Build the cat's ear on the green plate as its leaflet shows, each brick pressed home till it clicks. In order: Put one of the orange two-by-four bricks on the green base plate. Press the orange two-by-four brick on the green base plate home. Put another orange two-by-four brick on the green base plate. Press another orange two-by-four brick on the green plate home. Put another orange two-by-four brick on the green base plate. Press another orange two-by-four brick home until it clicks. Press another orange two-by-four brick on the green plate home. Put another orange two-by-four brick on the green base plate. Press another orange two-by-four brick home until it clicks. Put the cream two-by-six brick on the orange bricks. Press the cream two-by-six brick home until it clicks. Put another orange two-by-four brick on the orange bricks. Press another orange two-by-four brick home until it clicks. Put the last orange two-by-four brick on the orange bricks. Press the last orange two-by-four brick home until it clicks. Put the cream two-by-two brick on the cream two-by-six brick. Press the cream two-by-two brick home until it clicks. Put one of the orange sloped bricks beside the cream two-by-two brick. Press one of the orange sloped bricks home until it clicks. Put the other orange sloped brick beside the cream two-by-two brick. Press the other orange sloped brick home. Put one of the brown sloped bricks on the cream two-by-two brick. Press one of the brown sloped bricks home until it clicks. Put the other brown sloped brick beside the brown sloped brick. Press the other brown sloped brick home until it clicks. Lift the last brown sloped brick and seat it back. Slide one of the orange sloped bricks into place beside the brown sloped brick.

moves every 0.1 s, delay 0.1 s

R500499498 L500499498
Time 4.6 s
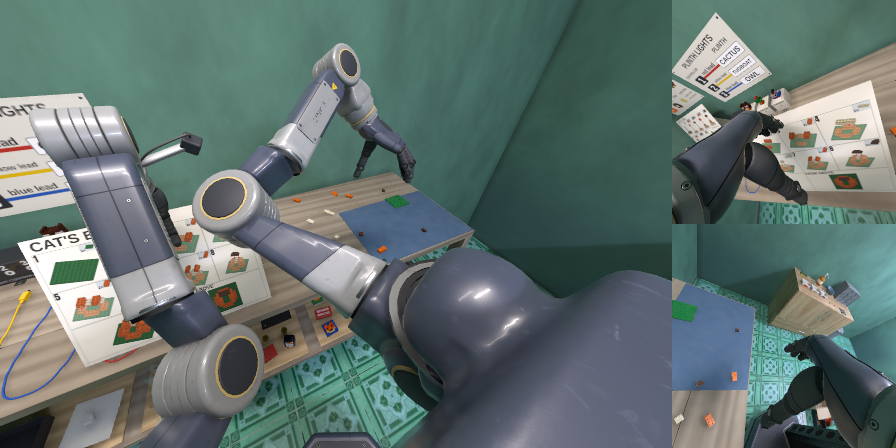C540 R527567376499600501600501499096t515488623i521606624m504606625r487607622l472604602e466550314 L414576336500600500572500430096t515512623i521394624m504394625r487393622l472396602e463580273

Lm500502500
Li498500500m500519499r500511501l500502501
Li496500500m500544485r500542494l502524507
Li495500500m501555462r502563467l506554496
Lm502541456r503551448l507561468
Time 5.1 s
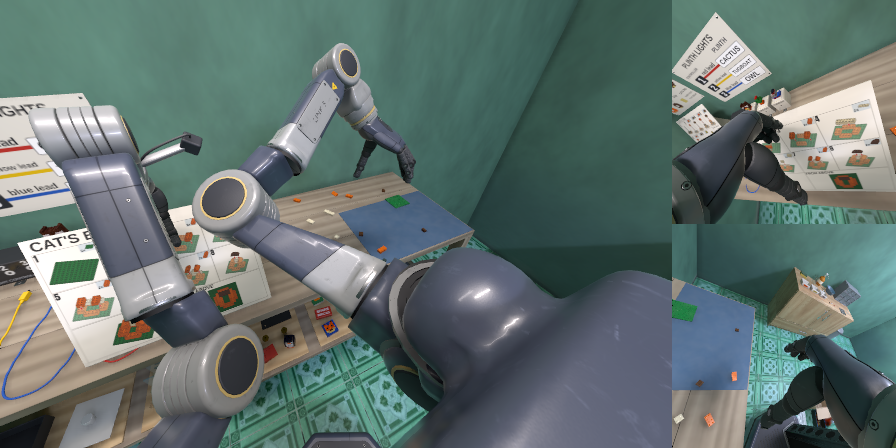C540 R527567376499600501600501499096t515488623i521606624m504606625r487607622l472604602e466550314 L414576336500600500572500430076t515512623i517395624m505448599r488450602l476438606e463579273

Li498500500m502518469r502523457l505539455
Lm501504488l501510465
Lm500501494l500499484
Lm500500495r500500498
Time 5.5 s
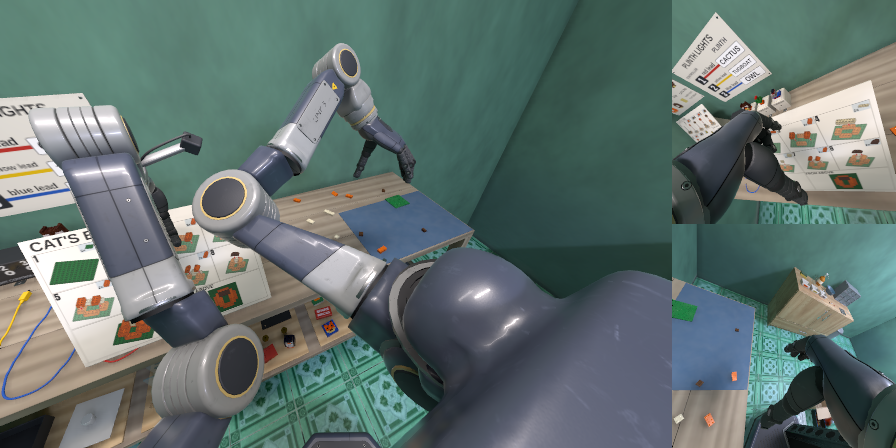C540 R527567376499600501600501499096t515488623i521606624m504606625r487607622l472604602e466550314 L414576336500600500572500430072t515512623i515395624m506457577r490460570l478461562e463579273

Rm500498500 Lr500499496l501500497
Ri498500500m500481499r500489501l500498501 Lr500500498
Ri496500500m500456485r500458494l502476507 Lr500500498
Ri495500500m502445462r502437467l506446496 Lr500500498
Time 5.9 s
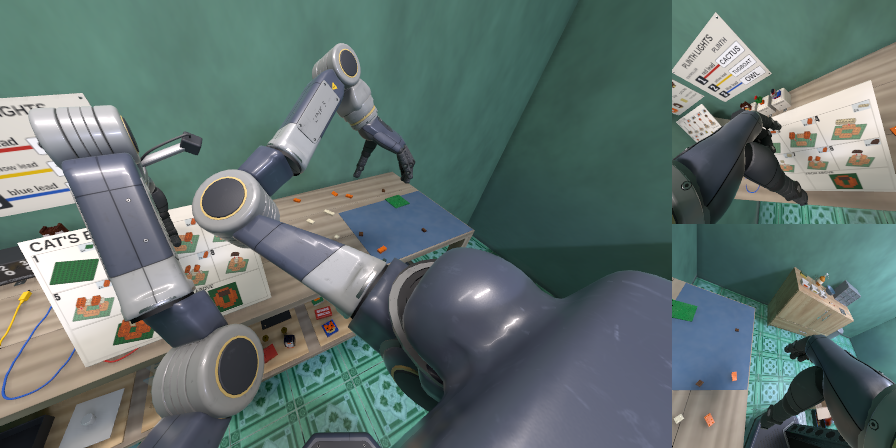C540 R527567376499600501600501499086t515488623i518605624m504572617r487577620l473589608e466550314 L414576336500600500572500430072t515512623i515394624m506457574r490460567l479461560e463579273

Rm502459456r503449447l507439468
Ri498500500m502482469r502477457l505461455
Rl501489465
Rm500499494r500500496l500500486
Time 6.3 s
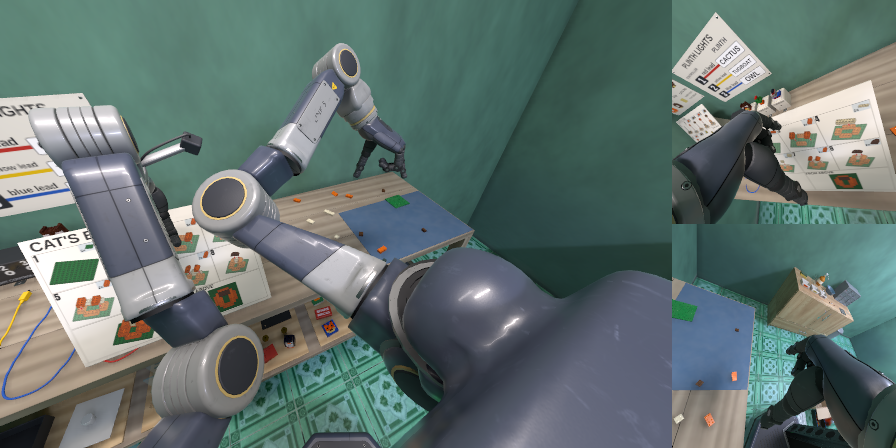C540 R527567376499600501600501499071t515488623i516605624m506543579r490539571l479538566e466550314 L414576336500600500572500430072t515512623i515394624m506457574r490460566l479461560e463579273

Rm500500496r500500498l501500496
Rr500500498l501500498 Le494503500
Rr500500498l501500498 Le486506500
Rm500500499r500500498 Le481509499
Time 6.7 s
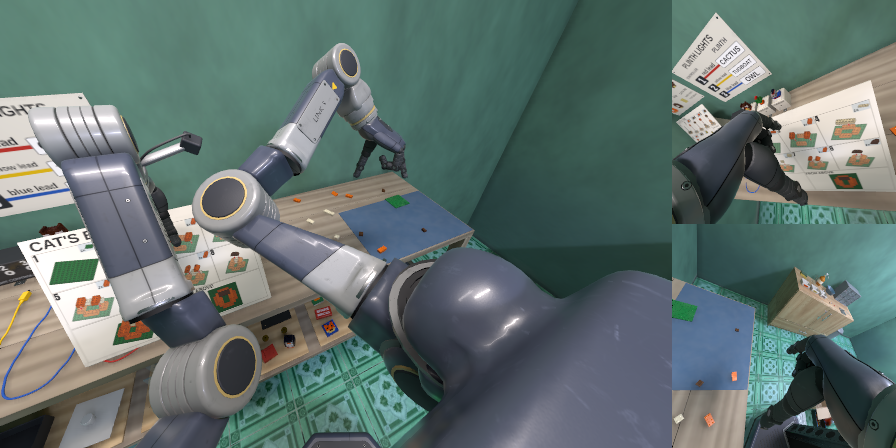C540 R527567376499600501600501499072t515488623i515605624m506543575r490539569l479538562e466550314 L414576336500600500572500430072t515512623i515394624m506457574r490460566l479461560e461581273

Rr500500498l500500499 Le479508499
Le482506499
Rr500501499l500501499
Rr500501499
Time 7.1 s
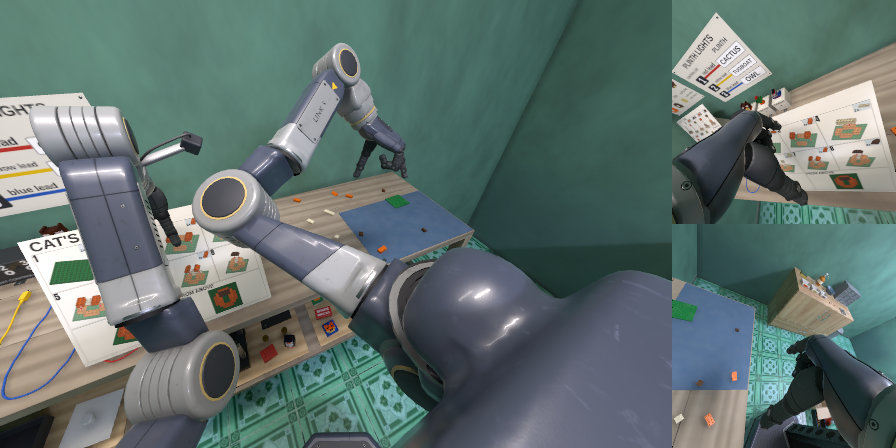C540 R527567376499600501600501499072t515488623i515605624m506543574r490539567l479538560e466550314 L414576336500600500572500430072t515512623i515394624m506457574r490460566l479461560e454583273

hold
hold
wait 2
Re503514509
Re506527516
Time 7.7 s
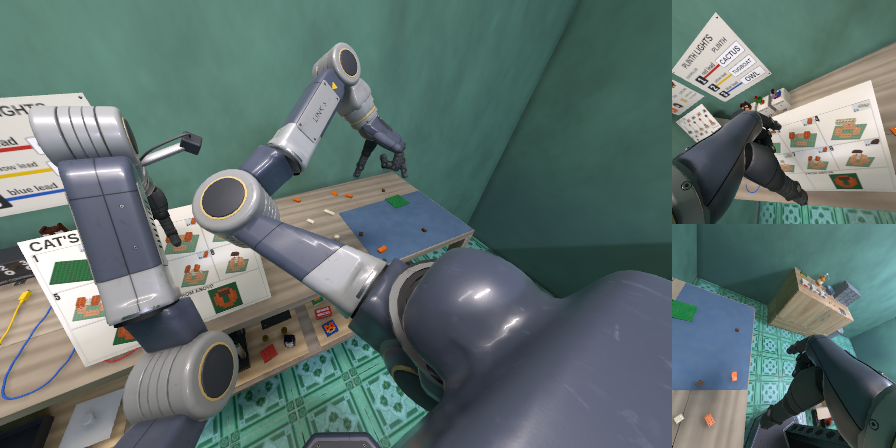C540 R527567376499600501600501499072t515488623i515605624m506543574r490540566l479539560e466552316 L414576336500600500572500430072t515512623i515394624m506457574r490460566l479461560e454583273

Re510531520
Re511529518
Re514527518 Le500499500
Re517525519
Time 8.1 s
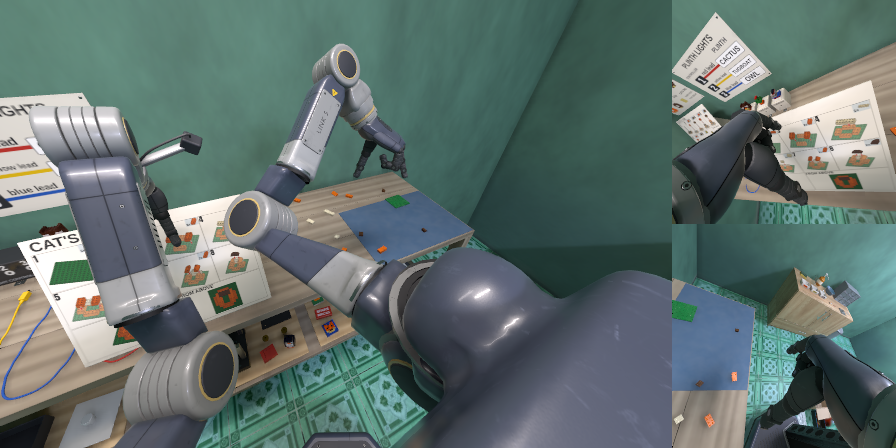C540 R527567376499600501600501499072t515488623i515606624m506543574r490540566l479539560e471566324 L414576336500600500572500430072t515512623i515394624m506457574r490460566l479461560e454583272

Re517521517
hold
hold
hold
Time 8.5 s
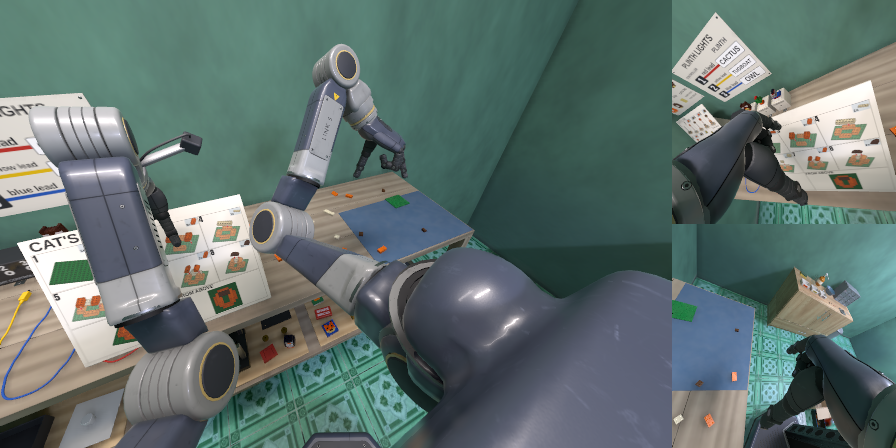C540 R527567376499600501600501499072t515488623i515606624m506543574r490540566l479539560e475571328 L414576336500600500572500430072t515512623i515394624m506457574r490460566l479461560e454583272

L499498488502501502500
L499496476504502504500
L499491465506503506500
L498485457508504507500
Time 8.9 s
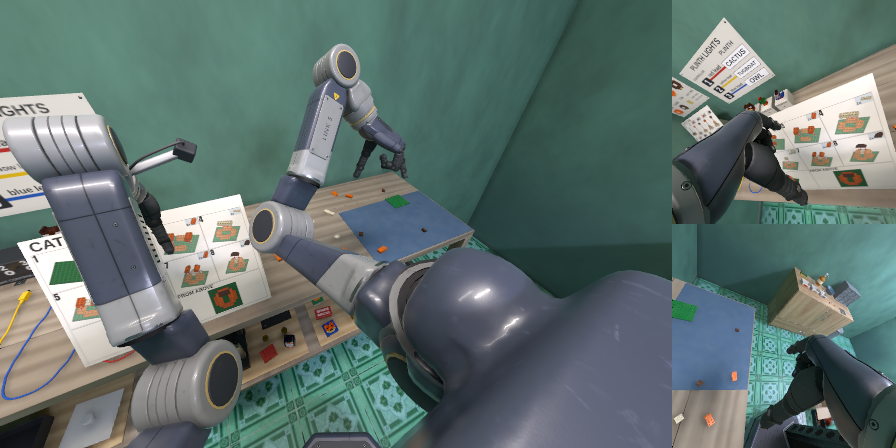C540 R527567376499600501600501499072t515488623i515606624m506543574r490540566l479539560e475571328 L413574328494600506570508429072t515512623i515394624m506457574r490460566l479461560e455590270

L497480453509505508500
L496477451509506508500e505507497
L496476451509506508500e518496501
L497477451509505508500e524490503
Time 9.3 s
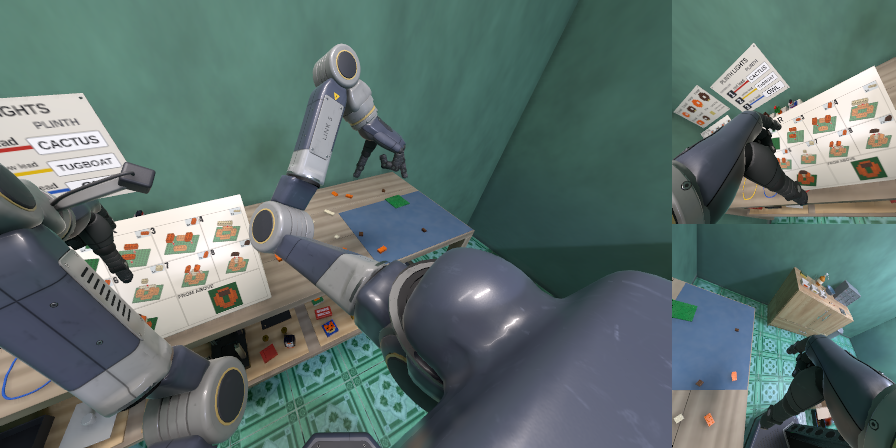C540 R527567376499600501600501499072t515488623i515606624m506543574r490540566l479539560e475571328 L411565308483596521561527426072t515512623i515394624m506457574r490460566l479461560e459594269

L497482455508504507500e522488503
L497488461507503506500e519486502
L497493471505502504500e517488502
L498497480503502503500e514490501
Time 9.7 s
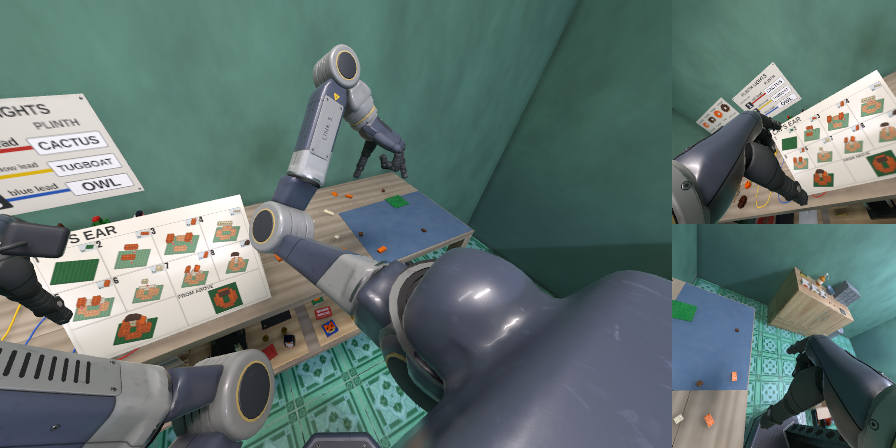C540 R527567376499600501600501499072t515488623i515606624m506543574r490540566l479539560e475571328 L410559291476591534554542427072t515512623i515394624m506457574r490460566l479461560e467588270

L499499489e508495501
hold
hold
hold
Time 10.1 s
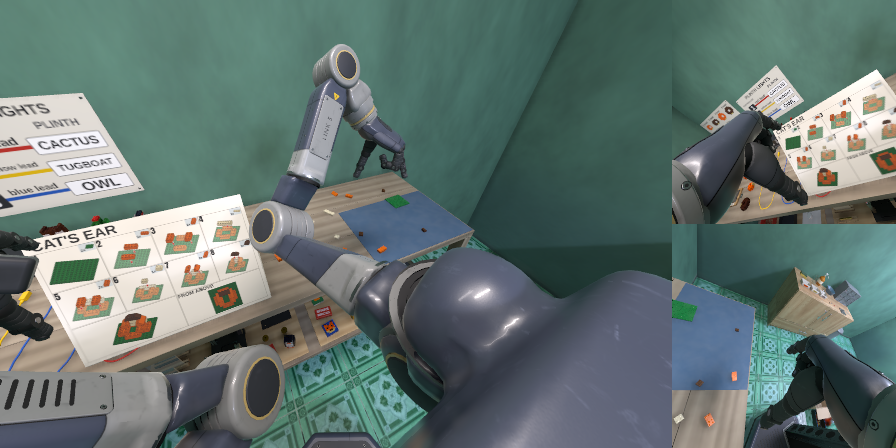C540 R527567376499600501600501499072t515488623i515606624m506543574r490540566l479539560e475571328 L410559290475591534553542426072t515512623i515394624m506457574r490460566l479461560e469587270

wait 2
L500499497
hold
L500499497
hold
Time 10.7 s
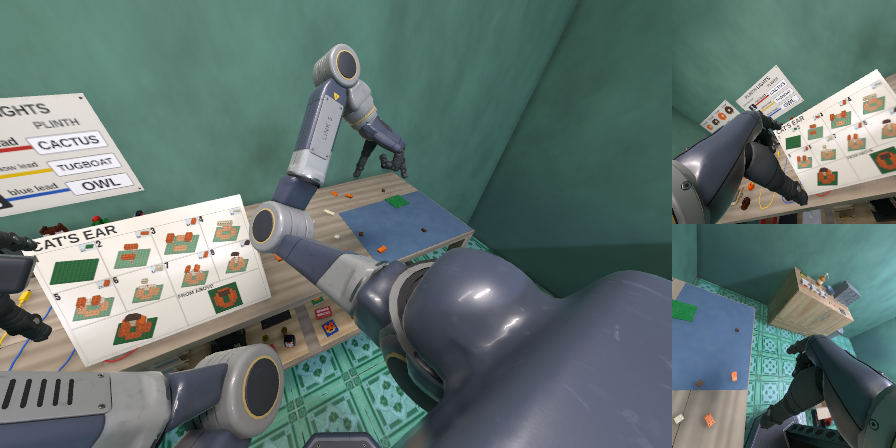C540 R527567376499600501600501499072t515488623i515606624m506543574r490540566l479539560e475571328 L410559289475591534553542426072t515512623i515394624m506457574r490460566l479461560e469586270

hold
hold
B502498497
B508491488
B517480476
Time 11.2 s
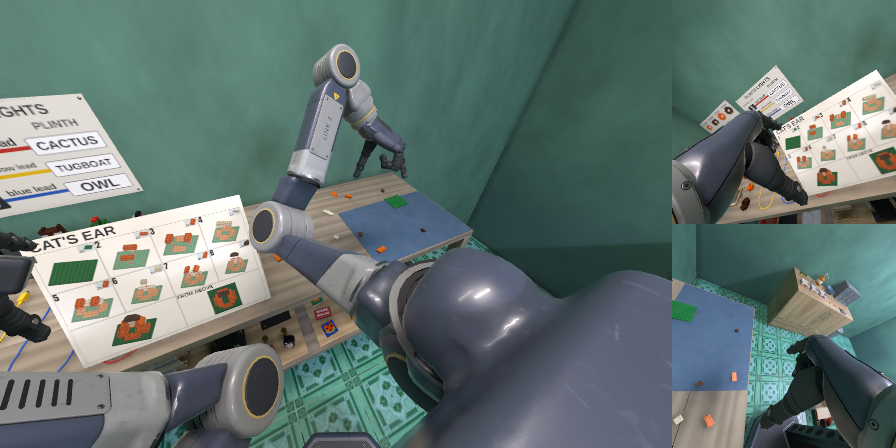C540 R527566377499600501600501499072t515488623i515606624m506543574r490540566l479539560e476571330 L410558290475591535553543427072t515512623i515394624m506457574r490460566l479461560e470587272

L502501504500500500500 B526470465
B532462456
L502500504 B536456449
B538453445
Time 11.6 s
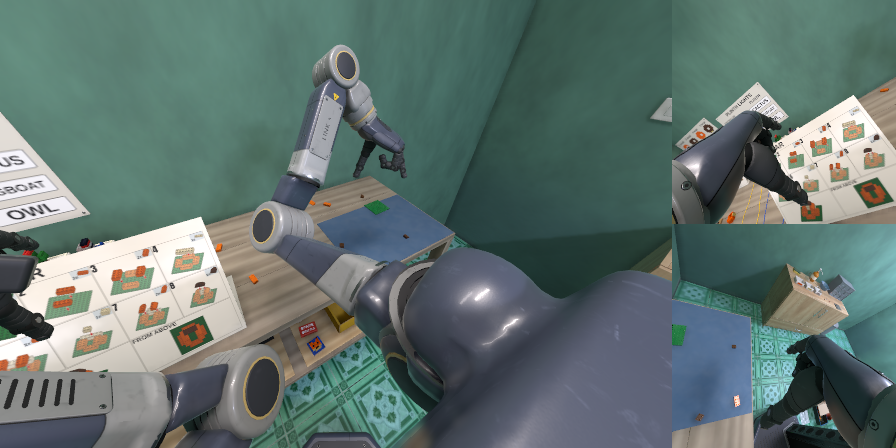C540 R527567377499600501600501499072t515488623i515606624m506543574r490540566l479539560e473571324 L409559290476591534553542426072t515512623i515394624m506457574r490460566l479461560e469587266

B539453445
B537456448
B533461453
B527467461
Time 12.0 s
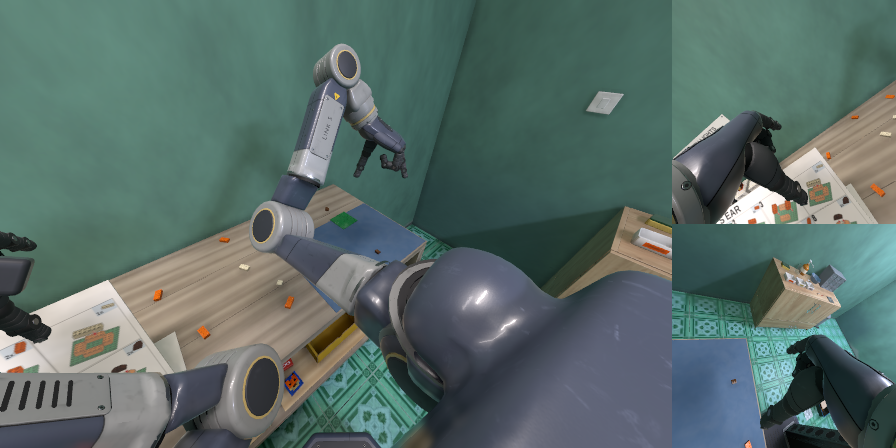C540 R528567376499600501600501499072t515488623i515606624m506543574r490540566l479539560e475571327 L410559289475591534553542426072t515512623i515394624m506457574r490460566l479461560e469586269

B520476471
B512486483
R499497495
hold
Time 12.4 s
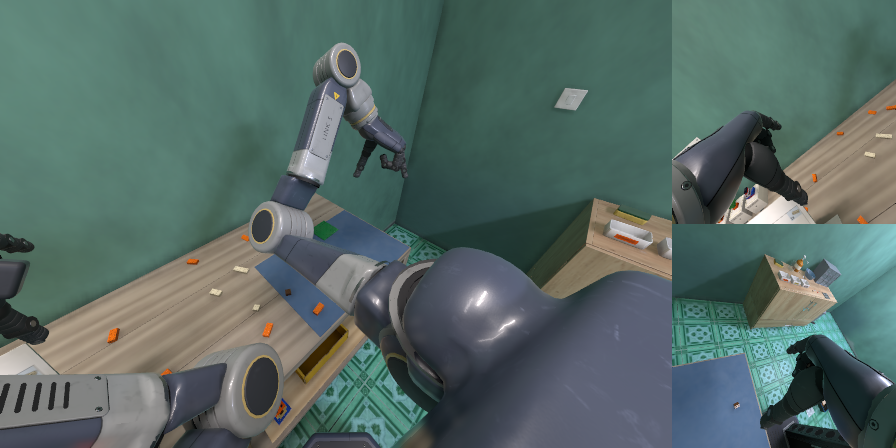C540 R527567375499600501600501499072t515488623i515606624m506543574r490540566l479539560e475571327 L409559288475591534553542427072t515512623i515394624m506457574r490460566l479461560e469586270

hold
hold
hold
hold
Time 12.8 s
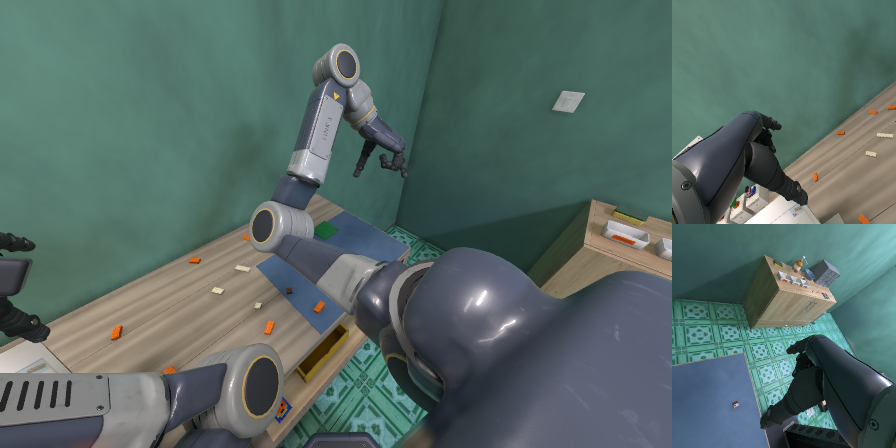C540 R527567376499600501600501499072t515488623i515606624m506543574r490540566l479539560e475571328 L410559289475591534553542427072t515512623i515394624m506457574r490460566l479461560e469586271

hold
hold
hold
L499499499
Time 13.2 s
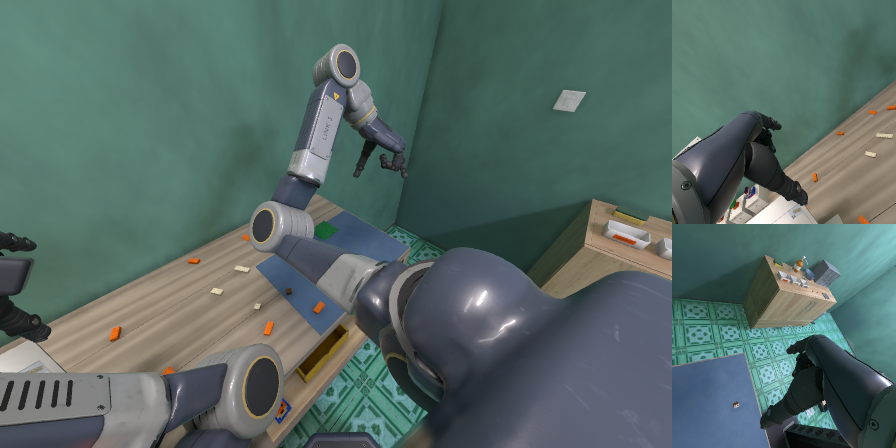C540 R527567376499600501600501499072t515488623i515606624m506543574r490540566l479539560e475571328 L410559289475591535553542427072t515512623i515394624m506457574r490460566l479461560e469586271

L496497501502502502500e501497500
L490494501506503504500e504496501
L485490501509504507500e506492501
R500499498 L479487500511503509500e506488501
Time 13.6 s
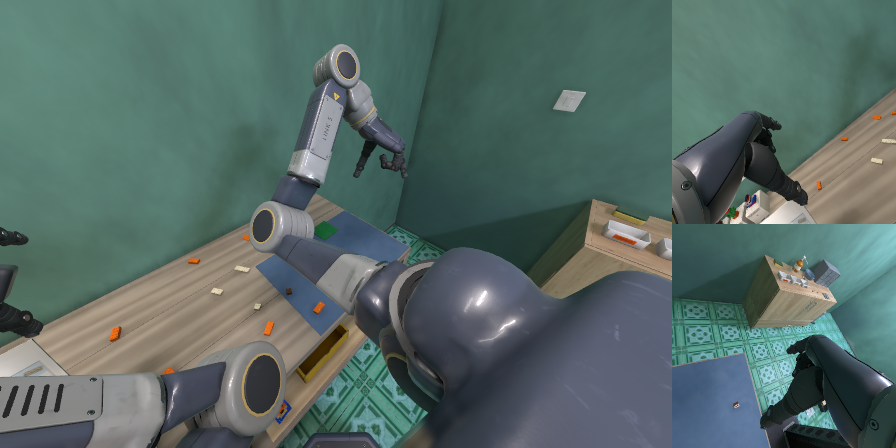C540 R527567376499600501600501499072t515488623i515606624m506543574r490540566l479539560e475571328 L405556291472586542547551428072t515512623i515394624m506457574r490460566l479461560e471584271

L474485497514502511500e509488502
L470486494516499512500e511486501
L466488488517495512500e511482500
L463491482516491512500e511481500
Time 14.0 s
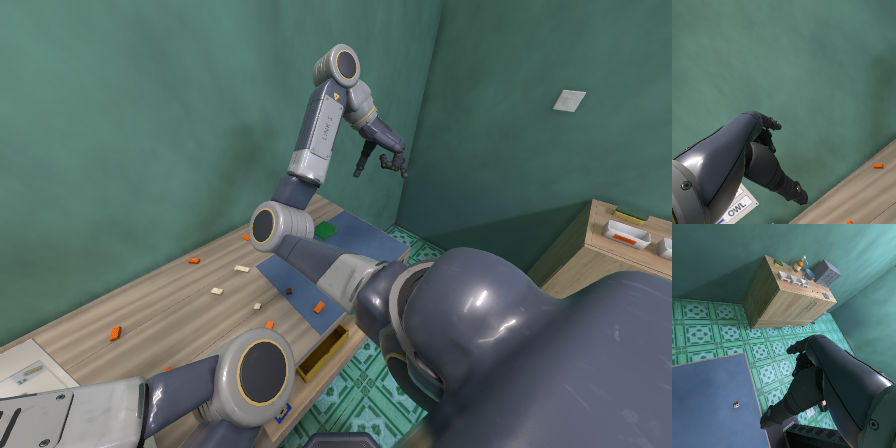C540 R527567376499600501600501499072t515488623i515606624m506543574r490540566l479539560e475571328 L389549288455566561537575445072t515512623i515394624m506457574r490460566l479461560e475577271

L462497475515486510500e512482499
L463505469513483508500e510481498
L466512466510481505500e511481498
Re500501500 L471517464507480502500e510484497
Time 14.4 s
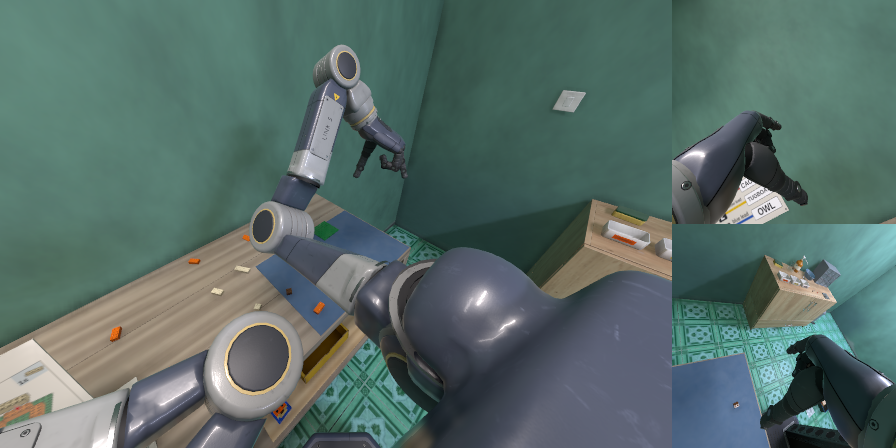C540 R527567376499600501600501499072t515488623i515606624m506543574r490540566l479539560e475571328 L375551277436550558538586467072t515512623i515394624m506457574r490460566l479461560e479568271

L477521465504481500500e508486498
L484521469502483498500e508489497
L489519475500487498500e505491498
L494513484499492498500e504492499
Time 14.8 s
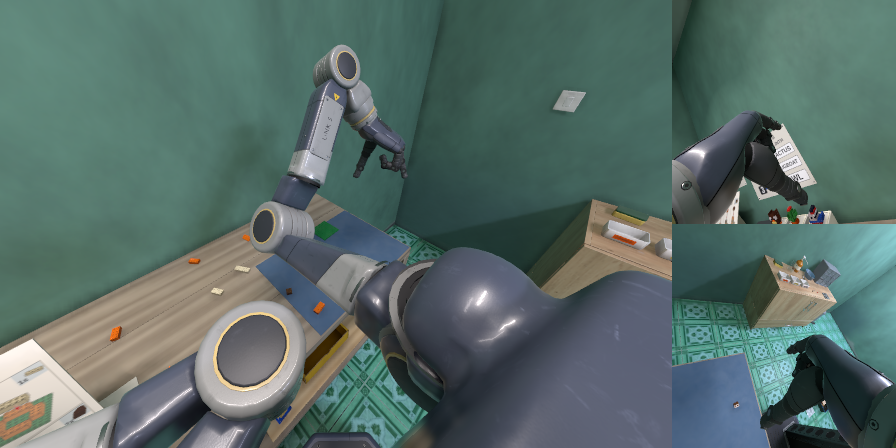C540 R527567376499600501600501499072t515488623i515606624m506543574r490540566l479539560e475571328 L366559264424550543546587481072t515512623i515394624m506457574r490460566l479461560e482562270

L497507491500495499500e501497498
Le501501499
hold
hold
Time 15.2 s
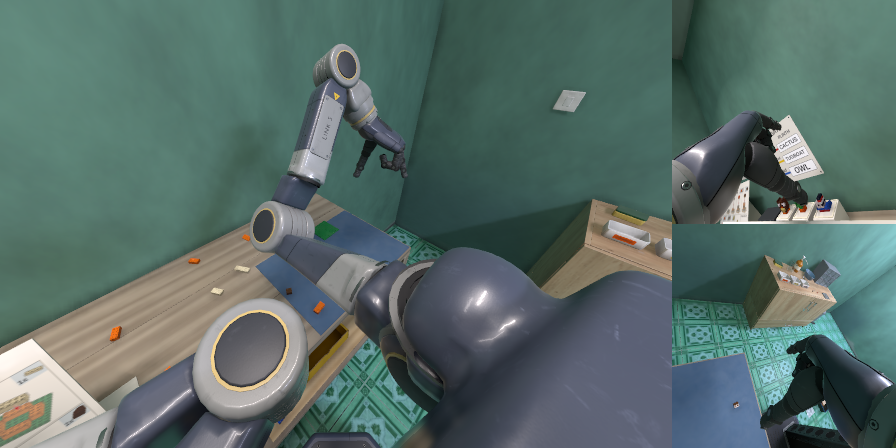C540 R527567376499600501600501499072t515488623i515606624m506543574r490540566l479539560e475571328 L366561262423550539547586483072t515512623i515394624m506457574r490460566l479461560e483562270

hold
Le499510501
Le497528501
Le493544500
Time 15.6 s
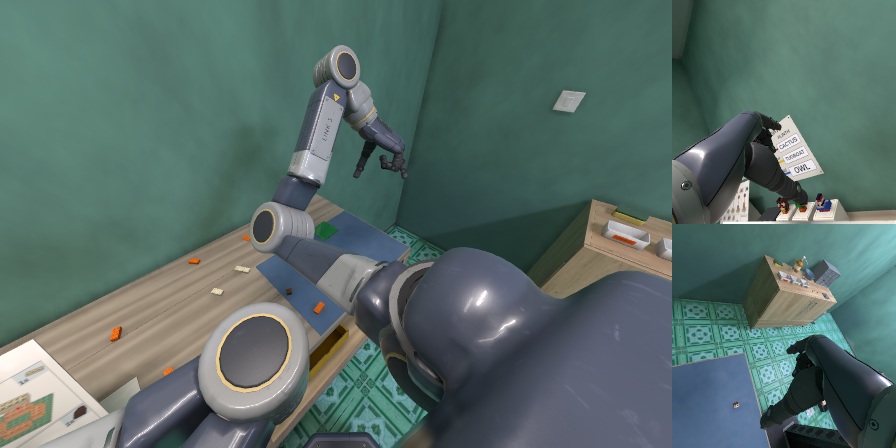C540 R527568376499600501600501499072t515488623i515606624m506543574r490540566l479539560e475571328 L366562262423550539548586483072t515512623i515394624m506457574r490460566l479461560e482567270

Le489549497
Le487548494
L500499498e484547491
Le483546489
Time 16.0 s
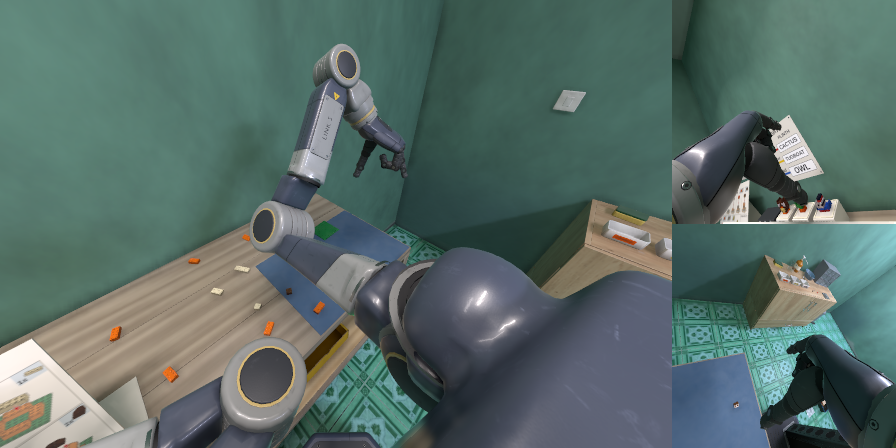C540 R527567376499600501600501499072t515488623i515606624m506543574r490540566l479539560e475571328 L366561262423550539548586482072t515512623i515394624m506457574r490460566l479461560e477588268

Le481544486
Le479543483
Le477540480
Le476537478
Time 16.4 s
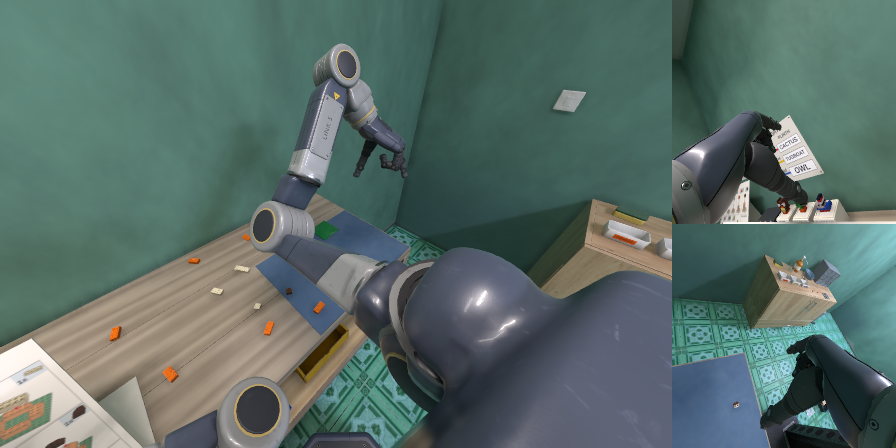C540 R527567376499600501600501499072t515488623i515606624m506543574r490540566l479539560e475571328 L366561261423550539548586483072t515512623i515394624m506457574r490460566l479461560e468607261

Le475534477
Le474530476
Le474527475
Le474523474
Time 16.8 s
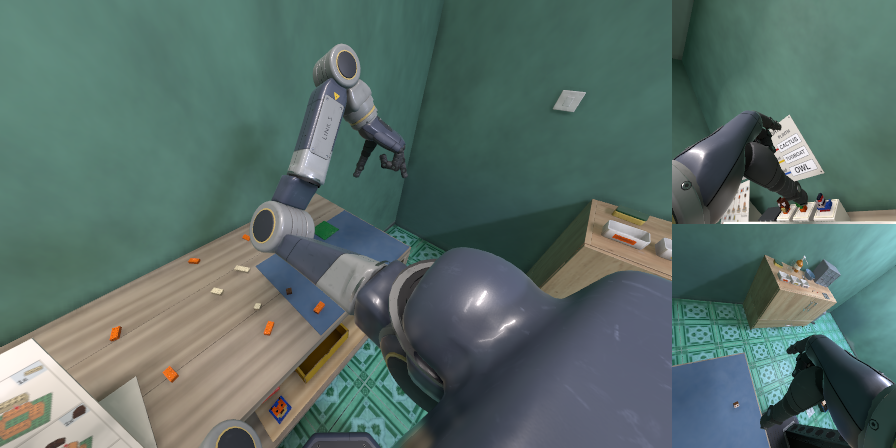C540 R527567376499600501600501499072t515488623i515606624m506543574r490540566l479539560e475571328 L366561261423550539548586483072t515512623i515394624m506457574r490460566l479461560e458620250

Le475520474
Le476517474
Le476514475
Le477511476
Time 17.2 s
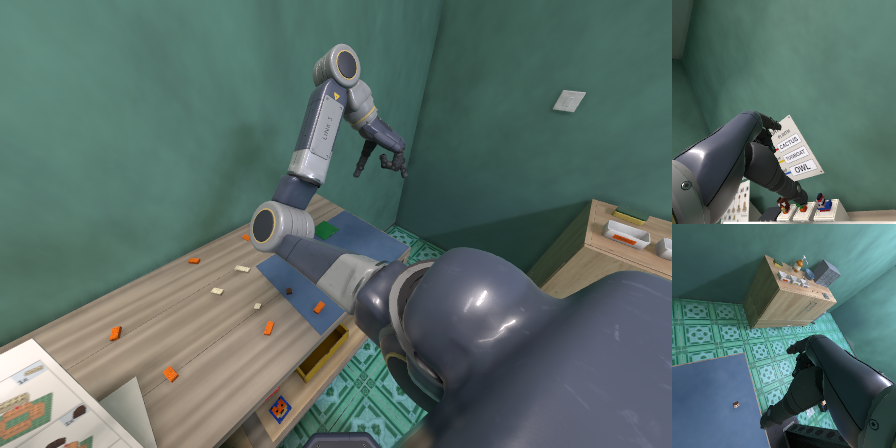C540 R527567376499600501600501499072t515488623i515606624m506543574r490540566l479539560e476571328 L366561262423551539548586483072t515512623i515394624m506457574r490460566l479461560e447628239

Le479509477
Le480507478
Le481505478
Le481504479
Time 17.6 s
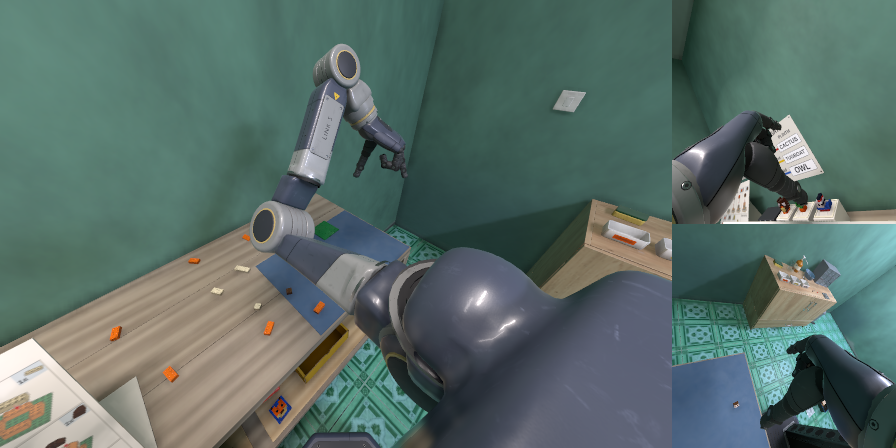C540 R527567376499600501600501499072t515488623i515606624m506543574r490540566l479539560e476571328 L366561262423550539548586483072t515512623i515394624m506457574r490460566l479461560e438632229

Le483503480
hold
hold
hold
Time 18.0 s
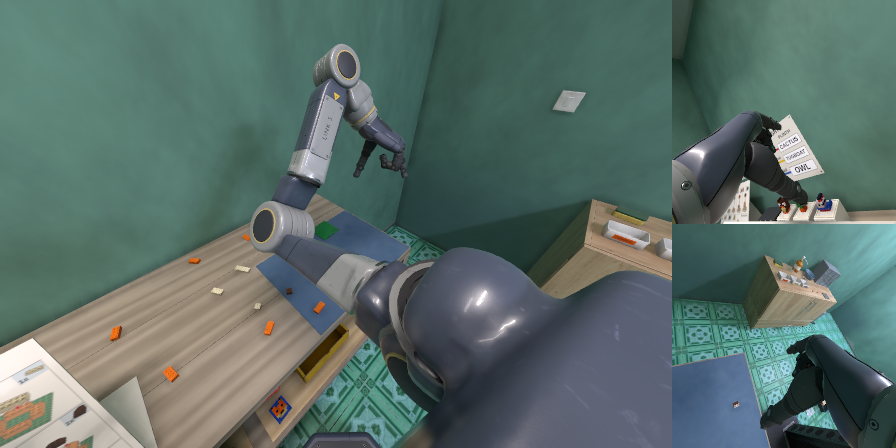C540 R527567376499600501600501499072t515488623i515606624m506543574r490540566l479539560e476571328 L366561262423550539548586483072t515512623i515394624m506457574r490460566l479461560e434633224

hold
hold
R497499499500496500500t500505501i500495501e496498496
R494498500499492500500t500512501i500489501e491494491 Le498500498
R490498500498489500500t500512501i500487501e487491487
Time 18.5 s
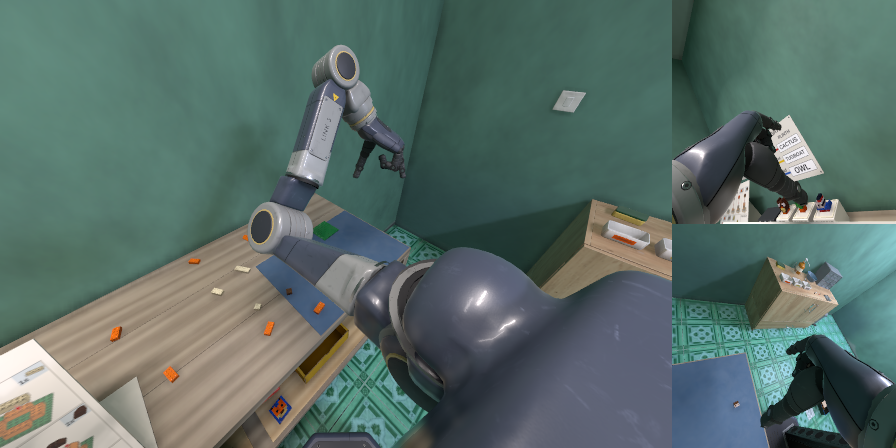C540 R526567377499600500600501507059t515496624i516597625m506543574r490540566l479539560e474570326 L366561262423550539548586483072t515512623i515394624m506457574r490460566l479461560e434633223

R486498500498485500500t500513500i500487500e484488483
R483498500499483499500t500512500i500487500e481487477
R482499499499482499500t500513500i500487500e481486474
R482501498498482499500t500513500i500487500e484491476
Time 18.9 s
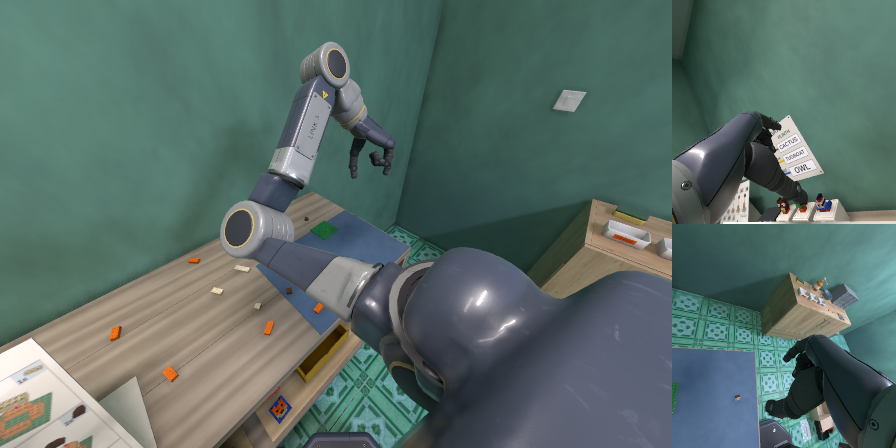C540 R519567377500600497596501530038t515509624i516582625m506543574r490540566l479539560e466564317 L366561262423550539548586483072t515512623i515394624m506457574r490460566l479461560e434633224

R481502498498482499500t500511500i500488500e487498479 L501500499
R480503497498482499500t500509500i500490500
R480504497498482499500t500508500i500496500
R479505496498482499500t500498500
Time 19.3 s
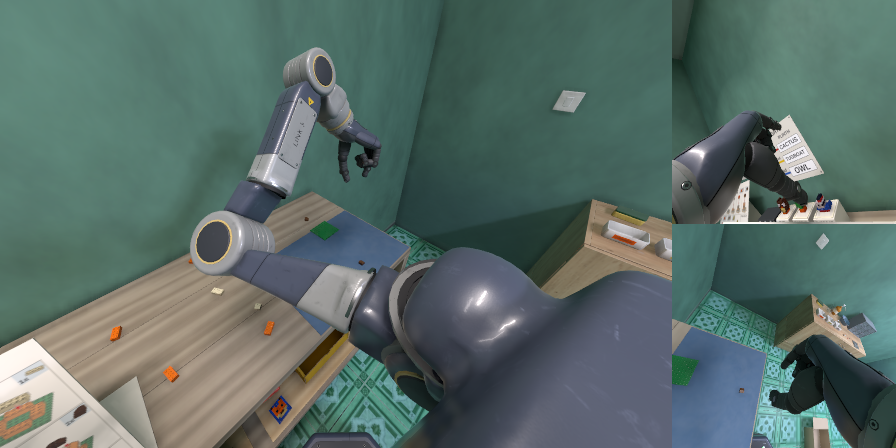C540 R509568376503600494582501558019t515523624i516570625m506543574r490540566l479539560e461564309 L366561262423550539548586483072t515512623i515394624m506457574r490460566l479461560e434633224

R479504495499482499500t500507498i500491498m500500499r500500498l500500499
R478505495499482499500t500502500i499498500m500501500r500500499l500500499
R478506495499482498500t500508499i500494499
R478507494499482498500t501516496i502487496m500500497r500501498l500501498
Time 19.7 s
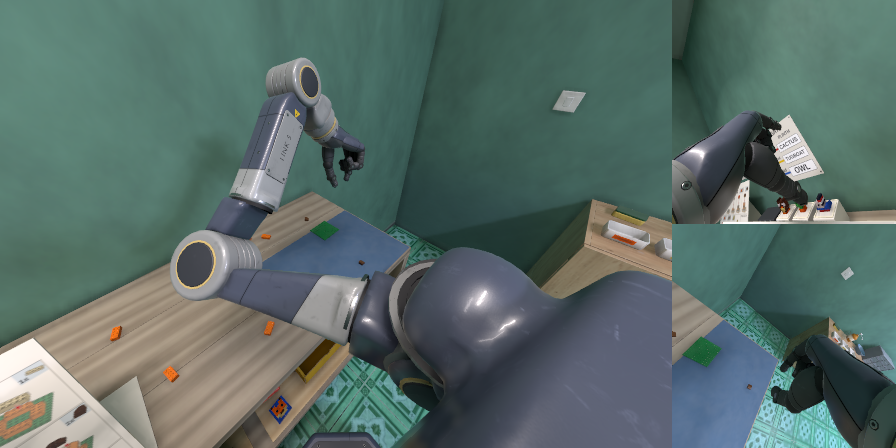C540 R499571374508599493563500578012t515527624i516565624m506544574r490540565l479539559e458566301 L366561262423550539548586483072t515512623i515394624m506457574r490460566l479461560e434633224

R478507493499482499500t500501500i500499500m500500501r500500501l500500501e493502478
R477507493499482499500t500495502i499507502
R477508493499482498500m500500502l500500501
R476508493499482498500i499505501
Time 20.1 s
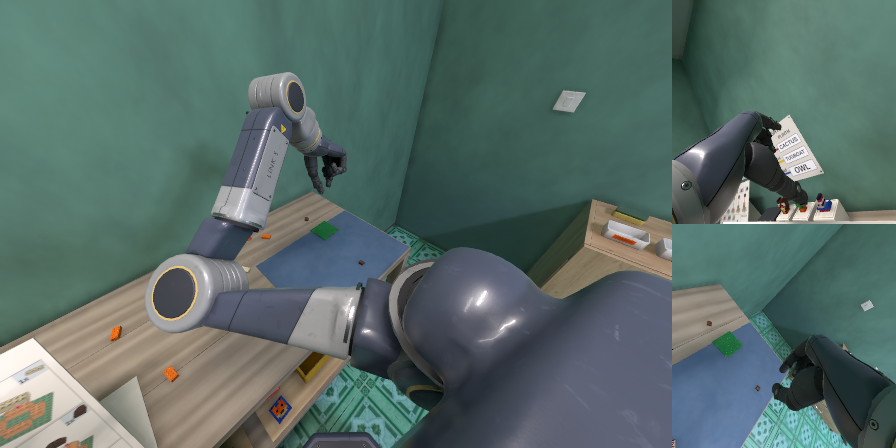C540 R489575371512599494539500592014t515526625i515568625m506544574r490540566l478539559e455568291 L366561262423550539548586483072t515512623i515394624m506457574r490460566l479461560e434633224

R476509492499482498500l501500500
R476509491499482498500
R476509491500482498500
R476510491500481498500
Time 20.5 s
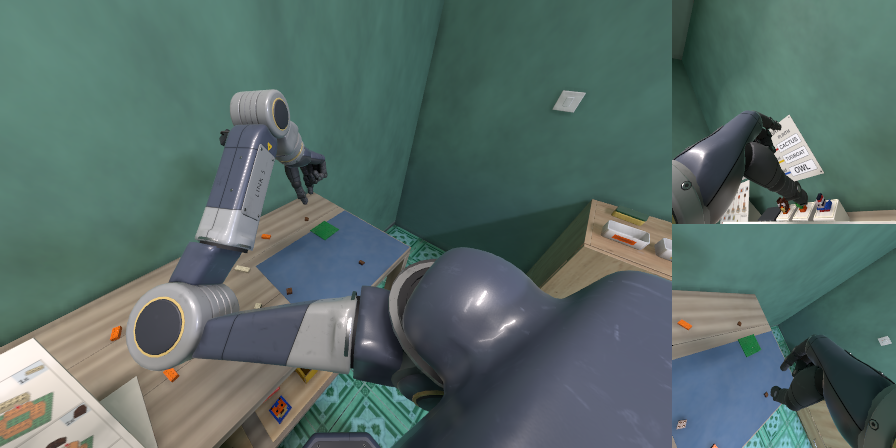C540 R479578368516599497515500599015t515525625i515568625m506544574r490540566l479539560e454572283 L366561262423550539548586483072t515512623i515394624m506457574r490460566l479461560e434633224

R476510491500482498500
R475510491500482498500
R475511490500482498500
R475512489500482499500
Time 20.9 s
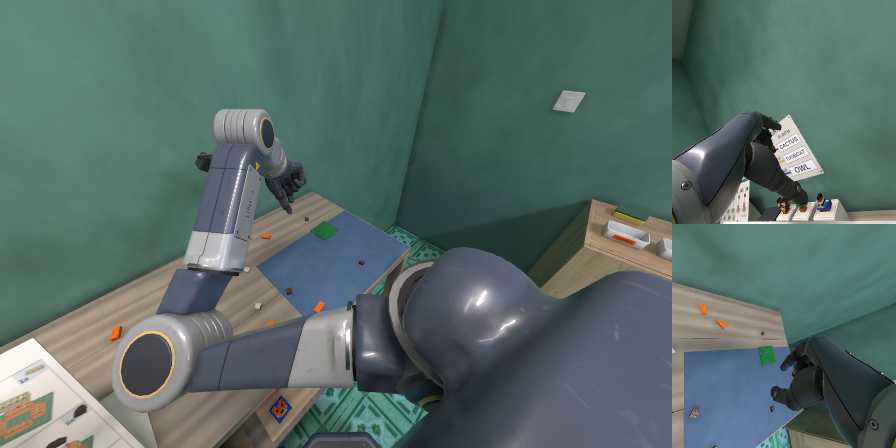C540 R467584364521598503484501599015t515525625i515568625m506544574r490540566l479539560e454575275 L366561262423550539548586483072t515512623i515394624m506457574r490460566l479461560e434633224

R475512489500482499500
R475511489501482498500
R474512489501482498500
R474512488501482498500
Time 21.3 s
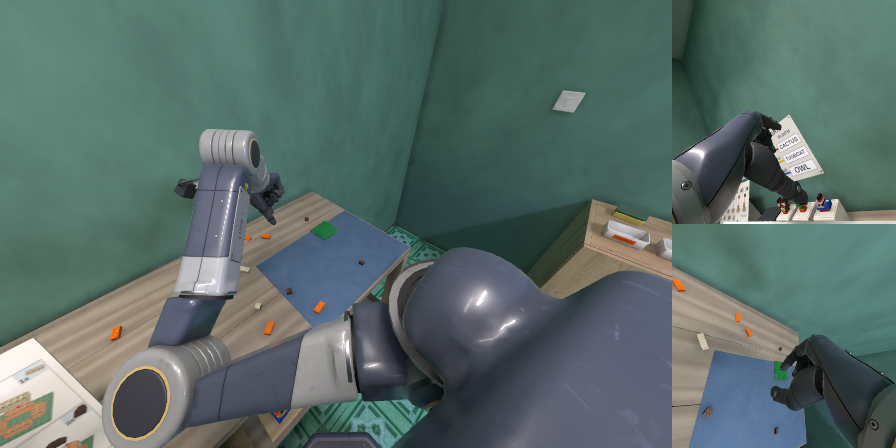C540 R456589360522597509460501592015t515525625i515568625m506544574r490540566l479539560e455579268 L366561262423550539548586483072t515512623i515394624m506457574r490460566l479461560e434633224

R474512488501482499500
R474513488501482499500
R474513487501482499500e504507487
R474513487501482499500e504507487
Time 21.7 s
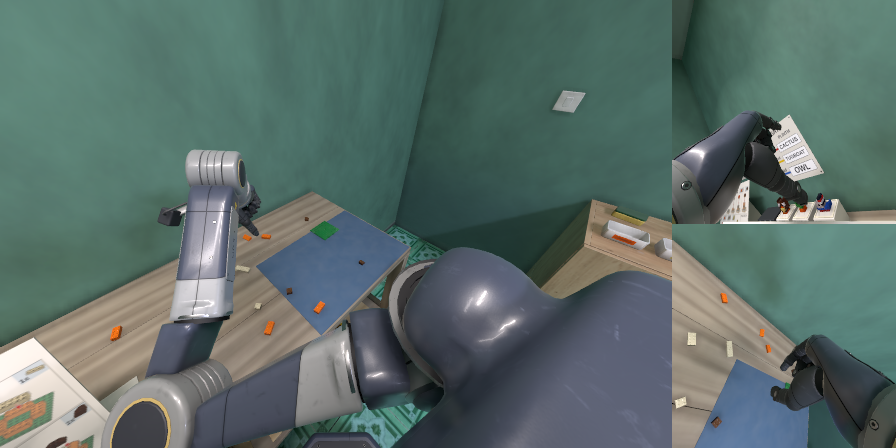C540 R444595355521596516437501577015t515525625i515568625m506544574r490540566l479539560e457583263 L366562262423550539548586483072t515512623i515394624m506457574r490460566l479461560e434633224

R473513486502481499500e504507489
R473515486502481499500e504508490
R473514486502482499500
R473514485502482499500
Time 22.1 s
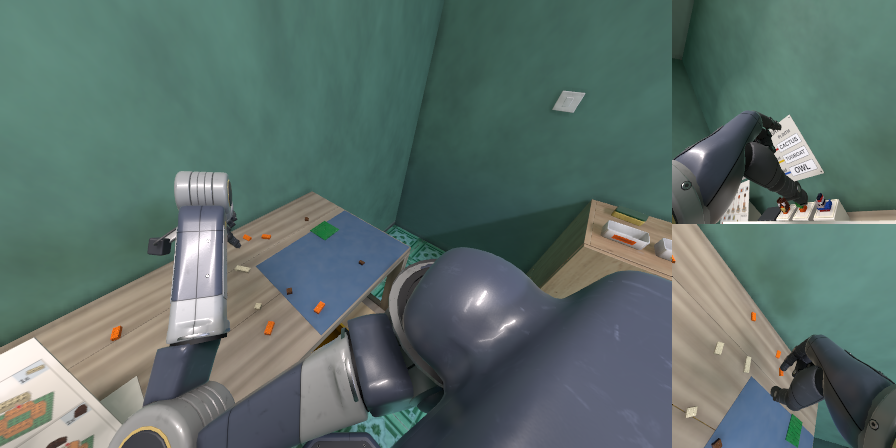C540 R431601349517595525417500556015t515525625i515568625m506544574r490540566l479539560e459586258 L366561262423550539548586483072t515512623i515394624m506457574r490460566l479461560e434633224

R472515485502482499500
R472515485502482500500
R472515484502482500500e503505496
R471516484502482500500e503504496
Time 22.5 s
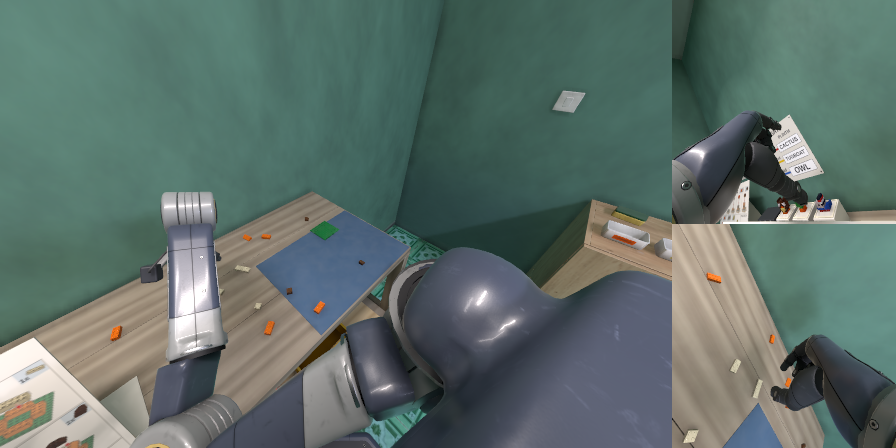C540 R418607343511594532405500531015t515525625i515568625m506544574r490540566l479539560e461590256 L366561262423550539548586483072t515512623i515394624m506457574r490460566l479461560e434633224

R470517483502482500500
R470517482502482500500
R470517482502482500500
R469517481502482500500e501504502
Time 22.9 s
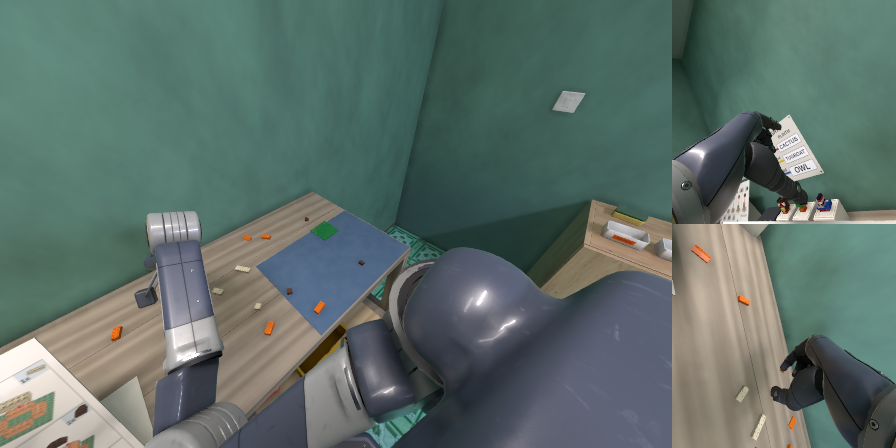C540 R404616335502593537400501504015t515525625i515568625m506544574r490540566l479539560e462594255 L366562262423550539548586483072t515512623i515394624m506457574r490460566l479461560e434633224

R468518480502482501500e500503502
R466519478502481501500e500504504
R465519477502482501500e500504507
R464520475502483502500e499502508
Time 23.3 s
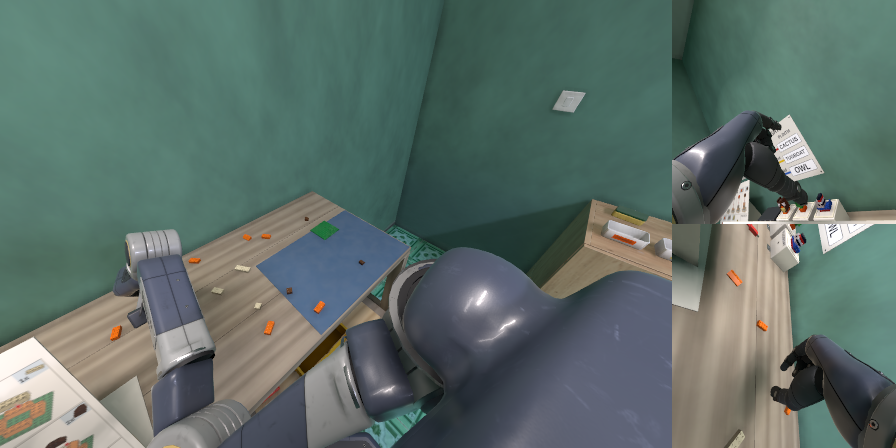C540 R386625324490592539404501473015t515525625i515568625m506544574r490540566l479539560e463595257 L366561262423550539548586483072t515512623i515394624m506457574r490460566l479461560e434633224

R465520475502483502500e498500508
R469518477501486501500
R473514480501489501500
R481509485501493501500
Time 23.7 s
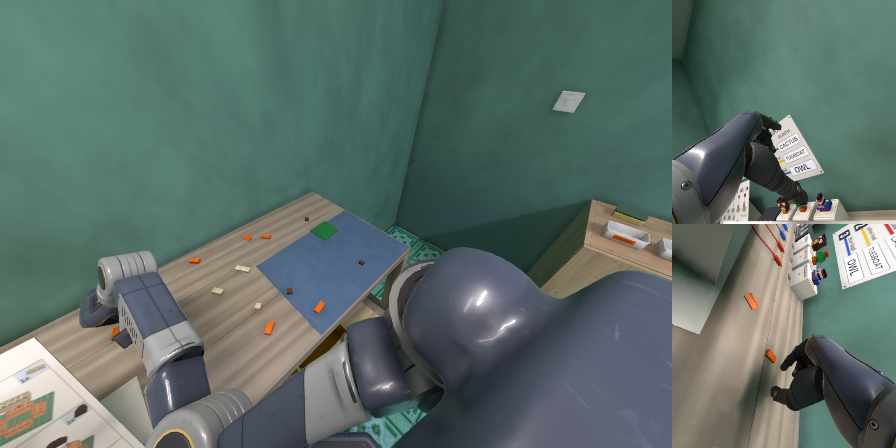C540 R373632315483591538410501456015t515525625i515568625m506544574r490540566l479539560e462595260 L366561262423550539548586483072t515512623i515394624m506457574r490460566l479461560e434633224

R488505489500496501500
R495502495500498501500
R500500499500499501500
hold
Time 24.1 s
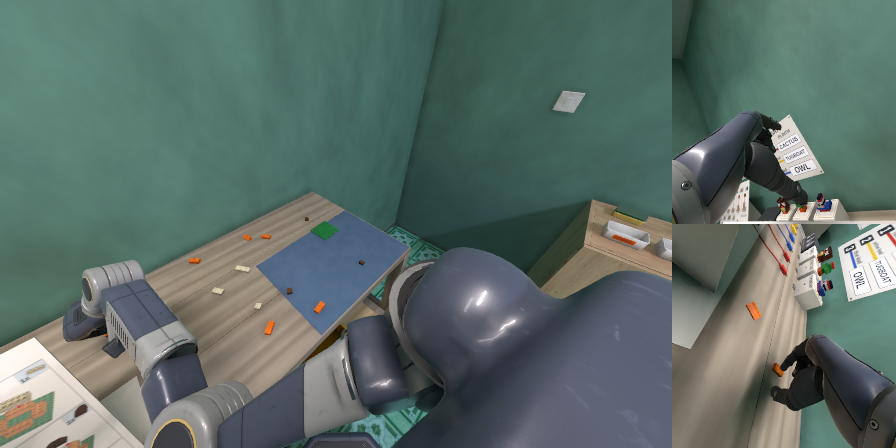C540 R370634312480591537412500452015t515525625i515568625m506544574r490540566l479539560e461594262 L366561262423550539548586483072t515512623i515394624m506457574r490460566l479461560e434633224

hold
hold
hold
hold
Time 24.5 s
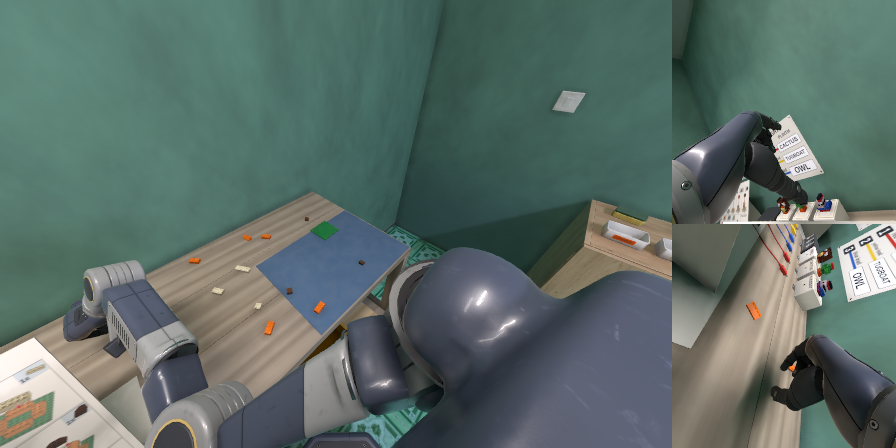C540 R370634312480591537412500452015t515525625i515568625m506544574r490540566l479539560e461595262 L366561262423550539548586483072t515512623i515394624m506457574r490460566l479461560e434633224

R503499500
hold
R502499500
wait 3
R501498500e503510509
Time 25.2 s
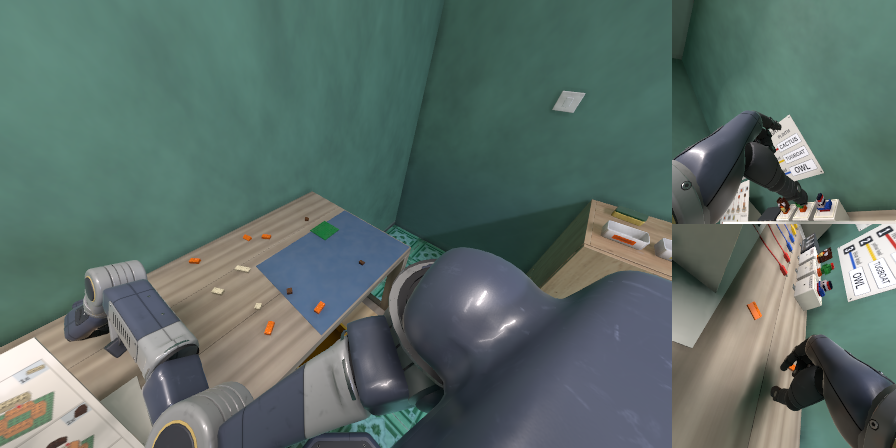C540 R370634312480591537412500452015t515525625i515568625m506544574r490540566l479539560e461595261 L366561262423550539548586483072t515512623i515394624m506457574r490460566l479461560e434633224

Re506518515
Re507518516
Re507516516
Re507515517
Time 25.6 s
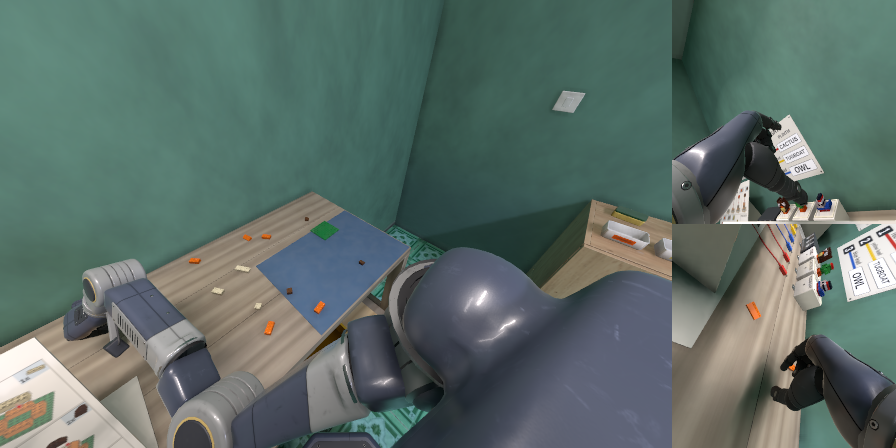C540 R370634312480591537412500452015t515525625i515568625m506544574r490540566l479539560e464602268 L366561262423550539548586483072t515512623i515394624m506457574r490460566l479461560e434633224

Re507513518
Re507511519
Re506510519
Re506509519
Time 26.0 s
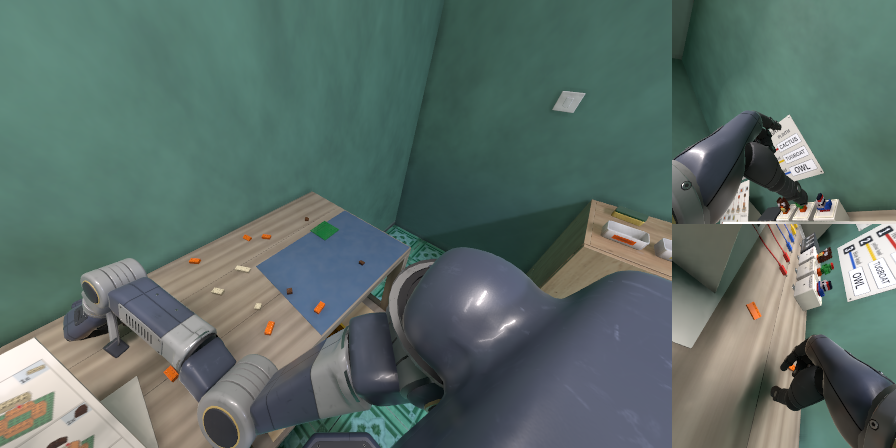C540 R370634312480591537412500452015t515525625i515568625m506544574r490540566l479539560e467608275 L366561262423550539548586483072t515512623i515394624m506457574r490460566l479461560e434633224

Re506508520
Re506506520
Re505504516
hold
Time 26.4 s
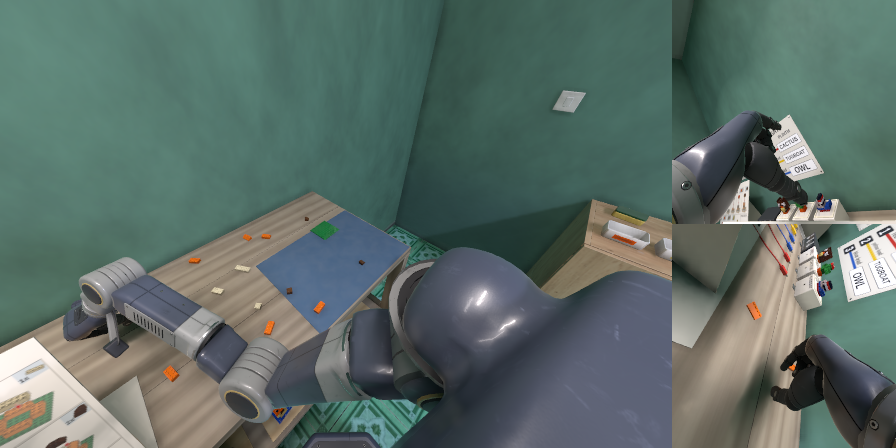C540 R370633312480591537412500452015t515525625i515568625m506544574r490540566l479539560e470611283 L366561262423550539548586483072t515512623i515394624m506457574r490460566l479461560e434633224

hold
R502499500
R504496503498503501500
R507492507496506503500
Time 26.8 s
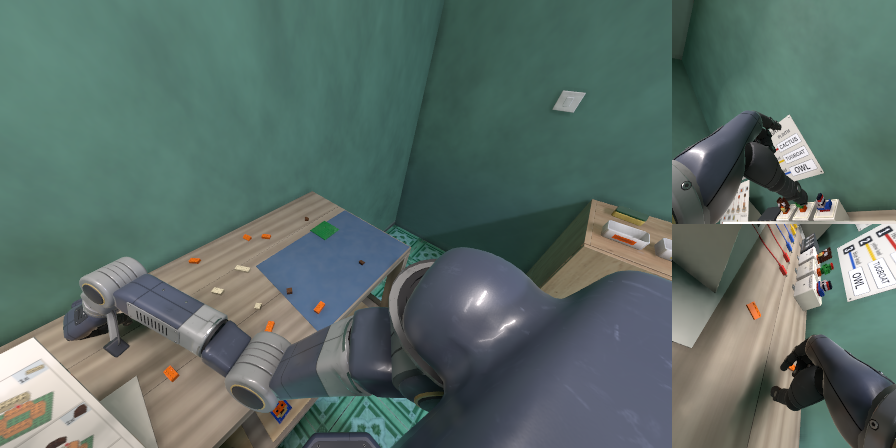C540 R371633313480591536411499454015t515525625i515568625m506544574r490540566l479539560e470611283 L366561262423550539548586483072t515512623i515394624m506457574r490460566l479461560e434633224

R512489513494509504500
R515488518492512505500
R518489521491514506500
R519491523491515506500
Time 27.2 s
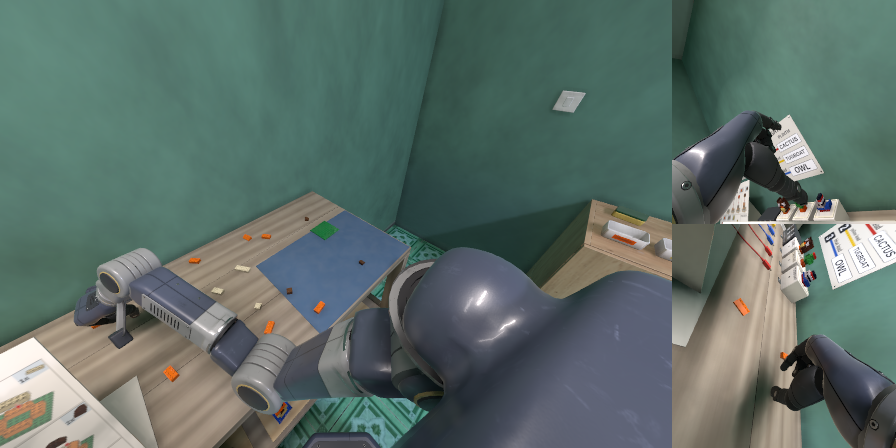C540 R375629318479593531406489468015t515525625i515568625m506544574r490540566l479539560e473615284 L366561262423550539548586483072t515512623i515394624m506457574r490460566l479461560e434633224

R520492523492515506500
R520493523493516506500
R521495524493516506500
R521495524493516506500
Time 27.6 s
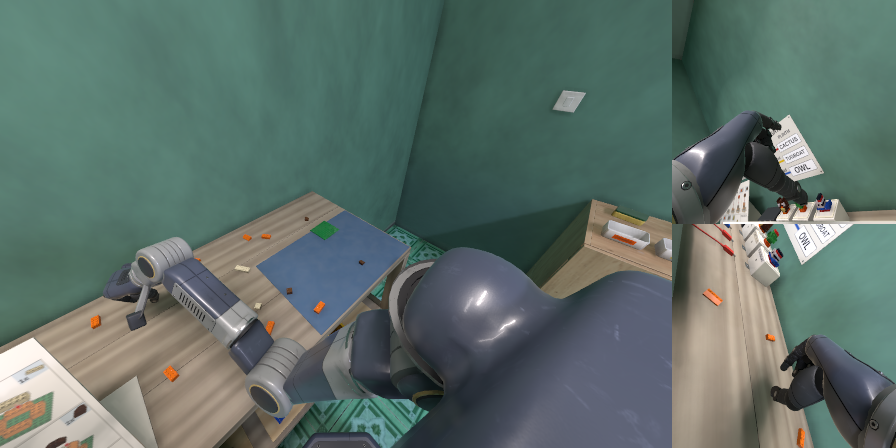C540 R383626328477594524403478493015t515525625i515568625m506544574r490540566l479539560e478619283 L366561262423550539548586483072t515512623i515394624m506457574r490460566l479461560e434633224

R521496524494516506500
R521497524494516505500
R522497524494517505500e505504496
R522497525495517505500
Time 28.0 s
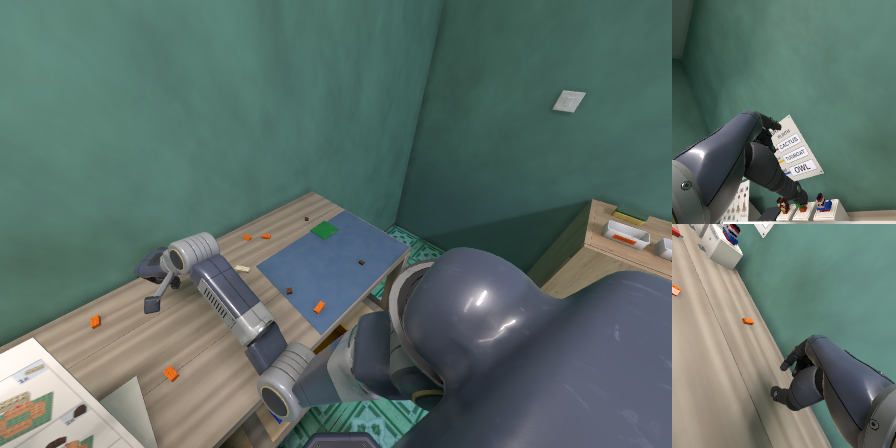C540 R392624339474594521407470519015t515525625i515568625m506544574r490540566l479539560e481622282 L366561262423550539548586483072t515512623i515394624m506457574r490460566l479461560e434633224

R521498524495517505500
R521498524495517505500
R521499524495517504500
R522499525494517504500
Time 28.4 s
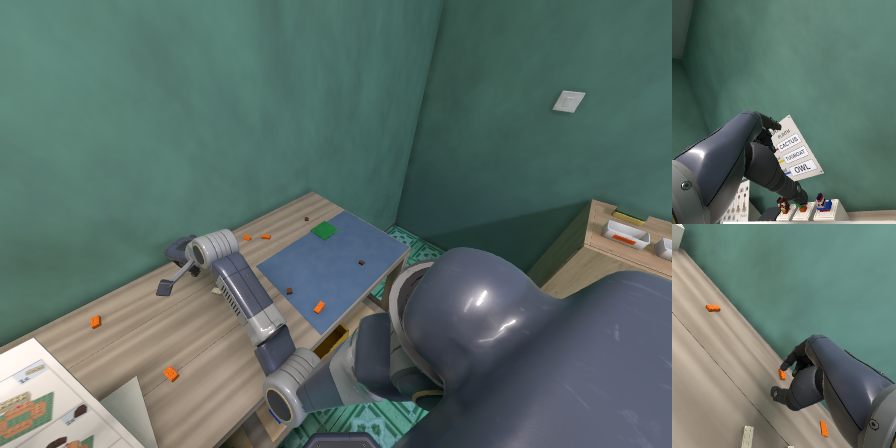C540 R401624350472594520418466545015t515525625i515568625m506544574r490540566l479539560e483624282 L366561262423550539548586483072t515512623i515394624m506457574r490460566l479461560e434633224

R522499525494517504500
R522500525494517504500
R521501524494517503500
R521501524494517503500e494495500
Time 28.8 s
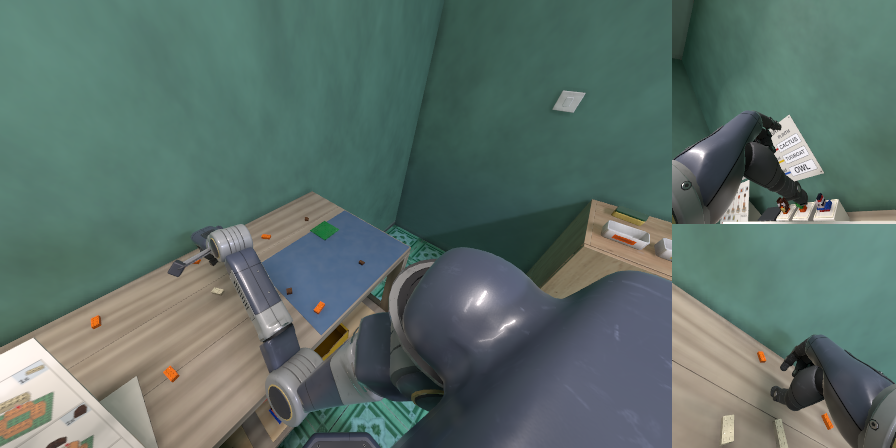C540 R410624362471594518435467568015t515525625i515568625m506544574r490540566l479539560e483624282 L366561262423550539548586483072t515512623i515394624m506457574r490460566l479461560e434633224

R521501524494517504500
R520501523494516504500
R521502524493516503500
R521503524492517504500
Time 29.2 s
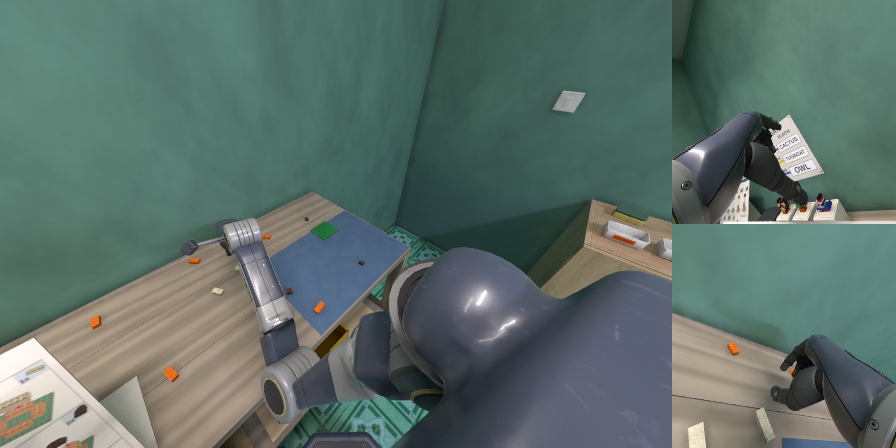C540 R420625374470594516459473587015t515525625i515568625m506544574r490540566l479539560e480622284 L366561262423550539548586483072t515512623i515394624m506457574r490460566l479461560e434633224

R521504524492517504500
R520504523493516504500
R521504523492515505500
R520505523492515505500
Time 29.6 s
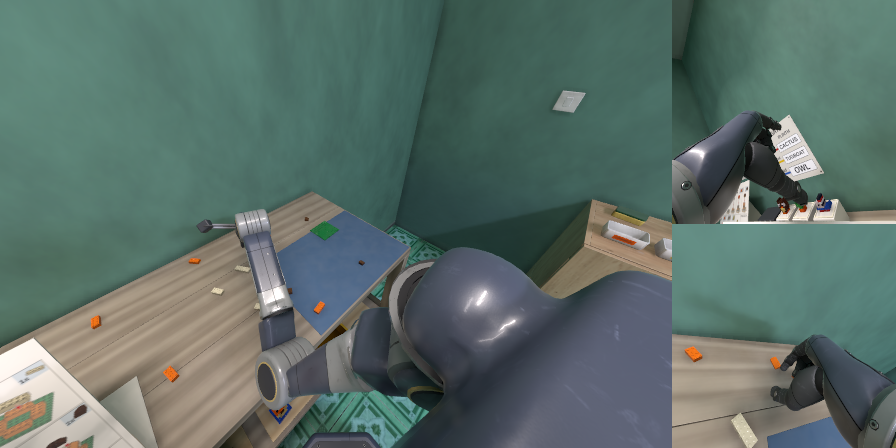C540 R429627384467594511483482597015t515525625i515568625m506544574r490540566l479539560e477618288 L366561262423550539548586483072t515512623i515394624m506457574r490460566l479461560e434633224

R520507523492516505500
R519508521492515506500
R517510517492513506500e494491510
R514509514494510505500
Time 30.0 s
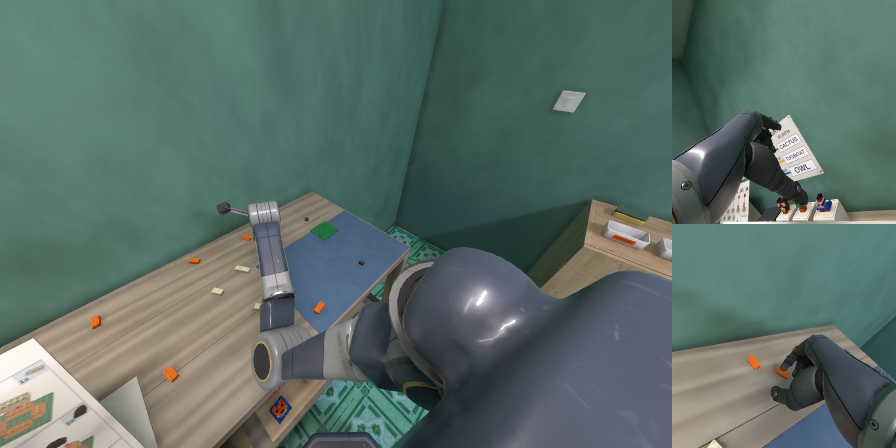C540 R436631393462592508504493600015t515525625i515568625m506544574r490540566l479539560e475614293 L366561262423550539548586483072t515512623i515394624m506457574r490460566l479461560e434633224

R509508509496508503500
R506506505497505502500
R503503502
R501500500500501501500
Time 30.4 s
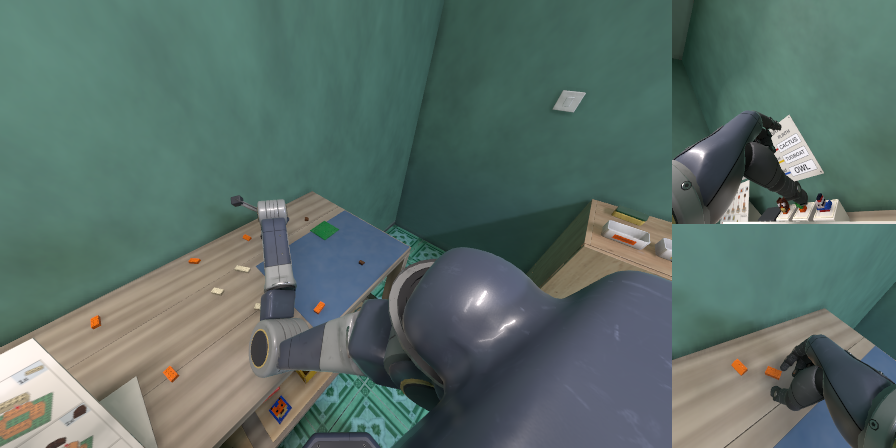C540 R439634396458591506514500599015t515525625i515568625m506544574r490540566l479539560e475613295 L366561262423550539548586483072t515512623i515394624m506457574r490460566l479461560e434633224

hold
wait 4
R501500499
hold
hold
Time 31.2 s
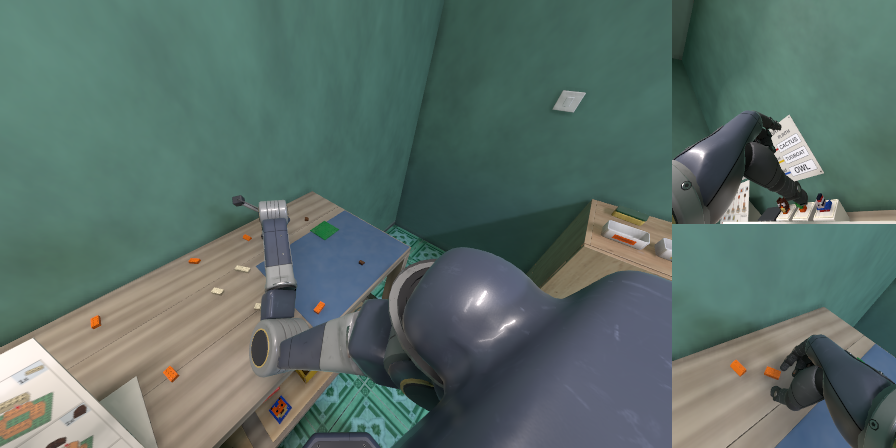C540 R439634396458590506515500599015t515525625i515568625m506544574r490540566l479539560e475613294 L366561262423550539548586483072t515512623i515394624m506457574r490460566l479461560e434633224

hold
Re503502503
Re511508507
Re516512511
Re518512512
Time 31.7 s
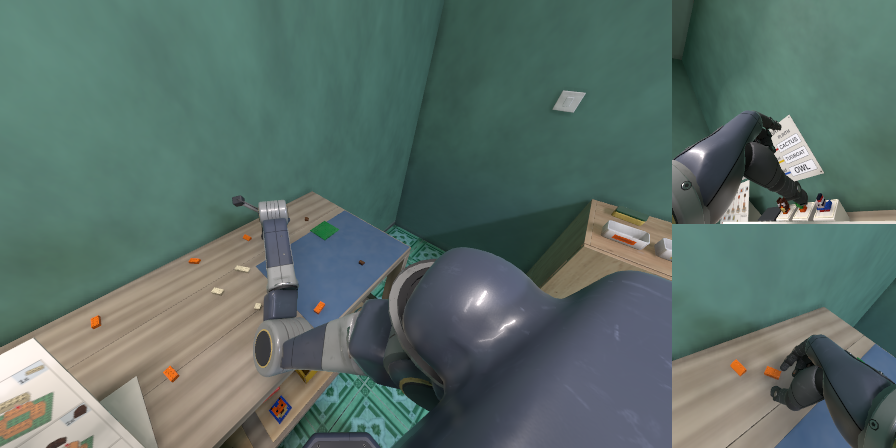C540 R439634396458591507515500599015t515525625i515568625m506544574r490540566l479539560e479617297 L366561262423550539548586483072t515512623i515394624m506457574r490460566l479461560e434633224

Re518511512
R500499499e517509512
Re517508512
Re517507513
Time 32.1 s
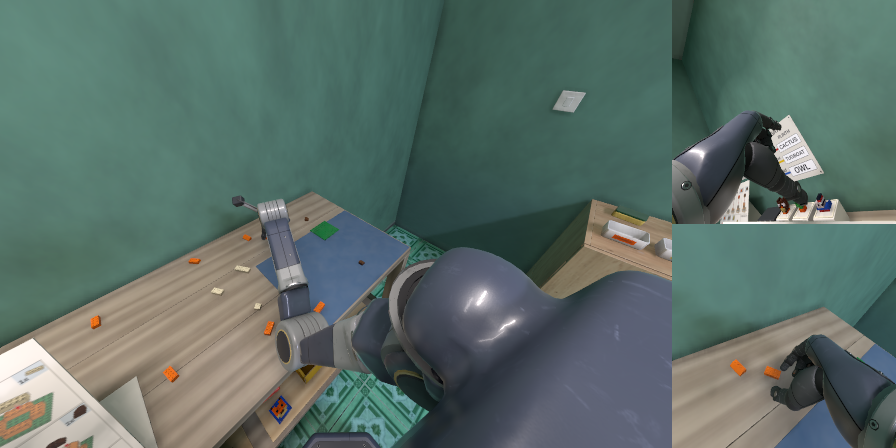C540 R439634396458590507515500599015t515525625i515568625m506544574r490540566l479539560e487621301 L366561262423550539548586483072t515512623i515394624m506457574r490460566l479461560e434633224

Re513505510
hold
hold
hold
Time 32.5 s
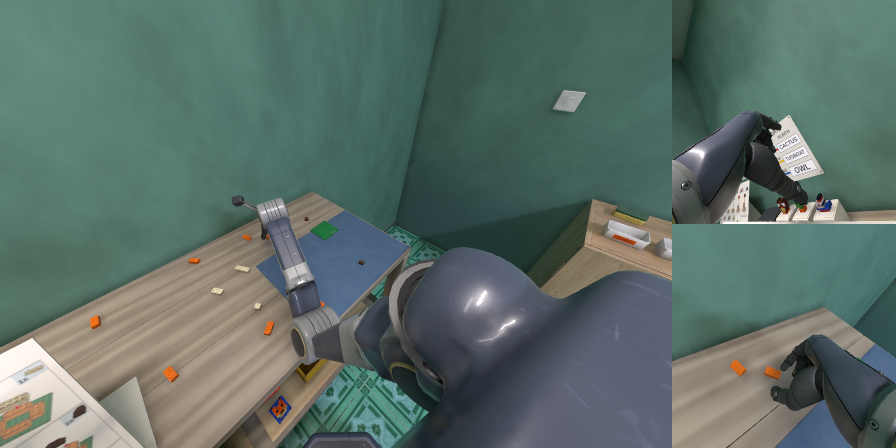C540 R439634396458590506515500599015t515525625i515568625m506544574r490540566l479539560e490623304 L366561262423550539548586483072t515512623i515394624m506457574r490460566l479461560e434633224

R498502504
R495505510
R494506513
R494507511500500500500
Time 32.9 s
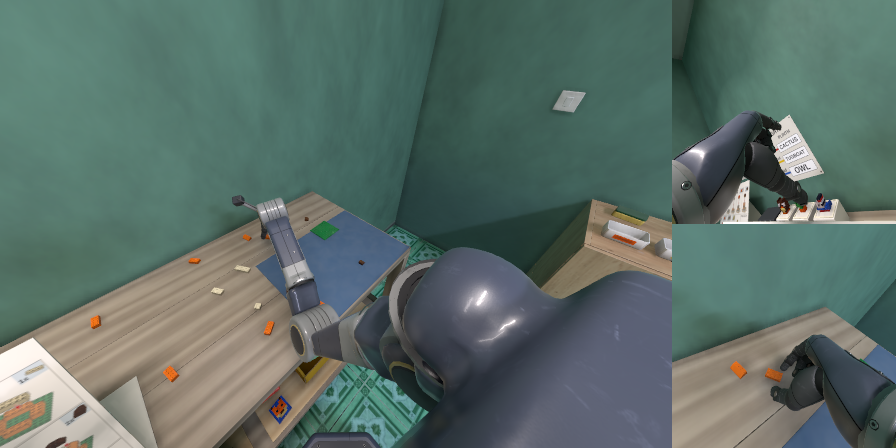C540 R437636399458590506515500599015t515525625i515568625m506544574r490540566l479539560e489621306 L366561262423550539548586483072t515512623i515394624m506457574r490460566l479461560e434633224

R497509507
R499510503500500500500
R500510500
R500508499
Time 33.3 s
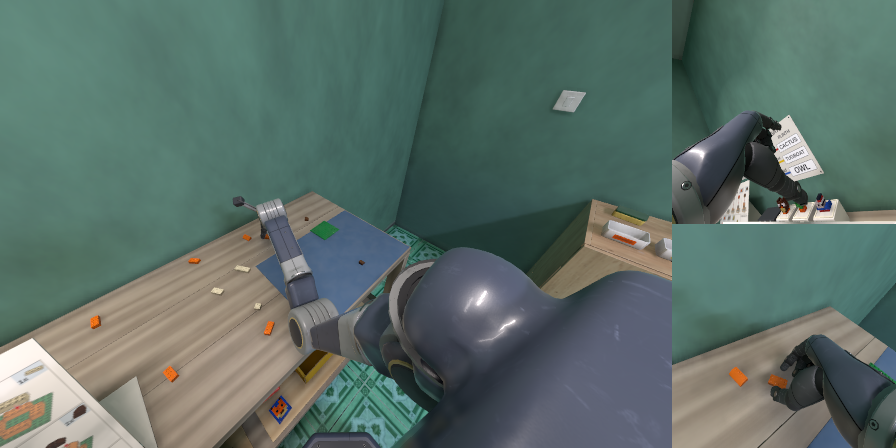C540 R436641402458591506515501599015t515525625i515568625m506544574r490540566l479539560e489620307 L366561262423550539548586483072t515512623i515394624m506457574r490460566l479461560e434633224

R501506499
R501504499
R500502500
hold
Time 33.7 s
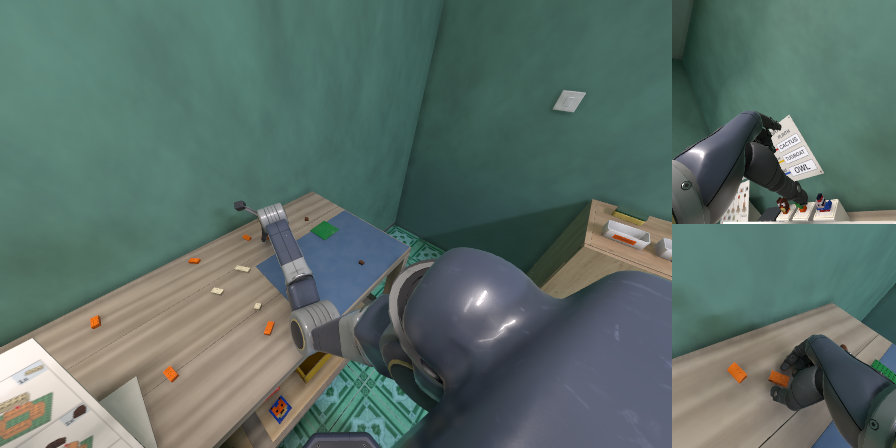C540 R436643402458591506515500599015t515525625i515568625m506544574r490540566l479539560e490621307 L366561262423550539548586483072t515512623i515394624m506457574r490460566l479461560e434633224

R501500499t500500499
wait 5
R500501499
hold
R501501499
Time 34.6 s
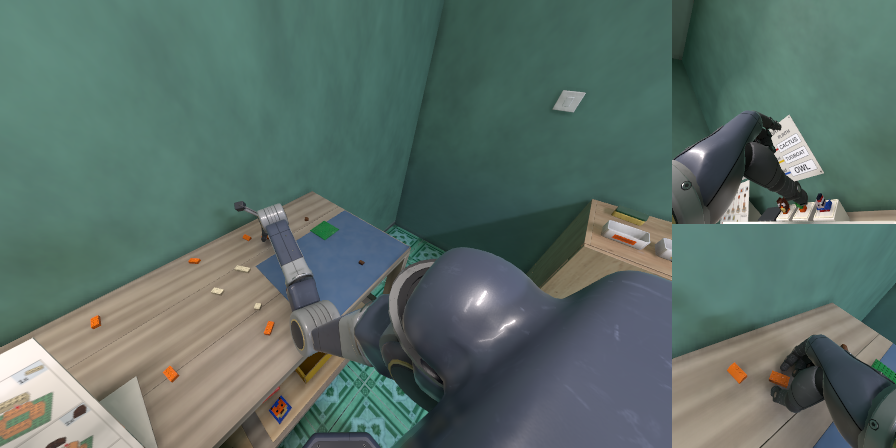C540 R436643402458591506515500599015t515525624i515568625m506544574r490540566l479539560e490621307 L366561262423550539548586483072t515512623i515394624m506457574r490460566l479461560e434633224

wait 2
R500500500
Rt500503501i500496500
R501499500i500495500
Rt499504500i500495500
Rt499506500i500495500
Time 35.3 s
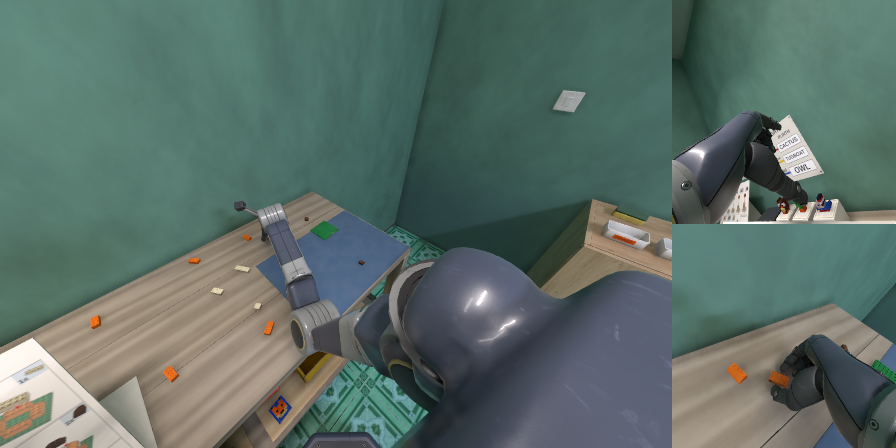C540 R436643402458591506515500599012t516527625i515565626m506543574r490540566l479539560e490621307 L366561262423550539548586483072t515512623i515394624m506457574r490460566l479461560e434633224

Rt499506499i500495500
Rt500505500i501494500
Rt500505500i501494500
Rt500503499i501497499
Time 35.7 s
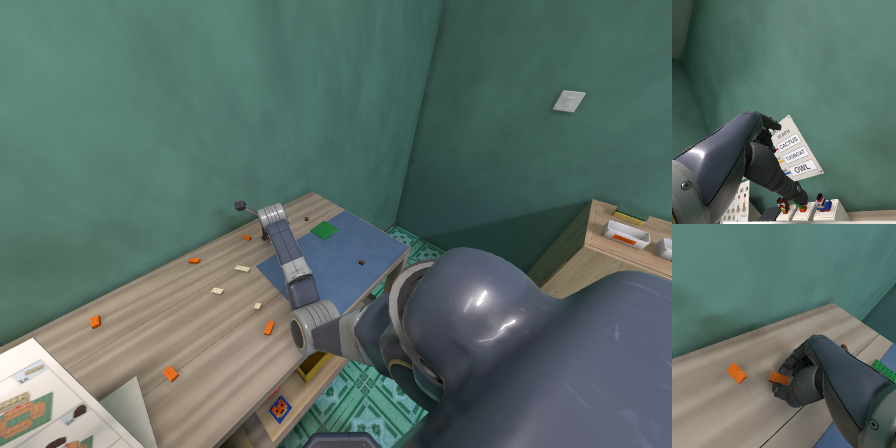C540 R436643402458591506515500599005t515532625i516559626m506543574r490540566l479539560e490621307 L366561262423550539548586483072t515512623i515394624m506457574r490460566l479461560e434633224

Rt500507497i501493497m500500498r500501498l500500498
Rt500509497i501492497m500500497r500500497
Rt500506498i500495498m500500497r500500497l500500497
Rt500504499i500497499m500500497r500500497
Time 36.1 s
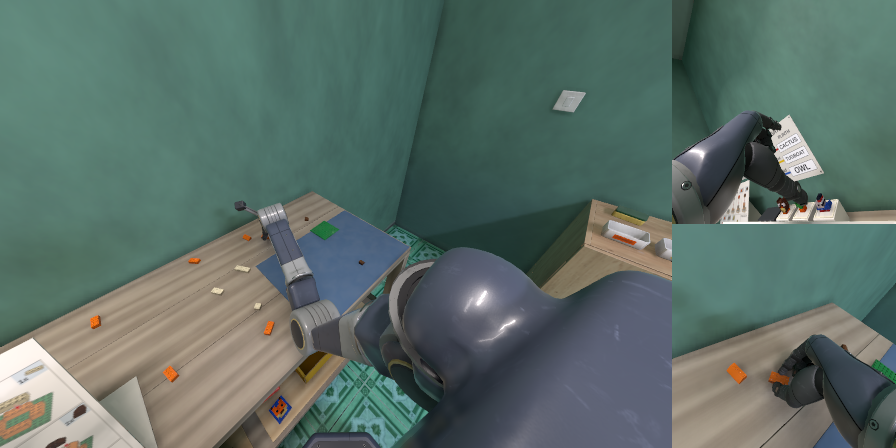C540 R436643402458591506515501599004t515532624i516559625m506544572r490540564l479539558e490621307 L366561262423550539548586483072t515512623i515394624m506457574r490460566l479461560e434633224

Rm500500497r500500497l500500498
Rm500500497r500501498l500501498
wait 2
R500498499
R500495499
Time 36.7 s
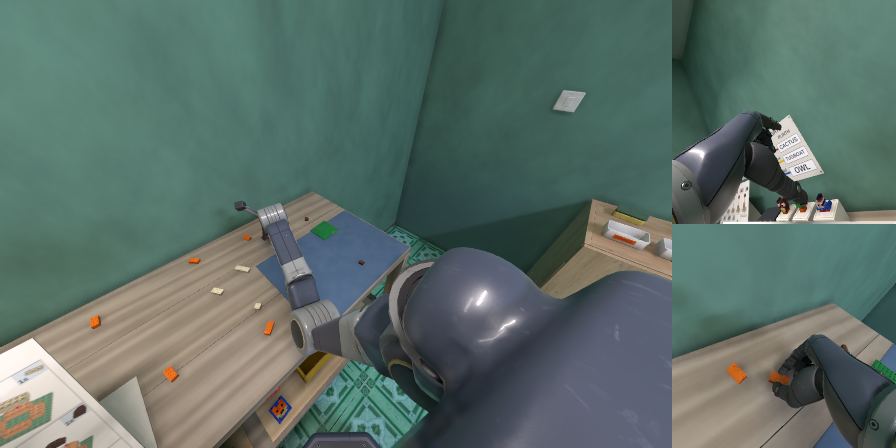C540 R436643402458591506515500599004t515532624i516559625m506544568r490541561l478540555e490621307 L366561262423550539548586483072t515512623i515394624m506457574r490460566l479461560e434633224

R500490500
R501487500
R501486499
R501486499
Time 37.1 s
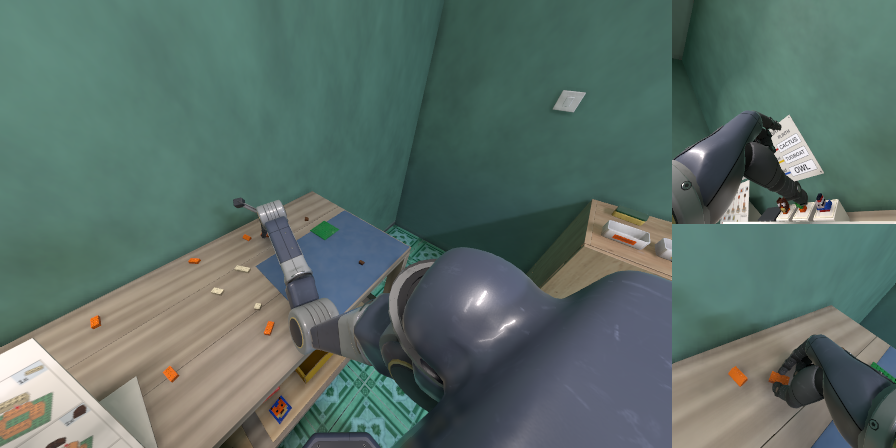C540 R436638402458591506515500599004t515532624i516559625m506544568r490541561l478540555e489619308 L366561262423550539548586483072t515512623i515394624m506457574r490460566l479461560e434633224

R500491499
hold
hold
hold
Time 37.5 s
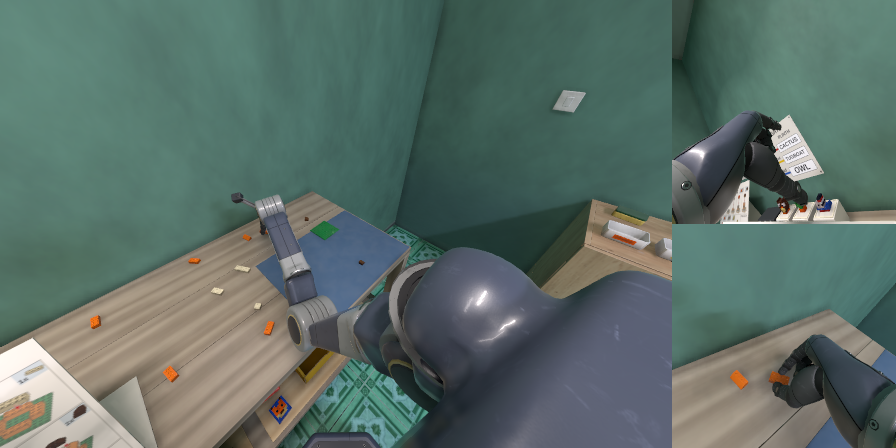C540 R435636402458591506515500599004t515532624i516559625m506544568r490541561l478540555e488619308 L366561262423550539548586483072t515512623i515394624m506457574r490460566l479461560e434633224

hold
R508492501500503500500
R518485503500506500500
R531483506500509500500
R541485508500511500500
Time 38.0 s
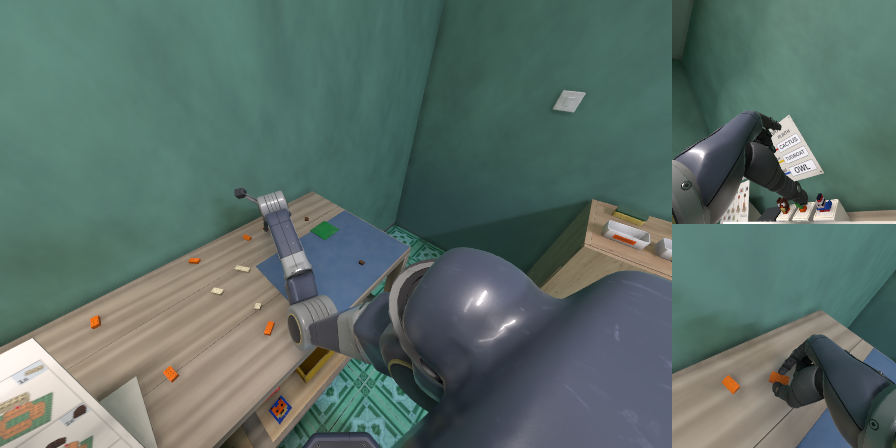C540 R443631404459591509523500597004t515532624i516559625m506544568r490541561l478540555e489619309 L366561262423550539548586483072t515512623i515394624m506457574r490460566l479461560e434633224

R548489510500513500500
R551494510499514500500
R553498511499514500500
R553501511500514500500
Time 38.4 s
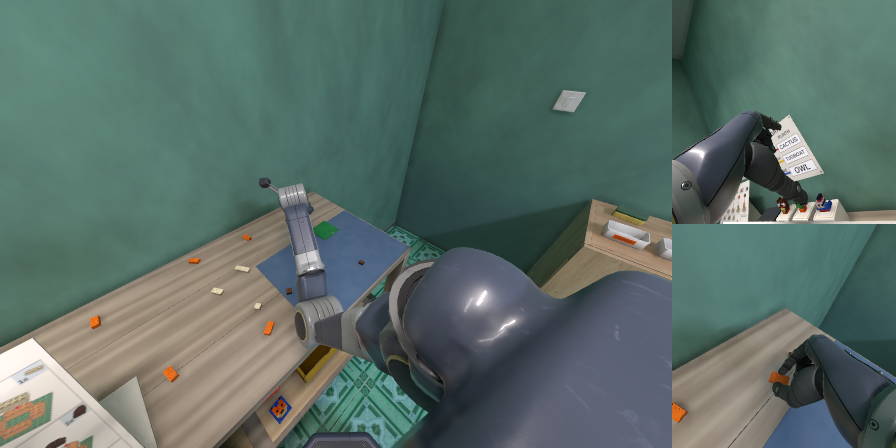C540 R465628409461591517542501591004t515532624i516559625m506544568r490541561l478540555e492621310 L366561262423550539548586483072t515512623i515394624m506457574r490460566l479461560e434633224

R552505510500515499500
R550509510500514499500
R543513509500512500500
R534516506500510500500
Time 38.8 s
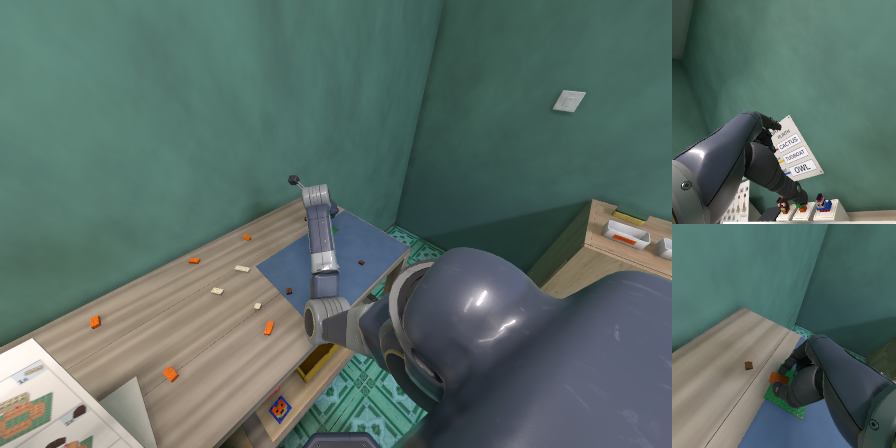C540 R486632415466591524560501580004t515532624i516559625m506544568r490541561l478540555e497623311 L366561262423550539548586483072t515512623i515394624m506457574r490460566l479461560e433633224

R522515503500508500500
R513512502500506500500
R506507500
Rt501504499
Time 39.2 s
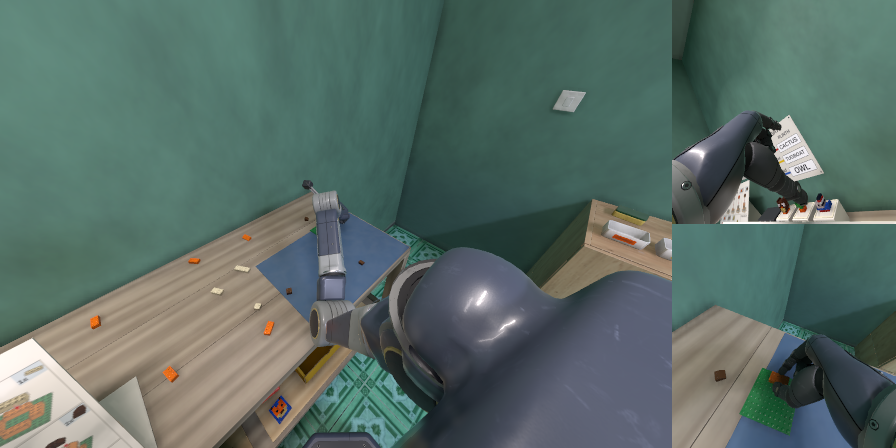C540 R493638416468591527567502574004t515532624i516559625m506544568r490541561l478540555e499624310 L366561262423550539548586483072t515512623i515394624m506457574r490460566l479461560e433633224

hold
hold
hold
hold
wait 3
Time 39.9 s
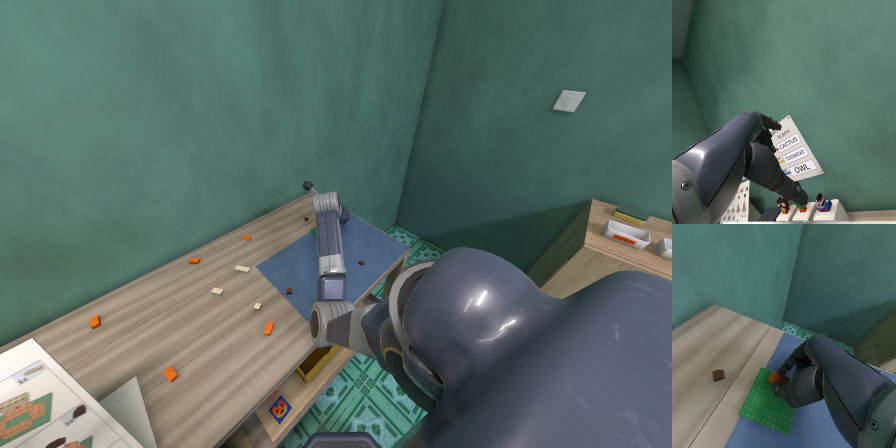C540 R493638416468591527567501575004t516532624i516559625m506544568r490541561l478540555e499624310 L366561262423550539548586483072t515512623i515394624m506457574r490460566l479461560e433633224

R501501500501499502500
R502503500502499503500
R502505500502499503500
R501507499
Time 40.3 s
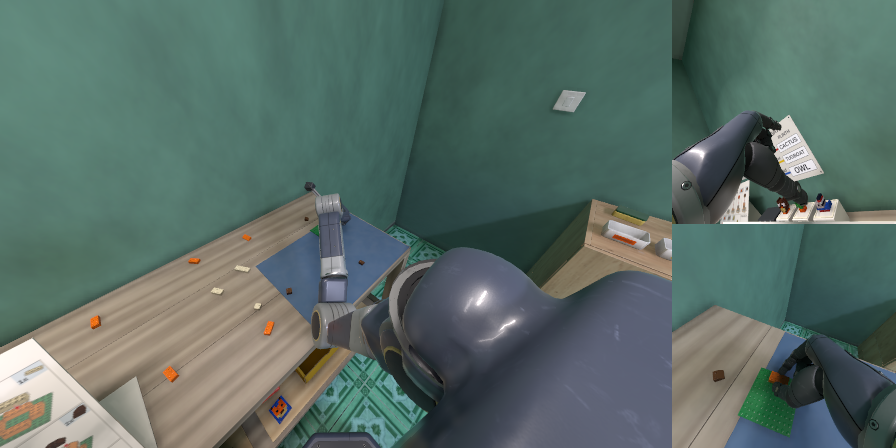C540 R493639416465589528566502575004t516532624i516559625m506544568r490541561l478540555e500625309 L366561262423550539548586483072t515512623i515394624m506457574r490460566l479461560e433633224

R500507499
R500505499
hold
hold
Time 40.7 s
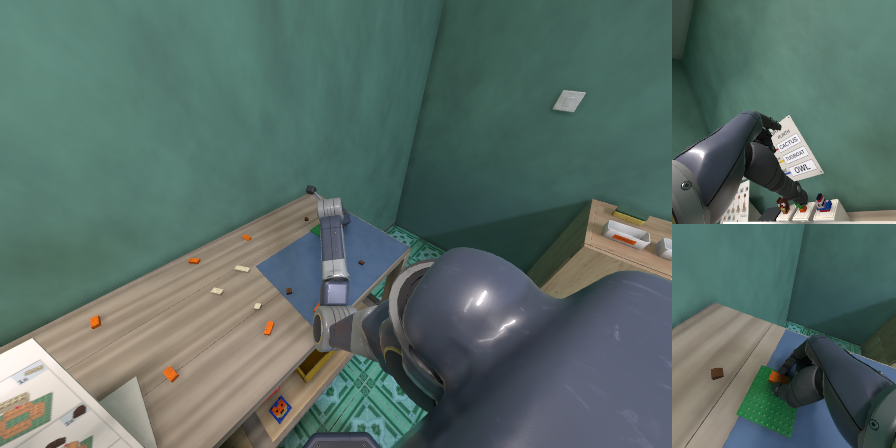C540 R493642416464589528565502576004t516532624i516559625m506544568r490541561l478540555e500626309 L366561262423550539548586483072t515512623i515394624m506457574r490460566l479461560e433633224

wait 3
R500499499500501500500t501505499i501496499r500501499
R500497499t501506499i501495499m500500499
Rt500505499l500500499
R501498498501501501500t500504499i500496499
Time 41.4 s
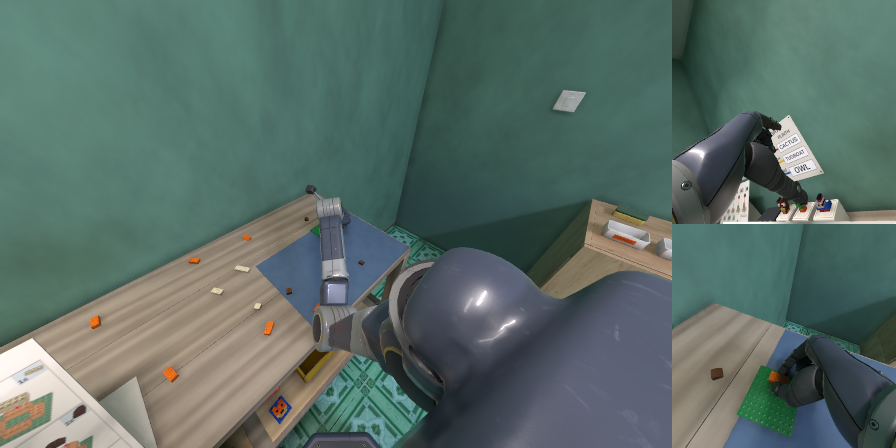C540 R493641416464589529566502575004t516532624i516559626m506544567r490542560l478540554e500626309 L366561262423550539548586483072t515512623i515394624m506457574r490460566l479461560e433633224

R501500498
R501501499500500500500l501500501
R501501499500498500500m500500501
R501500499500497500500
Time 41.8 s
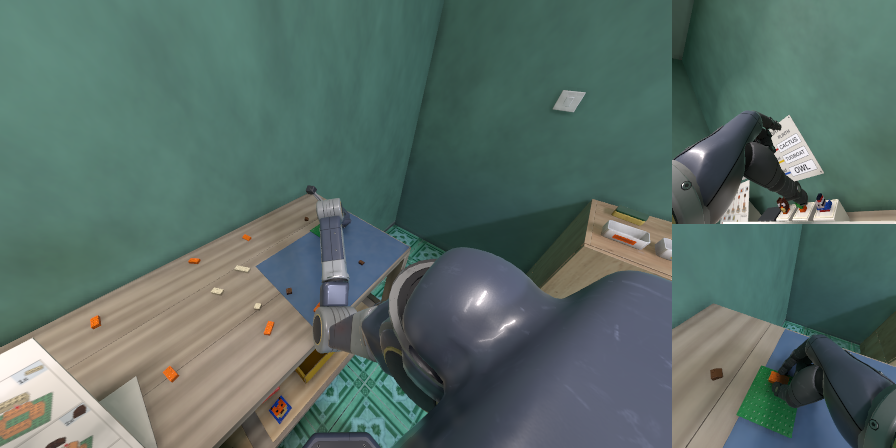C540 R493642416464589529565502576004t516532624i516559626m506544568r490542560l479540555e501626308 L366561262423550539548586483072t515512623i515394624m506457574r490460566l479461560e433633224

R502500500500497500500
hold
R500500501500502500500
R499500500500506500500
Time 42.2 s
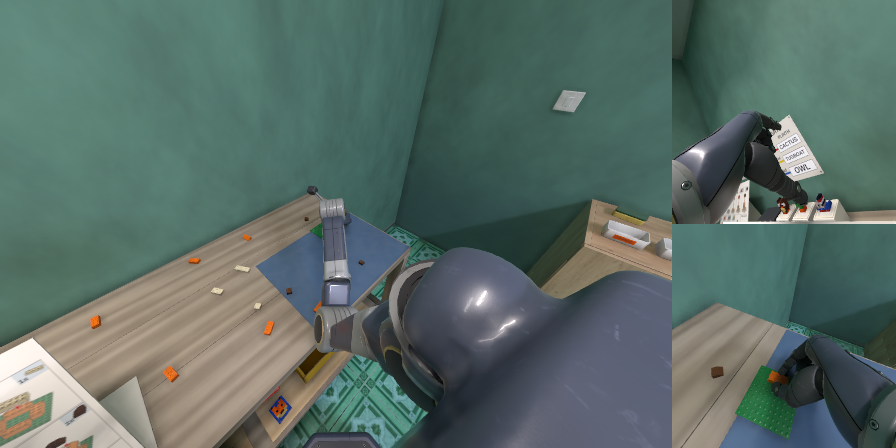C540 R494642416463589528565502576005t516531624i516559626m506544568r490542560l479540555e501626309 L366561262423550539548586483072t515512623i515394624m506457574r490460566l479461560e433633224

R498500499500506500500
R497500498500504500500t500506499i501496499
R499500497500501500500t501506498i501495498m500500499l500500499
R500500497500498500500t501506499i501493498m500500498r500500499
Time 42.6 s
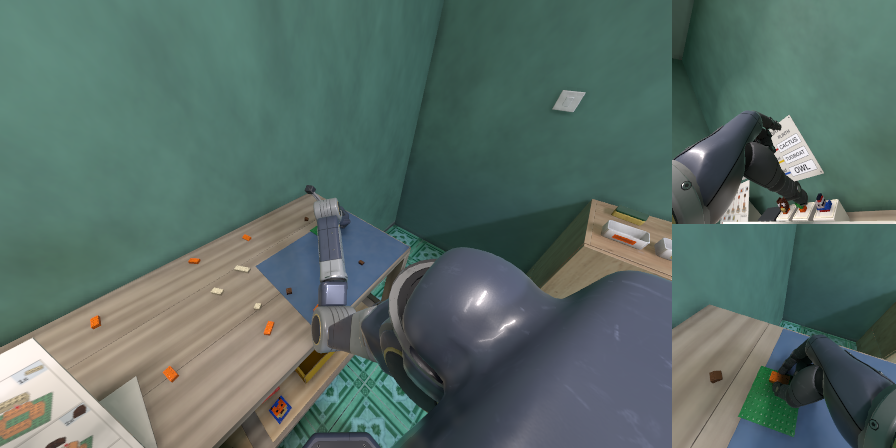C540 R493642416465589530569502572004t516533624i516560626m506544568r490542560l479540554e500626308 L365561262423550539548586483072t515512623i515394624m506457574r490460566l479461560e433633224

R502500499500495500500t501506498i501492497m500500497r500500498l500501498
R503500500500493500500i501491497
R503500500500497500500t500507498m500501498r499501498l500501498
R501499500500503500500i501493498m500501498
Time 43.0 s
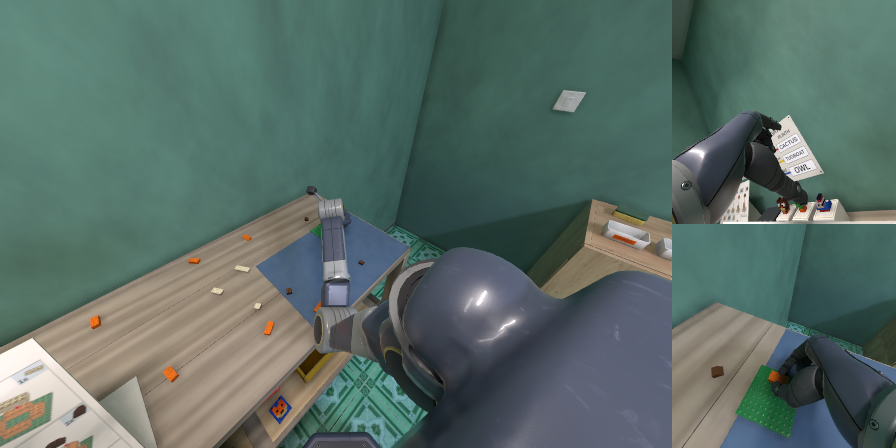C540 R494642416463589528564502576004t516532624i516558625m506544565r490542558l479541552e501626308 L366561262423550539548586483072t515512623i515394624m506457574r490460566l479461560e433633224

R499499500500505500500t500507499i501495499
R499499500500505500500t499504499i500497499m500499501l500499501
R500500500500501500500t500505499m500499502r500499502
R500500499500497500500m500499503l501499502
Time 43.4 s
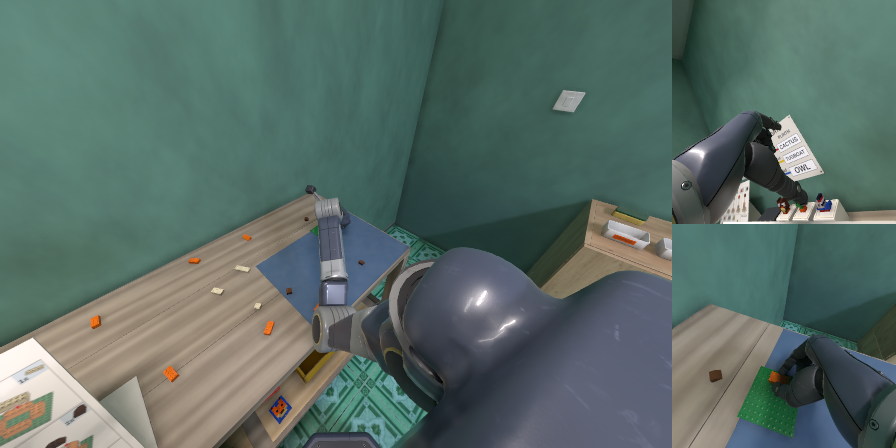C540 R493642416465589530568502573005t515532624i516559625m507544566r490542558l478541553e500626308 L366561262423550539548586483072t515512623i515394624m506457574r490460566l479461560e433633224

hold
hold
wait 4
R500498499
R500497499501501500500
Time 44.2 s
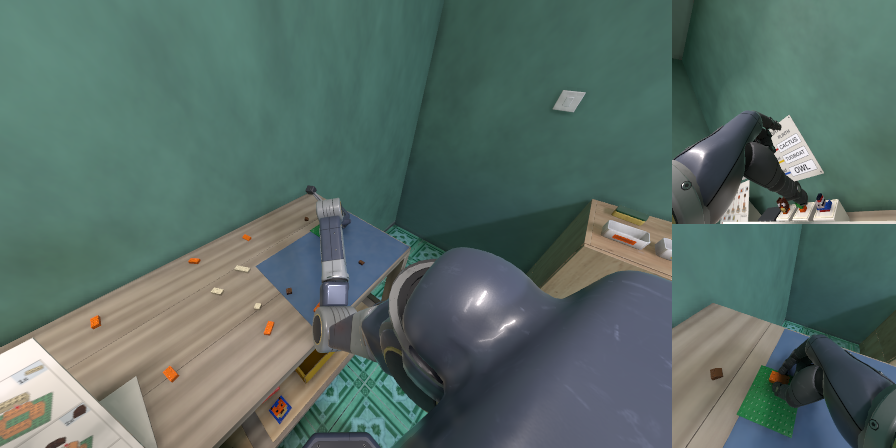C540 R493642416464589529567502574004t515532624i516560625m507544567r490542559l479540554e500626308 L366561262423550539548586483072t515512623i515394624m506457574r490460566l479461560e433633224

R500497499501502500500
R501498498
R501500498
R500502498
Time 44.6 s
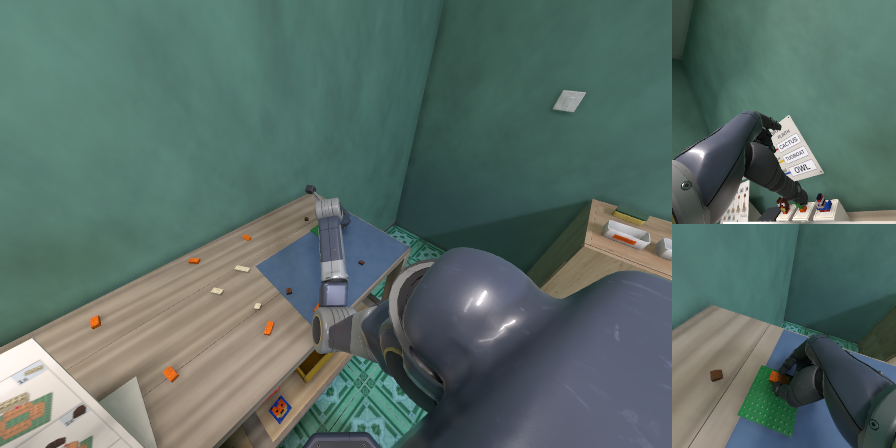C540 R493641416465589530568502573004t515532624i516560625m507544567r490542559l479540554e500626308 L366561262423550539548586483072t515512623i515394624m506457574r490460566l479461560e433633224

R500501498500499500500
R501500498500497500500
R503499499500497500500
R503499501
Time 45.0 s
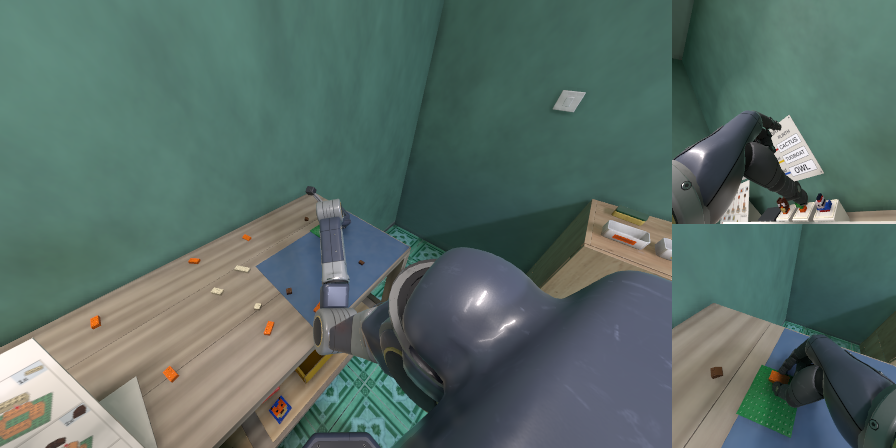C540 R494642415464589529566502575004t516532624i516560625m507544567r490542559l479540554e501627308 L366561262423550539548586483072t515512623i515394624m506457574r490460566l479461560e433633224

R501499502500502500500
R499499502500505500500
R496500500500506500500
R496500498500504500500
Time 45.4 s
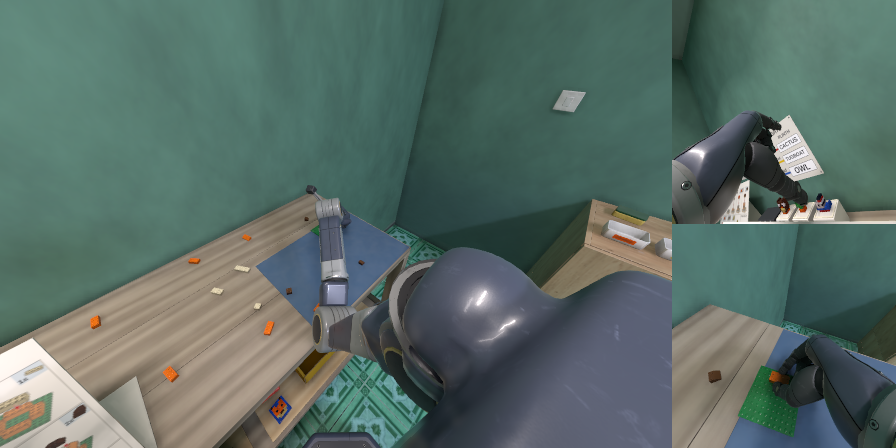C540 R493642416466589531571502571004t515533624i516560625m507544567r490542559l479540554e500626308 L366561262423550539548586483072t515512623i515394624m506457574r490460566l479461560e433633224

R498499496
R500500496500498500500
R502500497500495500500
R504500498500493500500
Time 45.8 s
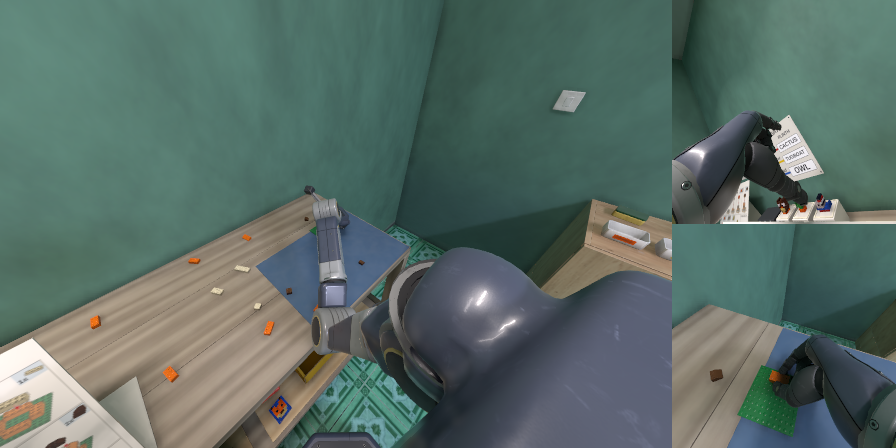C540 R493642415465589530567502574004t516533624i516560625m507544567r490542559l479540554e500626307 L366561262423550539548586483072t515512623i515394624m506457574r490460566l479461560e433633224

R503500500500497500500
R502499501500503500500
R501499501500505500500
R499500501500505500500
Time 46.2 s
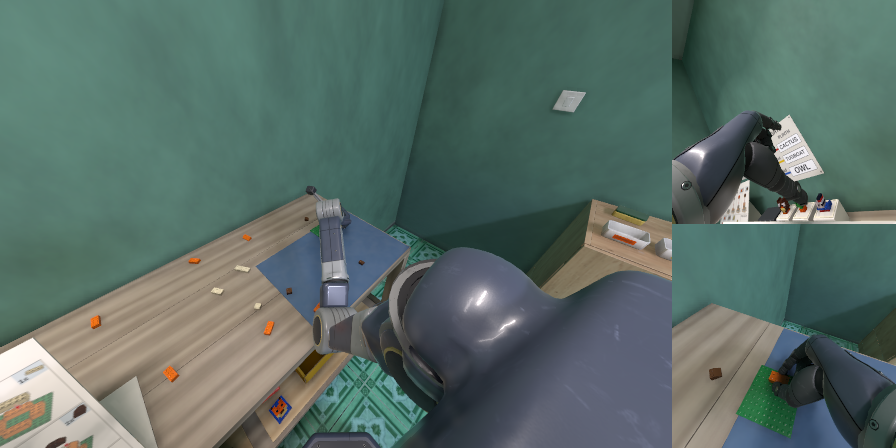C540 R494642416465589530569502572004t516532624i516559625m507544567r490542559l479540554e500626308 L366561262423550539548586483072t515512623i515394624m506457574r490460566l479461560e433633224

R499499500500501500500
R500499499501497500500
hold
hold
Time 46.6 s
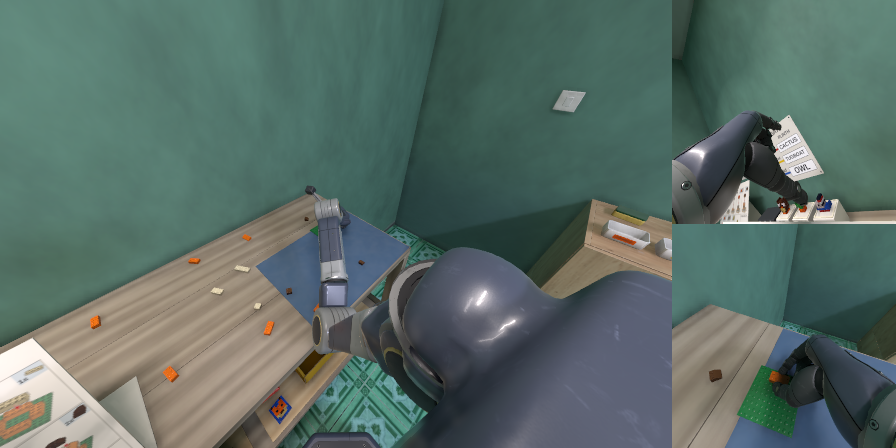C540 R493642416465589531568502573004t515532624i516560625m507544567r490542559l479540554e500626308 L366561262423550539548586483072t515512623i515394624m506457574r490460566l479461560e433633224

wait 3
R500499499
R500498499t501503499i501497499m500500501r500500501l500500501
Rt500501500i500499500r500500501
Rt500499500i500501500m500500499r500500499l500500499
Rt500498500i500502500m500500499r500500499l500500499
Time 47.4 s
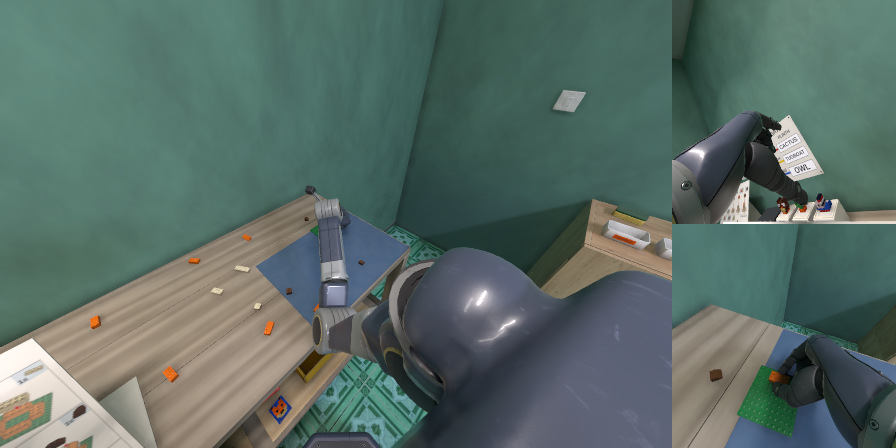C540 R493641416465589531568502573005t515532625i516561626m507544568r490542560l478540554e500626308 L366561262423550539548586483072t515512623i515394624m506457574r490460566l479461560e433633224

Rt500498500i500502500
hold
Rm500500502r500500502l501500502
R500497499l501499504
R500495499t500498500i499503500m500500502
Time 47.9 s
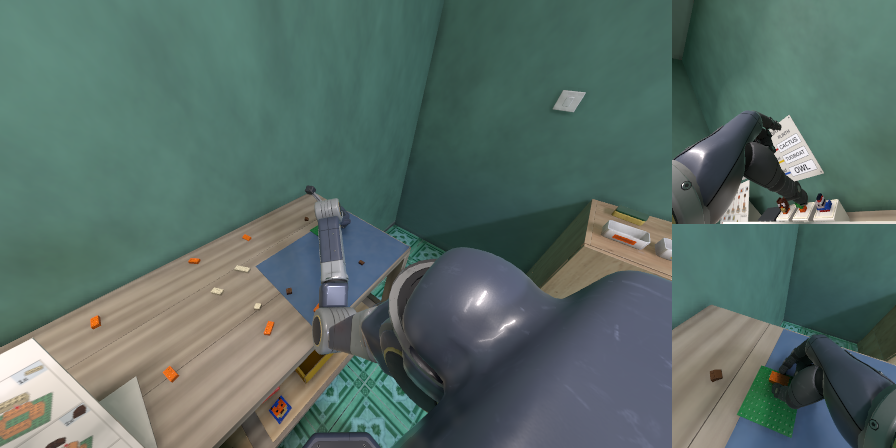C540 R493641416465589531568502573008t515530624i516562625m507544568r490541560l478540555e500626308 L366561262423550539548586483072t515512623i515394624m506457574r490460566l479461560e433633224

R500492499m500500502r500500502l500499504
R501491499499500499500m500500502r500500502l500500502
R503489500496500494500m500500502r500500502l500500502
R505489501492500489500m499500502r500500502
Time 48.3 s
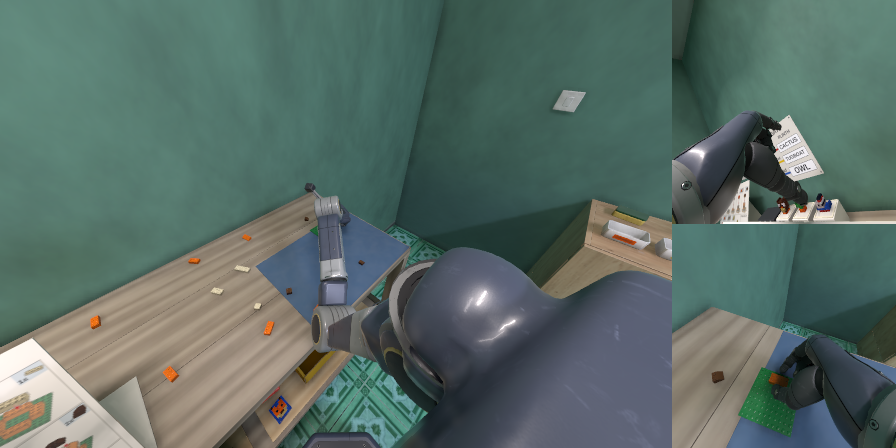C540 R494638416469591528568501573011t515528624i515565625m507544570r490541563l478539559e499624310 L366561262423550539548586483072t515512623i515394624m506457574r490460566l479461560e433633224

R506491501491501487500m499500502
R507494500491501486500m500500502
R508496500491500486500m500500502r500499501
R508496501492500487500m500500502
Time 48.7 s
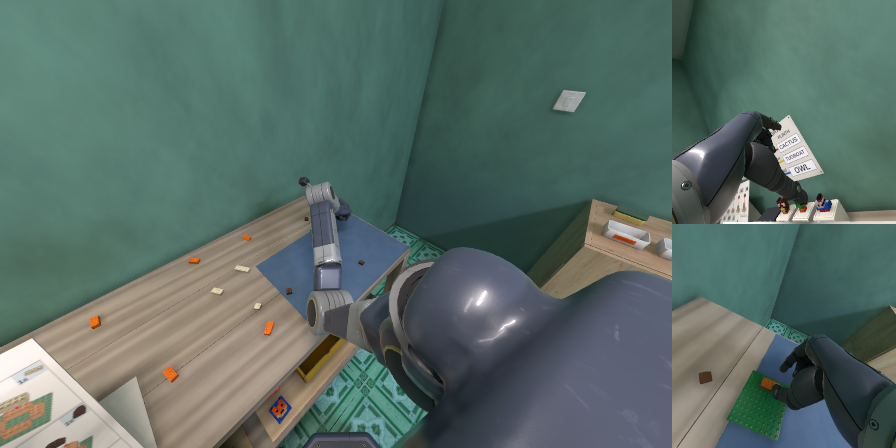C540 R497635416486598517569497572011t515528624i515565626m506543573r490541565l478539560e497618317 L366561262423550539548586483072t515512623i515394624m506457574r490460566l479461560e434633224

R505497500495500492500r500499501
R501498499498500497500
hold
hold
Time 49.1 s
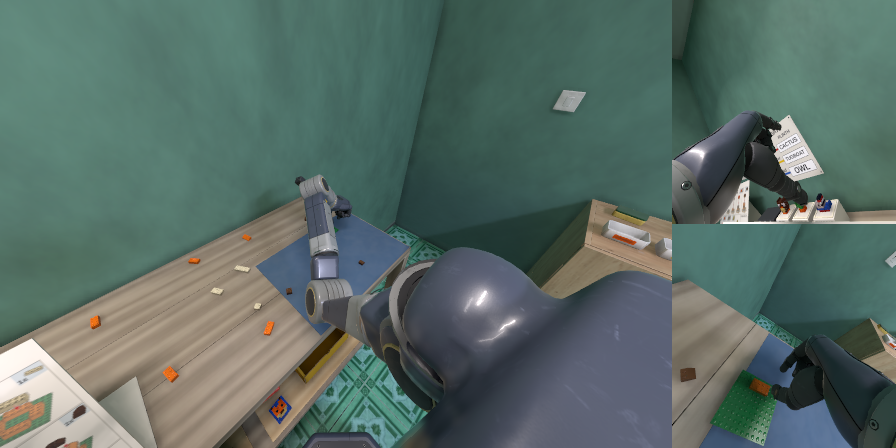C540 R499635416496599510568495573011t515528624i515565626m506543574r490540566l478539560e496616320 L366561262423550539548586483072t515512623i515394624m506457574r490460566l479461560e433633224

hold
R496503505
R491507511
R493507510
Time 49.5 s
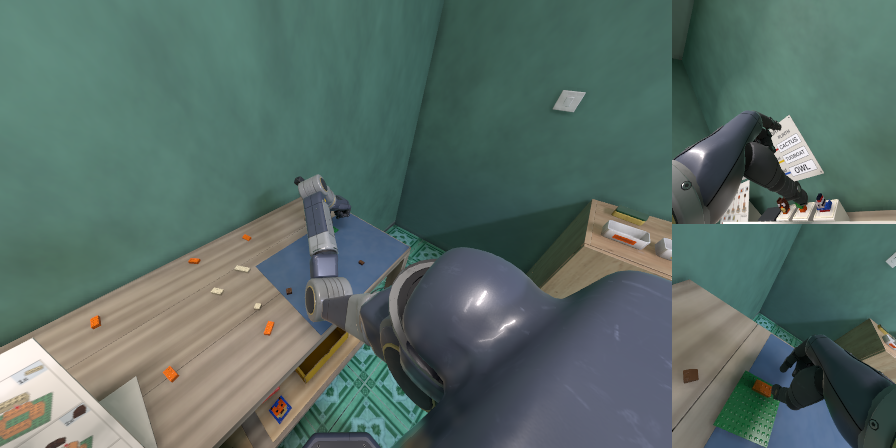C540 R497636419496599510569495573011t515528624i515565626m506543574r490540566l478539560e496615321 L366561262423550539548586483072t515512623i515394624m506457574r490460566l479461560e433633224

R497506504
R499506500
R500505499
R500506499
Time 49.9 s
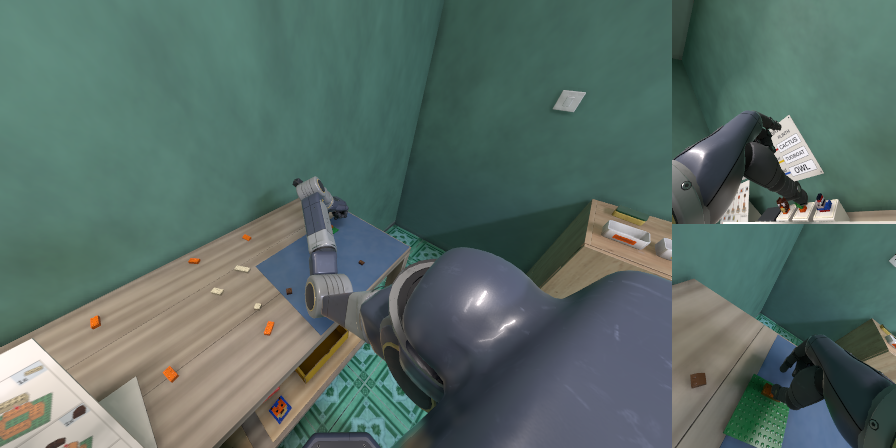C540 R496639420496599511568495573011t515528624i515565626m506543574r490540566l478539560e496614322 L366561262423550539548586483072t515512623i515394624m506457574r490460566l479461560e433633224

R500509499
R501513499
R501516499
R501519499
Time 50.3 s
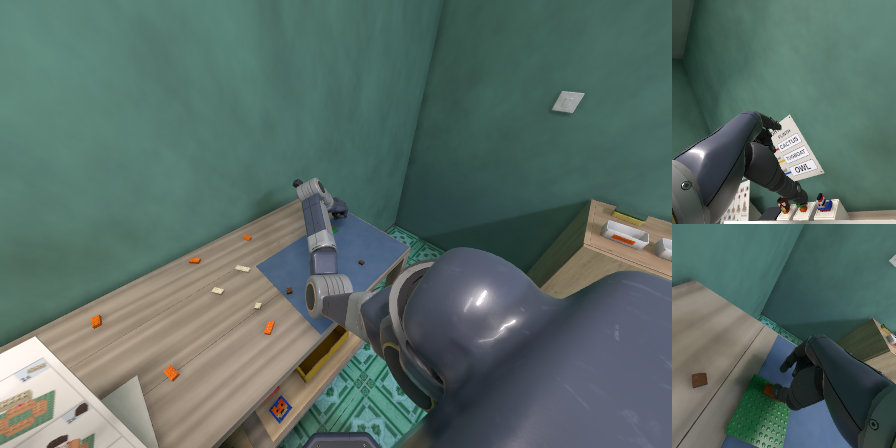C540 R496639421495599512569495573009t515530624i515565626m506543574r490540566l478539560e496615323 L365561262423550540548586483072t515512623i515394624m506457574r490460566l479461560e434633225

R501521499
Rt501496502
R502518499
R503514500t501494502
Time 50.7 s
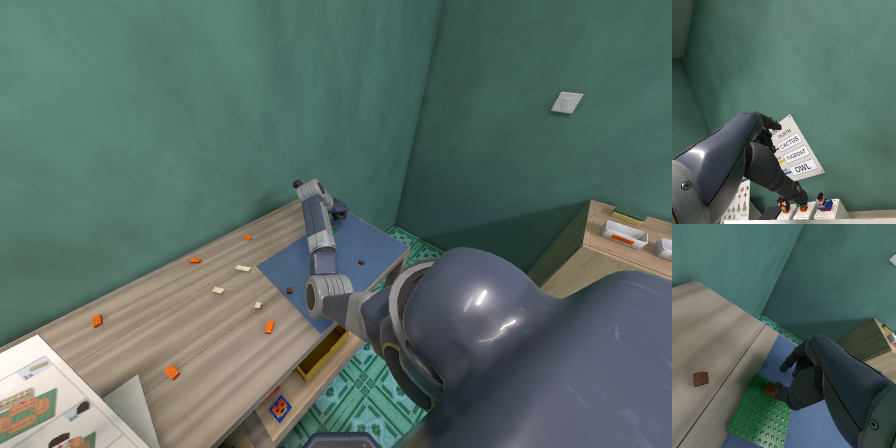C540 R496639421495599512568495573008t515532623i515565626m506543574r490540566l478539560e496615323 L365561262423550539548586483072t515512623i515394624m506457574r490460566l479461560e434633225

R504510500
R505506499t501494502
R505502498t501494502
R504498498
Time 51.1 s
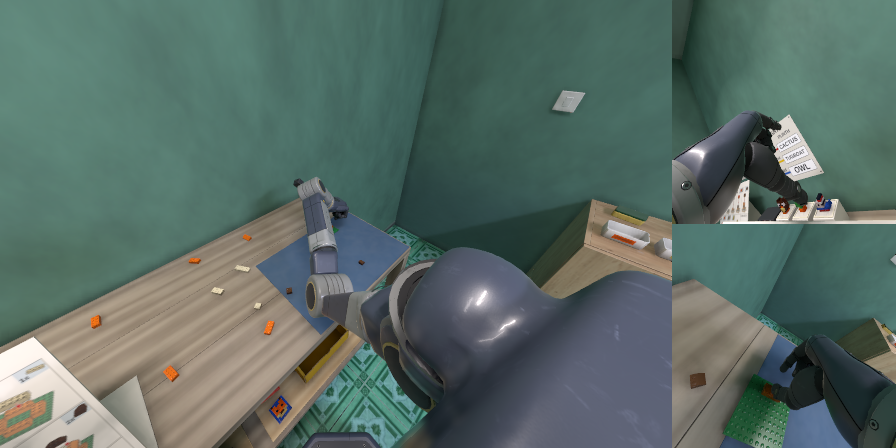C540 R497639420495599510569496573012t517528625i515565626m506543574r490540566l478539560e496614322 L365561262423550539548586483072t515512623i515394624m506457574r490460566l479461560e433633224

R503493497500500498500t499496501
R502490496497497495500
R501489495493493491500t498501499
R501491495491491489500t499503499
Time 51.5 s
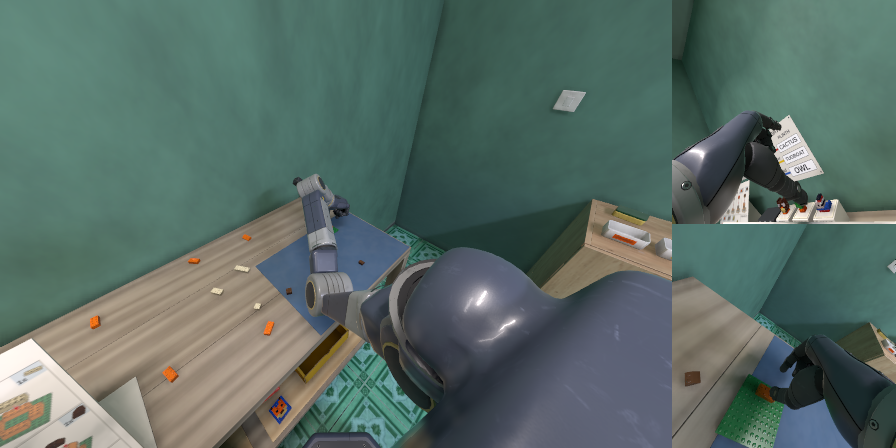C540 R498635418505600503563495578014t515525625i515565626m506543574r490540566l478539560e496613323 L366561262423550539548586483072t515512623i515394624m506457574r490460566l479461560e433633224

R501494496492491489500t499503499
R500497497492492490500
R499498498491492490500
R499499498491491489500t500501500
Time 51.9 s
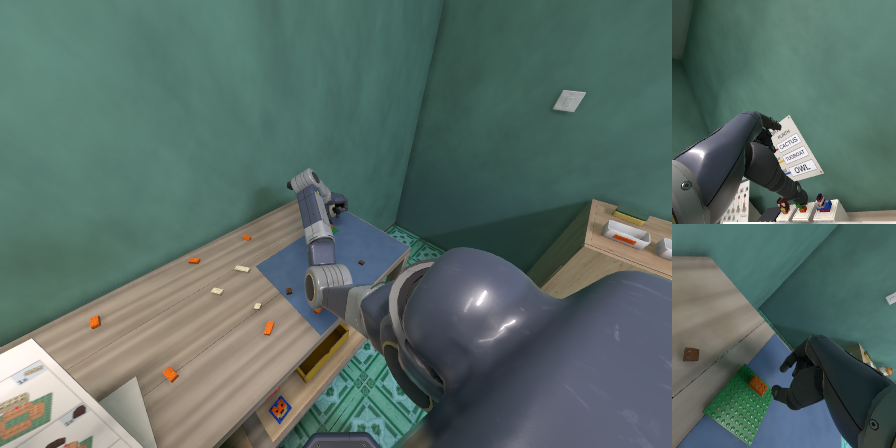C540 R498634417519598493553496585012t515527625i515565626m506543574r490540566l478539560e496609326 L366561262423550539548586483072t515512623i515394624m506457574r490460566l479461560e433633224

R499499498491491489500
R499500498491491490500
R499499498493492491500
R500499498496495494500
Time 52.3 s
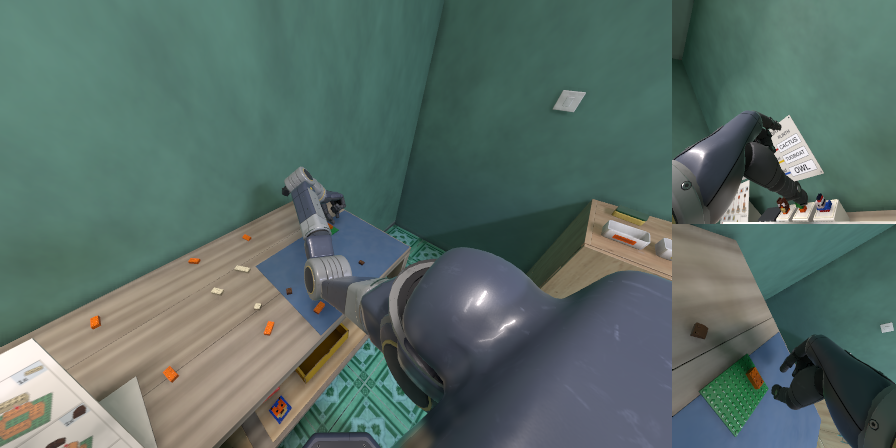C540 R498634416537592484540500592011t515528625i515565626m506543574r490540566l478539560e495606328 L366561262423550539548586483072t515512623i515394624m506457574r490460566l479461560e433633224

R500499499
hold
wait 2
R501498499503500507500
R502496499507500513500
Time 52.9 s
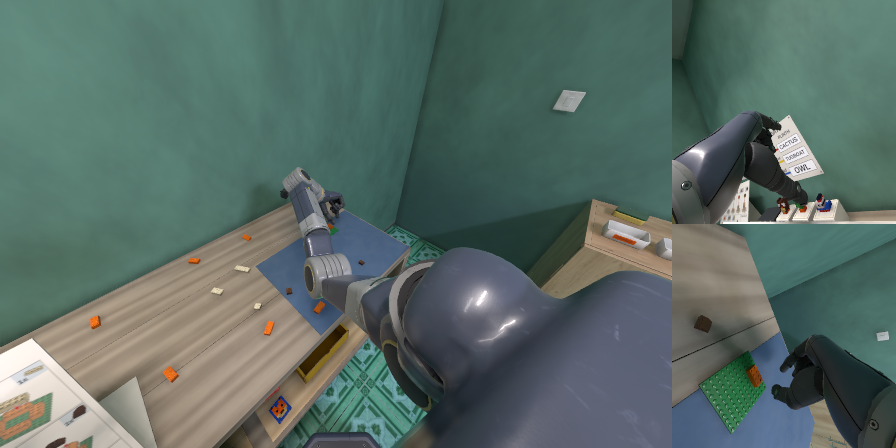C540 R498634417534593485539500592011t515528625i515565626m506543574r490540566l478539560e496607328 L366561262423550539548586483072t515512623i515394624m506457574r490460566l479461560e434633224

R503496499509500515500
R502499499509500515500
R502501499508500515500
R502502499508499515500e501512488
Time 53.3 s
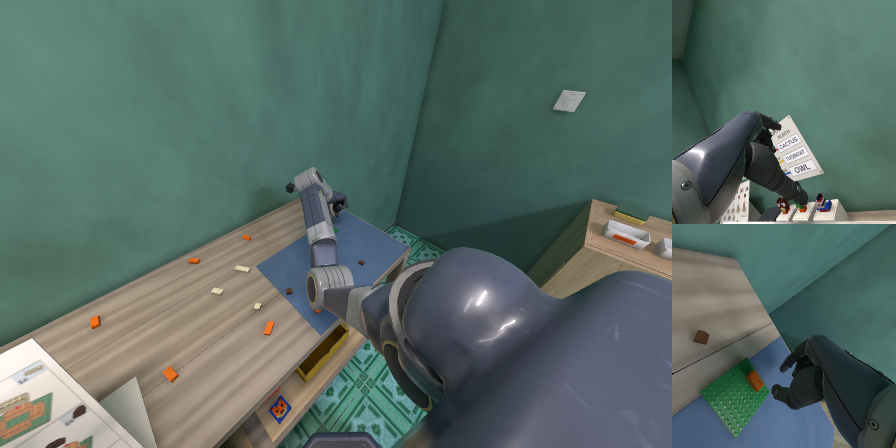C540 R498634417511599498540497592011t515528625i515565626m506543574r490540566l478539560e497614323 L366561262423550539548586483072t515512623i515394624m506457574r490460566l479461560e433633224

R503502499509499515500
R503502499508500513500
R502501499505500508500
hold
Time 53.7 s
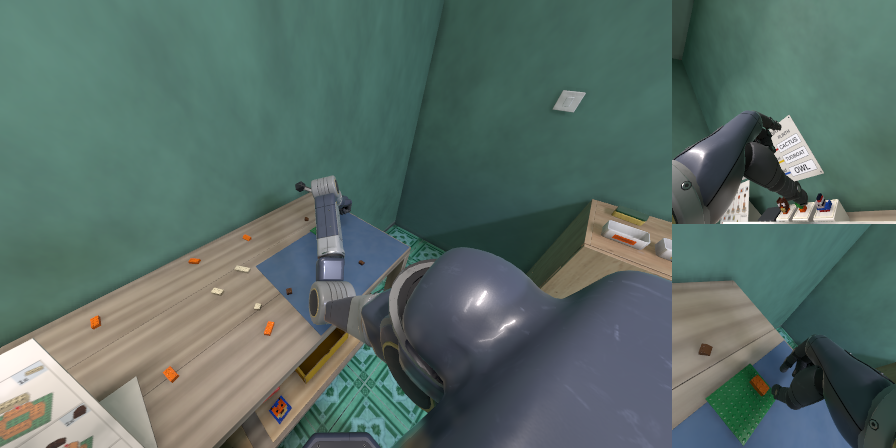C540 R499635418494599508540495592011t515528625i515565626m506543574r490540566l478539560e499619318 L366561262423550539548586483072t515512623i515394624m506457574r490460566l479461560e434633224

hold
hold
hold
R493502502
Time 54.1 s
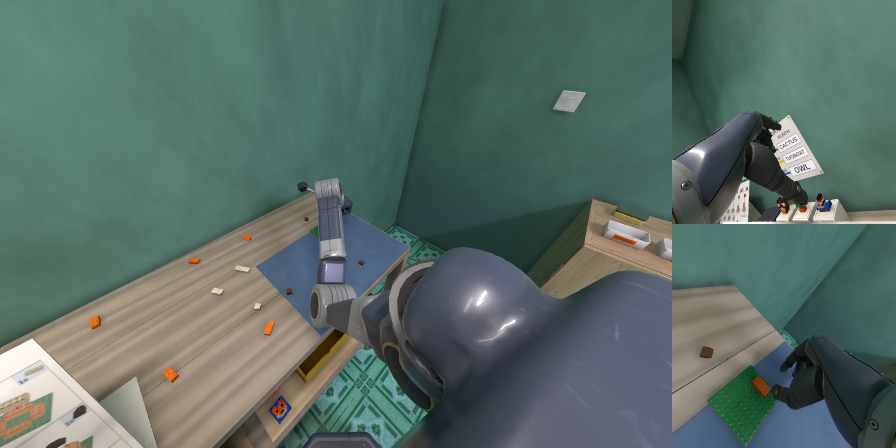C540 R498635418493599509539495592011t515528625i515565626m506543574r490540566l478539560e499619318 L366561262423550539548586483072t515512623i515394624m506457574r490460566l479461560e434633223

R486505505
R488506505
R494506502
R499506500
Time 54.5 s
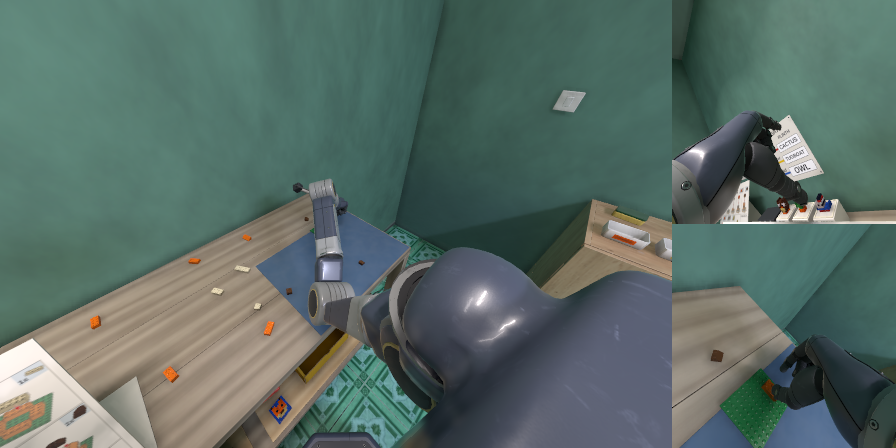C540 R494638420493599509540495592011t515528625i515565626m506543574r490540566l478539560e498618319 L366561262423550539548586483072t515512623i515394624m506457574r490460566l479461560e434633223

R500506499
R501507499
R501510499
R501514499
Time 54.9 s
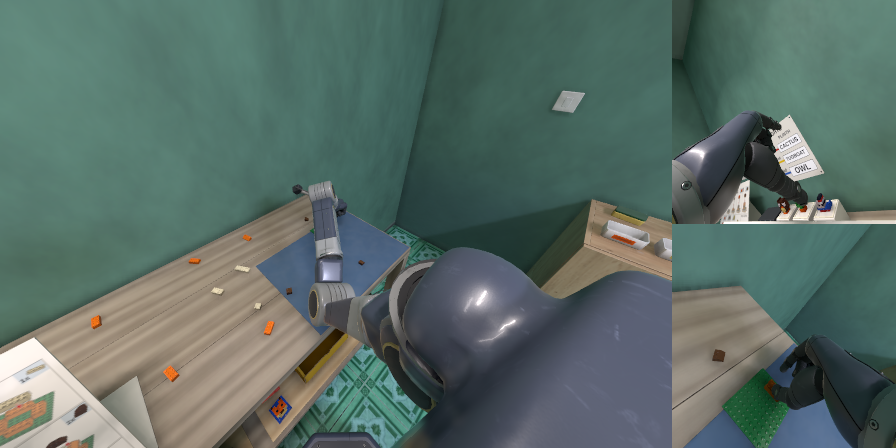C540 R494639421492599510539494592011t514529624i515565626m506543574r490540566l478539560e498618319 L365561262423550539548586483072t515512623i515394624m506457574r490460566l479461560e434633224

R501518499
R502522499t501499500
R502525500
Rt502499501
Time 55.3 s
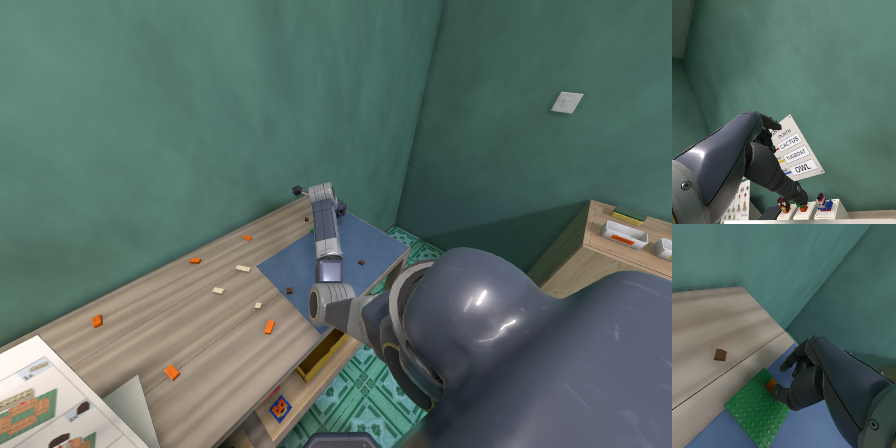C540 R493639422492599510539494592010t513529623i515565626m506543574r490540566l478539560e498618320 L365562262423550540548586483072t515512623i515394624m506457574r490460566l479461560e434633225

R503522500
R504517501t503498502
R505511501
R505507500
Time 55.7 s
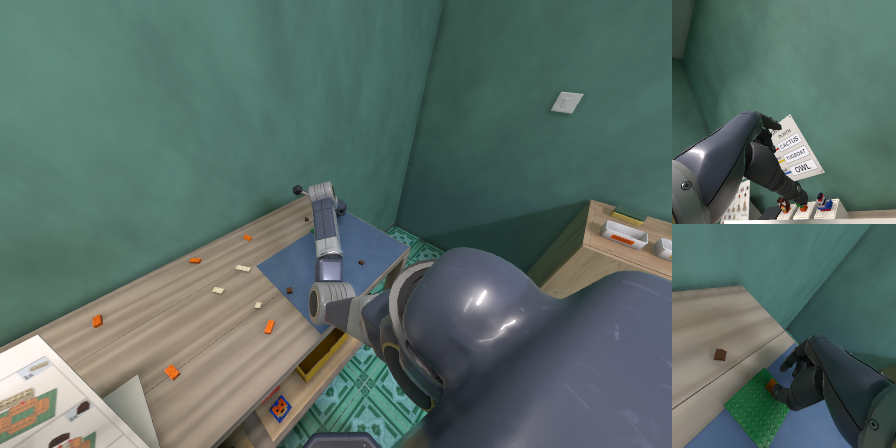C540 R494639421492599509539495592012t515528624i515565626m506543574r490540566l478539560e498618320 L365561262423550539548586483072t515512623i515394624m506457574r490460566l479461560e434633225

R505503499t502499501
R504499499t501500501
R503494498500500499500t500501500
R504490496497500494500
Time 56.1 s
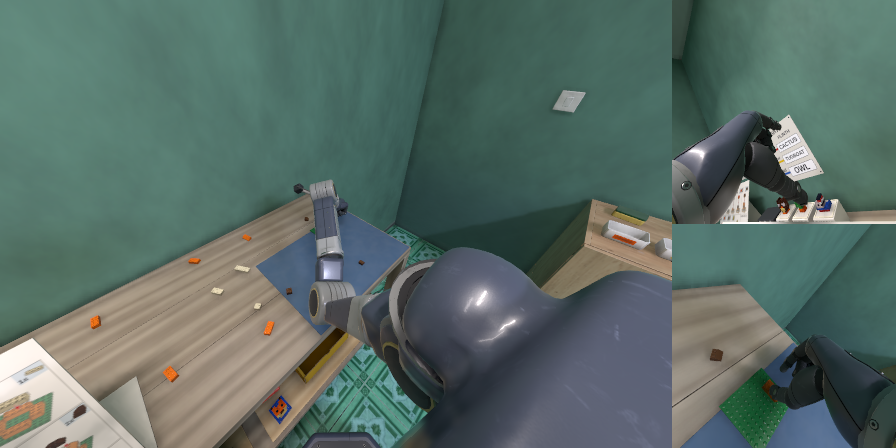C540 R495637420494600507539496592012t517527625i515565626m506543574r490540566l478539560e498617319 L365561262423550539548586483072t515512623i515394624m506457574r490460566l479461560e433633223

R504488495494501488500t498501499
R502490496492501485500
R500495497492500485500
R500498498492500485500
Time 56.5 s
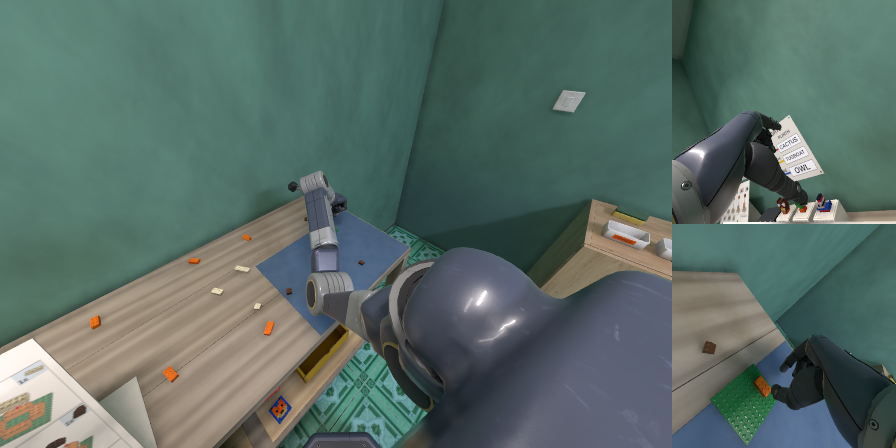C540 R496634418513599497539497592011t515528624i515565626m506543574r490540566l478539560e496612324 L366561262423550539548586483072t515512623i515394624m506457574r490460566l479461560e434633224

R500499499491500485500
R500499499492500485500
R500499498493501486500
R500499498495501491500
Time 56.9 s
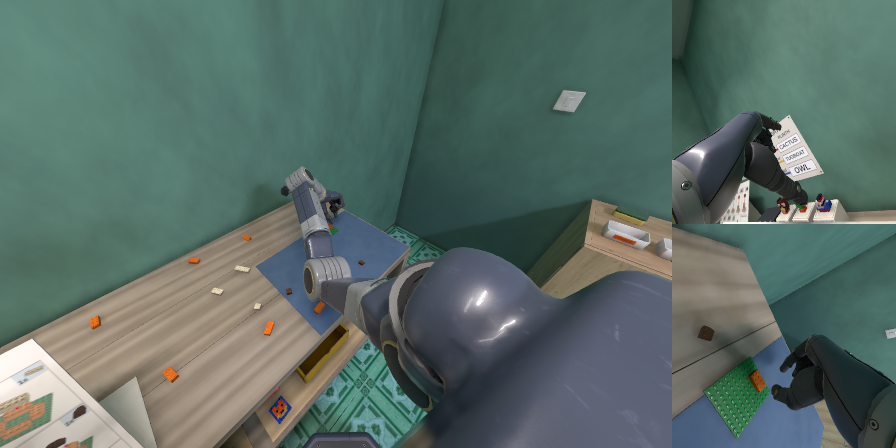C540 R497634417535592485540500592011t515528624i515565626m506543574r490540566l478539560e495605329 L366561262423550539548586483072t515512623i515394624m506457574r490460566l479461560e434633223

R500499499
hold
hold
hold
R495494495504498501500t500497500i500503500
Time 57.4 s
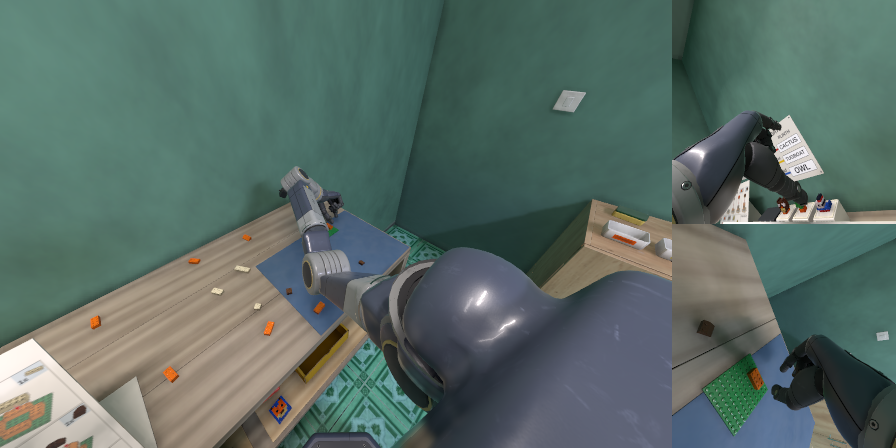C540 R497634417537591484540500592011t515528624i515565626m506543574r490540566l478539560e494604330 L366561262423550539548586483072t515512623i515394624m506457574r490460566l479461560e434633223

R488489492508497502500
R479487486511496502500t500498500
R471486482514495503500
R464488479515495505500
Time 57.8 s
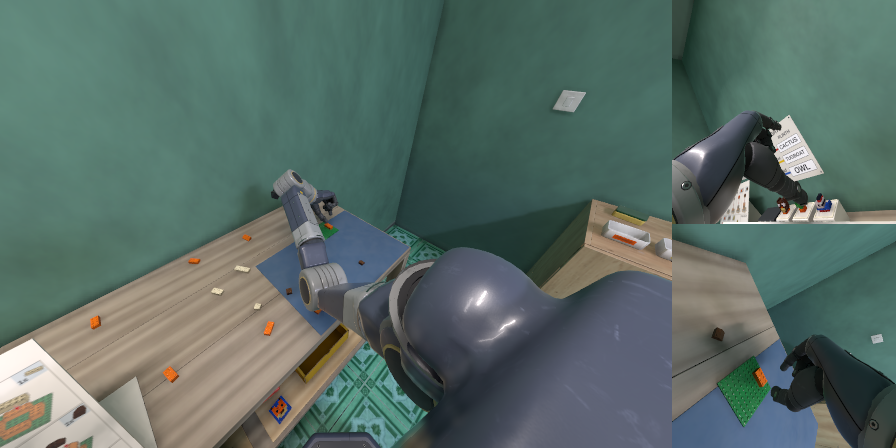C540 R486628412534594504534484593015t515525624i515568626m506544574r490540566l478539560e492612321 L366561262423550539548586483072t515512623i515394624m506457574r490460566l479461560e434633223

R460490477516494506500
R457492476515494507500
R456493475514494508500
R455495475513494509500
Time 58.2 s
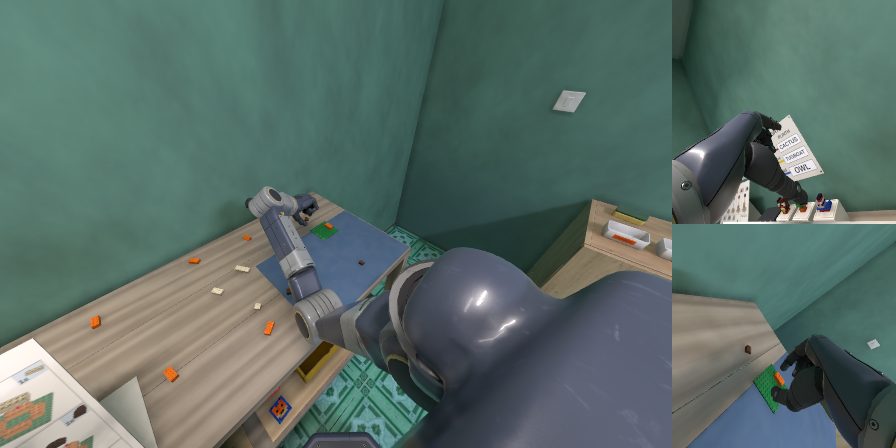C540 R469625404523594525529469591015t515525624i515568626m506544574r490540566l478539560e491620309 L366561262423550539548586483072t515512623i515394624m506457574r490460566l479461560e434633224

R454496475511494509500
R455497475508494510500
R455498476507493511500
R455500477505494512500
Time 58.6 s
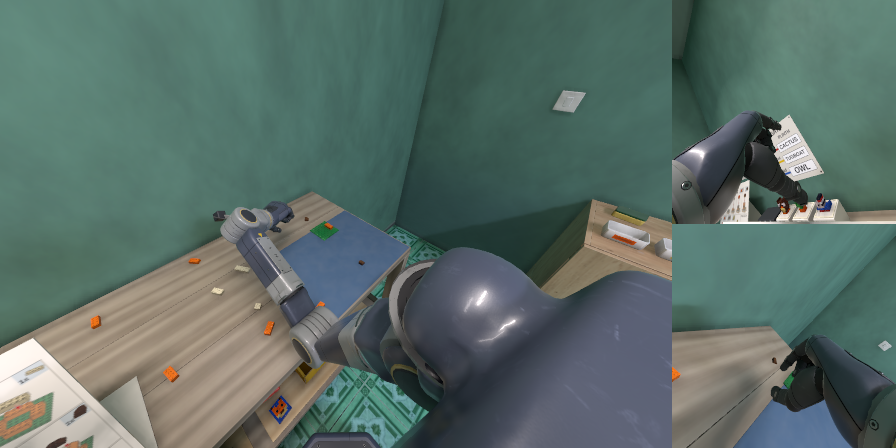C540 R445624392503591541525459588015t515525624i515568626m506544574r490540566l478539560e490624301 L366561262423550539548586483072t515512623i515394624m506457574r490460566l479461560e434633224

R455500477503494513500
R455501477500493513500
R455502477499493513500
R455502478497493514500
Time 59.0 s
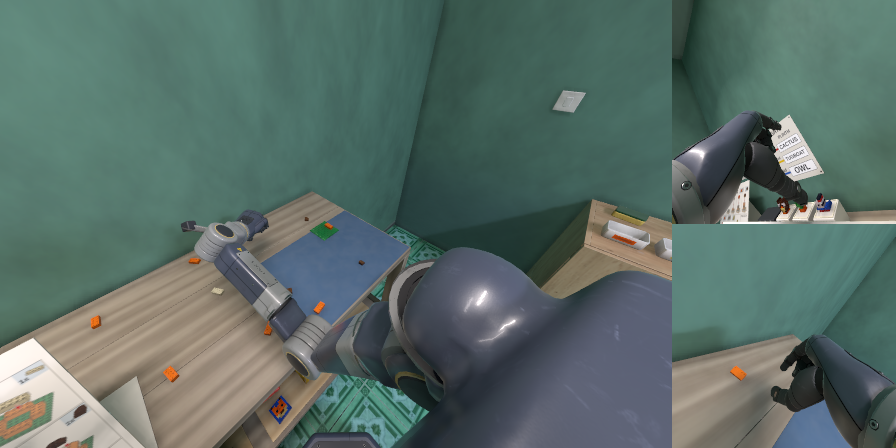C540 R427625383484590541524463590015t515525624i515568626m506544574r490540566l478539560e487623297 L366561262423550539548586483072t515512623i515394624m506457574r490460566l479461560e434633224

R456503479495493514500
R457505480493493514500
R457507480491492514500
R460508482490492514500
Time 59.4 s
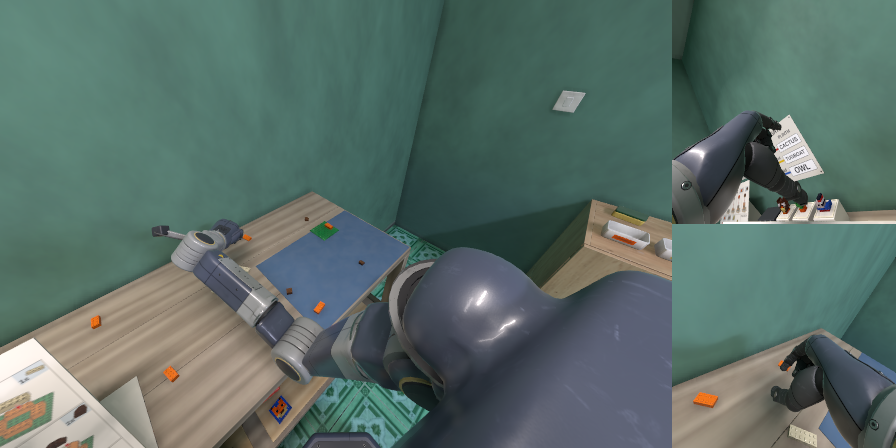C540 R403628373459587526519480596015t515525624i515568626m506544574r490540566l478539560e482620295 L366561262423550539548586483072t515512623i515394624m506457574r490460566l479461560e434633224

R464509484489492513500
R470511487490493511500
R477511489491495509500
R486510493493496506500
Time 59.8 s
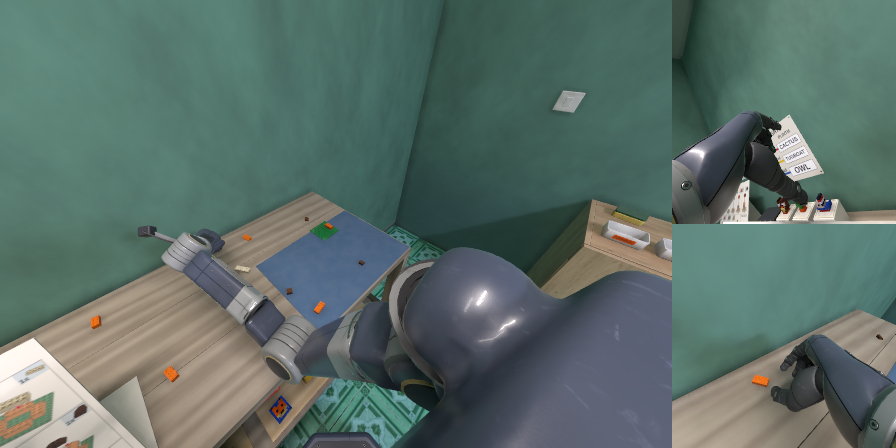C540 R391632367445583511513496599015t515525624i515568626m506544574r490540566l478539560e479618295 L366561262423550539548586483072t515512623i515394624m506457574r490460566l479461560e434633224

R492507496496497504500
R497504499498499503500
hold
R502499500500500500500
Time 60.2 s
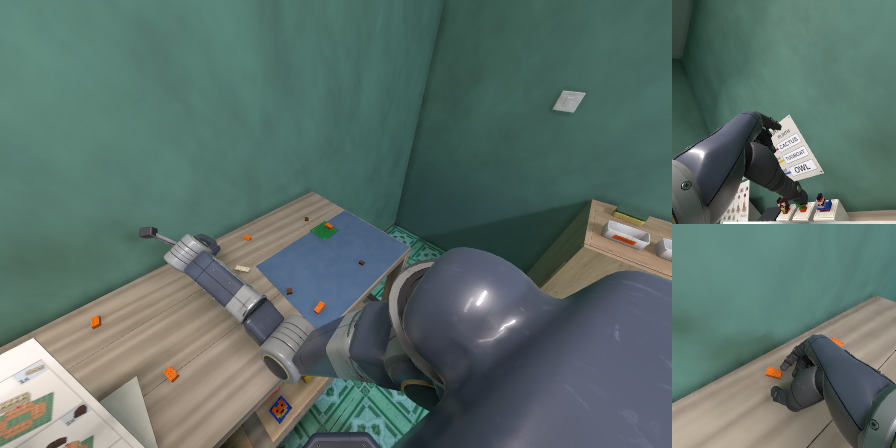C540 R389634366441581506511501599015t515525624i515568626m506544574r490540566l478539560e479618295 L366561262423550539548586483072t515512623i515394624m506457574r490460566l479461560e434633224

hold
hold
R501499499
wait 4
R501500500
R502500500
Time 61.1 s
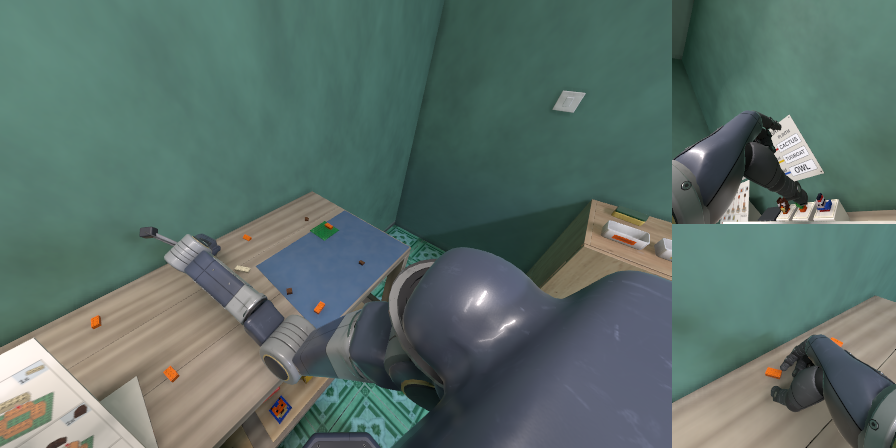C540 R389634366442581506511500599015t515525624i515568626m506544574r490540566l478539560e479618295 L366561262423550539548586483072t515512623i515394624m506457574r490460566l479461560e434633224

hold
hold
R501500500
hold
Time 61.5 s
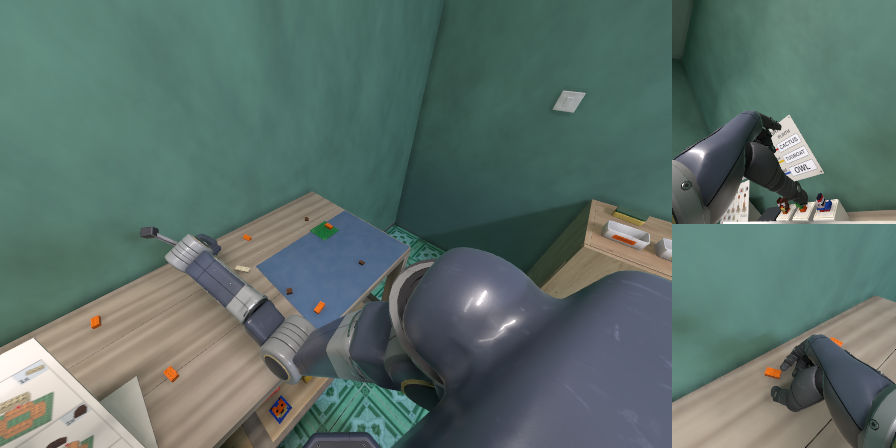C540 R389635366442581506511500599015t515525624i515568626m506544574r490540566l478539560e479618295 L366561262423550539548586483072t515512623i515394624m506457574r490460566l479461560e434633224

R498501503500499500500
R494503508
R491505512500498500500
R490506514
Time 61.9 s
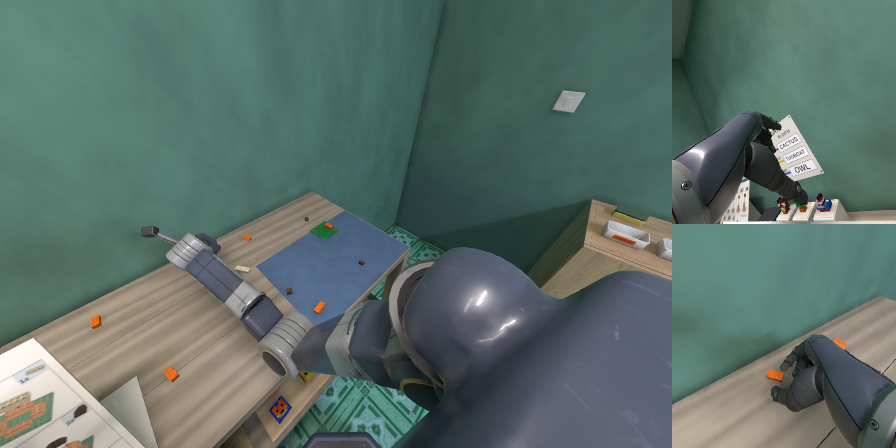C540 R386636369442581505509500600015t515525624i515568626m506544574r490540566l478539560e478615297 L366561262423550539548586483072t515512623i515394624m506457574r490460566l479461560e434633224

R492508511500499500500
R496510505
R500511502
R501509500
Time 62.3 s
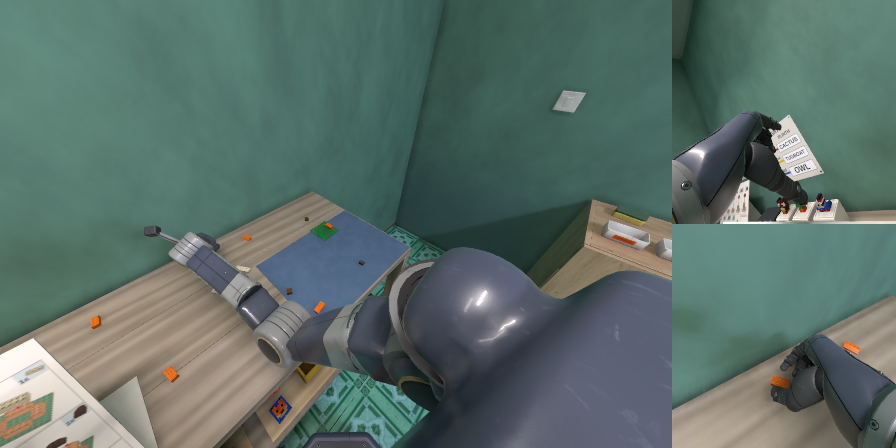C540 R384641373442581504508500600015t515525624i515568626m506544574r490540566l478539560e476613300 L366561262423550539548586483072t515512623i515394624m506457574r490460566l479461560e434633224

R501507500
R501505500
R501503499
R501501499
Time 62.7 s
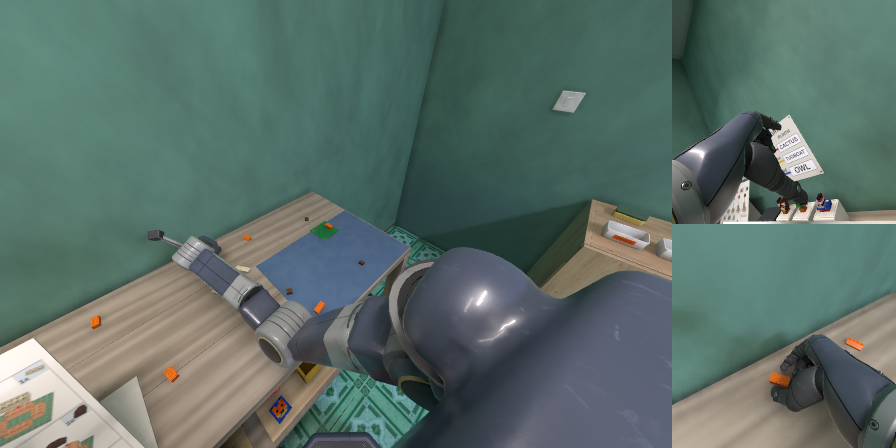C540 R383643373442581504508500600015t515526624i515568626m506544574r490540566l478539560e477613300 L366561262423550539548586483072t515512623i515394624m506457574r490460566l479461560e434633224

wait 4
R501501499
R501502499t499499500
hold
hold
hold
R501501499
R500500499t499503500i500495500
Rt499504500
R501500499t500505500i500494500
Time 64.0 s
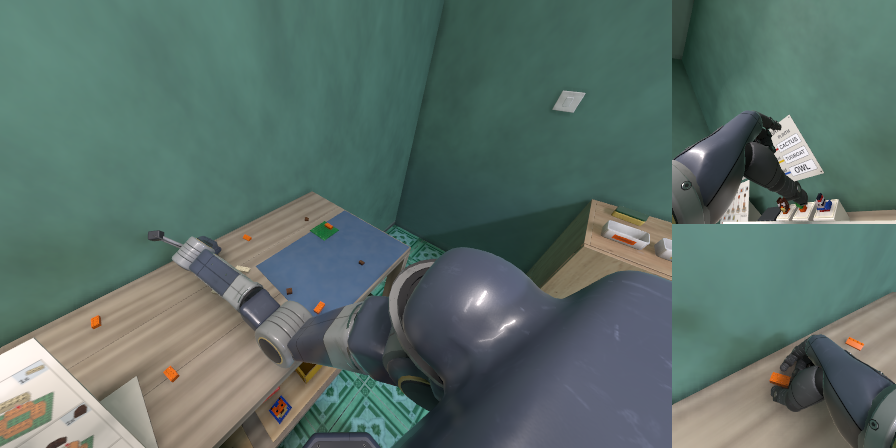C540 R383643373442581504508500600011t515528624i515564626m506543574r490540566l478539560e477613300 L366561262423550539548586483072t515512623i515394624m506457574r490460566l479461560e434633224

Rt499505500i500494500
Rt499504500i500494500
R501500499t500504500i501493500
Rt500505500i501493500
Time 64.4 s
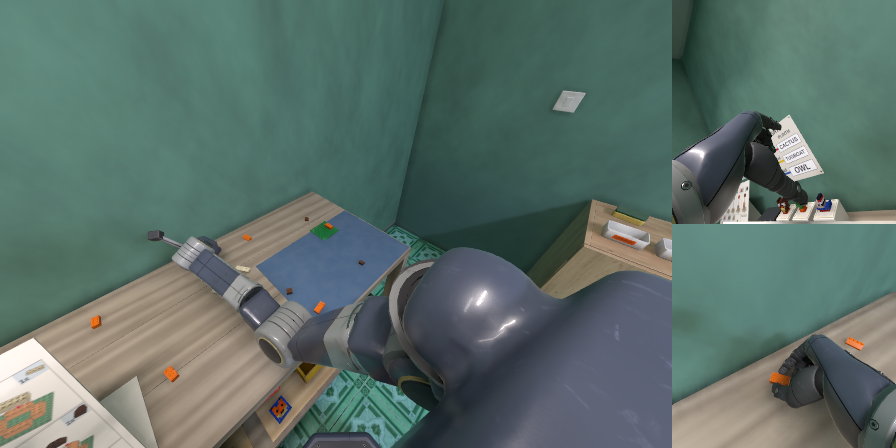C540 R383643373442581504508500600005t515531625i516560626m506543574r490540566l478539560e477613300 L366561262423550539548586483072t515512623i515394624m506457574r490460566l479461560e434633224

Rt500504499i501495498
Rt500508497i501492496m500500497r500500498l501500498
Ri501492496r500500497
Rt500510497i501490497m500500497l501500497
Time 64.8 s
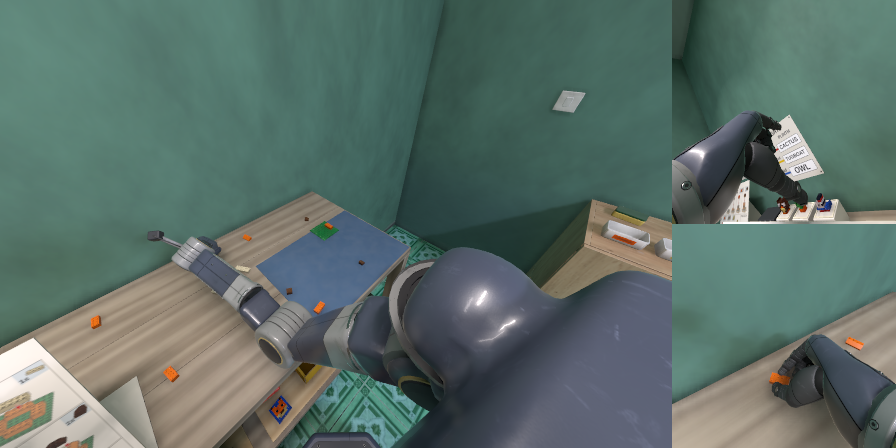C540 R383643373442581504508500600004t516532624i516558625m506544572r490540564l479539558e477613300 L366561262423550539548586483072t515512623i515394624m506457574r490460566l479461560e434633224

Rm500500497r500500497
Rt500509498i501491498m500500497r500500497l501500497
Rm500500497
Rt500510498m500500497r500500497l500500498
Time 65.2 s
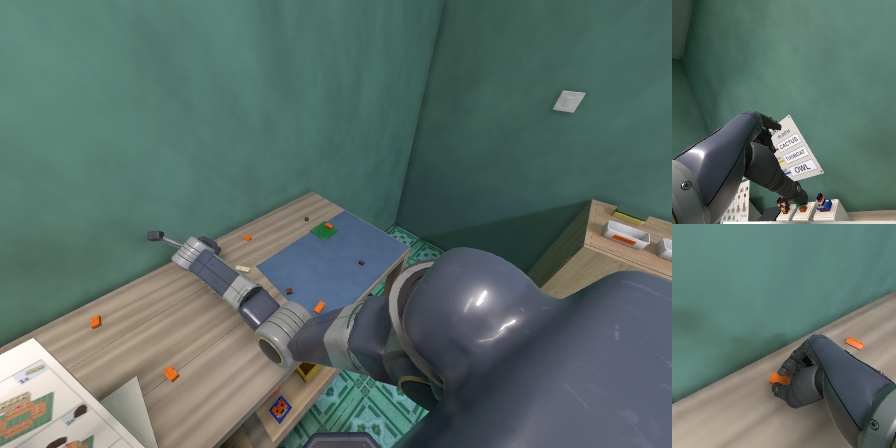C540 R383643373442581504508500600004t516531624i516557626m506544568r490540560l479539555e477613300 L366561262423550539548586483072t515512623i515394624m506457574r490460566l479461560e434633224

R501499500m500500497l500500498
R501498500m500500497r500501498l500501498
R501495500t500508498i501492497m500500497
R501490500t500506498i501494498m500500499r500502499
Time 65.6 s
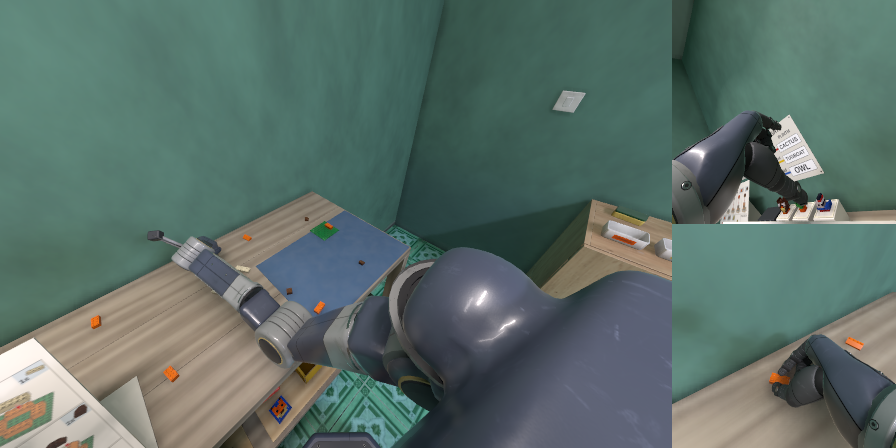C540 R384643373442581504508501600004t515532625i516558626m506544565r490541558l479540553e477613300 L366561262423550539548586483072t515512623i515394624m506457574r490460566l479461560e434633224

R501487499m500500501r500501500l500501501
R501485499m500500502r500501501l500500501
R501486499m500500502r500500502
R501491500
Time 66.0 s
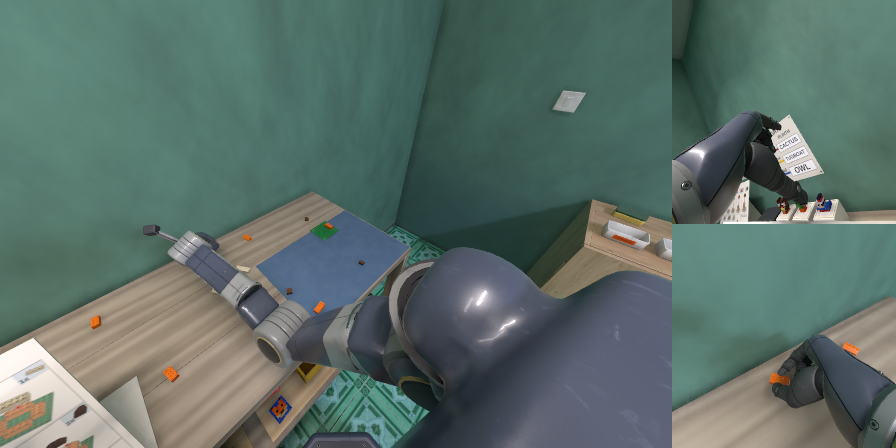C540 R384637372442581504508500600005t515531624i516558626m506544567r490542559l479540554e476612300 L366561262423550539548586483072t515512623i515394624m506457574r490460566l479461560e434633224

R500496500
hold
hold
hold
R510494502500502501500
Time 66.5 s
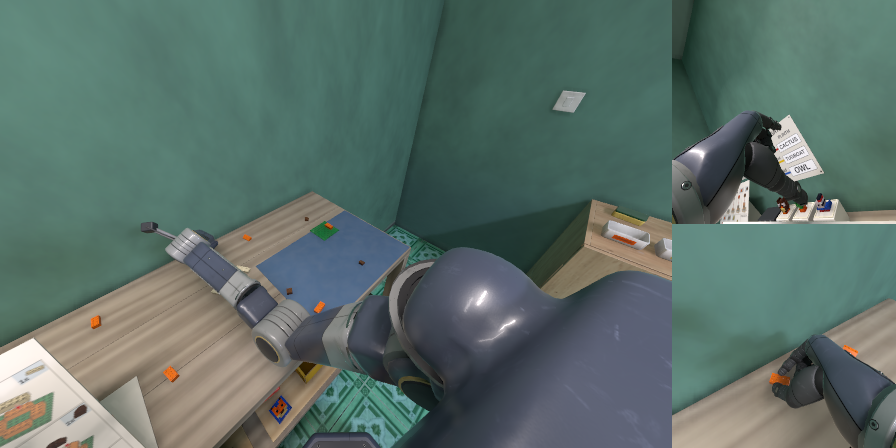C540 R383636372442581504508500600005t515531624i516558626m506544567r490541560l479540554e476612300 L366561262423550539548586483072t515512623i515394624m506457574r490460566l479461560e434633224

R520489506500504501500
R532487510500506500500
R541488512499508500500
R547490514499509500500
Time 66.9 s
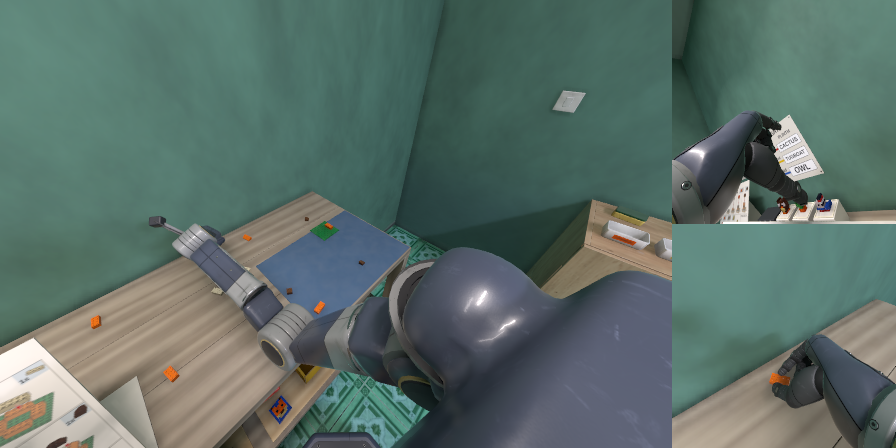C540 R394632376442581509515501599005t515531624i516558626m506544567r490541560l479540554e480617299 L366561262423550539548586483072t515512623i515394624m506457574r490460566l479461560e434633224

R550492515499510500500e512513496
R551494516499510500500t501508498l500500501
R551496516499510500500t502509498i501493498r499500499
R552498516500510500500i501492498m500500499l500501499
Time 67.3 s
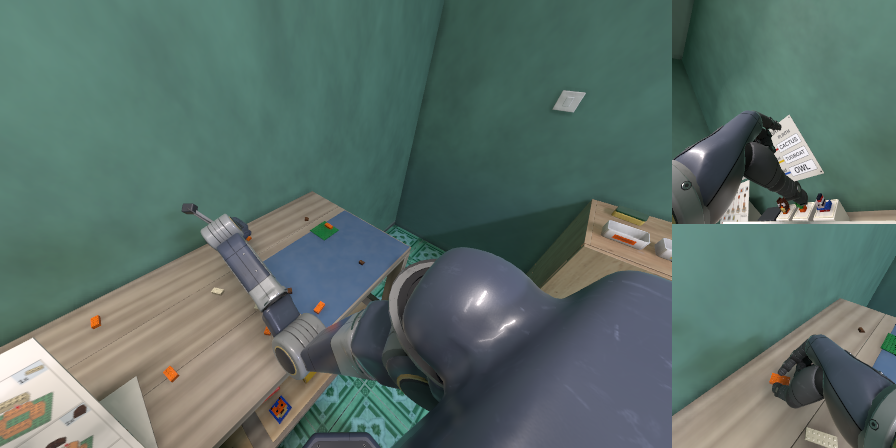C540 R415629383443581516530502595004t515531624i516558626m506544567r490541560l478540554e486623297 L366561262423550539548586483072t515512623i515394624m506457574r490460566l479461560e434633224

R552498516500510500500t501510497i501491497m500500498r500501498
R551499516499510500500r500501498l500501498
R551500516499510500500t500508498i501491497m500501498
R550502516500510500500t501506499i501494498m500501500l501500500
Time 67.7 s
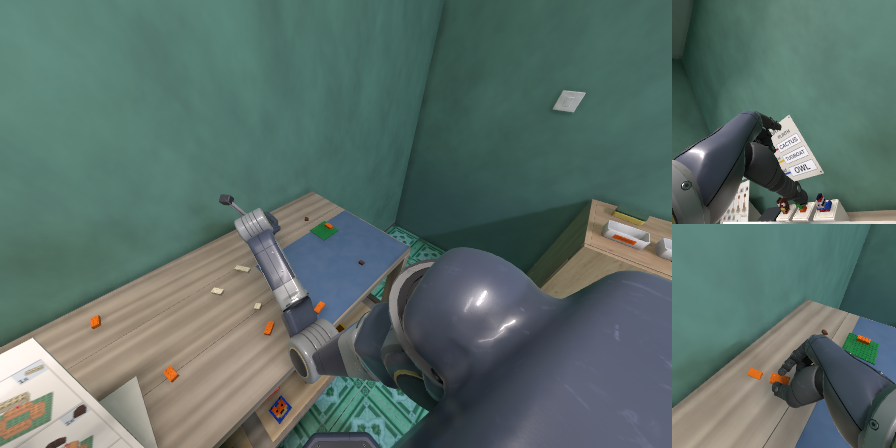C540 R438628391446581524544503590004t516532624i516558626m506544565r490542558l478541553e492627297 L366561262423550539548586483072t515512623i515394624m506457574r490460566l479461560e434633224

R551502516500510500500m500500501r500499501l501499501
R551503516499510500500m500499502r500499502l501499502
R550505516499510500500m500499502
R550507515500510500500
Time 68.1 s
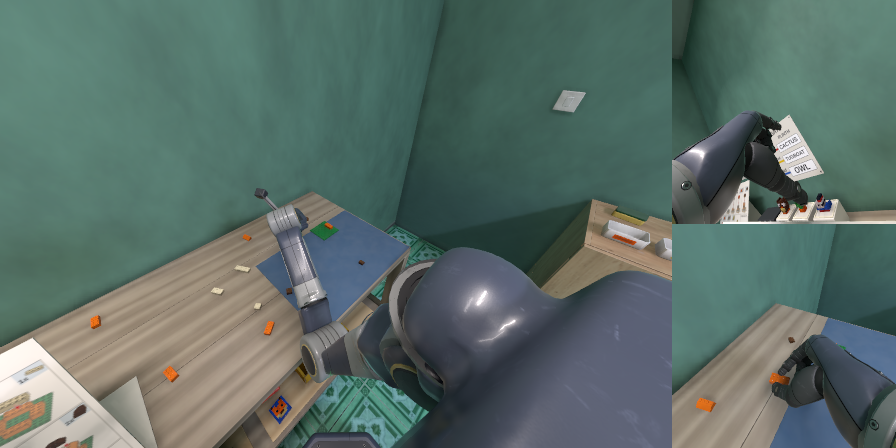C540 R463630400450581532558504581004t516531625i516558626m507544567r490541559l479540554e497629299 L366561262423550539548586483072t515512623i515394624m506457574r490460566l479461560e433633224

R548509515500510500500
R542512513500509500500
R535512510500507500500
R525511507500505500500
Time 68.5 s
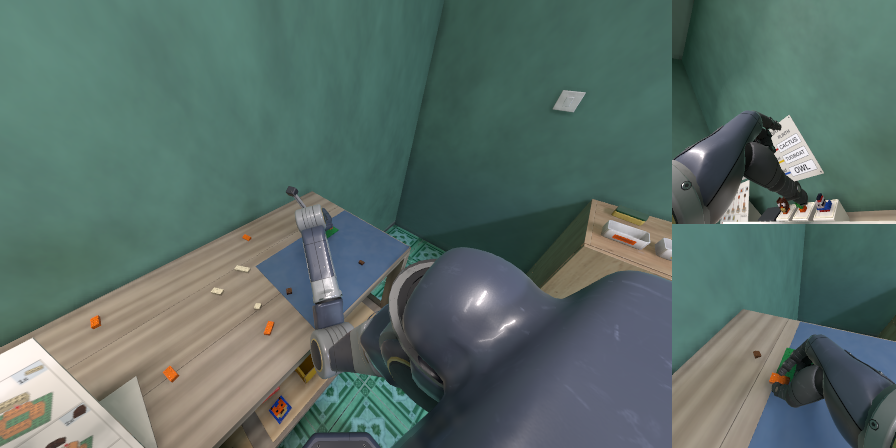C540 R482635406455581538568505573004t516531625i516558626m507544567r490541560l479540554e501631299 L366561262423550539548586483072t515512623i515394624m506457574r490460566l479461560e433633224

R514510504500503500500
R506506501500502500500
R502501499
hold
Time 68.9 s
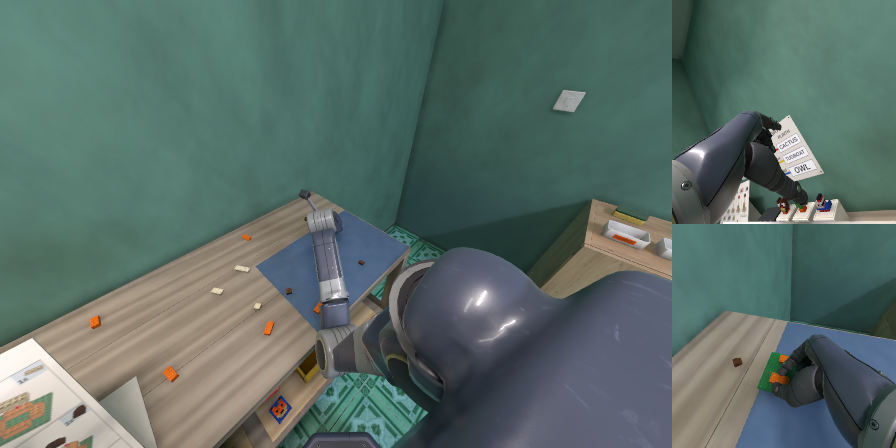C540 R485638407456581539571505571004t516531625i516558626m507544567r490541560l479540554e503631299 L366561262423550539548586483072t515512623i515394624m506457574r490460566l479461560e433633224

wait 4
R500499499
hold
hold
R500500499499498499500
R500502500499497499500
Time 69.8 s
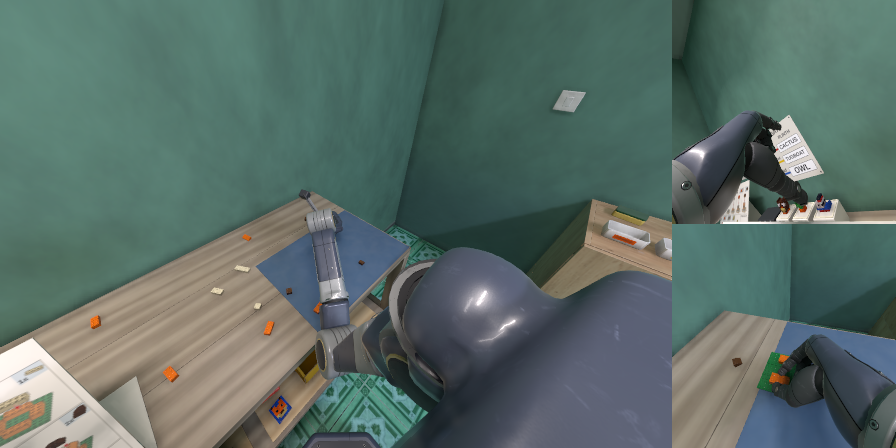C540 R485638407456581538570505571004t516531625i516558626m507544567r490541560l479540554e503631299 L366561262423550539548586483072t515512623i515394624m506457574r490460566l479461560e433633224

R500505500499497499500
R500507499500499500500
R501506499
R501504499
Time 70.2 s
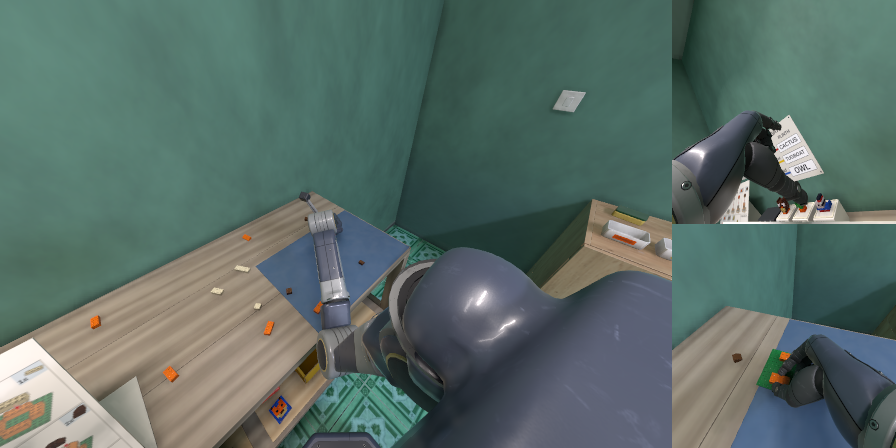C540 R485641407456582536568505573004t516531625i516558626m507544567r490541560l479540554e503632298 L366561262423550539548586483072t515512623i515394624m506457574r490460566l479461560e433633224

R501502499
hold
hold
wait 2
R500499499
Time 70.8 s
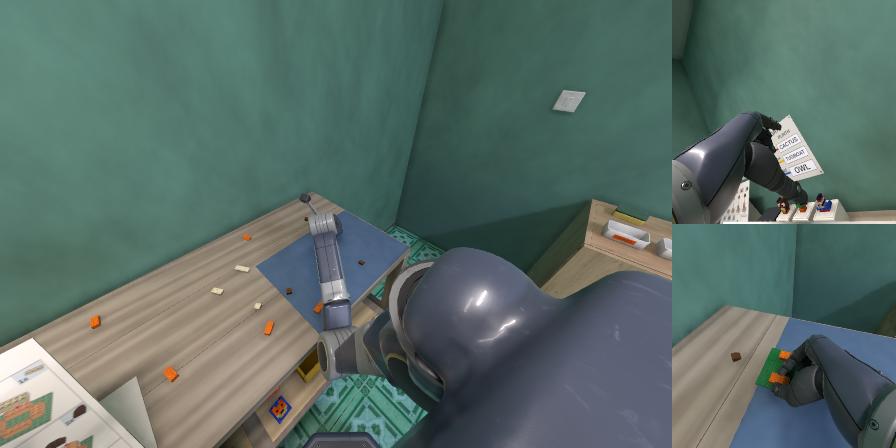C540 R485641407456582537568505573004t516531625i516558626m507544567r490541560l479540554e504632298 L366561262423550539548586483072t515512623i515394624m506457574r490460566l479461560e433633224

R501497499500499500500
hold
R501498500500499500500
R501500500
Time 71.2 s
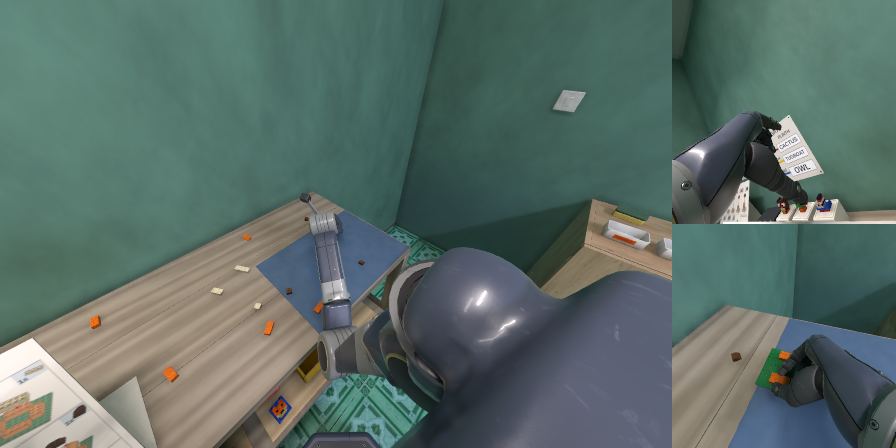C540 R485641407455582536568505574004t516531625i516558626m507544567r490541560l479540554e504632299 L366561262423550539548586483072t515512623i515394624m506457574r490460566l479461560e433633224

R501501499
R501501498500498500500
R501500499500497500500
R502500500500497500500
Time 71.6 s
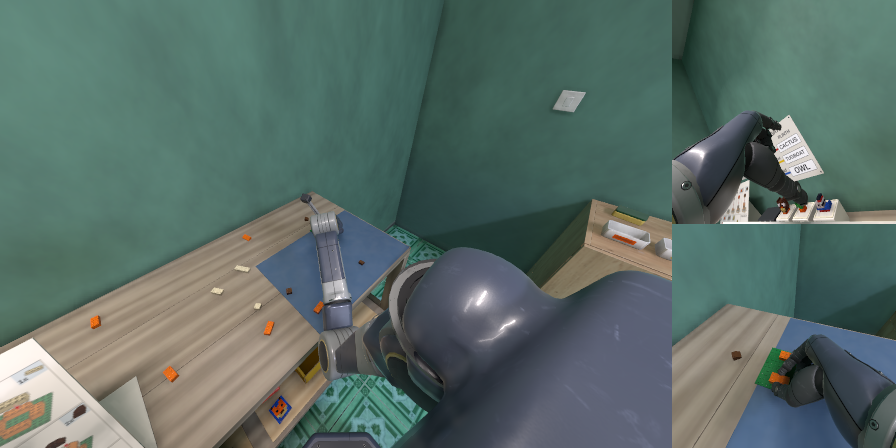C540 R486641407454582534565505576004t517531625i516558626m507544567r490541560l479540554e504632298 L366561262423550539548586483072t515512623i515394624m506457574r490460566l479461560e433633224

R501500501
R500500501500502500500t499507498i501495499m500500501r500500501
R499499500500506500500
R498500499500506500500
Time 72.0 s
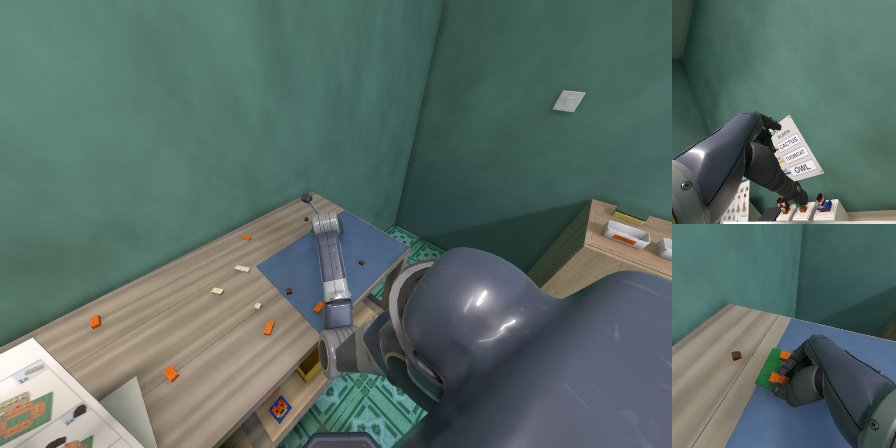C540 R485641408456582536569505573004t516532625i516559626m507544568r490541560l479540554e504632299 L365561262423550539548586483072t515512623i515394624m506457574r490460566l479461560e433633224

R498500498500504500500
R499500497
R500500497500498500500i500493498
R502500498500494500500i501492497
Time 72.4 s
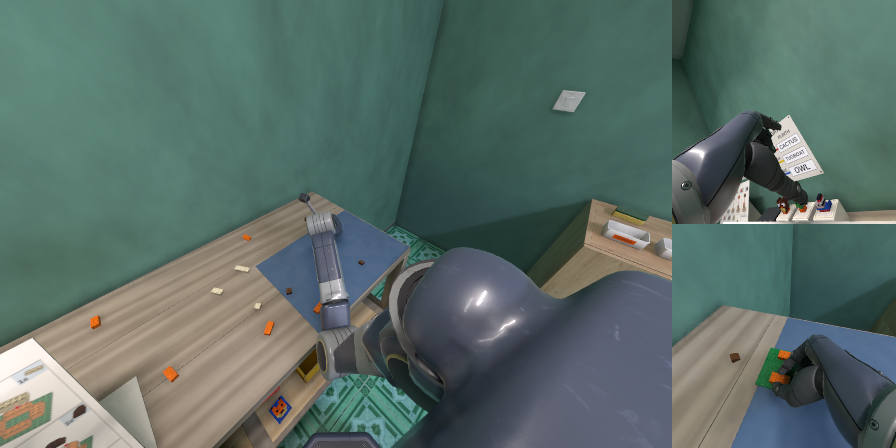C540 R485641407456582536568505573004t516532624i516559626m507544568r490541560l479540554e503632298 L365561262423550539548586483072t515512623i515394624m506457574r490460566l479461560e433633224

R503500500500493500500t500507498i501491497m500500499r500500499
R503500500500498500500t500509498i501491497m500500498r500501498l500500499
R502499500500503501500i501491497m500500497l500501498
R500499500500505501500r500501498
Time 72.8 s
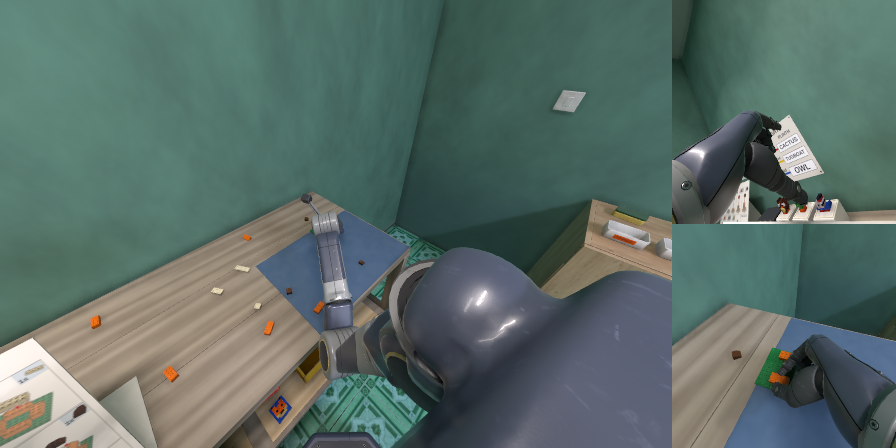C540 R486641407454582535567505574004t516531625i516558626m507544566r490542559l478541553e504632298 L366561262423550539548586483072t515512623i515394624m506457574r490460566l479461560e433633224

R499499500501504500500t500509498i501493498m500501498
R499500500501501500500t501507498i501495499m500501500
R500500499500498500500m500500501r500499501l500499501
Rm500499502r500499502
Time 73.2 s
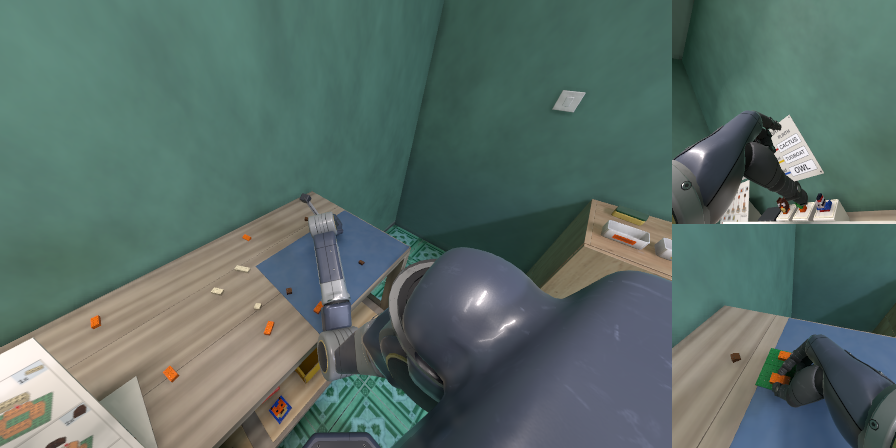C540 R485641407455582536568505573005t516532625i516559626m507545565r490542558l478541553e504632298 L366561262423550539548586483072t515512623i515394624m506457574r490460566l479461560e433633224

R501500500500499500500m500499502l501499502
hold
hold
R500500499
hold
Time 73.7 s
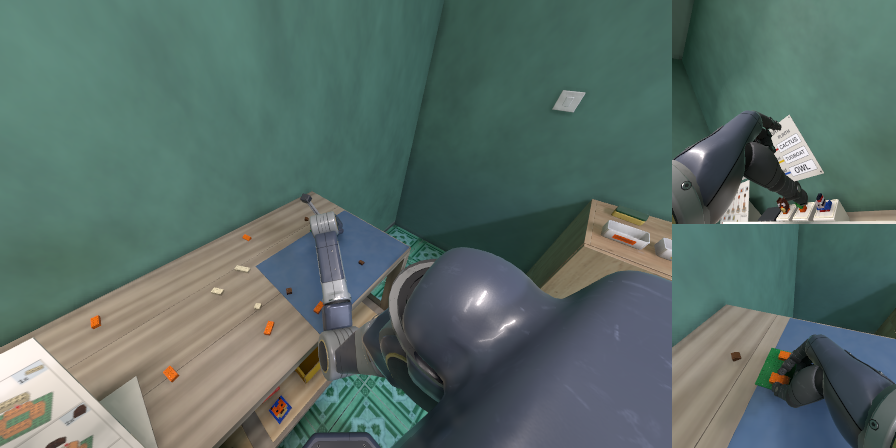C540 R485641407455582536568505574004t516532624i516558626m507544567r490542560l479540554e504632298 L365561262423550539548586483072t515512623i515394624m506457574r490460566l479461560e433633224

hold
R500499499
R500498499t500505499i500495499m500500501
Rt500501500i500498500m500500501
Rt500499500i500501500m500500499
Rt500498500i500502500m500500499
Rt500497500i500503500
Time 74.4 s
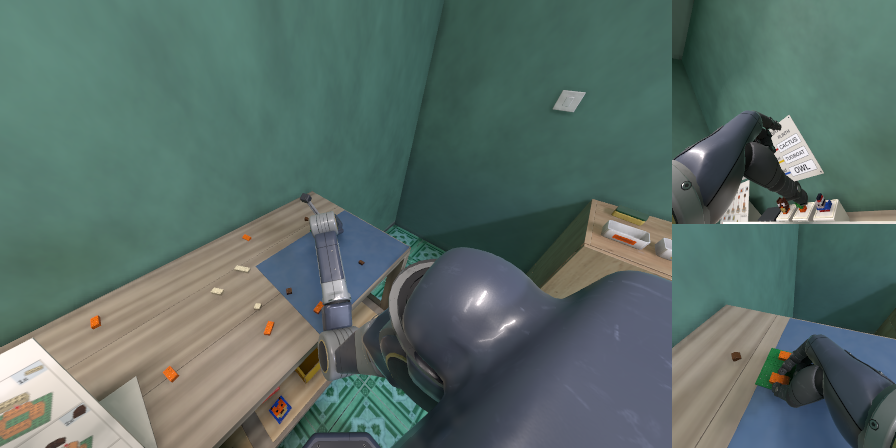C540 R485641407455582536567505574006t516531625i516560627m507544567r490542560l479540554e504632298 L366561262423550539548586483072t515512623i515394624m506457574r490460566l479461560e433633224

Rt501496500i500504500
Rt500498500i499505499m500500501r500500501l500500501
Rt500501500i500503499m500499503r500500502l500500502
Rm500498504l500499503
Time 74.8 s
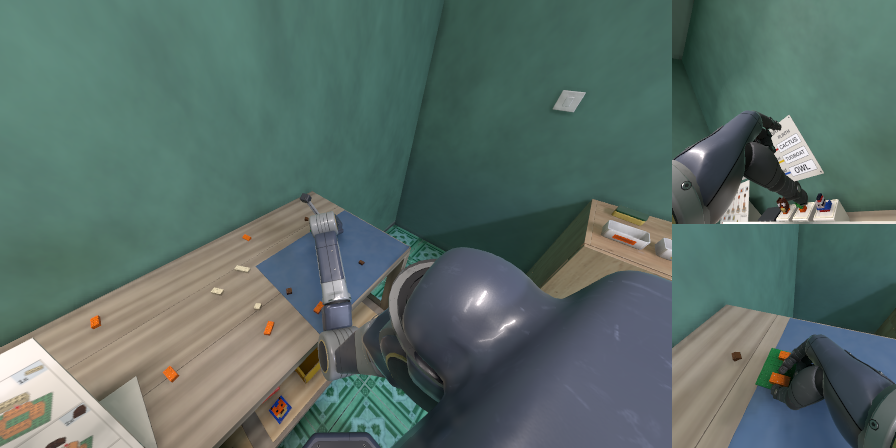C540 R485641407455582536567505574011t516528625i515564626m507544568r490542561l479540555e504632298 L366561262423550539548586483072t515512623i515394624m506457574r490460566l479461560e433633224

Rt499502500i500499500m500499504r500500502
Rr500500502l500499502
R501497499m499500502l500500502
R501495499t500499500i500501500m499501502r500500502
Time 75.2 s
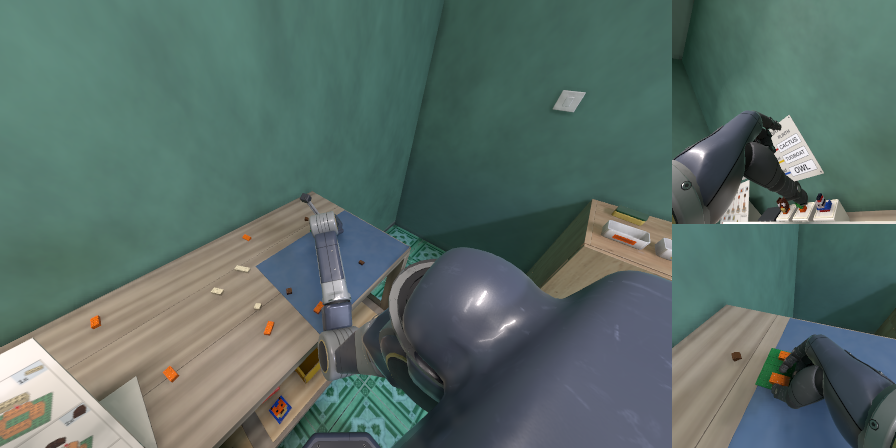C540 R485641407455582536567505574008t515529625i515564626m507542572r490541563l479539558e504632298 L366561262423550539548586483072t515512623i515394624m506457574r490460566l479461560e433633224

R500493499
R500491500499500499500r500499501
R502490500496500494500m500501501r500499501
R503491500493500488500
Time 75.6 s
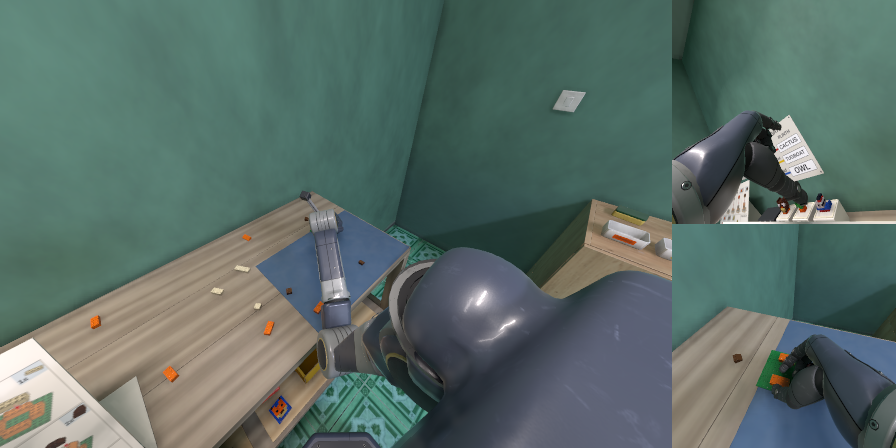C540 R485638407456583535568505574010t515529625i516565626m506543574r490541565l478539559e502630301 L366561262423550539548586483072t515512623i515394624m506457574r490460566l479461560e433633224

R503492500491500486500
R504493500491501486500r500500501
R505495500491501485500
R505496500491500485500
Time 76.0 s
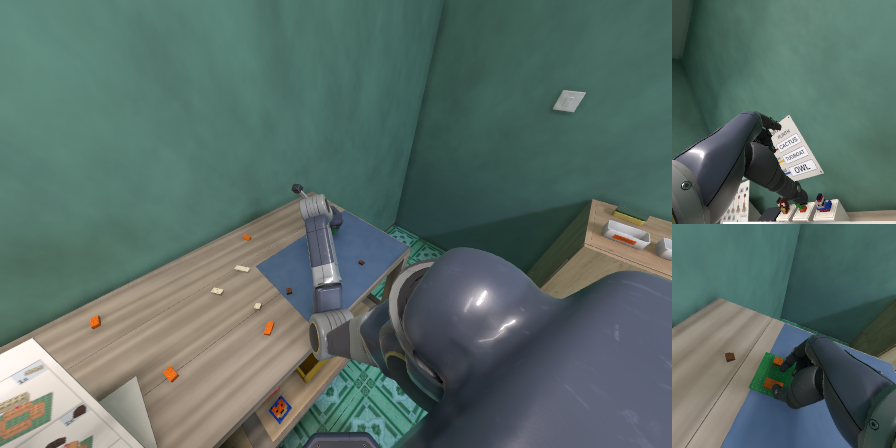C540 R488636407475594523569500573011t515529625i516565626m506544574r490540566l478539559e497624308 L366561262423550539548586483072t515512623i515394624m506457574r490460566l479461560e434633224

R504496500491500486500
R504496500492501487500
R503497499495501492500
hold
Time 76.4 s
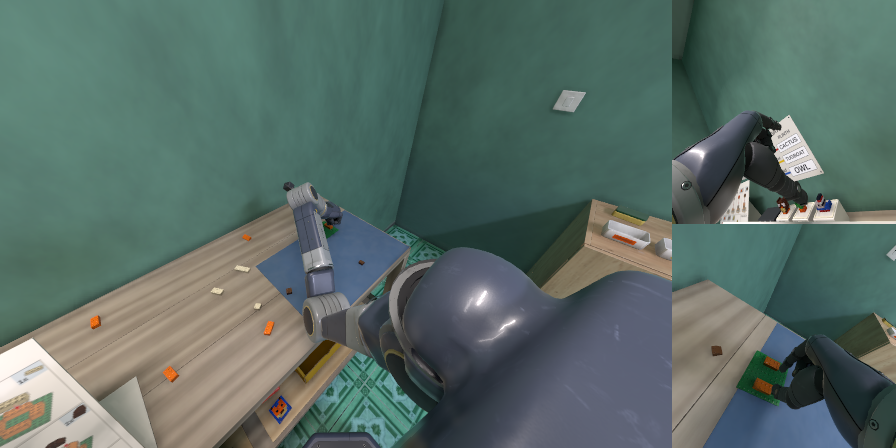C540 R490634407496599511569495572011t515529625i516565626m506544574r490540566l479539559e495620314 L366561262423550539548586483072t515512623i515394624m506457574r490460566l479461560e434633224

hold
hold
hold
R495503506
R490507512
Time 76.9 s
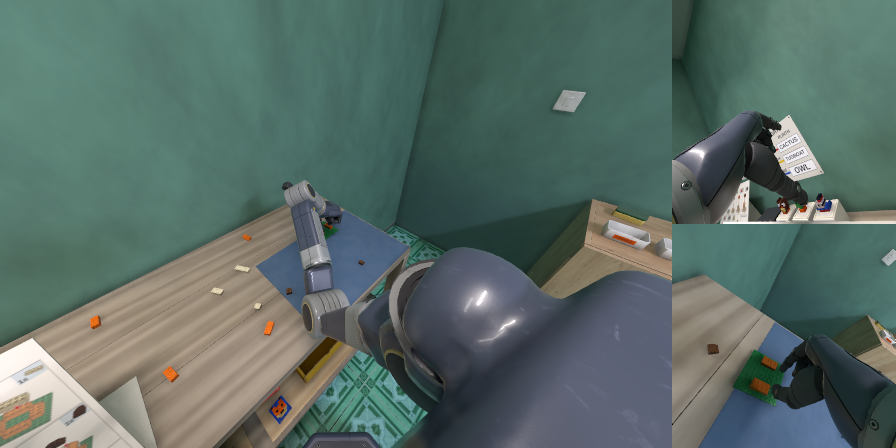C540 R490635407496599511569495572011t515529625i516565626m506544574r490540566l479539559e494619314 L366561262423550539548586483072t515512623i515394624m506457574r490460566l479461560e433633224

R493508509
R497507504
R500506501
R500505499
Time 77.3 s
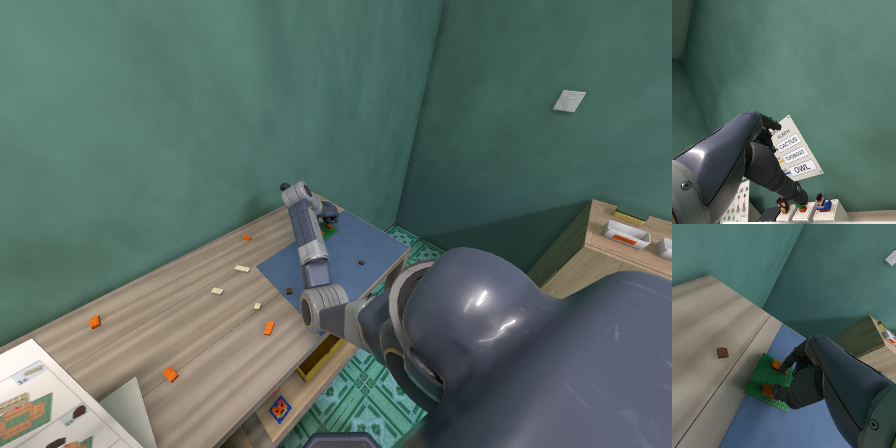C540 R487638411496599511569495572011t515528625i516565626m506544574r490540566l479539559e494618316 L366561262423550539548586483072t515512623i515394624m506457574r490460566l479461560e434633224

R500507498
R500511499
R501514499t500499500
R501515499499500499500
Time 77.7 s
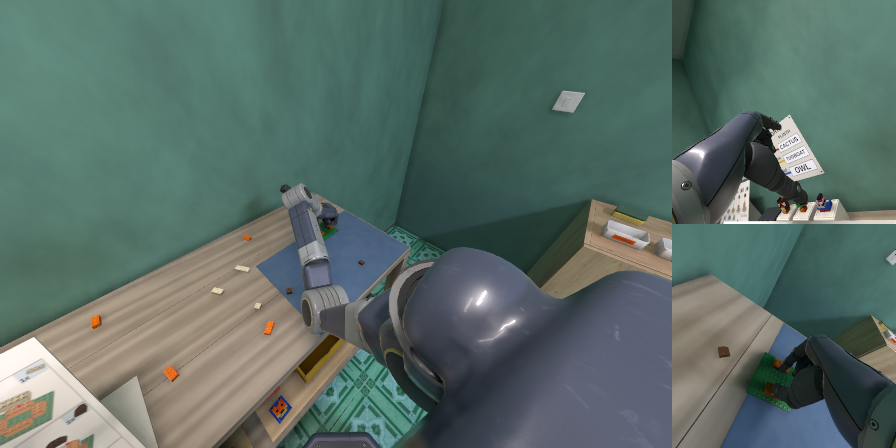C540 R487639412495599512569495572008t515531624i516565626m506544574r490540566l479539559e494618316 L365561262423550539548586483072t515512623i515394624m506457574r490460566l479461560e434633224

R502520499t500496501
R502523499t500495501
Rt500493502
R503520500t500492502
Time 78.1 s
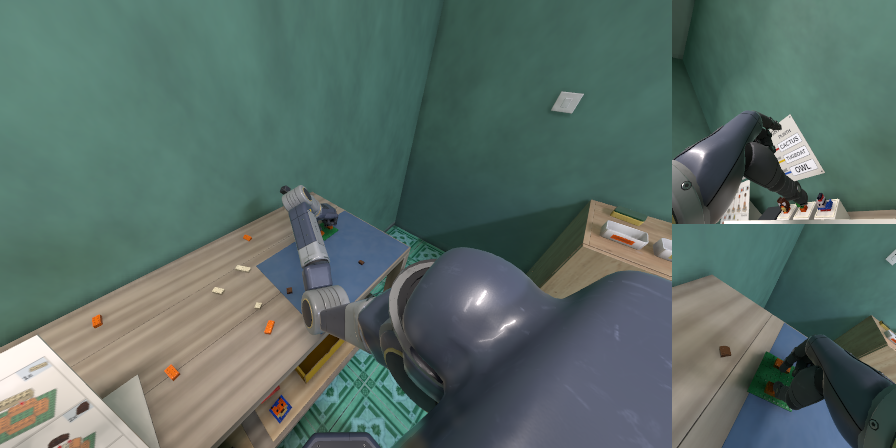C540 R487640412495599512569494572006t515533622i516565626m506544574r490540566l479539559e494619317 L365561262423550540548586483072t515512623i515394624m506457574r490460566l479461560e434633225

R504514500t500490503
R504509499
R505504499t500490503
R505501498t499490503
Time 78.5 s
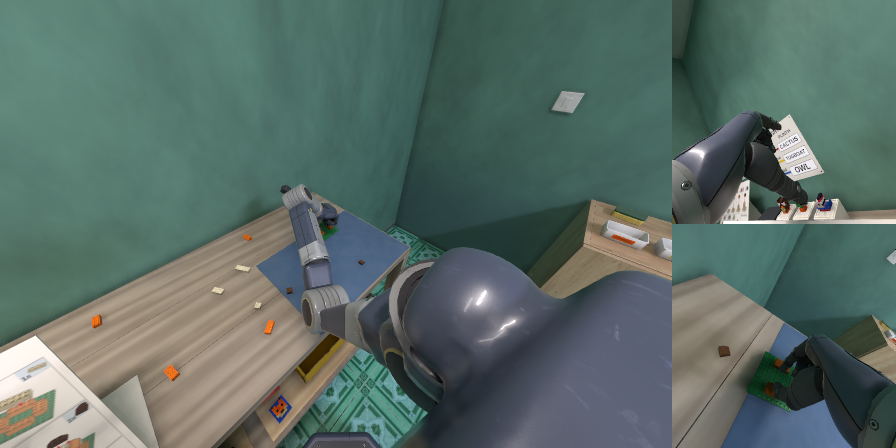C540 R487639412495599511569495572009t516531623i516565626m506544574r490540566l479539559e494618316 L365561262423550539548586483072t515512623i515394624m506457574r490460566l479461560e433633224

R504497497
R502492496499500499500t498492502
R501489495495500495500t498496501
R501488495490500491500t499504499
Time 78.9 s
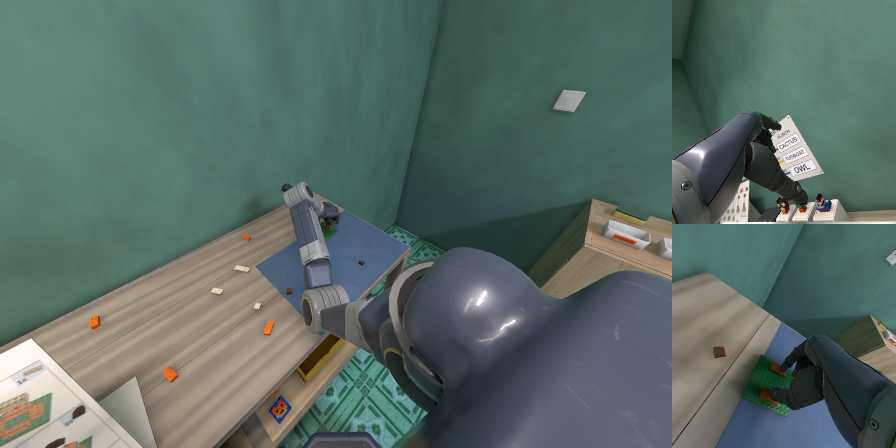C540 R489636410499600507569496573018t515521626i516565626m506544574r490540566l479539559e494617317 L366561262423550539548586483072t515512623i515394624m506457574r490460566l479461560e433632224

R501491496487500489500t500507498
R501495497487500489500
R500498498487500489500
R500499499487500488500
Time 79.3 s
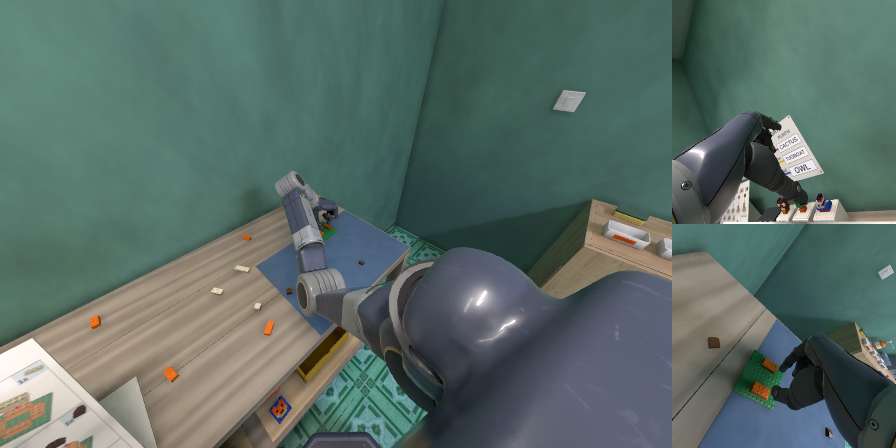C540 R490634408516598487568499573011t515528624i516565626m506544574r490540566l479539559e491607324 L366561262423550539548586483072t515512623i515394624m506457574r490460566l479461560e433633224

R499499499487500488500
R500499499489501490500
R500499499493500494500
hold
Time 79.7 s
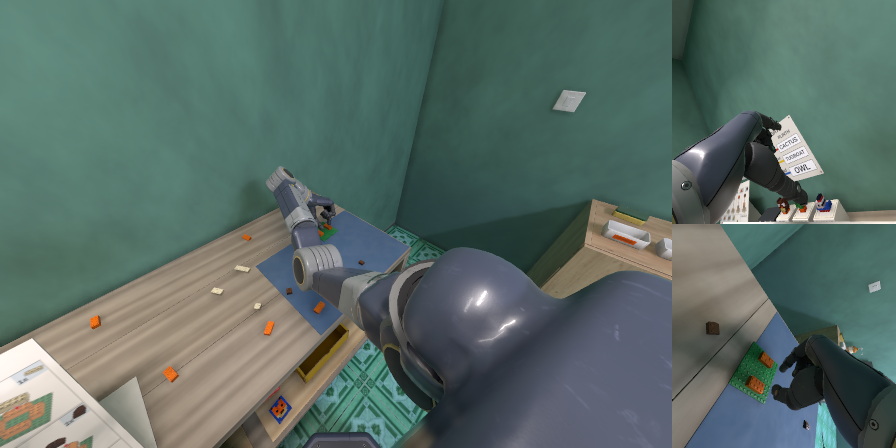C540 R490634407529592473569500573011t515528624i516565626m506544574r490540566l479539559e490596331 L366561262423550539548586483072t515512623i515394624m506457574r490460566l479461560e434633224

R501499498500500500500
hold
hold
R500500499
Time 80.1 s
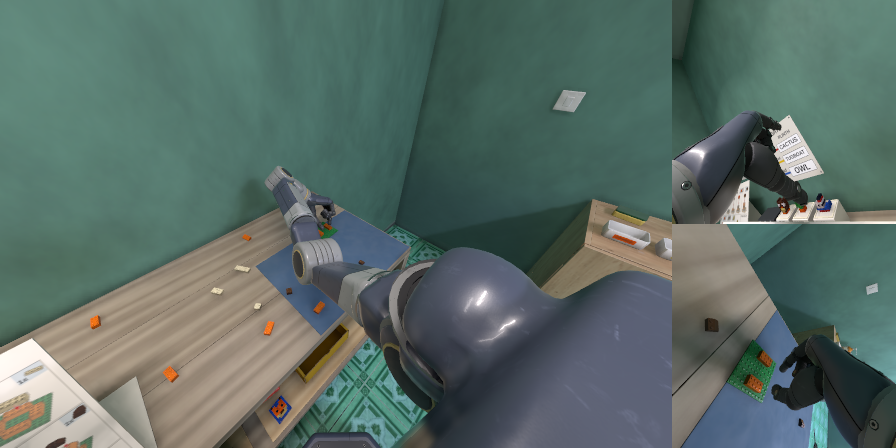C540 R490634407530591472568500573011t515528624i516565626m506544574r490540566l479539559e490596331 L366561262423550539548586483072t515512623i515394624m506457574r490460566l479461560e434633224

hold
hold
R501497498506500505500
R502496497511500510500
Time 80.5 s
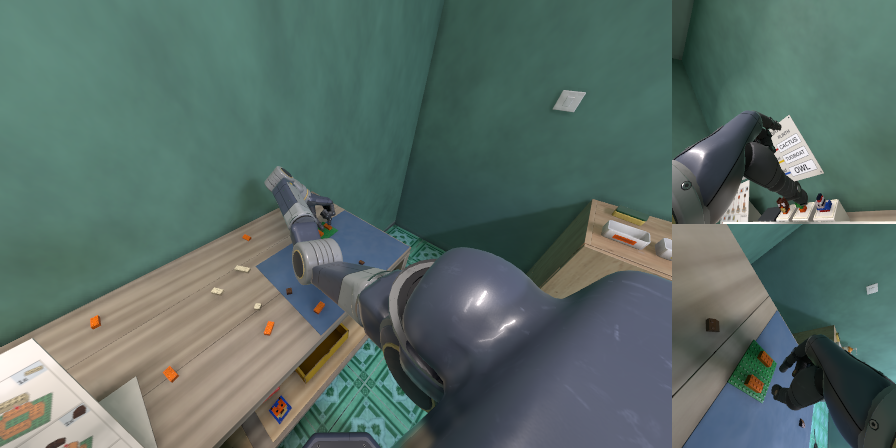C540 R490634407527593475568500573011t515528624i516565626m506544574r490540566l479539559e490599330 L366561262423550539548586483072t515512623i515394624m506457574r490460566l479461560e434633223

R503497495513500511500
R503498495513500511500
R503500496513499511500
R503502497513499511500
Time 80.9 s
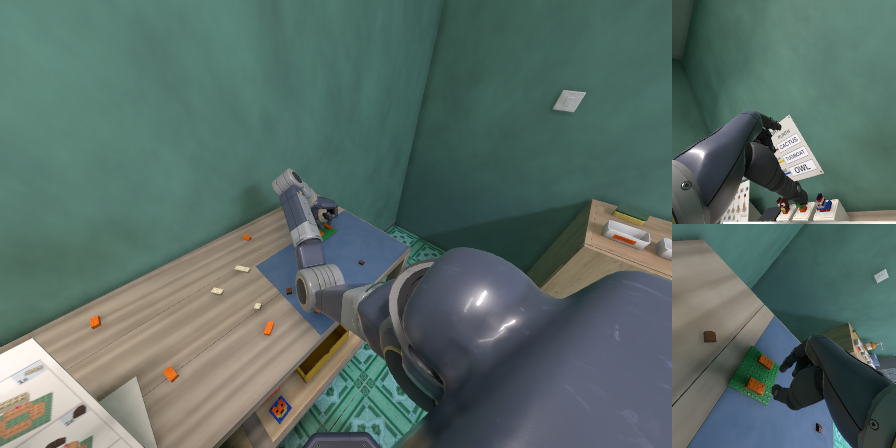C540 R490634407508600497568497573011t515528624i516565626m506544574r490540566l479539559e492612321 L366561262423550539548586483072t515512623i515394624m506457574r490460566l479461560e434633224

R503503496513500511500
R503502496512500510500e504518480
R501500497507500506500
hold
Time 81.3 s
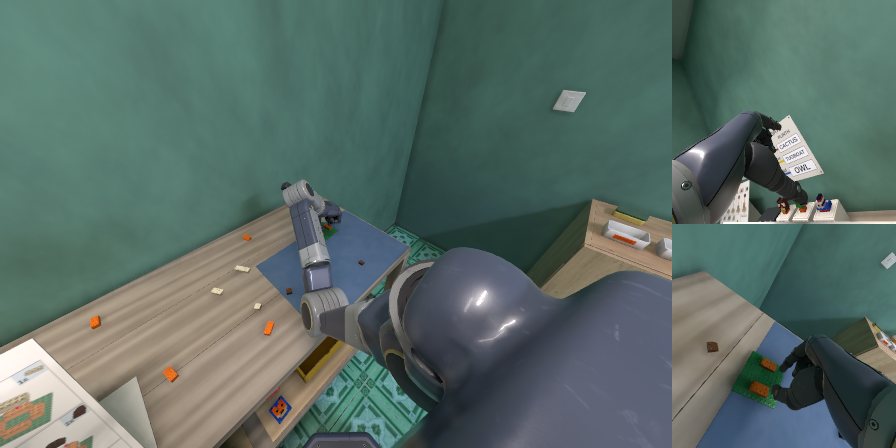C540 R490635407497599510568495573011t515528624i516565626m506544574r490540566l479539559e494620313 L366561262423550539548586483072t515512623i515394624m506457574r490460566l479461560e434633224

hold
R501500499500500500500
hold
hold
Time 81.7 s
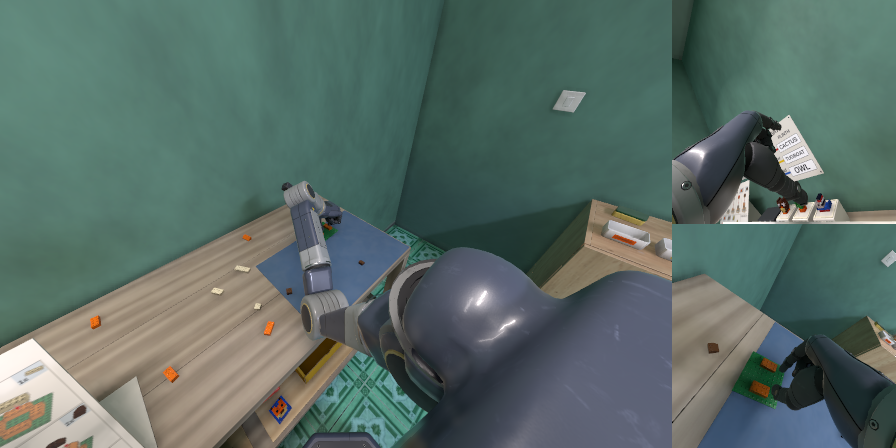C540 R490635406496599511569495573011t515528624i516565626m506544574r490540566l479539559e494620313 L366561262423550539548586483072t515512623i515394624m506457574r490460566l479461560e434633224

hold
R493503503
R487506506
R490507505
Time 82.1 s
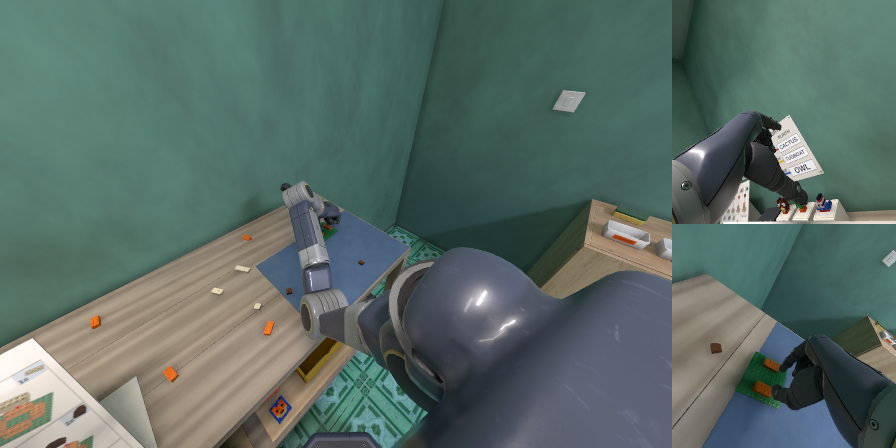C540 R487637408496599510569495573011t515528624i516565626m506544574r490540566l479539559e493619314 L366561262423550539548586483072t515512623i515394624m506457574r490460566l479461560e434633224

R496506502
R500506500
R501506499
R501506499
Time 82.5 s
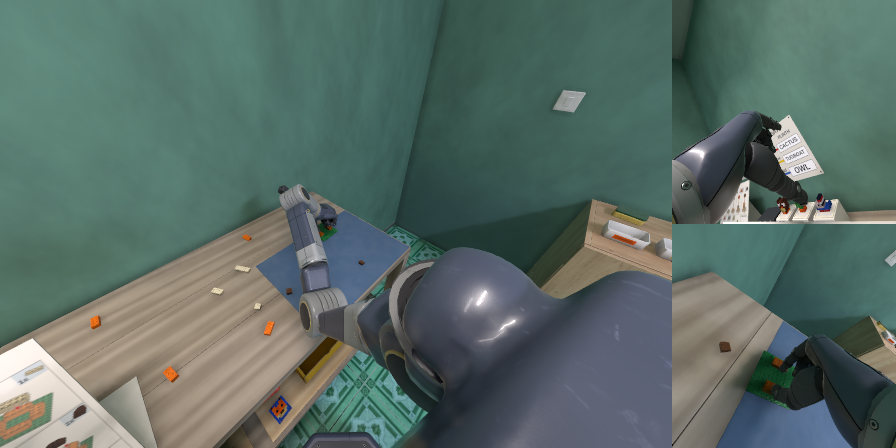C540 R486639409496599511569495573012t515528624i516565626m506544574r490540566l479539559e494619314 L366561262423550539548586483072t515512623i515394624m506457574r490460566l479461560e434633224

R501508499
R501512500
R501515500
R502520500t501501501
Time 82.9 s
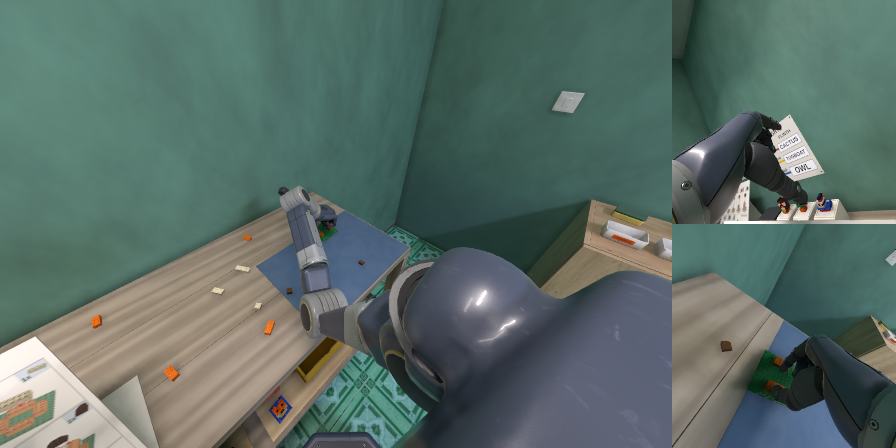C540 R486640410496599512568495573011t514528624i516565626m506544574r490540566l479539559e494619315 L365561262423550540548586483072t515512623i515394624m506457574r490460566l479461560e434633225

R502525500
hold
R504523500t503499501
R506517502
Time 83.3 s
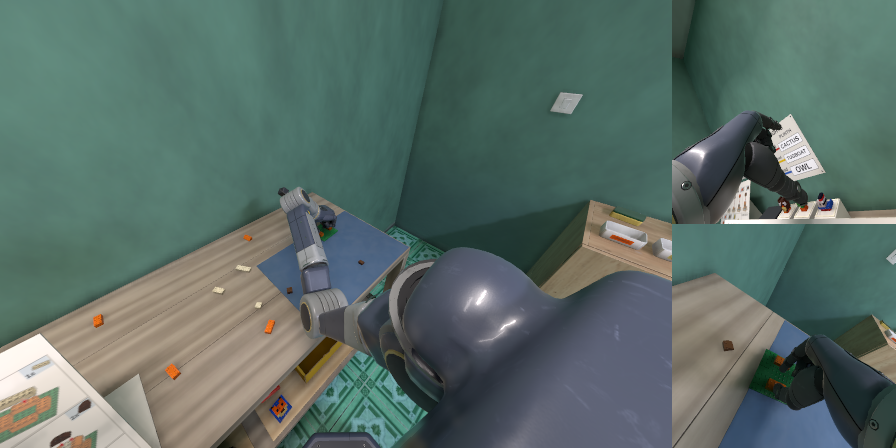C540 R486640410495599512568495573009t514530624i516565626m506544574r490540566l479539559e494619316 L365562262423550540548586483072t515512623i515394624m506457574r490460566l479461560e434633225

R507510502t503497502
R508505502t503498502
R508501502t503500501
R506497500
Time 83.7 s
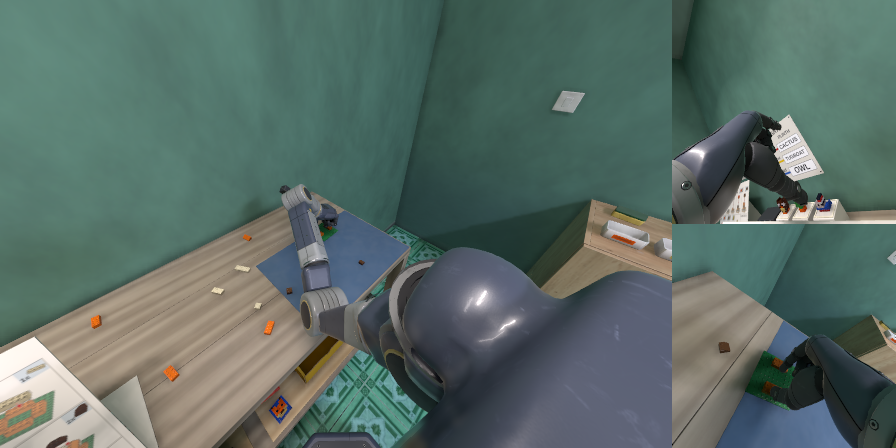C540 R488639409496599510568496573016t517524626i516565626m506544574r490540566l479539559e494618315 L365561262423550539548586483072t515512623i515394624m506457574r490460566l479461560e434633224

R504493499500500499500t501505499
R503489497496500495500t499504499
R502487495490500491500t498502499
R501491495488501489500
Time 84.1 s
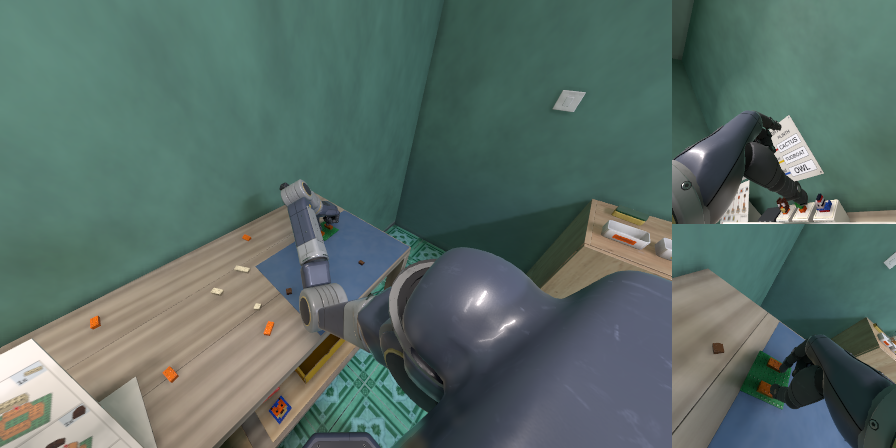C540 R489635408503600502568496573011t516529625i516565626m506544574r490540566l479539559e492615318 L366561262423550539547586483072t515512623i515394624m506457574r490460566l479461560e433633224

R500496497487501488500
R499498499487500488500t499499500
R499498499487500489500
R500499499487500489500
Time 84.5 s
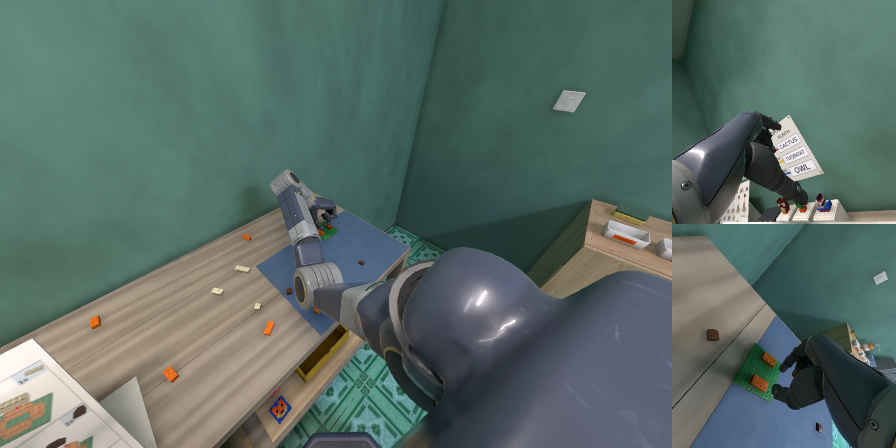C540 R489634407523595480568499573011t515528624i516565626m506544574r490540566l479539559e490605325 L366561262423550539548586483072t515512623i515394624m506457574r490460566l479461560e434633223

R500500499488500490500
R500500499493500494500
hold
R501499498
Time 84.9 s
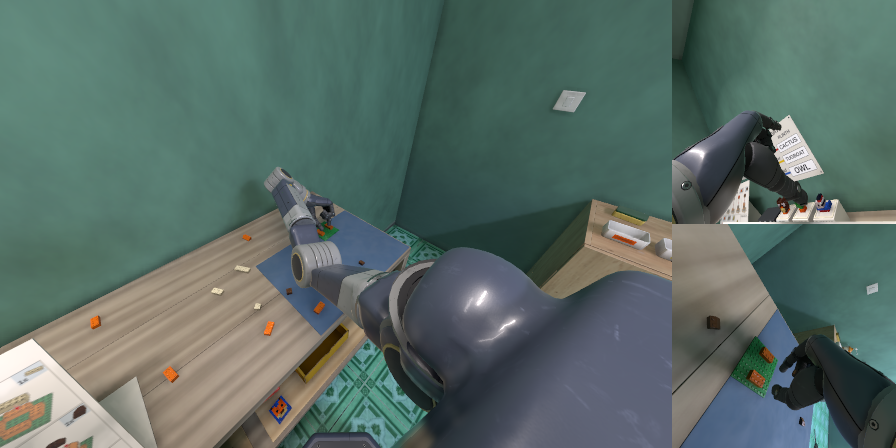C540 R490634406530591472568500573011t515528624i516565626m506544574r490540566l479539559e489597330 L366561262423550539548586483072t515512623i515394624m506457574r490460566l479461560e434633223

hold
hold
hold
R498497496501497500500t500497500i499503500
R495493493503493500500
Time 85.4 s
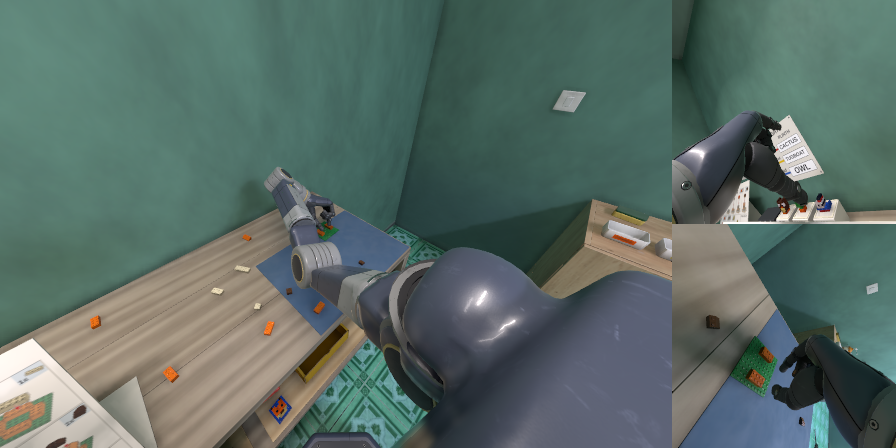C540 R490634406530591472568500573011t515528624i516565626m506544574r490540566l479539559e489599329 L366561262423550539548586483072t515512623i515394624m506457574r490460566l479461560e434633223

R492491488505489499500
R490491483506486499500
R488491480506485500500
R488492480506484501500
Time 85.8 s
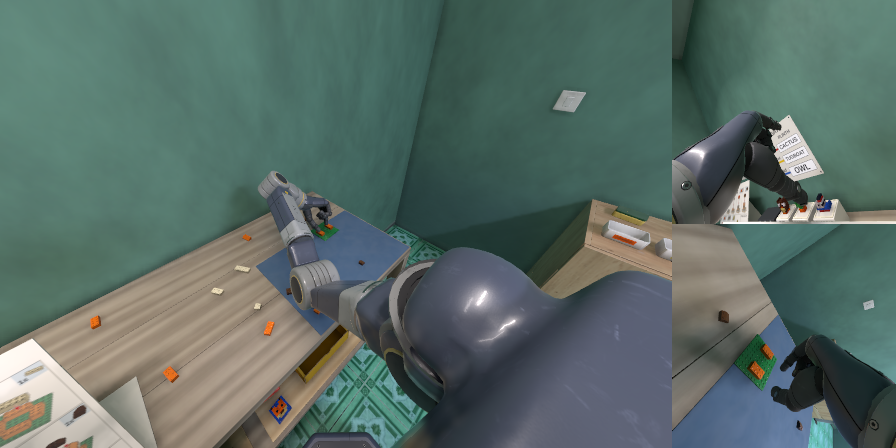C540 R485630400535593487551493586015t515525624i515568626m506544574r490540566l479539559e489611319 L366561262423550539548586483072t515512623i515394624m506457574r490460566l479461560e434633224

R487494480507483501500
R487494479506483501500
R487494479506483502500
R488495479506483503500
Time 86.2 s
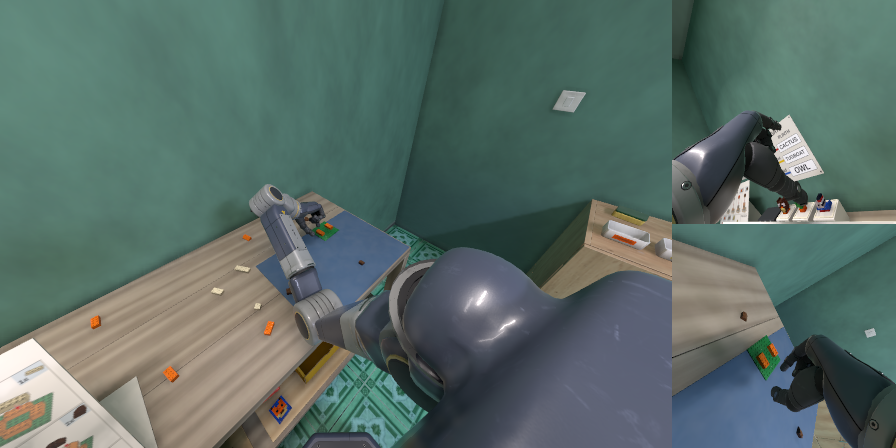C540 R479628392533594506527484595015t515525624i515568626m506544574r490540566l479539559e493622308 L366561262423550539548586483072t515512623i515394624m506457574r490460566l479461560e434633224

R488496479505483503500
R488497480504483503500
R488497480504483504500
R487497479504483504500
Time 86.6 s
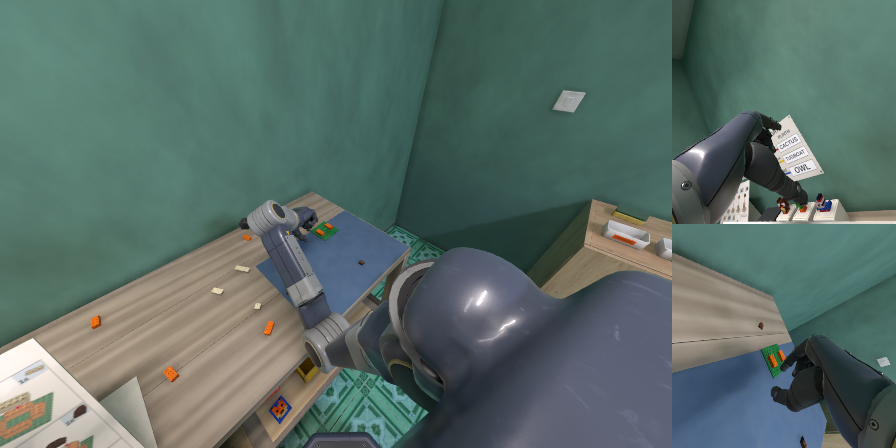C540 R474626385526595519506479598015t515525624i515568626m506544574r490540566l479539559e500630299 L366561262423550539548586483072t515512623i515394624m506457574r490460566l479461560e434633224

R488497479503483504500
R488497480503483505500
R488498480502482505500
R488498480502482505500
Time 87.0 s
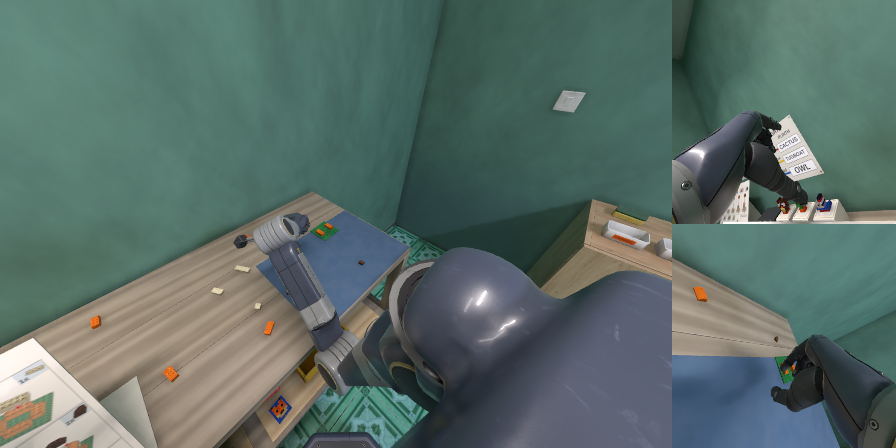C540 R467625375512595530478473594015t515525624i515568626m506544574r490540566l479539559e507635292 L366561262423550539548586483072t515512623i515394624m506457574r490460566l479461560e434633224

R488498480501483505500
R488498480500483505500
R488498481500482505500
R488499481500482505500
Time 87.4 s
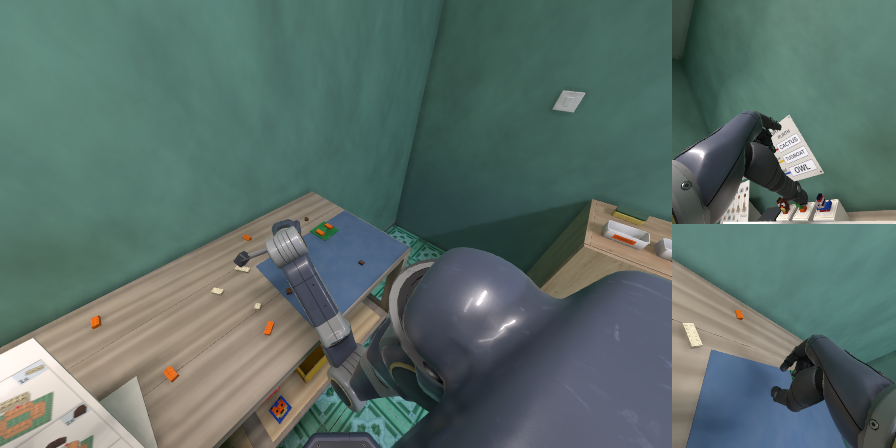C540 R460624367496595532456469584015t515525624i515568626m506544574r490540566l479539559e513637287 L365561262423550539548586483072t515512623i515394624m506457574r490460566l479461560e434633224

R488499481499483505500
R488499481498483505500
R488499481498482504500
R488499481498482504500
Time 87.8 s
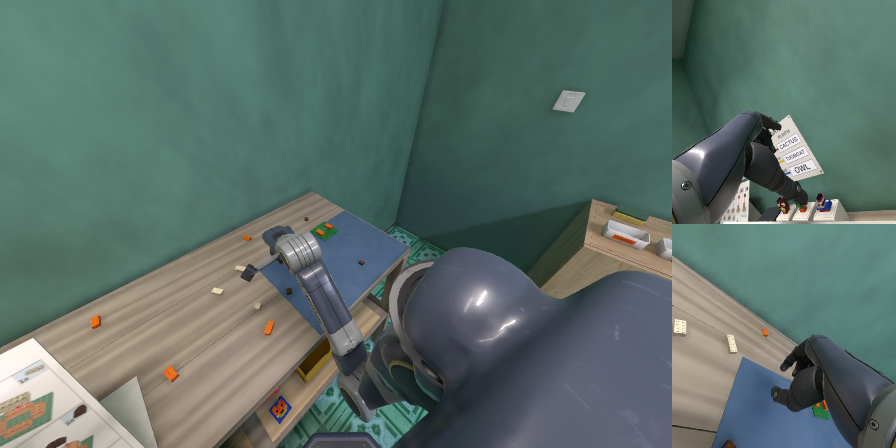C540 R455624359483594528439468573015t515525624i515568626m506544574r490540566l479539559e517638285 L365561262423550539548586483072t515512623i515394624m506457574r490460566l479461560e434633224

R487499481497482504500
R487499482496482503500
R487500482496482503500
R487500482496482503500
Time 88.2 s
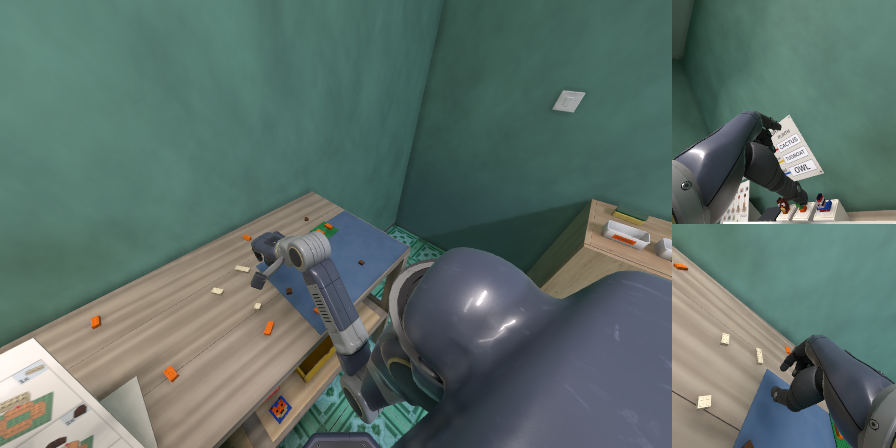C540 R448624351472594518423467555015t515525624i515568626m506544574r490540566l479539559e517638286 L365561262423550539548586483072t515512623i515394624m506457574r490460566l479461560e434633224

R487500482496483502500
R486500482496483501500
R486500482495482501500
R486500482495482500500
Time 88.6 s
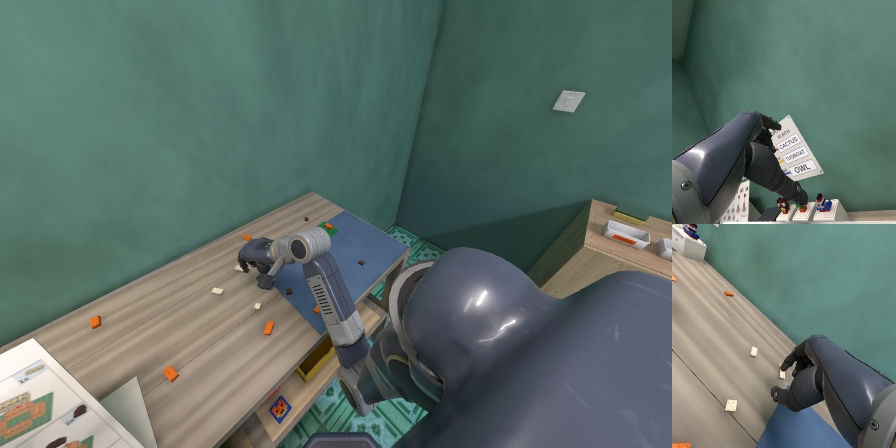C540 R441624342467594502411468532015t515525624i515568626m506544574r490540566l479539559e514637289 L365561262423550539548586483072t515512623i515394624m506457574r490460566l479461560e434633224

R486500482495482499500
R486500482495482499500
R486501483495483499500
R485501482496483498500
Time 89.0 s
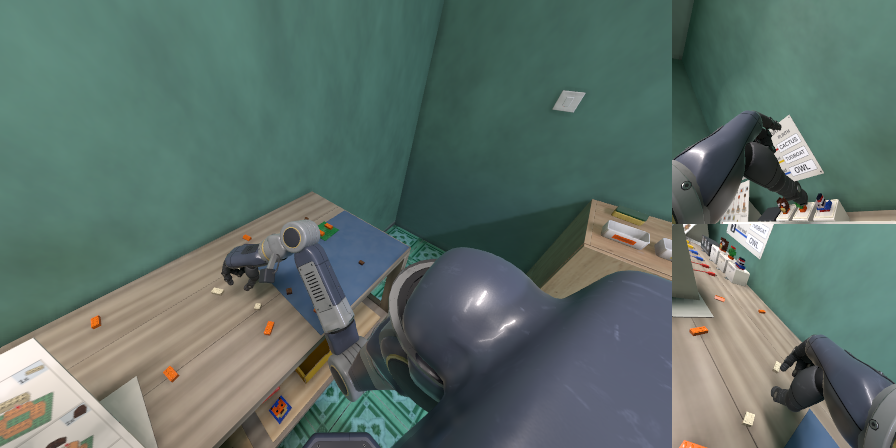C540 R436625334469594488405471512015t515525624i515568626m506544574r490540566l479539559e509635295 L365561262423550539548586483072t515512623i515394624m506457574r490460566l479461560e434633224

R485501482496482498500
R485501482496482497500
R485501482496483496500
R484501482496483496500
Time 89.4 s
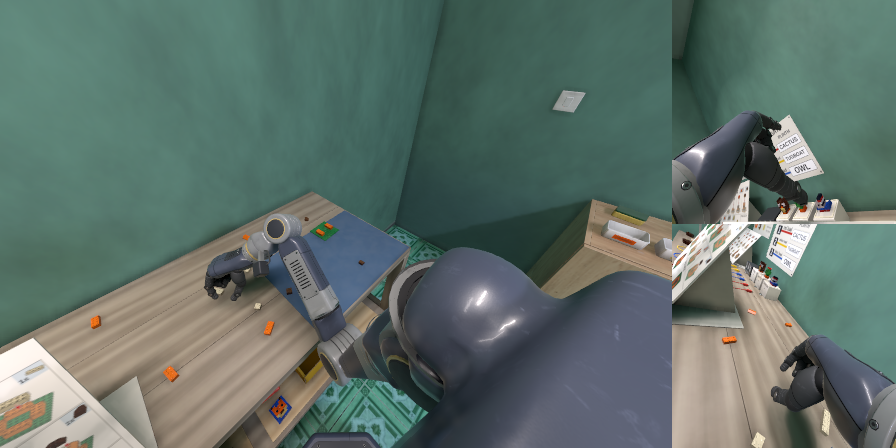C540 R428626325480594473404476484015t515525624i515568626m506544574r490540566l479539559e502631300 L366561262423550539548586483072t515512623i515394624m506457574r490460566l479461560e434633224

R484502482497483496500
R485502482498483496500
R485502482498483495500
R485503481498483494500
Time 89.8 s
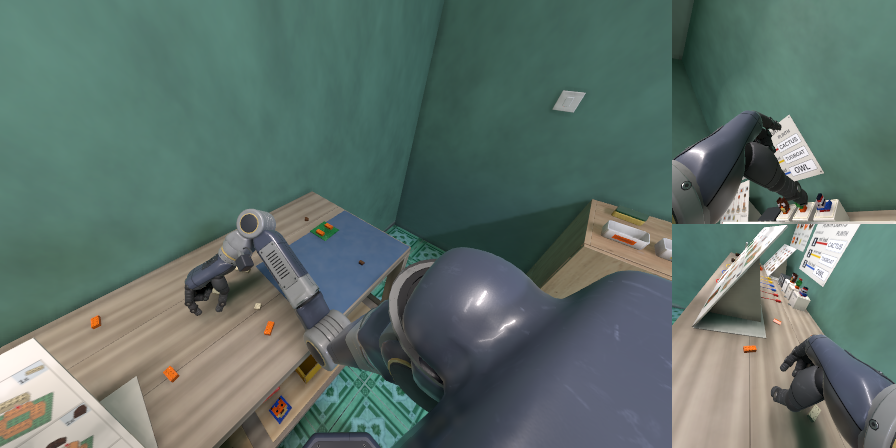C540 R423627318493594467409480463015t515525624i515568626m506544574r490540566l479539559e495625305 L366561262423550539548586483072t515512623i515394624m506457574r490460566l479461560e434633224

R485504481498483494500
R484504482499483494500
R485504482500483494500
R485504481500483494500
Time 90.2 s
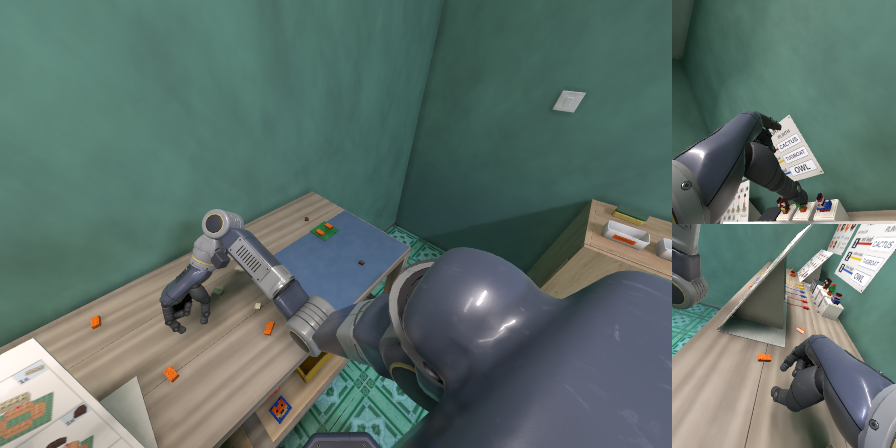C540 R416629310512593465420488441015t515525624i515568626m506544574r490540566l479539559e485616308 L366561262423550539548586483072t515512623i515394624m506457574r490460566l479461560e434633224

R486505481501483494500
R486507482502484494500
R488507485502486495500
R491507488501488496500
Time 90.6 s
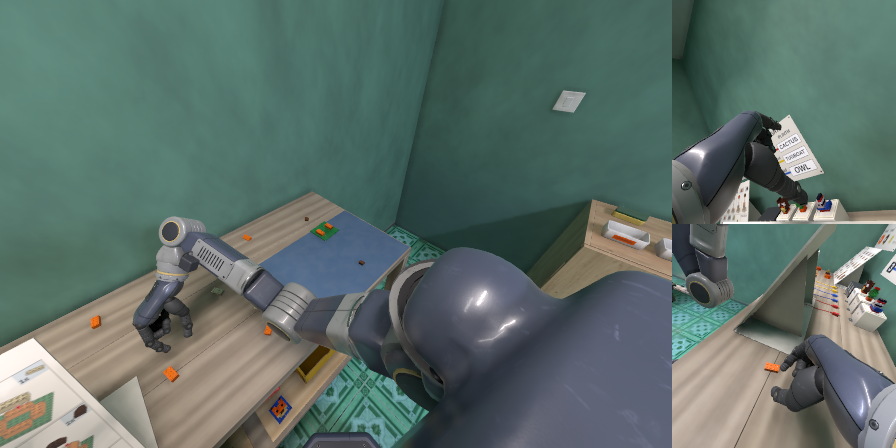C540 R410632301531591473439497421015t515525624i515568626m506544574r490540566l479539559e475605308 L366561262423550539548586483072t515512623i515394624m506457574r490460566l479461560e434633224

R494506491501491497500
R497504494501494498500
R499502498
hold
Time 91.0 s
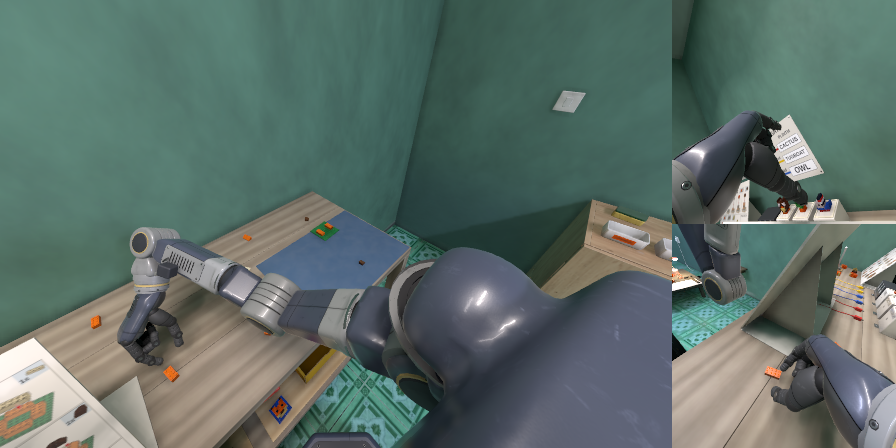C540 R408634299537590477448500415015t515525624i515568626m506544574r490540566l479539559e470599308 L366561262423550539548586483072t515512623i515394624m506457574r490460566l479461560e434633224

hold
R502499499
hold
hold
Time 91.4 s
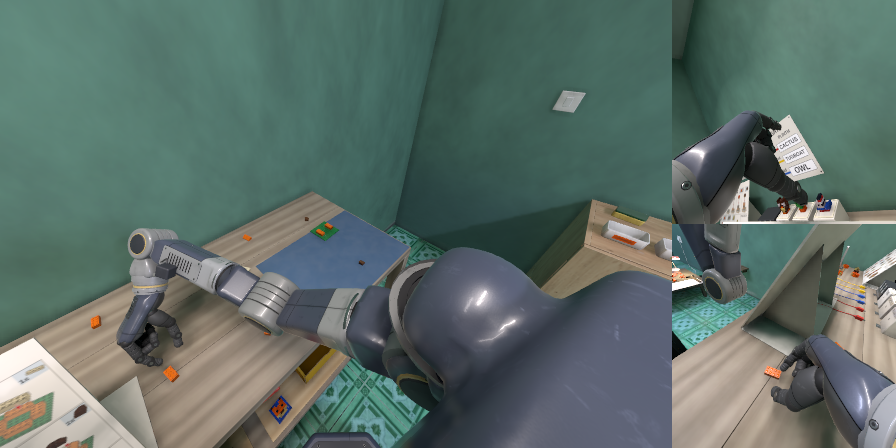C540 R408634299536590477447500415015t515525624i515568626m506544574r490540566l479539559e470600307 L366561262423550539548586483072t515512623i515394624m506457574r490460566l479461560e434633224

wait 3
R502499500
hold
R502500500
hold
hold
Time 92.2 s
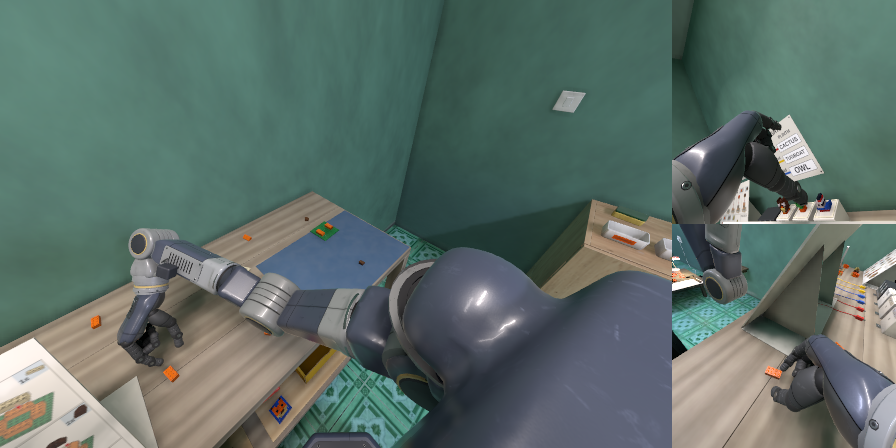C540 R408634299536590477447500415015t515525624i515568626m506544574r490540566l479539559e471600308 L366561262423550539548586483072t515512623i515394624m506457574r490460566l479461560e434633224

R502502494
R502505488
R503507486
R503508487
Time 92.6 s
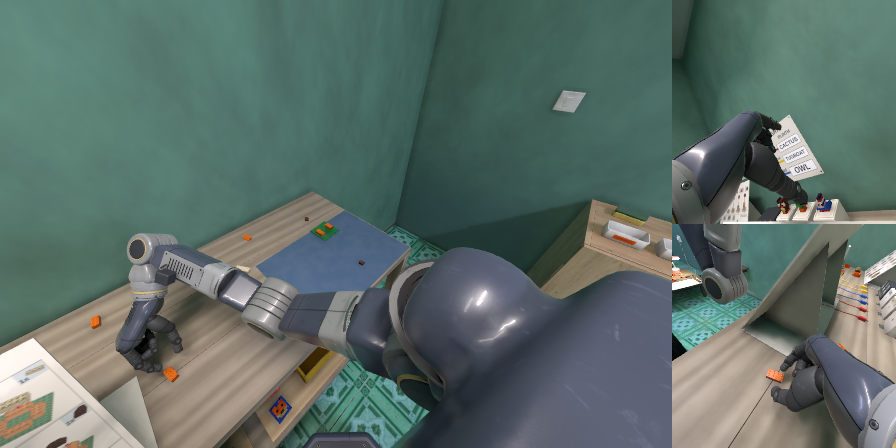C540 R409637295536590477447500415015t515525624i515568626m506544574r490540566l479539559e472603306 L366561262423550539548586483072t515512623i515394624m506457574r490460566l479461560e434633224

R502510491
R502511495
R502510498
R501509499
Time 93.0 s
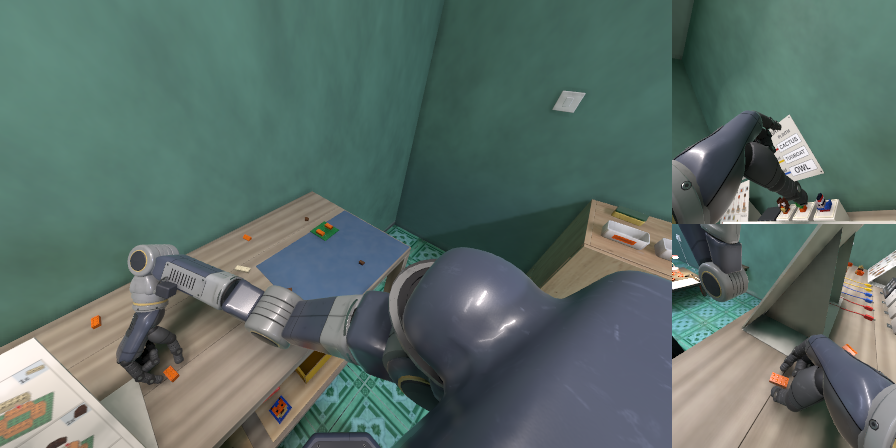C540 R409641293536590477447500415015t515525624i515568626m506544574r490540566l479539559e473606304 L366561262423550539548586483072t515512623i515394624m506457574r490460566l479461560e434633224

R501506500
R501504500
R501502500
hold
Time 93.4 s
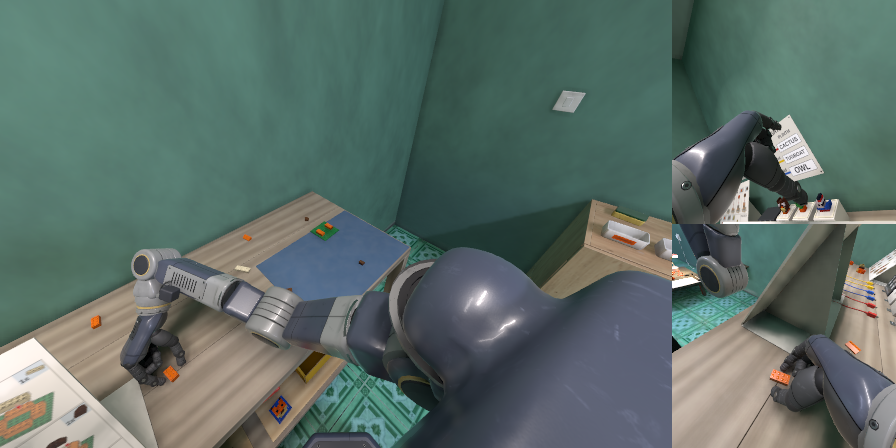C540 R409643293536590477447500415015t515525624i515568626m506544574r490540566l479539559e473606304 L366561262423550539548586483072t515512623i515394624m506457574r490460566l479461560e434633224

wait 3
R501500499i500501499
R501499499t500505500i501494500
Rt500506500i500494500
Rt500506500i500495500
Rt500505500i501493500
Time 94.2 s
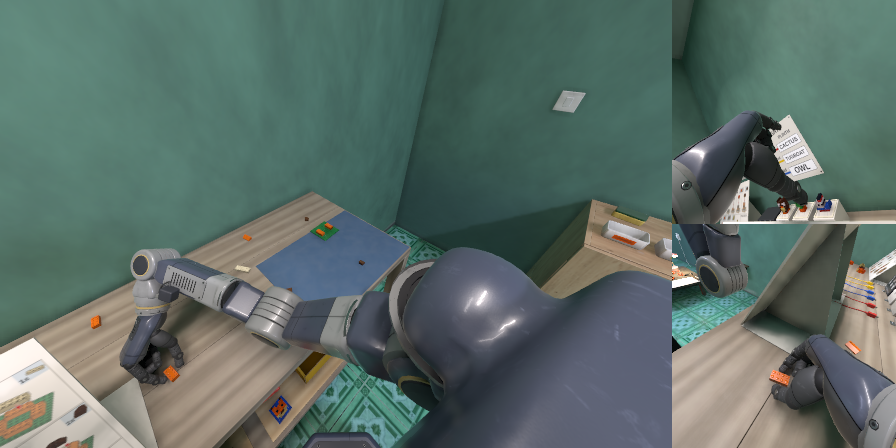C540 R409643293536590477447500415007t515531625i515562626m506544574r490540566l479539559e473606304 L366561262423550539548586483072t515512623i515394624m506457574r490460566l479461560e434633224

Rt500505500i501494500
Rt500505500i501494500
Rt500504498i500496498
Rt500508497i501492497m500500497r500500497l500500498
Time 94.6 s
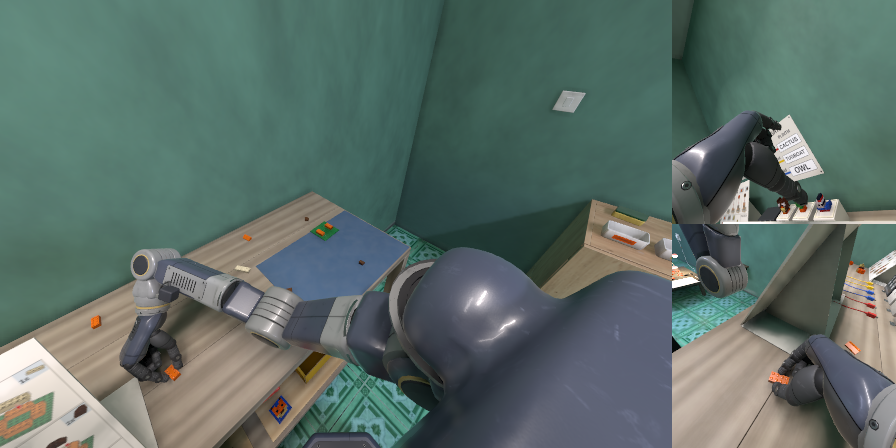C540 R409643293536590477447500415004t515532625i516559626m506544574r490540566l479539559e473606304 L366561262423550539548586483072t515512623i515394624m506457574r490460566l479461560e434633224

Ri501492497l501500497
Rt501509497i501491497m500500497r500500497
Rt501509498m500500497r500500497l501501497
Rm500500497
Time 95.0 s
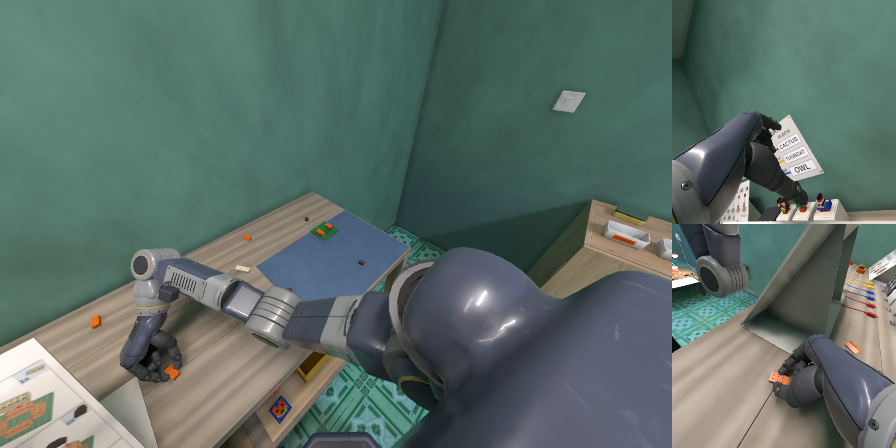C540 R409643293536590477447500415004t515532624i516558626m506544571r490540562l479539556e473606304 L366561262423550539548586483072t515512623i515394624m506457574r490460566l479461560e434633224

Rm500500497r500500497l500500498
Rm500500497r500500497l500500498
R501497499
R501495499m500500497r499501498l500501498
R502491500
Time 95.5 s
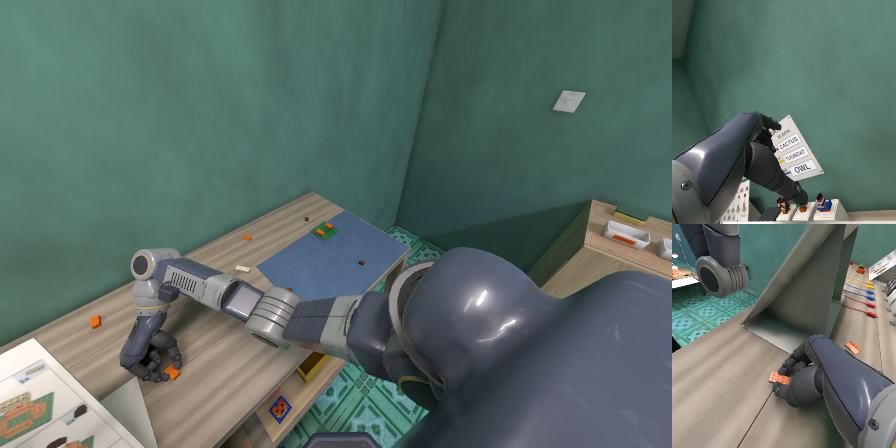C540 R409642293536590477447500415004t515532624i516558626m506544567r491540559l479540553e473606304 L366561262423550539548586483072t515512623i515394624m506457574r490460566l479461560e434633224

R502488500m500500497r500501498l500501499
R501486500
R501486499
R501491499i501492498r499501499
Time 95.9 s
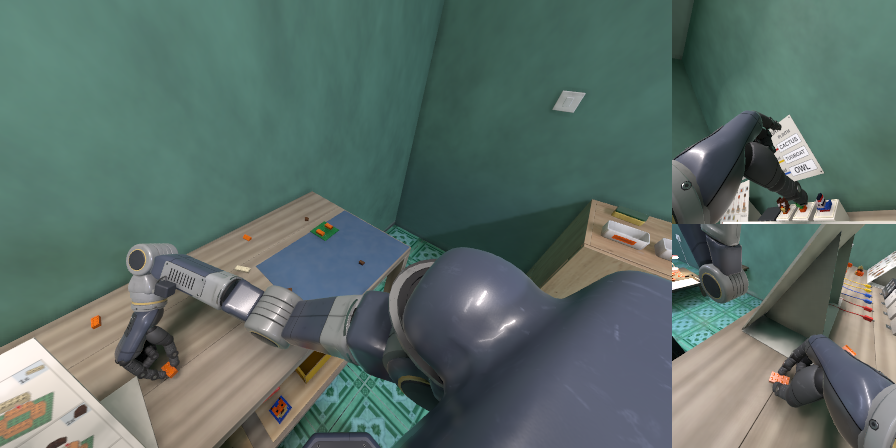C540 R409637293536590477447500415004t515532624i516558626m506545564r490541557l478541552e472605304 L366561262423550539548586483072t515512623i515394624m506457574r490460566l479461560e434633224

hold
hold
hold
hold
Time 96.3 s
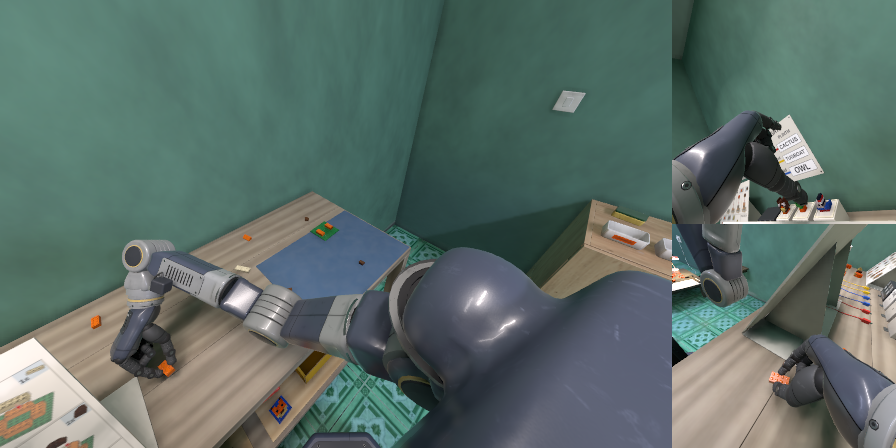C540 R409636293536590477447500415004t515533624i516559626m506544564r490542557l478541552e472605304 L366561262423550539548586483072t515512623i515394624m506457574r490460566l479461560e434633224

R507495507501504500500
R514490516501508500500
R522489527500512500500
R527489535500515500500
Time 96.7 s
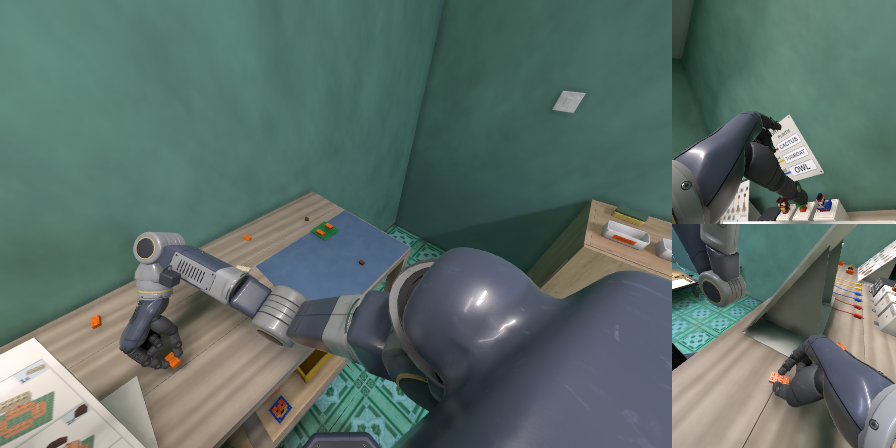C540 R414633299533591474438500421004t515533624i516559626m506544564r490542557l478541552e477609307 L366561262423550539548586483072t515512623i515394624m506457574r490460566l479461560e434633224

R531491540500517500500
R533493543500518499500e528513518
R533494543501518499500e533510524
R533495543501518499500e537507527
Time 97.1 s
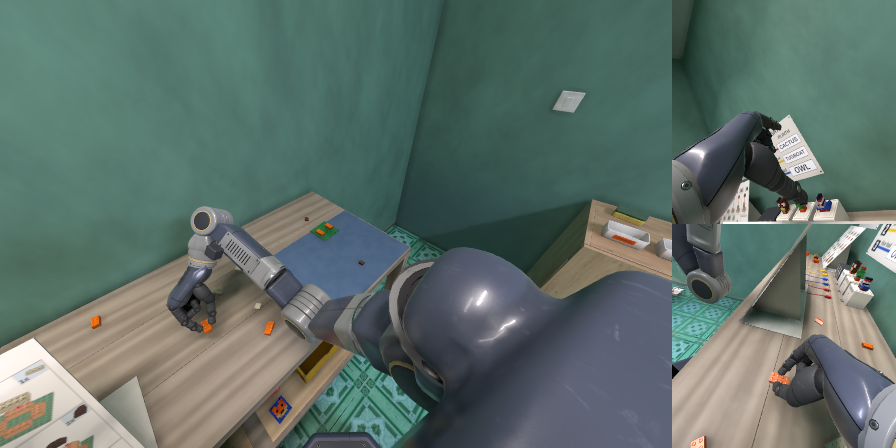C540 R427629318525591467419501441004t515533624i516559626m506544564r490542557l478541552e490616314 L366561262423550539548586483072t515512623i515394624m506457574r490460566l479461560e434633224

R533496542500518499500e538504526
R533497542500518499500e539501523
R533497542500518499500e539498521
R534498542500518499500e539497519
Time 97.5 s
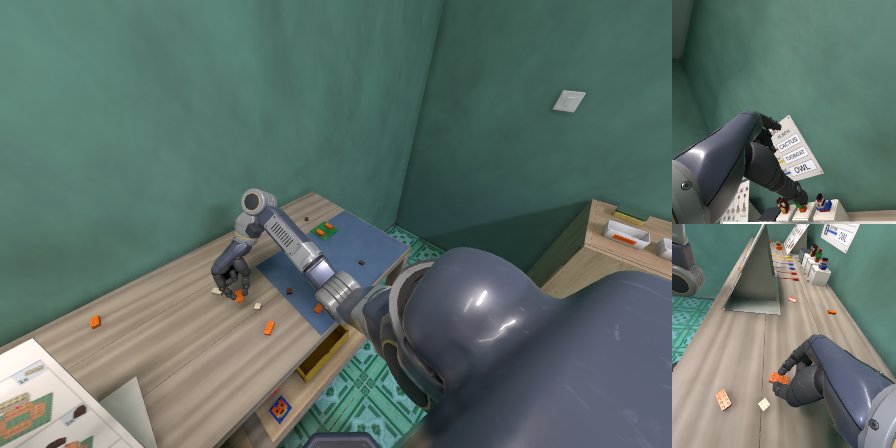C540 R442628339515590460405502469004t515533624i516559626m506544564r490542557l478541552e508617325 L366561262423550539548586483072t515512623i515394624m506457574r490460566l479461560e434633223

R533499542500518499500e532498513
R533499542501518499500e524499507
R533500543501518499500e520499505
R533500542500518499500
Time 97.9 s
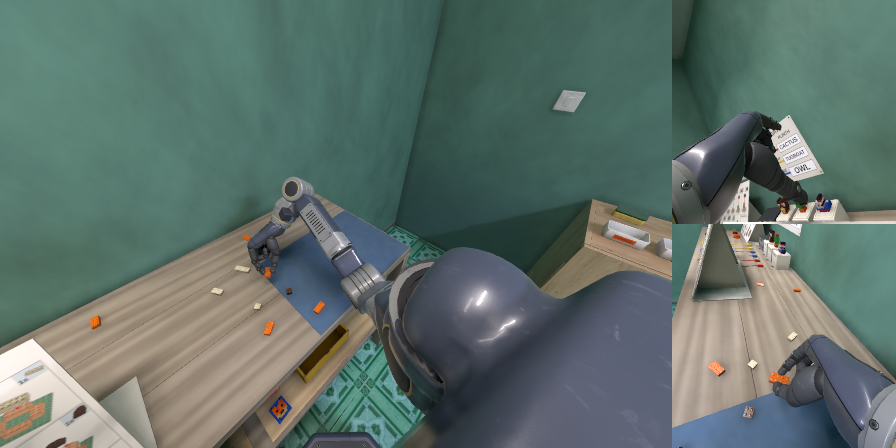C540 R455628356506591458400503493004t515533624i516559626m506544564r490542557l478541552e520617329 L366561262423550539548586483072t515512623i515394624m506457574r490460566l479461560e434633223

R533501542500518499500
R533502541501518499500
R533502541501518499500
R532503541501518499500
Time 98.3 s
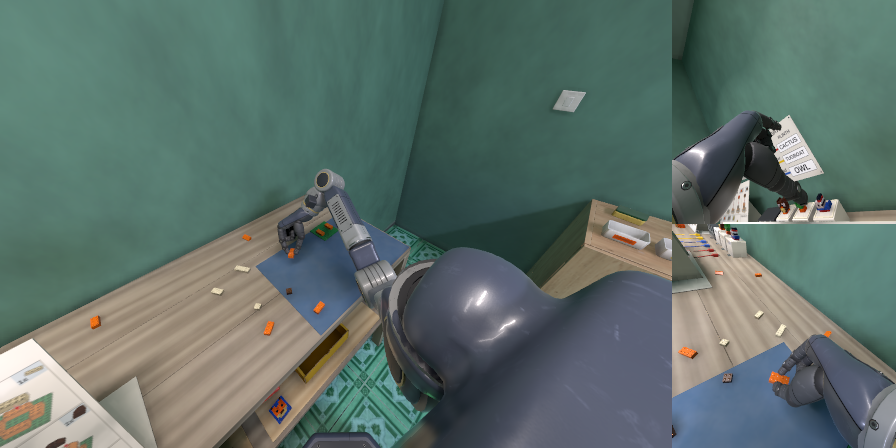C540 R469629374495590458402505521004t515533624i516559626m506544564r490542557l478541552e527615331 L366561262423550539548586483072t515512623i515394624m506457574r490460566l479461560e433633224

R532504541501518499500
R533505541500518499500
R533506541500519499500
R531508539501518499500
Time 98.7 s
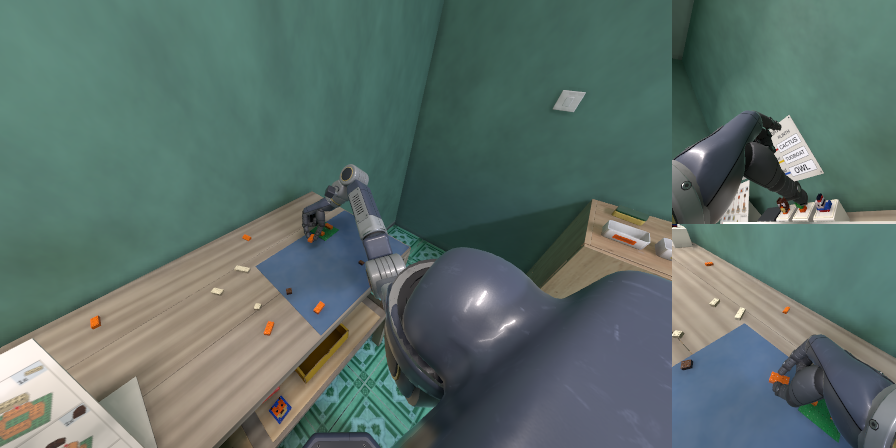C540 R484632396483590461414506551004t515533624i516559626m506544564r490542557l478541552e532611334 L366561262423550539548586483072t515512623i515394624m506457574r490460566l479461560e433633223

R527510534501516500500
R522511527501513500500e510492504
R516509519501510499500
R510507511501507499500
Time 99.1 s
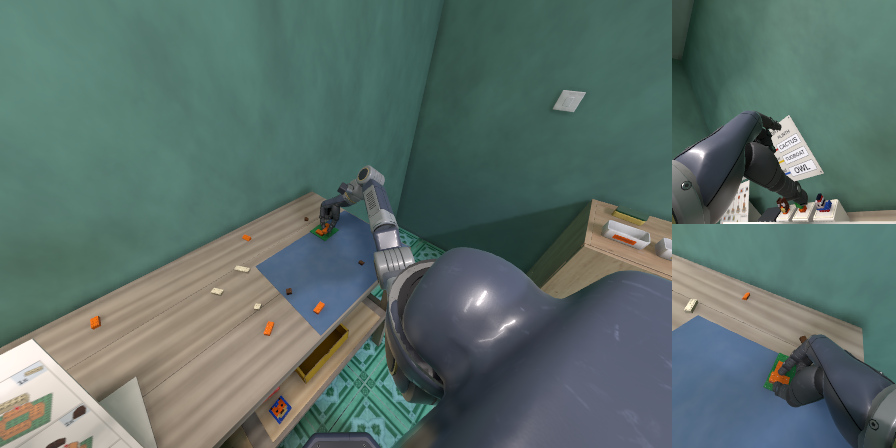C540 R493637407477591464425507565004t515533624i516559626m506544564r490542557l478541552e536608336 L365561262423550539548586483072t515512623i515394624m506457574r490460566l479461560e434633223

R504504505
hold
Rt502509498r500501500
hold
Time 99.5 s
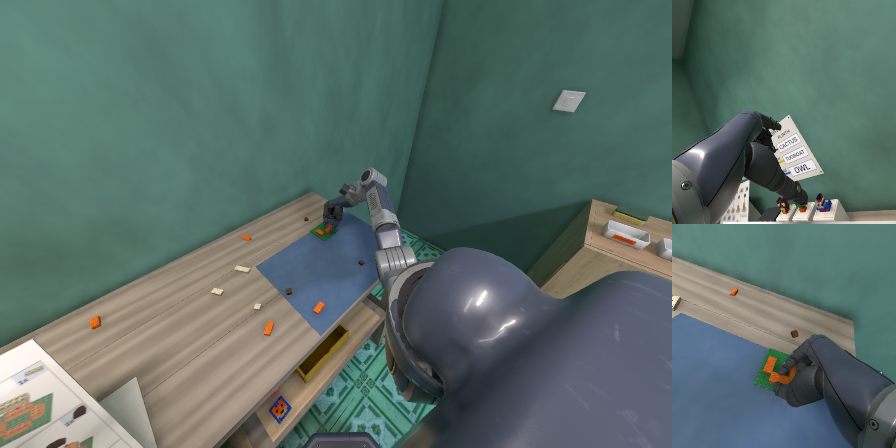C540 R493638408476591465426506567004t515533625i516559626m506544564r490543557l478541552e536608336 L365561262423550539548586483072t515512623i515394624m506457574r490460566l479461560e434633223

R500499498
hold
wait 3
R499498498
hold
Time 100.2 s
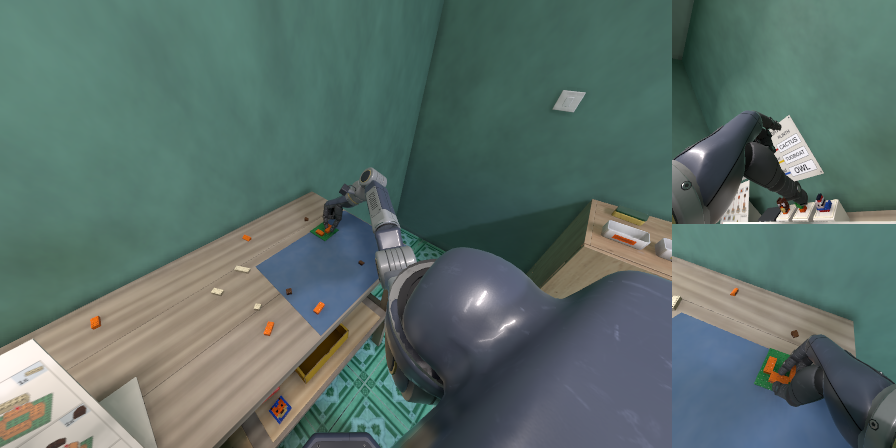C540 R493638408476591465426506567004t516533625i516559626m506544564r490543557l478541552e536608336 L365561262423550539548586483072t515512623i515394624m506457574r490460566l479461560e434633223

R499499498
hold
hold
R501500498
R502501498501500499500
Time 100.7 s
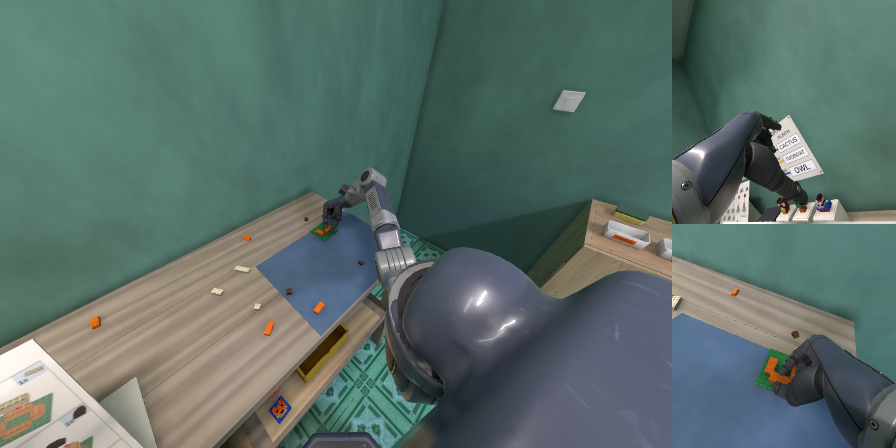C540 R493638408477591466426506567004t516533625i516559626m506544564r490543557l478541552e536608336 L365561262423550539548586483072t515512623i515394624m506457574r490460566l479461560e434633223

R502504498
R501507499
R500507499
R500504499
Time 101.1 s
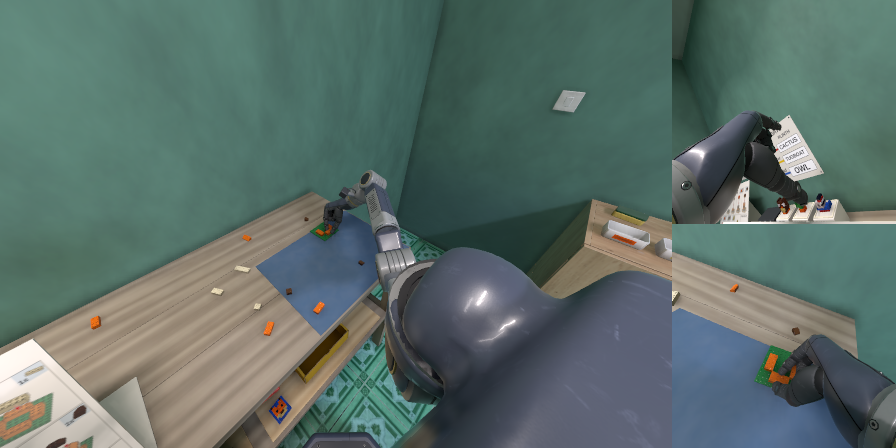C540 R494641408477591466426506567004t516533625i516559626m506544564r490543557l478541552e536609335 L365561262423550539548586483072t515512623i515394624m506457574r490460566l479461560e434633223

R500501498
R500500498
hold
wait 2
R500498499500499499500
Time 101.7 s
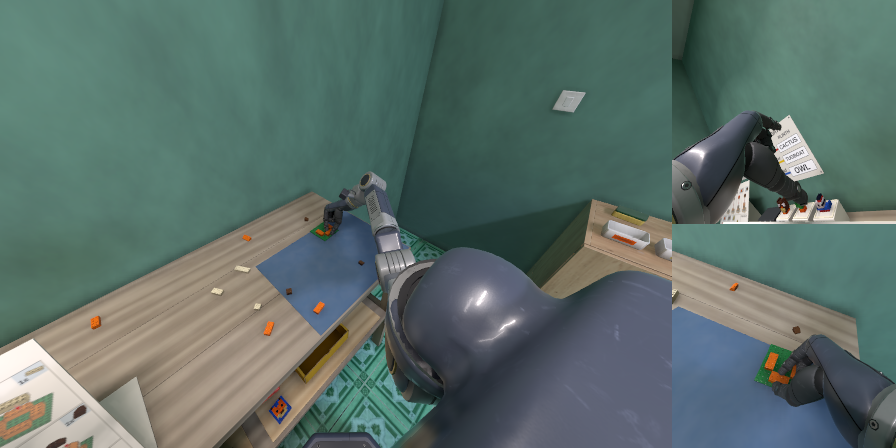C540 R494641408477591466426506567004t516533625i516559626m506544564r490543557l478541552e536609335 L365561262423550539548586483072t515512623i515394624m506457574r490460566l479461560e434633223

R499497500500498499500
R499498500500498500500
R499498500
R499499500501499500500
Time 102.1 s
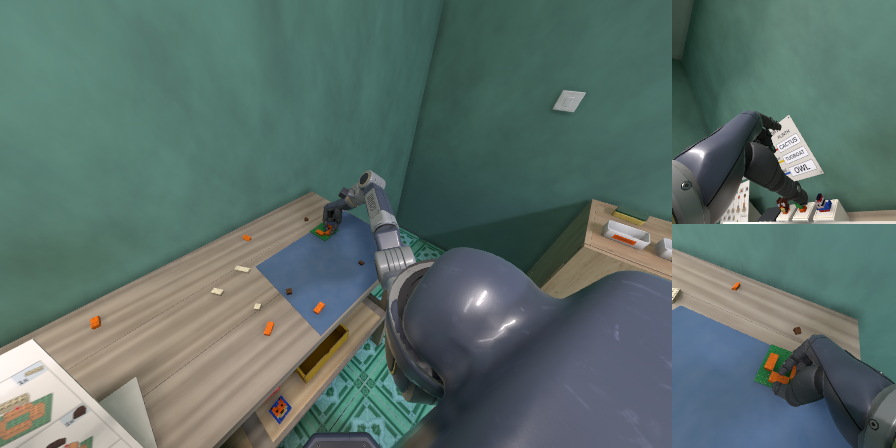C540 R493641408479591465424507565004t516533625i516559626m506544564r490543557l478541552e536608336 L365561262423550539548586483072t515512623i515394624m506457574r490460566l479461560e434633223

R500500500
R500500499500498500500
R501500498500497500500t500508497
R501500499500497500500
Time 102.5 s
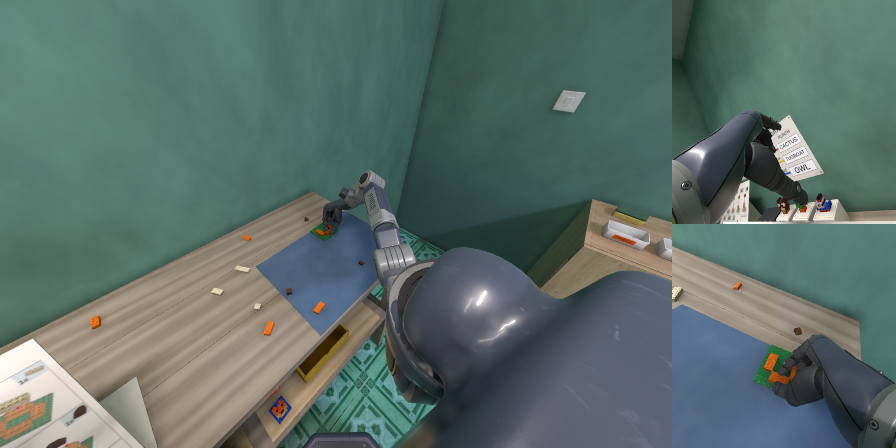C540 R493641408480592465422507563004t516533625i516559626m506544564r490543557l478541552e535607337 L366561262423550539548586483072t515512623i515394624m506457574r490460566l479461560e434633223

hold
R500499500500502500500
R499499500500505500500
R499499499500506500500
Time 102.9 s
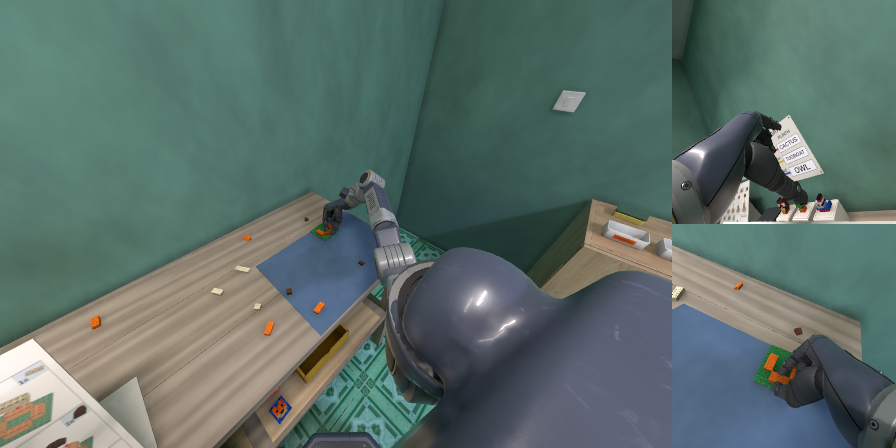C540 R493641409479591466424507565004t516532624i516558626m506544564r490543557l478541552e535607337 L366561262423550539548586483072t515512623i515394624m506457574r490460566l479461560e434633223

R498499497500505500500
R499500496500501500500
R501500496500498500500
R502500498500495500500
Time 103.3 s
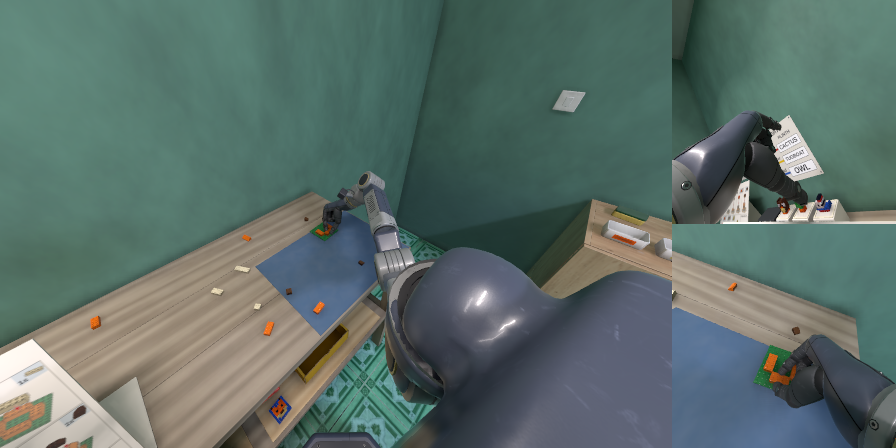C540 R493642408478591466425507566004t515532624i516559626m506544564r490543557l478541552e536609336 L365561262423550539548586483072t515512623i515394624m506457574r490460566l479461560e434633223

R502500499500493500500
R501499500500497500500
R501499500501503500500
R500499500501505500500
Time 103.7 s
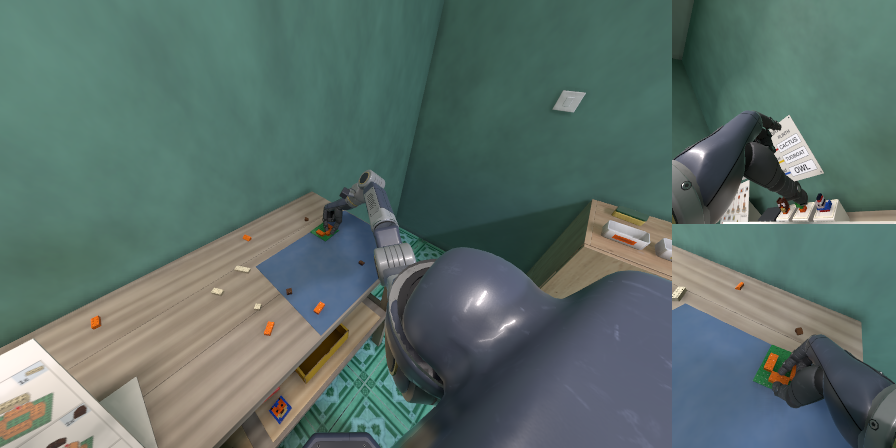C540 R493642408479591465423507564004t516532624i516559626m506544564r490543557l478541552e535607337 L366561262423550539548586483072t515512623i515394624m506457574r490460566l479461560e434633223

R499499500500505500500
R499499499500501500500
R500500498500497500500
hold
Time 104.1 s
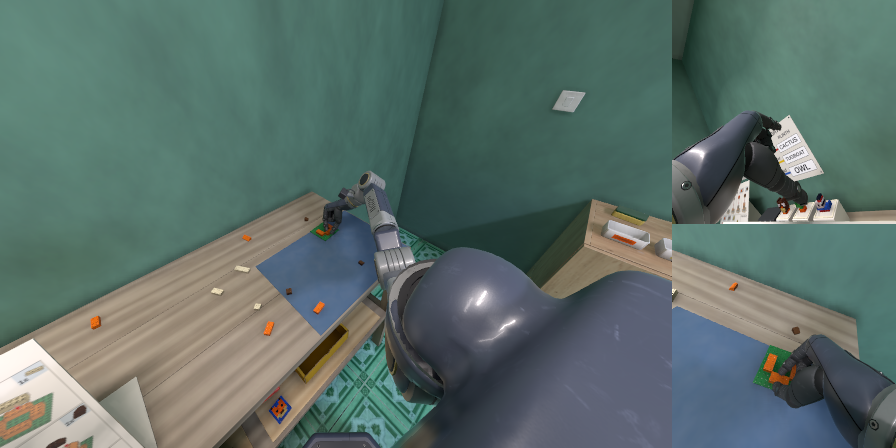C540 R493642409478591466424506565004t515532624i516559626m506544564r490543557l478541552e535608336 L365561262423550539548586483072t515512623i515394624m506457574r490460566l479461560e434633223

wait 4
R500499498
R500498498t500506499i501493498
Rt500502499i500498499
Rt500499500i500501500
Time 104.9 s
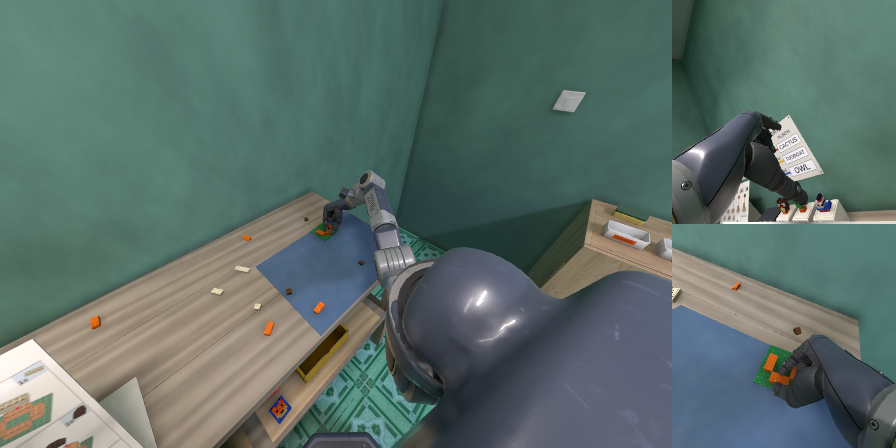C540 R493641408479591465424507564006t515531624i516560626m506544564r490543557l478541552e535608336 L366561262423550539548586483072t515512623i515394624m506457574r490460566l479461560e434633223

Rt500498500i500502500
Rt500497500i499503500
hold
Rt500499500i499504500m500500501r500500501l500500501
Rt500501500m500500502r500500503
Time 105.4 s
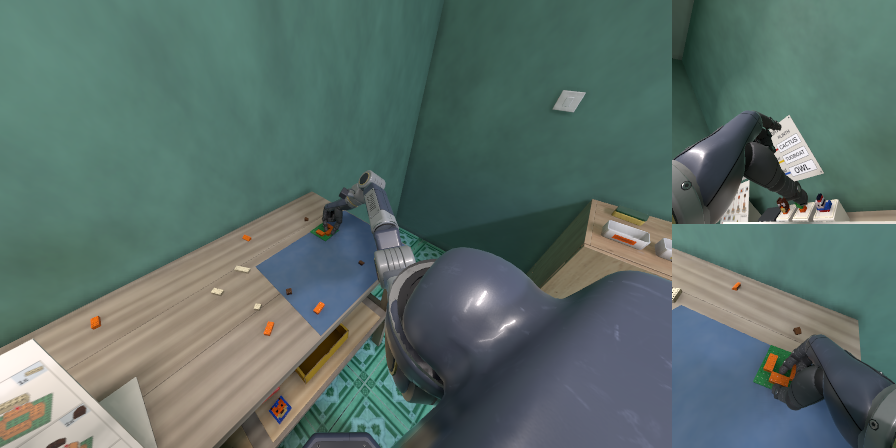C540 R493641408479591465424507564010t515529624i515562626m506544564r490543557l478541552e535608336 L365561262423550539548586483072t515512623i515394624m506457574r490460566l479461560e434633223

Rm500497504r500500504l501497503
R500497499m500498504l501498503
R500495499t500499500i500503499m500499504r500500502
R500492499i500502499m500500502r500500502l500500502
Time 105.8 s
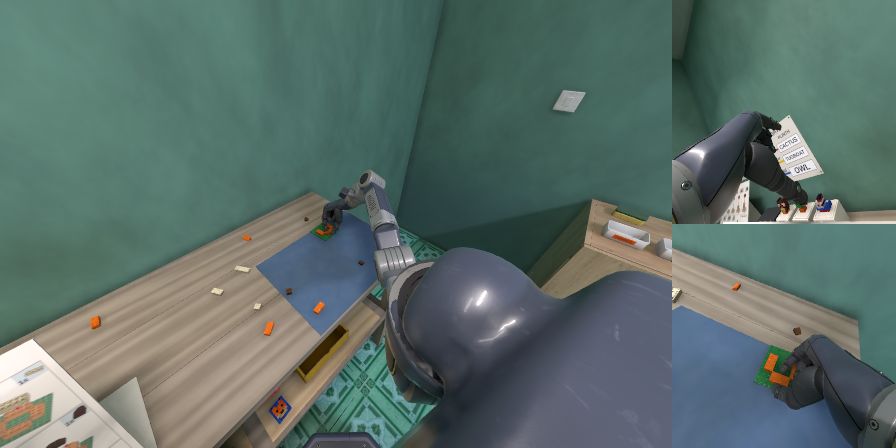C540 R493641408479591465424507564009t515530624i515565626m506542569r490543561l479539555e535608336 L365561262423550539548586483072t515512623i515394624m506457574r490460566l479461560e434633223

R500490499501500499500i500501500m500500502
R500489500506500498500m500500502r500500502l500500502
R499489502511500496500m500500502
R499491503513501495500m500500502l501500502
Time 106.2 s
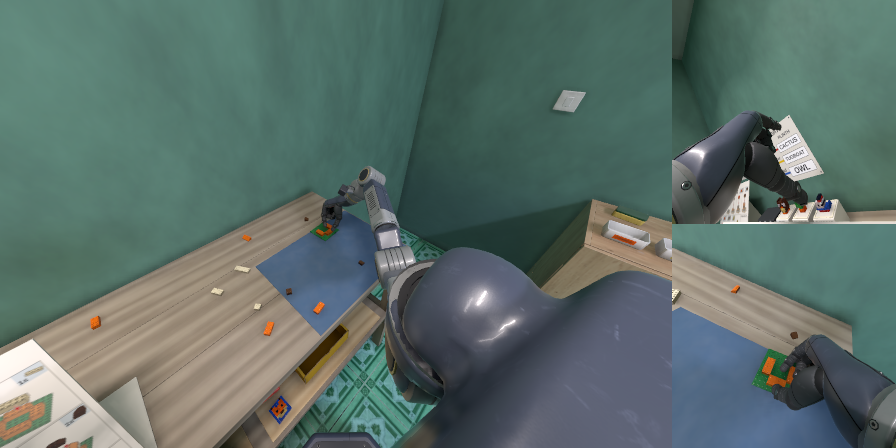C540 R493636409482595474424504565010t515529624i515566626m506542571r490543563l478539557e536609335 L365561262423550539548586483072t515512623i515394624m506457574r490460566l479461560e434633223

R499494504513501495500m500500502r500499501
R499496504513500496500m500501502l500500502
R499497504512500496500r500499501
R500498502508500497500r500499501
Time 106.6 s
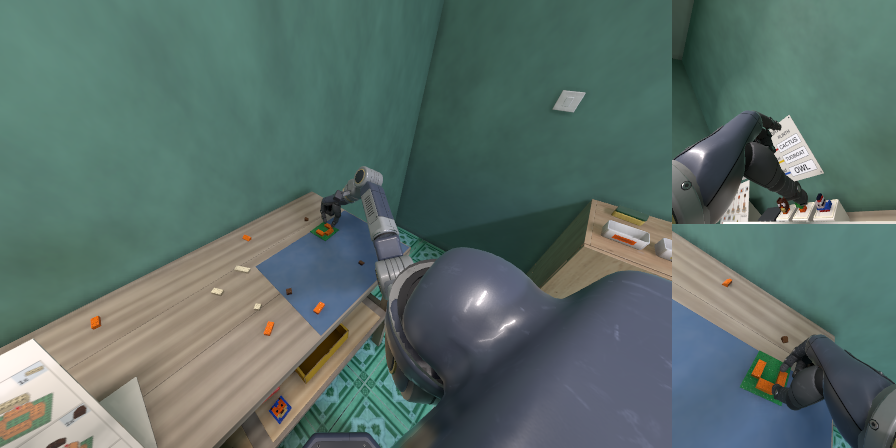C540 R493635413489599494425495566011t515529624i515566626m507543573r490542564l478539559e536614332 L365561262423550539548586483072t515512623i515394624m506457574r490460566l479461560e434633223

Rm500501501
Rr500499501
hold
Rr500499501
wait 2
R494502495
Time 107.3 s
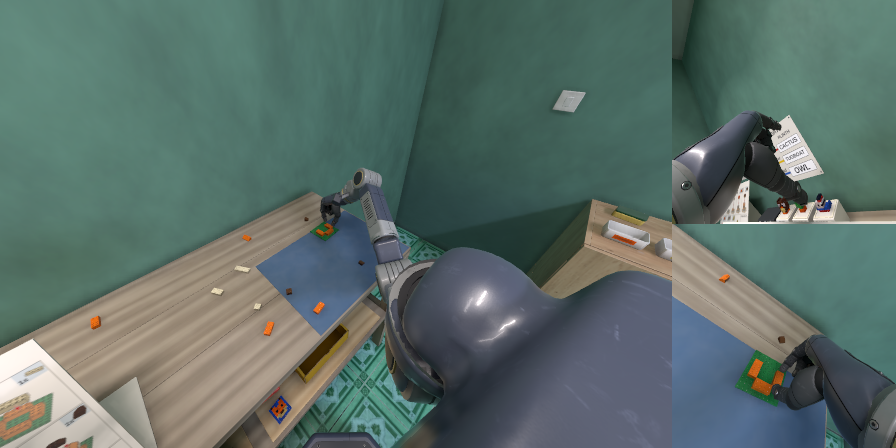C540 R493635413489599495425495565011t515529624i515566626m507543574r490540566l478539560e536614331 L366561262423550539548586483072t515512623i515394624m506457574r490460566l479461560e434633223

R489505493
R491507494
R496506497
R498506498
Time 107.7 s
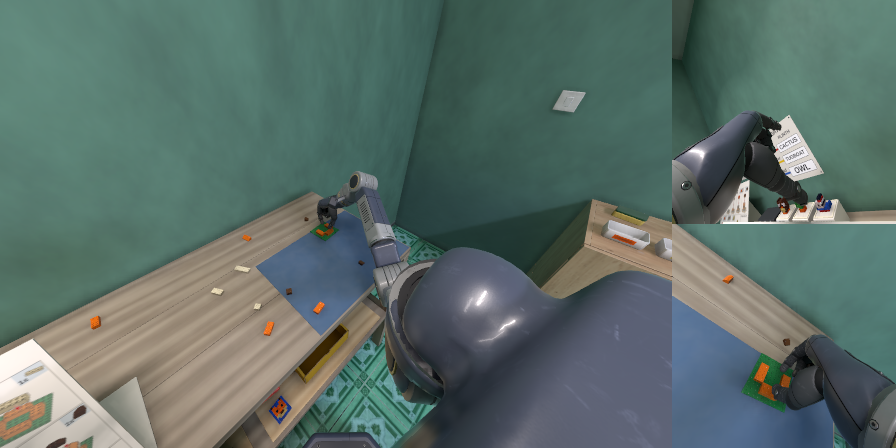C540 R490638411489599495425495565011t515529624i515566626m507543574r490540566l478539560e535616329 L366561262423550539548586483072t515512623i515394624m506457574r490460566l479461560e434633223

R500506498
R500506499
R500507499
R500511499
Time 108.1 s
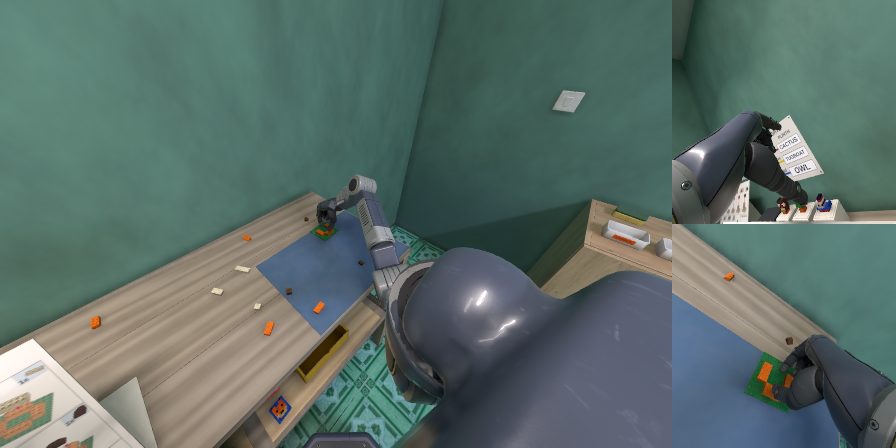C540 R489639411489599495425495565010t515529624i515566626m507543574r490540566l478539560e535617329 L365561262423550539547586483072t515512623i515394624m506457574r490460566l479461560e434633224

R500514499t500498501
R500518499t499498501
R500522499
Rt498497502
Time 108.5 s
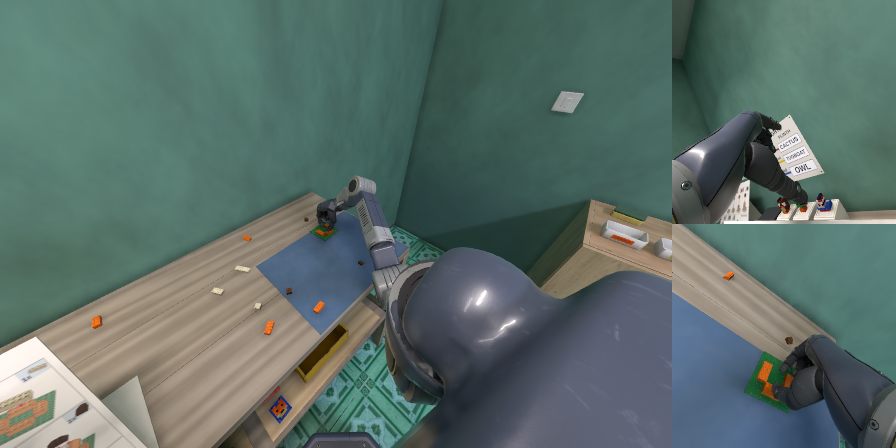C540 R489640413489599496425494566009t516530624i515566626m507543574r490540566l478539560e534617331 L365562262423550540548586483072t515512623i515394624m506457574r490460566l479461560e434633225

R499520498t498496502
R499514499t497495502
R499509499
R499505499t498494502e503502498
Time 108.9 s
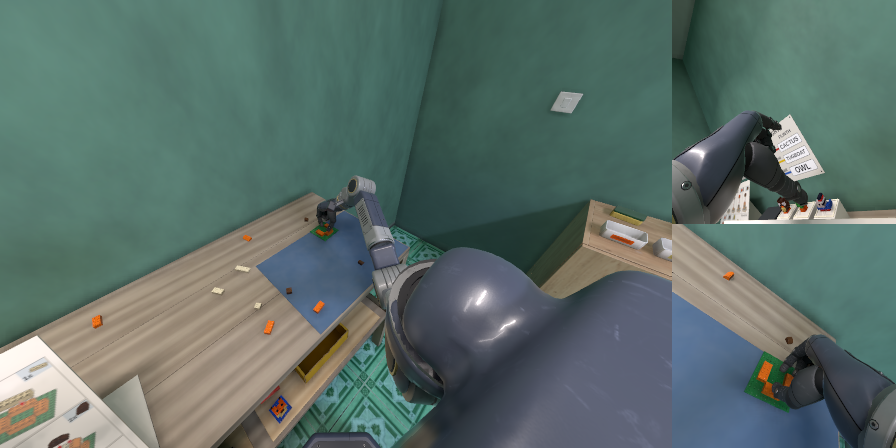C540 R489639412490599495425495566010t515530624i515566626m507543574r490540566l478539560e534616330 L365562262423550539548586483072t515512623i515394624m506457574r490460566l479461560e434633224

R500501499t498495501
R501497498t498495501
R502492498501500500500
R504487499506501495500t499497500
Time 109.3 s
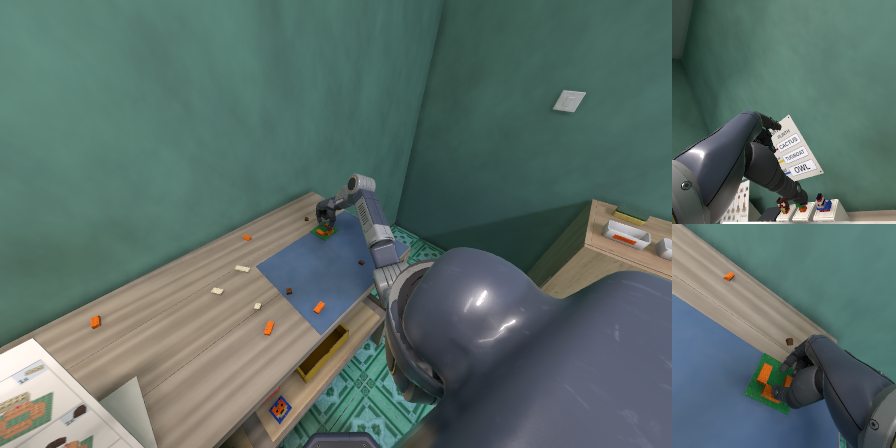C540 R489638411490599495424496565014t514526625i515566626m507543574r490540566l478539560e536616330 L365561262423550539548586483072t515512623i515394624m506457574r490460566l479461560e433633223

R505487500510501490500t501502499
R504491499512500488500t502503499
R502495499512500488500t502503499
R500498499512500488500
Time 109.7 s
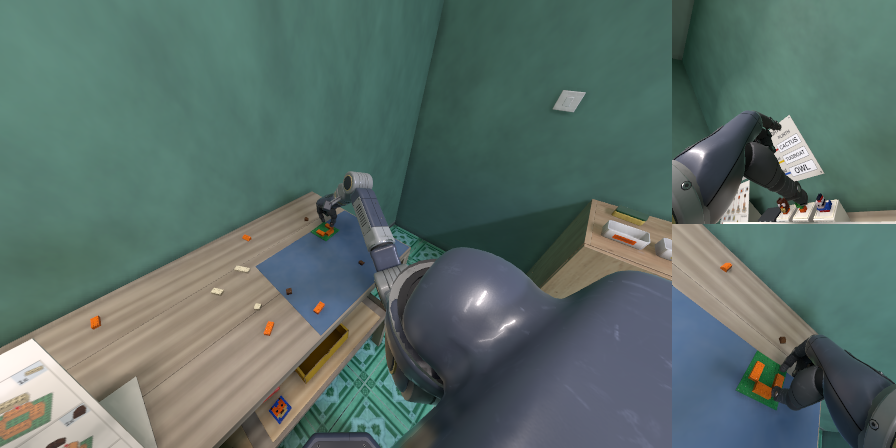C540 R492634412506599512424497565012t515527625i515566626m507543574r490540566l478539560e536618328 L366561262423550539547586483072t515512623i515394624m506457574r490460566l479461560e433633224

R500500498511500487500t500501500
R500499498512500487500
R499499498511500488500
R499499498507500493500
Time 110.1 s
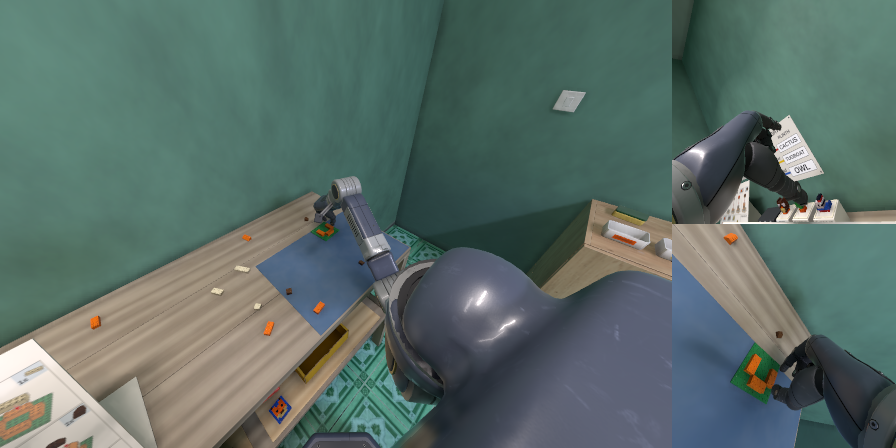C540 R492634413525593529424500565012t515528625i515566626m507543574r490540566l478539560e536621324 L366561262423550539548586483072t515512623i515394624m506457574r490460566l479461560e434633223

hold
hold
hold
hold
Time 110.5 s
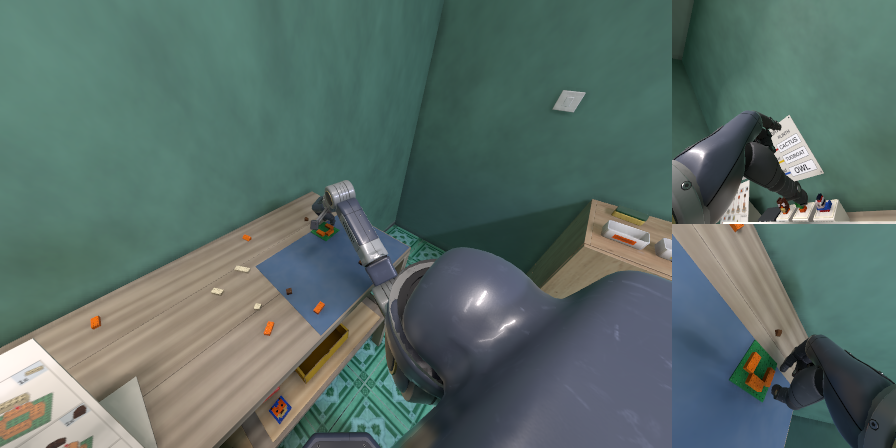C540 R492634412526591531424500565012t515528625i515566626m507543574r490540566l478539560e536622324 L365561262423550539548586483072t515512623i515394624m506457574r490460566l479461560e433633223

R502498500495500505500
R503496501490500510500
R504496501488500513500
R504498500488500513500
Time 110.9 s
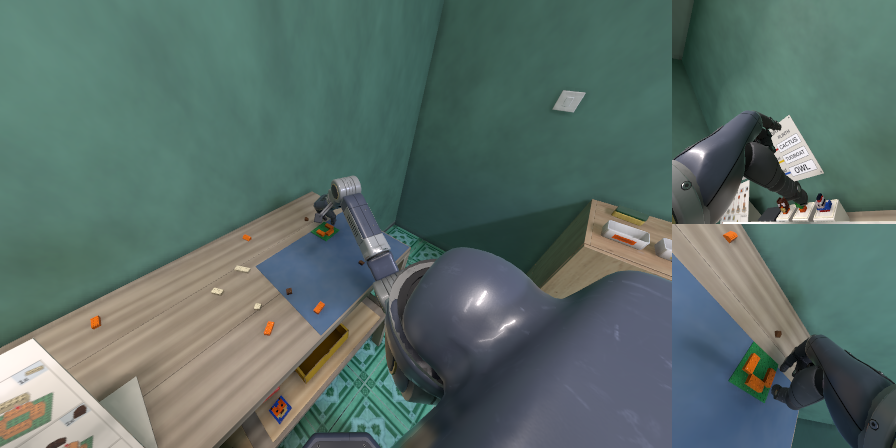C540 R493633413515597519424499565012t515528625i515566626m507543574r490540566l478539560e536619327 L366561262423550539548586483072t515512623i515394624m506457574r490460566l479461560e434633223

R503500501489500513500
R503501501489500513500
R503502500488499512500
R503502500489499511500
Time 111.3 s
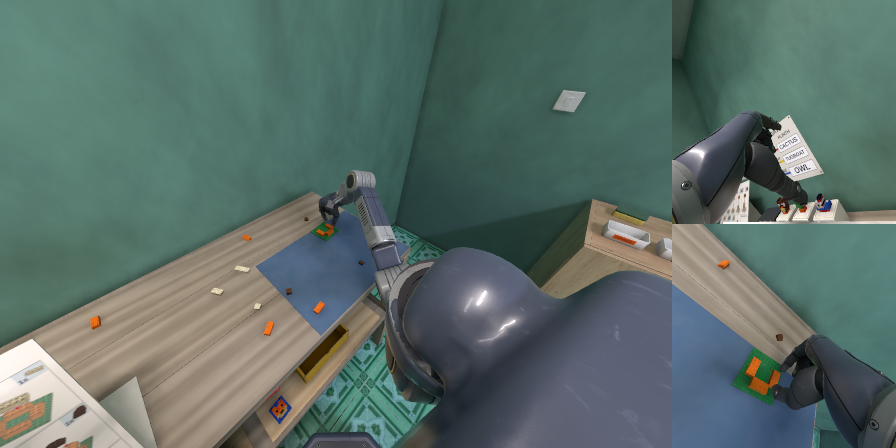C540 R494635413494600499424496565012t515528625i515566626m507543574r490540566l478539560e536615330 L365561262423550539548586483072t515512623i515394624m506457574r490460566l479461560e433633223

R502501500494500507500
hold
R500499498500500501500
hold
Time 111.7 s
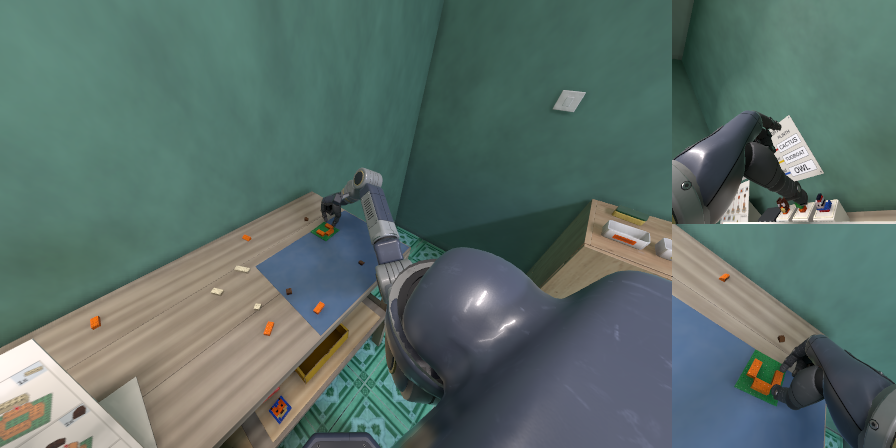C540 R494635413489599495425495566012t515528625i515566626m507543574r490540566l478539560e537614331 L365561262423550539548586483072t515512623i515394624m506457574r490460566l479461560e433633223

R500499499
hold
R500499499
hold
R499500498
R496502494e502503497
R493505490
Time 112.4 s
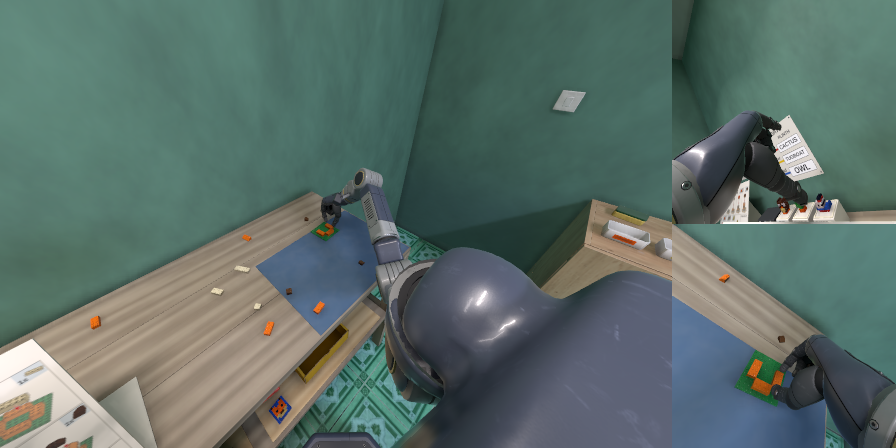C540 R493635412489599495425495566012t515528625i515566626m507543574r490540566l478539560e537615330 L366561262423550539548586483072t515512623i515394624m506457574r490460566l479461560e434633223

R494506492
R496506496
R498506498
R500506499
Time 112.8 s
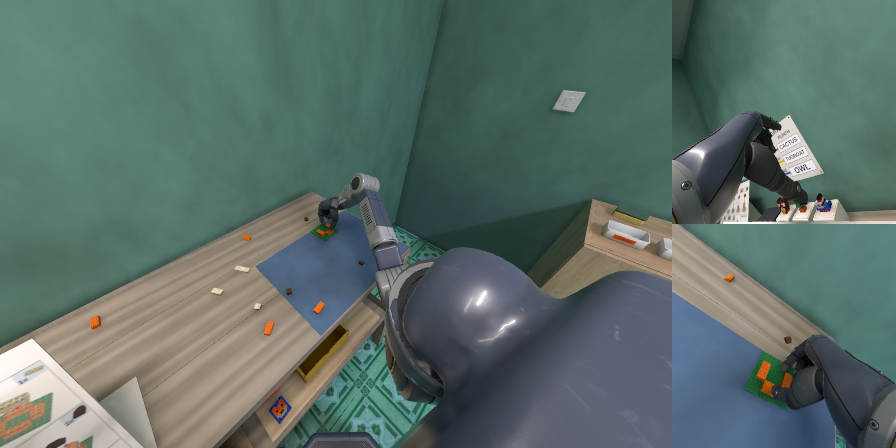C540 R491639410489599495425495566012t515528625i515566626m507543574r490540566l478539560e537617328 L366561262423550539548586483072t515512623i515394624m506457574r490460566l479461560e433633223

R500506499
R500508499
R500512499
R500515499
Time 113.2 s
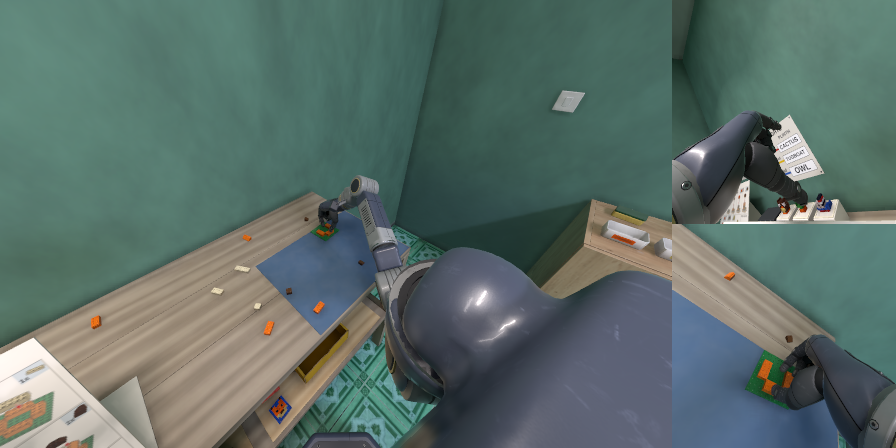C540 R491639411489599496425494566012t515528624i515566626m507543574r490540566l478539560e536617329 L365561262423550539548586483072t515512623i515394624m506457574r490460566l479461560e433633224

R499521499
R499525499t499501500
hold
R499523499
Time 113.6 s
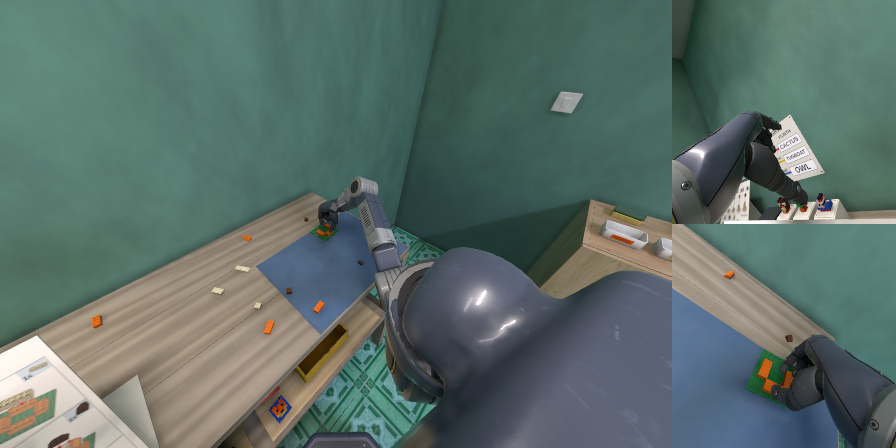C540 R491640412489599497425494566011t516529623i515566626m507543574r490540566l478539560e536618330 L365561262423550540548586483072t515512623i515394624m506457574r490460566l479461560e433633226

R498516500
R498509500
R498504500
R499500500t499501501
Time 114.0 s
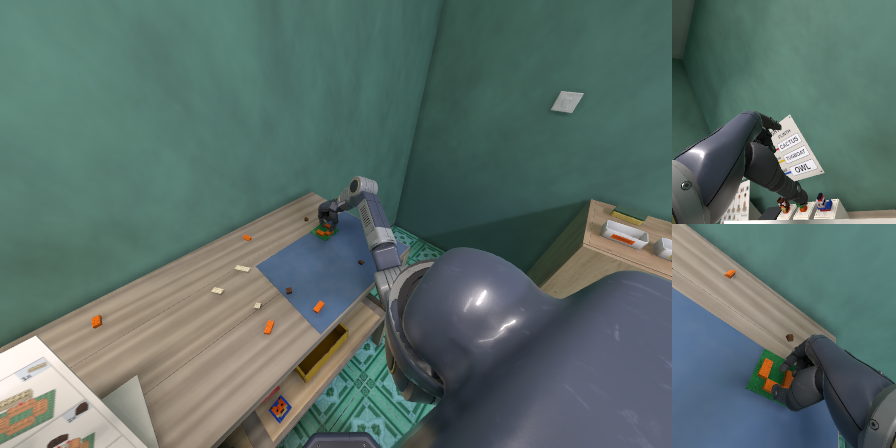C540 R491639411490599495425496566013t515527624i515566626m507543574r490540566l478539560e536617329 L365561262423550539548586483072t515512623i515394624m506457574r490460566l479461560e433633224

R499496499
R500491499501500500500t499504501
R503487499506500495500t499503500
R505487500510500490500t500500499
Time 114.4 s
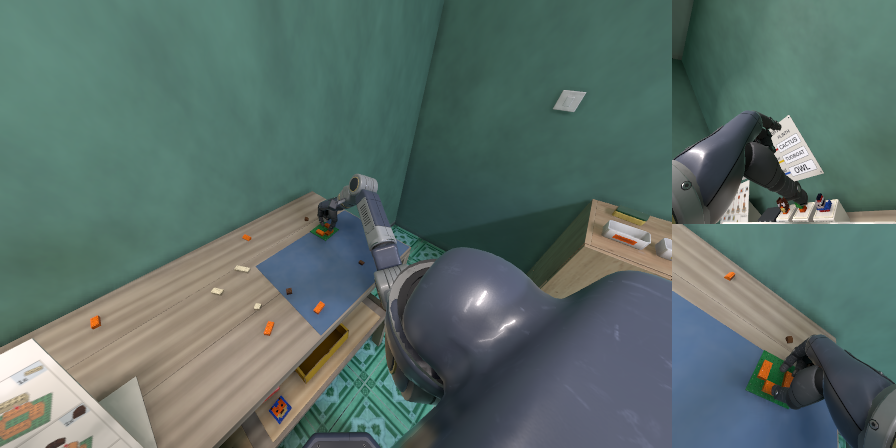C540 R491636410493600498425496565010t514529625i515566626m507543574r490540566l478539560e536617329 L365561262423550539547586483072t515512623i515394624m506457574r490460566l479461560e433633223

R504492499512500488500t501499499
R502495499512500488500
R501498498512501488500
R500499498512501487500
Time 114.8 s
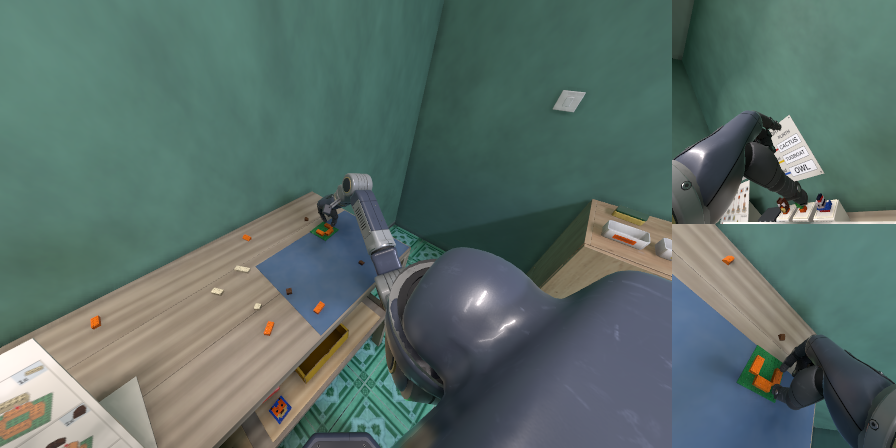C540 R493634411509599514424498565011t515529624i515566626m507543574r490540566l478539560e537620326 L366561262423550539548586483072t515512623i515394624m506457574r490460566l479461560e433633224

R499500498511500487500
R499499498511500489500
R500500498507500493500e503503496
hold
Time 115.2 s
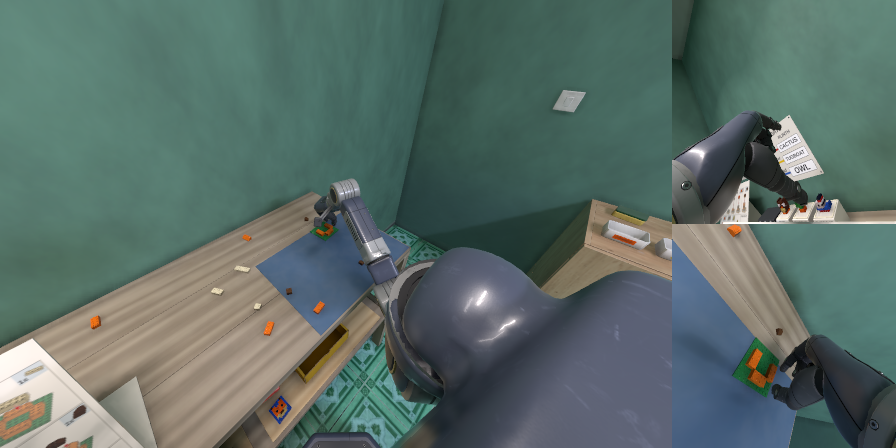C540 R494634412526592530424500565011t515528624i515566626m507543574r490540566l478539560e537622323 L366561262423550539548586483072t515512623i515394624m506457574r490460566l479461560e434633224

R501499499
hold
hold
R498497499495500505500
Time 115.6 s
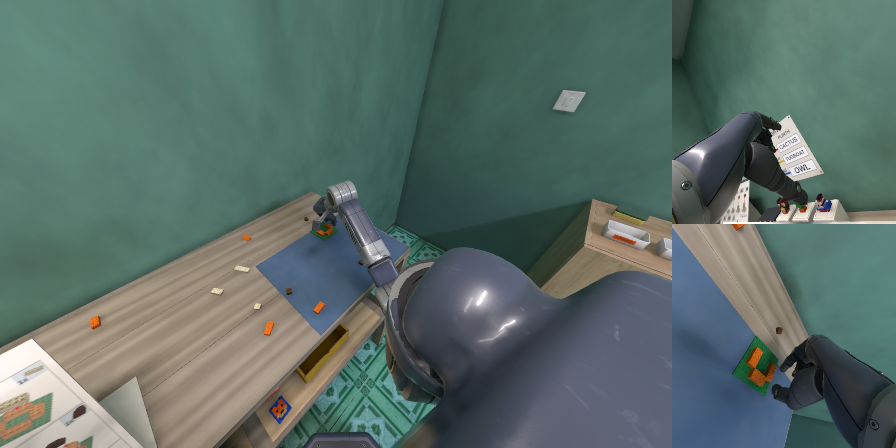C540 R494634412527591530424500565011t515528624i515566626m507543574r490540566l478539560e537622323 L365561262423550539548586483072t515512623i515394624m506457574r490460566l479461560e433633223

R495496500490500511500
R493496501489500513500
R493499500488499513500
R492500500488499513500
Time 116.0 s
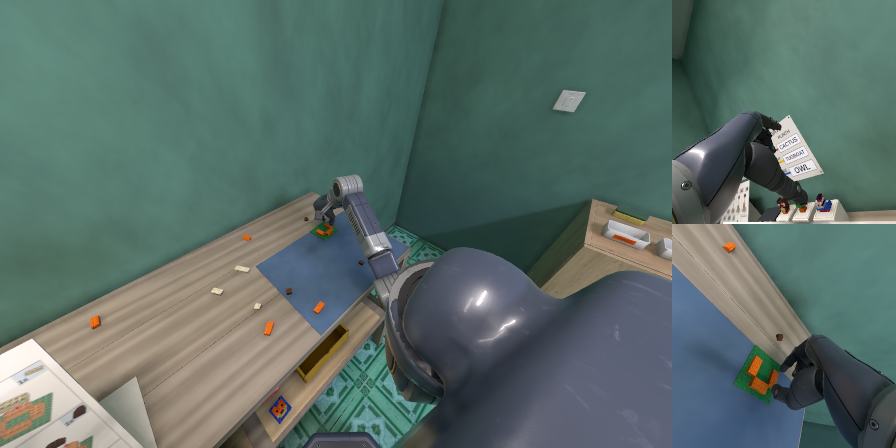C540 R490634411510598515424498565011t515528624i515566626m507543574r490540566l478539560e536618327 L365561262423550539548586483072t515512623i515394624m506457574r490460566l479461560e433633223

R492501501488500512500
R492502500489500512500
R492501500490500512500
R495500500494500508500
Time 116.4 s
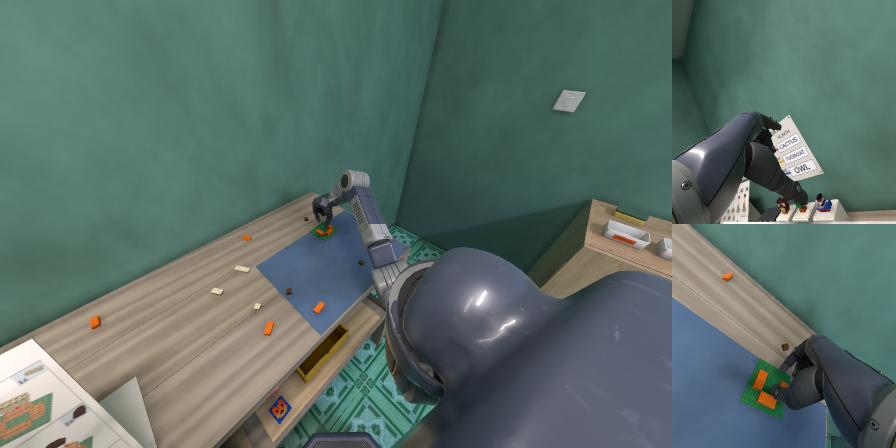C540 R486635411490599496425495566011t515528624i515566626m507543574r490540566l478539560e534615331 L366561262423550539548586483072t515512623i515394624m506457574r490460566l479461560e433633223

R499499499
R501499498500500500500
hold
hold
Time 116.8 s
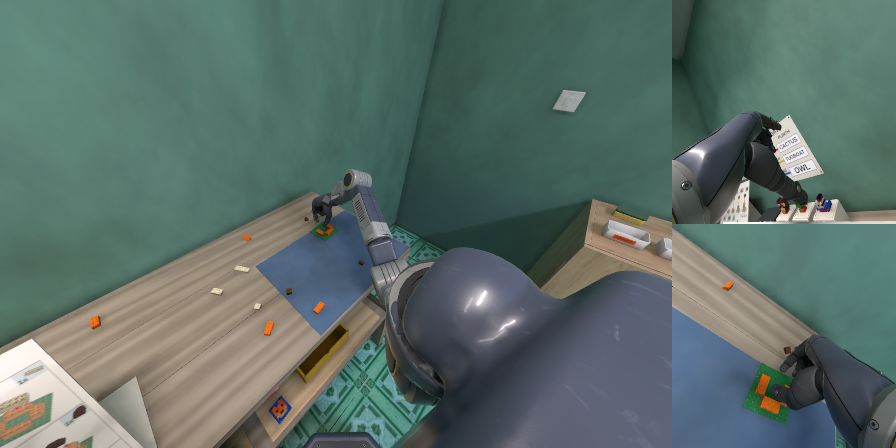C540 R486635411489599495425495566011t515528624i515566626m507543574r490540566l478539560e534615331 L366561262423550539548586483072t515512623i515394624m506457574r490460566l479461560e433633223

R500500499
hold
hold
R493502497
R488505495
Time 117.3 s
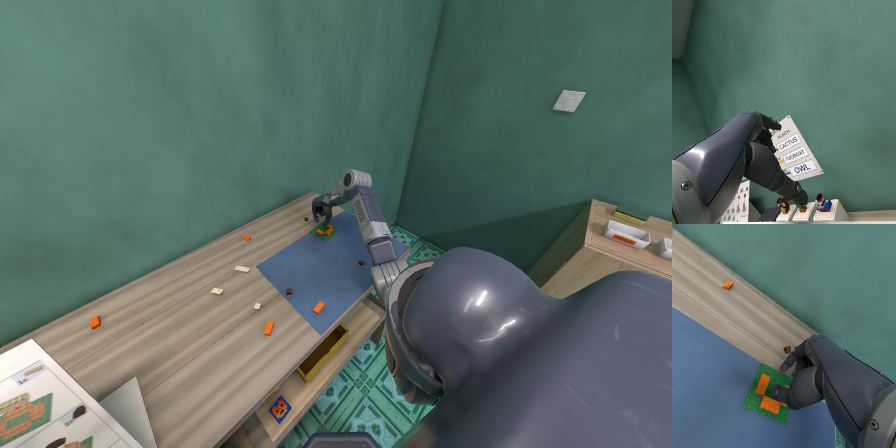C540 R484635411489599495425495566011t515528624i515566626m507543574r490540566l478539560e534615331 L365561262423550539548586483072t515512623i515394624m506457574r490460566l479461560e433633223

R490506495
R495506497
R499506498
R500506498
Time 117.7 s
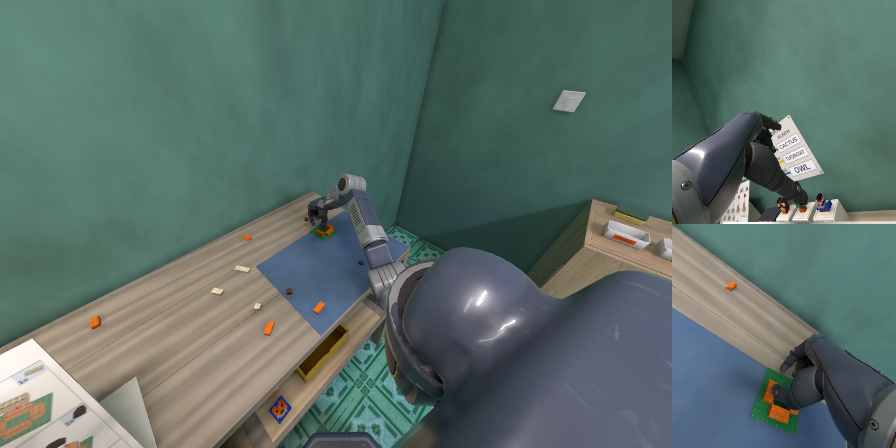C540 R482639410489599495425495566011t515528624i515566626m507543574r490540566l478539560e533616330 L366561262423550539548586483072t515512623i515394624m506457574r490460566l479461560e433633223

R500506499
R500508499
R500512499
R500516499
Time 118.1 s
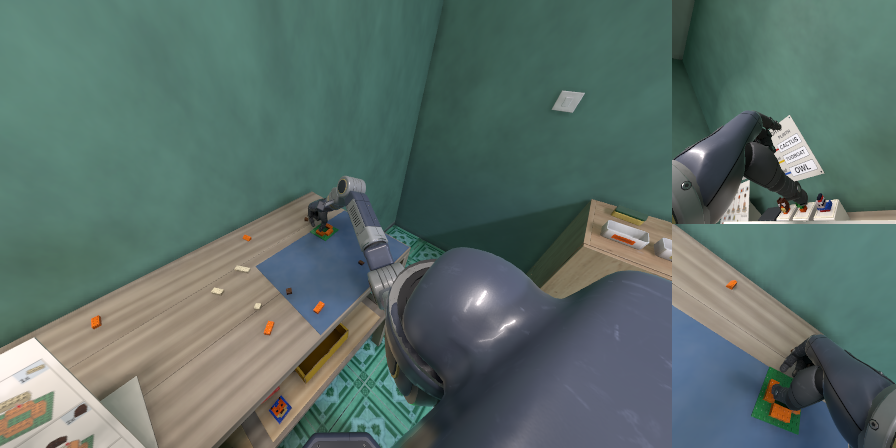C540 R482639411489599496425494566011t515529624i515566626m507543574r490540566l478539560e532617330 L365561262423550539548586483072t515512623i515394624m506457574r490460566l479461560e433633224

R500521499
R500526499
hold
R499524499t498499502
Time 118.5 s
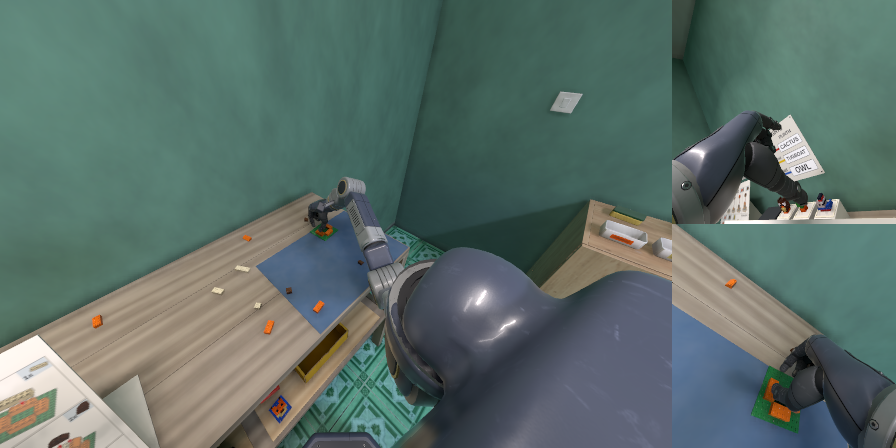C540 R482640412489599497425494566010t516530623i515566626m507543574r490540566l478539560e532617332 L365561262423550540548586483072t515512623i515394624m506457574r490460566l479461560e433633226

R499517499t498498502
R499510498
R500506498t498497502
R501502498
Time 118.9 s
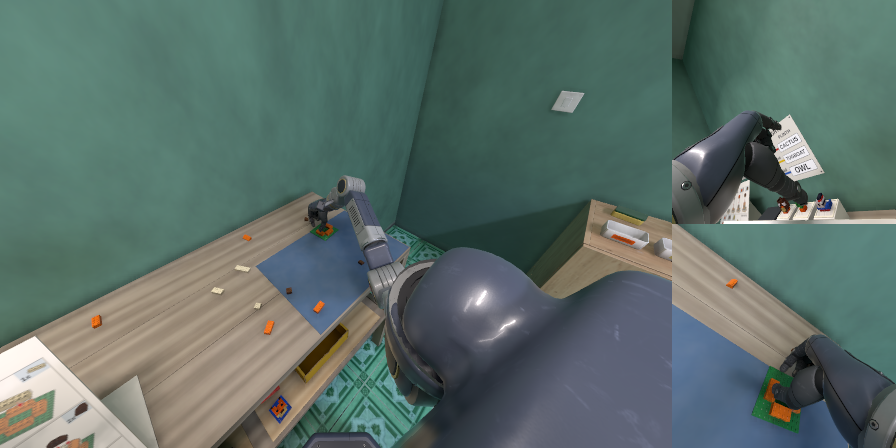C540 R482639410490599495425496566010t515529625i515566626m507543574r490540566l478539560e532616330 L365561262423550539548586483072t515512623i515394624m506457574r490460566l479461560e433633224

R501498498
R502493498501500500500
R504488499505500496500t499497500
R505487500510500491500t501500499
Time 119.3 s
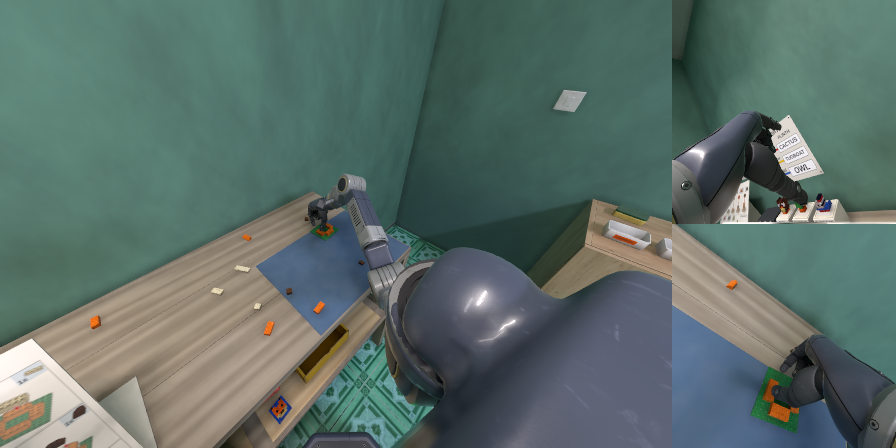C540 R483636410493600498425496566013t514527626i515566626m507543574r490540566l478539560e533616329 L365561262423550539548586483072t515512623i515394624m506457574r490460566l479461560e433633223

R504491499512500488500t501501499
R501495498512500487500e504503496
R500498498512501487500
R500500498512501487500
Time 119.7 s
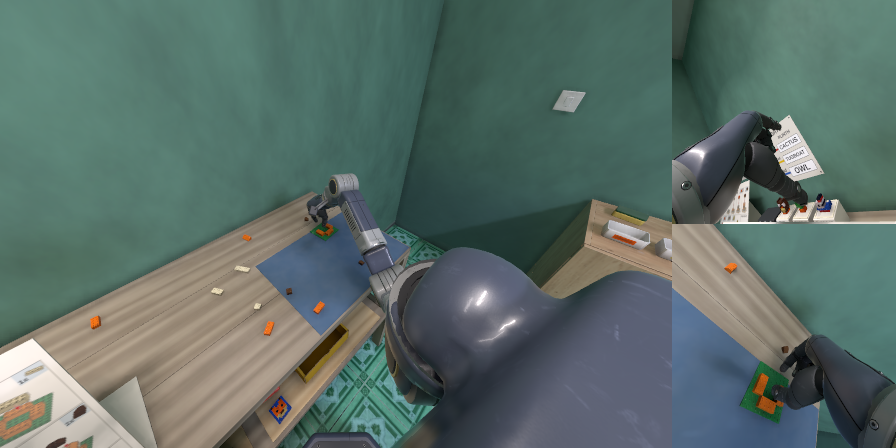C540 R485634411512598516424498565012t515528625i515566626m507543574r490540566l478539560e534618328 L366561262423550539548586483072t515512623i515394624m506457574r490460566l479461560e434633223

R500500498512500488500
R500499498511500489500
R500499498506500493500
R500499499502500497500
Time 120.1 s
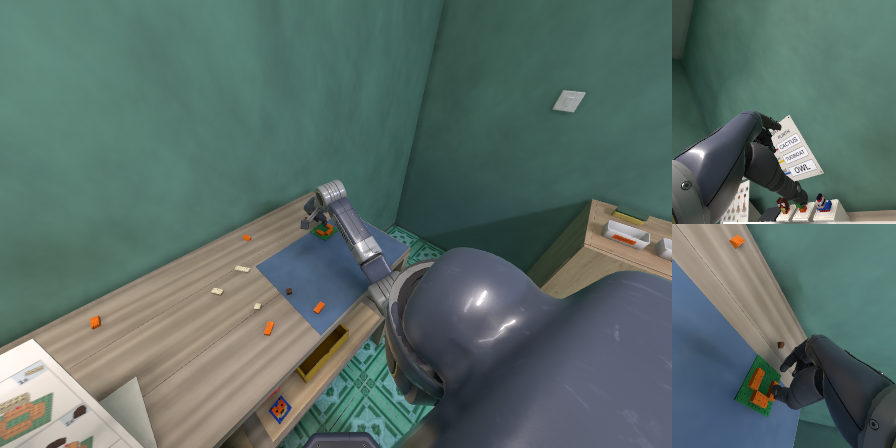C540 R485634411526592530424500566012t515528625i515566626m507543574r490540566l478539560e534621325 L366561262423550539548586483072t515512623i515394624m506457574r490460566l479461560e434633224

hold
hold
hold
R498493491500498500500t500497500i500502500
R496487482500497500500
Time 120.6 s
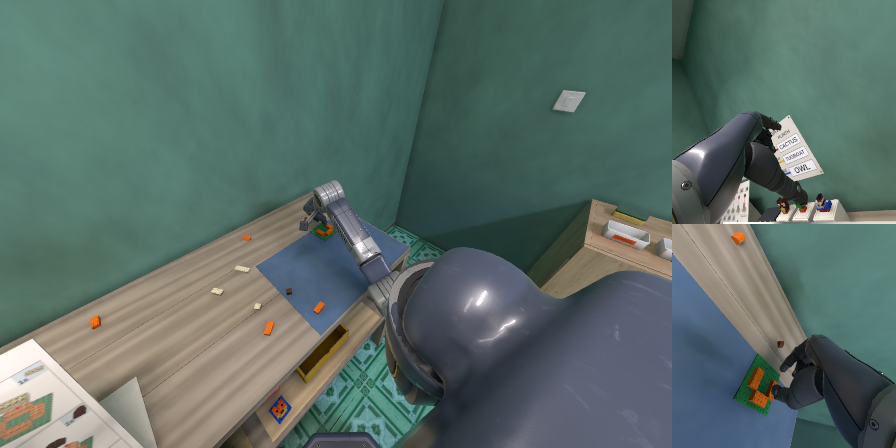C540 R485633410526591531424500565012t515527625i515566626m507543574r490540566l478539560e534621325 L366561262423550539548586483072t515512623i515394624m506457574r490460566l479461560e434633223

R494485470500495500500
R492486460500493500500
R490488454500493500500
R489490451500492500500
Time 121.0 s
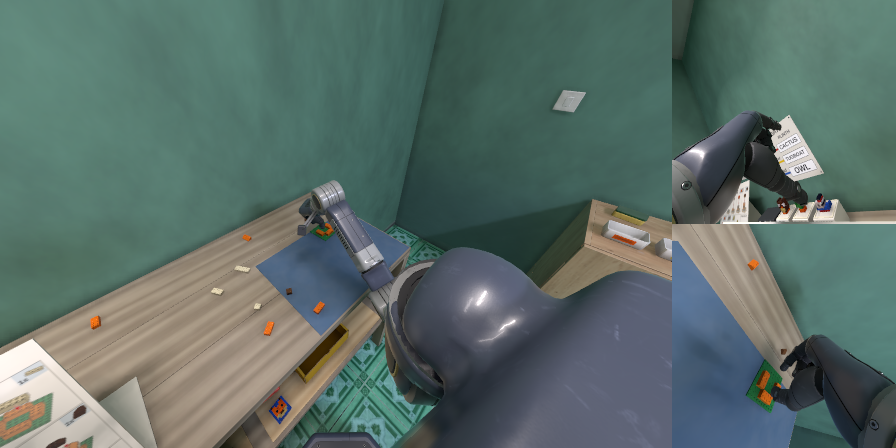C540 R481627394523591534418500557016t515525625i515568626m507544574r490540566l478539560e534625320 L366561262423550539548586483072t515512623i515394624m506457574r490460566l479461560e434633223

R489492449500492499500
R490494449500492499500e501511484
R489496449499492500500e501510484
R489498449499492500500
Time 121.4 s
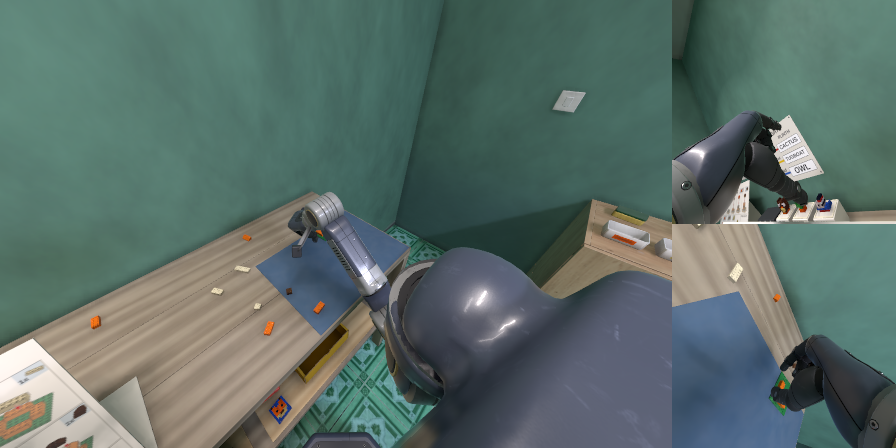C540 R476624372519591537412500547016t515525625i515568626m507544574r490540566l478539560e535630312 L365561262423550539548586483072t515512623i515394624m506457574r490460566l479461560e433633224

R488499448500492500500
R488500449500492500500
R489501449499492499500
R489503449499492499500
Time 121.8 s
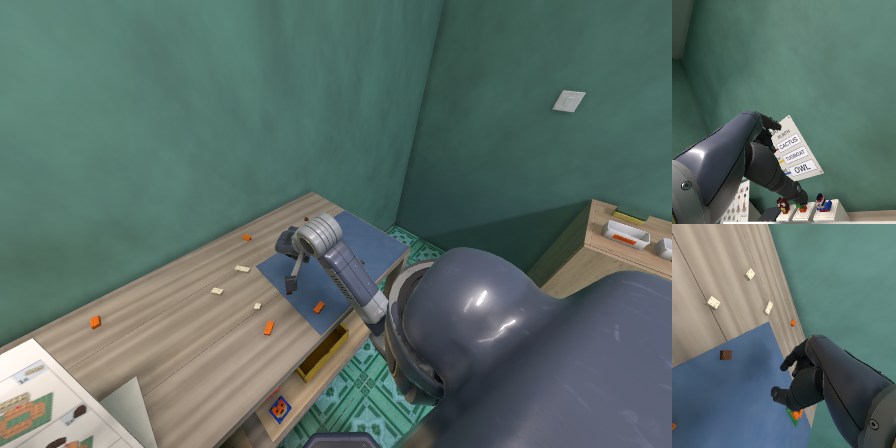C540 R471624350515591539407500536016t515525625i515568626m507544574r490540566l478539560e533635302 L365561262423550539548586483072t515512623i515394624m506457574r490460566l479461560e434633224

R489504450500492500500
R489505450500492500500
R490508450500492500500
R490510451500492500500
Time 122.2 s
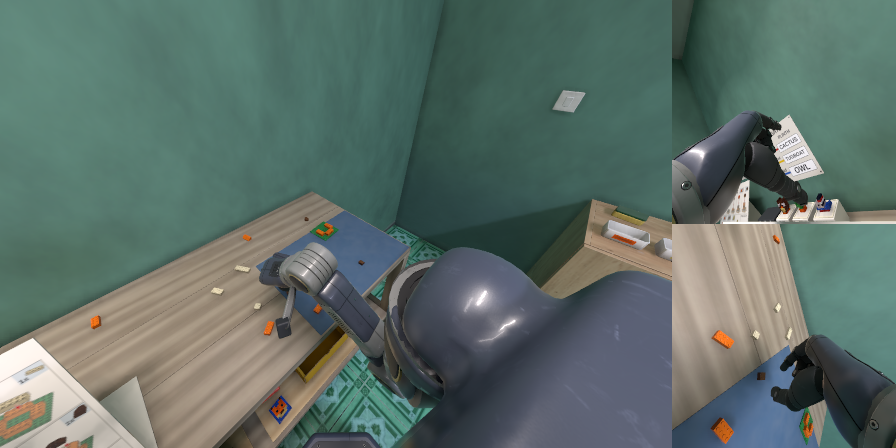C540 R467626331511591541403500525016t515525625i515568626m507544574r490540566l478539560e532639288 L365561262423550539548586483072t515512623i515394624m506457574r490460566l479461560e434633224

R491512458500493500500
R493513466500494500500
R496512477500496500500
R498511486500497500500
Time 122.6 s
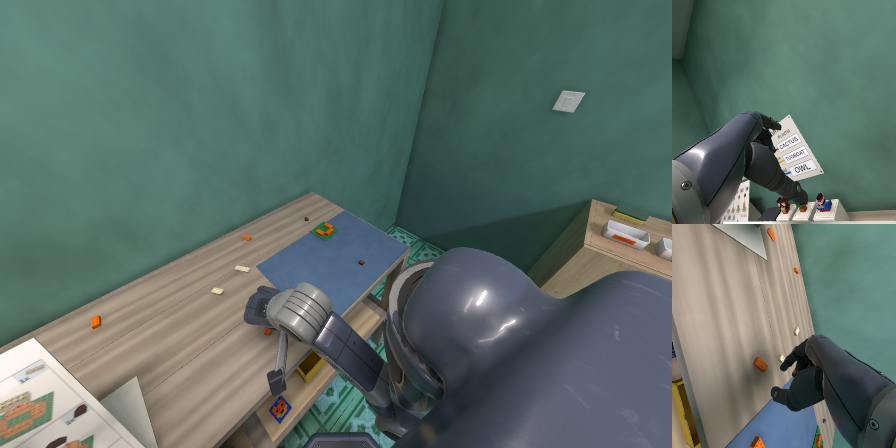C540 R463632314506591542401500515016t515525625i515568626m507544574r490540566l478539560e534639268 L365561262423550539548586483072t515512623i515394624m506457574r490460566l479461560e434633224

R499507493
hold
hold
hold
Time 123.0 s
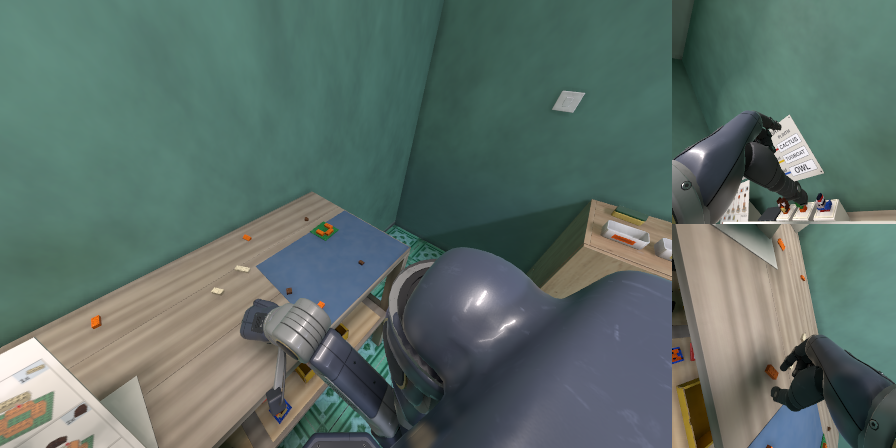C540 R462634312506591542401500514016t515525625i515568626m507544574r490540566l478539560e535639263 L365561262423550539548586483072t515512623i515394624m506457574r490460566l479461560e434633224

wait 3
R501500500
R502500501
hold
hold
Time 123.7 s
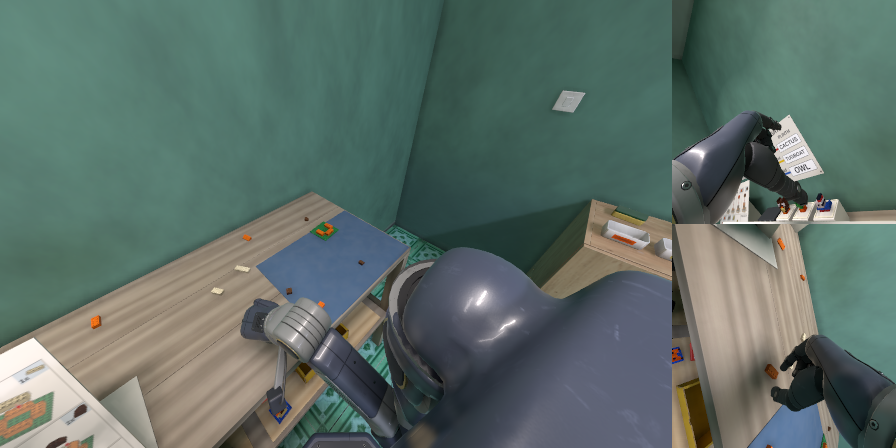C540 R462634312506591542401500514016t515525625i515568626m507544574r490540566l478539560e534638263 L365561262423550539548586483072t515512623i515394624m506457574r490460566l479461560e434633224

hold
R496503504
R492507509
R490508511
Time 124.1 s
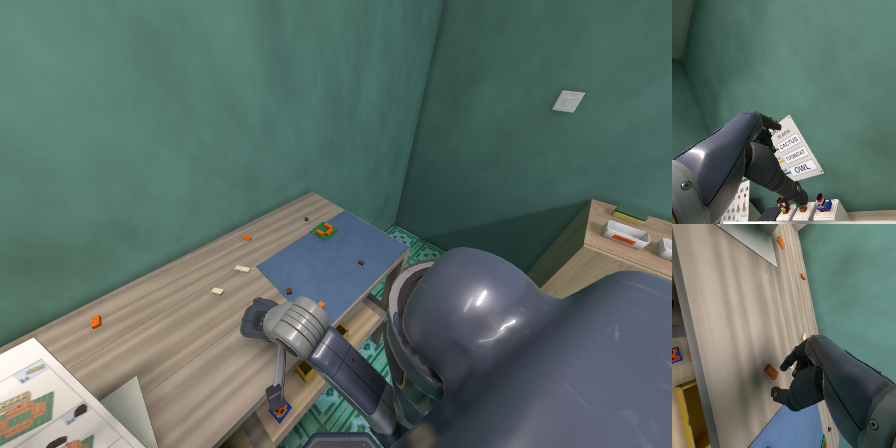C540 R460636315506591542401500514016t515525625i515568626m507544574r490540566l478539560e534639265 L365561262423550539548586483072t515512623i515394624m506457574r490460566l479461560e434633224

R491507510
R494509506
R498511502
R500511500e499497479
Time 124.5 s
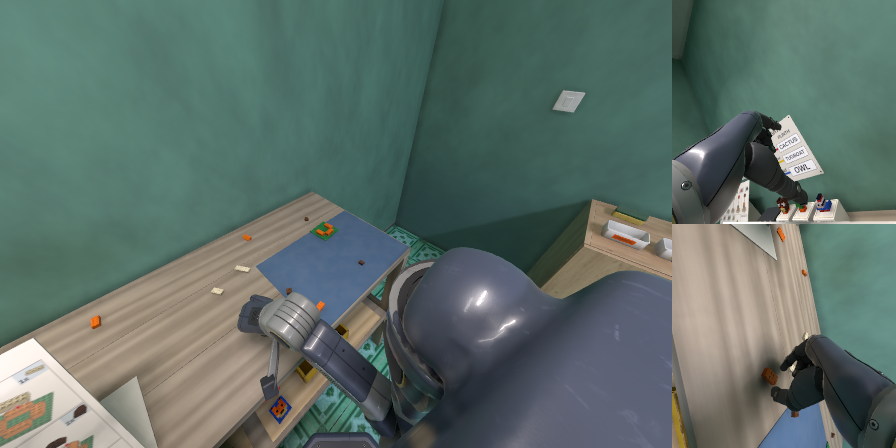C540 R457640317506591542401500514016t515525625i515568626m507544574r490540566l478539560e534639266 L365561262423550539548586483072t515512623i515394624m506457574r490460566l479461560e434633224

R501509499e499497482
R501506500e499498488
R501504500500500500500e500498493
R501502500
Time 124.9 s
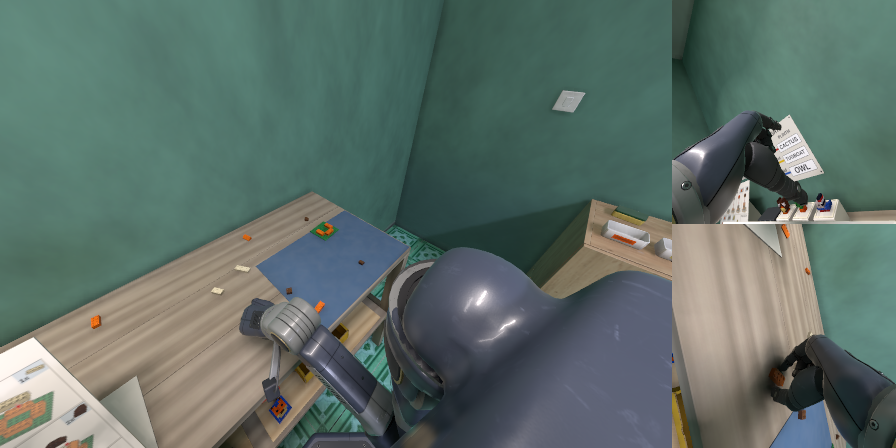C540 R458643317506591542401500514016t515525625i515568626m507544574r490540566l478539560e534638260 L365561262423550539548586483072t515512623i515394624m506457574r490460566l479461560e434633224

hold
hold
Ri500501500
hold
Rt501501499
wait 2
R500500499
R499500499t500502501i500496500
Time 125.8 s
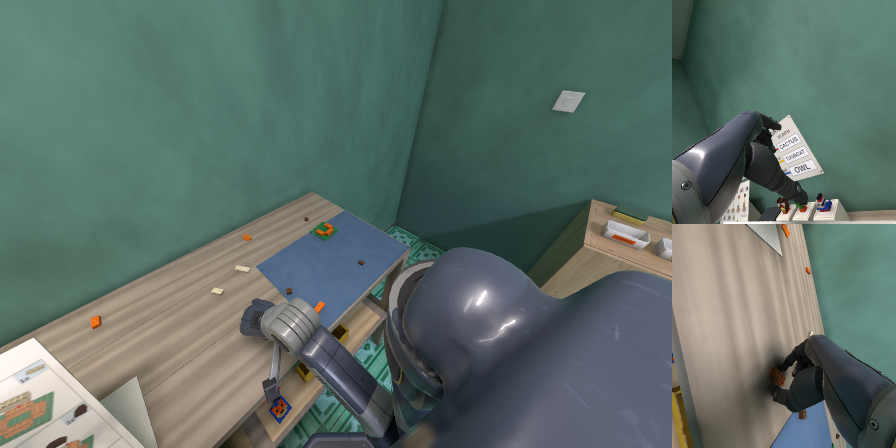C540 R457643317506591542401500514015t515526624i515568625m507544574r490540566l478539560e534638260 L365561262423550539548586483072t515512623i515394624m506457574r490460566l479461560e434633224

Rt500503501i500495500
Rt500504500i501495500
Rt500506500i501494500
R501500500t500506500i500494500
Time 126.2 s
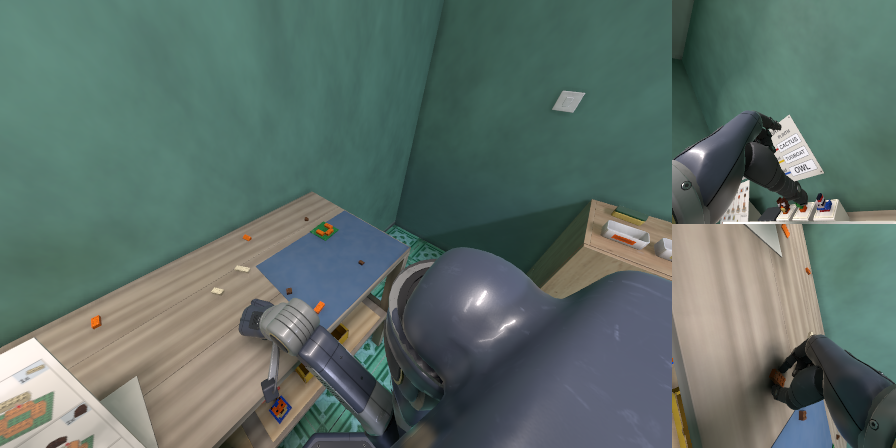C540 R457643317506591542401500514009t515530624i515563626m507544574r490540566l478539560e534638261 L365561262423550539548586483072t515512623i515394624m506457574r490460566l479461560e434633224

Ri501493500
Rt500505500i501493500
Rt500504499i501494498
Rt501508497i502491496m500500497r500500497l501501498
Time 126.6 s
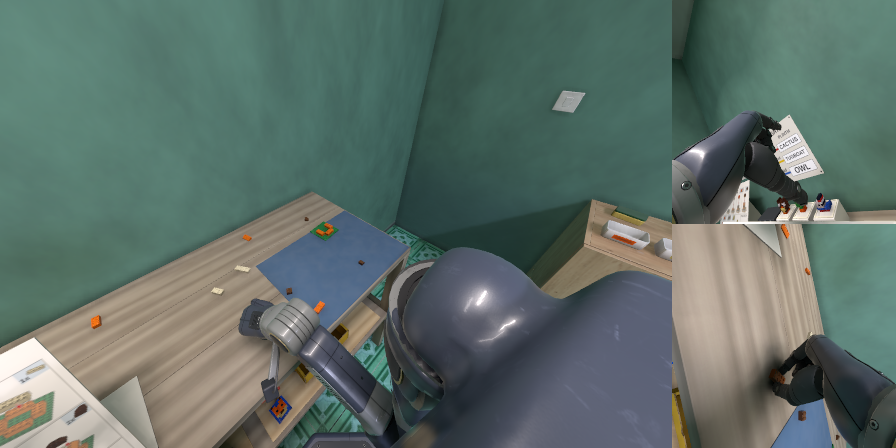C540 R457643317506591542401500514004t515533625i515560627m507544574r490540566l478539560e534638261 L365561262423550539548586483072t515512623i515394624m506457574r490460566l479461560e434633224

Rt501508497i502491496
Rt501511497i501490497m500500497r500500497l501501497
Rm500500497r500500497
Rt501510498m500500497r500500497l500500498
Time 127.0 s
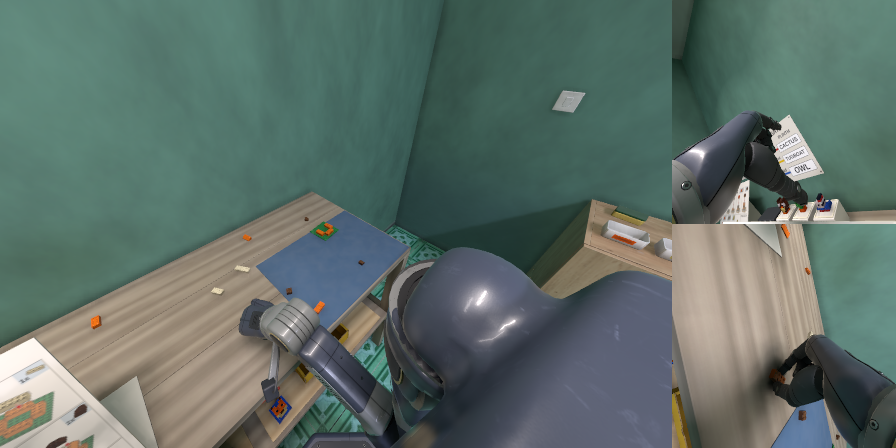C540 R457643317506591542401500514003t515533624i516559626m507544570r490540563l479540557e534638261 L365561262423550539548586483072t515512623i515394624m506457574r490460566l479461560e434633224

Rm500500497r500500497l500500498
hold
R501500500m500500497r500501497l500501498
R501498500
R501496500m500500497l500501498
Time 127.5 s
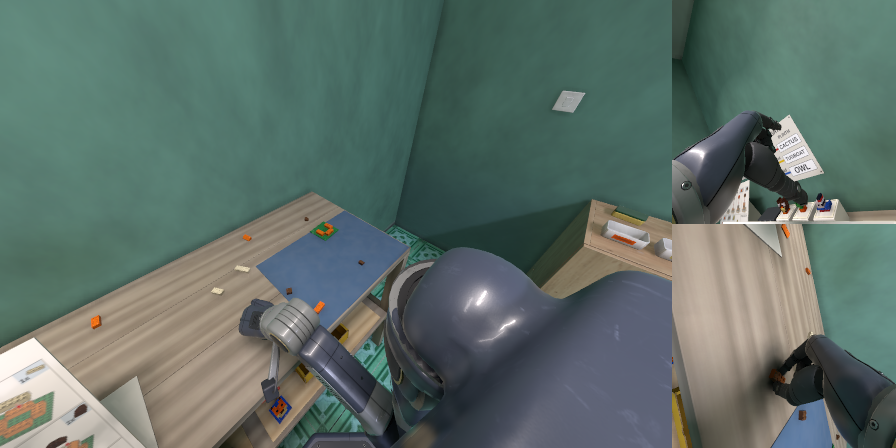C540 R457643317506591542401500514003t515533625i516559626m507544567r490541559l478541554e534638261 L365561262423550539548586483072t515512623i515394624m506457574r490460566l479461560e434633224

R500491500t501507498i501492498m500501498r500501499
R500488499t501506498i501493498m499500500r500501500l501500500
R501486500m500500502r500501501l501499501
R501487499r500500502
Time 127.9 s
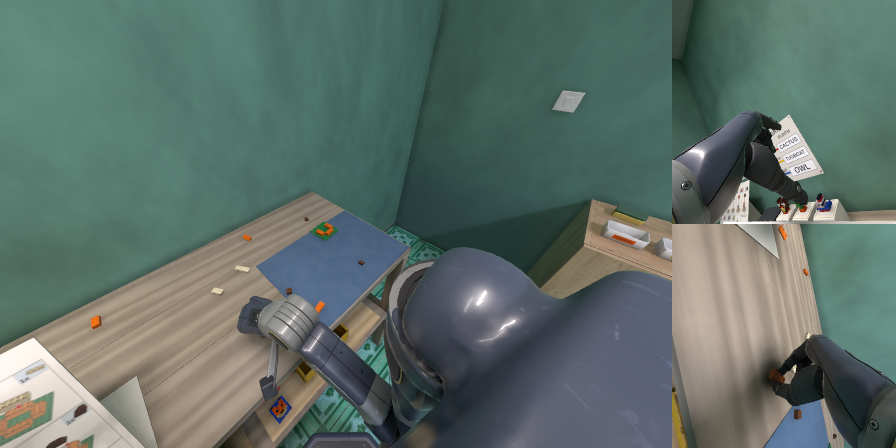C540 R457639317506591542401500514004t515533625i516559626m506544565r490542558l479541553e533639270 L365561262423550539548586483072t515512623i515394624m506457574r490460566l479461560e434633224

R501492499t501507498i501494498m500500502l500499501
R501497499
hold
hold
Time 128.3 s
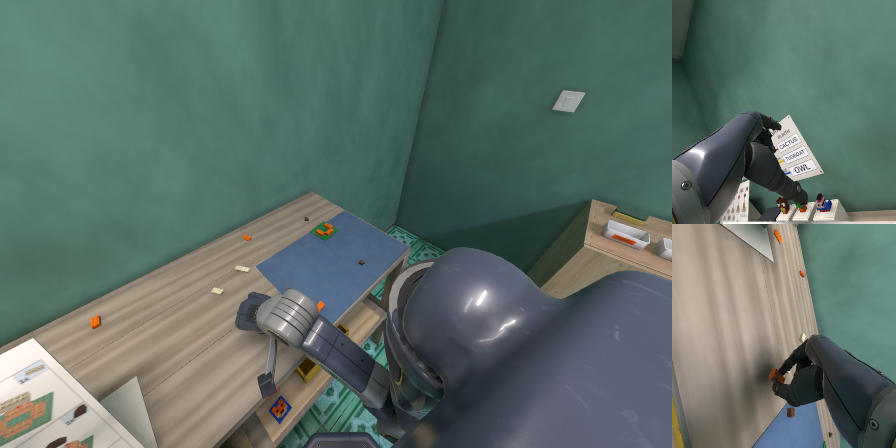C540 R457636317506591542401500514004t515533625i516559626m506544567r490541560l478540554e533640274 L365561262423550539548586483072t515512623i515394624m506457574r490460566l479461560e434633224

hold
R503494508500501500500
R505489517500503500500
R508487529500505500500
R510488539500507499500
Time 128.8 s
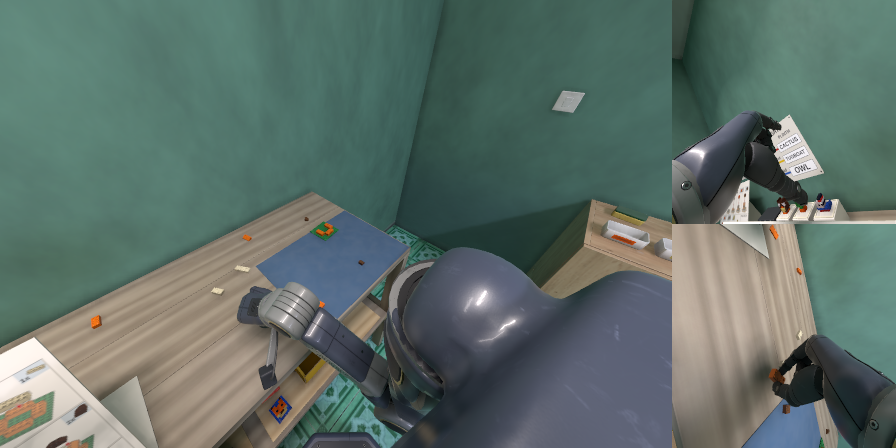C540 R459633325508591541402500518004t515533625i516559626m506544567r490541560l478540554e532639285 L365561262423550539548586483072t515512623i515394624m506457574r490460566l479461560e434633224

R512490545500507499500e501492540
R513492547500507500500e504492533
R513494548500508500500
R513495548500508499500
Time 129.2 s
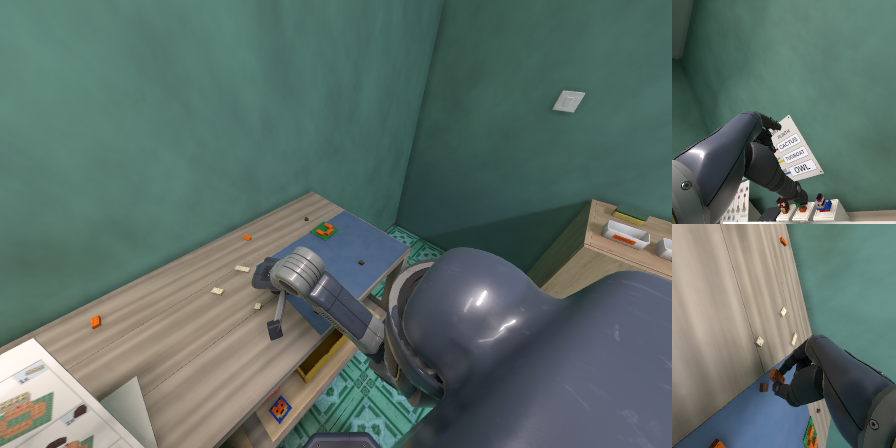C540 R464629342513591540404501528004t515533625i516559626m506544567r490541560l478540554e533635301 L365561262423550539548586483072t515512623i515394624m506457574r490460566l479461560e433633224

R513497548501507499500t501508498i501492498
R513498548501507500500t501509498m500500499l500501500
R513499548501508500500i502491498r500501499l500501499
R513500548501508500500t501510497i502490497m500500498r500501498
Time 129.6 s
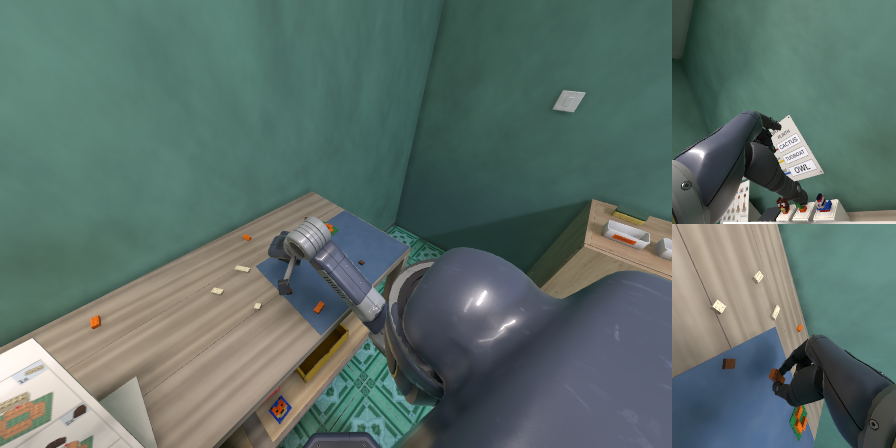C540 R470628367519590538409503540003t515533625i516560626m506544567r490542559l478541554e534631310 L365561262423550539548586483072t515512623i515394624m506457574r490460566l479461560e433633224

R513501548500507500500m500500498l500501498
R513502548500507499500m500500498r499501498e504486522
R513503548501507499500i501490497
R513504548501507500500
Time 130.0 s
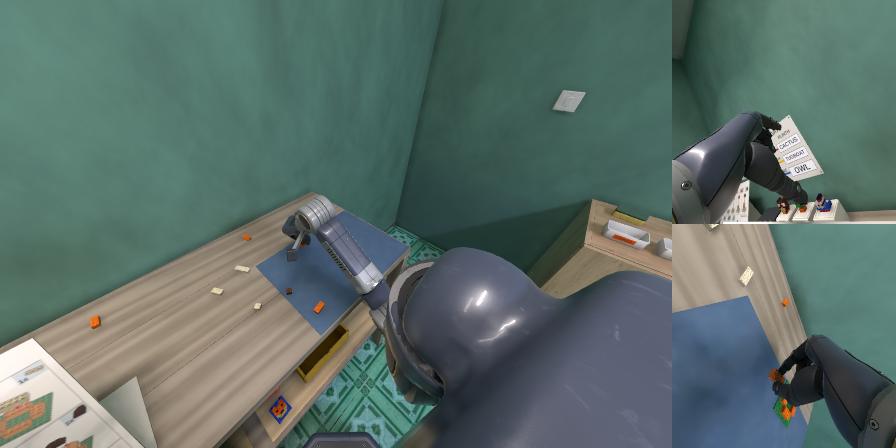C540 R475629386524590535413504549003t515533625i516559626m507544565r490543557l478542552e535625319 L365561262423550539548586483072t515512623i515394624m506457574r490460566l479461560e433633224

R512506547501507500500
R512509545501507499500
R511511540501507499500
R508512532501506500500
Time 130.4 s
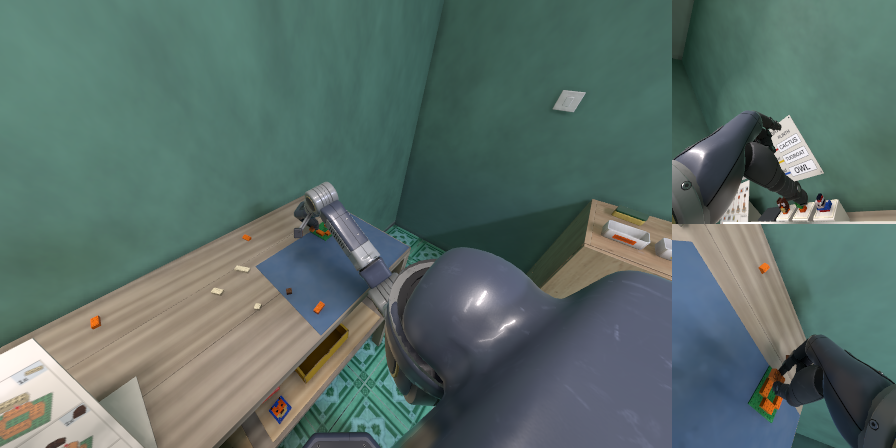C540 R481633407529590532419505558003t515533624i516559626m507544564r489543557l478542552e534619327 L366561262423550539548586483072t515512623i515394624m506457574r490460566l479461560e433633224

R505511521501504500500
R503509512501502500500
R501505505t501508498i501491497
Rt501506499i501494498r500499501l501499501
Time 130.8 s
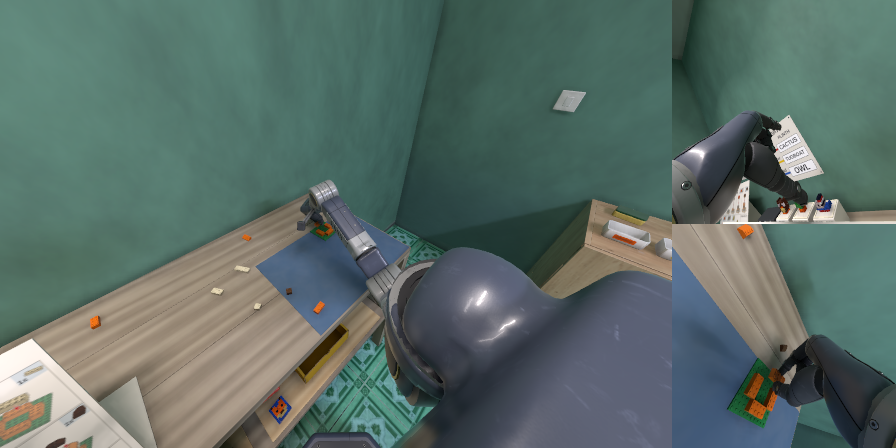C540 R483638415530590531422505563003t515533624i516559626m507544564r489543557l478542552e533618328 L366561262423550539548586483072t515512623i515394624m506457574r490460566l479461560e433633223

Rm500500502r500499502
R500499498t501507498l501499502
Rm500500503r500499502
hold
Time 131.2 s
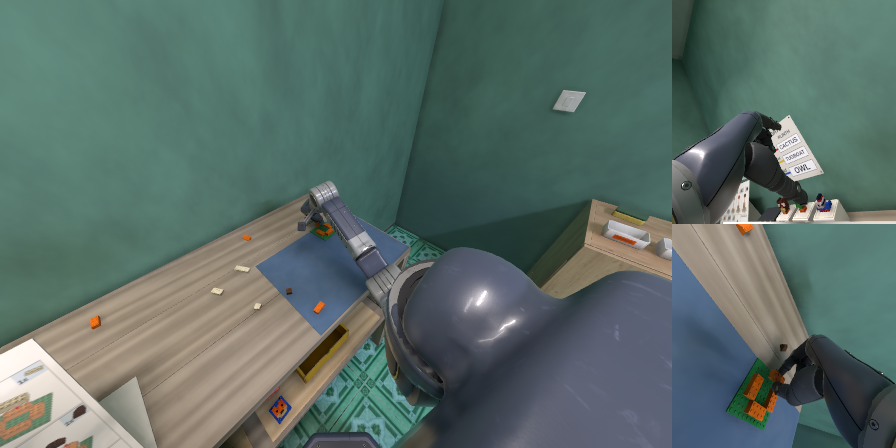C540 R483638416530590531422504563004t516533625i516560626m507544567r490542559l479540554e533618328 L366561262423550539548586483072t515512623i515394624m506457574r490460566l479461560e433633224

hold
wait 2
R500498498
hold
hold
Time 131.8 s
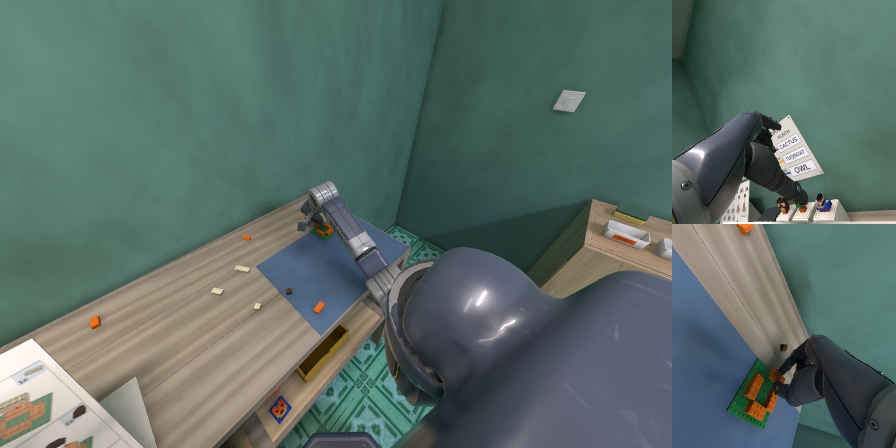C540 R483638415530590531422504563004t516533625i516560626m507544568r490541560l479540554e533618328 L366561262423550539548586483072t515512623i515394624m506457574r490460566l479461560e433633224

hold
R500501499
R501503499500499500500
R501505499
R501506499
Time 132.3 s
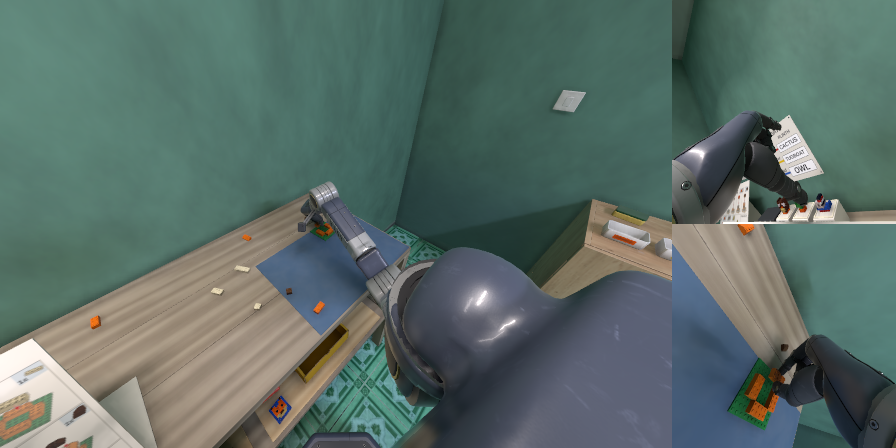C540 R483639415530590532422504562004t516533625i516560626m507544568r490541560l479540554e533618328 L366561262423550539548586483072t515512623i515394624m506457574r490460566l479461560e433633224

R500506499
R500505499
hold
hold
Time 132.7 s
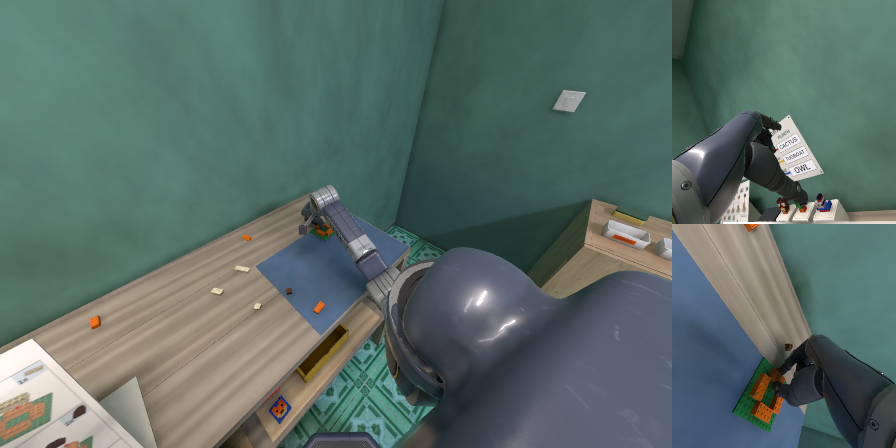C540 R483641415530590532422504562004t516533625i516559626m507544568r490541560l479540554e533619327 L366561262423550539548586483072t515512623i515394624m506457574r490460566l479461560e433633224

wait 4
R500501499
Rt501508498i501492498
Rt501509498i501491498m500500499r500501499
Rm500500498l500500499
Rt501510497i501490497r500501498l500501499
Rm500500498l500501498
Rm500500498r500501498
hold
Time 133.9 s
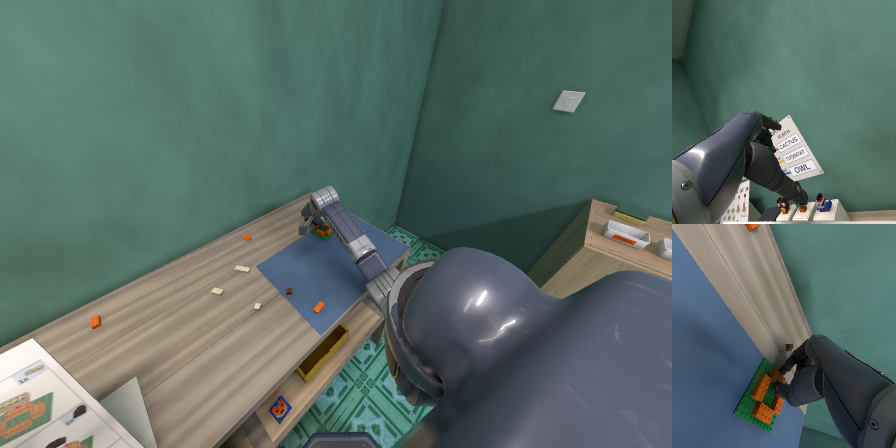C540 R483641416530590532422504562004t515533625i516559626m507544565r490543557l478541552e533619327 L365561262423550539548586483072t515512623i515394624m506457574r490460566l479461560e433633224

R501499499
R502498498500499500500
hold
R502499498t501508498i501493498
Rt501506498i501494498m500500501r500499501l501500501
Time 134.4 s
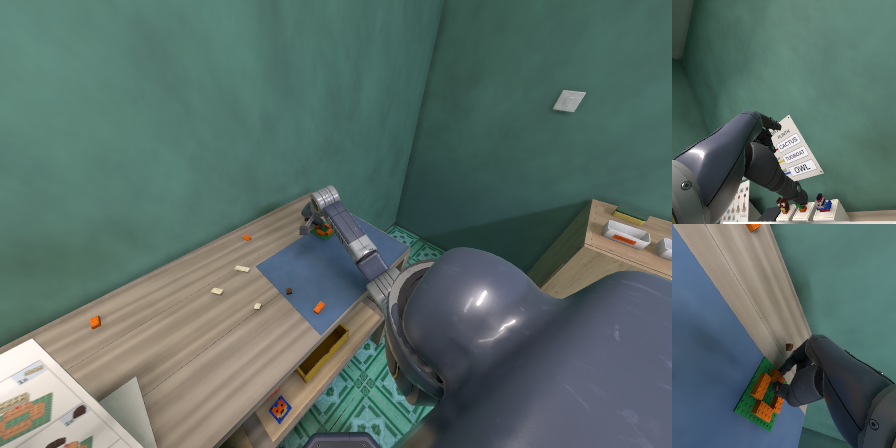C540 R483641415530590532421504561004t515533625i516559626m507544564r490543557l478541552e533619327 L366561262423550539548586483072t515512623i515394624m506457574r490460566l479461560e433633224

R501501499500499499500m500500502r500499502l501499502
R500501500501498499500m500500503
R499500499501497500500t501507499r500499502l500499502
R500500498500497500500
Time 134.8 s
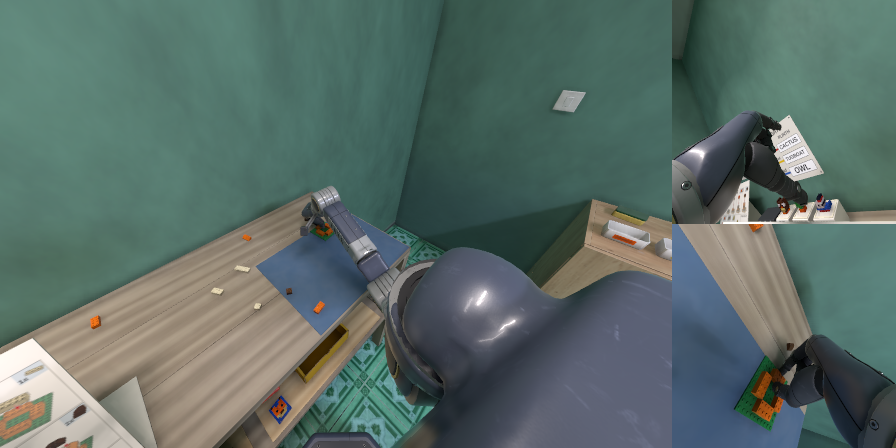C540 R483641415530590533420504560004t516532624i516559626m507544567r490542559l479540554e534620326 L366561262423550539548586483072t515512623i515394624m506457574r490460566l479461560e433633224

R500500498t501509498
R500500498500502500500i501493498l501500500
R501500498500505500500t501510497i501491497m500500499r500501499l501501499
R502500499500506500500i502490497m500500498r500501498l500501498
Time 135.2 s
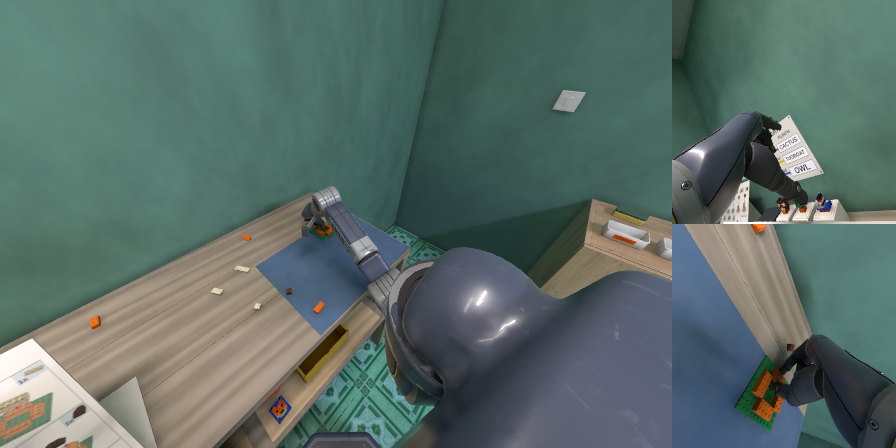C540 R483641415530590533420504560004t515533625i515560626m507544567r490541560l479540554e533620326 L365561262423550539548586483072t515512623i515394624m506457574r490460566l479461560e433633224

R502500500500505500500i502489497m500500497
R501500501500502500500r500501498l500501498
R500500501500498500500
R500500500500495500500e504497503
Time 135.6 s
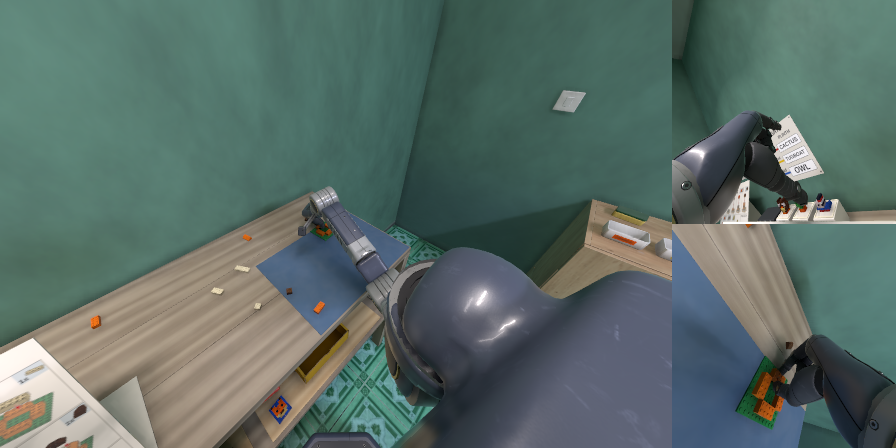C540 R483641415531590532423504563004t515533625i516559626m507544565r490542558l478541552e533620327 L366561262423550539548586483072t515512623i515394624m506457574r490460566l479461560e434633224

R500500499500494500500
R500500499500497500500
R500500498500502500500
R500500498500505500500
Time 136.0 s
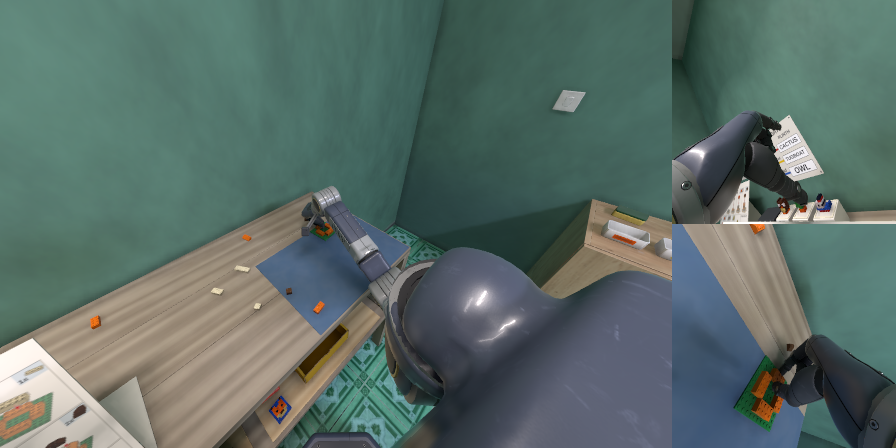C540 R483641415529590533420504559004t516533625i516559626m507544564r490543557l478542552e534619327 L365561262423550539548586483072t515512623i515394624m506457574r490460566l479461560e433633224

R501500498500505500500
R501500499500501500500
R501500499500498500500
R501500499500498500500
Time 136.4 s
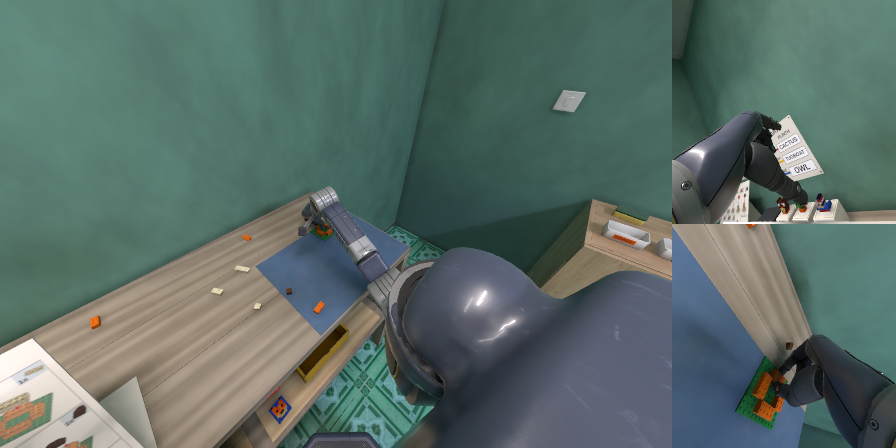C540 R483641415530590532422504562004t515533624i516559626m507544564r490543557l478542552e534619327 L366561262423550539548586483072t515512623i515394624m506457574r490460566l479461560e434633224

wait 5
R500499499t501507498i501493498m500500499r500500499
Rt500502499i500497499m500500499r500500499
Rt500499500i500501500m500500501r500500501
Rt500498500i500502500m500500501r500500501
Rt500497500i500503500
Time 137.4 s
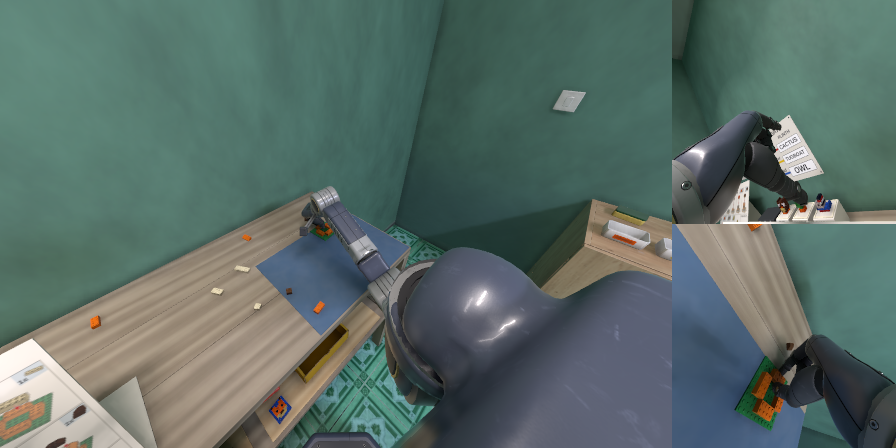C540 R483641415530590532421504561007t515531625i516561626m507544565r490543558l478542552e534619327 L366561262423550539548586483072t515512623i515394624m506457574r490460566l479461560e433633224

Rt500496500i499504500
Rt500498500
Rt500501500m500499503r500498503l500499501
R500498499i500501499m500499505r500498504l501497503
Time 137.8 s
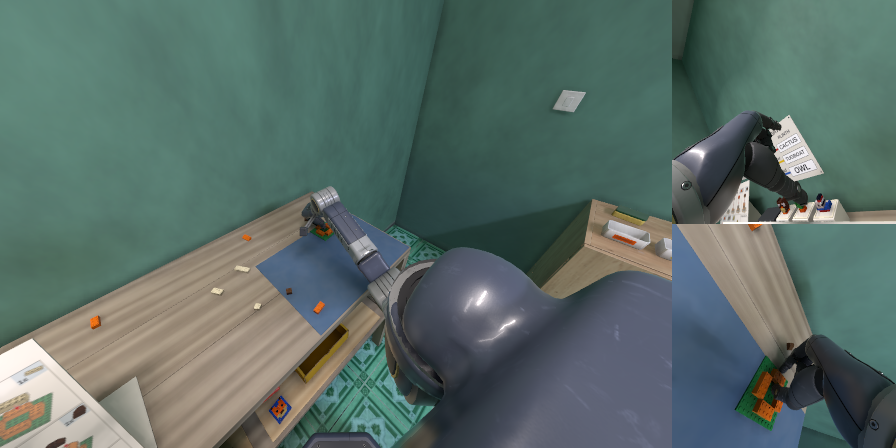C540 R483641415530590532421504561011t515529625i515564626m507544565r490542558l478541552e534619327 L366561262423550539548586483072t515512623i515394624m506457574r490460566l479461560e433633224

R500496499i500500499r500500504l501498506
R500494499t500499500i500501499r500500504l500499505
R500493499i500501500m499500502l500500503
R501491499499499501500m499500502l500500502
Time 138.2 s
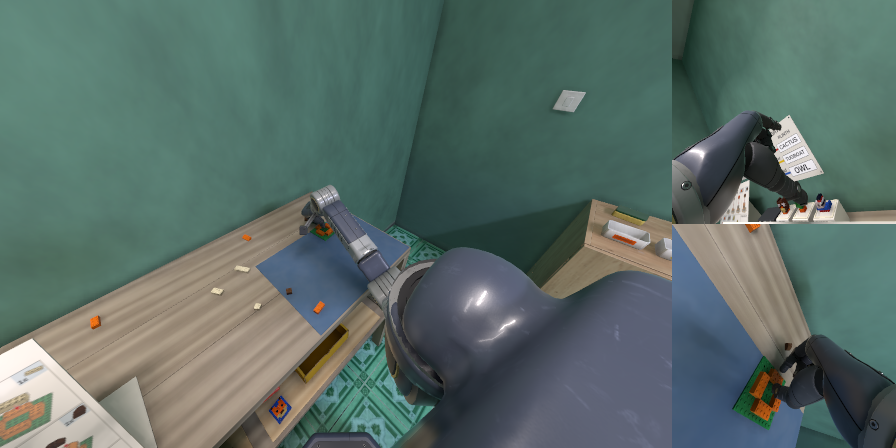C540 R483639415530590532421504561010t515529625i515565625m506543570r490541564l479539558e534619327 L366561262423550539548586483072t515512623i515394624m506457574r490460566l479461560e433633224

R502490501494499506500m500500502r500500502
R503490505490500511500m500500502l500500502
R503492506488500513500m500500502
R503494506487500514500m500500502r500499501
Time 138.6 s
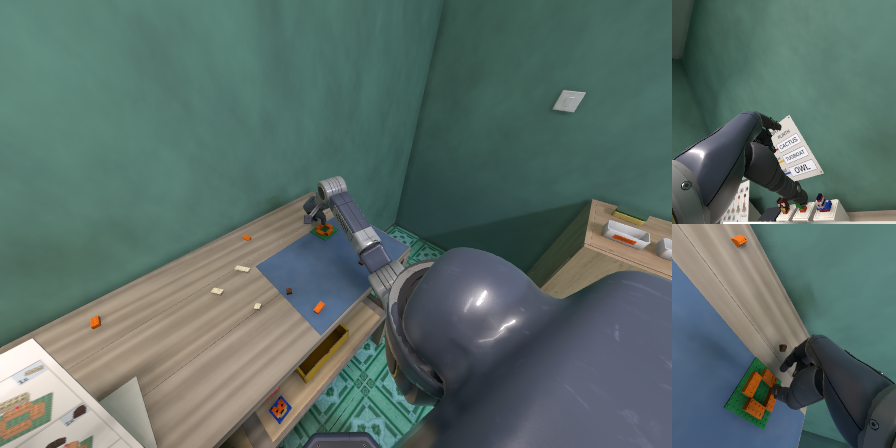C540 R484636417515597518420501560011t515529624i515566626m506543573r490541565l478539560e534615331 L366561262423550539548586483072t515512623i515394624m506457574r490460566l479461560e433633223

R503495506487500514500
R503496507488500514500
R503496507488500513500
R504497506488500512500
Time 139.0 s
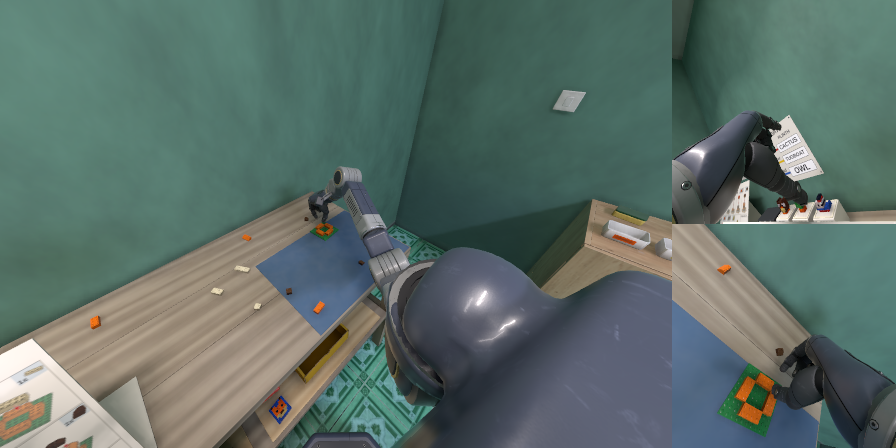C540 R484635419497600501420497560011t515529624i515566626m507543573r490540566l478539560e533608336 L366561262423550539548586483072t515512623i515394624m506457574r490460566l479461560e433633223

R502498503493500508500
hold
hold
hold
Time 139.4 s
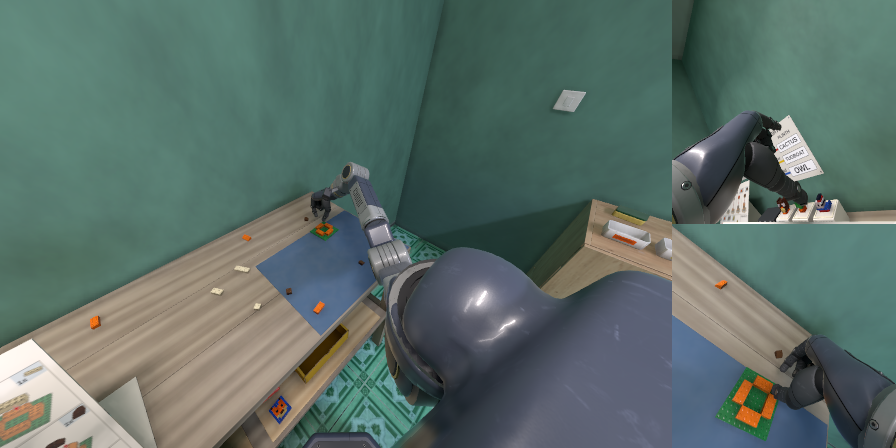C540 R484635420490599494421495561011t515529624i515566626m507543573r490540566l478539560e532606338 L366561262423550539548586483072t515512623i515394624m506457574r490460566l479461560e433633223

R501499499
hold
hold
hold
R493501496
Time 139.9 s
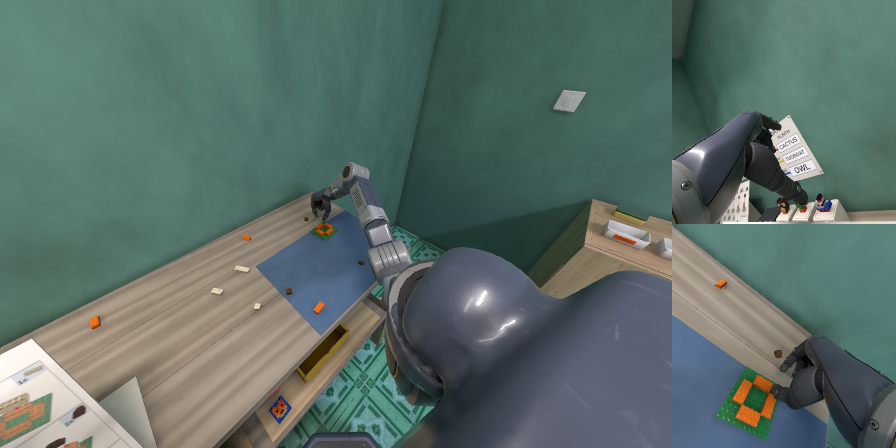C540 R484635420490599495421495561011t515529624i515566626m507543573r490540566l478539560e532606338 L366561262423550539548586483072t515512623i515394624m506457574r490460566l479461560e433633223

R488504493
R490506494
R495507496
R498507498
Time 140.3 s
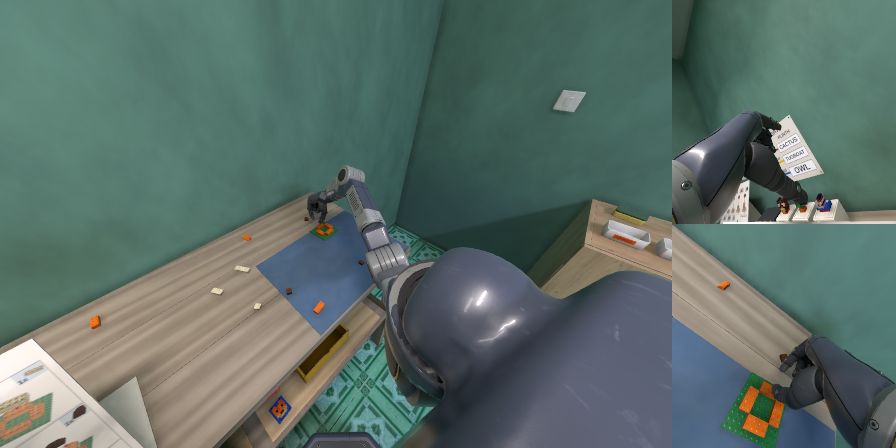C540 R481638418490599495421495561011t515529624i515566626m507543573r490540566l478539560e531608337 L366561262423550539548586483072t515512623i515394624m506457574r490460566l479461560e434633223

R500505498
R501506498
R500509499
R500512499
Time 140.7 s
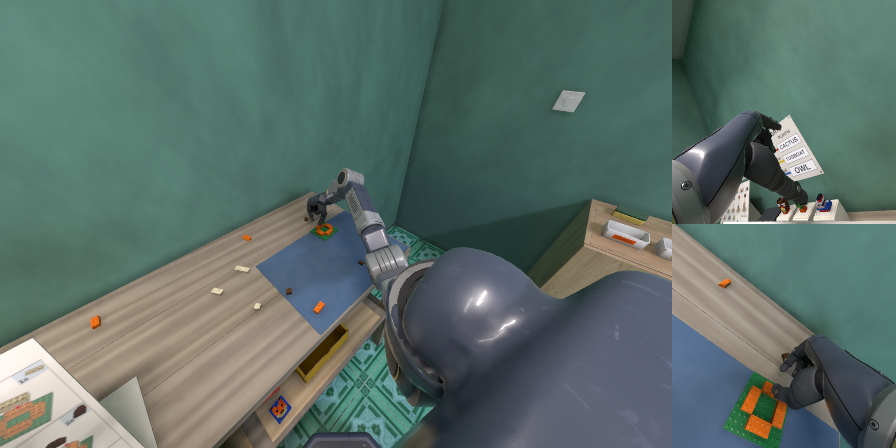C540 R480639419490599495421495561010t516529624i515566626m507543573r490540566l478539560e531608337 L365561262423550539547586483072t515512623i515394624m506457574r490460566l479461560e433633224

R500516499t499499500
R500520498
R500524498
R500523498t498499501
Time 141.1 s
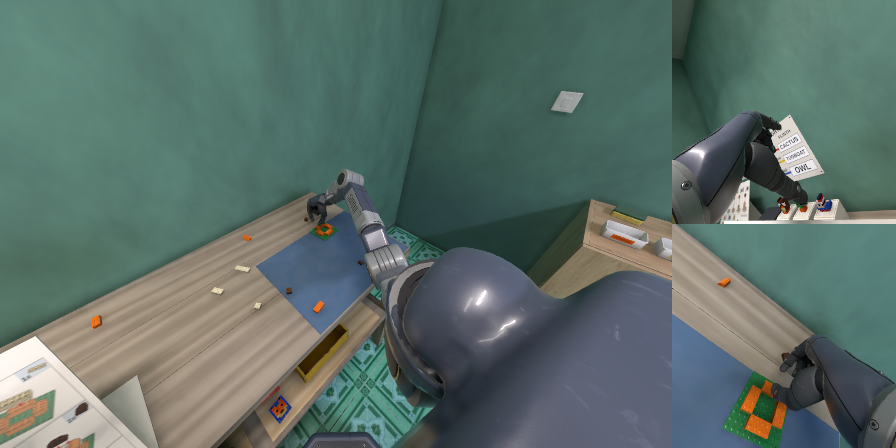C540 R480639420490599496421494561010t516529623i515566626m507543573r490540566l478539560e530608339 L365561262423550540548586483072t515512623i515394624m506457574r490460566l479461560e433633225

R499520498
R499515498t497498502
R500509497t497497502
R501505497
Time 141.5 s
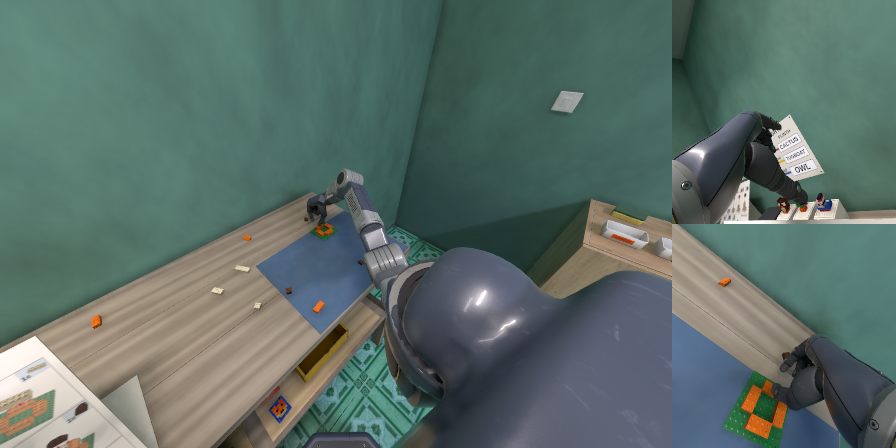C540 R480639419490599494421496561010t515529624i515566626m507543573r490540566l478539560e530608337 L365561262423550539548586483072t515512623i515394624m506457574r490460566l479461560e433633224

R501502497t498497501
R502497497
R502492498501500500500t499497501
R504488500506500496500t500498500e506500499
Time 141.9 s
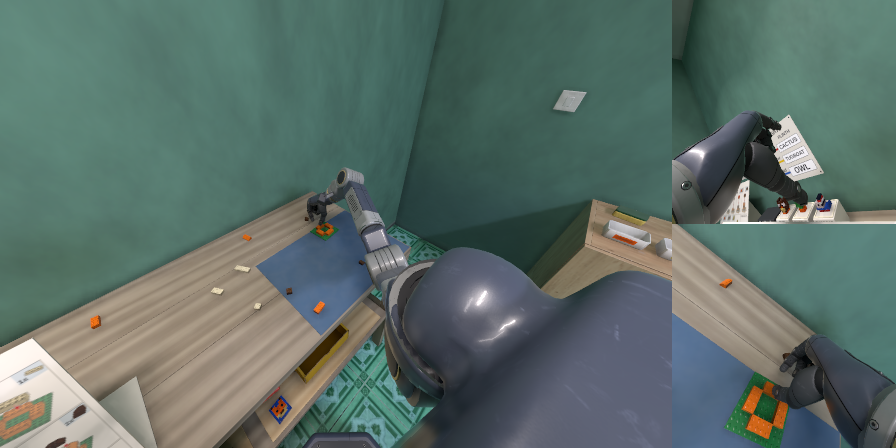C540 R481638418491599494421496561012t513527625i515566626m507543573r490540566l478539560e531608336 L365561262423550539548586483072t515512623i515394624m506457574r490460566l479461560e433633223

R505487500511500491500t501501500
R504491499512500489500t502502499
R502496499512500488500
R500498499513500488500
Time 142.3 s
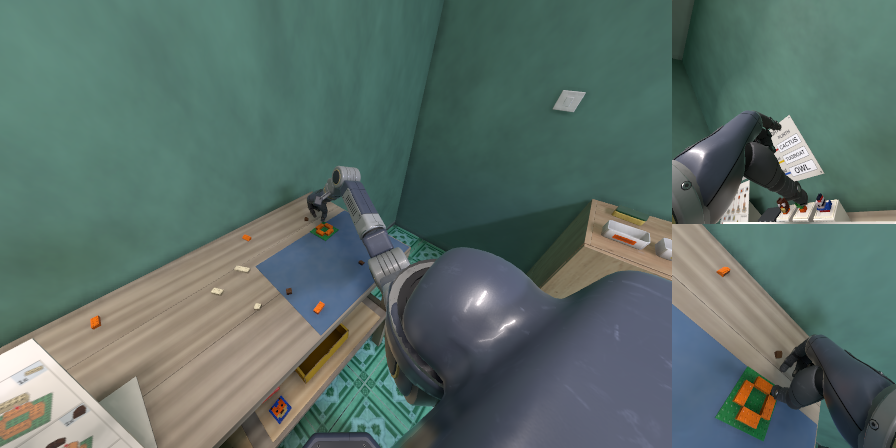C540 R483634419508599514420498560011t515528624i515566626m507543573r490540566l478539560e533611334 L366561262423550539548586483072t515512623i515394624m506457574r490460566l479461560e433633224

R500499498513500488500
R500499497513501489500
R500500497512501489500
R500500498507500493500
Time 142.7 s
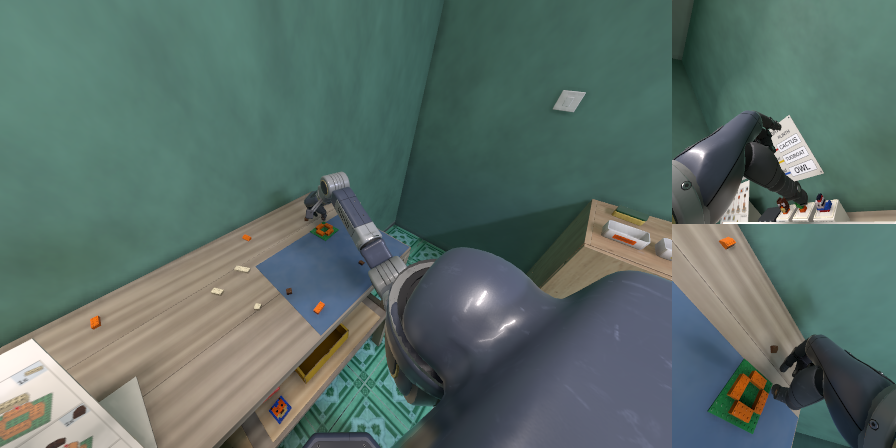C540 R484634419523593530420500561011t515528624i515566626m507543573r490540566l478539560e534615331 L366561262423550539548586483072t515512623i515394624m506457574r490460566l479461560e433633224

hold
hold
R500499499
hold
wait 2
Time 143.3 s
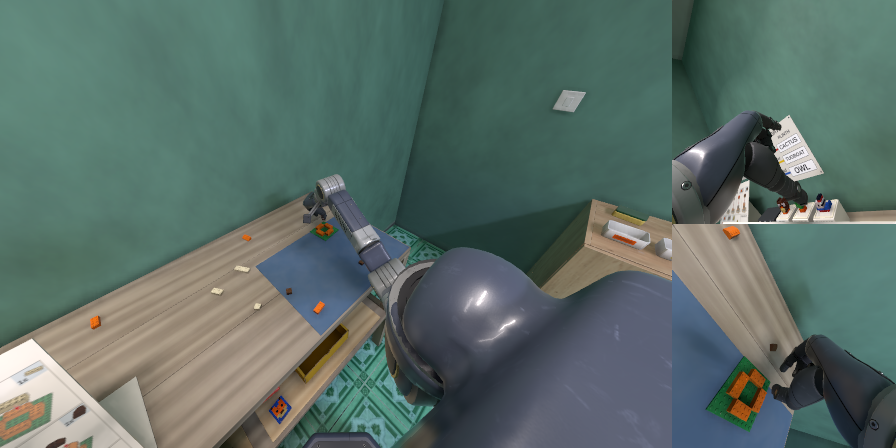C540 R484634419525592532420500560011t515528624i515566626m507543573r490540566l478539560e534615331 L366561262423550539548586483072t515512623i515394624m506457574r490460566l479461560e434633223

R498494496501502503500t500497500i500503500
R495490492501504507500
R491487486501506510500i500502500
R486486481501508513500m500500501
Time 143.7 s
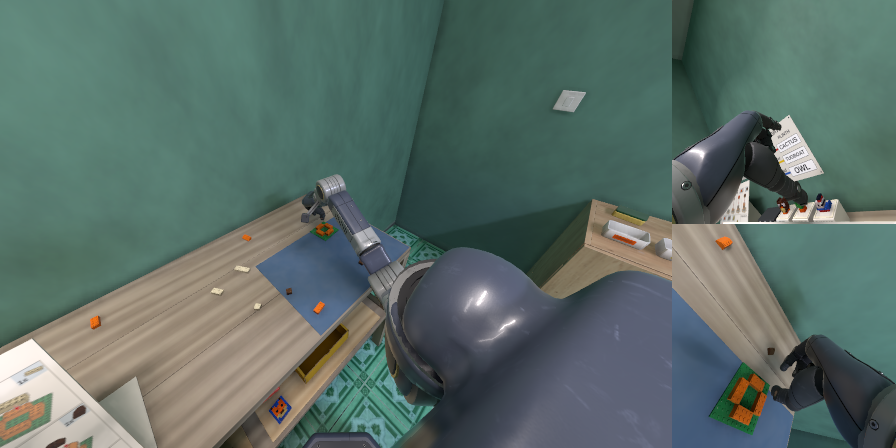C540 R481631416518593532424492565015t515526624i515568626m507543574r490540566l478539560e534618328 L366561262423550539548586483072t515512623i515394624m506457574r490460566l479461560e433633223

R481487476501510514500
R479489474502511514500
R477491472501512514500
R476493470500512514500e491513483
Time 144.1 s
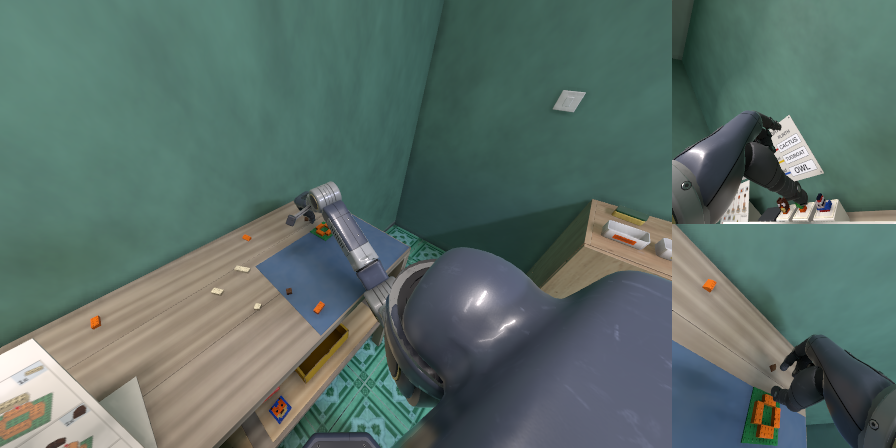C540 R470626404500595532442475577015t515526624i515568626m507543574r490540566l478539560e530625321 L366561262423550539548586483072t515512623i515394624m506457574r490460566l479461560e434633224

R475494469500513513500e490512483
R474496469500513512500e487511484
R472498468498514512500e485508486
R472499467497514512500
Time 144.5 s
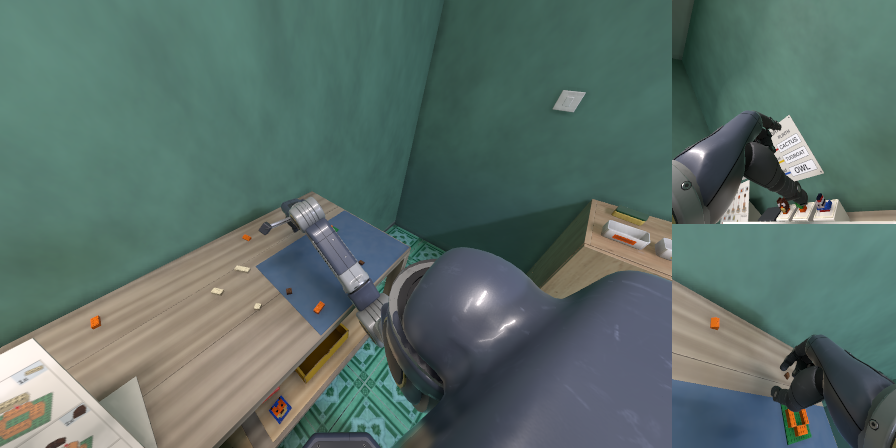C540 R458624390489594531465467587015t515526624i515568626m507543574r490540566l478539560e525630313 L366561262423550539548586483072t515512623i515394624m506457574r490460566l479461560e434633224

R472499468496514511500
R473501468494514511500
R473502469493514510500
R474503470492514510500
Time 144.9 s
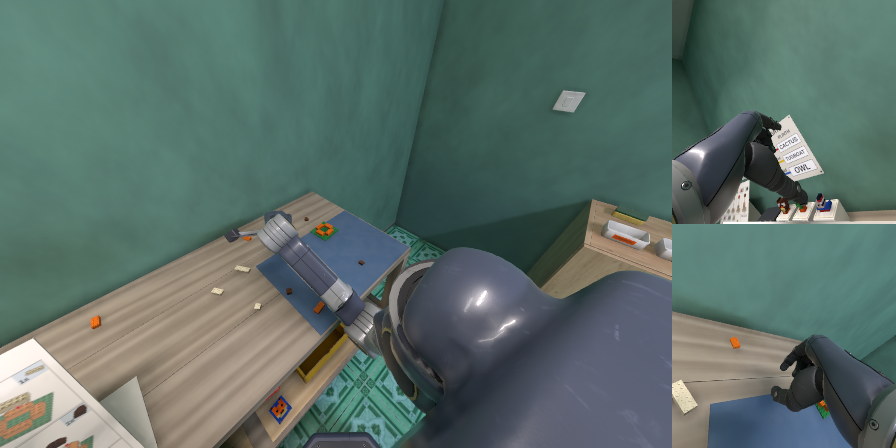C540 R447625378481594527486470594015t515526624i515568626m507543574r490540566l478539560e518631310 L366561262423550539548586483072t515512623i515394624m506457574r490460566l479461560e434633224

R475504471491513510500
R476506472490512510500
R478509474490511511500
R480511476490510511500
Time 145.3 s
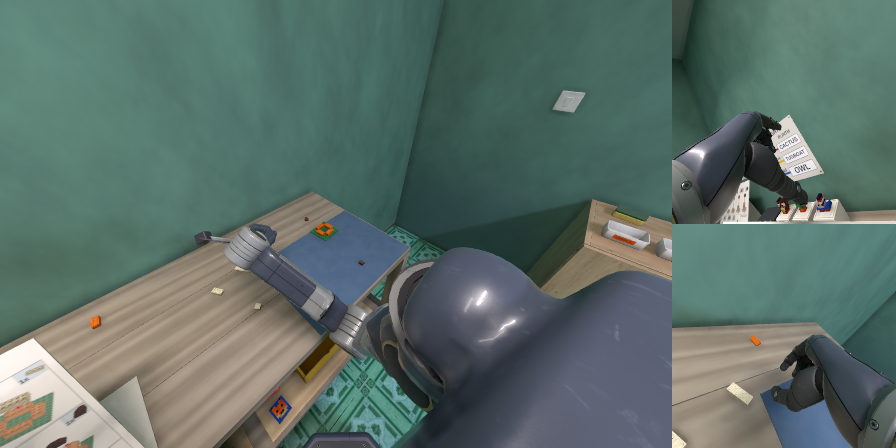C540 R435629364468593517511486598015t515526624i515568626m507543574r490540566l478539560e510630308 L366561262423550539548586483072t515512623i515394624m506457574r490460566l479461560e434633224

R483512480490509509500
R487511485491507508500
R493510490494505506500e499500499
R497508494496503504500
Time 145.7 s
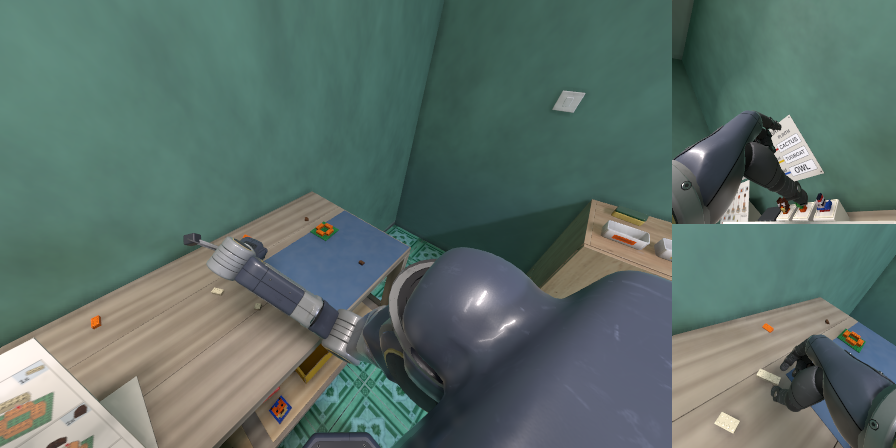C540 R430633358460591510521498598015t515526624i515568626m507543574r490540566l478539560e507630306 L366561262423550539548586483072t515512623i515394624m506457574r490460566l479461560e434633224

R499504498
R500501499499500501500
hold
hold
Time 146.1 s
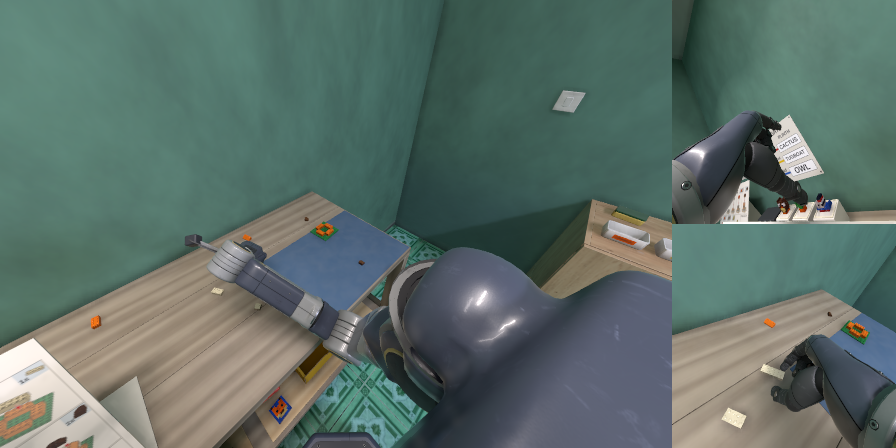C540 R429634358459591509522500598015t515526624i515568626m507543574r490540566l478539560e508630305 L366561262423550539548586483072t515512623i515394624m506457574r490460566l479461560e434633224

hold
hold
hold
R501499500
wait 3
R498503505
R495506511
R494507514
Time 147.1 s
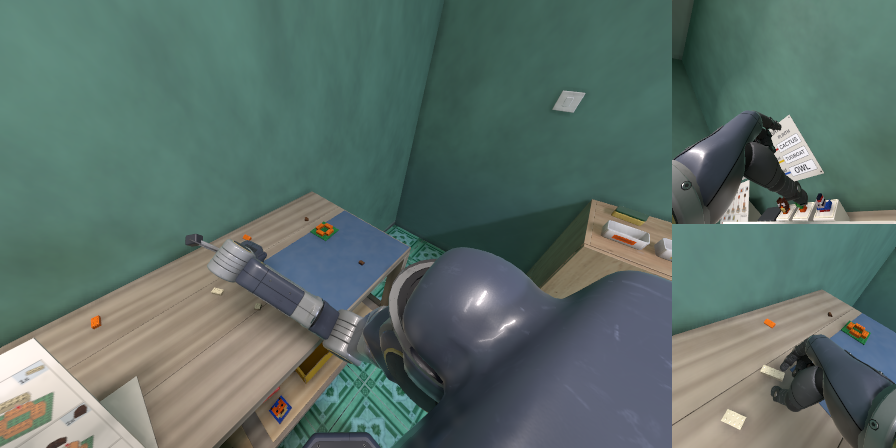C540 R428636360459591509522500598015t515526624i515568626m507543574r490540566l478539560e507630306 L366561262423550539548586483072t515512623i515394624m506457574r490460566l479461560e434633224

R495508513
R497510508
R499511503
R500510501
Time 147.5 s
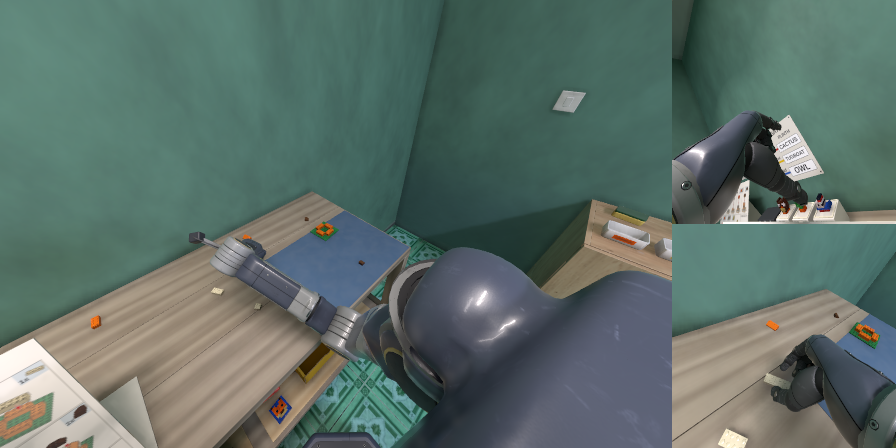C540 R426640364459591509522501598015t515526624i515568626m507543574r490540566l478539560e507629307 L366561262423550539548586483072t515512623i515394624m506457574r490460566l479461560e434633223

R501508500
R501506500
R500504499
R501502499
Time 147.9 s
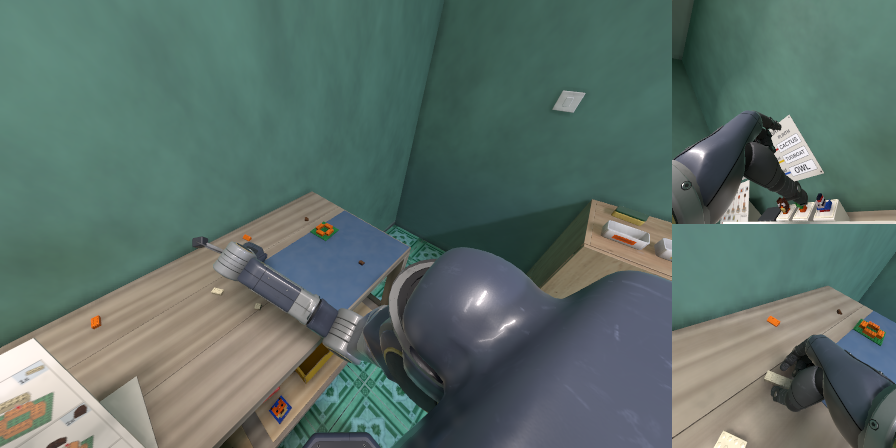C540 R426643365459591509522500598015t515526624i515568626m507543574r490540566l478539560e508630306 L366561262423550539548586483072t515512623i515394624m506457574r490460566l479461560e434633224

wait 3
Rt499499500i499500500
hold
hold
R500500499
Rt500503500i500495500
Rt500504500
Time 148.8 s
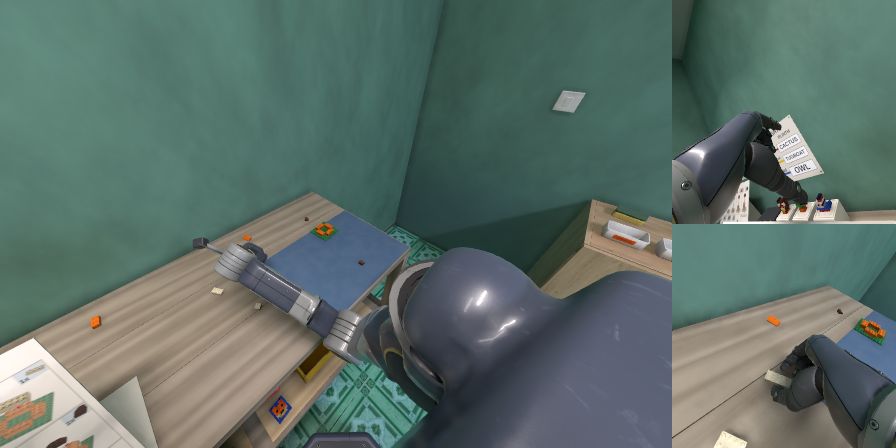C540 R426643365459591509522500598014t515526624i515568626m507543574r490540566l478539560e508630306 L366561262423550539548586483072t515512623i515394624m506457574r490460566l479461560e434633224

Rt500504500i501494500
Rt500504500i501493500
Rt500504500
Ri501493499
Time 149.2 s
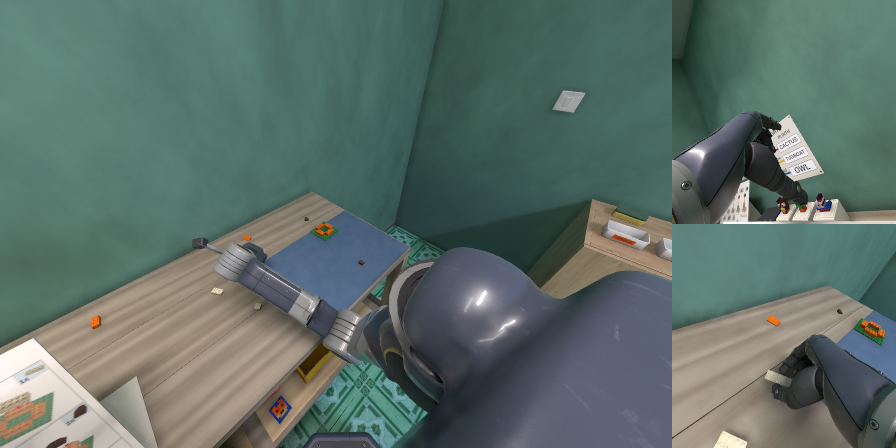C540 R426643365459591509522500598007t515530624i516562626m507543574r490540566l478539560e508630306 L366561262423550539548586483072t515512623i515394624m506457574r490460566l479461560e434633224

Rt500504500i501493499
R501500499t500503499i500495498m500500499l500500499
Rt500507498i501492497m500500497r500500497l501500497
Ri501492497
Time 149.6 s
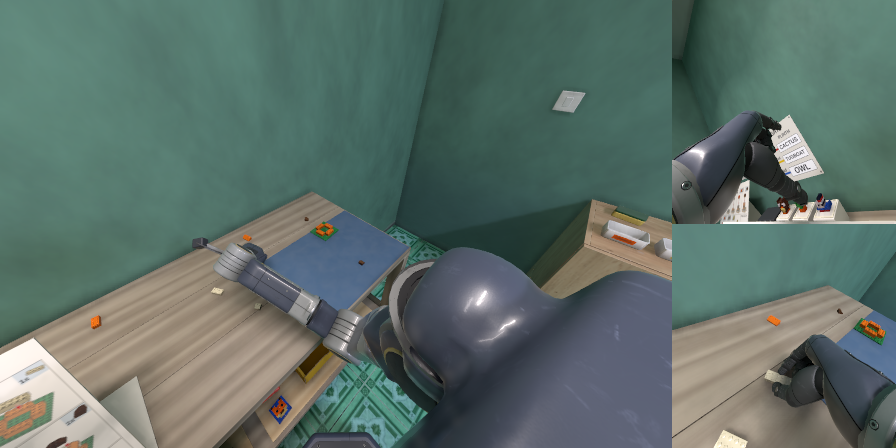C540 R426643364459591509522500598004t516532624i516559625m507543573r490540565l479539559e508630306 L366561262423550539548586483072t515512623i515394624m506457574r490460566l479461560e434633224

Rm500500497r500500497
Rt500506499i501494499m500500497r500500497l500500498
Rt500504499i501495499m500500497l500500498
Rm500500497l500501498
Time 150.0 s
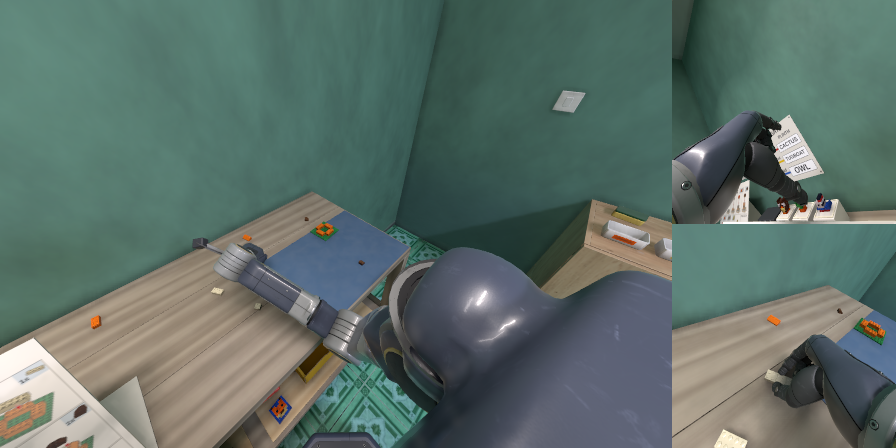C540 R426643364459591509522500598004t516532624i516559626m507543569r491540561l479539555e508630306 L366561262423550539548586483072t515512623i515394624m506457574r490460566l479461560e434633224

Rr499501499
R500499499
R500498499
R500495500
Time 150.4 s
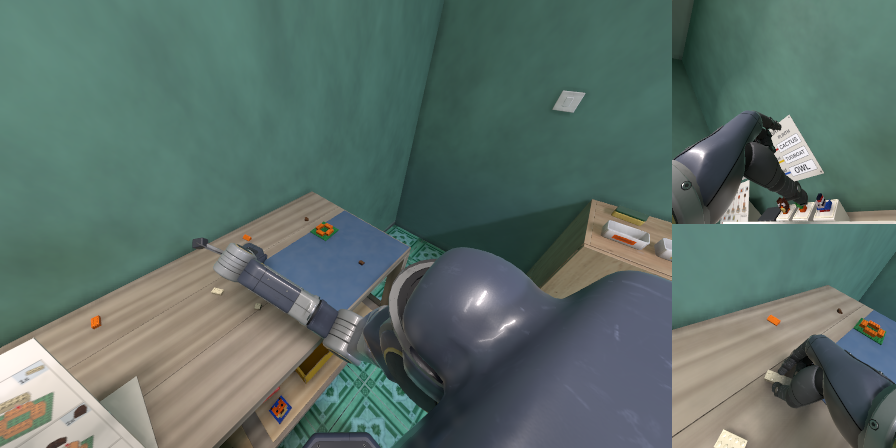C540 R426643364459591509522501598004t516531624i516558626m507543568r490541560l479540555e508630306 L366561262423550539548586483072t515512623i515394624m506457574r490460566l479461560e434633224

R501490500
R501487499
R500486499
R500486500
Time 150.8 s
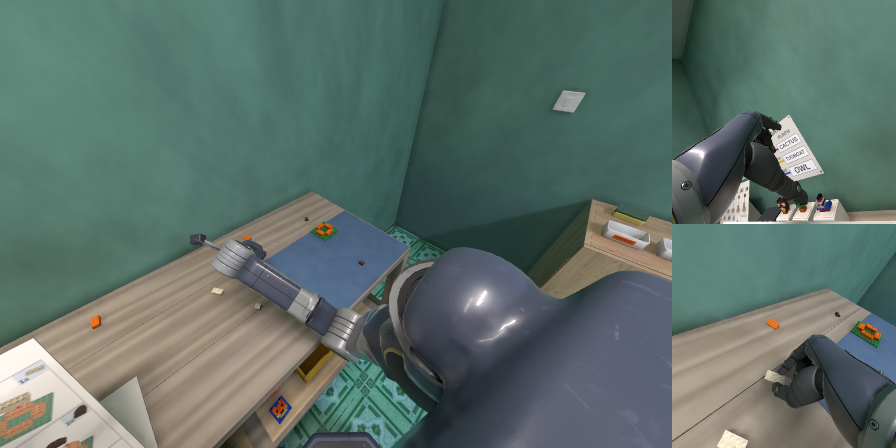C540 R426638364459591509522500598004t515531624i516558626m507543568r490541560l479540555e506629307 L366561262423550539548586483072t515512623i515394624m506457574r490460566l479461560e434633224

R501491500
hold
hold
hold
R500499499
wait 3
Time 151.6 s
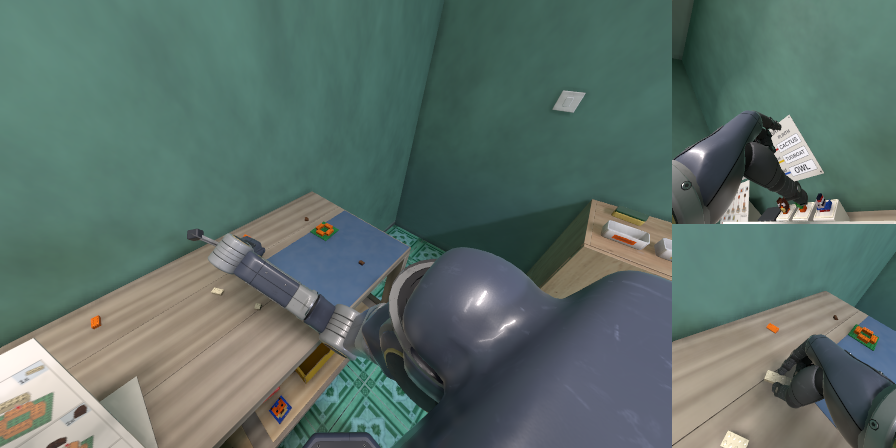C540 R426636364459591509522500598004t515531624i516558626m507543568r490541560l479540555e505628308 L366561262423550539548586483072t515512623i515394624m506457574r490460566l479461560e434633224

R507492504500502500500
R514485510500503500500
R524483517500504500500
R534484524499506500500
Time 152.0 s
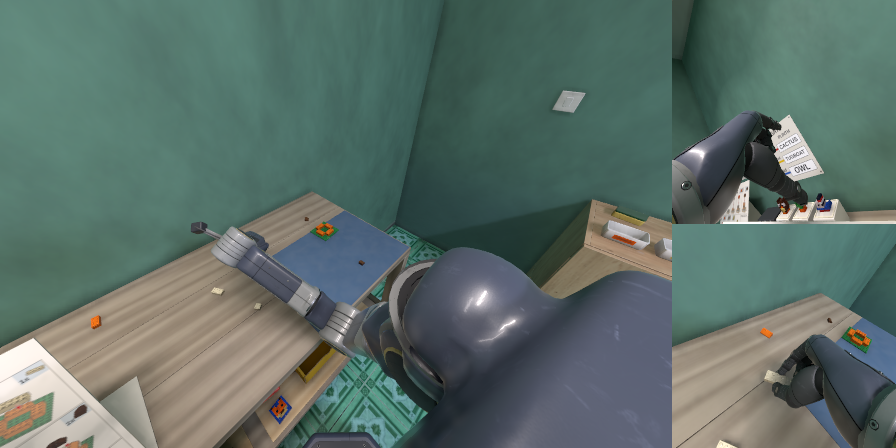C540 R432631369459591510526500597004t515531624i516558626m507543568r490541560l479540555e506628309 L366561262423550539548586483072t515512623i515394624m506457574r490460566l479461560e434633224

R540487529499507500500
R542490531499507500500e512499510
R543493531499508500500e514499510
R543495531500508500500
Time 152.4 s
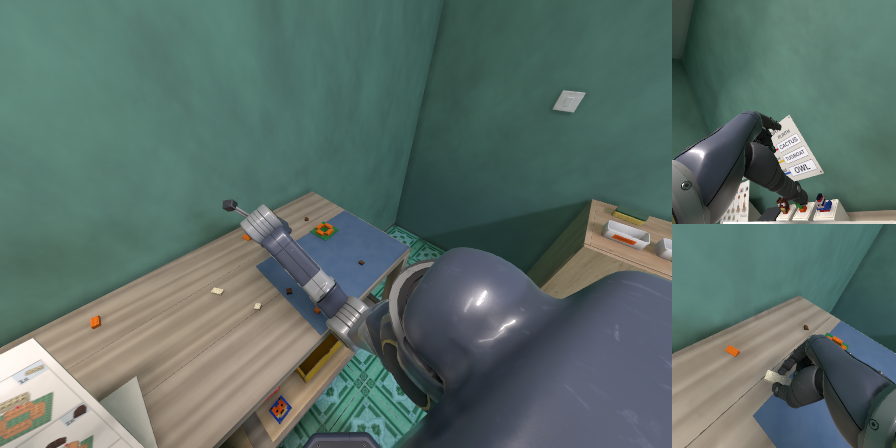C540 R449627382460591513536502593004t515531624i516558626m507543568r490541560l479540555e511627313 L366561262423550539548586483072t515512623i515394624m506457574r490460566l479461560e434633224

R543497531500507500500
R543499531499507500500
R543501531499508500500
R543504531500508500500
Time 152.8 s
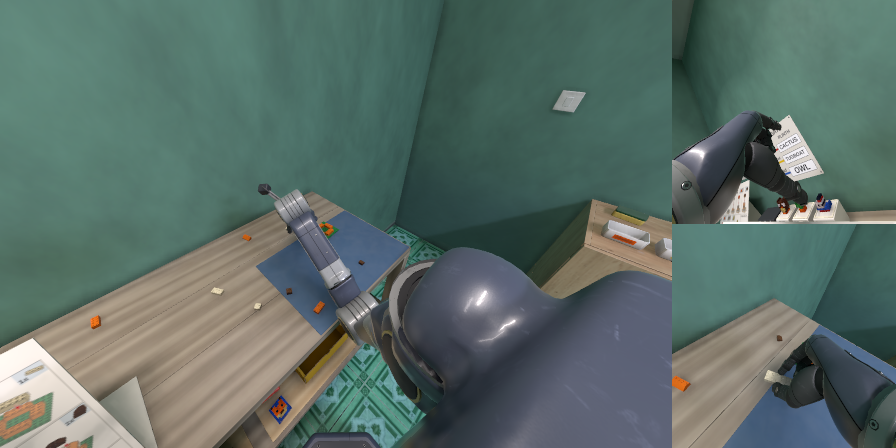C540 R468627397462591516546504588004t515531624i516558626m507543568r490541560l479540555e516627316 L366561262423550539548586483072t515512623i515394624m506457574r490460566l479461560e434633224

R543507531500508501500
R542508530500507501500
R536510526500506500500e511497507
R529512520500506500500e510498505
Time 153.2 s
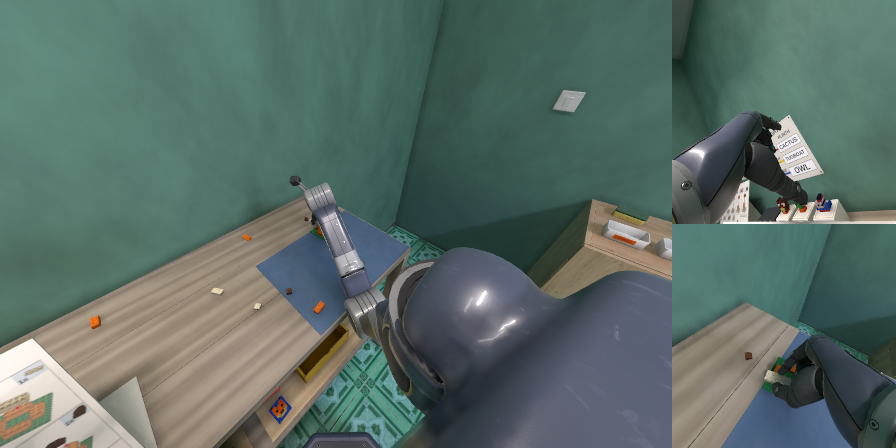C540 R486630410463591520555505583004t515531624i516558626m507543568r490541561l479540555e520626319 L366561262423550539548586483072t515512623i515394624m506457574r490460566l479461560e433633224

R520513513500505500500t501506499
R512511507500503500500
R505506503
hold
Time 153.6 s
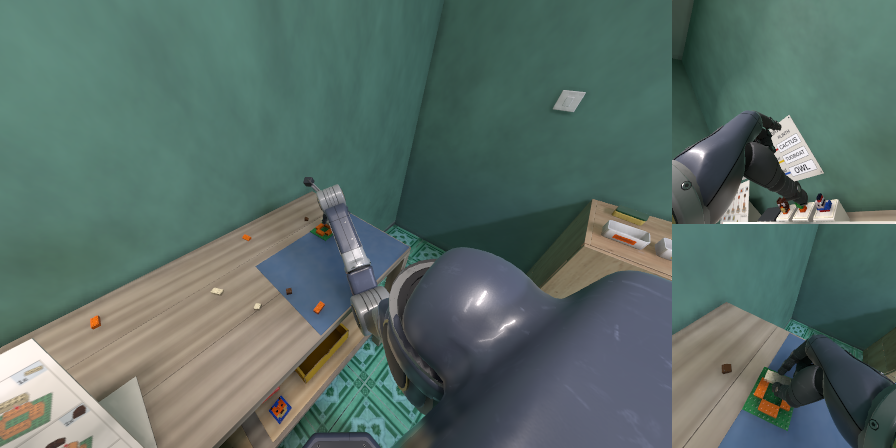C540 R492635415464591521559505580004t516532625i516558626m507543568r490541561l479540555e522626319 L366561262423550539548586483072t515512623i515394624m506457574r490460566l479461560e433633224

hold
hold
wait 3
R500498498
hold
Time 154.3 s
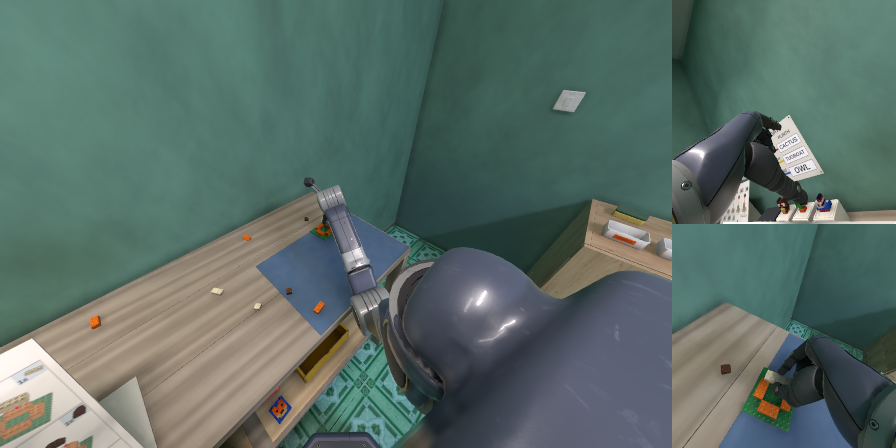C540 R492635415464591521559505580004t516532625i516558626m507543568r490541561l479540555e522626319 L366561262423550539548586483072t515512623i515394624m506457574r490460566l479461560e433633224

Ri500496499
hold
hold
R500501499499501500500
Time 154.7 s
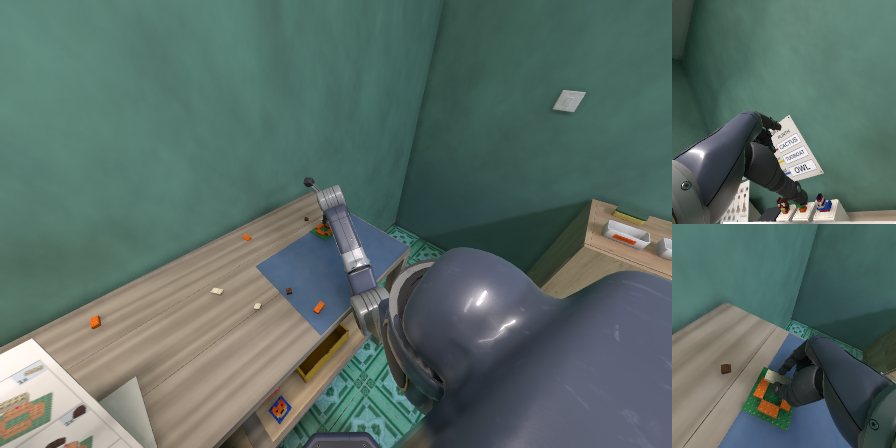C540 R492635415464591521560505580004t516532625i516559626m507543568r490541561l479540555e522626319 L366561262423550539548586483072t515512623i515394624m506457574r490460566l479461560e433633224

R501502498499502500500
R501505498
R500507499
R500506499
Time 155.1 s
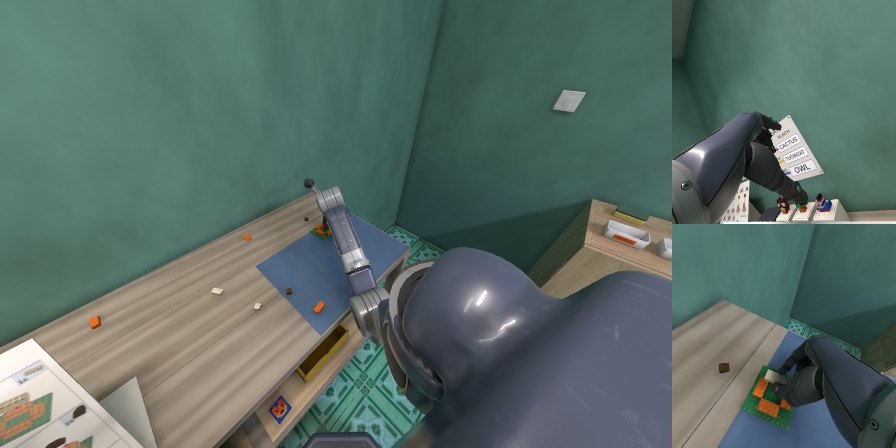C540 R492638415464591521561506579004t516532625i516559626m507543568r490541561l479540555e522626318 L366561262423550539548586483072t515512623i515394624m506457574r490460566l479461560e433633224

R500504499
hold
hold
hold
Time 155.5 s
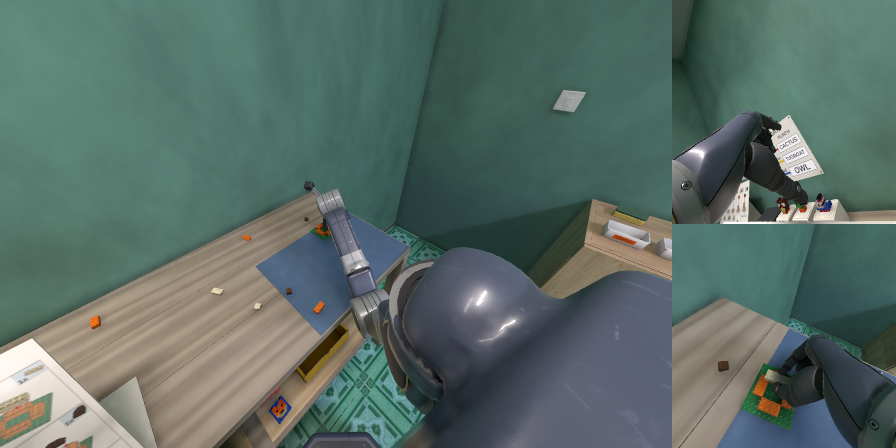C540 R492639415464591521561506579004t516532625i516559626m507543568r490541561l479540555e522626318 L366561262423550539548586483072t515512623i515394624m506457574r490460566l479461560e433633224

hold
hold
R500500499
R500501499t500504498
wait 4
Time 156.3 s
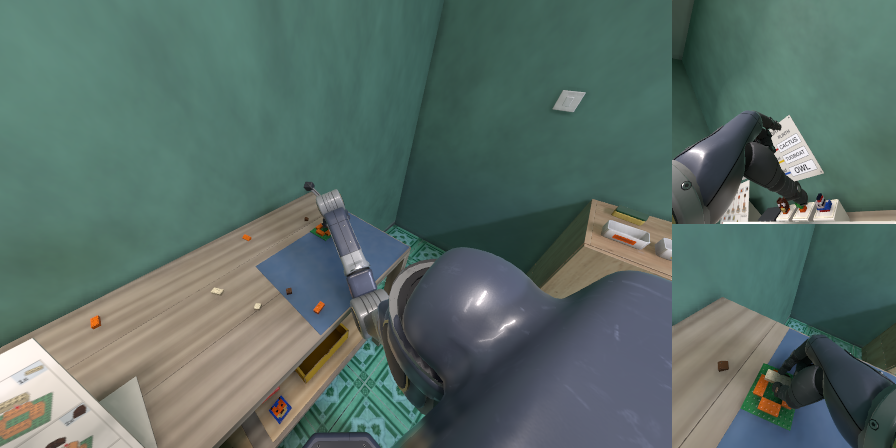C540 R492639415464591521561506579004t516532624i516559626m507543568r490541561l479540555e522627317 L365561262423550539548586483072t515512623i515394624m506457574r490460566l479461560e433633224

R500499499t500506499i501494498
R500498499500499499500t500505499i501495498
R501498499500498499500
R501498500500498500500
R501499500500499500500
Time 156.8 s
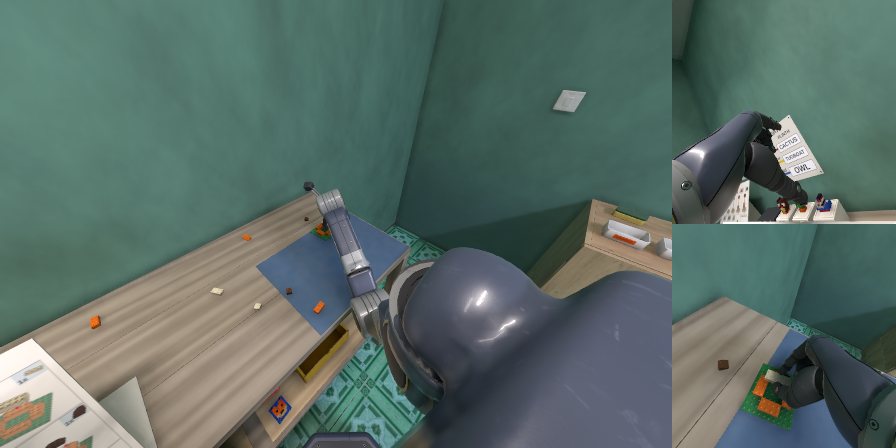C540 R492639415464591520559506580004t516532624i516559626m507543568r490541561l479540555e522626318 L366561262423550539548586483072t515512623i515394624m506457574r490460566l479461560e433633224

R500500499500499500500
R501500499500498500500
R501500499500497500500
R501500499500497500500
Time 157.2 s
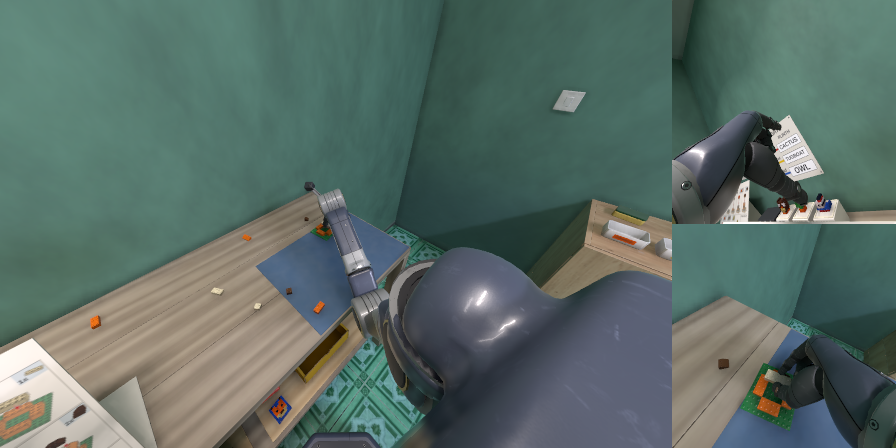C540 R492639415464591518556505583004t516532624i516559625m507543568r490541561l479540555e523627318 L366561262423550539548586483072t515512623i515394624m506457574r490460566l479461560e433633224

R501500500
R500500501500502500500
R499499500501506500500
R498499498501506500500t499506499
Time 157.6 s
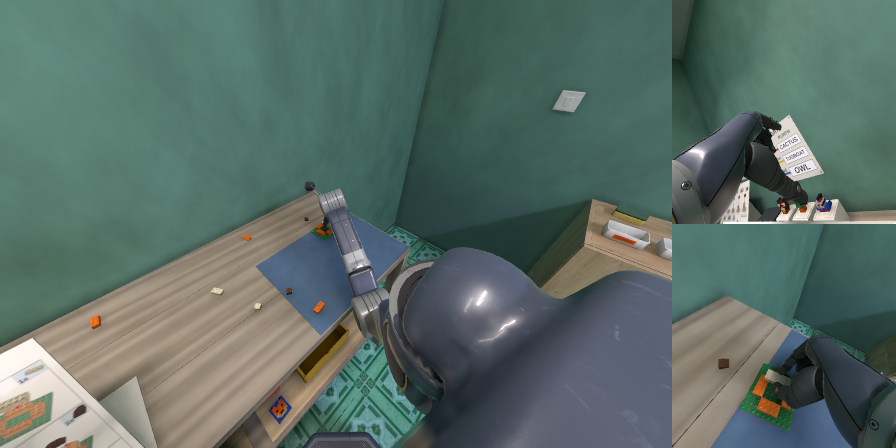C540 R492639415465591521560505580004t515532624i516558625m507543568r490541561l479540555e522626318 L365561262423550539548586483072t515512623i515394624m506457574r490460566l479461560e433633224

R498500497500504500500
R499500497t500505499
R500500497500498500500
R502500498500494500500
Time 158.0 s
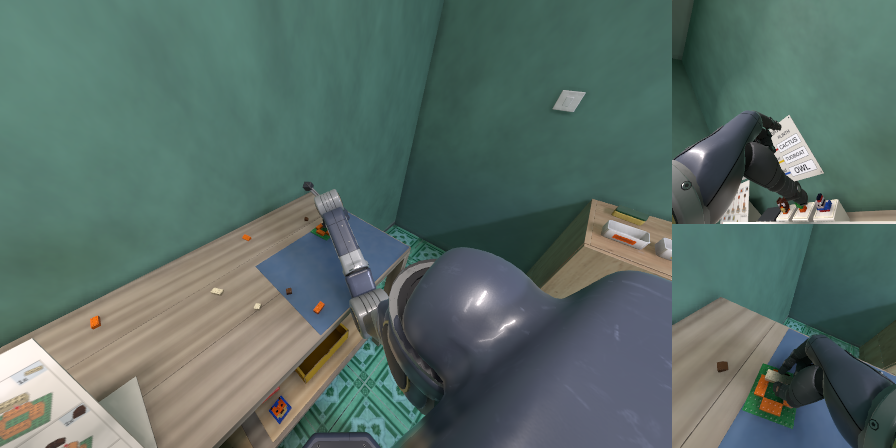C540 R492639414465591521561505579004t515533624i516560626m507543568r490541561l479540555e522627317 L365561262423550539548586483072t515512623i515394624m506457574r490460566l479461560e433633224

R503500499500493500500t501505498i501493498r500501499
R502500500500498500500t500506498i501492498m500501499l500500499
R501500501500503500500t500508498i501492498m500501498r500501498l500501498
R500500500500505500500t500508498i501494498m500501498r500501498
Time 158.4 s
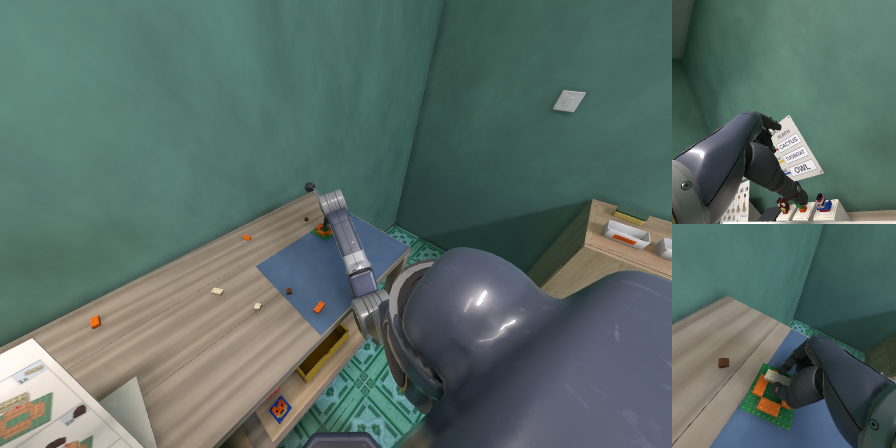C540 R492639415464591520558505581004t516532624i516558625m507544567r490541559l478540554e522627317 L366561262423550539548586483072t515512623i515394624m506457574r490460566l479461560e433633224

R499500500500504500500t500507499i501495499
R499500500500501500500t500507498
R500500499500498500500t501508498i501493498m500500499
Rt501509498r500500499l500500499
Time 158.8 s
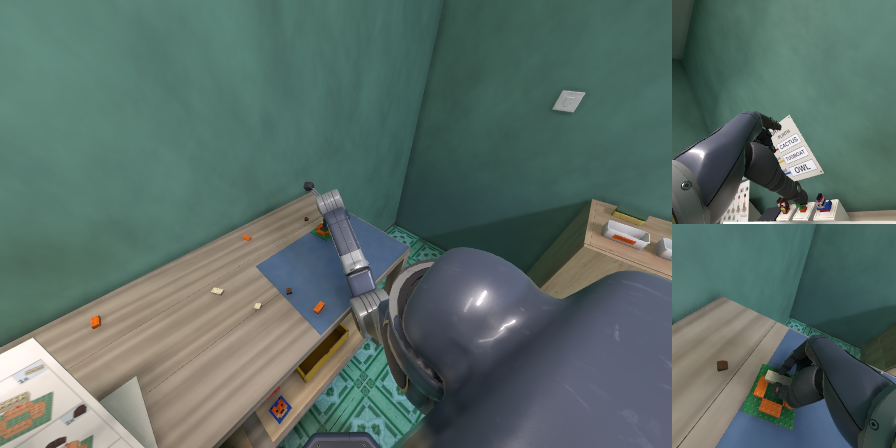C540 R492639415465591520560505580005t515532624i516558626m507545565r490542558l478541553e522626318 L365561262423550539548586483072t515512623i515394624m506457574r490460566l479461560e433633224

R500500500500499500500m500500499
Rm500500499r500501499
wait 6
R500499499
Rt501507498i501495498
Rt500502499i500498499
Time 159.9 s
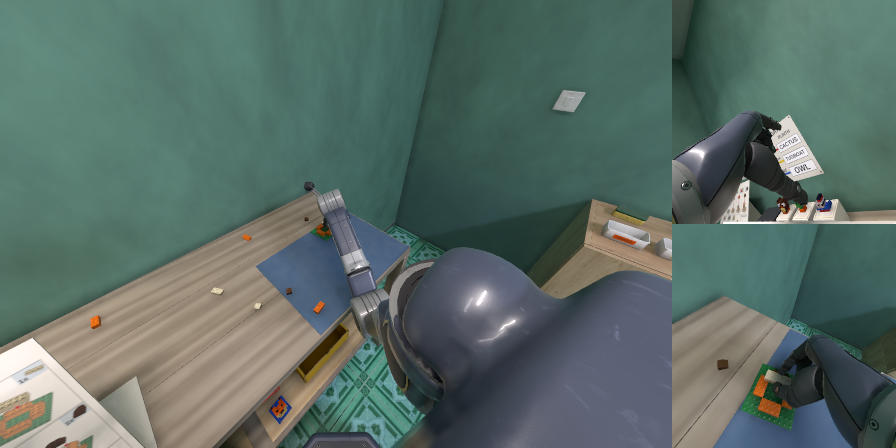C540 R492639415465591520559505581006t515531624i516559626m507545564r490543557l478541552e522626318 L365561262423550539548586483072t515512623i515394624m506457574r490460566l479461560e433633224

Rt500499500i500501500
Rt500498500i500502500
Rt500497500i500503500
Rt500497500
Rt500499500i499503500m500500501r500500501l500500501
Rt500501500m500501503r500500503l500500503
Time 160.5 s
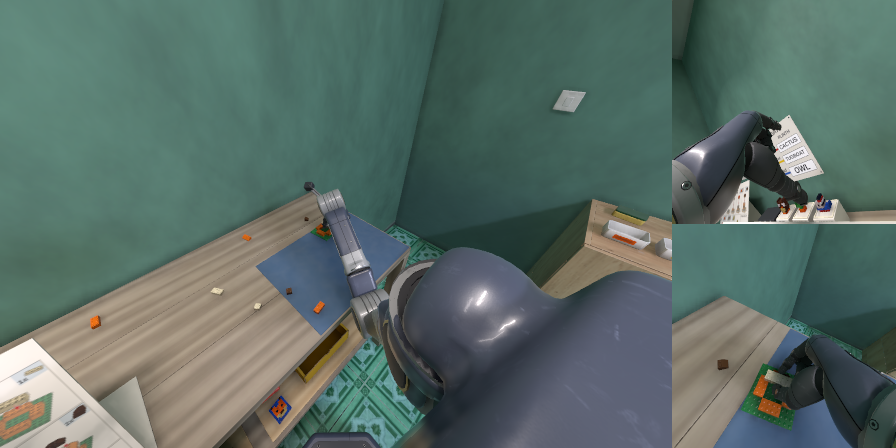C540 R492639415465591520559505581010t515528624i516562626m507545564r490543557l478541552e522626317 L366561262423550539548586483072t515512623i515394624m506457574r490460566l479461560e433633224

R500498499m500499507r500498506l500499503
R500496499r500499504l500500503
R500494499t500499500i500502500m499500504l501498504
R500493499m499500502r500500502l501499504
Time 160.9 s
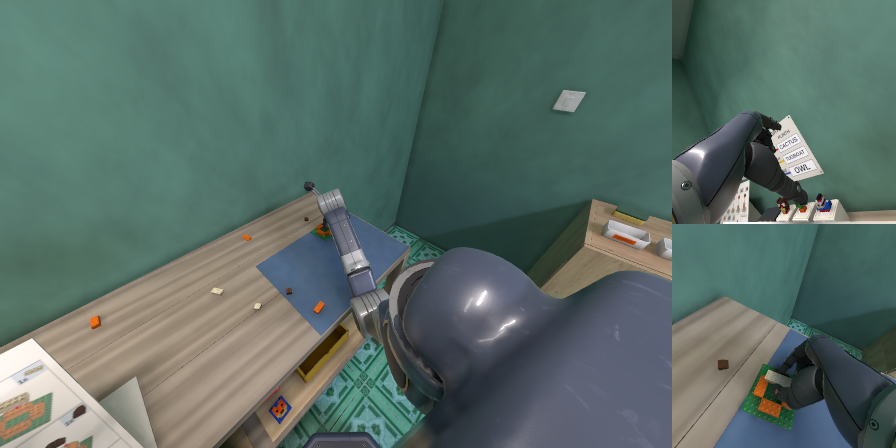C540 R492638415465591520559505581009t515529624i515564626m507544571r490541562l478541555e522626318 L366561262423550539548586483072t515512623i515394624m506457574r490460566l479461560e433633224

R500491499500500499500m500500502l501499503
R502489499498500494500m500500502r500500502
R504489499496500489500m500500502r500500502
R505491499496500487500r500499501
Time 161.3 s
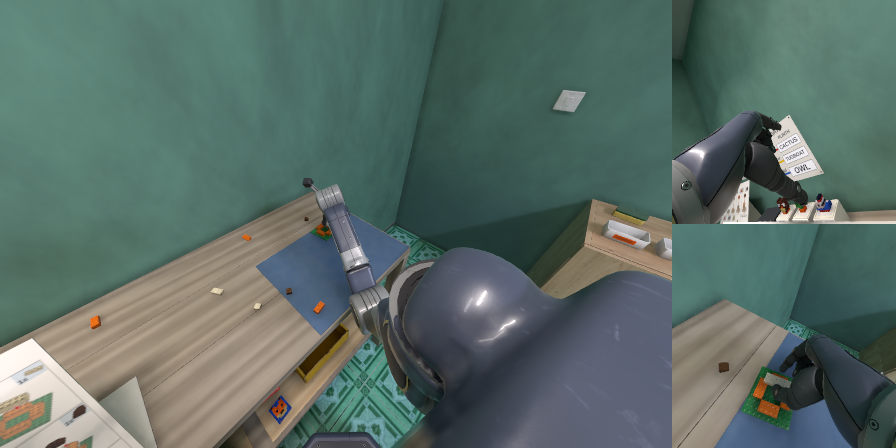C540 R493634415473595517559503580011t515528624i516566626m506544573r490541565l479539559e521623322 L366561262423550539548586483072t515512623i515394624m506457574r490460566l479461560e433633224

R505493499496501487500r500499501
R505495499495501486500r500499501
R505496499496500487500
R503497499498500492500
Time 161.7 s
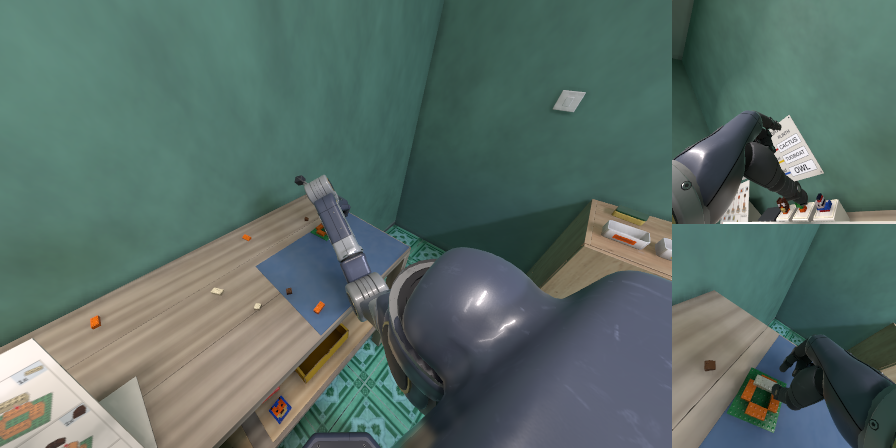C540 R496632414490599511560497580011t515528624i516566626m506544574r490540566l479539559e519619326 L366561262423550539548586483072t515512623i515394624m506457574r490460566l479461560e433633224

R502498499
hold
hold
hold
R496503505
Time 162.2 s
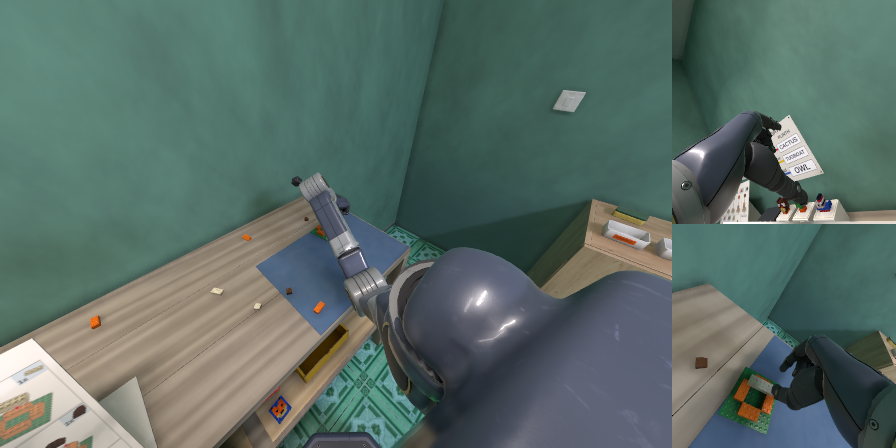C540 R497632414495599510560495580011t515528624i516566626m506544574r490540566l479539559e519619327 L366561262423550539548586483072t515512623i515394624m506457574r490460566l479461560e433633224

R493507511
R494507509
R497507504
R499505500
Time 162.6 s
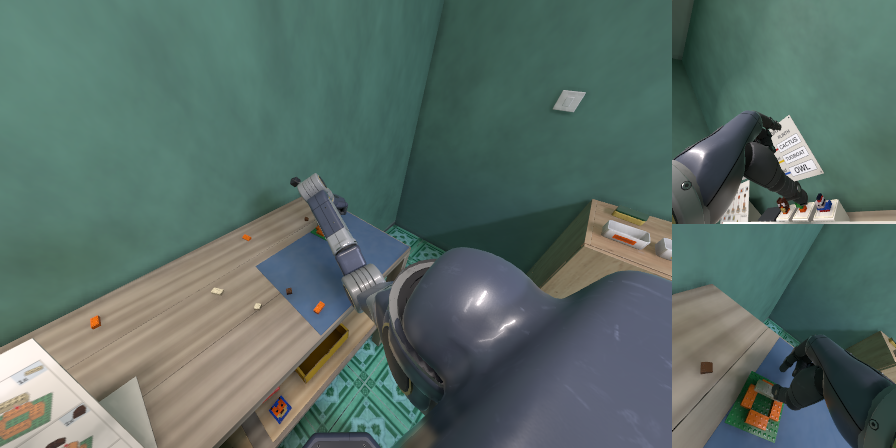C540 R494636418495599510560495580011t515528624i516566626m506544574r490540566l479539559e517617328 L366561262423550539548586483072t515512623i515394624m506457574r490460566l479461560e434633223

R500505498
R500507499
R500510499
R501513499
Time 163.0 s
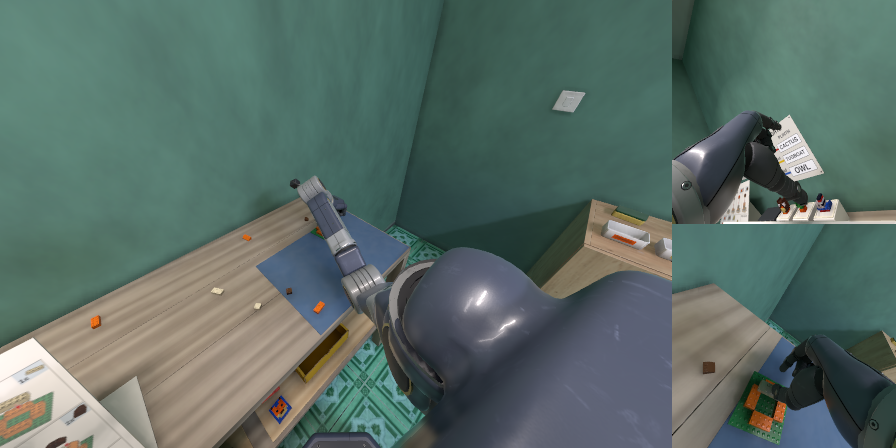C540 R494636419494599511560494580011t515528624i516566626m506544574r490540566l479539559e517617328 L366561262423550539548586483072t515512623i515394624m506457574r490460566l479461560e433633224

R501517499
R501519500
R502521499t500496502
Rt501496502
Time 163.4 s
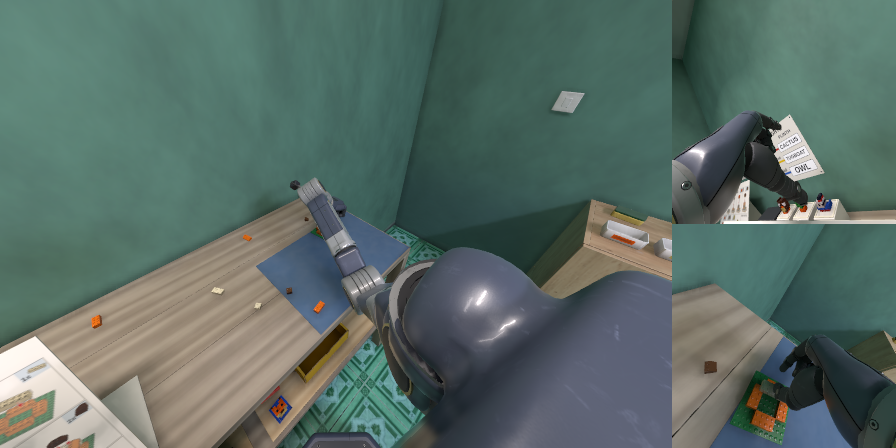C540 R493637420494599512560494580008t514532623i516566626m506544574r490540566l479539559e517618329 L365561262423550540548586483072t515512623i515394624m506457574r490460566l479461560e434633225

R503519499t501494503
R503514500e504502499
R504509499t501492503
R504505498t501491502
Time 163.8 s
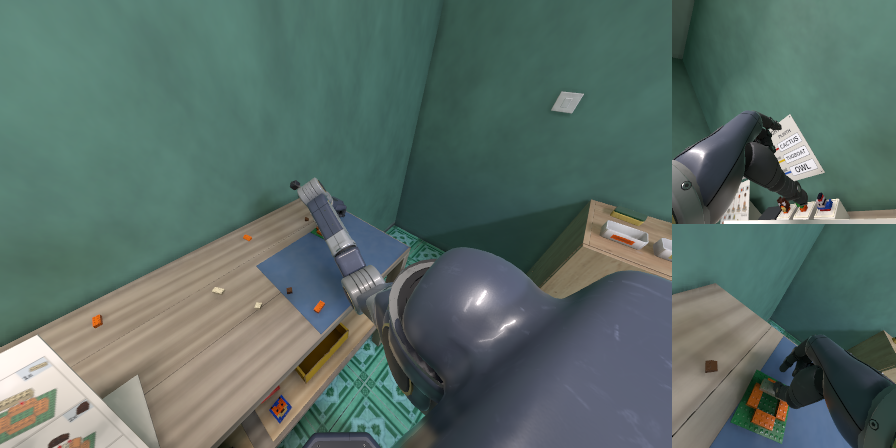C540 R494637419494599511560494580008t515532624i516566626m506544574r490540566l479539559e518617329 L365562262423550539548586483072t515512623i515394624m506457574r490460566l479461560e434633225

R503502497
R502497497t500491501
R501492497499500499500t499492501
R502488496495500495500
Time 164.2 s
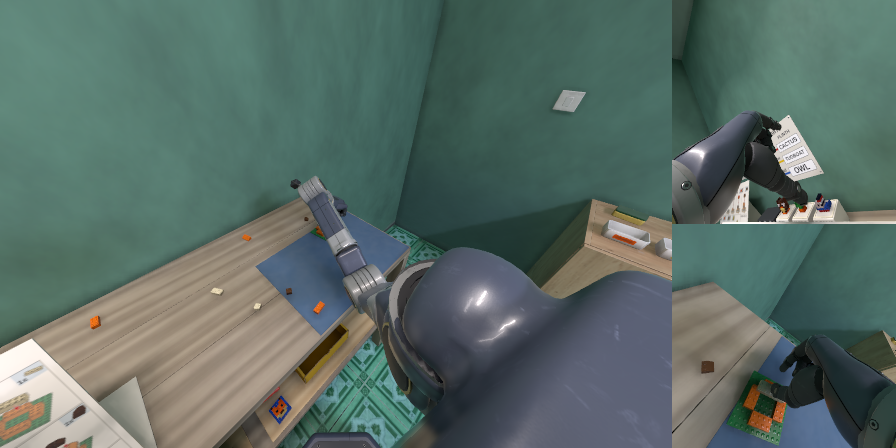C540 R495636418495599510560495580014t516525625i516566626m506544574r490540566l479539559e518617328 L365561262423550539548586483072t515512623i515394624m506457574r490460566l479461560e433633223

R502488495491500490500t499502499
R501492495489500487500t499505499
R500495497489500487500t499505499
R500497498489501487500
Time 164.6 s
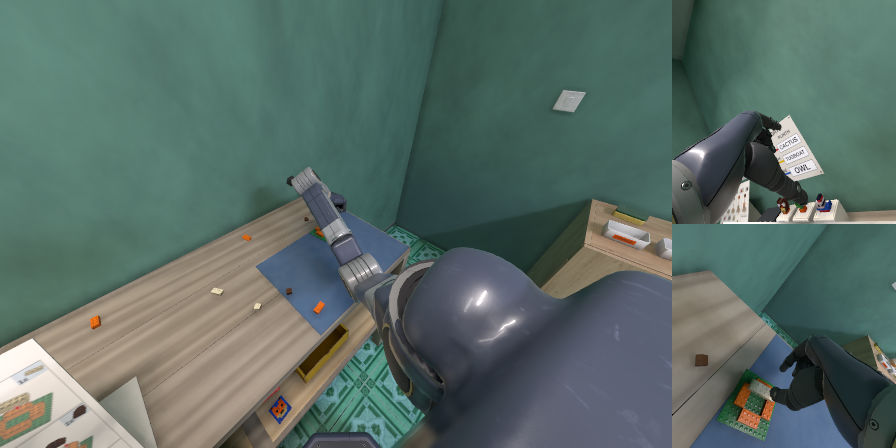C540 R496632416512599494559497581013t515527625i516566626m506544574r490540566l479539559e514609334 L366561262423550539548586483072t515512623i515394624m506457574r490460566l479461560e434633223

R499498499488501487500
R499499499488500487500
R500499498490500488500
R500499498494500493500
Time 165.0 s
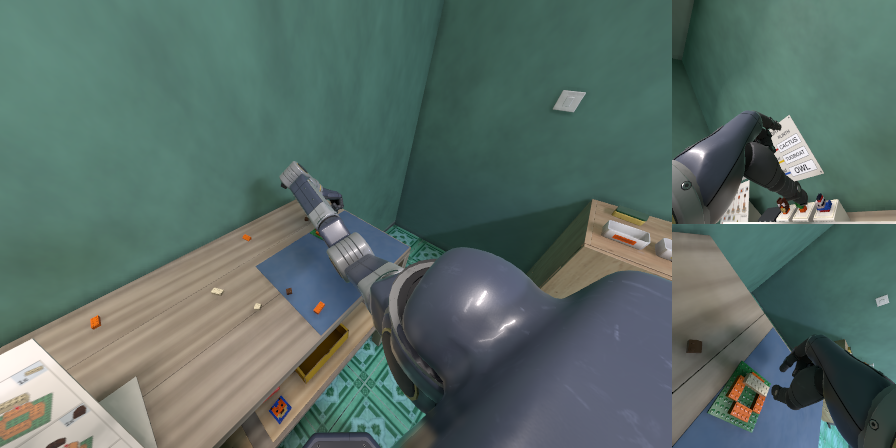C540 R496632415529593479560500580012t515528625i516566626m506544574r490540566l479539559e507597339 L366561262423550539548586483072t515512623i515394624m506457574r490460566l479461560e434633223

hold
hold
hold
hold
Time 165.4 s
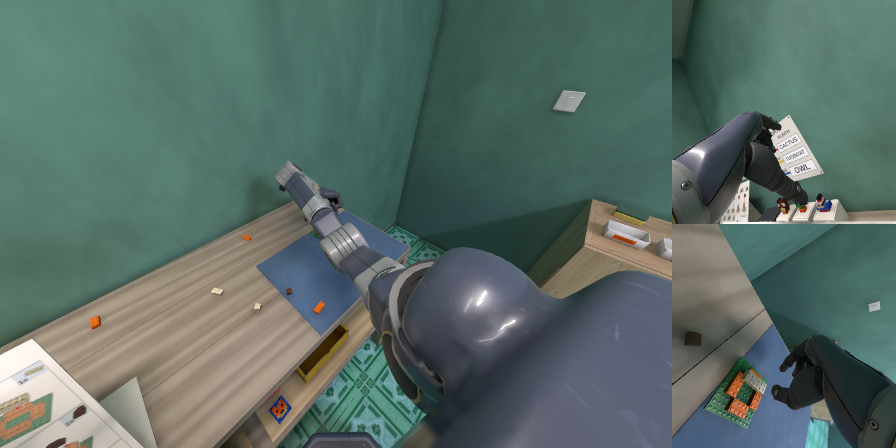C540 R496632415533591475560500580012t515528625i516566626m506544574r490540566l479539559e506595340 L366561262423550539548586483072t515512623i515394624m506457574r490460566l479461560e434633223

R503492499
R507485499
R516480499
R525480498
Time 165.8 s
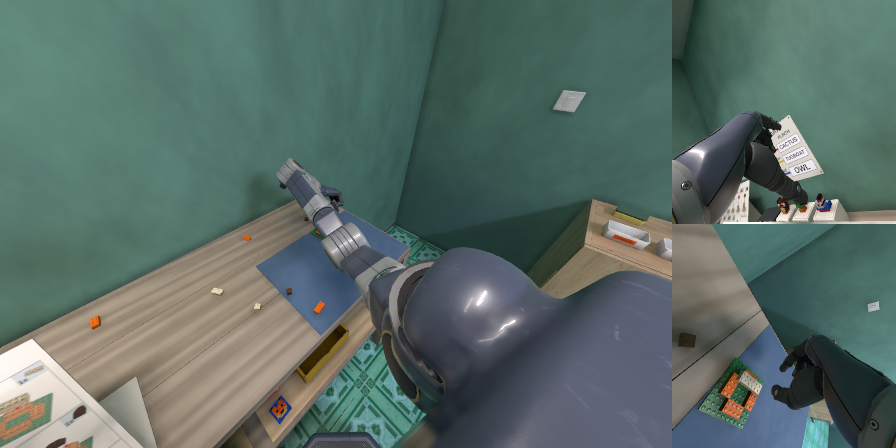C540 R498628415533591476560500580012t515528625i516566626m506544574r490540566l479539559e508596340 L366561262423550539548586483072t515512623i515394624m506457574r490460566l479461560e434633223

R533484499
R536490499
R534495499
R529498499
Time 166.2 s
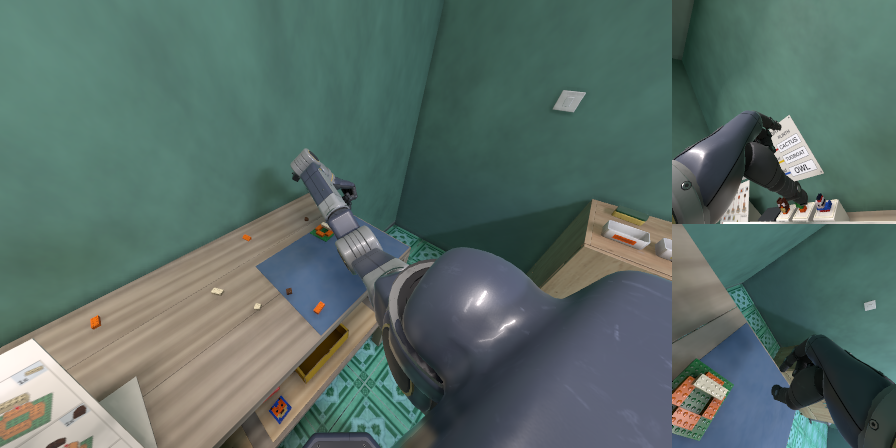C540 R514622415533591476560500580012t515528625i516566626m506544574r490540566l479539559e517600341 L366561262423550539548586483072t515512623i515394624m506457574r490460566l479461560e433633223

R521499499
R514499499
R507499499
hold
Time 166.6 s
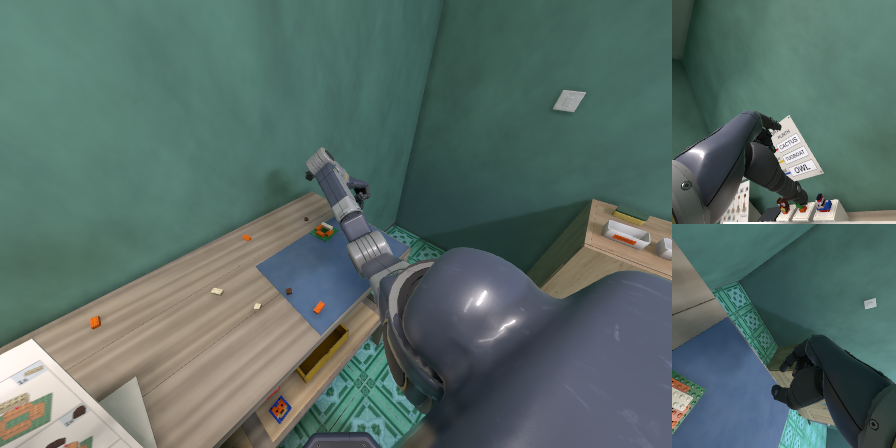C540 R521622415533591476560500580012t515528625i516566626m506544574r490540566l479539559e521601340 L366561262423550539548586483072t515512623i515394624m506457574r490460566l479461560e433633223

hold
hold
B500503507
B500507520
B500512535
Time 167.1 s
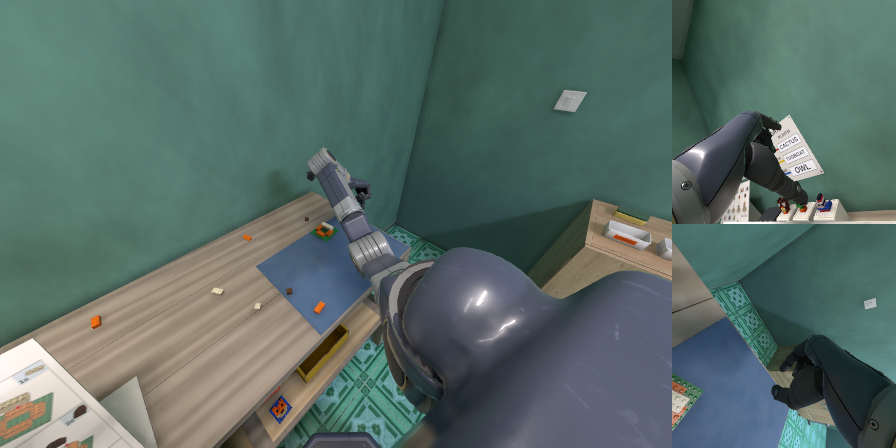C540 R521622415532591475560500580012t515528625i516566626m506544574r490540566l479539559e519601339 L365561261423550539547586483072t515512623i515394624m506457574r490460566l479461560e432633222

B500517547
B500520557
B500523565
B500525570
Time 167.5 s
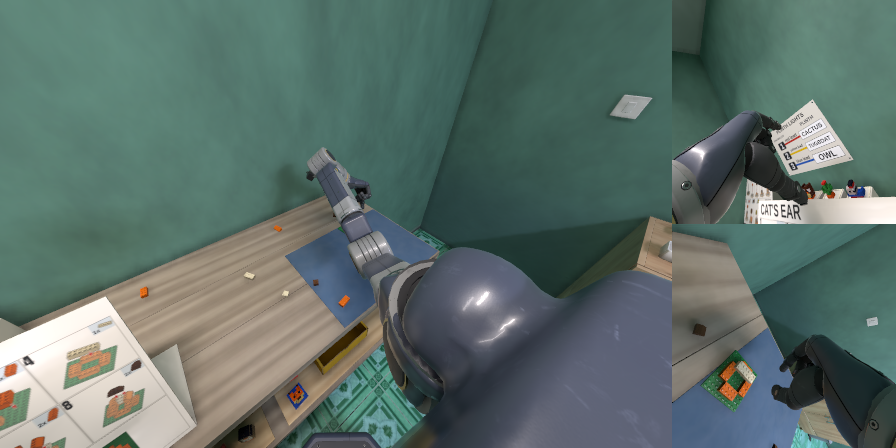C540 R521622415533591476560500580012t515528625i516566626m506544574r490540566l479539559e517601339 L365561261423550539548586483072t515512623i515394624m506457574r490460566l479461560e433633220

B500525572
B500524571
B499523566
B499521559
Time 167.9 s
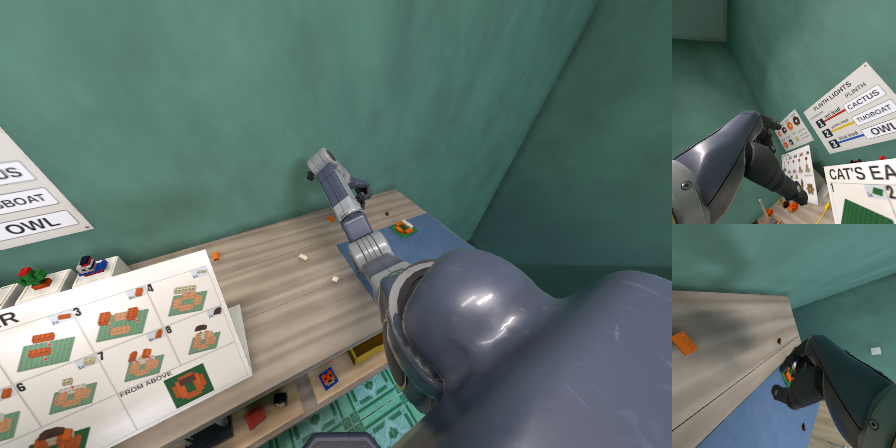C540 R521622415533591476560500580012t515528625i516566626m506544574r490540566l479539559e518601340 L366561262423550539548586483072t515512623i515394624m506457574r490460566l479461560e433633221

B500517549
B501513537
B500508524
hold
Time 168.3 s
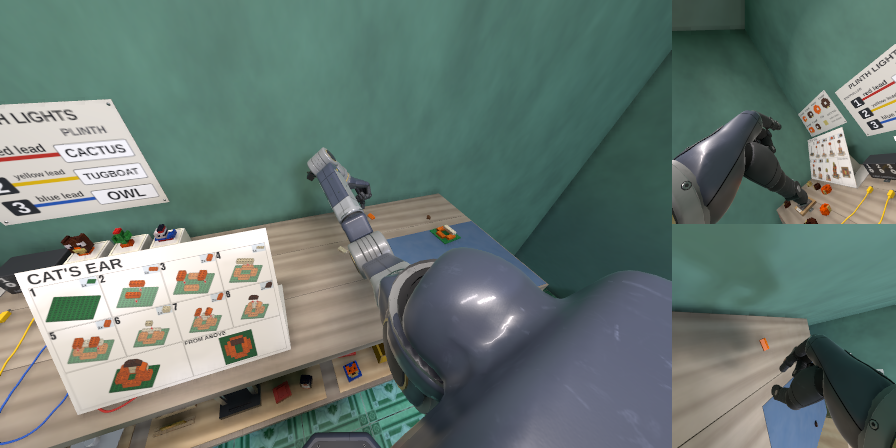C540 R521622415533591476560500580012t515528625i516566626m506544574r490540566l479539559e522601341 L366561262423550540548586483072t515512623i515394624m506457574r490460566l479461560e434633224

hold
hold
hold
hold
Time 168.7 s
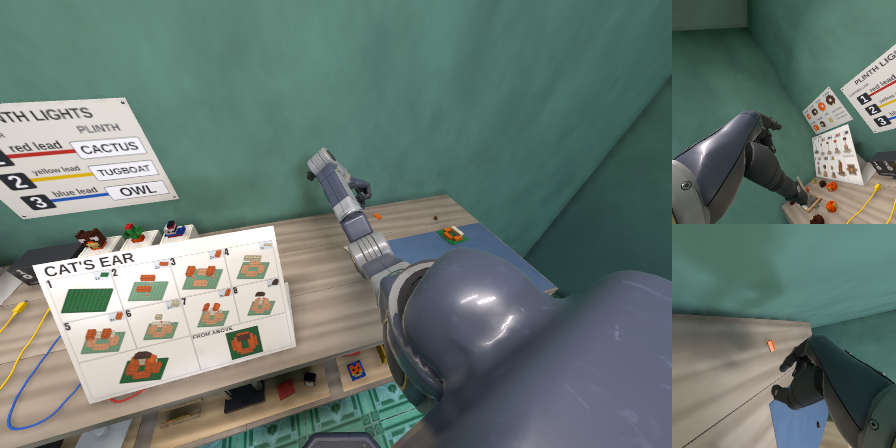C540 R521622415533591475560500580012t515528625i516566626m506544574r490540566l479539559e521601340 L366561262423550539547586483072t515512623i515394624m506457574r490460566l479461560e433633223

hold
R500498498
hold
hold
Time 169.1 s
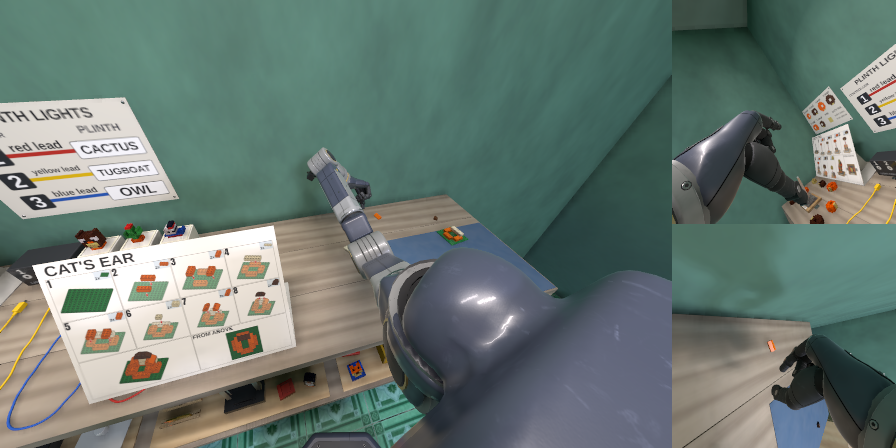C540 R521622415533591476560500580012t515528625i516566626m506544574r490540566l479539559e521601340 L366561262423550539548586483072t515512623i515394624m506457574r490460566l479461560e434633223

hold
R510495498500499500500t500498500i499503500
R521492497500498500500
R533489494500495500500
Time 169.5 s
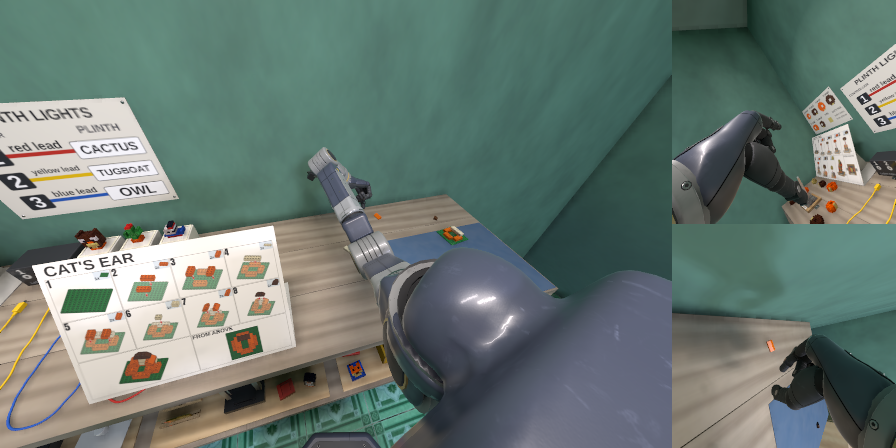C540 R525620415533591476558500581014t515526625i515568626m506544574r490540566l479539559e524602340 L366561262423550539548586483072t515512623i515394624m506457574r490460566l479461560e434633223

R542488489500493500500
R546488481500491500500
R546490475500489500500
R544492469500487500500
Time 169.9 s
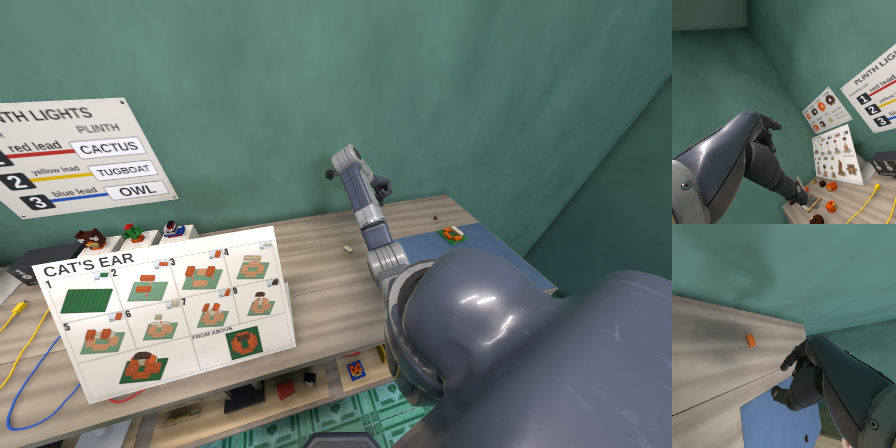C540 R542616410536591480549500587015t515526625i515568626m506544574r490540566l479539559e536611334 L366561262423550539547586483072t515512623i515394624m506457574r490460566l479461560e433633223

R541495465500486499500
R538497461500485499500e525524469
R536498458500484500500e522522467
R533500456499484500500e517521465
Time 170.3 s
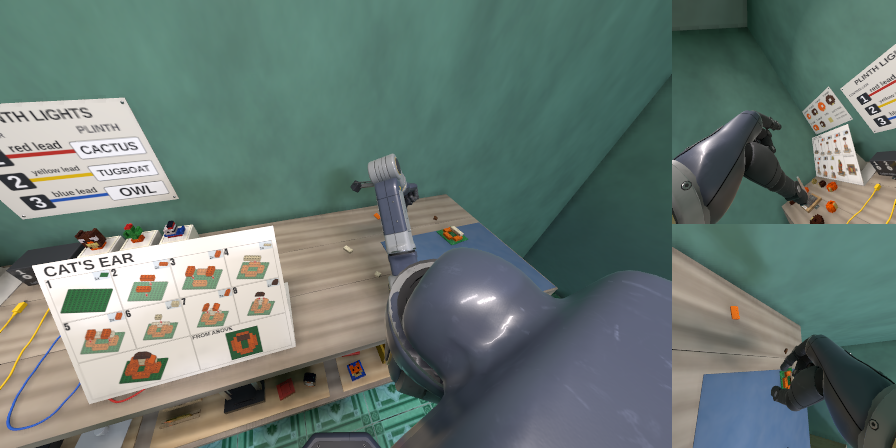C540 R560614395540591489528499596015t515526625i515568626m506544574r490540566l479539559e547622320 L365561262423550539548586483072t515512623i515394624m506457574r490460566l479461560e433633224

R530503453499484499500
R526505451500483499500
R522506450500483500500
R518509449499483500500
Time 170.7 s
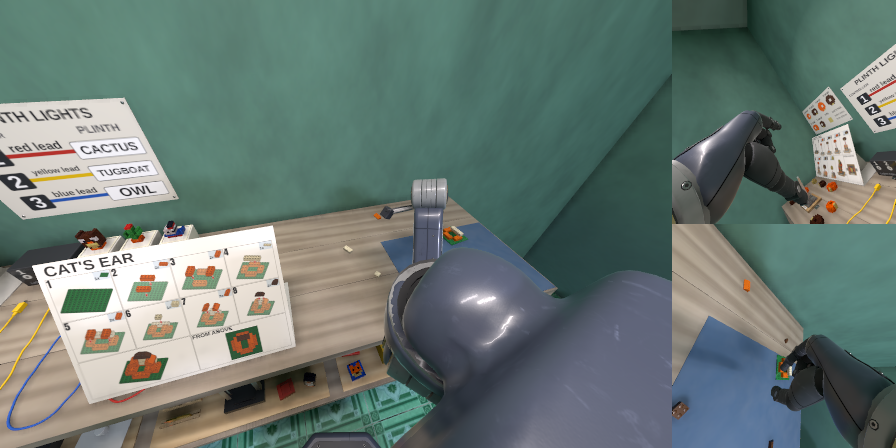C540 R573616375542591500502499600015t515526625i515568626m506544574r490540566l479539559e550631302 L365561262423550539548586483072t515512623i515394624m506457574r490460566l479461560e433633224

R515511448499483500500
R509514448499483500500e479514467
R502517448499483500500e469512472
R494520449499484500500e464510472
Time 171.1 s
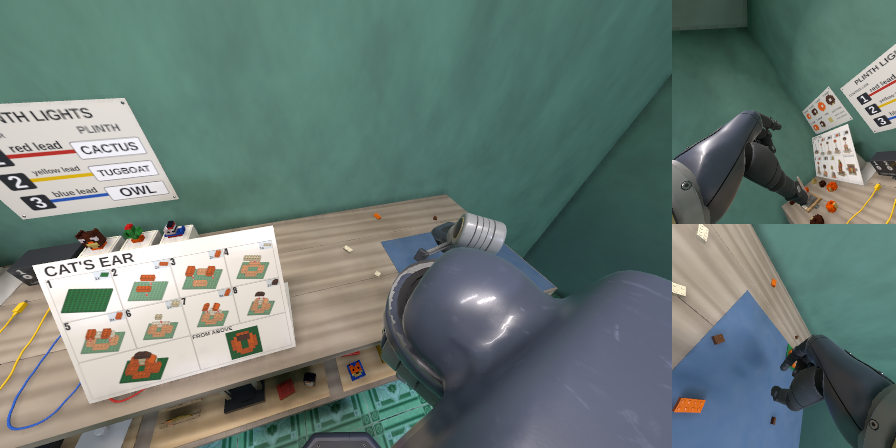C540 R578622353541591511477499597015t515526625i515568626m506544574r490540566l479539559e540638287 L365561262423550539548586483072t515512623i515394624m506457574r490460566l479461560e433633224

R487522453500486500500e462508469
R482522462499489500500e462504467
R479519472499492500500
R482515483499495501500
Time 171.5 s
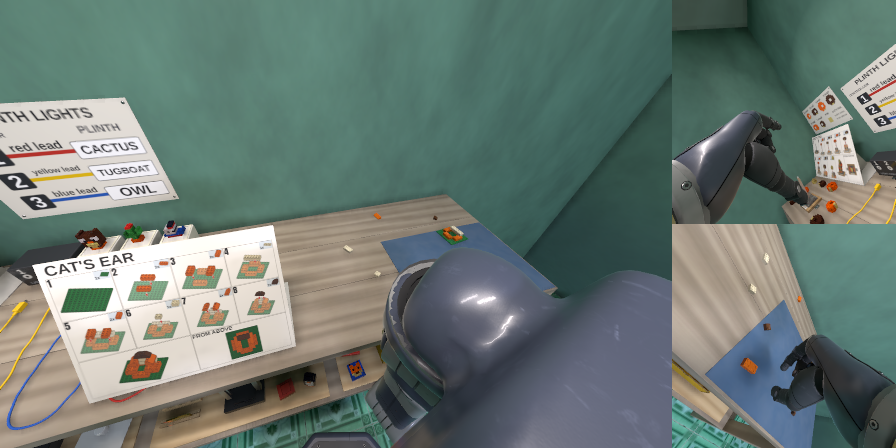C540 R571631334539590519457499590015t515526625i515568626m506544574r490540566l479539559e524640273 L365561262423550539548586483072t515512623i515394624m506457574r490460566l479461560e433633224

R488510490499497501500
R494505495
hold
hold
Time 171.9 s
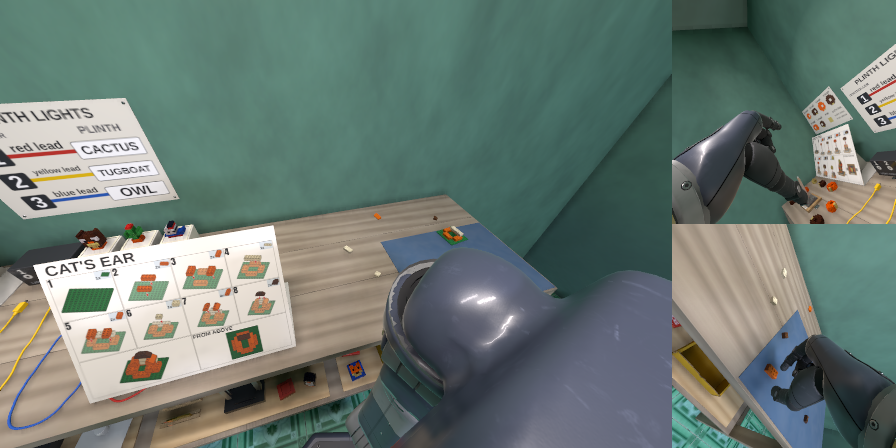C540 R567634331538590520455500589015t515526625i515568626m506544574r490540566l479539559e519639268 L365561262423550539548586483072t515512623i515394624m506457574r490460566l479461560e433633224

hold
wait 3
R501501499
hold
hold
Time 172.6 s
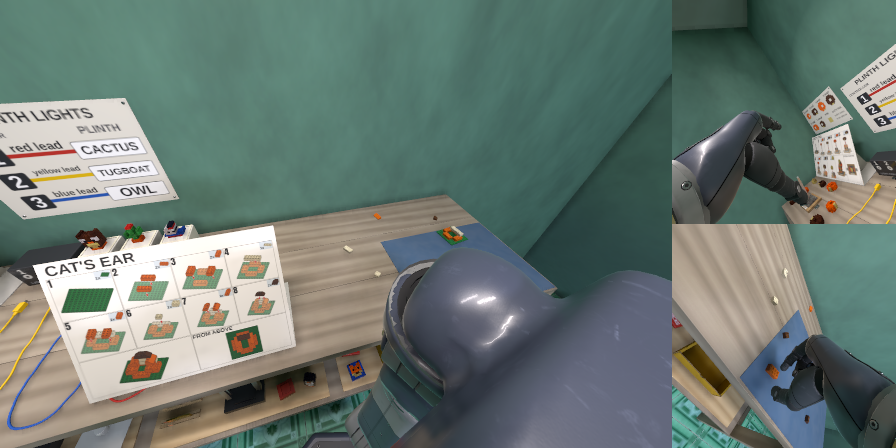C540 R567635331538591519455500589015t515526625i515568626m506544574r490540566l479539559e519639268 L365561262423550539548586483072t515512623i515394624m506457574r490460566l479461560e433633224

hold
R501503506
R503506512
R503506514
R503507513
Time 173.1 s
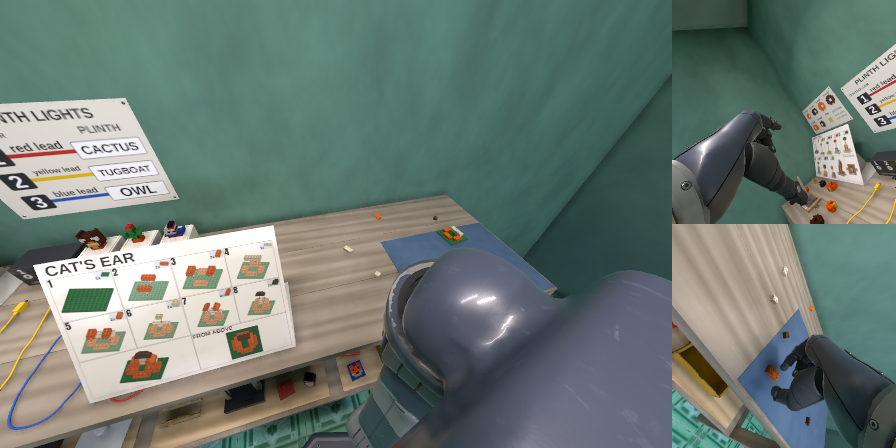C540 R568636334537591519455500589015t515526625i515568626m506544574r490540566l479539559e520639268 L365561262423550539548586483072t515512623i515394624m506457574r490460566l479461560e433633224

R502509509
R501511504
R501510501
R500509499
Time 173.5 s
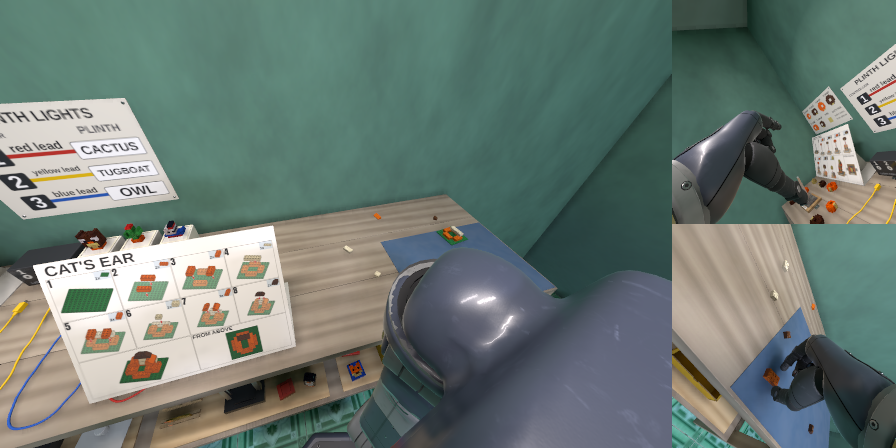C540 R568641338538591519455500589015t515526625i515568626m506544574r490540566l479539559e519639266 L365561262423550539548586483072t515512623i515394624m506457574r490460566l479461560e433633224

R500506499
R500504499
R501503499
hold
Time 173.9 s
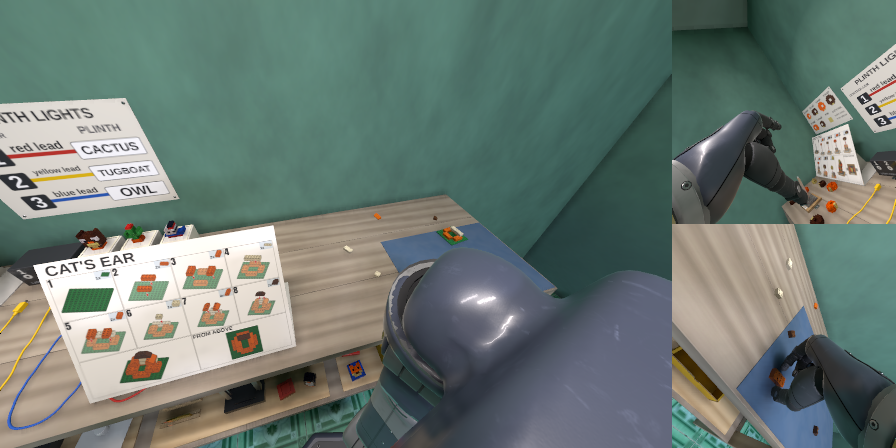C540 R568643338538590520455500589016t514525624i515568625m506544574r490540566l479539559e518638265 L365561262423550539548586483072t515512623i515394624m506457574r490460566l479461560e434633224

Rt501499500
Ri501500500
Rt502499500
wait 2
R501501499
R501500499t501504500i500495500
Rt500505500
Ri500494500
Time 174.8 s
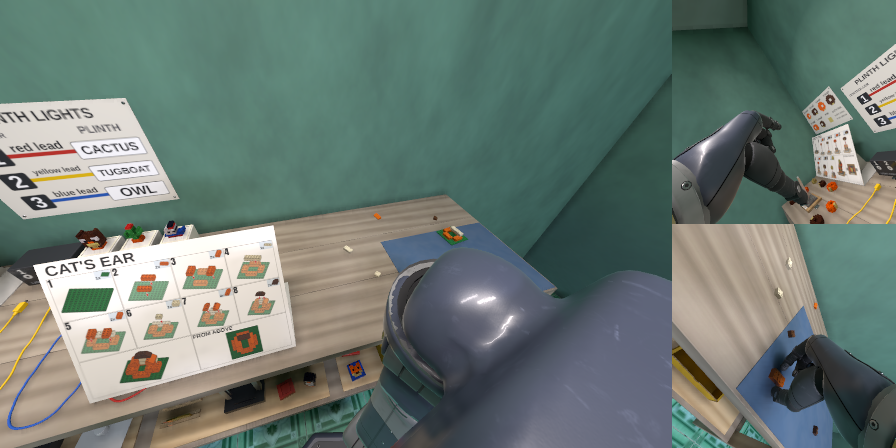C540 R568643338538591519455500589013t515527624i515566626m506544574r490540566l479539559e518638265 L365561262423550539548586483072t515512623i515394624m506457574r490460566l479461560e433633224

R501500499t500505500i500493500
Rt500504500i501493500
Rt500504500i501492499
Rt500504500i501491499
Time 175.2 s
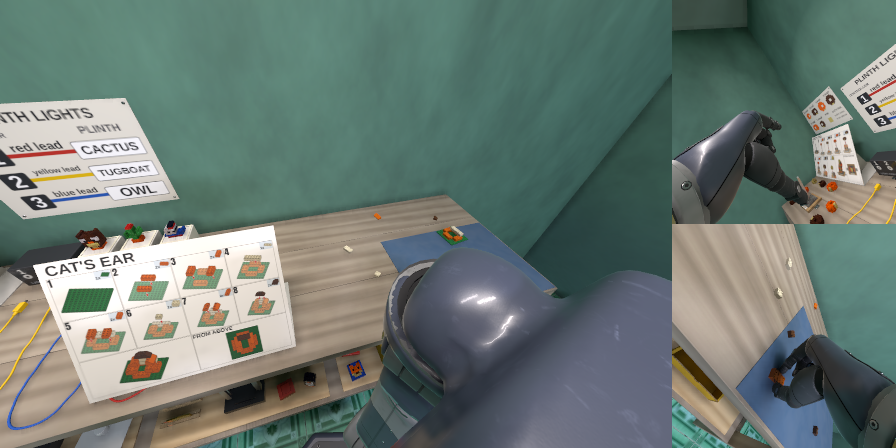C540 R568643338538591520455500589005t515532625i515561626m506544574r490540566l479539559e518638265 L365561262423550539548586483072t515512623i515394624m506457574r490460566l479461560e433633224

Rt500501500i501495499
Rt500506498i501492497m500500499r500500499l500500499
Rt501509497i502490496m500500497r500500497l500500497
Rl501500497
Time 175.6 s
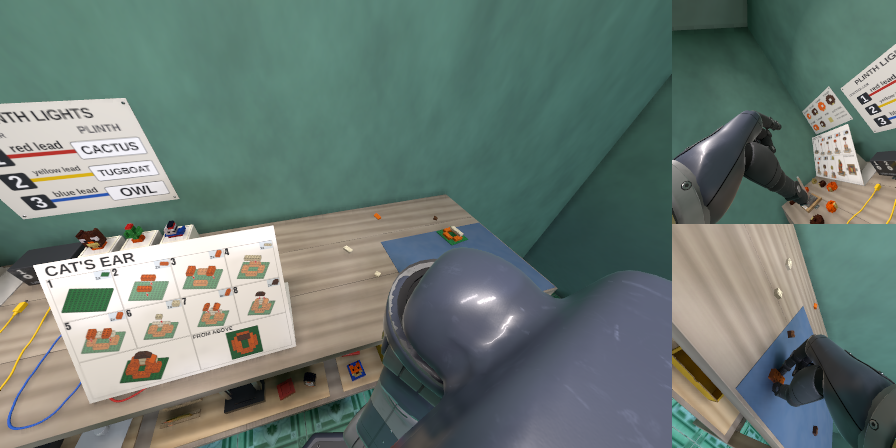C540 R568643338538591519455500589004t515532624i516559626m506544573r490540565l479539558e518638265 L365561262423550539548586483072t515512623i515394624m506457574r490460566l479461560e433633224

Rt501507498i501492498m500500497r500500497
Ri501491498m500500497r500500497l501501498
Rt501508498m500500497l500500498
Rt501510497i502490497m500500497r500500497l500500498
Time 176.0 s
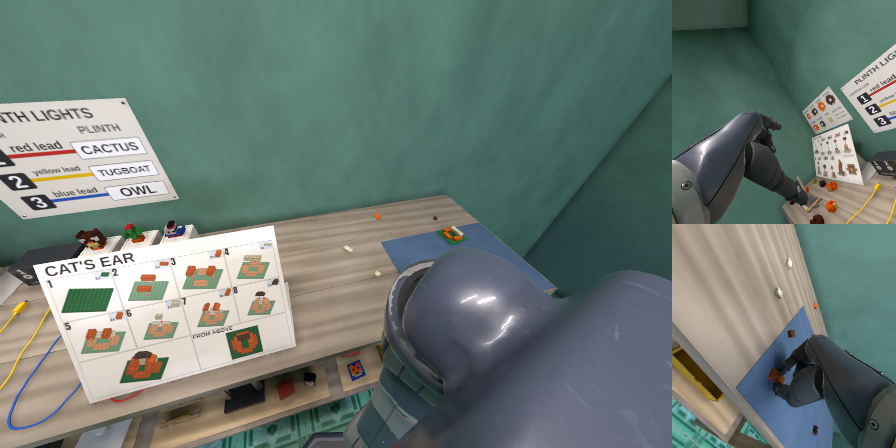C540 R568643338538591519455500589004t515532624i516559626m506544570r490540562l479540555e518638265 L365561262423550539548586483072t515512623i515394624m506457574r490460566l479461560e433633224

Rm500500497r500500497l500500498
R501498499t501509498m500500497
R500496499m500500497r500501498l500501498
R500492500t501508498i501491497
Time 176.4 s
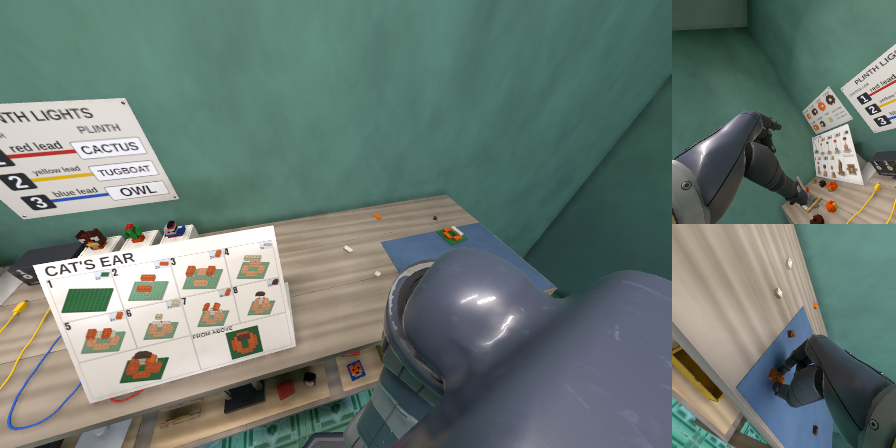C540 R568642338538591519455500589004t515532625i516558626m506544566r491540558l479540553e519639266 L365561262423550539548586483072t515512623i515394624m506457574r490460566l479461560e433633224

R500488500t501506499i500494499r499502500l500501500
R501486499m500500501l500500501
R501486499t501507498i501494498m500500502r500501502l500500502
R501491499m500500503r500500502
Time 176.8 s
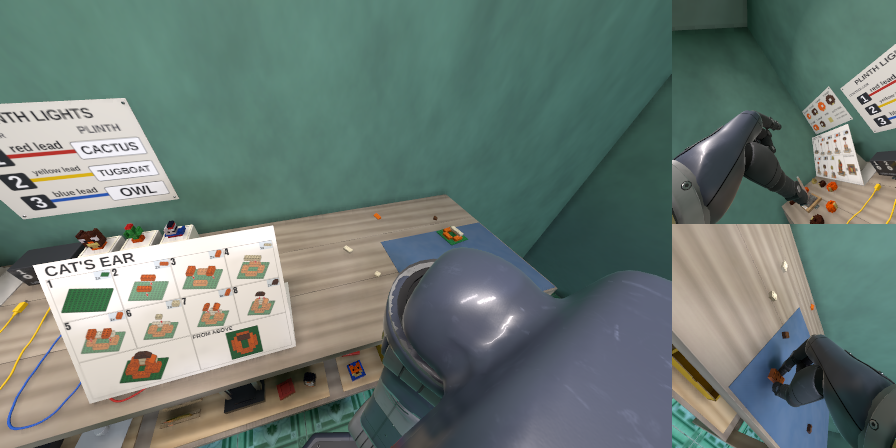C540 R568637338538591519455500589004t515532625i515559627m506544565r490542558l478541553e522639270 L365561262423550539548586483072t515512623i515394624m506457574r490460566l479461560e433633224

hold
hold
hold
hold
R503493506
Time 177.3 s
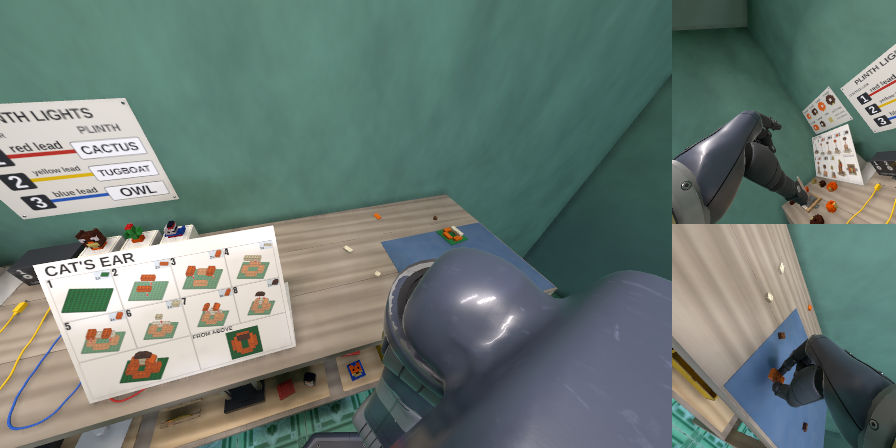C540 R569636338538591519455500589004t515533624i516559626m506544568r490542560l478541554e522639270 L365561262423550539548586483072t515512623i515394624m506457574r490460566l479461560e433633224

R507486514500501500500
R514484525
R519485534500501500500
R522487541501501499500
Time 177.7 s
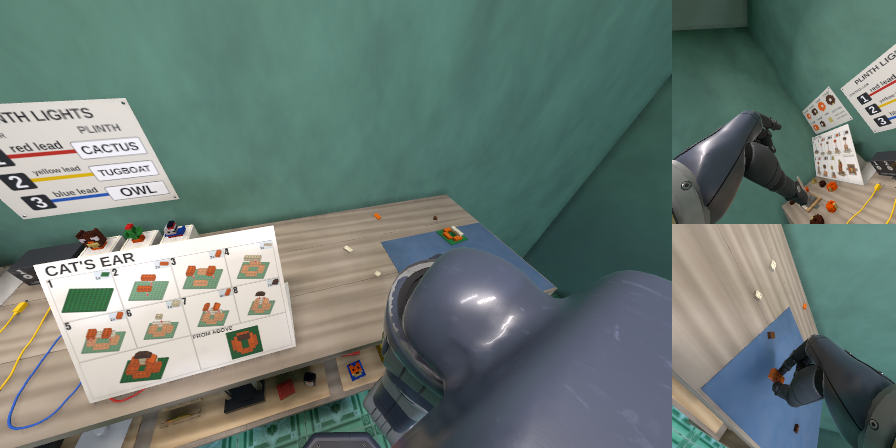C540 R574630348538591519456500590004t515533624i516559626m506544568r490542560l478541554e533639284 L365561262423550539548586483072t515512623i515394624m506457574r490460566l479461560e433633224

R522490543501501499500
R523493544501502500500e525489531
R524495544t501507498i501492498
R524497544501501499500t501508498m500500499r500500499
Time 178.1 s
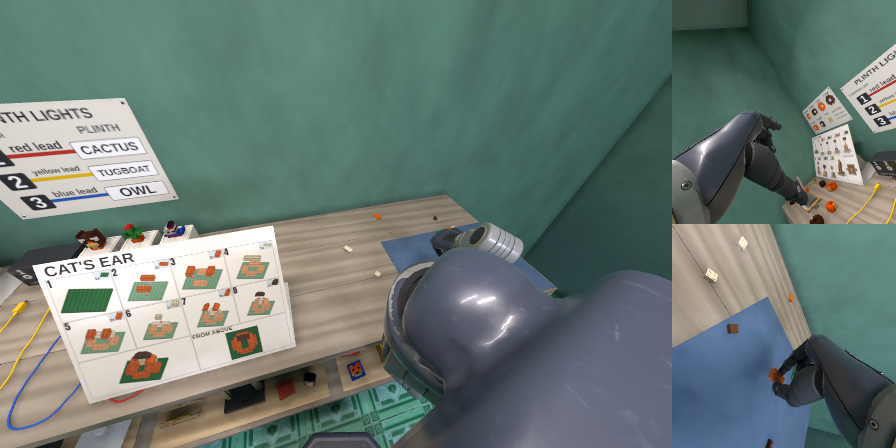C540 R584626368538591518458500591004t515533624i516559626m506544568r490542560l478541554e544634299 L365561262423550539548586483072t515512623i515394624m506457574r490460566l479461560e433633224

R523499545501501499500t501509497i501491497m500500498l500500499
R523501545501502499500i502490497r500501498
R524503544m500500498r500501498l500501498
R524506544502501499500m500500498r500501498
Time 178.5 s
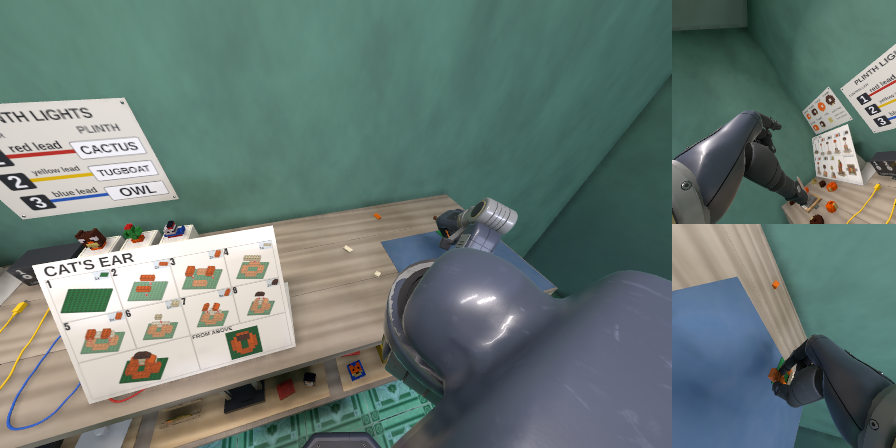C540 R594627388539590517460500591004t516533624i516559626m506545566r490542558l478541553e551627311 L365561262423550539548586483072t515512623i515394624m506457574r490460566l479461560e433633224

R523509543502501499500i501490497
R519512537501501499500
R515513529501501499500
R511512519
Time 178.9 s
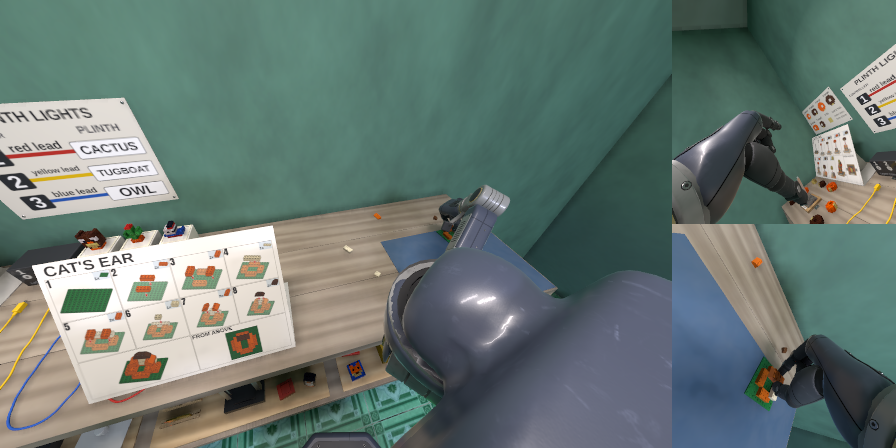C540 R602631404540590517461500592004t516533624i516559626m507545564r490543557l478542552e556619319 L365561262423550539547586483072t515512623i515394624m506457574r490460566l479461560e433633223

R507510510
R503506504
Rt501507499i501493498
R500500499501501500500t500505499i500494498m500500501r500499501l501499501
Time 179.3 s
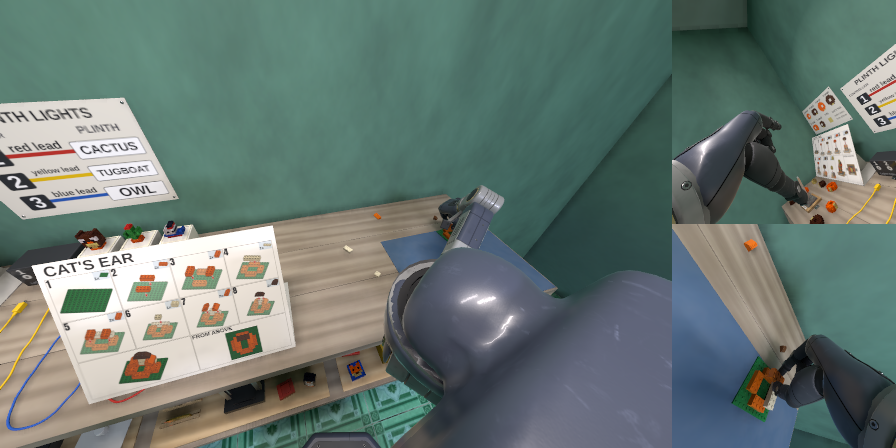C540 R604635409540590517461500592004t516533624i516559626m507545564r490543557l478542552e556618320 L365561262423550539548586483072t515512623i515394624m506457574r490460566l479461560e433633223

Rt500506499m500500502r500499502l501499502
Rm500499503
Rr500500502
R500499498
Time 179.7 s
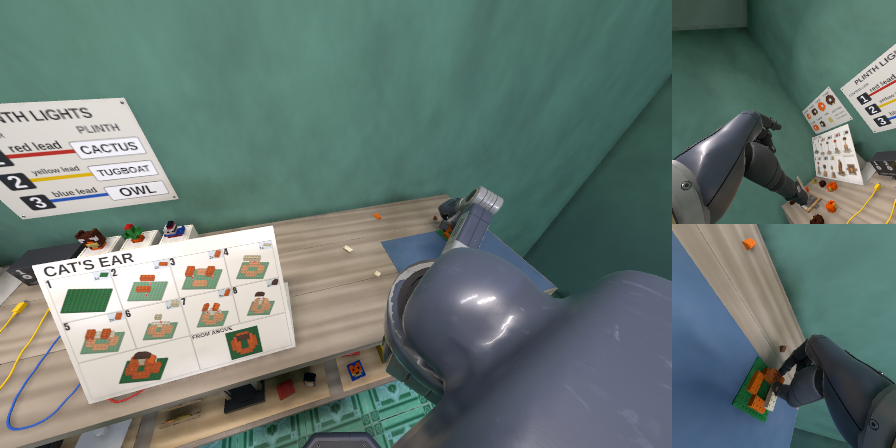C540 R604635409541590517462499593004t515532625i516559626m507544567r490542559l479541554e556618320 L365561262423550539548586483072t515512623i515394624m506457574r490460566l479461560e433633223

hold
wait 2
R500498499
hold
hold
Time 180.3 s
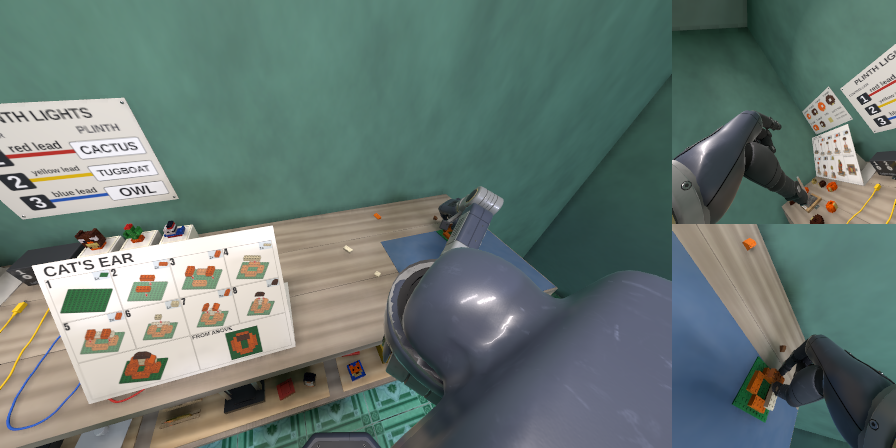C540 R604635409541590517462499593004t515532625i516559626m507544567r490542560l479541554e556618320 L365561262423550539548586483072t515512623i515394624m506457574r490460566l479461560e433633224

hold
R500501499
R499503499499500500500
R499506499
R500507499
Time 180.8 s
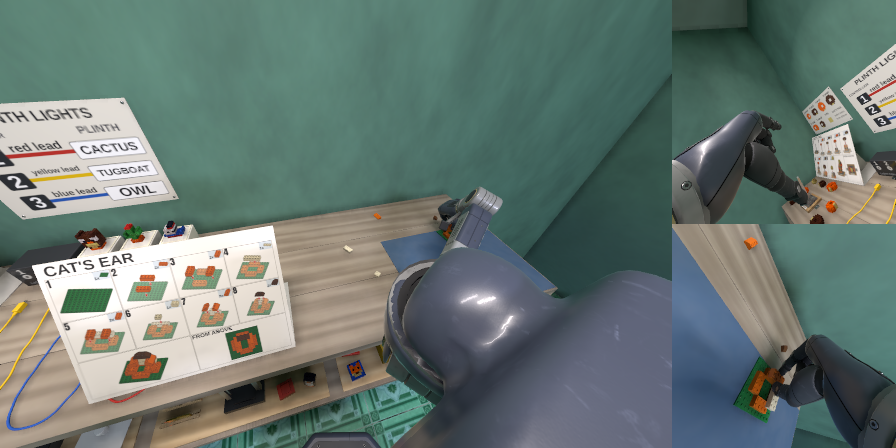C540 R604636409541590517462500593004t515532625i516559626m507544567r490542560l479541554e556619320 L365561262423550539548586483072t515512623i515394624m506457574r490460566l479461560e433633224

R500506499
R500503499
R500501499
hold
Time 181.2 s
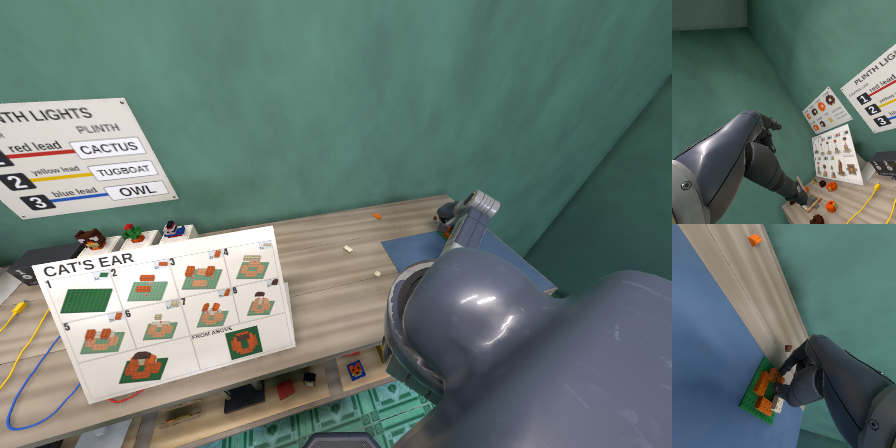C540 R604639409541590516462500593004t515532625i516559626m507544567r490542560l479541554e555619319 L365561262423550539548586483072t515512623i515394624m506457574r490460566l479461560e433633224

hold
hold
hold
R501498499
R501497499501500499500
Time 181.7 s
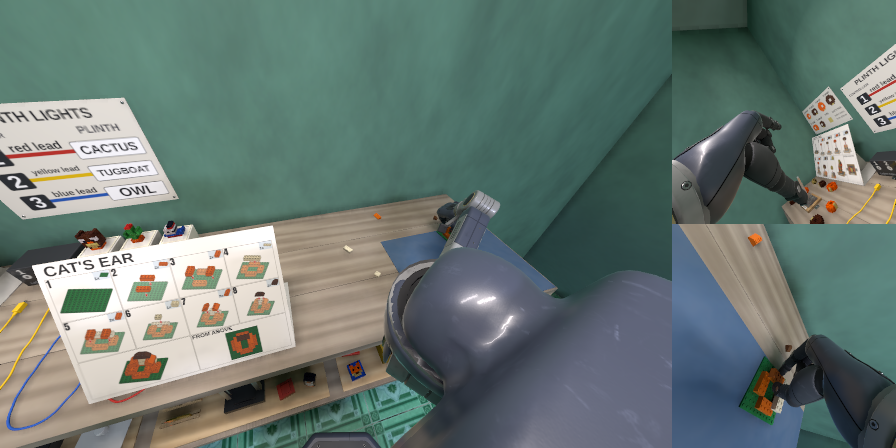C540 R604638409541590517462500593004t515532625i516559626m507544567r490542560l479541554e556619319 L365561262423550539548586483072t515512623i515394624m506457574r490460566l479461560e433633224

R501497499
R501498499
R501500499500499500500
R501501499
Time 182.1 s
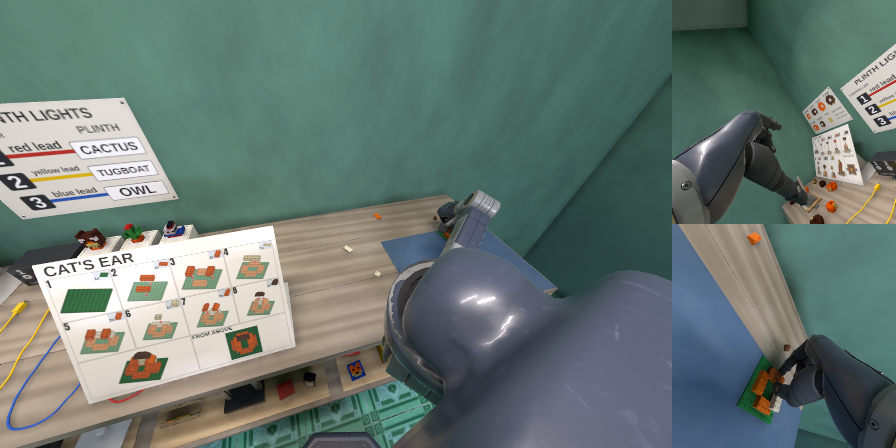C540 R605638409541589517461500592004t515532625i516559626m507544567r490542560l479541554e556619319 L365561262423550539548586483072t515512623i515394624m506457574r490460566l479461560e433633224

R501501498500499500500
R501499497500498500500
R501499497
hold
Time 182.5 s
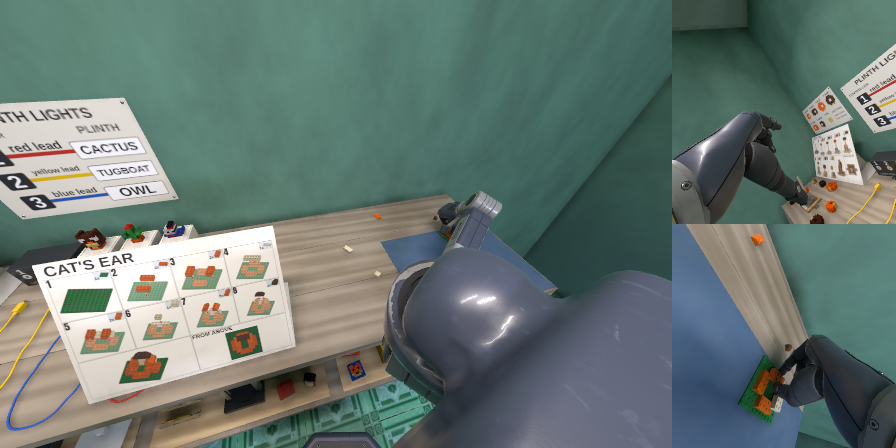C540 R605639408541589518460500591004t515532625i516559626m507544567r490542560l479541554e556619319 L365561262423550539548586483072t515512623i515394624m506457574r490460566l479461560e433633224

R499499501500501500500
R499499503500503500500
R499499502500504500500
hold
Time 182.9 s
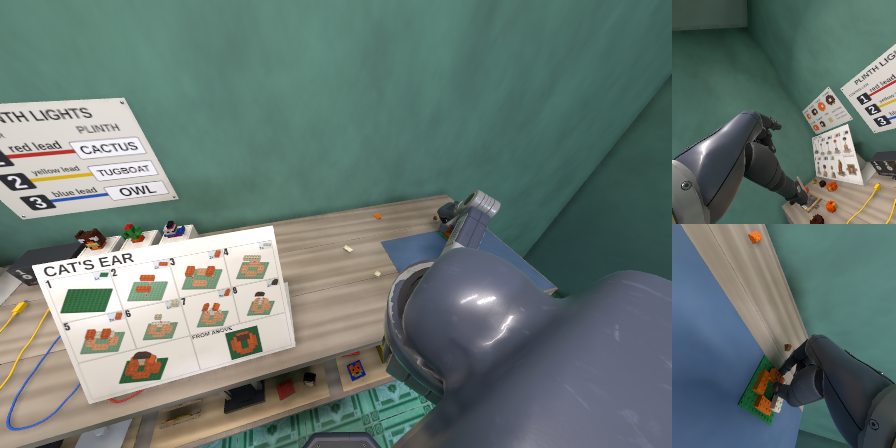C540 R605639409541590516463500593004t515532625i516559626m507544567r490542560l479541554e556619320 L365561262423550539548586483072t515512623i515394624m506457574r490460566l479461560e433633224

R501499497
R502499495501499500500
R501499496501497500500
R501499497500496500500
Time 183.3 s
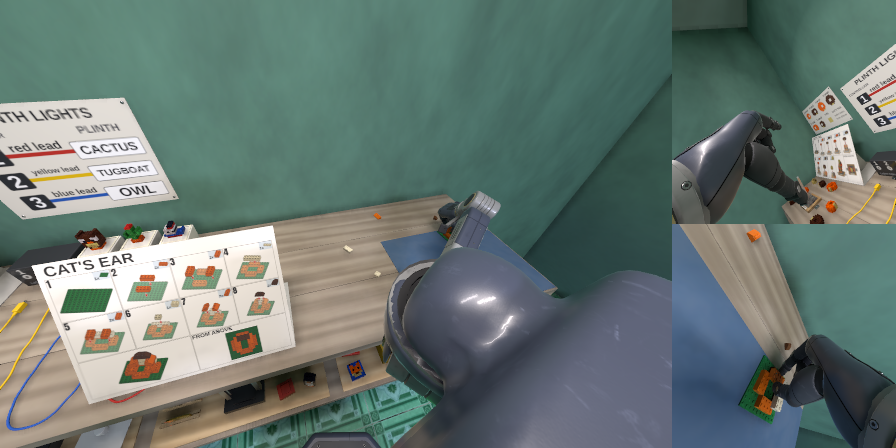C540 R605639409541589518461500592004t515532625i516559626m507544567r490542560l479541554e556619319 L365561262423550539548586483072t515512623i515394624m506457574r490460566l479461560e433633224

R500499500500499500500
R499499502500502500500
R498499502500503500500
R499499500
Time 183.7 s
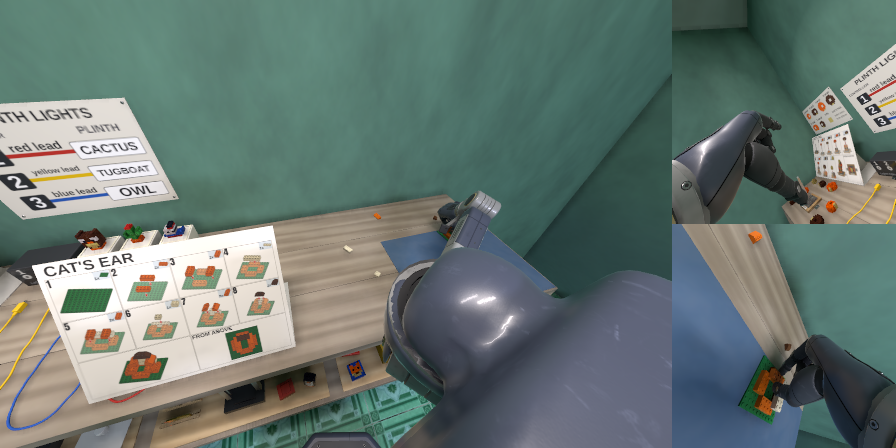C540 R605639409541589517462500593004t515532625i516559626m507544567r490542560l479541554e556619319 L365561262423550539548586483072t515512623i515394624m506457574r490460566l479461560e433633224

R500499498
R501499497500499500500
hold
R500499498500499500500
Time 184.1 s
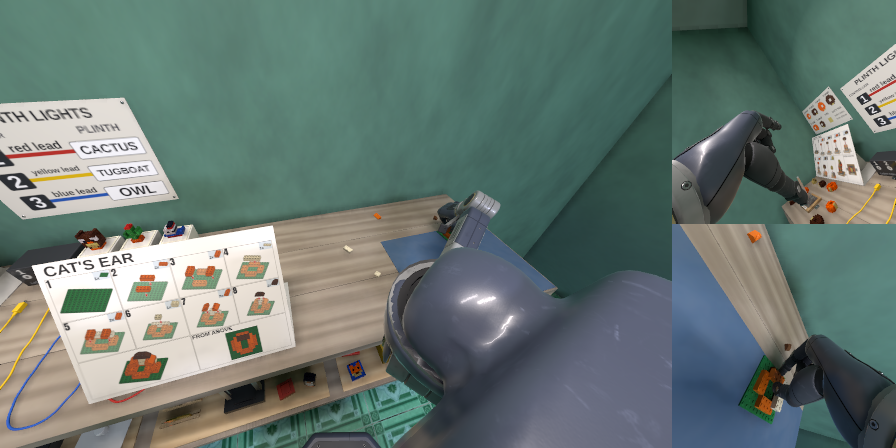C540 R605639409541589517462500592004t515532625i516559626m507544567r490542560l479541554e556619319 L365561262423550539548586483072t515512623i515394624m506457574r490460566l479461560e433633224

hold
R500499499
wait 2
R500498499
Rt501505499i501496499l500500501
Rt500502500i500499500l500500501
Rt500499500i500501500l500500499
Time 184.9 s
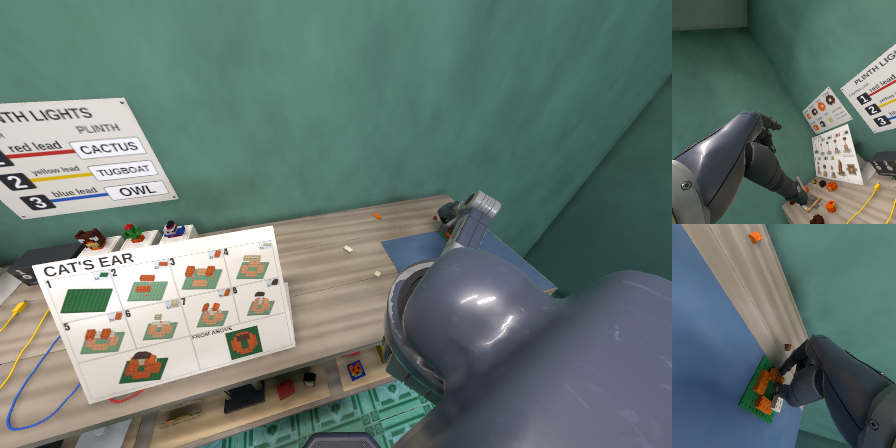C540 R605639409541589517461500592004t515532625i516559626m507544567r490542560l479541554e556619319 L365561262423550539548586483072t515512623i515394624m506457574r490460566l479461560e433633224

Rt500498500i500502500l500500499
Rt500496500i500503500
Rt500496500i499504500
Rt500499500m500500502r500499501l500500501
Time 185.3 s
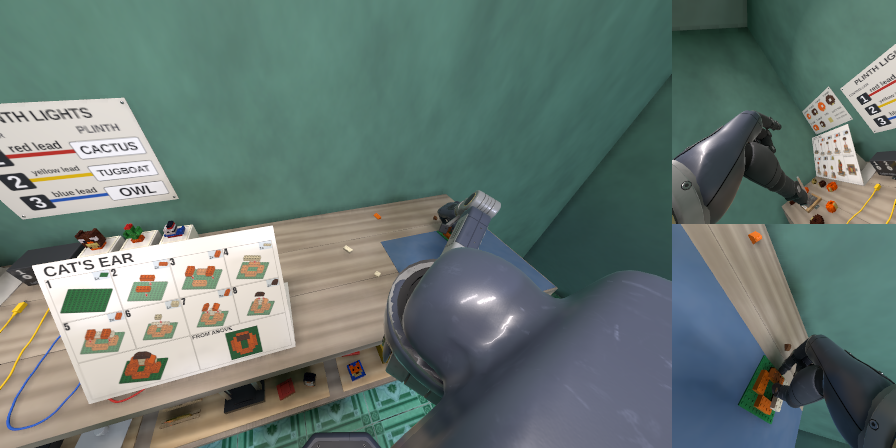C540 R605639409541589517461500592009t515529625i516562626m507544567r490542560l478541554e556619319 L365561262423550539548586483072t515512623i515394624m506457574r490460566l479461560e433633224

Ri500502499m500499503r500500502l501499504
Rt500502499m500499504r500500502
Ri500500499m500499503r500500502l501499504
R500498498m500500502r500500502l500500502
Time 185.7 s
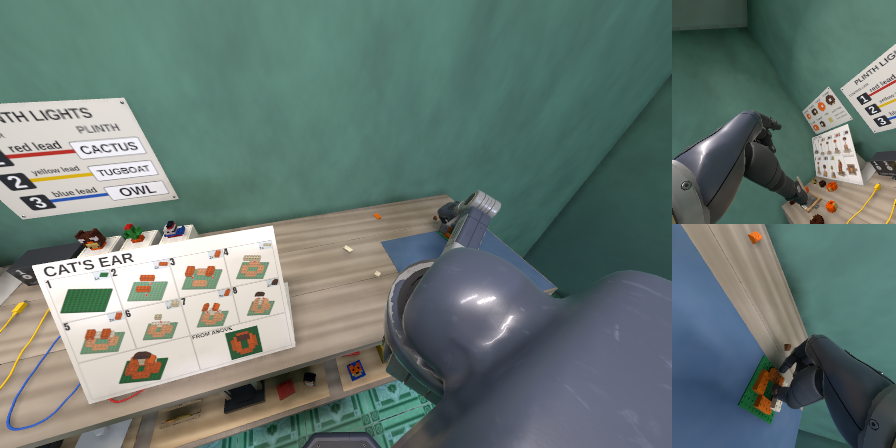C540 R605639409541589517461500592009t515529624i516564625m507543571r490542562l479540557e556619319 L365561262423550539548586483072t515512623i515394624m506457574r490460566l479461560e433633224

R500497498m500501502r500500502l500500502
R500495499t500498500i500502500
R500492499m499501502r500499501
R500490499500501501500i500501500r500499501
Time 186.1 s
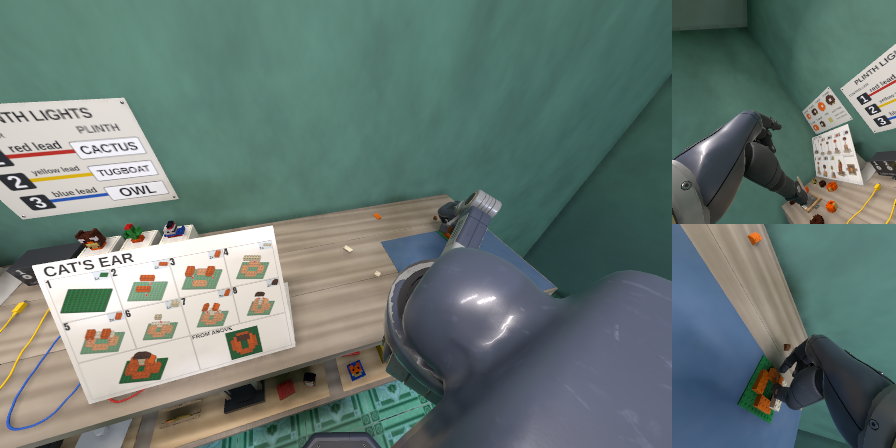C540 R605637409541589517461500592010t515529624i515565625m507543573r490541565l479539559e556618320 L365561262423550539548586483072t515512623i515394624m506457574r490460566l479461560e433633224

R502491500499503506500
R504492502498505512500r500499501
R506493503498506515500
R506493503498506515500
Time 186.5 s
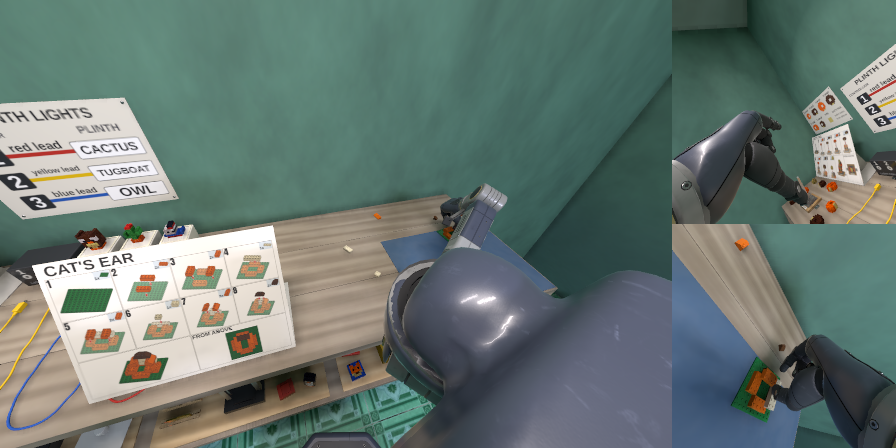C540 R606634410531594513467498594012t515528624i515566625m506544574r490540566l479539560e560613324 L365561262423550539548586483072t515512623i515394624m506457574r490460566l479461560e433633224

R505495502498506514500
R505496502498506514500
R505497503498507515500
R506496503498507515500
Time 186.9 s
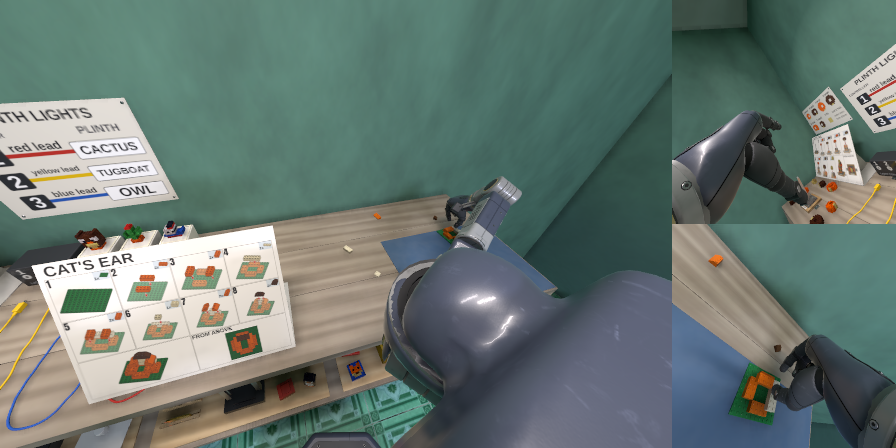C540 R607633411510599508477495597012t515528624i515566625m506544574r490540566l479539560e564604328 L365561262423550539548586483072t515512623i515394624m506457574r490460566l479461560e433633223

R506497503498506514500
R505497502498505513500
R503498501499504508500
hold
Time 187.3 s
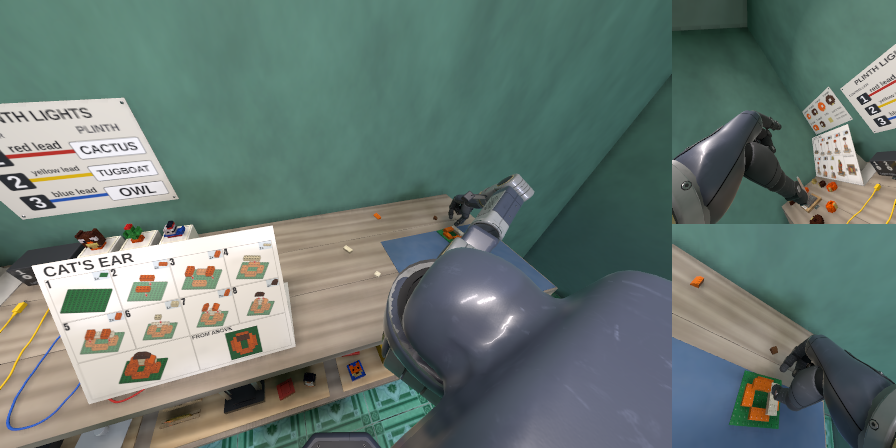C540 R609632413489599504487495599012t515528624i515566625m506544574r490540566l479539560e569595330 L365561262423550539547586483072t515512623i515394624m506457574r490460566l479461560e433633223

R500499499500500500500
hold
R500499498
hold
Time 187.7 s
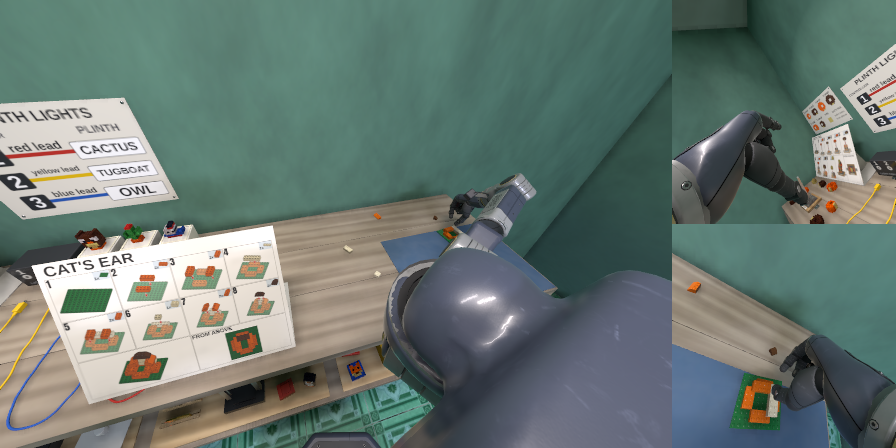C540 R609632413489599504487495599012t515528624i515566625m506544574r490540566l479539560e570595330 L365561262423550539548586483072t515512623i515394624m506457574r490460566l479461560e433633223

hold
hold
R493502500
R487506501
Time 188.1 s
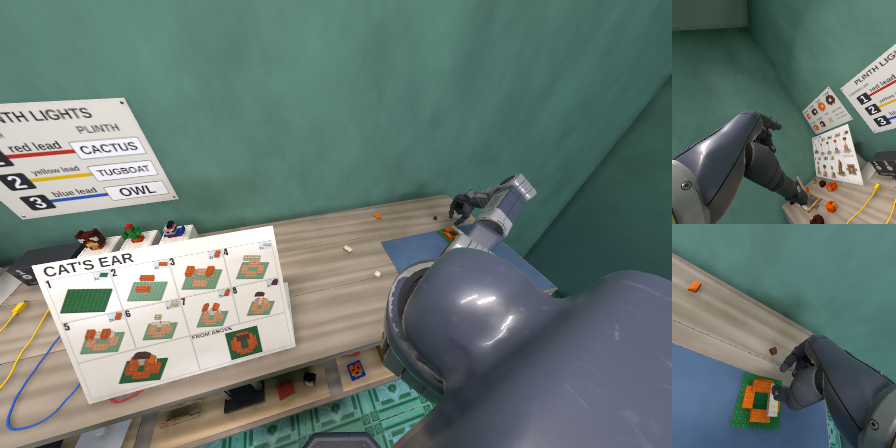C540 R607633413489599504487495599012t515528624i515566625m506544574r490540566l479539560e569596330 L365561262423550539547586483072t515512623i515394624m506457574r490460566l479461560e433633224

R488507501
R494506500
R499505499
R500506498
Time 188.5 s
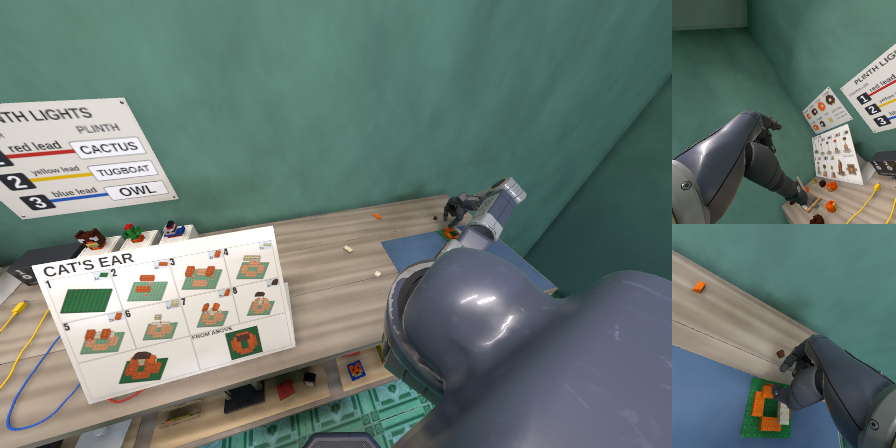C540 R605636414489599504487495599012t515528624i515566625m506544574r490540566l479539560e566599330 L365561262423550539548586483072t515512623i515394624m506457574r490460566l479461560e433633223

R500506498
R500507498
R500510499
R500513499
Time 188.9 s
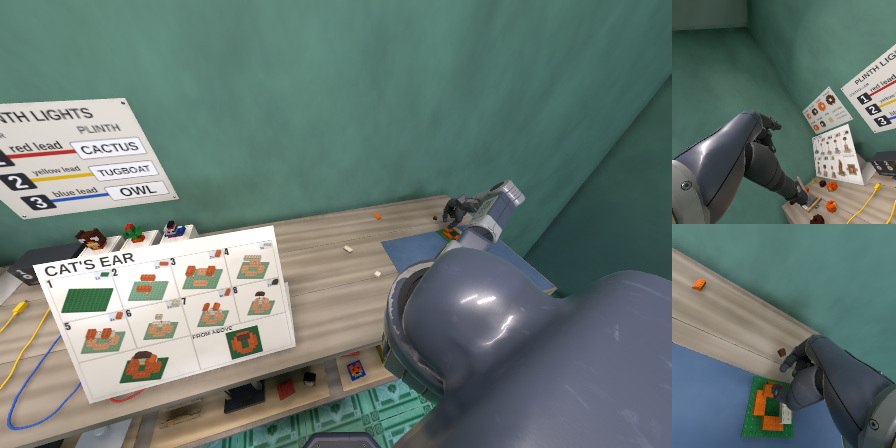C540 R605637414490599505487494599010t516529623i515566625m506544574r490540566l479539560e567599331 L365561262423550539548586483072t515512623i515394624m506457574r490460566l479461560e434633224

R499516499t499499501
R499518499
Rt498498502
R499516499
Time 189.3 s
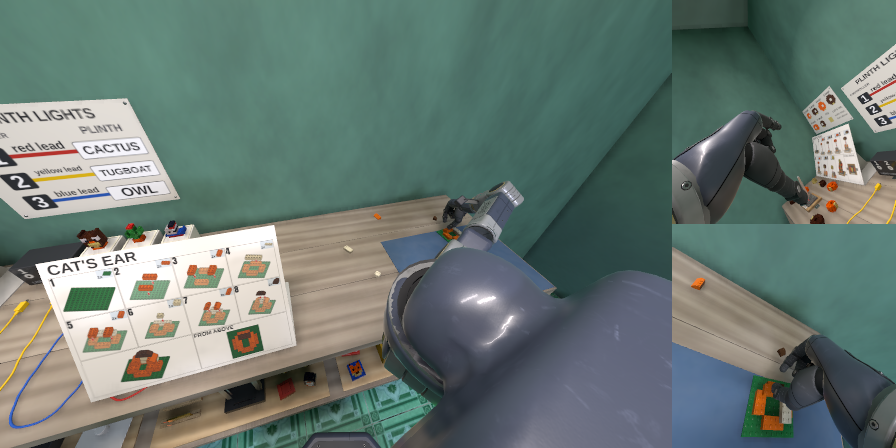C540 R606637415490599505487494599009t516530624i515566625m506544574r490540566l479539560e567599331 L365562262423550540548586483072t515512623i515394624m506457574r490460566l479461560e434633225

R499512500t497497502
R499508500t497496501
R500504499t497496501
R500500499t497496501
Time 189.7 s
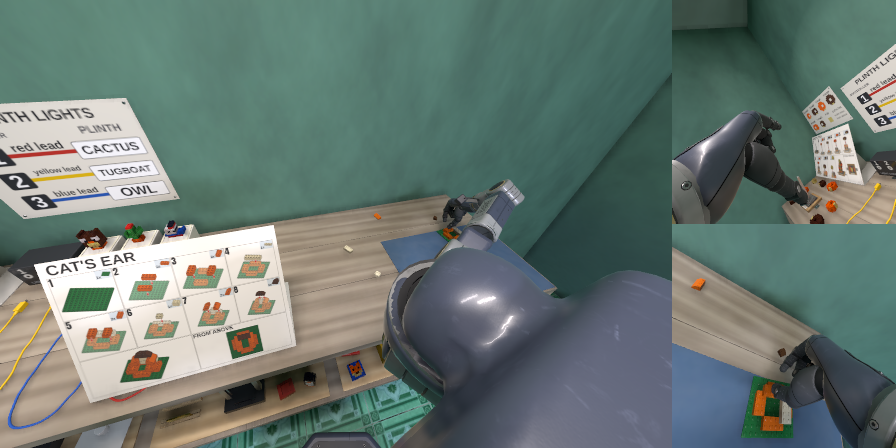C540 R605637414490599504487495599010t515529625i515566625m506544574r490540566l479539560e567599331 L365561262423550539548586483072t515512623i515394624m506457574r490460566l479461560e433633224

R501496499
R501491498501500499500
R503487497501500493500t499497500
R504487496501500487500t501501499
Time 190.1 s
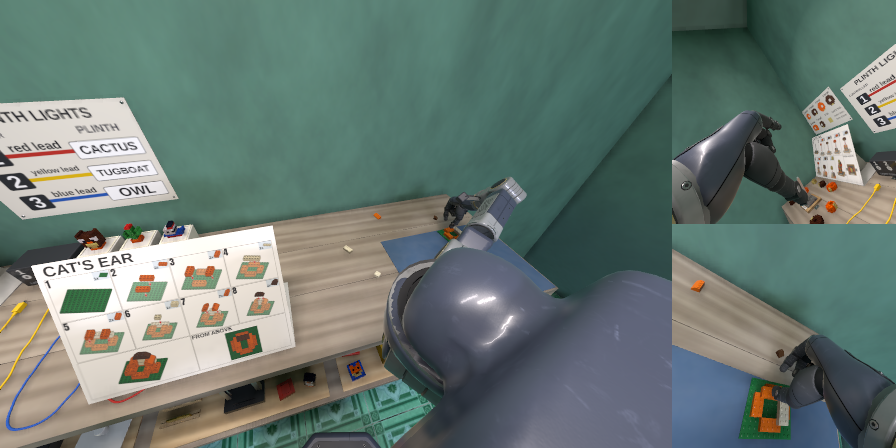C540 R606634413494600504487495599014t513526626i515566625m506544574r490540566l479539560e566600330 L365561262423550539547586483072t515512623i515394624m506457574r490460566l479461560e433633224

R502491497501500484500t502502499
R500495498500501483500
R500498498500501482500
R500499498501500482500
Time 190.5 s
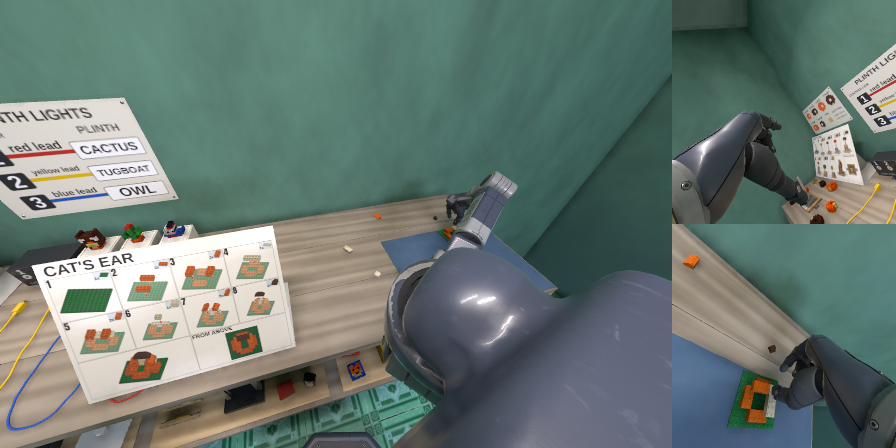C540 R607632413520598505487498599012t515528625i515566625m506544574r490540566l479539560e561608328 L365561262423550539548586483072t515512623i515394624m506457574r490460566l479461560e433633224

R500500498501500483500
R499499498500500485500
R499499499500500490500
hold
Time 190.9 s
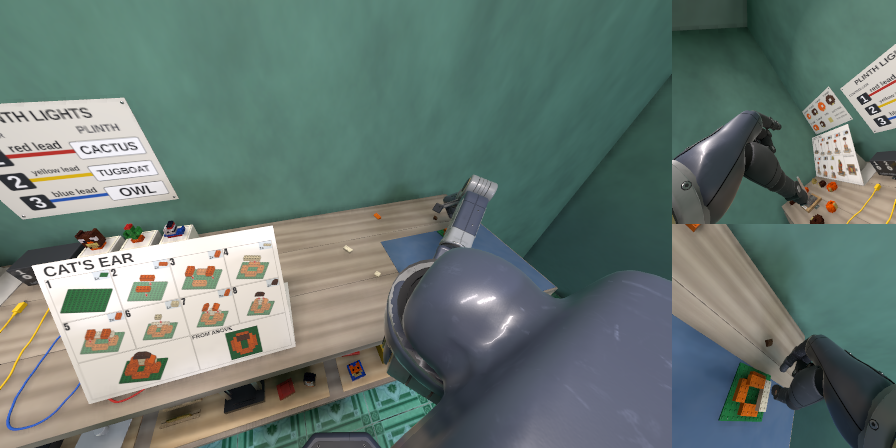C540 R608631413541591505486500599012t515528625i515566625m506544574r490540566l479539560e557613325 L365561262423550539548586483072t515512623i515394624m506457574r490460566l479461560e433633224

hold
hold
hold
R491495497500497500500t500497500i499503500
R480491496500494500500
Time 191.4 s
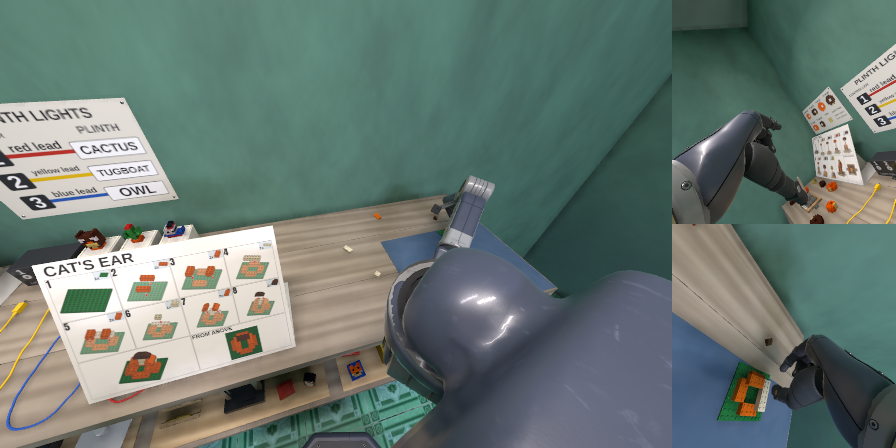C540 R608631413540591506486500599012t515528625i515566625m506544574r490540566l479539560e556614324 L365561262423550539548586483072t515512623i515394624m506457574r490460566l479461560e433633223

R467490496500491500500t500498500i500502500
R458491495500488500500
R452492494500486500500
R449493493500485500500
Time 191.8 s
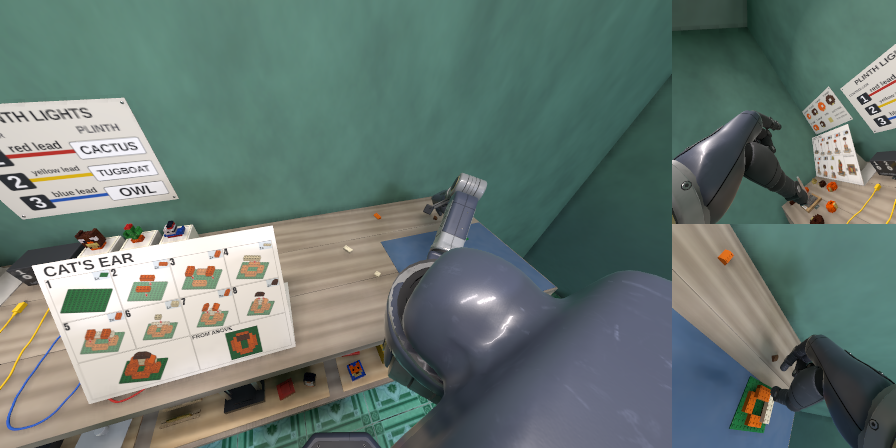C540 R592627411540591512471500596015t515525625i515568625m506544574r490540566l479539560e551619322 L365561262423550539548586483072t515512623i515394624m506457574r490460566l479461560e433633224

R449494493500485501500
R449495494500485501500e491508494
R448496494500485500500
R448497494499485500500
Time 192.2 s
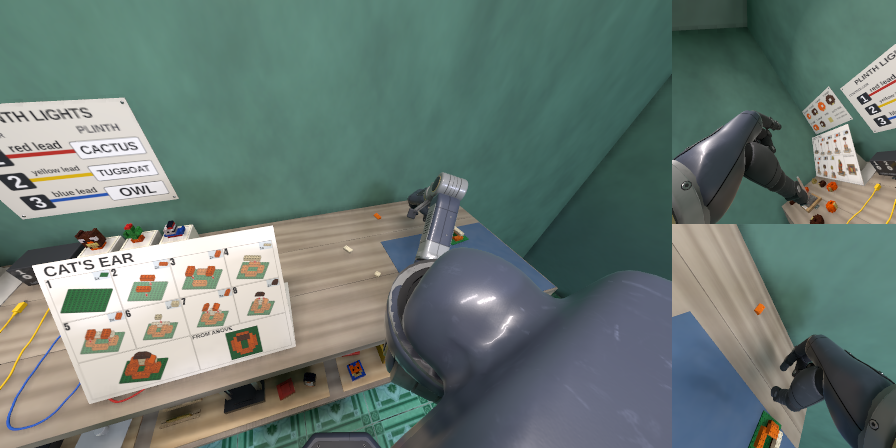C540 R566625409535591522447500585015t515525625i516568625m506544574r490540566l479539560e546623319 L365561262423550539548586483072t515512623i515394624m506457574r490460566l479461560e433633224

R448497494499485500500
R449497494500485501500
R449498493500485501500
R449499494500485500500
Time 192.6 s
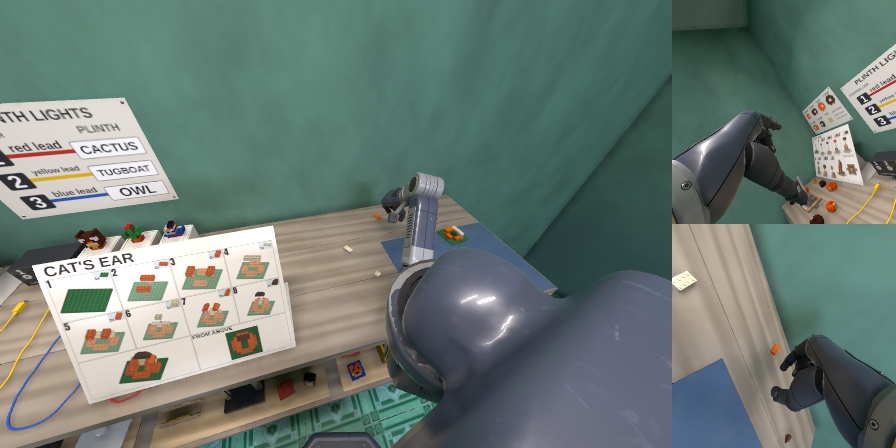C540 R546624407530591528431500573015t515525625i516568625m506544574r490540566l479539560e541625318 L365561262423550539548586483072t515512623i515394624m506457574r490460566l479461560e433633224

R449499494500485500500
R449499494500485500500
R449500494500485501500
R449500494500485501500
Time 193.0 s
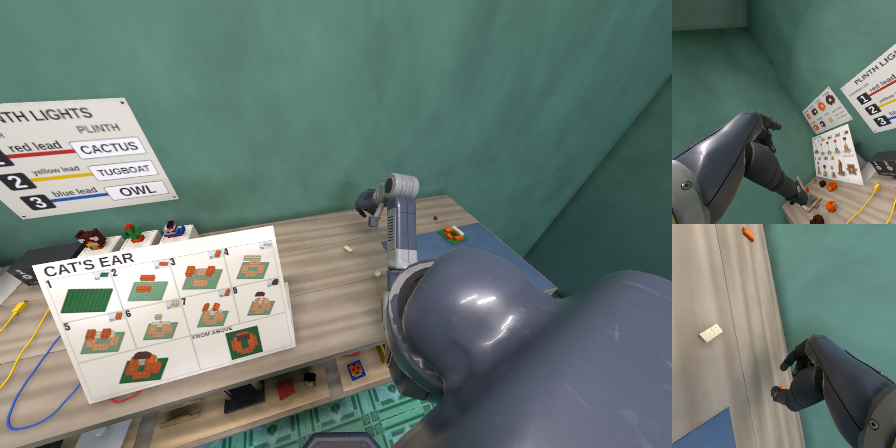C540 R520624405522591535415500553015t515525625i516568625m506544574r490540566l479539560e536626318 L365561262423550539548586483072t515512623i515394624m506457574r490460566l479461560e433633224

R449500494500486500500
R449501494501486500500
R449502494501485500500
R450502495500485500500
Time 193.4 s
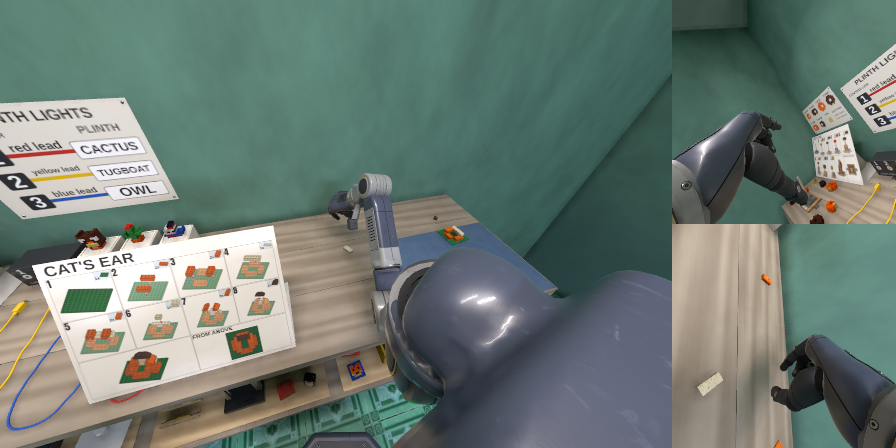C540 R497625403514591540406500533015t515525625i516568625m506544574r490540566l479539560e531625320 L365561262423550539548586483072t515512623i515394624m506457574r490460566l479461560e433633224

R450502495500485501500
R449502495500485501500
R449504494500485500500
R450505494501485500500
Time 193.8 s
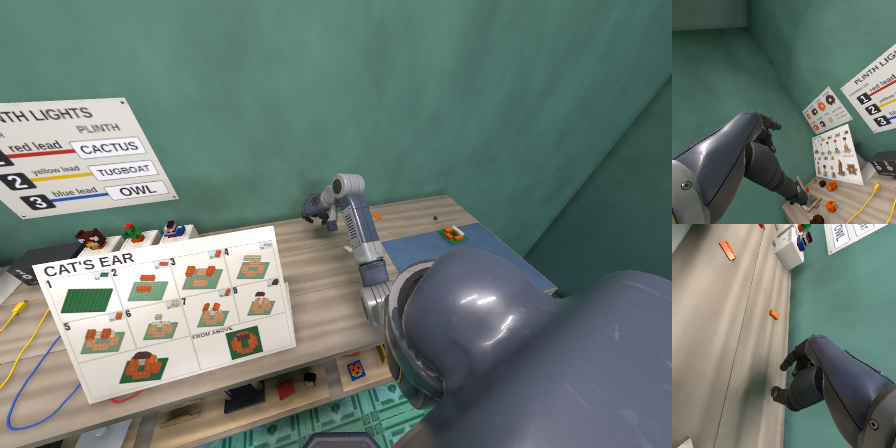C540 R477627401506591541401500513015t515525625i516568625m506544574r490540566l479539560e525622324 L365561262423550539548586483072t515512623i515394624m506457574r490460566l479461560e433633224

R450506494501485501500
R451507495501485501500
R458509496500487500500
R466510496500489500500
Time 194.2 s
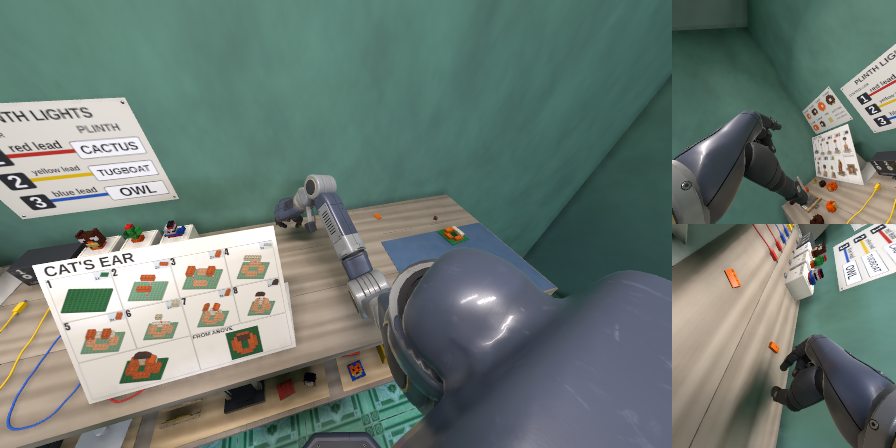C540 R453631399496591542401501488015t515525625i516568625m506544574r490540566l479539560e518618327 L366561262423550539548586483072t515512623i515394624m506457574r490460566l479461560e434633224

R476509497501492501500
R485507498501495501500
R493504498
hold
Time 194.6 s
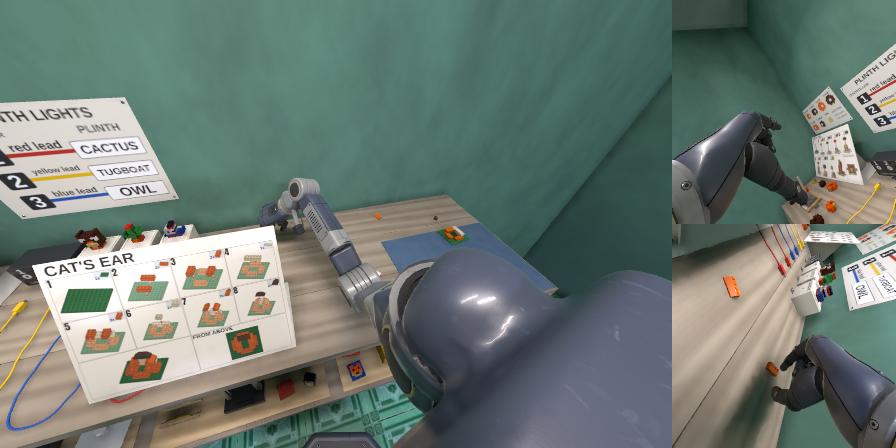C540 R445634398492590542402501480015t515525625i516568625m506544574r490540566l479539560e515616328 L366561262423550539548586483072t515512623i515394624m506457574r490460566l479461560e434633223

hold
hold
hold
R495502502
R489506505
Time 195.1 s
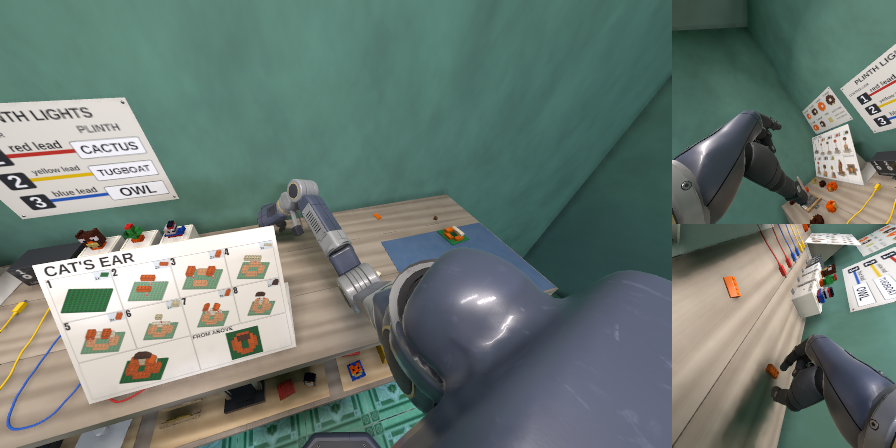C540 R445634398492590542402500480015t515525625i516568625m506544574r490540566l479539560e514616328 L366561262423550539548586483072t515512623i515394624m506457574r490460566l479461560e434633224

R487507506
R488506506
R492508504
R496511501
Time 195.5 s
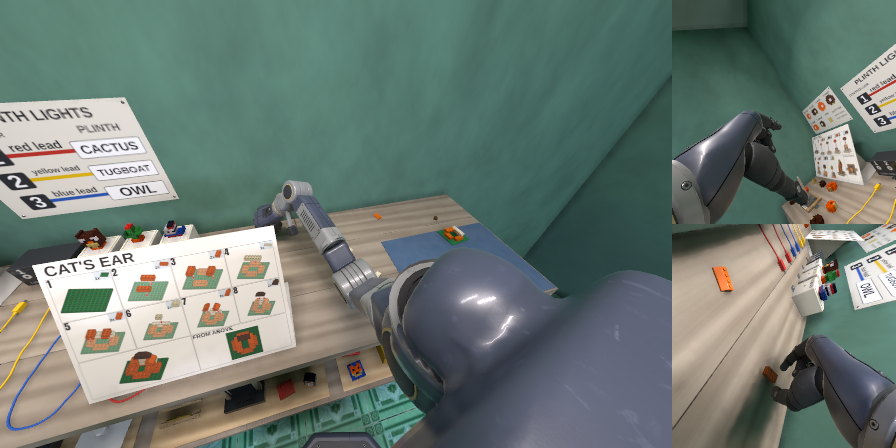C540 R439639402492591542402500480015t515525625i516568625m506544574r490540566l479539560e511614330 L366561262423550539548586483072t515512623i515394624m506457574r490460566l479461560e434633223

R499510500
R500508499
R500505499
R501504499
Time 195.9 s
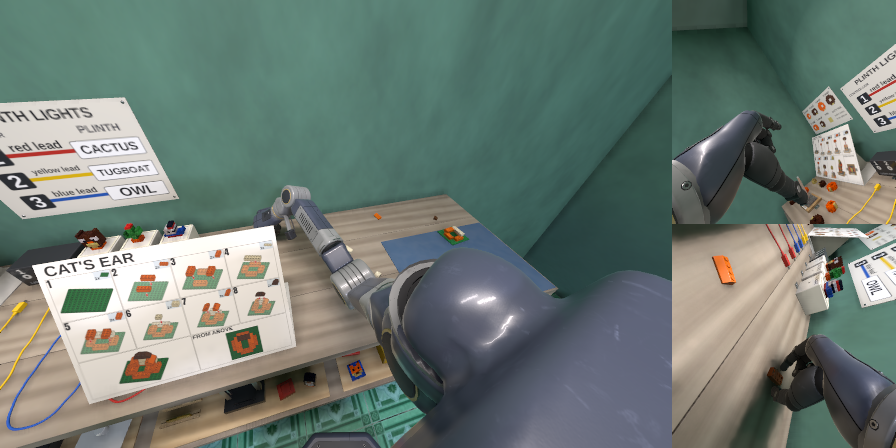C540 R439642402492590542402500480015t515525625i516568625m506544574r490540566l479539560e511614329 L366561262423550539548586483072t515512623i515394624m506457574r490460566l479461560e434633223

hold
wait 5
R500501499t501500500i499501501
R500502499
Ri499501500
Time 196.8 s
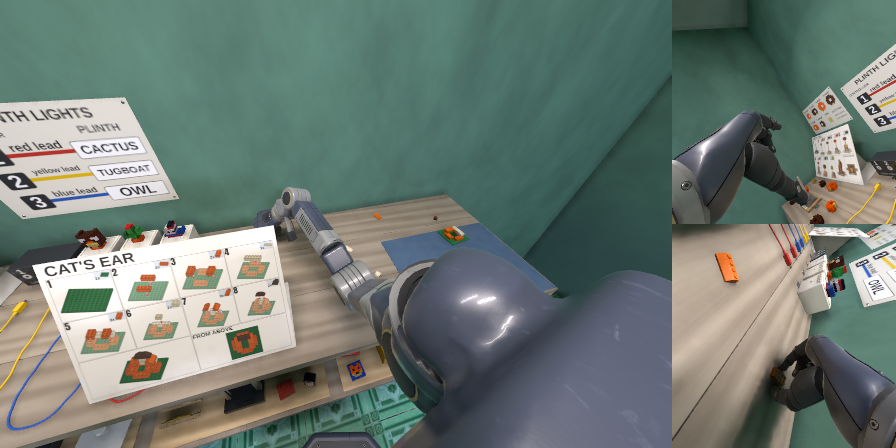C540 R439643402492590542402500480015t515525625i515568626m506544574r490540566l479539560e511615329 L366561262423550539548586483072t515512623i515394624m506457574r490460566l479461560e434633224

hold
hold
hold
R500500499
R500499499t501505500i500497500
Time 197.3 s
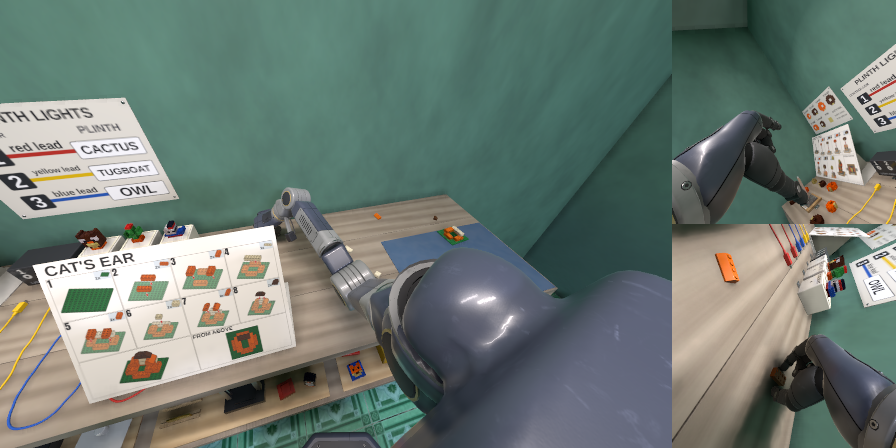C540 R439643402492590542402500480015t515525624i515568625m506544574r490540566l479539560e511615329 L366561262423550539548586483072t515512623i515394624m506457574r490460566l479461560e434633224

Ri500495500
Rt500506500
Rt500505500i500495500
Rt500505500i501495500
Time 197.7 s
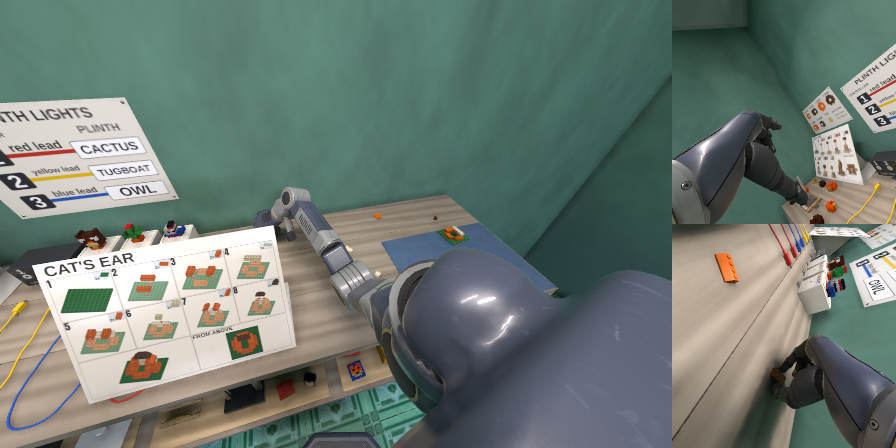C540 R439643402492590542402500480007t515531625i515563626m506544574r490540566l479539560e511615329 L366561262423550539548586483072t515512623i515394624m506457574r490460566l479461560e434633224

Rt501505500i501495500
Rt500505500i501494500
Rt500503499i500496499
Rt501507497i501492497m500500497r500501498l500500498
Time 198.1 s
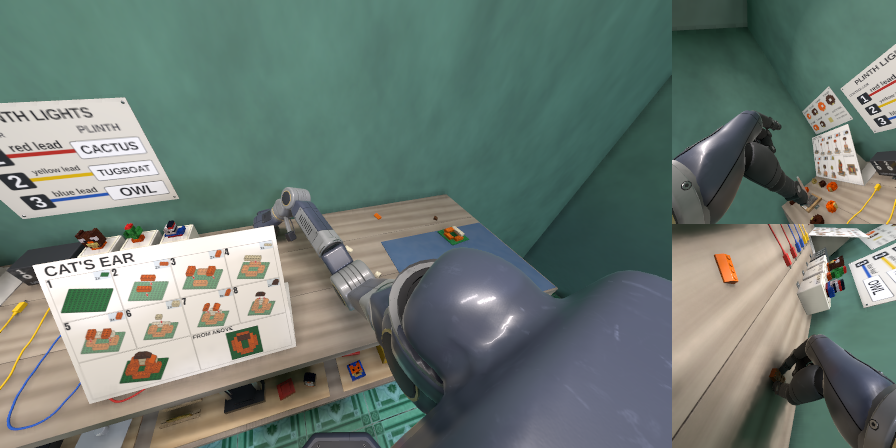C540 R439643402492590542402500480004t515533625i516561626m506544574r490540566l479539560e511615329 L366561262423550539548586483072t515512623i515394624m506457574r490460566l479461560e434633224

Rt501508497i501491497r500500497
Rt501506498i501495498m500500497r500500497l501500497
Rt500504499i500497499m500500497r500500497
Rm500500497l500500498
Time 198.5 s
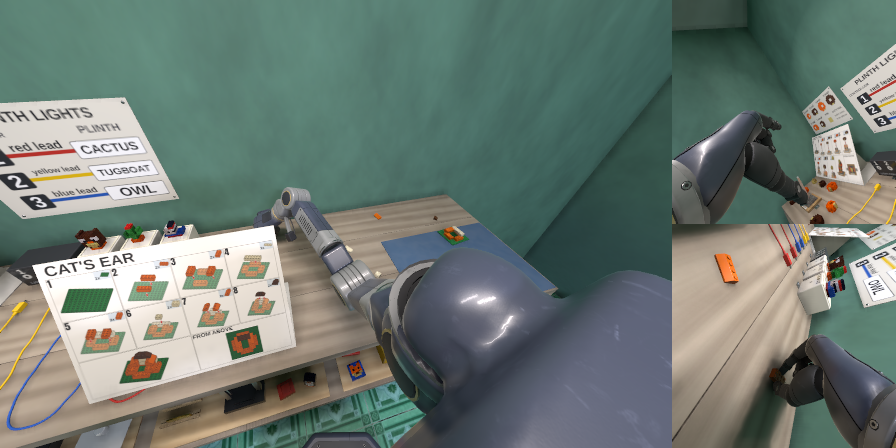C540 R439643402492590542402500480004t515533624i515560625m506544569r490540562l479539556e511615329 L366561262423550539548586483072t515512623i515394624m506457574r490460566l479461560e434633224

Rm500500497r500501498
Rl500501499
hold
R500497499
R500495499
R500491499
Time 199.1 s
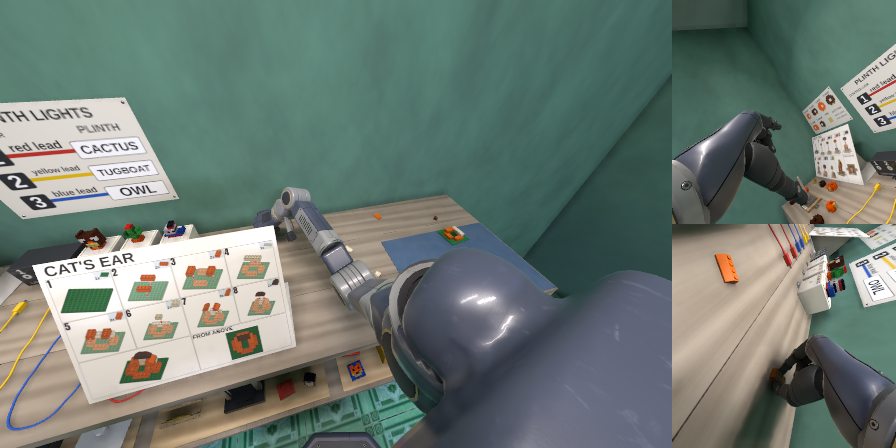C540 R439643402492590542402500480004t515533624i515561626m506544568r490541561l479540555e511614329 L366561262423550539548586483072t515512623i515394624m506457574r490460566l479461560e434633223

R501487499
R501485500
R500485499
R500490499
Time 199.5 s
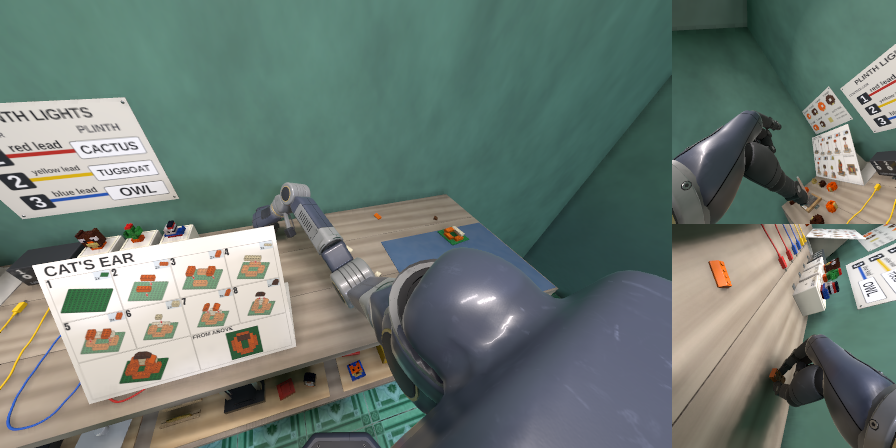C540 R439637402492590542402500480004t515533624i515561626m506544568r490541561l479540555e511613330 L366561262423550539548586483072t515512623i515394624m506457574r490460566l479461560e434633224

hold
hold
hold
hold
R510494499500503500500
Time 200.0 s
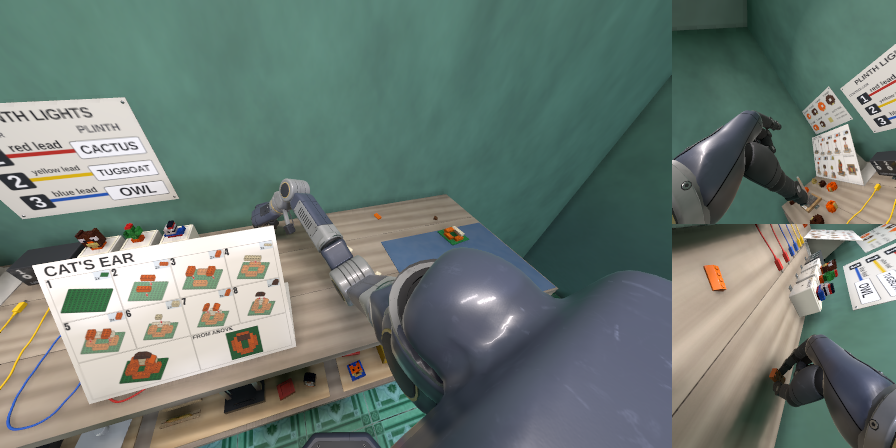C540 R439636402492590542402500481004t515533624i515561626m506544568r490541561l479540555e511613330 L366561262423550539548586483072t515512623i515394624m506457574r490460566l479461560e434633223

R520489498500505500500
R533487498500508500500e518509496
R543488499500510500500
R549489499500512500500
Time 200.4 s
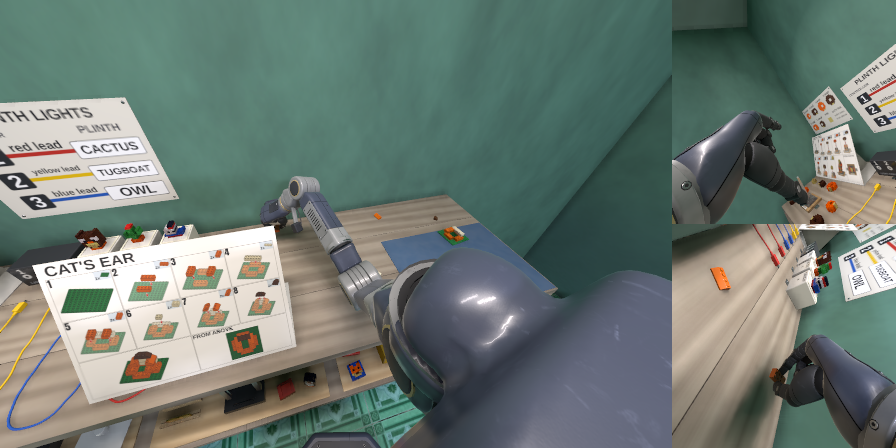C540 R455631402497590543400500494004t515533624i515561626m506544568r490541561l479540555e518617328 L366561262423550539548586483072t515512623i515394624m506457574r490460566l479461560e434633223

R551491498500512500500
R552493498500512500500t501506498i501495498l500500499
R553494499500513500500t501507498i501493498m500500499r499501499
R554495499499513500500m500500498r499501498l500500498
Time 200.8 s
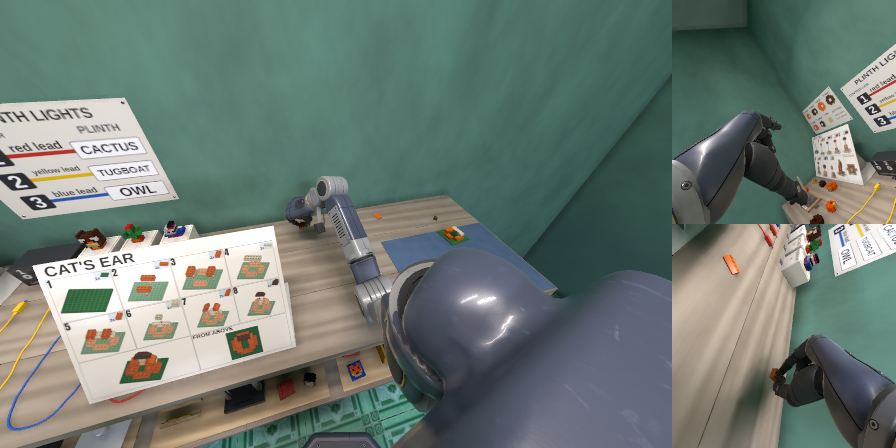C540 R475628401504590543401499511004t515534624i516560625m506544568r490541560l479540555e526623322 L366561262423550539548586483072t515512623i515394624m506457574r490460566l479461560e434633223

R554495498499512500500t501508498i501492498m500500497r500501498l500501498
R553496498500512499500r500501498
R553497499500513499500m500500498r500501498l500501499
R553498499500513500500m500500498l500500499
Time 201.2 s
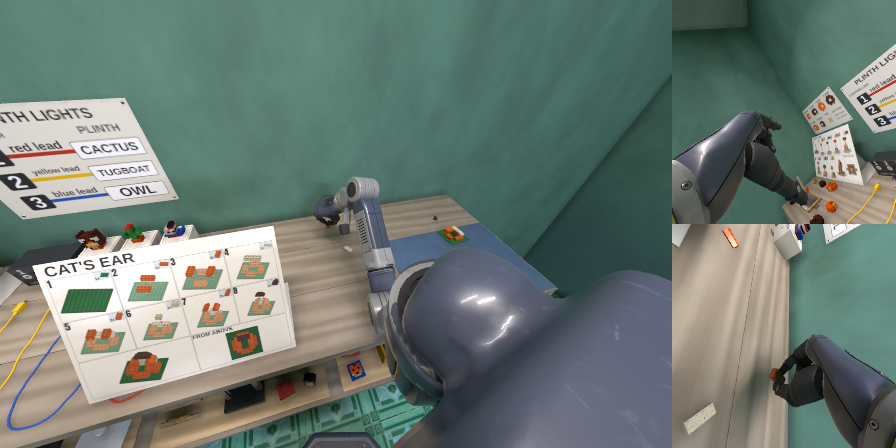C540 R502627401513590541405499532003t515534624i516560625m506545565r490543558l478542552e533627318 L365561262423550539548586483072t515512623i515394624m506457574r490460566l479461560e434633223

R553497499500512500500t501507498i501493498
R553498498500512499500t501504499i501496499m500500501l501499500
R553498499500512499500m500500502r500499502l501499502
R553499499500512500500m500499503
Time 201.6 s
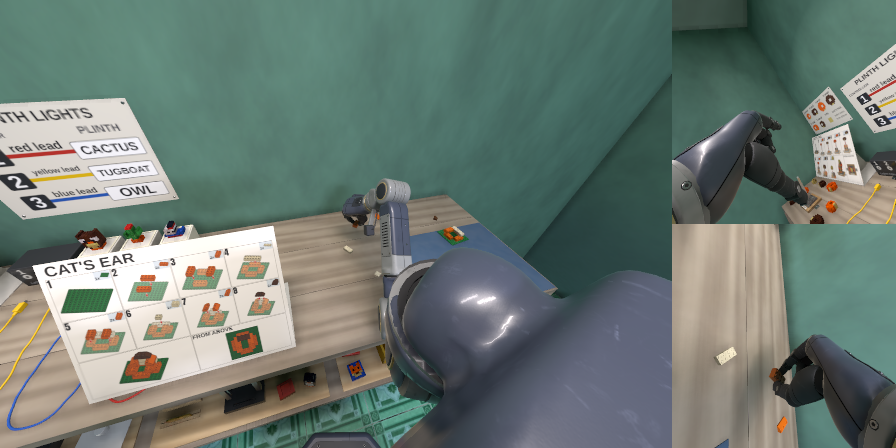C540 R526626401520590538413499548004t515533624i516560626m506544565r490542558l479540553e538628315 L365561262423550539548586483072t515512623i515394624m506457574r490460566l479461560e434633223

R553500499500513500500r500499502
R553500499500513500500
R553500499501512500500
R553501499501512499500
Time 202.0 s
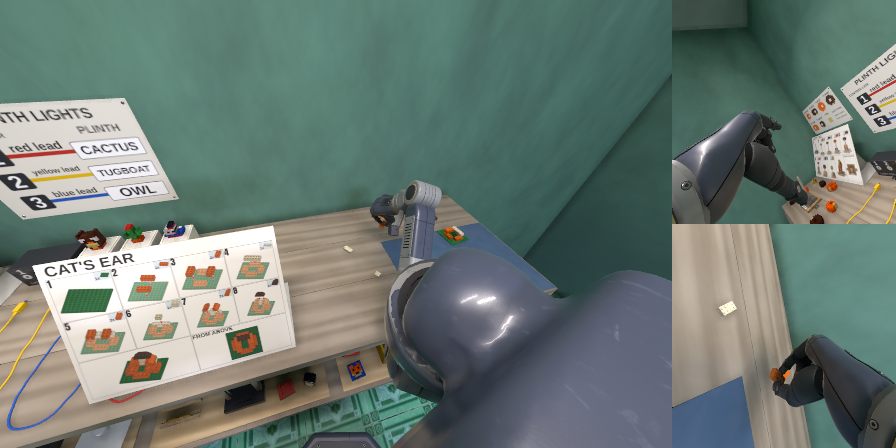C540 R547627401526590534422498562003t515533624i516560626m506543567r490541560l479540554e542628313 L365561262423550539548586483072t515512623i515394624m506457574r490460566l479461560e433633223

R553502498500513499500
R553501499500513500500
R553502499500512500500
R553504499500512499500
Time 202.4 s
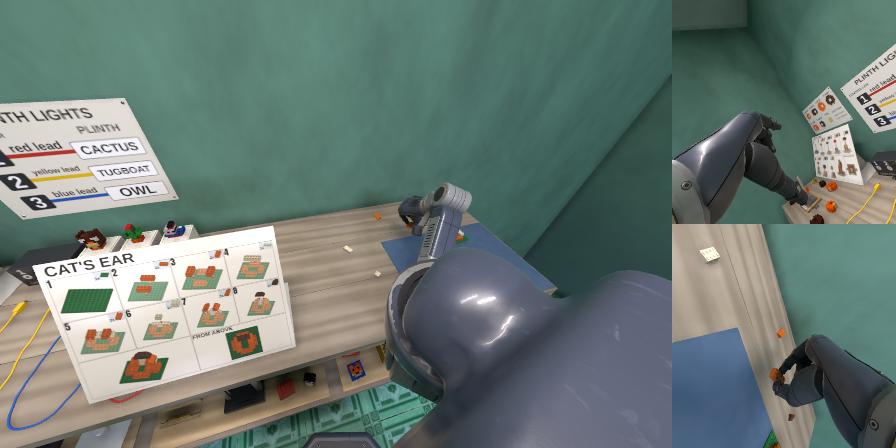C540 R571628401532590528435499576003t515533624i516560626m506543567r490541560l479540554e548626314 L365561262423550539548586483072t515512623i515394624m506457574r490460566l479461560e433633223

R553504499501513499500
R553505499501513500500
R552506498501512500500
R545508498500510499500t500506498i500494498
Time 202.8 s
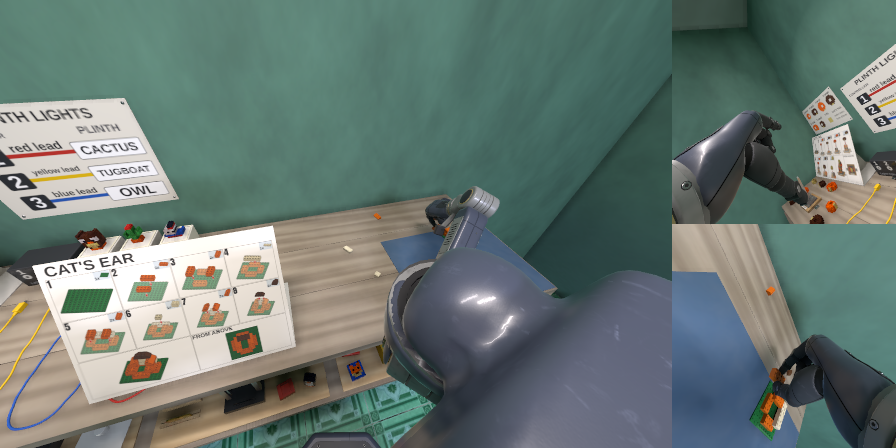C540 R597631401537590522453498588003t515533624i516560626m506543567r490541560l479540554e553623315 L365561262423550539547586483072t515512623i515394624m506457574r490460566l479461560e433633223

R537508499500509499500i500493498
R526508499501507500500t500507498m500501499r500501499l500500499
R516507499501505500500t500508498i501492497m500501498r500501498l500501499
R507504499t501507499i501493498
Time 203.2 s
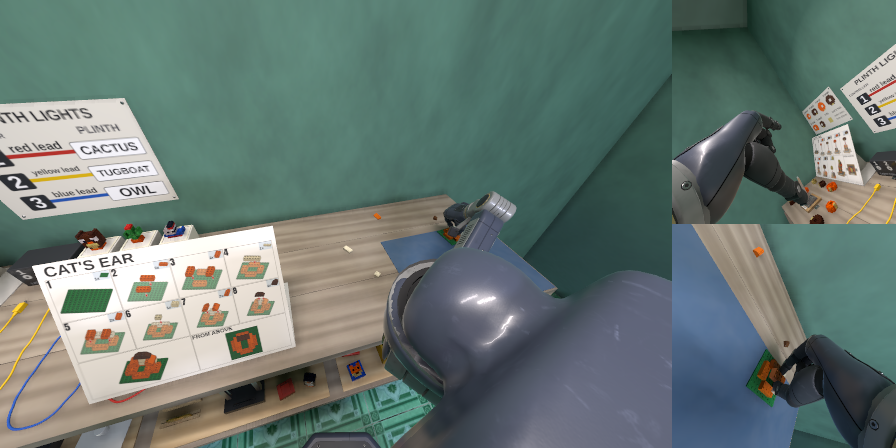C540 R607635401539590518461498592003t515534624i516560625m506544566r490542559l478541553e556621316 L365561262423550539548586483072t515512623i515394624m506457574r490460566l479461560e433633223

R502500499t501504499i501496499
R500499498500500499500m500500501r500499501l500499501
Rm500500502r500499502
hold
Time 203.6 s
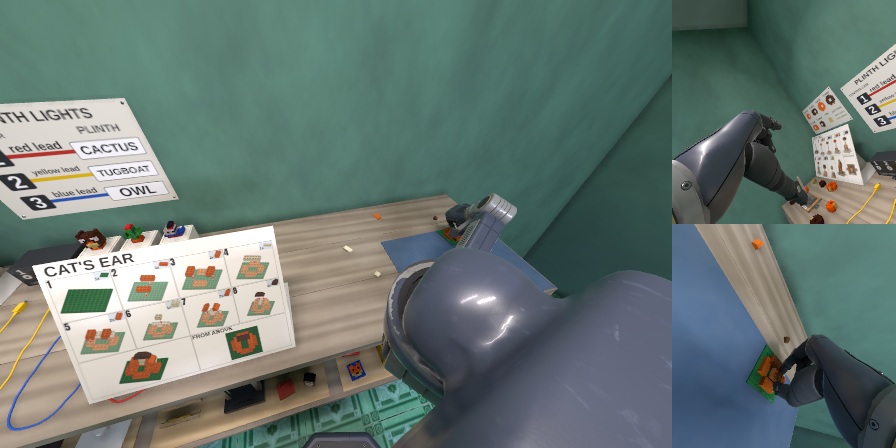C540 R608635401540590518461499592004t515533624i516560626m506544566r490542559l478540554e557621316 L365561262423550539548586483072t515512623i515394624m506457574r490460566l479461560e433633223

hold
R500500499
R501502499499500500500
R501506498
R500507498
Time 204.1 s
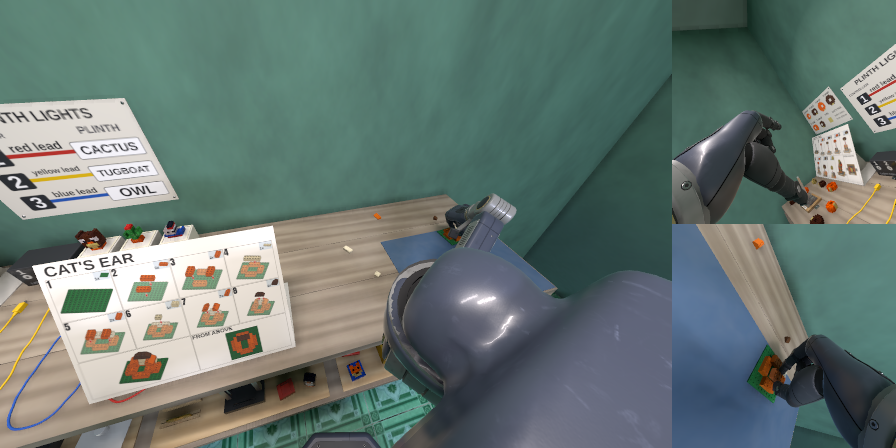C540 R608636401540590517461500592004t515533624i516560626m506544567r490541560l478540554e556621316 L365561262423550539548586483072t515512623i515394624m506457574r490460566l479461560e433633223

R500506499
R500504499
hold
hold
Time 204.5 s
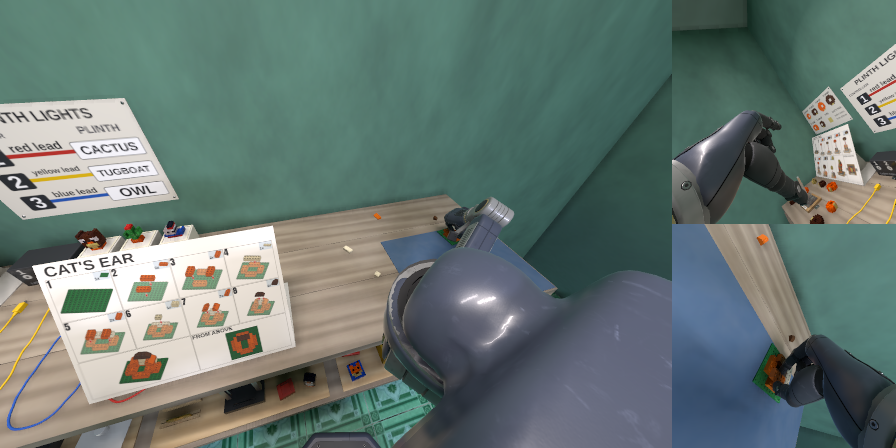C540 R608639400540590517461500592004t515533624i516560626m506544567r490541560l478540554e556622315 L365561262423550539548586483072t515512623i515394624m506457574r490460566l479461560e433633223

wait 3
R500499499
R500500499
hold
hold
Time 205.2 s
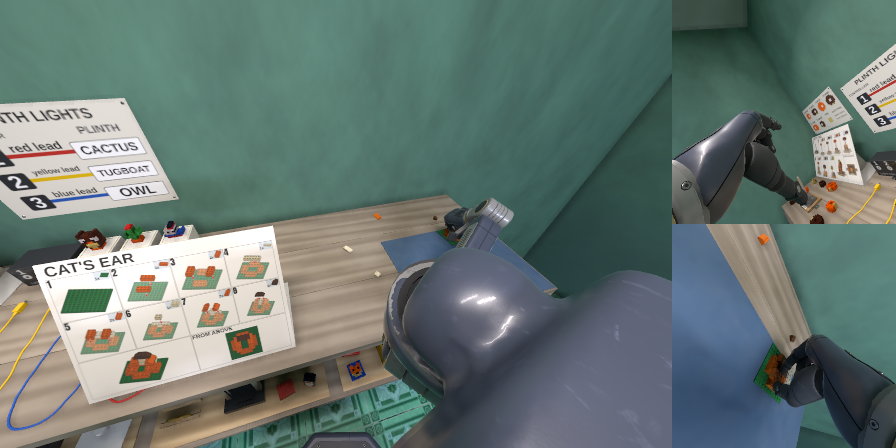C540 R608639401540590517461500592004t515533624i516560626m506544567r490541560l478540554e556622315 L365561262423550539548586483072t515512623i515394624m506457574r490460566l479461560e433633223

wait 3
R500500499
hold
hold
R500499500
R501498500i500494498l501500501
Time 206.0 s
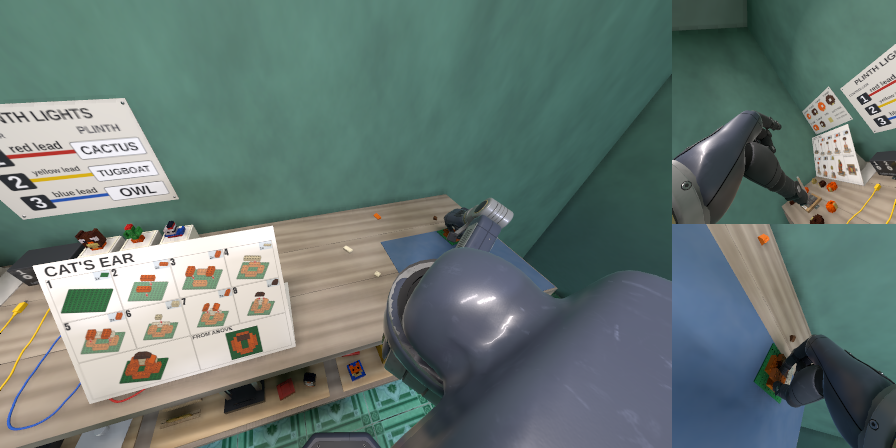C540 R608639401540590517461500592004t515533624i516560626m506544567r490541560l478540554e556622315 L365561262423550539548586483072t515512623i515394624m506457574r490460566l479461560e433633224

R502498501i500495498
R503499501501500501500i500495499
Rm500499501
R501501498
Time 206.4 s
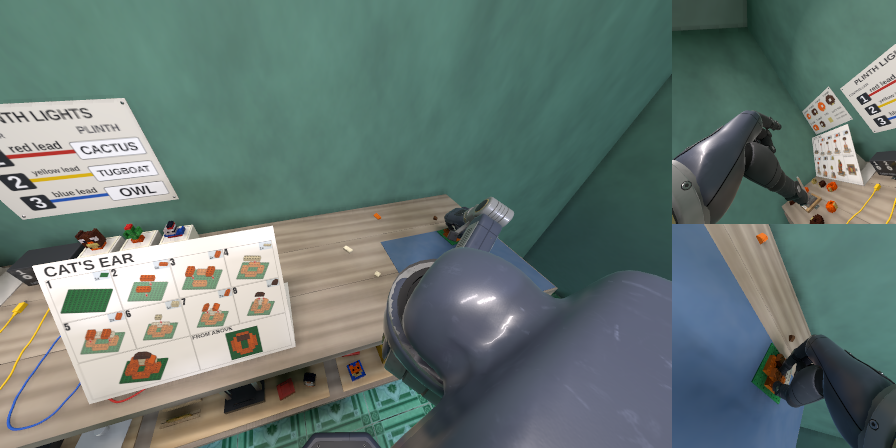C540 R608639401539590518461499592004t515533624i515560626m506544567r490541560l479540555e557621316 L365561262423550539548586483072t515512623i515394624m506457574r490460566l479461560e433633223

R501501497500499500500
R501500497500498500500
R501500498500498500500
hold
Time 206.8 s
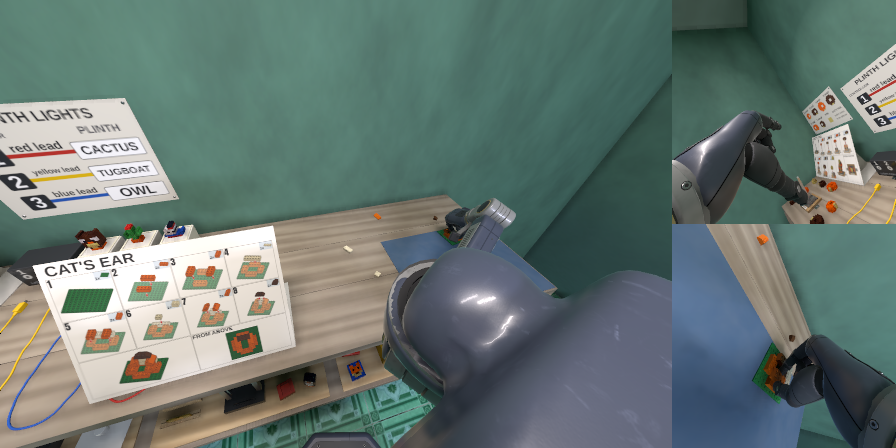C540 R609639401539590519459499591003t515533624i515561626m506543568r490541560l479540555e557621316 L365561262423550539548586483072t515512623i515394624m506457574r490460566l479461560e433633223

R500500500500501500500
R500500502500503500500
R499500502500504500500t501505499i501494498
R500500501500503500500t501507499i501494498m500501499r500500499l500500499
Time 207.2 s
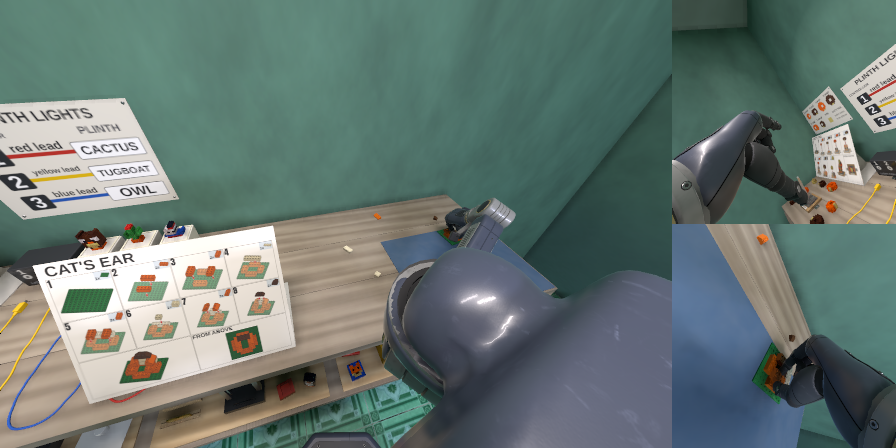C540 R609639402539590517462499593004t515533624i516560625m506543568r490541560l479540555e556621316 L365561262423550539548586483072t515512623i515394624m506457574r490460566l479461560e433633224

R501500499t501508498i501493498m500501498l500501499
R502500496500499500500t501509498r500501498l500501498
R502500496500497500500i501493498m500500498
R501500497501496500500m500500498r500501498l500501498e505500497
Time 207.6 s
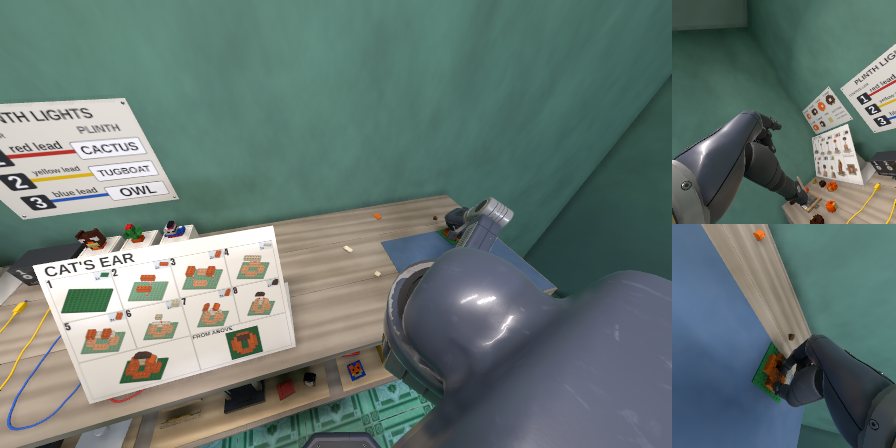C540 R609639401539590517462499592003t515534624i516560626m506544566r490542559l478541553e557621316 L365561262423550539548586483072t515512623i515394624m506457574r490460566l479461560e433633223

R500500499t501507498i501491497
R500500501500501500500
R500500502500503500500
R500500501500503500500
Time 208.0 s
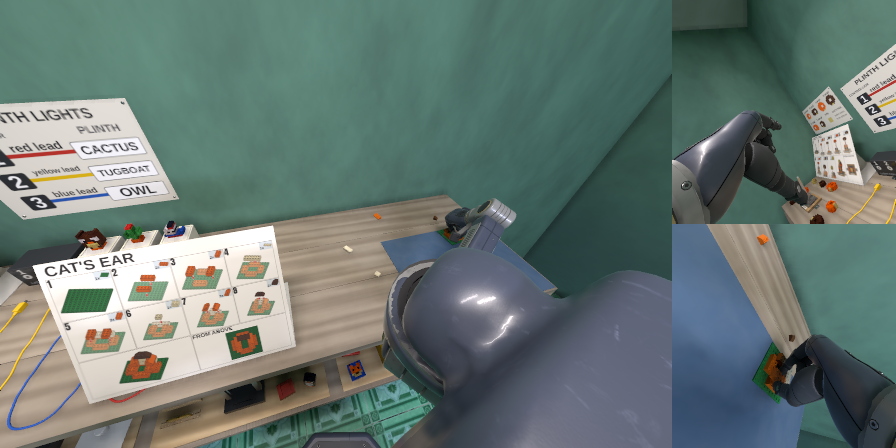C540 R609639402539590518461499592004t515533624i516559625m506544564r490543557l478542552e557621315 L365561262423550539548586483072t515512623i515394624m506457574r490460566l479461560e433633224

R500500499500501500500
R500500498500499500500
hold
R501500498500499500500
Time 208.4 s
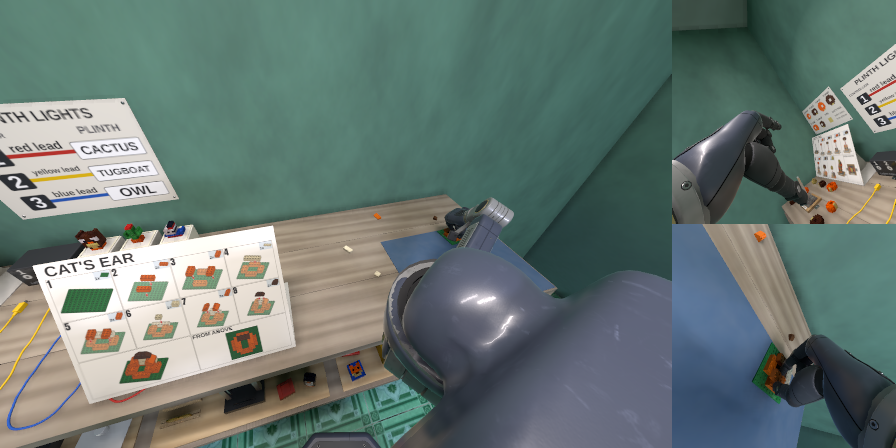C540 R609639402539590517462499592004t515533624i516559625m506544564r490543557l478542552e557621315 L365561262423550539548586483072t515512623i515394624m506457574r490460566l479461560e433633224

hold
hold
R500500499
hold
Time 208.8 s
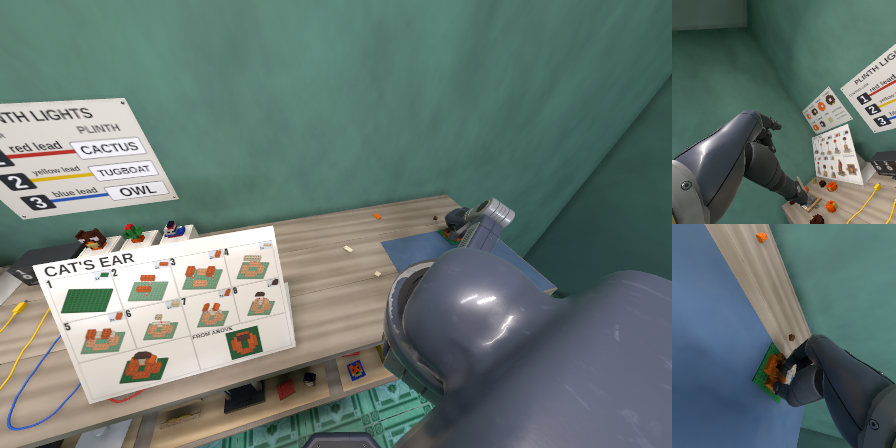C540 R609639402539590518461499592004t515533624i516560625m506544564r490543557l478542552e557621315 L365561262423550539548586483072t515512623i515394624m506457574r490460566l479461560e433633224

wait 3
R500499499
Rt501506499i501494499m500500499
Rt500502500i500498500m500500499
Rt500499500i500501500m500500501
Rt500498500i500502500m500500501
Rt500498499i500502499
Rt500498500
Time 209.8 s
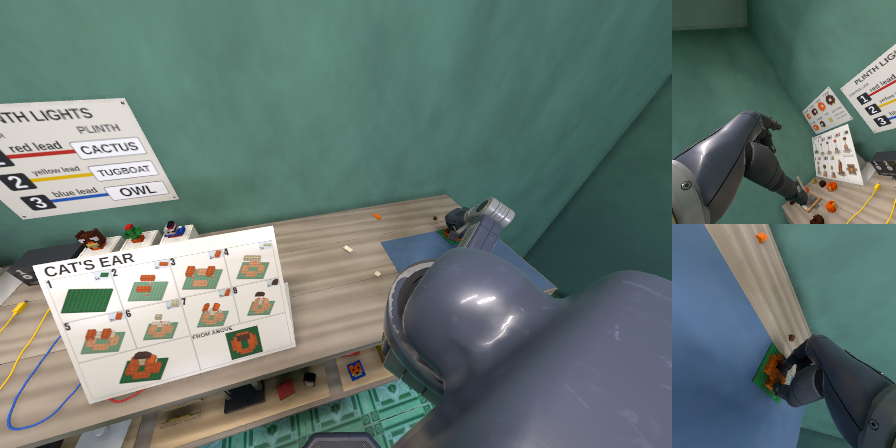C540 R609640401539590518461499592007t515531624i516562626m507545565r490543557l478542552e557621315 L365561262423550539548586483072t515512623i515394624m506457574r490460566l479461560e433633223

Rt500499500
hold
hold
R500497499
R500495499t500498500i499502501
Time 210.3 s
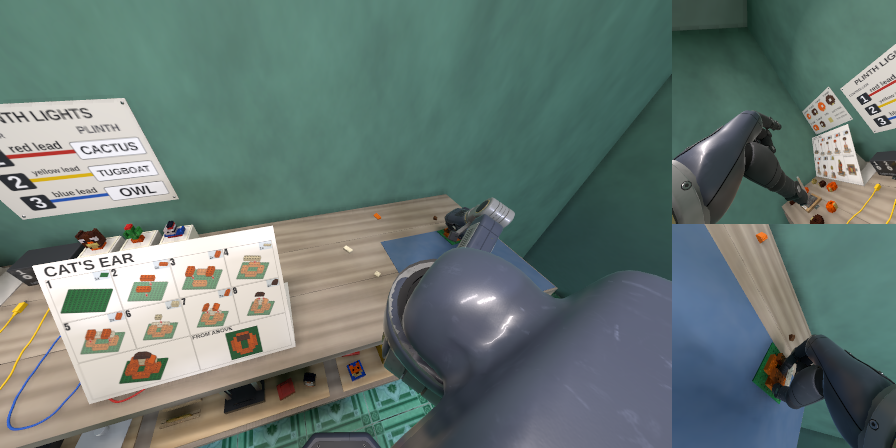C540 R609639401539590518461499592008t515530624i516562625m507545565r490543557l478542552e557621315 L365561262423550539548586483072t515512623i515394624m506457574r490460566l479461560e433633223

R500492499m500500502r500500502l500499501
R500490499500500501500i500502500r500498503l500498503
R502490500499503506500m500497504r500497504l500499502
R505491501498505511500m500498505r500499503l501499505
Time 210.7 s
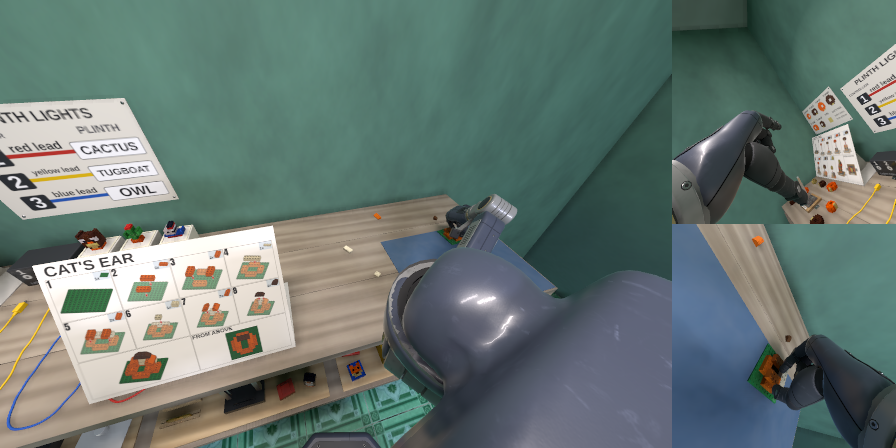C540 R609636402534593516464498593010t514528624i515565625m507543568r490540561l478540554e559619317 L365561262423550539548586483072t515512623i515394624m506457574r490460566l479461560e433633223

R505493501497506514500r500500502
R505493502498507515500r500500502l501499504
R506494502498507514500m500500502r500500502l500500502
R506496502497506514500m500500502r500500502l500500502
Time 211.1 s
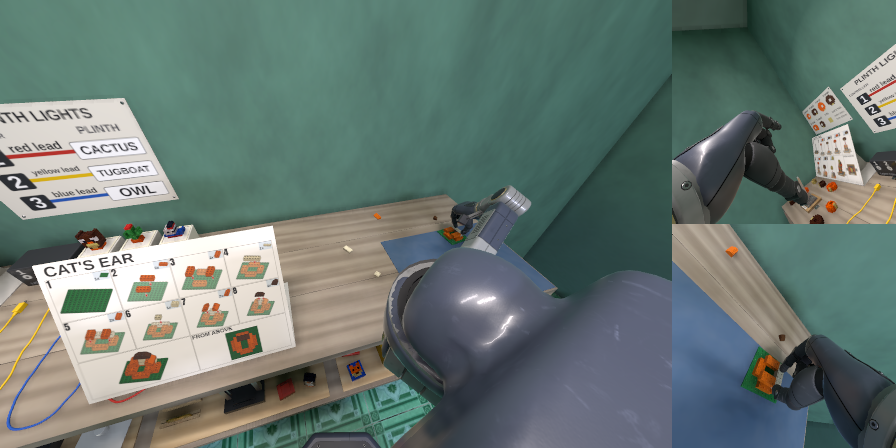C540 R610634403517598510473495596010t514528624i515565625m507542571r490540563l479539558e563612322 L365561262423550539547586483072t515512623i515394624m506457574r490460566l479461560e433633223

R506497502497506514500r500500502
R506497502498506514500m500501502r500500502
R506497502498506514500
R505496502498506513500
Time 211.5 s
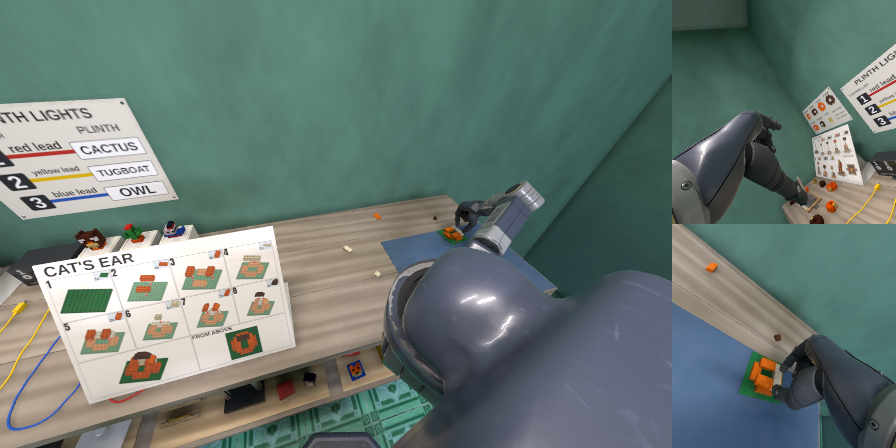C540 R612633404496600505483494598011t514528624i515565625m507543573r490540565l479539560e569603325 L365561262423550539548586483072t515512623i515394624m506457574r490460566l479461560e433633223

R504497500499504508500
hold
hold
R499499499
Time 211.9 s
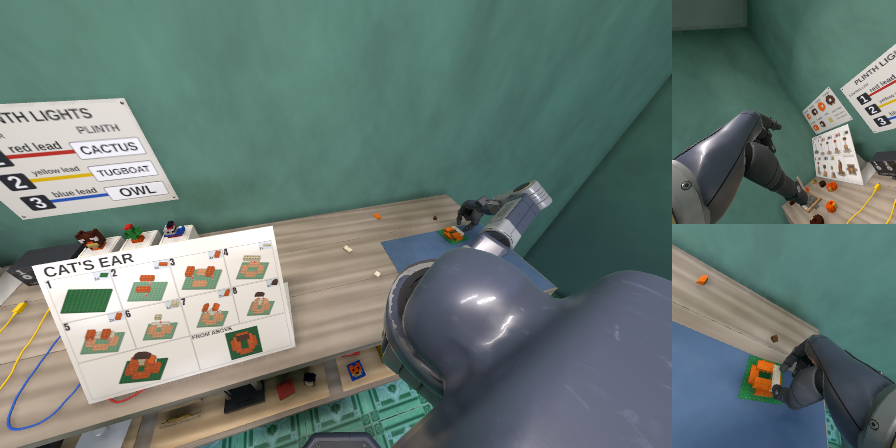C540 R613632404489599504487494599011t514528624i515565625m507543574r490540566l479539560e571599326 L365561262423550539548586483072t515512623i515394624m506457574r490460566l479461560e433633223

hold
hold
R493502500
R486505502
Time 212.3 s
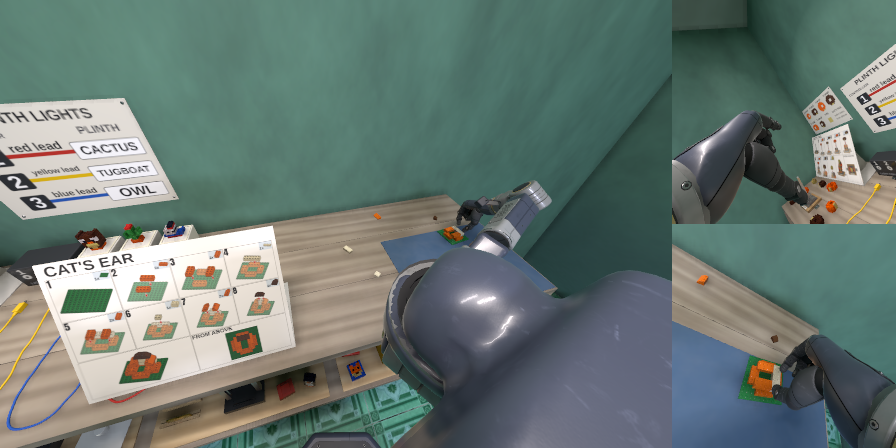C540 R611633405489599504487494599011t514528624i515565625m507543574r490540566l479539560e570601326 L365561262423550539547586483072t515512623i515394624m506457574r490460566l479461560e433633223

R488507502
R495506500
R499506499
R500506499
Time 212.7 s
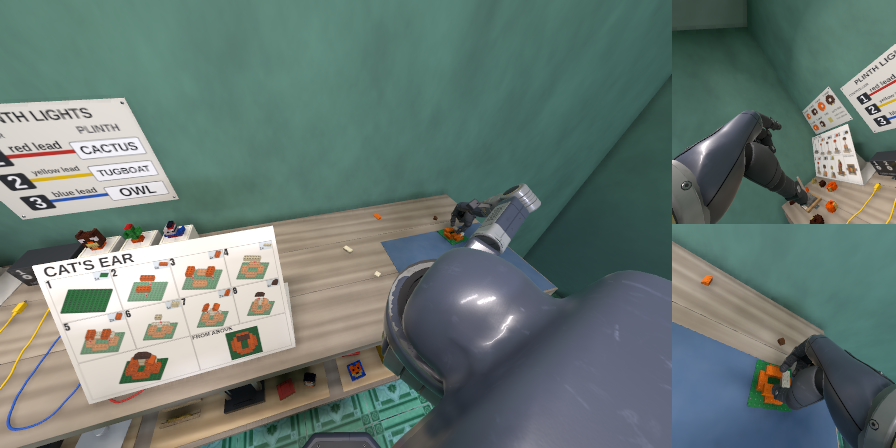C540 R608636406489599504487494599011t515528624i515565625m507543574r490540566l479539560e568603326 L365561262423550539548586483072t515512623i515394624m506457574r490460566l479461560e433633223

R500506499
R500510499
R499513499
R499515499
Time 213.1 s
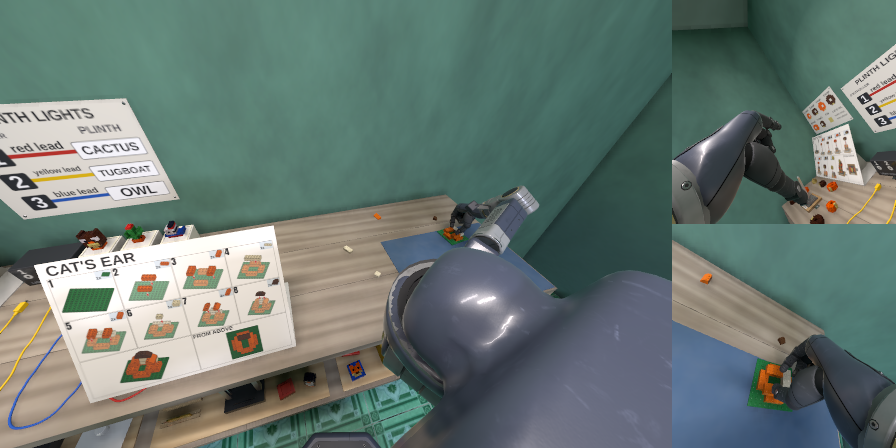C540 R609637407489599505487494599009t516530624i515565625m507543574r490540566l479539560e568604327 L365562262423550539548586483072t515512623i515394624m506457574r490460566l479461560e434633224

R499518499
R500520499t499497501
R500519499i499501500
R499517499t498496502
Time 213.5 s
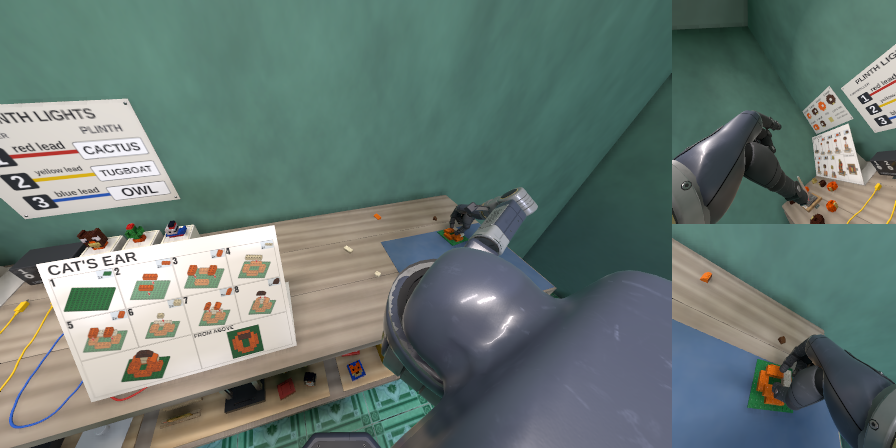C540 R610637407490599505487493599008t516531623i515565625m507543574r490540566l479539560e569604327 L365562262423550540548586483072t515512623i515394624m506457574r490460566l479461560e434633225

R499513499t498495502i499501501
R500508499t499494502
R500504499t499493502
R500501498
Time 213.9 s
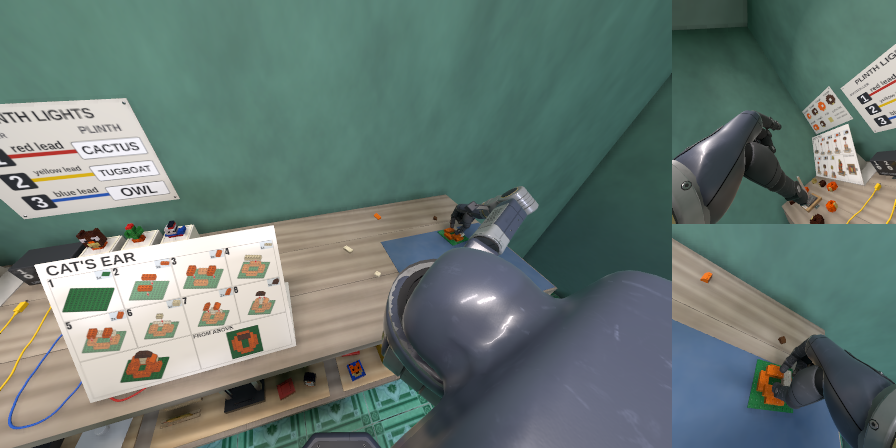C540 R609637406489599504487494599009t515530625i515565626m507543574r490540566l479539560e568603326 L365561262423550539548586483072t515512623i515394624m506457574r490460566l479461560e433633224

R500496498t498493501i500501500
R501492497500500499500
R503488497501500493500i500500499
R504487496501500486500t501502499
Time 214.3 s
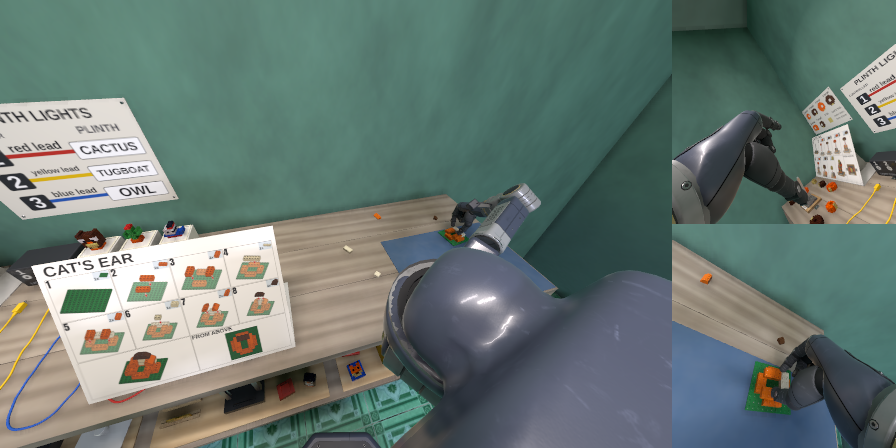C540 R610634405496600504486495599015t514524625i515565625m507543574r490540566l479539560e567604326 L365561262423550539547586483072t515512623i515394624m506457574r490460566l479461560e433633223

R502491497501500483500t501504499
R501495498500501483500
R500498498500501483500
R500499498501500483500
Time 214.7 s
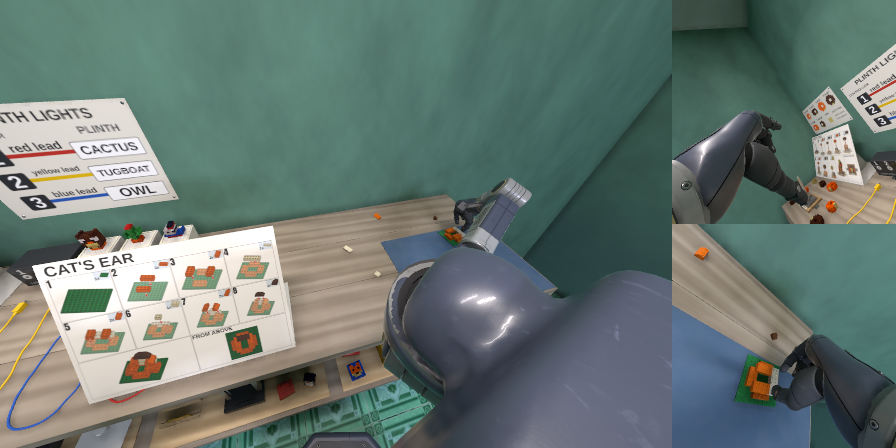C540 R611632405519598505486498599012t515527624i515565625m507543574r490540566l479539560e562611323 L365561262423550539548586483072t515512623i515394624m506457574r490460566l479461560e433633223

R500500498501500483500
R499500498501500484500
R499499499500500490500
R500499499
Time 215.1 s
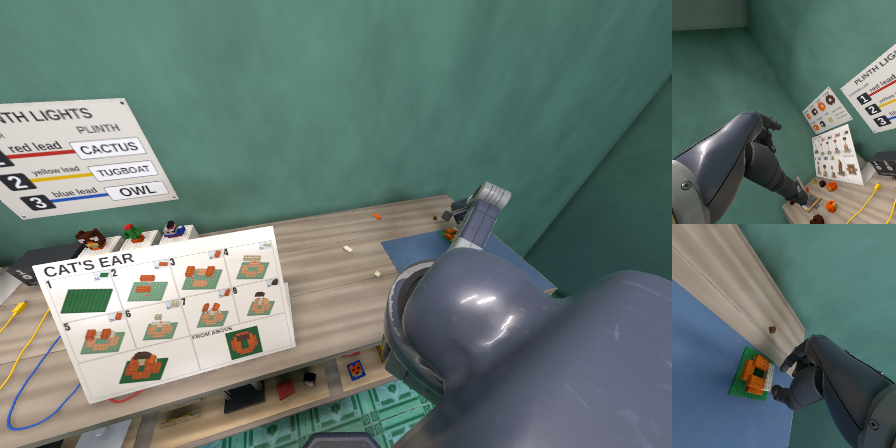C540 R612632404540591506486500599012t515528624i515565625m507543574r490540566l479539560e558617320 L365561262423550539548586483072t515512623i515394624m506457574r490460566l479461560e433633223

hold
hold
hold
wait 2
R493494494501498500500t500498500i500503500
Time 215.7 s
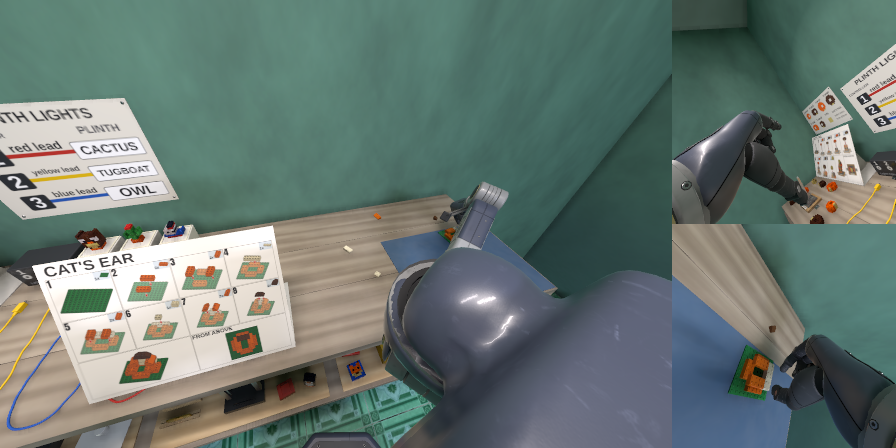C540 R612632404540591505486500599012t515528624i515565625m507543574r490540566l479539560e558617320 L365561262423550539548586483072t515512623i515394624m506457574r490460566l479461560e433633223

R485488488501495500500
R474487481500492500500
R465488475500489500500
R460490472500488500500
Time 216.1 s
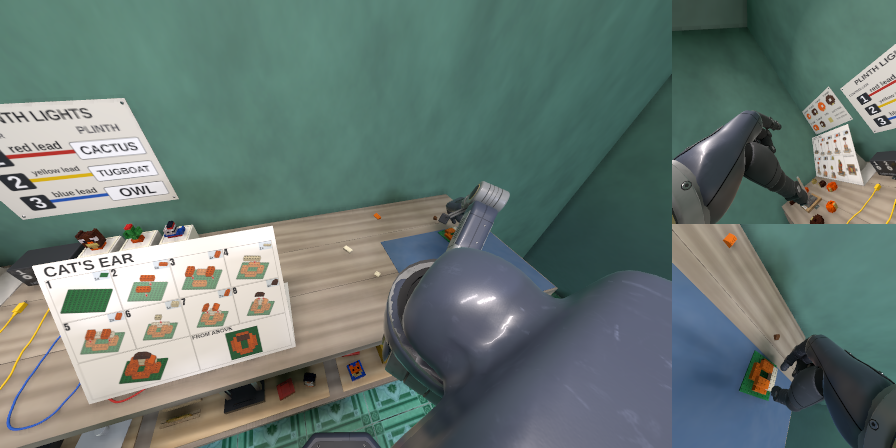C540 R599626396540591512473499596015t515526624i515568625m507543574r490540566l479539560e555622316 L365561262423550539548586483072t515512623i515394624m506457574r490460566l479461560e433633223

R457493470499487500500
R456495469499487500500
R456497469500487500500
R456498470500487500500
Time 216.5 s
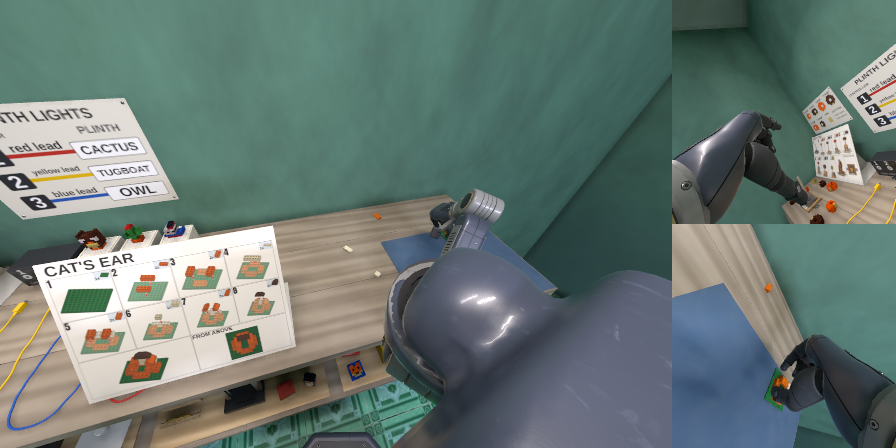C540 R582624385538591519457499590015t515526624i515568625m507543574r490540566l479539560e548630307 L365561262423550539548586483072t515512623i515394624m506457574r490460566l479461560e433633224

R456499470499487501500
R456501469499487501500
R456503469499487500500
R456504469499487500500
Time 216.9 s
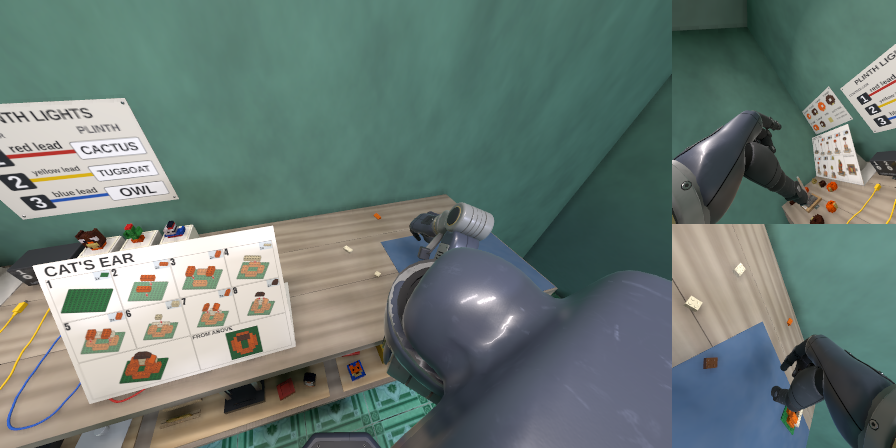C540 R561625370534590526438500579015t515526624i515568625m507543574r490540566l479539560e541635298 L365561262423550539548586483072t515512623i515394624m506457574r490460566l479461560e433633224

R456505470500487501500
R457508470500487501500
R459510471499487500500
R464512475499488500500
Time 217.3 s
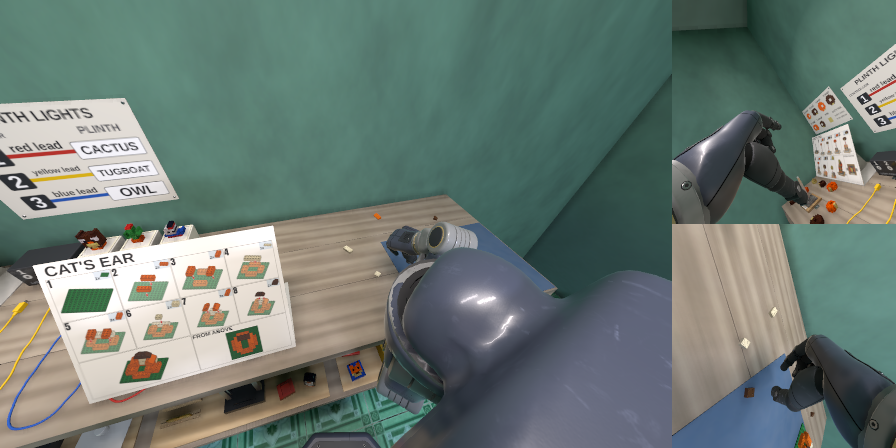C540 R544628359529590532426500567015t515526624i515568625m507543574r490540566l479539560e533639285 L365561262423550539548586483072t515512623i515394624m506457574r490460566l479461560e433633224

R471514479500490500500
R480513486500493501500
R489511492500496501500
R495507496500498500500
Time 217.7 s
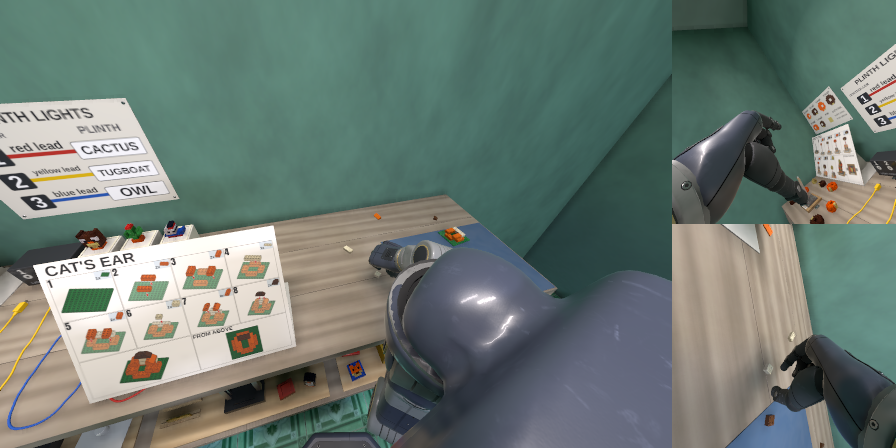C540 R535634353525590535419500558015t515526624i515568625m507543574r490540566l479539560e527640273 L365561262423550539548586483072t515512623i515394624m506457574r490460566l479461560e434633224

R499502498500499500500
hold
hold
hold
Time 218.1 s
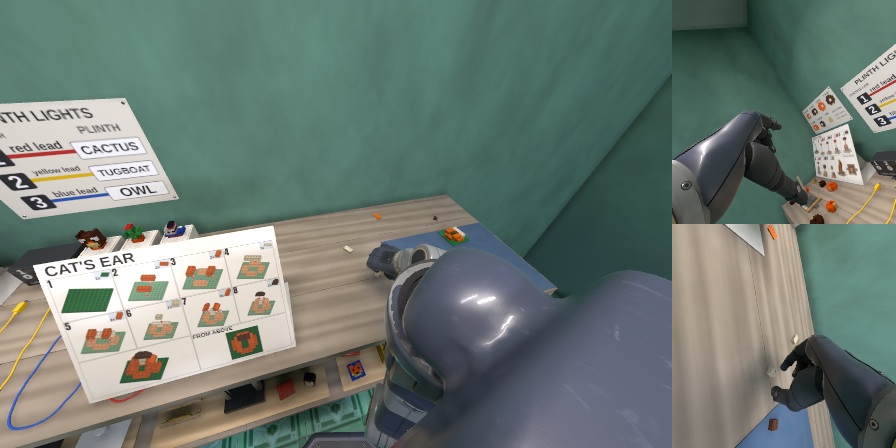C540 R534634353524590535418500558015t515526624i515568625m507543574r490540566l479539560e527640272 L365561262423550539548586483072t515512623i515394624m506457574r490460566l479461560e433633224

hold
R499503505
R497506511500501500500
R496507514
R496507513500501500500
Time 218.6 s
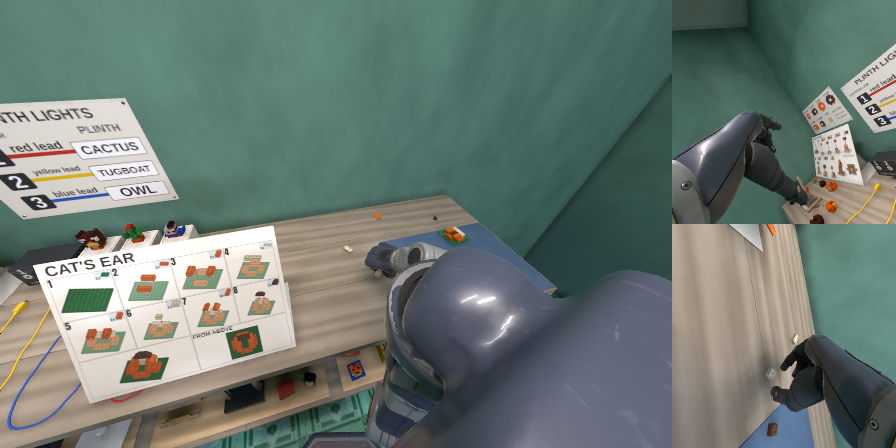C540 R533637357525591534419500558015t515526624i515568625m507543574r490540566l479539560e528640273 L365561262423550539548586483072t515512623i515394624m506457574r490460566l479461560e433633224

R497509508
R499511503
R500511501
R501508500
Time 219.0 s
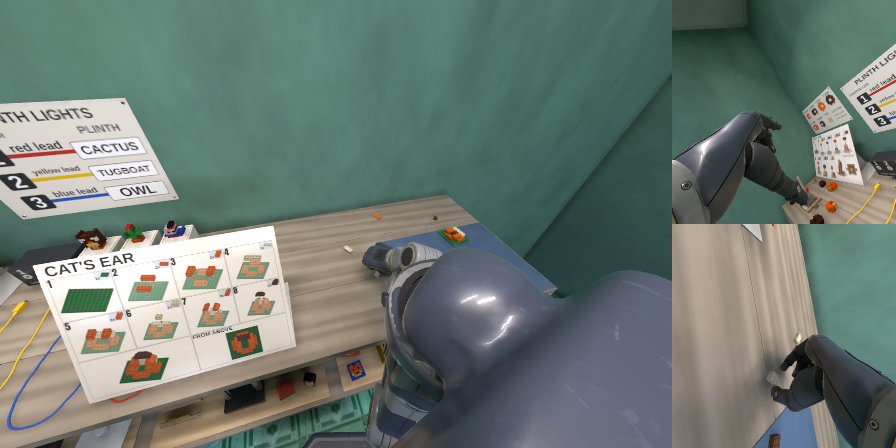C540 R532642360525591534419500559015t515526624i515568625m507543574r490540566l479539560e527640272 L365561262423550539548586483072t515512623i515394624m506457574r490460566l479461560e434633224

R501506499
R500505499
hold
hold
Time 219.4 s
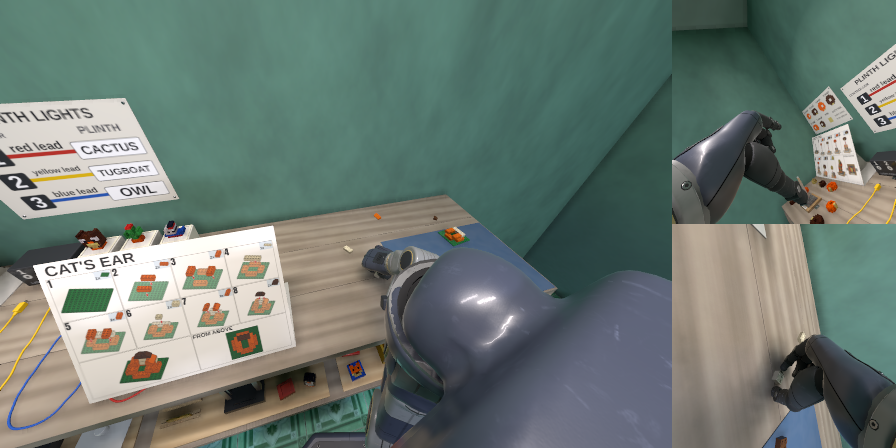C540 R532643360525590535419500559015t515525624i515568626m507543574r490540566l479539560e527640270 L365561262423550539548586483072t515512623i515394624m506457574r490460566l479461560e434633224

Rt501500500
Ri500500501
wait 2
R501501499
Ri500501500
hold
R501500500i500501500
R502499500t500504500i500495500
Rt500505500
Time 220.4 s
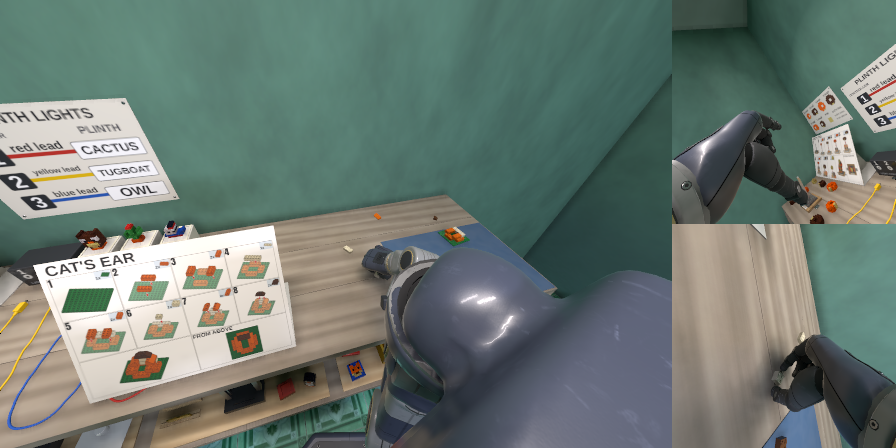C540 R532643360525591534419500559014t515526624i515567626m507543574r490540566l479539560e527640271 L365561262423550539548586483072t515512623i515394624m506457574r490460566l479461560e434633224

Rt500505500i500494500
Rt500504500i501494500
Rt500504500i501494500
Rt500504500i501493500
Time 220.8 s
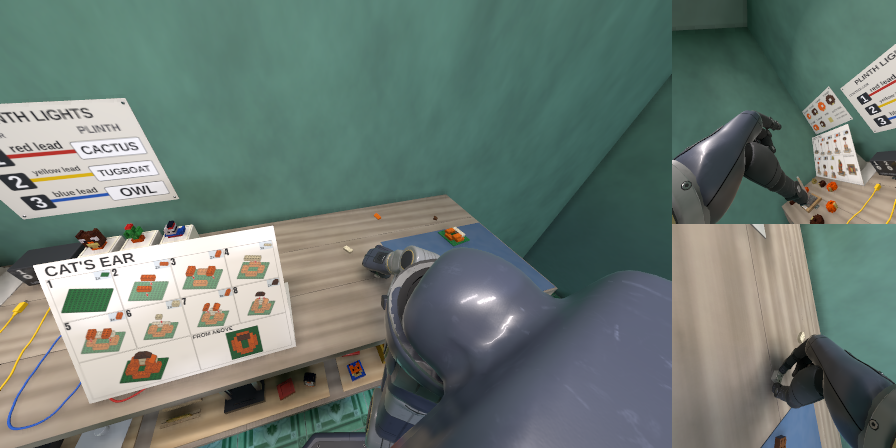C540 R532643360525591534419500559005t515532625i516560626m507543574r490540566l479539560e527640271 L365561262423550539548586483072t515512623i515394624m506457574r490460566l479461560e434633224

Rt500501500i500497499
Rt500505498i501493497m499500499r500500499l500500499
Rt501508497i502491496m500500497r500500497l500500497
Rt501506498i501495498
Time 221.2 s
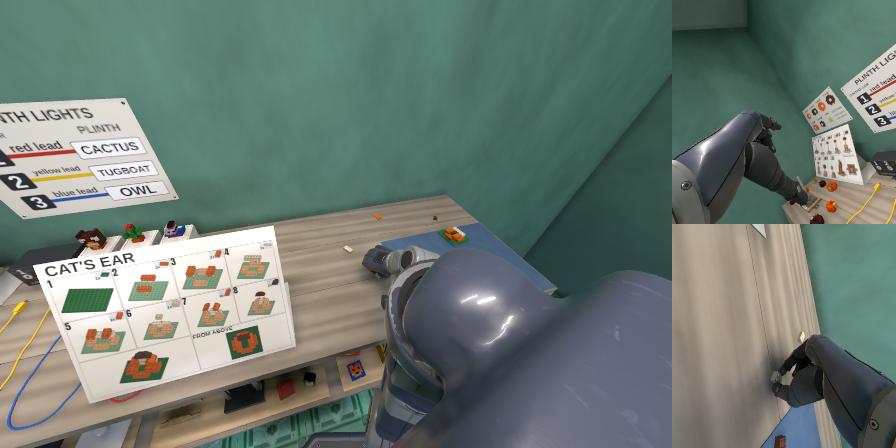C540 R533643360525591534419500559004t515532624i516558625m506543573r490540564l479539558e527640271 L365561262423550539548586483072t515512623i515394624m506457574r490460566l479461560e433633224

R500500499t500505499i500497499m500500497r500500497
Rm500500497r499501498l500501498
Rt501505499
Rr500501499
R500498499
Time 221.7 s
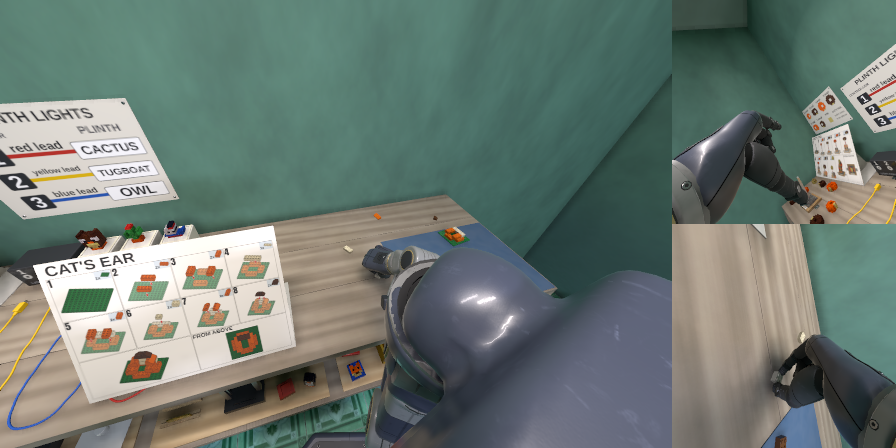C540 R532643360525591534419500559004t515532624i516559625m507543569r490541561l478540555e527640270 L365561262423550539548586483072t515512623i515394624m506457574r490460566l479461560e433633224

R500495499
R501491499
R501488499
R501486500
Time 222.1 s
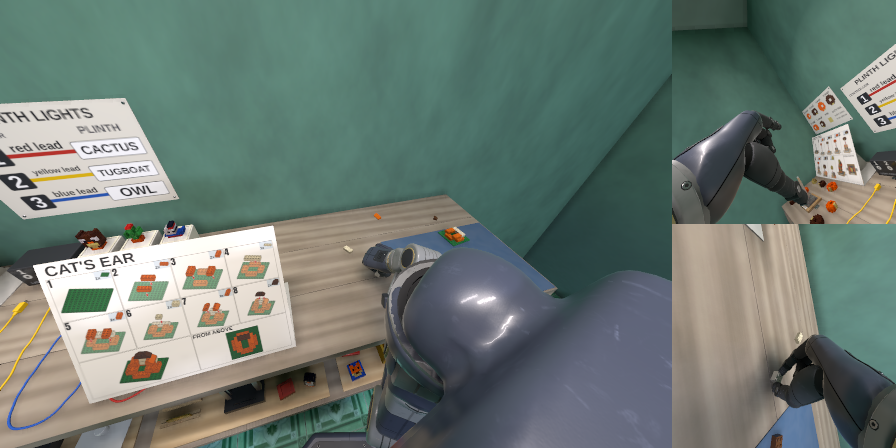C540 R532639360525591534419500559004t515532624i516559625m507543569r490541561l478540555e528640273 L365561262423550539548586483072t515512623i515394624m506457574r490460566l479461560e433633224

R500486500
R500491499
hold
hold
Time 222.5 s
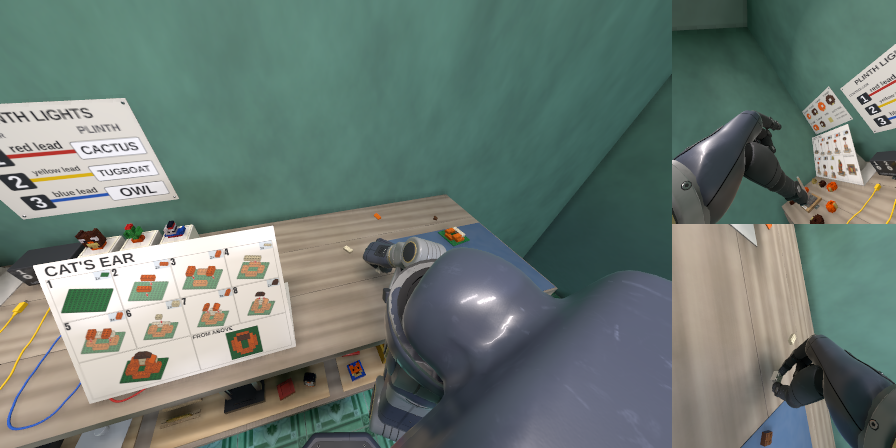C540 R532636360525591534419500559004t515532624i516559625m507543569r490541561l478540555e529640276 L365561262423550539548586483072t515512623i515394624m506457574r490460566l479461560e433633224

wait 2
R506492503500502500500
R514485508500504500500
R525482514500505500500e517497530
R534482519500507500500
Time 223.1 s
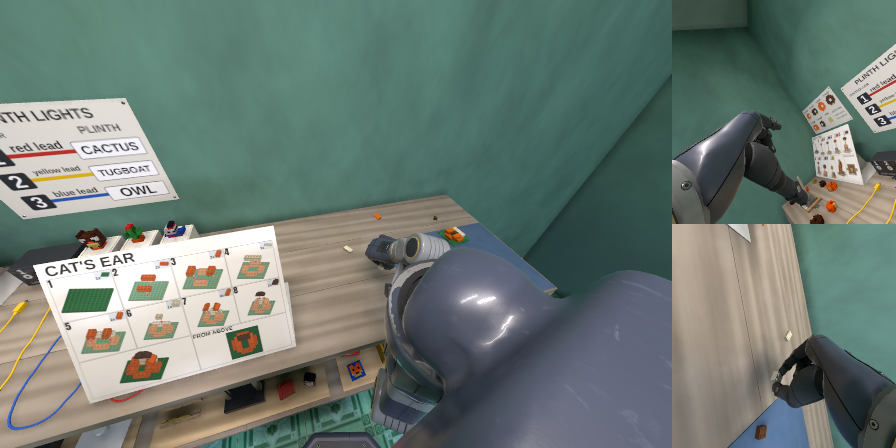C540 R536632362526591533421500562004t515532624i516559625m507543569r490541561l478540555e533639284 L365561262423550539548586483072t515512623i515394624m506457574r490460566l479461560e434633224

R541484522500508499500
R544487524500509499500
R545491525500509499500
R545493526501509499500
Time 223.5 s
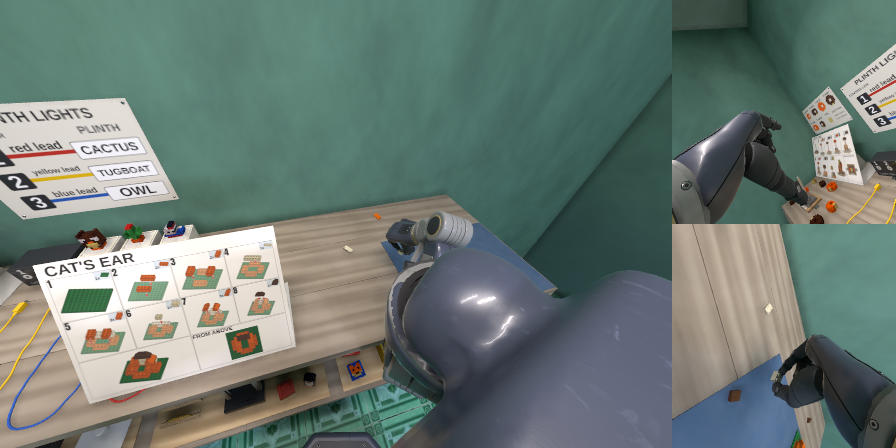C540 R555626373531590529430501571004t515532624i516559625m507543569r490541561l478540555e542635298 L365561262423550539548586483072t515512623i515394624m506457574r490460566l479461560e433633224

R545495526501508499500t501506498i501495499m500501499r500500499l501500499
R545496525500508499500t501507498m500501498
R545498525500509499500t500508498i501493498r499500498l500500498
R545500526501509499500i501492498m500500497r499501498
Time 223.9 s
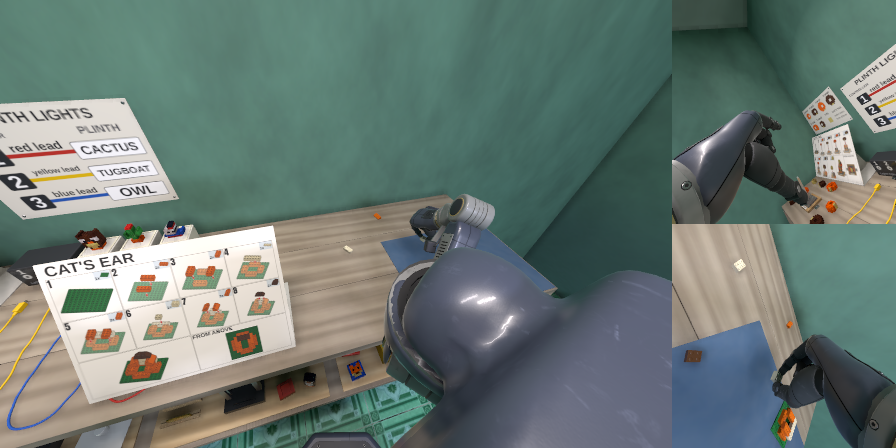C540 R575624384535590525439502579004t516533624i516559626m507544567r490541560l479540554e549629308 L365561262423550539548586483072t515512623i515394624m506457574r490460566l479461560e433633224

R546502526501509499500r500501498l500501498
R546503525501509499500t501508498m500500498r500501498
R545506525501509499500m500500498e518483513
R544508525500508499500
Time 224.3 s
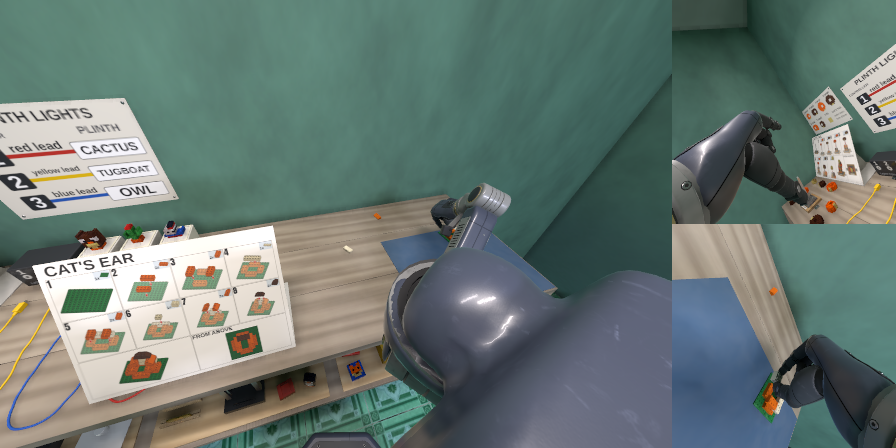C540 R595626396538590520451502587004t515533624i516559626m507544565r490542558l478541552e557621316 L365561262423550539547586483072t515512623i515394624m506457574r490460566l479461560e433633223

R538510521500507498500
R530511517501507498500
R521511512501505499500
R512510507501503499500
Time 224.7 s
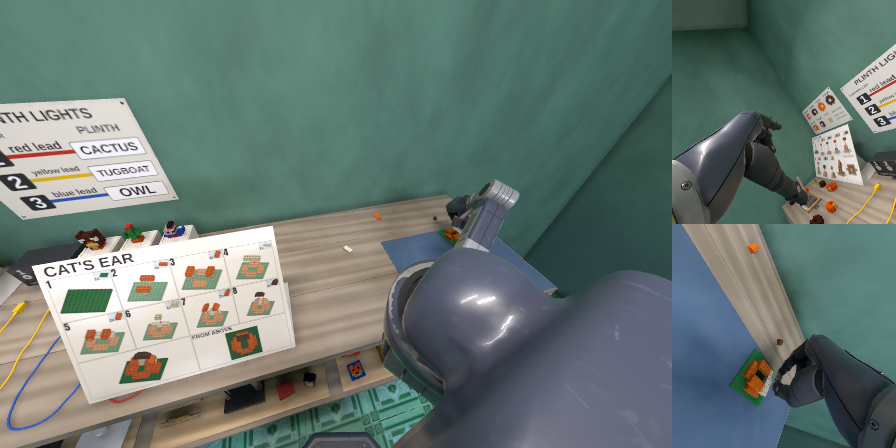C540 R610631405541590514460503592004t515533624i516559626m507544564r490542557l478541552e562614320 L365561262423550539547586483072t515512623i515394624m506457574r490460566l479461560e433633223

R505506502
Rt501507498i501493498l500500499
R500499499t501504499i501496499m500500501l500499500
Rm500500503r500499502l500499501
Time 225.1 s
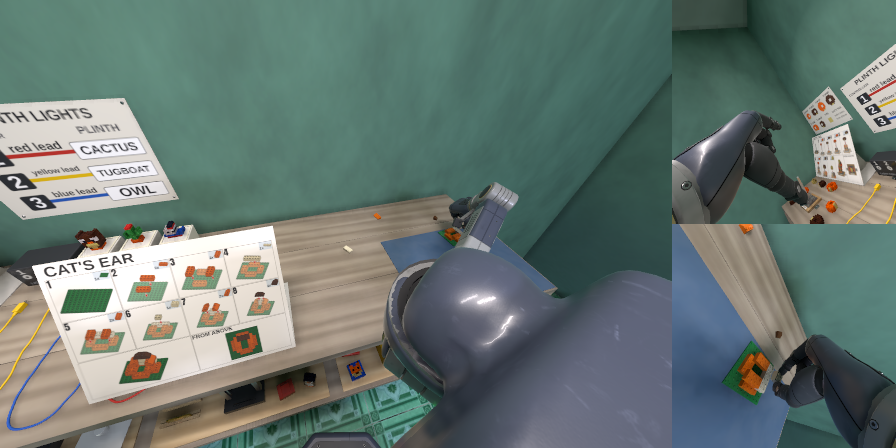C540 R613633406542590514462503592004t515533624i516559626m507544564r490542557l478541552e562614320 L365561262423550539548586483072t515512623i515394624m506457574r490460566l479461560e433633223

Rt500504499l501499502
Rm500500503r500499502l501500502
hold
hold
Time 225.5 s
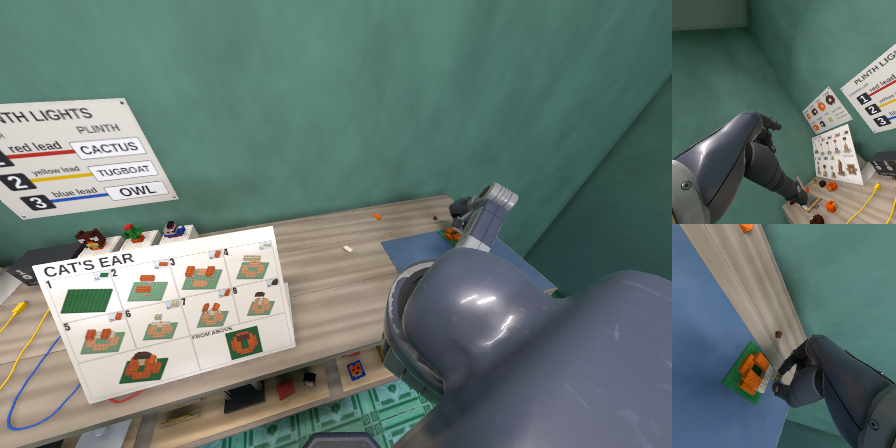C540 R613633407542589514462503592004t515532624i516559626m507544567r490541559l479540554e562614320 L365561262423550539548586483072t515512623i515394624m506457574r490460566l479461560e433633223

R500501499
R501503499
R501505499500501501500
R500507499
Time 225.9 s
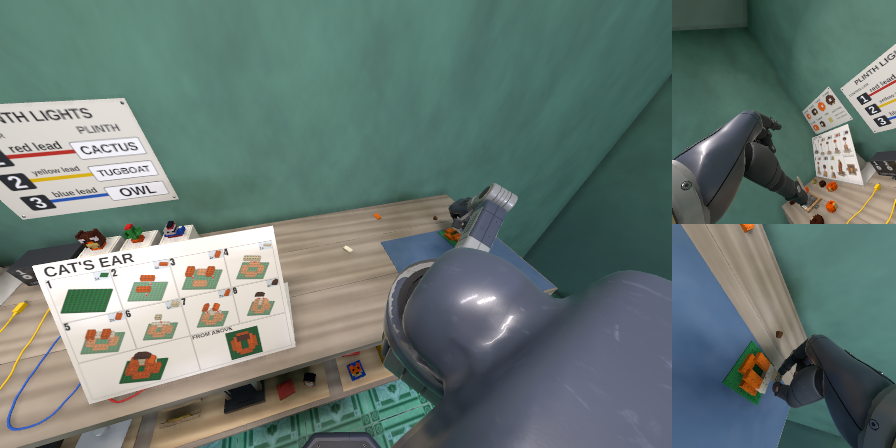C540 R613634407542590514462503593004t515532624i516559626m507544568r490541560l479541554e562615320 L365561262423550539548586483072t515512623i515394624m506457574r490460566l479461560e433633223

R500507499500500500500
R500504499
R500501498
hold
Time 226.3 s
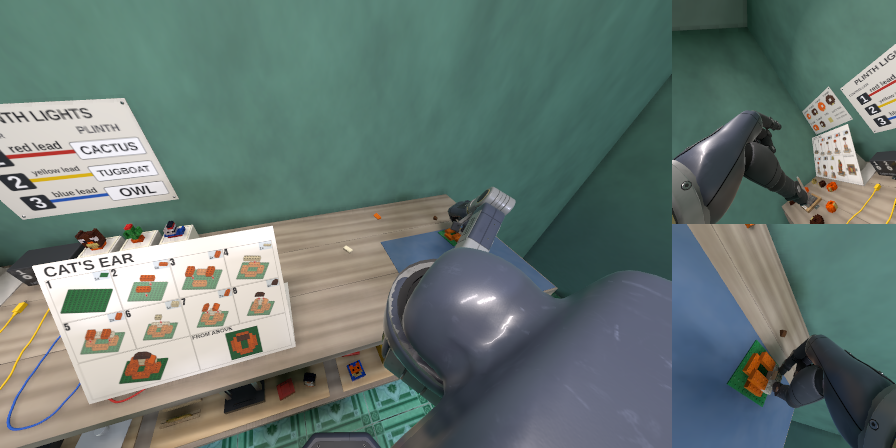C540 R613637407542590514463503593004t515532624i516559626m507544568r490541560l479541554e561615320 L365561262423550539548586483072t515512623i515394624m506457574r490460566l479461560e433633223

hold
hold
hold
R500500499
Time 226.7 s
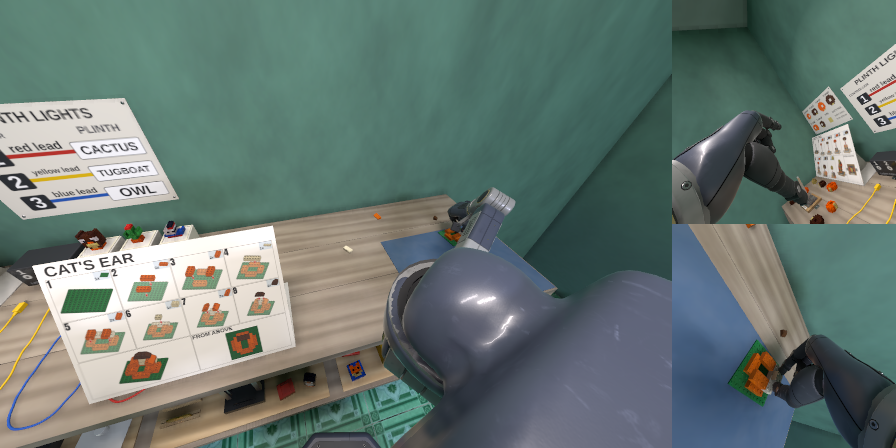C540 R613637407542590514463503593004t515532624i516559626m507544568r490541560l479541554e561616320 L365561262423550539548586483072t515512623i515394624m506457574r490460566l479461560e433633223

hold
hold
R500500499
Rt502505499i500495498r500500501
Rt502506499i500494498r500501500
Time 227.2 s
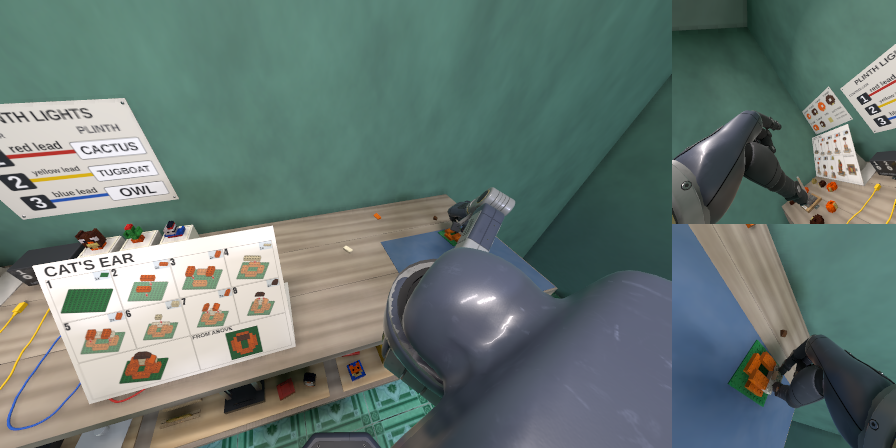C540 R613637407542590514463503593004t515532624i516559626m507544568r490541560l479541554e561616320 L365561262423550539548586483072t515512623i515394624m506457574r490460566l479461560e433633223

Rt502507498i501493498m500500499r500501499
R500500499t502508498i501493498m500500498r500501498l500500499
Rm500500497l500500498
R500498499r500500498
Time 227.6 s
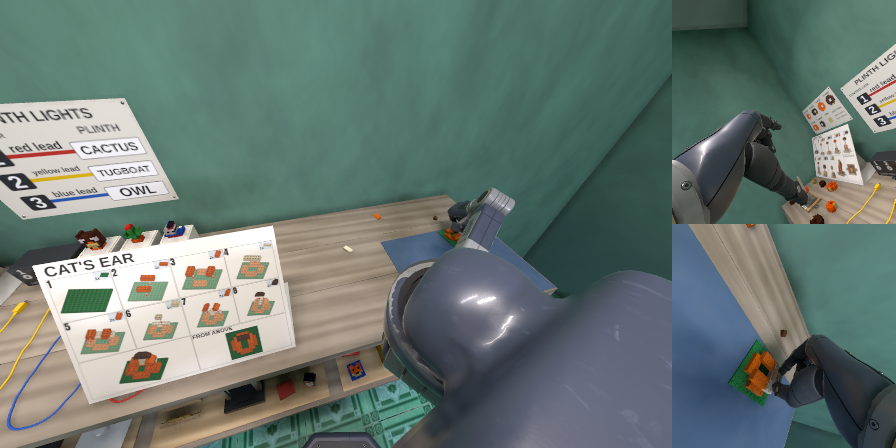C540 R613637407542590514463503593004t515532624i516559626m507544566r490542559l479541554e561616320 L365561262423550539548586483072t515512623i515394624m506457574r490460566l479461560e433633223

R500497499
Rt501505499i500495499
R501498499i501496499m500500501r500500501l500500501
R501499499m499500502r500500502l500500502
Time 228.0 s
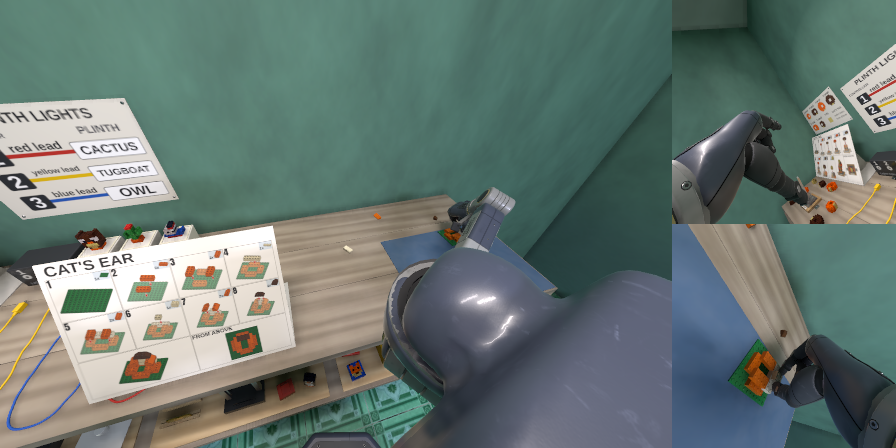C540 R613637407542590514463503593004t516532624i516559626m507544565r490542558l478541552e561615320 L365561262423550539548586483072t515512623i515394624m506457574r490460566l479461560e433633223

R500500499501500500500t501504499m499500503
R500500498501498500500r500499502
R501500497500495500500
R501500498500495500500
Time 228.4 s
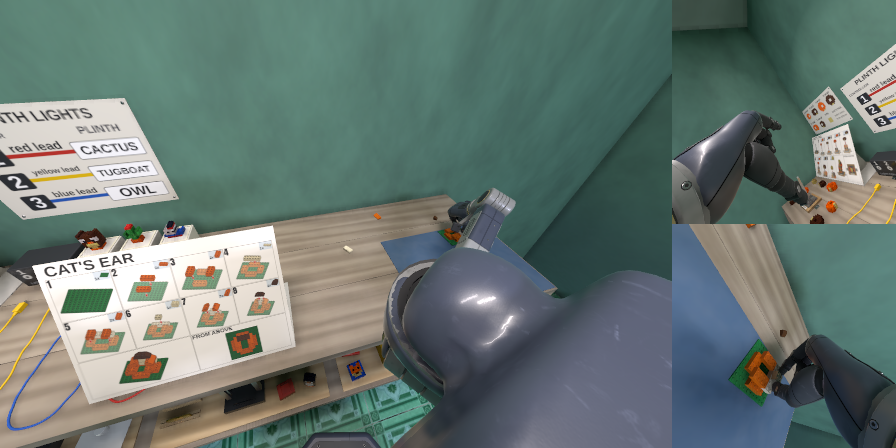C540 R613637407542590516460502592004t516532624i516560626m506544568r490541560l478541554e562615319 L365561262423550539548586483072t515512623i515394624m506457574r490460566l479461560e433633223

R502500499
R501500501500504500500
R499500502500508500500
R497500501500508500500t499504499
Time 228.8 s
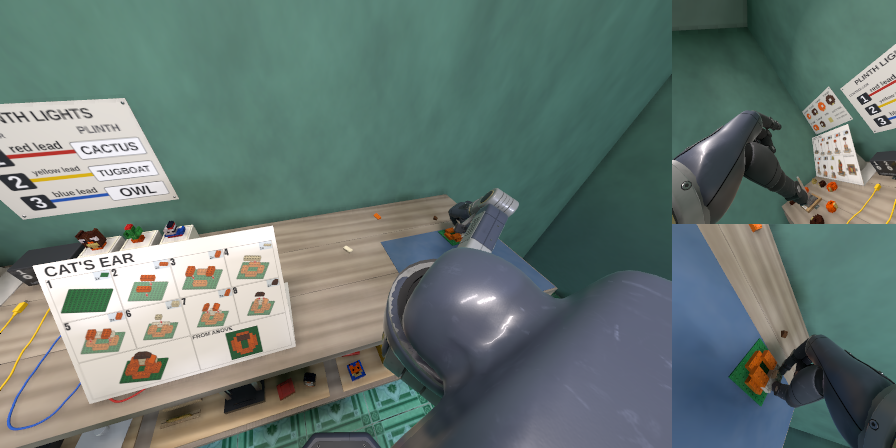C540 R614637407542590514463503593005t516532624i516559626m506544568r490541560l478541554e561615320 L365561262423550539548586483072t515512623i515394624m506457574r490460566l479461560e433633224

R497500499500506500500t500505499i500496499
R498500498500502500500t500506498
R500500496500498500500t501507498i500494498m500500499r500501499
R501499496500492500500t502508498i501493498l501500499
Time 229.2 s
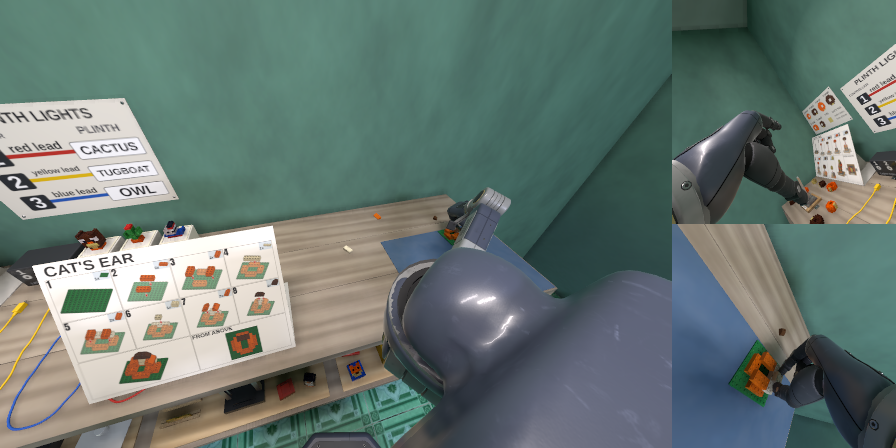C540 R613637407543590512467503594004t515532624i516559626m506544568r490541560l478541554e560616319 L365561262423550539548586483072t515512623i515394624m506457574r490460566l479461560e433633223

R502499497500490500500t502508498i501491497m500500498r500501498
R502499499500497500500i501492498m500500498l500500498
R502499500500504500500t500504499i501494498m500500499l500500499
R501499501501507500500t500505499l500500501
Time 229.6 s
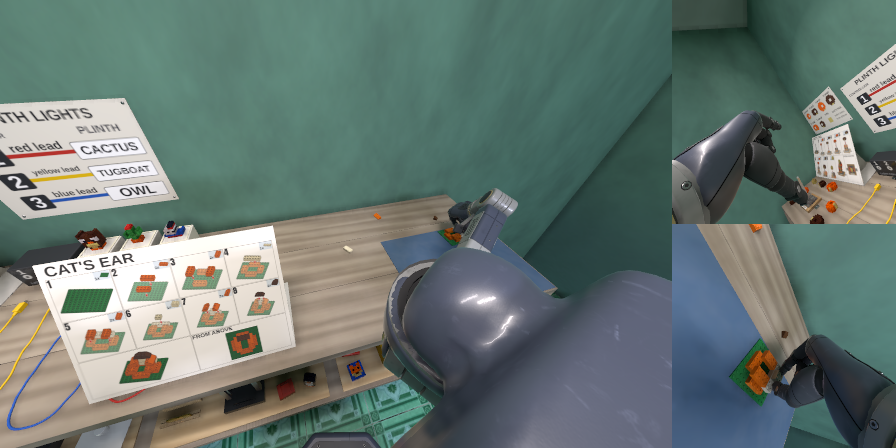C540 R613637407542590515460503592004t516533624i516559626m506544566r490542558l479541553e562615320 L365561262423550539548586483072t515512623i515394624m506457574r490460566l479461560e433633224

R500499501501506500500m500500501r500500501
R499499499500501500500i500496499m500499502
R499500498500497500500r500499502
R500499498500497500500l500500501
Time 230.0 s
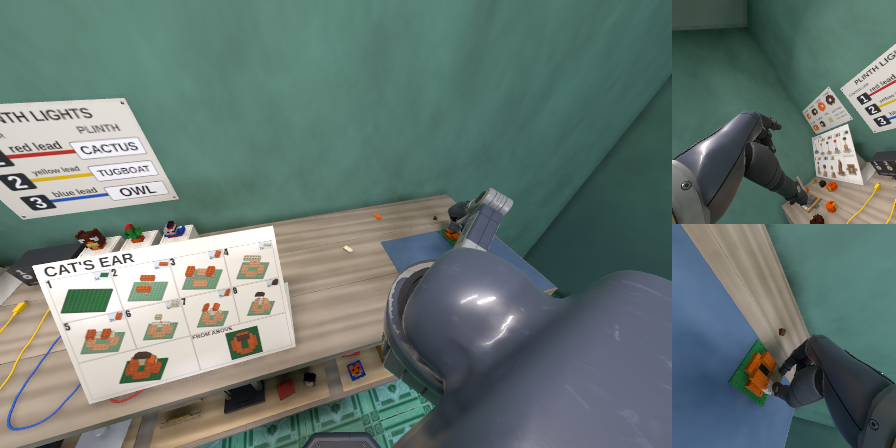C540 R613637407542590514465502594004t515532624i516559626m506544567r490542559l478541554e561616319 L365561262423550539548586483072t515512623i515394624m506457574r490460566l479461560e433633223

hold
hold
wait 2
R500498499500501500500
R500497499500503500500
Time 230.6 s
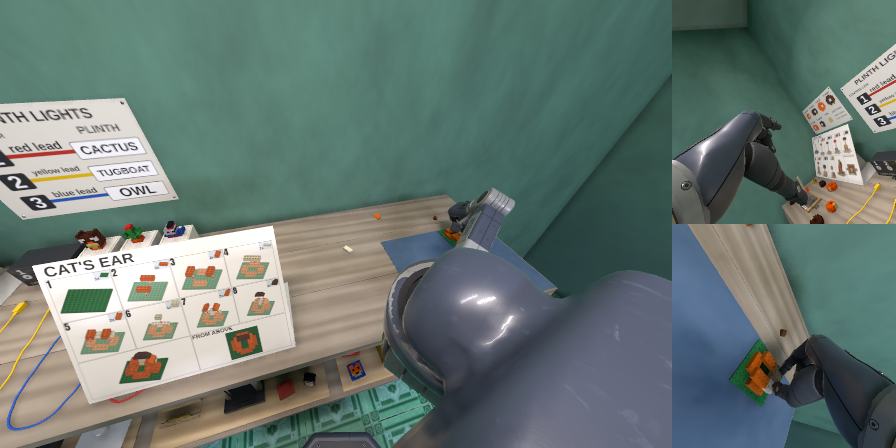C540 R613637407542590514463503593004t515533624i516560626m506543568r490541560l478541555e561616320 L365561262423550539548586483072t515512623i515394624m506457574r490460566l479461560e433633223

R500497500500504500500
R500499500501503500500
R501500499501502500500
R501501498
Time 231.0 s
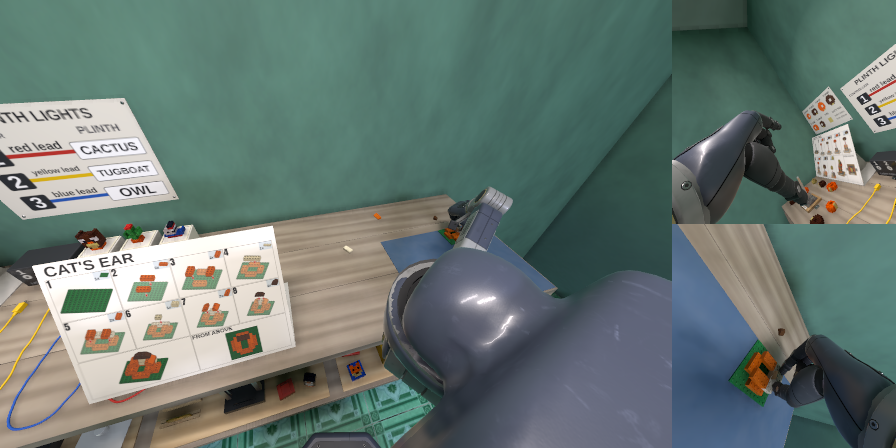C540 R613637407543590512468502595004t515533624i516560626m506543568r490541560l478541555e560616320 L365561262423550539548586483072t515512623i515394624m506457574r490460566l479461560e433633223

R501500499500498500500
R501500500500495500500
R500500500500495500500
R498500500
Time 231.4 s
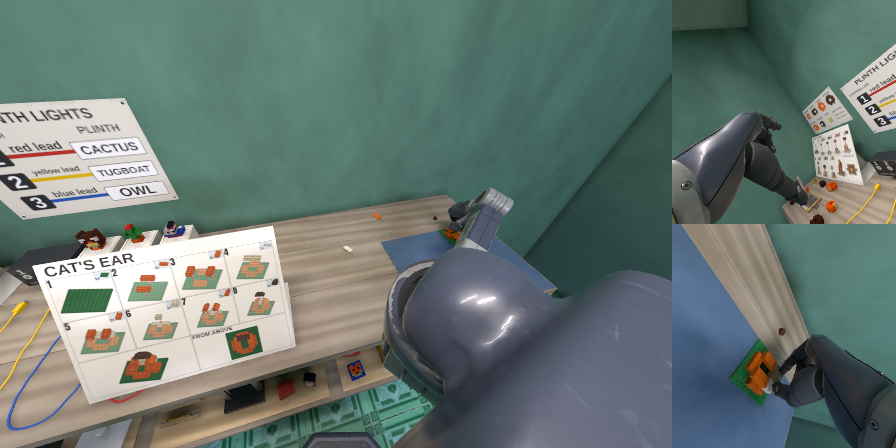C540 R614637407542590514464502593004t516532624i516559626m506543568r490541560l478541555e561615320 L365561262423550539548586483072t515512623i515394624m506457574r490460566l479461560e433633224

R498500499500503500500
R497500498500508500500i501494498
R499500496500509500500t500506498i501493498r499500499l501500499
R501500496500506500500t501507498i501492498m500501499r499501498
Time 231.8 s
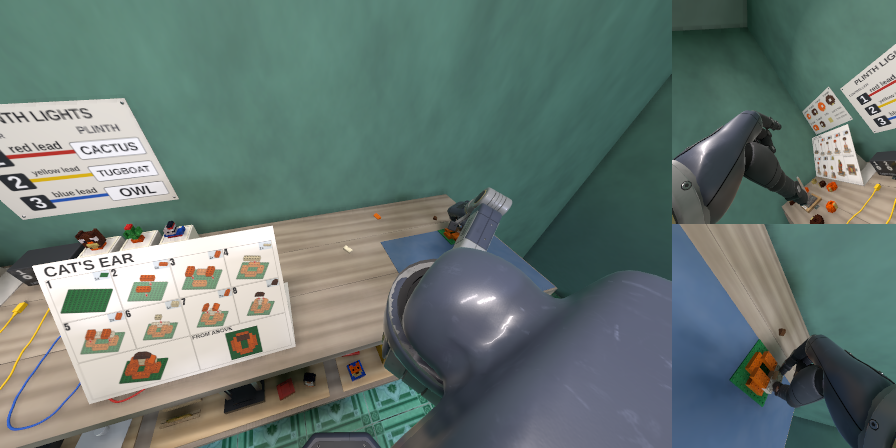C540 R613637407543590511471502596004t515533624i516559626m506544568r490541560l478541555e560617319 L365561262423550539548586483072t515512623i515394624m506457574r490460566l479461560e433633223

R503500498t501508498i501491498m500501498l500500498
R504500499500497500500t502508498i502490497m500501498r500501498
R503500500500492500500m500500498r500501498l500501498
R502500501500490500500m500500498
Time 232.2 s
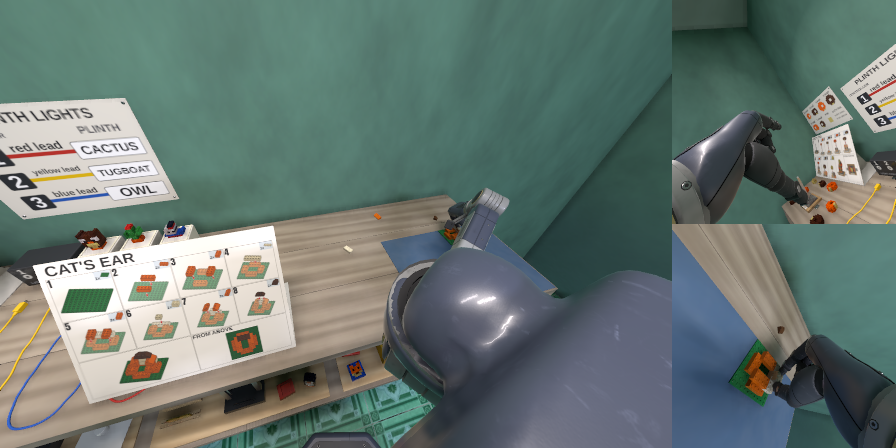C540 R614637407543590512470502595004t516533624i516559626m506545566r490542558l478541553e561616320 L365561262423550539548586483072t515512623i515394624m506457574r490460566l479461560e433633224

R500500501500497500500i501492498
R498500500500504500500
R498500499500507500500
R499500499500506500500
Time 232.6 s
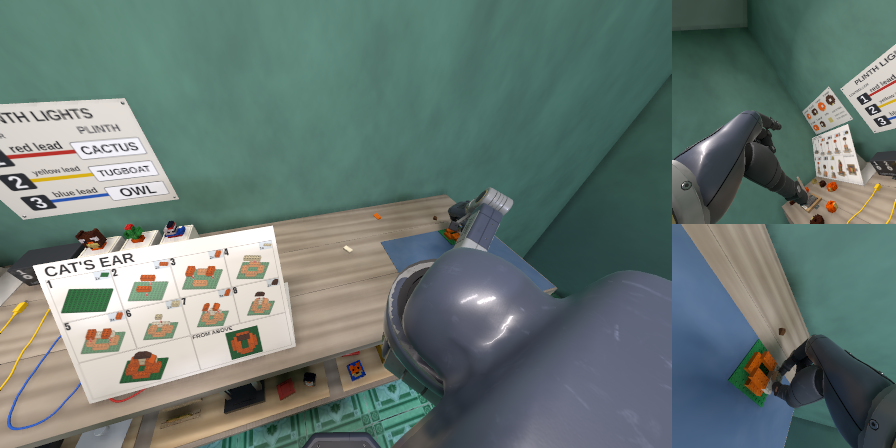C540 R613637407543590512468502595004t515532624i516558626m506545564r490543557l478542552e560616320 L365561262423550539548586483072t515512623i515394624m506457574r490460566l479461560e433633224

R499500498500501500500
R500500498500496500500
hold
hold
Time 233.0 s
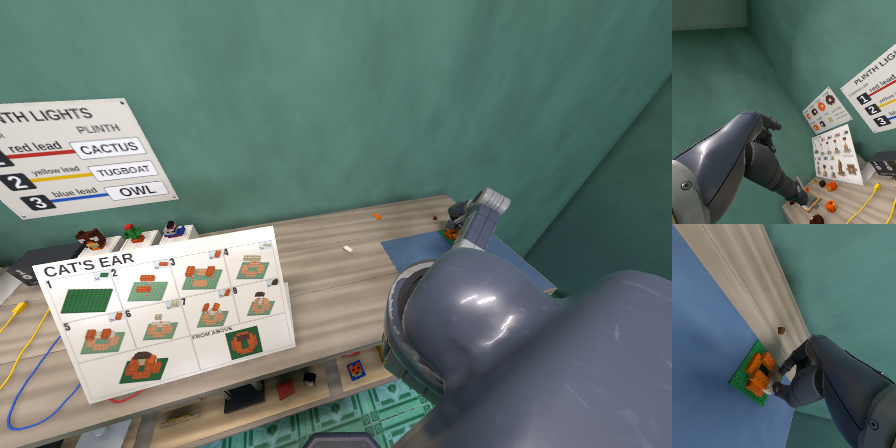C540 R613637407543590512468502595004t515532624i516558626m506545564r490543557l478542552e560616320 L365561262423550539548586483072t515512623i515394624m506457574r490460566l479461560e433633224

hold
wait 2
R500498499500501500500
R501497499500502500500
R501497499501502500500t501508498i501493497
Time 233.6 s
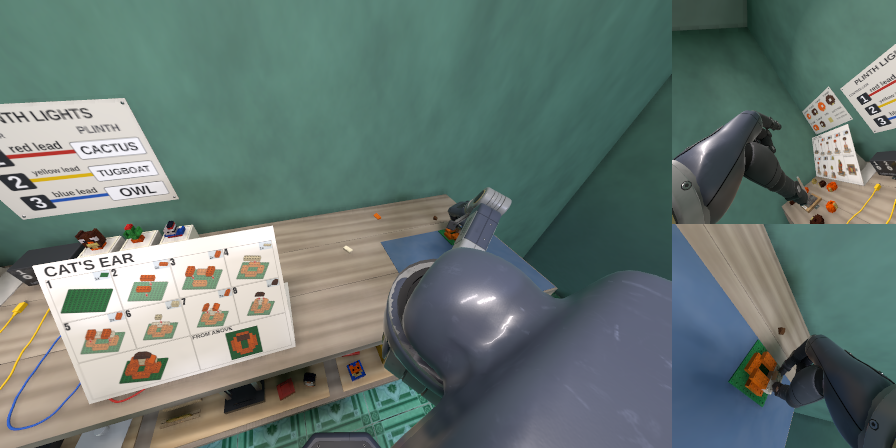C540 R614637407543590511470503595004t515532624i516559626m506545564r490543557l478542552e560616320 L365561262423550539548586483072t515512623i515394624m506457574r490460566l479461560e433633223

R501498499501502500500t501505499i501496498m500500501r500500501l501499501
R500500499500502500500m500500502r500499502l501499502
R500501499i500495499m500499503
R501500499500497500500r500499502
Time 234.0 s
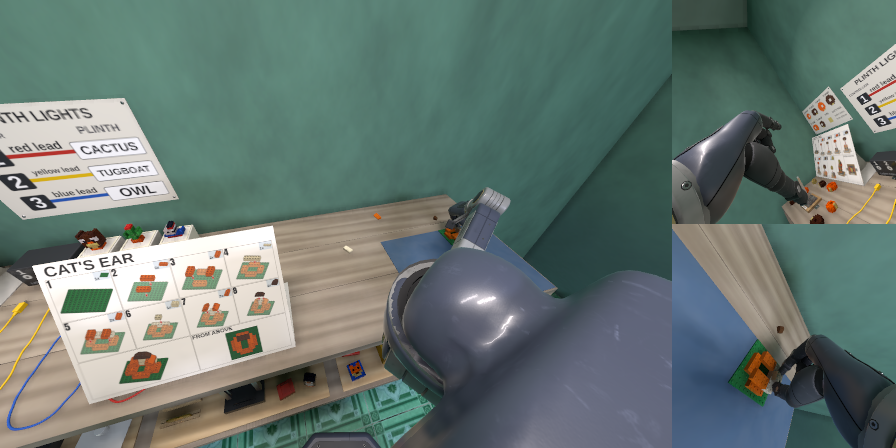C540 R614637407543590511471502596004t515532624i516559626m506544566r490542559l479541553e560616320 L365561262423550539548586483072t515512623i515394624m506457574r490460566l479461560e433633223

R502499498500495500500
R501500499500496500500
R500500501
R498500501500503500500
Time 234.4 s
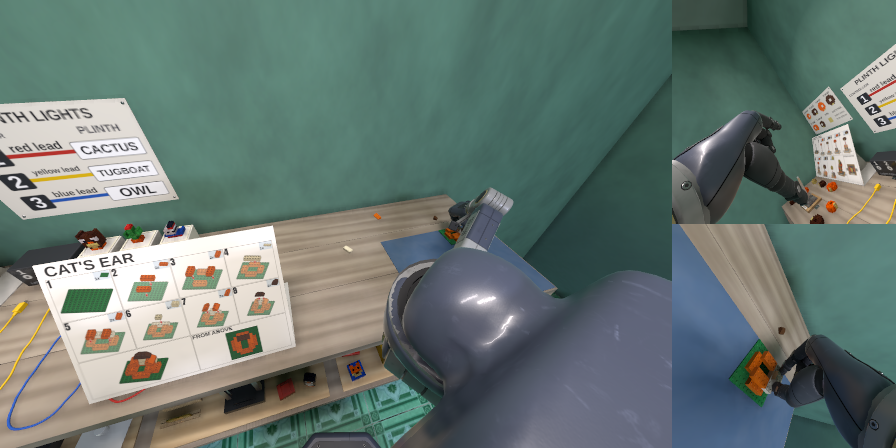C540 R614637407542590513467502594004t516532625i516559626m506544567r490541560l479541554e561615320 L365561262423550539548586483072t515512623i515394624m506457574r490460566l479461560e433633224

R497500500501508500500
R497500498501508500500t501507498i501494498l500500501
R498500496500506500500t501508498i501493498r500500499
R501500496499502500500t502509498m500501499r500501499l500500499
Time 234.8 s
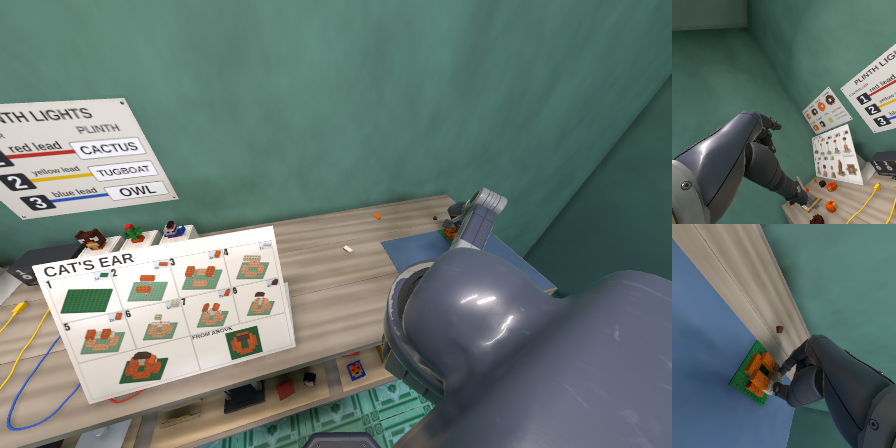C540 R613637407544589509477502597004t515532624i516559626m506544567r490541560l478541554e559617319 L365561262423550539548586483072t515512623i515394624m506457574r490460566l479461560e433633223

R503500497500497500500i501491497m500501498r500501498
R504500498500492500500r500501498l500501498
R503500499500491500500m500500498r500501498
R502500501500497500500
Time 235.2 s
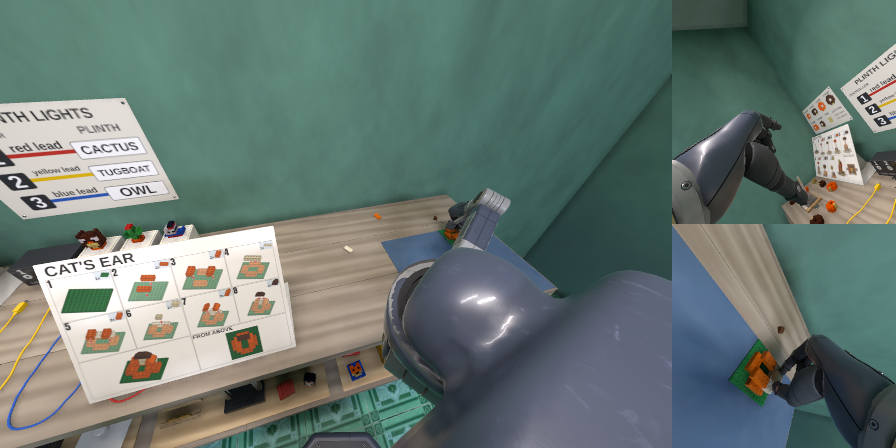C540 R614637407543590513468502595004t516533625i516559626m506545565r490543557l478542552e561616320 L365561262423550539548586483072t515512623i515394624m506457574r490460566l479461560e433633224

R500499501500504500500
R498499501500507500500
R498500500500506500500t500507498i501493498
R499499498500501500500t501507498i501494498
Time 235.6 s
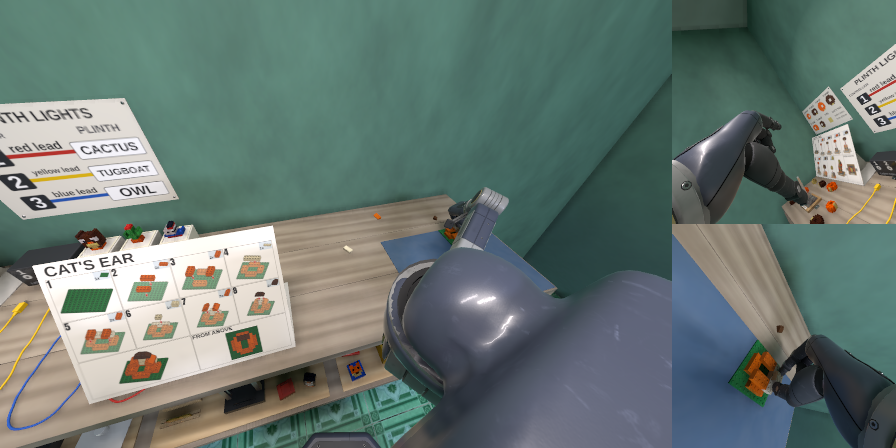C540 R614637407544590509476502597004t515532625i516558626m506544564r490543557l478542552e559616320 L365561262423550539548586483072t515512623i515394624m506457574r490460566l479461560e433633223

R500499497500496500500m500500501
Rr500499501
Rt501505499i501495499m500500502l501499501
Rr500499502l501499502
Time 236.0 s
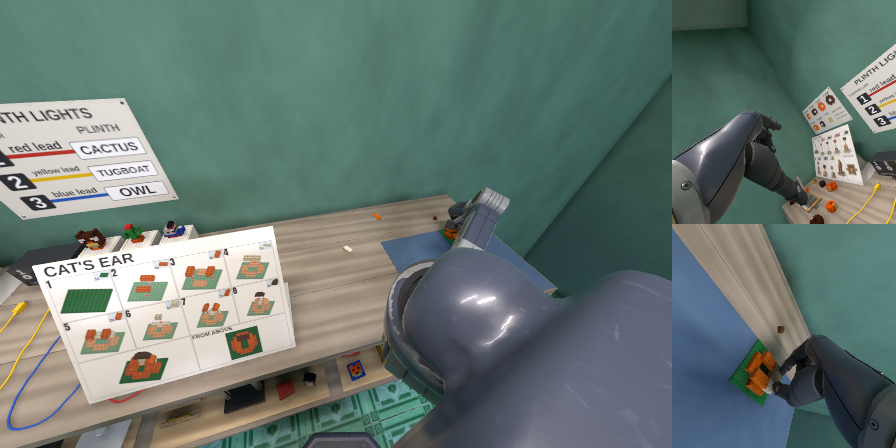C540 R614637407543590510472502596004t515533625i516560626m506544567r490542559l479541554e560616320 L365561262423550539548586483072t515512623i515394624m506457574r490460566l479461560e433633223

Rm500500502
Rr500500502
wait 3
R500499499t501504499i501496499
R500498499t500501500i500499500
Rt500499500i500501500
Rt500498500i500502500
Rt500496500i500503500
Rt500496500i499504500
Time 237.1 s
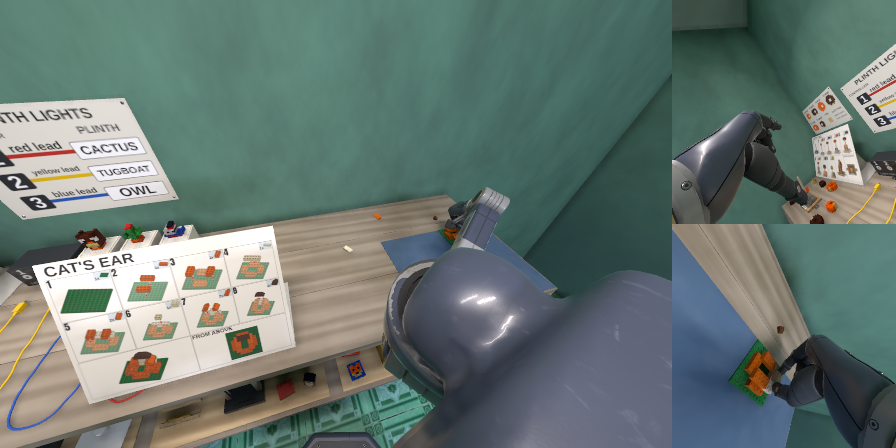C540 R613637407543590510472503596007t515531625i516561626m506544567r490542560l479541554e560616320 L365561262423550539548586483072t515512623i515394624m506457574r490460566l479461560e433633223

Rt500498500
Rt500501500
Rt500501500
R500497499
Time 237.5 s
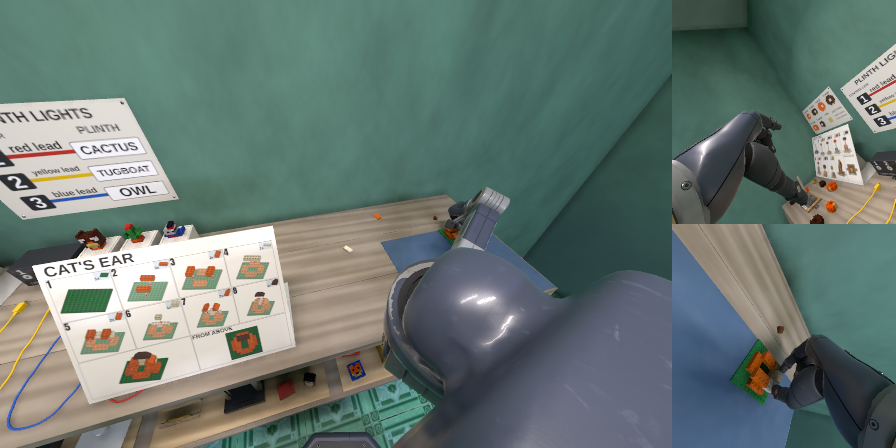C540 R614637407543590510472502596010t515529625i515564626m507544567r490542560l479541554e560616320 L365561262423550539548586483072t515512623i515394624m506457574r490460566l479461560e433633223

R500495498t500499500i500503500m500500501l500500501
R500492498m500500502r500500502l500499502
R501491499i500501499l500499504
R502491500501504505500m500500502r500500502l501498503
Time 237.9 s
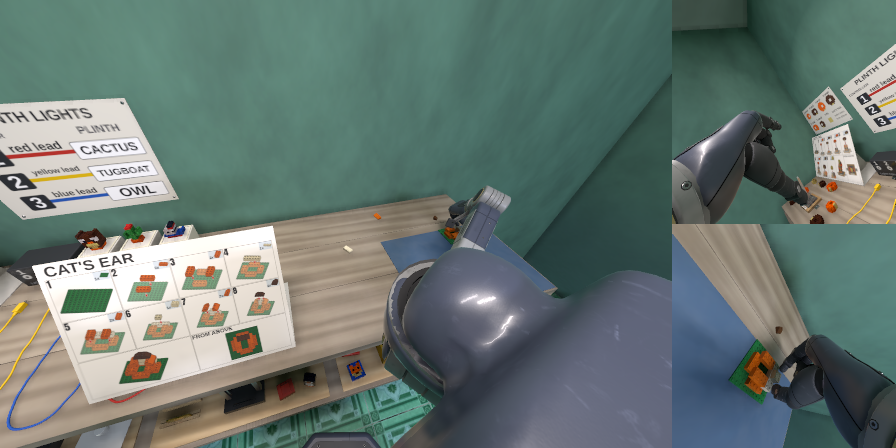C540 R614634407543590510472502596012t515528625i515566626m507544569r490542561l478540556e560615320 L365561262423550539548586483072t515512623i515394624m506457574r490460566l479461560e433633223

R504493500501509511500m500500502r500500502l501499502
R505493501502511513500m500500502l500500502
R505493501502511512500m500500502r500500502
R505495501501511512500i500499500m500500502
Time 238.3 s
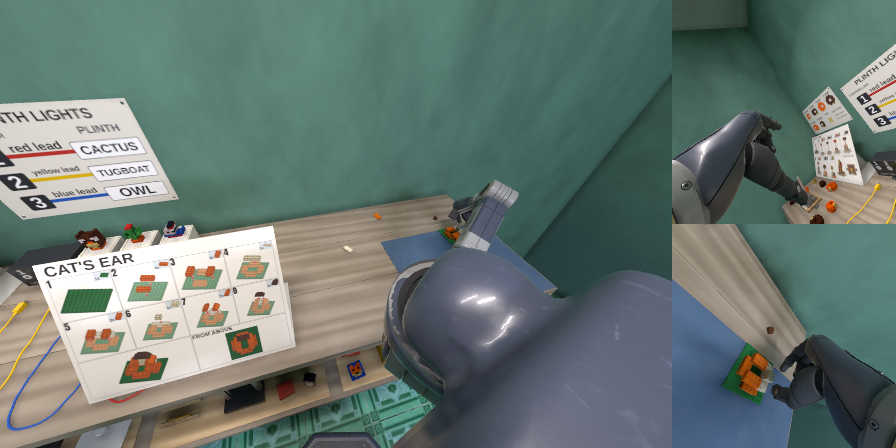C540 R615632407530595507485497599012t515528625i515566625m507544571r490542564l479539559e562611323 L365561262423550539547586483072t515512623i515394624m506457574r490460566l479461560e433633223

R505496501501511512500r500499501
R506497500502511512500m500500502r500499501
R506497500502510512500
R506497501502510513500
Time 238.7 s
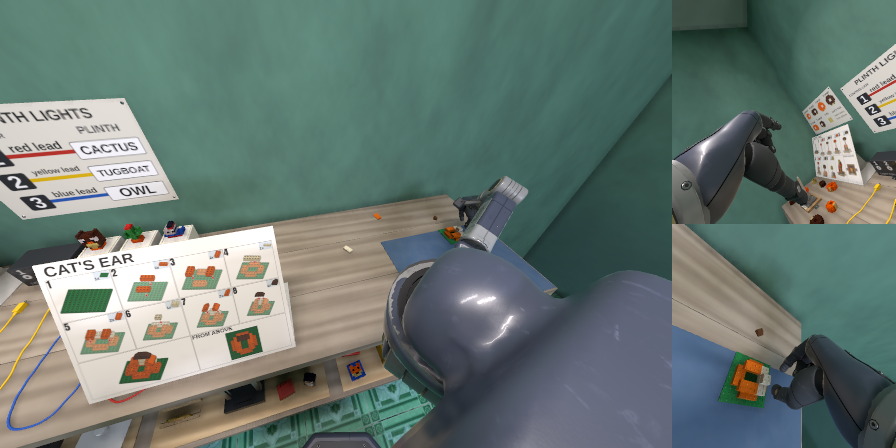C540 R617631408511599506504494600011t515528625i515565625m507544574r490541565l478539560e565606326 L365561262423550539548586483072t515512623i515394624m506457574r490460566l479461560e433633223

R506497501502511513500m499499501
R506497500501511512500
R505497500501510511500
R503498500501506507500
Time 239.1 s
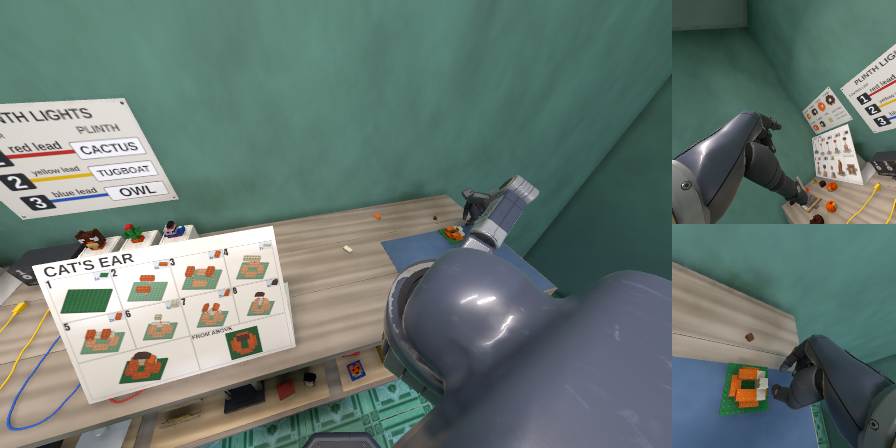C540 R618630409495600507519495598011t515528625i515565625m506543575r490541565l478539560e567602328 L365561262423550539548586483072t515512623i515394624m506457574r490460566l479461560e433633223

hold
hold
hold
hold
R494503502
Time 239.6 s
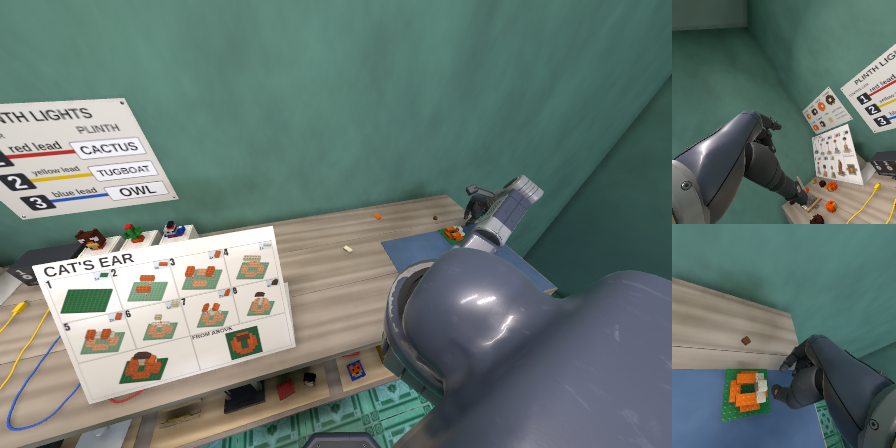C540 R619630409491599508523495597011t515528625i516565625m506543575r490541565l478539560e567601328 L365561262423550539548586483072t515512623i515394624m506457574r490460566l479461560e433633223

R489506505
R491507504
R496506502
R499506500
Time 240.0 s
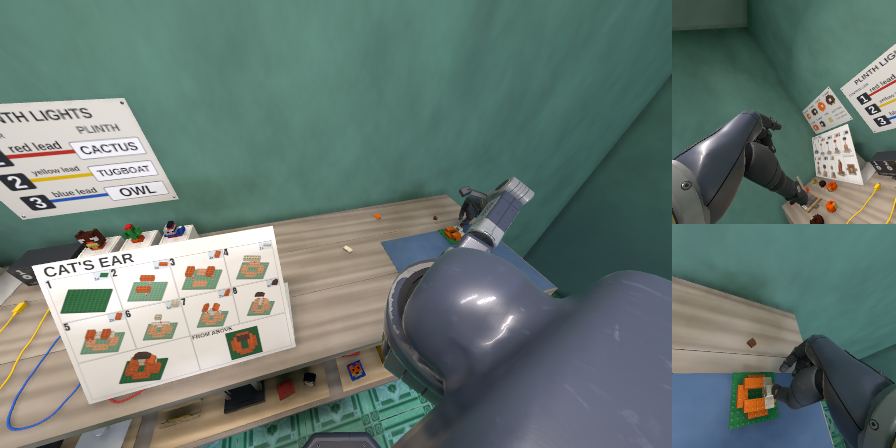C540 R615633411491599507523495597011t515528625i516565625m506543575r490541565l478539560e565603328 L365561262423550539548586483072t515512623i515394624m506457574r490460566l479461560e433633223

R499505499
R499507498
R500510498
R500513499
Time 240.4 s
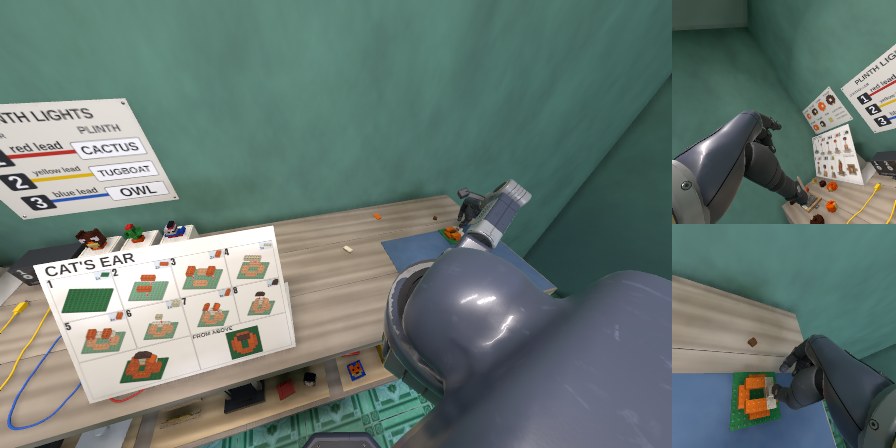C540 R616634412491599508523494597010t515529624i516565625m506543575r490541565l478539560e566604328 L365561262423550539548586483072t515512623i515394624m506457574r490460566l479461560e434633224

R499516499t500499500
R499519499
R499522499
R499521500
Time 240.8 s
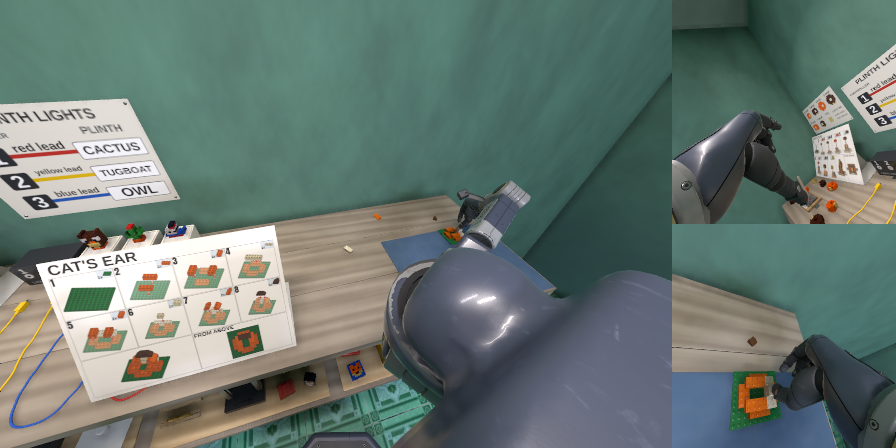C540 R616635413492599509523494597010t516529624i516565625m506543575r490541565l478539560e566604329 L365562262423550540548586483072t515512623i515394624m506457574r490460566l479461560e434633225

R499519500
R500515501t499498501
R500510501
R500506500t499498501
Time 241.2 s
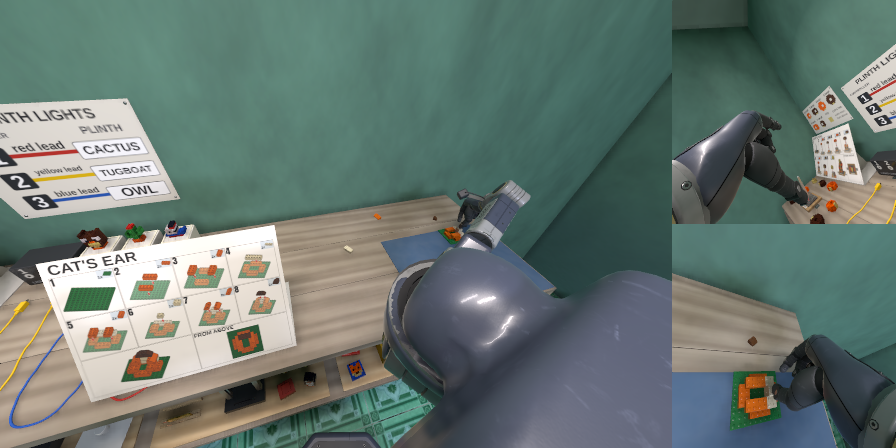C540 R616634412491599507523495597011t515528624i516565625m506543575r490541565l478539560e566603329 L365562262423550539548586483072t515512623i515394624m506457574r490460566l479461560e434633224

R500502500
R500498499t500499501
R500493498500500499500
R502488497499501493500t500500501
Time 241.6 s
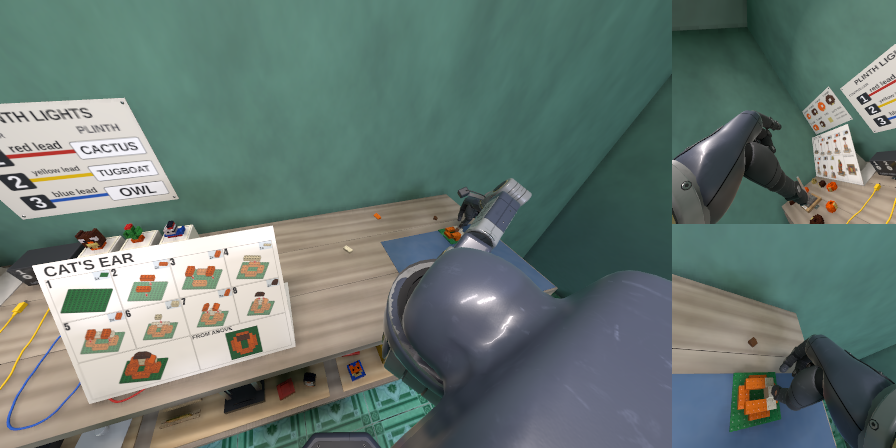C540 R616633412493600506523495597012t515527625i516565625m506543575r490541565l478539560e565603328 L365561262423550539547586483072t515512623i515394624m506457574r490460566l479461560e433633223

R503487495496501487500t500501500
R502491495495500484500
R501495497495500484500
R500498498494500484500
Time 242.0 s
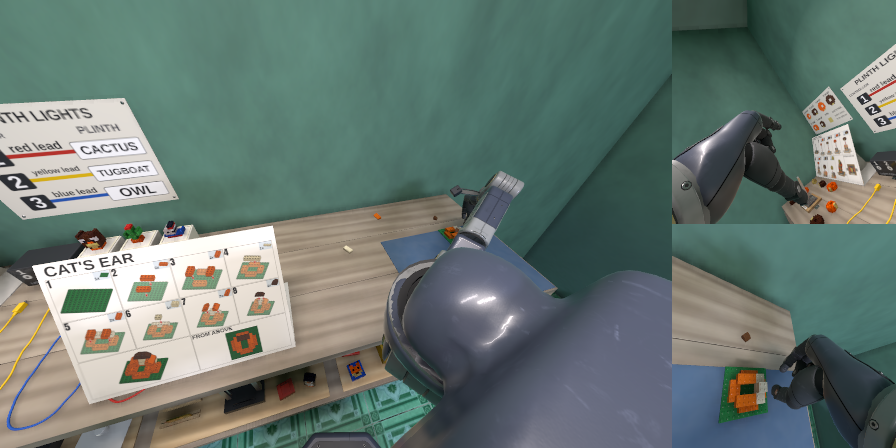C540 R617630410514599500523497597011t515528625i516565625m506543575r490541565l478539560e563606328 L365561262423550539548586483072t515512623i515394624m506457574r490460566l479461560e433633223

R499499499494500484500
R499499499494500483500
R499499498495501485500
R499499498497501491500
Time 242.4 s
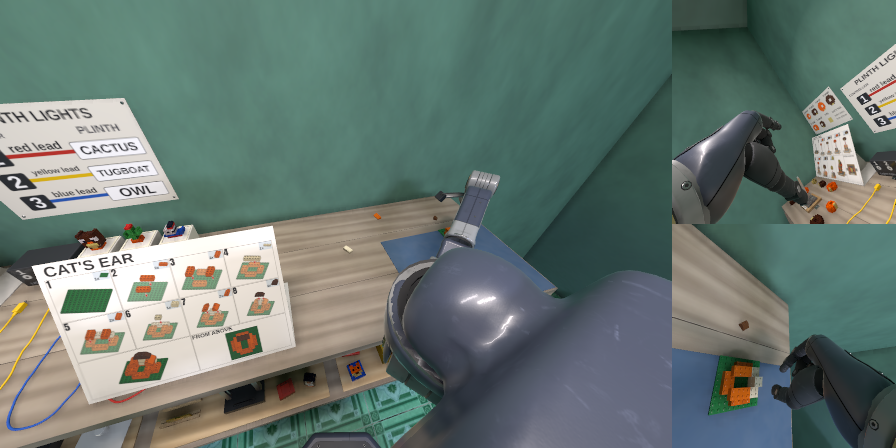C540 R618629410538592491523500597011t515528625i516565625m506543575r490541565l478539560e559610327 L365561262423550539548586483072t515512623i515394624m506457574r490460566l479461560e433633223

R500500499499500497500
hold
hold
hold
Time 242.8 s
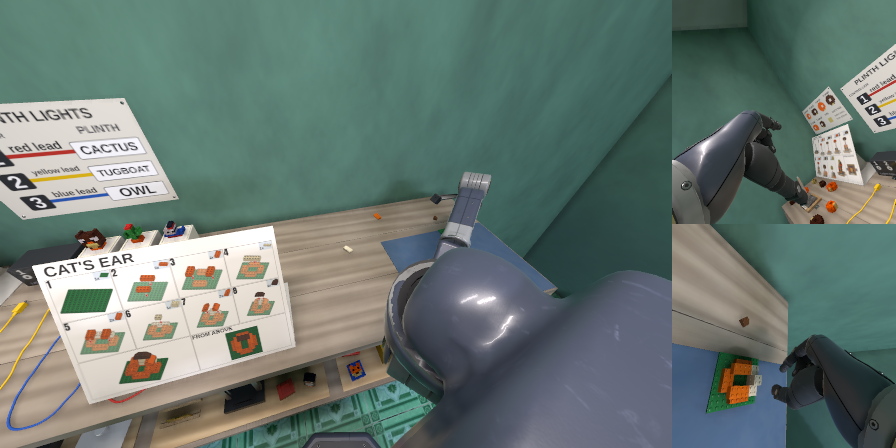C540 R618630410539591491523500597011t515528625i516565625m506543575r490541565l478539560e559610326 L365561262423550539548586483072t515512623i515394624m506457574r490460566l479461560e433633223

hold
hold
hold
R500498498
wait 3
R493497497500496500500t500493500i499508500
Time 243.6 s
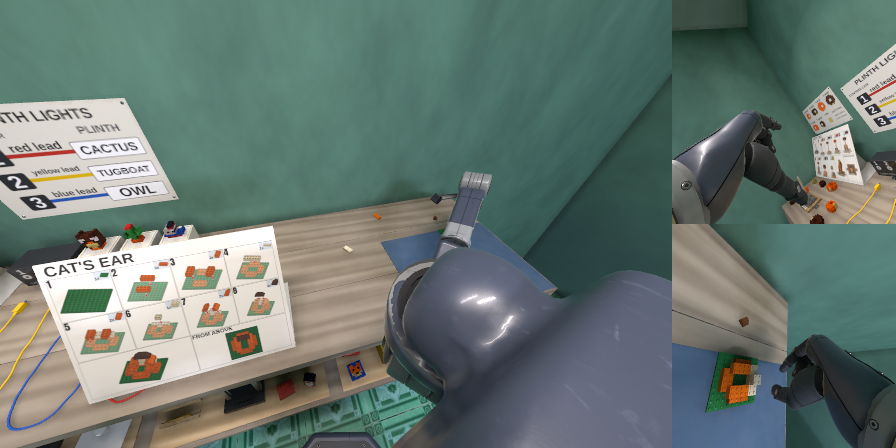C540 R618629410539591491523500597011t515528625i516565625m506543575r490541565l478539560e559610326 L365561262423550539548586483072t515512623i515394624m506457574r490460566l479461560e433633223

R485494495500492500500t500489500i499511500e499508493
R476493492500489501500
R470494490500486501500i500505500
R465495489500483501500
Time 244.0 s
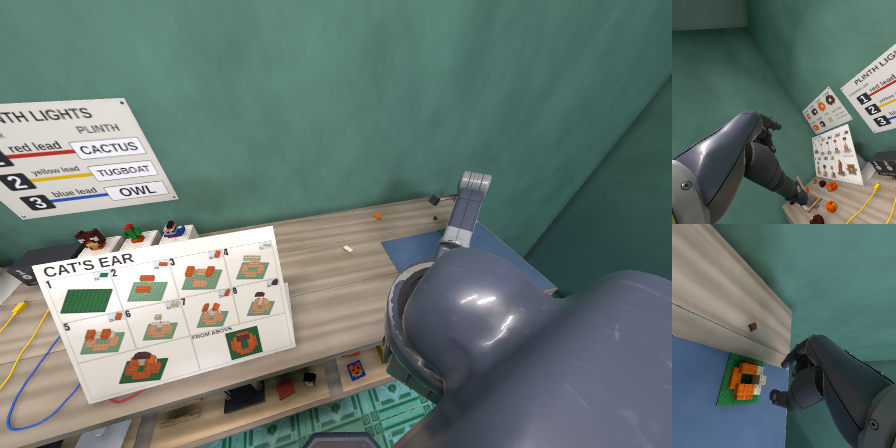C540 R610627408540592496510500599026t515518625i515575625m506543575r490541565l478539560e557615323 L365561262423550539548586483072t515512623i515394624m506457574r490460566l479461560e433633223

R463495489500482502500
R463495489500481502500
R464496488500481502500
R464497488499482502500
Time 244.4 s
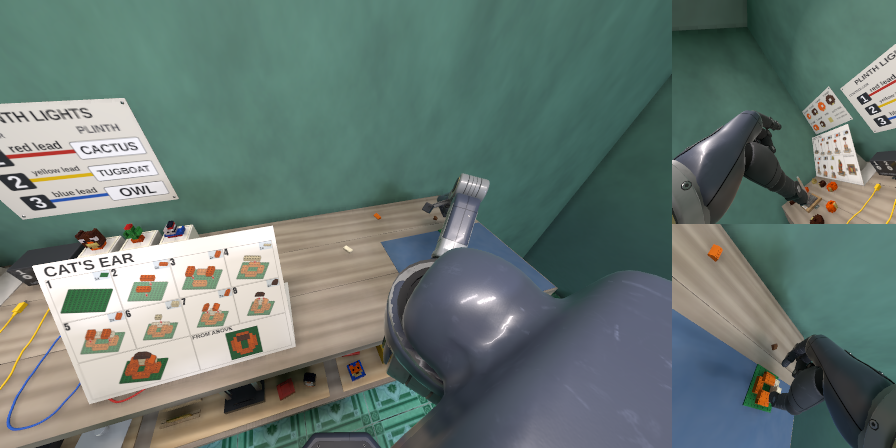C540 R592625403538592509479499598027t515517625i515576625m506543574r490541565l478539560e554621318 L365561262423550539548586483072t515512623i515394624m506457574r490460566l479461560e433633223

R463497489499482502500
R463498489499482502500
R463498489499482501500
R463498489499481501500
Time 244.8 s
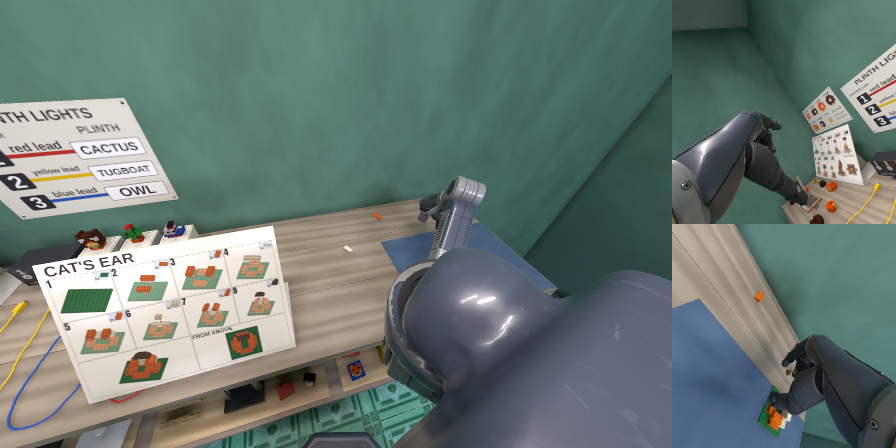C540 R578625399533593516457500590027t515517625i515576625m506543574r490541565l478539560e551624315 L365561262423550539548586483072t515512623i515394624m506457574r490460566l479461560e433633223

R464498489499481502500
R464498489499482502500
R464498489499482502500
R464499489499482501500
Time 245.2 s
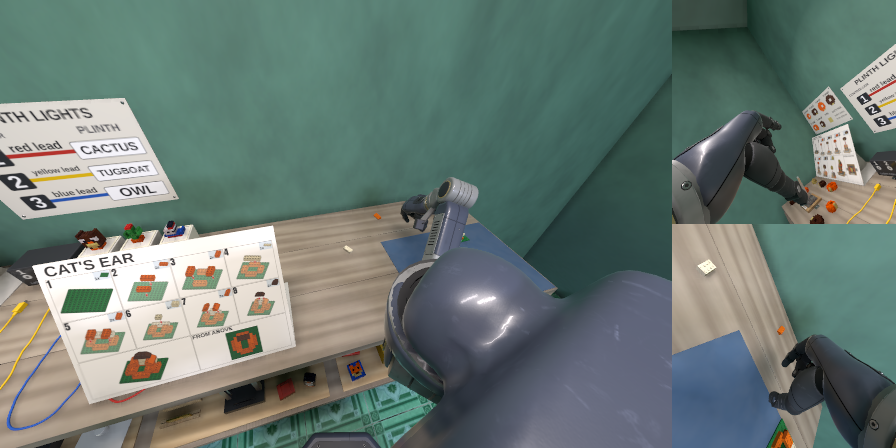C540 R561624395526594524433500574027t515517625i515576625m506543574r490541565l478539560e548626314 L365561262423550539548586483072t515512623i515394624m506457574r490460566l479461560e433633224

R464499490499482501500
R464498490499482501500
R464499489499482501500
R464499489499482501500
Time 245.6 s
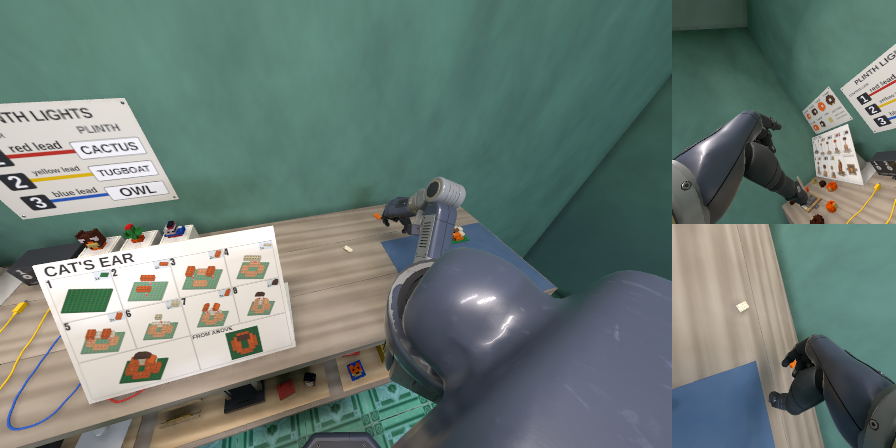C540 R543624391517594529413500550027t515517625i515576625m506543574r490541565l478539560e546627313 L365561262423550539548586483072t515512623i515394624m506457574r490460566l479461560e433633224

R464499490499482501500
R464499490498482501500e498499503
R464500490498482501500
R465500490499482501500
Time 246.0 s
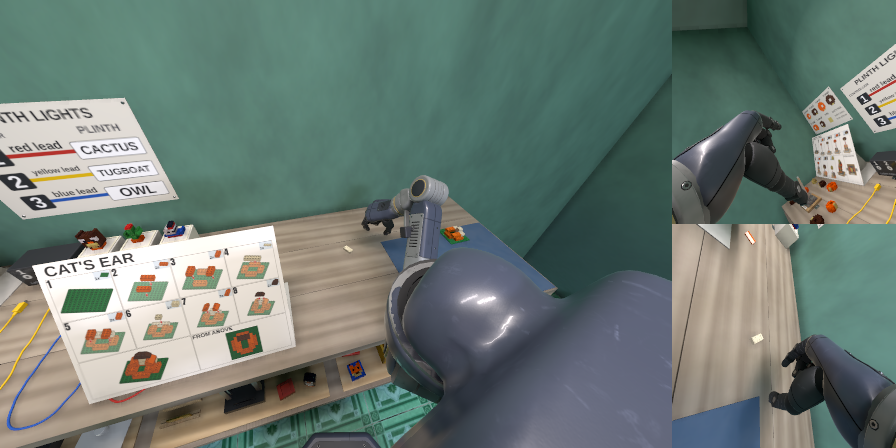C540 R527624387508595530403500524027t515517625i515576625m506543574r490541565l478539560e544627315 L365561262423550539548586483072t515512623i515394624m506457574r490460566l479461560e433633224

R464500490499482501500
R464500490499482500500
R464500490499482500500
R464500490499482500500
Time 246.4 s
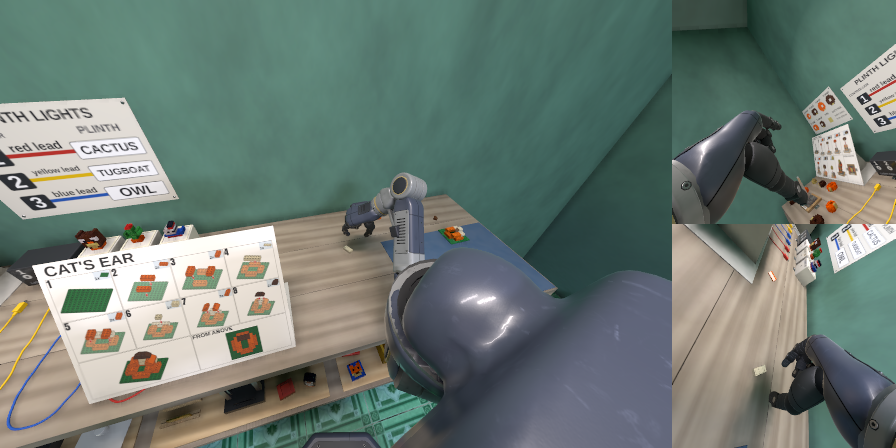C540 R512624383501595530400501500027t515517625i515576625m506543574r490541565l478539560e541626317 L365561262423550539548586483072t515512623i515394624m506457574r490460566l479461560e433633224

R464500490498482500500e502493509
R464500490498482500500e509490511
R465501491499482500500e505490512
R464501491499482501500e501489513
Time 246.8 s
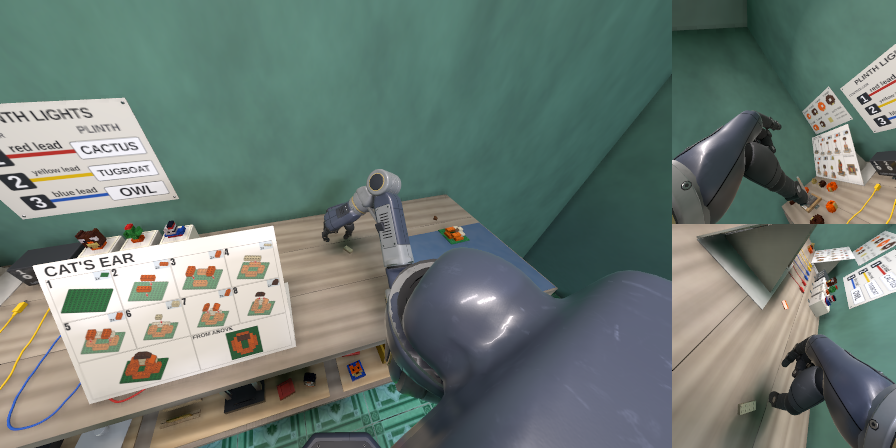C540 R496625379493596527404501473027t515517625i515576625m506543574r490541566l478539560e542622322 L365561262423550539548586483072t515512623i515394624m506457574r490460566l479461560e433633224

R464501490499482500500e497489514
R464502490499482500500
R465502491499482500500
R469501492499484500500
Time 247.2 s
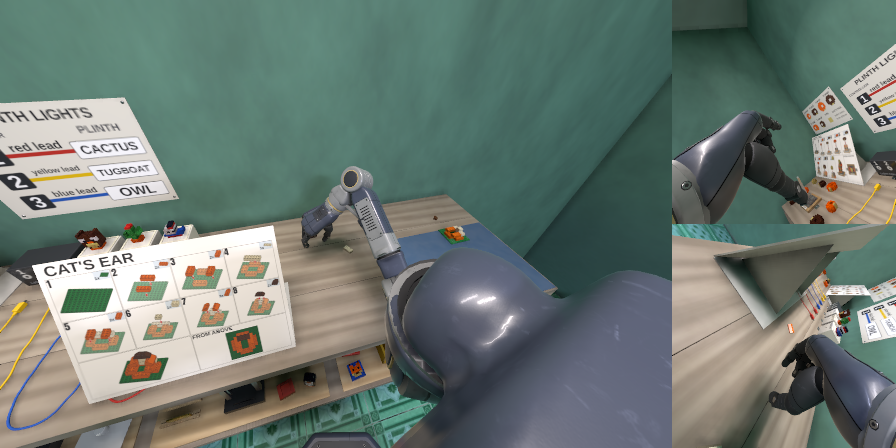C540 R478626374486597521417500444027t515517625i515576625m506543574r490541566l478539560e538617328 L365561262423550539548586483072t515512623i515394624m506457574r490460566l479461560e433633224

R474501493499487500500
R481501494500491500500
R487500496500494500500
R494499497
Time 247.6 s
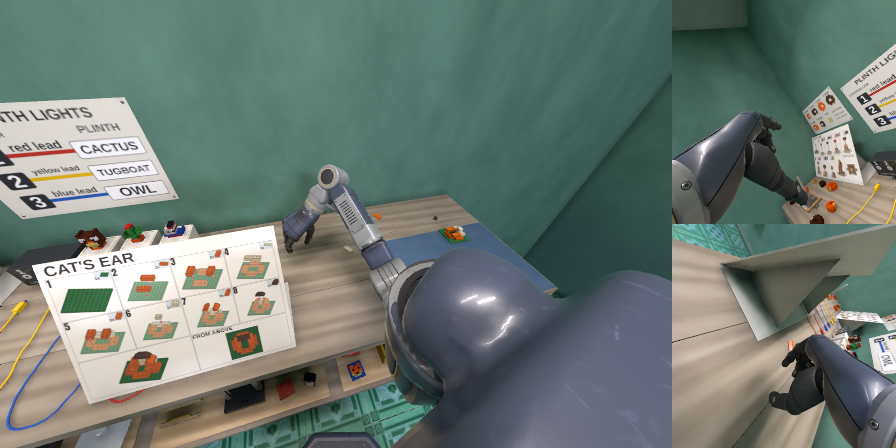C540 R469627372484597518426500433027t515517625i515576625m506543574r490541566l478539560e533614332 L366561262423550539548586483072t515512623i515394624m506457574r490460566l479461560e434633224

hold
R501500499
hold
hold
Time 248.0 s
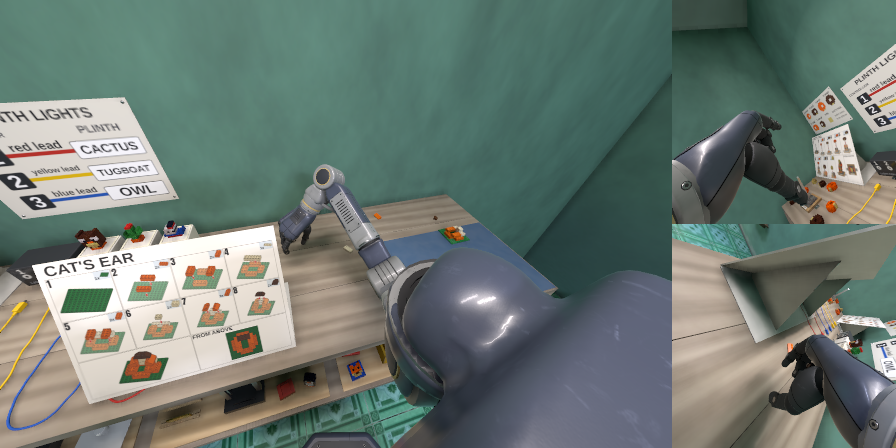C540 R468627372484597518427500432027t515517625i515576625m506543574r490541566l478539560e533614332 L366561262423550539548586483072t515512623i515394624m506457574r490460566l479461560e433633224

hold
R500499499e506496502
Re514491506
Re519488507
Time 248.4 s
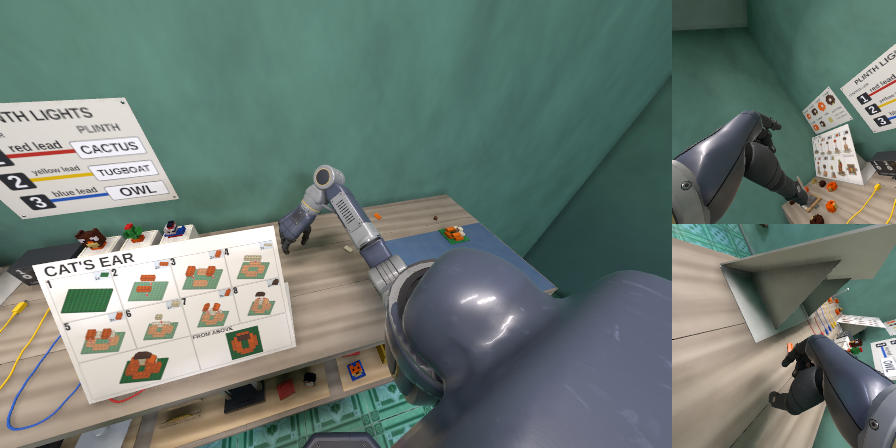C540 R468627372484597518427500432027t515517625i515576625m506543574r490541566l478539560e536612333 L366561262423550539548586483072t515512623i515394624m506457574r490460566l479461560e434633223

Re519486508
Re519484508
Re519483508
Re518481508
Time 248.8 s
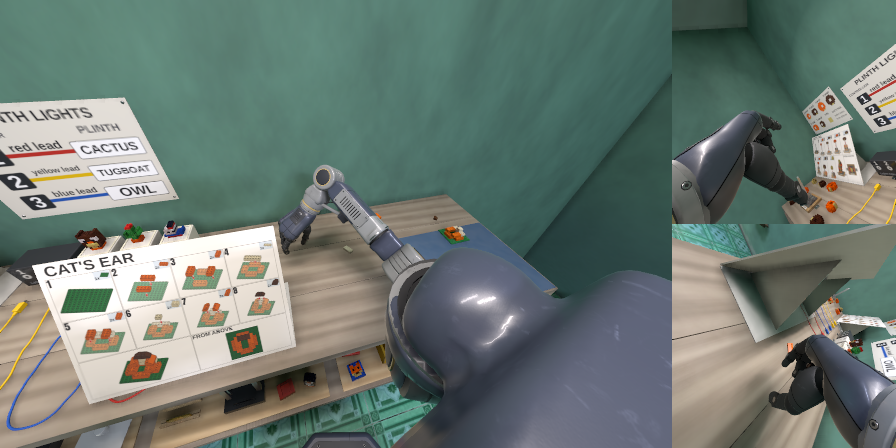C540 R468627372484597518427500432027t515517625i515576625m506543574r490541566l478539560e545606336 L366561262423550539548586483072t515512623i515394624m506457574r490460566l479461560e433633224

Re516481507
hold
hold
hold
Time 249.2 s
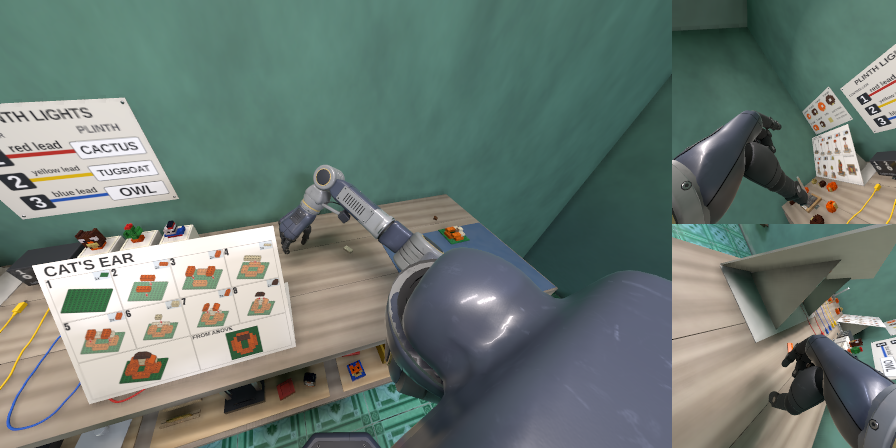C540 R468627372484597518427500432027t515517625i515576625m506543574r490541566l478539560e549601338 L365561262423550539548586483072t515512623i515394624m506457574r490460566l479461560e433633223

R495494497500496500500
R488489496500492500500
R478488494500489500500
R470491492500487499500
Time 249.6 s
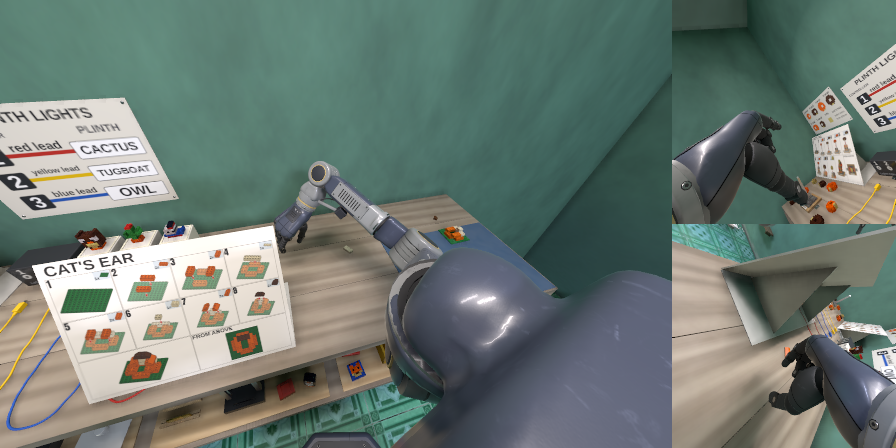C540 R461623370482597515436500423027t515517625i515576625m506543574r490541566l478539560e543598341 L365561262423550539548586483072t515512623i515394624m506457574r490460566l479461560e433633223

R464496490500485499500e464483514
R462502490499483499500e460483511
R463508490499483499500
R465514490500484500500
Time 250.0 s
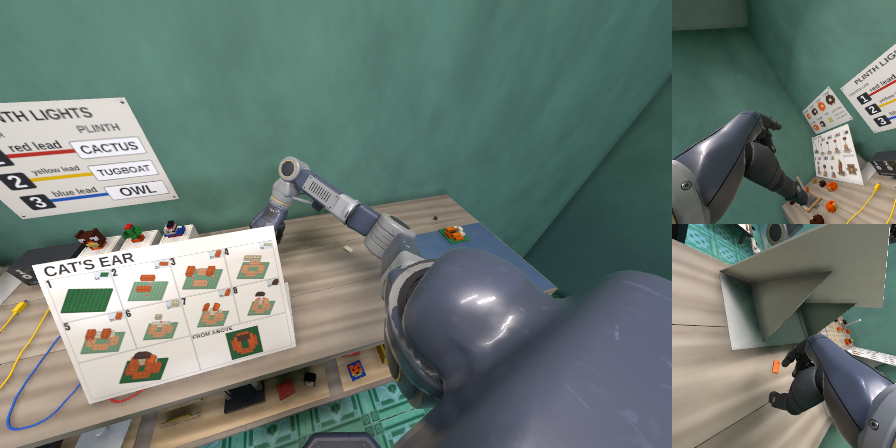C540 R447624367480598510455500411027t515517625i515576625m506543574r490541566l478539560e526591346 L366561262423550539548586483072t515512623i515394624m506457574r490460566l479461560e434633224

R472517492500486500500
R480519494500488499500
R489516496500491500500
R495511498501494500500
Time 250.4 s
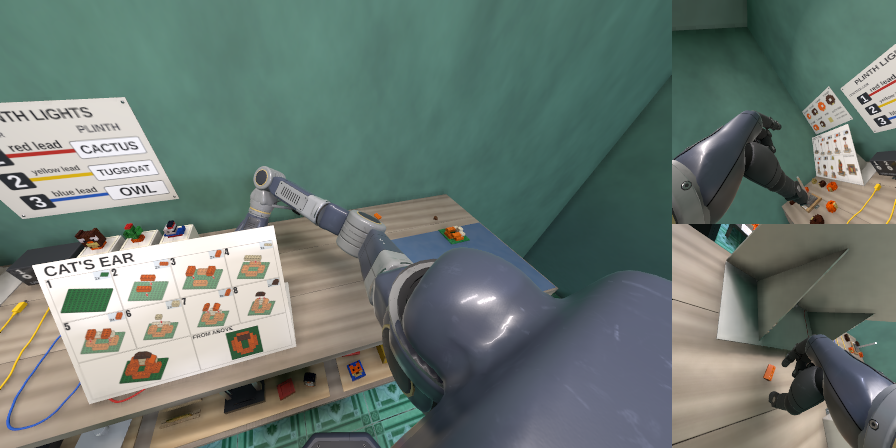C540 R437632364480598505472499404027t515517625i515576625m506543574r490541566l478539560e513589345 L366561262423550539548586483072t515512623i515394624m506457574r490460566l479461560e434633224

R499505499501497500500
R500501499
hold
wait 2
R498502495
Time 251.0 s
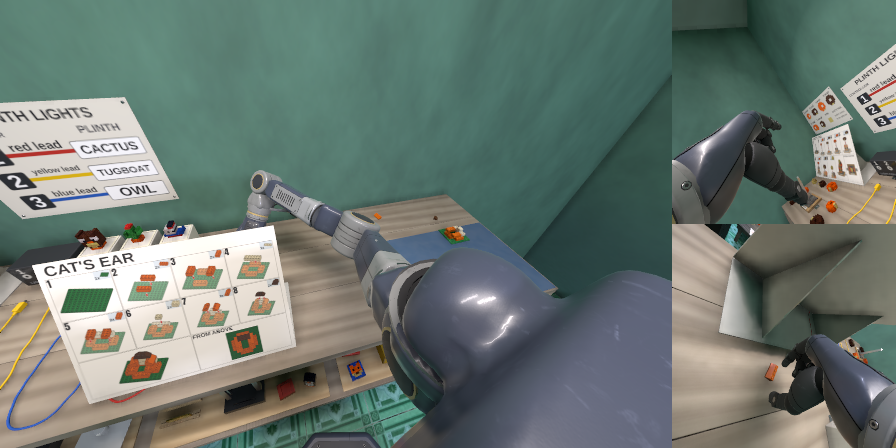C540 R437634364480598505475500403027t515517625i515576625m506543574r490541566l478539560e511589344 L366561262423550539548586483072t515512623i515394624m506457574r490460566l479461560e434633224

R496505491
R495507490
R495508491
R497509493
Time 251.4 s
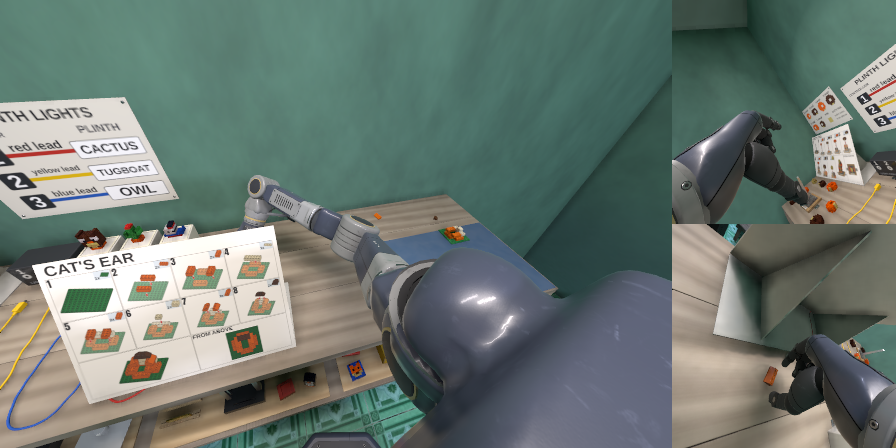C540 R434638360480598506475500403027t515517625i515576625m506543574r490541566l478539560e511592343 L366561262423550539548586483072t515512623i515394624m506457574r490460566l479461560e434633224

R499511496
R500510498
R500508499
R500506499
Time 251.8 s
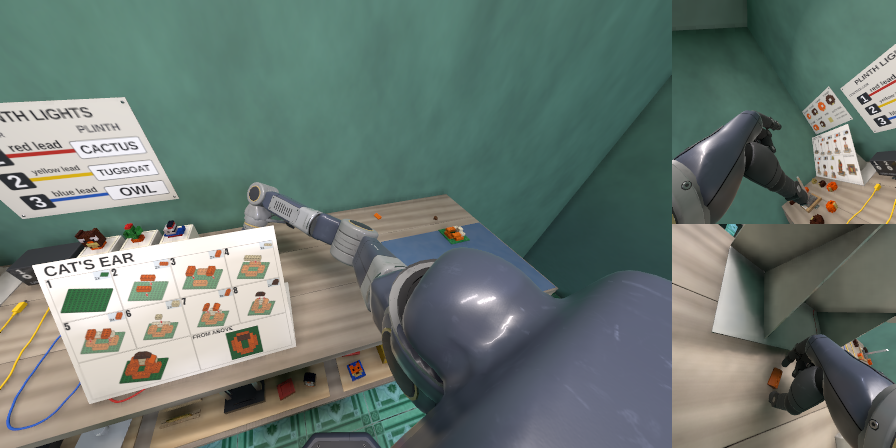C540 R434642360480598505475500403027t515517625i515576625m506543574r490541566l478539560e510594342 L366561262423550539548586483072t515512623i515394624m506457574r490460566l479461560e434633224

R501504499
R501502499
hold
hold
hold
Rt501500499
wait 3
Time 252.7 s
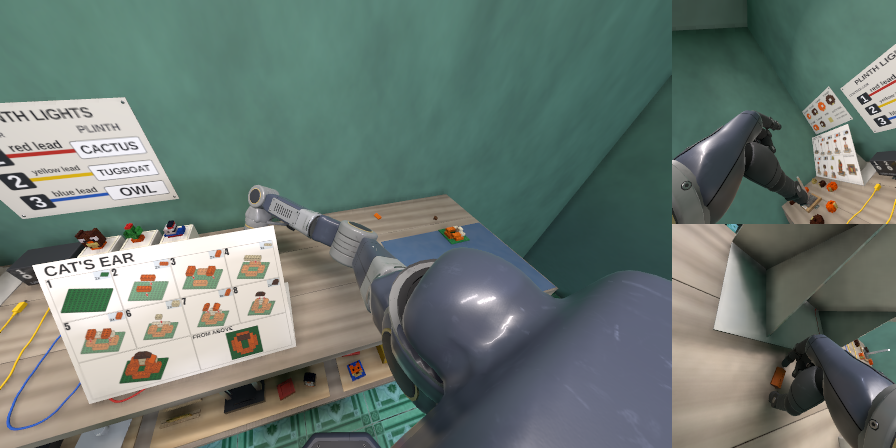C540 R434643360479598505475500403027t515517624i515576625m506543574r490541566l478539560e510594342 L366561262423550539548586483072t515512623i515394624m506457574r490460566l479461560e434633224

R501501499
Rt500500501
hold
R500502499
R500502499
Rt499500500
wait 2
R500499499500499500500e498496501
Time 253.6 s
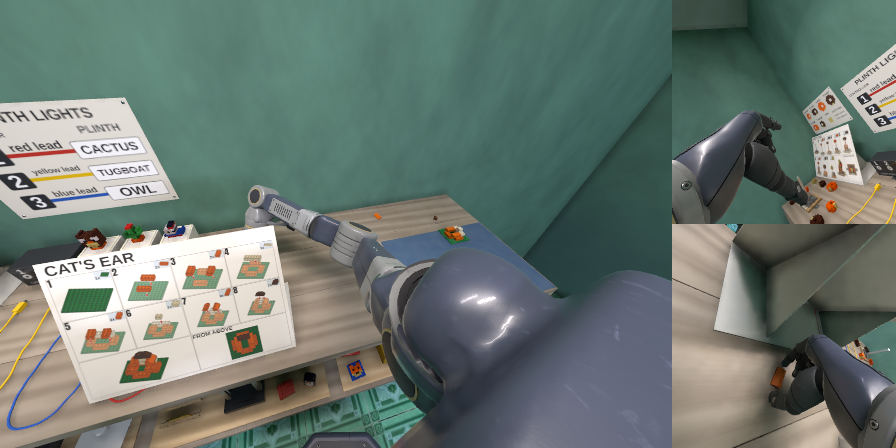C540 R434643360480598506475500403027t515517625i515576625m506543574r490541566l478539560e510594342 L366561262423550539548586483072t515512623i515394624m506457574r490460566l479461560e433633224

R500496499e497495502
R499496499500499500500e496495501
R499498498500498500500
R500501498
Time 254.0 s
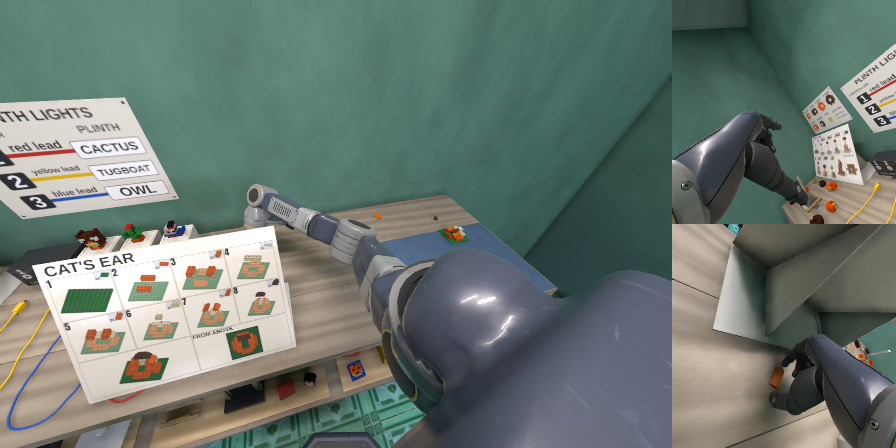C540 R434643360480598505477500403027t515518625i515576625m506543574r490541566l478539560e509593342 L366561262423550539548586483072t515512623i515394624m506457574r490460566l479461560e434633223

R501503499
hold
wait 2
R501499499t501505500i500496500
Ri500495500
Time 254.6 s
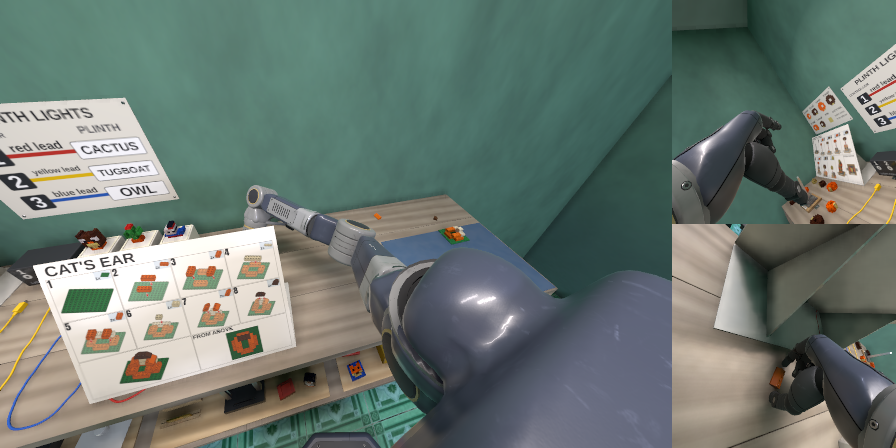C540 R434643360480598505477500403027t514518625i515576625m506543574r490541566l478539560e509593342 L366561262423550539548586483072t515512623i515394624m506457574r490460566l479461560e434633223

Rt500505500i500495500
Rt500505500i500495500
Rt500505500i500495500
Rt500505500i500495500
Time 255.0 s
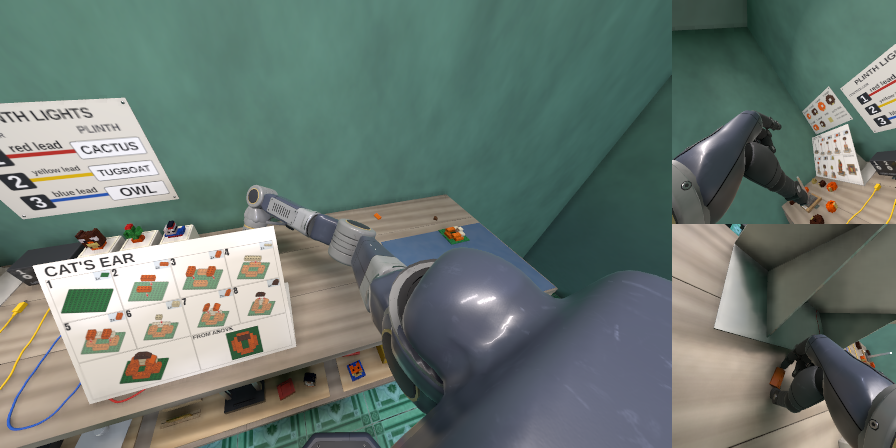C540 R434643360480598505477500403018t515524625i515571626m506543574r490541566l478539560e509593342 L366561262423550539548586483072t515512623i515394624m506457574r490460566l479461560e434633223

Rt500505500i500494500
Rt500503499i500496499
Rt501507498i501492498m501500497r500500498l501500498
Rt501508498i501491498r500500497
Rt501509498i501491498m500500497l501500497
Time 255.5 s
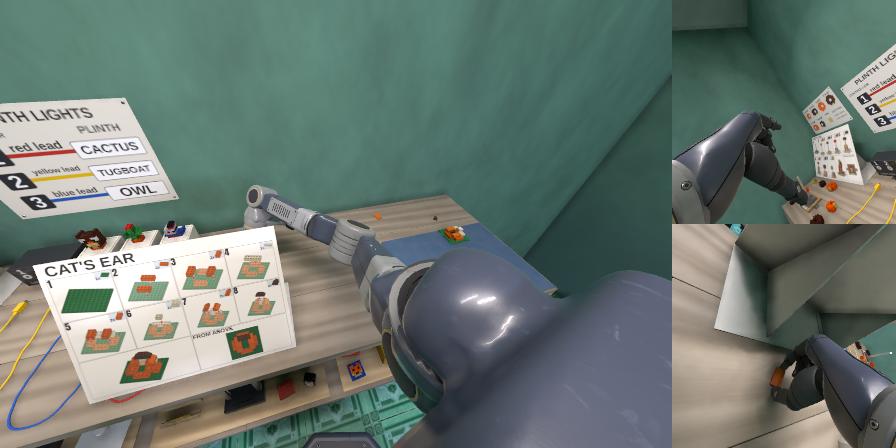C540 R434643360480598505477500403015t515526624i515569625m506543573r490541564l479539559e509593342 L366561262423550539548586483072t515512623i515394624m506457574r490460566l479461560e434633223

Rm500500497r500500497
Rm500500497r500500497l500500497
Rm500500497
Rm500500497r500500497l500500498
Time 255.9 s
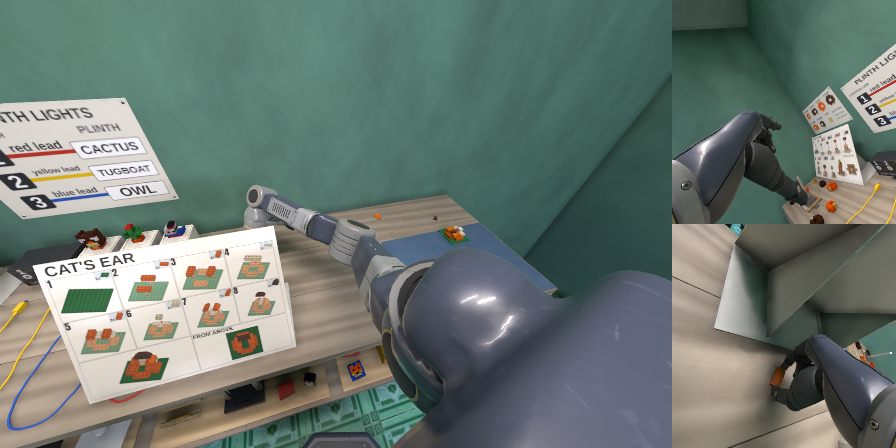C540 R434643360480598505477500403015t515526624i515568625m507543569r491540560l479539555e509593342 L366561262423550539548586483072t515512623i515394624m506457574r490460566l479461560e434633223

R500499499m500500497l500501498
R500497499
R500495499m500501498r499501498l500501498
R501489499
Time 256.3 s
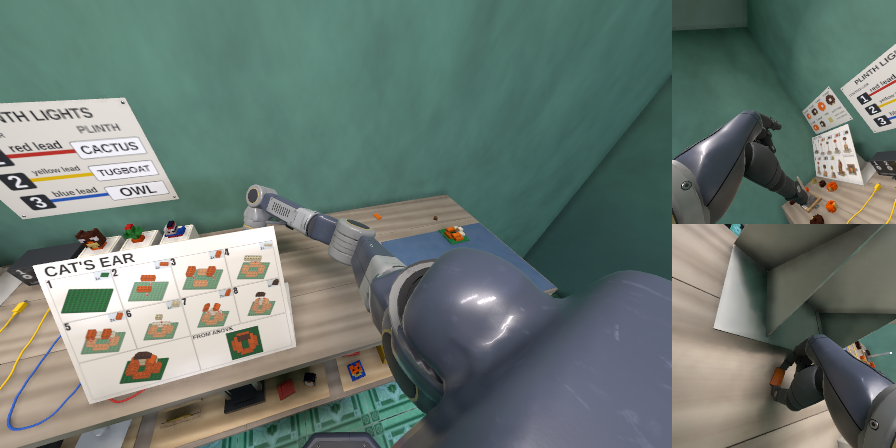C540 R434642360480598505477500403015t515526624i515568625m507543565r490541558l479540553e509592342 L366561262423550539548586483072t515512623i515394624m506457574r490460566l479461560e434633223

R501484499
R501481499t500509498m500501499r500502499l500501499
R501482499
R500489499
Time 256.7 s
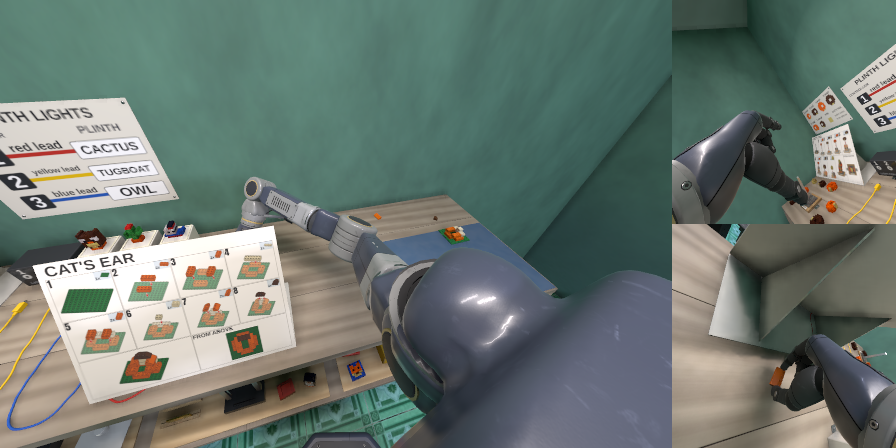C540 R434635360480598505477500403015t515526624i515568625m507545564r490543556l478541551e510590343 L366561262423550539548586483072t515512623i515394624m506457574r490460566l479461560e434633223

R500496499
hold
hold
hold
B498497500
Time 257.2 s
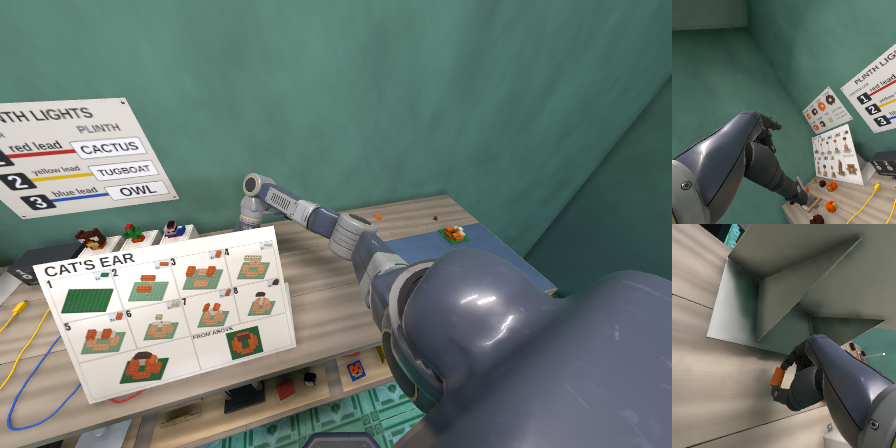C540 R434634360480598505477500403015t515526624i515568625m507545564r490543556l478541551e510590344 L366561262423550539548586483072t515512623i515394624m506457574r490460566l479461560e434633223

B493488500
B486476500
B480465500
B475456500
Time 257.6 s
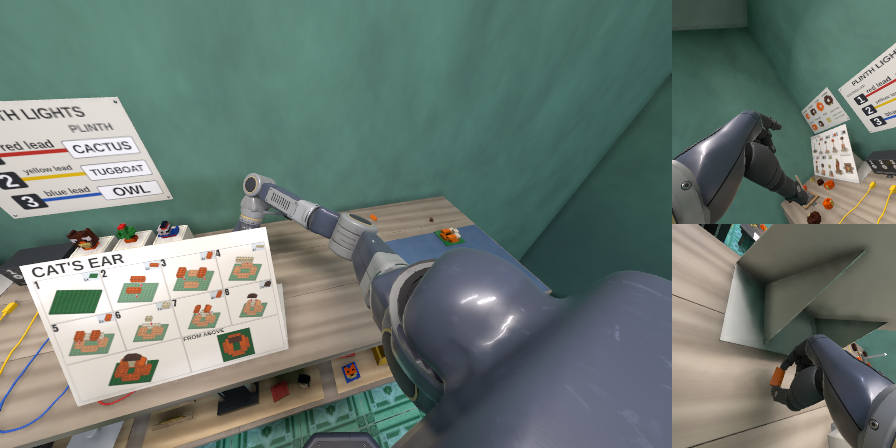C540 R435634360480598505477501403015t515526624i515568625m507545564r490543556l478541551e512590344 L366562262423550540548586483072t515512623i515394624m506457574r490460566l479461560e436633224

B471450500
B470449500
B472451500
B476457500
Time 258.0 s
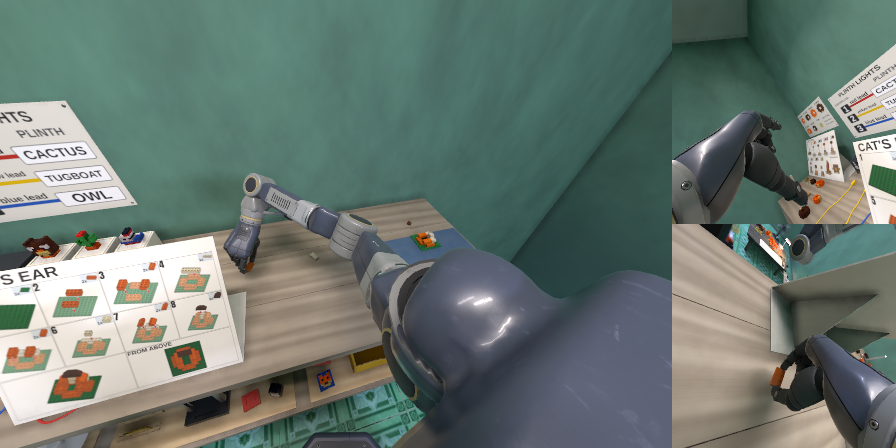C540 R433634360480598505477500403015t515526624i515568625m507545564r490543556l478541551e509590343 L366561261423550539547586483072t515512623i515394624m506457574r490460566l479461560e433633223

B480465500
R498500498500500500500 B486476500
R498499497 B493488500
hold
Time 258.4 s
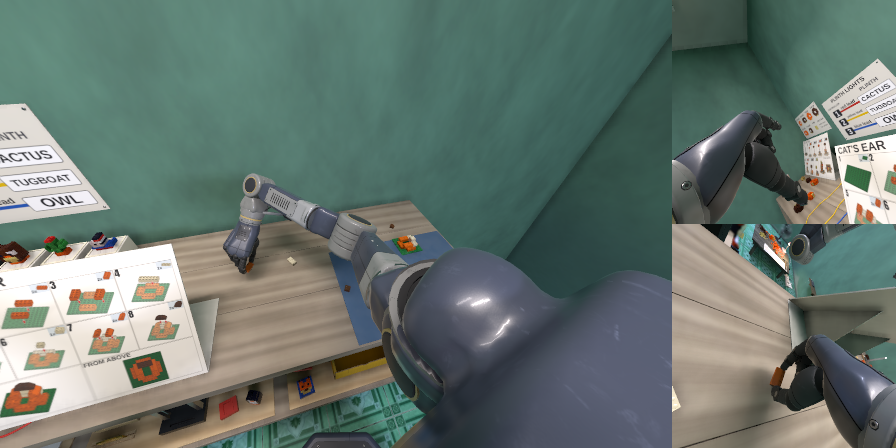C540 R433634359479598505477500403015t515526624i515568625m507545564r490543556l478541551e508590343 L365561261423550539547586483072t515512623i515394624m506457574r490460566l479461560e432633223

hold
hold
hold
hold
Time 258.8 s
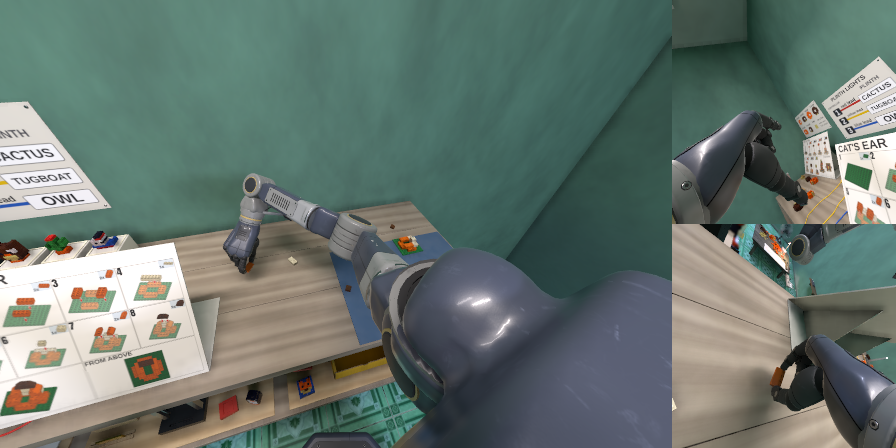C540 R434634360480598505477500403015t515526624i515568625m507545564r490543556l478541551e510590343 L366561262423550539548586483072t515512623i515394624m506457574r490460566l479461560e434633223

hold
hold
hold
R508494500500502500500
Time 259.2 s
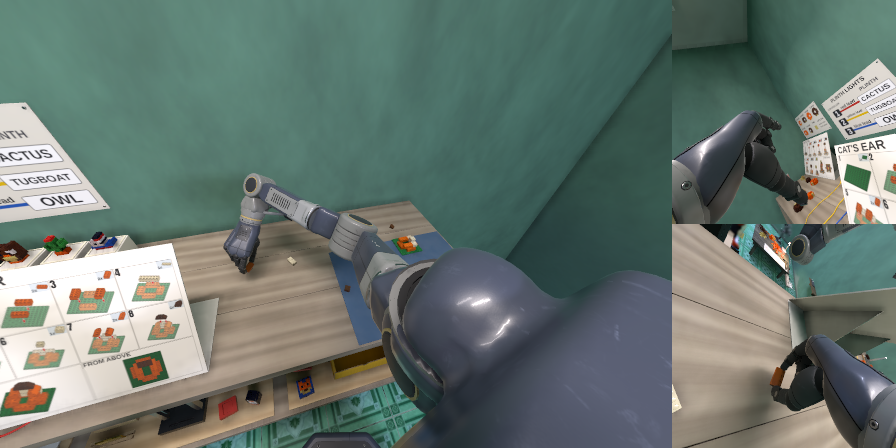C540 R434634360480598505477500403015t515526624i515568625m507545564r490543556l478541551e510590344 L366561262423550539548586483072t515512623i515394624m506457574r490460566l479461560e434633223

R519488503500505500500
R531486506500507500500
R540487507500509500500
R546489508500510500500
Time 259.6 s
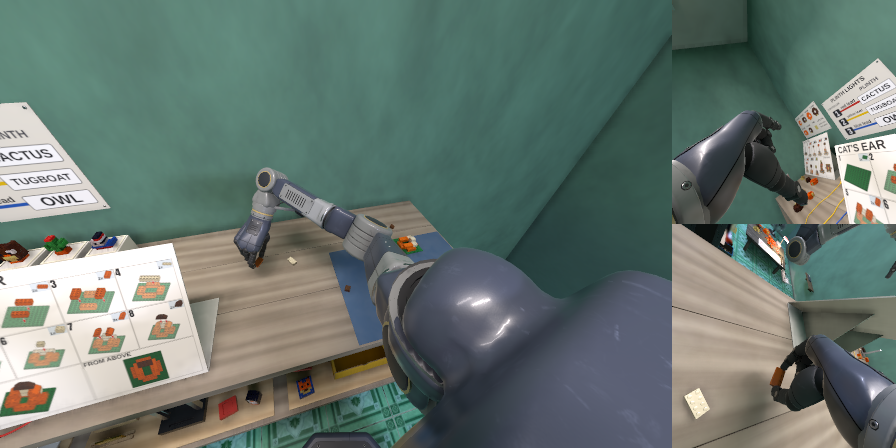C540 R448628363480598508465500406015t515526624i515568625m507545564r490543556l478541551e523593345 L366561262423550539548586483072t515512623i515394624m506457574r490460566l479461560e434633223

R548491509500511500500e545508496
R549492509500511500500
R549494509500511500500
R549495509500511500500
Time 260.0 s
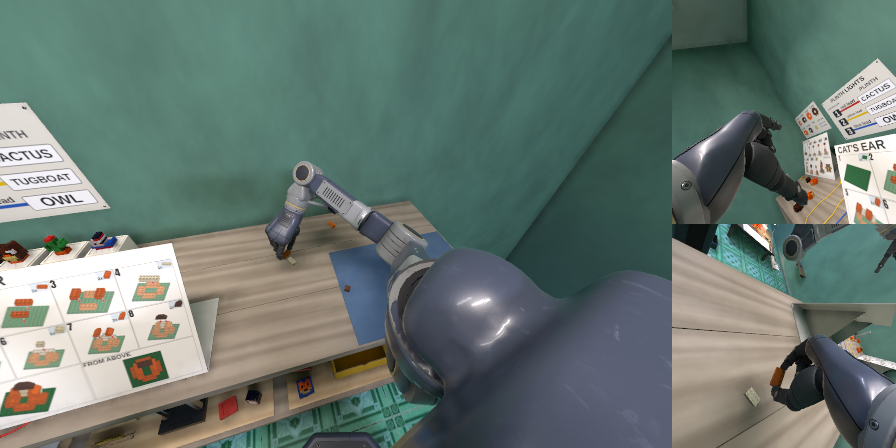C540 R467626367481598511452500412015t515526624i515568625m507545564r490543556l478541551e543598341 L366561262423550539548586483072t515512623i515394624m506457574r490460566l479461560e434633223

R549496509500511500500
R550496509500511500500e534503486
R549497509500511499500e533500486
R549498509500510499500e534494486
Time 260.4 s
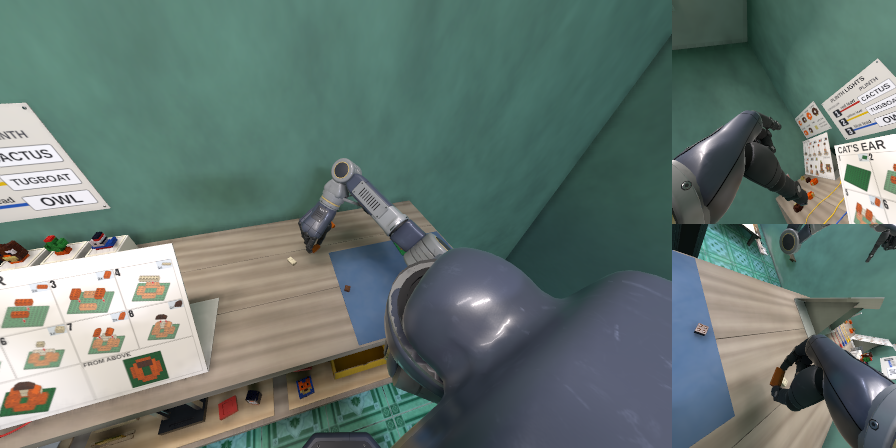C540 R492624372483598514436501423015t515526624i515568625m507545564r490543556l478541551e558600335 L365561262423550539547586483072t515512623i515394624m506457574r490460566l479461560e433633223

R549499509500510500500t502509498e533494484
R549499509500511500500e528497483
R549499509500511500500
R549500509500511499500
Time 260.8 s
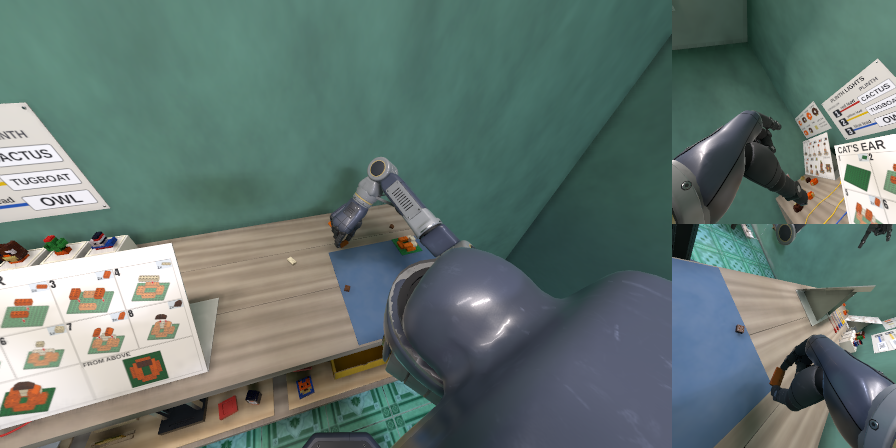C540 R514624377486597517424500435015t516526624i515568625m507545564r490543556l478541551e571599327 L365561262423550539547586483072t515512623i515394624m506457574r490460566l479461560e433633223

R549501509500511499500
R549502509501511500500
R549502509501511500500e516495486
R549503509500511499500e515493488
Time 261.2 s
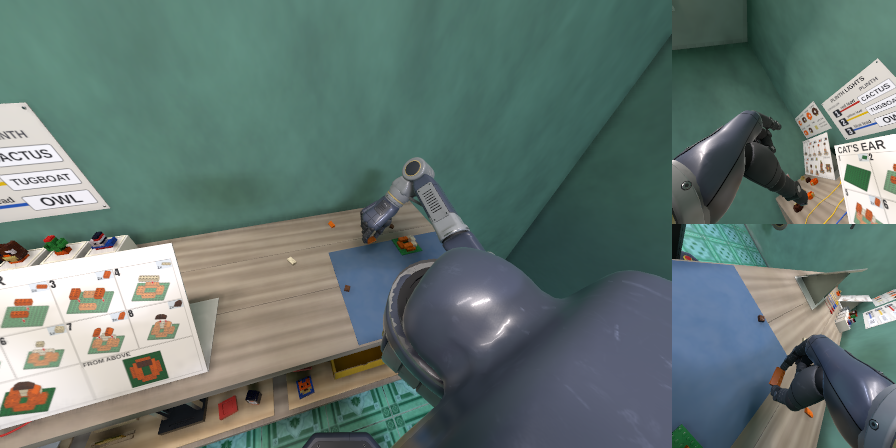C540 R533625381488597519415500447015t516526624i515568625m507545564r490543556l478541551e578598320 L365561262423550539548586483072t515512623i515394624m506457574r490460566l479461560e433633223

R549504509500511499500e512493491
R548506509500511499500e510494492
R547507509501511499500e509493494
R542508508501510500500
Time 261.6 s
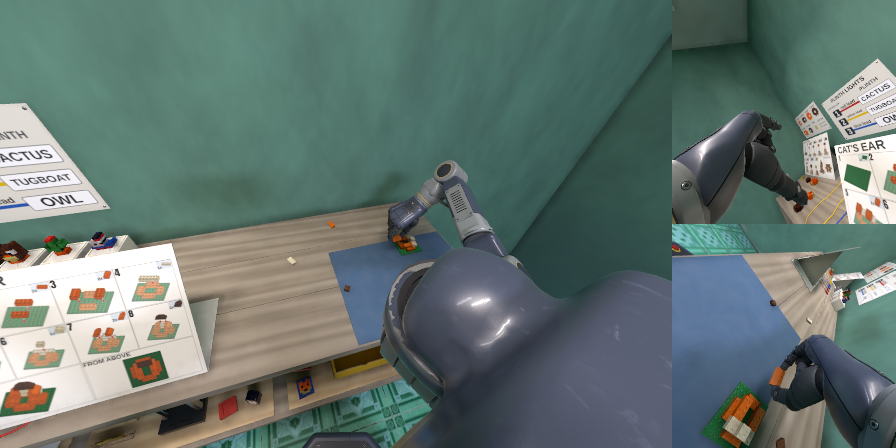C540 R554628386492597521408501462015t516526624i515568625m507545564r490543556l478541551e583596316 L365561262423550539548586483072t515512623i515394624m506457574r490460566l479461560e433633223

R534508506501508500500t500508498
R524508504500506499500
R515507502500504499500
R507504501
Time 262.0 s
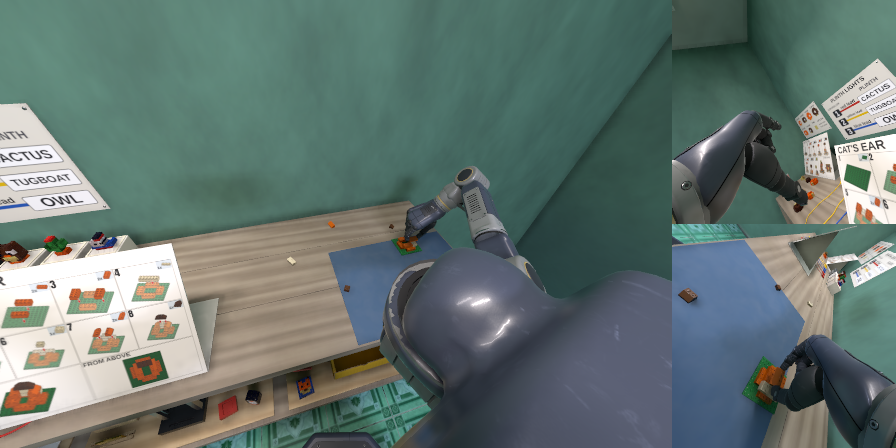C540 R566632389494597522404501471015t515526624i515568625m507545564r490543556l478541551e584595316 L365561262423550539548586483072t515512623i515394624m506457574r490460566l479461560e433633223

hold
hold
hold
hold
R499501498500500499500
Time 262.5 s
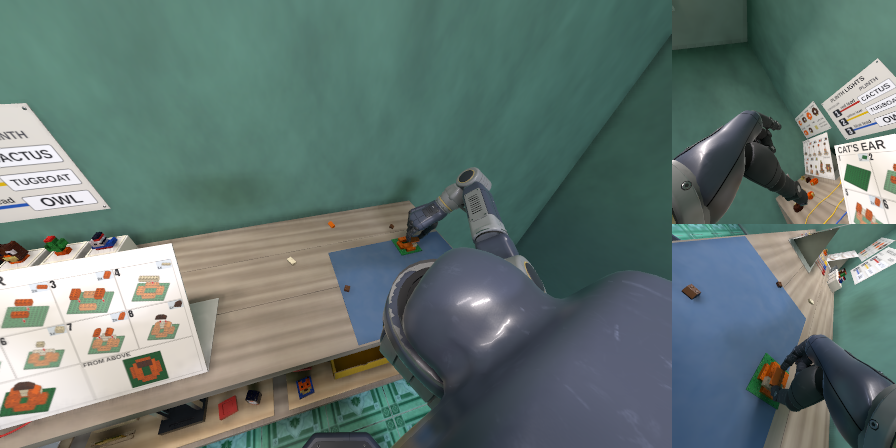C540 R566633389495597522404501471015t515526624i515568625m507545564r490543556l478541551e584594316 L365561262423550539548586483072t515512623i515394624m506457574r490460566l479461560e433633223

R499503499
R499505499500500499500
R499507499
R500506499
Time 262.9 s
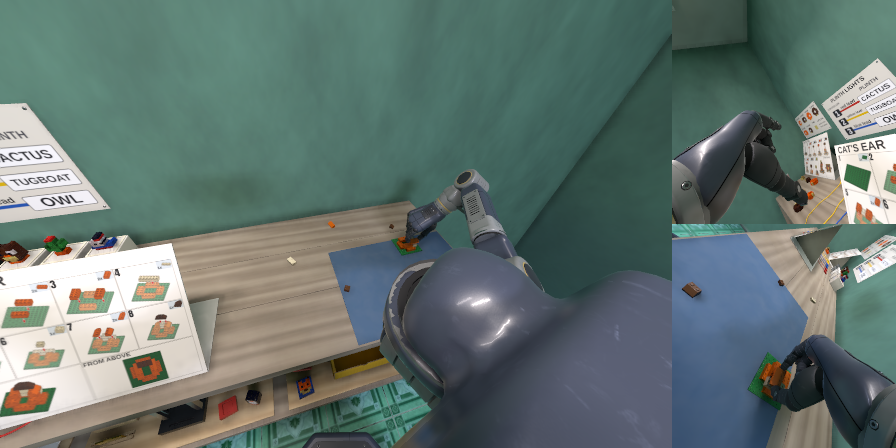C540 R566635389496598522404503471015t515526624i515568625m507545564r490543556l478541551e584596315 L365561262423550539548586483072t515512623i515394624m506457574r490460566l479461560e433633223

R500504499
hold
hold
hold
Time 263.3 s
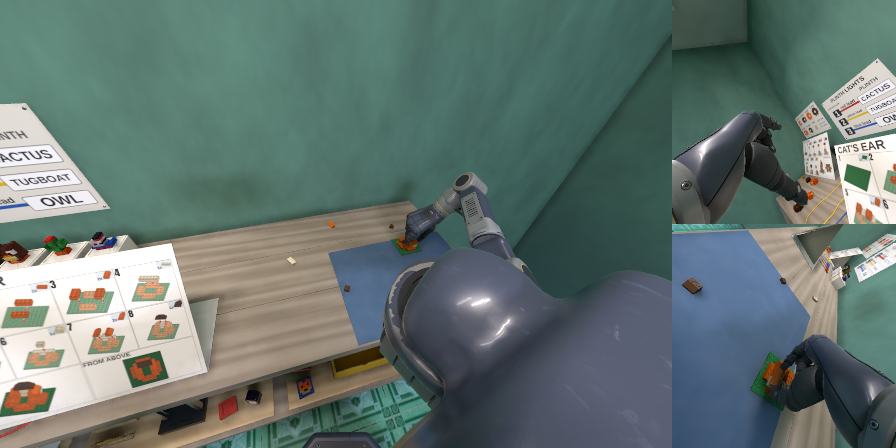C540 R566637389496598522404503471015t515526624i515568625m507545564r490543556l478541551e583596315 L365561262423550539548586483072t515512623i515394624m506457574r490460566l479461560e433633223

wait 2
R500500498
hold
R500500499
hold
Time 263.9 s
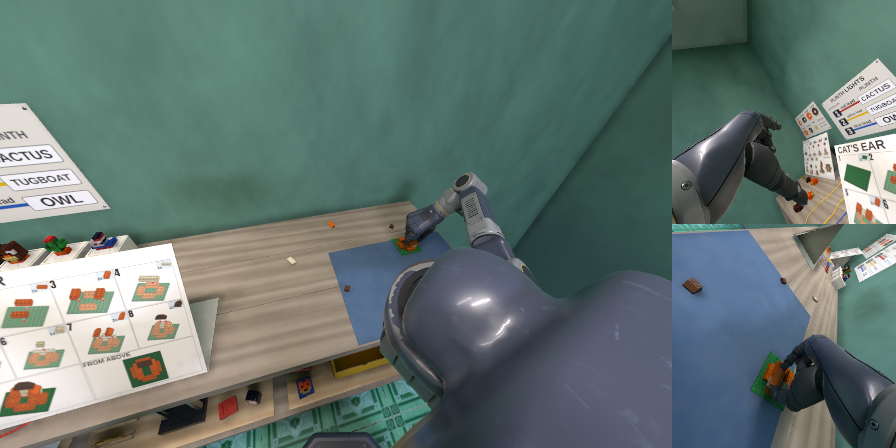C540 R566637389496598522404503471016t515526624i515568625m507545564r490543556l478541551e583596315 L365561262423550539548586483072t515512623i515394624m506457574r490460566l479461560e433633223

Rt499509498
hold
hold
R500498499
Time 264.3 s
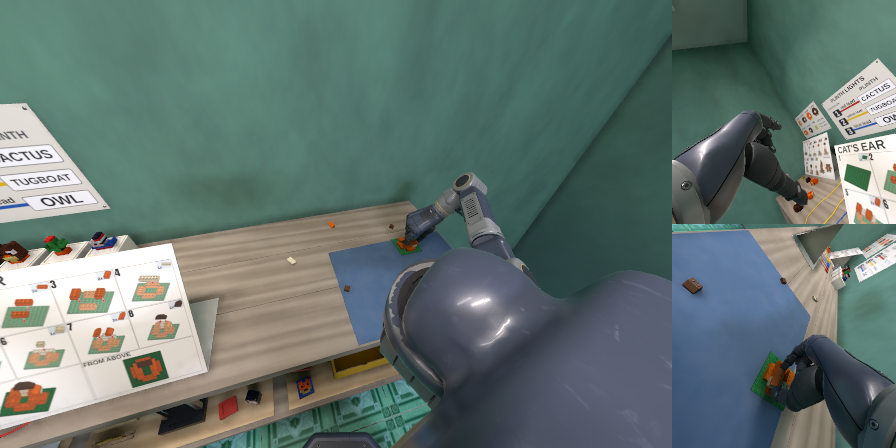C540 R566637389496598522404503471015t514526624i515568625m507545564r490543556l478541551e583596315 L365561262423550539548586483072t515512623i515394624m506457574r490460566l479461560e433633223

R500497500
R500498501
R499499501
R499500500501500500500
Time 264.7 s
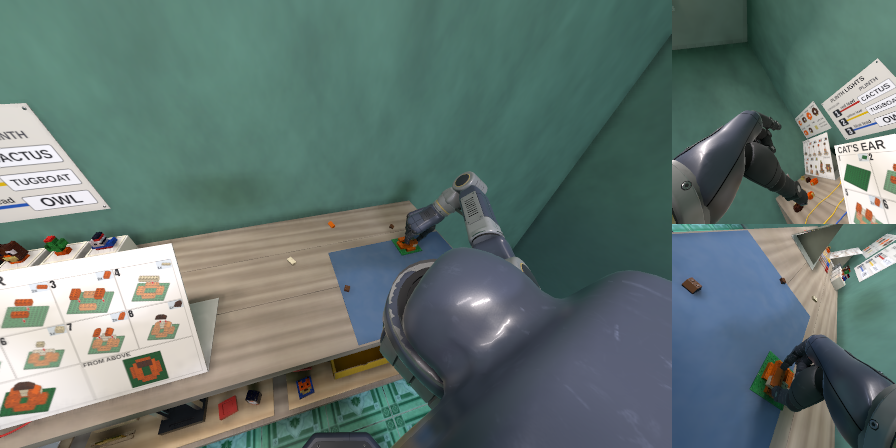C540 R566637390496598521404503471015t514526624i515568625m507545564r490543556l478541551e583596316 L365561262423550539548586483072t515512623i515394624m506457574r490460566l479461560e433633223

R500501499
R501500499t502508498i501491498
R502500500500498500500
hold
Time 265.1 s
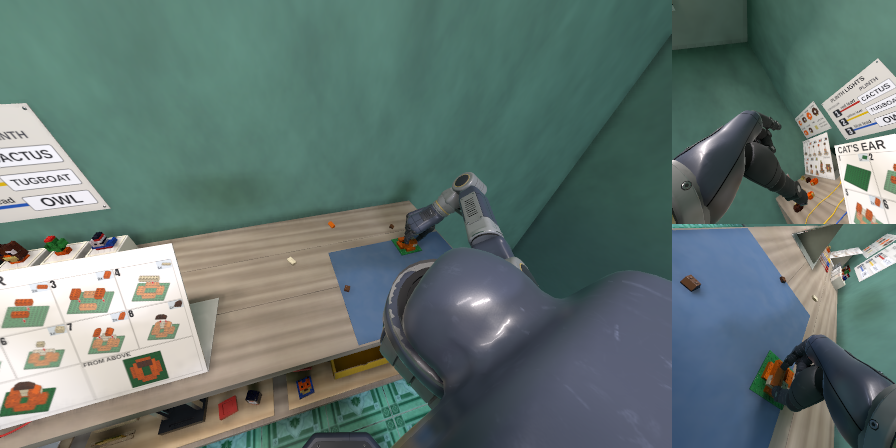C540 R566637390496597522404503471015t514526624i515568625m507545564r490543556l478541551e583596317 L365561262423550539548586483072t515512623i515394624m506457574r490460566l479461560e433633223

R500500499500499500500
R498500499500501500500
R496500498500503500500
R497500498500504500500t500508499i501493499
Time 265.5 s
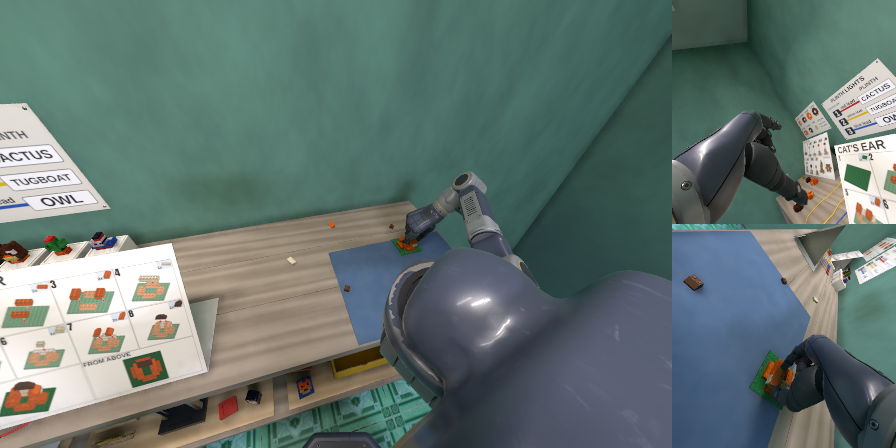C540 R565637390496597522404502471016t515526624i515568625m507545564r490543556l478541551e583596316 L365561262423550539548586483072t515512623i515394624m506457574r490460566l479461560e433633223

R499500499500503500500t500509499
R501500500i501492498
R503500500501499500500t501510498
R503500500501497500500
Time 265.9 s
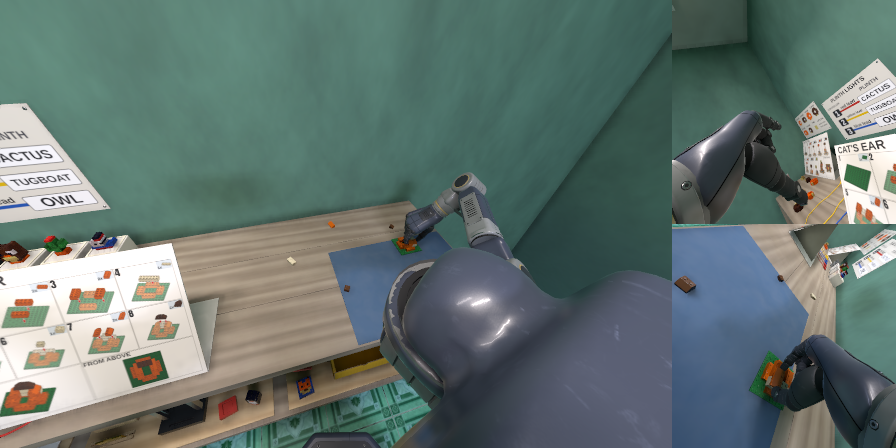C540 R566637390496597522404502474016t514526625i515568625m507545564r490543556l478541551e583596316 L365561262423550539548586483072t515512623i515394624m506457574r490460566l479461560e433633223

R502500500500496500500
R499500499500498500500
R497500498500502500500
R498499498500503500500
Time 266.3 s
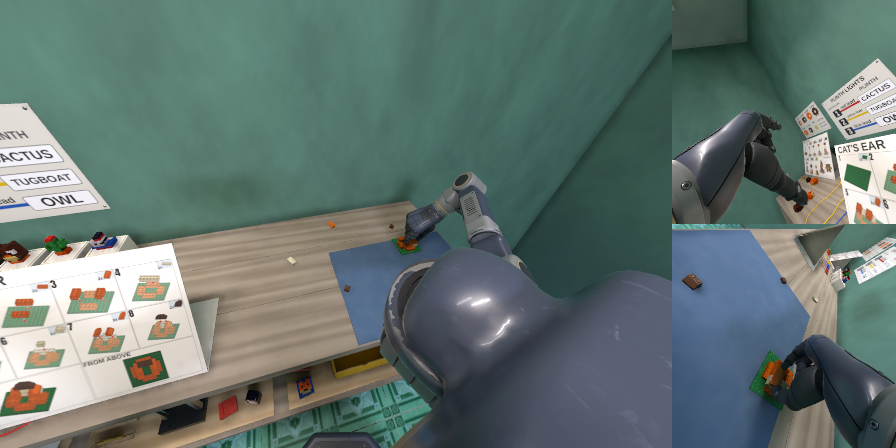C540 R566637390495597522404502470015t515526624i515568625m507545564r490543556l478541551e583596316 L365561262423550539548586483072t515512623i515394624m506457574r490460566l479461560e433633223

R499499499500502500500
hold
R500500499500499500500
hold
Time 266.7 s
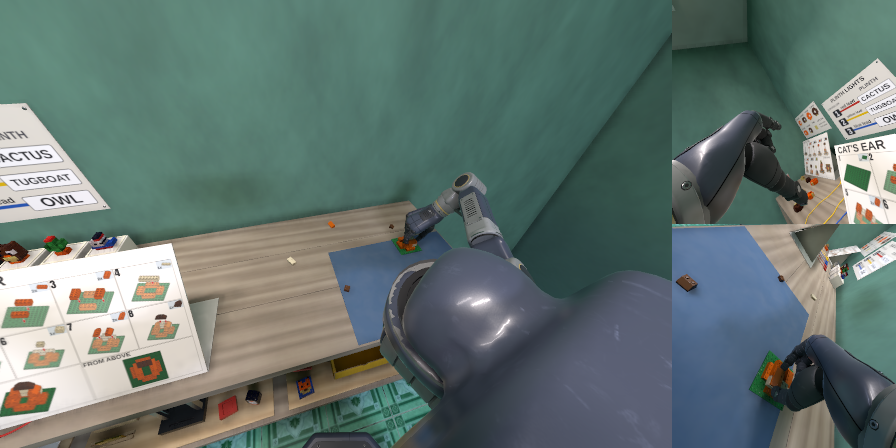C540 R566637390496597522404502473016t514526624i515568625m507545564r490543556l478541551e583596316 L365561262423550539548586483072t515512623i515394624m506457574r490460566l479461560e433633223

R501499499
hold
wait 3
R500498499t501507499i501494499
Rt500502500i500498500
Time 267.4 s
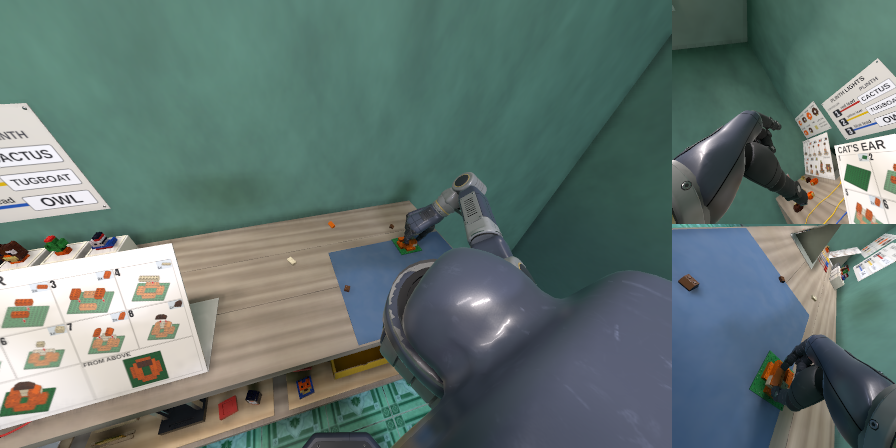C540 R566637390496597522404502472016t514526625i515568625m507545564r490543556l478541551e583596316 L365561262423550539548586483072t515512623i515394624m506457574r490460566l479461560e433633223

Rt500499500i500501500
Rt500498500i500502500
Rt500497500i500502500
hold
Rt500498500m500499502r500499502l500499501
Rm500499505
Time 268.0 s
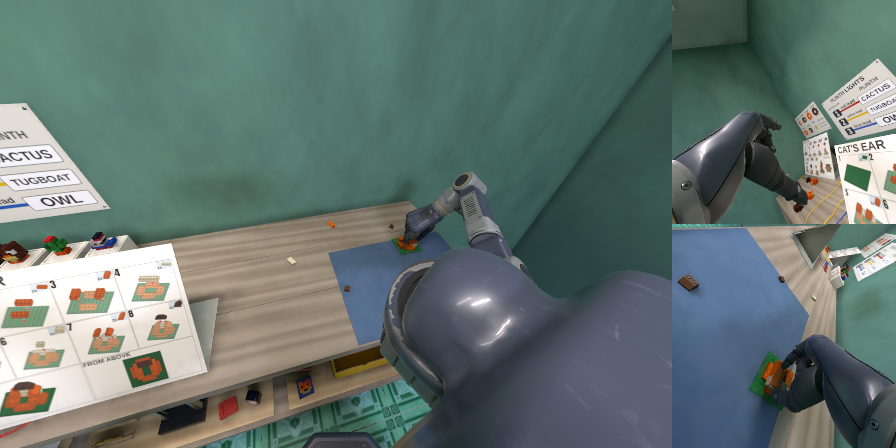C540 R566637390496597522404502472020t514522625i515571625m507544565r490542557l478541552e583596316 L365561262423550539548586483072t515512623i515394624m506457574r490460566l479461560e433633223

Rt501499500m500500506r500498506l501498505
R500497498t501500500m500500506r500500504l501499504
R500495498t500498500i500502500m500500505r500499503
R500492499t500498500m500499504r500500502l500500502e503495500
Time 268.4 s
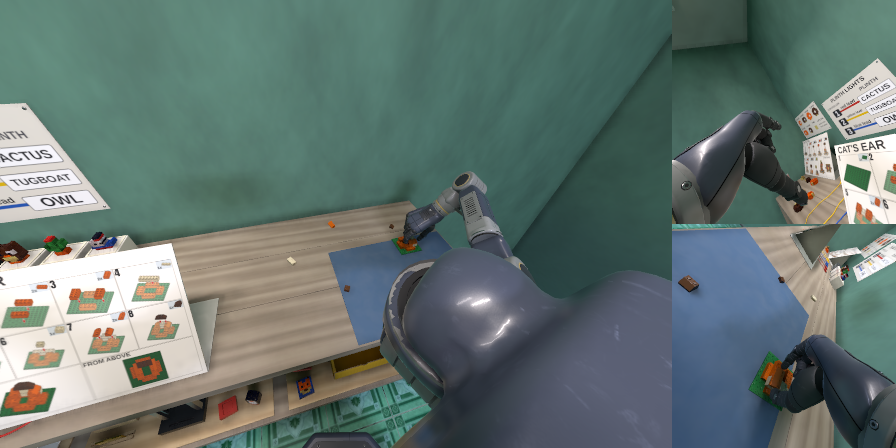C540 R566635390496597522404502472022t515521625i515572625m507544572r490541562l479540556e583596316 L365561262423550539548586483072t515512623i515394624m506457574r490460566l479461560e433633223

R499490499t500506500i500495500r500499504l500500504e503493502
R497489501496500500500
R494489504491499501500i500494500
R490491507488499502500t500503499i500496499
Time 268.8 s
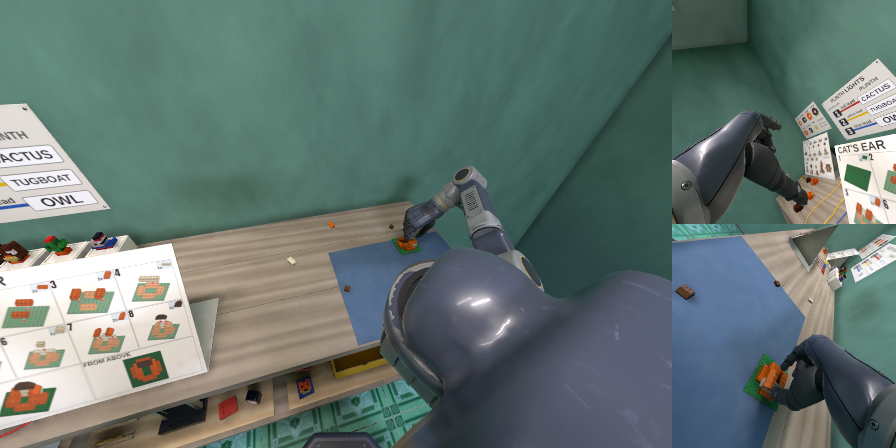C540 R564632391495599515404500471013t515527625i515568626m507543574r490540566l478539560e582591321 L365562262423550539548586483072t515512623i515394624m506457574r490460566l479461560e433633223

R489493507488500502500t501507498i501492498m500500498r500500498l501500498
R493496504493500501500t500502499i500497499m499500500r499500500l501500500
R498498500498500500500t501505499i501495499m500500499r500500499l500500498
Rt500504499i500496499m500500497r500500497l500500497
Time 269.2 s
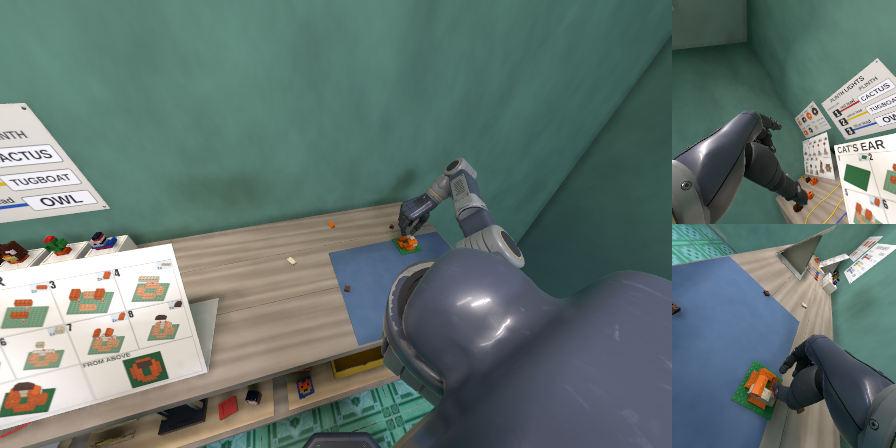C540 R561630392493600504404495471005t516532623i516561624m506543573r490540565l479539558e577586328 L365562262423550539548586483072t515512623i515394624m506457574r490460566l479461560e434633223

Rl501500497
Rt499495501i499505501m500500502r500500502l500500502
Ri499506502m500500502r500500502l500500502
Rm500500502r500500502
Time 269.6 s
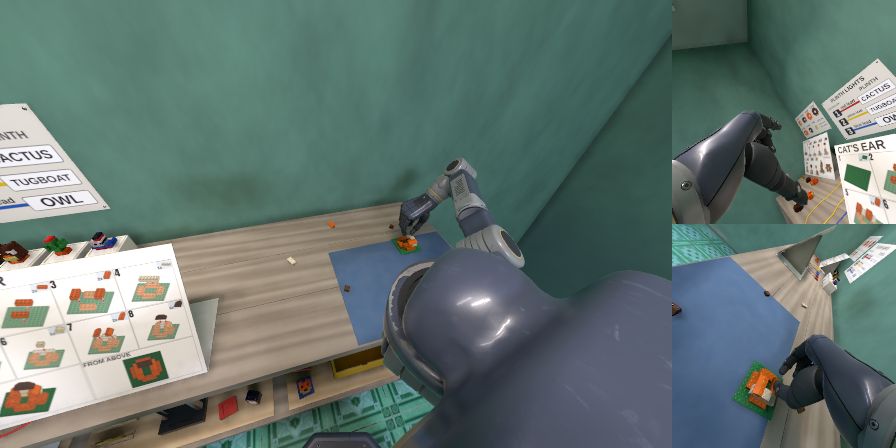C540 R561630392493600504404495471009t515529624i515564625m507543573r490540565l478539558e577586328 L365562262423550539548586483072t515512623i515394624m506457574r490460566l479461560e433633223

Rt500498501m500501502r500500501l500500501
R500499498
R501502494r500500501
R501505491
R501506491
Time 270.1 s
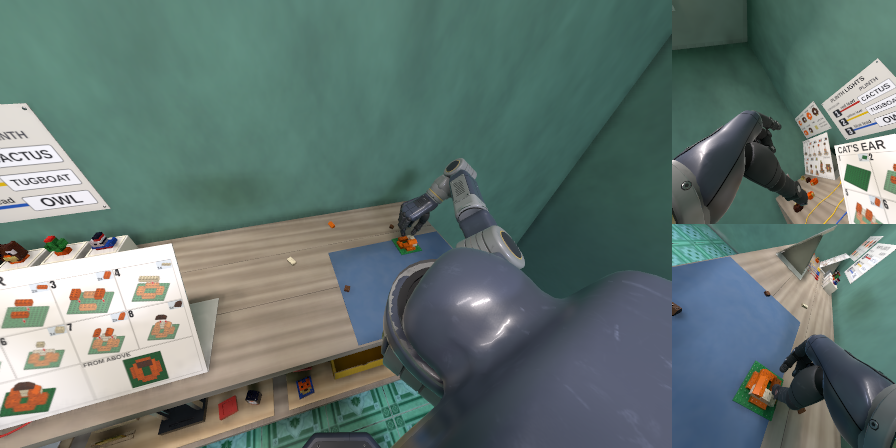C540 R562631391493600504404495471011t515528625i515565625m507544574r490540566l478539559e578588326 L365562262423550539548586483072t515512623i515394624m506457574r490460566l479461560e434633223

R500506494
R500506497
R500506499
R500506499
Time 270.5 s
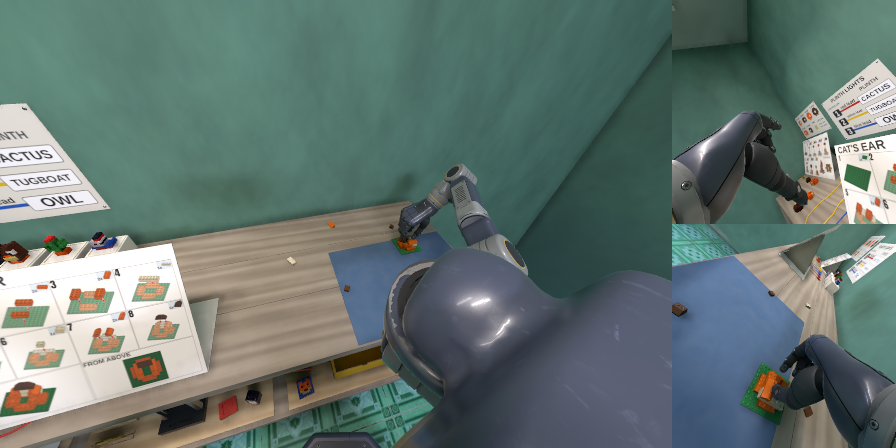C540 R562634390493600504404495471011t515528624i515565625m507544574r490540566l478539559e578590325 L365562262423550539548586483072t515512623i515394624m506457574r490460566l479461560e433633223

R499509499
R499513499
R499516499
R499520499
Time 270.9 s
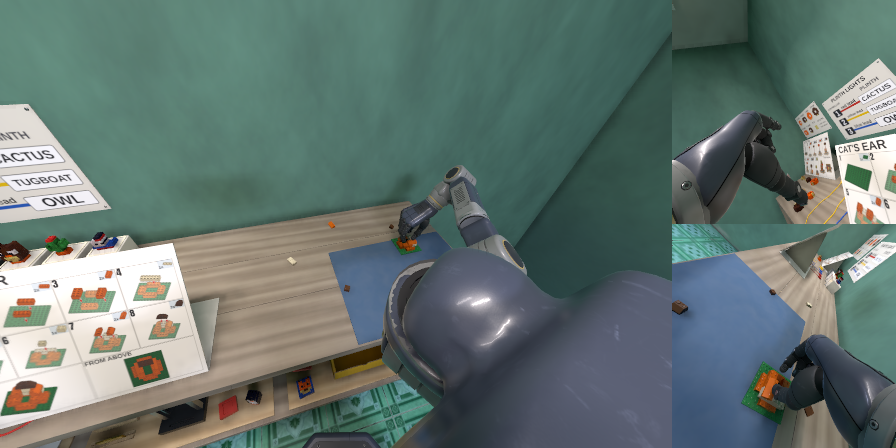C540 R562635391495600505404496471010t514529624i515565625m507544574r490540566l478539559e578591326 L365562262423550539548586483072t515512623i515394624m506457574r490460566l479461560e434633224

R499524499
R499523500
R498520500t502498502
R498515500t503497502
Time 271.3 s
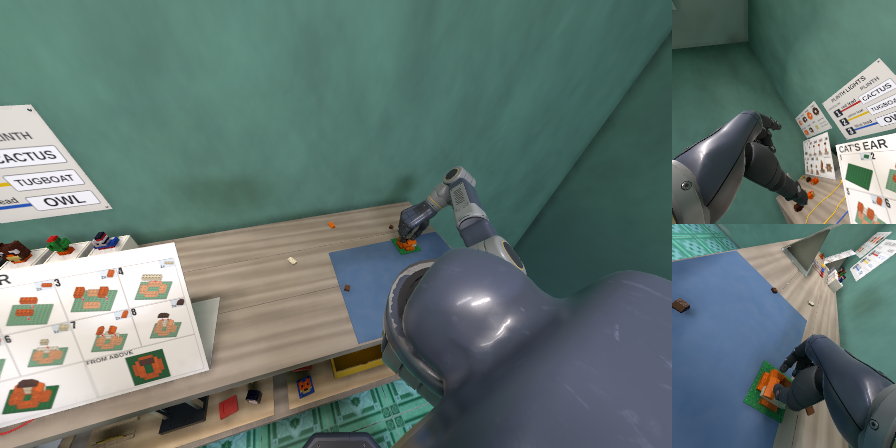C540 R562635391496600506404498471009t513530623i515565625m507544574r490540566l478539559e578591327 L365562262423550540548586483072t515512623i515394624m506457574r490460566l479461560e434633225

R497509499t503497502
R497505497t503497502
R497501496
R499497496
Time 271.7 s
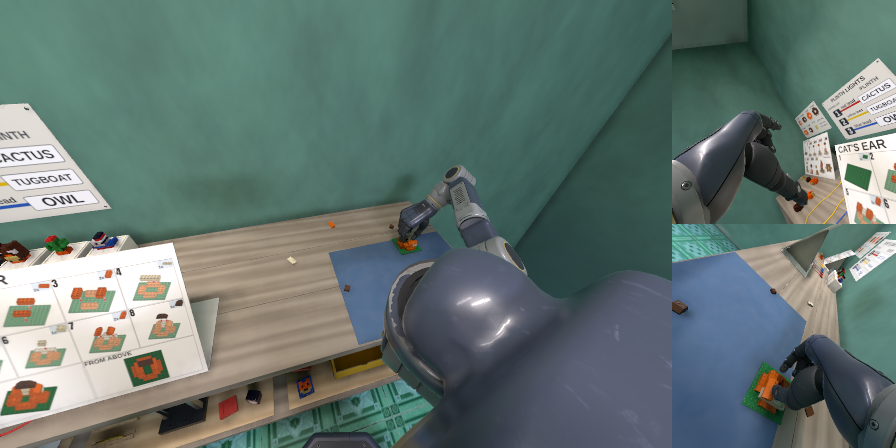C540 R562634389495600505404497471013t514527625i515565625m507544574r490540566l478539559e579591324 L365562262423550539548586483072t515512623i515394624m506457574r490460566l479461560e434633224

R500493498e502495499
R500489501505505501500t501501500
R500488503510510500500t499501499
R500491502512511500500t499502499
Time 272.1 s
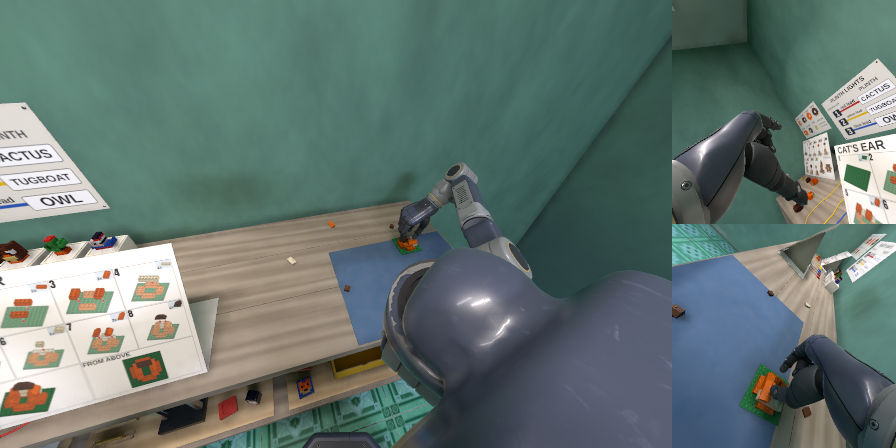C540 R561631390494599509403497476012t517527626i515565625m507544574r490540566l478539559e582592320 L365561262423550539547586483072t515512623i515394624m506457574r490460566l479461560e433633223

R500495501512511500500
R500498500512512500500
R499499499512512500500t499500500
R499500499513511500500
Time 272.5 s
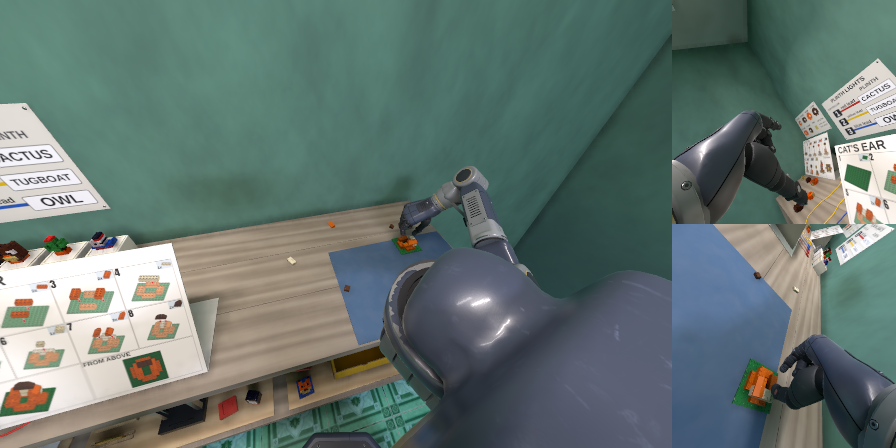C540 R561629391498596528400500493011t516528625i515565625m507544574r490540566l478539559e584601309 L365561262423550539548586483072t515512623i515394624m506457574r490460566l479461560e433633223

R499500499512511500500e493526479
R500499499507507500500
hold
hold
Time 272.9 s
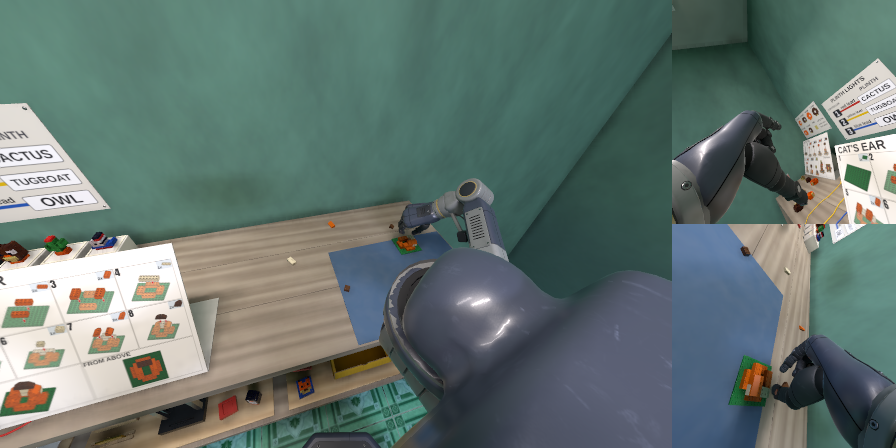C540 R561629392503591541400500506011t515528625i515565625m507544574r490540566l478539559e583608303 L365561262423550539548586483072t515512623i515394624m506457574r490460566l479461560e433633224

hold
hold
R497496500499501503500t500496500i500504500e496502504
R493493502497503506500t500489500i500511500e493503509
R488492505495505509500e490504513
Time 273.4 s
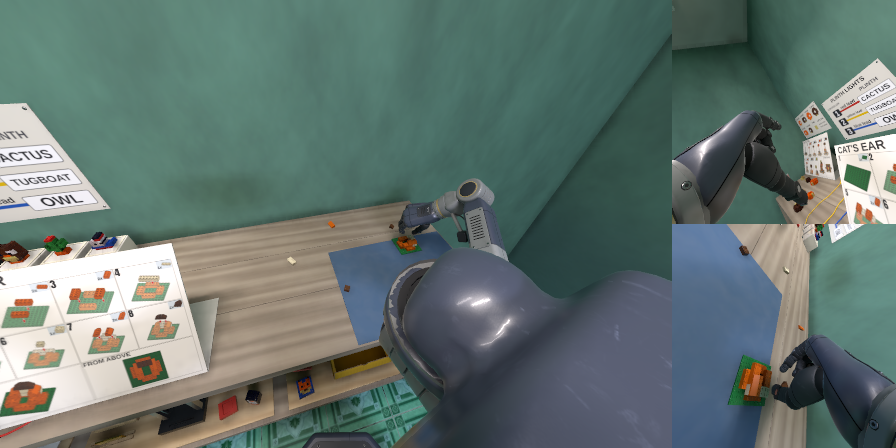C540 R560628393500592539400497507014t515526625i515567625m507544575r490540566l478539559e581609305 L365561262423550539548586483072t515512623i515394624m506457574r490460566l479461560e433633223

R484491508494507511500e487505515
R479492510493508512500e484506515
R477494510493509512500
R475495511493510512500
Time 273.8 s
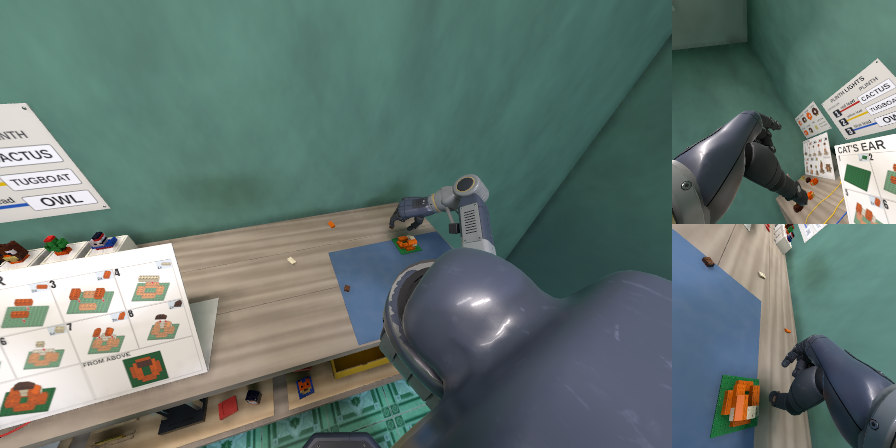C540 R551625397487595529404480521027t515518625i515576625m507544575r490540566l478539559e575611311 L365561262423550539548586483072t515512623i515394624m506457574r490460566l479461560e433633223

R474496512493510512500
R473497512493511511500
R471498512492512510500
R470499513491512509500
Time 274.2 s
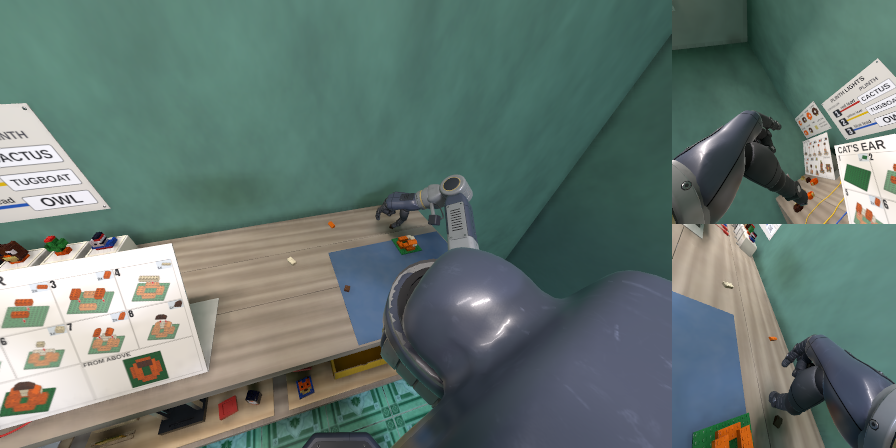C540 R538624402475595521414468540027t515517625i515576625m507544575r490540566l478539559e570613314 L365561262423550539548586483072t515512623i515394624m506457574r490460566l479461560e433633223

R470499514491512507500
R469500514490512506500
R469502513490512505500e491499510
R470503513489512504500e492497511
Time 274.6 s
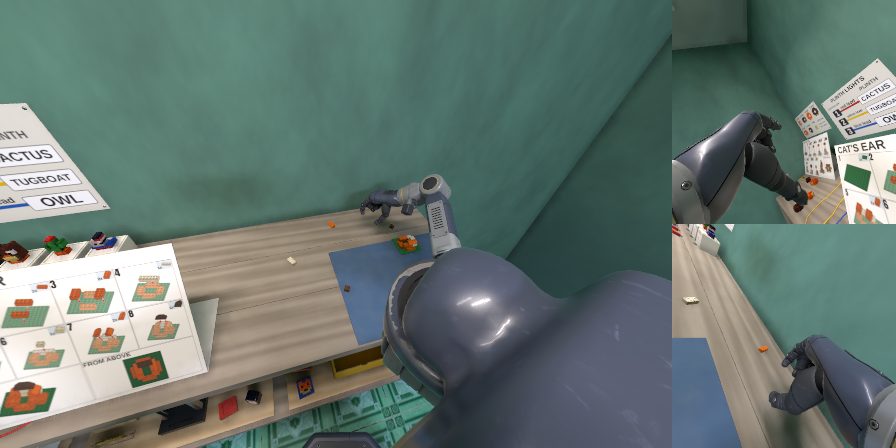C540 R524625409469594511426469560027t515517625i515576625m507544575r490540566l478539559e565613319 L365561262423550539548586483072t515512623i515394624m506457574r490460566l479461560e433633223

R471504513488512503500e490495514
R473505513487511502500
R474507512487511502500
R476508511486510501500
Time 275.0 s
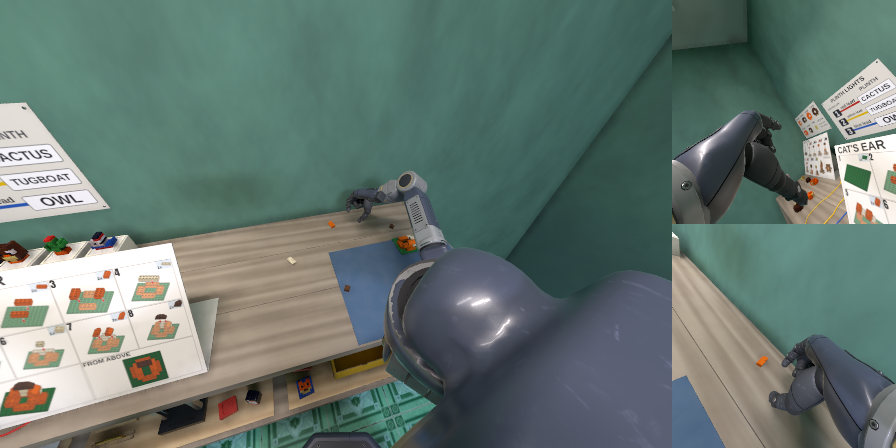C540 R513627414466594499437478575027t515517625i515576625m507544575r490540566l478539559e561610326 L365561262423550539547586483072t515512623i515394624m506457574r490460566l479461560e433633223

R478510510486509501500
R482511508488507501500
R487511506489506500500
R493508504492504500500
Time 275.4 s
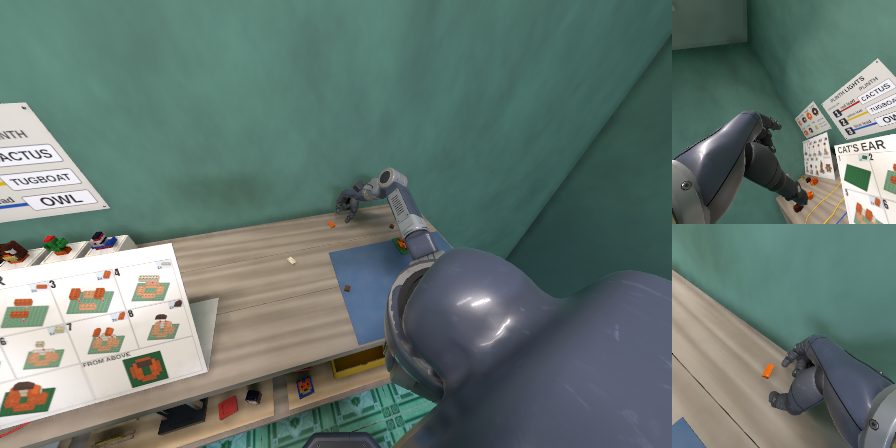C540 R504632417464592484447494585027t515517625i515576625m507544575r490540566l478539559e555606332 L365561262423550539548586483072t515512623i515394624m506457574r490460566l479461560e433633223

R496506501495503500500
hold
hold
hold
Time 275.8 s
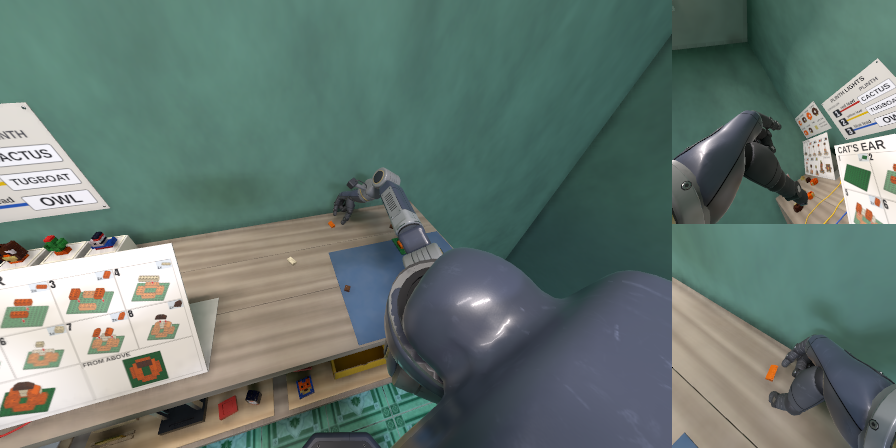C540 R503634418464591479451500587027t515517625i515576625m507544575r490540566l478539559e553605334 L365561262423550539548586483072t515512623i515394624m506457574r490460566l479461560e433633223

hold
hold
R494502501
R489506504
R486507505
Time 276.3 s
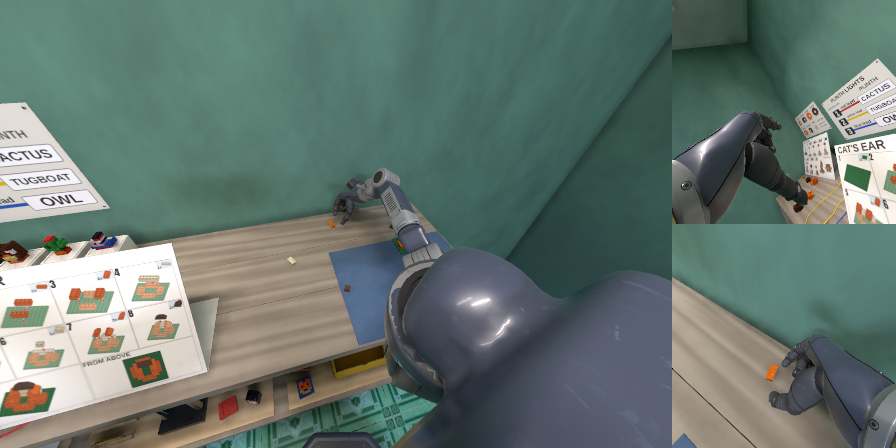C540 R500636419464591479451500587027t515517625i515576625m507544575r490540566l478539559e552605335 L365561262423550539548586483072t515512623i515394624m506457574r490460566l479461560e433633223

R487506504
R492508502
R496511500
R498511499
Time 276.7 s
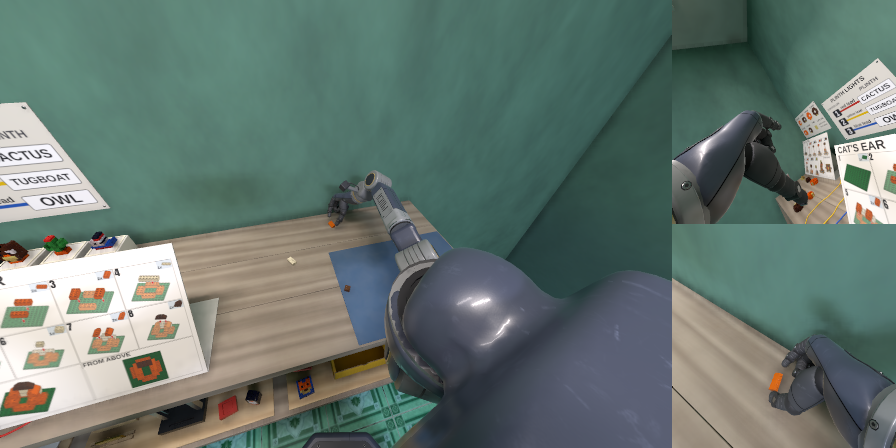C540 R497639421464591479450500587027t515517625i515576625m507544575r490540566l478539559e549605335 L365561262423550539548586483072t515512623i515394624m506457574r490460566l479461560e434633223

R500508499
R500505499
R500503499
R500501499
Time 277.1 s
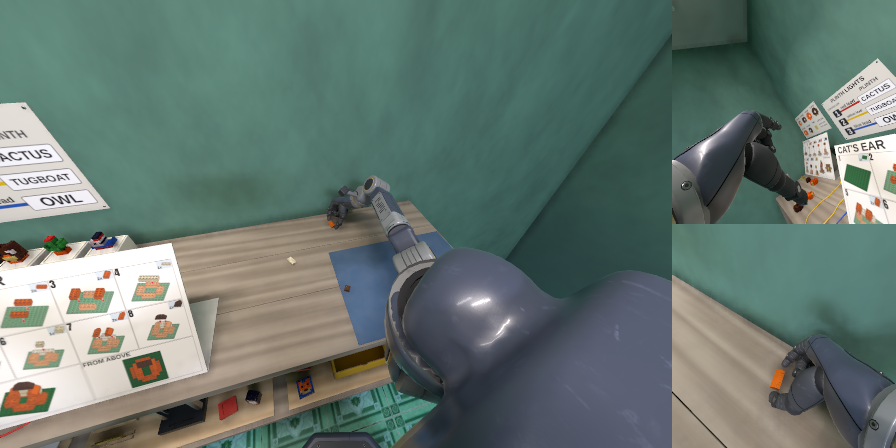C540 R496643421463591479450500587028t515517625i515576625m507544575r490540566l478539559e548605335 L365561262423550539548586483072t515512623i515394624m506457574r490460566l479461560e433633223

hold
hold
R500501498
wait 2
R500500498
R499499498t500505500i500496500
Rt500506500i500495500
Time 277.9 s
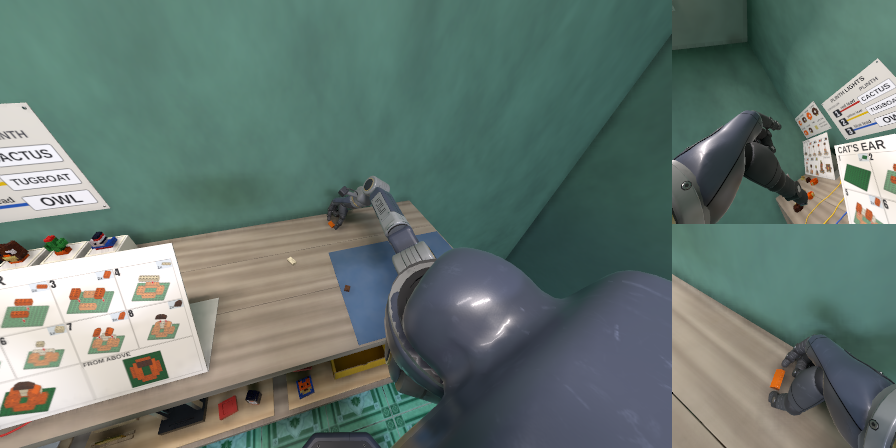C540 R496643421464591479450500587027t515518625i515575625m507544575r490540566l478539559e548605335 L365561262423550539548586483072t515512623i515394624m506457574r490460566l479461560e433633223

R500499498i500495500
Rt500505500i500495500
Rt499505500i500495500
Rt499505500i500495500
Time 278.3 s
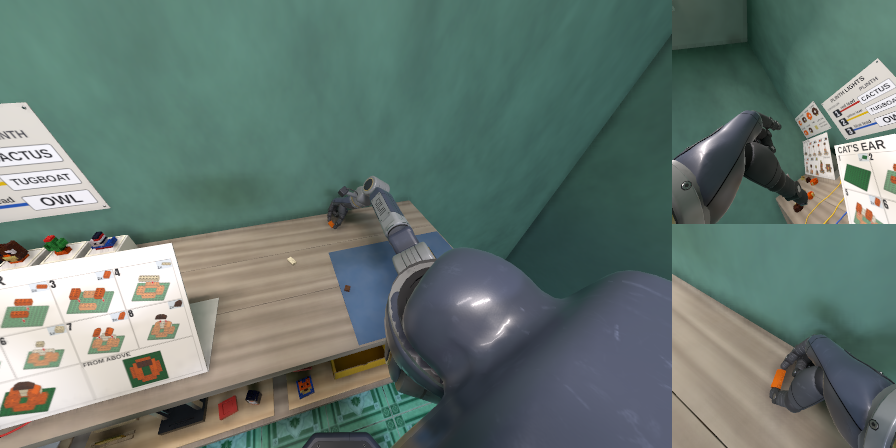C540 R496643421464591479450500587018t516524625i515570626m507544575r490540566l478539559e548606335 L365561262423550539548586483072t515512623i515394624m506457574r490460566l479461560e433633223

Rt499501500i500498500
Rt500505499i501494499m500500499r500500499l501500499
Rt500508498i501491498m500500497r500500497l501500497
Ri501492498
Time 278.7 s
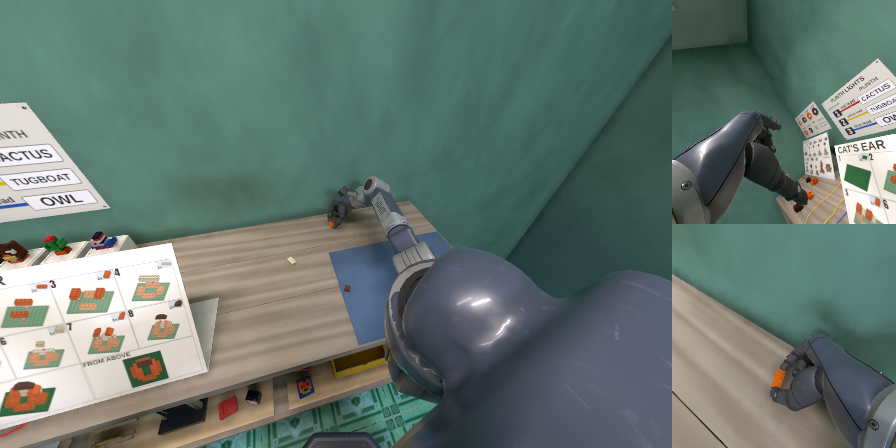C540 R496643421464591479451500587016t516525625i515568626m507544573r490540564l479539557e548606335 L365561262423550539548586483072t515512623i515394624m506457574r490460566l479461560e433633223

Rt500509498i501492498m500500497r500500497
Rt500506499i500495499m500500497r500500497l500500498
Rm500500497
Rm500500497r500501498l500501498
R500497499l500501499
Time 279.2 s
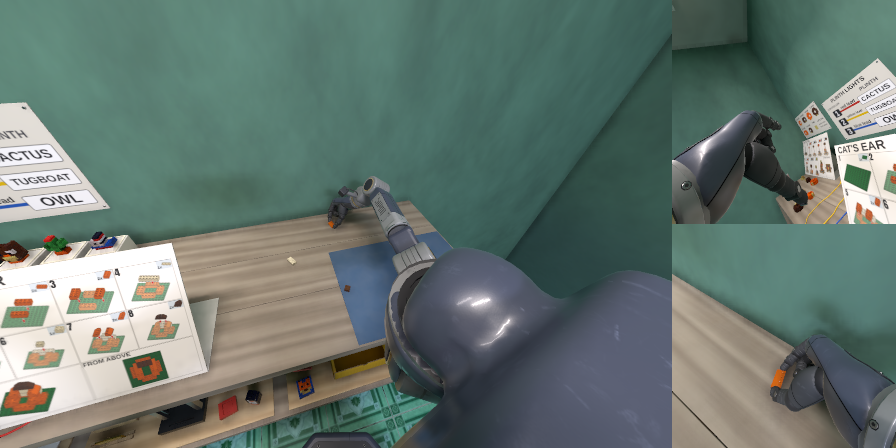C540 R496643421464591479451500587016t516525625i515568626m507544569r490540561l479540555e548606335 L365561262423550539548586483072t515512623i515394624m506457574r490460566l479461560e433633223

R500495499
R500490499e504495502
R500487498
R500485498
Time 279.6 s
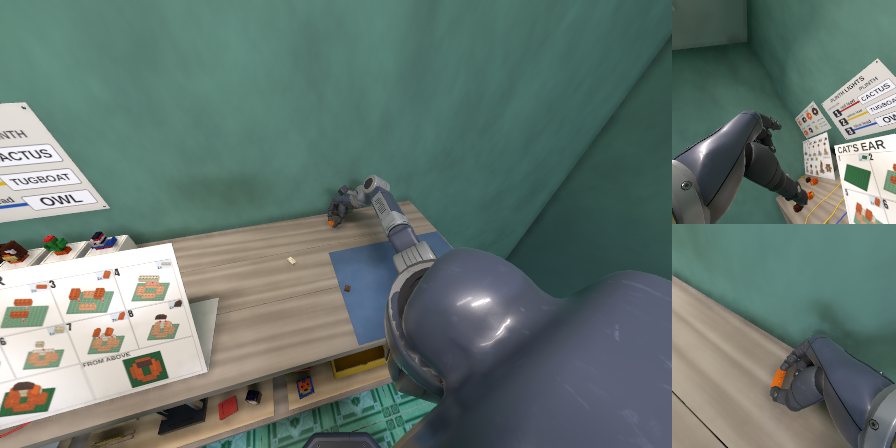C540 R496640421464591479451500587016t516525625i515568626m507544568r490541560l478540554e549604335 L365561262423550539548586483072t515512623i515394624m506457574r490460566l479461560e433633223

R500486498
R500490499
hold
hold
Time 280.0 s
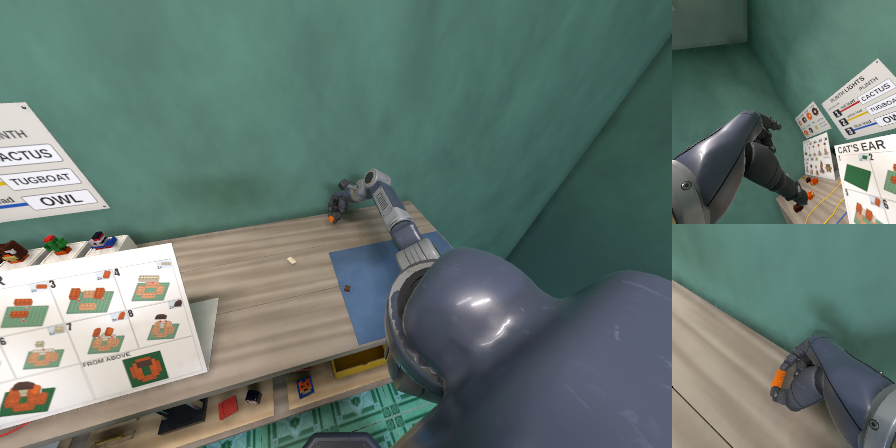C540 R496636421464591479451500587016t516525625i515568626m507544568r490541560l478540554e550603336 L365561262423550539548586483072t515512623i515394624m506457574r490460566l479461560e433633223

hold
hold
B500500495
B499500482
R501499499 B498501465
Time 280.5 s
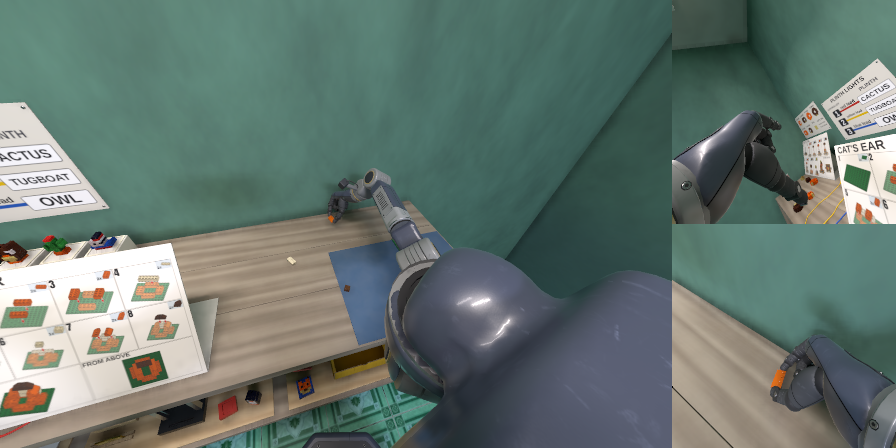C540 R496636421464591479450500587016t516525625i515568626m507544568r490541560l478540554e550603336 L366561262423550539548586483072t515512623i515394624m506457574r490460566l479461560e434633223

B497502450
B496502442
B496502441
B497501447
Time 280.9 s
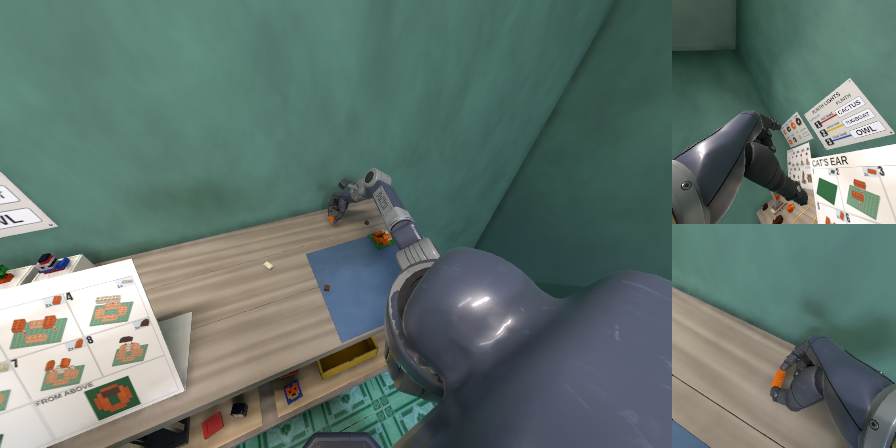C540 R496636421464591479451500587016t516525625i515568626m507544568r490541560l478540554e552603335 L366561262423550539547586483072t515512623i515394624m506457574r490460566l479461560e433633225

B498501459
B498501476
hold
hold
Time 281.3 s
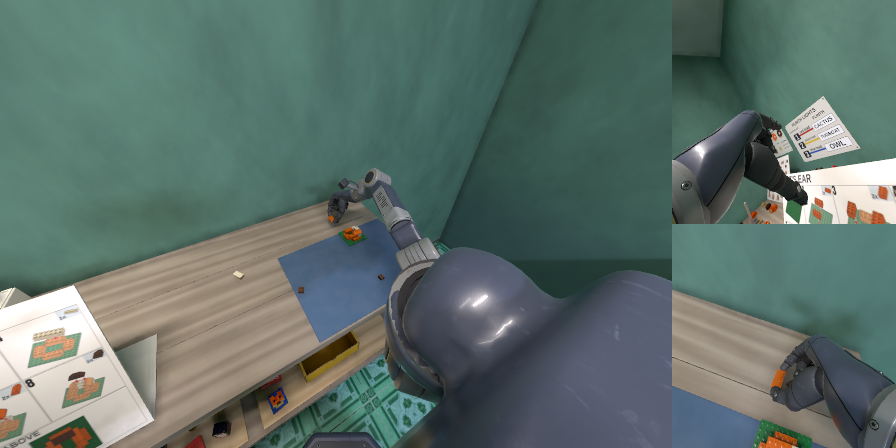C540 R496636421463591479451500587016t516525625i515568626m507544568r490541560l478540554e549603336 L365561262423550539548586483072t515512623i515394624m506457574r490460566l479461560e433633223

hold
hold
hold
hold
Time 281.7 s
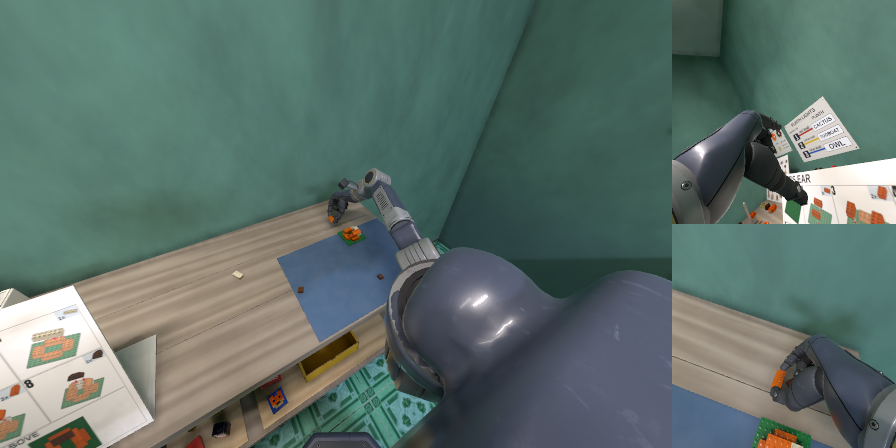C540 R496636421464591479450500587016t516525625i515568626m507544568r490541560l478540554e550603336 L365561262423550539548586483072t515512623i515394624m506457574r490460566l479461560e433633223

hold
R500495498
R500492499
R500491499
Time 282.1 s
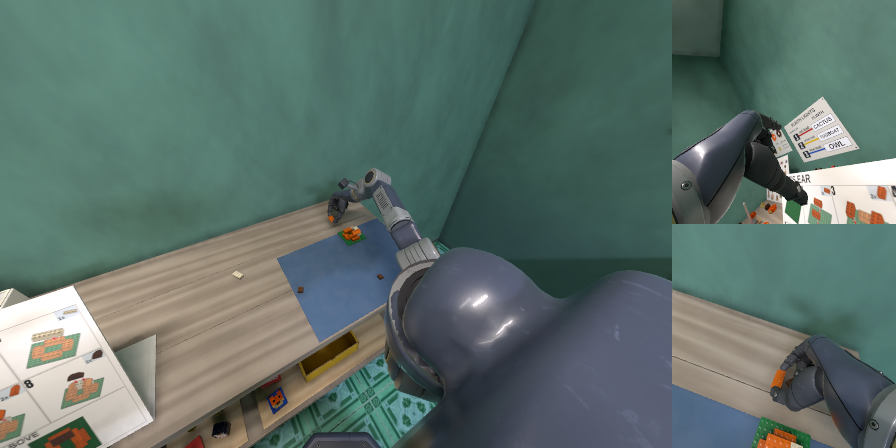C540 R496635421464591479450500587016t516525625i515568626m507544568r490541560l478540554e550603336 L365561262423550539548586483072t515512623i515394624m506457574r490460566l479461560e433633223

R500491498500501500500
R502490497500508500500
R504490496500515500500
R505490494500518500500
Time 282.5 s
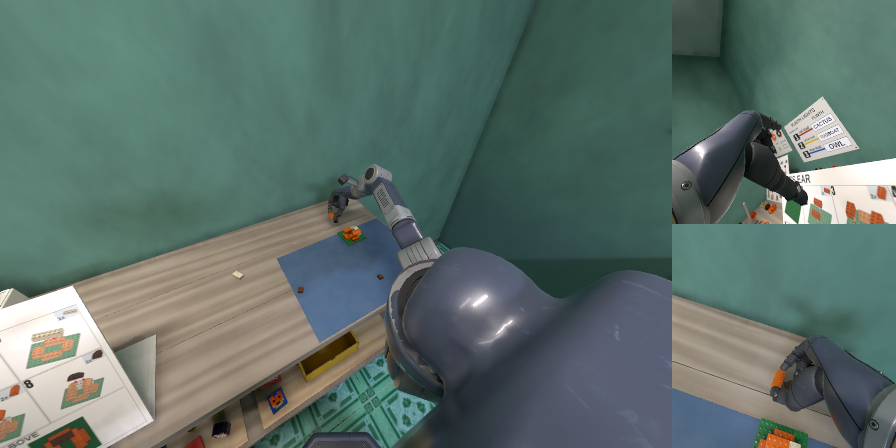C540 R497631420462591482458500591016t516525625i515568626m507544568r490541560l478540554e552605334 L365561262423550539548586483072t515512623i515394624m506457574r490460566l479461560e433633223

R507491493500518500500
R508493493500518500500t499507499i501493499
R508494493500518500500i501492498r500501500
R508494493500518500500t500508498m500500499r500501499l500500499
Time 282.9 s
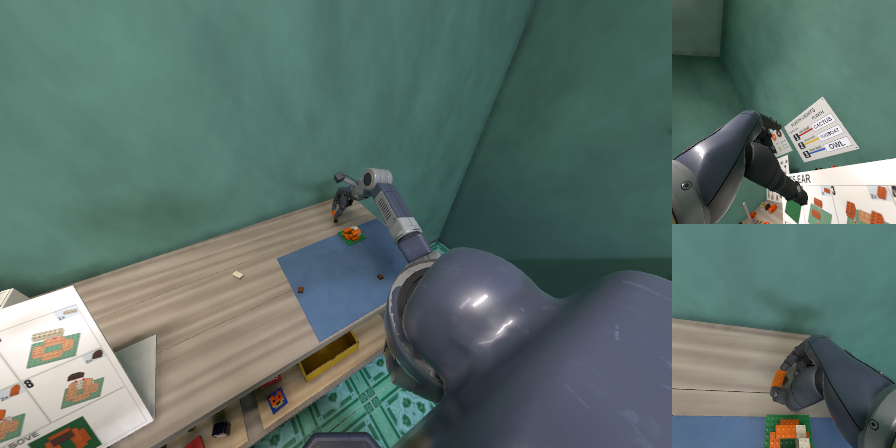C540 R500628418458591495488500599016t515525625i515568626m507544568r490541560l478540554e556610328 L365561262423550539548586483072t515512623i515394624m506457574r490460566l479461560e433633224

R508495492499518500500t501509498i501491498m500500498r499501498e505507491
R508497492499518500500t501510498m500500497l500501498
R509498492500518500500r500501498
R509498492500518500500t501509498i501492498
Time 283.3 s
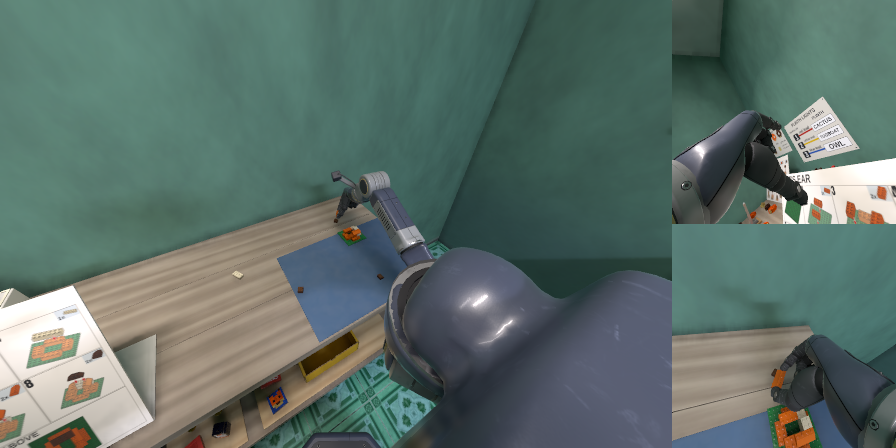C540 R504627416458591505513501599015t515525625i515567626m507544565r490542558l478541553e557614324 L365561262423550539548586483072t515512623i515394624m506457574r490460566l479461560e433633224

R509499491500518500500t501506499i501494499m500500501
R508500492500518500500r500500501l501499501
R508501492500518500500t501508498i501493498
R508501492499518500500t501507499m500500501e496504498
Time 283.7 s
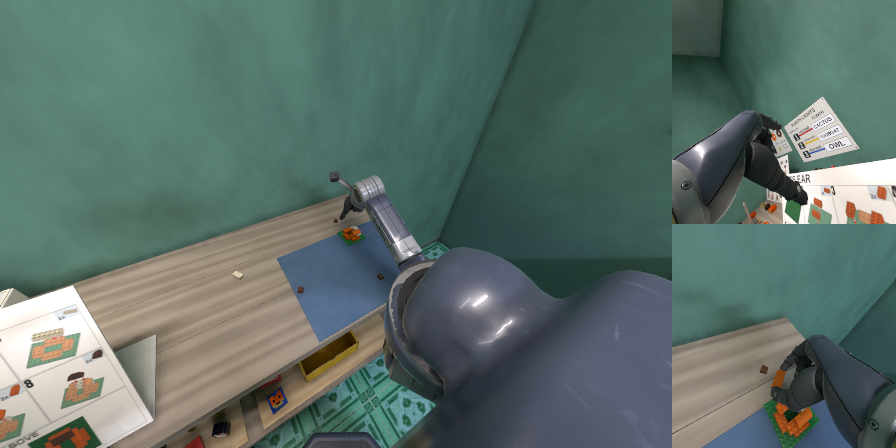C540 R508627413461591518543500590016t515525625i515568626m507544565r490542558l479541553e555618321 L365561262423550539548586483072t515512623i515394624m506457574r490460566l479461560e433633224

R508502493499518500500t501506499i501494499m500500502r500499501l500500501e496503499
R508503493500518500500r500499501e494504499
R507504492500518500500r500499501l500500501e492504499
R506505493500518500500e491503501
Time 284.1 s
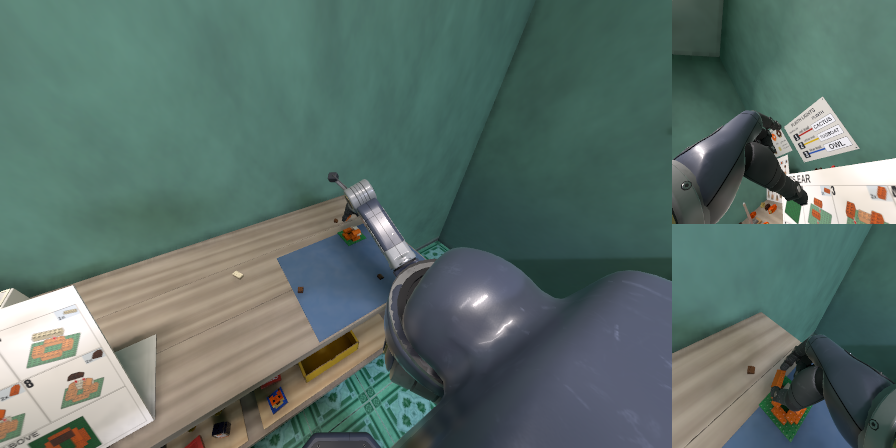C540 R512628411466590526563501577016t515525625i515568626m507544567r490541559l478541554e552620320 L365561262423550539548586483072t515512623i515394624m506457574r490460566l479461560e433633224

R505506494500518500500e491502502
R504507495500516500500
R503506496500513500500
R502504497500510500500
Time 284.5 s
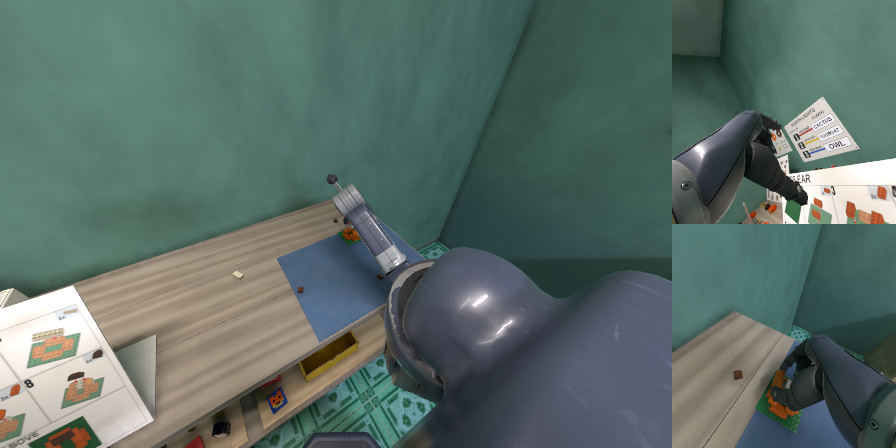C540 R514632409474590535582501557016t515525625i515568626m507544567r490541560l478541554e549621321 L365561262423550539548586483072t515512623i515394624m506457574r490460566l479461560e433633224

R501502498500507500500
R500501499
hold
hold
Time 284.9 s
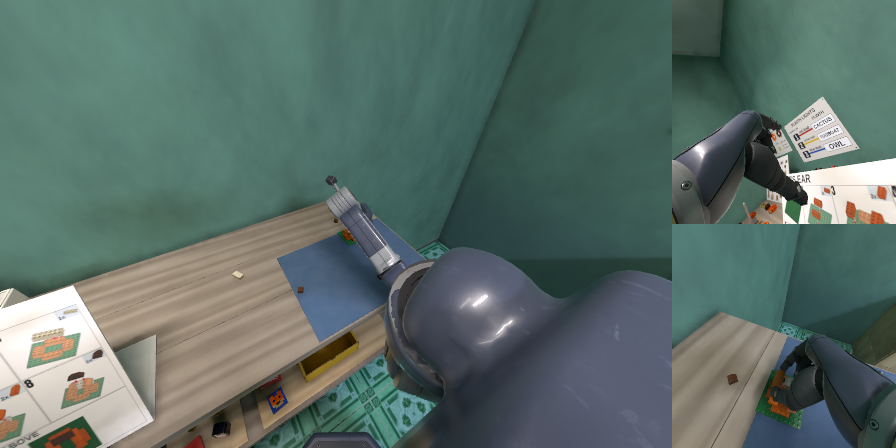C540 R514633409477590536586502552016t515525625i515568626m507544567r490541560l478541554e547621321 L365561262423550539548586483072t515512623i515394624m506457574r490460566l479461560e433633224

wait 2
R500500498499501499500
R499502497498501499500
R499505498
R500507499
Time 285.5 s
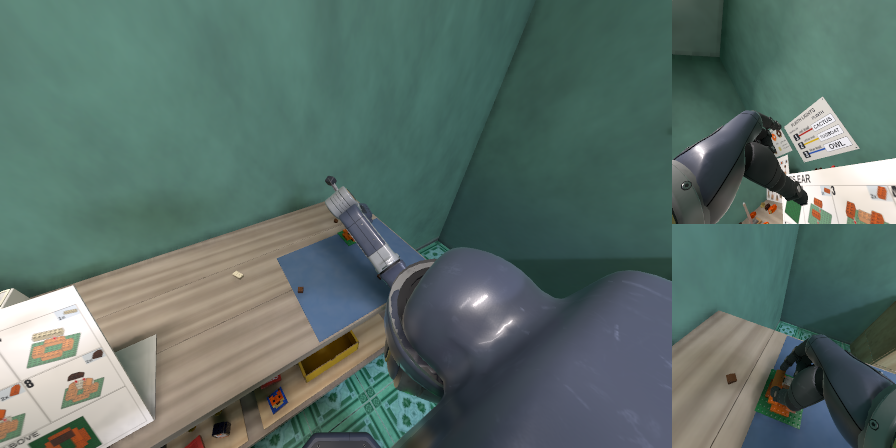C540 R514634409478591535586502551016t515525625i515568626m507544567r490541560l478541554e547621322 L365561262423550539548586483072t515512623i515394624m506457574r490460566l479461560e433633224

R500507498
R500505498
hold
hold
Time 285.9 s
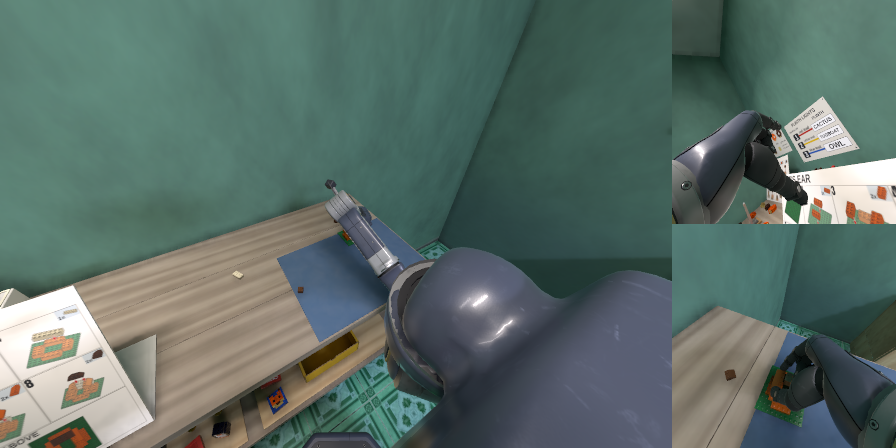C540 R514636409478591534586502551016t515525625i515568626m507544567r490541560l478541554e547622321 L365561262423550539548586483072t515512623i515394624m506457574r490460566l479461560e433633224

hold
hold
hold
R500500499
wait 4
R501499499
R501497498500501500500
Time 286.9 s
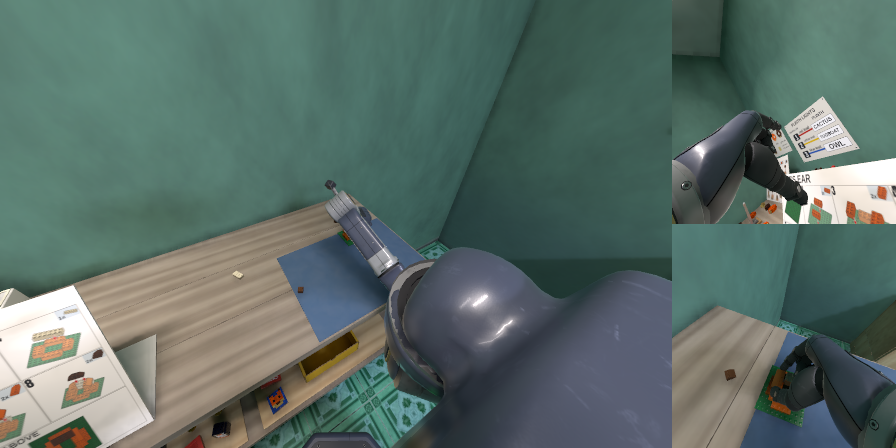C540 R514636409478591534586502551016t516525625i515568626m507544567r490541560l478541554e547622321 L365561262423550539548586483072t515512623i515394624m506457574r490460566l479461560e433633224

R502497497
hold
R501500498
R500501498
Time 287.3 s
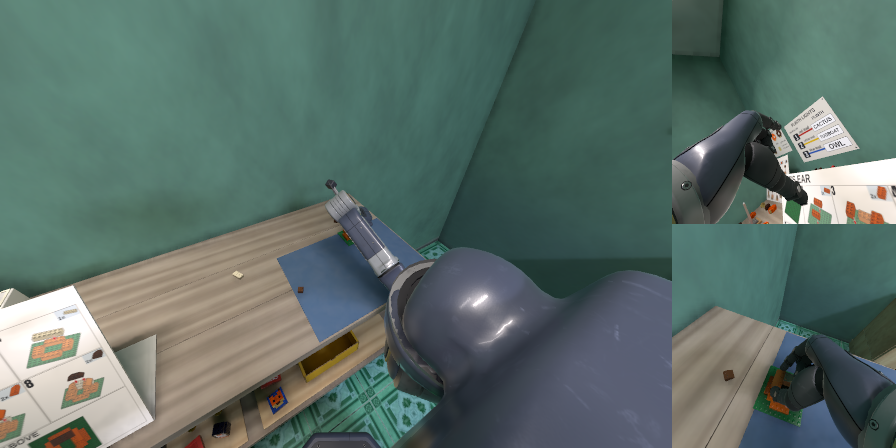C540 R515636408478591535586502550016t516525625i515568626m507544567r490541560l478541554e547622320 L365561262423550539548586483072t515512623i515394624m506457574r490460566l479461560e433633224

R500501498500499500500
R499500498500498500500
hold
R500500499500499500500
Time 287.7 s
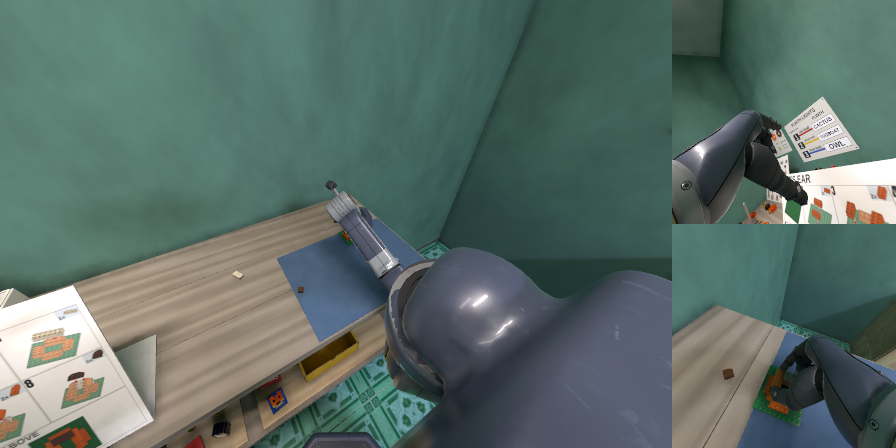C540 R514636408477591534586502552016t516525625i515568626m507544567r490541560l478541554e547622320 L365561262423550539548586483072t515512623i515394624m506457574r490460566l479461560e433633224

R502500499500501500500
R503499500500503500500
R503499500500504500500
R501500500500503500500
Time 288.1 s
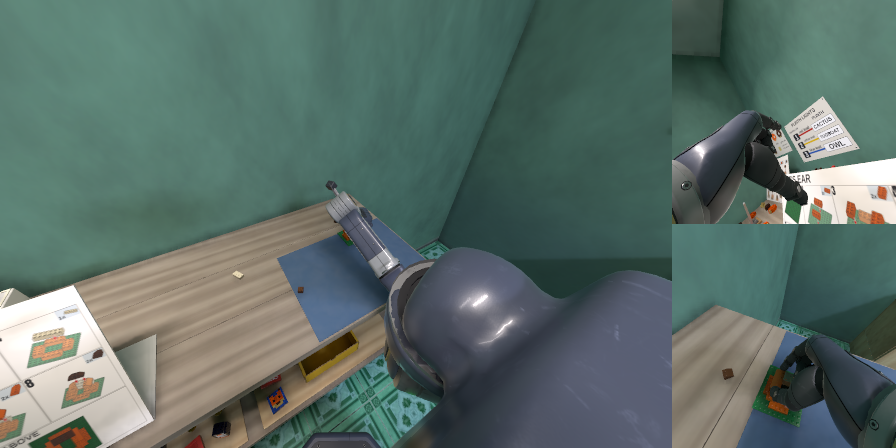C540 R515636408478591535587502550016t516525625i515568626m507544567r490541560l478541554e547622320 L365561262423550539548586483072t515512623i515394624m506457574r490460566l479461560e433633224

R499500498
R498499497500499500500
R498500497500496500500
R499500498500495500500
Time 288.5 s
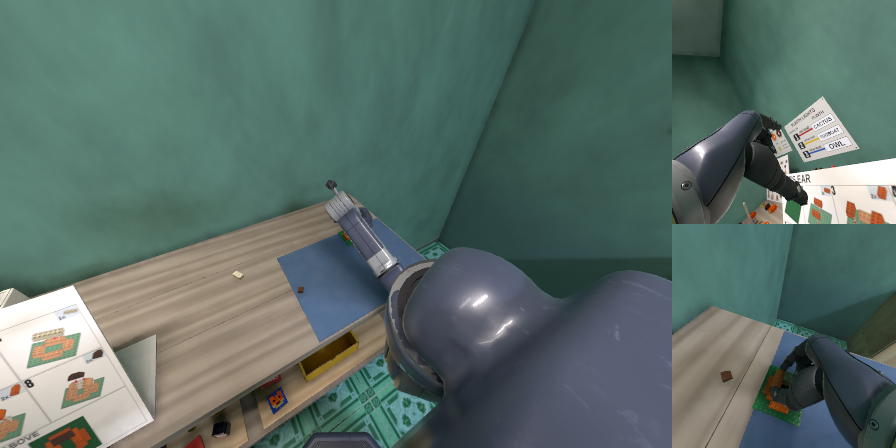C540 R515637408478591535586502550016t516525625i515568626m507544567r490541560l478541554e547622320 L365561262423550539548586483072t515512623i515394624m506457574r490460566l479461560e433633224

R501499499500499500500e504498501
R502499500500502500500
R502500500500503500500
R501500500500503500500
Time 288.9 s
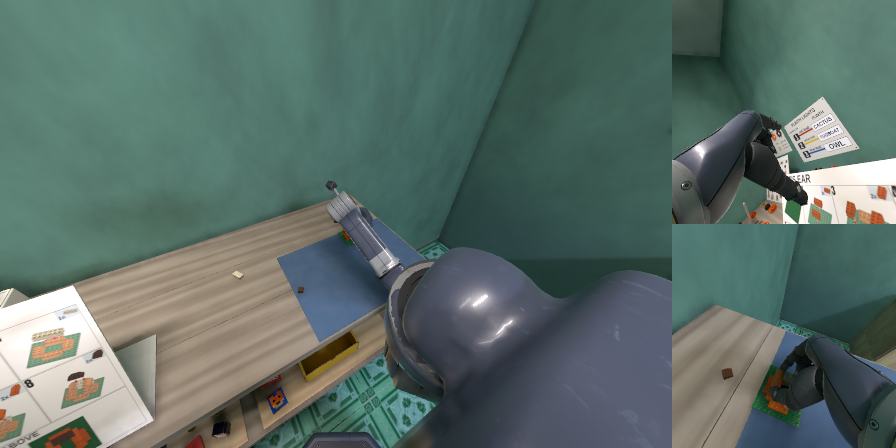C540 R515637408478591534586502550016t516525625i515568626m507544567r490541560l478541554e547622320 L365561262423550539548586483072t515512623i515394624m506457574r490460566l479461560e433633224

R500499499500501500500
R500499499500498500500
R500500499
hold
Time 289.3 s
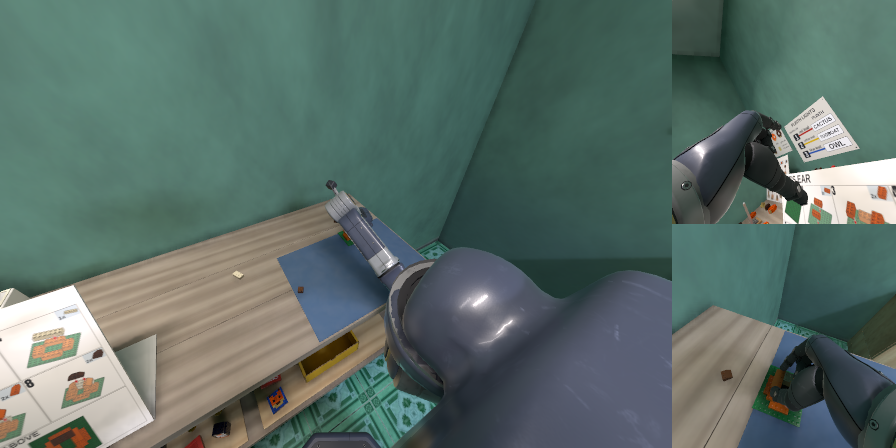C540 R515637408478591534586502550016t516525625i515568626m507544567r490541560l478541554e547622320 L365561262423550539548586483072t515512623i515394624m506457574r490460566l479461560e433633224

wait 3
R500499499
R500498499t500505499i500496499
Rt500502500i500499500
Rt500499500i500501500
Rt500498500i500502500
Rt500496500i500503500
Rt500496500i500503500
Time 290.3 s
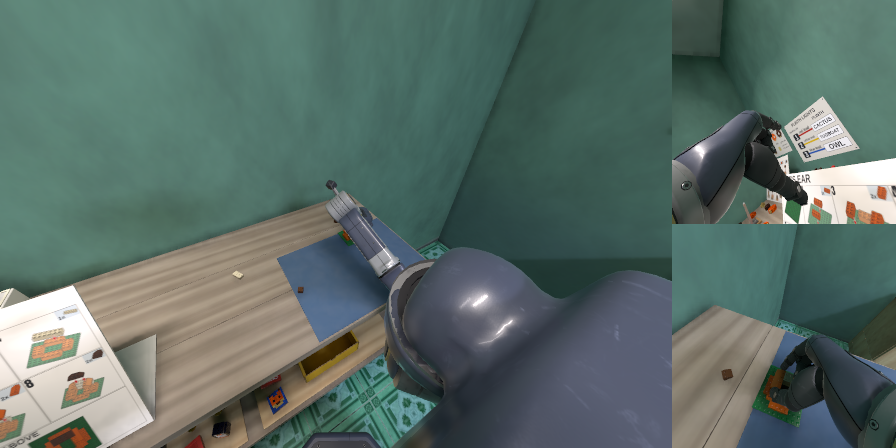C540 R515636408478591534586502550019t516523625i515570626m507544567r490541560l478541554e547622320 L365561262423550539548586483072t515512623i515394624m506457574r490460566l479461560e433633224

Rt500498500m500500502r500500502l500500501
Rt500500499m500499504r500499504l500500502
Rm499499505r500499505
R500497499t499501500m499500504r500499503l500500502
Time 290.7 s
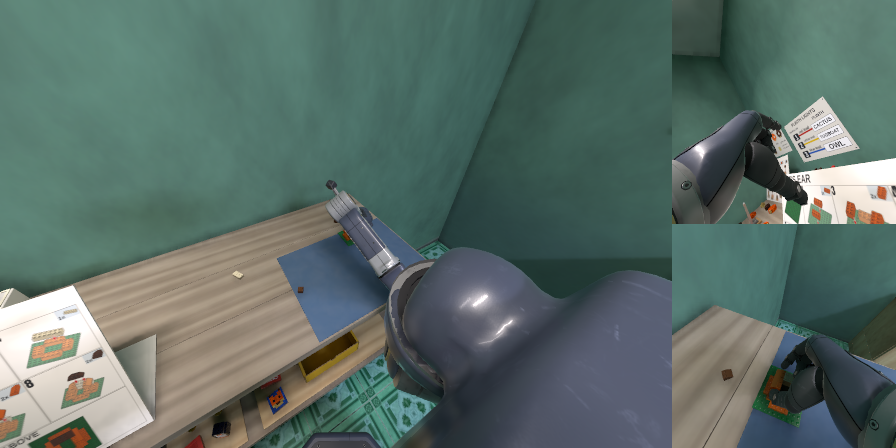C540 R515636408478591534586502550021t516521624i515572626m506543572r490540564l478540556e547622320 L365561262423550539548586483072t515512623i515394624m506457574r490460566l479461560e433633224

R500495499t499499500i500501499r500500502
R500492498m500500502l500500502
R500491498t500504500i500494500r500500501l501499503
R502489499496500496500t500505500i500496500m500500501
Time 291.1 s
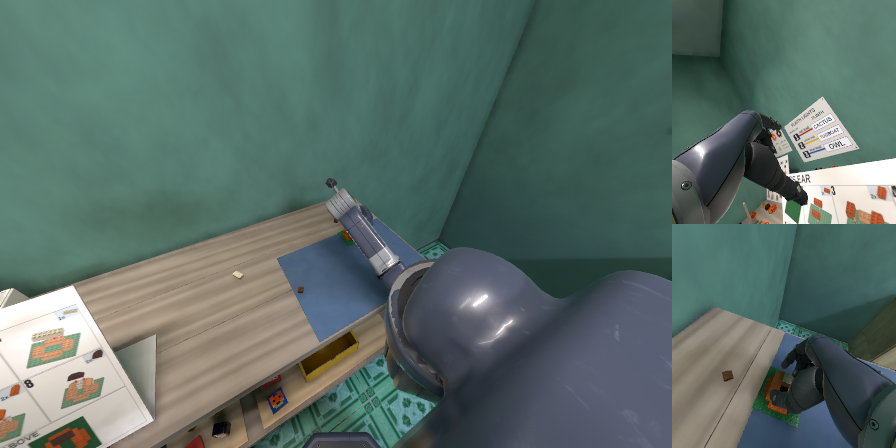C540 R515633408479592533586502550019t515522624i515571626m506543574r490540566l479540559e547621321 L365561262423550539548586483072t515512623i515394624m506457574r490460566l479461560e433633224

R504489499492500492500t500505500i500495500
R505491498490501491500t500504500i500496500
R506494497489501491500t500502499i500496499l500500499
R507495497489500490500t500502500i500497500l500499500
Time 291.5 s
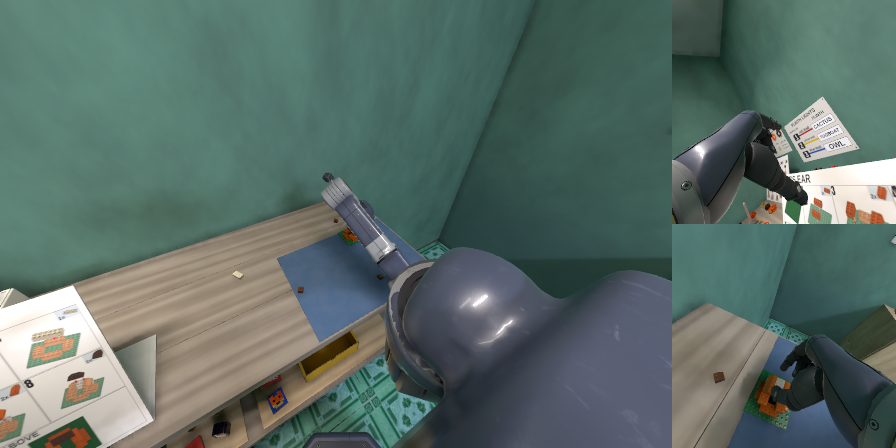C540 R518630407492598519587497550012t515527624i515566625m506543574r490540566l479539559e546615329 L365561262423550539548586483072t515512623i515394624m506457574r490460566l479461560e433633224

R507496498490500491500t500503499i500497499
R504497498494500495500t501506499i501494499m500500497r500501498l500500498
Rt500499500i500499500m500501500r499500500l500501500
Rt500502500i500497500m500500499r500500499l500501499
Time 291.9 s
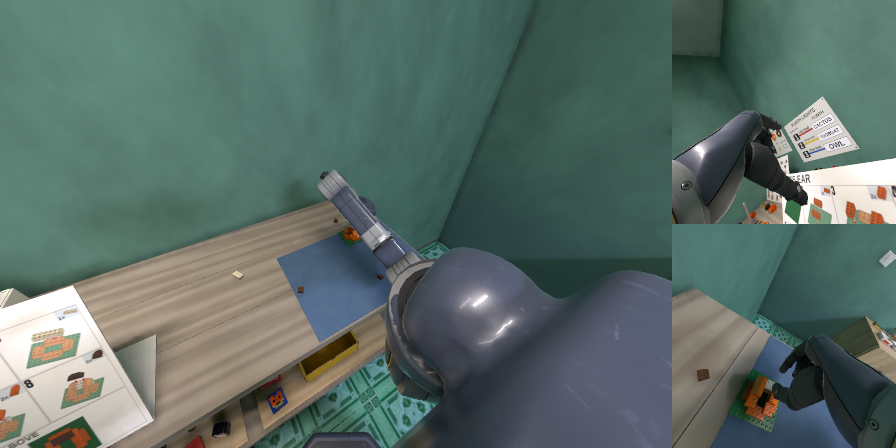C540 R520630406499599511587495550008t515530624i516562625m506544573r490540565l479540559e544611332 L365561262423550539548586483072t515512623i515394624m506457574r490460566l479461560e433633224

Rt499497501i499503501m500500502r500500501l500500501
Rr500500501
hold
hold
R498503506e498495505
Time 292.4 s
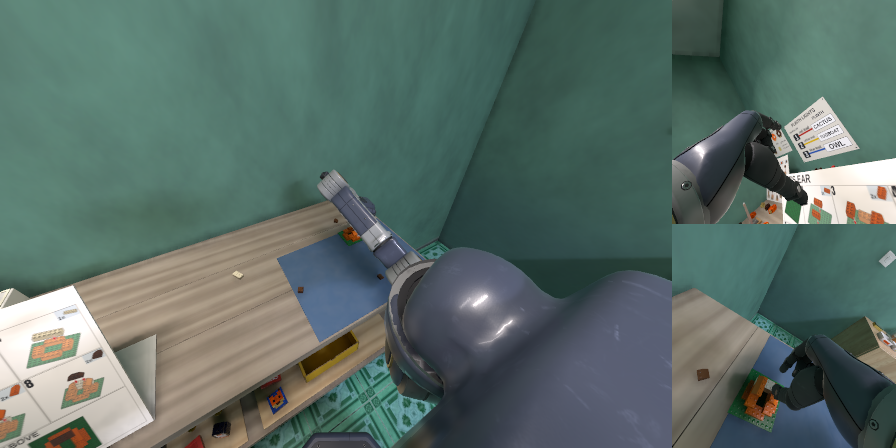C540 R520630407499599511586495550011t515528624i515565625m506543574r490540566l478539559e544611332 L365561262423550539548586483072t515512623i515394624m506457574r490460566l479461560e433633224

R496506513e495493507
R497507510e494495505
R498507504
R499506500
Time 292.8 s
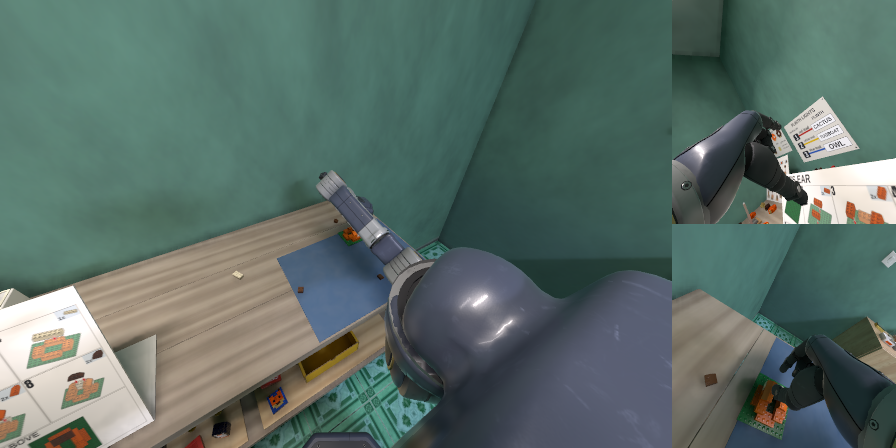C540 R518633410499599511587495550011t515528624i515565625m506543574r490540566l478539559e543610334 L365561262423550539548586483072t515512623i515394624m506457574r490460566l479461560e434633223

R500505499
R501506499
R501510499
R501513499
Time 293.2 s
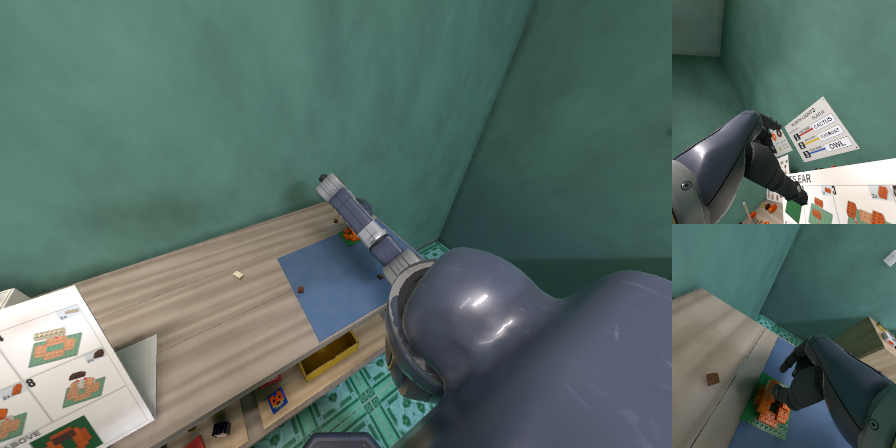C540 R518634412498599512586495550010t515529624i515565625m506543574r490540566l478539559e543610334 L365562262423550539548586483072t515512623i515394624m506457574r490460566l479461560e434633224

R501516499
R502520500499501499500t501499501
R503524500t501498502
R503523500
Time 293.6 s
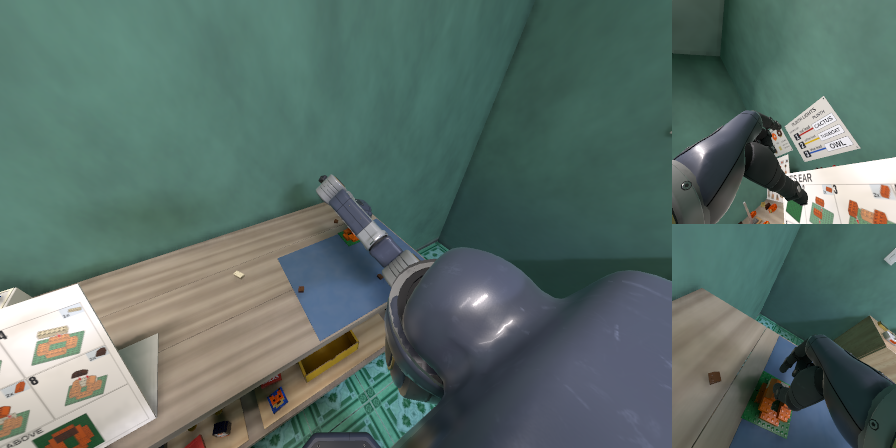C540 R518635412498599513586495550008t514531623i515565625m506543574r490540566l478539559e543611335 L365562262423550540548586483072t515512623i515394624m506457574r490460566l479461560e434633225

R504521500t502496502
R505516501t501494502
R505510500
R505506499t501494502
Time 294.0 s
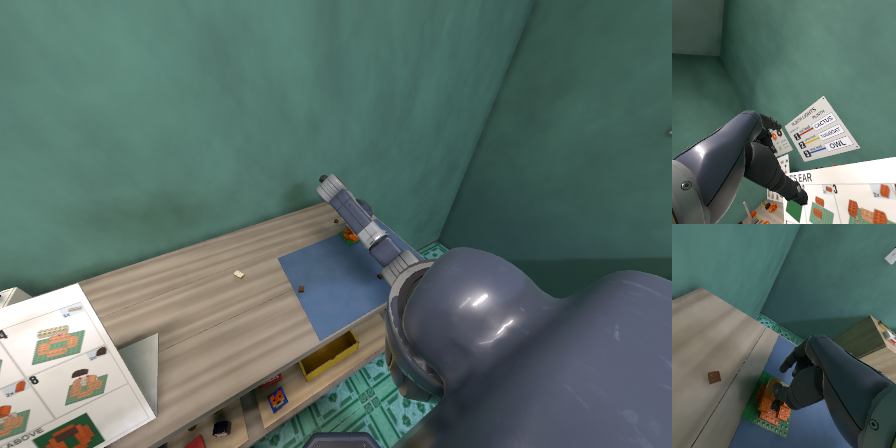C540 R518634411498599512587496550010t516529624i515565625m506543574r490540566l478539559e542611334 L365562262423550539548586483072t515512623i515394624m506457574r490460566l479461560e434633224

R504502499
R503498499
R502493498500499498500
R501489496496496496500t499498501
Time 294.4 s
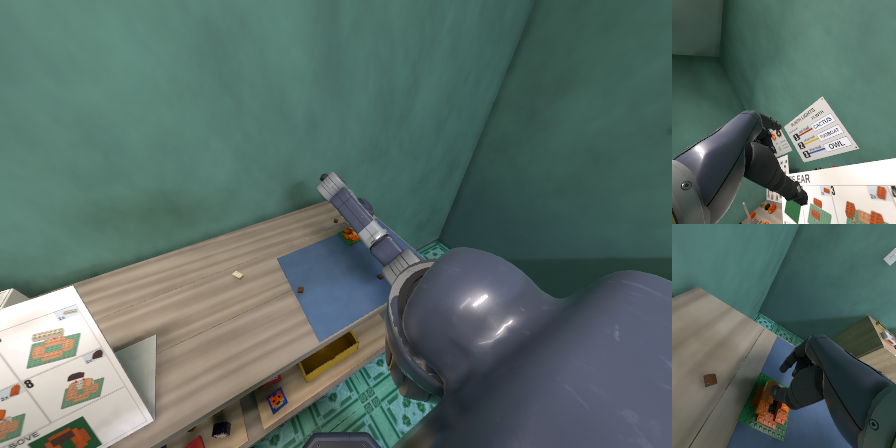C540 R519633410499599511586495550014t516525625i515565625m506543574r490540566l478539559e543610333 L365561262423550539548586483072t515512623i515394624m506457574r490460566l479461560e433633223

R500489494491493493500t499502500e501486510
R499492494489492492500t499503499
R500494496489492492500
R499496497489491492500
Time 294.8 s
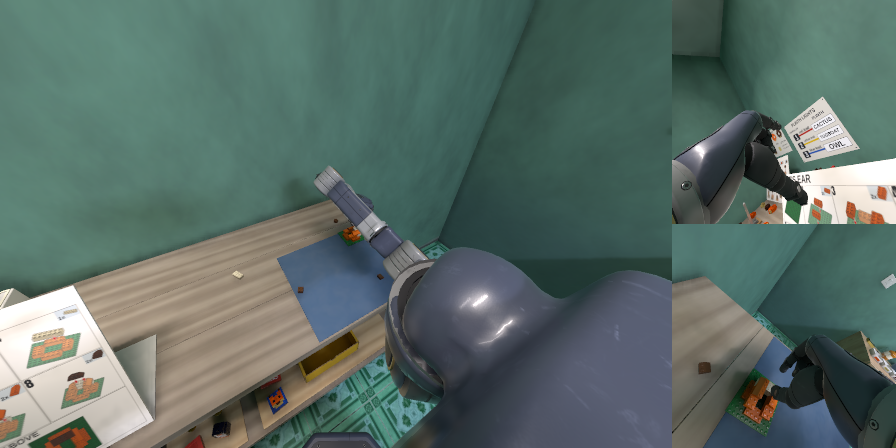C540 R519630408510599496580494560011t515528625i515565625m506543574r490540566l478539559e542605337 L365561262423550539547586483072t515512623i515394624m506457574r490460566l479461560e433633224

R499498498489491492500
R499499498488492493500
R499499499488492493500
R499499499489491492500
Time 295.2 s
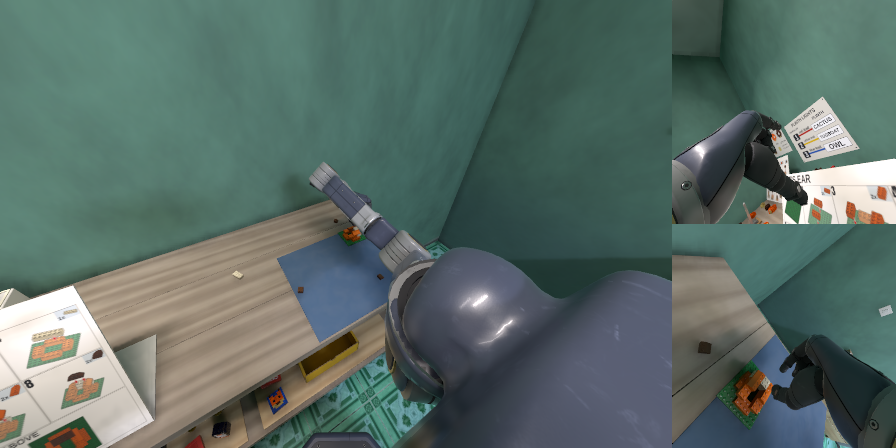C540 R519629407525595479569498572011t515528625i515565625m506543574r490540566l478539559e539600341 L366561262423550539548586483072t515512623i515394624m506457574r490460566l479461560e433633223

R498499498490492493500
R499499498494495496500
hold
hold
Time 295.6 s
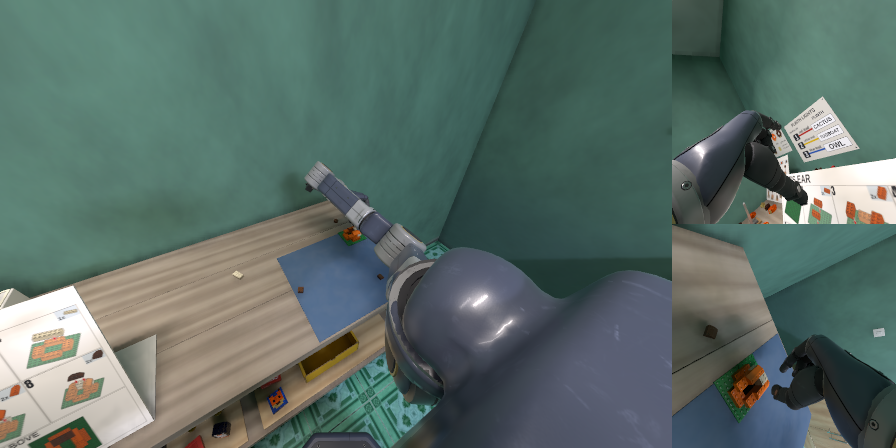C540 R519629407531591474564500577011t515528625i515565625m506543574r490540566l478539559e537598342 L366561262423550539548586483072t515512623i515394624m506457574r490460566l479461560e433633223

hold
hold
R499498499503499499500t500497500i500504500
R498496499507497499500
R496494499511495500500t500498500i500503500
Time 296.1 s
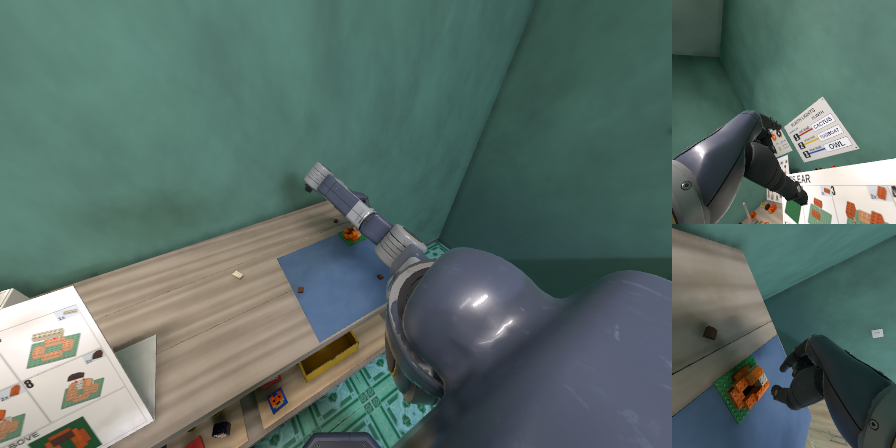C540 R519628407533593481562494578015t515525625i515568625m506543574r490540566l478539559e539599341 L366561262423550539548586483072t515512623i515394624m506457574r490460566l479461560e434633223

R495493500513493500500
R493494501515492500500
R492495502516491502500e514510491
R491496503515491504500
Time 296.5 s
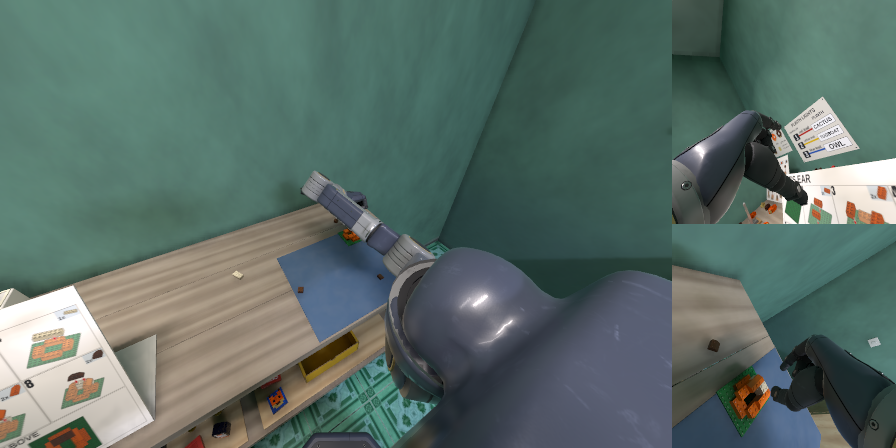C540 R515626410531595507552477582015t515525625i515568625m506543574r490540566l478539559e545604337 L366561262423550539548586483072t515512623i515394624m506457574r490460566l479461560e433633223

R491497504514491505500
R490499505513490507500
R490500505512490509500
R490502506509490512500
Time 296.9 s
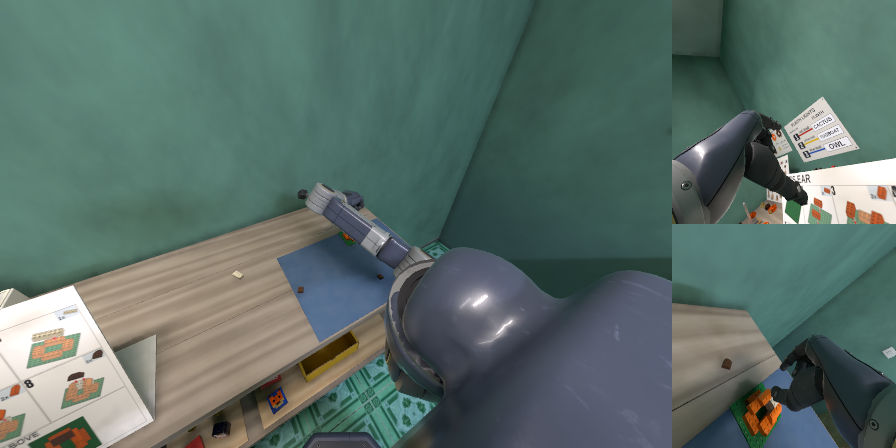C540 R511626413520594526544467584015t515525625i515568625m506543574r490540566l478539559e550609332 L365561262423550539548586483072t515512623i515394624m506457574r490460566l479461560e433633224

R490503507506490514500
R491504507503490515500
R493505507501490515500e510506490
R494506507498490515500
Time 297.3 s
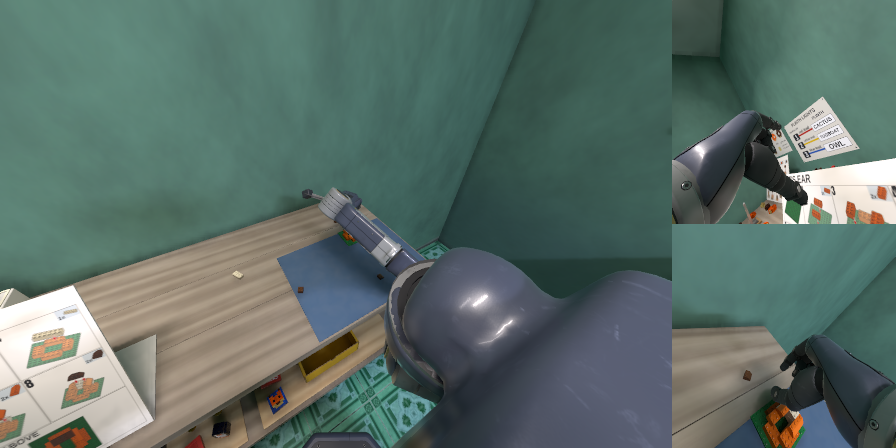C540 R506628417491594532537473589015t515525625i515568625m506543574r490540566l478539559e554614326 L365561262423550539548586483072t515512623i515394624m506457574r490460566l479461560e433633224

R495507507495490514500
R496508506493491514500
R498508505493492514500
R499507503493493512500
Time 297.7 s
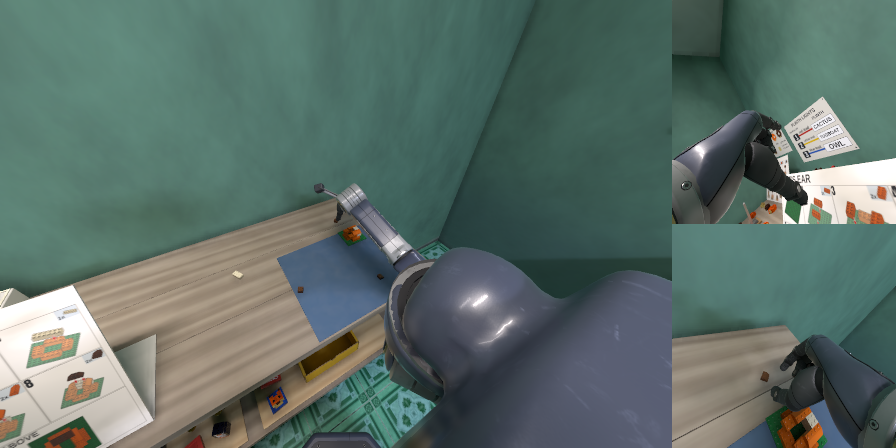C540 R503632419468593519528490595015t515525625i515568625m506543574r490540566l478539559e556614324 L365561262423550539548586483072t515512623i515394624m506457574r490460566l479461560e433632224

R500506502493494509500
R500503501495495507500
R500501500497497505500
R500500500498499502500
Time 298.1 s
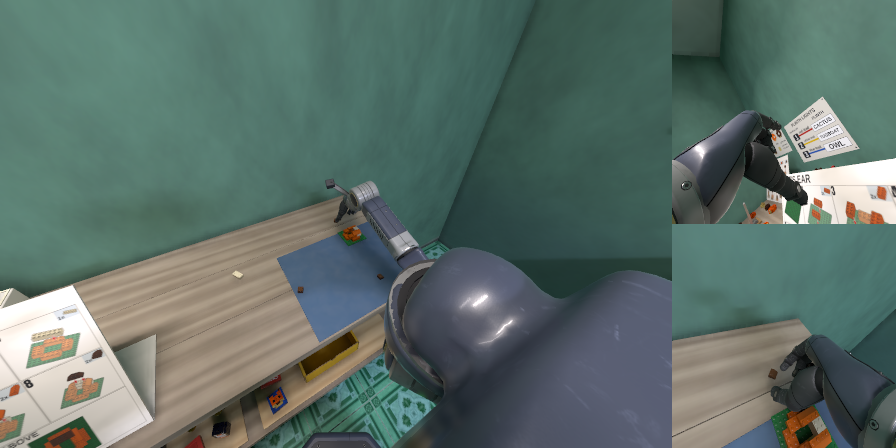C540 R502634420459591510523499597015t515525625i515568625m506543574r490540566l478539559e557613325 L365561262423550539548586483072t515512623i515394624m506457574r490460566l479461560e433633224

hold
R500499498
hold
hold
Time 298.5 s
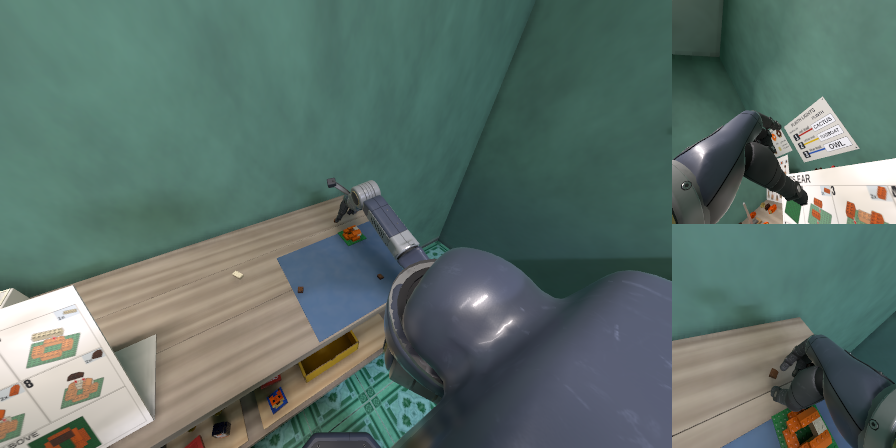C540 R502634420459591509523500597015t515525625i515568625m506543574r490540566l478539559e557613325 L365561262423550539548586483072t515512623i515394624m506457574r490460566l479461560e433633224

R500499499
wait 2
R497502504
R495505510
R494506512e495493509
R494507511
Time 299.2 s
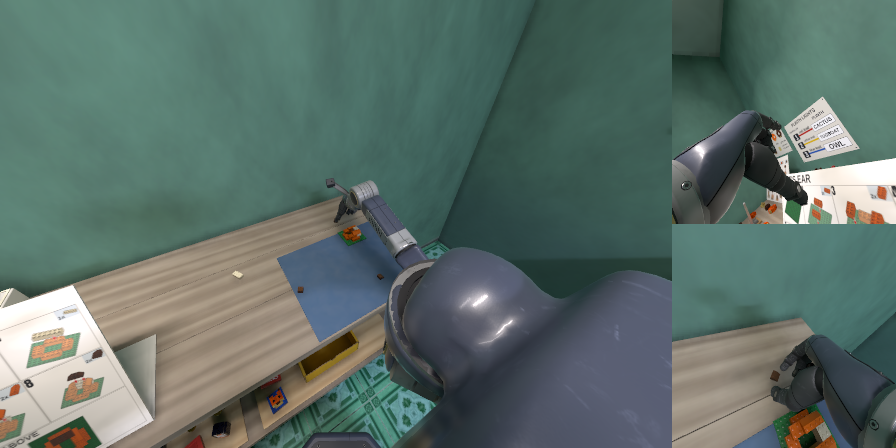C540 R501636423459591509523500597015t515525625i515568625m506543574r490540566l478539559e555612328 L365561262423550539548586483072t515512623i515394624m506457574r490460566l479461560e433633224

R497509507
R498511502
R500510500
R500507499
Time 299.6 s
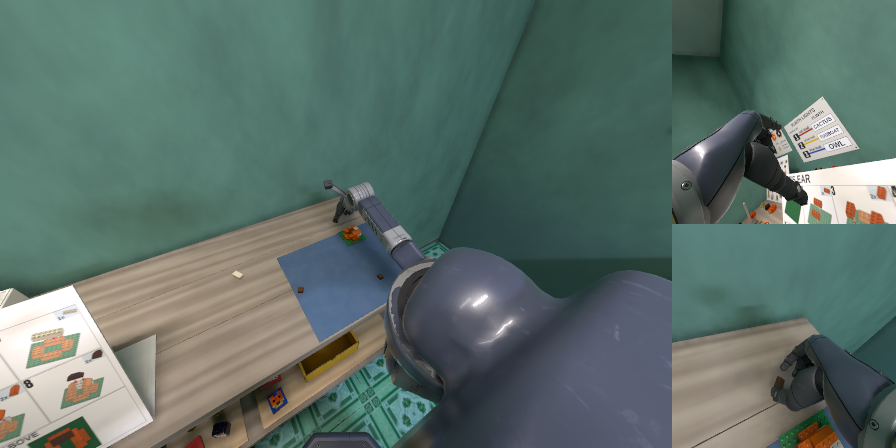C540 R500641426459591509523500597015t515525625i515568625m506543574r490540566l478539559e553612328 L365561262423550539548586483072t515512623i515394624m506457574r490460566l479461560e433633224

R500505499
R500504499
hold
hold
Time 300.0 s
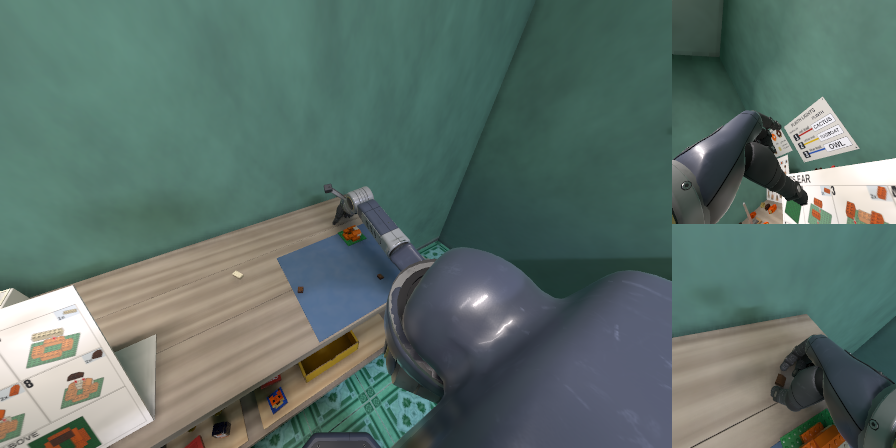C540 R500643426459591510523500597015t515525625i515568625m506543574r490540566l478539559e553612328 L365561262423550539548586483072t515512623i515394624m506457574r490460566l479461560e433633224

hold
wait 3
R499499499t500505500i500496500
Rt500506500i500495500
Rt500506500i500495500
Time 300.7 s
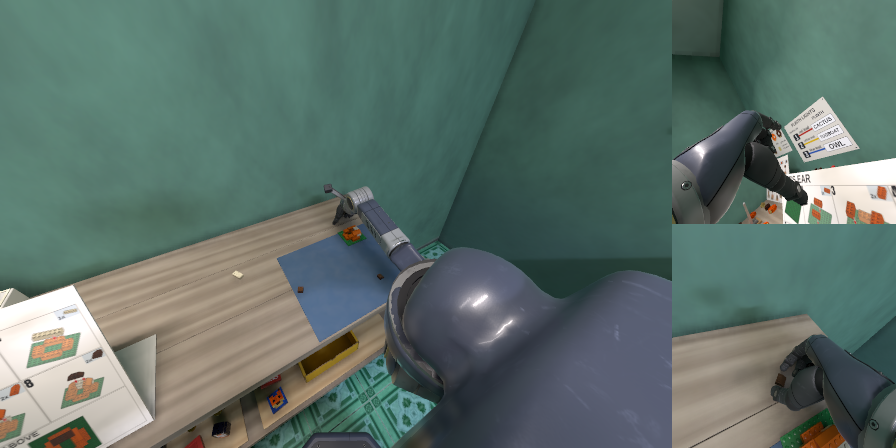C540 R499643426459591509523500597011t516528625i515565626m506543574r490540566l478539559e553612328 L365561262423550539548586483072t515512623i515394624m506457574r490460566l479461560e433633224

Rt499505500i500495500
Rt499505500i500495500
Rt499505500i500494500
Rt499502499i500497499
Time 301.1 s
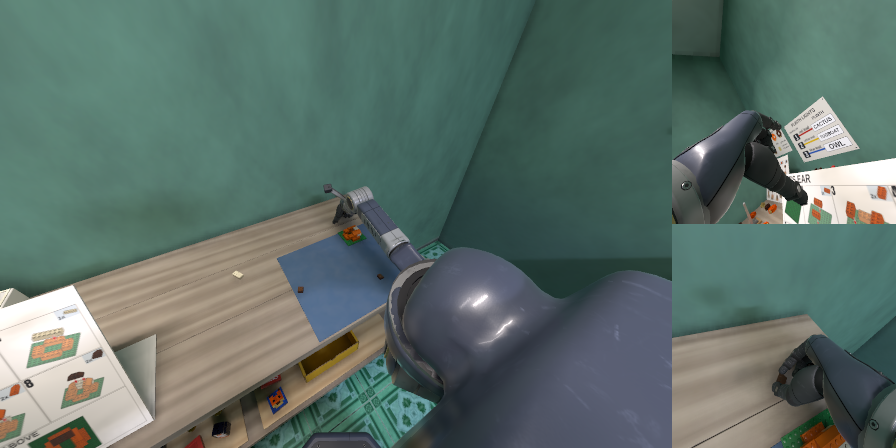C540 R499643426459591510523500597004t516533625i515561626m506543574r490540566l478539559e553612328 L365561262423550539548586483072t515512623i515394624m506457574r490460566l479461560e433633224

Rt500506498i501495498m500500499r500500499
Rt500509497i501492497m500500497r500500497l501500497
Rt500507498i501495499
Rt500505499i501496499m500500497r500500497
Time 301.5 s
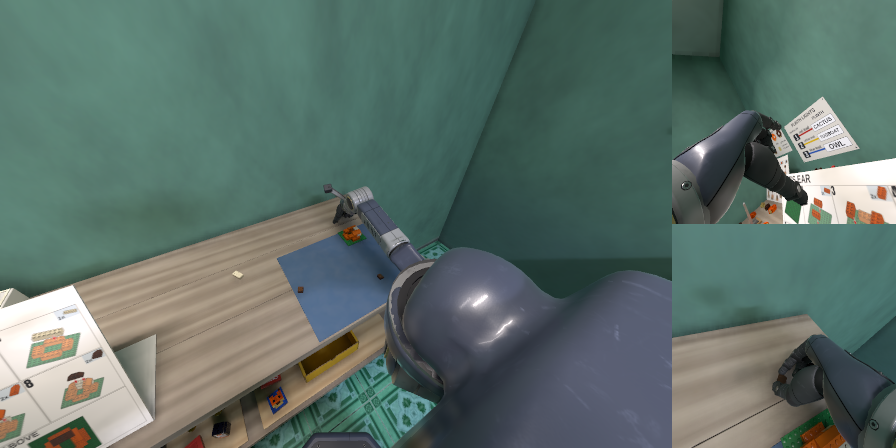C540 R499643426459591509523500597003t516533625i516560625m506544572r490540563l479539557e553612328 L365561262423550539548586483072t515512623i515394624m506457574r490460566l479461560e433633224

Rm500500497r500501498l500501498
Rm500500497r500501498
R500499498
hold
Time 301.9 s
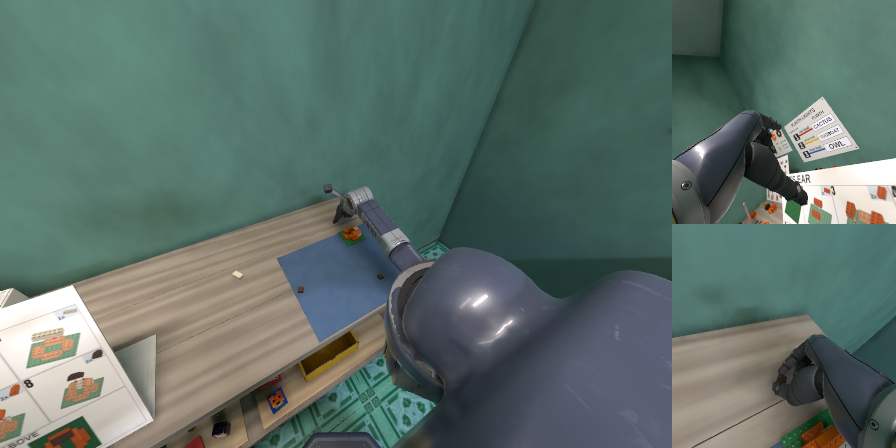C540 R499643426459591510523500597004t516533625i516560626m506544569r490541561l479540555e553612328 L365561262423550539548586483072t515512623i515394624m506457574r490460566l479461560e433633224

hold
R500497499
R500495499
R500490499
R500487499
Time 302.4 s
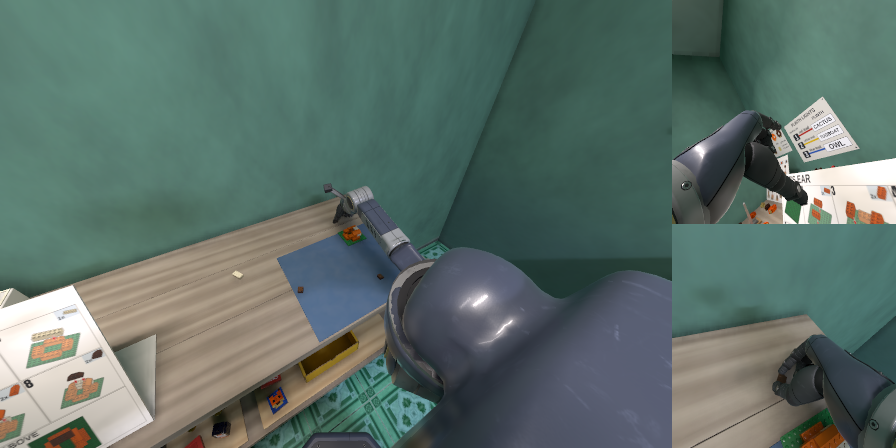C540 R499642426459591509523500597004t515533625i516560626m506544569r490541561l479540555e553612328 L365561262423550539548586483072t515512623i515394624m506457574r490460566l479461560e433633224

R500485499
R500485499
R500490498
hold
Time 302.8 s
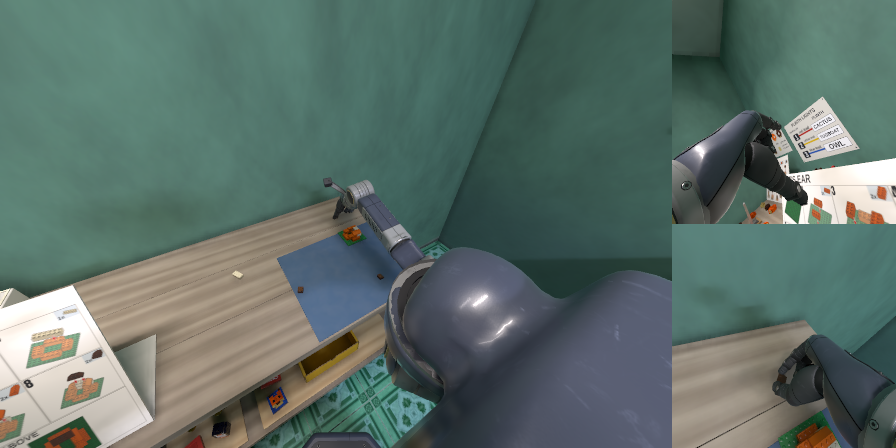C540 R499636426459591510523500597004t515533625i516560626m506544569r490541561l479540555e554610329 L365561262423550539548586483072t515512623i515394624m506457574r490460566l479461560e433633224

hold
hold
hold
R500494499
R500488499e503493504
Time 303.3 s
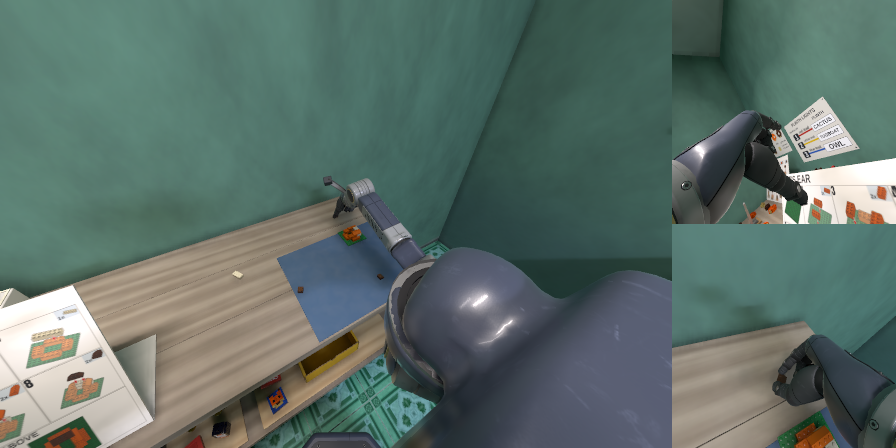C540 R499634426459591510523500597004t515533625i516560626m506544569r490541561l479540555e554610329 L365561262423550539548586483072t515512623i515394624m506457574r490460566l479461560e433633224

R500485499
R501486498500501500500
R503484495500506500500
R506482490500513500500
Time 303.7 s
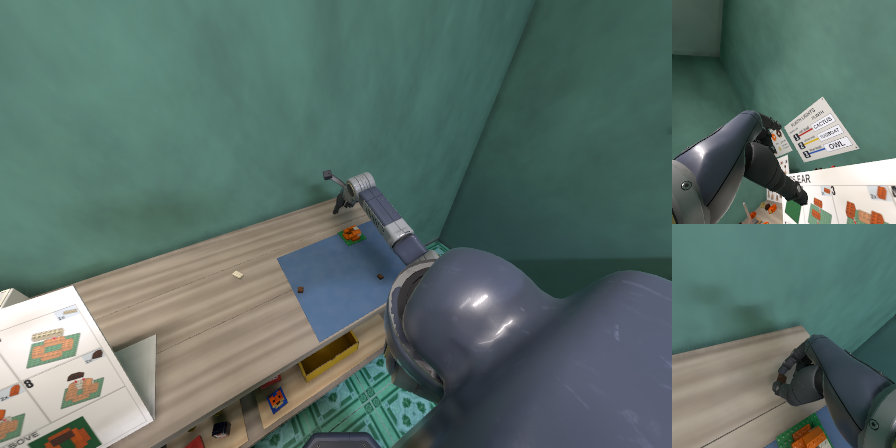C540 R500629425459591511526500596004t515533625i516560626m506544569r490541561l479540555e555608331 L365561262423550539548586483072t515512623i515394624m506457574r490460566l479461560e433633223

R510483486500516500500t501505499i500496499
R512487484500516500500
R514490483500516500500
R514494482500517500500t502506498i501494498m500500499r500501499l500500499e503504495
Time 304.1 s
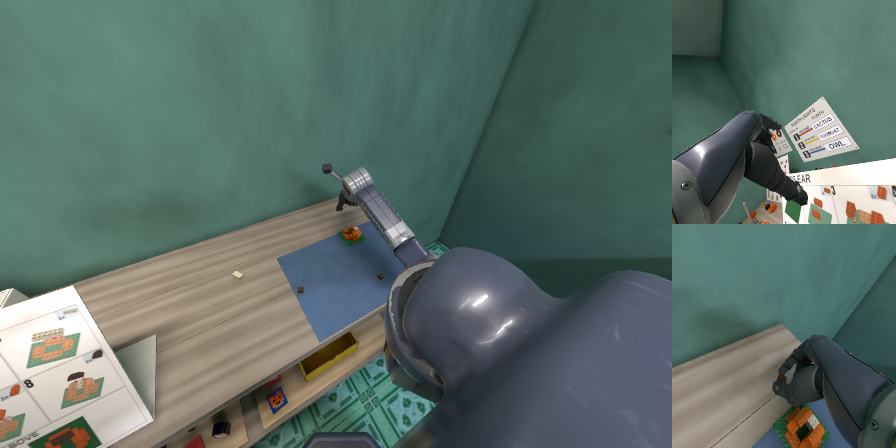C540 R506623419464590522552500585004t516533625i516560626m506544569r490541561l479540555e555610328 L365561262423550539548586483072t515512623i515394624m506457574r490460566l479461560e433633224

R514497482500517500500t501508498i501492498m500500498r500501498
R515499481499516500500m500500497l500500498
R514502481499516501500t500509497i501491497r500501498l500501498
R514504482500516500500m500501498r500501498
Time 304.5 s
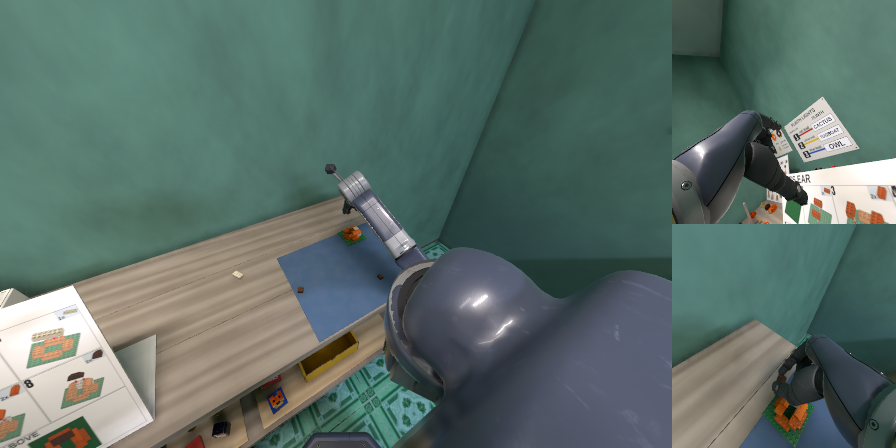C540 R512623412468590530570501572003t516533625i516560626m506544566r490542559l478541553e556613325 L365561262423550539548586483072t515512623i515394624m506457574r490460566l479461560e433633224

R513507483500516500500m500501498l500501499
R511509484500516500500i501492498r499501498
R509511487499514500500
R506512490499511500500t501508498i501493498l501500499e497504497
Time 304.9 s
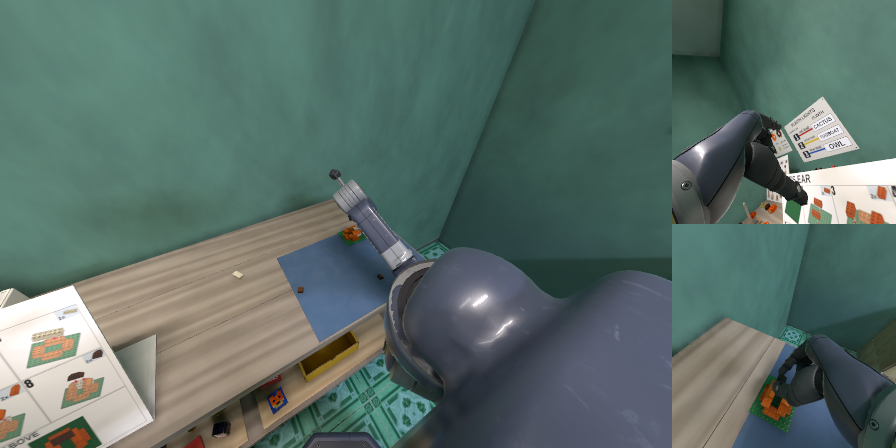C540 R517627406476590536584501554004t516534624i516560626m507545564r490543557l478542552e554618322 L365561262423550539548586483072t515512623i515394624m506457574r490460566l479461560e433633224

R504510494500508500500t501507498i501493498l501500500
R502507496500506500500t501505499i501495499m500499501r500499502l501499501
Rm500499502l500499502
Rm500499503r500499503
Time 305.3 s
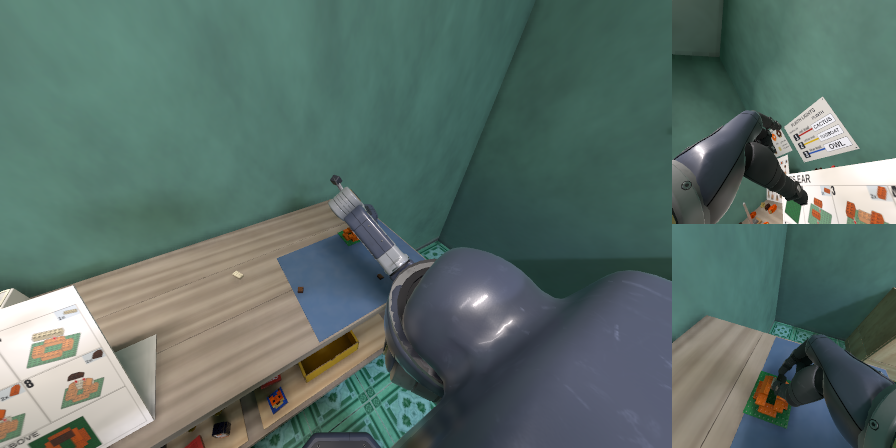C540 R518630405479590538589501546004t516533625i516560626m507544565r490542558l478541553e553619321 L365561262423550539548586483072t515512623i515394624m506457574r490460566l479461560e433633224

Rt500506499l501500501
R501499499
hold
hold
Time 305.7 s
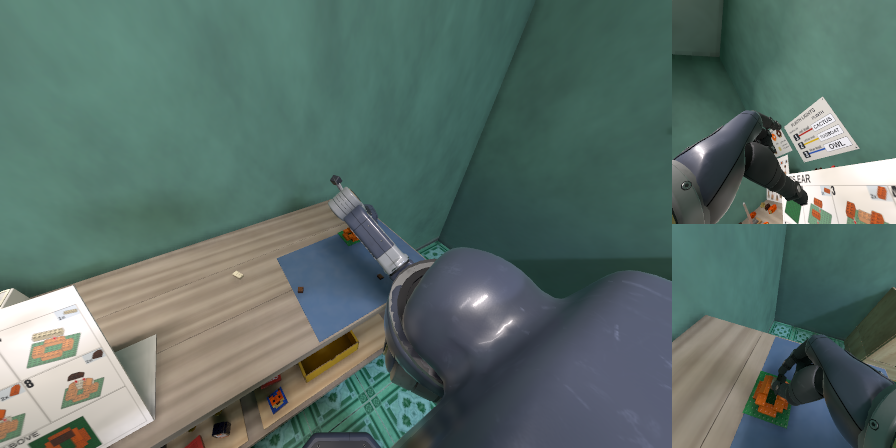C540 R519630405479590538589501546003t516534625i516560626m507544567r490542560l479541554e553619321 L365561262423550539548586483072t515512623i515394624m506457574r490460566l479461560e433633224

hold
R500500499500501499500
R501501499
R501504499
R501507499
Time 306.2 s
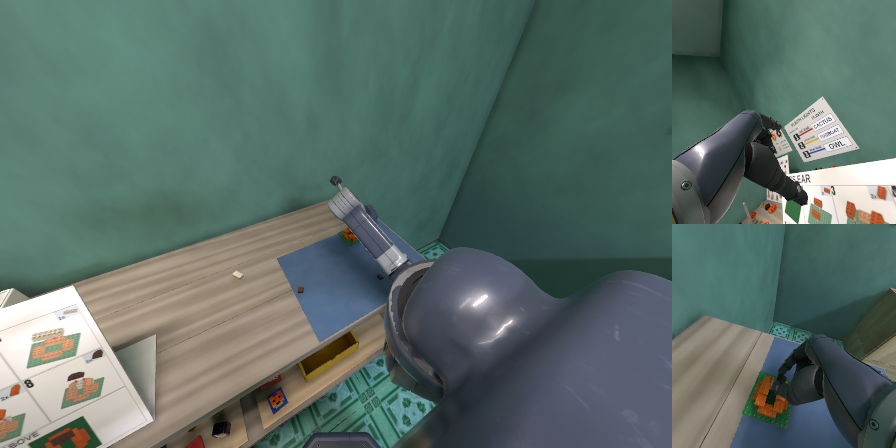C540 R519632405480590538589501545003t516534625i516560626m507544567r490542560l479541554e553619321 L365561262423550539548586483072t515512623i515394624m506457574r490460566l479461560e433633224

R500506499
R500504498
R500502498
hold
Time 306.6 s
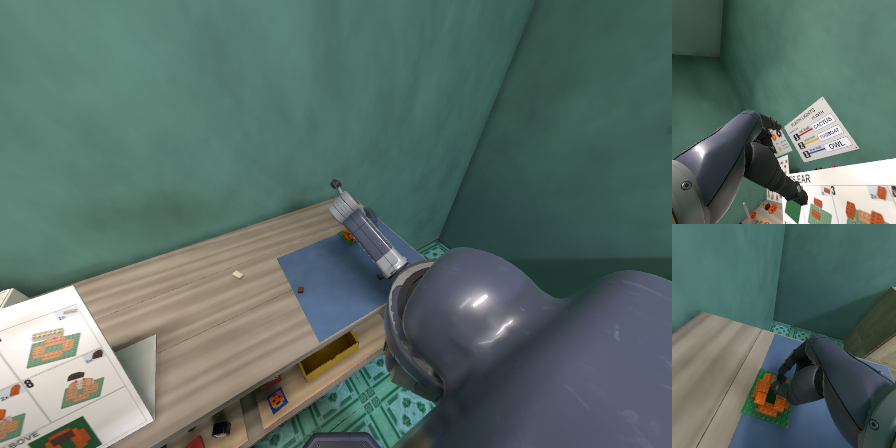C540 R519634405480590538589501545003t516534625i516560626m507544567r490542560l479541554e553620320 L365561262423550539548586483072t515512623i515394624m506457574r490460566l479461560e433633224

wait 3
R500500499
hold
hold
R500500499
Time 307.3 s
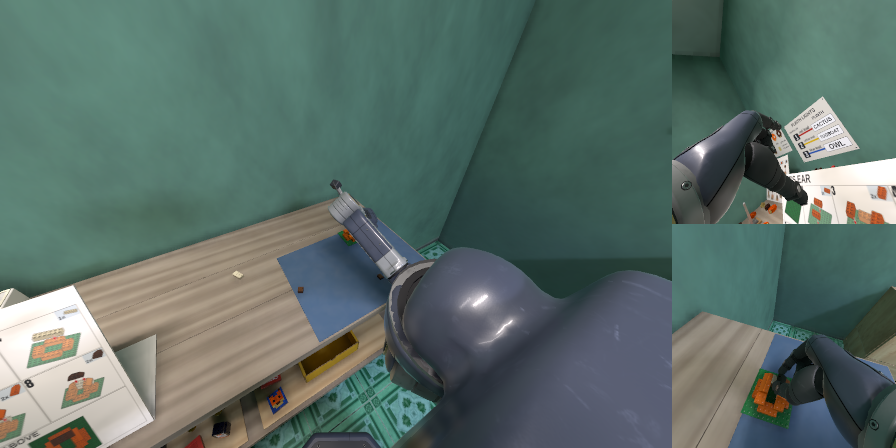C540 R519634405480590538589501545003t516534625i516560626m507544567r490542560l479541554e553620320 L365561262423550539548586483072t515512623i515394624m506457574r490460566l479461560e433633224

hold
hold
R500499499i500493498m500500501l500499501
R500497499t500506498i501492497
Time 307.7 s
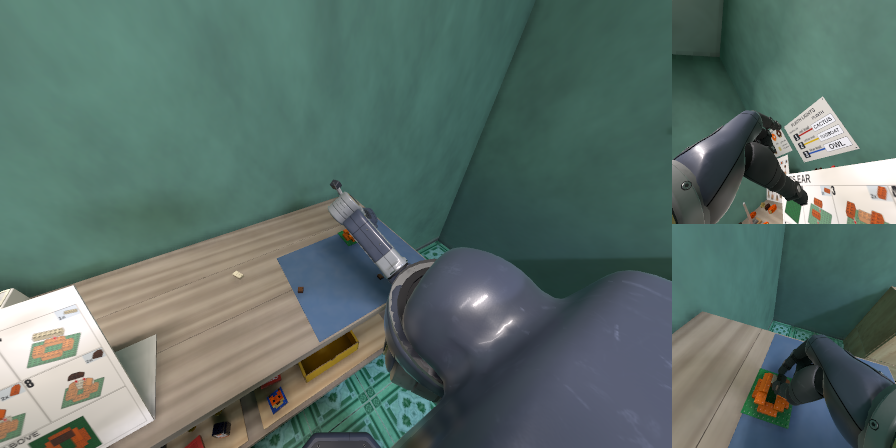C540 R519634405480590538589501545003t516534625i516560626m507544567r490542560l479541554e553620320 L365561262423550539548586483072t515512623i515394624m506457574r490460566l479461560e433633224

Rt500505499i501493498m500501500
Ri501494498
R501500498
R501501498t501506498i501495499
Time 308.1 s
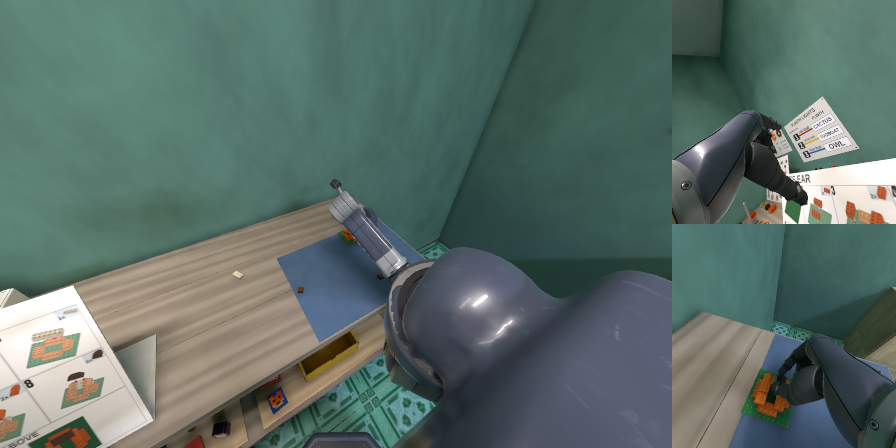C540 R519634405480590538589501545004t516533625i516559626m507544567r490542560l478540555e553620320 L365561262423550539548586483072t515512623i515394624m506457574r490460566l479461560e433633224

R501500498500498500500
R501500498500495500500
R501500499500495500500
R501499500
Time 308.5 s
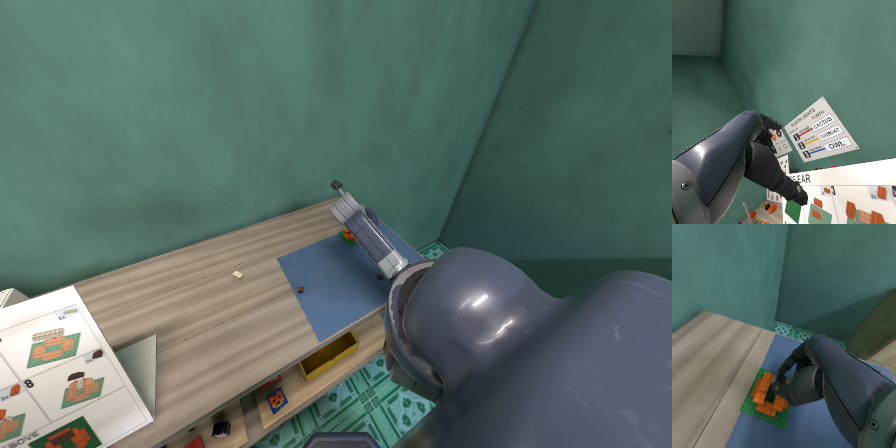C540 R519634405479590537587501549004t516533625i516560626m507544567r490542560l478540555e554621318 L365561262423550539548586483072t515512623i515394624m506457574r490460566l479461560e433633224

R500499501500503500500
R498499501500508500500
R497499500500509500500
R497500498500507500500
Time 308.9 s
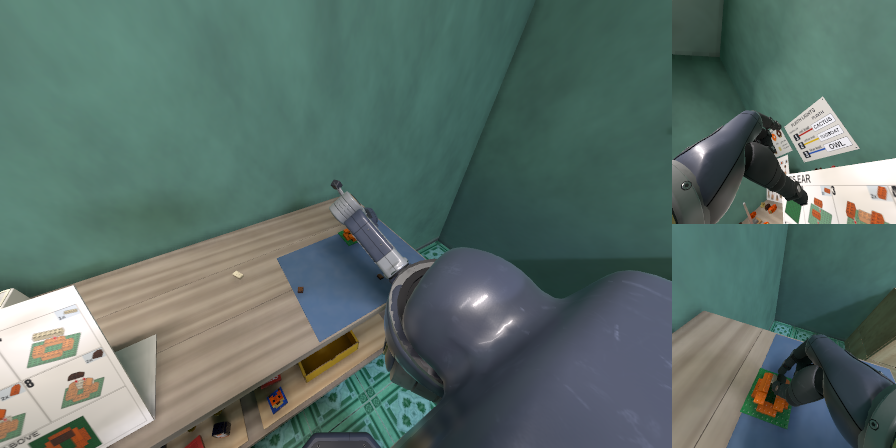C540 R519634405481591538590501543004t516533625i516560626m507544567r490542560l478540555e551620321 L365561262423550539548586483072t515512623i515394624m506457574r490460566l479461560e433633224

R499500496500502500500e500498502
R501499496500497500500
R502499497500492500500
R503500499500490500500
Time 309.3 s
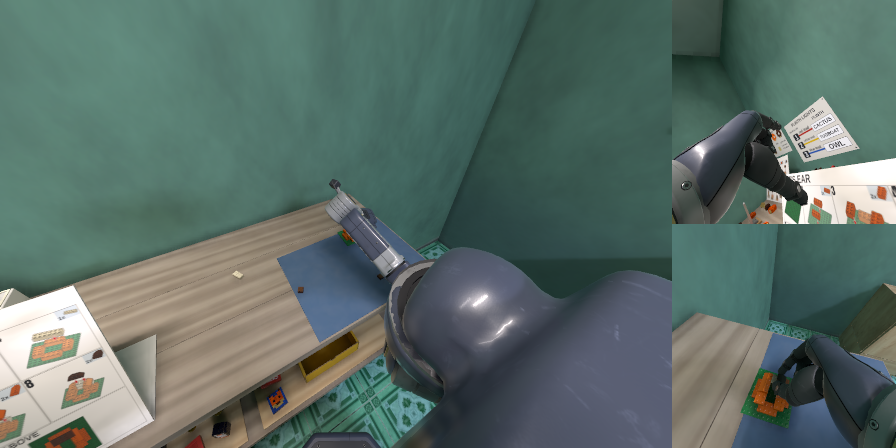C540 R519634404480591537589501545004t516533625i516560626m507544567r490542560l478540555e553620320 L365561262423550539548586483072t515512623i515394624m506457574r490460566l479461560e433633224

R502499500500496500500
R501499500500504500500
R500499501500508500500
R499499500500507500500
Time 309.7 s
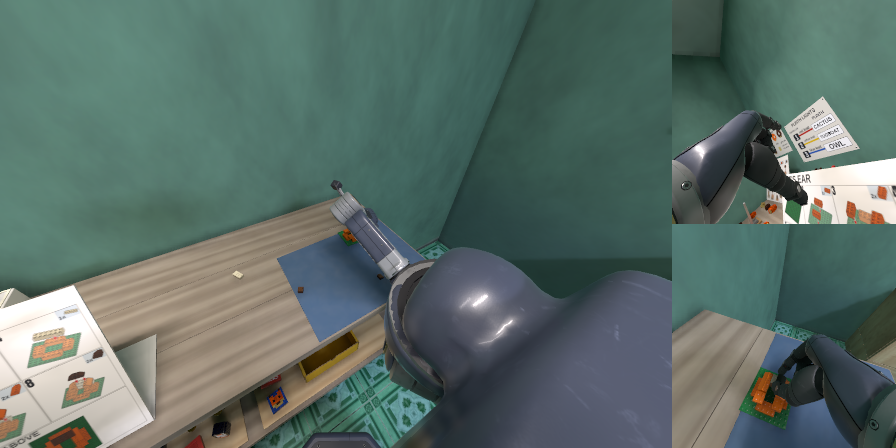C540 R519634405481591538590501543004t516533625i516560626m507544567r490542560l478540555e552620320 L365561262423550539548586483072t515512623i515394624m506457574r490460566l479461560e433633224

R499500499501501500500
R500499498501496500500
R500499498
hold
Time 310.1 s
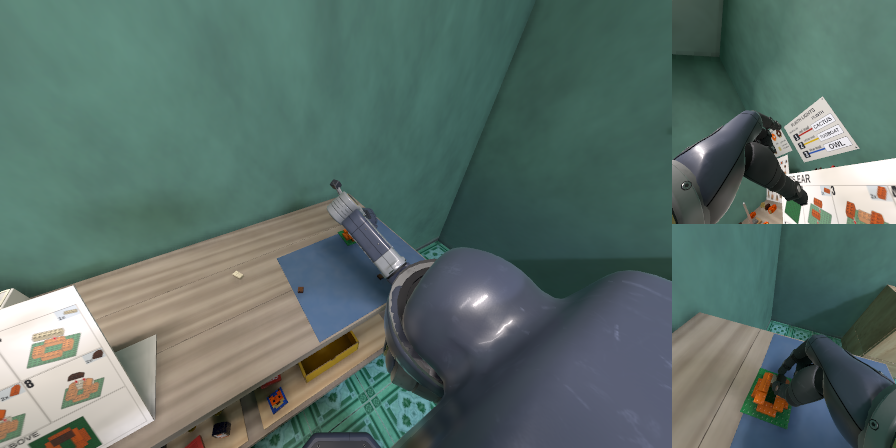C540 R519634405481590538590501544004t516533625i516560626m507544567r490542560l478540555e552620320 L365561262423550539548586483072t515512623i515394624m506457574r490460566l479461560e433633224

hold
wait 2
R500498499500501500500
R500497498500502500500
R500497498500503500500
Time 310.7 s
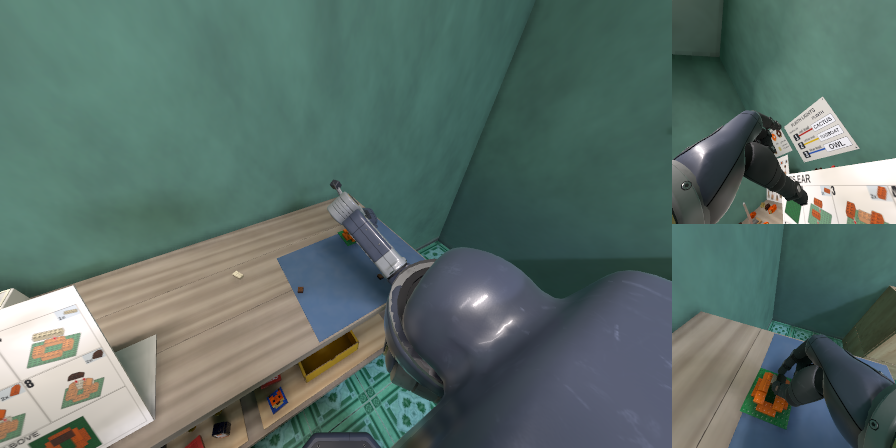C540 R519634405481591538590501544004t516533625i516560626m507544567r490542560l478540555e552620320 L365561262423550539548586483072t515512623i515394624m506457574r490460566l479461560e433633224

R500498498500503500500
R500500499500502500500
R501502499
R501501498500498500500
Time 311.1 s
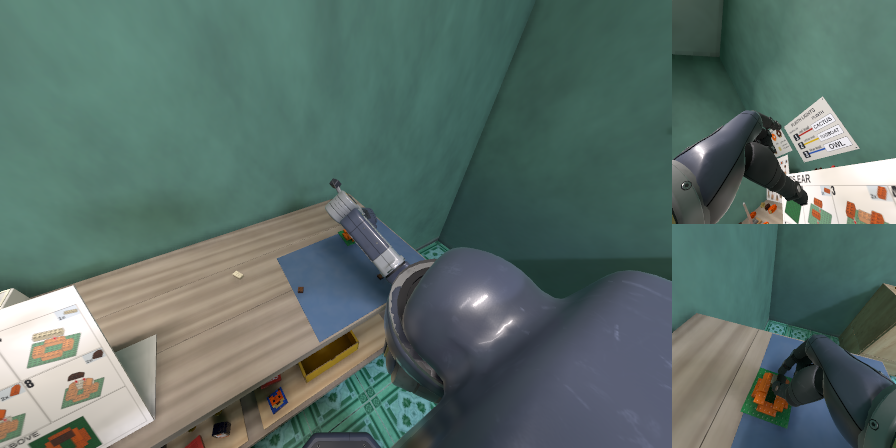C540 R519634405482591538592501540004t516533625i516560626m507544567r490542560l478540555e551620321 L365561262423550539548586483072t515512623i515394624m506457574r490460566l479461560e433633224

R501500497500495499500e506500497
R502499498500495500500
R502499500t499505499m500499501
R500500501500503500500
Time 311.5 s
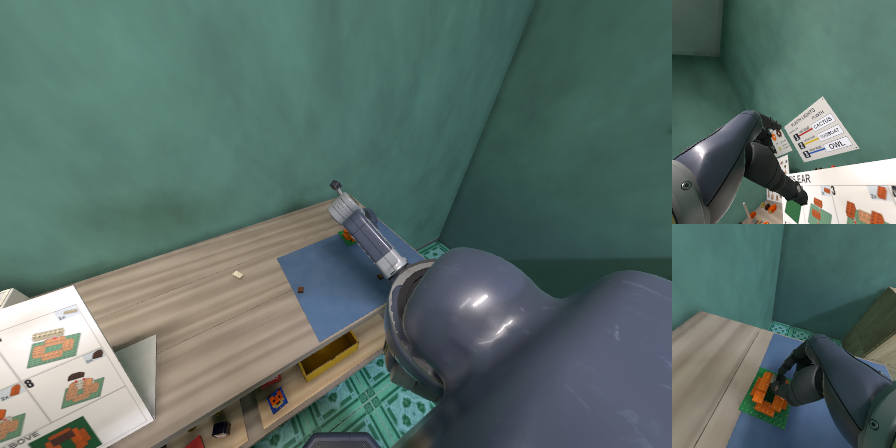C540 R519634404480591537589501545004t517533625i516560626m507544567r490542560l478540555e553620319 L365561262423550539548586483072t515512623i515394624m506457574r490460566l479461560e433633224

R498500502500508500500
R497499501500509500500
R497499499500507500500
R498500497500502500500
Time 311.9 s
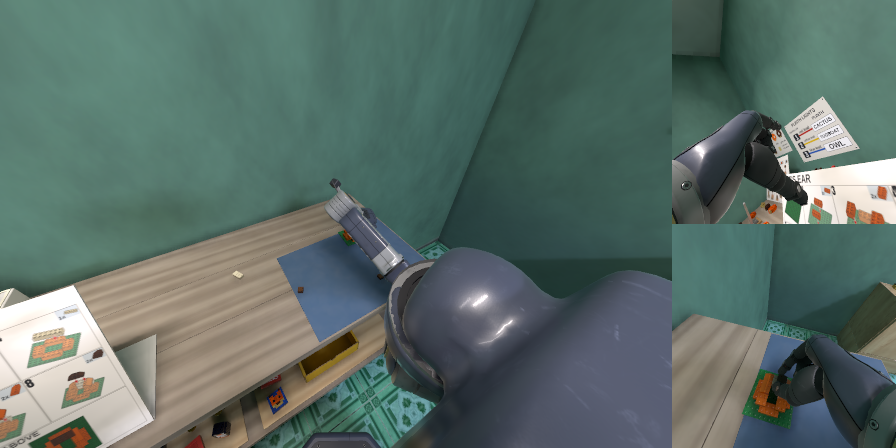C540 R519634405484591539593501536004t515533625i516560626m507544568r490542560l478540555e550619323 L365561262423550539548586483072t515512623i515394624m506457574r490460566l479461560e433633224

R500500495500497500500
R501499496500492500500
R503500498500490500500t501505499i500493498
R503500499500496500500
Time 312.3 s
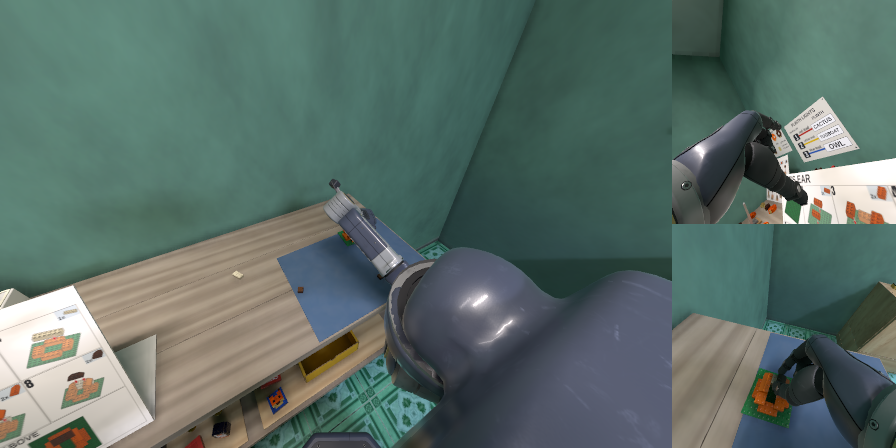C540 R519634404482591538591501542004t516533625i516560626m507544568r490542560l478540555e552620320 L365561262423550539548586483072t515512623i515394624m506457574r490460566l479461560e433633224

R502499500500504500500
R500499501500508500500
R499500501501507500500t500507498i501496498
R499500499500501500500e501497503
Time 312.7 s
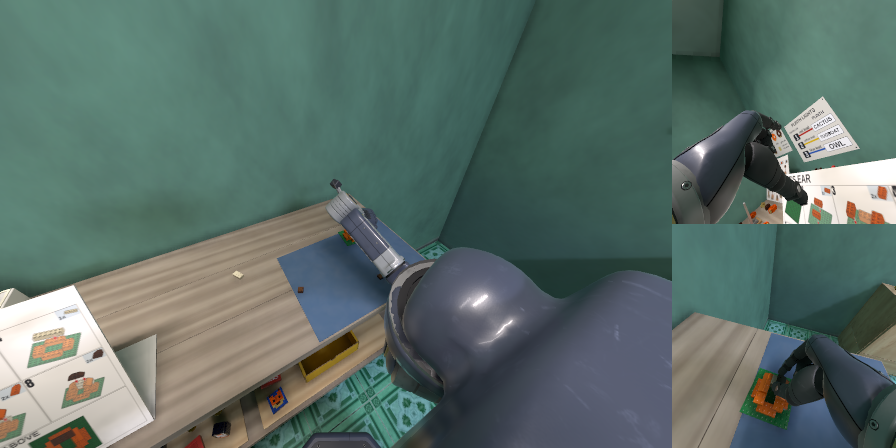C540 R519634405484591539593501537004t515532625i516559626m507544568r490542560l478540555e550620322 L365561262423550539548586483072t515512623i515394624m506457574r490460566l479461560e433633224

R500499498500496500500
hold
hold
hold
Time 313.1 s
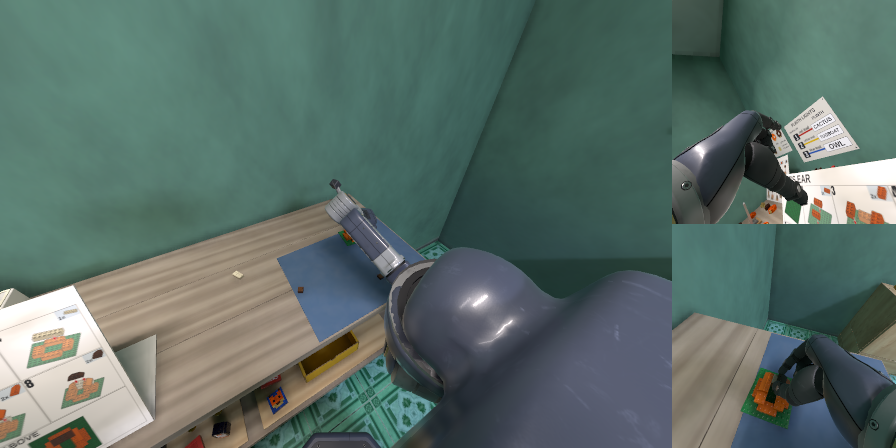C540 R519634405483591538592501540003t516533625i516560625m507544568r490542560l478540555e552619321 L365561262423550539548586483072t515512623i515394624m506457574r490460566l479461560e433633224

hold
hold
R500498499
R500497498500502500500
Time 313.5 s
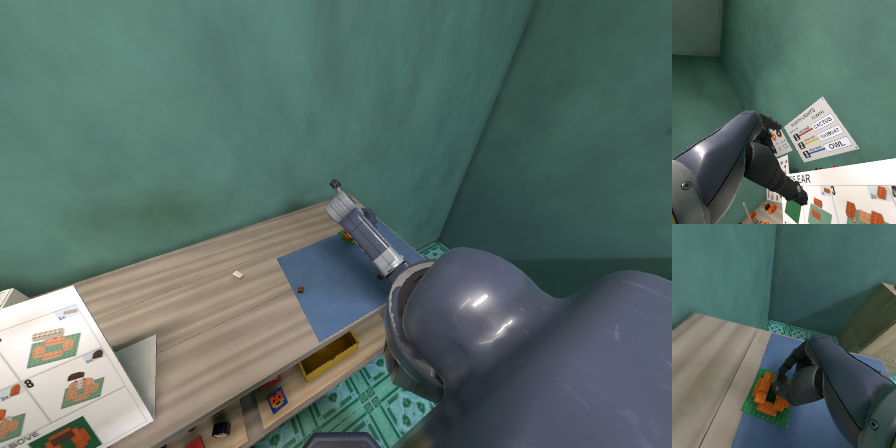C540 R519634404483591538592501540003t516534625i516560625m507544568r490542560l478540555e552619321 L365561262423550539548586483072t515512623i515394624m506457574r490460566l479461560e433633224

R501497497501503500500
R501499497501502500500
R500501498500501500500
R500501498
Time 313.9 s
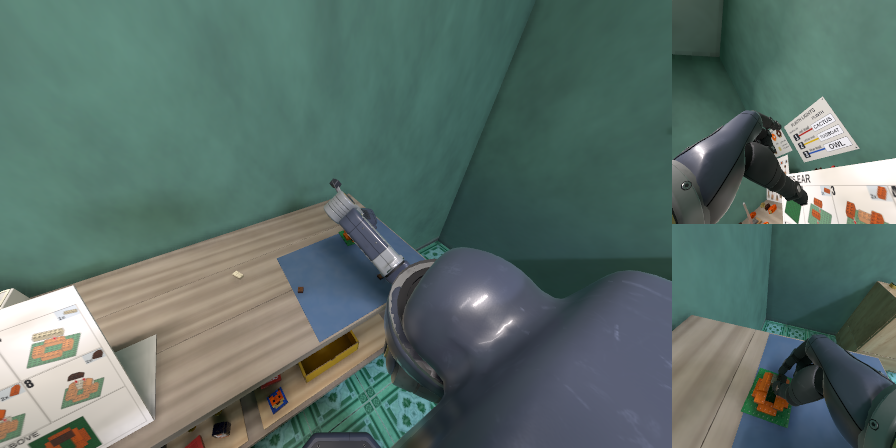C540 R519634404484591539593501537003t516534625i516560625m507544568r490542560l478540555e551620321 L365561262423550539548586483072t515512623i515394624m506457574r490460566l479461560e433633224

R501500498500498500500
R501500497500495500500
R502500499500495500500
R502500500
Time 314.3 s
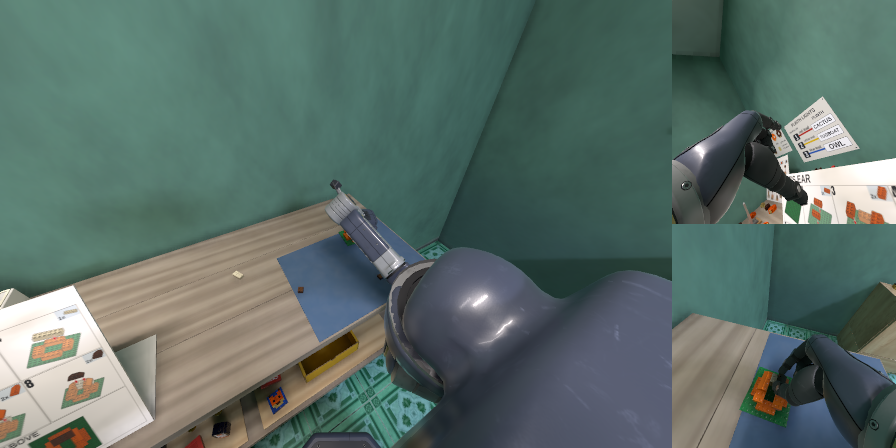C540 R519634403482591539591501541003t516534625i516560625m507544568r490542560l478540555e552620320 L365561262423550539548586483072t515512623i515394624m506457574r490460566l479461560e433633224

R500499501500503500500
R498499502500508500500
R497500501500509500500
R497500498501507500500
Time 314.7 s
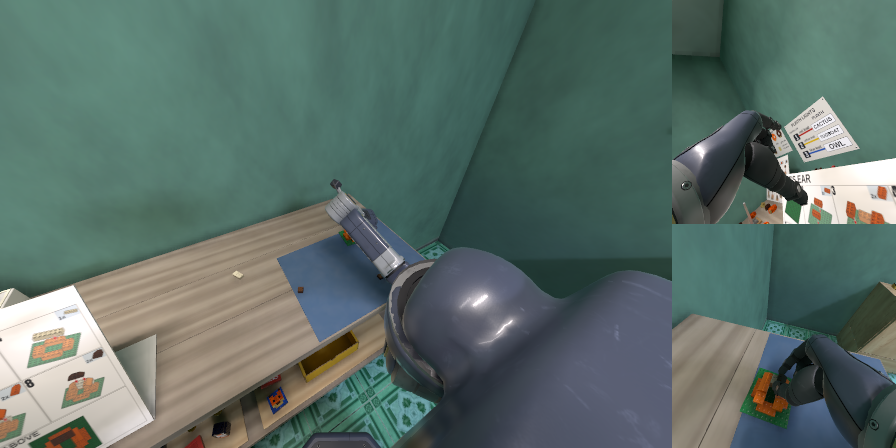C540 R519634405485591540594501534003t515534625i516560625m507544568r490542560l478540555e550619322 L365561262423550539548586483072t515512623i515394624m506457574r490460566l479461560e433633224

R498499496501502500500
R499499496500497500500
R502499497500492500500t501504499i500493498
R504500498500490500500
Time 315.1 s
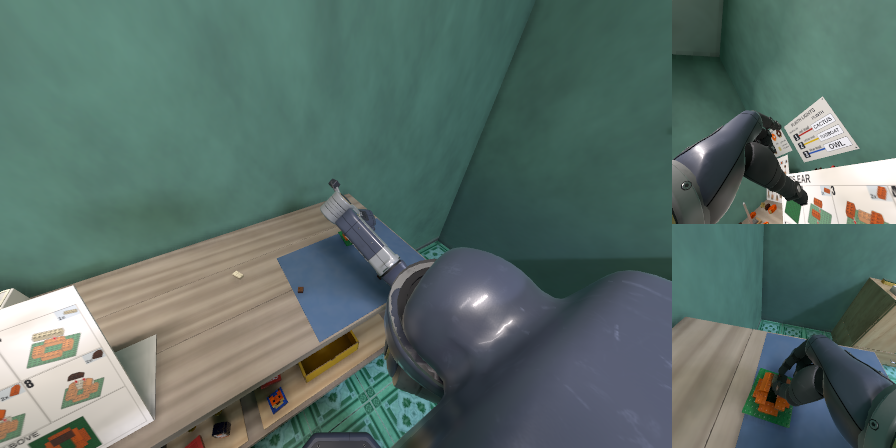C540 R519634404485590540594500535003t515534624i516561625m507544568r490542560l478540555e550620321 L365561262423550539548586483072t515512623i515394624m506457574r490460566l479461560e433633224

R503499499500496500500
R502499500500504500500
R500499501500508500500e496494509
R498499501500507500500
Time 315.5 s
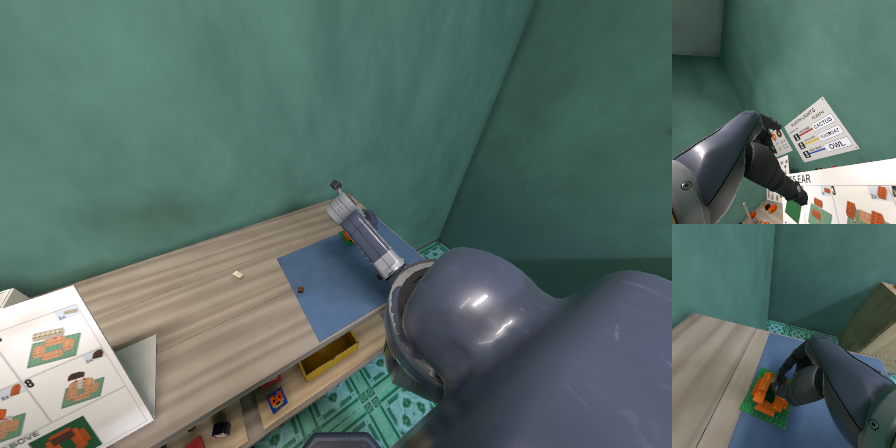C540 R520634404484590539593501537004t516533625i516560625m507544568r490542560l478540555e551620321 L365561262423550539548586483072t515512623i515394624m506457574r490460566l479461560e433633224

R499499500500501500500
R500499498500496500500
hold
hold
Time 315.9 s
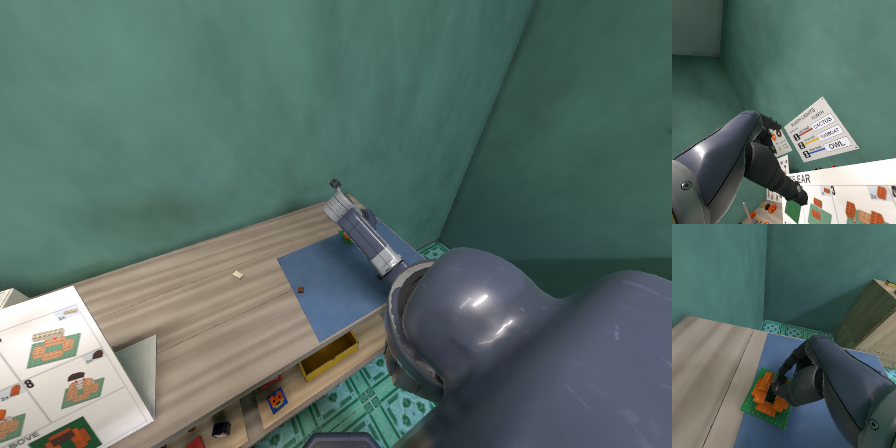C540 R519634404484591539593501536004t516533625i516560625m507544568r490542560l478540555e551620321 L365561262423550539548586483072t515512623i515394624m506457574r490460566l479461560e433633224

Rt500506499i501495499
hold
hold
hold
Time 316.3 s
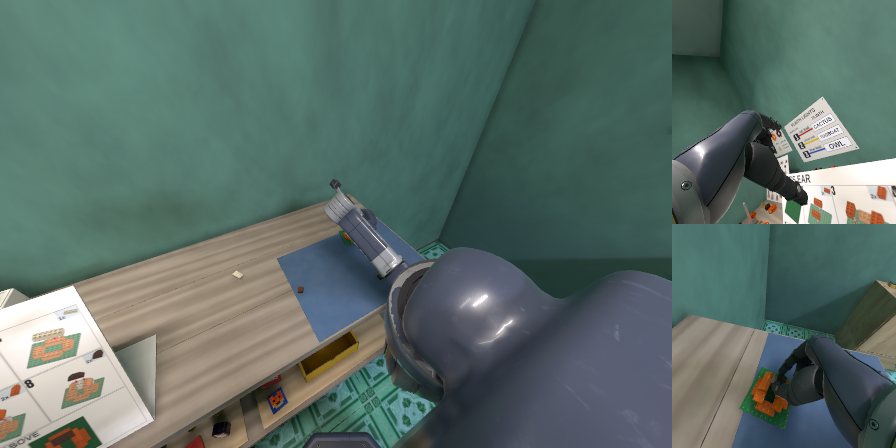C540 R519634404484591539593501536004t516533625i516560626m507544568r490542560l478540555e551620321 L365561262423550539548586483072t515512623i515394624m506457574r490460566l479461560e433633224

R500498498500503500500
R500497498500506500500
R499497498500506500500
R500499497500506500500
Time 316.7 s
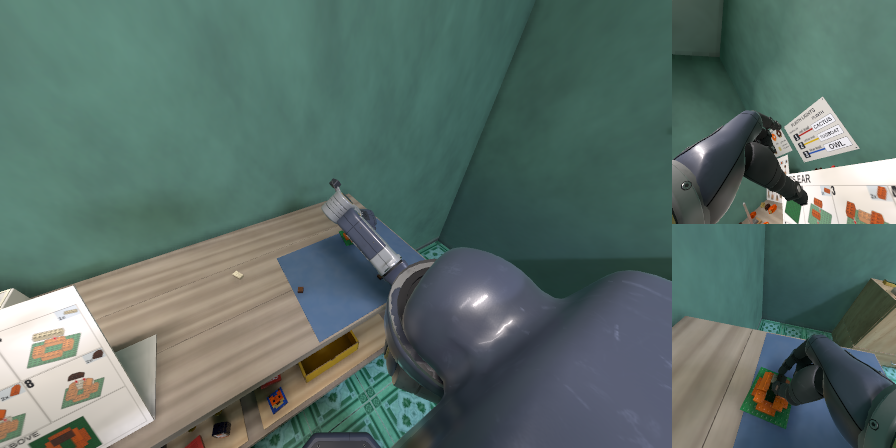C540 R519634404486591540595501531004t516533625i516560626m507544568r490542560l478540555e549619323 L365561262423550539548586483072t515512623i515394624m506457574r490460566l479461560e433633223

R500500498500504500500
R500501499
R501500498500498500500
R501500497500495500500
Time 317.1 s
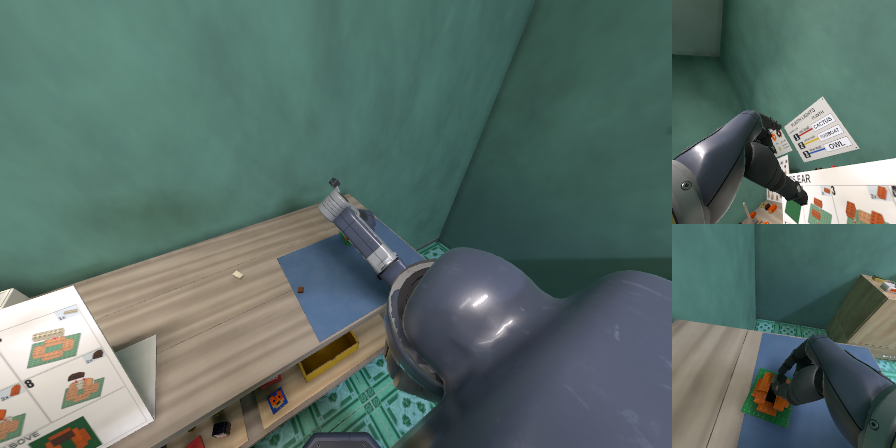C540 R519634403488591540596501527003t516533625i516560626m507544568r490542560l478540555e549619323 L365561262423550539548586483072t515512623i515394624m506457574r490460566l479461560e433633223

R502500498500495500500
R502500499
R501500501500503500500
R499499502500508500500
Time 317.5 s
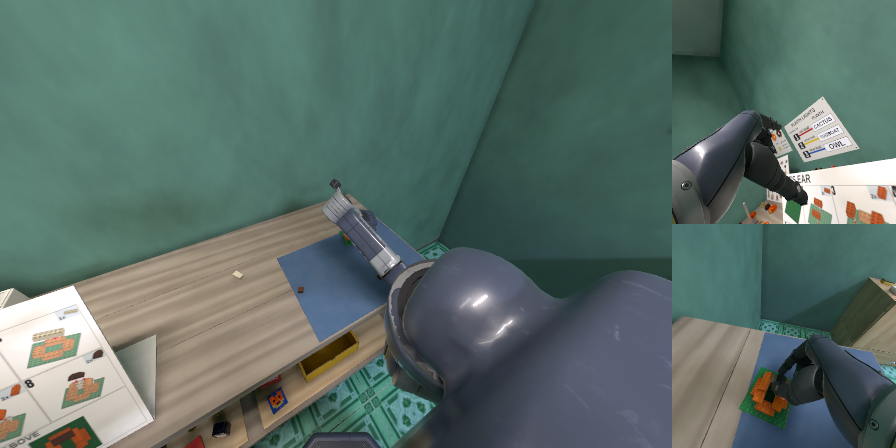C540 R520634403487591540595501530004t516533625i516560626m507544568r490542560l478540555e549620322 L365561262423550539548586483072t515512623i515394624m506457574r490460566l479461560e433633224

R498499501500509500500
R497500500500507500500
R497499498500502500500
R498499496500497500500
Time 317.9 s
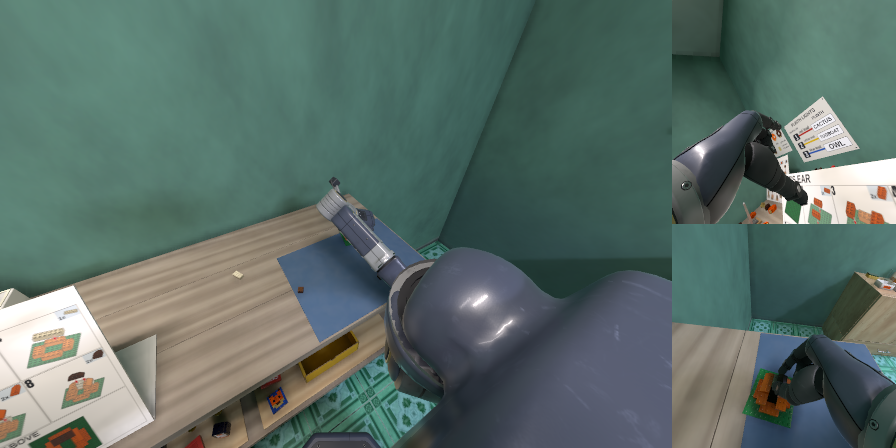C540 R519634404491591541598501521003t515533625i516560626m507544568r490542560l478540555e546618325 L365561262423550539548586483072t515512623i515394624m506457574r490460566l479461560e433633223

R501500496500492500500
R503500497500490500500e512503492
R503500498500496500500
R502499500500504500500
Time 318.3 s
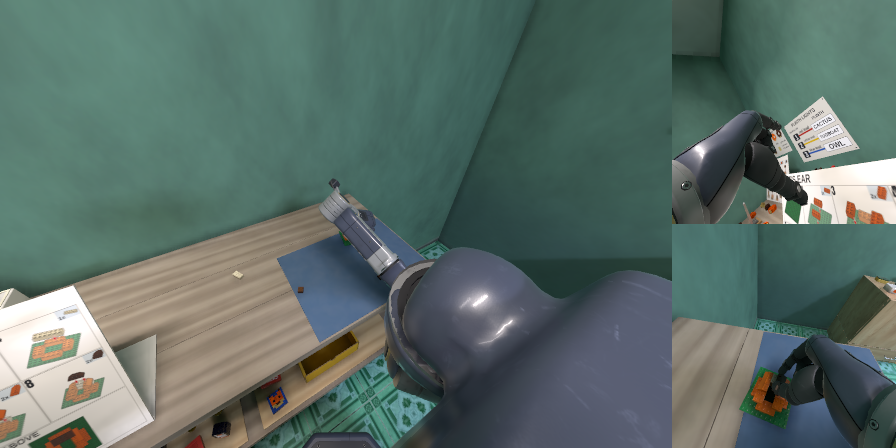C540 R519634403486591540595501530004t516533625i516560626m507544568r490542560l478540555e549619322 L365561262423550539548586483072t515512623i515394624m506457574r490460566l479461560e433633224

R501499501500508500500
R499499501500507500500
R500499500500501500500
R500499499500496500500
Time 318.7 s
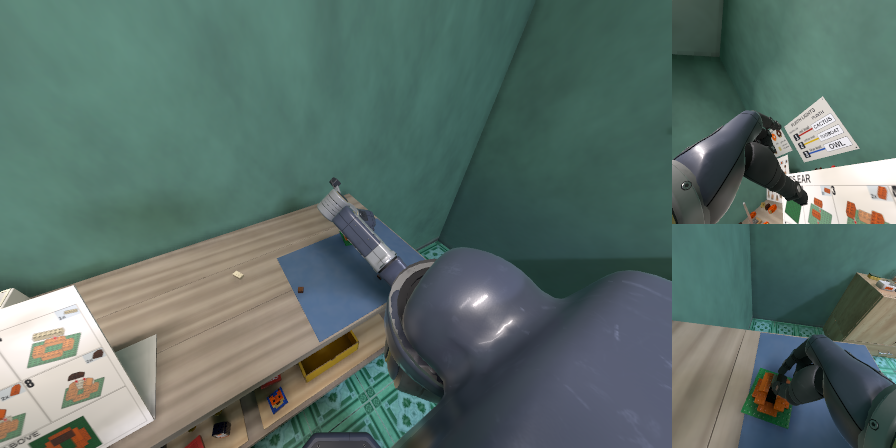C540 R519634403489591540597501523003t515533625i516560626m507544568r490542560l478540555e548618324 L365561262423550539548586483072t515512623i515394624m506457574r490460566l479461560e434633224

hold
hold
R500500499501499500500
hold
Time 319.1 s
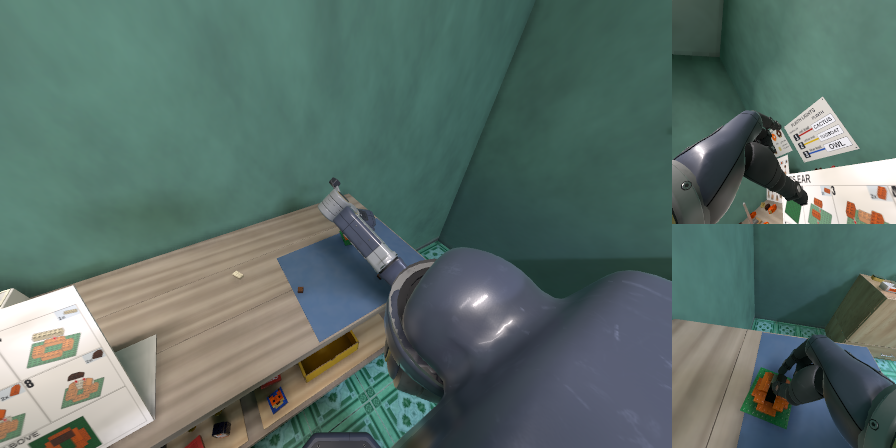C540 R519634403488591540596501526003t516533625i516560626m507544568r490542560l478540555e548619323 L365561262423550539548586483072t515512623i515394624m506457574r490460566l479461560e433633224

R500499498500500500500
hold
hold
hold
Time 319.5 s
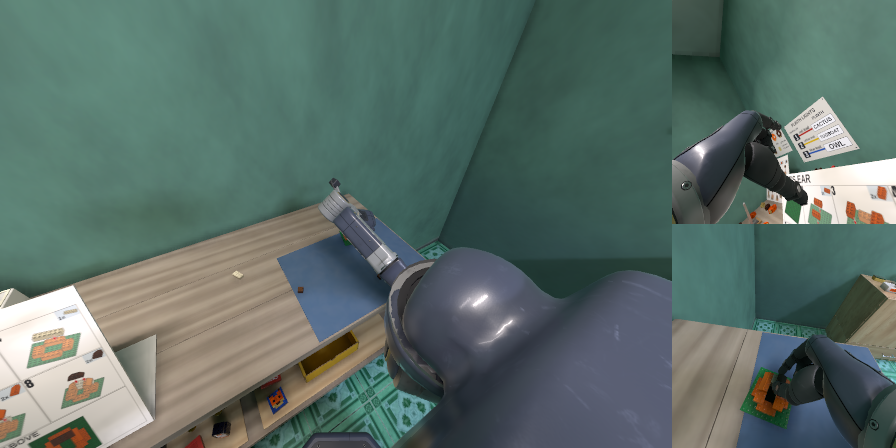C540 R519634403488591540596501526003t516533625i516560626m507544568r490542560l478540555e548619323 L365561262423550539548586483072t515512623i515394624m506457574r490460566l479461560e433633224

R500498499t501504499i500496499
Rt500501500i500499500
Rt500499500i500501500
Rt500498500i500502500
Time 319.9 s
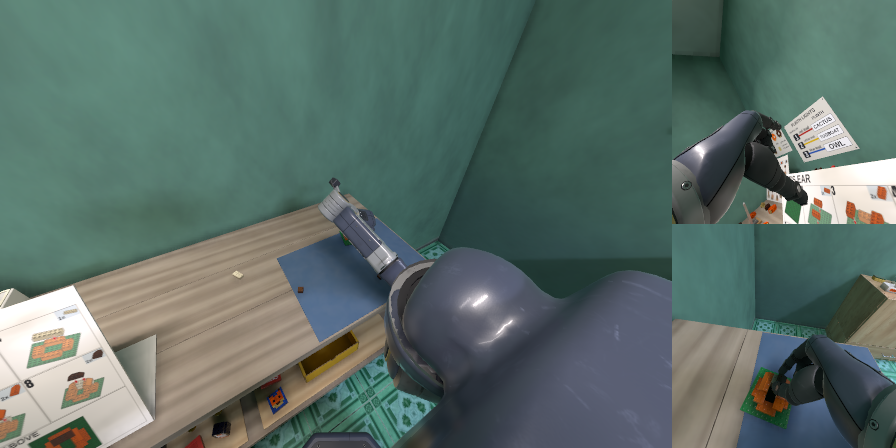C540 R519634403488591540596501526005t516532625i516561626m507544568r490542560l478540555e548619323 L365561262423550539548586483072t515512623i515394624m506457574r490460566l479461560e433633224

Rt500497500i500503500
Rt500497500i500503500
Rm500500502r500499501l500500501
Rt500499499i500500499r500500502l500500502
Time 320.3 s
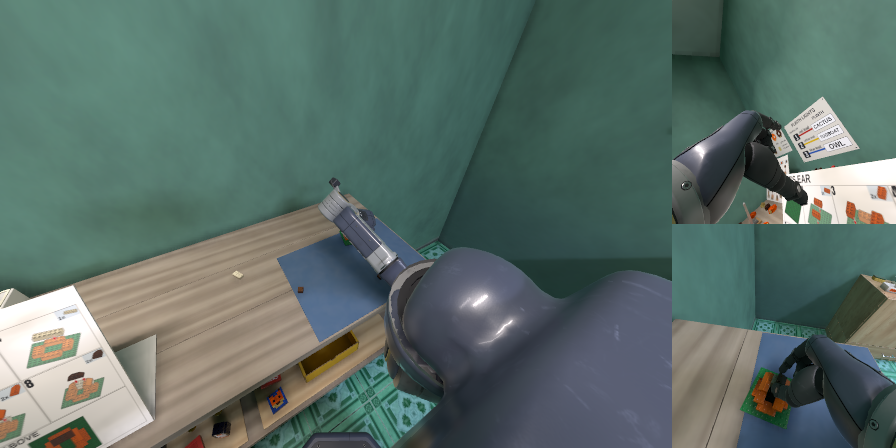C540 R519634403488591540596501526010t516529625i516564626m507543570r490541561l478540556e548619323 L365561262423550539548586483072t515512623i515394624m506457574r490460566l479461560e433633224

Rt500500499m500499503r500500503l501499503
Ri499500500m500499503r500500503
Rt499501500i499500500m500500502l501500502
R500497499m500500502r500500502l500500502
R500495499t500499500i500501500m499501502
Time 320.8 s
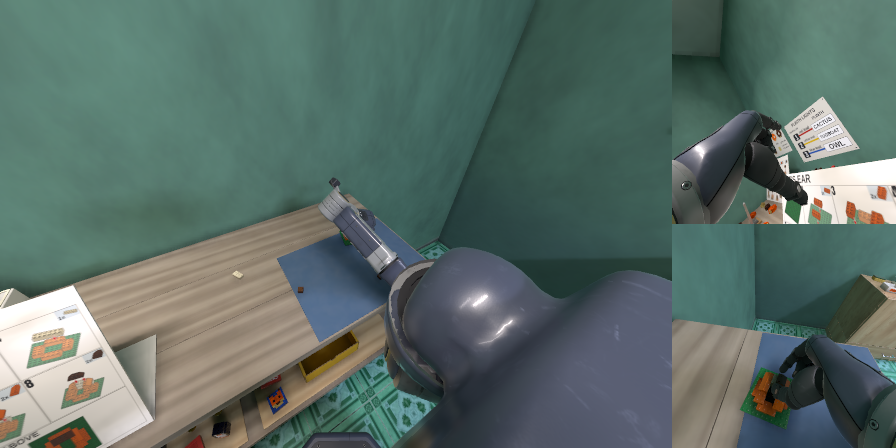C540 R519634403488591540596501526008t515530624i515564625m507543573r490541564l479539559e548619323 L365561262423550539548586483072t515512623i515394624m506457574r490460566l479461560e433633224

R500492498r500499501
R500491498499500499500r500499501
R502490498494500497500
R504489498490500495500
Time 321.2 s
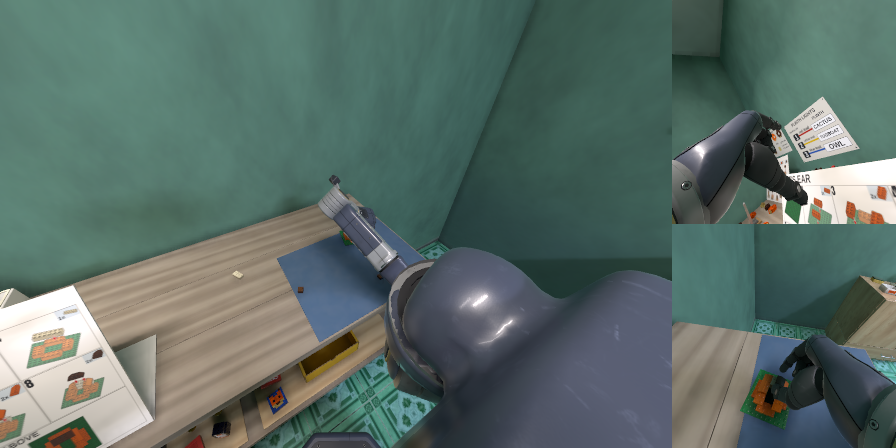C540 R519630403490593537596500526011t515528624i515565625m506543574r490540566l478539560e548617326 L365561262423550539548586483072t515512623i515394624m506457574r490460566l479461560e433633224

R506490498488501494500
R504493498487500495500e500478519
R501495499489499496500e519459524
R505497498491500495500e528446525
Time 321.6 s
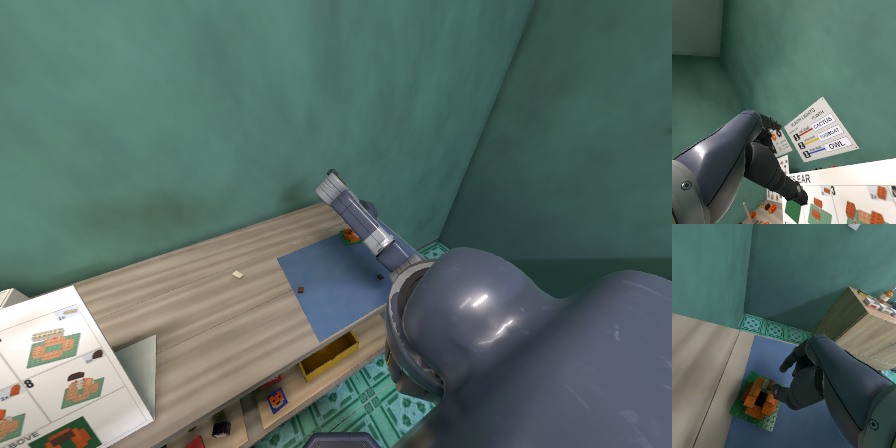C540 R521628402497598521596497527011t515528624i515565626m506543574r490540566l478539560e550605335 L365561262423550539548586483072t515512623i515394624m506457574r490460566l479461560e433633223

R509498496491502495500e520453518
R506498496e507475509
hold
hold
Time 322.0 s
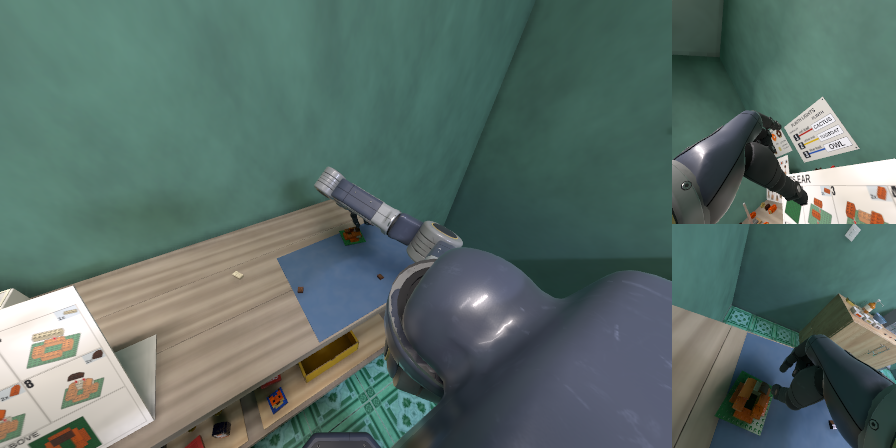C540 R524628401502599512596495526011t515528624i515565626m506543574r490540566l478539560e556593339 L365561262423550539548586483072t515512623i515394624m506457574r490460566l479461560e434633223

hold
hold
R499502506500500500500
R499505512
R499506509
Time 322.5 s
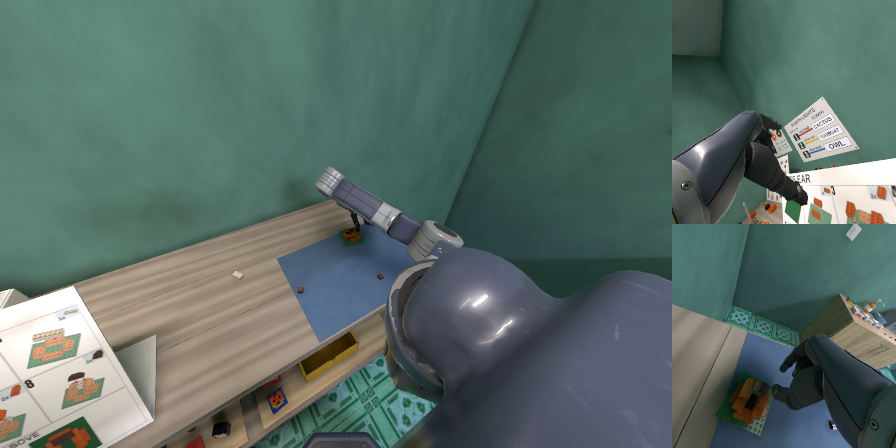C540 R523629403502599512596495526011t515528624i515565626m506543574r490540566l478539560e554592340 L365561262423550539548586483072t515512623i515394624m506457574r490460566l479461560e434633223

R500506504
R500506500
R500505499
R500506499
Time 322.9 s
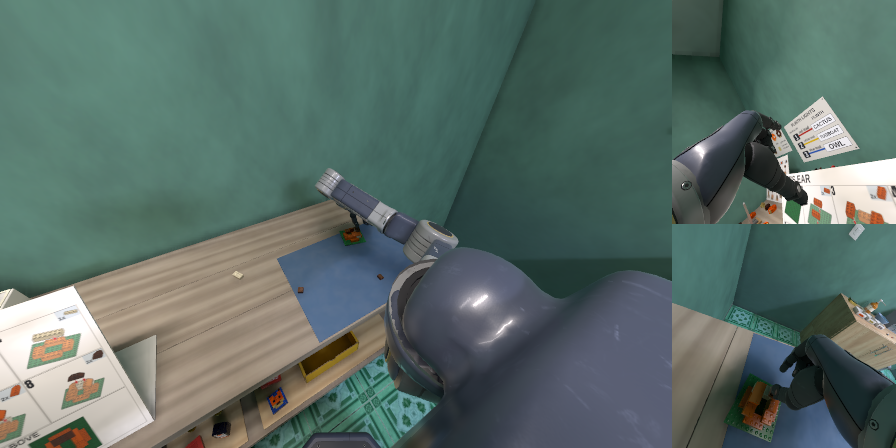C540 R523632405502599512596495526010t515529624i515565626m506543574r490540566l478539560e553593340 L365561262423550539548586483072t515512623i515394624m506457574r490460566l479461560e434633223

R500509498
R501511498
R501513499t499497501
R501516499t499496502
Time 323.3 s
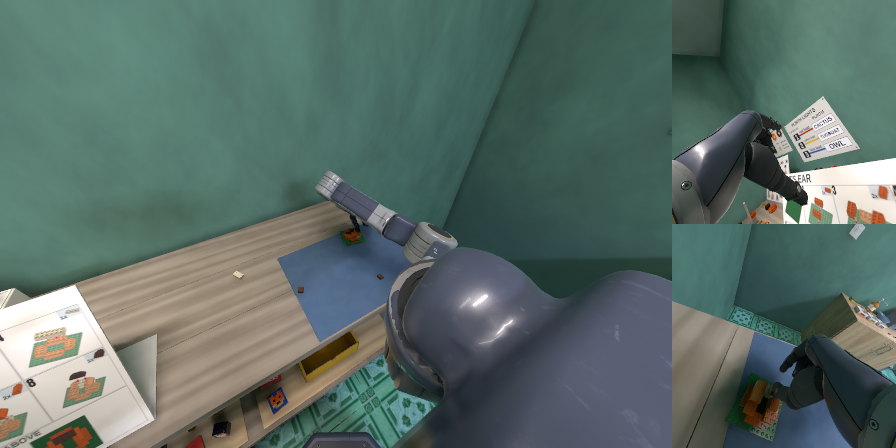C540 R523633406502599513596495526007t515532623i515565626m506543574r490540566l478539560e553595341 L365562262423550539548586483072t515512623i515394624m506457574r490460566l479461560e434633224

R501518500t499494502
R502517500
R503515500t500491503
R503511500t500490503
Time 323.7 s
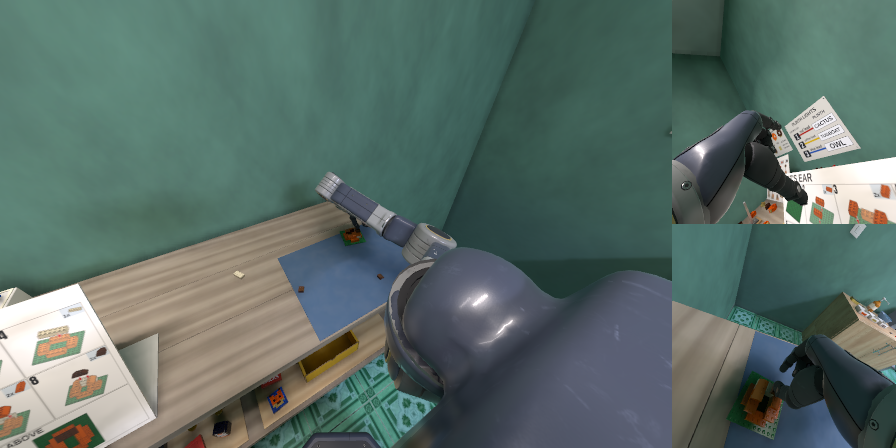C540 R523633406501599513596495526006t515534623i515565626m506543574r490540566l478539560e553595341 L365562262423550540548586483072t515512623i515394624m506457574r490460566l479461560e434633225

R504507499t500489503
R504503499t500489503e502497501
R503500499t500489502
R501496498t499491501
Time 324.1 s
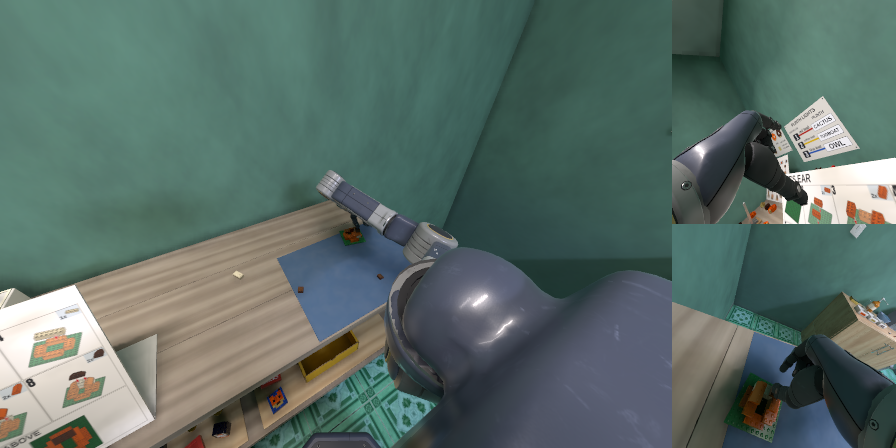C540 R524632405502599512597495526012t515527625i515565626m506543574r490540566l478539560e554593340 L365561262423550539548586483072t515512623i515394624m506457574r490460566l479461560e433633224

R499492497499499499500
R499488496495496497500t500497500
R499488495490493496500t500505499
R499492495487492496500t501507499
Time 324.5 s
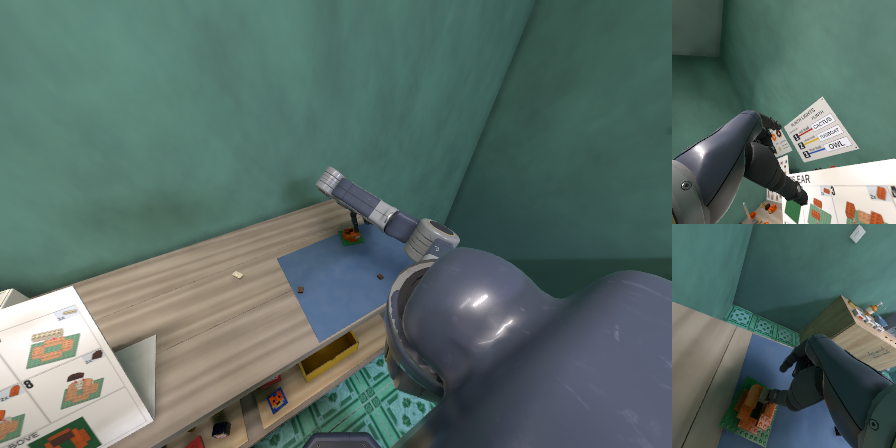C540 R524629404504600506595494530018t515521626i515565626m506543574r490540566l478539560e553590341 L365561262423550539547586483072t515512623i515394624m506457574r490460566l479461560e433633223

R499494496487492496500t500506499
R498496497487491495500
R498498498487491495500
R499499499487492495500
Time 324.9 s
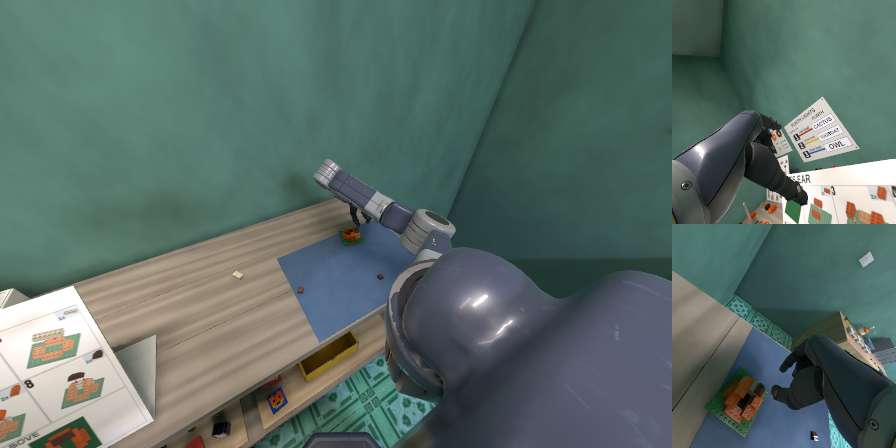C540 R523627402512598487590495543012t515528625i515565626m506543574r490540566l478539560e549586344 L365561262423550539547586483072t515512623i515394624m506457574r490460566l479461560e433633223

R499499499487492496500
R499499499488491496500
R499500498489492496500
R499499499493495497500
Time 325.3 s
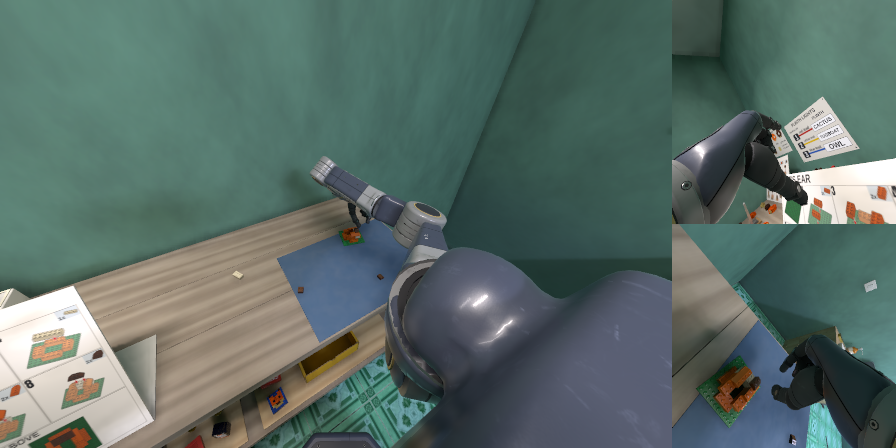C540 R523627401522592468583500556011t515528625i515565626m506543574r490540566l478539560e544583346 L366561262423550539548586483072t515512623i515394624m506457574r490460566l479461560e434633223

R500499499
hold
hold
hold
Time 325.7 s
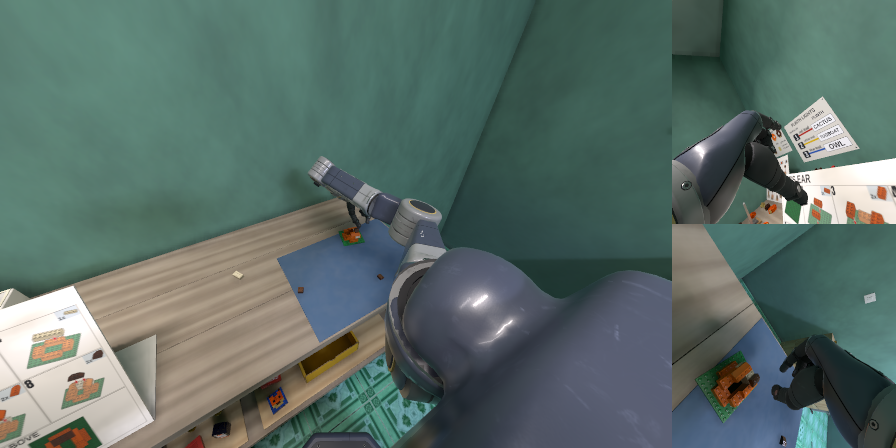C540 R523627402524591467582500558011t515528625i515565626m506543574r490540566l478539560e544583347 L366561262423550539548586483072t515512623i515394624m506457574r490460566l479461560e434633223

R500498498507500504500e512501497
R501496498513500507500
R503496497515500508500
R502498497515499509500
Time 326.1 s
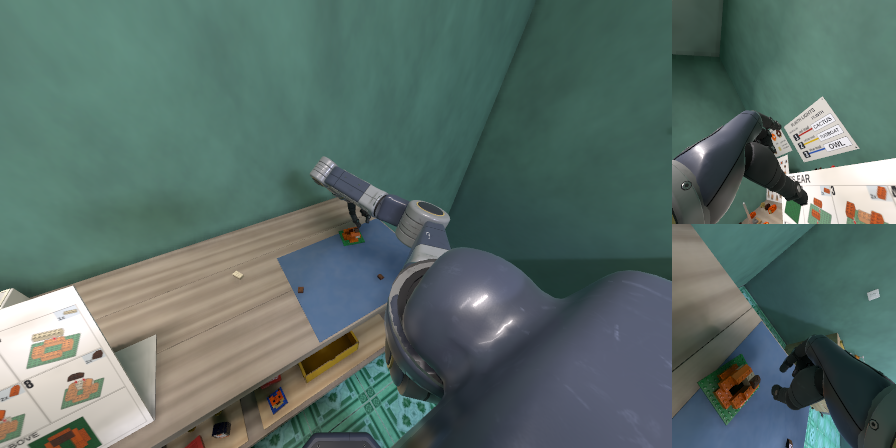C540 R523626402517596479582498558011t515528625i515565626m506543574r490540566l478539560e552585344 L366561262423550539548586483072t515512623i515394624m506457574r490460566l479461560e433633223

R502501497515499509500
R502502498515500508500
R502502498515500508500e519512486
R501502498514500508500
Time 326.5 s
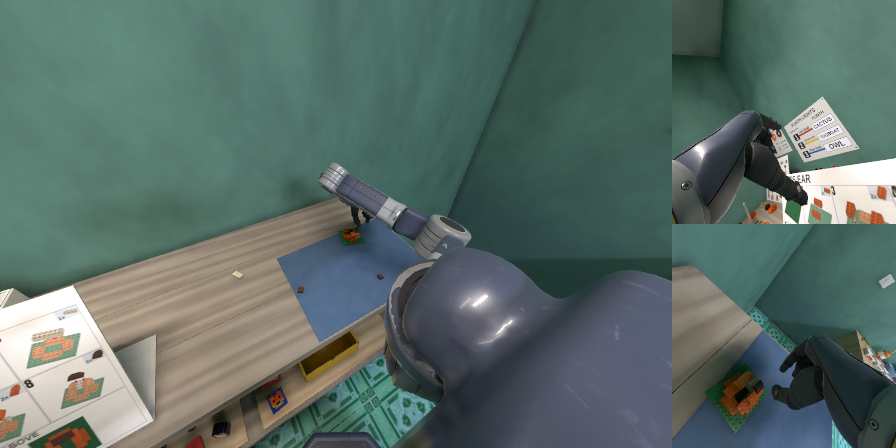C540 R523627402505600501582496558011t515528625i515565626m506543574r490540566l478539560e562591337 L365561262423550539548586483072t515512623i515394624m506457574r490460566l479461560e433633224

R501501498508500505500
hold
hold
R500499499500500500500
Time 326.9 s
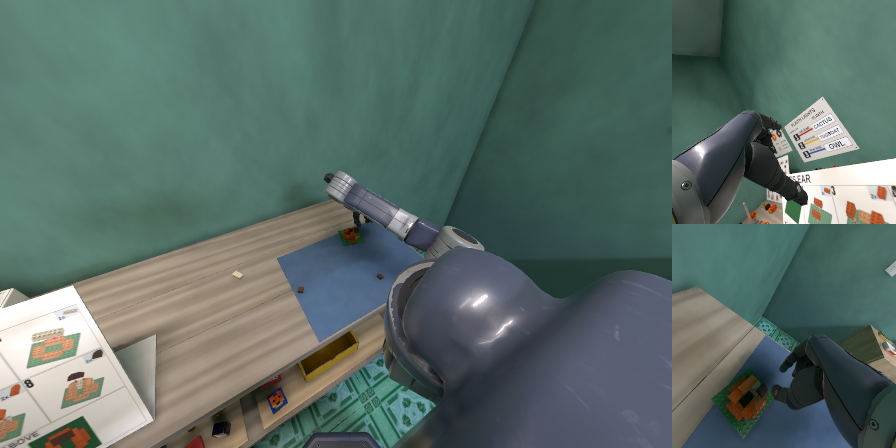C540 R523627402498599511582495557011t515528625i515565626m506543574r490540566l478539560e564593335 L365561262423550539548586483072t515512623i515394624m506457574r490460566l479461560e433633224

hold
hold
hold
R497502502
R494506506
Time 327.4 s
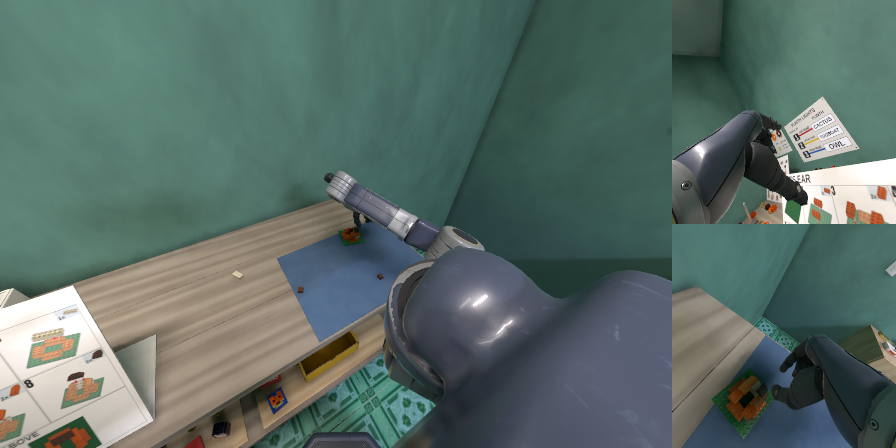C540 R523627403498599511582495557011t515528625i515565626m506543574r490540566l478539560e564593335 L365561262423550539548586483072t515512623i515394624m506457574r490460566l479461560e433633224

R495507505
R498507503
R500506500
R500505499
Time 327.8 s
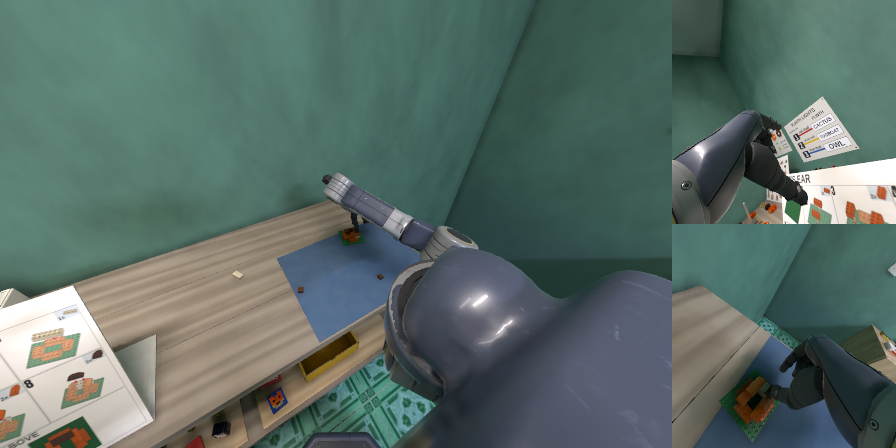C540 R522631405498599511582495557011t515528625i515565626m506543574r490540566l478539560e562594336 L365561262423550539548586483072t515512623i515394624m506457574r490460566l479461560e433633223

R500505499
R500508499
R501511499
R501515500
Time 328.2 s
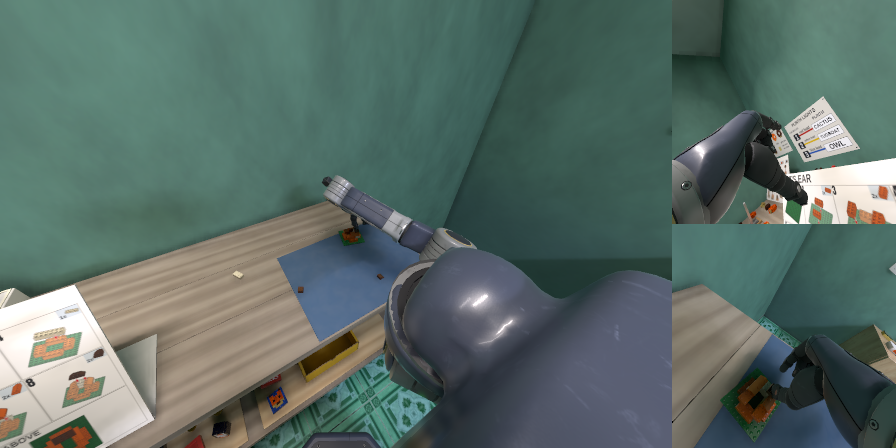C540 R522632406498599512582495557010t515529624i515565626m506543574r490540566l478539560e562595336 L365561262423550539548586483072t515512623i515394624m506457574r490460566l479461560e434633224

R501519500
R502523500
hold
R503520502t500496502e500503499
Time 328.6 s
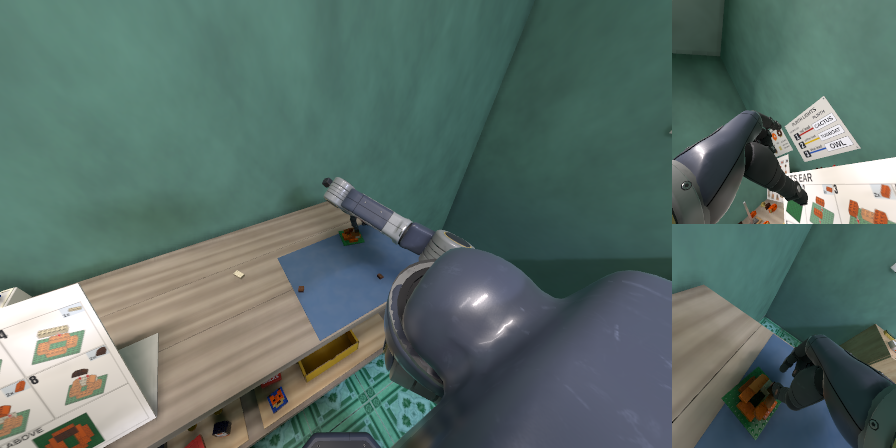C540 R521632407497599513582495558008t516531623i515565626m506543574r490540566l478539560e562596337 L365562262423550540548586483072t515512623i515394624m506457574r490460566l479461560e434633226

R504515503t499495503
R504509503t499494503
R505505502
R504502501
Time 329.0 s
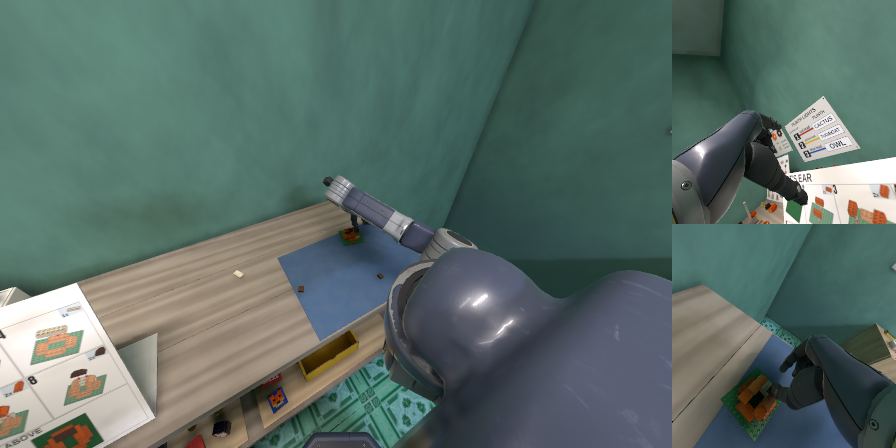C540 R522631406497599512582496558012t515527625i515565626m506543574r490540566l478539560e562595336 L365561262423550539548586483072t515512623i515394624m506457574r490460566l479461560e433633224

R503498500
R502493499500499498500
R501490496496496495500t500501500
R501489494492493492500t500502499
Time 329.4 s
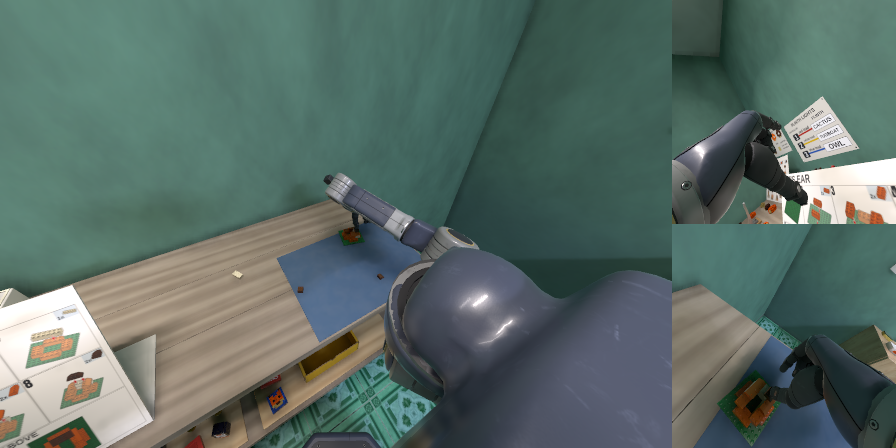C540 R523629405500600508580495560014t515525626i515565626m506543574r490540566l478539560e562593336 L365561262423550539547586483072t515512623i515394624m506457574r490460566l479461560e433632224

R500491494490492491500t500503499e495484509
R499493496489492491500e493483510
R499496497489492491500
R499499498490491492500
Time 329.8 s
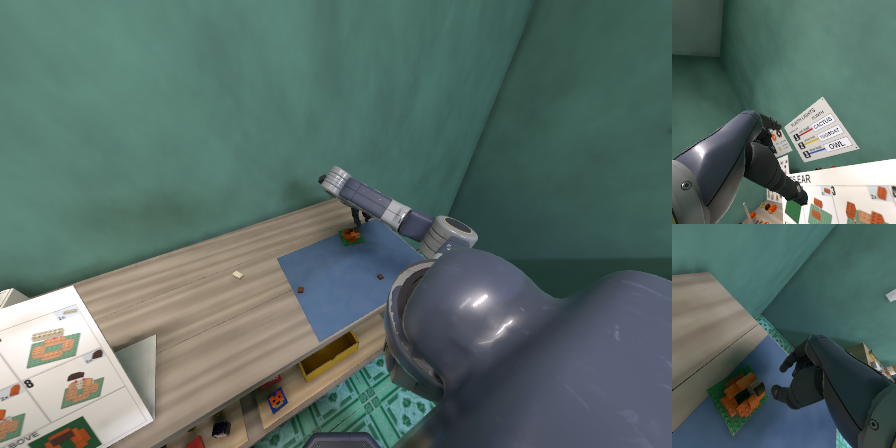C540 R523627403514599493571495570011t515528625i515565626m506543574r490540566l478539560e559586340 L365561262423550539548586483072t515512623i515394624m506457574r490460566l479461560e433633224

R499499498490491492500
R499499498490491491500
R498499498489492491500
R498500498490492492500
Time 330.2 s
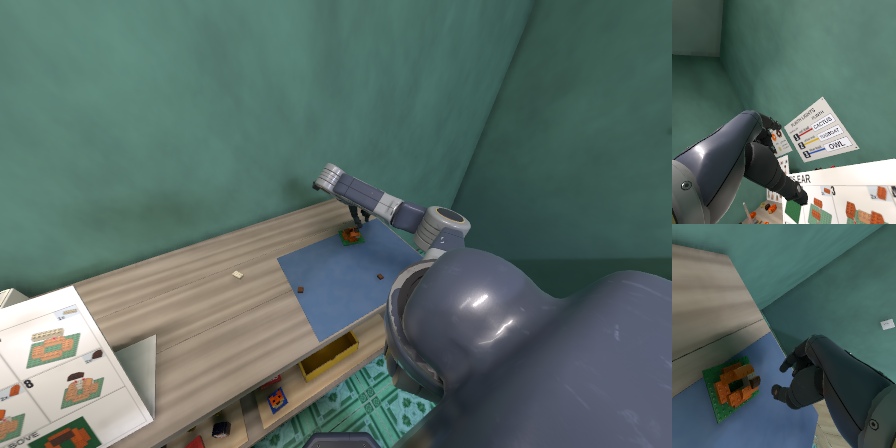C540 R524627402527595482562498579011t515528625i515565626m506543574r490540566l478539560e555583343 L365561262423550539547586483072t515512623i515394624m506457574r490460566l479461560e433633224

R499499499494495495500
hold
hold
hold
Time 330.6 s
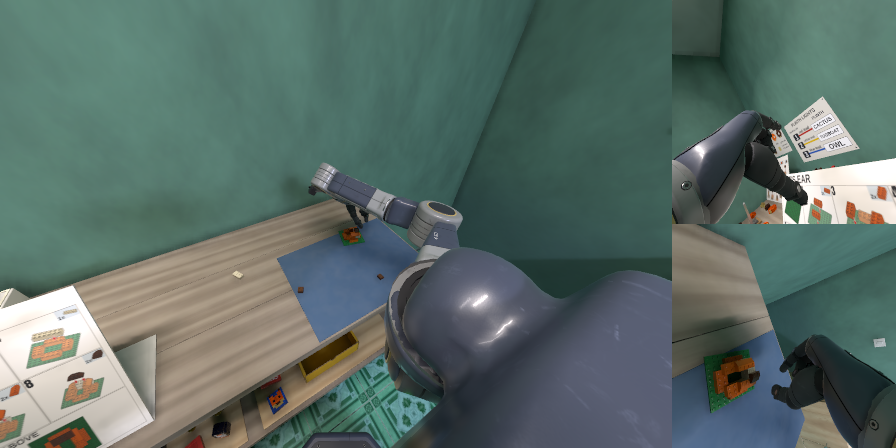C540 R523627402533591476557500582011t515528625i515565626m506543574r490540566l478539560e553582344 L365561262423550539547586483072t515512623i515394624m506457574r490460566l479461560e433633224

hold
hold
Re497510498
Re493522496
Re490528494
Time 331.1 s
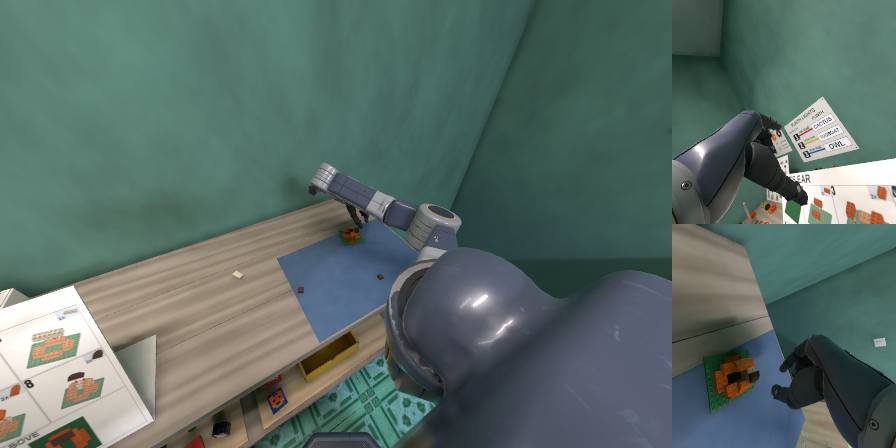C540 R523627402533591477557500582011t515528625i515565626m506543574r490540566l478539560e552587343 L365561262423550539548586483072t515512623i515394624m506457574r490460566l479461560e433633223

Re487528494
Re486526493
Re485524493
Re484522493
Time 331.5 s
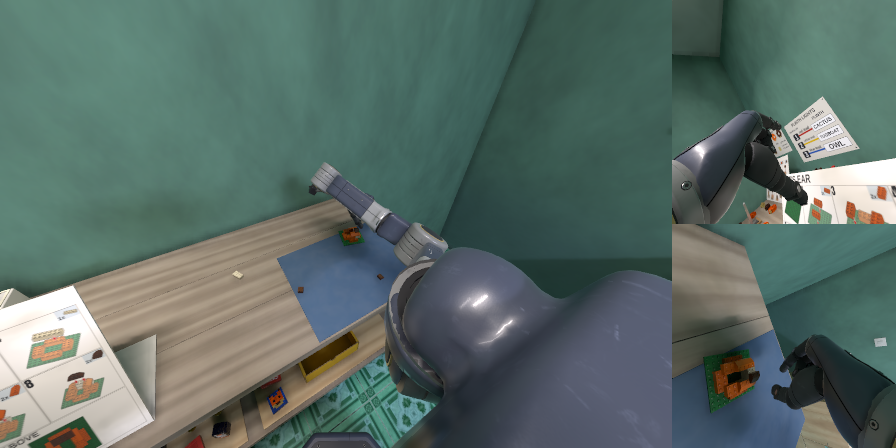C540 R523627402533591476557501582011t515528625i515565626m506543574r490540566l478539560e547598340 L365561262423550539548586483072t515512623i515394624m506457574r490460566l479461560e433633223

Re482521493
Re481520492
Re480519492
Re479517492
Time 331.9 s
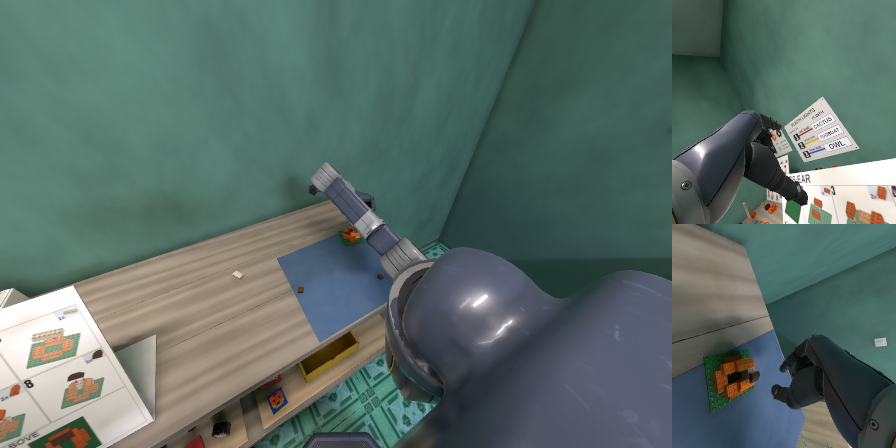C540 R523627402533591476557501582011t515528625i515565626m506543574r490540566l478539560e539607336 L366561262423550539548586483072t515512623i515394624m506457574r490460566l479461560e433633224

Re478515492
Re478513492
Re477511492
Re477510492
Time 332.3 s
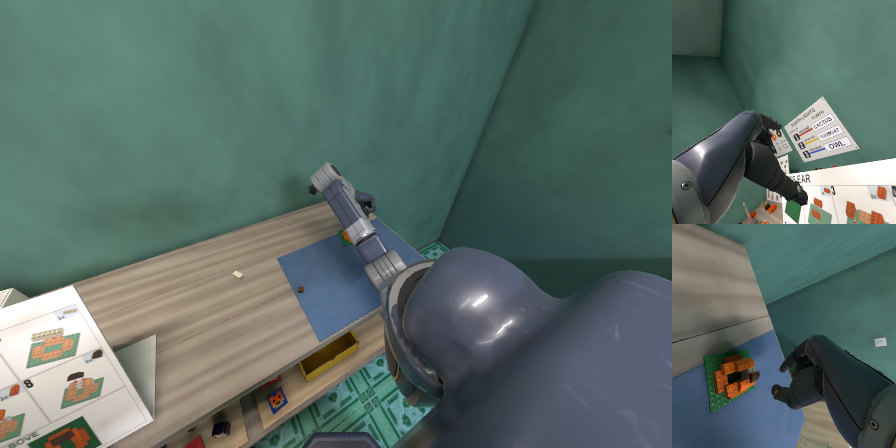C540 R524626402533591476557500582011t515528625i515565626m506543574r490540566l478539560e529613333 L366561262423550539548586483072t515512623i515394624m506457574r490460566l479461560e433633224

Re476508492
Re476507492
Re476505492
Re475504492
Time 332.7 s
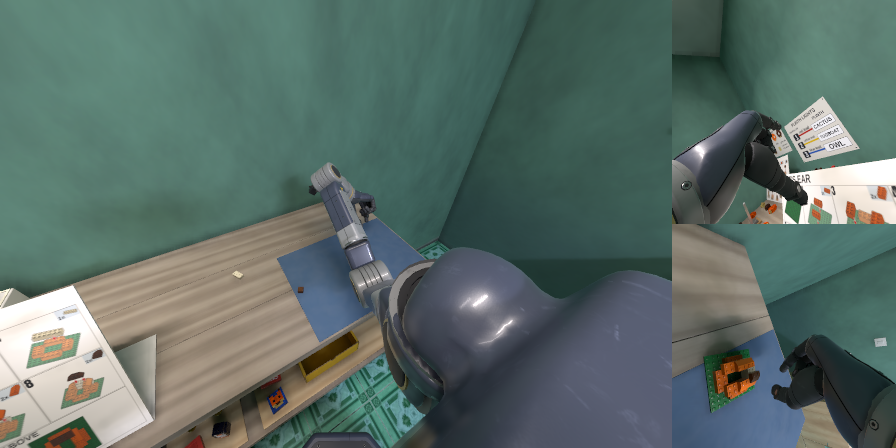C540 R524627402533591476557500582011t515528625i515565626m506543574r490540566l478539560e519616329 L366561262423550539548586483072t515512623i515394624m506457574r490460566l479461560e433633224

Re475502492
Re475501492
Re475499492
Re475497492
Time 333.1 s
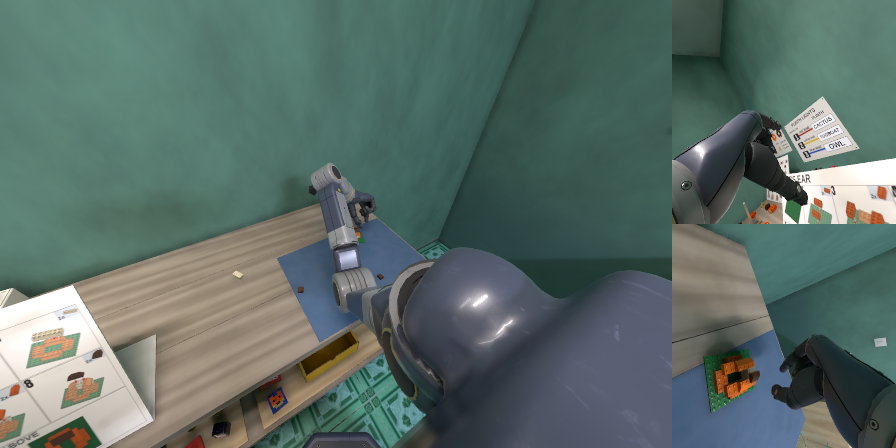C540 R524627402533591476557500582011t515528625i515565626m506543574r490540566l478539560e508616326 L366561262423550539548586483072t515512623i515394624m506457574r490460566l479461560e433633224

Re475495493
Rt500498500i500502500e476495493
R501496495501497500500t500497500i500503500
R501492490501493499500e495505490
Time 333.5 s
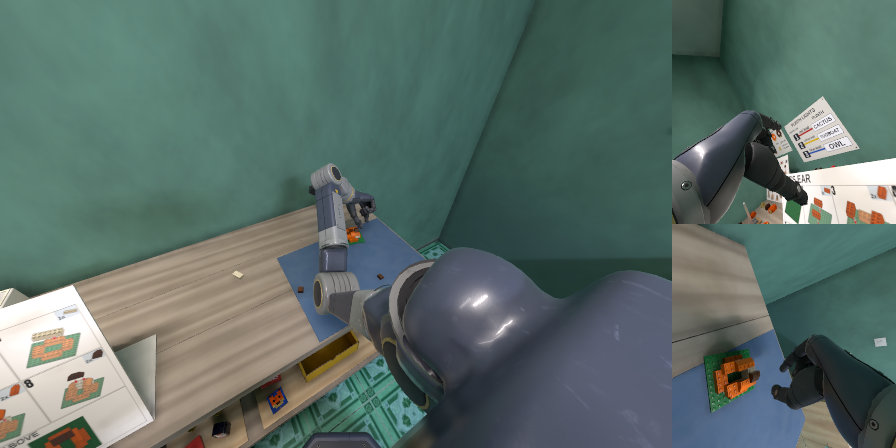C540 R524626401534591478554500584014t515526625i516567625m506544574r490540566l478539560e500615323 L366561262423550539548586483072t515512623i515394624m506457574r490460566l479461560e433633224

R503491483500489499500e499511485
R504492476500485500500
R505493471500483500500
R506495469500482500500
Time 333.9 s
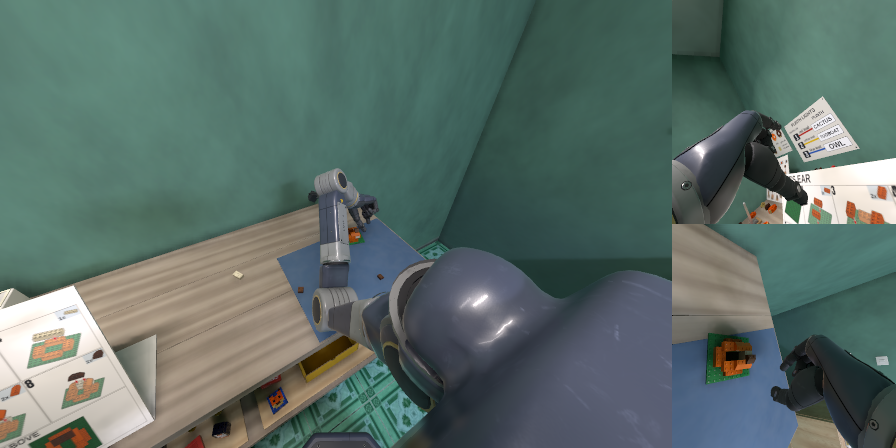C540 R525623392538591485537499593015t515525625i516568626m506544574r490540566l478539560e501623314 L366561262423550539548586483072t515512623i515394624m506457574r490460566l479461560e434633223

R505498468499481500500
R506499467499481499500
R506500468500482500500
R506502468500482500500
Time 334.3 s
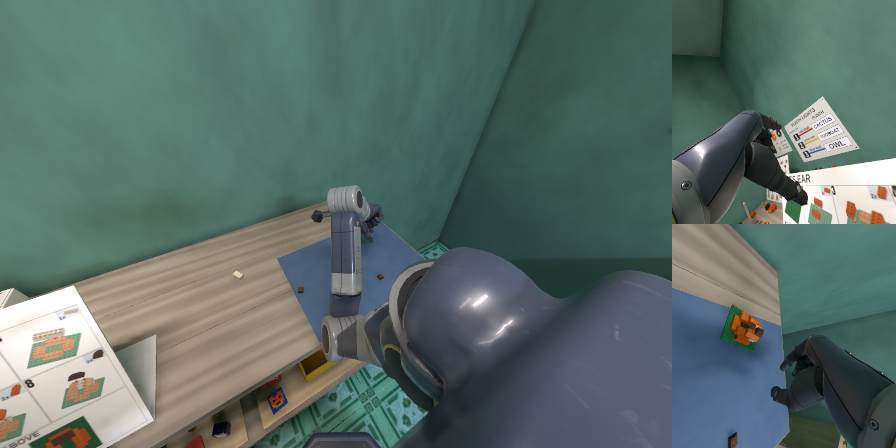C540 R528623377541591499505499600016t515525625i516568626m506544574r490540566l478539560e507631303 L365561262423550539548586483072t515512623i515394624m506457574r490460566l479461560e434633224

R506503468499481500500
R506504468499481500500
R507507469499482500500
R507509469500482500500
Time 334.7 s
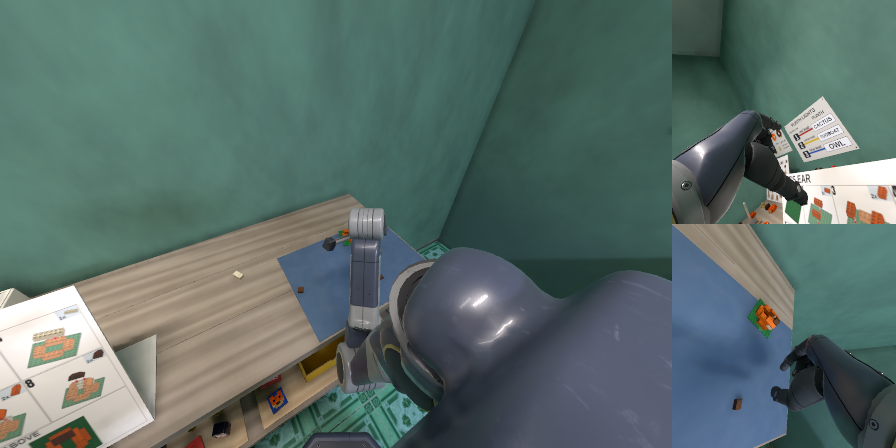C540 R531625364541591510476500597016t515525625i516568626m506544574r490540566l478539560e516637290 L365561262423550539548586483072t515512623i515394624m506457574r490460566l479461560e434633224

R507510470500482500500
R507512471500482500500
R505514476499483500500
R504514481499485500500
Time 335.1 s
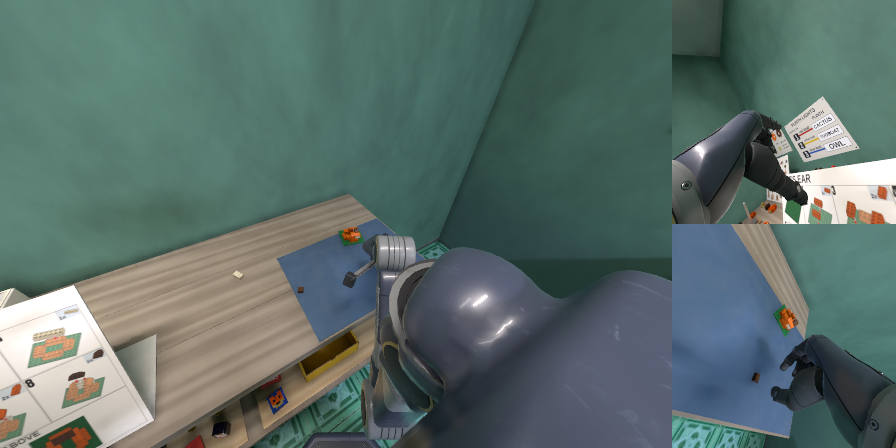C540 R533630354538590520454500589016t515525625i516568626m506544574r490540566l478539560e527640273 L365561262423550539548586483072t515512623i515394624m506457574r490460566l479461560e433633224

R503512487500489500500
R502509492500493501500
R501505496500497501500
hold
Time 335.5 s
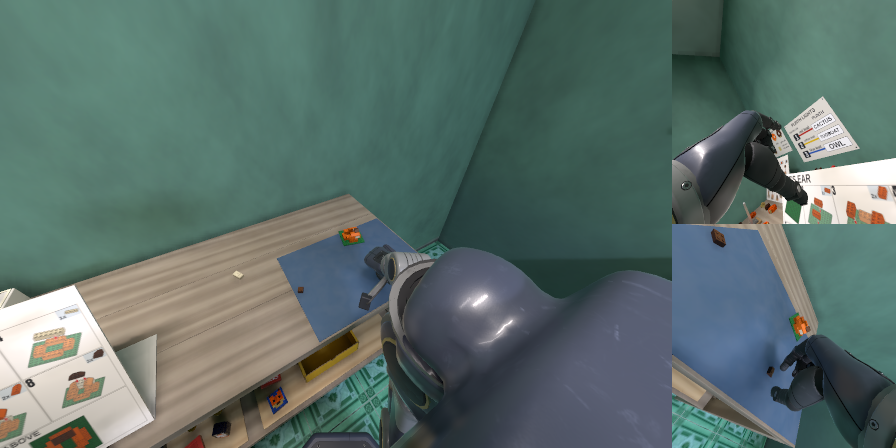C540 R534634351535591524444500583016t515525625i516568626m506544574r490540566l478539560e532639263 L365561262423550539548586483072t515512623i515394624m506457574r490460566l479461560e433633224

hold
hold
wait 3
R501501500
hold
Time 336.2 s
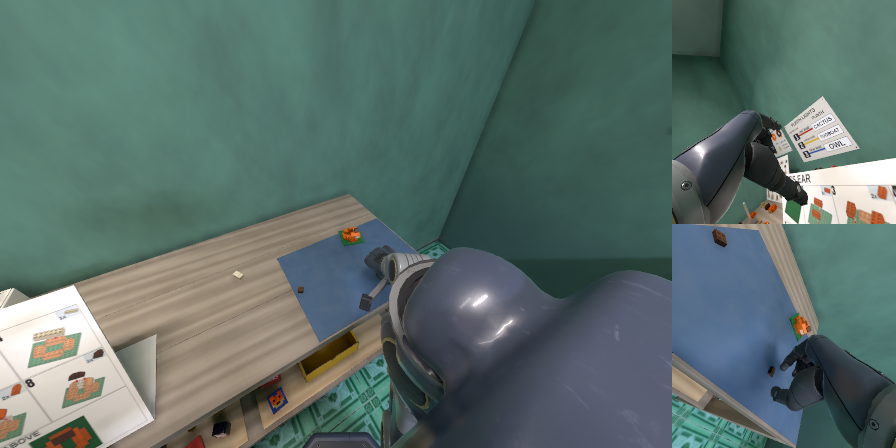C540 R534635351535591524444500583016t515525625i516568626m506544574r490540566l478539560e532639263 L365561262423550539548586483072t515512623i515394624m506457574r490460566l479461560e433633224

hold
hold
R501503506
R501506512
R501506515500501500500
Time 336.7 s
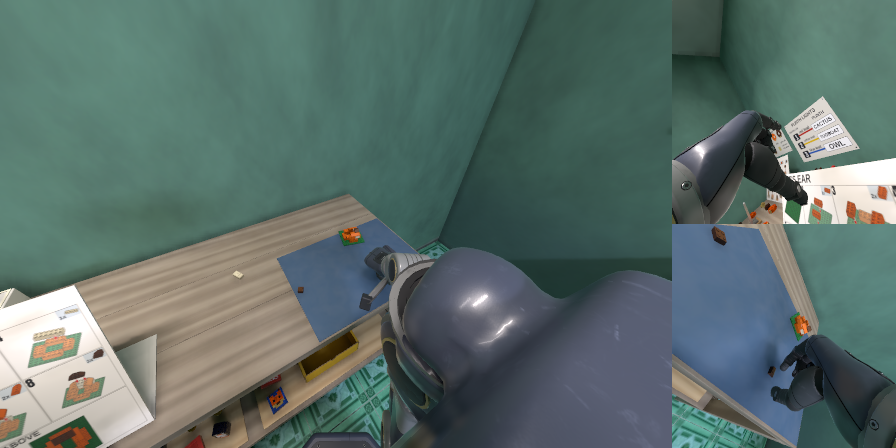C540 R534636353535591524444500583016t515525625i516568626m506544574r490540566l478539560e531639265 L365561262423550539548586483072t515512623i515394624m506457574r490460566l479461560e433633224

R501507514
R501509509500501500500
R501511503
R500510500
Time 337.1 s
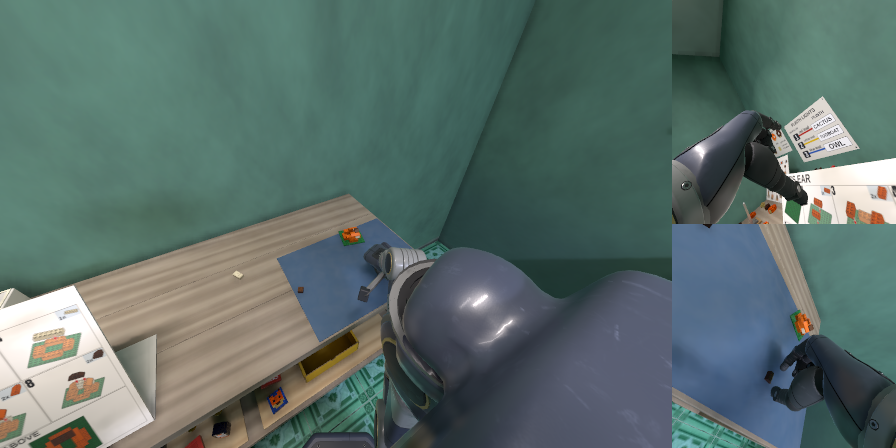C540 R534640358535591523445500584016t515525625i516568626m506544574r490540566l478539560e530639266 L365561262423550539548586483072t515512623i515394624m506457574r490460566l479461560e434633224

R500508499
R500506499
R500505499
hold
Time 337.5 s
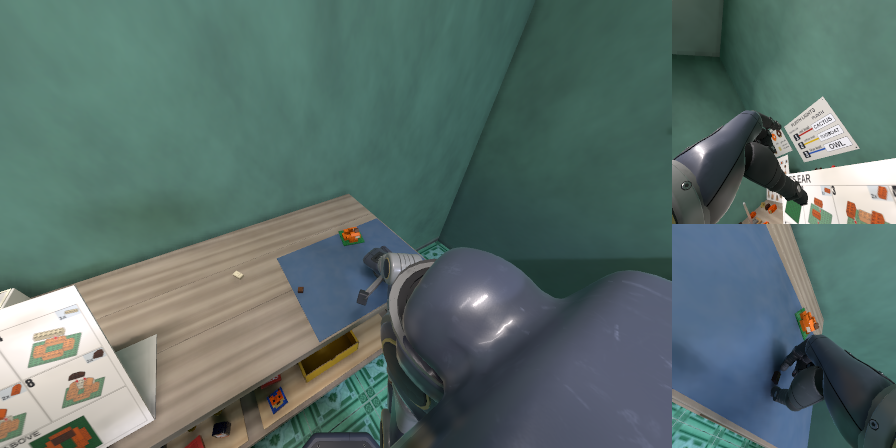C540 R534643358535591523445500584016t514525625i515568625m506544574r490540566l478539560e532639263 L365561262423550539548586483072t515512623i515394624m506457574r490460566l479461560e434633224

R501503500
Rt501501499i500501500
hold
hold
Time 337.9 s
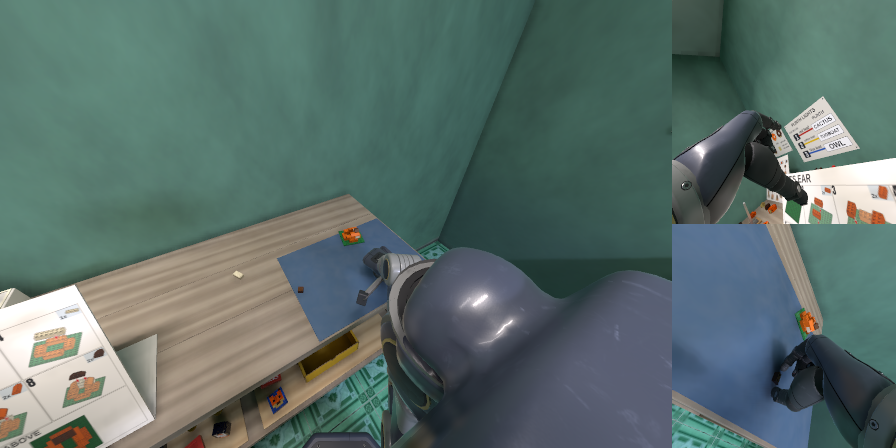C540 R534643358535591524445500584015t514525624i515567625m506544574r490540566l478539560e532639263 L365561262423550539548586483072t515512623i515394624m506457574r490460566l479461560e434633224

hold
Rt501501500i499502500
Rt502501500
Ri499503501
R501501499t501502500i500499500
R501500499t501507499i501494499m500500497r500500498l501501498
Rt501507499i501493499r500500497
R501500499t501506499i501493499m500500497l501501497
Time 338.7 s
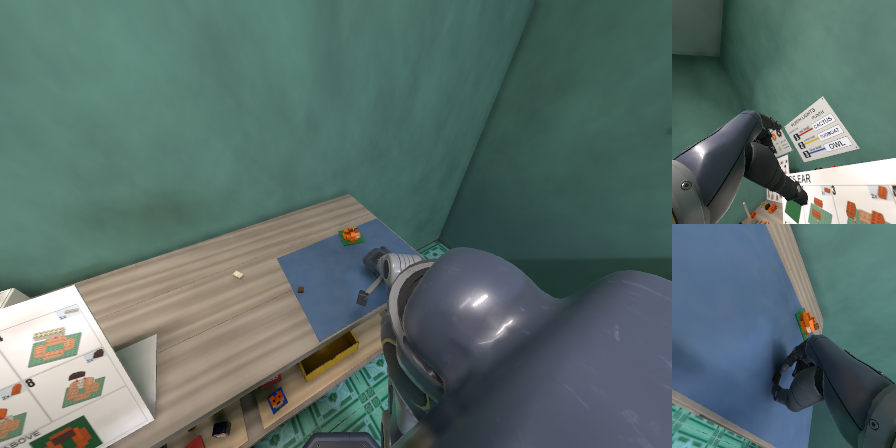C540 R534643358535591523445500583008t515530623i515564625m506544572r490540564l479540558e532639263 L365561262423550539548586483072t515512623i515394624m506457574r490460566l479461560e433633224

Rt501504499i501495499m500500497r500500497
Rt500503500i500495499m500500497r500500497l500500498
Ri500495499m500500497l500500498
Rt500501500i500498500m500500497r500500497l500500498
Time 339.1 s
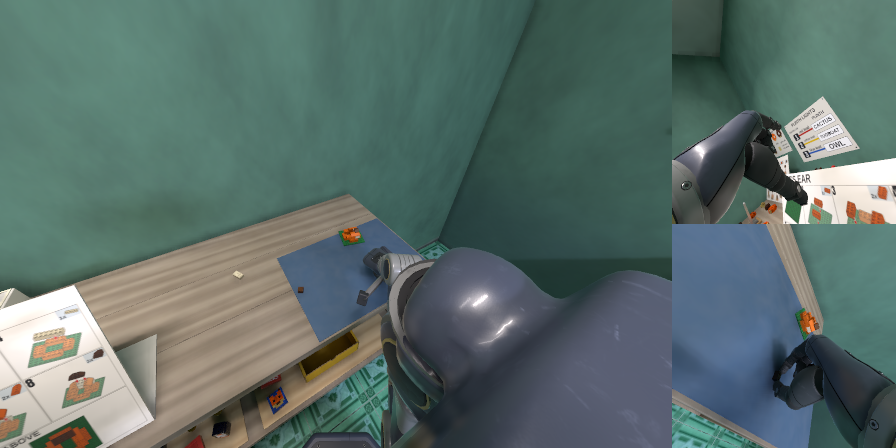C540 R534643358535591523445500583004t515533623i516561624m506544568r490540561l479540555e532639263 L365561262423550539548586483072t515512623i515394624m506457574r490460566l479461560e433633224

Ri500499500r500501498l500501498
R501498500t500501500
R501495500m500500501r500501500
R501491499r500501501l501500501
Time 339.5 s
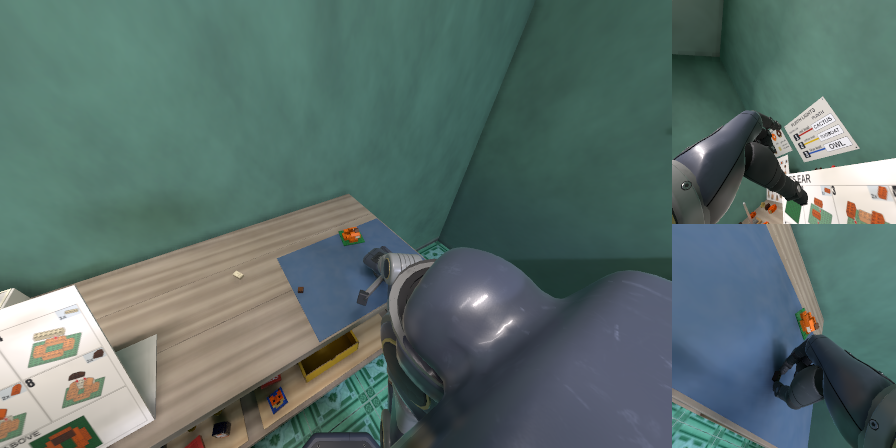C540 R534642358535591523445500583005t515532624i516561625m506544567r490541559l478541554e531639264 L365561262423550539548586483072t515512623i515394624m506457574r490460566l479461560e433633224

R500488499i500498500
R500486499r500500501
R501486499t500502500
R501491499i500497499
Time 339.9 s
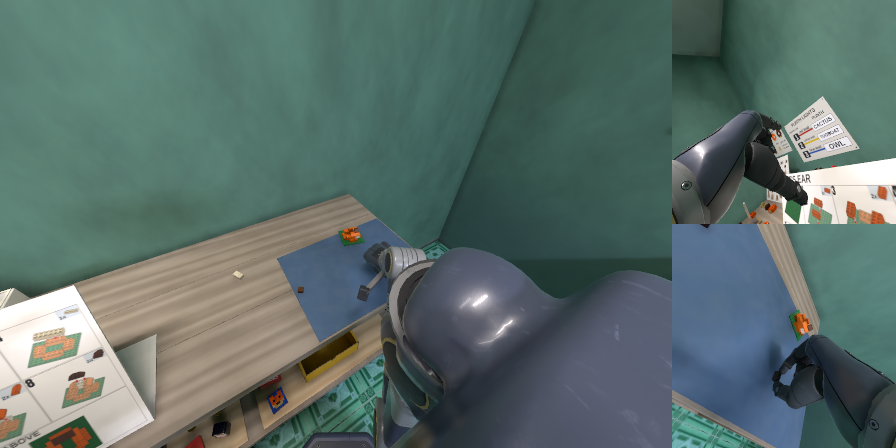C540 R534636358535591523445500583005t515533624i515561625m506544567r490541560l479541555e528640269 L365561262423550539548586483072t515512623i515394624m506457574r490460566l479461560e434633224

Rt500503499
Rt500503499
hold
hold
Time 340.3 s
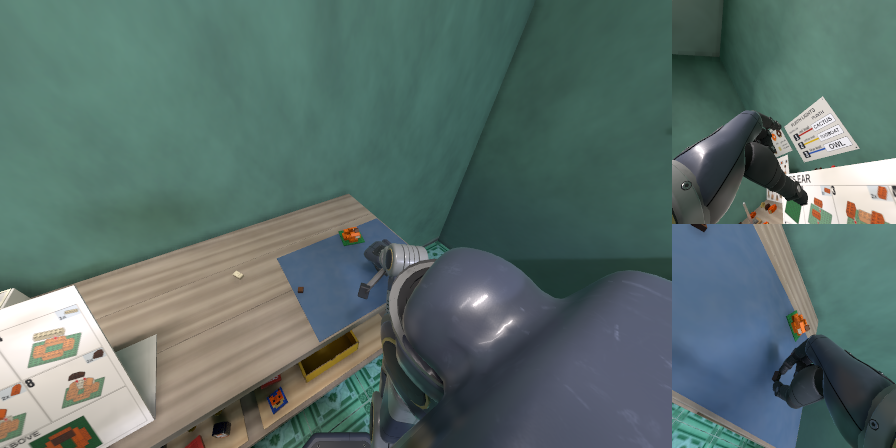C540 R534636358535591523445500584004t515533624i516561625m506544567r490541560l479541555e528640270 L365561262423550539548586483072t515512623i515394624m506457574r490460566l479461560e433633224

R500495501500497500500
R499489504500493500500
R498484508500489500500
R496482512500485500500
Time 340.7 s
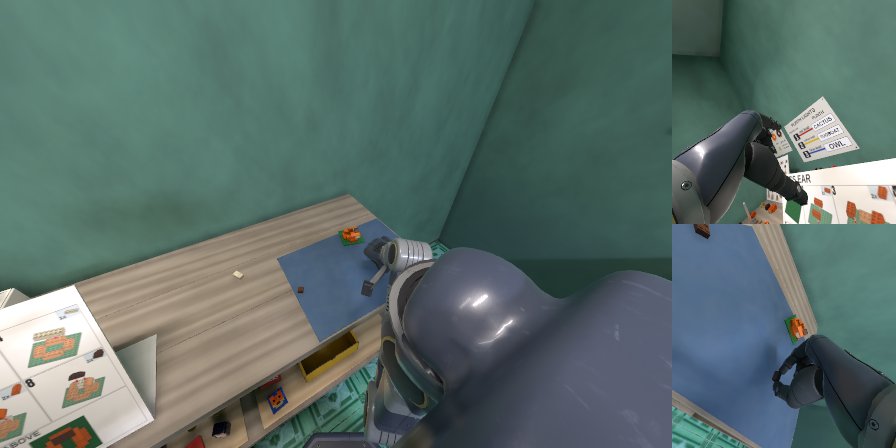C540 R533632360533591526437500578004t515533624i516561625m506544567r490541560l479541555e524640278 L365561262423550539548586483072t515512623i515394624m506457574r490460566l479461560e433633224

R495482517500483500500
R494484521500483500500
R493487523500483500500
R493489524500483500500
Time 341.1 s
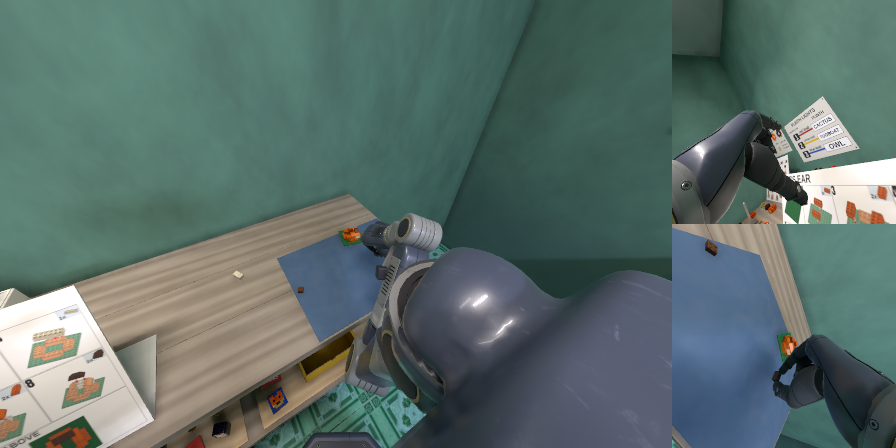C540 R530625369525591534419500559004t515533624i516561625m506544567r490541560l479541555e517635298 L365561262423550539548586483072t515512623i515394624m506457574r490460566l479461560e434633224

R493492524500482500500t500504499i500496499
R493494524500482500500t501505499i501495499m500500499r500500499l500500499
R493496525500483501500t501506499i501494499r500501498
R492498526500483501500m500501498l500500498
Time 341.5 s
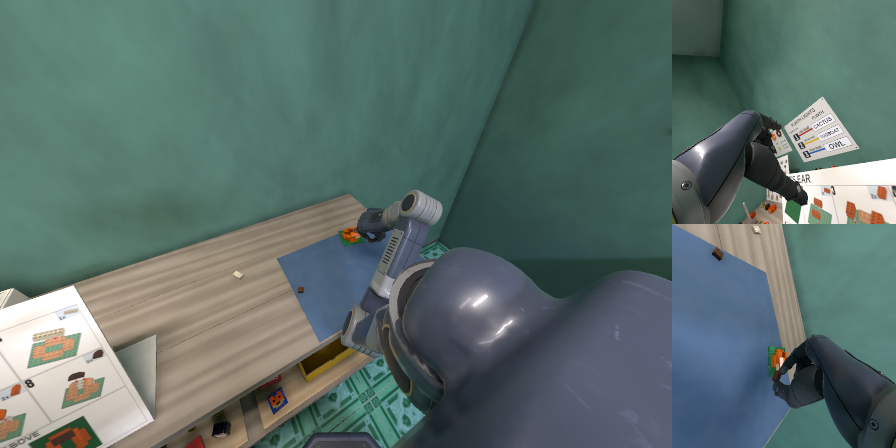C540 R526623381515591539406500535003t516534624i516561625m506544567r490541559l479541554e517629312 L365561262423550539548586483072t515512623i515394624m506457574r490460566l479461560e434633224

R492499526500483500500t500506498i501493498m500501498r500501498
R493500525500483500500t500507498m500501498l500501498
R493502525500482500500r499501498
R493504525500482500500
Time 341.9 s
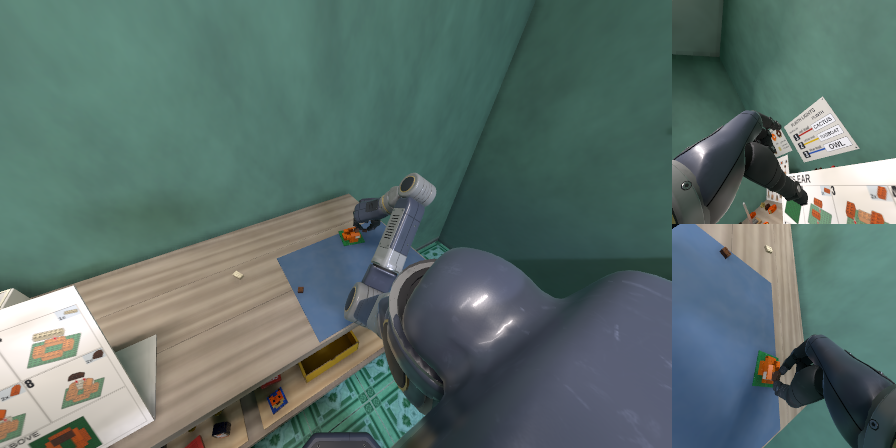C540 R522623393504591541400501508004t515534624i516560625m506545564r490542557l478542552e519622323 L365561262423550539548586483072t515512623i515394624m506457574r490460566l479461560e434633223

R493506525500483500500
R493508523501483500500
R494509519501485500500
R495510515500488500500
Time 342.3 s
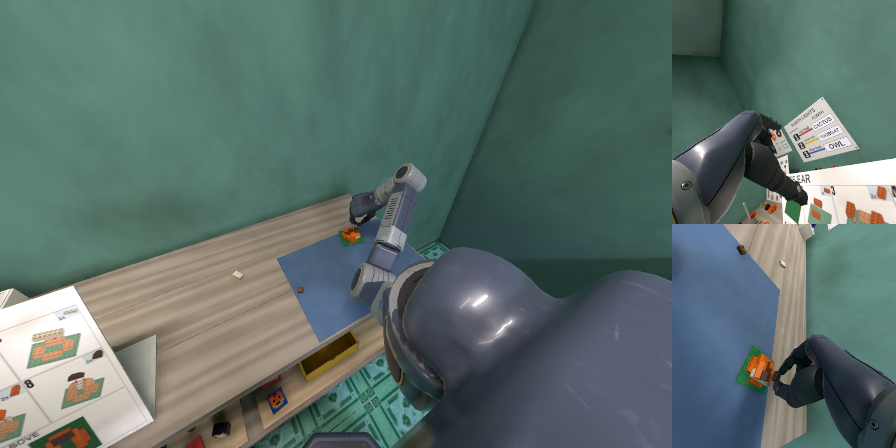C540 R519628404493591540402501481004t515534624i516560625m506545564r490543557l478542551e523615331 L365561262423550539548586483072t515512623i515394624m506457574r490460566l479461560e433633223

R497509509500491500500t501506499i501495499
R499506504501494500500t500504499i500497499m500500501r500499501l501499501
R500502501501497500500m500499502r500499502l501499502
R500500499r500499503
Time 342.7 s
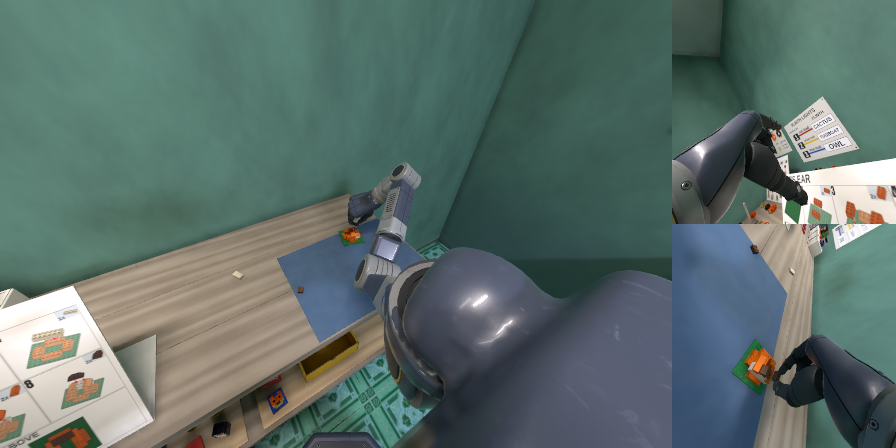C540 R518630406490591539404501473004t515534624i516561625m506545565r490542558l479541552e525613333 L365561262423550539548586483072t515512623i515394624m506457574r490460566l479461560e433633223

Rt501503499m500499502l500499502
hold
hold
R500499499
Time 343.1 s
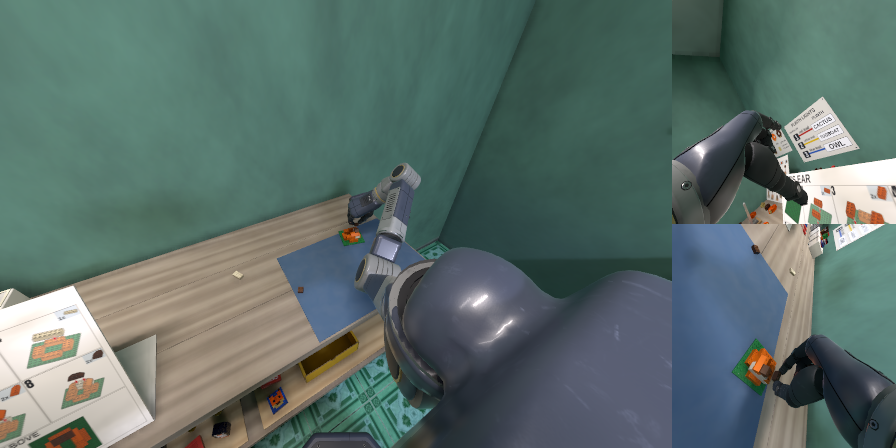C540 R518630406490591539404501473004t516533624i516561625m506543567r490542560l478540554e525613333 L365561262423550539548586483072t515512623i515394624m506457574r490460566l479461560e433633223

hold
R499498499
hold
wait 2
R499501499500499499500
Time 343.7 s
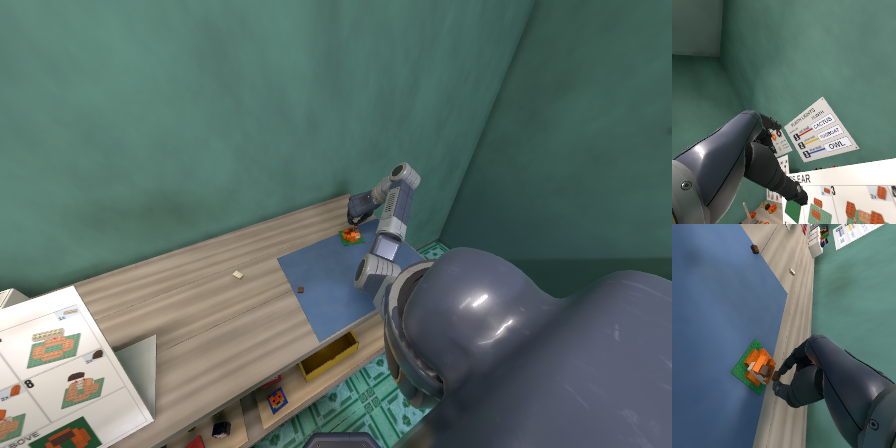C540 R518630406490591539404501473004t516533624i516561625m506543567r490542560l478540554e525613333 L365561262423550539548586483072t515512623i515394624m506457574r490460566l479461560e433633223

R498503500499499498500
R498505500
R499507499
R500506498
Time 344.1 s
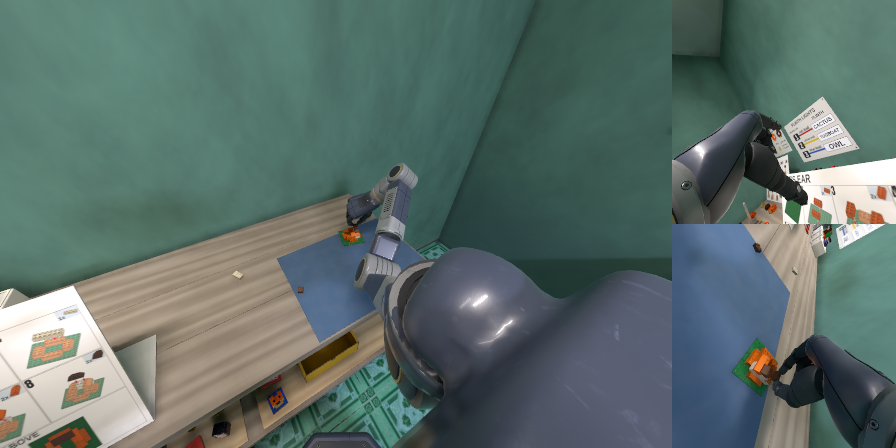C540 R517633407491592538404502472004t516533624i516561625m506543567r490542560l478540554e525613333 L365561262423550539548586483072t515512623i515394624m506457574r490460566l479461560e434633223

R500504498
hold
hold
hold
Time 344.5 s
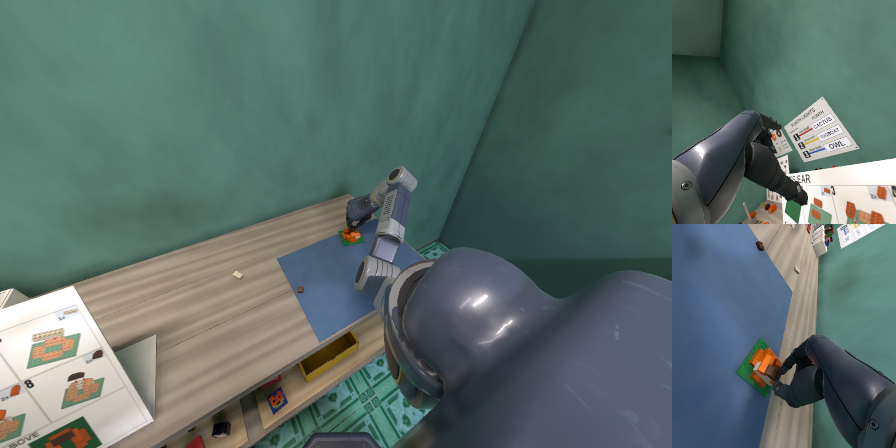C540 R517634406491592538404502472004t516533624i516561625m506543567r490542560l478540554e525614332 L365561262423550539548586483072t515512623i515394624m506457574r490460566l479461560e433633223

hold
hold
R500500499
hold
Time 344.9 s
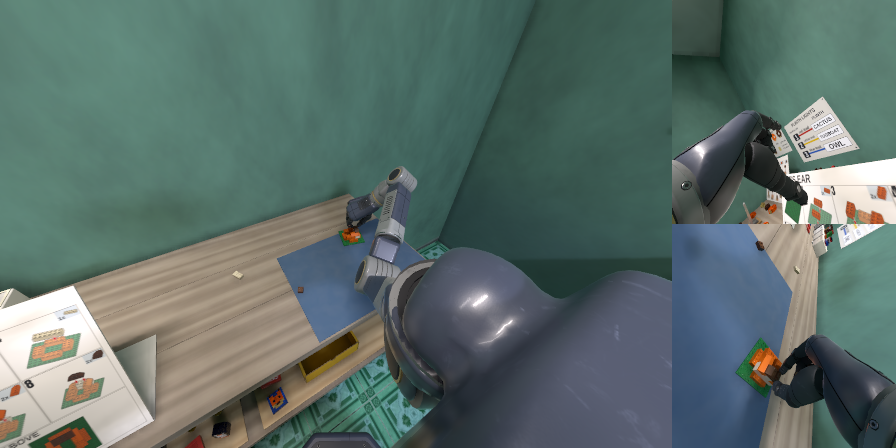C540 R517634406491592538404502472004t516533624i516561625m506543567r490542560l478540554e525614332 L365561262423550539548586483072t515512623i515394624m506457574r490460566l479461560e433633223

hold
hold
hold
R501498498t499504499m500500501r500500501
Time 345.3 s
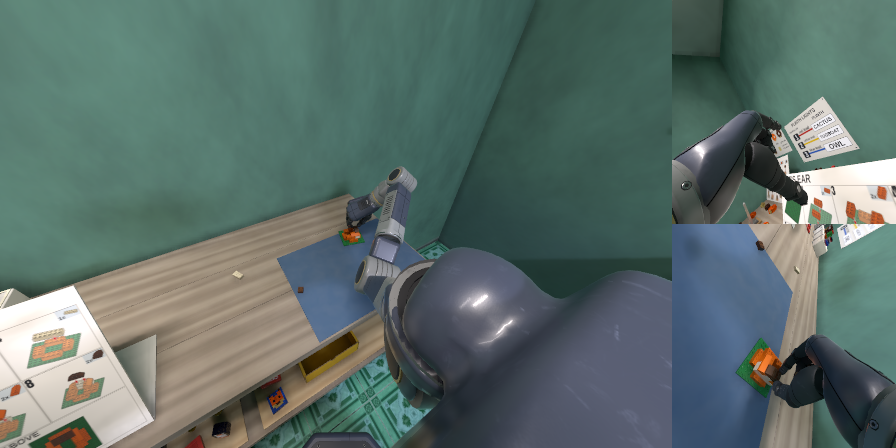C540 R517634406491592538404502472004t516533624i516561625m506543567r490542560l478540554e525614332 L365561262423550539548586483072t515512623i515394624m506457574r490460566l479461560e433633223

R501497498
R501497497
R501498497
R500500498
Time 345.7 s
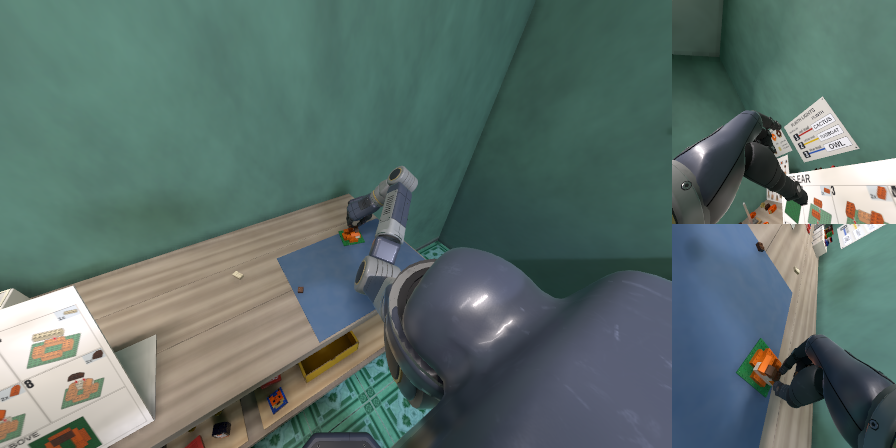C540 R517634406491592538404502472003t515533624i516561625m506543568r490542561l478540554e525614332 L365561262423550539548586483072t515512623i515394624m506457574r490460566l479461560e433633223

R500501498
R499501498500498500500
R499500498500497500500
R499499498500498500500
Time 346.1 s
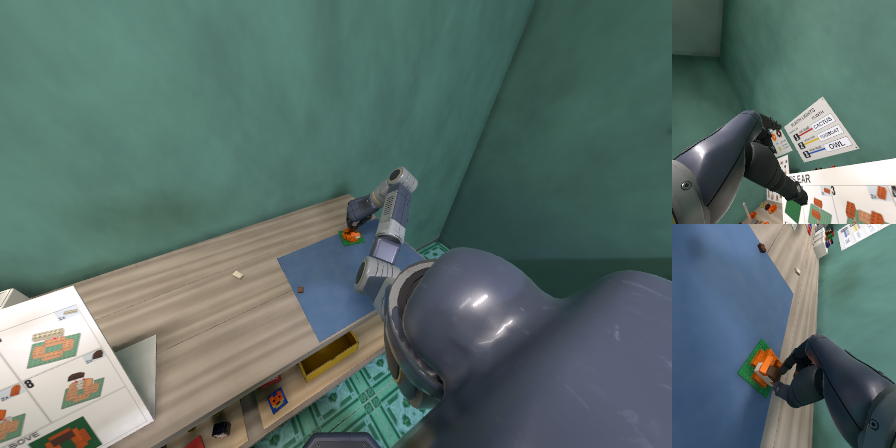C540 R517634406490592538405502470004t514533624i516561625m506543568r490542561l478540554e525614332 L365561262423550539548586483072t515512623i515394624m506457574r490460566l479461560e433633223

R500499498500499500500
R502499499500502500500e496500500
R503499499500505500500
R502499499501505500500
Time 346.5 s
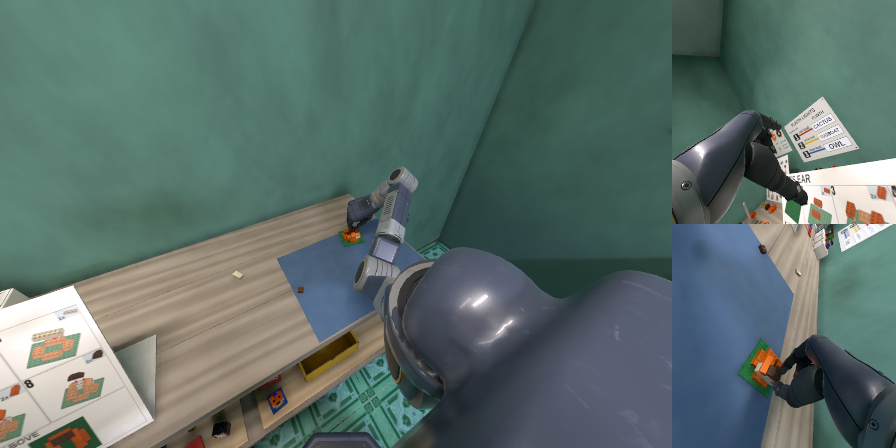C540 R518634406491592538404502473003t514534624i515561625m506543568r490542561l478540554e524614332 L365561262423550539548586483072t515512623i515394624m506457574r490460566l479461560e433633224

R501500499500503500500
R498499498500501500500
R497499498500499500500
R497500498500495500500t502504499
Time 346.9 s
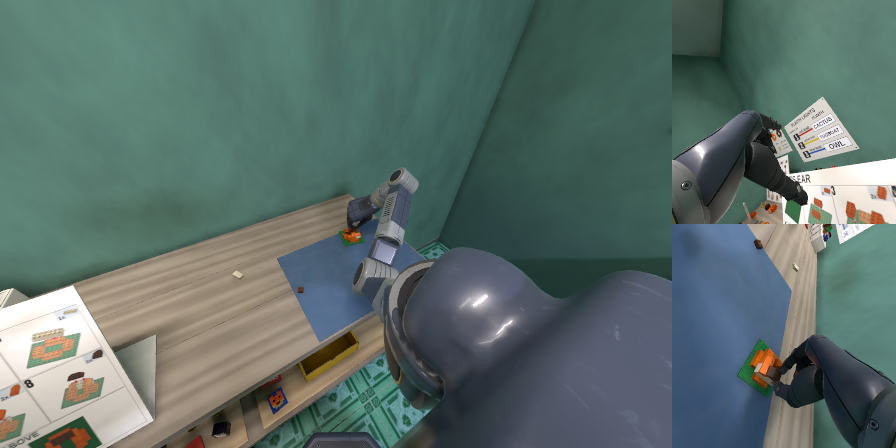C540 R517634405491592538404502474003t514534624i515561625m506543568r490542561l478540554e523614331 L365561262423550539548586483072t515512623i515394624m506457574r490460566l479461560e433633224

R499499498500494500500
R502499499500498500500
R503499500500502500500
R502499499500504500500
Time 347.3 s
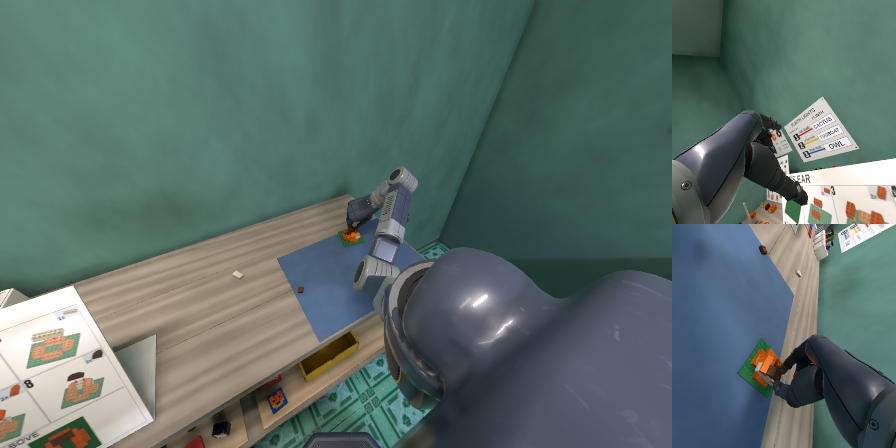C540 R518634405490592538404502471003t515534624i515561625m506543568r490542561l478540554e524614332 L365561262423550539548586483072t515512623i515394624m506457574r490460566l479461560e433633224

R501500499501504500500
R499500499501501500500
R499499499500498500500
hold
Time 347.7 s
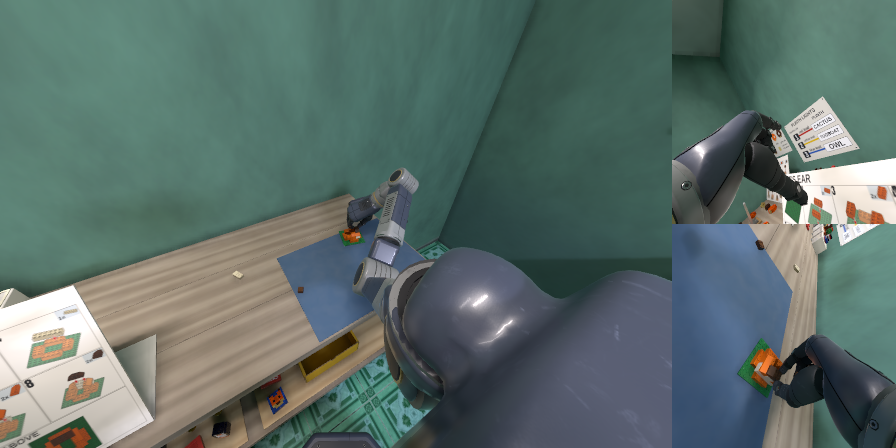C540 R518634406491592539404502473003t515534624i515561625m506543568r490542561l478540554e524614332 L365561262423550539548586483072t515512623i515394624m506457574r490460566l479461560e433633224

hold
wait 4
R500498499t500503500i500497500
Rt500501500i500499500
Rt500499500i500501500
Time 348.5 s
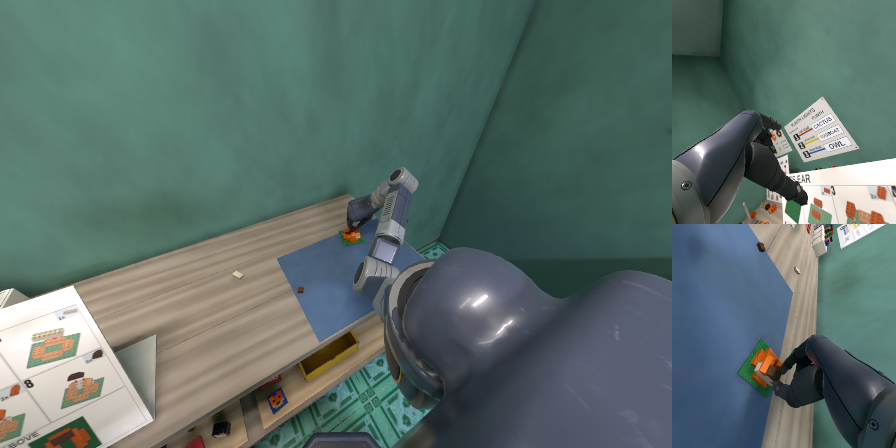C540 R518634406491592538404502472004t515534624i515561626m506543568r490542561l478540554e524614332 L365561262423550539548586483072t515512623i515394624m506457574r490460566l479461560e433633224

R500497499
R500495499t500501500i500499500
R500492498t500500499i500500499
R499490499499500500500t500497500i500502500m500500501r500500501l500500501
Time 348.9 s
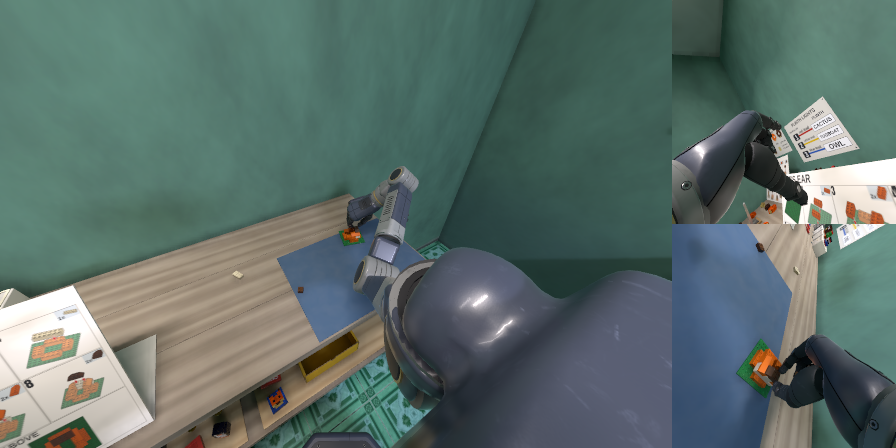C540 R518632405491592538404502472004t515533624i516561625m506543568r490542561l478540554e524613332 L365561262423550539548586483072t515512623i515394624m506457574r490460566l479461560e433633223

R497489501494500499500t500496500i500503500m500500502r500499503l501499502
R495489503488499499500t500496501m500499503r500498503l501499504
R494491504485499499500i500502500m500499503r500499503
R493494504484500499500m500500502r500500502
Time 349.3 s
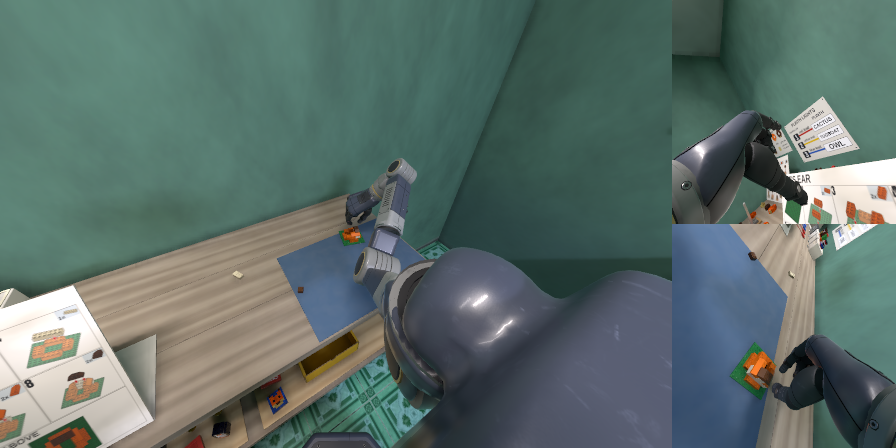C540 R516629406492596527404499471009t515529624i516564625m507543570r490540563l479539557e525605339 L365561262423550539548586483072t515512623i515394624m506457574r490460566l479461560e433633224

R493495504484500499500m500500502r500500502l500500501
R493495503486500499500i499501500m500500502l500500501
R496497501492500499500m500501502
hold
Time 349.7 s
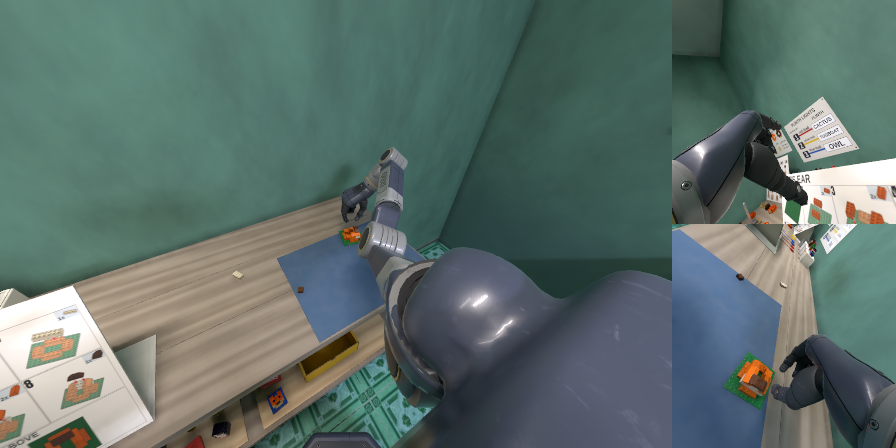C540 R513627407493600504404495472011t515528625i515565625m507543573r490540566l478539559e527593345 L365561262423550539547586483072t515512623i515394624m506457574r490460566l479461560e433633223

R500498499500500500500
hold
hold
hold
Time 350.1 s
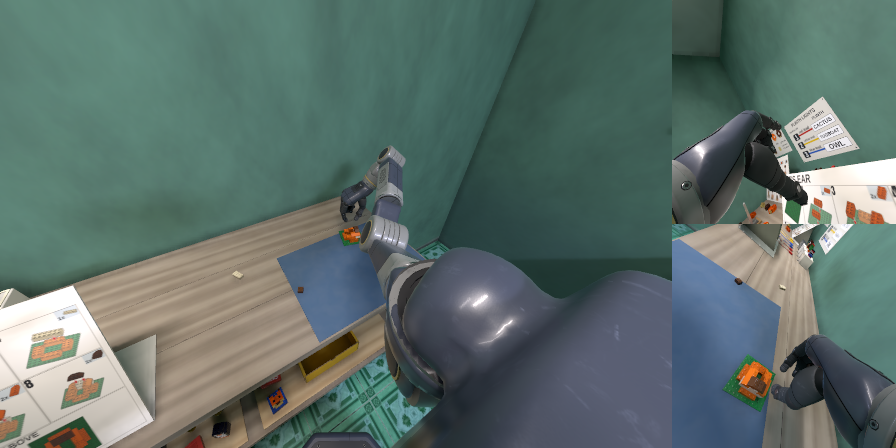C540 R513627408494600503404495472011t515528625i515566625m507544574r490540566l478539559e527593345 L365561262423550539548586483072t515512623i515394624m506457574r490460566l479461560e433633223

R501503493
R502507488
R501507489
R500506494
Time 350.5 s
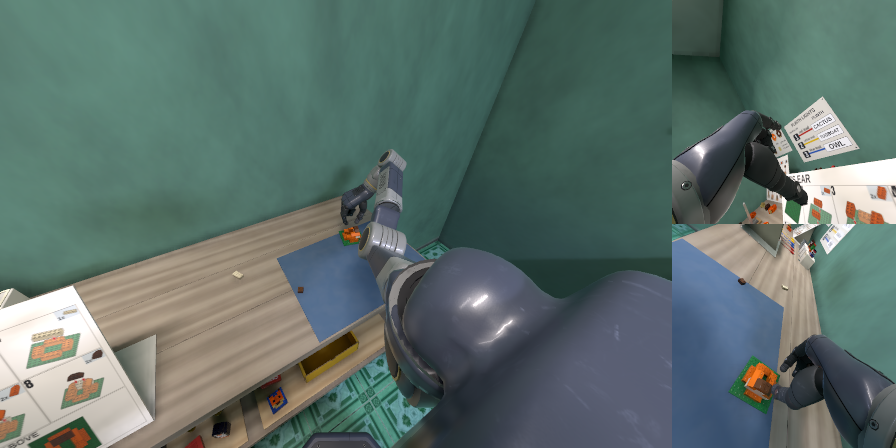C540 R514630404494600504404495472011t515528625i515566625m507544574r490540566l478539559e526598343 L365561262423550539548586483072t515512623i515394624m506457574r490460566l479461560e433633223

R500506497
R500506498
R500507499
R500510499
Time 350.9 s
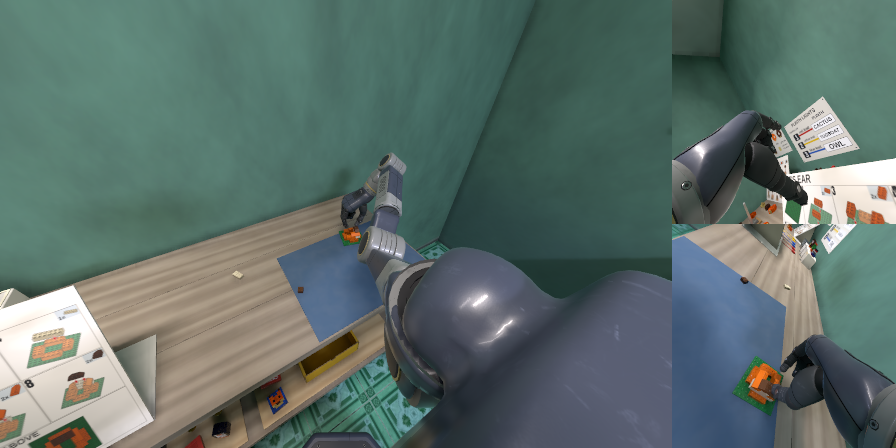C540 R514632405494600504404495472011t515529624i515566625m507544574r490540566l478539559e526599343 L365561262423550539548586483072t515512623i515394624m506457574r490460566l479461560e433633224

R499513499
R499516498
R499519498t499499500
R499521499t500498501
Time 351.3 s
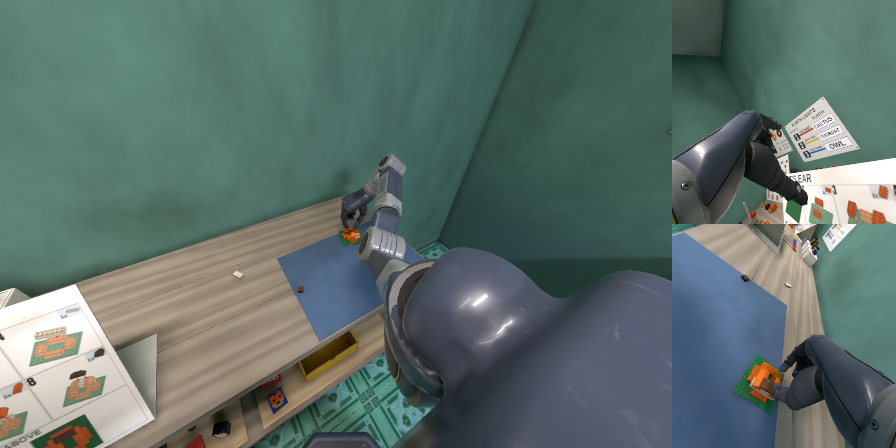C540 R514632406495600506404497472009t515530623i515566625m507544574r490540566l478539559e526599344 L365561262423550540548586483072t515512623i515394624m506457574r490460566l479461560e433633225

hold
R498518499t500496502
R497514498t500495502
R497510498
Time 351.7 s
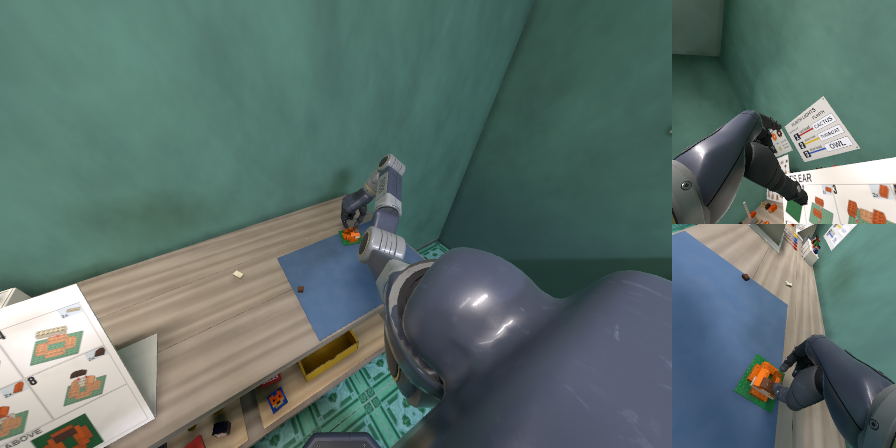C540 R514632405495600505404497472010t515529624i515566625m507544574r490540566l478539559e526599343 L365561262423550539548586483072t515512623i515394624m506457574r490460566l479461560e433633225

R497506498t500495502
R497502497
R498498497
R499493499500500502500t500499501
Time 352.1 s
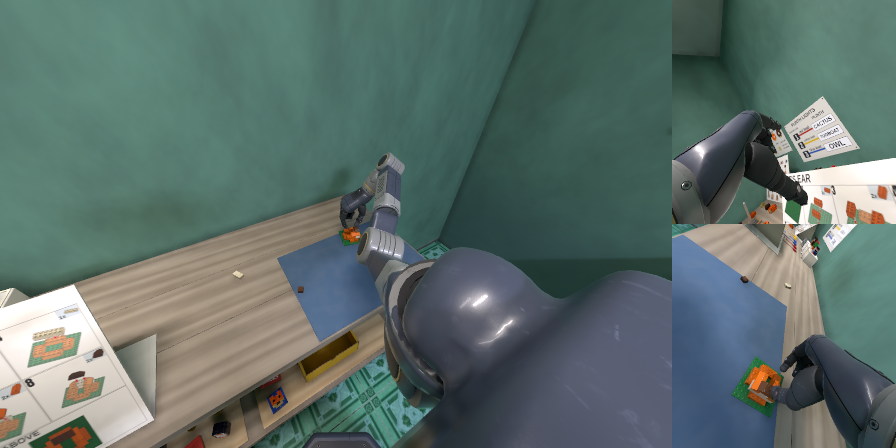C540 R513631404495600504404496472014t515525625i515566625m507544574r490540566l478539559e526599342 L365561262423550539548586483072t515512623i515394624m506457574r490460566l479461560e433633224

R500488502506500502500t500501500
R502487504512500502500t500503499
R501492502515500502500
R501496501516500503500
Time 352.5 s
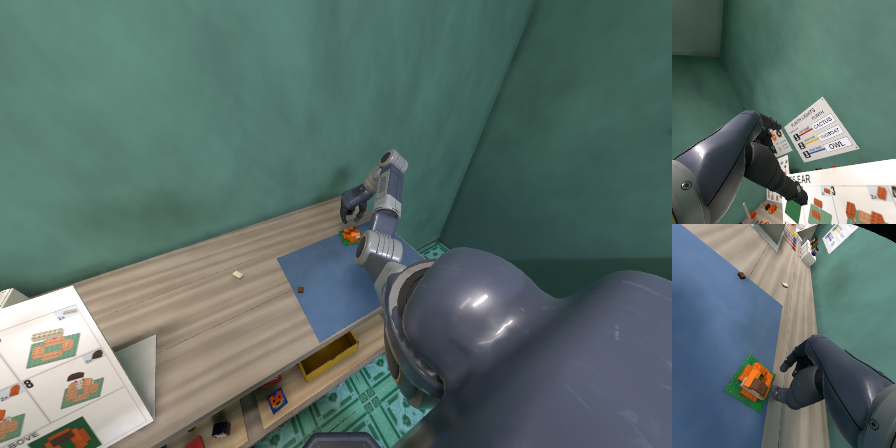C540 R513627406492598519404497472012t515527625i515566625m507544574r490540566l478539559e524603340 L366561262423550539547586483072t515512623i515394624m506457574r490460566l479461560e433633224

R501499500517500503500
R501500499516501502500
R500500499510501501500
hold
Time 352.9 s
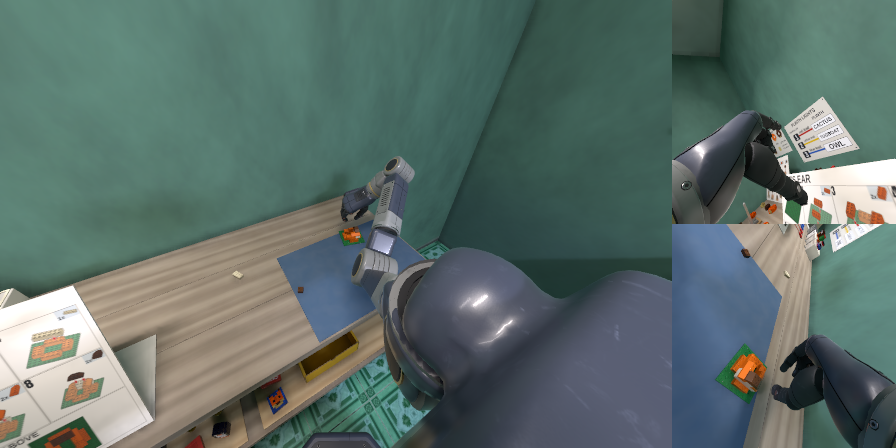C540 R513627407489591539404500472012t515528624i515566625m507544574r490540566l478539559e522611334 L365561262423550539548586483072t515512623i515394624m506457574r490460566l479461560e433633224

hold
hold
hold
R501497499495504501500
R501496501490509501500
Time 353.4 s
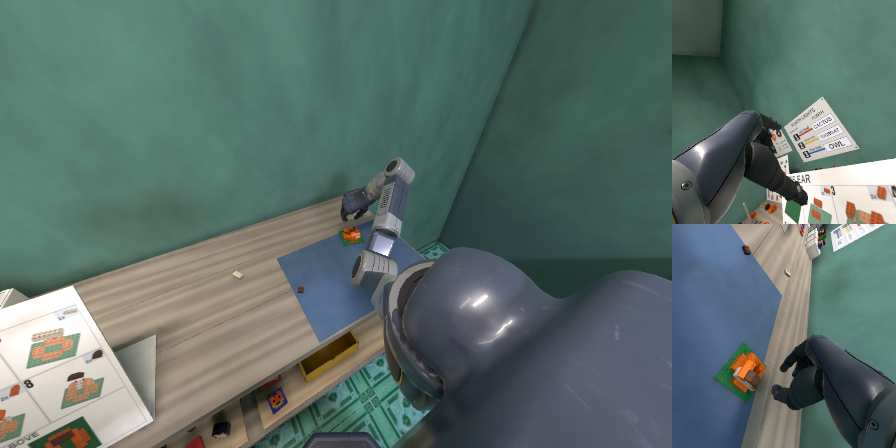C540 R513626407490593535403498476012t515528624i515566625m507544574r490540566l478539559e522610335 L365561262423550539548586483072t515512623i515394624m506457574r490460566l479461560e433633224

R501496502489511501500
R501497502489511501500
R501498502489511501500
R501499502489511501500
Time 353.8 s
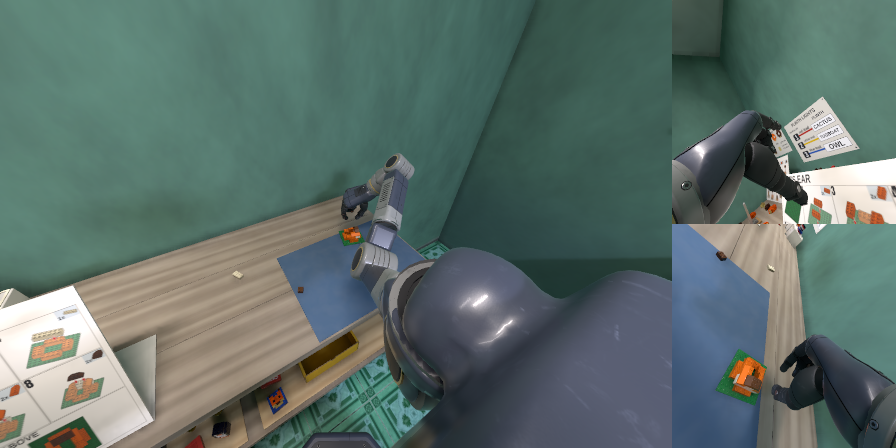C540 R514626408493597521401494491012t515528624i515566625m507544574r490540566l478539559e523606338 L365561262423550539548586483072t515512623i515394624m506457574r490460566l479461560e433633223

R502500502488511501500
R502500502488511501500
R502501502489511500500
R501501503489511500500
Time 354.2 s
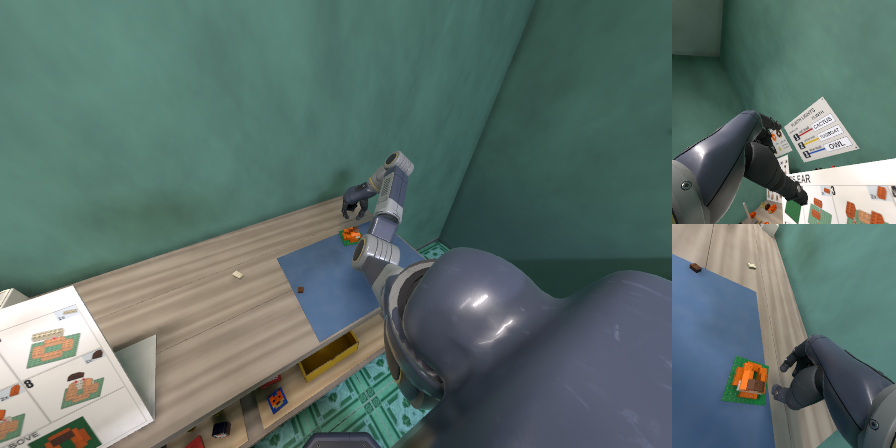C540 R514627409494600504401494510012t515528624i515566625m507544574r490540566l478539559e524602340 L365561262423550539548586483072t515512623i515394624m506457574r490460566l479461560e433633223

R502501503489510501500
R502500502490510501500
R501499500494506500500
R500499499
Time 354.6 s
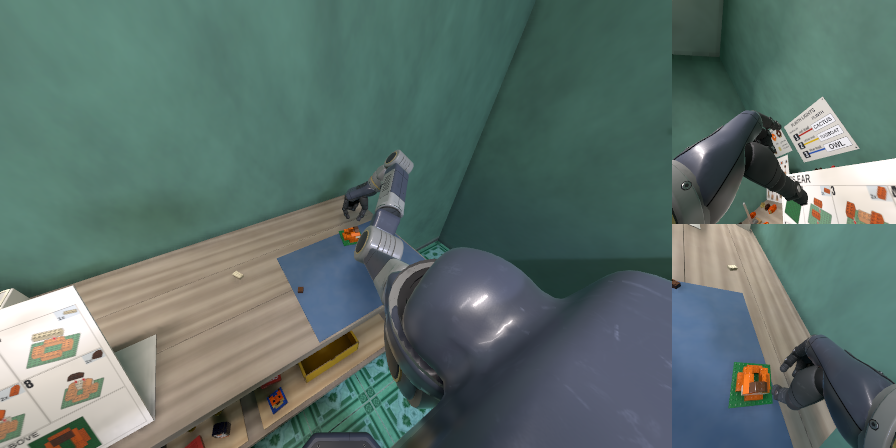C540 R515627410493599491403495523012t515528624i515566625m507544574r490540566l478539559e525598342 L365561262423550539547586483072t515512623i515394624m506457574r490460566l479461560e433633223

hold
hold
hold
R496502493
R493506488
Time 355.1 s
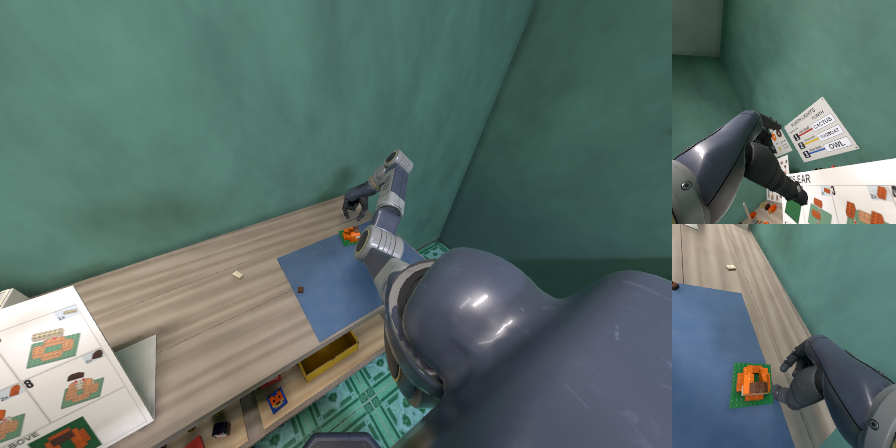C540 R514628409493599491403495523012t515528624i515566625m507544574r490540566l478539559e524600342 L365561262423550539548586483072t515512623i515394624m506457574r490460566l479461560e433633223

R494507489
R497506494
R499506497
R500506498
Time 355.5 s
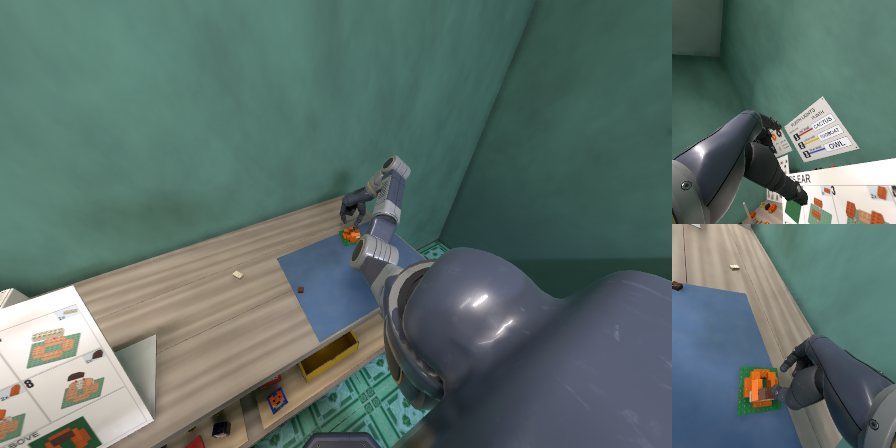C540 R513631406493599491403495523012t515528624i515566625m507544574r490540566l478539559e523604339 L365561262423550539548586483072t515512623i515394624m506457574r490460566l479461560e433633224

R500506499
R500507499
R500510499
R500513499
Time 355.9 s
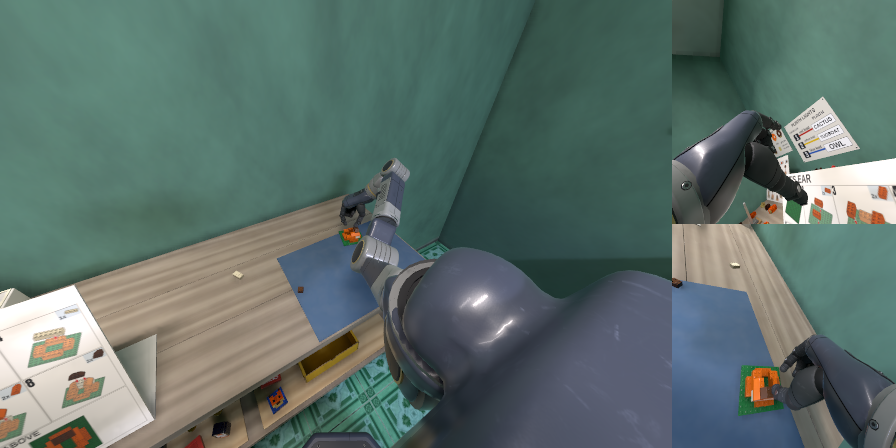C540 R513632407493599492403495523011t515529624i515566625m507544574r490540566l478539559e523604340 L365561262423550539548586483072t515512623i515394624m506457574r490460566l479461560e433633224

R500518499
R499521499499500501500
R499521499
R498519499t499497502
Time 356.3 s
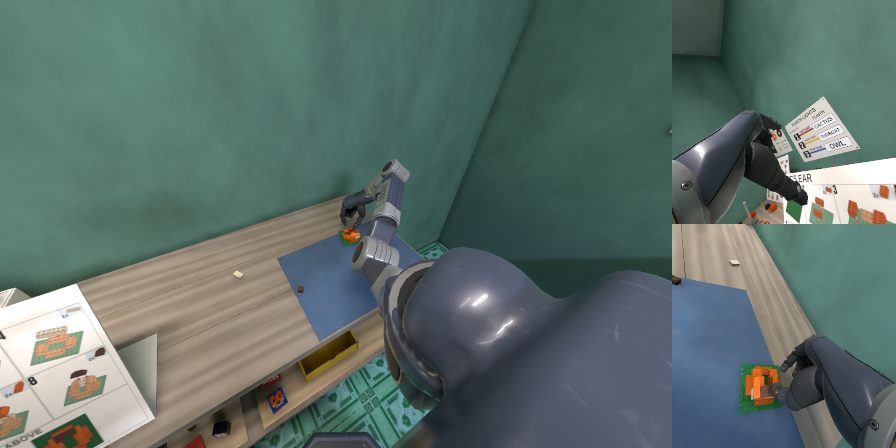C540 R513633408494600493403495524009t516531623i515566625m507544574r490540566l478539559e523604341 L365561262423550540548586483072t515512623i515394624m506457574r490460566l479461560e433633225

R498513499
R497508499t498496502e495502499
R496504499t498496502
R497500499
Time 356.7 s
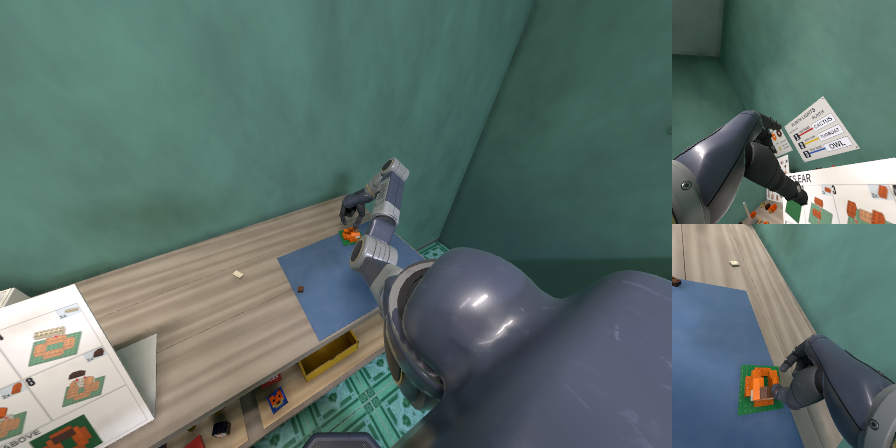C540 R512632407494599491403496524013t515527625i515566625m507544574r490540566l478539559e521603340 L365561262423550539548586483072t515512623i515394624m506457574r490460566l479461560e433633224

R498496499
R500492499501500501500
R502488500507500498500t500501499
R504487501513500496500t501502499
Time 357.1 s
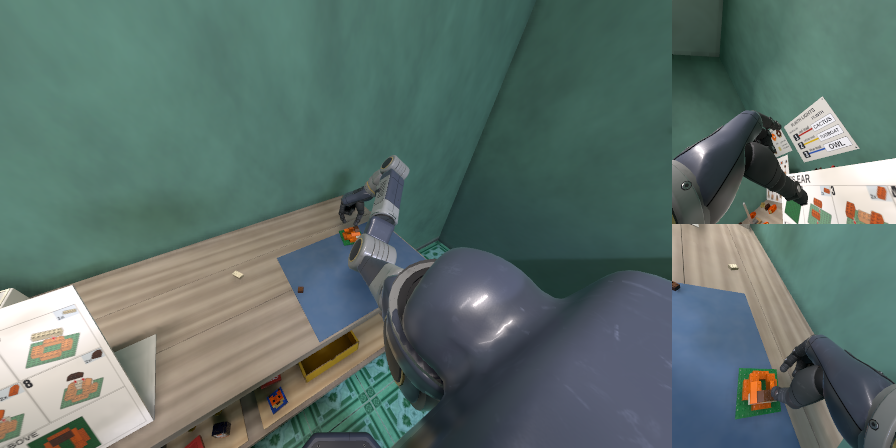C540 R512629407494600495403496524014t514526625i515566625m507544574r490540566l478539559e521604339 L365561262423550539547586483072t515512623i515394624m506457574r490460566l479461560e433632224

R503491500516500495500t501502499
R501496499517501494500
R500498499517501494500
R501499499516500494500
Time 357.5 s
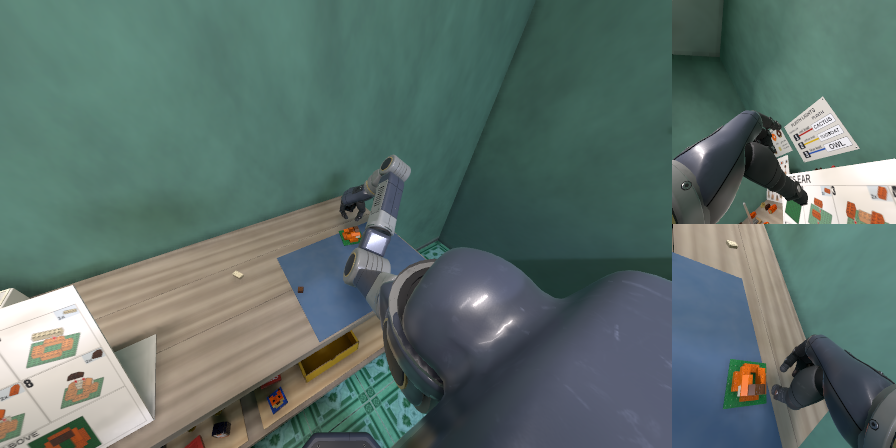C540 R514627409503598520403498524011t515528625i515566625m507544574r490540566l478539559e517612333 L366561262423550539548586483072t515512623i515394624m506457574r490460566l479461560e433632224

R501500498516500494500
R500500498515500495500
R500499498509500497500
hold
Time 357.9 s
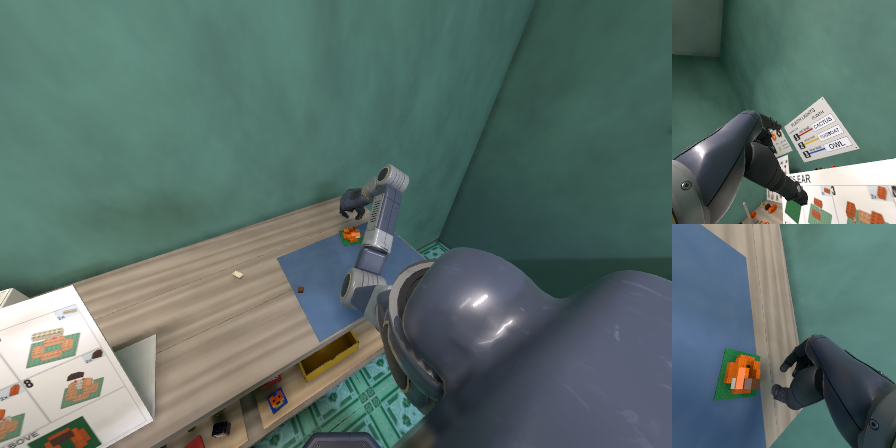C540 R514626409510591539403500524011t515528624i515566625m507544574r490540566l478539559e516619326 L366561262423550539548586483072t515512623i515394624m506457574r490460566l479461560e433632224

hold
hold
hold
R501498500493500503500
R502496501486500505500
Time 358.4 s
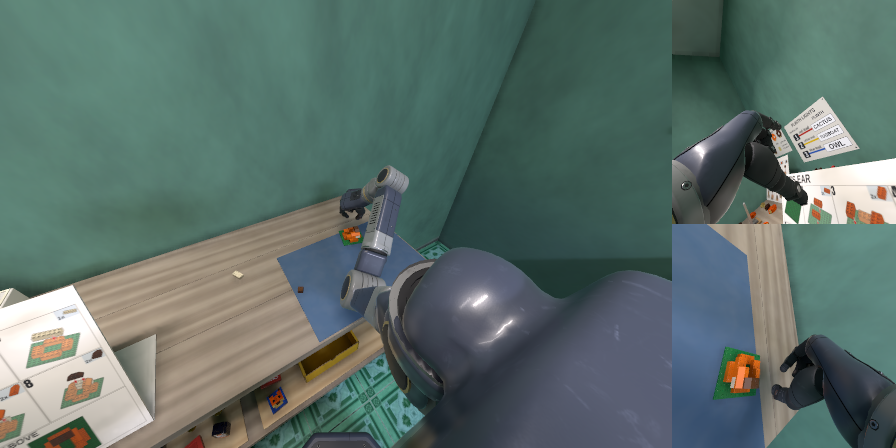C540 R514626409507594533403499524011t515528624i515566625m507544574r490540566l478539559e516617328 L366561262423550539548586483072t515512623i515394624m506457574r490460566l479461560e433632224

R503496502484500506500
R502498502484499506500
R502500502484499506500
R502501502484500505500
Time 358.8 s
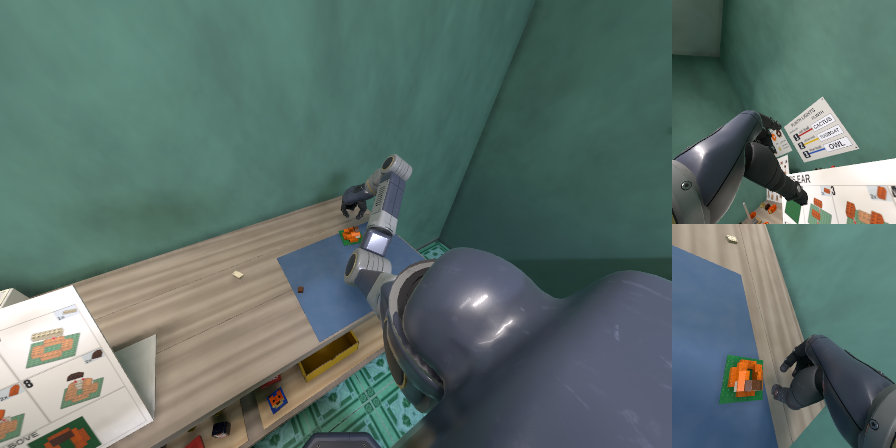C540 R515626410498600508403497523011t515528624i515566625m507544574r490540566l478539559e520607337 L365561262423550539548586483072t515512623i515394624m506457574r490460566l479461560e433632224

R503502502484500505500
R503502502486500505500
R501500500492500504500
hold
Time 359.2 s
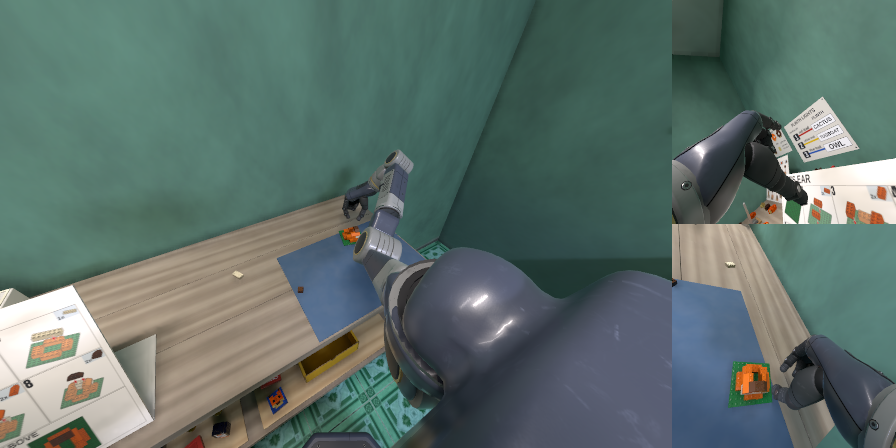C540 R515627410493599491403495524011t515528624i515566625m507544574r490540566l478539559e525598342 L365561262423550539547586483072t515512623i515394624m506457574r490460566l479461560e433632224

R500499498500500500500
hold
hold
hold
R497502495
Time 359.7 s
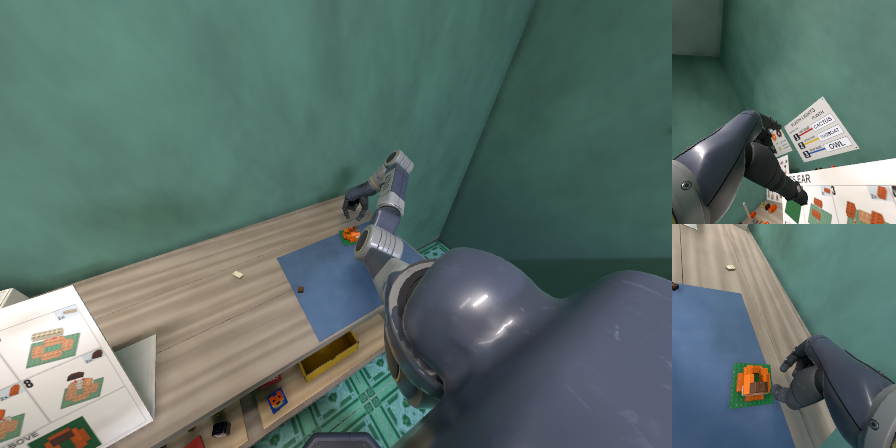C540 R515627410493599491403495524011t515528624i515566625m507544574r490540566l478539559e525598342 L365561262423550539548586483072t515512623i515394624m506457574r490460566l479461560e433632224

R495505491
R495507492
R497506495
R499506497
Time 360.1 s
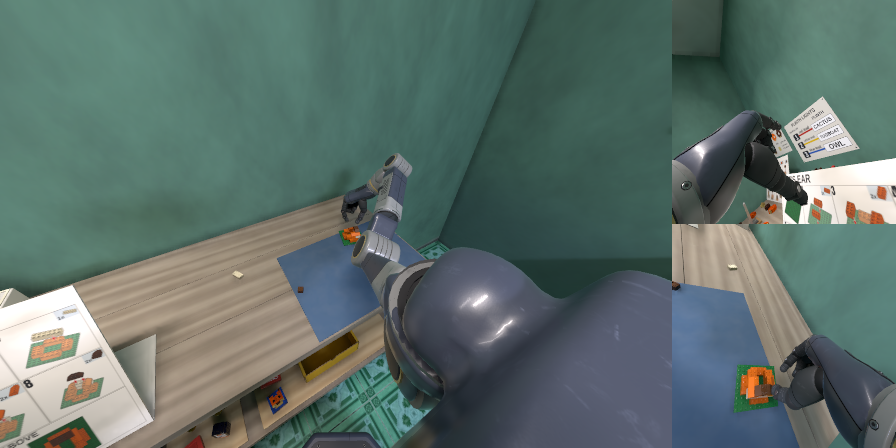C540 R514630408493599491403495524011t515528624i515566625m507544574r490540566l478539559e523602340 L365561262423550539548586483072t515512623i515394624m506457574r490460566l479461560e433632224

R500506499
R500506499
R500508498
R499511498
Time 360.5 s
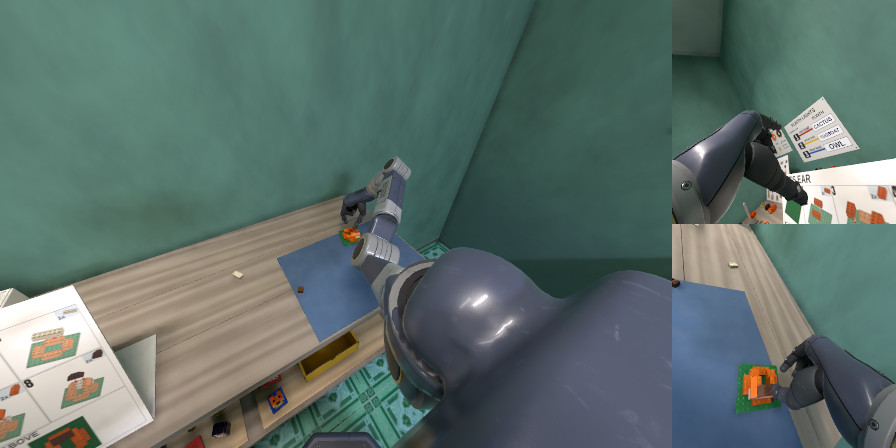C540 R514632408493599492403495524011t515529624i515566625m507544574r490540566l478539559e523603340 L365561262423550539547586483072t515512623i515394624m506457574r490460566l479461560e433633224

R499515499
R499519499
R499523498
Rt498498501
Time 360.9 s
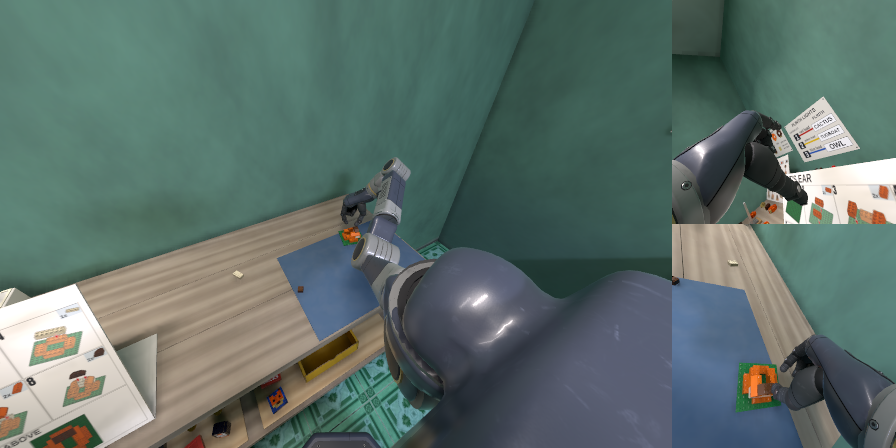C540 R514632409494600493403495524009t516530623i515566625m507544574r490540566l478539559e523603342 L365561262423550540548586483072t515512623i515394624m506457574r490460566l479461560e433633225

R498521498
R497515499t498496502
R496509499t497496502
R496505499t497496502
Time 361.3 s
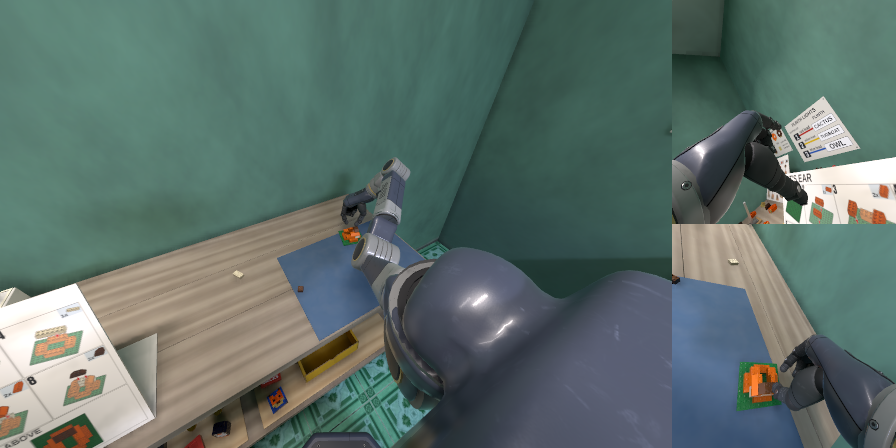C540 R513632409494599492403496524011t516528624i515566625m507544574r490540566l478539559e523602341 L365561262423550539548586483072t515512623i515394624m506457574r490460566l479461560e433633225

R497502499
R498498499
R500493499501500501500
R502489500507500499500t499502500
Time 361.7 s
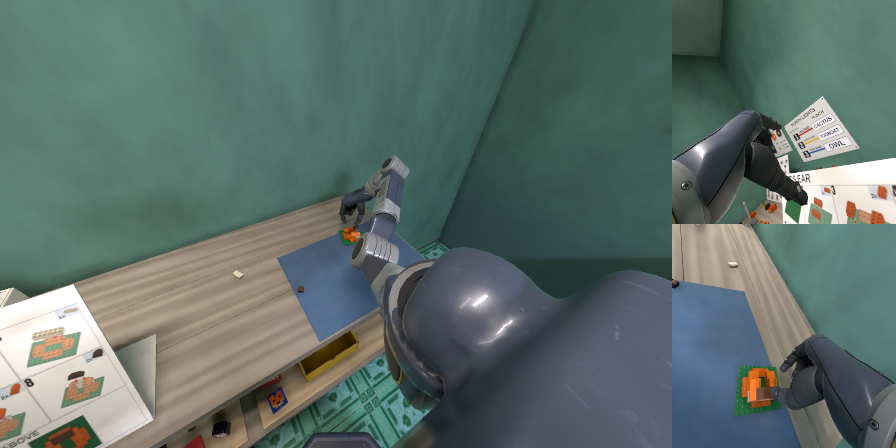C540 R512631408493599491403496524014t514526625i515566625m507544574r490540566l478539559e522602340 L365561262423550539548586483072t515512623i515394624m506457574r490460566l479461560e433632224

R504487501514500496500t501502499
R503491500516500495500t502502499
R501495500516500494500e489516487
R501498499516501494500e489518484
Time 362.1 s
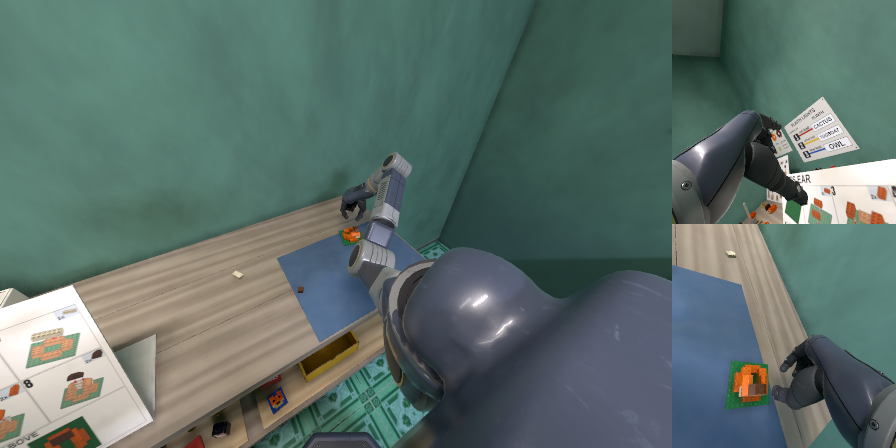C540 R514627409499599511403497523012t514528624i515566625m507544574r490540566l478539559e519608336 L366561262423550539548586483072t515512623i515394624m506457574r490460566l479461560e433632224

R501499498516501494500
R501500498516500494500
R500500498515500495500
R499499498509500497500
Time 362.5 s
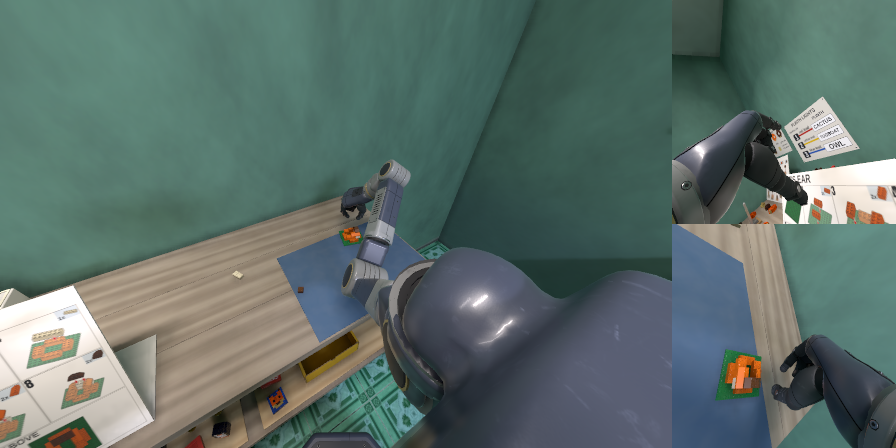C540 R515627410508594534403500524011t515528624i515566625m507544574r490540566l478539559e516617328 L366561262423550539548586483072t515512623i515394624m506457574r490460566l479461560e433633224

R500499498503500499500
hold
hold
hold
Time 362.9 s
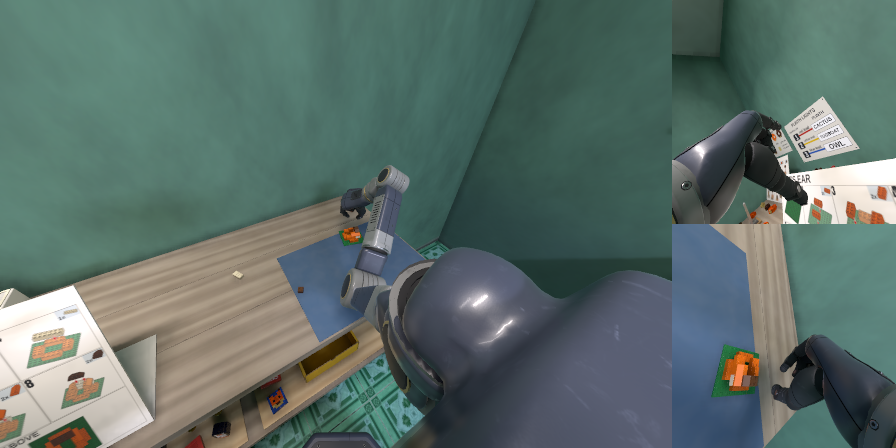C540 R515627410510591539403500524011t515528624i515566625m507544574r490540566l478539559e516618326 L365561262423550539548586483072t515512623i515394624m506457574r490460566l479461560e433633224

R502500497501493500500
R504500494501486500500
R506500493501484500500
R505501493500484500500
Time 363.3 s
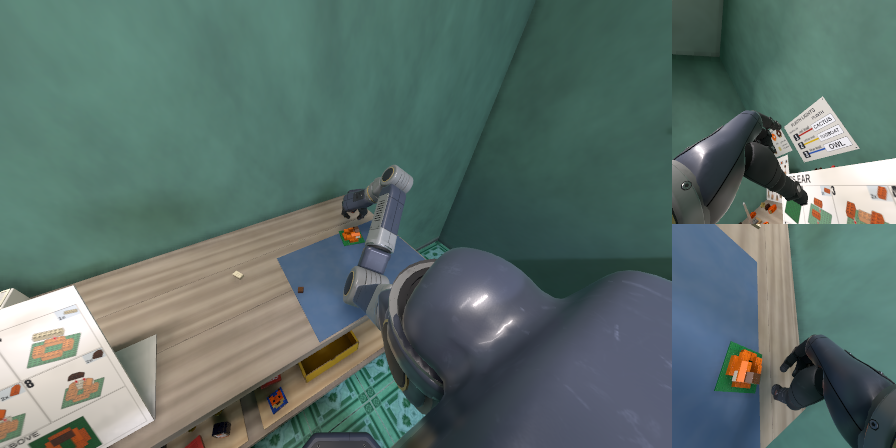C540 R516627408502591542400500504011t515528624i515566625m507544574r490540566l478539559e519617328 L365561262423550539548586483072t515512623i515394624m506457574r490460566l479461560e433633224

R505503494500484500500
R505504494501484500500
R505505493501484500500
R505505493500485500500
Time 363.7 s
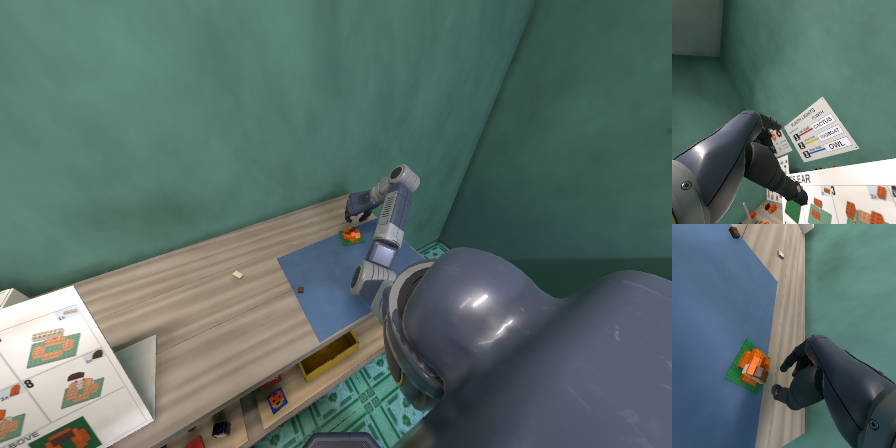C540 R518629406493591542401500483011t515528624i515566625m507544574r490540566l478539559e523615331 L365561262423550539548586483072t515512623i515394624m506457574r490460566l479461560e433633223

R503503496500491500500
R500501498
R499504499
R500508499
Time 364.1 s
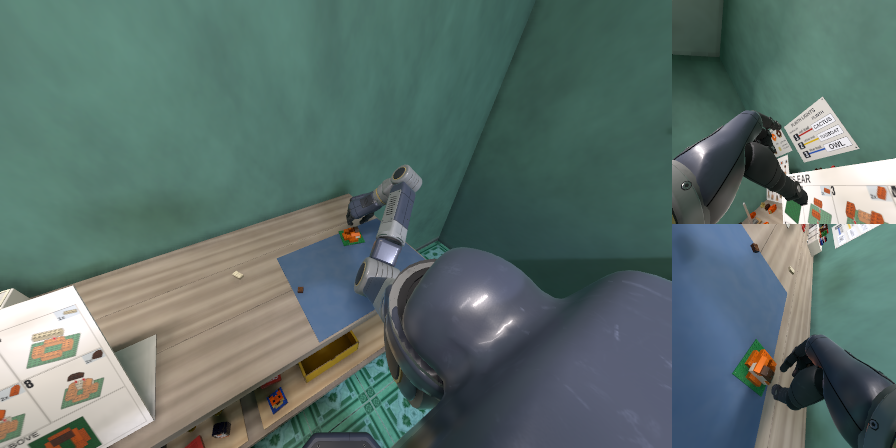C540 R518632405490591541403500475011t515528624i515566625m507544574r490540566l478539559e525615331 L365561262423550539548586483072t515512623i515394624m506457574r490460566l479461560e433633224

R500509498
R500506498
R500503499
hold
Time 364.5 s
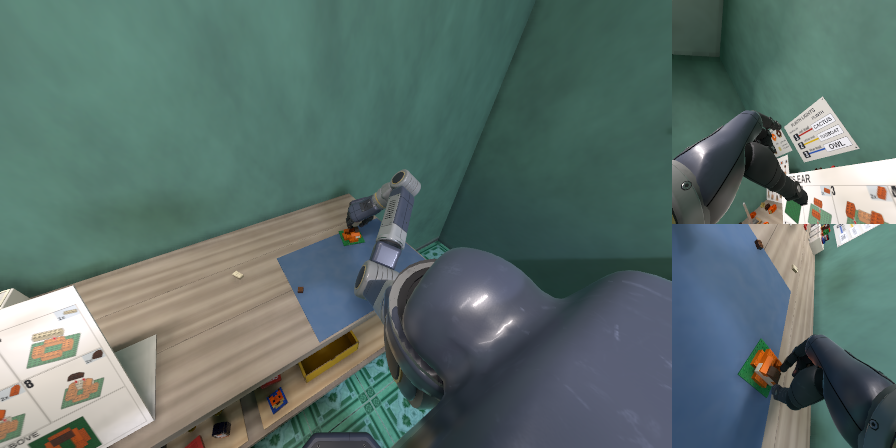C540 R518634405490591541403500475011t515528624i515566625m507544574r490540566l478539559e525616330 L365561262423550539548586483072t515512623i515394624m506457574r490460566l479461560e433633223

hold
Rt500504500i500497500
Rt500505500i500496500
Ri501496500
Rt500504500i501495500
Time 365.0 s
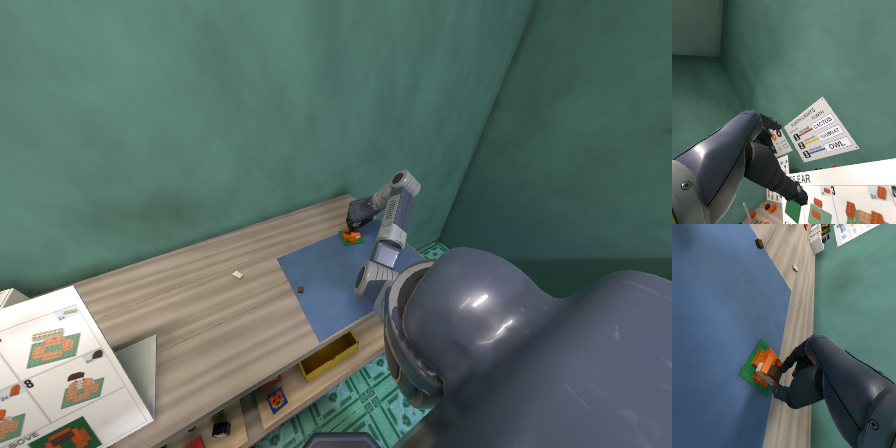C540 R518634405490591541403500475007t515532624i515563625m507544574r490540566l478539559e525616330 L365561262423550539548586483072t515512623i515394624m506457574r490460566l479461560e433633223

Rt500504500
Rt500502500i499500500
Rt500504499i500496499
Rt501507497i501492497m500500497r500500497l501501498
hold
Rt501508498i502491498m500500497r500500497l501500497
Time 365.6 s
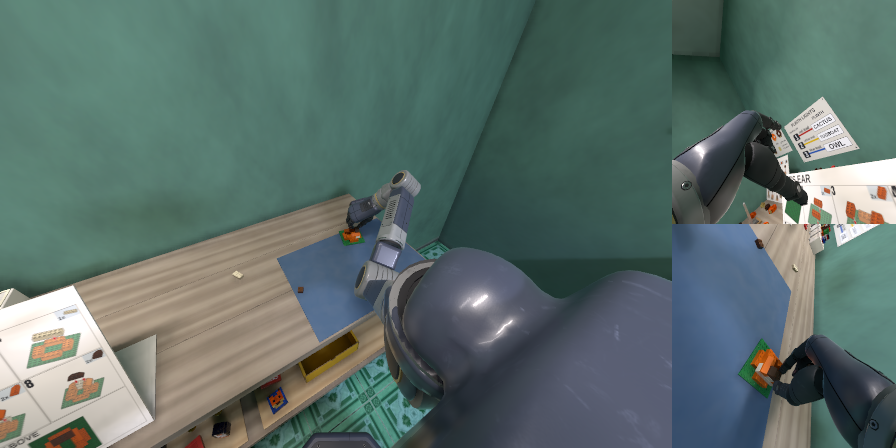C540 R518634405490591541403500475003t515534624i515561625m507544572r490540564l479539558e525616330 L365561262423550539548586483072t515512623i515394624m506457574r490460566l479461560e433633223

Ri501492498m500500497r500500497l500500498
Rm500500497l500500498
Rm500500497r500500497l500500498
R500499499m500500497r500501497l501501498
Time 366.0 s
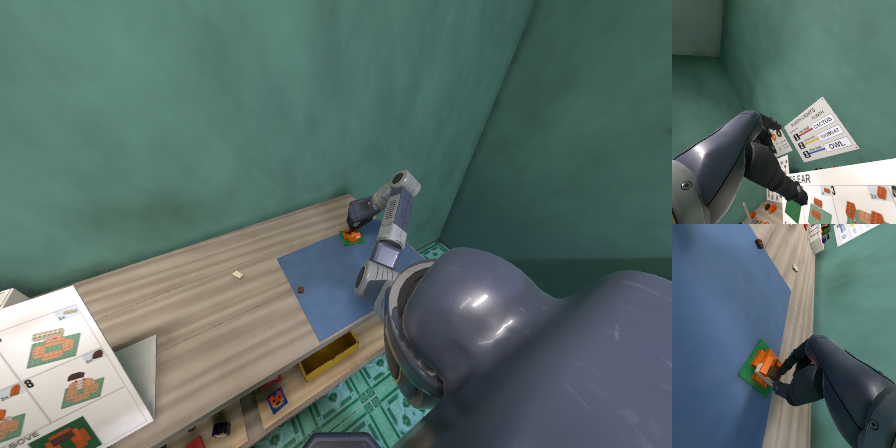C540 R518634405490591541403500475003t515534624i516560625m507544568r490540561l479540555e525616330 L365561262423550539548586483072t515512623i515394624m506457574r490460566l479461560e433633224

R500497499
R500494499m500500497r500501498l500501498
R500491499
R500489498
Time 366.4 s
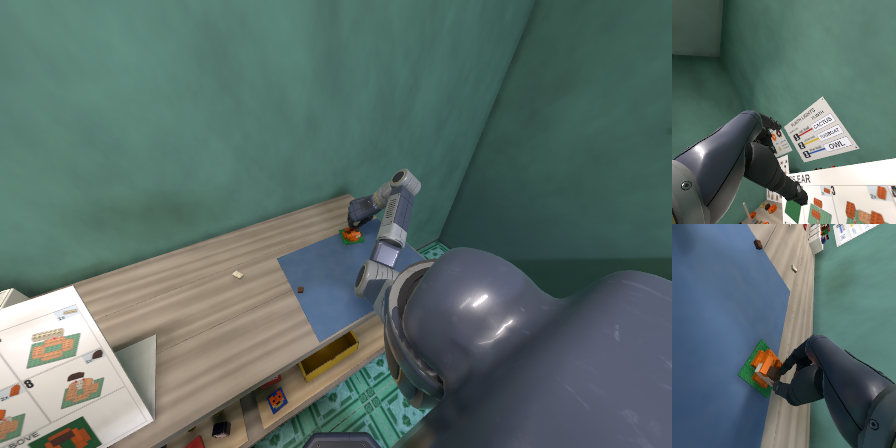C540 R518632405490591541403500475003t515534624i516560625m507544565r490541558l479541553e525615331 L365561262423550539548586483072t515512623i515394624m506457574r490460566l479461560e433633223

R500492498m500501498r500501499l500501499
hold
hold
Rr499501499
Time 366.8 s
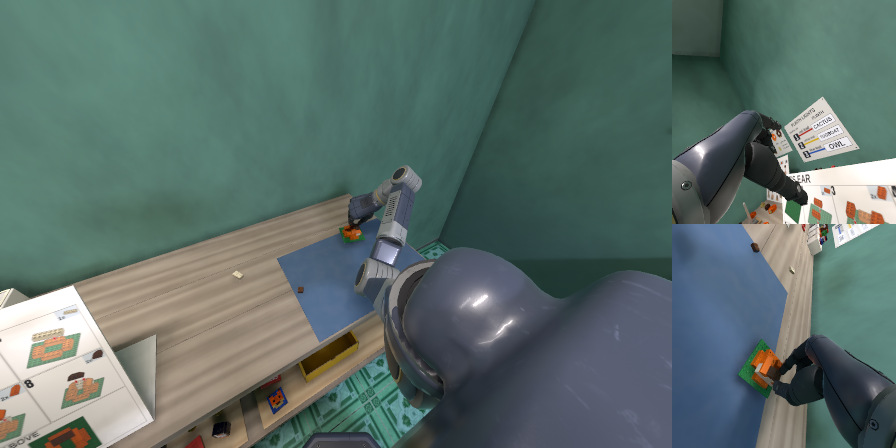C540 R518631405490591541403500475003t515534624i516560625m507545563r490542557l478542552e525615331 L365561262423550539548586483072t515512623i515394624m506457574r490460566l479461560e433633223

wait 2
R498497503
R495495506
R494495506500500501500
R495497505
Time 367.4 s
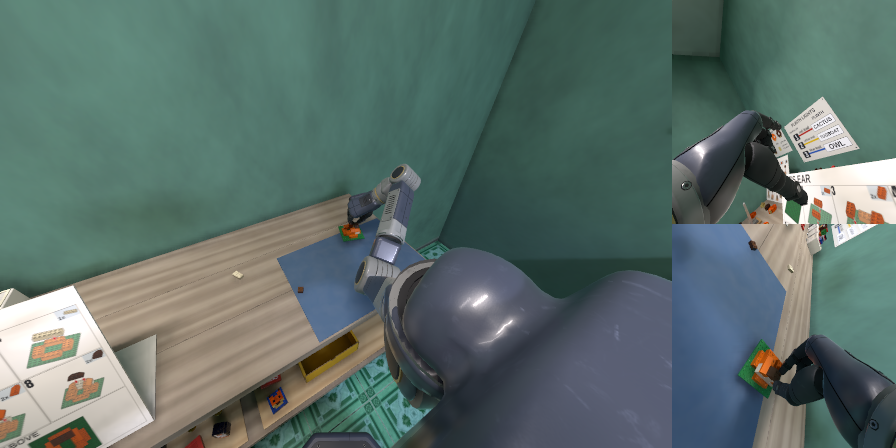C540 R516630408489591541403500475003t515534624i516560625m507545563r489542557l478542552e524613333 L365561262423550539548586483072t515512623i515394624m506457574r490460566l479461560e433633223

R498498503
hold
hold
hold
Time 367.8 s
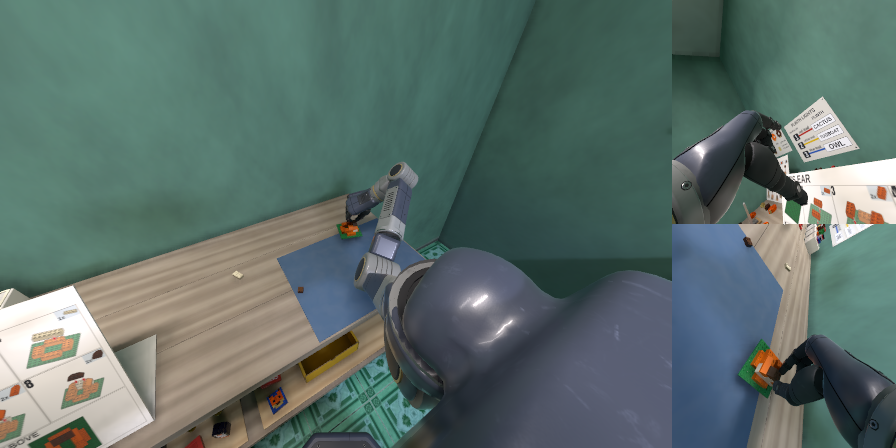C540 R516629409489591541403499475003t515534624i516560625m507545563r489542557l478542552e524612333 L365561262423550539548586483072t515512623i515394624m506457574r490460566l479461560e433633223

hold
R495498504
R491498510501501501500
R491500511
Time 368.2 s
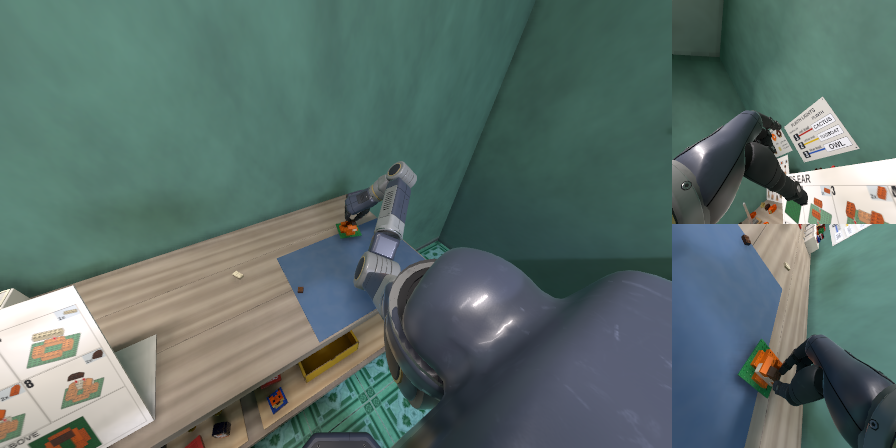C540 R513629412489590542403499476003t515534624i516560625m507545563r489542557l478542552e524611334 L365561262423550539548586483072t515512623i515394624m506457574r490460566l479461560e433633223

R494501508
R497500504
R499499500
Rt500508498
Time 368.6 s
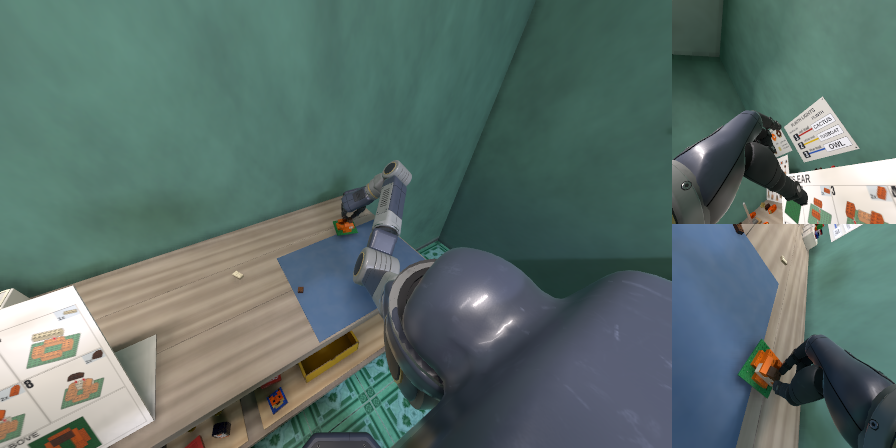C540 R512630414489590542403499476003t515534625i516560625m507545563r489542557l478542552e524610335 L365561262423550539548586483072t515512623i515394624m506457574r490460566l479461560e433633223

hold
hold
hold
R496498505500501501500
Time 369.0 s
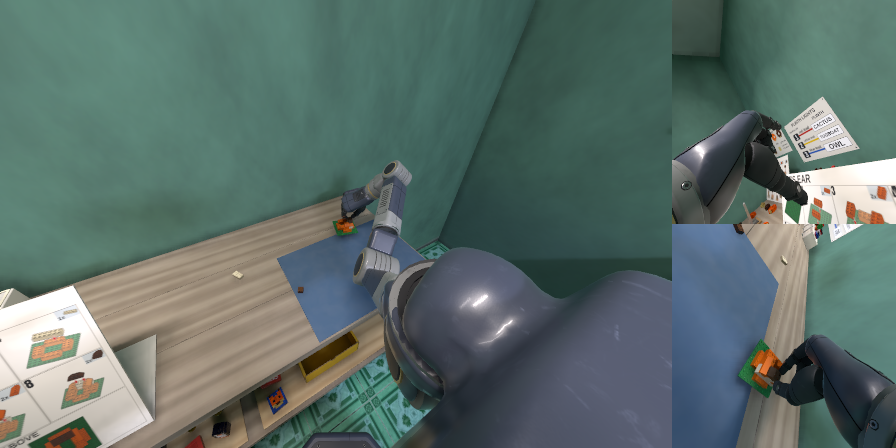C540 R512630414488590542403499476004t515534625i516560625m507545563r489542557l478542552e524610335 L365561262423550539548586483072t515512623i515394624m506457574r490460566l479461560e433633223

R492497510
R491499510501501501500
R493501507
R497500504
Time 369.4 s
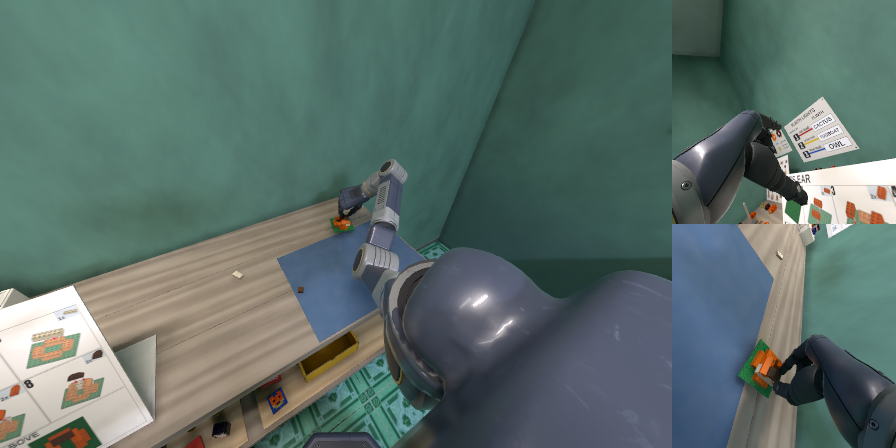C540 R509630418488590542403497477003t515534625i516560625m507545563r489542557l478542552e523607337 L365561262423550539548586483072t515512623i515394624m506457574r490460566l479461560e433633223

hold
hold
R500499498
hold
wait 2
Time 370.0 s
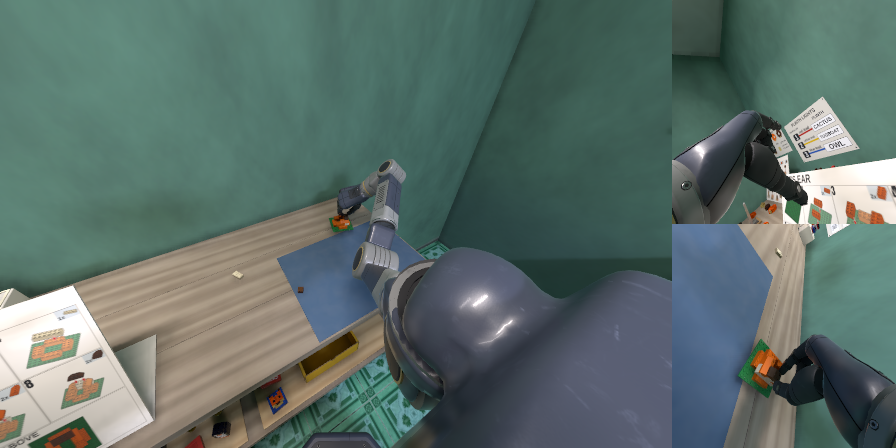C540 R508630419488590542403498477003t515534625i516560625m507545563r489542557l478542552e523607337 L366561262423550539548586483072t515512623i515394624m506457574r490460566l479461560e433633223

R496497505
R492496510501499501500
R491498511
R493501508
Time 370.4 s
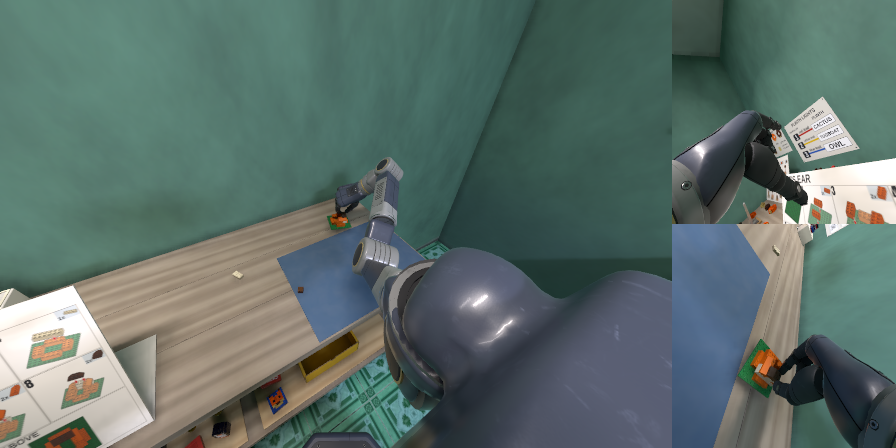C540 R506630422487589543403497476003t515534625i516560625m507545563r489542557l478542552e523603339 L366561262423550539548586483072t515512623i515394624m506457574r490460566l479461560e433633223

R496500504
hold
hold
hold
hold
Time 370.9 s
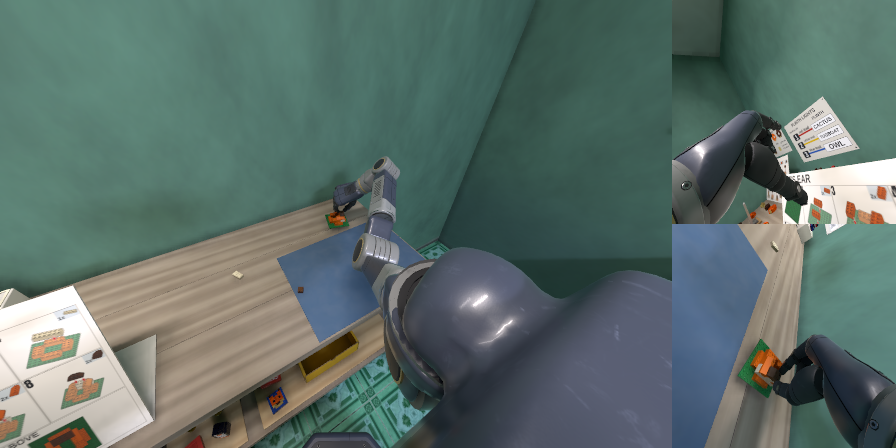C540 R505630424487589543403497476003t515534625i516560625m507545563r489542557l478542552e523602340 L366561262423550539548586483072t515512623i515394624m506457574r490460566l479461560e433633223

R501501499
R501502499
R501505498
R500506498
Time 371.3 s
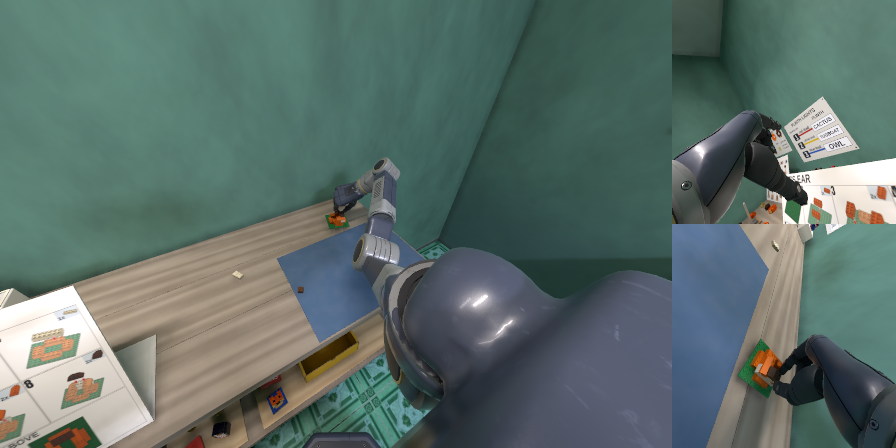C540 R505632424487589543403497476003t515534625i516560625m507545563r489542557l478542552e523603340 L366561262423550539548586483072t515512623i515394624m506457574r490460566l479461560e433633223

R500506499
R500504499
hold
hold
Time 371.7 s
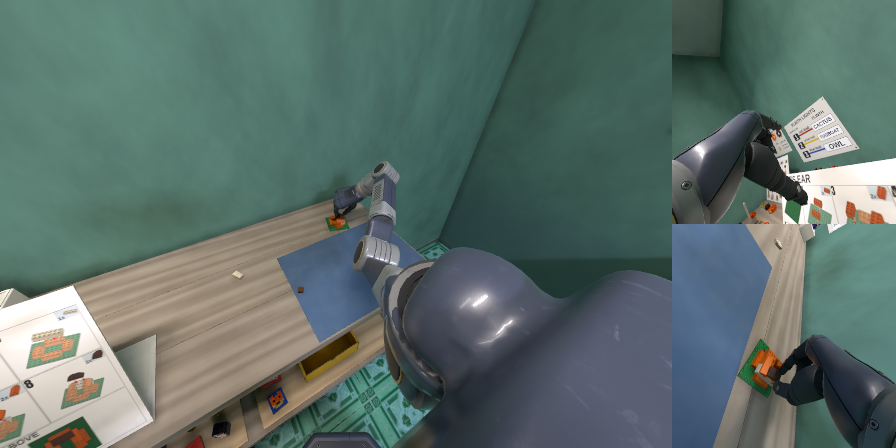C540 R505634424487589543403497477004t515534625i516560625m507545563r489542557l478542552e523603339 L366561262423550539548586483072t515512623i515394624m506457574r490460566l479461560e433633223

hold
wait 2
R500500498
hold
hold
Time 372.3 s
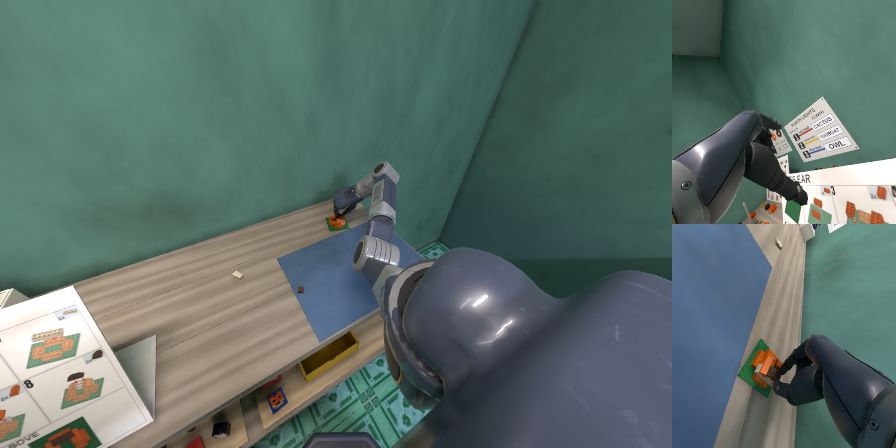C540 R505634424487589543403497476003t515534625i516560625m507545563r489542557l478542552e523604339 L366561262423550539548586483072t515512623i515394624m506457574r490460566l479461560e433633223

hold
hold
R500504499499499500500
R498508501498499499500
R493506508498499498500
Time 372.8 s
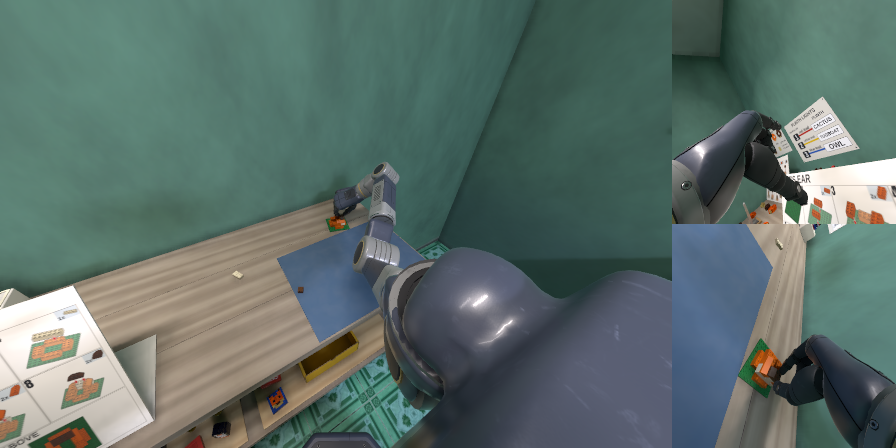C540 R505635424487590542403497476003t514534625i516560625m507545563r489542557l478542552e524602340 L366561262423550539548586483072t515512623i515394624m506457574r490460566l479461560e433633224

R487506514497499498500
R490507510498500498500
hold
R499509499t502509497i501494498
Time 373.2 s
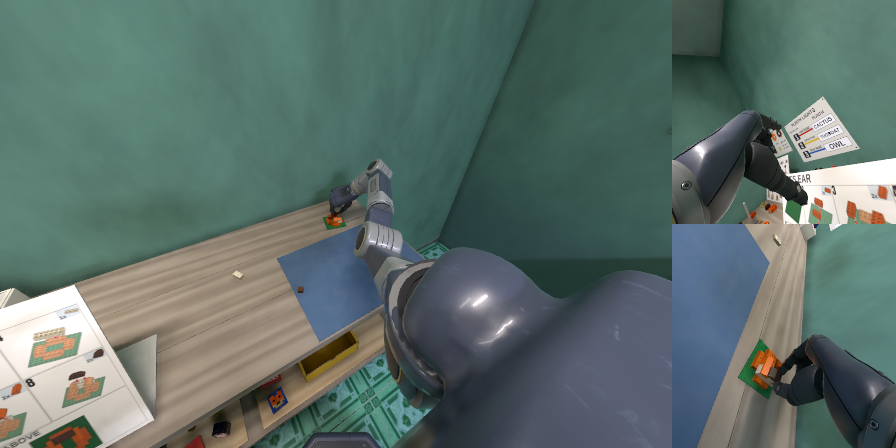C540 R501635429488591540403498475004t514533625i516560625m507545563r489542557l478542552e524596344 L365561262423550539548586483072t515512623i515394624m506457574r490460566l479461560e433633224

R499511499
R499511499499498500500
R498510498499497499500
R498510498499497499500
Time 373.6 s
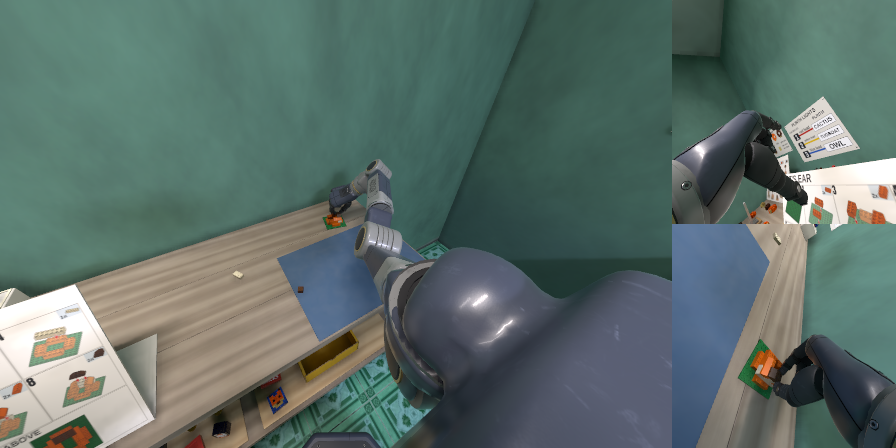C540 R501636429487591540404498474004t514533624i516559625m507545563r489542557l478542552e524595345 L365561262423550539548586483072t515512623i515394624m506457574r490460566l479461560e433633224

R499510498
R501510499498502499500
R503510499498505499500
R503510499499505499500
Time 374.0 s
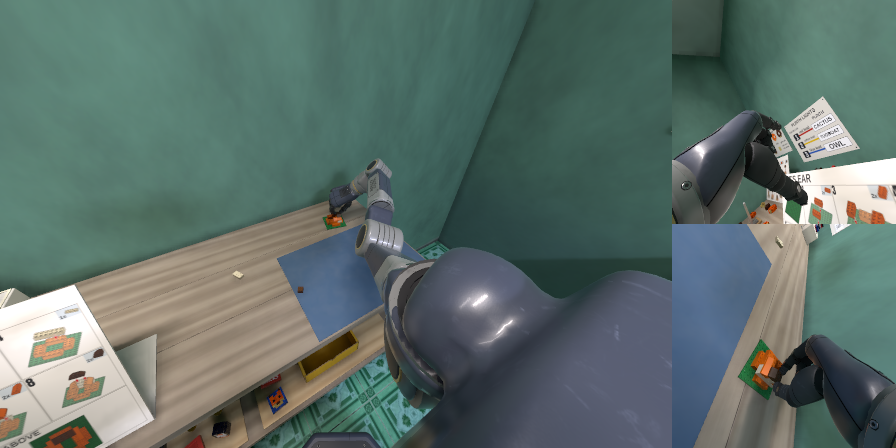C540 R501636429487591540403498474004t514533624i516559625m507545563r489542557l478542552e524596344 L365561262423550539548586483072t515512623i515394624m506457574r490460566l479461560e433633224

R502510500499504499500
R499510499499501499500t504510498i501494499
R498510499499499499500
R497510498499496499500
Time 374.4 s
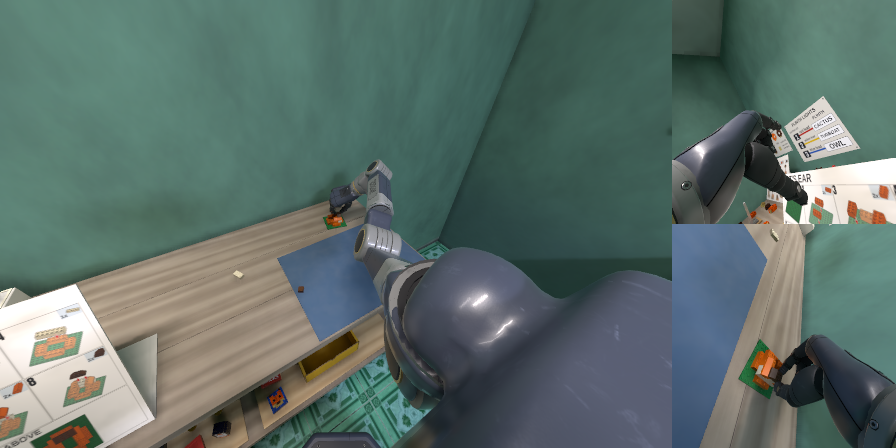C540 R501636429489591541403498478004t513533624i516559625m507545563r489542557l478542552e524597344 L365561262423550539548586483072t515512623i515394624m506457574r490460566l479461560e433633224

R498510498499494499500
R500510498499497499500
R502510499499502499500
R502510499499504499500
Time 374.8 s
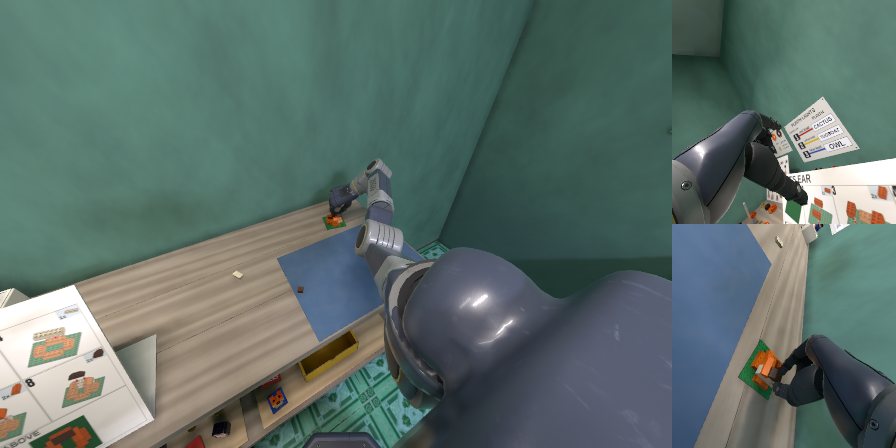C540 R501636429487591540403498474004t514533625i516559625m507545563r489542557l478542552e524596344 L365561262423550539548586483072t515512623i515394624m506457574r490460566l479461560e433633224

R501510499499504499500
R500510499498501499500
R499510499499498499500
hold
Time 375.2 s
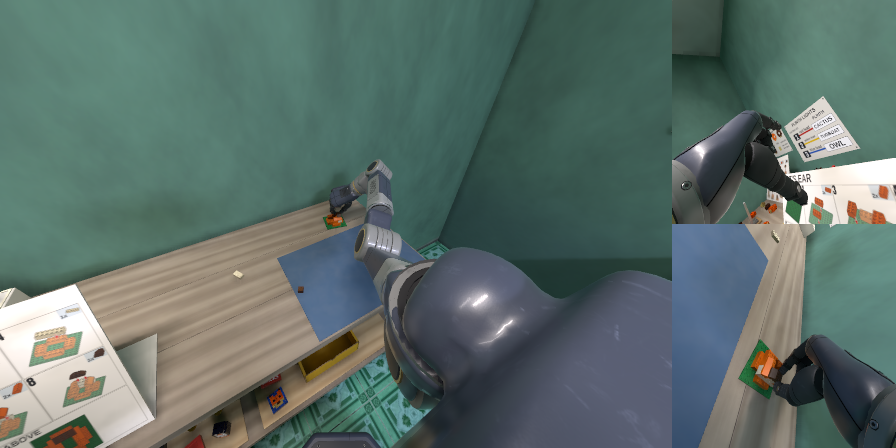C540 R501636429488591540403498475004t514533625i516559625m507545563r489542557l478542552e524596344 L365561262423550539548586483072t515512623i515394624m506457574r490460566l479461560e433633224

hold
hold
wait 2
R500509499498499498500
R499507500
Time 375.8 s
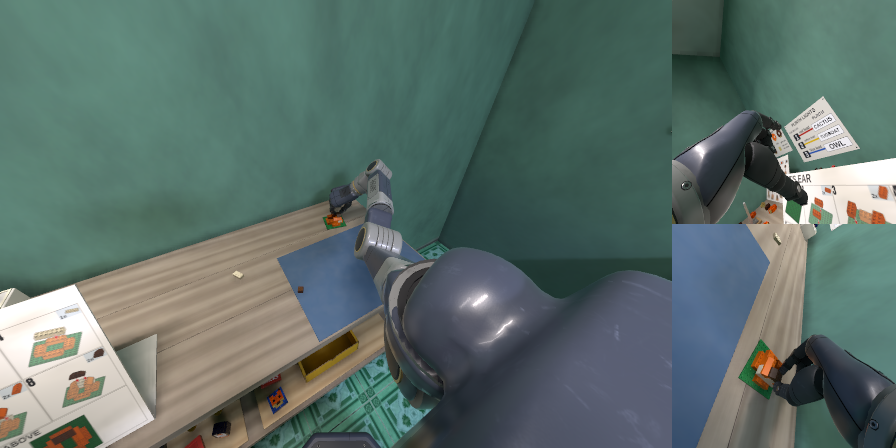C540 R501635429488591540403499474004t514533625i516559625m507545563r489542557l478542552e524595345 L365561262423550539548586483072t515512623i515394624m506457574r490460566l479461560e433633224

R494507506499498498500
R489507513499498498500
R491508510499499498500
R497509503
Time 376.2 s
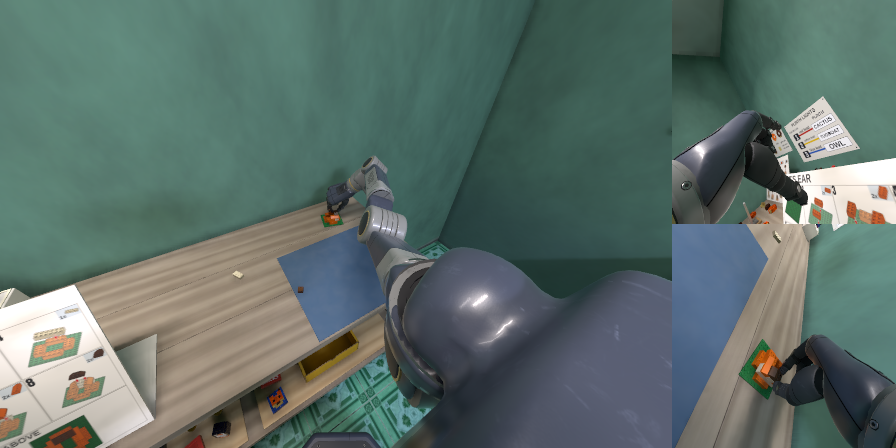C540 R498635433489591539404500472004t515533625i516560625m507545563r489542557l478542552e527584349 L365561262423550539548586483072t515512623i515394624m506457574r490460566l479461560e433633224

R500511499
R500512498
hold
R501512498499499499500t500509497i501493498
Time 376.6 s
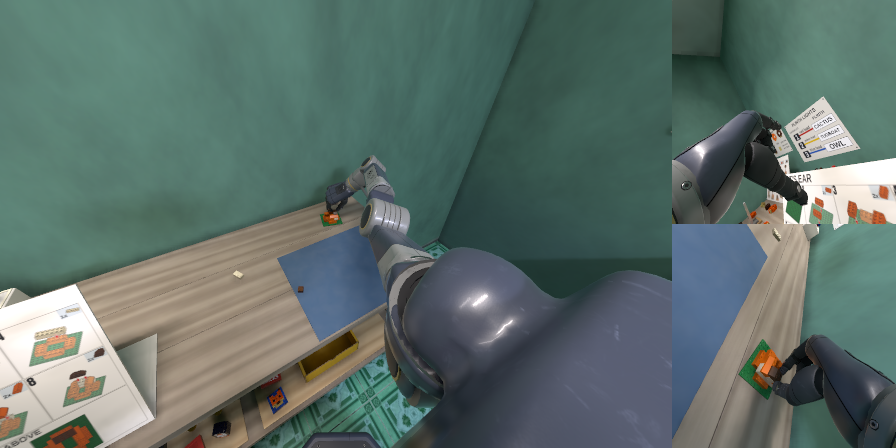C540 R498636433489591540404500472004t515533625i516560625m507545563r489542557l478542552e527583349 L365561262423550539548586483072t515512623i515394624m506457574r490460566l479461560e433633225

R501512497499498499500
hold
R500512497499500498500
R498512498499502498500
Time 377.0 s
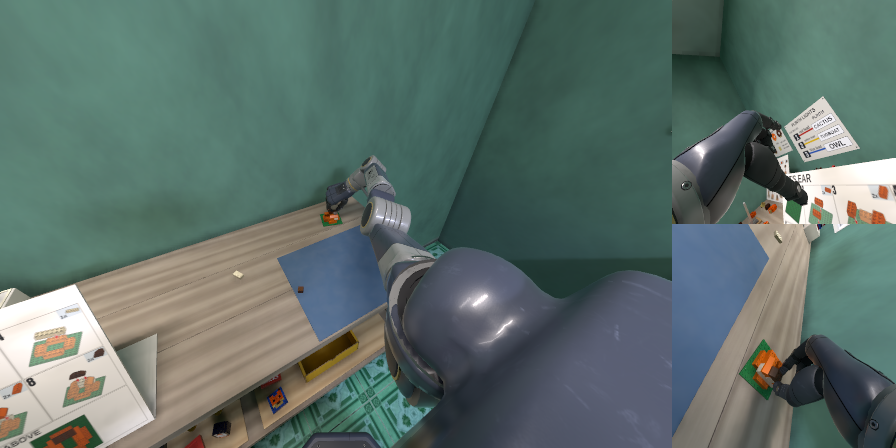C540 R498636433488591540404500471004t514533624i516559625m507545563r489542557l478542552e527583349 L365561262423550539548586483072t515512623i515394624m506457574r490460566l479461560e433633224

R498512498499504499500
R499512498499504499500
R501512499
R504512500498499499500
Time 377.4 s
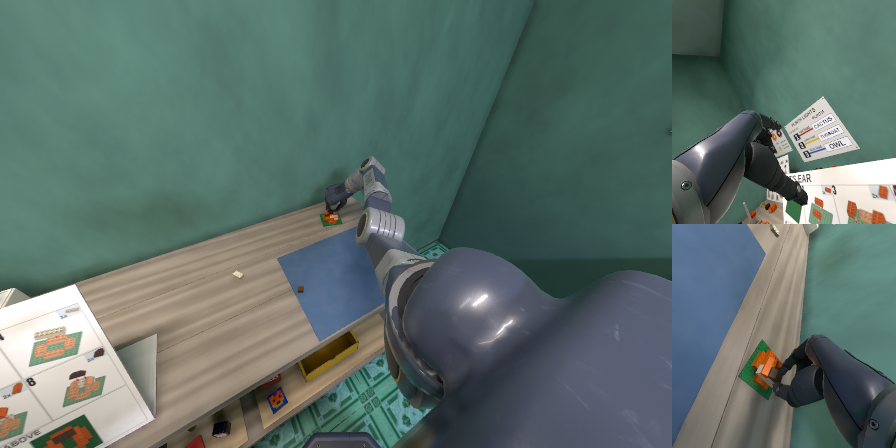C540 R498636433490591540403500475005t514532624i516559625m507545563r489542557l478542552e525588348 L365561262423550539548586483072t515512623i515394624m506457574r490460566l479461560e433633225

R504512499499497499500
R503512498499496498500
R501512497
R499512497499500499500
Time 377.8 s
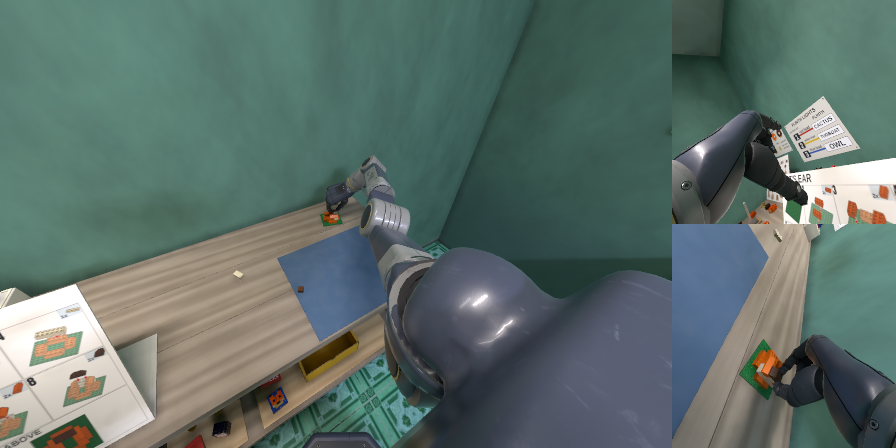C540 R498636433488591540404500471004t514533624i516560625m507545563r489542557l478542552e527582349 L365561262423550539548586483072t515512623i515394624m506457574r490460566l479461560e433633224

R498512498499503499500
R499512498499504499500
R500512499499501499500
R501512499498498498500
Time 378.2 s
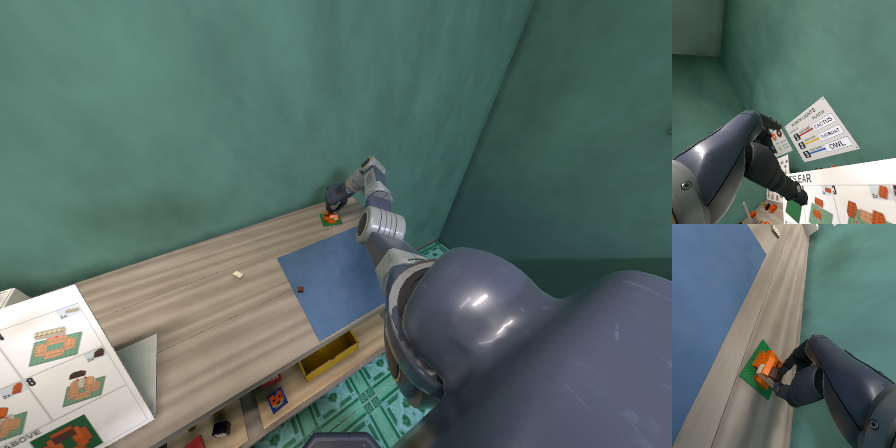C540 R498636433489591540404500474004t514532624i516559625m507545563r489542557l478542552e525587348 L365561262423550539548586483072t515512623i515394624m506457574r490460566l479461560e433633225

R502512499498498498500
R501512498499499499500
R501512498
hold
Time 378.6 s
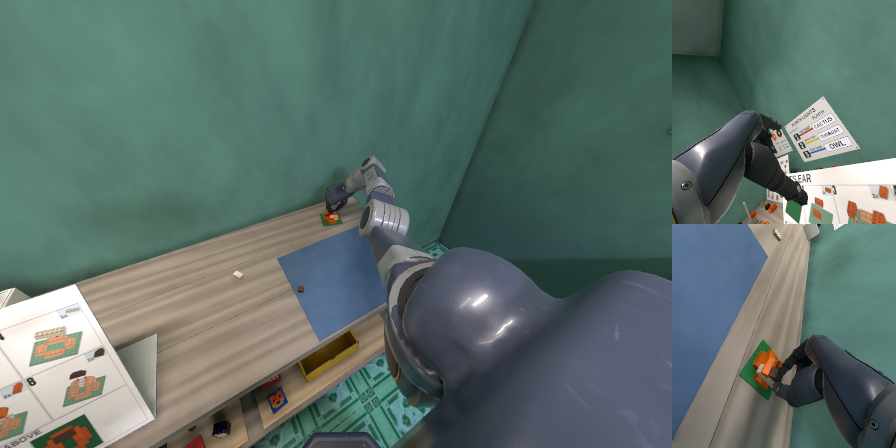C540 R498636433488591540404500472004t514533624i516559625m507545563r489542557l478542552e526584349 L365561262423550539548586483072t515512623i515394624m506457574r490460566l479461560e433633225

hold
R501509499499501499500
R500507500499503499500
R495506504500504499500
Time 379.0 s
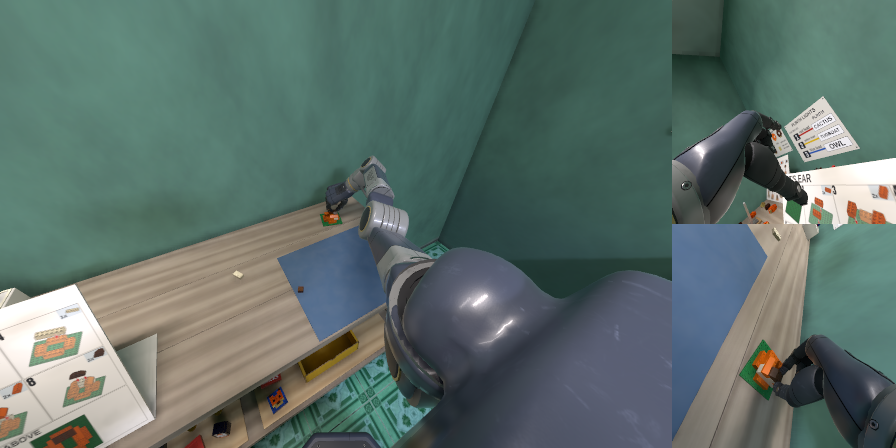C540 R497636433489591540403500475004t514533624i516559625m507545563r489542557l478542552e526585348 L365561262423550539548586483072t515512623i515394624m506457574r490460566l479461560e433633224

R494506504
R497506501
hold
hold
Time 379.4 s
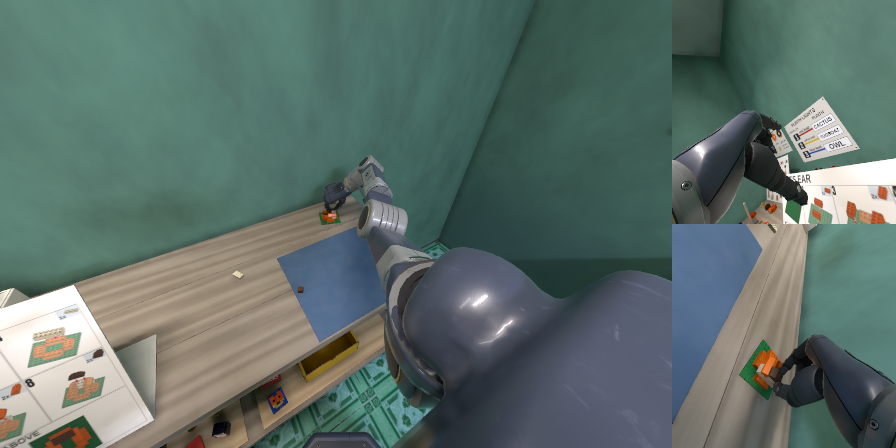C540 R496636435490591540403500476004t514533624i516559625m507545563r489542557l478542552e526583349 L365561262423550539548586483072t515512623i515394624m506457574r490460566l479461560e433633224

hold
R500505498
R500503498
R500501498
R500499497
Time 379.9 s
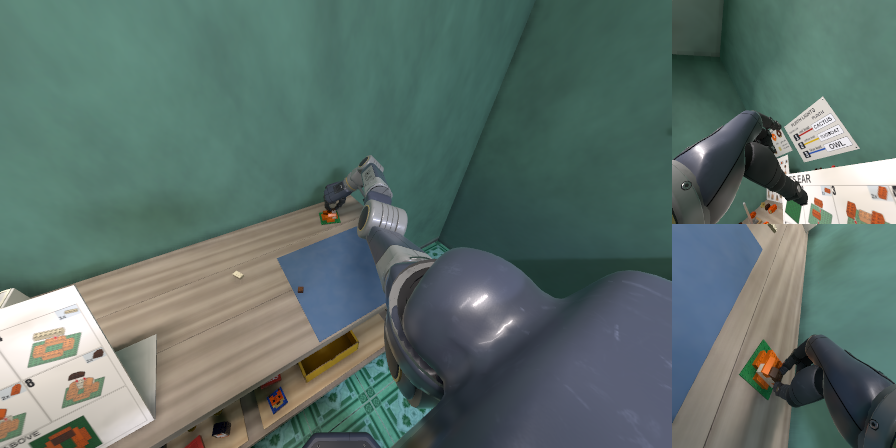C540 R496636434490591540403500476004t514533624i516559625m507545563r489542557l478542552e526584348 L365561262423550539548586483072t515512623i515394624m506457574r490460566l479461560e433633224

R500496496
R501494496
R501495497
hold
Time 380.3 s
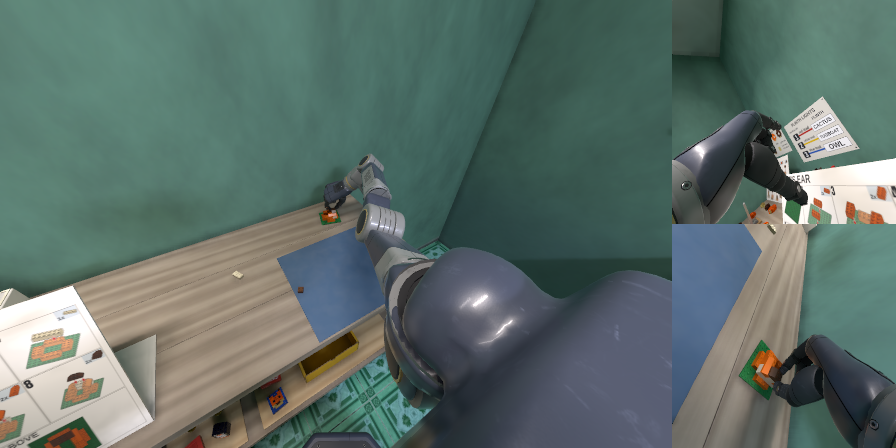C540 R497634433491591540403501476004t514534624i516560625m507545563r489542557l478542552e525586347 L366561262423550539548586483072t515512623i515394624m506457574r490460566l479461560e433633223

Rt501508498i501491497
hold
hold
hold
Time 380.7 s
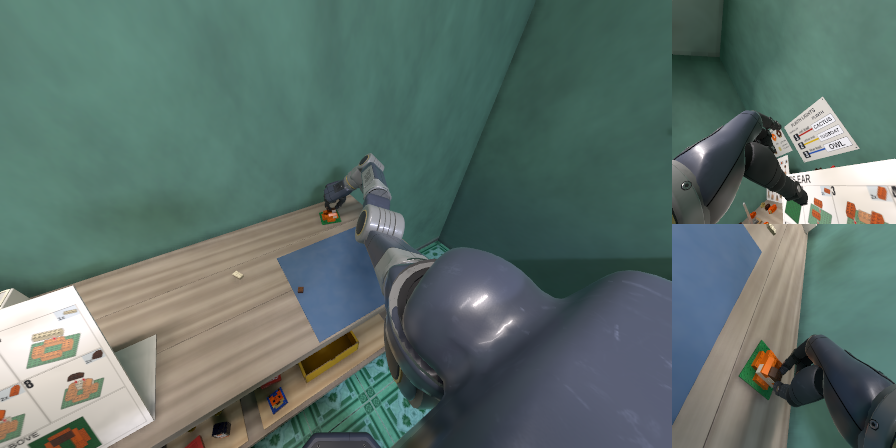C540 R497634433491591540403501476004t514533624i516560625m507545563r489542557l478542552e525586347 L366561262423550539548586483072t515512623i515394624m506457574r490460566l479461560e433633223

hold
R501498497
hold
hold
R499499498
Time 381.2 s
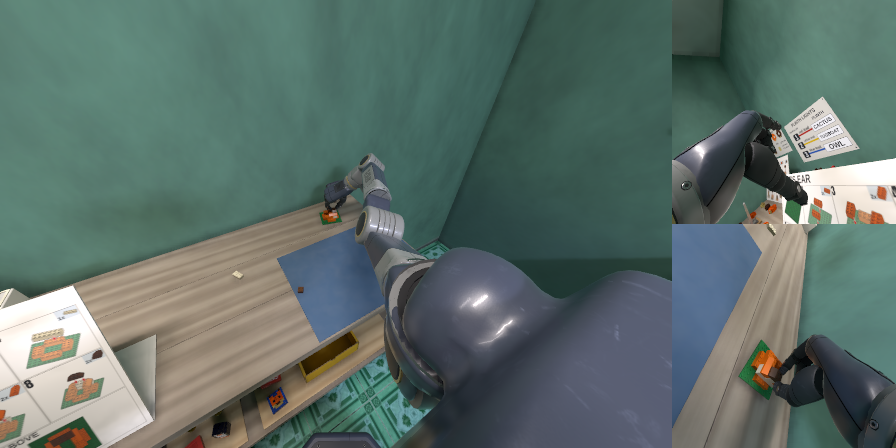C540 R497634433491591540403501476004t514533624i516560625m507545563r489542557l478542552e524587347 L366561262423550539548586483072t515512623i515394624m506457574r490460566l479461560e433633223

hold
hold
R501498498
R503495494
R506493489
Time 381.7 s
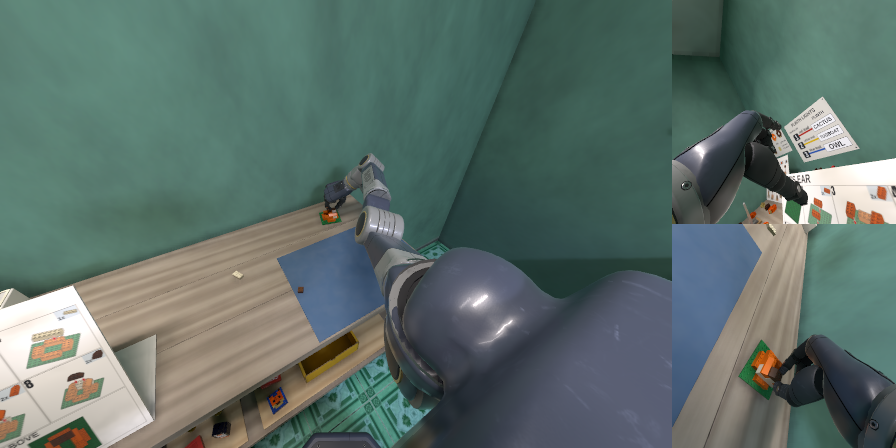C540 R497634433491591540403501476004t514533624i516560625m507545563r489542557l478542552e524588346 L366561262423550539548586483072t515512623i515394624m506457574r490460566l479461560e433633223

R510495483500497500500
R514497479499494501500
R518498476499492501500
R519499475499491501500
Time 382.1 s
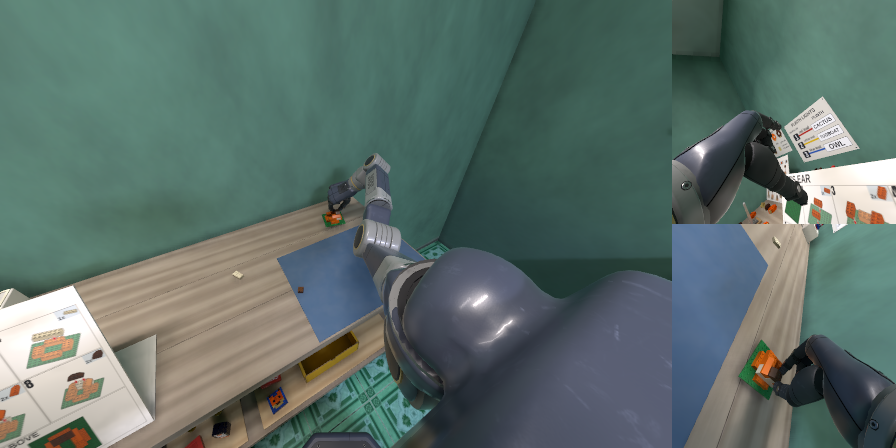C540 R503632424487591539405500469004t514533624i516560625m507545563r489542557l478542552e524597343 L366561262423550539548586483072t515512623i515394624m506457574r490460566l479461560e433633223

R519499475499491501500
R519499475500492501500
R519499475500492501500e503510495
R519500476499491501500
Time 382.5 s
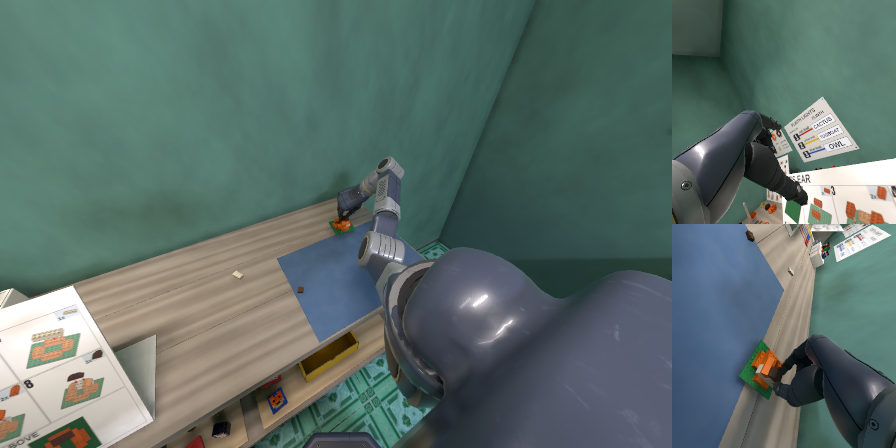C540 R510632415481591537409498458004t514533624i516560625m507545563r489542557l478542552e527603339 L366561262423550539548586483072t515512623i515394624m506457574r490460566l479461560e433633223

R516500479499492500500
R513500482499494500500
R509501486
R506502490
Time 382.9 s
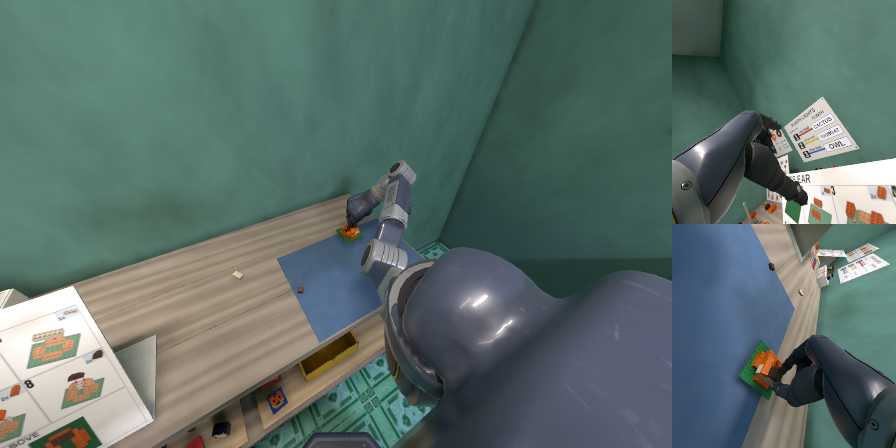C540 R517633406477591534414497449004t514533624i516560625m507545563r489542557l478542552e528607337 L365561262423550539548586483072t515512623i515394624m506457574r490460566l479461560e433633223

R503503494
R501503498
R500502499
R500502499
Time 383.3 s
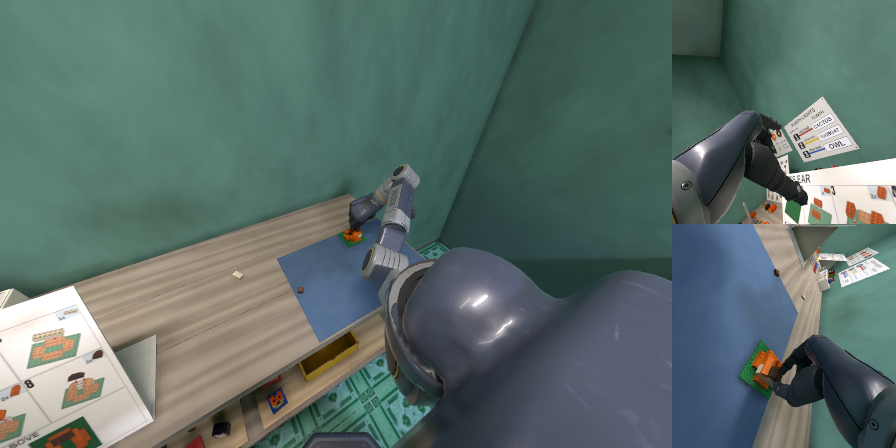C540 R518634405477591534414497449004t514533624i516560625m507545563r489542557l478542552e529608337 L365561262423550539548586483072t515512623i515394624m506457574r490460566l479461560e434633223

hold
hold
hold
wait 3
R500498498t500506498i501494498
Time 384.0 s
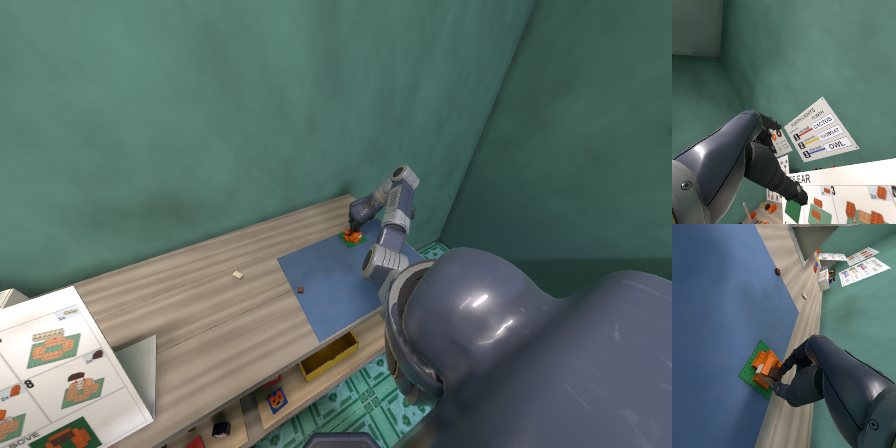C540 R518635405477591534414497449004t514533624i516560625m507545563r489542557l478542552e529608336 L365561262423550539548586483072t515512623i515394624m506457574r490460566l479461560e434633223

Rt500502500i500498500
Rt500499500i500501500
Rt501498500i500502500
hold
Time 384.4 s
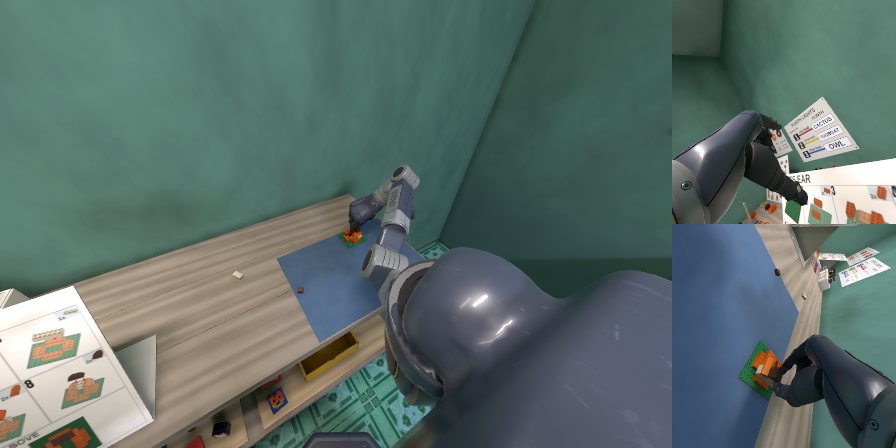C540 R518635405477591534414497449006t514532625i516561625m507545563r489542557l478542552e529608336 L365561262423550539548586483072t515512623i515394624m506457574r490460566l479461560e434633223

Ri500501500
Rt500499500
R500497499m500500502r500499501l500499501
R500495499t500497500i499503500r500500502l500500503
R500492499m500497505r500499506l501498505
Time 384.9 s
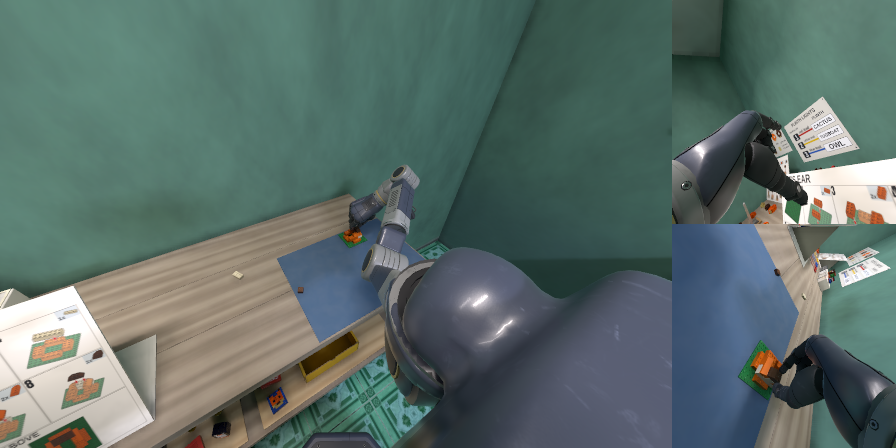C540 R518634405477591534414497449008t514530624i516562625m507545564r490542557l478541552e529608337 L365561262423550539548586483072t515512623i515394624m506457574r490460566l479461560e434633223

R500491498m499499504l500500503
R500493498i500501500m499499507r500500502l501498504
R499495499500501500500t501496500i500504500r500500502
R499496498501508500500t501488500i500512500m500500505r500500502l501499503
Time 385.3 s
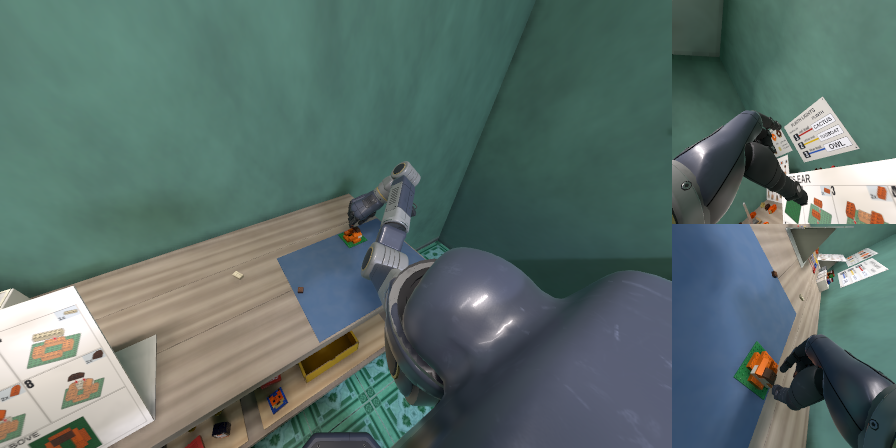C540 R518631405477591534414497450012t514527624i515566625m506543571r490541562l478539558e528607337 L365561262423550539548586483072t515512623i515394624m506457574r490460566l479461560e434633223

R498497497502515501500t501487500i500513500
R497497496503518501500r500500502
R497497496503519500500
R497498496502519500500
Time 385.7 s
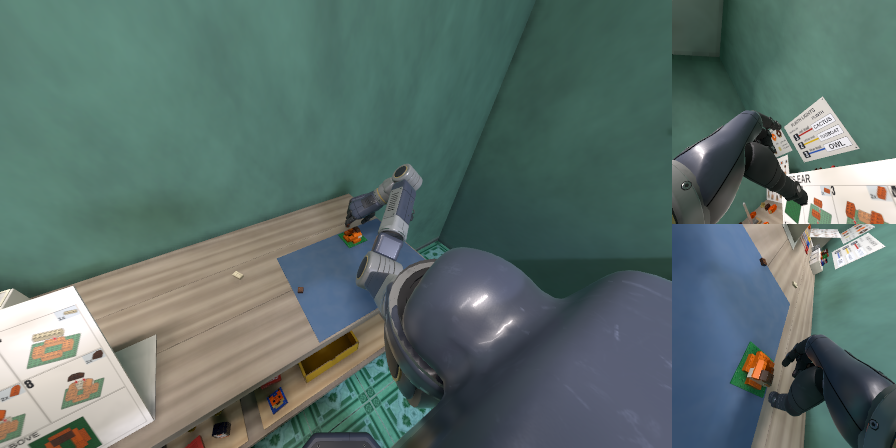C540 R517630404485590541405498469031t515515624i515579625m506543574r490541565l479539559e524615331 L365561262423550539548586483072t515512623i515394624m506457574r490460566l479461560e433633223

R497498496502518500500r500499501
R496498496502518500500
R496498496503519500500
R496498497503519500500
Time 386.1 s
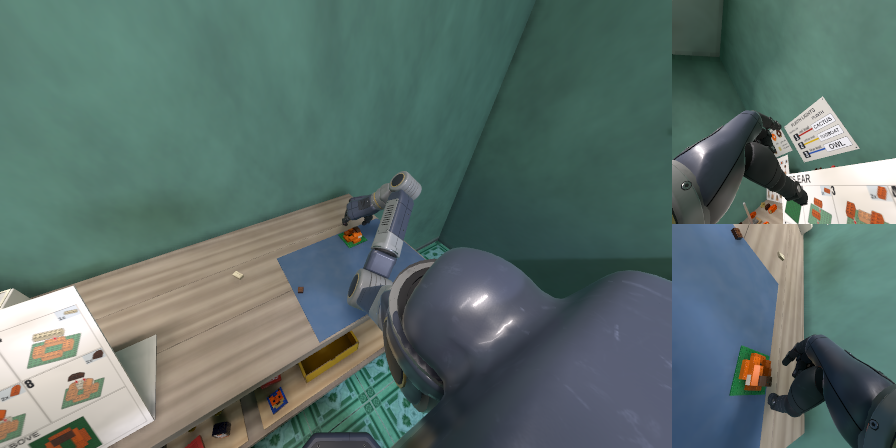C540 R516630403499588547400498502032t515514624i515579625m506543574r490540566l479539560e518622323 L365561262423550539548586483072t515512623i515394624m506457574r490460566l479461560e434633223

R496498497502518500500
R496498497502518499500
R496498497502518499500
R496498497503518499500
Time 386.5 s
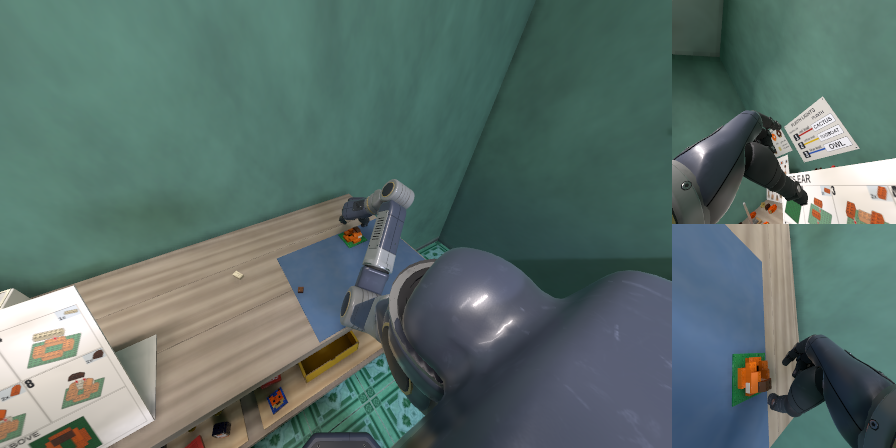C540 R515629403512587548403499526032t515514624i515579625m506543574r490540566l479539560e515627316 L365561262423550539548586483072t515512623i515394624m506457574r490460566l479461560e434633223

R496498497503519499500
R496498497502519498500
R496499497502518498500
R496499497502518498500
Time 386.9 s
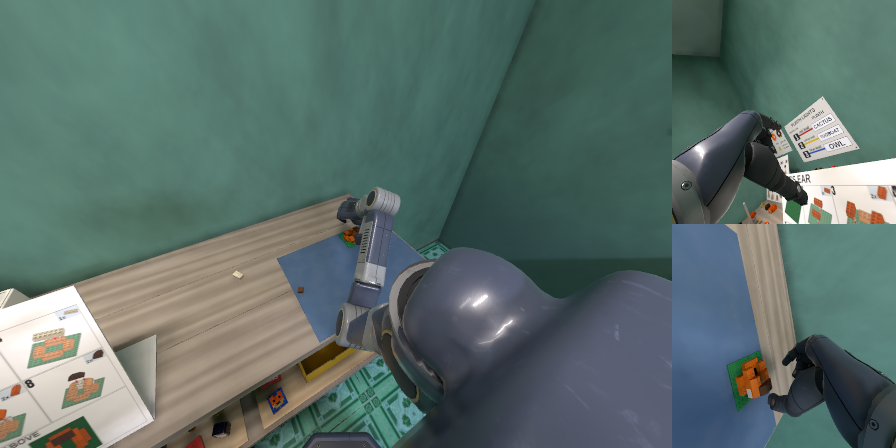C540 R514629402528585545417499555032t515514624i515579625m506543574r490540566l479539560e512630308 L365561262423550539548586483072t515512623i515394624m506457574r490460566l479461560e434633223

R496499498502518498500
R496499498502519498500
R496499498501519498500
R497498498501518498500
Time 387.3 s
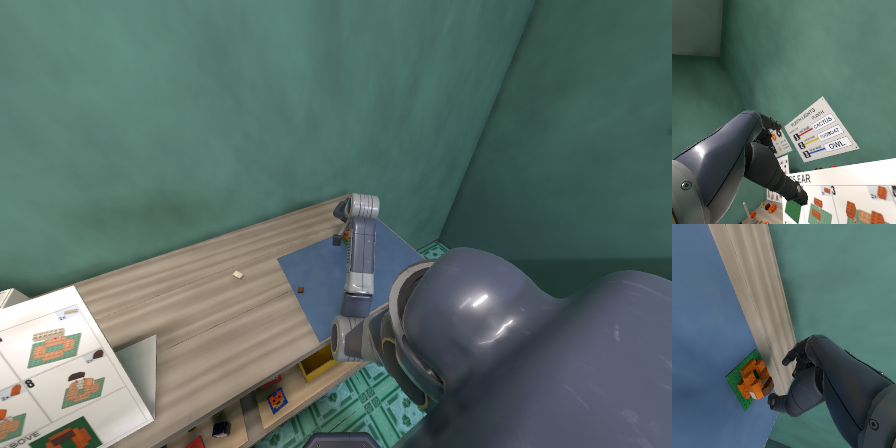C540 R512628401543583536436500576032t515514624i515579625m506543574r490540566l479539560e509631304 L365561262423550539548586483072t515512623i515394624m506457574r490460566l479461560e434633224

R497499499502518498500
R496499499501519498500
R496499499501519498500
R497499498501518498500
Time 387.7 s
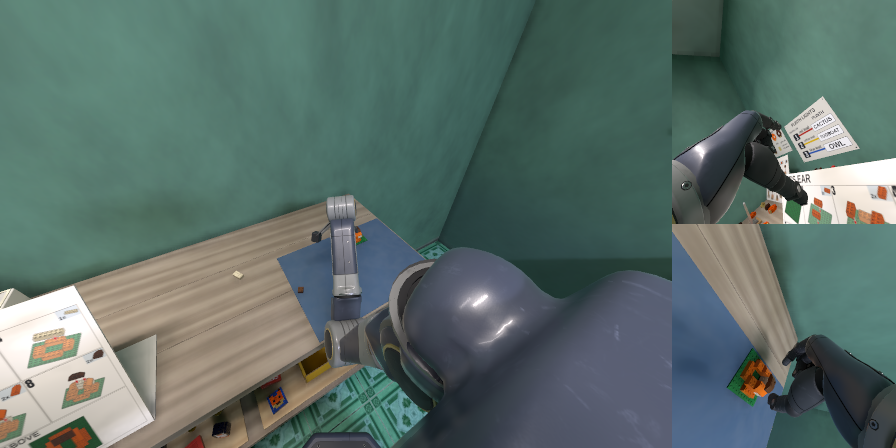C540 R511628401552581525457500590032t515514624i515579625m506543574r490540566l479539560e505630304 L365561262423550539548586483072t515512623i515394624m506457574r490460566l479461560e434633223

R497500498501518498500
R497500499500516498500
R498500499500514498500
R499500500500510498500
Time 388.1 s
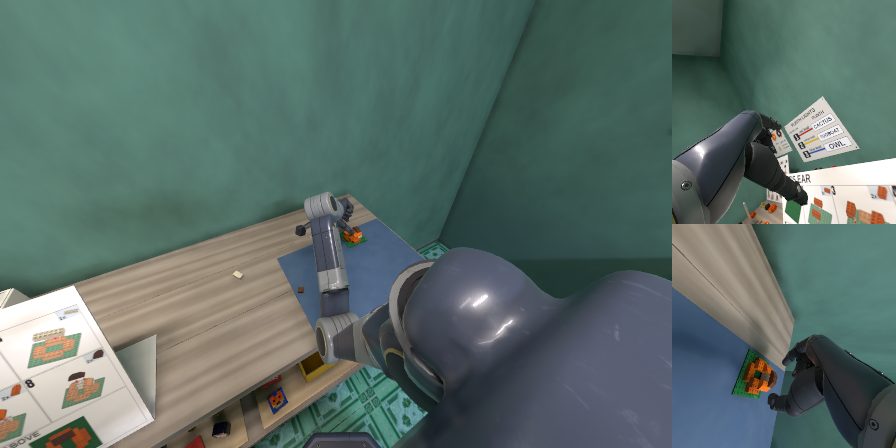C540 R510628400560579510483500599032t515514624i515579625m506543574r490540566l479539560e501627306 L366561262423550539548586483072t515512623i515394624m506457574r490460566l479461560e434633223

R500500499500506499500
R500499499500503500500
R500499499500501500500
hold
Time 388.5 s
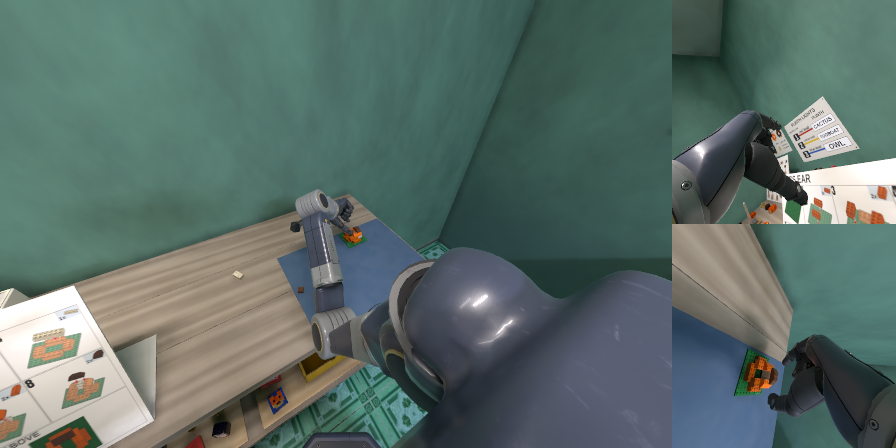C540 R510628400561579506490500599032t515514624i515579625m506543574r490540566l479539560e500627307 L366561262423550539548586483072t515512623i515394624m506457574r490460566l479461560e434633223

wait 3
R501500499
R501501500
hold
hold
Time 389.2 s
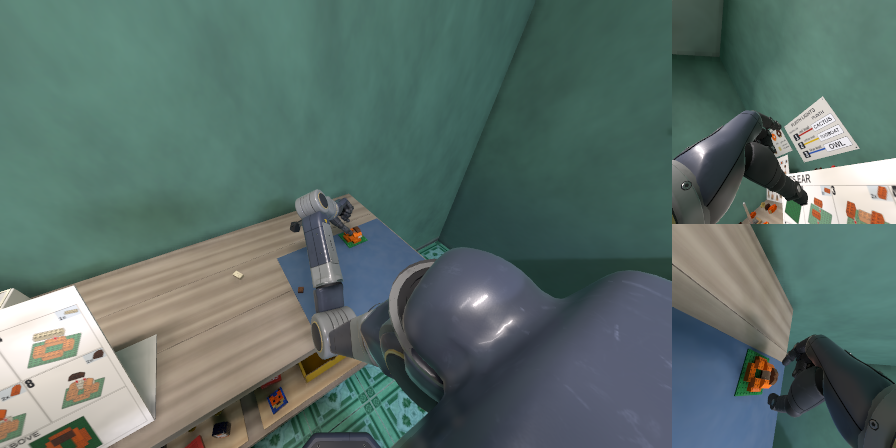C540 R510629400561579506489500599032t515514624i515579625m506543574r490540566l479539560e500627307 L366561262423550539548586483072t515512623i515394624m506457574r490460566l479461560e434633223

hold
R502490497503500501500t500495500i500505500
R503479495506500501500
R506468491508500501500
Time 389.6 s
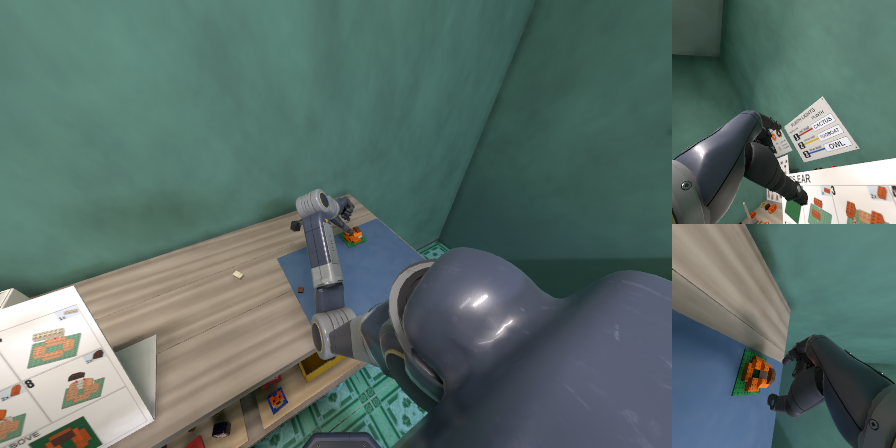C540 R511625399561579510489496599037t515511624i515583625m506543574r490540566l479539560e500627306 L366561262423550539548586483072t515512623i515394624m506457574r490460566l479461560e434633223

R510461487511500502500
R515460480513500502500
R520464474513500501500
R522473473511500501500
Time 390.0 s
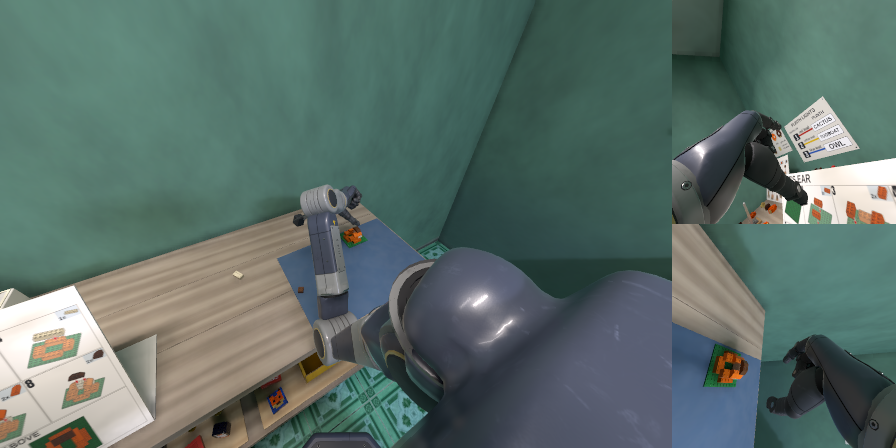C540 R517608392558577524489477597039t515510624i515584625m506543574r490540566l479539560e502629303 L366561262423550539548586483072t515512623i515394624m506457574r490460566l479461560e434633223

R520483475509500501500
R516491480507501500500
R512496486505501500500
R506499493
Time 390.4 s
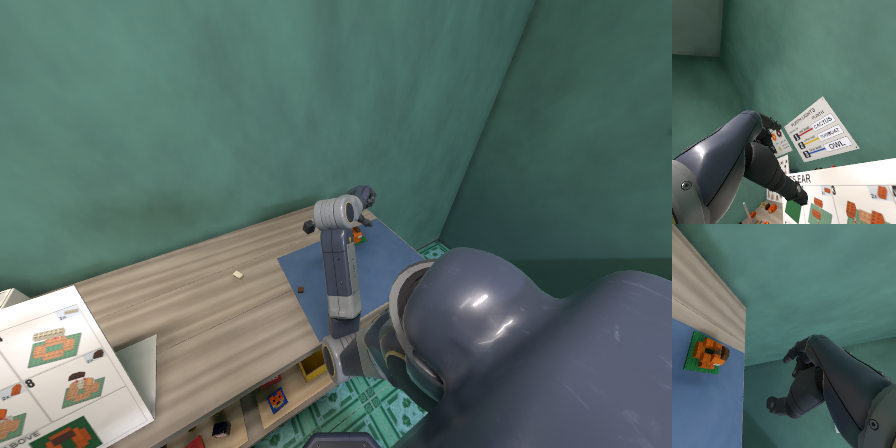C540 R524603383558575533490466593039t515510624i515584625m506543574r490540566l479539560e507634297 L365561262423550539548586483072t515512623i515394624m506457574r490460566l479461560e434633224

R502500497
hold
hold
hold
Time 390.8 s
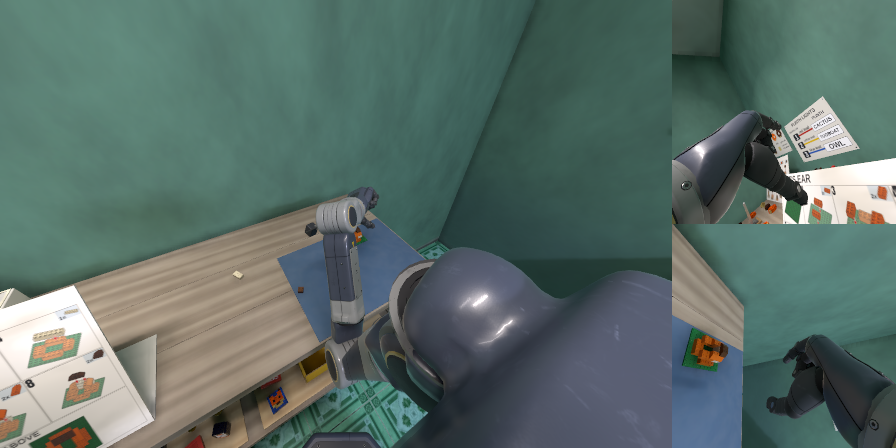C540 R524603383558575533490466594039t515510624i515584625m506543574r490540566l479539560e508634296 L365561262423550539548586483072t515512623i515394624m506457574r490460566l479461560e434633224

hold
hold
hold
hold
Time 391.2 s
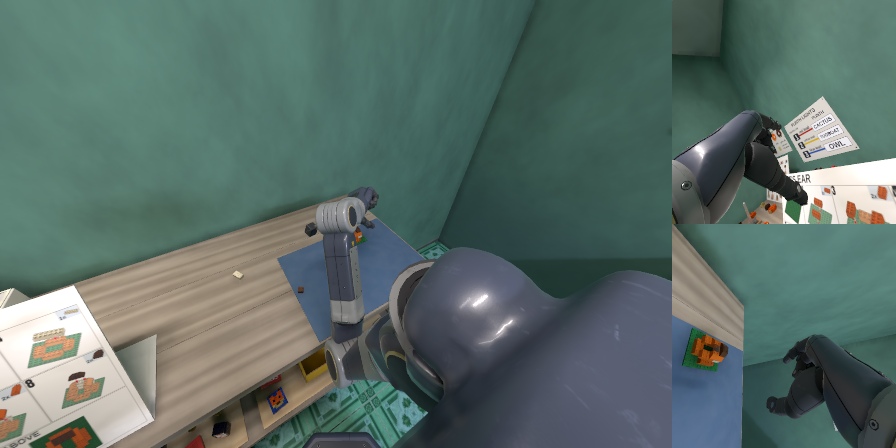C540 R524603383558575533490466594039t515510624i515584625m506543574r490540566l479539560e508634296 L365561262423550539548586483072t515512623i515394624m506457574r490460566l479461560e434633224

hold
hold
R501499499
done
